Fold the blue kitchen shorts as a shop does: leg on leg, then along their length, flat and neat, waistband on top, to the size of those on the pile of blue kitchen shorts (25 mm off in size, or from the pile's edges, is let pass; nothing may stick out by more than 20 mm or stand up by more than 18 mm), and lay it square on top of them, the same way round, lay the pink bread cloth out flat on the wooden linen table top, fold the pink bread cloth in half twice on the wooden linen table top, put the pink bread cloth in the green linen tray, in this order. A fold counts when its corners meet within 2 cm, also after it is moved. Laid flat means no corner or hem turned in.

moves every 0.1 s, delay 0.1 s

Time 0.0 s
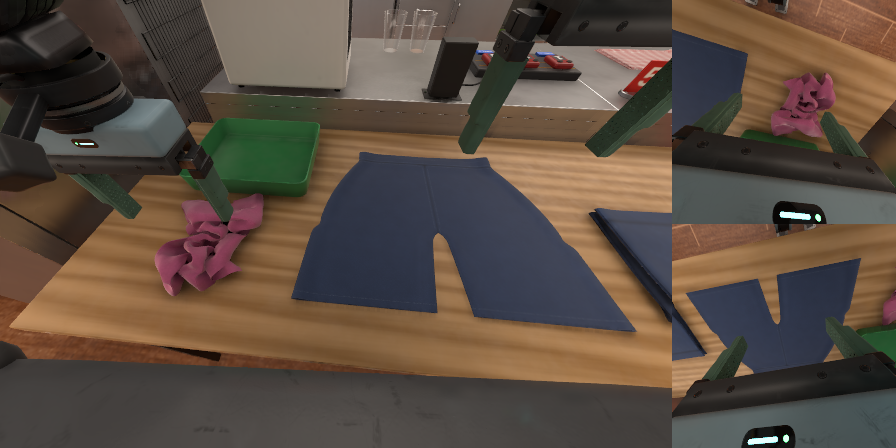C552 R547532295501600500400501505110e614498265 L452555297500600500400500506110e378514276 E502553

hold
E490500
E465501
E432502
E403503
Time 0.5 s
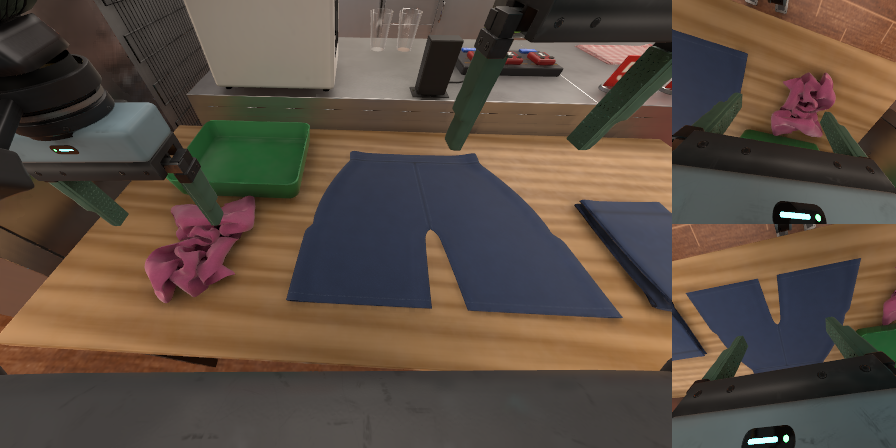C553 R539532300501600500400501493110e609498279 L444555291500600500400500494110e374514261 E495553

E389503
E394503
E419503
hold
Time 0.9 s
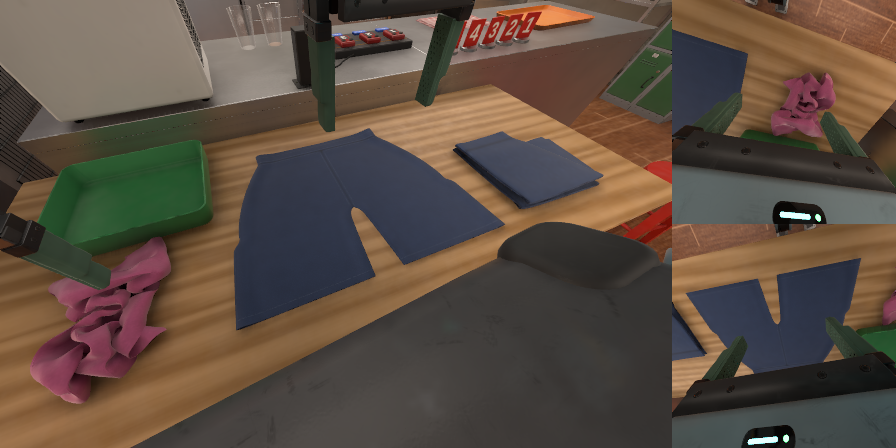C553 R506531311501600500413501450110e578498322 L424555261500600500413500451110e374514204 E470554

hold
hold
hold
hold
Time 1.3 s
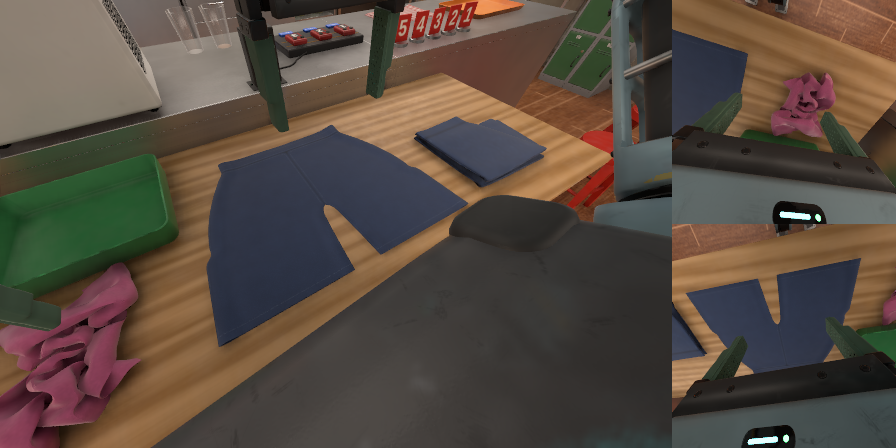C554 R500531311501600500417501444110e572498327 L422555256500600500416500445110e376514195 E466554

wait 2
E505500
E527500
E558500
E586500
E597500
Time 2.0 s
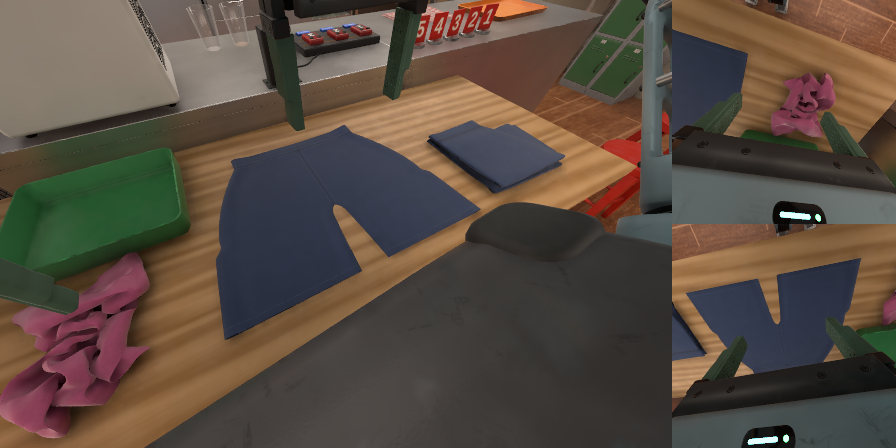C554 R511531311501600500410501456110e584498316 L427555266500600500410500457110e372514213 E474554

E586500
E556500
hold
hold
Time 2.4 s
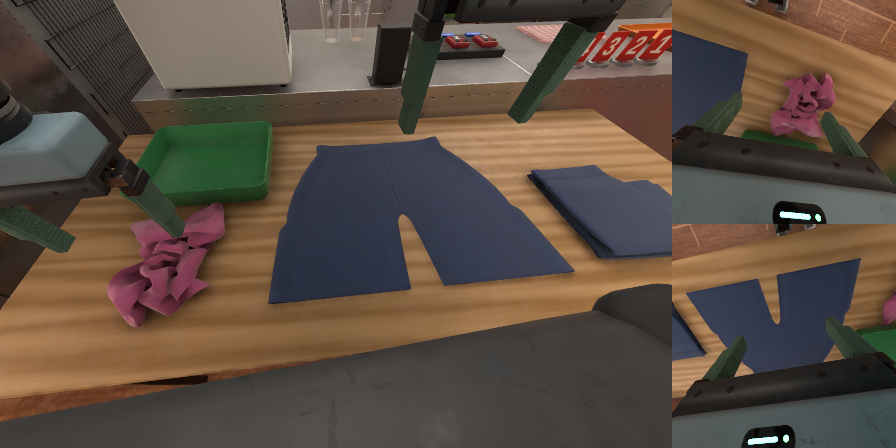C554 R537531302501600500401501489110e607498283 L442555289500600500401500490110e373514256 E493554

hold
hold
hold
hold
R497505507501500500500 L503503500
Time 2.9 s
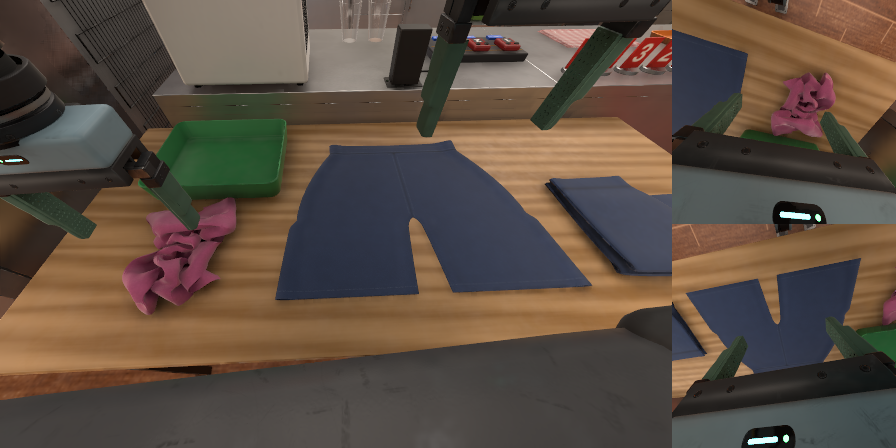C554 R538531301501600500400501491110e608498281 L443555290500600500400500492110e373514259 E494554

R495510515503500500495 L506506500500500500495
R493514521504500500500 L507509501
R493515523505500501497 L508509501500500500497
R492516525505500501500 L510510501
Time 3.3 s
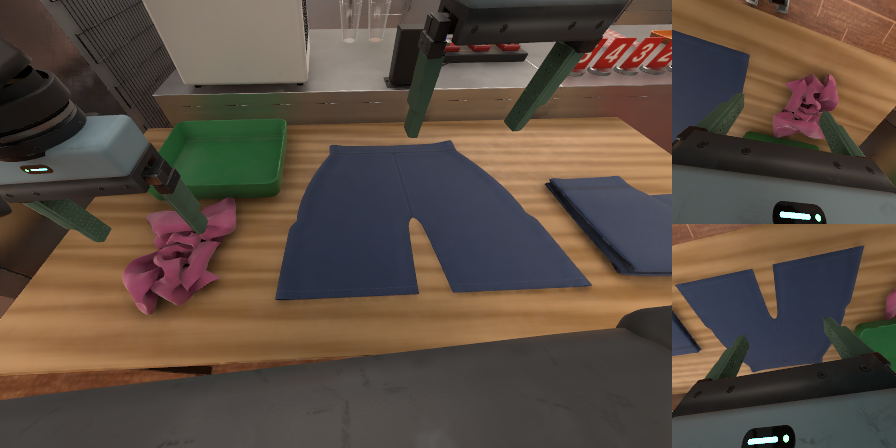C554 R535536309500600505400501491102e606500284 L446558290500600500400500492102e375515261 E494554

R491517527505500500496e492505508 L510511501500500500496
R489519529506500500500e491505509 L511512501
R489519530506500501496e492507509 L511512501500500500496
R489521532507500501500 L512513501
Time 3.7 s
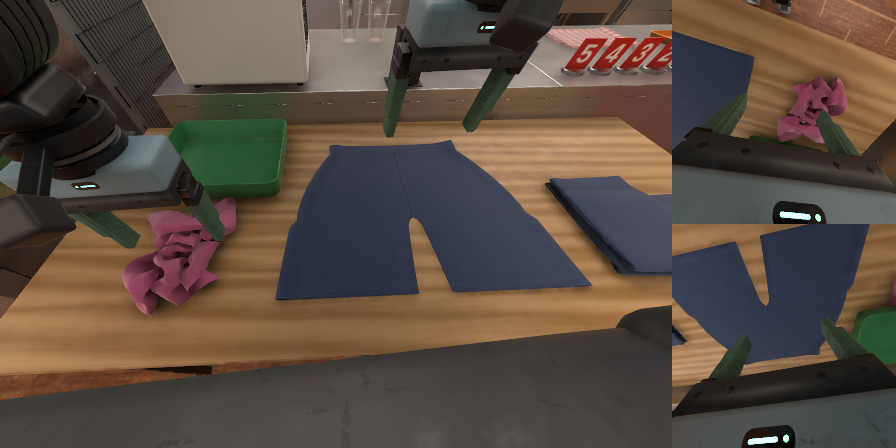C554 R531544322500599513400501491094e602503289 L451563291499600500400499492094e378515265 E494554

R489522534507500501495 L513514500500500500495
R488522534507500501500 L513514501
R488522534507500501496 L512514501500500499496
R488523536508500501500 L513515501
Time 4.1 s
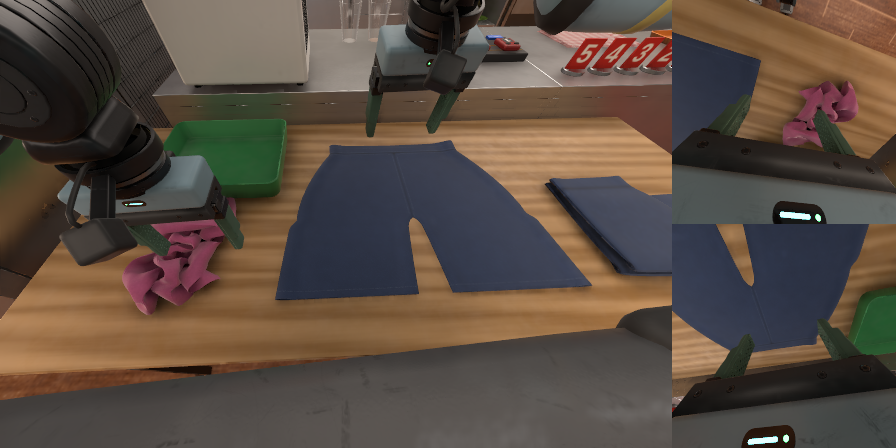C554 R526554336499597522400501491085e597508294 L456569291500600500400500492085e381517270 E494554

R488523537508500501495e485509510 L514515501500500500495
R487523536508500501500 L514515501
R487523536508500501496 L513515501500500500496
R487523537508500501500 L513515501
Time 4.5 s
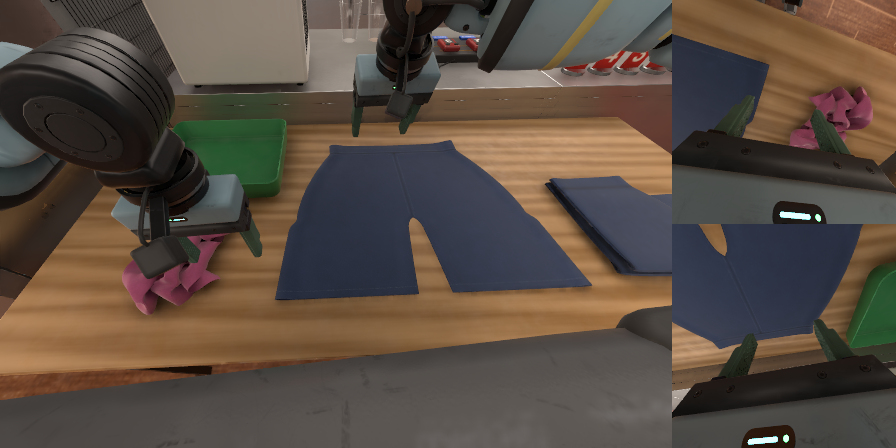C554 R521564352497594533400500491076e590513299 L462576291500600500400500492076e386519275 E494554

R487523537507500501495 L514515501500500500495e511501510
R488523536507500501500 L514515501e511501510
R488522535508500501496 L513514502500500500496
R488520534508500501500 L513514501
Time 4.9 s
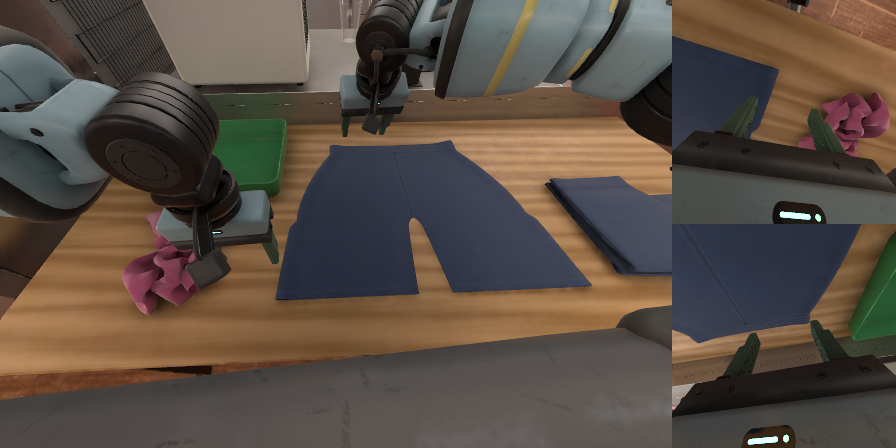C554 R515574368496590543400500491067e581520303 L468582291499600500400499492067e392521280 E494554

R488521533507500501496 L513514501500500499496
R489519531507500501500 L512513501
R489519530507500501497 L511512501501500500497
R489517529506500501500 L511512501
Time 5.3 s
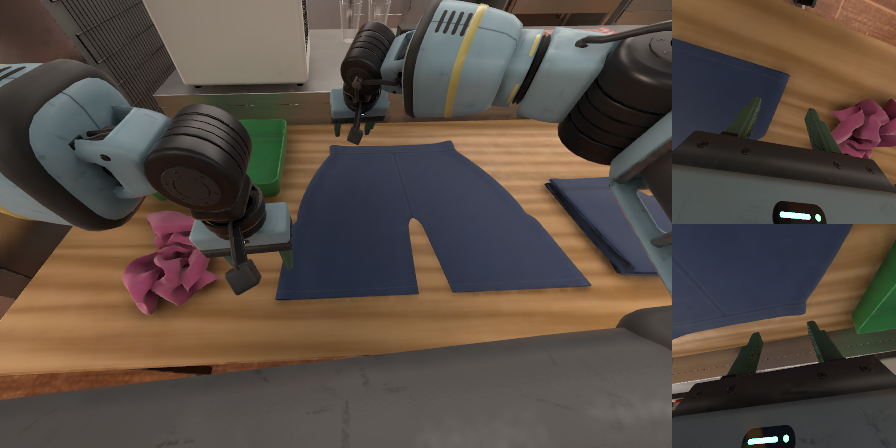C554 R511583382496586551400500491060e572528306 L473588292500600500400500492060e397524283 E494554

R490516527505500501497 L510511501500500500497
R491515525506500500500 L509510500
R492514523505500500500 L508509500
R493512520504500501500 L508508501
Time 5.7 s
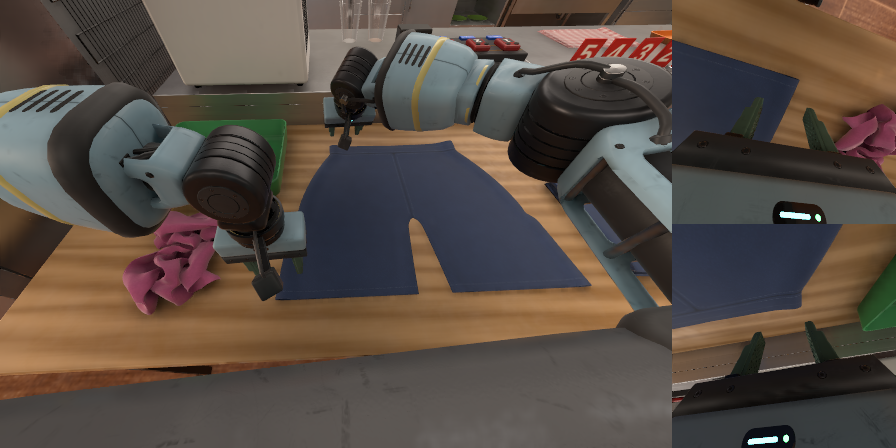C554 R507590393495582557400501491057e562535307 L478593292500600500400500492057e401527286 E494554

R494510517504500501500 L507507501
R496506510 L504505500
R498501503501500500497 L501502500500500500497
R500499500501500500497
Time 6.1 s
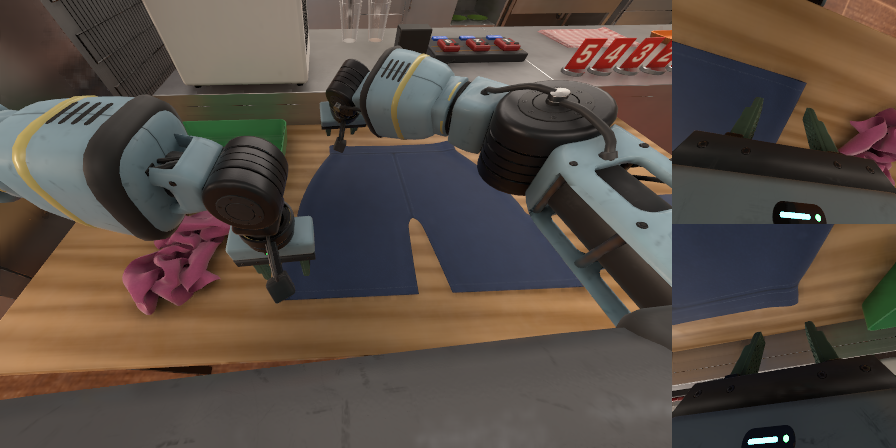C554 R505593398495580560400500491055e557538307 L479595292500600500400500492054e403528287 E494554

hold
hold
hold
R500503502 L500503499
R501507503 L500507499
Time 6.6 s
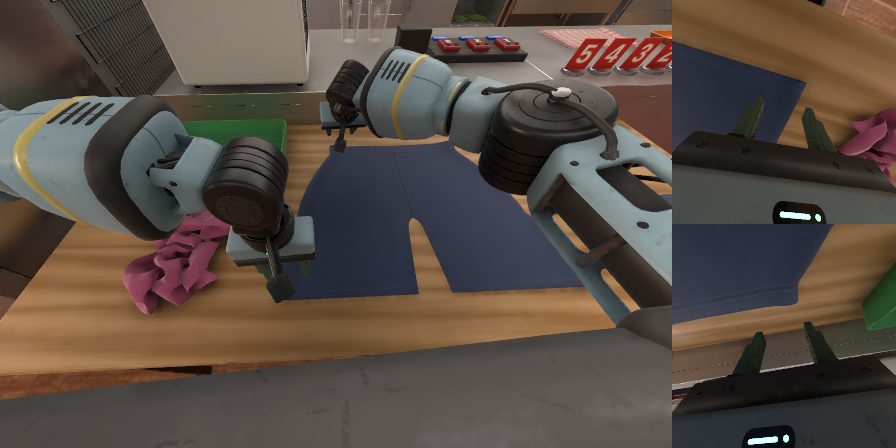C554 R505593398495579561400500491054e557538307 L479595292500600500400500492054e403528287 E494554

R501510504 L501511500
R500511504 L501512500
R500512505 L501513500
R501513505 L500514499
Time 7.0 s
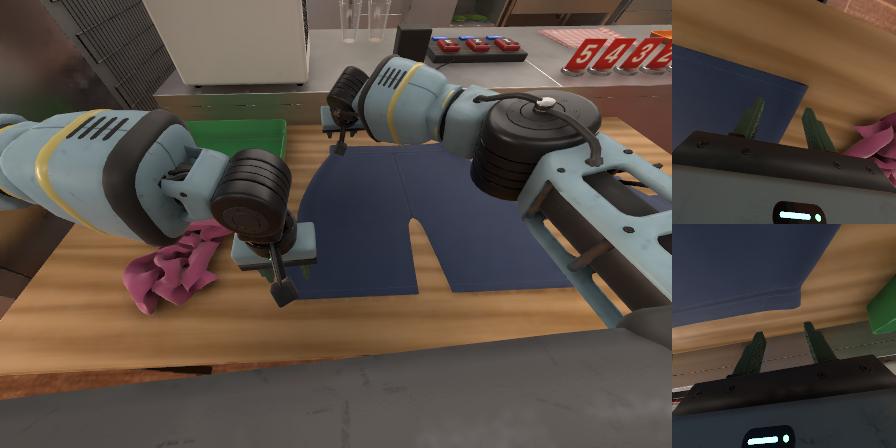C554 R505598400495579561400500491054e555542307 L480600292500600500400500492054e403531288 E494554

R501512505 L501514500e503505502
R501511505 L501513500e501504501
R501510504 L500511500e502505501
R500506503 L500508500
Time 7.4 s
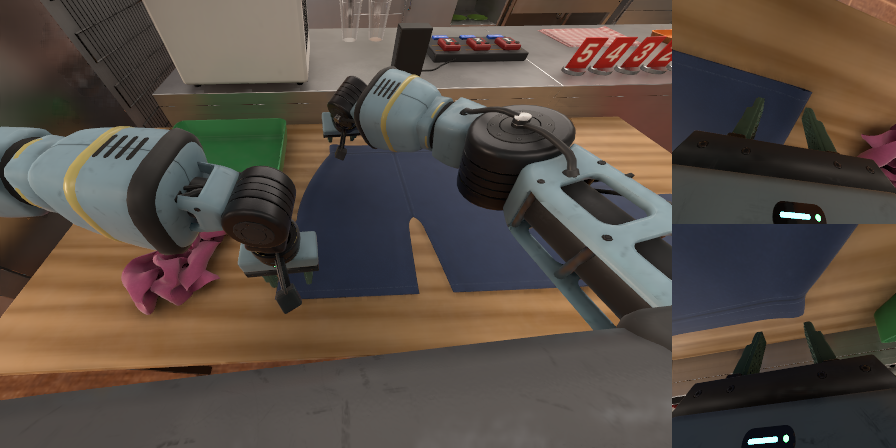C554 R506602402495580560400500491054e552545306 L480605292500600500400500492054e404533289 E494555

R500507501 L500506499
R501499502
hold
hold
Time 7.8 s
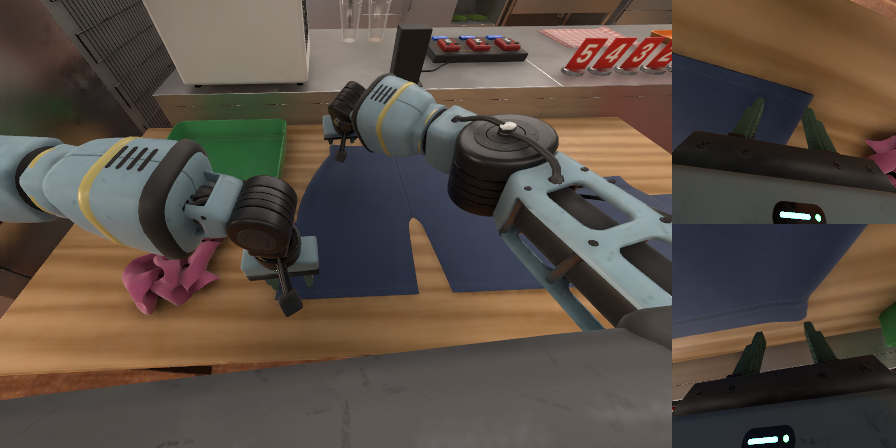C554 R506604402495579561400500491054e550546306 L480607291500600500400500492054e404534289 E494554

R500503499 L500502500
R500505499 L501504500
R500506499 L501505500
R500506498 L500506500
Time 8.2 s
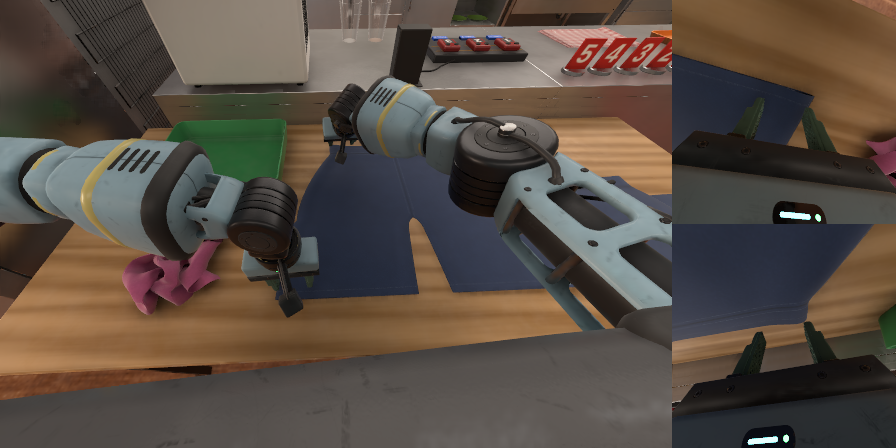C554 R506605402495579561400500491054e550547306 L480608291500600500400500492054e405535289 E494554

R500507498 L500507500
R501507498 L500506500
R500507498 L500505501
R500506499 L500505501
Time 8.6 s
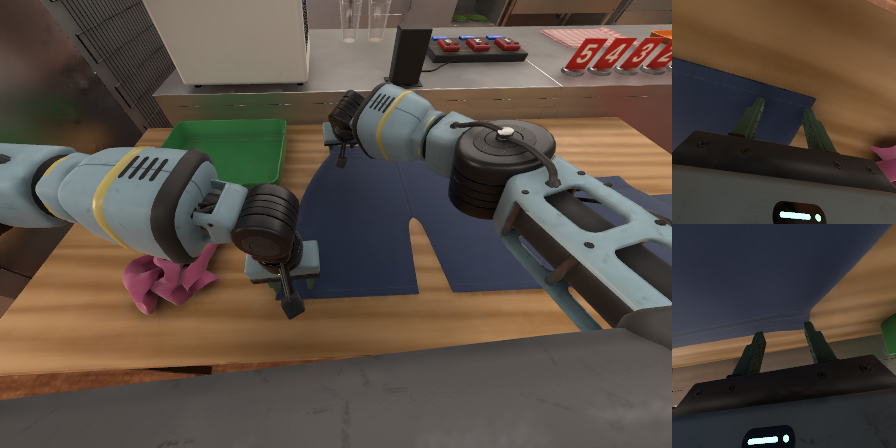C554 R506608401495579561400500491054e551548306 L480610291500600500400500492054e405537289 E494554

hold
L500505500
R500501500
hold
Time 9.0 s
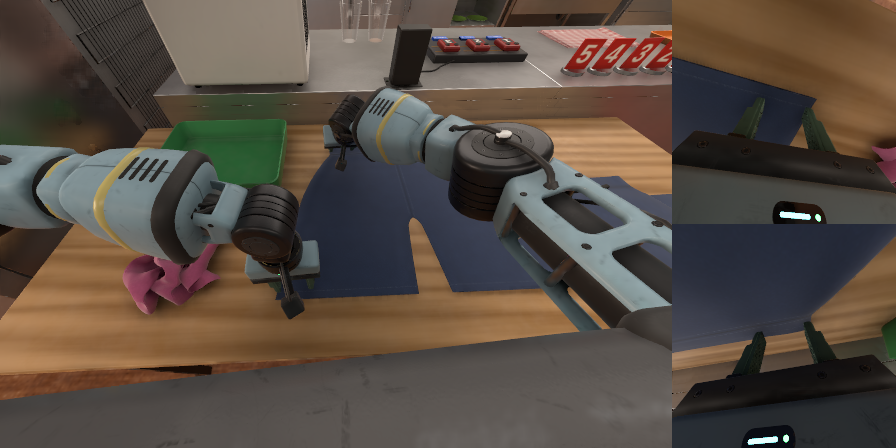C554 R506609401495579561400500491054e551549306 L480610292500600500400500492054e405537289 E494554

hold
R500503500 L500504501
R500504500499500500494 L500503501500499500495
R501504500 L501503501
R502504500500500500494 L502503501500500501490
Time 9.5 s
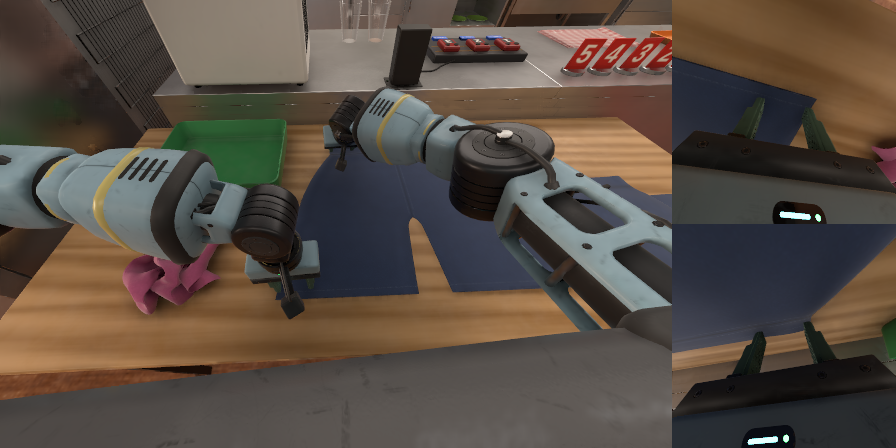C554 R506609401495579561400500491048e551549306 L480610292501600500400501491049e405537289 E494554

R503503501 L503503500
R503504501499500500494 L503503500499500500494
R504504501 L503503501499500500500
R504504501499500500494 L502503501500500501495
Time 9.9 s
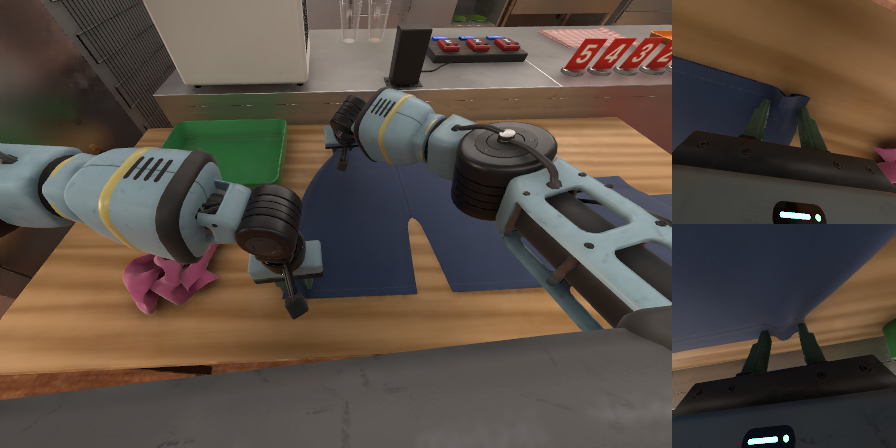C554 R507609401494579561400500491037e552549306 L482610292501600500400501491037e406537290 E494554

R505504501 L502503500
R504504501500500500495 L502503500500500500494
R505504501 L503503500
R504504501499501499494 L502503500499500500494
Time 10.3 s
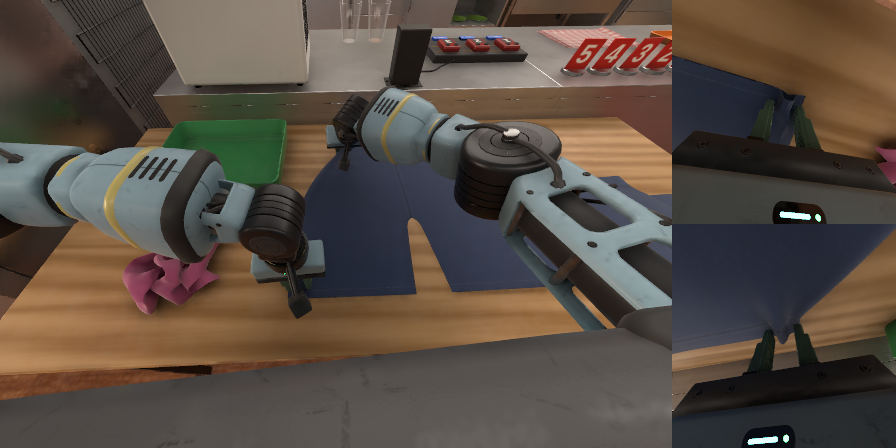C554 R508609401494579561400500491027e554548306 L483610292501600501400501491027e407537290 E494554

R505504501499501499500 L503503500
R504504501500500500494 L502503500499500501494
R505504501 L503503500
R504504501499500500494 L503503500500500500494
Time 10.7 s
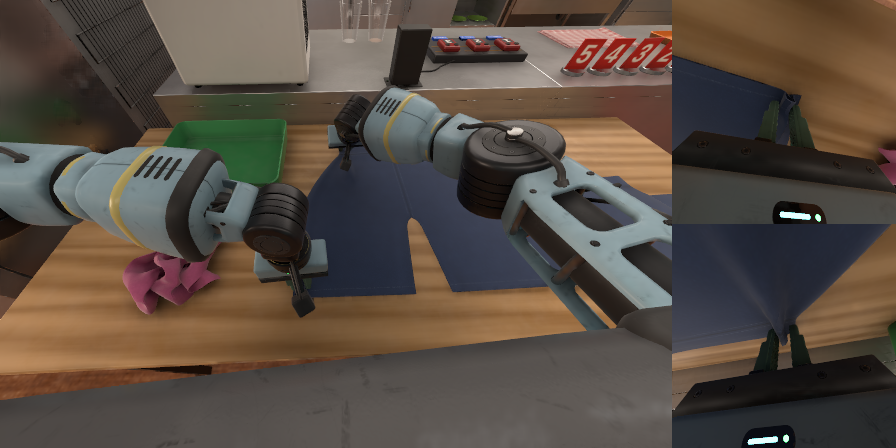C554 R509609401494579561400500491016e555548306 L484610292500600500400500491016e408537291 E494554

R504504501 L503504500
R504504501500500500496 L502504500499500500494
R505504502 L503504500
R505504502 L503504500499500500495
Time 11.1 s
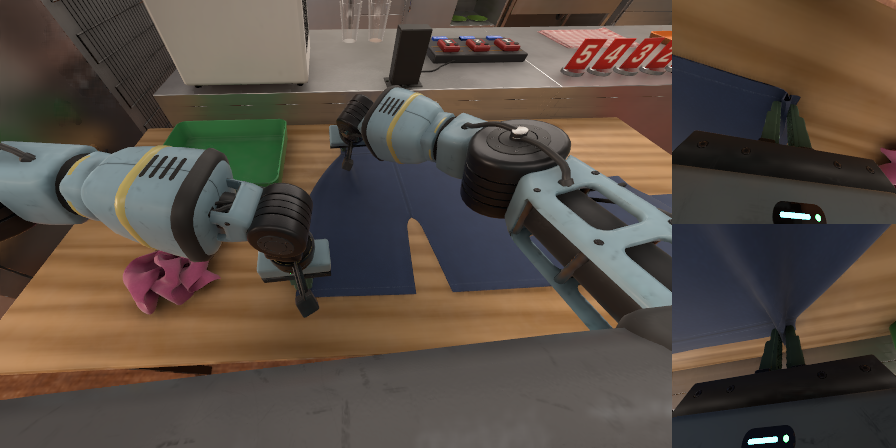C554 R510609401494579561400499490007e556548307 L485610292500600500400500491011e409537291 E494554

R505504501499501499500 L503504500500501500495
R505504501 L502504500499501500495
L501503499499500500500
R504504501
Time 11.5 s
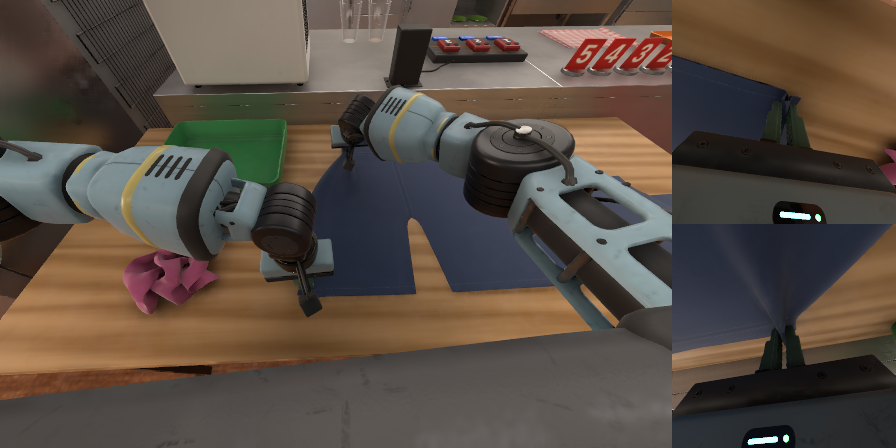C554 R511609401494579561400500491007e557548307 L486610292500600500400500491009e410537291 E494554

hold
hold
hold
R503501501 L501497500
R503497501 L501491500
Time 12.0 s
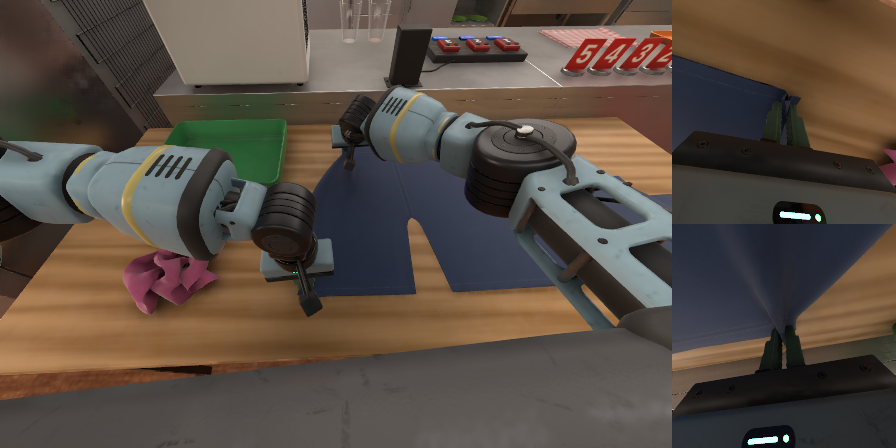C554 R511609401494579561400500491007e557548307 L486610292500600500400500491009e410537291 E494554

R502493501 L502485500e502488500
R500490500 L502481500
R500488499 L502478499
R501488500 L502477500
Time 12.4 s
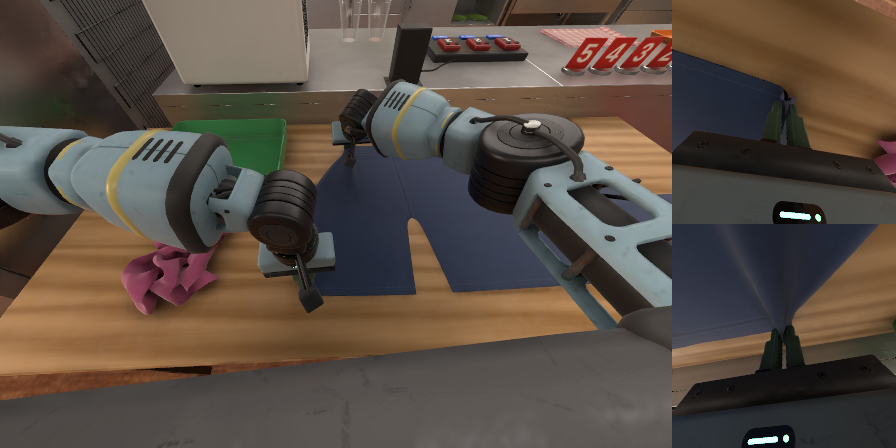C554 R512606401495580560400500491007e558545307 L487603292500600500400500491009e410532291 E494554

R501487500 L504476500
R502486500 L506475500
R504486501 L508474500
R505487501 L510474501
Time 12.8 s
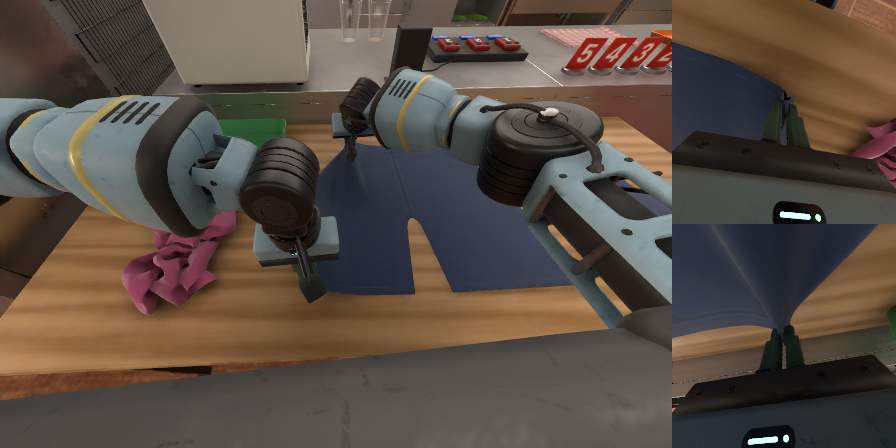C554 R513600401495580560400500491007e560542307 L489592292500600500400500491009e412526291 E494554

R505487501 L511475501e509482500
R506487500 L512475501e512482500
R507487500 L513476500
R507489500 L514478500
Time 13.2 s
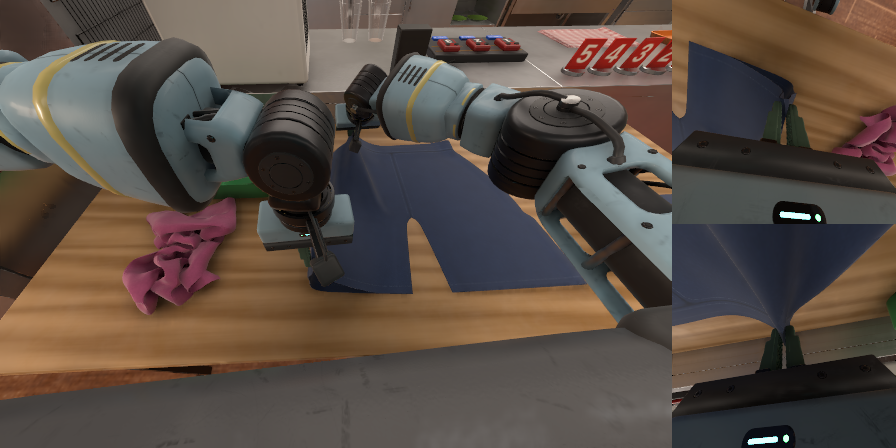C554 R515595401495579560400500491007e564539307 L494582292500600500400500491009e417520291 E494554

R507488501 L514479501
R507490501 L514481501
R506491501 L513483501
R507492501 L513484501
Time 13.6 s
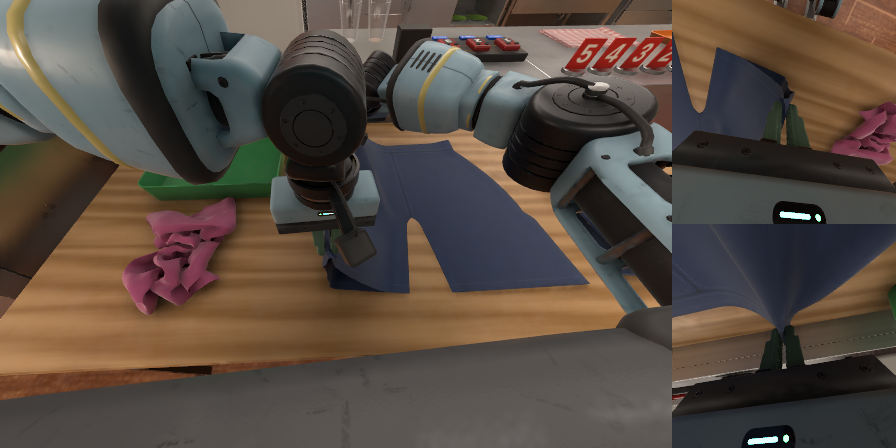C554 R518590401495580560400500491007e566536307 L500573293500600500400500491009e422516291 E494554

R506493500 L511487501
R505494500 L510490501
L506494500
hold
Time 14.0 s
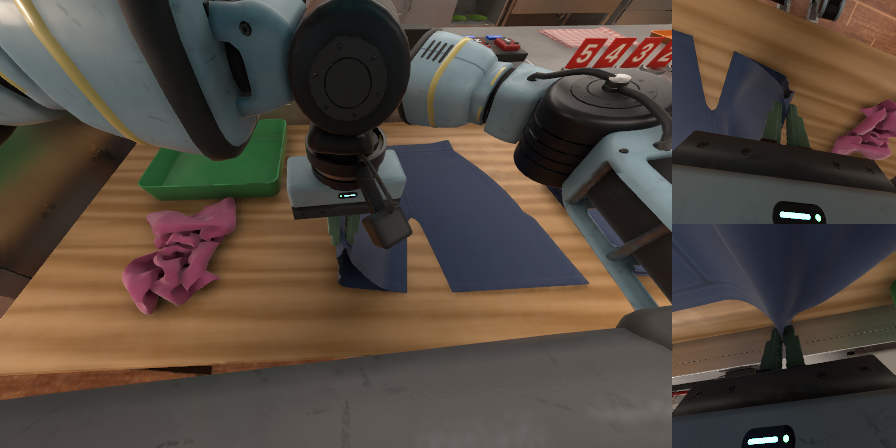C554 R520587401495579560400500491007e568535307 L504568293500600500400500491009e426513291 E494554

hold
hold
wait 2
B500499500
B499496502
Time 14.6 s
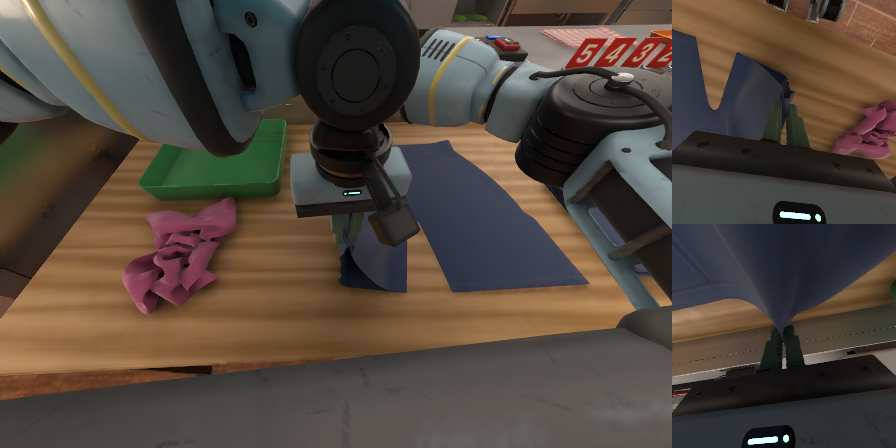C554 R520587401495580560400500491007e569535307 L504568293500600500400500491009e427513291 E494554

R501500500 B498491504
B497486506
B496481507
B496477509
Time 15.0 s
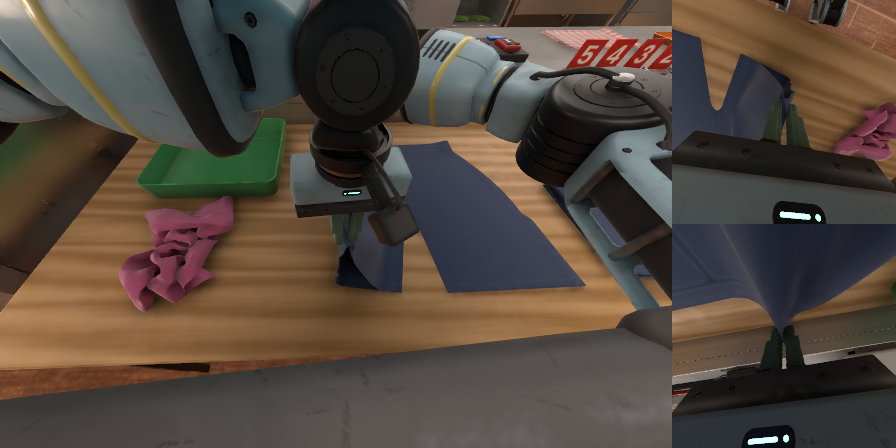C554 R521587401495580560400500491007e569535307 L504568293500600500400500491009e427513291 E494554

B495474511
B494471512
B493468513
B493465514
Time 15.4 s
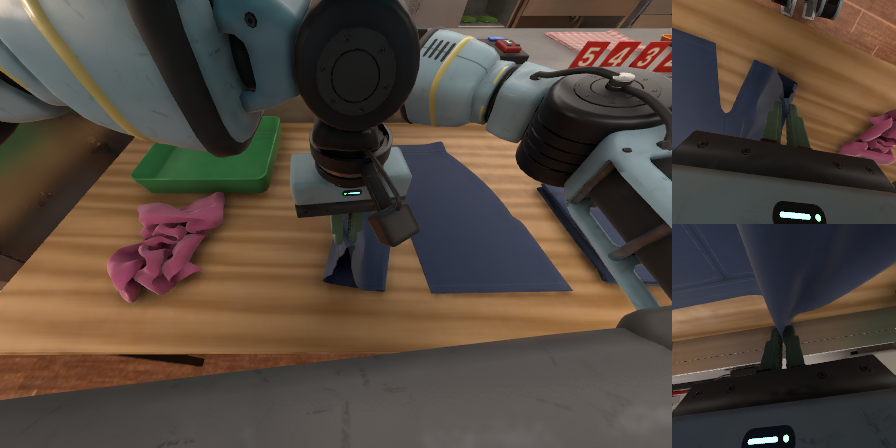C554 R521587401495579560400500491007e569535307 L504568293500600500400500491009e427513291 E494554

B493464515
B493463515
B493462515
B493463515
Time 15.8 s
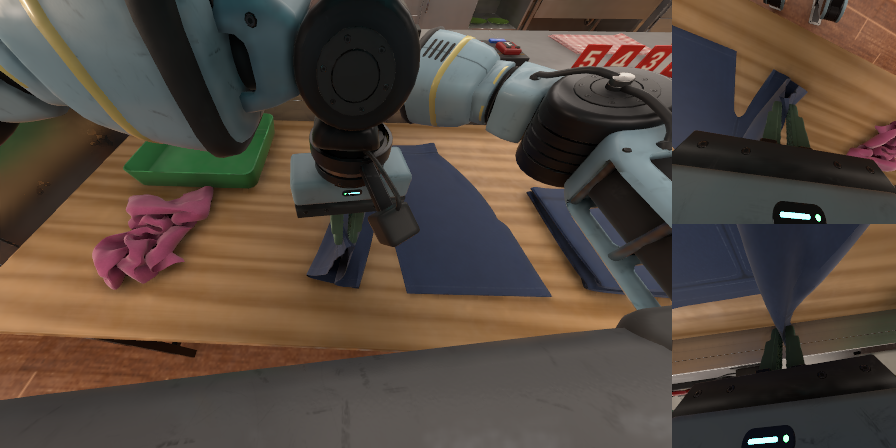C554 R521587401495579560400500491007e569535307 L504568293500600500400500491009e426513291 E494554

B493464515
B493465514
B494466514
B494469513
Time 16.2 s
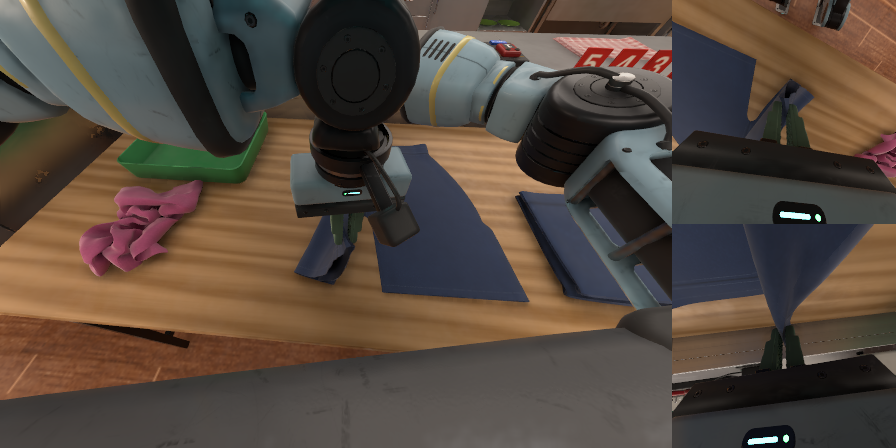C554 R520587401495579560400500491007e569535307 L504568293500600500400500491009e426513291 E494554

B495473511
B495476510
B496479509
B497484507
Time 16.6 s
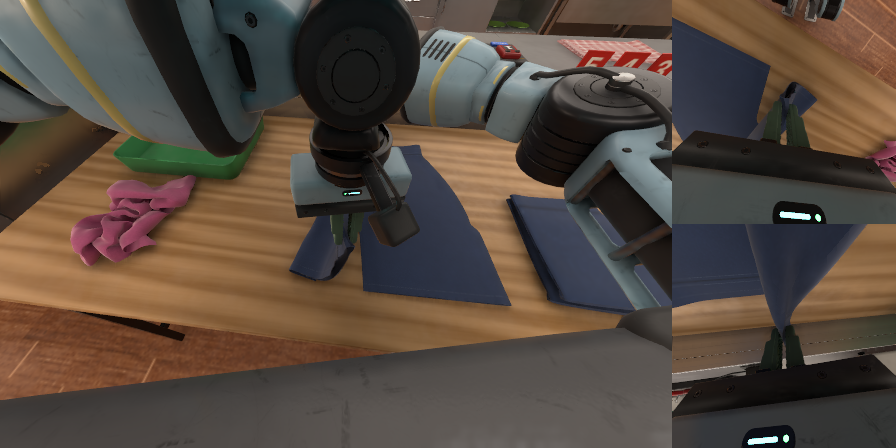C554 R520587401495579560400500491007e569535307 L504568293500600500400500491009e426513291 E494554

B498489504
B498494502
hold
hold
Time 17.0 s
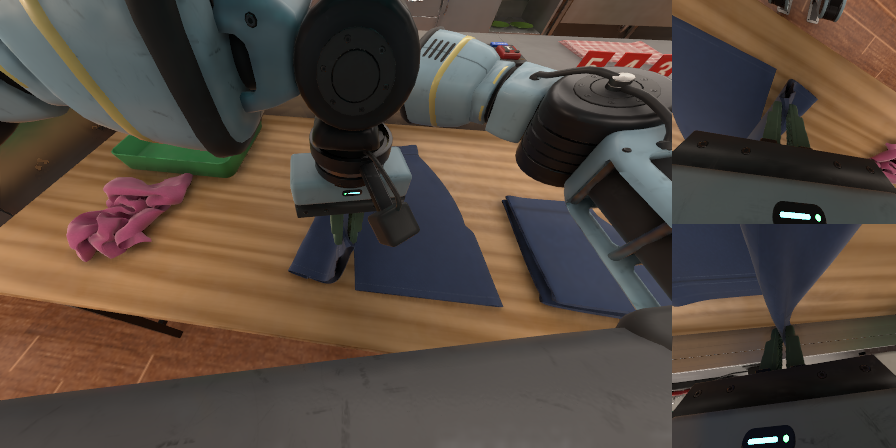C554 R520587401495579560400500491007e569535307 L504568293500600500400500491009e426513291 E494554

hold
hold
hold
hold
hold
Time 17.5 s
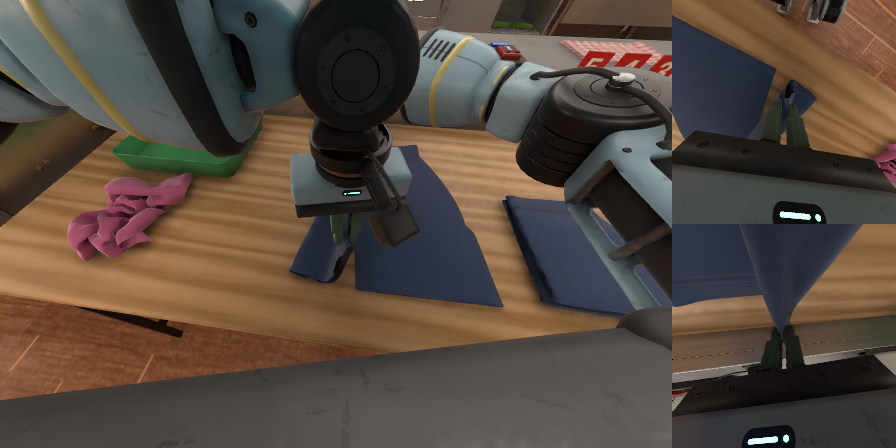C554 R520587401495579560400500491007e569535307 L504568293500600500400500491009e426513291 E494554

hold
hold
hold
B499498501
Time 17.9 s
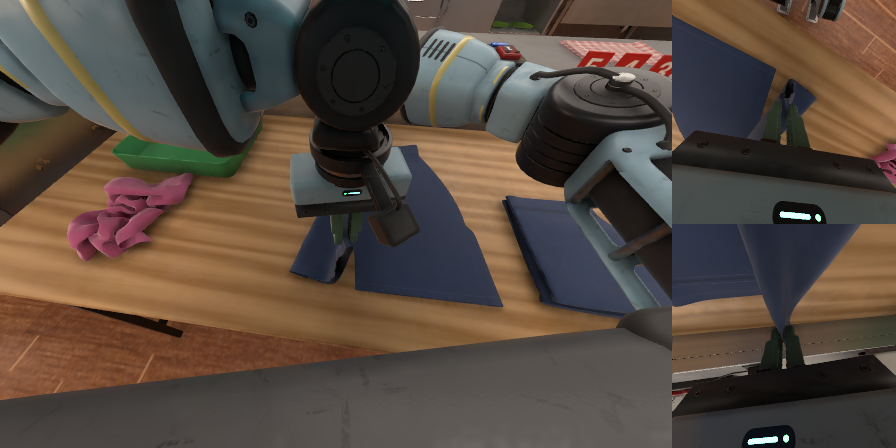C554 R520587401495579560400500491007e569535307 L504568293500600500400500491009e426513291 E494554

B499493503
B498488505
B496484507
B495480509
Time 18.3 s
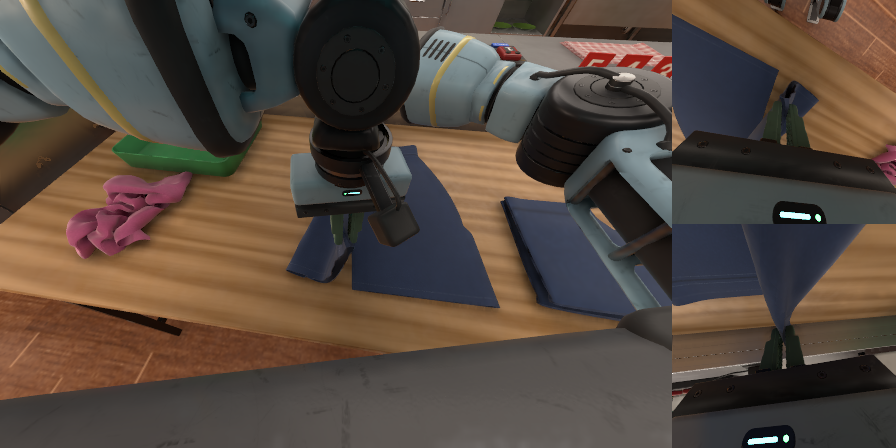C554 R520587401495580560400500491007e569535307 L504568293500600500400500491009e426513291 E494554

B495475511
B494472512
B494469514
B493467515
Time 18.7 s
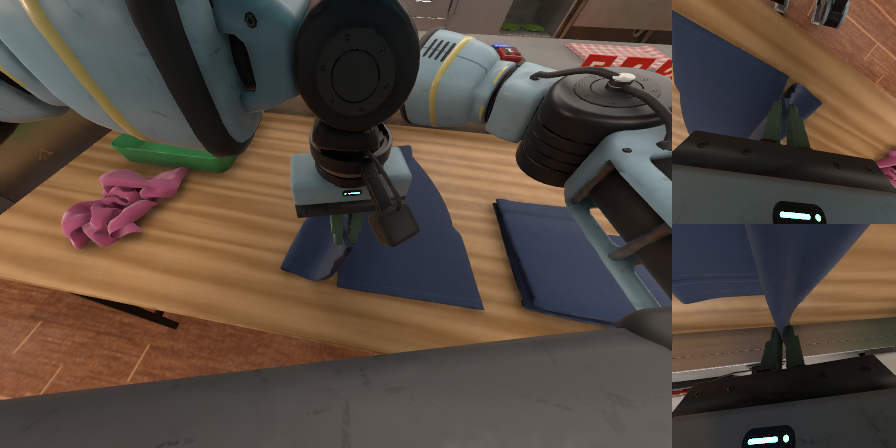C554 R520587401495580560400500491007e569535307 L504568293500600500400500491009e426513291 E494554

B493465516
B492463516
B492463516
B492463517
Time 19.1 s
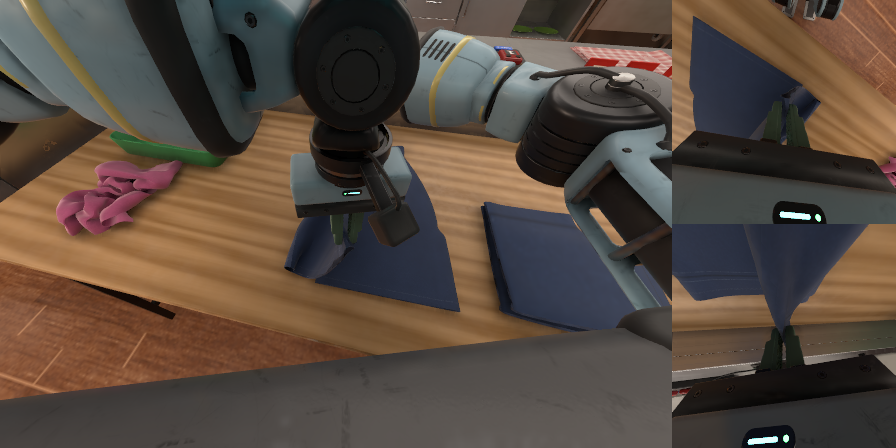C554 R520587401495579560400500491007e569535307 L504568293500600500400500491009e426513291 E494554

B492463517
B493463516
B493464515
B493467515
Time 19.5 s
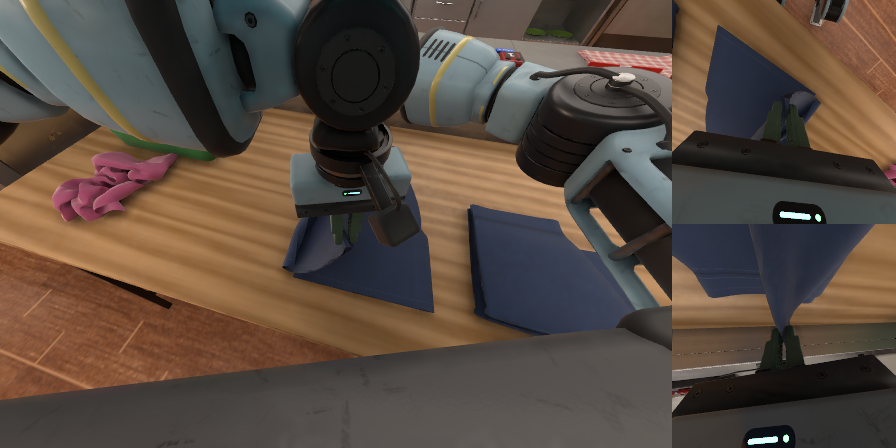C554 R520587401495579560400500491007e568535307 L504568293500600500400500491009e426513291 E494554

B493470514
B494473512
B495476510
B496480509
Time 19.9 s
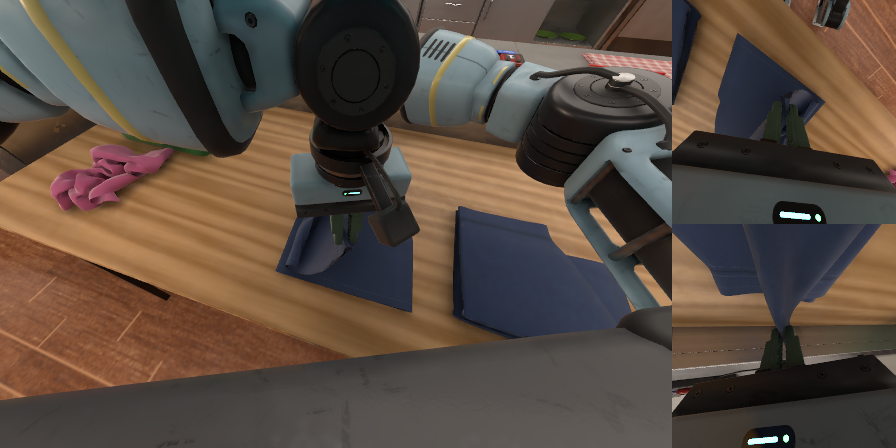C554 R520587401495579560400500491007e569535307 L504568293500600500400500491009e426513291 E494554

B497484507
B498489505
B498494503
hold
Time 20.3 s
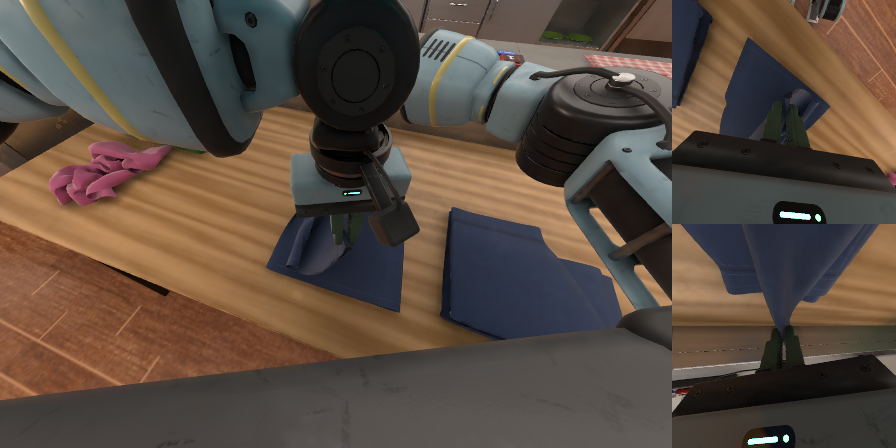C554 R520587401495579560400500491007e568535307 L504568293500600500400500491009e426513291 E494554

hold
hold
hold
hold
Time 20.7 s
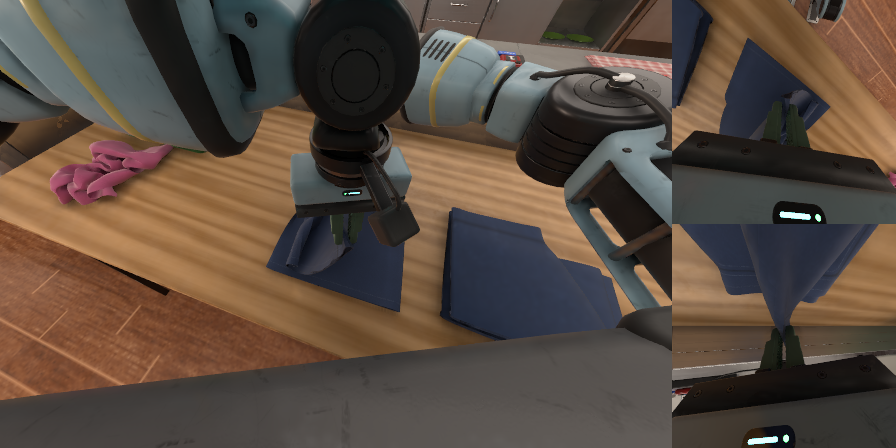C554 R521587401495579560400500491007e569535307 L504568293500600500400500491009e427513291 E494554

hold
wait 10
R498499501501500502500 L496497502500501501500
R495497502501501503500 L492493503500502501500
R494496503501502504500 L489491505500503501500
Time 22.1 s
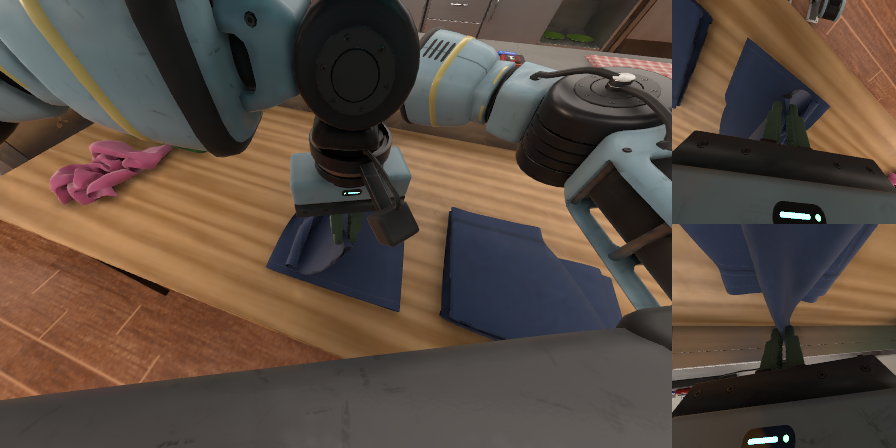C554 R520587402494579561400499491007e569535307 L503567293499600500400499492009e425513291 E494554

R492496503502501505500 L488490505500504502500
R491496504502501506500 L487490506501504502500
R491496504502502507500 L486489506501504502500
R489495504502502507500 L483489507501504503500
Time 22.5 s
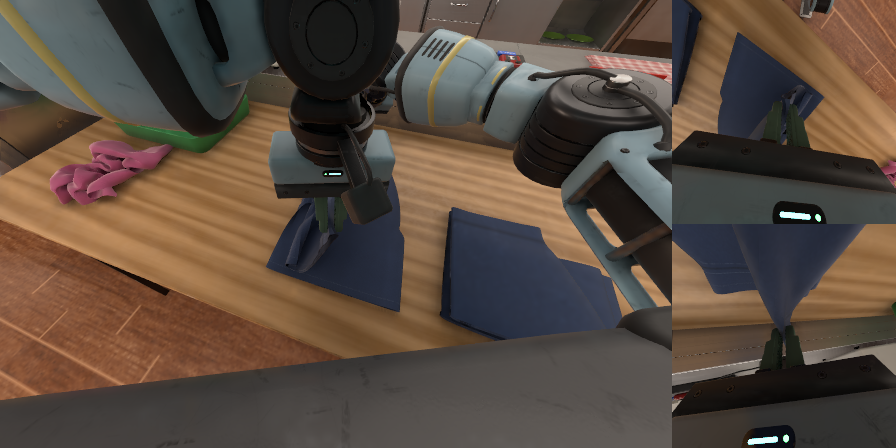C554 R517585403489577563401491494007e567535307 L498563296497600501400497498009e421511290 E494554

R489495505503502507500 L482488508500504503500
R488495505503502507500 L482488508500504503500
R488495505503502508500 L482488508501505503500
R487494506503502508500 L480488508501505503500
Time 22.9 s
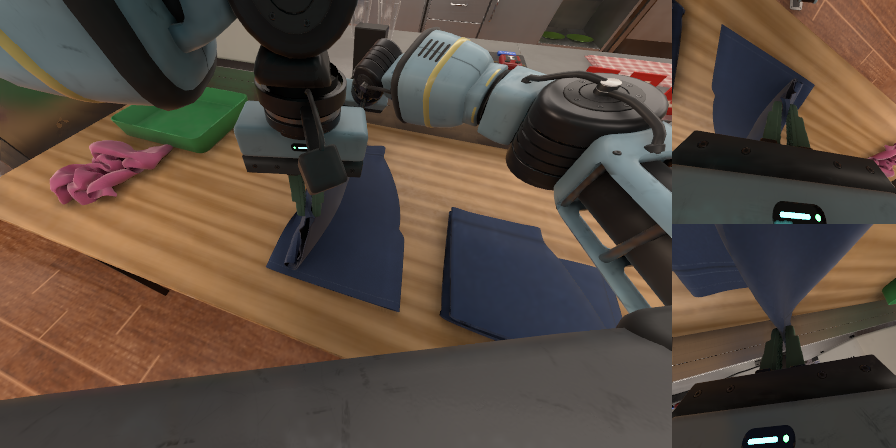C554 R512583405484573566402482496007e566536307 L491558299494600501400493503009e418510288 E494554

R487494506503502508500 L480489508500505503500
R486495506503502508500 L480489508500505502500
R487496505503501508500 L480490508500505502500e485496493
R487495505503501508500 L479490508500505502500e486494492
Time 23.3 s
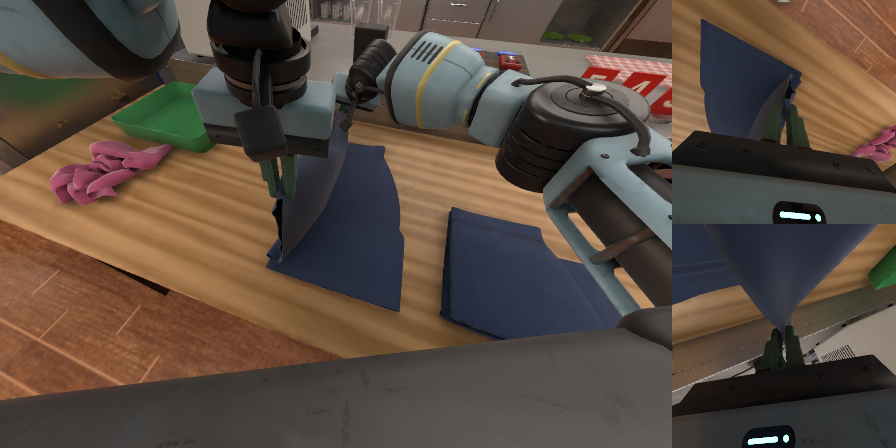C554 R506581408477567570405469498007e563538307 L482553303490599503401490512009e411508285 E494554

R487495506503502508500 L479491508500505502500e487492491
R486496506503502508500 L480491508500505501500e487489489
R487496505502502508500 L481491508500505501500e487491490
R488496505502501507500 L482492507499504501500e489497493
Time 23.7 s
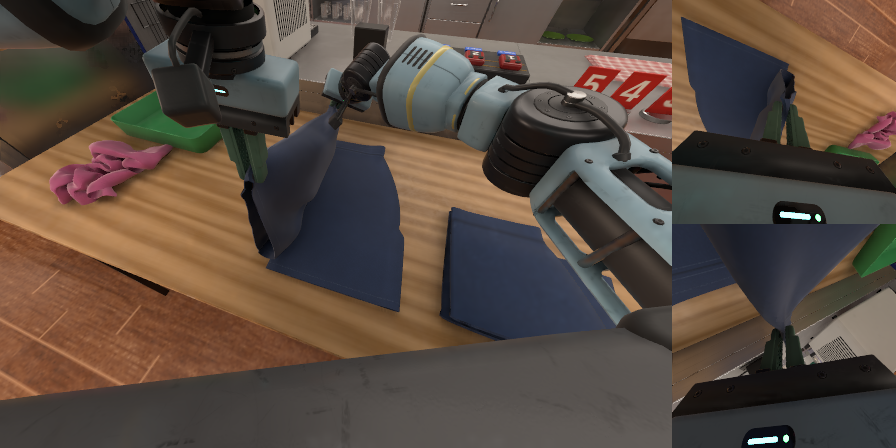C554 R500579411471561574409458499006e559540307 L473549307488599504403487519009e405505281 E494554

R488496505503501507500 L483494506499504501500e490500495
R489498504502501506500 L483495506500504501500
R489496504502501505500 L485495505500504501500
R490498504502501505500 L487496505500503501500
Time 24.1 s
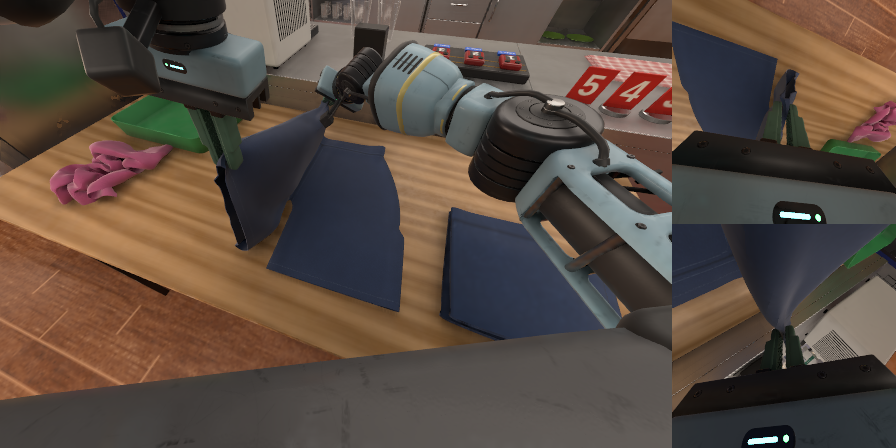C554 R495578413467556576414450499006e555541306 L465546310487599504404486526009e401505279 E494554

R493498503502501504500 L489496504500502501500
R496499502 L494497502
L498499501
R500500500500500501500
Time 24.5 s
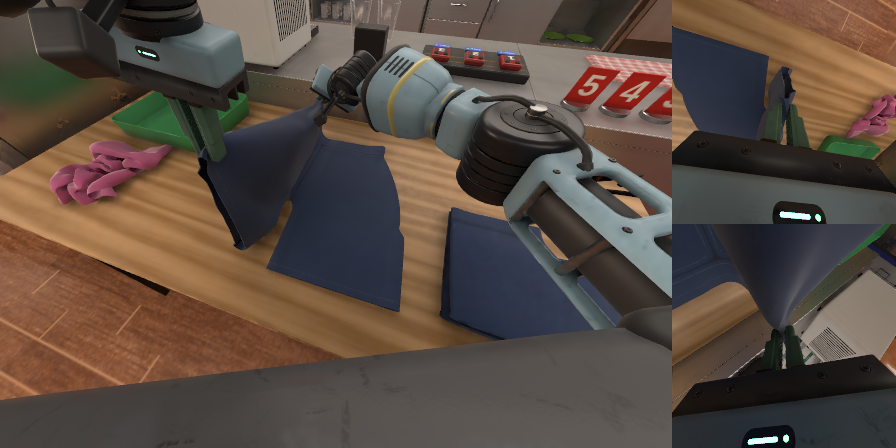C554 R492577414465553577416446499006e552542306 L462545311486599504405485528009e399506279 E494554

R501500500 L500500500
hold
hold
hold
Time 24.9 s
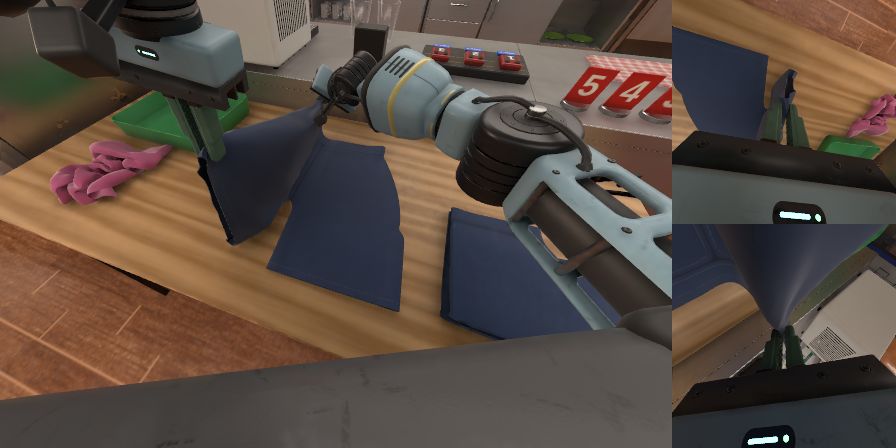C554 R493577414464553577416445499006e553542306 L462545311486599504405485528009e399506279 E494554

hold
hold
hold
hold
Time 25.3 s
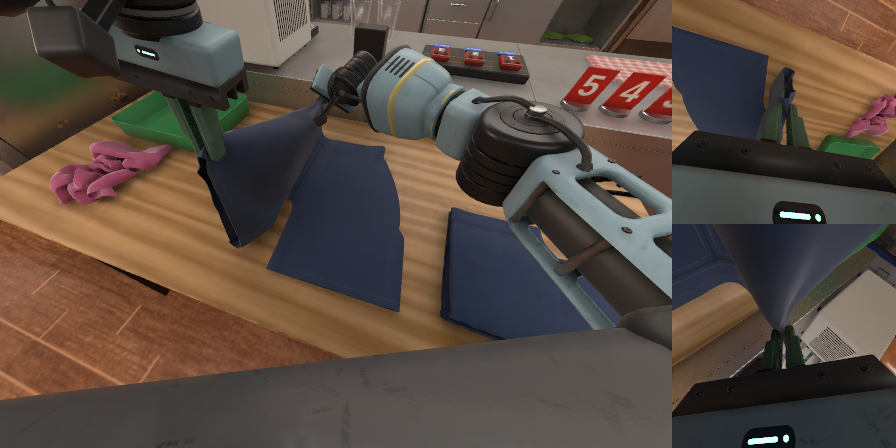C554 R493577414465553577416445499006e553542306 L462545311486599504405485528009e399506279 E494554

hold
hold
hold
hold
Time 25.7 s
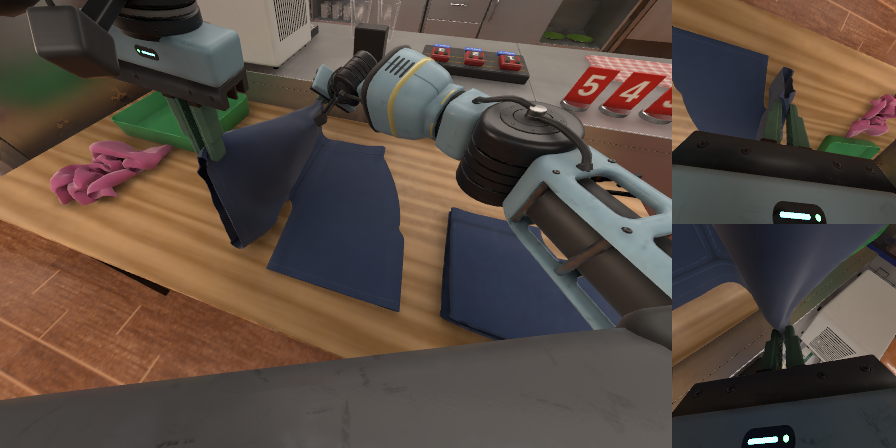C554 R493577414465553577416445499006e553542306 L462545311486599504405485528009e399506279 E494554

hold
hold
hold
hold
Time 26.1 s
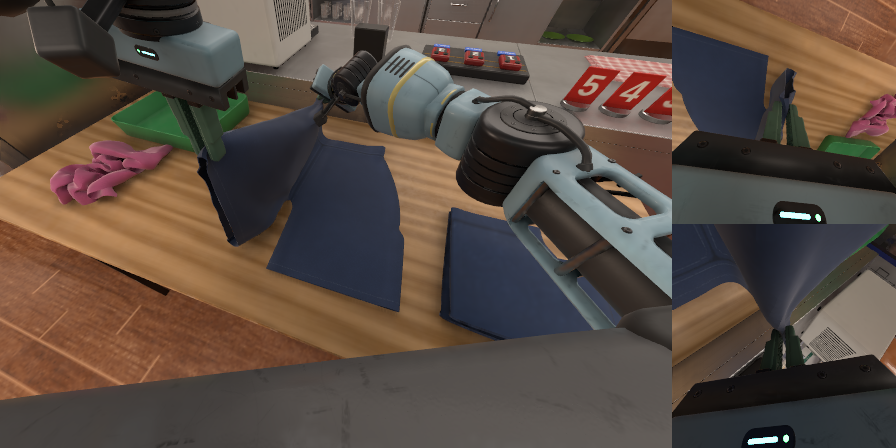C554 R493577414465553577416445499006e553542306 L462545311486599504405485528009e399506279 E494554

hold
hold
hold
hold
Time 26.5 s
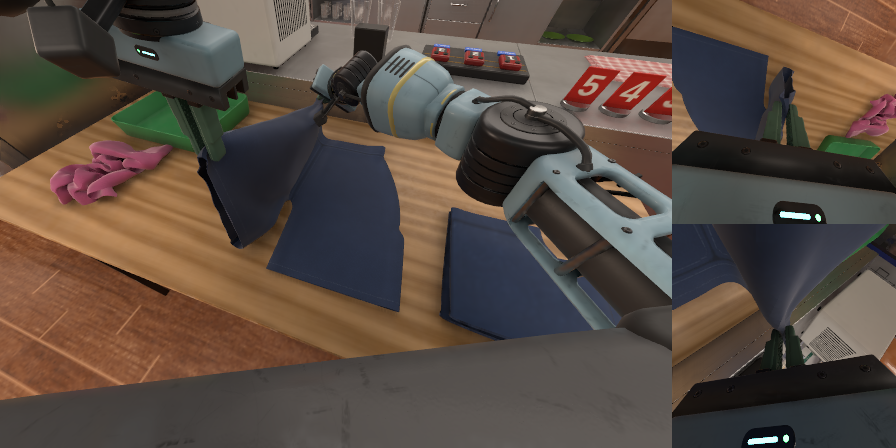C554 R493577414465553577416445499006e553542306 L462545311486599504405485528009e399506279 E494554

hold
hold
hold
hold
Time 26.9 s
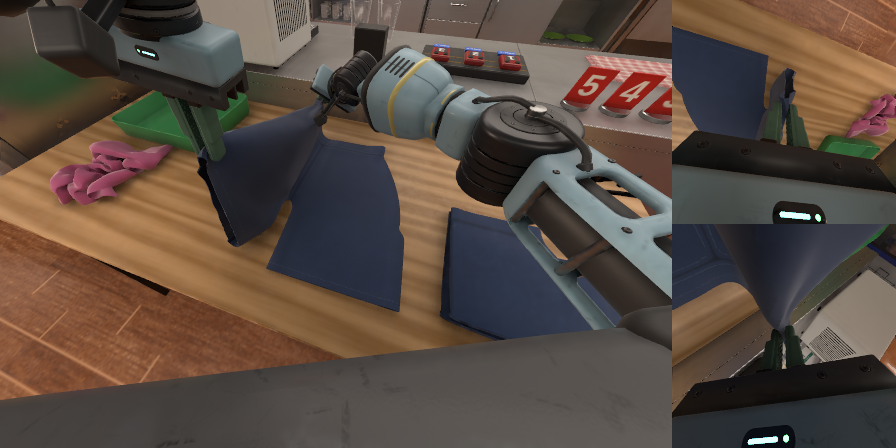C554 R493577414465553577416445499006e553542306 L462545311486599504405485528009e399506279 E494554

hold
hold
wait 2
R502500499 L505502498
R505501499 L510504496
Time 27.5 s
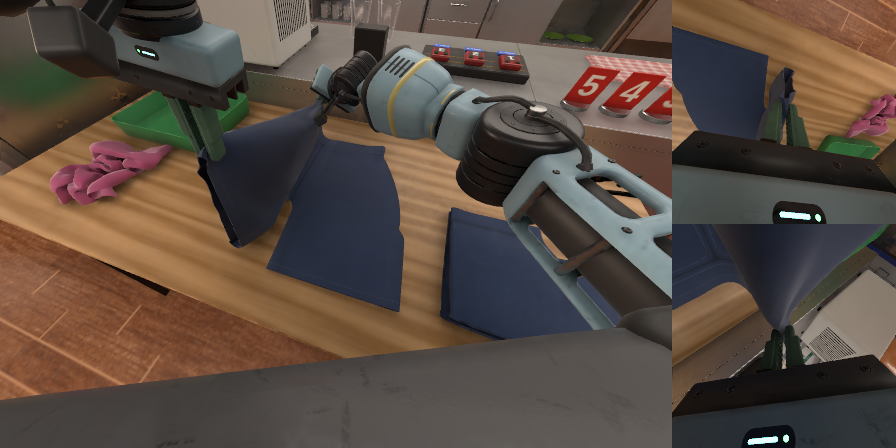C554 R493577414464553577416445499006e554542306 L462545311486599504405485528009e400506279 E494554

R507501499499501500500 L514505495
R507502498 L515505495
R508503497499500500500 L515507495
R509504498 L515508494
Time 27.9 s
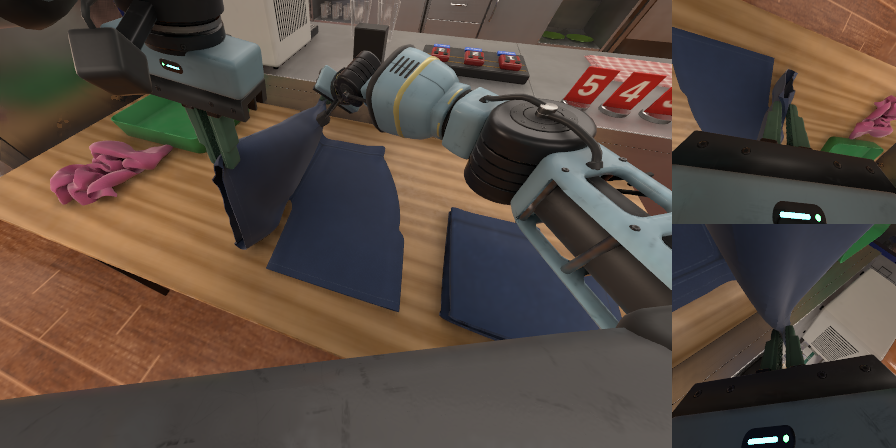C554 R496578413465554577416445500006e558542307 L467548309486599504405485528009e404506281 E494554

R509504498499500500500 L516509494
R510504497 L515509495
R510505497499500500500 L516511495
R511506497 L516512494500501501500e512500505
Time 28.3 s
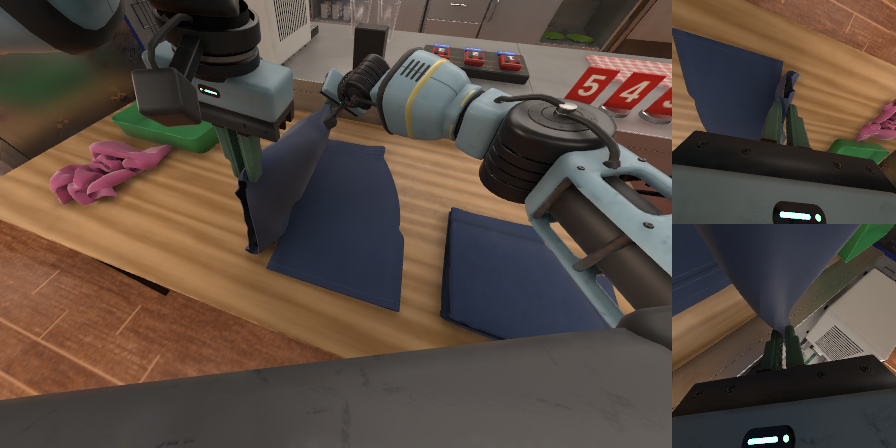C554 R500579412465554576416445501006e563542307 L474552307486599504405485528009e408507284 E494554

R511508497498501500500 L515514494e514499505
R512508497 L514515495501500502500
R511509496499500501500 L514517495501499502500
R512511496498500501500 L514518495500500502500
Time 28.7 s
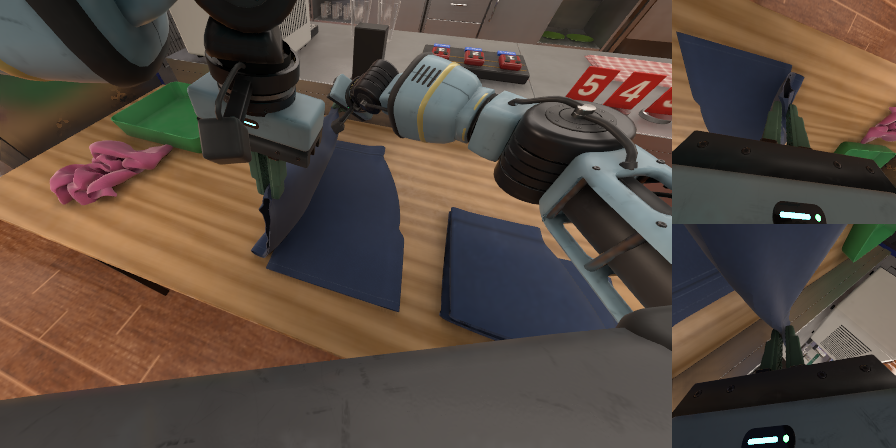C554 R505582410466556576416445503006e569543307 L481558304483598505406483528009e415507286 E494554

R512511497498501500500 L515518496500500502500
R511510497 L516518495501500502500
R511510497498501499500 L516517495
R510510496 L516517495500500501500
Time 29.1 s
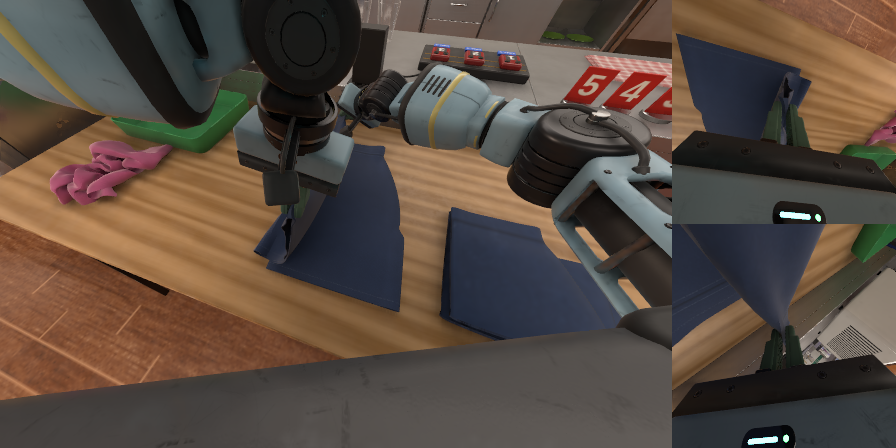C554 R510587409466558575417445505006e573544306 L487566302480598506406479528009e422510289 E494554

R509510497498501499500 L516517494500500501500
R510510497498501499500 L516518494501500502500
R509509497498501499500 L516518495
R509510497498501499500 L517518495500500501500
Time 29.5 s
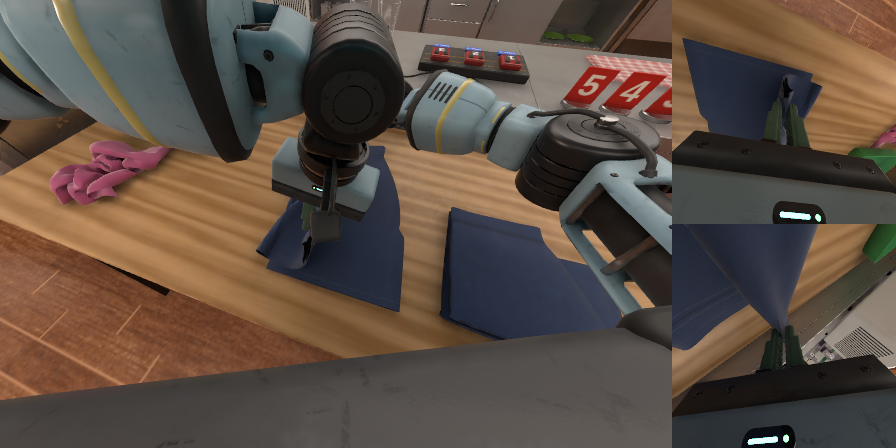C554 R514591407468560573416447507006e576546306 L494573299478597507407477528009e430513292 E494554

R508509498498501499500 L516518495500500501500e520504503
R508509498497501498500 L516518495501500501500e519506503
R508509497 L516518495501500501500e520508503
R507508498498501499500 L515519494500500502500
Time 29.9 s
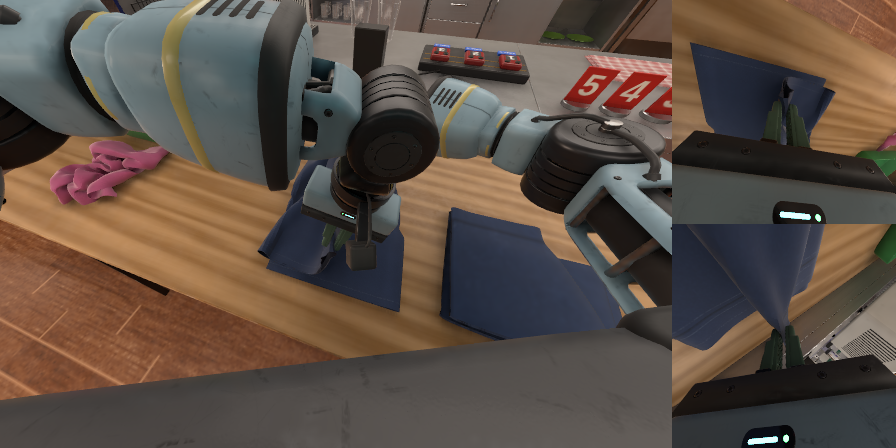C554 R517595406471564571415449511006e578547305 L501581297476597507407475528009e438516293 E494554

R507508498498501499500 L515519495
R507509498498501499500 L515519495500500501500
R507509498498501499500 L514518496501500501500
R507508498498501499500 L513518496501500502500
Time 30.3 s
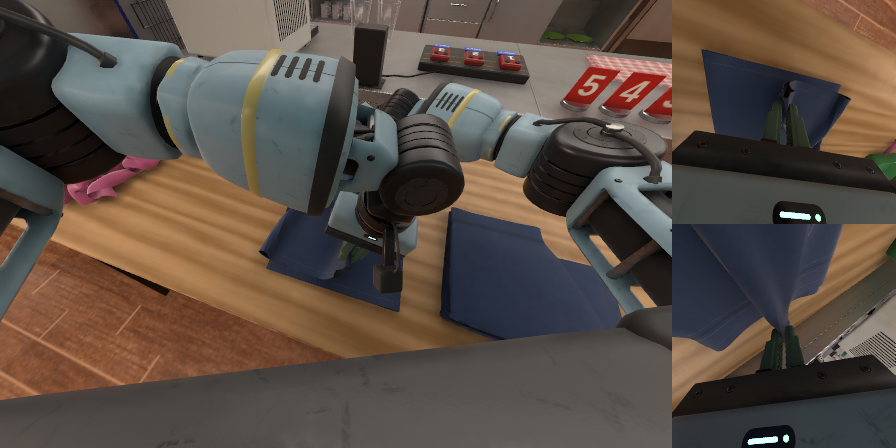C554 R520599405472566570414450513006e579548305 L508590295474596507408473528009e447521294 E494554

R506508498498501498500 L512517496
R505507498498501498500 L512517496500500501500
R504506499498501499500 L511515497
R505506499498501499500 L510514497
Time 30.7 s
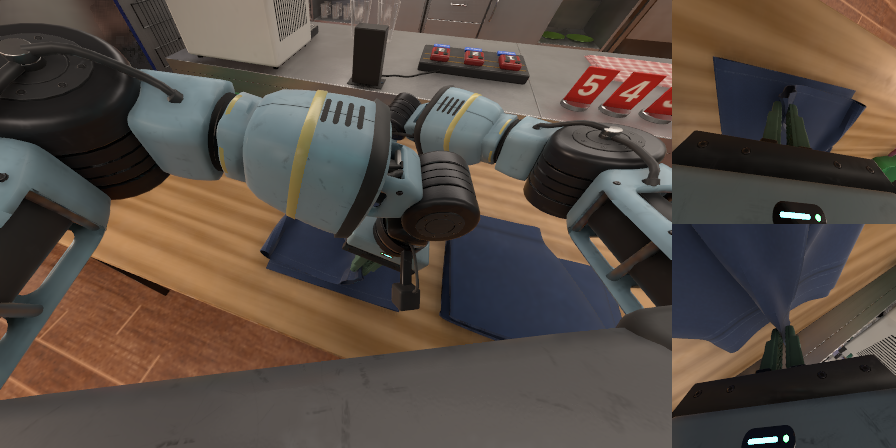C554 R522602404475569568413452516006e579548305 L513597293472596508408471527009e454525293 E494554

R504505499498500498500 L508513497
R504505499499500498500 L507513498e507518501
R503504499499500499500 L507512498e506521501
R503504500499501499500 L506510497e504520501
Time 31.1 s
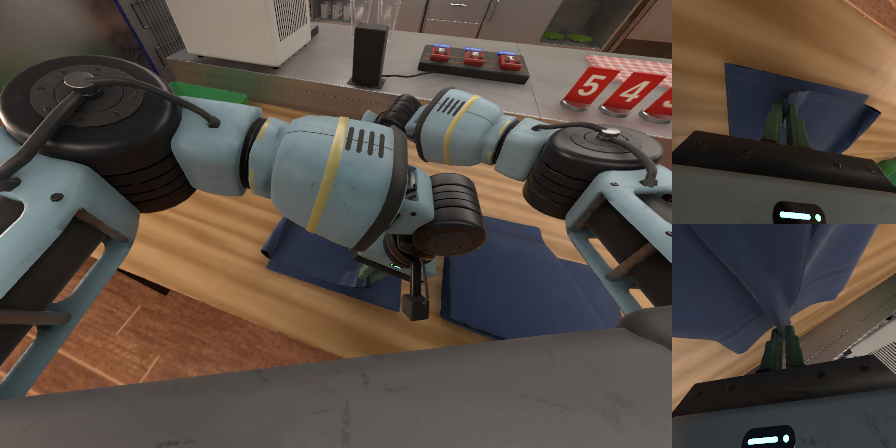C554 R524605403476571567412455517006e580549305 L516603292472596508408471527009e457532294 E494554

R502503500499501498500 L505509498e505515500
R502505499 L504509499e504514500
L503504500e502507500
R501501500499500500500 Le501503500
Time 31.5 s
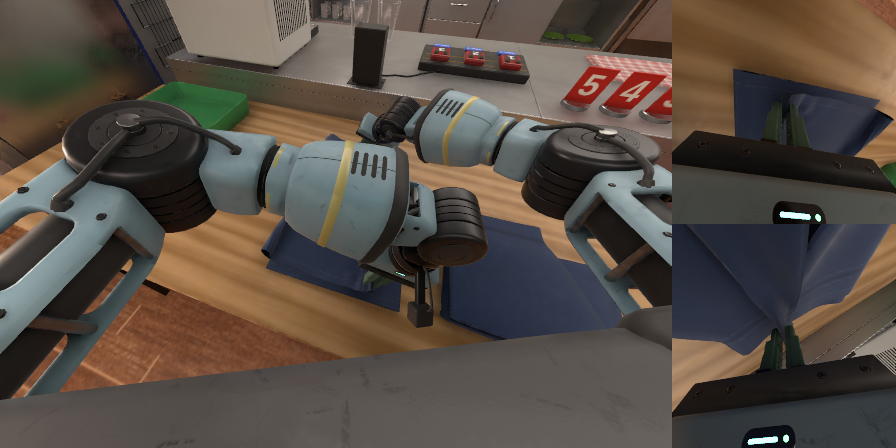C554 R525606403478572566412457518006e579549305 L519606291472596508408471527009e458537294 E494554

hold
R500500500
hold
hold
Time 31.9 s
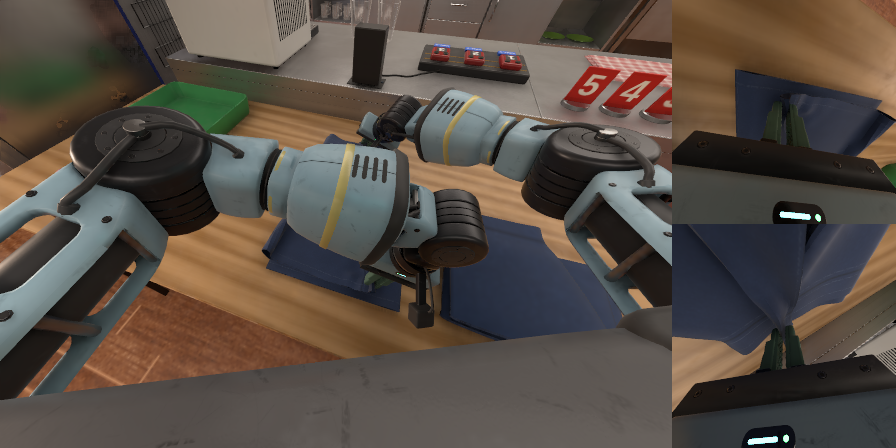C554 R525606403478572565412457518006e579549305 L519606291472596508408471527009e458537294 E494554

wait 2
R500500499 L500500498
R500499498 L500500496
R501499498 L500500494
R500499497 L500500493
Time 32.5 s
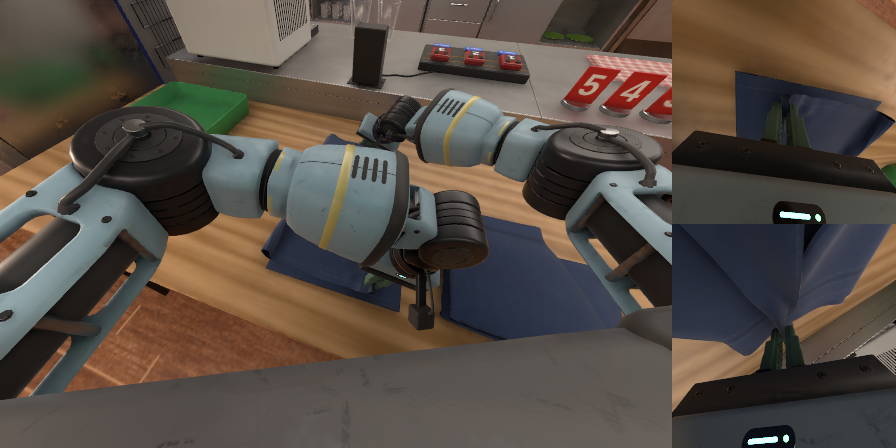C554 R525606402478572565412457518006e580548305 L519606290472596508408471527009e458537294 E494554

R500500497 L500500494
R500499497500500500510 L500500495500500501510
R500498499 L500500497500500501508
R500497500500500500522 L500499499500500500521
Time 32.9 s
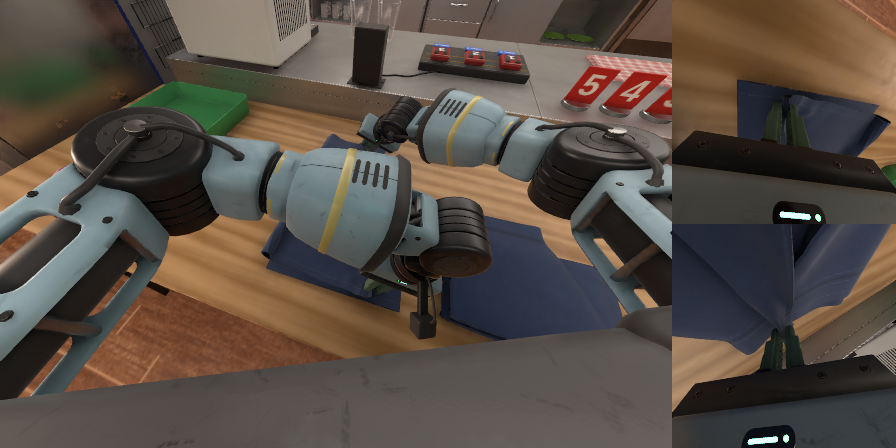C554 R525605401478572565412457518014e581548305 L519606288471595508409470527017e459537293 E494554

R499497500
R499498500500500500513 L500499500500500500526
R500498500 L500499500
R500498500500500500513 L500498500500500500512
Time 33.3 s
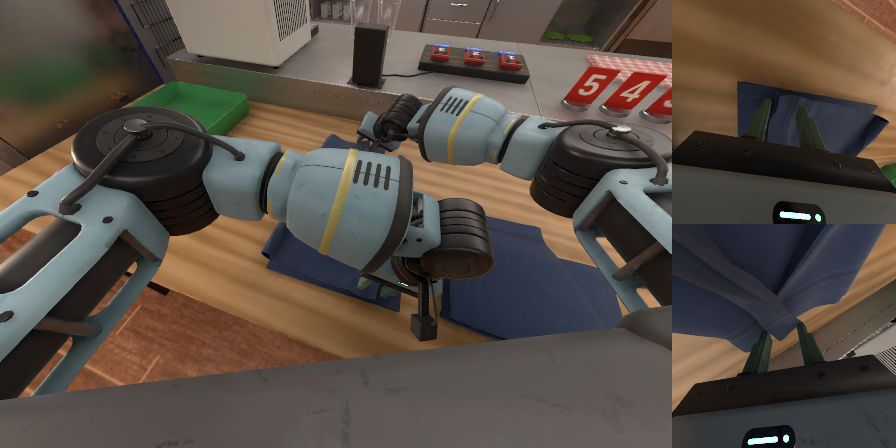C554 R525604401478572565412457518042e581547305 L519606288471595508409470527043e459537293 E494554

R500497500
hold
hold
hold
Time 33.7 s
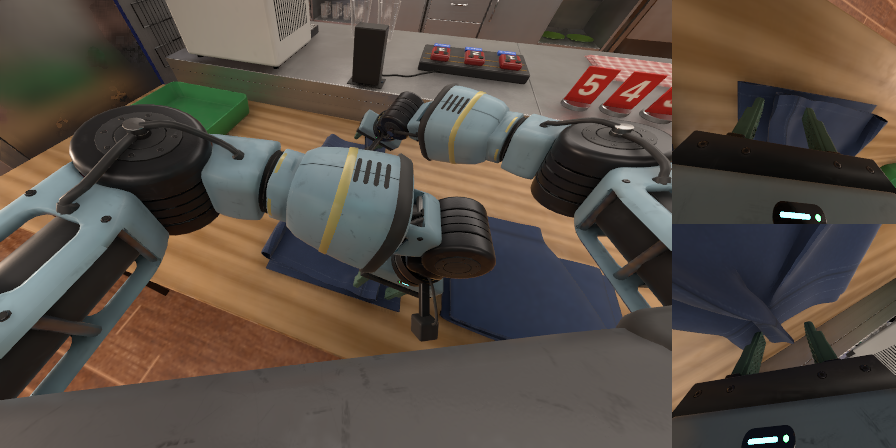C554 R525603401478572565412457518055e581547305 L518605288472595508409470527055e459537293 E494554

hold
hold
hold
R501499500
R507498498
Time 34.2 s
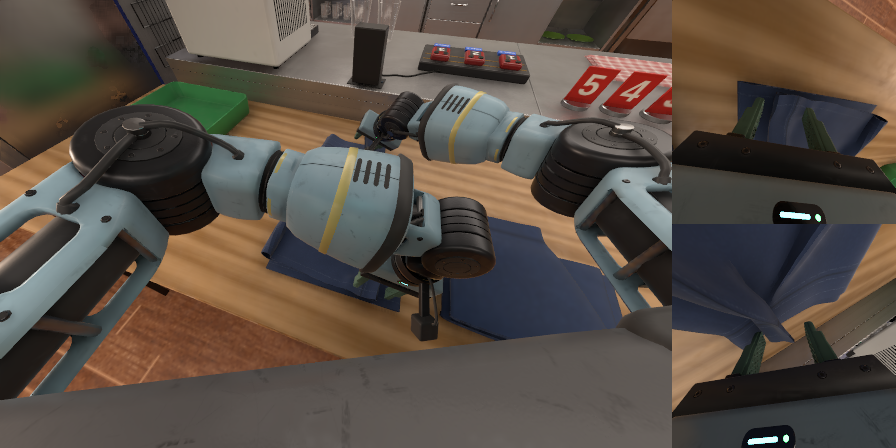C554 R525603401478572565412457518055e581547305 L518605288472595508409470527055e459537293 E494554

R514496495500500499500
R518494494
R518493493499500498500
R518492492499500498500
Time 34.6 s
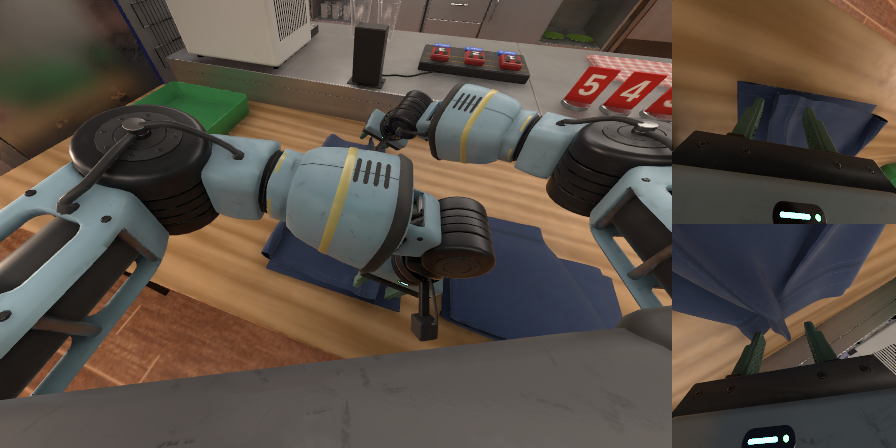C554 R531601399479573565411458519055e588545303 L518605288472595508409470527055e459537293 E494554

R518491491499500498500
R517489491499500498500
R513487491498500497500
R509485489494499496500
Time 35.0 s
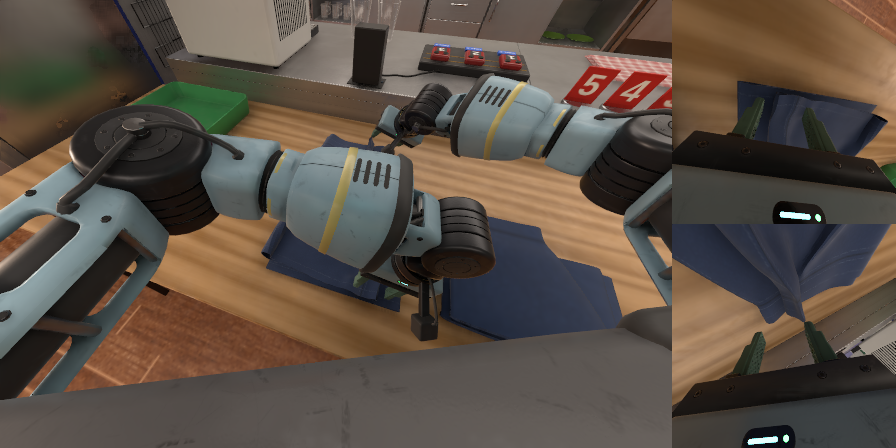C554 R538597395481574564410461519055e596541301 L518605288472595508409470527055e458537293 E494554

R506482486492499496500
R505479482491499495500
R504478479491500494500
R501477477490500494500e500477498
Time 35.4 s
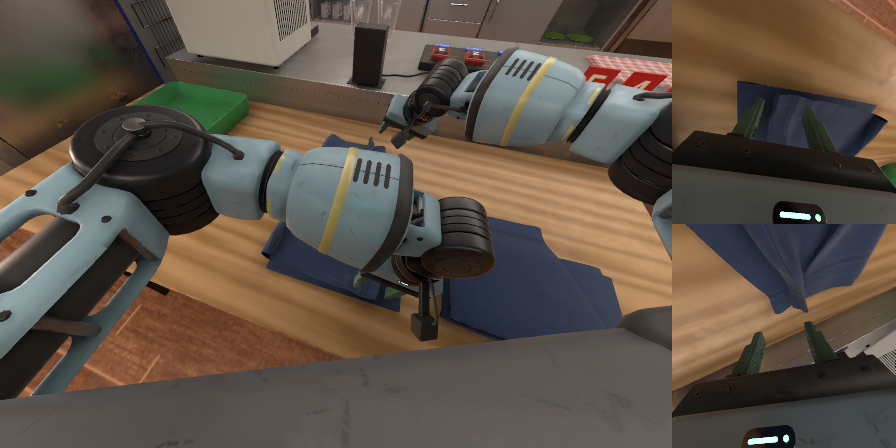C554 R541590390485581556408468521055e597536300 L518605288472595508409470527055e459537293 E494554

R499478476490499495500
R497480476490499495500
R496483477490500496500
R494484477491500497500
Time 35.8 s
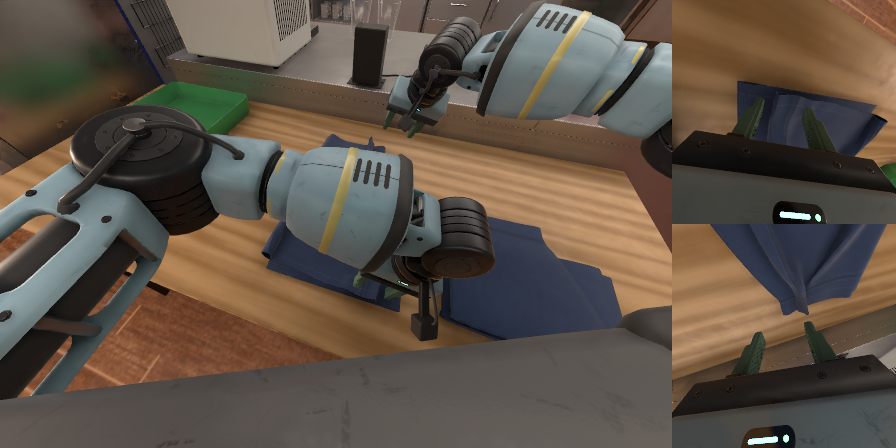C554 R540580378492590542405480524055e597526299 L518606288471595508409470527055e459537294 E494554

R494485476491500497500
R493486476491501497500
R493487476491501497500
R493489476492500497500
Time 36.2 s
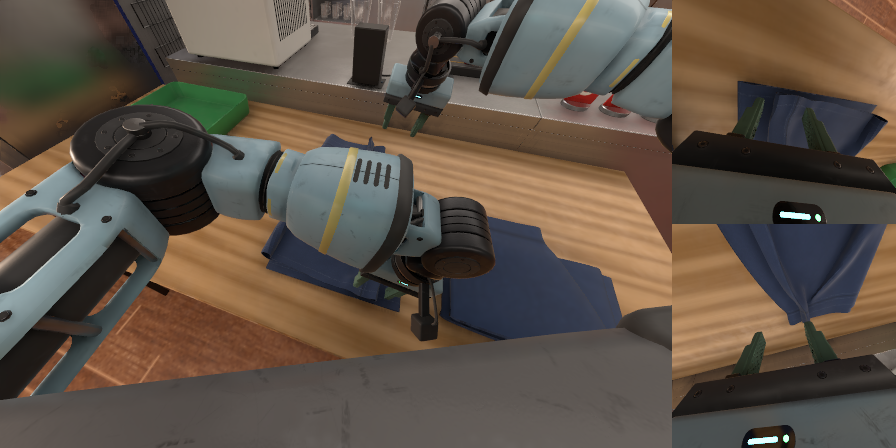C554 R538574369496595532405487527055e596523299 L518606288471595508409470527055e459537294 E494554

R492490477492500498500
R492491477492500498500
R492491478493500498500
R492493479494500498500
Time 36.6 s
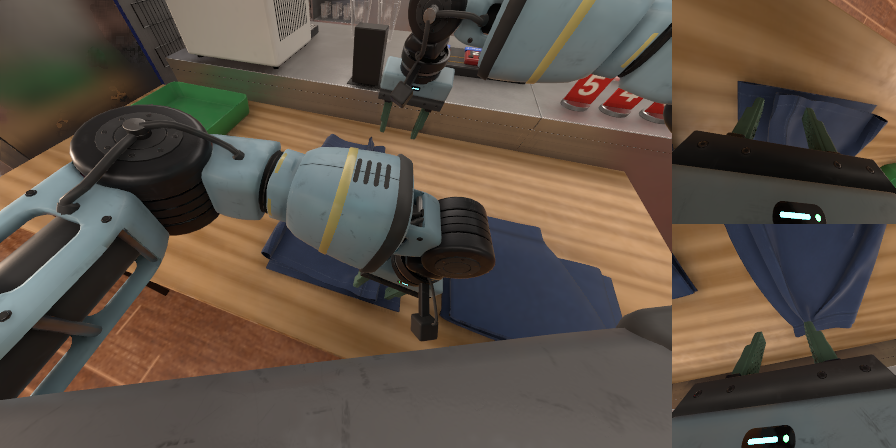C554 R534569358500598519404494528055e594519299 L518606288472595508409470527055e459537293 E494554

R492494480494500498500
R493495483494500498500
R493496486495501499500
R496498492
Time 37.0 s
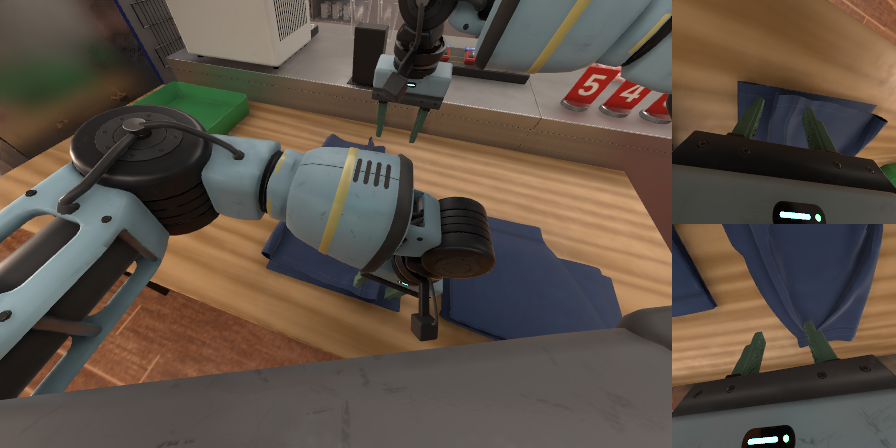C554 R531566350503599511404499529055e591517299 L518606288472595508409470527055e459537293 E494554

hold
hold
hold
R500504501 L500498500500500499500
R499508502499500500497 L500497501500500498500
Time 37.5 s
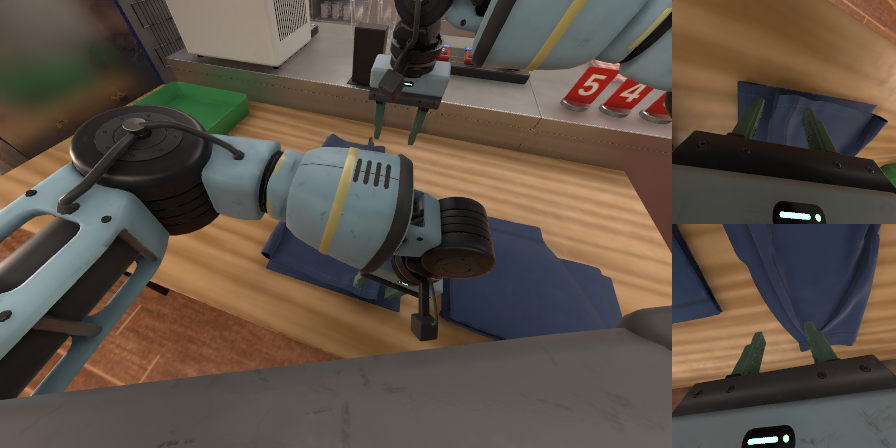C554 R530566348503600510404500529055e591517299 L518605288472596508408470527055e458537294 E494554

R499511503e497503502 L499496501499500497500
R498512504499500500500e497501501 L498497501499500497500
R498513504499500500500e497505502 L499497501499500497500
R498514504e497508503 L499496501499500497497
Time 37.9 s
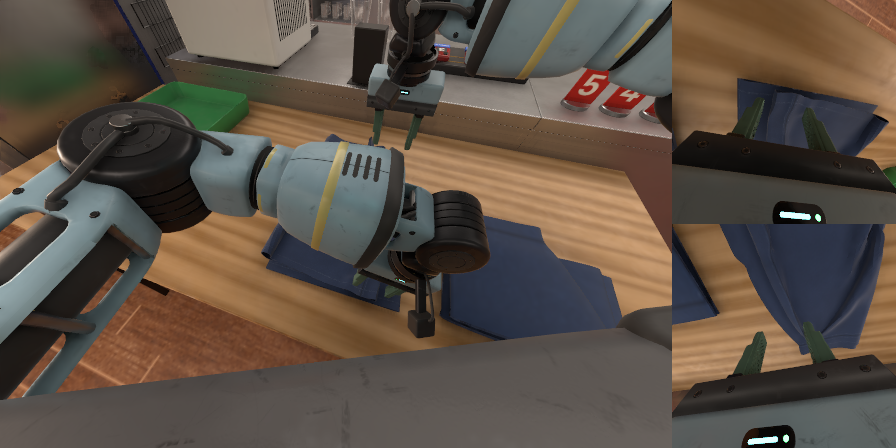C554 R530570350503600508404500529052e590519300 L518604288476597507407475528055e455537294 E494554

R499515504499500501500e496508504 L499496501499500497500
R499515504498500501497 L499497501499500496500
R499518504 L499498501499500496500
R498517504499500500497 L498498502499500496500
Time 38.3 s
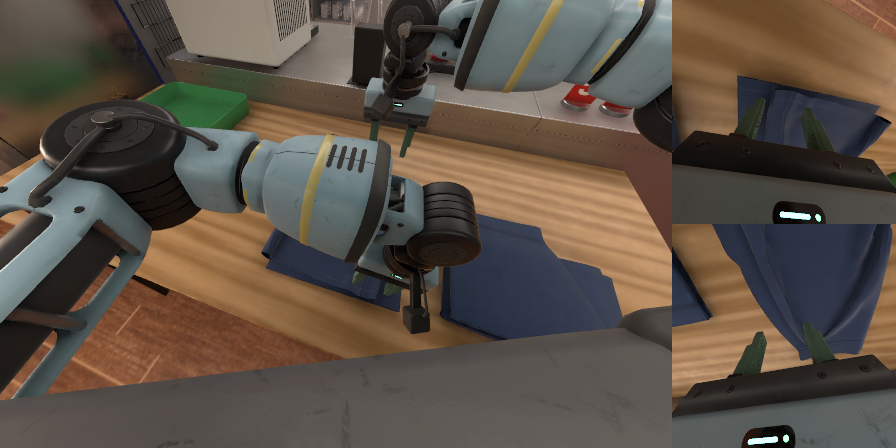C554 R529577351502600505404500529049e588522301 L518602288481598506406480528052e451536295 E494554

R498518504498500500500 L498499502499500496500
R498518503498500501500 L498499502499500496500
R498519503 L499499502498500496497
R499518503499500501497 L499500502498500496496
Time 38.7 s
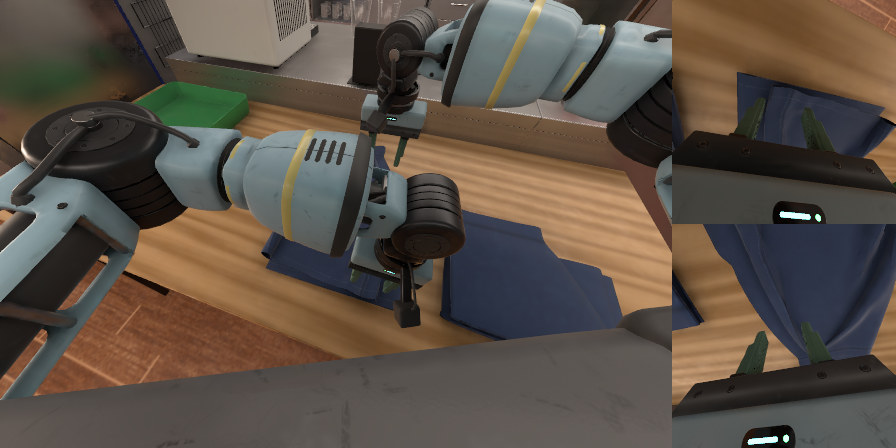C554 R528585353501600503404500529047e587527303 L517602289487599504405486528052e447537296 E494554

R499518503 L498501502499500496500
R499518502498500500500 L498501502499500496500
R498518502 L498501502499500496500
R498516502499500500500 L498502503499500496497
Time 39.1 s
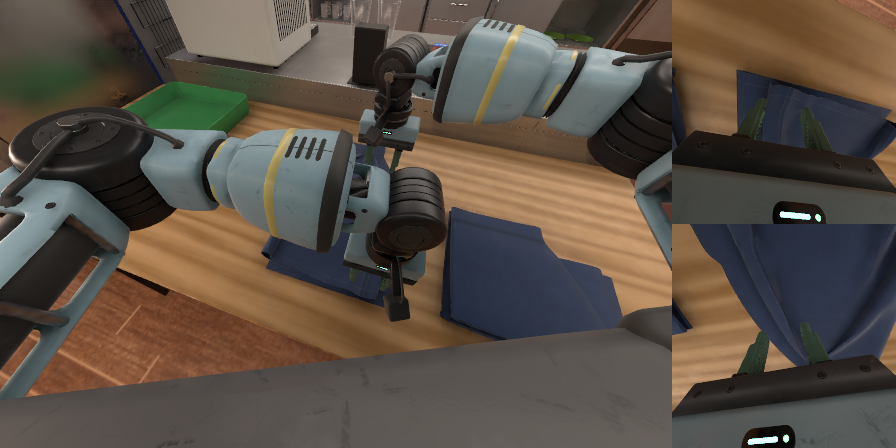C554 R528593354500600501404500529044e585531304 L516602290493600502404492529048e443539296 E494554

R499516502 L498503503499500496500
R499515502 L498503502499500497500
R499514501 L499504501499500497500
R499512501 L500504501499500497500
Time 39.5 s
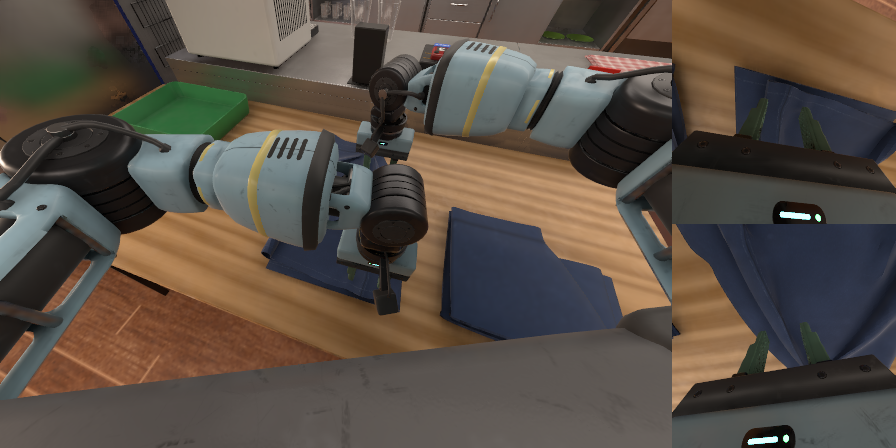C554 R527600355500600500404500529044e584535304 L515603291498600500404498529045e439541296 E494554

R499511501 L500504500
R500510500 L500504500
R500505500 L500503500
hold
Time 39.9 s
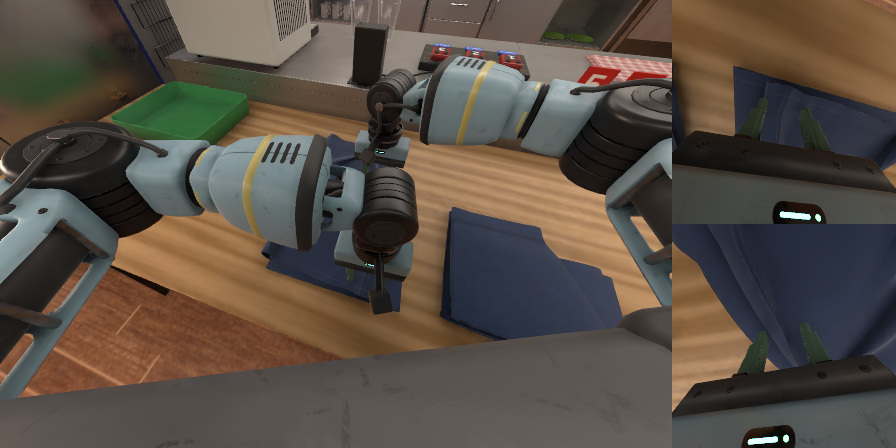C554 R527604355500600500404500529044e583537305 L515605291500600500404500529045e438542296 E494554

hold
R500500500
hold
R500503500 L500502500
R500505500 L500504500
R500507500 L500506500
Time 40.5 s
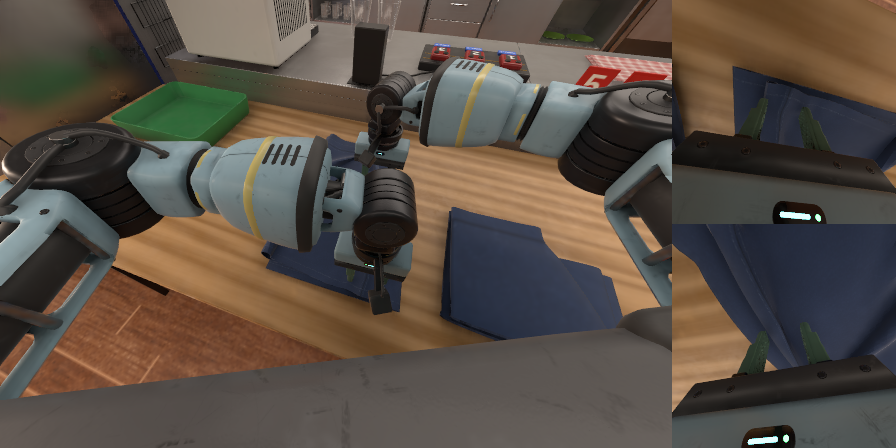C554 R527605355500600500404500529044e583537305 L515606291500600500404500529045e438543296 E494554

R500508500 L500507500
R500509500 L500507500
R500509500 L499507500500500500497
R500508500 L499507500
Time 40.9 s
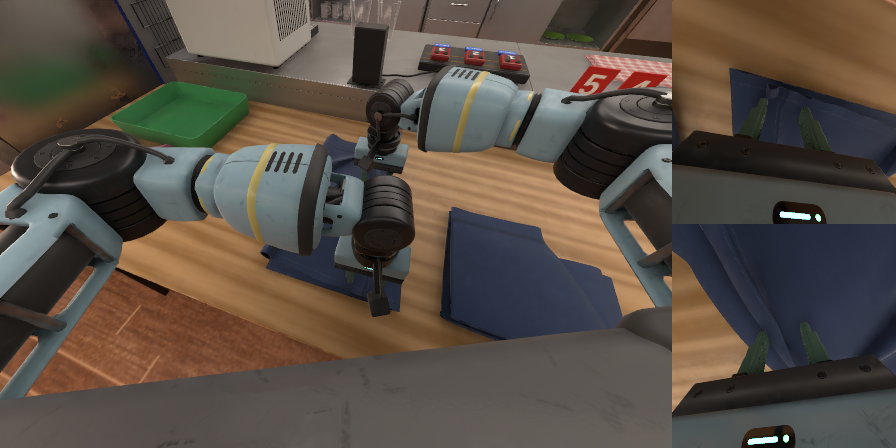C554 R527608355500600500404500529045e583539305 L515608291500600500404500529045e438544296 E494554

R500507500 L499506500
R500504500500499500497
R500504500500499500490 L500503500500500500495
R501504500499500500500
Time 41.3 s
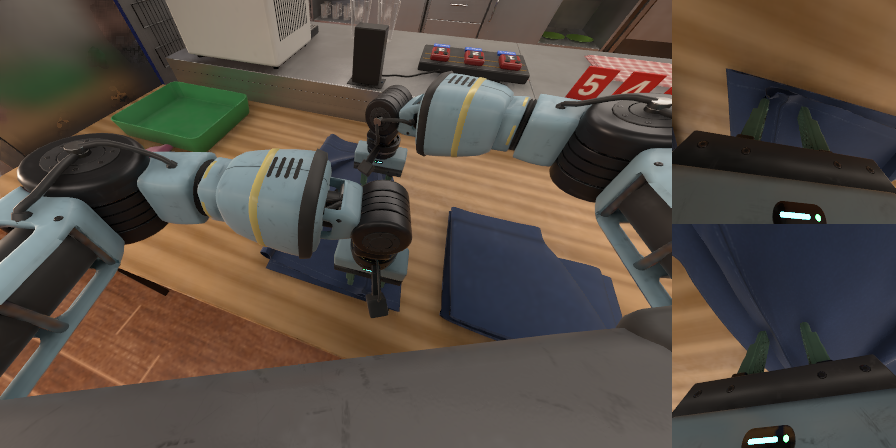C554 R527610355500600500404500529037e583540305 L515610292500600500404500529038e438545296 E494554

R503504499499500500496 L501502499500500500494
R503504499 L503502499
R504504499500500500493 L503503499500500501493
R505504499 L503503499
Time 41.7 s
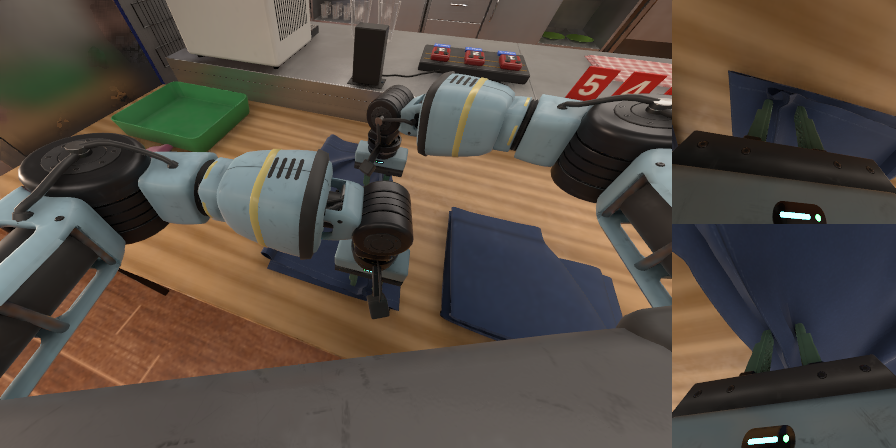C554 R527610355499600500404499528027e584540305 L516610291500600500404500529027e439545296 E494554

R504504499500500499494 L502502499499500500495
R504504499 L503502499
R504504499499500499494 L502503500500500500494
R505504499 L503502499500500500500
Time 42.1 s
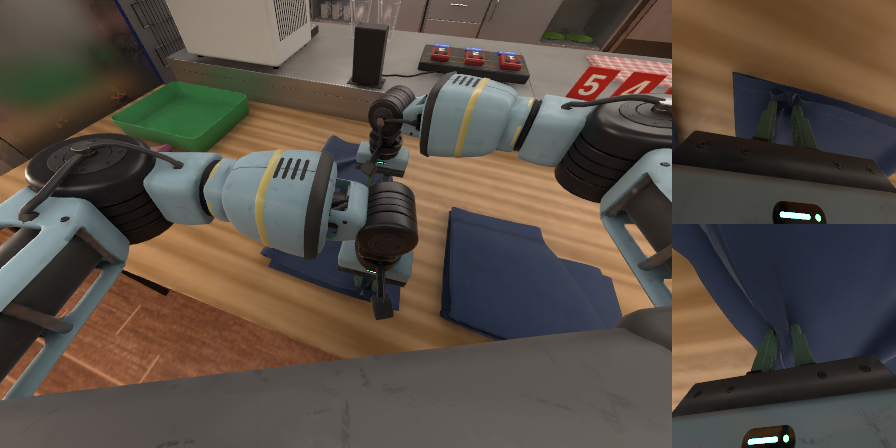C554 R528610355500600501404499528017e585540305 L517609291500600500404500529017e440545296 E494554

R505504499500501500493 L503502499500500500494
R505504499
R505504499499500499493 L502503500499500500496
R505504499e500497500 L503502499e503498500
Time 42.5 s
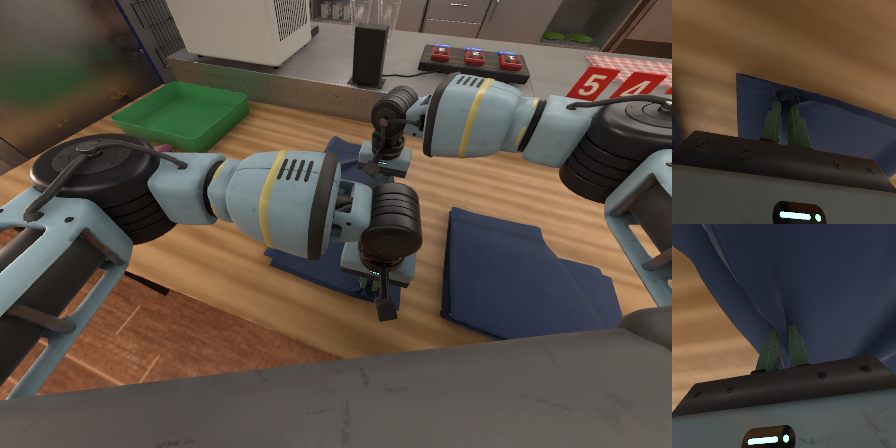C554 R529610354499600501404499529012e586540304 L518610291500600500404500529006e441545296 E494554

R505504499499500499494 L503502499
R505504499500500499494 L503503500500500500495
R505504500500500499495 L503502500
R505504500500500499495
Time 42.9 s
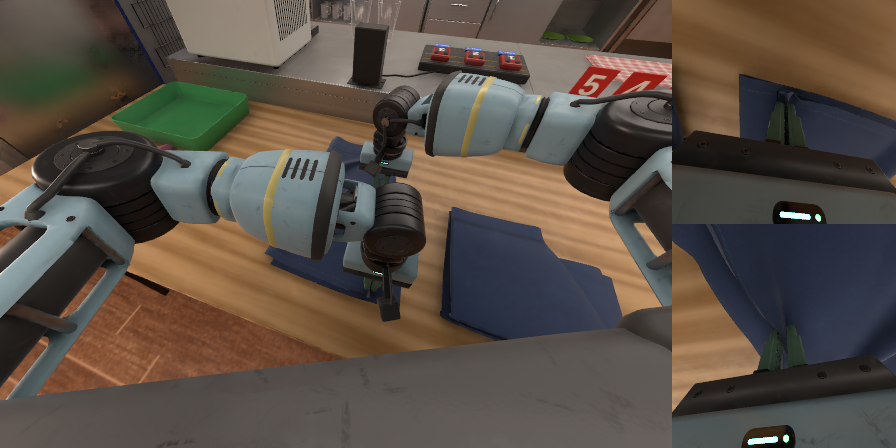C554 R530609354500600500404499529010e586539304 L519610291500600500404500529003e442544296 E494554

R504504500499500500495
hold
hold
hold
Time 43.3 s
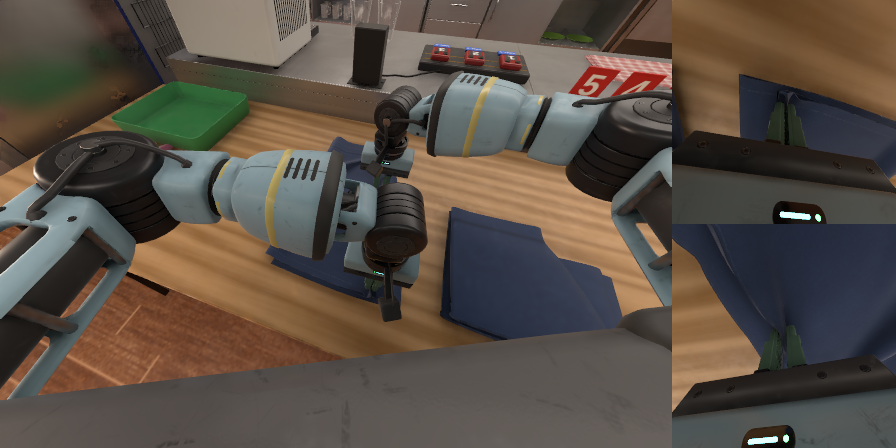C554 R530609354499600500404499528009e587539304 L519610291500600500404500529003e442544296 E494554

Le500506499
Le499512499
L501503500e499518498
L501502499e499520498
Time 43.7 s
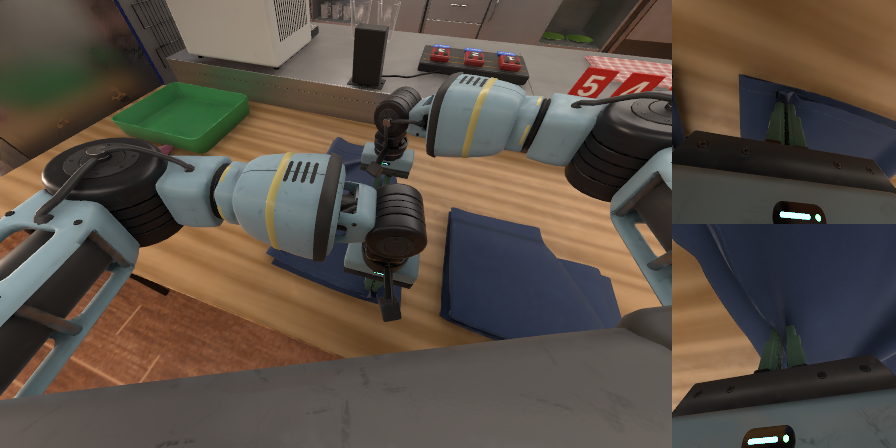C554 R530610354499600500404499528009e587539304 L519610291500600500404500529003e442549296 E494554

R503501500500500501500 L501500499500500501500e501510499
R503497499501500503500 L501496499e503501500
R503494499502501505500 L502493499500500502500e505496500
R502491500502500506500 L502492499501500502500
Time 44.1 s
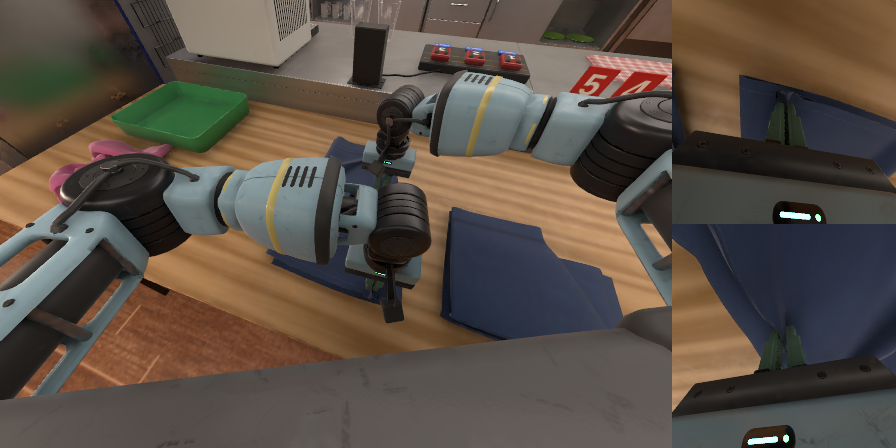C554 R531608353496600501404496529008e590538303 L519608290499600500404499529003e443550295 E494554

R502490499502500507500 L502491499501500502500
R502492499502500508500 L503492498501500503500
R503494499502500508500 L504494498501500503500
R504496498502500509500 L504495498501500503500
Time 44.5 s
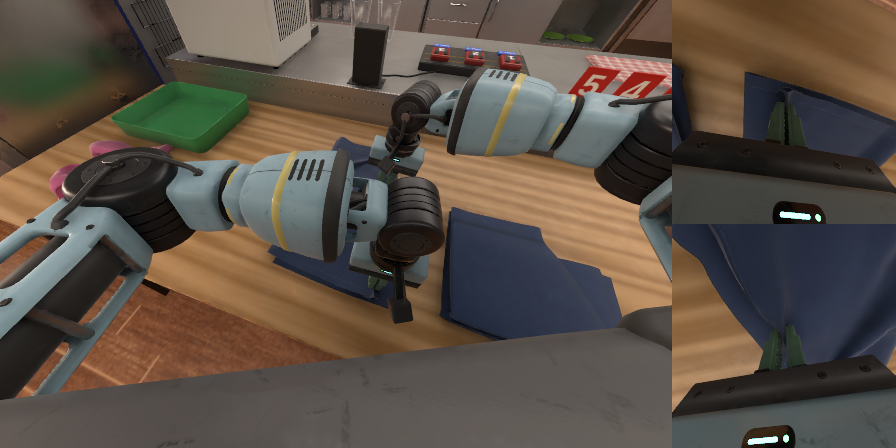C554 R532605353486599505405485529008e597538300 L521605289495600502404495529003e446548295 E494554

R504498498502500509500 L504497498501500504500
R505499499502500509500 L505499497501500504500
R505500499503500509500 L506501497501500504500
R506501498503500509500 L506502498501500504500
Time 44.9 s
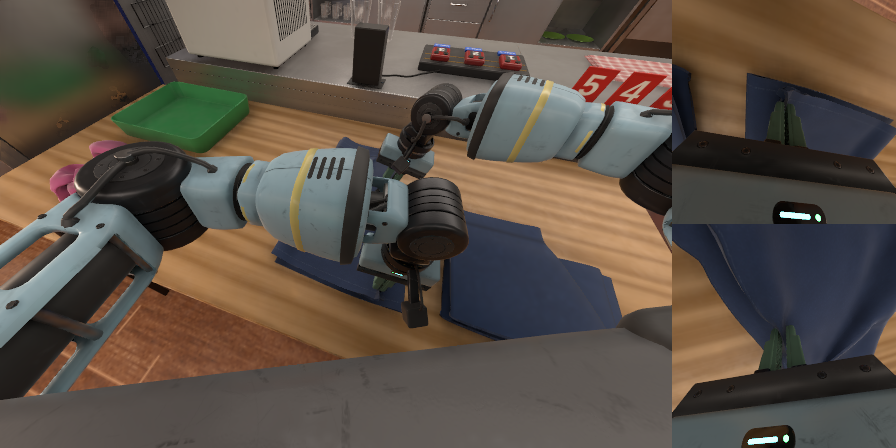C554 R534604353473596508408472528008e605541296 L523604288490599503405489529003e452547295 E494554

R506502498502500508500 L507502497501500503500
R507502498502500508500 L507503497501500503500
R506503498502500507500 L507504497501500503500
R507503498502500507500 L507505498501500503500
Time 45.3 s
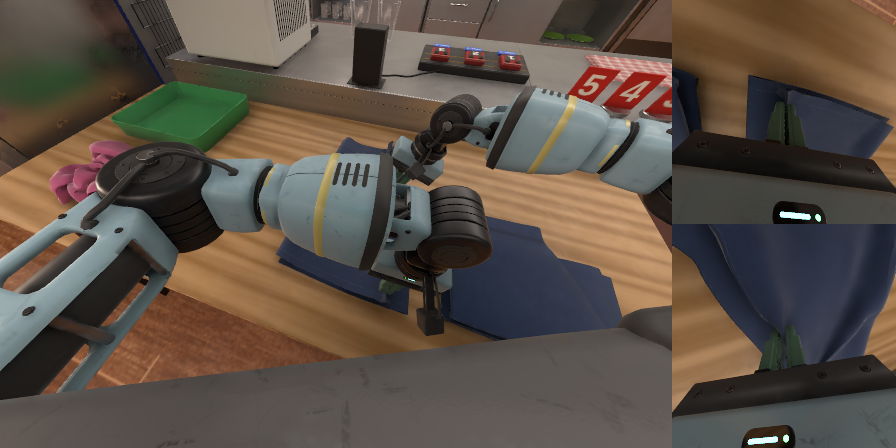C554 R536605352461592512412460527008e612544292 L525605287484599505406484528003e458546293 E494554

R506504498502500506500 L506505498501500503500
R505504499502500505500 L505504498
R503503499 L503502498500500501500
L501501500
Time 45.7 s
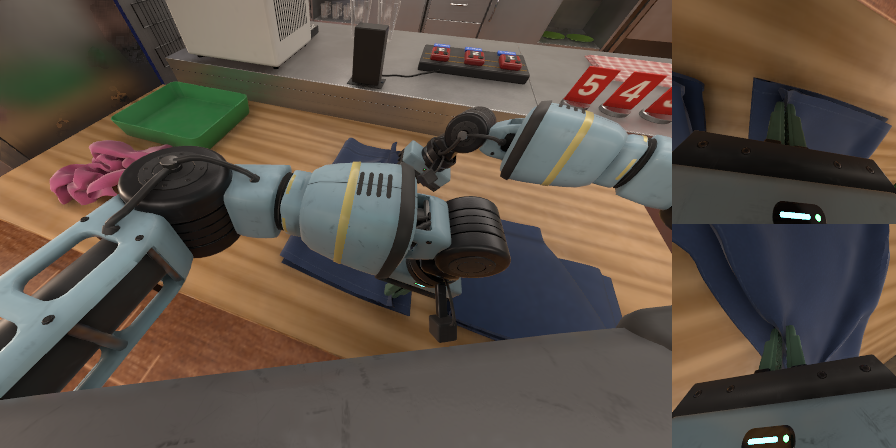C554 R538607351454588514416452526008e616546288 L528607286481598506406480528003e461547292 E494554

L500501500
hold
hold
hold
R497497501 L497496501
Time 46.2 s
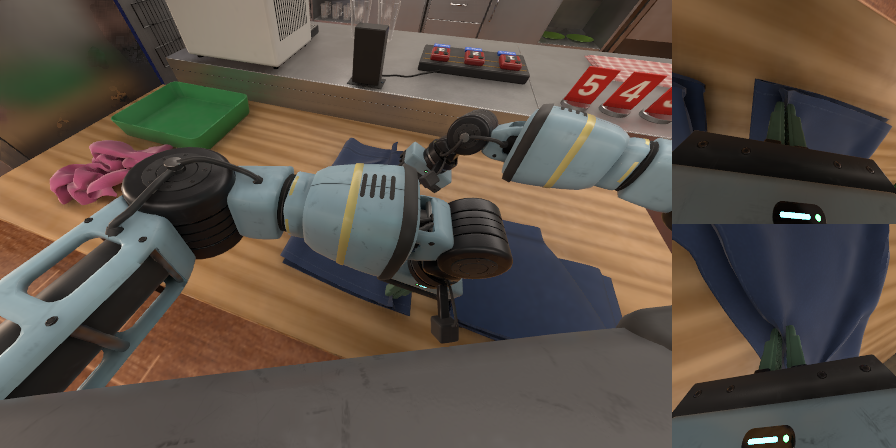C554 R539607351454588514416452526008e616546288 L528607286481598506406480528003e461547292 E494554

R494494502499500499500 L493492503500500499500
R493492503499500498500 L491490504
R492491504499501498500 L490489504499501499500
R492490504499501498500 L490487504
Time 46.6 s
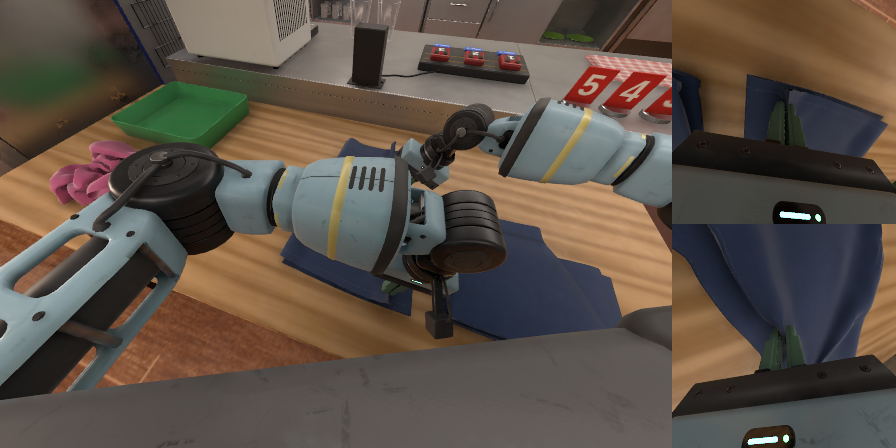C554 R536604352456589513415454526008e613544291 L525604287482598506406481529003e457545294 E494554

R491489504499501498500 L488486505499501499500
R490488504499501498500 L487485505
R489487504499500498500 L486484505499501499500
R489486504499501497500 L486483505499501499500
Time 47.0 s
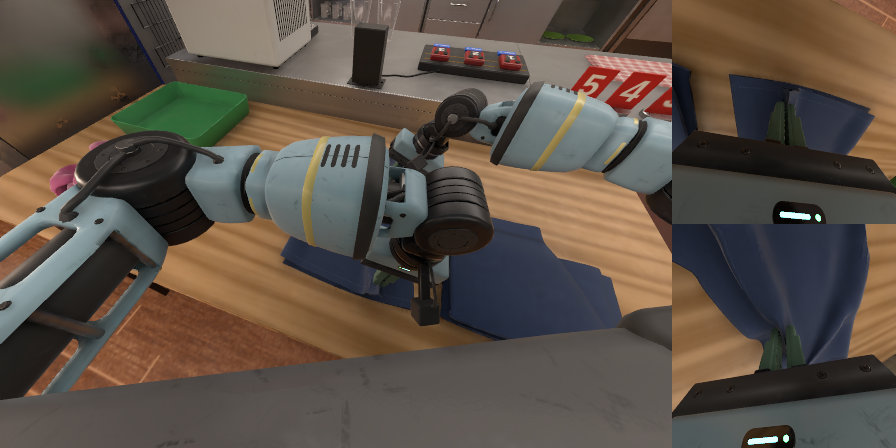C554 R532599354459590512414457528008e608542294 L520598290484599505406483530003e450542295 E494554

R489486504499501497500 L485482506500501499500e483487502
R488486505500501497500 L484481506500501499500e480480502
R487484506501501498500e486488507 L483480506499501499500e480475501
R487484505501501497500 L483479507499501499500e481478499
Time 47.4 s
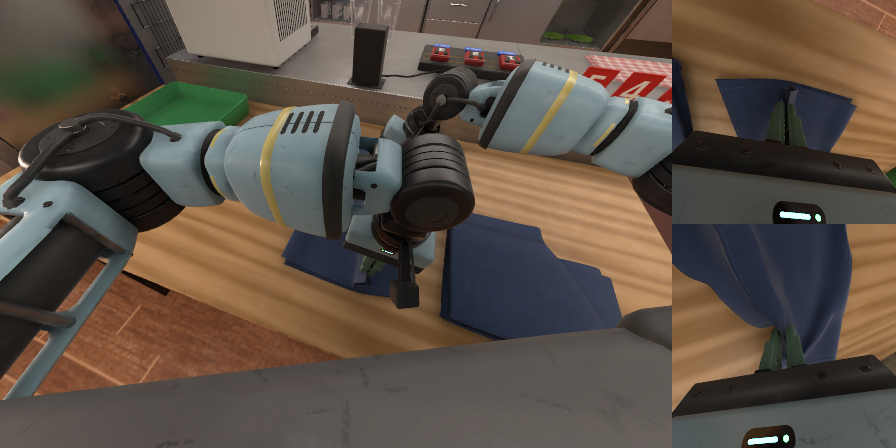C554 R527593355463592512413461530008e603537297 L513589292486599504406485532003e442534296 E494554

R487481506501502497500 L483478507
R486484505501502497500 L482479507499501499500
R486482506501502498500 L482478507
R486480506501502498500 L481476508500501499500
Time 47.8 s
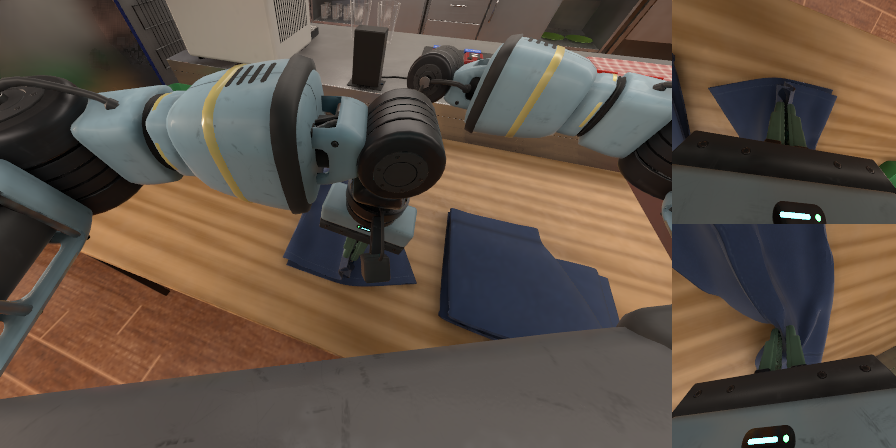C554 R521587358468594514412465531008e596533300 L506582296488599503407487533003e434530296 E494554

R486481506501502497500 L481477508500501499500
R485481506502502497500e489493502 L481477508499501499500e479474493
R484481506502502497500e481489505 L480476508499501499500
R484481506501501497500 L480475507
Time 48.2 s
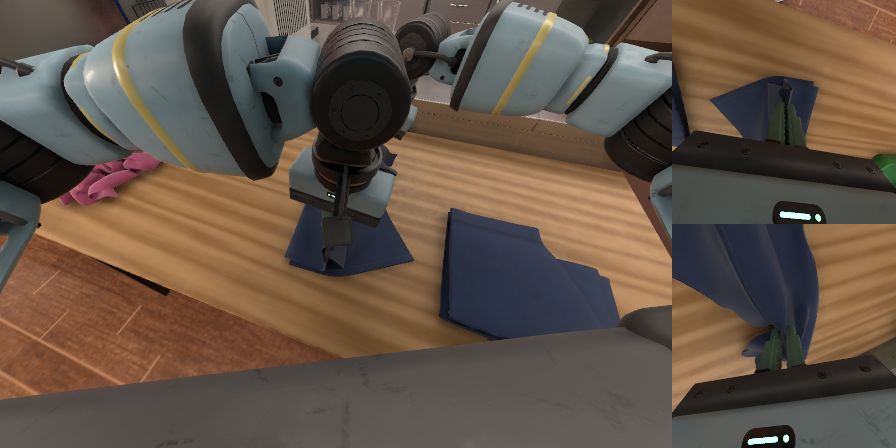C554 R515578361472594516412468534008e588527302 L497570299489599503407489535003e425520293 E494554

R484479507501501497500 L480476508500501499500e480478490
R484484506501502497500 L479480508e480479489
R484482507501502497500 L479479508500501500500
R484483507 L480479508e484488491
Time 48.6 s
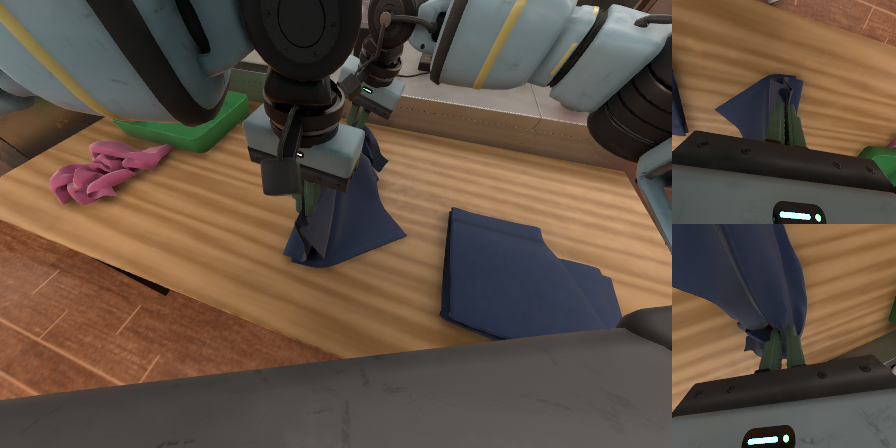C554 R508570364476595518411471535008e578523304 L488561303490599503407490536003e416513289 E494554

R483482507501501498500 L479479509500501500500e484482488
R483484506501501497500 L479481508e485484488
R483485506501501497500 L479481508500501500500e486490490
R484485507501501497500 L480482508
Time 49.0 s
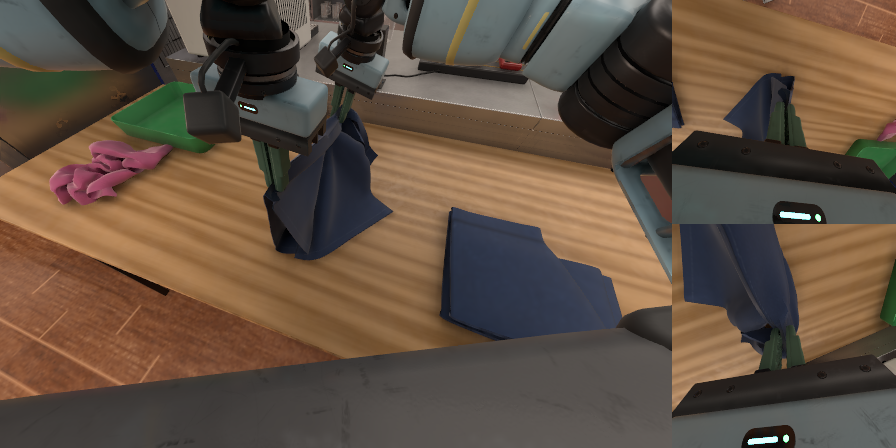C554 R501563367480596518410475536008e566519305 L479552307490599503408490537003e410507284 E494554

R484486507501501498500 L481482508
R485487506500501498500 L482483507
R486487506500501498500 L483485507500501500500
R486487506501501498500 L484486507e491490491
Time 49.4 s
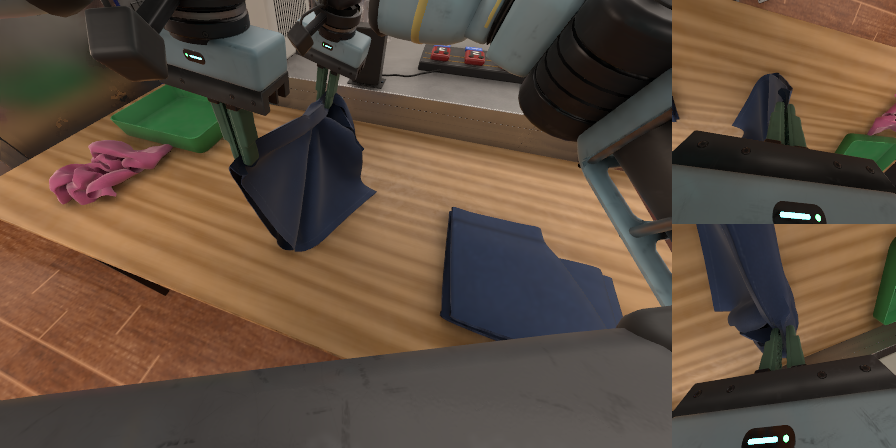C554 R494557370484597519410478537008e553517303 L471544310490599503408490538003e405505281 E494554

R487489506501501498500 L485487506e493485489
R489490506501501498500 L486488505e494489491
R491492504501501498500 L488491504500501500500
R494495502 L493494503
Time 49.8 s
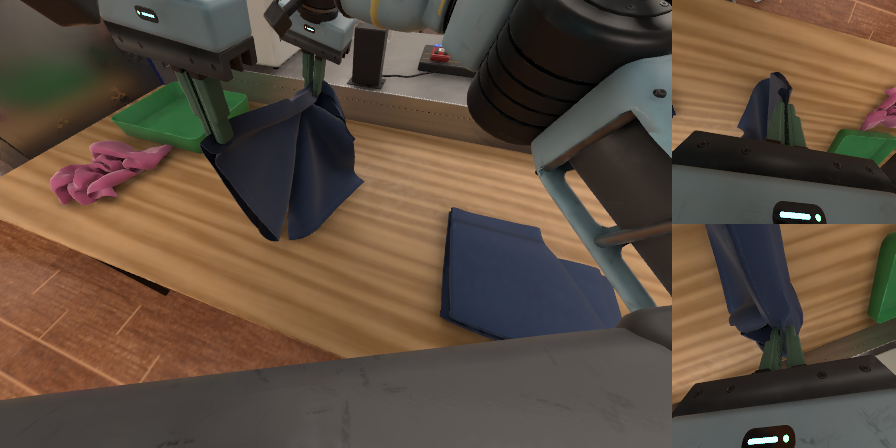C554 R489553372486597519410480538008e538516300 L465539313490600503408490538003e402502278 E494554

R498498500
hold
hold
hold
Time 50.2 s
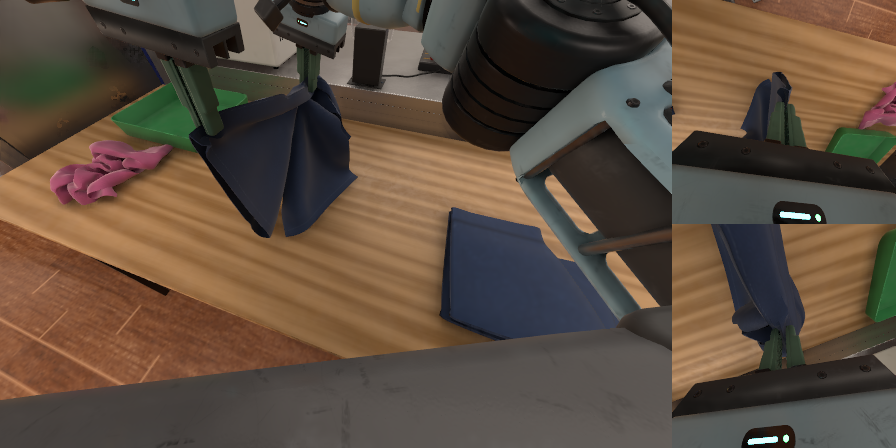C554 R488552372487597520410480539008e537516299 L464538314490599503408490539003e402501278 E494554

hold
hold
R505500498 L505501497
R509501495499499501500 L509502495
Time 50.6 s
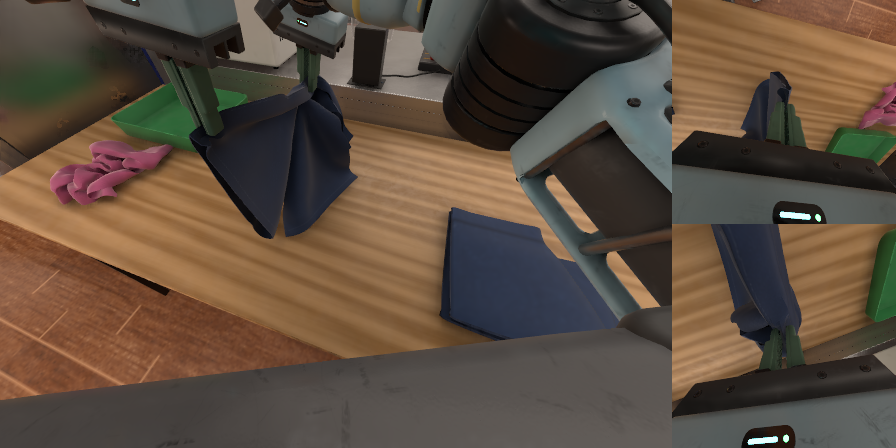C554 R488552372487597520410480539008e539516300 L464538314491599503408490539003e402501278 E494554

R513501494 L513502494
R513501493 L514503493500499500500
R514502492500500501500 L514504492
R515503491499499502500 L515504492
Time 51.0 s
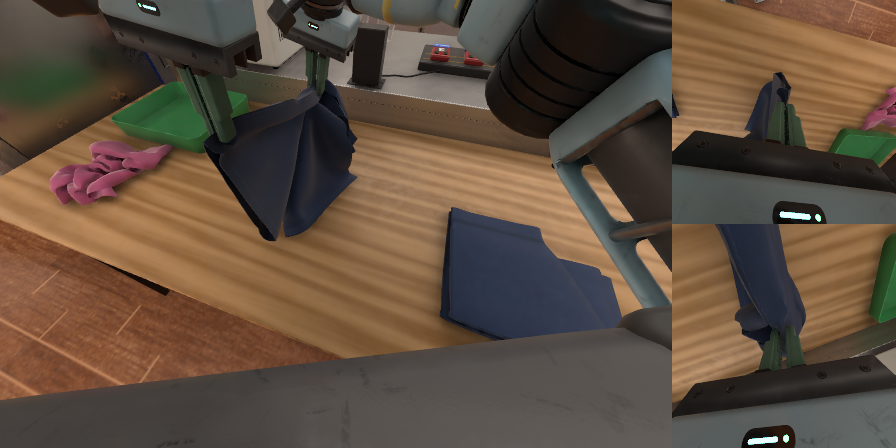C554 R493553369486597519410479538008e553515303 L469540311490599503408490538003e405501279 E494554

R516503491 L516505492
R515504492499499501500 L517507492500499500500
R515505491499499502500 L517508491
R516506491499499502500 L517508491e512497503
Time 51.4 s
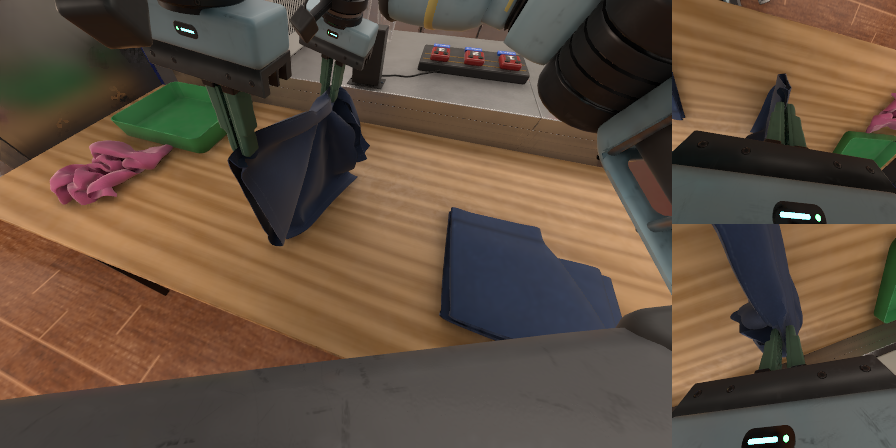C554 R500555366483597518410478537008e565515304 L476542307490599503408490537003e410501281 E494554

R517506491499499502500 L518509491
R516507491 L518510491500499500500
R516507491499499502500 L517511491
R516509491 L516512491500499500500
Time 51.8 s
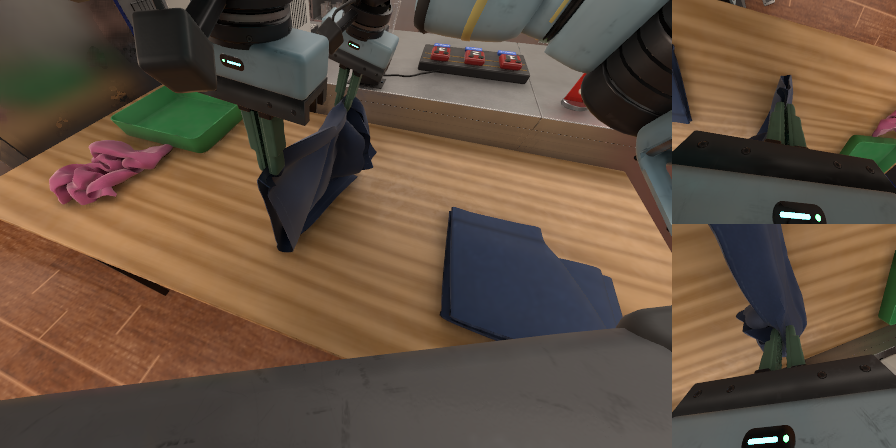C554 R507558361481597517410476536008e576517303 L484546303490599503407490536003e415500283 E494554

R515510491500499502500 L516515491
R514512491500498502500 L516517491500499501500
R514514492499498502500 L516519492
R514516492499499502500 L516520492500499501500
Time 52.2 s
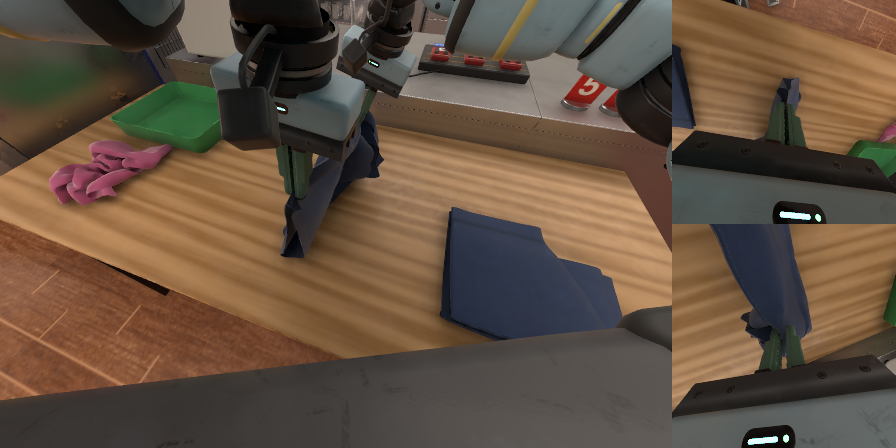C554 R513562358477596517410473534008e587520302 L491553299489599503407489535003e421502285 E494554

R514517492500499503500e522507495 L515522492501499501500e516503505
R514518492500499503500 L515523491
R513518492500499502500 L515523491500500501500
R512520492499499502500 L514524492500499501500
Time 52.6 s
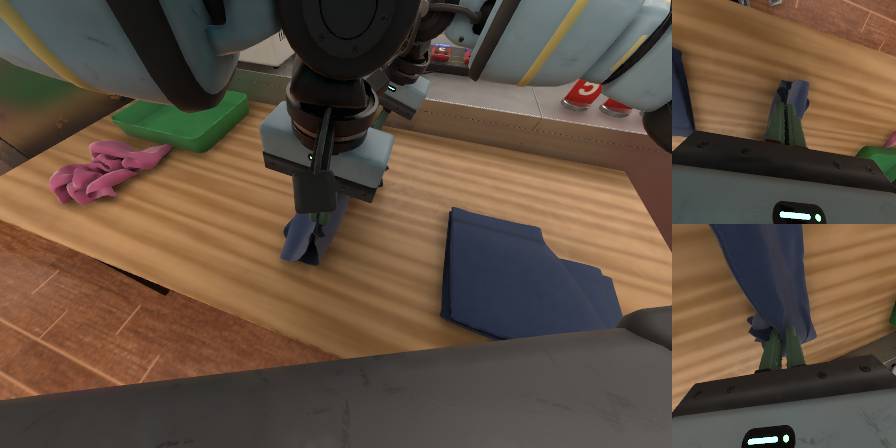C554 R519570354473595516411469533008e596524299 L497562295488599504407487534003e427504288 E494554

R512520493499498502500 L514524493500499501500
R513520494499498503500 L514525493500499501500
R512518494 L514524493501499501500
R512518493500499502500 L514522493e518505503
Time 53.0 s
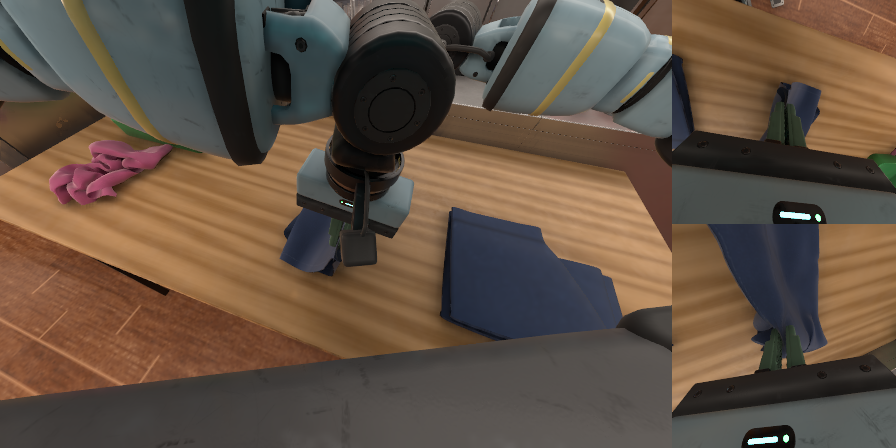C554 R524578351470594514411467531008e603530297 L503573292486599504407486532003e435509290 E494554

R512518494500499502500 L514522493500499500500
R512517494 L513521494
R511517495499499501500 L513521495500499500500
R510517495499498501500 L512520495
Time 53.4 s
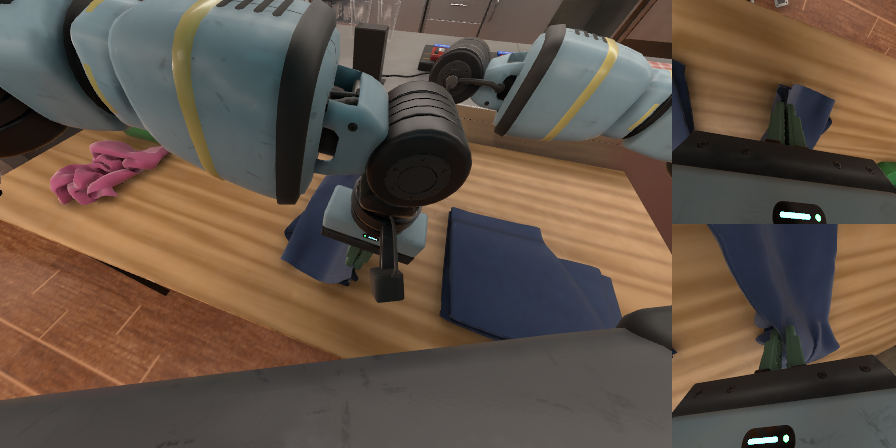C554 R529586348468594514411465530008e608534294 L509583289486599504406485531003e442513292 E494554

R510517495500498502500 L512521495
R510516495 L511520495500499500500
R510516496500499501500 L510519495
R508516496499499501500 L510519495
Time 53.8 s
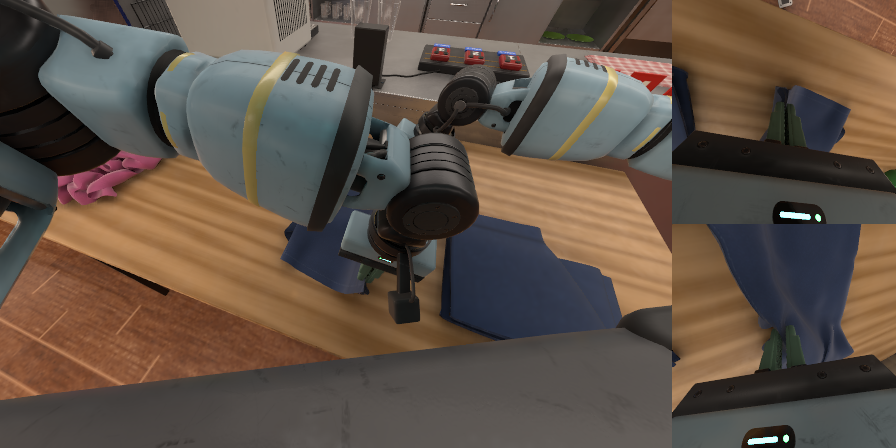C554 R534593346465593513412463528008e613538291 L514591287486599504406485530003e448518293 E494554

R508515496499499501500 L509517496
R508513496e507503495 L509516497501499500500
R507513496500499501500e506503496 L508516497e512505500
R506512497500499501500 L508514497e512505499
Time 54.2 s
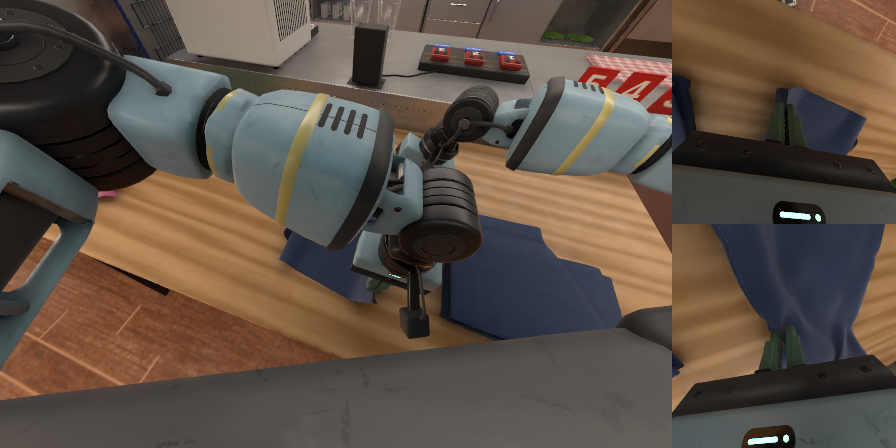C554 R537600344464593512412462528008e616540289 L518599285485599504406485529003e453521293 E494554

R506511498 L507512498e507511501
R505510498 L505512497e505515502
R503506499 L503507498
R501502499500499500500 L501502499500499500500
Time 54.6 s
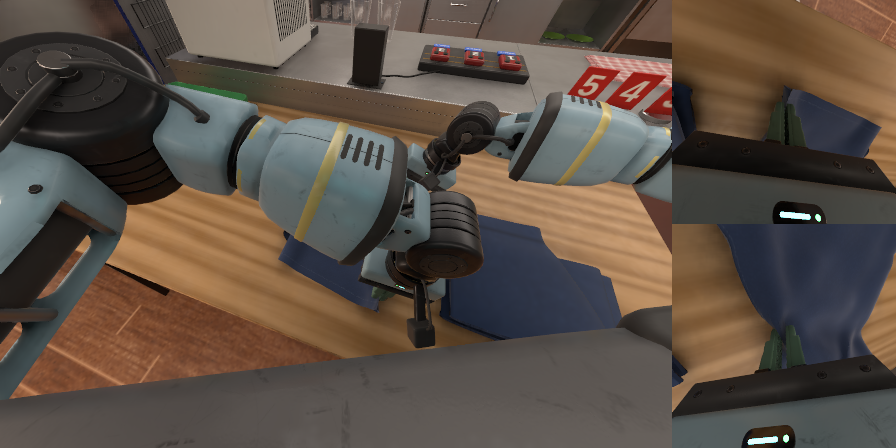C554 R539604344463592512412461527008e617542288 L521604284486599504406485529003e456526293 E494554

hold
hold
hold
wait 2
R500501500500500500520 L500500500500500500525
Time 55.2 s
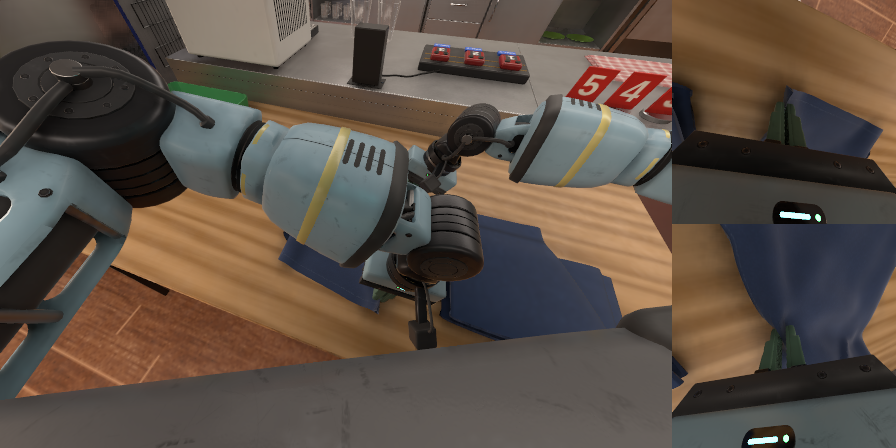C554 R539604344463592511412461526008e617542288 L521605284486599504405485528003e456526293 E494554

hold
R500500500
hold
hold
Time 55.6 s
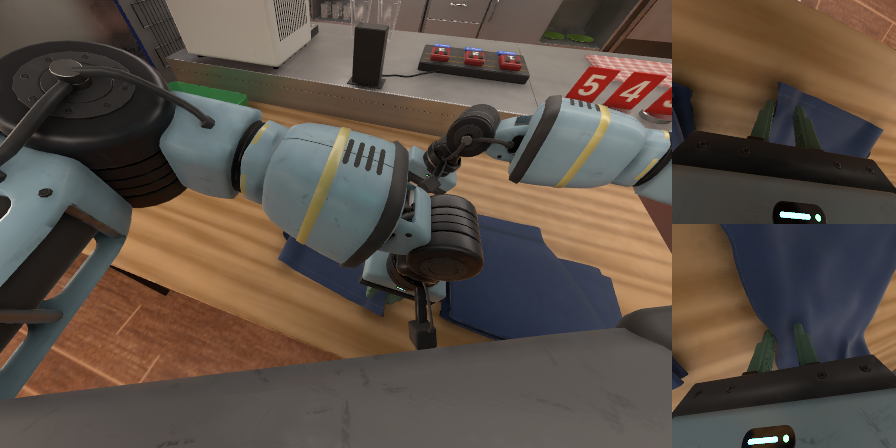C554 R539605344463592511412461526028e617542288 L521605284486599504405485528028e456526293 E494554

hold
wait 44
R500500500500500500522 L500500500500500500522
R500498500 L500498500
R500495500 L500496500500500500517
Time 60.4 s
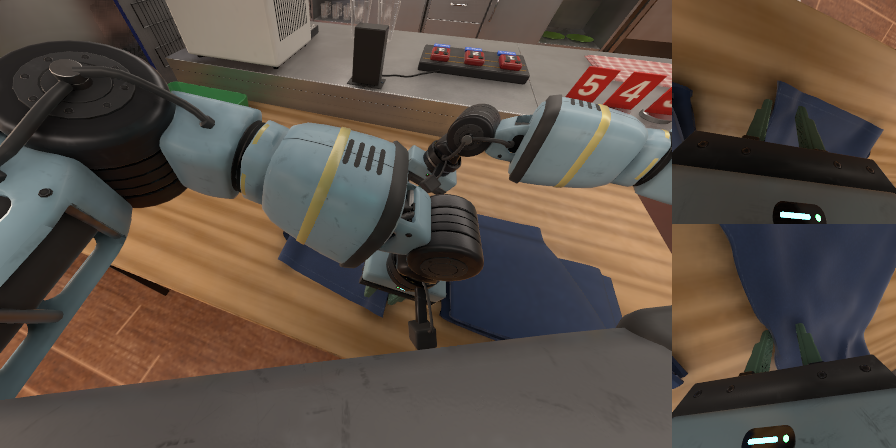C554 R539604344463592511412461526047e617542288 L521604284486599504405485528048e456526293 E494554

R502492500 L500488501500500499500
R503491499499500500500 L500480501
R504490498499500499500 L500474501499500498500
R505488498500500499503 L500472502499500498504
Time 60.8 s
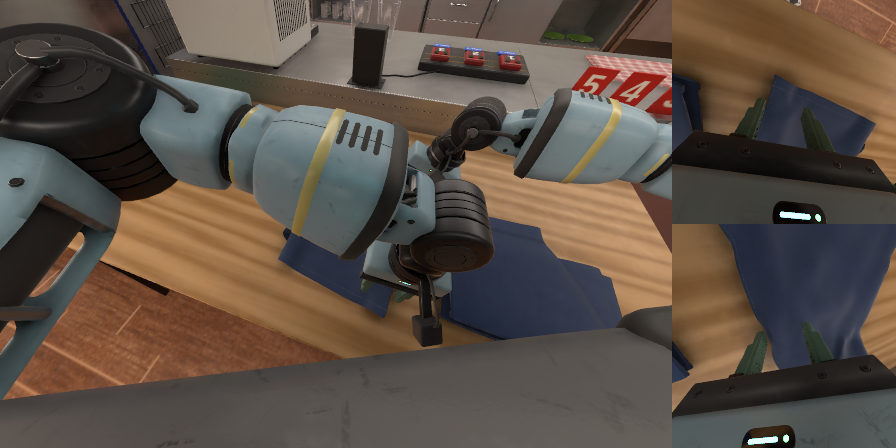C554 R541601343464593511411462527050e618540287 L521596284487599504405487528051e453523293 E494554

R506487499500500499500 L499473503499500498500
R507486499499500498504 L498475504499500497500
R507485498 L494478506500499497500e487486498
R507484498500500498500 L489481508500498498500e485487498
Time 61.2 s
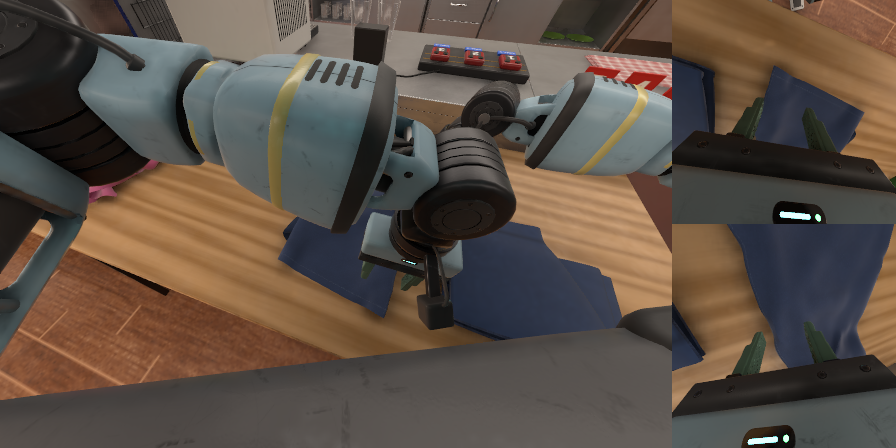C554 R543594342465593510411464527054e619538286 L520586286491600503404491528055e448517292 E494554

R508484497500500498500 L483481511499498498500
R508483498499499498500 L476482515499498498500
R508482498499499497500 L469483519499497497500
R508482498499498496500 L464484521499497497500
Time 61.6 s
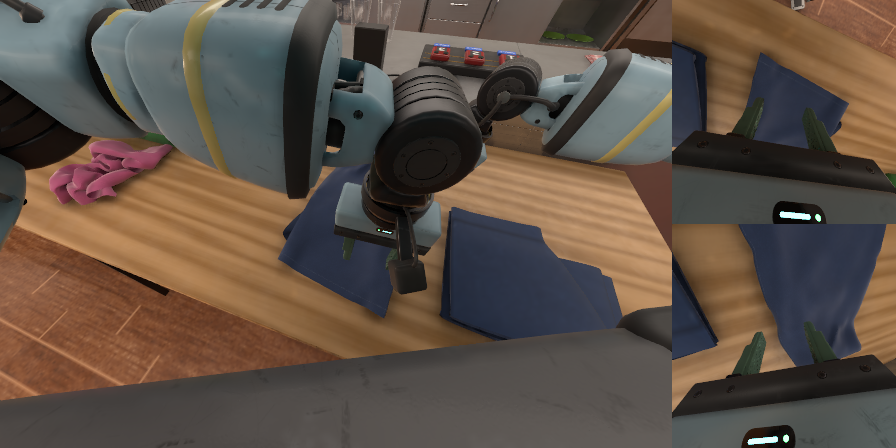C554 R547587341469594509409467526054e620534284 L510577292495600501403495525055e436514292 E494554

R509482498499498495500 L459485523500497498500
R509483498499498495500e500488499 L458487523500497498500
R509482498499498496500e499488500 L458489523499497497500
R508483498499498496500e499490499 L458492521499498498500
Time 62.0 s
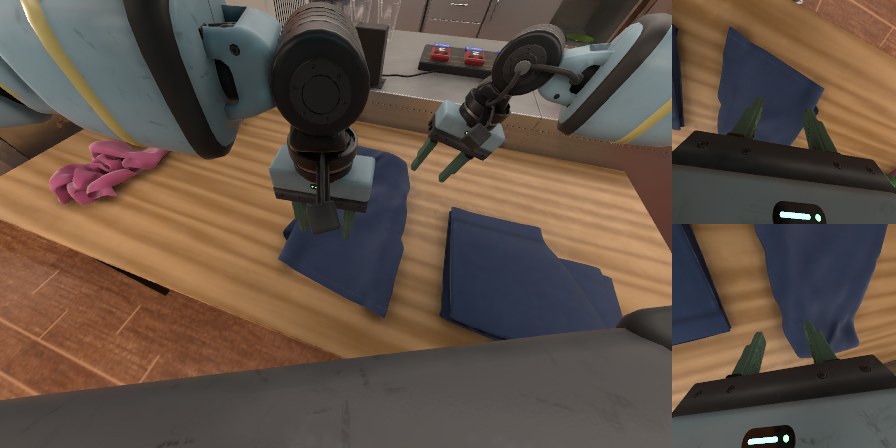C554 R551579340475596507406474524054e620530284 L492572303499600500402499520055e416515289 E494554

R508484499499498496500e499490499 L460493519500498499500
R508484499499498496500e499490499 L462494518500498500500
R508484499500498496500e499494500 L463494518500498500500
R507485499500498496500e499495500 L463495517500498500500
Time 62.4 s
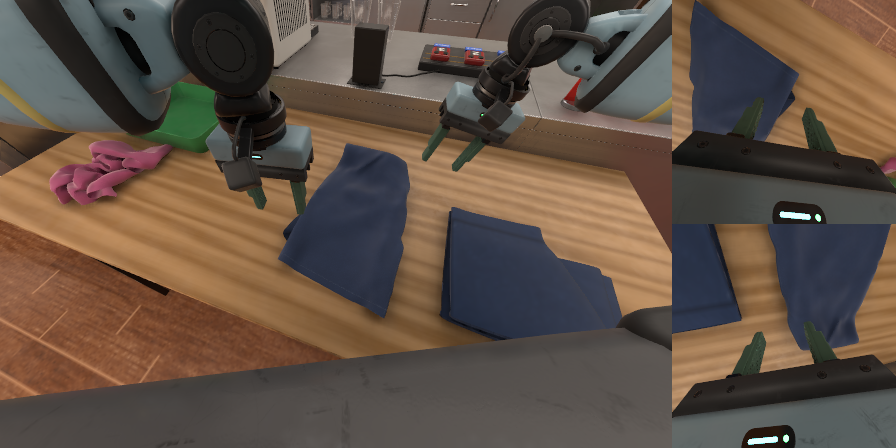C554 R554573340479598506405479521054e620527284 L478569310500600500402500518055e405516286 E494554

R507487499499499497500e498492500 L462495517500498500500
R506488499499499497500 L462496517500498500500
R505489499500499497500 L464496516500498501500
R504490500500499498500 L465496516500498501500e483500488
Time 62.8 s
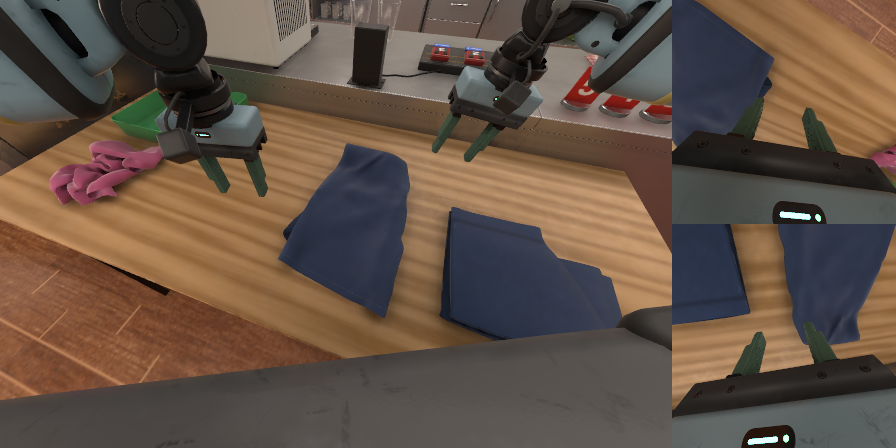C554 R557567339485599505403484519054e620523284 L460567319500600500401500514055e393517279 E494554

R503495500 L466497514500498500500e484500488
R501499500 L467497514500498500500
L468498513500498500500
L470499512
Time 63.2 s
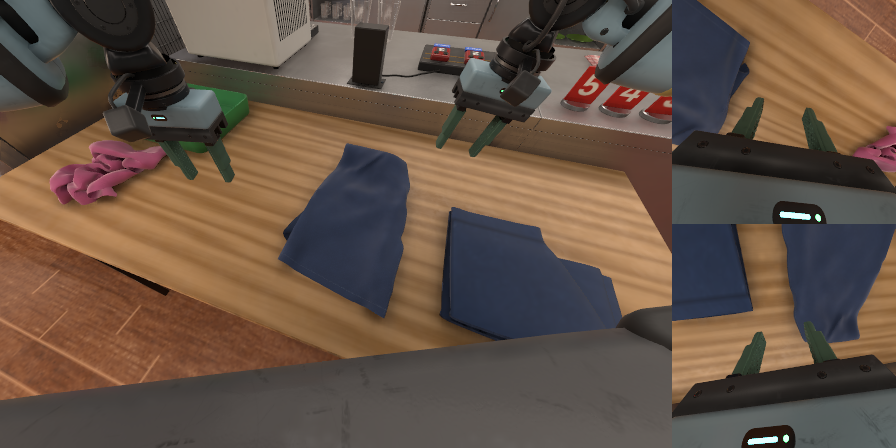C554 R558565339485599504403485519054e619523284 L445566325500600499401500512055e386518275 E494554

L472499511501499500500
L474499509501498501500
L477500508
L481500507500499500500
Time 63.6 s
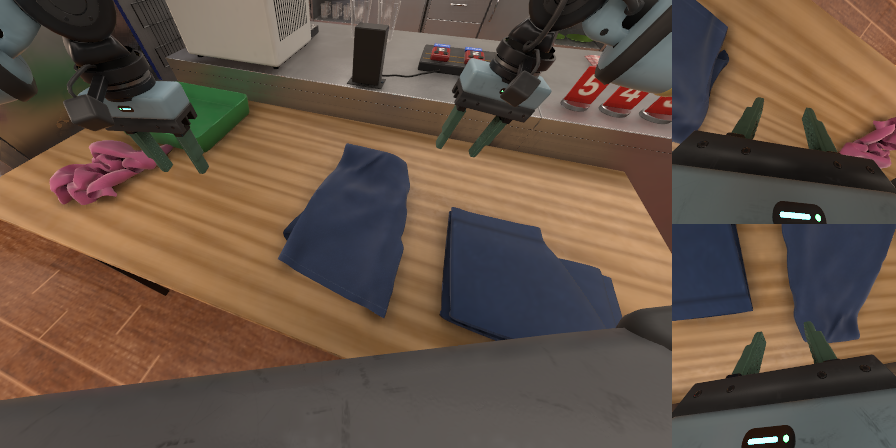C554 R558566339485599504403485519054e619523284 L434566329500600500400500510055e382520272 E494554

L488500505
hold
hold
hold
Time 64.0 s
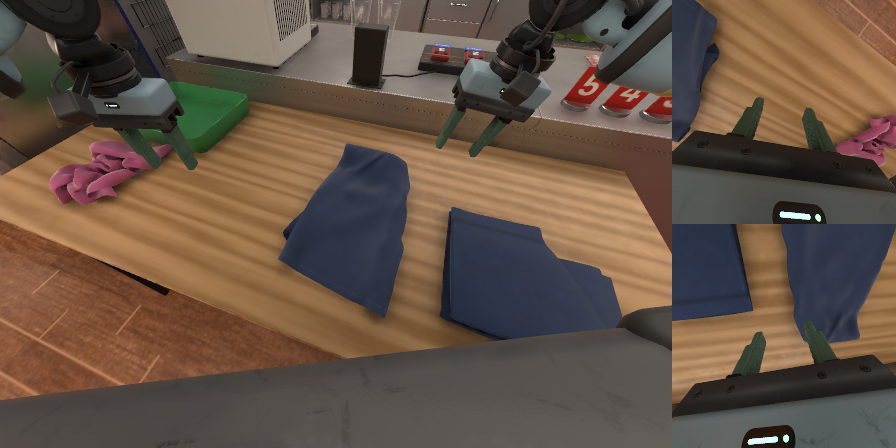C554 R558566339485599504403485519054e619523284 L431566331500600500400500509055e381521271 E494554

hold
L510500495e503494501
L519500491500501500500
L525500488
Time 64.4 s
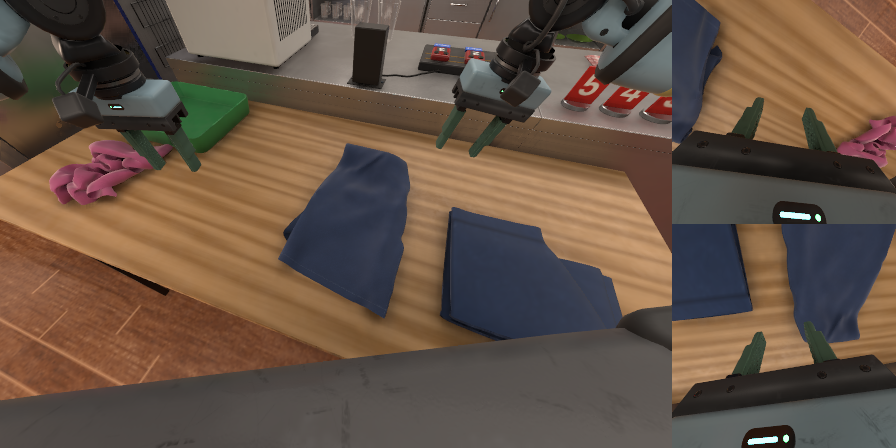C554 R558565339485599504403485519054e619523284 L435566329500600500400500510055e383519271 E494554

L527501487500501500500
L530502485
L533503484499501500500
L535503484499502500500
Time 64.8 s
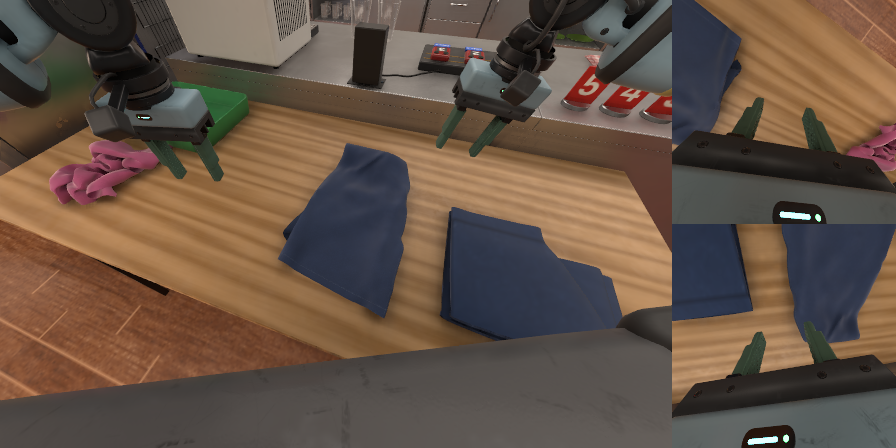C554 R558565339485599504403485519054e619523284 L447566322500600500401500511055e386518275 E494554

L536503483500502500500e515496511
L536504482500502500500e517494511
L537506482e519495512
L538507482500502500500e521497513
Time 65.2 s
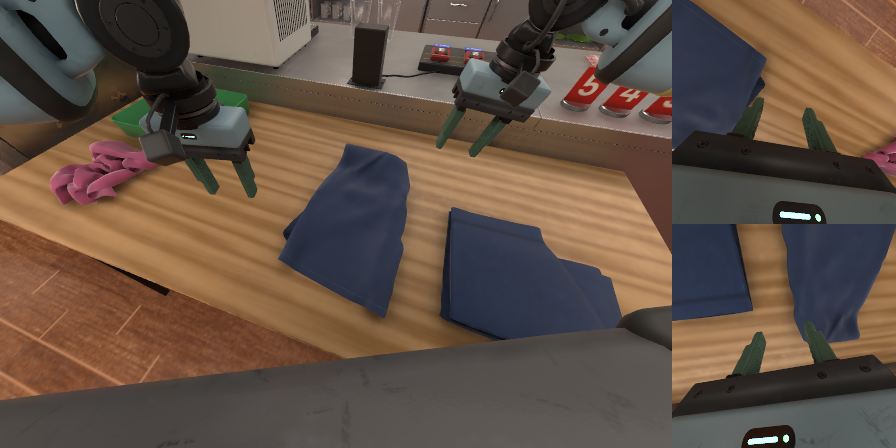C554 R558566339486599504403485519054e619523284 L463568314500600500401500514055e394516280 E494554

L539507481e522497513
L539507481500502499500e526498514
L539509481e528499514
L537510482500502500500
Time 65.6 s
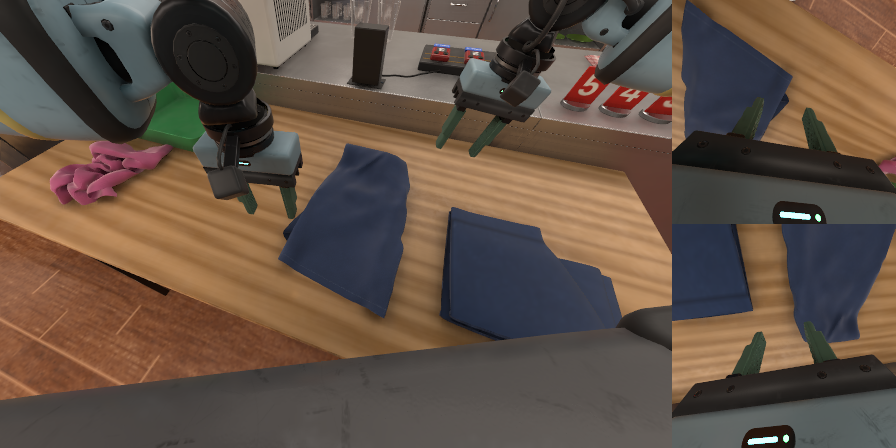C554 R558566339485599504403485519054e619523284 L480572306500600500401500516055e405515285 E494554

L536510482500502500500
L536510483500502499500
L535511483500502499500
L533514484500503499500
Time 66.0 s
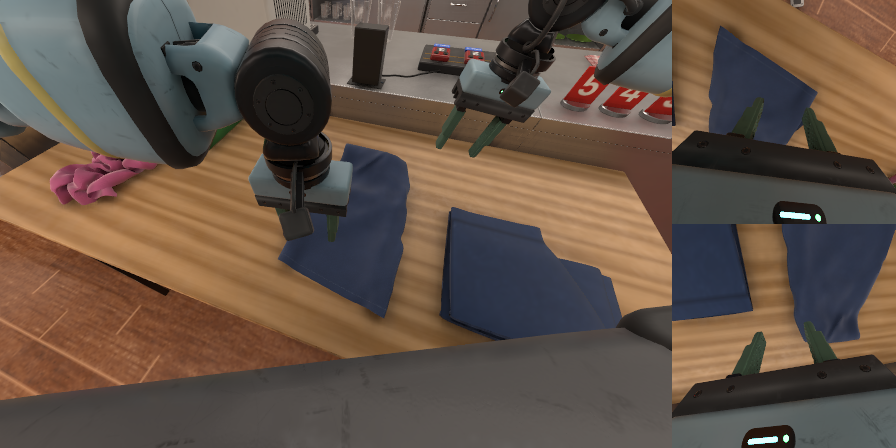C554 R558566339486599504403485519054e619523284 L493576299500600500402500519055e414516289 E494554

L532518484499503499500e530505508
L530521485499503499500
L529522486500503499500
L526523487500503498500
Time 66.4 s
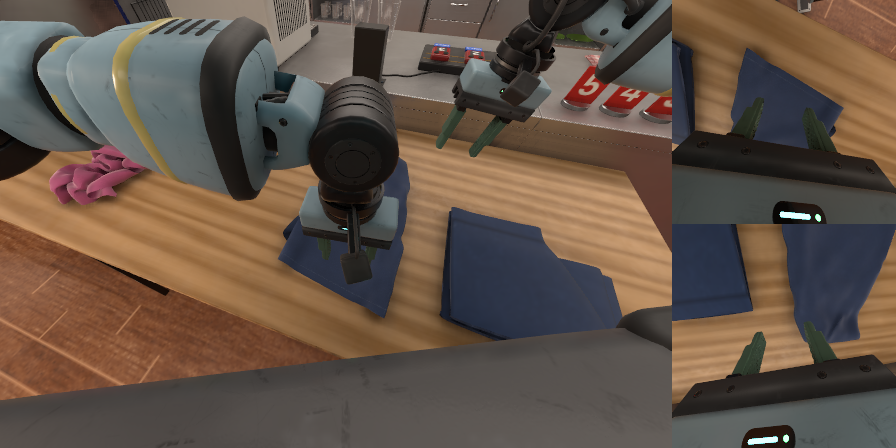C554 R558565339485599504403485519054e619523284 L509585291501600499403501524055e431520293 E494554

L524524488
L521523489500502499500
L520522491500502499500
L517520492500502499500
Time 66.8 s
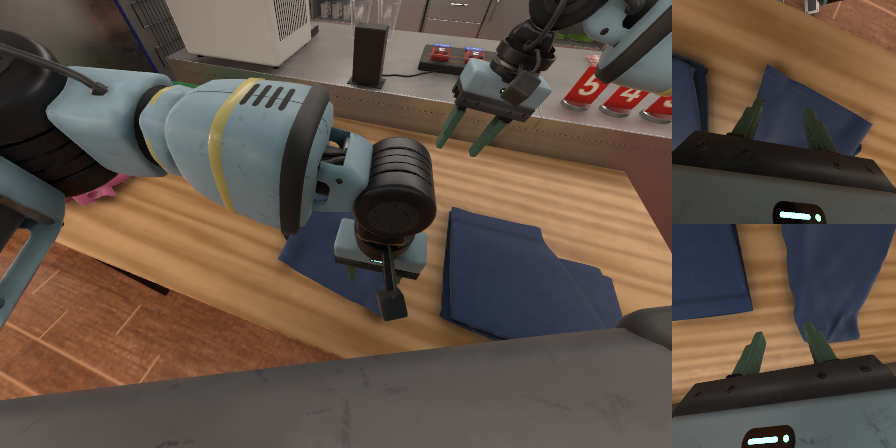C554 R558565339485599504403485519054e619523284 L518595286503600499404503527055e440526295 E494554

L514516493500502499500
L508510496
hold
L500500500
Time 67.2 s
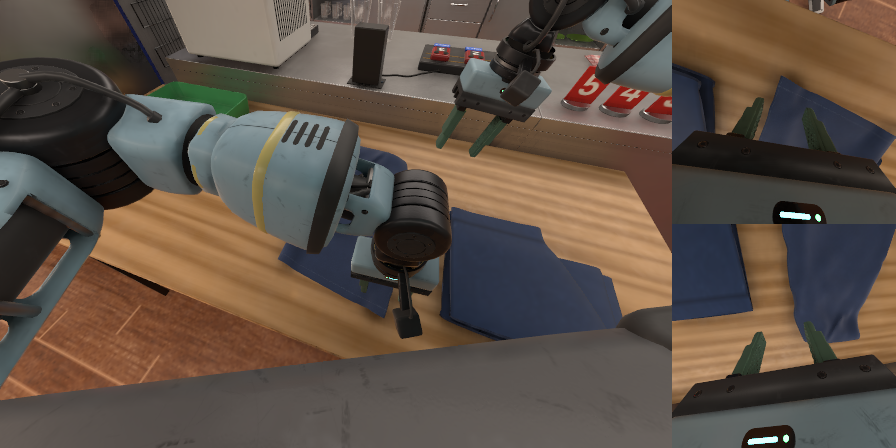C554 R558565339485599504403485519054e619523284 L522599284504600499404504529055e445529295 E494554

hold
L500500500
L500503500e503497499
Re500500500 L499507499500500501500e502500500
L499510499501500502500e505502500
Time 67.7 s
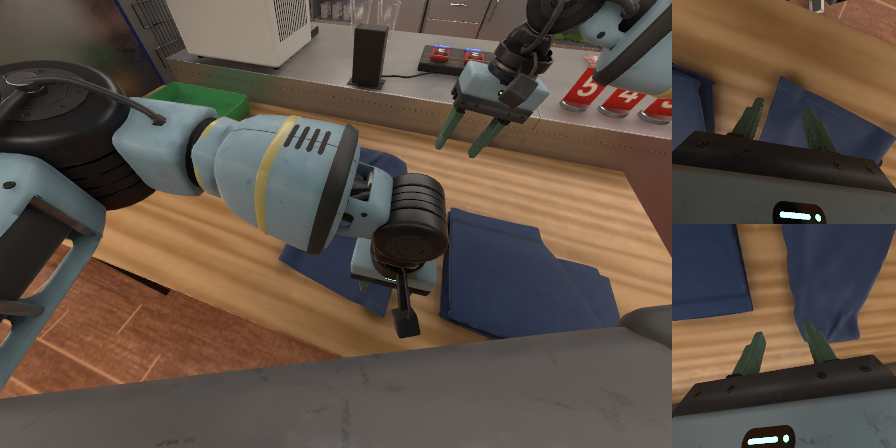C553 R558566340485599505403485519054e619523284 L522602284504600499404504529055e445529295 E494554

L498513498
L500510499501500502500
L499513498500500503500
L499513499
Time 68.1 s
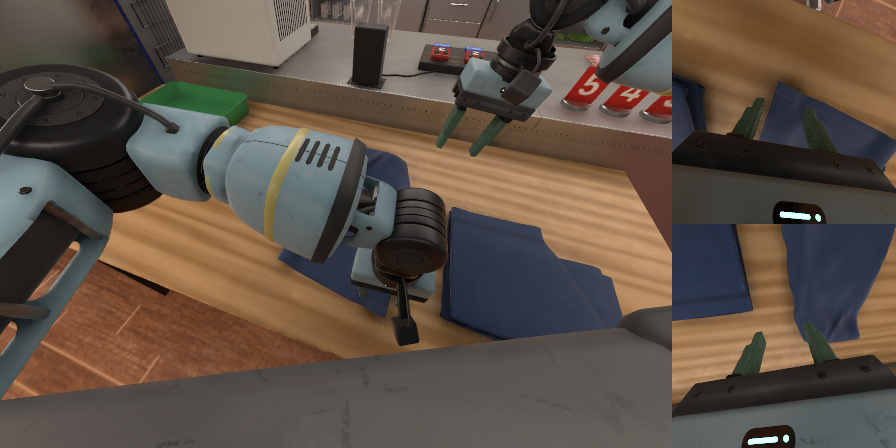C554 R558565339485599504403485519054e619523284 L522606283500600500404500529055e448531295 E494554

L499512499501500502500
L499510499
L499508499501500501500
L499504499500500501500
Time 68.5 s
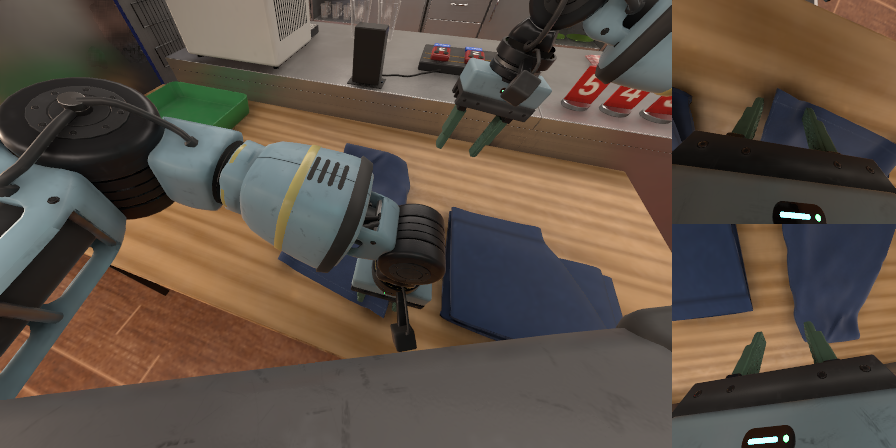C554 R558565339485599504403485519054e619523284 L521610283498600501404498529055e449533295 E494554

L499502499500500501493
L499502500
L498502501499500500486
L497502501
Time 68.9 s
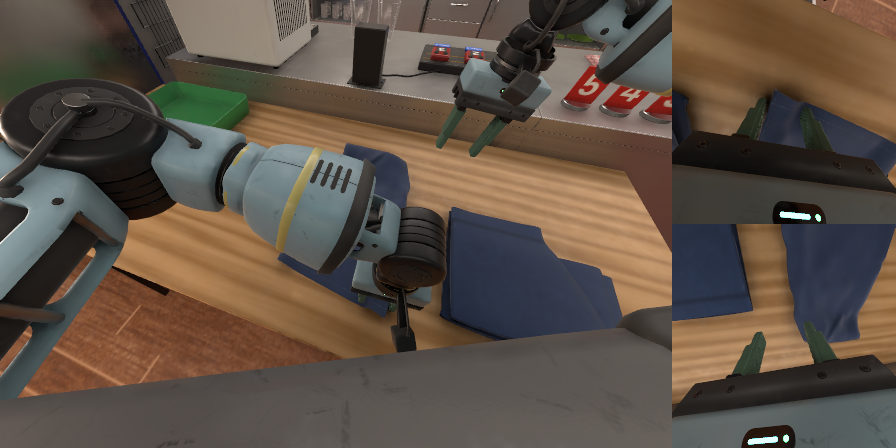C554 R558565339485599504403485519054e619523284 L521610283496600501404496529041e449533295 E494554

L497502501500500499491
L497502501
L497502500500500500494
L497502501
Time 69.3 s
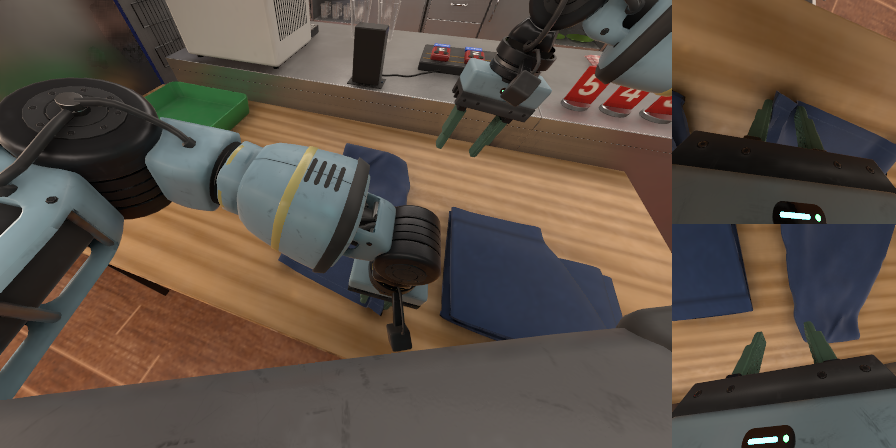C554 R558565339485599504403485519054e619523284 L520610283497600501404497529027e448532295 E494554

L497502501499500500492
L496502501
L496502500500500499492
L496502500
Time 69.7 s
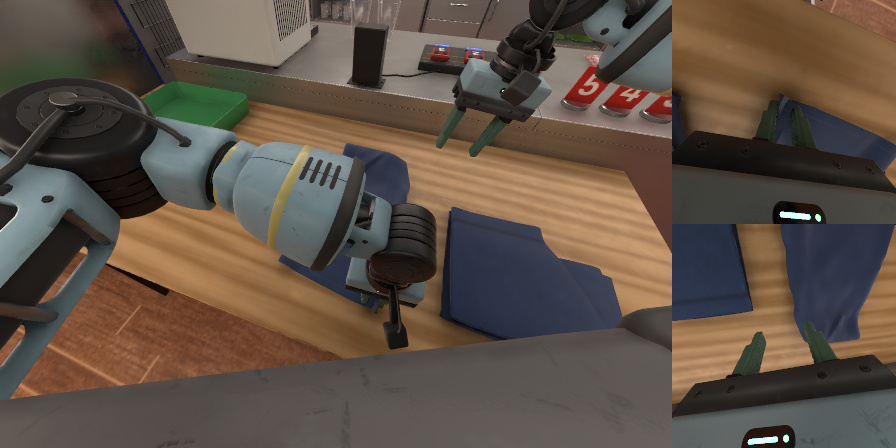C554 R558565339485599504403485519054e619523284 L518610283497600501404497529014e446532295 E494554

L496503501500500500493
hold
L497502501
L496502501
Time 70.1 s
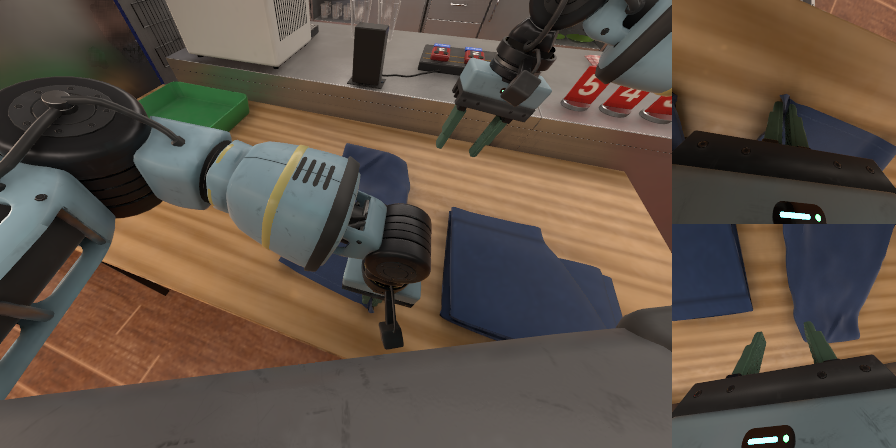C554 R558565339485599504403485519054e619523284 L517610284497600501404497529006e445532296 E494554

L496503501
hold
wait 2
L498502500
L497497501
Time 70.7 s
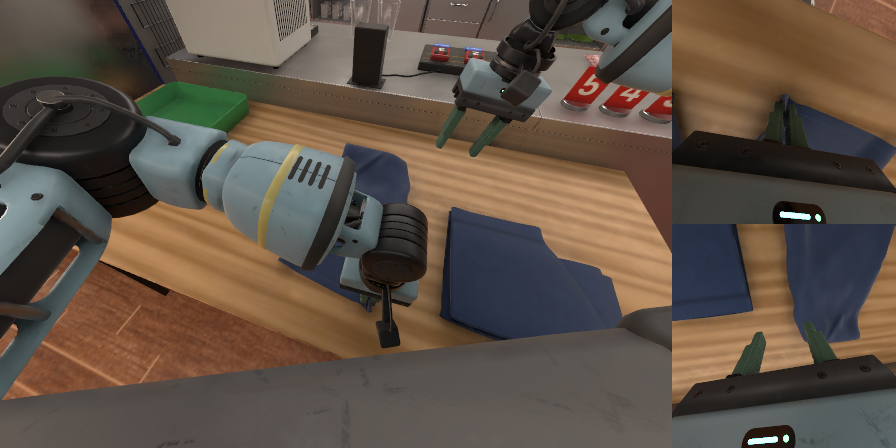C554 R558565339485599504403485519054e619523284 L517610284498600501404497529006e445532296 E494554

L496492501499500500500
L497486502499500499495e495489499
L497482502e493488499
L496480502e491488499
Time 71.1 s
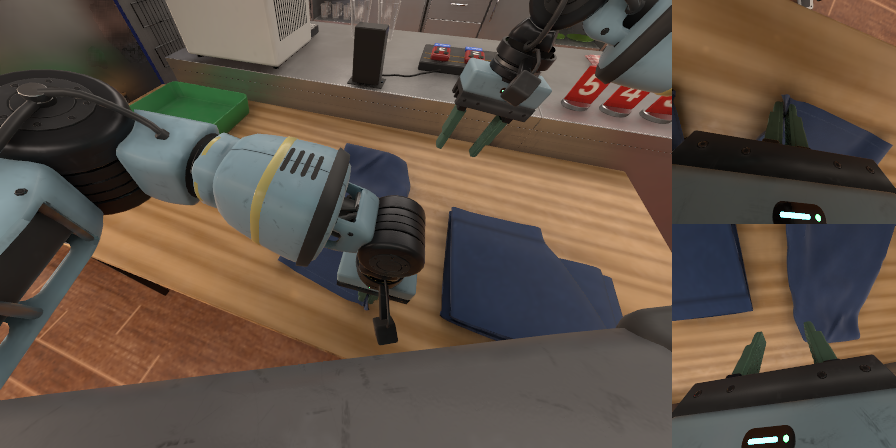C554 R558565339485599504403485519054e619523284 L515606284498600501404498529004e442529295 E494554

L495480502500500499500
L496480502
L497482501499500499500
L497484501
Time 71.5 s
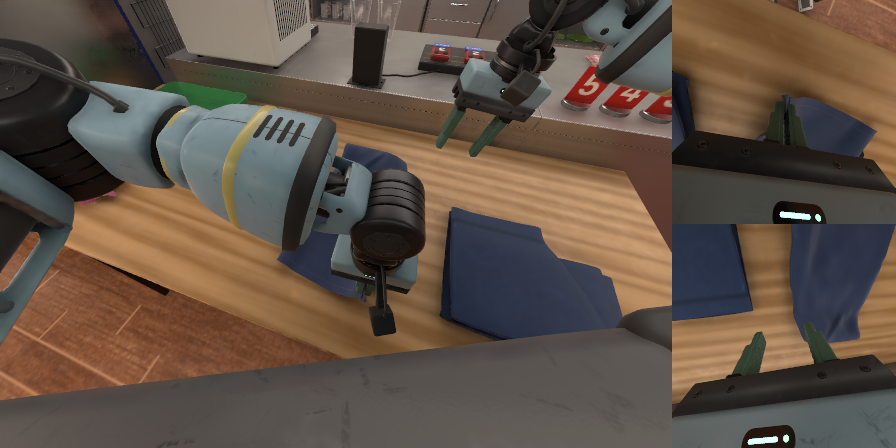C554 R558565339485599504403485519054e619523284 L514598285499600501404499529004e439525295 E494554

L497487501
L499493501
hold
L500500500
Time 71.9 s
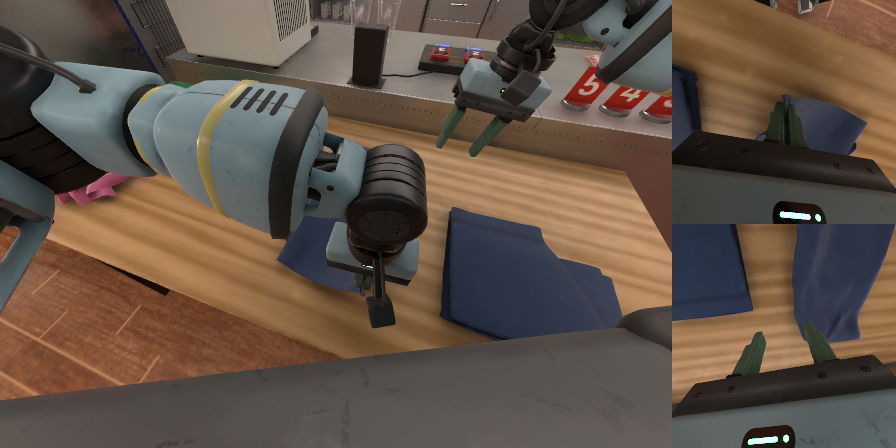C554 R558565339485599504403485519054e619523284 L513593286500600500404500529004e437523295 E494554

hold
hold
L497495503501501500500
L494491505501503499500
L492488506501504499500
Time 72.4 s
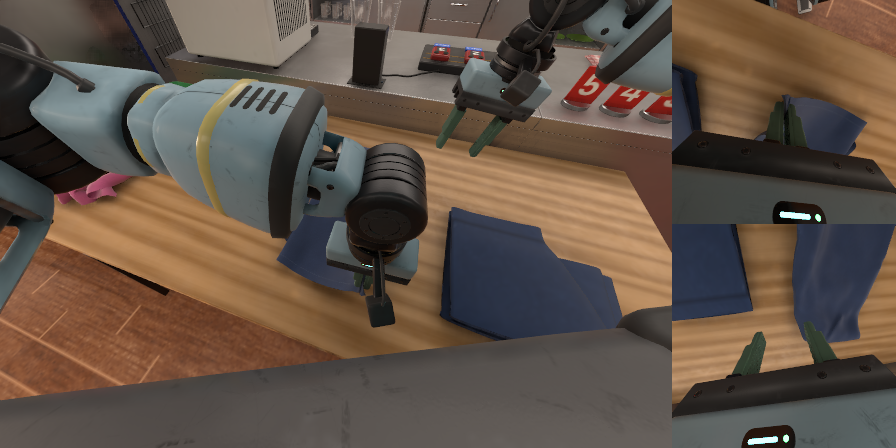C554 R558565339485599504403485519054e619523284 L512592287500600501405500530004e435522294 E494554

L492487507501504500500
L492485508501504500500
L491485508501505500500
L490484509502505500500e489489496
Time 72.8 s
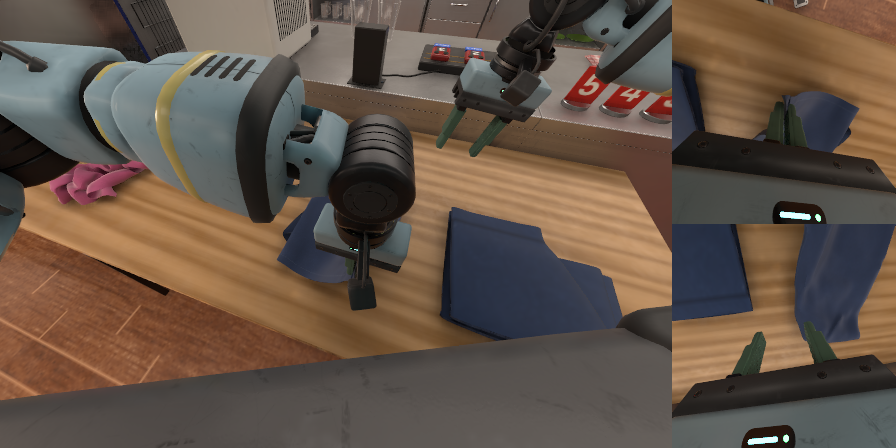C554 R558565339485599504403485519054e619523284 L509587289501600502406500535004e432520294 E494554

L490483510502505500500e489489496
L489482510501506500500e487492496
L489482510501506500500e487493496
L488480511502506500500e486492495
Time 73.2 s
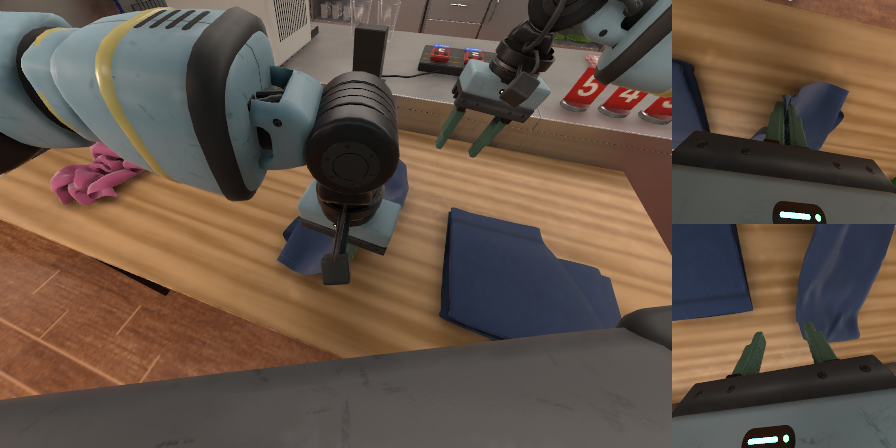C554 R558566339485599504403485519054e619523284 L504579294501600504410499543004e425516292 E494554

L488479511502506500500e487492495
L488480511502507500500e486491494
L488478512502507500500
L487478513502507500500
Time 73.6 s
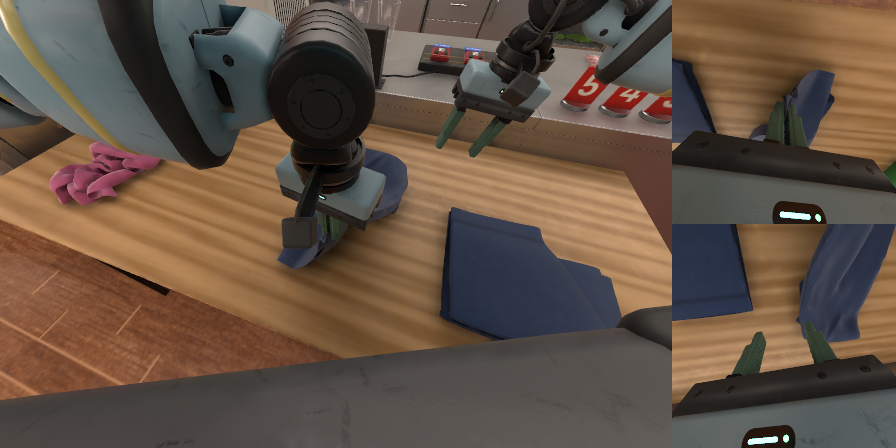C554 R558566339485599504403485519054e619523284 L499570299502600507415498552004e419512289 E494554

L487477513502507500500
L487477513503507500500
L487477514504507500500
L487476515505508500500
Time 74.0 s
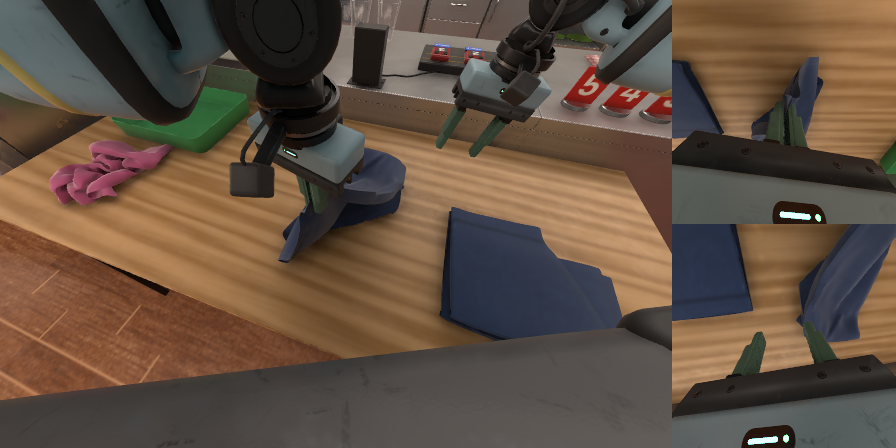C554 R558566339485599504403485519054e619523284 L493560305503599511420496560004e414509287 E494554

L486476516506508501500
L486476516506508501500
L486476516506508501500e489490491
L486475516506509500500
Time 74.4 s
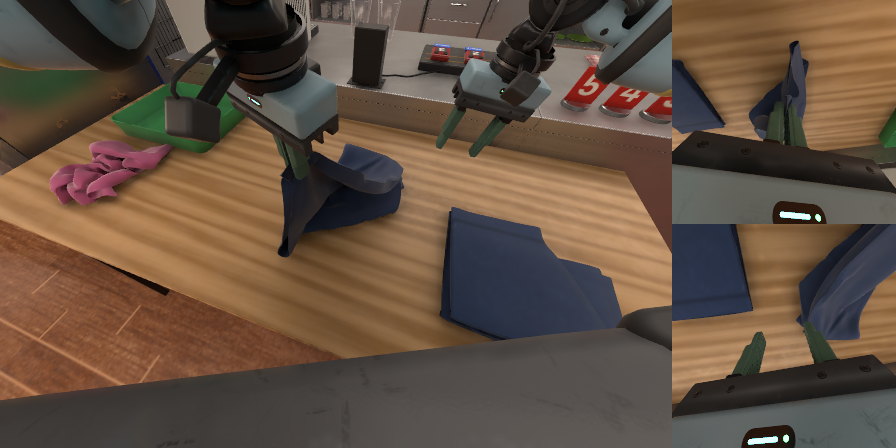C554 R558566339485599504403485519054e619523284 L487549312504598518428490569004e410506284 E494554

L486474516506509500500
L486475516506508501500
L487475516507508501500
L488474515507509500500
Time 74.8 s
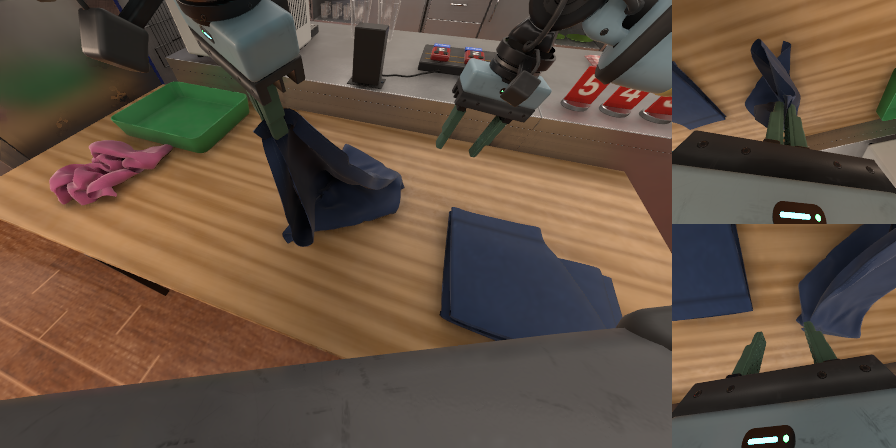C554 R558566339485599504403485519054e619523284 L481539319506596526438483576004e406503281 E494554

L488474515506509500500
L488474514506508501500
L489474514507508501500e496491493
L491474513507508501500e497491493
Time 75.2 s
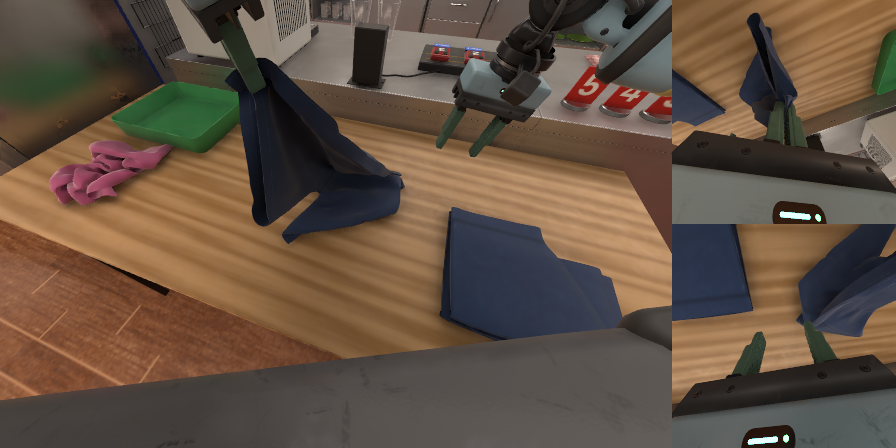C554 R558566339485599504403485519054e619523283 L476527326509594534448475582004e403501278 E494554

L492473512507507501500e498492494
L492473512508506502500
L492473512509506502500
L493474511509507502500
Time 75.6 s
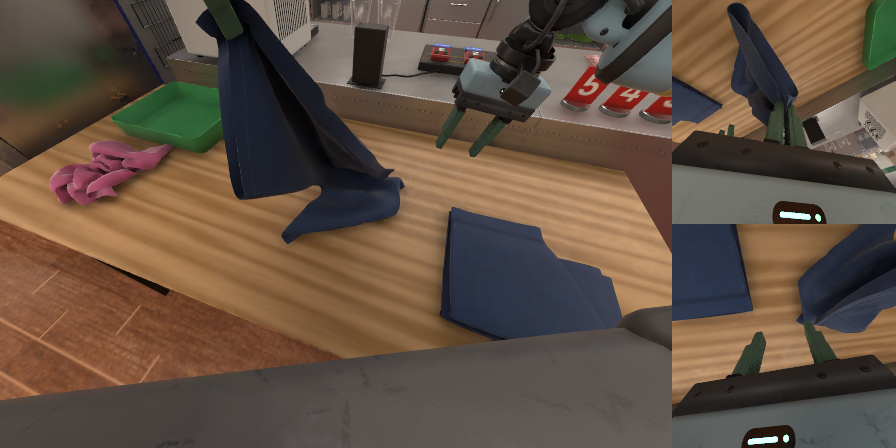C554 R558566339485599504403485519054e619523284 L473516331512590543457465584004e402498276 E494554

L493473511509507502500
L494474510509506502500
L494474509508505502500
L495475509508505502500e500492494
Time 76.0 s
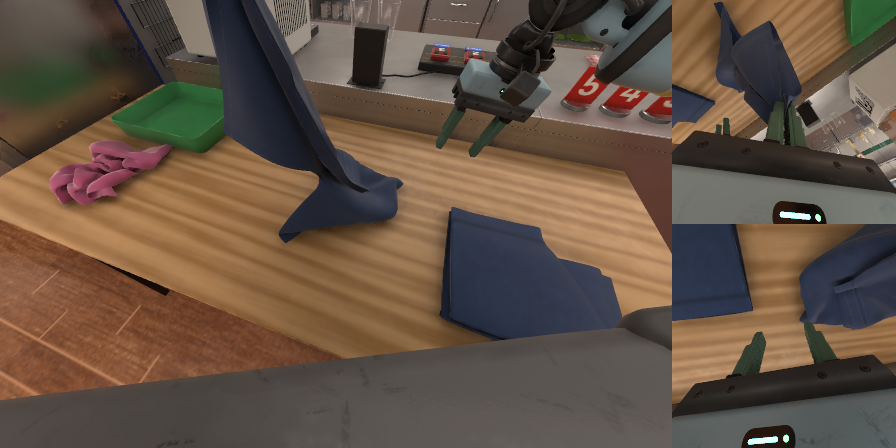C554 R558566339485599504403485519054e619523284 L470505336514584553467454582004e402495274 E494554

L495475509508506502500e500492494
L495476508507505501500e500494495
L496477507507505501500
L497479506507505502500
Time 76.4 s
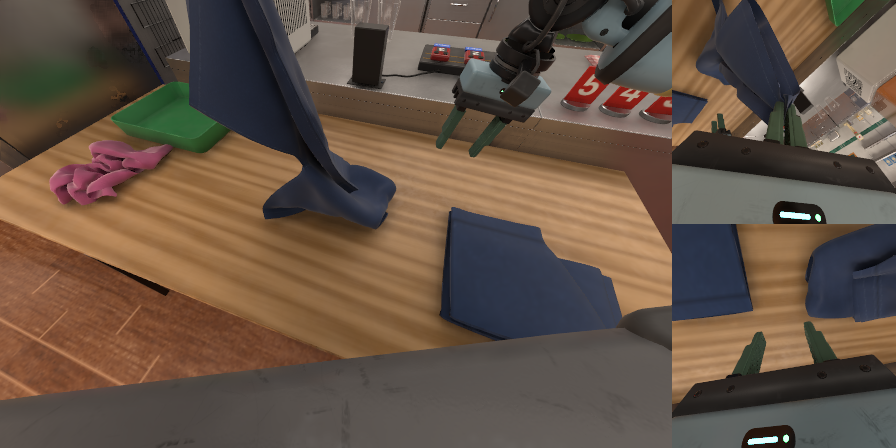C554 R558566339485599504403485519054e619523284 L468494340516578560474445579004e403492272 E494554

L498479506507505502500
L498480506506504501500
L498481505505503501500e504502504
L498483504505503501500
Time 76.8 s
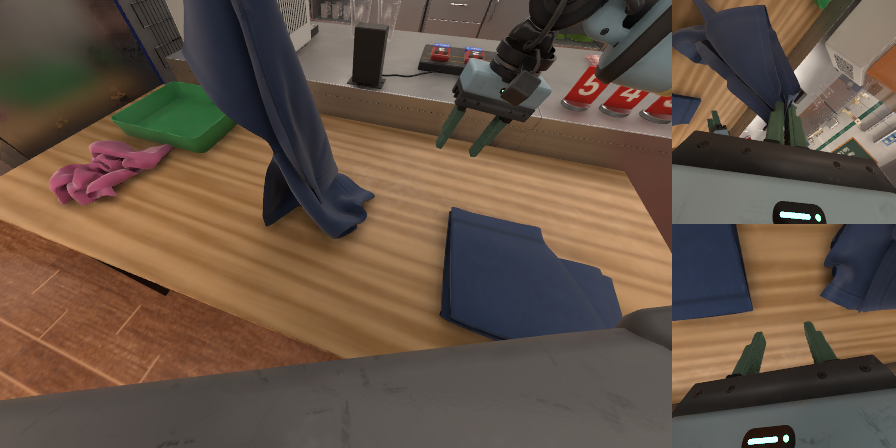C554 R558565339485599504403485519054e619523284 L467486342519573566481437575004e404492272 E494554

L499486504504503501500
L499490502503502500500
hold
hold
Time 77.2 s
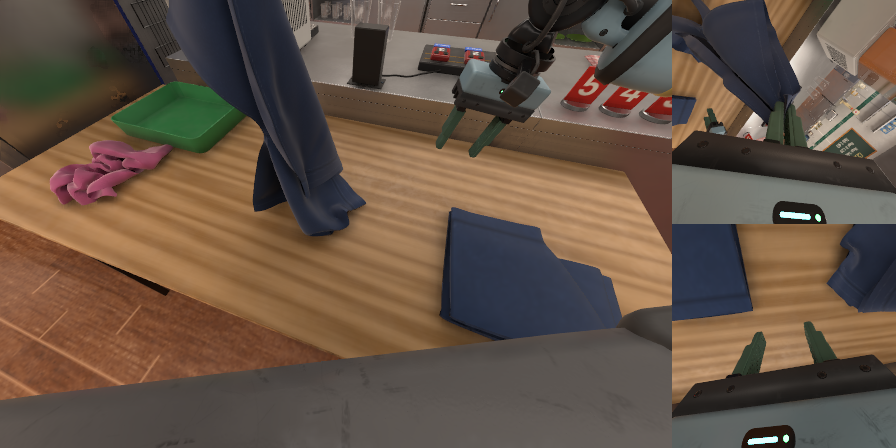C554 R558566339485599504403485519054e619523284 L466481344521570568484433573004e405491273 E494554

hold
L500500500
hold
hold
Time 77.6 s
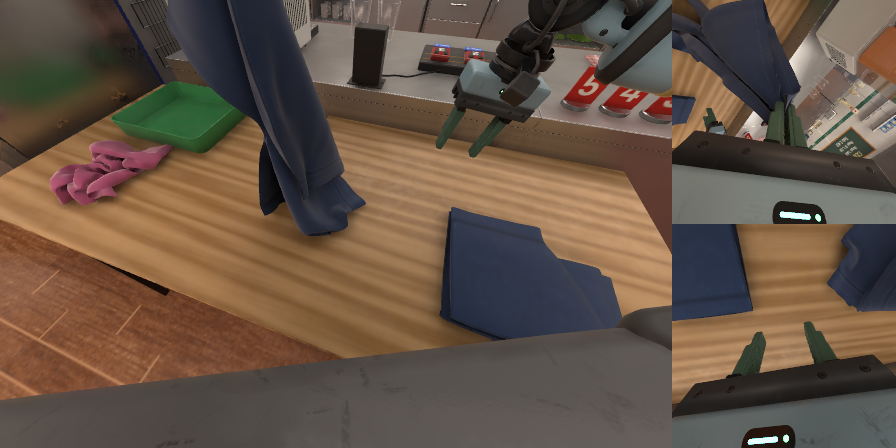C554 R558566339485599504403485519054e619523284 L466481344521570569484433573004e405492273 E494554

hold
hold
hold
hold
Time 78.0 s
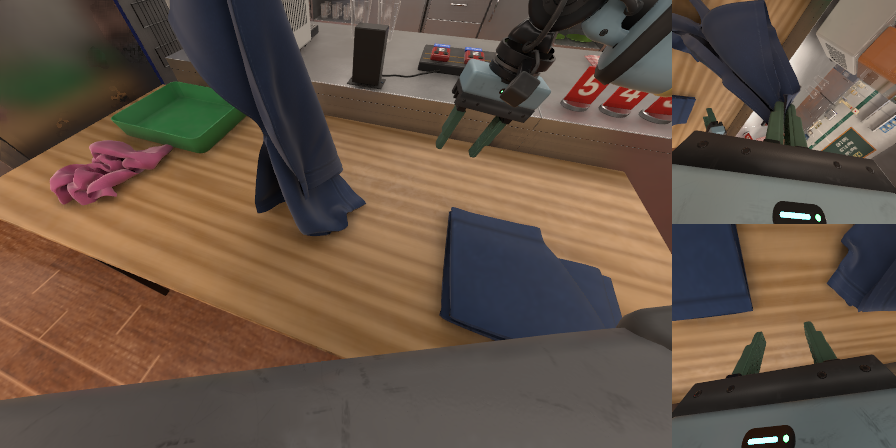C554 R558566339485599504403485519054e619523284 L466481344521570569484433573004e405492273 E494554

hold
hold
hold
hold
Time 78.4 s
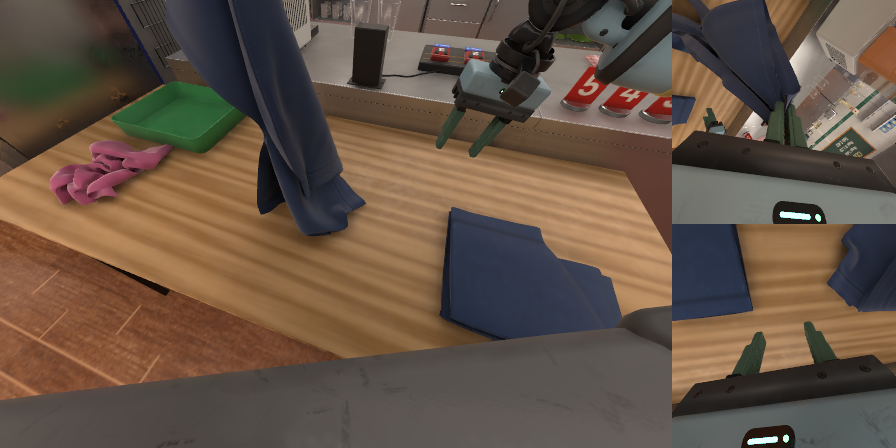C554 R558566339485599504403485519054e619523284 L466481344521570569484433573004e405492273 E494554

hold
hold
hold
hold
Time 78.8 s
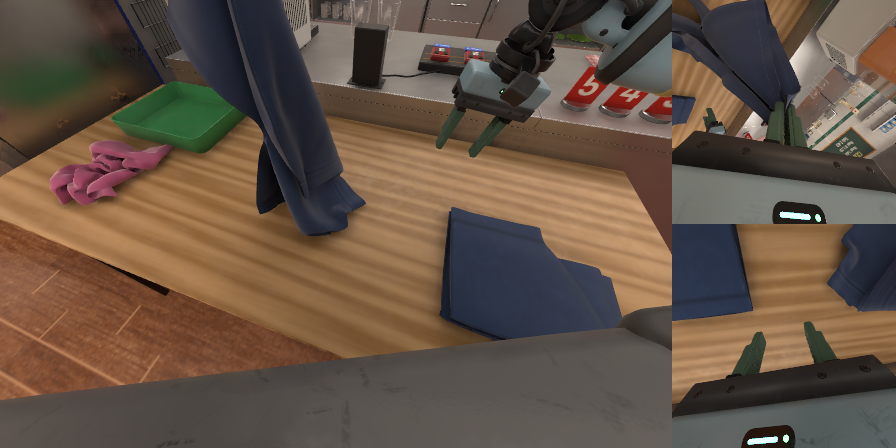C554 R558566339485599504403485519054e619523284 L466481344521570569484433573004e405492273 E494554

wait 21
B500503497
B501508493
B501513488
B501517484
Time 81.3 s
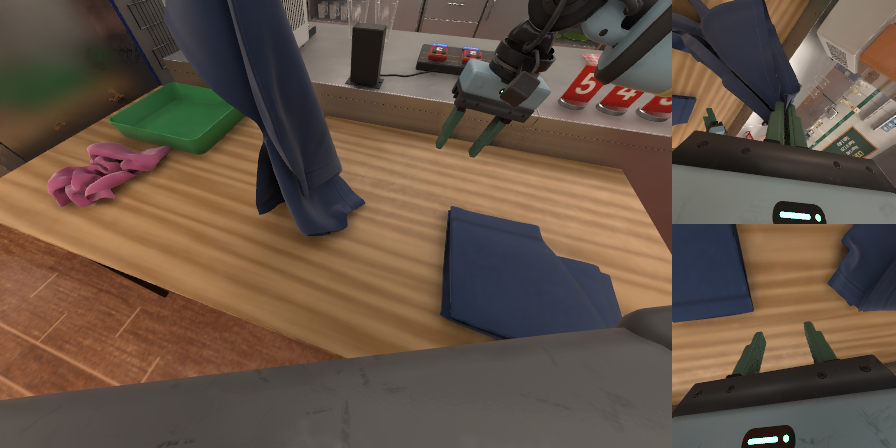C554 R558566339485599504403485519054e619523284 L466481344520570569484433573004e405491273 E494554

B501521480
B502525477
B503529474
B503531471
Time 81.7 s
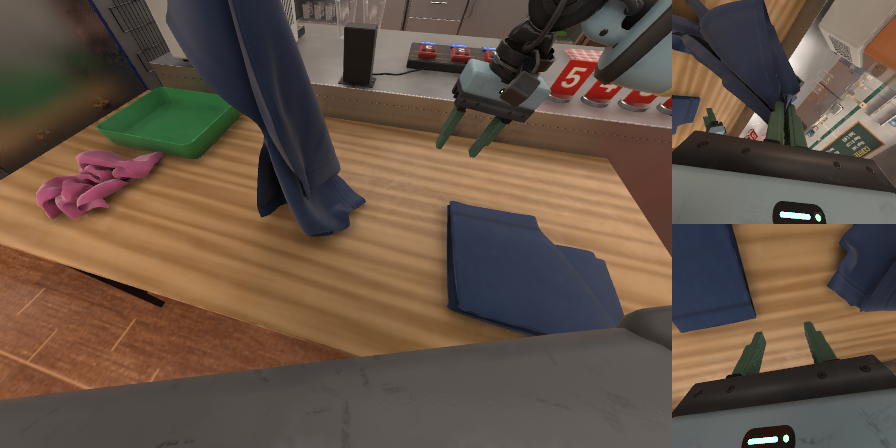C554 R558566339485599504403485519054e619523284 L466481344520570569484433573004e405492273 E494554

B503533468
B503535467
B503537466
B503538465
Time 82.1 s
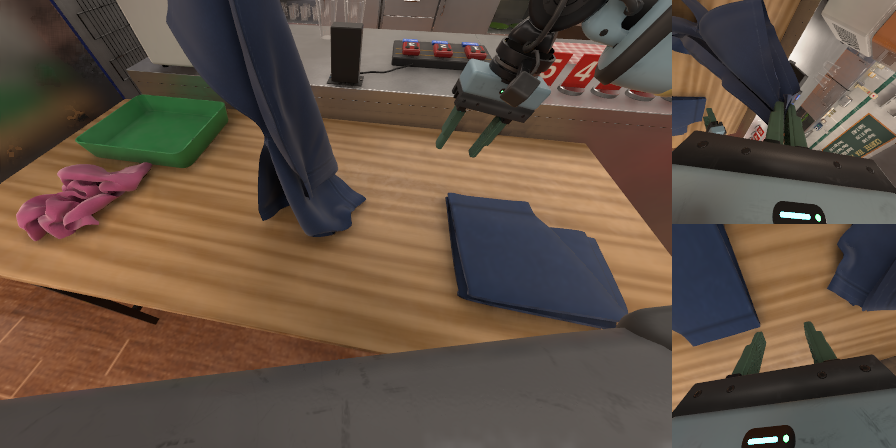C554 R558566339485599504403485519054e619523284 L466481344520570569484433573004e405492273 E494554

B504538464
B504536466
B503535467
B503534468
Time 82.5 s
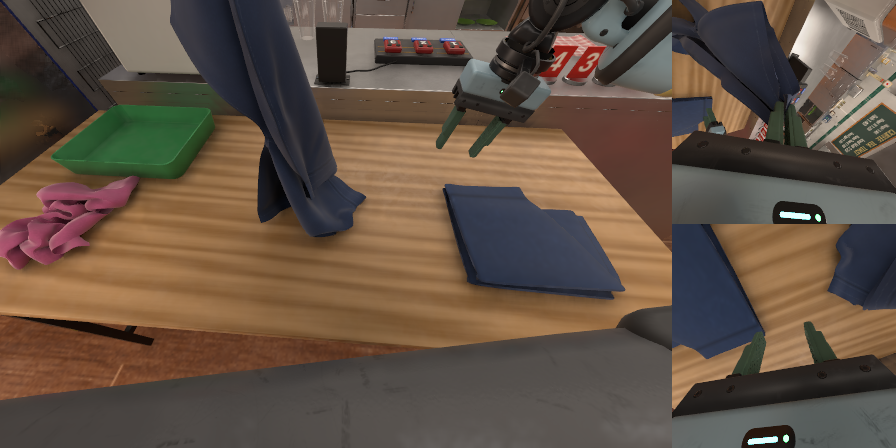C554 R558566339485599504403485519054e619523283 L466481344521570569484433573004e405491272 E494554

B503531470
B502529473
B502526477
B502522480
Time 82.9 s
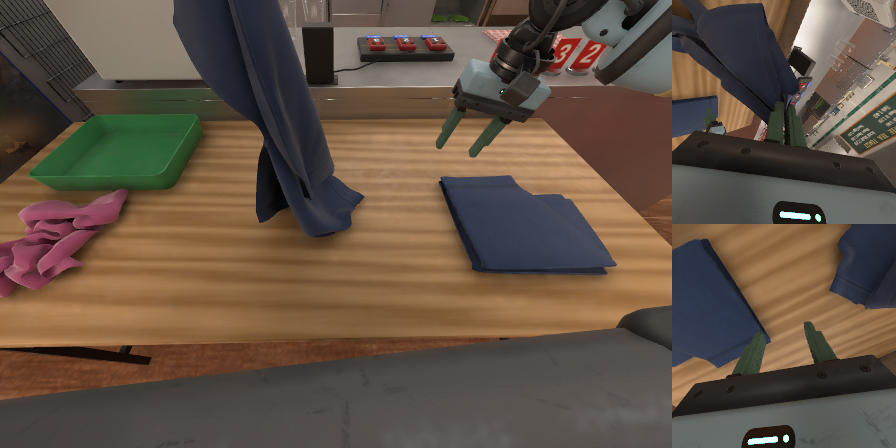C554 R558566339485599504403485519054e620523285 L466481344521570569484433573004e406491272 E494554

B501517483
B501513487
B500508492
B500504497
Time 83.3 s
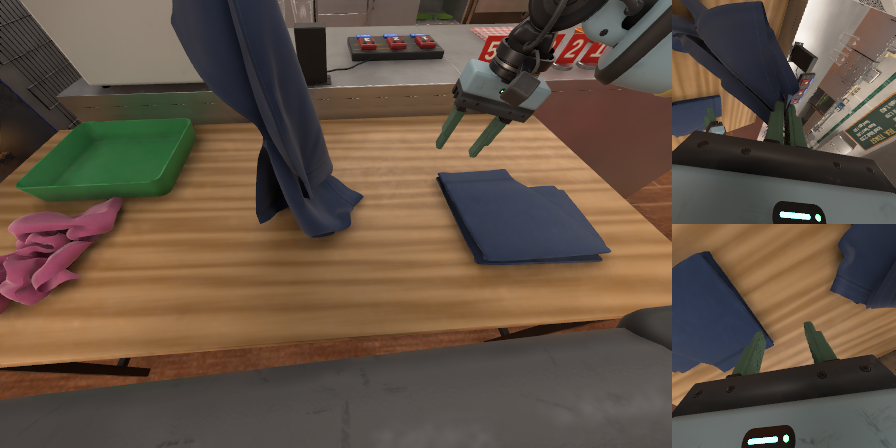C554 R558566339486599504403485519054e620523284 L466481344521570569484433573004e405492273 E494554

hold
hold
hold
hold
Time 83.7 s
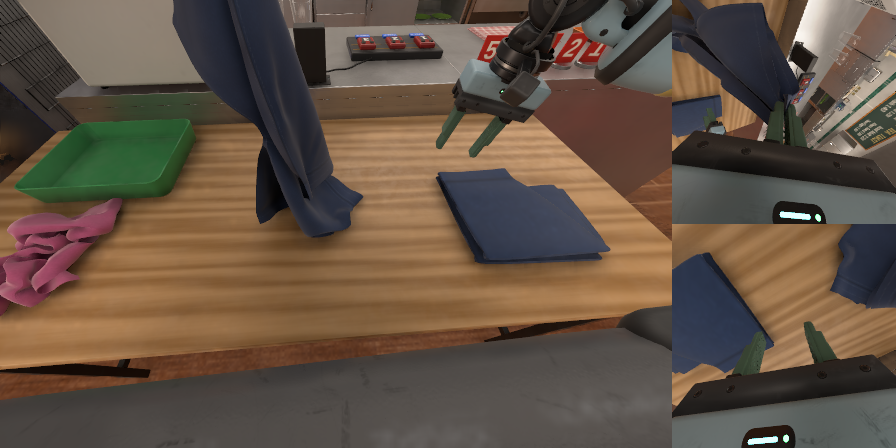C554 R558566339485599504403485519054e619523284 L466481344521570569484433573004e405492273 E494554

L497495501501499501500
L495491502502498503500
L494488503502498504500
L492487504502497505500
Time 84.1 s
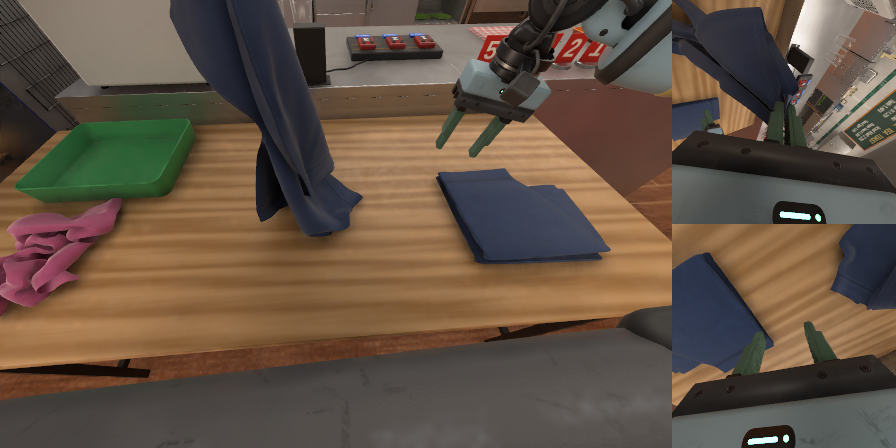C554 R558566339485599504403485519054e619523284 L464478345517569570485431571004e406490272 E494554

L491486504503497506500
L490484504503496506500
L490483505503496506500
L490482505503496506500
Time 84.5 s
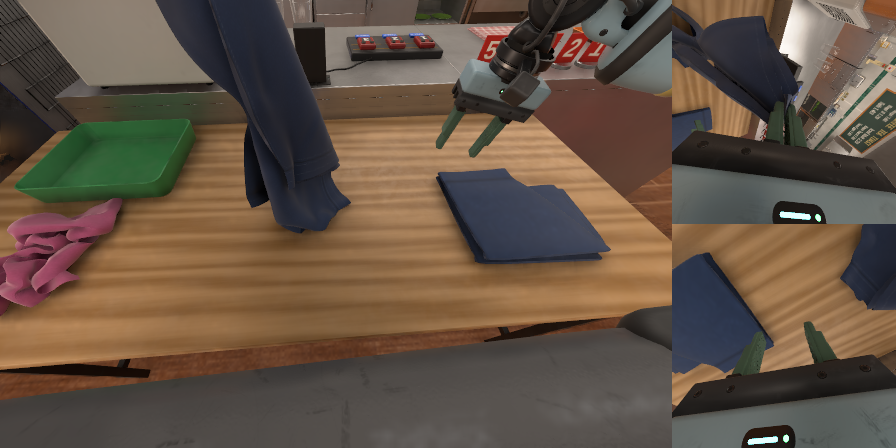C554 R558566339485599504403485519054e619523284 L460472347507568573487428568004e411486271 E494554

L489482505503496506500
L490483504503496506500
L490484504503497506500
L492486504503497506500
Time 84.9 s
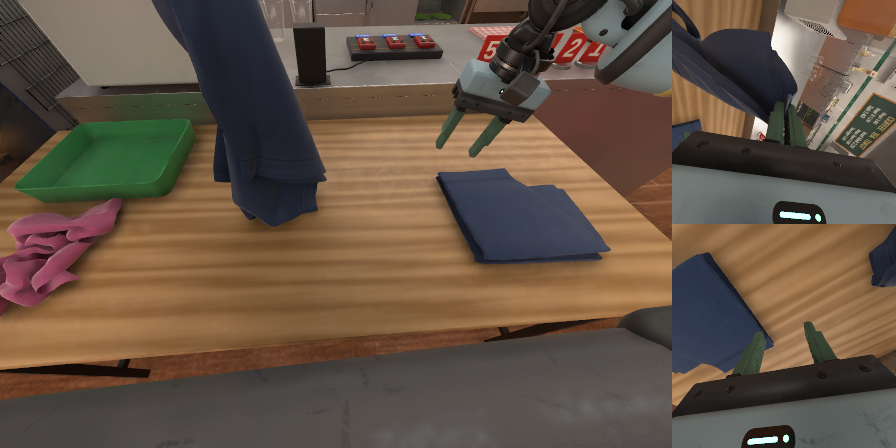C554 R558566339485599504403485519054e619523284 L456465349497565576490424564004e416482269 E494554

L493487503503497505500
L495490502502498504500
L496494501
hold
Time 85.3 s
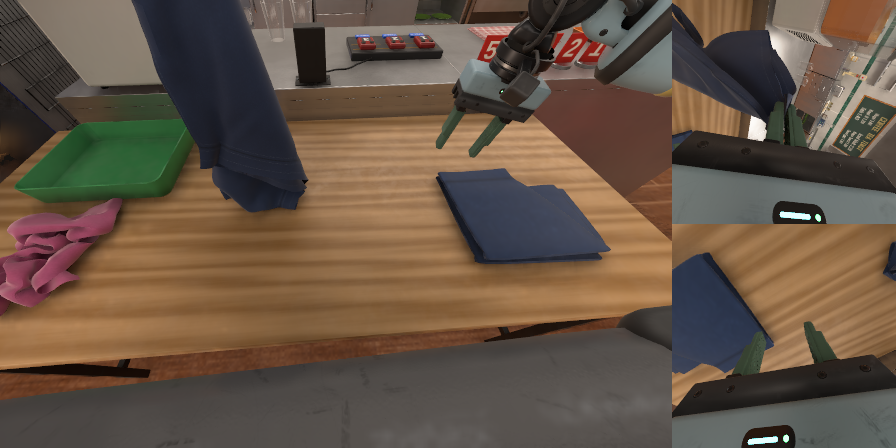C554 R558566339485599504403485519054e619523284 L454461350491563577493422562004e418480268 E494554

L500499500501500500500
hold
hold
hold
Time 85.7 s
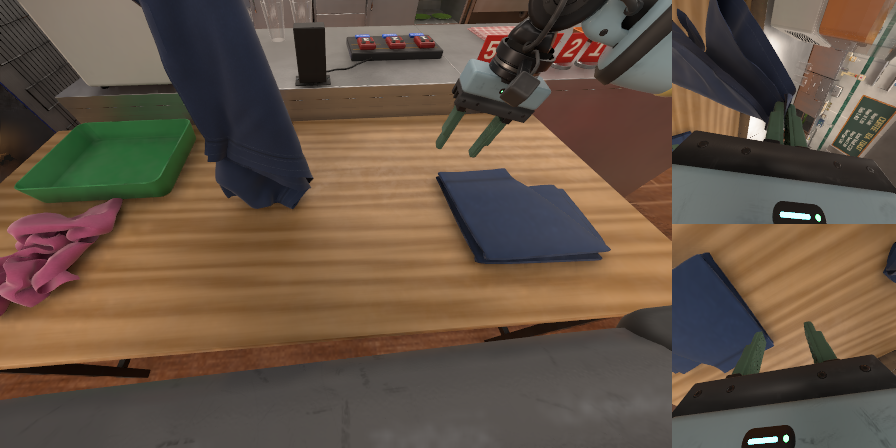C554 R558566339485599504403485519054e619523284 L454460350491562578493422562004e419480268 E494554

hold
hold
hold
hold
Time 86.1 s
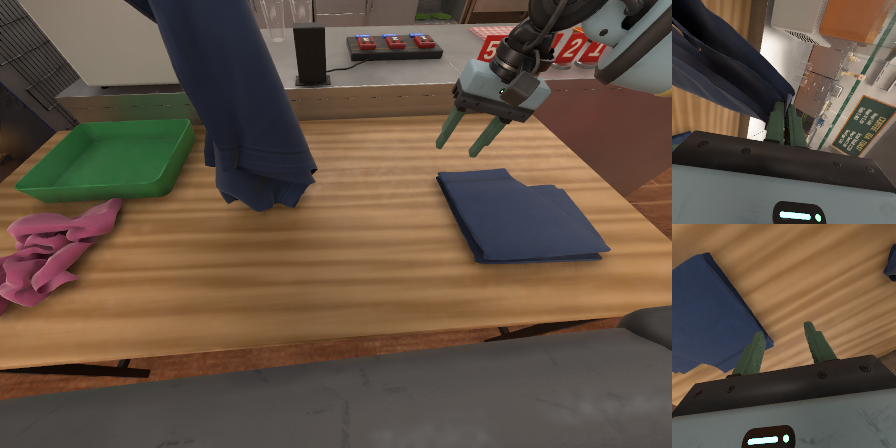C554 R558566339485599504403485519054e619523284 L454460350491562578493422562004e419480268 E494554

hold
hold
hold
hold
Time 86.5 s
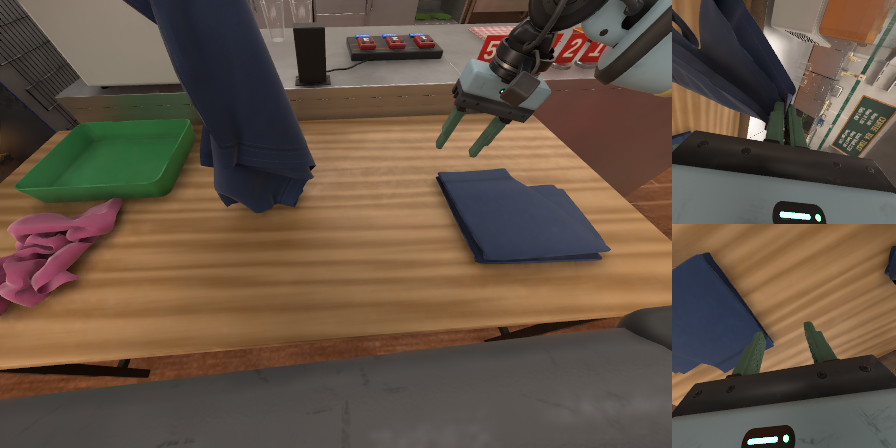C554 R558566339485599504403485519054e619523284 L453460350491562578493422562004e419480268 E494554

hold
hold
hold
hold
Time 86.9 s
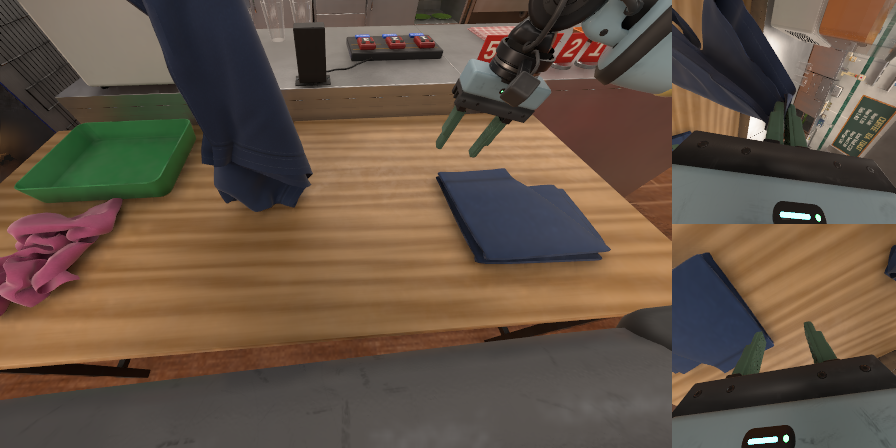C554 R558566339485599504403485519054e619523284 L453460350491562578493422562004e419480268 E494554

hold
hold
hold
hold
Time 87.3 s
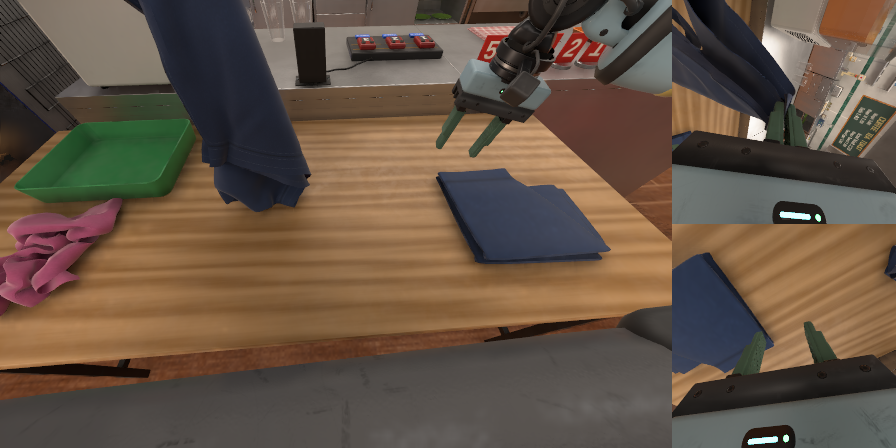C554 R558566339485599504403485519054e619523284 L453460350491562578493422562004e419480268 E494554

hold
hold
hold
hold
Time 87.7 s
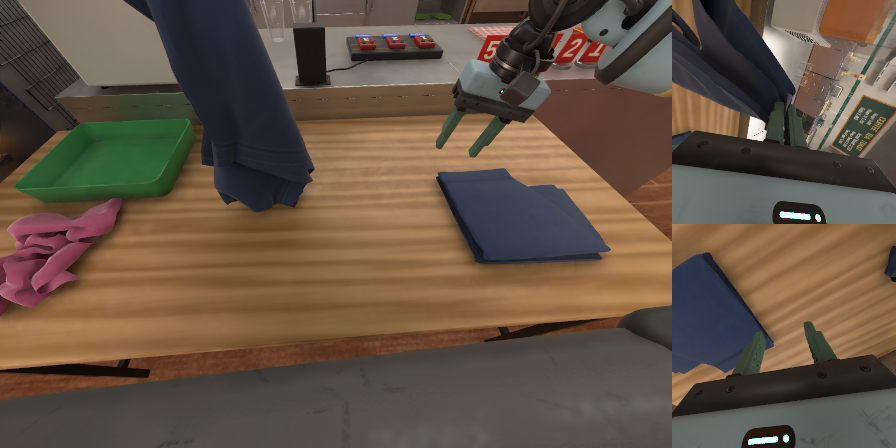C554 R558566339485599504403485519054e619523284 L453460350491562578493422562004e419480268 E494554

hold
hold
hold
hold
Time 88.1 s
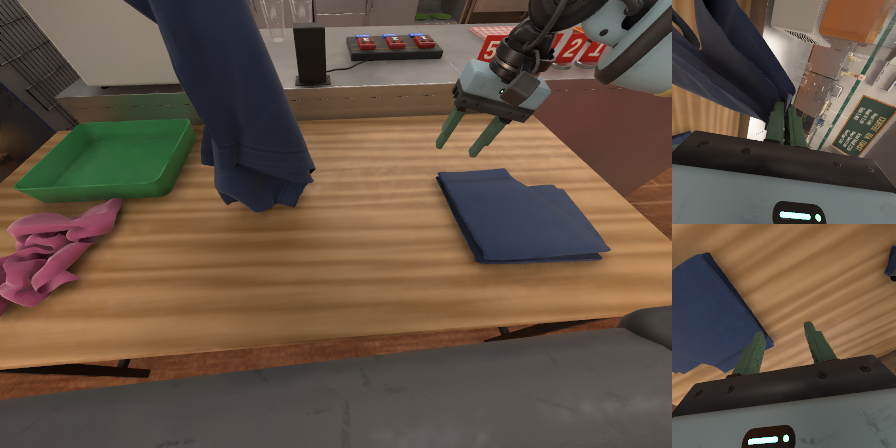C554 R558566339485599504403485519054e619523284 L453460350491562578493422562004e419480268 E494554

hold
hold
hold
hold
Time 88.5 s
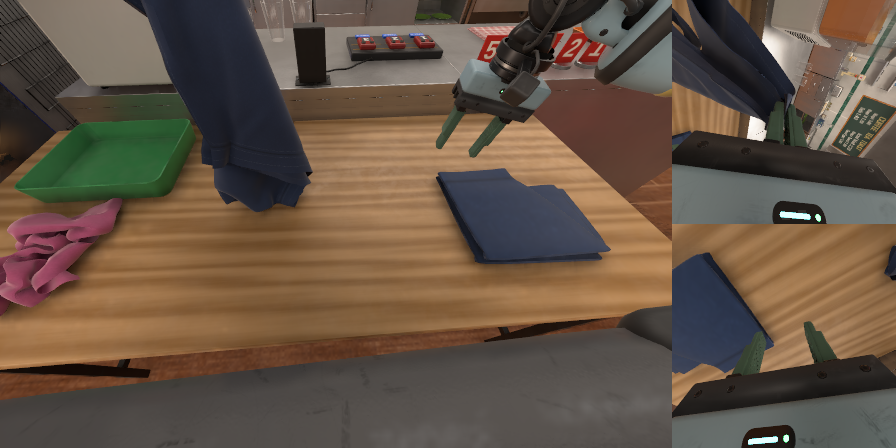C554 R558566339485599504403485519054e619523284 L453460350491562578493422562004e419480268 E494554

hold
hold
hold
hold
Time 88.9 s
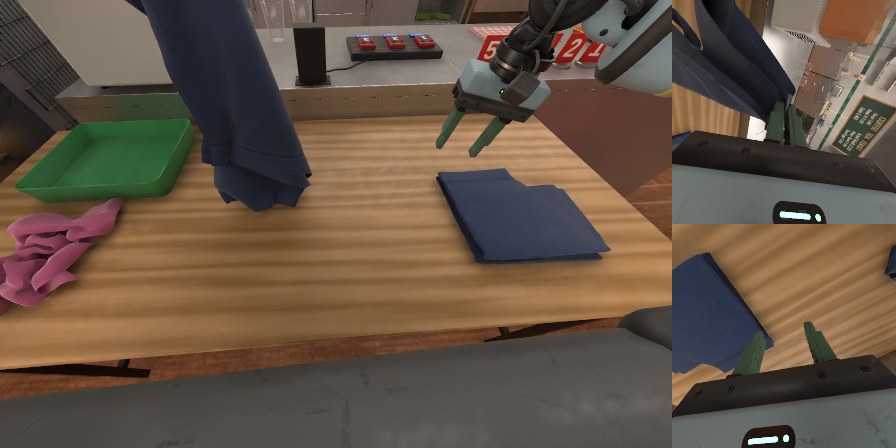C554 R558566339485599504403485519054e619523284 L453460350491562578493422562004e419480268 E494554

hold
hold
hold
hold
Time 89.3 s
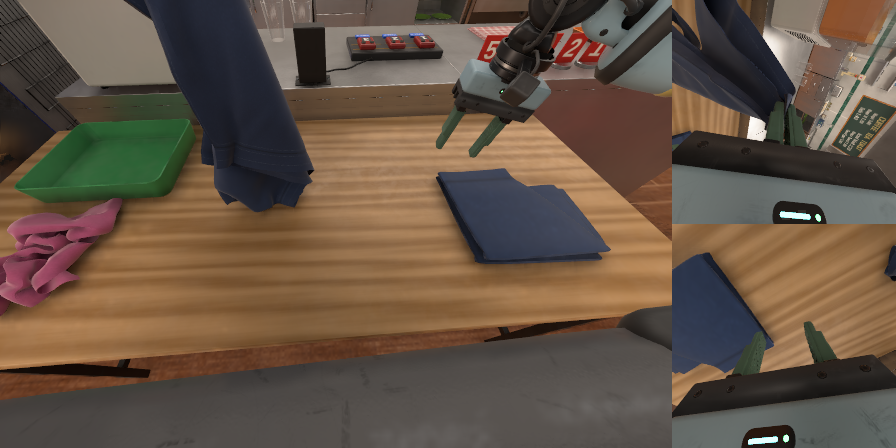C554 R558566339485599504403485519054e619523284 L453460350491562578493422562004e419480268 E494554

hold
hold
hold
hold
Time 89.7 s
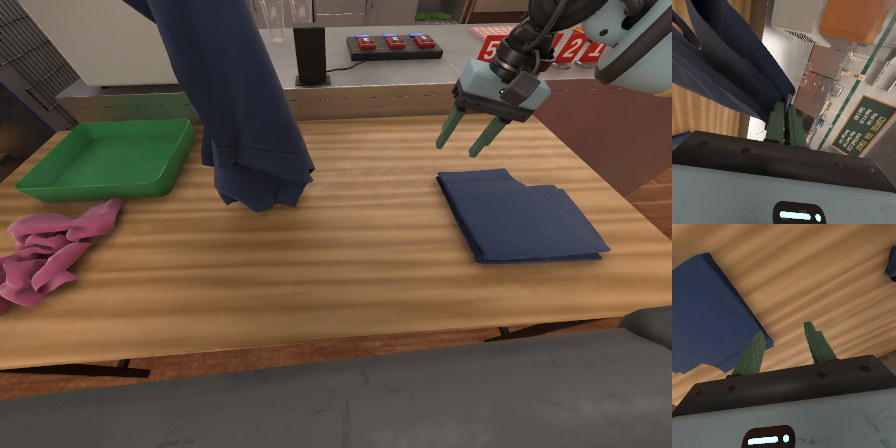C554 R558566339485599504403485519054e619523284 L453460350491562578493422562004e419480268 E494554

hold
hold
hold
hold
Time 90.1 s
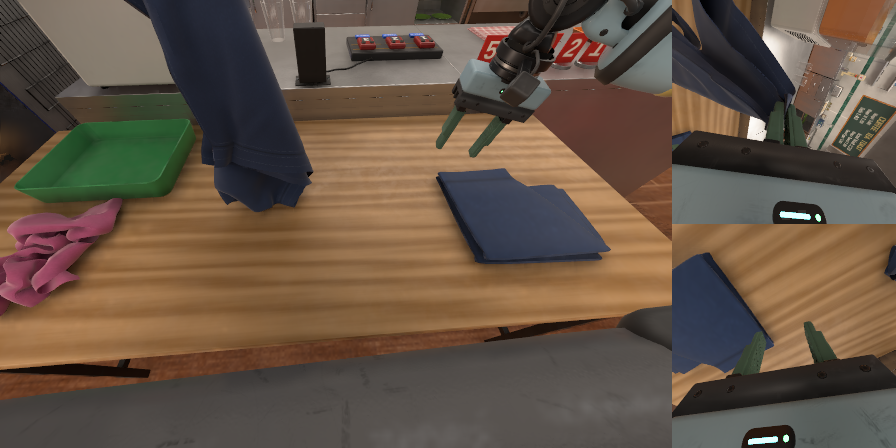C554 R558566339485599504403485519054e619523284 L453460350491562578493422562004e419480268 E494554

hold
hold
R497499499502499500503 L501499501500498497500
R494499498504498499504 L502499501501496494500
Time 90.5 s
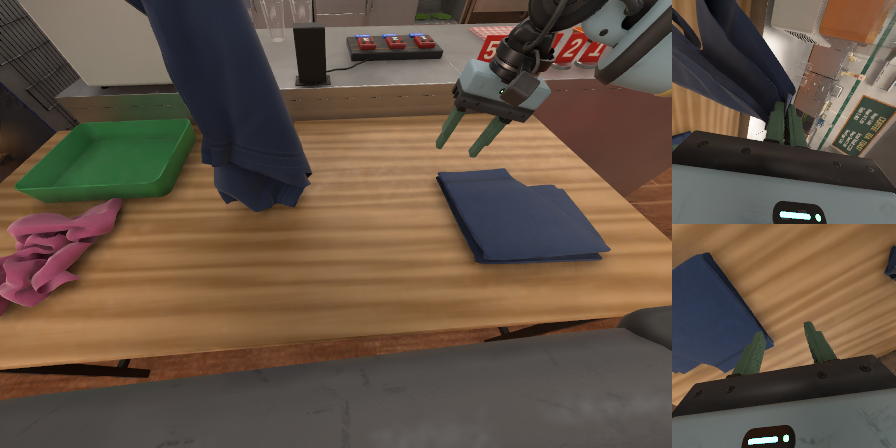C554 R557566339485599505403485518056e620523283 L454460350491562578491422562004e419480268 E494554

R492498497506498499500 L502499501501494493500
R491497497507498499500 L502499501502493492500
R490497497507497499500 L503498501502493491500
R489497497508497499505 L503498502502493490500
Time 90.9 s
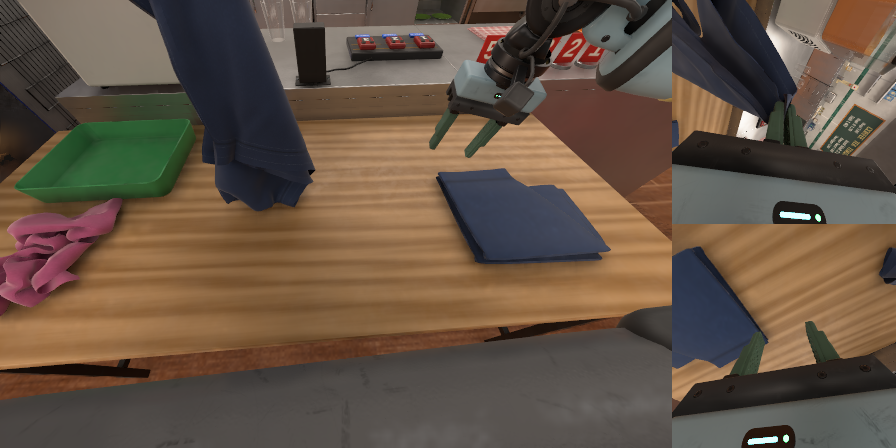C554 R553565338487598514402485514058e620522283 L455460351491562578476423559004e420480269 E494554

R488497496508497499500 L503498502501492490500
R488497496509497499500 L503499502502491489500
R487497496509497499500 L504498502502491488500
R486497495509497499505 L504499502502490488500
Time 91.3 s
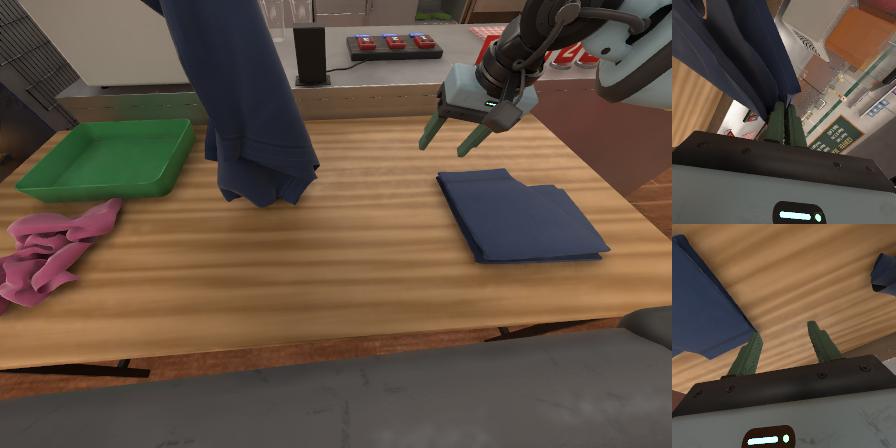C554 R548563337488596527401486507063e620521283 L456460352491562578456427553004e422480269 E494554

R485496495510496499500 L504498502502490488500
R486496495510496499503 L503498502502490487500
R485496495510496499500 L504498502502490487500
R485496496510496499503 L504499502502490487500
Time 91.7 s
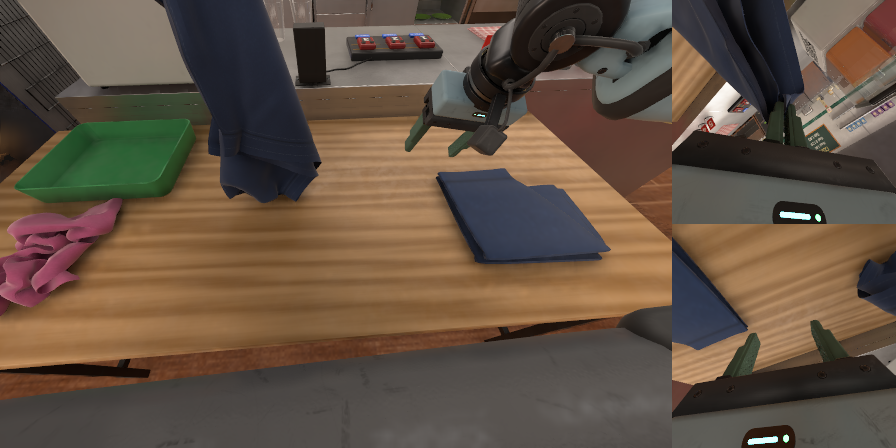C554 R542562335488591540401487500071e619520283 L458459353491562578436436543004e425480270 E494554

R485496495511496498500e495493502 L504499503502490487500
R485496495511496498503 L503498503502489487500
R485496495510496499500 L504498502502489487500
R486495495510497499500 L504498502502490487500
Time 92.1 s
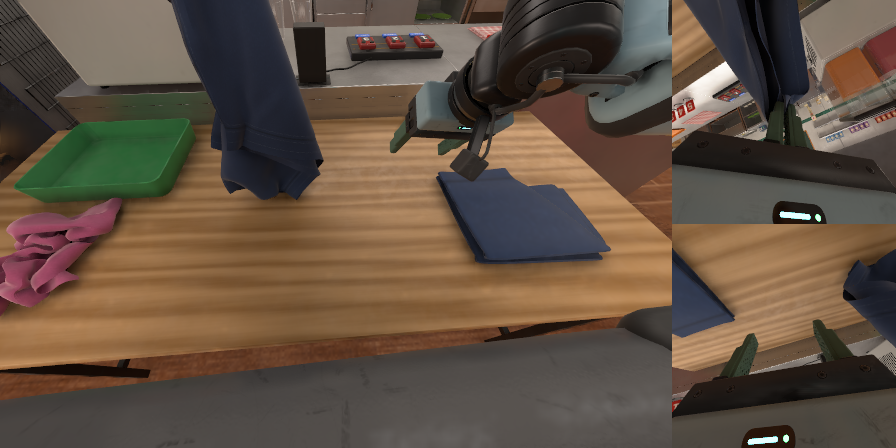C554 R535560333487584553401490492077e617518285 L459459354490562578419450530004e429479270 E494554

R486495495510497499500 L504498502502491487500
R485496495509496499505 L503498502502491488500
R486496495509496498500 L504498502502491488500
R487496496509497498500 L504498502502491489500
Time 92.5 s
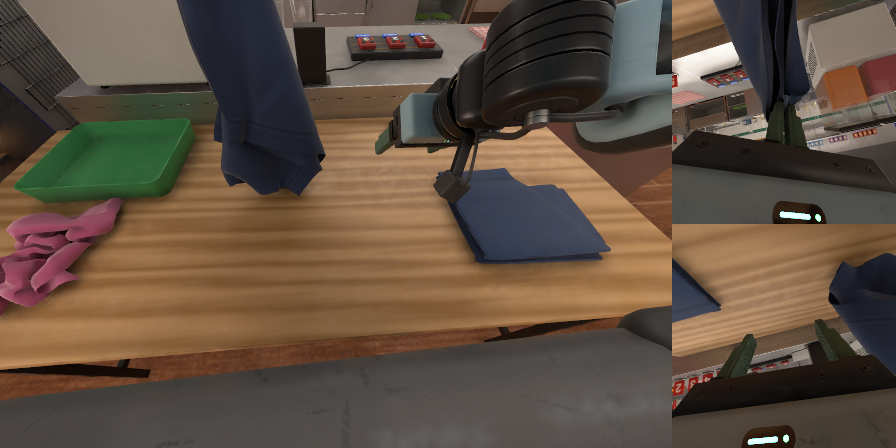C554 R529558331486575564401494485082e613517287 L461458355491562578408466517004e432479271 E494554

R488497496508497499500 L503499502502491490500
R489497496508497499504 L503499502502492490500
R489497496508497499500 L503498502502493490500
R490497496507497499500 L502498501502493491500
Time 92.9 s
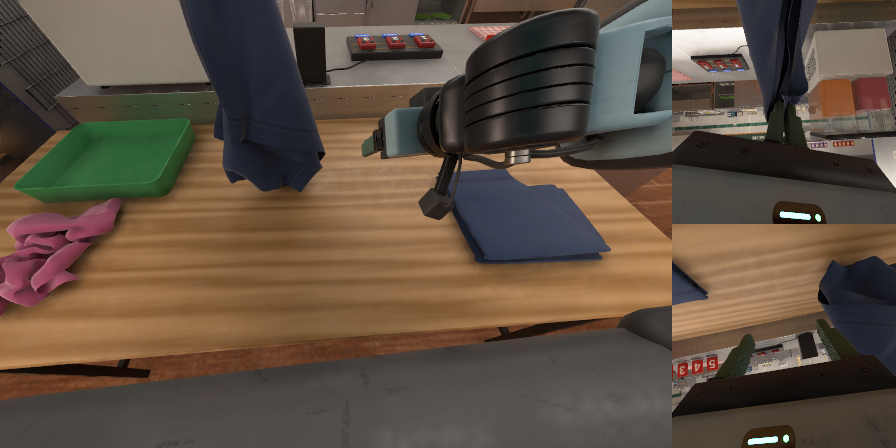C554 R524556329484567572402498481086e609516289 L462458356491562578402480505004e434479271 E494554

R491497496506498499500 L502498501502494493500
R493497497505499500500 L502499501501495494500
R496499499503499500500
R499500500
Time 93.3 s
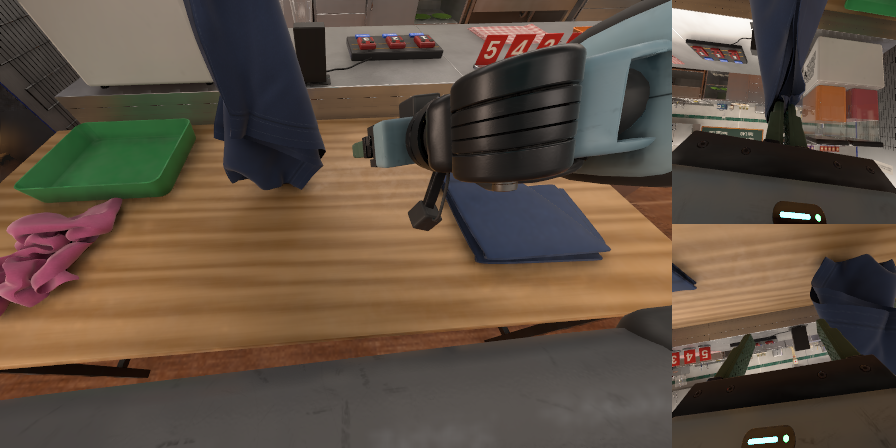C554 R521555328483562577402500478086e607515291 L463458356491562578401488498004e435479271 E494554

hold
hold
hold
hold
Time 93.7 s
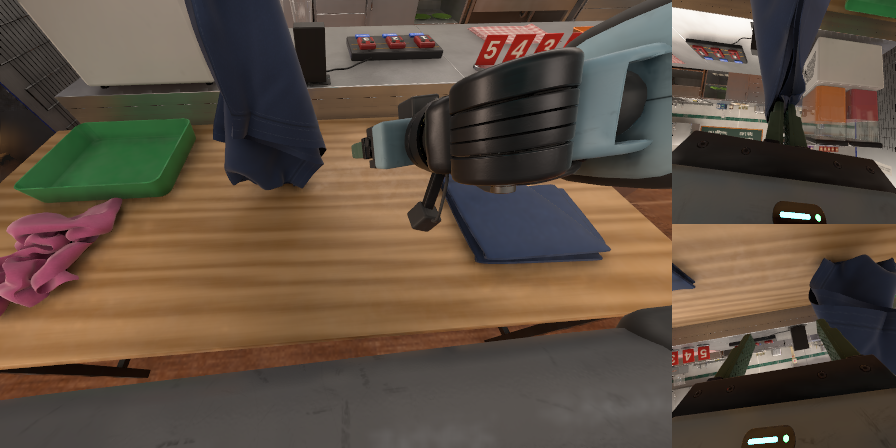C554 R521555328483562577402500478086e607515291 L463458356491562578401488498004e435479271 E494554

hold
hold
hold
hold
hold
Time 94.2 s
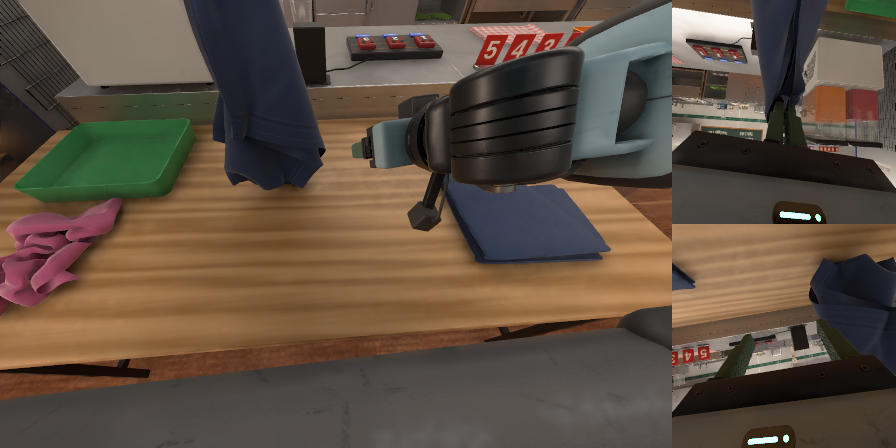C554 R521555328483562577402500478086e607515291 L463458356491562578401488498004e435479271 E494554

hold
hold
hold
hold
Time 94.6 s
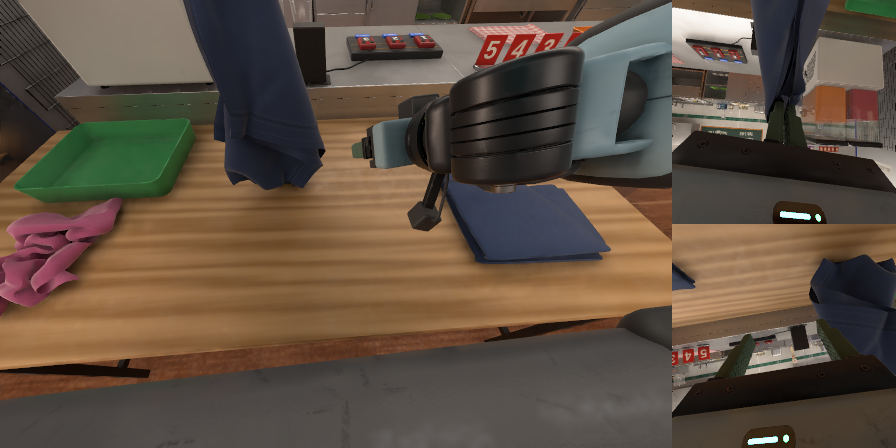C554 R521555328483562577402500478086e607515291 L463458356491562578401488498004e435479271 E494554

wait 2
R494500500
R487499500501500500500e486493506
R482498499
R479498499502500500497
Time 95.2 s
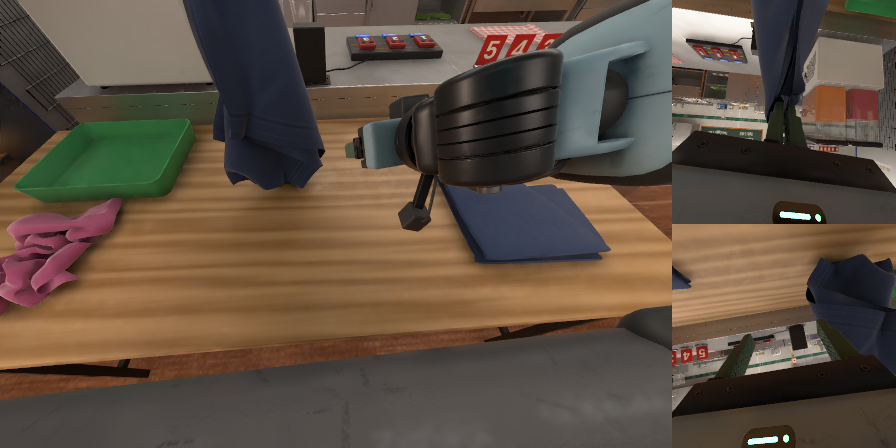C554 R516555328483561577402500478086e602513293 L463458356491562578401488498004e435480271 E494554

R478498500502500501500
R476498500502500501500
R474497500502500501500
R473497500503500500496
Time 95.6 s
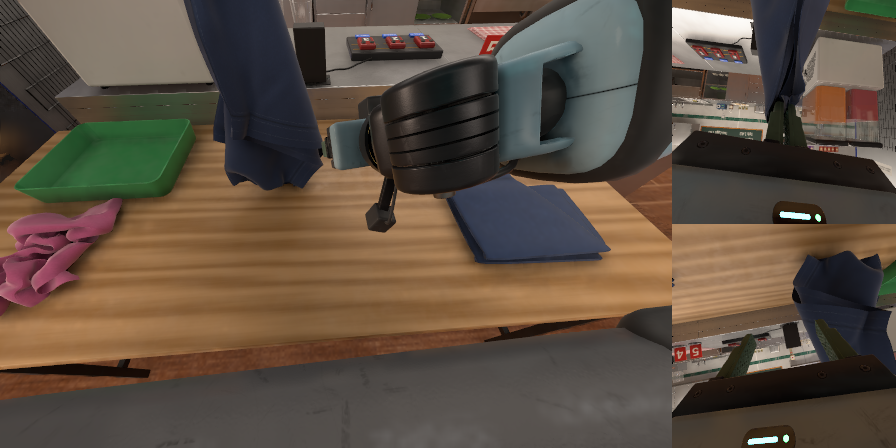C554 R506554329482559579402500478083e591512298 L463458356491562578401488498004e435480271 E494554

R472497501503500500500
R471498501502500501500
R470497501502500501500
R470497501503500501496
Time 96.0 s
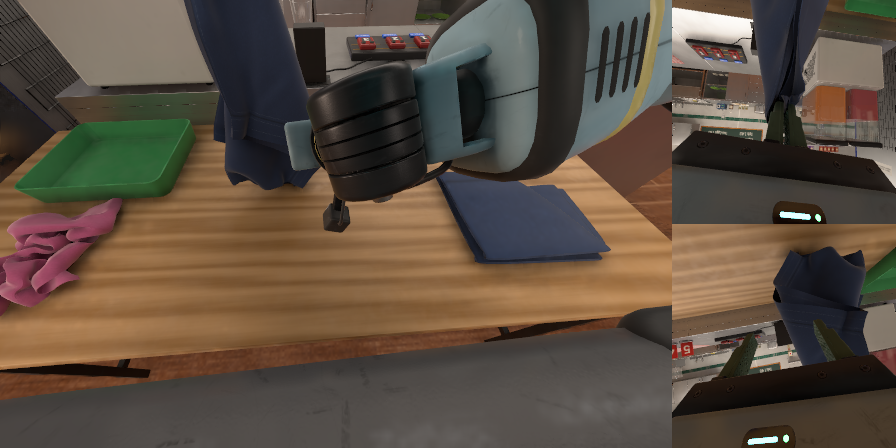C554 R494553329482556581402500479079e577511301 L463458356491562578401488498004e435480271 E494554

R470497502504500501500
R470498502504500501497
R471498502504500501500
R471497502504500501500
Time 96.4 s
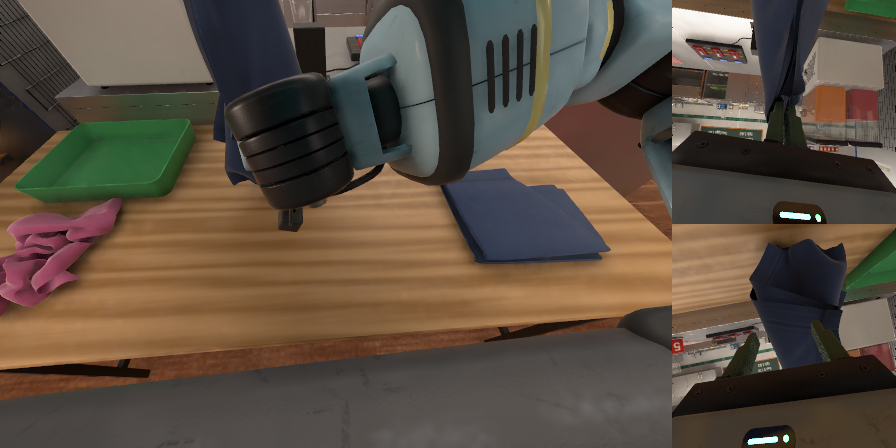C554 R481552331482551584402500479072e564511302 L463458356491562578401488498004e435480271 E494554

R472497503504500501500
R472497503504500501496
R474498503504500501500
R476498503504500501500
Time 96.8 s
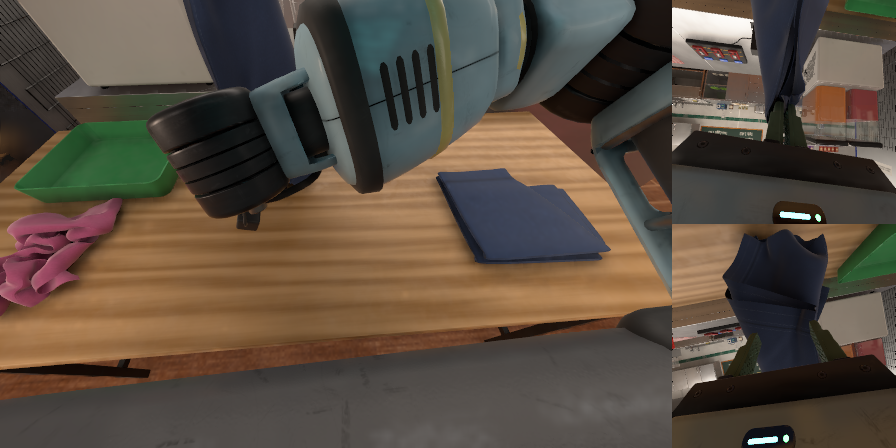C554 R469551332482546587402500479068e552512302 L463458356491562578401488498004e435480271 E494554

R478498503503500500500
R480498503503500500500
R482498503503500501500
R485499502502500501497
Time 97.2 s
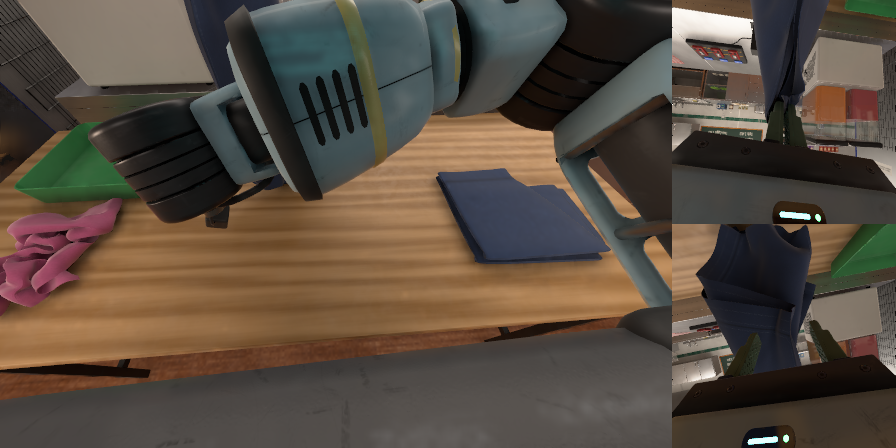C554 R460550334482542589402500480068e544513300 L463458356491562578401488498004e435480271 E494554

R491499501
hold
hold
hold
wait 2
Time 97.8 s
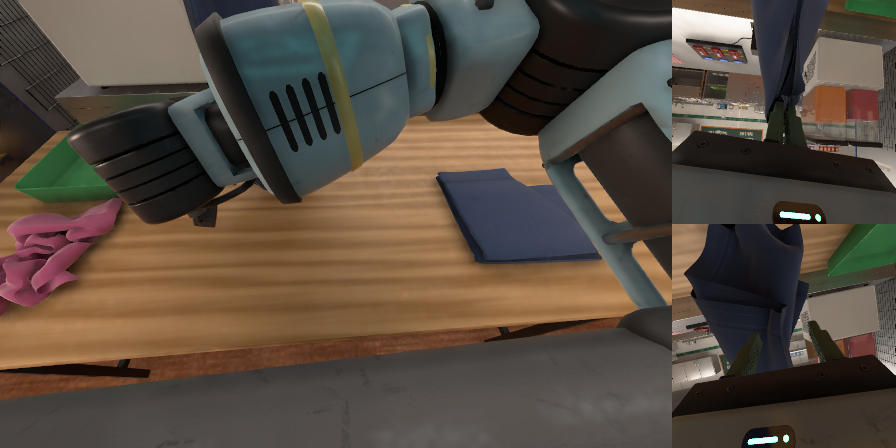C554 R458550334482541589402500480065e542513300 L463458356491562578401488498004e435480271 E494554

R500502503
R500504507500500500496
R499505510
R499506512501500500496
R499507513
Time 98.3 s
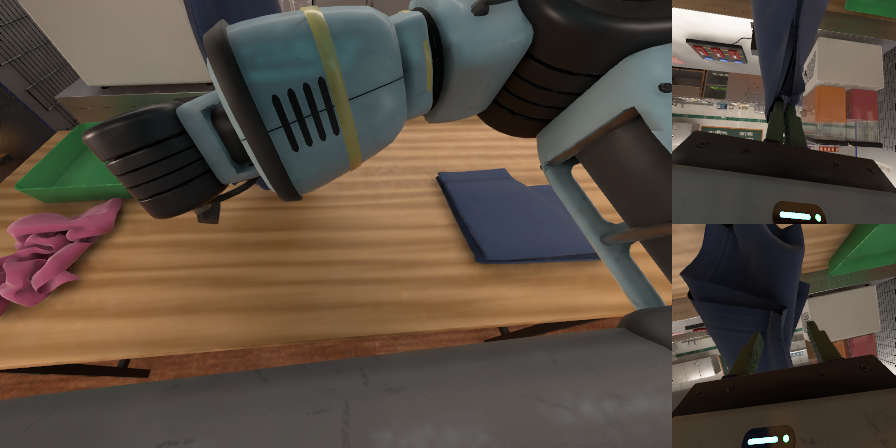C554 R457551337482541589402500480059e542514300 L463458356491562578401488498004e435480271 E494554

R498507513500500500497
R499506513
R499506512
R499506511
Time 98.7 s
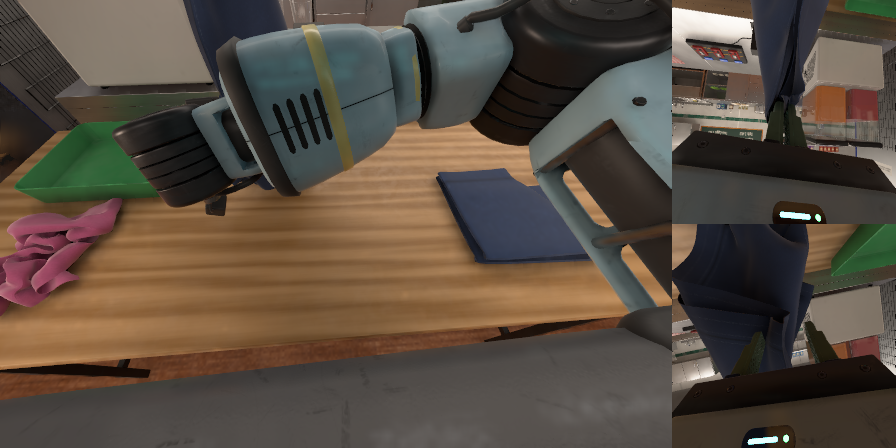C554 R457554343482541589402500480056e542517301 L463458356491562578401488498004e435480271 E494554

R499505508
R499503504
hold
R500499500
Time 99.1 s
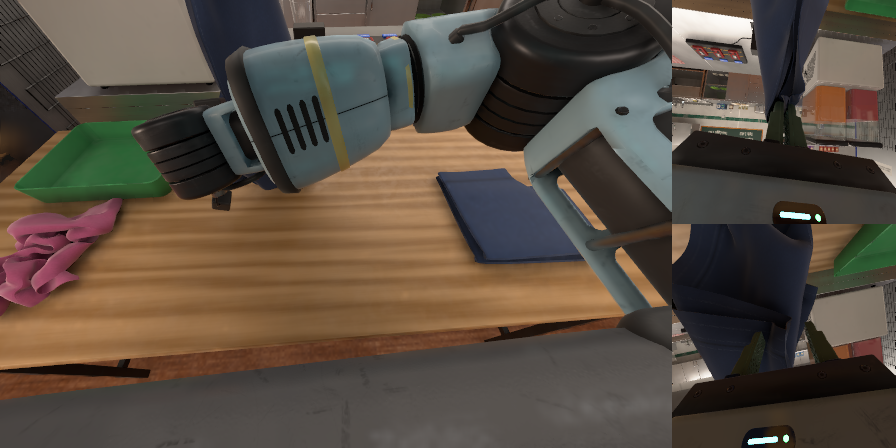C554 R456556346482541589402500480056e541518301 L463458356491562578401488498004e435480271 E494554

R500499500500500500487
hold
hold
hold
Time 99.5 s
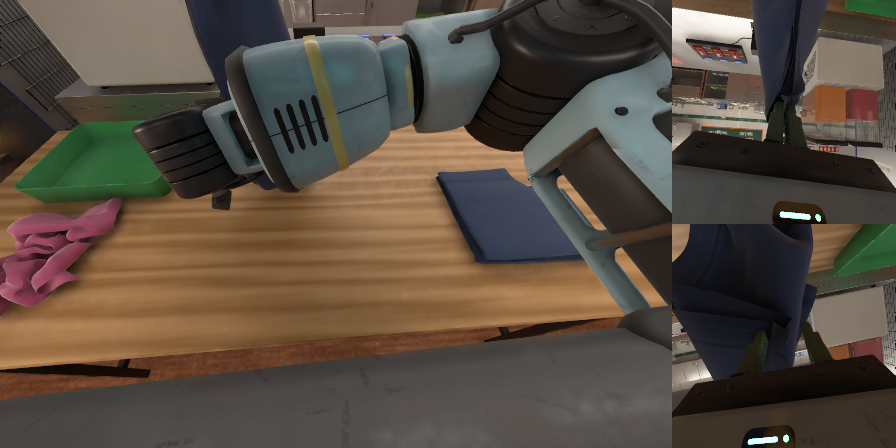C554 R456556346482541589402500480043e541518301 L463458356491562578401488498004e435480271 E494554

R500500500500500500489
hold
R500500500500500500490
hold
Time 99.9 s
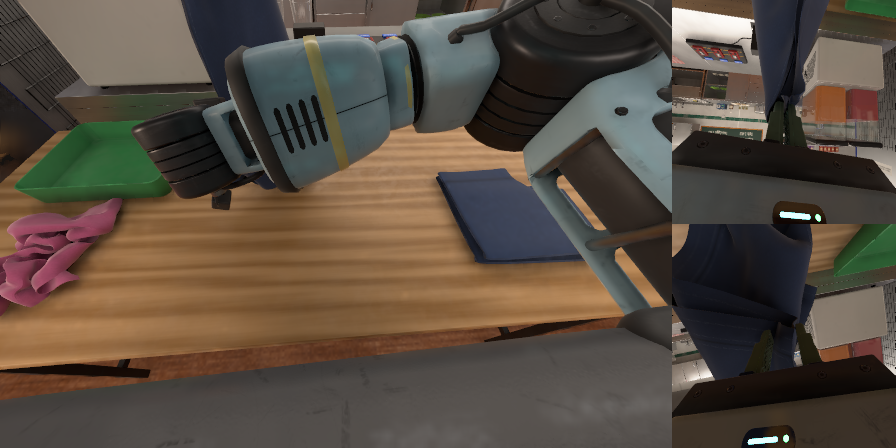C554 R456556346482541589402500480026e541518301 L463458356491562578401488498004e435480271 E494554

hold
hold
hold
hold
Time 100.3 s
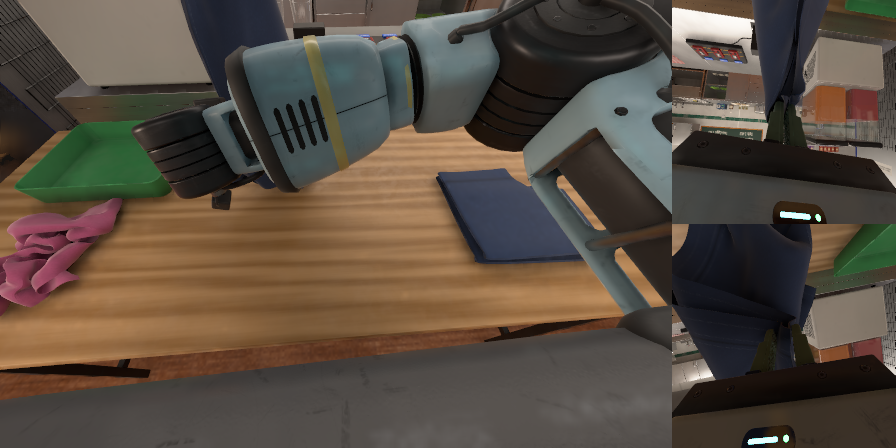C554 R456556346482541589402500480022e541518301 L463458356491562578401488498004e435480271 E494554

hold
hold
hold
hold
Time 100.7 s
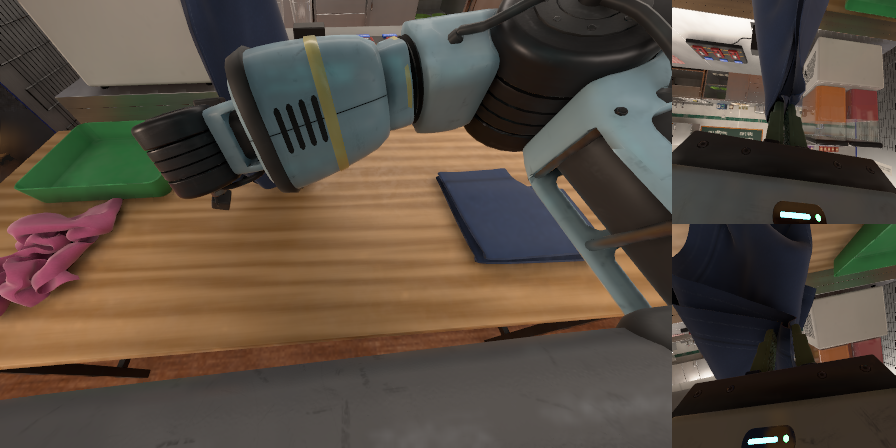C554 R456556346482541589402500480022e541518301 L463458356491562578401488498004e435480271 E494554

hold
hold
hold
hold
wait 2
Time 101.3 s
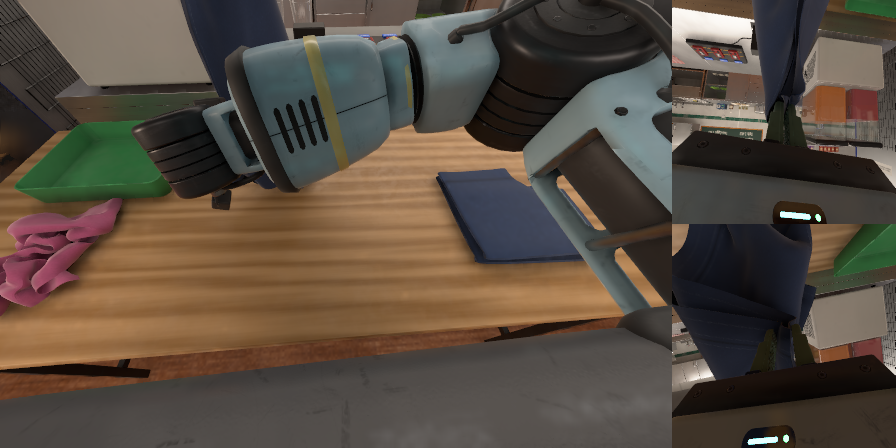C554 R456556346482541589402500480022e541518301 L463458356491562578401488498004e435480271 E494554

hold
hold
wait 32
R500500500500500500490
hold
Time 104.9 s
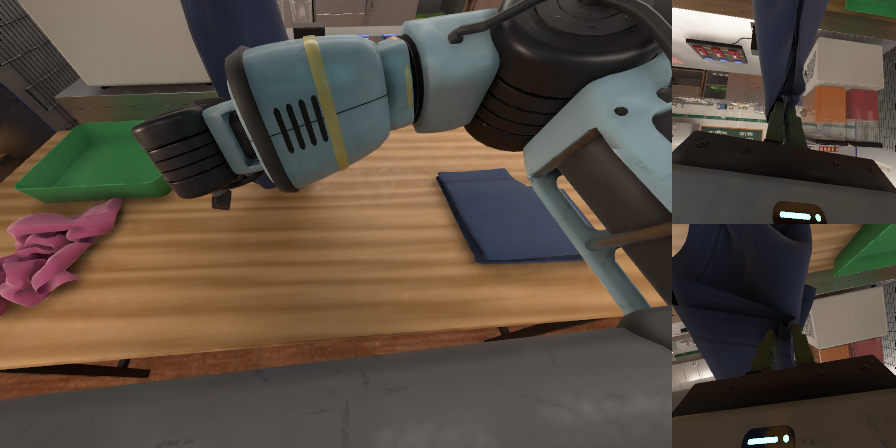C554 R456556346482541589402500480021e541518301 L463458356491562578401488498004e435480271 E494554

R500500499500500500496
hold
hold
R500500500500500500495
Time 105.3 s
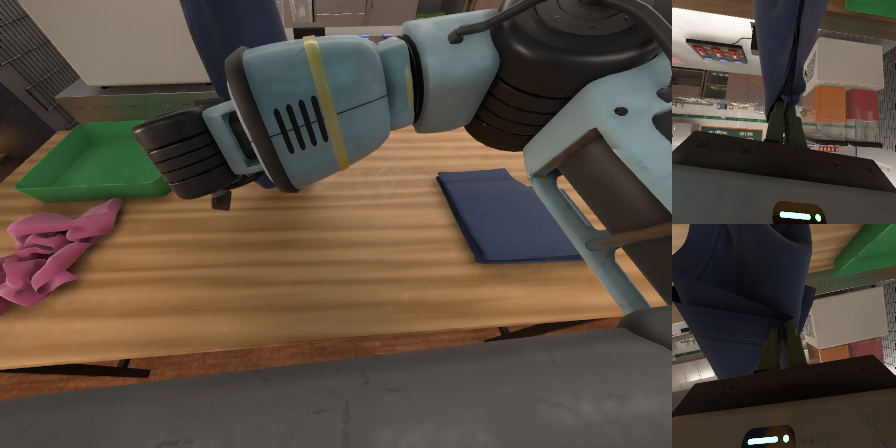C554 R456556346482541589402500480010e541518301 L463458356491562578401488498004e435480271 E494554

R500500500500500500495
hold
hold
hold
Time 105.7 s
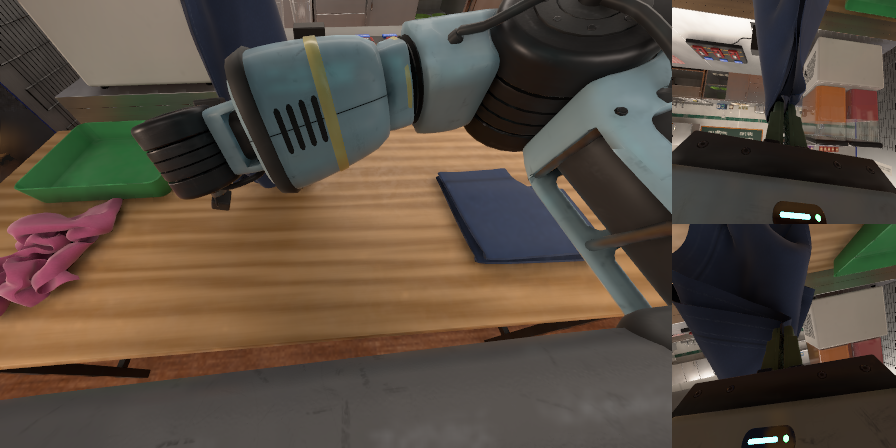C554 R456556346482541589402500480004e541518301 L463458356491562578401488498004e435480271 E494554

hold
hold
hold
hold
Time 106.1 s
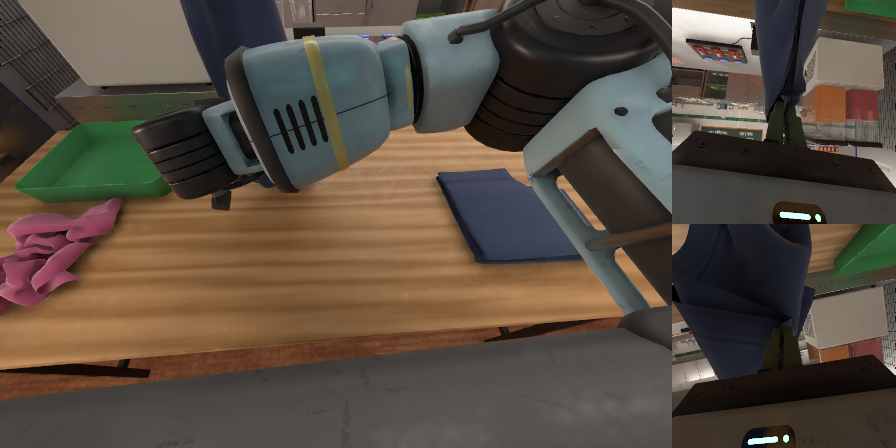C554 R456556346482541589402500480004e541518301 L463458356491562578401488498004e435480271 E494554

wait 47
R505498499499500499500 L498499498500501501500
R509496498498499498500 L495499496500503503500
R512495498497498498500 L493499494499504504500e488498496
R513496497496498498500 L492499494499504505500
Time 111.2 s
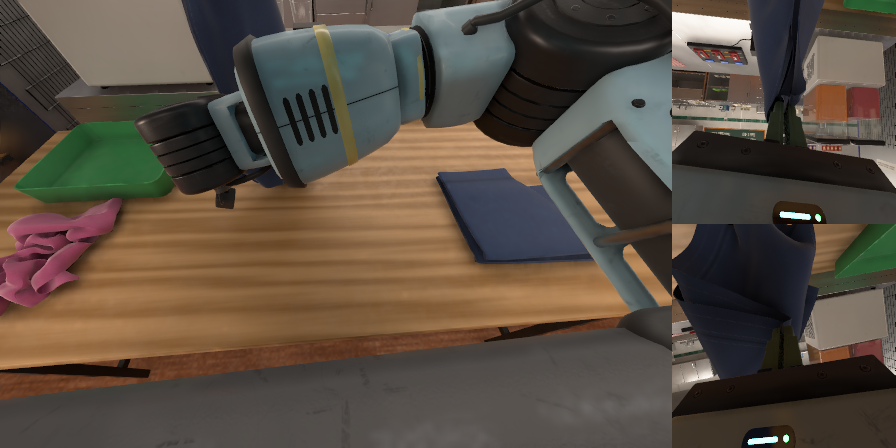C554 R460555345481544588402502478004e545516302 L461458355491562578401484502004e432479271 E494554

R514495497496498498500 L492499493499505506500
R515493497496498497500 L491499492499506506500
R515492497496498497500 L490499492498506506500
R516492496496498497500 L490499492498506507500
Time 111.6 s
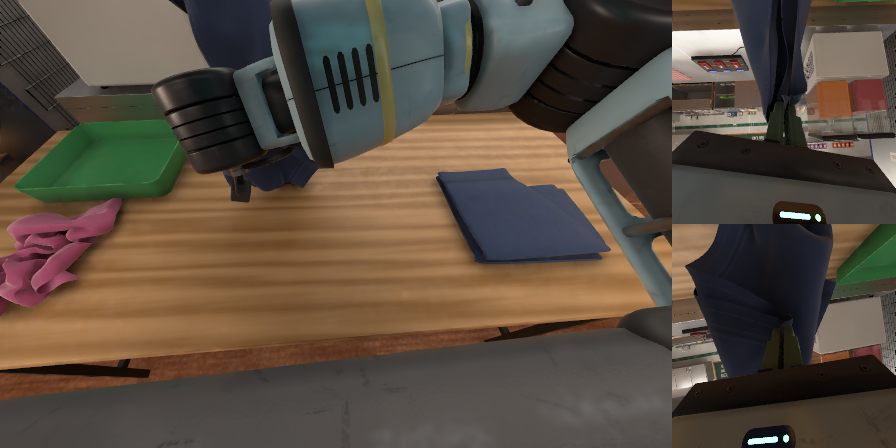C554 R466552344480550585403504475004e552513302 L457458352492563577404475510004e427479270 E494554

R518491497495498497500 L491499492499506508500
R518490497495497496500 L489499492499506508500
R518489496495497496500 L489499491498507508500
R518488496494497496500 L488499490498507508500
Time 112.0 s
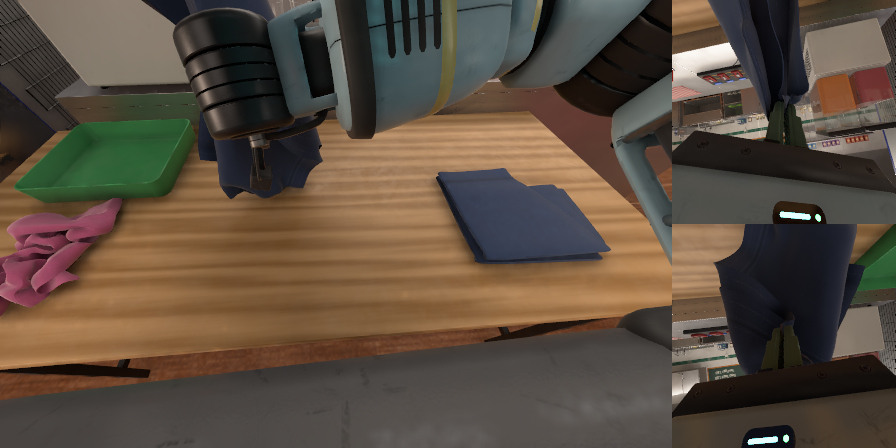C554 R474548342480557580405507471004e561509301 L452458349492564576409464520004e421479268 E494554

R519487496494497496500 L489499490498507509500
R520487496495497496500 L488499490498507509500
R520485496495497496500 L488498490498508509500
R519485496494497496500 L488498490498508509500
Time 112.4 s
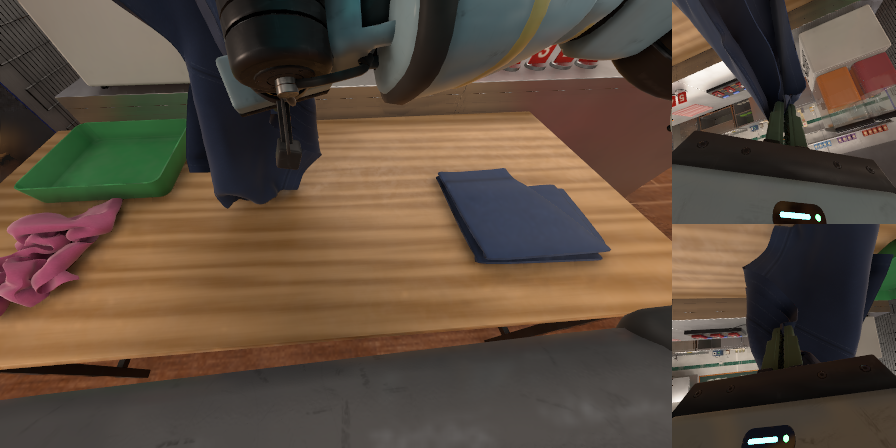C554 R482542340479564574407510465004e570506300 L447457345491565575417453531004e416480267 E494554

R519485496494497496500 L488499489498508509500
R520484497494497496500 L488500489498508510500
R520483497495496497500 L488499489498508509500
R520481497496494498500 L488499489498508508500
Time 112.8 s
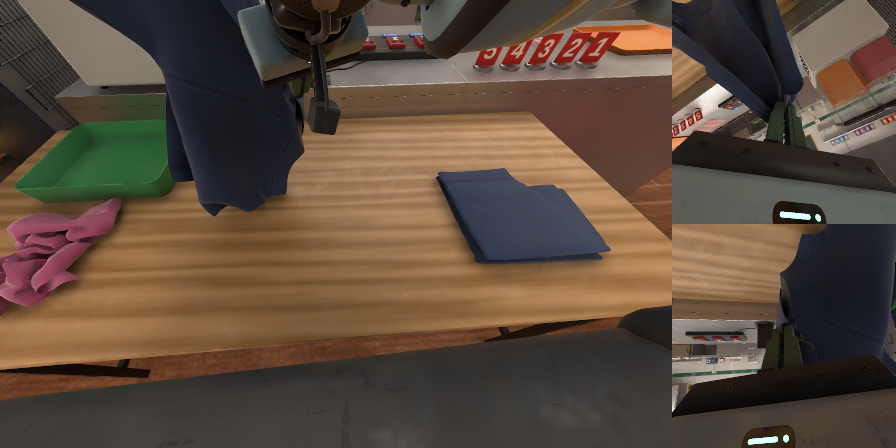C554 R490535339479571567409512459004e578503297 L442457340491566575429443542004e411480265 E494554

R519480497496493499500 L488499489498507508500e488499492
R518480497496493499500 L488499489498507508500e488499492
R518479497497493499500 L488499489498507508500e489500493
R517478497497493499500 L488499490498507508500
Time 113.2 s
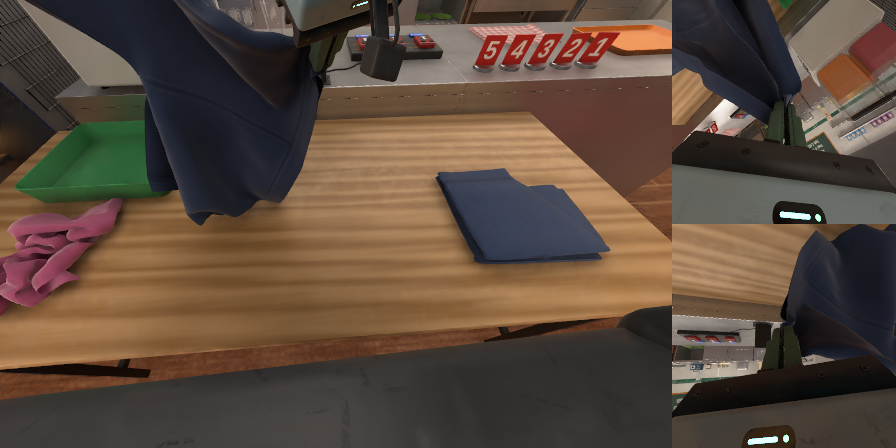C554 R499527337474575560415511449004e587502294 L436457336491567574441437551004e405480262 E494554

R517477497497493499500 L488499490498507508500
R518476497497493499500 L489499489499508507500
R517477497497493499500 L489499489499507507500
R516477497497493499500e510494492 L489499490498507507500
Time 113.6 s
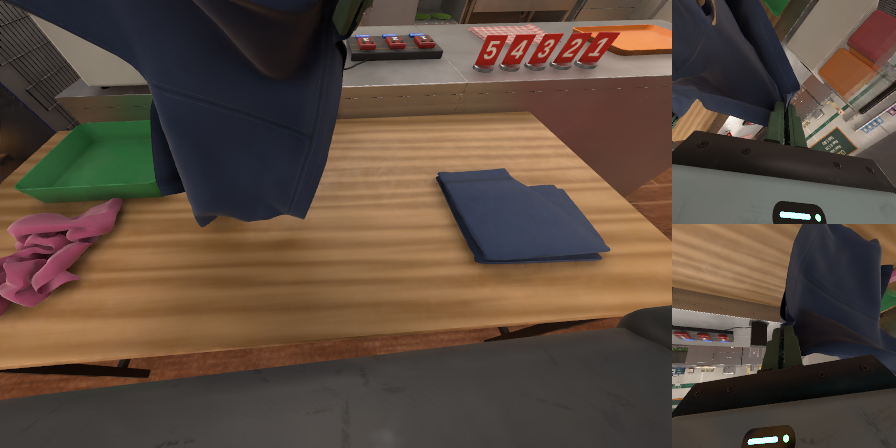C554 R506517336468578554421509440004e593501291 L431457331492568573455432558004e401481260 E494554

R515477497497493499500 L490499490498507507500
R515476497497494499500 L490499490499506507500
R515476498498494499500 L490499490499506507500
R514476498498494499500 L490499491498506506500
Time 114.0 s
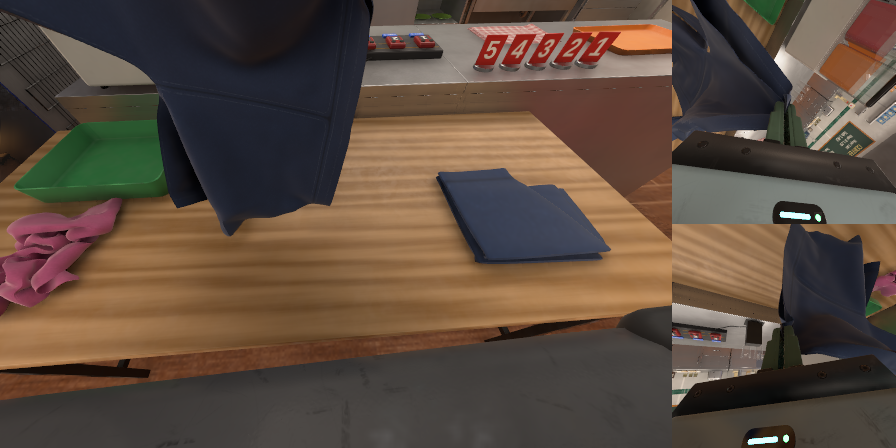C554 R513506334465581547427508432004e596498289 L427456327492568572468429563004e397481257 E494554

R513478498497494499500 L491499491498506506500
R512478498498495499500 L492499492499505506500
R511479498498495499500e496500502 L492499492499505506500
R510480498498495499500 L493499492499505505500
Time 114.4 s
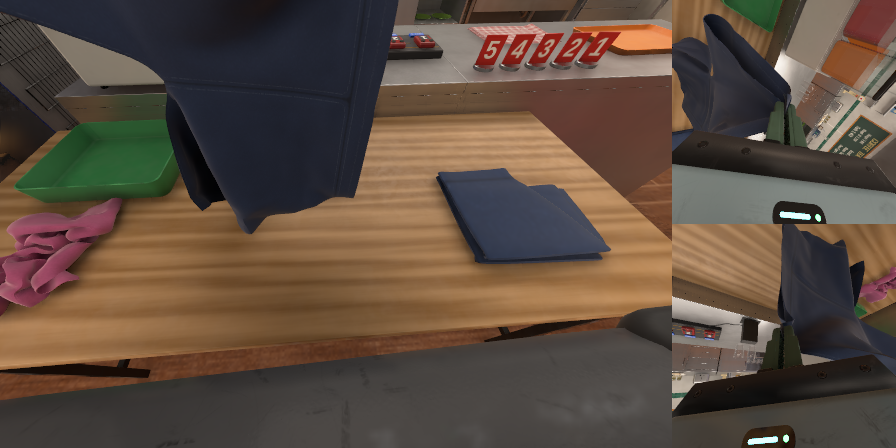C554 R518497333462583541434506426004e596497288 L423456324491569572480428567004e395482255 E494554

R510482499498495500500 L493499493499505505500
R510482498498496500500 L493500494499504504500
R509483499499497499500 L494499494499504504500
R507485499499497499500 L495499494499503504500
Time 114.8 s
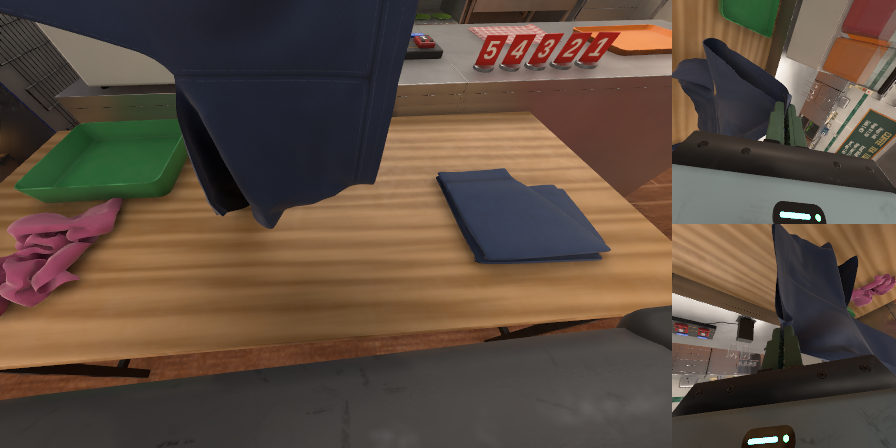C554 R522490333460584536438504422004e595496288 L420456321492570571488428569004e393482254 E494554

R504491499
L499500499
R500500500500500500500
hold
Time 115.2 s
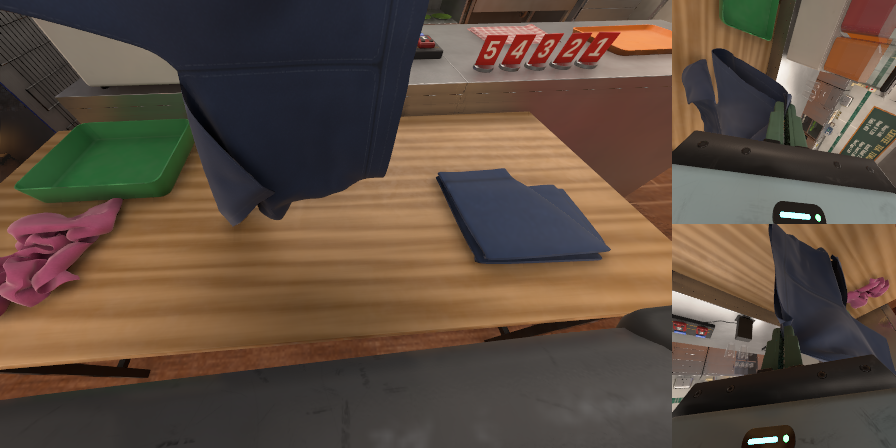C554 R523487333460585534440504420004e593494287 L419456320491570571491429569004e392482253 E494554

R500500500
hold
hold
hold
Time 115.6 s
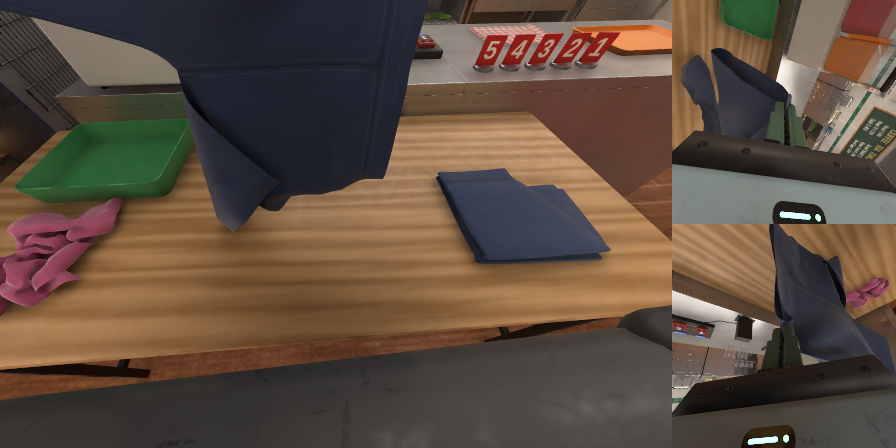C554 R523487333460585534440504420004e593494287 L419456320491570571491429569004e392482253 E494554

hold
hold
hold
hold
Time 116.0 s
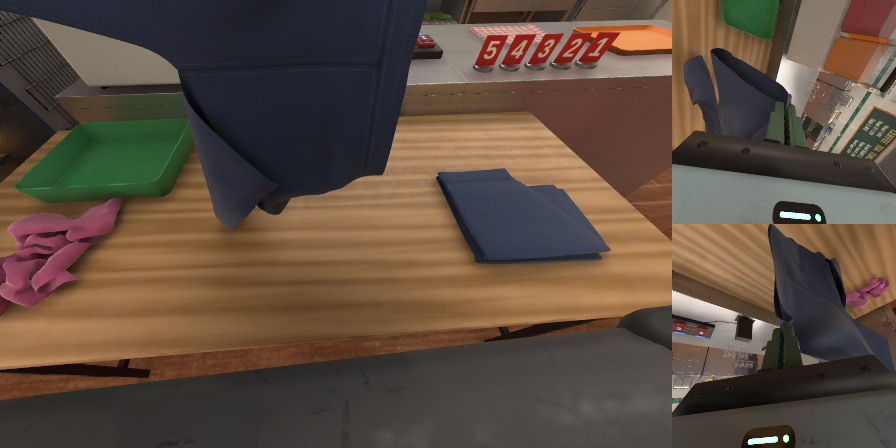C554 R523487333460585534440504420004e593494287 L419456320491570571491429569004e392482254 E494554

hold
hold
hold
hold
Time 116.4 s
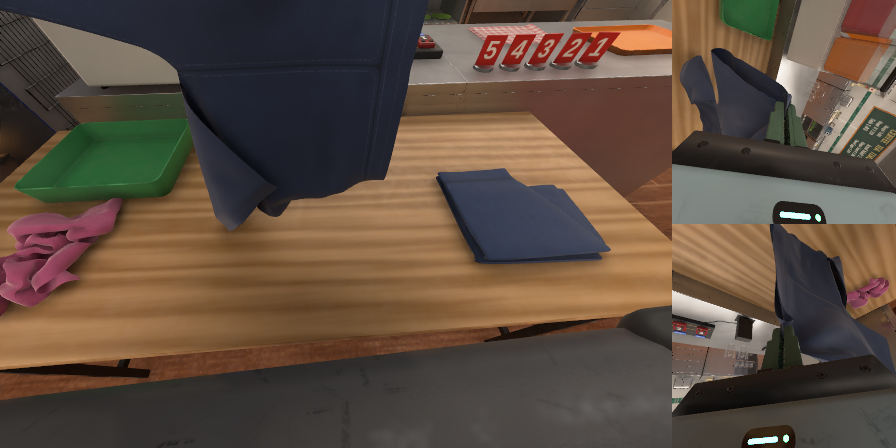C554 R523487333460585534440504420004e593494287 L419456320491570571491429569004e392482254 E494554

hold
hold
hold
hold
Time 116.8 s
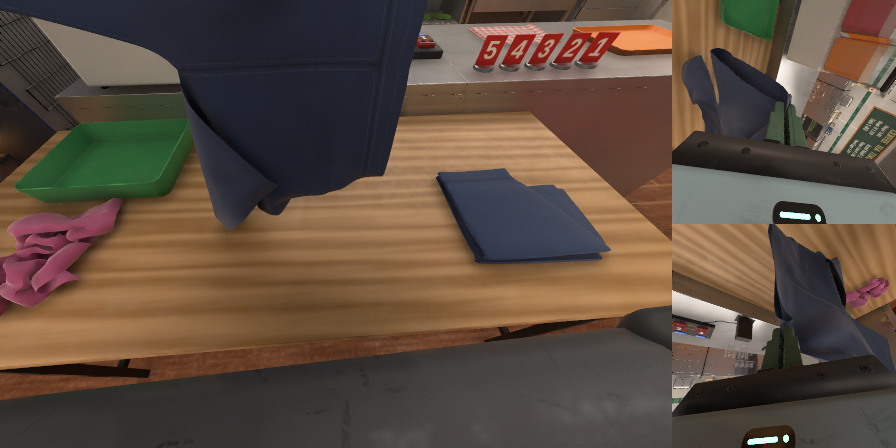C554 R523487333460585534440504420004e593494287 L419456320491570571491429569004e392482254 E494554

hold
hold
hold
hold
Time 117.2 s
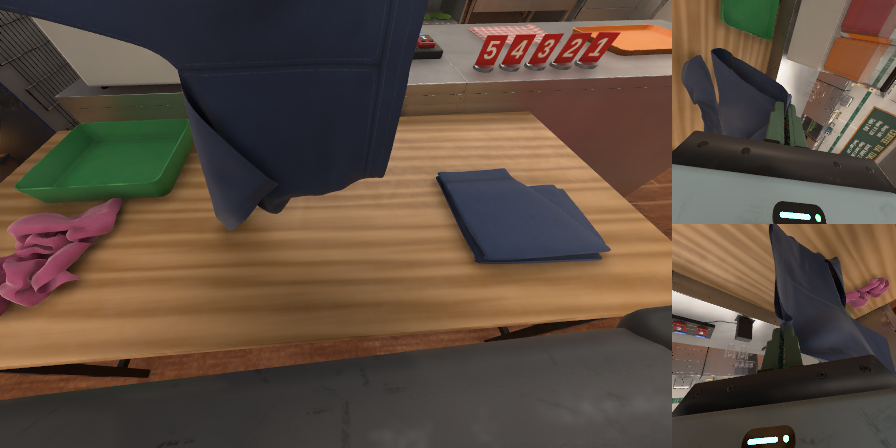C554 R523487333460585534440504420004e593494287 L419456320491570571491429569004e392482254 E494554

hold
hold
hold
hold
hold
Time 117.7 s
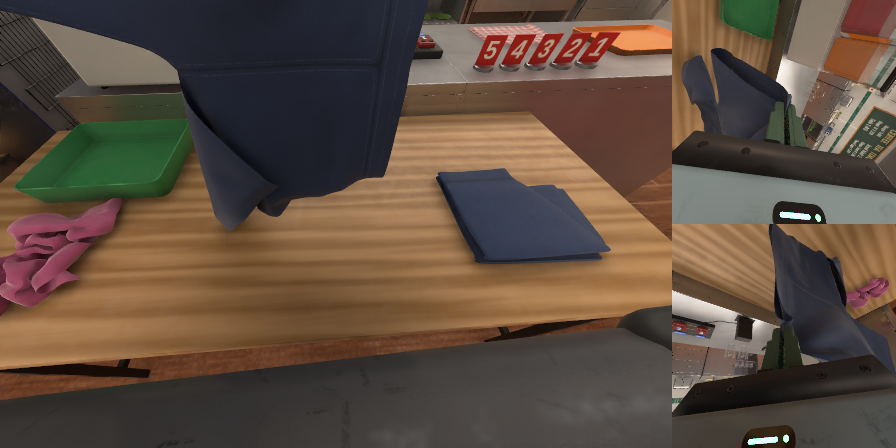C554 R523487333460585534440504420004e593494287 L419456320491570571491429569004e392482254 E494554

hold
hold
hold
hold
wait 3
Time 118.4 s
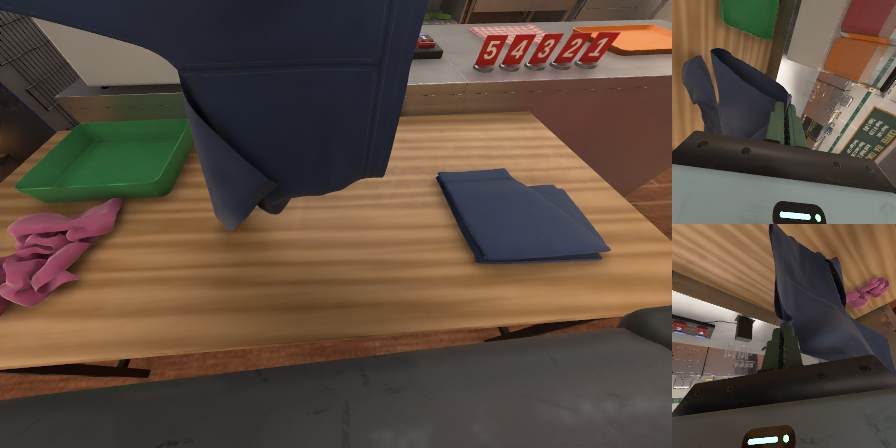C554 R523487333460585534440504420004e593494287 L419456320491570571491429569004e392482254 E494554

hold
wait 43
R501506499 L500506499500501500500
R502512497501500500500 L501512498
R502516497501500499500 L501516498499500500500
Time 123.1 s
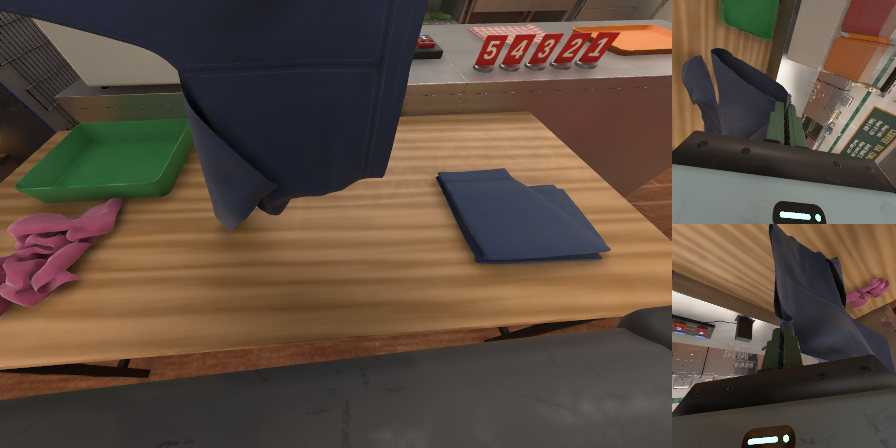C554 R523489332460585535440504420004e595495287 L419458320492570571492429569004e390484254 E494554

R502517497501499499500 L502517497498500500500
R502519498 L501518497498500500500
R502519498501500499500 L501519498498500500500
R502520498 L501521498498500500500
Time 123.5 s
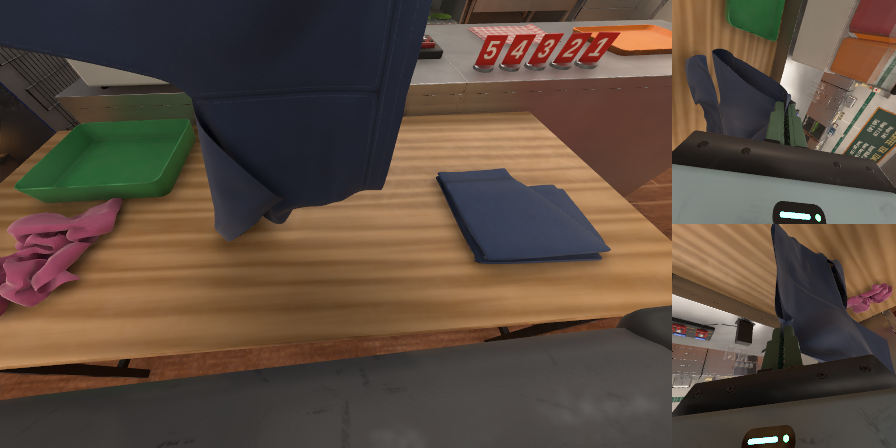C554 R524497331461585536440506420004e600500288 L420465319491571569492430571004e386489254 E494554

R502521498501499499500 L502521498498500500500
R503521499502499499500 L502521499498500499500
R503522499e511508498 L502522499498500499500
R503522499501499499500 L501522499498500500500
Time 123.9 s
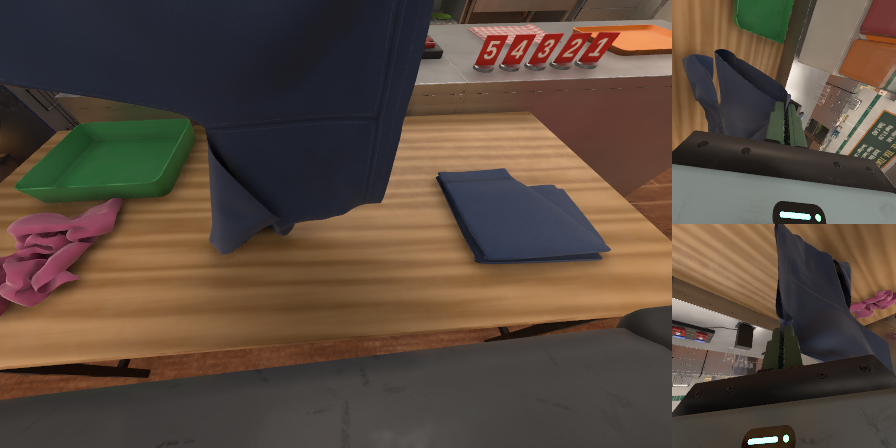C554 R525506331462585538441509420004e604505288 L421474318492573568491432573004e382494255 E494554

R502522499501499498500 L501522499498500500500
R502522500 L502522499497500500500
R502521501502500499500 L502522500497500500500e492509498
R503521501 L502521500497501500500e493508497
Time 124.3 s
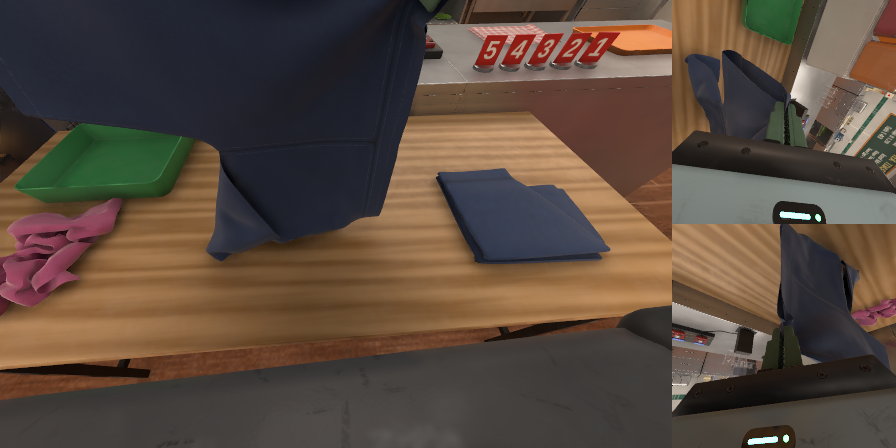C554 R526516331464585538442512419004e608509288 L422484318492576565491434575004e379498255 E494554

R503520502501501499500 L501520501498501499500
R502520506499502500500 L500519506498500499500
R501518511499502500500 L500518511498500500500
R501519516499502500500 L500518515498500500500
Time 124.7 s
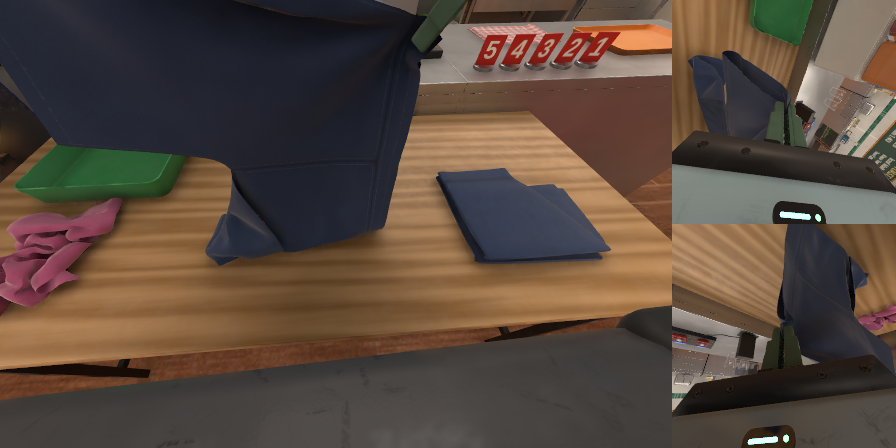C554 R527524332465585540441512421004e610513288 L422493320493578563491437577004e377502256 E494554

R500517519499503500500 L499517518498500500500
R500517522499503500500 L499516522498500500500
R500517524500503500500 L498516524498500500500
R500517526500503500500 L498516526498500500500
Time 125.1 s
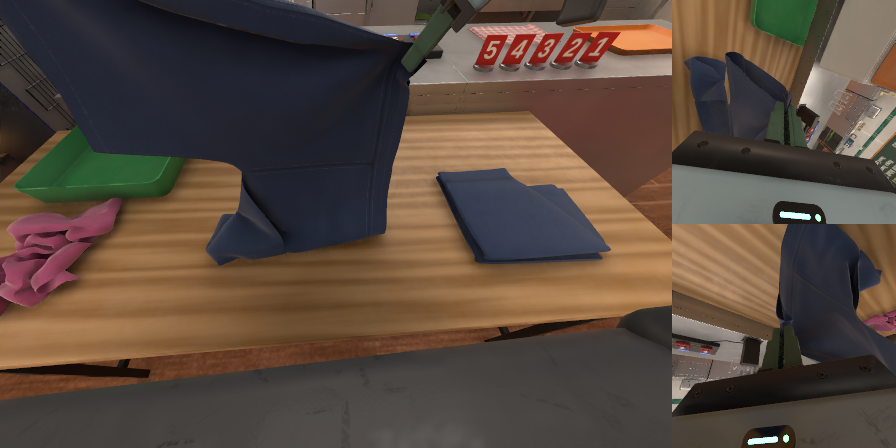C554 R527532341466586540438511423004e608517291 L422500328493580560491439579004e378506259 E494554

R499515526499503500500 L498516526498500499500
R499516525499503500500e492504506 L498516526498500500500e505504509
R499516525 L498516524498500500500
R499517523500502501500 L498516522
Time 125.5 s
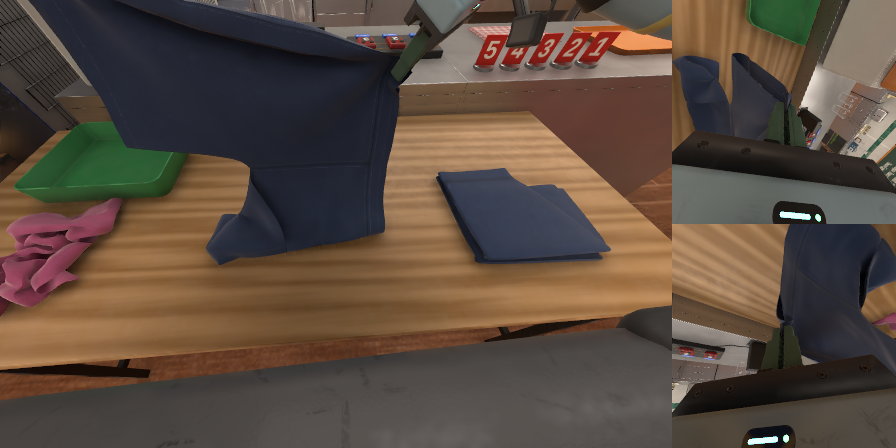C554 R527539352468586540434510425004e605520294 L421508339493582557490442581004e380508264 E494554

R499518521499503501500 L498517520499500500500
R500517519499503501500 L498518519
R499517517500503501500 L499517518
R499517516500503501500 L499516517
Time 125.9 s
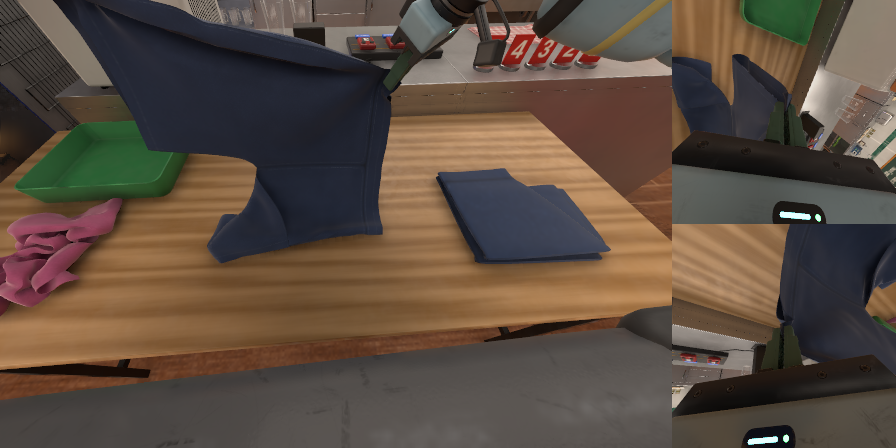C554 R526547361468586539432508427004e602524296 L420515348493583556490444582004e382511268 E494554

R499517516499503501500 L499516516
R500517516499503501500 L498517515
R499516515500503501500 L498517515
R499516514500502501500 L499516514
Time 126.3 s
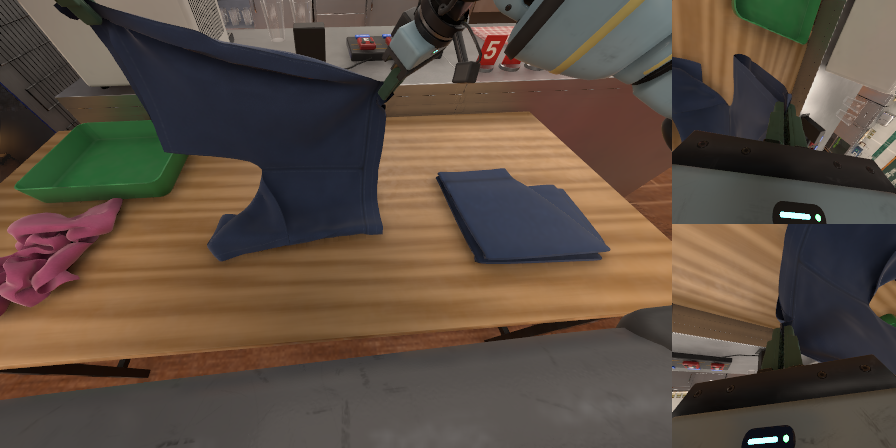C554 R526555368469586540428506430004e599528298 L420523355493583556490444582004e383515270 E494554

R500515513499502501500 L499515513
R500515513499502501500 L499514512
R499514512500502501500 L499514512e502503503
R499513512500503501500 L499514511
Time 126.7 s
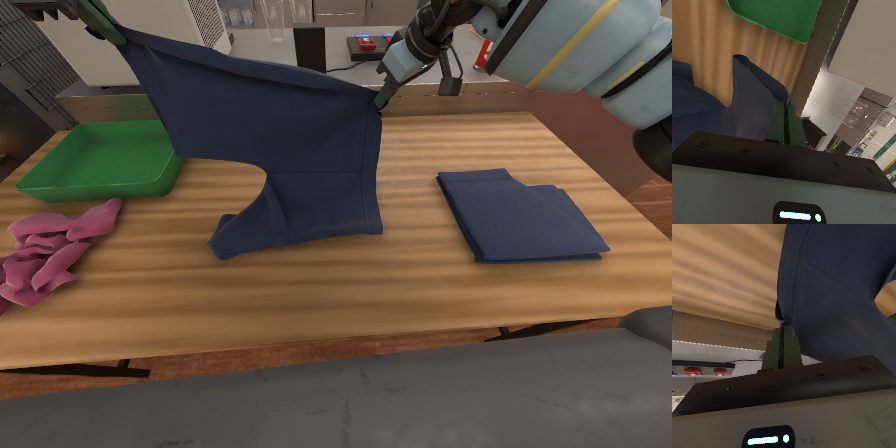C554 R525561374468586540427504432004e596531300 L420529361493583556490444582004e384518272 E494554

R500513511 L499513511
R499512509500502501500 L499512510
R499511509500502501500 L499511509
R500510508499502501500 L499510508
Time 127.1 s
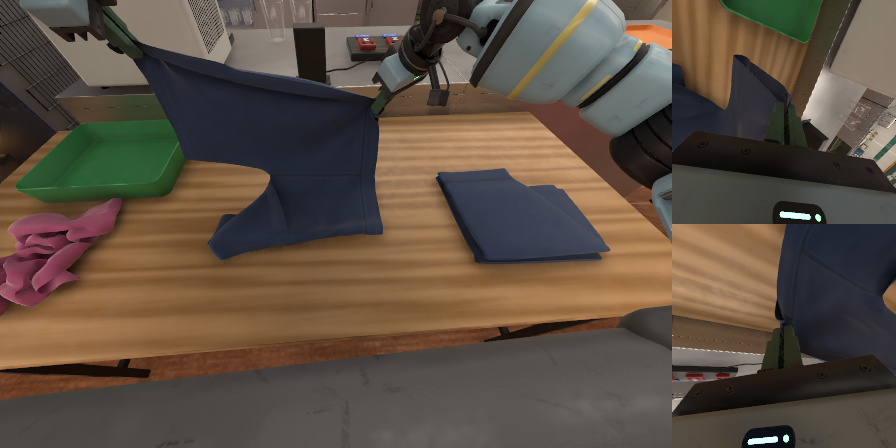C554 R525567378469586540424503435004e593534301 L419535366493583556490444582004e385520274 E494554

R500509507 L499509507
R500505504
hold
L500499499
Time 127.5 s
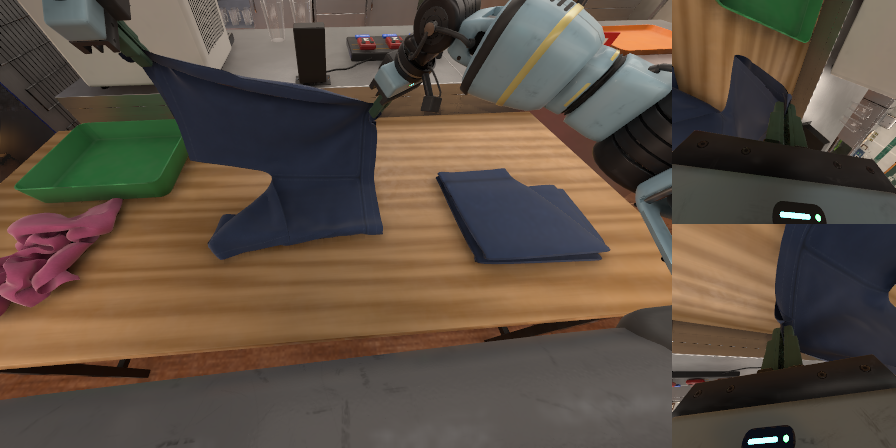C554 R525570381468586540423502436004e592535302 L419538368493583556490444582004e386521275 E494554

hold
hold
hold
hold
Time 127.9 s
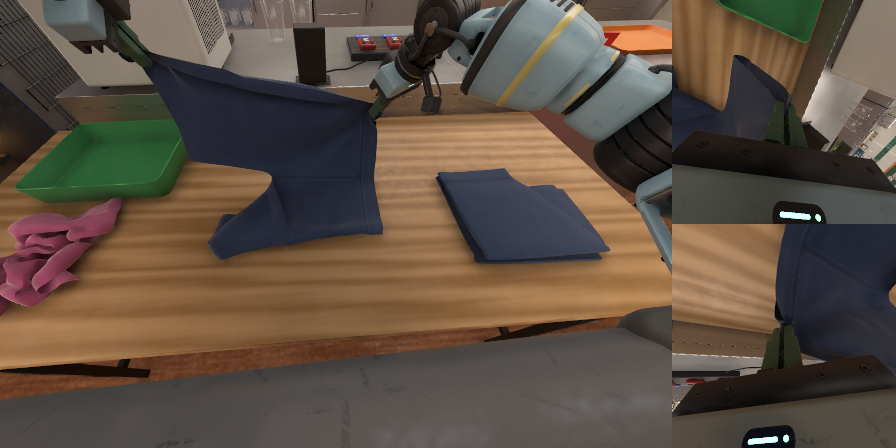C554 R525570381468586540423502436004e592535302 L419538368493582556490443582004e386521275 E494554

hold
hold
hold
hold
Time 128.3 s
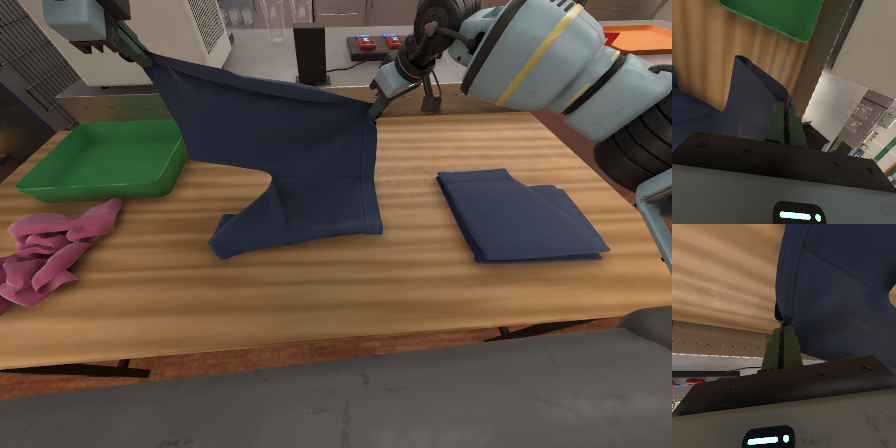C554 R525570381468586540423502436004e592535302 L419538368493582556490443582004e386521275 E494554

hold
hold
hold
R500501496501499500500e504496499 L500502495499500500500
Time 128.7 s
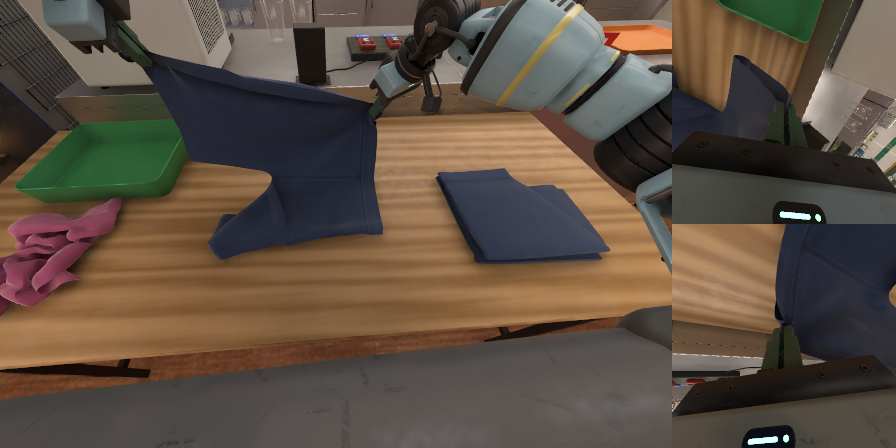C554 R525570381468586540423502436004e592535302 L419538368493582556490443582004e386521275 E494554

R500502492501499499500e506497498 L500504490
R500503490502498498500 L500505486499500500500
R500503489502498498500 L501505485498500500500
R501505488502497498500 L501507484
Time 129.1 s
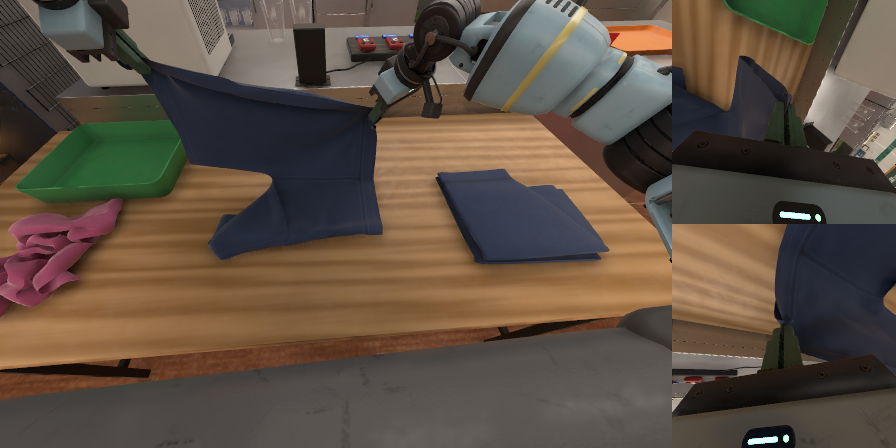C554 R525572377470586541425505434004e595535301 L419541363493583555490445583004e382522273 E494554

R500504488502497498500 L501507484498500499500
R500505487502497497500 L500508482497500499500
R500505486502497497500 L501509481
R500506485502497497500 L501510480498500500500
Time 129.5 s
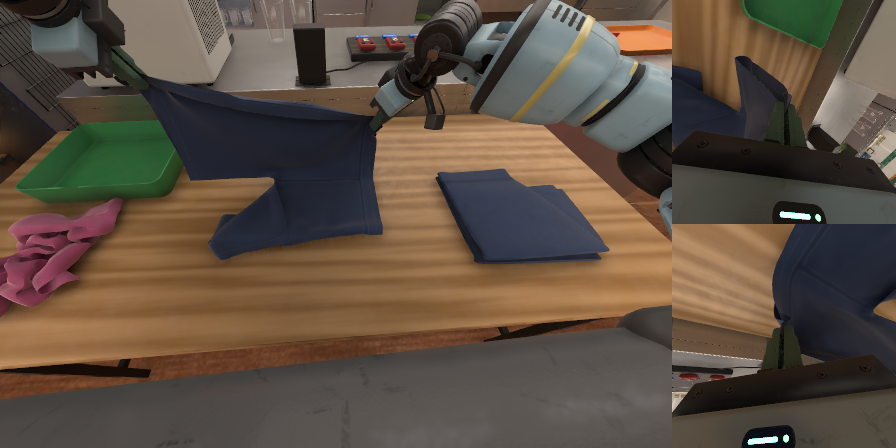C554 R525574371471586543429510431004e599535299 L419544355494585552490447584004e378524269 E494554

R500507486502496498500 L501511480497500500500
R500507485502496497500 L502512479497500499500
R500508485503496497500 L502513478497500499500e490502488
R500508485503496497500 L501513478497500500500
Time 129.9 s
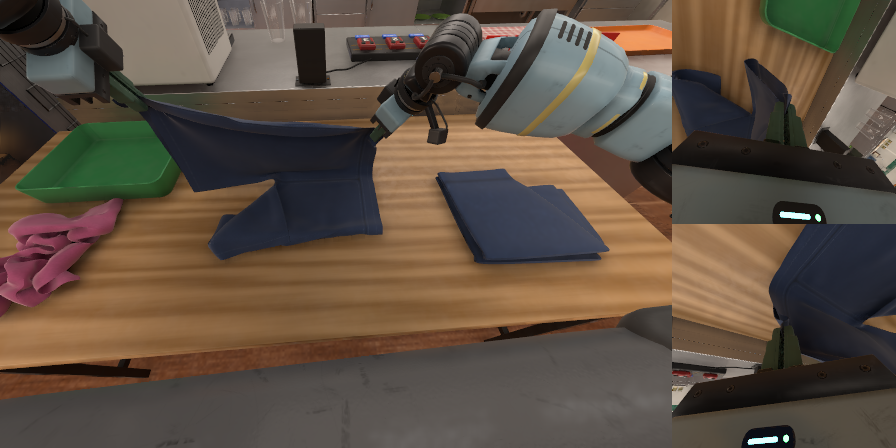C554 R525576365472585544433516427004e603536297 L420549346494587549489450586004e374526264 E494554

R500509485502496496500 L501514477497500500500
R500508486502495495500 L501516477496500499500
R500510485502495495500 L501518476495500499500
R500510486503495494500 L502518476495500500500
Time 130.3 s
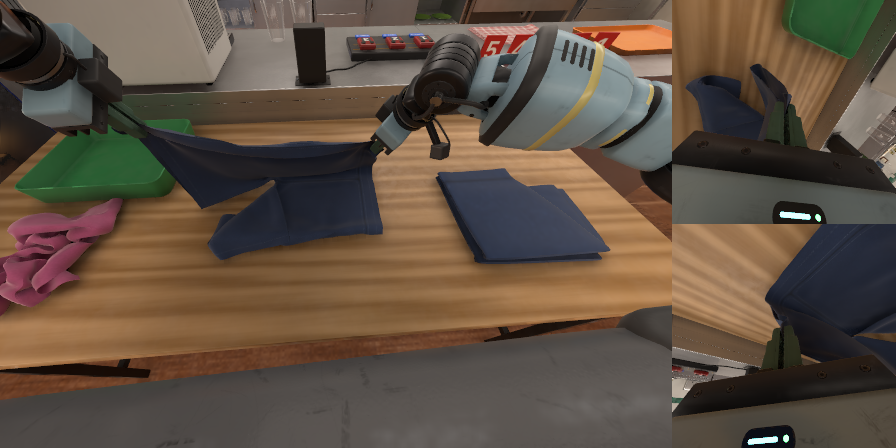C554 R525580358475585546440523424004e605537296 L420556336495589545489455589004e370528259 E494554

R500511486503495494500 L502520476495500500500
R500511486503494494500 L502522476495500499500
R501511486503494494500 L501523476496500499500
R501511486503495494500e502499499 L501523476496500499500
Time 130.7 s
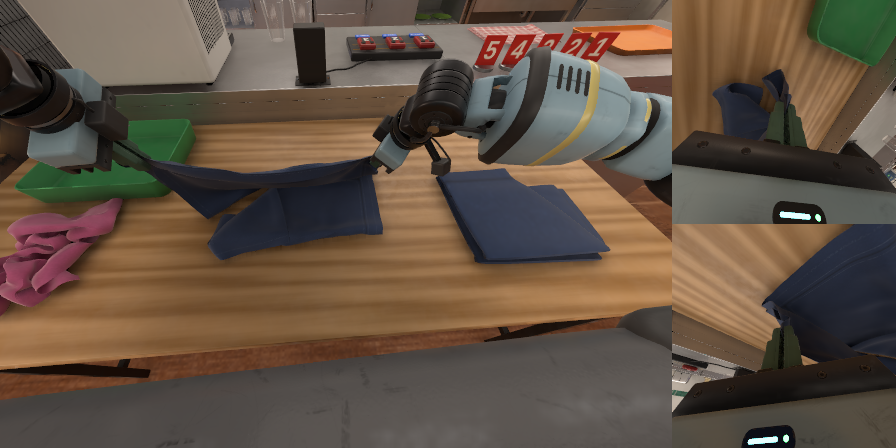C554 R525585352478585548449532420004e607538295 L421565326495592539489461591004e366532255 E494554

R500512487502495494500e502499499 L502523476495500499500e492505489
R499511488502495495500e500501500 L502522476495500499500
R500512487503495495500 L502522477495501500500
R501512487503495494500 L501523477495500500500
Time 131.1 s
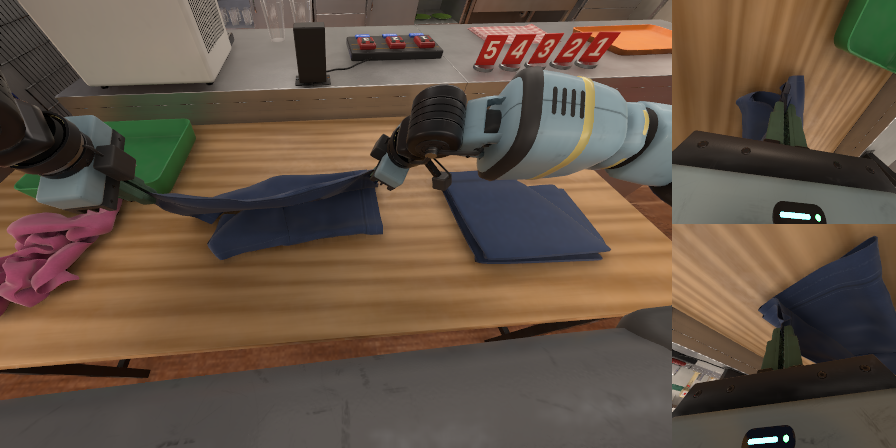C554 R525590347482585549458539418004e607538295 L421574315496594533489467594004e363534250 E494554

R500511487503494494500 L502521477495500499500
R500510488502494494500 L502521477495500499500
R500510488502494493500 L501520478495500499500
R500510489502494493500 L501519479495500499500
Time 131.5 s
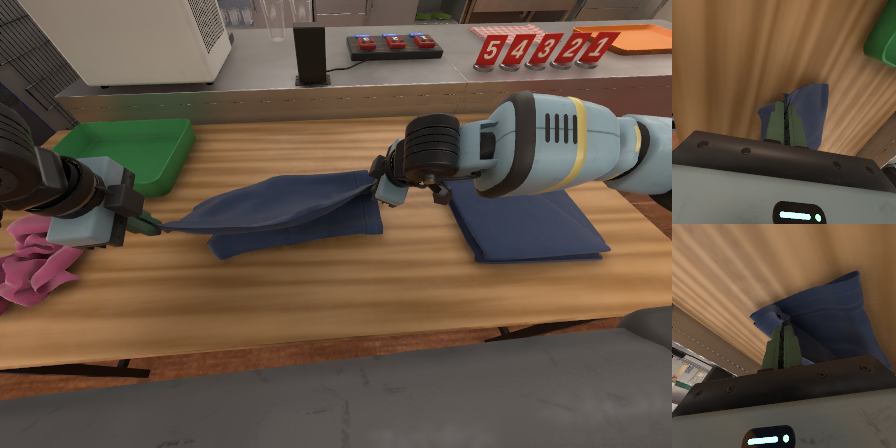C554 R525594342485585551467544417004e607539295 L422583307497596527488473595004e362537246 E494554

R500510489502494494500 L502518480495500499500
R500509490502495494500 L502518481496500500500
R500508490503495494500 L501517482496500500500
R501508490502495495500 L501517482496500499500
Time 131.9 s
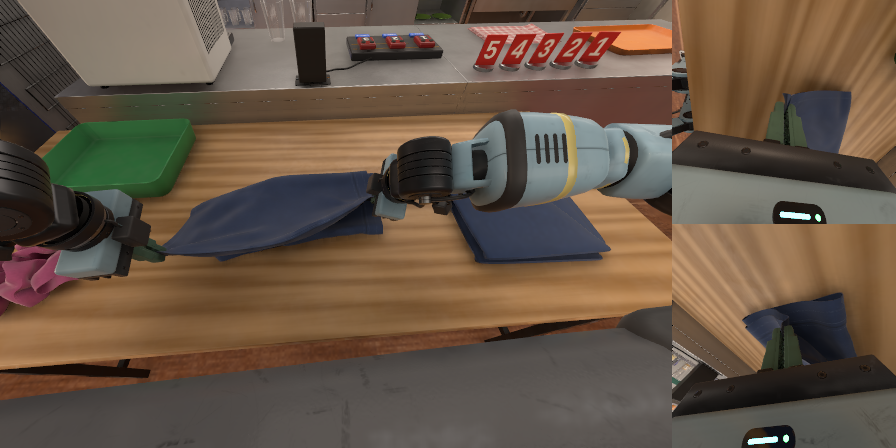C554 R524598337489584553480551416004e605540296 L422591297497598520488480597004e360540242 E494554

R501508491502495495500 L501516483496500499500
R500508492502496495500 L501515484496500500500
R499508492502496495500 L501514485496500500500
R500507493501496495500e497498502 L501513486496500499500
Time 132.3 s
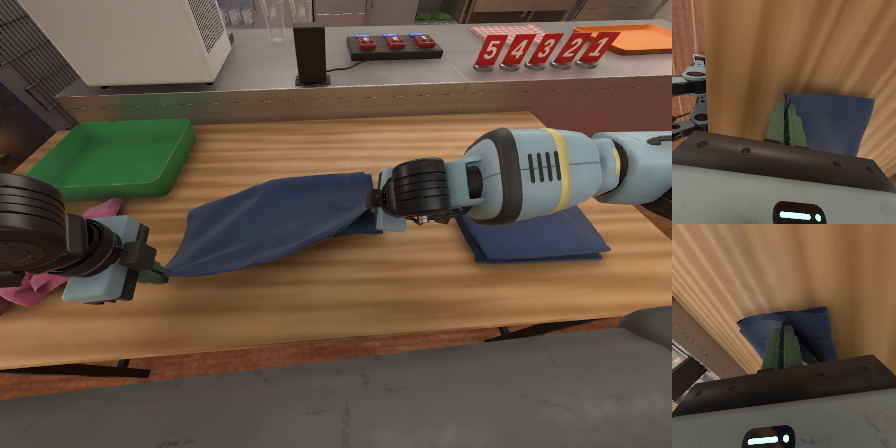C554 R524602333491583555490554417004e604541297 L423598290498599515488485598004e359542239 E494554

R501506493501496496500e496493502 L501512488497500499500
R500504494502497497500e496492502 L501511489497500500500
R500504495501497497500e496494502 L501509490497500500500
Re498495501 L501505494
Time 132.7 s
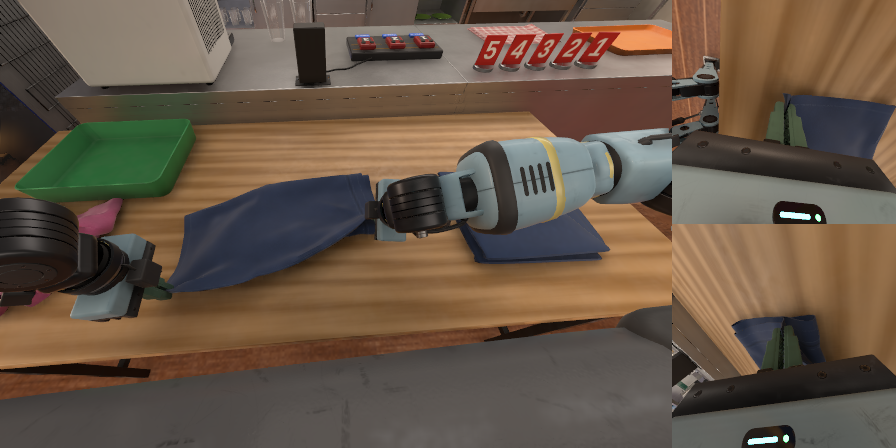C554 R525604331493583556497556417004e602538298 L423603286499599510488489599004e359544238 E494554

R500502499
hold
L499500500
hold
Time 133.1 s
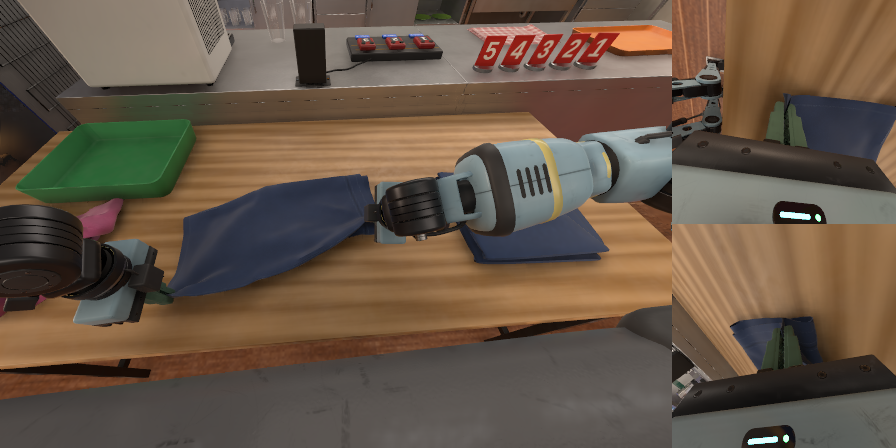C554 R524605330493583556498556417004e602538298 L423604285499599510488490599004e359544238 E494554

hold
hold
R500500500501500500513 L500501500500500500513
hold
hold
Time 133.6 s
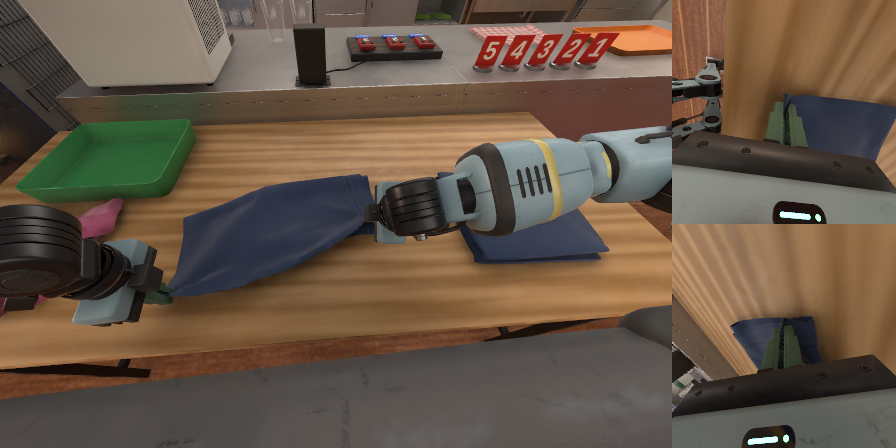C554 R525605331493582556498556417013e602538298 L423604285499599510488490599017e359544238 E494554

hold
hold
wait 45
R500500500500500500514 L500500500500500500522
hold
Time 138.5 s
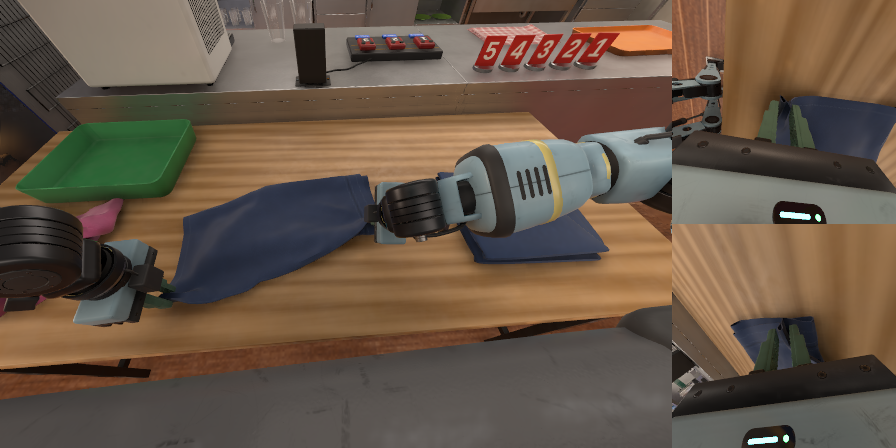C554 R524605330493582556498556417017e602538298 L423604285499599510488490599025e359544238 E494554

hold
hold
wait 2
R501499498 L500498499
R502496491 L501493498499500500500
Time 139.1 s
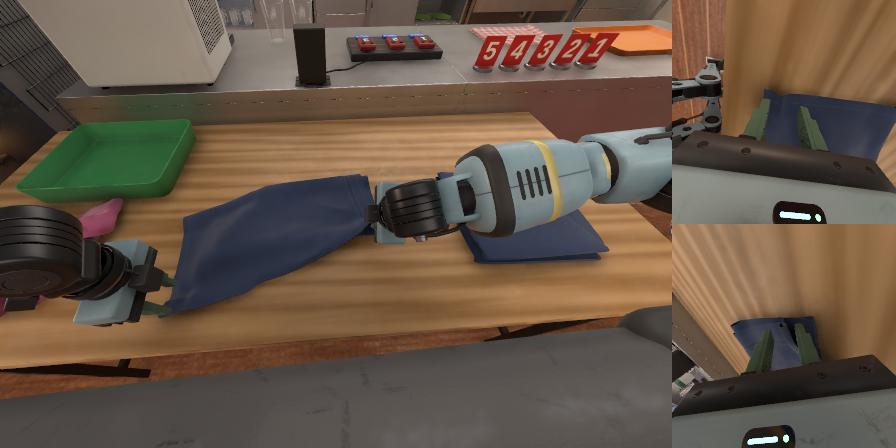C554 R525605330493582556498556417031e602538298 L423604285499599510488490599039e359544238 E494554

R502492485 L501489496498500500504
R502490483 L501487495497500499500
R502488483499500499503 L500486495497500499504
R502487484 L500484497497500500500
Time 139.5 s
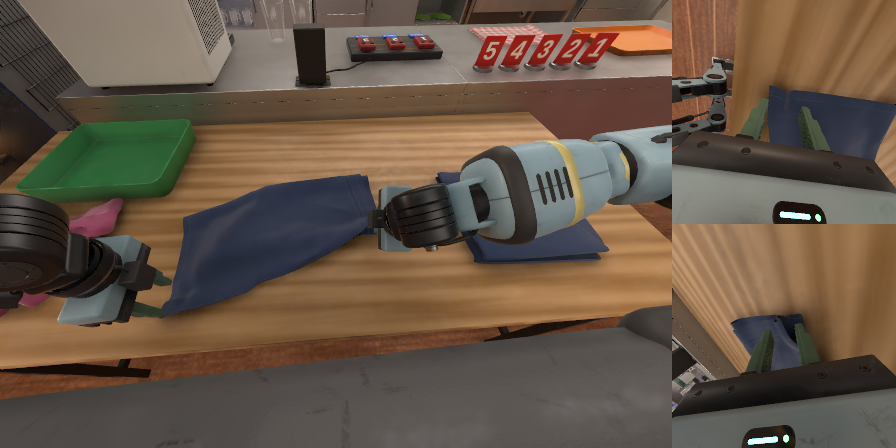C554 R526600323493582556498556417034e603536297 L423599283500600507488493599045e358542237 E494554

R502486486499501500500 L501483497497500500503
R502484491498503502500 L501483497496500499500
R503481494495505503507 L500482498496501499500
R507479496492507503500 L500483499497503500500
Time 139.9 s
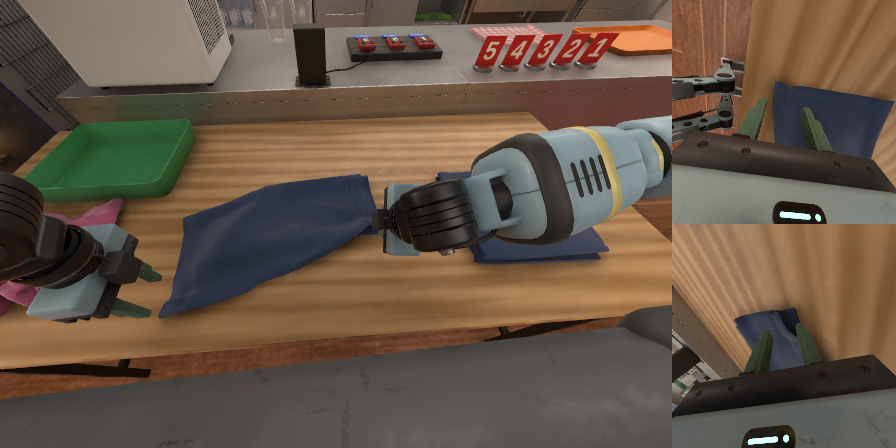C554 R527593319494584553493553415041e605532296 L423591282500600501488499599048e359540238 E494554

R510478498491509503506 L501483501499505500504e501492504
R513477498491509504500e513486490 L502483502499507500500e501491505
R514476499492509504504 L502483504500508500500
R513477500492510504500 L503483507500508500500
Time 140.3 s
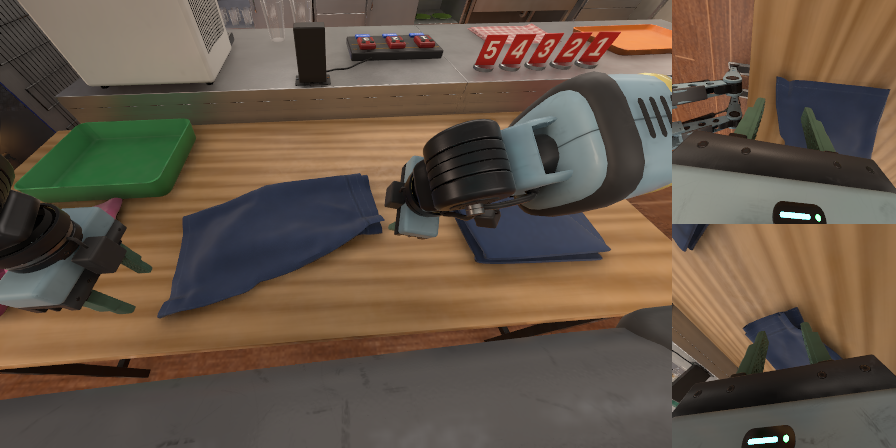C554 R532583318495590543479541411051e611526291 L424583283500600500498500600052e359536240 E494554

R513480500492511504500 L504484509500508500500
R512480502494512504500 L505484511500508500500
R512480503495513503503 L506484512500509500504
R512482503495512503500 L506485514500509500500
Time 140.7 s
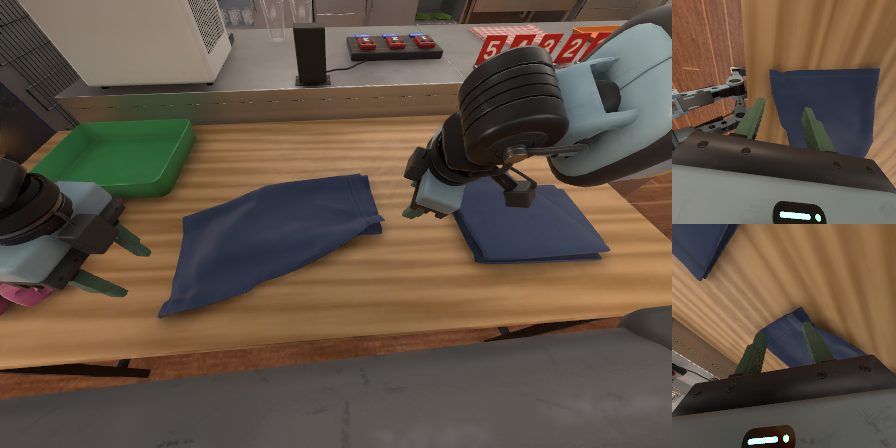C554 R537574318497594535462531413054e615523288 L426576287500600500511500599052e362534246 E494554

R512482504495512503500 L507486516500508500505
R512483505496512503500 L507487517500508500500
R511484505496512503503 L507488518500508500500
R511486506496511503500 L508488519500508500500
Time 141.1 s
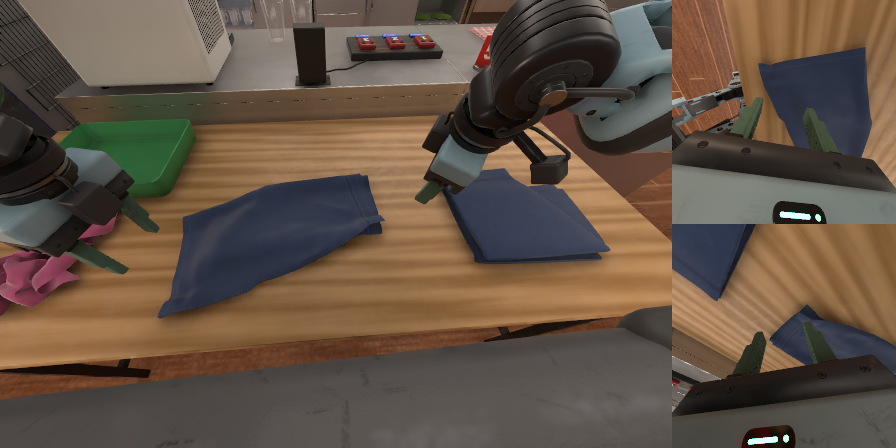C554 R542567320498596529445523420057e617521285 L429570294500600500523500597057e366532253 E494554

R510486506496511503500 L508489519500507500500e510492517
R510488506496510502500 L508490519501506500500e510492516
R509489506496509502503e501497498 L507492519501506500503e511494515
R508491506497508502500e501496497 L507494518500506500500
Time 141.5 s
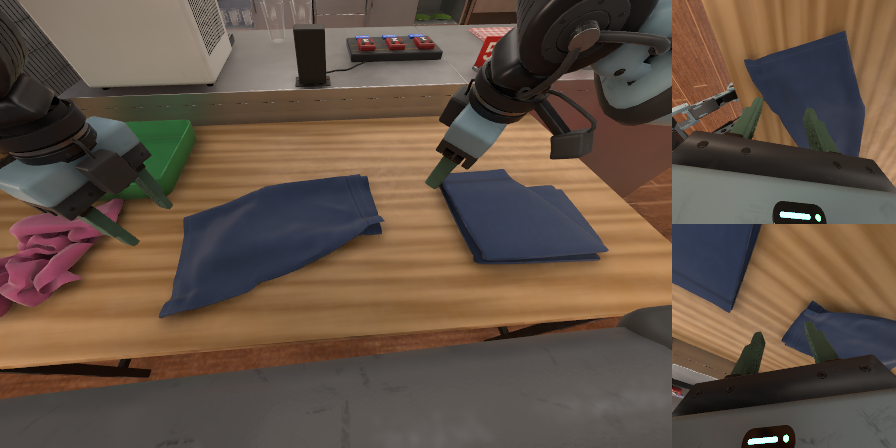C554 R546563322498597524434517427060e618520284 L433567302500600500531500595057e369530259 E494554

R508492506497508502500 L506494518500506500500
R507493506498507502500 L506494516500505500500
R505494505498506501500 L505495512501503500500
L502498506
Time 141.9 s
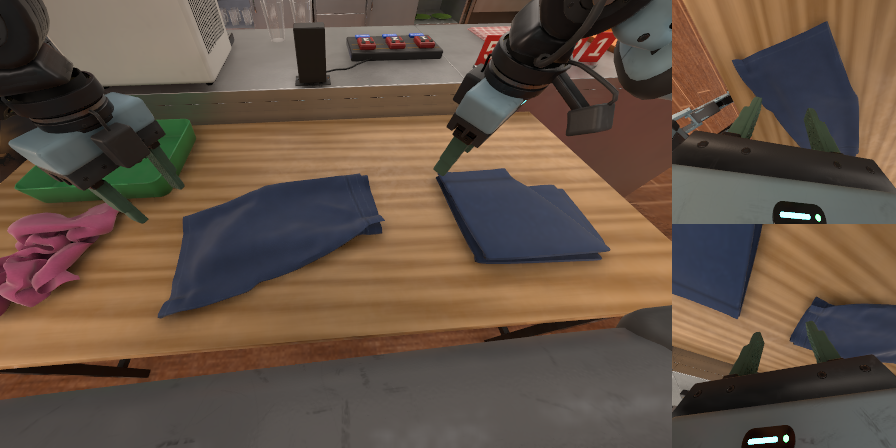C554 R550558325498598520425511435060e619518282 L436564309500600500539500592060e374529266 E494554

hold
L500500500500500500500
hold
B501499499
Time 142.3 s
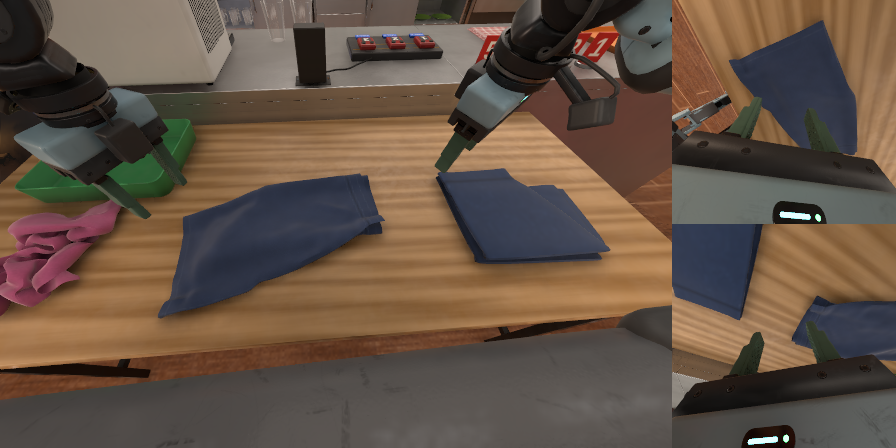C554 R550558325498598519425511435060e619518283 L436563310500600500539500592060e375529266 E494554

B503495494
B506489486
R502501501500500501500 B509481479
R503501501 B512475472
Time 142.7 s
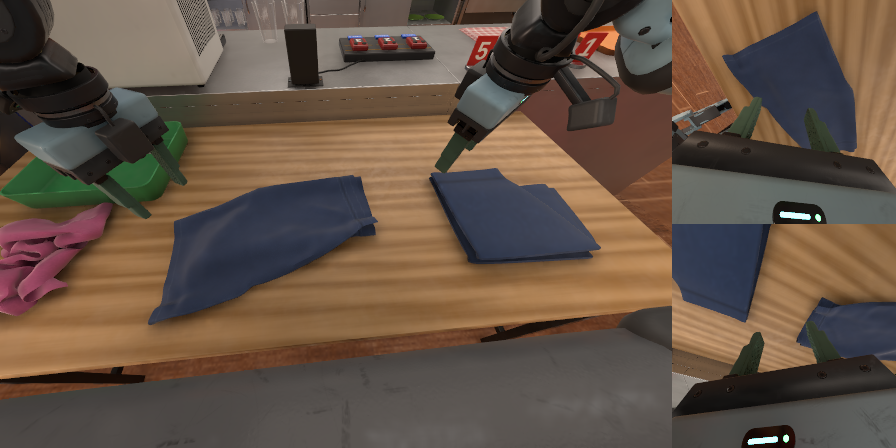C554 R550558325498598520425512435060e620518283 L436563310501600500540500592060e375529266 E494554

B515470467
B517467463
B517466462
B517466462
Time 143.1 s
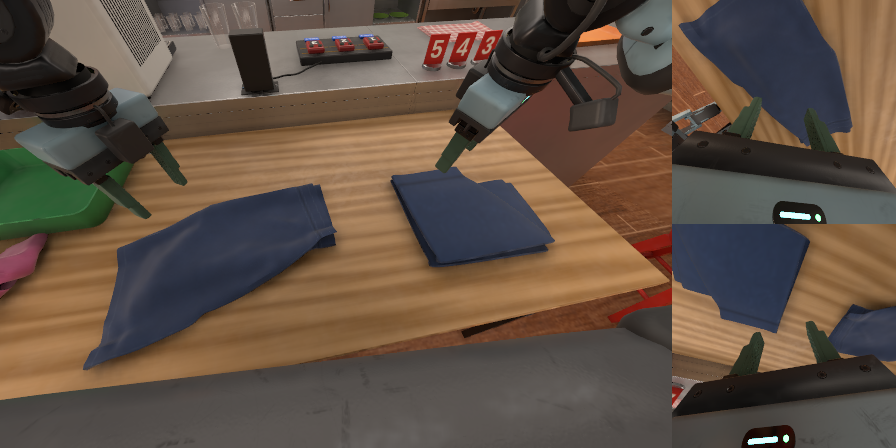C554 R550558325497598520425511435060e619518282 L436563310500600500539500592060e375528266 E494554

B516467463
B514470466
B512475472
B510481478
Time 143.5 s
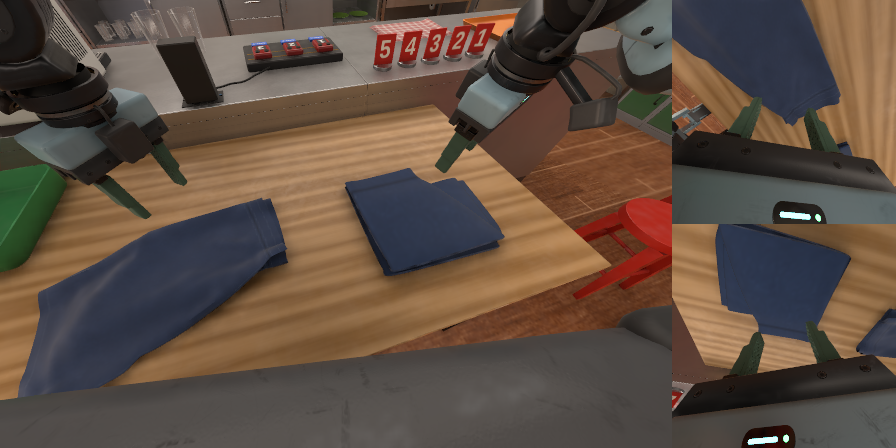C554 R550558325497598520425511435060e619518282 L436563309500600500539500592060e374528266 E494554

B507488485
B503495493
hold
hold
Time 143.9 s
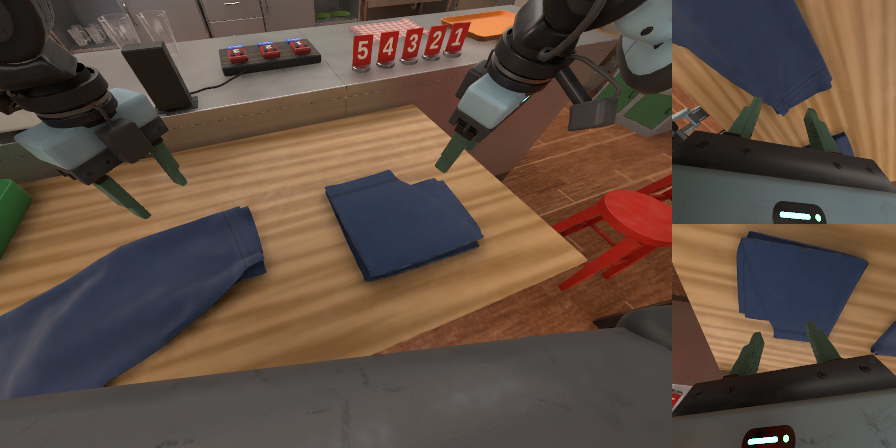C554 R550558325497598520425511435060e619518282 L436563310500600500539500592060e375528266 E494554

B500500500
R499501500499501501500
R496502499499501503500
R490502497498502505500
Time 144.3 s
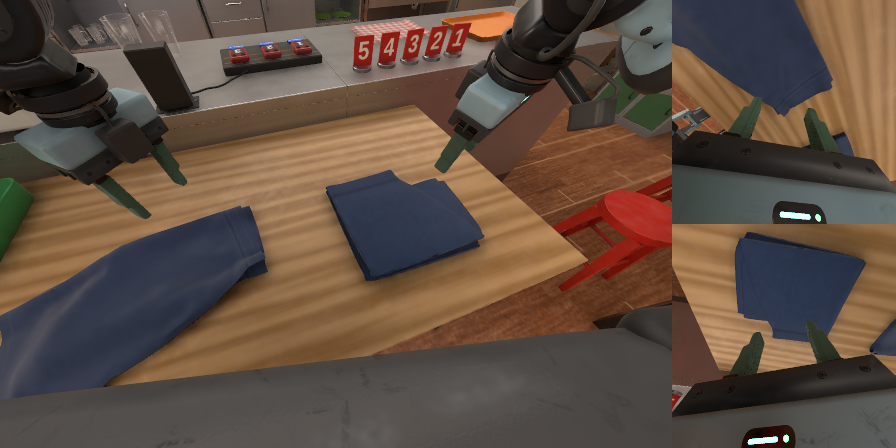C554 R549559324496598519424509436060e619519282 L436563310500600500539500592060e375528266 E494554

R486502495496504506500
R482503494494506508500e496501504
R478504492493507510500e497500503
R474503490491508512500e496501504
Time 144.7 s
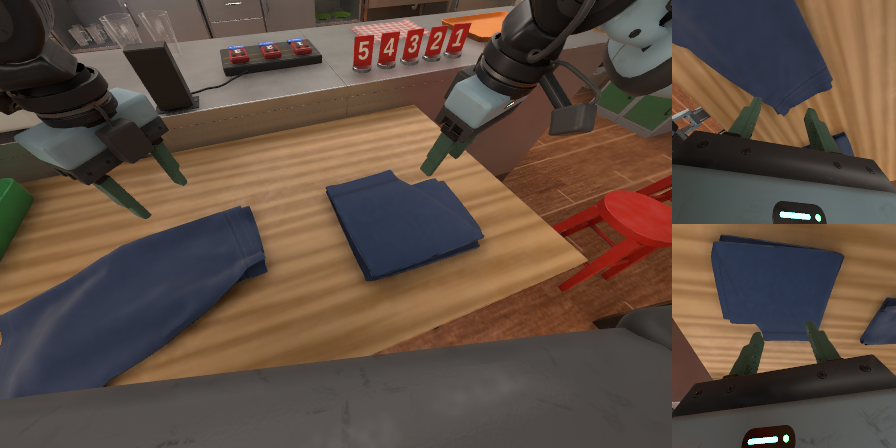C554 R541560322485598512419495442060e618519284 L436563310500600500539500592060e375529266 E494554

R470502488489510514500e494504506
R467500487487512515500e494504506
R463498486484513516500e493504507
R460496485482515517500e492506508
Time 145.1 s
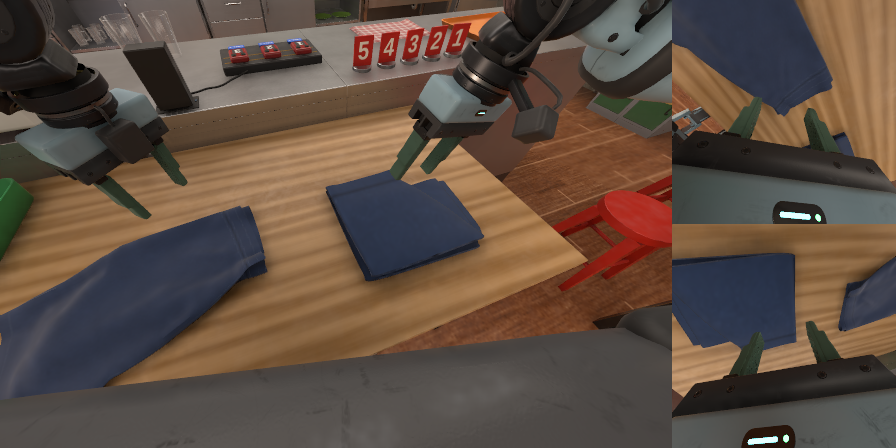C554 R529560317468595500414471457060e616520286 L436563310500600500539500592060e375529266 E494554

R459492484479517517500e493506507
R457488484475519517500e490507509
R456484485472520517500e490508509
R455480488469522517500e491507508
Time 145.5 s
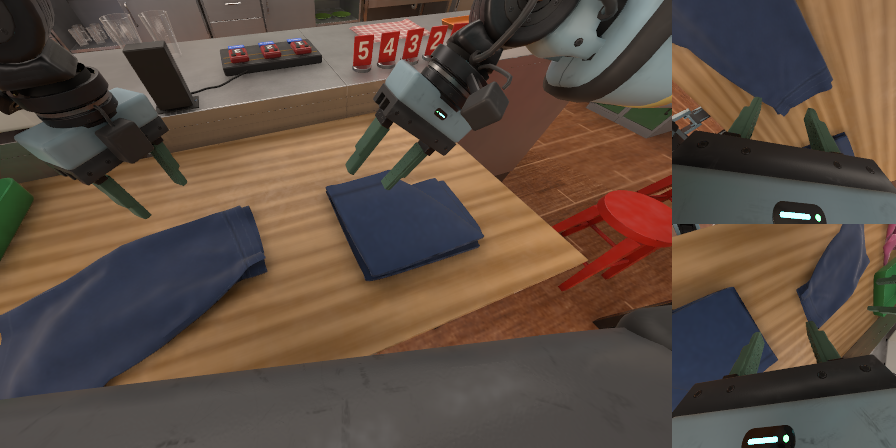C554 R508555310440577480421439501060e611524291 L436563310500600500539500592060e375529266 E494554

R456477490465523516500e489510509
R457472495462524516500e489512509
R459470500458524515500e488512510
R461468506454523513500e488511509
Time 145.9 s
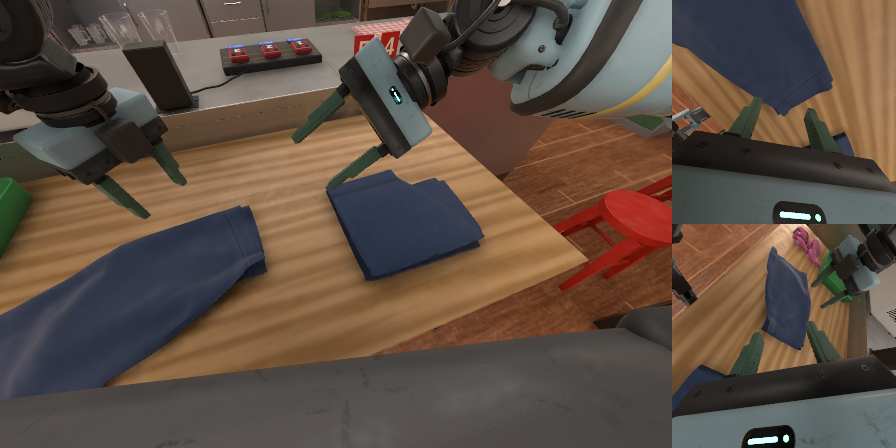C554 R490543308416546471447442561060e606527295 L436563310500600500539500592060e375528266 E494554

R464469513451523512500e486510509
R467470521448523511500
R471471528446522511500
R474477533444521510500
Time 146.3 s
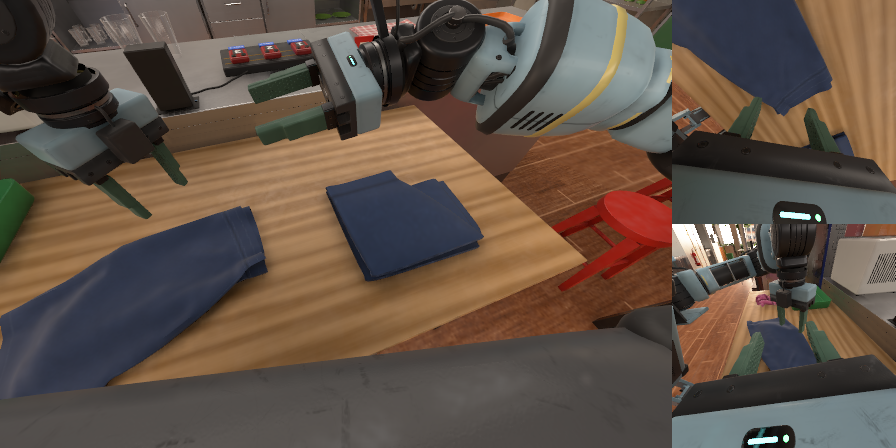C554 R475531316402510481481501598060e600532299 L436564310500600500539500592060e375529266 E494554

R477482539442521510500
R480488542442520509500
R483495544441520509500
R485503543441520509500
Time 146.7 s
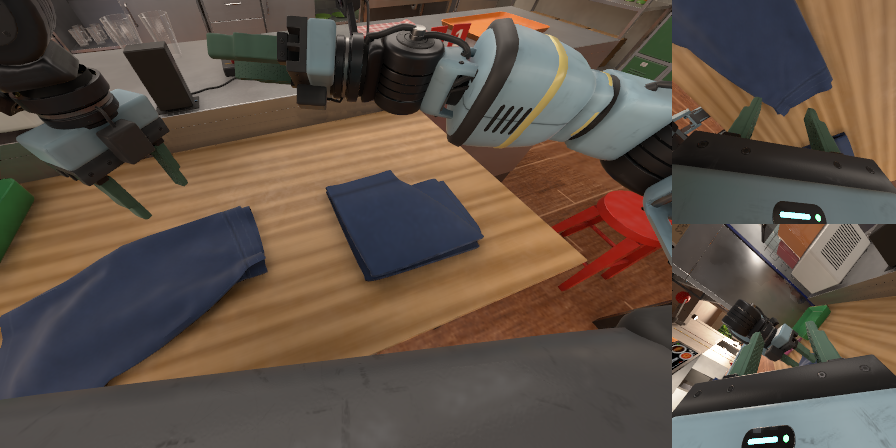C554 R466525334401492511501577564060e592535302 L436564310500600500539500592060e375529266 E494554

R487511541441520509500
R490517537442520508500
R492522530444520508500
R494527523447520506500
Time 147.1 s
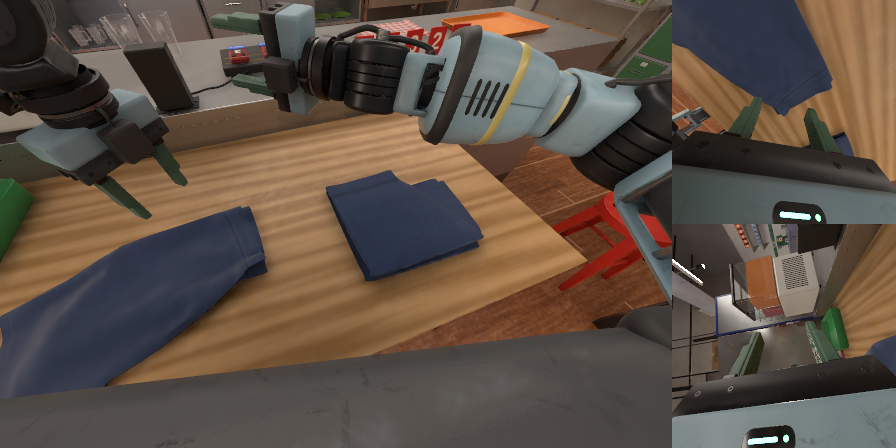C554 R461531350410504543496598482060e584535305 L436564310500600500539500592060e375529266 E494554

R495531514449521505500e479492504
R498532506451522503500e480489503
R500533498455522501500e481489502
R502534491457522499500e482488501
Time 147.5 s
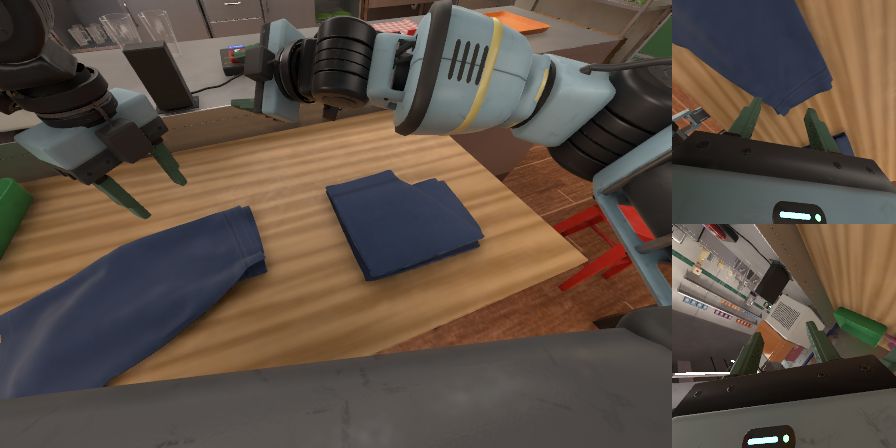C554 R460545354425537555475561425060e576532306 L436563310500600500539500592060e375528266 E494554

R505533485460522498500e480488501
R507532479463523496500e483489500
R509528474466522494500e482491500
R510525471469521492500e482490500
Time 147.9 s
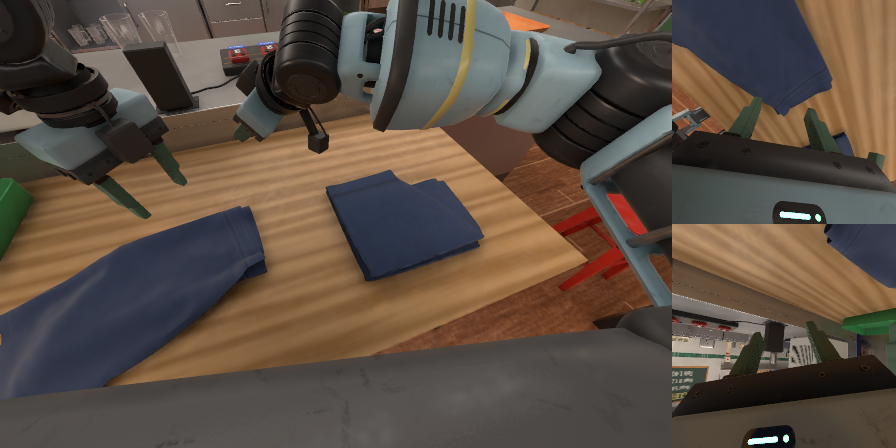C554 R463559345444569546449516415060e568527306 L436563310500600500539500592060e375529266 E494554

R512521469472521491500e484491499
R513518467475520490500
R514513468478518490500e486492498 Le500500500
R514511469481516489500e486492498
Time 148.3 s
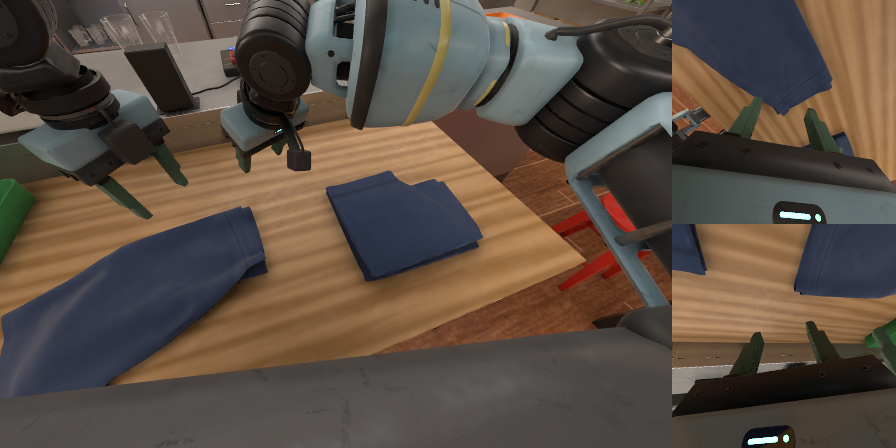C554 R468567331467590528427494432060e562524306 L436564310500600500539500592060e375529266 E494554

R514507470484515489500e488493498
R513504472486513489500e488494498
R512502475487511490500e489494498
R511501478489510490500
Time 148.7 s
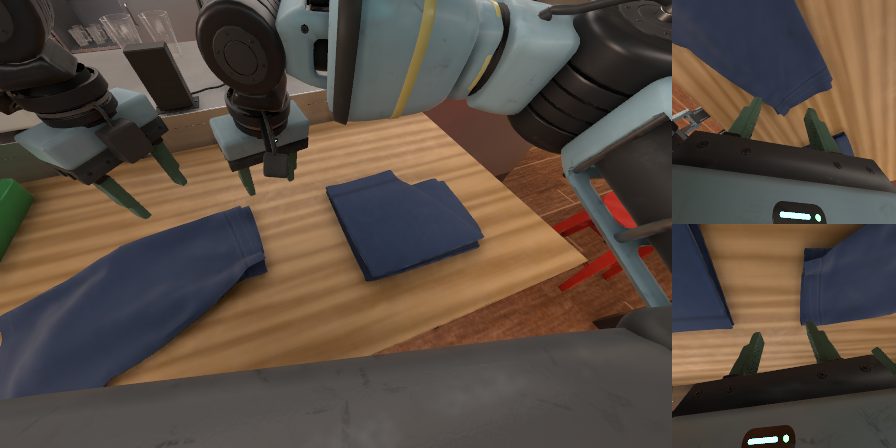C554 R473569319486598511414493450060e557521305 L436563310500600500539500592060e375528266 E494554

R510499482492508491500
R509499485494507493500
R507499488495505494500
R505499491496503496500
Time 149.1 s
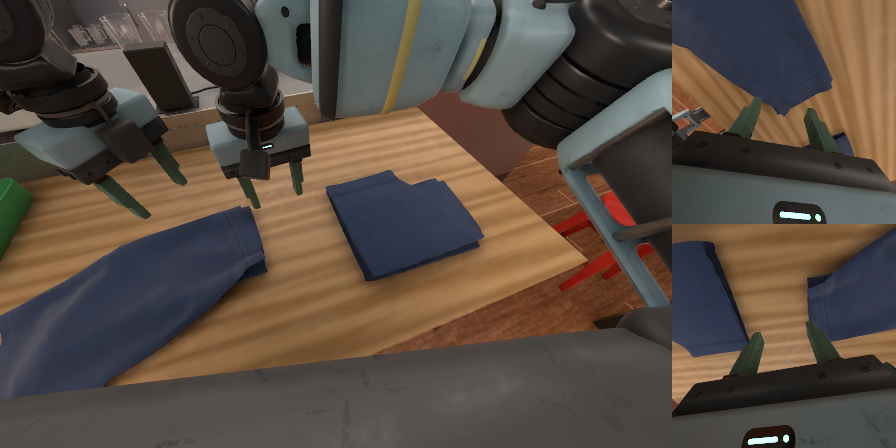C554 R477569312498600502408499460060e554520304 L436563310500600500539500592060e375528266 E494554

R502500495498502498500
R501500498
R500500499500500499500
hold
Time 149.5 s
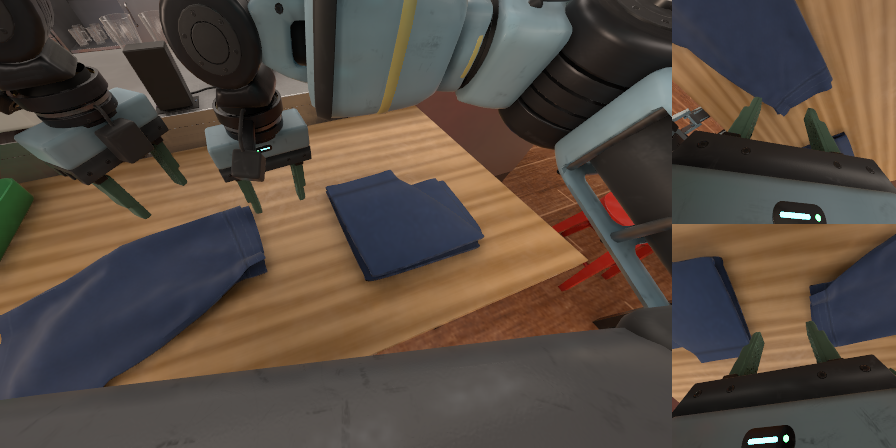C554 R478568311500600500408500461060e554520304 L436563310500600500539500592060e375528266 E494554

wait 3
R500500501
R501500501
hold
hold
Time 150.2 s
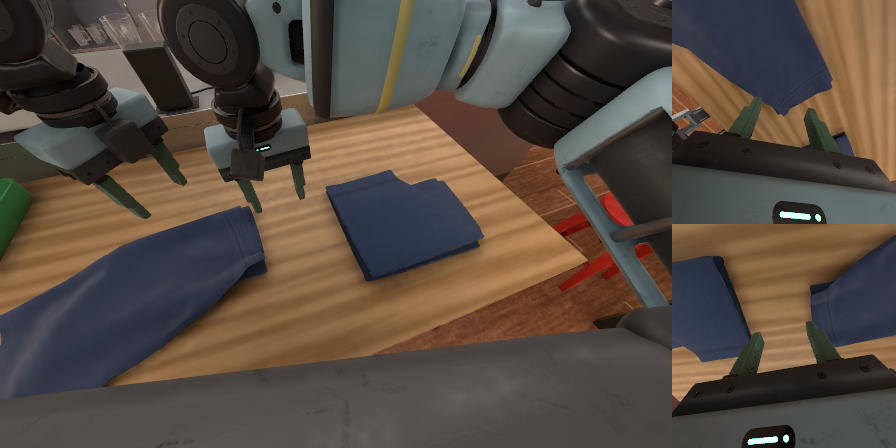C554 R478568311500600500408500461060e554520304 L436563310500600500539500592060e375528266 E494554

hold
R496502499 L500502505500502500500
R493505497 L501505511500505500500
R491508497 L501507514500507500500
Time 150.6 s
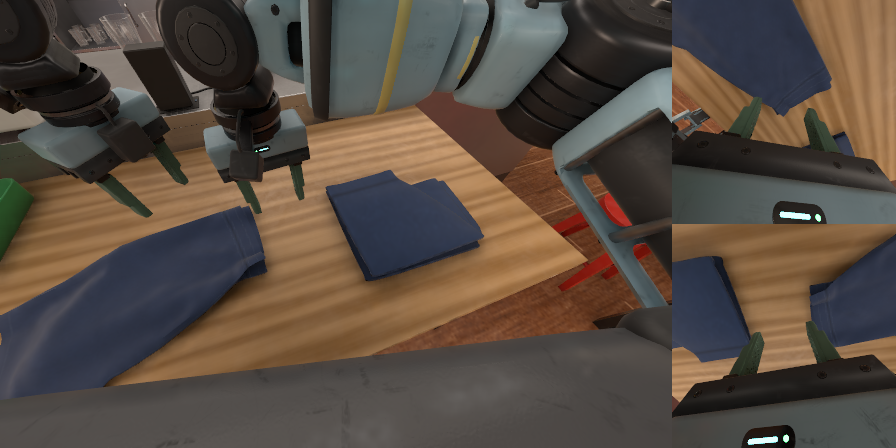C554 R477569311500600500408500461060e552520304 L436564312500600500543500590060e376529267 E494554

R490509497 L501507515500507500500
R489510496 L501509516500508500500
R488510496 L502510517500509500500
R488511496 L502511518500510500500
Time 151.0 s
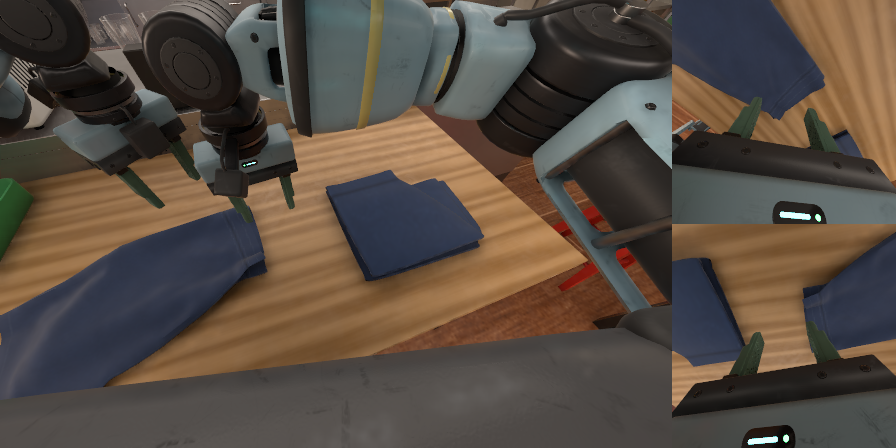C554 R472573309500600500408500461060e548522304 L437568319500600499553500585060e379531271 E494554

R488512496 L502513518501510500500
R488514496 L502514517501511500500
R488514496 L502515516501511500500
R489515496 L504516515500511500500
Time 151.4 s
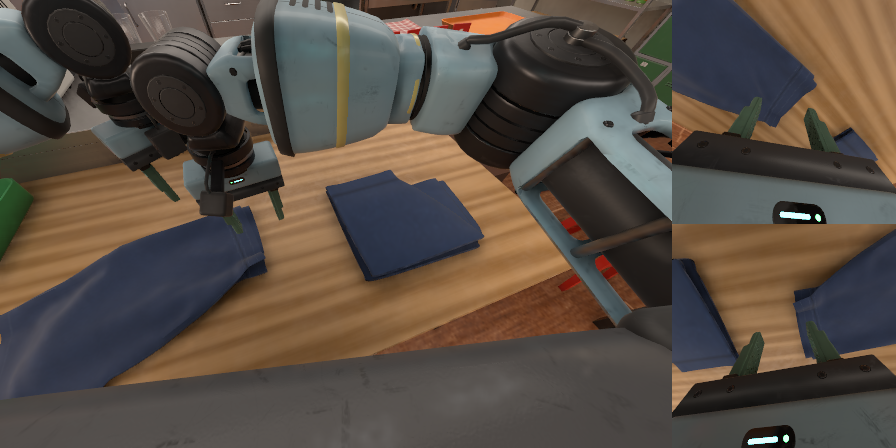C554 R467579307500600500408500461060e543526303 L438574326500600500566500575060e382534274 E494554

R489516496 L504517514500511500500
R490516497 L505518511500511500500e507504506
R491516498 L504519509501511500500
R493516498500500501500 L505518508501511501500
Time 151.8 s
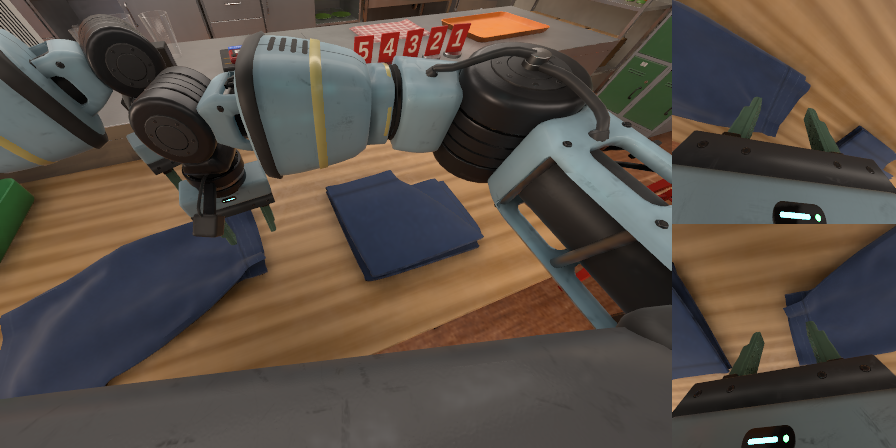C554 R463586306500600500408500461060e539529303 L440582331500600500577500564060e384537277 E494554

R493517498 L505520506499510501500
R494516499500500502500 L505519505499509501500
R494516499499500502500 L505520504499508502500
R495515499499500502500e498506500 L505520504500507502500
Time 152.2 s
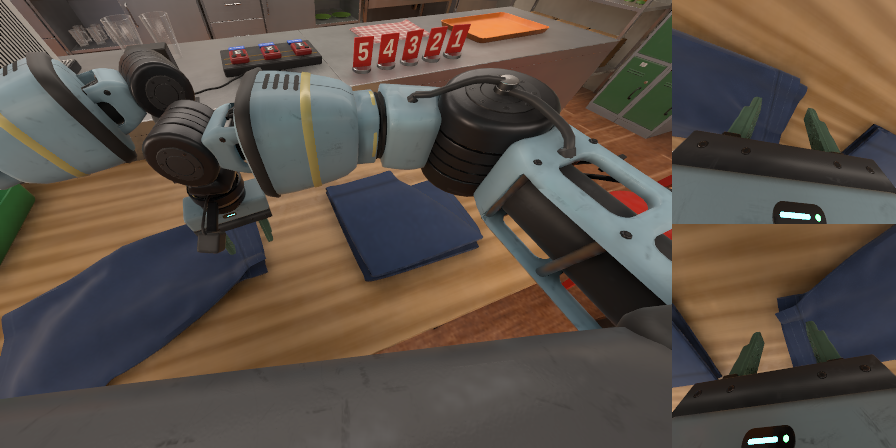C554 R460593306498600499408498461060e537533303 L442590333498600499585502552060e387540279 E494554

R496516499499500502500 L504520503500507502500
R496514499 L503519502499506501500
R497513499500500502500 L503517502499506501500
R498512499 L502515502499505501500e504502503
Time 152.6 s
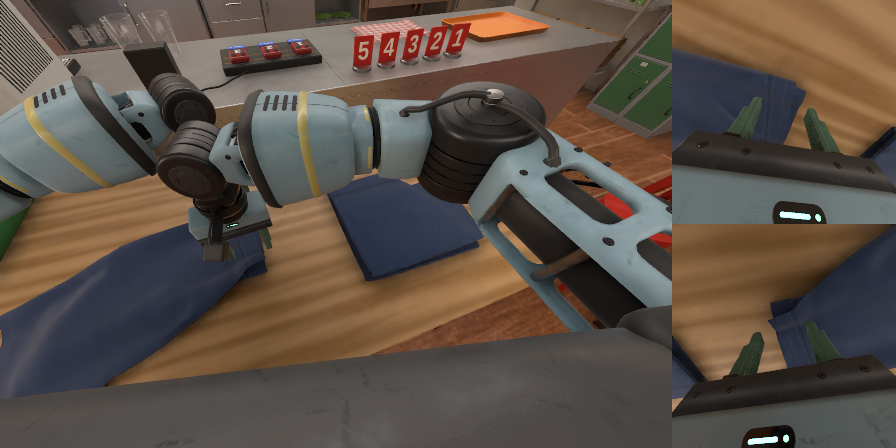C554 R458600305495600498408495462060e536537302 L444599334496600498590505542060e391545281 E494554

R499510500499500501500 L502513501500505501500
R499505500 L502507501
R499501500
L500500500
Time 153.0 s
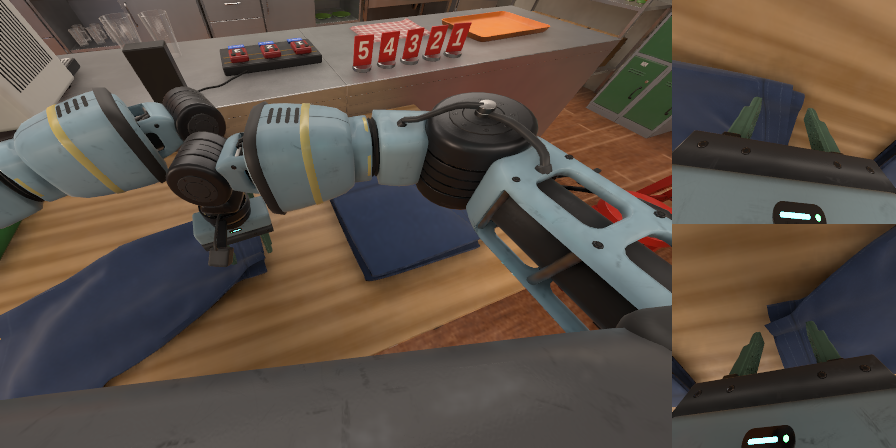C554 R457602305494600497408494462060e536539302 L444602335495600498592506538060e392545282 E494554

hold
R500501500 L500501500
R500504500 L500504500
R500507500 L500507500
R500510500 L500510500
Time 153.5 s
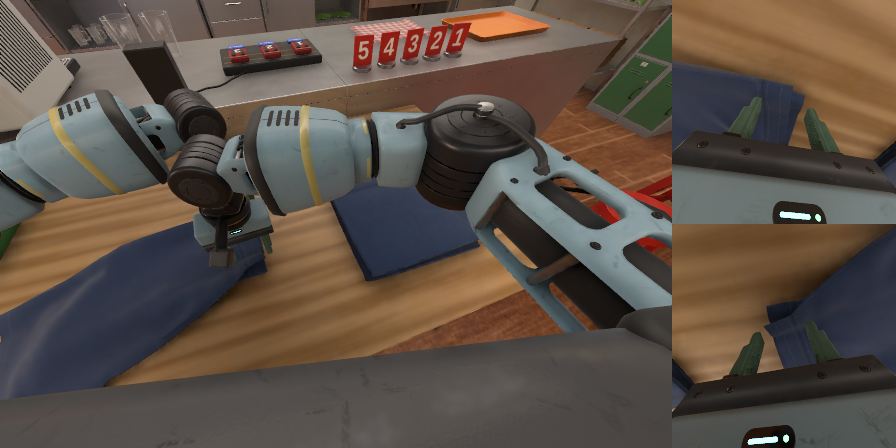C554 R457604305494600497408494462060e536540302 L444603335495600498592506538060e392545282 E494554

R500512500 L500512500
R500512500 L500513500
R500512500 L500512500
R500511500 L500510500
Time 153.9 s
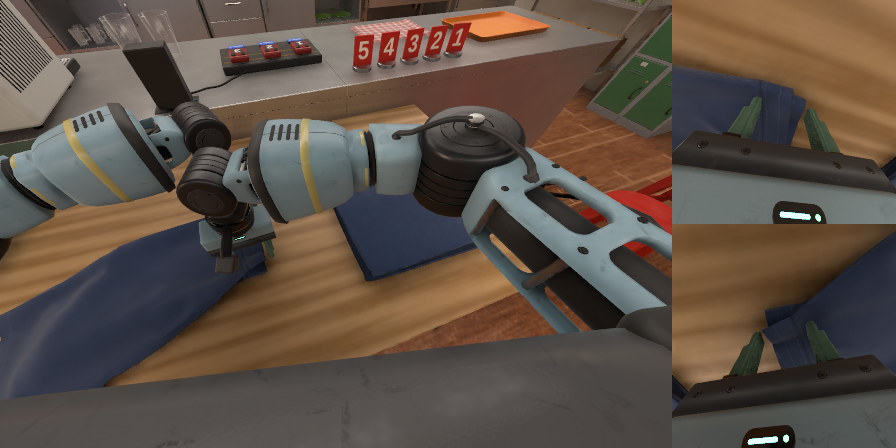C554 R457609305495600497408494462060e536543302 L444609335495600498592506538060e392548281 E494554

R500508500 L500508500
R500505500 L499505500
hold
hold
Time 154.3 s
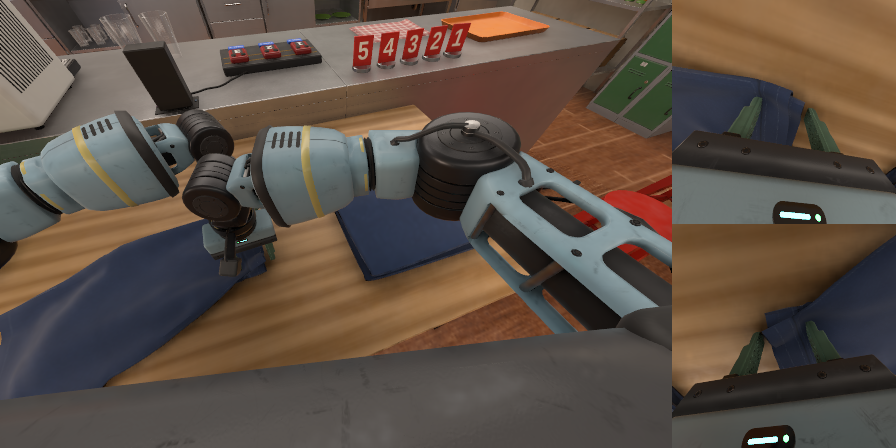C554 R457610305494600497408493462059e536544302 L444610335495600498592506538060e392549282 E494554

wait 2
R499505500500500499496 L499503500499500500495
R498505499500500500490 L497503499499500501490
R498505499 L497503499
R499505500500500500494 L497503499500500500493
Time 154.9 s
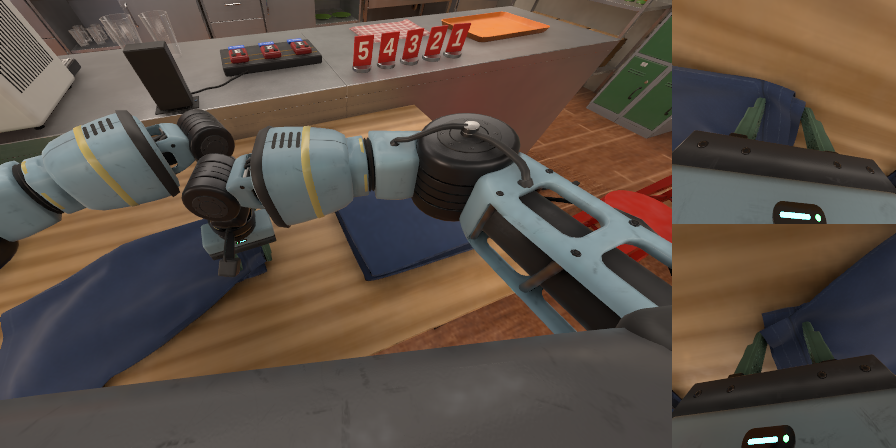C554 R456610305492600497408492462049e536544303 L444610335493600497592507538050e392549282 E494554

R498505499
R499505500500501499494 L497503499499500500495
R498505499 L496503499499500501500
R499505499499500500495 L497503499500500501495
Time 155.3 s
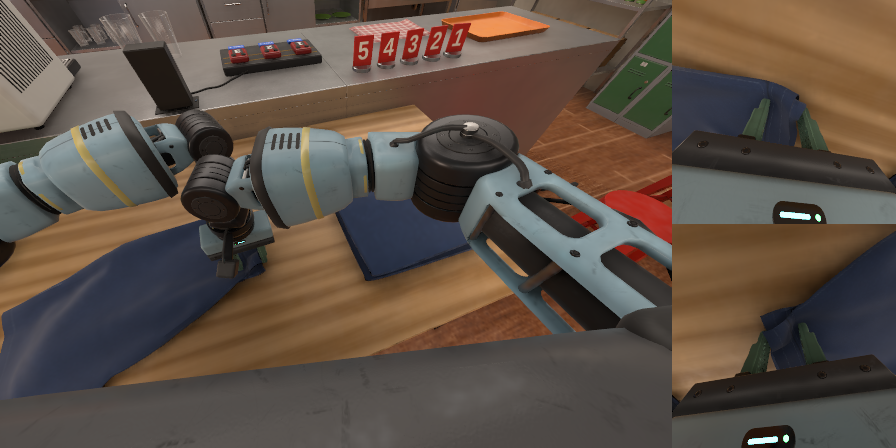C554 R455610304491600497408491462038e536544302 L443610334492600497592508538039e392549282 E494554

R498505499e498499499 L496503499500500501500
R498505500500500500494 L496503499499500501494
R497505499500500500500 L496503499
R498505499499500500494 L497503499499500501494
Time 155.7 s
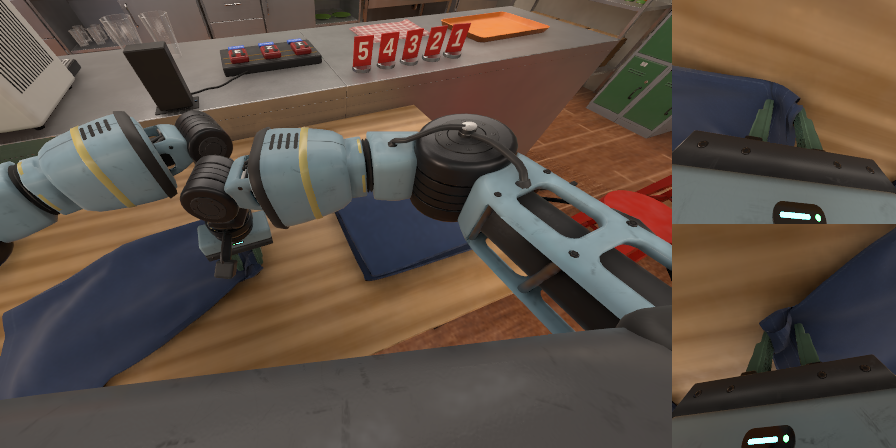C554 R454610304490599496408489462029e535544302 L441611334491599496592510538029e391549282 E494554

R498505499 L496503499
R498505499500500500494 L497503499500500500494
R497505499 L496503499500500501500
R498505499499500500493 L496503499499500501494
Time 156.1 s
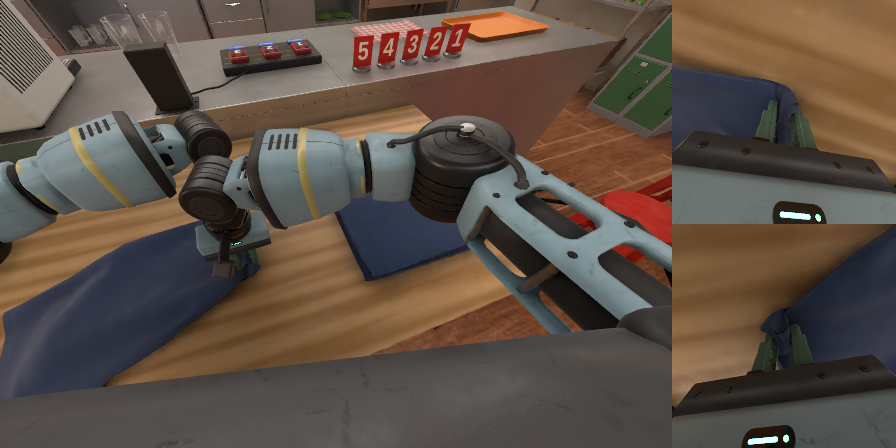C554 R453610304488599496408488462019e535544302 L440610333489599496592511538019e391548281 E494554

R498505499 L496503499
R498505498499500500492 L497503499499500500493
R497505498 L497502499499500501500
R497506497499500500500 L496503499
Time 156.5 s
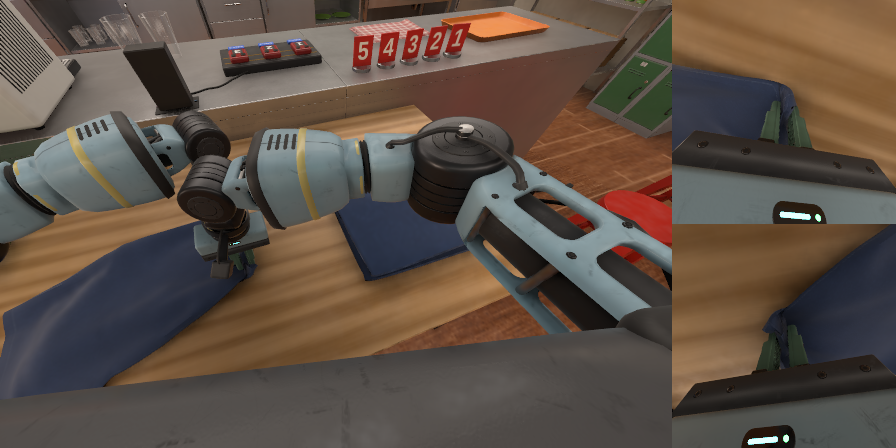C554 R452610303487599495408487462012e534545302 L439610333488599495592513538012e391548281 E494554

hold
hold
R499505499499500500490 L498503500500500500495
hold
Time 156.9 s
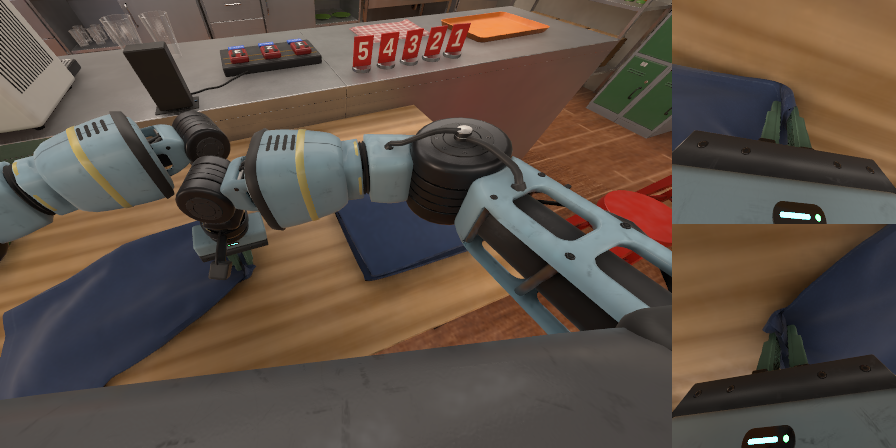C554 R451610303487599495408486462010e534545302 L439610332488599495592514538009e390548281 E494554

R499506499499500500495 L498503500500500500495
R500506498500500499495 L498503500500500500495
R500505499500500499495
hold
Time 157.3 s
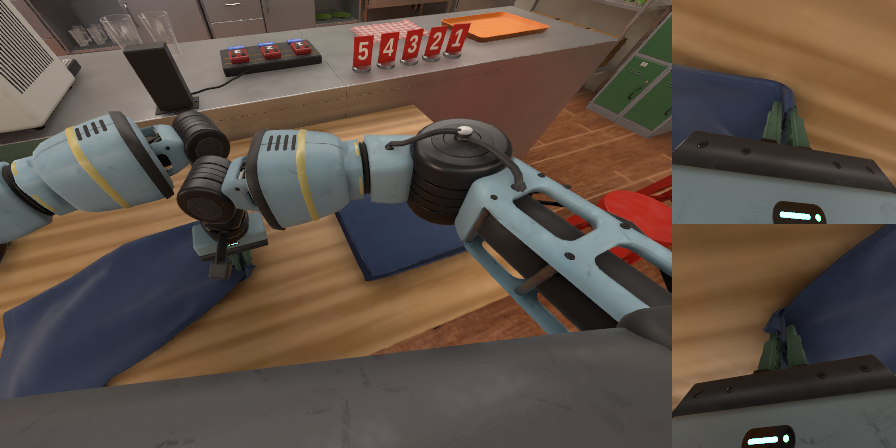C554 R451610303486599495408486462010e534545302 L439610332488599495592513538008e390548281 E494554

hold
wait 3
R501500499499499499500 L498498500500499500500
R501495499500498498500 L498492500500498499500
R501489500501497497500 L498487500501497498500
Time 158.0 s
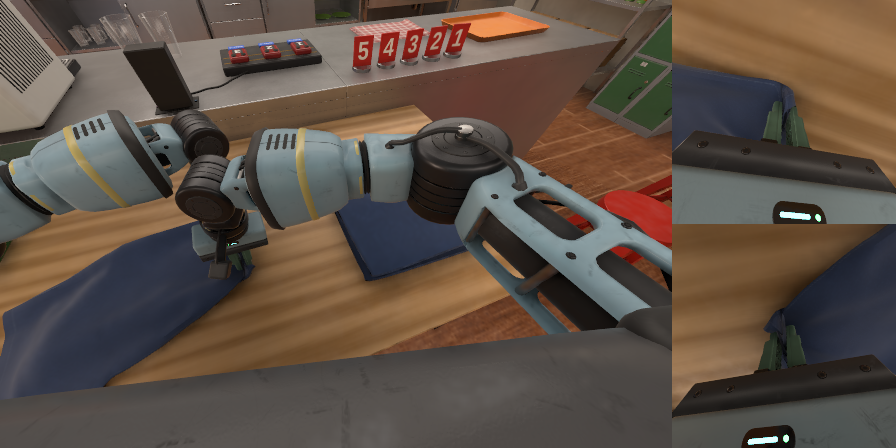C554 R452609303488599495409487461008e534544302 L438609332488599495591513539008e390548280 E494554

R502483500501497497500 L499483500502497497500
R503480501501497497500 L500480500502497497500
R503479501501497497500 L500478500501497498500
R503478501501497497500 L500478499501497498500
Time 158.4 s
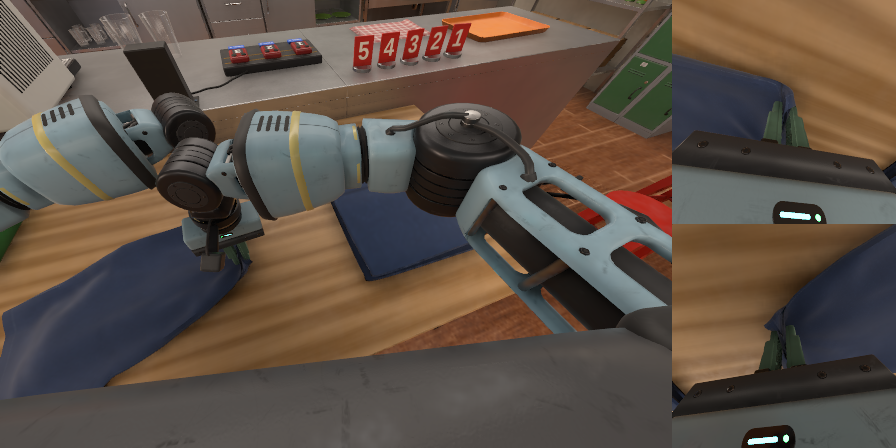C554 R453601303492600497410491457008e533539301 L438601332492600496590509543008e388545279 E494554

R503477501501497497500e498484499 L500478499501496497500e494488496
R503478501501496497500e497482498 L500478499502496497500
R503479502501496497500 L500478499502497497500
R503480502501497497500 L500479500501497497500
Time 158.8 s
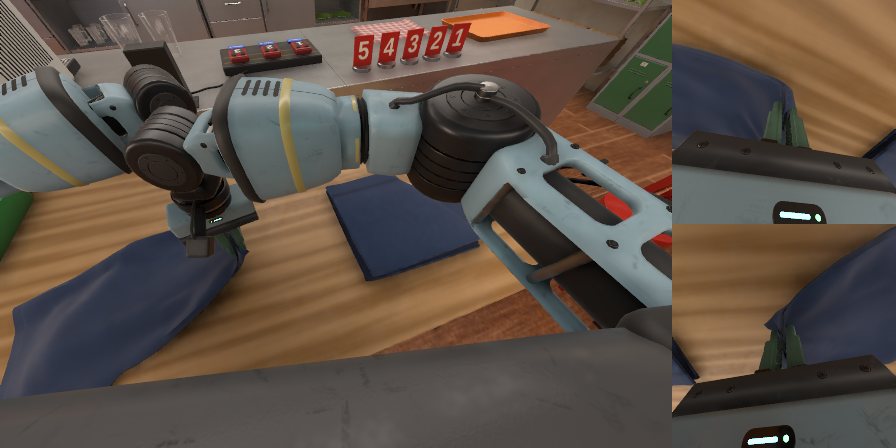C554 R454591304496600498412496452008e532533301 L438591332496600499588504548007e385540277 E494554

R503482501501497497500 L500483500501497497500
R502484501501498498500 L500484500501497498500
R502487501501498498500 L499487499501498498500
L500492500
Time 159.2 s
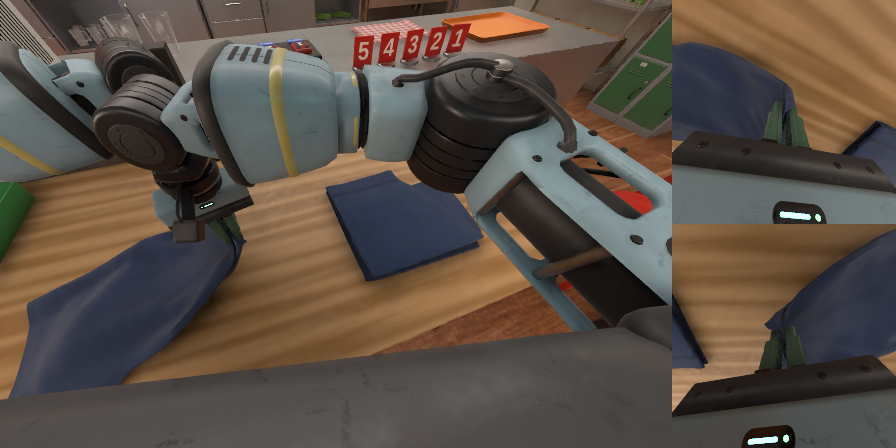C554 R455584305499600500414499449008e532529300 L438584331500600500586500551007e384538276 E494554

R500498500 L500498500
hold
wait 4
L500500501
hold
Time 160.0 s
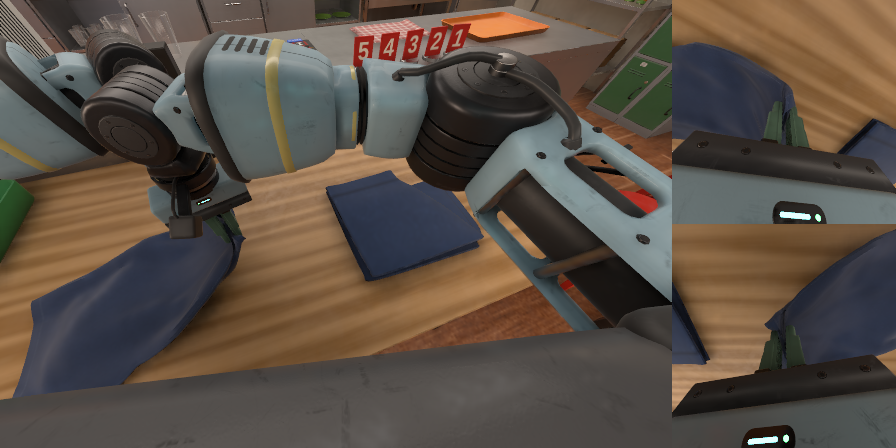C554 R455584305500600500414500448008e531529300 L438584331500600500586500552007e384538276 E494554

hold
hold
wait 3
R503496501500498500500 L501497500500497500500
R506493503500495500500 L501494499500495500500
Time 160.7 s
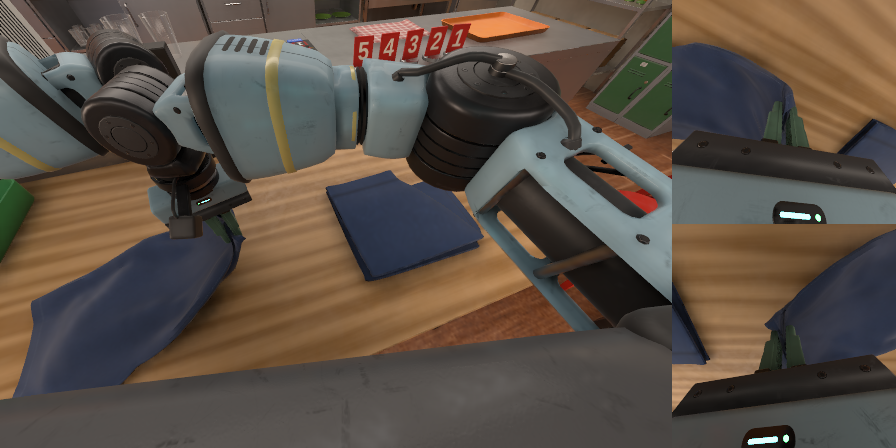C554 R455584305500600500415500448008e531529300 L438584332500600500585500552007e384538276 E494554

R508490504500494500500 L501491499500494500500
R508490504500493500500 L501491499500493500500
R508489504500493499500 L501490499500493500500
R508488504500492499500 L502489498500493500500
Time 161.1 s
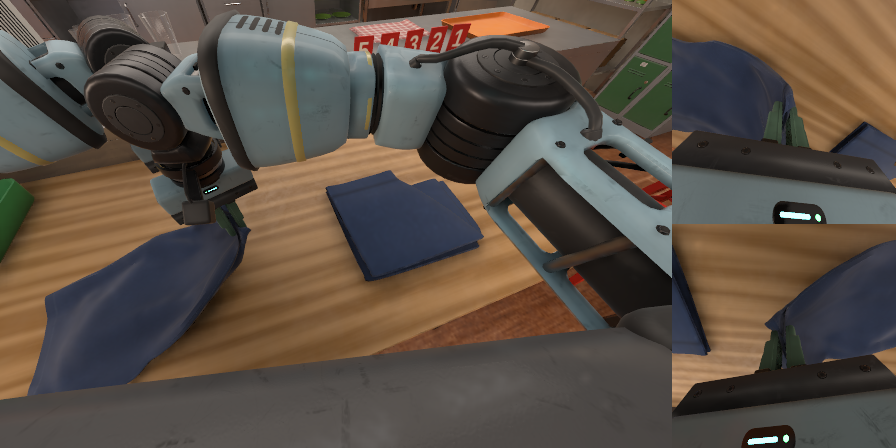C554 R458579306500600500421500439008e535526301 L438580331500600500579500561007e384536276 E494554

R509487505499492500500 L502487498500492500500
R510487505499491500500 L502487499500491500500
R510486506500491500500 L503487499500491500500
R510485506500491500500 L503486498500491500500
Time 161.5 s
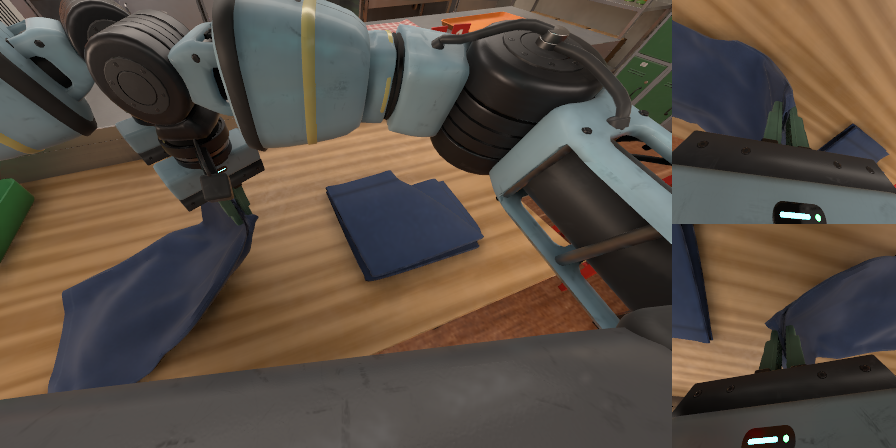C554 R463573309500600500429500430007e539524302 L439574330500600500571500570007e385534277 E494554

R510484506500490499500 L503484498500491500500
R511484506500489499500e509489500 L504484498500490500500
R511483507499489500500 L504484498500489500500
R511482507499489500500 L504482499500489500500e503487502
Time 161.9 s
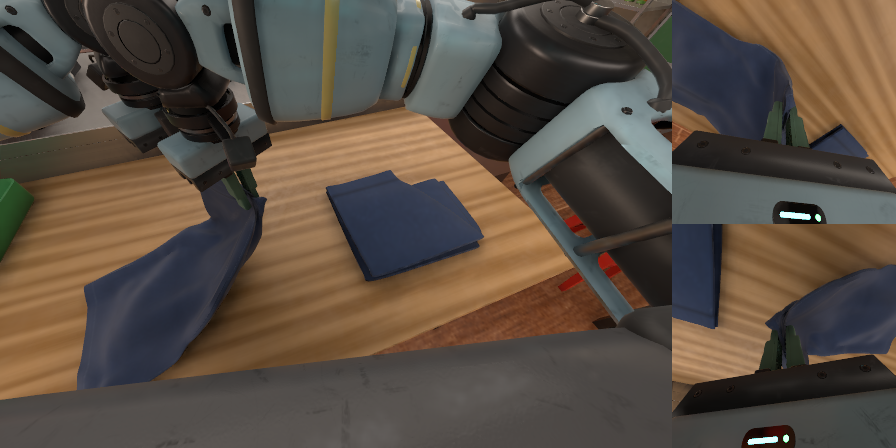C554 R467566311500600500441500419007e543520302 L441567329500600501560499580007e386530277 E494554

R511481507500489500500 L504481498499489500500e504482499
R512481507500489500500 L504481498500489500500e504479499
R512480508501489499500 L505480498501489500500e503481498
R513479508502490499500 L506479498502489500500
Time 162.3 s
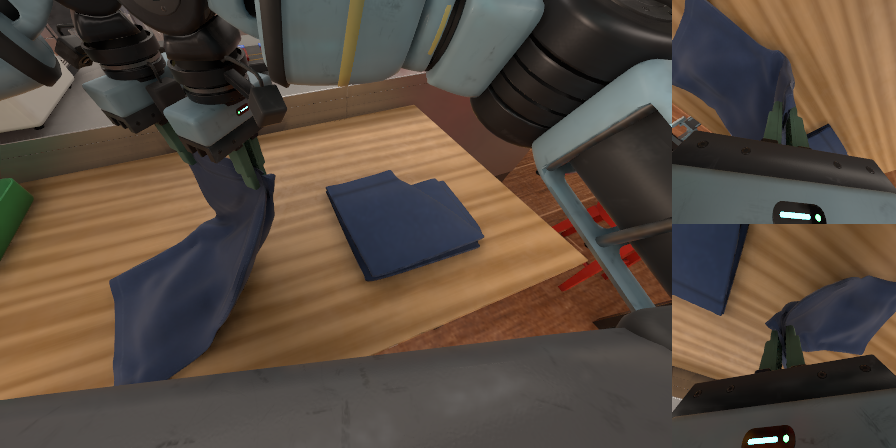C554 R472558315500600500455500411007e546517302 L443559329500600501546499589007e387522277 E494554

R512478509502490499500 L507478498502489499500
R513479510502490499500 L507478497502490499500
R513478511503490499500e509483496 L508477497503489499500e504483498
R513477510503490499500e510478494 L510476497503489500500e505478495
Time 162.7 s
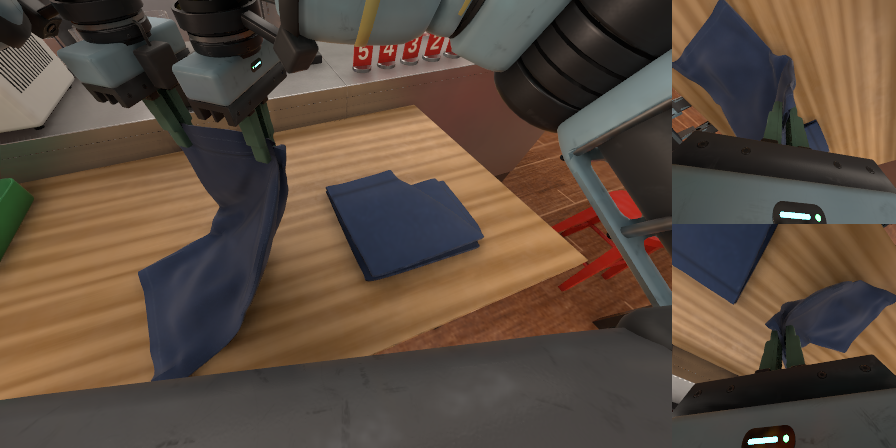C554 R477549319500600504469504405007e550511301 L446549327501600505531495595007e389517276 E494554

R512476510503490499500e508481494 L510475497503489500500e507478496
R512477511503490499500e507486495 L511475498503489499500
R511477511503490499500 L510474499504489499500
R511476510503490499500 L510474499503490500500
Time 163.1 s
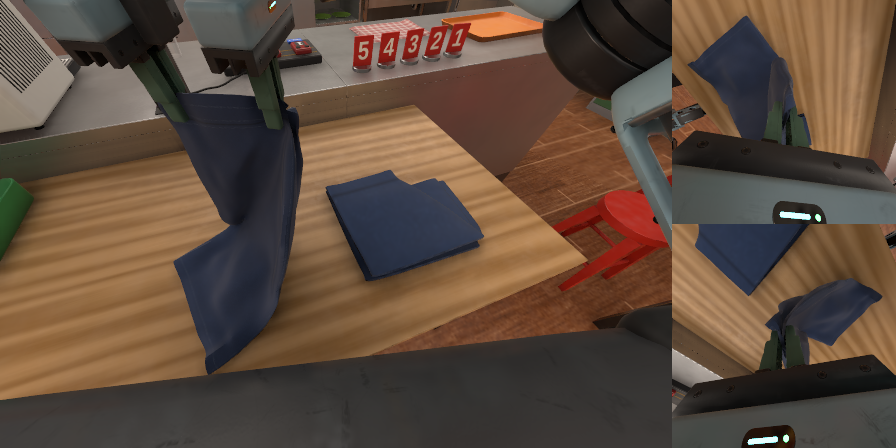C554 R482538323500600509484509402007e553504299 L451538326501600510515490598007e393508275 E494554

R511476509503490499500 L509474499503490500500
R510476508503490499500 L509475500504489499500
R508476508504490499500 L508475502505491499500
R507476507505492499500 L506475503506493500500e509483496
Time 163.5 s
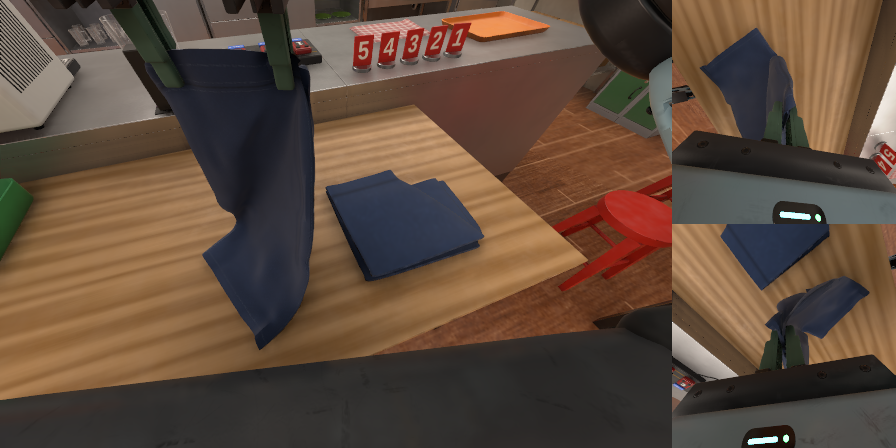C554 R487528327500599514499514401007e555501297 L455527327500599516500484599007e397503275 E494554

R507475507507495499500 L505475504507496500500
R507475507509498500500 L505475504509498500500
R506476507510499500500 L504476505510499501500
R506477507510499500500 L504476505510499501500
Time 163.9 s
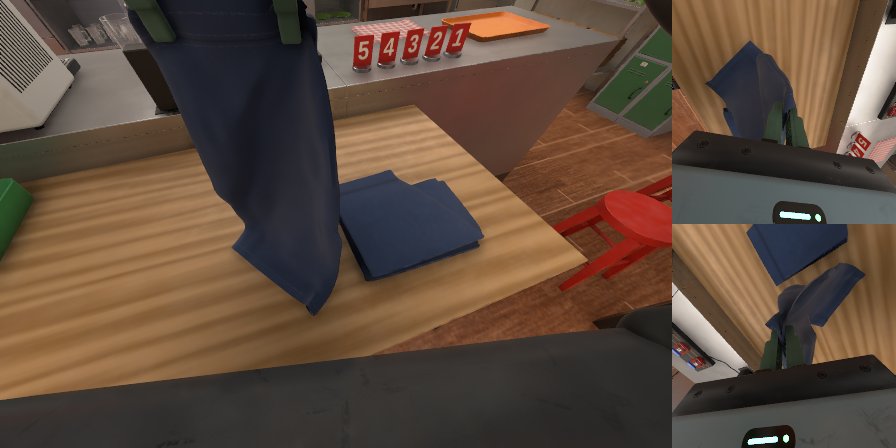C554 R489517330499597526504526404007e557495294 L457517328499596528496472596007e400497273 E494554

R506476507510499501500e508486492 L504476504509498501500
R506476507510499501500e508486491 L504476504509498501500
R506477506509499500500 L504477504509499501500
R506478506509499500500 L503477504509499501500
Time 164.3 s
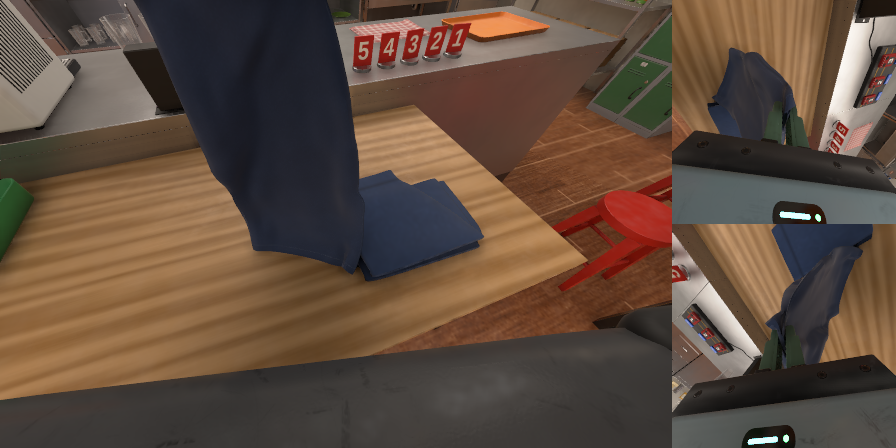C554 R491507333497592539505539408007e559490291 L459507330497592540495460591007e402492272 E494554

R505477506509499500500 L502477504509499501500
R505478506509499500500 L502479504509499501500
R504479505508500500500 L502480503508499501500
R504480505507500500500 L502481503507499501500
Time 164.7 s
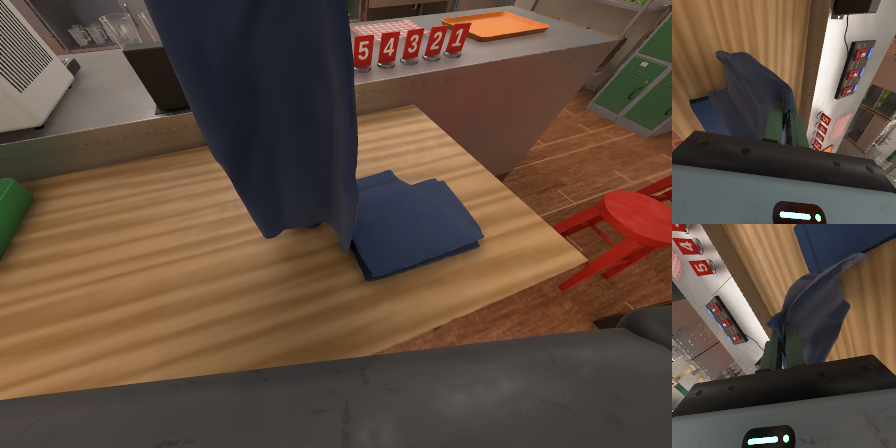C554 R493498335496586550506550414007e560486288 L461497332496586551494449586007e405488270 E494554

R503481504507500501500 L501481504507499501500
R503482504507500501500 L501482504507499500500
R503482503507499500500 L501483503507499500500
R502483503507499500500 L501484502506499501500
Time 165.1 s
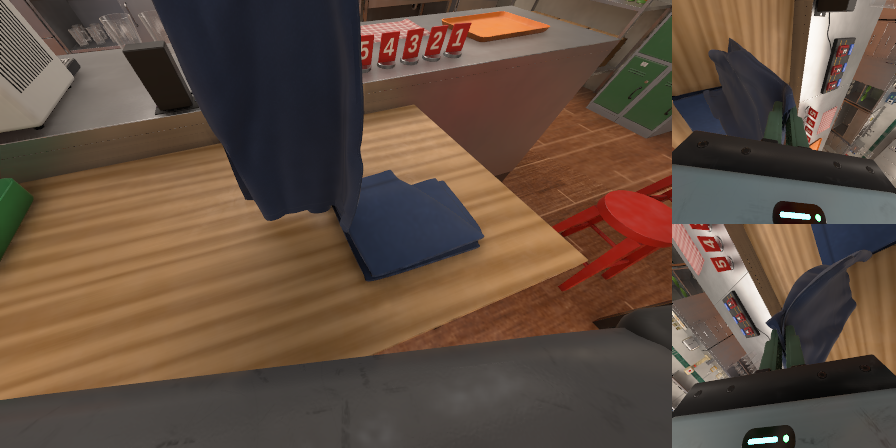C554 R494490336494581558507559419007e561484286 L462490333495581559493441580007e406486268 E494554

R502485502506500500500 L501486502505499501500
R502487502505500500500 L501488502505500501500
R501492501 L500492501
hold
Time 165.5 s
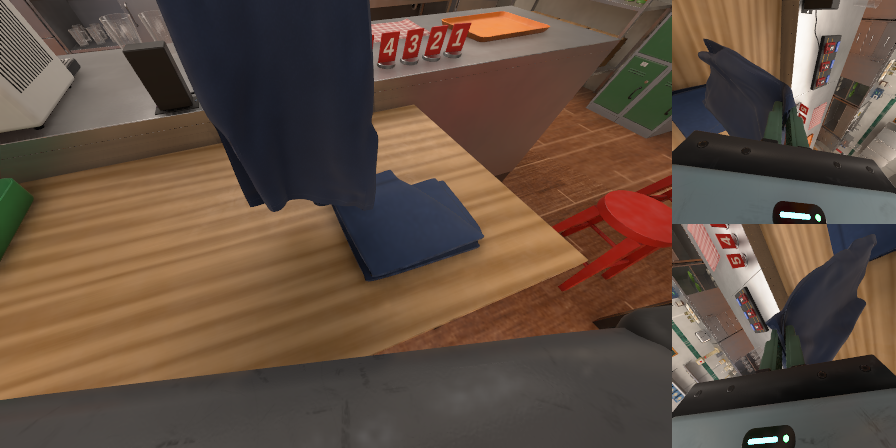C554 R494485337494577563508564423007e561482285 L463485334494577564493436576007e408484268 E494554

hold
hold
hold
hold
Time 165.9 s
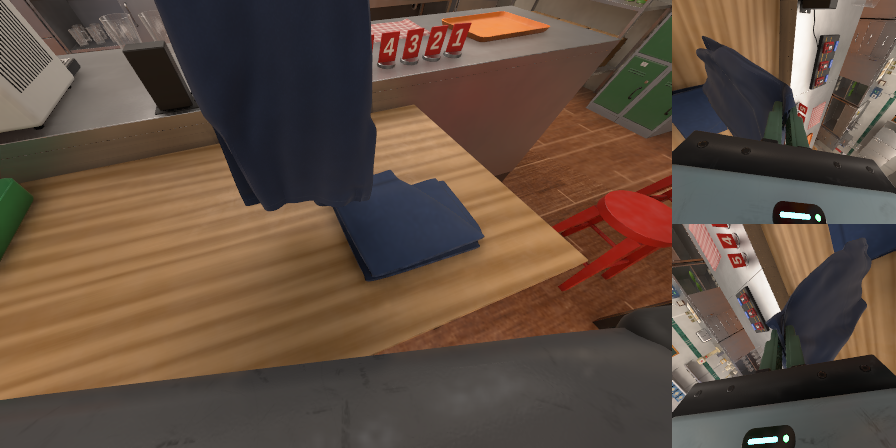C554 R494485337494577564507564423007e561482284 L463485334494577564493436576007e408484268 E494554

Re499504503 L499500500
R500500500e497509508
Re495511510
Re495512509
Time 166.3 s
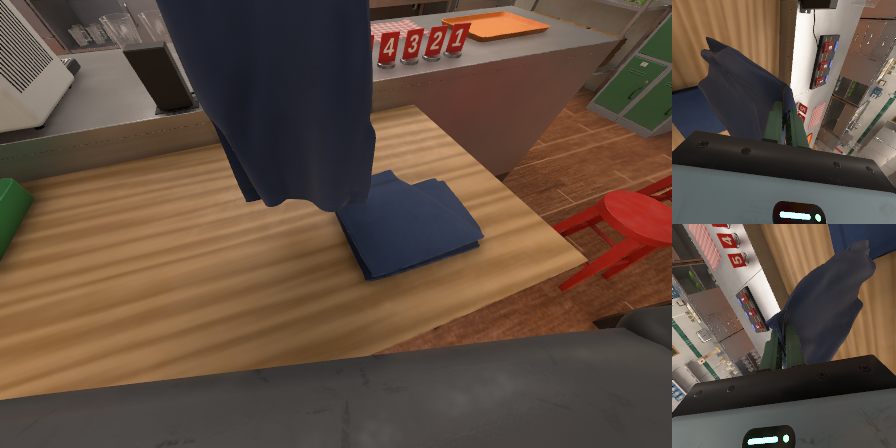C554 R494485337494577564507564423007e560485287 L463485334494577564493436576007e408484268 E494554

hold
hold
hold
R500500500 B500499500
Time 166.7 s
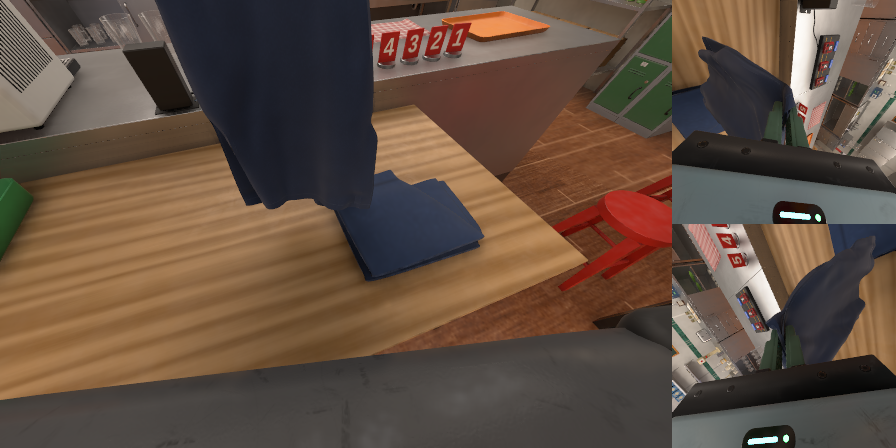C554 R494485337494577564507564423007e559487289 L463485334494577564493436576007e408484268 E494554

R500500500 B500497501
B500493503
B500489505
B500485507
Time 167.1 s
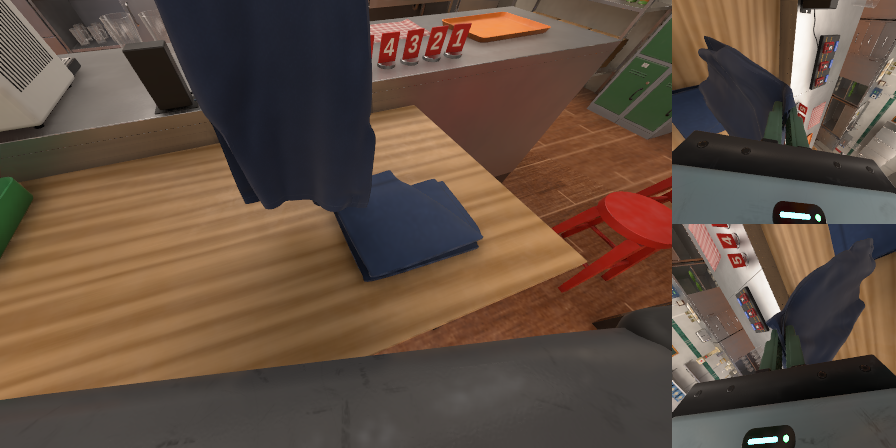C554 R494485337494577564507564423007e559487289 L463485334494577564493436576007e408484268 E494554

B499481509
B499478510
B499475512
B500472513
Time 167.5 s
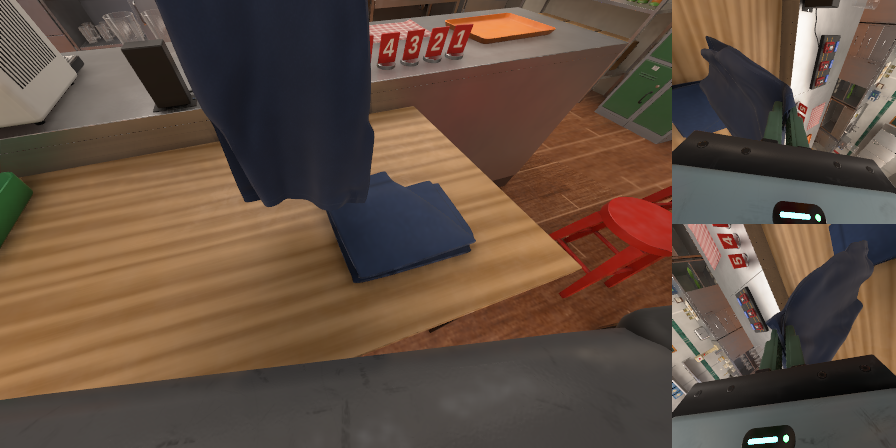C554 R494485337494577564507564423007e559487289 L463485334494577564493436576007e408484268 E494554

B500469514
B499467515
B499465517
B499463517
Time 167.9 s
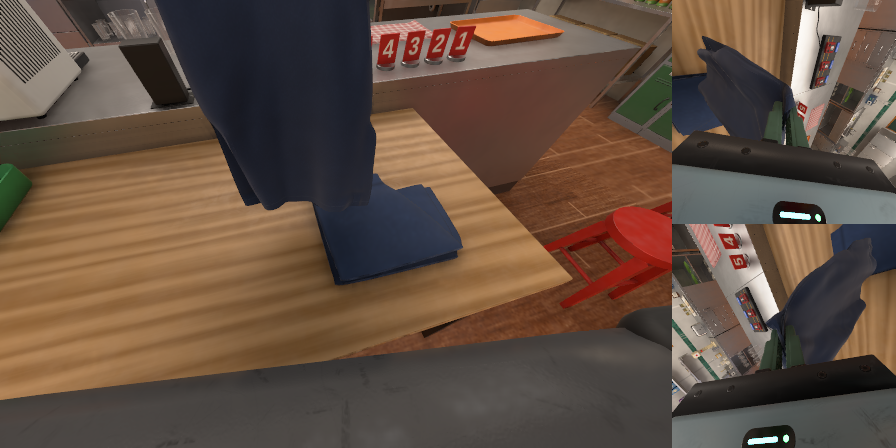C554 R494485337494577564507564423007e559487289 L463485334494577564493436576007e408484268 E494554

B500462518
B500462518
B499462518
B499462518
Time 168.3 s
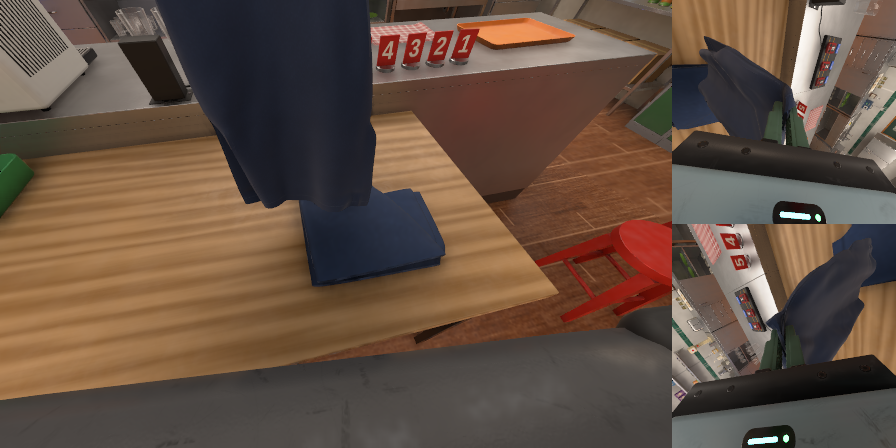C554 R494485337494577564507564423007e559487288 L463485334494577564493436576007e408484267 E494554

B499462518
B500463517
B500464516
B499466516
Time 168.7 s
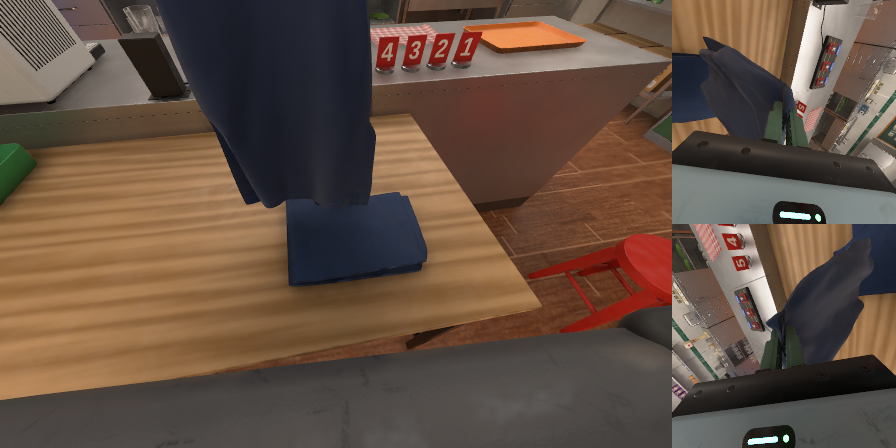C554 R494485337494577564507564423007e558487289 L463485334494577564493436576007e408484268 E494554

B499468515
B499470514
B500473513
B500476511
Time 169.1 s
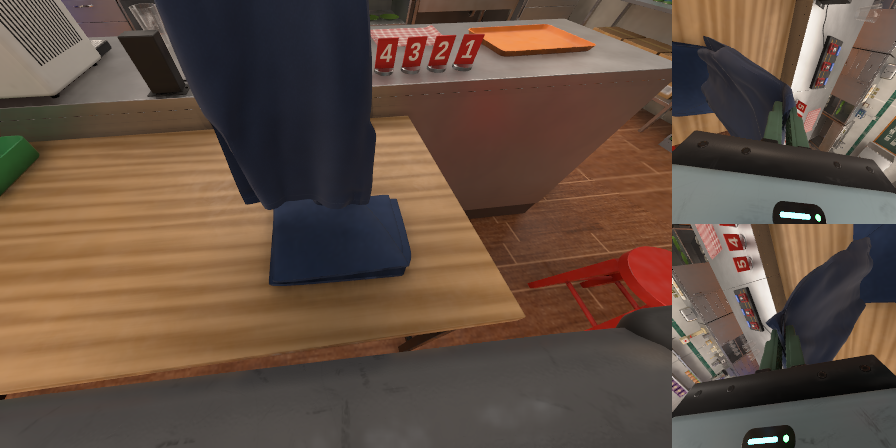C554 R494485337494577564507564424007e558487289 L463485334494577564493436576007e407484268 E494554

B499479510
B499483508
B500486506
B500490505
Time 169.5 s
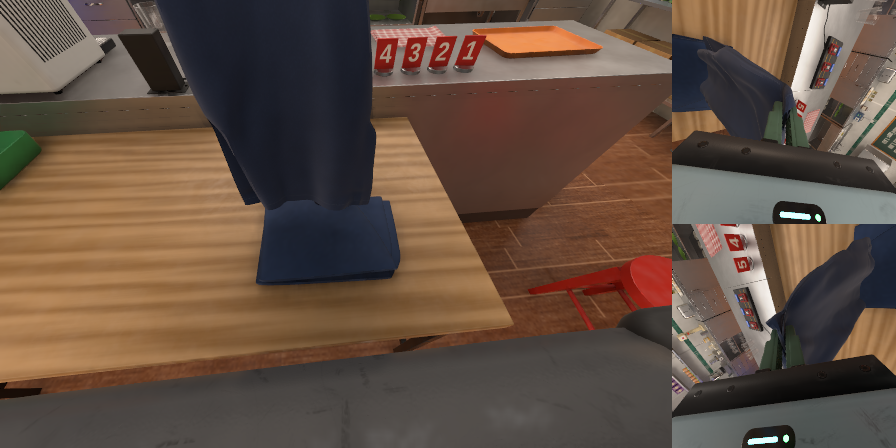C554 R494485337494577564507564424007e558487289 L463485334494577564493436576007e408484268 E494554

B500494503
hold
hold
hold
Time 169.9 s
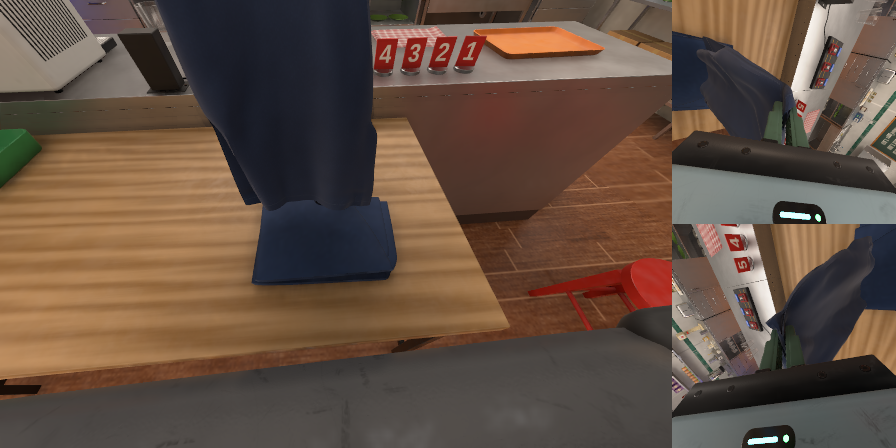C554 R494485337494577564507564423007e559487289 L463485334494577564493436576007e408484268 E494554

hold
hold
hold
hold
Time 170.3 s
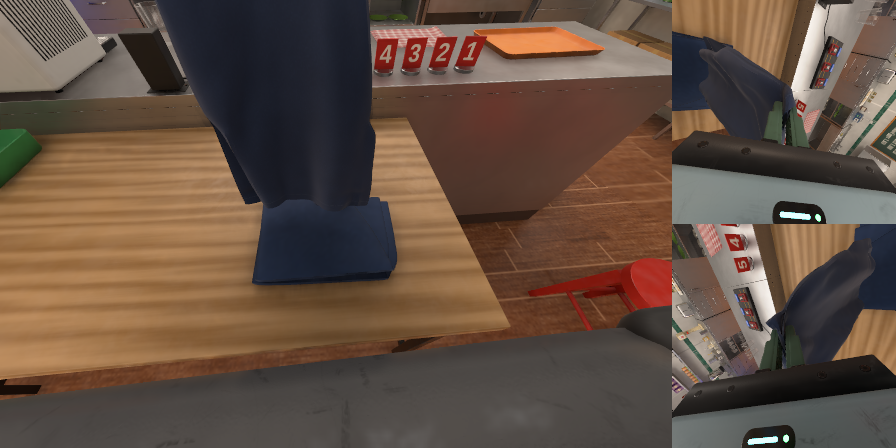C554 R494485337494577564507564423007e559487289 L463485334494577564493436576007e408484268 E494554

hold
R500500500
hold
hold
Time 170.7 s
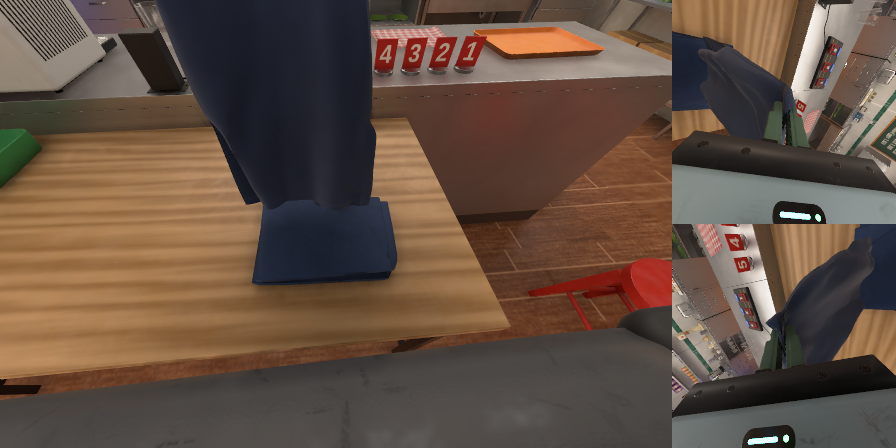C554 R494485337494577564507564423007e559487289 L463485334494577564493436576007e408484268 E494554

hold
hold
hold
hold
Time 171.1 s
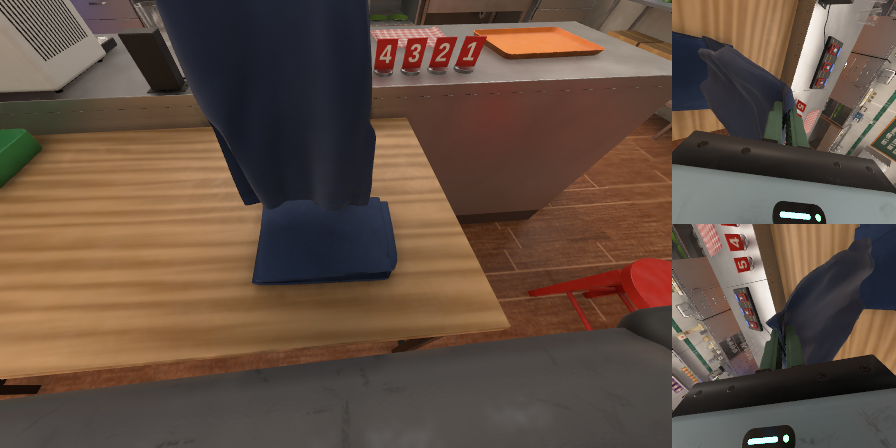C554 R494485337494577564507564423007e559487289 L462485334494577564493436576007e408484268 E494554

hold
hold
hold
hold
hold
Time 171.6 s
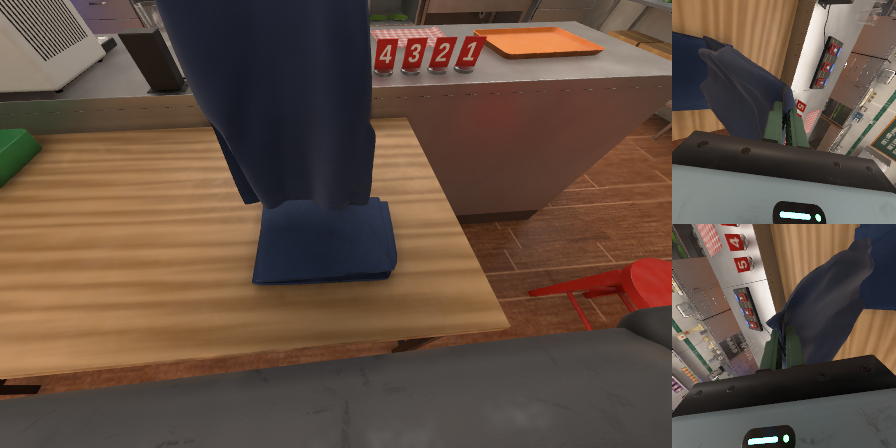C554 R494485337494577564507564423007e559487289 L462485334494577564493436576007e408484268 E494554

hold
hold
R501499503 L501500503
R503498506500500499500 L502500506500500499500
R504498509499500498500 L503500509499500499500
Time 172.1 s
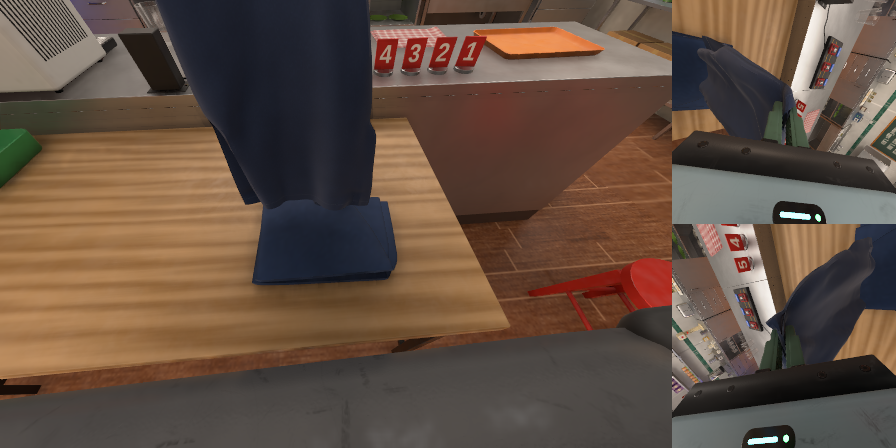C554 R495485339494577564507564423007e558487289 L463485335495577564493436576007e409484268 E494554

R504498510499500498500 L503499511499500498500
R504498511 L504499512
R505498513500500498500 L504499513500499498500
R505498513499500498500 L504500513499499498500
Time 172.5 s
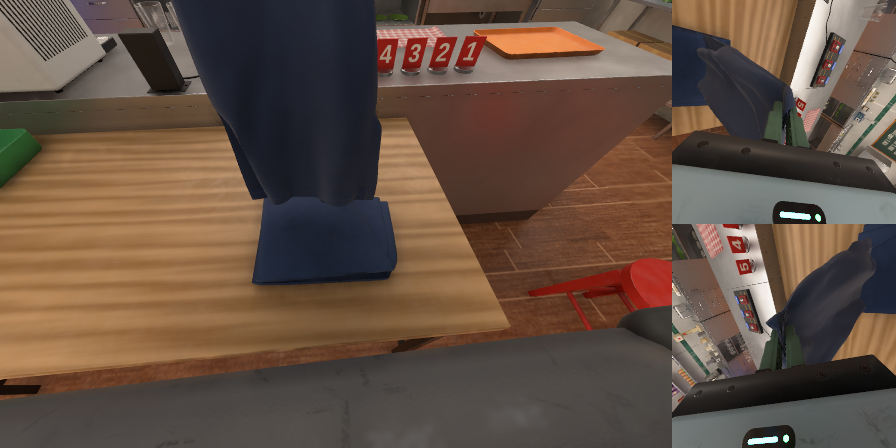C554 R496484344496578562509563422007e556487288 L465485340496578563491437577007e412485270 E494554

R504497513499500498500 L504500513499500498500
R504497513500500498500 L504499513
R504498512500500498500 L504499513500500498500
R505498511500500498500 L503499512
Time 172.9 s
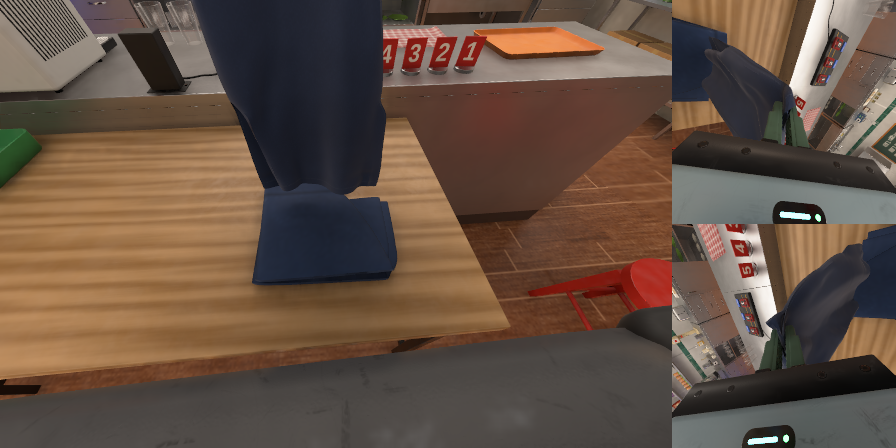C554 R498483349498579561511561422007e553487288 L467485346499579562490439578007e417485273 E494554

R504497511500500498500 L503499511499499499500
R503497509 L503499509499499499500
R503498507500500499500 L502500507
R502499504 L501500504500500499500
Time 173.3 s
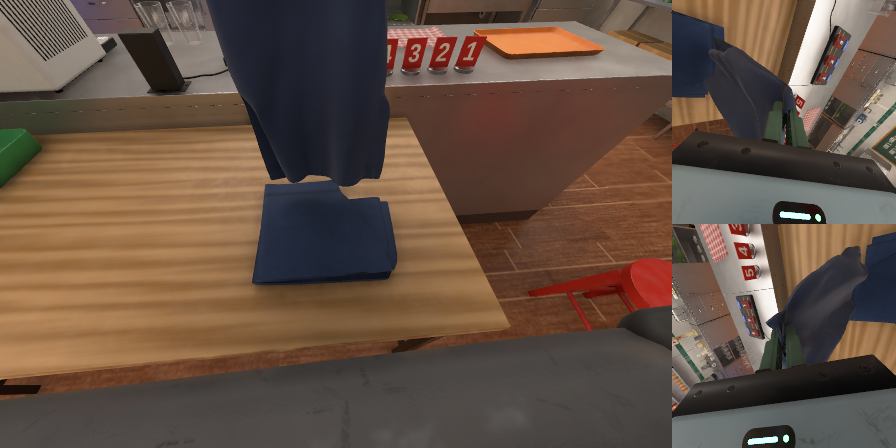C554 R500482353499579561512561421007e551486287 L468485350499580561489440579007e421485274 E494554

hold
hold
hold
hold
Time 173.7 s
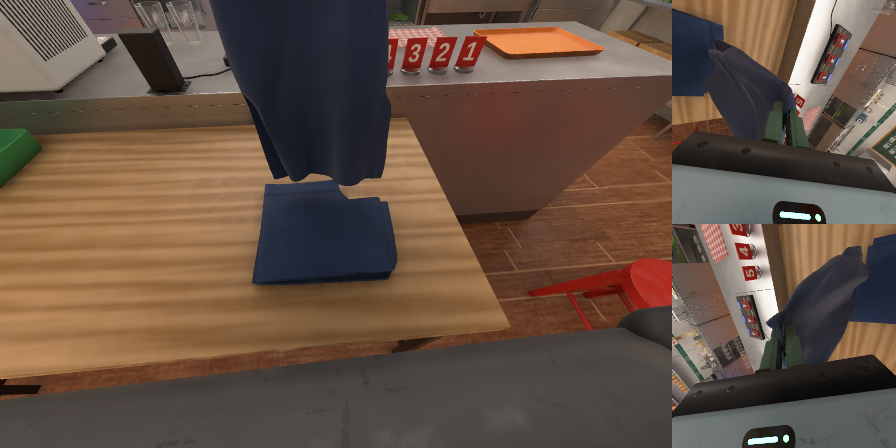C554 R500482354500579561512561421007e550486287 L468485351500580560488440579007e421486275 E494554

hold
hold
hold
hold
hold
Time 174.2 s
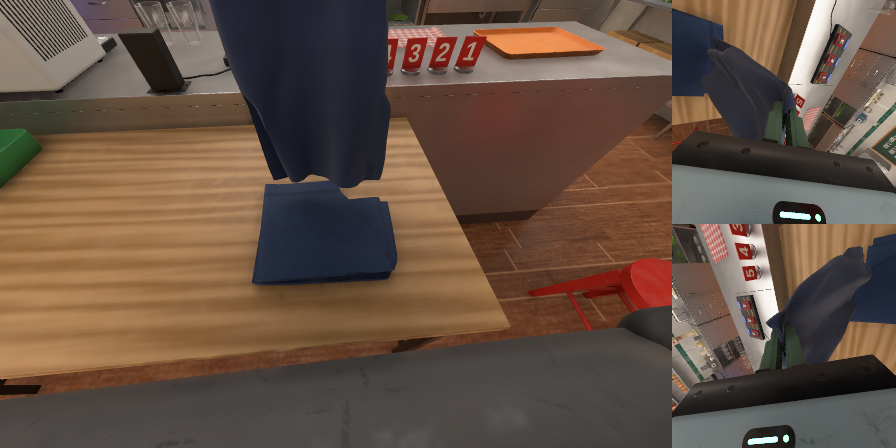C554 R500482354500579561512561421007e550486287 L468485351500580560488440579007e421486275 E494554

hold
hold
hold
hold
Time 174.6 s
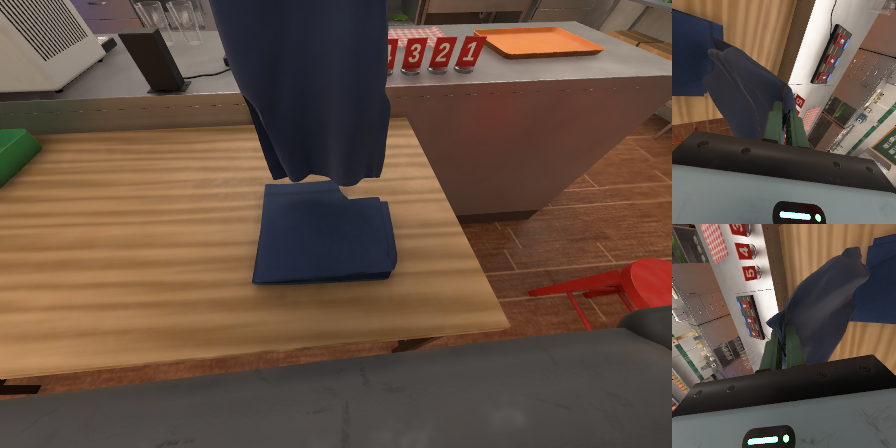C554 R500482354500579561512560421007e550486287 L468485351500580560488440579007e421486275 E494554

hold
hold
hold
hold
hold
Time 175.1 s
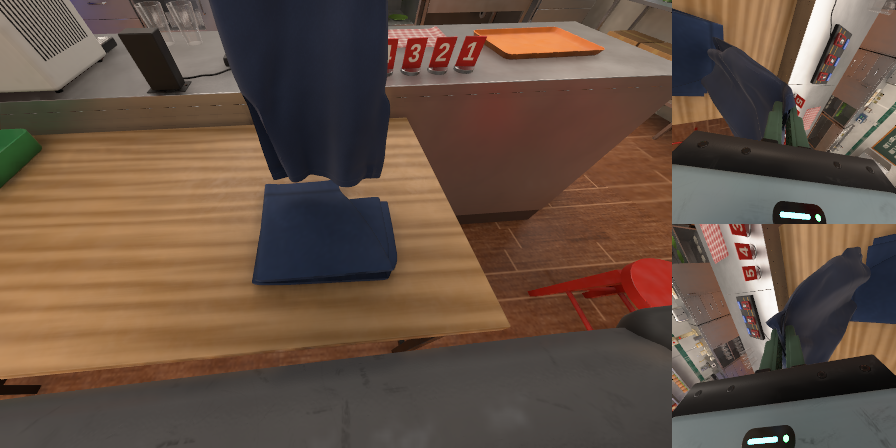C554 R500482354500579561512560421007e550486287 L468485351500580560488440579007e421486275 E494554

hold
R501504498499500499500 L500504498499500500500
R502508495498500499500 L501508496498500500500
R502511494497500499500 L501510494498500500500
R502511493497500500500 L501511493497500499500
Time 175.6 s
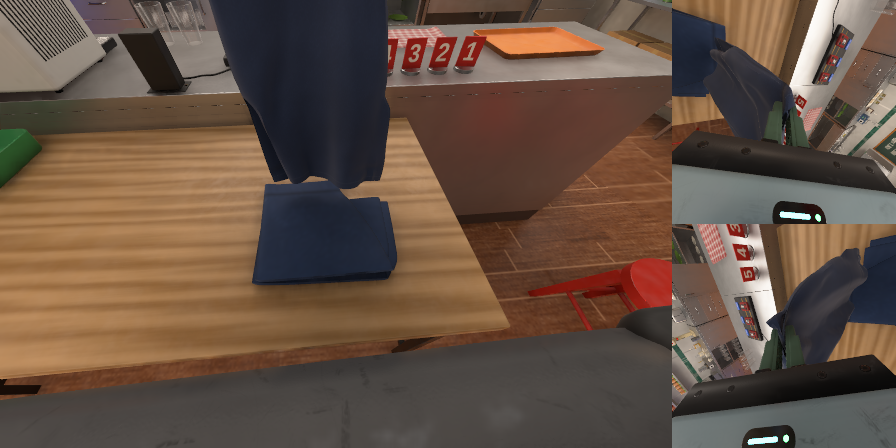C554 R500484353500580560512559420007e551487288 L468486350500580559489441580007e421486275 E494554

R502512492496500500500 L501513492496500499500e493502499
R502513491496501499500 L502514492496500500500
R502513491496501499500 L502513490496500500500
R502514489496500499500 L502513489496500499500
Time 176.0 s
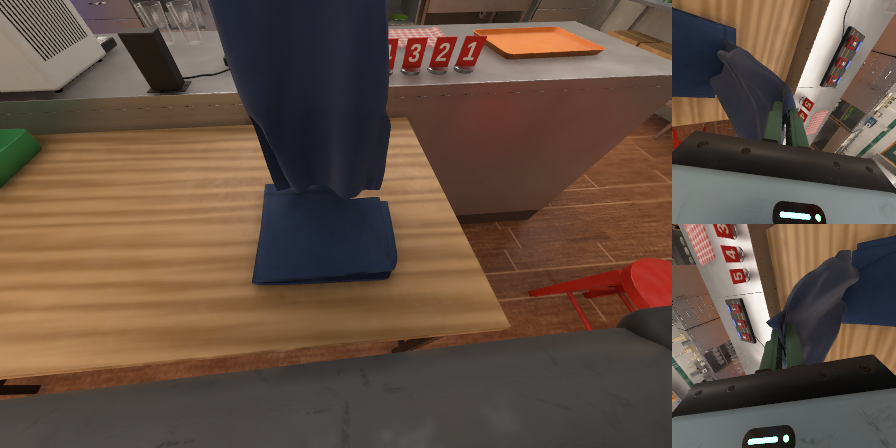C554 R501490349501584555512554417007e555490291 L469492346500584555489446583007e417488275 E494554

R502514488495500499500e510503503 L502513488495500499500
R502514486494500499500 L501514486494500500500
R502513485494500500500 L501514485494500500500
R502513484494501500500e508503502 L501514484494500500500
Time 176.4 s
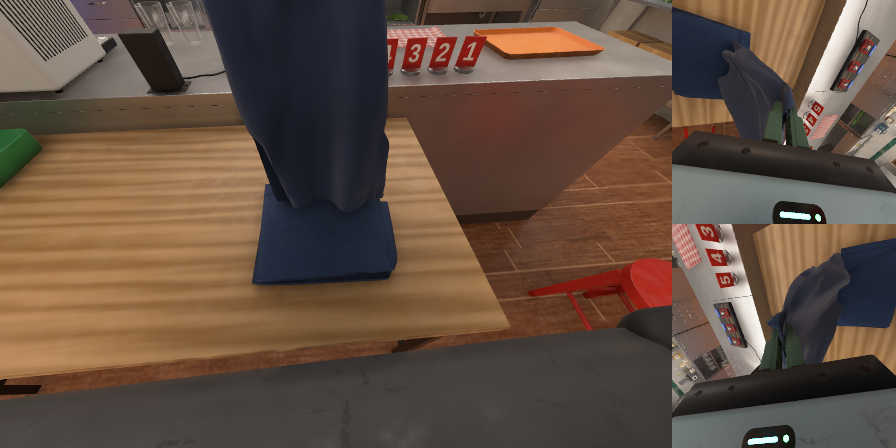C554 R502497343502588548512548413007e559492293 L470499341501587549488452587007e414490276 E494554

R502513483493501500500e509498499 L501513483493500500500
R502513481493501499500e510496497 L502513481493501499500
R502514480493500499500e510497498 L502513480493501499500
R501514480493500499500e509500500 L501514480492500500500
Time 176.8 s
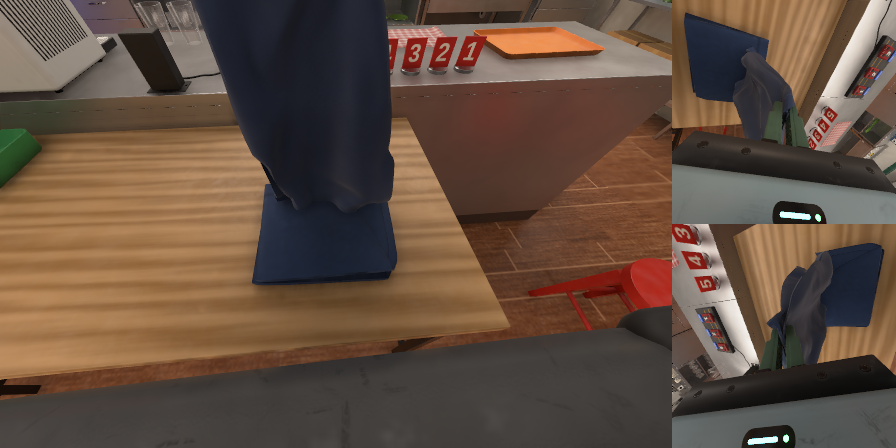C554 R502502336502592540511540409007e564491292 L470504333502591540489460591007e411492276 E494554

R501514481493500500500e508499500 L501514480492500500500
R501515481492501500500e509498498 L501515480493500500500
R501515481492501500500e507501500 L501515481493500500500
R501516481492500499500e506505503 L501515481492501500500
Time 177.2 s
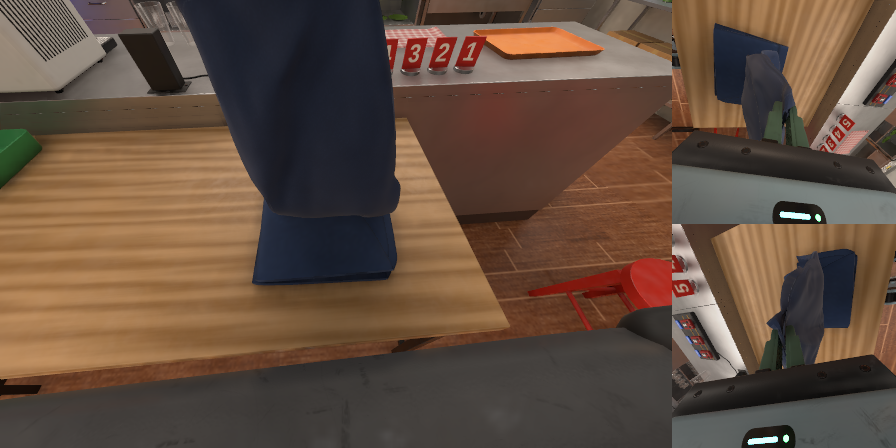C554 R502509327502595530511529405007e567491292 L471511324502595531489470595007e408494276 E494554

R501516482492500499500e505507504 L501516481491501499500
R501516482492500500500e506502501 L500516482491500499500
R500516482492501500500e507500499 L500516482492500500500
R500516482492501500500e506502501 L500516481492500500500
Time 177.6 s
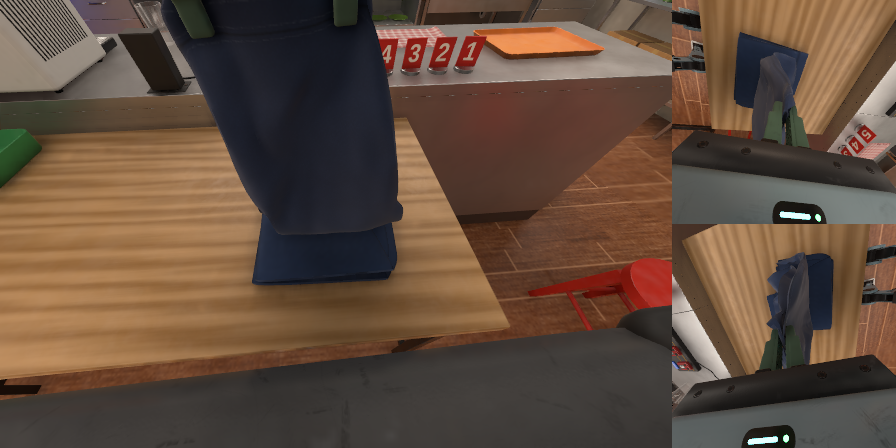C554 R503516319503598519511518402007e570492293 L471517316503598519489482598007e405497277 E494554

R501516482492500500500e505505503 L500516482492500500500
R500517483492500499500 L500515483492500500500
R500517484492500499500 L500515484492501500500
R500516484493500500500 L500515484493501499500
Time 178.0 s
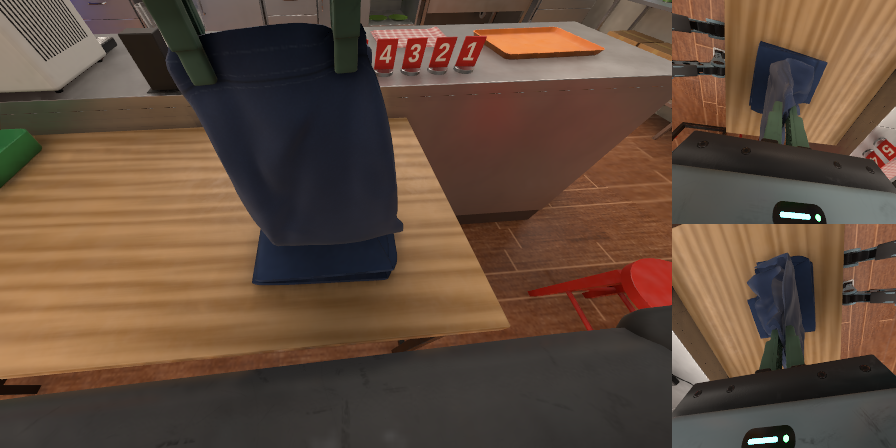C554 R503523312503600507510507401007e571495294 L471524309503600508490493599007e403501278 E494554

R500515485493500500500 L500515485493500499500
R500515486494501500500 L500515485494500500500
R500515487495500500500 L500515487495500500500
R500515487495500500500 L500515487495500500500e495505500
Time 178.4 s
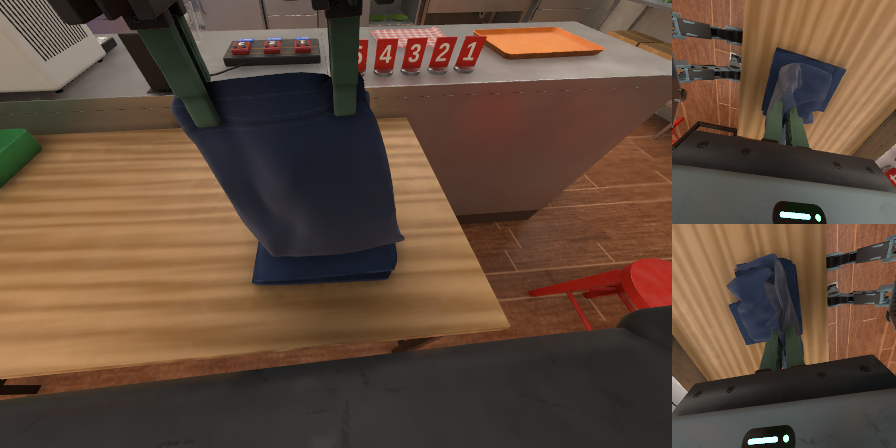C554 R503530305503600498509498400007e573499296 L471531302503600499490502600007e401505279 E494554

R500514488495500500500 L500514488495500500500e495504499
R500514489496500500500 L500513489495500500500
R500514490496500500500 L499513490496500500500
R500513491496500500500 L499512491496500500500
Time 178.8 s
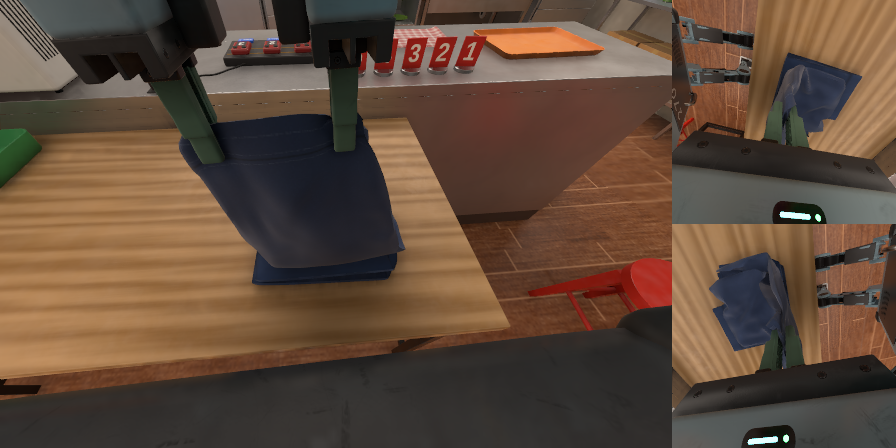C554 R503537300503600492510492401007e574503298 L471537297503600492490508599007e398507279 E494554

R499512492497500499500 L500512491496500500500
R500511492497500499500e502503501 L500511492497500500500
R500510493497500500500 L500509493497500500500
R500508494497500500500 L500508494497500500500
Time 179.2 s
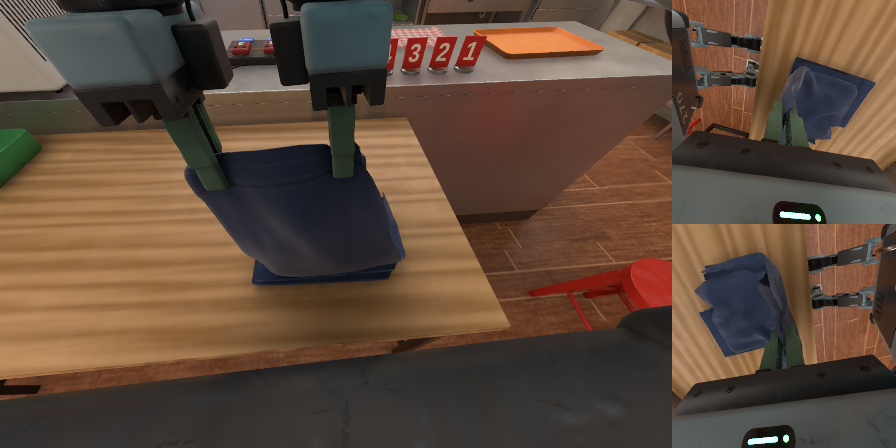C554 R502542297504599487509487401007e575505299 L471542294503599487490513599007e397510279 E494554

R500505497 L500505496
hold
hold
hold
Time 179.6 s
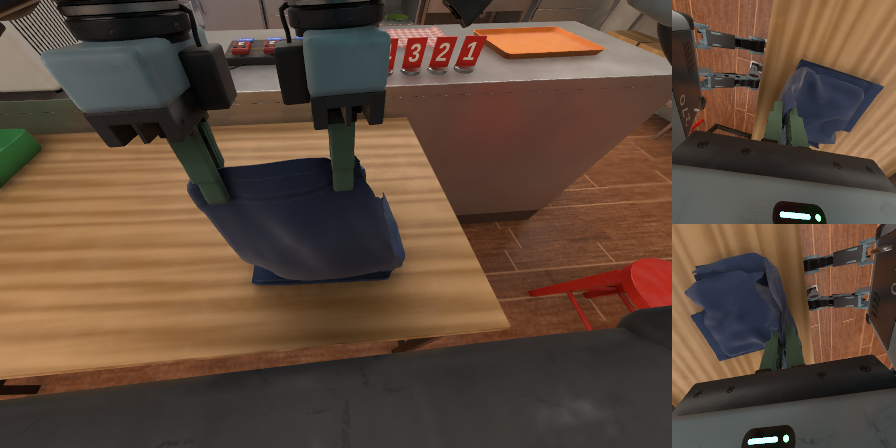C554 R502543295504599485510485402007e575506299 L471544292503599485490515598007e397510279 E494554

hold
hold
R499500499 L499499500
hold
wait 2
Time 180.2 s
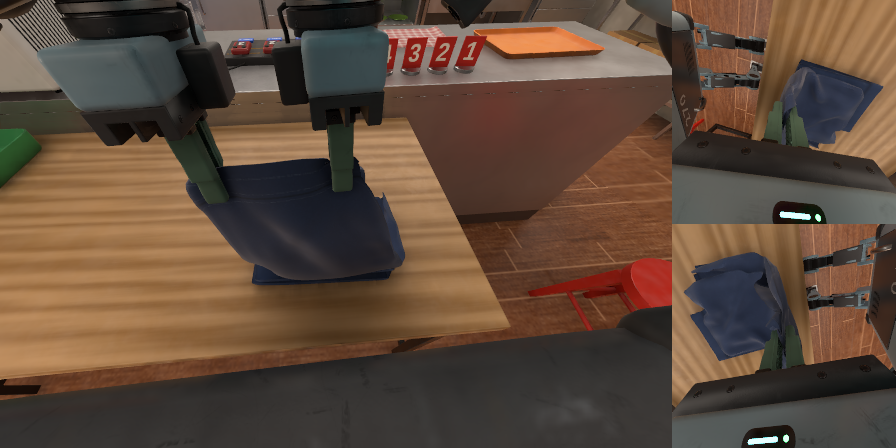C554 R502543295504599485510485402007e575506299 L470544292503599485490515598007e397510279 E494554

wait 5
R500496503501501501500 L499496503501500500500
R500492507503500501500 L499492506503500501500
R499489509504500501500 L499489508504500501500
R499489508504500501500 L499488509504500501500
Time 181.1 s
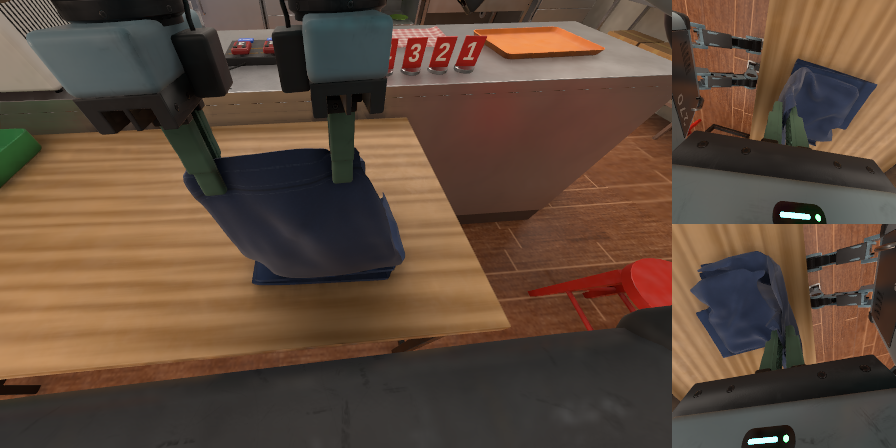C554 R502541298502599489509489401007e575504299 L470541294502599489490511599007e398509279 E494554

R499488509504500501500 L499488510504500501500
R500488510504500500500 L499487510504500501500
R500487511505500500500 L499486511505500501500
R499486512505500501500 L499486512505500501500
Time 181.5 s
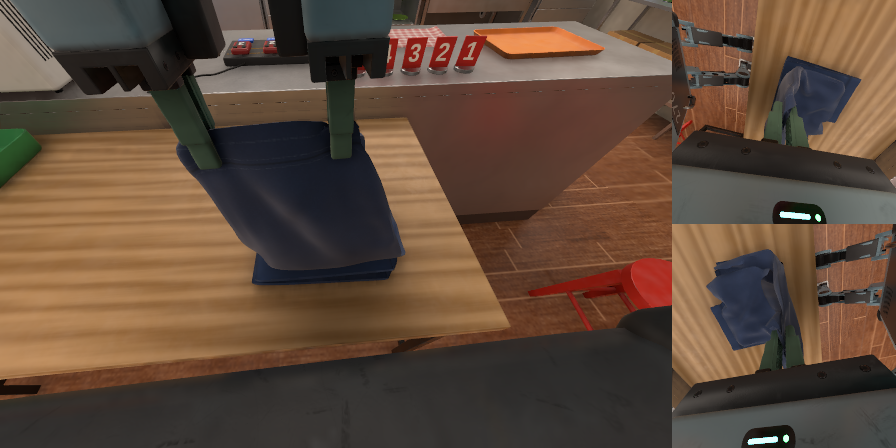C554 R502535302501600495509495401007e574502297 L470535299501600496490504599007e399506279 E494554

R499485512506500501500 L499485512505500501500e504489497
R499485513506500501500 L498484513506500501500
R499484513506500501500 L498484513506500501500
R499484514506500501500 L499483514506500501500
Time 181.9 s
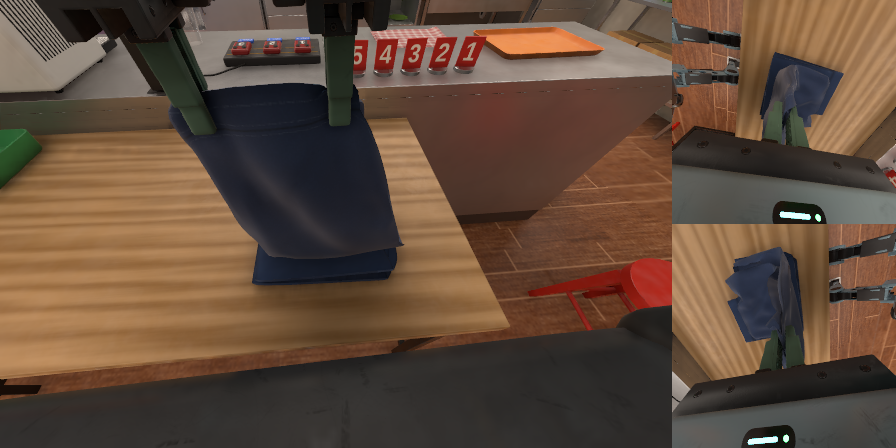C554 R501530307500600503509503400007e573499296 L469530304500600503490497599007e401503278 E494554

R499483515507500501500 L499482515507500502500
R499483516507500501500e498489493 L498481515507500502500
R499482515507500501500 L498481515507500501500
R498481516508500501500 L498481516508500501500
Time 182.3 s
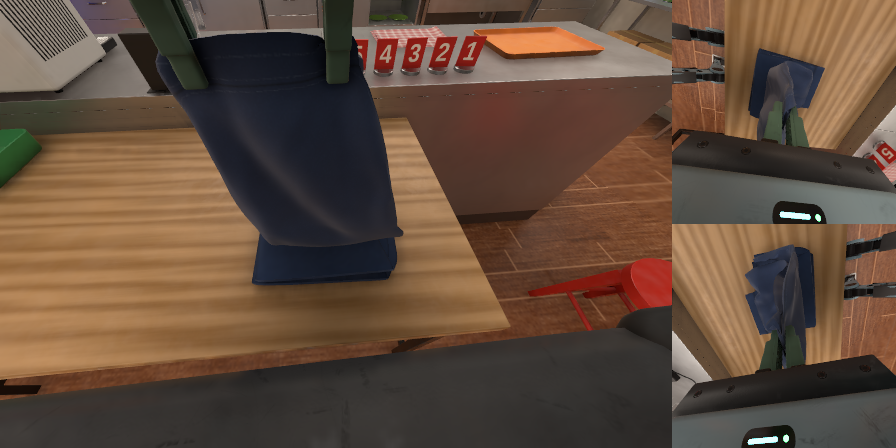C554 R501521314498599514509514401007e572494294 L469521311498599513490486599007e404498277 E494554

R498480516508500502500 L498480516508500502500
R499481516508500502500 L498480516508500502500e507488496
R499481517508500501500 L498480517508500502500e506488495
R499481518508500501500 L498479517508500502500
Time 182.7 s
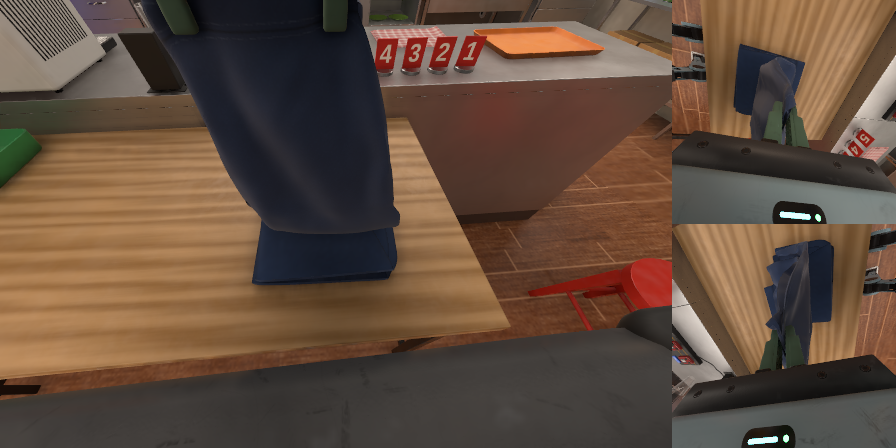C554 R500513322496597525509525404007e570491291 L468513319496597525491475596007e407494275 E494554

R498481518508500501500 L498480518508500501500
R499480519509500502500 L498479519509501501500
R499480519510500502500 L498480519509501502500
R499480520510501502500 L499479519510500502500
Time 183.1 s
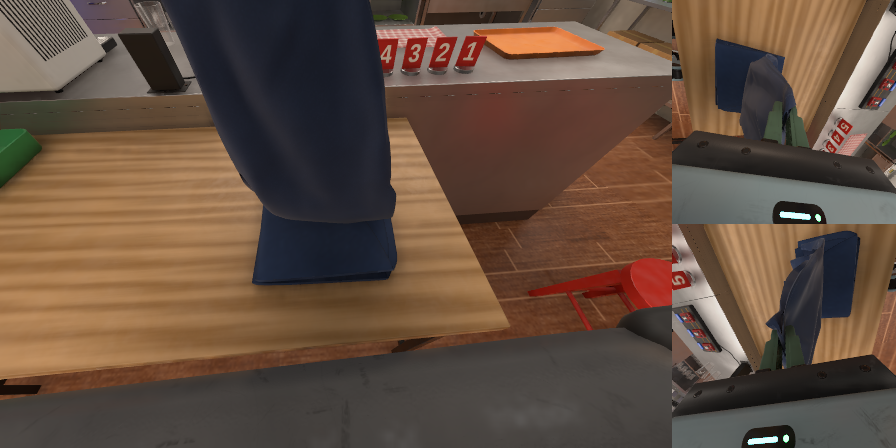C554 R499505330494593537508538408007e568488290 L468504327494593536493463593007e411490275 E494554

R499479521511501501500 L499478520511500502500
R499478521511500501500 L498477521511500502500
R499477521511500502500 L498476521512500502500
R500477522512501502500e498492493 L499475522512500502500e508490495
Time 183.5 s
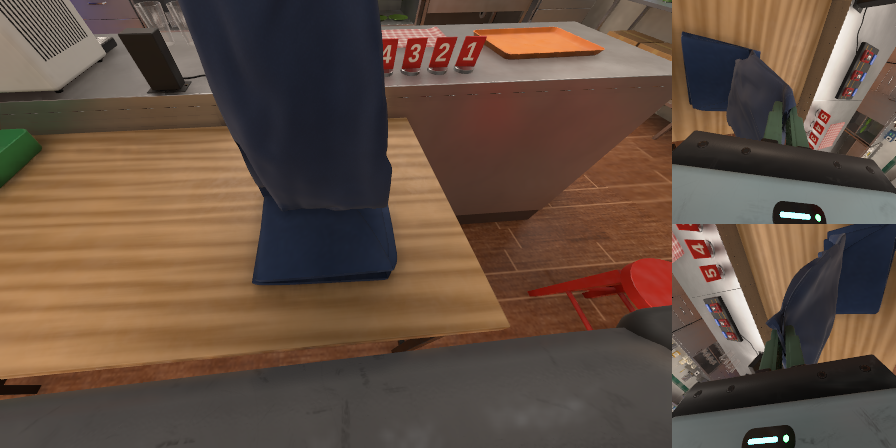C554 R499495339492586551507551415007e566486288 L467494336492586551494449586007e414487274 E494554

R500479522512501502500e499493494 L499477522512501502500e508491495
R500481522512501502500 L498479522512501503500
R500485523512501502500 L499484523512500503500
R501489524511500502500 L499487523511500502500
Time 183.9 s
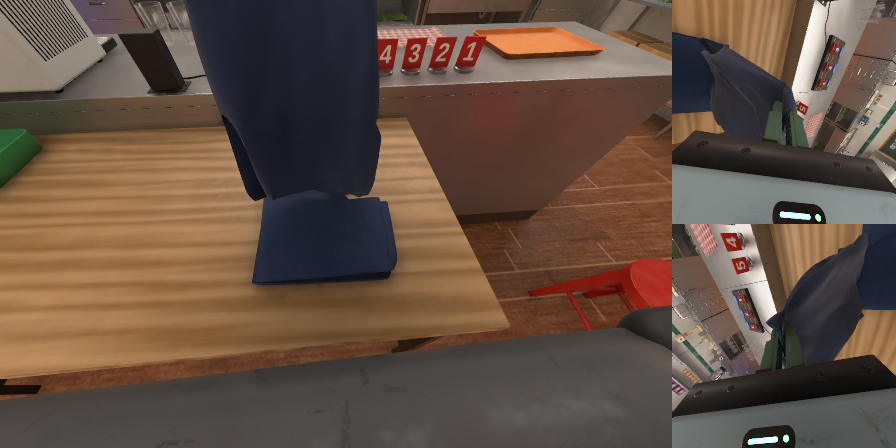C554 R499487349490575565504566425007e565484286 L467486345490576565496435576007e418485273 E494554

R501494524510500501500e500509508 L500492523510500501500
R502497523508501501500 L500496523508500501500
R502499523506501501500 L500499523507500501500
R502499523506501500500 L500500523506500501500e506510510
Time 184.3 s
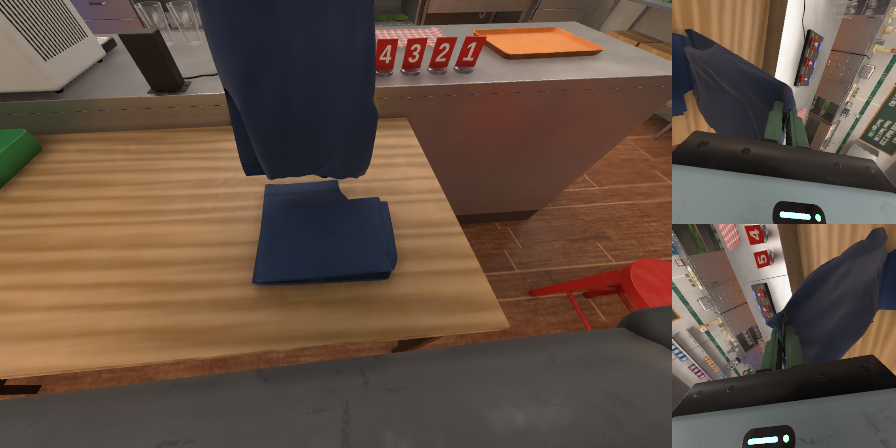C554 R499485359489567573502574433007e564487289 L468483355489567573498426567007e420486274 E494554

R502500523506500500500 L501499523506500501500e507511510
R503500523506500500500 L501500523506500500500
R504501522505501501500 L502500522506500500500
R504501521505501501500 L502501522505500501500
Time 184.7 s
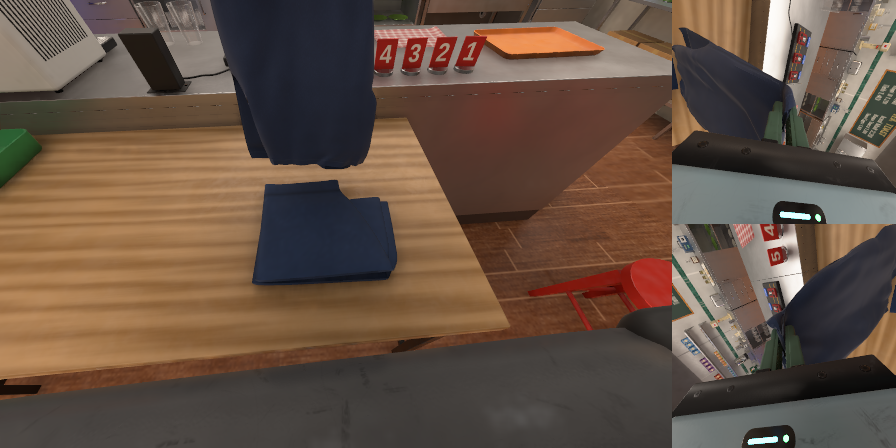C554 R500485368489561578502579439007e563489291 L469483365489561578498421561007e424489278 E494554

R504501522505500500500 L502501522505500501500
R504501522505500500500 L502501522505500500500
R504502521505501500500 L502502521505500500500
R504503520504501501500 L502503521505500501500
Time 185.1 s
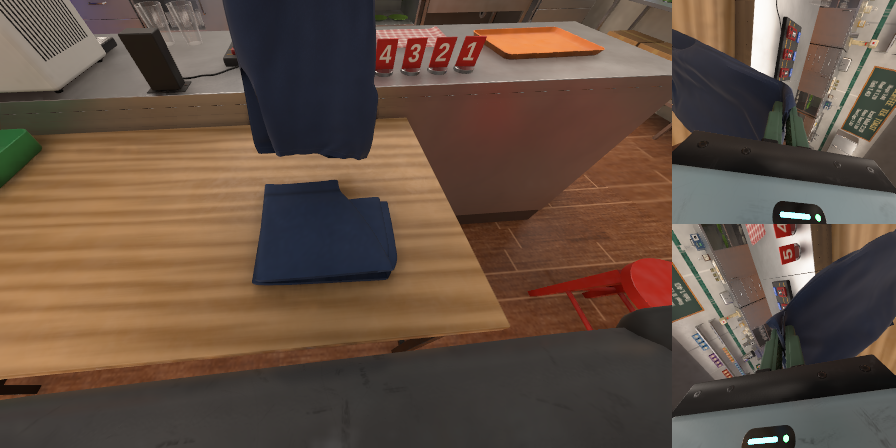C554 R501486378489555583501583444007e562492293 L470484374489556582499417556007e429492281 E494554

R504503520504501501500 L502502520504500501500
R505503520504501500500 L503503519504500500500
R505504518504500500500 L503504519504500500500
R504504517504500500500 L501504518504500500500
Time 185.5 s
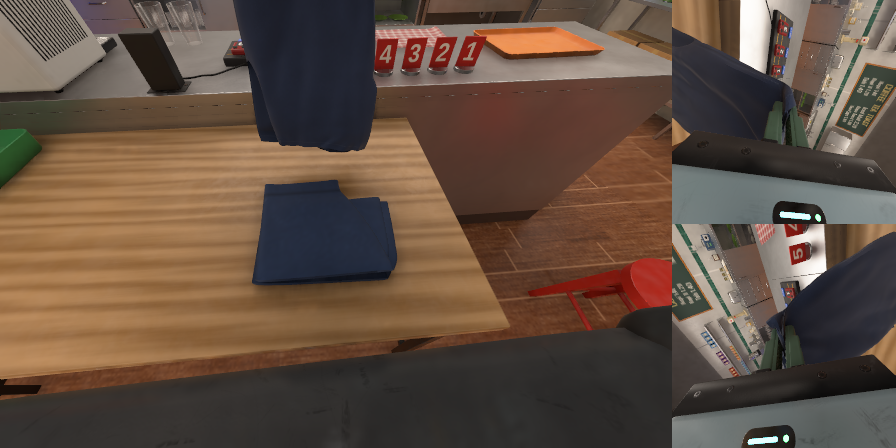C554 R503487386489551585501586449007e560495294 L472485383489551585500414551007e435494283 E494554

R504504517504501500500 L502503517504500500500
R504504516503501501500 L501504516504500500500
R504504515503500501500 L502504515503500500500
R504503513503500500500 L501504513503499501500
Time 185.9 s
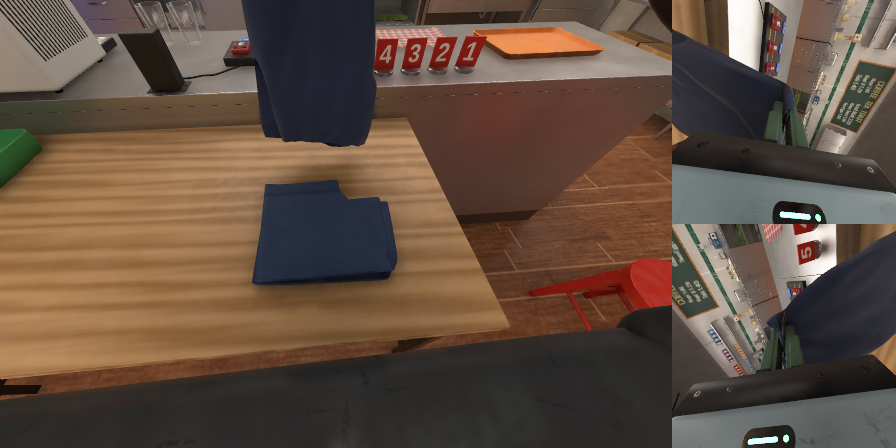C554 R504489393488547588500588453007e559498296 L473487390490547588500412547007e440497285 E494554

R503503507 L501502507
L499501503501500500500
R501500500
hold
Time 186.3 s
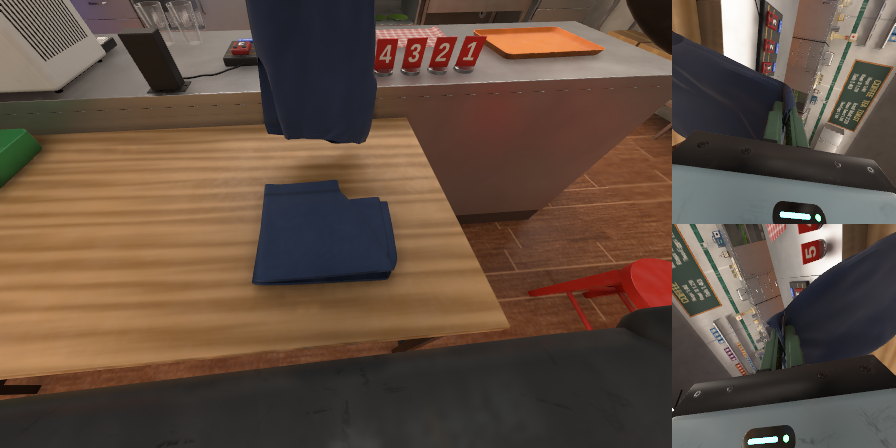C554 R505489394489545588500589454007e559499296 L473487392489545588501411546007e442498285 E494554

hold
hold
hold
hold
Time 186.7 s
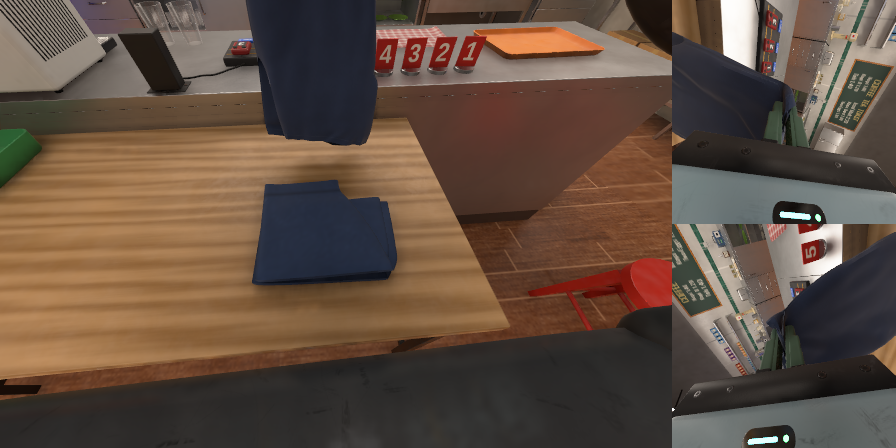C554 R505489395489545588500589454007e559499296 L473487392489545588501411546007e442498285 E494554

hold
hold
hold
hold
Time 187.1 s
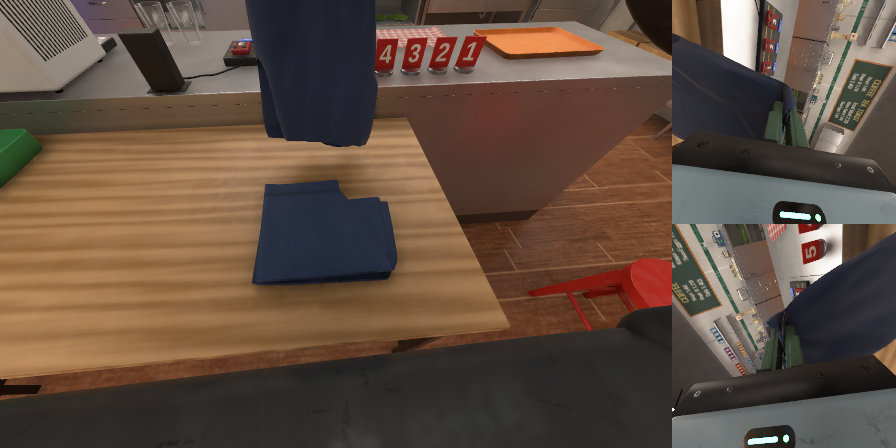C554 R505489395489545588500589454007e559499296 L473487392489545588501411546007e442498285 E494554

hold
hold
hold
hold
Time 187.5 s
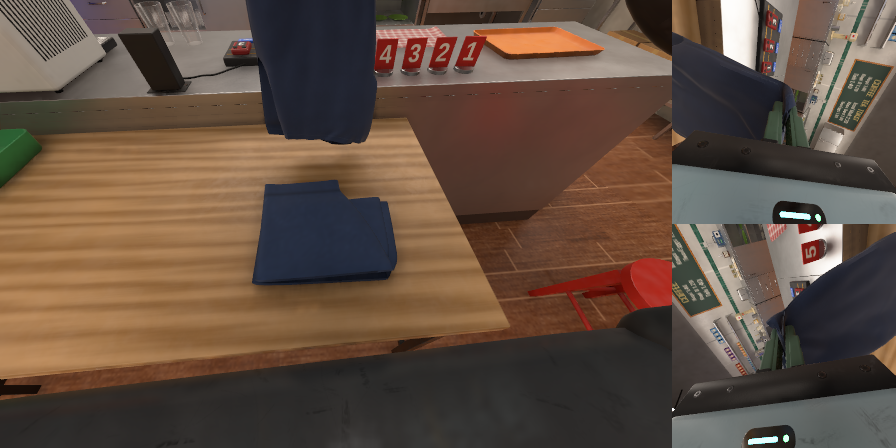C554 R505489395489545588500589454007e559499296 L473487392489545588501411546007e442498285 E494554

hold
hold
hold
hold
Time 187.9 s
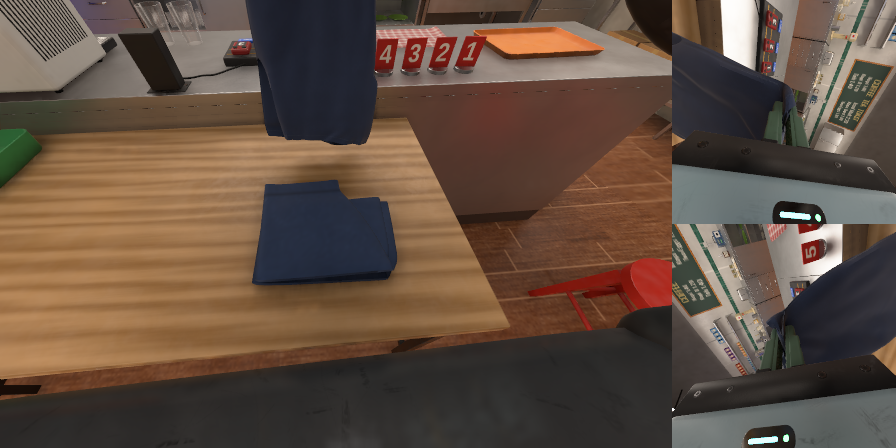C554 R505489395489545588500589454007e559499296 L473487392489545588501411546007e442498285 E494554

hold
hold
hold
hold
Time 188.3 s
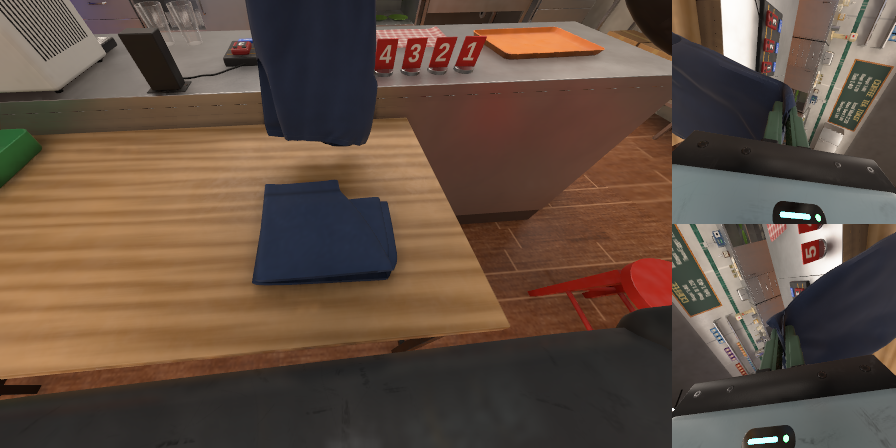C554 R505489395489545588500589454007e559499296 L473487392489545588501411546007e442498285 E494554

hold
hold
hold
hold
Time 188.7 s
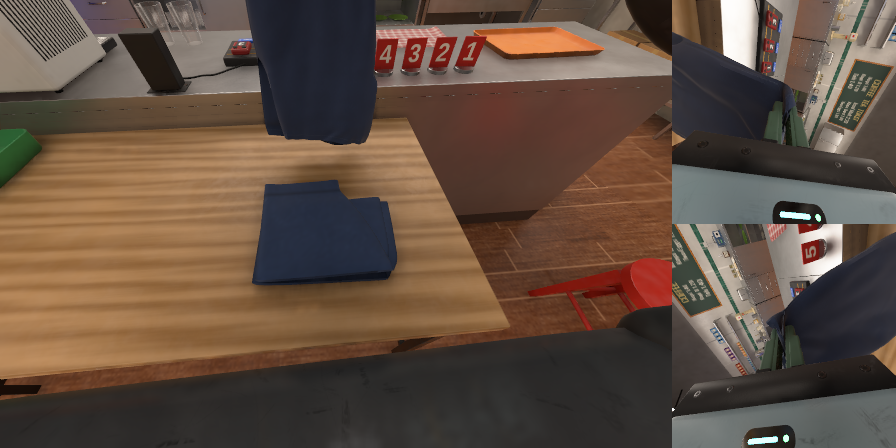C554 R505489395489545588500589454007e559499296 L473487392489545588501411546007e442498285 E494554

hold
hold
hold
hold
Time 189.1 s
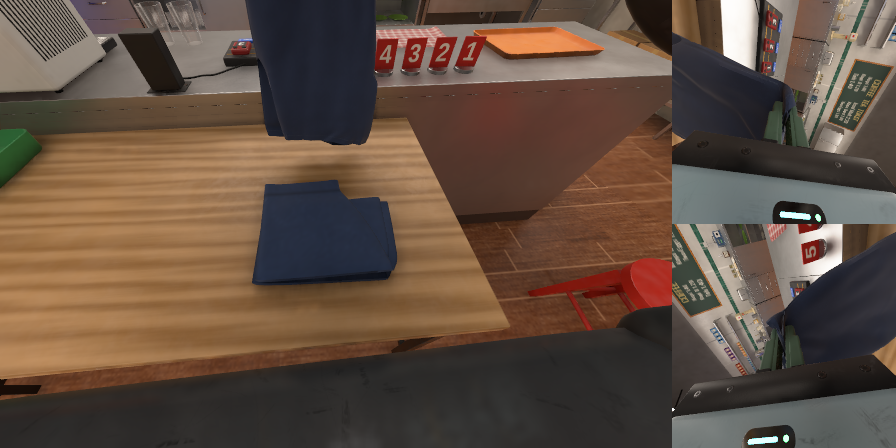C554 R505489395489545588500589454007e559499296 L473487392489545588501411546007e442498285 E494554

hold
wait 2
R502505497498501500500e503498499 L499506497498499499500
R502511494496501500500e506498499 L499511494496499499500
R501514492495500500500 L499515492495500499500
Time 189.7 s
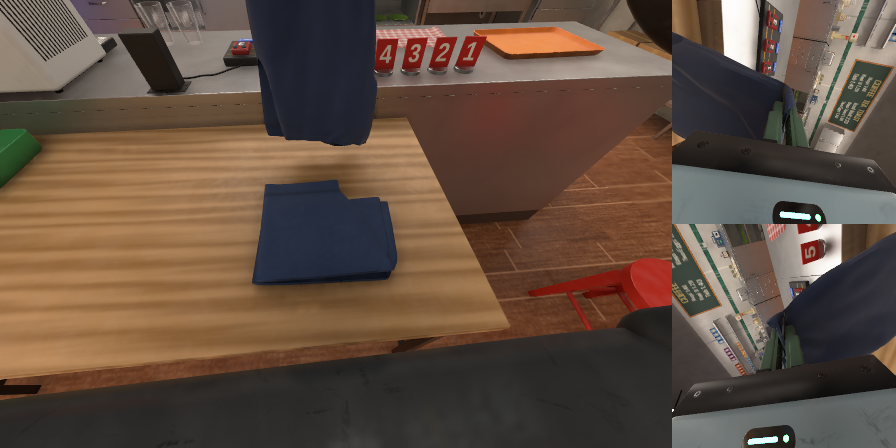C554 R505491394489547588500588453007e560498296 L473489391489547588500412547007e441498285 E494554

R501516491495500499500 L499516491495500499500e486500501
R501517490494500499500 L499517490494499499500e488499499
R502518489493500499500 L500517488493499499500
R502518488493500500500 L500518487493499499500
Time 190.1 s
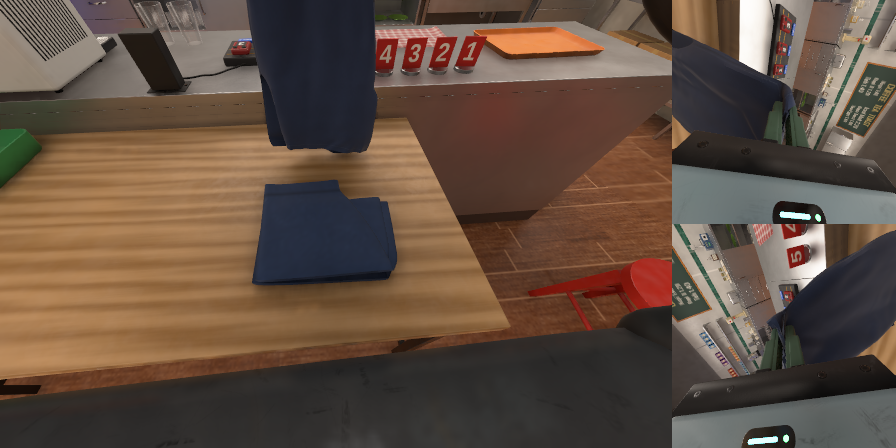C554 R505497390489554584501584446007e563499297 L473495387489554583499416554007e436498285 E494554

R501518487493500500500 L499518486493499499500
R501518485492500499500 L499519485492499499500
R501518483491500499500 L499519483491500499500
R501518481491500499500 L499518481491500499500
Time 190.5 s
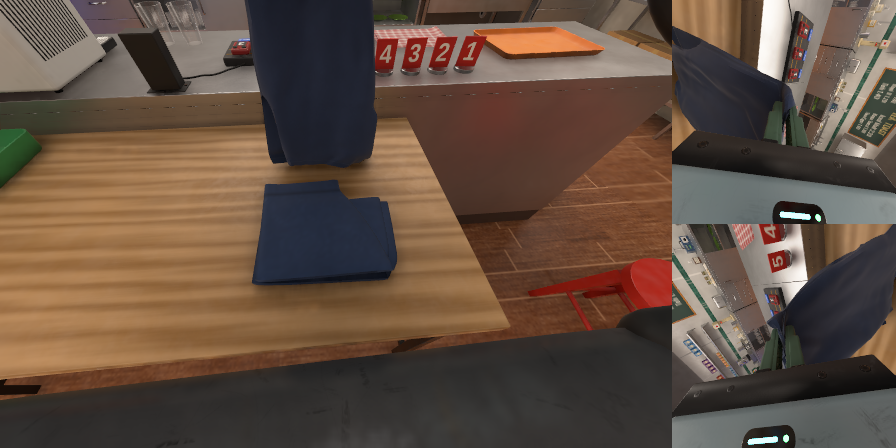C554 R505505384489562577502578437007e566500298 L474503381489563577498422563007e431500286 E494554

R501518479491501498500 L500518480491500499500
R502517478491501498500 L500518478491500498500
R501517476491500499500 L500518476491499498500
R501517475490500499500e509500499 L500518475490499499500
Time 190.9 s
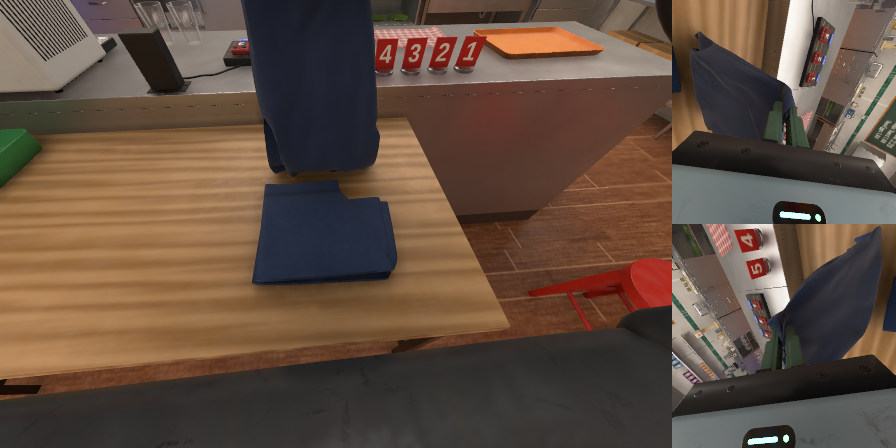C554 R505512375490571569503570429006e570502298 L473510372491572569497430572007e426501286 E494554

R502517474490501499500e507499499 L500518474490500499500
R501516473490501498500e506500499 L500517473490500498500
R501517472490500498500e507502500 L500517473490500498500
R501517472489500499500 L500517473489500499500e489503498
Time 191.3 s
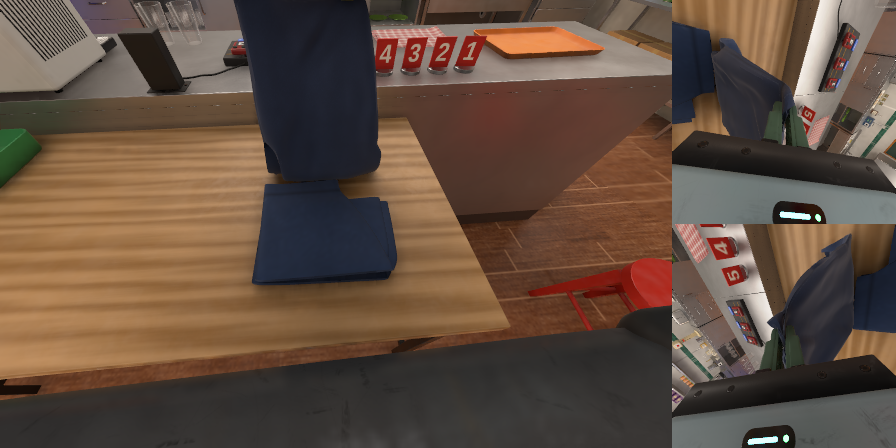C554 R505518365492580559504560420006e573502298 L473517362492580559496441580007e420503286 E494554

R501518473489500499500 L500519473489500499500e489503498
R501517473490500498500 L500518474490500499500
R500518473490500498500 L499519474490500499500
R500518474490501499500 L499518474490500499500
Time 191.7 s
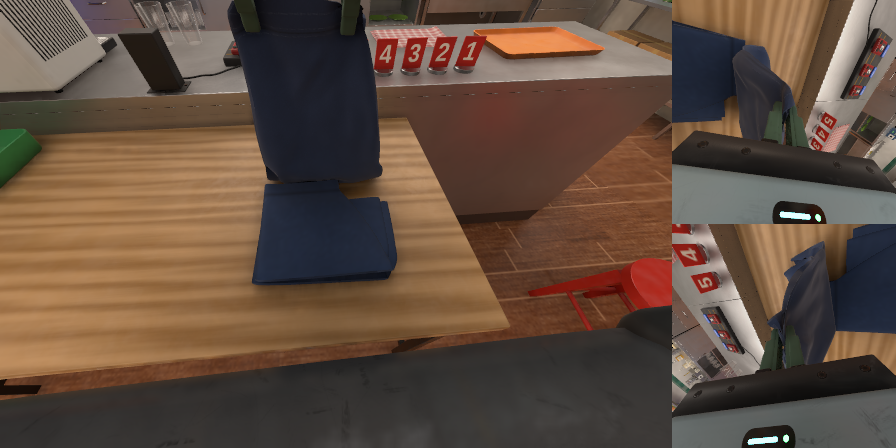C554 R505526353493588547505547412006e575503298 L473525350493588547496453588007e416505285 E494554

R501518475491501499500 L500519475491500499500
R501518474491500498500 L500519475491500499500
R500518474491500498500 L500518475490500498500e490506499
R499518475491500499500 L499518475490500498500e490501497
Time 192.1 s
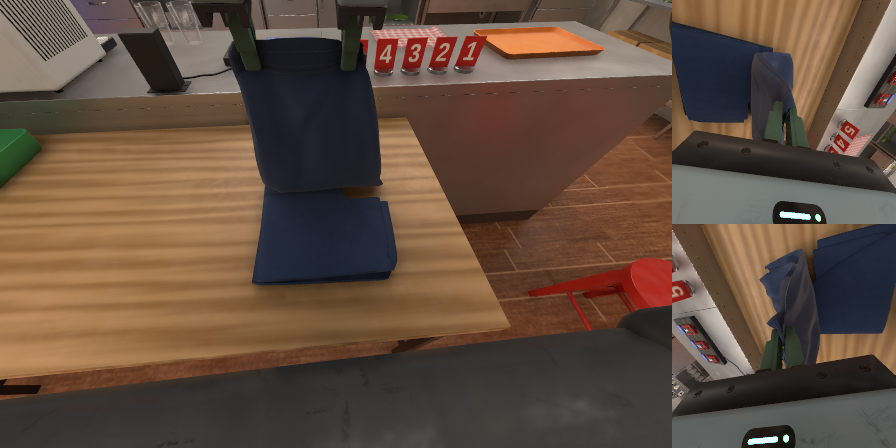C554 R505534342495593535505535407006e577506299 L473533340495593535495465593007e411508285 E494554

R500518475491500499500 L499519475491500499500e489499495
R500517476491501498500 L500518476491500499500e492501497
R500516477491501498500 L500517477491500499500
R500516477492500499500e502503501 L499516477491500499500
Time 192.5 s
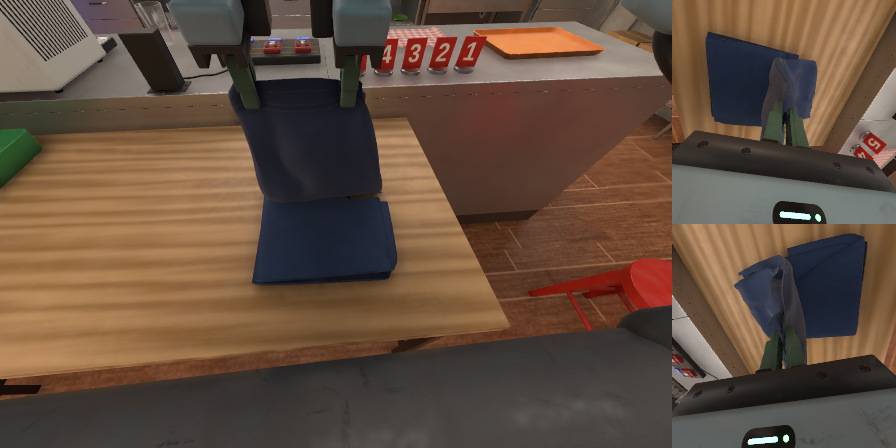C554 R505541332497597523505523403006e578509300 L473541329496597523495477597007e407509284 E494554

R500516477492500499500 L499516477492500499500
R500515478492500499500 L500515478493500499500
R500515478493500499500 L500515479493500499500
R500514480494500499500 L500515480494500499500
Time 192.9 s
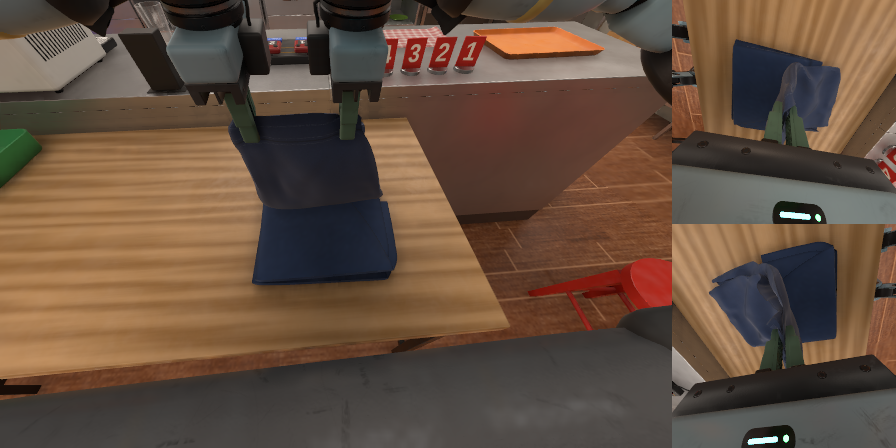C554 R505547323498599513505513401006e579511301 L473547321498599513495487599007e405512284 E494554

R500513481496500499500 L500514481496500499500
R500513481497500499500 L500513482497500500500
R500512482497500499500 L500512482497500500500
R500511484497500500500 L500512483496500499500
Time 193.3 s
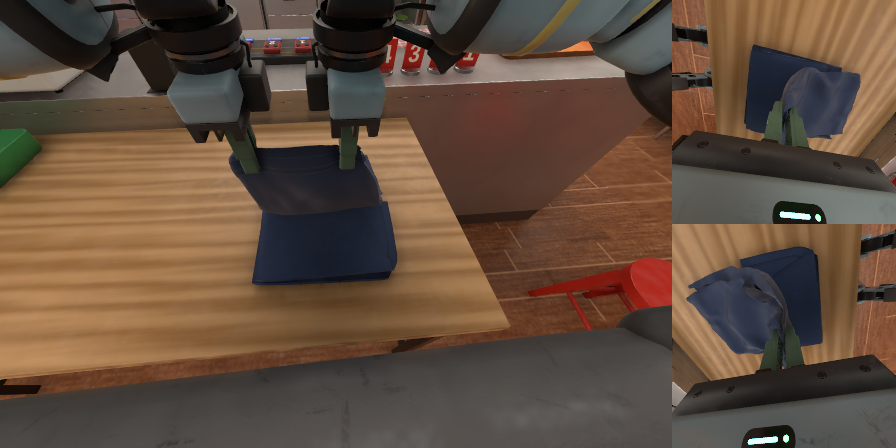C554 R504553314499600507506507400006e579514302 L473553313499600507494493600007e402516284 E494554

R500511485497500500500 L500511485497500499500e494504498
R500510485497500499500 L500510486497500500500e495502498
R500509486497500499500 L500509486497500500500
R500508488 L500508487
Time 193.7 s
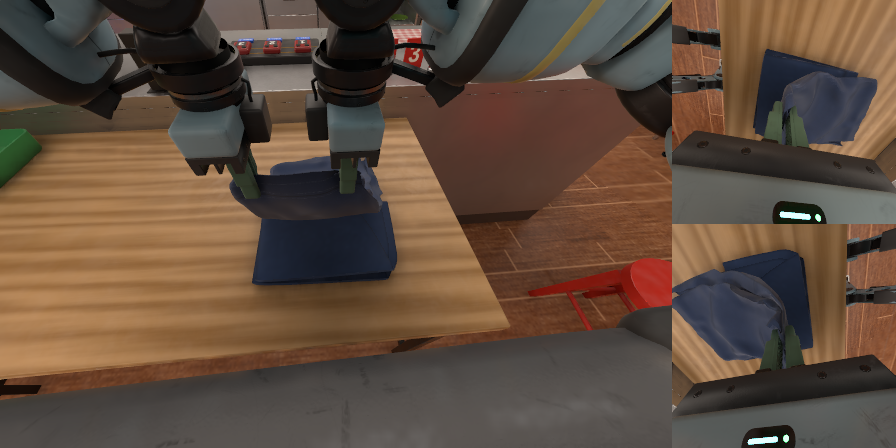C554 R504558307500600502506502400006e580517302 L472558305499600502494498600007e399518283 E494554

R500507489498500500500 L500507489498500499500
R500504493 L500504494
L500501498
hold
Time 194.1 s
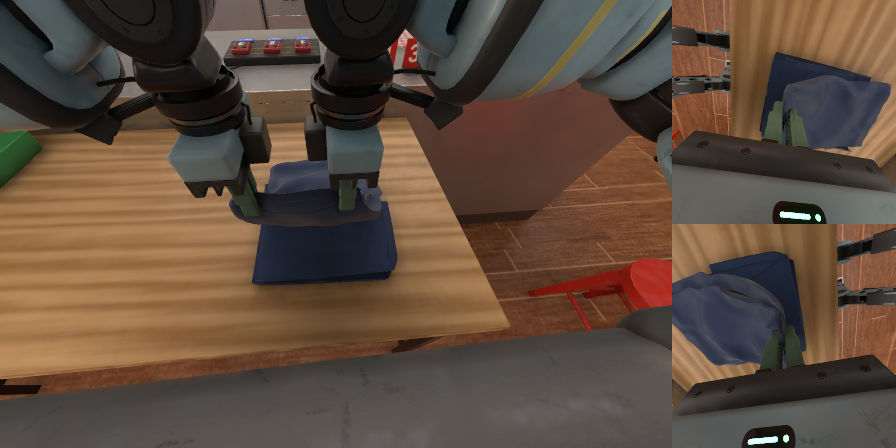C554 R504561303500600500506500400006e580518303 L472561301500600500494500600007e398519283 E494554

hold
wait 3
B494501500
B482501500
B466501501
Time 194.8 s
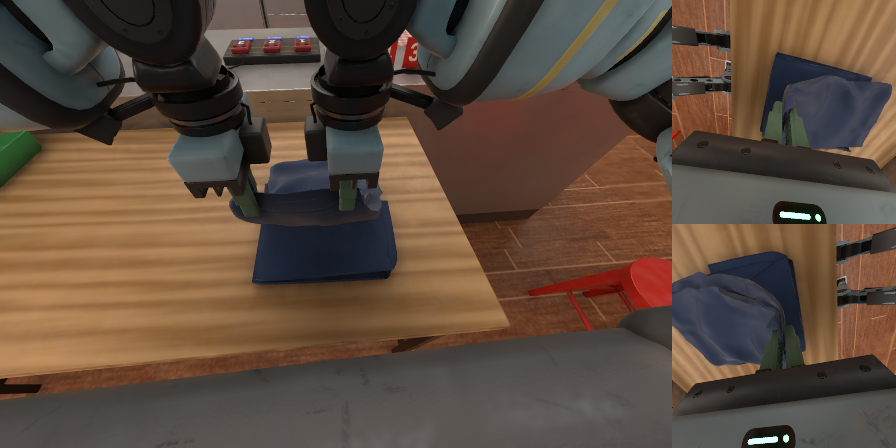C554 R504561303500600499505499400006e580518301 L472561301500600500494500600007e398519282 E494555

B453502501
B446502501
B446502501
B452502501
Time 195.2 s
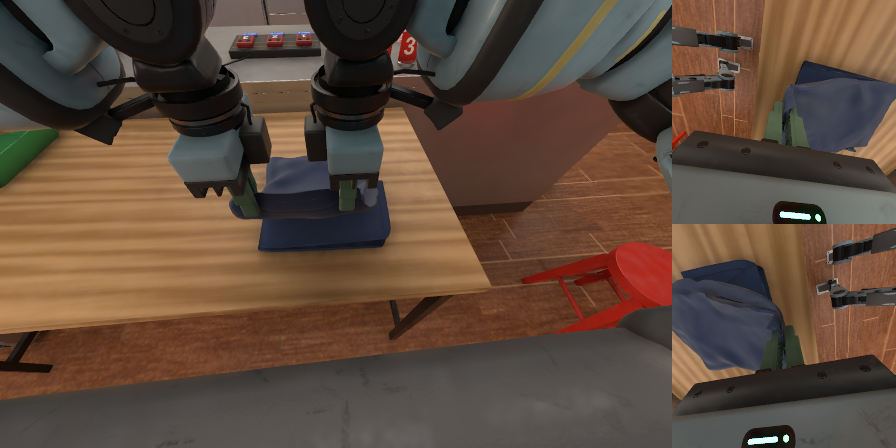C553 R504561303500600500506500400006e580518303 L472561301500600500494500600007e398519284 E494554

B464502501
R500501502 B480501500
hold
hold
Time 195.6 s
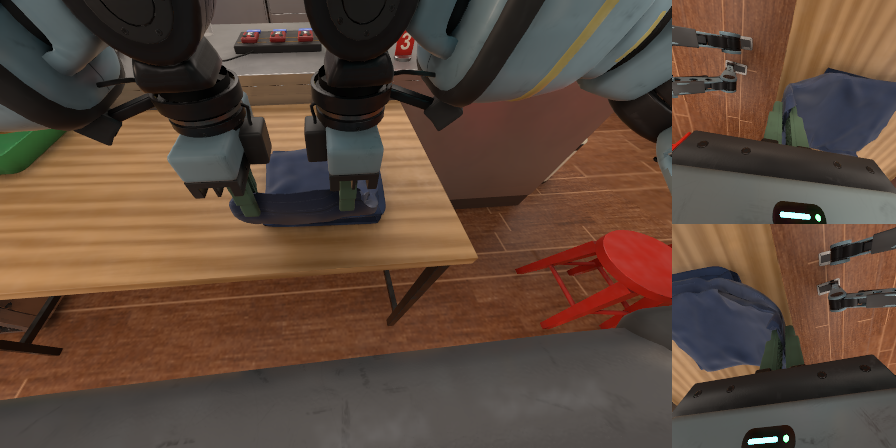C553 R504561303500600500506500400006e580518304 L472561302500600501494499600007e398519284 E494554

hold
hold
hold
hold
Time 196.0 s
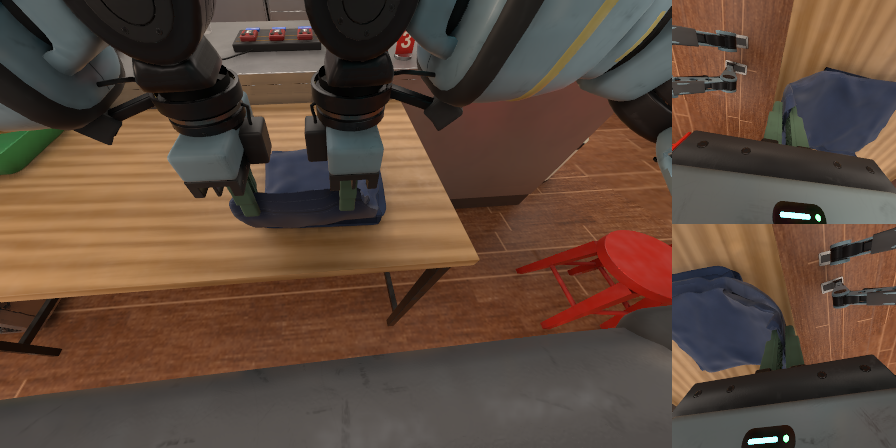C554 R504561303500600500506500400006e580518303 L472561301500600500494500600007e398519283 E494554

hold
hold
hold
hold
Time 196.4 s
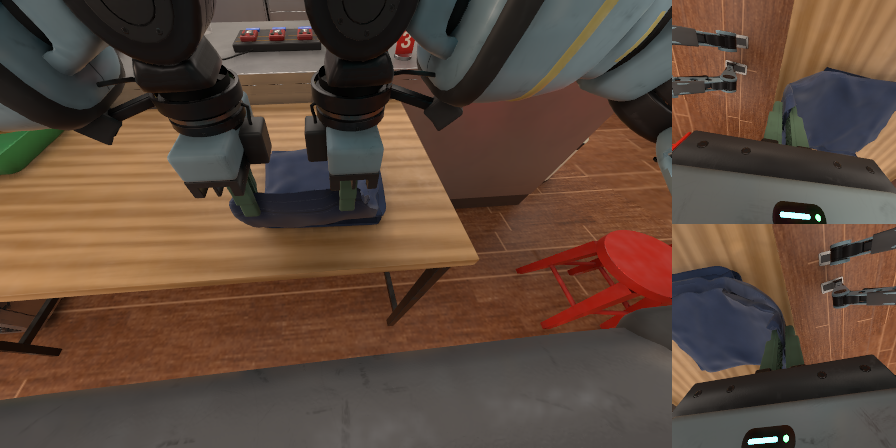C554 R504561303500600500506500400006e580518303 L472561301500600500494500600007e398519283 E494554

hold
R501496499 L501496499
R502492497 L502492497
R503489496 L503489496
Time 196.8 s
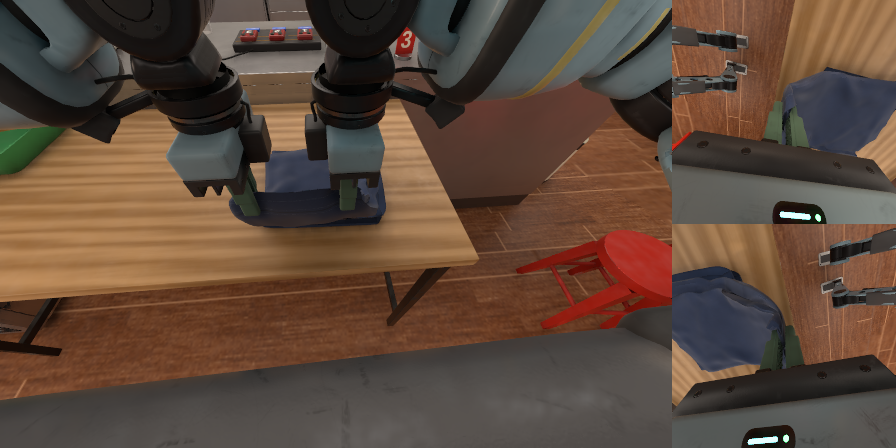C554 R505560303500600500506500400006e580518303 L473560301500600500494500600007e398519283 E494554

R503488495 L503488495
R503486495 L503487495
R503485495 L503486495
R503486495 L503486495
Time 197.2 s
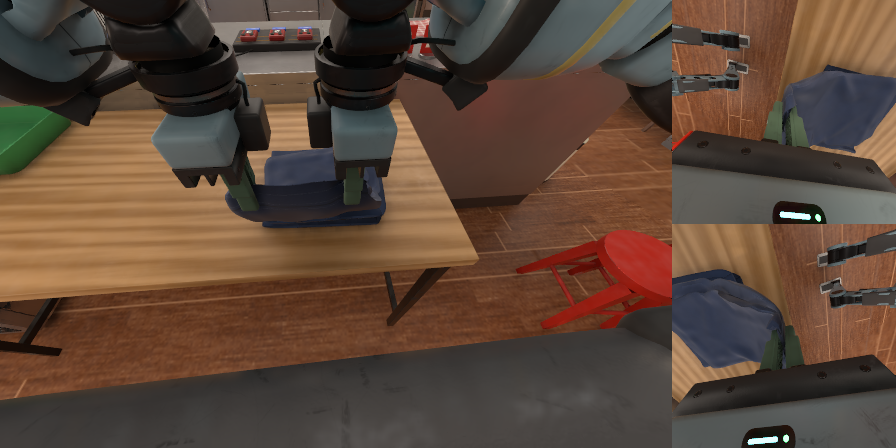C554 R506554301500600500506500400006e581514301 L474554299500600500494500600007e400515283 E494554

R503488496 L503487495
R503489496 L502489496
R502490497 L502491497
R501494498 L501495498
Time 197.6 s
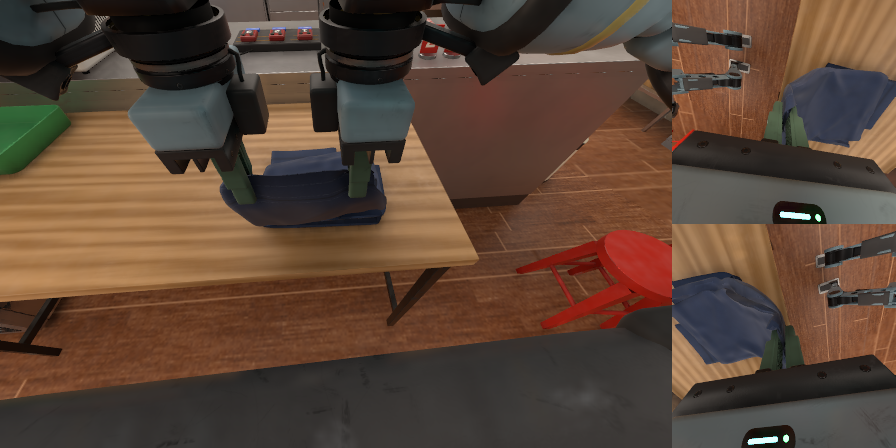C554 R507549299500600500506500400006e581512301 L475549297500600500494500600007e401513283 E494554

hold
hold
hold
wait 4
R500499499500501499500e501492497 L500500500500502499500
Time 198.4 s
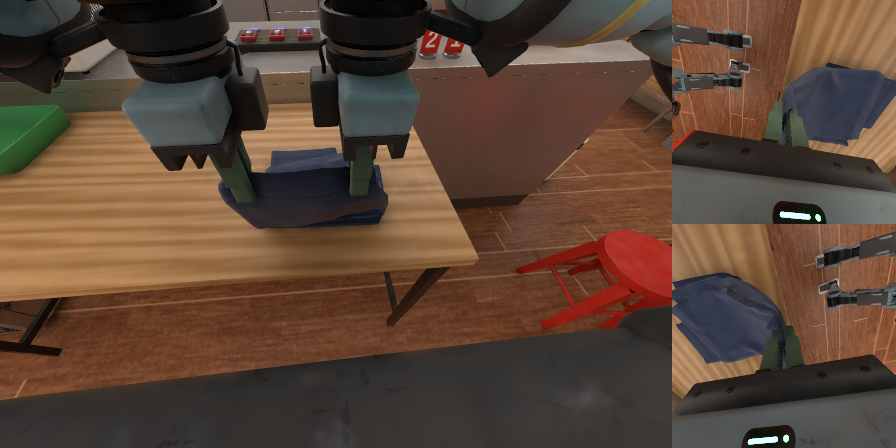C554 R507548299500600500506500400006e581512301 L475549297500600500494500600007e401513283 E494554

R500499497500503498500e499488496 L500500501500503499500
R500498495500505497500e497488496 L500500501499505498500
R500498495500506497500e498487495 L500501501499506497500
R499497495500506497500 L500501502500506497500
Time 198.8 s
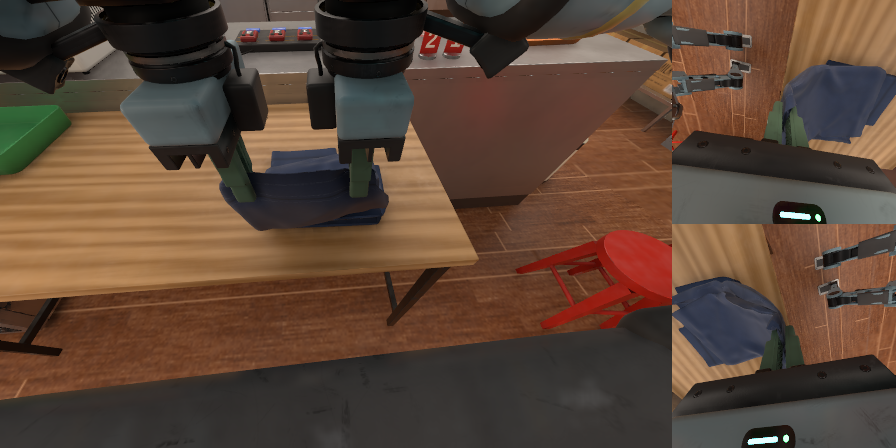C554 R507548298503600500500500400006e580507299 L475549297502600499500501600007e400514283 E494554

R499496495500506497500 L500500502500506497500
R500497494499506497500 L500501502500506497500
R500498495499506497500 L499501502500506497500
R500498496500506498500 L500501501500505497500
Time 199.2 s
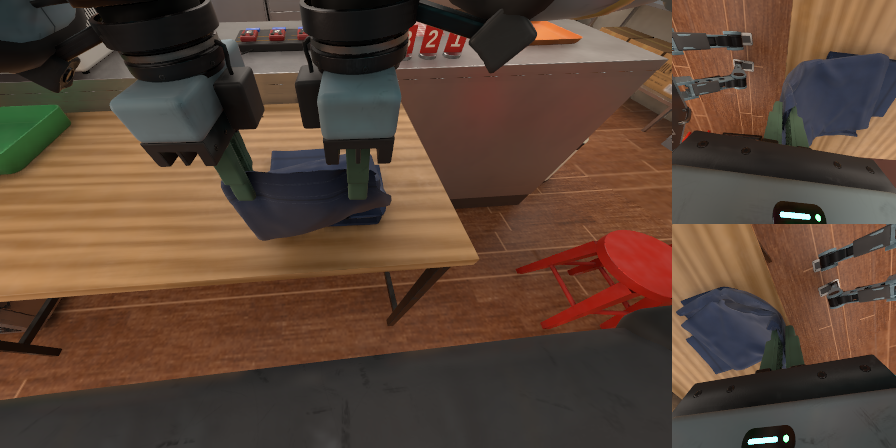C554 R507547295507600499491500400006e578504298 L475549298507600499509500600007e398517283 E494554

R499498496500505498500 L500500501500504498500
L500500500500503499500
L500500500
hold
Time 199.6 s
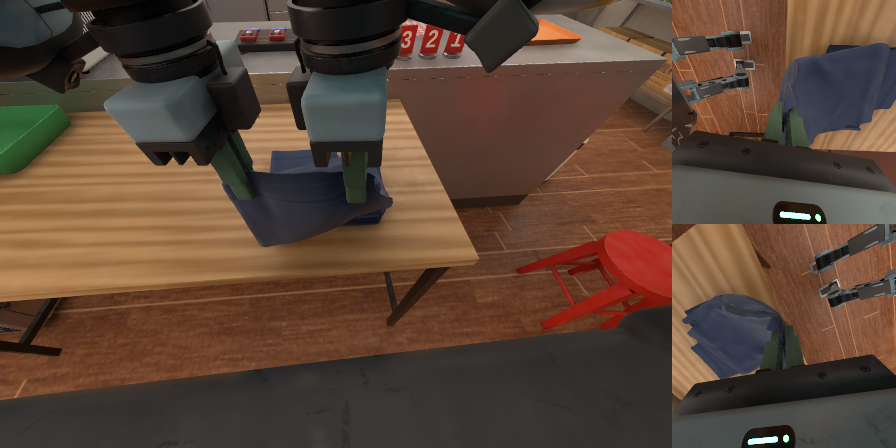C554 R507546294509600498486500401006e577503298 L475549299509600499514500599007e398518282 E494554

hold
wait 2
B502500500
B512500500
B527500500
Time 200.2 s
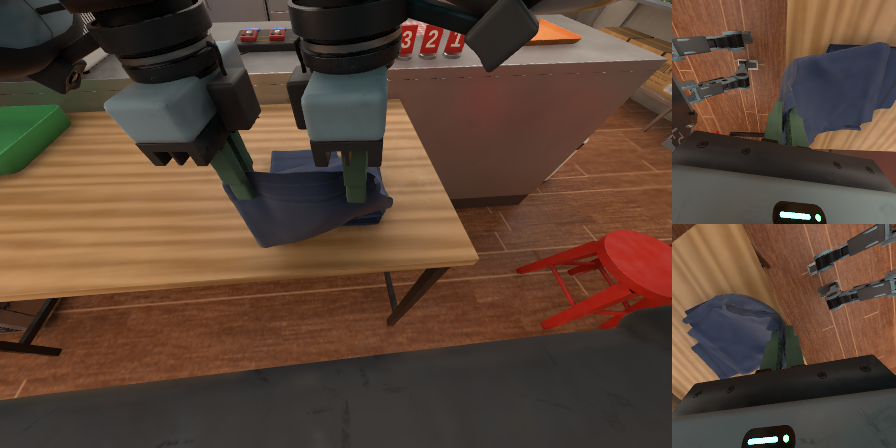C553 R507546294509600499486500401006e577503299 L475549299509600499514500599007e398518284 E494554

B542500500
B551500501
B553500501
B548500500
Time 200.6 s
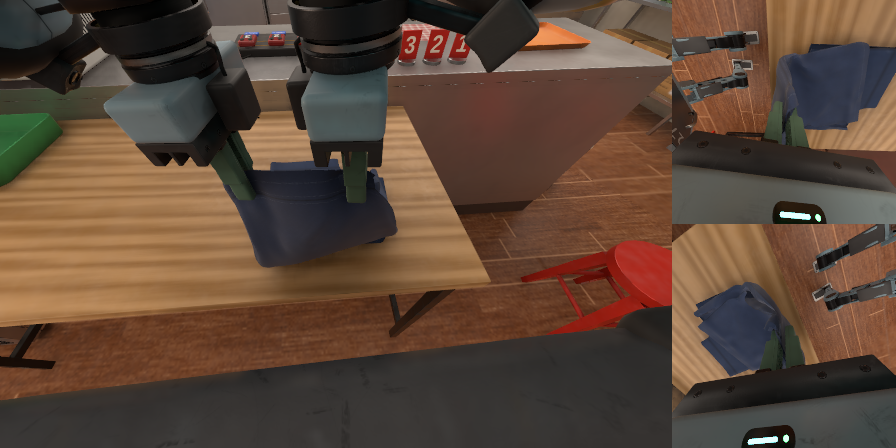C554 R507546294509600498486500401006e577503300 L475549299509600499514500599007e398518285 E494554

B535500500
B519500500
hold
hold
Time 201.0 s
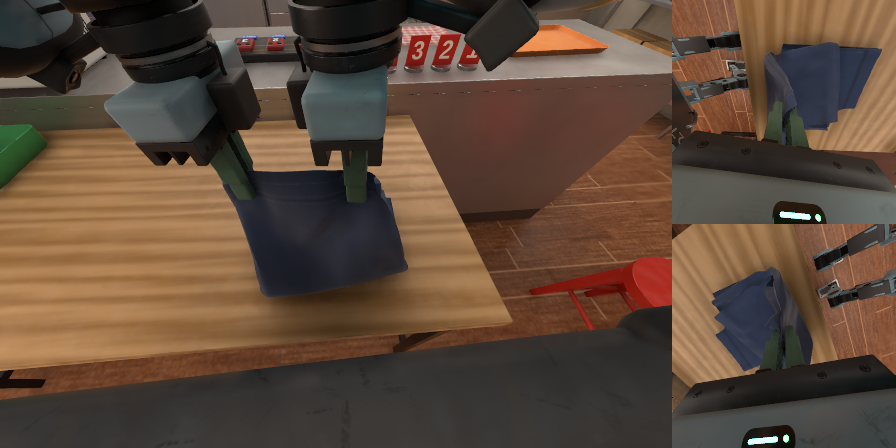C554 R507547294509600498486499401006e577503296 L475550299509600498514501599007e398518281 E494555

hold
hold
hold
hold
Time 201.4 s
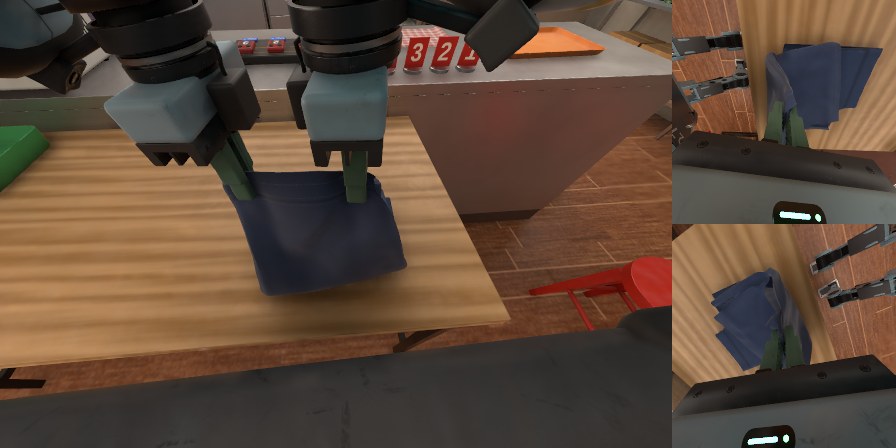C554 R507546294509600498486500401006e577503298 L475549299509600499514500599007e398518282 E494554

hold
hold
hold
R499498506501499500500 L499497506502499500500
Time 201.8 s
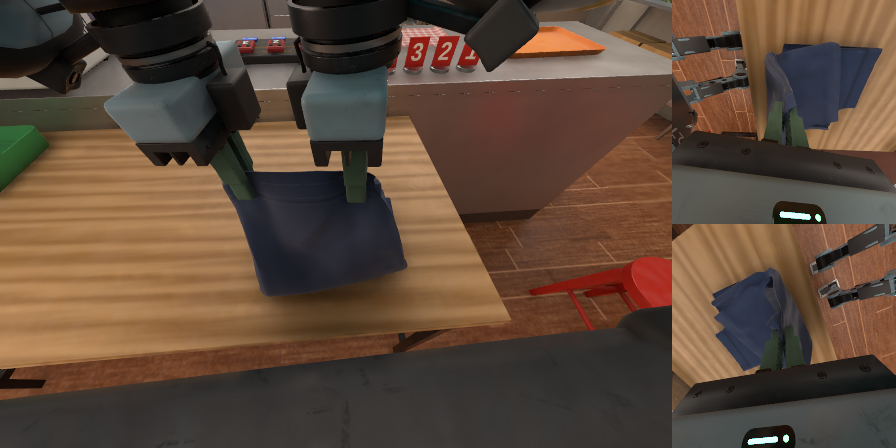C554 R507546294509600498486500401006e577503298 L475549299509600499514500599007e398518283 E494554

R499496512503498501500 L498493510503498501500
R499495516504497501500 L498491513504497501500
R499494517504497501500 L498491514505497502500
R498493518504497501500 L498490516505497502500
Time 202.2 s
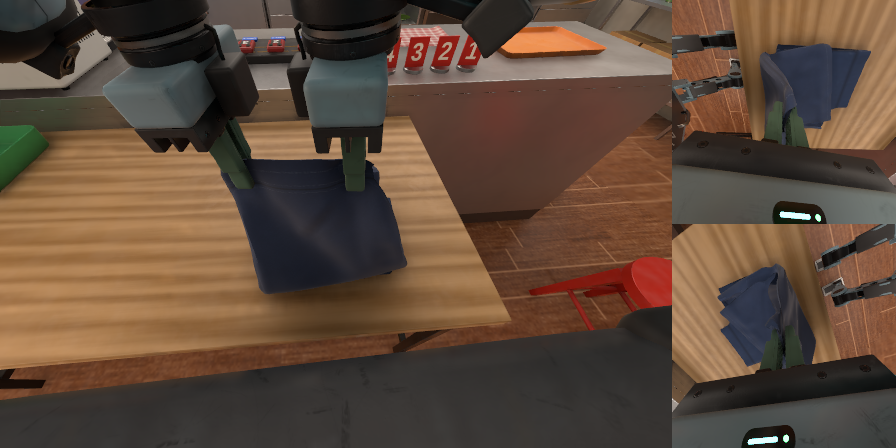C554 R506545300508600503489504401006e577503298 L474547303508600504511495599007e399516282 E494554

R498493519505497501500 L498489516505496501500
R498492520506497502500 L497488518506496501500
R498491520506496502500 L497487518507496502500e503483495
R498490521506496502500 L497486519507496502500e502478492
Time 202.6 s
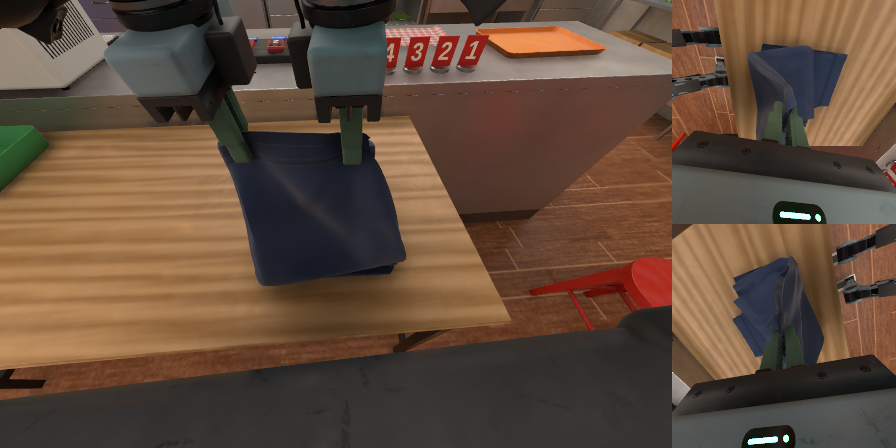C554 R505541308506599511494511401006e577503297 L474542311506599512505487599007e400511282 E494554

R498489522506496501500 L497485519507495502500e504482494
R498488522506496501500 L497485519507495502500e506489498
R498487522507496502500 L496484520507495502500e506491499
R498486522507495502500 L496482520508495502500e506489498
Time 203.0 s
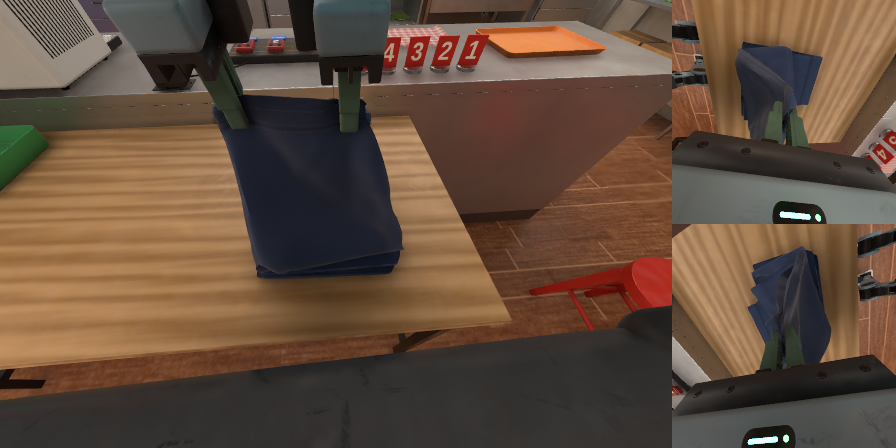C554 R504536317503598520500520402006e577501297 L473536319501597522499478597007e403505280 E494554

R498485523507495502500 L497481519508496502500
R497484522508497502500 L497480519509498502500
R497483522509498501500 L496479520509499502500
R498481521509499501500e498490495 L497477519509500501500
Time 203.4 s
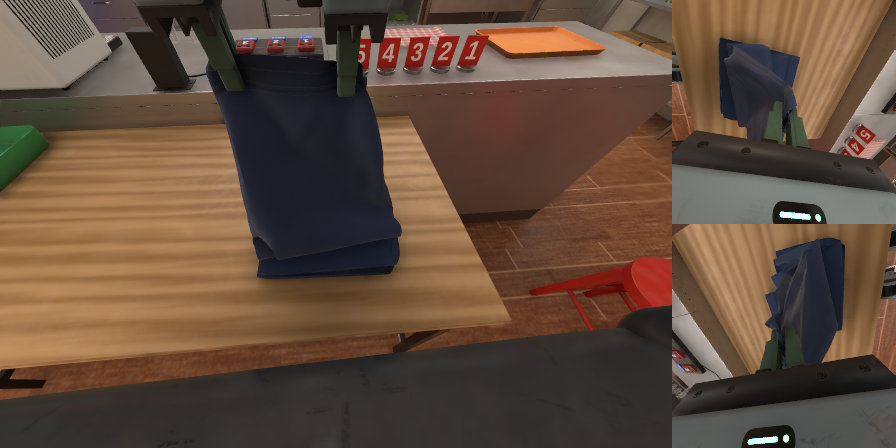C554 R503530327498595531505531405006e576500296 L471528327498594534495466594007e406501279 E494554

R498478520509500501500 L497476519509500501500
R498476520510500501500 L497474519510500502500
R498476519510500501500 L497474518510500502500
R498474519510500502500 L497474518509500501500
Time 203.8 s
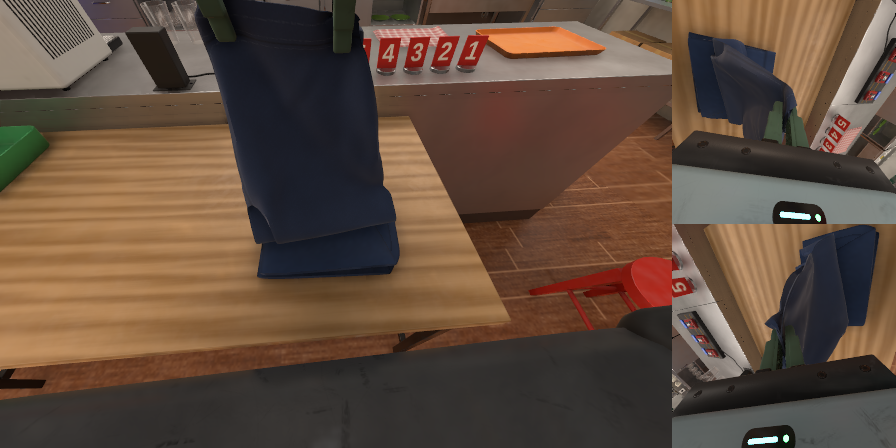C554 R502520336496590543505543410006e574496294 L470518336496589546496454589007e408497279 E494554

R498473520510501502500 L497473519509500501500
R499473520510501501500 L498474519510500502500
R498474520510500501500 L498474520510500502500
R498475521510500502500e495491494 L497475520510500502500
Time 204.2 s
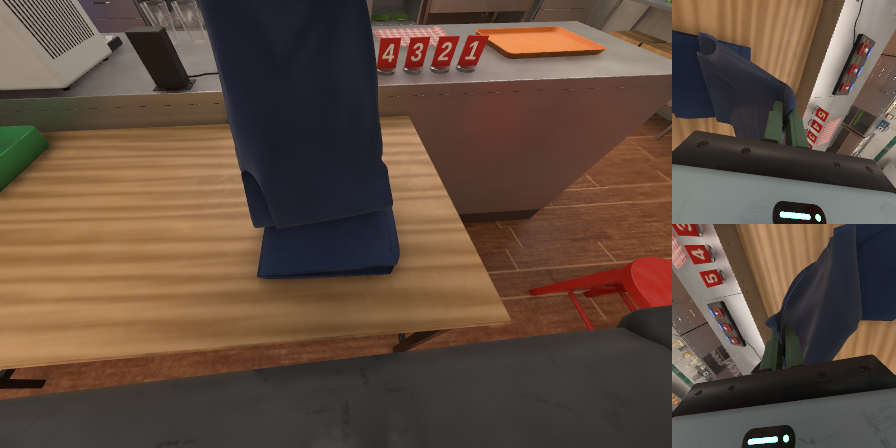C554 R501509345495583556503556417006e571492292 L470507344494582558497442582007e412494278 E494554

R498475522510500502500 L497475521510500502500
R498476522510501501500 L497475522509501502500
R498476523510501501500 L497474523509501502500
R498476525509501502500 L497475525509500501500
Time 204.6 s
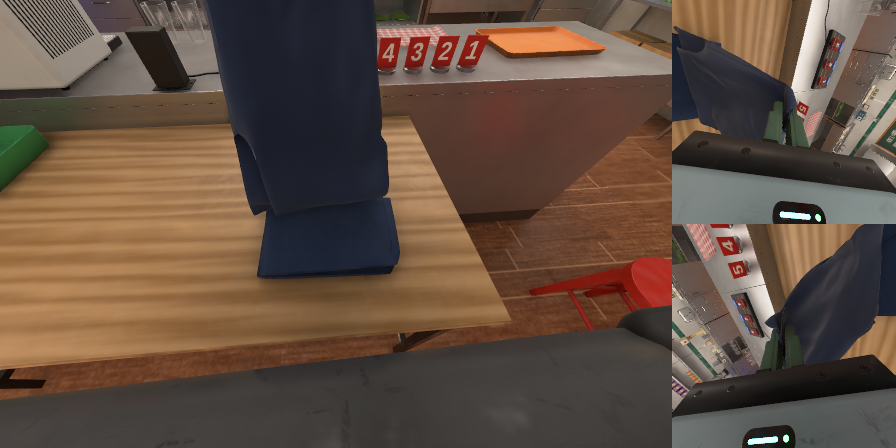C554 R500498354493574567502567426006e568489291 L469496353493573568499432574007e416491278 E494554

R498477525508500502500 L497478524509500501500
R499481525509500501500 L497482524509500502500
R498485526509501501500 L497486525509500502500
R498492527509501501500 L497492526509500501500
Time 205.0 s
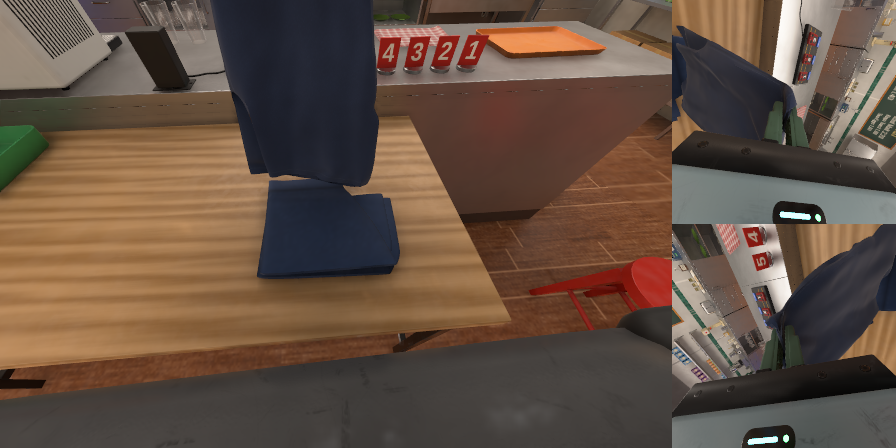C554 R500489365492565575500576435006e563489291 L468487364492564576501424565007e422491279 E494554

R498497526509501501500 L497497526509500501500
R499499526509501501500 L497499526509501501500e503504504
R499498526509501501500e495504502 L497499525509501501500
R498499525509501501500 L497500523509500501500
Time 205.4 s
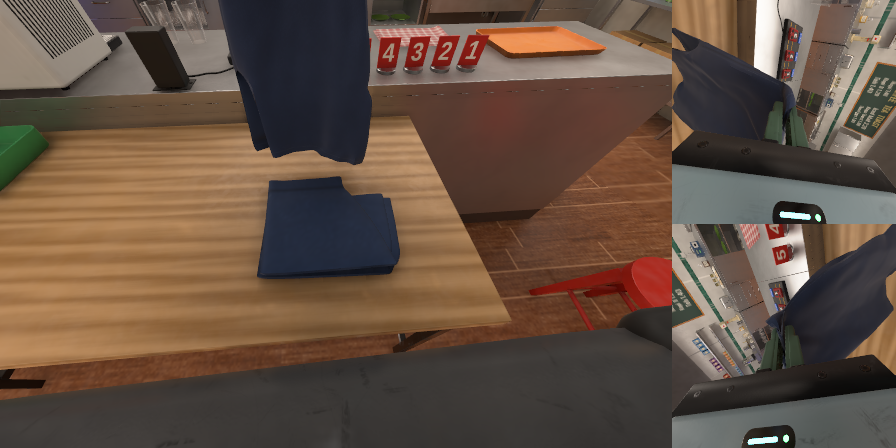C554 R499488376492556583498583444006e560491292 L467485375492554584502416555007e424492280 E494554

R498500524509501501500 L497501523508500500500
R499503524508500500500 L497503524508500500500
R499504524508500500500 L497504524508500501500
R498505523508501501500 L497505523507500501500
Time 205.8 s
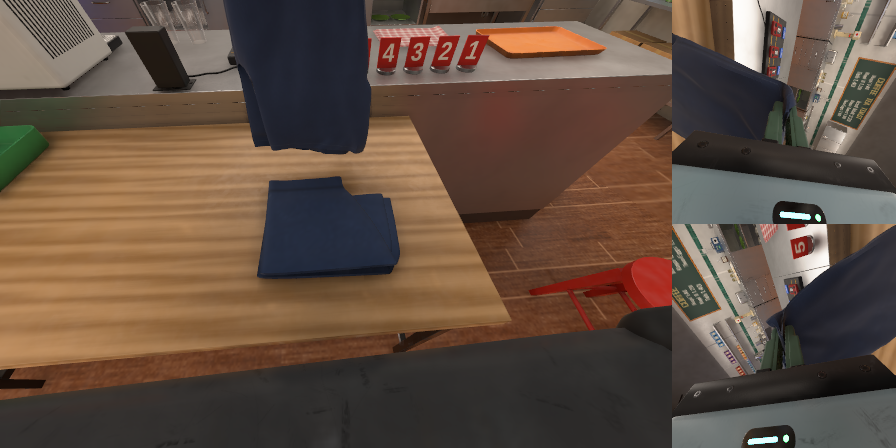C554 R498488387492545589498589455006e557495294 L466486385492544589503411545007e426496283 E494554

R499505522508501501500 L497506521507501500500
R499506521507501501500 L497507520507501500500
R499508520506501500500 L497508520507500500500
R499509519506501500500 L497508519506500500500
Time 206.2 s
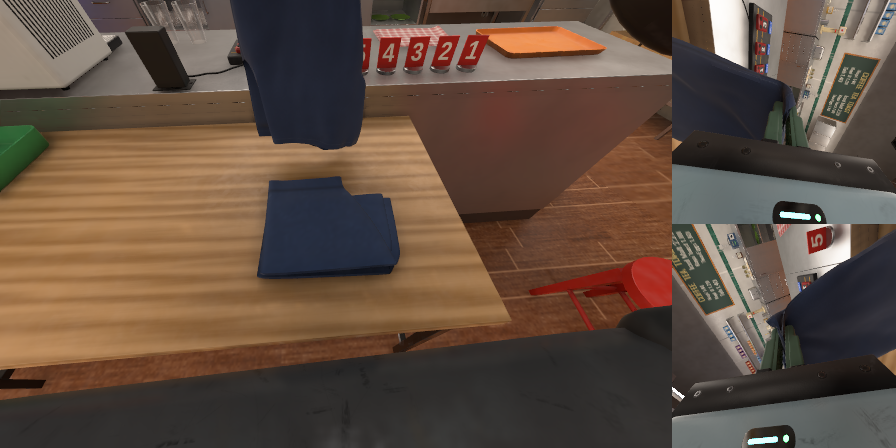C554 R497491396492536593496593464006e553499296 L466489394493535593504407536007e427501286 E494554

R499509518506501501500 L497509518505500500500
R499509516506501501500 L497510516505500500500
R500509514505500500500 L498509514505500501500
R501505509503500500500 L498506508
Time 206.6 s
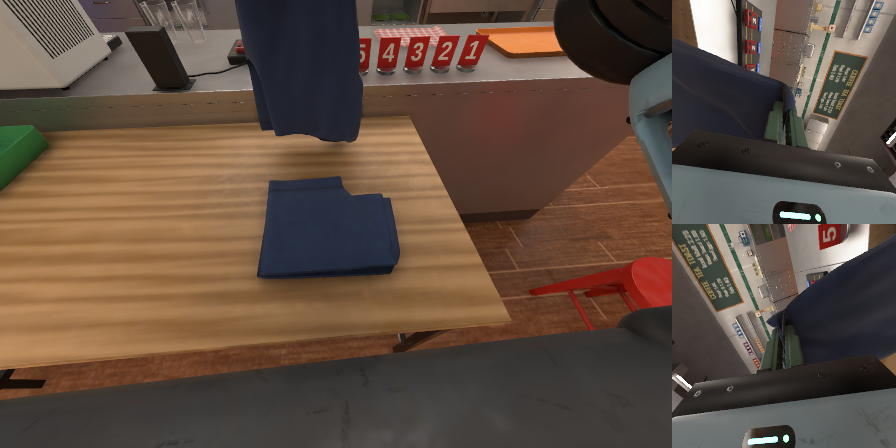C554 R496494403493528596496596471006e551504298 L465493401493529596504404529007e429505288 E494554

L499502503
R501500500
hold
hold
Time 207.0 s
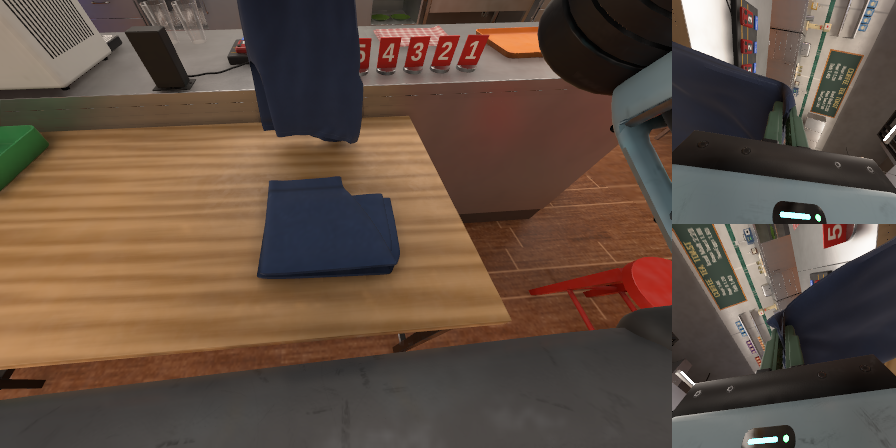C554 R496495405492527596496596473006e550504298 L465493403493527596505404527007e430505288 E494554

hold
hold
hold
hold
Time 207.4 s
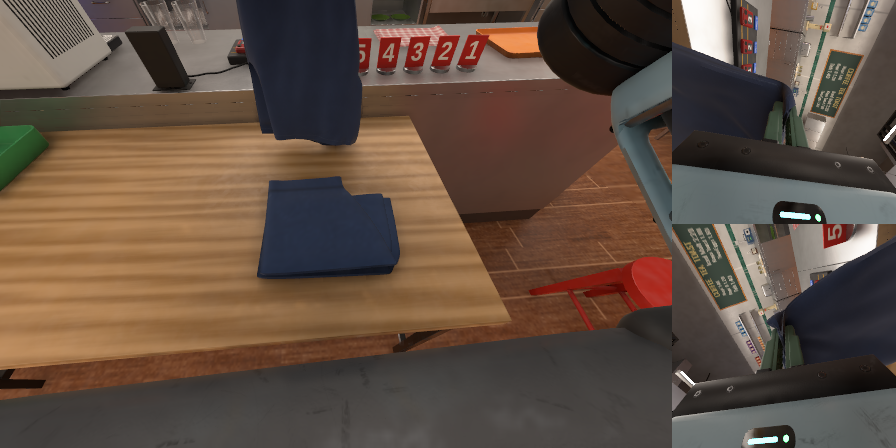C554 R496495405492527596496596473006e550504298 L465493403493527596505404527007e430505288 E494554

hold
hold
hold
hold
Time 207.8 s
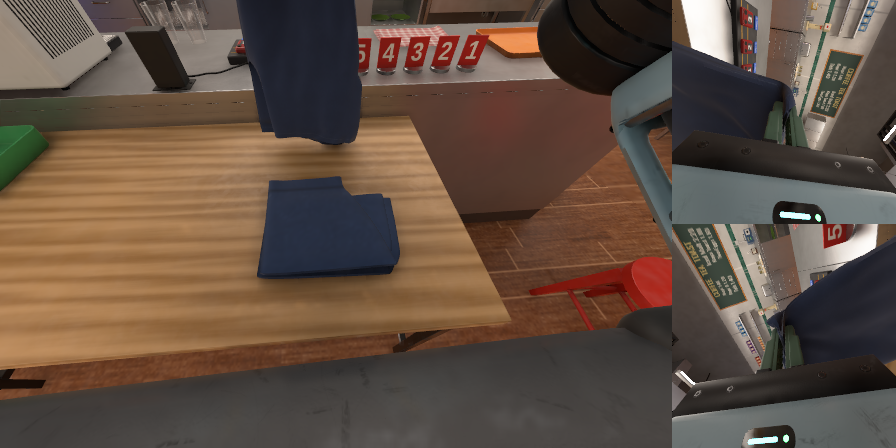C554 R496495405492527596496596473006e550504298 L465493403493527596505404527007e430505288 E494554

hold
hold
hold
hold
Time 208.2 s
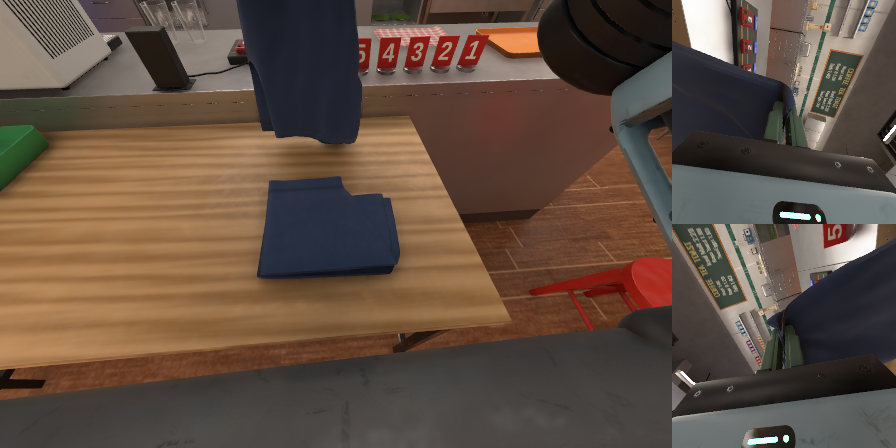C554 R496495405492527596496596473006e550504298 L465493403493527596505404527007e430505288 E494554

hold
hold
hold
hold
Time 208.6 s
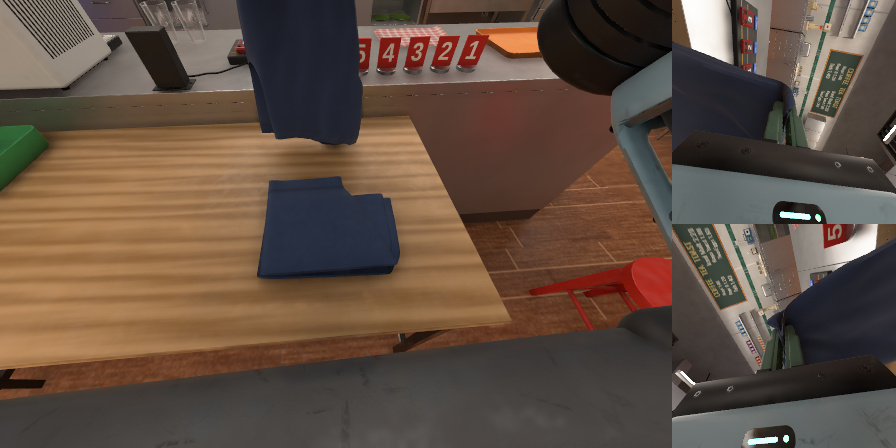C554 R496495405492527596496596473006e550504298 L465493403493527596505404527007e430505288 E494554

hold
hold
hold
hold
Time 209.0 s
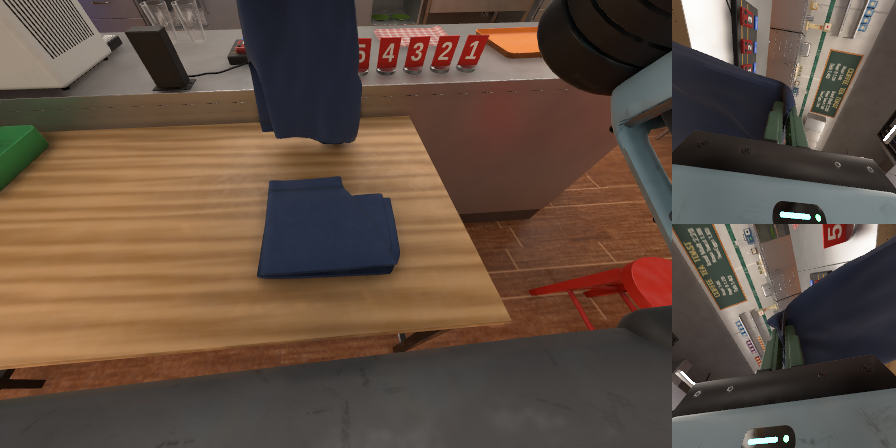C554 R496495405492527596496596473006e550504298 L465493403493527596505404527007e430505288 E494554

hold
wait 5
R502504495498501500500 L499505495498499499500
R502508490496500500500e511493499 L500509490496499498500
R503509487494500499500e513494499 L500511487495500498500e487496496
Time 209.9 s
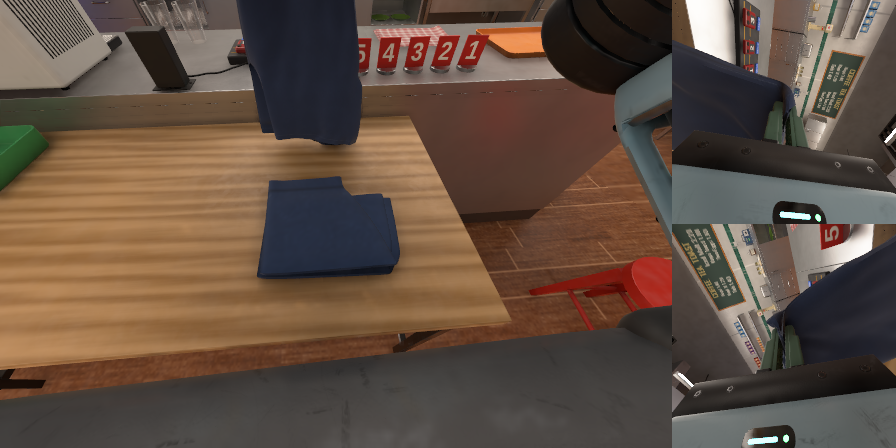C554 R496497402492529595497595470006e552503298 L465495401493530595504405530007e428505288 E494554

R503510485494500499500e512496501 L501511485494500499500
R502512484493500499500 L500513484494499499500
R503512484493500498500 L501513483493499498500
R503512482492500498500 L500514482492499498500
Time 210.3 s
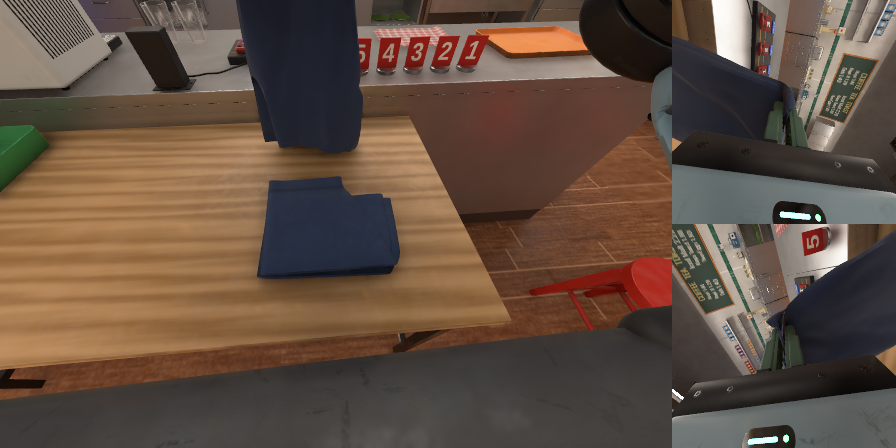C554 R497502396492539592499592461006e557502298 L465500394493538592502408538007e423504287 E494554

R503513481492501499500 L501514481492500498500
R503513479492501499500 L501514480492500498500
R503513478491500499500 L501515478491499498500
R503514478491500499500 L501515477491499498500
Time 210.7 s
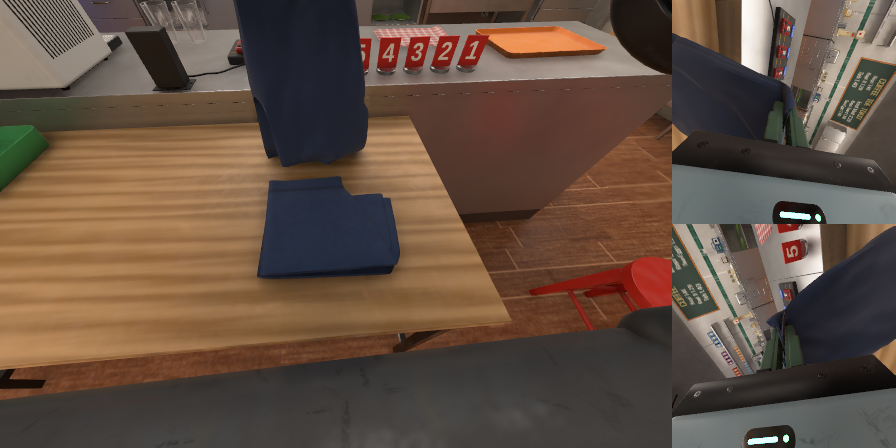C554 R497507387493549587500587451006e562501298 L466506386494549587500413549007e418504285 E494554

R504515477491500498500 L502515476491500499500
R503515476490500498500e509495497 L502516476490500499500
R503515475490501499500 L502517475490499498500
R503516474490501499500 L502517474490499498500
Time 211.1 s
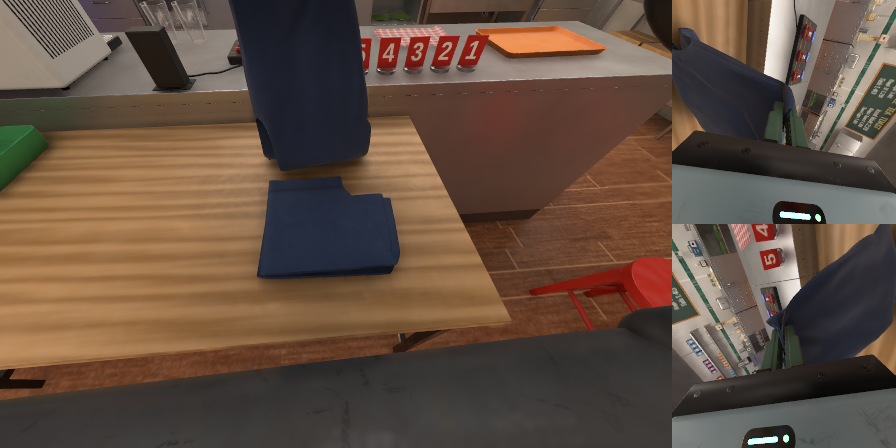C554 R498513377494560580502580440006e566500297 L467512376494560580498420560007e414504284 E494554

R503518474489500498500 L502519474489500498500e491499496
R503519474489500499500 L502520474489500499500
R503519474489500499500 L502519474489499499500
R503519474489500498500 L502520473489500499500
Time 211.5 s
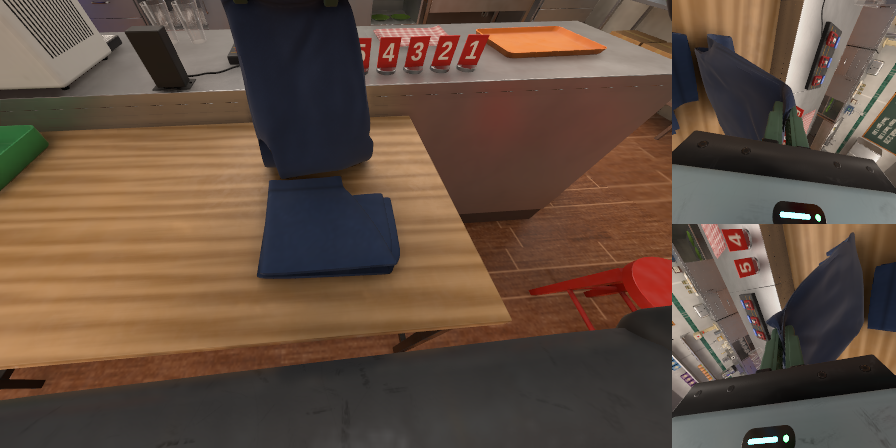C554 R499520366495572569504570428006e570500297 L468520365495571570497429571007e410504283 E494554

R503519474489501498500 L502521472488500498500
R502520473488501499500e506501500 L502522472488500498500
R502520473488500499500 L502521472488500499500
R503521473489500499500 L503521472489500499500
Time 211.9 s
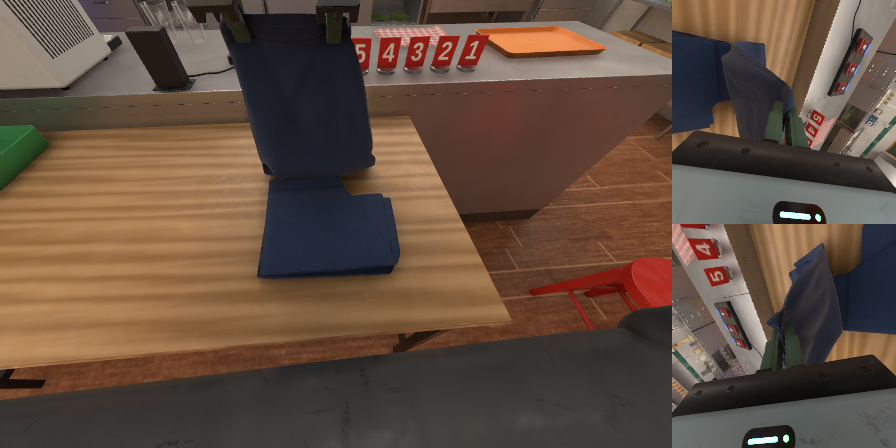C554 R500529355496582557505557418006e572501298 L468529354497581558496442581007e407506283 E494554

R503521473490500499500 L502522472489499499500
R502520474491500499500 L502521473490499499500
R502520473492500499500 L502520473491500499500e493503498
R503520473492500499500 L502521473491500500500
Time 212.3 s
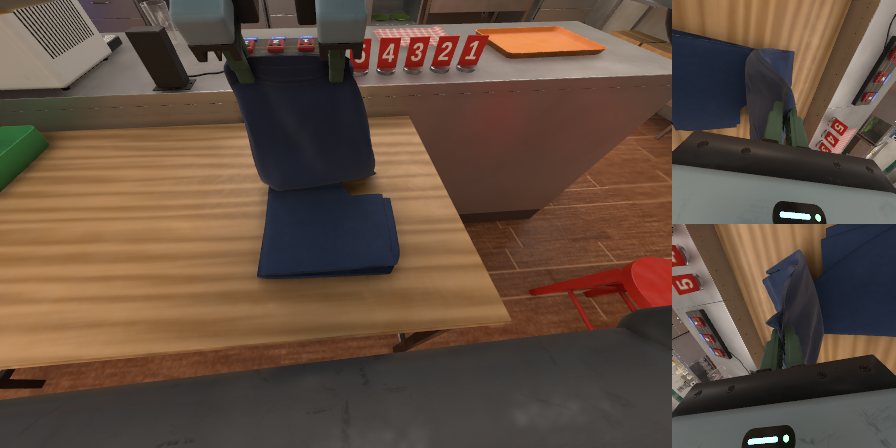C554 R501538343497589545505546411006e575505299 L469538342498589546495454589007e404509282 E494554

R503520474492500499500e506504501 L502520473492500500500
R502521475491500499500 L503521474492500499500
R502521475491500499500 L502521475491500499500
R502521476492500499500 L502521476492500500500
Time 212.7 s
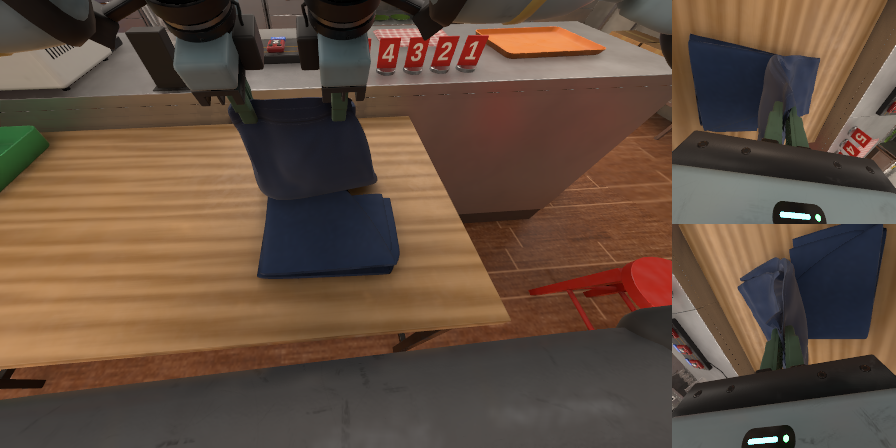C554 R502547332498594534506534406006e577507300 L470547331498594535494465593007e401512282 E494554

R502522477493500500500 L502522476493500500500
R502522478494500500500 L502522477494500500500
R502522480495500500500 L502522479494500499500
R502523481495500499500e503507502 L502522480494500499500e496509500
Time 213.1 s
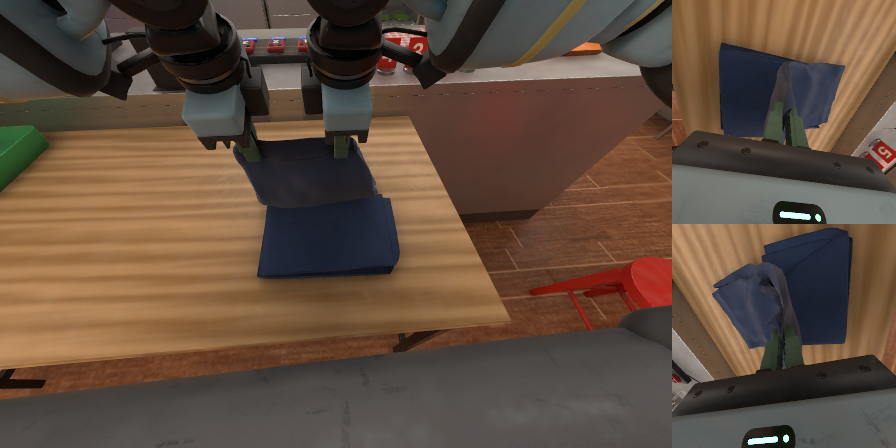C554 R503557322498597526506526404006e579512301 L471557321499596527494473596007e399517283 E494554

R502523481495500499500 L502523481495500500500e496508500
R502522481496500499500 L502523481495500500500e496508500
R502522482496500500500 L502523481495500500500
R501523483495500500500 L501522483496500500500
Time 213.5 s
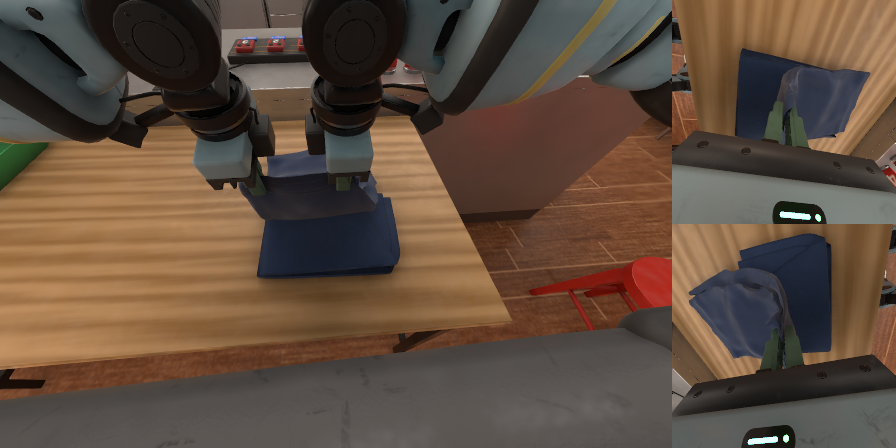C554 R503566314499598520506520402006e581515302 L472566312499598520494480598006e397520283 E494554

R501523484495500500500 L501522484496500500500
R502522486 L501522485496500499500
R502520487498500500500 L501521486497500499500
R501520487498500499500 L501520487498500500500
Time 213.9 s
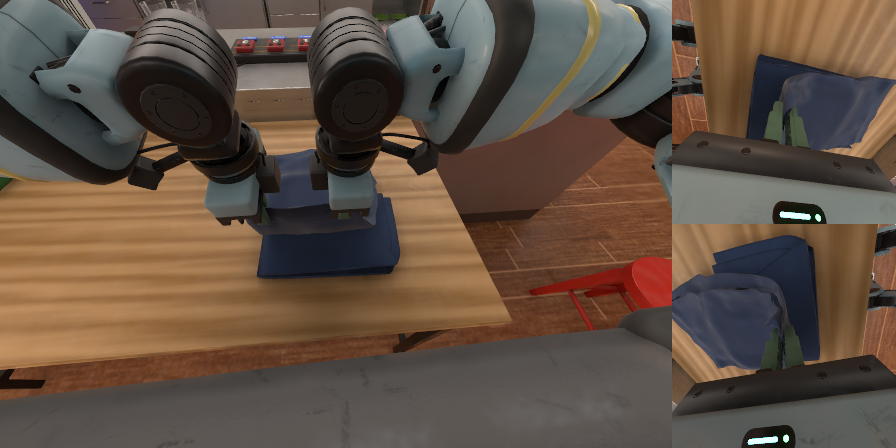C554 R504576308499599515506515401006e581521303 L472576306500599515494485599006e396525283 E494554

R501520488498500499500e499507502 L501520488
R501520488498500500500e500508502 L501520488498500500500
R501519490e501509502 L501518489
R502518491499500500500e500509502 L501518490498500500500
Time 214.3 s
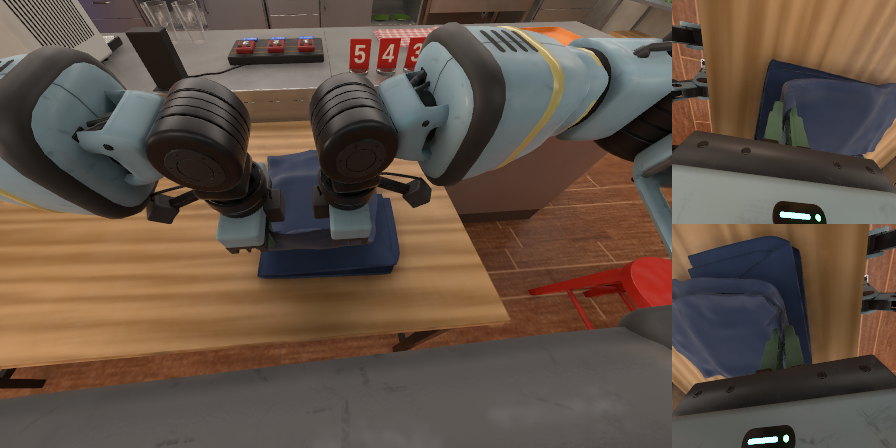C554 R504585303499599513506513401006e581526304 L472585301499599513494487599006e396530284 E494554

R501518491e499508502 L501518491
R501515492499500500500 L501515492499500500500
R501515492 L501515492499500500500
R501514493499500500500 L500514493
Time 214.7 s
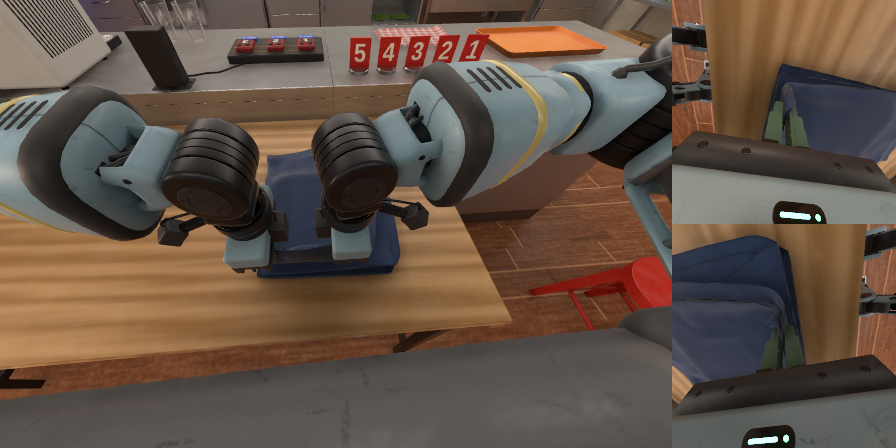C554 R505591299499599511506511401006e580528305 L473591297499599511494488599006e396534284 E494554

R500512494498500500500 L500513494499500500500
R500507497 L500507497
L500502499
hold
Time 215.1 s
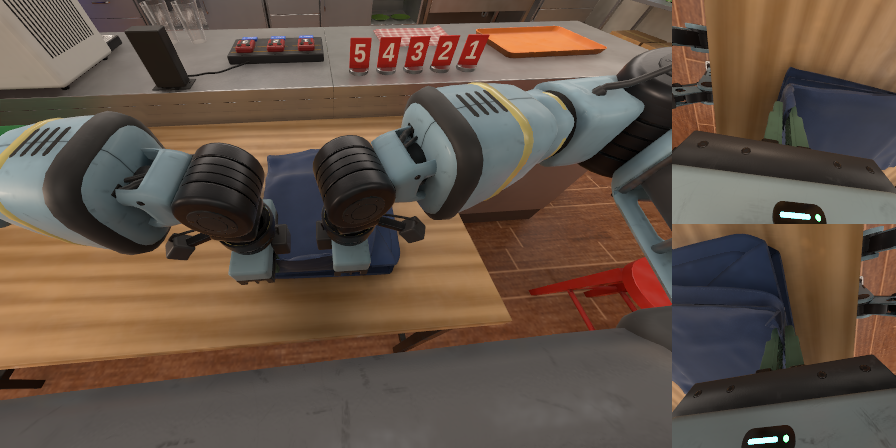C554 R505595297499600510506510401006e580530305 L473595295499599511494489599006e396536284 E494554

L500500500499500500500
hold
hold
hold
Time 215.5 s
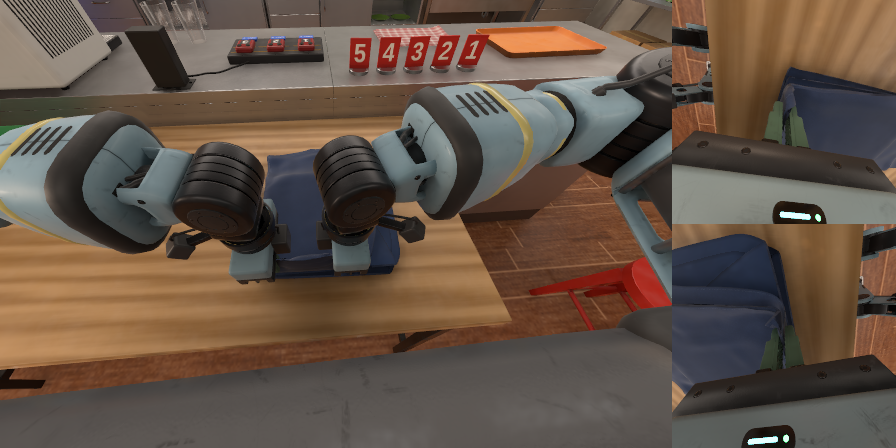C554 R505595297499600510506510401006e580530305 L473595295499599510494490599006e396536284 E494554

hold
hold
R500501500500500500516
hold
R500500499
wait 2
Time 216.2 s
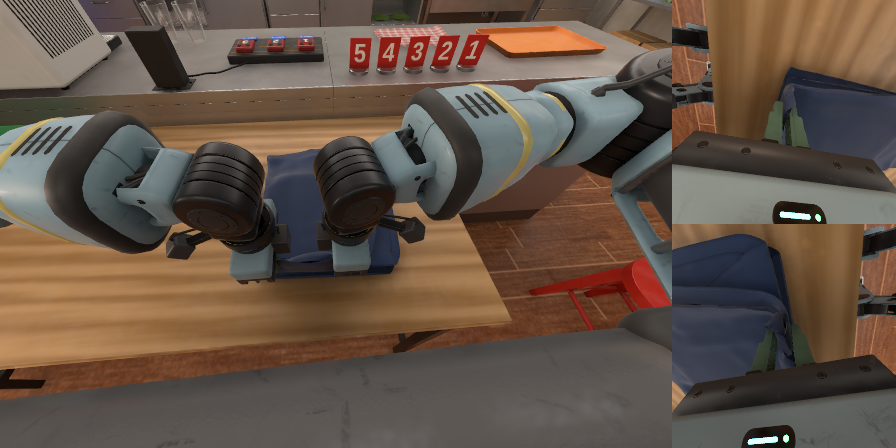C554 R505595297499600510506510401022e580530305 L473595295499599510494490599006e396536284 E494554

R501493500
R502484499
R502476497
R502473497
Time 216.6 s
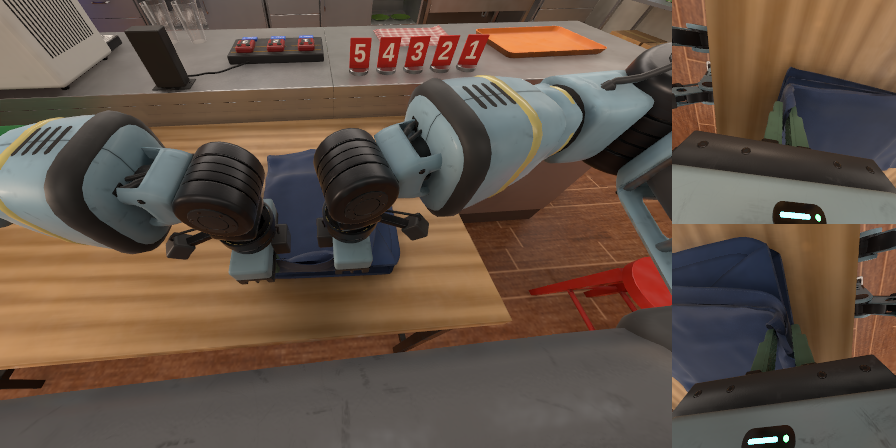C554 R505590297499600510506510401022e581527304 L473595295499599510494490599006e396536284 E494554

R503473499
R504474500
R504478500500501500500e504486496
R504484500500503500504e504487496
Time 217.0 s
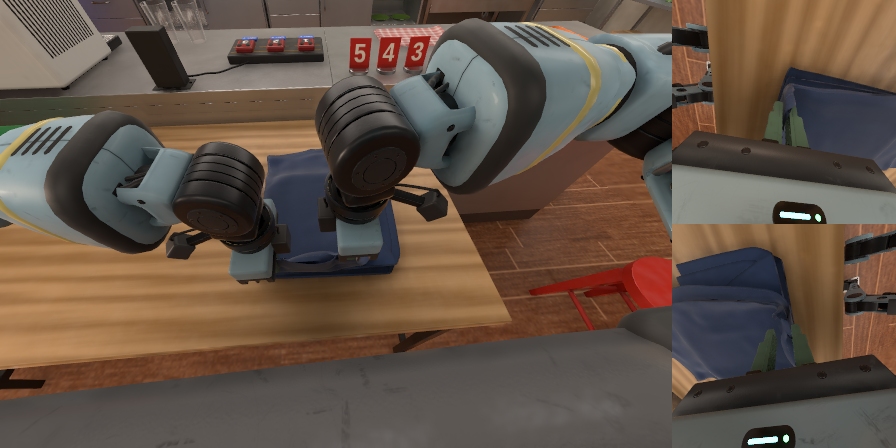C554 R507579296499600510506510401022e583521303 L473595295499599510494490599006e396536284 E494554

R506489503499508500500
R508492506498513500503
R509493510498515500500
R509494514498515501500
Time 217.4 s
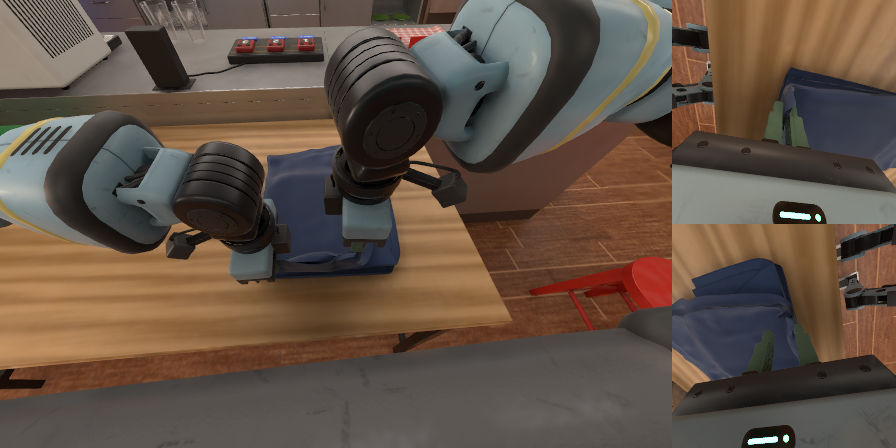C554 R510574298500600508492508401029e586519301 L473595295499599510494490599006e396536284 E494554

R510495517498516501500
R511495519497517501506
R511496521498517501500
R510496523498518500503
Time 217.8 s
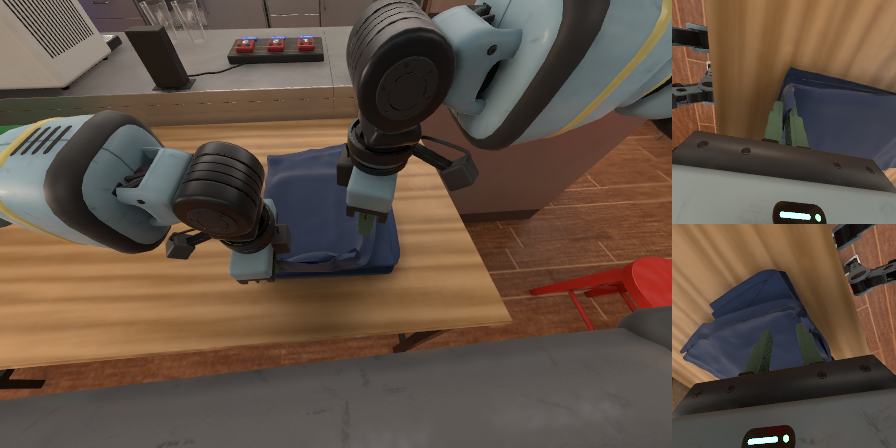C554 R514571306500600504468504405035e591519300 L473595295499599510494490599006e396536284 E494554

R508497522498518500500
R507498521498518501500e505498498
R505499519498517501500
R503500517499518500500
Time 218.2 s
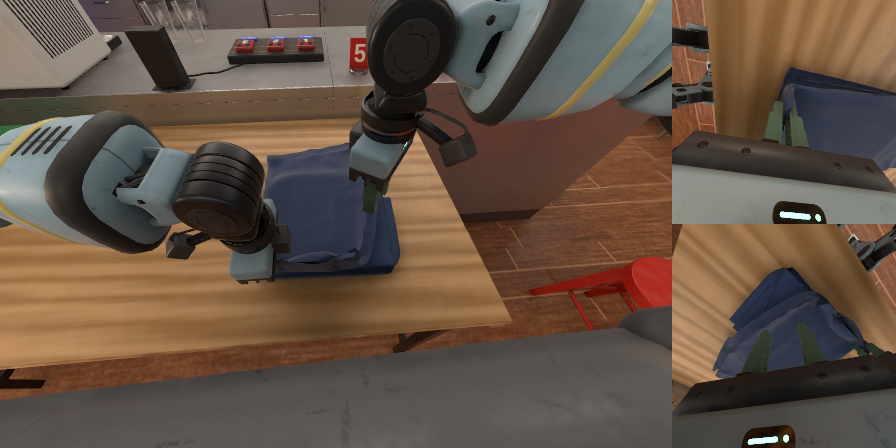C554 R518571315500600501443501418038e593519299 L473595296499599510494490599006e396536285 E494554

R501501515500518500500
R501500515501518500503
R502501515501518500500
R501501514500518500500
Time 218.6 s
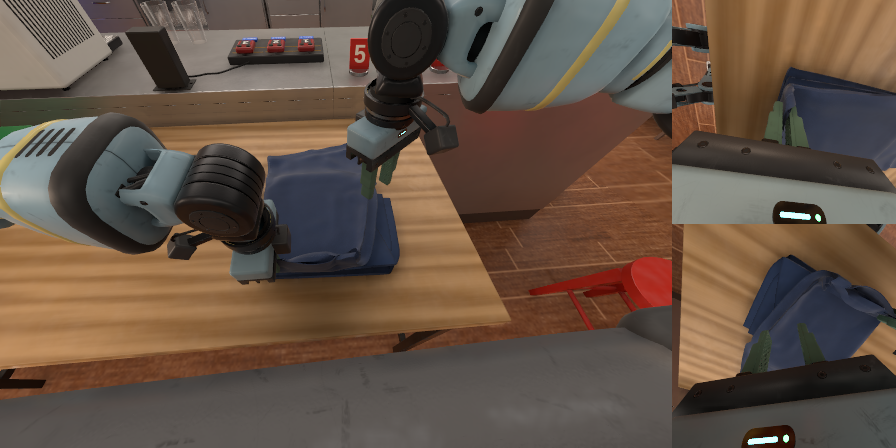C554 R518571322500600500423500436041e592520300 L473595296499599510494490599006e396536285 E494554

R501501513500518500500
R501501513500517500500e498498500
R501502513501516500500e498498500
R500502512501516500500e496499501
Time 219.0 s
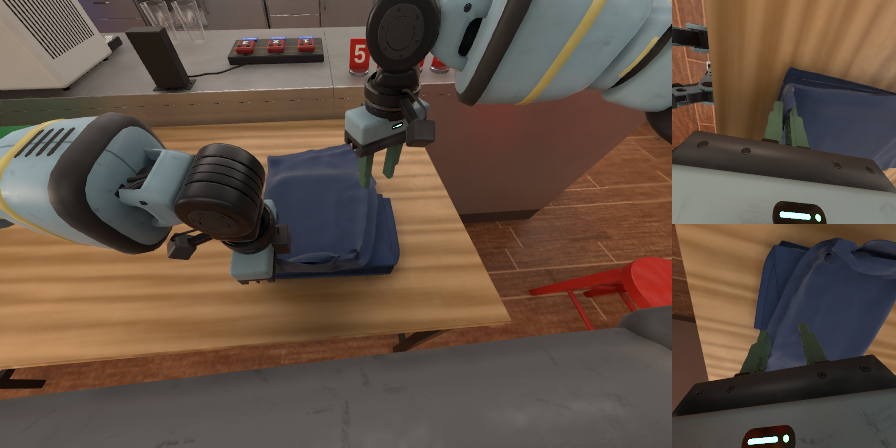C554 R519571328500600500409500458041e590519300 L473595296499599510494490599006e396536285 E494554

R500502512500516500500e496499501
R500503511500516500503
R500503510501515500500
R500503509501514500500
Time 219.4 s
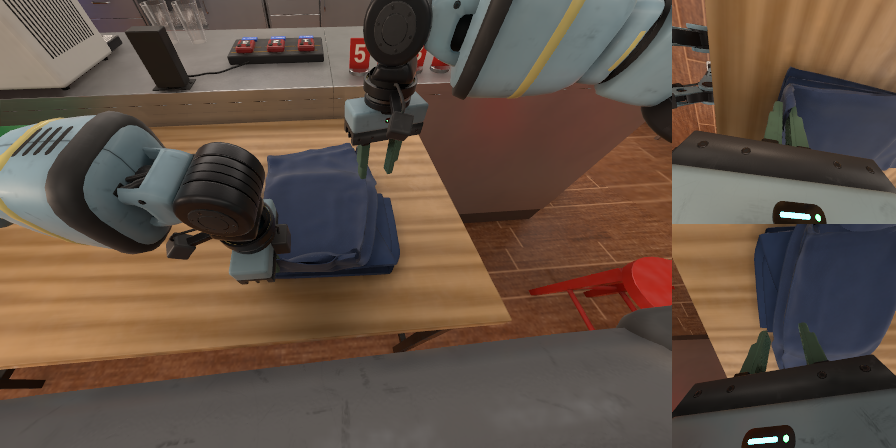C554 R519573333500600500402500481044e588519301 L473595296499599510494490599006e396536284 E494554

R500503509500513500500
R499504509500512500500
R499504508500512500500
R499504507500511500500
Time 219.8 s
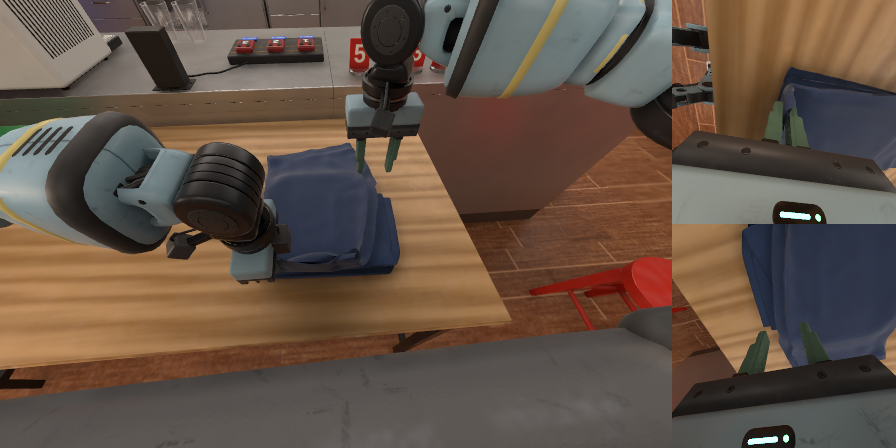C554 R519574337500600500400500500044e587520302 L473595296499599510494490599006e396536284 E494554

R500504506500510500500
R500504505501508500500
R499502503501506500500
hold
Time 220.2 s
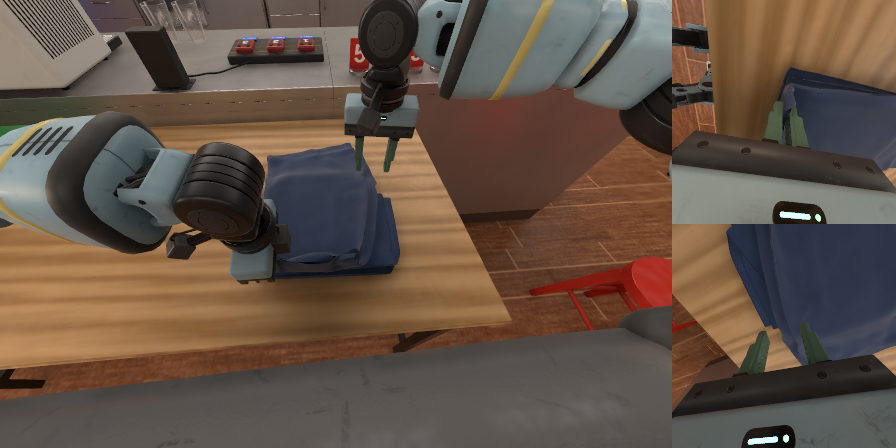C554 R519576339500600500401500514044e586521302 L473595296499599510494490599006e396536284 E494554

R500500500
hold
hold
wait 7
R500500502
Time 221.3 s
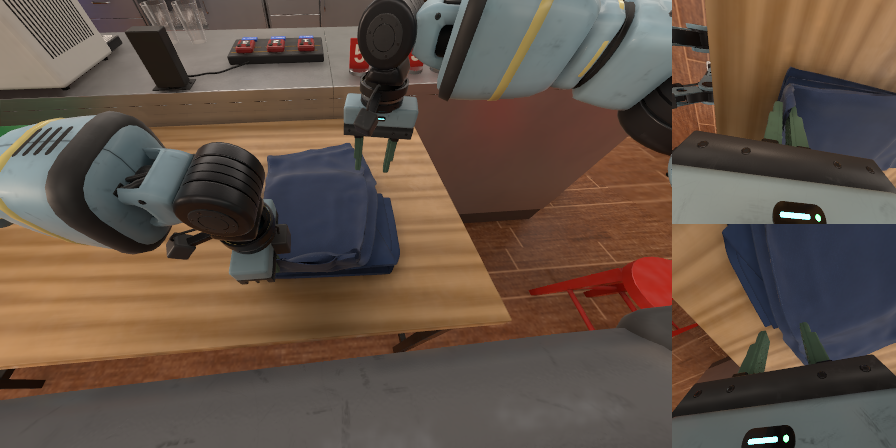C554 R519576339500600500401500516044e586521302 L473595296499599510494490599006e396536284 E494554

R499500509502499500500e497497500
R497501518504498500503e493497501
R496501524506497500500
R496502528508496501500
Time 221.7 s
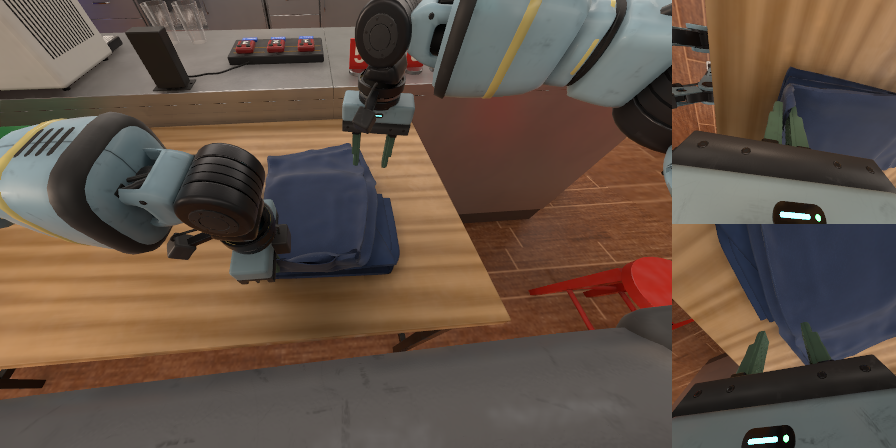C554 R518576346500600506401499513047e583521303 L473595296499599510494490599006e396536285 E494554

R496503531509496501500
R496503533509496500504
R496505534510496500500
R495507535511495501500
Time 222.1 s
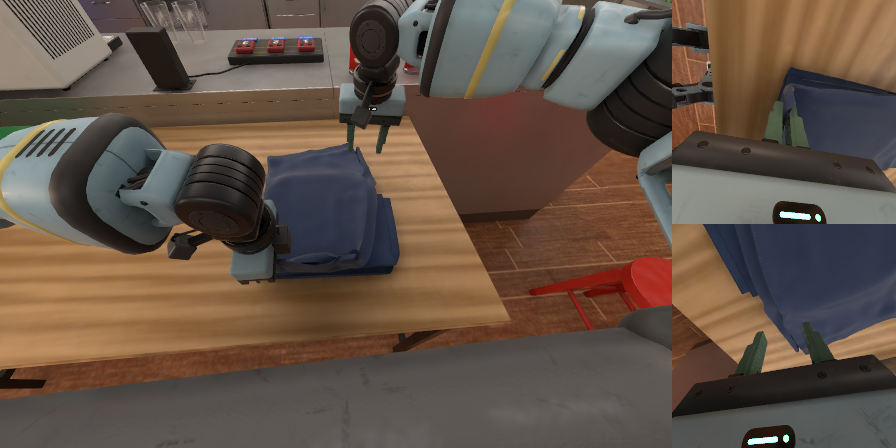C554 R516578360499598519400498507051e579523304 L473595296499599510494490599006e396536285 E494554

R495508536511495501500e490505502
R495507535511495500504e488504502
R495508535512495500500e489507503
R495510533511495500500
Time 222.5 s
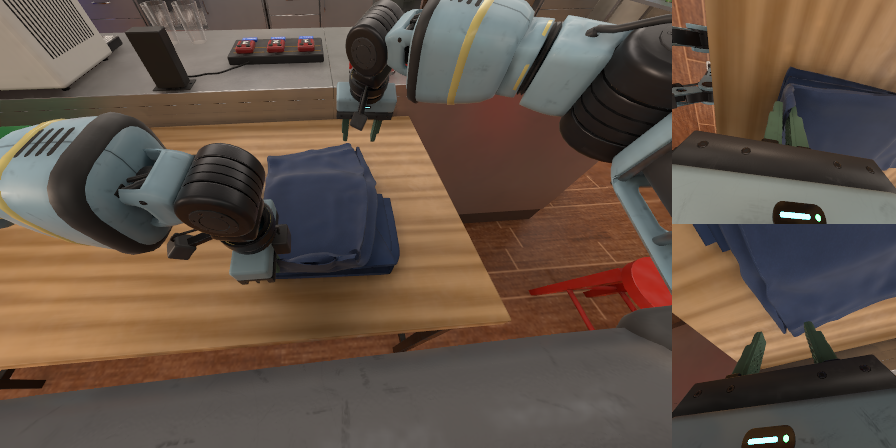C554 R514581375496594535400497498055e573526305 L473595295499599510494490599006e396536285 E494554

R496511532510496500500
R496514531510497500500
R496517529509497500500
R496518526508497500500
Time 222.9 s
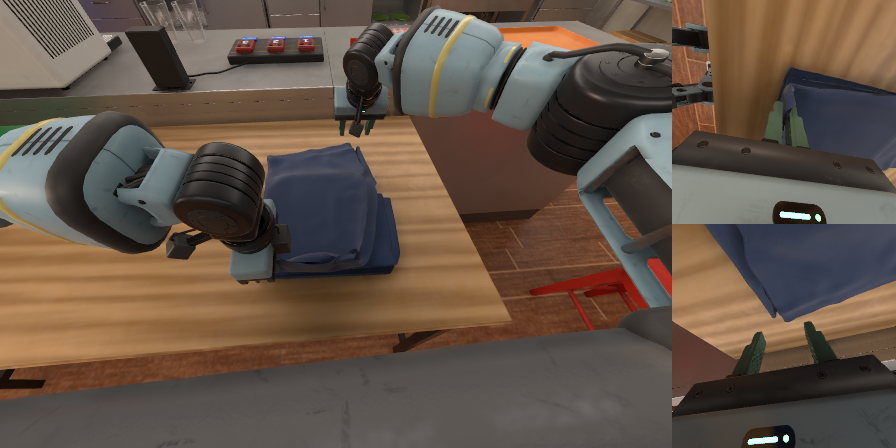C554 R513587389495588547400498493055e567532307 L473595296499599510494490599006e396536284 E494554

R496518523508497499500
R497518521508497499500
R497516517506498500500
R498514514505498500500
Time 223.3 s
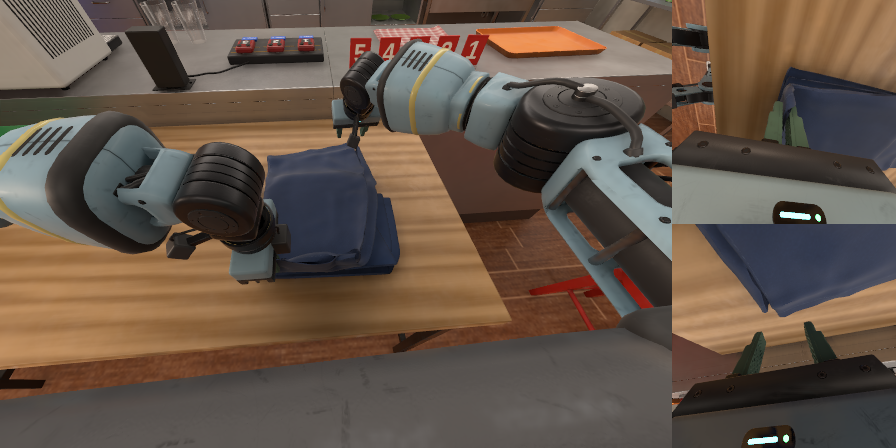C554 R512595398493583555401500489055e562539307 L473595296499599510494490599006e396536284 E494554

R498508508
hold
hold
hold
hold
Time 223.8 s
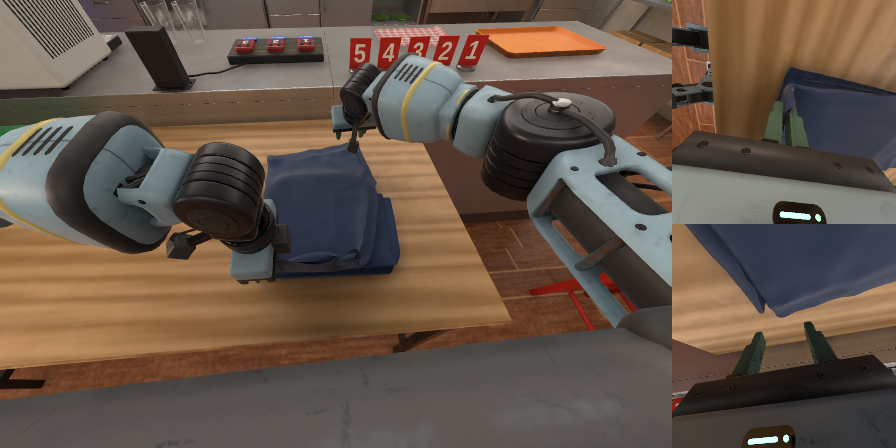C554 R511597400493581558401500488055e560541307 L473595296499599510494490599006e396536284 E494554

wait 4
R505501500500496500497
R510501501499492500500e513498501
R515502502499490499496
R516501503499488499492
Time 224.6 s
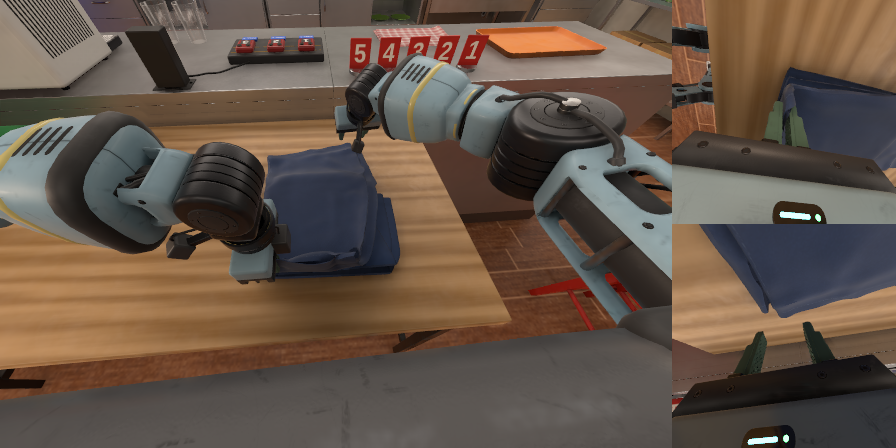C554 R514597400489582556402500480049e565540307 L473595296499599510494490599006e396536284 E494554

R518502502498486500500
R519502503497485500496
R520502503497485499500
R519502502498485499496
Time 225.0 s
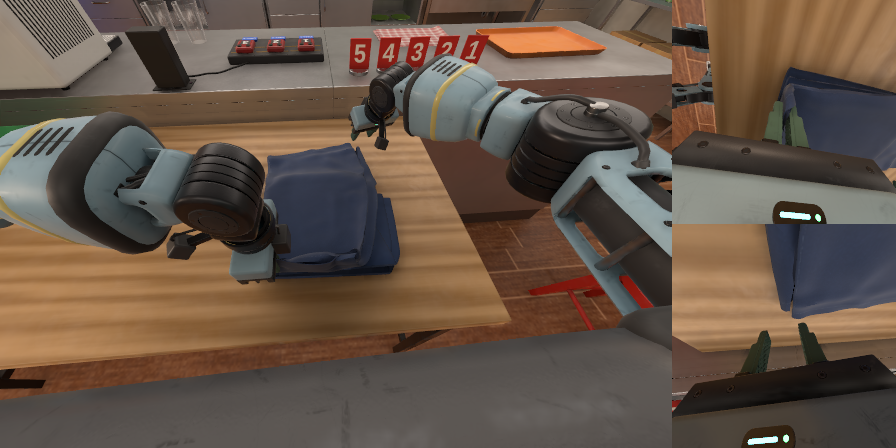C554 R522598401479583551408500461040e571543307 L473595296499599510494490599006e396536284 E494554

R518501502498486500500
R517501502498487500497
R514501501499488499500
R512501501499490499500
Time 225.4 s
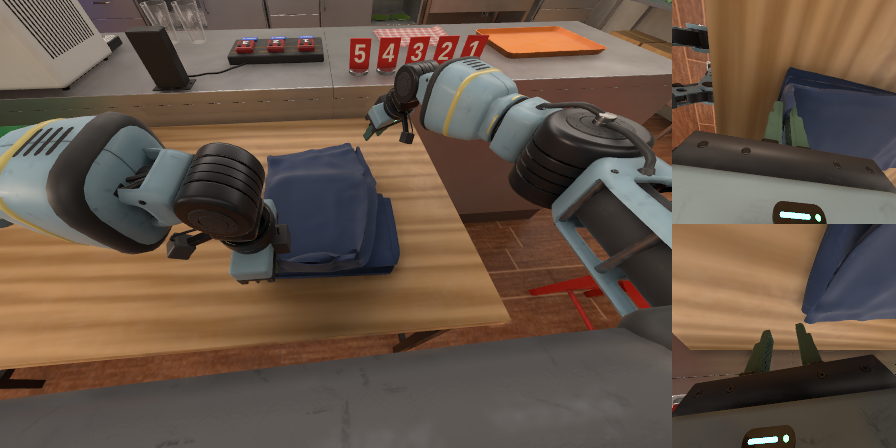C554 R530598402469585543418500443033e573545306 L473595296499599510494490599006e396536284 E494554

R507500501
hold
hold
hold
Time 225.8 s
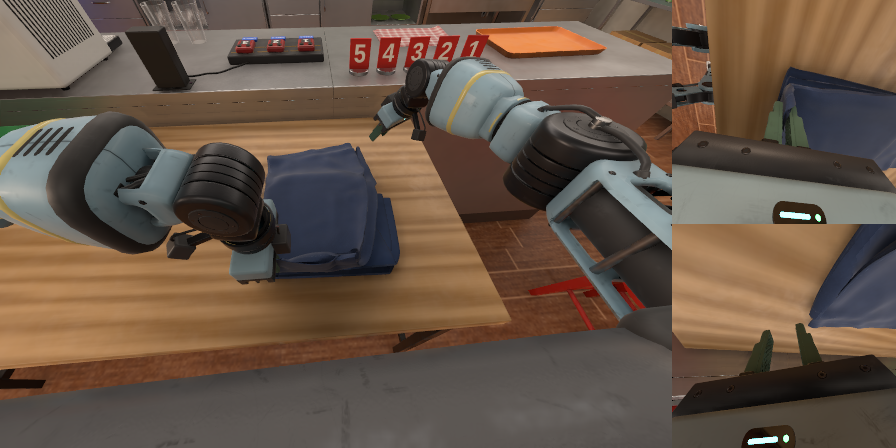C554 R532598402467585541422500438033e572546306 L473595296499599510494490599006e396536285 E494554

R499500498500503499496
R497500496499507499489
R496501495499510499500
R495501494499511499492
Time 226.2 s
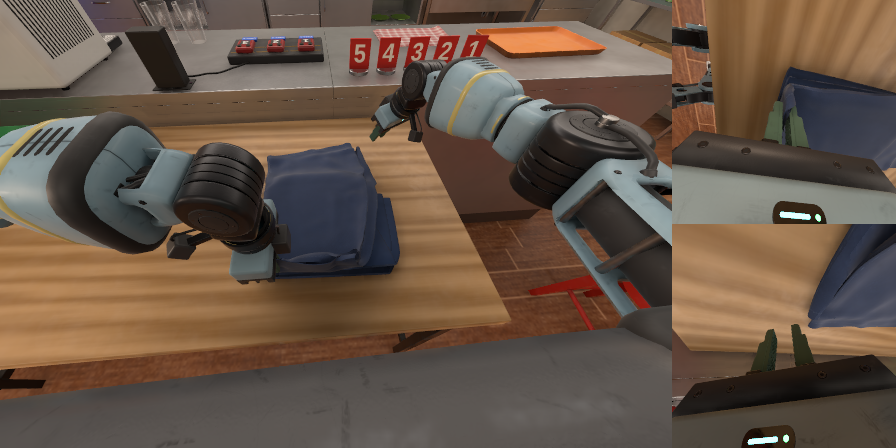C554 R531599401472586543417500445022e574545306 L473595296499599510494490599006e396536285 E494554

R494502492498512499500e504491500
R492503490498513499494
R491504490498514499500
R491505490498514499495
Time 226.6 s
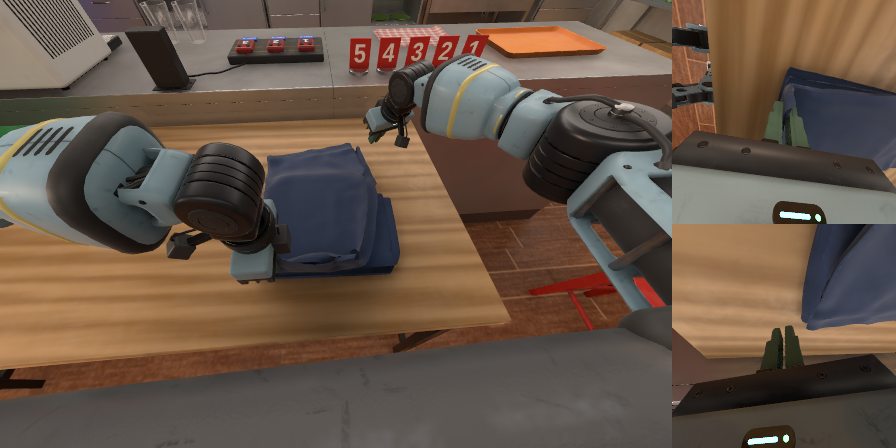C554 R528600397482588545408500462005e575542306 L473595296499599510494490599006e396536285 E494554

R491505490499512499500
R492506490499510500500
R492510490499506500500
R492513492
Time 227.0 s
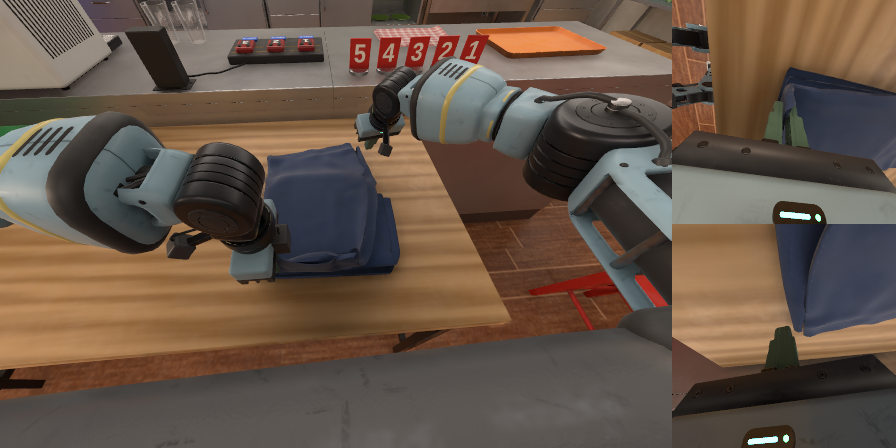C554 R524603393489588545403500476000e574541306 L473595296499599510494490599006e396536285 E494554

R495510495
hold
hold
hold
hold
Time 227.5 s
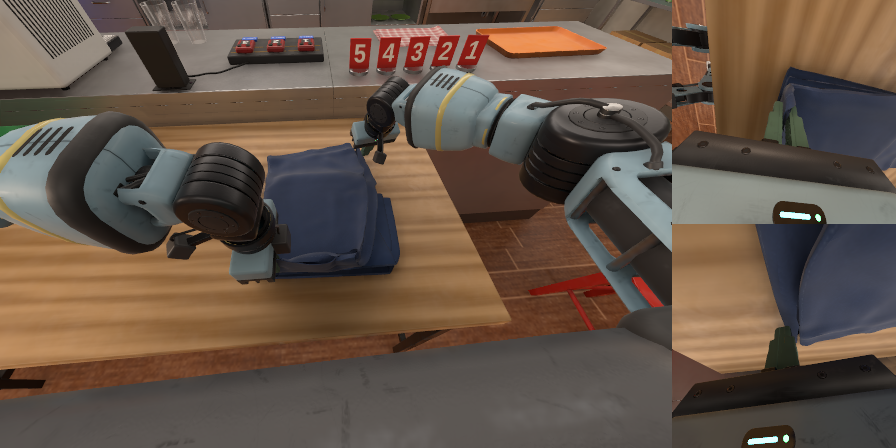C554 R523605391489589545403500476000e574542306 L473595296499599510494490599006e396536285 E494554

hold
R501502501
R502505501
R502507501
R503508501
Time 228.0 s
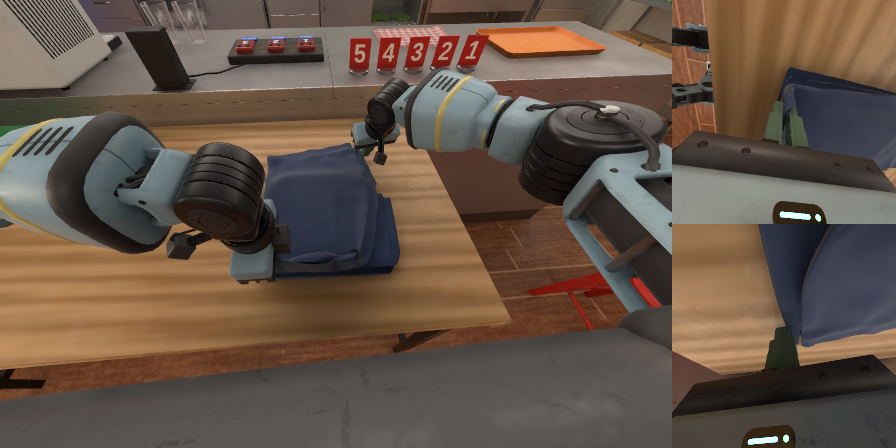C554 R523607392489589545403500476000e574543306 L473595296499599510494490599006e396536284 E494554

R503508500
R502506500
R501503500
hold
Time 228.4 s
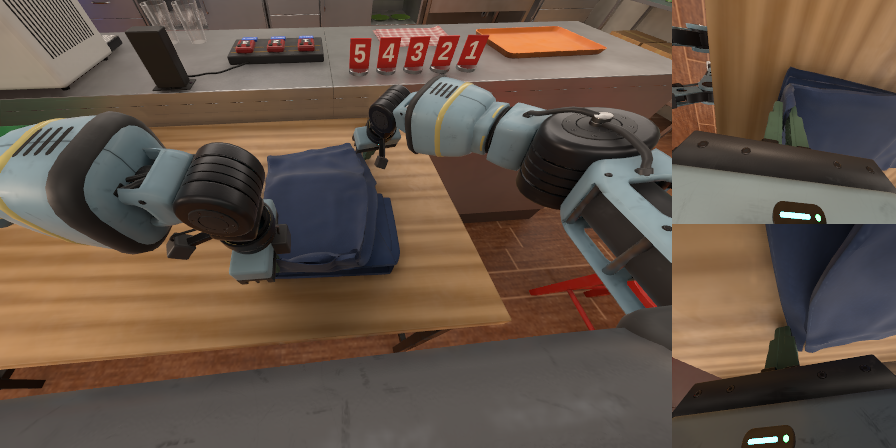C554 R524609392489589545403500476000e574544306 L473595296499599510494490599006e396536285 E494554

hold
R500500500
R500496500
R500492500
R499489501
R498490500
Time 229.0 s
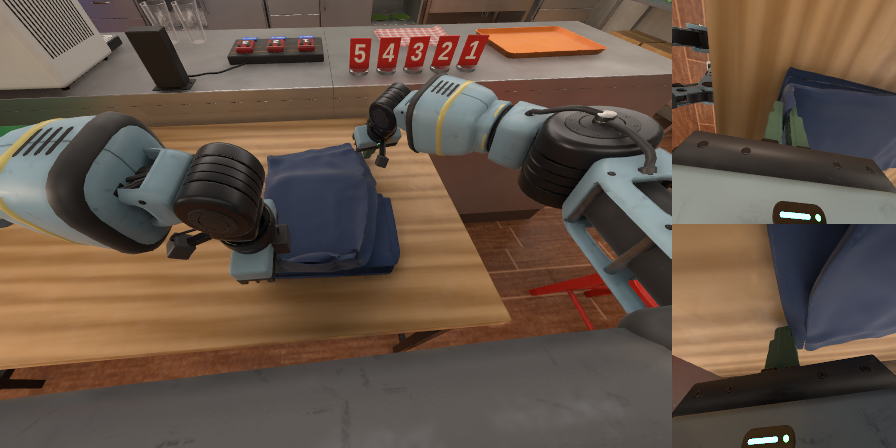C554 R524607392489589545403500476000e575543306 L473595296499599510494490599006e396536284 E494554

R495494499e496493501
R493498499
R492500499
R493502499
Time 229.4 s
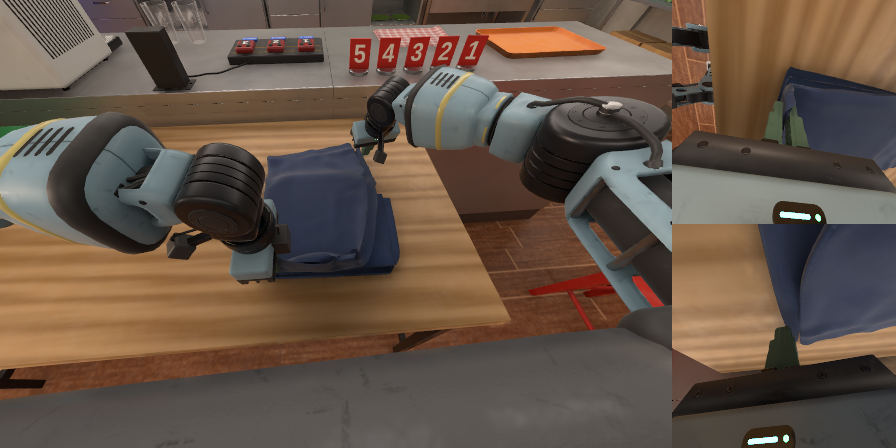C554 R522605392489589545403500476000e573542307 L473595296499599510494490599006e396536285 E494554

R496505500
R499508500
R500510500
R501510500
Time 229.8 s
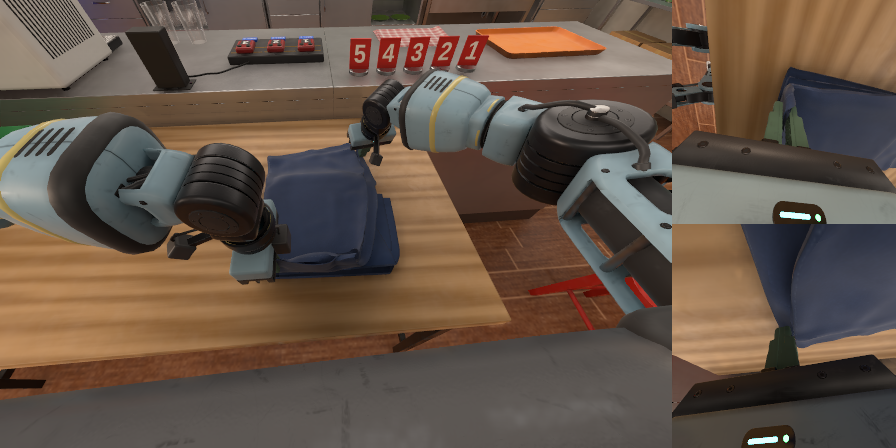C554 R521608392489589545403500476000e572543307 L473595296499599510494490599006e396536285 E494554

hold
R500505499
R500502500
hold
R501502500
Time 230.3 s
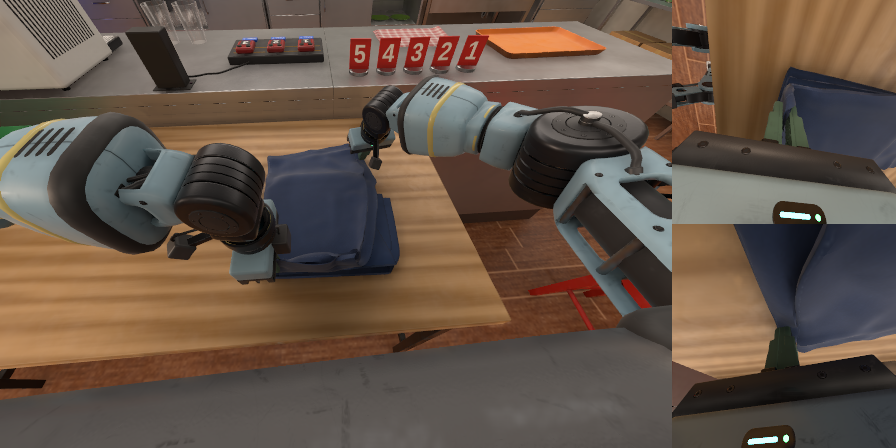C554 R521609392488588545403500476000e572544307 L473595296499599510494490599006e396536285 E494554

R503502501
R506502502
R509502502
R510502502
R511503503
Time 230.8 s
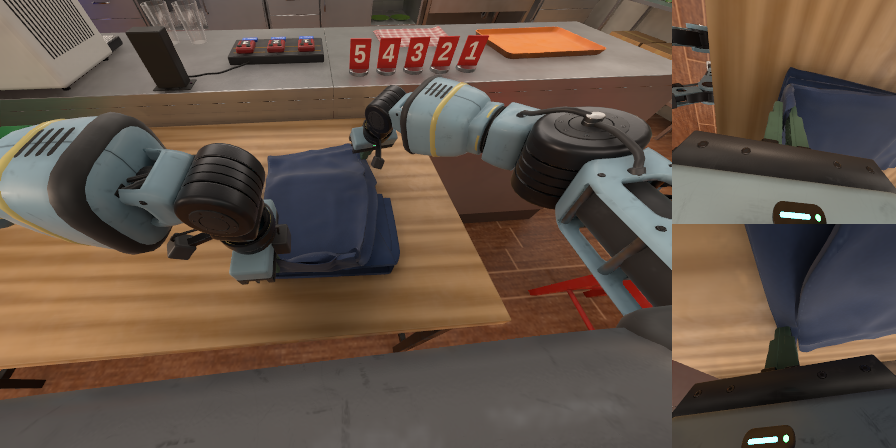C554 R523609392488588545403500476000e573544306 L473595296499599510494490599006e396536285 E494554

R512503503
R513503503
R513503503
R512503503
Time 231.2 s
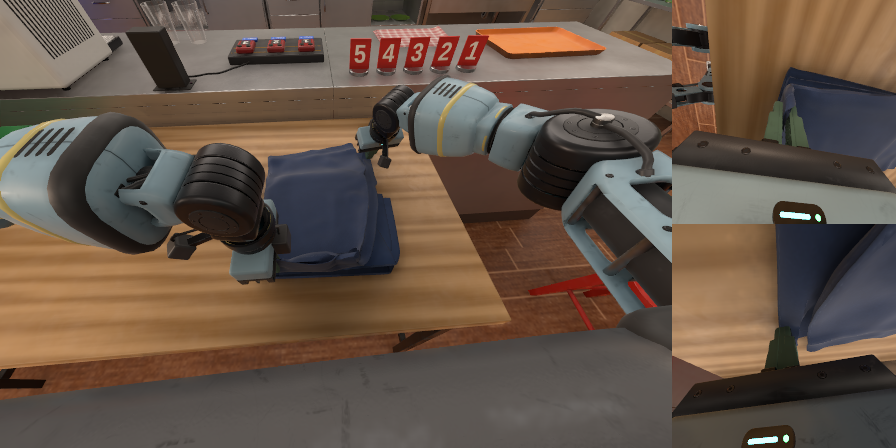C554 R527610393488588545403500475000e576545306 L473595296499599510494490599006e396536285 E494554

R511503503
R511503503
R509503502
R506503501
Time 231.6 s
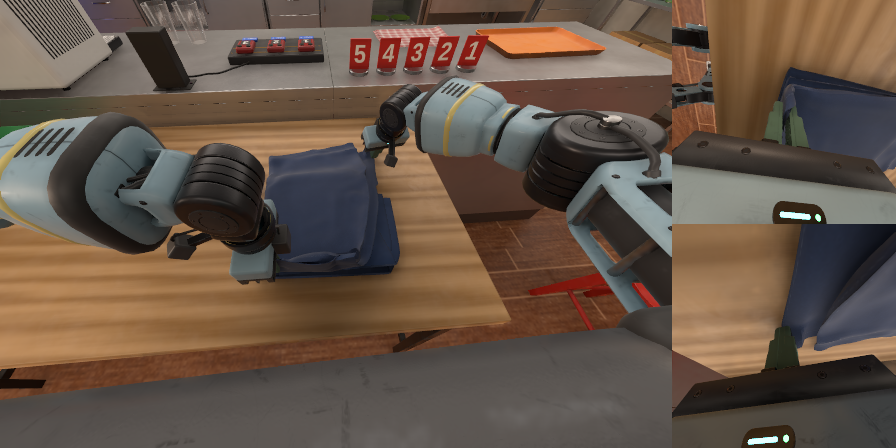C554 R531610394488588545403500475000e578545306 L473595296499599510494490599006e396536285 E494554

hold
hold
R502498501
R502493501
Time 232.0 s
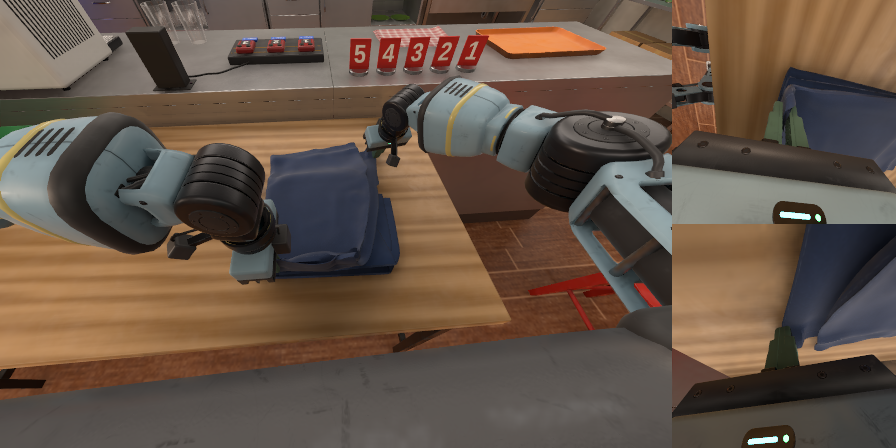C554 R532609394488589545403500476000e578545306 L473595296499599510494490599006e396536285 E494554

R500489502
R498487503
R497486505502501500500e497492501
R497487507504502501500e497490502
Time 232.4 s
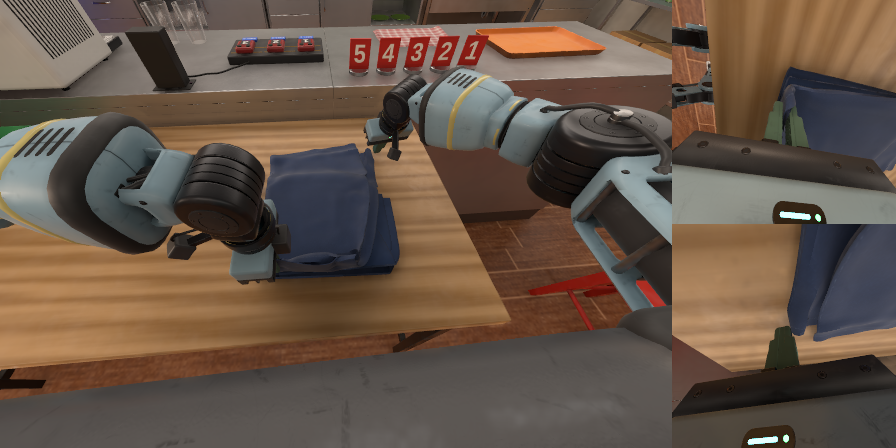C554 R531604396489588546403500476000e577542306 L473595296499599510494490599006e396536285 E494554

R495489509504502501500e495494500
R493490511505502501500
R492494510504502501500
R494495509504501501500
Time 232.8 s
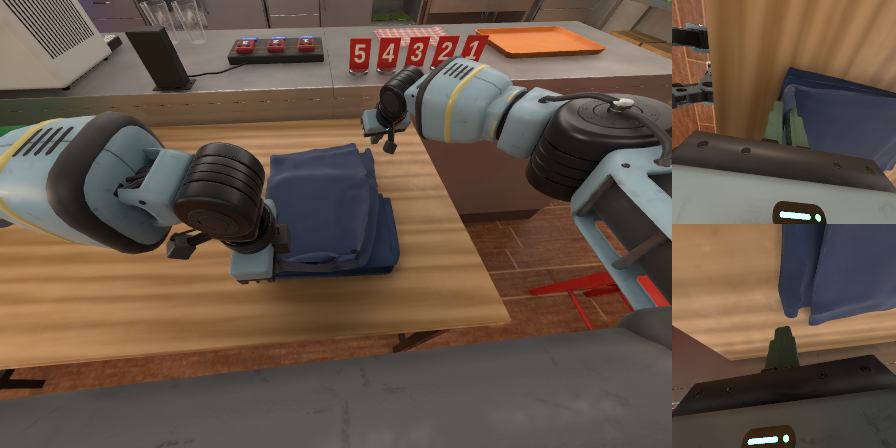C554 R529600400489585552402500479000e574541306 L473595296499599510494490599006e396536285 E494554

R496497506
hold
hold
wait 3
R498503497
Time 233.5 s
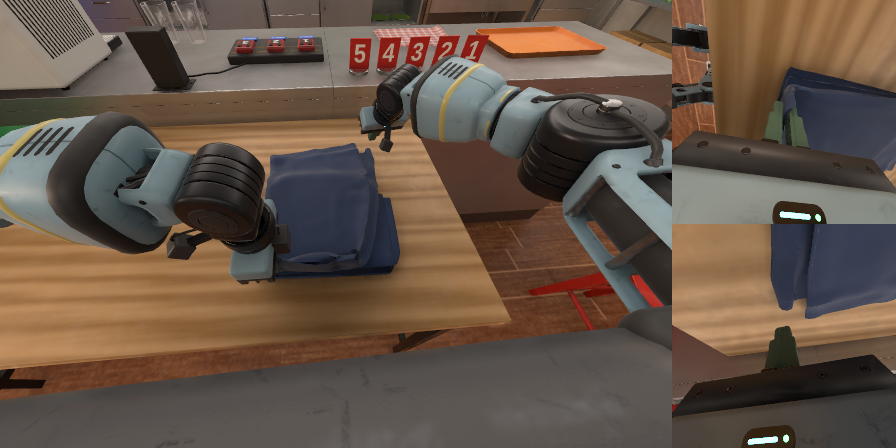C554 R528599401489584554402500479000e573541306 L473595296499599510494490599006e396536285 E494554

R496506494
R496508493
R497509494
R497510495
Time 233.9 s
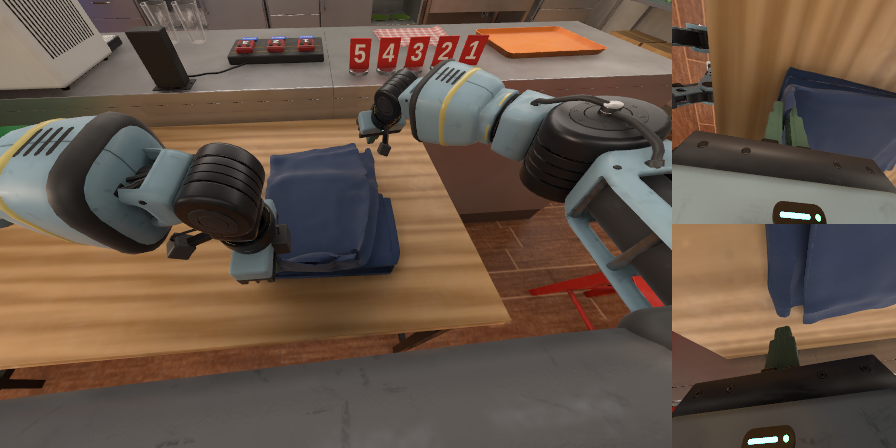C554 R526602399489584554402500479000e574542306 L473595296499599510494490599006e396536284 E494554

R498511497
R499512498
R500512499
R502511500
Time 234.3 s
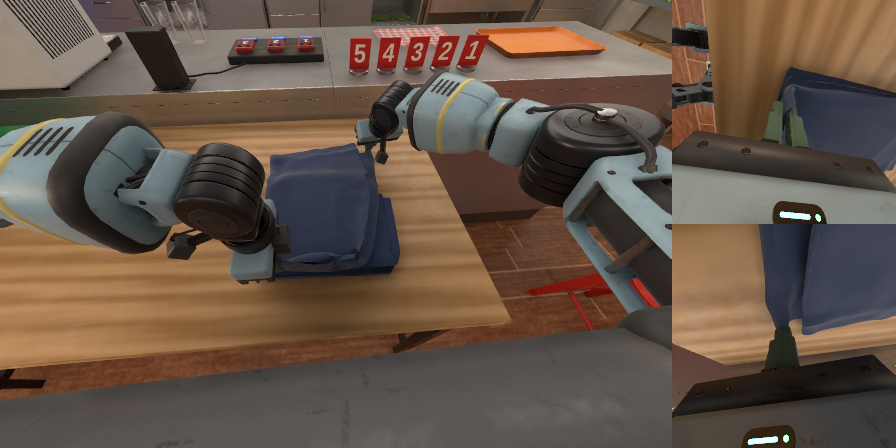C554 R526607398489584554402500479000e574544306 L473595296499599510494490599006e396536284 E494554

R503508501
R503505501
R505503501
R507503501
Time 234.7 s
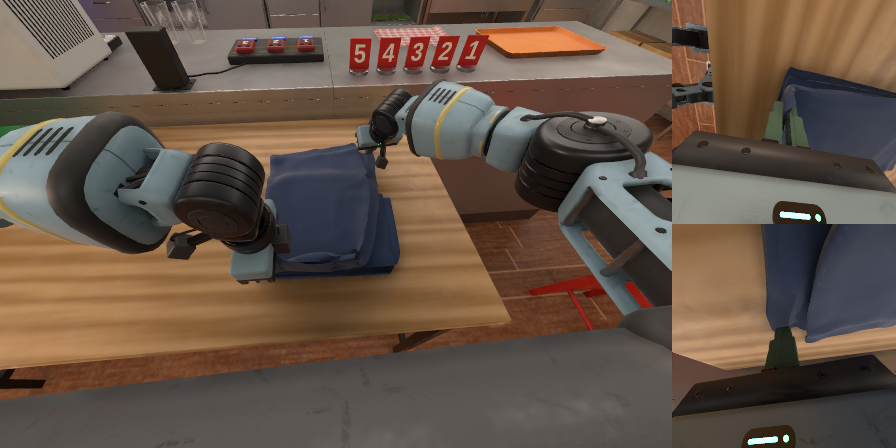C554 R527609398488583554402500479000e575546306 L473595296499599510494490599006e396536285 E494554

R508503502
R508503502
R509503502
R509503501
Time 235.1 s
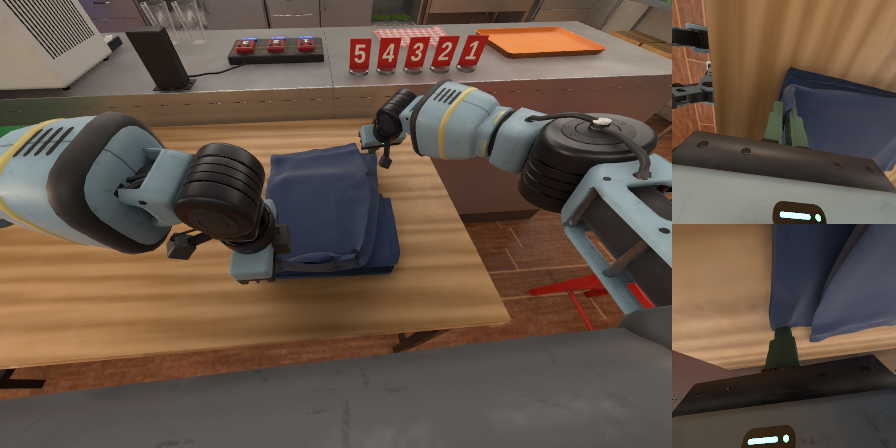C554 R529609399488583554402500479000e576546306 L473595296499599510494490599006e396536285 E494554

R508502501
R506497501e501494501
R503492501
R500488502
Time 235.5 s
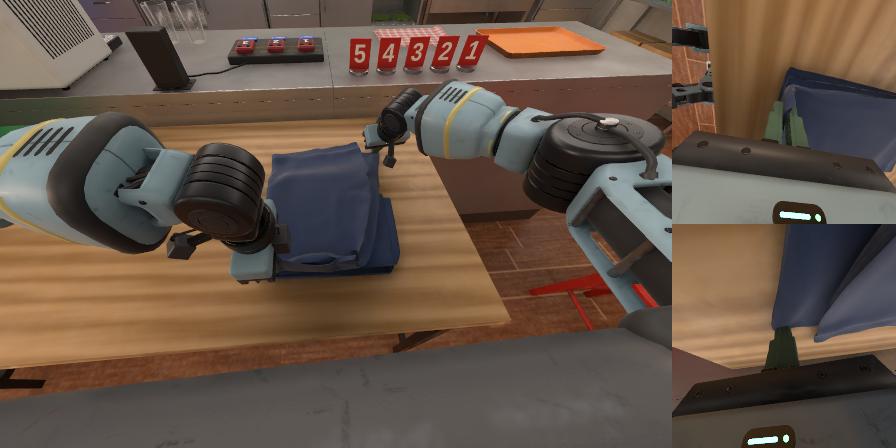C554 R532608399489584554402500479000e577544306 L473595296499599510494490599006e396536284 E494554

R498488503500501500500
R493489505501501500500
R486492506502501500500
R480494507503502500500
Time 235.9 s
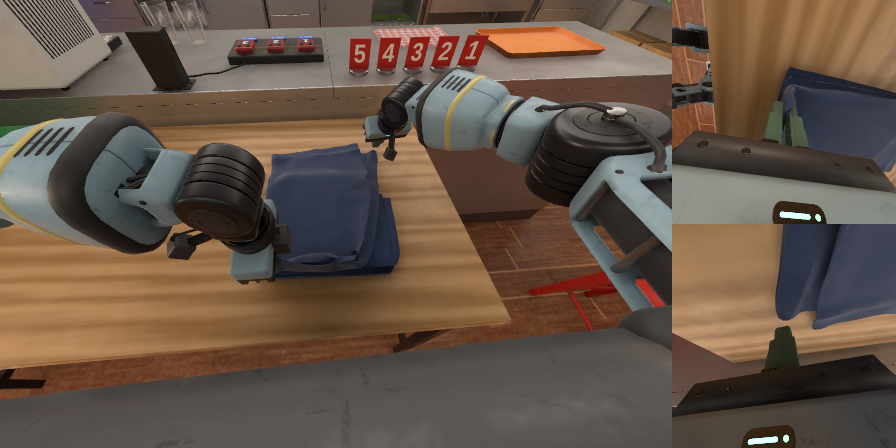C554 R530604401489583555402500480000e574543306 L473595296499599510494490599006e396536285 E494554

R477495508
R478498508501501501500
R481501507501501501500
R483503506
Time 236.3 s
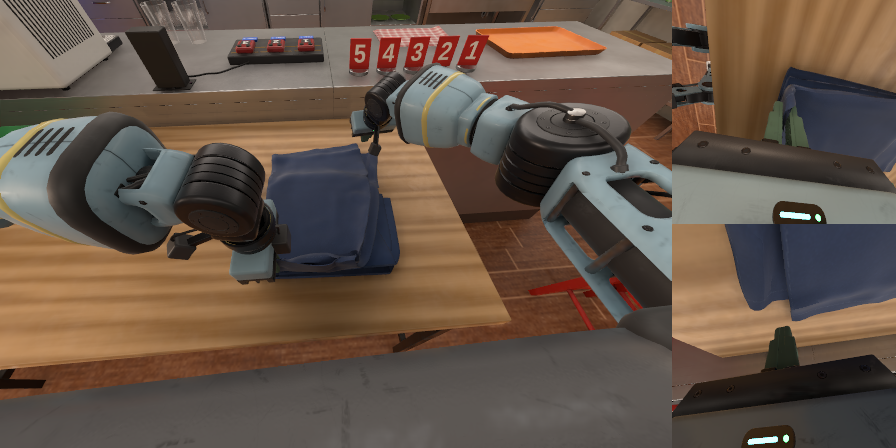C554 R521602404490582557402500482000e562545307 L473595296499599510494490599006e396536285 E494554

R484504504
R486506503
R488506503
R493503502
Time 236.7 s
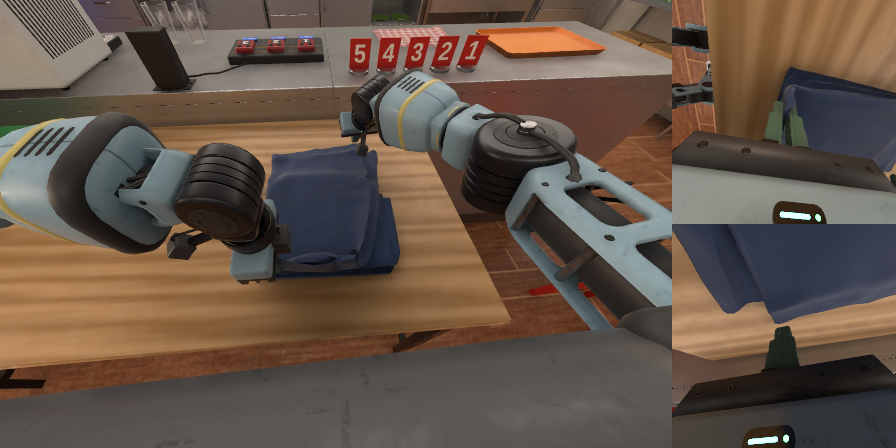C554 R514604406490581557401500483000e551548306 L473595296499599510494490599006e396536285 E494554

hold
hold
hold
hold
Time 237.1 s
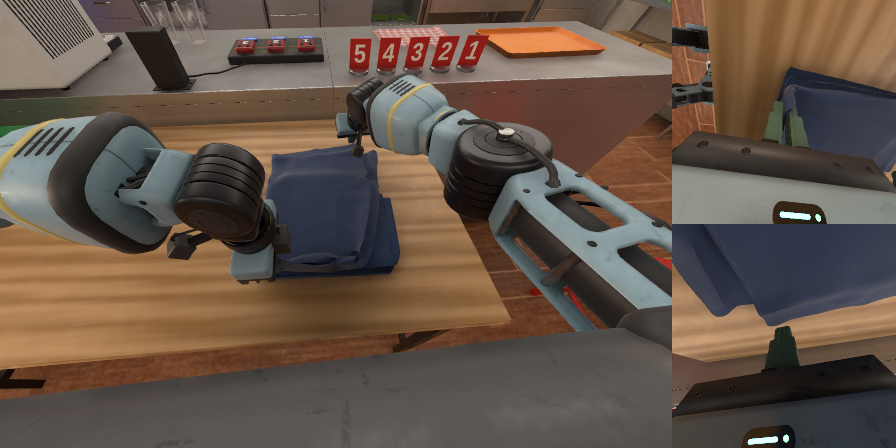C554 R513605406490581557401500483000e550548305 L473595296499599510494490599006e396536285 E494554

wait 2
R501503499
R502506498
R504508498
R504508498
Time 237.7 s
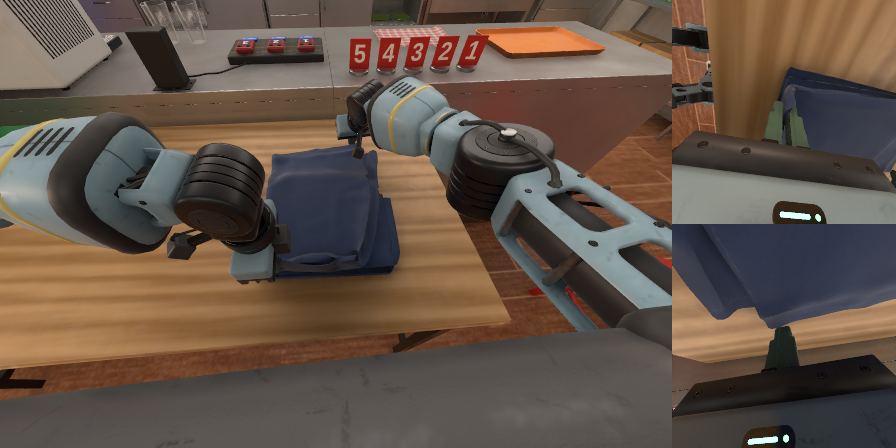C554 R514606406490581557401500483000e552549306 L473595296499599510494490599006e396536285 E494554

R502508498
R502507498
R504504498
R506502499
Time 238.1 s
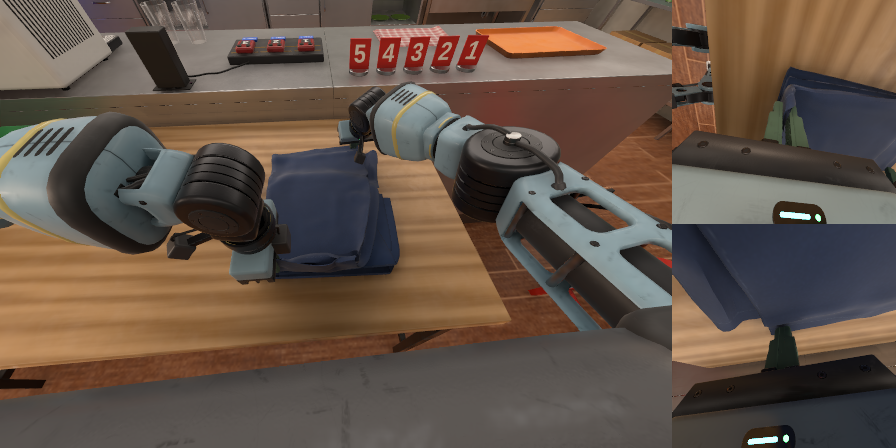C554 R515609405490581557401500483000e555550306 L473595296499599510494490599006e396536285 E494554

R508502499
R509502499
R510502499
R511502499
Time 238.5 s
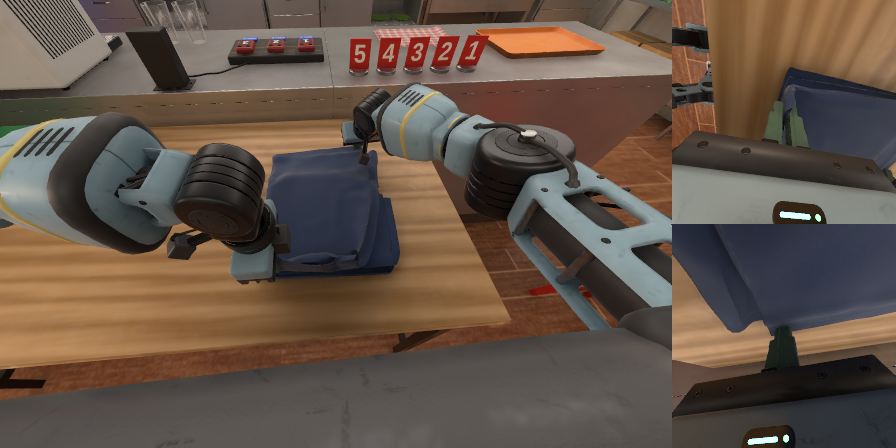C554 R518609404489581558402499483000e560549306 L473595296499599510494490599007e396536285 E494554

R512502499e511496502
R513503499
R512503499
R512503499
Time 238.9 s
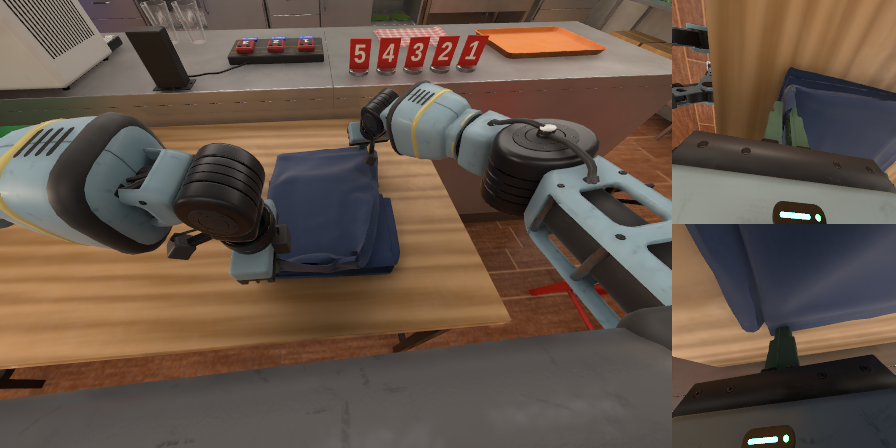C554 R522609404489581558402499483000e565548307 L473595296499599510494490599007e396536285 E494554

R511503499
R510503499
R509503499
R508503500
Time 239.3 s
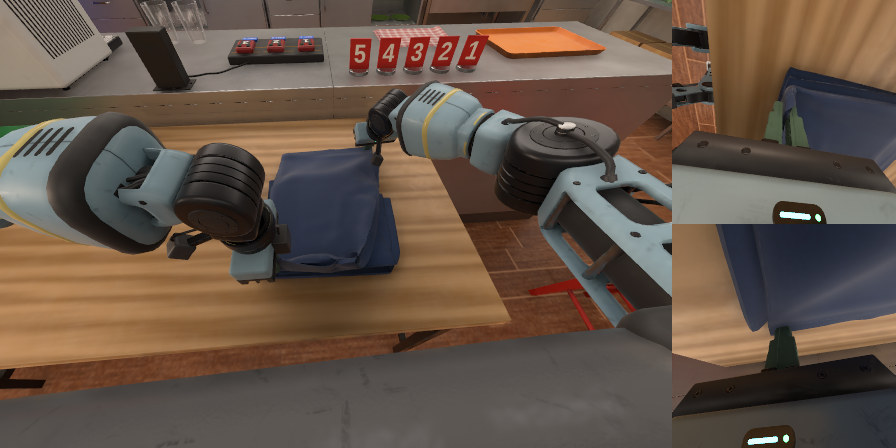C554 R526609403489581558402499483000e569547307 L473595296499599510494490599007e396536285 E494554

R506503500
hold
hold
hold
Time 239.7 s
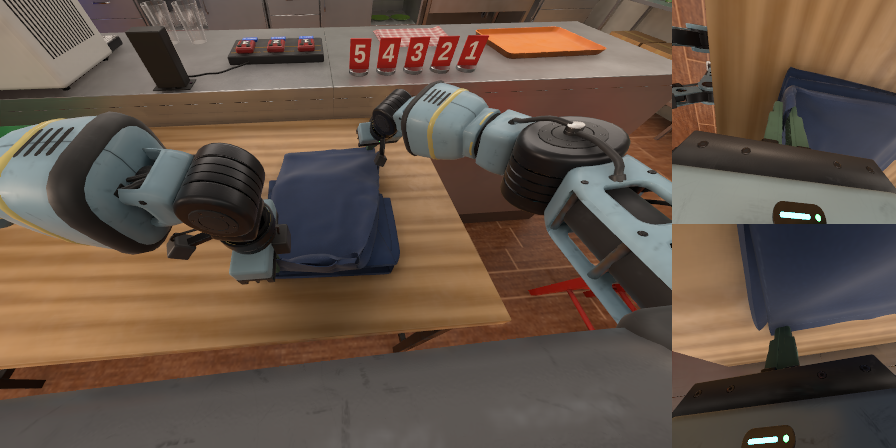C554 R528609403489581558402499483000e570547307 L473595296499599510494490599007e396536285 E494554

R502496500
R502488499
R501482499
R500481497500500499500
R500482495499498498500
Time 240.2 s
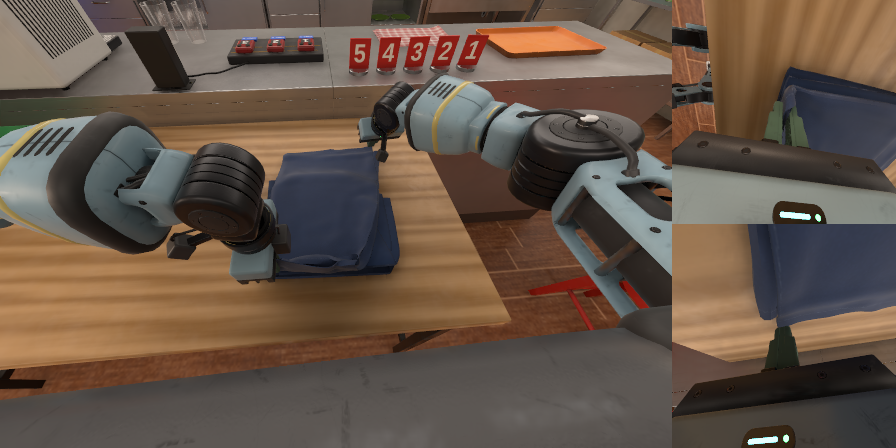C554 R528604403490581557401500483000e573543306 L473595296499599510494490599007e396536284 E494554

R500482493497497498510
R500484489496496497508e506485500
R499483486496495496503e508484499
R499483481495494495500e510484498
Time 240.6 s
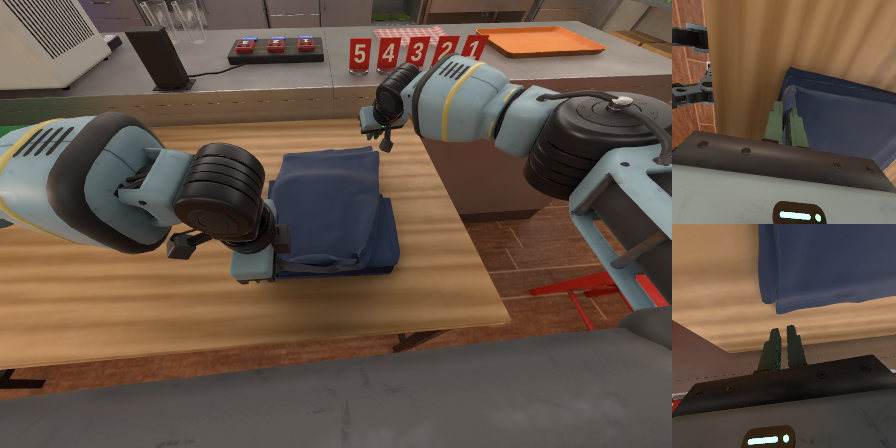C554 R528596399490584554403503478006e576537306 L473595296499599510494490599007e396536284 E494554

R498484477495493495505e513485497
R498484474495493495500e513483497
R497485470494493495504
R496484468494493495500
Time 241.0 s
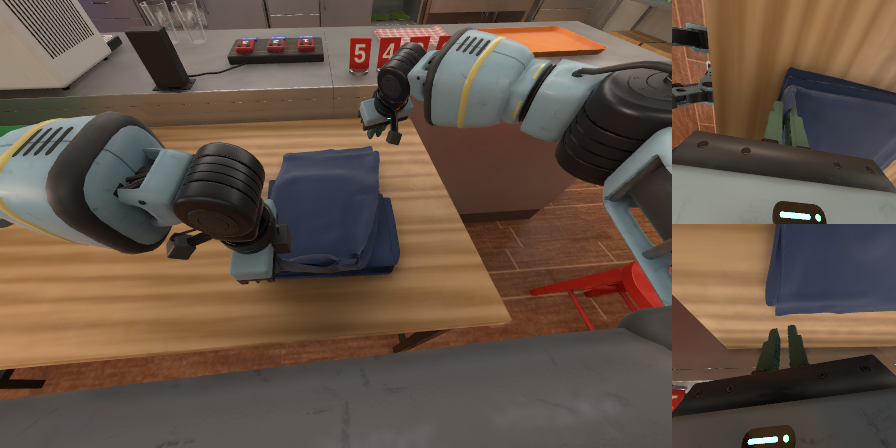C554 R527589388492588547406508468017e582530305 L473595296499599510494490599007e396536284 E494554

R496486466494493495504
R496487465494493495500
R496487465494493494505e508484495
R495488466494491494500e505485496
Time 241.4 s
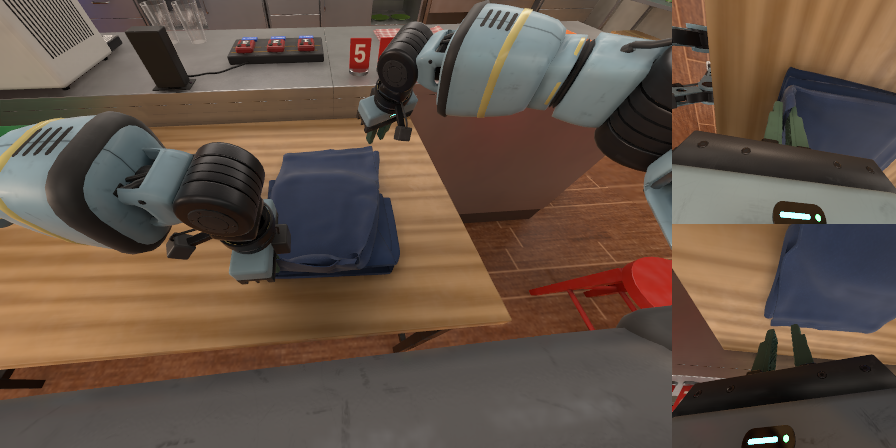C554 R525583373494592538411512457025e587524302 L473595296499599510494490599007e396536284 E494554

R494489468494489495505e507488495
R495491467495487495500e507491496
R494488468496486496506e508490495
R493490467496485496500e505490496
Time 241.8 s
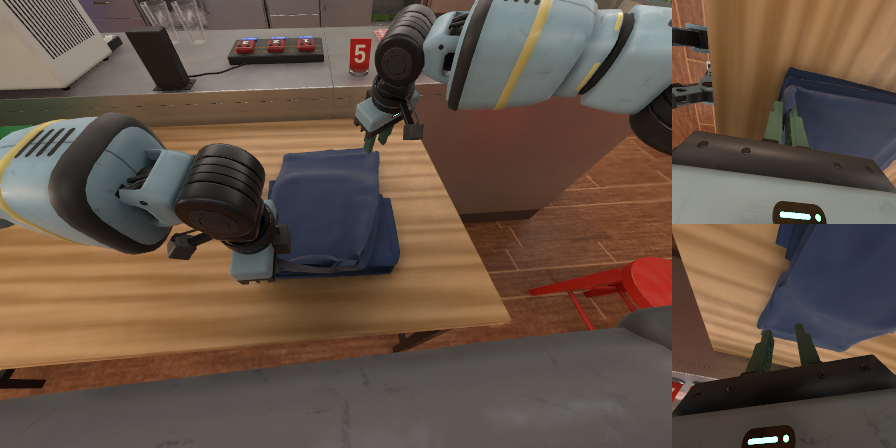C554 R523578359495595531421515441036e590519300 L473595296499599510494490599007e396536284 E494554

R493490466496485496505
R493491466495485496500
R493492467495485495505
R493493467496486495500
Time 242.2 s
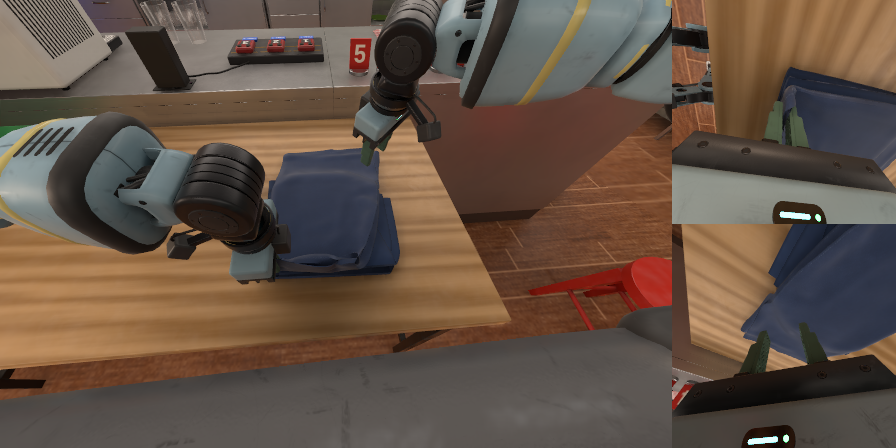C554 R520574345495597524437516424046e591516299 L473595296499599510494490599007e396536285 E494554

R492493467496486496505
R492495467496486496500e498492498
R492497468496486496504e497491498
R493498469496486496500
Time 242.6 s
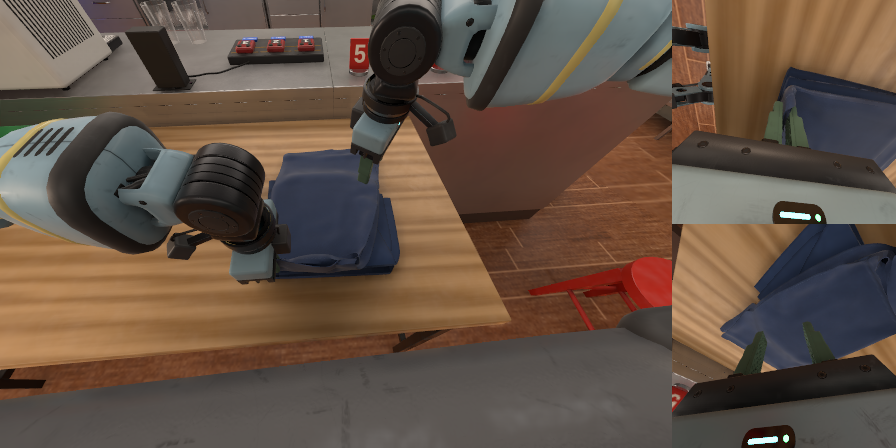C554 R516571330497598518456515412056e591513298 L473595296499599510494490599007e396536284 E494554

R492499471497487497503
R492500472498488498500
R493501473498488498500
R492502473498488498500
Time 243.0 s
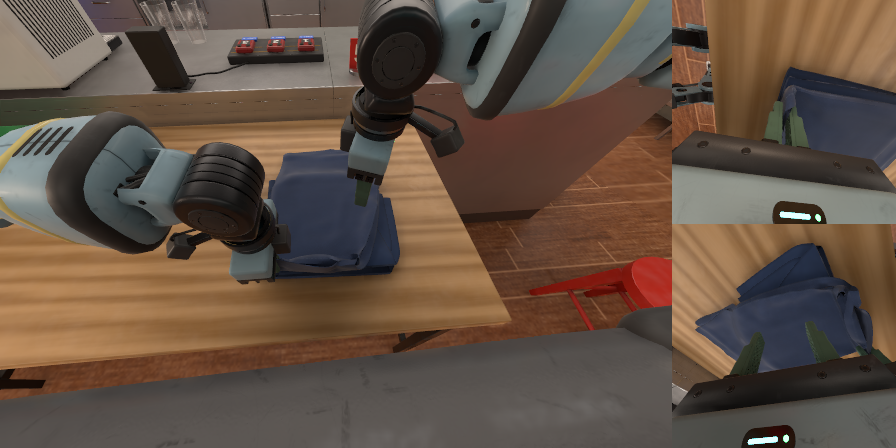C554 R513571318498599514474513404059e589512298 L473595296499599510494490599007e396536284 E494554

R492502475498489498504
R492502477499490498500
R493503478499490498500e492496501
R493503479499491499500e492497501
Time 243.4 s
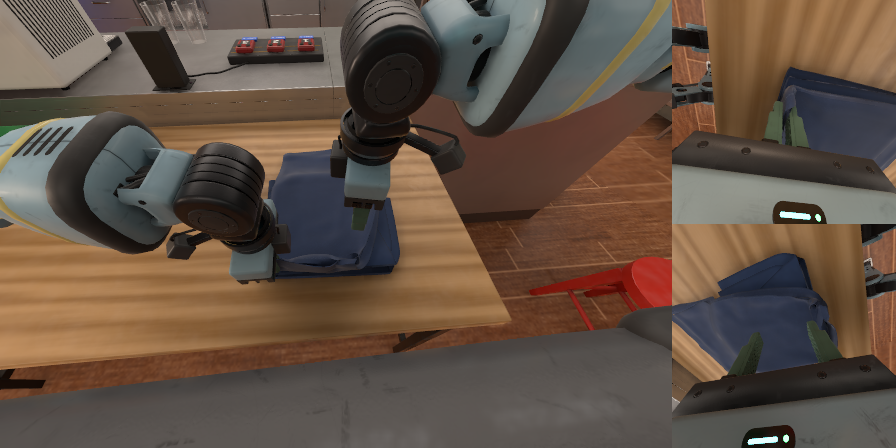C554 R509572307499599512491512401063e586511299 L473595296499599510494490599007e396536284 E494554

R493503480499492499503e492497501
R494503482499492499500
R495503485499493499500
R497502492499496499500
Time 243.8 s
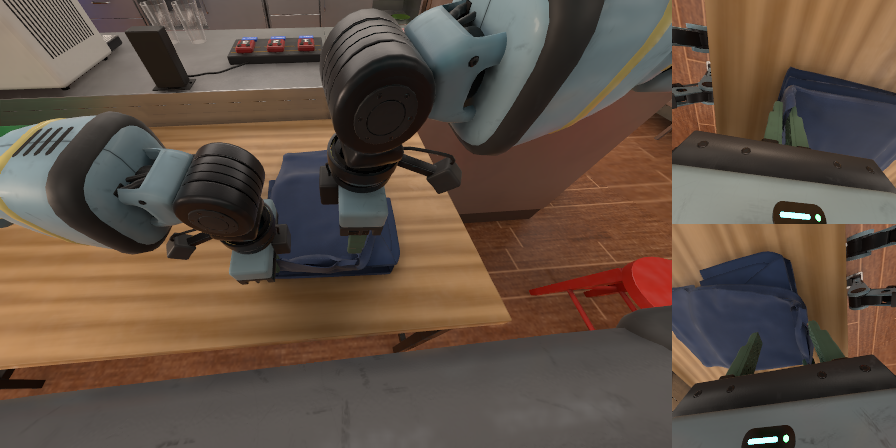C554 R507573299499599511504511401066e583510300 L473595296499599510494490599007e396536284 E494554

R499501497
hold
hold
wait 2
R500501500500500500496
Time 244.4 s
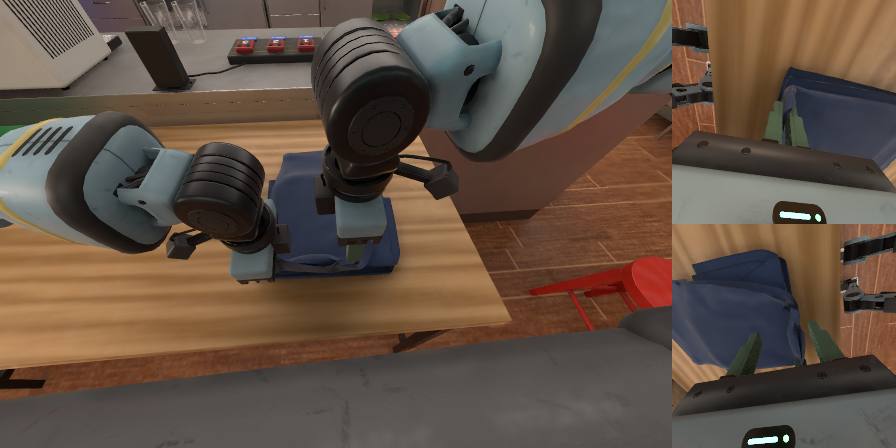C554 R506573297500599510506510401066e582510300 L473595296499599510494490599007e396536284 E494554

R500505498
R501510495500501500492
R501515493501501500500
R501517494501501500494
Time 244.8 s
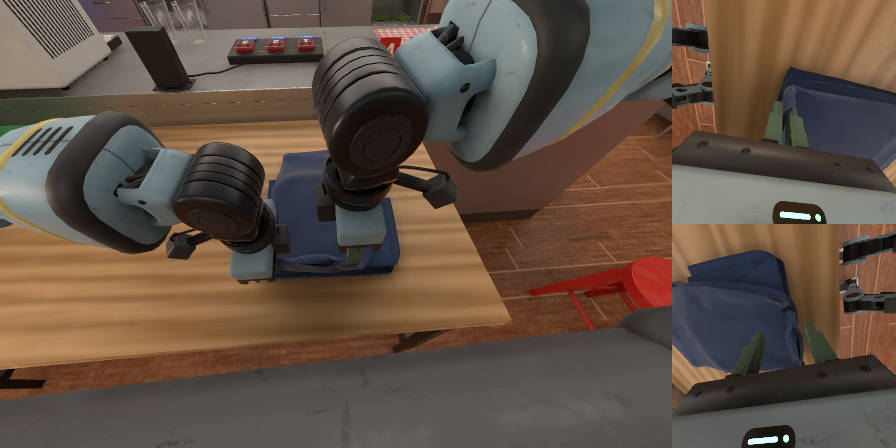C554 R506577295500599511505511401056e582512300 L473595296499599510494490599007e396536284 E494554

R501519495501502500500
R501521497
R501522499501501501500
R501522500501500500496e497508503
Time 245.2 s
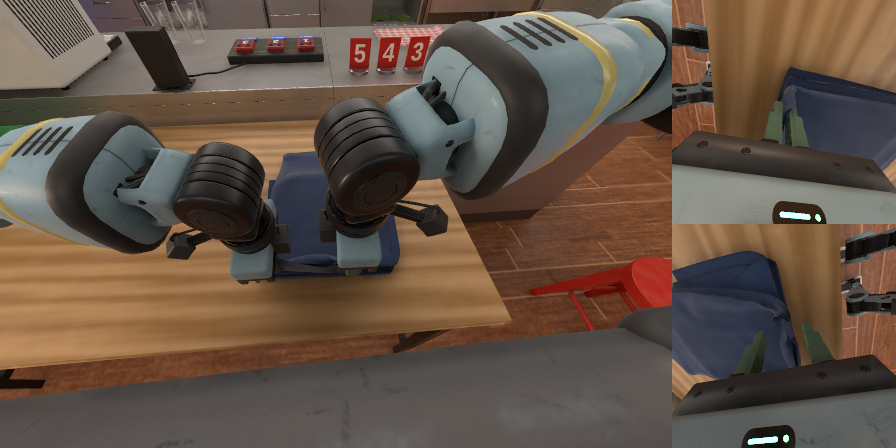C554 R507585294500599512503512401050e581515302 L473595296499599510494490599007e396536284 E494554

R501521502
R500519503
R500517503
R500513503
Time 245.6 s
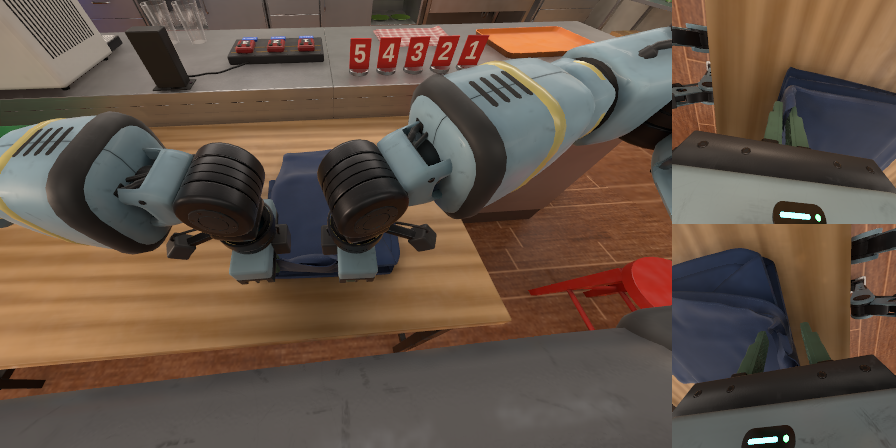C554 R507595295500599512503512401046e579521303 L473595296499599510494490599007e396536284 E494554

R500508502
hold
hold
R500499500500500500490
hold
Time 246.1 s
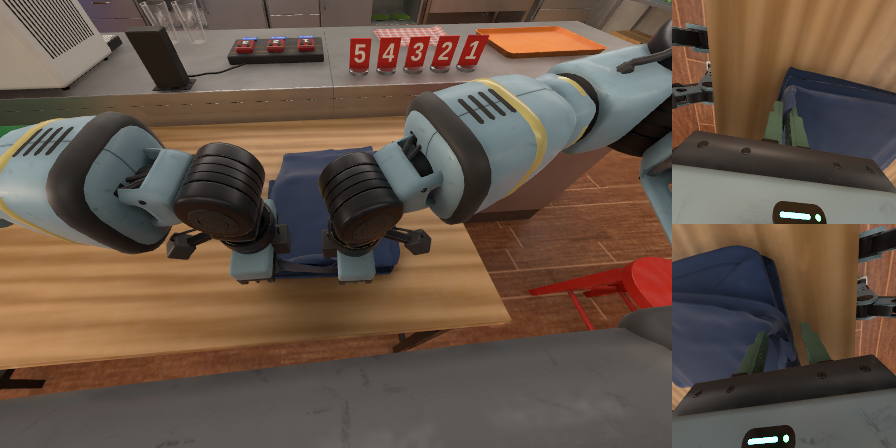C554 R507597295500599512503512401046e579522304 L473595296499599510494490599007e396536284 E494554

hold
hold
R500500500500500500491
hold
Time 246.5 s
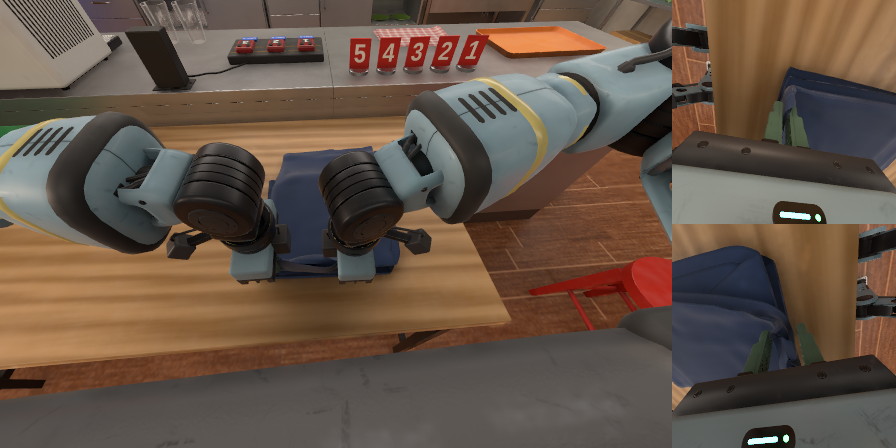C554 R507597295500599512503512401029e579522304 L473595296499599510494490599007e396536284 E494554

R500500500500500500490
hold
hold
hold
R500500500500500500491
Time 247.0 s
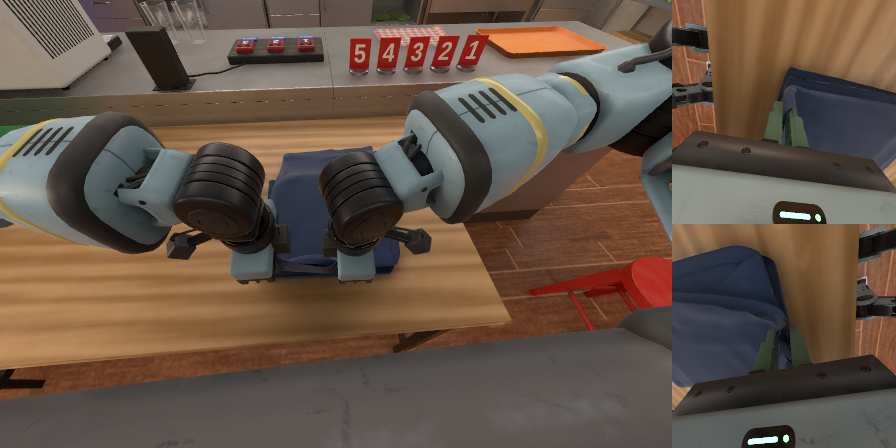C554 R507597295500599512503512401017e579522304 L473595296499599510494490599007e396536284 E494554

hold
R500500500500500500493
R500500500500500500493
R500500500500500500493
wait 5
B496500500
B486501500
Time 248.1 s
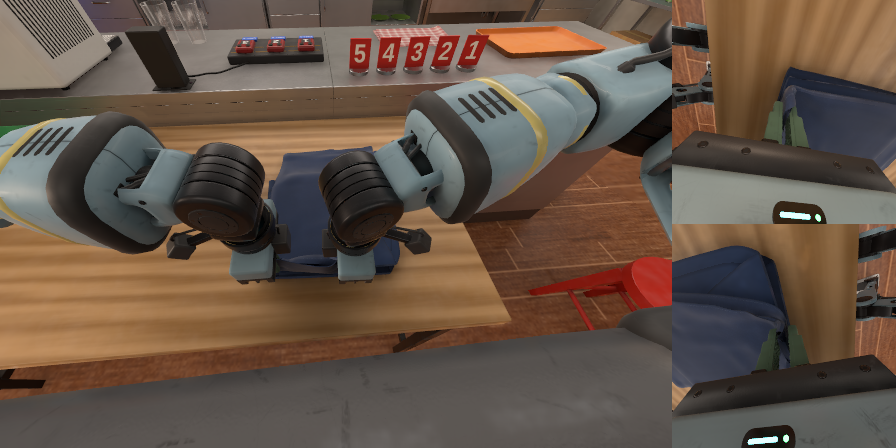C554 R507597295500599512503512401014e579522303 L473595296499599510494490599007e396536284 E494554

B472501500
B458502500
B447502500
B441502500
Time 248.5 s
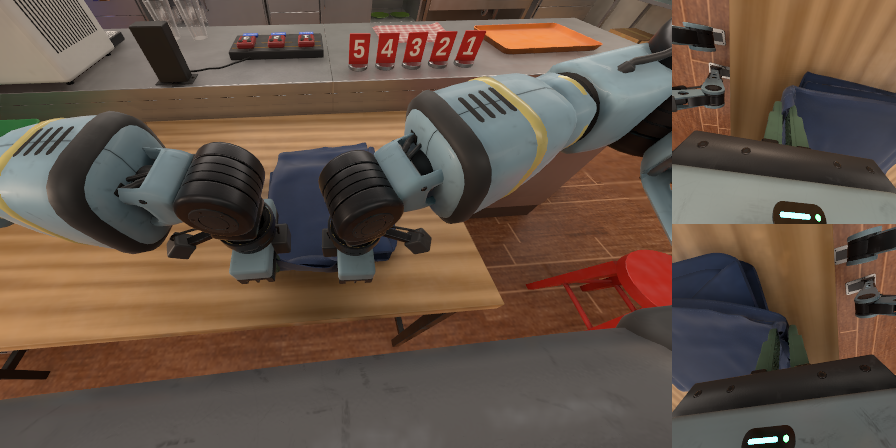C554 R507597295500599512503512401014e580522300 L473595295499599510494490599007e396536281 E494554

B441502501
B445502501
B451502500
B462502500
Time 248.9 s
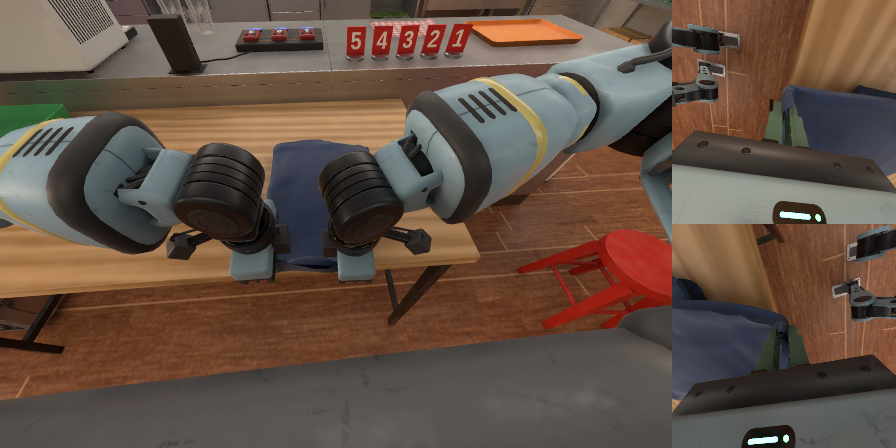C553 R507597296500599512503512401014e580522302 L473595296499599510494490599007e396536283 E494554

B475501500
hold
hold
hold
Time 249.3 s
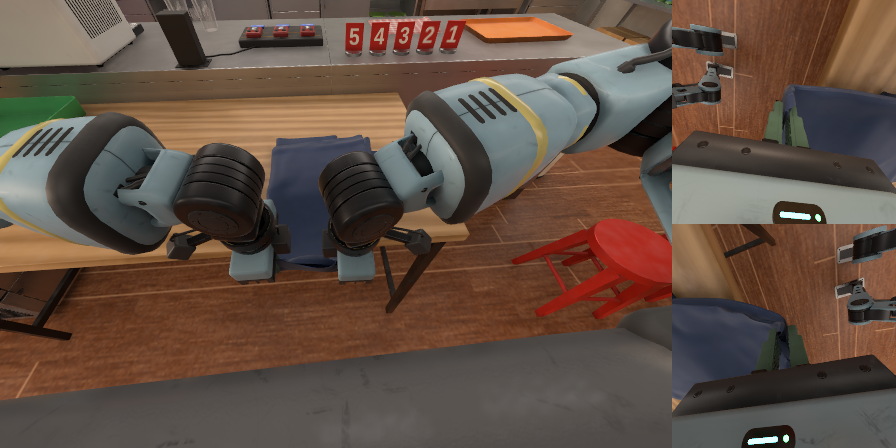C553 R507596296500599512503512401014e579522305 L473595296499599511494489599006e396536285 E494554

hold
hold
hold
hold
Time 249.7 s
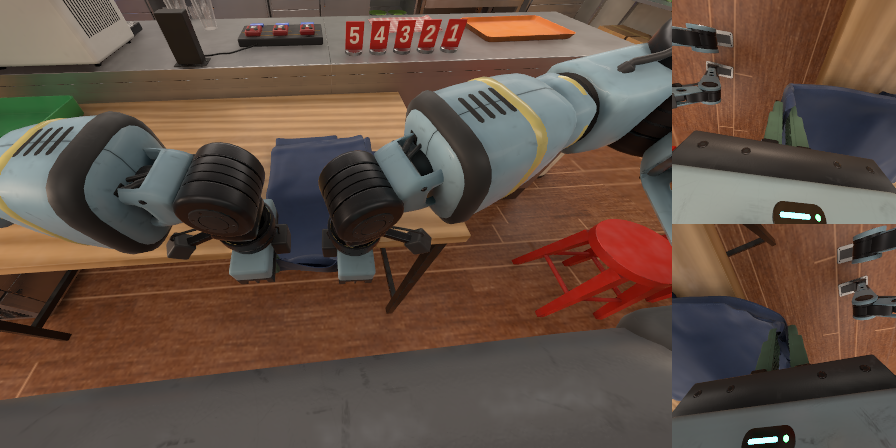C554 R507597296500599512503512401014e579522304 L473595296499599510494490599006e396536285 E494554

hold
hold
hold
hold
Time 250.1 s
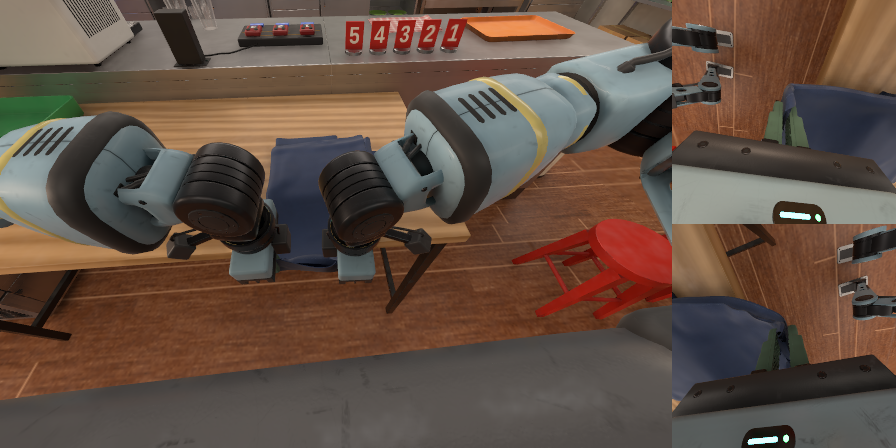C554 R507597296500599512503512401014e579522304 L473595296499599510494490599006e396536285 E494554

hold
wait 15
R501500498 L501500498
R503499495 L503500496
R505499493 L505500494
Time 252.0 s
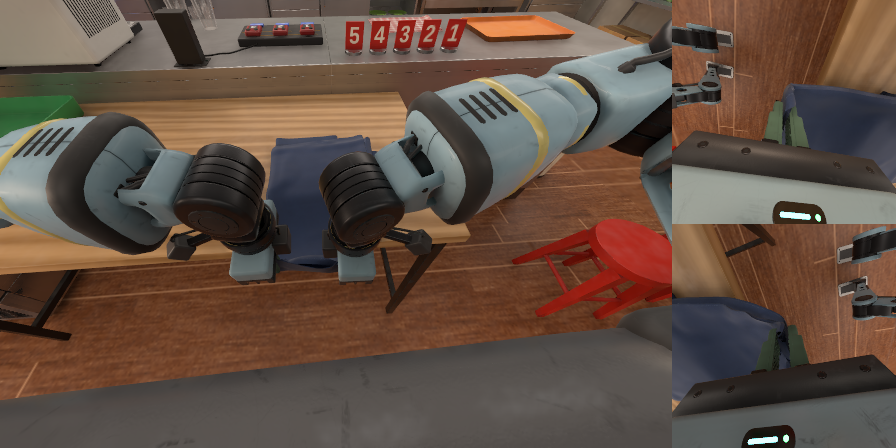C554 R507597294500599512503512401014e580522304 L473595295499599510494490599006e396536285 E494554

R505499492 L505499494
R505499491 L505500493
R505499491 L505500493
R505499491 L506500492
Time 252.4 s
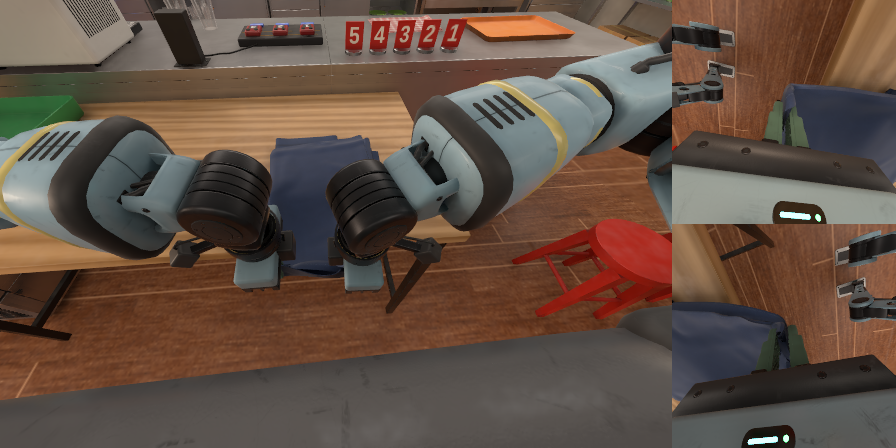C554 R510596291500599512503512401014e581521303 L476595292499599510494490599006e398536286 E494554

R505499492 L506500493
R505499493 L504500494
R504500494 L503500496
R502500496 L502500497
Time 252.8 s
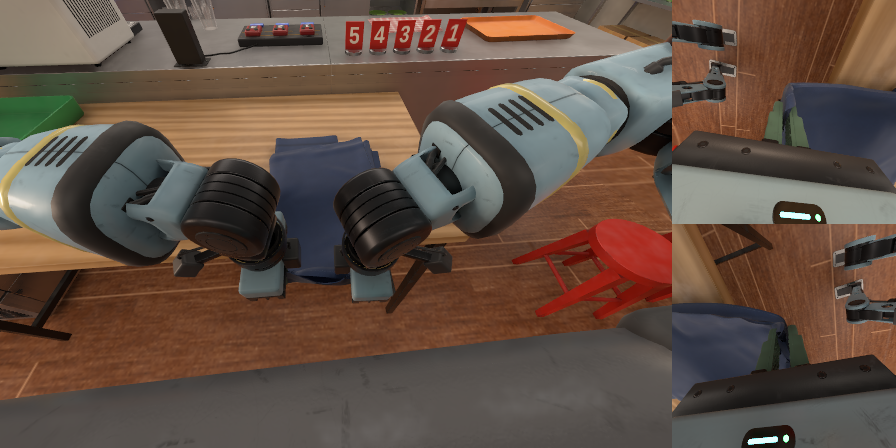C554 R512596288500599512503512401014e582521303 L477595289499599510494490599006e400536287 E494554

hold
hold
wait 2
R497500499500501500500 L497499500500501500500
R494500498500502500500 L494499500500502500500
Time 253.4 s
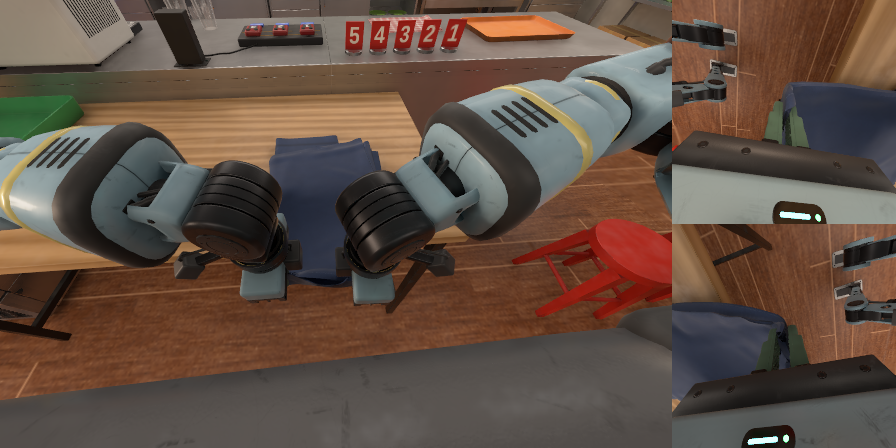C554 R512596288500599512503512401014e582521303 L478595289499599510494490599006e400536287 E494554

R491500497500503500500 L492500500500503500500
R490500496500503500500 L491500501500503500500
R489499495500503500500 L490500501500504500500
R489499496500504500500 L489500500500504500500
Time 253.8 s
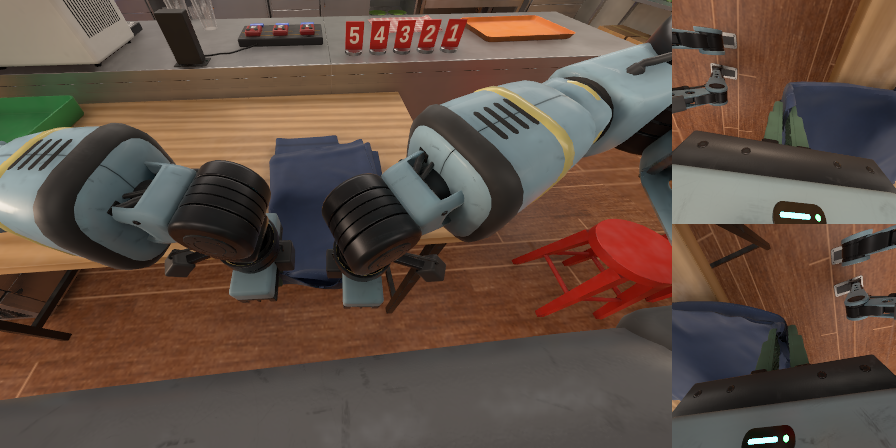C554 R508596286501599512498512401013e577521304 L474595289500599510498490599006e396536285 E494554

R488500496500504500500 L489500500499504500500
R488500495500504500500 L489500500499504500500
R489500496500504501500e486497500 L489500501500504500500
R490500496500503501500 L490500501500504500500
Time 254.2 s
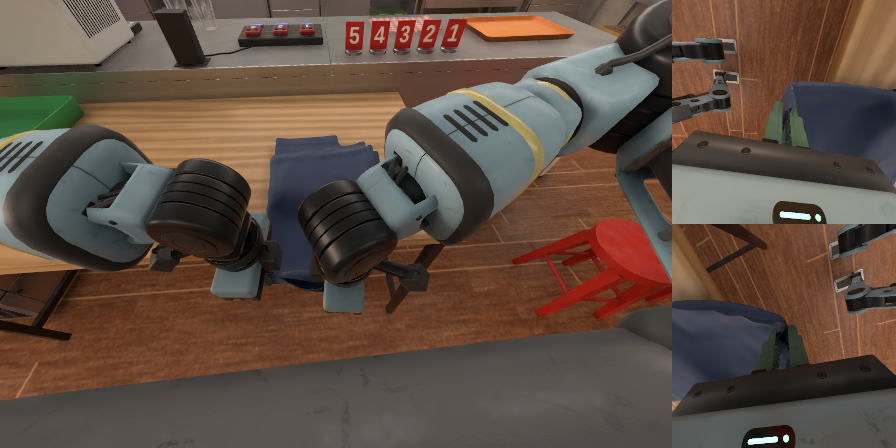C554 R503596284501599512492512401013e570521305 L469595290500600510505490599006e391537281 E494554

R491500497500503500500 L492500500500503500500
R493500497 L493500500500502500500
R496499499500501500500
hold
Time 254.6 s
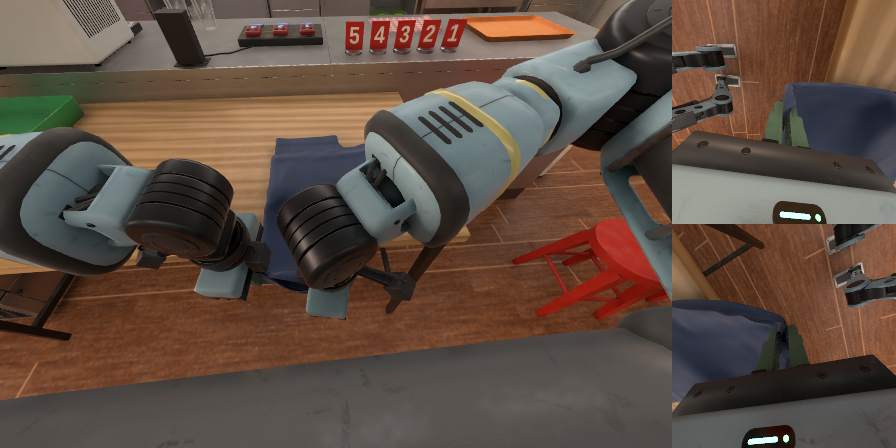C554 R499596283502599512489512401013e567521305 L466595290501599510509490599006e388537279 E494554

R500500500
hold
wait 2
R500495504 L500495504500501500500
R500490509500501500500 L500490508500502500500
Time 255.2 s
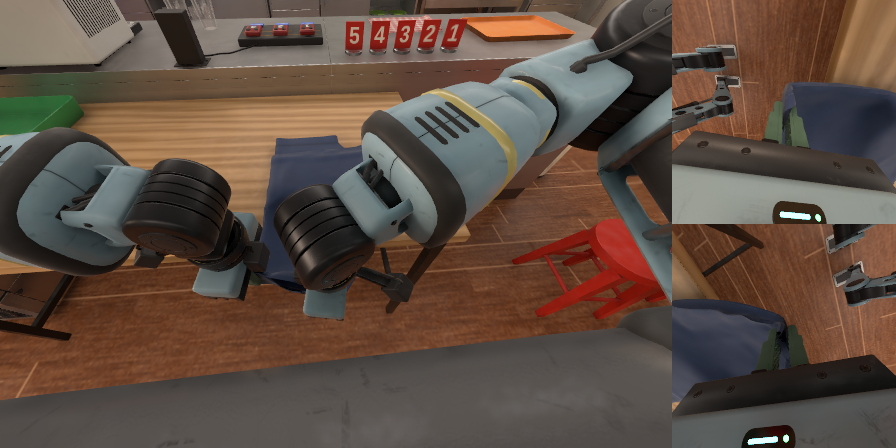C554 R499596283502599511488512401013e567521305 L466595290501599510509490599006e388536279 E494554

R500487512 L500487510500502500500
R500486513499501500500 L500486512500502500500e501489500
R500484514499502500500 L500484513500503500500
R501482515 L500483514500503500500
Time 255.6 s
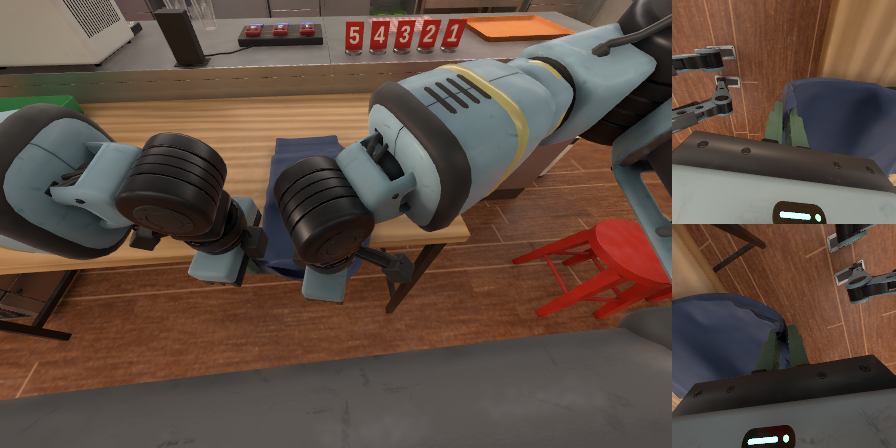C554 R499590289502599511486511402013e570518304 L466589295501599510512490599006e388533279 E494554

R501481516499501500500 L500481514499503500500
R501480517 L500480514
R501479517498499500500 L501479513499500500500
R501477517498497501500 L501478513498498500500
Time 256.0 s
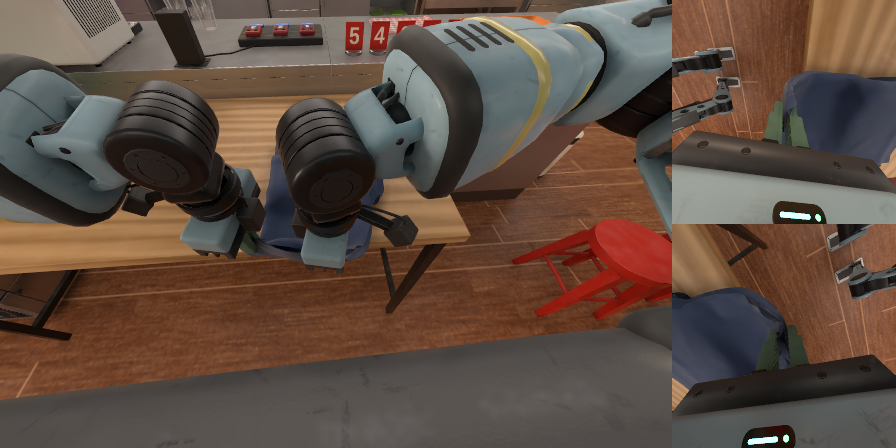C554 R500582296502600509485509402013e574516303 L466581301501600509515491598006e390529280 E494554

R502477517497496500500 L501477513497497500500
R502478516497496500500e505493497 L501477513498496500500
R501478516498497500500e504493497 L501477512498496500500
R501478515498497500500e503493497 L501478511498496500500e508486503
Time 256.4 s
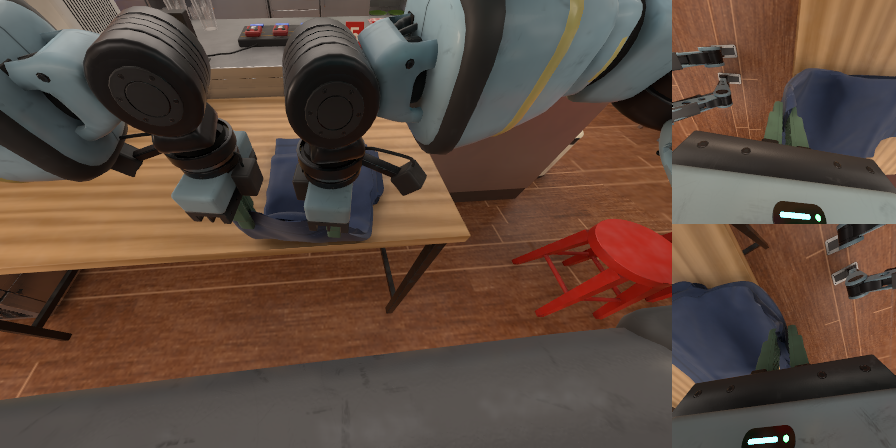C554 R500572303501600505490505401013e576513302 L466571306501600506510494599006e392525281 E494554

R502479514498496500500e501492497 L501478511497496500500
R502480513498496501500 L502479510497497500500
R502482512498497500500 L502481508498497500500
R502482511498497500500 L502482507499497501500
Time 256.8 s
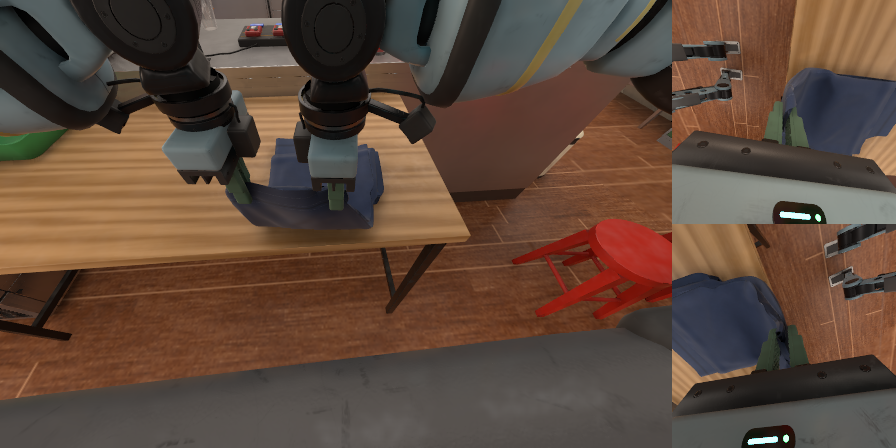C554 R501563309500600502496502400013e577510301 L467562311501600502505498600006e396520282 E494554

R501485509 L501484506499498501500
R501488507499498500500 L501487505498498500500
R501493504 L501493502
hold
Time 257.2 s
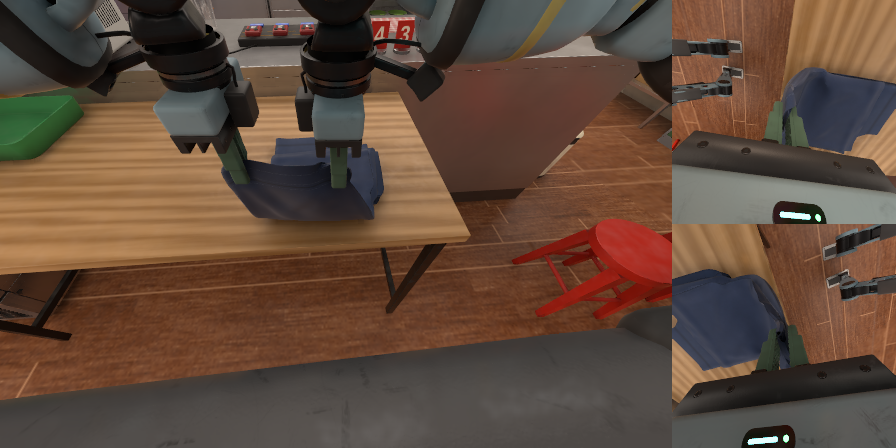C554 R502557313500600500499500400013e577509300 L468556313500600500501500600006e398517283 E494554

L500500500
R500500500
hold
hold
R500500501
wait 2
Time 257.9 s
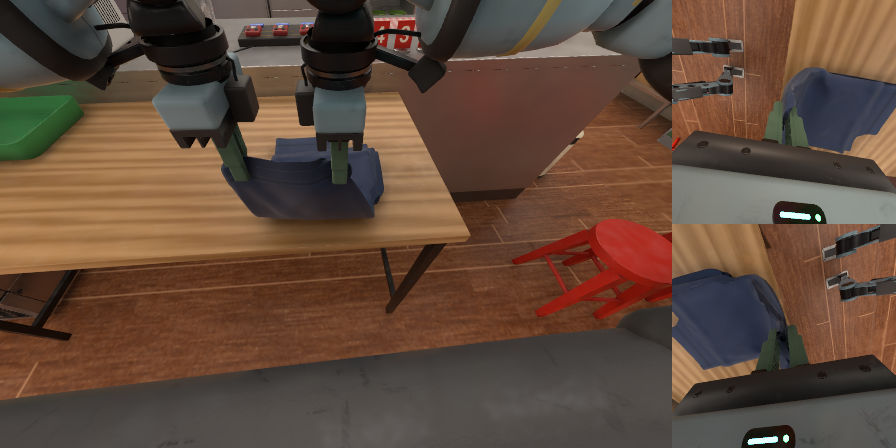C554 R502557313500600500499500400013e577509300 L468556313500600500501500600006e398517283 E494554

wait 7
B502500500
B511500500
B524500500
B537499500
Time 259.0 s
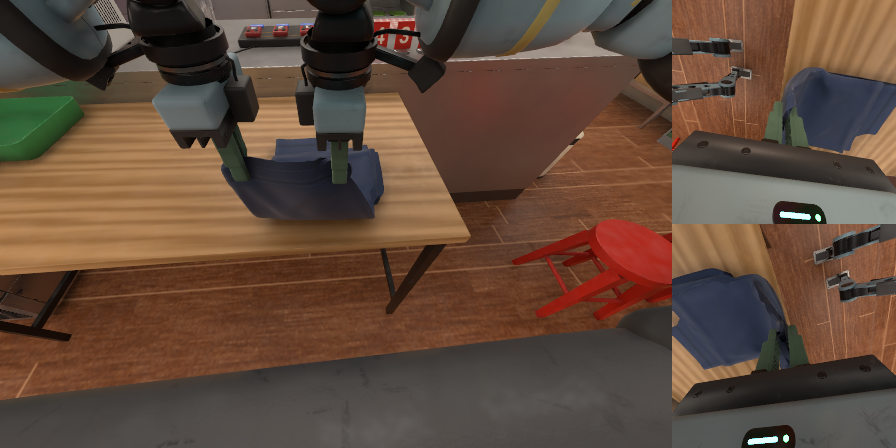C553 R502557313500600501499501400013e577509303 L468556314500600500501500600006e398517286 E494554

B548499500
B556499500
B561499500
B563499500
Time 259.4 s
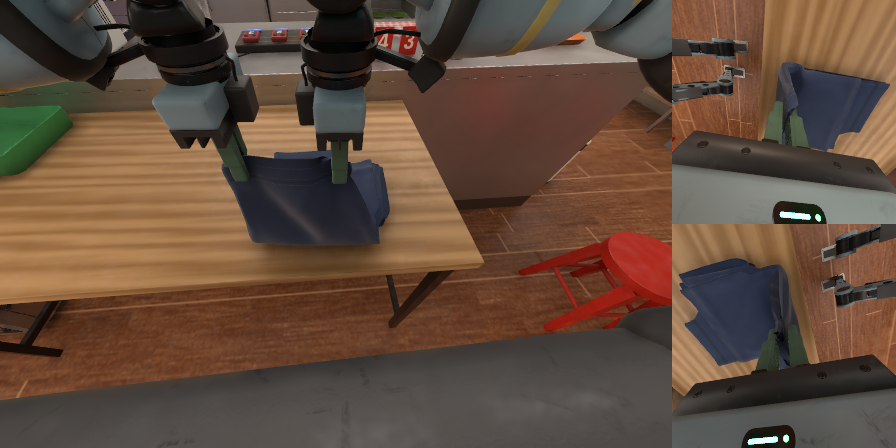C554 R502557313500600500499500400013e577509304 L468556313500600500501500600006e398517286 E494554

B561499500
B555499500
B548499500
B536500500
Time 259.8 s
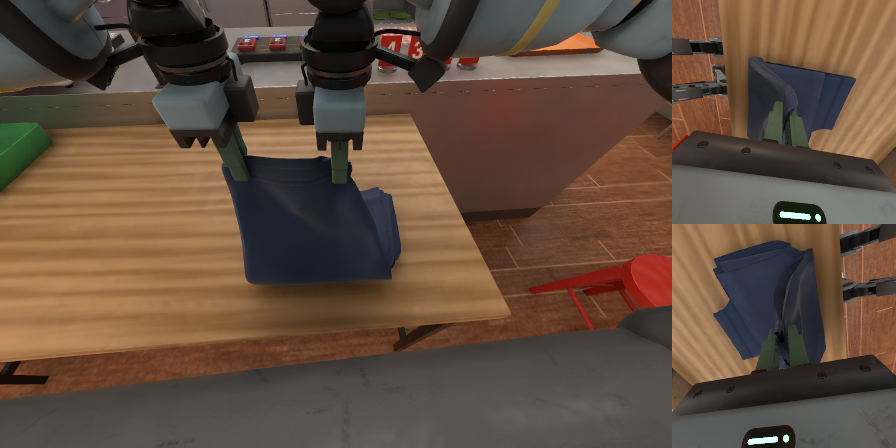C554 R502557313500600500499500400013e577509302 L468556313500600500501500600006e398517285 E494554

B523500500
B510500500
hold
hold
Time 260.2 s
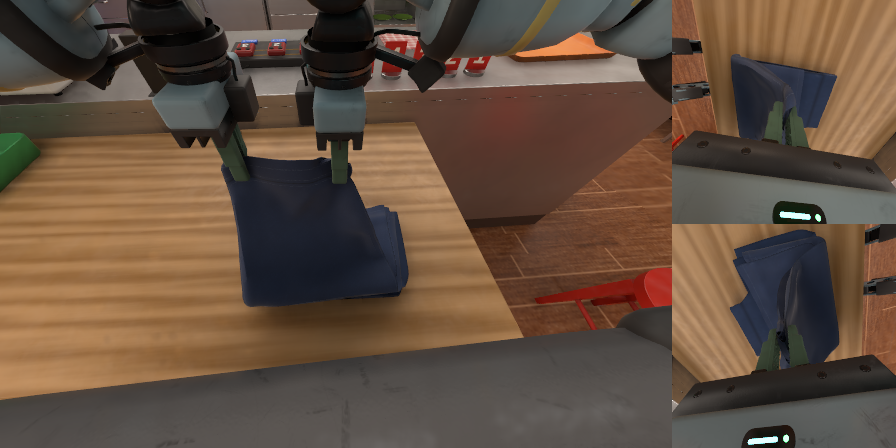C554 R502557313500600500499500400013e577509300 L468556313500600499501501600006e399517282 E494555

hold
hold
hold
hold
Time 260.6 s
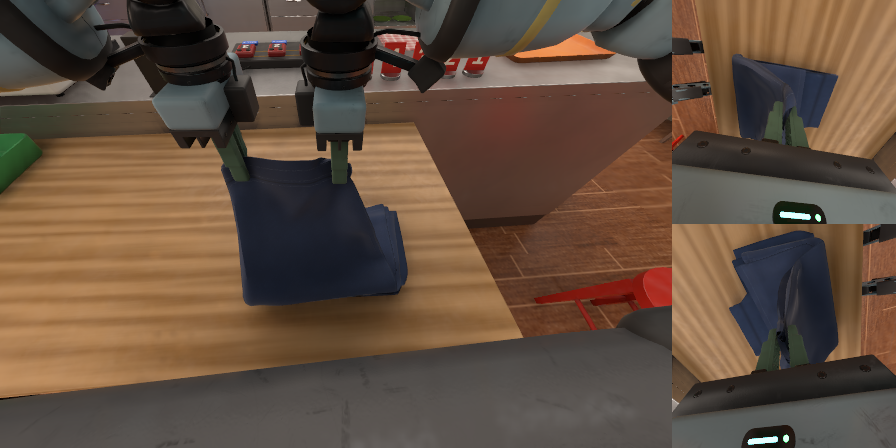C554 R502557313500600500499500400013e577509300 L468556313500600500501500600006e398517283 E494554

hold
hold
hold
R500503503499499500500 L500503503498499500500
R500506506497499500500 L500507505497498500500
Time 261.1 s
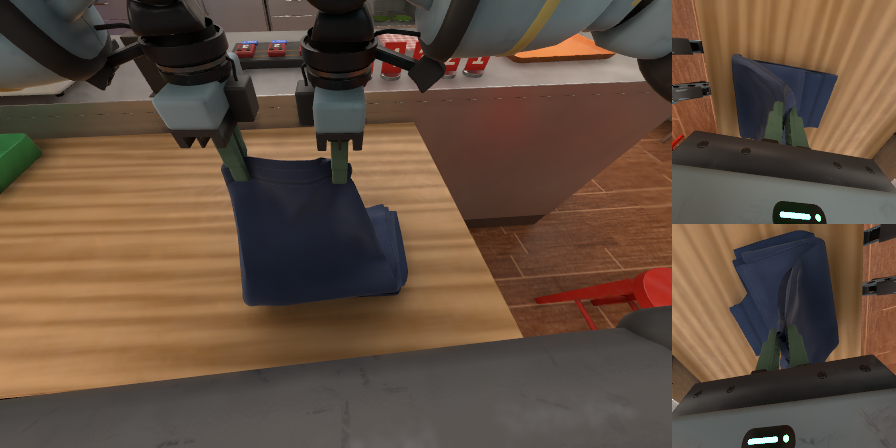C554 R502557313500600500499500400013e577510301 L468556314500600500501500600006e399518283 E494554

R501509509496498500500 L501510507496498500500
R501510511495497500500 L501511508495498499500
R500511511495497500500 L500512509494498499500
R500512511494498500500 L500513510494497500500
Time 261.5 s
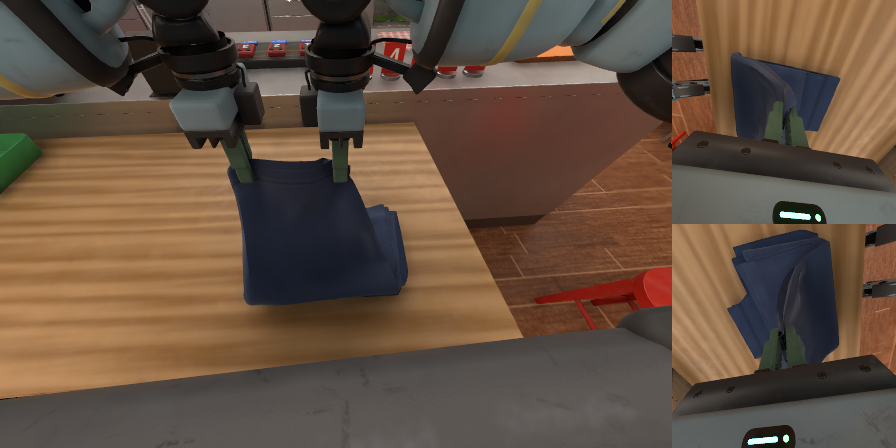C554 R502561318500600493502493400008e576514302 L468560317501600493498507600006e401521285 E494554

R500514512494498499500 L500515510493497500500
R501514513494497499500 L500515510493497500500
R500515513493497500500 L500516511493497500500
R500515513493497500500 L501516512493497499500
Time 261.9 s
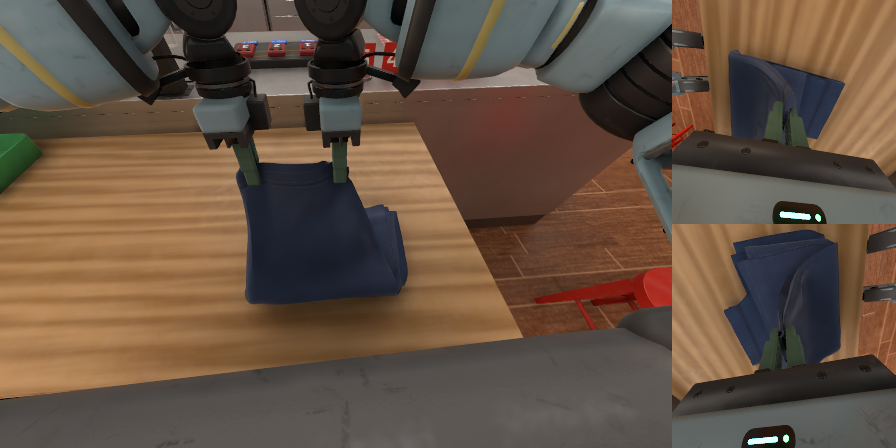C554 R502567323502599484506484402008e572520304 L468567321501598483494517598006e405525288 E494554

R500516513494498500500 L501516512494498499500
R501517513494499500500 L500517512494499500500
R501517513494500499500e489510502 L500516512494500500500
R500517513495500499500e486508502 L500517513495500499500
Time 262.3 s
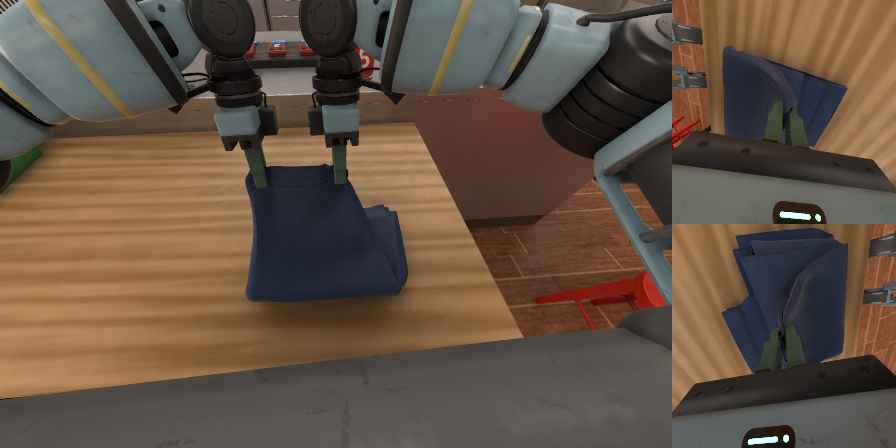C554 R503574328502596474509474404008e568526306 L469574326502596473491527596006e410530291 E494554

R500517512495500499500 L499516513495500499500
R500518511494500500500 L499517512495500499500
R500516511495500500500 L500516511495500500500
R500516511496500499500 L499516510495500500500e515507505
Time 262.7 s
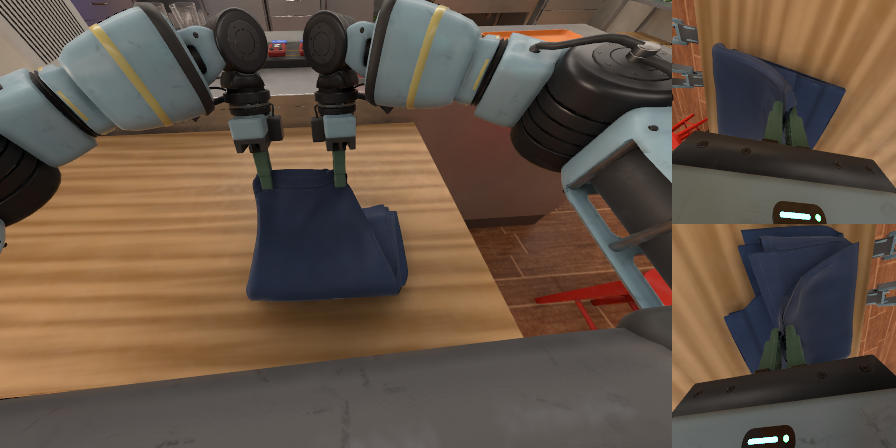C554 R503582334502594466508465407008e562531307 L469581332504594465492535593006e416535293 E494554

R499515510496500499500 L500515510496500500500e515505503
R499515509496500500500 L499514509497500500500
R499513508497500500500 L499513508497500500500
R500515507497500499500 L499513507
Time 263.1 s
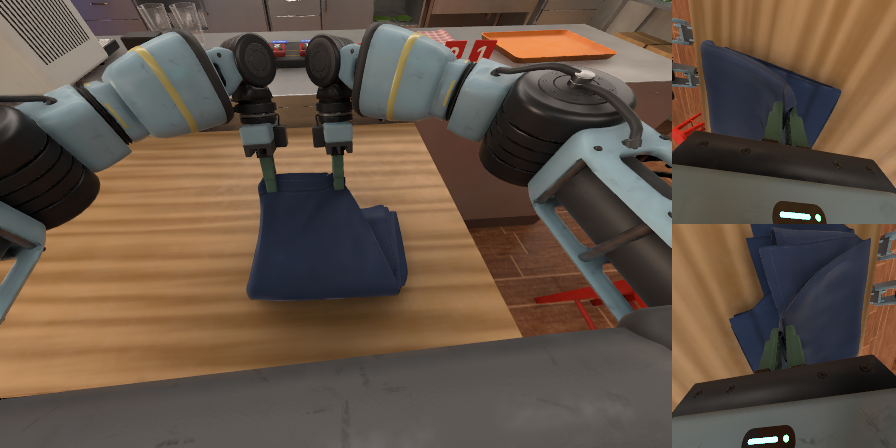C554 R502589338503592460508460409008e555536307 L468588336503591460492540591006e423538295 E494554

R500511507 L500511506498500499500
R499509505499500500500 L499509505
R499505503499500500500 L500505503499500500500
L500501501
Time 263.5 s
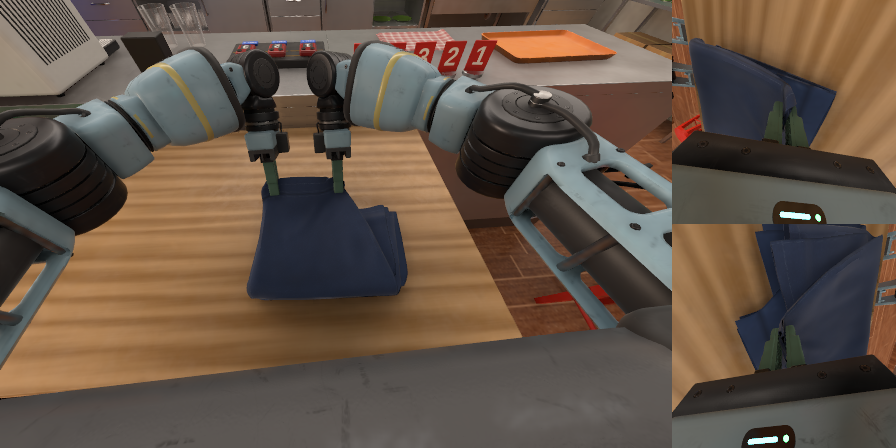C554 R502594341503590457508457410008e550539306 L468593338504590457492543590006e426540295 E494554

hold
hold
hold
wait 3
R501502500499499500500 L500502501499500500500
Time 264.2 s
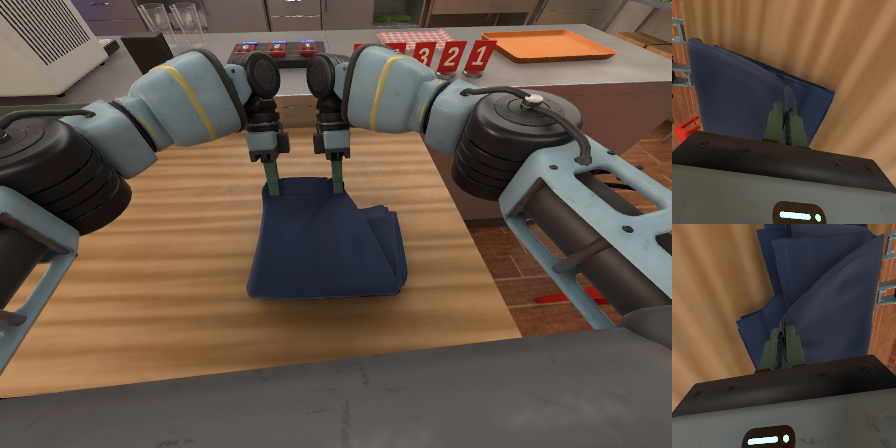C554 R502594341504590457508457410008e549539306 L468593338504590457492543590006e426541295 E494554

R501504501 L501505501498499500500
R501507503498499500500 L501507501
R501507504498498500500 L501507502498499500500
R501507504498498500500 L501508502498498500500
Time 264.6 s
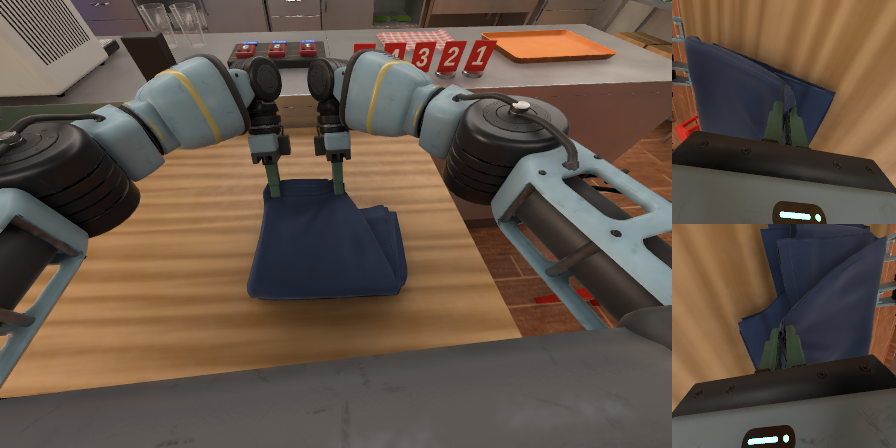C554 R502596342504589455510454412008e546541305 L468595339504589455491545589006e429542296 E494554

R501507503 L501508502498498499500
R501507503499499499500 L501507502498499499500
R501506503499499499516 L501505501499499500518
R500503501499499500500 L501503500
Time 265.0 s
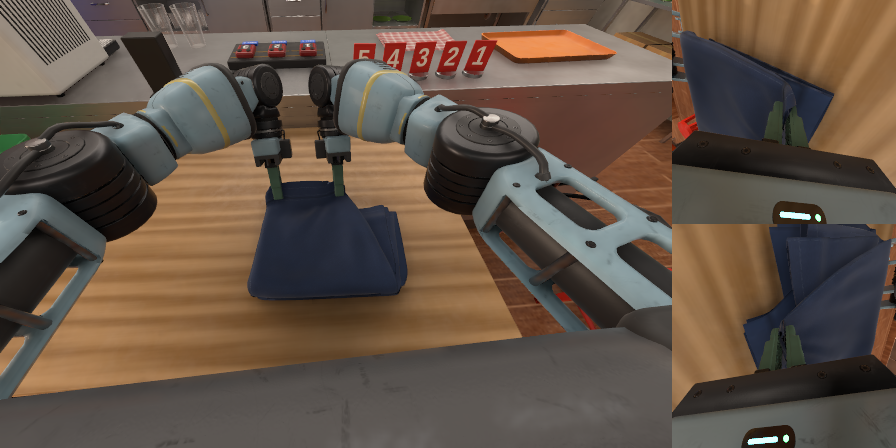C554 R503599343506588453511452413012e539544303 L469598340506588453489548587015e432544296 E494554

L500501500
hold
hold
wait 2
R500500503503500500500 L500500503502500500500
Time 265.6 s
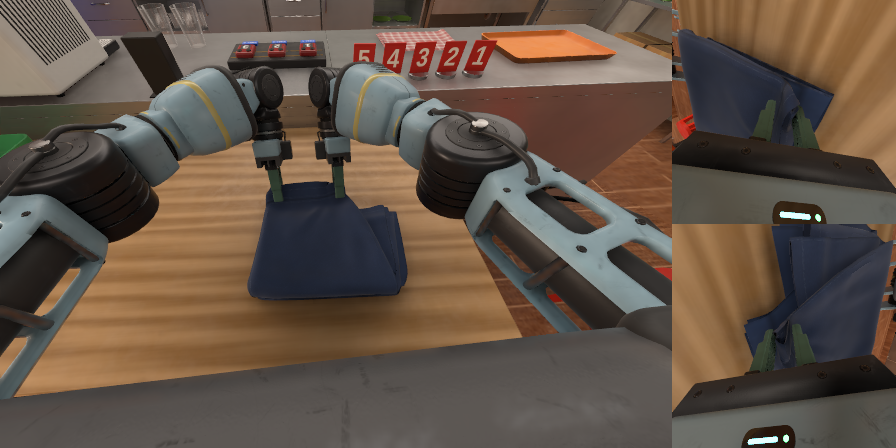C554 R503599343506588453511452413024e538544303 L469599340506588453489547587025e432544296 E494554

R499500507505500501500 L499499506505500501500
R499499509506500501500 L499499508506500501500
R499499510508500501500 L499499510507500501500
R499499512509500501500 L499499511509500501500
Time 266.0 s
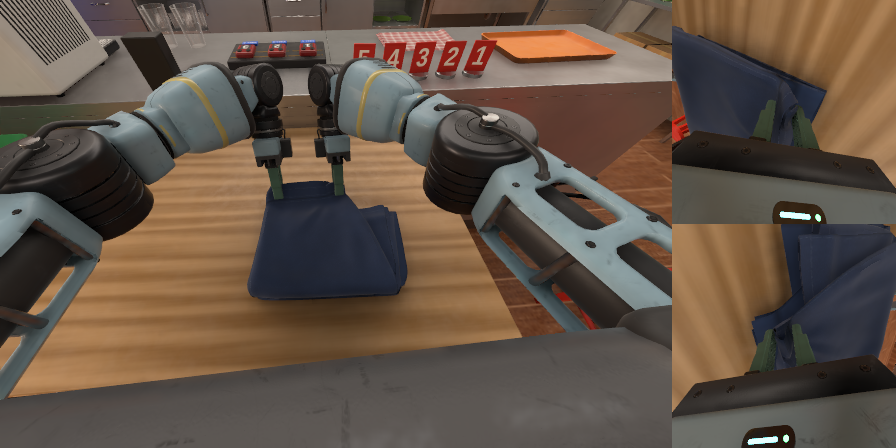C554 R502599347505592461512461409024e542542304 L469598343505592461489540591024e431543296 E494554

R499499513509500501500 L499498512510500501500
R499499514510500501500 L498498514510500502500
R499498516511500502500 L498498516511500502500
R499498518511500502500 L498498517511500501500e494492500
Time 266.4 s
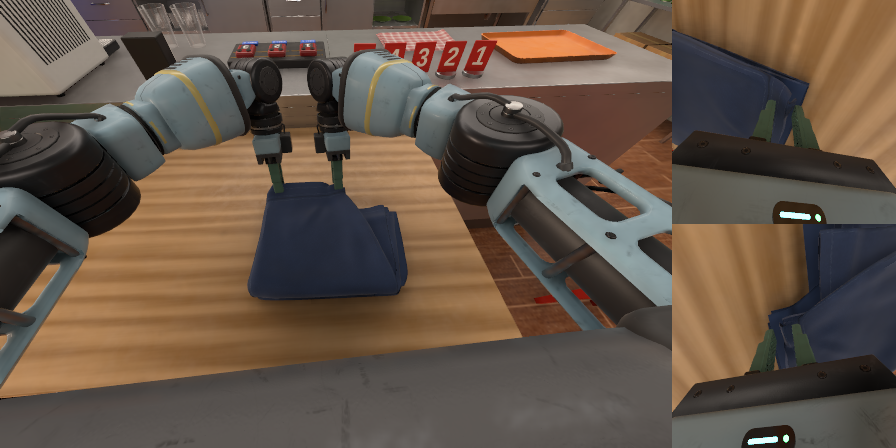C554 R502598353503597475512475404024e547540305 L468598349503597475488525596024e428541295 E494554

R498498519511500502500e506492501 L498498518511500501500
R498498519512500501500 L498498518512500502500
R498495518512500502500 L498496517512500502500
R498490514511500502500 L498489514511500502500
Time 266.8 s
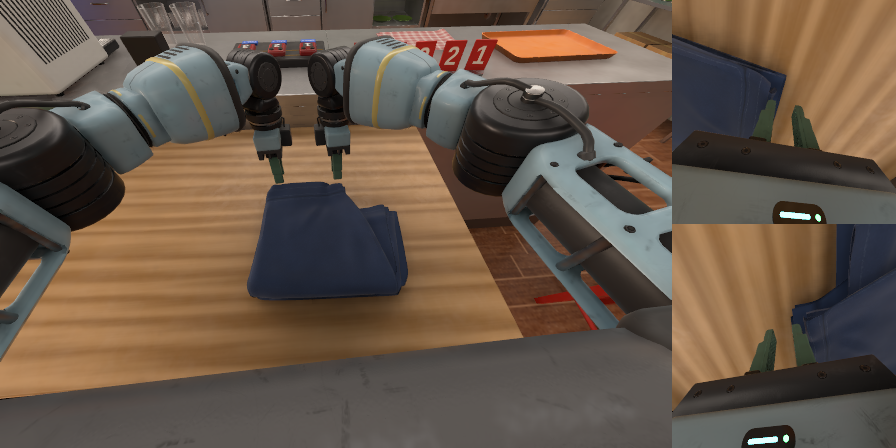C554 R501597360501600492513492401024e550536306 L468596356501600492488508599024e426538295 E494554

R498482512510500501500 L498481512510500501500
R499477508508500501500 L499477507508500501500
R499475504506500501500 L499475504505500501500
R501475501 L500475500503500500500
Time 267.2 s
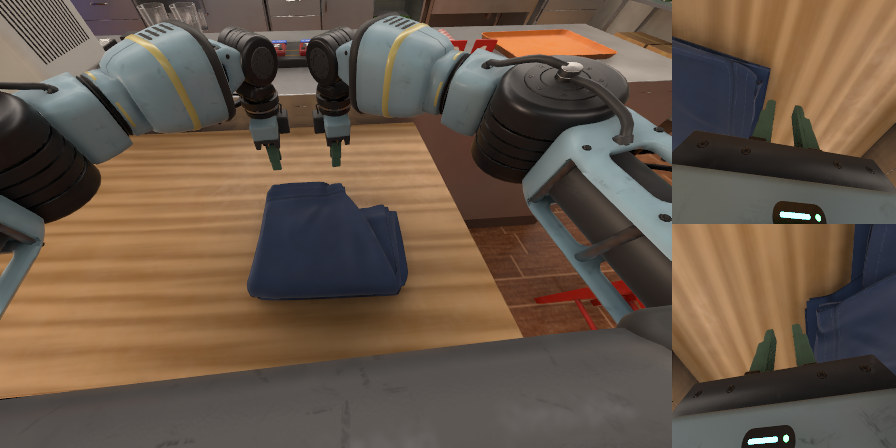C554 R501588364499600505513505401024e554531306 L467587360499600504488496599024e423532294 E494554

R501477498 L501477497
R500479495 L501479495
R500480493e505485498 L501480494e497487498
R501482492 L501482492e496487498
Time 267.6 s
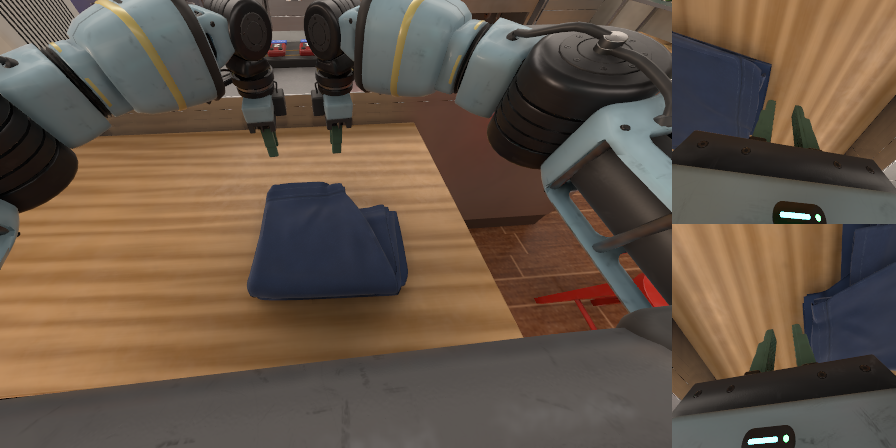C554 R501578362499600505513505401024e556525305 L467577358500600506488495599024e421527293 E494554

R502483492 L501483491e495490497
R501486491 L502486491e496491498
R501488492 L501489492
R501493495 L500493495
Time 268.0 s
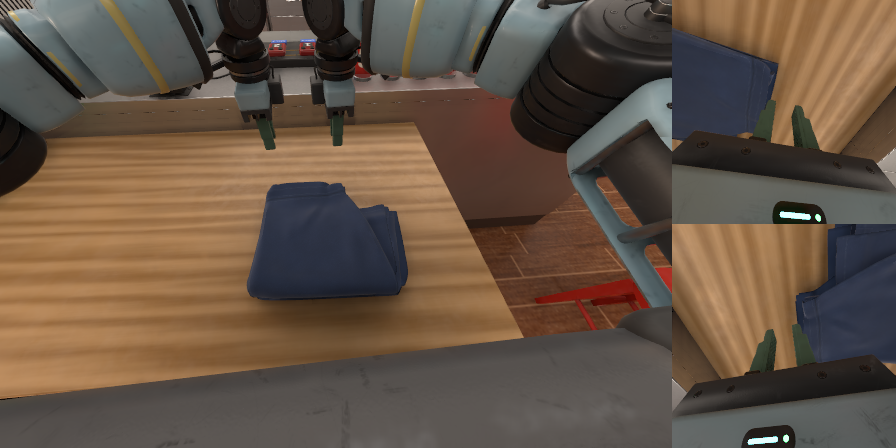C554 R501571359499600505513505401024e559520305 L468571354499600506488494599024e418523292 E494554

L500497498
hold
hold
R500505495500500500496 L501506496499500500496
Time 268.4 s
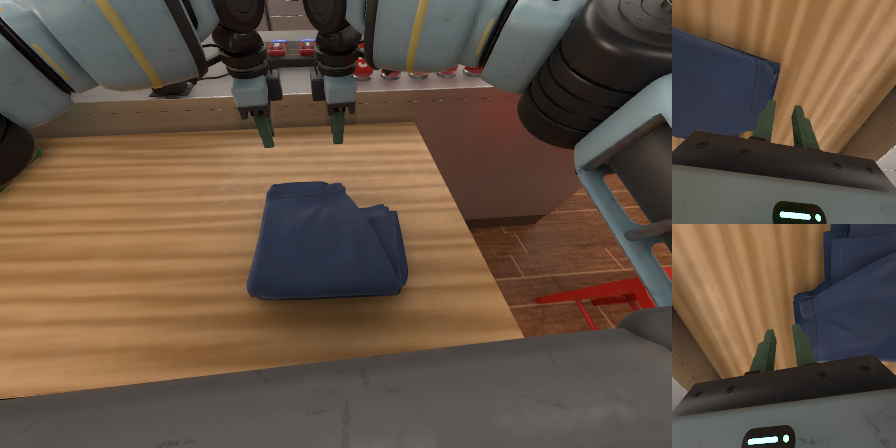C554 R502571358499600505513505401024e559520305 L468570354500600505488495599024e418523292 E494554

R500511490499500500491 L502512492499500500491
R501516488 L502517490499500500500
R501518487498500500494 L502519489498500500494
R501520486 L502521489
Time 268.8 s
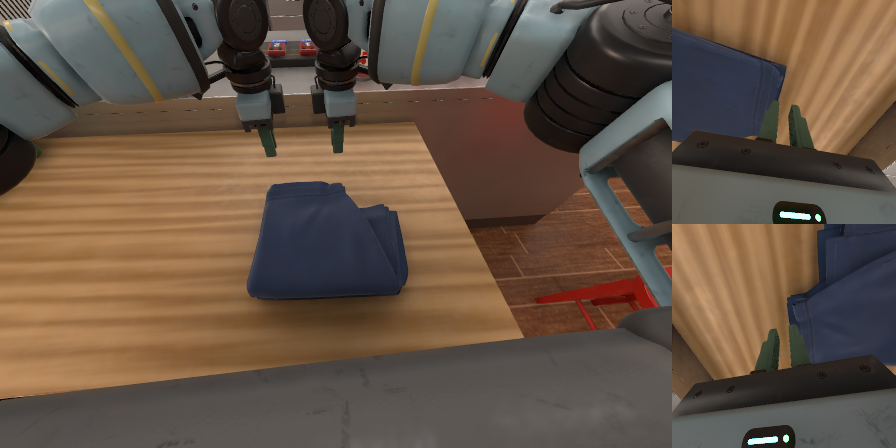C554 R502577353499600503513503401008e563522305 L468576350500600503488497599009e415526292 E494554

R500522487498500499492 L502523489498500500491
R500523490498500499500 L502525491498500500500
R500525493498500500500e501509502 L501526494498500499500
R501524497 L500526497
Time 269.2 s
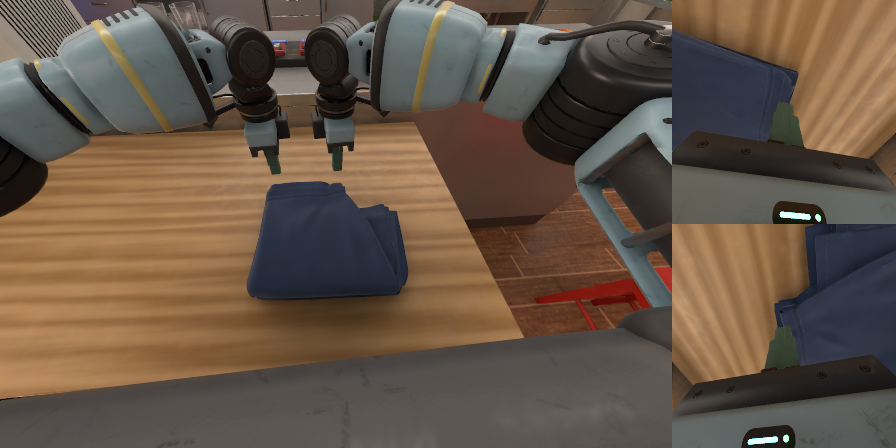C554 R502585349500600501513501401000e565526306 L469586346500600501488499599000e414530292 E494554

R500524499 L500525499
R500524499 L500524500
R500521500 L500521500e501508501
R500518500 L500518500e503505502
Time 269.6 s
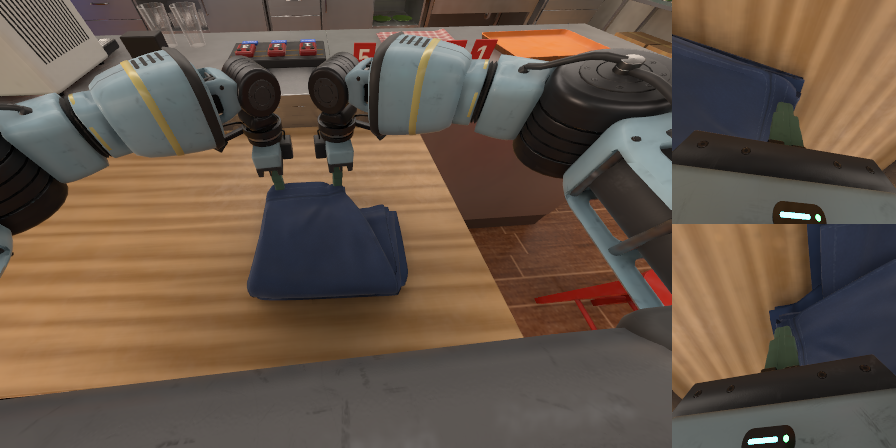C554 R502596348500600500513500401000e566531307 L469596346500600500488500599000e413536292 E494554

R500515500 L500515500
R500509500 L500510500500500500500
R501506500
R502505500499500499500
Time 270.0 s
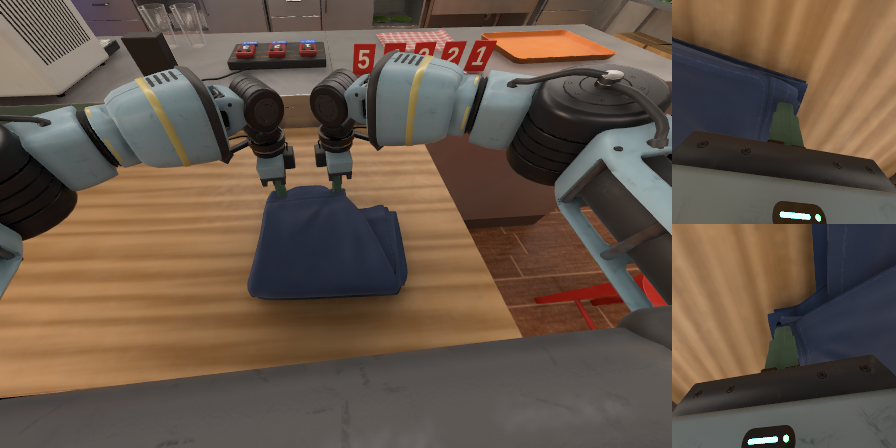C554 R501601349499600501513501401000e565534307 L469602346500600500488500599000e413539293 E494554

hold
hold
R502495499 L499497500
R502485498 L499493500
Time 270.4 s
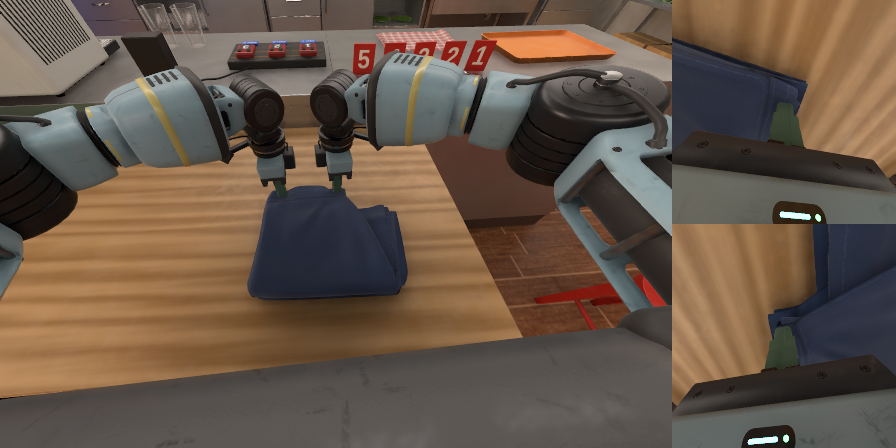C554 R502600348500600500513500401000e565534307 L469601346500600500488500599000e413538292 E494554

R501478498 L500489500
R501475497 L500487500
R503478494e506484498 L500487500
R504482492 L500488500
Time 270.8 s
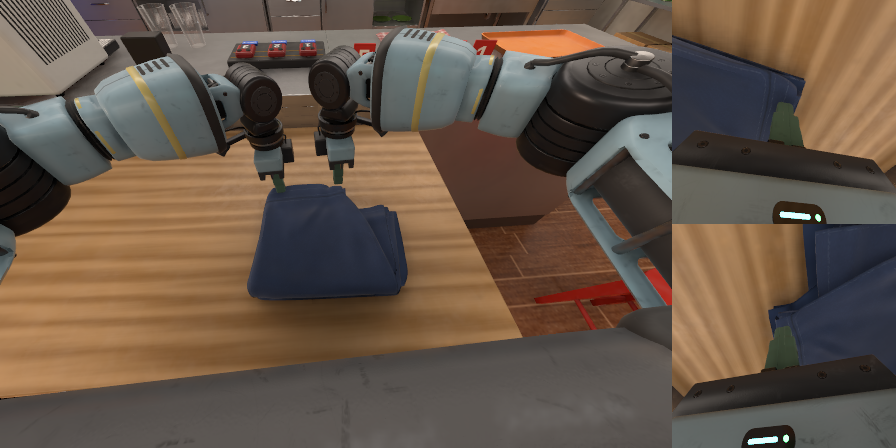C554 R502590347500600500513500401000e567528306 L469596346500600500488500599000e413536292 E494554

R506485485 L500488500
R508486478 L500489500
R511487471 L502491500
R513489465 L504492500
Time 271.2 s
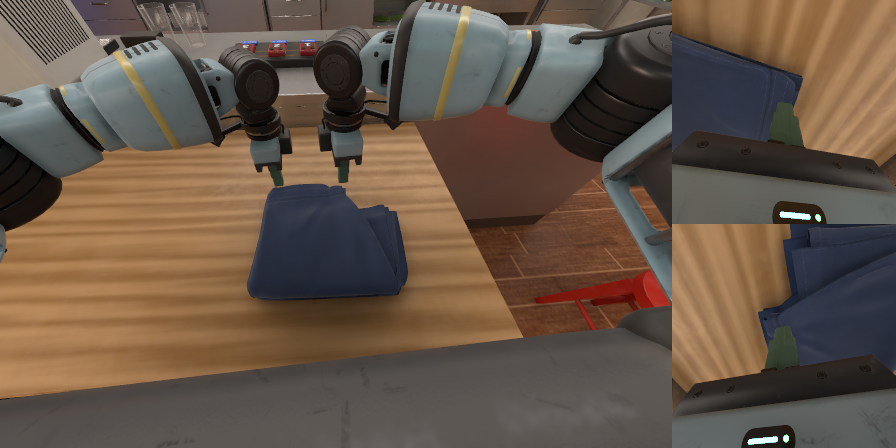C554 R506584338500600500513500401000e575524305 L469592346500600500488500599000e413534292 E494554

R513491461e524489494 L509493501
R512493460e523489493 L513494502
R509496462e518492494 L516497503
R506499464e512496496 L517499503
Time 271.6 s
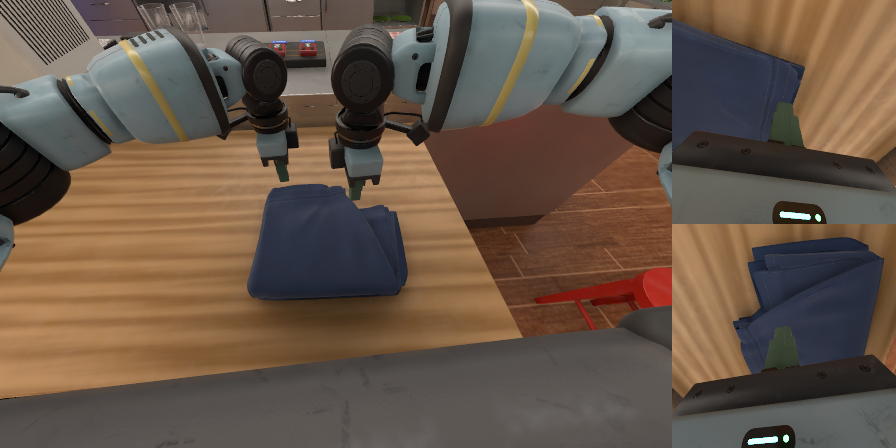C554 R510581321500600501513501401000e585520302 L475589347500600500488500599000e418533293 E494554

R503500466e507496497 L519501503
R501501468e504497498 L520504503
R500502469e501498499 L517507502
R498502470e501496499 L512507502
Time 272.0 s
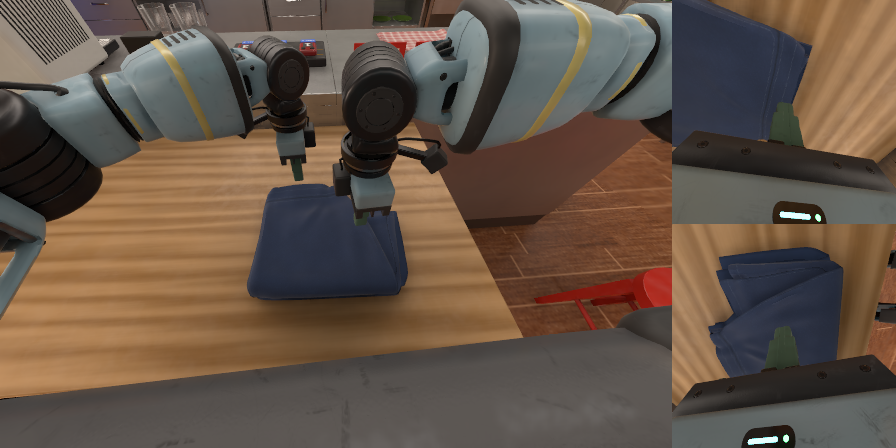C554 R511581306500600500513500401000e587518301 L482590348500600500488500599000e425534295 E494554

R497503472 L507510501
R496504474 L503511500
R496504478500500500500 L501511500
R496504482 L500513500
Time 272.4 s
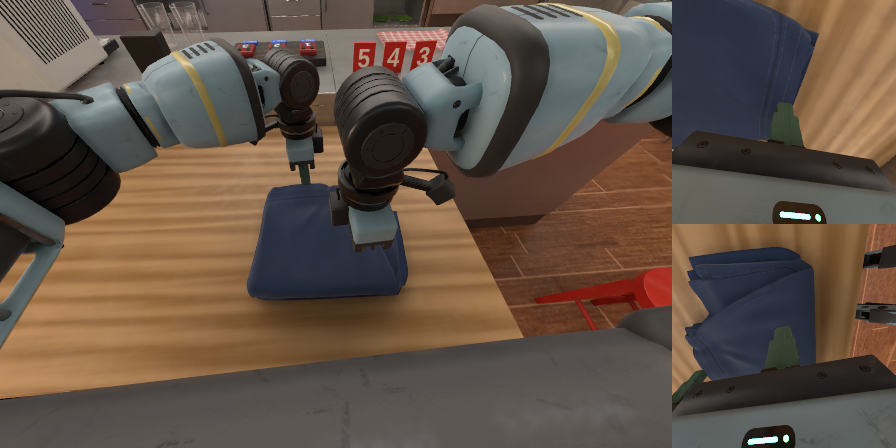C554 R510582295500600500513500401000e585517301 L485595348500600500488500599000e427536295 E494554

R498503489 L500514500e500505500
L500514500e502503501
R500500500 L501513500
L501510500
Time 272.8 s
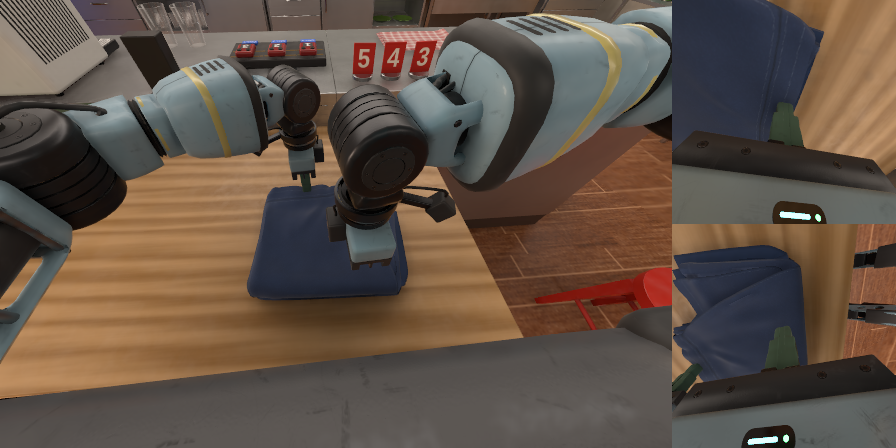C554 R509583292500600500513500401000e584517301 L485601348500600500488500599000e427538295 E494554

L500498500
L500486500
L500478500
L500474500
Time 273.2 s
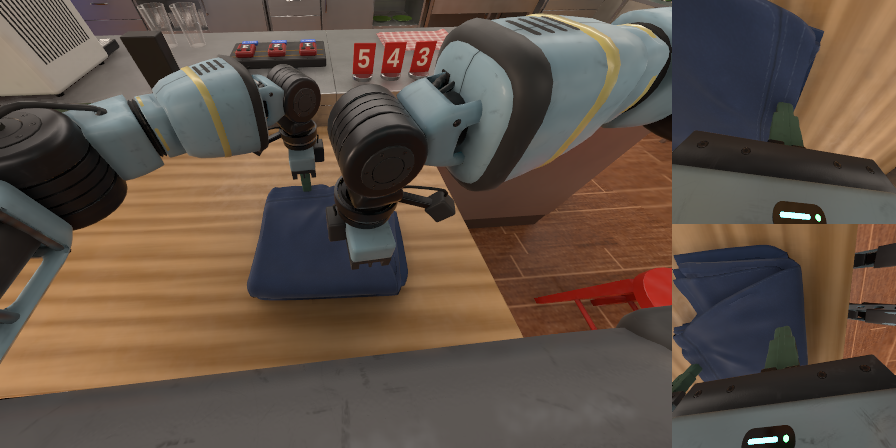C554 R509583292500600500513500401000e584517301 L485596348500600500488500599000e427536295 E494554

L498473499
L495473497
L490475494
L484477491e480485494
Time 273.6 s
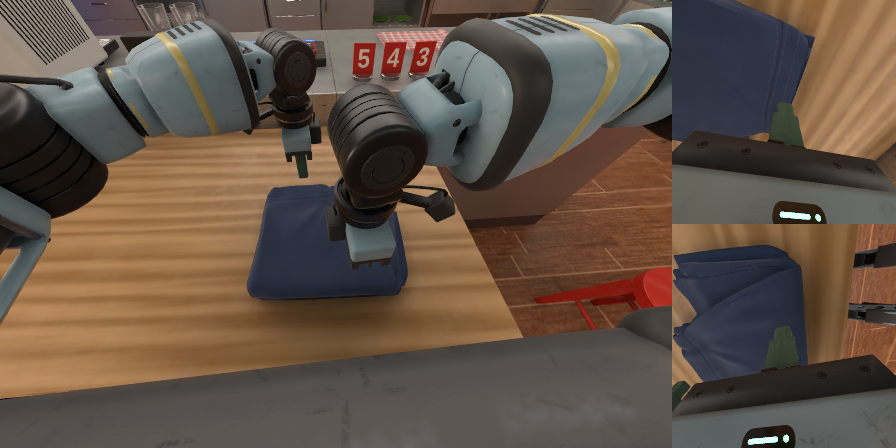C554 R509583292500600500513500401000e584517301 L482585346500600500488500599000e424531294 E494554

L480480488
L478483486
L479486486
L482490489
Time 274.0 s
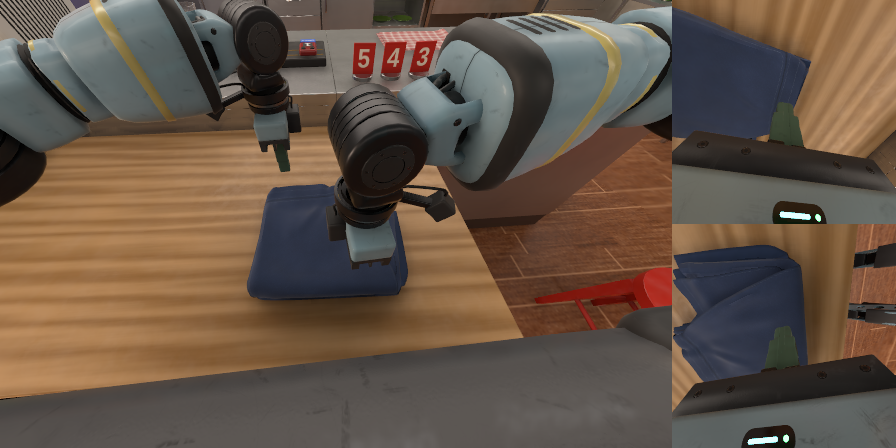C554 R509583292500600500513500401000e584517301 L473577341500600501488499599000e413526291 E494554

L489495494
hold
L500500500
hold
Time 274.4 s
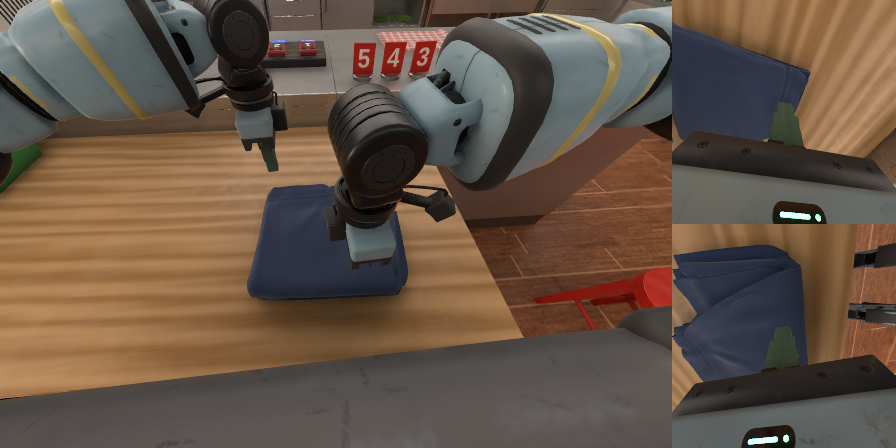C554 R509583292500600500513500401000e584517301 L470576339500600500488500599000e410526290 E494554

L499501500
L496505502
L491511505
L488516507
L488519508
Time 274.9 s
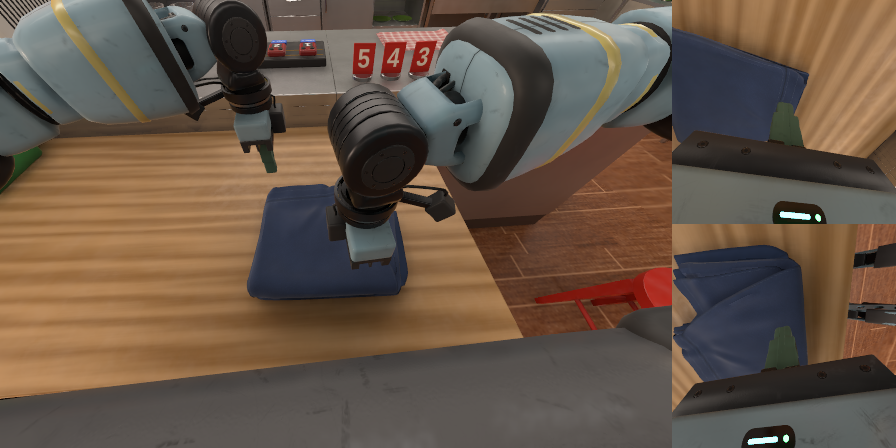C554 R509583292500600500513500401000e584517301 L468579341500600500488500599000e409528290 E494554

L488521507e496509500
L489523506e495509499
L493523504e496509499
L497525502
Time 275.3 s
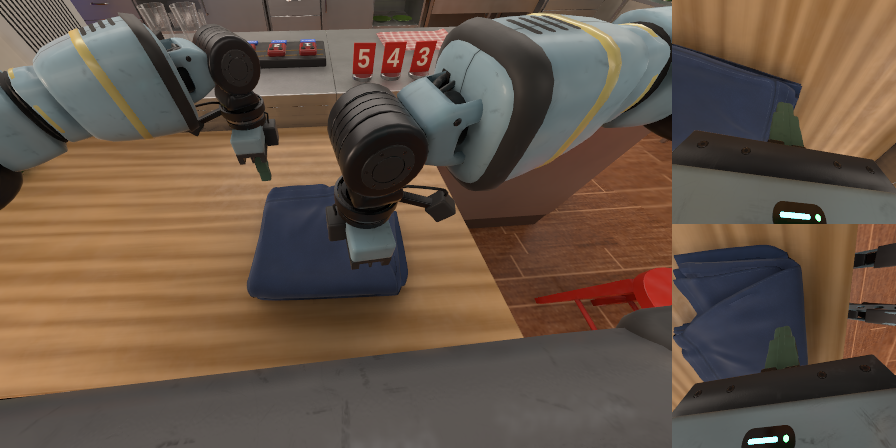C554 R509583292500600500513500401000e584517301 L463588344500600500488500599000e407532290 E494554

L499524501
L499524500
L500520500
L500517500
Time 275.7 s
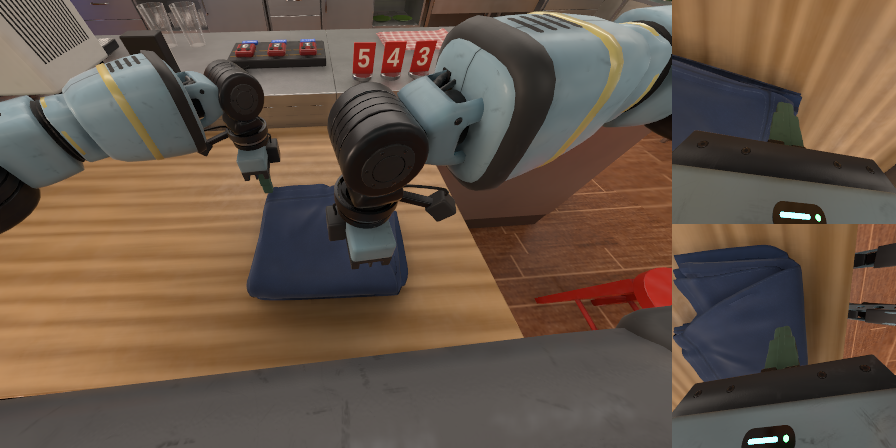C554 R509583292500600500513500401000e584517301 L463598344500600500488500599000e407537290 E494554

L500510500
L500502499
L500493499
L500483499
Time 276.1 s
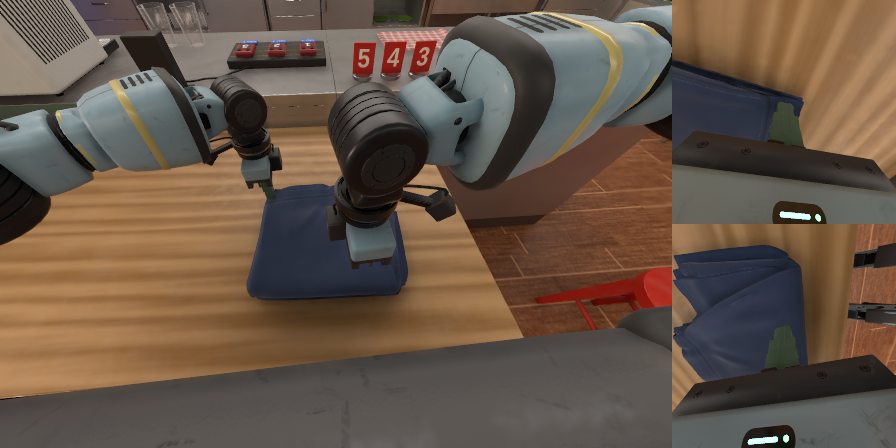C554 R509583292500600500513500401000e584517301 L463601344500600500488500599000e407538290 E494554

L501476497
L501475496e499485499
L501479494e497487498
L502482492e497489498
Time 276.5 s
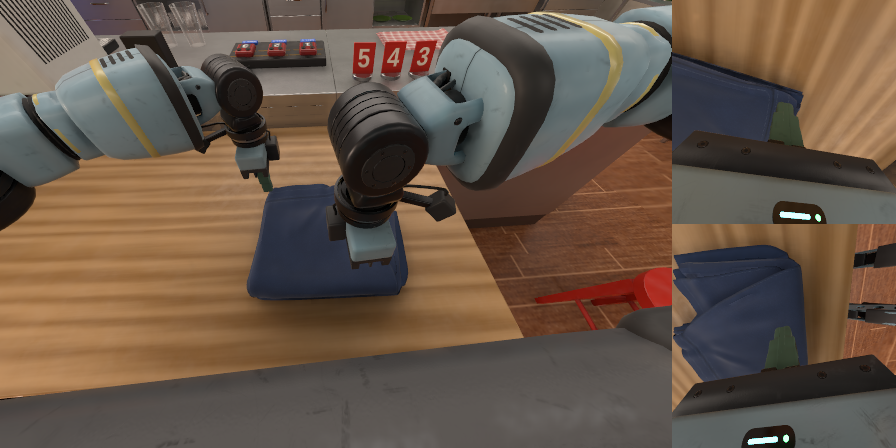C554 R509583292500600500513500401000e584517301 L463591343500600501488500599000e406533289 E494554

L504486486e495491497
L506486479
L508489471
R501500499 L510489465
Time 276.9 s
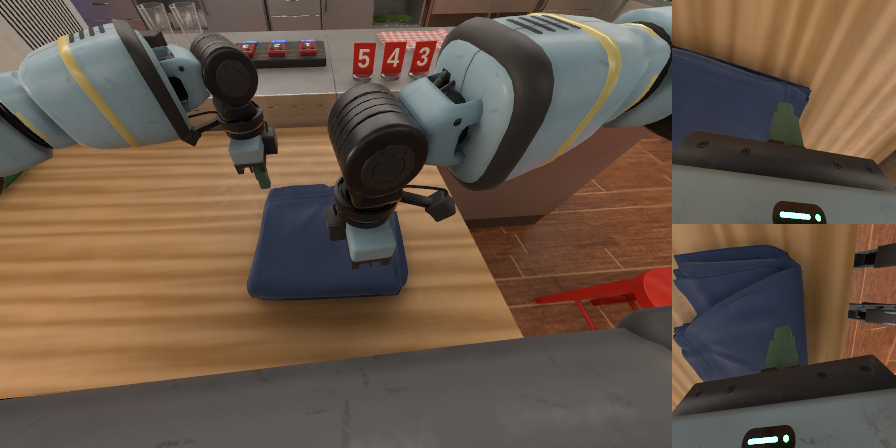C554 R509583292500600500513500401000e584517301 L465585335500600501488499599000e402530287 E494554

R504500496499500500500 L511491460
R507500491498501500500 L512492457e490491494
R510501488498501500500 L512494457499500500500
R512503486498501500500 L512497458
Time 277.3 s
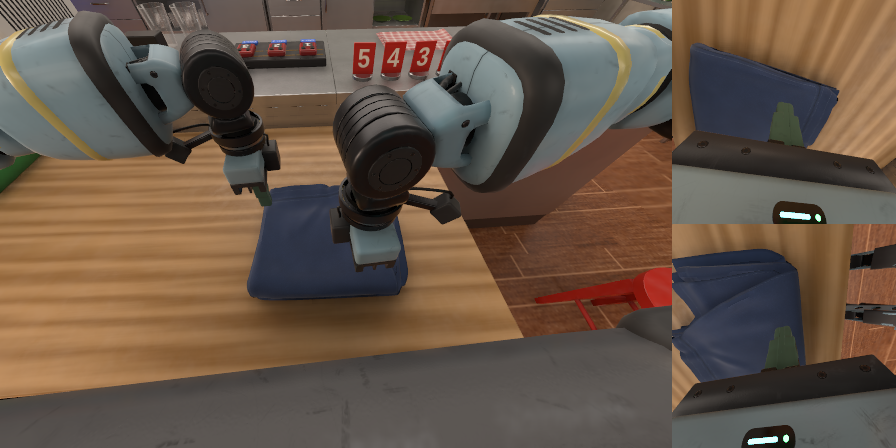C554 R511583290500600498512498401000e587518301 L470581318500600501488499599000e398526285 E494554

R512504485497501499500 L512500458497500500500
R512505485496501499500 L512502458496501500500
R512506486496501499500 L512504456495502499500e502499500
R511507488496501500500e509502497 L513506456495502499500
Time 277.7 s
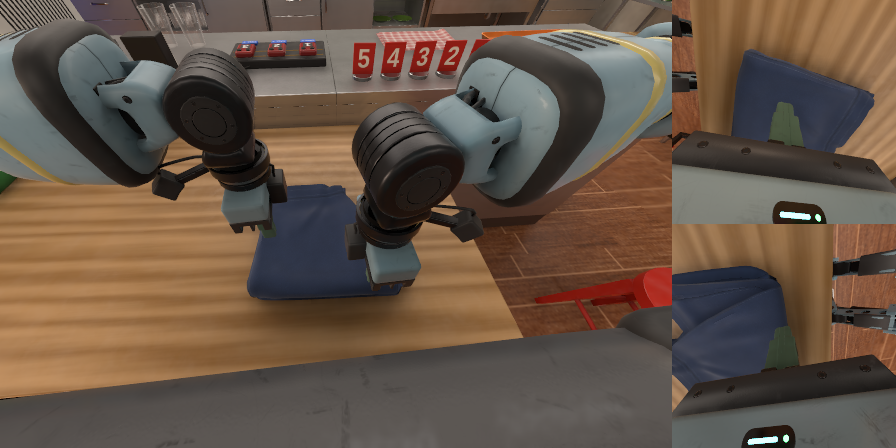C554 R516585283501600494510494401000e591519300 L474581300500600497488503599000e398526285 E494554

R508508490496501500500e506502498 L512507458496501500500
R506509492496501499500e504505500 L511508463496501500500
R505512494e501508501 L508510470495501499500
R504513496e501508501 L506511477496501499500
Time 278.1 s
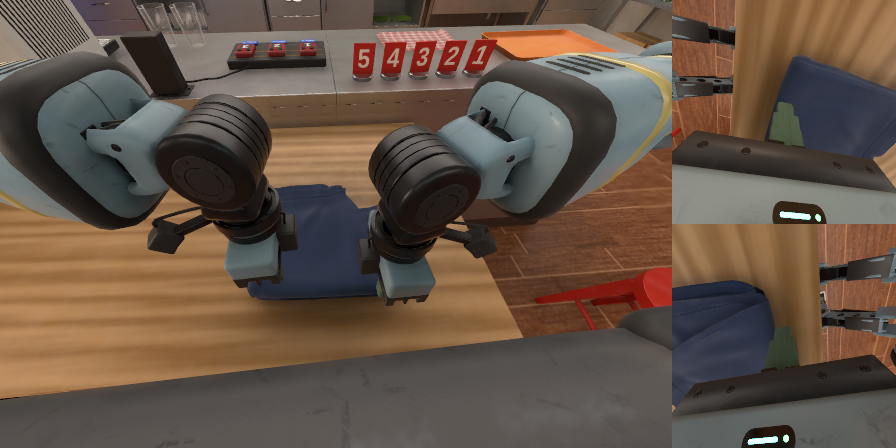C554 R520589279501599488509488401000e593521300 L479584282501600491490509599000e401527286 E494554

R503515497 L505514485498501500500
R502517497 L503518491
R501518498 L502522495499500500500
R501517499 L502525496
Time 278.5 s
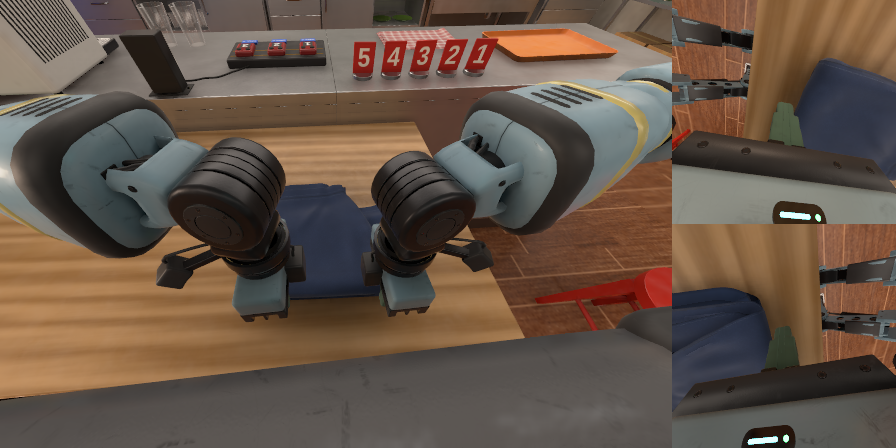C554 R521595277501599488509488401000e593525300 L480591276501599489491511599000e403531288 E494554

R501515500 L501526497
R501513500 L500522499
R500508502 L500513502
R499502504 L499504505
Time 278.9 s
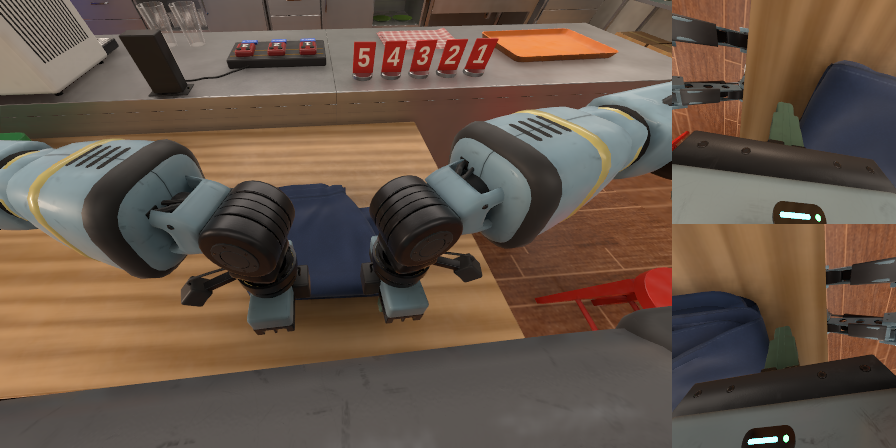C554 R521601277501599488509488401000e593529301 L481601275501599488491512599000e403537288 E494554

R499500506 L499500506
R499500507 L499500507
R499500508 L499500507
R499500508 L499500508
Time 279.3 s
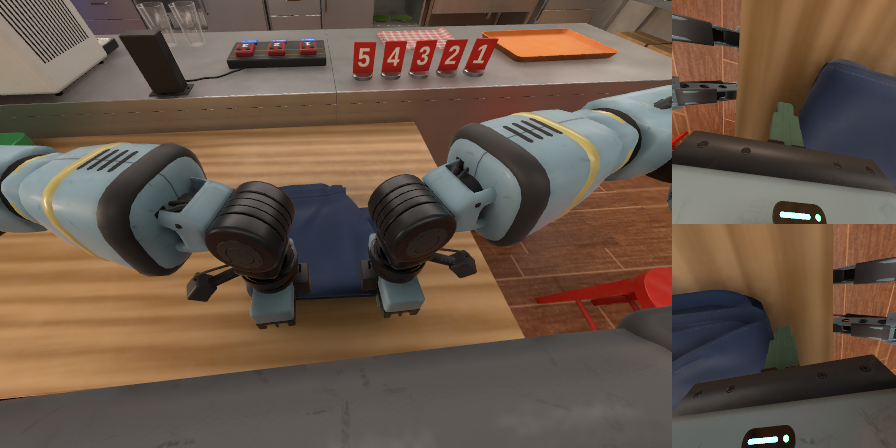C554 R521601280501599488509488401000e593529301 L481601278501599488491512599000e403537288 E494554

R500500508 L500500508e500496500
R500500507 L500500507
R499500507 L500500506
R499500506 L499500505
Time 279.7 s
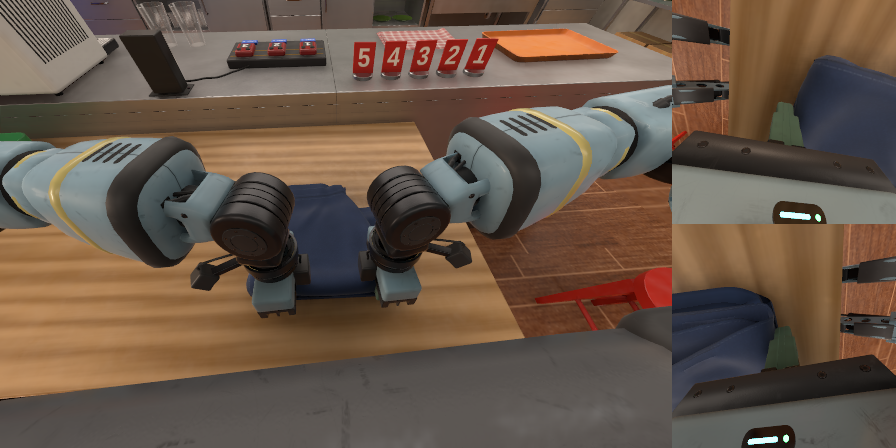C554 R520601283501599488509488401000e594529301 L480601281501599488491512599000e403537288 E494554

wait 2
L500500501
hold
R500500499 L500500499
R500497493 L500498493
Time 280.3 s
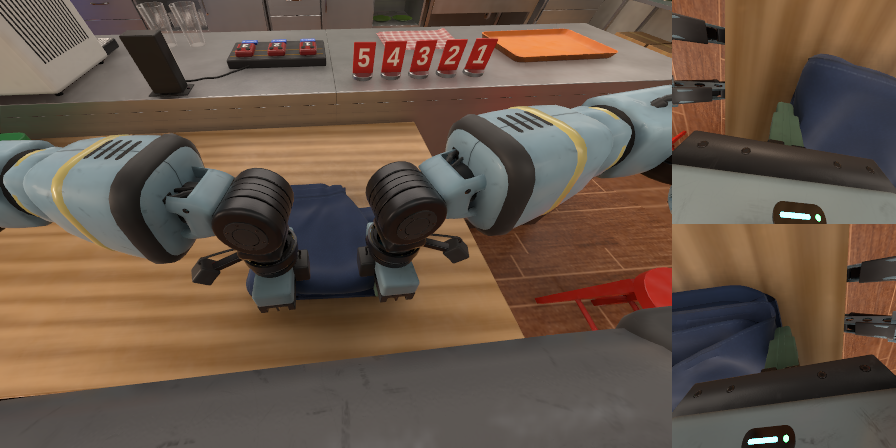C554 R520601284501599488509488401000e594529301 L480601282501599488491512599000e403537288 E494554

R499493487 L500495488
R498490486501500500500e496489501 L498491486
R496487489502500500500 L497489488501500500500
R492481495503499501500 L495484494503499500500
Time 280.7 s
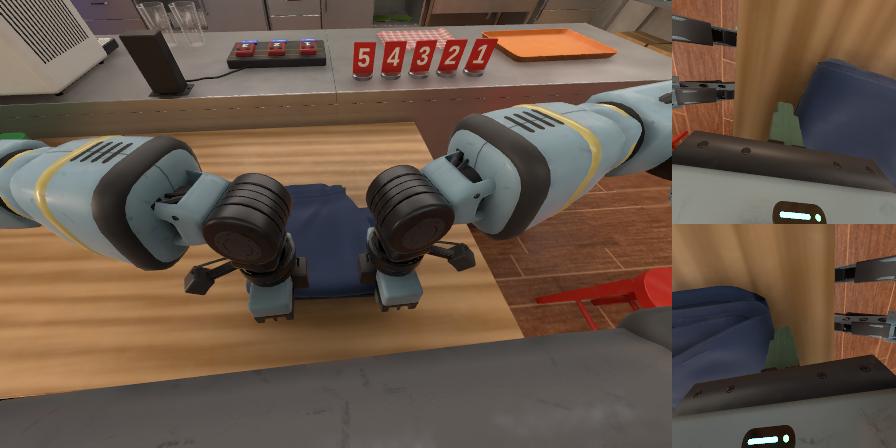C554 R520599280501599489509489401000e592526301 L480599277501599489491511599000e402535288 E494554

R489477500504498501500 L493480500504498501500
R486475504506498501500 L491476504505498501500
R483477505506498501500 L490476506506498501500
R482483507504498500500 L489481507505499500500
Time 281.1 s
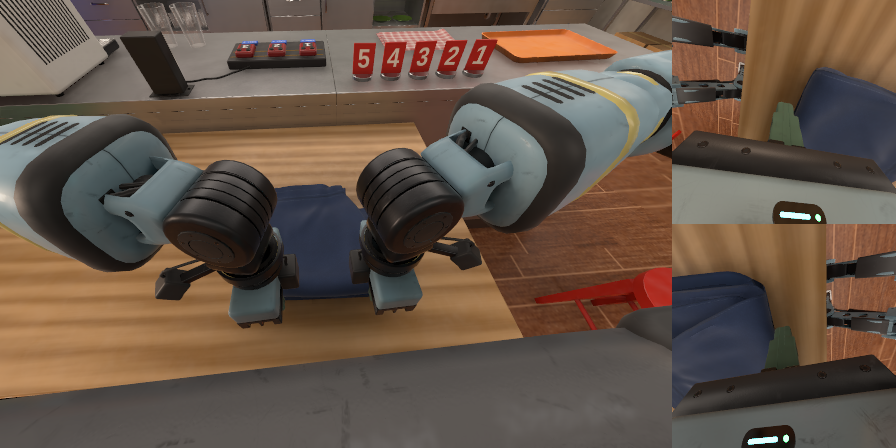C554 R515589280500600496511496401000e587519301 L476590278500600496489504599000e398528285 E494554

R482490508503499500500 L489488508503499500500
R482495510 L488493511
R482497512 L488496514
R483499512e486497502 L488498514
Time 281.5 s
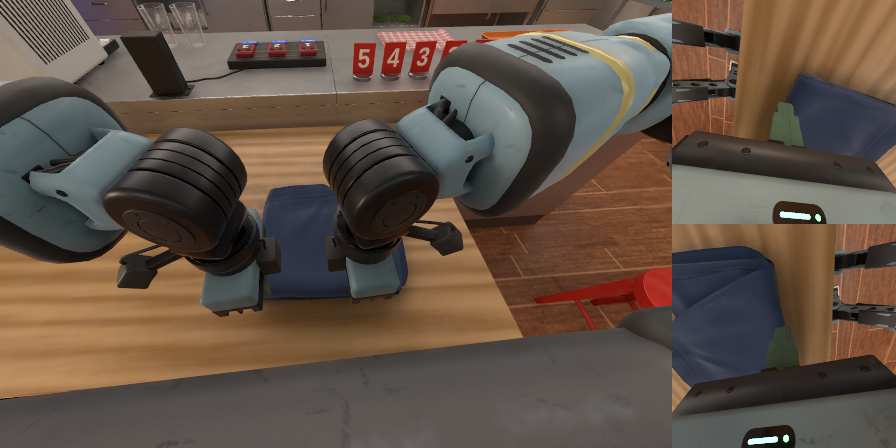C554 R507585284500600500513500401000e580518303 L472585282500600500487500599000e393527282 E494554

R486499510 L490499512
R492499506 L494500507
R497500502
hold
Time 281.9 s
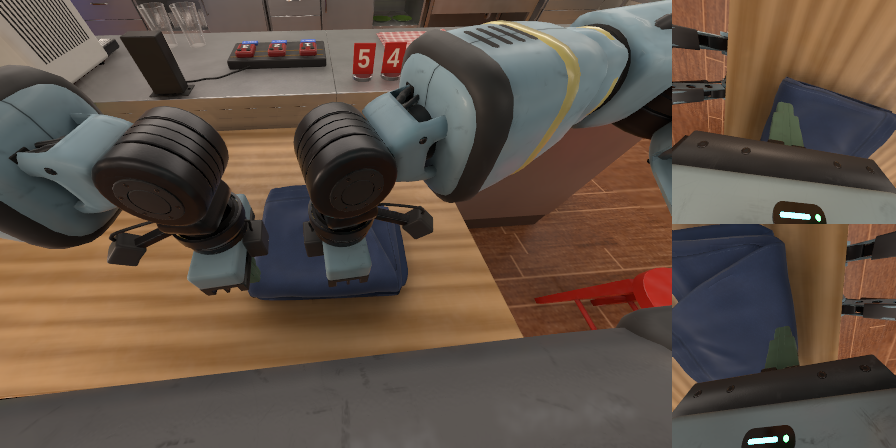C554 R502584288500600500513500401000e576517303 L468585286500600499487501599000e391527280 E494554

L500500500501500500500
hold
hold
R500505499 L500504500
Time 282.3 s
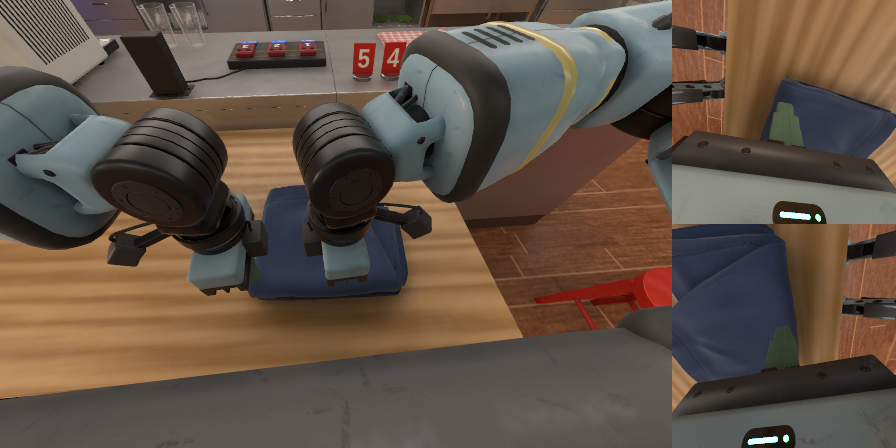C554 R502584288500600500513500401000e576517303 L468585286500600500487500599000e391527280 E494554

R499510498 L499509500
R498514497 L498514499
R498516497 L498516499e500505500
R499518498 L498517499
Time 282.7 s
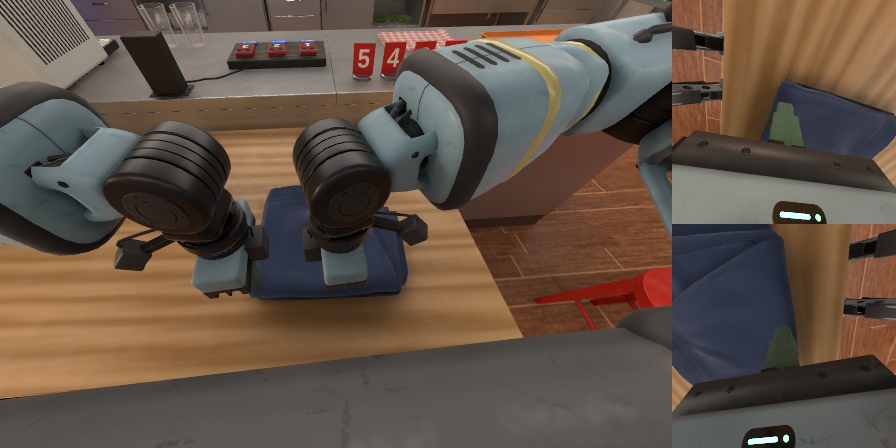C554 R501589287500600500513500401000e575520304 L468589286500600500487500599000e390529280 E494554

R500518500 L499518500
R500517502 L500517501
R500517502 L500516502
R500515502 L500514502
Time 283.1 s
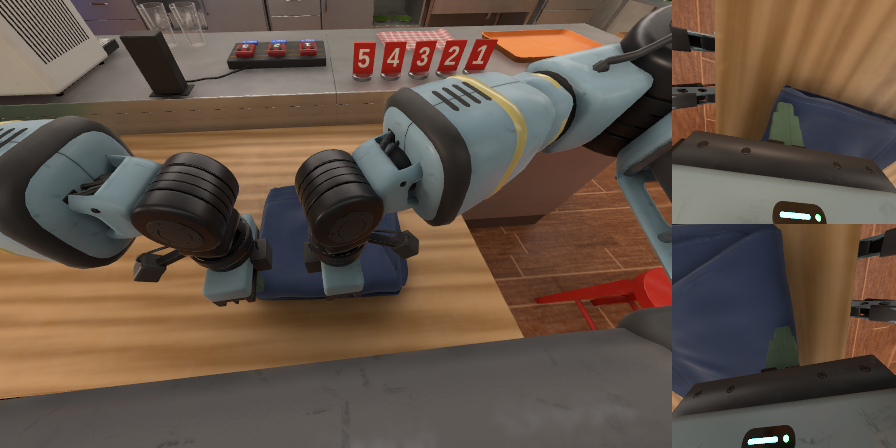C554 R501595287500600500513500401000e574523305 L467595286500600500487500599000e390532280 E494554

R500511503 L500512502
R500506502 L500507502
hold
hold
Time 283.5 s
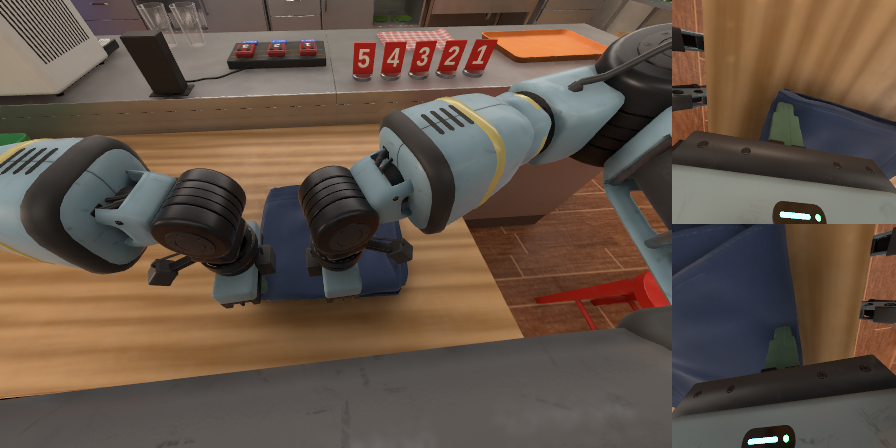C554 R501600287500600500513500401000e573526306 L467600287500600500488500599000e390535281 E494554

R500501501
hold
R500502501 L500503500
L500502501
R500496501 L500496501
R500489501e500490498 L500489500e500498499
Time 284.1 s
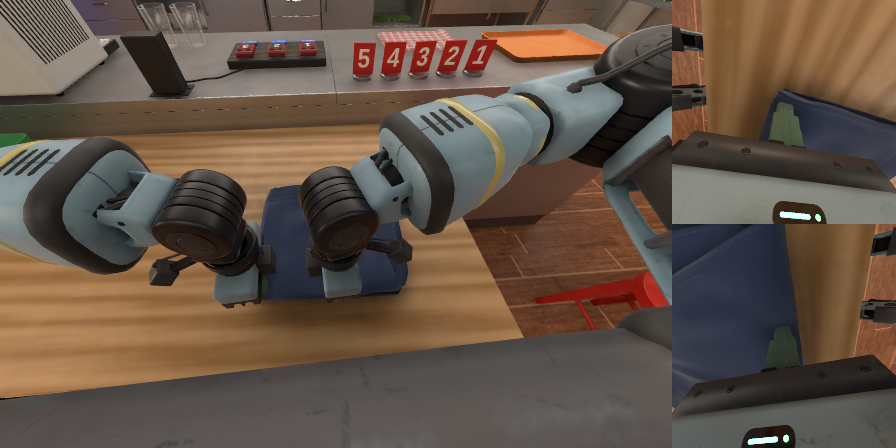C554 R501600287500600500513500401000e574526306 L467600287500600500488500599000e390535281 E494554

R500485500 L501485500e502490500
R501483499 L501484500
R503487499 L501487499
R503490500 L504490499
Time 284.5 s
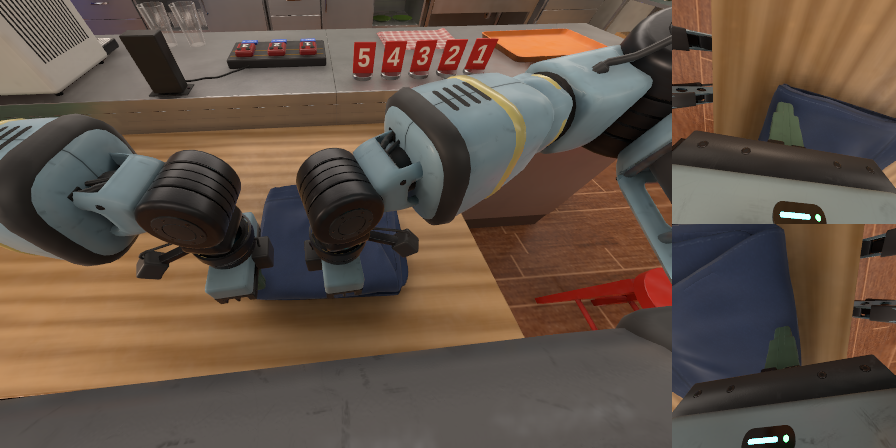C554 R502593287500600500513500401000e575522305 L468593287500600500487500599000e390531281 E494554

R509497500e510495498 L510496499
R516499500e517496497 L517499500
R523500500e522497495 L523500500
R527501499 L527500499
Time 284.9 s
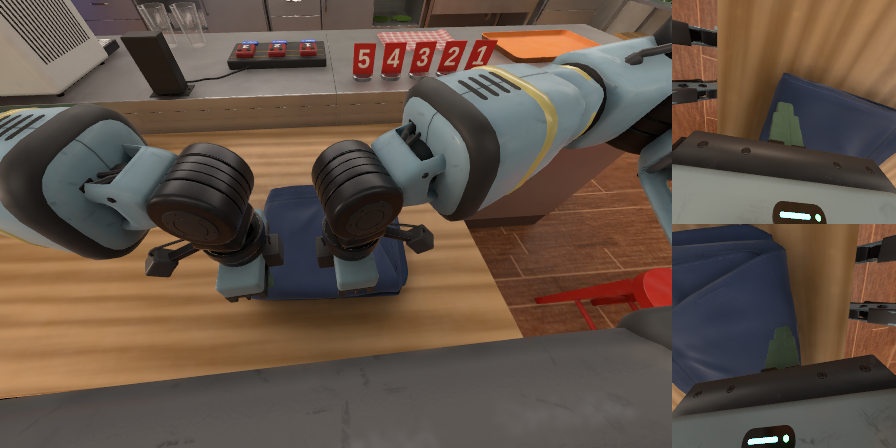C554 R508593287500600500513500401000e581521303 L474592286500600500487500599000e397530285 E494554

R525500500 L524500499
R519500501 L519501500
R511503501 L511504501
R505507501 L505507501500500500500
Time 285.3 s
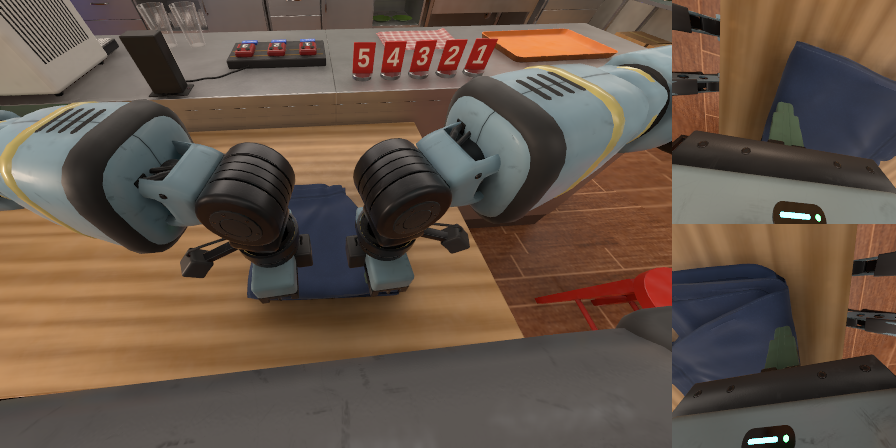C554 R516593287499600500513500401000e590521301 L483593286500600500487500599000e405531289 E494554

R502512502 L501512502
R501516502 L501516503
R500517503 L500517502
R500514503 L500514502
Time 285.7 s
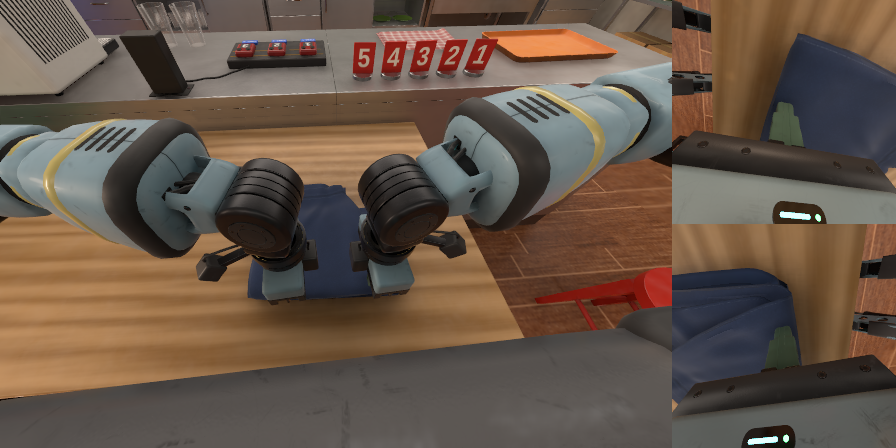C554 R517599288500600500513500401000e590525301 L483599287500600500487500599000e406535289 E494554

R500508501
R500501500 L499501501e501496500
R500491500e500491498 L499491501
R500482501e503486497 L499480501
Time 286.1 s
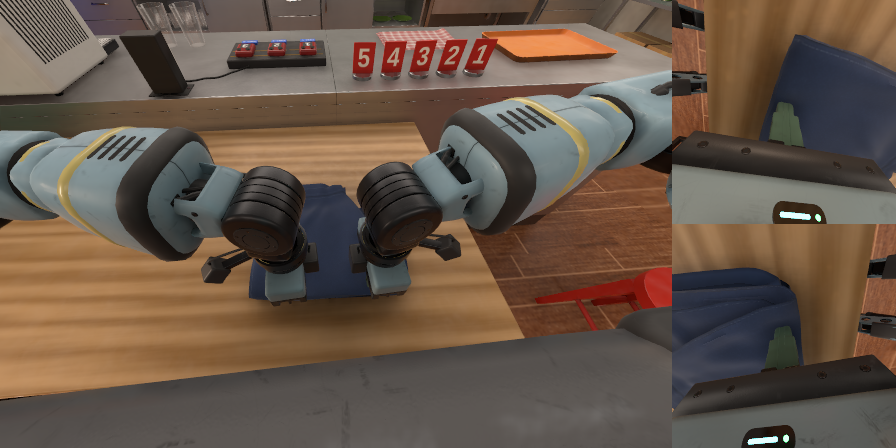C554 R517598288500600500513500401000e590524301 L483598287500600500487500599000e406533289 E494554

R500475501 L498474502
R500475503 L497474502
R501480507 L493478504
R502482512 L488480508
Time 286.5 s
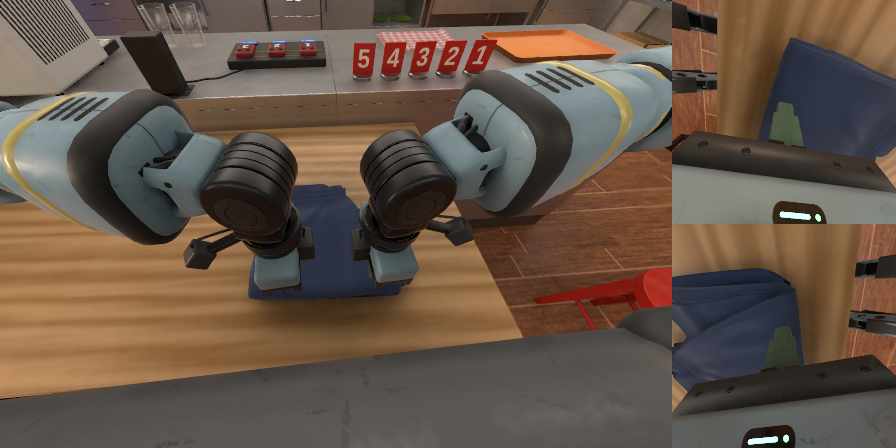C554 R517589290500600500513500401000e592520300 L482588288500600500487500599000e404528288 E494554

R504484518 L481482512
R505486524 L475483515
R506488531 L470485518
R506490536e505497497 L465488520
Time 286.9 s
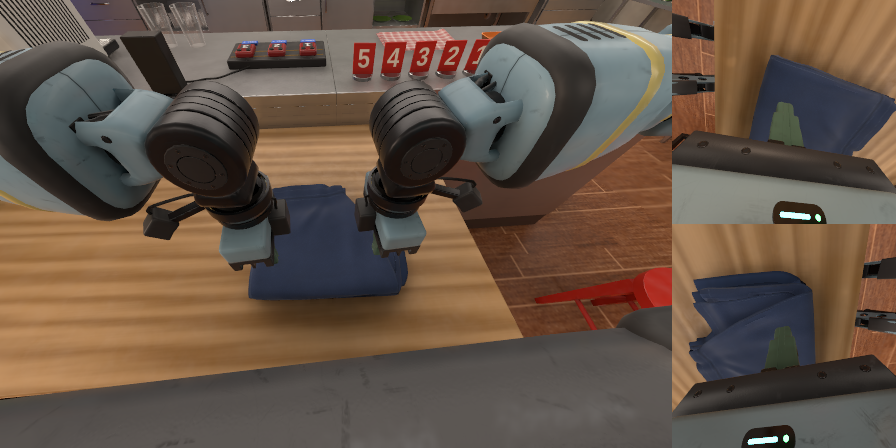C554 R519583300500600500513500401000e595519298 L471581295500600500487500599000e395526283 E494554

R507493537 L463491522
R507495538500500500500 L463494522
R507497535 L466497520
R506498529 L471499517
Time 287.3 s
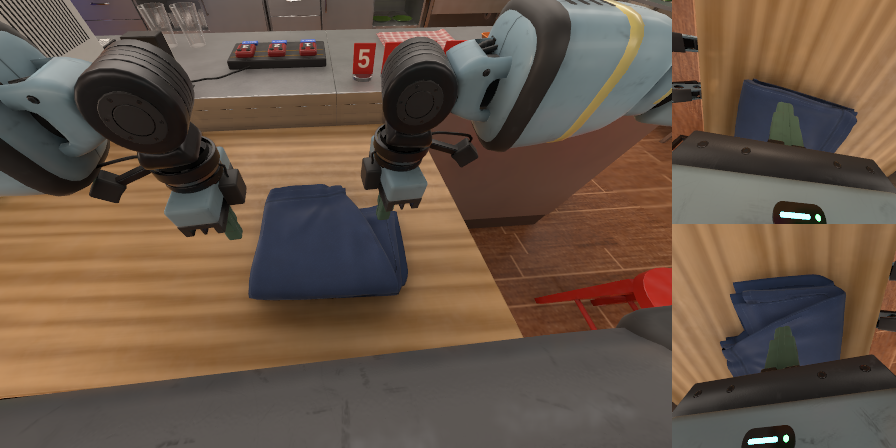C554 R522581316500600500513500401000e597520298 L456578304500600500487500599000e384527275 E494554

R503500516 L484500510
R501500505
hold
hold
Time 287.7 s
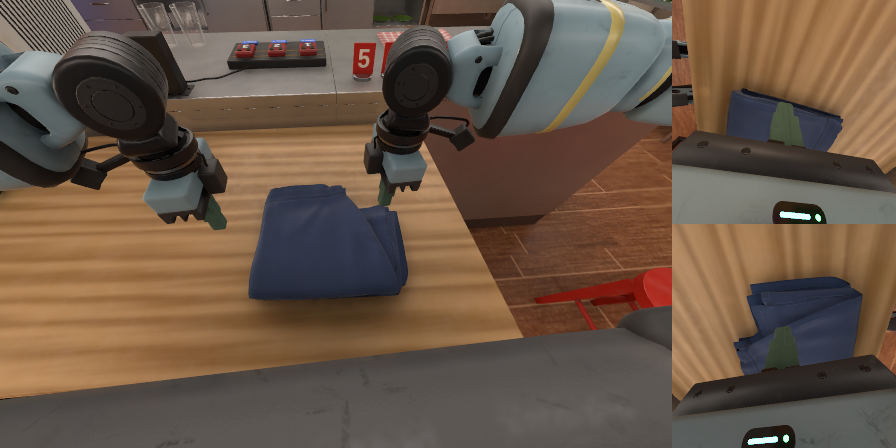C554 R523581321500600500513500401000e596520298 L452578307500600500487500599000e382527273 E494554

hold
R500501500500500500510 L500500501
R503503499500501500508 L505500507
R507506499500503500509 L509500513e511496509
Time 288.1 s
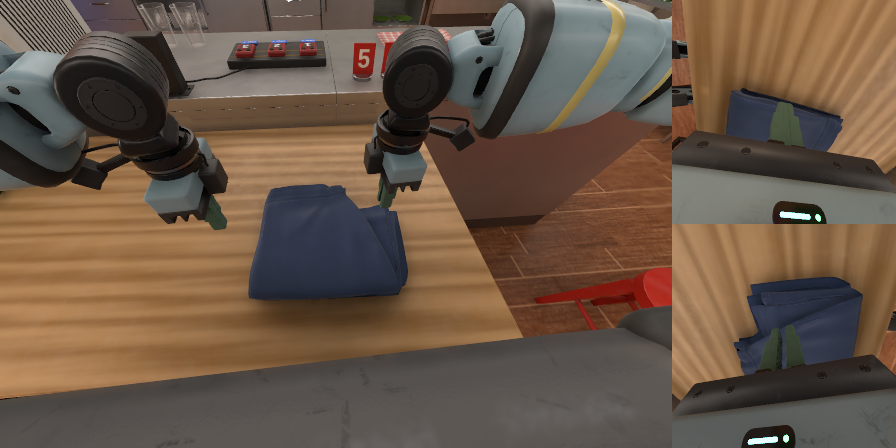C554 R524581320500600500512500401007e597520298 L453578308500600500487500599000e383527274 E494554

R510508499500504500500e507501497 L513500518
R511510499500504500514e510502496 L515500521
R511511499500504500500e508504497 L517502522
R511514499500505500513e508505497 L518503524
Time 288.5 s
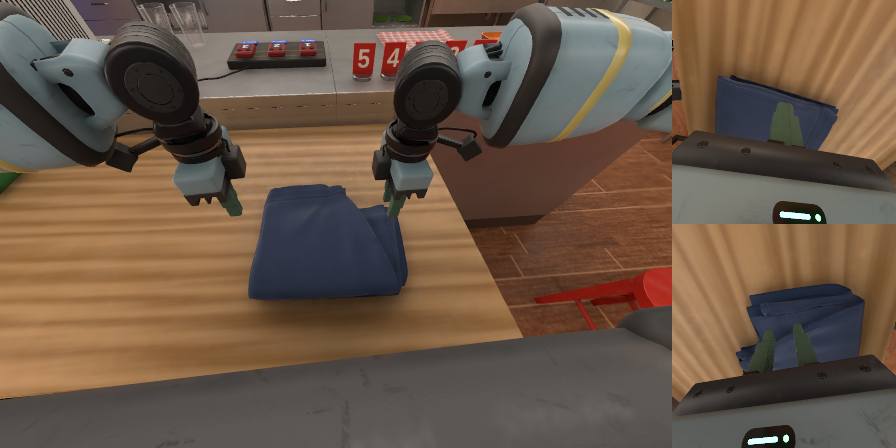C554 R528585320500600500506500400026e601522296 L459579317500600500487500599000e391526280 E494554

R509514500500505500500e507507498 L520503525
R508515500500505500505e505508499 L520505525
R506515500500504500500 L522505526
R504516500 L523506526
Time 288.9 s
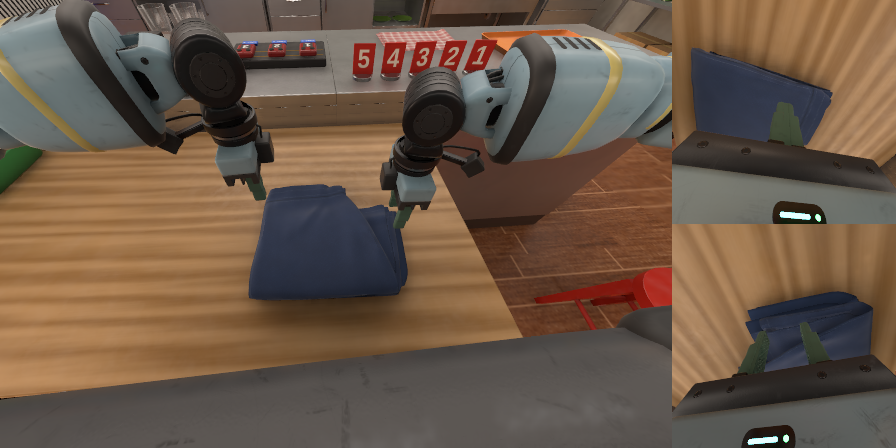C554 R532592320500600500499500400044e603525296 L468581327500600500487500599000e402527287 E494554

R503516501500501500500 L523506526
R502516501 L524506526
R501515501 L525507525
R501515501 L527509526
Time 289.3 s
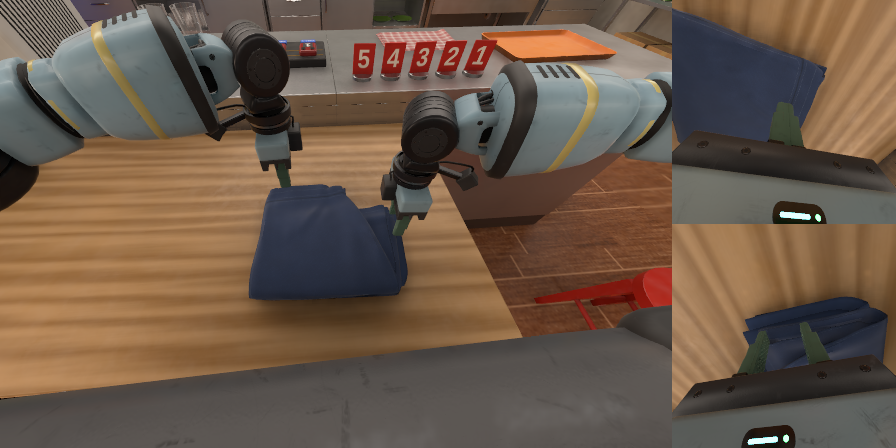C554 R532599320500600500498500400044e604529296 L479584338500600499487501599000e416530293 E494554

R501512502 L526511525
R500510501 L525514522
R500506501 L517517515
R500502500 L509519509e514508502
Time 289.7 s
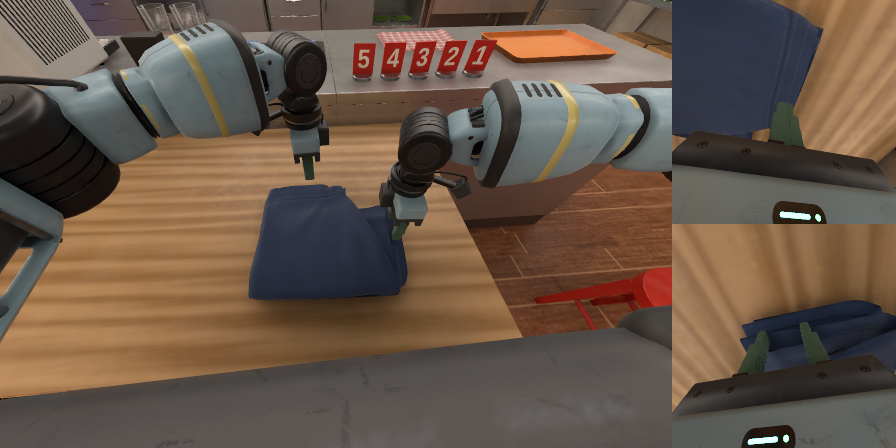C554 R532602321500600500498500400044e603531297 L489590347500600499487501599000e431534296 E494554

R500497500e499496500 L503521504e505508501
R500491500e500492499 L501523503e503510501
R500486501 L501523501
R500483500 L501522500
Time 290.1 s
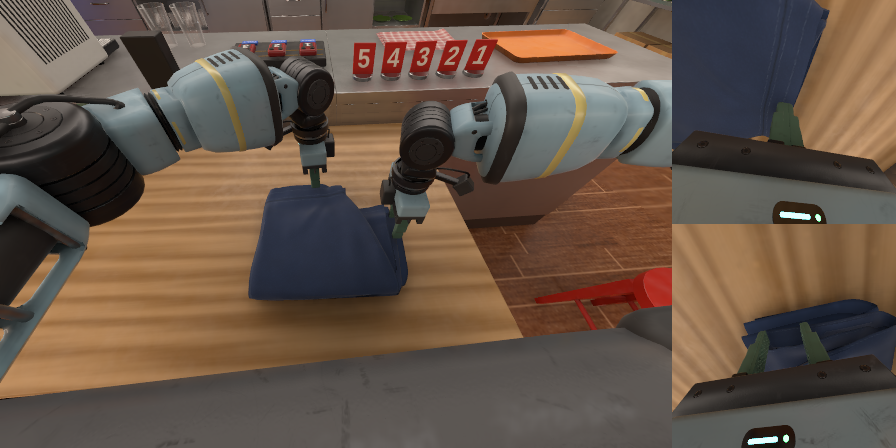C554 R533599321500600500498500400044e604528296 L490599348500600500487500599000e433538296 E494554

R500483500 L500513500
R499486501500500500493 L500502500
R499490503500499500500 L499490500
R498495506500498500479 L499479500
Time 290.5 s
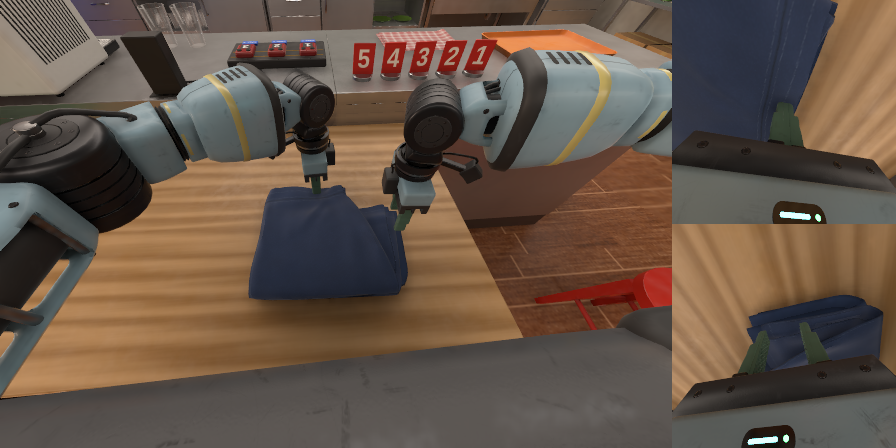C554 R532593321500600500499500400037e604526296 L490600348500600500487500599000e433539296 E494554

R493497511500497500500 L499471499
R489499516500497500485 L498469498
R487499519500496500500 L493471495e489482497
R488500519500496500491 L487474492
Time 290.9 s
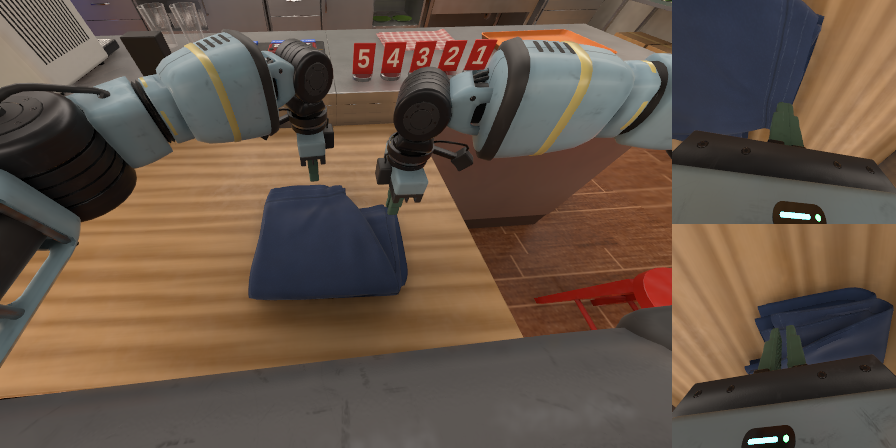C554 R529592327500600500503500400008e600526297 L489589348500600500488500599000e432534296 E494554

R491500514500497500500 L479475487
R495502508500498500500 L473477483
R498507504e496501503 L466479479
R500512501e499501501 L462483477
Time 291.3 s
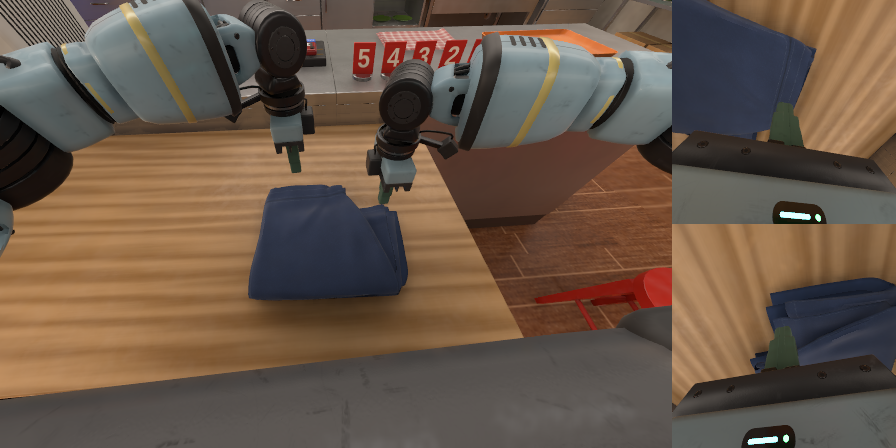C554 R526593332500600500507500400000e595527300 L477578340500600500487500599000e416527292 E494554

R501515501 L459487476
R501517501 L457491474e455494479
R501515501 L461495476
R501513500 L467498479
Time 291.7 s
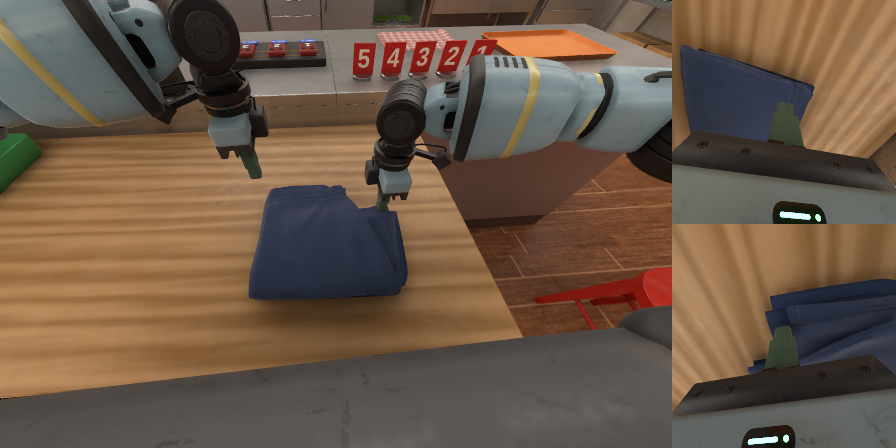C554 R526600332500600500507500400000e595530301 L459574330500600501487499599000e397525284 E494554

R501509500 L481500488
L494500497
L500500500
hold
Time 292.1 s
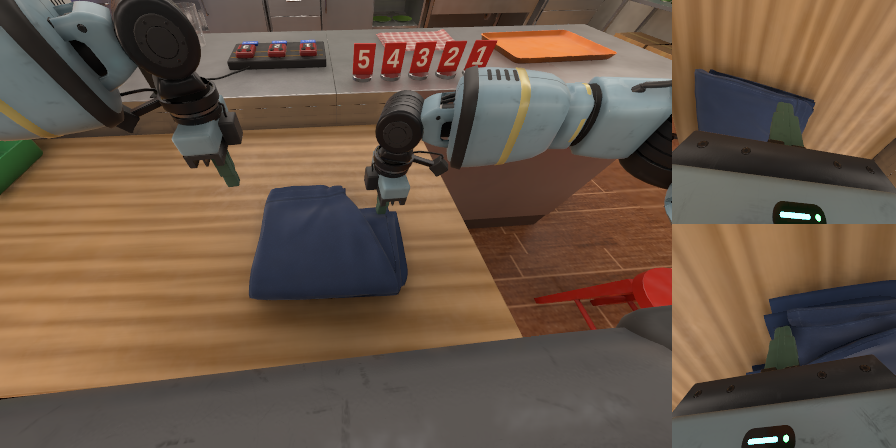C554 R526602332500600500507500400000e595531301 L454574327500600500487500599000e392525281 E494554

hold
R501503500
R501505501
R502504501
R505504501
R507504502
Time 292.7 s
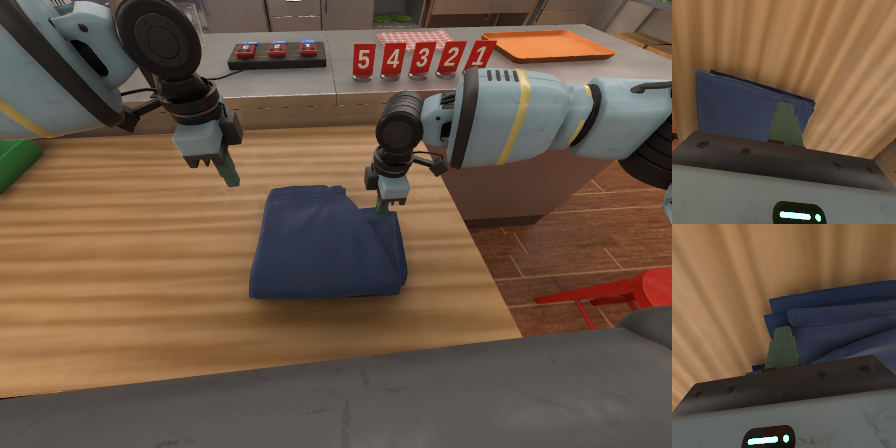C554 R527602333499600500507500400000e595531301 L454574327500600500487500599000e393525281 E494554

R509504502
R510504501
R510504501
R509504501
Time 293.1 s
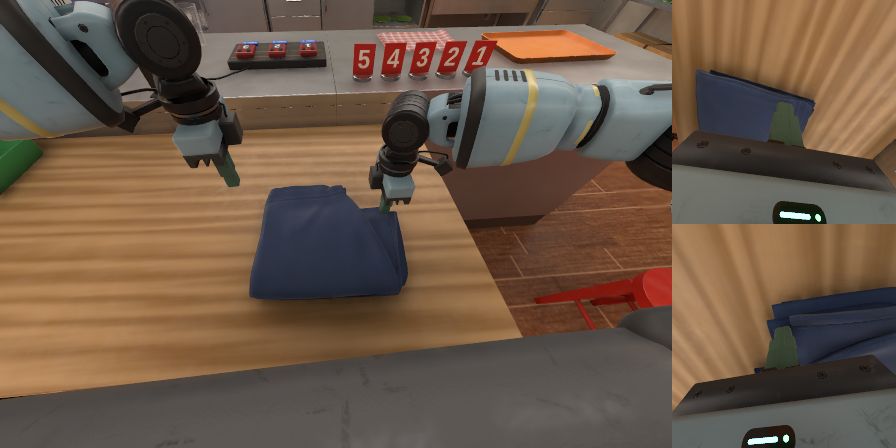C554 R529602333499600500507500400000e598531300 L455574327500600500487500599000e393525281 E494554

R508504501
hold
hold
hold
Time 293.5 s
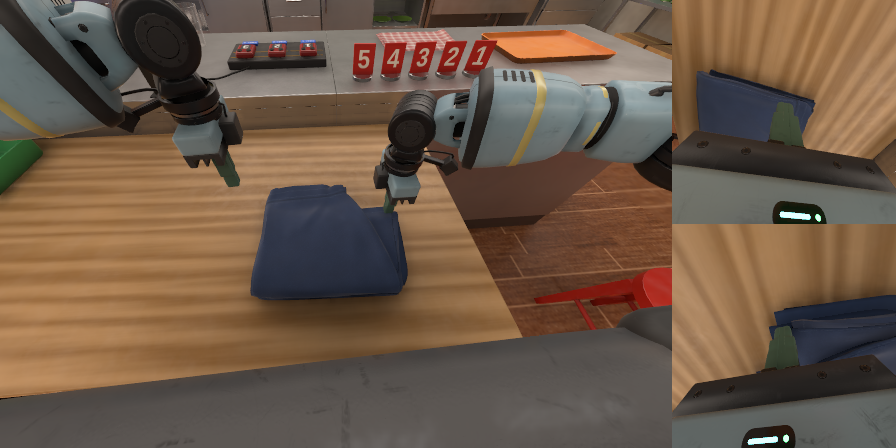C554 R531602333499600500507500400000e599532299 L455574327500600500487500599000e393525281 E494554

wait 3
R503498500500499499500
R503490500500498499500
R501484500500498499500
R499481500500497499500
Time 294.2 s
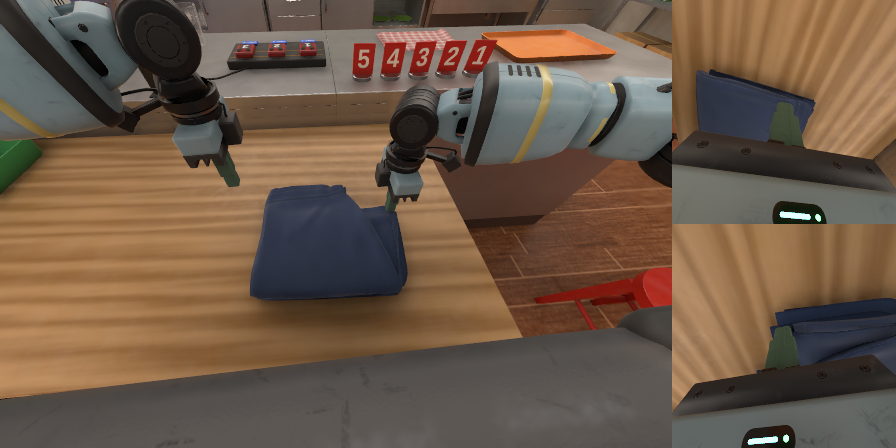C554 R532599333500600500509500400000e599530299 L454574327500600500487500599000e392525281 E494554

R498482500500497500500
R497486500500497500512
R492490500500494500500e493492502 Le500501500
R485493499500492500523
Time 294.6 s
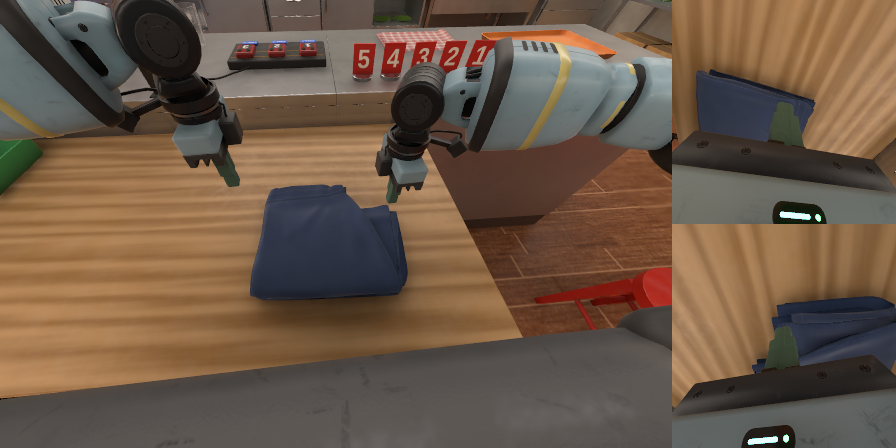C554 R530592333500600500515500401011e598527299 L454574327500600500487500599000e392525281 E494554

R476495498500491500500
R470495499500491500511
R468496499500490500500
R470497498500490500510
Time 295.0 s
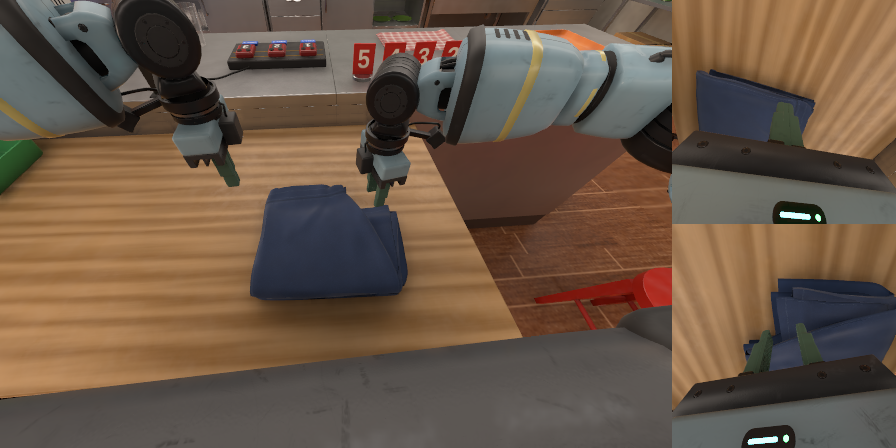C554 R518590333500600500529500404034e588526302 L454574327500600500487500599000e392525281 E494554

R477499498500491500500e479499505
R485500499500493500500e486498503
R492505500500496500500e493502502
R496511500e498505501
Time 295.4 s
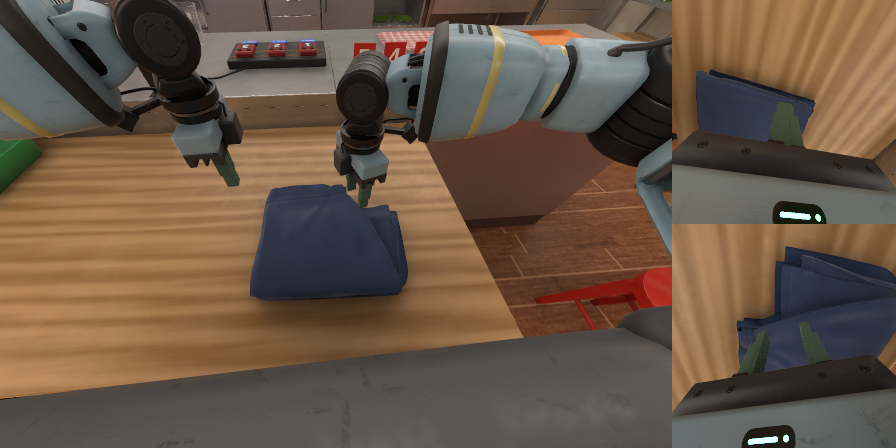C554 R511590332500600500539500408044e581526304 L454573327500600500487500599000e392525281 E494554

R499518500e500509501
R499520500e500509501
R500520500
R500518500
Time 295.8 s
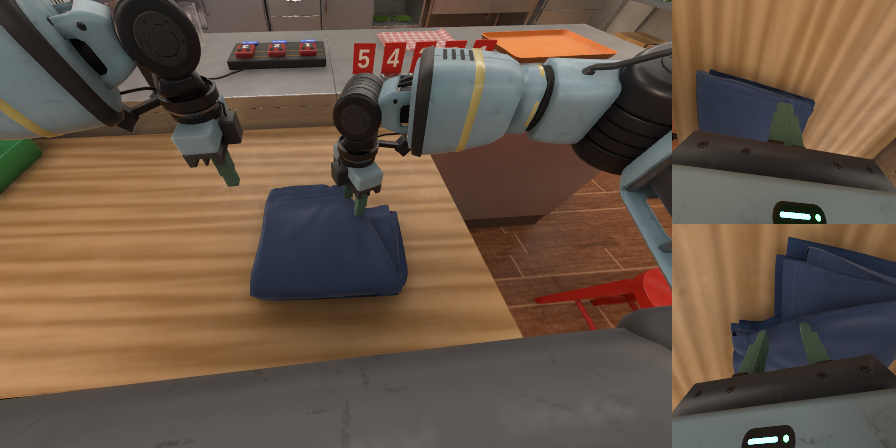C554 R511598332500600500539500408044e581530305 L454573327500600500487500599000e392525281 E494554

R500510500
R500502500
R500494500
R500487500
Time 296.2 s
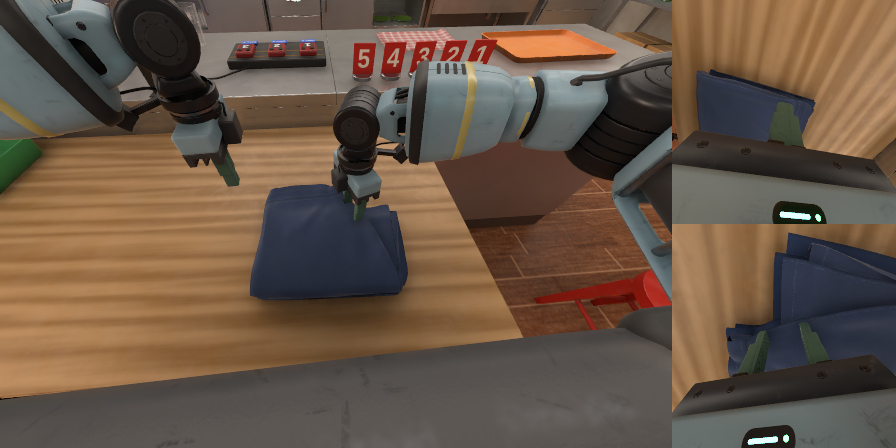C554 R510600332500600500539500408044e581531305 L454573327500600500487500599000e392525281 E494554

R500482499
R501481498
R502486497
R502492495
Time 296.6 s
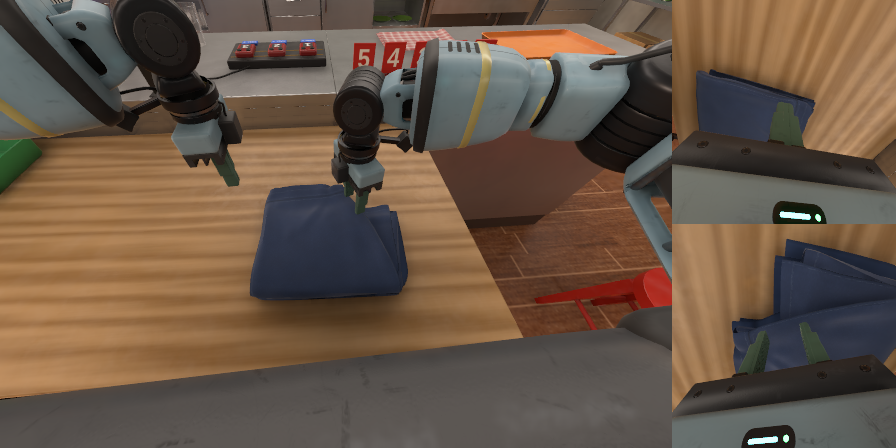C554 R511593332500600500539500408044e582527304 L454573327500600500487500599000e392525281 E494554

R505497489e508495498
R508499483e511494496
R511500476500501500500e517496495
R512500470e520497494
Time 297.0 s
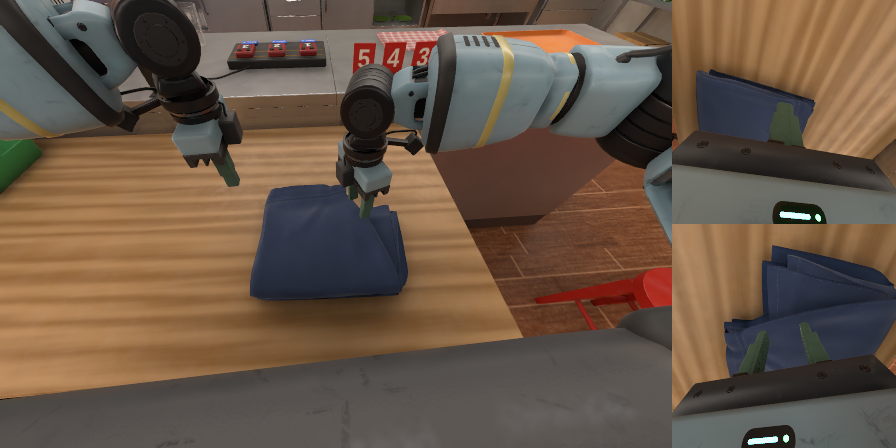C554 R513592326500600500539500408044e585526303 L454573327500600500487500599000e392525281 E494554

R513500469500501500500e518497494
R513500470e516497494
R512500473499501500500e515497494
R510501479
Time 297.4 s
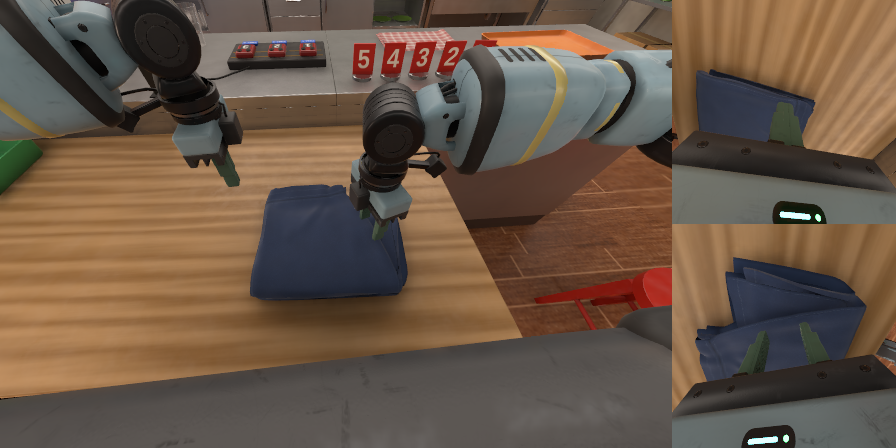C554 R519592311500600500537500407044e594524300 L454574327500600500487500599000e392526281 E494554

R506502487
R504505493
R502512496
R501518498
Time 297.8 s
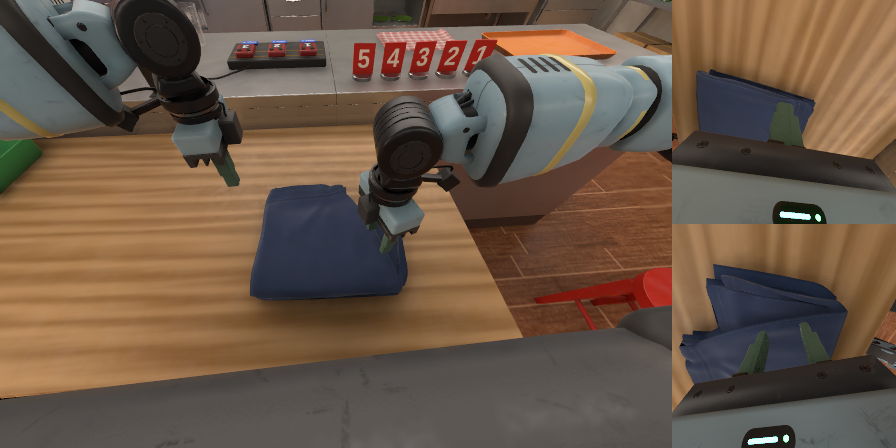C554 R521594307500600500537500407044e596525299 L454573327500600500487500599000e392525281 E494554

R501519499
R501517500
R501510500
R500502500
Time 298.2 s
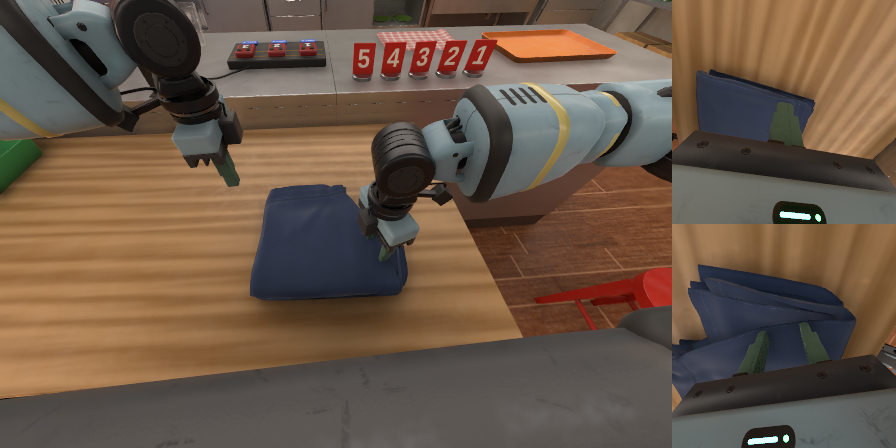C554 R521601307500600500537500407044e596529300 L454573327500600500487500599000e392525281 E494554

R500495500
R500487500
R500481501e501486497
R500477501500501500500
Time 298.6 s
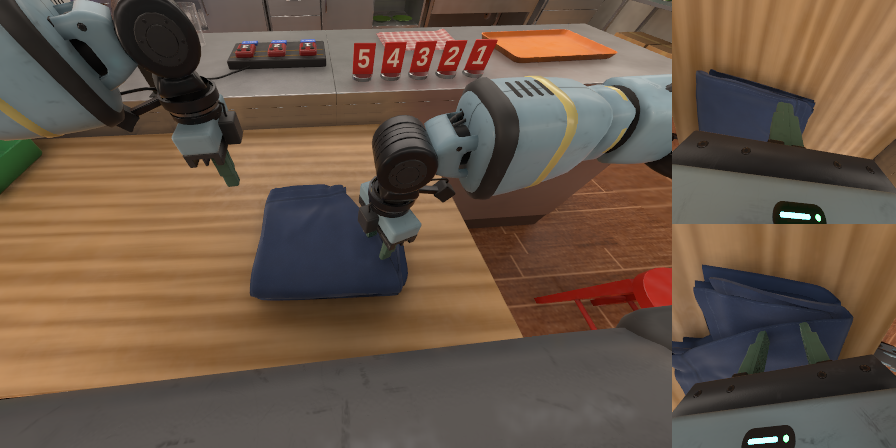C554 R521595307500600500537500407044e596526299 L454573327500600500487500599000e392525281 E494554

R500477503500504500500
R501477506500507500500
R503479511500509500500
R504480515500509500500
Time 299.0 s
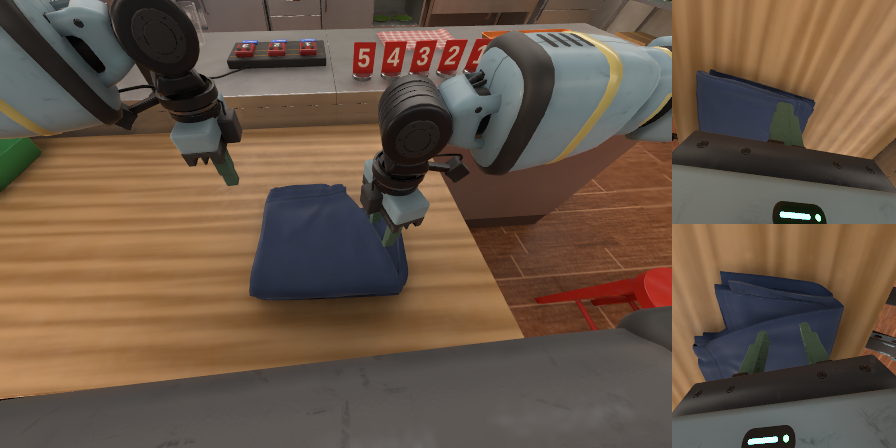C554 R522586310500600500528500404044e597521298 L454573327500600500487500599000e392525281 E494554

R506482519500509500500
R507485521500509500500
R507489520500508500500
R505491517500506500500e501493498
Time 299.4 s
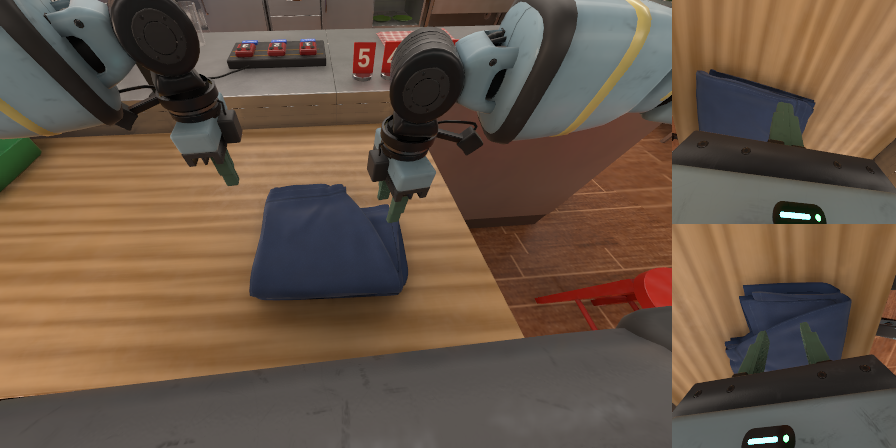C554 R525579318500600500516500401044e598519297 L454573327500600500487500599000e392525281 E494554

R503495510501504500500e500496499
Re500500500
hold
hold
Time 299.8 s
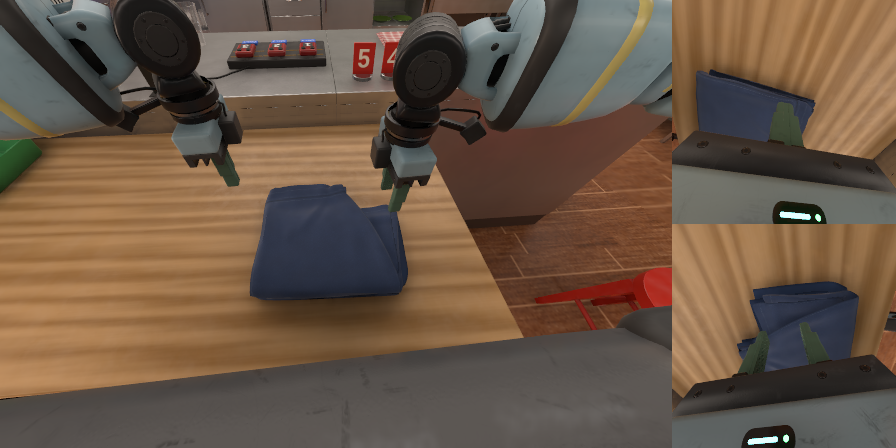C554 R526578321500600500512500401044e598518297 L454573327500600500487500599000e392525281 E494554

R505504501500500500493
R510508502500501500483
R513512502500502500500
R514514501500503500489
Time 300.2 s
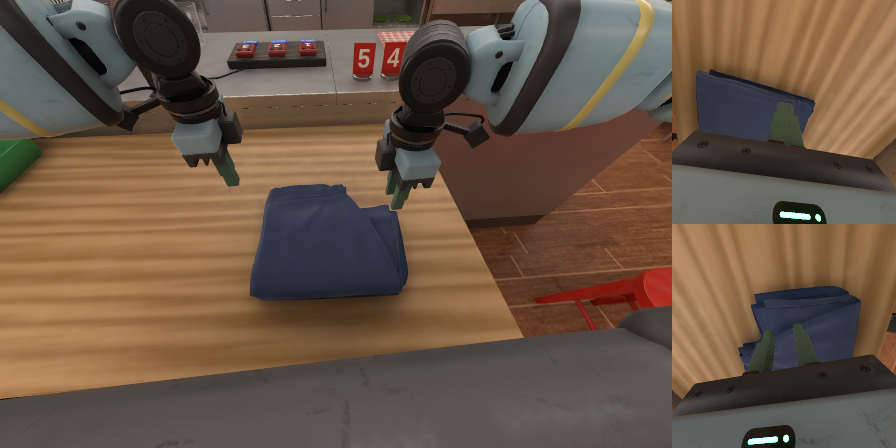C554 R529581321500600500511500401027e601520296 L454573327500600500487500599000e392525281 E494554

R514516501500503500500
R513518502500502500491
R510519502500502500500e506507498
R508520501500503500495e504507499
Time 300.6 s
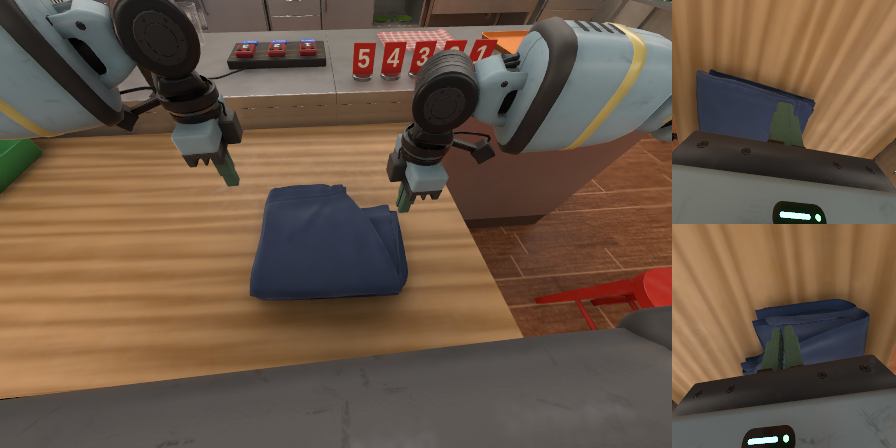C554 R534589322500600500507500400004e605524294 L454573327500600500487500599000e392525281 E494554

R504520501e503508500
R502521501500501500500e499508502
R501520501
R500518501
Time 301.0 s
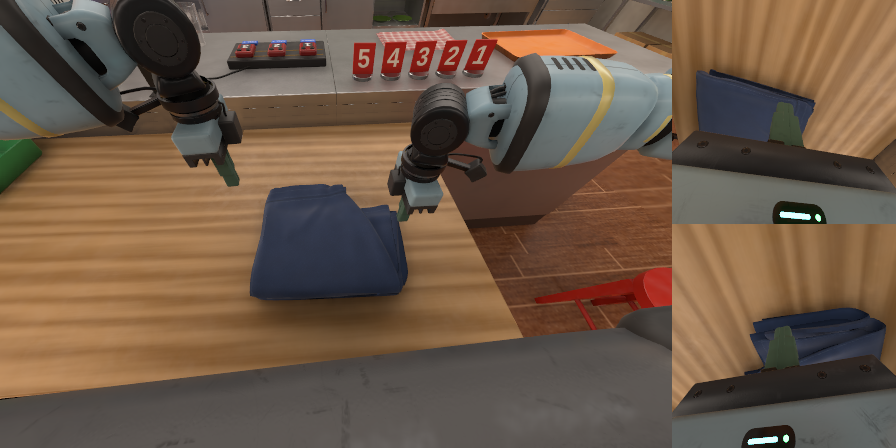C554 R536597322500600500505500400000e606527295 L454573327500600500487500599000e392525281 E494554

R500516501
R500513502
R499509503
R499503504
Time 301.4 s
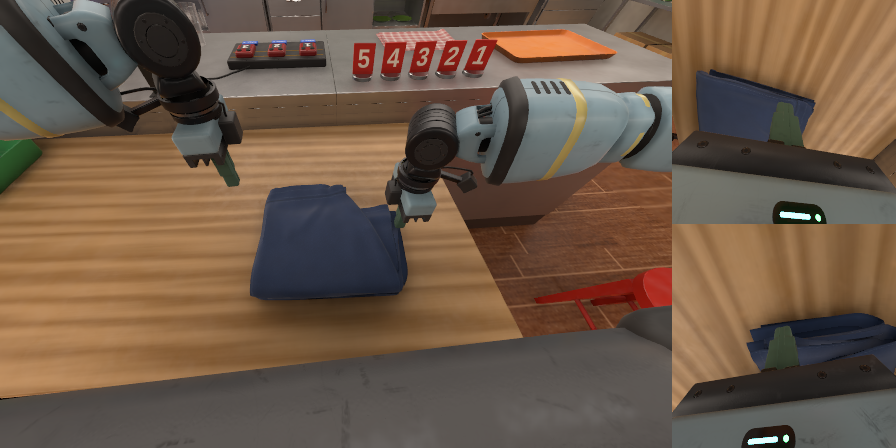C554 R536602323500600500505500400000e605530296 L454573327500600500487500599000e392525281 E494554

R499503506
R499503508
R499503508
R500503508
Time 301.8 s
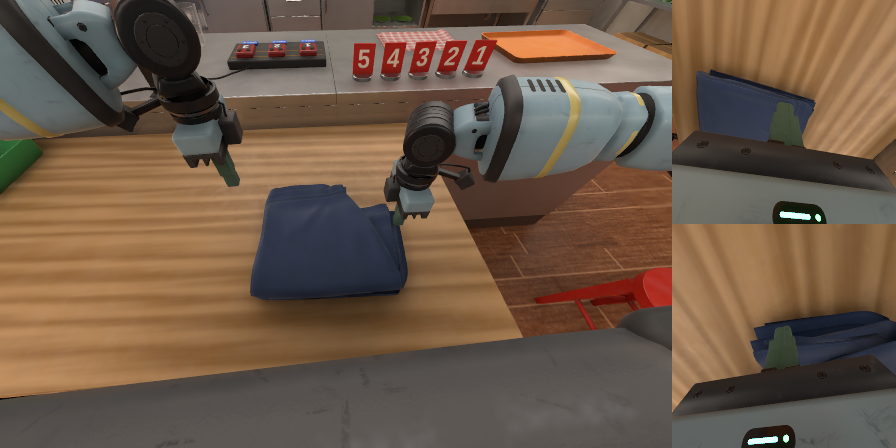C554 R535602325499600500505500400000e604531296 L454573327500600500487500599000e392525281 E494554

R500503509
R500503509
R500503507
R500503506
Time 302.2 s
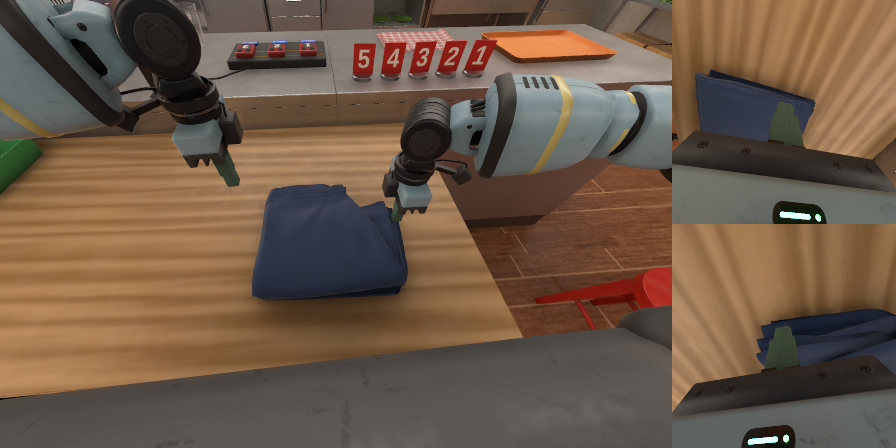C554 R535602328499600500505500400000e603531297 L454573327500600500487500599000e392525281 E494554

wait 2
R501503502
hold
R501502502
R501495502
R501486502
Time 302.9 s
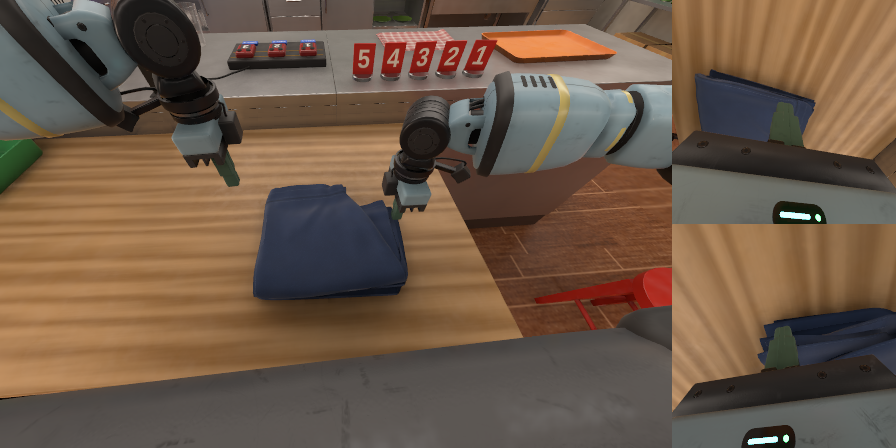C554 R535602329500600500505500400000e603531297 L454573327500600500487500599000e392525281 E494554

R500477500e501487499
R499473499e499485498
R498471497500499500500e501485497
R497472494499498500500e501487497
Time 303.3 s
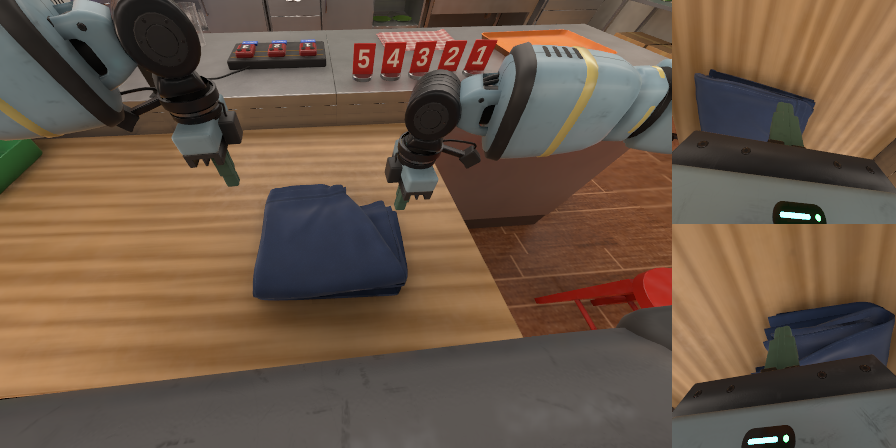C554 R535591328500600500505500400000e604525296 L454574327500600500487500599000e392525281 E494554

R495472490500497500500e500486497
R493474486500497500500e499486497
R491474483500497500500
R491478480
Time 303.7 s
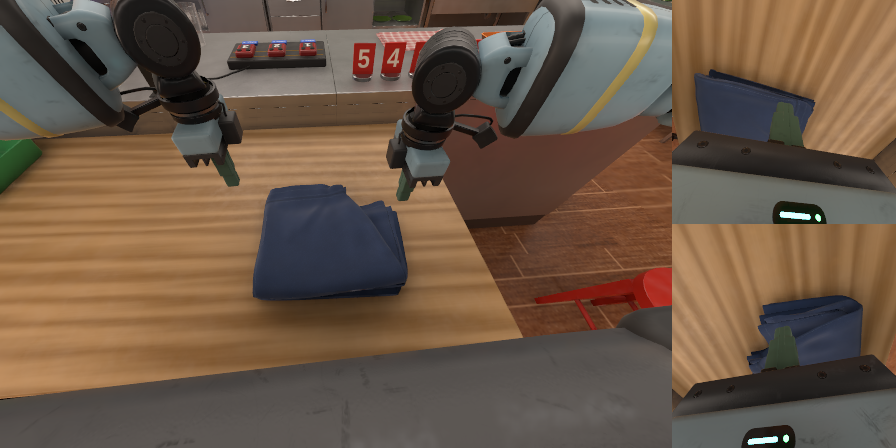C554 R532579323500600500510500400000e603519294 L454573327500600500487500599000e392525281 E494554

R491481481500498500500
R492487484500498500500
R495493491
hold
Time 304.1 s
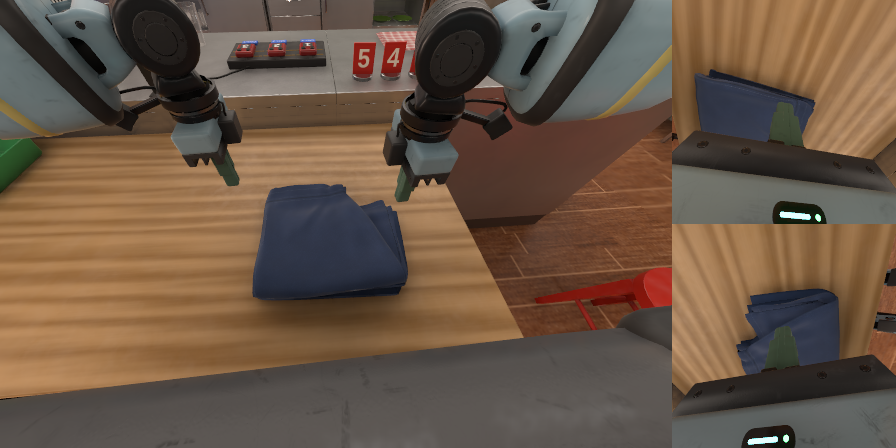C554 R529573316500600501512501401000e602516294 L454573327500600500487500599000e392525281 E494554

R500500500
hold
R500501502
R499504508
R498508516
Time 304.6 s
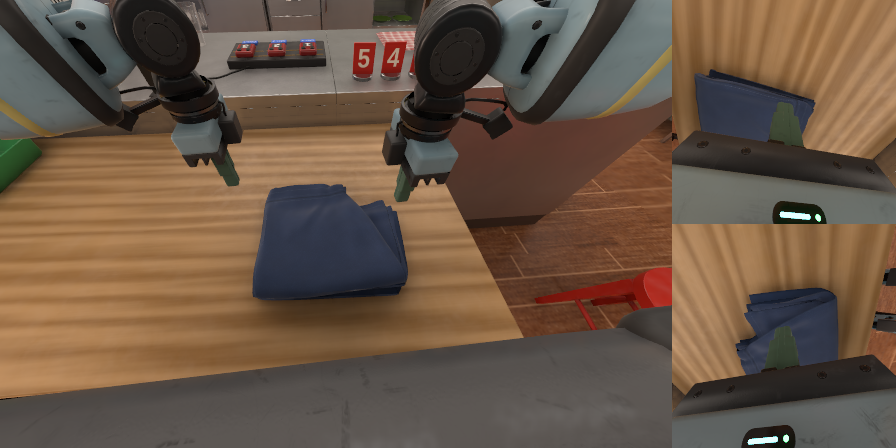C554 R529574318500600501512501401000e602516294 L454573327500600500487500599000e392525281 E494554

R497512522
R497514524
R497518523500499500500e489507507
R497520523
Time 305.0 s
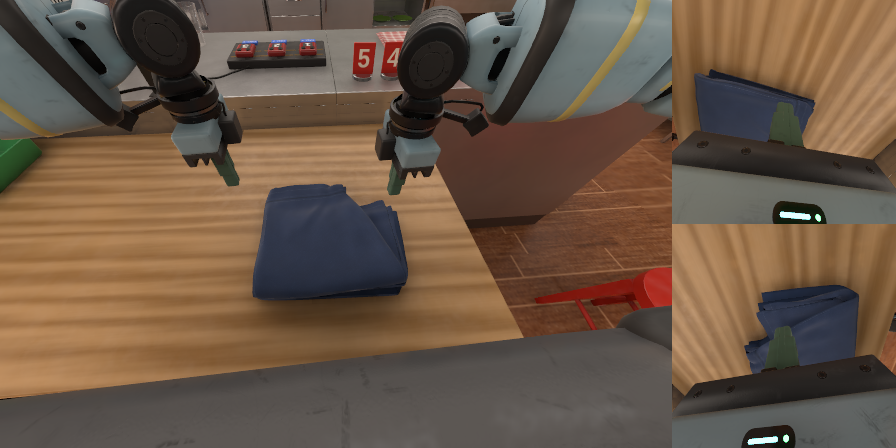C554 R527580327500600500512500401000e598520297 L454573327500600500487500599000e392525281 E494554

R497522520
R498523516
R499525511
R499525507
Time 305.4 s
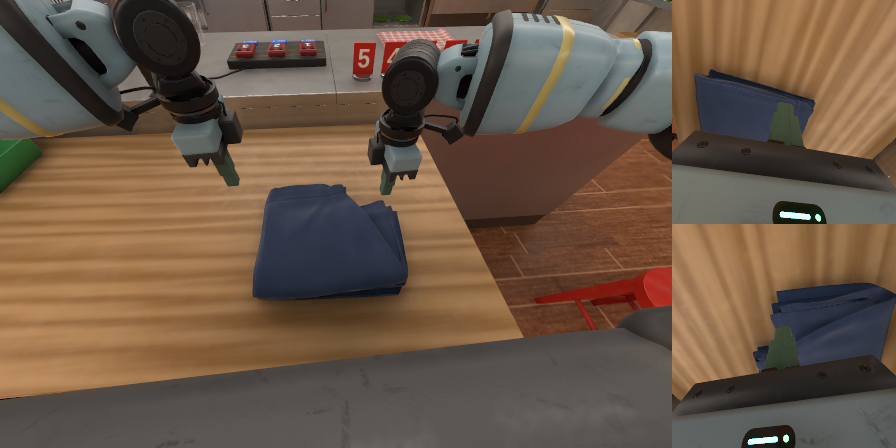C554 R527590334500600500513500401000e595525300 L454573327500600500487500599000e392525281 E494554

R500524503
R501524502e498509502
R501521501
R501518500
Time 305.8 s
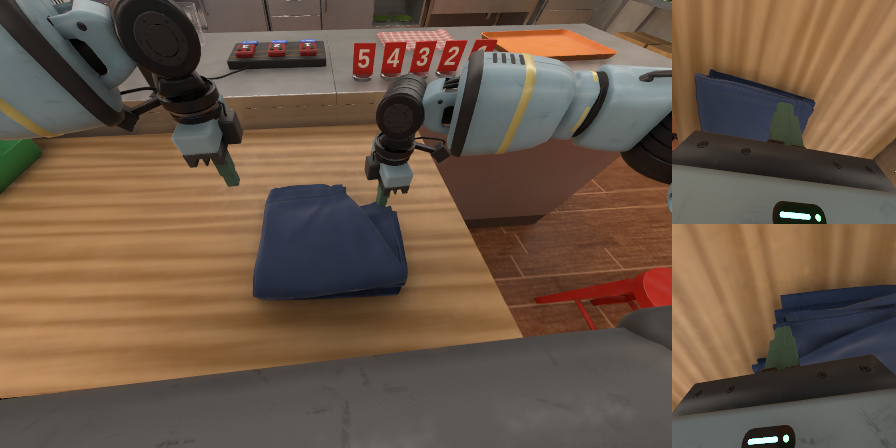C554 R527600336500600500513500401000e594530301 L454574327500600500487500599000e392525281 E494554

R502511499
R504504499
R507504498
R509504498
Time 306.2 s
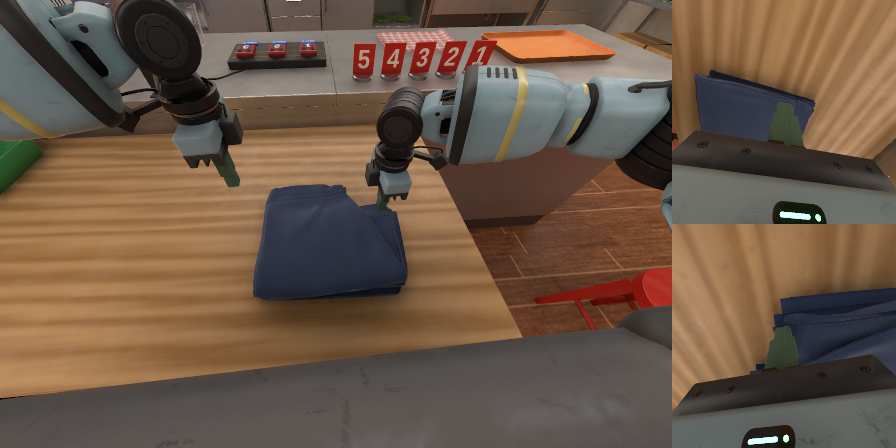C554 R528602335499600501513501401000e595532301 L455574327500600500487500599000e393526281 E494554

R510504497
R510504497
R509504498
R508503498
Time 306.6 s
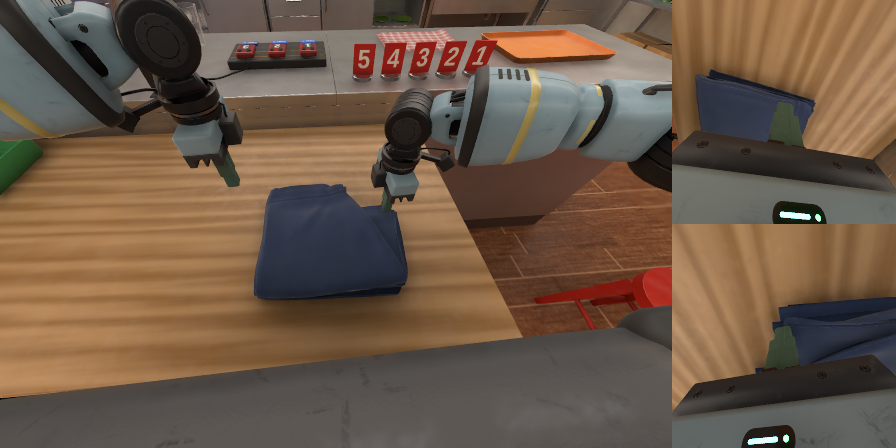C554 R531602335499600501512501401000e598532300 L455574327500600500487500599000e393526281 E494554

R506497498
R504489499
R501481500
R499478499e500487499
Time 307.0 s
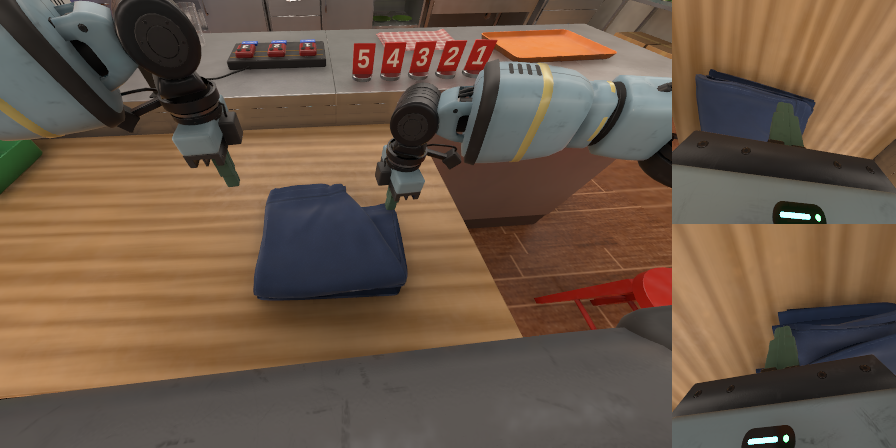C554 R532598334499600500512500401000e599530299 L454574327500600500487500599000e392525281 E494554

R499482497e500488498
R500487495
R499490490
R498491484
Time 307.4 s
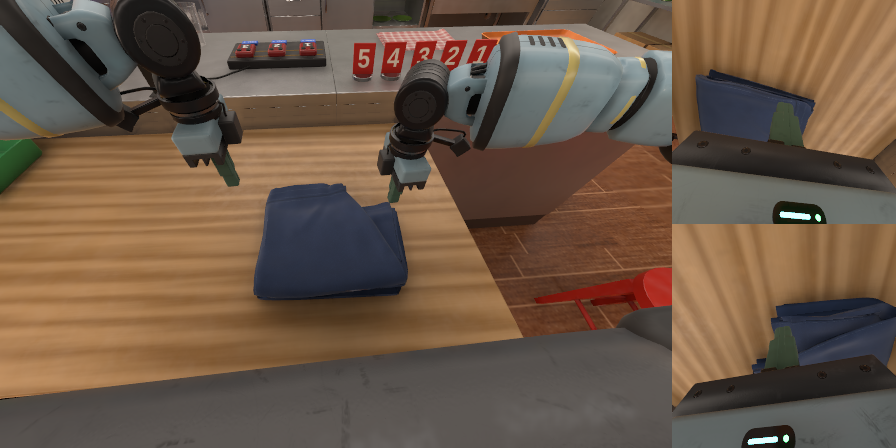C554 R531591331500600500512500401000e600526298 L454573327500600500487500599000e392525281 E494554

R497493475
R496494469
R496496466e504492496
R496497464
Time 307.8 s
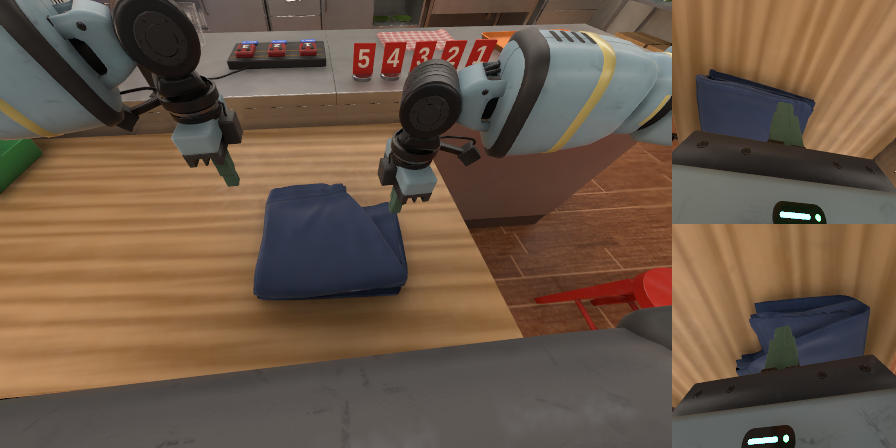C554 R530589319500600501513501401000e602523296 L454573327500600500487500599000e392525281 E494554

R496499465
R497500466
R497502466
R497503465
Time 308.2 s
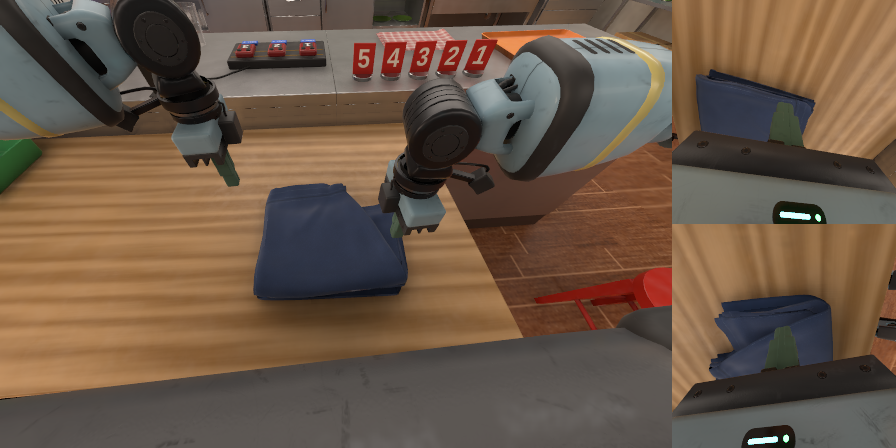C554 R528589304500600501513501401000e604522295 L454573327500600500487500599000e392525281 E494554

R498505469e499497500
R499506475
R499508485
R499510492
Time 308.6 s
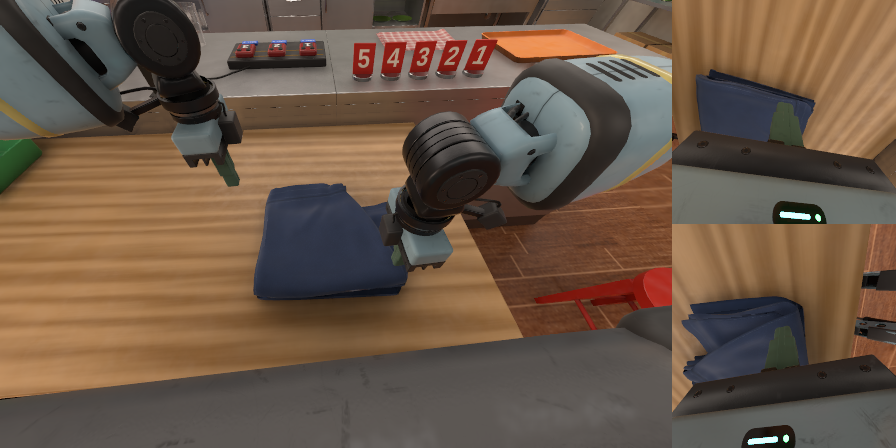C554 R528591293500600500512500401000e603522295 L454573327500600500487500599000e392525281 E494554

R500514497
R501519499
R500521500
R500518501
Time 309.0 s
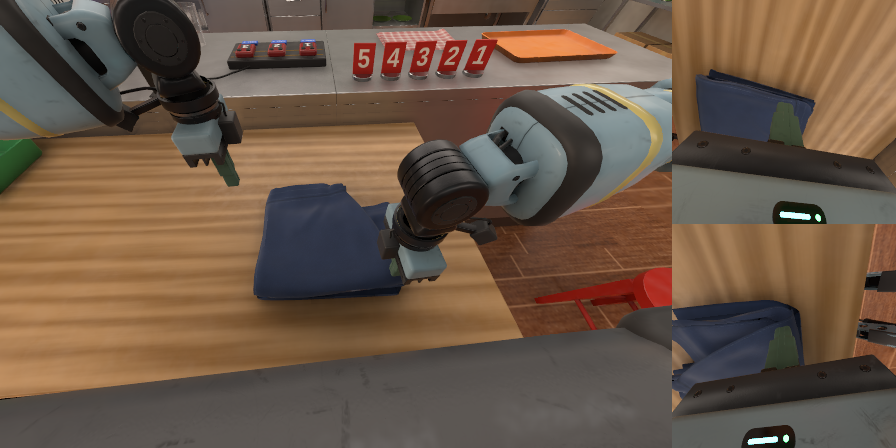C554 R527598292500600500513500401000e602526296 L454573327500600500487500599000e392525281 E494554

R500511500
hold
hold
hold
R500492501
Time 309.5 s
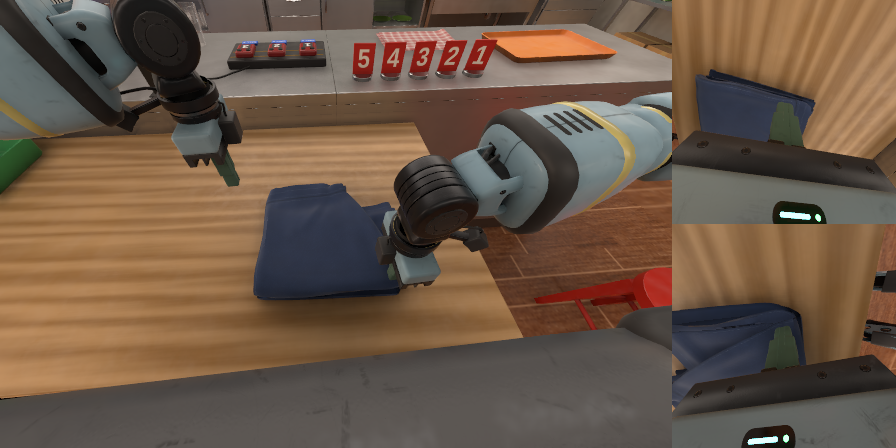C554 R527601292499600500512500401000e602528297 L454573327500600500487500599000e392525281 E494554

R500481501
R500474501e500483496
R499471502e501479495
R500470507e502482494
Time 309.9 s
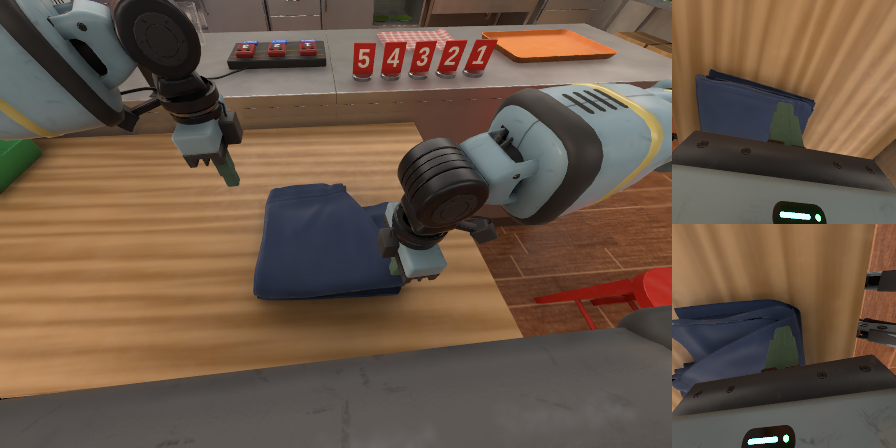C554 R527593293499600500513500401000e603522295 L454574328500600500487500599000e392526281 E494554

R501470511
R501470518
R502473524
R502477529
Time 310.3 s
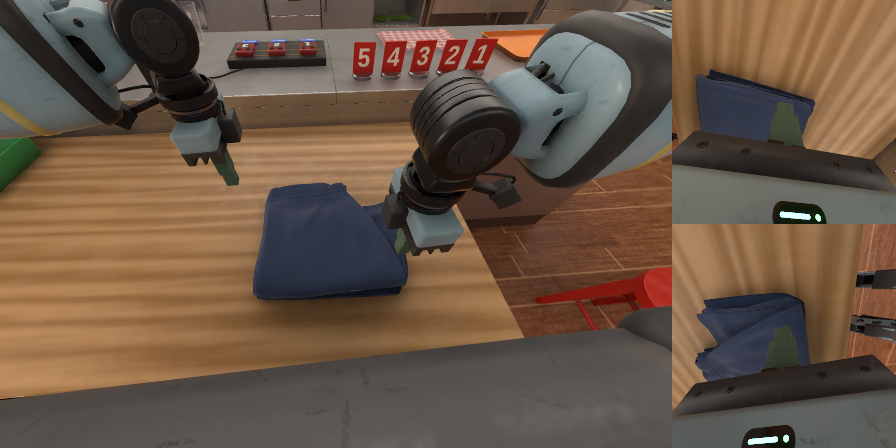C554 R528579298500600500513500401000e604516293 L454573327500600500487500599000e392525281 E494554

R502479531
R502484529
R502488525
R501494515e498495500
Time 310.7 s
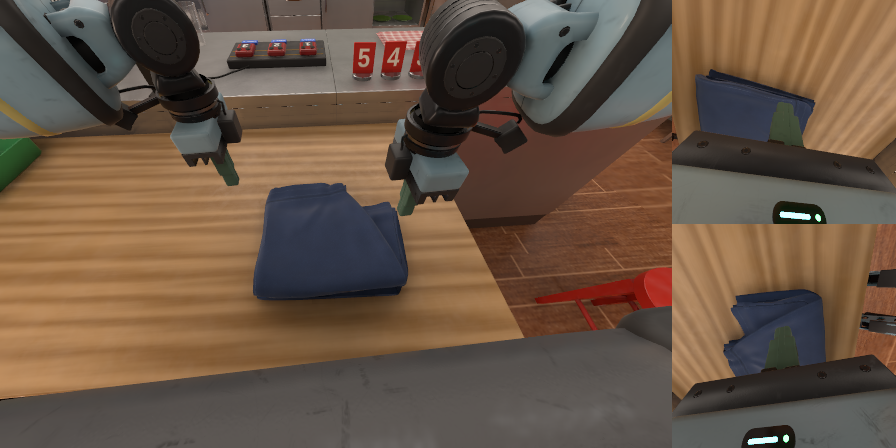C554 R529571311500600500513500401000e603515293 L454573327500600500487500599000e392525281 E494554

R500498505e498496500
hold
hold
hold
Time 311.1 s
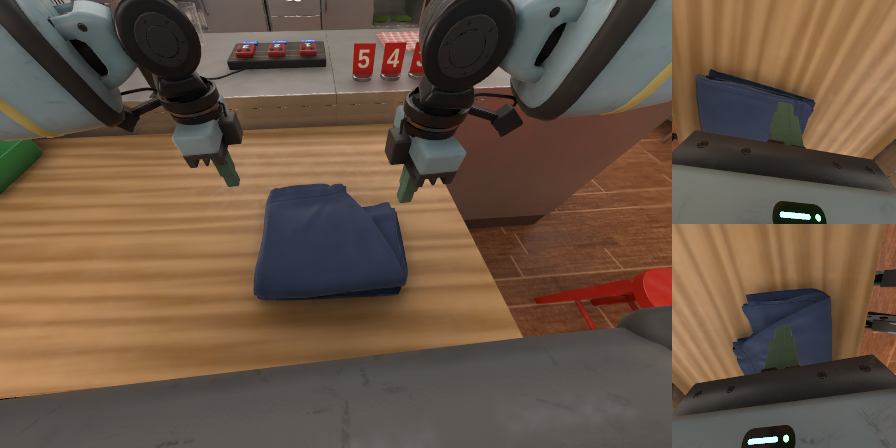C554 R529571314500600500513500401000e603515293 L454574327500600500487500599000e392525281 E494554

hold
B500502500
B499504500
B499506500
B500507500
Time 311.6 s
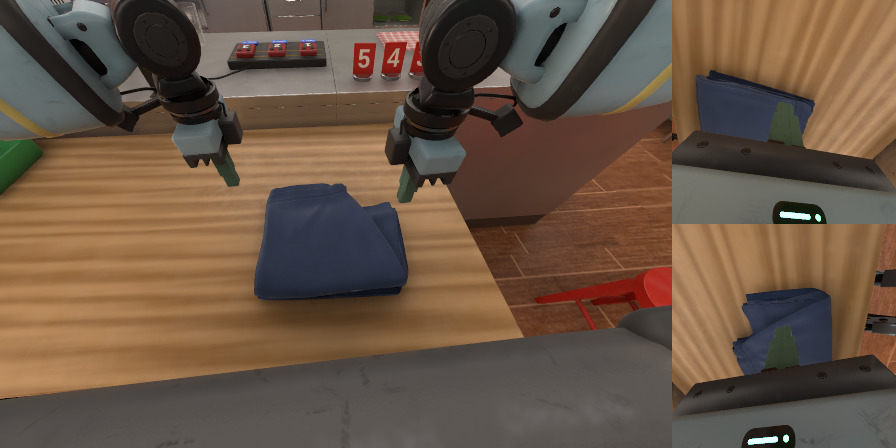C554 R529571314500600500513500401000e603515293 L454573327500600500487500599000e392525281 E494554

B500508500
B500509500
B500511500
B500512500
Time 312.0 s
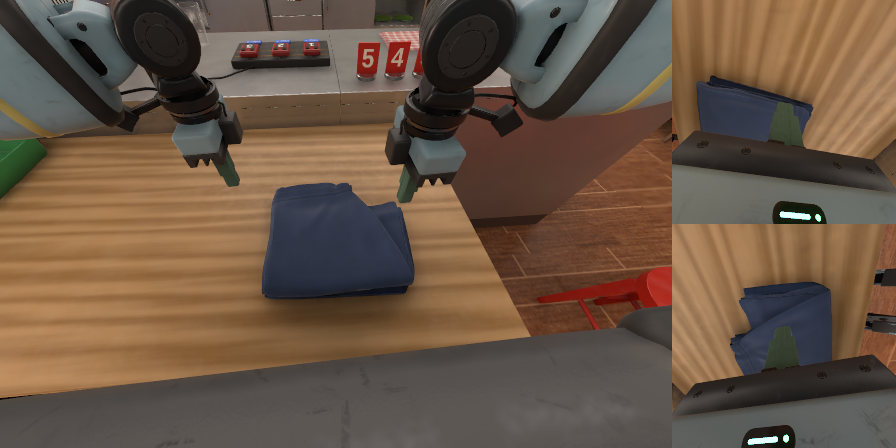C554 R529571314500600500513500401000e602515293 L454573327500600500487500599000e392525281 E494554

B499514500
B499515500
B499516500
B500518500
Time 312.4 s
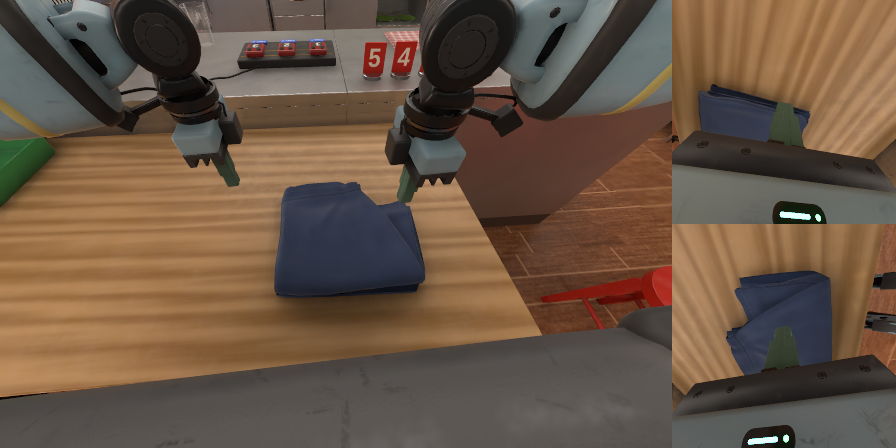C554 R529571314500600500513500401000e602515293 L454573327500600500487500599000e392525281 E494554

B500520500
B499520500
B499521500
B499523500
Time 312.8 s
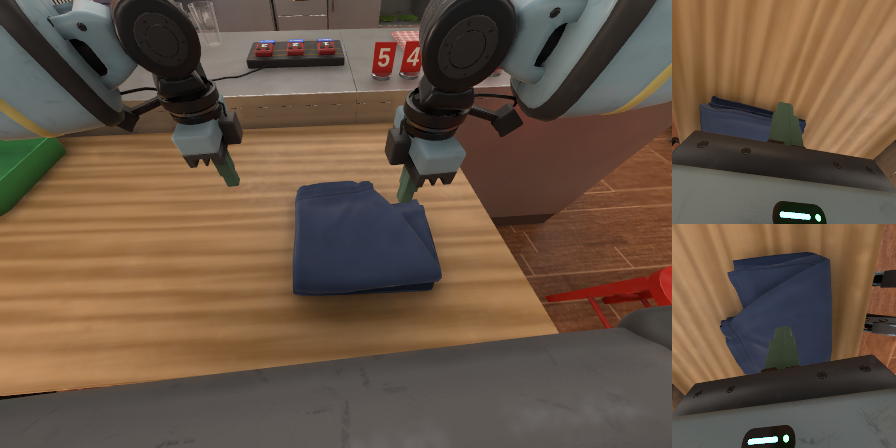C554 R529571314500600500513500401000e602515293 L455573327500600500487500599000e391525281 E494554

B499524500
B499526500
B499527500
B499528500
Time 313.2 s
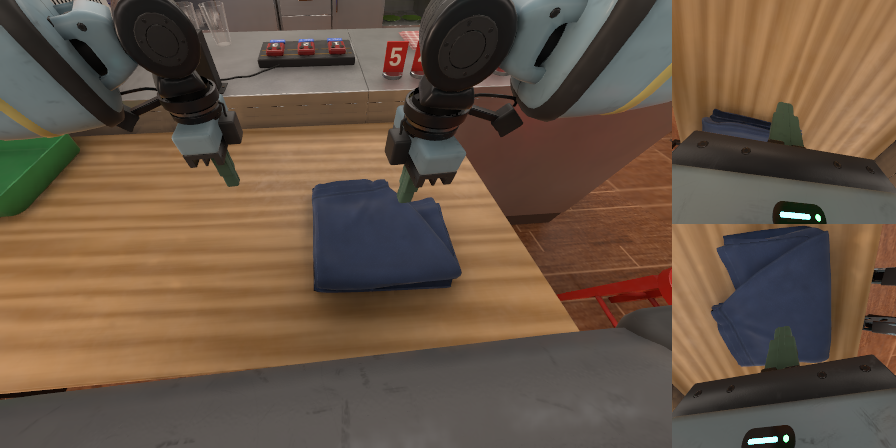C554 R529571314500600500513500401000e602515293 L454573327500600500487500599000e391525281 E494554

B499529500
B499530500
B499531500
B499532500
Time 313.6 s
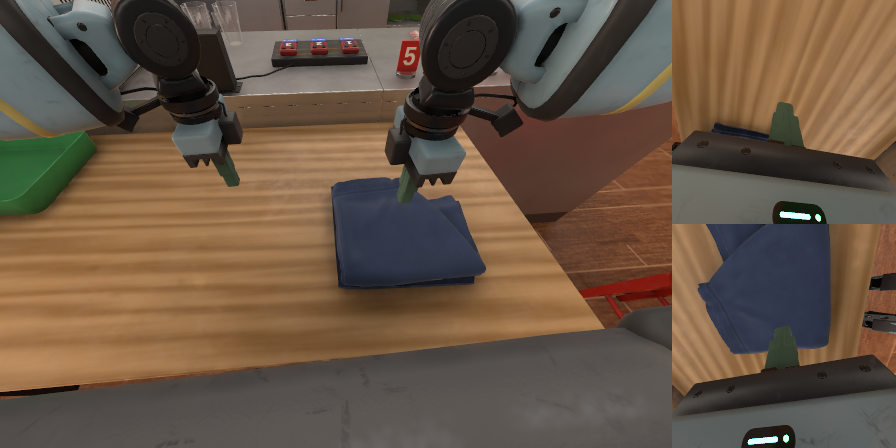C554 R529571314500600500513500401000e601515293 L454573327500600500487500599000e391525281 E494554

B499533500
B499534500
B499534500
B499535500
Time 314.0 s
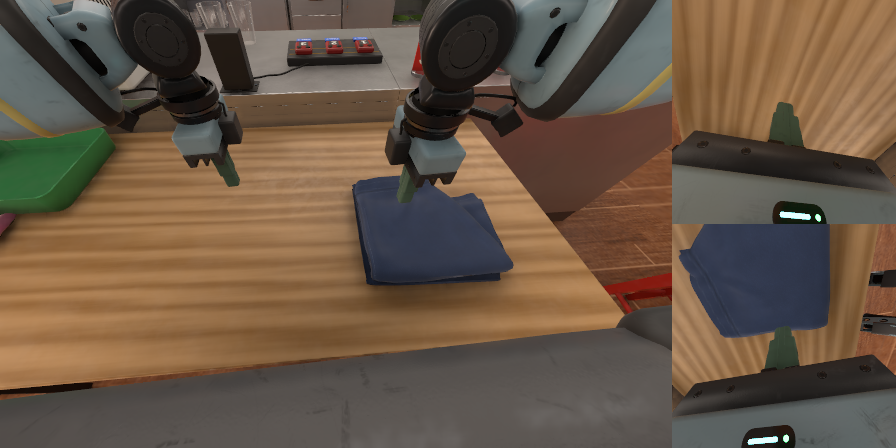C554 R529571314500600500513500401000e601515293 L454573327500600500487500599000e391525281 E494554

B499536500
B499537500
B499538500
B499538500
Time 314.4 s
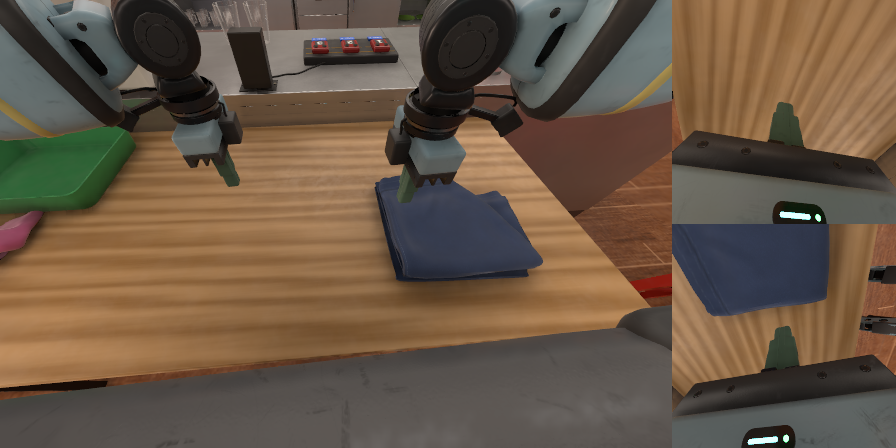C554 R529571314500600500513500401000e601515293 L454573327500600500487500599000e390525281 E494554

B498538500
B498539500
B499539500
B499540500
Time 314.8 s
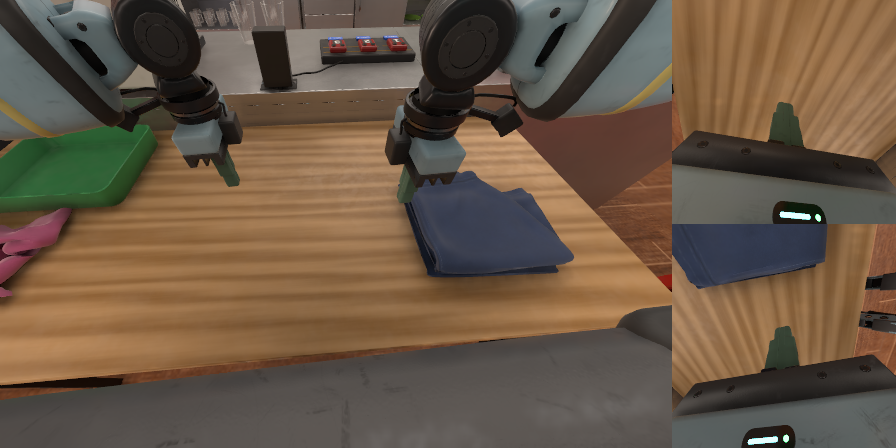C554 R529571314500600500513500401000e601515293 L454573327500600500487500599000e390525281 E494554

B499541500
B499541500
B498541500
B498541500
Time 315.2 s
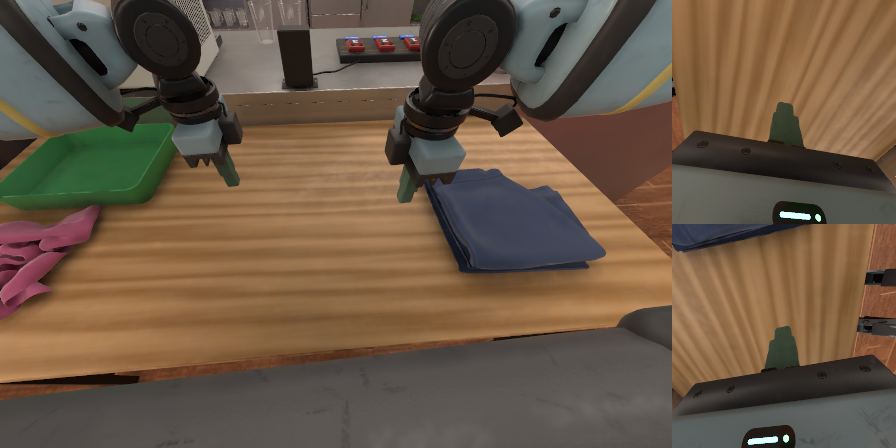C554 R529571314500600500513500401000e601515293 L455573327500600500487500599000e390525281 E494554

B499542500
B499542500
B499541500
B498541500
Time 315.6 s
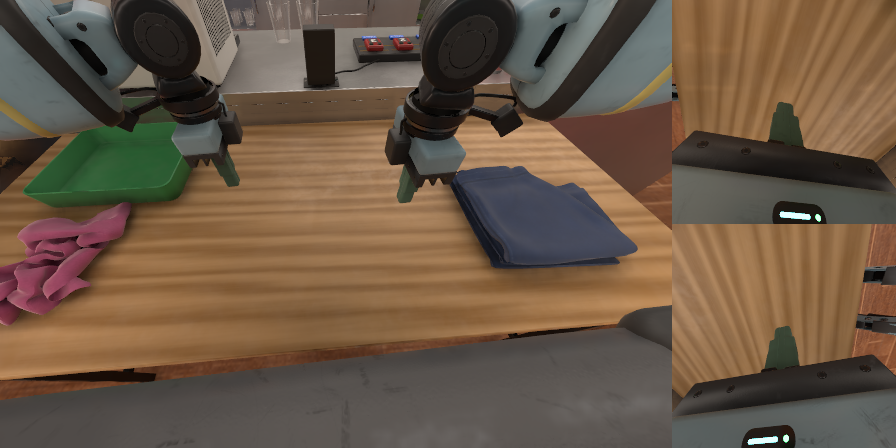C554 R529571314500600500513500401000e601515293 L455573327500600500487500599000e391525281 E494554

B498541500
B499542500
B499542500
B499541500
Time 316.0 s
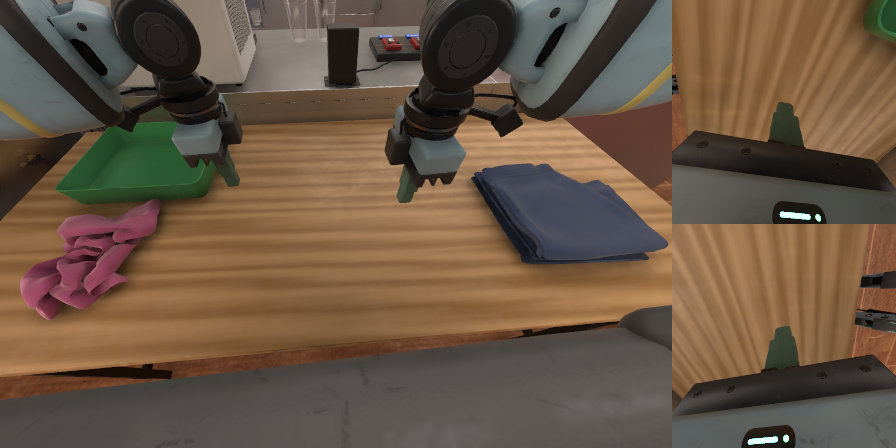C554 R529571314500600500513500401000e601515293 L454573327500600500487500599000e390525281 E494554

B498540500
B498540500
B499540500
B499540500
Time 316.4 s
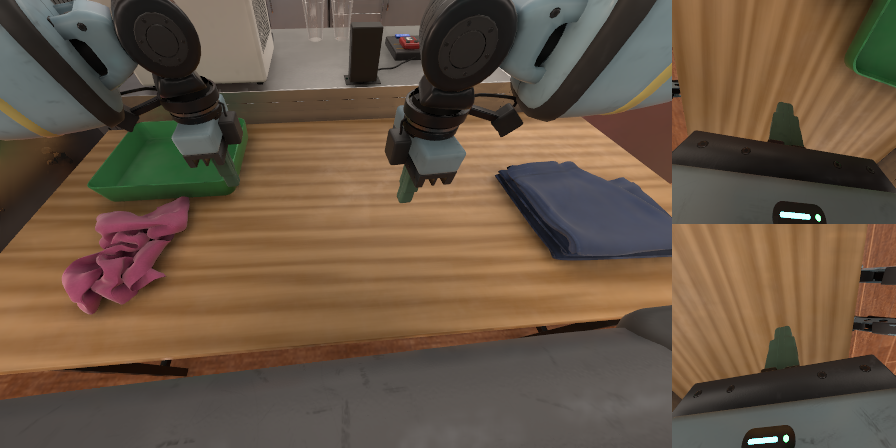C554 R529571314500600500513500401000e601515293 L454573327500600500487500599000e390525281 E494554

B499539500
B499538500
B499538500
B498538500
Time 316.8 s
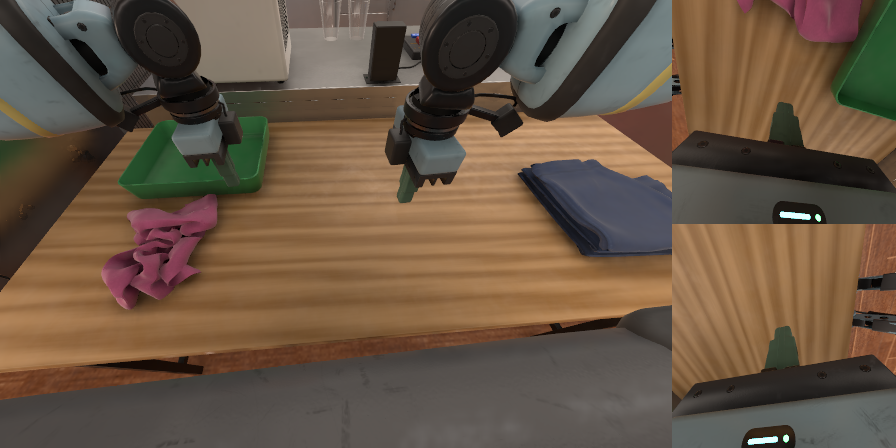C554 R529571314500600500513500401000e601515293 L454573327500600500487500599000e390525281 E494554

B498537500
B499536500
B499535500
B499534500
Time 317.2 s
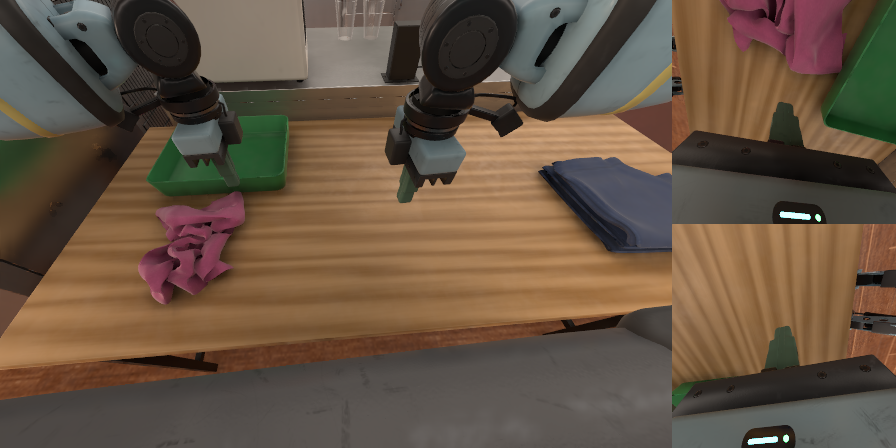C554 R529571314500600500513500401000e601515293 L455573327500600500487500599000e391525281 E494554

B499533500
B499532500
B499532500
B499531500
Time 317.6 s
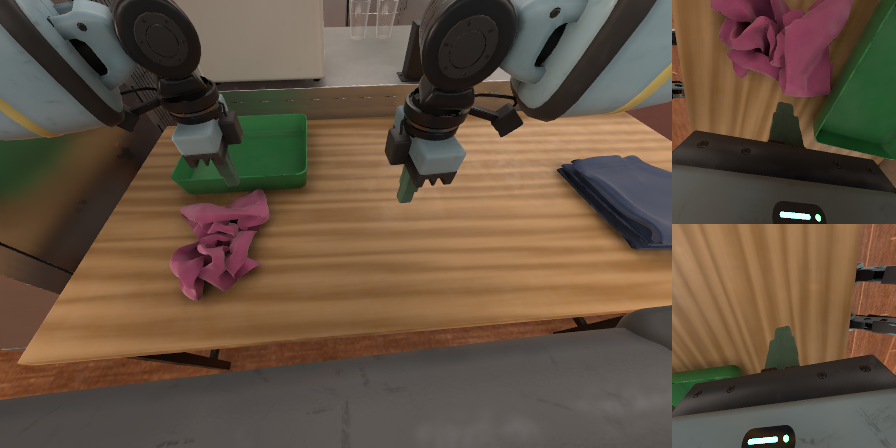C554 R529571314500600500513500401000e601515293 L454573327500600500487500599000e391525281 E494554

B499530500
B499529500
B499527500
B499526500
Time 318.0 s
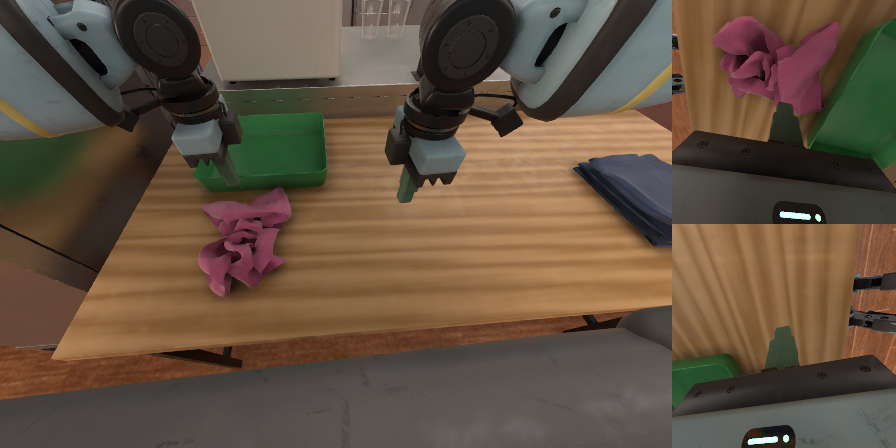C554 R529571314500600500513500401000e602515293 L454573327500600500487500599000e391525281 E494554

B499525500
B499524500
B499523500
B499522500
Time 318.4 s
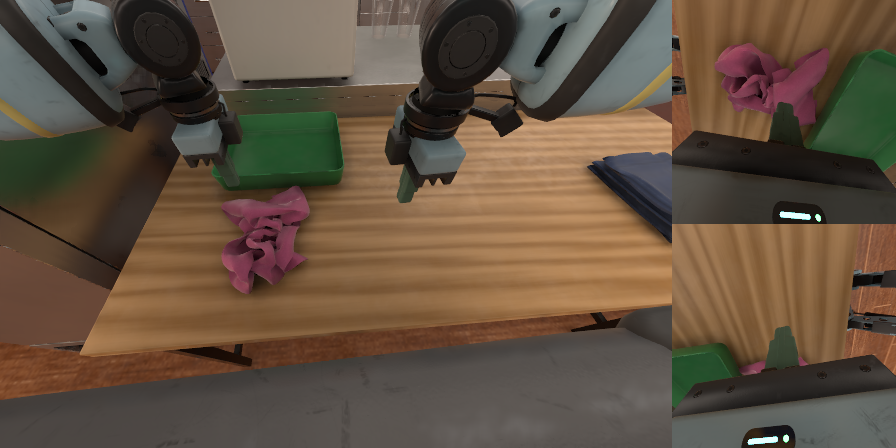C554 R529571314500600500513500401000e602515293 L454573327500600500487500599000e391525281 E494554

B500520500
B500519500
B499517500
B499516500
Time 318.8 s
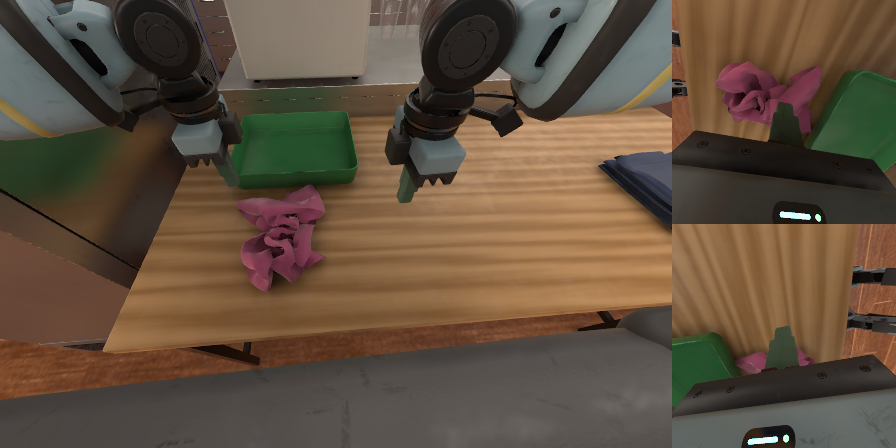C554 R529571314500600500513500401000e602515293 L454573327500600500487500599000e392525281 E494554

B499515500
B500514500
B500512500
B500510500
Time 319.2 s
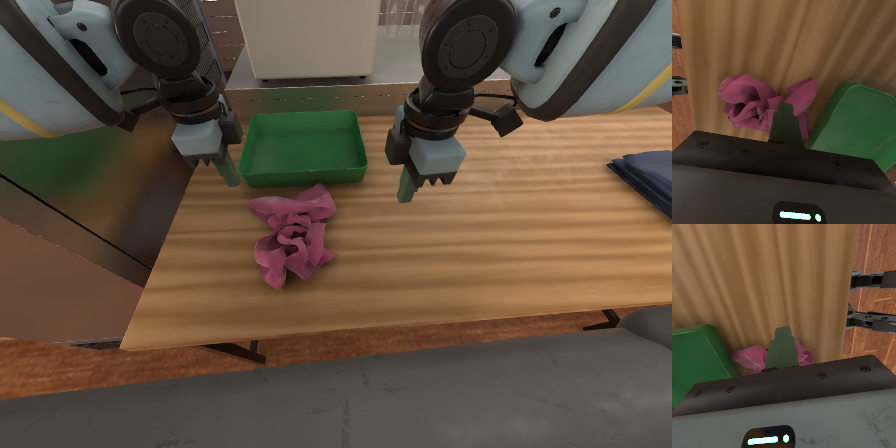C554 R529571314500600500513500401000e603515293 L455573327500600500487500599000e392525281 E494554

B500509500
B500507500
B499506500
B499505500
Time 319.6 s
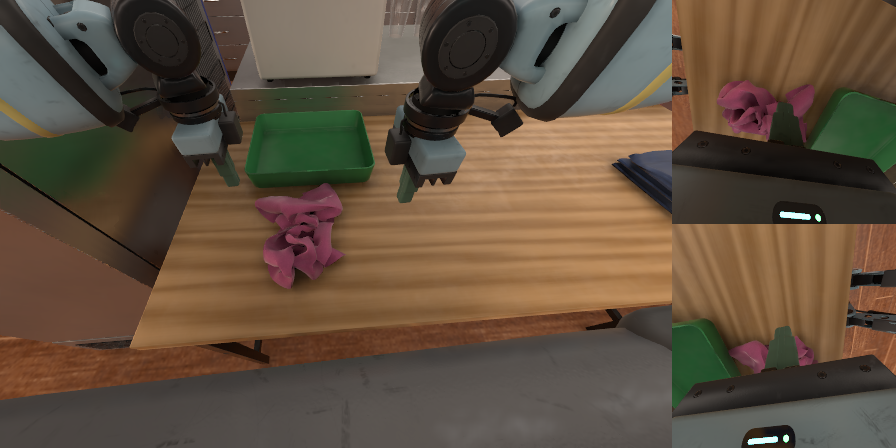C554 R529571314500600500513500401000e603515293 L455573327500600500487500599000e392525281 E494554

hold
B500501500
hold
hold
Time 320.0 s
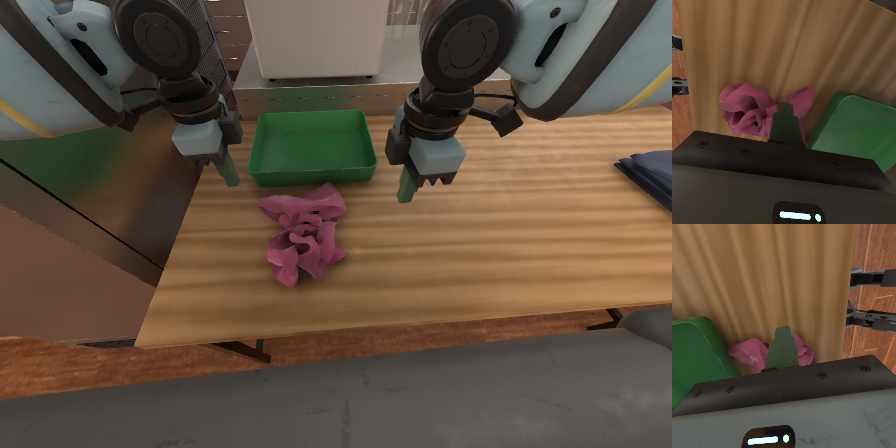C554 R529571314500600500513500401000e603515293 L454573327500600500487500599000e392525281 E494554

hold
R500501498502497501510
R500501497504493502508
R500502496505491503500
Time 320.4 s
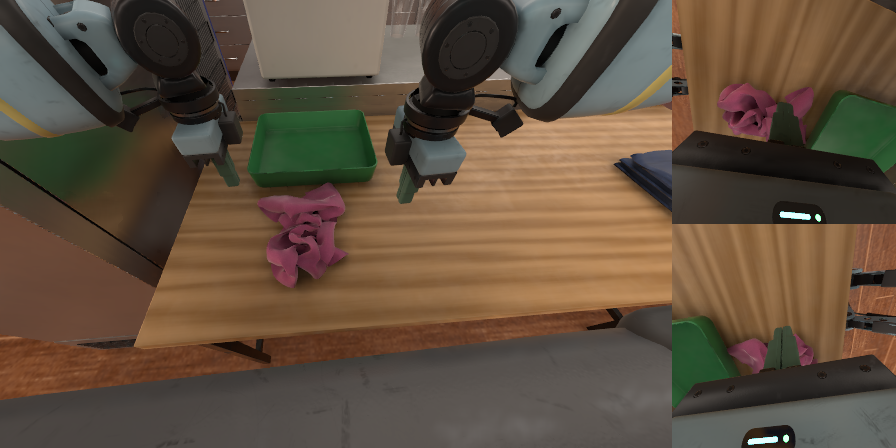C554 R529571313499600502516502401010e604515292 L454573327500600500487500599000e393525281 E494554

R499503495505491504503
R498505495505490504500
R497506495506488504505
R497507495507487504500
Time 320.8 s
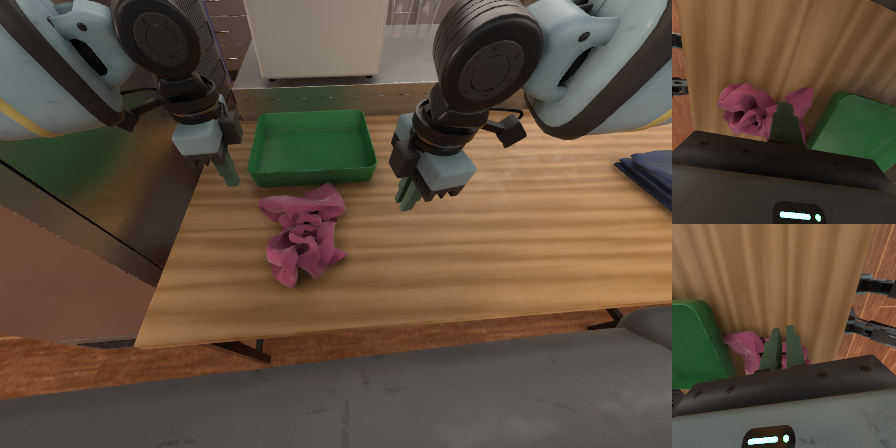C554 R528573311492599510530512405013e608517291 L454573327500600500487500599000e392525281 E494554

R496508495507487505504
R495509496508486505500
R495511496508485505504
R494512497508485505500e511509495
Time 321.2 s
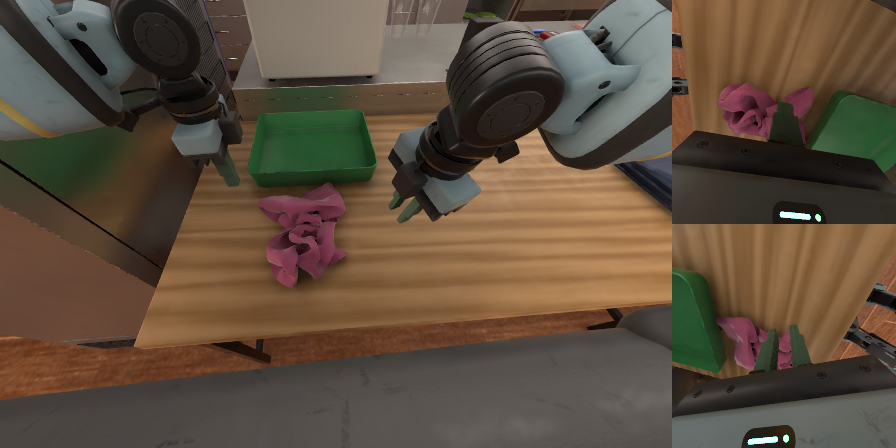C554 R526576309483597519547525416021e613521289 L454573327500600500487500599000e392525281 E494554

R493513497508486506505e510510495
R492515498508485506500e511511495
R492515498508485506504e508515496
R492515498509485505500e508516497
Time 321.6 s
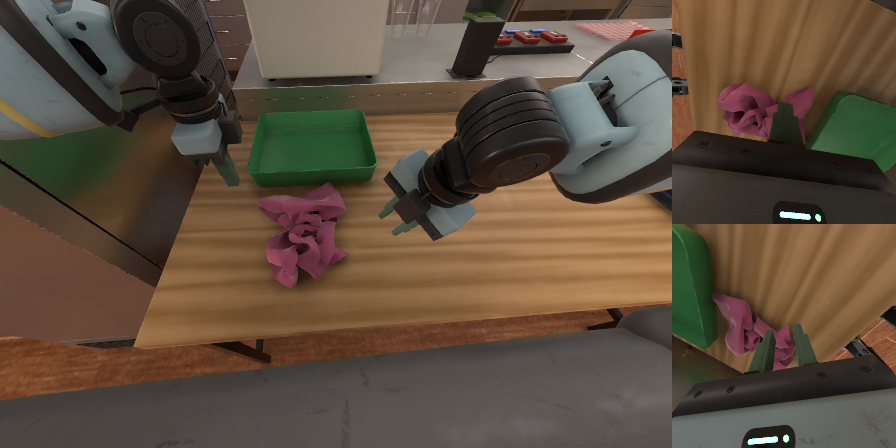C554 R523582308470592525562539432030e617526287 L454573327500600500487500599000e392525281 E494554

R492516498509485505503e508514497
R492516499507485506500e509515495 Le500501501
R491516499506485507500
R490517500505486507500
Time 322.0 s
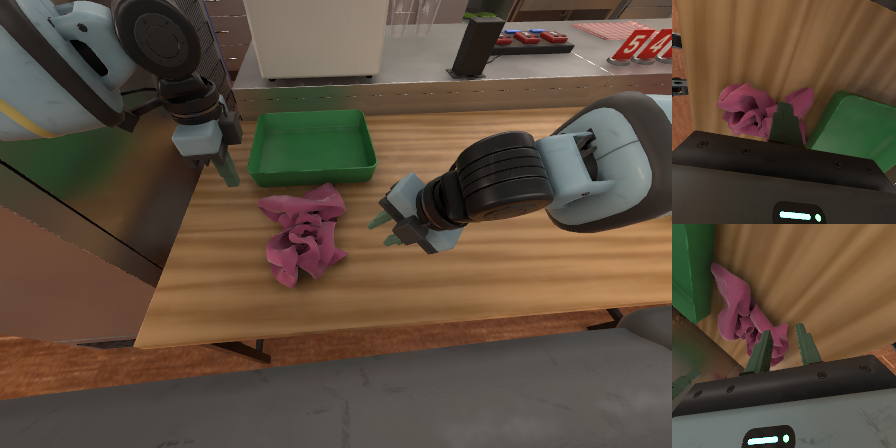C554 R520588307456586528571552453033e620533285 L454573327500600500487500599000e392525281 E494554

R489520499504486508500
R489519500503487508500
R489520501502488507500
R489520501502489506500
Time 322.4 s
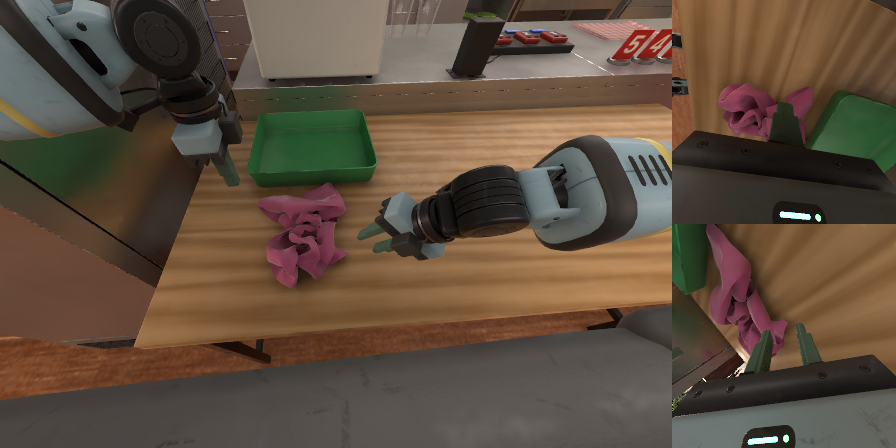C554 R515597307442578522573562471033e621541284 L454573327500600500487500599000e392526281 E494554

R490518501502490506500
R491516501502491505500
R493514501502492505500
R496508501501495503500
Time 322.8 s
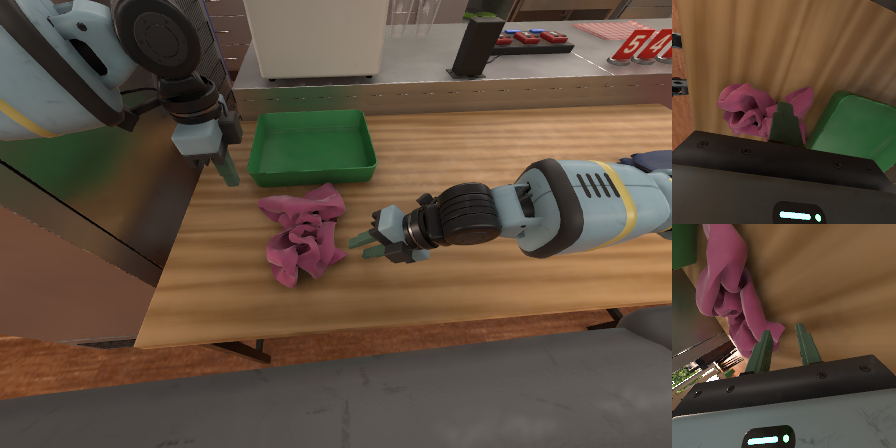C554 R510604308433572515571569484033e620545285 L454573327500600500487500599000e392525281 E494554

hold
R499501500
hold
R499501500
R497502500
R494502500
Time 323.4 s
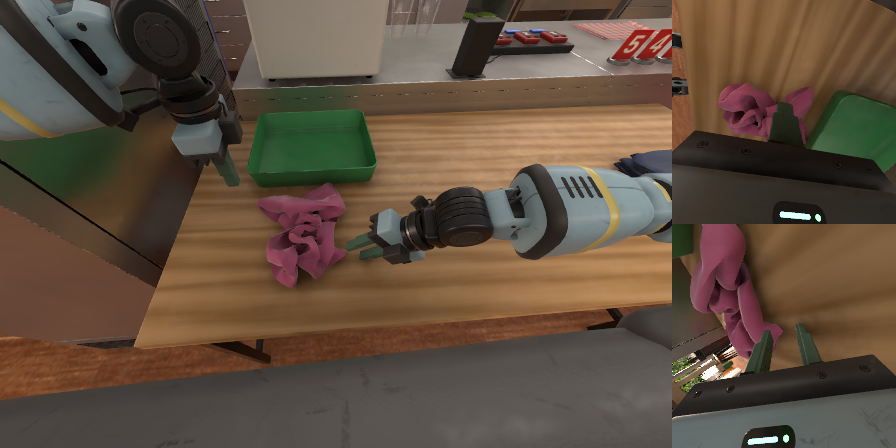C554 R510605308431571514570570486033e620545285 L454573327500600500487500599000e392526281 E494554

R491503500
R490504500500500500497
R488505501
R488504502e489503508
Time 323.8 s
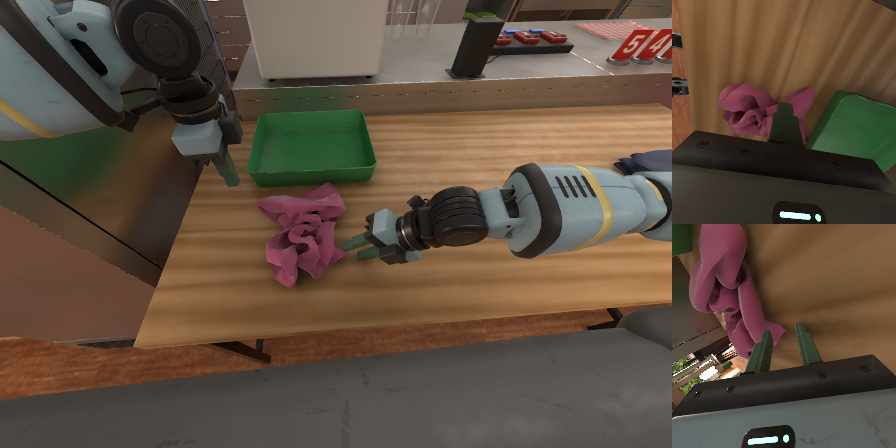C554 R508605308432572514570570486030e618546287 L454573327500600500487500599000e392526281 E494554

R488504502e491503507
R488505503e492506506
R488505504e492506506
R490505504501501501494e492506505
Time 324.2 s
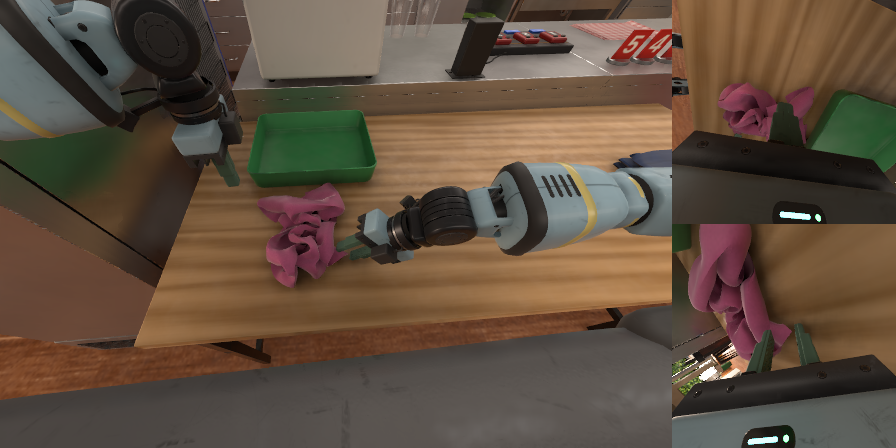C554 R504606308432572513571569486030e614546290 L454573327500600500487500599000e392526282 E494554

R491505503
R494506502500500502488
R497505502
R500503502501500501491
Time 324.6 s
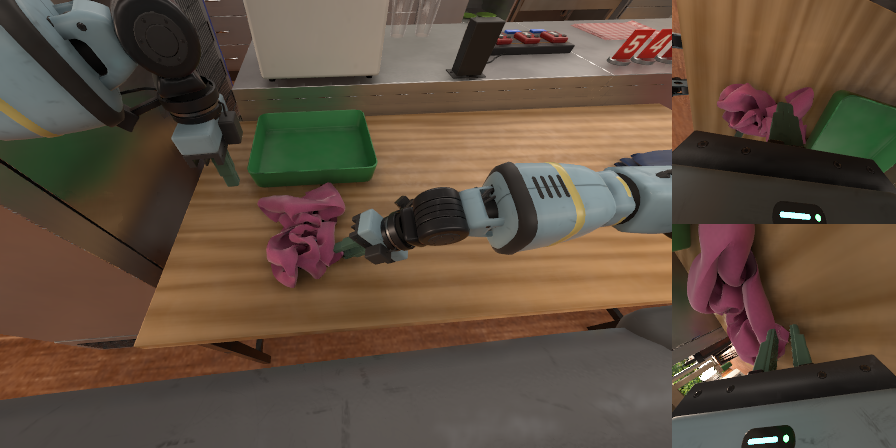C554 R502607309431572513570570486017e613547290 L454573327500600500487500599000e392525281 E494554

R500504502501501500492
R500502501500501501497
R501503500
R501502500500500500500
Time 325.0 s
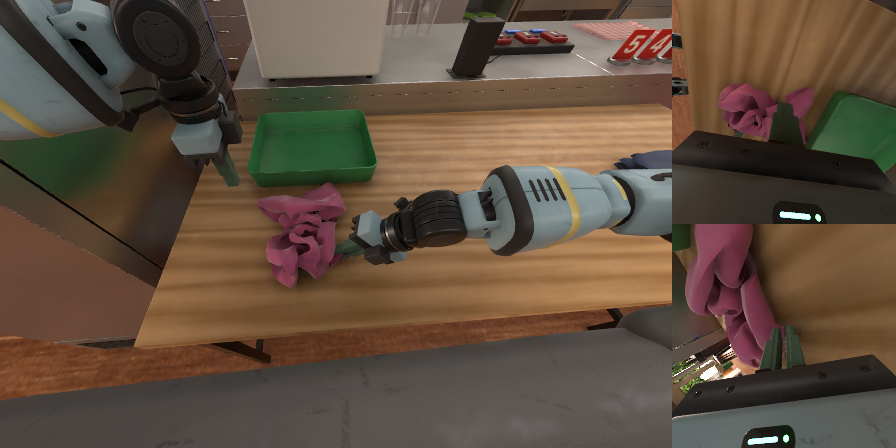C554 R502608309431571514569570485002e613548290 L454573327500600500487500599000e392525281 E494554

R501502500
R501503500
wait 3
R503495501
R505486501
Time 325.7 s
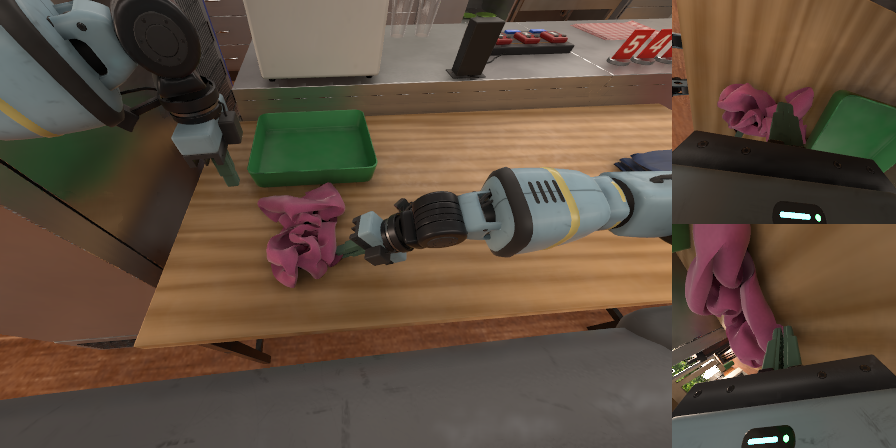C554 R503607309431571514570570485002e614547290 L454573327500600500487500599000e392525281 E494554

R505478502
R505476501
R505475501
R505475502
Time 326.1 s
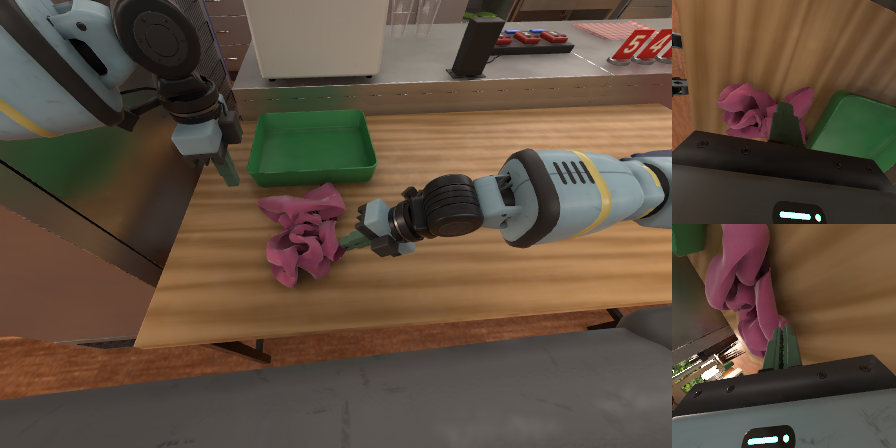C554 R505599309431571514570570486002e616543289 L454573327500600500487500599000e392525281 E494554

R505475502499502501500
R505476502497505501500
R505476503495508501500e506486495
R505476504493511501500
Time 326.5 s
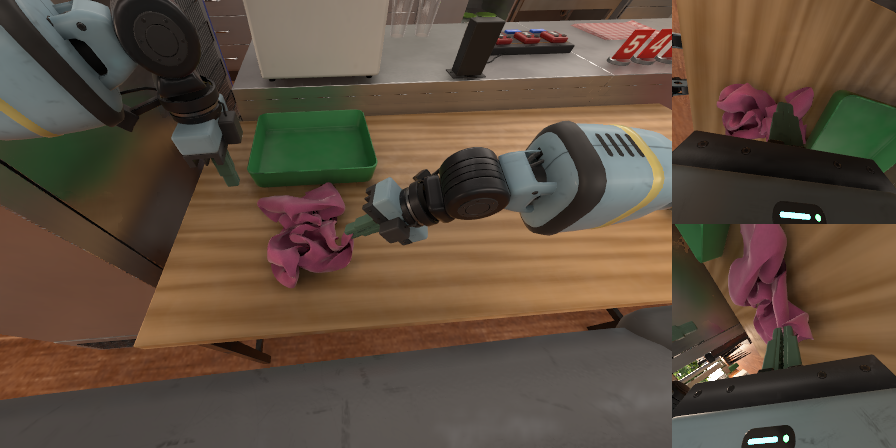C554 R507587310431571516568570478002e619536286 L454573327500600500487500599000e392525281 E494554

R504477505492513502500
R503477505492514502500
R504477506492514502500
R504478506492515502500
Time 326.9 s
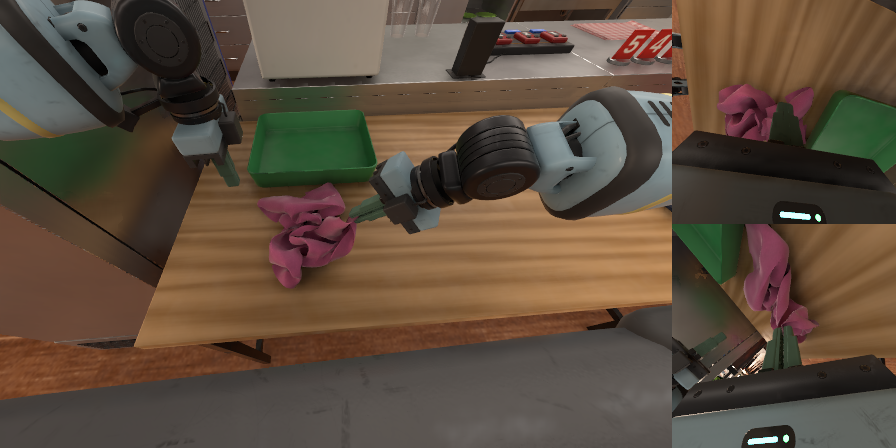C554 R509578312433571520561568460002e620533285 L454573327500600500487500599000e392526281 E494554

R504478507491515502500
R504478507491515502500
R504478507491515502500e500487498
R504478507491516502500e497486499
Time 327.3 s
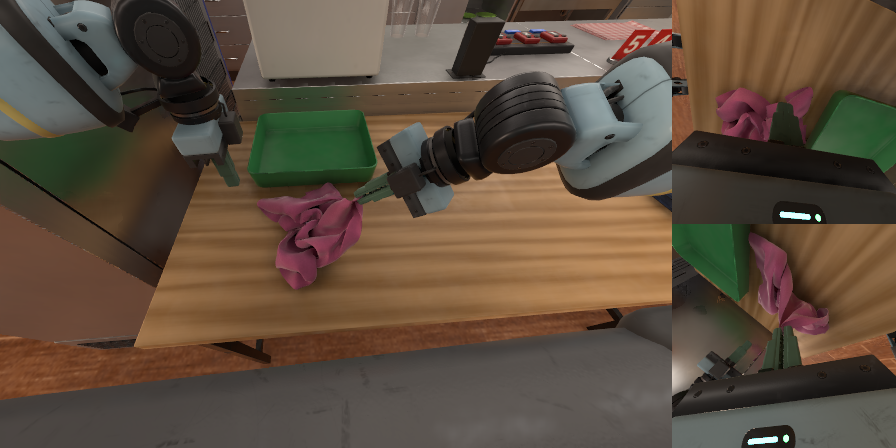C554 R511568315436573526545562436002e621527284 L454574327500600500487500599000e392526281 E494554

R503478508491516502500e498485499
R504478508491515502500
R505476509491515502500
R505476508491515502500
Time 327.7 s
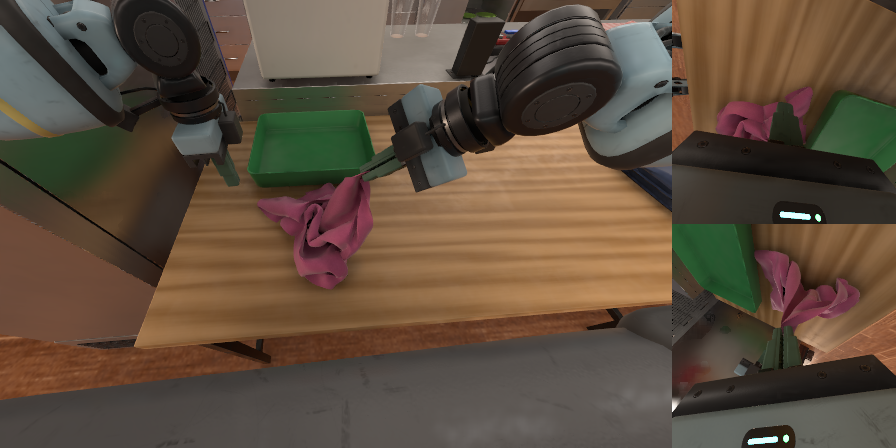C554 R513558319441575530526553420002e620521283 L454573327500600500487500599000e392526281 E494554

R505474509491516502500
R506473509492515502500
R507472510498511500500
R507471511504506497500e497482496
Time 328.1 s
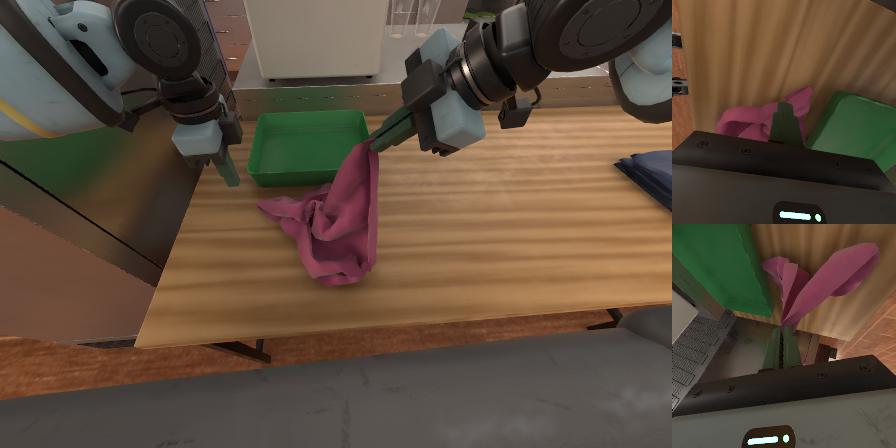C554 R516547323446577534507545411003e618516283 L454574327500600500487500599000e392526281 E494554

R508470511506504495500
R509468512506504495500
R509469512506503496500
R509469513507503496500
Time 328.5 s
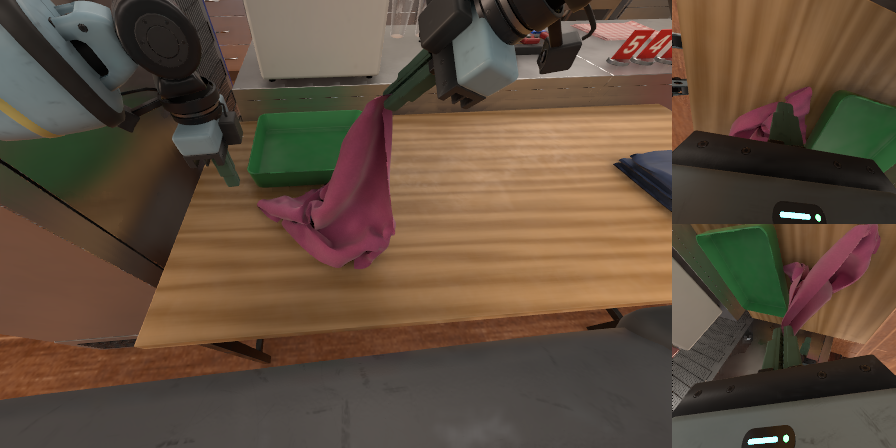C554 R519533328453577544506552415003e616509281 L454574327500600500487500599000e392526281 E494554

R510469513507503496500e495494501
R510469513506503496500
R510471513505503496500
R509471512505503496500e492495504
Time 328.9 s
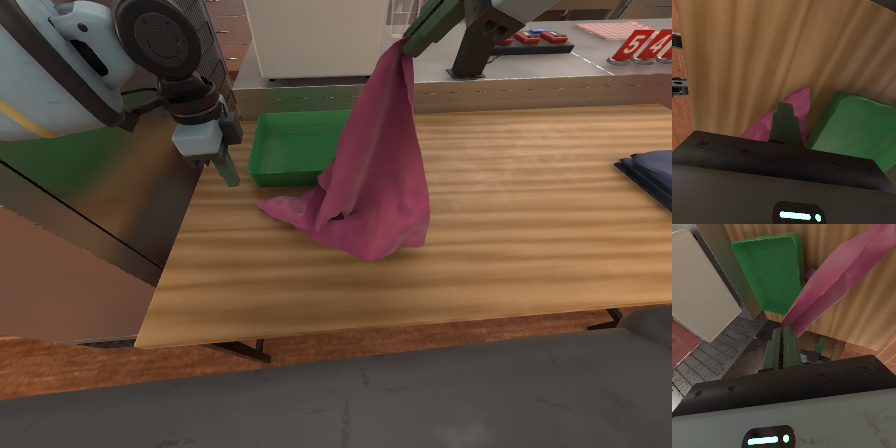C554 R524520334460575553506559420003e614505281 L454573327500600500487500599000e392526281 E494554

R509472511506503496500
R509474511505503497500
R508474511505502497500e493494502
R508477510504502497500e492498505
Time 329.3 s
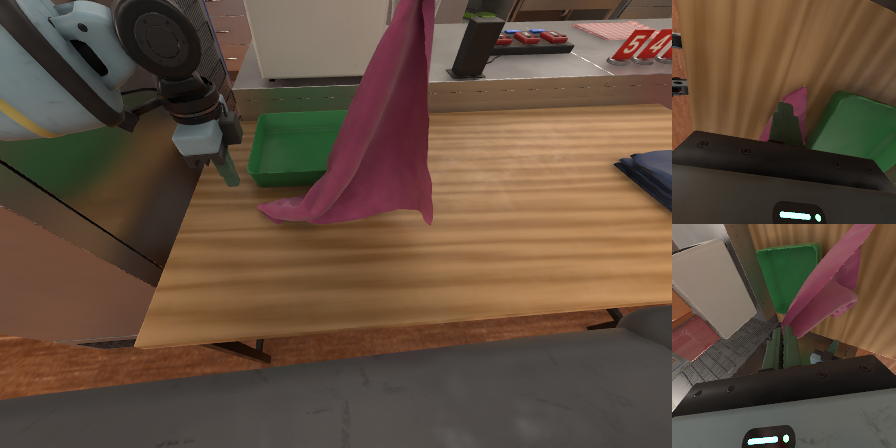C554 R528508339466573560506565424003e611503283 L454574327500600500487500599000e392526281 E494554

R507480509504502498500
R506482508504502498500
R504488504
hold
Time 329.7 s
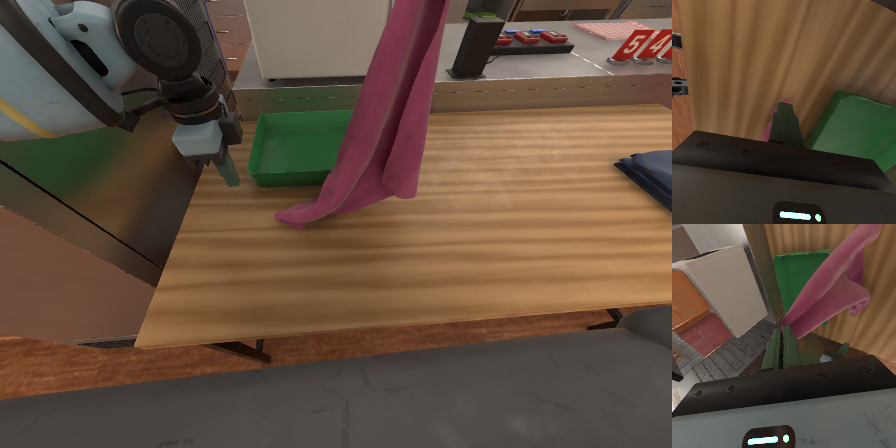C554 R530501342470571564506568427003e608501283 L454574327500600500487500599000e392526281 E494554

R500500500
hold
hold
hold
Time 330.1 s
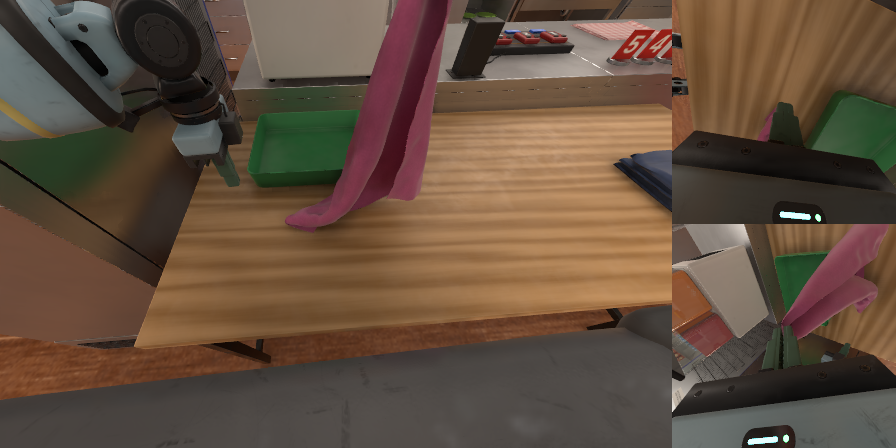C554 R530501342470571564506568427003e608501283 L454574327500600500487500599000e392526281 E494554

hold
B500499500
B500496500
B500492500
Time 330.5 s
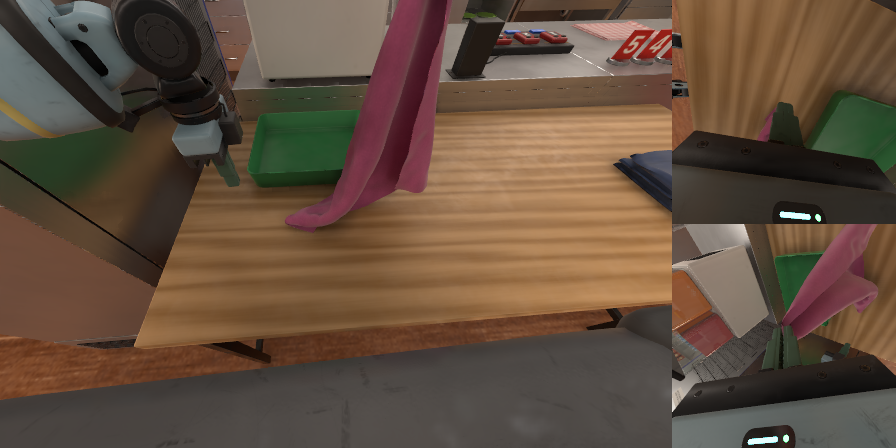C554 R530501342470571564506568427003e609501283 L455574327500600500487500599000e393526281 E494554

B500489500
B500485500
B499481499
B499478499
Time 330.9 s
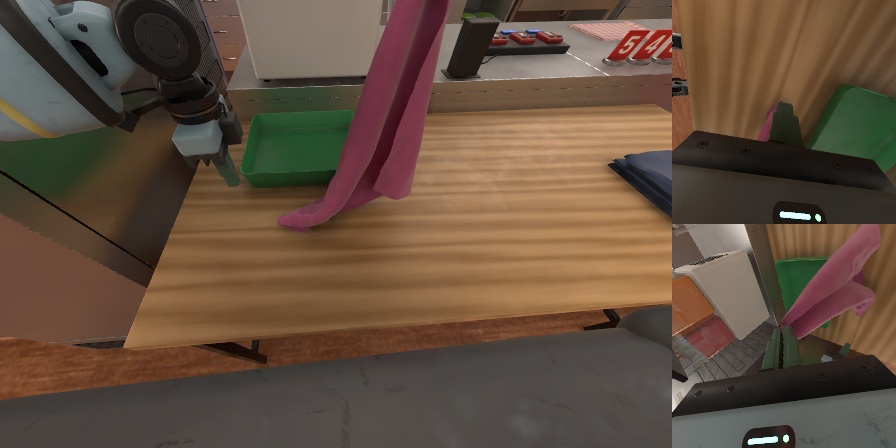C554 R530501342470571564506568427003e609501283 L455574327500600500487500599000e393526281 E494554

B499475500
B500472500
B500470499
B499468499
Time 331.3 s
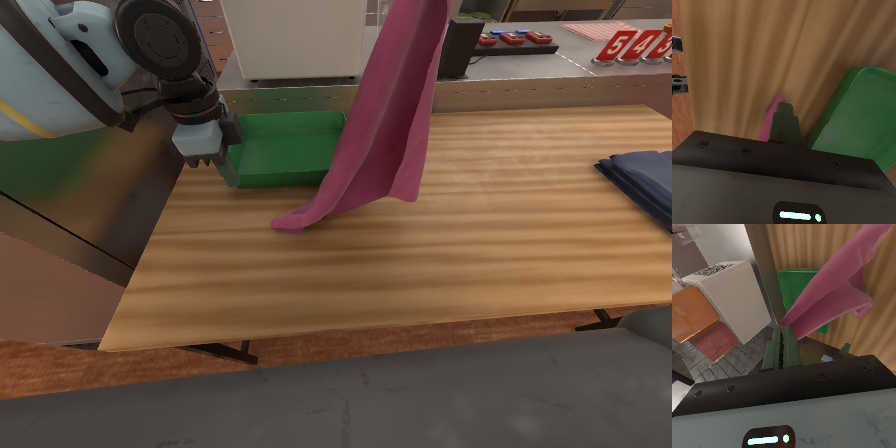C554 R530501342470571564506568427003e609501283 L455574327500600500487500599000e393526281 E494554

B499466500
B499464500
B499462499
B499462499
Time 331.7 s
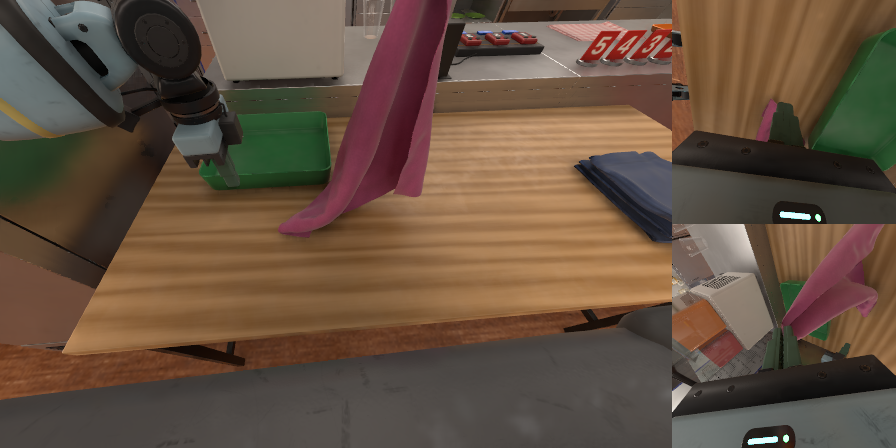C554 R530501342470571564506568427003e608501283 L454574327500600500487500599000e392526281 E494554

B499461499
B499461499
B499462499
B499462500
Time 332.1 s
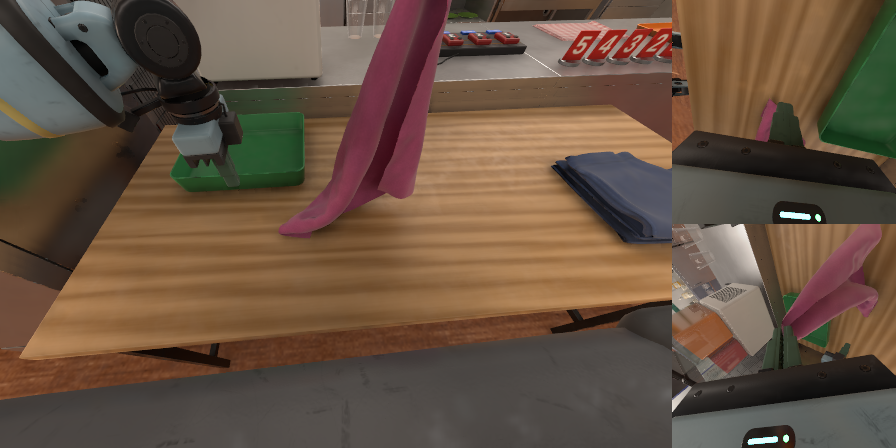C554 R530501342470571564506568427003e608501283 L454574327500600500487500599000e392526281 E494554

B499463500
B499464499
B499466499
B499469500
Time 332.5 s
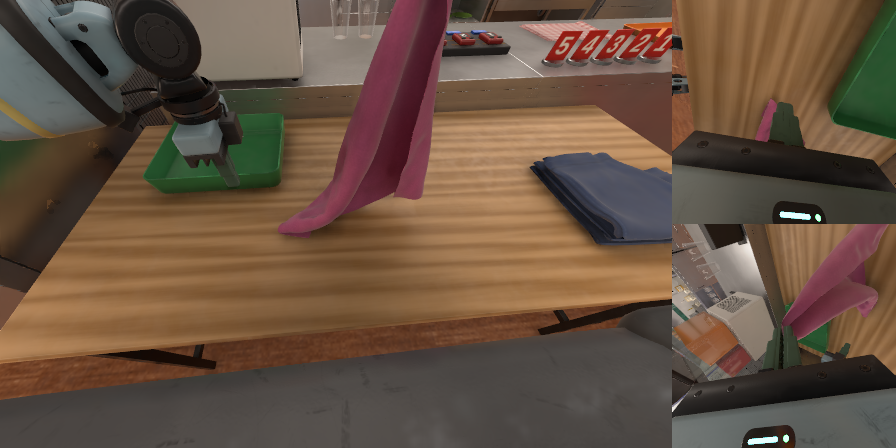C554 R530501342470571564506568427003e608501283 L454574327500600500487500599000e392526281 E494554

B500471500
B500474499
B499476499
B499479500
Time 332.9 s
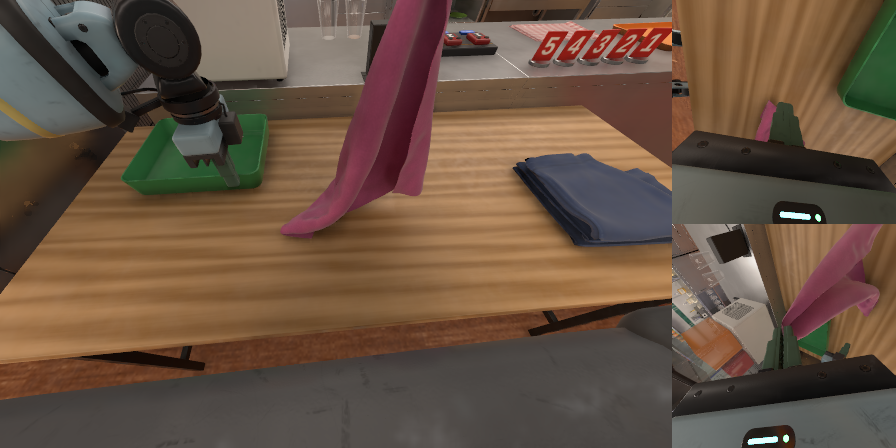C554 R530501342470571564506568427003e608501283 L454574327500600500487500599000e392526281 E494554

B500482500
B500486500
B500491500
B500494500
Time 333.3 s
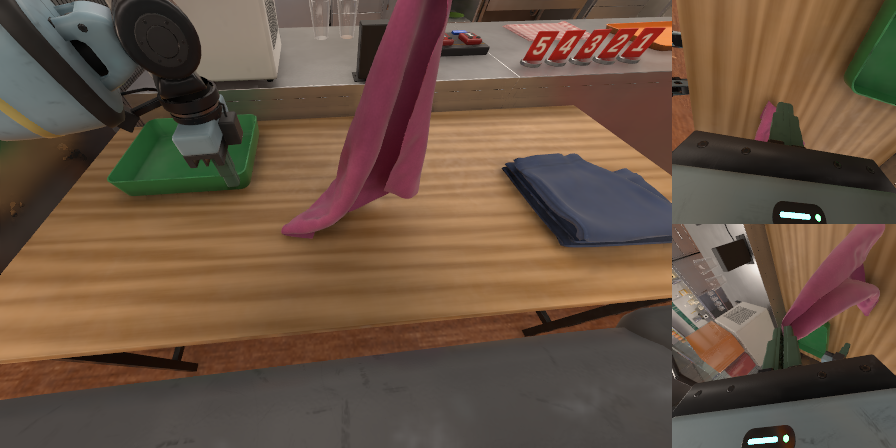C554 R530501342469571564506568427003e608501283 L454574327500600500487500599000e392526281 E494554

hold
hold
hold
hold
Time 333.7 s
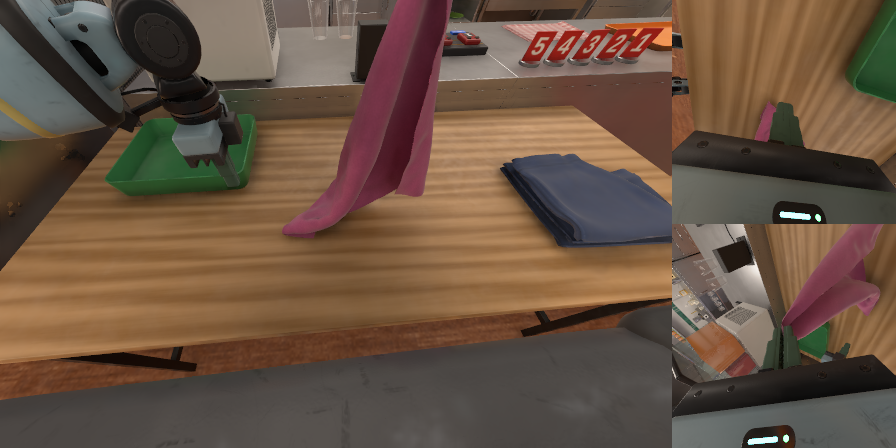C554 R530501342470571564506568427003e608501283 L454574327500600500487500599000e392526281 E494554

R500499500 L500499500
R500494499e497503506 L500494500e500506501
R500487498e494503511 L500487500e502508502
R499480499501500500500e492498511 L500480500501500500500e503502502
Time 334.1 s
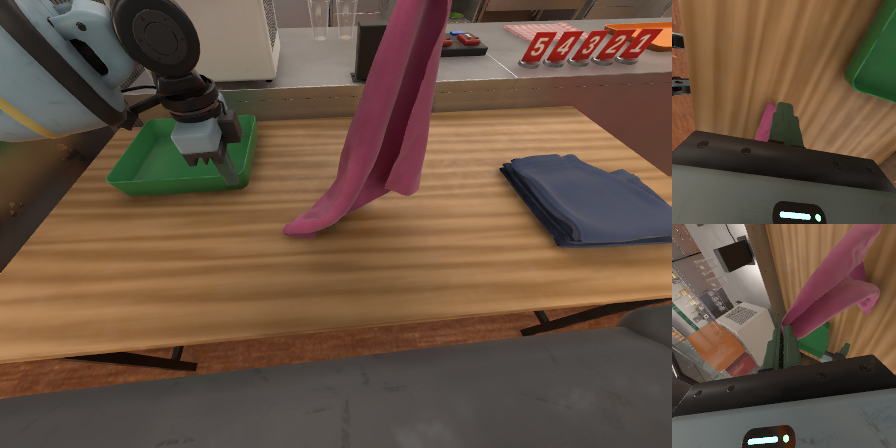C554 R530500342469571564506568427003e607504286 L454573328500600500487500599000e393530282 E494555

R500474499e490493510 L500474500e505497501
R500471498e490488508 L500471500e506493501
R500473499e492485504 L501473500e506489499
R500475499e494484502 L500476500501500500500e505486498
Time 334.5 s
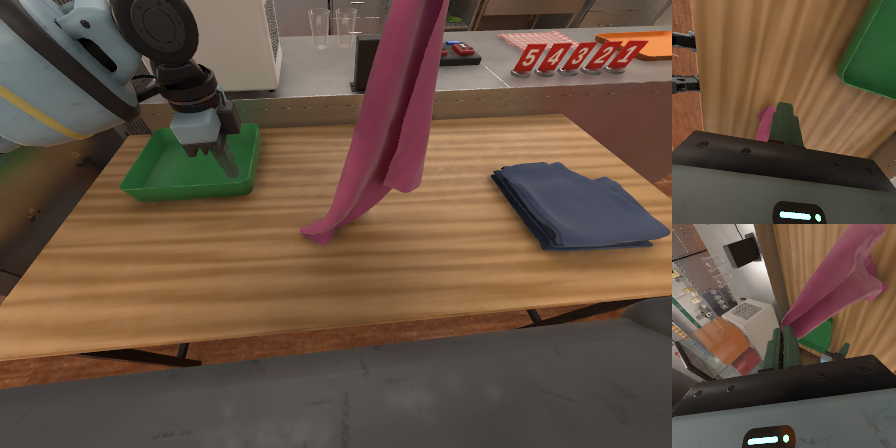C554 R530498345470570565506569428003e603510293 L454571332500600501487499599000e395537286 E494554

R500478500e496484500 L500479500e504485497
R500479499501500500500e497484499 L500479500e505485497
R500480499e496485498 L500479500e506485497
R500481500e495486498 L500481500e506486496
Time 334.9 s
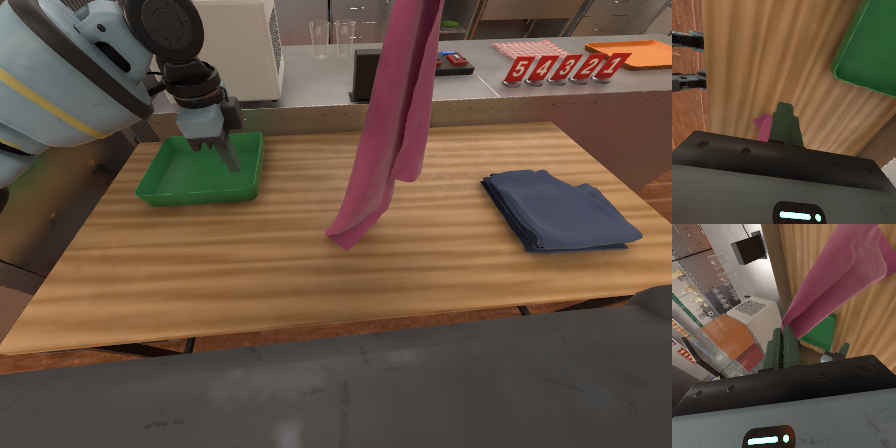C554 R530499349470569565506570429003e600513297 L454572336500600502487498599000e396541289 E494554

R500482501e494487498 L500482499e507487495
R499485502499500500500e495488497 L500485500e509488494
R499493503e496492497 L500493500499500501500e509492493
R500503504498500500500e496502500 L500502500498500500500e508502497
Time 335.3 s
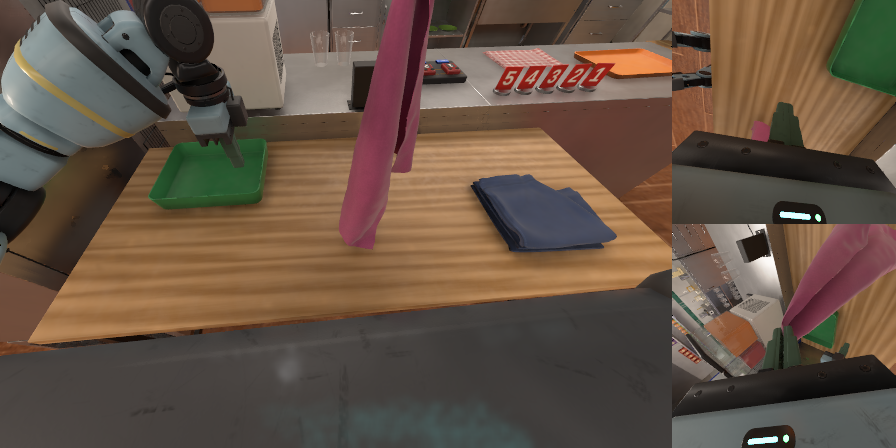C554 R529504357470570565506569428003e597519304 L453577344500600501487499599000e399547294 E494554

R500506503e497506503 L500505500e504507500
hold
L500496501
hold
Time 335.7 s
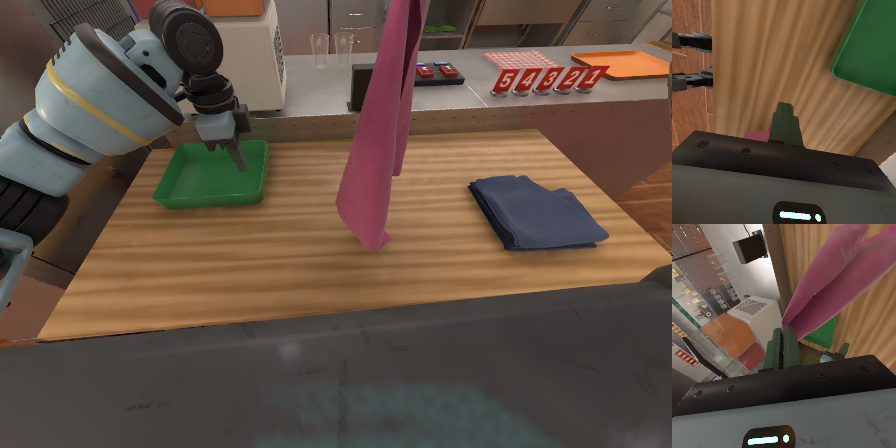C554 R529506359469571564506568427003e597521305 L453579344500600500487500599000e400549294 E494554

hold
L500499500
hold
hold
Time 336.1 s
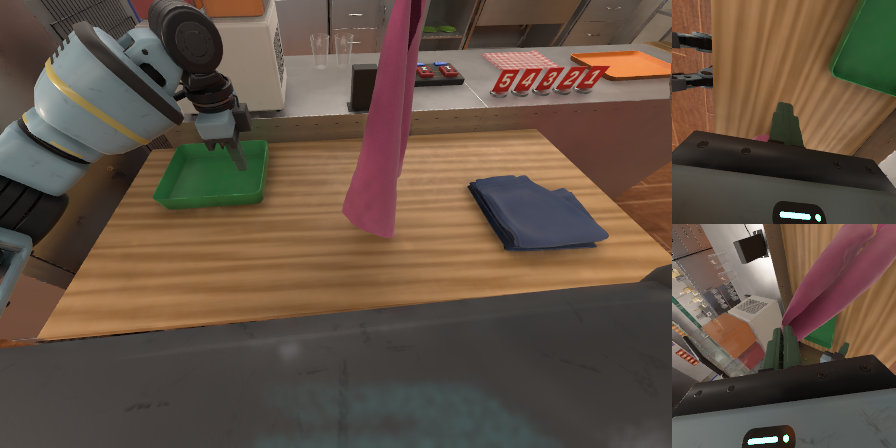C554 R529506359470571564506568427003e596521305 L453579344500600500487500599000e400549294 E494554

hold
hold
hold
L504502500501501497510
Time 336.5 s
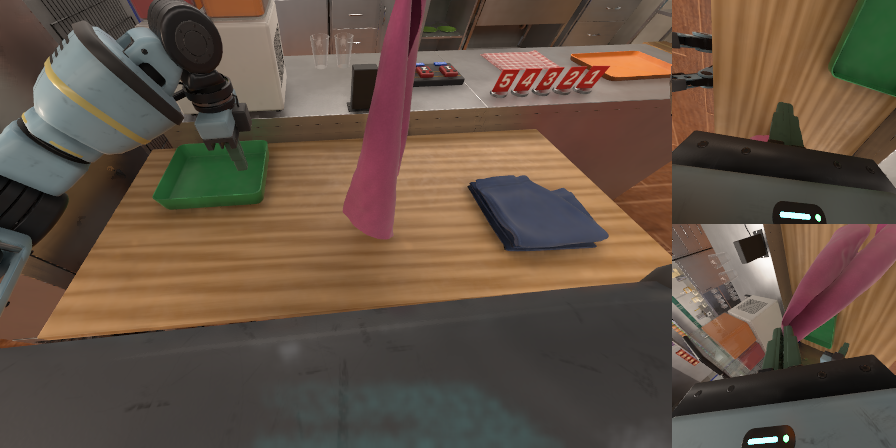C554 R529506358470571564506568427003e596521305 L453579344500600500487500599000e400549294 E494554

R500499500 L508504500503501493509e493501496
L511506500504501491500e489499494
L512505500504502489505e488499493
L514507500504502487500e488507492
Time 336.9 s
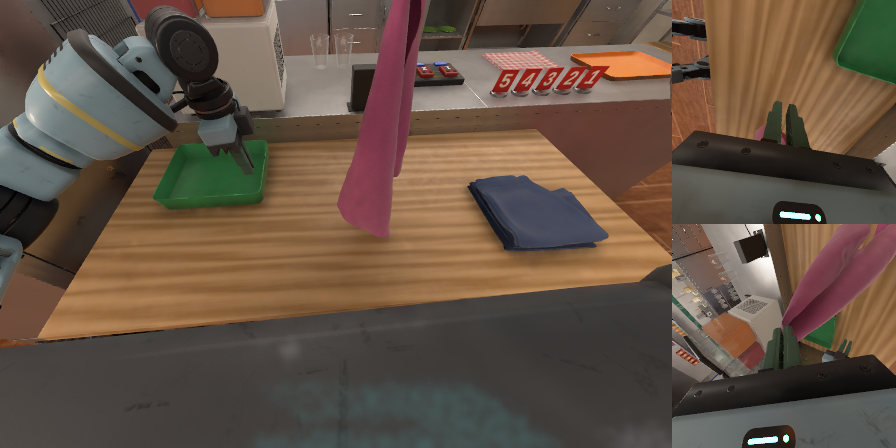C554 R529506359469571564506568427003e596521305 L457581344512599504489497599008e396550292 E494554

L515507500505502487511
L516509500505502486500
L516508500506503485506
L517508500506503485500
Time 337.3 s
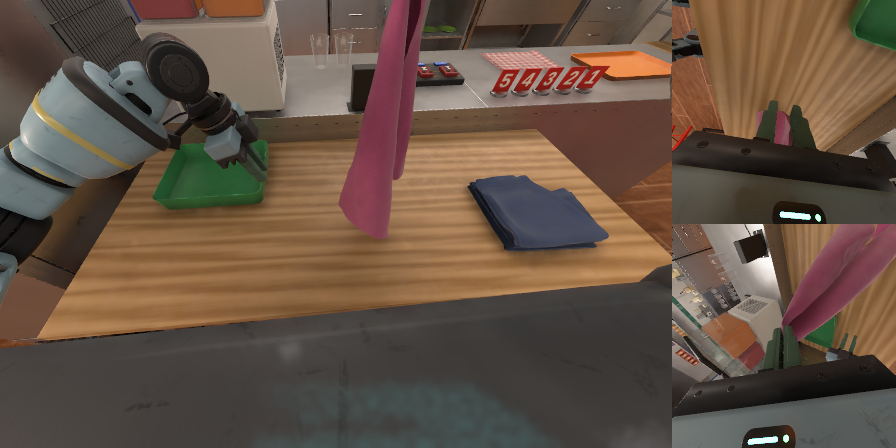C554 R529506359469571564506568427003e596521305 L464585344533594511492492599025e391557288 E494554

L518508500506503484506
L518508500506502484500
L517508500506502484506
L516507500506502484500
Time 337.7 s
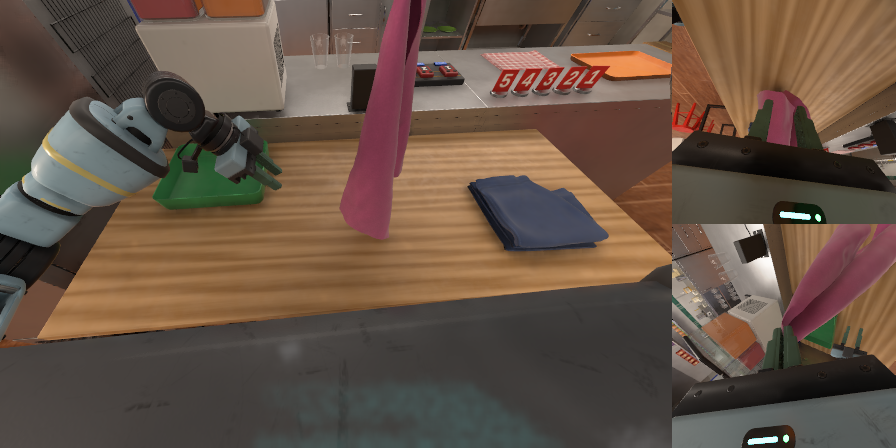C554 R529506359469571564506568427003e596521305 L472588344555582517492485599037e389566283 E494554

L516507499505503485505
L516507499505503486500
L515506499505502486504
L513506499505502487500
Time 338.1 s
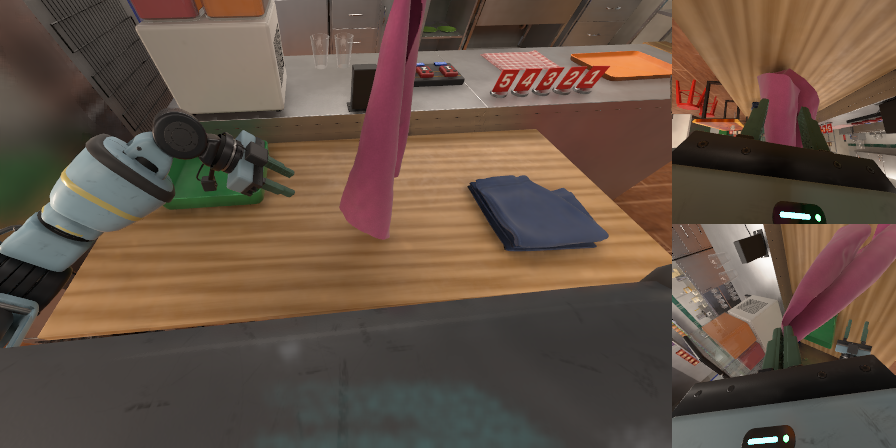C554 R529506359469571564506568427003e596521305 L479591343572567520492480598046e388575278 E494554

L512504500505502489504
L511504500504502490500
L509504499503501491500
L505503499
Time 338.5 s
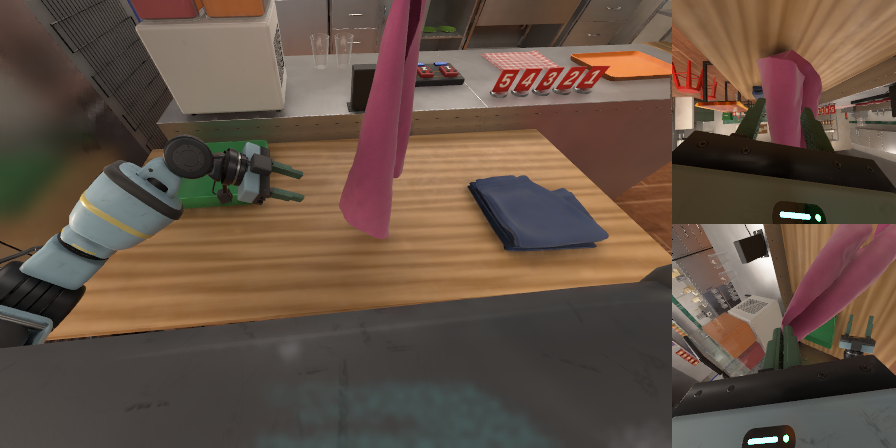C554 R529506359469571564506568427003e596521305 L483593343582554522491475596050e389582275 E494554

hold
hold
hold
hold
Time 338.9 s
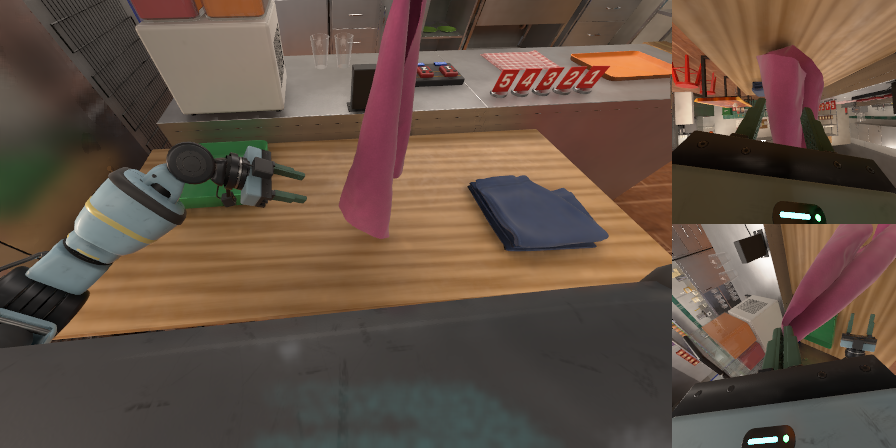C554 R529506359469571564506568427003e596521305 L484593343582553522490475596050e389583274 E494554

hold
hold
hold
hold
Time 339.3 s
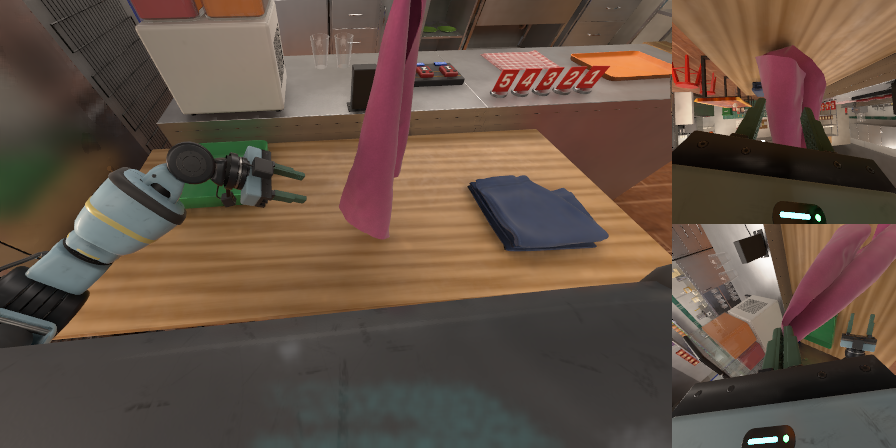C554 R529506359470571564506568427003e596521305 L483593343582553522490475596050e389583274 E494554

hold
hold
hold
hold
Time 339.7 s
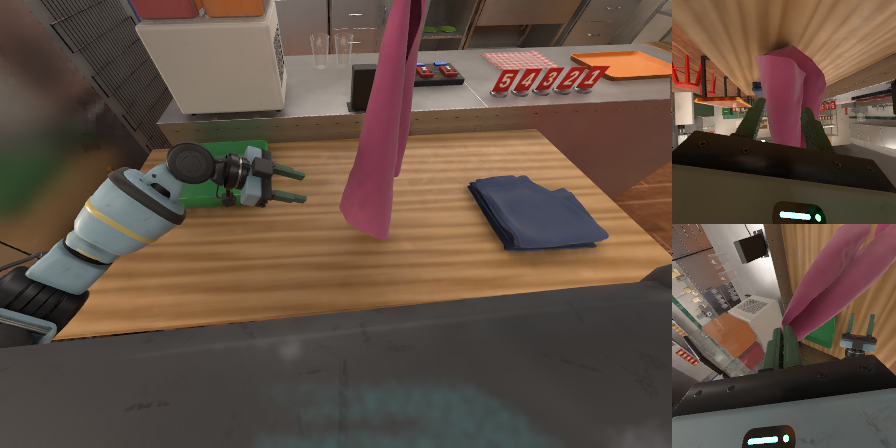C554 R529506359470571564506568427003e596521305 L483593343582553522490475596050e389583274 E494554

hold
hold
hold
hold
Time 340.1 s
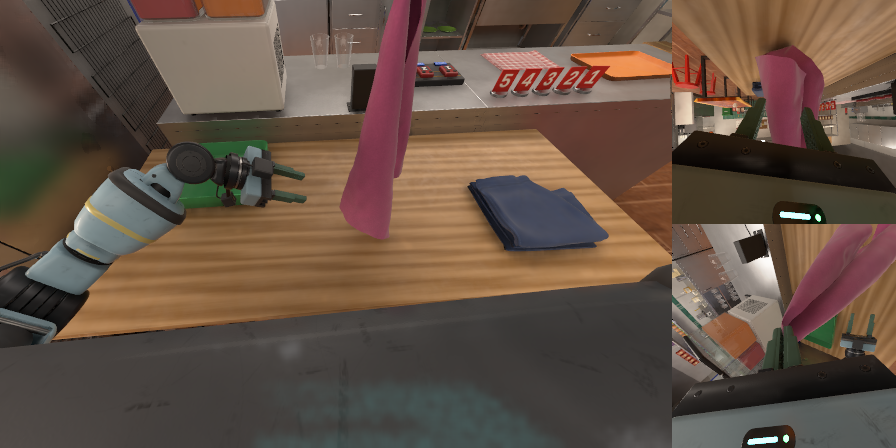C554 R529506359469571564506568427003e596521305 L483593343582553522490475596050e389583274 E494554

hold
hold
hold
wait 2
R500498499500497500500
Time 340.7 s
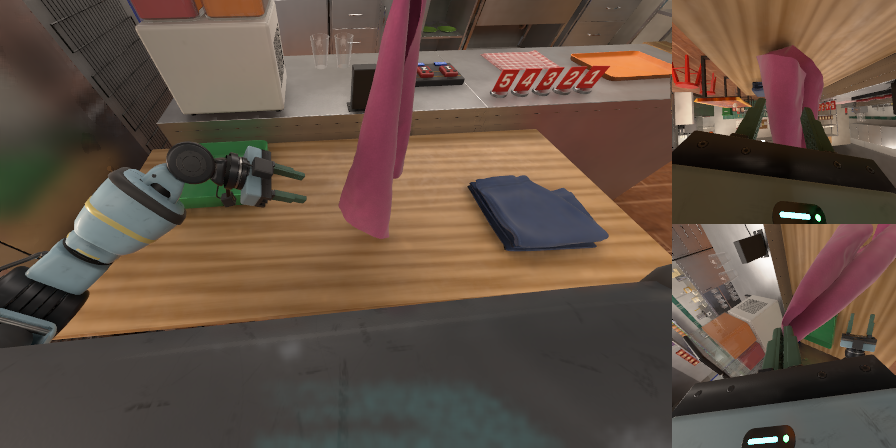C554 R529506359470571564506568427003e596521305 L483593343582553522490475596050e389583274 E494554

R500497499500494500500
R501496499500493500500
R501495498500493500500
R501494498500492500500
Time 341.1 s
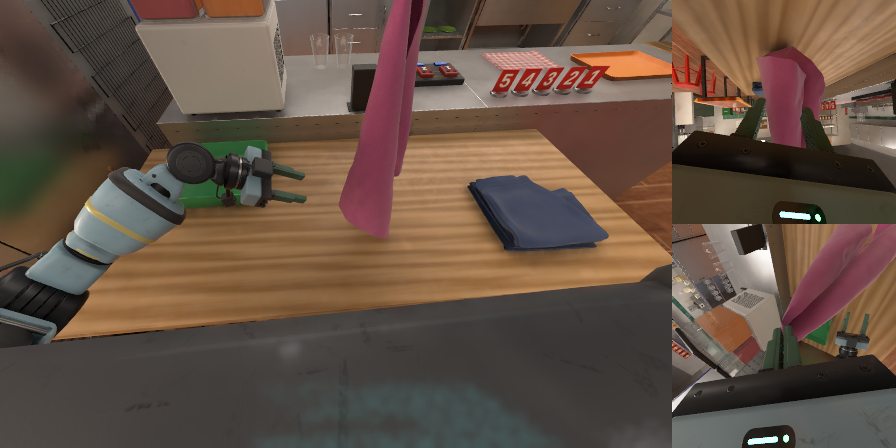C554 R529505358464571560513568428003e597521305 L483593343582553522490475596050e389583274 E494554

R501494498500491501500
R501495498500490501500
R501495497500489500500
R501494497500489500500
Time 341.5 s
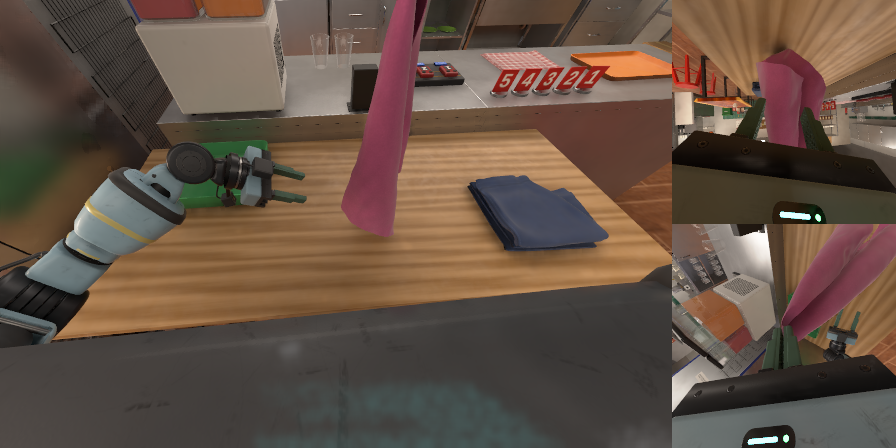C554 R529502357455571554524568431003e598522304 L483593343582553522490475596050e389583274 E494554

R501495497500489500500
R500496497500488500500
R500496497500488500500
R500498498500488500500
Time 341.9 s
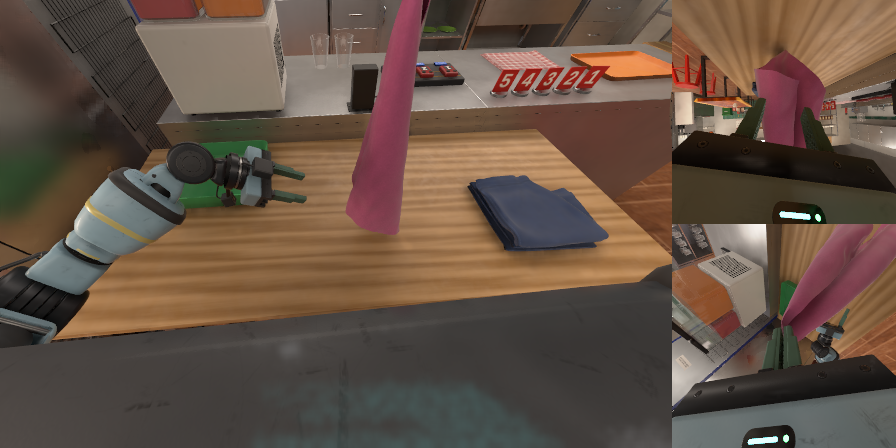C554 R530500356446571546535568436003e598522305 L483593343582553522490475596050e389583274 E494554

R500499498500487501500
R500500497500487501500
R500500497500487501500
R500499497501486501500
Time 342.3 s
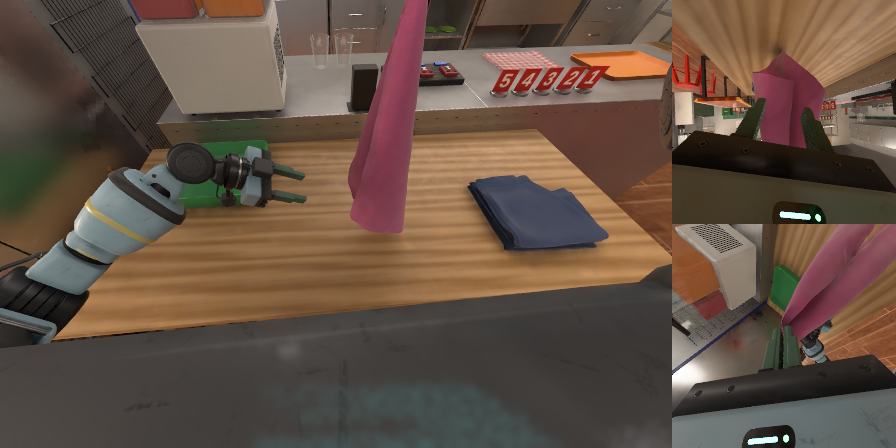C554 R530500354438570535546569444002e597524305 L483593343582553522490475596050e389583274 E494554

R500500497501486501500
R500500497500486501500
R500500497500487501500
R500500497500487501500
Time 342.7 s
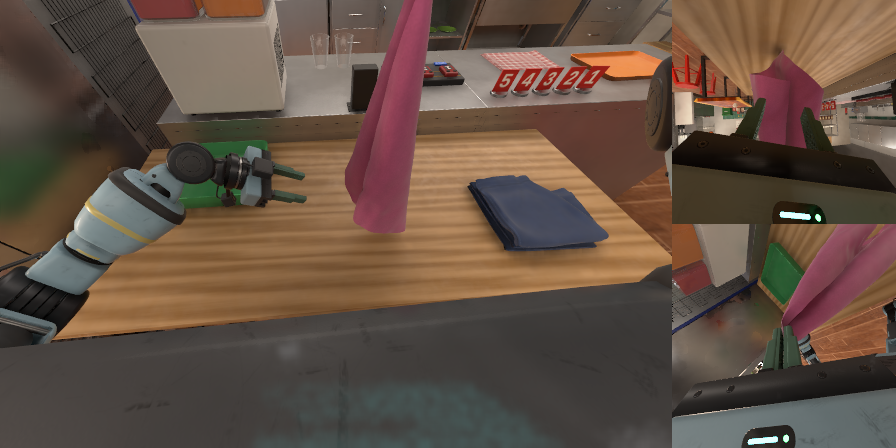C554 R530500353431569522556570456002e595524306 L483593343582553522490475596050e389583274 E494554

R500500497501486501500
R500500497501486501500e495497501
R501500497500486501500e498493499
R501499497500486501500
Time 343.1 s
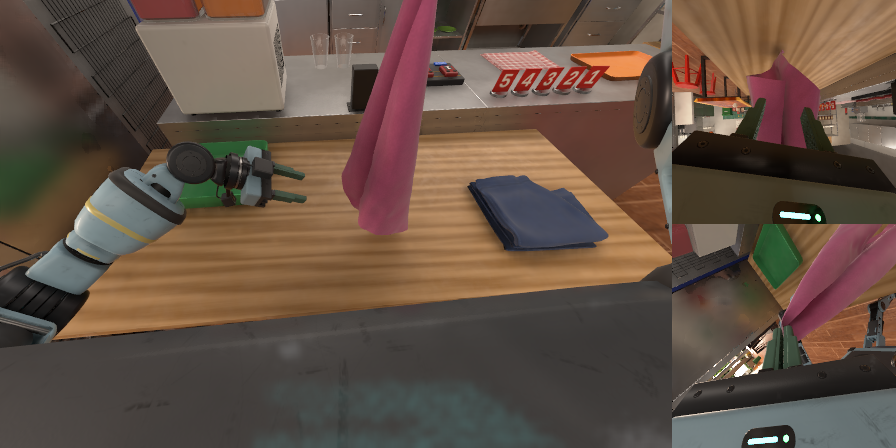C554 R530500352427568507563571469002e593523307 L483593343582553522490475596050e389583274 E494554

R501500498500487501500e495493500
R500499497501487501500
R501500497501487501500e496490499
R501500497500488501500e497488498 L500500500
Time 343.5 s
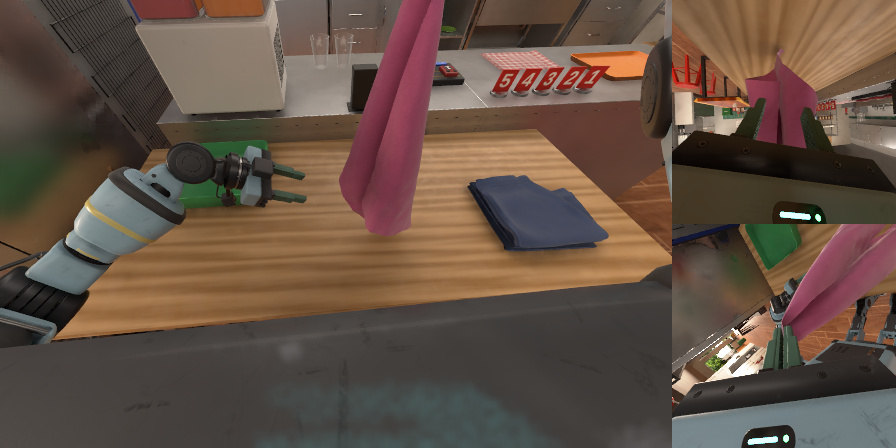C554 R530500351426567493567572482002e590520307 L483593343582553522491475596050e389583274 E494554

R501499498500488501500
R500501498500488501500e490493500
R499503498500489501500
R501504498500490500500e494492499
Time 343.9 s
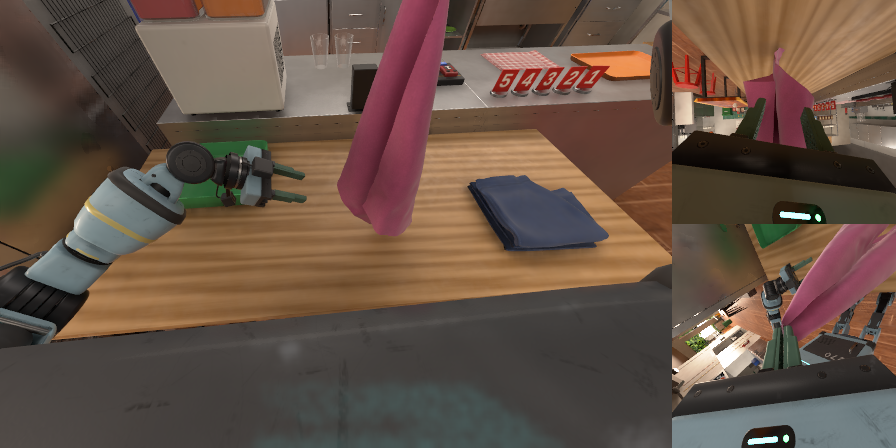C554 R530500350427566480568573494002e587516307 L483593343582553522490475596050e389582274 E494554

R501506498500490500500e493494500
R500507498500490501500e494495500
R500508499500490501500e496492498
R500508499500491500500e497491496
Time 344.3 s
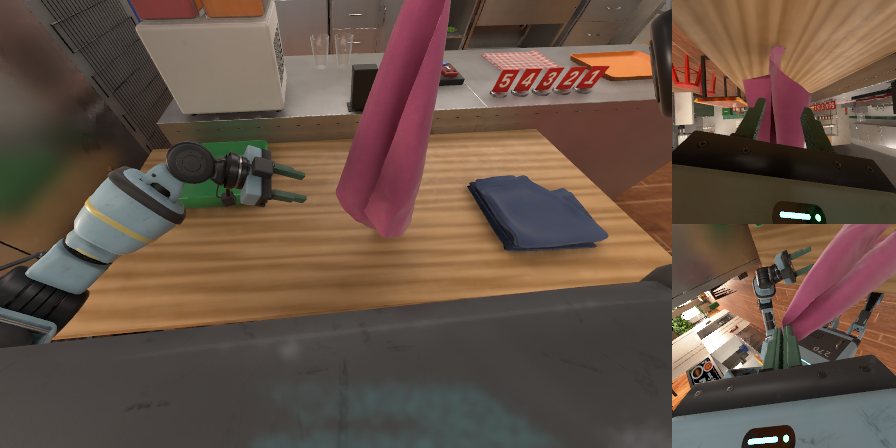C554 R530504349431566469568573505002e585513306 L483593343582553522490475596050e389583274 E494554

R501507499500493500500e498491497
R500505499501493501500e498489495
R501506500500494501500e497490496
R501502500e497493498
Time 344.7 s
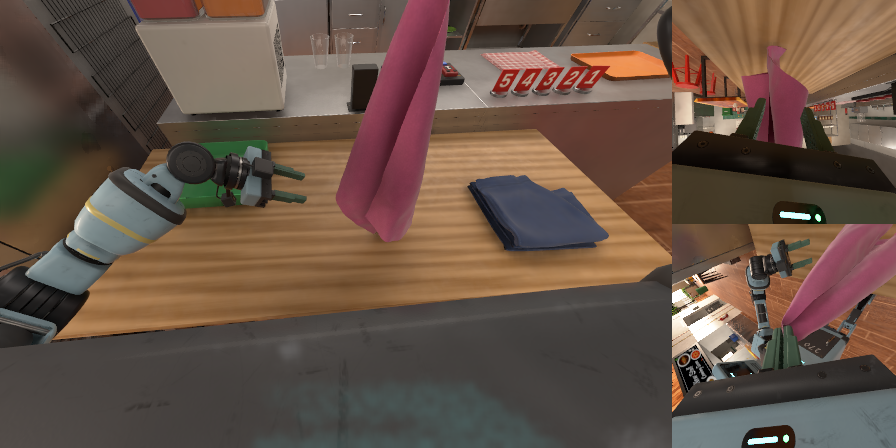C554 R530506349434565462566574512002e583509305 L483593343582553522490475596050e389582274 E494554

R501503501500499500500e499498500
Re500499500
hold
hold
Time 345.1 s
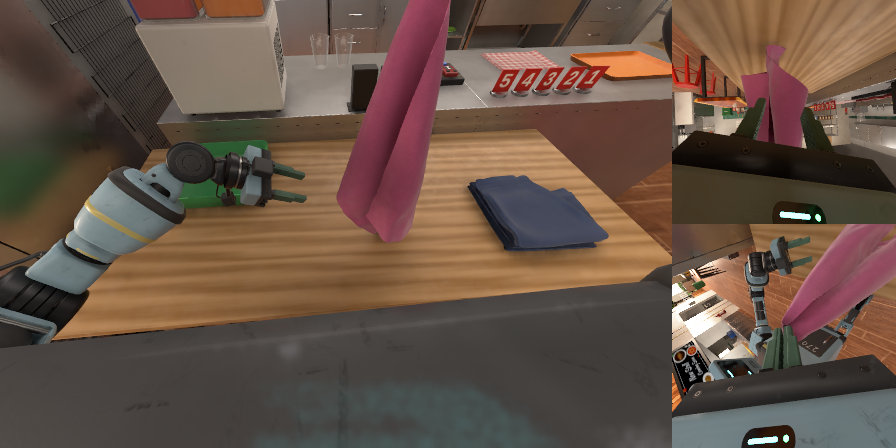C554 R531507349435565462566574513002e583508305 L483593343582553522490475596050e389583274 E494554

hold
hold
hold
hold
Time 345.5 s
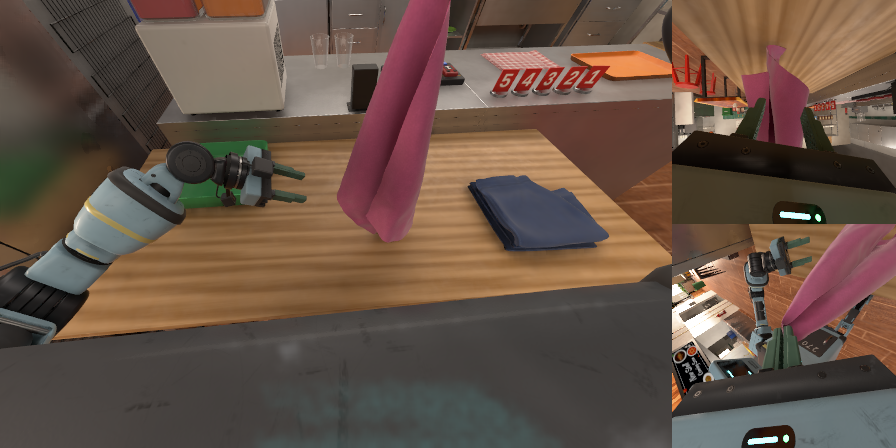C554 R531507349435565462566574513002e583508305 L483593343582553522491475596050e389582274 E494554

hold
hold
hold
hold
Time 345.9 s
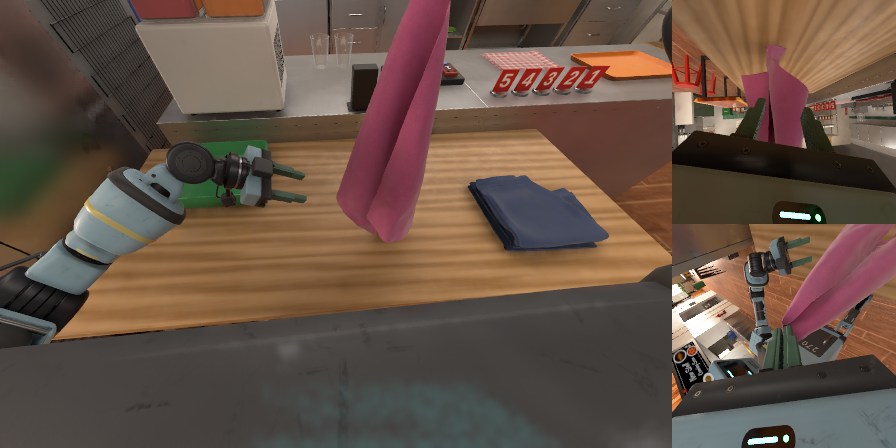C554 R531507349435565462566574513002e583508305 L483593343582553522490475596050e389582274 E494554

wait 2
L501503498499502498497
L502506496498503496496
L504508494497504495500
L505508494497505494500
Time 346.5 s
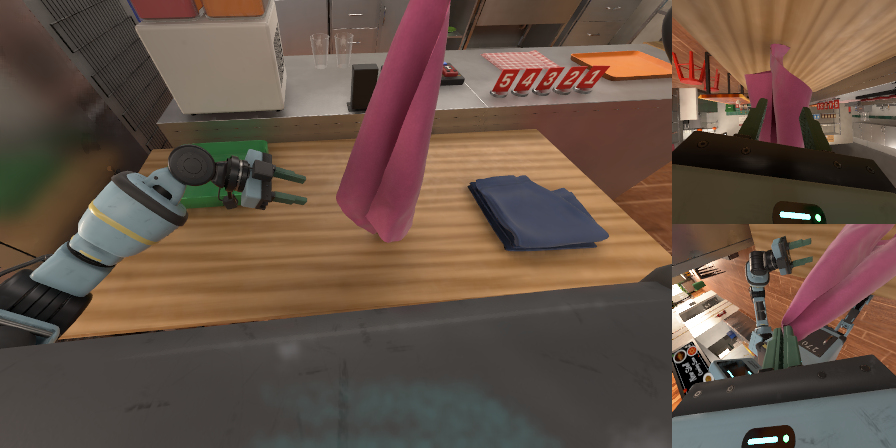C554 R531507349435565462566574513002e583508305 L484595342585549517493478597046e390585273 E494554

L507510494497506493500e506508498
L508511493496506493495
L509511493496506493500
L510512494495506493500
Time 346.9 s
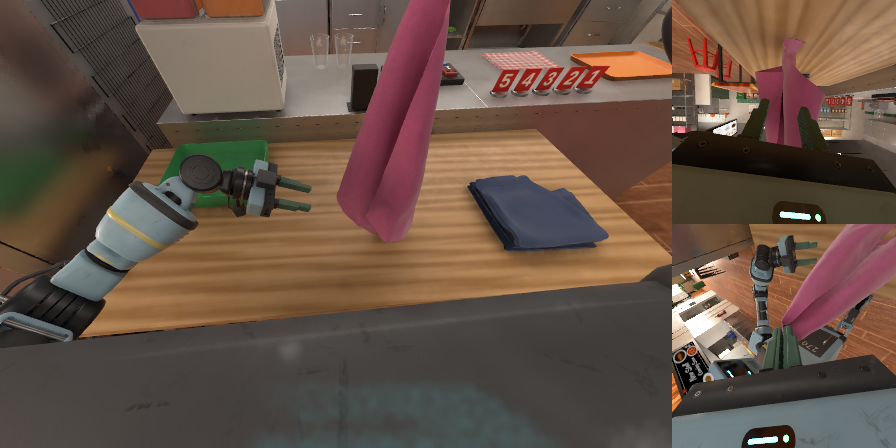C554 R531507349435565462566574513002e583508305 L488600339591541507500484599041e393589273 E494554

L512513495495506492500
L512512495496507492500
L513513495496507492500
L515513497496506493497
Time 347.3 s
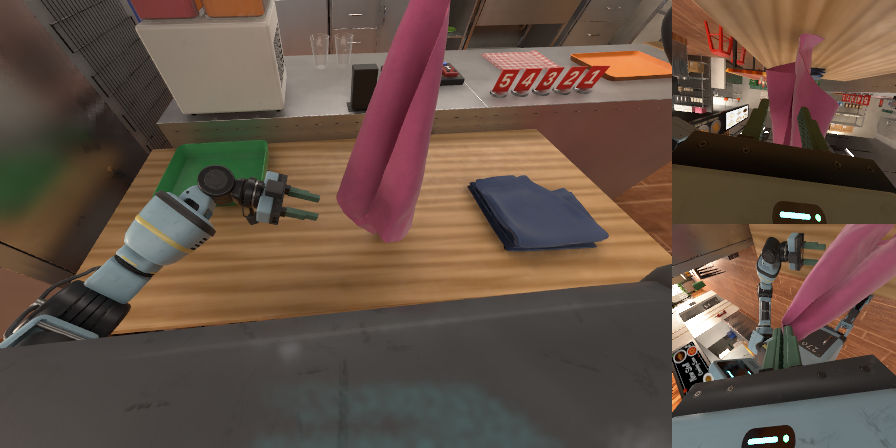C554 R531507349435565462566574513002e583508305 L493605336595530495508490599041e401595273 E494554

L517514497495506494500
L518512498495506494500
L518512499496506494500
L518512499497505494500
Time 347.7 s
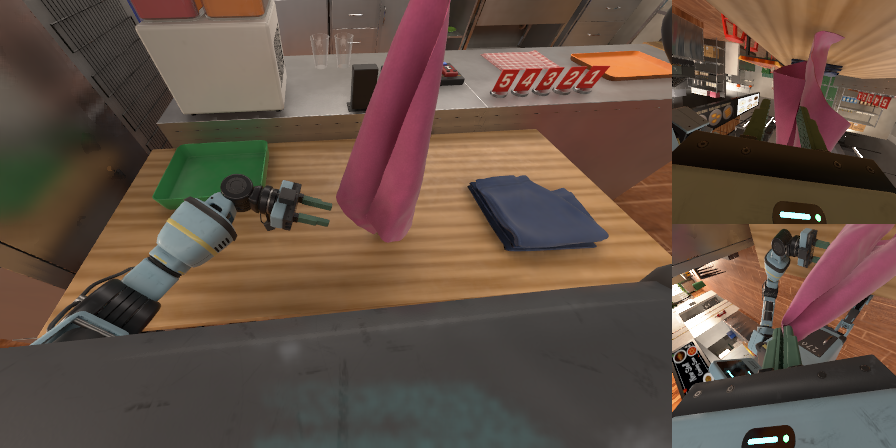C554 R531507349435565462566574513002e583508305 L500611335597520484517496598038e411598276 E494554

L518510500497504495500
L517509500497504496500
L515508501497504496500
L513507501498503497500
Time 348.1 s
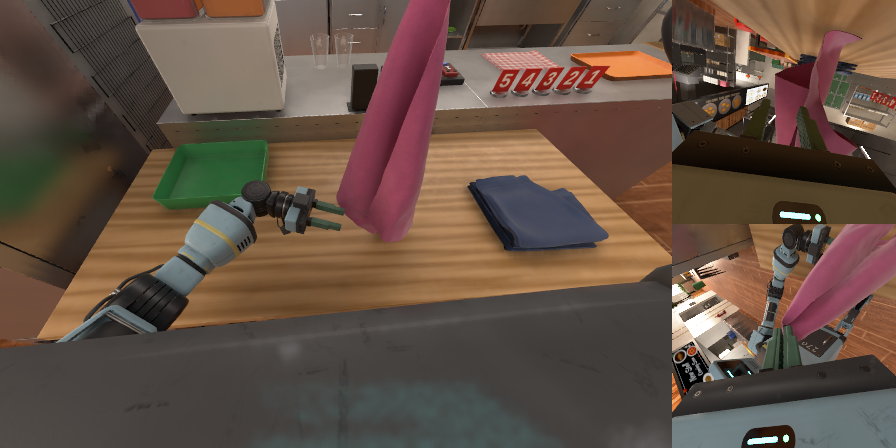C554 R531507349435565462566574513002e583508305 L508615335597512477523499597038e421599279 E494554

L508504501499502498500
hold
hold
hold
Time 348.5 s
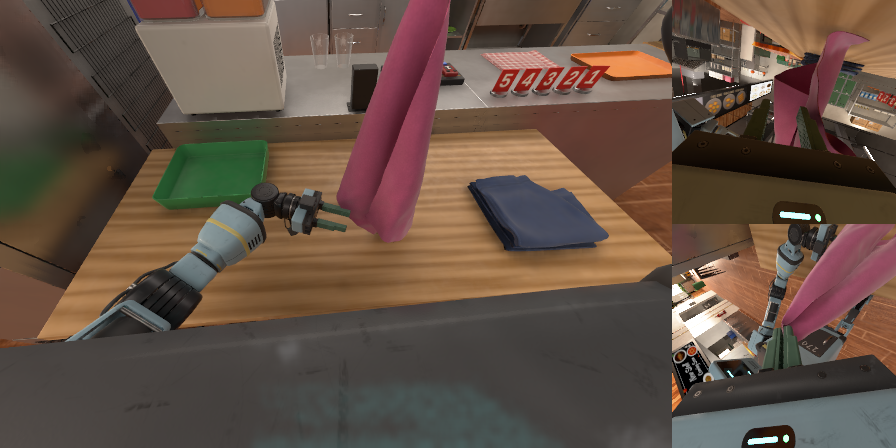C554 R531507349435565462566574513002e583508305 L510616335596510475525500597038e425599280 E494554

L503500500
R500500500 L507500501
L510500502
L510500503
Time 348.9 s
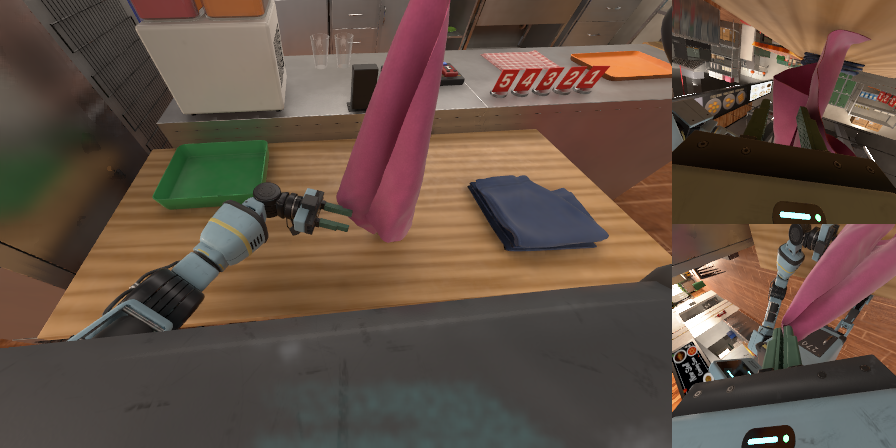C554 R531507349435565462566574513002e583508305 L512616336596510475525500597038e427598280 E494554

L508500504
L507500504
L505500505
L504500507
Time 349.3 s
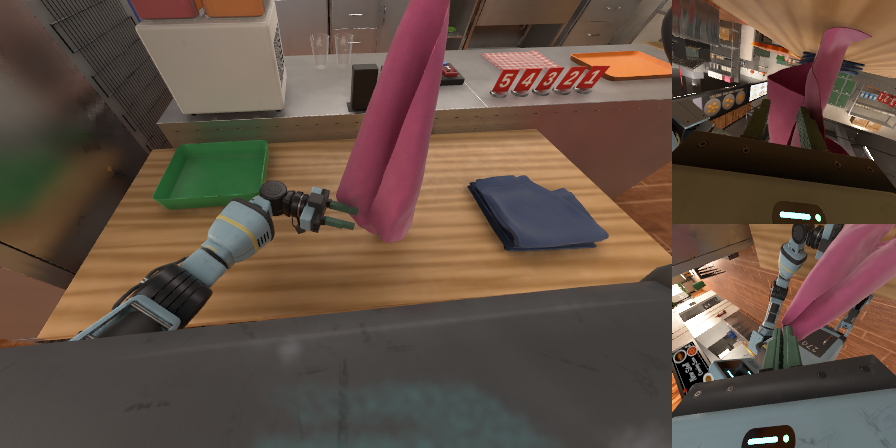C554 R531507349435565462566574513002e583508305 L515616337596510475525500597038e430597282 E494554

L502500509
L501500511
L501500512
L500500511
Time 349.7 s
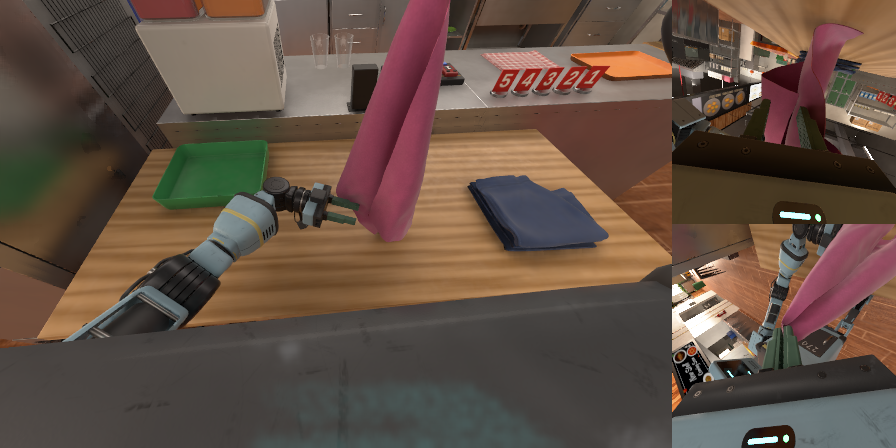C554 R531507349435565462566574513002e583508305 L516616342596510475525500597038e435593286 E494554

L499500511
L499500509
L500500505
hold
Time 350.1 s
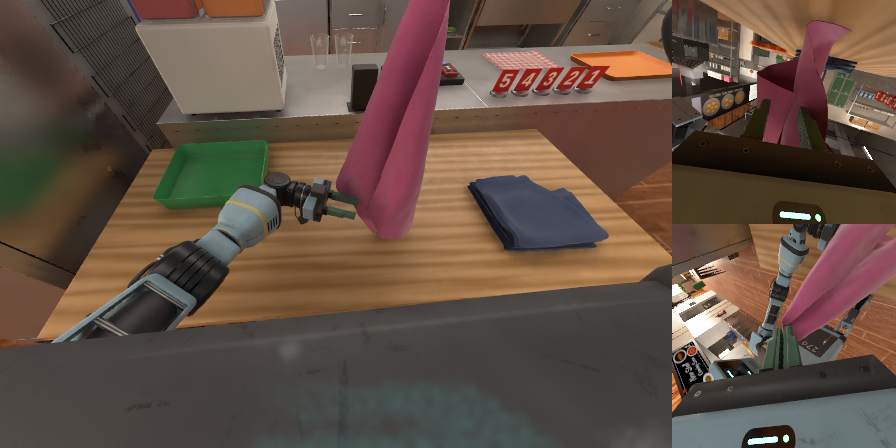C554 R531507349435565462566574513002e583508305 L516616345596510475525500597038e439589289 E494554

hold
hold
L500500500
hold
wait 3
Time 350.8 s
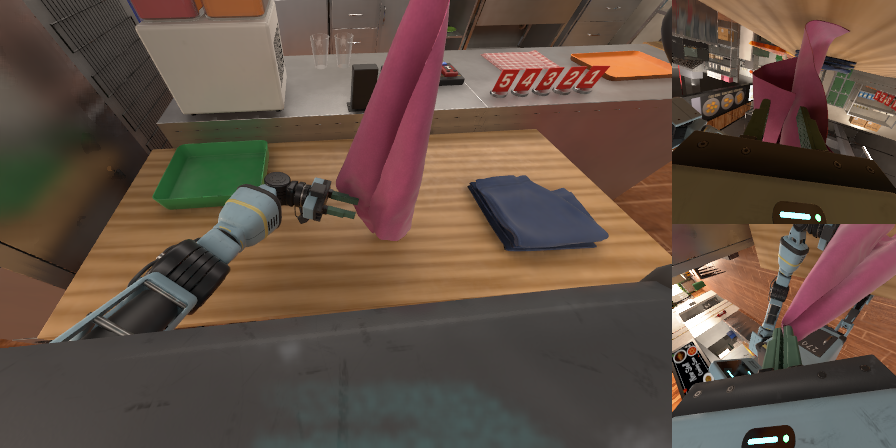C554 R531507349435565462566574513002e583508305 L516616345596510475525500597038e439589289 E494554

hold
hold
hold
hold
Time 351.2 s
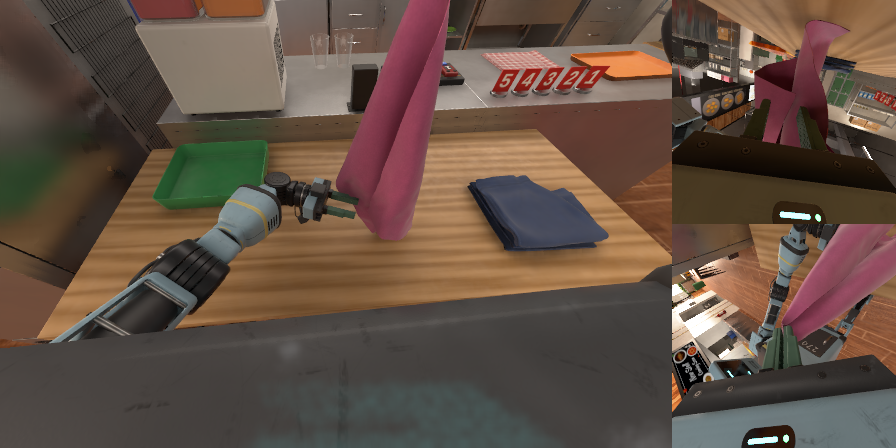C554 R531507349435565462566574513002e583508305 L516616345596510475525500597038e439589289 E494554

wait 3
L498502497500500501500
L496505494500500502503
L495507492501500502500
L496507491501500502500e486506495
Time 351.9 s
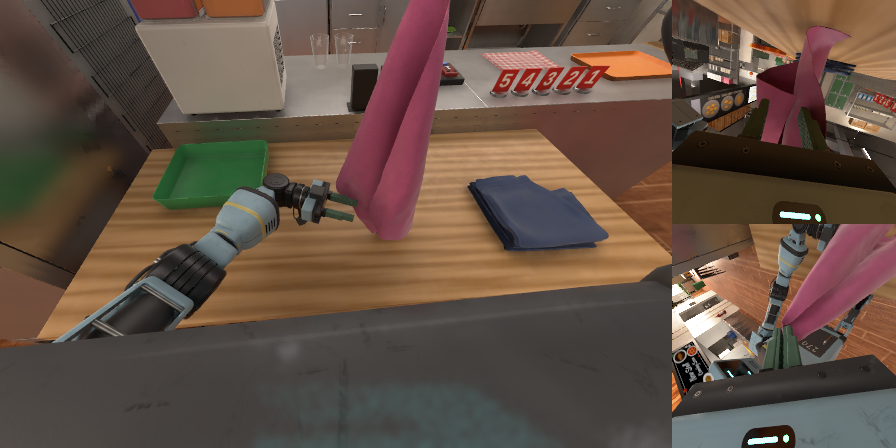C554 R531507349435565462566574513002e583508305 L515618343596512475525500597041e436592287 E494554

L497507491501501503500e487505495
L497507491501501503503
L499508490500501503500
L500507490500501503500
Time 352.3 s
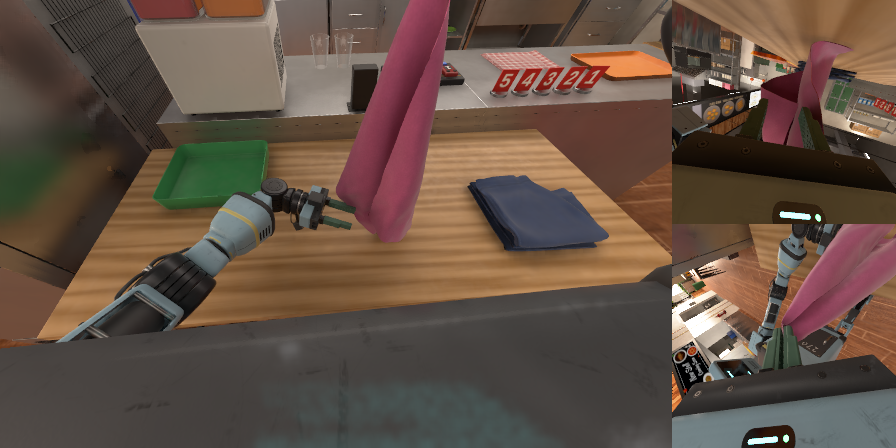C554 R531507349435565462566574513002e583508305 L514621339595517474526500597044e431594284 E494554

L501506489501501503500
L503507489501500503504
L507507490
L511506491500500501500
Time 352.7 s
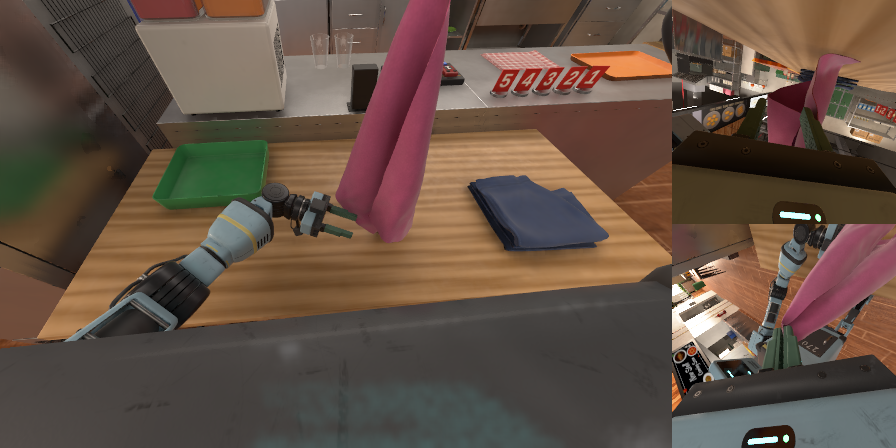C554 R531507349435565462566574513002e583508305 L515624335594521474526500596048e428597282 E494554

L514505492
L515504494500500501505
L516502496
L517500497500500500504
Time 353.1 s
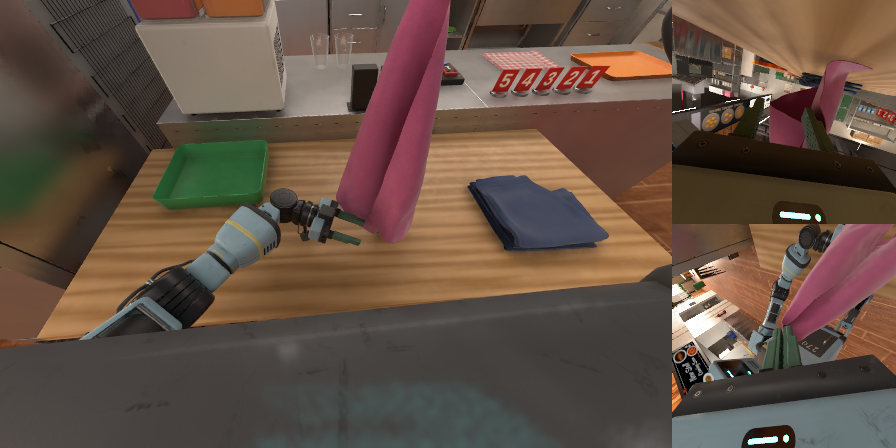C554 R531507349435565462566574513002e583508305 L521625332594522474526500596053e431599281 E494554

L518500498
L518500500500500500503
R500500498 L515500500
R500500496 L510500501500500501505
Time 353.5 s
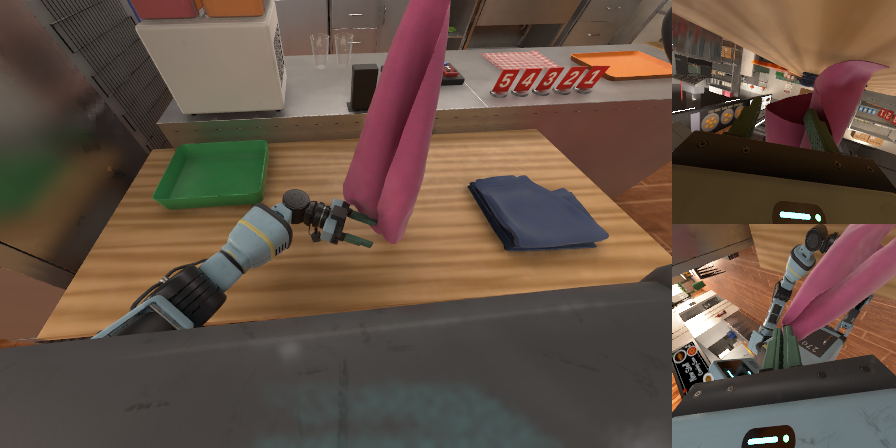C554 R530507349435565462566574513002e584508305 L529625331594522474527500596060e437598281 E494554

R500500495 L505500502
R500500495 L501499504500500500504
R499500494 L498500508
R499500493 L498500511500500500503
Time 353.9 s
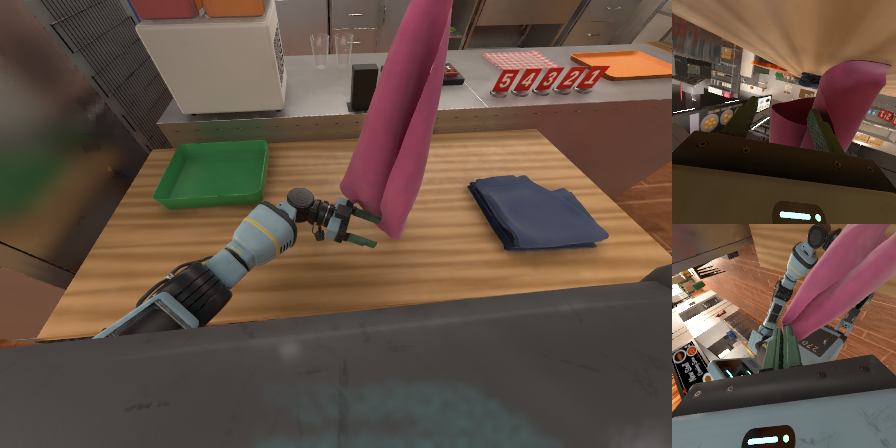C554 R530507346435565462566574513002e587509304 L530625333594522474527500596069e439597283 E494554

R500500493 L497500513
R500500493 L497500513501500500503
R499499493 L497500513
R499500493 L497500511500500500500
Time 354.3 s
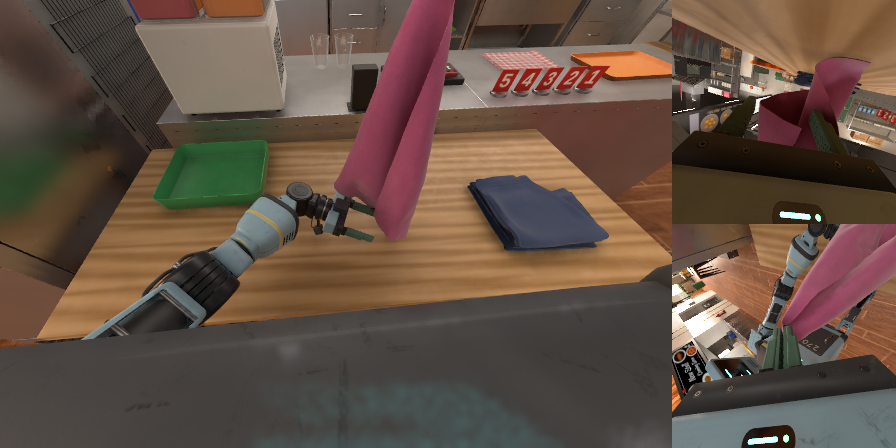C554 R530507343435565462566574513002e591510303 L528625339594522474527500596075e444592286 E494554

R499500494 L498499506
R500500495
R500500495 L500500500
R500500495
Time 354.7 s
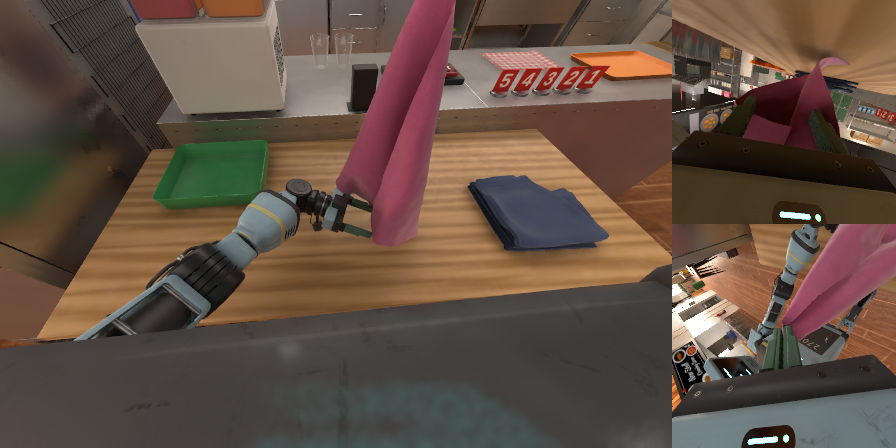C554 R530507341435565462566574513002e594511302 L528625340594522474527500596075e445590288 E494554

hold
hold
hold
hold
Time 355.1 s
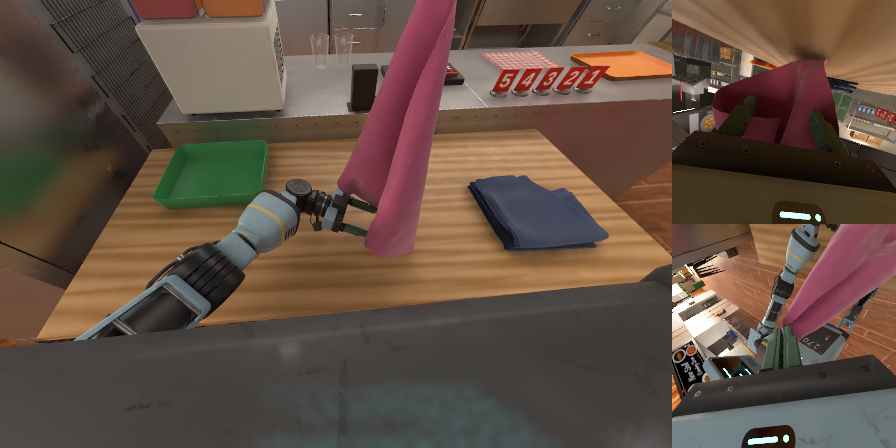C554 R530507340435565462566574513002e594511302 L528625340594522474527500596075e445590288 E494554

hold
hold
hold
hold
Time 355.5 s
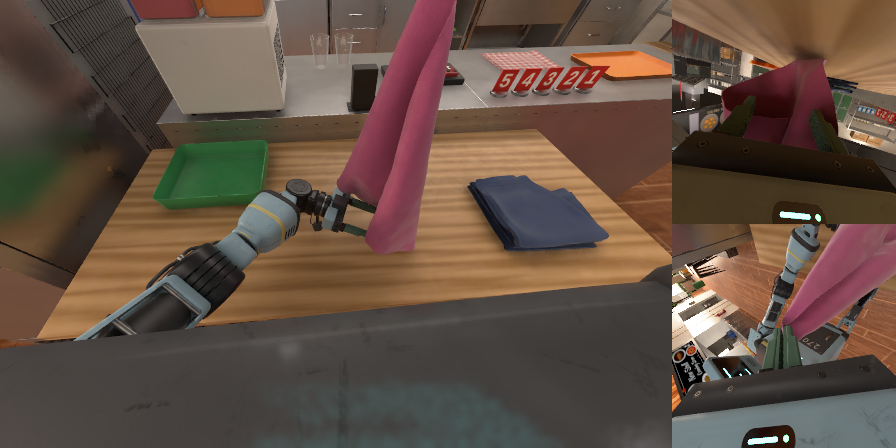C554 R530507340435565462566574513002e594511302 L528625340594522474527500596075e445590288 E494554

hold
hold
hold
hold
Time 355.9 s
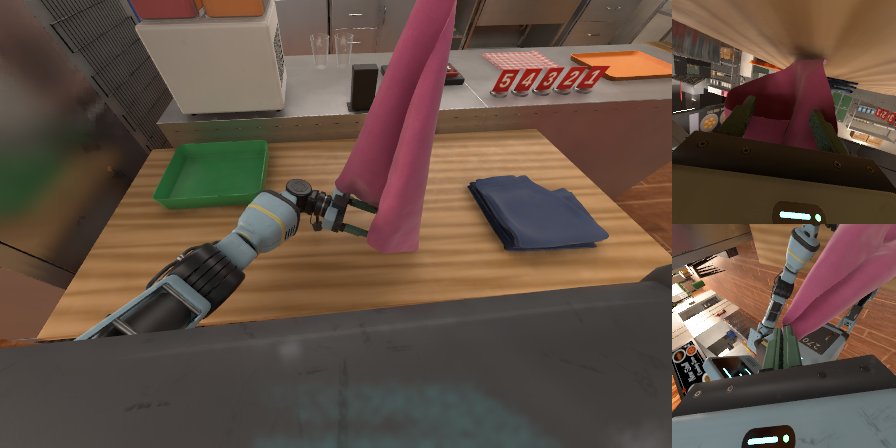C554 R530507340435565462566574513002e594511302 L528625340594522474527500596075e445590288 E494554

hold
hold
hold
hold
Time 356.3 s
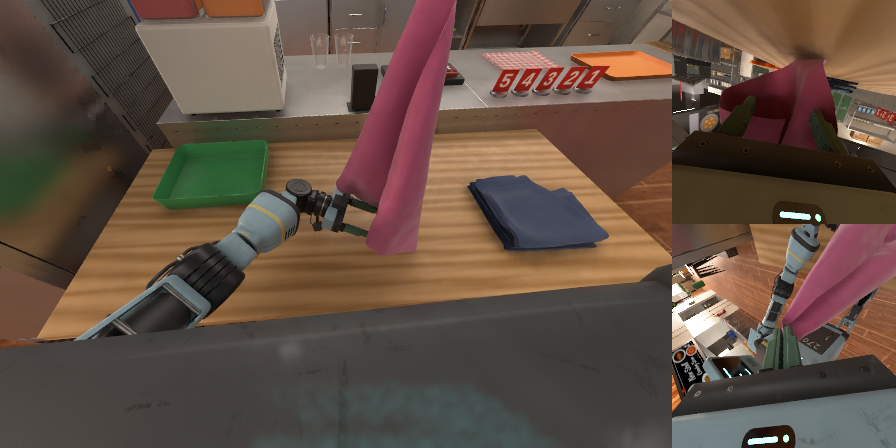C554 R530507340435565462566574513002e594511302 L528625340594522474527500596075e445590288 E494554

hold
hold
hold
hold
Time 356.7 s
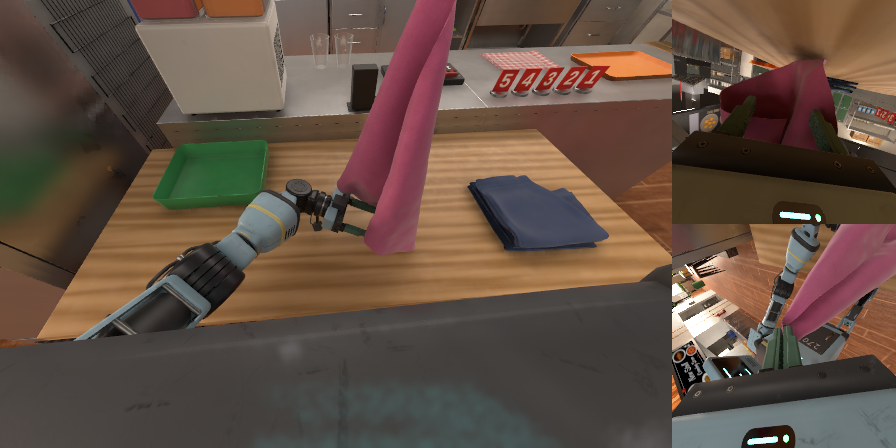C554 R530507340435565462566574513002e594511302 L528625340594522474527500596075e445590288 E494554

hold
hold
hold
hold
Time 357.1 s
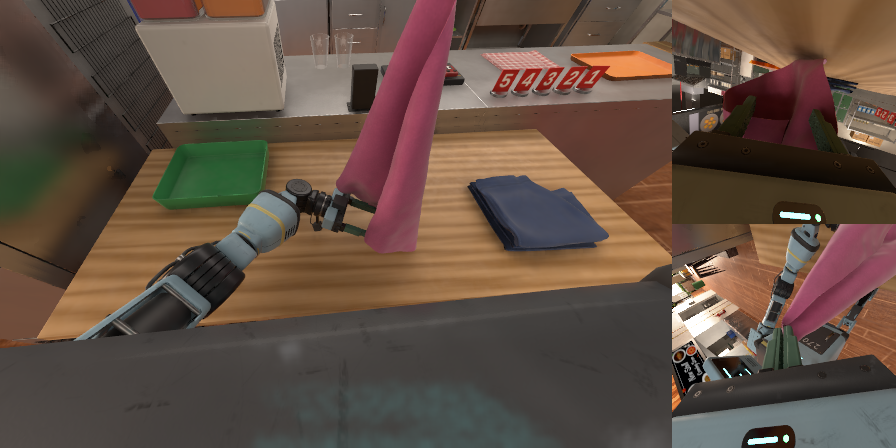C554 R530507340435565462566574513002e594511302 L528625340594522474527500596075e445590288 E494554

hold
hold
hold
hold
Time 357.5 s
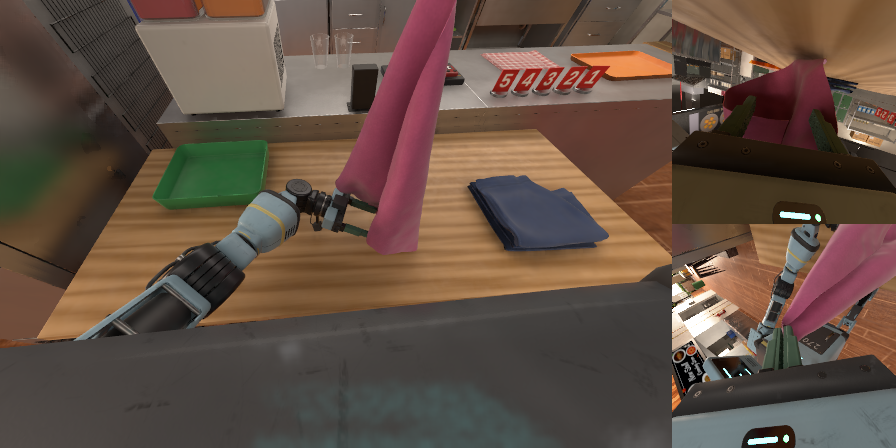C554 R530507340435565462566574513002e594511302 L528625340594522474527500596075e445590288 E494554

hold
hold
hold
hold
hold
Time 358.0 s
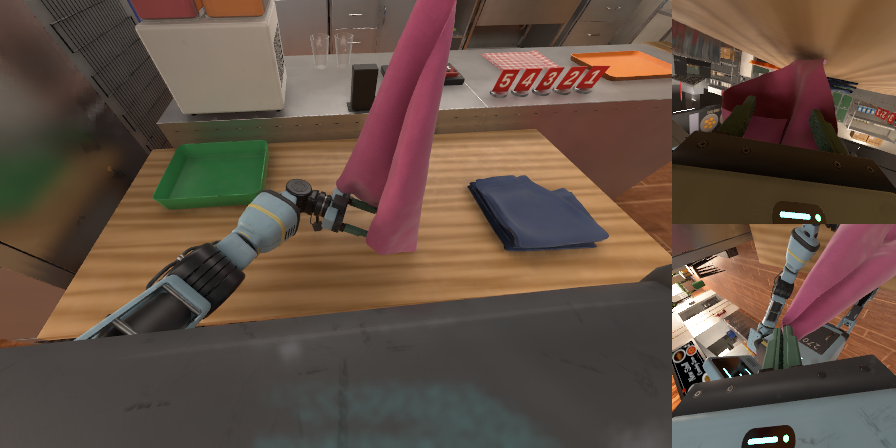C554 R530507340435565462566574513002e594511302 L528625340594522474527500596075e445590288 E494554

hold
hold
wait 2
L499500500500500500497
L492500501
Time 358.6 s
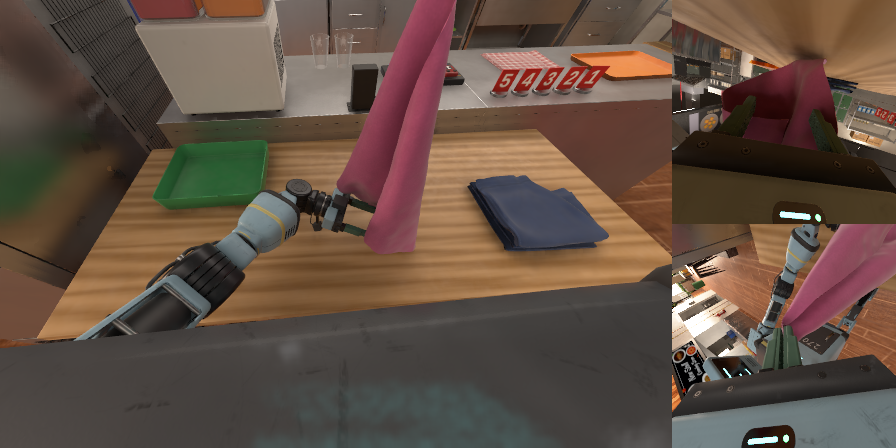C554 R530507340435565462566574513002e594511302 L528625340594522474527500596075e445590288 E494554

L483500503500500500490
L477500504500500500495
L474499503500500500496e481500500
L471498502e477501499
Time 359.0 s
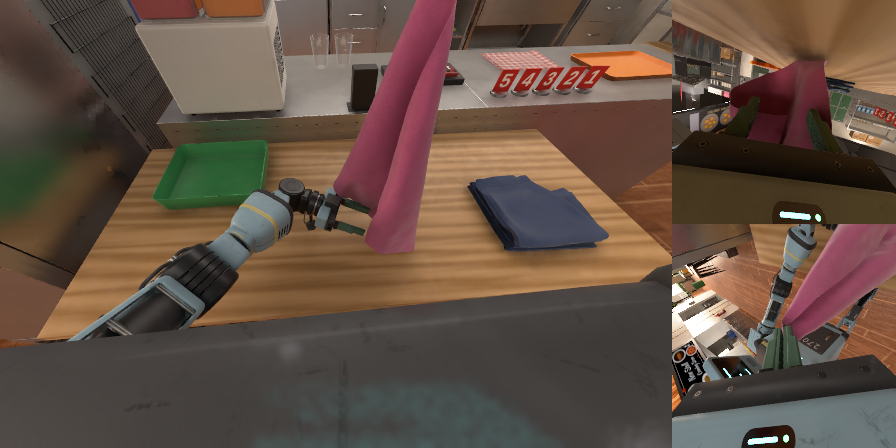C554 R530507340435565462566574513002e594511302 L521625342594522474527500596067e439591288 E494554

R499499500 L469498502500500500492e477502498
R497498500 L467499500e475504496
R495496499500501500500 L466498498500499500497e472505493
R494495499500502500500 L464498497500496502500e463509485
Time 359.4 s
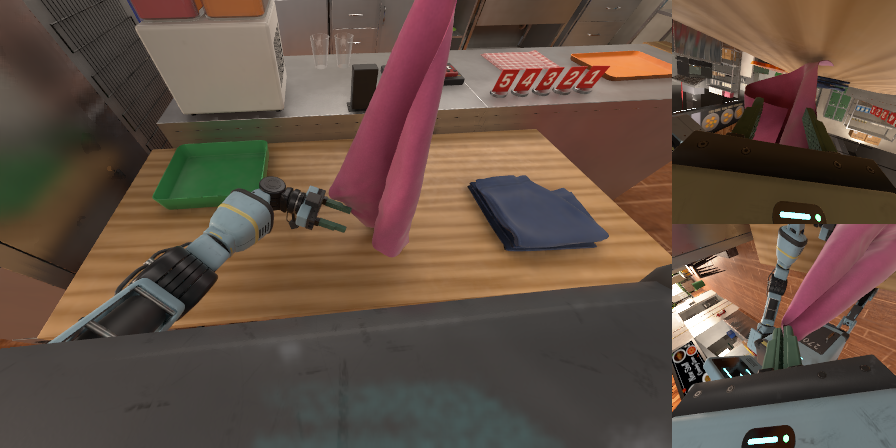C554 R529506340434565462566574513002e594510302 L507624342594523474526500596053e428592286 E494554

R493494499 L465498496500492504500e457511479
R492494499500501500500 L465499494500490505500e455511476
R491492499500502500500 L464497494500490505496e456506475
R491493499500503500500 L465497493500490505500
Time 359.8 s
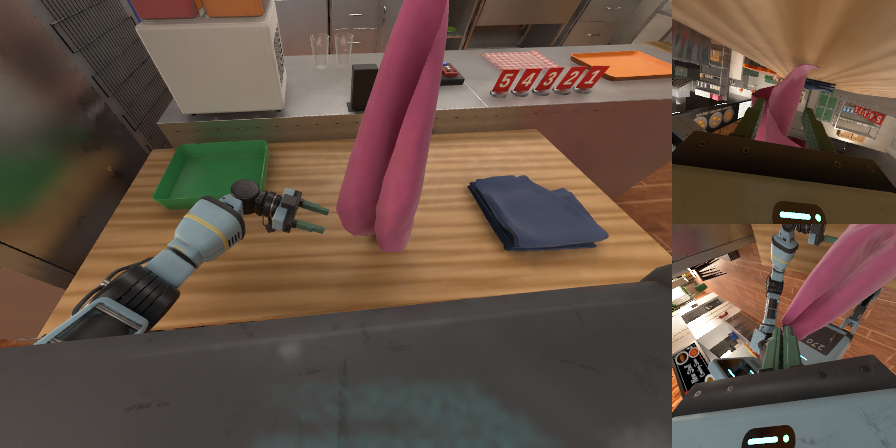C554 R526504340434565463566574511002e592509302 L491624341595529486515501599049e409596276 E494554

R491493499 L466497493500490505500
R490492499500502500500 L468497492501491504500
R489491499500503500500 L469497491500491504497
R489491499500503500500e495491498 L473496490500492504500
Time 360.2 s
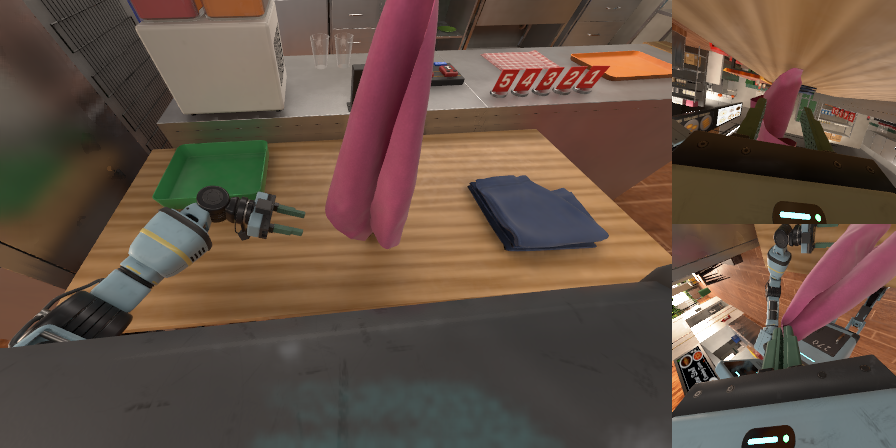C554 R522501339432565466567574509002e589507302 L477622338594535500500501600046e393596265 E494554

R489491499500502500500 L475496490500493504500
R489491499500502500500 L478497491500494503500
R489492499500503500500 L482499492500495502500
R489491499 L490498496500497501500
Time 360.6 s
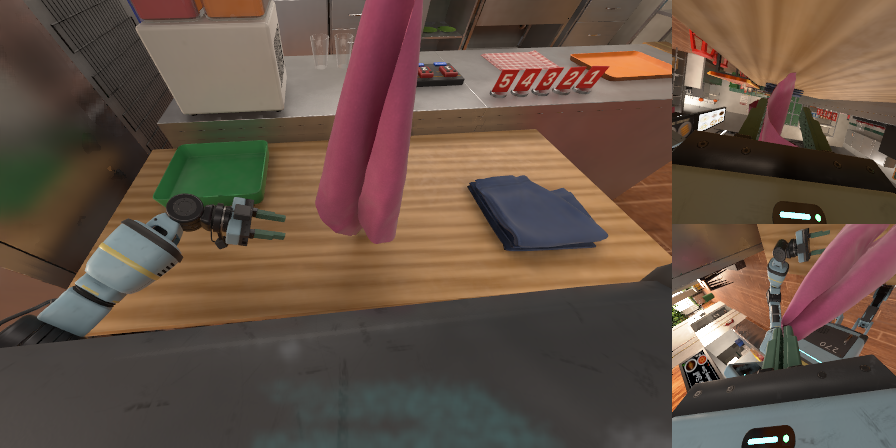C554 R517497339431565468567574506002e586504302 L466621334591540510489500599046e384594257 E494554

R489491499500502500500 L497499498
R489492499500503500500 Le497497501
R490492499500503501500 L500501500500500500500
R490492499500502500500
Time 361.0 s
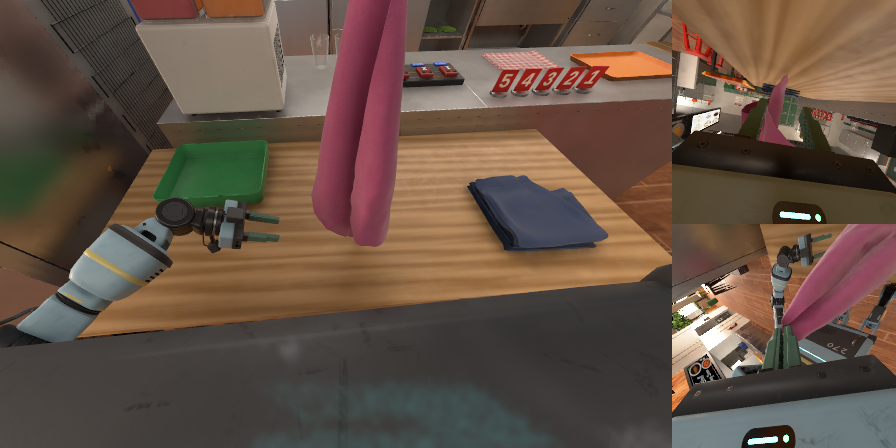C554 R512493339430565471567574503002e583501301 L465621333590541512487500599046e382593257 E494554

R490491499500502500500
R490492499500502500500 L500500500
R491493499500502500500
R492494499500502500500
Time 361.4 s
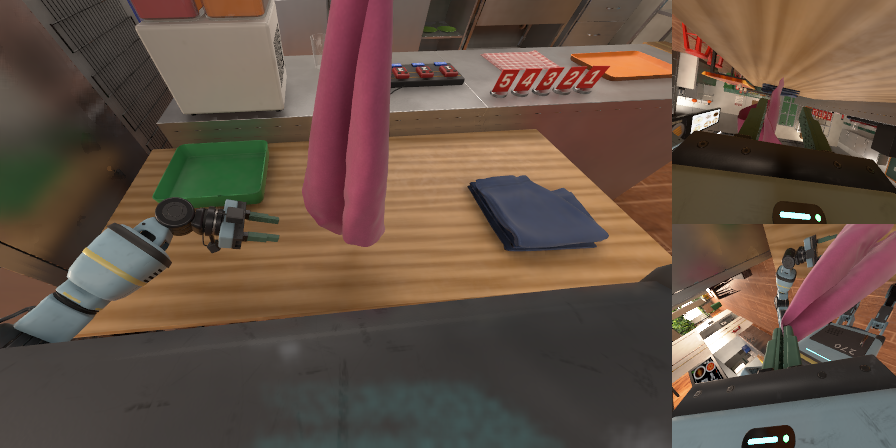C554 R508490338429565473567574501002e579499301 L465621333590541512487500599046e383593257 E494554

R493494500500502500500
R494495500500502500500
R495496499e498494496
R497498499e499495497
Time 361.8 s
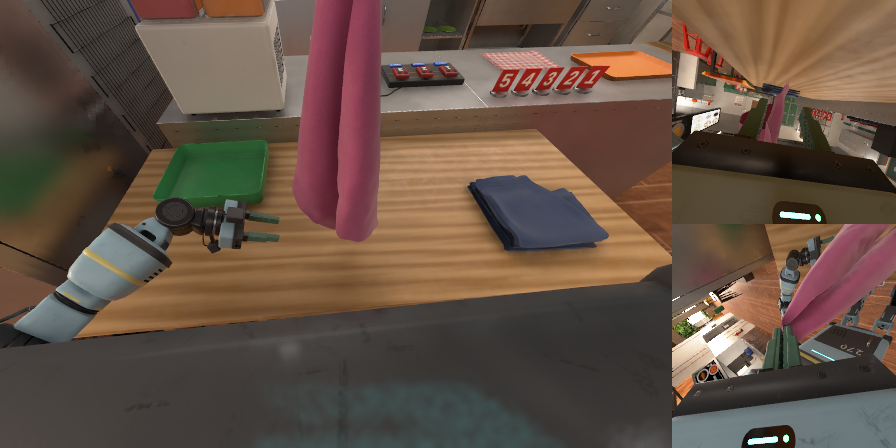C554 R505487338429565475568574499002e577497300 L465621333590541512487500599046e383593257 E494554

Re500500499
R500500501
hold
hold
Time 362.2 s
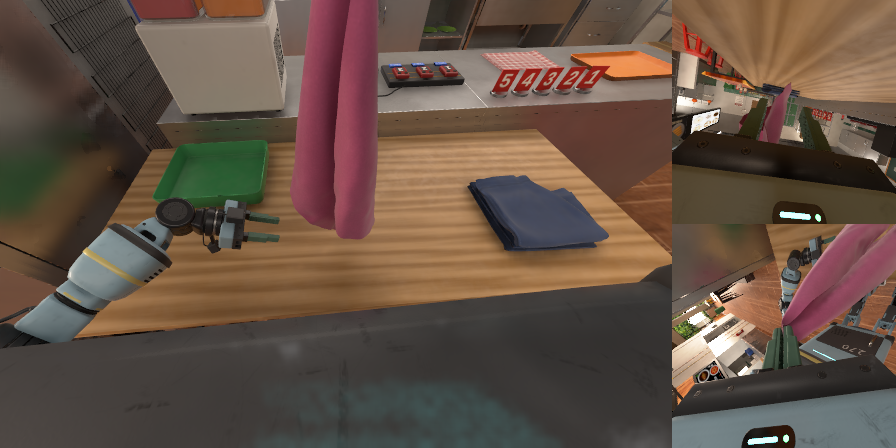C554 R504487338428565475568574499002e577497300 L465621333590541512487500599046e382593257 E494554

hold
hold
hold
hold
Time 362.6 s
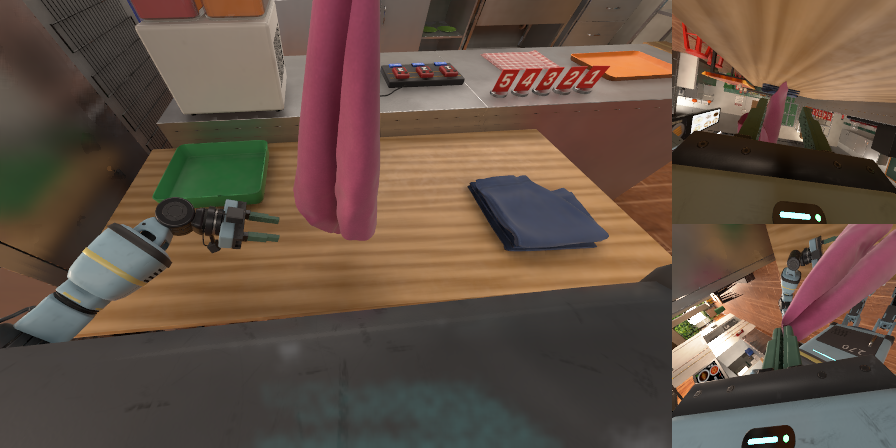C554 R504487338429565475568574499002e577497300 L465621333590541512487500599046e383593257 E494554

hold
hold
hold
hold
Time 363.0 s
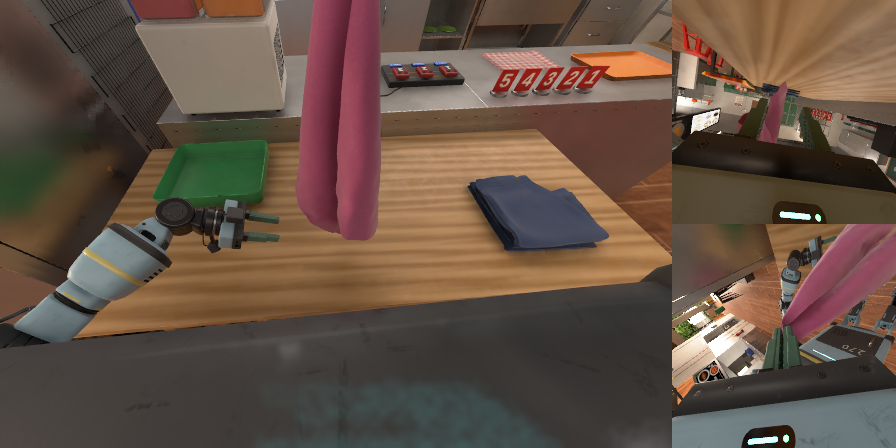C554 R504487338429565475568574499002e577497300 L465621333590541512487500599046e382593257 E494554

hold
hold
hold
hold
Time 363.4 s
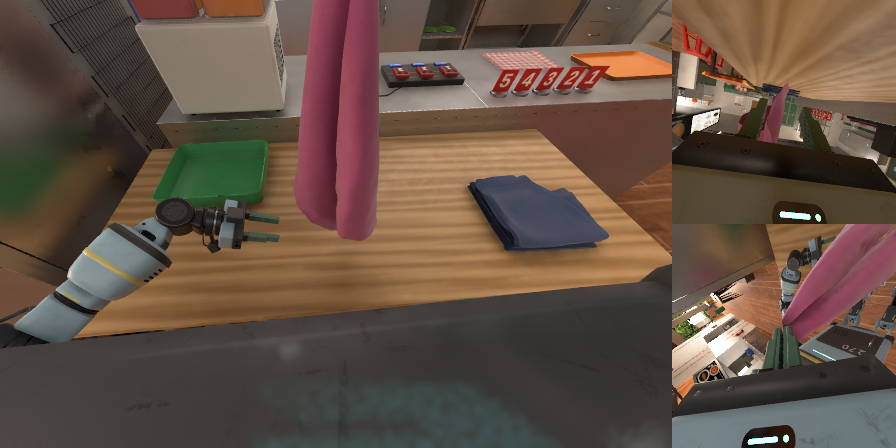C554 R504487338429565475568574499002e577497300 L465621333590541512487500599046e382593257 E494554

hold
hold
hold
hold
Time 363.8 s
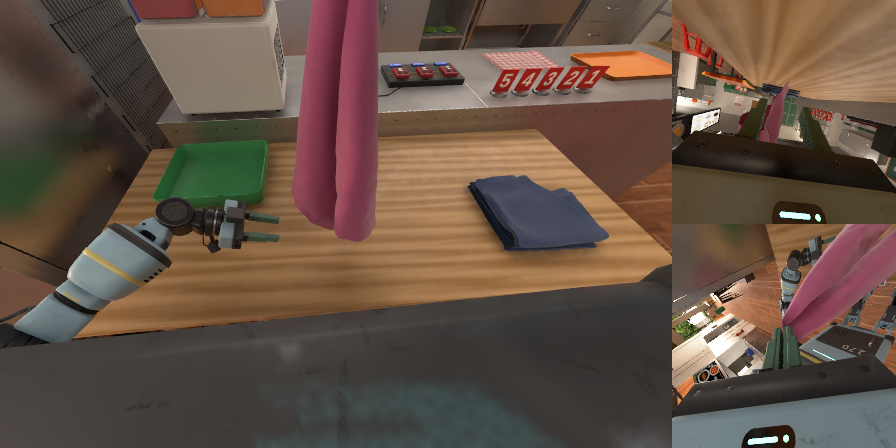C554 R504487338429565475568574499002e577497300 L465621333590541512487500599046e382593257 E494554

hold
hold
hold
hold
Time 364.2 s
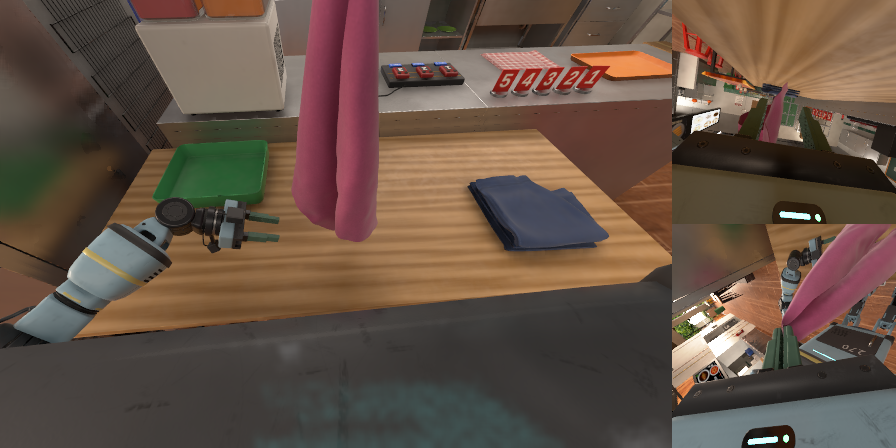C554 R504487338429565475568574499002e577497300 L465621333590541512487500599046e383593257 E494554

hold
hold
hold
hold
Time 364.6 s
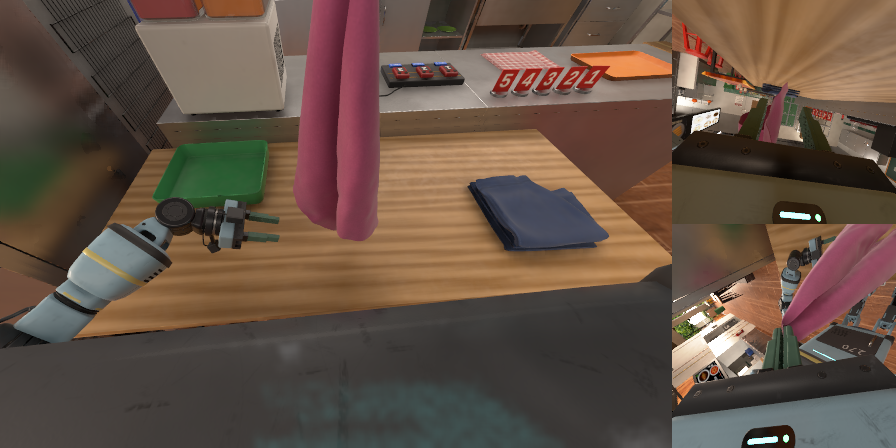C554 R504487338429565475568574499002e577497300 L465621333590541512487500599046e383593257 E494554

hold
hold
hold
hold
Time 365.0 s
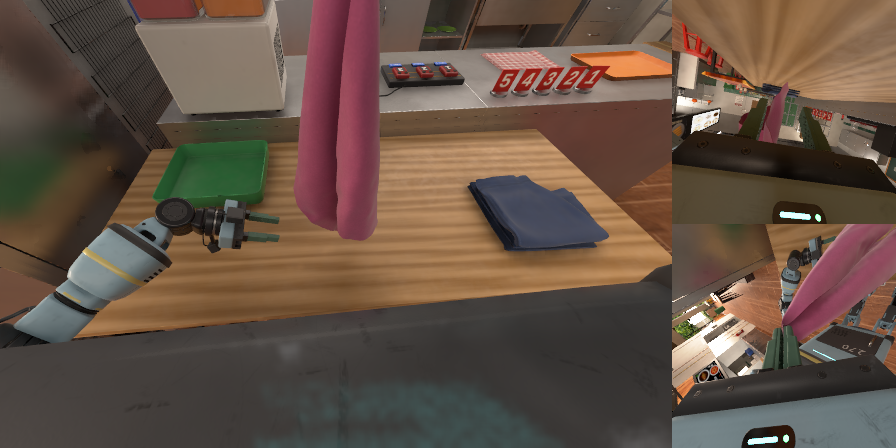C554 R504487338429565475568574499002e577497300 L465621333590541512487500599046e383593257 E494554

hold
hold
hold
hold
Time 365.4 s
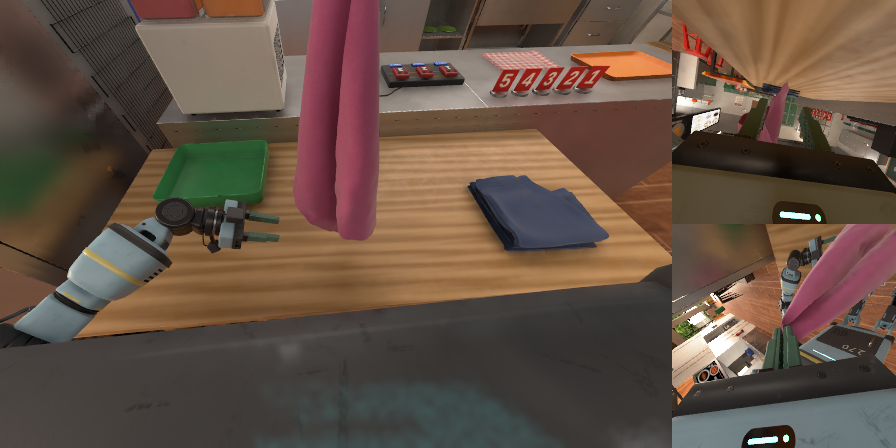C554 R504487338429565475568574499002e577497300 L465621333590541512487500599046e383593257 E494554

hold
hold
L507502502
L515504504500500500503
L521506505
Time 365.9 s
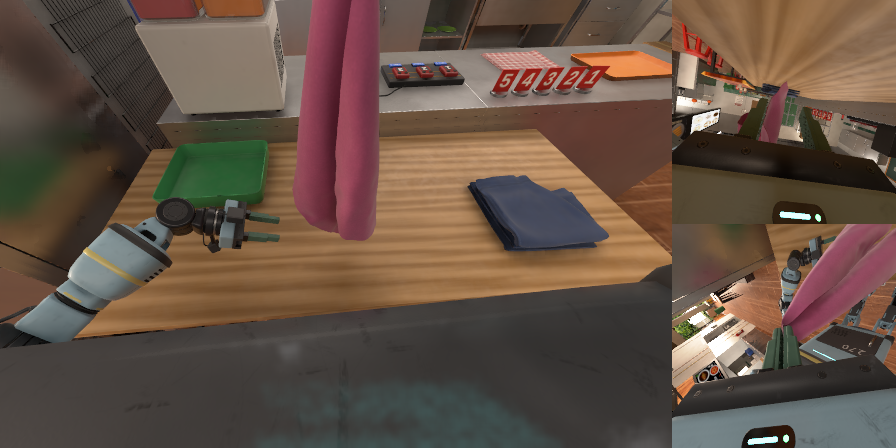C554 R504487338429565475568574499002e577497300 L466621333590541512487500599046e383593257 E494554

L524507506500500500503
L526507507
L527507507
L527507506
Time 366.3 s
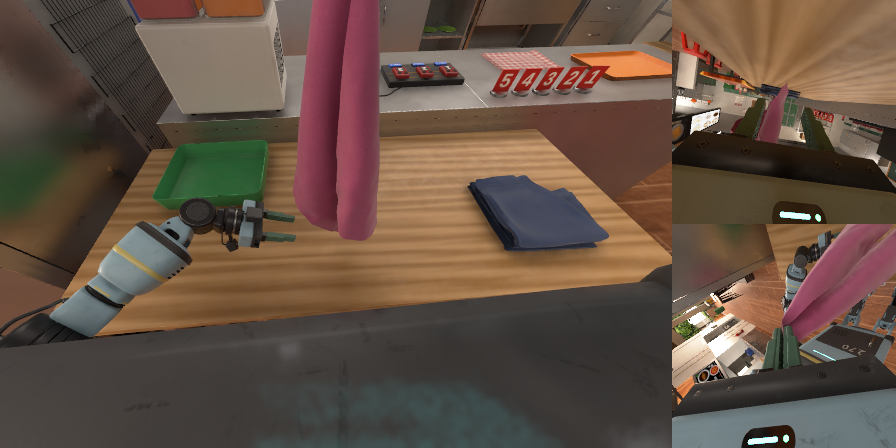C554 R504487338429565475568574499002e577497300 L477624336591541511487500599051e392597263 E494554

L525507506500499500504
L521506506
L517505505
L510502503
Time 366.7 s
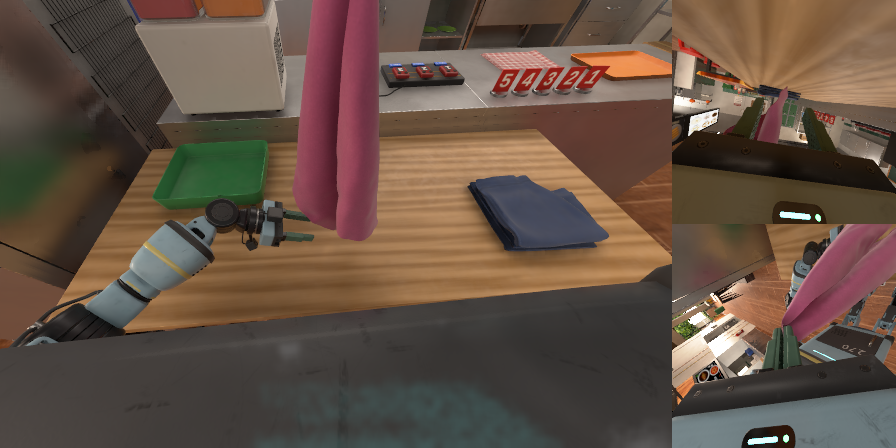C554 R504487338429565475568574499002e577497300 L487627338591541512487500599055e398599266 E494554

hold
hold
hold
hold
L507502501500500501500
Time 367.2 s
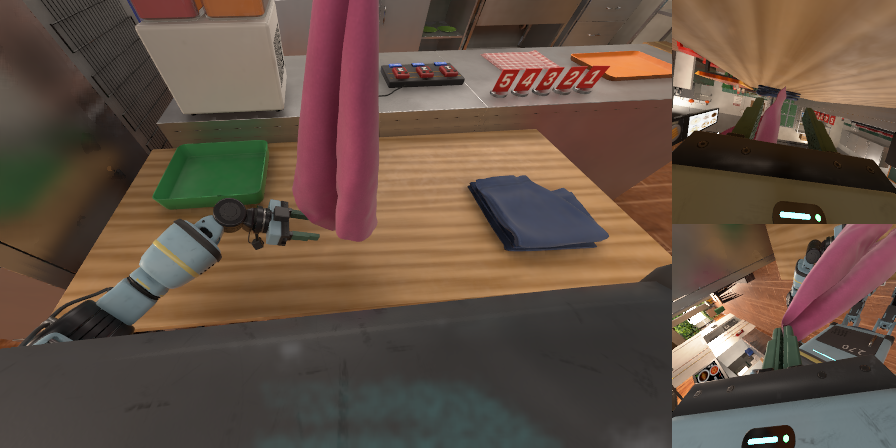C554 R504487338429565475568574499002e577497300 L489627339590541512487500599055e399599266 E494554

L515504502500500502497e507497509
L522504503500500503500
L525504504500500503500
L528505504499500503500
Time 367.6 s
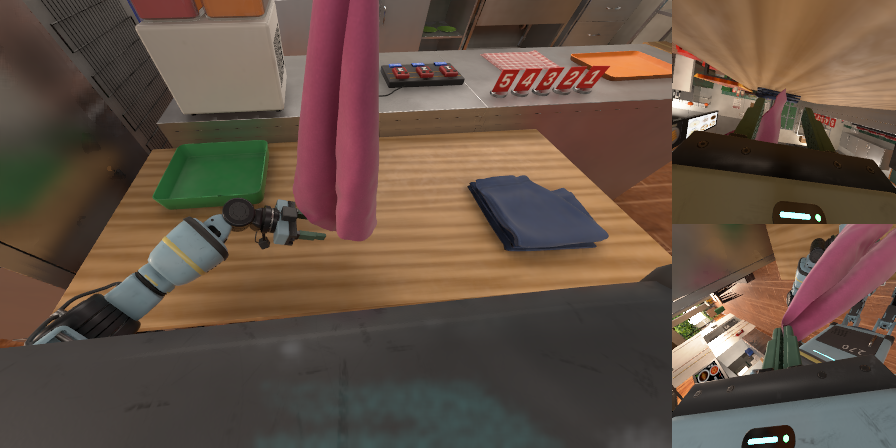C554 R504487338429565475568574499002e577497300 L496629340589544512487500599052e404599271 E494554

L528506504499500503500
L527505504500500503500
L525505503500500503500
L522504503500500503497
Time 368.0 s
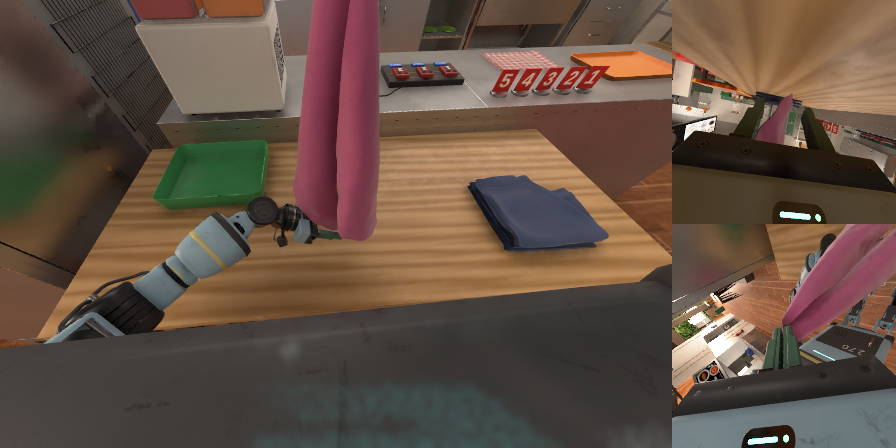C554 R504487338429565475568574499002e577497300 L508631341587548511487500599052e412599276 E494554

L518503503
L511502502500500501500
hold
hold
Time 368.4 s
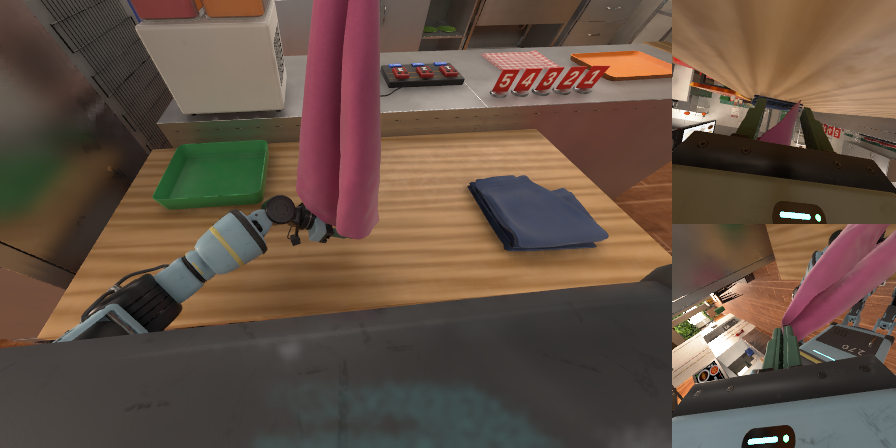C554 R504487338429565475568574499002e577497300 L515632342586550511487500599049e417598278 E494554

hold
hold
hold
hold
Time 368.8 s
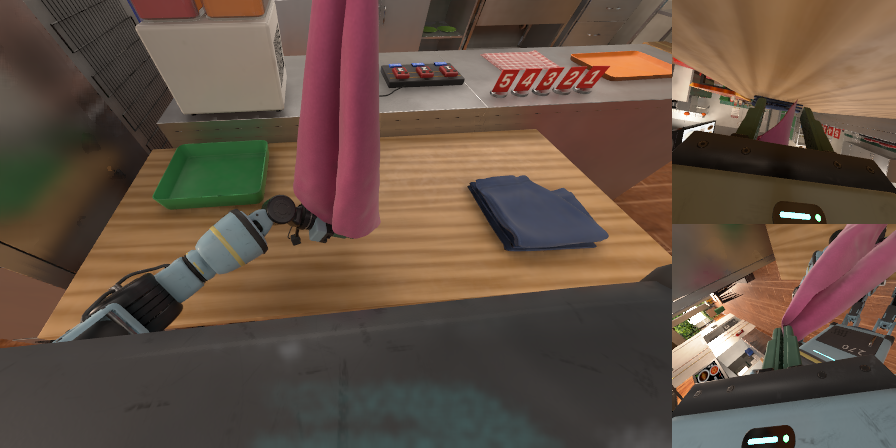C554 R504487338429565475568574499002e577497300 L514632342586550511487500599049e417598278 E494554

hold
hold
hold
hold
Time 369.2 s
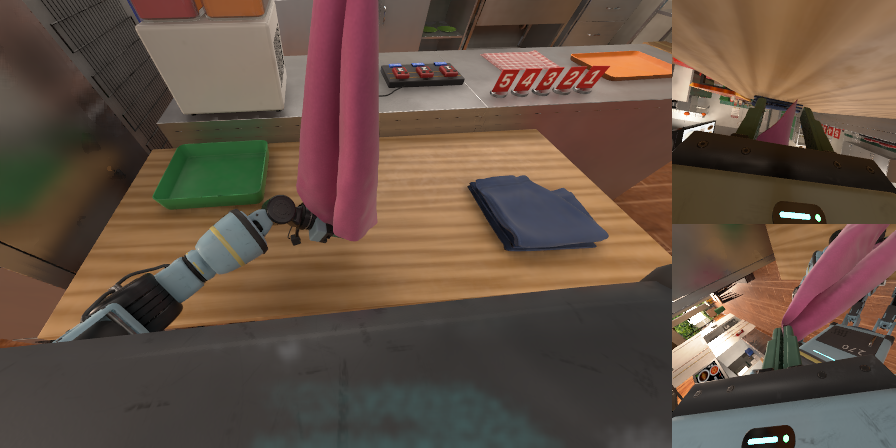C554 R504487338429565475568574499002e577497300 L514632342586550511487500599049e417598278 E494554

hold
hold
hold
hold
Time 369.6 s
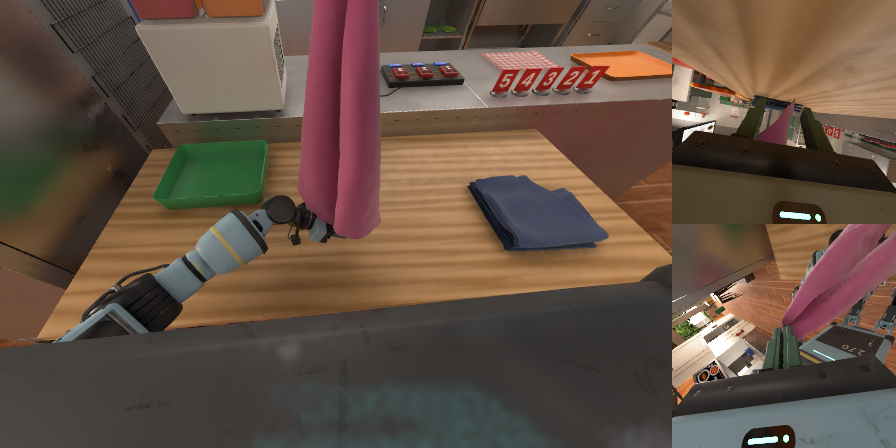C554 R504487338429565475568574499002e577497300 L514632342586550511487500599049e416598278 E494554

hold
hold
hold
hold
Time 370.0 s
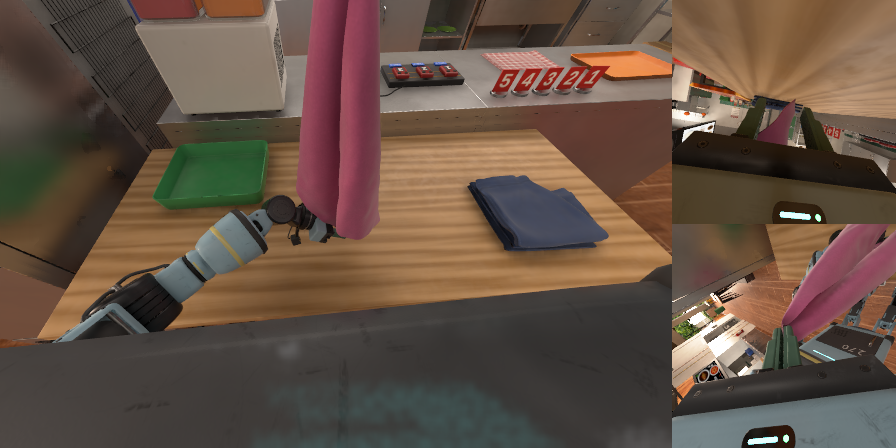C554 R504487338429565475568574499002e577497300 L514632342586550511487500599049e416598278 E494554

hold
hold
hold
hold
L501498501500500498500
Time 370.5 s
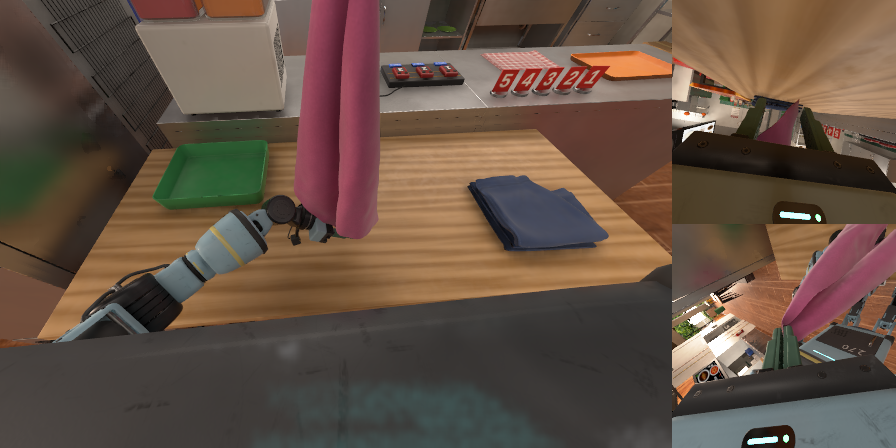C554 R504487338429565475568574499002e577497300 L514632342586550511487500599049e416598278 E494554

L501497501501500495497
L502496501501500492500
L503495502501500491500
L503495502501500492500
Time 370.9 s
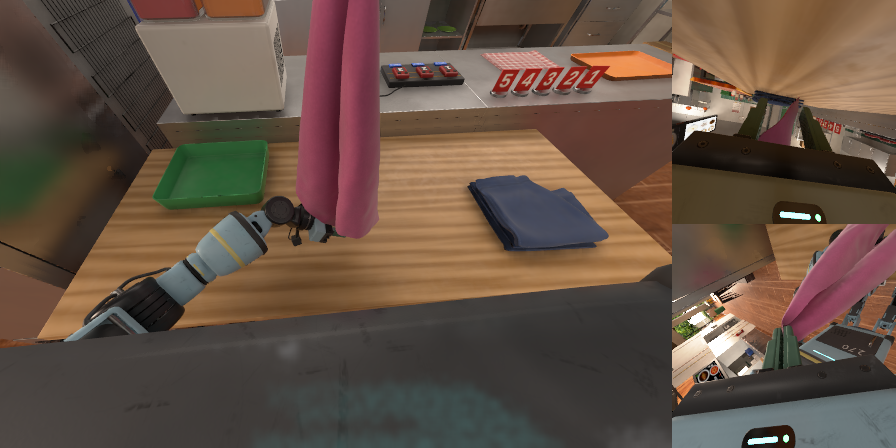C554 R504487338429565475568574499002e577497300 L515631343590542512487500599046e418601275 E494554

L502496501501500493500
hold
hold
hold
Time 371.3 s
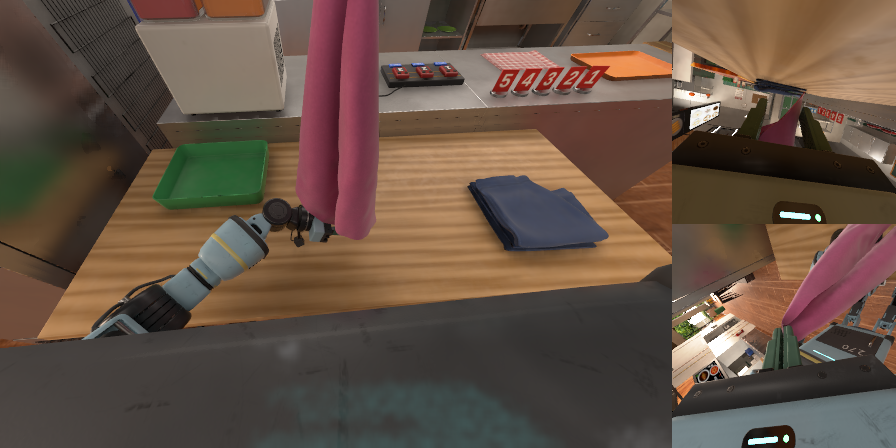C554 R504487338429565475568574499002e577497300 L516630343593535512487500599046e419603274 E494554

L500500500500500500490
hold
hold
L500500500500500500497
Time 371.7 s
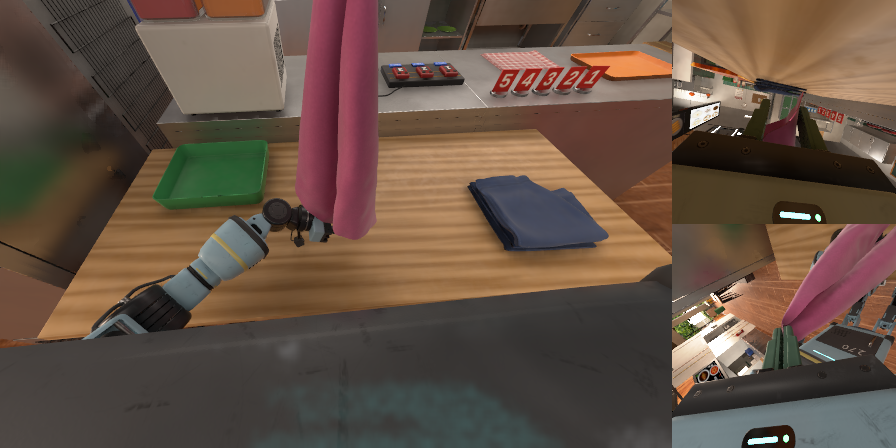C554 R504487338429565475568574499002e577497300 L516630343593535512487500599036e419603274 E494554

hold
hold
L500500500500500500490
hold
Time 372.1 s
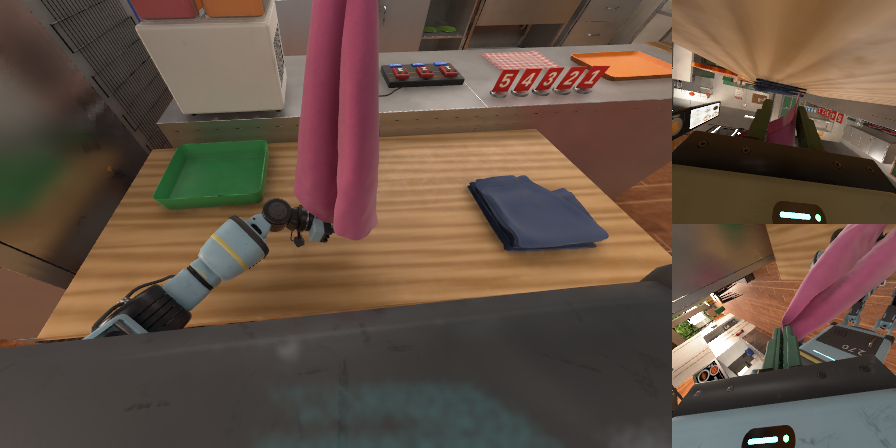C554 R504487338429565475568574499002e577497300 L516630343593535512487500599027e419603274 E494554

hold
hold
L500500500500500500490
hold
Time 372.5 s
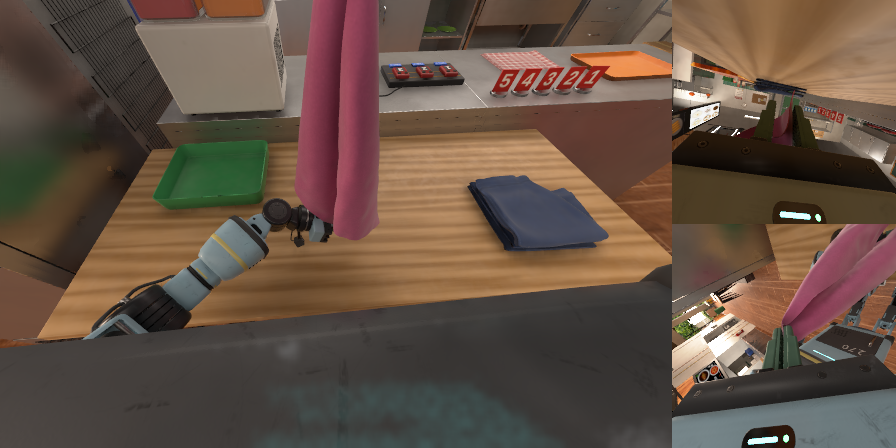C554 R504487338429565475568574499002e577497300 L516630343593535512487500599017e419603274 E494554

L500500500500500500497
hold
hold
hold
L500500500500500500495
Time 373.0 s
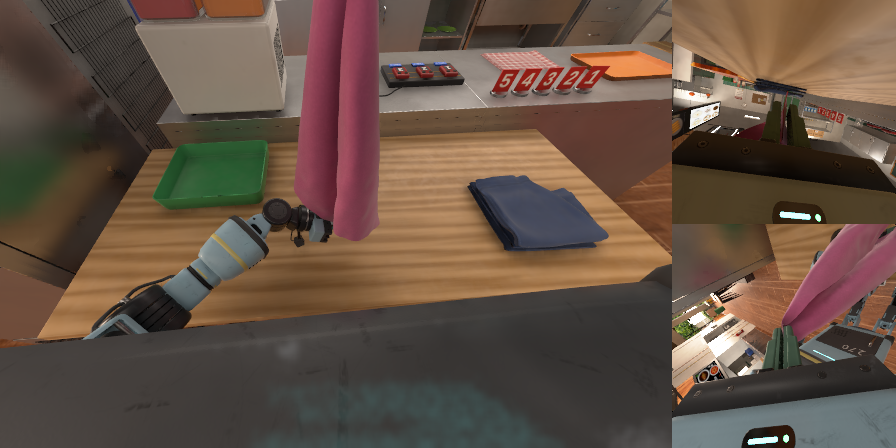C554 R504487338429565475568574499002e577497300 L516630343593535512487500599010e419603274 E494554

L500500500500500500495
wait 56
L501500500
hold
hold
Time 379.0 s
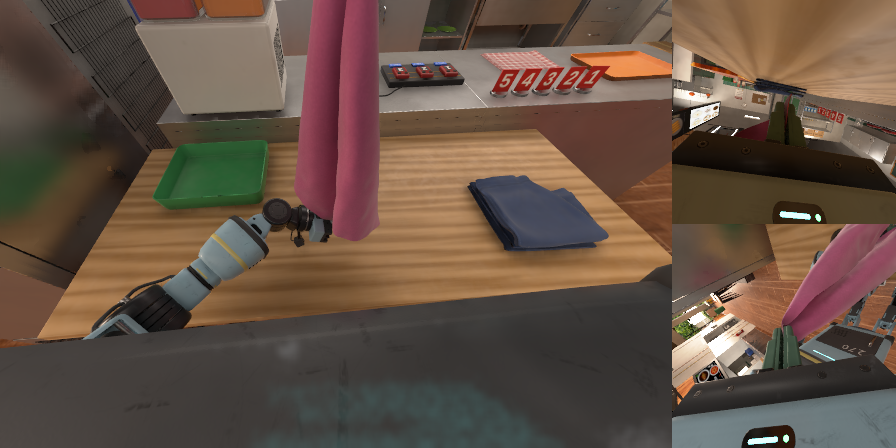C554 R504487338429565475568574499002e577497300 L516630343593535512487500599003e420603274 E494554

hold
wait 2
R506500501 L494499498500500501500
R512501502 L488498497501499503500
R515502502 L484497497501499504500e481494499
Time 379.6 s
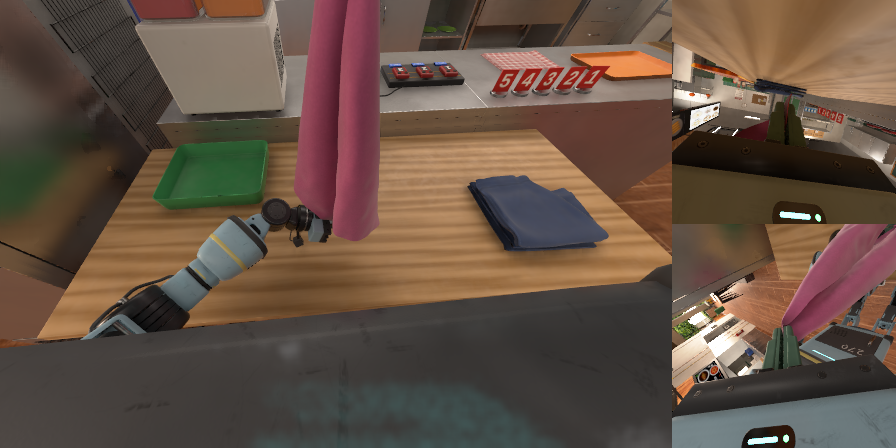C554 R507487339429565475568574499002e578497300 L513629343592537513487499599003e417602273 E494554

R515502502 L484496497500500504500
R517502503 L482495498500500505500
R518504503 L480495497501499505500
R519504503 L479494497501499505500
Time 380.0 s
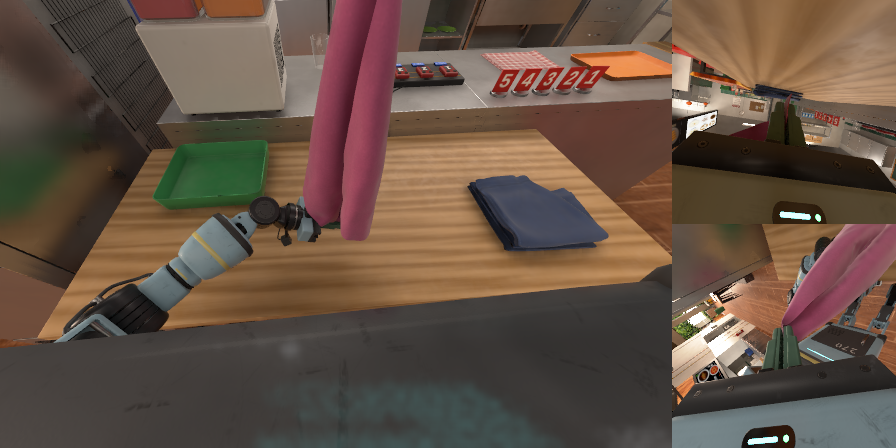C554 R514489340429565475568574499002e583499300 L505627342589543514486497599003e408599273 E494554

R520505503 L479494496500500505500
R521506503e515504497 L479491496500500506500
R521507504e515504496 L478491496501499506500
R522507504e515504497 L477489497501499506500e478487498
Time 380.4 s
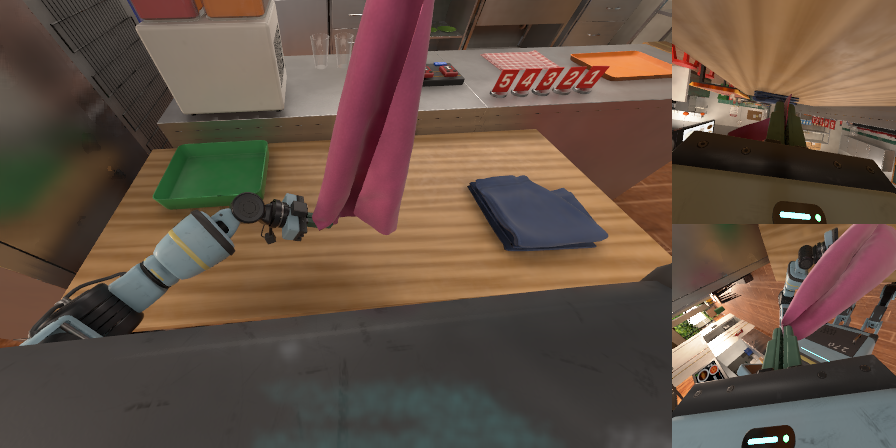C554 R523492341428565475567574499002e589502300 L496624341585550516485495599003e400595272 E494555

R522508504500500500500 L476491497500499507500
R523510505 L476492495500499507500
R523505502 L476485498502499507500
R523509503 L476489495501499507500
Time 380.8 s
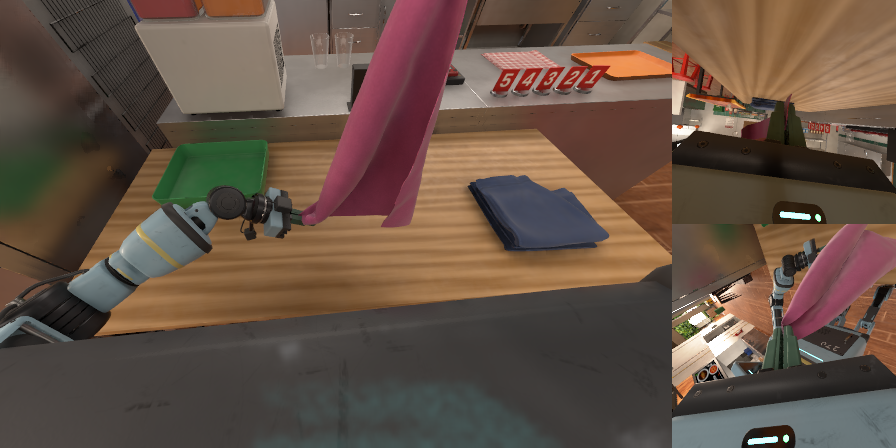C554 R533494342428565475567574500002e595504298 L486619339579558518484492598003e391589271 E494554

R523511504 L476488496501499507500
R523511504 L475486497500499507500
R523513504 L475485497500499508500
R523514504e514507497 L476483496501499508500
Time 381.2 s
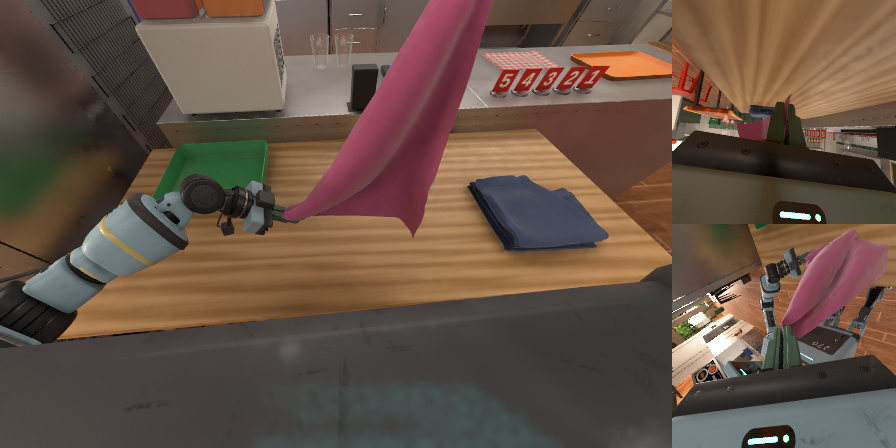C554 R543499344428565476567574499002e601508297 L475613337572567520483489598003e384583269 E494554

R522515504e513506496 L477482496501499508500
R521515503 L477482496501499507500
R521517504 L477481496501499507500
R520518504 L478480497501499508500
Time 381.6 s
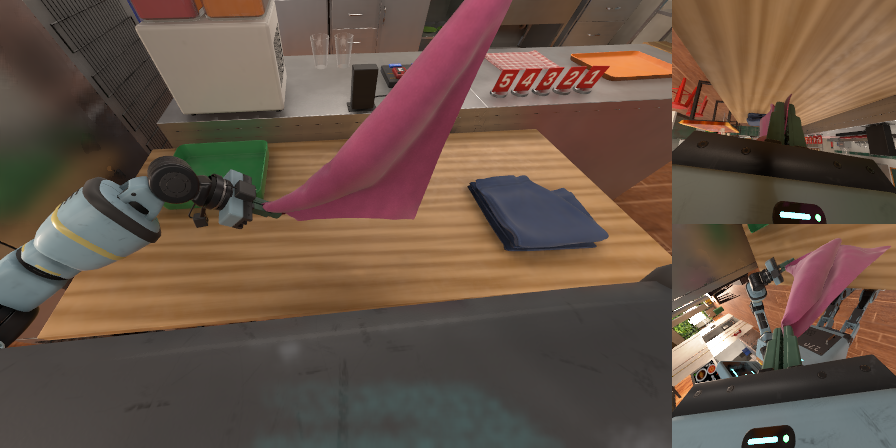C554 R552506345428565475568574499002e606511296 L465605336564574522483485597003e377576267 E494554

R519518503 L479478497501499508500
R518519503 L481478497500500508500
R518520503 L481477497500499508500
R517521503 L482476497501499508500e492480500
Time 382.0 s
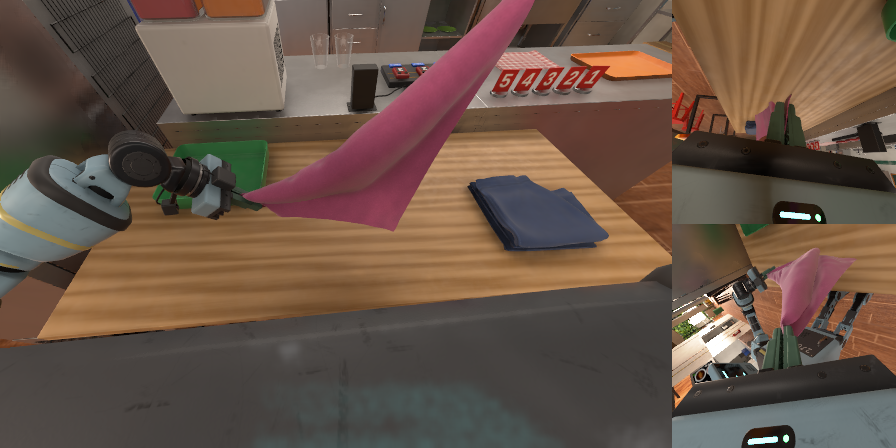C554 R560515347428565476568574499002e611517295 L456596335554581524484482597003e374568267 E494554

R516521503 L483476497501499508500e493480500
R514522503 L485476497501499507500
R513522503 L485476498501499507500
R512522503e508509497 L486476498501499507500
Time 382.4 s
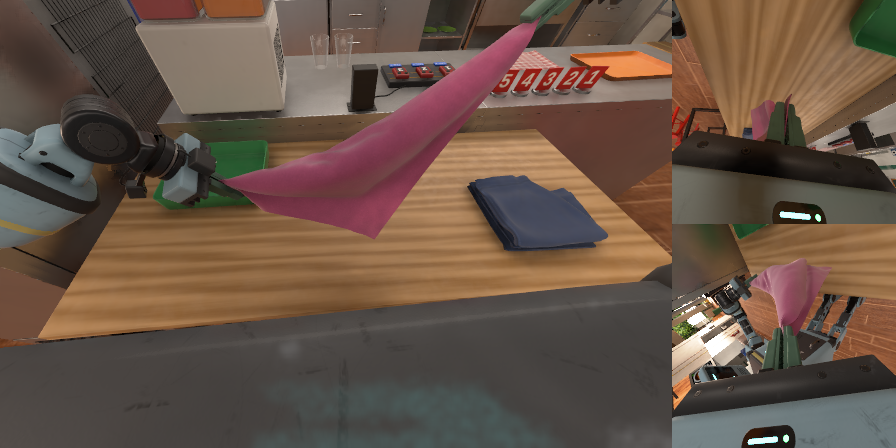C554 R566524348429565476568574499002e615522293 L449586334544586527484478596003e371561267 E494554

R511522502e509508495 L488475498501499507500
R509522501e508509497 L489476498500499507500
R509522501e507510498 L490476498500499507500
R508521502e506509497 L492477499501499507500
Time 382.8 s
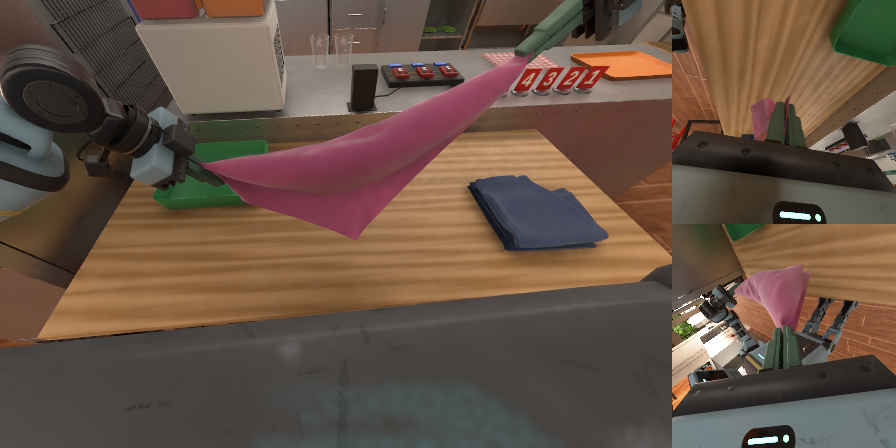C554 R570534349429566475568574500002e619526291 L444575333535590528485476596003e371554269 E494554

R506520502e505508498 L493477499501499506500
R505520501e505508498 L493478499500499506500
R505520501e505509498 L494479499500499506500
R504519501e504508499 L495479499501499506500
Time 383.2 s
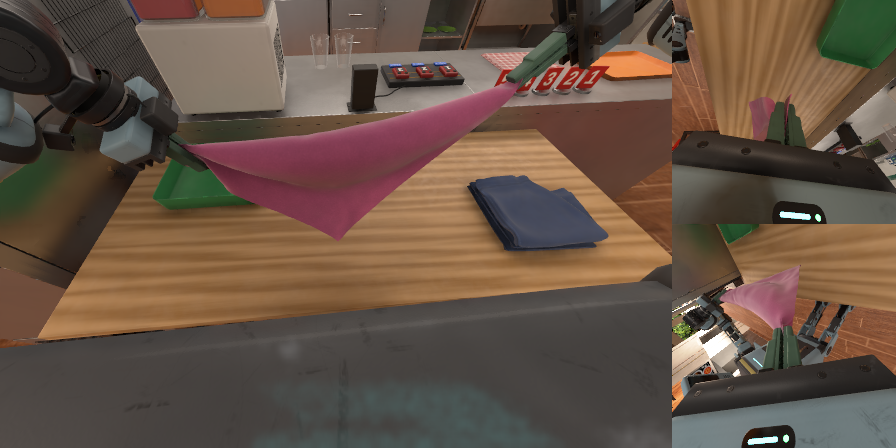C554 R573542349429566476568574500002e621529290 L441565333526592530486473595003e373548272 E494554

R503518501e503507499 L496480499501500505500
R502516501e503506498 L497481500501500504500
R502517501e503507498 L497484500500499504500
R501514500e503506499 L498485499500499504500
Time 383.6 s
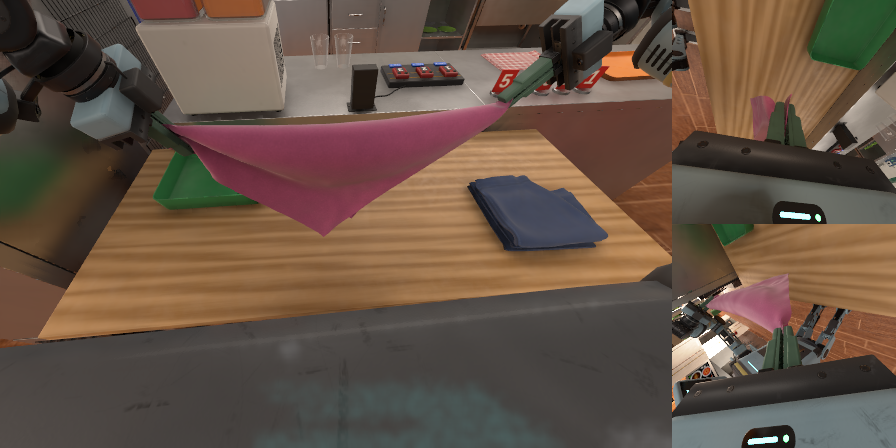C554 R574550350429566476568574499002e622533289 L439557332519593531487471595003e375543275 E494554

R501511500e502504499 L499486499501500504500
R500507500 L499492500
hold
hold
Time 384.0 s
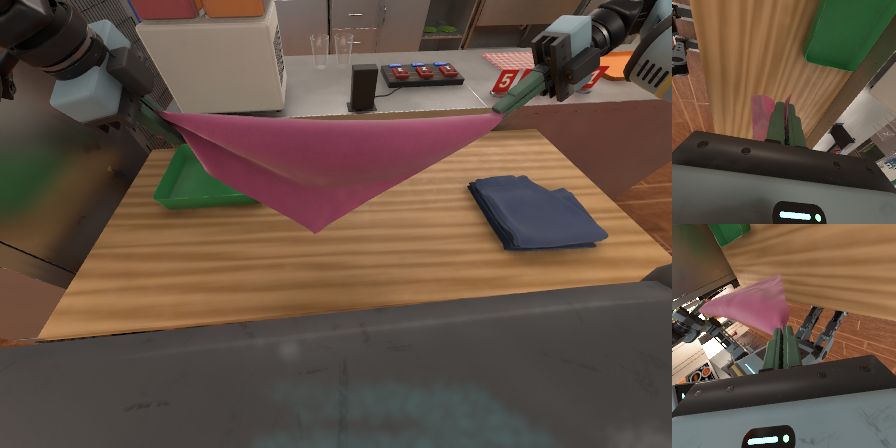C554 R574553350429566476568574500002e623534289 L439553332516594532488470595003e375541276 E494554

L500500500
hold
hold
hold
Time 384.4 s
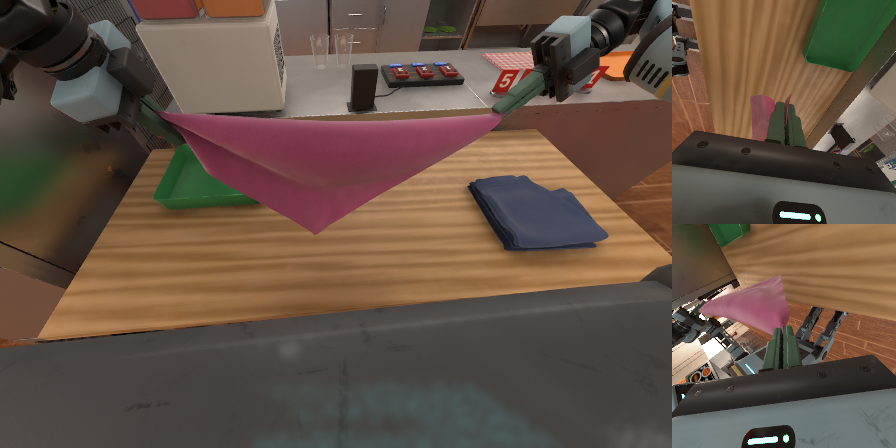C554 R574553350429566476568574499002e623534289 L439553332516594532488470595003e376541276 E494554

R500500500
hold
hold
hold
R500500499 L499500499 B500499500
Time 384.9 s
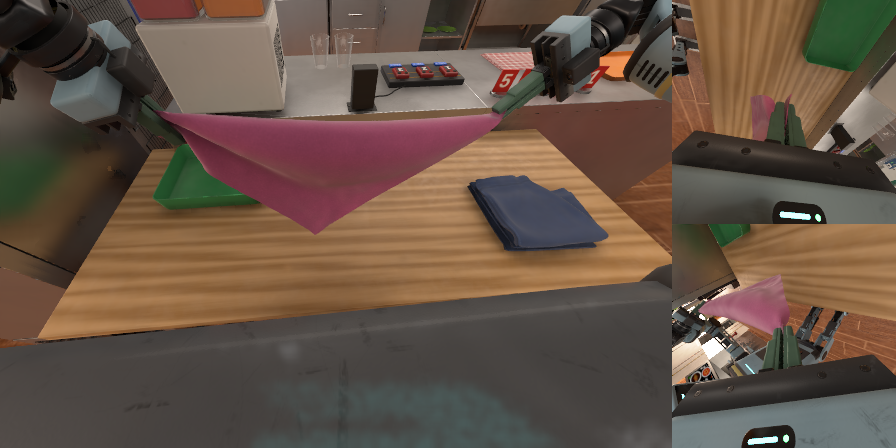C554 R574553350429566476568574500002e623534289 L439553332516594532488470595003e376541276 E494554

R499500498 L498500498 B501498500
R498500497 L498500497 B503497501
R497500496 L497500497 B504495501
R496501495 L495500496 B505494502
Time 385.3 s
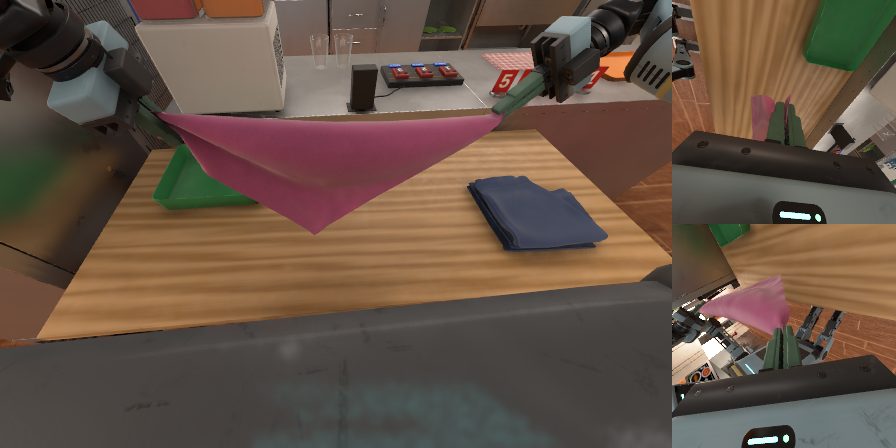C554 R573553349429566476568574500002e624534288 L438553332516594532488470595003e375541276 E494554

R496500493 L495500494 B505493502
R494500492 L494500493 B506491502
R493500491 L493500493 B507490502
R493501490500501501500 L492500493 B508490502
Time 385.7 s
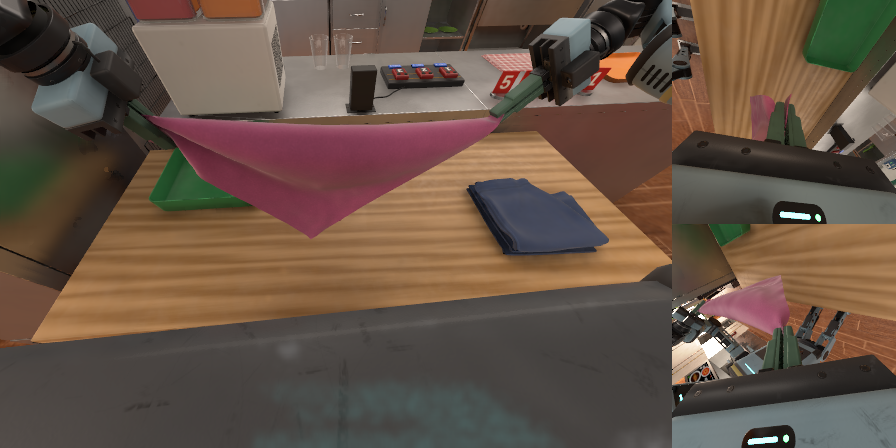C554 R571553346429566476568574500002e626535286 L436553329516593532488470595003e373541273 E494554

R492500490 L492500492499501500500 B509489502
R491500489 L490500491 B509488503
R491500489 L491500491500501500500 B509487503
R491500488 L491500490 B510487503
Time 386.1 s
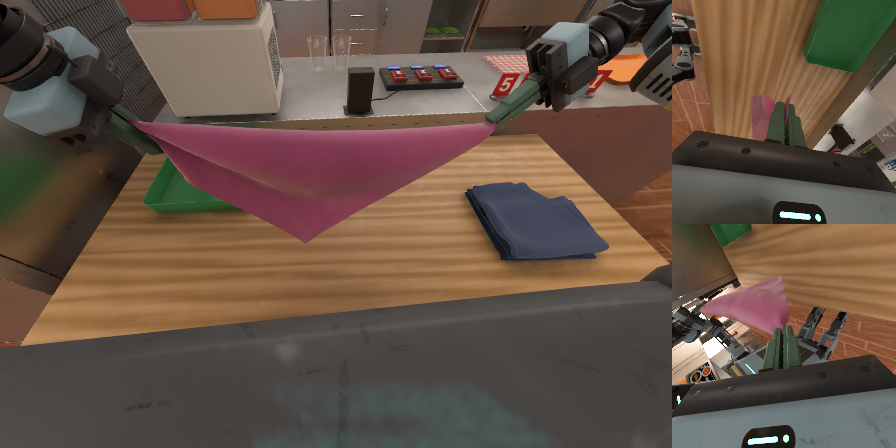C554 R567553341428565476567574499002e629536283 L432553325516594531489471595003e370542268 E494554

R491499487500501500500 L491500490 B510487503
R491500488 L489500490 B510487503
R490500488 L489500490500501500500 B510487503
R491500488e504498495 L490500490 B510487503
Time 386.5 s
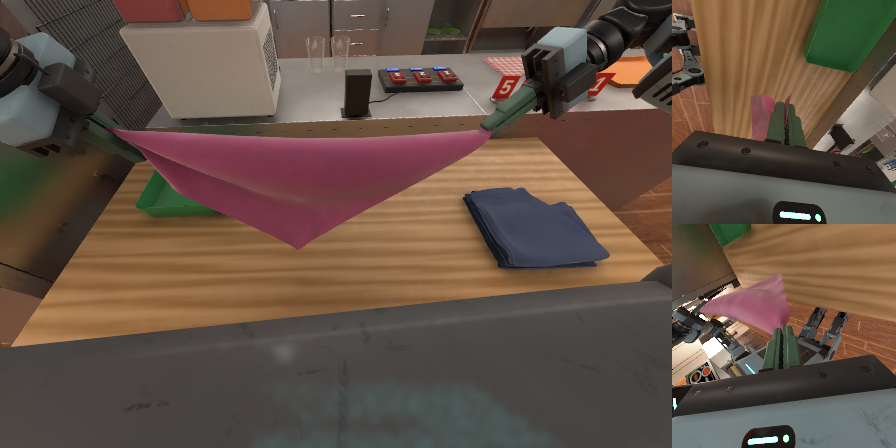C554 R563553335428565477567574498002e632536280 L427553321516594531490470595003e366542263 E494554

R491500489499501500500e504497494 L491500491 B509488503
R491499489 L491500491 B508488503
R492499489 L491499491 B508489502
R493501490 L492501492500501500500 B508490502
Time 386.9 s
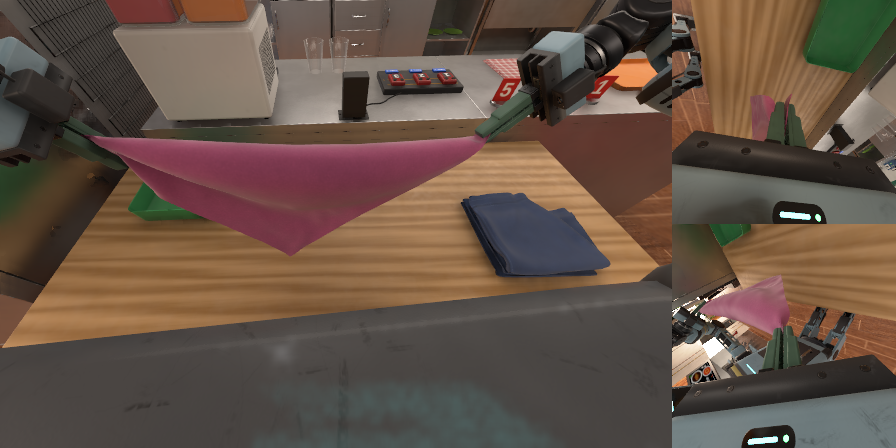C554 R558553331427565477567574497002e633536277 L423553317516594531490470595003e363542258 E494554

R493500492 L493500494 B507491502
R493500494 L493500495 B506492502
R495500494 L494499495 B505493501
R496500494 L496499495 B504494501
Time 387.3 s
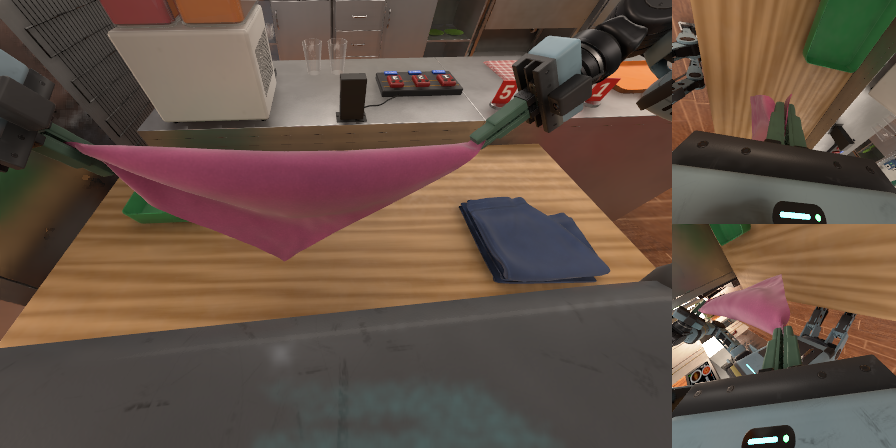C554 R556553328427565477567574497002e633536276 L420554315517594531491470595003e361542254 E494554

R497500496500501500500 L497500496 B503496501
R498500497 B502497501
L498500499
hold
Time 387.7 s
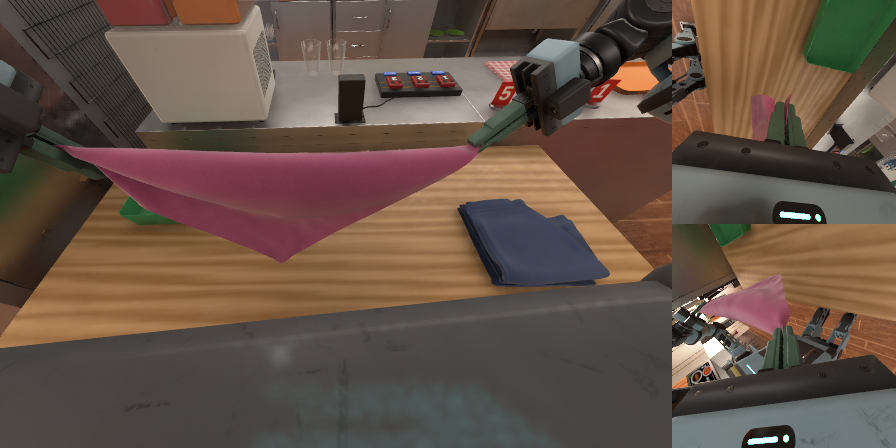C554 R554553326427565478567574497002e634536275 L419553313517594531491470595003e360542252 E494554

hold
hold
hold
hold
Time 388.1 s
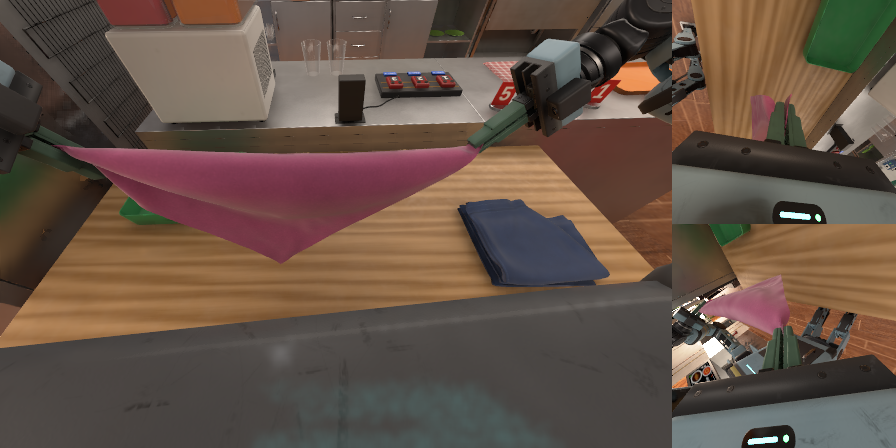C554 R554553326427565478567574497002e634536275 L419553313517594531491470595003e360542252 E494554

hold
hold
R500506499499503501500 L501506499
R501513498498506501500 L501513499
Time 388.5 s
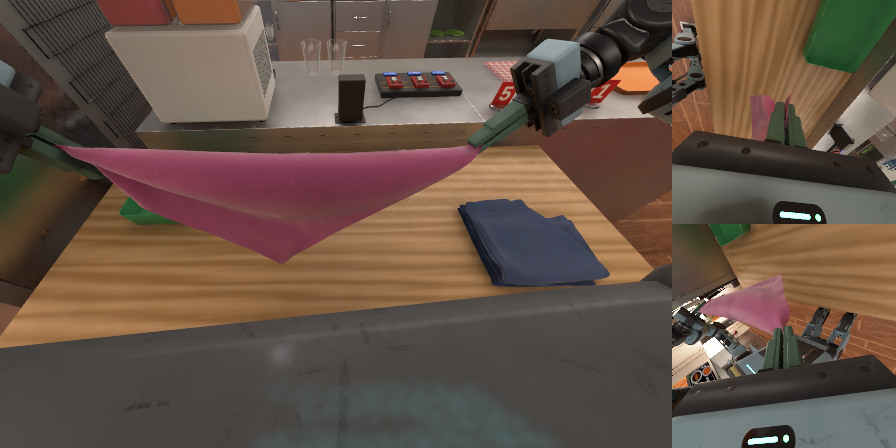C554 R554554325427565479567574495002e634537274 L419554313517594531491470595003e360542252 E494554

R502518497498508502500 L502517499
R502518498498508502500 L502517499
R502520499497509502500 L502519500
R501521500497510502500 L503521500
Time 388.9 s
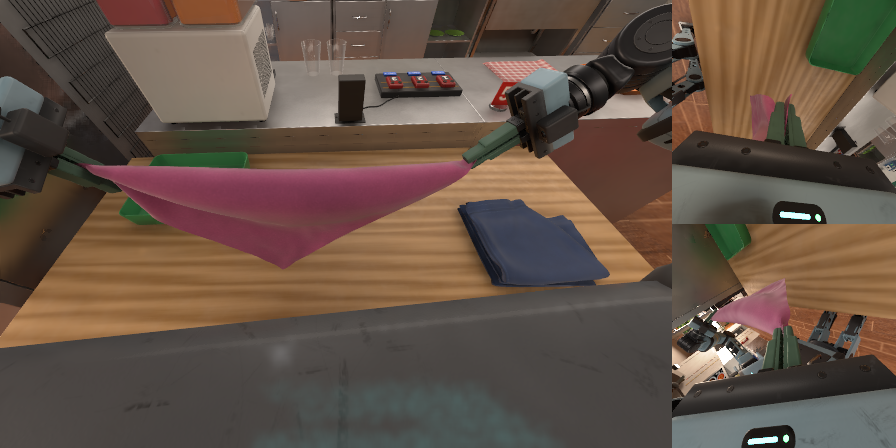C554 R555562325423562485563576484002e638540269 L420562313517594531491470595003e359545249 E494554

R502522501497511502500 L503523500500501500500
R502523502497511503500 L503523501
R502523505497511503500 L502524504502500500500
R502524507497510502500 L503525507504500500500
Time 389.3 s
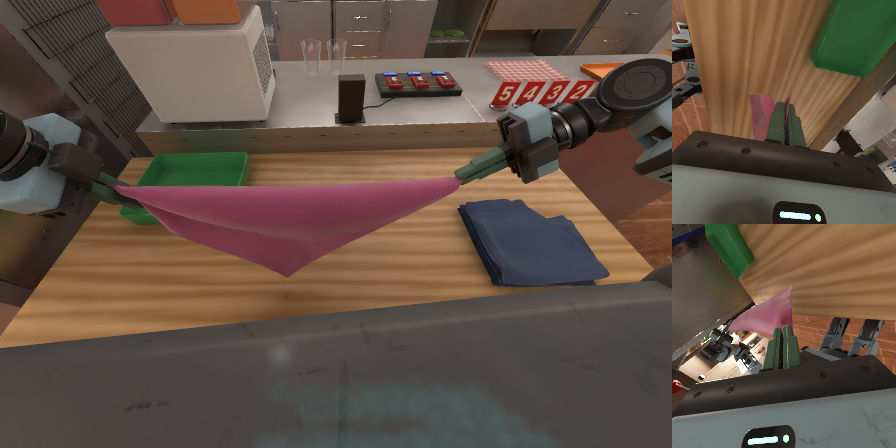C554 R555571325419558494558577473002e640542264 L421571313517593531492470595003e359547247 E494554

R501525511497510502500 L503526511505500500500
R501525515497511502500 L502526515505500500500
R502524518497511502500 L502526517504500500500
R502524518497511502500e498504504 L502526519504500501500
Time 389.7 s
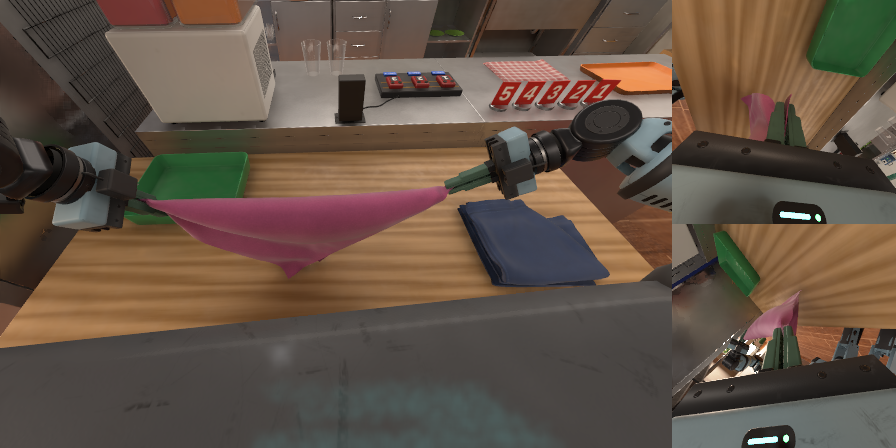C554 R556582332417555506549577459002e640545263 L422584319517591538492463592003e359552246 E494554

R501524518497512503500e498503504 L502526520505500501500
R500522519497512503500 L502527519505500501500
R500522517497511502500 L502527518504500500500
R500521516497510502500 L502526518503500500500
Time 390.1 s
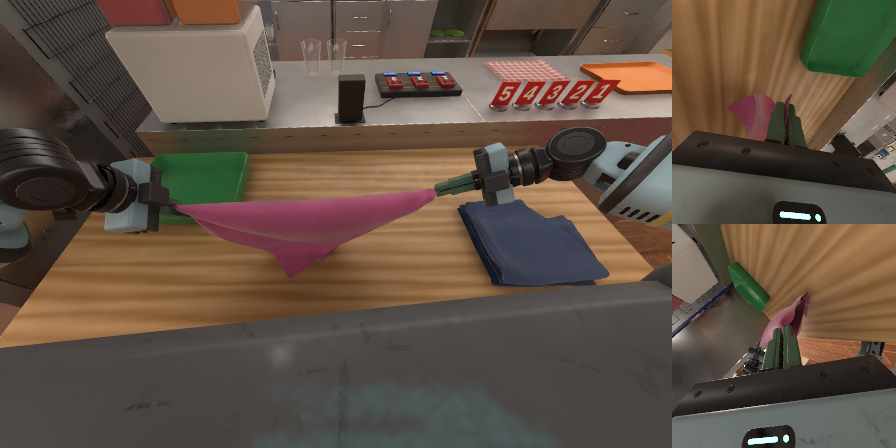C554 R556592340417553517538577448002e639547265 L423595328516589544492457590003e361558249 E494554

R500521516497510502500 L502526518502500500500
R500520516497510502500 L502526517502500500500
R500518515498509502500 L501525518502500500500e506509508
R500518514498509502500 L501525518502500500500
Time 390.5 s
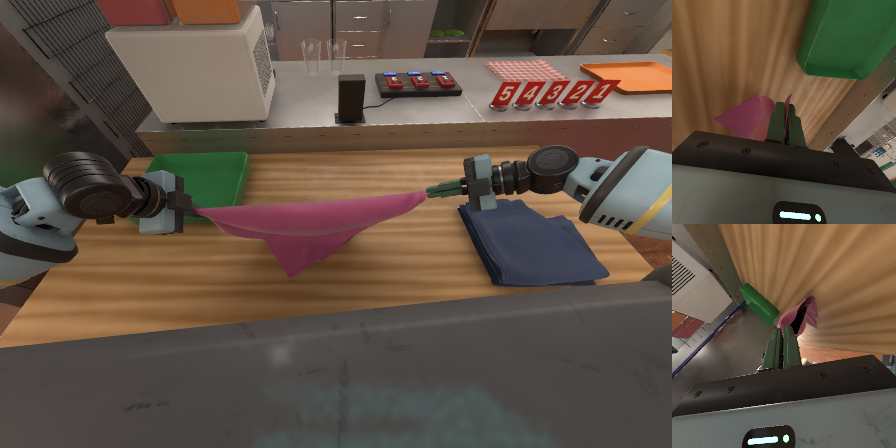C554 R557601346418551527527575440002e637551268 L424607336516587546492455589003e364563253 E494554

R500517515498509502500 L502524518
R500516515498509502500 L502524518501500500500
R499514514498508501500 L502523519502500501500
R499513514498507501500 L502522518502500501500
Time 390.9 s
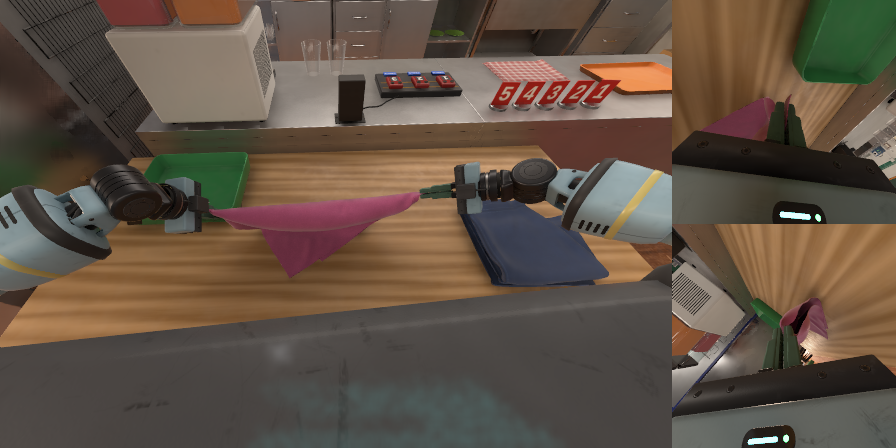C554 R557608353421549536517574435003e635554271 L425618344516586548493453588003e368568257 E494554

R499512513498505501500 L502521518502500500500
R499511513499504501500 L502521518502500500500
R499509512499504501500e495512505 L502519518502500500500
R499508511499504501500 L502518517502500500500
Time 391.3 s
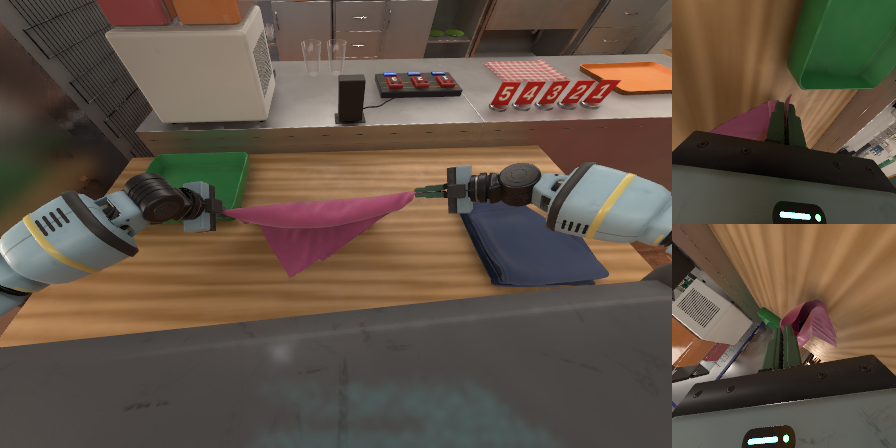C554 R556613359422549540511573432003e633558274 L427627351516585550493451587003e372573261 E494554

R499508509499503501500 L502517516502500500500
R499505510500503501500 L502514516502499500500
R499506509499503500500 L502514514
R499505508499503500500 L502512512501500501500
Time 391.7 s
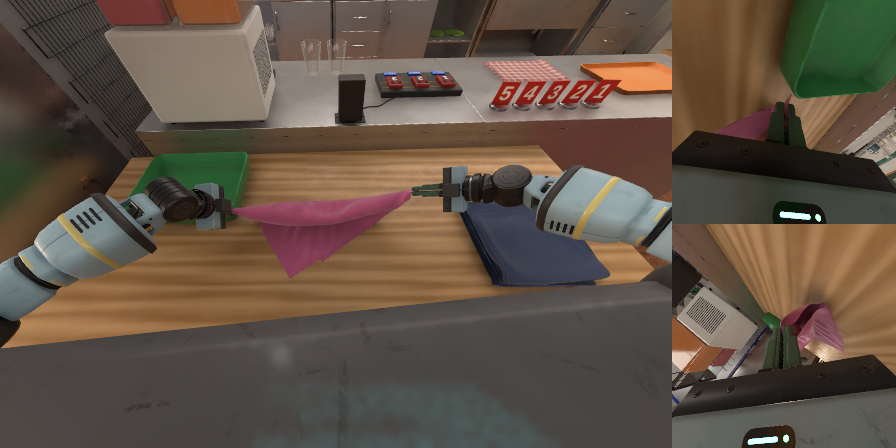C554 R556616362424549543507572431003e631561276 L428633358516584552492449586003e377577265 E494554

L501507508
R500501501 L500502503501500500500
R500500500
hold
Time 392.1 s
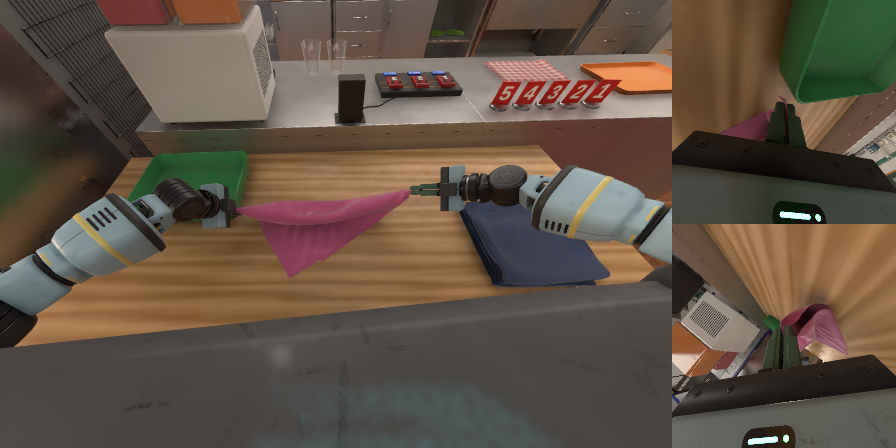C554 R556616364424549544506572431003e630561277 L428635360515584553493448585003e378578266 E494554

hold
L500500500
hold
L503500497
L508501493
L510502492500500500514
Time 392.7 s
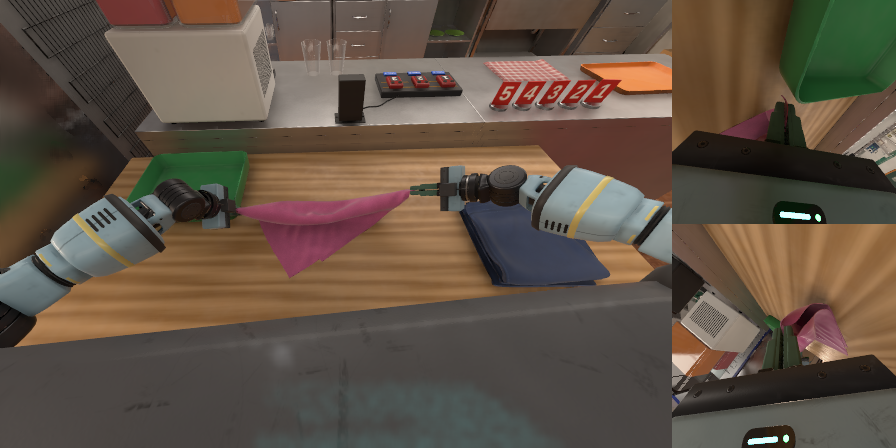C554 R556616364424549544506572431003e630561277 L429635359515584553493448585003e378579266 E494554

L509502493
L506501495500500500530
L502500497
L499496497500500500506
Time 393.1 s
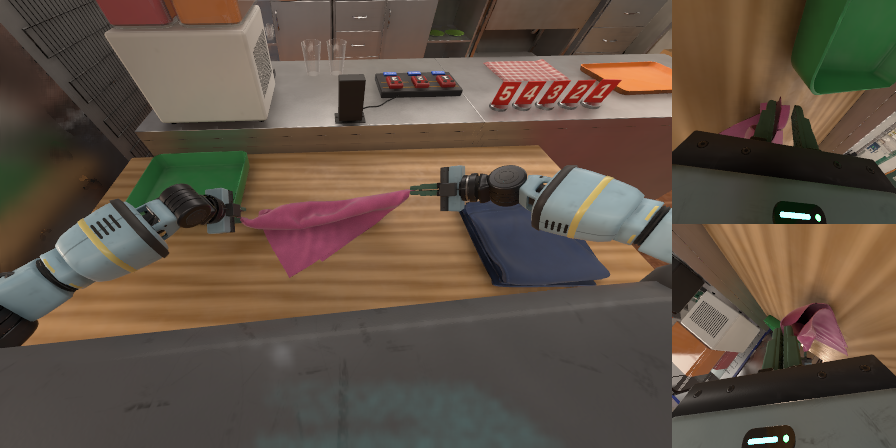C554 R556616364424549544506572431003e630561277 L432636356515584553492448585034e378579265 E494554

L495491495
L493484491
L493477487e486484491
L494479488
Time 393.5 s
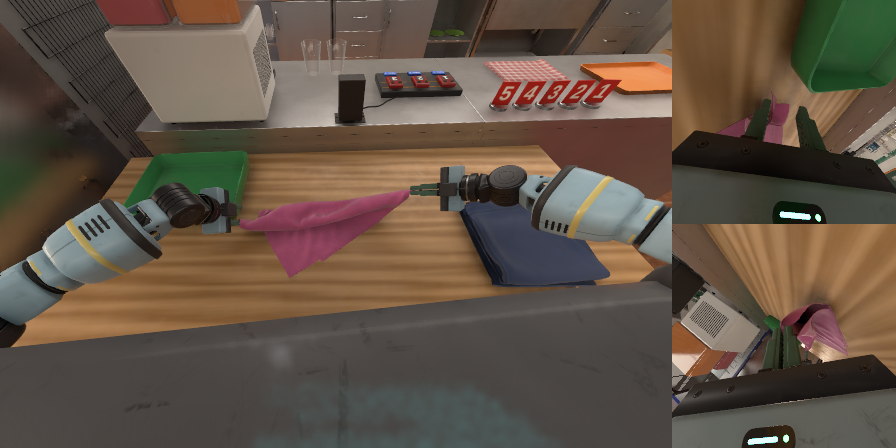C554 R556616364424549544506572431003e630561277 L430630353515583553492448585036e374575262 E494554

hold
L500499499
hold
hold
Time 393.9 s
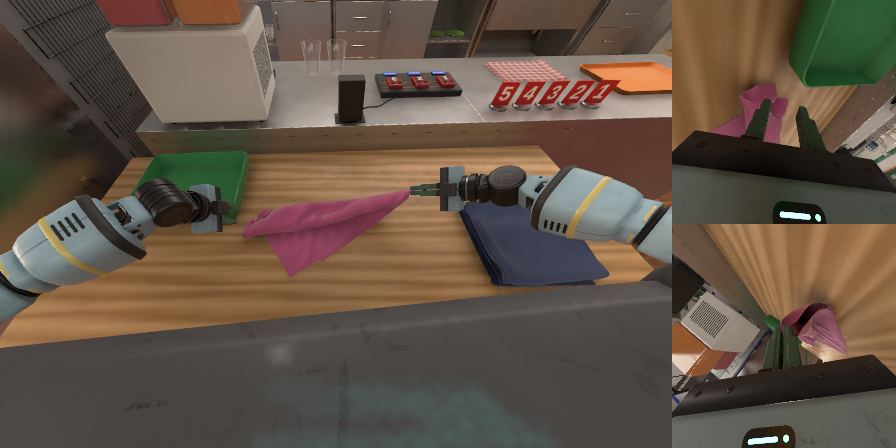C554 R556617364424549544506572431003e630561277 L429627351515583553492448585036e372574262 E494554

hold
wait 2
L499500500
hold
hold
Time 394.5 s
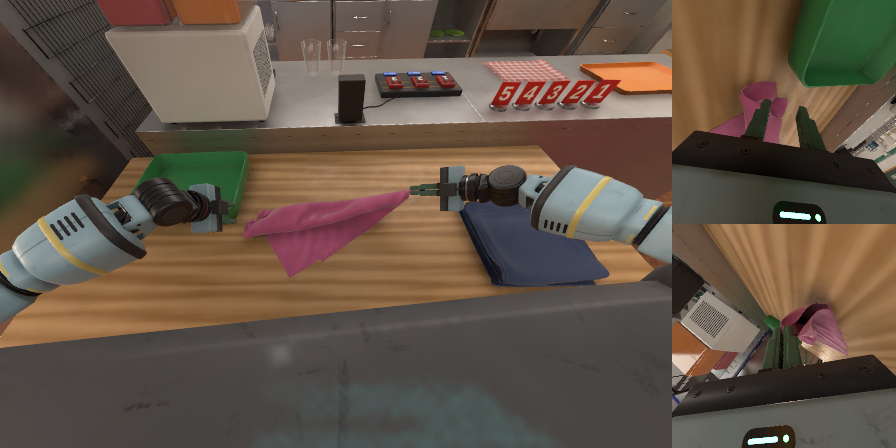C554 R556617364424549544506572431003e630561277 L428626351515583553493448585036e372574262 E494554

hold
L506495494497497500500
L513489488493494500500
L519486484491492500500
L521487482489491500500
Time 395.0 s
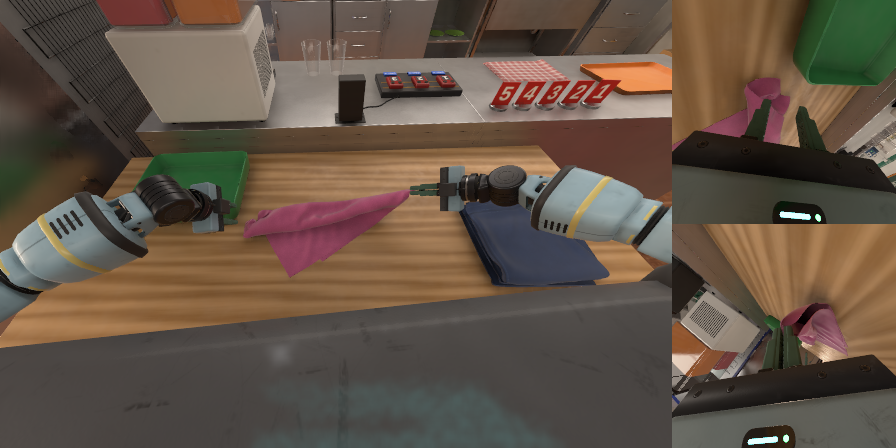C554 R556616364424549544506572431003e630561277 L432623348512587548487453587036e374573264 E494554

L523490480488489500500
L525492479487488500500
L528496477487489500500
L529500478487489500500
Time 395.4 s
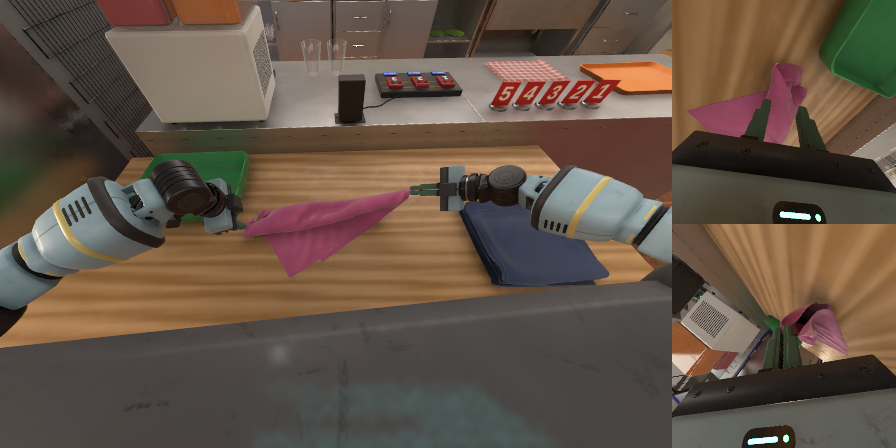C554 R556617364424549544506572431003e630561277 L442619339505594533473469591036e381574272 E494554

L529506478488490500500
L529511479489490500500
L529516479490491500500
L528520481490491500500
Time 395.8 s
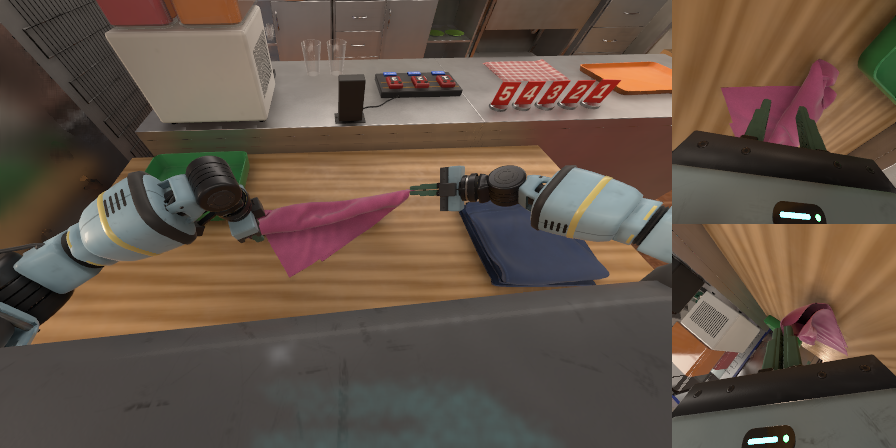C554 R556617364424549544506572431003e630561277 L455622329501599517459485590036e391579278 E494554

L526523483491492500500
L525525485491493500500
L521524487493493500500
L517520490495494500500
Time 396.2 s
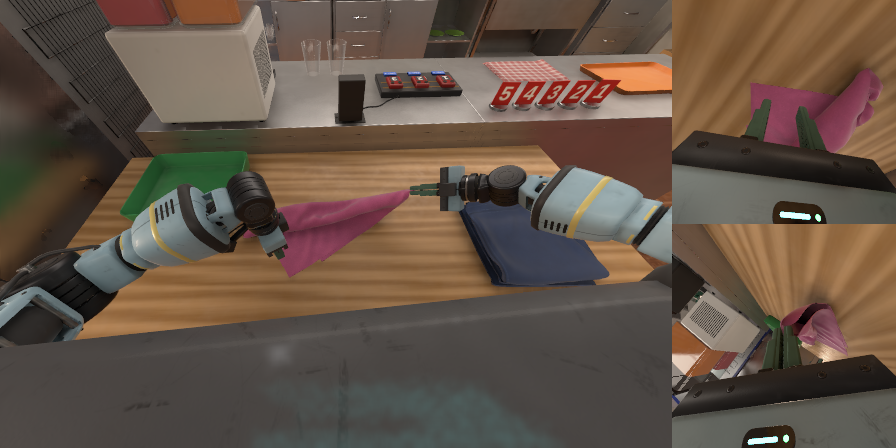C554 R556617364424549544506572431003e630561277 L466632322500600504448497586036e400586281 E494554

L510512494497497499500
hold
hold
hold
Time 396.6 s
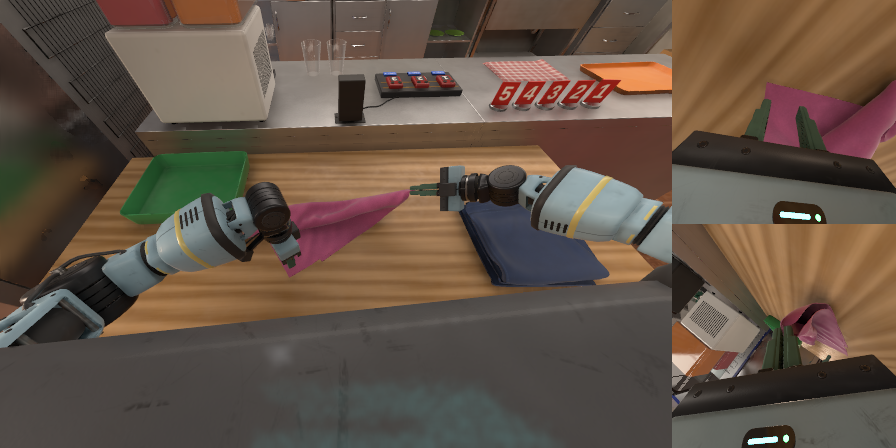C554 R556616364424549544506572431003e630561277 L469636320500600500445500583036e402588281 E494554

L500504499
L499509499
L498513499
L498513499
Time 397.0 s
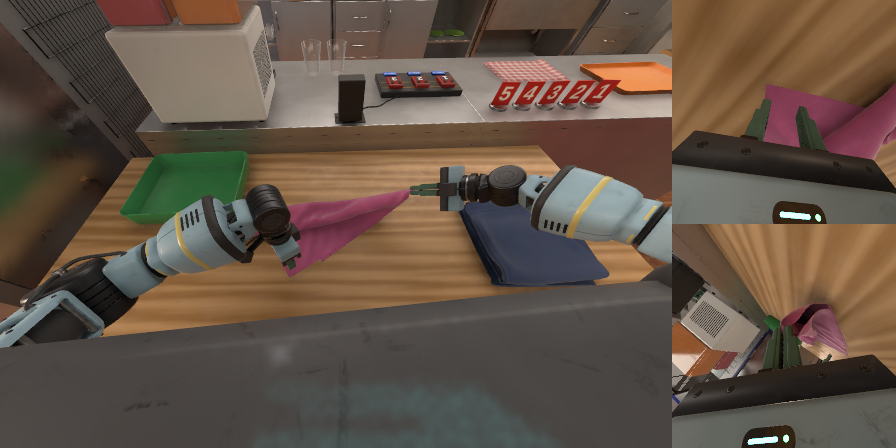C554 R556617364424549544506572431003e630561277 L469639319500600500445500583036e402589279 E494554

L499512498
L499510498
L499506499
hold
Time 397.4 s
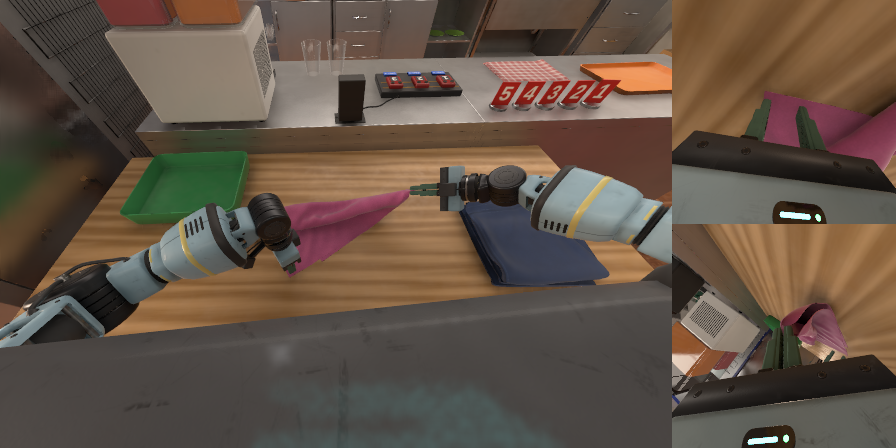C554 R556617364424549544506572431003e630561277 L468644319500600500445500583036e402590278 E494554

hold
L500502500
L500504500
L500505500
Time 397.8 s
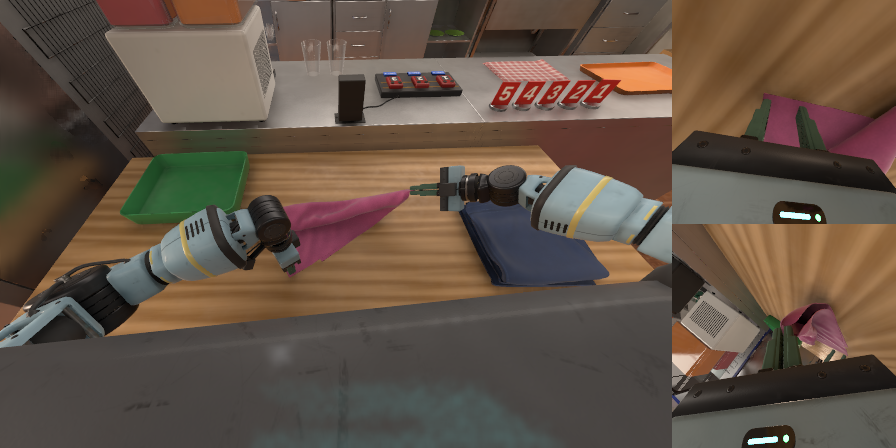C554 R556617364424549544506572431003e630561277 L468645319500600500445500583036e402591278 E494554

L500505500e500498502
hold
hold
L500500500
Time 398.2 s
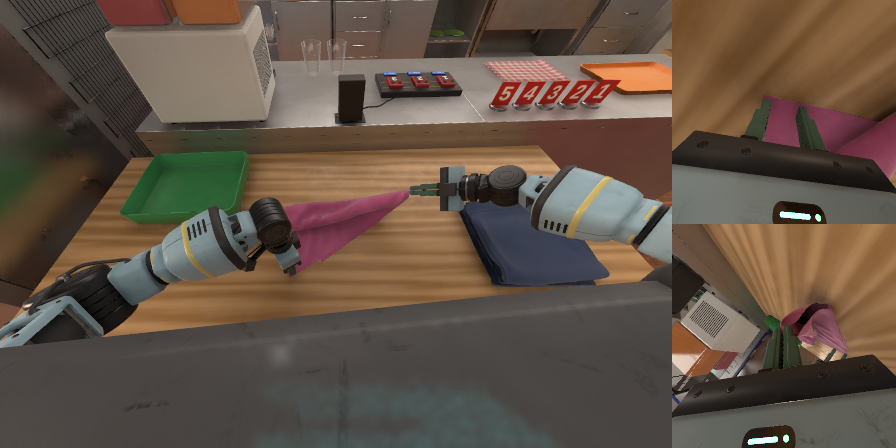C554 R556616364424549544506572431003e630561277 L468646319500600500445500583036e402590278 E494554

hold
hold
L500501500
L500503500
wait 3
L500502500500500500494
hold
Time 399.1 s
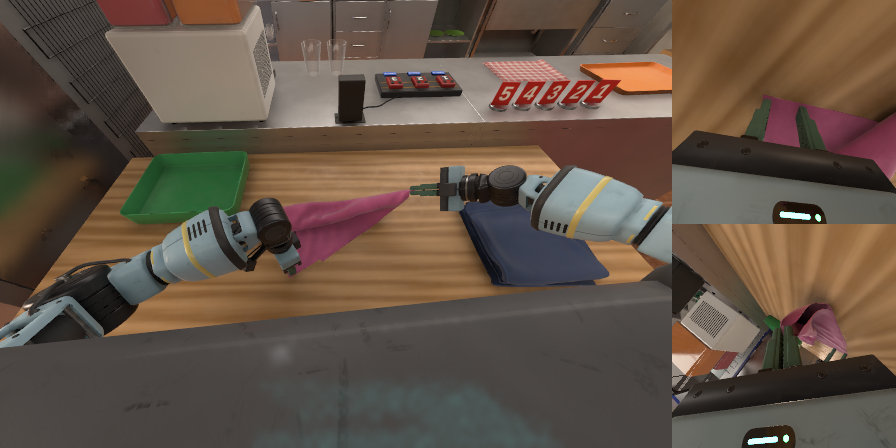C554 R556617364424549544506572431003e630561277 L469646319500600500445500583035e402590278 E494554

hold
hold
L500502500500500500494
hold
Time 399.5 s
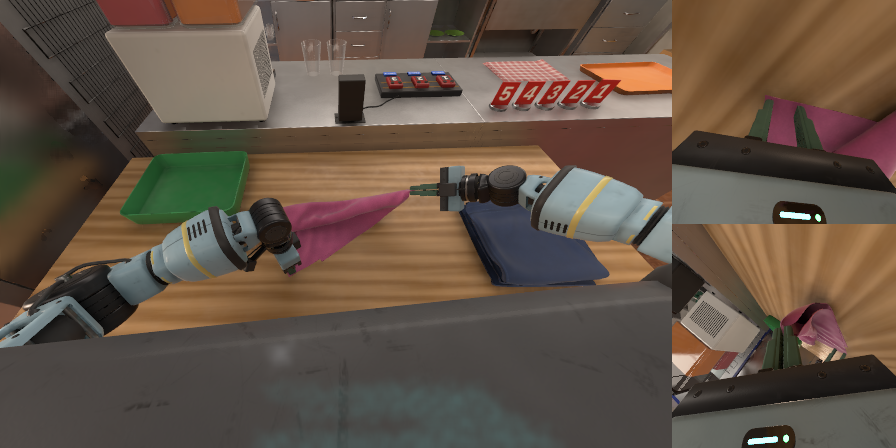C554 R556617364424549544506572431003e630561277 L469646319500600500445500583025e402590278 E494554

L500502500499500500495
hold
hold
L500502500500500501494
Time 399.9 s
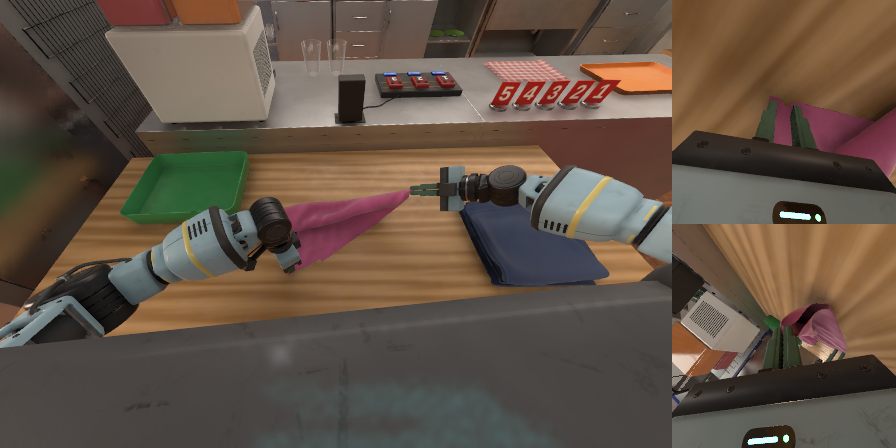C554 R556616364424549544506572431003e630561277 L469646319500600500445501583020e402590278 E494554

hold
L500502499500500500500
L500502499500500500495
hold
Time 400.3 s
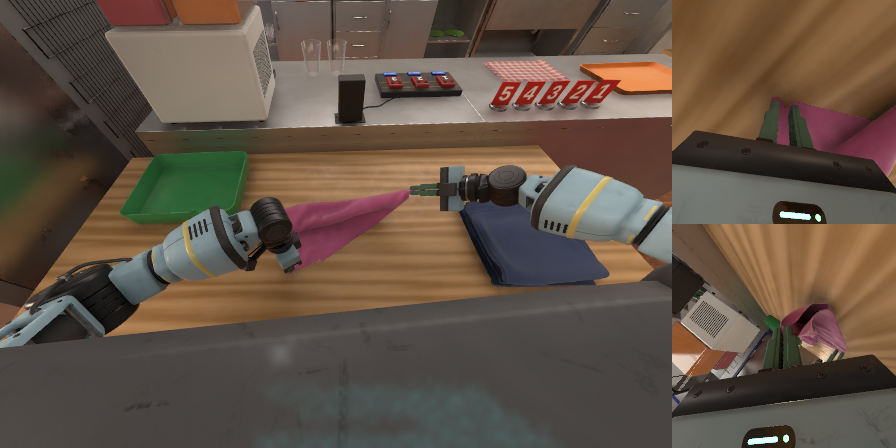C554 R556616364424549544506572431003e630561277 L469646319500600500445500583010e402590278 E494554

L500502500500500500497
hold
L500503500500500500495
hold
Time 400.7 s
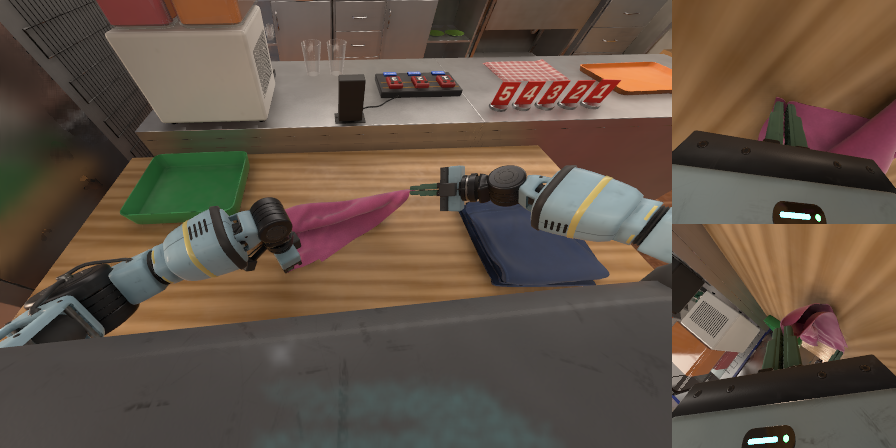C554 R556616364424549544506572431003e630561277 L469646319500600500445500583000e402590279 E494554

hold
hold
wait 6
L500497499
L500492499
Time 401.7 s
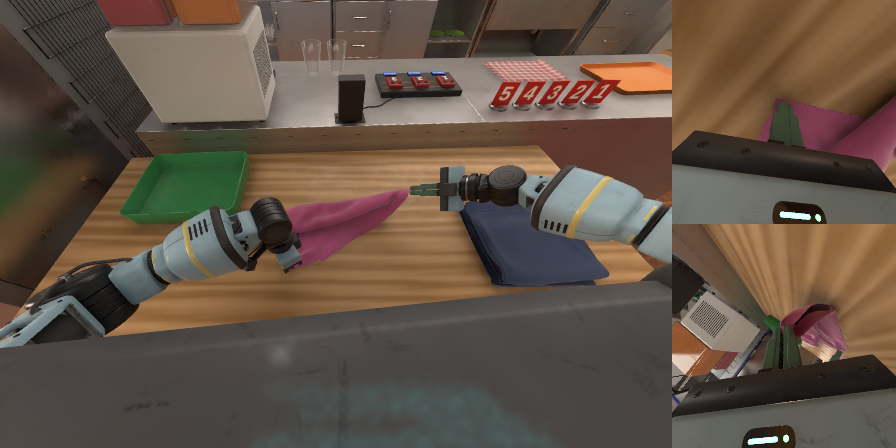C554 R556617364424549544506572431003e630561277 L469646319500600500445500583000e402590278 E494554

L500488500
L500488500
L500492500
hold
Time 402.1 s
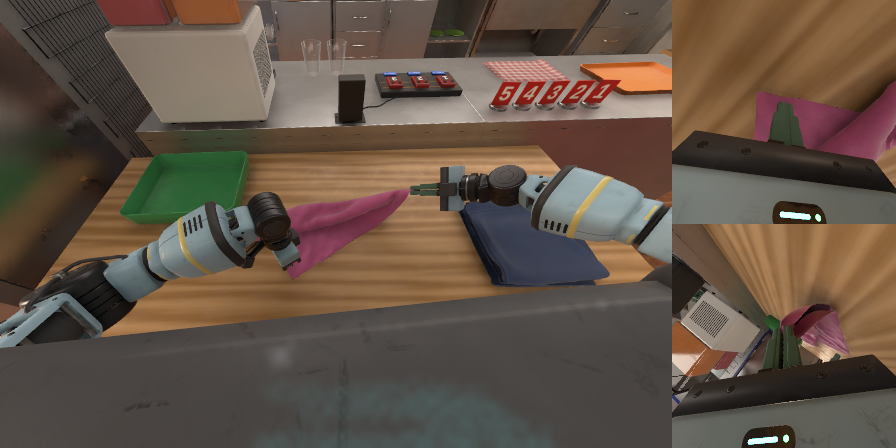C554 R556616364424549544506572431003e630561277 L469641319500600500445500583000e402589279 E494554

hold
hold
L500501501500500500522
L500501501500500500540
L502502501500500500540
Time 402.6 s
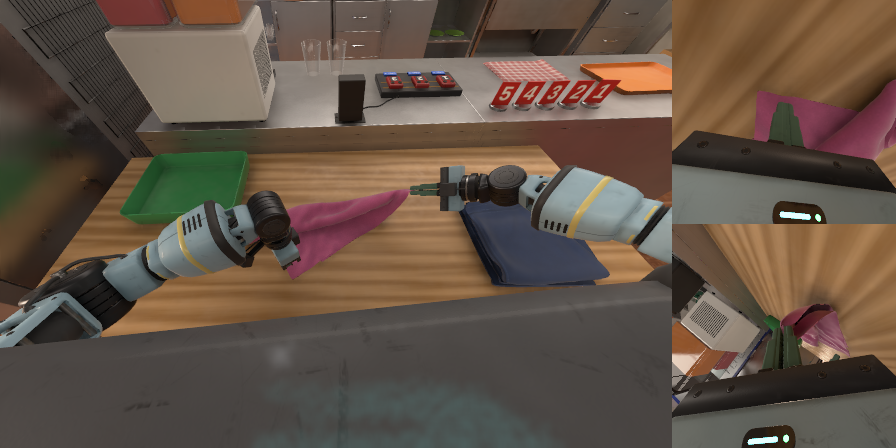C554 R556616364424549544506572431003e630561277 L468641319500600500445500583012e402589279 E494554

L504503501500500500540
L503504501500500500532
L501505500
L500507500
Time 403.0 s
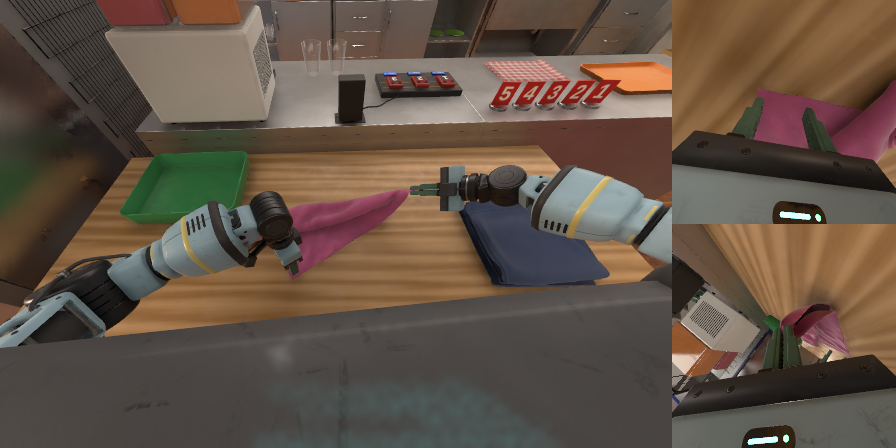C554 R556616364424549544506572431003e630561277 L469643319500600500445500583065e403589279 E494554

L500509500
L500509500
L500507500
L500504500
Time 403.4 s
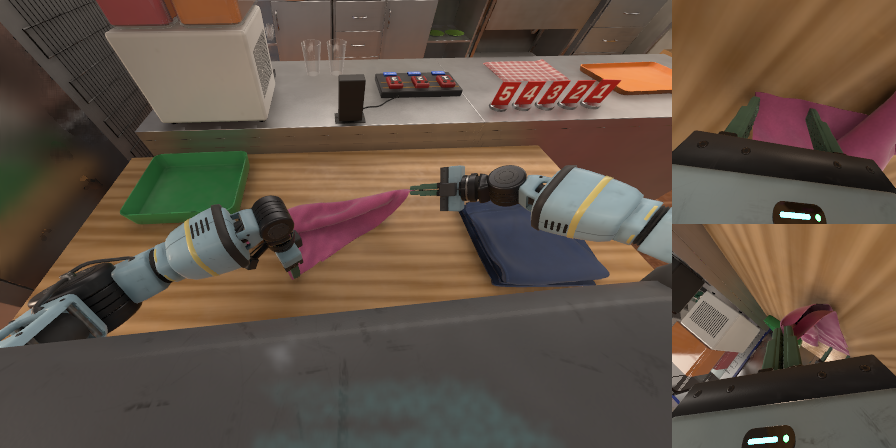C554 R556616364424549544506572431003e630561277 L469646319500600500445500583065e403590279 E494554

hold
hold
L500502499500500500491
hold
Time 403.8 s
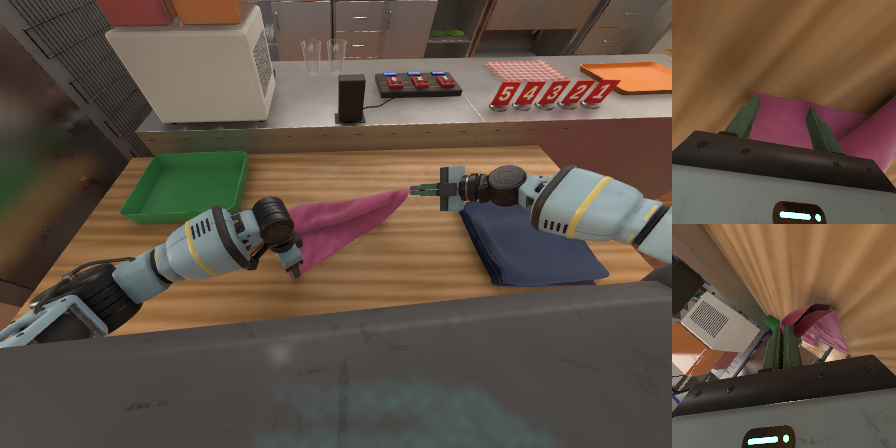C554 R556617364424549544506572431003e630561277 L470646319500600500445500583059e403590279 E494554

L500502500500500500490
hold
L499502500500500500509
hold
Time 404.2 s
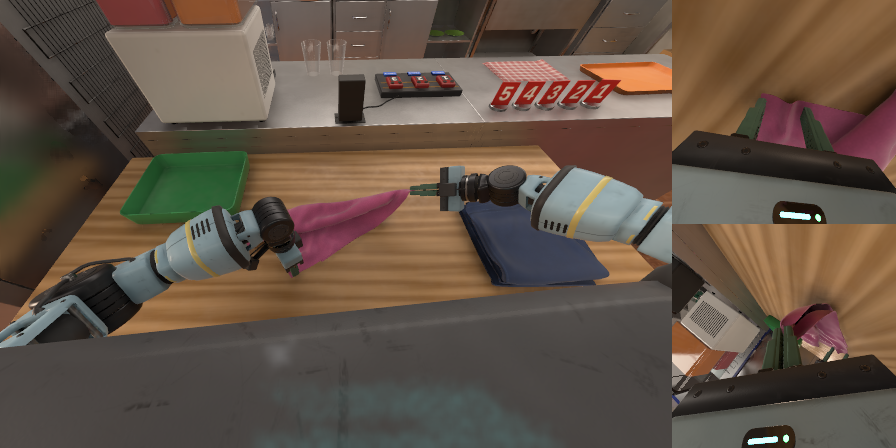C554 R556616364424549544506572431003e630561277 L470646319500600500445500583056e403590279 E494554

hold
hold
L500502499500500500492
hold
hold
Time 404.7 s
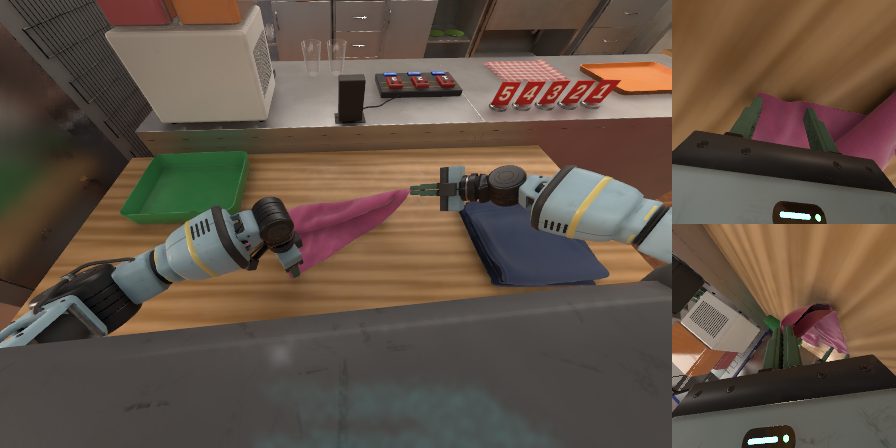C554 R556616364424549544506572431003e630561277 L470646319500600500445500583050e403590279 E494554

L499502500
L499502500499500501494
hold
L500502500500500500500
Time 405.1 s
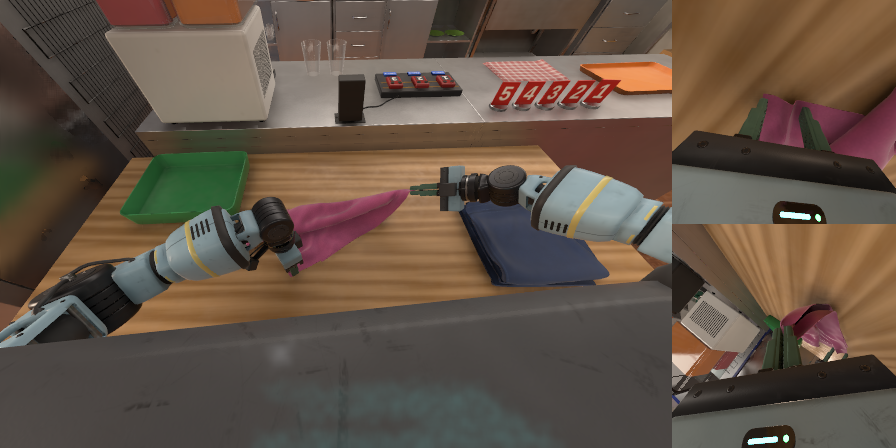C554 R556616364424549544506572431003e630561277 L470646319500600500445500583045e404590279 E494554

hold
hold
L499502500500500500493
hold
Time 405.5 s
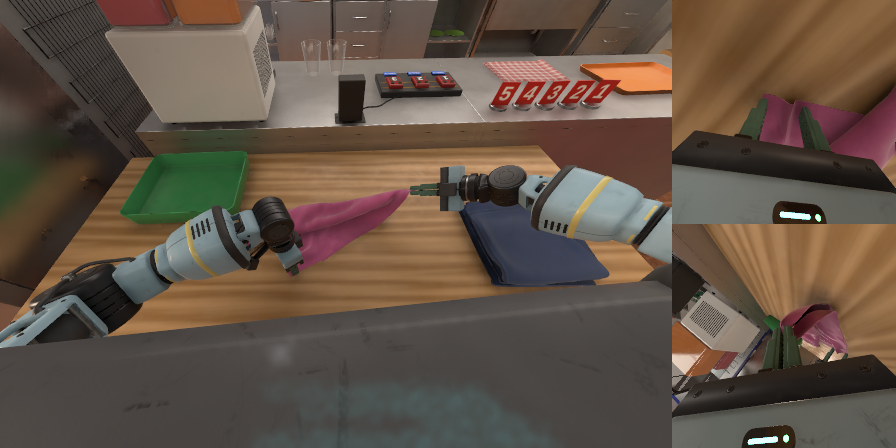C554 R556616364424549544506572431003e630561277 L470646319500600500445500583039e403590279 E494554

hold
hold
L500502499500500500493
hold
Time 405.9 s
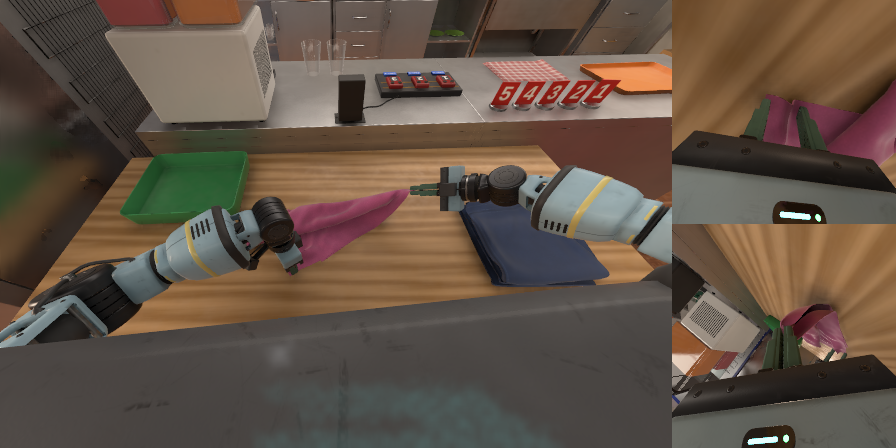C554 R556616364424549544506572431003e630561277 L470646320500600500445500583038e403590279 E494554

hold
hold
L499502500499500500494
hold
hold
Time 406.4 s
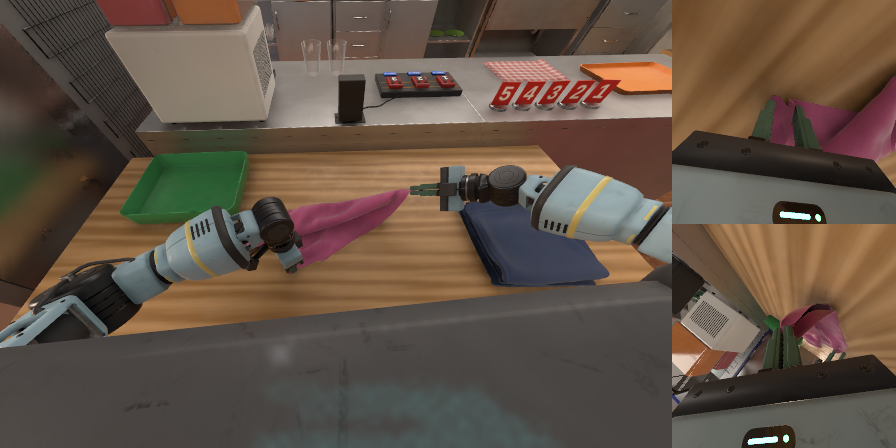C554 R556616364424549544506572431003e630561277 L470646320501600500445500583025e403590279 E494554

L500502499500500501493
hold
hold
hold
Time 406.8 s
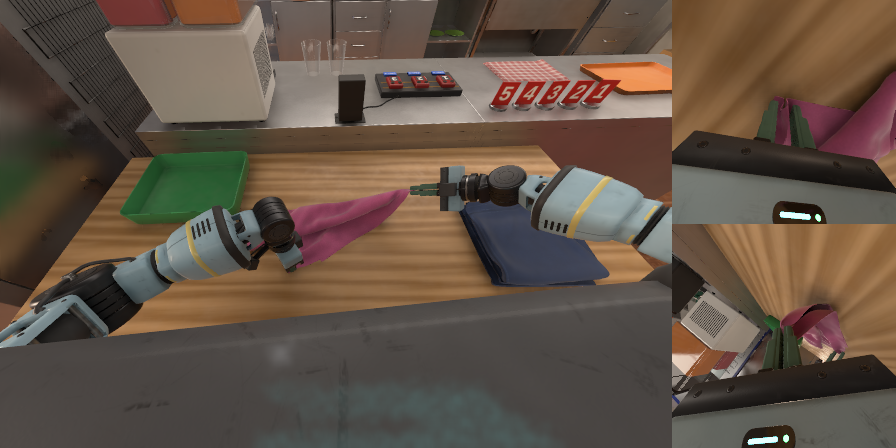C554 R556616364424549544506572431003e630561277 L470646319500600500445500583018e404590279 E494554

L499502500500500500493
hold
L499502499500500500496
hold
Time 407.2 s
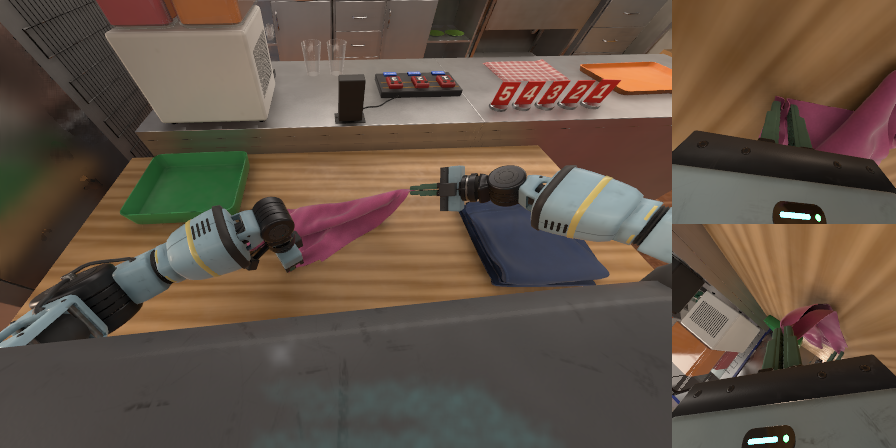C554 R556616364424549544506572431003e630561277 L470646320500600500445500583007e403590279 E494554

hold
L500503499499500500495
hold
hold
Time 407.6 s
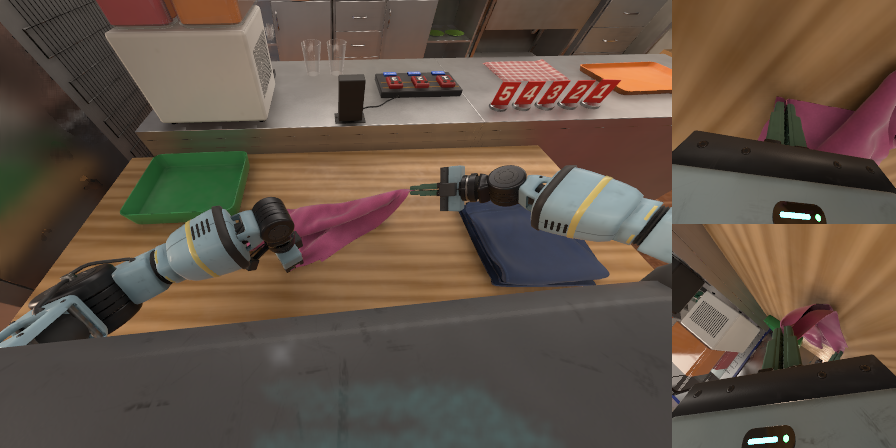C554 R556616364424549544506572431003e630561277 L470646319500600500445500583003e403590279 E494554

hold
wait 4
R500498500 L498496501501501500500
R499496500499500500500 L496489501502502501500
R499495500498500500500 L495483503502502501500
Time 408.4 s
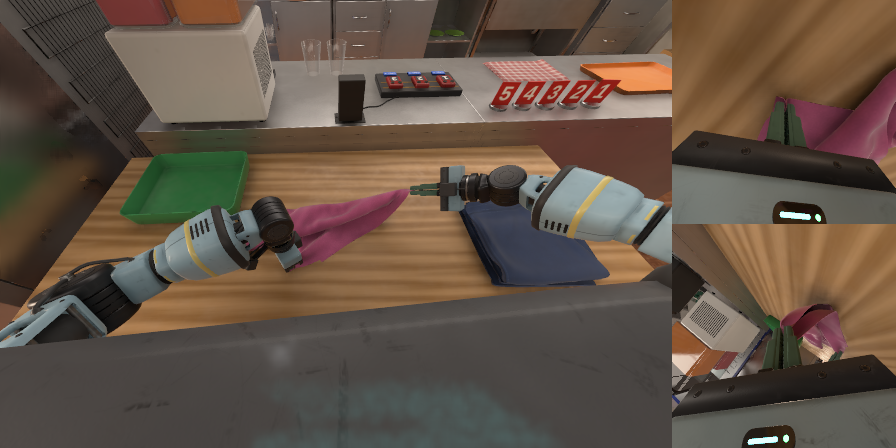C554 R555616364424549543506571430003e630561277 L469644320500600502446498584003e402590279 E494554

R499494500 L494481503502503501500
R498494500498499500500 L494480503502503501500
R498493500 L493478504503503501500
R498491500498500500500 L492476505503503501500
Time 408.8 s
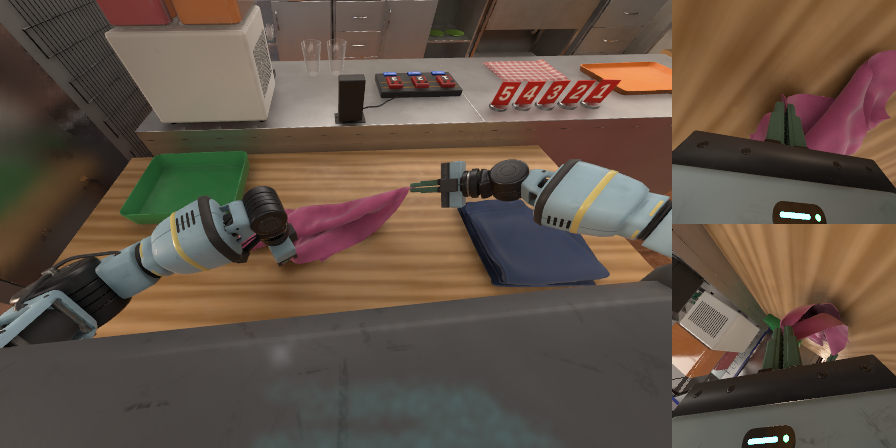C554 R555613364424550541507570429003e630559278 L466635321498600505450495586003e400586280 E494554

R498490499497500500500 L491475506503504502500
R497488499497500500500 L490474507504504502500
R496487499497500500500 L489472508504504501500
R496485499497500500500 L488471509504505501500
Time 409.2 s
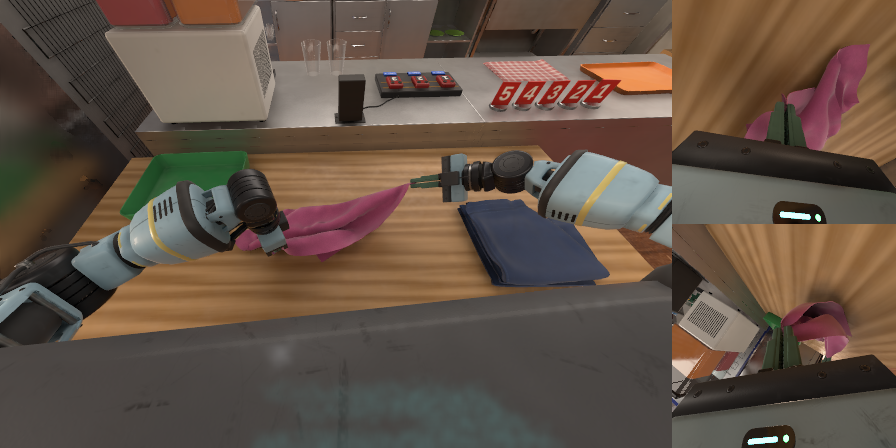C554 R553608363424552539507566426003e631556278 L462624324497599511455489588003e396580282 E494554

R495483499497500500500 L486471511505505502500
R495482499497500500500 L485470512505505502500
R494480498497499500500 L485469512505505502500
R494478498497499500500 L485467513505505502500e490478503
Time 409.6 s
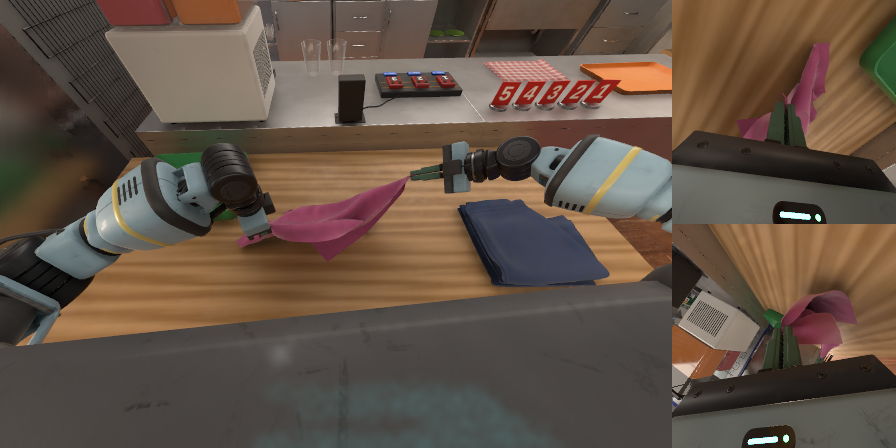C554 R551600363424553537507563423003e631552279 L456611329496598519462481591003e392573283 E494554

R494477499497500500500 L485467513505505502500
R495477499497500501500 L487467513505505502500e491477503
R495476498496499501500 L488466513505505502500e490472503
R497474499497500500500 L490465513505505502500e492472503
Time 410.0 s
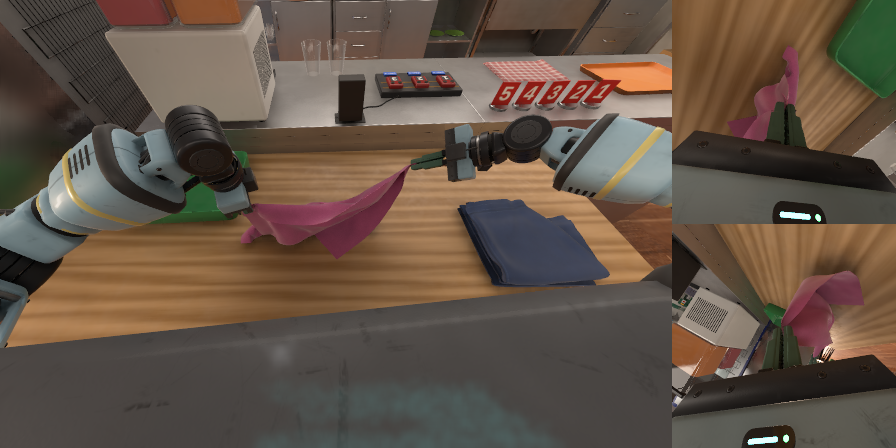C554 R549590362423554533507559420003e631547279 L450596335494596527470473591003e387562284 E494554

R497474499497500500500 L491466511504505502500e495478502
R497474498497500500500 L492466511504504501500e497482502
R497473499498500500500 L493466511504504501500e496476501
R498472499498500500500 L493466510504504501500e496471501
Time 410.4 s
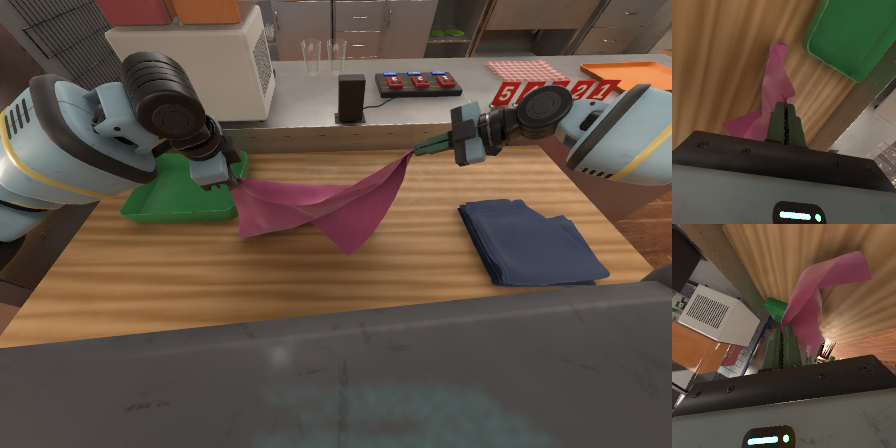C554 R548578362423556532507556418003e631542280 L447581340495594533476467591003e386553285 E494554

R498471499498499500500 L493466510504503502500e497475501
R498472499497499500500 L493468509503503501500
R498471500 L494467509503504501500
R498471500498500500500e498487501 L495468509504504501500e500481500
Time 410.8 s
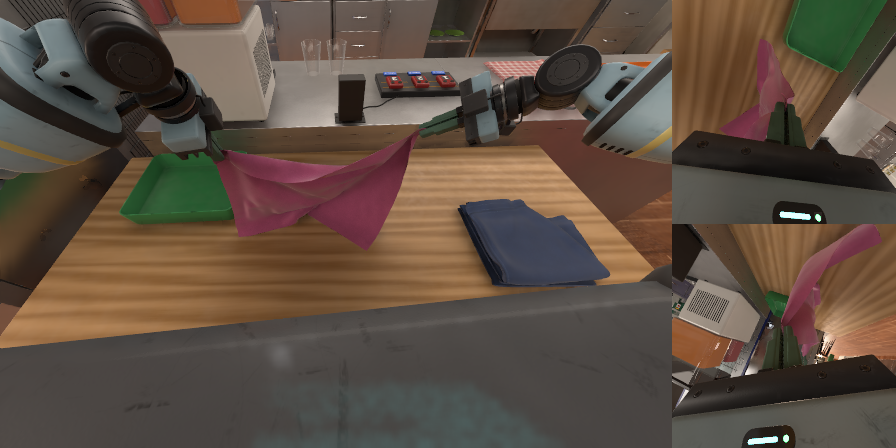C554 R547566361423557529508553416003e630538281 L444566344495592538482462591003e385543285 E494554

R499472499498500500500e498487502 L496470508504503501500e499475498
R499472499498500500500e497488502 L496470507503503501500e500476498
R499473499498500500500e497490502 L496472507503503501500e502483500
R499473500498500501500e497490502 L497474507503503501500
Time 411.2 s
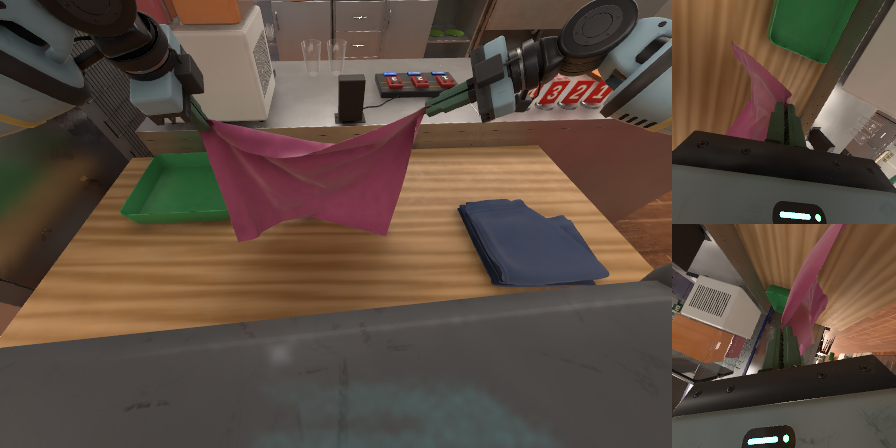C554 R546554361423557527508551414003e629533282 L442554348495590543487457589003e385534285 E494554

R499476499 L497476507503502501500
R499476499499500500500 L499476506503502501500
R500478499498500500500 L499478505502502501500
R500480500 L500480504502502501500
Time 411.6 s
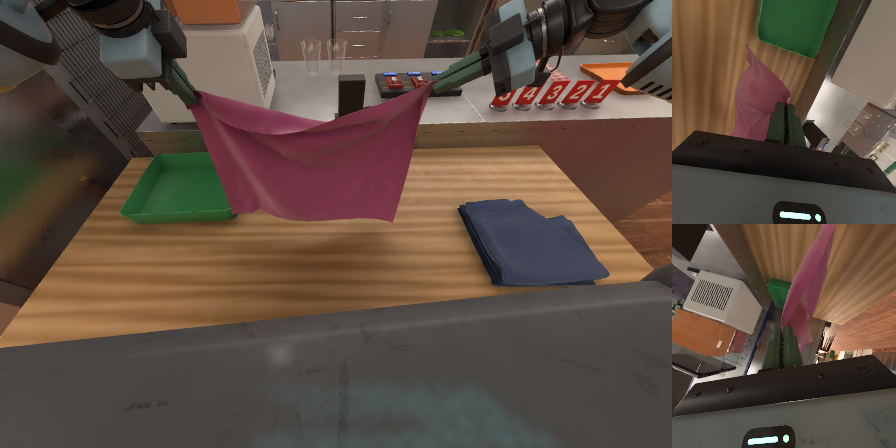C554 R546544360422558526507549413003e628529283 L441543350496589546490454588003e387530285 E494554

R500483500 L500483504502502501500
R500490500 L499490502
hold
hold
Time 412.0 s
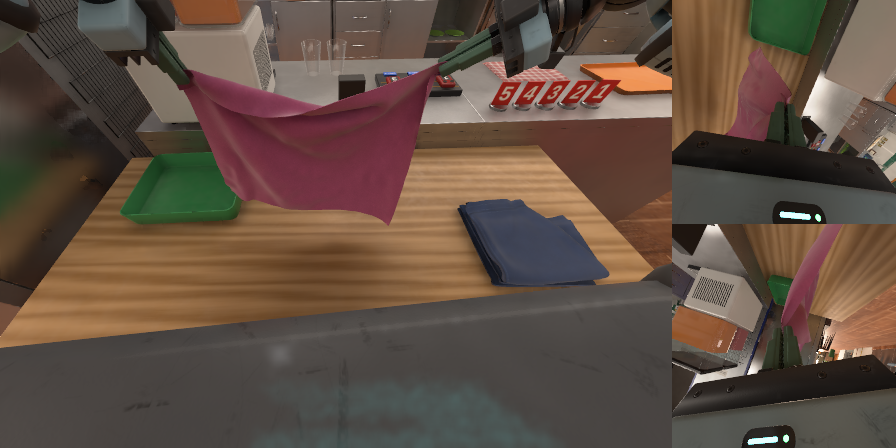C554 R546539360422558525507548413003e627528283 L441539351496588548492452587003e388527286 E494554

hold
hold
hold
hold
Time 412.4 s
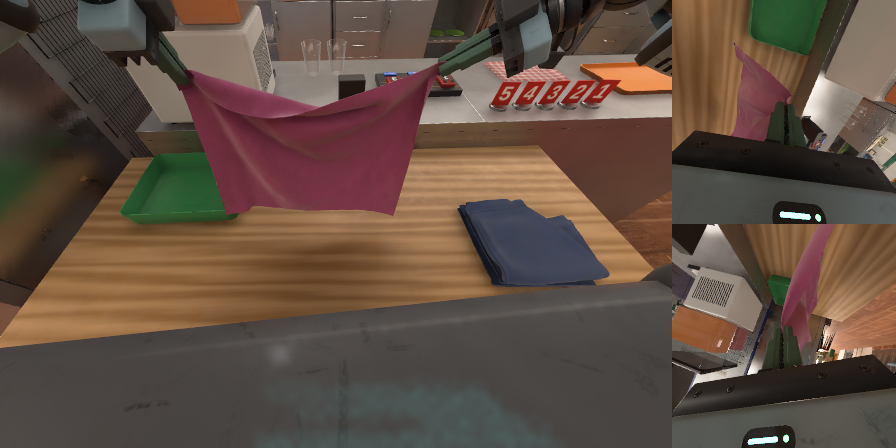C554 R546539360422558526507548413003e627528283 L441539351496588548492452587003e388527286 E494554

hold
R500500500
hold
hold
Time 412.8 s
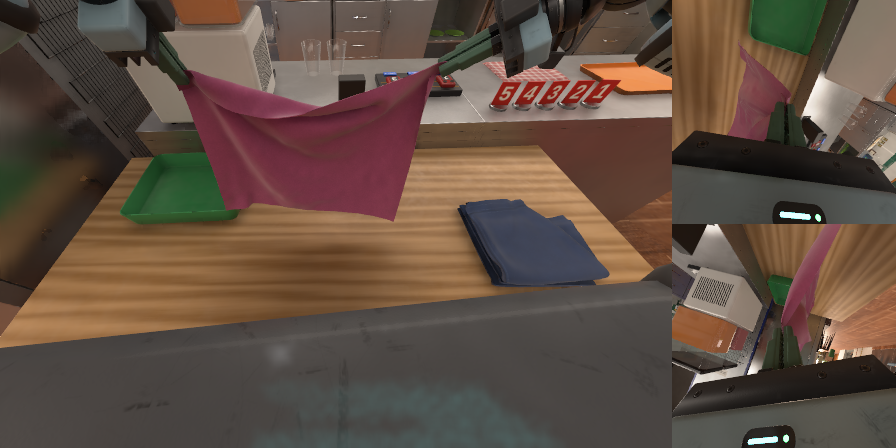C554 R546539360422558525507548413003e627528283 L441539351496588548492452587003e388527286 E494554

hold
hold
hold
hold
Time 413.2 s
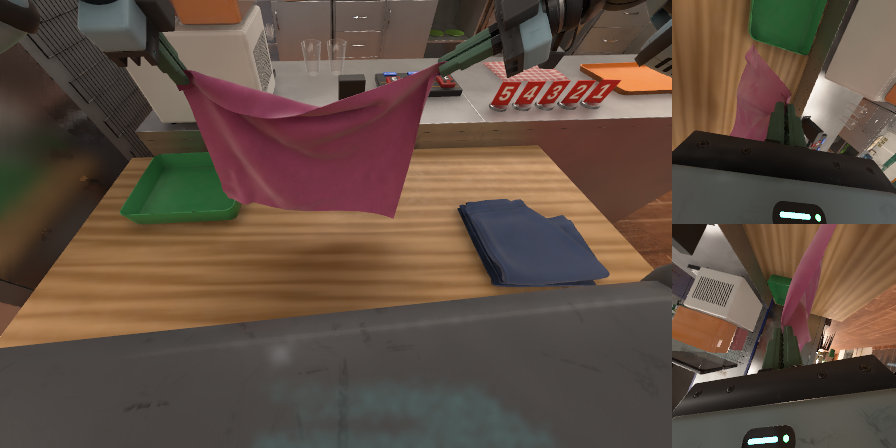C554 R546539360422558526507548413003e627528283 L441539351496588548492452588003e388527286 E494554

hold
hold
hold
hold
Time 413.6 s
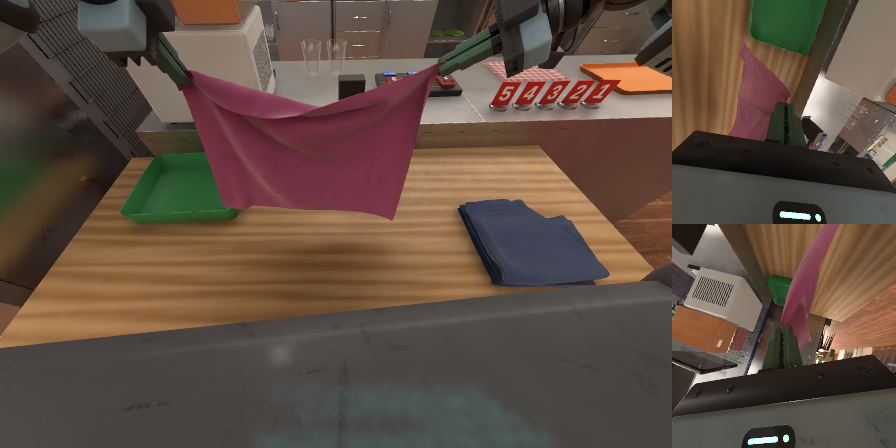C554 R546539360422558525507548413003e627528283 L441539351496588548492452587003e388527286 E494554

hold
hold
hold
hold
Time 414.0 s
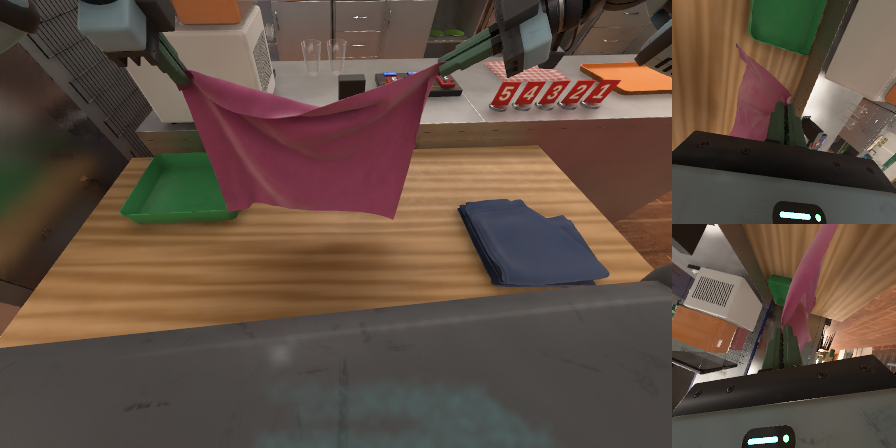C554 R546539360422558525507548413003e627528283 L441539351496588548492452587003e388527286 E494554

hold
hold
hold
hold
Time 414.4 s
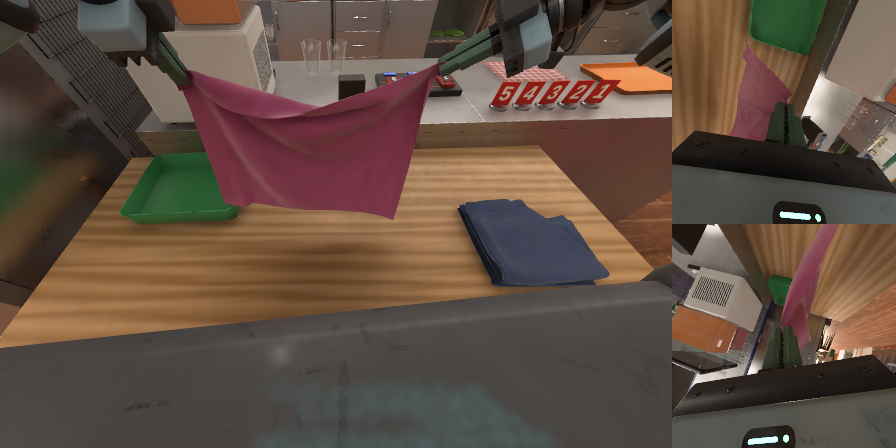C554 R546539360422558525507548413003e627528283 L441539351496588548492452587003e388527286 E494554

hold
hold
hold
hold
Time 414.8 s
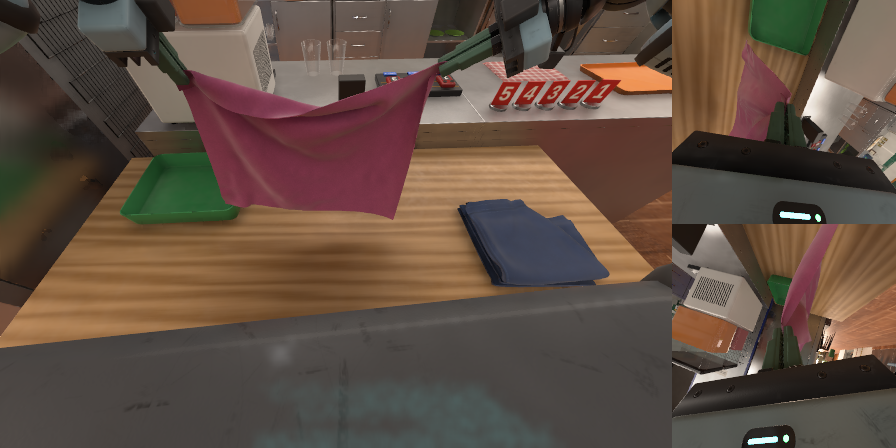C554 R546539360422558525507548413003e627528283 L441539351496588548492452587003e388527286 E494554

hold
hold
hold
hold
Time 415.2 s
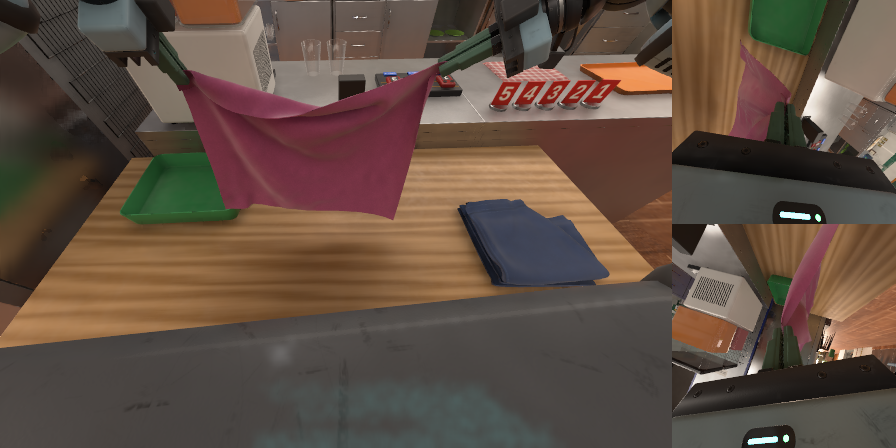C554 R546539360422558525507548413003e627528283 L441539351496588548492452587003e388527286 E494554

hold
hold
hold
hold
hold
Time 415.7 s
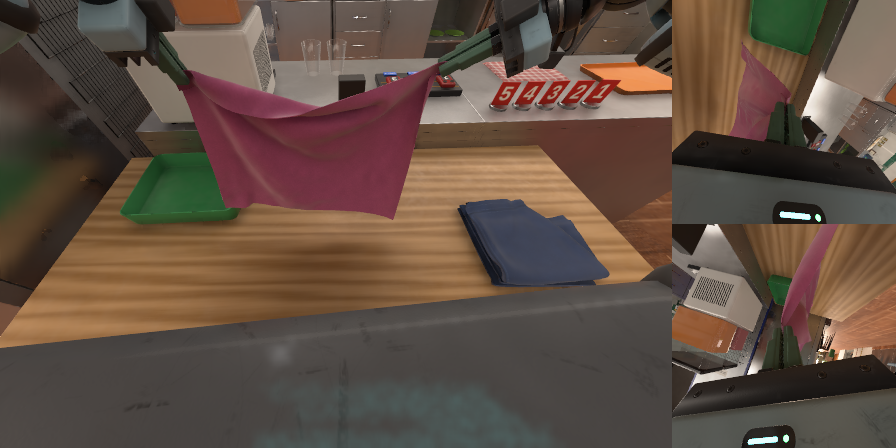C554 R546539360422558525507548413003e627528283 L441539351496588548492452587003e388527286 E494554

hold
hold
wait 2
R501500504 L500501504
R501501509501500500500 L500502509501501499500
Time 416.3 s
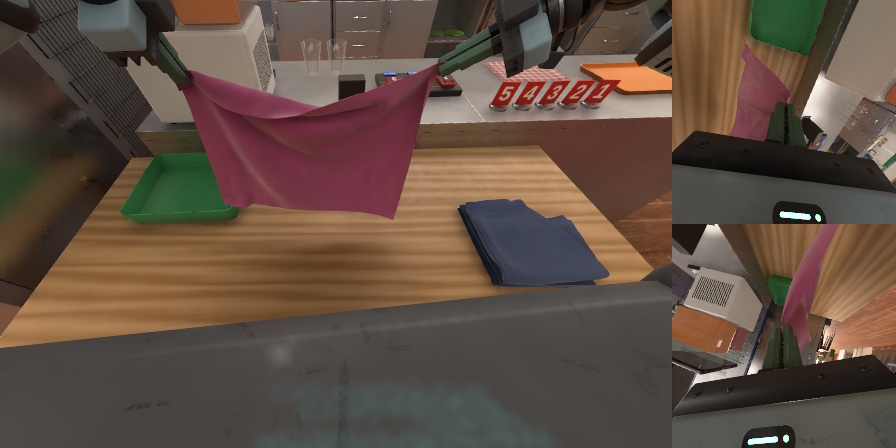C554 R546539361422558526507548413003e626528284 L441539352496588548492452587003e388528286 E494554

R501502512503500500500 L500504512502501499500
R501503513504500500500 L500504513
R502502514504500500500 L500504514502501499500
R503502515504500501500e495499506 L500504515503501499500
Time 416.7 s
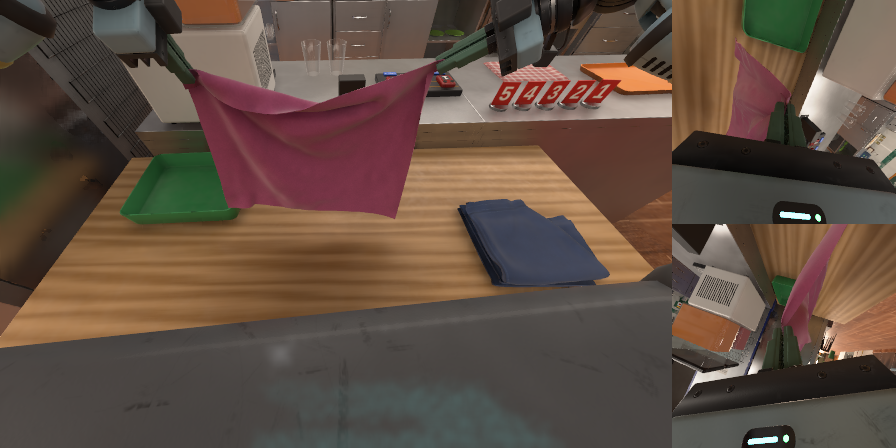C554 R547540367422556528507553415003e625529286 L441541357498587550493450587003e389529287 E494554

R502502516504500501500 L499505516503501499500
R502502517504500500500 L499505518503501499500
R503502518505500500500 L499505518503501499500
R503503519505500501500 L500506518503501499500e503501502
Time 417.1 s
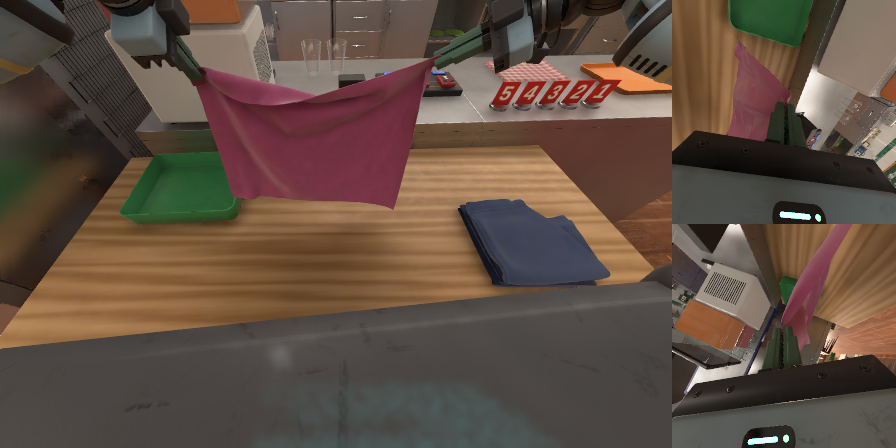C554 R548540374422554531507558419003e622529289 L441543364500585553493447585003e390531288 E494554

R503503520505500501500 L500506519503501499500
R502502520505500500500 L500504520503501499500
R502504520505500500500 L499506520503501499500
R502502520505500501500 L499506520503501498500
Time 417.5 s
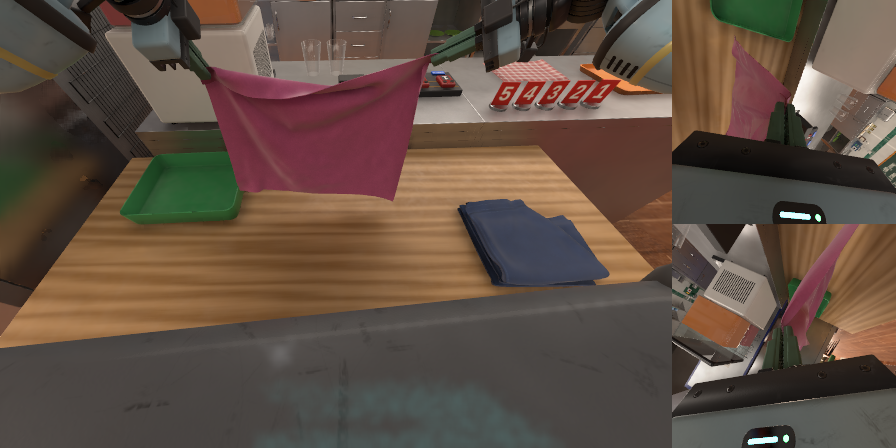C554 R549542383421551535507564423003e618531293 L441545373502583556493444583003e392532290 E494554

R503503520505501501500 L500506520503501498500
R503502520505501501500 L500505520503501499500
R503503519505500500500 L499505519503501499500
R502503518505500500500e488501509 L500506518503501499500
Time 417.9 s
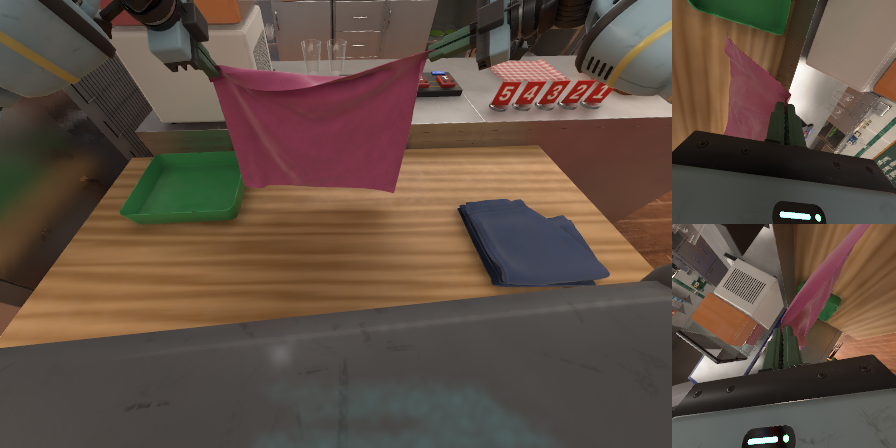C554 R550543390421548539506569427003e615533296 L441548381504581559493441581003e395534291 E494554

R502502518505500501500e488501509 L499506518503501499500
R502502518505500501500 L499505517503501499500
R502504517504500500500 L500505517503501499500
R502501516504500500500 L500503516503501499500
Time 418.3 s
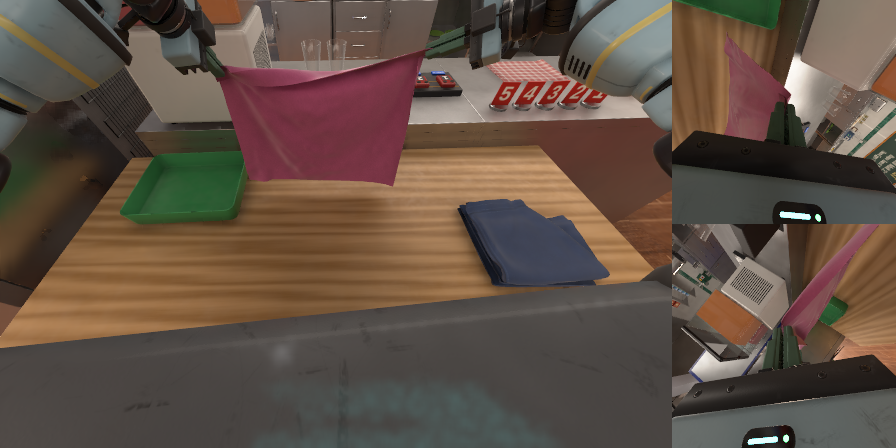C554 R552544399421544542506574433003e607534301 L441551389507578562494438578003e399536294 E494554

R502501514504501500500 L499504514502501499500
R502502513504501501500 L499504512502500499500
R502501512503500501500 L500503511502500499500
R501501509502500500500 L500502510
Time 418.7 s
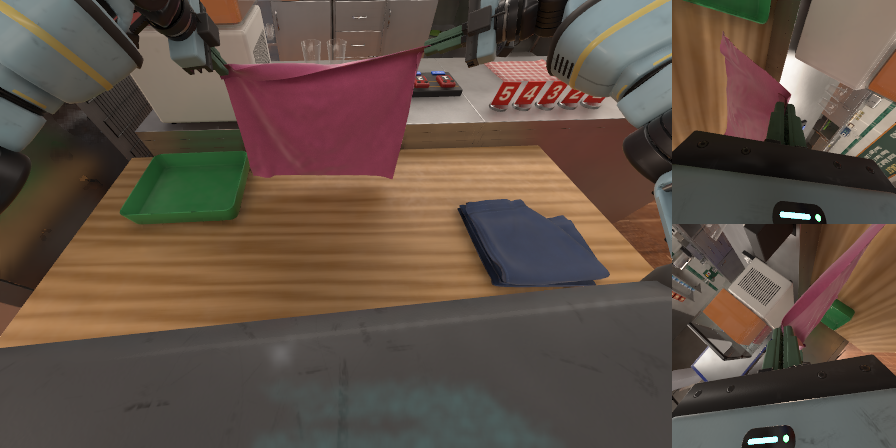C554 R553545405421542544505577437003e602535305 L441552395509576564493436577003e402537295 E494554

R500500506502500500500 L500501506
L500500502501500500500
hold
hold
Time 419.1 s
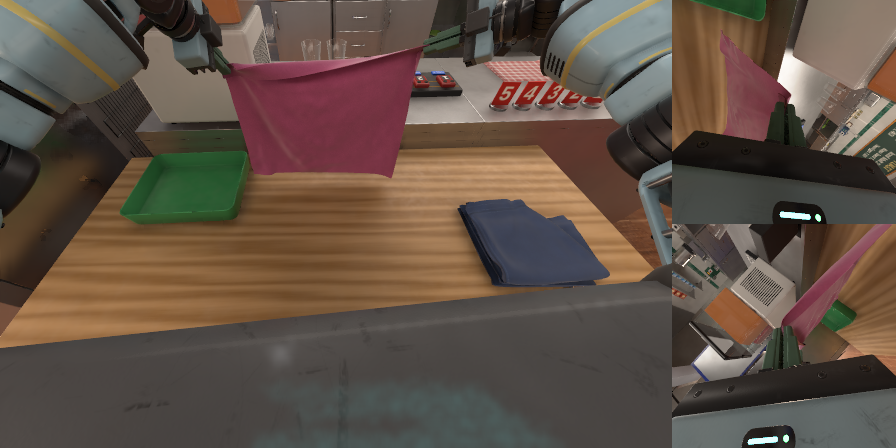C554 R553545406421541545505579438003e600536306 L441553397509576565493435576003e403537296 E494554

hold
hold
hold
hold
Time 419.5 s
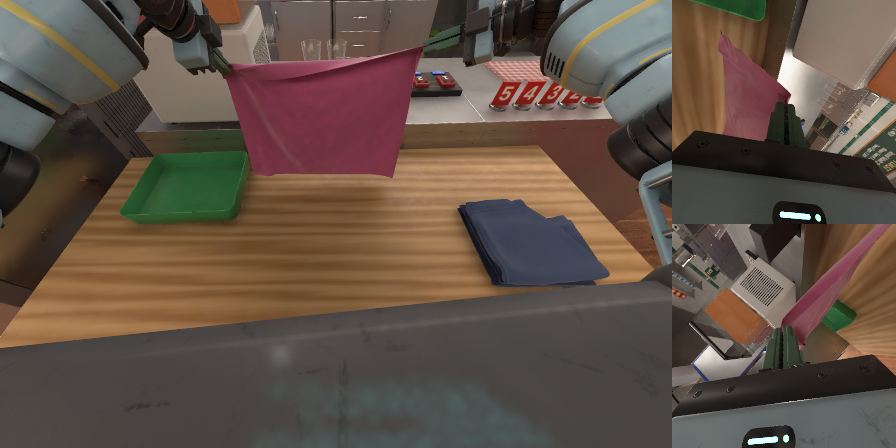C554 R553545406421541545505578438003e600536306 L441553397509576565493436576003e403537296 E494554

hold
hold
R500506499 L500505499
R501512498 L500512498
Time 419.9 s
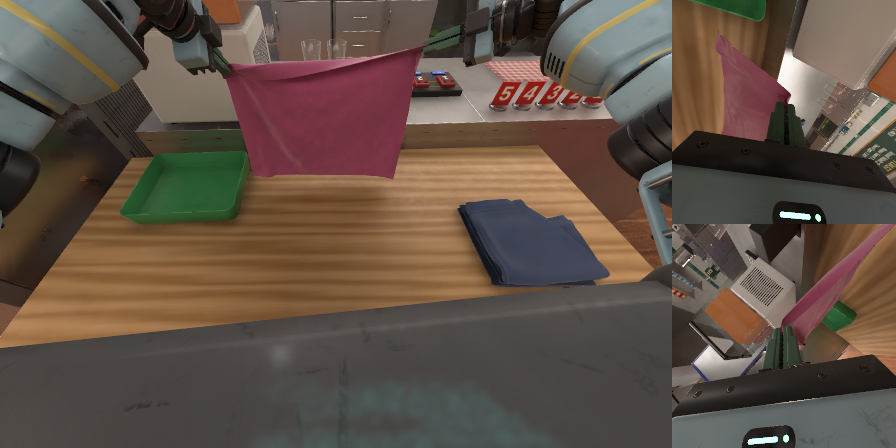C554 R553546406421541545505579438003e600536306 L441553396509576565493435576003e402537296 E494554

R501516497 L500516497
R501515496 L501516496
R501515495 L501515495
R501515494e511505494 L500515494
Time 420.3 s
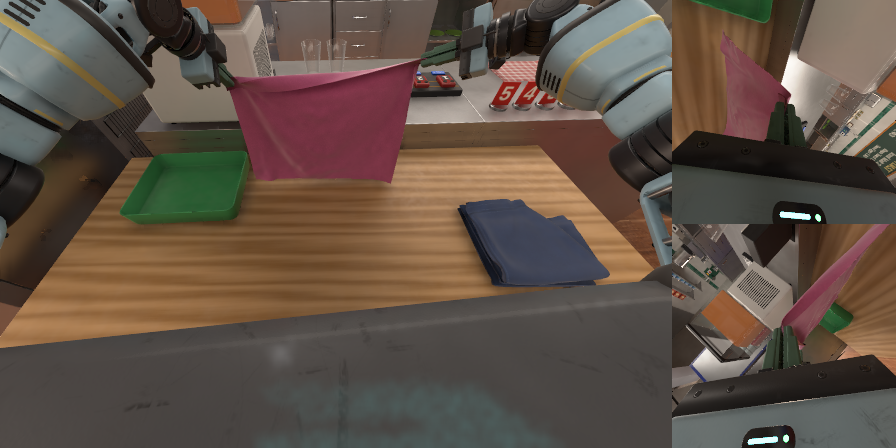C554 R553553404421541545505578438003e604540304 L441560395509575565493435576003e400542295 E494554

R501514491 L501514491
R501513488 L502513488e488505493
R502512484 L501512484
R502511480 L502511481
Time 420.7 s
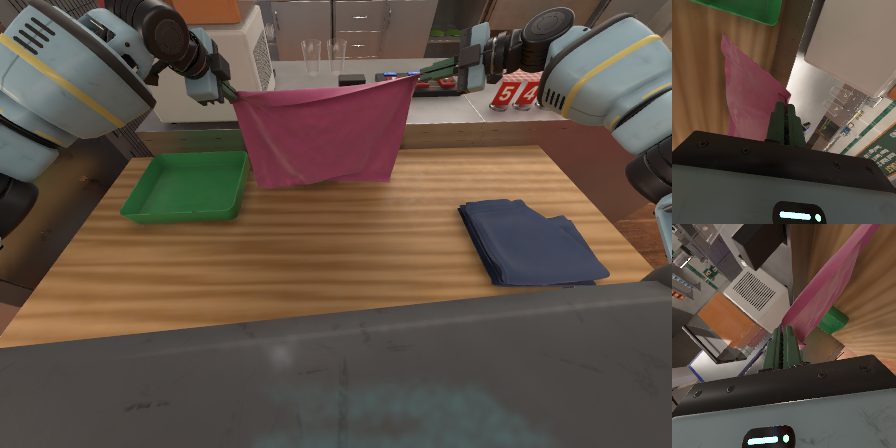C554 R553558400421541545505579438003e609542301 L442565391509575565493435576003e396544293 E494554

R503511477 L502511478499501500500
R503511476 L502511477
R503512475 L502513477
R503513475e519502483 L503513478
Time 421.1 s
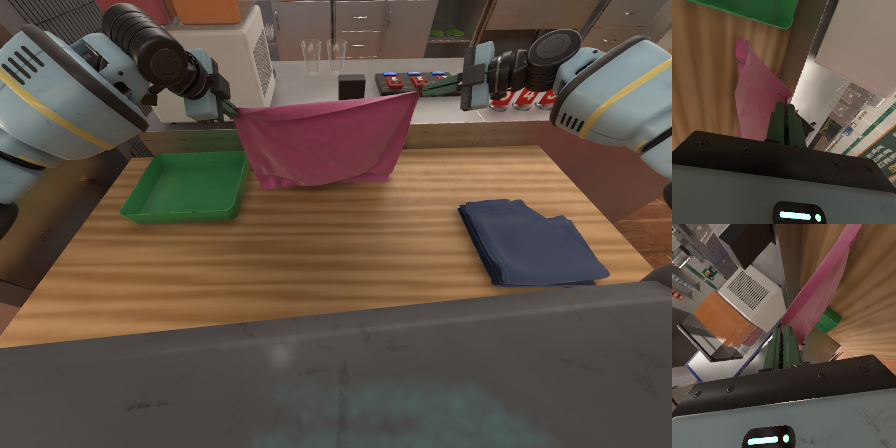C554 R554563389421541545505579438003e621545291 L442571380509576565494436576003e388548287 E494554

R503514477500499498500 L502514478
R503515477501498497500 L502515478
R502518477502498497500 L502517479
R503518477502498497500 L502516479
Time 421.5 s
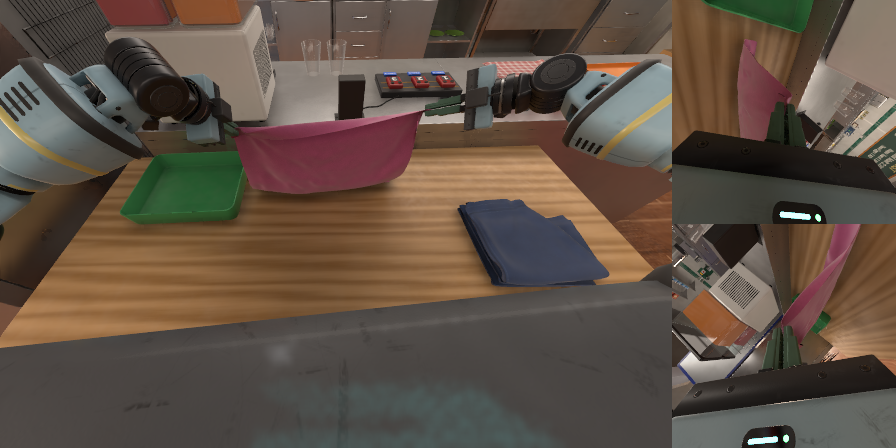C554 R555570379421543545509579440003e628547284 L443577371509576565494436576003e383552283 E494554

R503517477501498497500 L503516479
R503518476501498497500 L503517479
R502519476501498497500 L502518479
R502520477502498497500 L502518479
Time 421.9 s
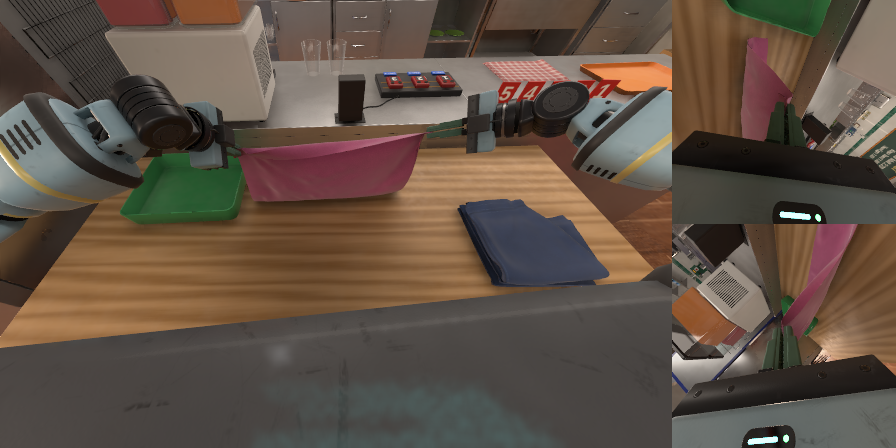C554 R556578368422546543514580442003e633548276 L444584361510576565494436576003e379556278 E494554

R502520477502498497500e510501484 L502518478
R503520476502498497500e509500485 L503519478
R503519476501498497500e509500484 L502519479
R503521476501498497500e508501485 L502519479
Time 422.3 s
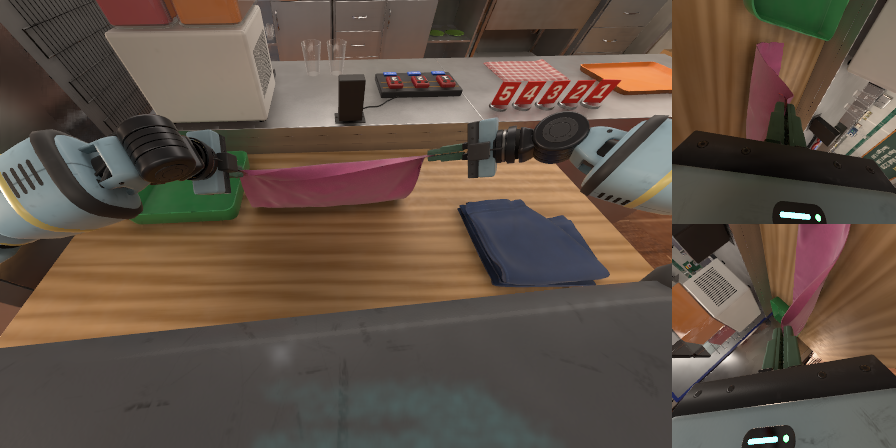C554 R557586358423548543520581444003e637549269 L445592352510576565494436576003e376560273 E494554

R502521476502497497500e507501486 L502519478e493505490
R502521477502497496500 L502520478
R503521477502497495500 L502519479
R503521477502497495500 L502520478
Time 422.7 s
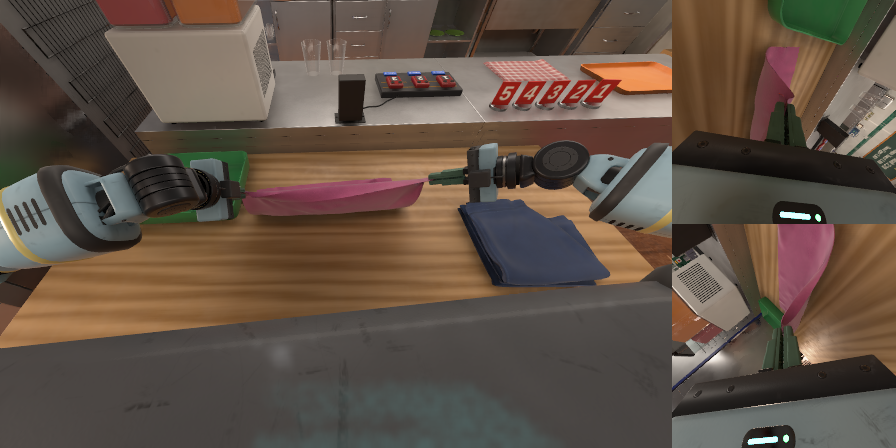C554 R558595348425551541527581447003e640549263 L446601342510576565494436576003e373563269 E494554

R503521477502497495500 L502520479
R502522477503497495500 L502520479
R502521478503497496500 L502520480
R502520479502497496500 L502519480
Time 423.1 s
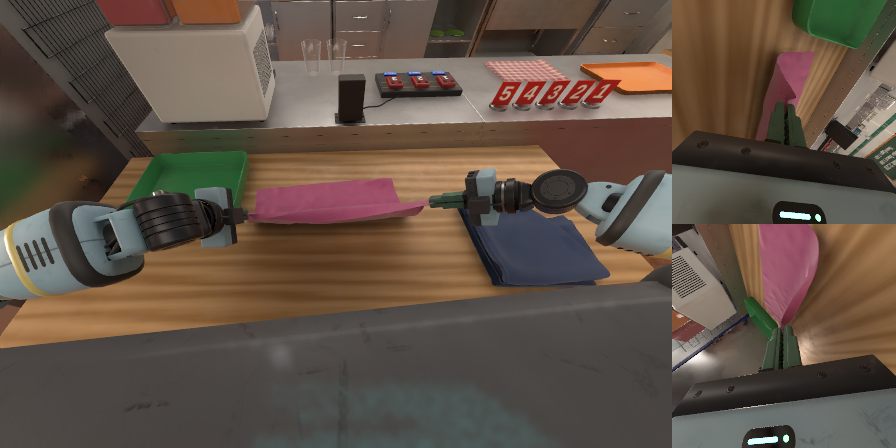C554 R558604338427555540534581452003e642549258 L447609333510576565493436576003e371567264 E494554

R503521480502498495500 L502519481
R502520480502498496500 L502518482
R502519480502497496500 L502517483499500500500
R502519481502497496500 L501517483498500501500
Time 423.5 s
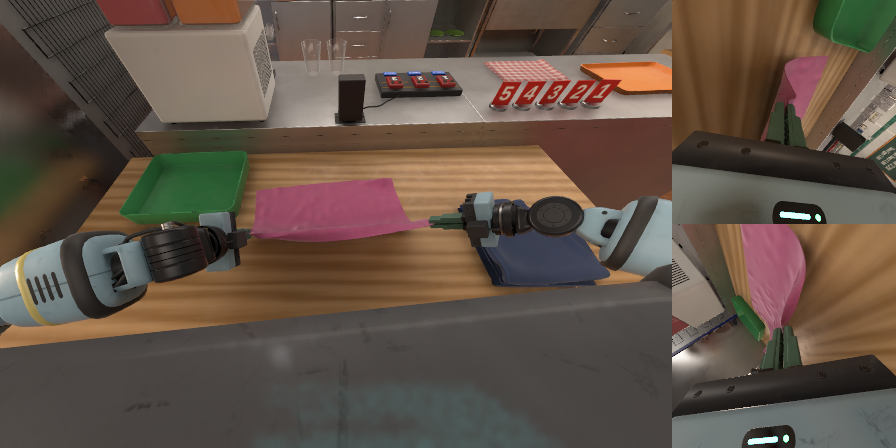C554 R559613329429558539541580456002e643549254 L447617325510576564493436576003e370571260 E494554

R502519483502497496500 L501516484496499501500
R502519483502498495500 L502516484495499500500
R502517484503498495500 L502515486494499500500
R502516485502497496500 L501514486494499501500
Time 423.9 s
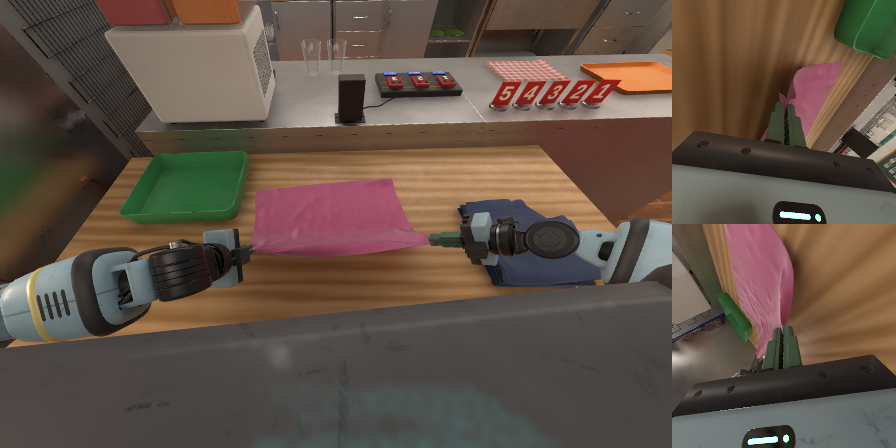C554 R560620323431561539547578459002e643550252 L448623319509579560493440580003e370573259 E494554

R502515486502497496500 L501512487494499501500
R502515487502498496500 L502512488495500501500
R502514487502498496500 L501512489495500501500e501501501
R501512488501498497500 L501511490495499500500e501500501
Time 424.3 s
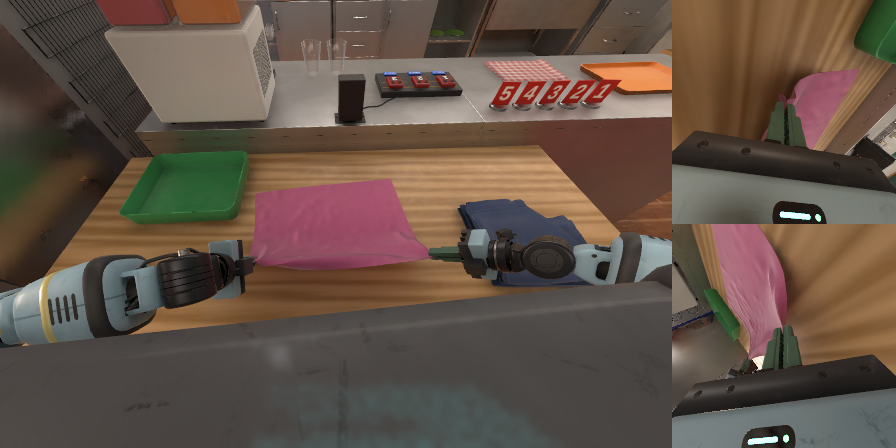C554 R561627316434564538554576464002e644550251 L448629313507585553493448585003e372575259 E494554

R501511490501499497500 L501509491496499500500
R501511492501499497500 L501508492496499500500
R501507495 L500505495
L500501499499500500500
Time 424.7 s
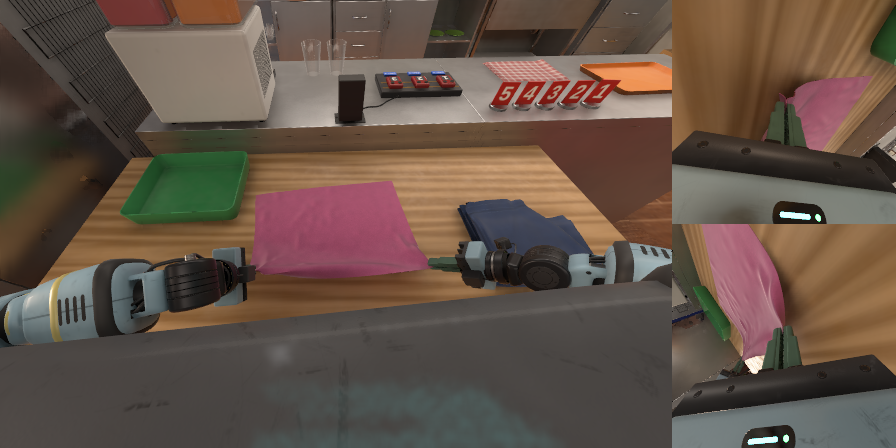C554 R561631313435566538557575466002e644551251 L448633310506587548492452587003e372576259 E494554

hold
hold
L500500500
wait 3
R500503497 L500503499497500501500
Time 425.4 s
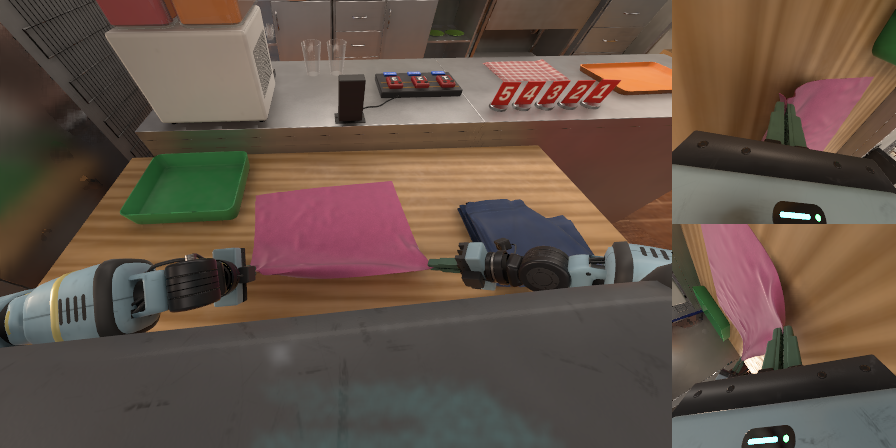C554 R561631313435566538557575466002e644551251 L448633310506587548492452588003e372576259 E494554

R501507494 L500506497495500501500
R501510492 L500508496493499501500
R501510491 L499509496491499501500
R501511491 L499510496490499502500
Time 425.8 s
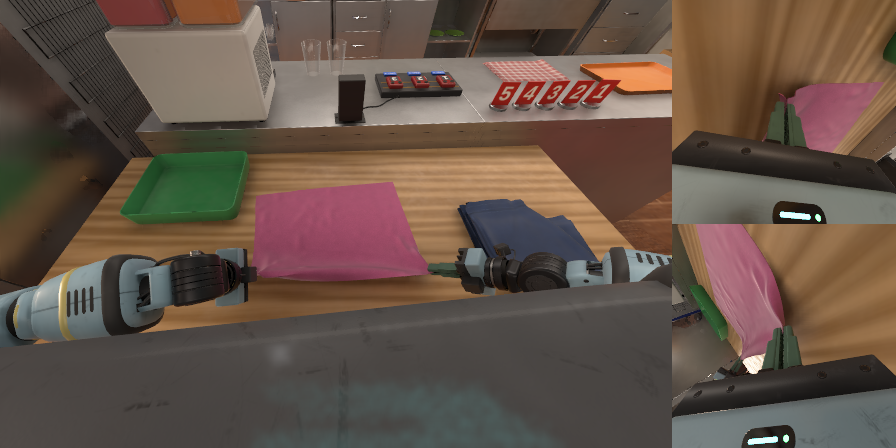C554 R561635310435566538557575466002e644552250 L448636309504592539492461592003e374577261 E494554

R501511491 L499511496490499502500
R501511492 L500511496490499502500
R501510492 L499511496490499502500
R501508493 L499510497491499501500
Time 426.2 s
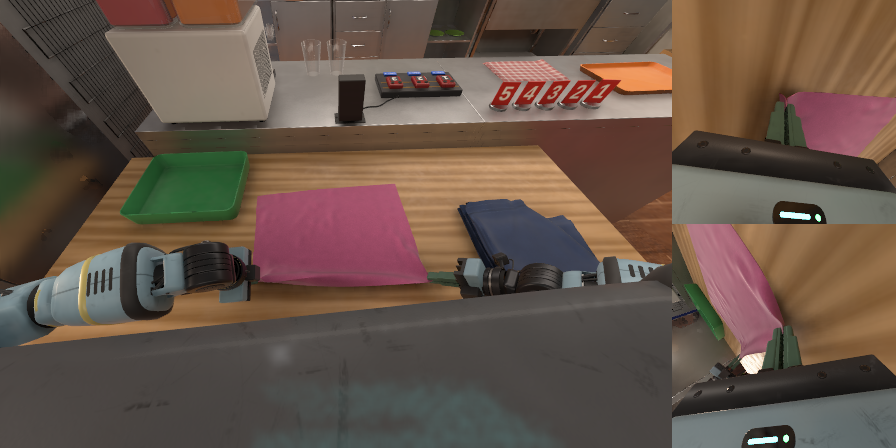C554 R561640306435566538557575466002e643554250 L448641307500597525492475597003e376578264 E494554

R501507494 L500509497493499501500
R501506496 L500508497494500501500
R500505497 L499507498495500501500
hold
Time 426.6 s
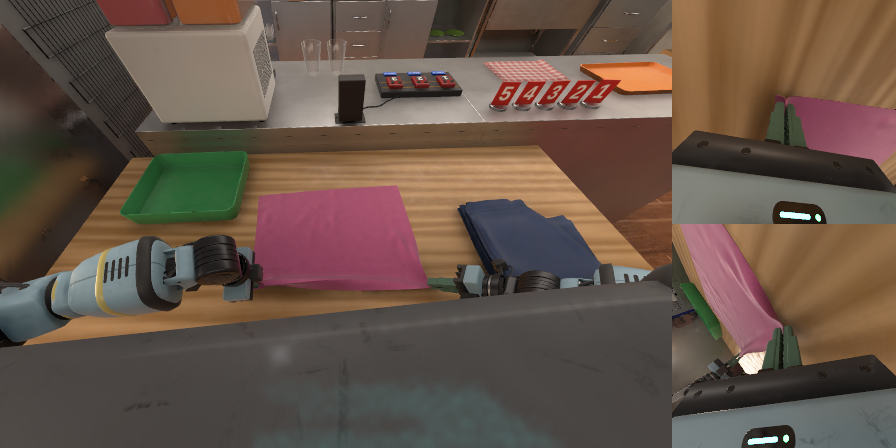C554 R562642305435566538557575466003e643555250 L448644306499599516492484598003e378579266 E494554

L500501500499500500500
L500500500499500500500
hold
hold
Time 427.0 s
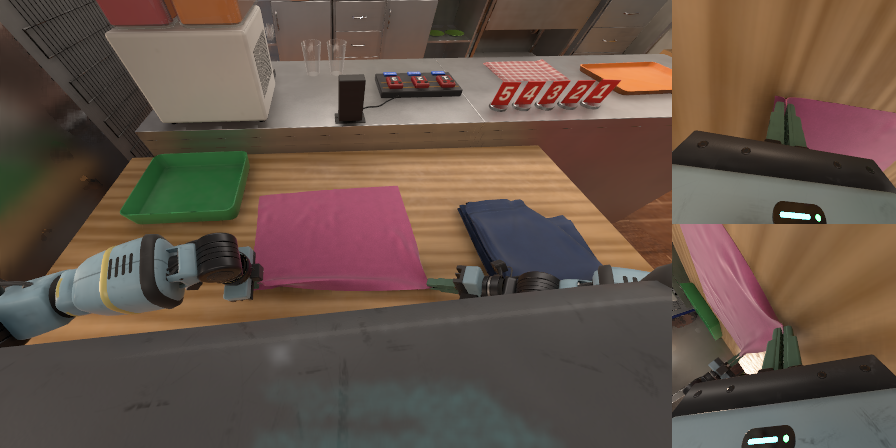C554 R562642304435566538557575466003e643555250 L448645306499599515491485599003e378579266 E494554

hold
hold
hold
R499499501500500500509 L500501497497500500510
R497497502501500500517 L499502495494500499521
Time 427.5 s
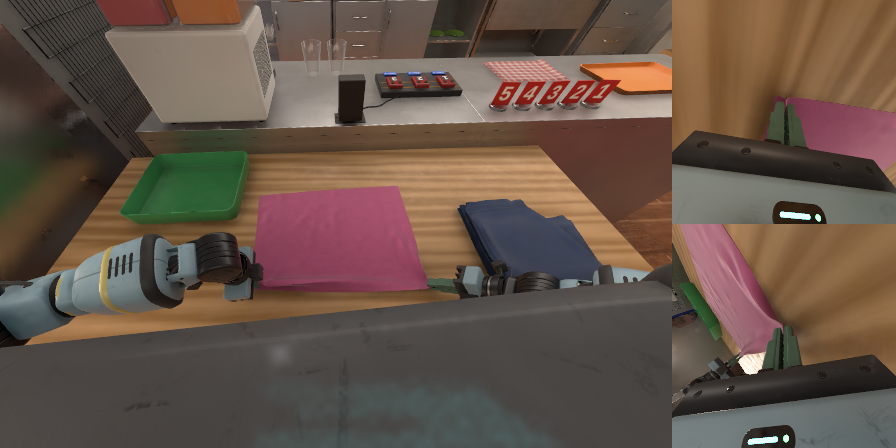C554 R562642304435566538557575466006e643555250 L448645305499599513491487599011e379579266 E494554

R496496502 L500501494492500499500
R498498500500500499503 L500500494492500499512
R502497498 L501499494494500500500
R506497496 L501500493495500500512
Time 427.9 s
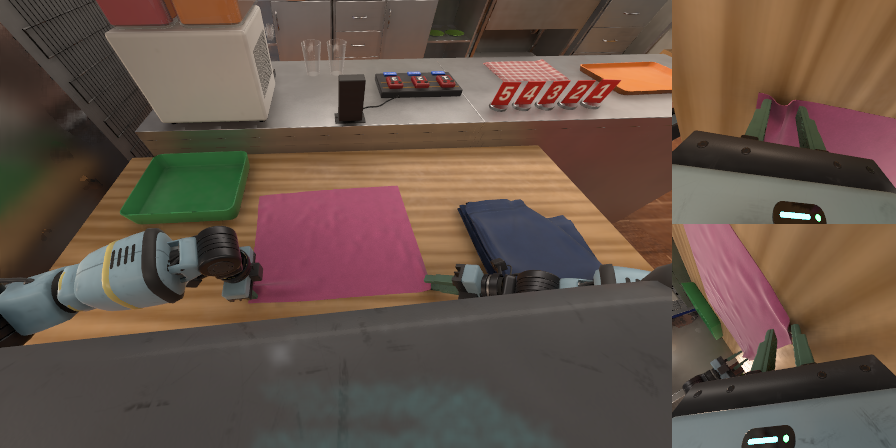C554 R561641304435566538557575467022e644555249 L448645303500600502491498600036e379578267 E494554

R507498496 L501500494
R506499497
R505499498 L500500498
R504499497499499500500e501494501 L500500498
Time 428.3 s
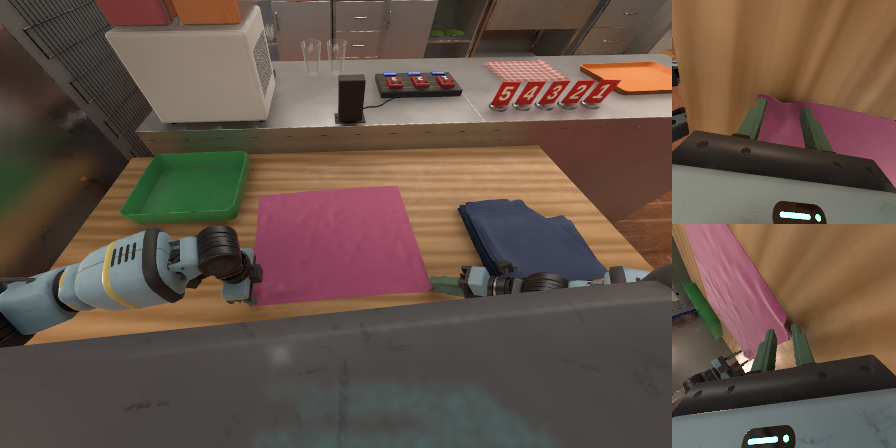C554 R563640303436566539557575467022e644553248 L448645301500600500492500600048e379579267 E494554

R504499496e501493502 L500500497e501498499
R505499497e501494500 L501500498500500500508e498499502
R506500496 L501502497
R506496496500499502500 L500500498
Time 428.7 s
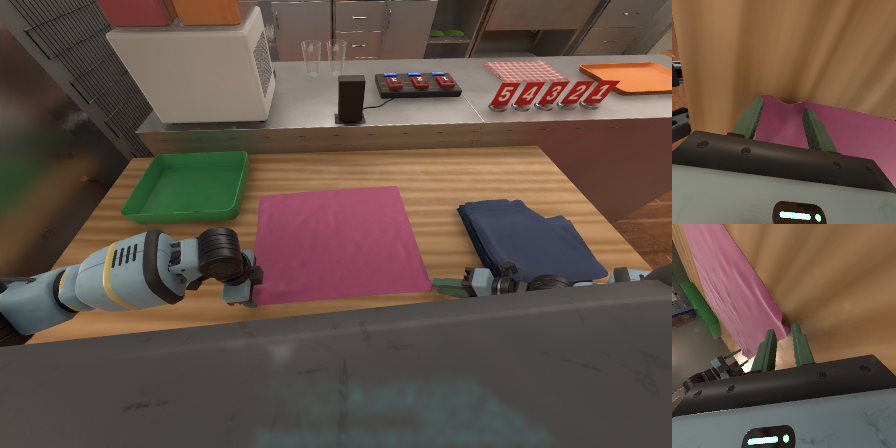C554 R566640301436567538558574466022e645550247 L448645300500600500491500600056e379578267 E494554

R507494496 L500499498e500500498
R508494496500499501503 L500500497e501498497
R507487498500499502500 L500491500e499493499
R505487496499499502504 L500491497
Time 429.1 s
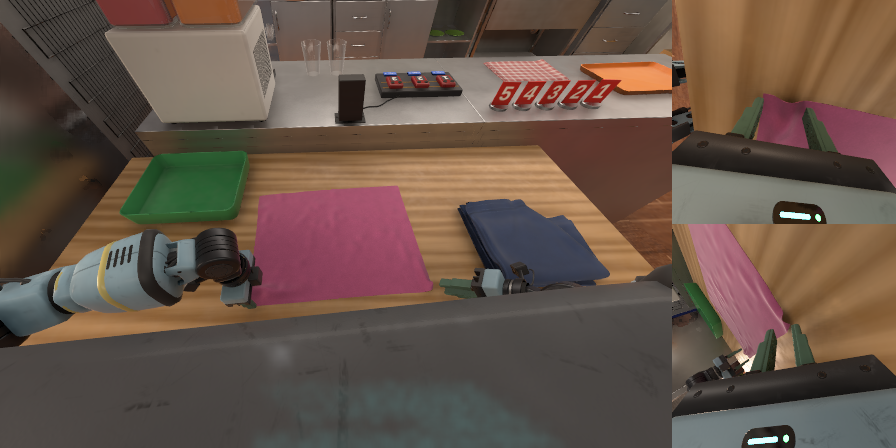C554 R569637300436567538557574466025e646547242 L448644299500600500492500600056e378578267 E494554

R503480499499501501500 L500485500
R502480499498502499500 L500484500
R501483500497503498505 L500484500500500500503
R500484503496505497500e500489496 L499485501e499497500
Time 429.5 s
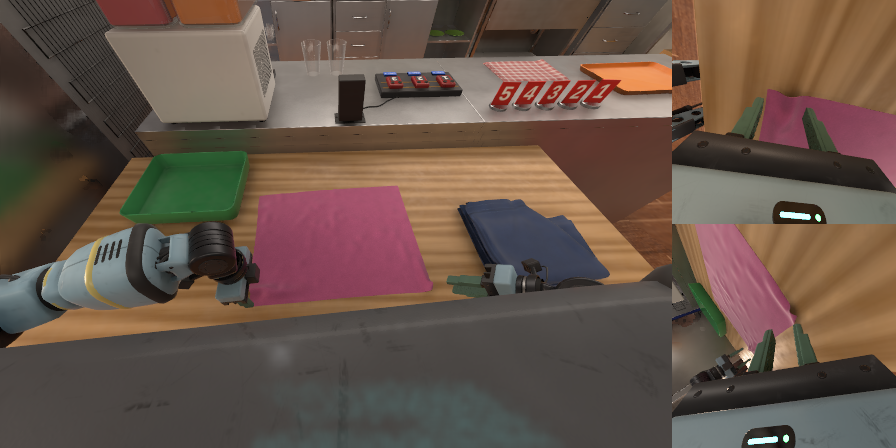C554 R570629299437568538557573463031e646543237 L448637299500600500491500600059e378575268 E494554

R500485504495506497500 L499486501e498493502
R501487504495507496505 L499486502
R501484509494509496500 L498482504
R499481512492510495505 L497478505
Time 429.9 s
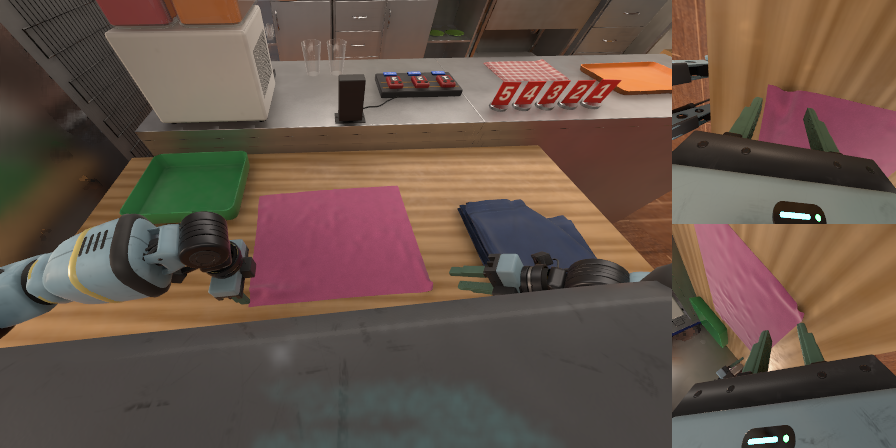C554 R570622301445574538556567452036e646540236 L448630300500600500492500600059e377572269 E494554

R497481514492510494500 L496477506
R496484515492510495500 L495479508500500500503
R497488515493509496500 L496482508
R496490513494508496500 L497485507
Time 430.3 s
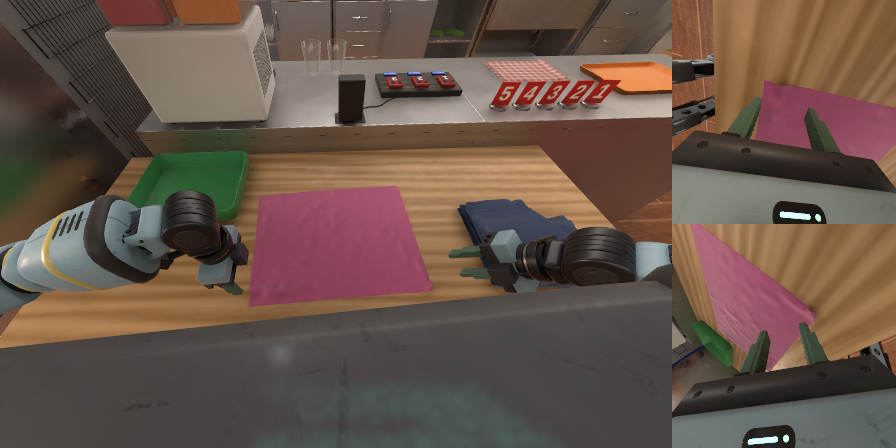C554 R569615307456582536553556436041e646542240 L446621303500600500492500600062e376568270 E494554

R497494508 L498490504
R498498503499502499503
hold
R500500500
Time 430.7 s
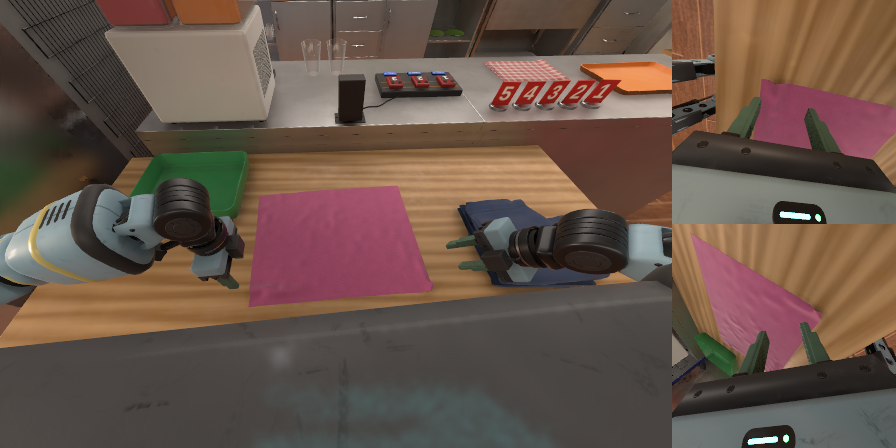C554 R568614310460585535551553432044e646544243 L445619304500600500492500600062e375567270 E494554

hold
hold
R498501498497502499497 L501503499500500500494
R496502496495505497493 L501506498500500500486
R495502496494508496500 L501508498
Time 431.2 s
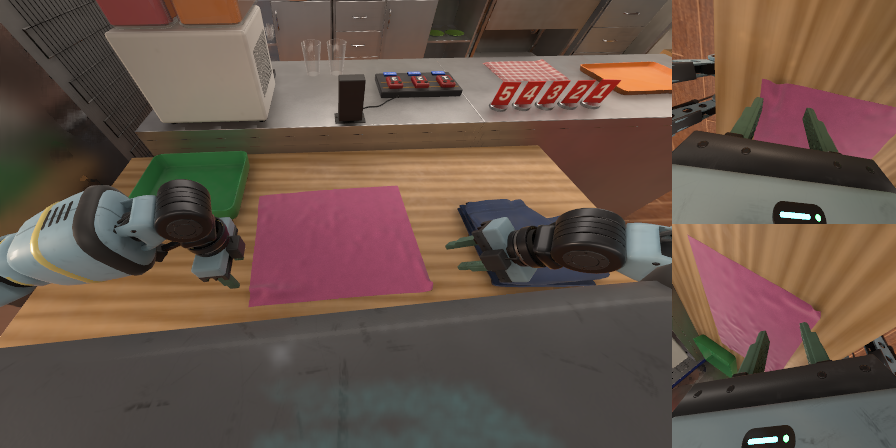C554 R567614309463587533550549429037e645545245 L446620303500600500492500600048e376567270 E494554

R495503495493509495495 L501509497500500500492
R496505494492510494500 L502510497
R495506494492510494495 L502511497500500500490
R495508494491511494500 L501511497
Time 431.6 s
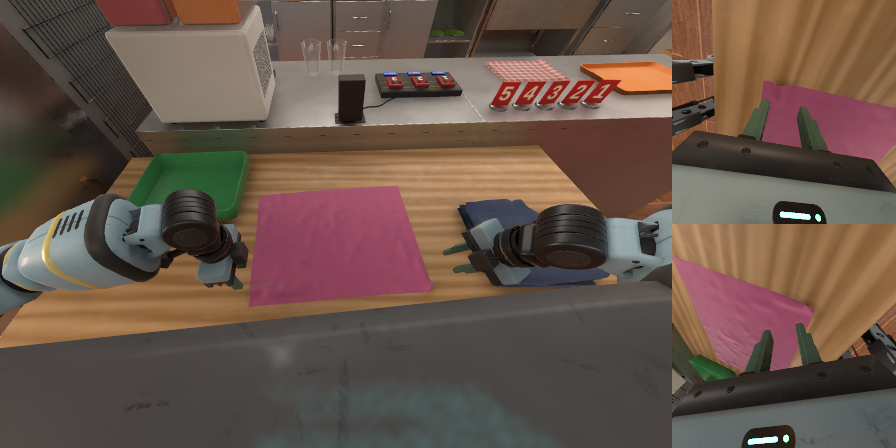C554 R565616306474593528542537417027e643549252 L446624302500600500492500600030e376569269 E494554

R496510494490512494495 L501512497500500500490
R496512494490512493500 L501513497
R497514494490512493495 L502513498500500500491
R498515495490512493500 L501512498
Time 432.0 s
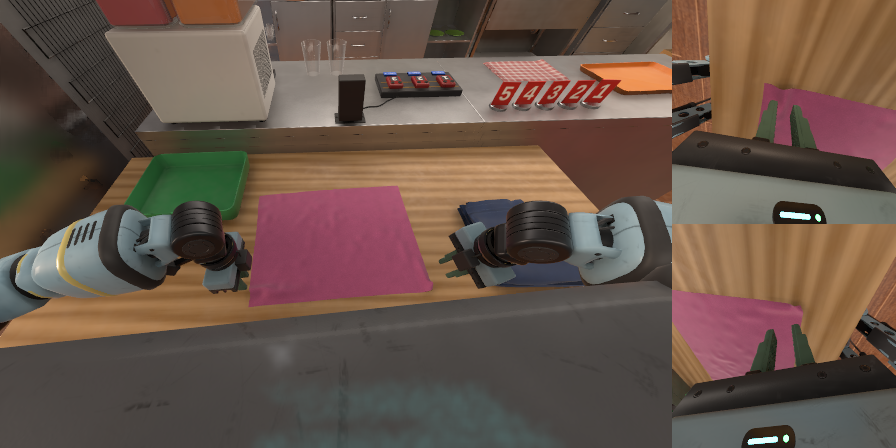C554 R564621304487598517529520406017e639555263 L447630301500600500492500600011e377572268 E494554

R499516495490512493495 L501512498
R499516495490512494500 L501512499
R500517496491511494495 L501512500500500500496
R500518498494507496500 L500511500
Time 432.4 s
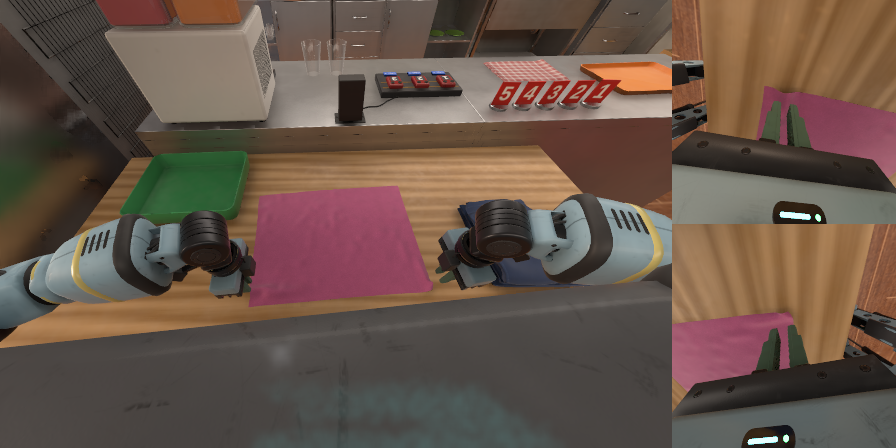C554 R563629302498600503512504401005e634560271 L447635301500600500492500600003e377574268 E494554

R500519499496504498495 L500509499500500500495
R501521499e496506504 L501508500
R500521500e497505503 L501507500
R500513500
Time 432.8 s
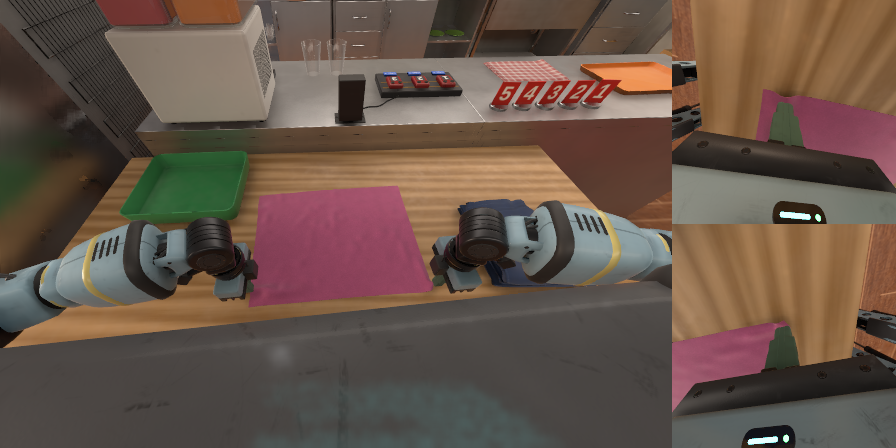C554 R563637302500600500509500400000e632563273 L447638300500600500492500600000e378576267 E494554

R500504500
hold
hold
R499504501 L500504500
R498509502 L500508501
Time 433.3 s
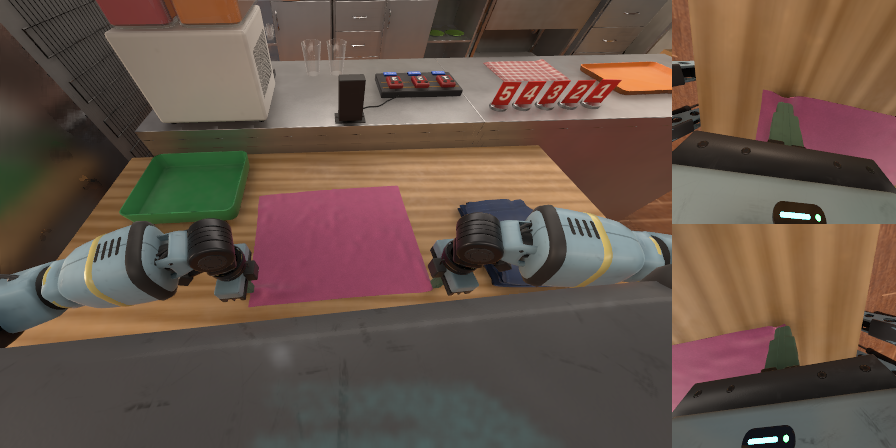C554 R563638302500600500509500400000e632564273 L447639300500600500492500600000e378576267 E494554

R497511502 L500510501
R496510502 L500510501
R495509503 L500510500e500500499
R495509504 L500510500
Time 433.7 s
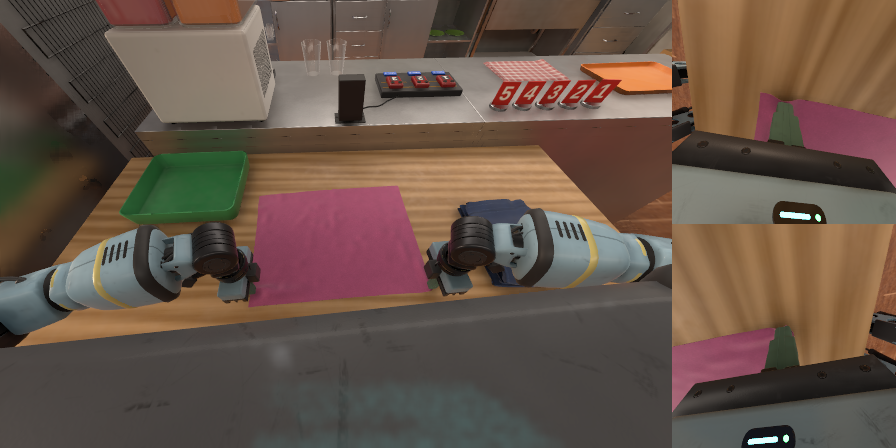C554 R562643303500600500509500400000e630567275 L447643301500600500492500600000e378578267 E494554

R496509504 L499508500
R497509502 L500508499
L500505500
hold
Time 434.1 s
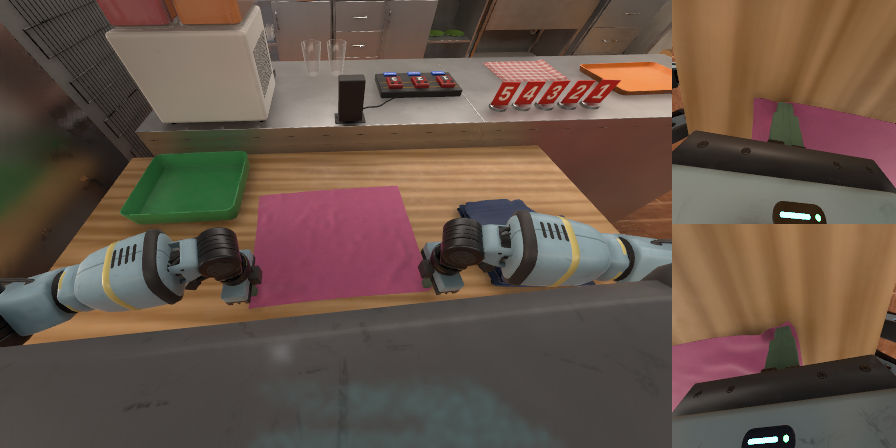C554 R560646305500600500509500400000e628569277 L447646301500600500492500600000e379579267 E494554

hold
R501504499
R503503497 L500502500
R506503496
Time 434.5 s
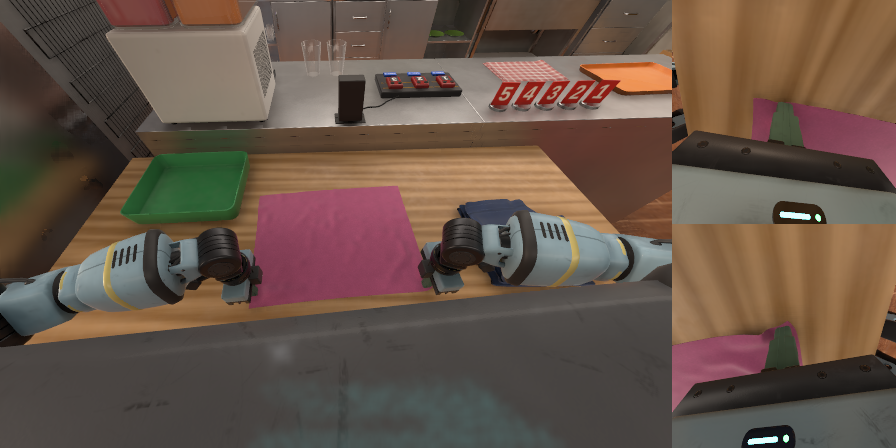C554 R561645304499600500509500400000e629568276 L447646301500600500492500600000e379578267 E494554

R507503495
R507503495
R507503495
hold
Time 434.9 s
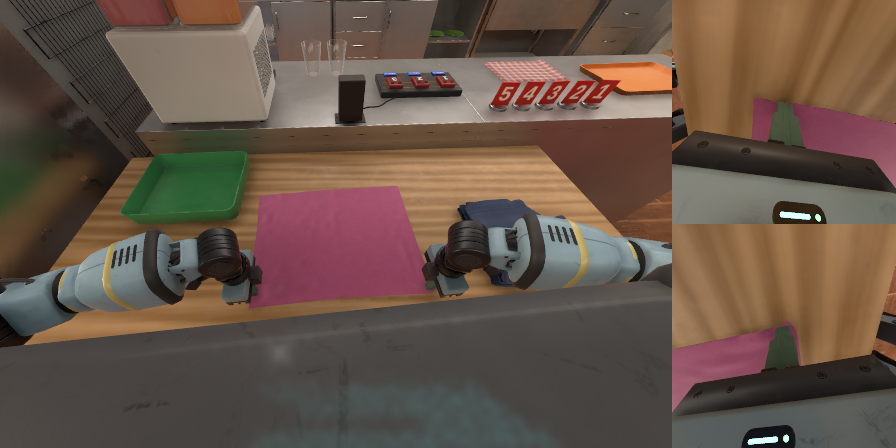C554 R563645303499600500509500400000e630567274 L447646301500600500492500600000e379578267 E494554

hold
hold
R502495499 L500495500
R502488500500500499510 L500488500500500500510
R500481502500500499508 L500481501500500500507
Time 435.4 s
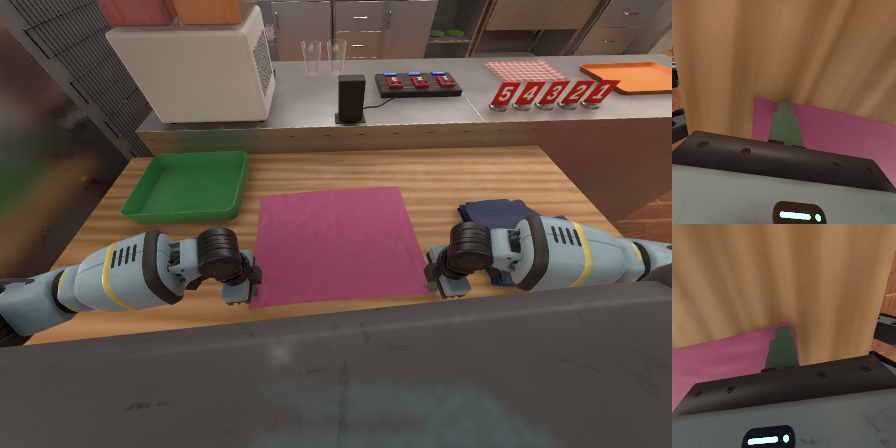C554 R564644302500600500509500400000e631566273 L447645301500600500492500600000e378577267 E494554

R499478503500500500515 L500479501500500500516
R499477508 L499477505
R499477512500500500514 L499477508500500500516
R498480516 L498479512
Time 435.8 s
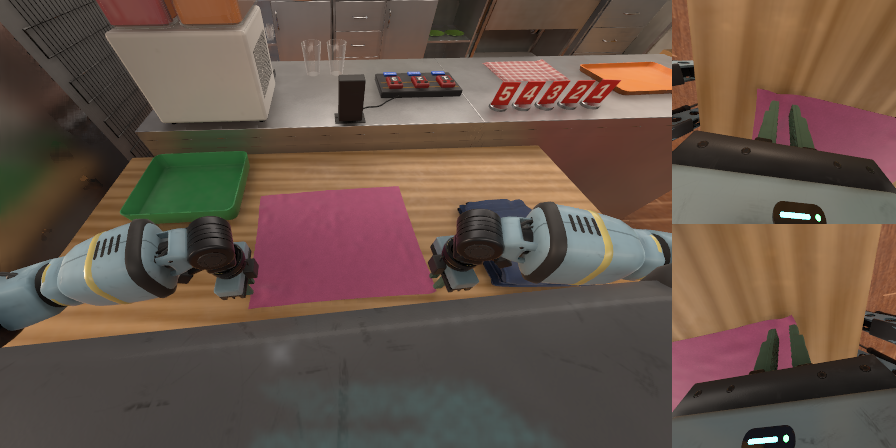C554 R563635304500600500509500400023e632563274 L447635302500600500492500600023e377574269 E494554

R498482520499500500506 L498481514500500500506
R498486520 L498484514
R498489518 L498487513
R499494510 L499493508
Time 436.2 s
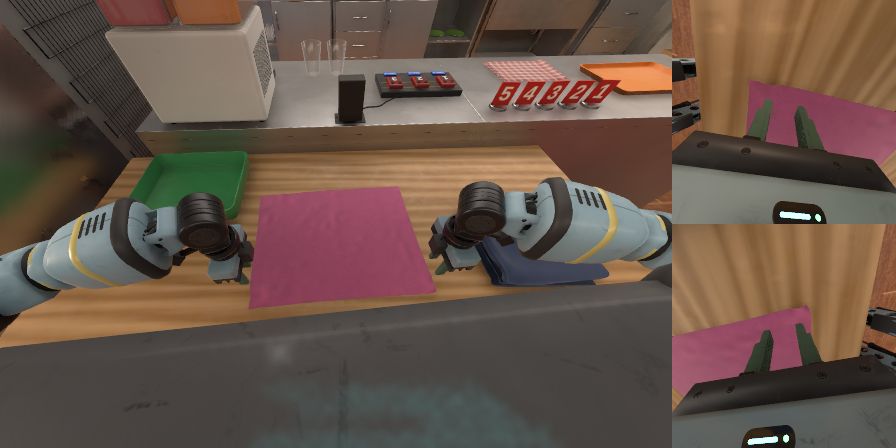C554 R563627313500600500509500400033e630561278 L446628308500600500492500600033e378570271 E494554

R499498504
hold
hold
L500500500
R501499500 L500499500
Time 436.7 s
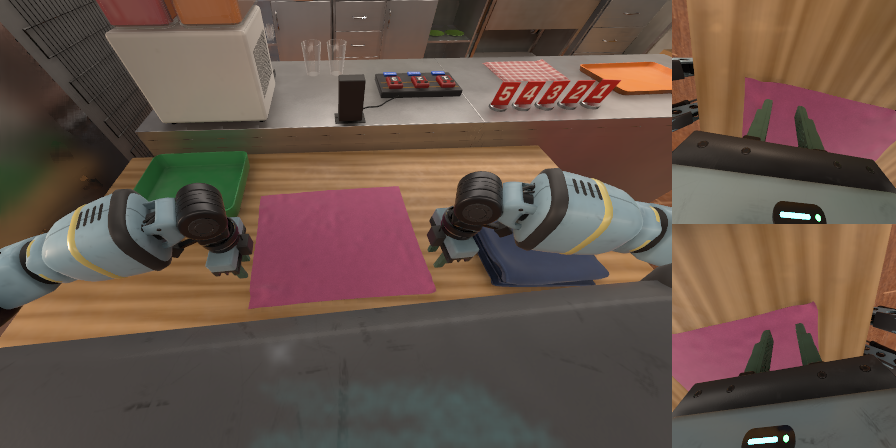C554 R562626314500600500509500400033e629561278 L446626309500600500492500600033e378570272 E494554

Re502500502 Le497501503
R500499500e503504503 L500499500e496505505
Re503510503 Le496511505
R499497501501500500500e503511503 Le497512506
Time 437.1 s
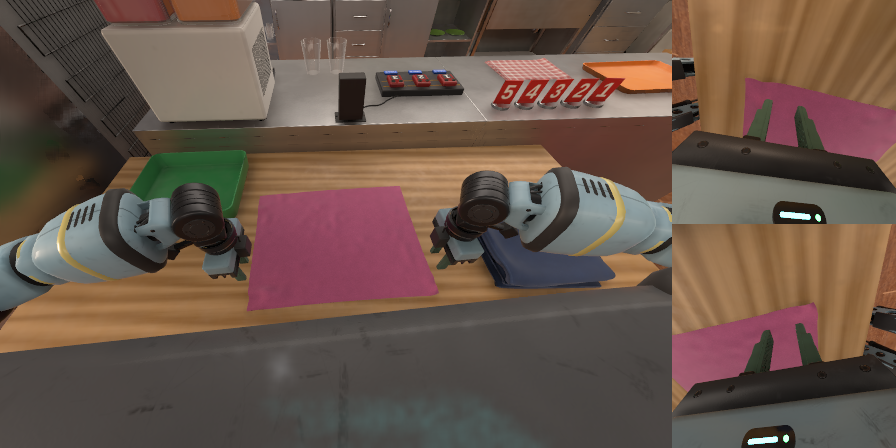C554 R563622311500600500509500400033e630559276 L446622306500600500491500600033e378568270 E494554

Re503513504 Le497514507
Re504515504 Le497515508
Re503515504 Le497516508
Re503515504 Le498516508
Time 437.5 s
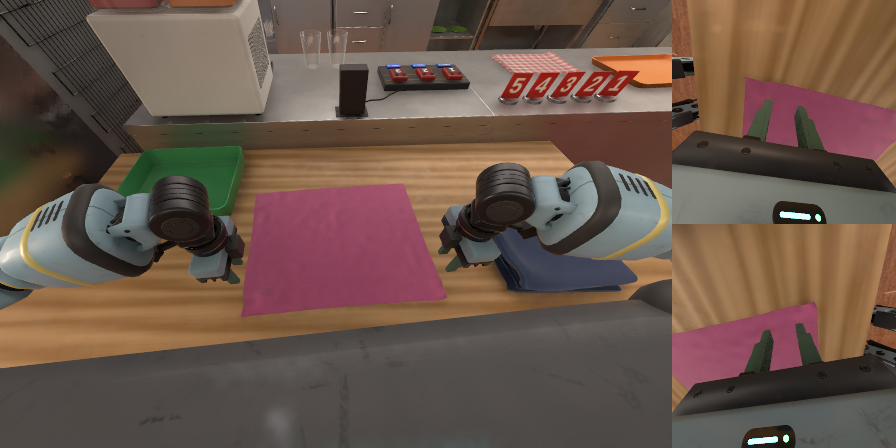C554 R563613306500600500509500400033e632556272 L447613301500600500492500600033e377566268 E494554

Re502515504 Le498515508
R500500500e502515504 L500500500e499515508
Re501515504 Le499515508
Re501515504 Le500514508
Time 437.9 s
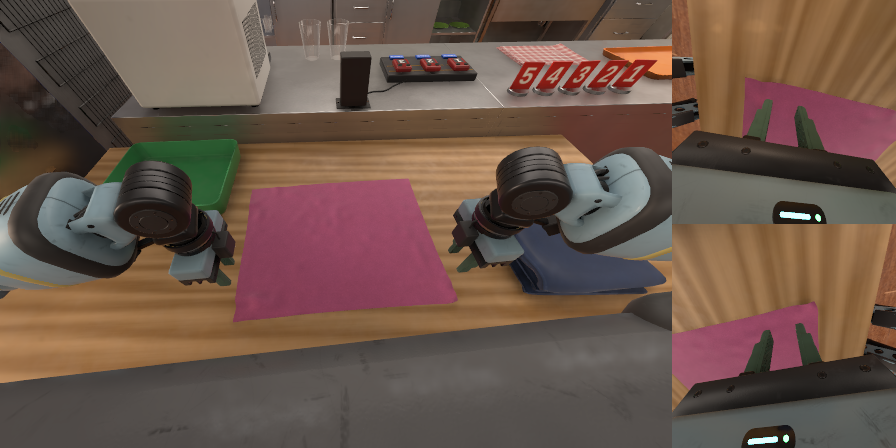C554 R564603301500600500509500400033e633553270 L447603296500600500491500600033e377562267 E494554

Re501514504 Le500513508
Re500514504 Le500514508
Re500513504 L501501500e500512506
R500501500e500510503 Le500509505
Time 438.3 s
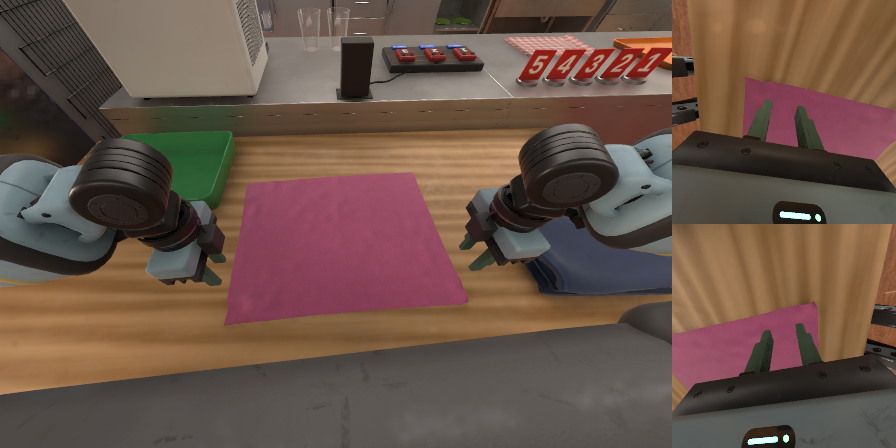C554 R564594298500600500509500400033e634549268 L447594293500600500492500600033e377559267 E494555

Re500506502 L500500500e500505503
L500501499e500504502
L500501500
hold
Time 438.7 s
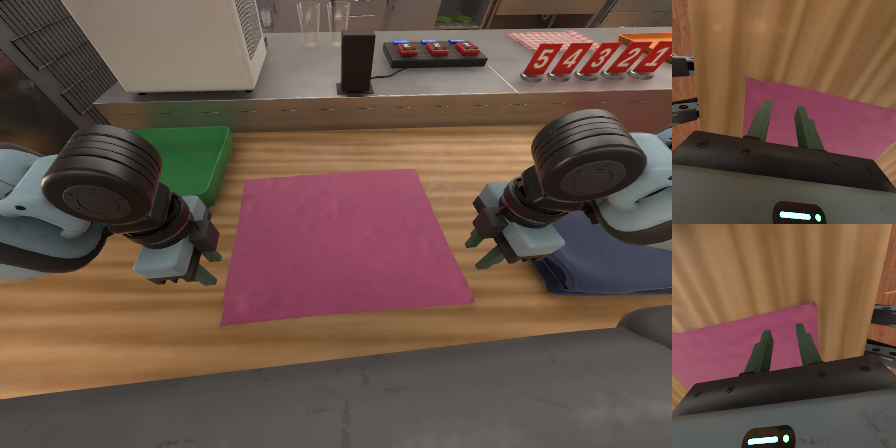C554 R564591297500600500509500400033e634548268 L448591292500600500491500600033e378558267 E494555

hold
hold
R498501510499500500505 L499501510499500500505e500494502
R497501522499500500511 L498501520499500499511e500487504
R496501530 L498501528e501482506
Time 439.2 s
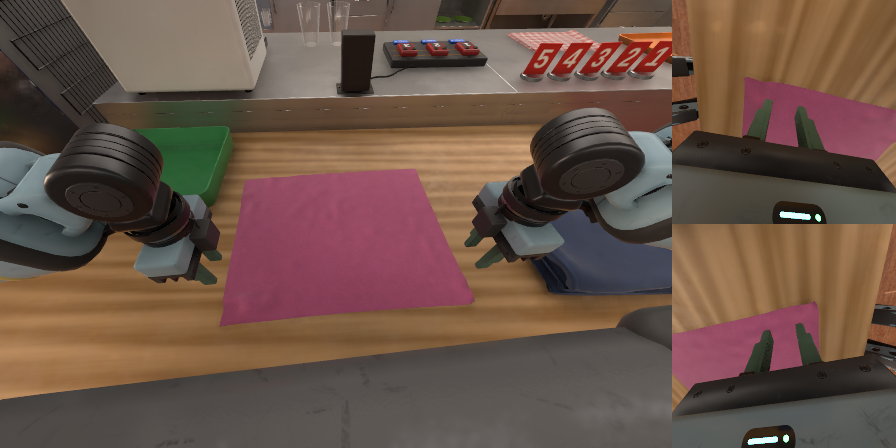C554 R564591300500600500509500400043e632549271 L447591295500600500491500600043e378555268 E494554

R496501534500500500507 L497500532500500500507e504486508
R495500538 L497499536e507492510
R495501540500501500508 L497501538501500500508
R494501543 L497501541
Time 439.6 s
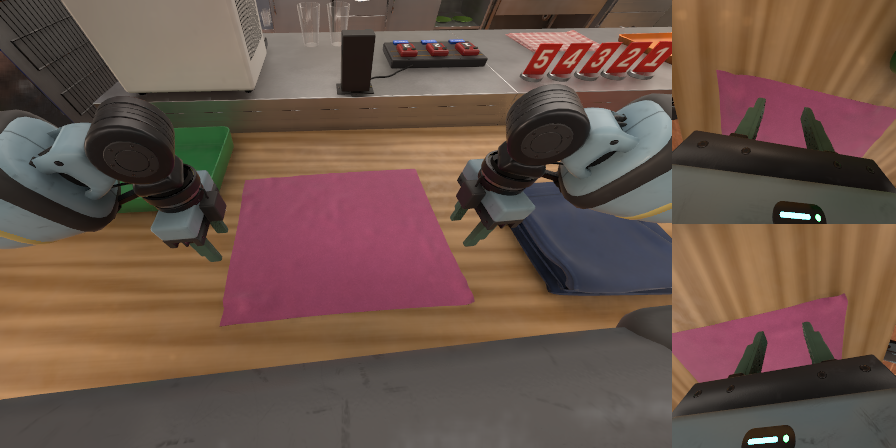C554 R562591316500600499509499400057e625551279 L446591309500600499492501600057e381551272 E494554

R494501544500500500506 L497500542500499500506
R494501545 L496500542
R495502545 L496501542501500500500
R495504545e476497519 L496504542
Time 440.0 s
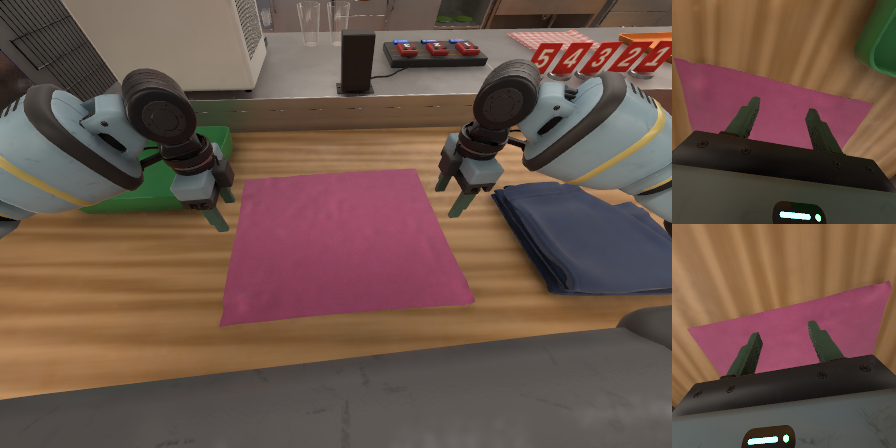C554 R560592335500600498508498400065e615551288 L445591327500600499491501600065e388550279 E494554

R495508544e475497518 L496508541
R495511542 L496512540
R495515540 L497514537
R495516537 L497516534e522500512
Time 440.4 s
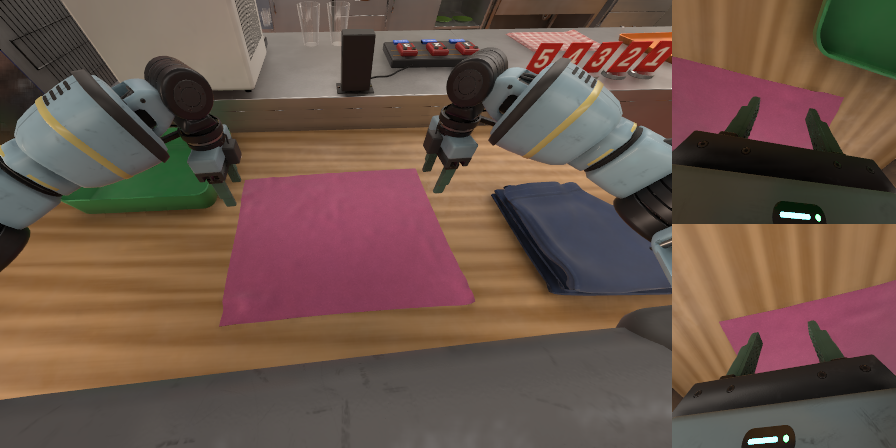C554 R558595354500600498508498400065e603551296 L444595345500600499491501600065e398550285 E494554

R496515533 L497515531e522499511
R497513528 L497514527e521500510
R497512523 L498512521
R499507514 L499507512
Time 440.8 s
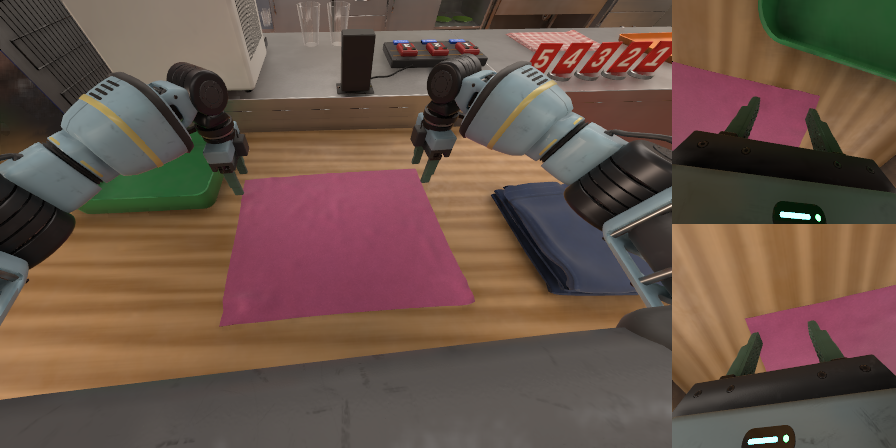C554 R556601367500600498509498400065e592551301 L443602357500600499491501600065e407550289 E494554

hold
R500500500
hold
hold
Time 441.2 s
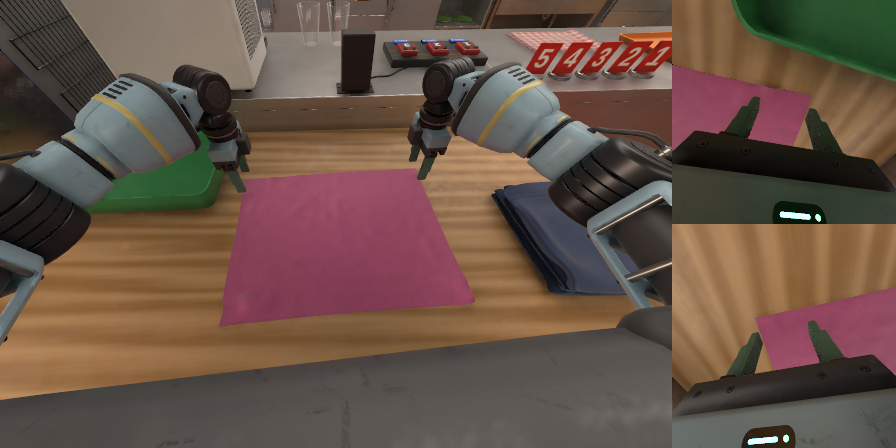C554 R556602370500600499508499400065e591551302 L443602359500600500491500600065e408550290 E494554

hold
R501503500 L500503500
R501507501 L500507501
R502510502 L499510501
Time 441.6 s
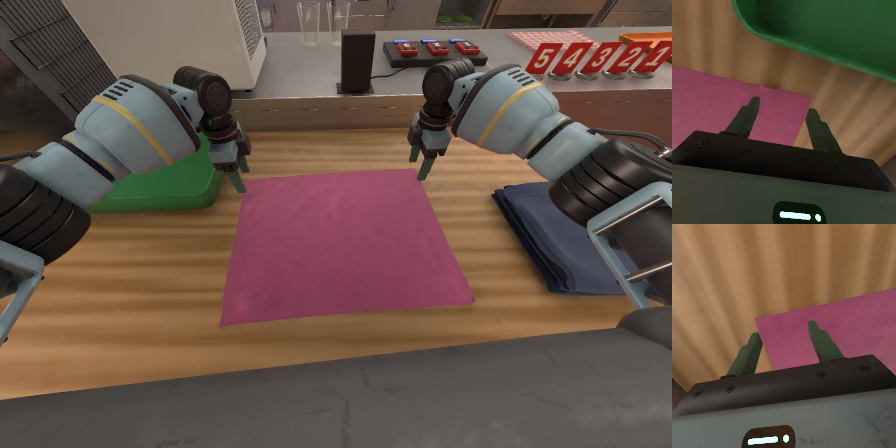C554 R557604370500600499508499400065e591552302 L443604359500600500491500600065e409551290 E494554

R502510501 L499510500
R502509501 L499510500
R502508501 L499508500
L500505500
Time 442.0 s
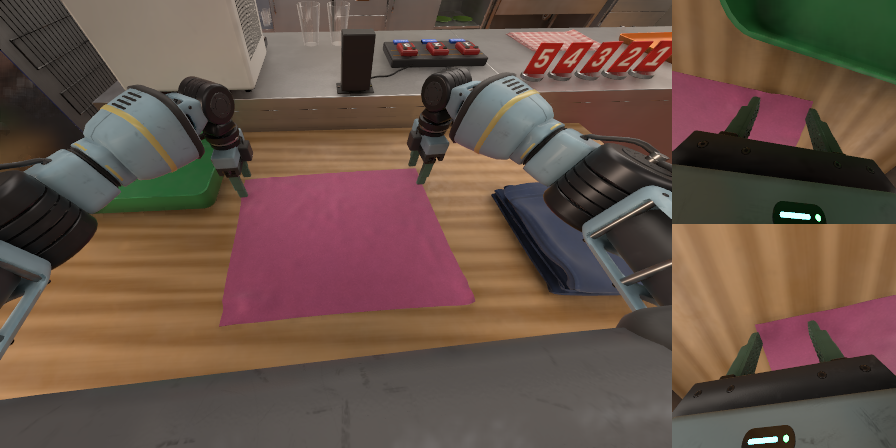C554 R557608370500600499508499400065e590554301 L442608359500600499491501600065e409553290 E494554

hold
R500500500
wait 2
R500502500 L500502500
R500504500 L500504500
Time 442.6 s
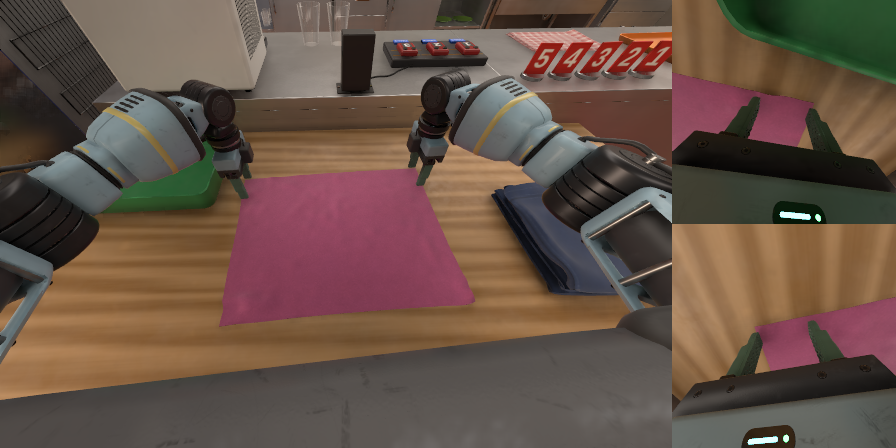C554 R557608370500600499508499400065e590554301 L442608359500600500491500600065e409553289 E494554

R500506500 L500506500
R500505500 L500506500
R500503500
L500501500
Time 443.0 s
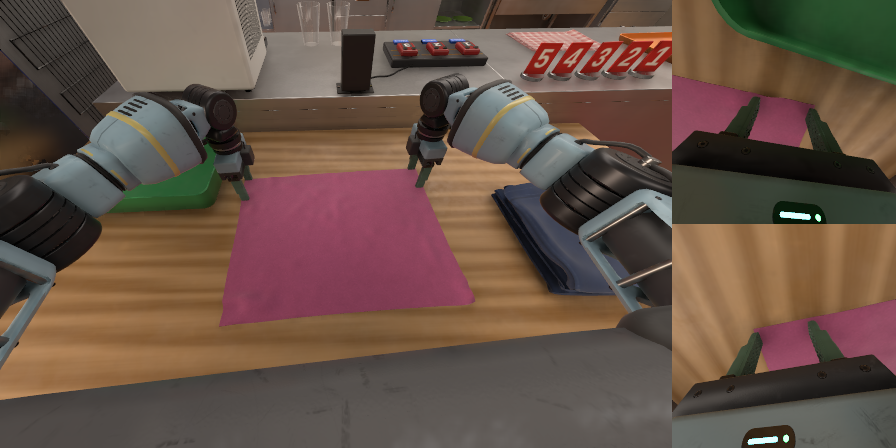C554 R557610370500600499508499400065e590555301 L442610359500600500491500600065e409554289 E494554

hold
hold
R500502500 L500502500
L500503500
R500503500
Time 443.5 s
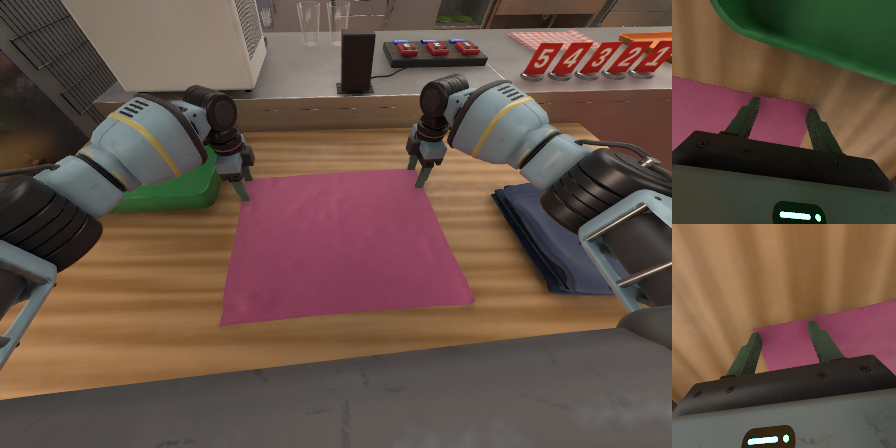C554 R557610370500600500508500400064e590555301 L442611359500600500491500600065e409554290 E494554

hold
hold
hold
R501502498500500500494 L500501499500500500492
R501502497500500500490 L500501497500500500490
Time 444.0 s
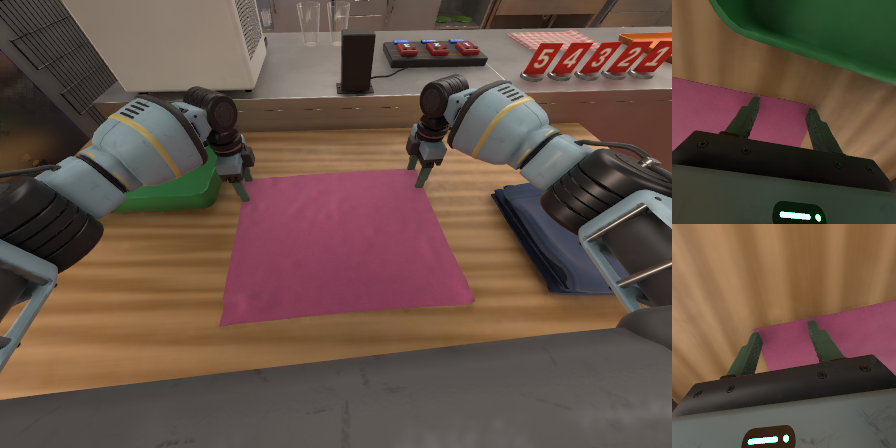C554 R558610370500600500508500400065e591555301 L442611359500600500491500600063e409554289 E494554

R500502496499500500490 L500501496500500500490
R500502496499500500490 L500501496500500500490
R500502496 L500501497
R501502496499500500490 L500501497500500500493
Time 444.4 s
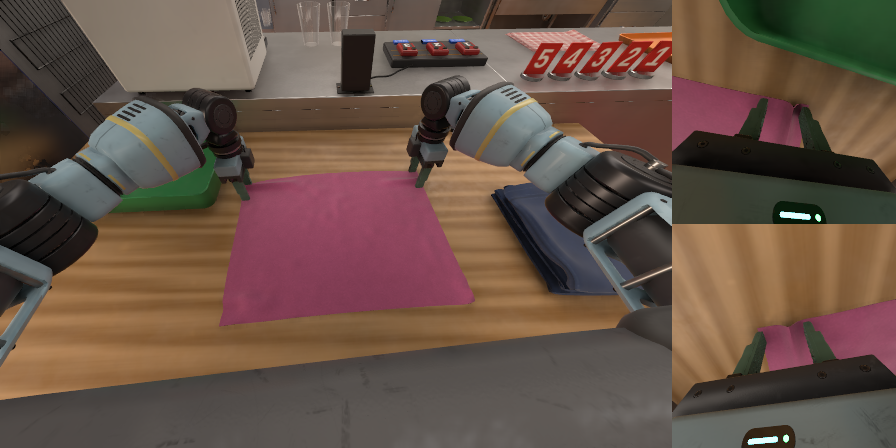C554 R558610369500600500508500400046e592556301 L442611358500600500491500600045e407555289 E494554

R501502496499500500493 L501501496
R501502495499500500490 L501501496500500500493
R500502495 L500501497
R500502496499500500490 L500502497500500500494
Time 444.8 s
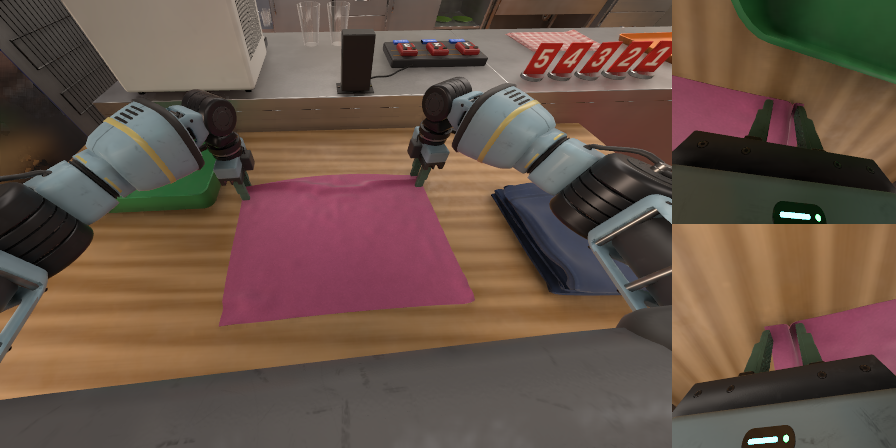C554 R558610367500600500508500400033e594556300 L443611356500600500491500600031e406555288 E494554

R500502496500500500490 L500502497
R501502496500500500495 L500501496499500500493
R501502496 L500501496
R501502496499500500492 L501502496500500500493
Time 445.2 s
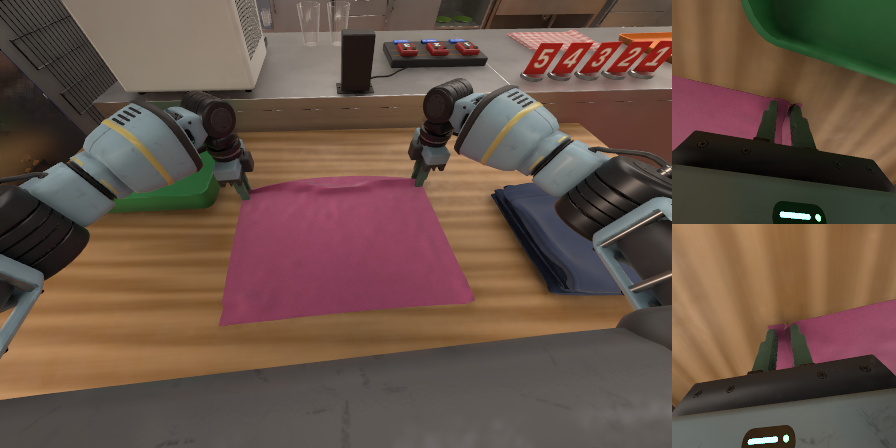C554 R558610366499600500509500400019e596556299 L443611355500600499491501600019e404556287 E494554

R501502496 L501502496
R501503496499500500495 L500501496500500500495
R501503496 L500502497
R501503496 L500502497500500500495
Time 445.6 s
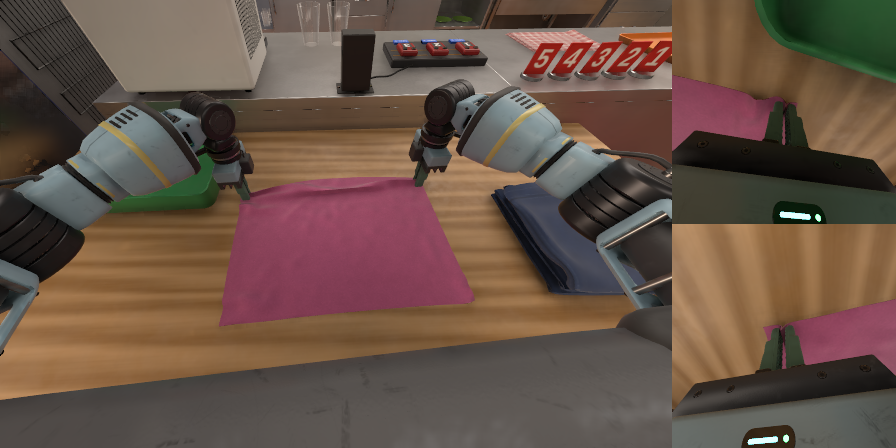C554 R558610364499600500509500400006e597557298 L443611353500600500491500600006e403556287 E494554

R501503496 L500502496
R501503496 L500502496
hold
hold
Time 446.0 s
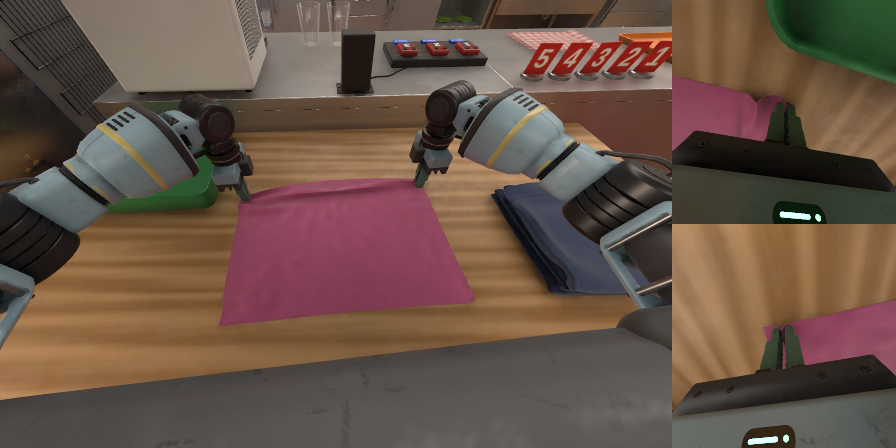C554 R558610363499600500509500400006e598557298 L443611352500600500491500600003e402556286 E494554

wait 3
R500498497e502495500 L500497500
R500493495 L501491499
R500488495500500500495 L501486498
R500486493 L501485496
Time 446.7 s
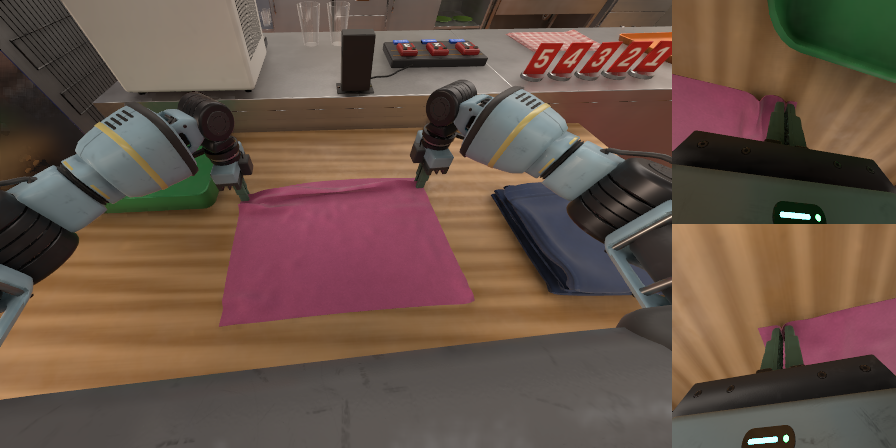C554 R558609362499600499509499400005e600555297 L443609351500600500491500600003e401555286 E494554

R501484492501500500500 L501483495
R501484491502500500500 L501482494502500500500
R501484488503500500500 L502481491503500500500e488491495
R500484486504500500500 L502481487504500500500e485491493
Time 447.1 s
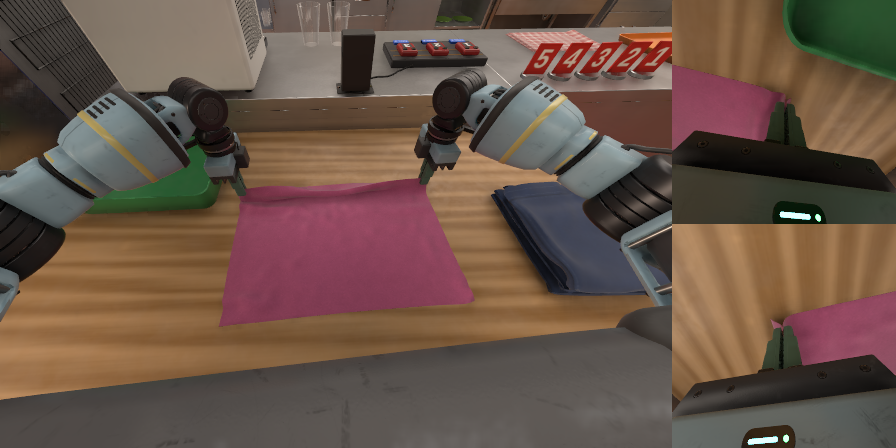C554 R558602358500600502509502400002e605553295 L443602349500600502491498600003e398552284 E494554

R501484485505500501500 L503481485505500500500
R501484484505500501500 L503481483505500501500
R501484482505500501500 L502481482505500501500
R502485483505500500500 L502481482504500500500
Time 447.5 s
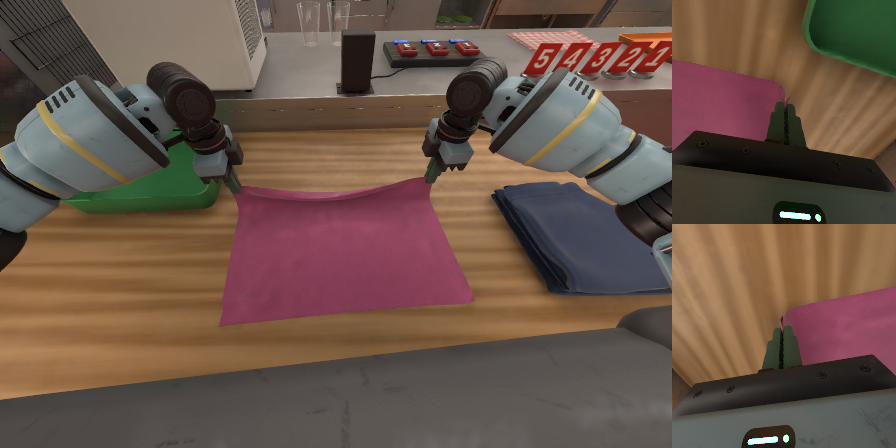C554 R558595351499600509509510401002e612552290 L445593342499600510491490599003e391549281 E494554

R502485483504500500500 L502482482504500500500
R502485483504500501500 L502483482505500501500
R502486483504500501500 L502484482505500501500
R502488483504500501500 L502485482504500500500
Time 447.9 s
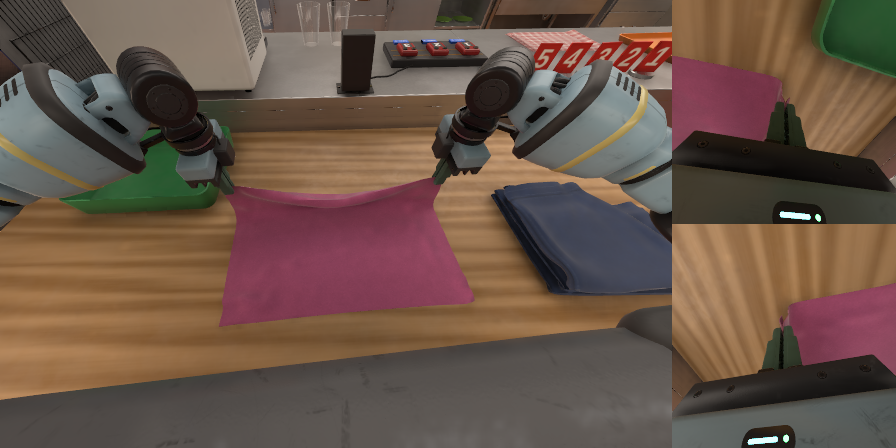C554 R559588343498599517509517402002e618550286 L445585334499599517491483598003e386547277 E494554

R501489485504500500500 L502487483503500500500
R501490486504500500500 L502488484503500500500
R501491487503500500500 L502489485503500500500
R502493489502500501500 L501491487502500501500
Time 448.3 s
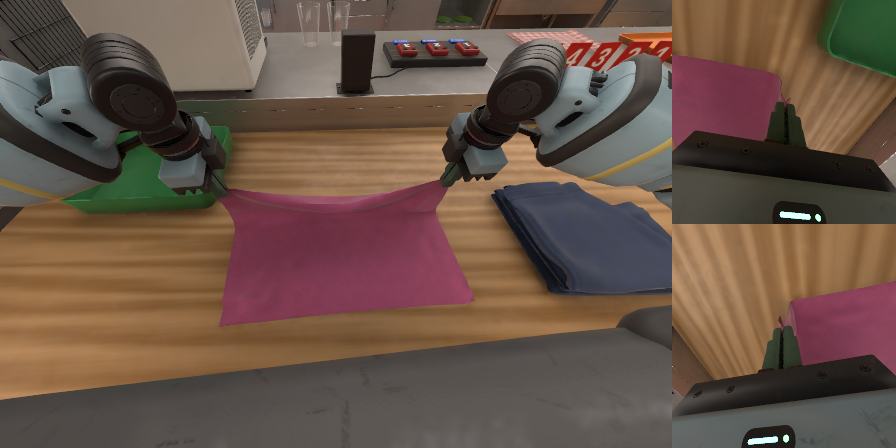C554 R560584337498598522509522403002e622549283 L446580328499598522491478597003e383546275 E494554

R501496494 L500495493501500501500
hold
hold
hold
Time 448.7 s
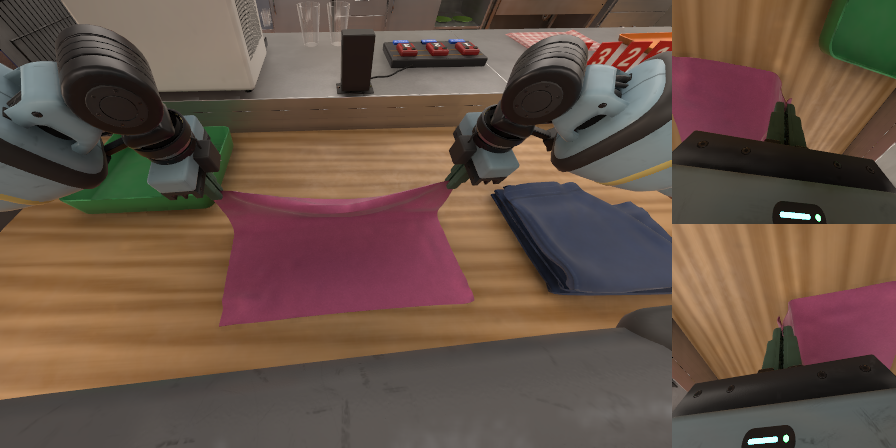C554 R560582334497597524508524403002e624548281 L446578324498597524491476597003e382545274 E494554

R500500500501500500500
hold
R500500500
hold
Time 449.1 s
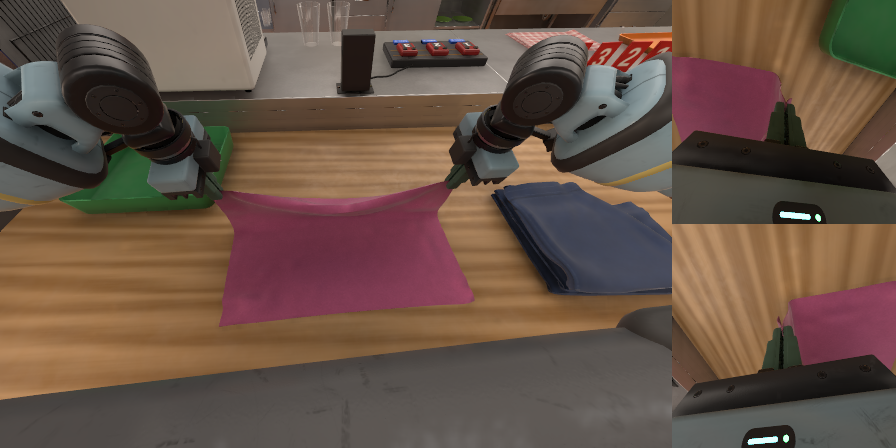C554 R560582334497597524508524403002e624548281 L446578324498597524492476597003e382545274 E494554

hold
hold
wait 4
R500501495 L501501494
R501502490e505497495 L501503488
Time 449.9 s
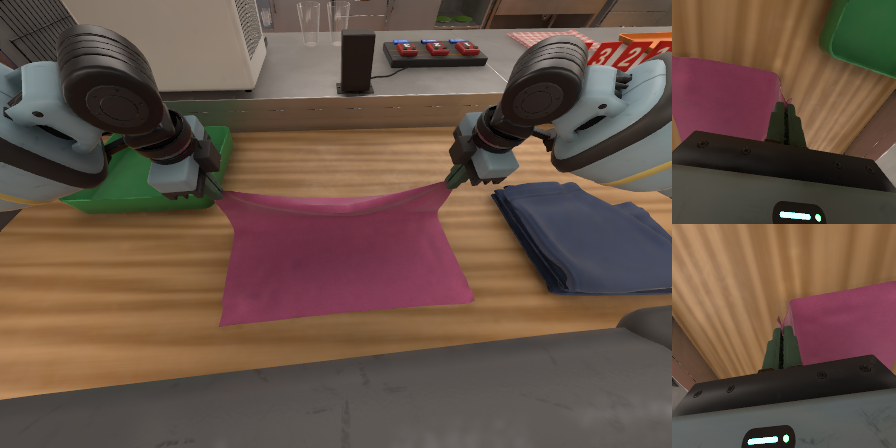C554 R560582334497597524508524403002e624548280 L446578324498597524491476597003e382545274 E494554

R502504487 L501505484
R502504485 L502506482e494500494
R502506483 L502507480
R502507483 L502507480
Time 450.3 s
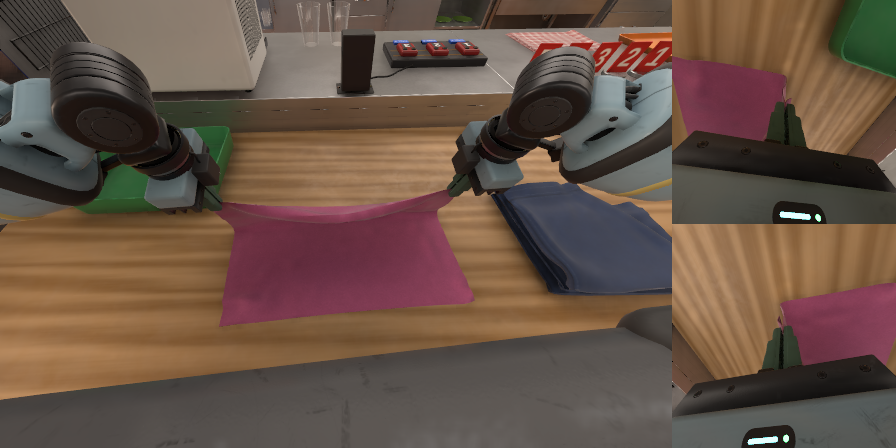C554 R561584328497597525508525403002e627548277 L447580317498597524492476597003e379546271 E494554

R502509483 L502509479
R502509482 L502511479
R502510482499500500500 L501513479499500500500
R502511483498500499500 L501514480498500500500
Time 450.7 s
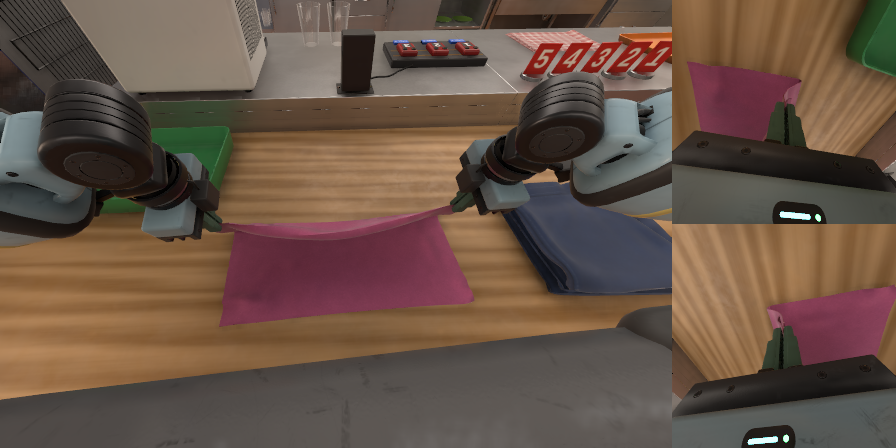C554 R561588320497597524508524403002e630549273 L447584308498597524491476597003e377548269 E494554

R502512484497500499500 L502515481498500500500
R502514485 L502517482498500499500
R502515485498500500500 L501518482498500499500
R502514485 L501517483498500500500
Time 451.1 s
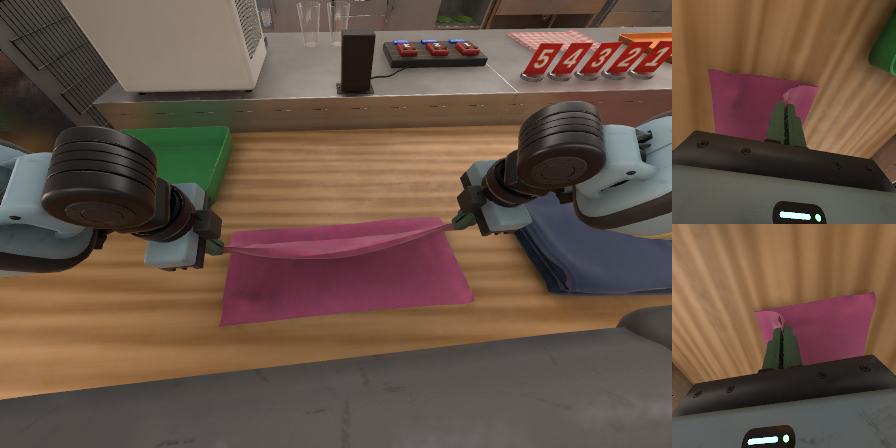C554 R562593314498598521509521403002e632551270 L448591300499598521491479597003e375552266 E494554

R501514486499500500500 L502517484498500500500
R502514488499500500500 L502517486
R502514489 L501516487
R501513490 L501515488
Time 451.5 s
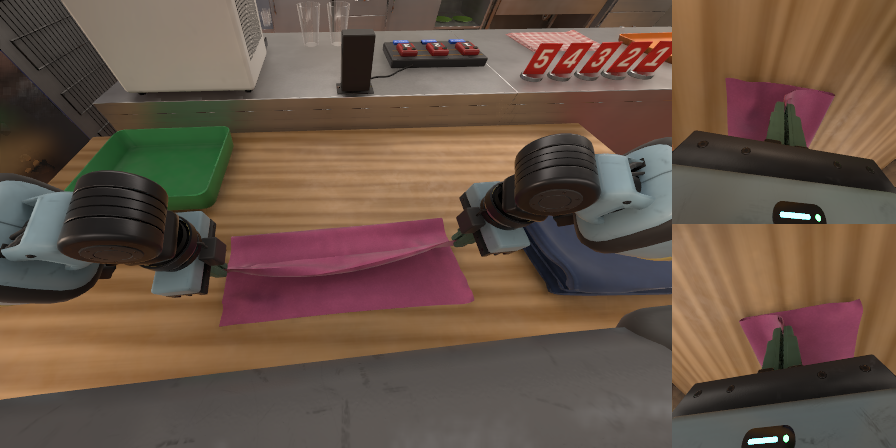C554 R563599308498598519509519402002e634552266 L448599293499598519491481598003e374556264 E494554

R501512491 L501513490
R501510493 L501511492e499502498
R500505496 L500506496
L500502499
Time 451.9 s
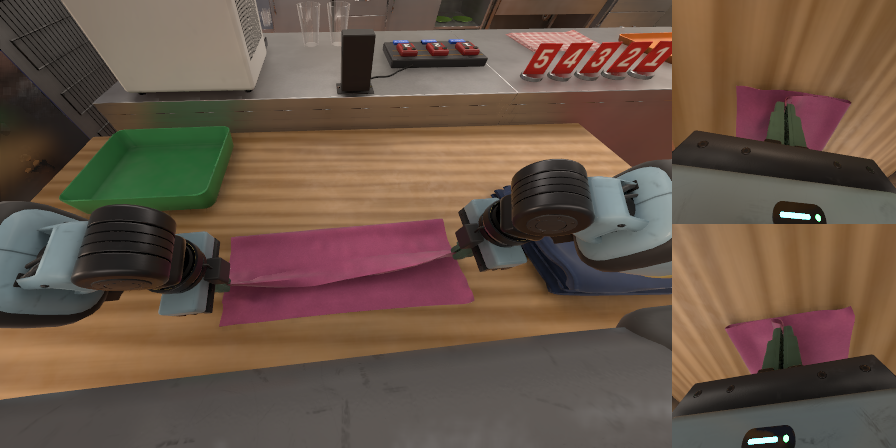C554 R563604304498598519509519402002e635553265 L449604289499598519491481598003e374557262 E494554

R500500500 L500500500
hold
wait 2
R500503498495500499500 L500503500495500500500
R500505495490500499519 L500506499490500499519
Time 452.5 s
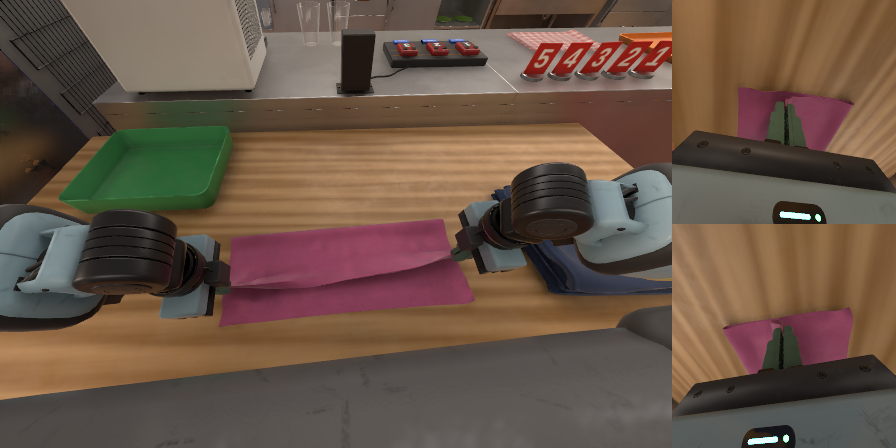C554 R563604304498598518509518402002e635554265 L449604289499598518491482598003e374557263 E494554

R500504496492500500500 L500505499492500499500
R501501497497500500540e499497501 L500502498497500500536
R501499497e500496500 L501499497500500500500
R500497497500500500533 L501497496500500500533
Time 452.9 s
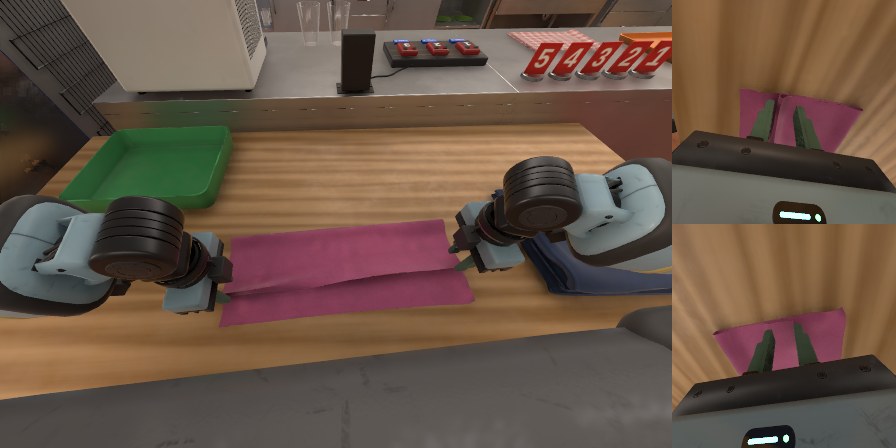C554 R563606302499600509509509401042e634553266 L449606288499600509491491599043e374558263 E494554

R500495497 L500495497
R500492498 L500492498
R501489498498500499500 L499489499498500500500
R502487499495500499500 L498486500495500499500
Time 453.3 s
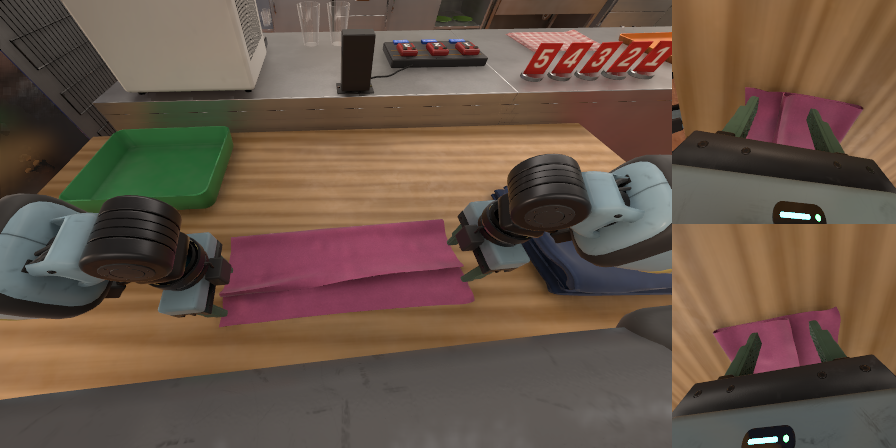C554 R563603301499600509509509401068e634552266 L449603287499600509491491599069e374556264 E494554

R501484501493500500500 L497483501493500499500
R501482501493500500500 L497480503493500499500
R502481502 L497480506
R502481502 L497482508
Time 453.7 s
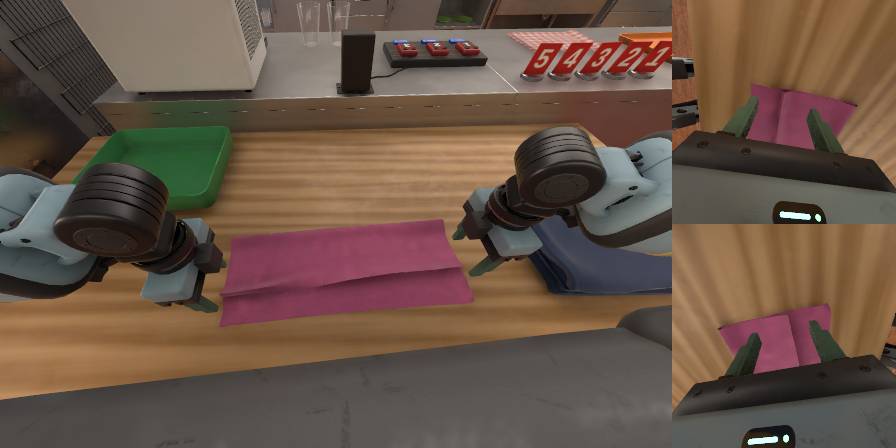C554 R564596301499600500509500400068e633550269 L448595288501600500491500600069e374552265 E494554

R502483502 L497485509
R502487502 L498488509
R501493501 L498493506
hold
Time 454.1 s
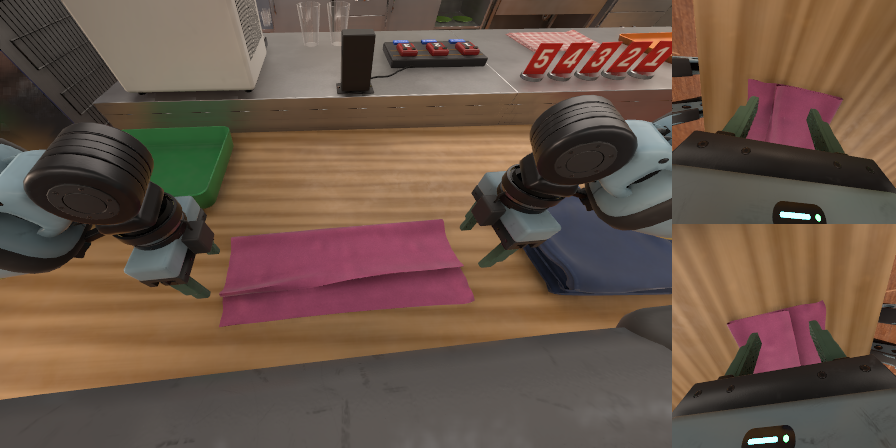C554 R565589302499600500509500400068e633548269 L446589292501600500491500600069e375550266 E494554

hold
R500500500
R500501500499500500500
R500504500498500500500 L501505498498500500500
R499509500496500499497 L502510495496500500497
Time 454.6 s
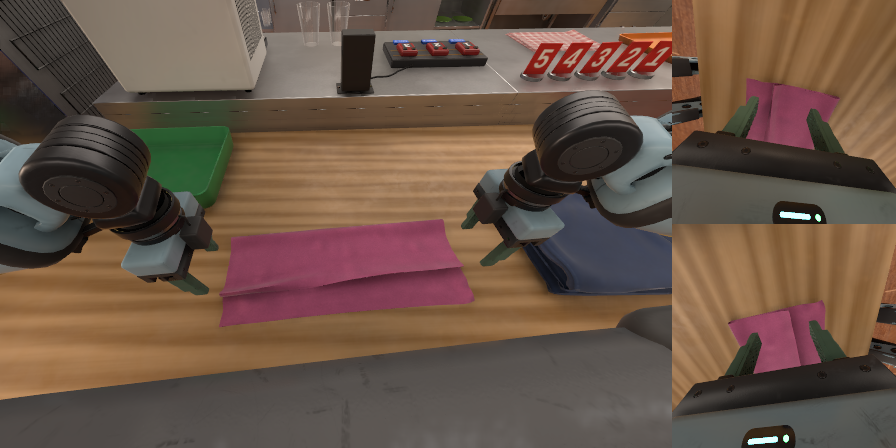C554 R565589302500600499509499400068e633549270 L446589292500600500491500600069e375550266 E494554

R498513499495500499500 L503514493495500499500
R497516499494500499500 L503516492494500499495
R497517499494500499500 L503518491493500500500
R497517499494500500497 L503518491493500500500
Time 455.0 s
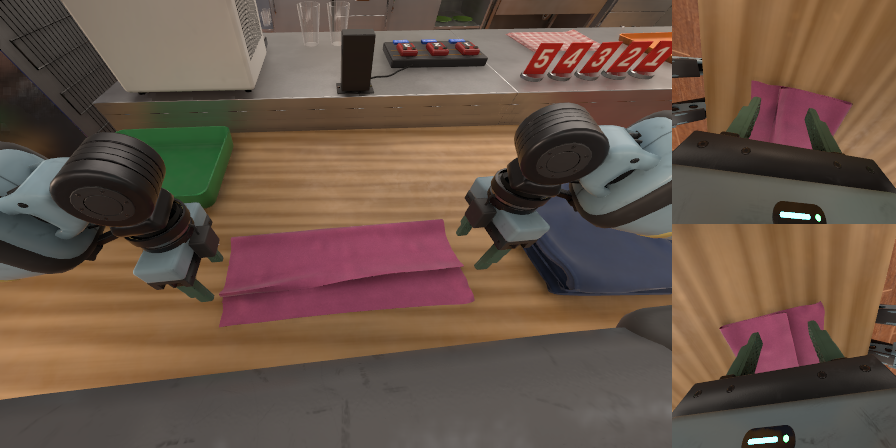C554 R564595302501600491509491401065e630552272 L447595289501600491491509599063e376554266 E494554

R497517499494500500500 L503517491494500499500
R498516499494500499500e495504505 L503516491494500499497
R498514499494500499500 L502514493495500499500
R498511499495500500500 L502512495496500499500
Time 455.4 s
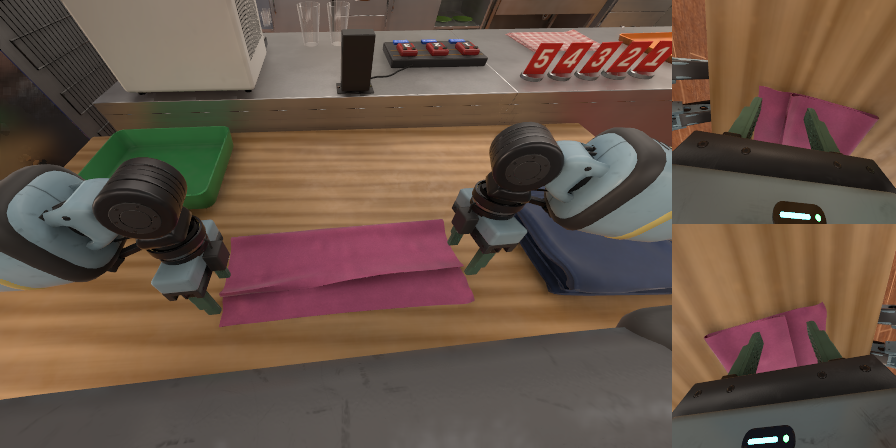C554 R563603302501598482509482402062e628554274 L449603285502598482491518598060e376558266 E494554

L501507497
L501502498499500500500
R500500500
L500500500
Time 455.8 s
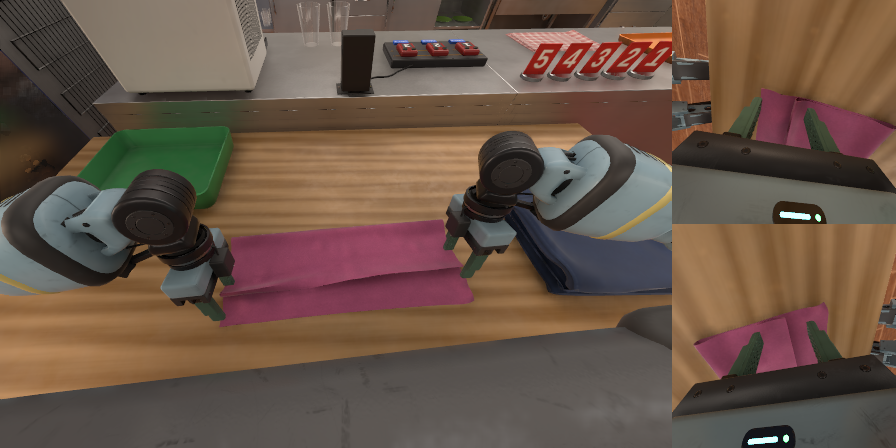C554 R562605301501598478509478403062e628555275 L449605284502598479492521597060e377559265 E494554

hold
R500502500 L500503501
R500505500 L500505500
R500507500 L500506500
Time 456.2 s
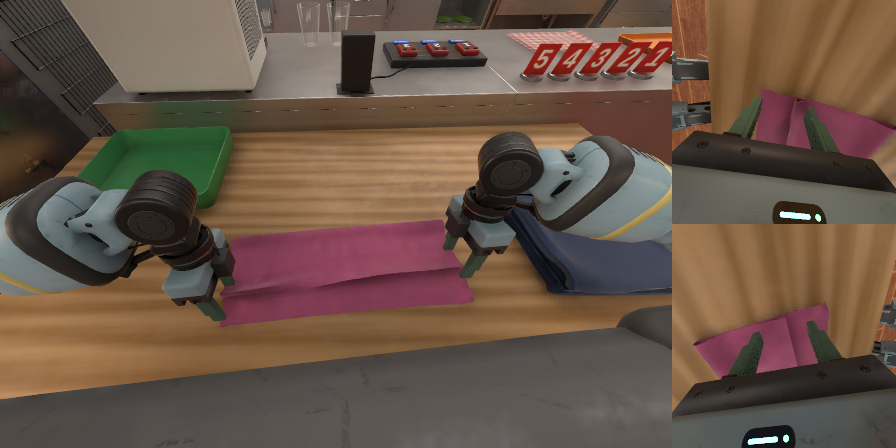C554 R562606301501598479509479403062e628556275 L449607284502598479492521597060e377560265 E494554

R500506500 L500506500
hold
R500501500
hold
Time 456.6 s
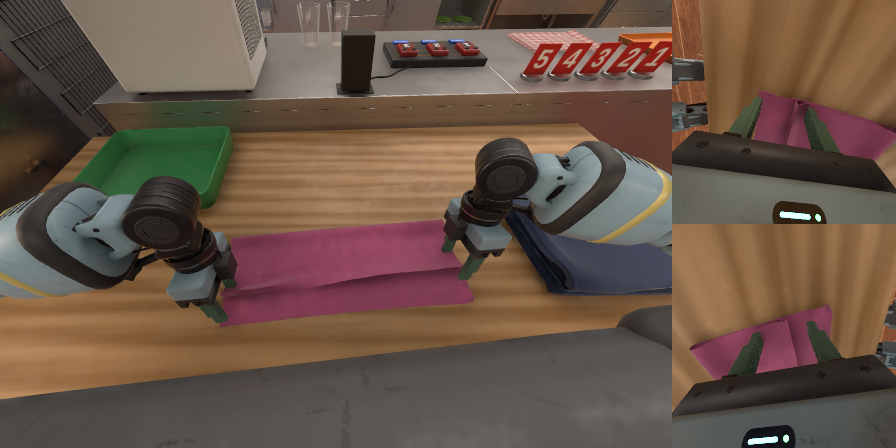C554 R562607301501598479509479403062e628556274 L449608284502598479492521597060e377561265 E494554

hold
R500501500 L500502500
R500503500 L500503500
hold
hold
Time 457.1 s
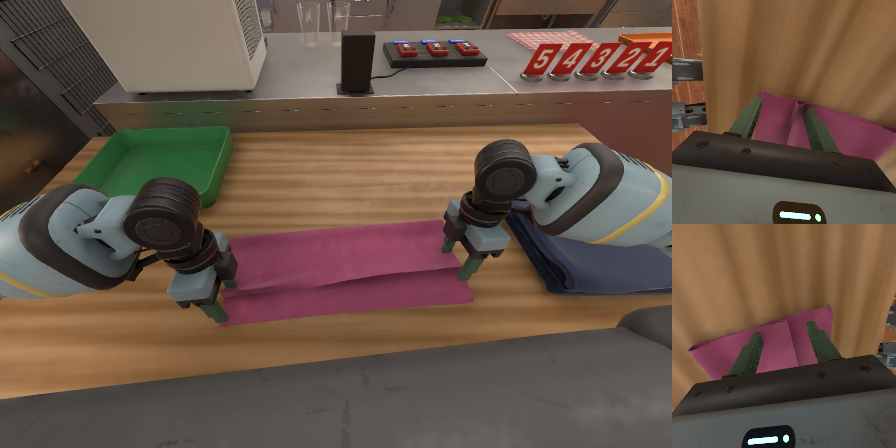C554 R562608301501598479509479403062e628557274 L449609284502598479492521597060e377561265 E494554

hold
R501501496 L500501498
R501501492 L500501497
R501501489500500500497 L500501495
R501501489 L500501495
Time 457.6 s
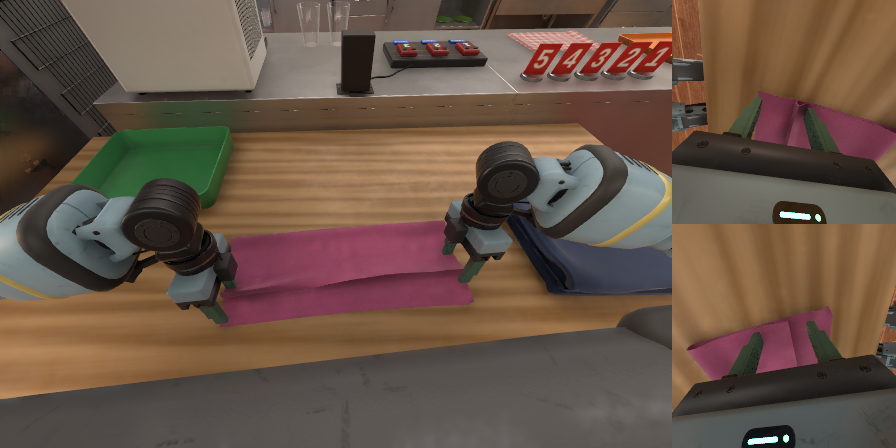C554 R563608299501598479508479403062e629556273 L449609283502598479491521597060e376561264 E494554

R501500489 L501501495
R501500490 L501501495
R501501490 L500501494
R501501490 L500501494
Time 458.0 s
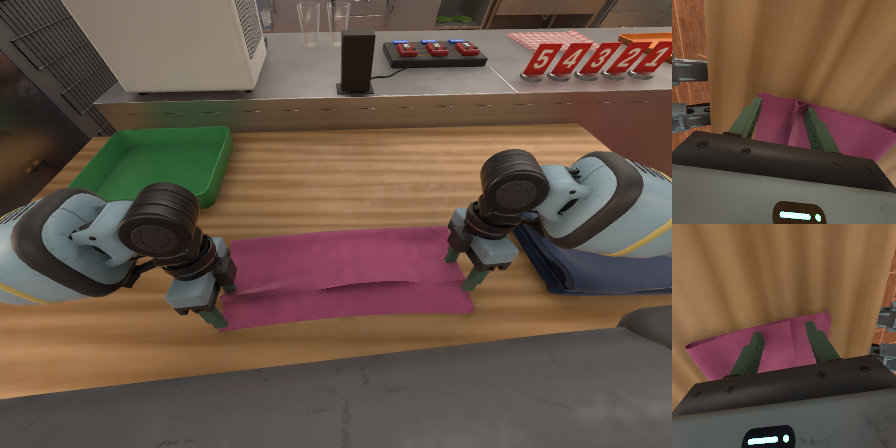C554 R563608295501598479509479403059e630556271 L449609281502598479492521597060e376561264 E494554

R501500490 L501501495
R501500490 L501501496e499497501
R501501494 L500501497
L500501498
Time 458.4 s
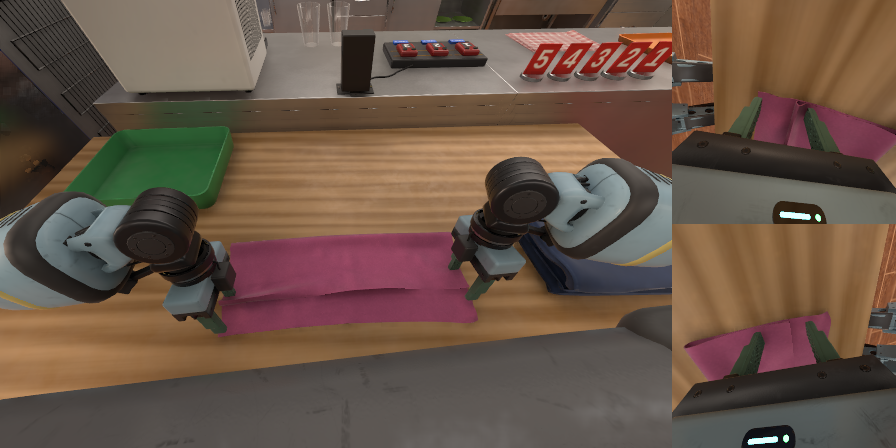C554 R563608290501598479509479403059e632556269 L449608279502598480491521597060e375560264 E494554

hold
hold
R500495500 L500497499
R500490500 L500493499
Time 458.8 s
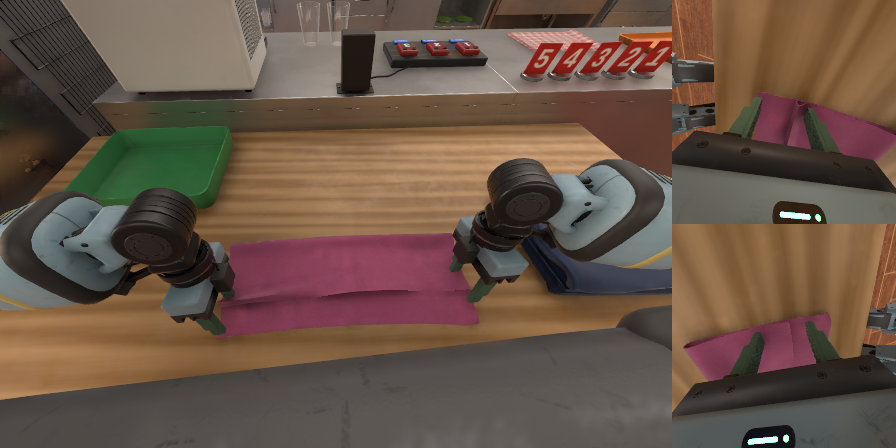C554 R563607290501598479509479403059e632555269 L449608279502598479492521597060e375560264 E494554

R500488500 L500491500
R500489500500500500493 L501492501500500500489
R500492502501500500500 L500495504502500500500
R499497505503500500488 L499499508504500501480
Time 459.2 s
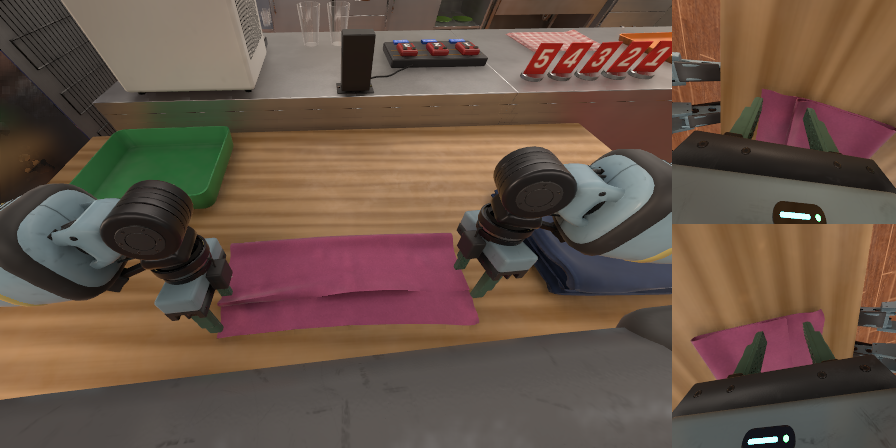C554 R563603291501598480509480402052e632554269 L449605279502598480491520598049e375558264 E494554

R499500510505500500500 L499500512505500501500
R498501516506500501487 L499500516506500501488
R498502519506500501500e497497504 L498500519506500500500
R498503519506500500488 L498501518506500500489
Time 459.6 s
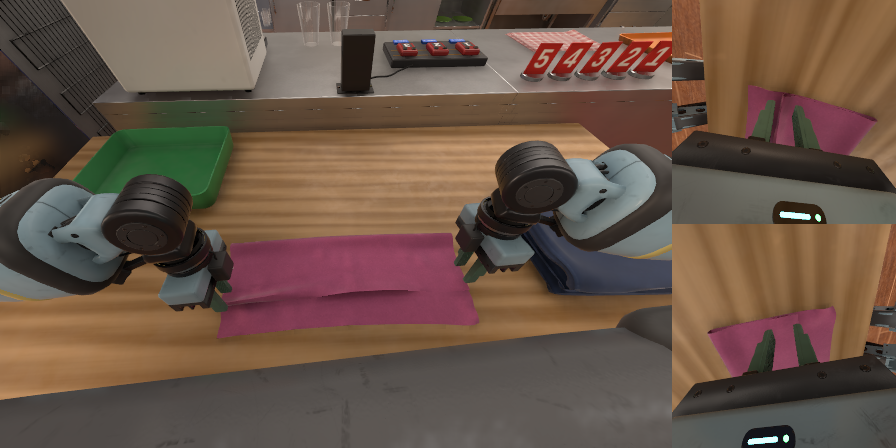C554 R563603297501599487509487401027e631554270 L449605286501599488491512599026e376558265 E494554

R499503516506500500500 L498501515506500501500
R499504511506500501500 L499500510505500501500
R500505506 L500502505
R500506502 L500505501502500500500
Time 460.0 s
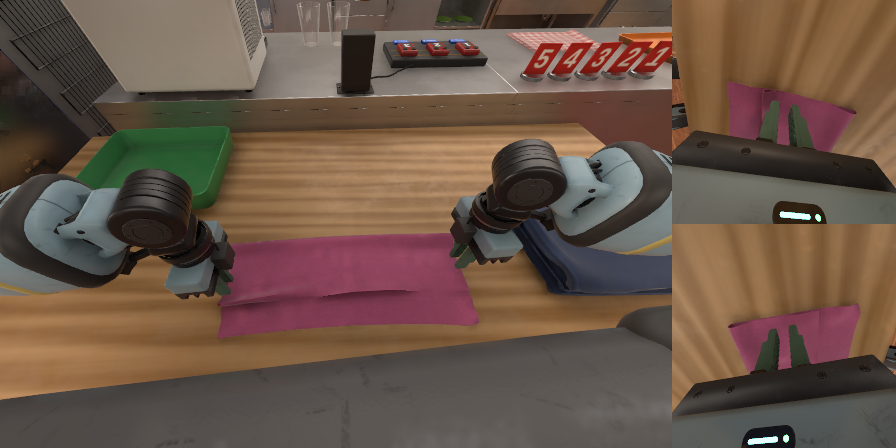C554 R562605302500600495509495400015e631554271 L449605291500600495491505599015e376558265 E494554

R500507500 L500507500
R500507499 L500506500500500500500
R500504500 L500504500
hold
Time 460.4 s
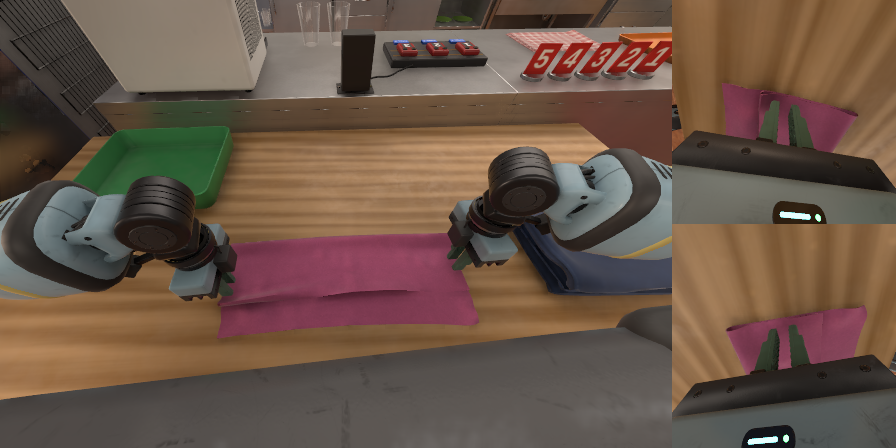C554 R562607302500600495509495400015e631555270 L449608291500600496491504600015e376559265 E494554

hold
hold
R500503500 L500503500
R500506500 L500506501
R500508500 L499508501
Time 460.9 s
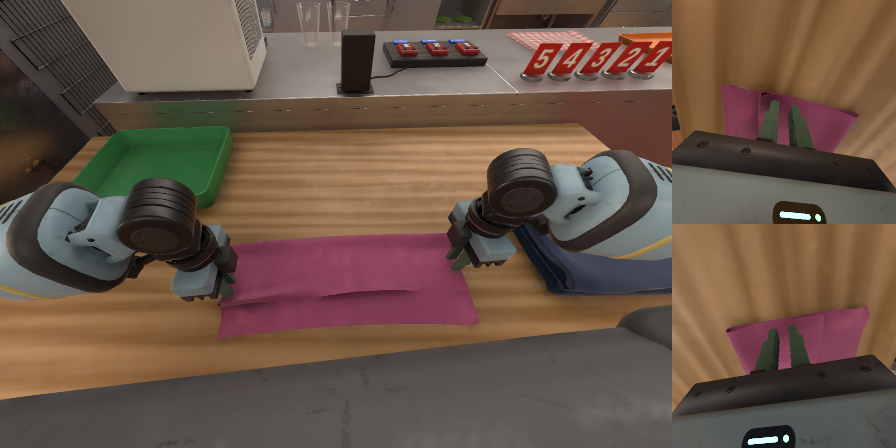C554 R562608302500600495509495400015e631555270 L449609291500600496491504600015e376560265 E494554

R500507500 L499507501
R500505499 L500504501
hold
hold
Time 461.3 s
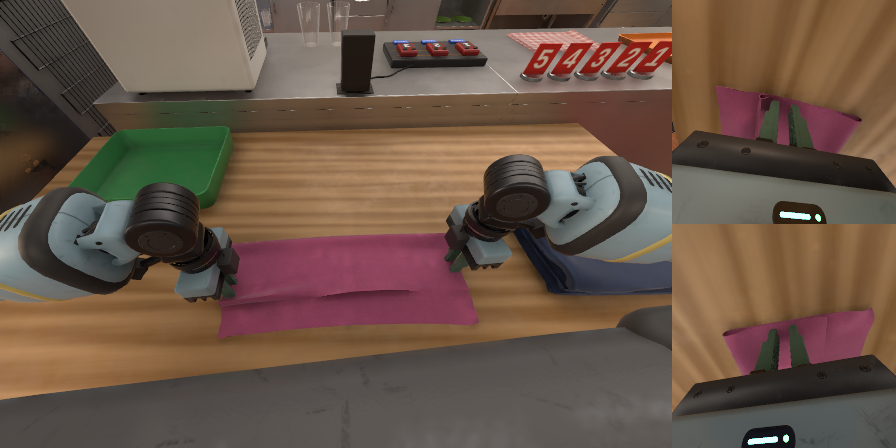C554 R562610302500600495509496400015e631556270 L448611291500600496491504600015e376560265 E494554

R500502500500500500500
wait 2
R500501498500500500508 L500502500500500500504
R500501496501500500515 L500502498501500500509
R501502496
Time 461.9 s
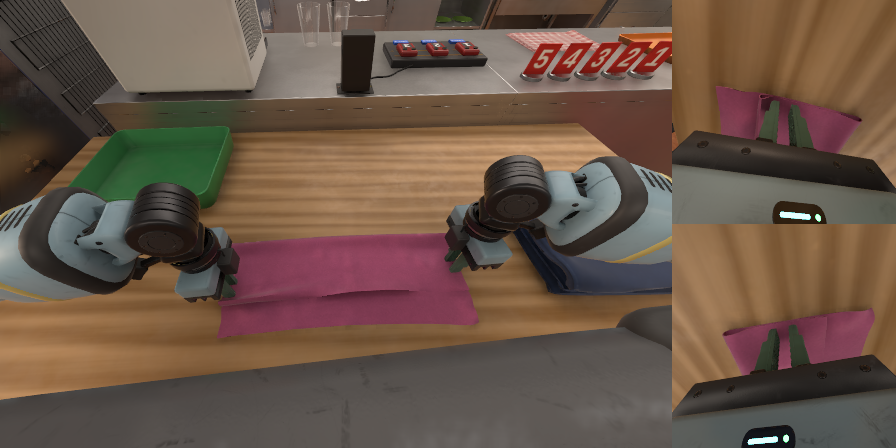C554 R562610301500600496509496400027e631556270 L448611291500600496491504600023e376560264 E494554

R501502496500500500508 L500502498500500500504
R501502495500500500500 L501502497500500500500
R501502495500500500507 L501502497500500500505
R501502495 L501502497
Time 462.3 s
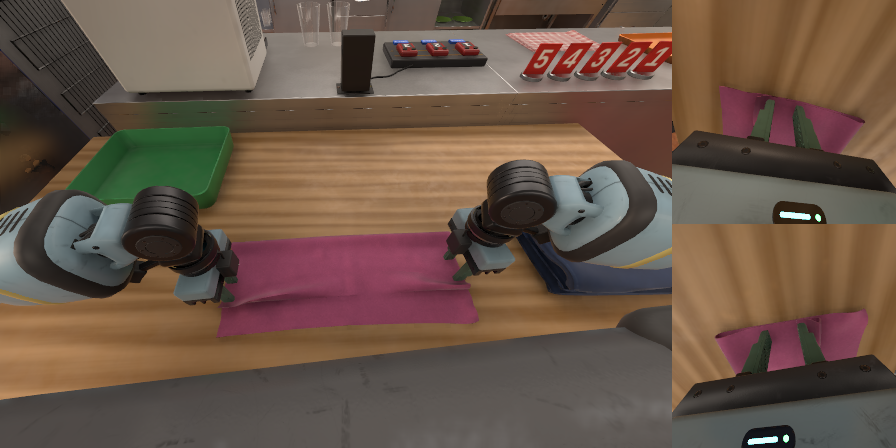C554 R563610300500600498509498400043e632556268 L449611290500600497491503600031e376561264 E494554

R501502495500500500508 L500502497500500500504
R501502495 L500502497
R500502495500500500507 L500502497500500500505
R500502495 L501502497
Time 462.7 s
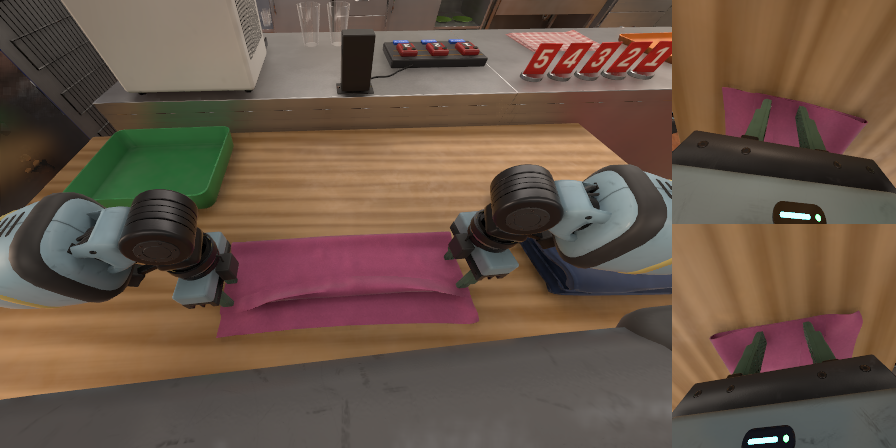C554 R563610298500600498509498400058e633556267 L449611289500600498491503600039e376561264 E494554

R501502495 L501502497
hold
hold
hold
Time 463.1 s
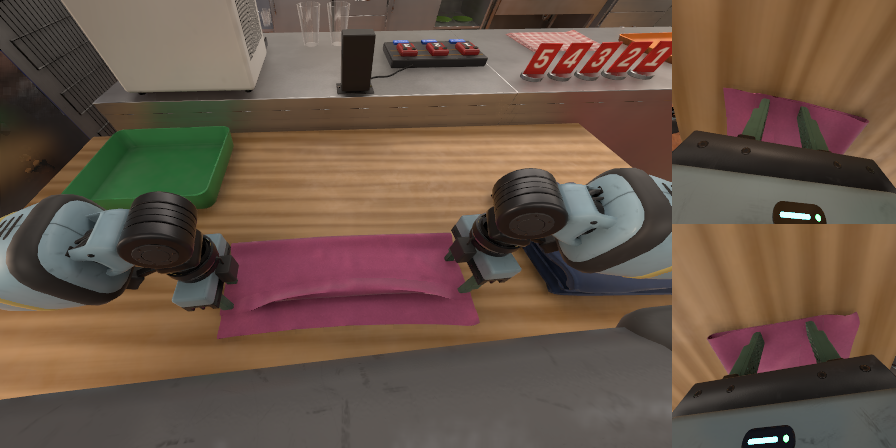C554 R563610297500600499509499400059e633555267 L449611288500600498491502600040e376561264 E494554

R500502498499500500507 L500502498500500500506
R500502496500500500513 L500503496501500500513
R501502495 L501503495
R501502496500500500506 L501503495500500500508
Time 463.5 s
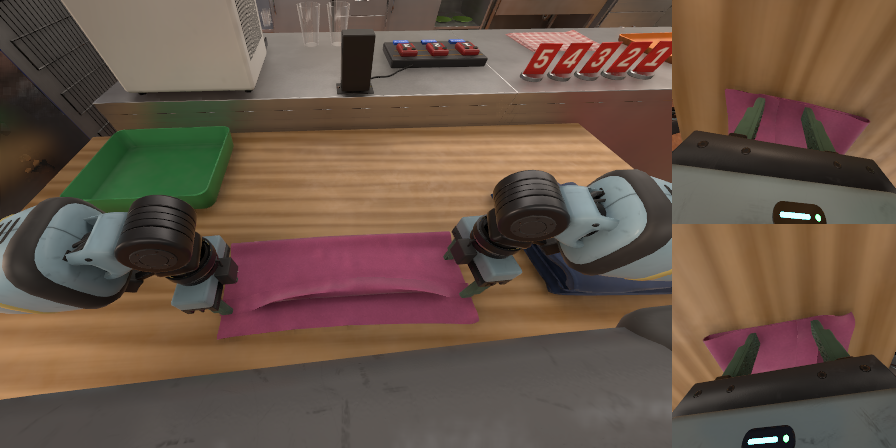C554 R563610295500600499509499400072e634555266 L449611287500600499491501600053e375561263 E494554

R501502496 L501503495
R501502496499500500506 L500503496500500500506
R501502496 L500503495
R500502496499501500506 L500503495499500500507
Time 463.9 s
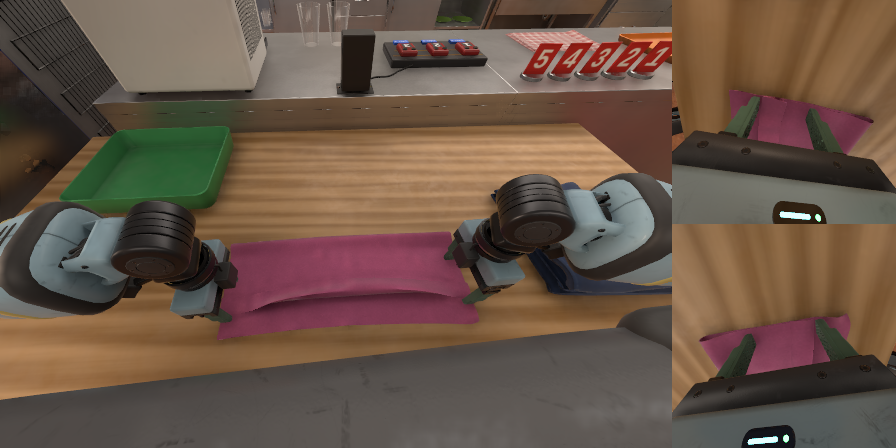C554 R563610294499600499509500400084e634555265 L449611286500600500491500600066e375561263 E494554

R500502495 L500503495
R501503496500500500506 L500503496499500500506
R501502496 L501503495
R501502496499500499506 L501503495499500500507
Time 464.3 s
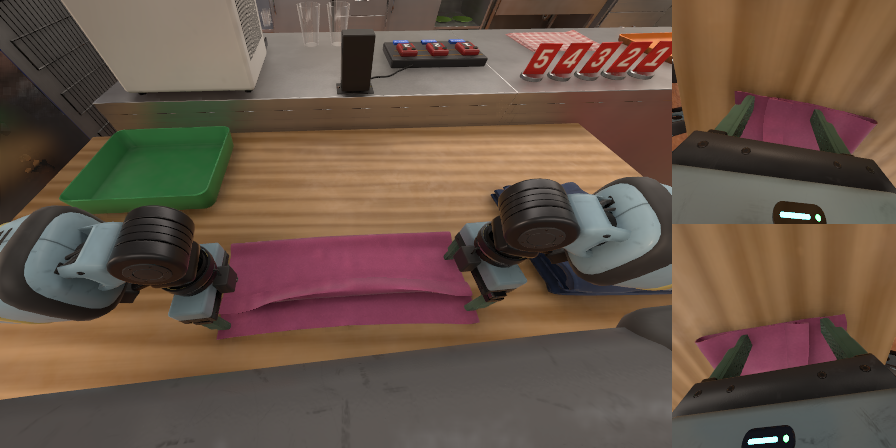C554 R563610293499600501508501400097e635555264 L449611284500600501491499600079e375561262 E494554

R501502495 L501503494
R501502495499500500506 L500503495499500500506
R501502495 L500502495
R501502496 L500503496
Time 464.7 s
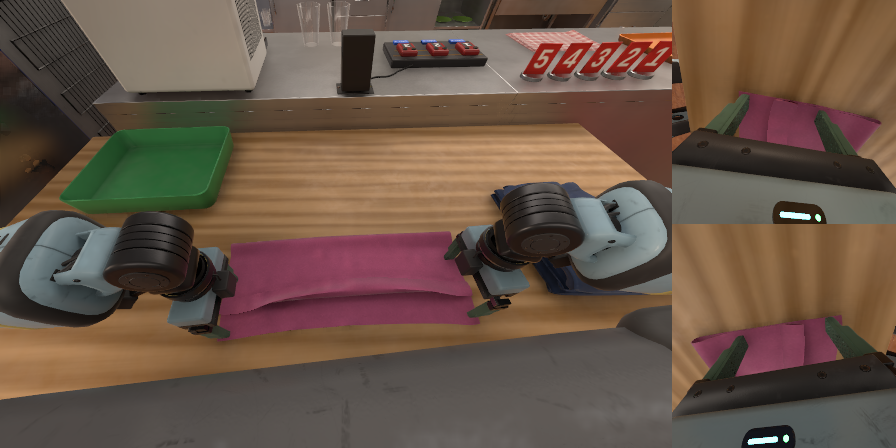C554 R563610291499600501508501400109e635555264 L449611282500600501491499600092e374562262 E494554

L500503496
R500502498
hold
hold
R500499499497500500497 L500499499497500499500
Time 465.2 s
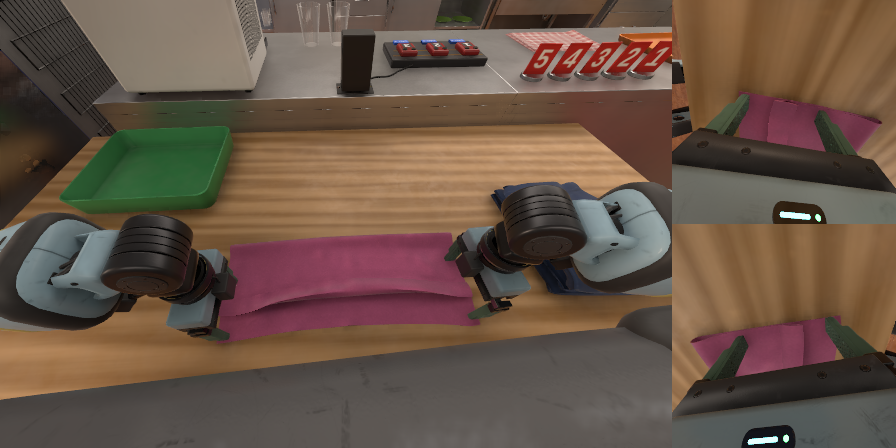C554 R563610290499600501508501400109e635555263 L449611282500600501491499600092e374562262 E494554

R500496498495500499496 L500497499495500499500
R500497499496500499490 L500497499
R500499500499500500490 L501499499499500500492
R501500497500500500496 L501500498
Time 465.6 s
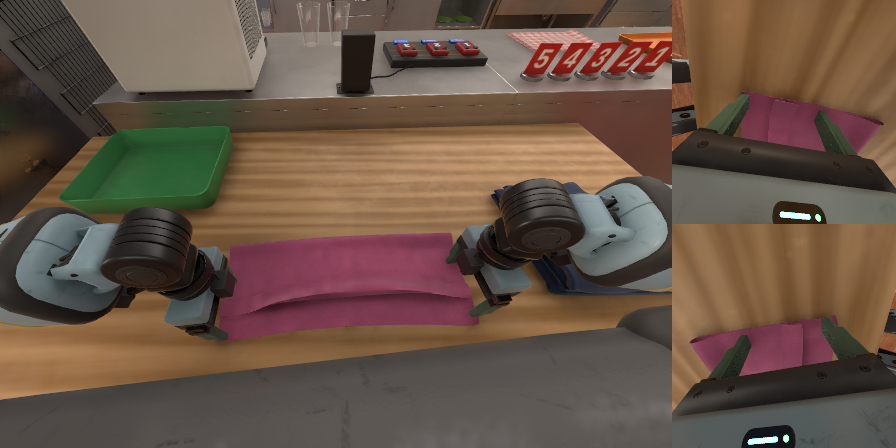C554 R563609290500600496508496400095e635555264 L449610281501600497491503600092e375561262 E494554

R501501493500500500484 L500501496500500500486
R501501491 L500501495
R501501492500500500486 L500501495500500500492
R501501492 L500500495
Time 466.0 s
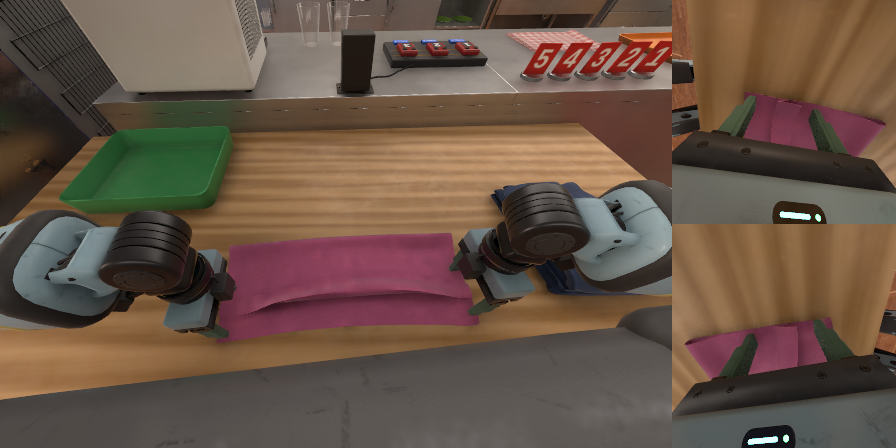C554 R564609288500600497508497400079e636555263 L449610280501600497491503600075e374561262 E494554

R501501492500500500492 L500500495500500500495
R501500494 L501500496
R500500495500500500494 L501501496499500500493
R500501497499500500500 L501501496
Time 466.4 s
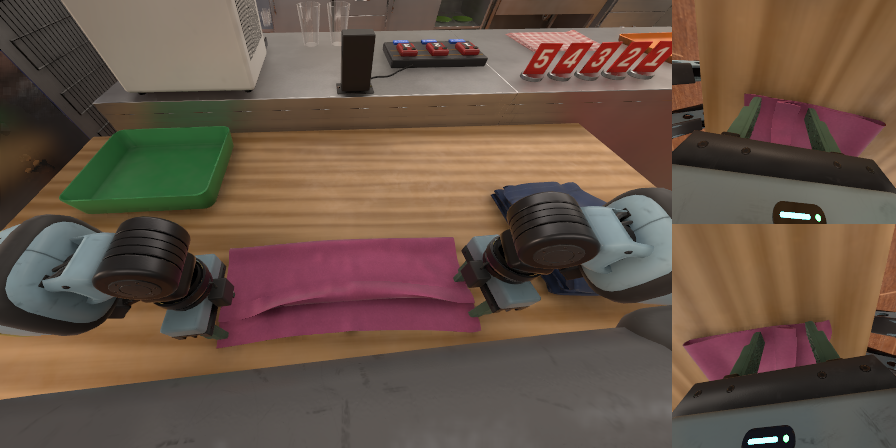C554 R564610284500600497508497400053e637554261 L450610278501600497491503600056e374562261 E494554

R500501498 L500500497
L500500498
hold
hold
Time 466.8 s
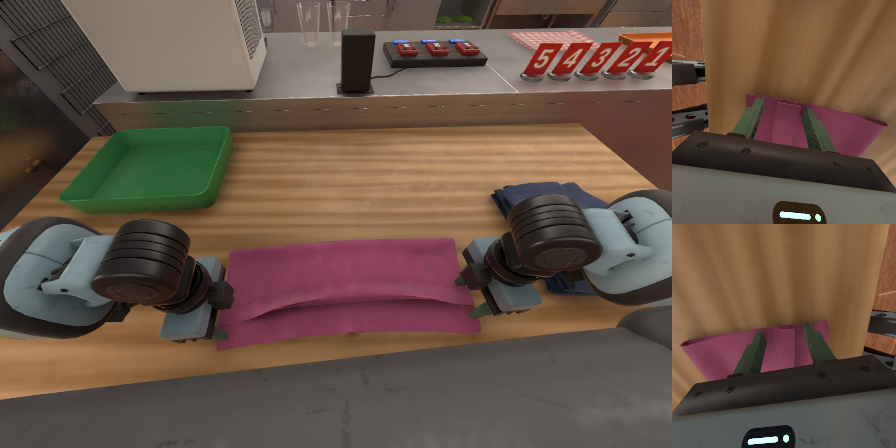C554 R564610284500600496508496400052e637554261 L450610277501600496491504600055e374562261 E494554

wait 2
R500497501499500500497 L500497501
R501494502499500500510 L499494502500500500503
R502493504499500500504 L497493503
R503493504498500500500 L496493503500500500504
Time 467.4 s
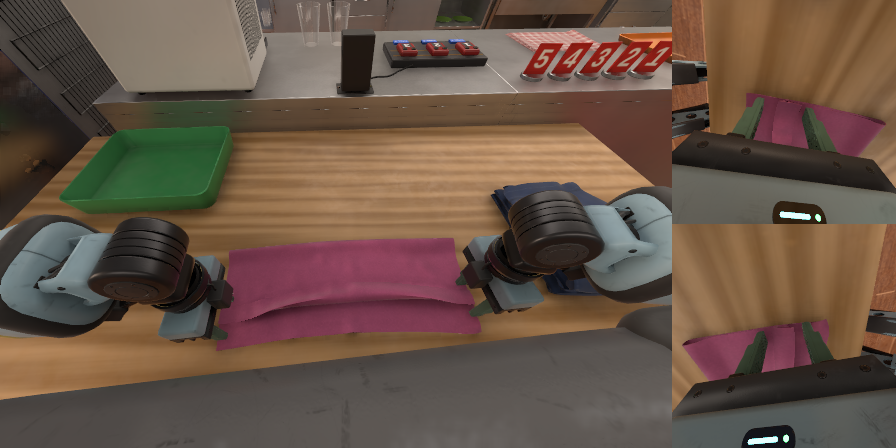C554 R564608284500600495508495400062e637554262 L449609277501600496491504600058e374561261 E494554

R505494504499500500494 L494494503
R507495503499500500500 L493496502
R505497502 L496498501
L499499500
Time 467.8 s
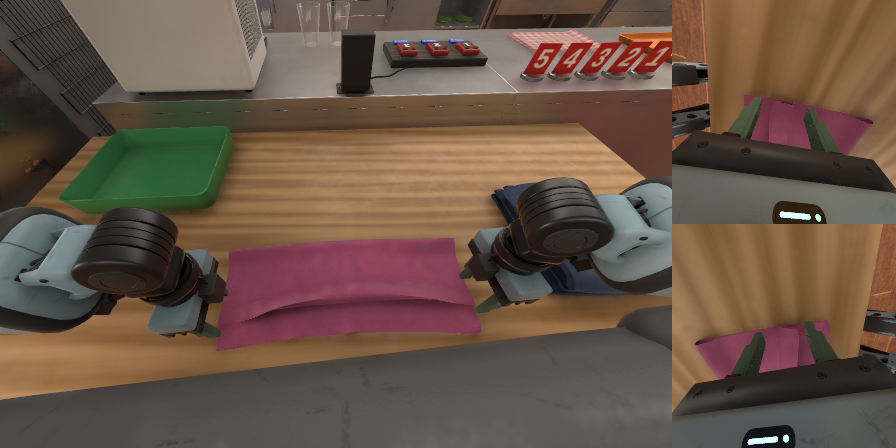C554 R567606286500600493508493401056e638552260 L447606278501600496491504600060e372559260 E494554

hold
hold
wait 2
R500500501 L500500501e499496501
R499500502 L500500503 B498500500
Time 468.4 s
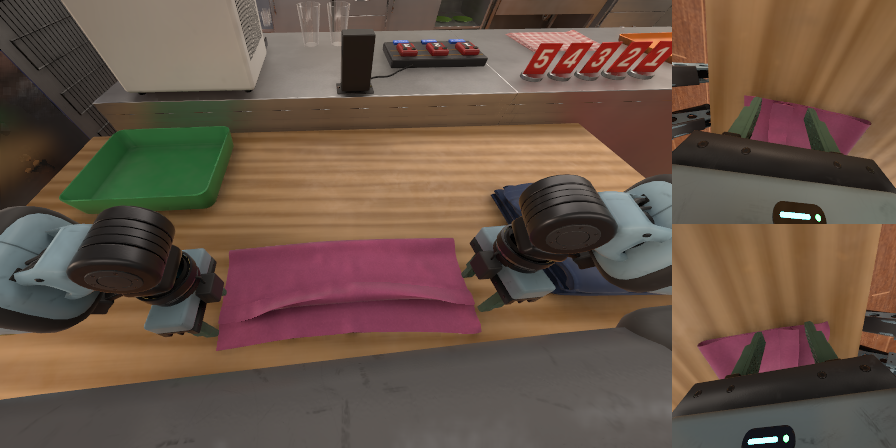C554 R567606286500600493508493401056e637552260 L447606278501600496491504600060e372558260 E494554

R499500504 L499500505 B496500500
R499500506 L499500505 B493500500
R500500508 L499500507 B492500500
R500500510 L499500510 B490500500
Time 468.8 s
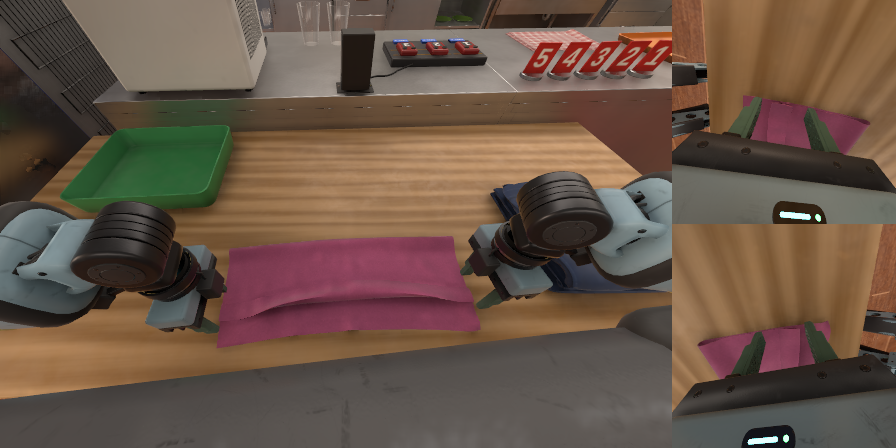C554 R566606288500600493508493401056e637553261 L447606280501600496491504600060e372558260 E494554

R499500511e497498506 L499500512 B488500500
R498500512 L499500512 B487500500
R498499514 L499500513 B486500500
R499500515 L498500515 B485500500
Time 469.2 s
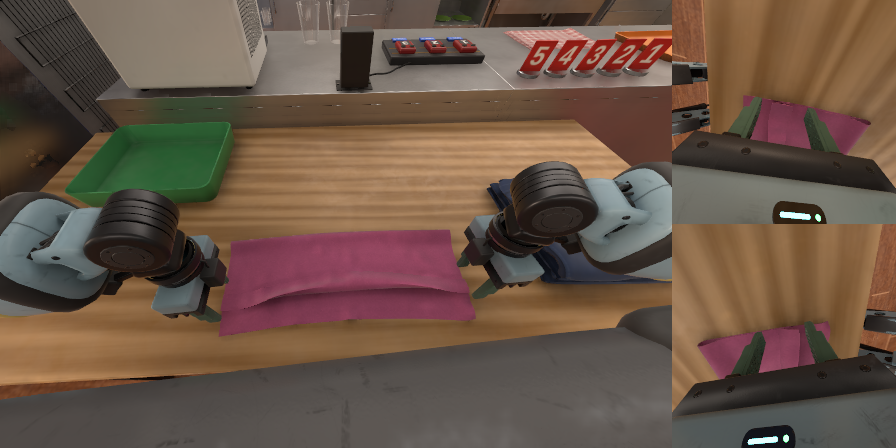C554 R566606293500600493508493401056e635553264 L446606286501600496491504600060e373558261 E494554

R499500515 L498500516 B484500500
R498500515 L498499516 B484500500
R498500515 L499499515 B485500500
R498500516 L499500515 B485500500
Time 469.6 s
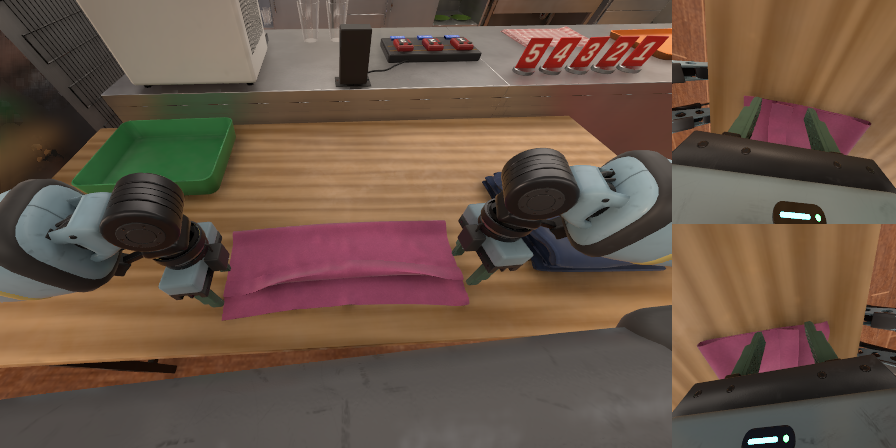C554 R565606300500600493508493401056e633554268 L445606293501600496491504600060e375558263 E494554

R499500515 L498500515 B485500500
R499500513 L498500514 B486500500
R499500512 L499500513 B487500500
R499500512 L499500512 B488500500
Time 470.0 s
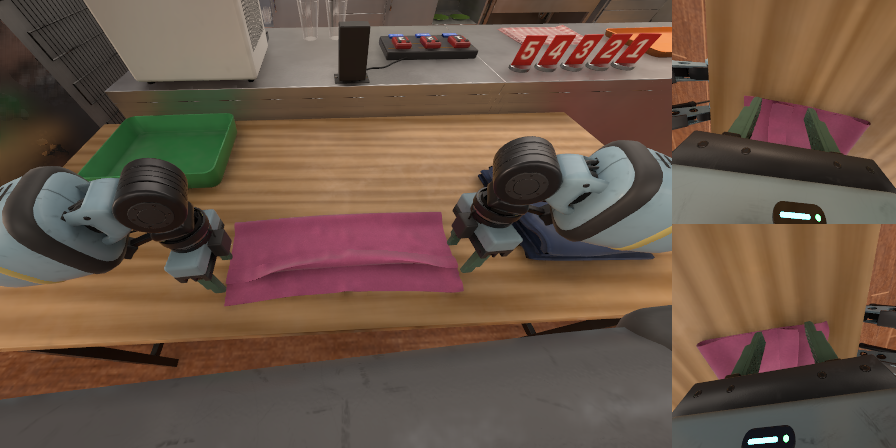C554 R565606306500600493508493401056e631555271 L445606299501600496491504600060e376558265 E494554

R499500511 L499500510 B490500500
R499500508 L499500507 B492500500
R499500506 L499500506 B494500500
R499500504 L500500504 B496500500
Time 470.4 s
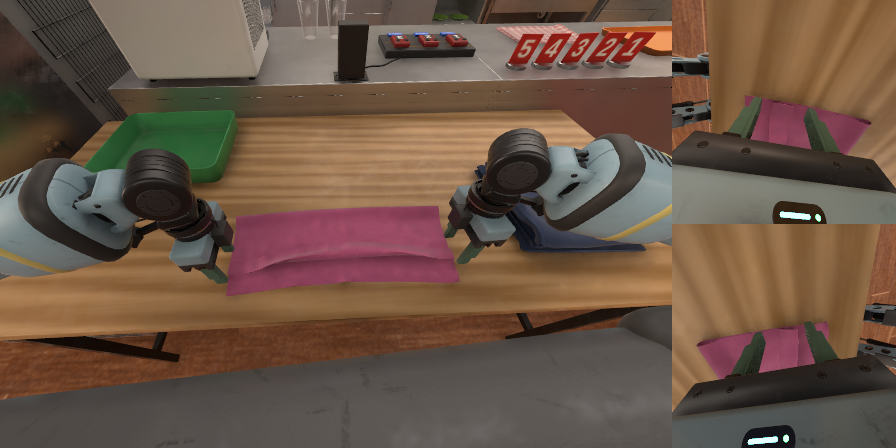C554 R564606310500600493508493401056e629555273 L445606302501600496491504600060e377558266 E494554

L500500502
hold
hold
hold
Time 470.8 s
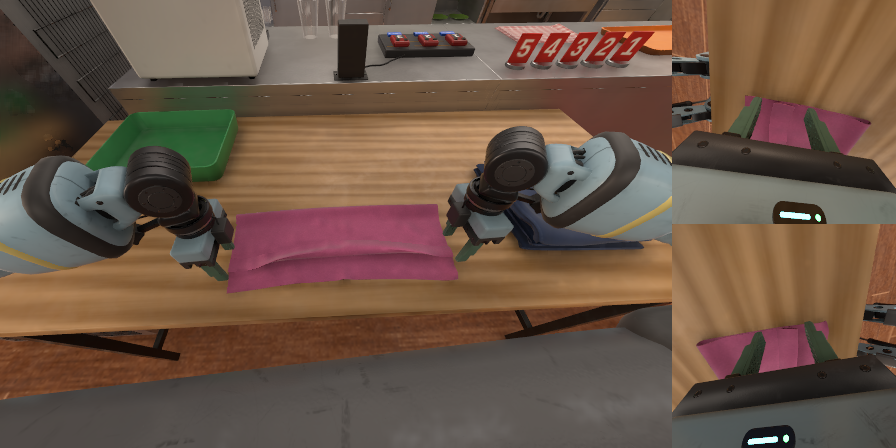C554 R564606311500600493508493401056e629555273 L445606303501600496491504600060e377558267 E494554

hold
R501503497501500500504 L501503498499500500500
R502506494502500500500 L502506497
R502508494 L502507498
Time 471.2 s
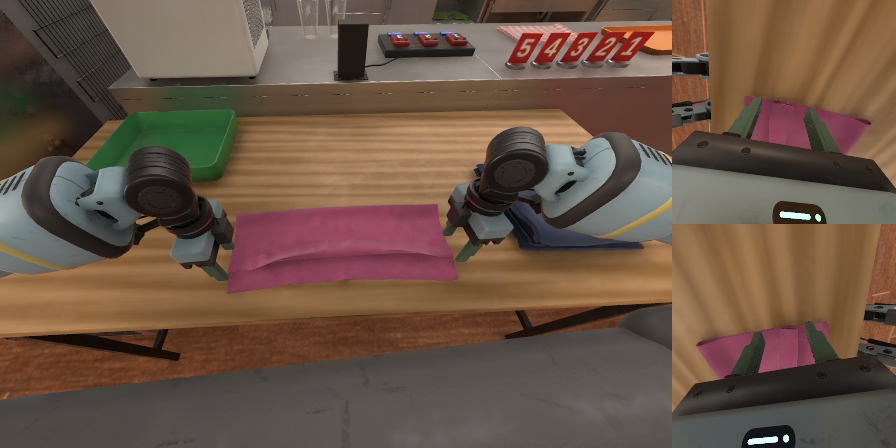C554 R565606310500600494508494401060e630555272 L445607303501600495491505599060e377558267 E494554

R502507497 L501507499
R501504498 L500505499
R500502497 L500502498
R500500495 L500500495
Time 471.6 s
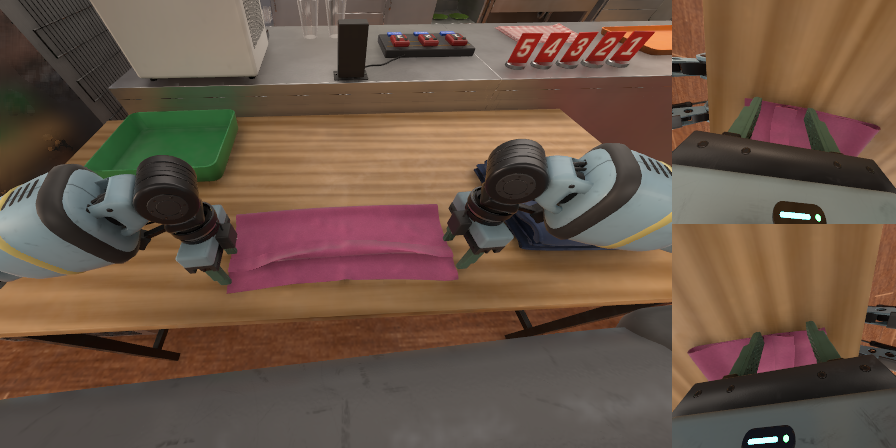C554 R565609308500600495508495400060e630556271 L445609302500600495491505599060e377559266 E494554

R501500493 L500500493
R501500493 L501500493
R500500493 L501500494
R501500494 L501500494
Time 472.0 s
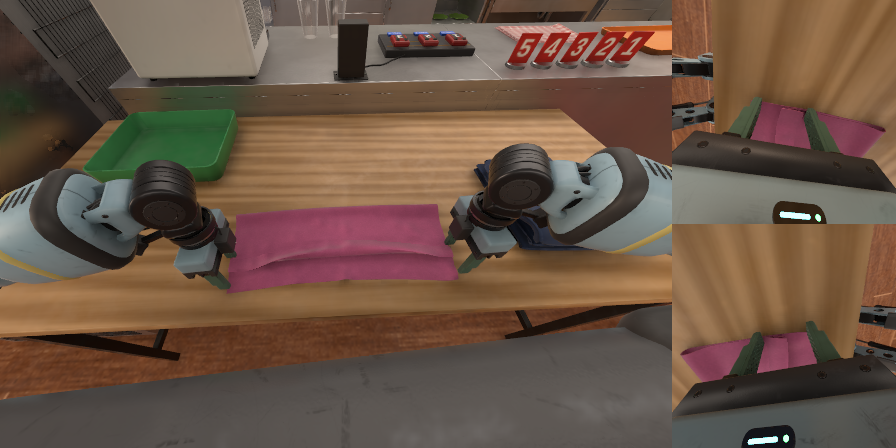C554 R565609305500600495508495400060e631556269 L445609299501600495491505600060e377559265 E494554

R501500495 L500500494
R500500497
L500500499
R500500500
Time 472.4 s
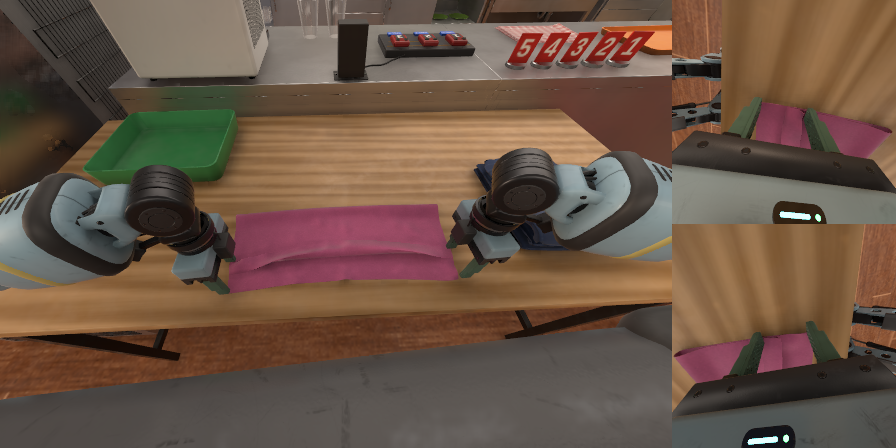C554 R565609304500600495508495400060e632555269 L445609298501600495491505599061e376560265 E494554

hold
R500499500
R500497500 L500499499
R500494501 L500498499
R499495506 L500497498
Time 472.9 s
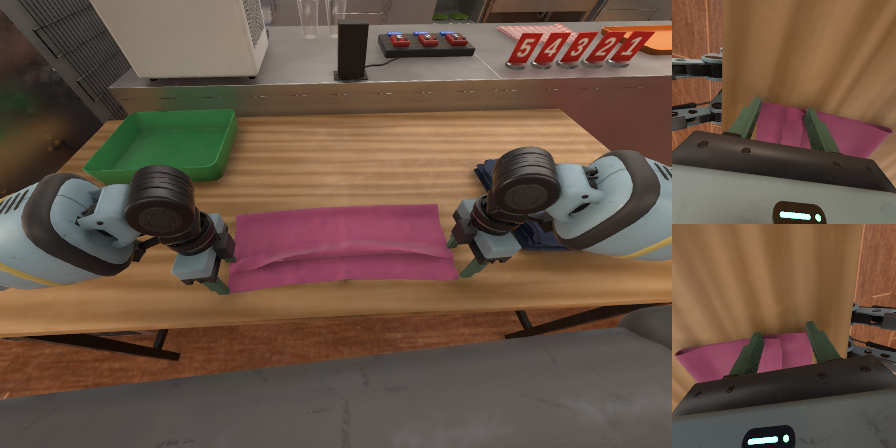C554 R565607304500600495508495400060e632555269 L446609297501600495491505599061e376559265 E494554

R499497511 L500497498
R499501511 L500497498
R500504508 L500497498
R500506503 L501497498
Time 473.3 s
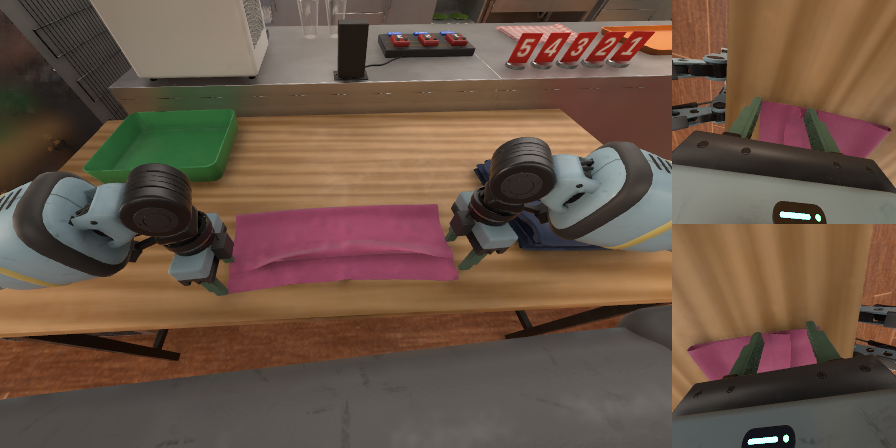C554 R565608308500600495508495400060e631556271 L446608296501600495491505599060e376559264 E494554

R500506501 L501497497
R500504499 L500498497
R500501498 L500498497
R500500497 L500498497
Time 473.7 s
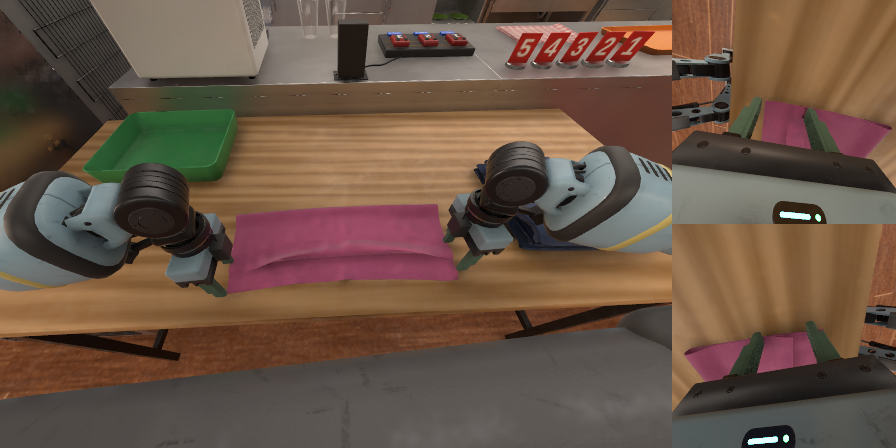C554 R565609308500600495508495400060e630556271 L446607295501600495491505599060e376559264 E494554

R500500496 L501498497
R500500495 L501498497
R501500495 L501499496
R501500496 L500500496
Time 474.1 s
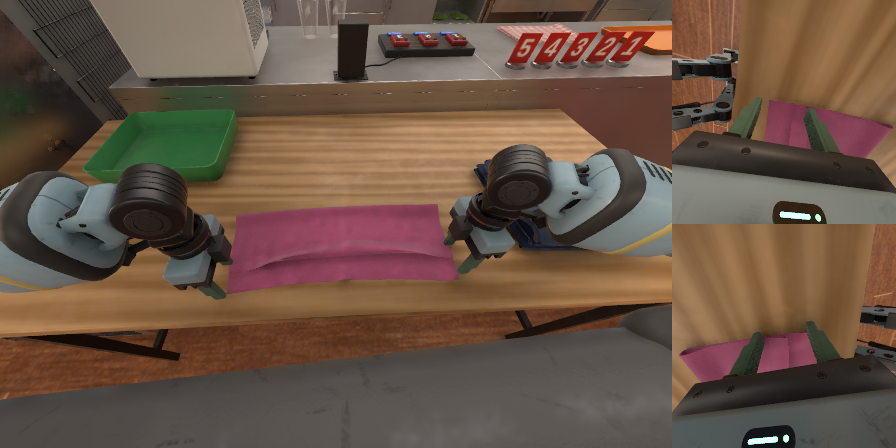C554 R565609306500600495508495400060e631556270 L446606294501600495491505600060e375558264 E494554

R500500496 L500500496
R500500496 L500500497
R501500496 L500500497
R501500497
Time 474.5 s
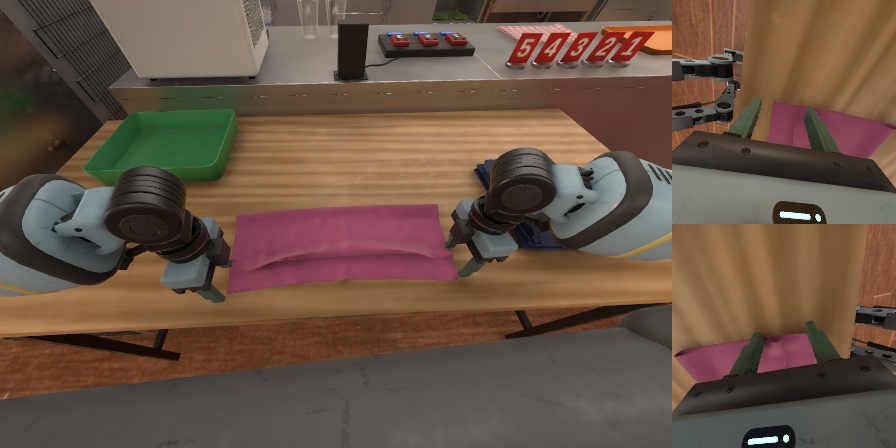C554 R565609304500600495508495400060e632556269 L446606292501600495491505599060e375558264 E494554

hold
hold
hold
L500496501
L500493503
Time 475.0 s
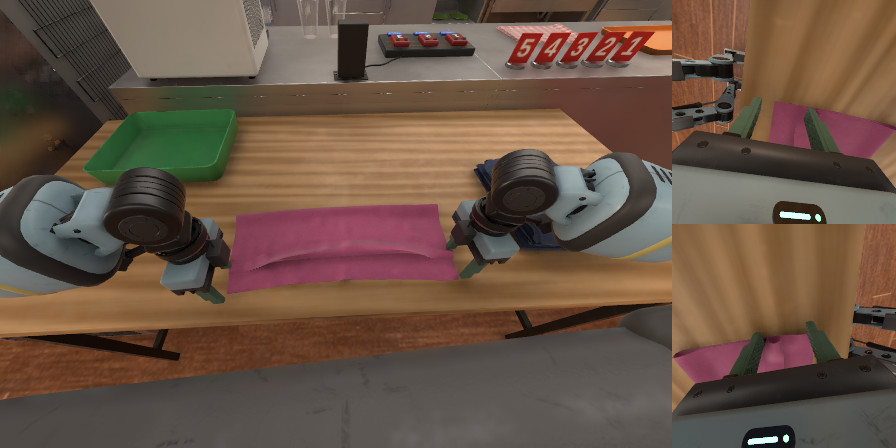C554 R566609304500600495508495400060e632556268 L446605292501600495491505599060e375558264 E494554

L499494511
L498497519
L498503520
L499509515
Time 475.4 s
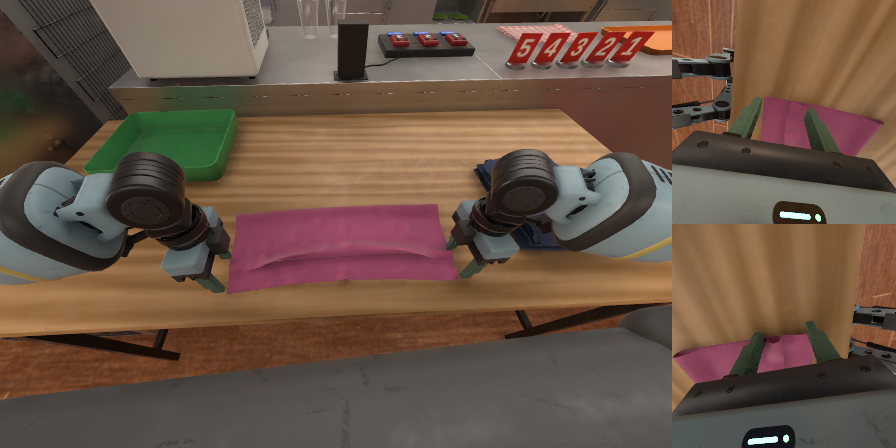C554 R566609304500600495508495400060e632556268 L445604299501600495491505599060e376558266 E494554

L499513508
L499514503
L500510499
L500504497
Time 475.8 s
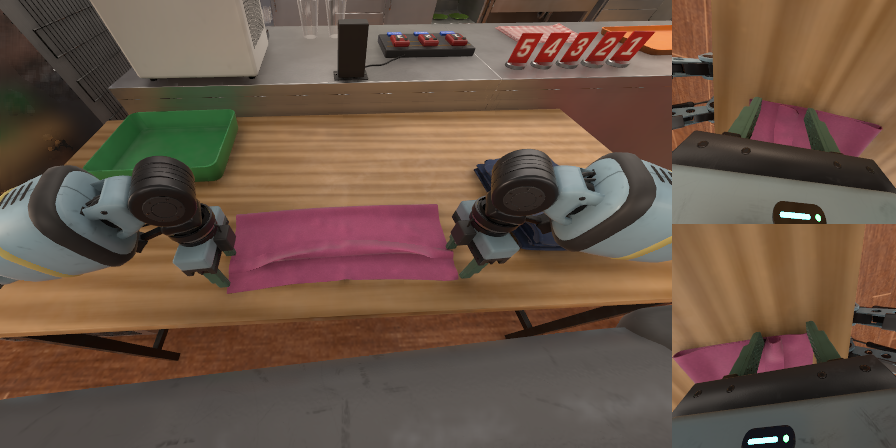C554 R566609304500600495508495400060e632556268 L445609300501600495491505599060e377560266 E494554

R500500498 L501500495
R500500497 L501500493
R500500497 L500500493
R500500497 L500500493
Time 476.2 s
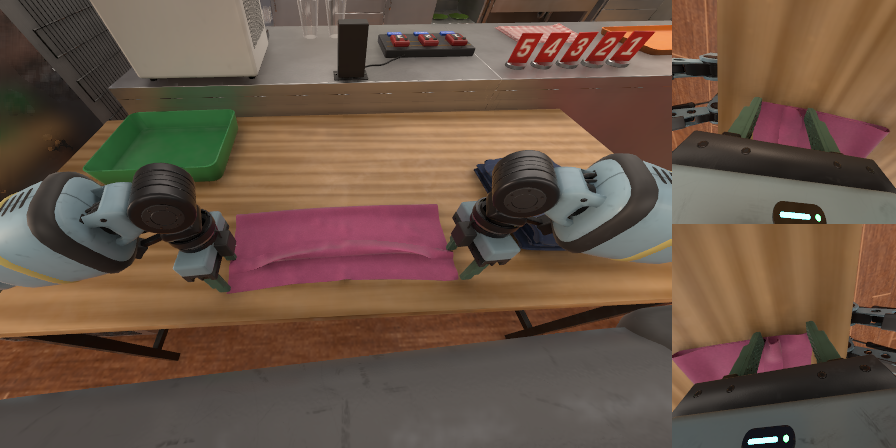C554 R565609303500600495508495400060e632556268 L445610298501600495491505600061e376560265 E494554

R500500496 L501500493
R501500496 L501500493
R501500497 L501500493
R501500497 L501499493e498496499
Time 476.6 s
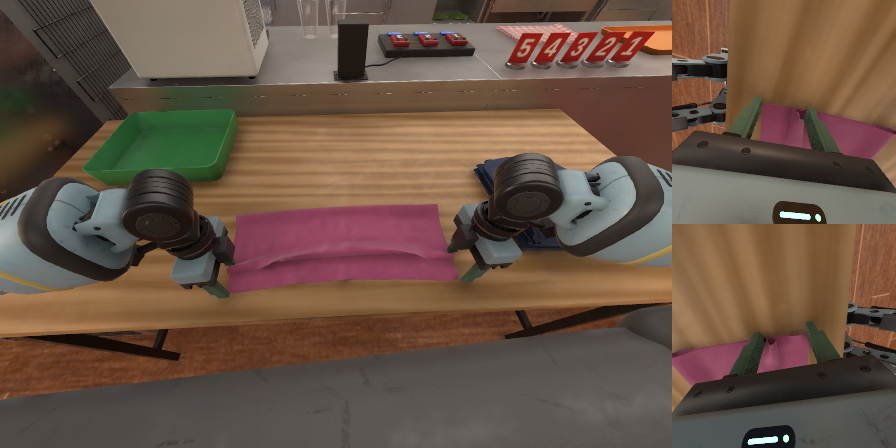C554 R566609301500600495508495400060e633556267 L446609295501600495491505600061e376560264 E494554

R500500497 L500499494
R500500497 L500499495
R500500498
L500500499
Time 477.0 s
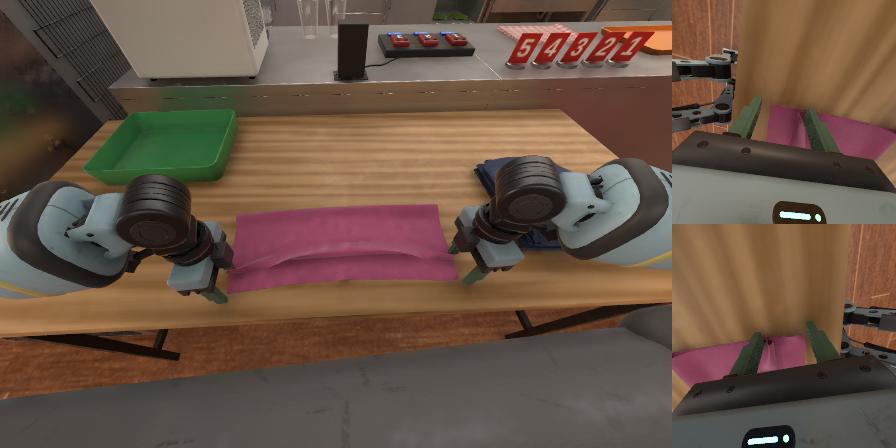C554 R566609300500600495508495400060e633555267 L446609293501600495491505600060e375559263 E494554

hold
hold
R500499499 L501500501500500500491
R500498499 L502500503500500500483
R500497500 L502500505501500500500
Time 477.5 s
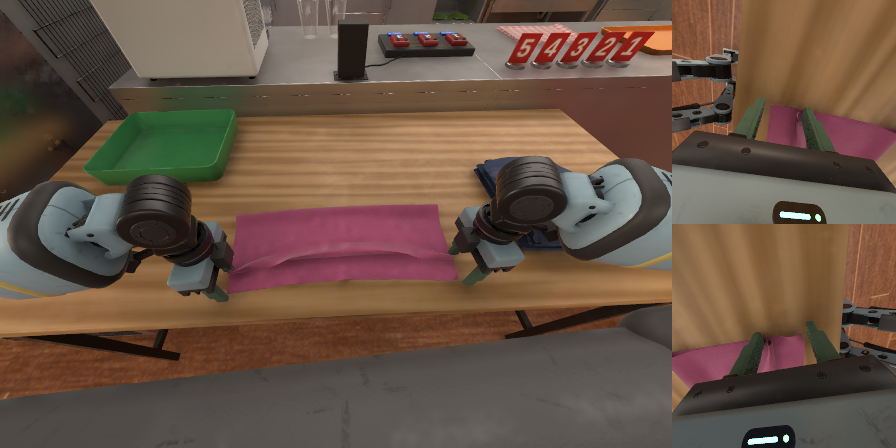C554 R566609300500600495508495400060e633555267 L446609293501600495491505599043e375560264 E494554

R500497500 L502500505501500500491
R500498499 L502500504501500500500
R500498499 L502500504501500500491
R500498499 L502500504
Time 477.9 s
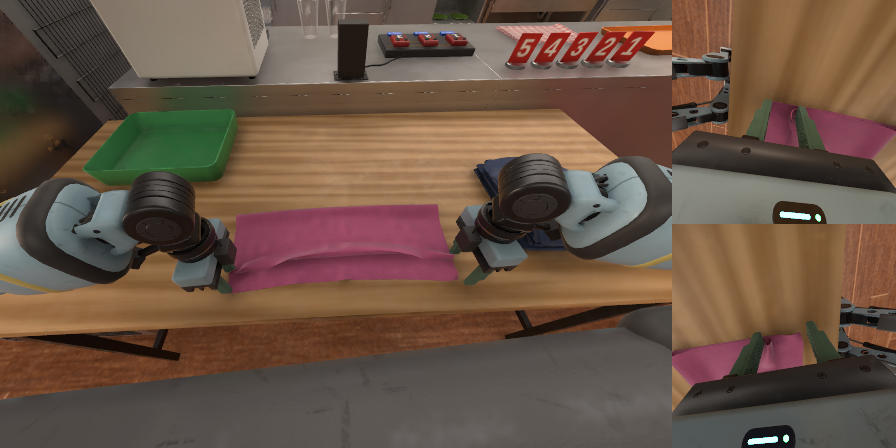C554 R566608300500600495508495400060e633555267 L447609295501600497491503600025e376560265 E494554

R500498500 L501500504501500500492
R500498500 L500500504
R500497499 L500500504501500501492
L500500504
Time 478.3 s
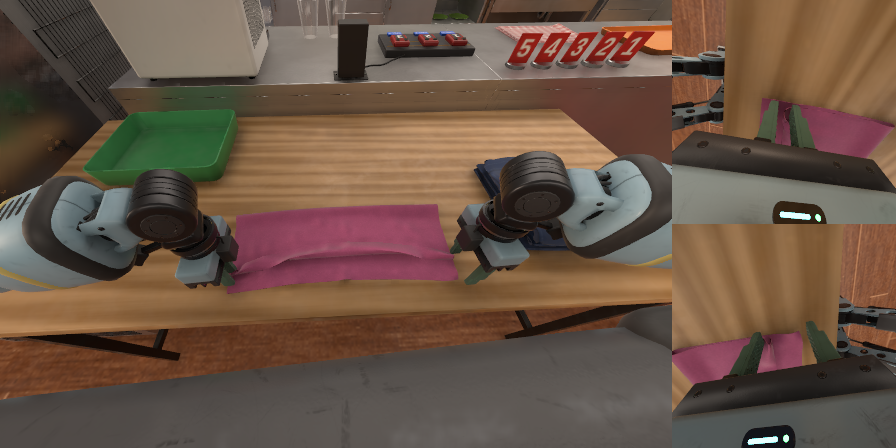C554 R566607299500600495508495400060e634555267 L447609297500600498491502600009e377560266 E494554

R501498499 L499500503501500500495
R500498500 L499500503
R500497500 L500500503501500500500
R500498500 L500500503
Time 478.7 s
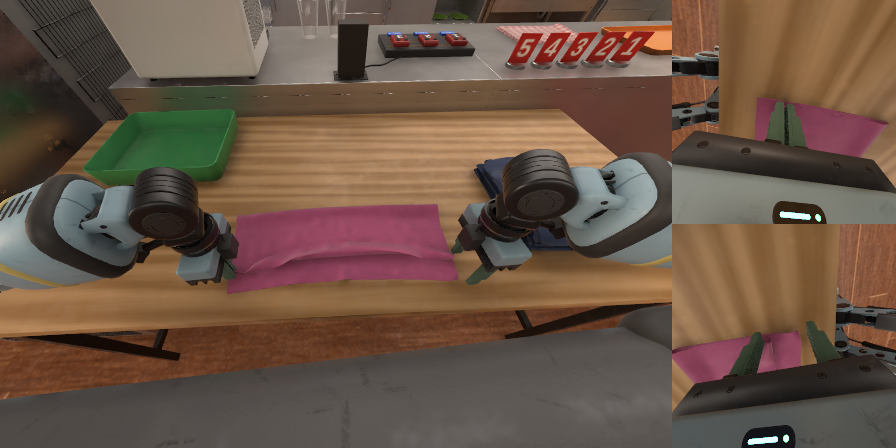C554 R566606299500600495508495400060e634554267 L447609298500600499491501600002e377560266 E494554

R500498499
L500500500
R500499500
hold
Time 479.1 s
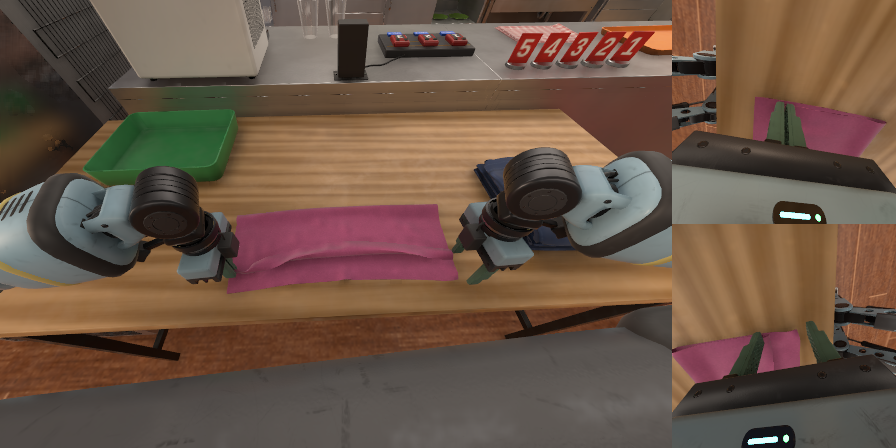C554 R566605299500600495508495400060e634554266 L447609299500600500491500600002e377560266 E494554

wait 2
R500497502
R499495505
R498495512
R498498518
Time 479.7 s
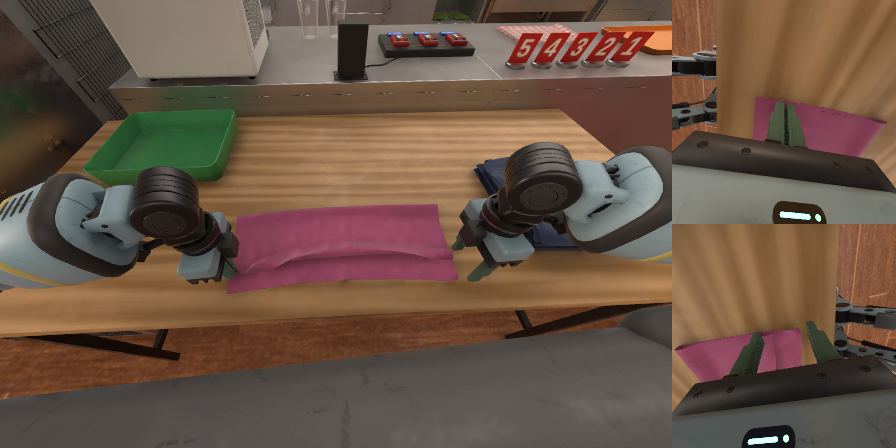C554 R566604301500600495508495400060e633554267 L447609299500600500491500600002e377560266 E494554

R499504519
R499510516
R499513508e497502504
R499512502
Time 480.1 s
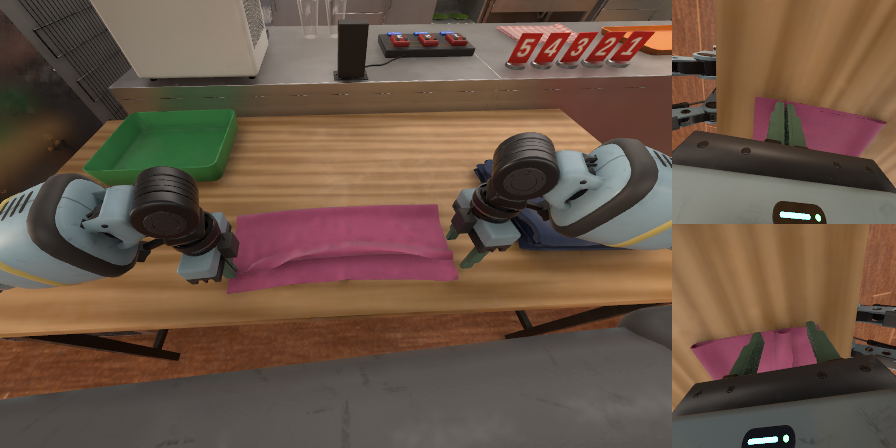C554 R565607308500600495508495400060e630555271 L447609299500600500491500600002e377560266 E494554

R500507500
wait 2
R500500500
hold
R501501496
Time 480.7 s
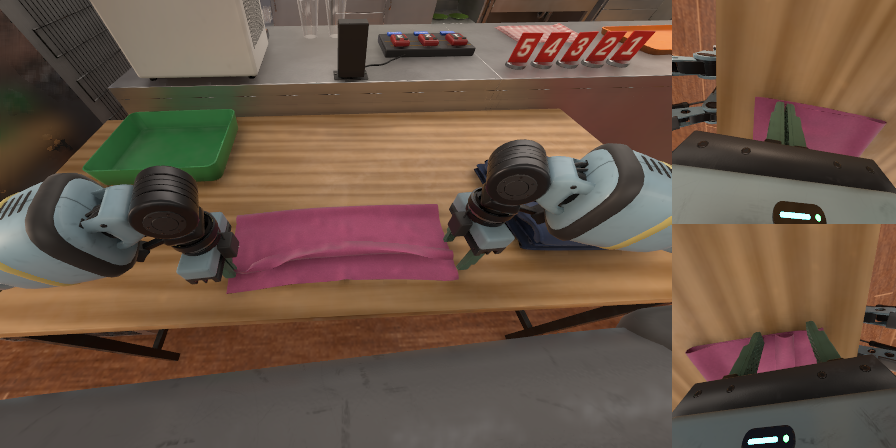C554 R565608308500600495508495400060e630555271 L447609299500600500491500600002e377560266 E494554

R501502493
R501501491
R500500491
R501500492
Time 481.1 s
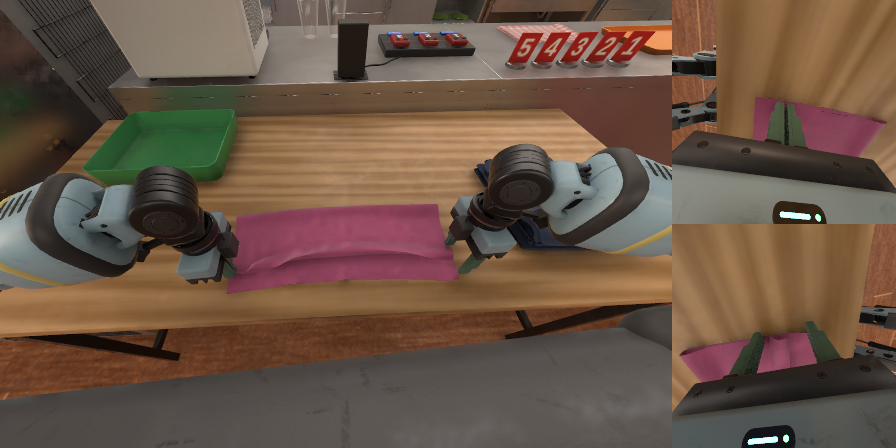C554 R565609305500600495508495400060e632555269 L447609299500600500491500600002e377560266 E494554

R501500493
R501500492
R501500492
R501500492
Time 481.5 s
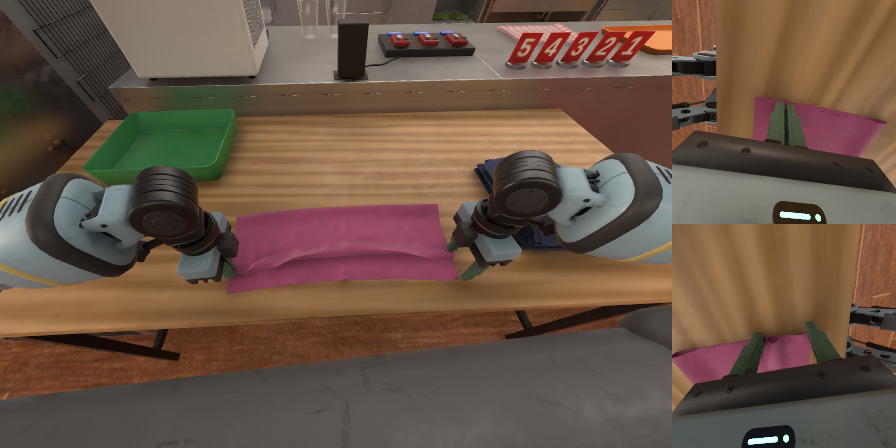C554 R566609301500600495508495400060e633555267 L447609299500600500491500600002e377560266 E494554

R501500493
R500499494
R500498495
R501498494
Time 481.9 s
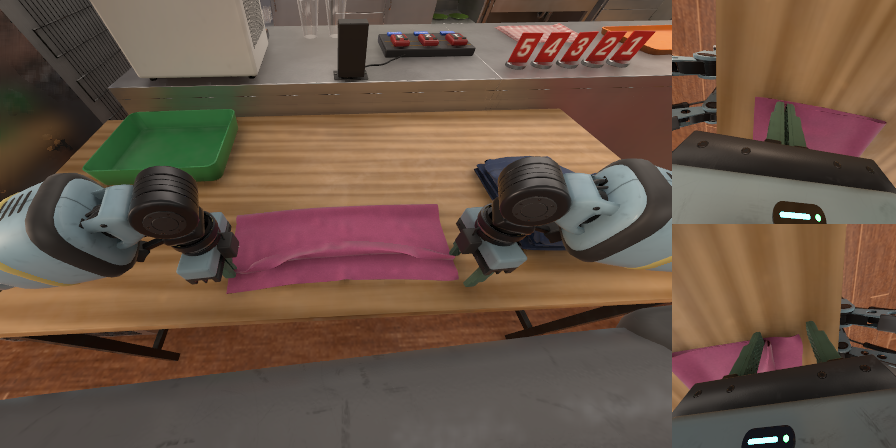C554 R566609299500600495508495400060e634555266 L447609299500600500491500600002e377560266 E494554

R501498494
R501498494
R501498494
R500499493
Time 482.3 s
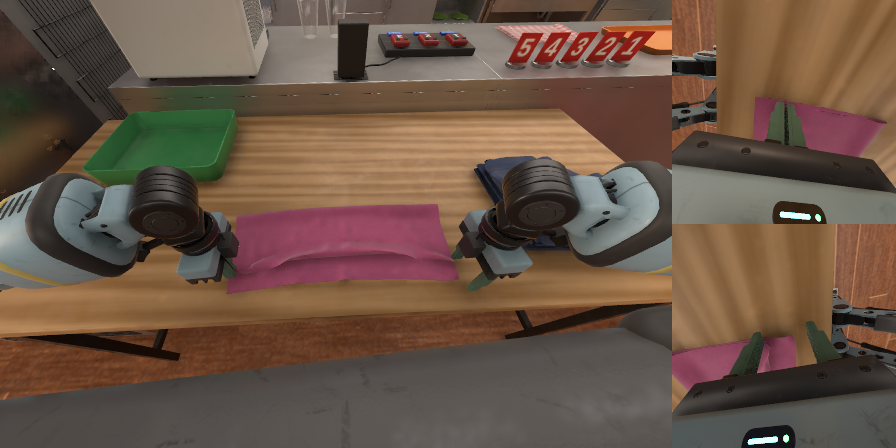C554 R566608296500600495508495400060e635554264 L447609299500600500491500600002e377560266 E494554

R500499493
R501500493
R501500494
R500500496
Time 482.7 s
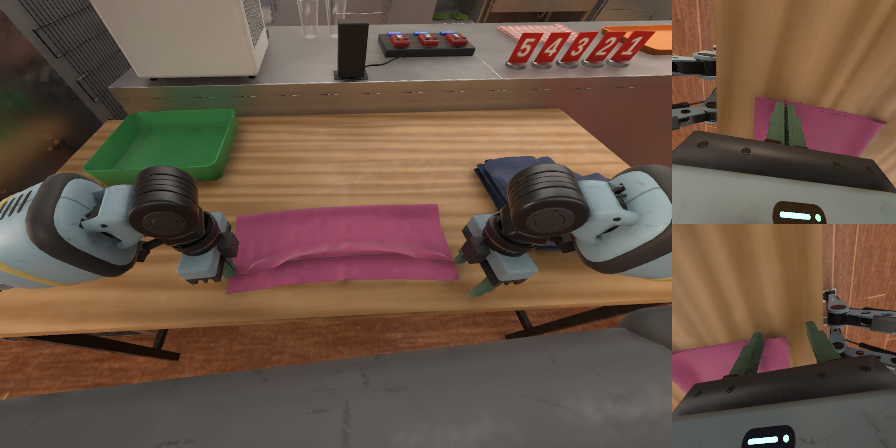C554 R566607293500600495508495400060e636553263 L447609299500600500491500600002e377560266 E494554

hold
hold
R500495501
R499489504
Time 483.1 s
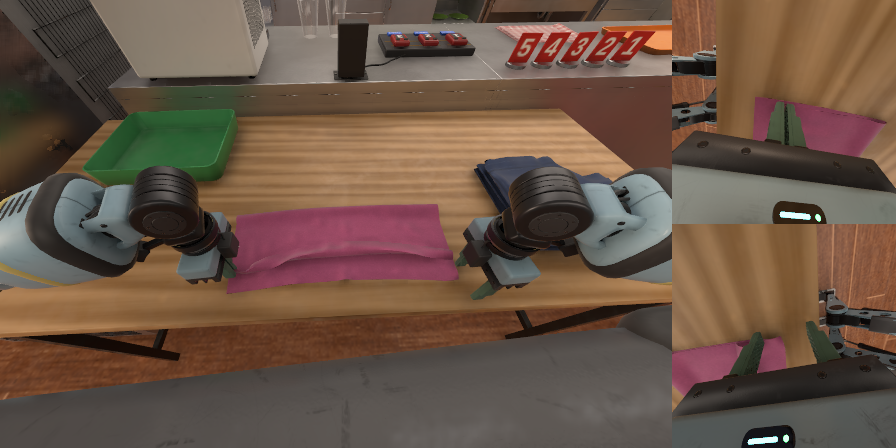C554 R566607292500600495508495400060e636553263 L447609299500600500491500600002e377560266 E494554

R496488513
R493491521
R489497527
R488503528
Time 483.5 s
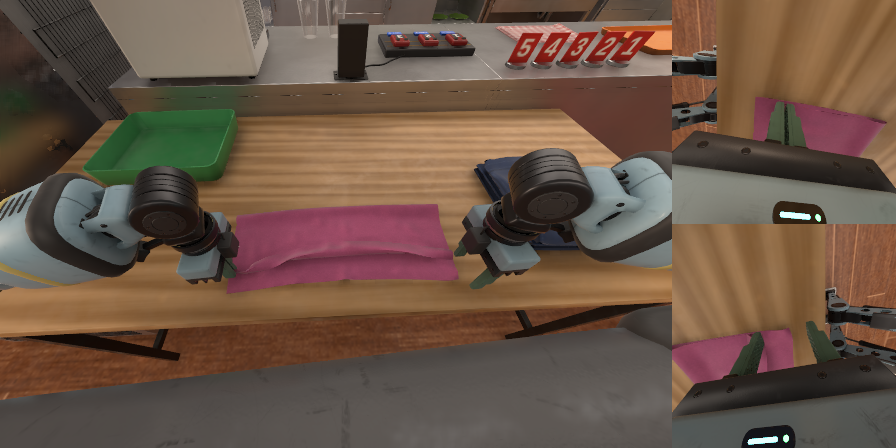C554 R564603299500600495508495400060e632554269 L447609299500600500491500600002e377560266 E494554

R492509521
R497513511e494503506
R500513503
R501509499
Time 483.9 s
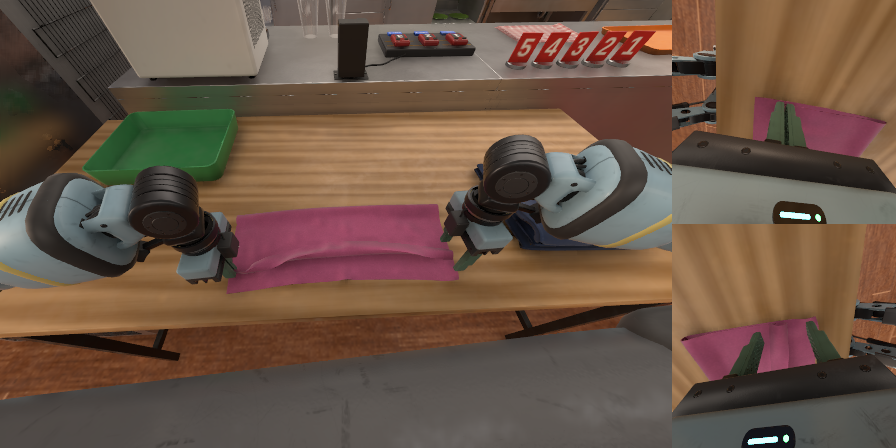C554 R562607307500600495508495400060e629556273 L447609299500600500491500600002e377560266 E494554

R500505495
R500502492
R501500492
R501500492
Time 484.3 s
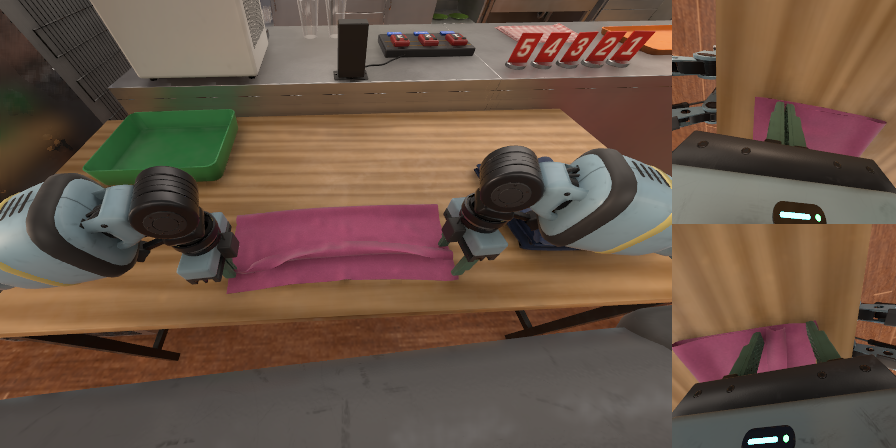C554 R562609304500600495508495400060e630557271 L447609299500600500491500600002e377560266 E494554

R501500492
R501500492
R501500492
R501500493
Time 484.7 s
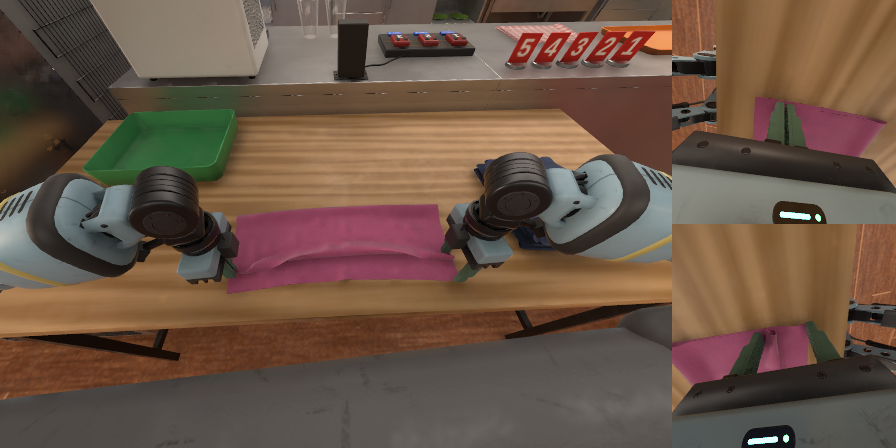C554 R562609301500600495508495400060e631556270 L447609299500600500491500600002e377560266 E494554

hold
R500500498
hold
R500500500
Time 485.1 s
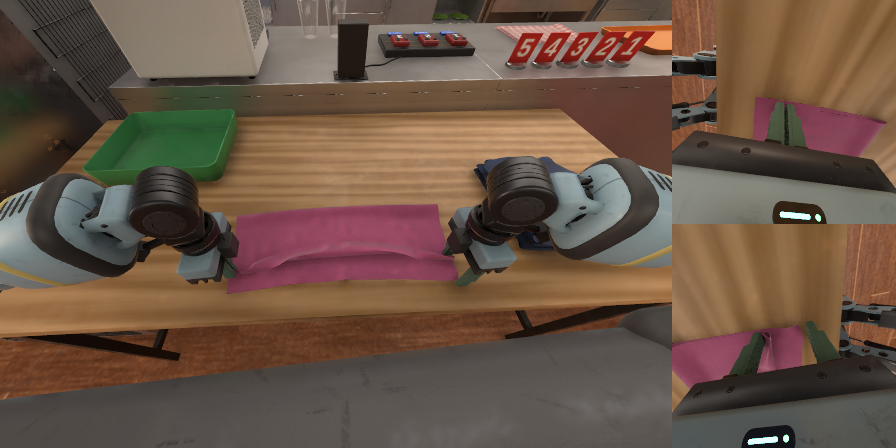C554 R562609299500600495508495400060e632556269 L447609299500600500491500600002e377560266 E494554

hold
hold
R500500498
R501500496
R501499495
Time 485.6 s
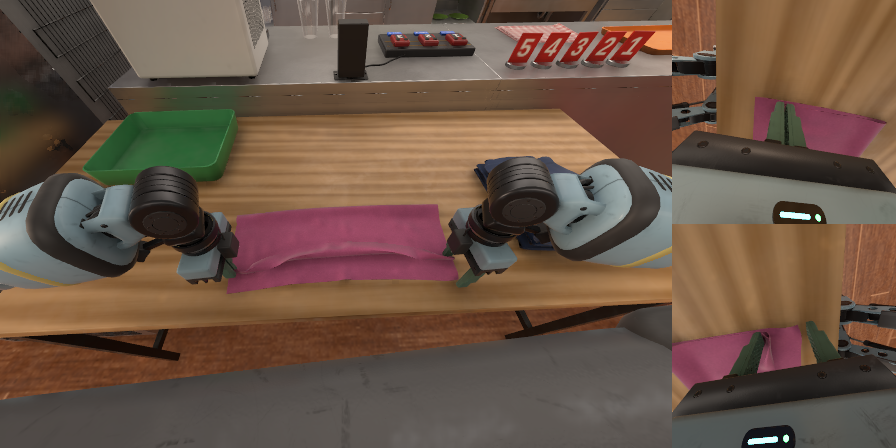C554 R562609298500600495508495400060e632556269 L447609299500600500491500600002e377560266 E494554

R500499496
R500499496
R500499495
R501499495
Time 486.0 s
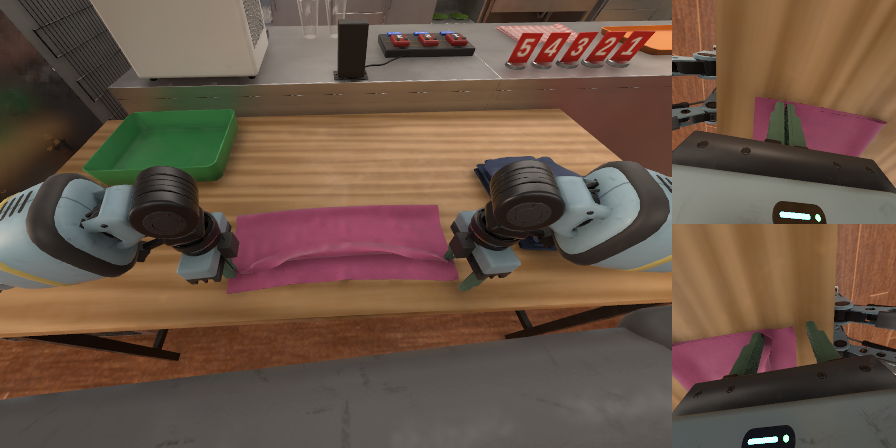C554 R562608296500600495508495400060e632556268 L447609299500600500491500600002e377560266 E494554

R501499495
R500498496
R500498496
R501498496
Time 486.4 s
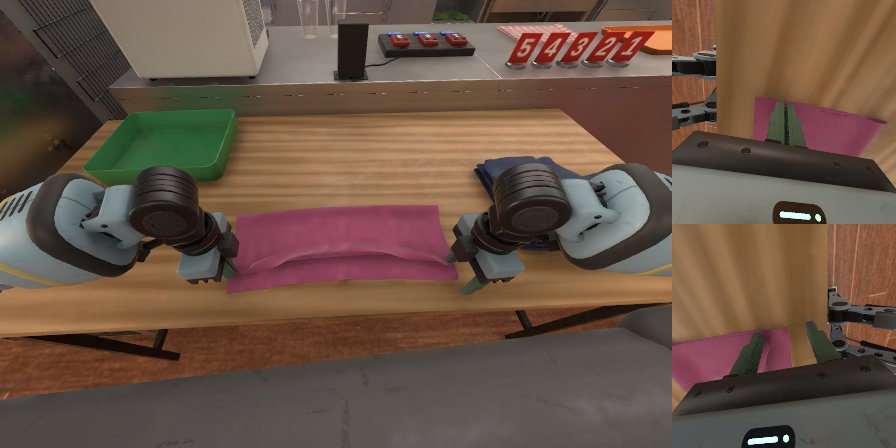C554 R563608295500600495508495400060e633555267 L447609299500600500491500600002e377560266 E494554

R501499495
hold
hold
hold
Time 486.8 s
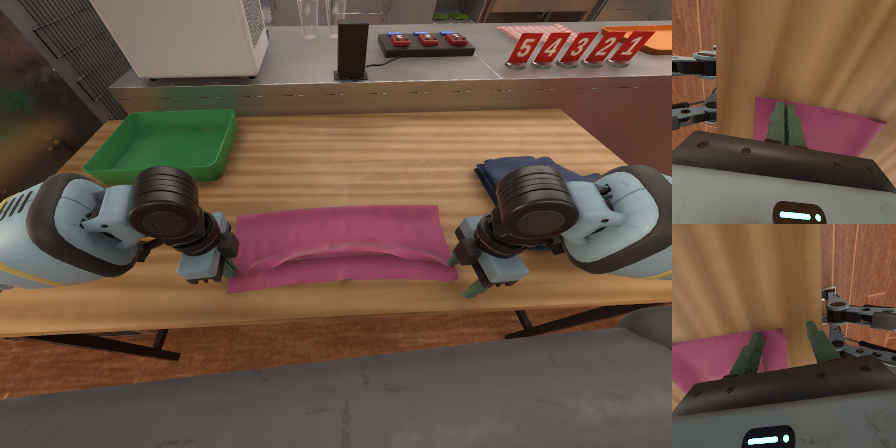C554 R563608293500600495508495400060e634555266 L447609299500600500491500600002e377560266 E494554

R500498499
R500496497
R500492497
R500488499
R500486502
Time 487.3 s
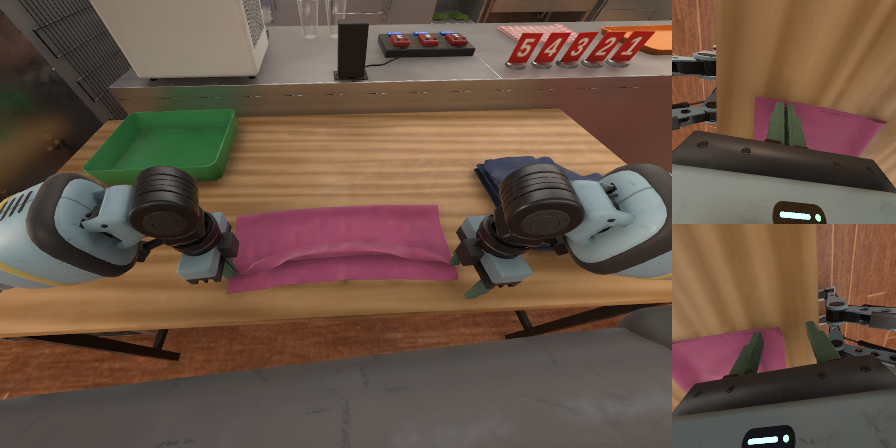C554 R563606292500600495508495400060e634555266 L447609299500600500491500600002e377560266 E494554

R499487506
R498491515
R498497523
R498504525
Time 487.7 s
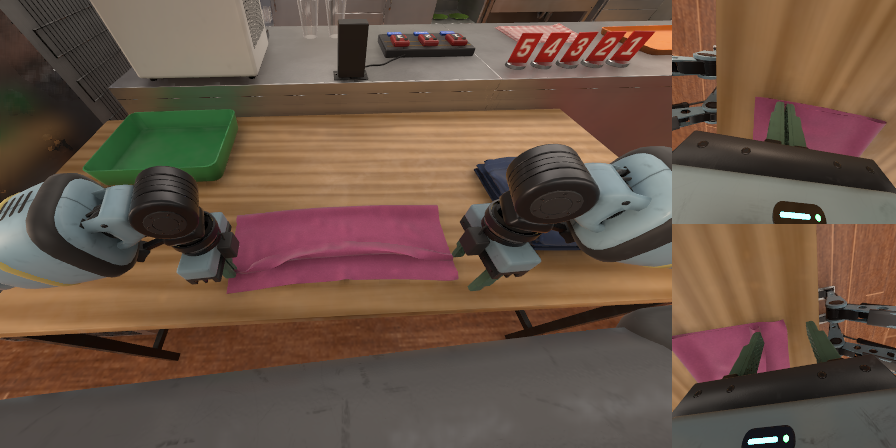C554 R562600297500600495508495400060e632554270 L447609299500600500491500600002e377560266 E494554

R498509522
R498512515e494502507
R499513507
R500508502
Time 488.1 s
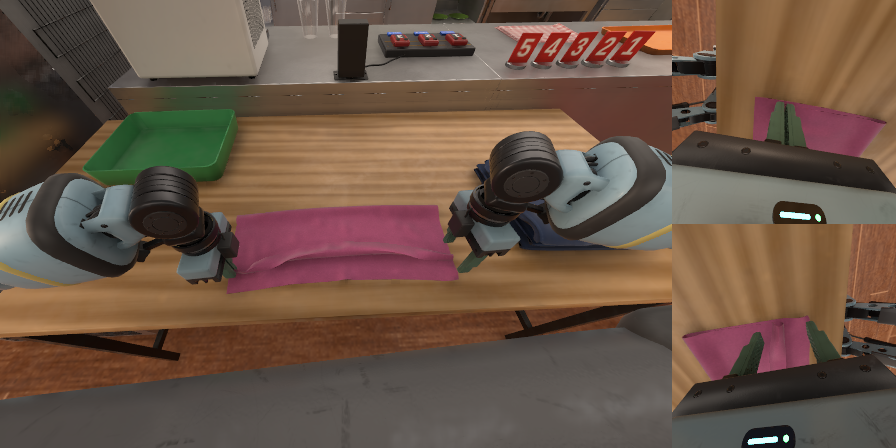C554 R562604305500600495508495400060e629555272 L447609299500600500491500600002e377560266 E494554

hold
R500500500
hold
hold
R499502498496500499500
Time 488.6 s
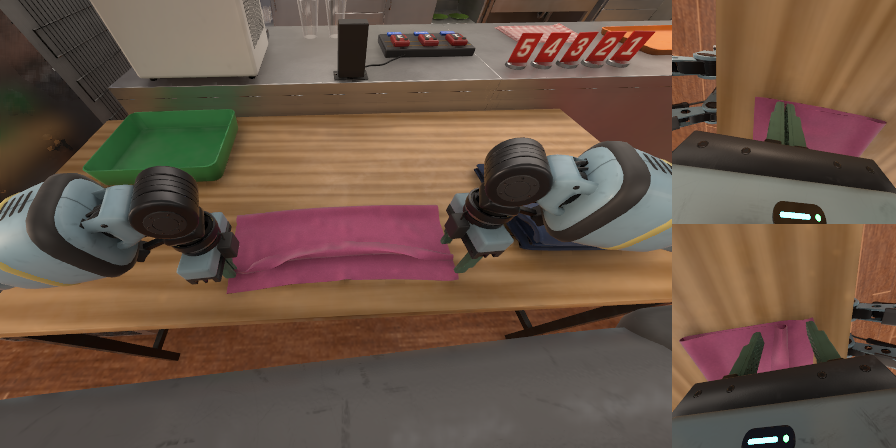C554 R562606305500600495508495400060e629555272 L447609299500600500491500600002e377560266 E494554

R499505496492499499500
R499506496490499499500
R500505497491500499500
R500504498494500499500
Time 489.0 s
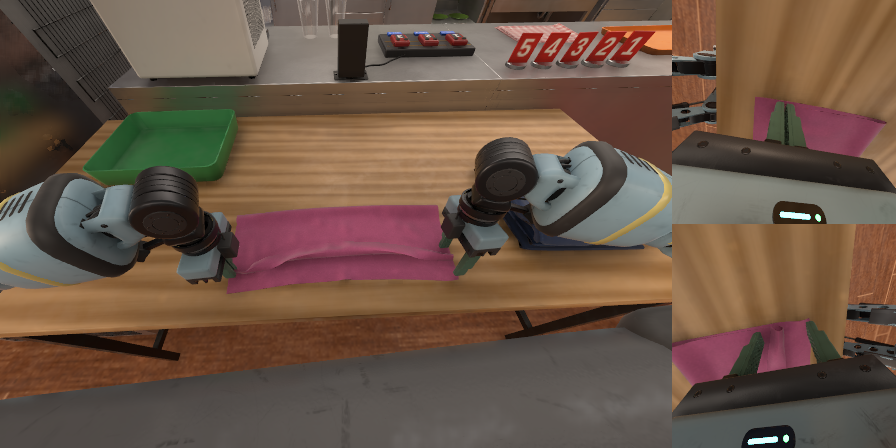C554 R561608304501598483509482402060e627557275 L447609299500600500491500600002e377560266 E494554

hold
hold
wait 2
R500502500 L500498500501500500500
L499496499502500500500
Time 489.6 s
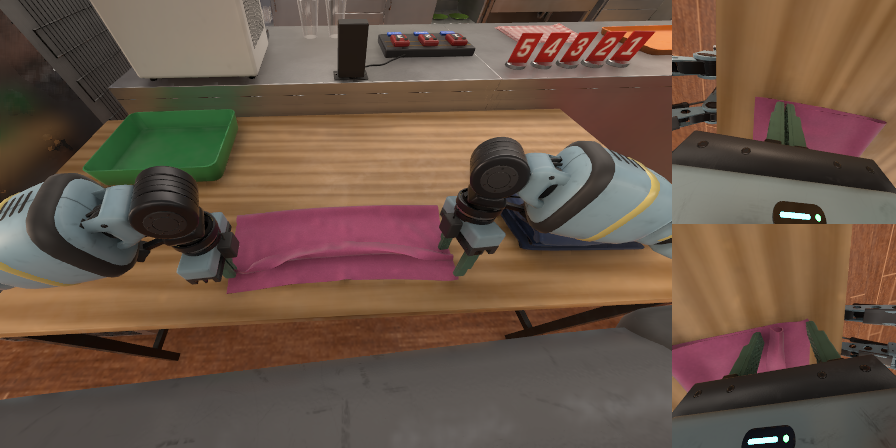C554 R561608304502598481509481402060e626557276 L447609299500600500491500600002e377560266 E494554

L499495499503500500500
L499495499503500500500
L498494498503500500500
L498493497503500501500
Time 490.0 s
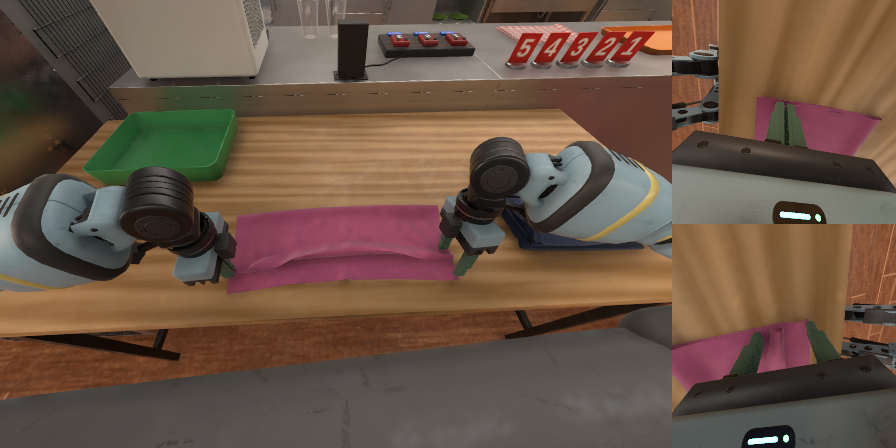C554 R561608304502598481509481402060e626557276 L447607298500600504491496600002e376558264 E494554

L499494498503500501500
L499494498503500500500
L498494497503500500500
L498495497503500501500
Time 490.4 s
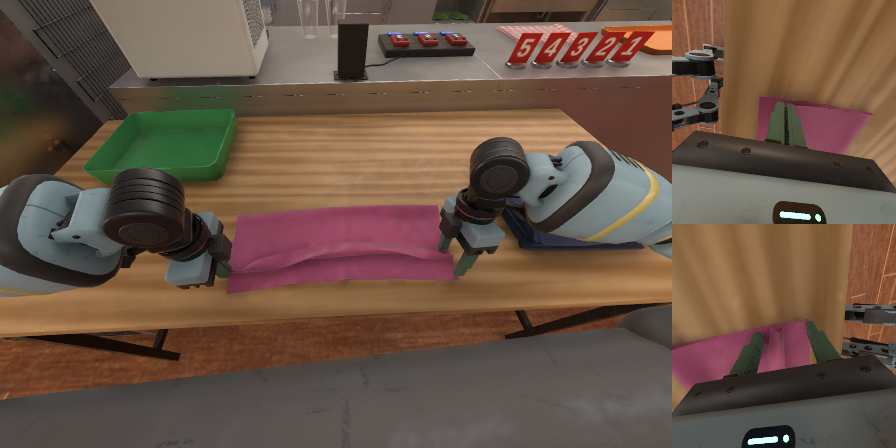C554 R561608304502598481509481402060e626557276 L446604297500600509491491599002e374557263 E494554

L498496497503500501500
L499496497503500500500
L499496497503500500500
L499497498
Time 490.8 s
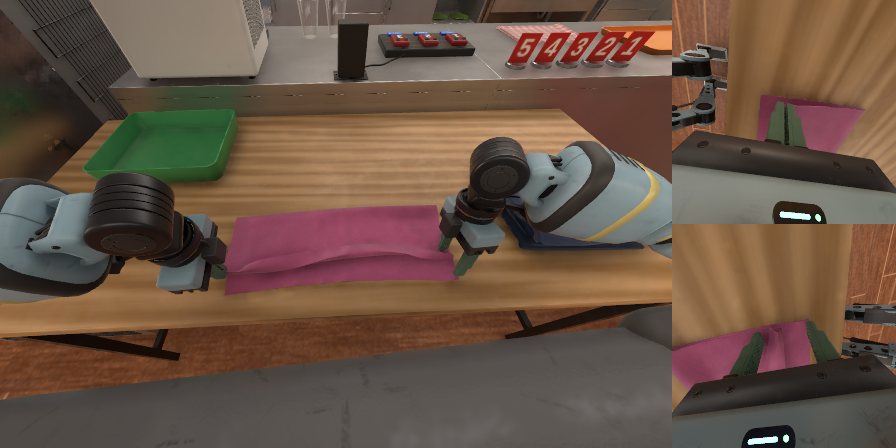C554 R561608304502598481509481402060e626557276 L445602296499599513491487599002e373557262 E494554

L499499499501500500500
hold
hold
hold
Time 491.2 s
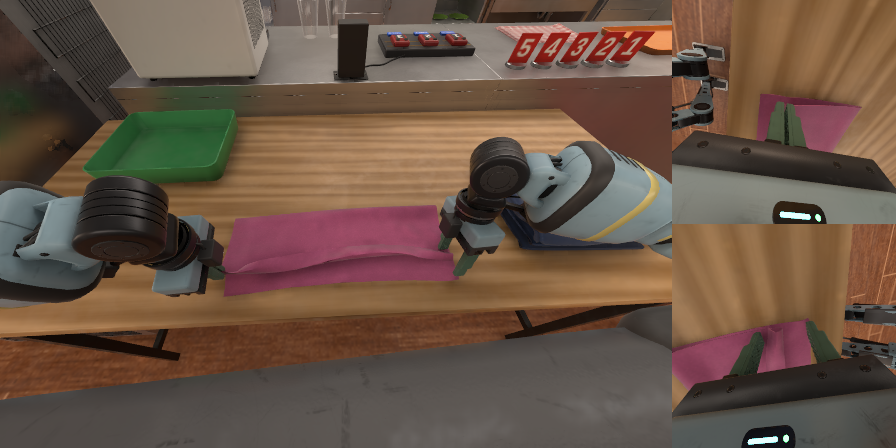C554 R561608304502598481509481402060e626557276 L445602295499599515491485598002e373556262 E494554

L500498501500501498500
L501496502501501495500
L501494503502501493500
L502494503502502492500
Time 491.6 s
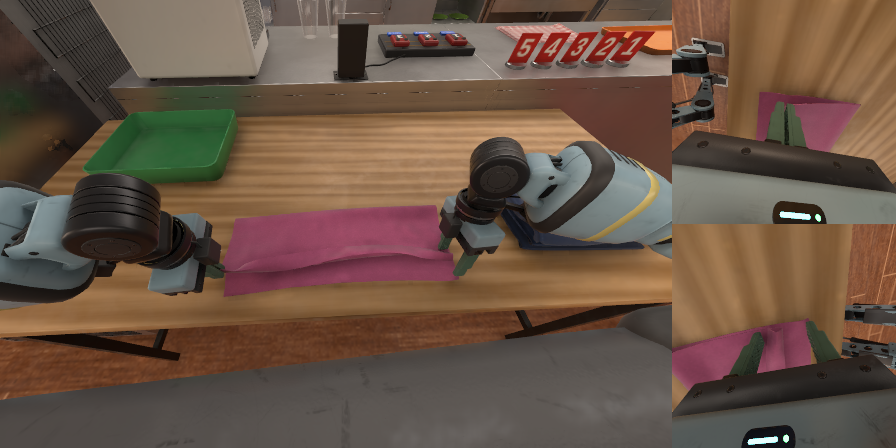C554 R561608304502598481509481402060e626557276 L445600296505599516491484598002e371556259 E494554

L502493504502502491500
L502492505502502490500
L502491505502502489500
L501491504502502489500
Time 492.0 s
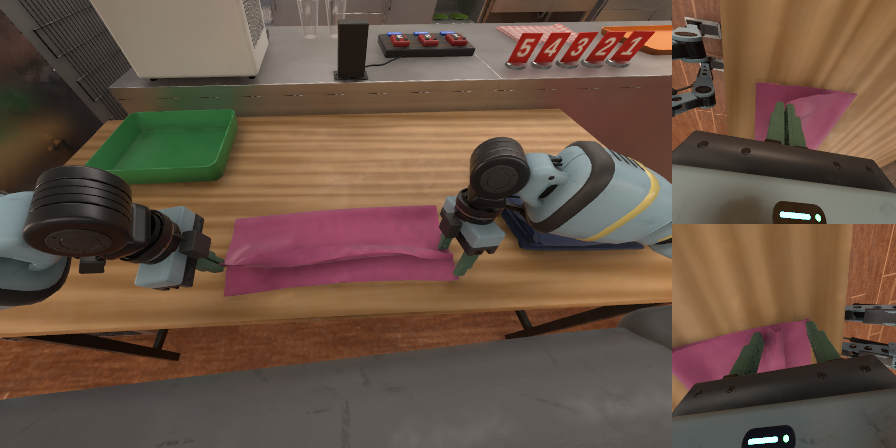C554 R561608304502598481509481402060e626557276 L446597298520596518492483598002e367555253 E494554

L501491504502502489500
L502491504502502489500
L502491505502501489500
L502491505502501490500
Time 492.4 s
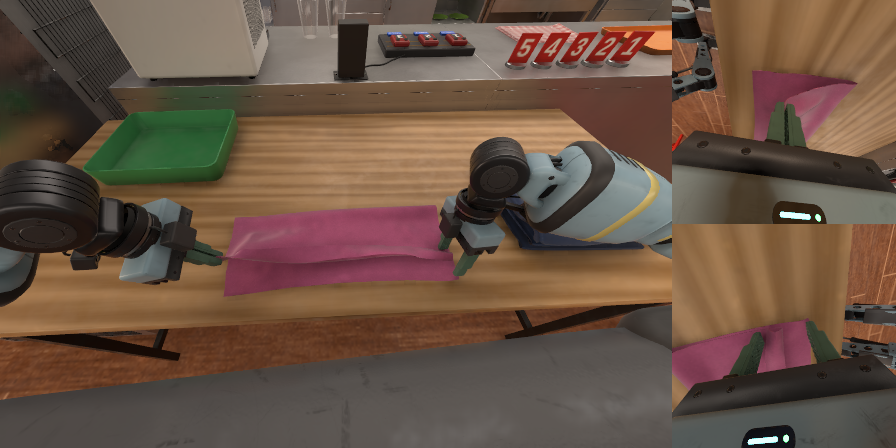C554 R561608304502598481509481402060e626557276 L447593299536591520492482598002e363554246 E494554

L501492504502502491500
L501492503502502491500
L501493503502501492500
L501495502501501494500
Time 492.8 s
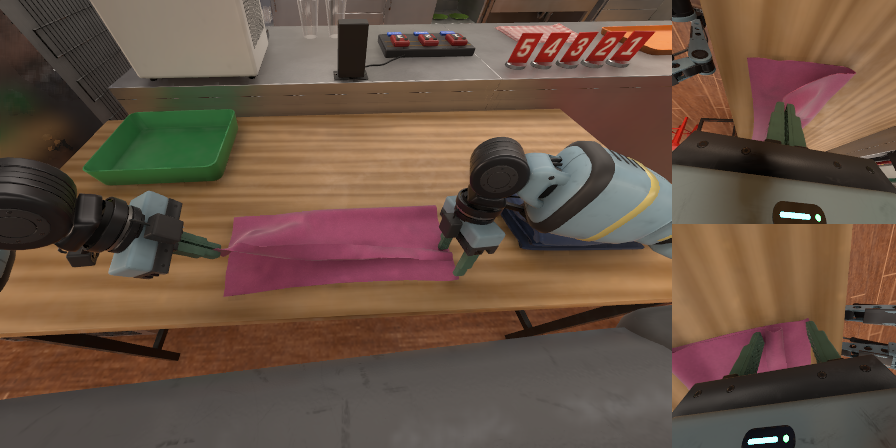C554 R561608304502598481509481402060e626557276 L447589301548585521491480598002e361553241 E494554

L500497502
L500498501501500499500
hold
hold
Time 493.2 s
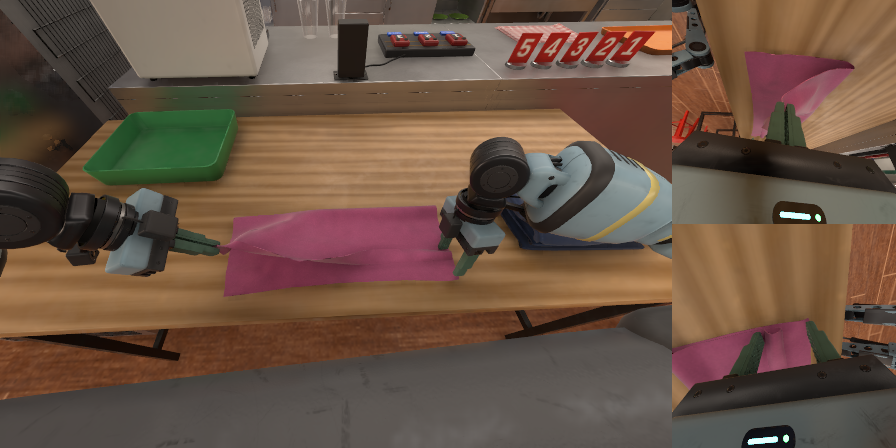C554 R561608304502598481509481402060e626557276 L447588301550584522491480597002e360553240 E494554

hold
hold
L501501500
hold
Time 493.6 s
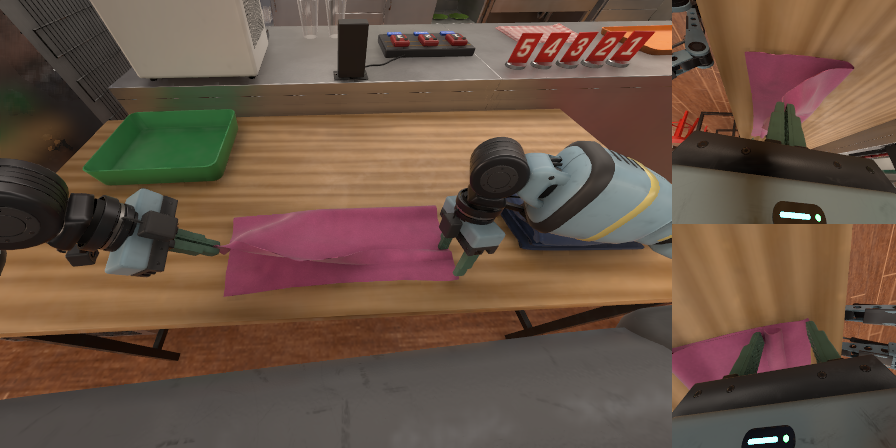C554 R561608304502598481509481402060e626557276 L447589301550584522491480597002e361553240 E494554

hold
hold
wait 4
R499492501501500500497
R498482502502500500495
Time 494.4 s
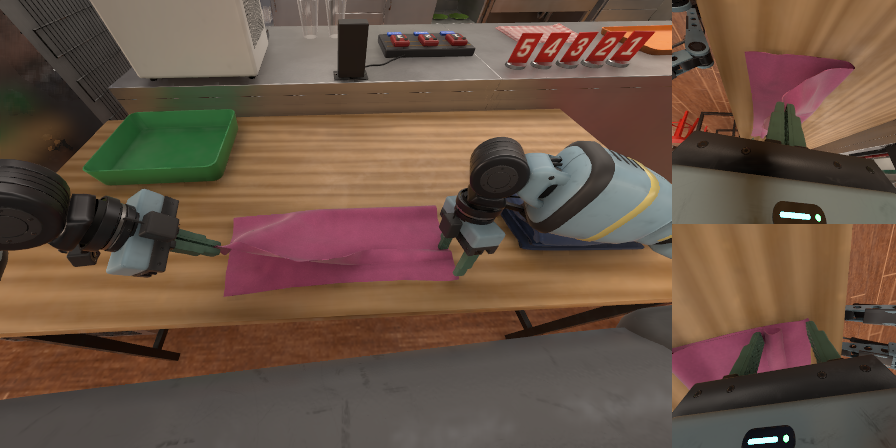C554 R561607304502598481509481402057e626557276 L448589301550584522491480598002e361553240 E494554

R496477503503500501500
R493478503503500501500
R488482503503500500500
R482487502503500500496 L500501500
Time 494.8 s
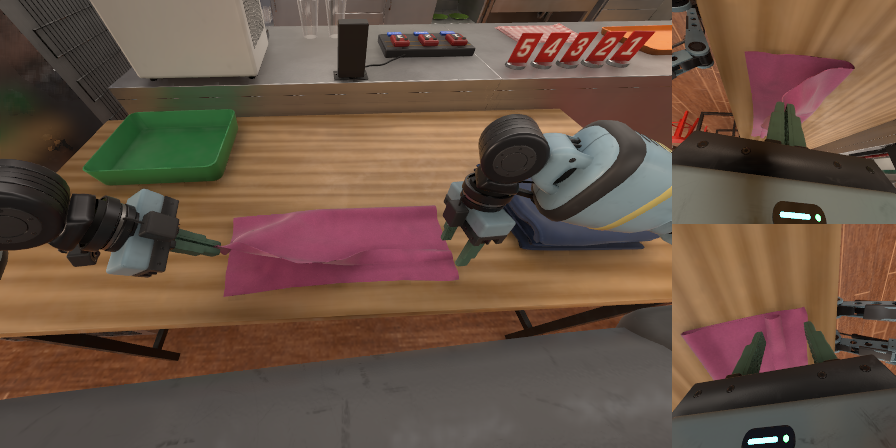C554 R558598305501599486509486401055e625554278 L448589301550584522491480598002e360553240 E494554

R473489501503500500500
R465490500503500500497e476497523
R458491499503500500500e471489527
R453493498504500501500e465490528
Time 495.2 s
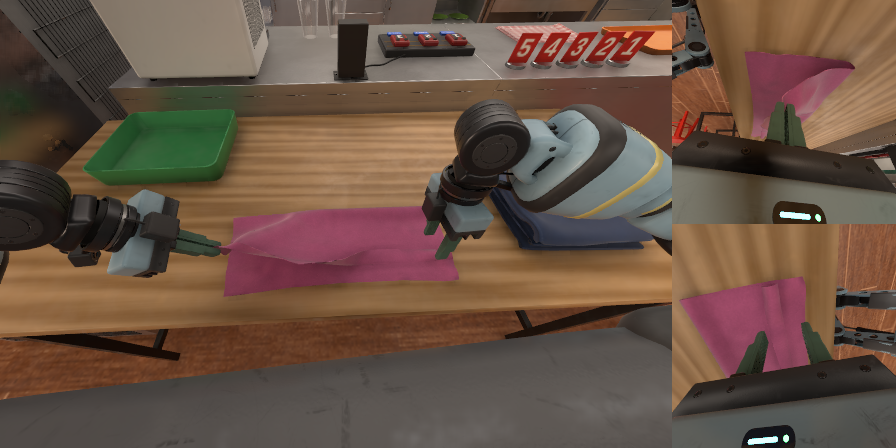C554 R544594305501600490509490401048e615553288 L448589301550584522491480598002e361553240 E494554

R452495497504500501500e463495526
R453497497503500500496e460489525
R454499497503500500500e460489522
R453502496503500501500e458495519
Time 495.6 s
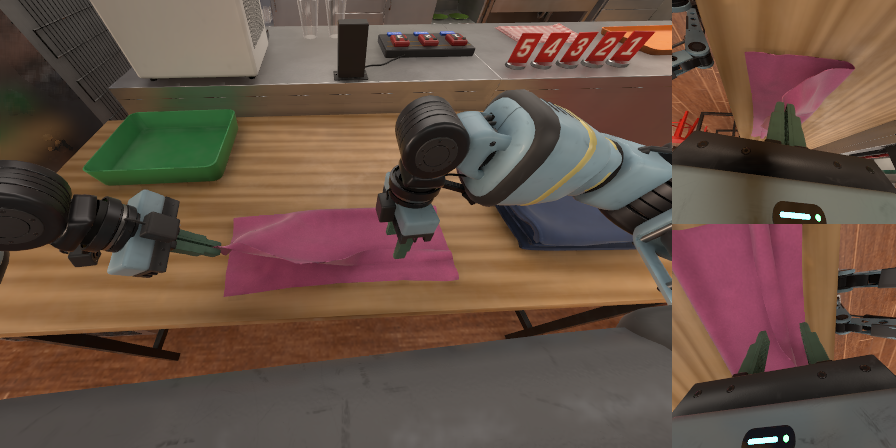C554 R524592304501600495509495401044e598549299 L448589301550584522491480598002e361553240 E494554

R454506496503500501500 Le500498500
R457508496503500501497
R466509497
R476512497502500500500
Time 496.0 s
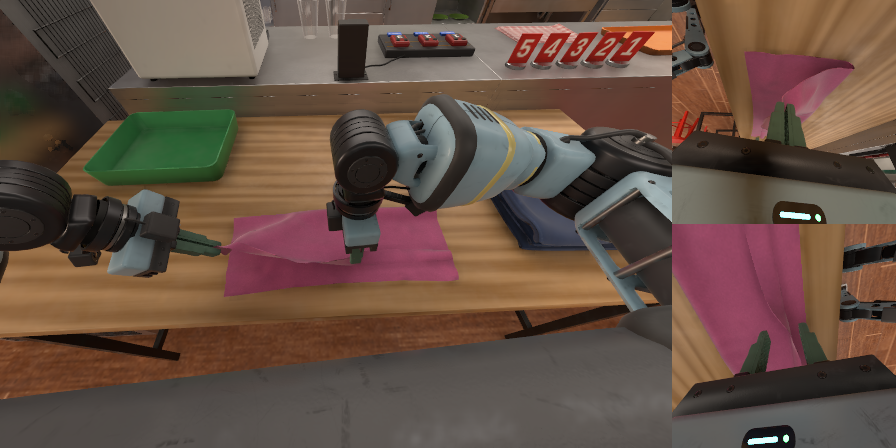C554 R506596303500600498509498400041e581550305 L448589301550584522491480598002e361553240 E494554

R486515498
R494519499
R498523500
R500523499
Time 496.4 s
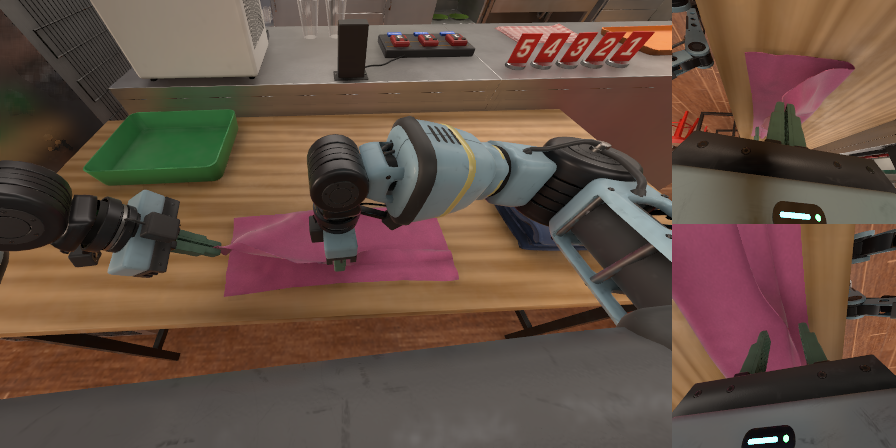C554 R501604303500600500509500400041e578554305 L448589301550584522491480598002e360553240 E494554

R500514499
R500504500
hold
hold
R507501498500500500493
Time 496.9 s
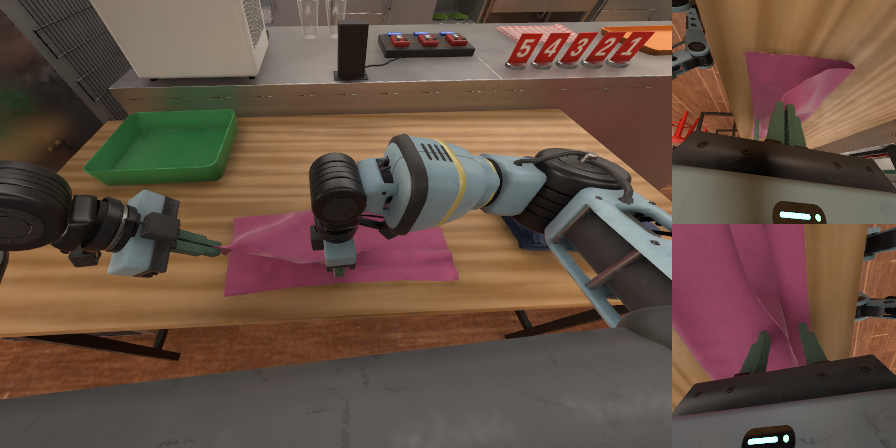C554 R501607302500600500509500400041e578556304 L448589301550584522491480598002e360553240 E494554

R515503496500500500489
R519503496
R518502498
R517501500
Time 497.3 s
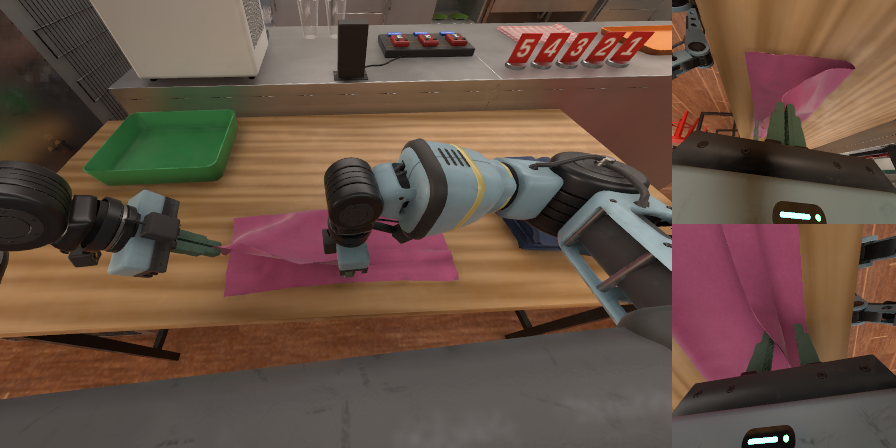C554 R508608301500600500509500400030e585557302 L448589301550584522491480598002e360553240 E494554

R518501500
R518501500
R519501501
R518500501
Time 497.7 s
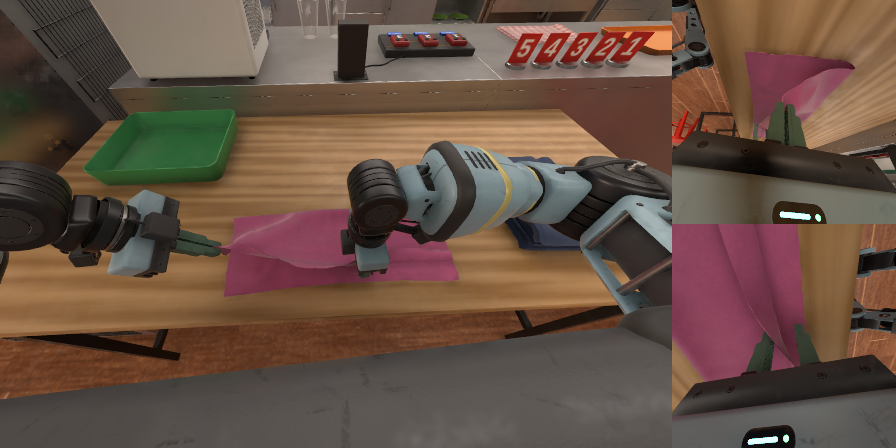C554 R516609301500600500509500400030e593557300 L448589301550584522491480598002e360553240 E494554

R518500501
R518501501
R518501501
R518500500e518495493
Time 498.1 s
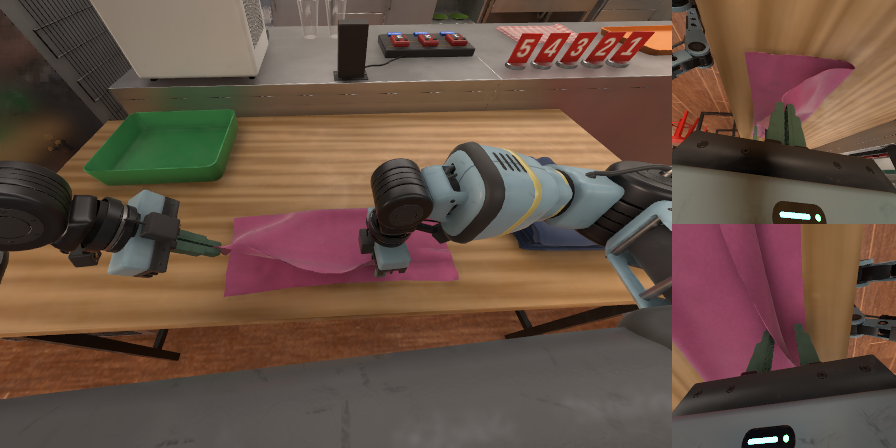C554 R524609301500600500509500400030e600557297 L448589301550584522491480598002e360553240 E494554

R518500501
R518500501
R518500501
R518500501
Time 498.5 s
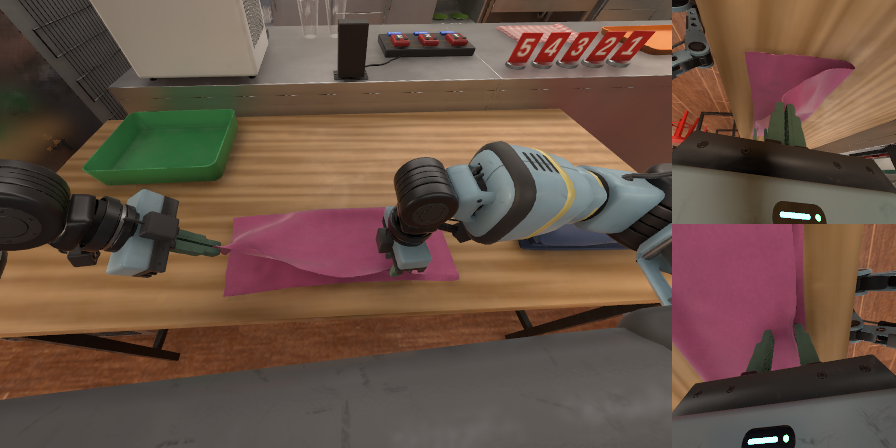C554 R532608301500600500509500400030e608554293 L448589301550584522491480598002e360552240 E494554

R518500501
R518500501
R518500501
R518500501
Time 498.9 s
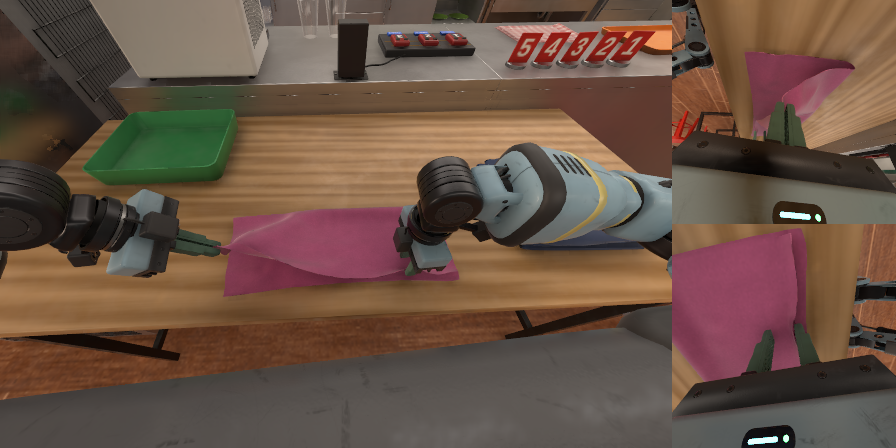C554 R540608302500600500509500400030e615554288 L448589301550584522491480598002e360552240 E494554

R518500501
R518501501
R517501501
R511500501
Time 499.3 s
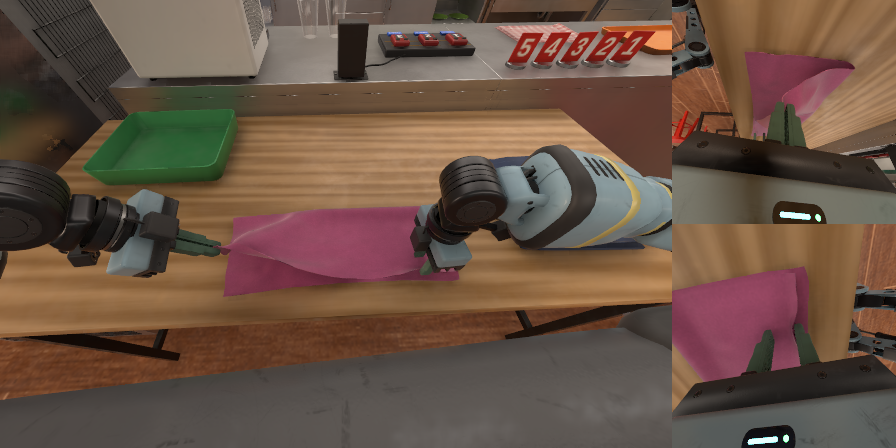C554 R548609302500600500509500400030e621553282 L448589301550584522491480598002e360552240 E494554

hold
hold
hold
R506500500500500500497
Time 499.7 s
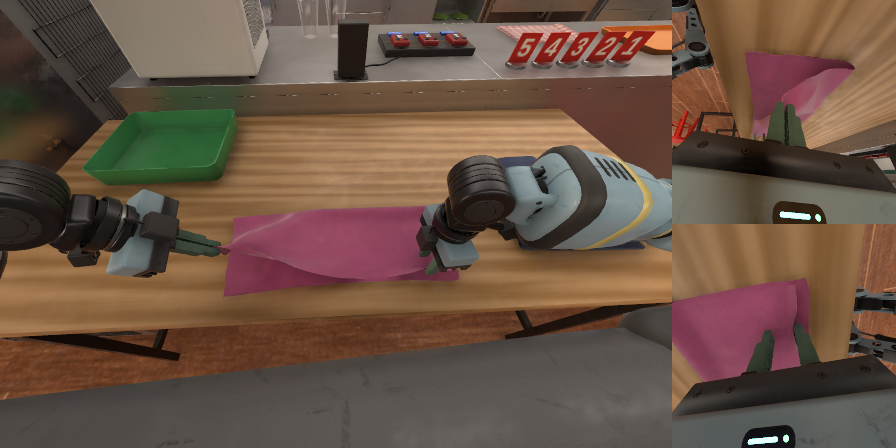C554 R548609302500600500509500400030e622552282 L448589301550584522491480598002e361552240 E494554

R511501500
R513501501
R512500501500500501496
R513500501
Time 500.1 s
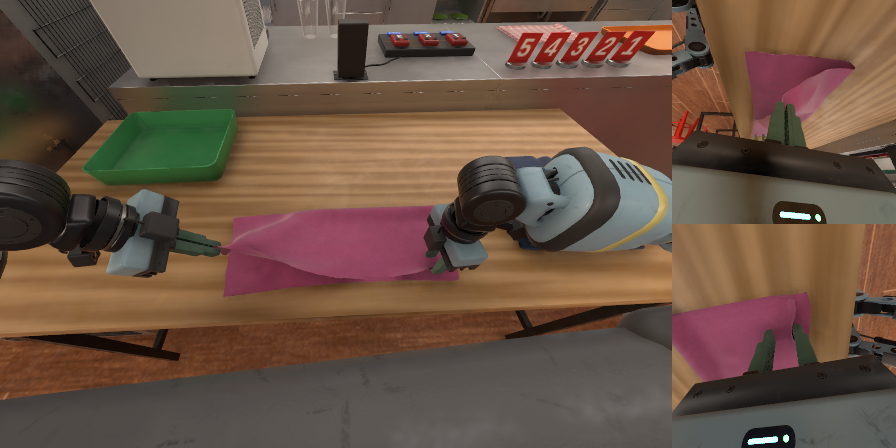C554 R553609302500600501509501400023e626552278 L448589301550584522491480598002e360552240 E494554

R513501500500500500497
R513501500e508494491
R512500501
R507500501
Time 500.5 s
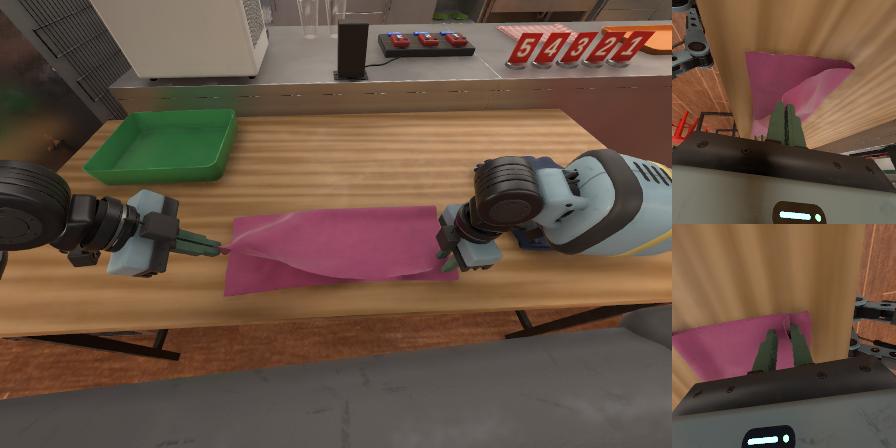C554 R559609302500600501509501400020e630550273 L448589301550584522491480597002e360553240 E494554

hold
hold
R500499500500500500492
hold
R501500500
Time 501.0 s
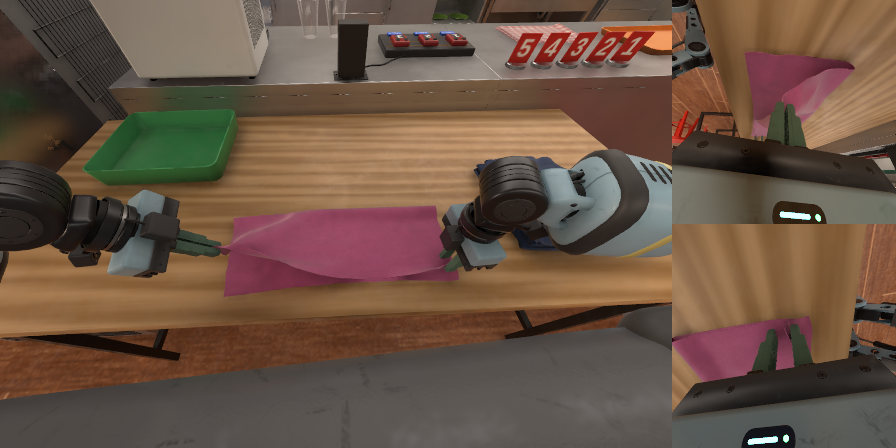C554 R560609303500600501509501400012e630550273 L448589301550584522491480598002e360553240 E494554

hold
R500500500499500500488
hold
R499500501500500500500
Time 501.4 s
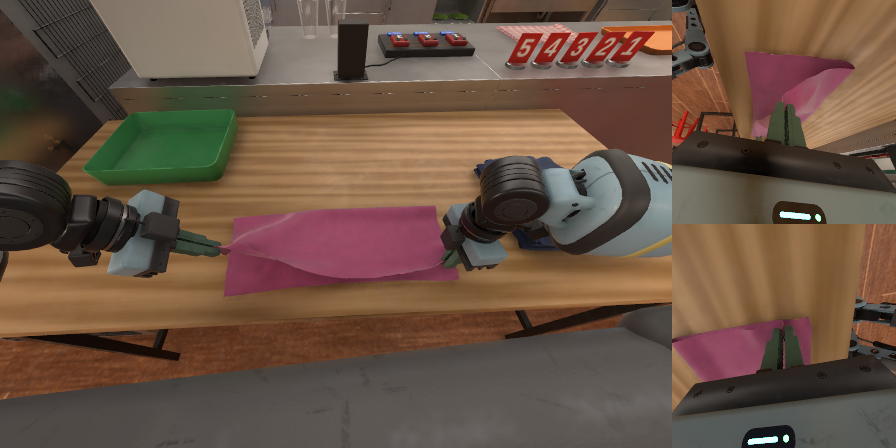C554 R560609303500600500509500400002e630550273 L448589301550584522491480598002e360553240 E494554

hold
hold
hold
R501498499 L499503498498500502500
R501497499 L499506497497500504500
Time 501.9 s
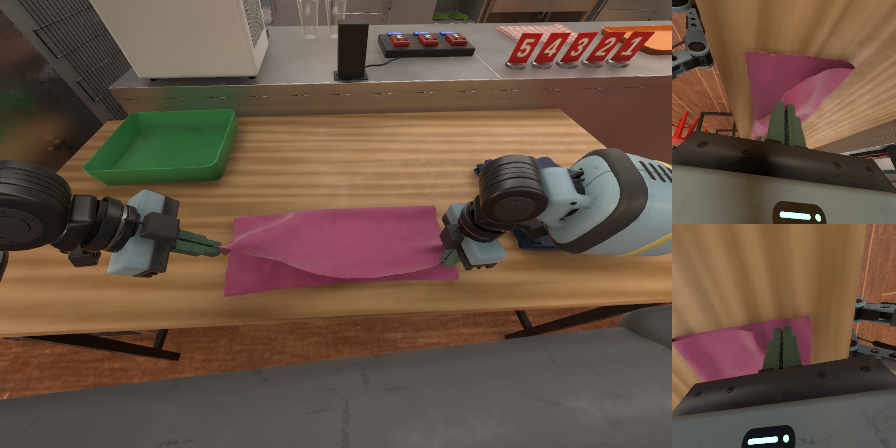C554 R560609303500600500509500400002e630550273 L448589301550584522491480598002e361553241 E494554

R501496499 L499509496497499506500
R501495498 L499510495497499507500
R501495498 L499511494497499508500
R501496498 L499511495497499508500
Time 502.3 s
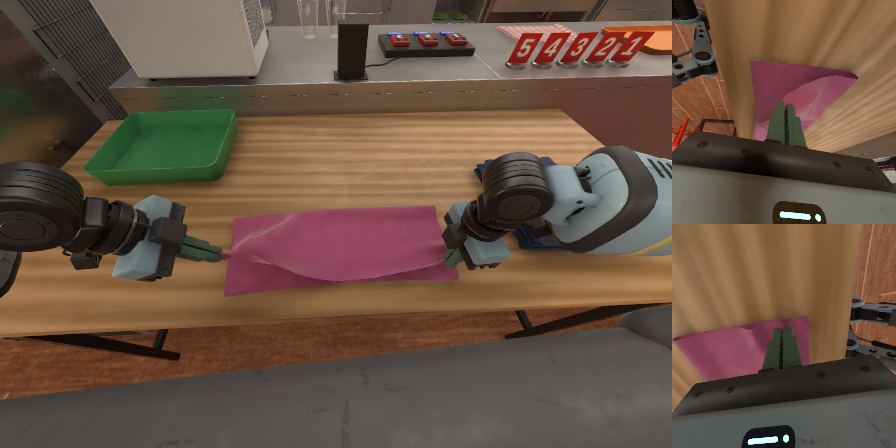C554 R560607302500600500509500400002e631549272 L447593299542589518492484598002e362554244 E494554

R501497498 L499512495496498509500
R501497497 L499512495496498510500
R501498497 L499512495496499510500
R501499497 L499512495495499510500
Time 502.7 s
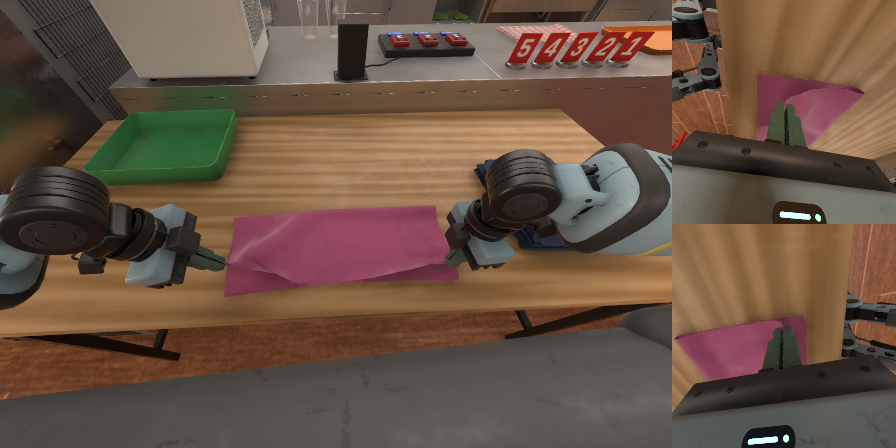C554 R560606301500600500509500400002e631549272 L447598297529595514491488599002e365556250 E494554

R501500497 L499513495495499510500
R502501497 L499512496495499509500e509501516
R501502497 L499511496495499509500
R501503497 L499510497496500508500
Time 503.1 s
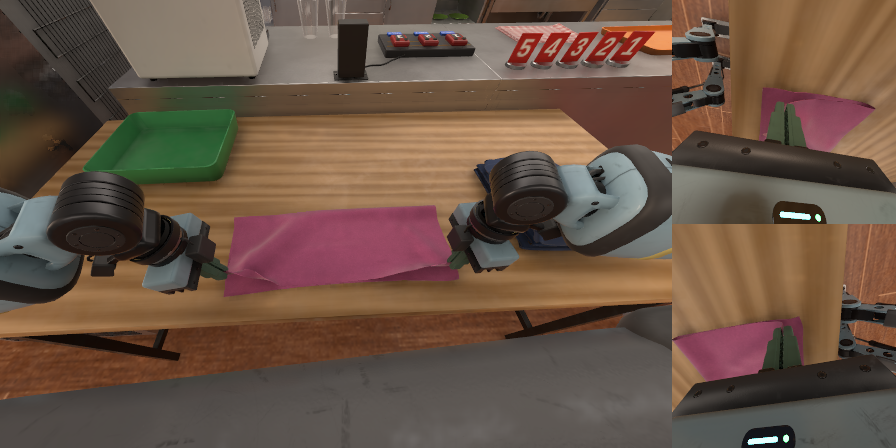C554 R561606300500600500509500400002e632548271 L446603295515599508491494599002e370557257 E494554

R501503497 L500509497496500508500
R501504497 L500508498496500507500
R501504498 L500507498497500506500
R500503498 L500506498497500505500
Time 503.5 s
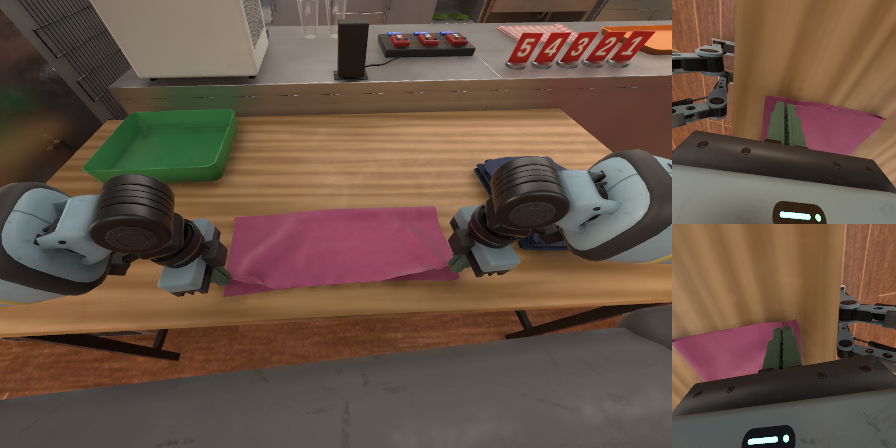C554 R561607298500600500509500400002e632549270 L446607294504600502492498600002e374558262 E494554

R500502499
hold
hold
hold
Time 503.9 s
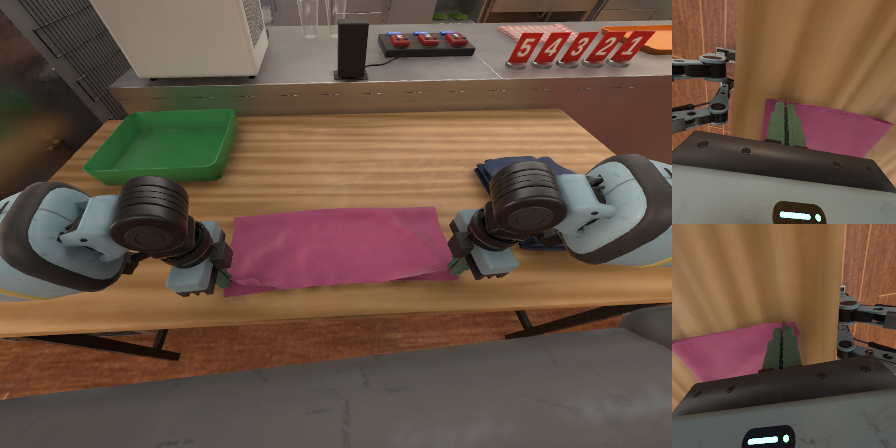C554 R561608298500600500509500400002e633549270 L446608293500600500492500600002e375559263 E494554

hold
hold
hold
hold
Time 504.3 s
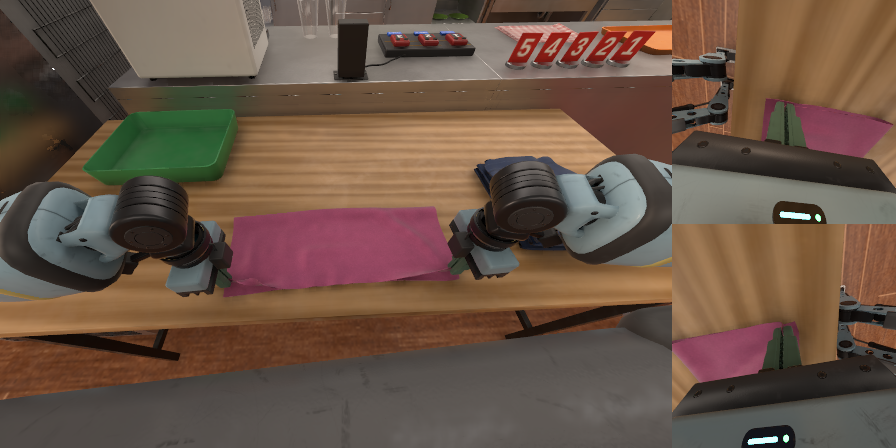C554 R561608298500600500509500400002e633549270 L446608293500600500492500600002e375559263 E494554

R500499497498500500513 L501501497498500500513
R500499494497500500528 L502501494496500500528
R500500492495500499500 L502501492495500500500
R500500491494500499517 L501500492494500500517
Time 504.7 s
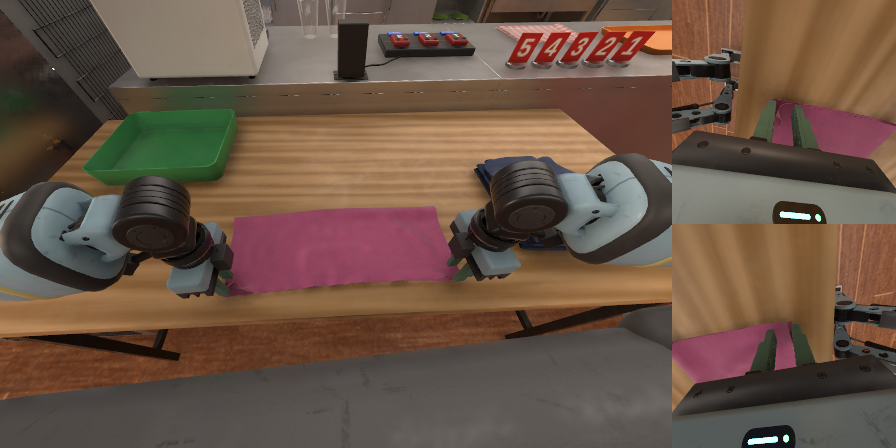C554 R561608296500600496509496400030e632549270 L447608291500600495492505600030e375559264 E494554

R500499492493500499500 L501500491493500499500
R501498492492500500500 L501499491492500499500
R501498493492500499500 L502499492492500499500
R500499495492500499500 L504499494493500499500
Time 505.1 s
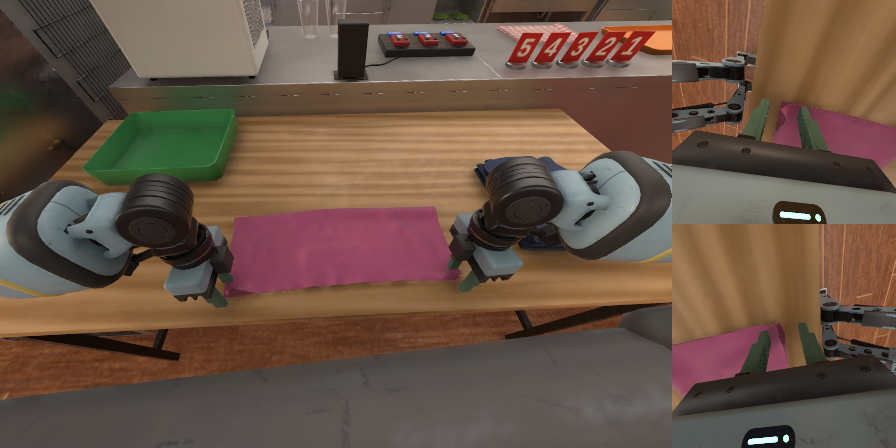C554 R562607293501599485509485402040e631550271 L447608288501599484492516598040e376560264 E494554

R500500496 L504500494495500500500
R501501496 L504501494
R501503496 L503503495
R500505497 L501505497
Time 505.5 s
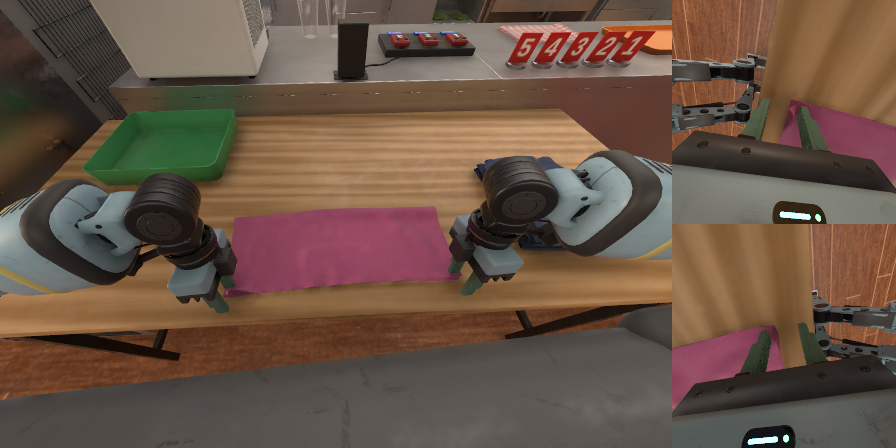C554 R562608291502598481509481402040e631550272 L449609285501598480492520598040e377561265 E494554

R500504499
R500502500 L500502499
R500501500
R500500500 L500501499
R500495500 L500496499
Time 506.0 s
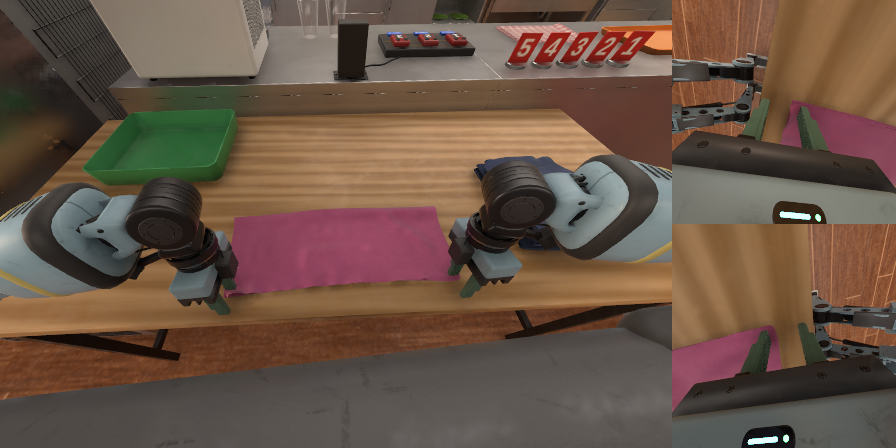C554 R562609291502598481509481402040e631550271 L449609285501598480492520598040e377561265 E494554

R500487500 L499488500
R500478503e500489502 L498477502
R500472507e500486503 L498470505
R501470514502500500500 L496469510503500500500
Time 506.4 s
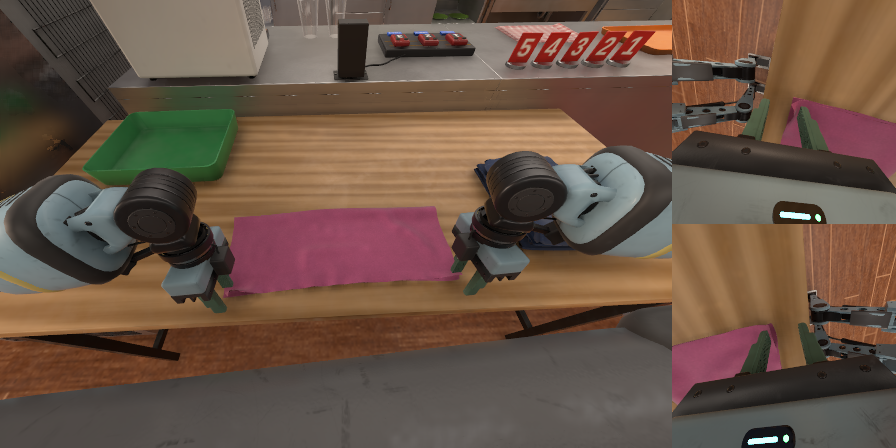C554 R562602291502598481509481402040e631547272 L448602285501598480492520598040e377557266 E494554

R503474518504500501500 L495473513505500500500
R502484513504500501500 L496484509
L499495503
R500499501
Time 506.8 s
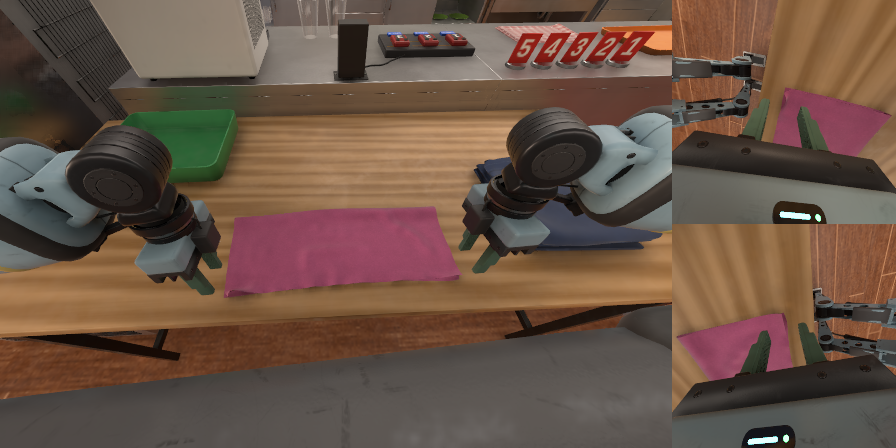C554 R563593297501599485509485401040e631544272 L447593290501599485492516598040e376553267 E494554

R500500500
R499500501500500500506 L501500502501500500506e502497502
R491501509501501500500 L508500511502500502500e507489511
R483502518502501500509 L515501521502500503514e515486520
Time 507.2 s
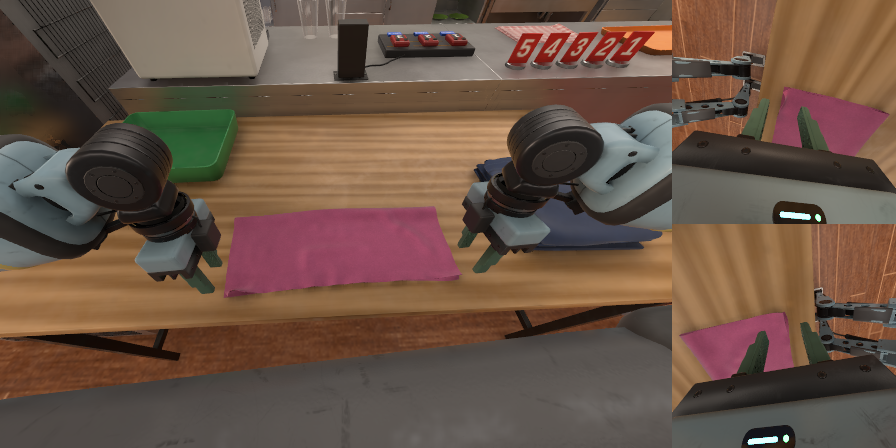C554 R561593299501599486508486401046e630544274 L448593292500599486492514599046e378551269 E494554

R478503524503500500500 L519503528503501504500
R475504526504500500511 L521505530504501504510
R475507526505501500500 L521507529505501505500e528493524
R478509523506501500510 L518509527505501505510e526487521
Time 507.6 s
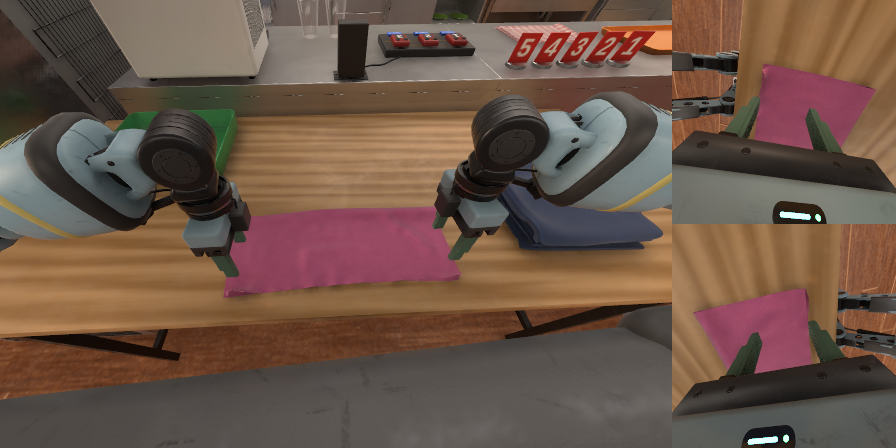C554 R552594308501600490508490401066e623545282 L456595302495599490492510599065e386549277 E494554

R483511518506501501500 L514510522505501505500
R488513513505501501504 L510512516505501505505
R493515508504500500500 L506515509504501504500
R497516504503500500500 L502517504503501503500
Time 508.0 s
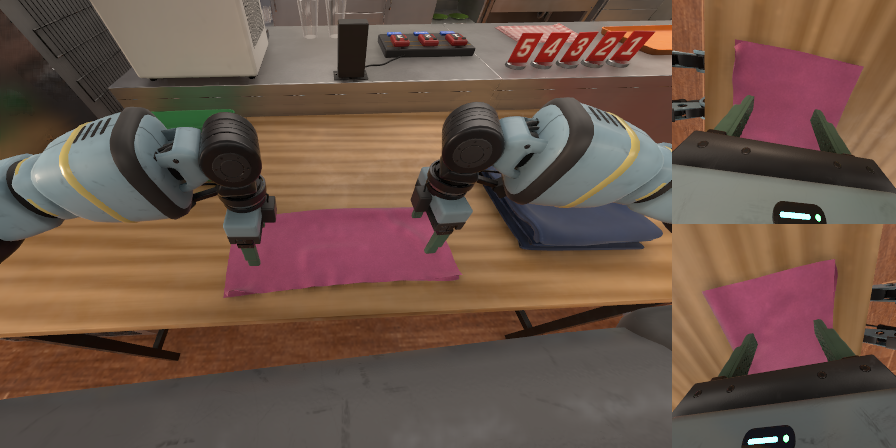C554 R546600315500600498507498400080e617548287 L462600310487599497493502600080e396547284 E494554

R499518501 L500519501
R500518500e502505498 L500519500
R501512500 L500512500
L500504500
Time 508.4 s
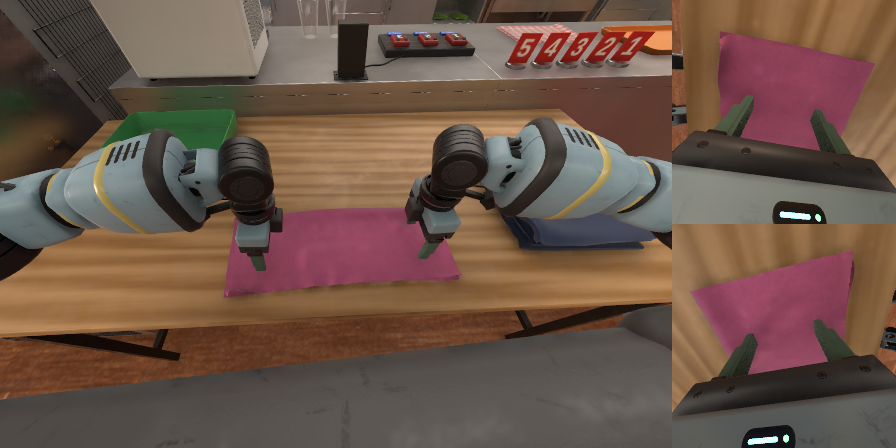C554 R545607316500600500506500400080e616551287 L462608311485599499494500600080e397551284 E494554

L500500500
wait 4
L500499500
hold
hold
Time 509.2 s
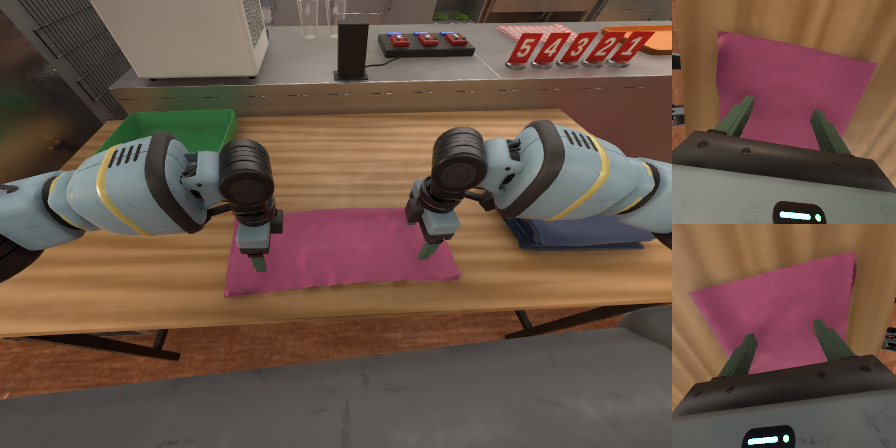C554 R546607316500600500506500400080e616551287 L462608311485599499494500600080e397551284 E494554

hold
R500503500 L500503500
R500507500 L500506500
R500508500 L500508500
R500507500 L500507501
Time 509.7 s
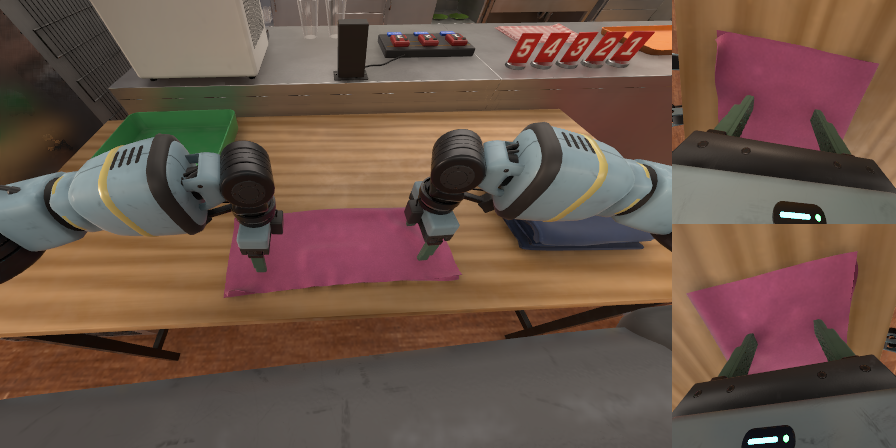C554 R546609316500600500506500400080e616552287 L462609311485599499494500600080e397552284 E494554

R500504500 L500505500
hold
R500501500
hold
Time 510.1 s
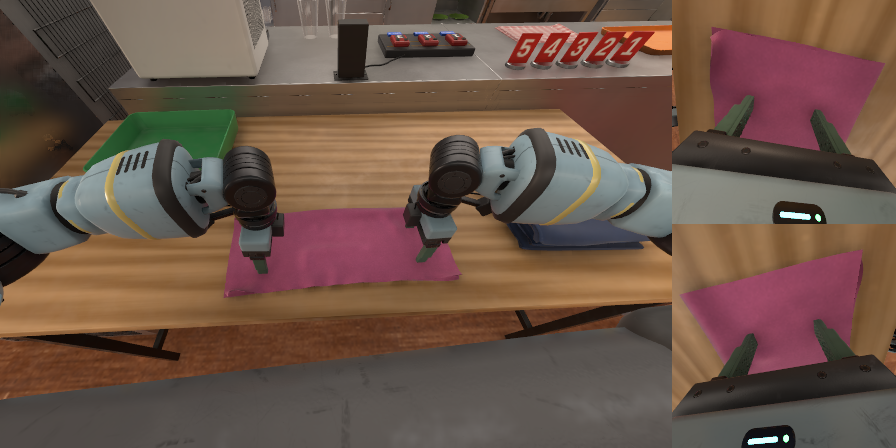C554 R546610316500600500506500400080e616553287 L462611311485599499494500600080e397553284 E494554

L499501501
R500502499500502500500 L499502506500502501500
R499502499500505500500 L499502512500504501500
R499502498500507500500 L499502516500506502500
R499502497500507500500 L498502519500507502500
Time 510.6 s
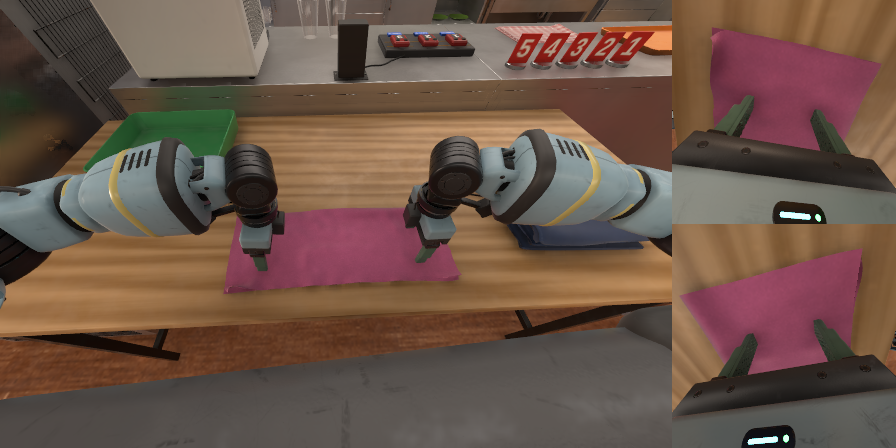C554 R545610316500600501502501400080e616553287 L462611314484599500498500600080e399552285 E494554

R499502497500508500500 L498502520500508502500
R498502496499508500500 L499502522500509502500
R498502496499509500500 L500502523500509502500
R497502496500510500500 L499502525500509502500
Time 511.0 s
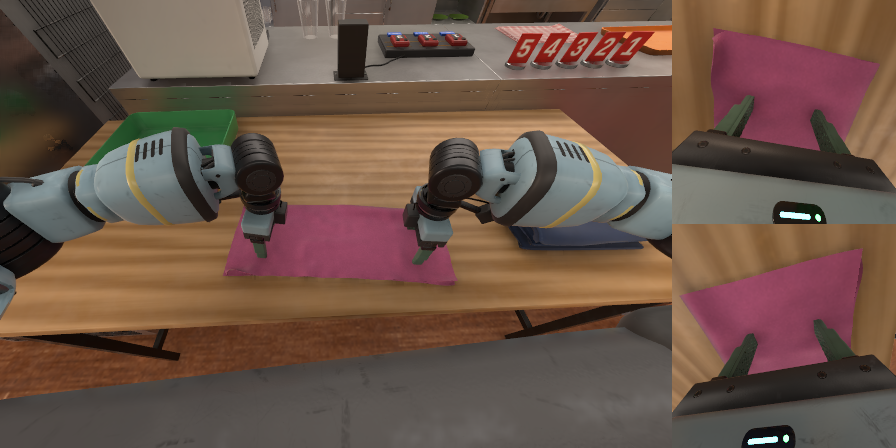C554 R545610314500600500491500400080e616553287 L462611323482598502510500600080e403551288 E494554

R496502495500510500500 L500502525501510502500e513495507
R495502495500510500500 L501502526501511502500e513493507
R495502495500511500500 L502502526501511503500
R494502495500511500500 L502502527501511503500
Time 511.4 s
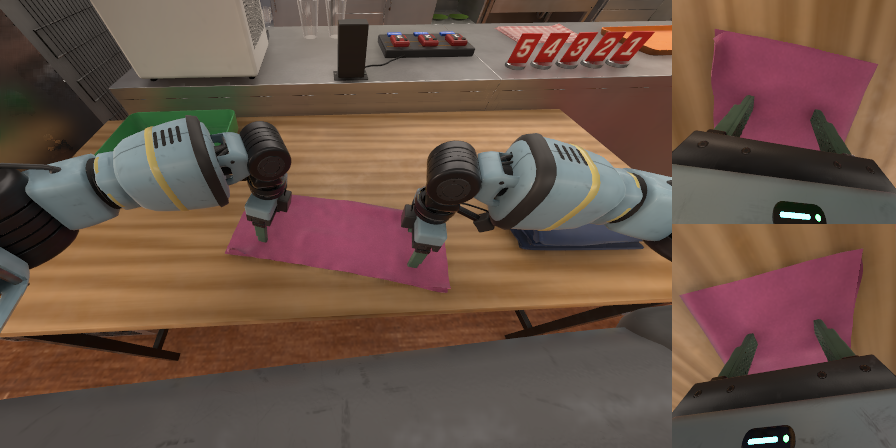C554 R543610313500600500476500403080e615554288 L462611333479598505524500597080e408548290 E494554

R493502495500511500500 L503502527501512502500
R492502495500512499500e495501504 L503502528501512502500
R491502496500512499500e493500505 L504501528501511503500
R491502497500511500500e492501505 L505501528502511503500
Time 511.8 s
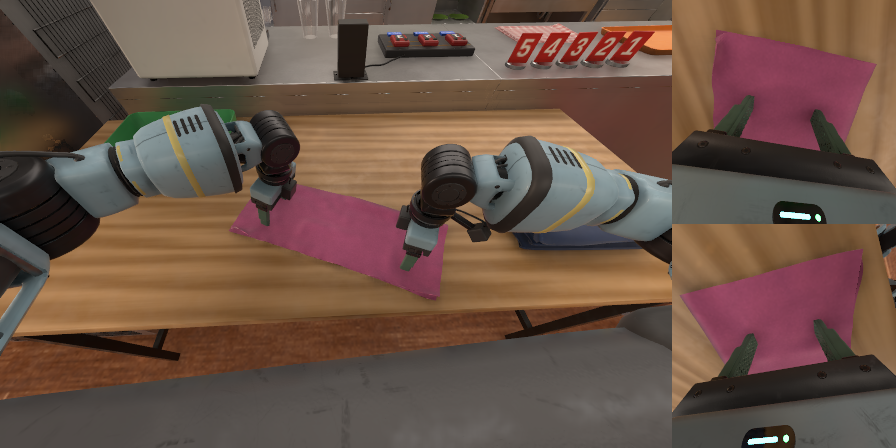C554 R540610310500600500460500409080e613555289 L464611344477597510540500592080e416548293 E494554

R491502497500511500500 L506502527502512502500
R490502496500512500500 L506501526501512502500
R489502496501511500500 L506501524501511502500
R489502495501511500500 L507501521502510502500
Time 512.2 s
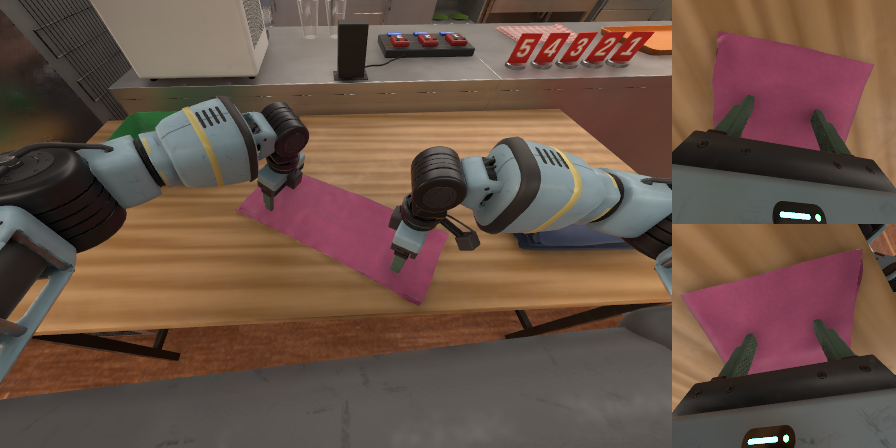C554 R536610309500600500445500416080e610556291 L466611355476596515555501584080e424547295 E494554

R490502493500510500500 L508501518502510502500
R490502492500510500500 L508501515502510502500
R490502491500510500500 L508501513502510501500
R491502491500509500500 L508501510502509501500
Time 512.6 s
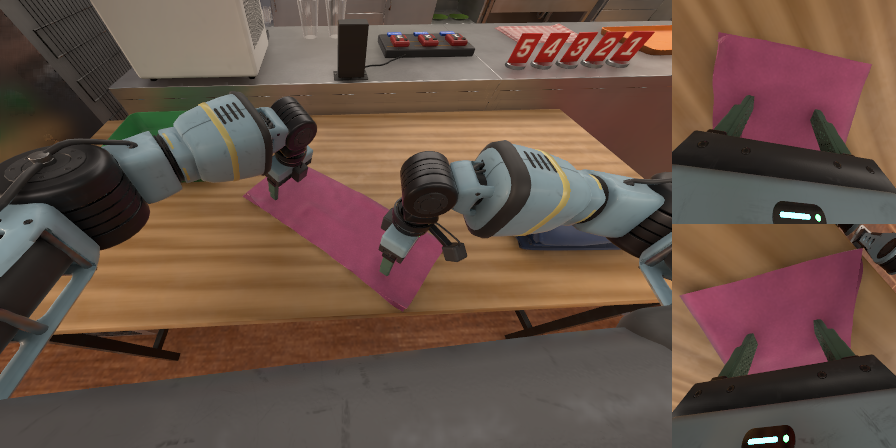C554 R532610306500600500433500426079e607557293 L470611362476595521566500575080e429547295 E494554

R491502491500508499500 L508501509501508502500
R491502492501507499500 L508501508501508501500
R492502493501506500500 L507501507501507501500
R493502494500505500500 L505501506501505501500
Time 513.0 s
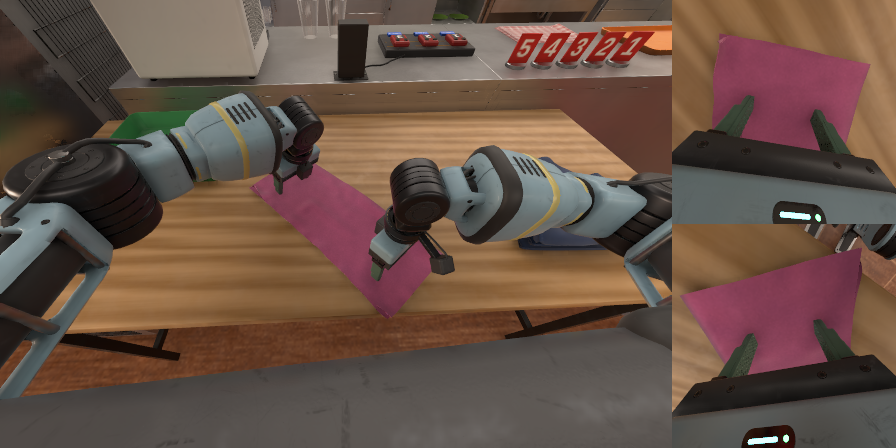C554 R528610303500600500425500434079e604559294 L473610365477594525575500566080e433547296 E494554

L504501504501503500500
R499502499500502499500
hold
hold
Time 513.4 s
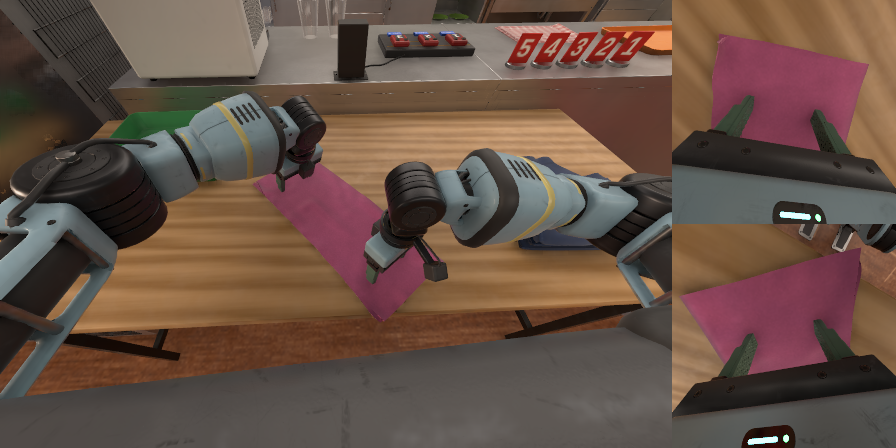C554 R527610301500600500422500437079e603559295 L474610366478594527577500564080e434547296 E494554

hold
R497502498500502500500 L503502502500503500500
R494502496500504500500 L505501504501505501500
R492502495501506500500 L507501506501506501500
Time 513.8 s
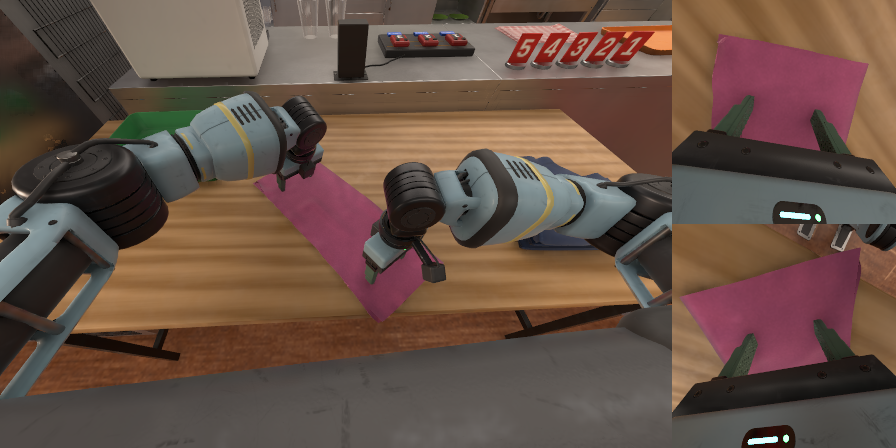C554 R526610301500600500421499439079e602560295 L475610367478593528579500561080e434548296 E494554

R491502494501507499500 L508501507502507501500
R490502493500508499500 L510501507502508501500
R488503492500509500500 L511501507502509501500
R487503493500510500500e487502505 L511501507501510501500
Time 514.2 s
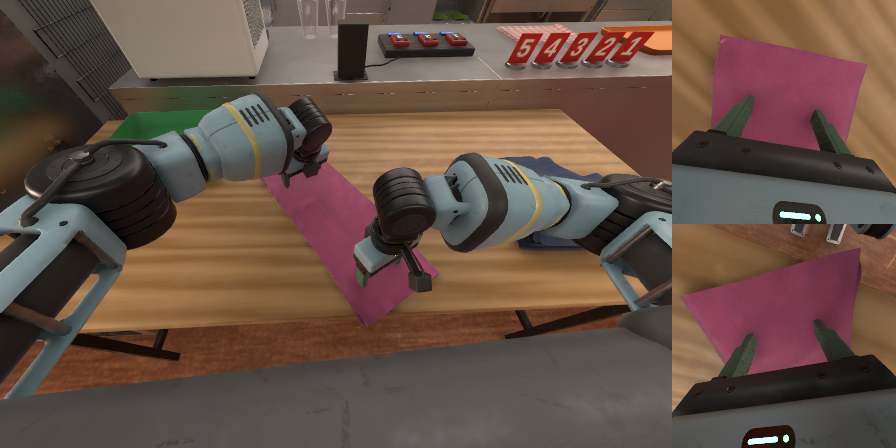C554 R522610298500600500415500447079e599561296 L478610369480592532585500553080e437548296 E494554

R486502493500510499500 L512501507502510501500
R485502493500510499500 L513501507502510500500
R485502493501510499500 L514501507502511501500
R486502493501511499500 L514501506502511501500
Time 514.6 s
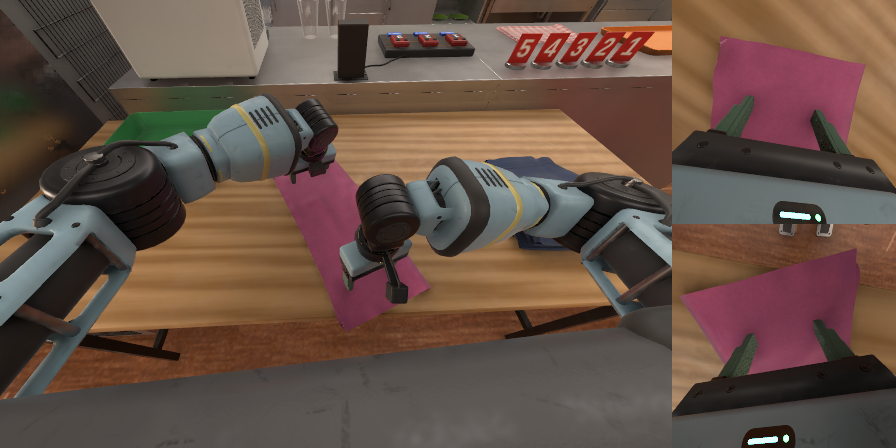C554 R516610295500600500407500462079e592562299 L484610373484591538593500538080e441548296 E494554

R485503493500511500500 L514501504502511501500
R485503492500510500500 L514501501502510500500e501497500
R485502491500510499500 L515502498502510500500
R486502490500510499500 L514502497502510500500
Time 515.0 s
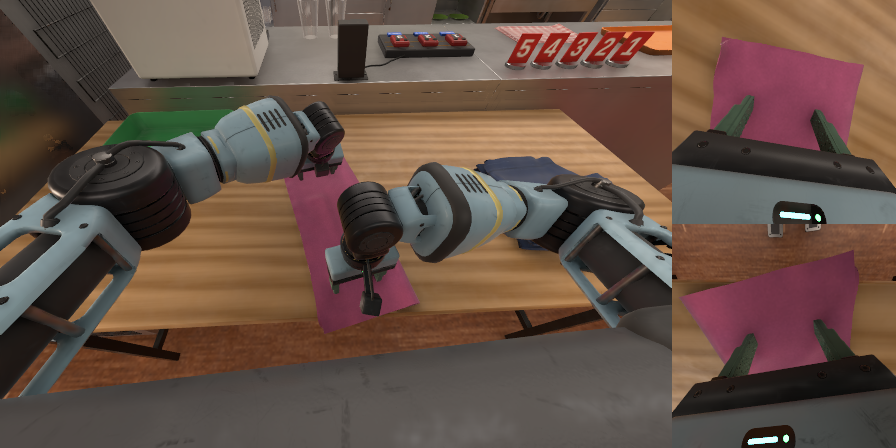C554 R509611292500600500403500477079e585565300 L490610373490590543597500523080e441548296 E494554

R487503490501509499500 L513502496502509500500
R488503490501508499500 L512502495502508500500
R489503491500508499500 L512502494501508500500
R490503493500507500500e488499503 L510502495501507500500
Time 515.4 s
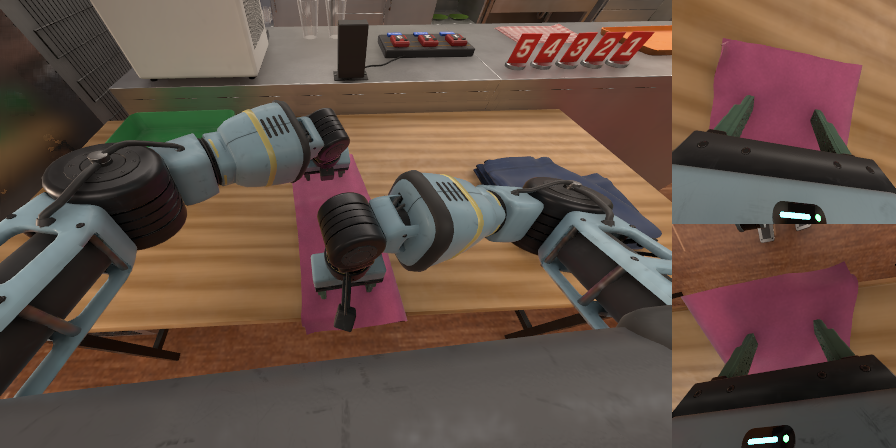C554 R504611288500600500401500489079e579567301 L495610371495588547599500511080e440548296 E494554

R492503494500506499500e490495504 L508502496501506500500
Re493495503 L505502498
L502502499
R500503500
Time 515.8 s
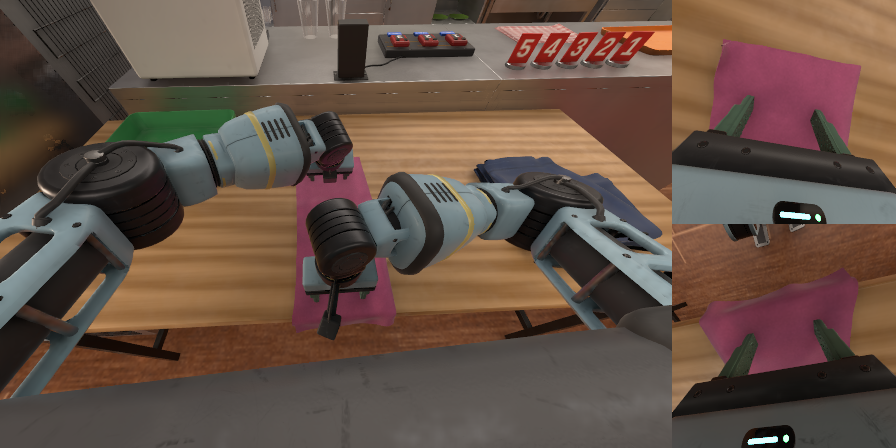C554 R502610286500600500400500495079e577564302 L498610370497588548600500505080e440548296 E494554

hold
hold
hold
hold
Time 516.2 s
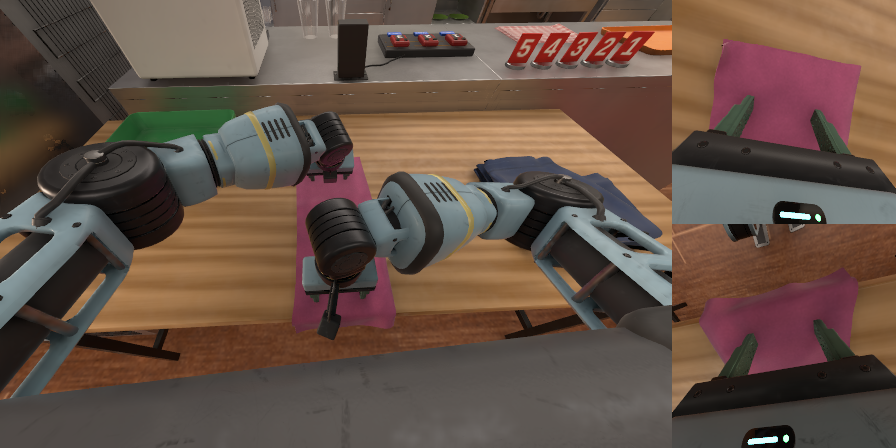C554 R502610286500600500400500495079e576564302 L498610370497588548600500505080e440548296 E494554

hold
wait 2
R500503502 L500502502
R500503503 L500502504
R500503505 L499502505
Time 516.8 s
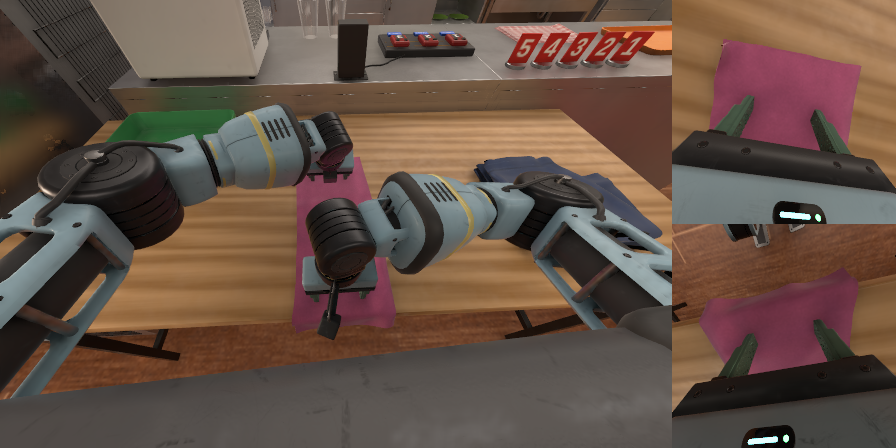C554 R502610286499600500400499494079e576564302 L498610370497588548600500505080e440548296 E494554

R500503507 L499502506
R500502507 L499502506
R500502506 L499502505
hold
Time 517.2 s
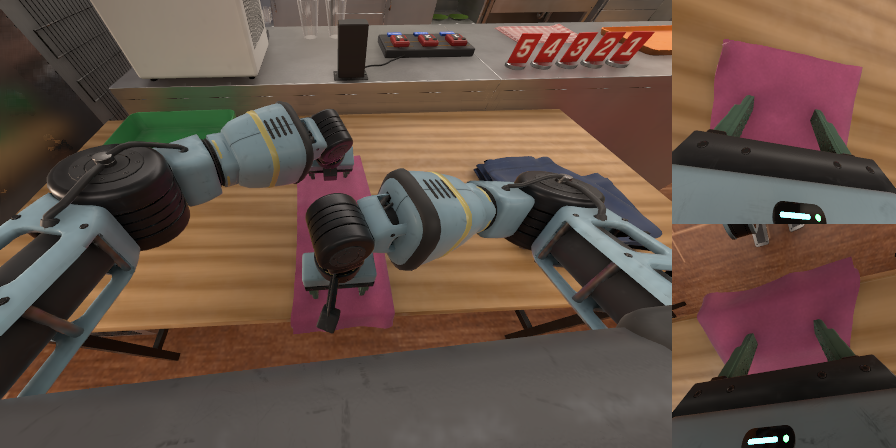C554 R502610288499600500400499494080e577564302 L498610372498588548600500505080e442548296 E494554

hold
R501503502
hold
hold
R501498501 L499497501
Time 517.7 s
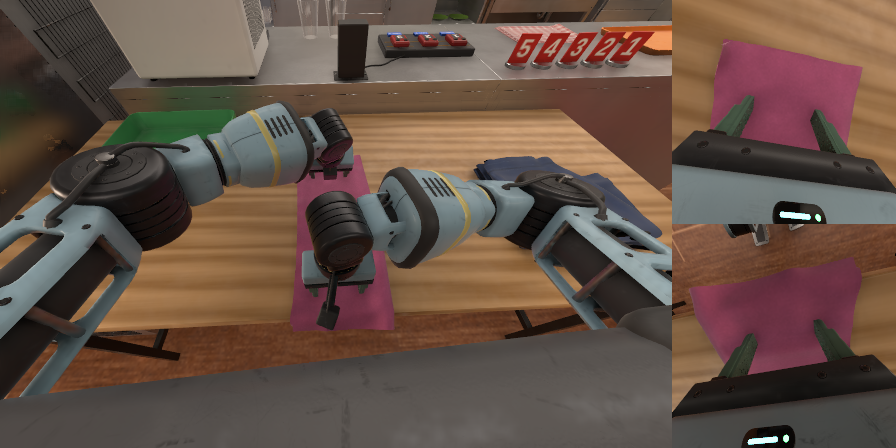C554 R501610289499600500400499494080e577564302 L498610373498588548600500505080e442548296 E494554

R501492501 L499492501
R500488501e498491503 L499487501
R500486500500500500500e499486504 L499486500
R500487500500499500500e500486504 L500487500500499499500
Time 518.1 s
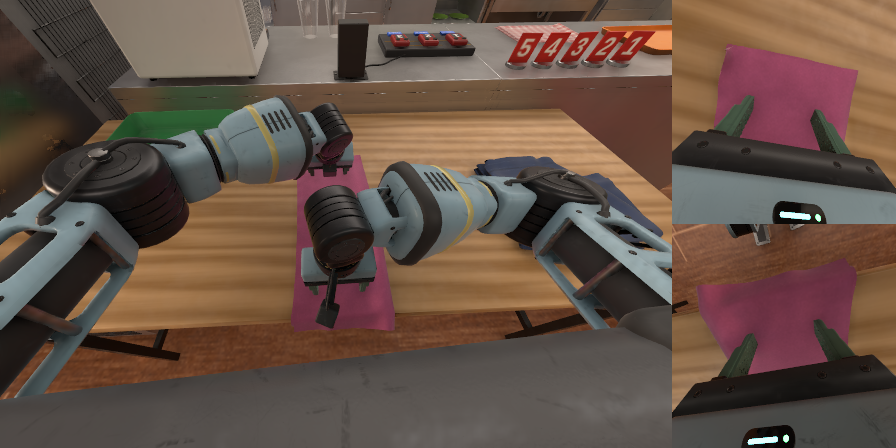C554 R502607289500600500400500495080e576560303 L497606373497588548600500505080e441546296 E494554

R500488501500497500497 L500487500499497498497
R501488502501493499500 L498487498498493497500
R502489502502489499496e499485503 L495488496497489496500
R504489503503487499500e501482503 L492488493496487494500
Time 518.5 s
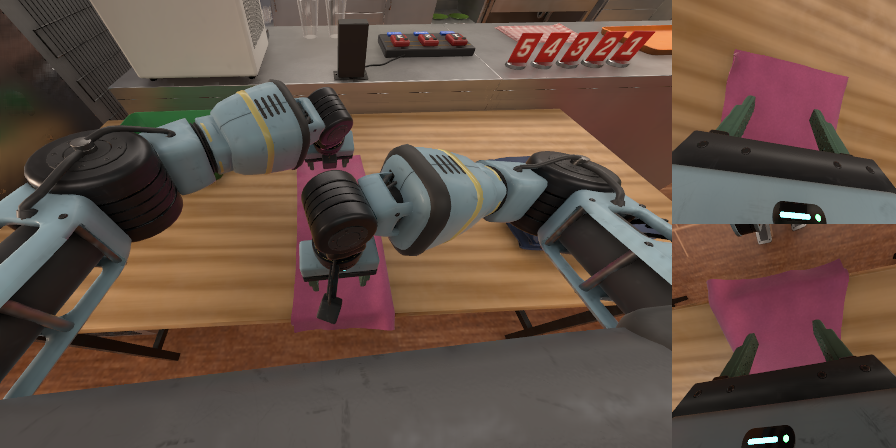C554 R502601289501600501401501487075e576555305 L497601372497589546599497513077e440543296 E494554

R506488504503487498497 L489487491496486494495
R507488505502486498500 L486486489496486494500
R508488507502485499500 L485487486495486493500e480490499
R510489508503485498500e511482501 L481487483495485493500
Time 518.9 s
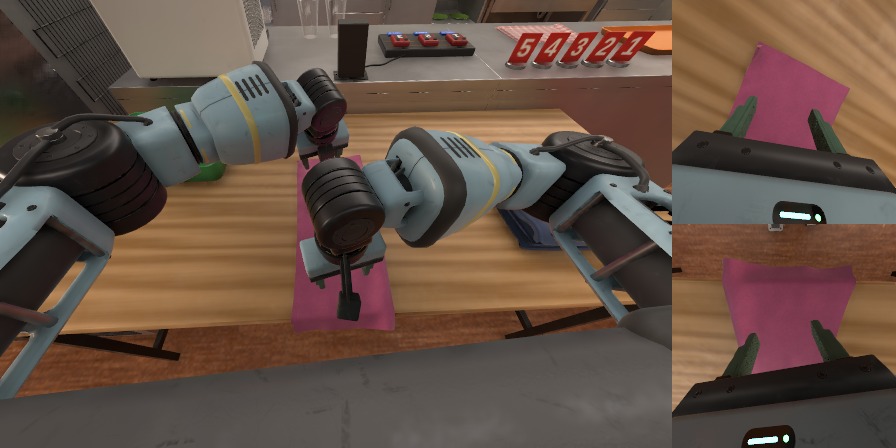C554 R505596291502600506406504467072e578549305 L492595368496592540594489533072e433540296 E494554

R510489508503485498495e512475501 L480487482495485493495
R510490509502484498500e512480499 L480489480495484493500
R510490510503484498497 L480489479495484493497
R510492510503484498500 L481491478494484493500
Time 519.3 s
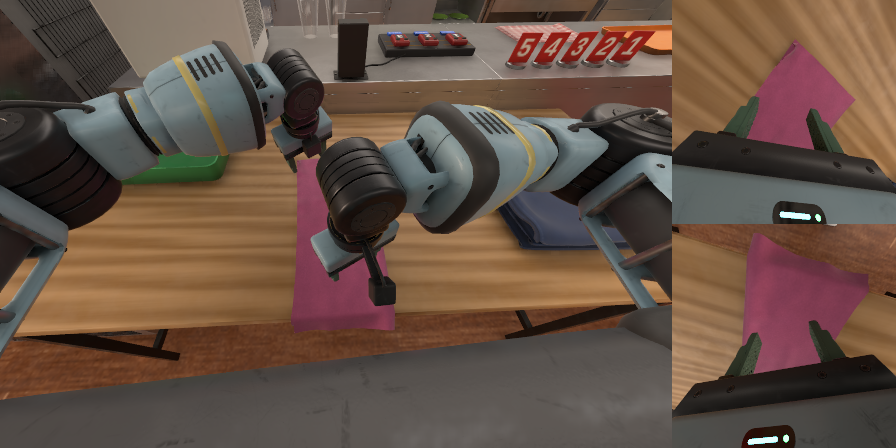C554 R509592295503599511416508446064e583541305 L483590360498595532582483555064e421537294 E494554

R509494510503484498497 L482493477494484493497
R508495509503484498500 L486495477495484493500
R506496509503483498500 L488496478495484493500
R504498509504484499500 L493498479497486492500
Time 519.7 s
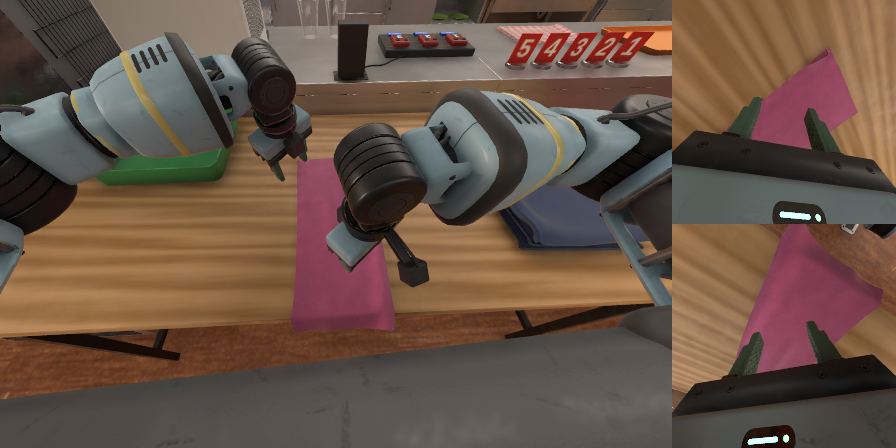C554 R513589299502599517433514427061e587539304 L476587350501597525564480574061e411538291 E494554

R502500508505485500495 L496500480500487492495
R501500508506485500500 L498501480502488492500
R500499509507485501500 L498500480503489493500
R500500509507485501500 L498501479503490493500
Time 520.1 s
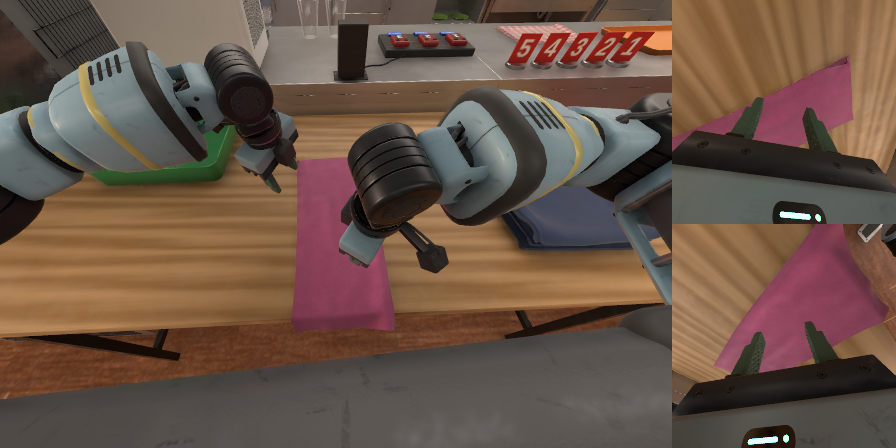C554 R514589303498597525451520415056e591539303 L474586342508596526546473585056e401540288 E494554

R500500508507485501496 L499501478504490493496
R500501507507486501500 L500501478504490493500e483503490
R499501508507487501500 L500502477503490493500e484503490
R499501508506487501500 L500503478503491493500e485505490
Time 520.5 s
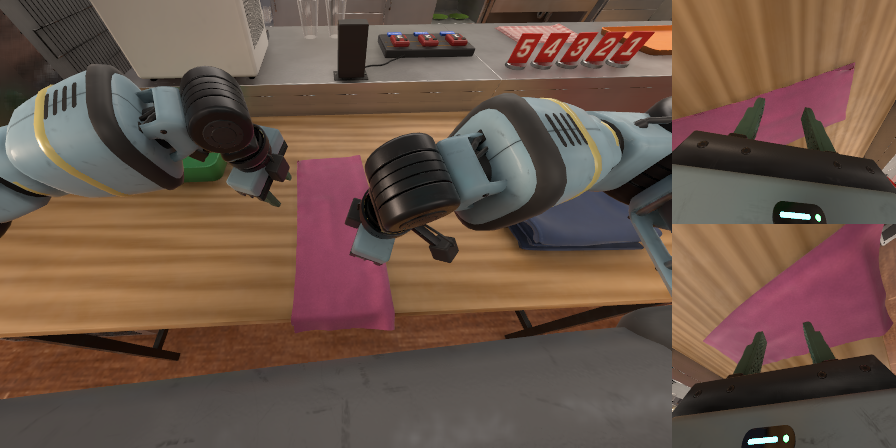C554 R514589306490594534470529409052e595539301 L473586332514593534529464589052e393542283 E494554

R499501507506487500496 L500503478503491494496
R500502506506488500500e509498496 L500504478503491494500
R499502506506489501500 L501504479503492494500
R499502506505489501500 L501504480503492494500
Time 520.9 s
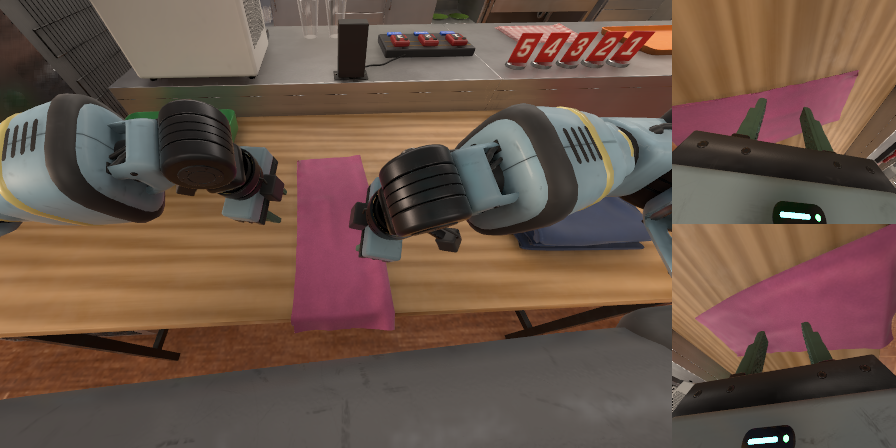C554 R513589309483590540487538408048e599539299 L473588323518590540513457590048e388545279 E494554

R499503506505489501497 L502505480502493495497
R499503506505490501500 L502505481502493496500
R499503505504491500500 L502505483502494496500
R499503504504492500500 L501505484502494496500
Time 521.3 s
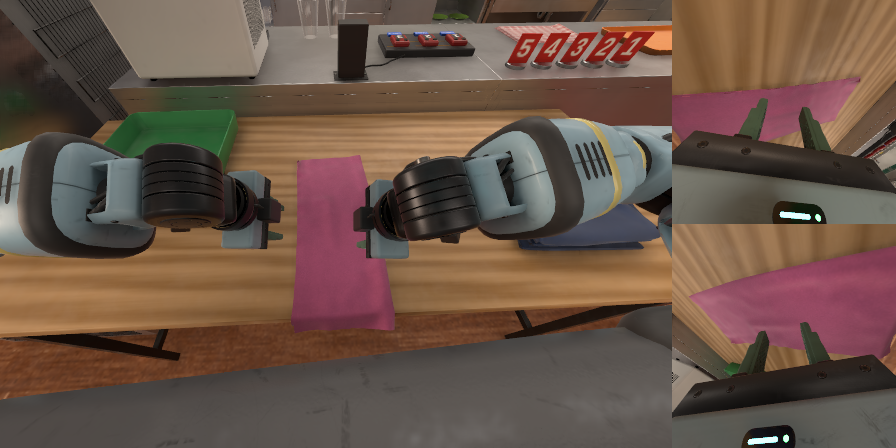C554 R513591312475587543501545411045e603541297 L474590314520587546499454589045e386549277 E494554

R499503504503494500500 L500505486502495497500
R499502502502496500500 L501503492501497498500
hold
hold
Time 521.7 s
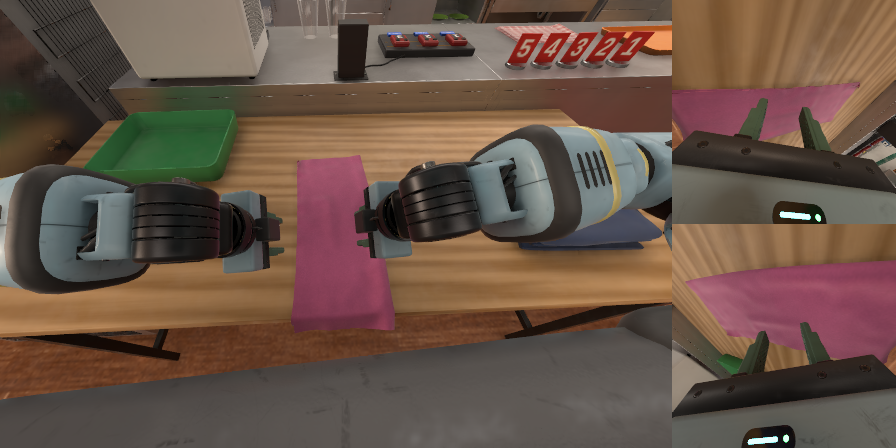C554 R512591313472585545508548413045e604541297 L474591309521585549492452587045e386551276 E494554

hold
B497499500
B486497500
B472495500
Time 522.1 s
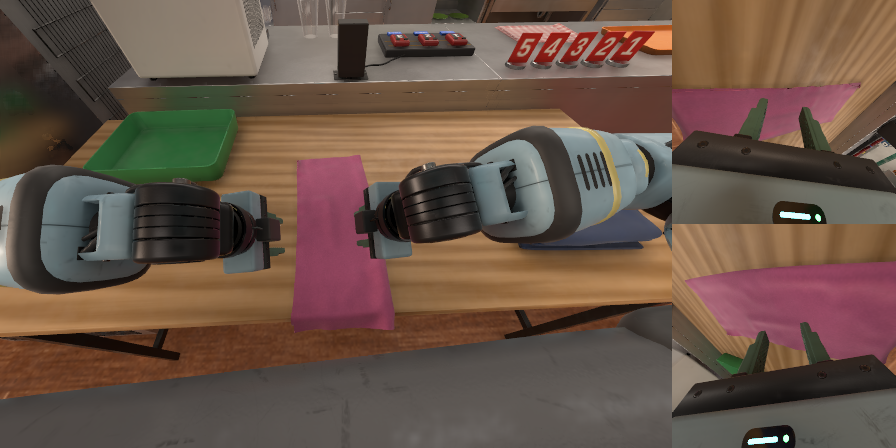C554 R512592312472585544508548413045e604541295 L474591309521585548492453588045e386551275 E494554

B458493500
B448491500
L500499498 B443490500
B443489500
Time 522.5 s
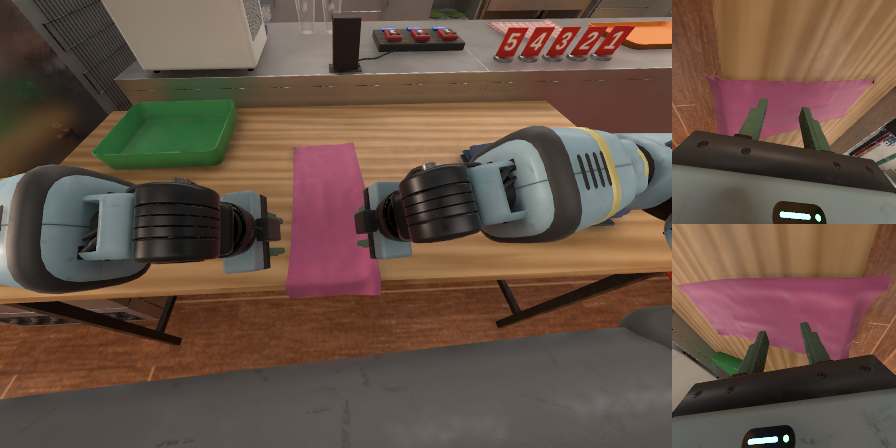C554 R512591313472585544508548413045e604541297 L474591310521585548492452588045e386551276 E494554

B447490500
B456492500
B467494500
B482497500
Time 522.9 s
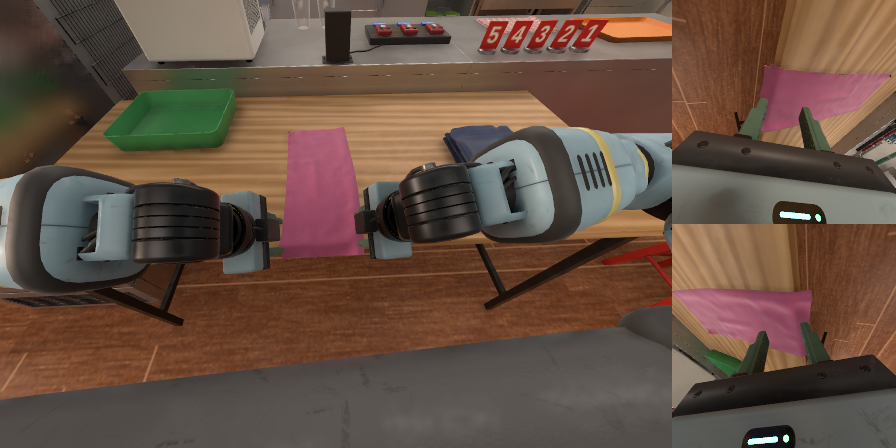C553 R512591313471585545508549413045e604542298 L474591310520585549492452587045e385551277 E494554

hold
hold
hold
hold
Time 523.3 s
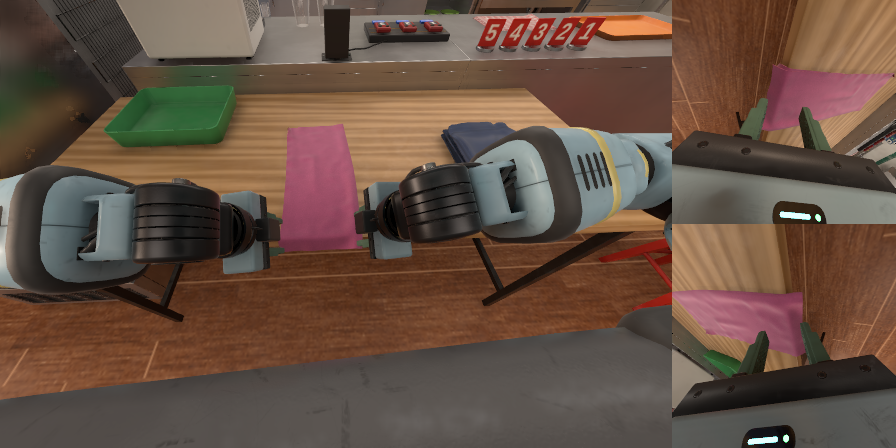C554 R512592313472585544508548413045e604541296 L474591309521585548492452588045e386551276 E494554

hold
hold
hold
R501506497504500500500 L500506498503500501500
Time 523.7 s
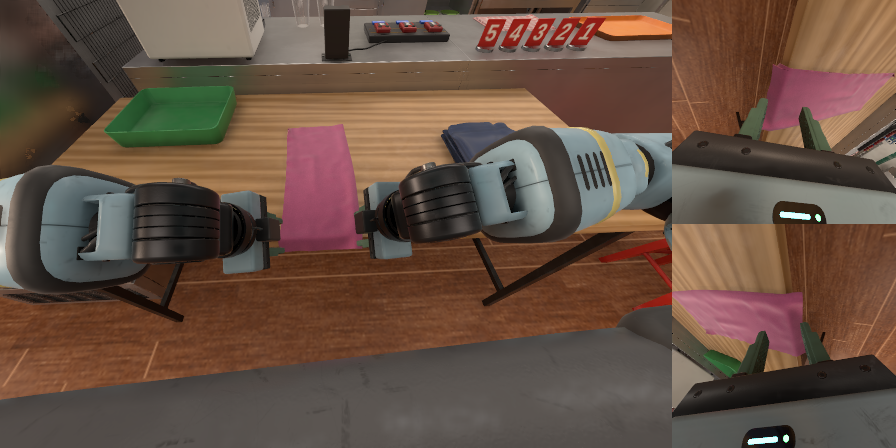C554 R512591313472585544508548413045e604541297 L474591309521585548492452588045e386551276 E494554

R501513494508501500503 L500513495507500501504
R502517492510501500500 L500517494510500501500
R502518492511501500504 L499518494512501502503
R502519493513501501500 L500520495514501502500
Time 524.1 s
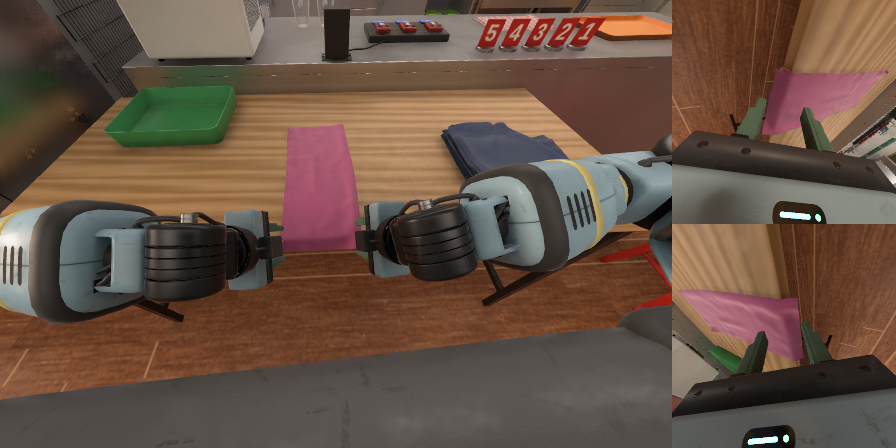C554 R513598310472578556507560420052e603548297 L474598307519578559494441580052e386557275 E494554

R501519494515501501500 L500520496514500502500
R501519496515501501500 L500518497515500502500
R500517498515501501500 L500517499515500502500
R500516499516501501500e488522500 L500516500515500502500e504519495
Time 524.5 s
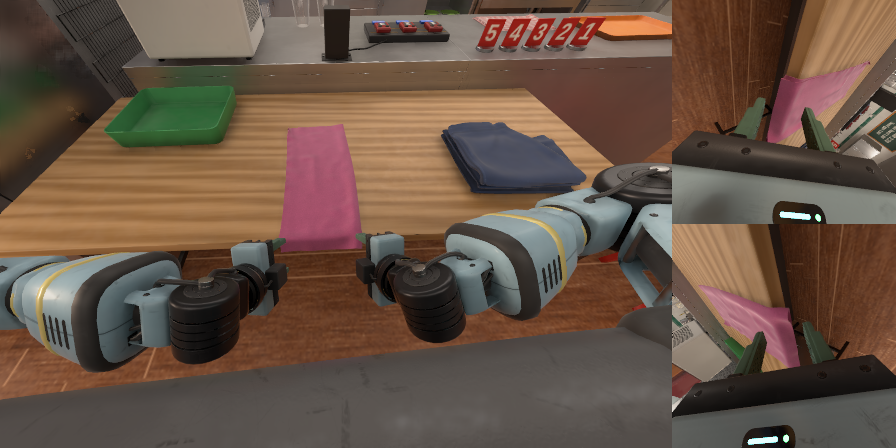C554 R513606308472564572504576435052e599559297 L474606306518564575495424565052e387567272 E494554

R500514499515501501500 L500514501515500502500e504516496
R499512500514501501500 L500513502514500501500
R499510500513500500500 L500511501513501501500
R500508500511500500500 L499508501511501501500
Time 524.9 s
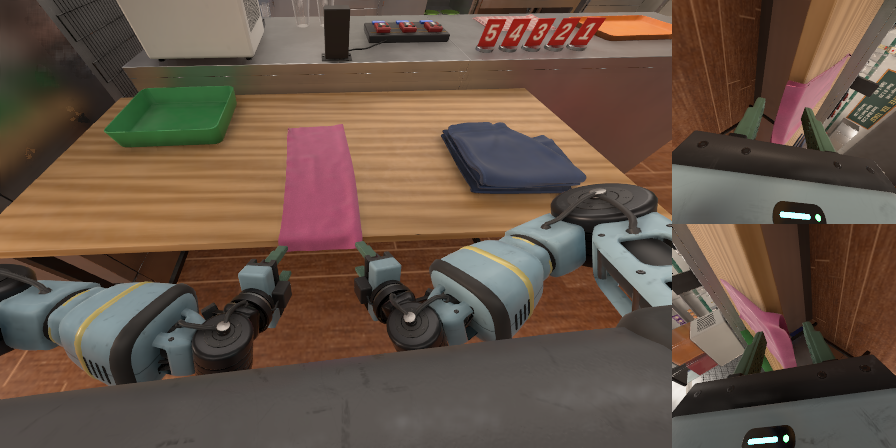C554 R513612308473547584503588452052e594567296 L474612306517547587497412548052e388574270 E494554

R500505500509500501500 L500505501509500501500
R500503500 L500504500
L500501500502500500500
hold
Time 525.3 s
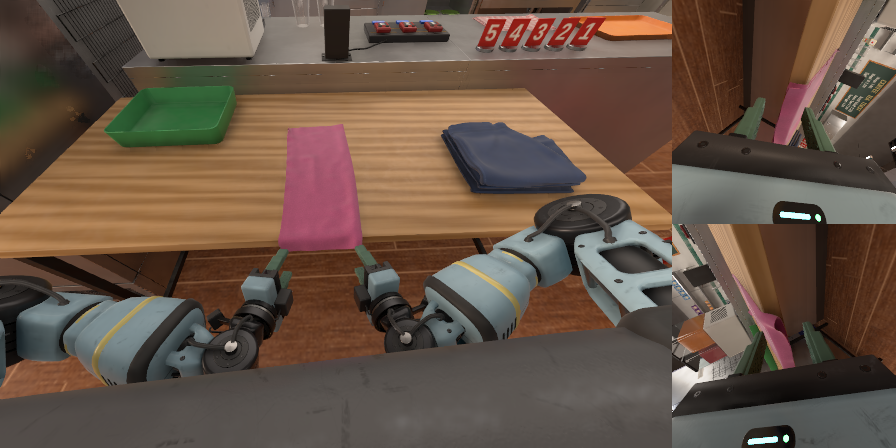C554 R513613308473540588502591459052e593570295 L474613306517540590498409541052e389577269 E494554

hold
R498501509504502500500 L504502510503500501500
R496501518508504500500e494509498 L508503520507500501500
R495501523510503500500e497512496 L509503524510500501500
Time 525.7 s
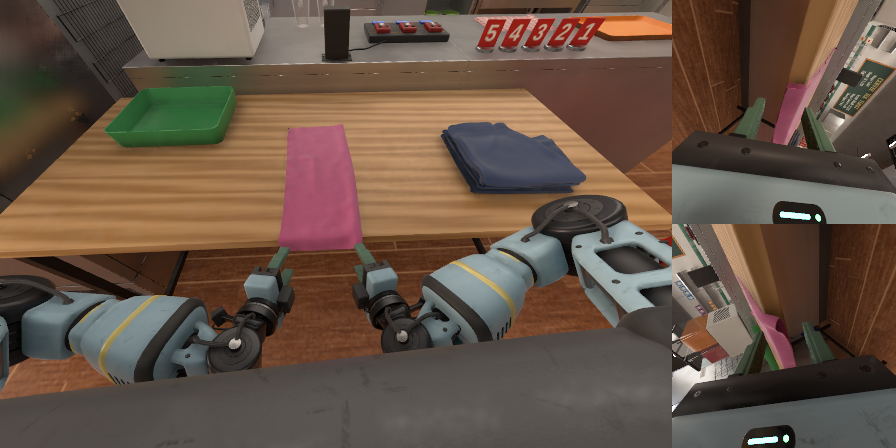C554 R512614312476535590501593464052e592572295 L476614311516535592498407536052e391578270 E494554

R496500522510501500500e499507497 L507502524510500501500
R497499520 L504501521506500501500
R498497516502500500500 L501498517502500500500
R500496509 L500495509e500493505
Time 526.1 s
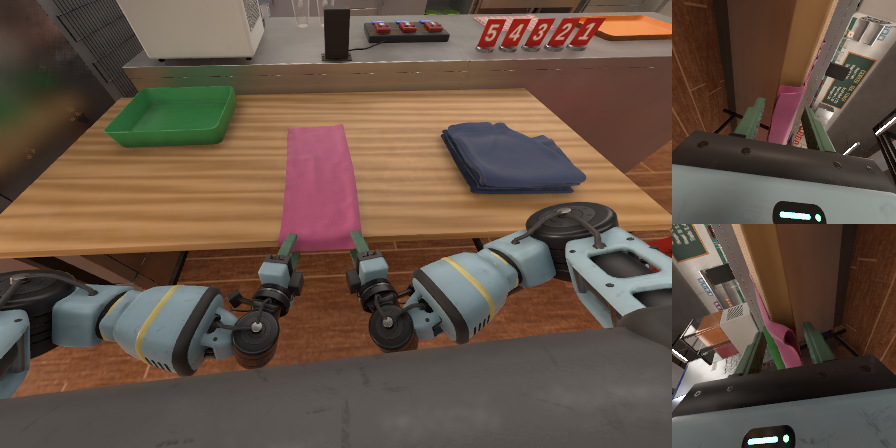C554 R511613320477527594501596473052e592573295 L478614320516526595499404527052e394578272 E494554

R500493503 L500492503
R500492499 L501491498
R500492498 L500492497
R500492498 L500492496
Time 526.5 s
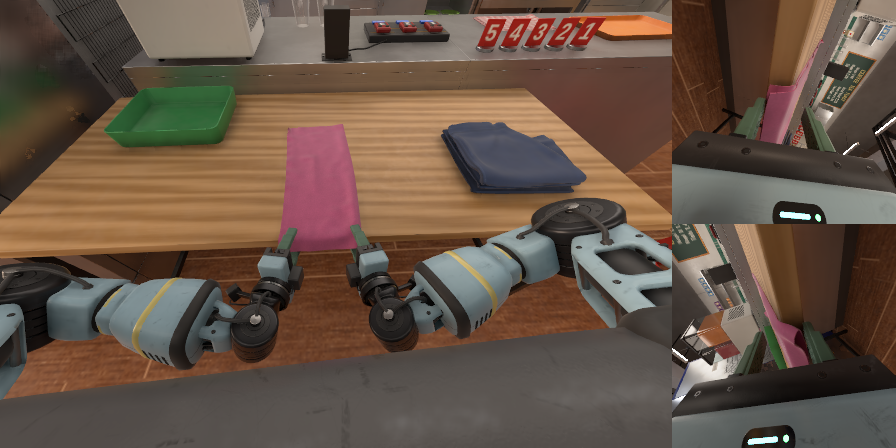C554 R511610321477526594501596473052e592571295 L478611320516527595499404527052e394576273 E494554

R500492498 L501492496
R500492498 L501492497
R500493498 L500492498
R500494500 L500493499
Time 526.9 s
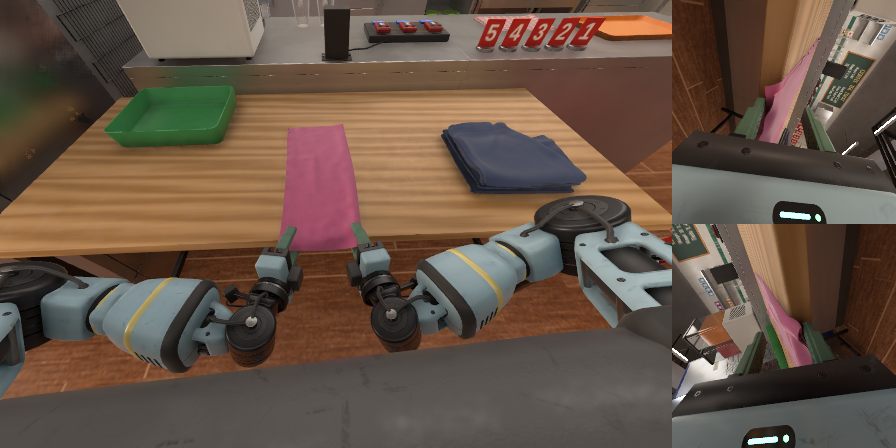C554 R511607320477527594501596473052e592570295 L478607318516527595499404527052e393575273 E494554

R500495501e499495503 L500495501
R500497502 L499497504
R500499503 L497498506
R500499503 L493499505
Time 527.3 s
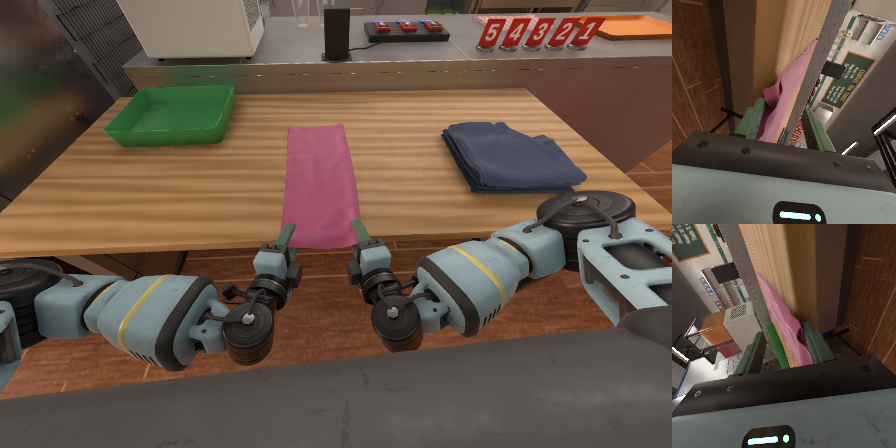C554 R511605320477527594501596473052e592569296 L477605320516527595499404527052e393574273 E494554

L490500502e492493497
R500500501 L490500500
L491500499
L494500499
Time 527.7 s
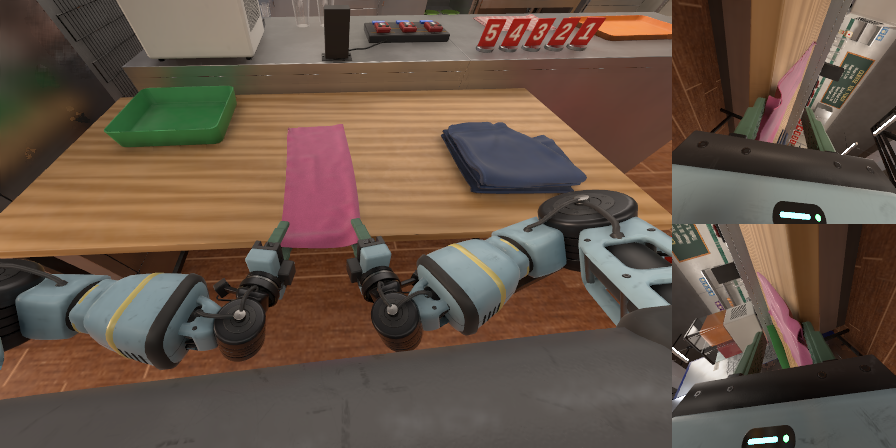C554 R511605321477526594501596473052e593569296 L473606320516526595499404527052e389572272 E494554

L498500500
hold
hold
R500502499500500500490 L500500499
R500504499500500500480 L500500497
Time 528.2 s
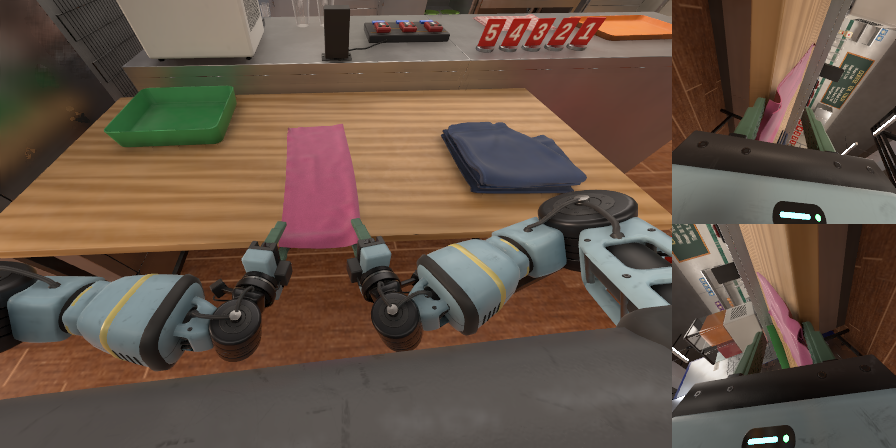C554 R511605321477526594501596473045e593569296 L473606320516526595499404527052e389572271 E494554

R500506498 L500500496
R500506498500500500490 L500501496
R500506498 L500501497
R500506498500500500490 L500500497
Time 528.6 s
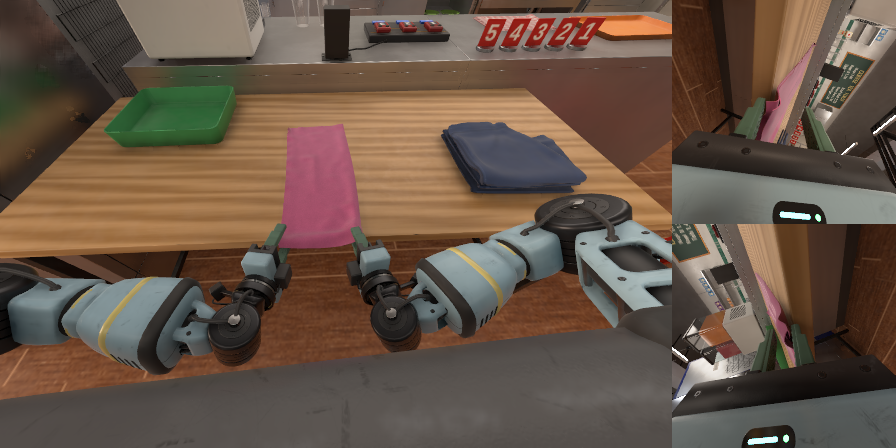C554 R511608320477526594501596473022e592570296 L473606319516527595499404527052e389572271 E494554

R500506498 L501500497
R500505499500500500494 L501500496
R500505499500500500494 L501500496
R500505499500500500495 L500500497
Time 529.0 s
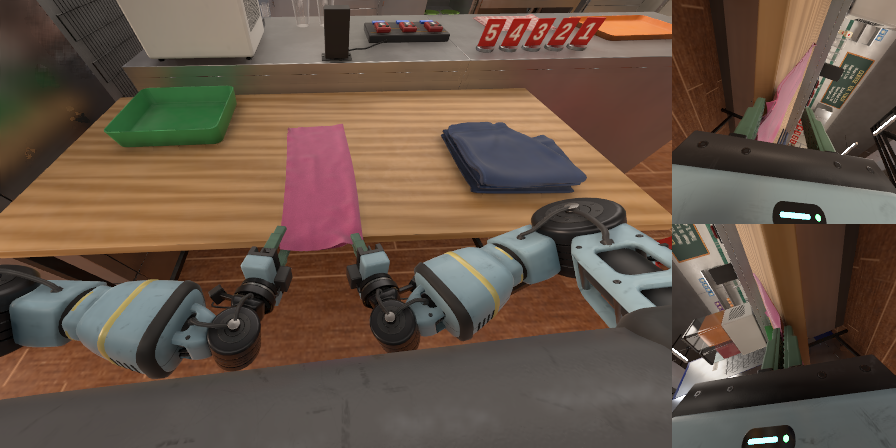C554 R511610320477526594501596473003e592572295 L473606317516527595499404527052e389573271 E494554

R500503499
hold
L500501500
hold
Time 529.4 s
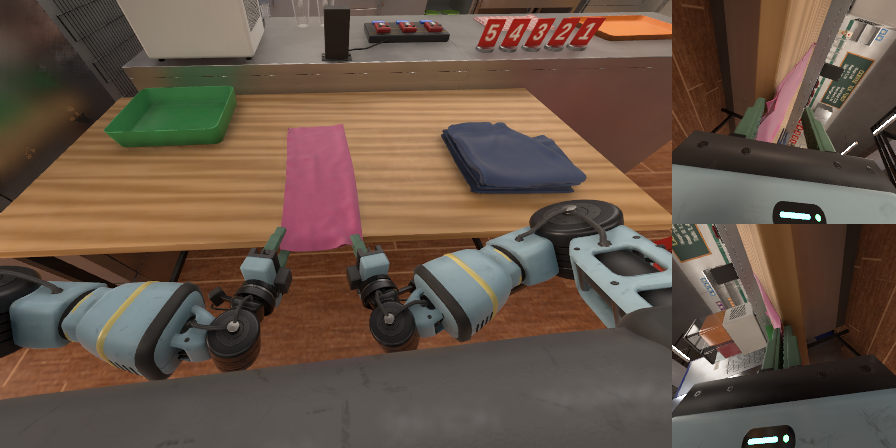C554 R511610320477525594501597474003e592572295 L473606316516526595499404527052e389573271 E494554

hold
hold
R500501498 L500502499500500500488
R500500498 L500505499500500500476
L500507498
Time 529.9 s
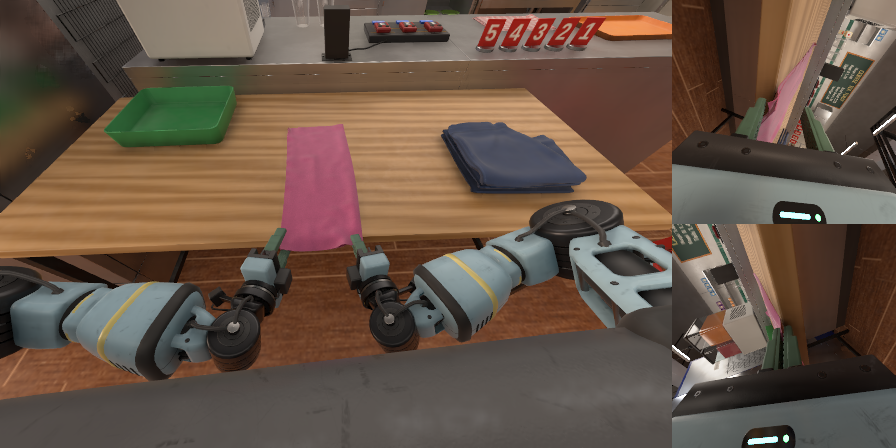C554 R511610319477526594501597474003e592572295 L473607316516526595499404527035e389574270 E494554

L500507498500500500491
L500506498
L501505499500500500495
L501504499
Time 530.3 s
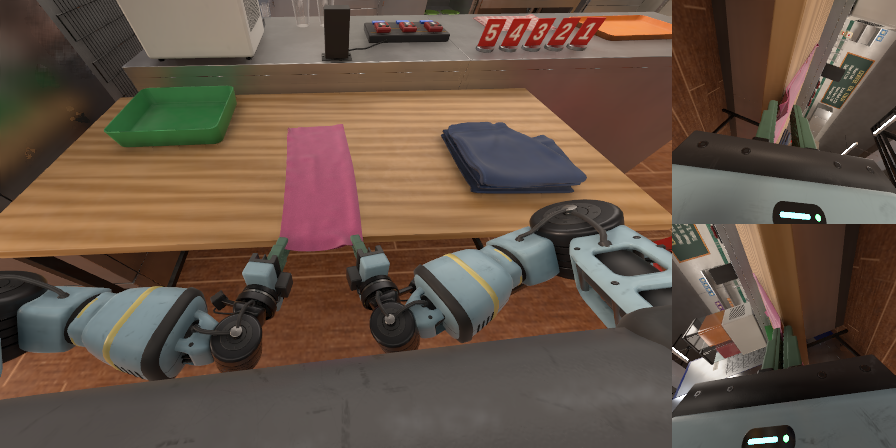C554 R511610319477526594501596473003e592572295 L473609315516526595499404527015e389576270 E494554

L500504499
L499502501e500497502
L499500503
L500499504
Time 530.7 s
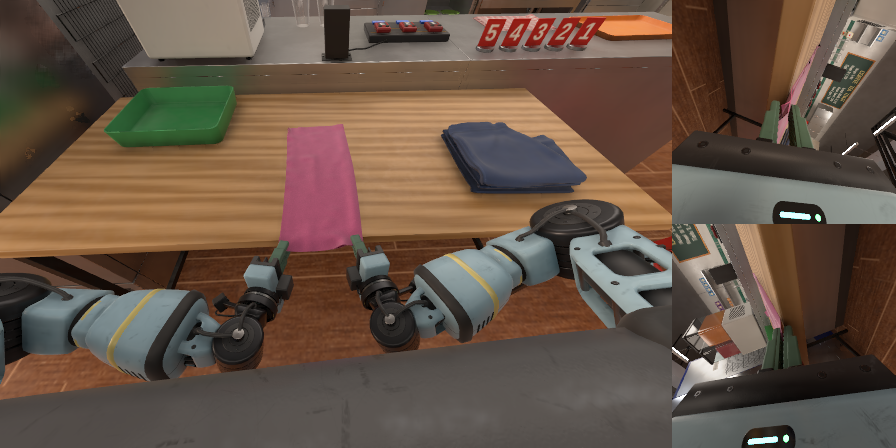C554 R511610319477526594501596473003e592572295 L473610316516526595499404527015e389575270 E494554

L500500504
L500500504
L500499504
L499499504
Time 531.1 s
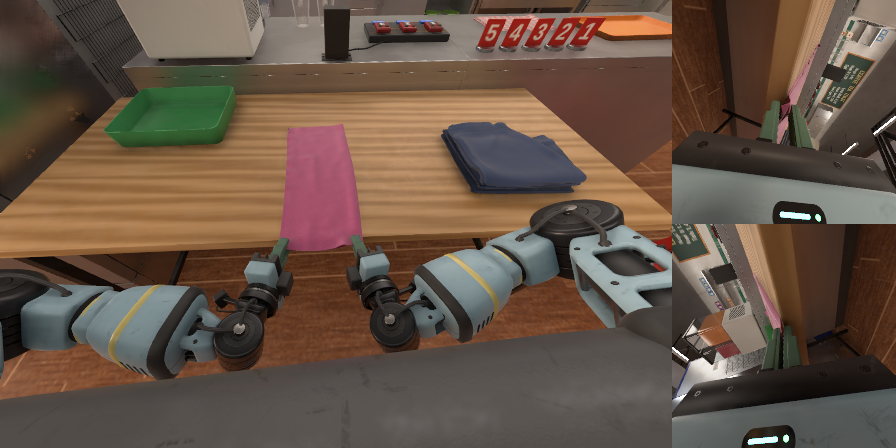C554 R511610319477526594501596473003e592572295 L473610317516527595499404527015e389575270 E494554

L499500504
hold
hold
hold
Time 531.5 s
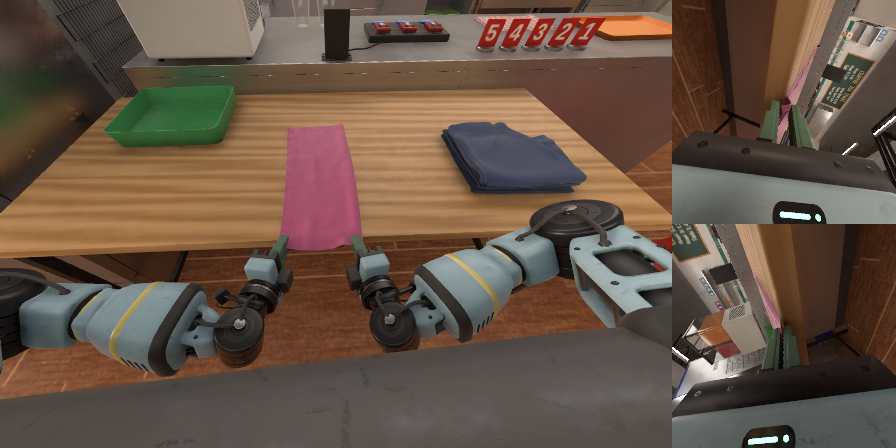C554 R511610319477526594501596473003e592572295 L473610318516526595499404527015e389574270 E494554

hold
L501500499
L501499497
L501499496
L500500497
L500500497
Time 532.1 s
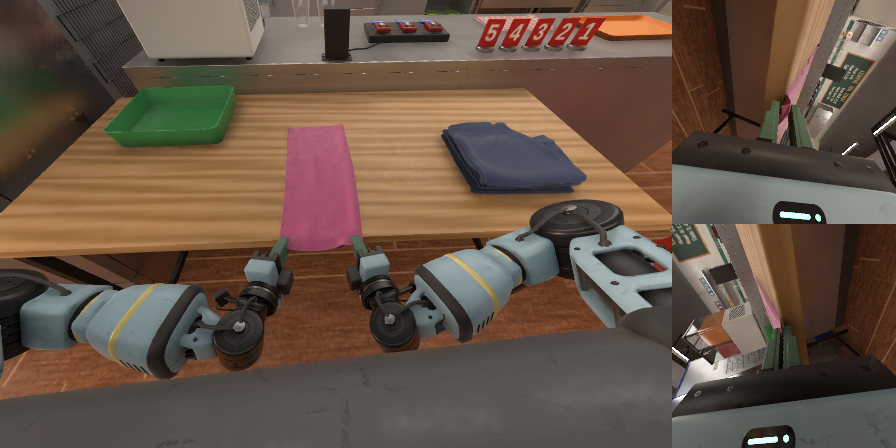C554 R511610319477526594501596473003e592572295 L473610317516526595499404527015e389575270 E494554

L500500497
hold
hold
hold
L500500499500500500497
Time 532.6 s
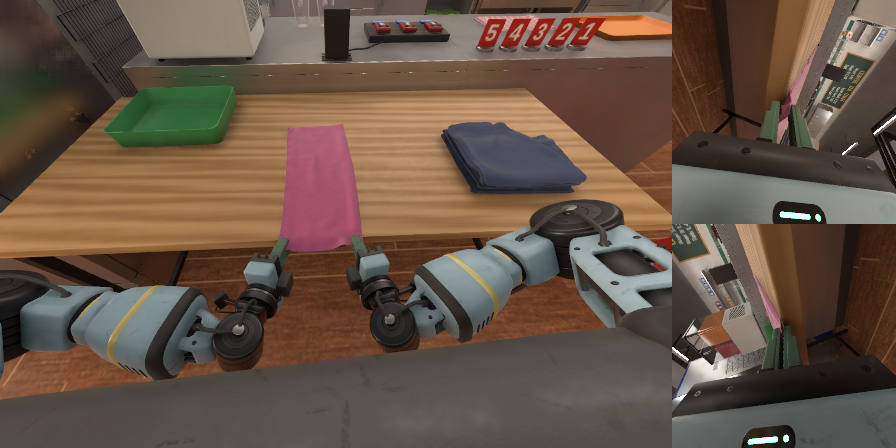C554 R511610319477526594501596473003e592572295 L473610316516526595499404527015e389575270 E494554

L500500499500500500506
L500501499500500500510
L501501499500500500495
L501500498500500500492
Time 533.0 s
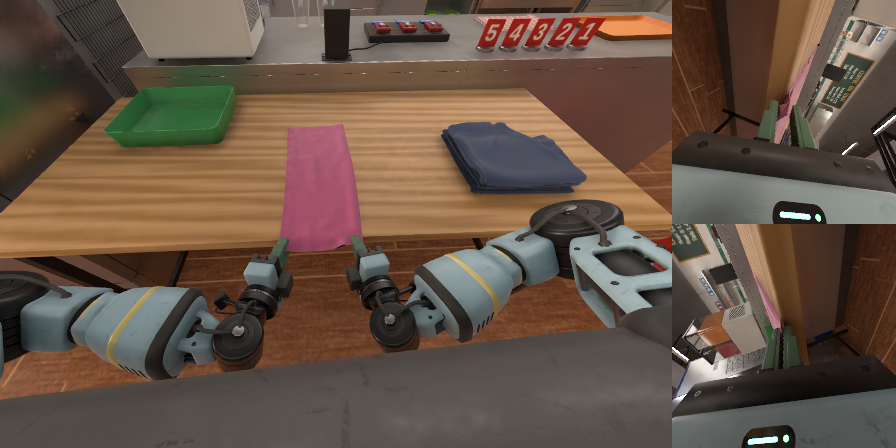C554 R511610319477526594501596473003e592572295 L473610316516526595499404527016e389575270 E494554

L500500498500500500493
L500500499
L500500499500500500497
hold
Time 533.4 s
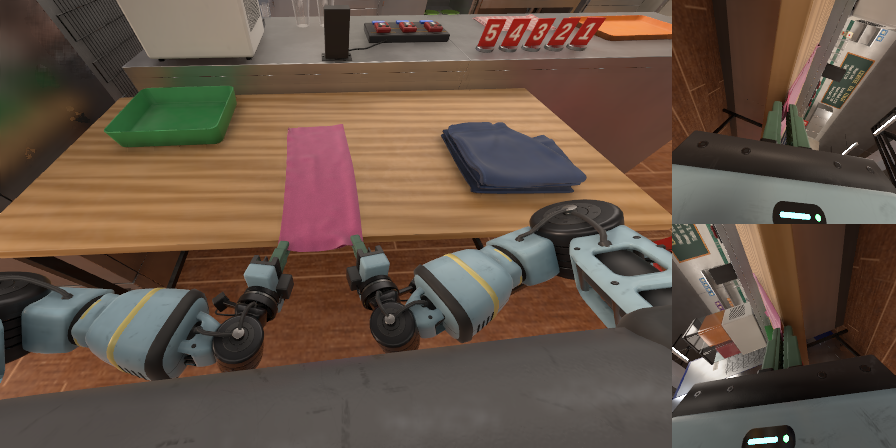C554 R511610319477526594501596473003e592572295 L473610315516526595499404527003e389576270 E494554

L500500499500500500506
hold
hold
L500500500500500500497
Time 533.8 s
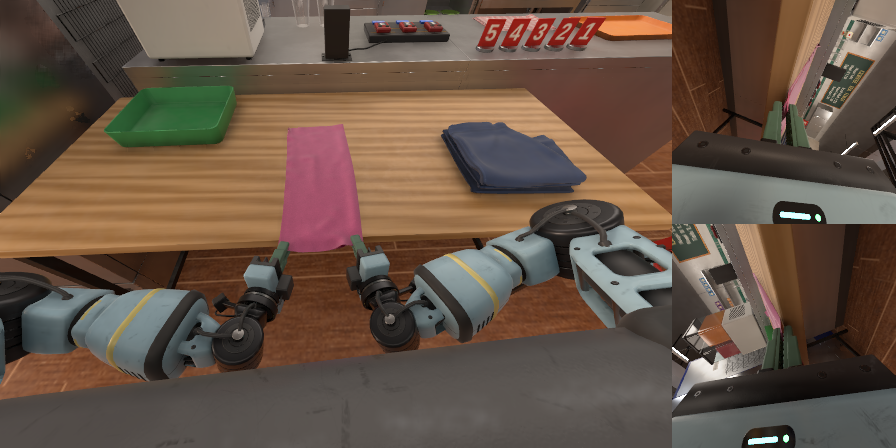C554 R511610319477526594501596473003e592572295 L473610315516526595499404527008e389576270 E494554

hold
hold
L500500500500500500506
hold
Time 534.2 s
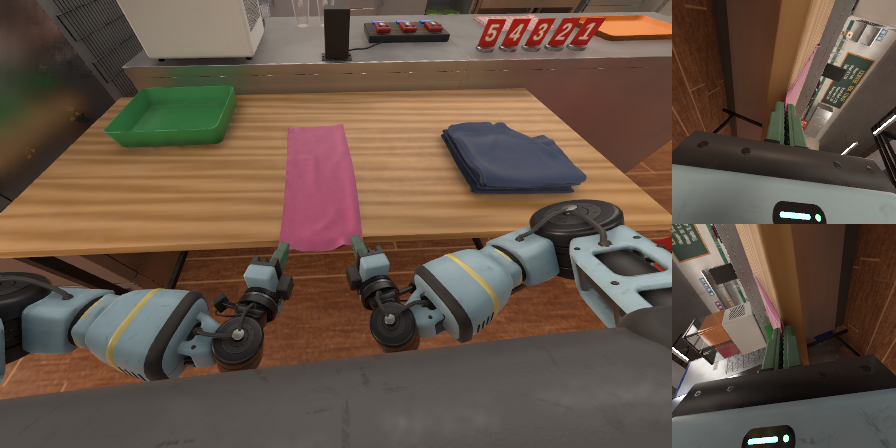C554 R511610319477526594501596473003e592572295 L473610315516526595499404527004e389576270 E494554

hold
L500500500500500500497
hold
L500500501500500500506
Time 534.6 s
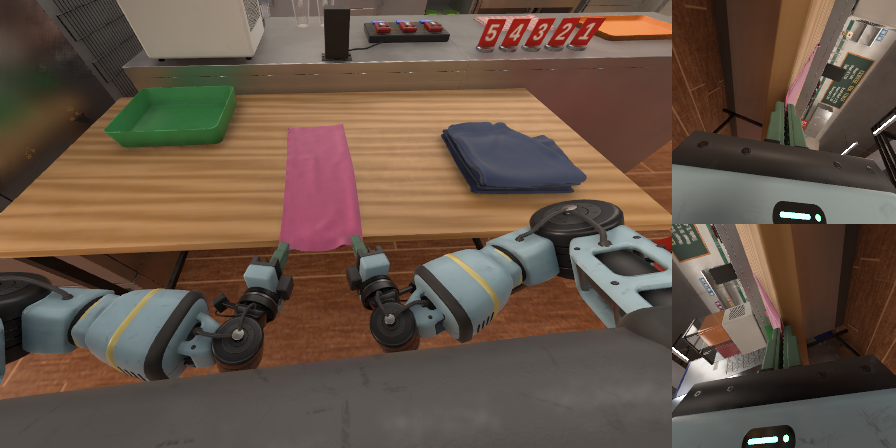C554 R511610319477526594501596473003e592572295 L473610315516526595499404527003e389576270 E494554

L500501502
L500501503500500500497
hold
L500500502
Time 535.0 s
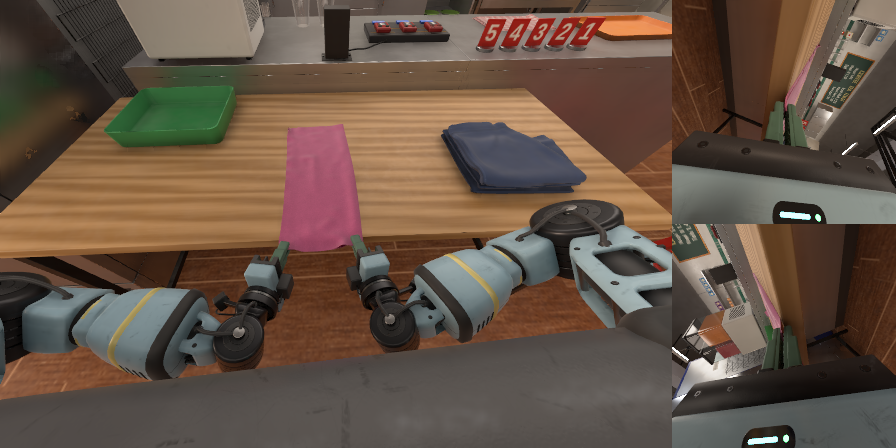C554 R511610319477526594501596473003e592572295 L473610316516526595499404527003e389576270 E494554

L500501502500500500506
L500501503
hold
hold
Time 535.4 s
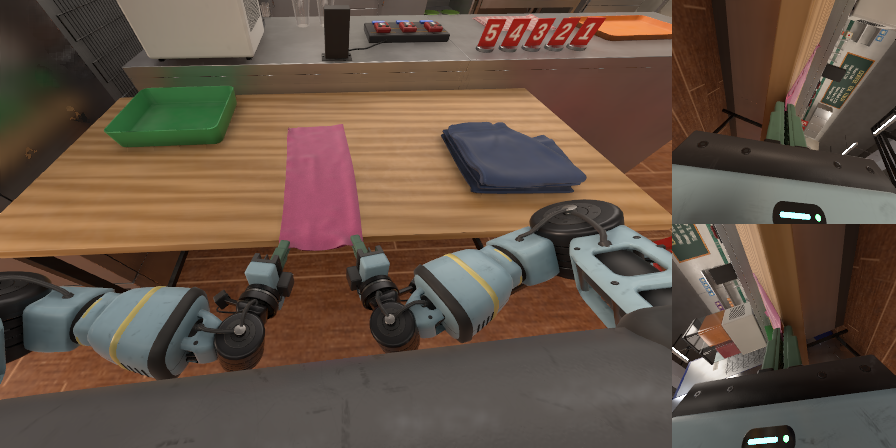C554 R511610319477526594501596473003e592572295 L473611317516526595499404527003e389576270 E494554

hold
hold
L500500501500500500497
hold
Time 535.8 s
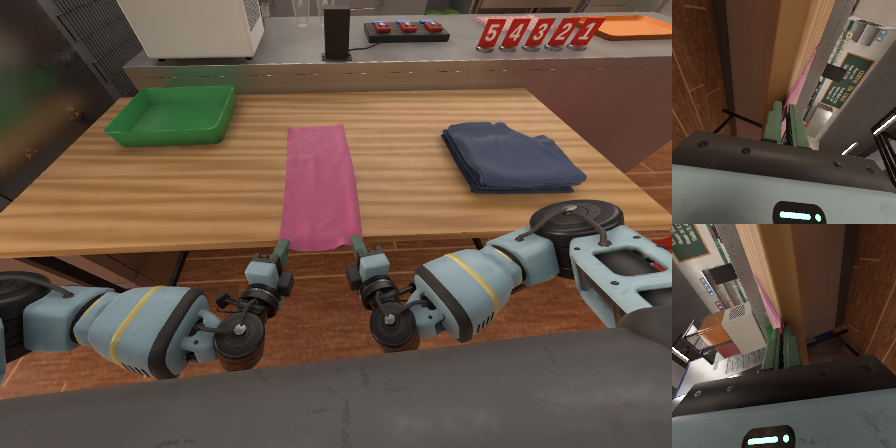C554 R511610319477526594501596473003e592572295 L473611317516526595499404527006e389576270 E494554

L500500500
L500501499500500500506
hold
L500500500500500500495
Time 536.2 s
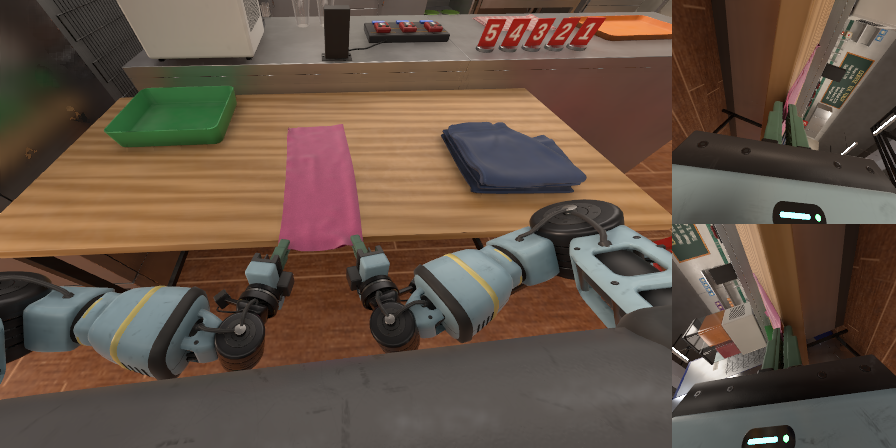C554 R511610319477526594501596473003e592572295 L473611317516526595499404527009e390576270 E494554

hold
hold
hold
R500500499
R500498499499500500500 L500499500499500500500
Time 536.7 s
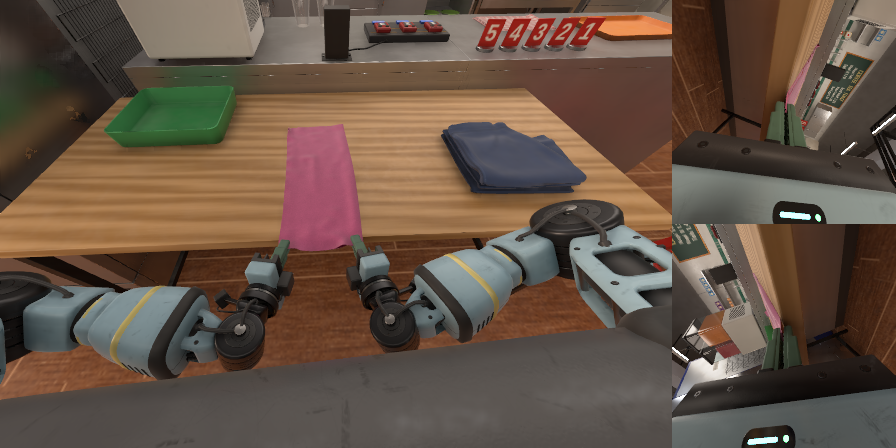C554 R511610319477526594501596473003e592572295 L473610317516526595499404526003e390576270 E494554

R500496499 L500496499498500500500
R500494500498500500500 L500494499498500500500e500493504
R500493500498499500500 L501493500498500500500
R500491500498499500500e502491503 L501491500
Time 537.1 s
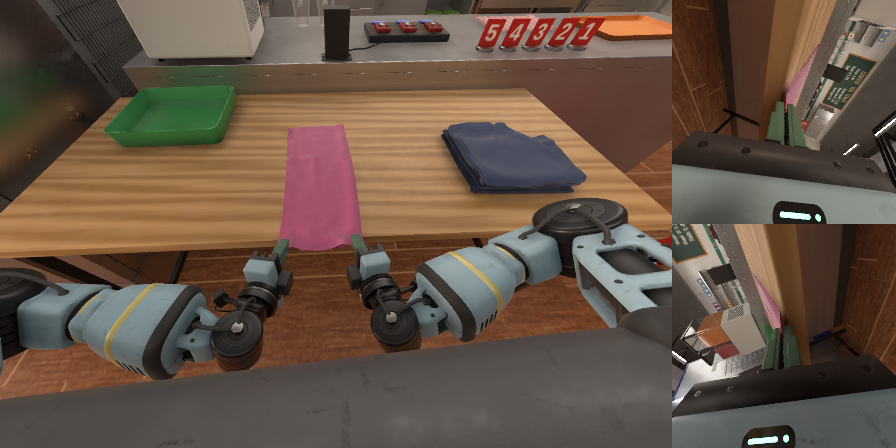C554 R511608319476529593501596471003e593571295 L473608317516529594499404529003e389573271 E494554

R500490500498500500500e501490504 L501490499498499500500
R500489499496500500500 L500490499496499500500
R501489499494500499500 L500489499494500499500
R501488499492499499500 L500488499492500499500
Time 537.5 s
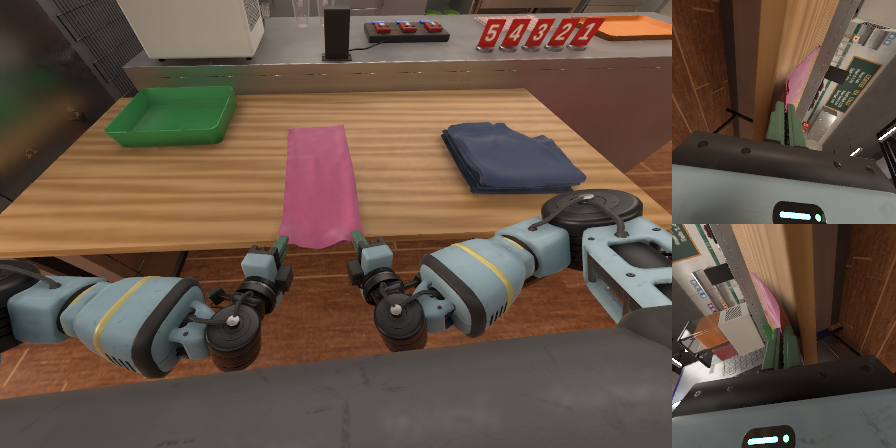C554 R512604318476534591502594465003e594567296 L473604316516534593498406535003e389571272 E494554

R500487499490499500500 L500487498490500499500
R500486499488499500500 L500485498489499499500
R500485499488499499500 L500484498488500499500
R500483498488499499500 L500484498488500499500
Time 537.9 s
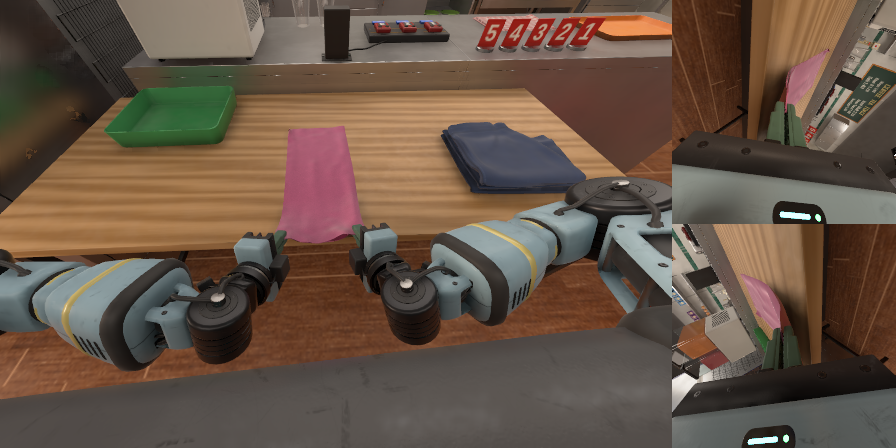C554 R511598318475548584503587451003e597561297 L473598315516548586497413549003e387565274 E494554

R500482498488500500500e505478504 L500483497488500499500
R500482498488500500500 L501482497488500499500
R500482498487499499500 L501482498488500498500
R500481498486499499500 L500482498487499498500
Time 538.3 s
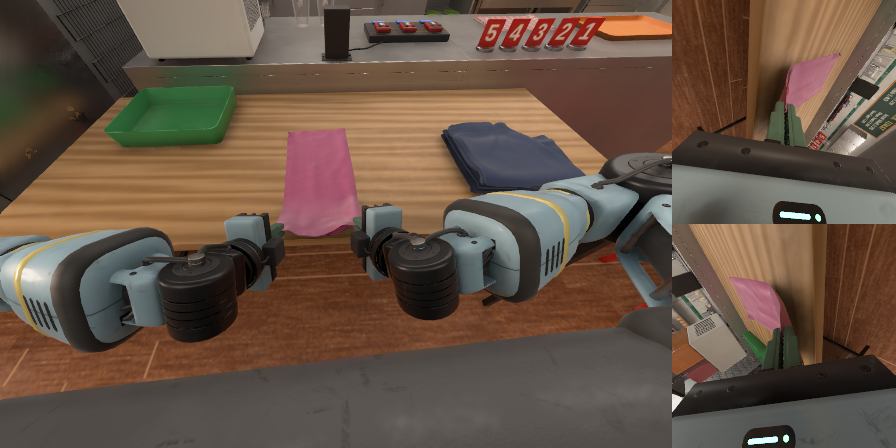C554 R511590317474563574504577436003e599551298 L474590314517562576496423564003e387557276 E494554

R500481498486499499500 L500482498486499499500e501477506
R500482497485500499500 L501482497485500499500e500476505
R501483497484500499500 L501482496484500498500
R501482497483500499500 L500483496484500498500
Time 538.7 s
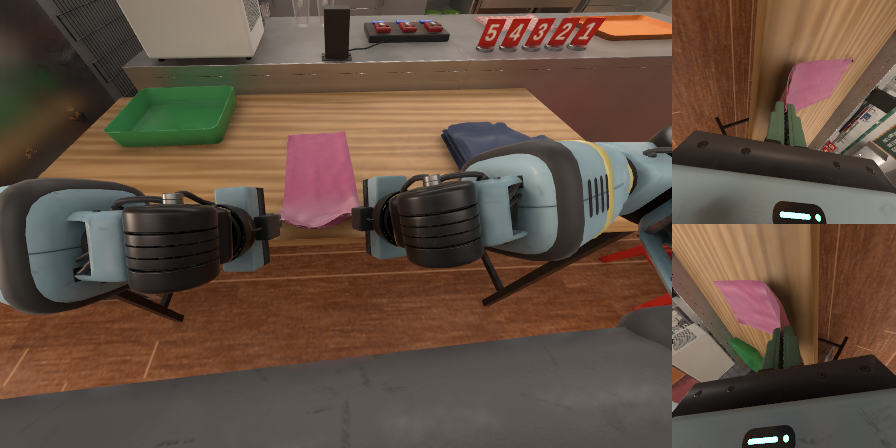C554 R512582316475577558506561421003e601543298 L474582313518577561494439579003e387547278 E494554

R500482497484500499500 L500483497484499499500
R500482497484499499500 L500482497484499499500
R500483497485499499500e500483500 L501482497485500498500
R500483497486500499500e497486501 L501484497486500498500
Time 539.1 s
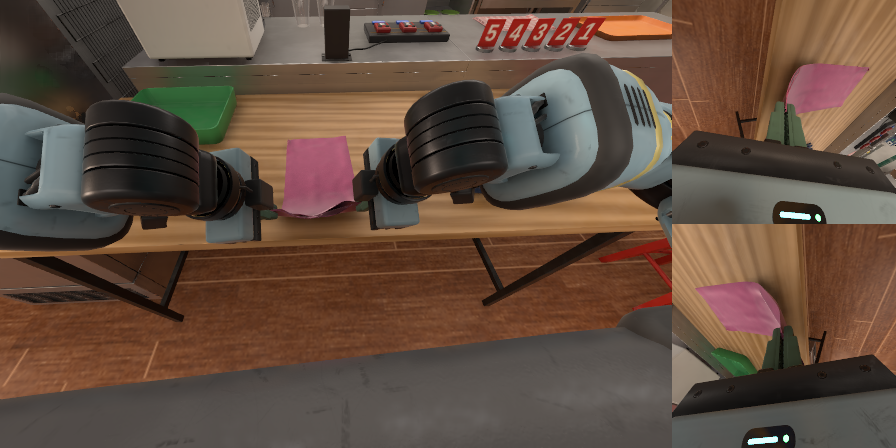C554 R512574315475589539507541409003e601537298 L474574312519589542493458591003e388541279 E494554

R500483497486500498500e496490502 L500484497486500499500
R500484497486500499500 L500484497487500499500
R500485497488499499500 L501484497488500499500
R500485498489499499500 L500486497489499499500
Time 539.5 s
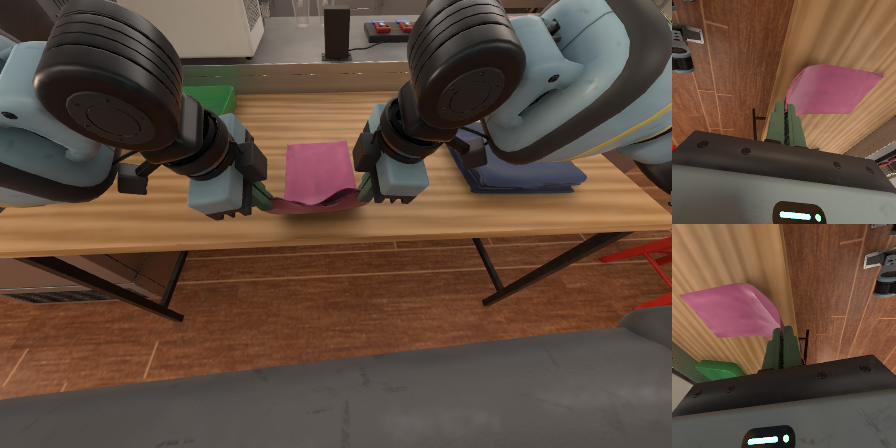C554 R512567313476595520508523403003e599533299 L474568310520595524492477597003e390537281 E494554

R500486498490500499500 L500487498490499499500
R500489499491500499500 L500488499491500499500
R500490499492500499500 L501490499492500499500
L500494499495500500500
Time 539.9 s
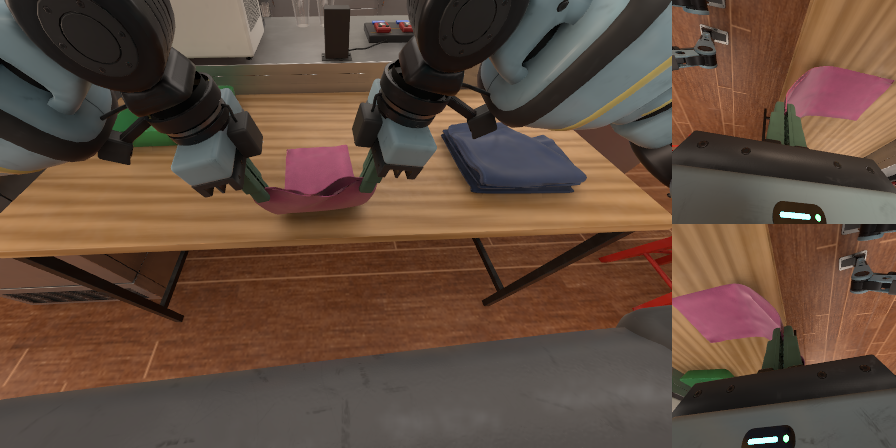C554 R512561313478597507509509401003e596531300 L474562310521597511492491599003e392535282 E494554

R500498500
hold
hold
R500500500499500500500
hold
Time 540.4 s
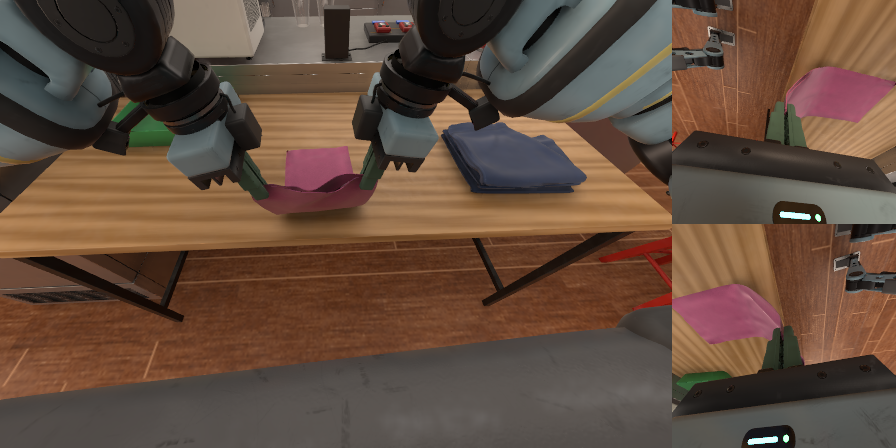C554 R512561313478597506509508401003e596531300 L474562310521597510492492599003e393535283 E494554

hold
B503500500
B512500500
B525500500
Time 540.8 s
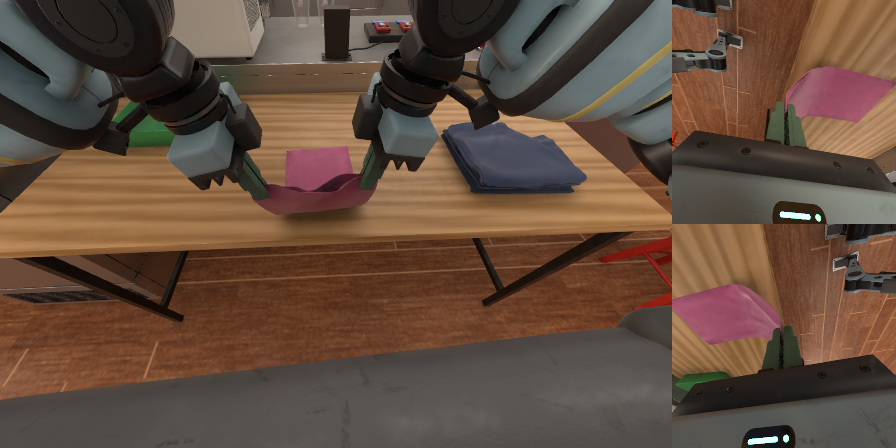C554 R512561313478597506509508401003e596531300 L474562310521597510492492599003e393535283 E494554

B538500501
B548499501
B556499501
B560499501
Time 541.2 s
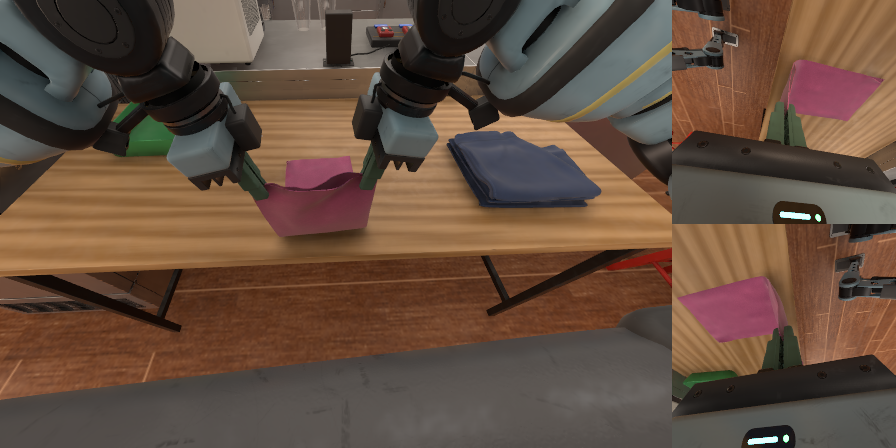C554 R512561313478597506509508401003e596531303 L474562310521597510492492599003e393535286 E494554

B564499501
B563499501
B559500501
B553500502
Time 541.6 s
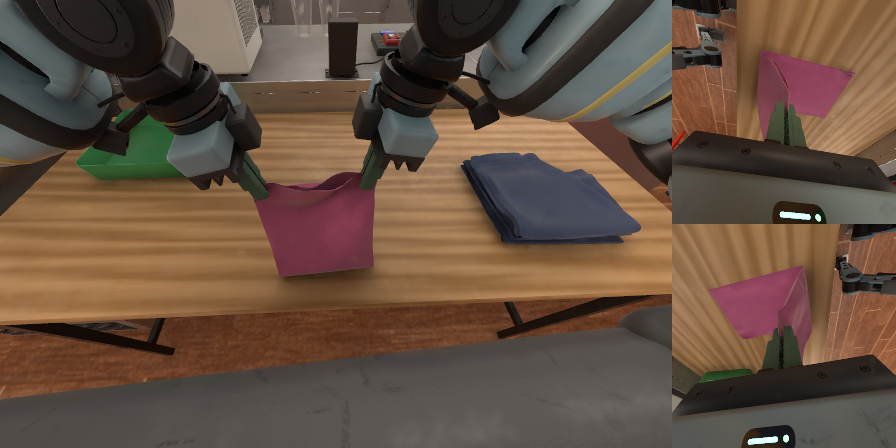C554 R512561313478597505509507401003e596531303 L474562310521597509492492599003e392535285 E494554

B545500501
B535499501
B523499500
hold
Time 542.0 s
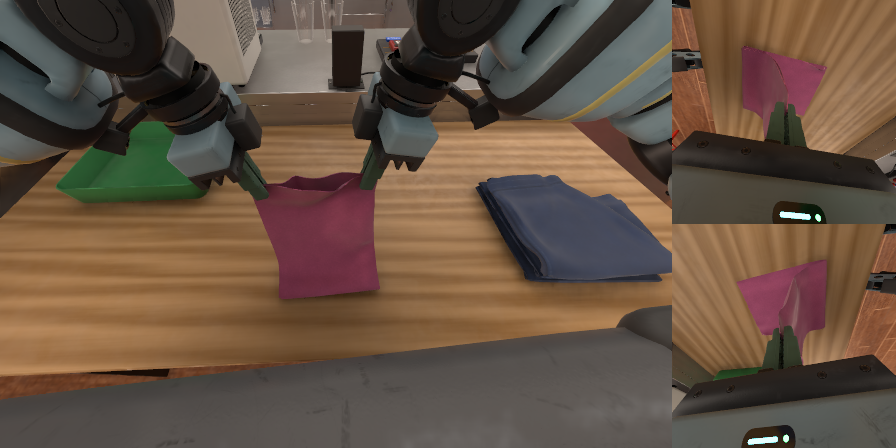C554 R512561313478597505509507401003e596531300 L474562310521597509492492599003e393535283 E494554

hold
R500498496501500500500
hold
hold
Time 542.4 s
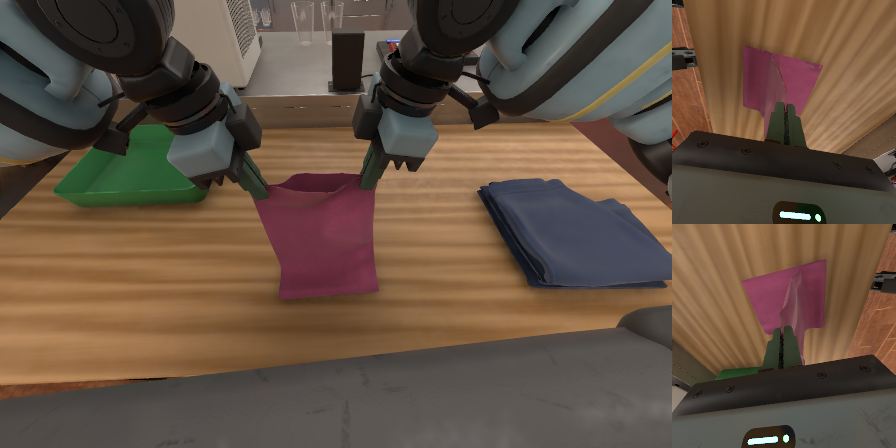C553 R512561313478597506509508401003e596531301 L474562310521597510492492599003e393535283 E494554

hold
hold
hold
hold
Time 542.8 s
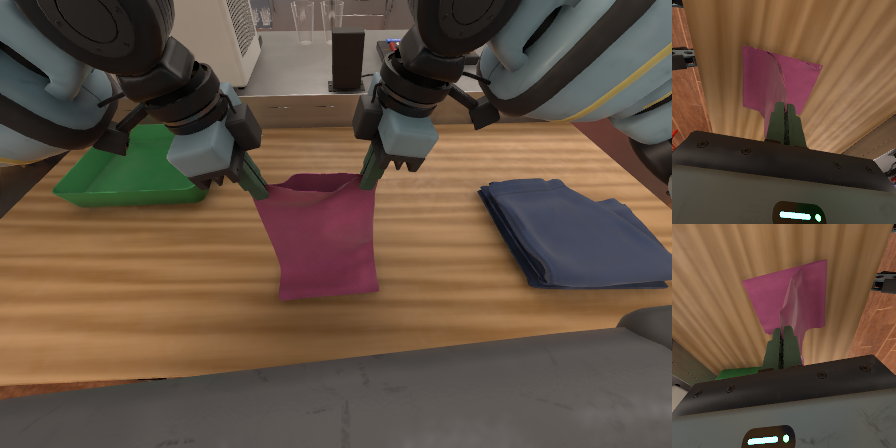C554 R512561313478597506509508401003e596531300 L474562310521597510492492599003e393535283 E494554

hold
hold
hold
hold
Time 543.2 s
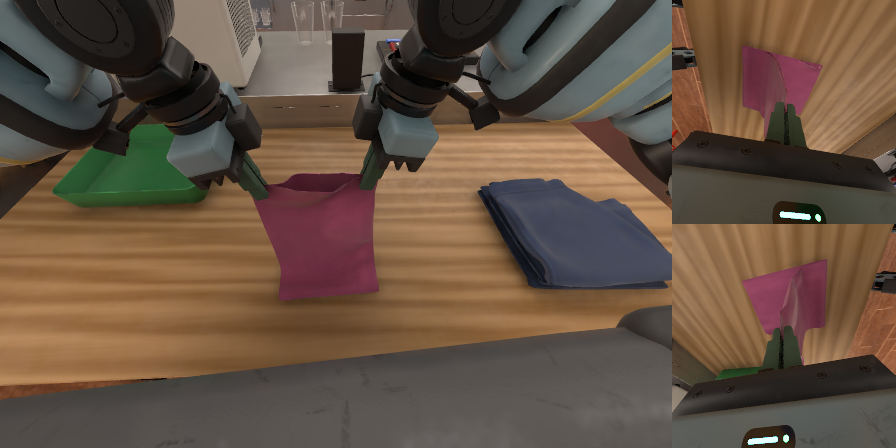C554 R512561313478597506509508401003e596531300 L474562310521597510492492599003e393535283 E494554

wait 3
R500497498499500500500 L500497498499500500500
R501493496497500500500 L501493496497500500500
R502491494497500500500 L501491494497500500500
R502491493496500500500 L501491493497500499500
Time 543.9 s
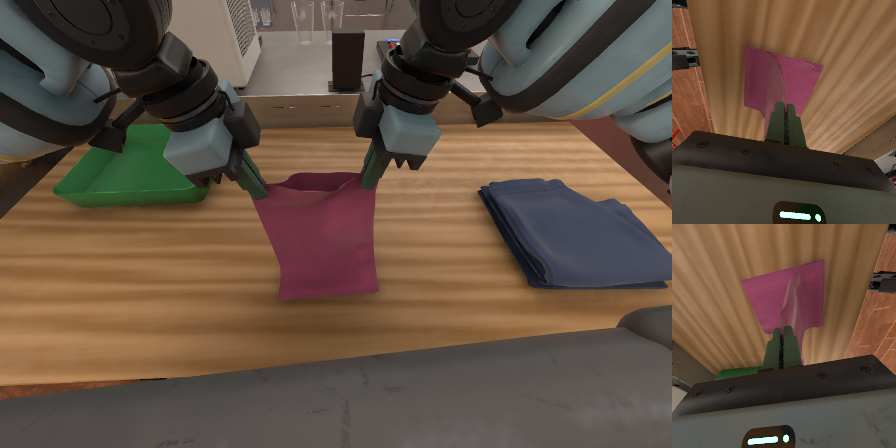C554 R512559312478597503509505401003e596530300 L474560309521598507492495600003e394533283 E494554

R501491492496500500500 L501491493496500499500
R501490492496500499500 L501491492495500500500
R502491491495500499500 L501491491495501500500
R502492490495500500500 L501492490496501499500
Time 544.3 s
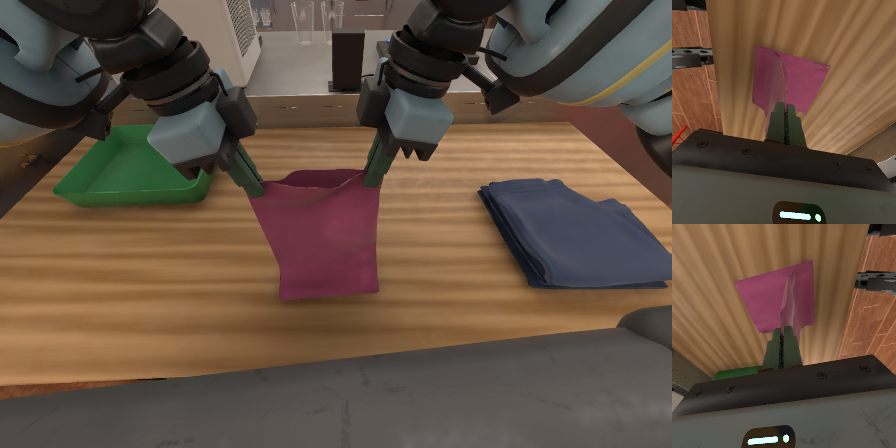C554 R513555308479598498508500400003e596528300 L474556305521598501492500600003e394532283 E494554

R502493488496501500500 L501493489496500499500
R502494488497501500500 L501494488497500500500
R502495487498500500500 L502495487498500500500
R503496485 L502496485498500500500
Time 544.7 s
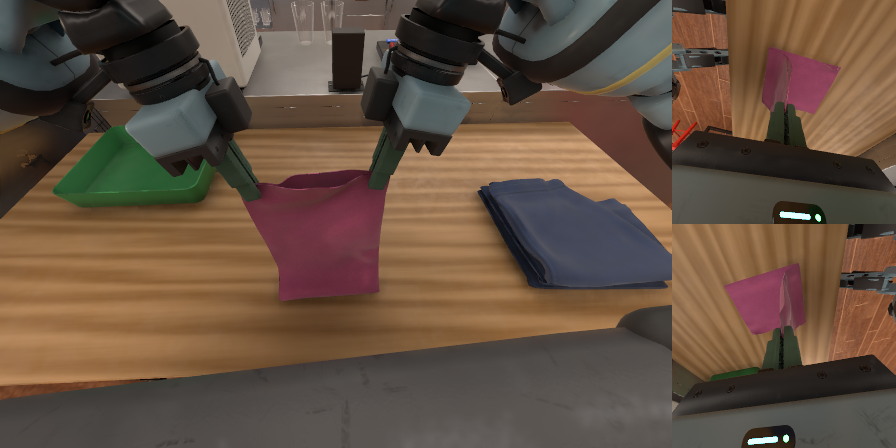C554 R514552303478597493508494400003e596527300 L475553300522598497492505600003e394531283 E494554

R503496484498500499500 L502496484498500500500
R503496483 L502496483498500500500
R503496483498500500500 L502496482
R503497482 L502497482498500499500
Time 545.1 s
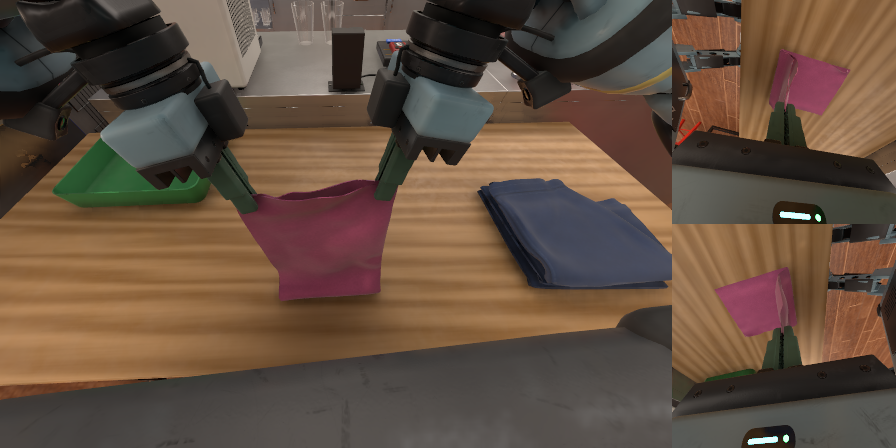C554 R515550296479597491508492401003e597526299 L476551293522597494492508599003e394530283 E494554

R503498482498500500500e504494497 L502498482
R502498482 L502499482498500500500
R502499483498500500500 L501499482
R502500483 L502500483498500500500
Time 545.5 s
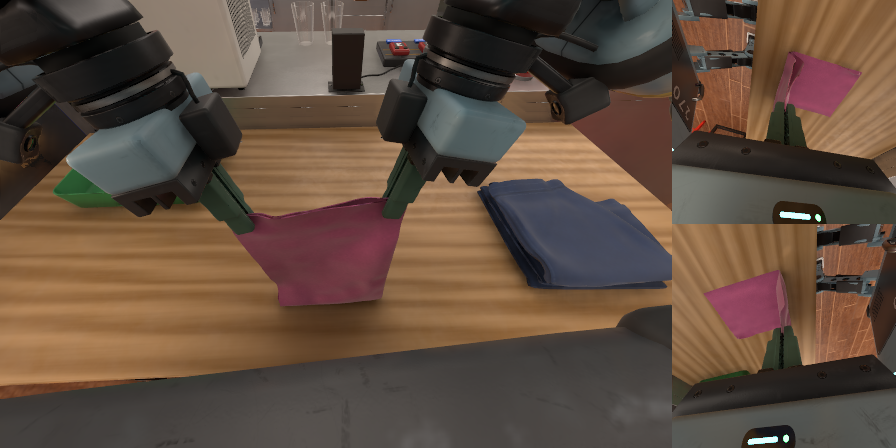C554 R516550289479597489508490401003e599525298 L476551285522597492492510599003e394529283 E494554

R501501483 L502501483
R501502483499500500500 L502502483498500500500
R502502483498499500500 L501502483e497496498
R502502483498499500500 L501503483498500500500
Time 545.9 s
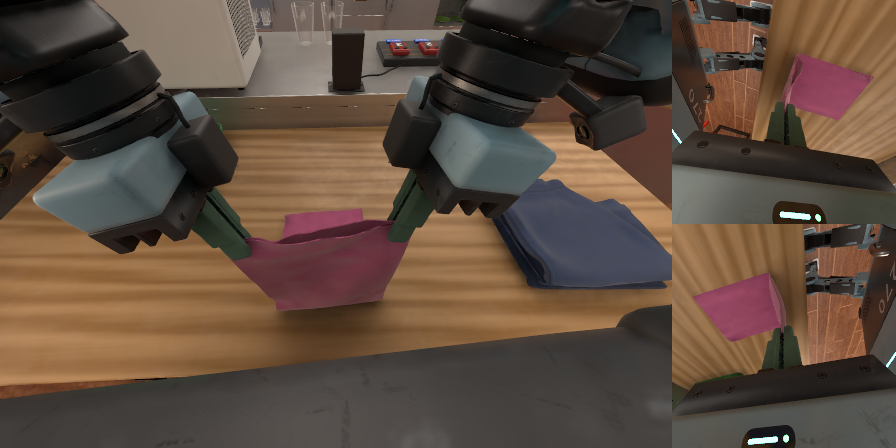C554 R516550281479597487508489401003e599524298 L477551278523597490492512599003e393528282 E494554

R501503484498500500500 L502504484
R501504485 L502504485
R501505486498500500500 L501504486498500500500
R501504487 L501504487
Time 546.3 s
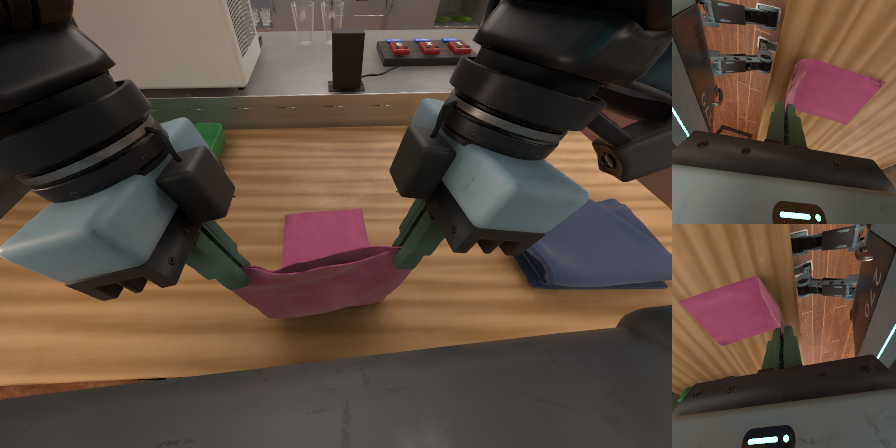C554 R517552274479597485508486401003e599524298 L477553271522597489492513599003e393528282 E494554

R501504489499500499500 L501504489
R501504490499500499500 L501505490499500500500
R501505491498500500500 L501505491498500500500
R501506492498500500500 L501506491498501499500
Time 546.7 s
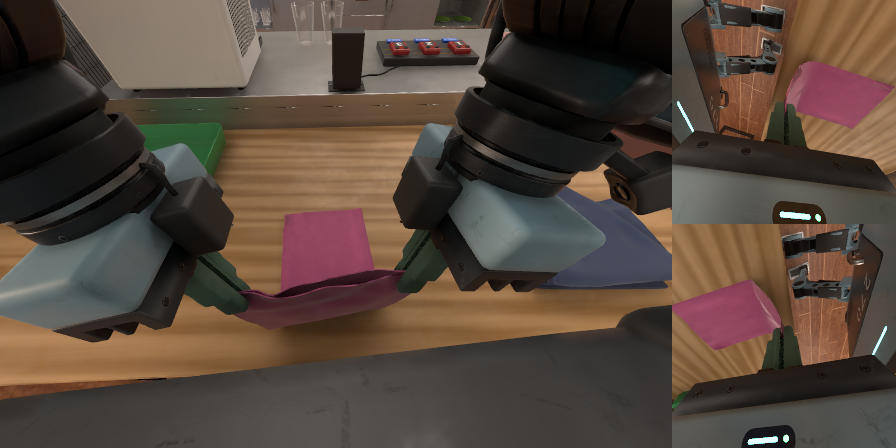C554 R517553269480596483508485402003e599525298 L478555266523597487492515598003e393528282 E494554

R501506493498500500500 L501506492498500499500
R500506493 L500506494498500500500
R501507494499500500500 L500507494
R501507495499500500500e502500499 L501507494499500500500
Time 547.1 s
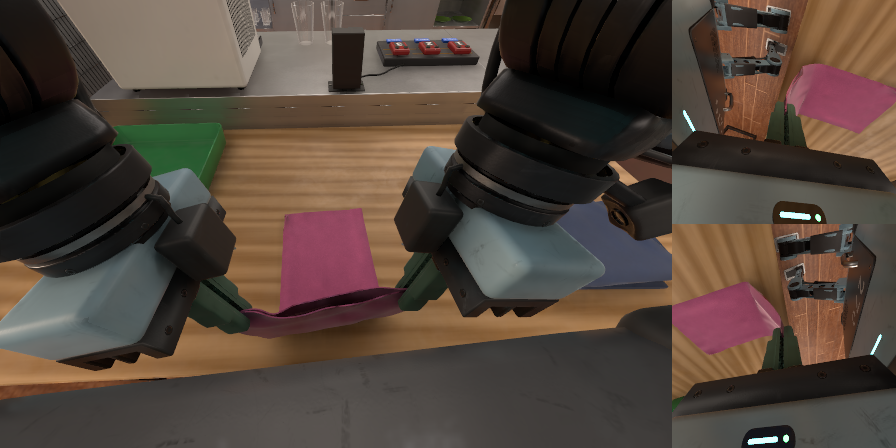C554 R518556266480596481508483402003e599526298 L478557263523596484492518598003e393530282 E494554

R500507496498500500500 L501507495
R500506496 L500507497499500500500
R500506497 L500506497
R500505498 L500504497499500500500
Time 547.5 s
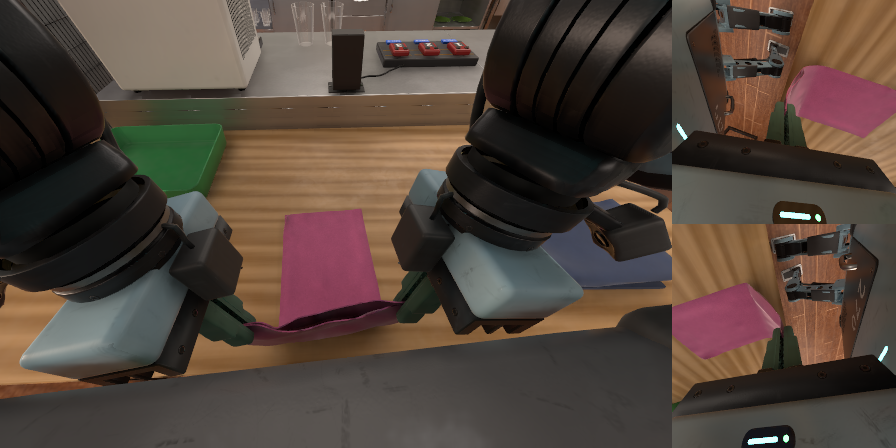C554 R518560265480596479508481402003e599528298 L478561261523596483492519598003e393532282 E494554

R501503498499500500500 L500503498
hold
R500500500
hold
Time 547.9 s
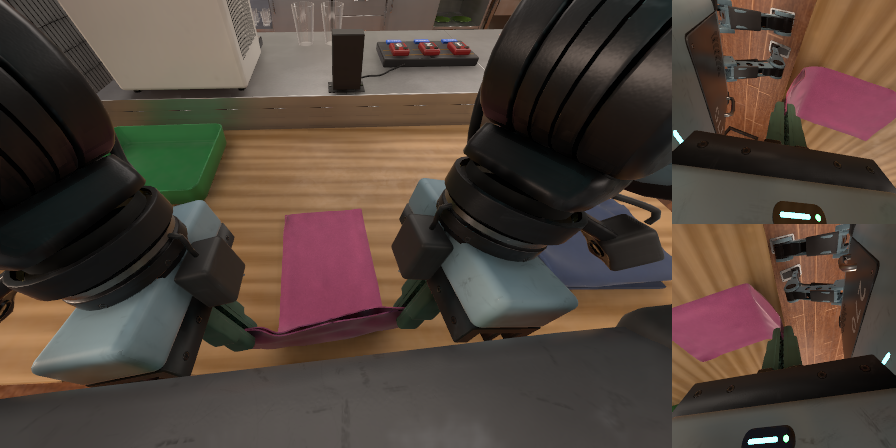C554 R518561264479596479508480402003e600528298 L478562261523596483492520598003e393533282 E494554

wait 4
R500498504 L500498504
R499497508501500500500 L500497508
R499497510 L499497511
R499497511 L498497512501500500500
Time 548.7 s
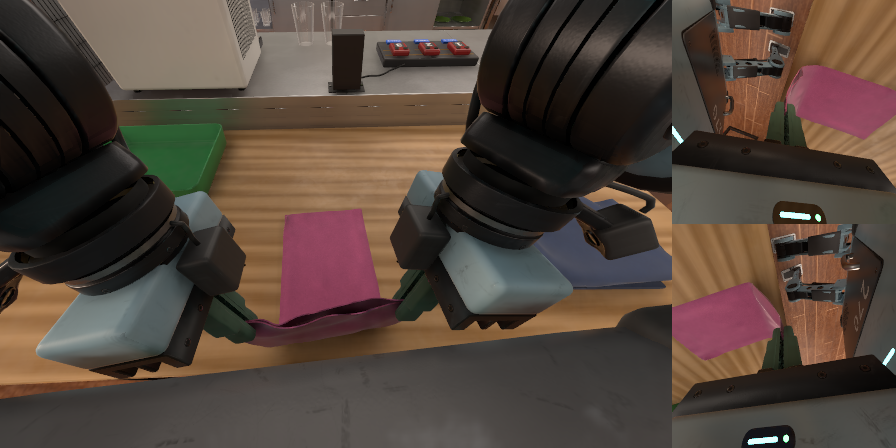C554 R518560267479596479508481402003e600528298 L478561264523596482492520598003e392533282 E494554

R499497512501500500500 L499497512
R499497513 L499497513502500500500
R499498514501500500500 L499498514
R499499515501500500500 L499498515
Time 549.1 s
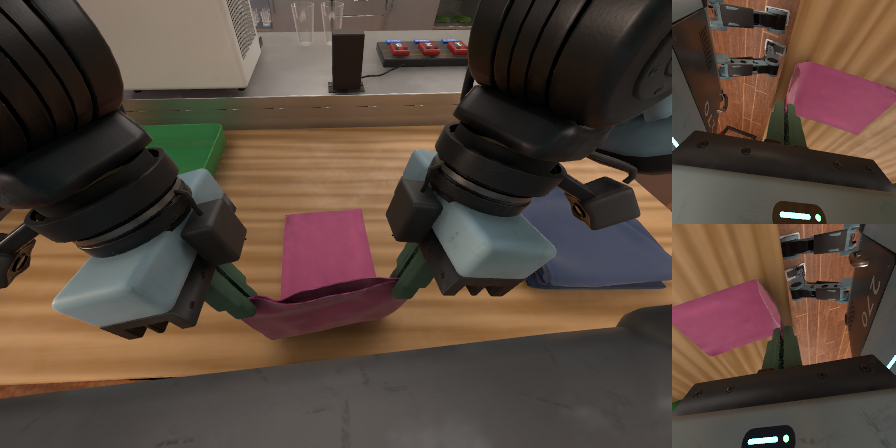C554 R517559272479596481508482402003e600529298 L478560269523596485493518598003e392533282 E494554

R499499516502500500500 L498499515501500500500
R498499516 L498499516502500500500
R498499516502500500500 L498500516
R499500516 L499500516501500501500
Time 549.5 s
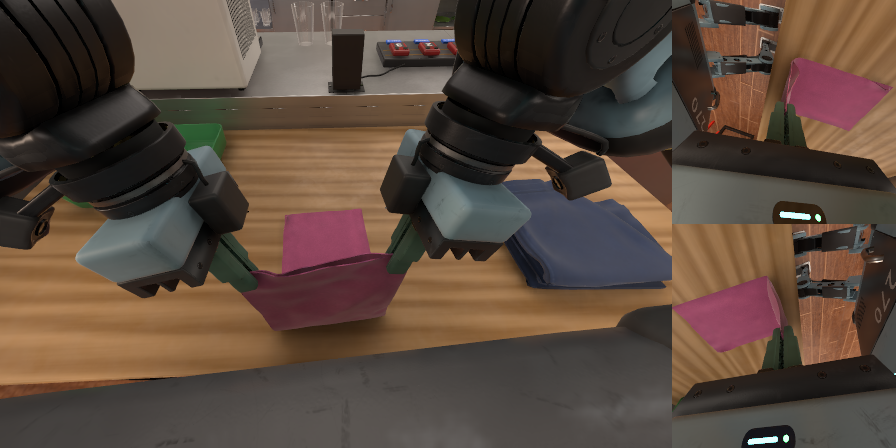C554 R517558279479596483508484402003e600530298 L477559276523596486493516598003e392534282 E494554

R499501516 L499501517
R499502517499500500500 L499502517500500500500
R498504517 L498504517
R498506516499500500500 L498506516499499500500
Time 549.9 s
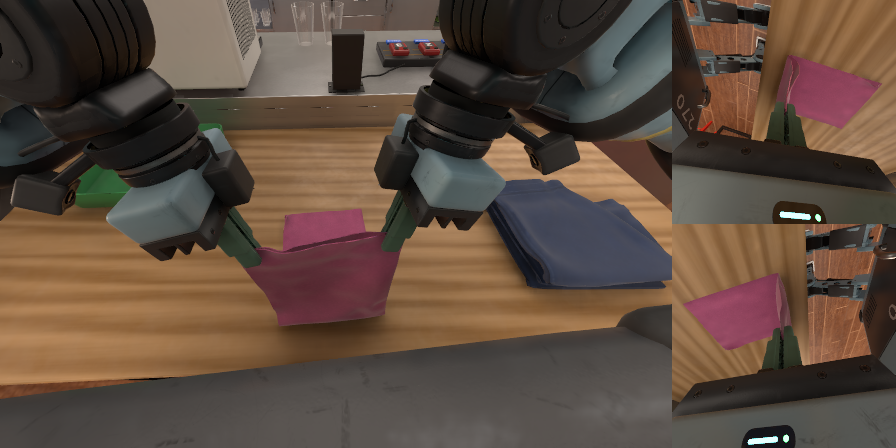C554 R516559287479596482508484402003e600532299 L476560283523596486493516598003e392536282 E494554

R498508516499500500500 L498508516498499500500
R499509516498501500500 L499508516
R499510516e501504500 L499509516499500499500
R499510516499500500500 L498510515499500500500e499504500
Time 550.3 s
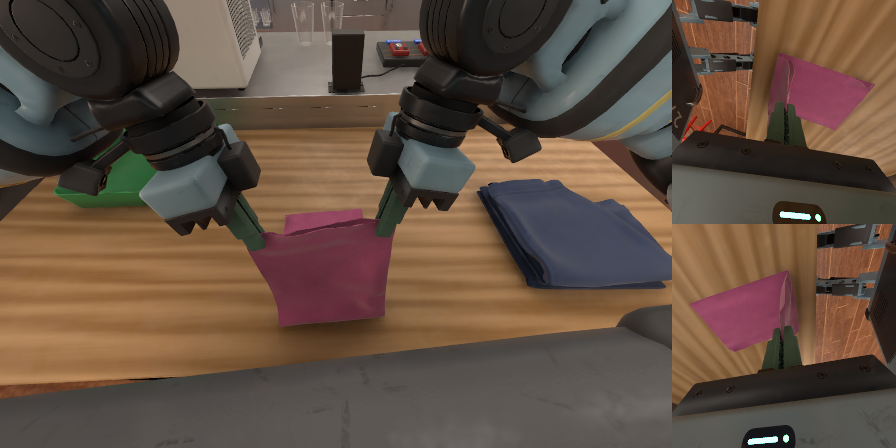C554 R516563293479596480507481402003e599534299 L476564290523596484492518598003e393539283 E494554

R499509515499500500500 L498510515498500500500
R499509514498500500500 L499508514
R499508513498500500500 L499508513498500500500
R499508512498500499500 L499508512498500500500
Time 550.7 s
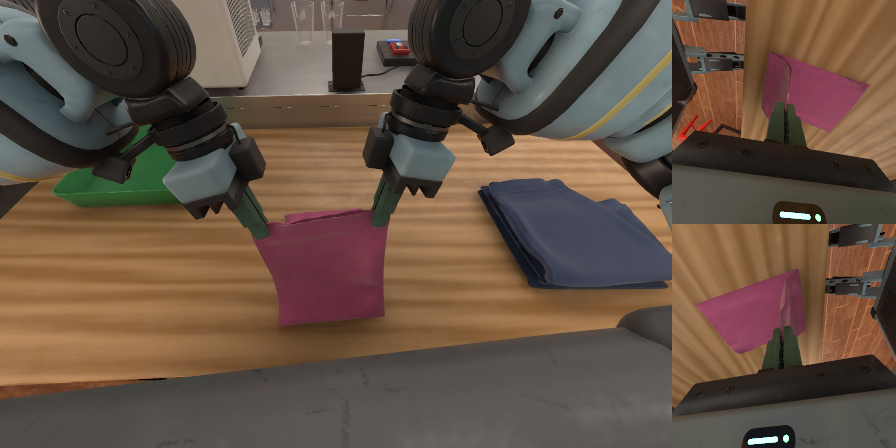C554 R515566300479595478508479403003e598536299 L475567296523595481492521597003e393540283 E494554

R498509512498500499500 L499509512498500500500
R498509511498500500500 L498509512498500500500
R499508510498500500500 L498508511498500500500
R500508510498500500500 L499508510498500499500
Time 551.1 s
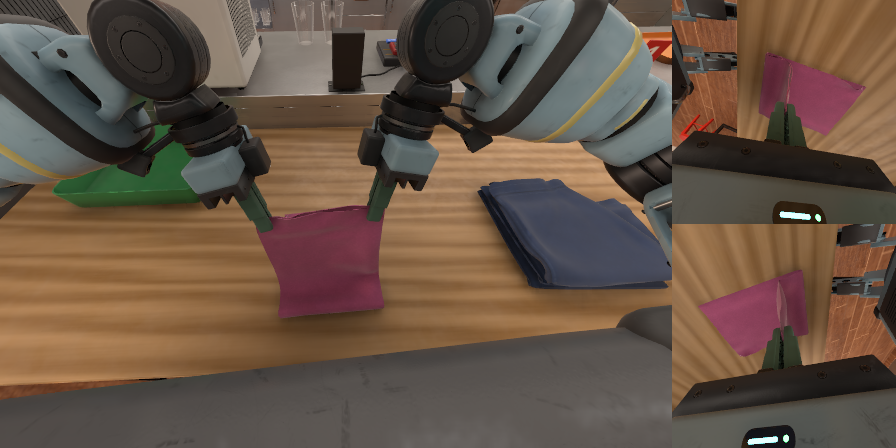C554 R515570304480595475508476403003e597539300 L475571301523595478492524597003e394542284 E494554

R500508510498500500500 L499508509498500500500
R499508509498500500500 L499508509498500500500
R499507508 L500507508498500500500
R499507507498500499500 L500507507
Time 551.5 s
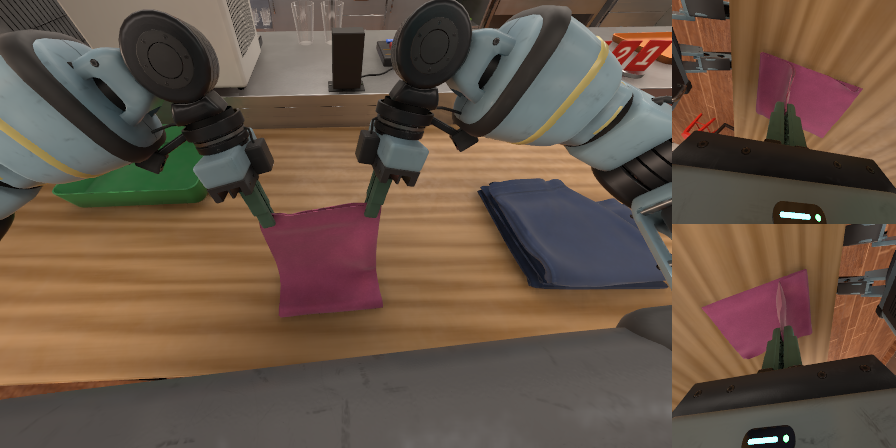C554 R514573309480594472508473404003e596541301 L475574305524594475492527596003e396545284 E494554

R500507506 L499506506499500500500
R500507505499500500500 L499506506
R500506505499500500500 L500506505498500500500
R500505505499500500500 L500505504
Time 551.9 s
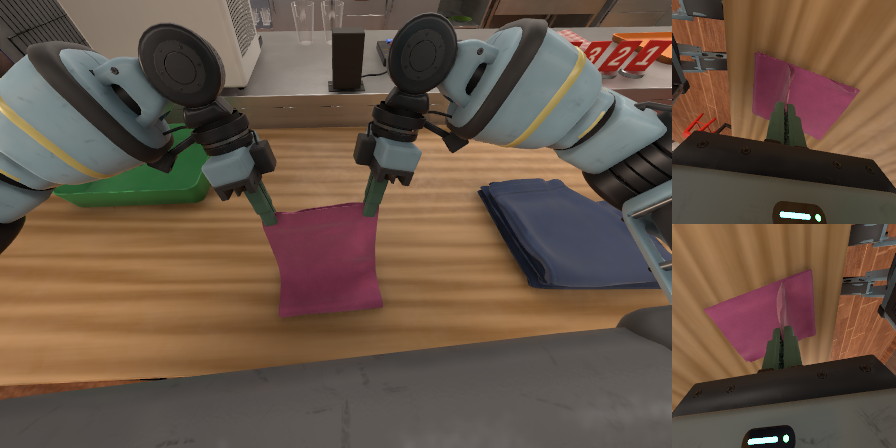C554 R514576311481593470508471405003e594543301 L475577308524593473492529595003e397546285 E494554

R499502503499500500500 L499502503
hold
L500500500
hold
hold
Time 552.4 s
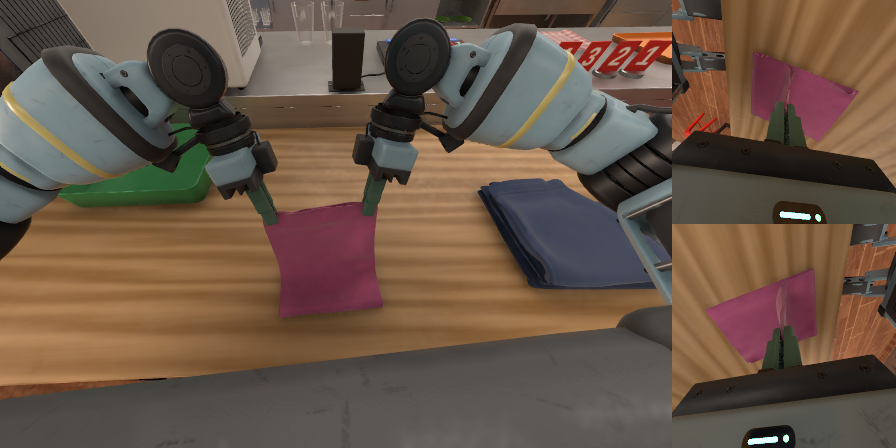C554 R514577312480593469508470405003e594543301 L474578308524593473492529595003e397546285 E494554

hold
R500501500 L500500500
R500503502499500500500 L500503502499500499500
R500506505498500500500 L500506505498500499500
R500508507497500500500 L499508507497500500500
R499509508496500500500e497500501 L499509508496500500500
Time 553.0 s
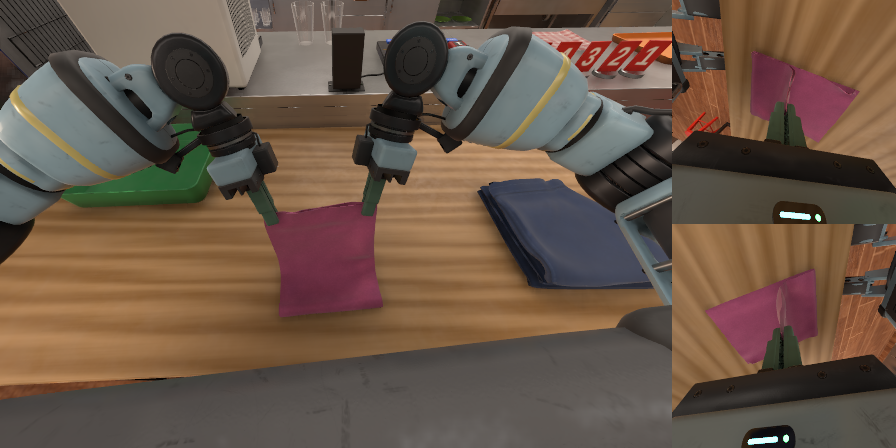C554 R514578313480593468508469405003e593544302 L474579310524593471493531595003e398548285 E494554

R499510508496500499500e494501502 L499510509496500500500
R499510508497500499500 L499510509496500500500
R499511509496500500500 L499511510496500500500
R499511510496500500500 L499511510496500500500
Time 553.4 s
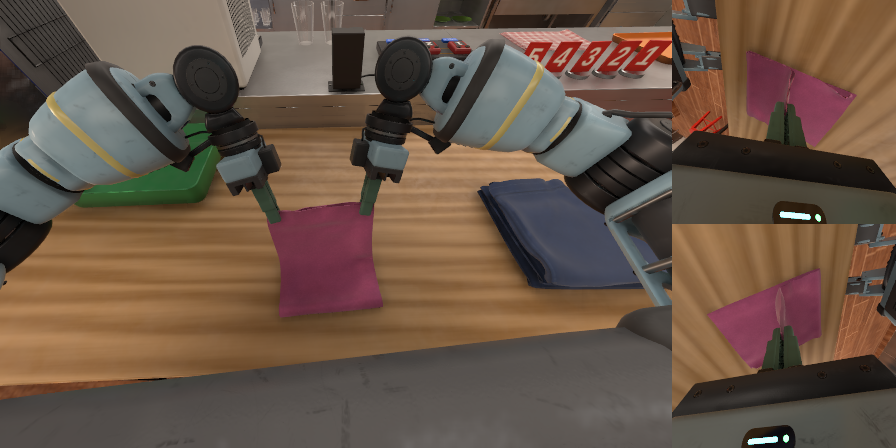C554 R514583317481591463507463407003e590546302 L474584314524591465493537593003e401550287 E494554

R499512510495500499500 L499511510496500499500
R500512509495500499500 L499512510496500499500
R499512509495500500500 L499513511495500500500
R499512510496500500500 L499512511495500500500e510501504
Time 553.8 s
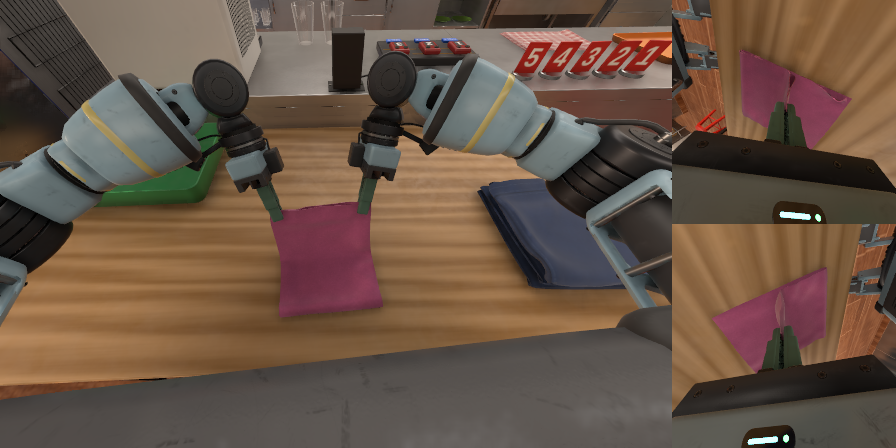C554 R513587321482588457507457410003e587548303 L474588317525588460493542590003e403552287 E494554

R500513510495500499500 L499512511495500500500
R499512509495500499500 L498512511496500499500
R499512510495500499500 L499513511495500499500
R499511510495500500500 L499512511495500500500
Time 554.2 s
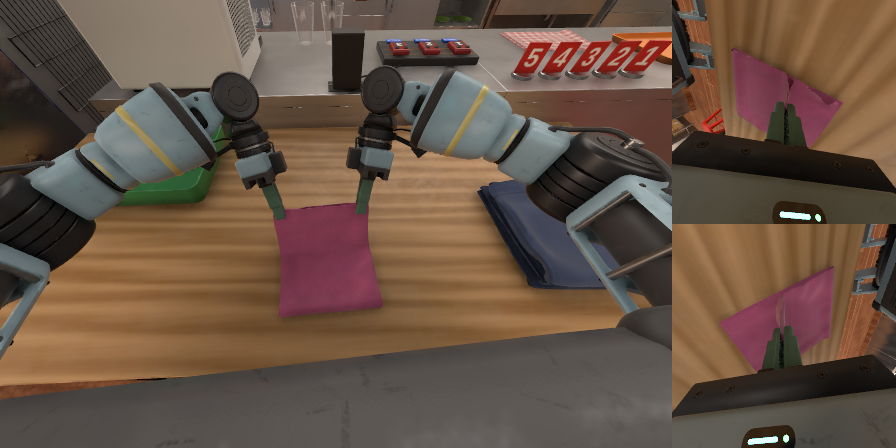C554 R513593325482584449507450414003e581552304 L473594323526584453494550586003e410554290 E494554

R499512509495500500500 L499512510495500500500
R499511508495500499500 L499512509495500500500
R499511508495500499500 L499511509495500500500
R500510508495500499500 L499510509495500500500
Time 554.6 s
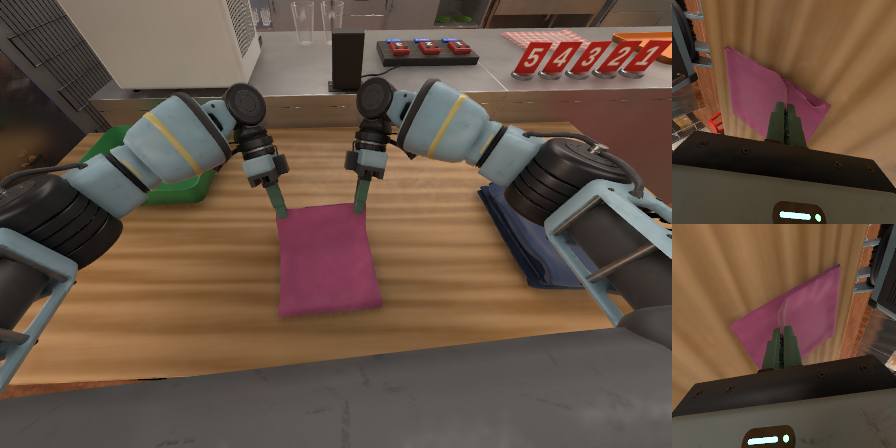C554 R513598329483580443507443418003e574554305 L473599327526580446494557582003e417556292 E494554

R500509507496500500500 L499509508496500500500
R499508505497500500500 L499509507497500500500
R499508504497500499500 L499508506498500500500
R500507504 L500508505498500500500
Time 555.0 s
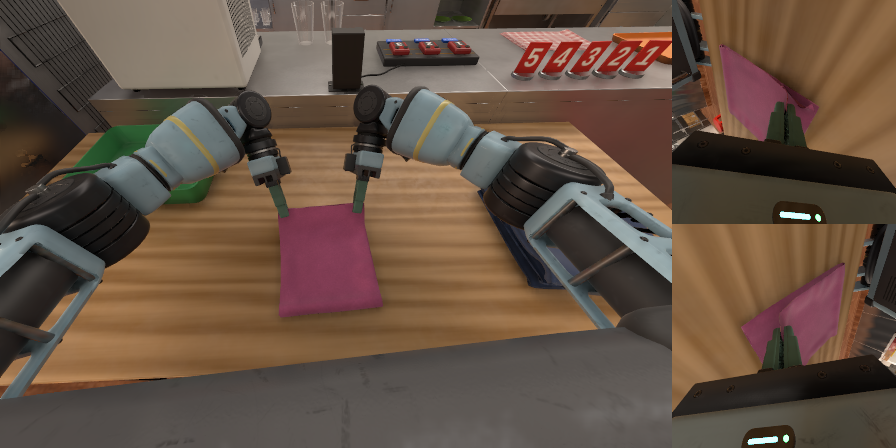C554 R512602332483577438507438422003e567556305 L473603330526577441494562578003e425556293 E494554

R500506504499500500500 L499507504
R500506504499500500500 L500506503499500500500
R500505503498500500500 L500504503498500500500
R500504502 L499504503
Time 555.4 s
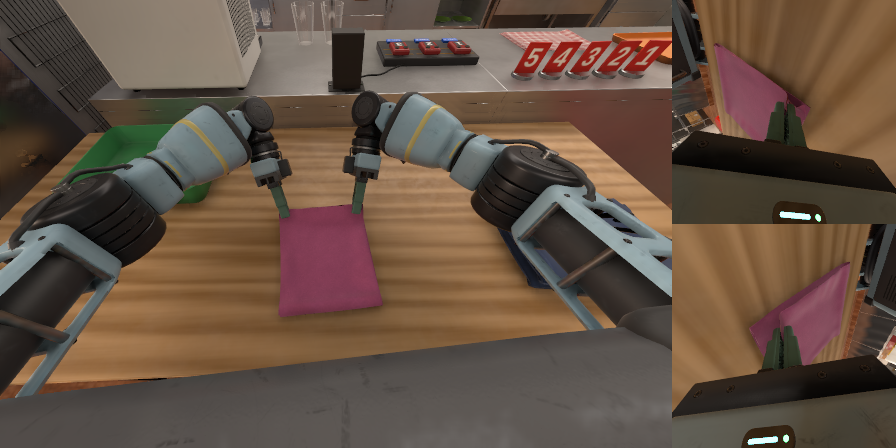C554 R512605334483575436506436423003e563556305 L473606332526575440494564577003e430557294 E494554

hold
hold
R500500500
L500500500
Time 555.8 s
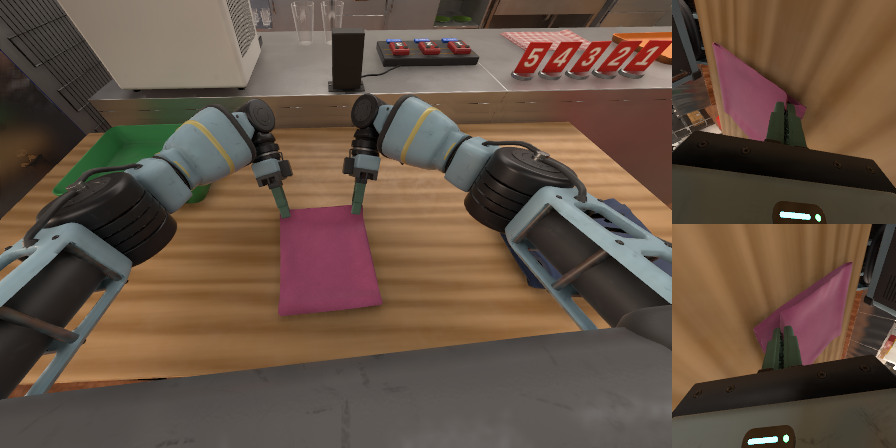C554 R512606334483575436506436424003e563557305 L473607332526575439494564576003e431557294 E494554

hold
L501500500
L502500500
hold
R500500500500500500510 L501500500500500500510
R500499501500500500505 L500499501500500499505
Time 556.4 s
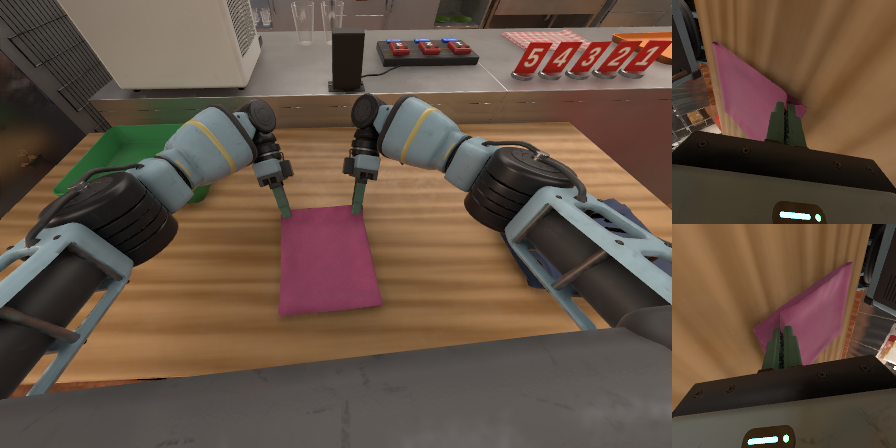C554 R512606334483575436506436424003e563557305 L473607332526575439494564576003e432557294 E494554

R500499501499500500507 L500499501500500499504
R499499501 L500499501
R499498501500500500510 L500498502500500500504
R500498502 L500498502
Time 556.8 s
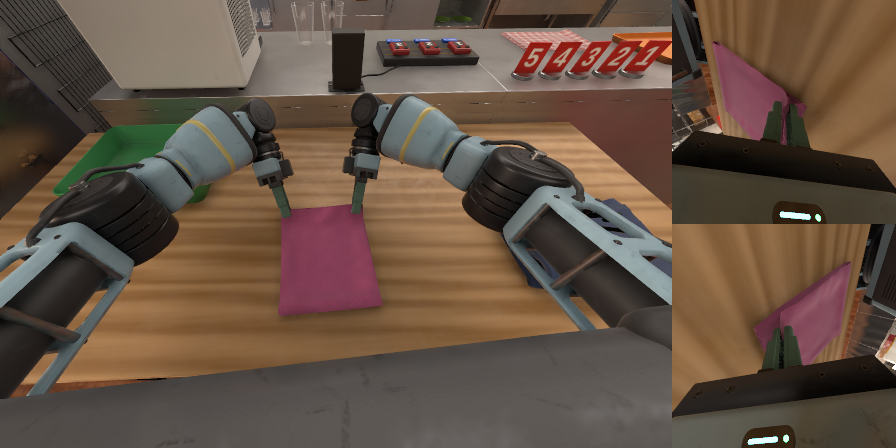C554 R512606335483574435506435424003e562556305 L473607333527575439494564576009e432556294 E494554

R501498502500500500504 L500498502500500500504
R500498502 L500498502
R500498502500500500504 L500498502500500501504
R499500502504500500500 L500499502503500501500
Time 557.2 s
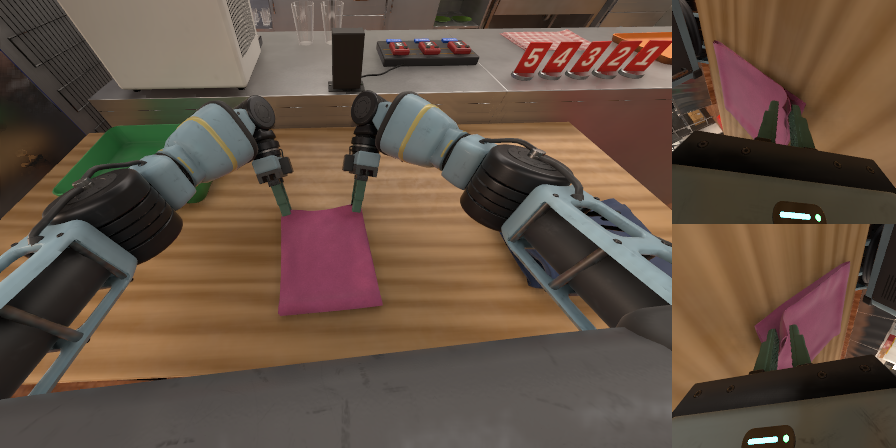C554 R512604336483574435506435424021e560555305 L473606334527575439494564576021e435555294 E494554

R499500503507500500504 L500500502507500501504
R500500503509500501500 L499501502509500501500
R500500503509500501505 L499500502510500501504
R500501504509500501500e517494500 L500500503509500500500
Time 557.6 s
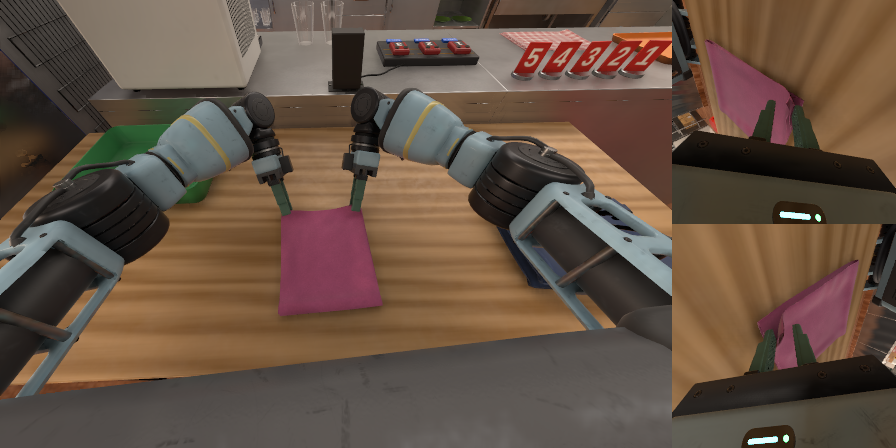C554 R512604337483581444507444417030e567555306 L473606335525581447493556583029e426556293 E494554

R500500504509500501504 L500500503509500500503e481497497
R500500503509500501500 L499500503509500501500
R500500503509500501504 L499499503509500501504
R500500504509500501500 L500500502509500501500
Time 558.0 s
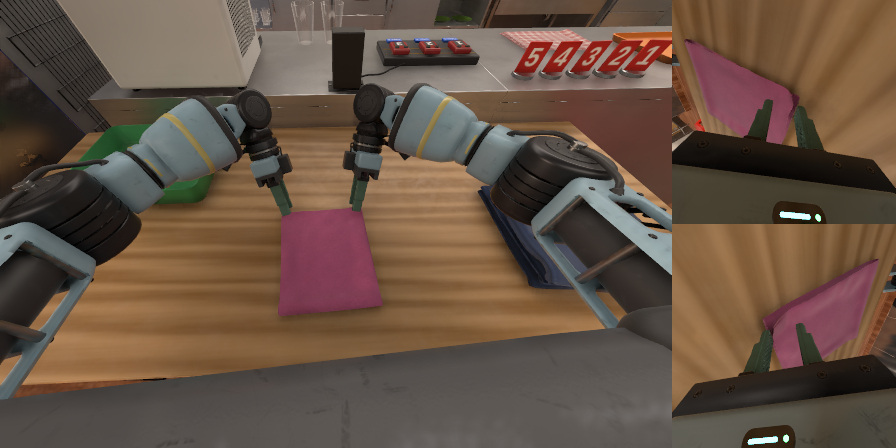C554 R512604338482587454507454411034e572553305 L473605336525587457493545589032e420554293 E494554

R500500504509500501504 L500500502509499501504
R500500504509500501500 L500500503509500501500
R499500503508500501500 L500499503509500501500
R500500502505500500500
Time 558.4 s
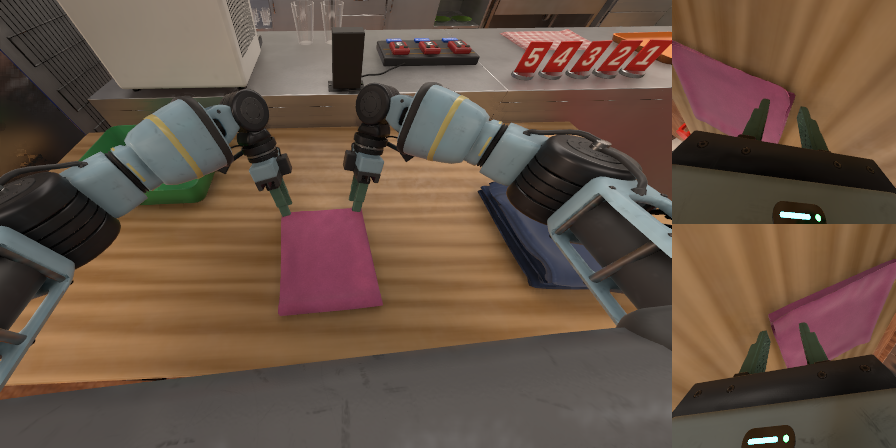C554 R512604340481592467508468406042e578552305 L473605337524593472493531595040e413554291 E494554

R500500501502500500500 L499500500502500500500
hold
R500500500
R500498500
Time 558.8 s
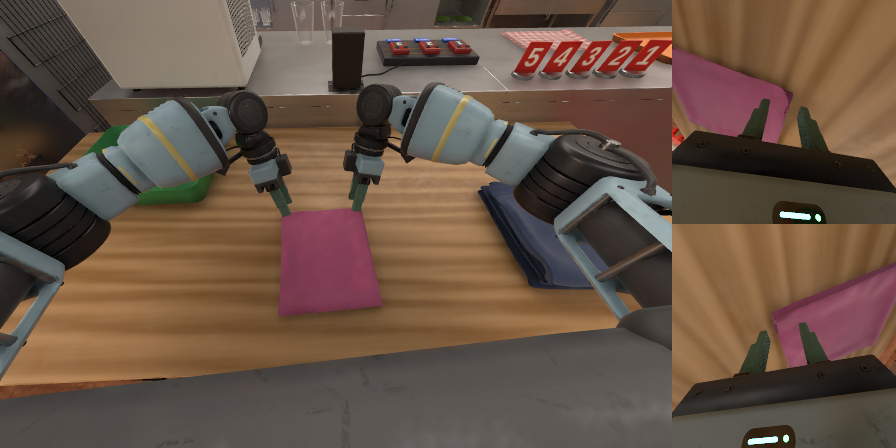C554 R512604340481593470508471405042e579552305 L473605337524594475492527596040e412554290 E494554

R502491500
R503484500
R504481501501501503500
R505483501502501506500
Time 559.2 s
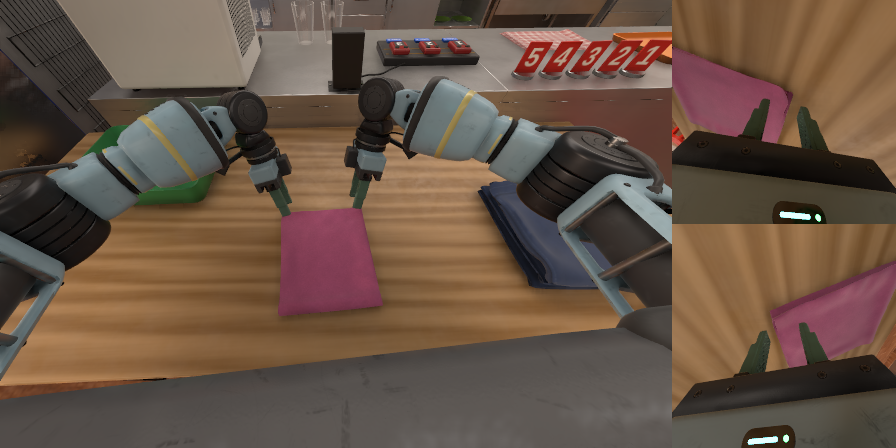C554 R513599340480593470508471404042e581550305 L473605337524594475492528596040e412554290 E494554

R506485501504502509500
R507486501505502512500
R509488501505502513500
R510489502504503513500e530503488
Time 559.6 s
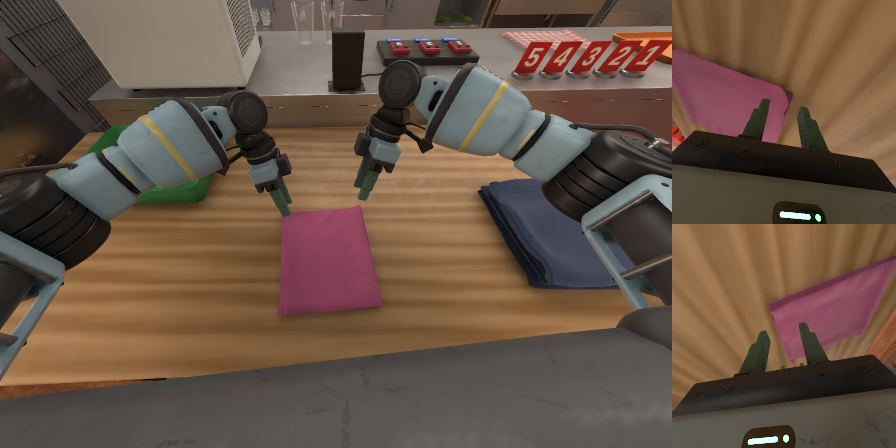C554 R516593341466591477509479403042e592551301 L473605337524594475492528596040e412554290 E494554

R511491502504503513500e529504487
R512494501504502512500e527505487
R511497500504501510500e522507488
R509498500503501508500
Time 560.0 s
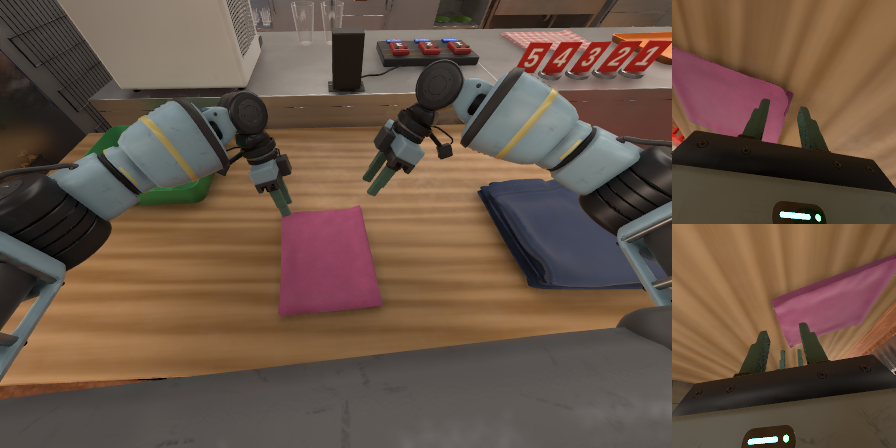C554 R521589341449585485508487401042e604553296 L473605337524594475492528596040e412554290 E494554

R505499500
hold
R500499501500500500500
hold
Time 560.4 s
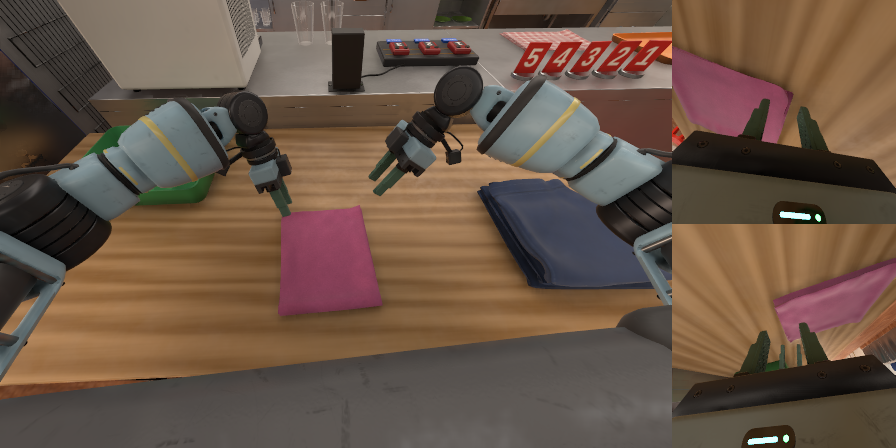C554 R522589341445582487508490401042e606554294 L473605337524594475492528596040e412554290 E494554

R500500500
hold
hold
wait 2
L500500501502500501500
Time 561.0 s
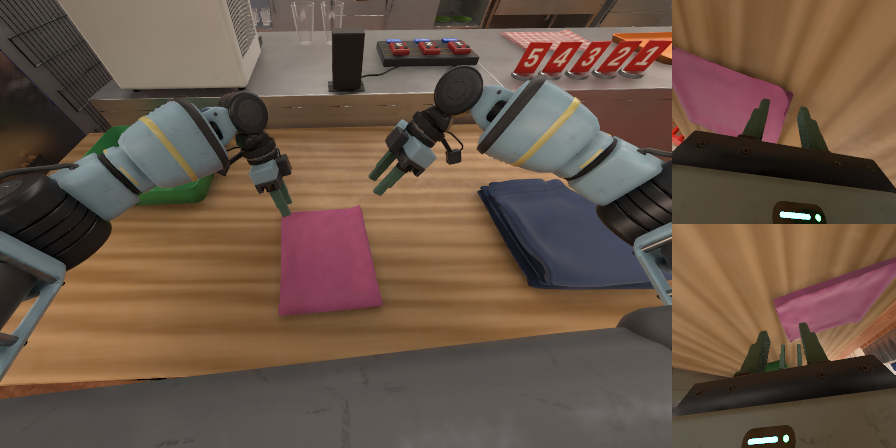C554 R522589341445582487508490401042e606554294 L473605337524594475492528596040e412554290 E494554

L500500501504500502500
L499501501505500503500
L499501502506501503500
L499501502507501504500
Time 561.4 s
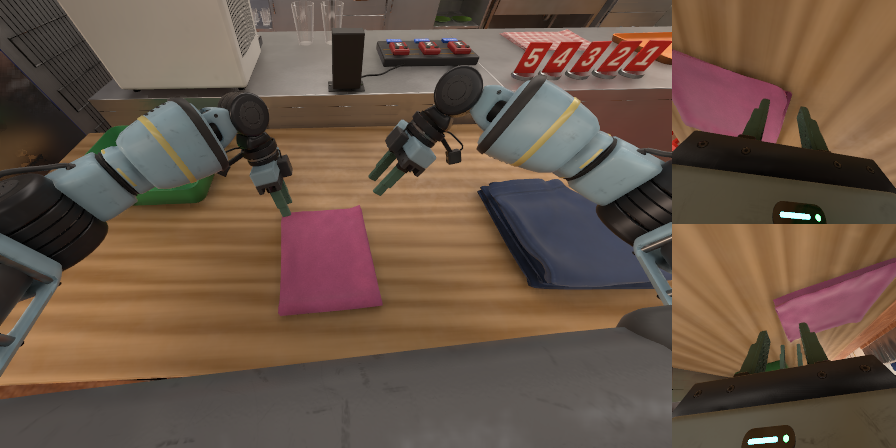C554 R522589341445582487508490401042e606554294 L473606338521596480492522597040e410554290 E494554

L499501502507500505500
L498501502508500505500
L498501502508501505500
L498501502507501504500
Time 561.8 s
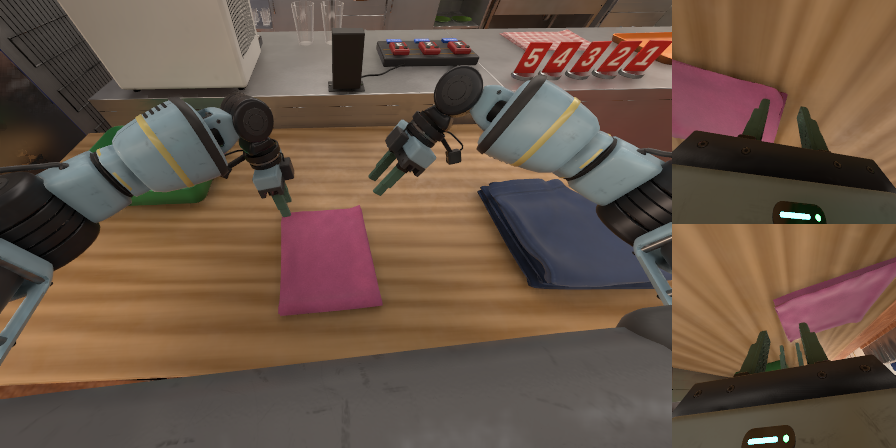C554 R522589341445582487508490401042e606554294 L472606339514599492492510599040e408552289 E494554

L499502503506500503500
L498504503504500503500
L497505503502500502500
L496505503501500501500
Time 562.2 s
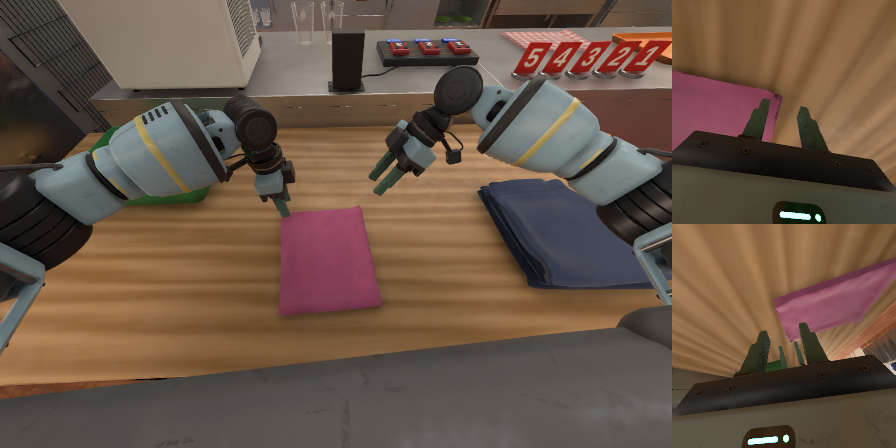C554 R522589341445582487508490401042e606554294 L471607340509600499492502600040e408552289 E494554

L496506503501500501500
L498505502
L499504502501500500500
L499503501
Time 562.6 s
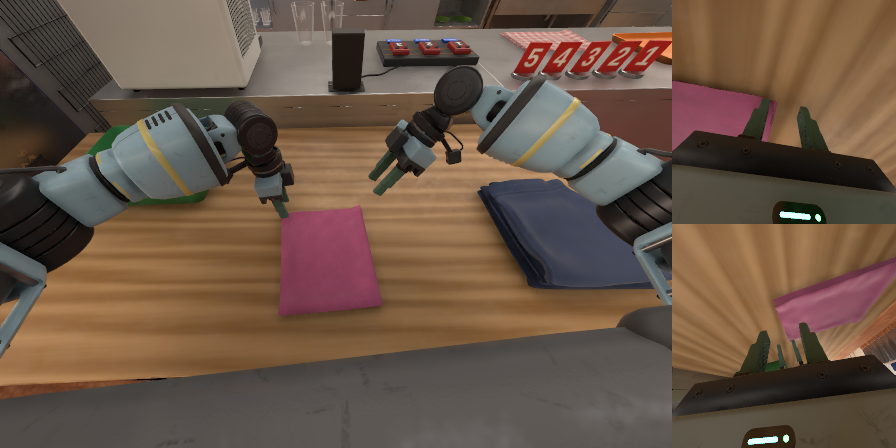C554 R522589341445582487508490401042e606554294 L470609341508600500492500600040e408553289 E494554

L499502501
L499501501
L499501501501500500500
hold
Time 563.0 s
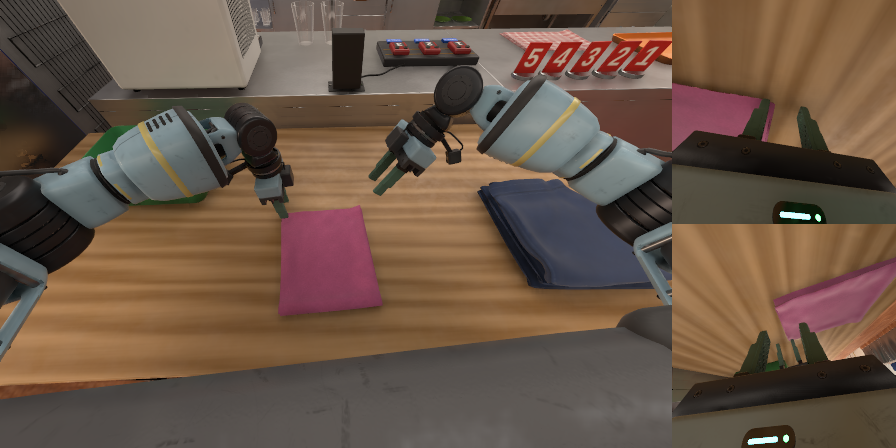C554 R522589341445582487508490401042e606554294 L470610342508600501492500600040e407554289 E494554

hold
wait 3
L500501500
L500502500
L500502500
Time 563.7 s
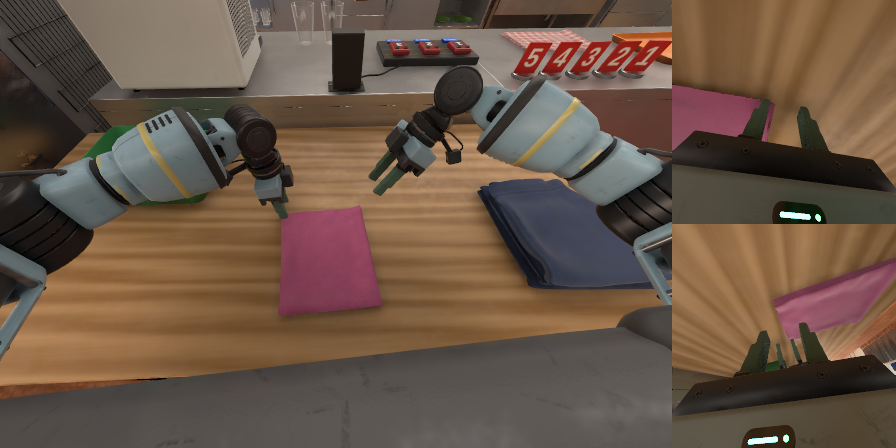C554 R522589341445582487508490401042e606554294 L469611342508600502492499600040e407554289 E494554

hold
R500501500
hold
hold
hold
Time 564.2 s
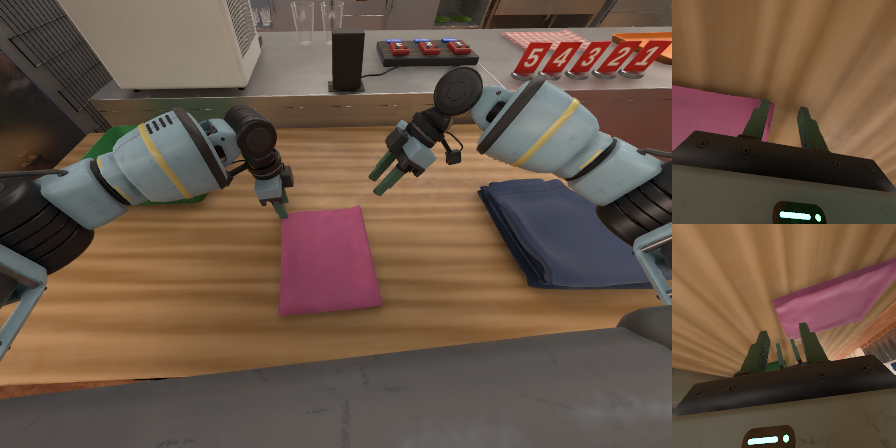C554 R522589341445582487508490401042e606554294 L469611342508600502492499600040e407554289 E494554

L500499500
L500496500e499494501
L500493500
L500492500
L500491500
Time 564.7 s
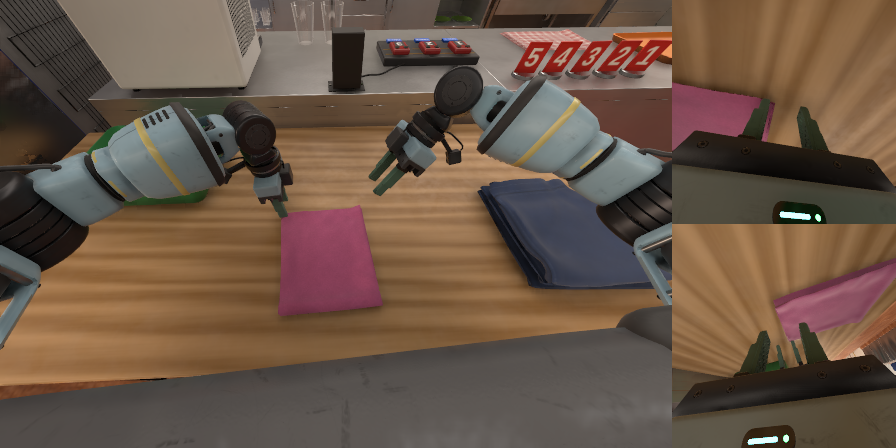C554 R522589341445582487508490401042e606554294 L469608341508600502492499600040e407551289 E494554

L500490500500500500509
L501489499
L502488497500500500515
L504488493
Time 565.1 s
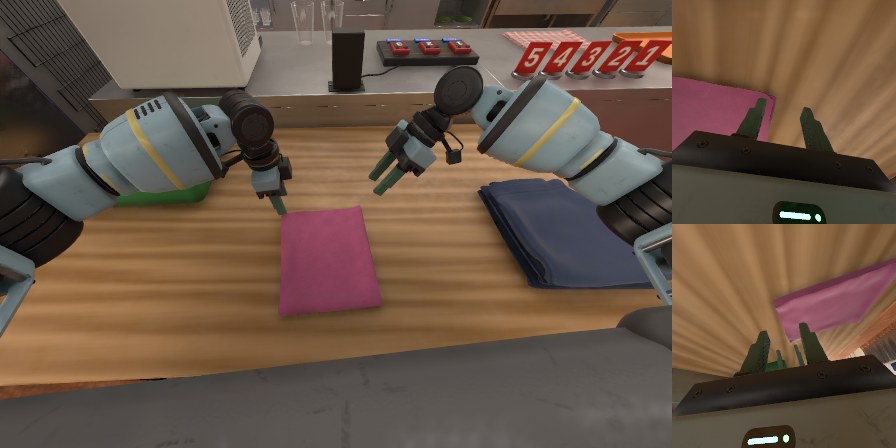C554 R522589341445582487508490401042e606554294 L470603341508600502492499600063e406549289 E494554

L506488487499500500516
L509488481
L511488478500500499514
L513488474
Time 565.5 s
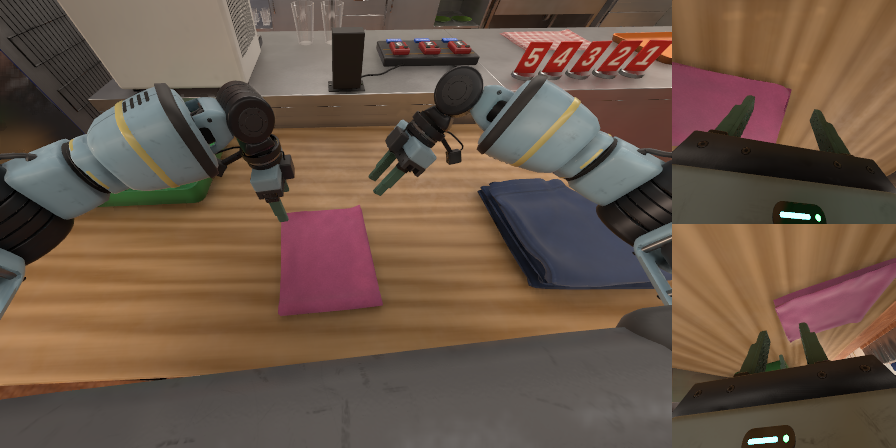C554 R522589341445582487508490401042e606554294 L473598334509600502492499600091e405548289 E494554

L514488471499500499511
L514489472e499495500
L513490473499500500508e499493500
L512492475
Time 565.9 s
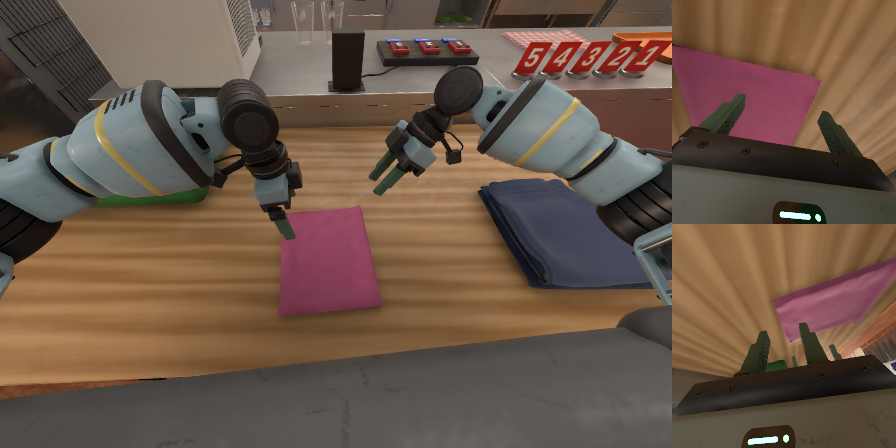C554 R522589341445582487508490401042e606554294 L479593321509600501492500600110e404546288 E494554

L510493478
L506496487
L502499496
hold
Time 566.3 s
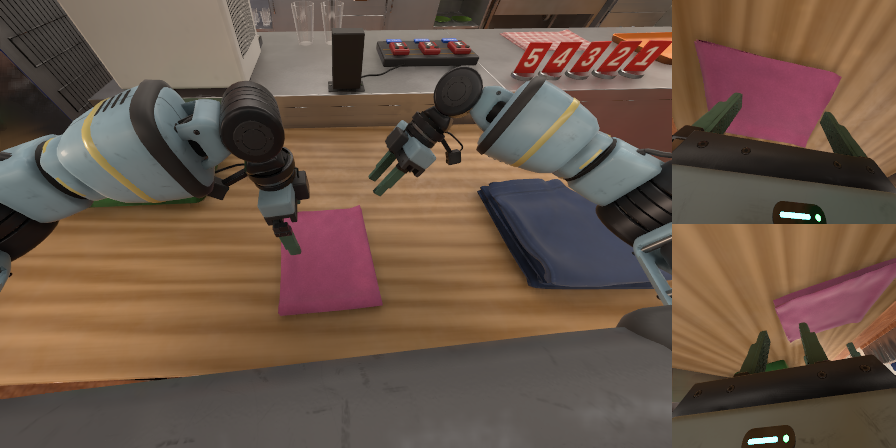C554 R522589341445582487508490401042e606554294 L482592315509600501492500600110e404545289 E494554

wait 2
L500500501 B499500500
L500500503 B497500500
L500500505 B496500500
R500499499 L500499506 B494500500
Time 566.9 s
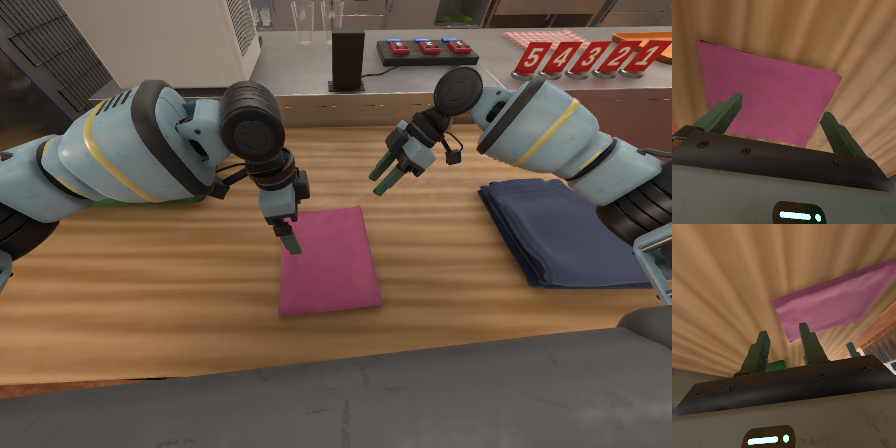C554 R522589341445582487508490401042e606554294 L482592316509600500492500600110e404545288 E494554

L499500507 B492500500
L499500508 B491500500
L499499510 B490500500
L499500512 B489500500
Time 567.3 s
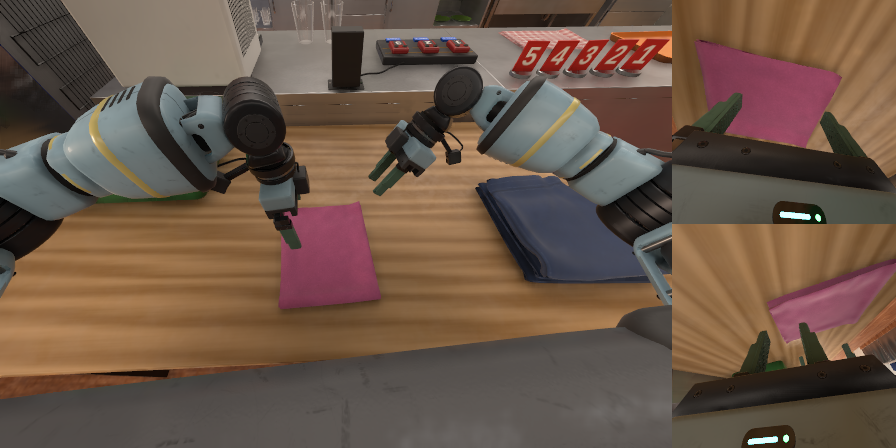C554 R522589341445582487508490401042e606554294 L481592320509600500492500600110e405545289 E494554

L499500513 B487500500
L499500514 B486500500
L498499514 B485500500
L498500515 B484500500
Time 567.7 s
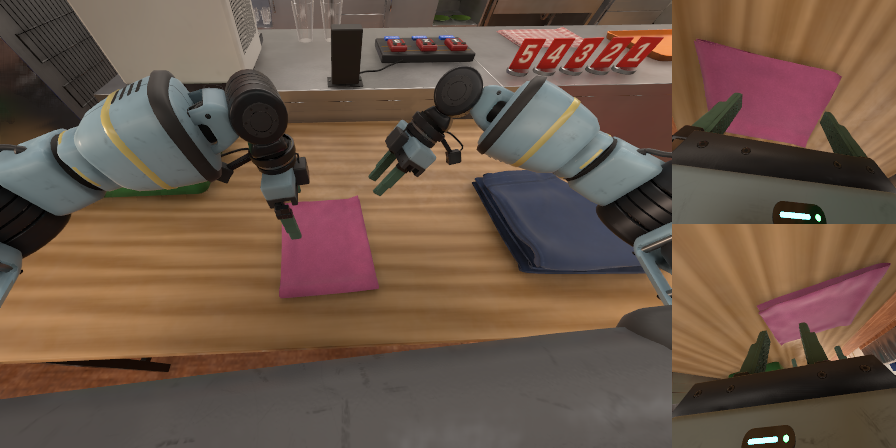C554 R522589341445582487508490401042e606554293 L481592325509600500492500600110e407545289 E494554

L498500516 B484500500
L499500516 B484500500
L498500517 B484500500
L498500516 B483500500
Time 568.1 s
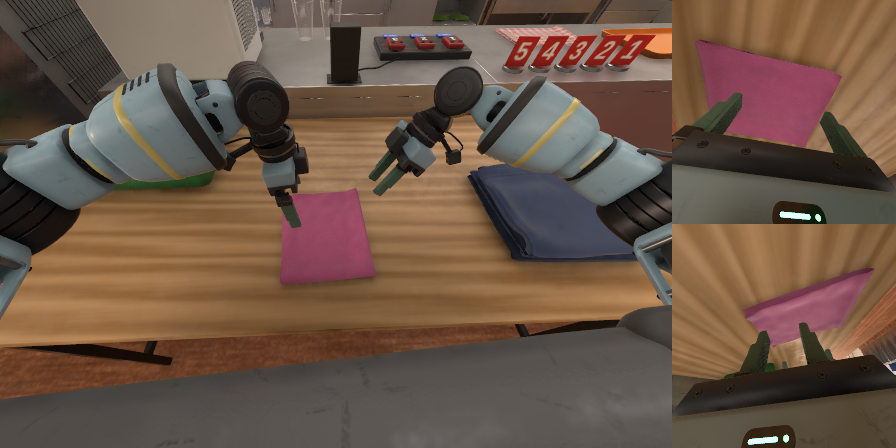C554 R522589341445582487508490401042e606554293 L480592332509600500492501600110e410545290 E494554

L499500516e506496502 B484500500
L499500516e506496502 B484500500
L498500515e506497502 B485500500
L498500515 B485500500
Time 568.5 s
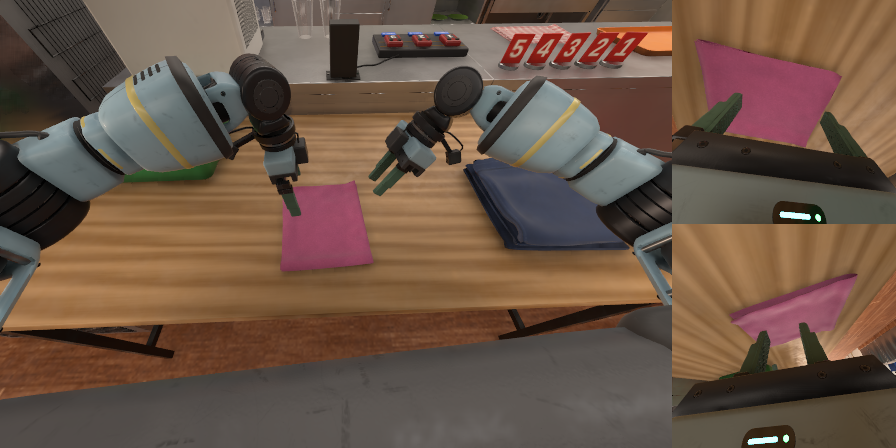C554 R522589341445582487508490401042e606554293 L480592339509600500492501600110e413544291 E494554

L499499514501500499500 B486500500
L499500513 B487500500
L499500511 B489500500
L499500510 B490500500
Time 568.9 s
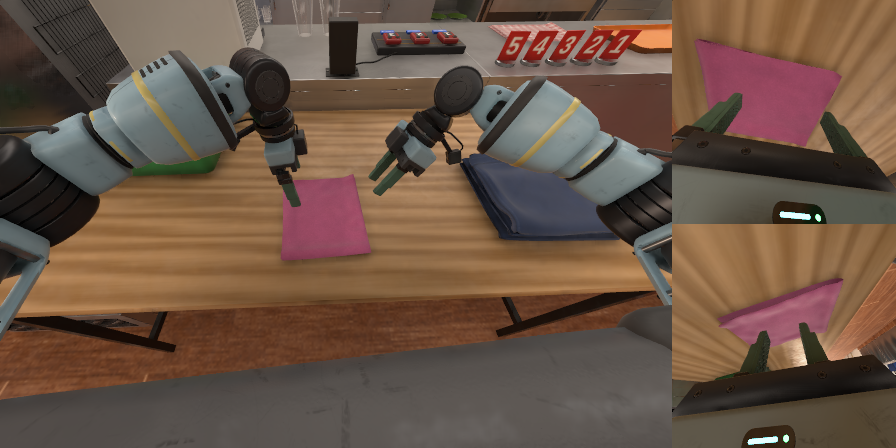C554 R522589341445582487508490401042e606554294 L479592345510599501492500600110e416544293 E494554

L499500509 B491500500
L499500507 B493500500
L499500505 B495500500
L499500504 B496500500
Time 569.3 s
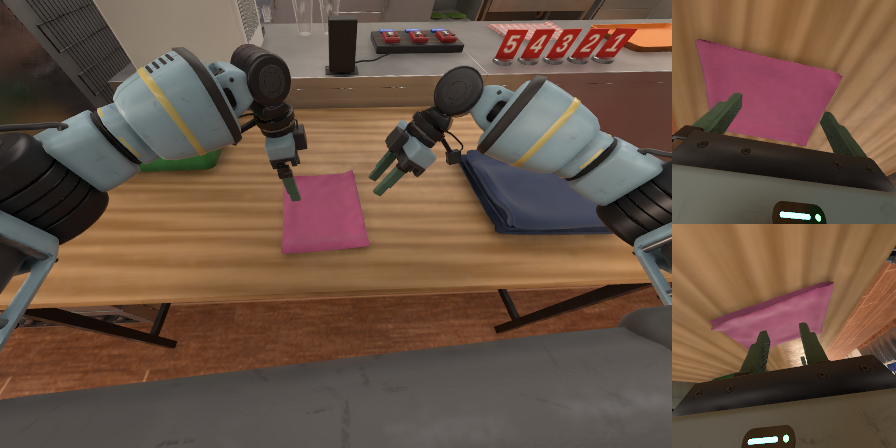C554 R522589341445582487508490401042e606554294 L479591348510599501492500600110e418543294 E494554

L500500503
hold
hold
hold
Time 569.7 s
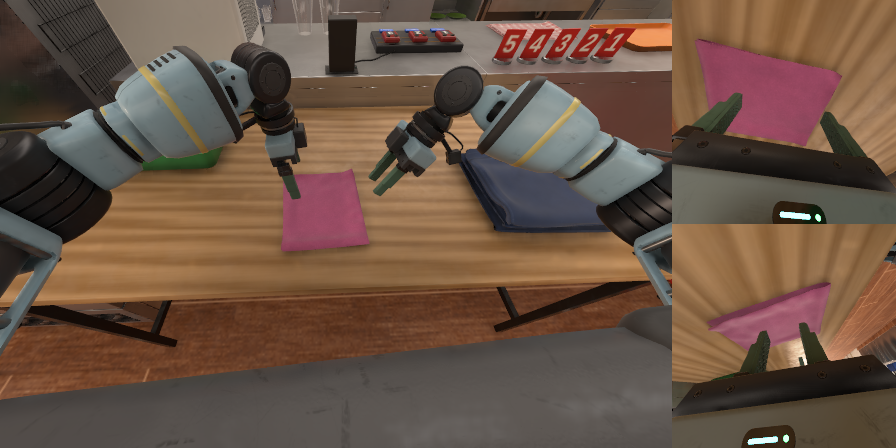C554 R522589341445582487508490401042e606554294 L479591349510599501492500600110e419543294 E494554

hold
hold
L501503497500500501500
L501506494500500502500
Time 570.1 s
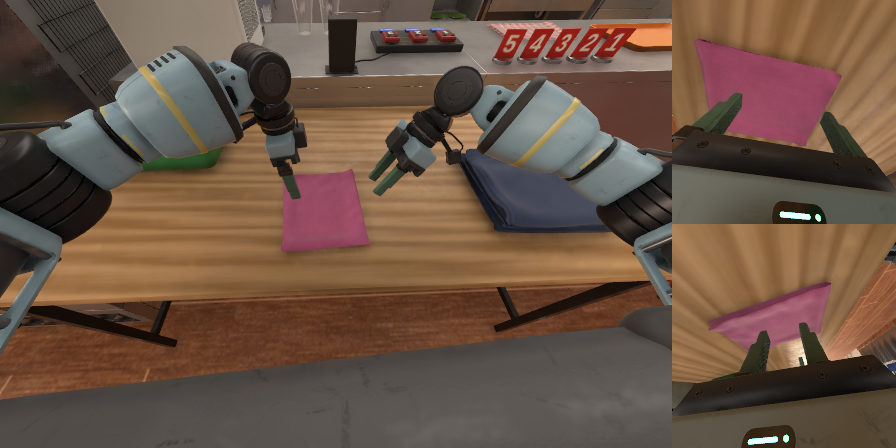C554 R522589341445582487508490401042e606554294 L479592349510600501492500600110e419543294 E494554

L501508491500500502500
L501509491499500502500
L502511491499499503500
L502512491499499504500
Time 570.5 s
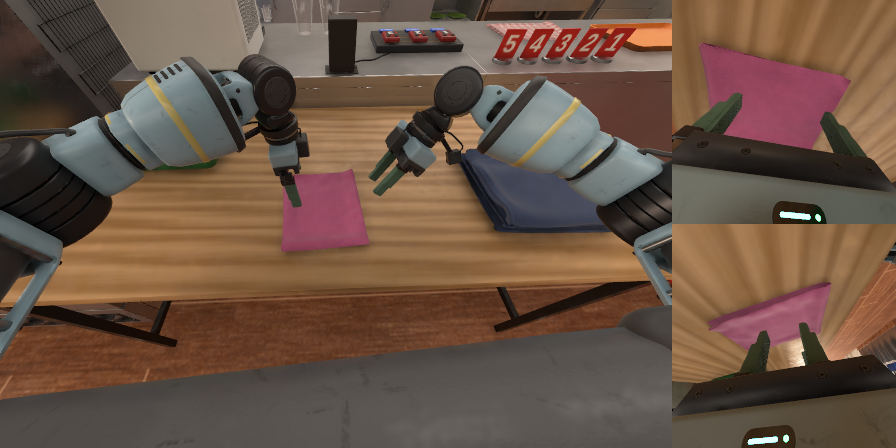C554 R522589341445582487508490401042e606554294 L480596345506600500491500600110e418545293 E494554

L501513492500500503500
L501514494500500503500
L500514497499500503500
L500513498499500503500
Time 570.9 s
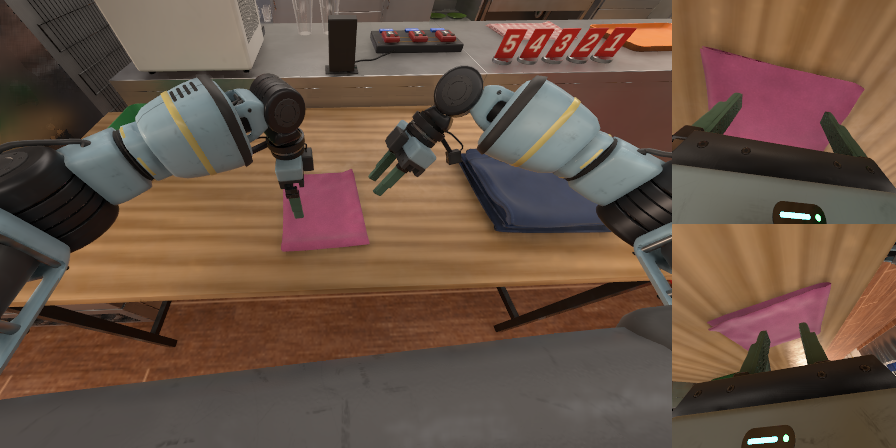C554 R522589341445582487508490401042e606554294 L480602342501600500491500600110e419548293 E494554

L499513499
L500512500
L500510500
L500508500
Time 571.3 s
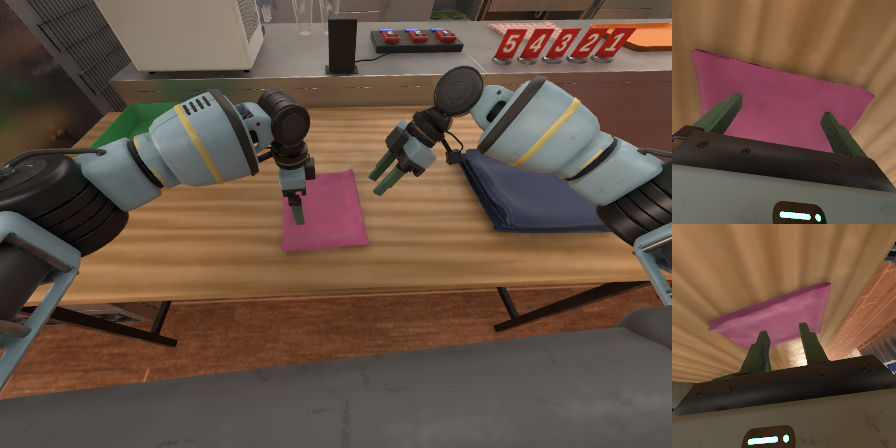C554 R522589341445582487508490401042e606554294 L480607342500600500491500600110e420550293 E494554

L500506500
hold
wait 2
L500501500
L500503500
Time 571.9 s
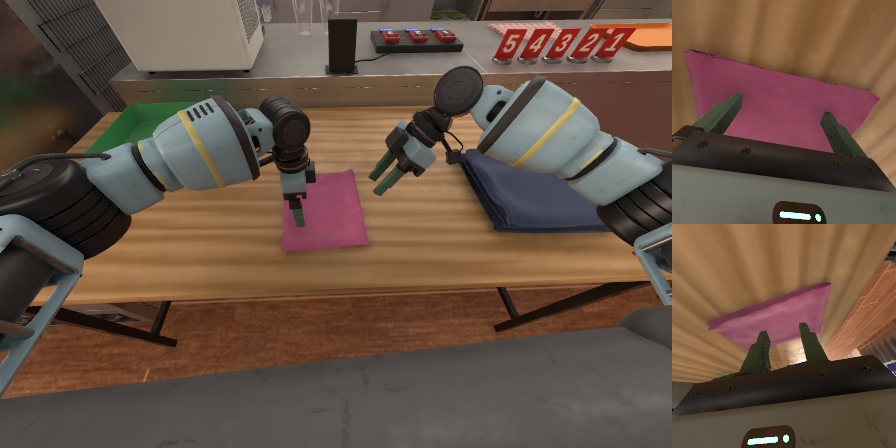C554 R522589341445582487508490401042e606554294 L480608342500600500491500600110e420551293 E494554

L500505500
L500505500
L500504500
L500503500
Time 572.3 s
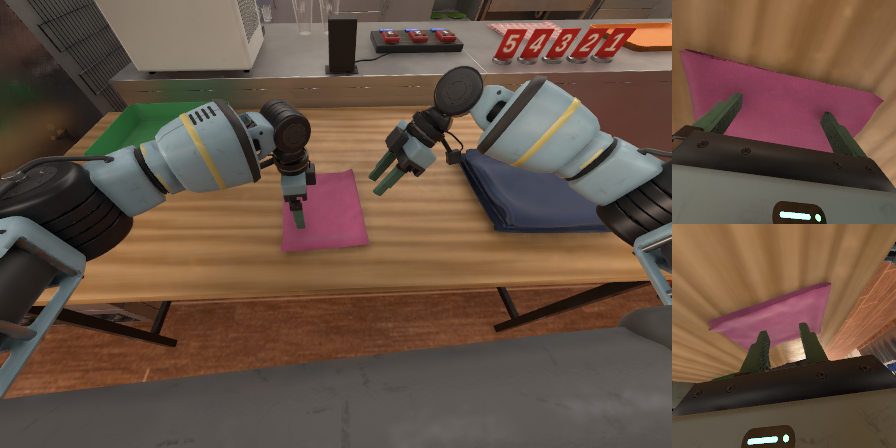C554 R522589341445582487508490401042e606554294 L480610342500600500491500600110e420552293 E494554

L500502500
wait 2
L500501500
hold
L498501500500498500500
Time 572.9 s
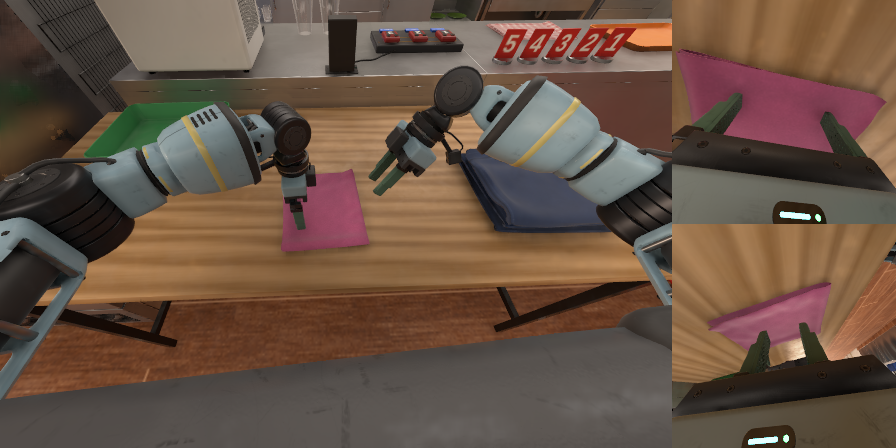C554 R522589341445582487508490401042e606554294 L480611342500600500491500600110e420552293 E494554

L495501500500497500500
L493501499500496500500
L492501499500496500500
L491501499500495500500e492497498
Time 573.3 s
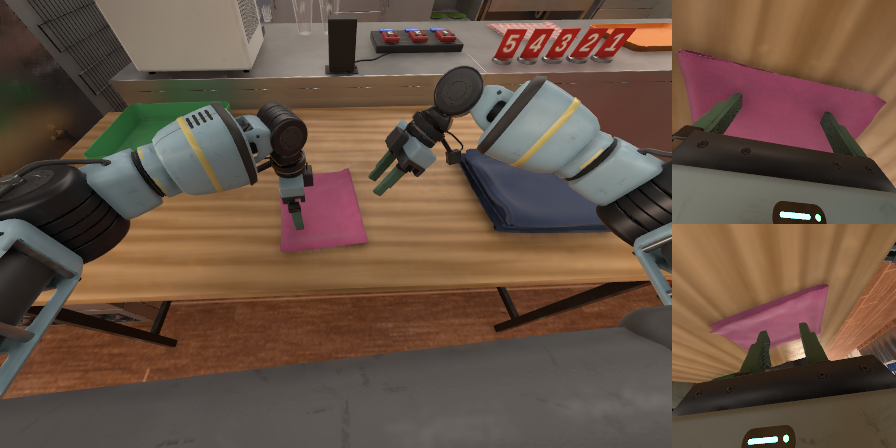C554 R522589341445582487508490401042e606554294 L477611342500600500486500599110e417553292 E494554

L491501499500494500500
L490501498500494500500
L490501498500494500500
L490501498500494500500
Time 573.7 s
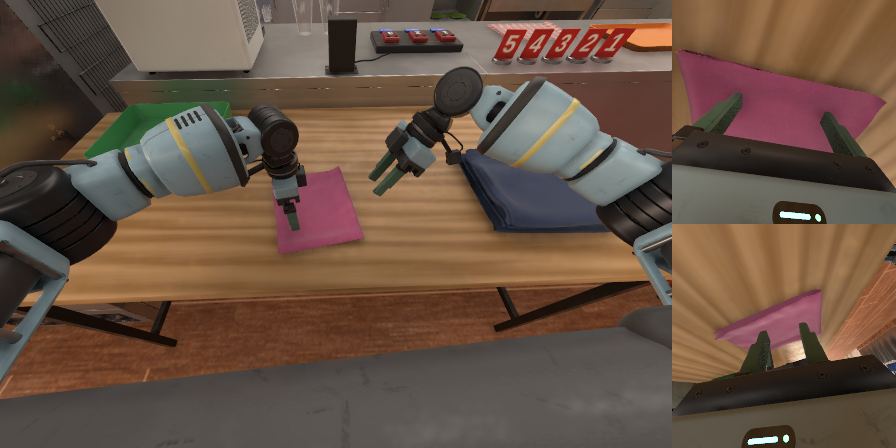C554 R522589341445582487508490401042e606554294 L473611341500600500477500597110e414552291 E494554

L489501497500494500500
L489501497500493500500
L489501497500493500500
L489501496500493500500
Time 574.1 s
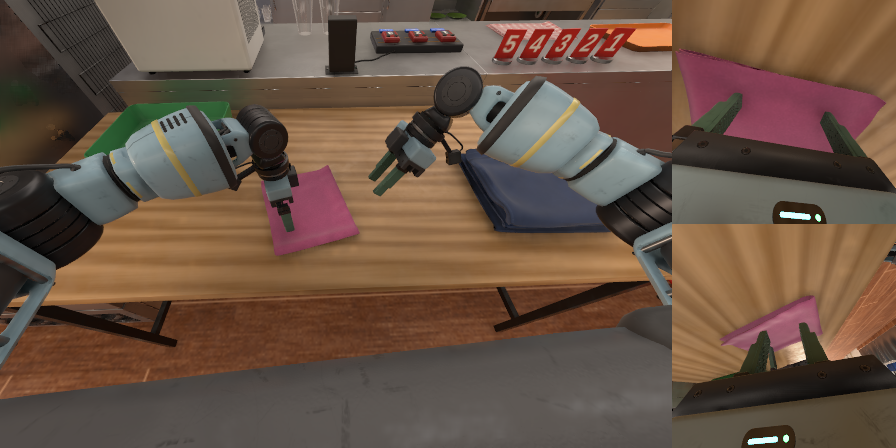C554 R522589341445582487508490401042e606554294 L469611340500600500468500595110e409553290 E494554

L489501496500493500500
L489501496499493500500
L490501496499494500500
L490501496500494500500
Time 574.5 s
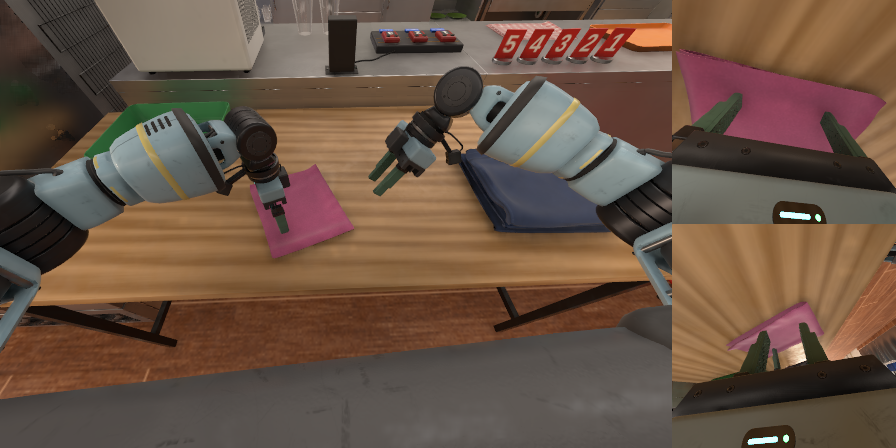C554 R522589341445582487508490401042e606554294 L464611338500600500458500591110e405553288 E494554

L490501495500494500500
L491501495500494500500
L492501496500494500500
L493501496500495500500
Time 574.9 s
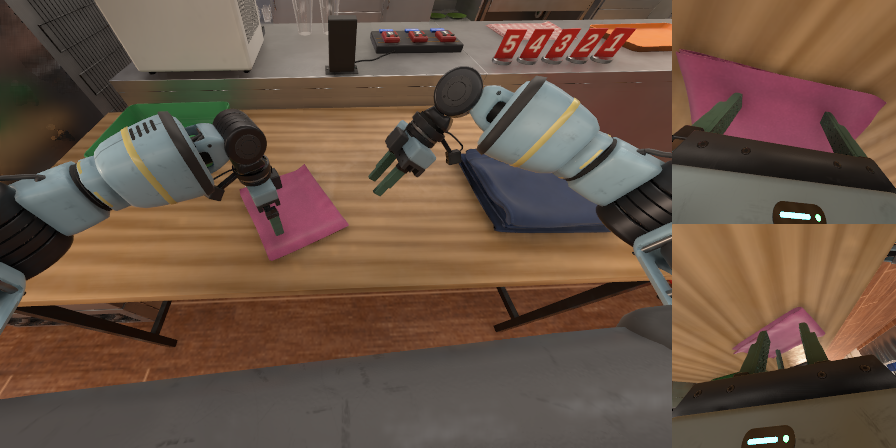C554 R522589341445582487508490401042e606554294 L461611337500600500450500587110e401553286 E494554

L493501496499495500500
L494501496499496500500
L495501497500497501500
L496501498
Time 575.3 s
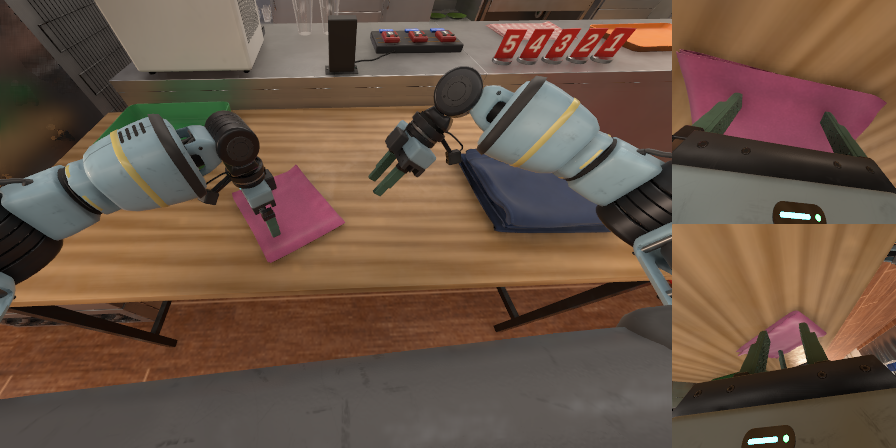C554 R522589341445582487508490401042e606554294 L458611335500600500445500584110e399554285 E494554

L498501499500499500500
hold
hold
L498501498500499500500
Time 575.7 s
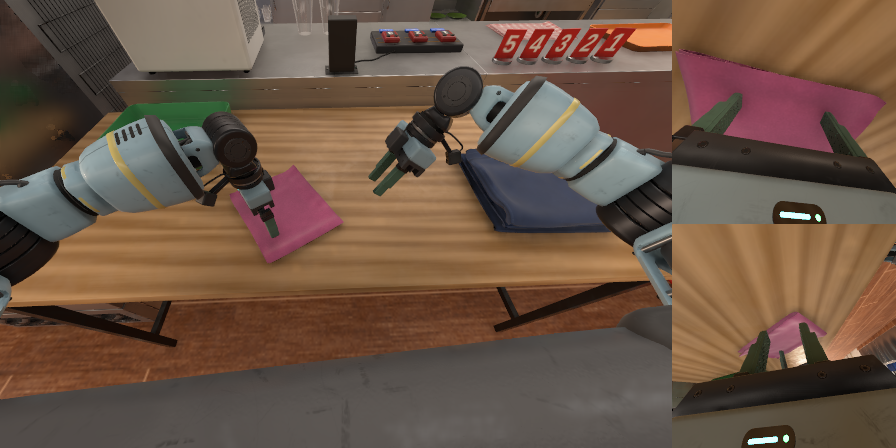C554 R522589341445582487508490401042e606554294 L458611335500600500444500583110e398554285 E494554

L496501497500497500500
L494501496499496500500e494497497
L493501495499495500500
L492501494500494500500
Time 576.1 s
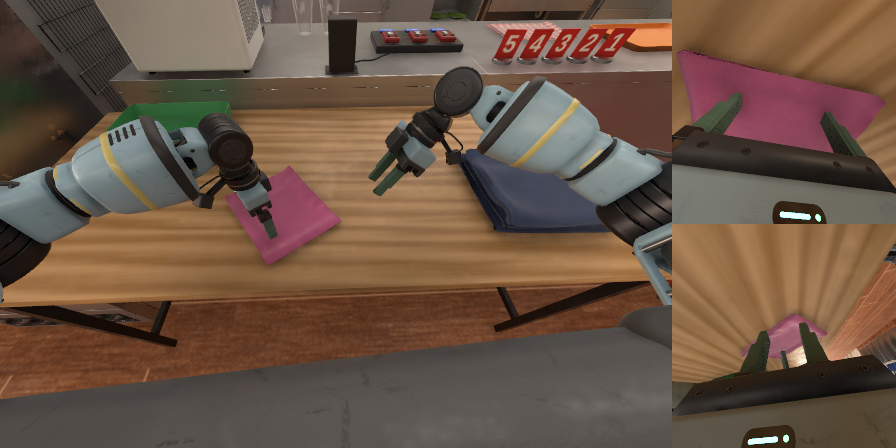C554 R522589341445582487508490401042e606554294 L455611333500600500440500580110e396553283 E494554

L492501493500494500500
L492501493500494500500
L491501493500493500500
L491501492500493500500
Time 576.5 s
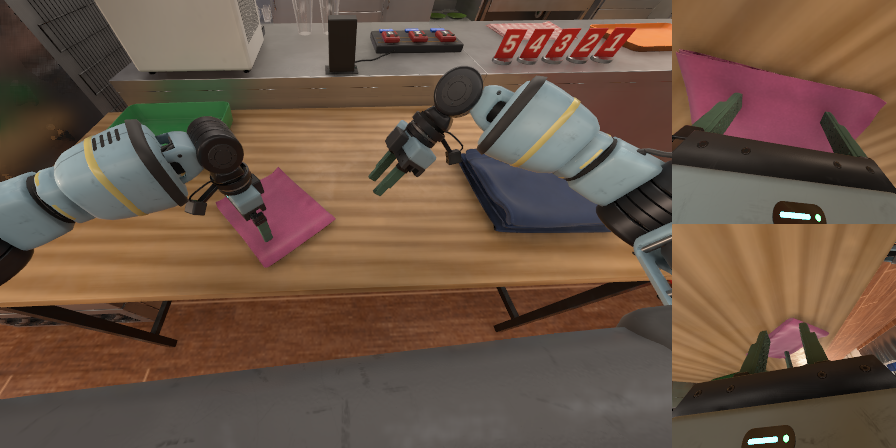C554 R522589341445582487508490401042e606554294 L452611331500600500432500574110e392553281 E494554

L491501491499492500500
L491501490499492500500
L490501490500492500500
L491501489500492500500
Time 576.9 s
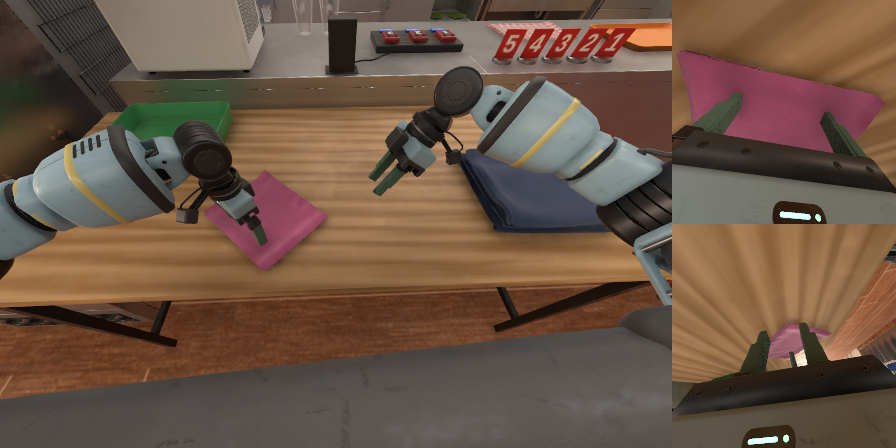C554 R522589341445582487508490401042e606554294 L448611327500600500425500566110e389553278 E494554

L491501489499492500500
L492501488499492500500
L492501488500491500500
L492501488500491500500
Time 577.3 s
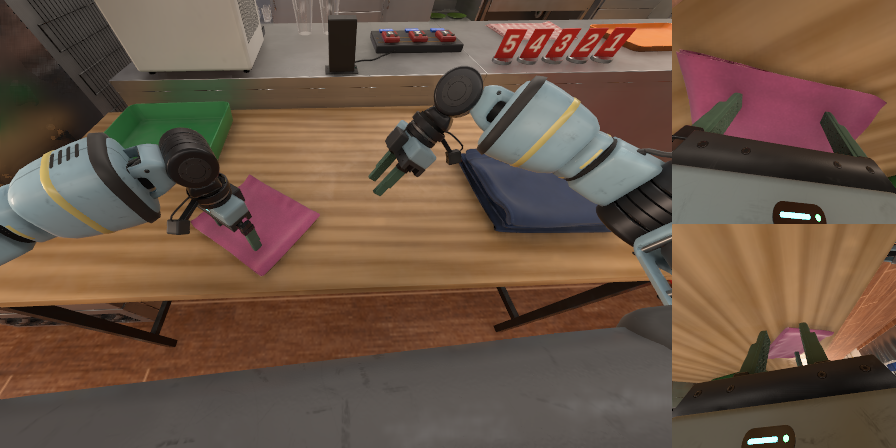C554 R522589341445582487508490401042e606554294 L444611322500600500417500555110e383554274 E494554

L492501488499491500500
L493502487499492500500
L494502487500492500500
L494501487500492500500
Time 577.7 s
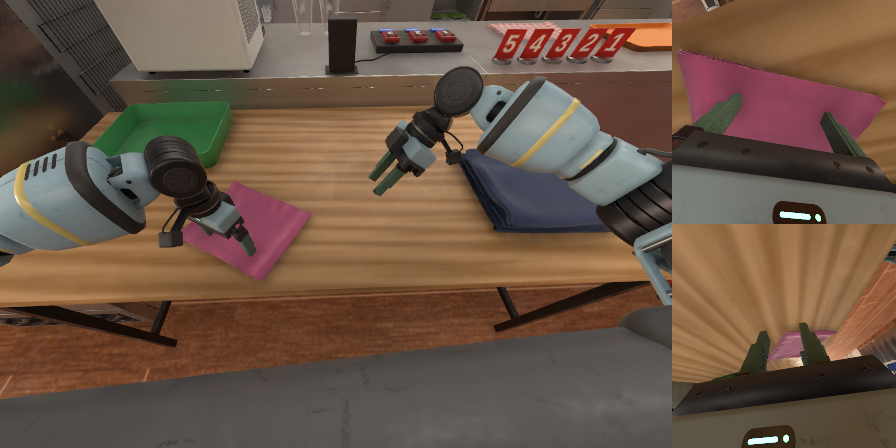C554 R522589341445582487508490401042e606554294 L441611317500600500410500544110e379554270 E494554

L494501487499492500500
L495502488499492500500
L496502488500492500500e493496493
L496501488500492500500e492496492
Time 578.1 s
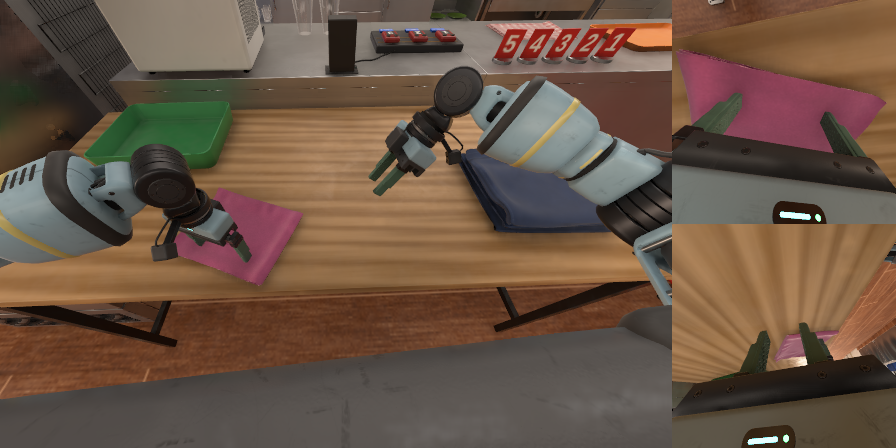C554 R522589341445582487508490401042e606554294 L439611312500600500406500533110e376553266 E494554

L496501488499493500500
L497502489499494500500
L498502489500494500500
L498501490500494500500
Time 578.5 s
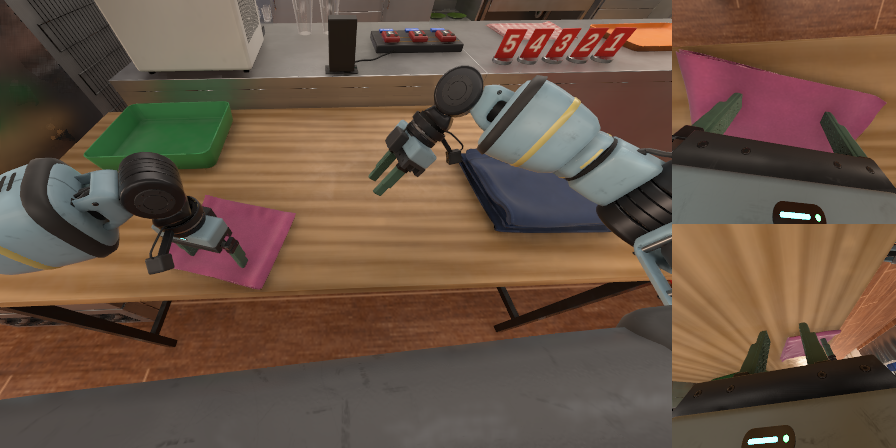C554 R522589341445582487508490401042e606554294 L437611307500600500403500523110e373553263 E494554

L498501490500495500500
L498502492499495500500
L499502493499496500500
hold
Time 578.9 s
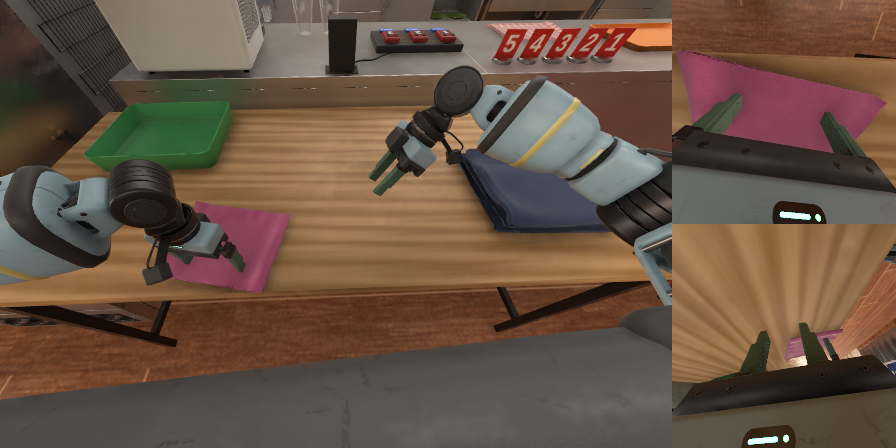C554 R522589341445582487508490401042e606554294 L436611304500600500401500516110e371553261 E494554

hold
hold
L500502497500499500500
L500502496500498500500
L500501495500498500500
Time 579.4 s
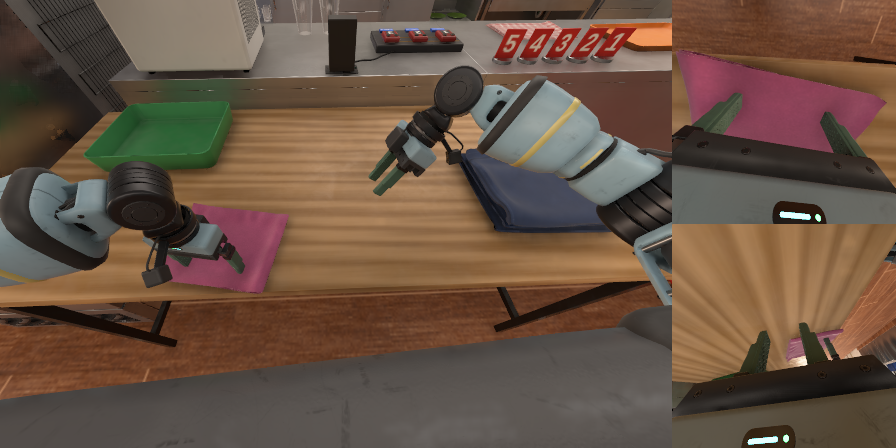C554 R522589341445582487508490401042e606554294 L436611303500600500401500514110e371553260 E494554

L500502494500498500500
L500502493500497500500
L500501492499497500500
L500502492499497500500
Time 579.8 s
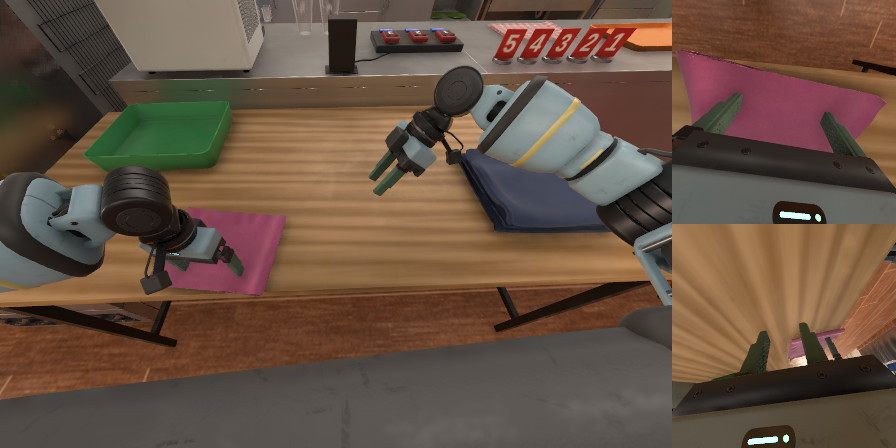C554 R522589341445582487508490401042e606554294 L436611301500600501401500510110e370553259 E494554

L500502492500497500500
L500501492500497500500
L499502492499497500500
L499502493499497500500
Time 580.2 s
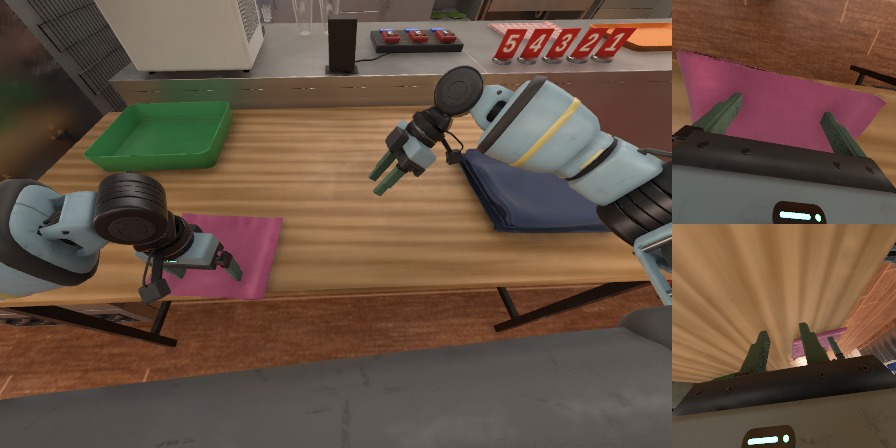C554 R522589341445582487508490401042e606554294 L436611297500600500400500506110e369553257 E494554

L500502493500497500500
L500502493500497500500
L500502493
L500502494499498500500
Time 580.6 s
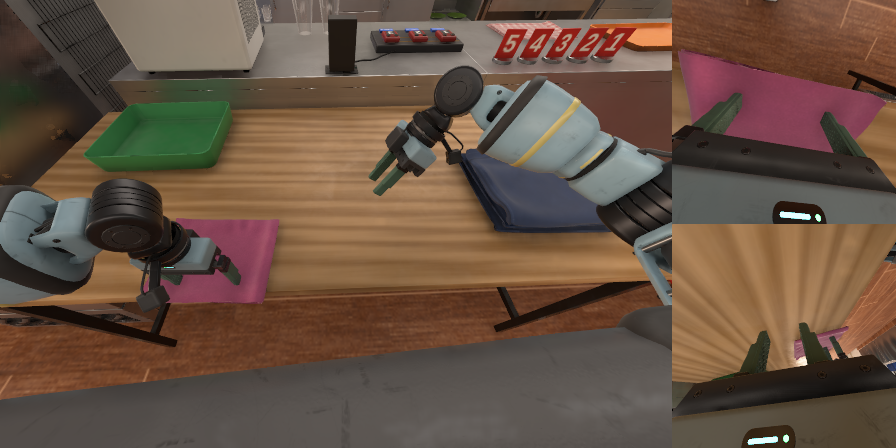C554 R522589341445582487508490401042e606554294 L435611295500600500400500501110e368553256 E494554

L500502495
L500502497500499500500
L501502498
hold
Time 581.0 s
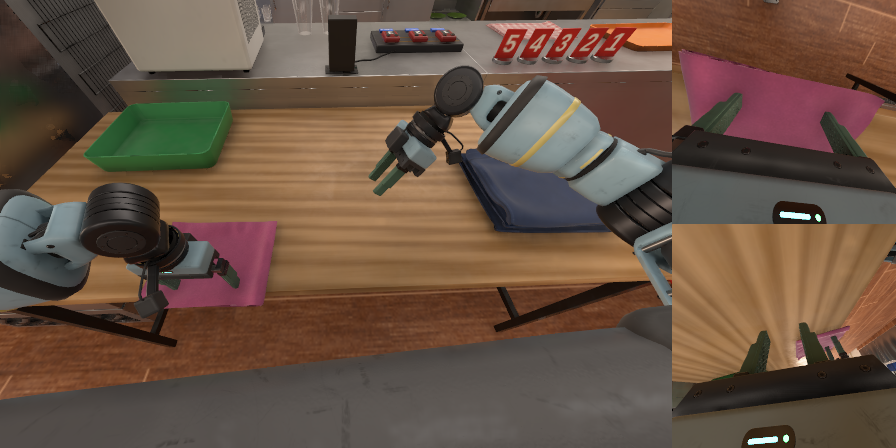C554 R522589341445582487508490401042e606554294 L435611293500600501400500499110e368554255 E494554

hold
L500500499
L500497499
L501495500
L501492501500500500497
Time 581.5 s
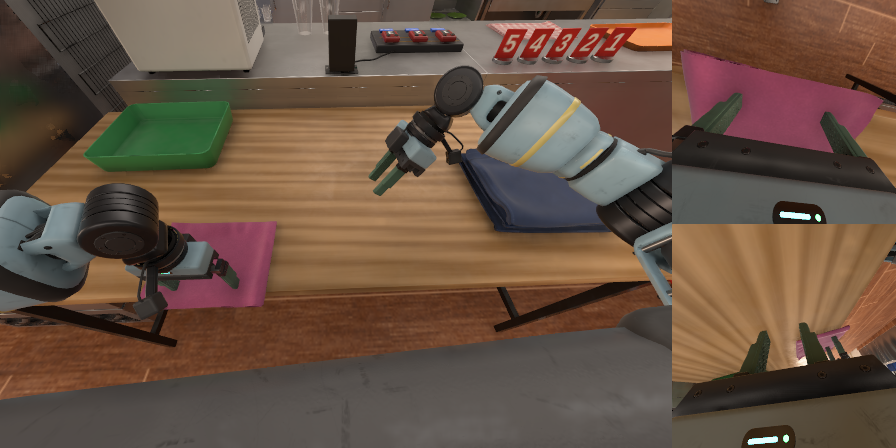C554 R522589341445582487508490401042e606554294 L435610293500600500400500499110e368553255 E494554

L501490500
L500489500500502500487
L500488502500507500500
L500487504500511500487
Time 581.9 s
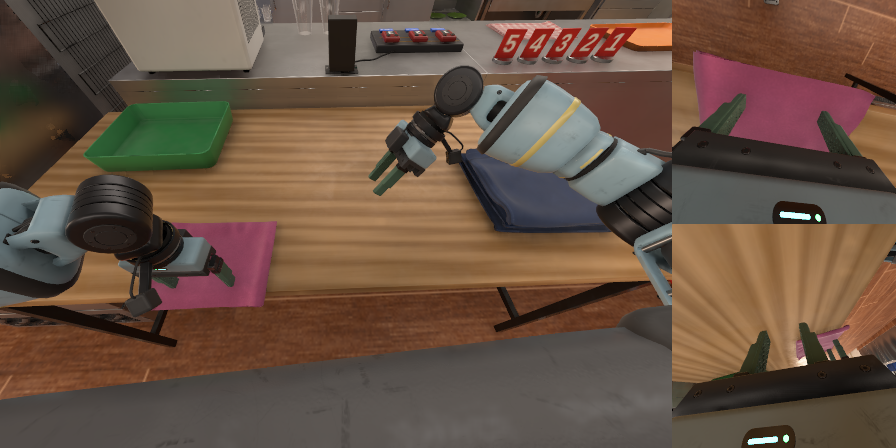C554 R522589341445582487508490401042e606554294 L435606293500600500400500501097e368551256 E494554

L500487505500513500500
L499486507500513500490
L499486508500512500500e501491504
L499487509500511500493e502491505
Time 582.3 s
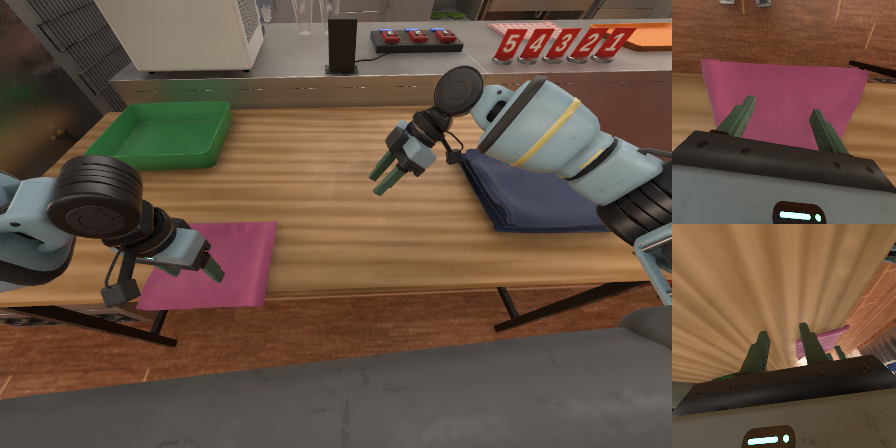C554 R522589341445582487508490401042e606554294 L435600296500600500402500520074e368548257 E494554

L499489508500510500500
L499491507500508500500
L500494504
hold
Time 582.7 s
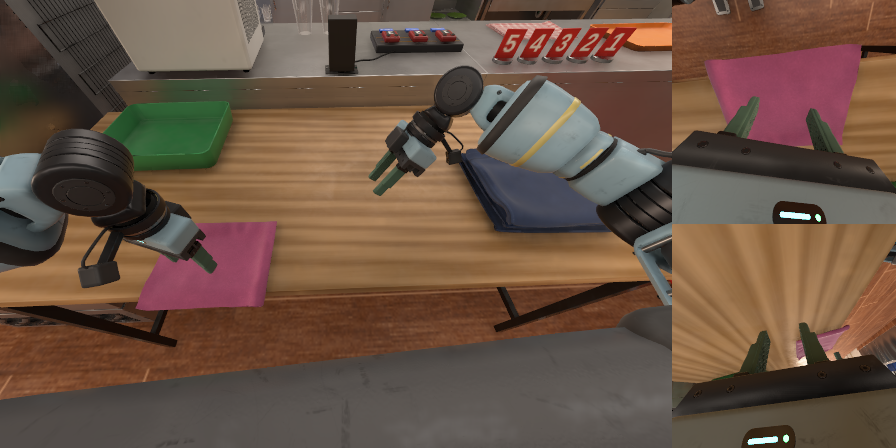C554 R522589341445582487508490401042e606554294 L435595299500600500406500533067e369546259 E494554

L500500500500500500500
hold
hold
B499502500
B497506499
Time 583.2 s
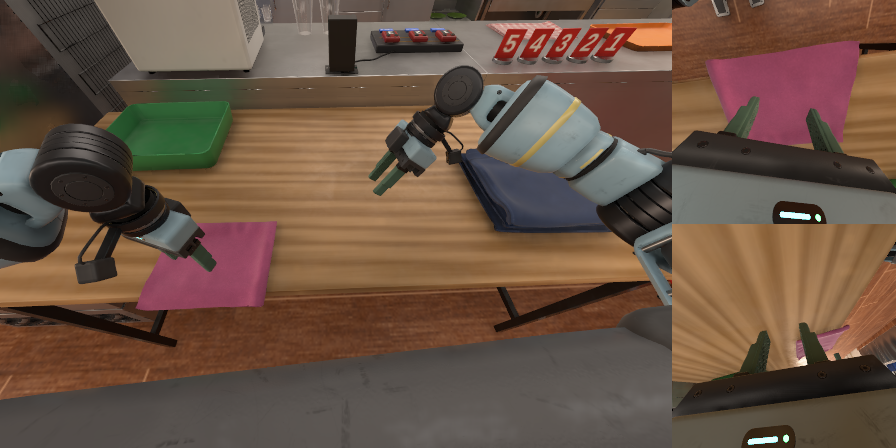C554 R522589341445582487508490401042e606554294 L435595299500600500406500533067e369546259 E494554

B494512498
B491516498
B489520498
B487524497
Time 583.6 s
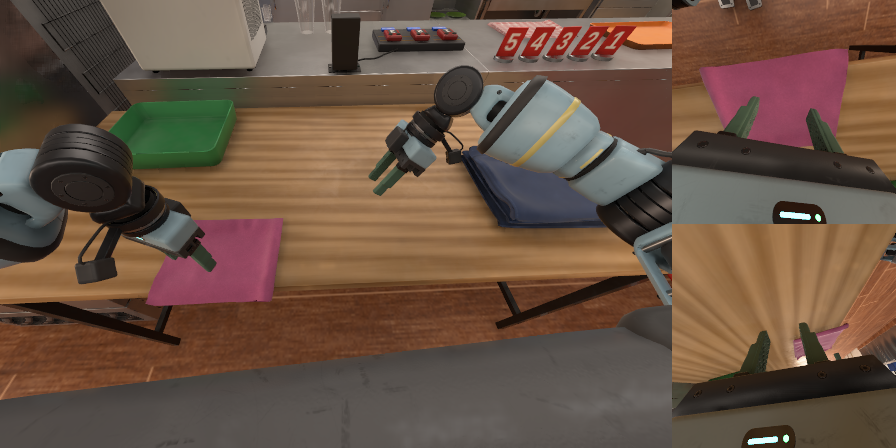C554 R522589341445582487508490401042e606554294 L435595299500600500406500533067e369546259 E494554

B486528496
B484531496
B483533496
B482535495
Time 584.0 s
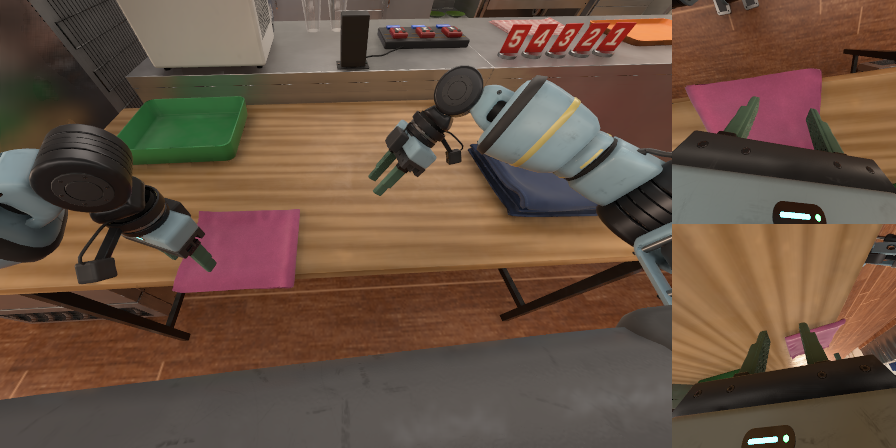C554 R522589341445582487508490401042e606554294 L435595299500600500406500533067e369546259 E494554

B481537495
B480537495
B480537495
B480537495
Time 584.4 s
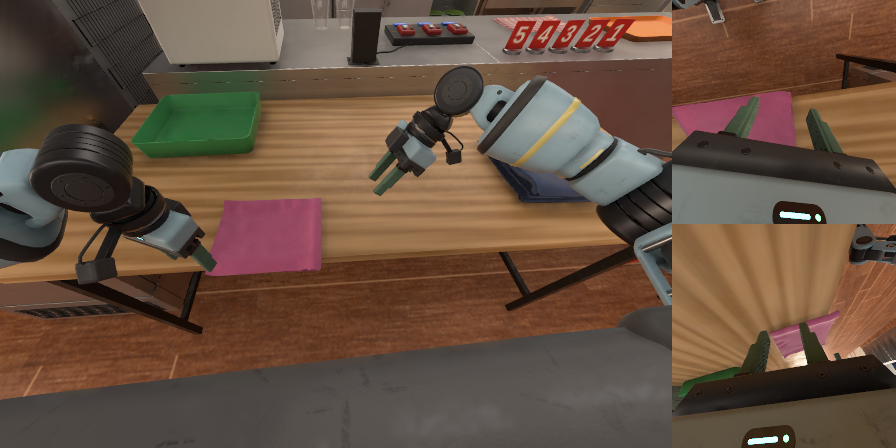C554 R522589341445582487508490401042e606554294 L435595299500600500406500533067e369546259 E494554

B481537495
B482536495
B483533496
B484530496
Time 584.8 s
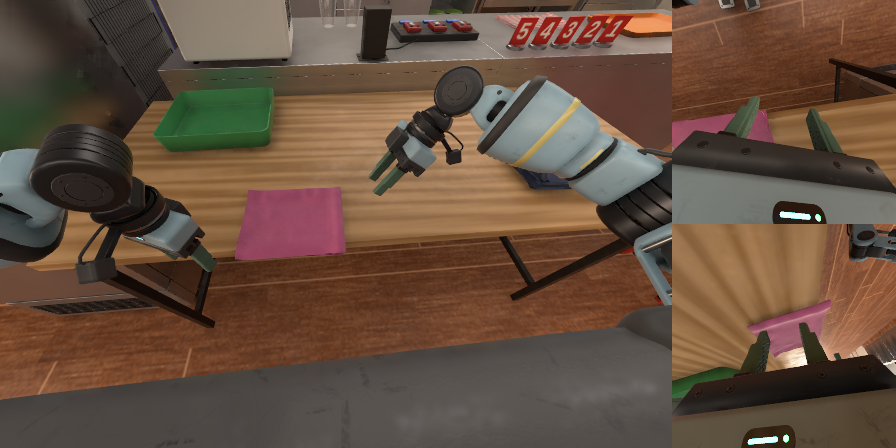C554 R523589341445582487508490401042e606554294 L435595299500600500406500533067e369546259 E494554

B485528497
B487524497
B489520497
B492516498
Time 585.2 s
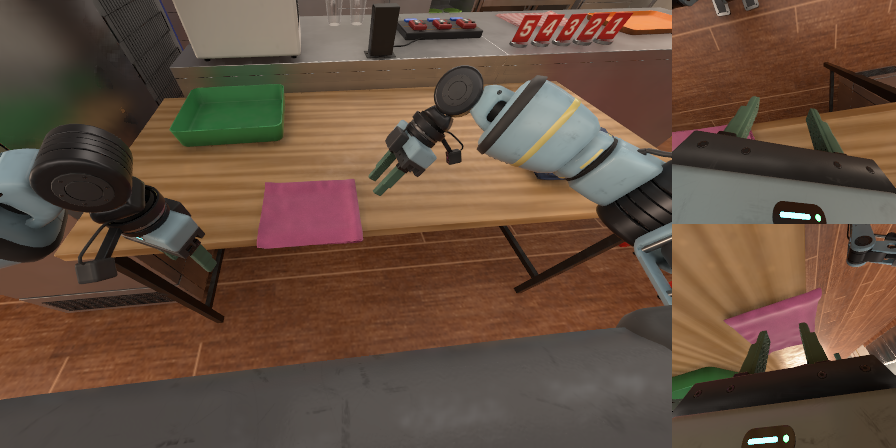C554 R523589341445582487508490401042e606554294 L435595299500600500406500533067e369546259 E494554

B494512499
B496507499
hold
hold
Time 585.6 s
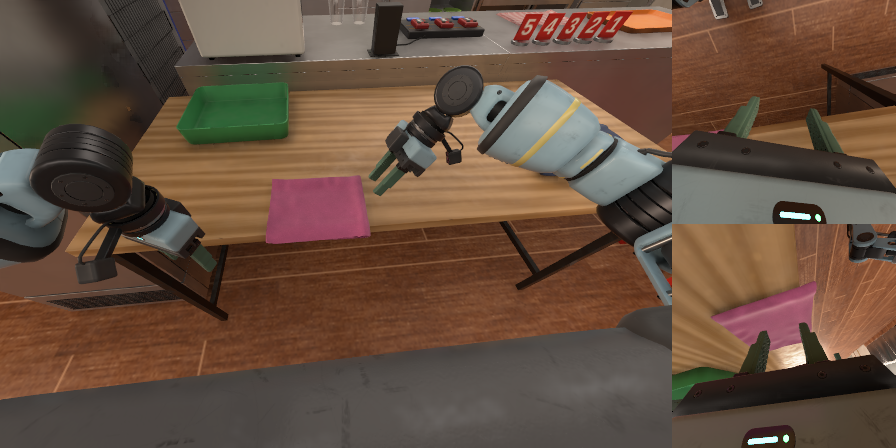C554 R523589341445582487508490401042e606554294 L435595299500600500406500533067e369546259 E494554

hold
hold
hold
R500501497503501499500 L502501500502502501500
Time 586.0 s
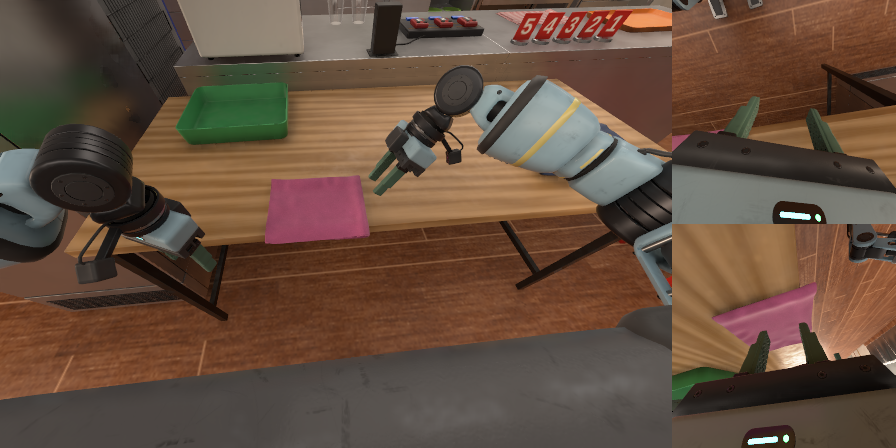C554 R522589341445582487508490401042e606554294 L435595299500600500406500533067e369546259 E494554

R500502494506501499500 L505502501504504503497
R500502491507501499500 L507502500506505504500
R499502490508501499500 L507502501507506504497
R499503490509501499500 L507503502507507504500
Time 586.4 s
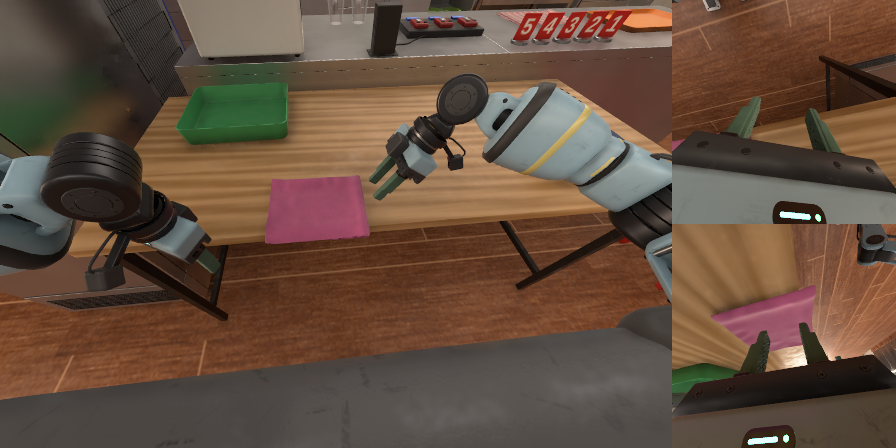C554 R522590338446584496506500400042e610554291 L438596299495600509408492540063e370547261 E494554

R498504490509502499500 L508503502507507504500
R499504489510502498500 L509504502508507505500
R499504489511502498500 L509504502508507505496
R499505489512502498500 L509504502509508505500
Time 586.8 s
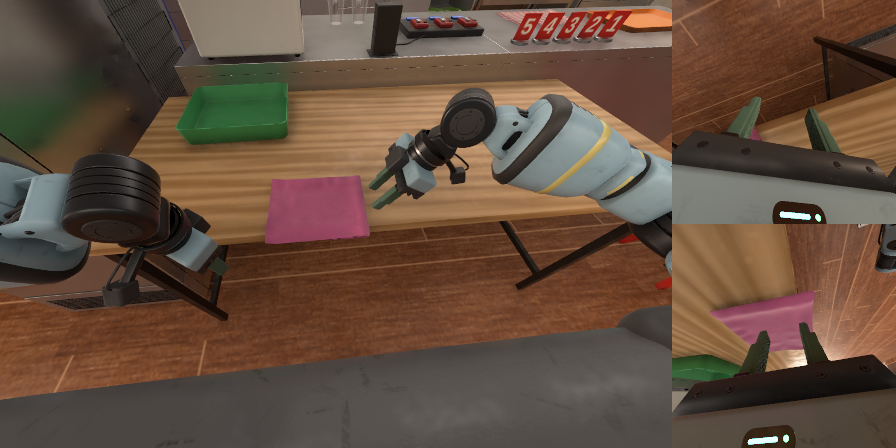C554 R521591333448585511504515401042e615554288 L441597300490597521414481548059e373548264 E494554

R499505489512502498500 L509504502509509505500
R498505489512502498500 L510504503509509506500
R498506489512502498497 L510504504510509506496
R498506489513502498500 L510504504510509506500
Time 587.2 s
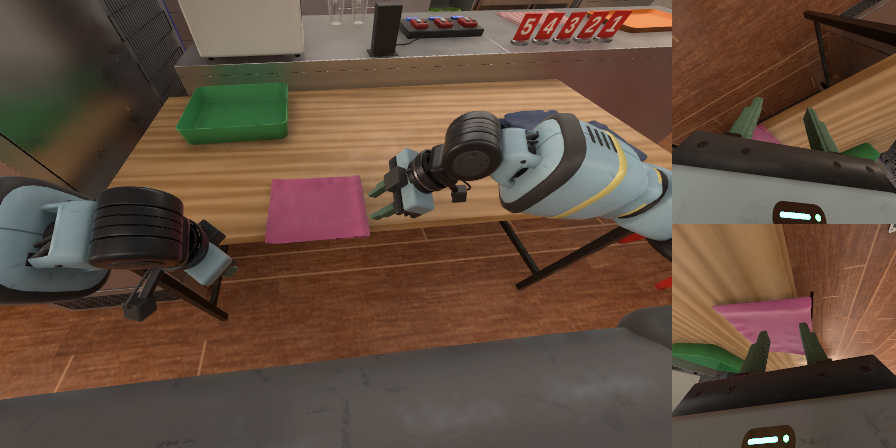C554 R521594328451583528501532405039e618555285 L446599301486592536423467555055e377550268 E494554

R498506489514502497500 L510504504510510506500
R498506489514502497500 L510504504511510507500
R499506490514503498500 L509504504511510507496e511501510
R498506492514503498500 L510504504511510506500e510502509
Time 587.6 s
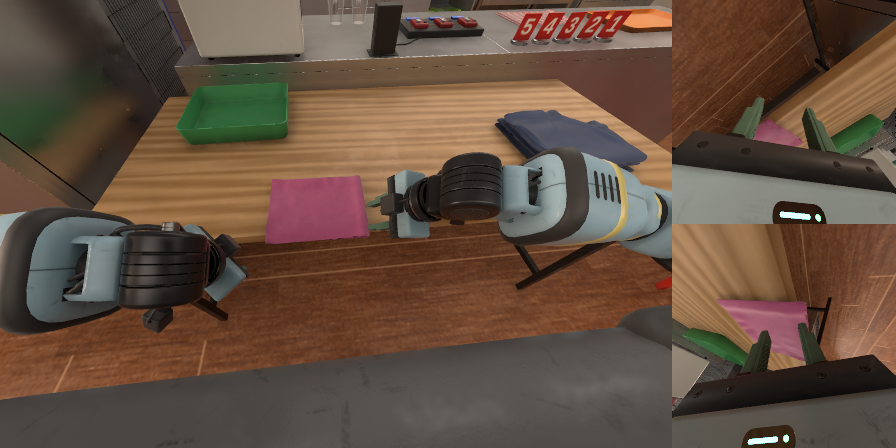C554 R520596323456577546500551414039e619559283 L450601303484584552435451559051e381552272 E494554

R498507492514502498500 L510504504511510506500
R497507492515502497500e495513500 L509506504510510507500
R497507492515502497500 L509505505511510507496
R496507493514502498500 L509505505511510507500
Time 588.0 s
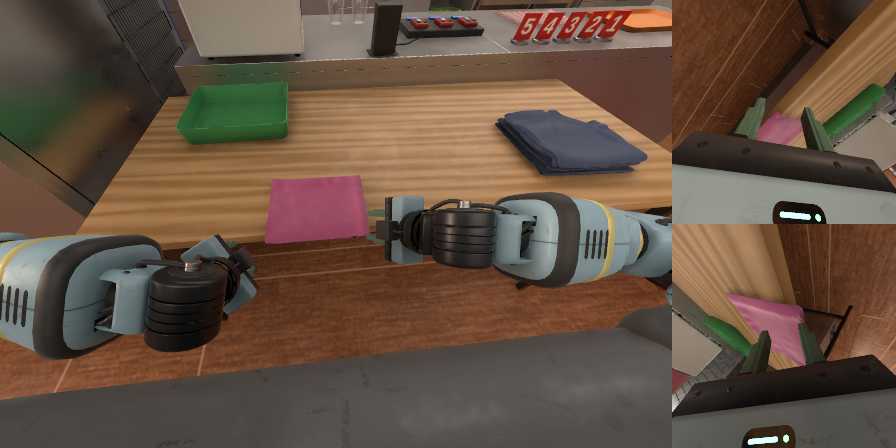C554 R519599320460567563500568427039e617565283 L454603305486572568450436558047e385554275 E494554

R497509493514503498500 L509505505511510506500
R497509493514503498500 L508504505510510506500
R496509493514502498497 L508504505510510506496
R496509494514502497497 L508504506510510506500
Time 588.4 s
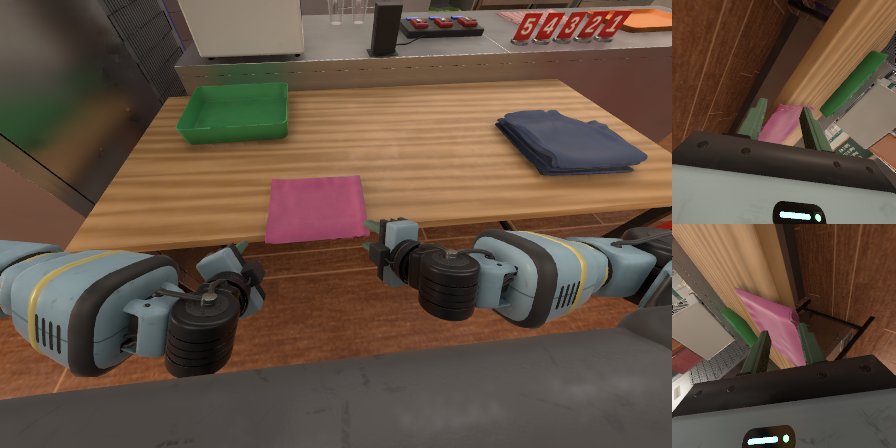C554 R517603316465554576499581442036e613574281 L458604307491559580464423553043e388556277 E494554

R497509495514502497500 L507505507510509506500e506501504
R497507497513502498500 L506505507510509506500e506500504
R498506499512502499500 L506504506509509506497
R499505500509502499500 L506504506509508505500
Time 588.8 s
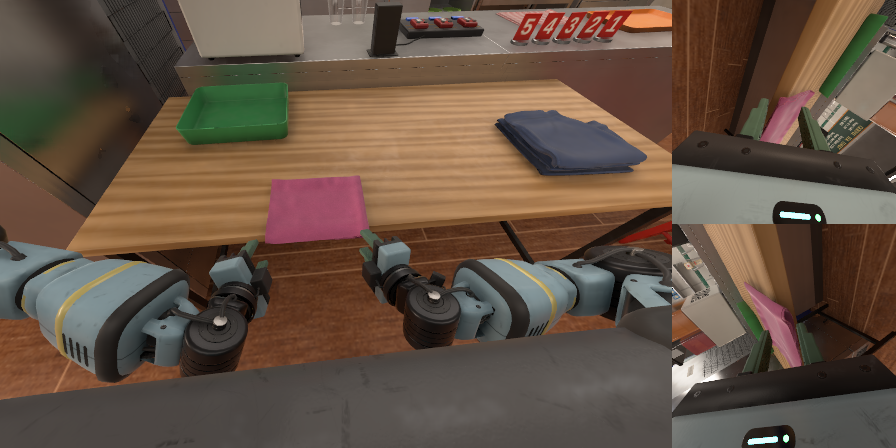C554 R516606315469539587500591459036e609582279 L461607309498546589479413545040e390557279 E494554

R498504501507501499500 L506504507508508505500e501507498
R498505502506501499500 L505505507508508505500e497511494
R499504502505501499500 L504504505507507504497e494513491
R499503503504500499500 L504503505507506504500e494514490
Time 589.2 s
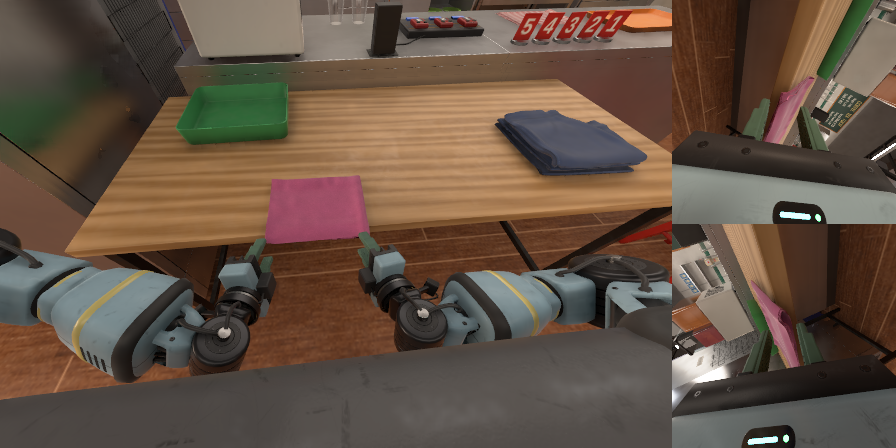C554 R515608316472532590501594467036e607585279 L463608312505535593489407536037e390561277 E494554

R499502503504500499500 L504503505507506504500e494513490
R499502504504501499500 L504503504506506504500e496508494
R499502504504501500500 L503503503505505503500e498502498
R500501502502500500500
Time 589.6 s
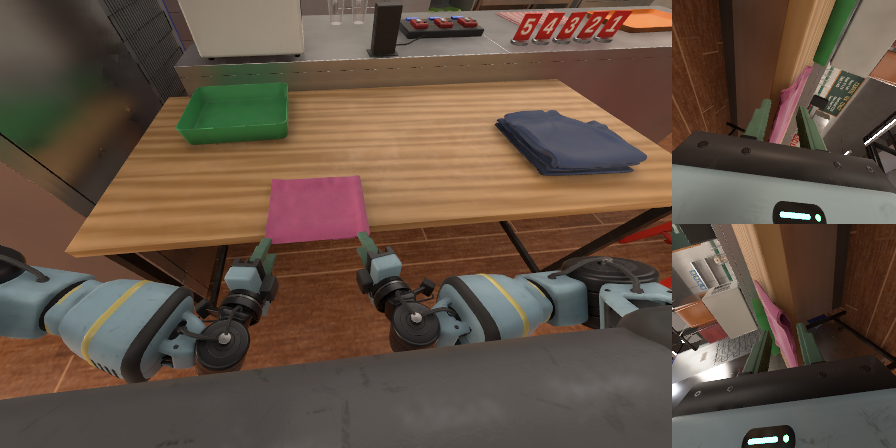C554 R515609318473526592502596473036e605586278 L465610314512527596497404527037e388565274 E494554

hold
R500500500
hold
L500500501
hold
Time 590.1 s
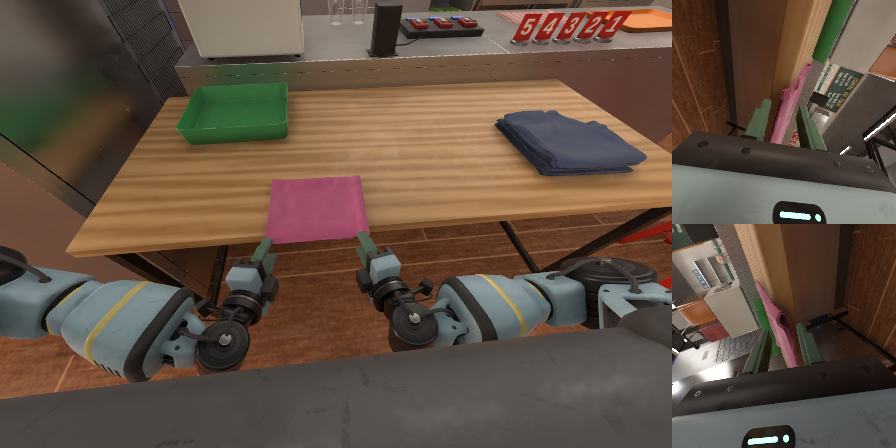C554 R515609318472526592502596473036e605586278 L465610314512526596497404527037e388565274 E494554

L500500500
R500499501
hold
hold
hold
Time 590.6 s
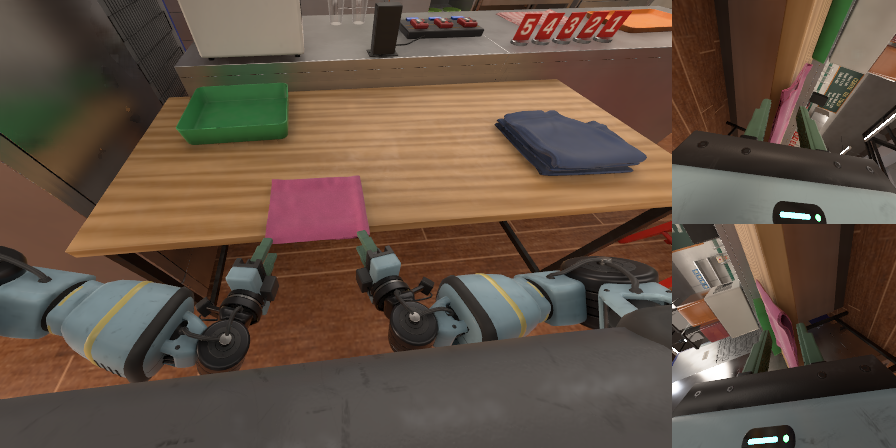C554 R515609318472526592502596473036e605586279 L465610314512526596497404527037e388565274 E494554

R500501502 L500501502
R500502503 L500501504
R500502504 L500501505
R499501505500500500503 L499501505
R499501506 L499502505
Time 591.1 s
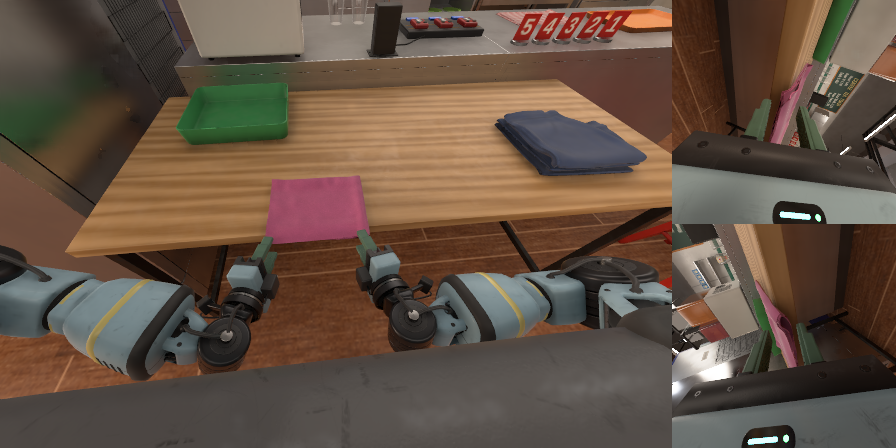C554 R515610319472526592502596473037e605586279 L465610316512526596497404527037e388565274 E494554

R499501506 L499501506
R499501507 L499501506
R499500507 L499500507
R499500507 L499500507
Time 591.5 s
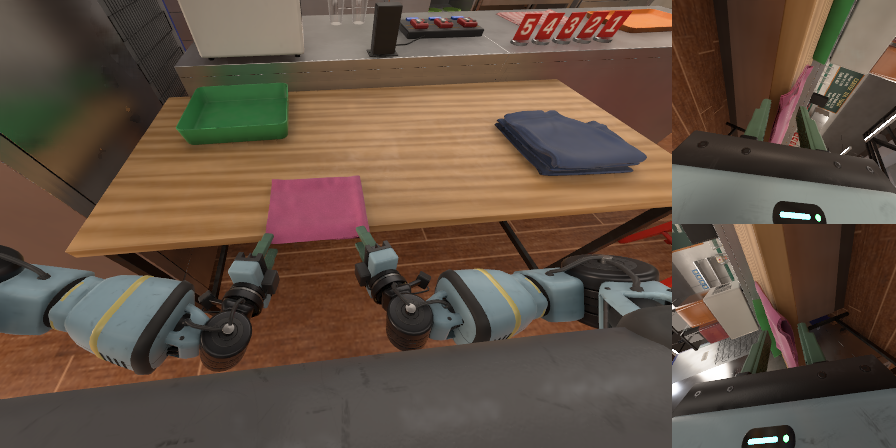C554 R514610322472526592502596473039e605586279 L465611318512526596497404527037e388564274 E494554

R499500507 L499500507
R499500507e498497505 L499500506
R499500506e498497505 L499500506
R499500506e498498503 L500500506
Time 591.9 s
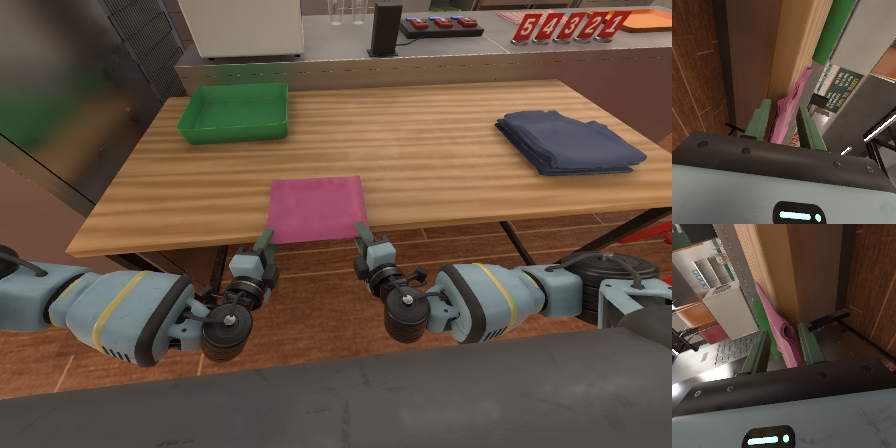C554 R514610325472526592502596473039e605584281 L464611321512526596497404527037e387563274 E494554

R499500506 L500500506
R499500505 L500500504e501496502
R500500504 L499500503e501496502
R500500503 L500500502
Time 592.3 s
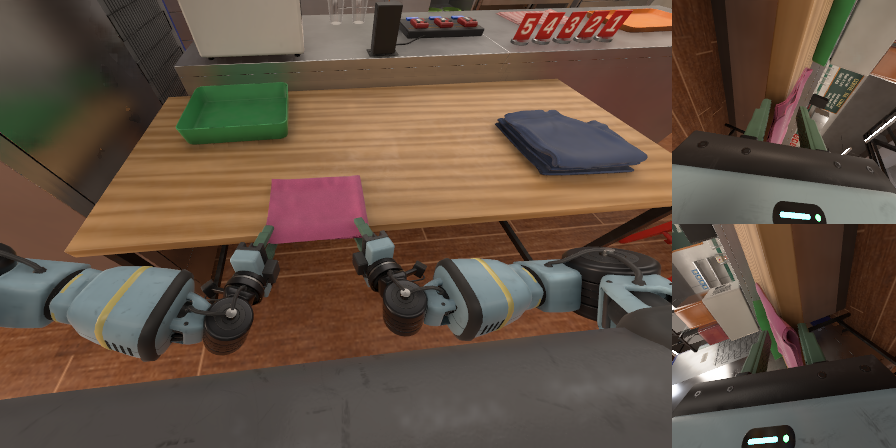C554 R514610327472526592502596473039e604583281 L464611323512526596497404527037e388562275 E494554

hold
hold
hold
R500499499500500500496 L500499500500500500497
R500498499500500500494 L500499499500500500495
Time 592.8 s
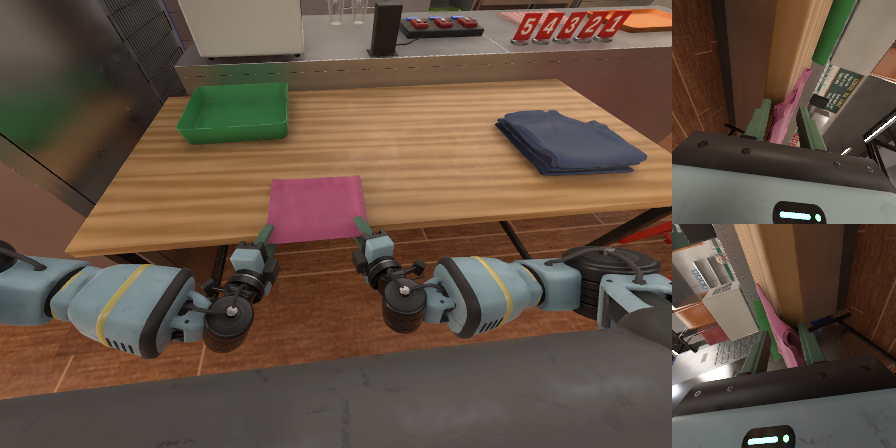C554 R514610328472526592502596473038e604583282 L464611324512526596498404527037e388562275 E494554

R500498499 L500498499
R500499499500500500497 L500499498500500500497
R500499499 L500499499
R500499499 L500499499
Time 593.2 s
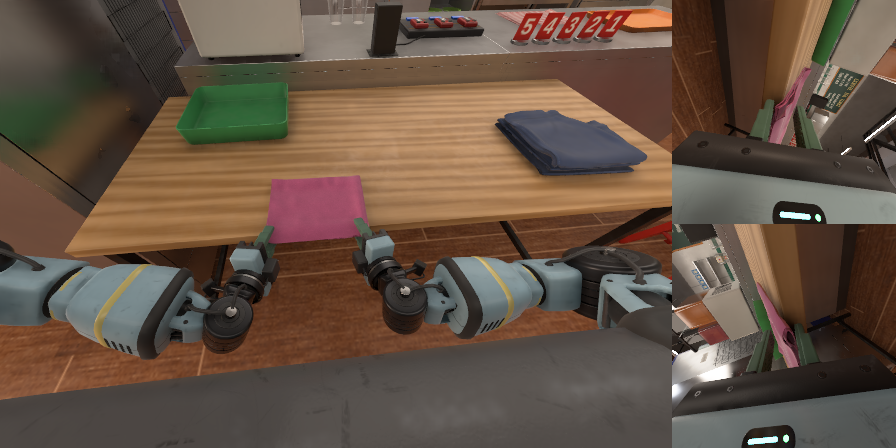C554 R514609327472526592502596473030e604583282 L464610323512526596497404527029e388562275 E494554

R500499499 L500499499
R501499499 L500499499
hold
R500500500500500500497 L500500500500500500497
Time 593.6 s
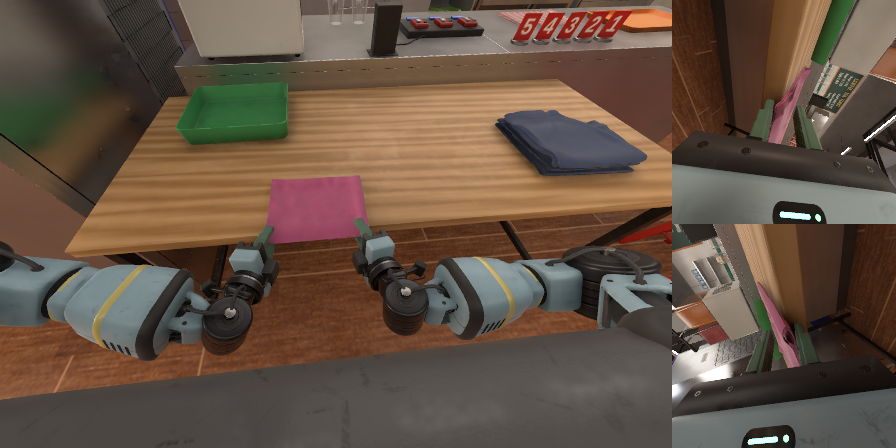C554 R514609327472526592502596473030e605583281 L464610323512526596497404527029e388562275 E494554

R500500500500500500495 L500500500
hold
R500500500500500500497 L500500499500500500495
R500500499
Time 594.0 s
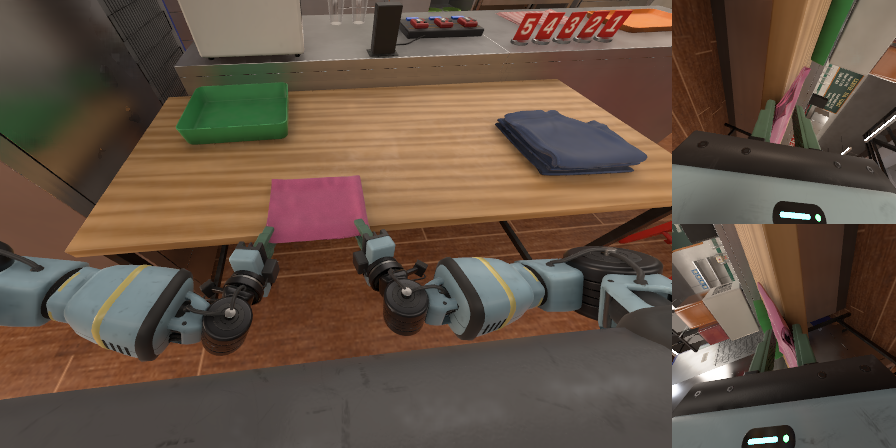C554 R514609327472526592502596473022e605583281 L464610323512526596498404527021e388562275 E494554

L500500499
hold
hold
hold
R500500500500500500497 L500500500500500500497
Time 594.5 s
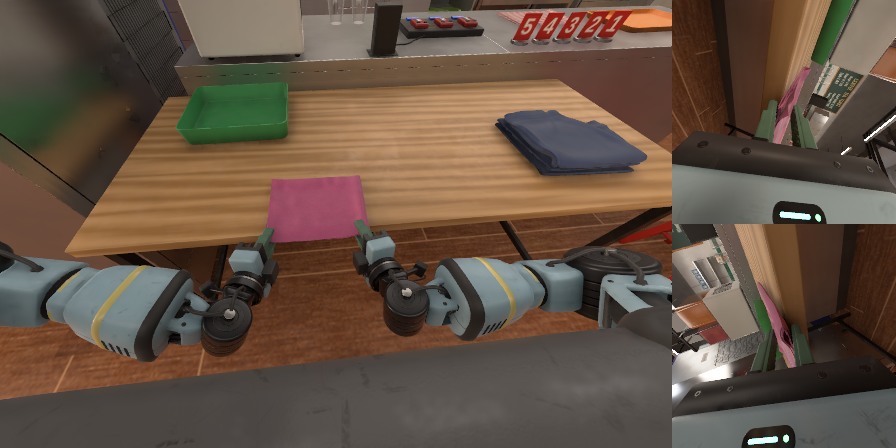C554 R514609327472526592502596473022e605583281 L464610322512526596498404527021e388562275 E494554

L500500500500500500495
R500500499 L500500499
hold
hold
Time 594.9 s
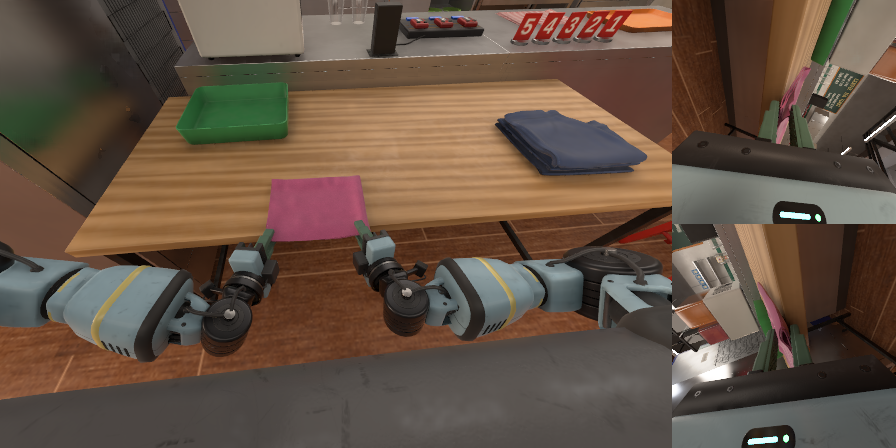C554 R514609327472526592502596473019e605583281 L464610322512526596497404527016e387562275 E494554

R500500500500500500495 L500500500500500500497
L500501500
R500501500
hold
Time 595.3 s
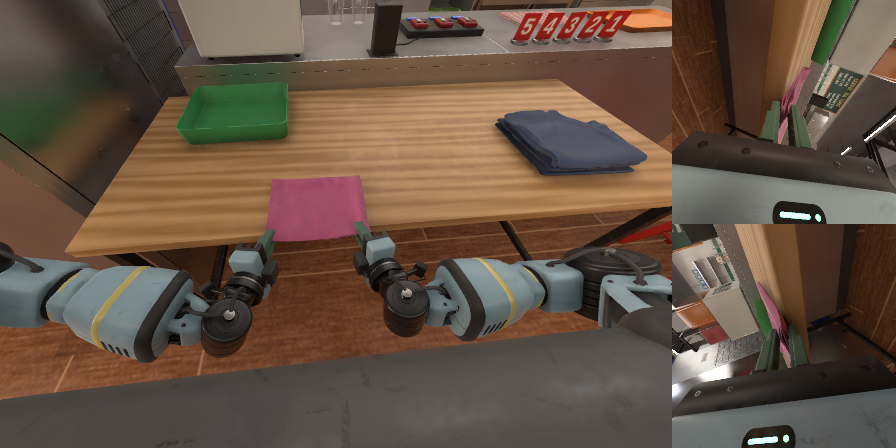C554 R514609326472526592502596473014e605583281 L464610322512526596498404527013e388562275 E494554

R500500499500500500497 L500500500500500500497
R500500499
R500501500500500500497 L500501499500500500497
R500502500 L500502499
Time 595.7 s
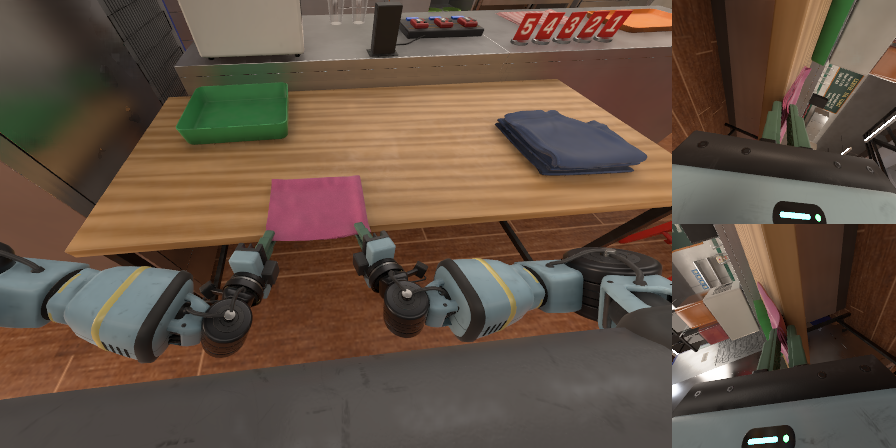C554 R514609326472526592502596473008e605584281 L464610322512526596498404527005e388562275 E494554

R500502499 L500502499500500500503
R500502499 L500502500
hold
R500502500 L501501500500500500497
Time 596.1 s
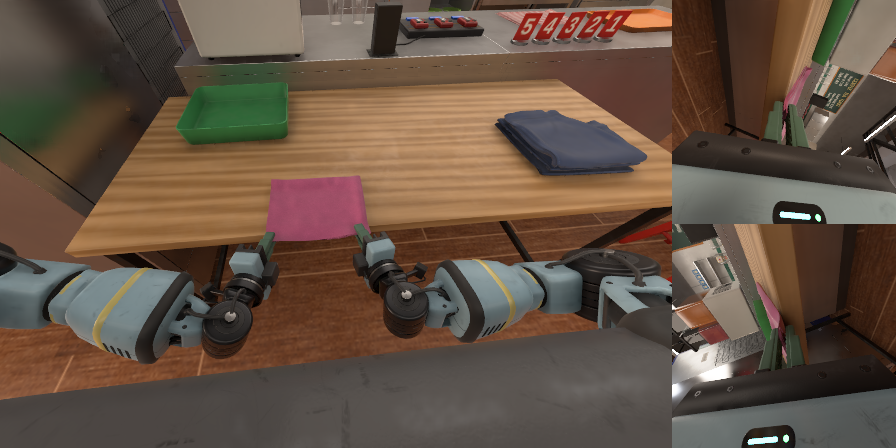C554 R514610326472526592502596473008e605584281 L464611322512526596497404527007e388563275 E494554

hold
hold
hold
hold
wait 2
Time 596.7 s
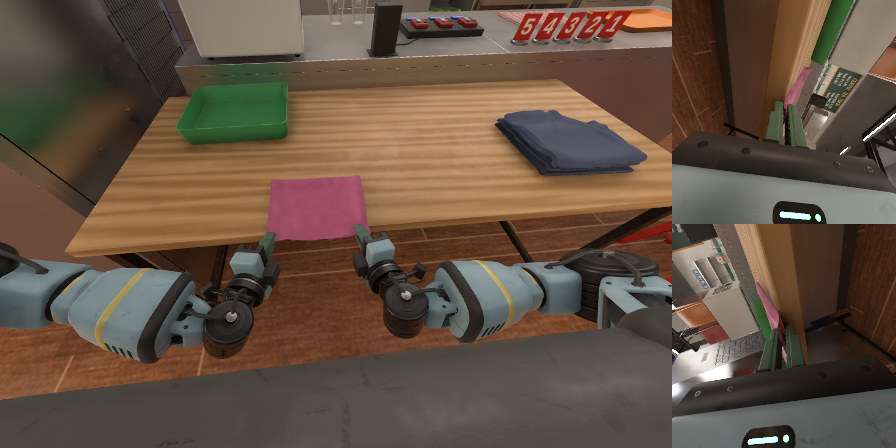C554 R514610326472526593502596474008e605584281 L464610322512525596497403526005e388563275 E494554

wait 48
R500498500 L500499500
R500496501499500500500 L500497500498501500500
R500494501498500500500 L500495501497500500500
R500492502498500500500 L499493501
R500490503498500500500 L499491502498500500500
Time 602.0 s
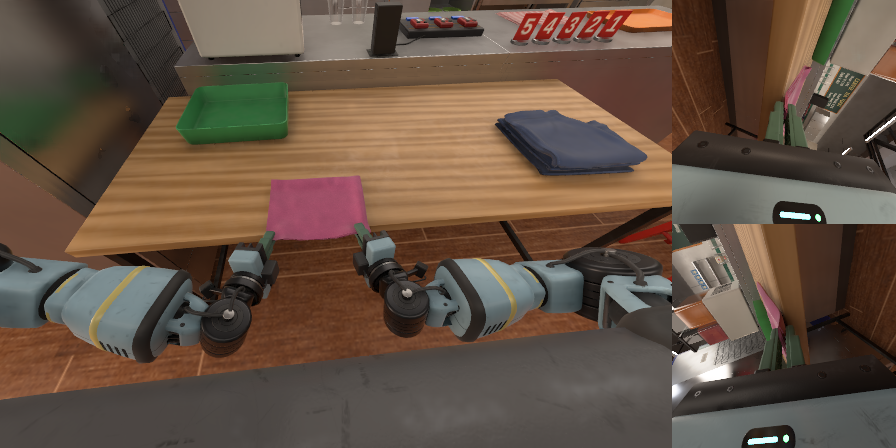C554 R514608326472528592502596472008e605583281 L464609322512528595497404528005e387561275 E494554

R499490503498500499500 L500489503498500500500
R499489504497500499500 L500488504498500500500e499487503
R500488505497500500500 L500488504497500499500
R500486506497500500500e500488508 L500486505496500499500
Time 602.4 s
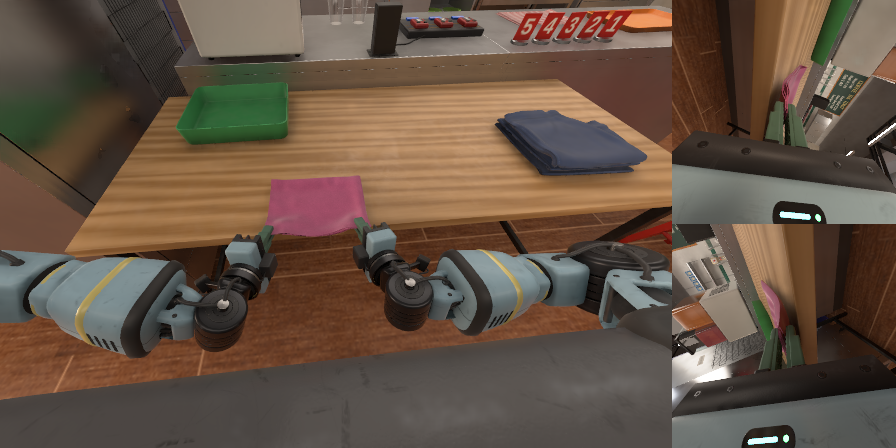C554 R514603328472531591503595468008e605580283 L464604324512531594497405531005e386556275 E494554

R499485507496500500500 L499485506496500500500
R499482509495500500500 L498482509495500500500
R499481511494500499500 L499481511495500499500
R499479513494501499500 L499479513495500499500
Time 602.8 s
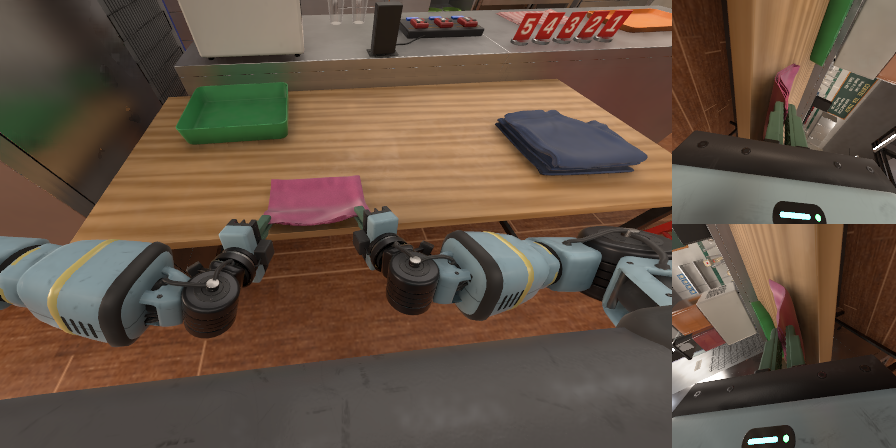C554 R513596331472537589503593462008e605574287 L464597327512537592497407538005e384549275 E494554

R499478514495501500500 L498478514495500499500e498476500
R498478515495500500500 L498478515494500500500
R498478515494500499500e498479510 L499478515494500500500
R499479516494500499500e497478510 L499479515494500499500
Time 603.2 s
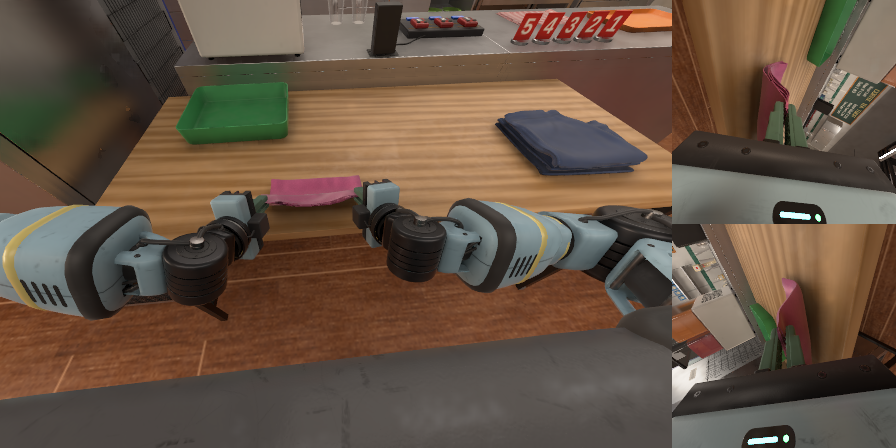C554 R513587337473544586504589455008e604566291 L463588333512545589496411545005e383539275 E494554

R499480516494500499500 L498480516494500499500
R498482517494500500500 L498481517495500499500
R498481519495500500500 L498481520495500499500
R498484521495500500500 L498484521495500500500
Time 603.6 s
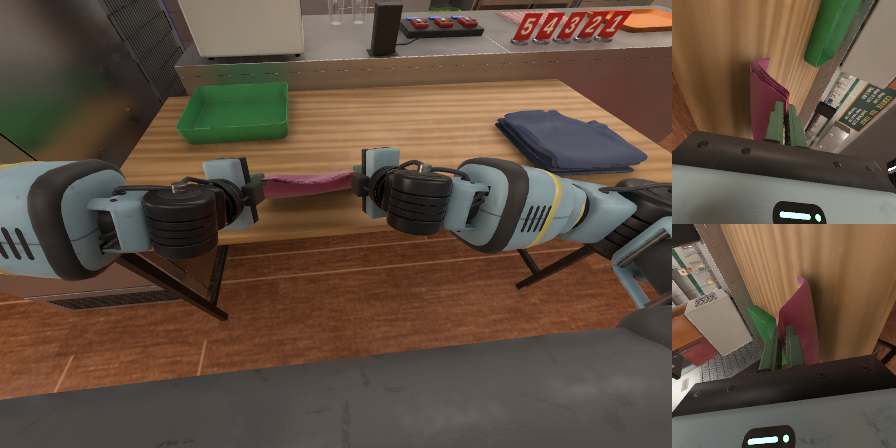C554 R512579345473552581504585447007e602559295 L463579340513552585495415552005e383531275 E494554

R498484522495500500500 L498484521495500500500
R498483522495500499500 L498484522495500499500
R499484520495500499500 L498484521495500499500e506484502
R498485518495500500500 L498484519495500499500
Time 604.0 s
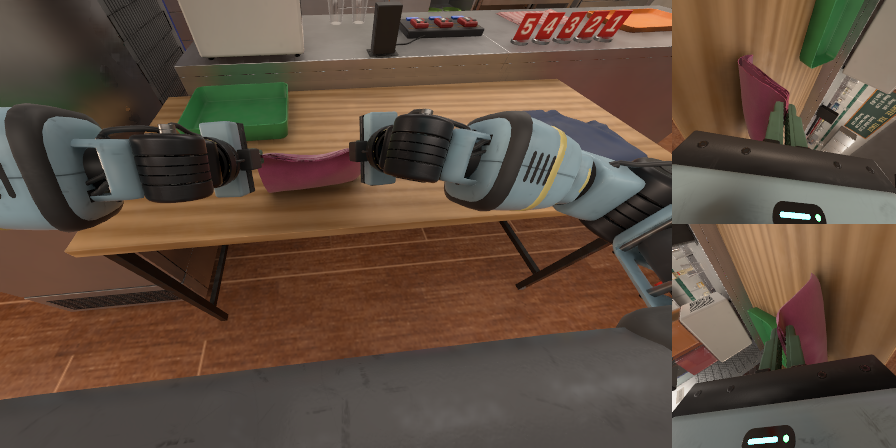C554 R511572354474558577505581441007e599553298 L462573350513558580495420559005e385525275 E494555

R499484517495500500500 L499483517495500500500
R499484513495500499500 L499484513495500500500
R499482510496500500500 L499482510496500499500
R499482508497500500500 L499482507497500499500
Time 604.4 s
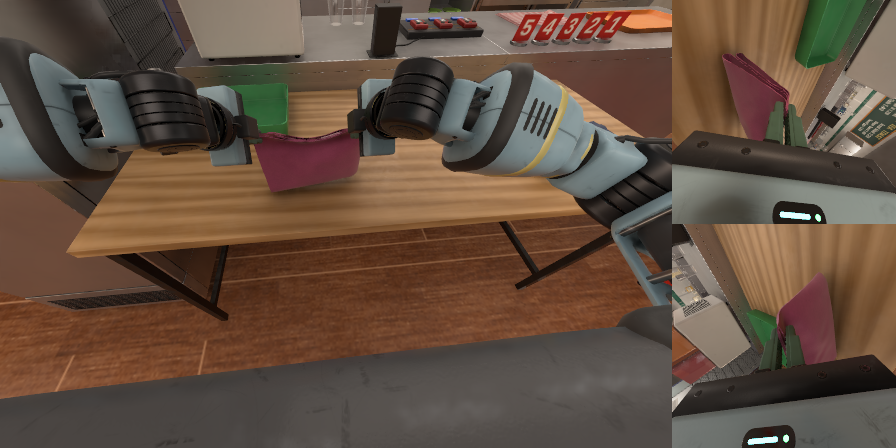C554 R511565361474564573505576435007e596548300 L462566357514564576495424565005e387521276 E494554

R499481507498500500500 L499480506
R499480505 L499480505499500500500
R499480504499500500500 L499481505499500500500e504487498
R499481503e495486503 L499481504498500500500e504488498
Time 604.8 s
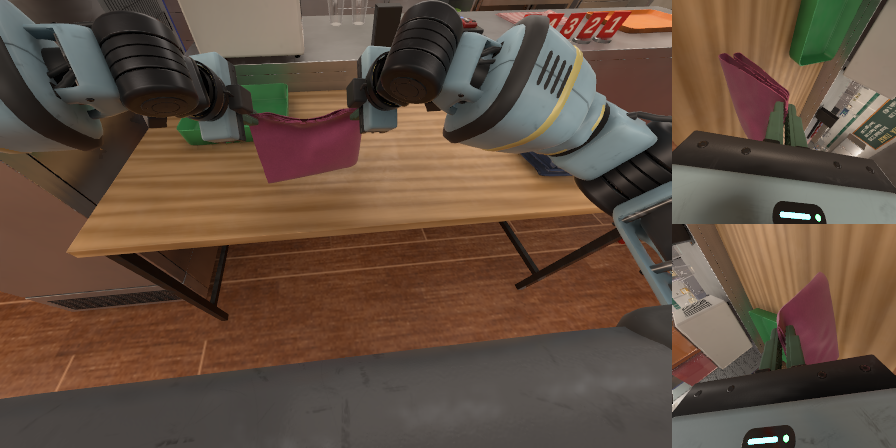C554 R511557364474565571505574433007e594544302 L461558359514566574494426567005e389516276 E494554

R500481504499500500500 L499481503e504491499
R500481503499500500500 L500481503499500500500e503492499
R500483502498500499500 L500483502e503492499
R499483501 L500483502499500500500
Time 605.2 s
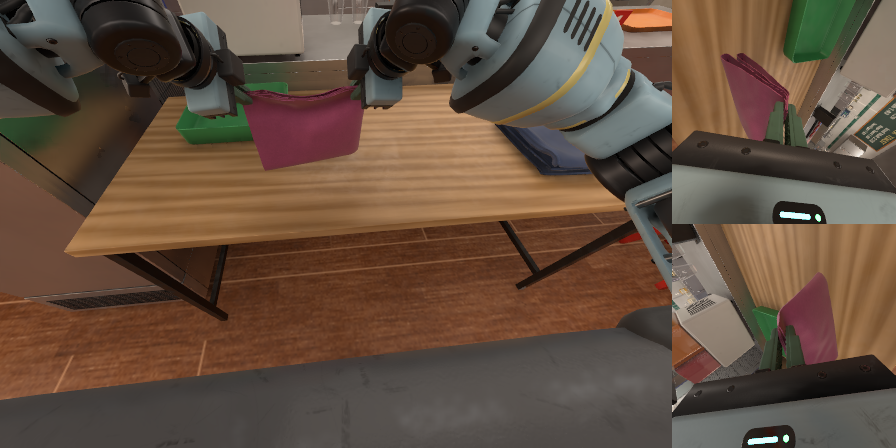C554 R510548365474567570506573432007e592537302 L461549361514567573494427568005e390511275 E494554

R500484501 L499485501
R500486501499500500500 L500486500499500500500
R500488500 L500488500
L500492500
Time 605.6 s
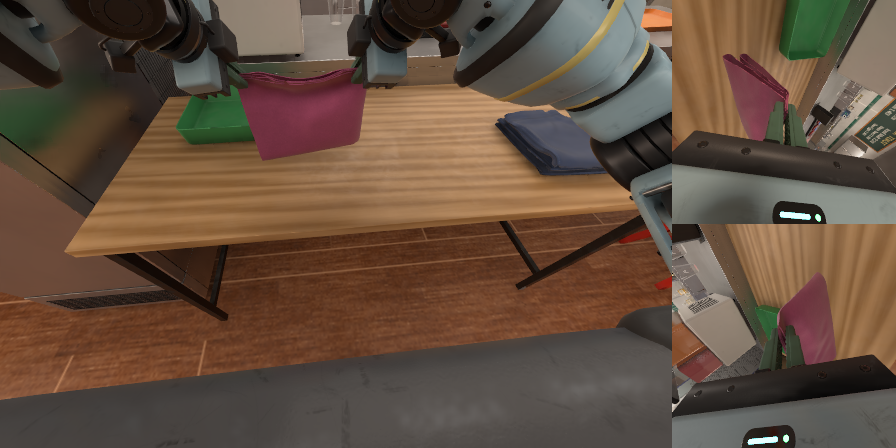C554 R510542365474568568506572431007e590534303 L461542361514568572494428569005e391509275 E494554

R500498500
hold
hold
hold
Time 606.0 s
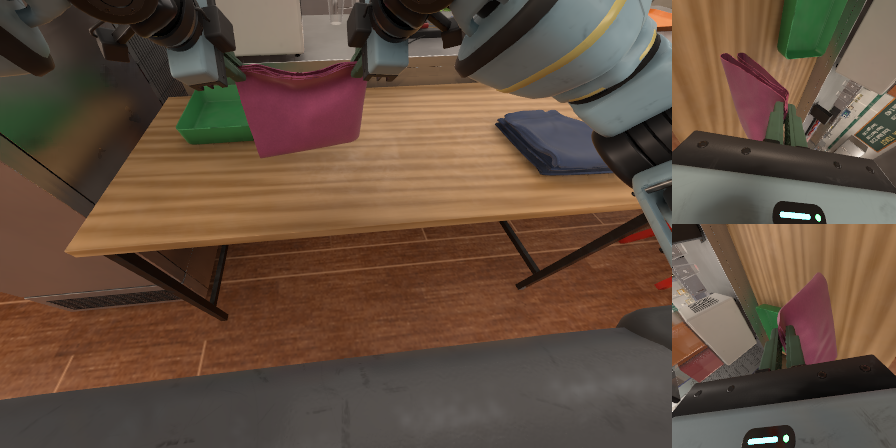C554 R510540365474568568506572431007e590533303 L461541361514568572494428569005e391509275 E494554

hold
hold
hold
hold
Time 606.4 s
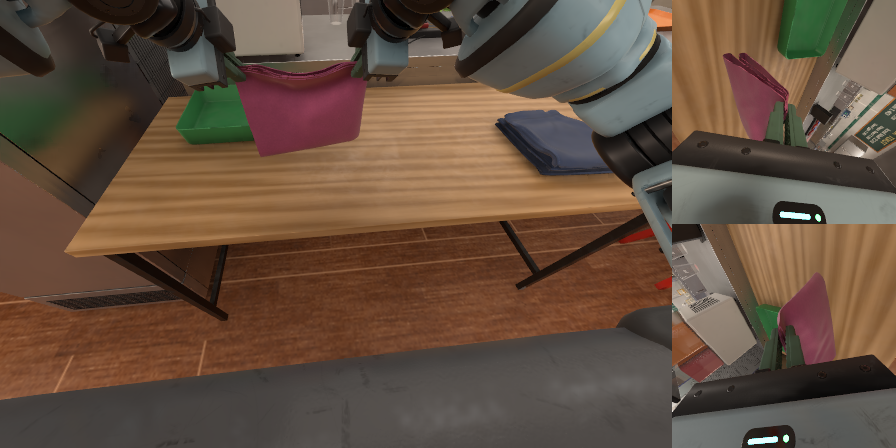C554 R510540365474568568506572431007e590533303 L461541361514568572494428569005e391509275 E494554

hold
hold
B502501500
B509504500
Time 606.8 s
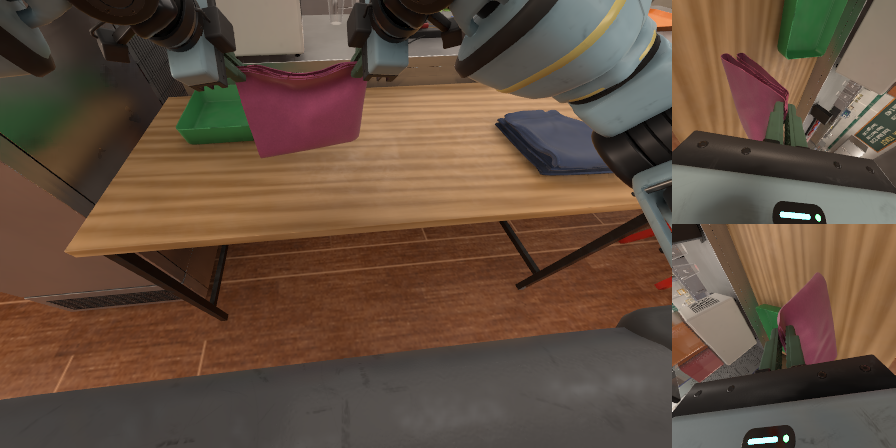C554 R510541365474568568506572431007e590533303 L461541361514568572494428569005e391509275 E494554

B519508501
B530513501
B539517501
B547521501
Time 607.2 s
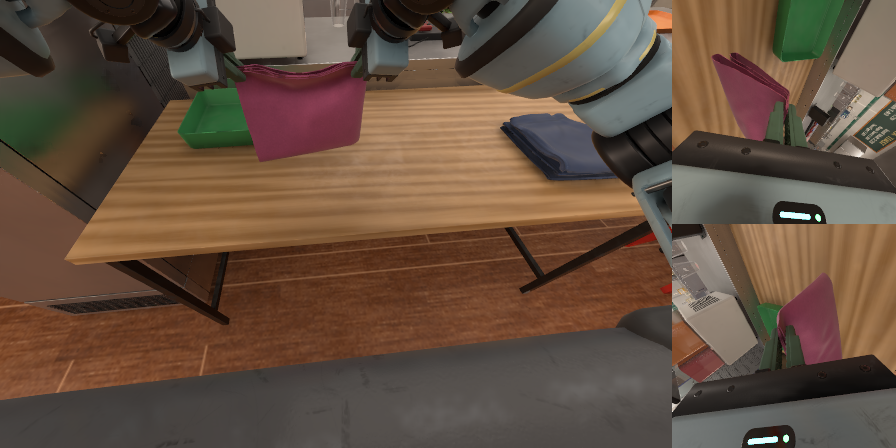C553 R510540365474568569506572431007e588534305 L461541361514568572494428569005e390509277 E494554

B553524502
B557526502
B560527502
B561527502
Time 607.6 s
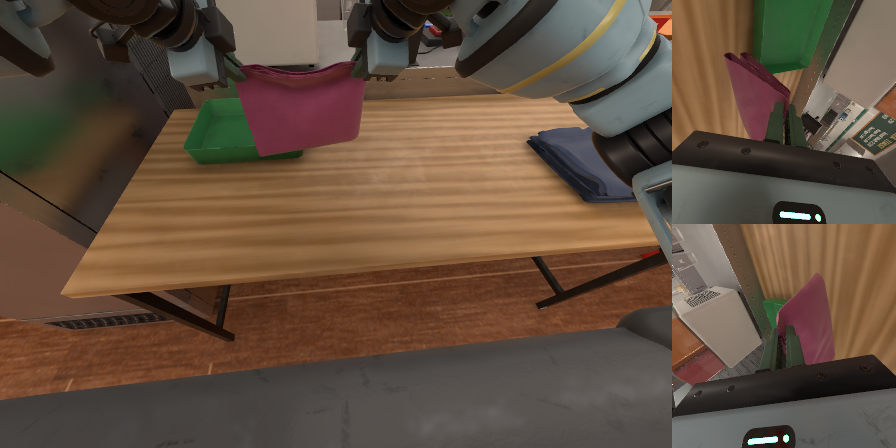C554 R510540365474568569506572431007e588533306 L461541361514568572494428569005e389509278 E494554

B560527502
B558526502
L500500500 B553524501
B547522501
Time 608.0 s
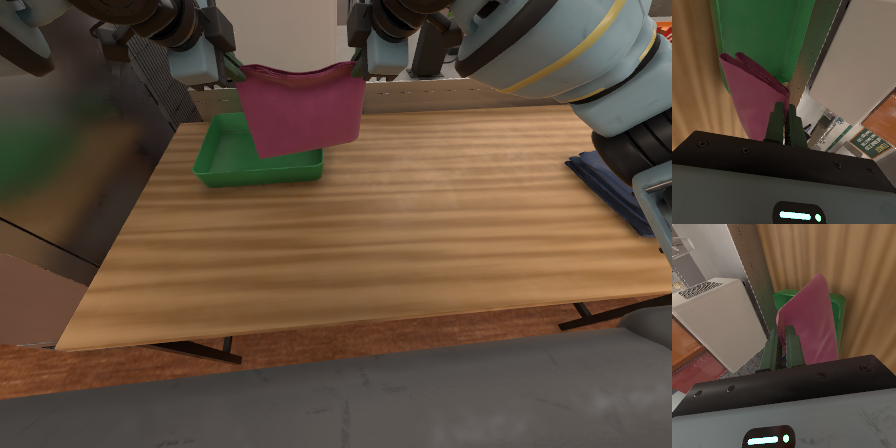C554 R510541365474568568506572431007e589533305 L461541361514568572494428569005e390509277 E494554

B540518501
B532514501
B524510501
B514506501
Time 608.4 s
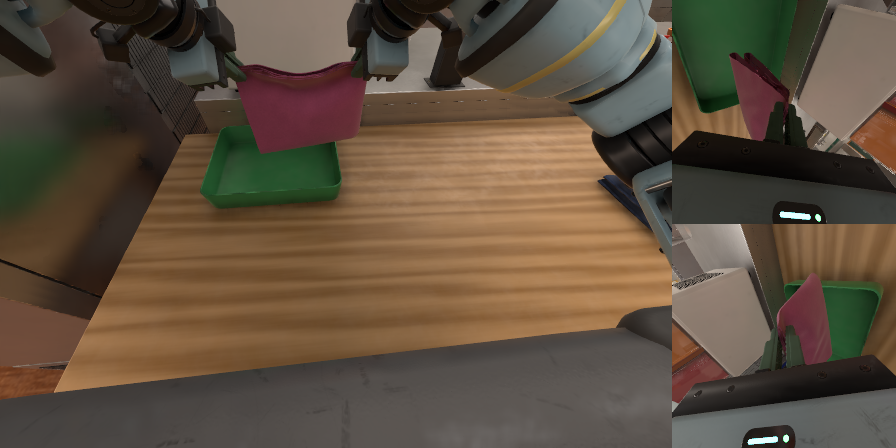C554 R510541365475568568506572431007e590533303 L461541361514568572494428569005e391509275 E494554

hold
hold
hold
hold
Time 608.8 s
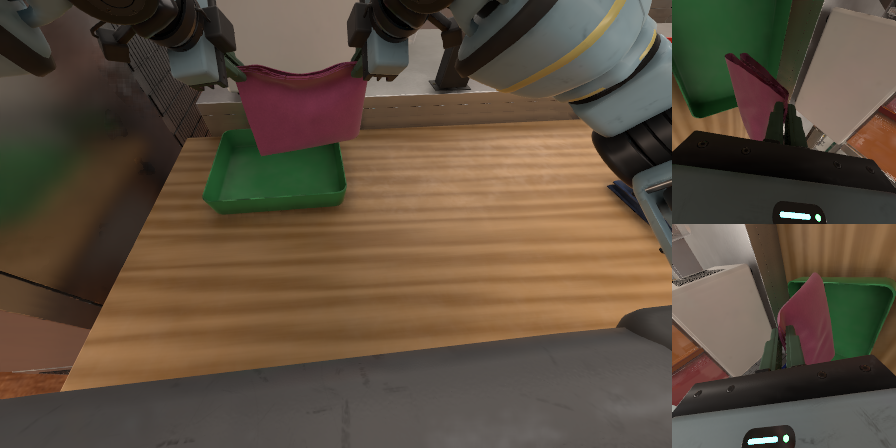C554 R510540365474568569506572431007e590533303 L461541361514568572494428569005e391509275 E494554

hold
hold
hold
hold
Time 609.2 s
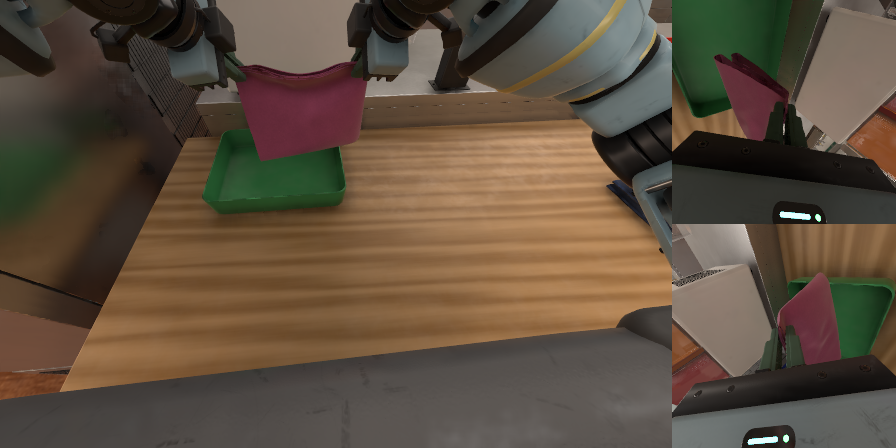C554 R510541365474568568506572431007e590533303 L461541361514568572494428569005e391509275 E494554

hold
hold
hold
hold
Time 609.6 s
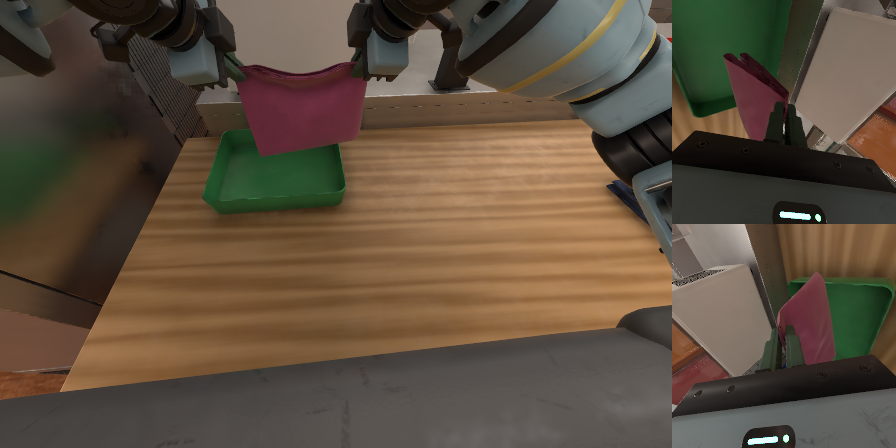C554 R510541365474568568506572431007e590533303 L461541361514568572494428569005e391509275 E494554

hold
hold
hold
hold
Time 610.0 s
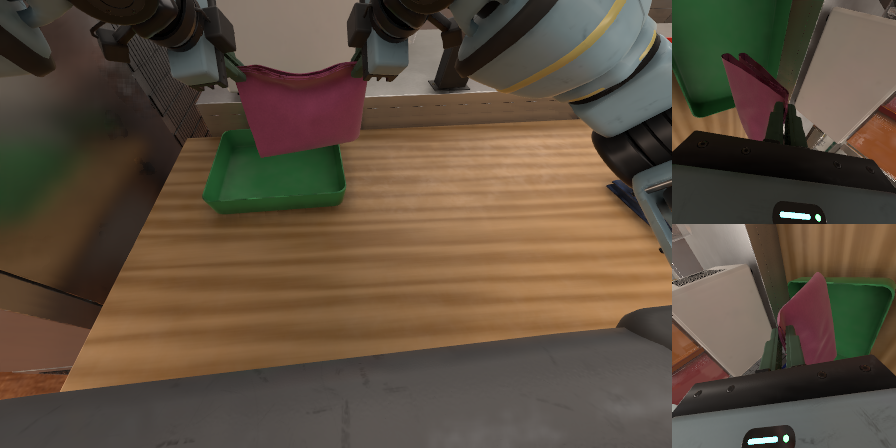C554 R510541365474568568506572431007e590533303 L461541361514568572494428569005e391509275 E494554

hold
hold
hold
hold
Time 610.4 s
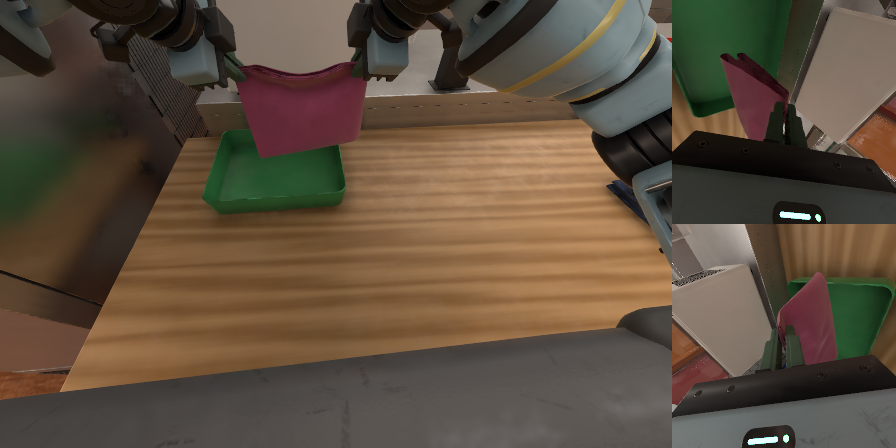C554 R510541365474568568506572431007e590533303 L461541361514568572494428569005e391509275 E494554

hold
hold
hold
hold
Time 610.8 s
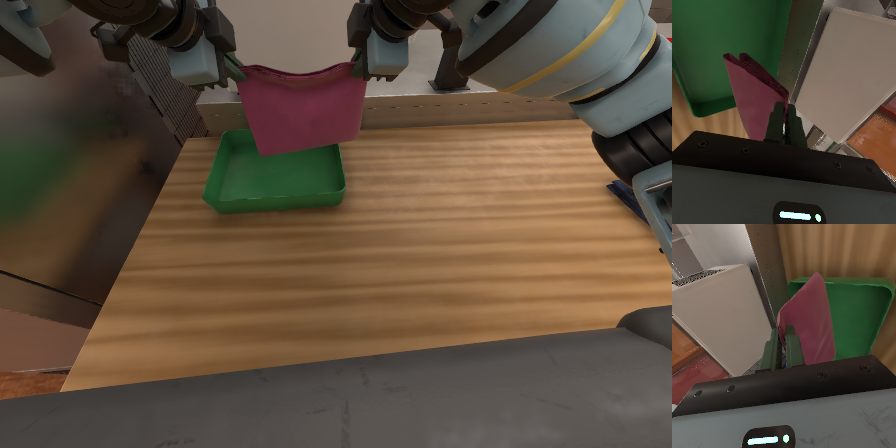C554 R510541365474568568506572431007e590533303 L461541361514568572494428569005e391509275 E494554

R496500502 L496500502
R492500503501500500500 L492500504501500500500
R490500504 L489500506501501500500
R489500505501501500500 L488500506501501500500
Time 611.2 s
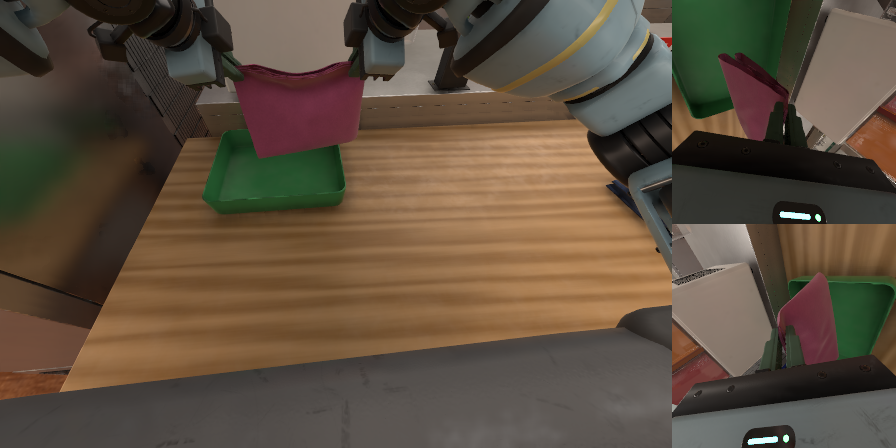C554 R508541366474568569506572431007e587533303 L459541362514568572495428569005e390510274 E494554

R488500506502501500500 L488500507
R487500506 L488500507501500500500
R487500507501501500500 L487500508502501500500
R487500507502501500500 L486500509502501500500
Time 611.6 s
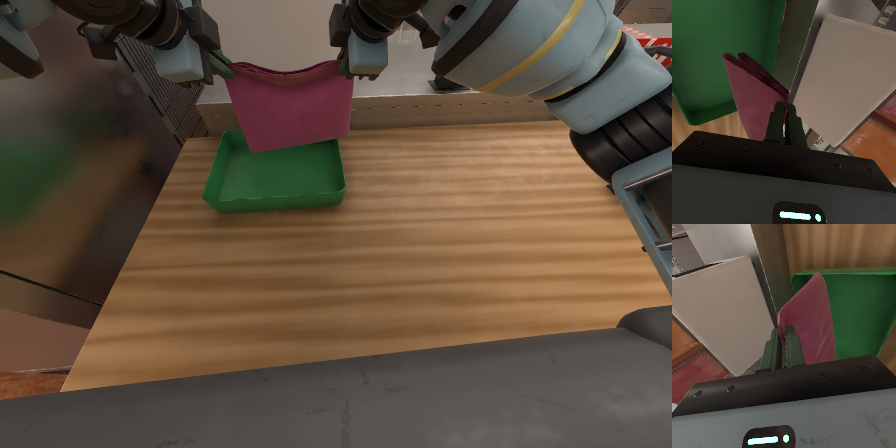C554 R503541369475567570505573432007e582533305 L454541365515566573495426568005e387512273 E494554

R486501507502501500500 L486501509502501500500
R486501508502501501500 L487501509
R487501509502501501500 L486501510502500500500
R487502509502501500500 L486501511502501500500
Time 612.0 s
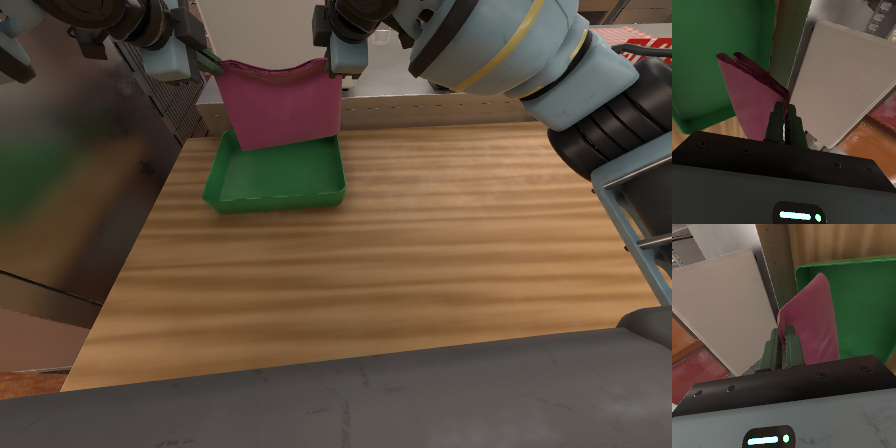C554 R497541373476564573504575434007e576533306 L448542369516565575496425566005e385514272 E494554

R488502509 L487501511
R489501509502501500500 L488501511502501500500e500501501
R490501510 L490501512
R491501510502501500500 L490501512502501501500
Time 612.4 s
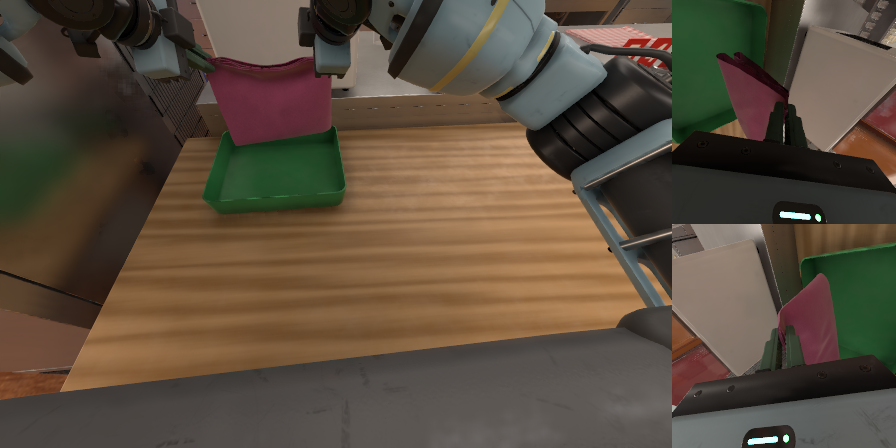C554 R492542377477563574503577436007e570533307 L442542374517563576497423564005e385515272 E494554

R491502510503501500500 L492502512502501501500
R492502510 L493502512502501500500
R494503510502501500500 L494503513502501500500
R495504510503502500500 L494504513503501500500
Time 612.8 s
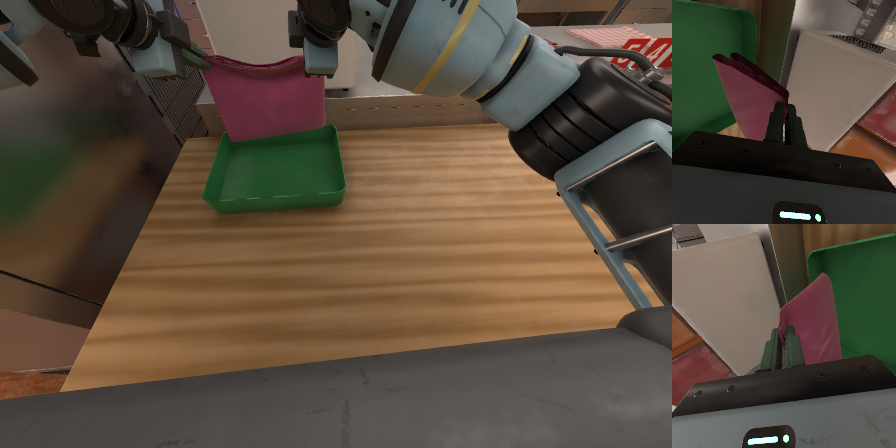C554 R488543381478561576502579438007e565533307 L439543380518561578498421562005e385518274 E494554

R495505510 L495505512503501500500
R494506510502501500500 L494505512502501500500
R495506510503501500500 L494505512502501500500
R496507509502501500500 L496506512502502500500
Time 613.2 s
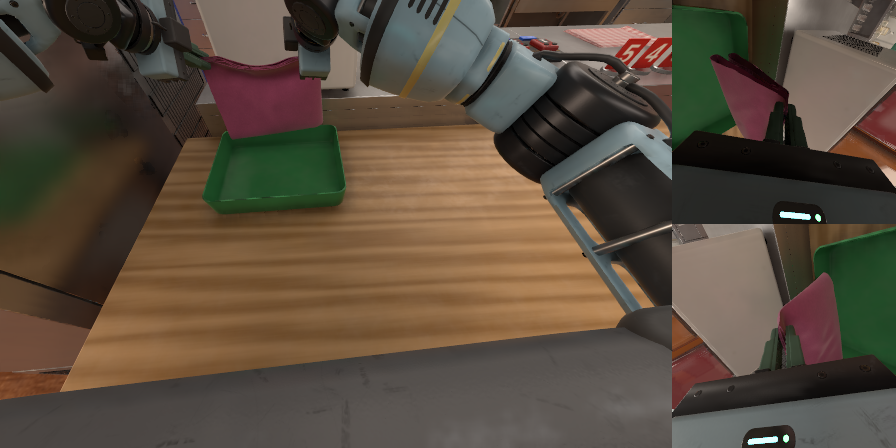C554 R486545386480558579501581441007e561535307 L437545385519558579499419559005e386520275 E494554

R497506510502501501500 L496507511502502500500
R497507509502501500500 L496507511503501500500
R497507508502501500500 L497507511
R497506508502501500500 L498506510502501500500
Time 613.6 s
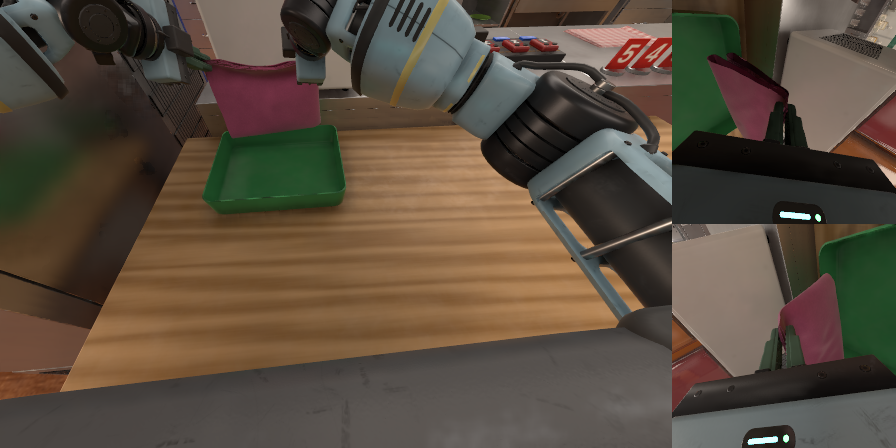C554 R485548390481555581500582443007e558536307 L435549390521555581501417556005e388524277 E494554

R498506508502501500500 L498506509e505502505
R499506507502501500500 L498507508502501500500e504501504
R499506506 L498505508e504503504
R499504505501501500500e497500499 L499504506
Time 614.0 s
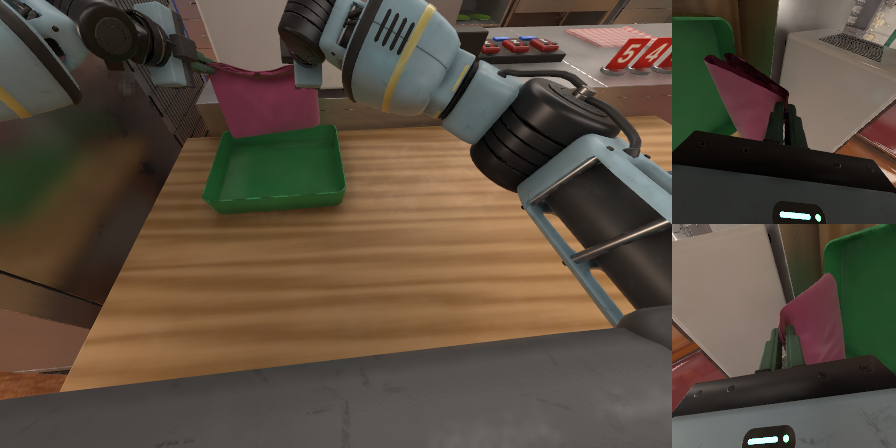C554 R484550393482553583499584446007e556538307 L434551394522553582501416554005e390525279 E494554

R499502503e499497499 L500502504
L500500501501500500500
hold
hold
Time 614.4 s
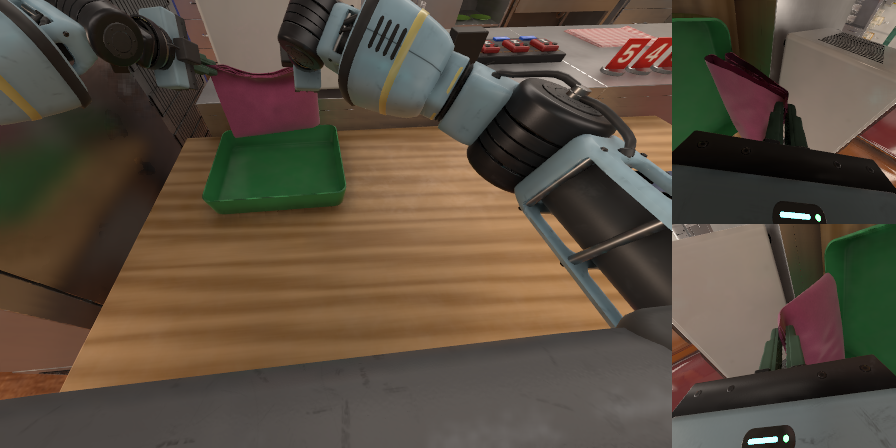C554 R484552394483553583499584446007e556537307 L434552396522553582501416554005e390525279 E494554

L499500500
hold
hold
hold
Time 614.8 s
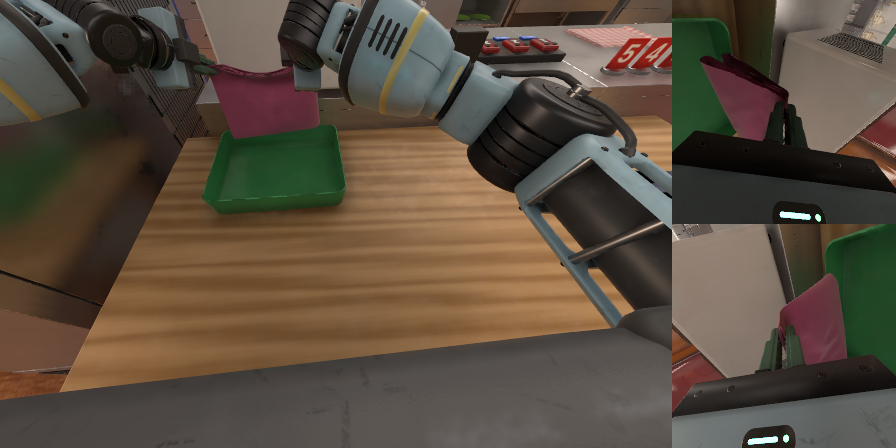C554 R484551394483553583499584446007e556537307 L434552396522553582501416554005e390525279 E494554

hold
hold
hold
R500503500 L500503500
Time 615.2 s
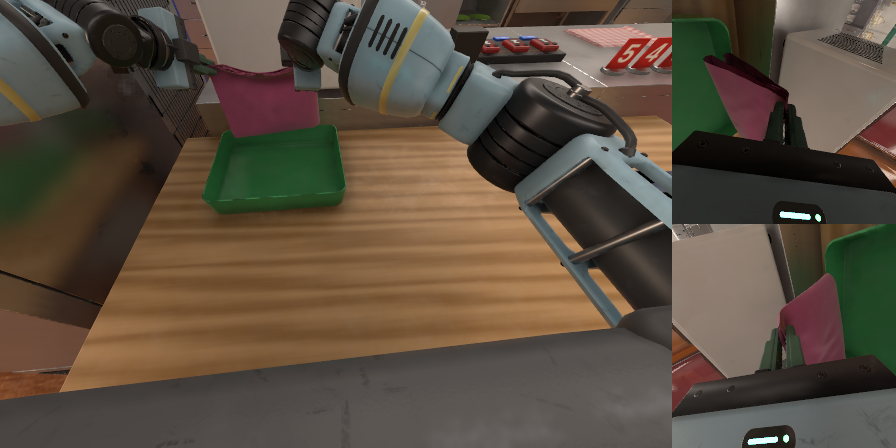C554 R484551394483553583499584446007e556537307 L434552396522553582501416554005e390525279 E494554

R500506500 L500506501
R500508500 L500508502
R500508501 L500509502500501500500
R500509501 L500509501
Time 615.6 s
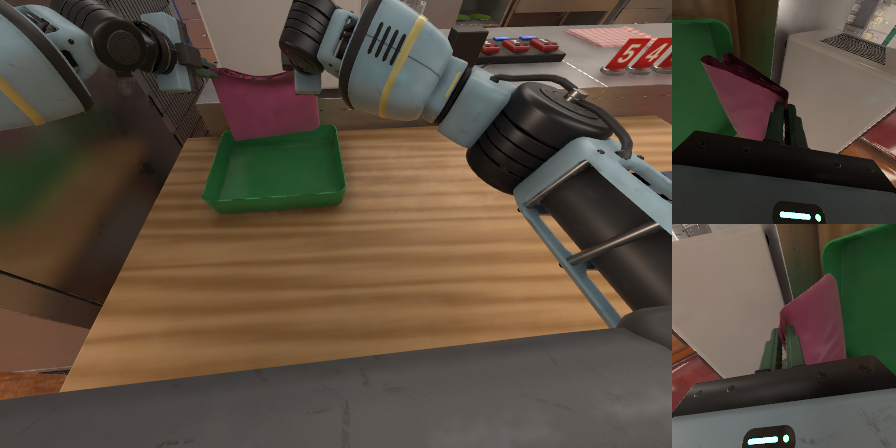C554 R484554394483553583499584446007e556539307 L434554396522553582502416554005e390527280 E494554

R500509500 L500509501
R500510500 L500509501
R500510500500501500500 L500510501
R500510500 L500510500
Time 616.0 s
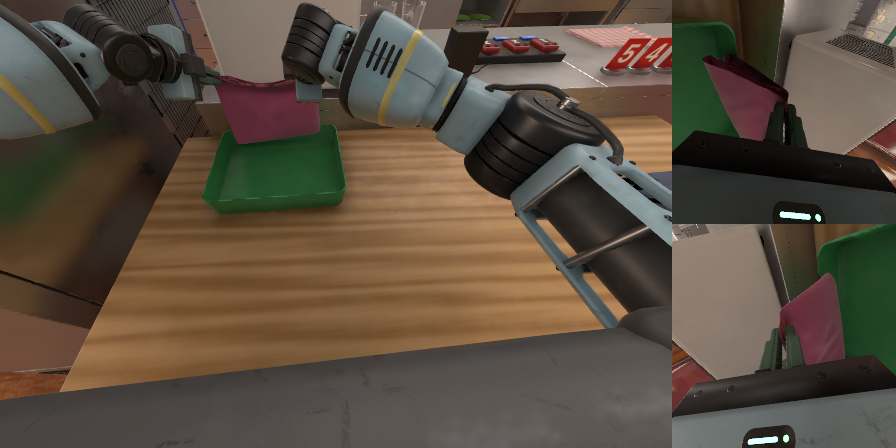C554 R484558394483553583499584446007e556541307 L434559397523553582502416554005e390529280 E494554

R500510500 L500510500
R500510500 L500510500
R500510500 L500510501500501500500
R500509500 L500510500
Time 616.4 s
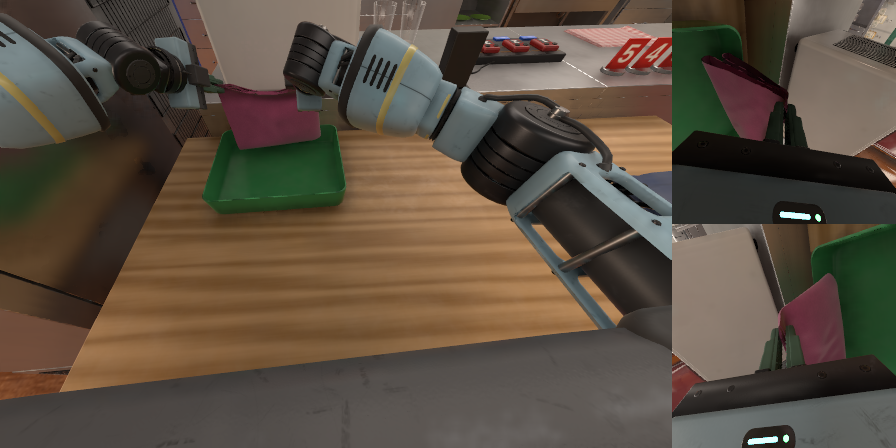C554 R484563394483553583498584446007e556544307 L434563397523553582502416554005e390531281 E494554

R500509500 L500509500
R500508499499500500500 L500508498499499500500
R500508497498499500500 L500508496498499500500
R500508495497499500500 L500508493497499500500
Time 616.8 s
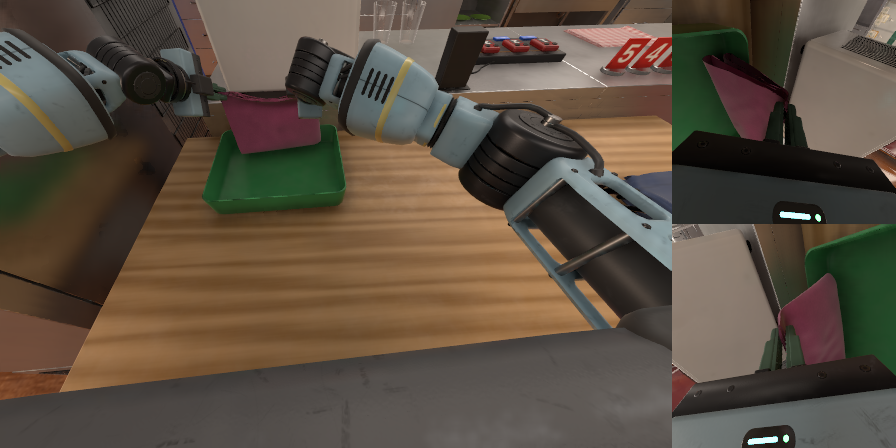C554 R484566394483554583498584445007e556545306 L434567396523554581502416555005e390533280 E494554

R501508493497499500500 L500508491497498500500
R501507491497498500500 L501508488497498500500
R502507490497498500500 L502507486497498500500
R502508490497498500500 L502507485496499500500e494495495
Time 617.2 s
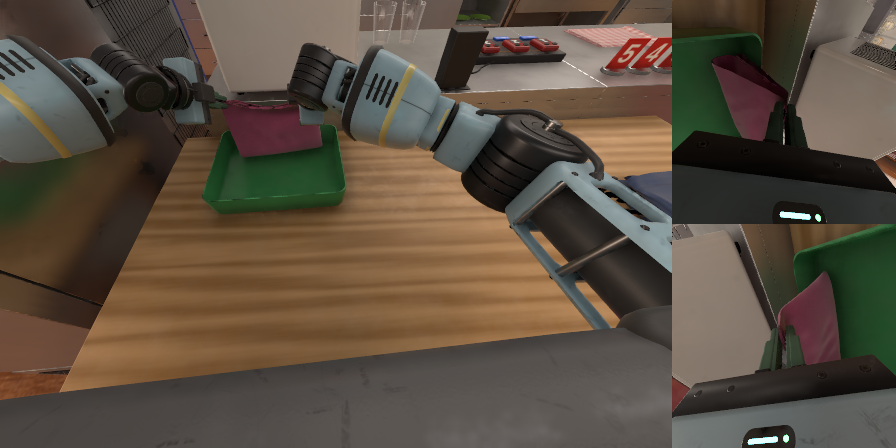C554 R484570391481557580500581442007e559547307 L434570392521557579500419558005e387533279 E494554

R501508490497498500500 L502508486496499500500
R501509490496499500500 L502508487496498500500
R502509490495499500500 L501509487496498500500
R502509490495499500500 L501509487495499500500
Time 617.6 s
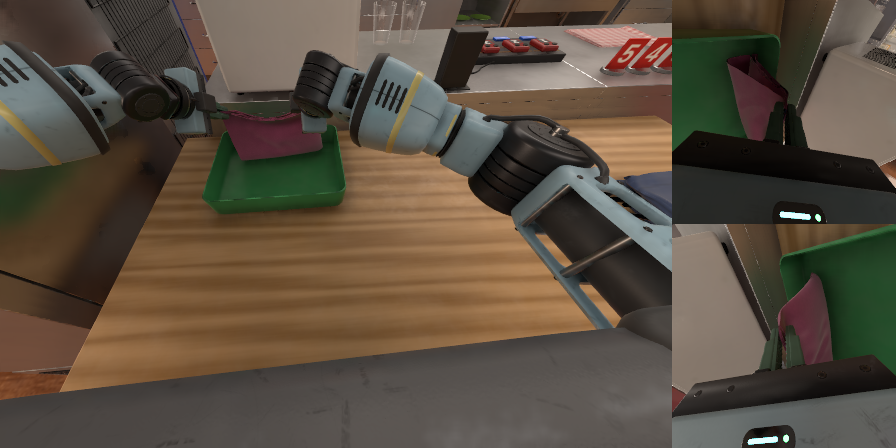C554 R484573386479561576501578437007e562549306 L435574386519561577499422563005e385532277 E494554

R501508490495499500500 L502509488495499500500
R501509490495498500500 L502509488495499500500
R502510490495498500500 L501510488495499500500
R502510490495499500500e505500500 L502510488495499500500
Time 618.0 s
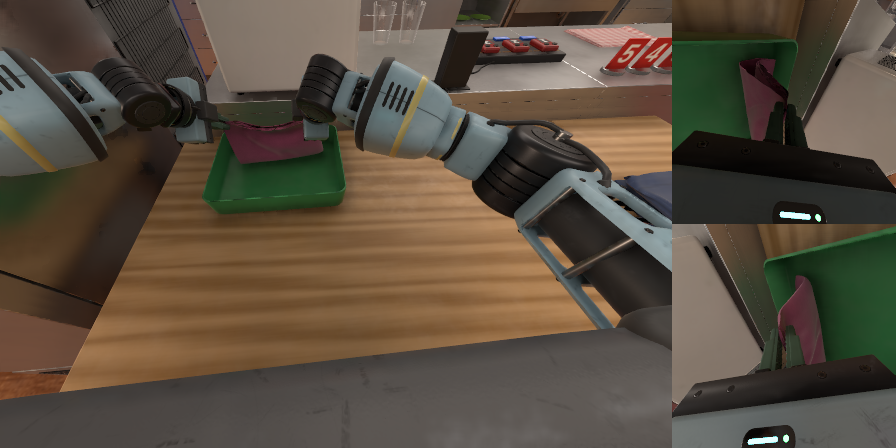C554 R485577382477567571502573432007e564550306 L435578380518567572498427568005e384532276 E494554

R501509490495499499500 L502510488495499500500
R501508491495499499500 L502509488495499499500
R501510490495499500500 L500509488495499499500
R500509490495499500500 L499510488495499500500
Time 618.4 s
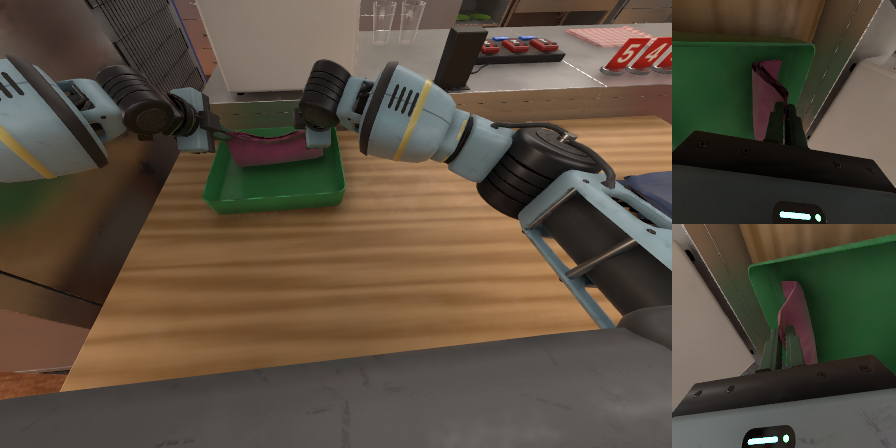C554 R485581378477572565504568427007e565551306 L436582375517572568497432573005e382532275 E494554

R500509491495499499500 L498510489495498500500
R499508491496499499500 L498510489495499499500
R499509491496499500500 L498510490495499499500
R499509492495500500500 L496510490495499499500
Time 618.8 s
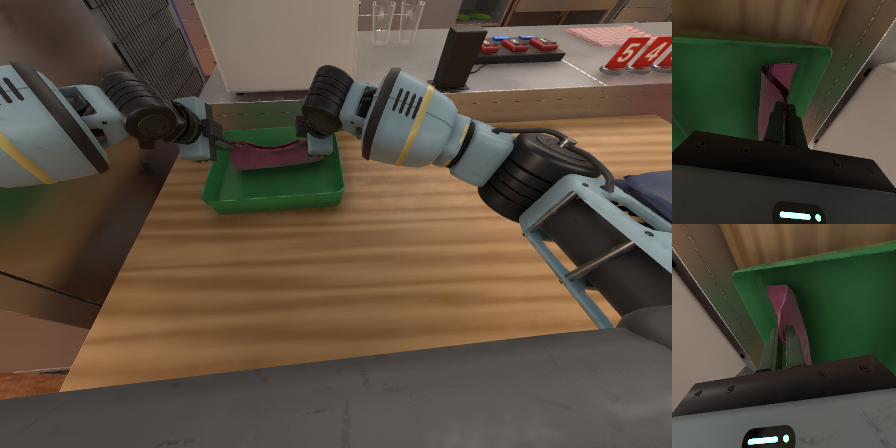C554 R486585374476576560505563423007e566553306 L437585371516576563496437578005e381533274 E494554

R498508492495500499500 L496510490495499499500
R497508492495499499500 L496510491495499499500
R497508492496499499500 L496510491495499499500e500499500
R498508493496500499500 L496510492496499499500e500498500
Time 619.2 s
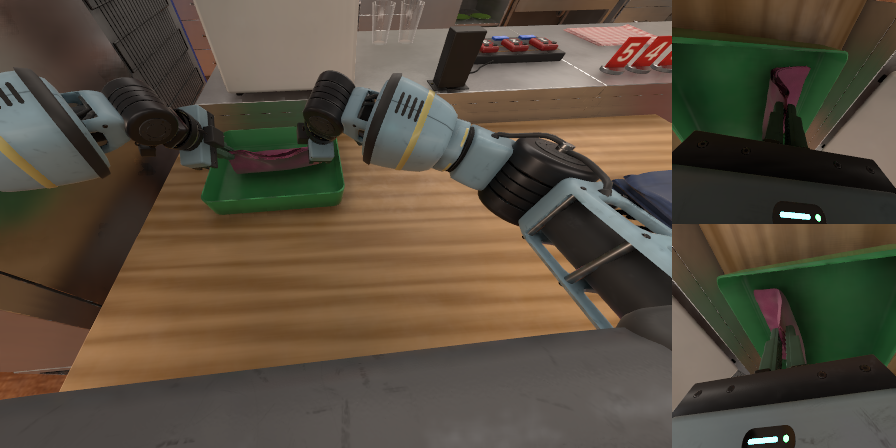C554 R486589371476580554506557418007e566554306 L437589367516580558494443582005e381533274 E494554

R497501501500500500500 L497502501500500500500
hold
hold
R497501501 L496502501
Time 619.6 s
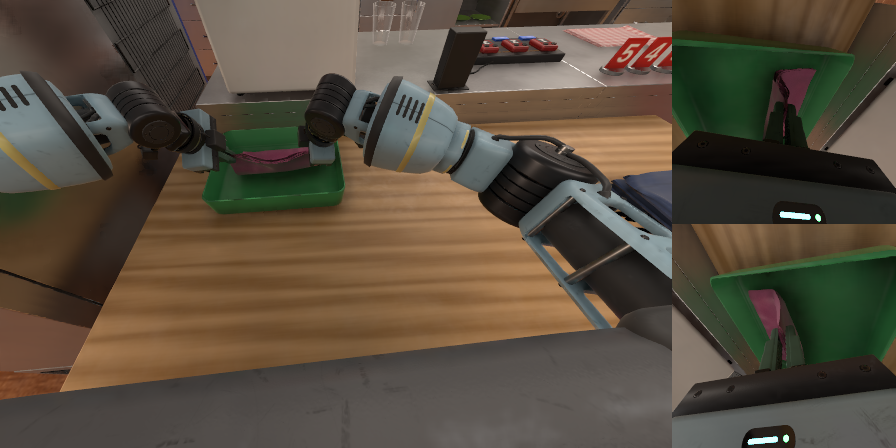C553 R486589370475580554506557418007e566554306 L438590367515581557495443582005e381533275 E494554

hold
L497502501
L501502501
L504502500
L506502500
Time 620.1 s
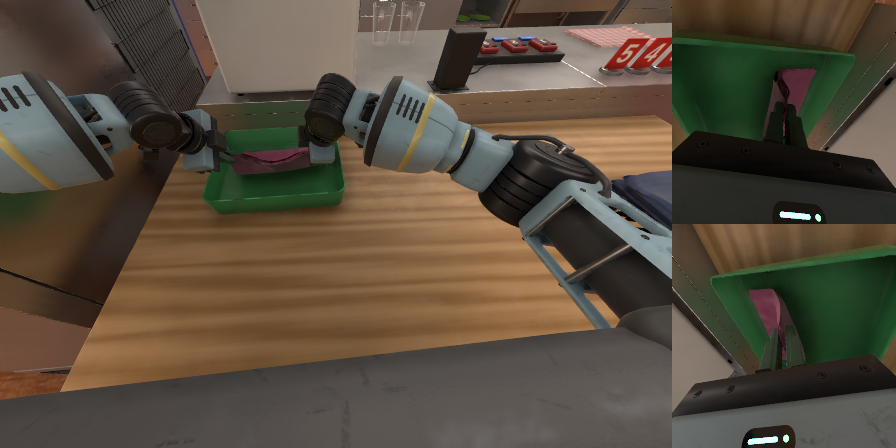C553 R486589370475580554506557418007e567554306 L438590366515581557494443582005e382533275 E494554

L506503500
L498502502
hold
L500501500
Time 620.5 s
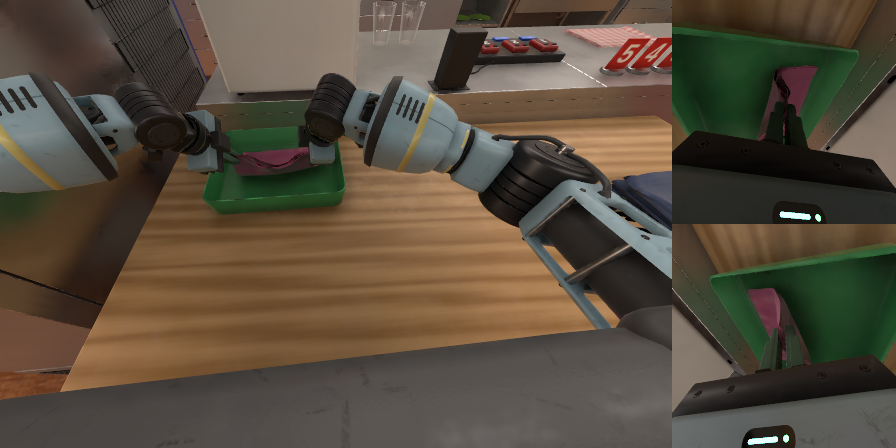C554 R486589370476581554506557418007e567554306 L440590366515581557495443582005e383533275 E494554

hold
hold
L499501501
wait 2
R498501501 L498501501
R496500501 L496501501 B499498500
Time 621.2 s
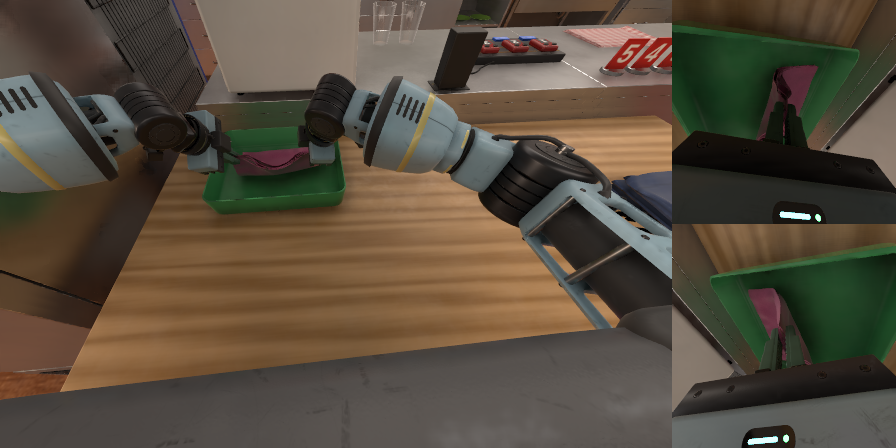C554 R486589370476581554506557418007e567554306 L440590366515581557495443582005e383533275 E494554

R494500501 L494501502 B498495500
R493500502 L492500502 B497493500
R492500503 L492499502 B497491500
R490499503 L490499502 B496490500
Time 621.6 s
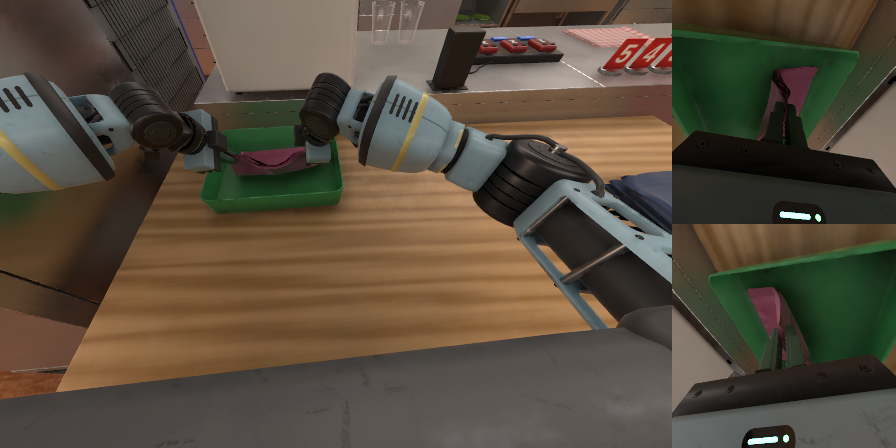C554 R484590371476581554506557418007e564554306 L438590367515581557494443582005e382534275 E494554

R488499503 L488500503 B496488500
R487500503 L487500503 B495487500
R487500503 L487500504 B495486500
R487500503 L486500504 B495486500
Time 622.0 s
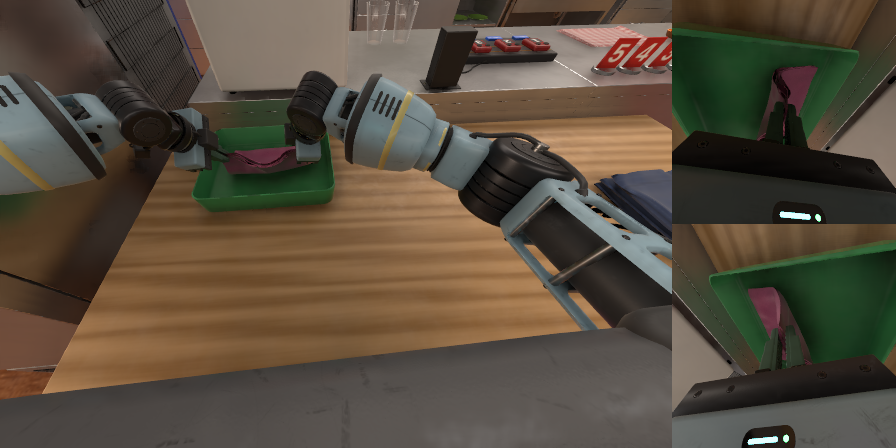C554 R478590373476581554506557418007e558553306 L432590368515581557494443582005e381534273 E494554

R485500504 L485500504 B495486500
R485500504 L485500504 B494486500
R485499504 L485500504 B494485500
R486499503 L485499504 B495485500
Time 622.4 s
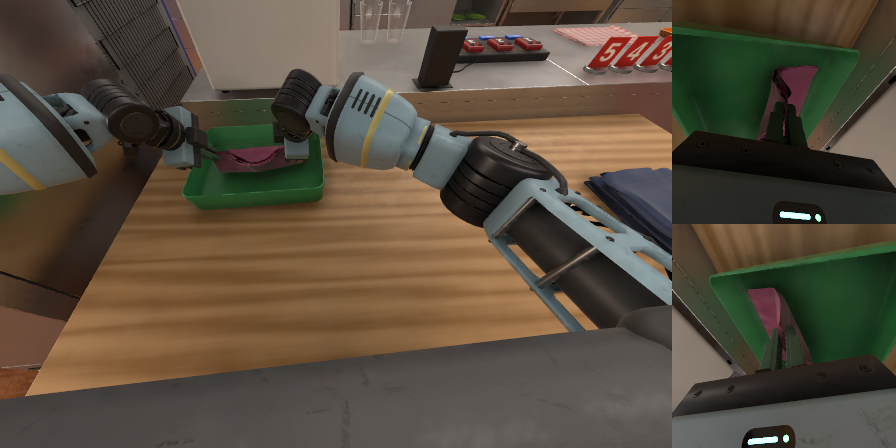C554 R472589374476581554506557418007e550552305 L426591370515581557494444582005e379535272 E494554

R487500503 L487499504 B495486500
R487501504 L487501504e498497497 B495488500
R488500503 L488501502e498497497 B496489500
R489499502 L489499502 B497490500
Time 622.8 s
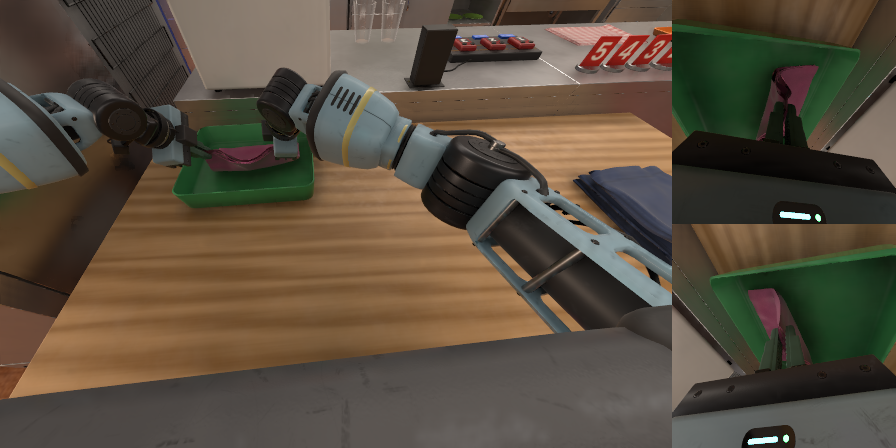C554 R466590376476581554506557418007e543551304 L420591372515581557494443582005e378535271 E494554

R492500502 L492500502 B497492500
R494500502 L494501502 B497493500
R495500501 L495500501 B498495500
L497500501
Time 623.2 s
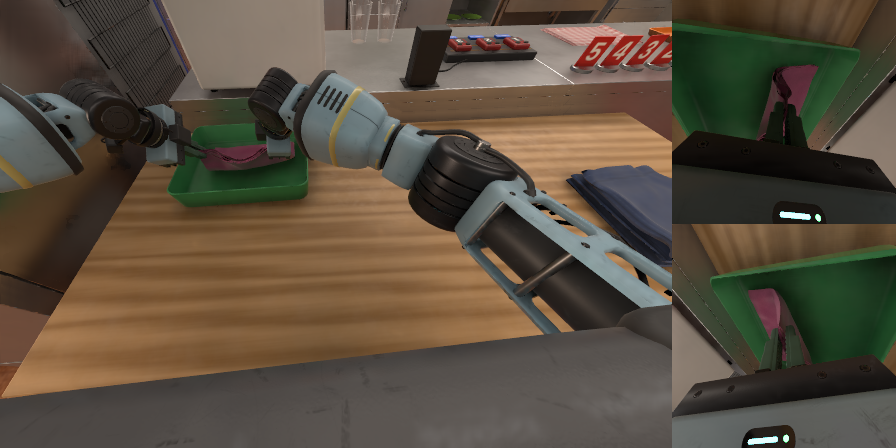C554 R463590377476581554506557418007e539550303 L417591372515581557494444582005e378536271 E494554

R499500501
hold
hold
hold
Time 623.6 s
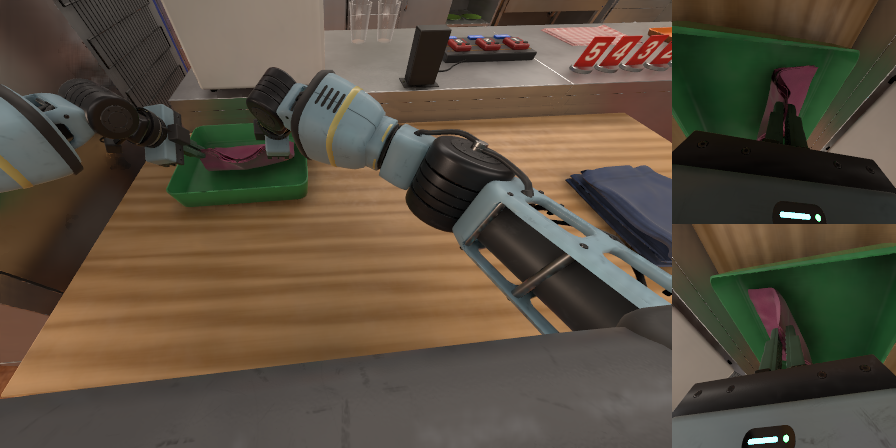C554 R463590377476581554506557418007e538550302 L417591373515581557494444582005e378536271 E494554

hold
hold
R500501499 L499501499
R500502498499500500500 L498502497499500500500
R501503497498500500500 L498503496498500500500
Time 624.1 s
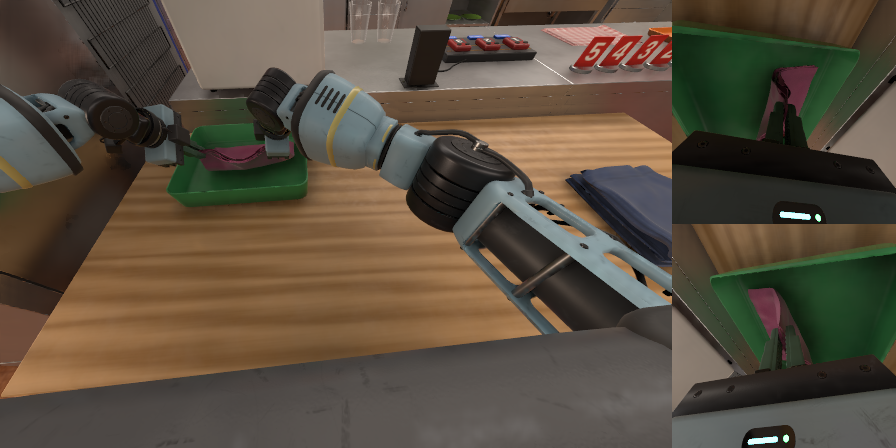C554 R463590377476581553506556418007e538551302 L416591372515581556494444583005e378536270 E494554

R501503496498500500500 L498503497498499499500
R501504496498499499500 L497503496498499499500
R501505496497499499500 L497504495497500500500
R501505495497500500500 L498504495497500500500
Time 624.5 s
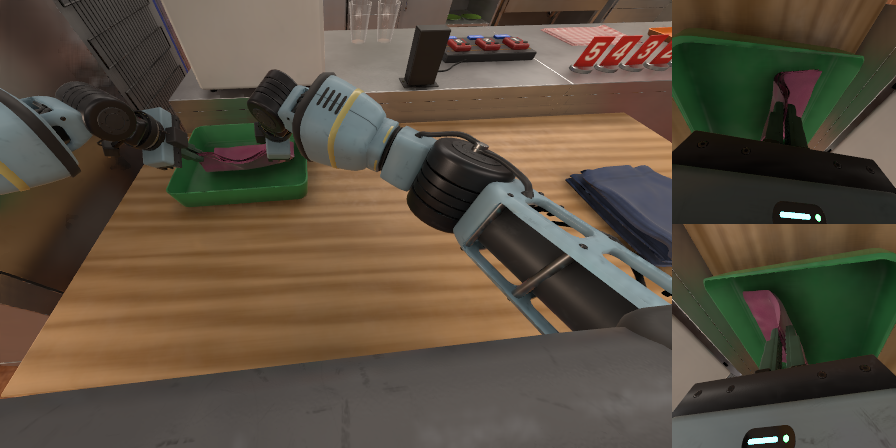C554 R463592375476583550507553416007e539551302 L415593370515583554493447584005e377536270 E494554

R501505495497500500500 L499504496497500500500
R501506495 L499505495
R501506495497500500500 L499506495497499499500
R501506494497500499500 L498506494497499499500
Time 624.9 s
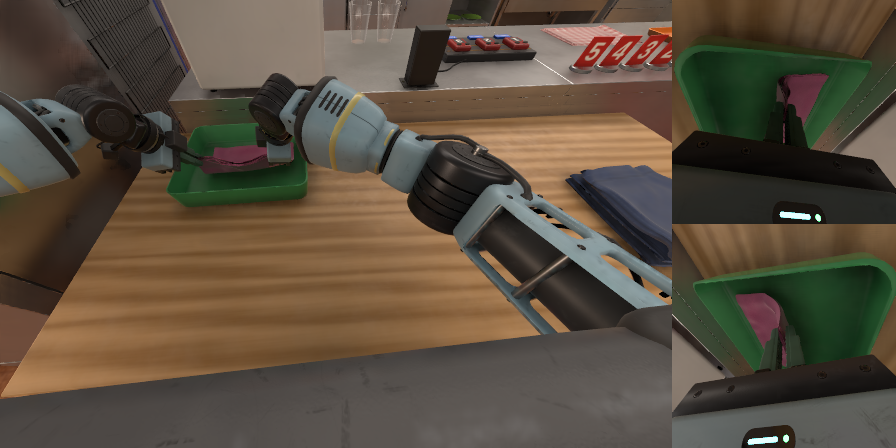C554 R464594373476585547507550414007e540553302 L415595368516585550493450586005e377537269 E494554

R501506494497499499500 L499505494497500500500
R500507494497499500500 L500506494497500500500
R501507495498500500500 L501507495
R501507494498500500500 L501508494498500500500
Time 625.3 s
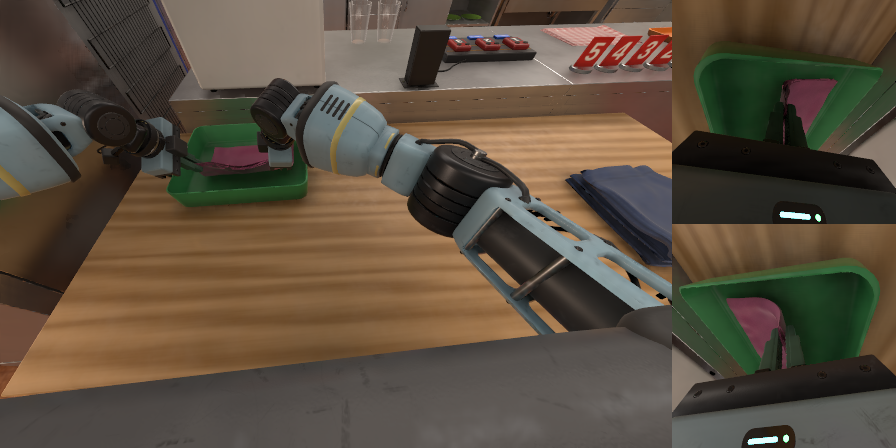C554 R464597370476587544508547412007e540554302 L415598366516587547492453588005e376537269 E494554

R501508494498500500500 L500508493498500500500
R501508494498500500500 L501508494497500499500
R501508495498500499500 L501508494
R501507495497500499500 L501507495498500500500
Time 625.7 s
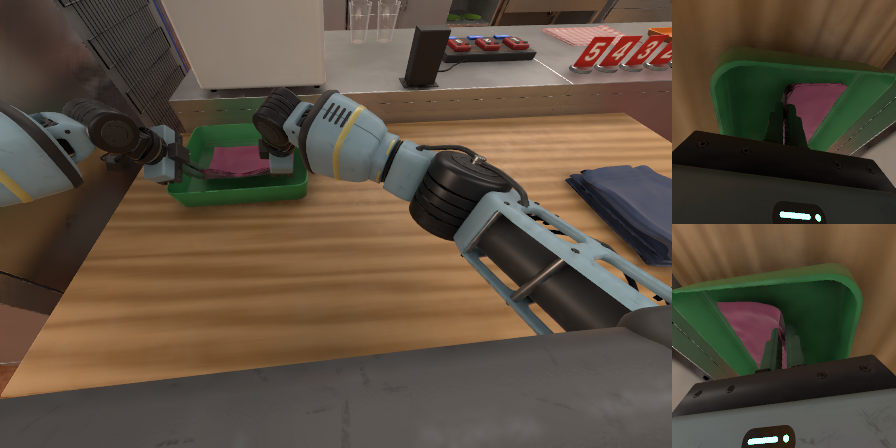C554 R464601368476588541508544411007e541556302 L415601363516588544492456590005e376539268 E494554

R500507495 L500507495498499500500
R500506496498500500500 L501506496498500500500
R501506497 L501506497498500500500
R501506497499500500500 L501506497
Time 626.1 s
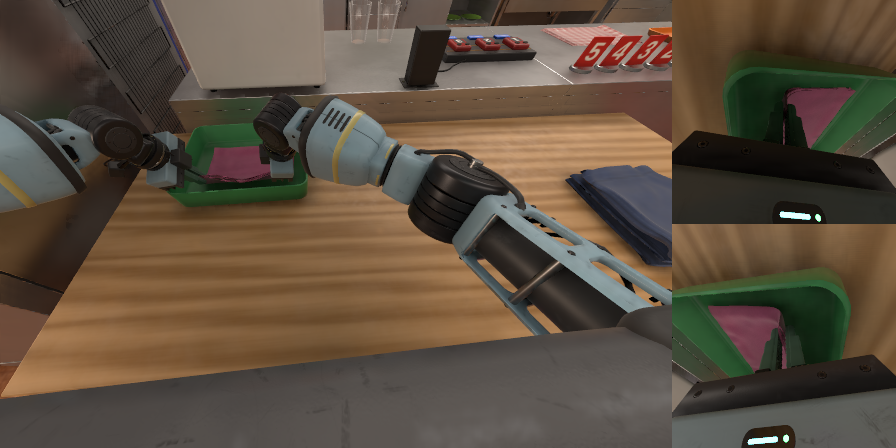C554 R465603366477589538508541409007e541557302 L415604361516589542492459591005e376540268 E494554

R501505497499500500500 L500506497499500500500
R500504498498500500500 L500505498499500500500
R500504498 L500504498
R500504498 L500504498499500500500
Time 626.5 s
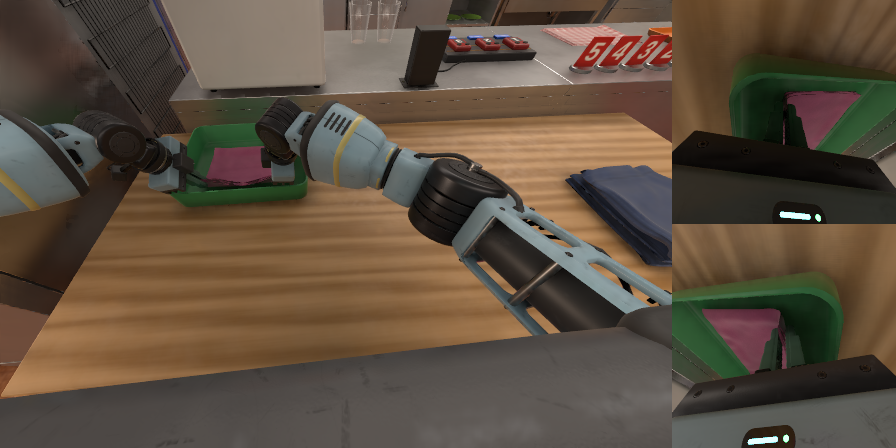C554 R465605365477590537508539408007e541558302 L415606360516590541492460591005e376540268 E494554

R500503499 L500504499
L500502499499500500500
R500500500499500500500
hold
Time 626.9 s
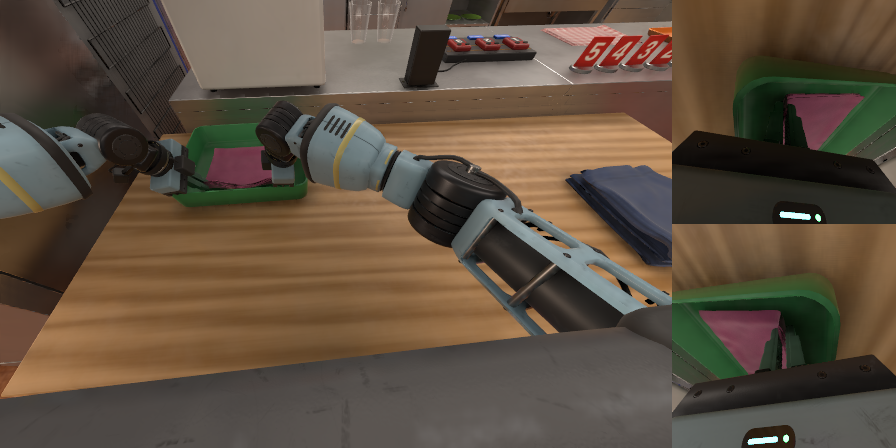C554 R465606365477590536508539408007e541559302 L415607360516590540492461592005e376541268 E494554

hold
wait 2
R500500499500500500497 L500500500499500499509
R500500499499500500500 L500500500498500499510
R500500499498500500503 L501500499498500500503
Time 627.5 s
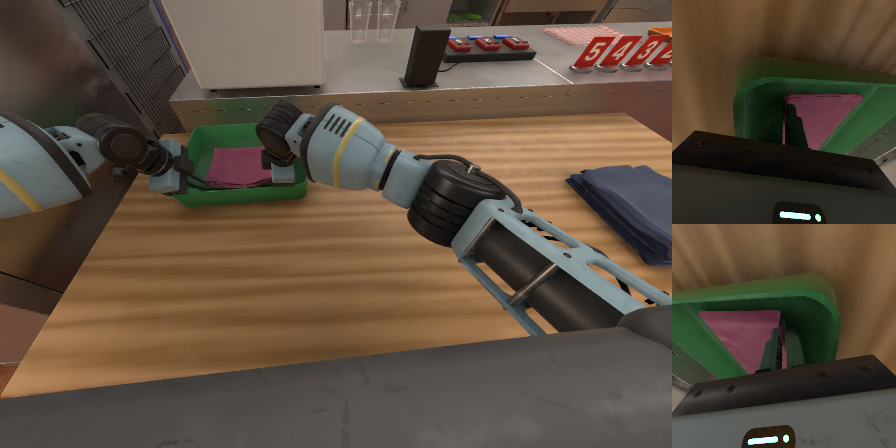C554 R465606364477590536508539408006e541559302 L415607360517591539491462592012e376541269 E494554

R500499499497500500508 L501499499498500500496
L500499499498500500500e502494502
R501500499498500499512 L500499499498500500504e502495502
R500500499498500499500
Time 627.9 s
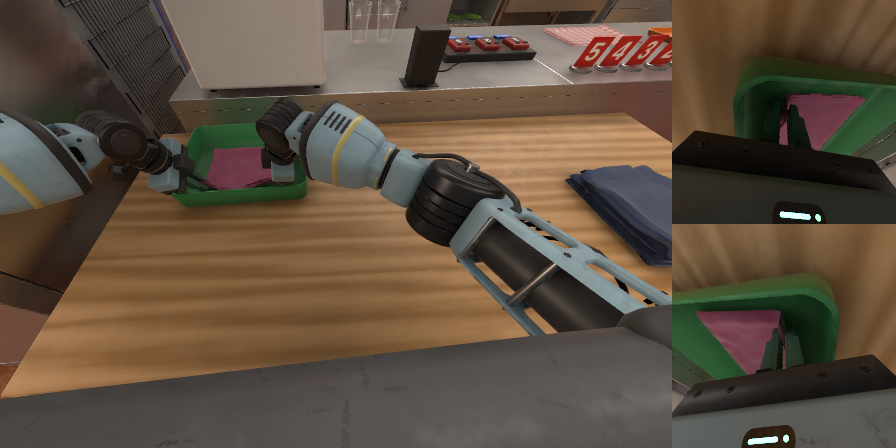C554 R465606364477591533508536407006e540558301 L415607360517592536491465593015e377539270 E494554

R500499499498500500509 L500500499498500500503
R500499499496500500500 L500500499497500499500
R500499499495500500500 L501499499496500499500
R499499499495500499500 L501500499495500500500
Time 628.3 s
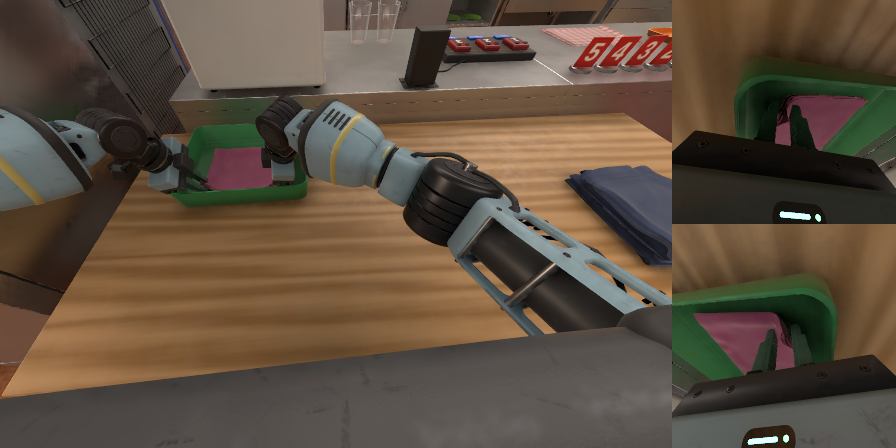C554 R465606364477593528509531405020e537557301 L415607359517593533491468594018e378540271 E494554

R501500499495500499505 L500499499495500500505
R500499499495500499500 L500499499495500499500
R500499499495500500500 L500499499495500499500
R500499498495500500500 L500500499495500499500
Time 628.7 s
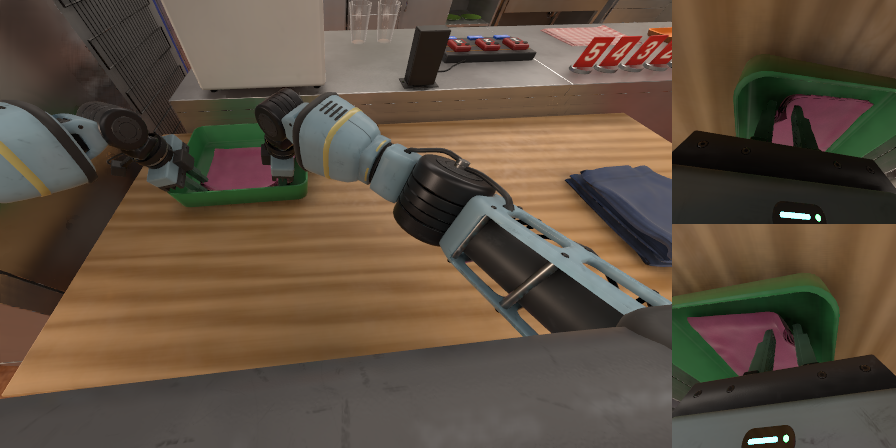C554 R465606363478595521509524403025e533554300 L416606359518595526491475596023e380540273 E494554

R501499499495500499504 L500499499495500500505
R500499499495500499500 L500499499495500500500
R500499498495500500503 L501499499495500499503
R500499499497500500500 L500499499495500499500
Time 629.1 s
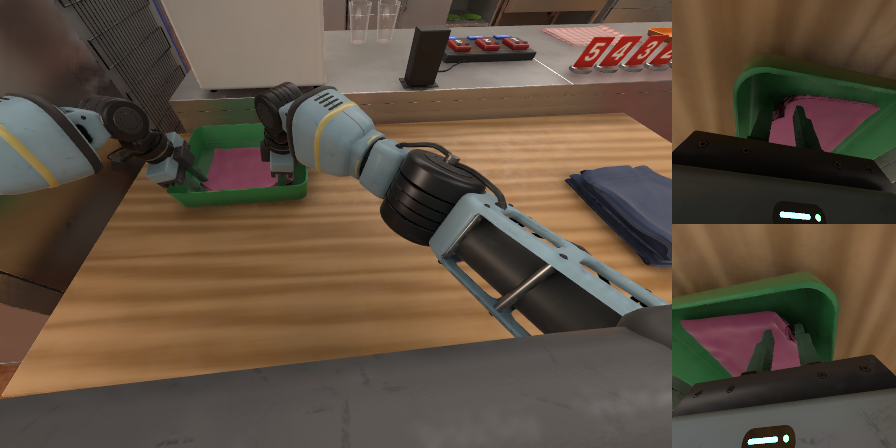C554 R465605363479597514509516402032e528551298 L416606358518597519491483598031e383540275 E494554

L500499499495500500500
L500499499497500500500
hold
hold
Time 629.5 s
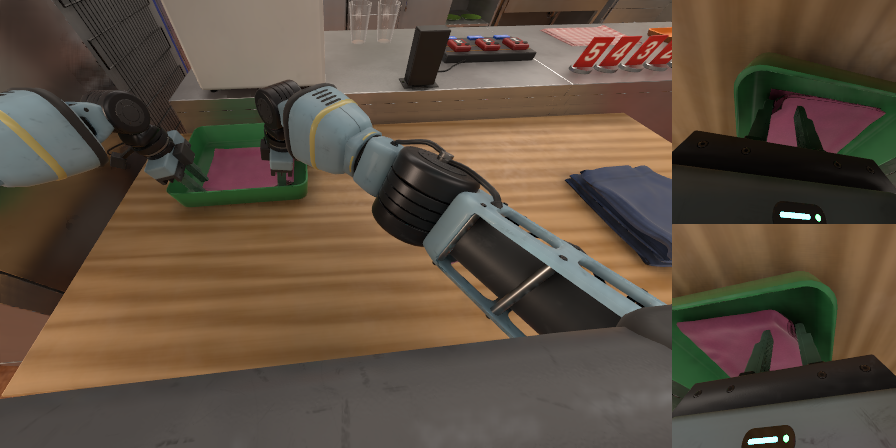C554 R465605363479597512509514401032e527551298 L416606358519597513491488599031e384540277 E494554

hold
hold
L500501500499500500500
R500500499501500500500 L500501499497500500500
L500501499497500500500
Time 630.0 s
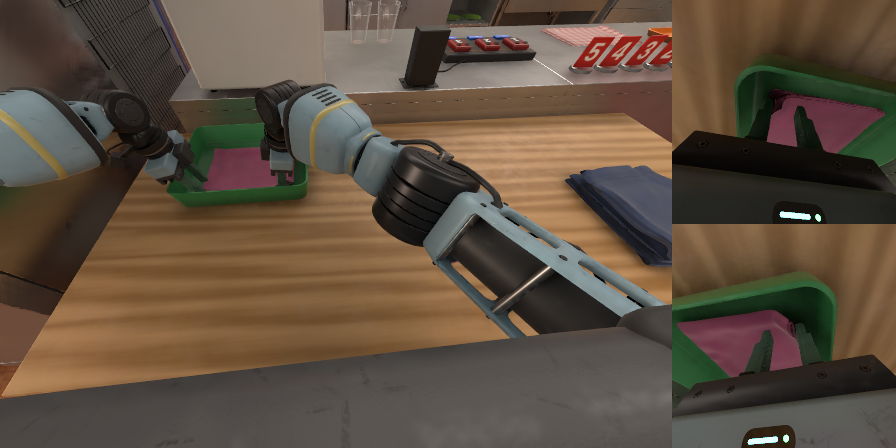C554 R465605363479597513509515402032e528551298 L416606358519598511491490599031e385540277 E494554

R501500499501500500503 L501500499497500500503
R501499499 L500500499497500500500
R501499499502500500500 L500500499497500499504
L500500499497500499500
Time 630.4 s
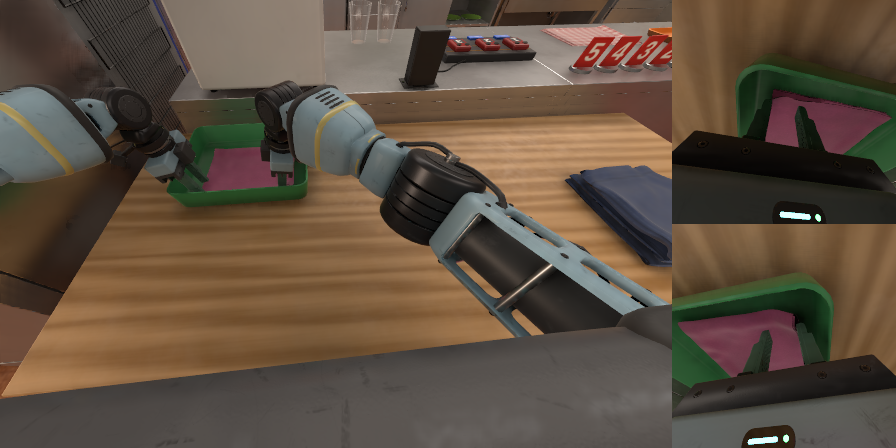C554 R465605362479597515509517402035e531553299 L416606357519598507491495599035e387540279 E494554

R500499499501500500500 L500500499497500500500
R500499499501500500500 L500499499498500500500
R500499499501500500503 L500499499498500500500
R500498498 L500498500
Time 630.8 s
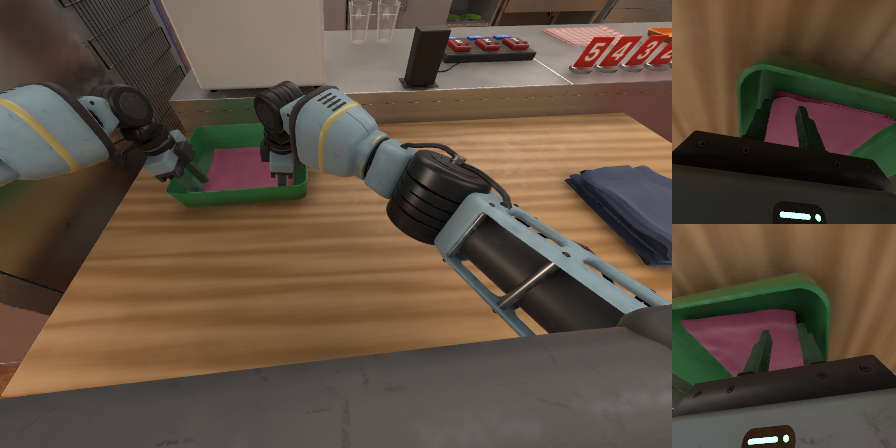C554 R465604362479596516509519402039e532554300 L416606357520598503491499600035e388540280 E494554

R500496498 L500497500499500500503
R500495499 L500496500
R500494499501500500500 L501495499
R500494499 L501494499
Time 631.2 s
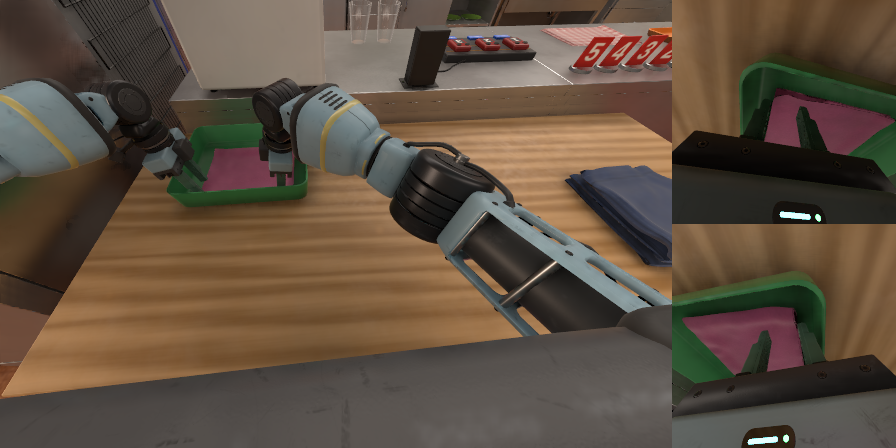C554 R465602361479596517509519402038e534553300 L416604356520598502491499600038e389540280 E494554

R500495499 L500494500
R500497499
L500499500
R500500500
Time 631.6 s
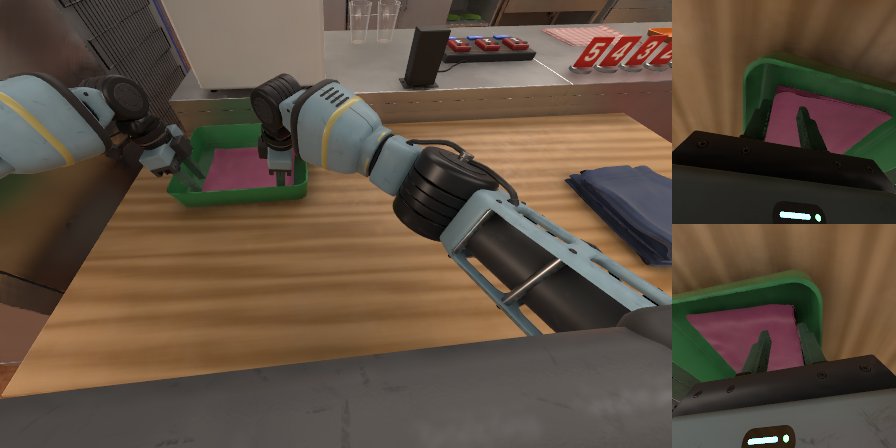C554 R465601361479596517509520402038e535553301 L416602356520598502491499600038e389539280 E494554

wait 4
R499500499
hold
hold
hold
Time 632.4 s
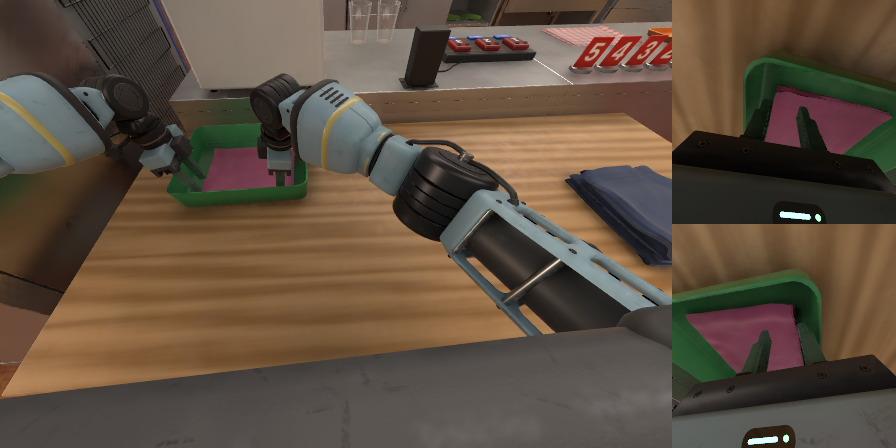C554 R465601361479596517509520402038e534553301 L416602356520598502491499600038e388539280 E494554

R500493501
R501486502
R501481502
R502481502500500501505
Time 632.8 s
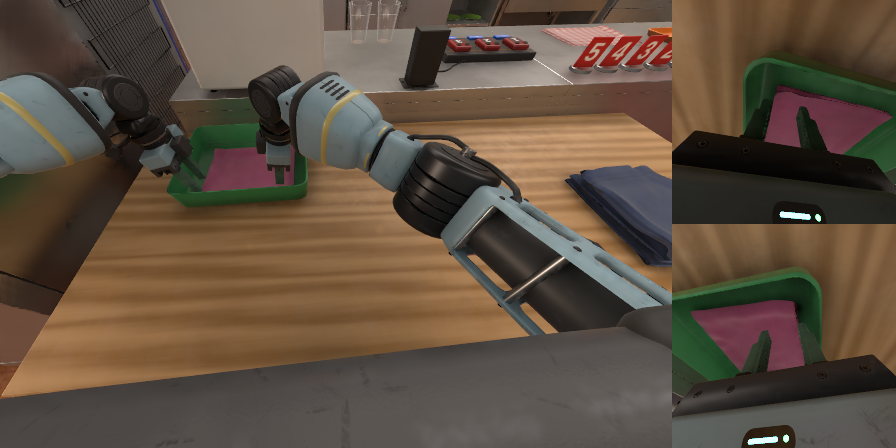C554 R465596361479596517509520402038e534550301 L416602356520598502491499600038e388539280 E494554

R501483501501499504500
R502486501501499506509e519499506
R503488501502498509500e525504508
R503488501502497511506e527507507
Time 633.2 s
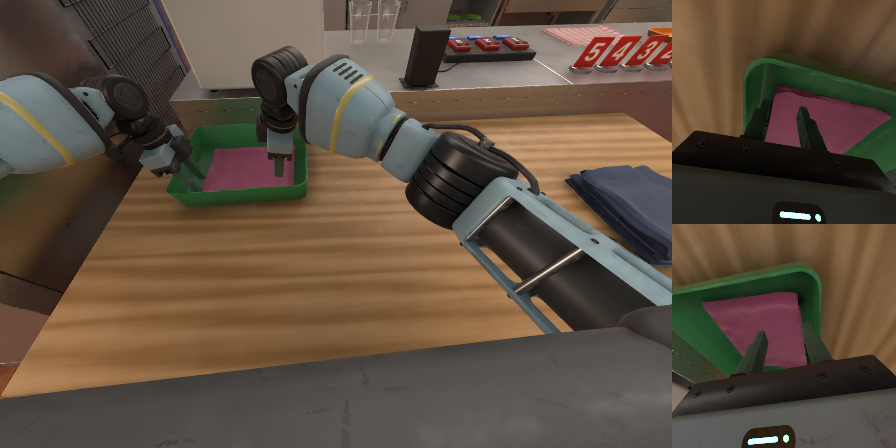C554 R466589361470594519509523403048e541550303 L416602356520598502491499600038e388539280 E494554

R505489500502497511500
R507490500502498511505
R507492499502498511500 L500500500499500500500
R508493499502497511504 L500500500
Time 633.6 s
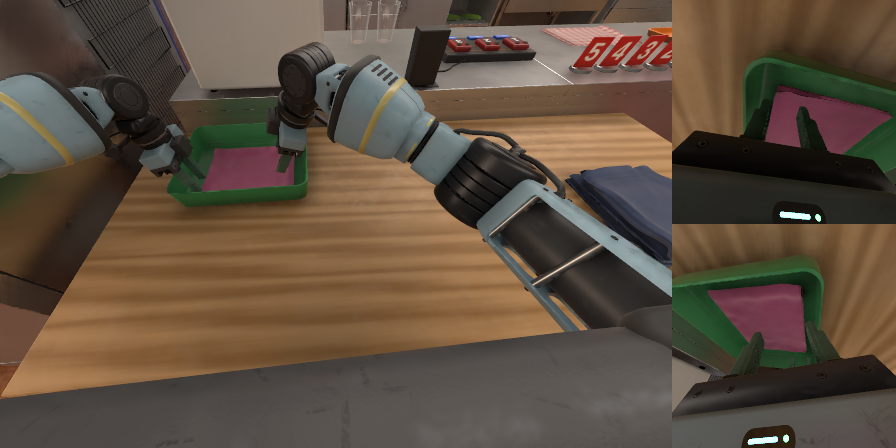C554 R469584361455587521508528404059e553555305 L416602356520598502491500600038e389539280 E494554

R508494499502497510500
R508496498501498509503
R507497498501498508500
R507499498501498507500
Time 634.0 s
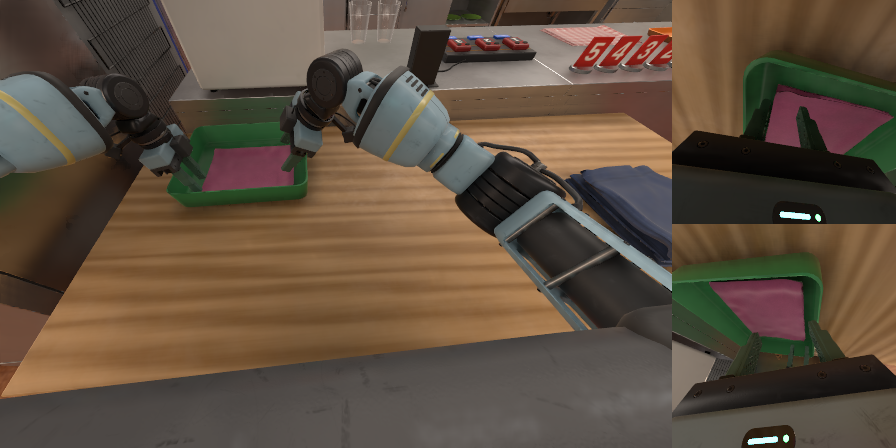C554 R472582360443579521508531405066e563560304 L416602356520598502491500600038e389539280 E494554

R505499499
hold
hold
hold
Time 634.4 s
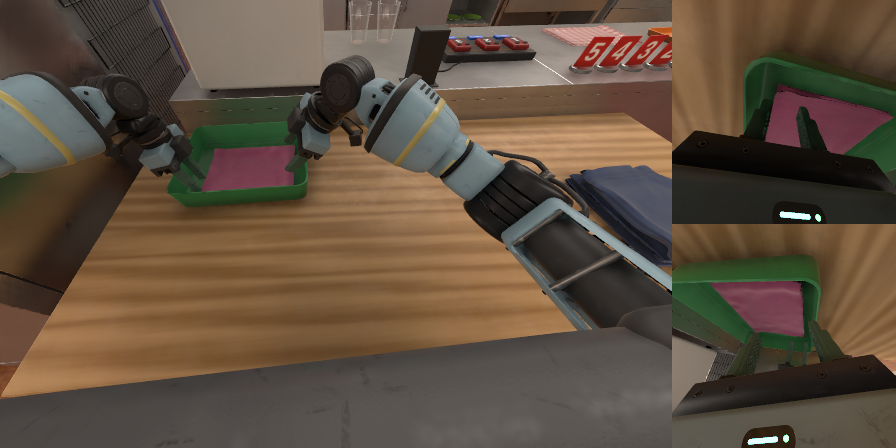C554 R474582360440577521508532406066e565562304 L416602356520598502491500600038e389539280 E494554

L500495500
L500490501
L500486501e501490501
L501485501
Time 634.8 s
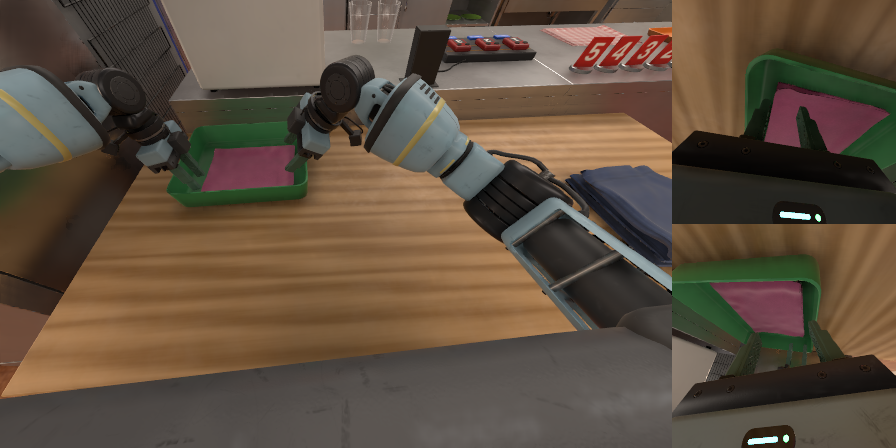C554 R474582360440577521508532406066e565562304 L416600357520598502491500600038e389538280 E494554

L501485501
L502486502500500500507
L502487502501500501500
L503487503502500502510
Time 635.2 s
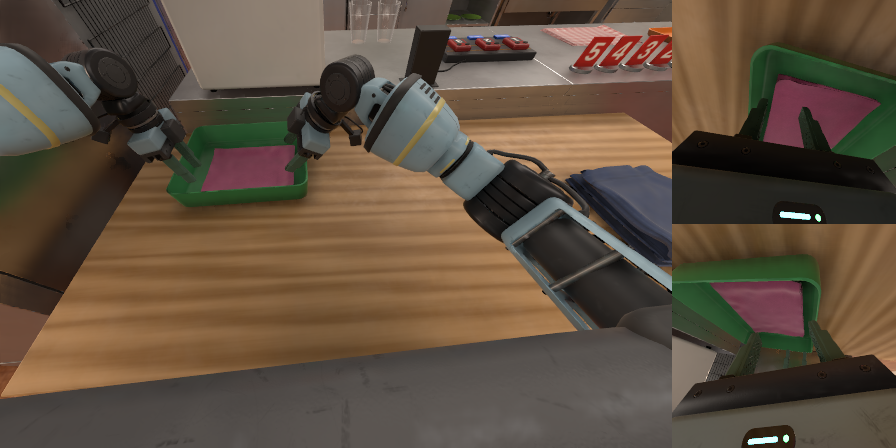C554 R474582360440577521508532406066e565562304 L417592357519598502491500600045e390534280 E494554

L505487504503500502500
L508488506503500503511
L511489507503500503500
L514490507503500503509
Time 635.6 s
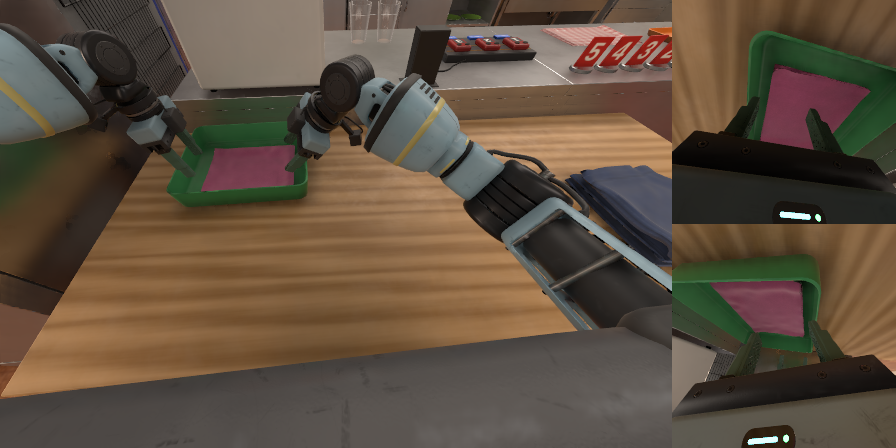C554 R474582360440577521508532406066e565562304 L420587360515599507491495599066e391531281 E494554

L515492507502500503500
L516493508502500503508
L516494508503500502500
L515495508503500502505e510494506
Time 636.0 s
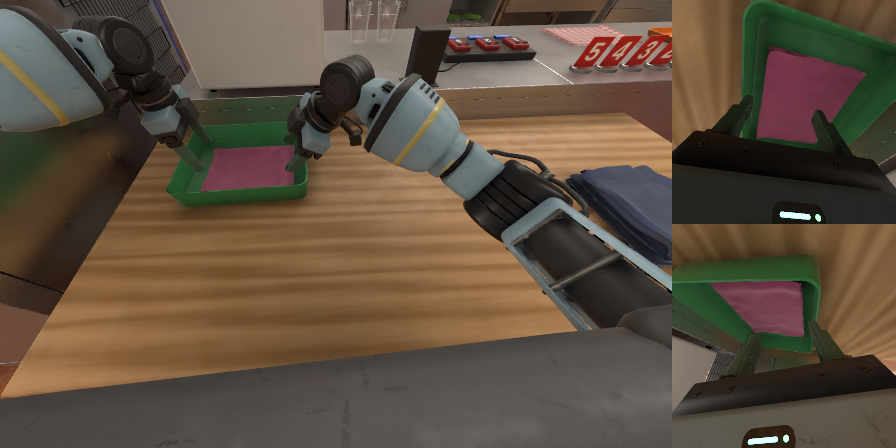C554 R474582360440577521508532406066e565562304 L427584363511599510491491599083e395529283 E494554

L514497507502500502500e511494506
L512498505501500502500
L507499503
hold
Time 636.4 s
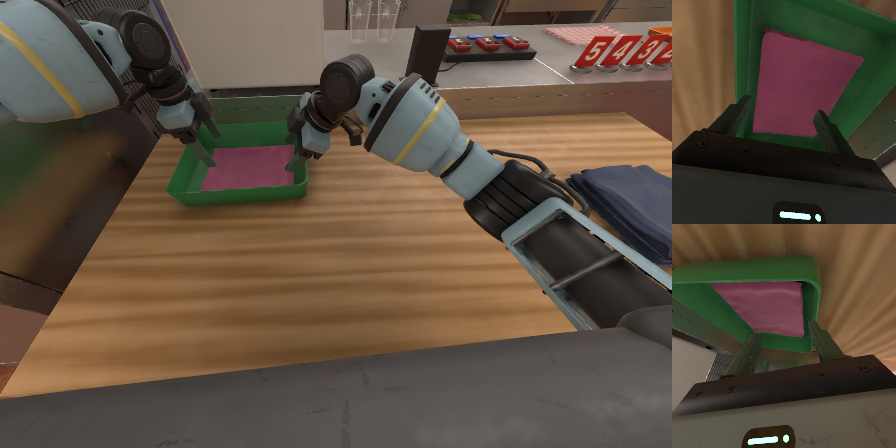C554 R474582360440577521508532406066e565562304 L432583365509599512491488599088e399527285 E494554

hold
L500501500
hold
hold
R506498497500501499503 L500498495501500500500
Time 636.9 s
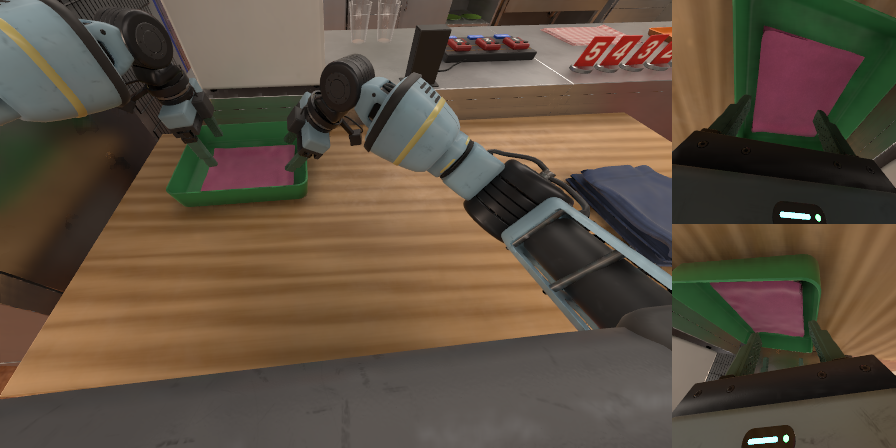C554 R474582360440577521508532406066e565562304 L432583365509599512491488599088e399527286 E494554

R512497494501501498507 L501496490501500500504
R517496492501501497500 L502495487501500500500
R520495491500501496504 L503495485502500500500
R522494490500501495500 L502494484
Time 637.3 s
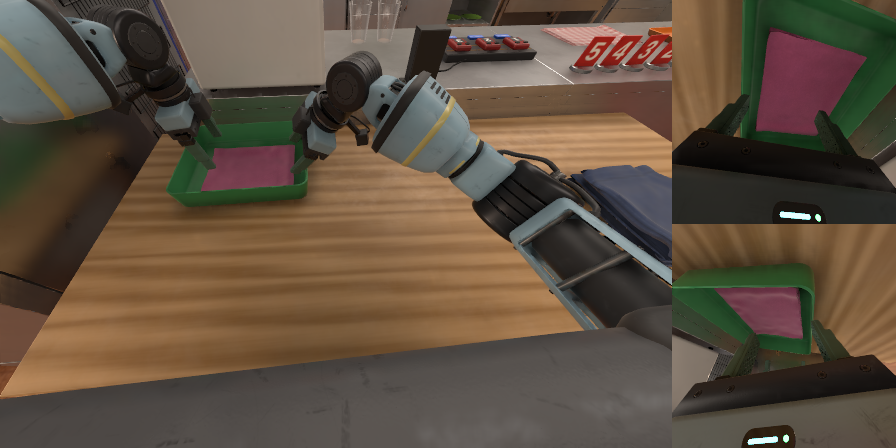C554 R479580357443579523507533406077e571562304 L432581361509599514491487599092e393525282 E494554

R524494489500502495505 L502493482501500500505
R525494488500502495500 L503493481502500500500
R527493488500501495506 L503493480e486491487
R527493488501501494500 L503493479502500500500
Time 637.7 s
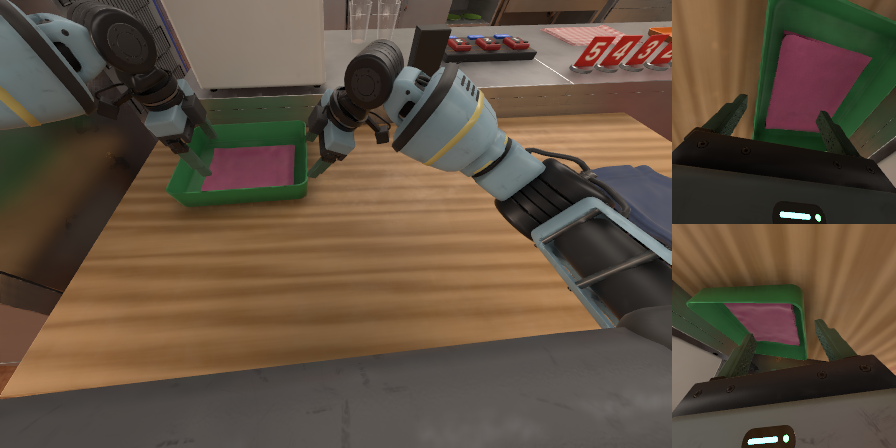C554 R490578352450583525507533406088e580560303 L433578353508598517491483598097e387523276 E494554

R528493487501502494505 L503492479502500500505
R529493486500502494500 L503493478501500500500
R529492487500502494506e522490496 L503492479501500500503
R527493488500501494500 L503493479502500500500
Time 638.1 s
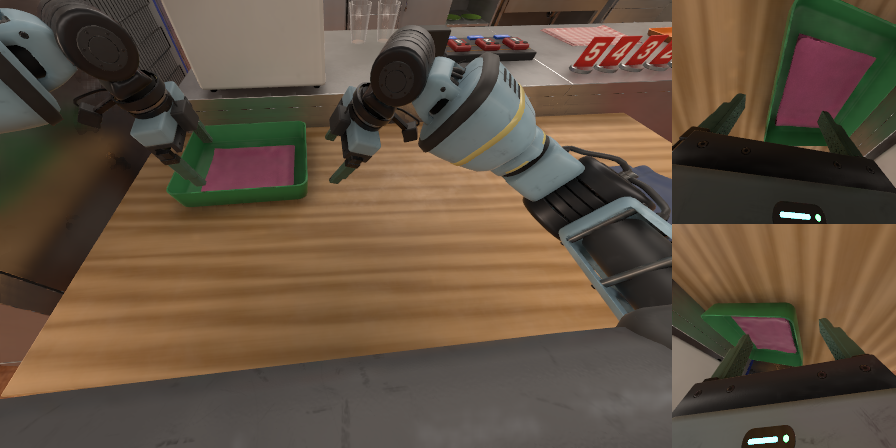C554 R502575346457586527508533406099e590557301 L434575344508598520491481598105e381521271 E494554

R527493488500501494504 L503493480502500500500
R526494487500502495500 L503493481501500500500
R525494488500502495504 L502493482501500501504
R523494490500501495500 L502494483502500501500
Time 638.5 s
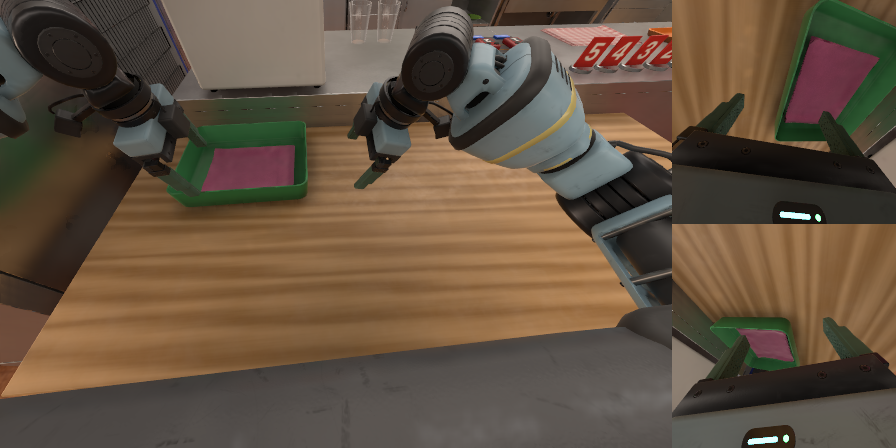C554 R513572341465589528508533406107e598555298 L435572335508597523491478597109e377520266 E494554

R520494491500501496503 L502494484e494494490
R517495492500501496500 L502495486501500500500
R515496493500501497500 L502496489
R509498496 L501499494
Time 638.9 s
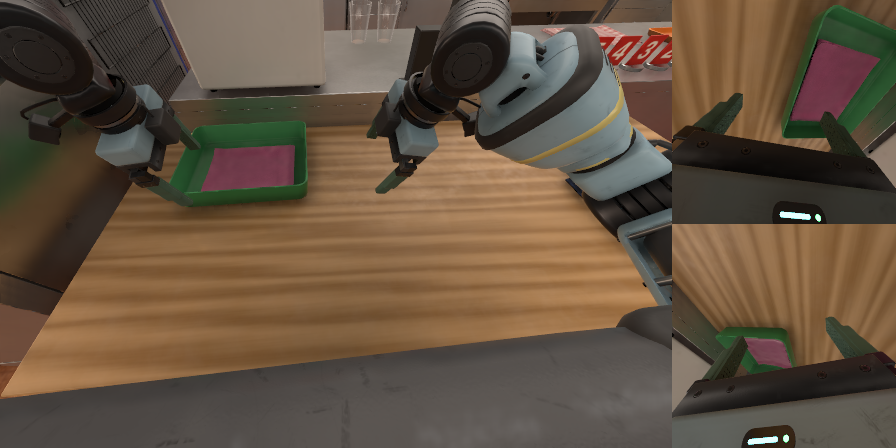C554 R522570337471591529509533406110e603552296 L436569329507596525491475596109e374518262 E494554

R503500499500500499500
hold
hold
hold
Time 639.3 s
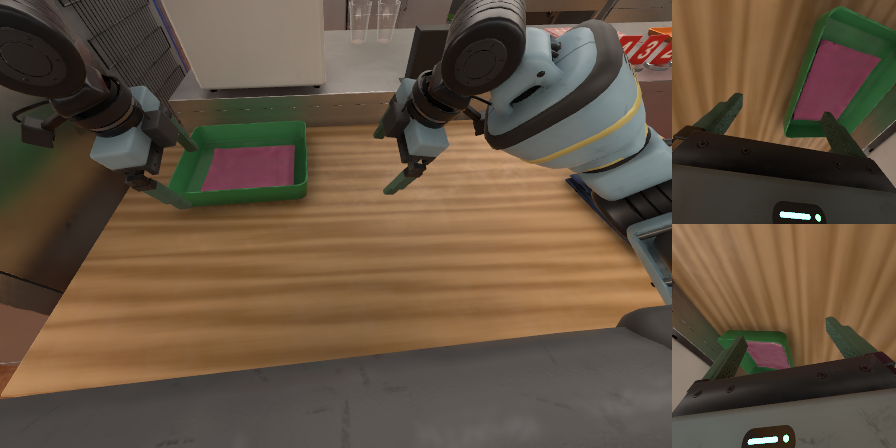C554 R523569336473592529509533406110e603552296 L436569328507596525491475597109e374518262 E494554

hold
hold
hold
hold
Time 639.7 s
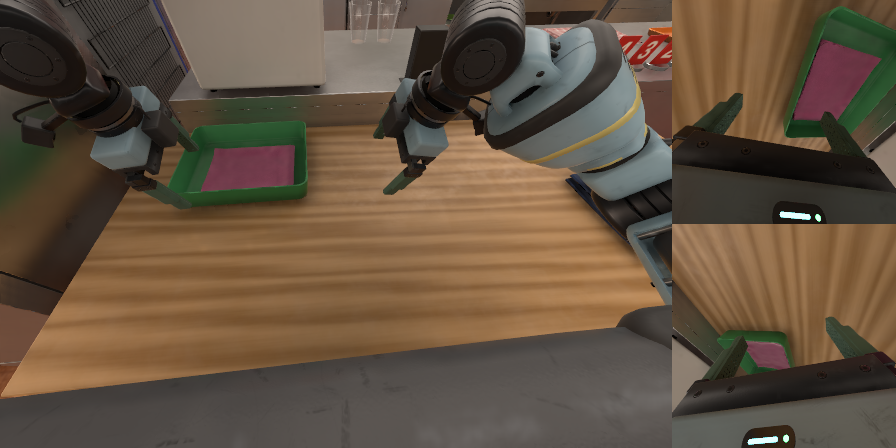C554 R523569336473592529509533406110e603552296 L436569328507596525491475597109e374518262 E494554

hold
hold
hold
hold
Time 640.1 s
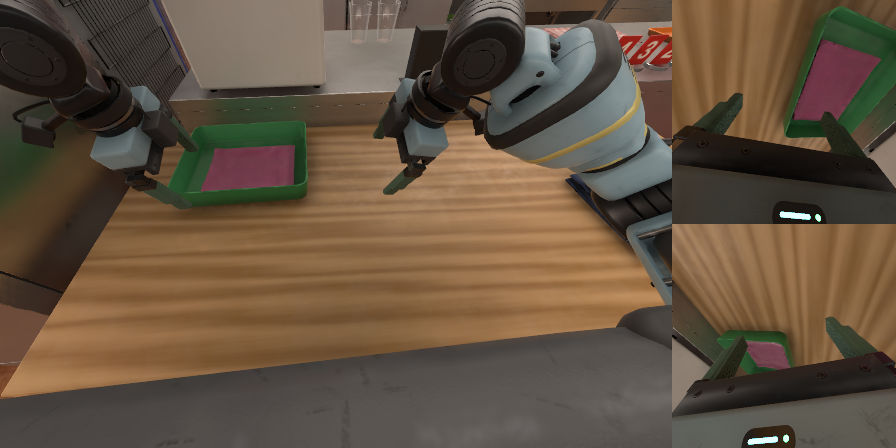C554 R523569336473592529509533406110e603552296 L436569328507596525491475597109e374518262 E494554

done
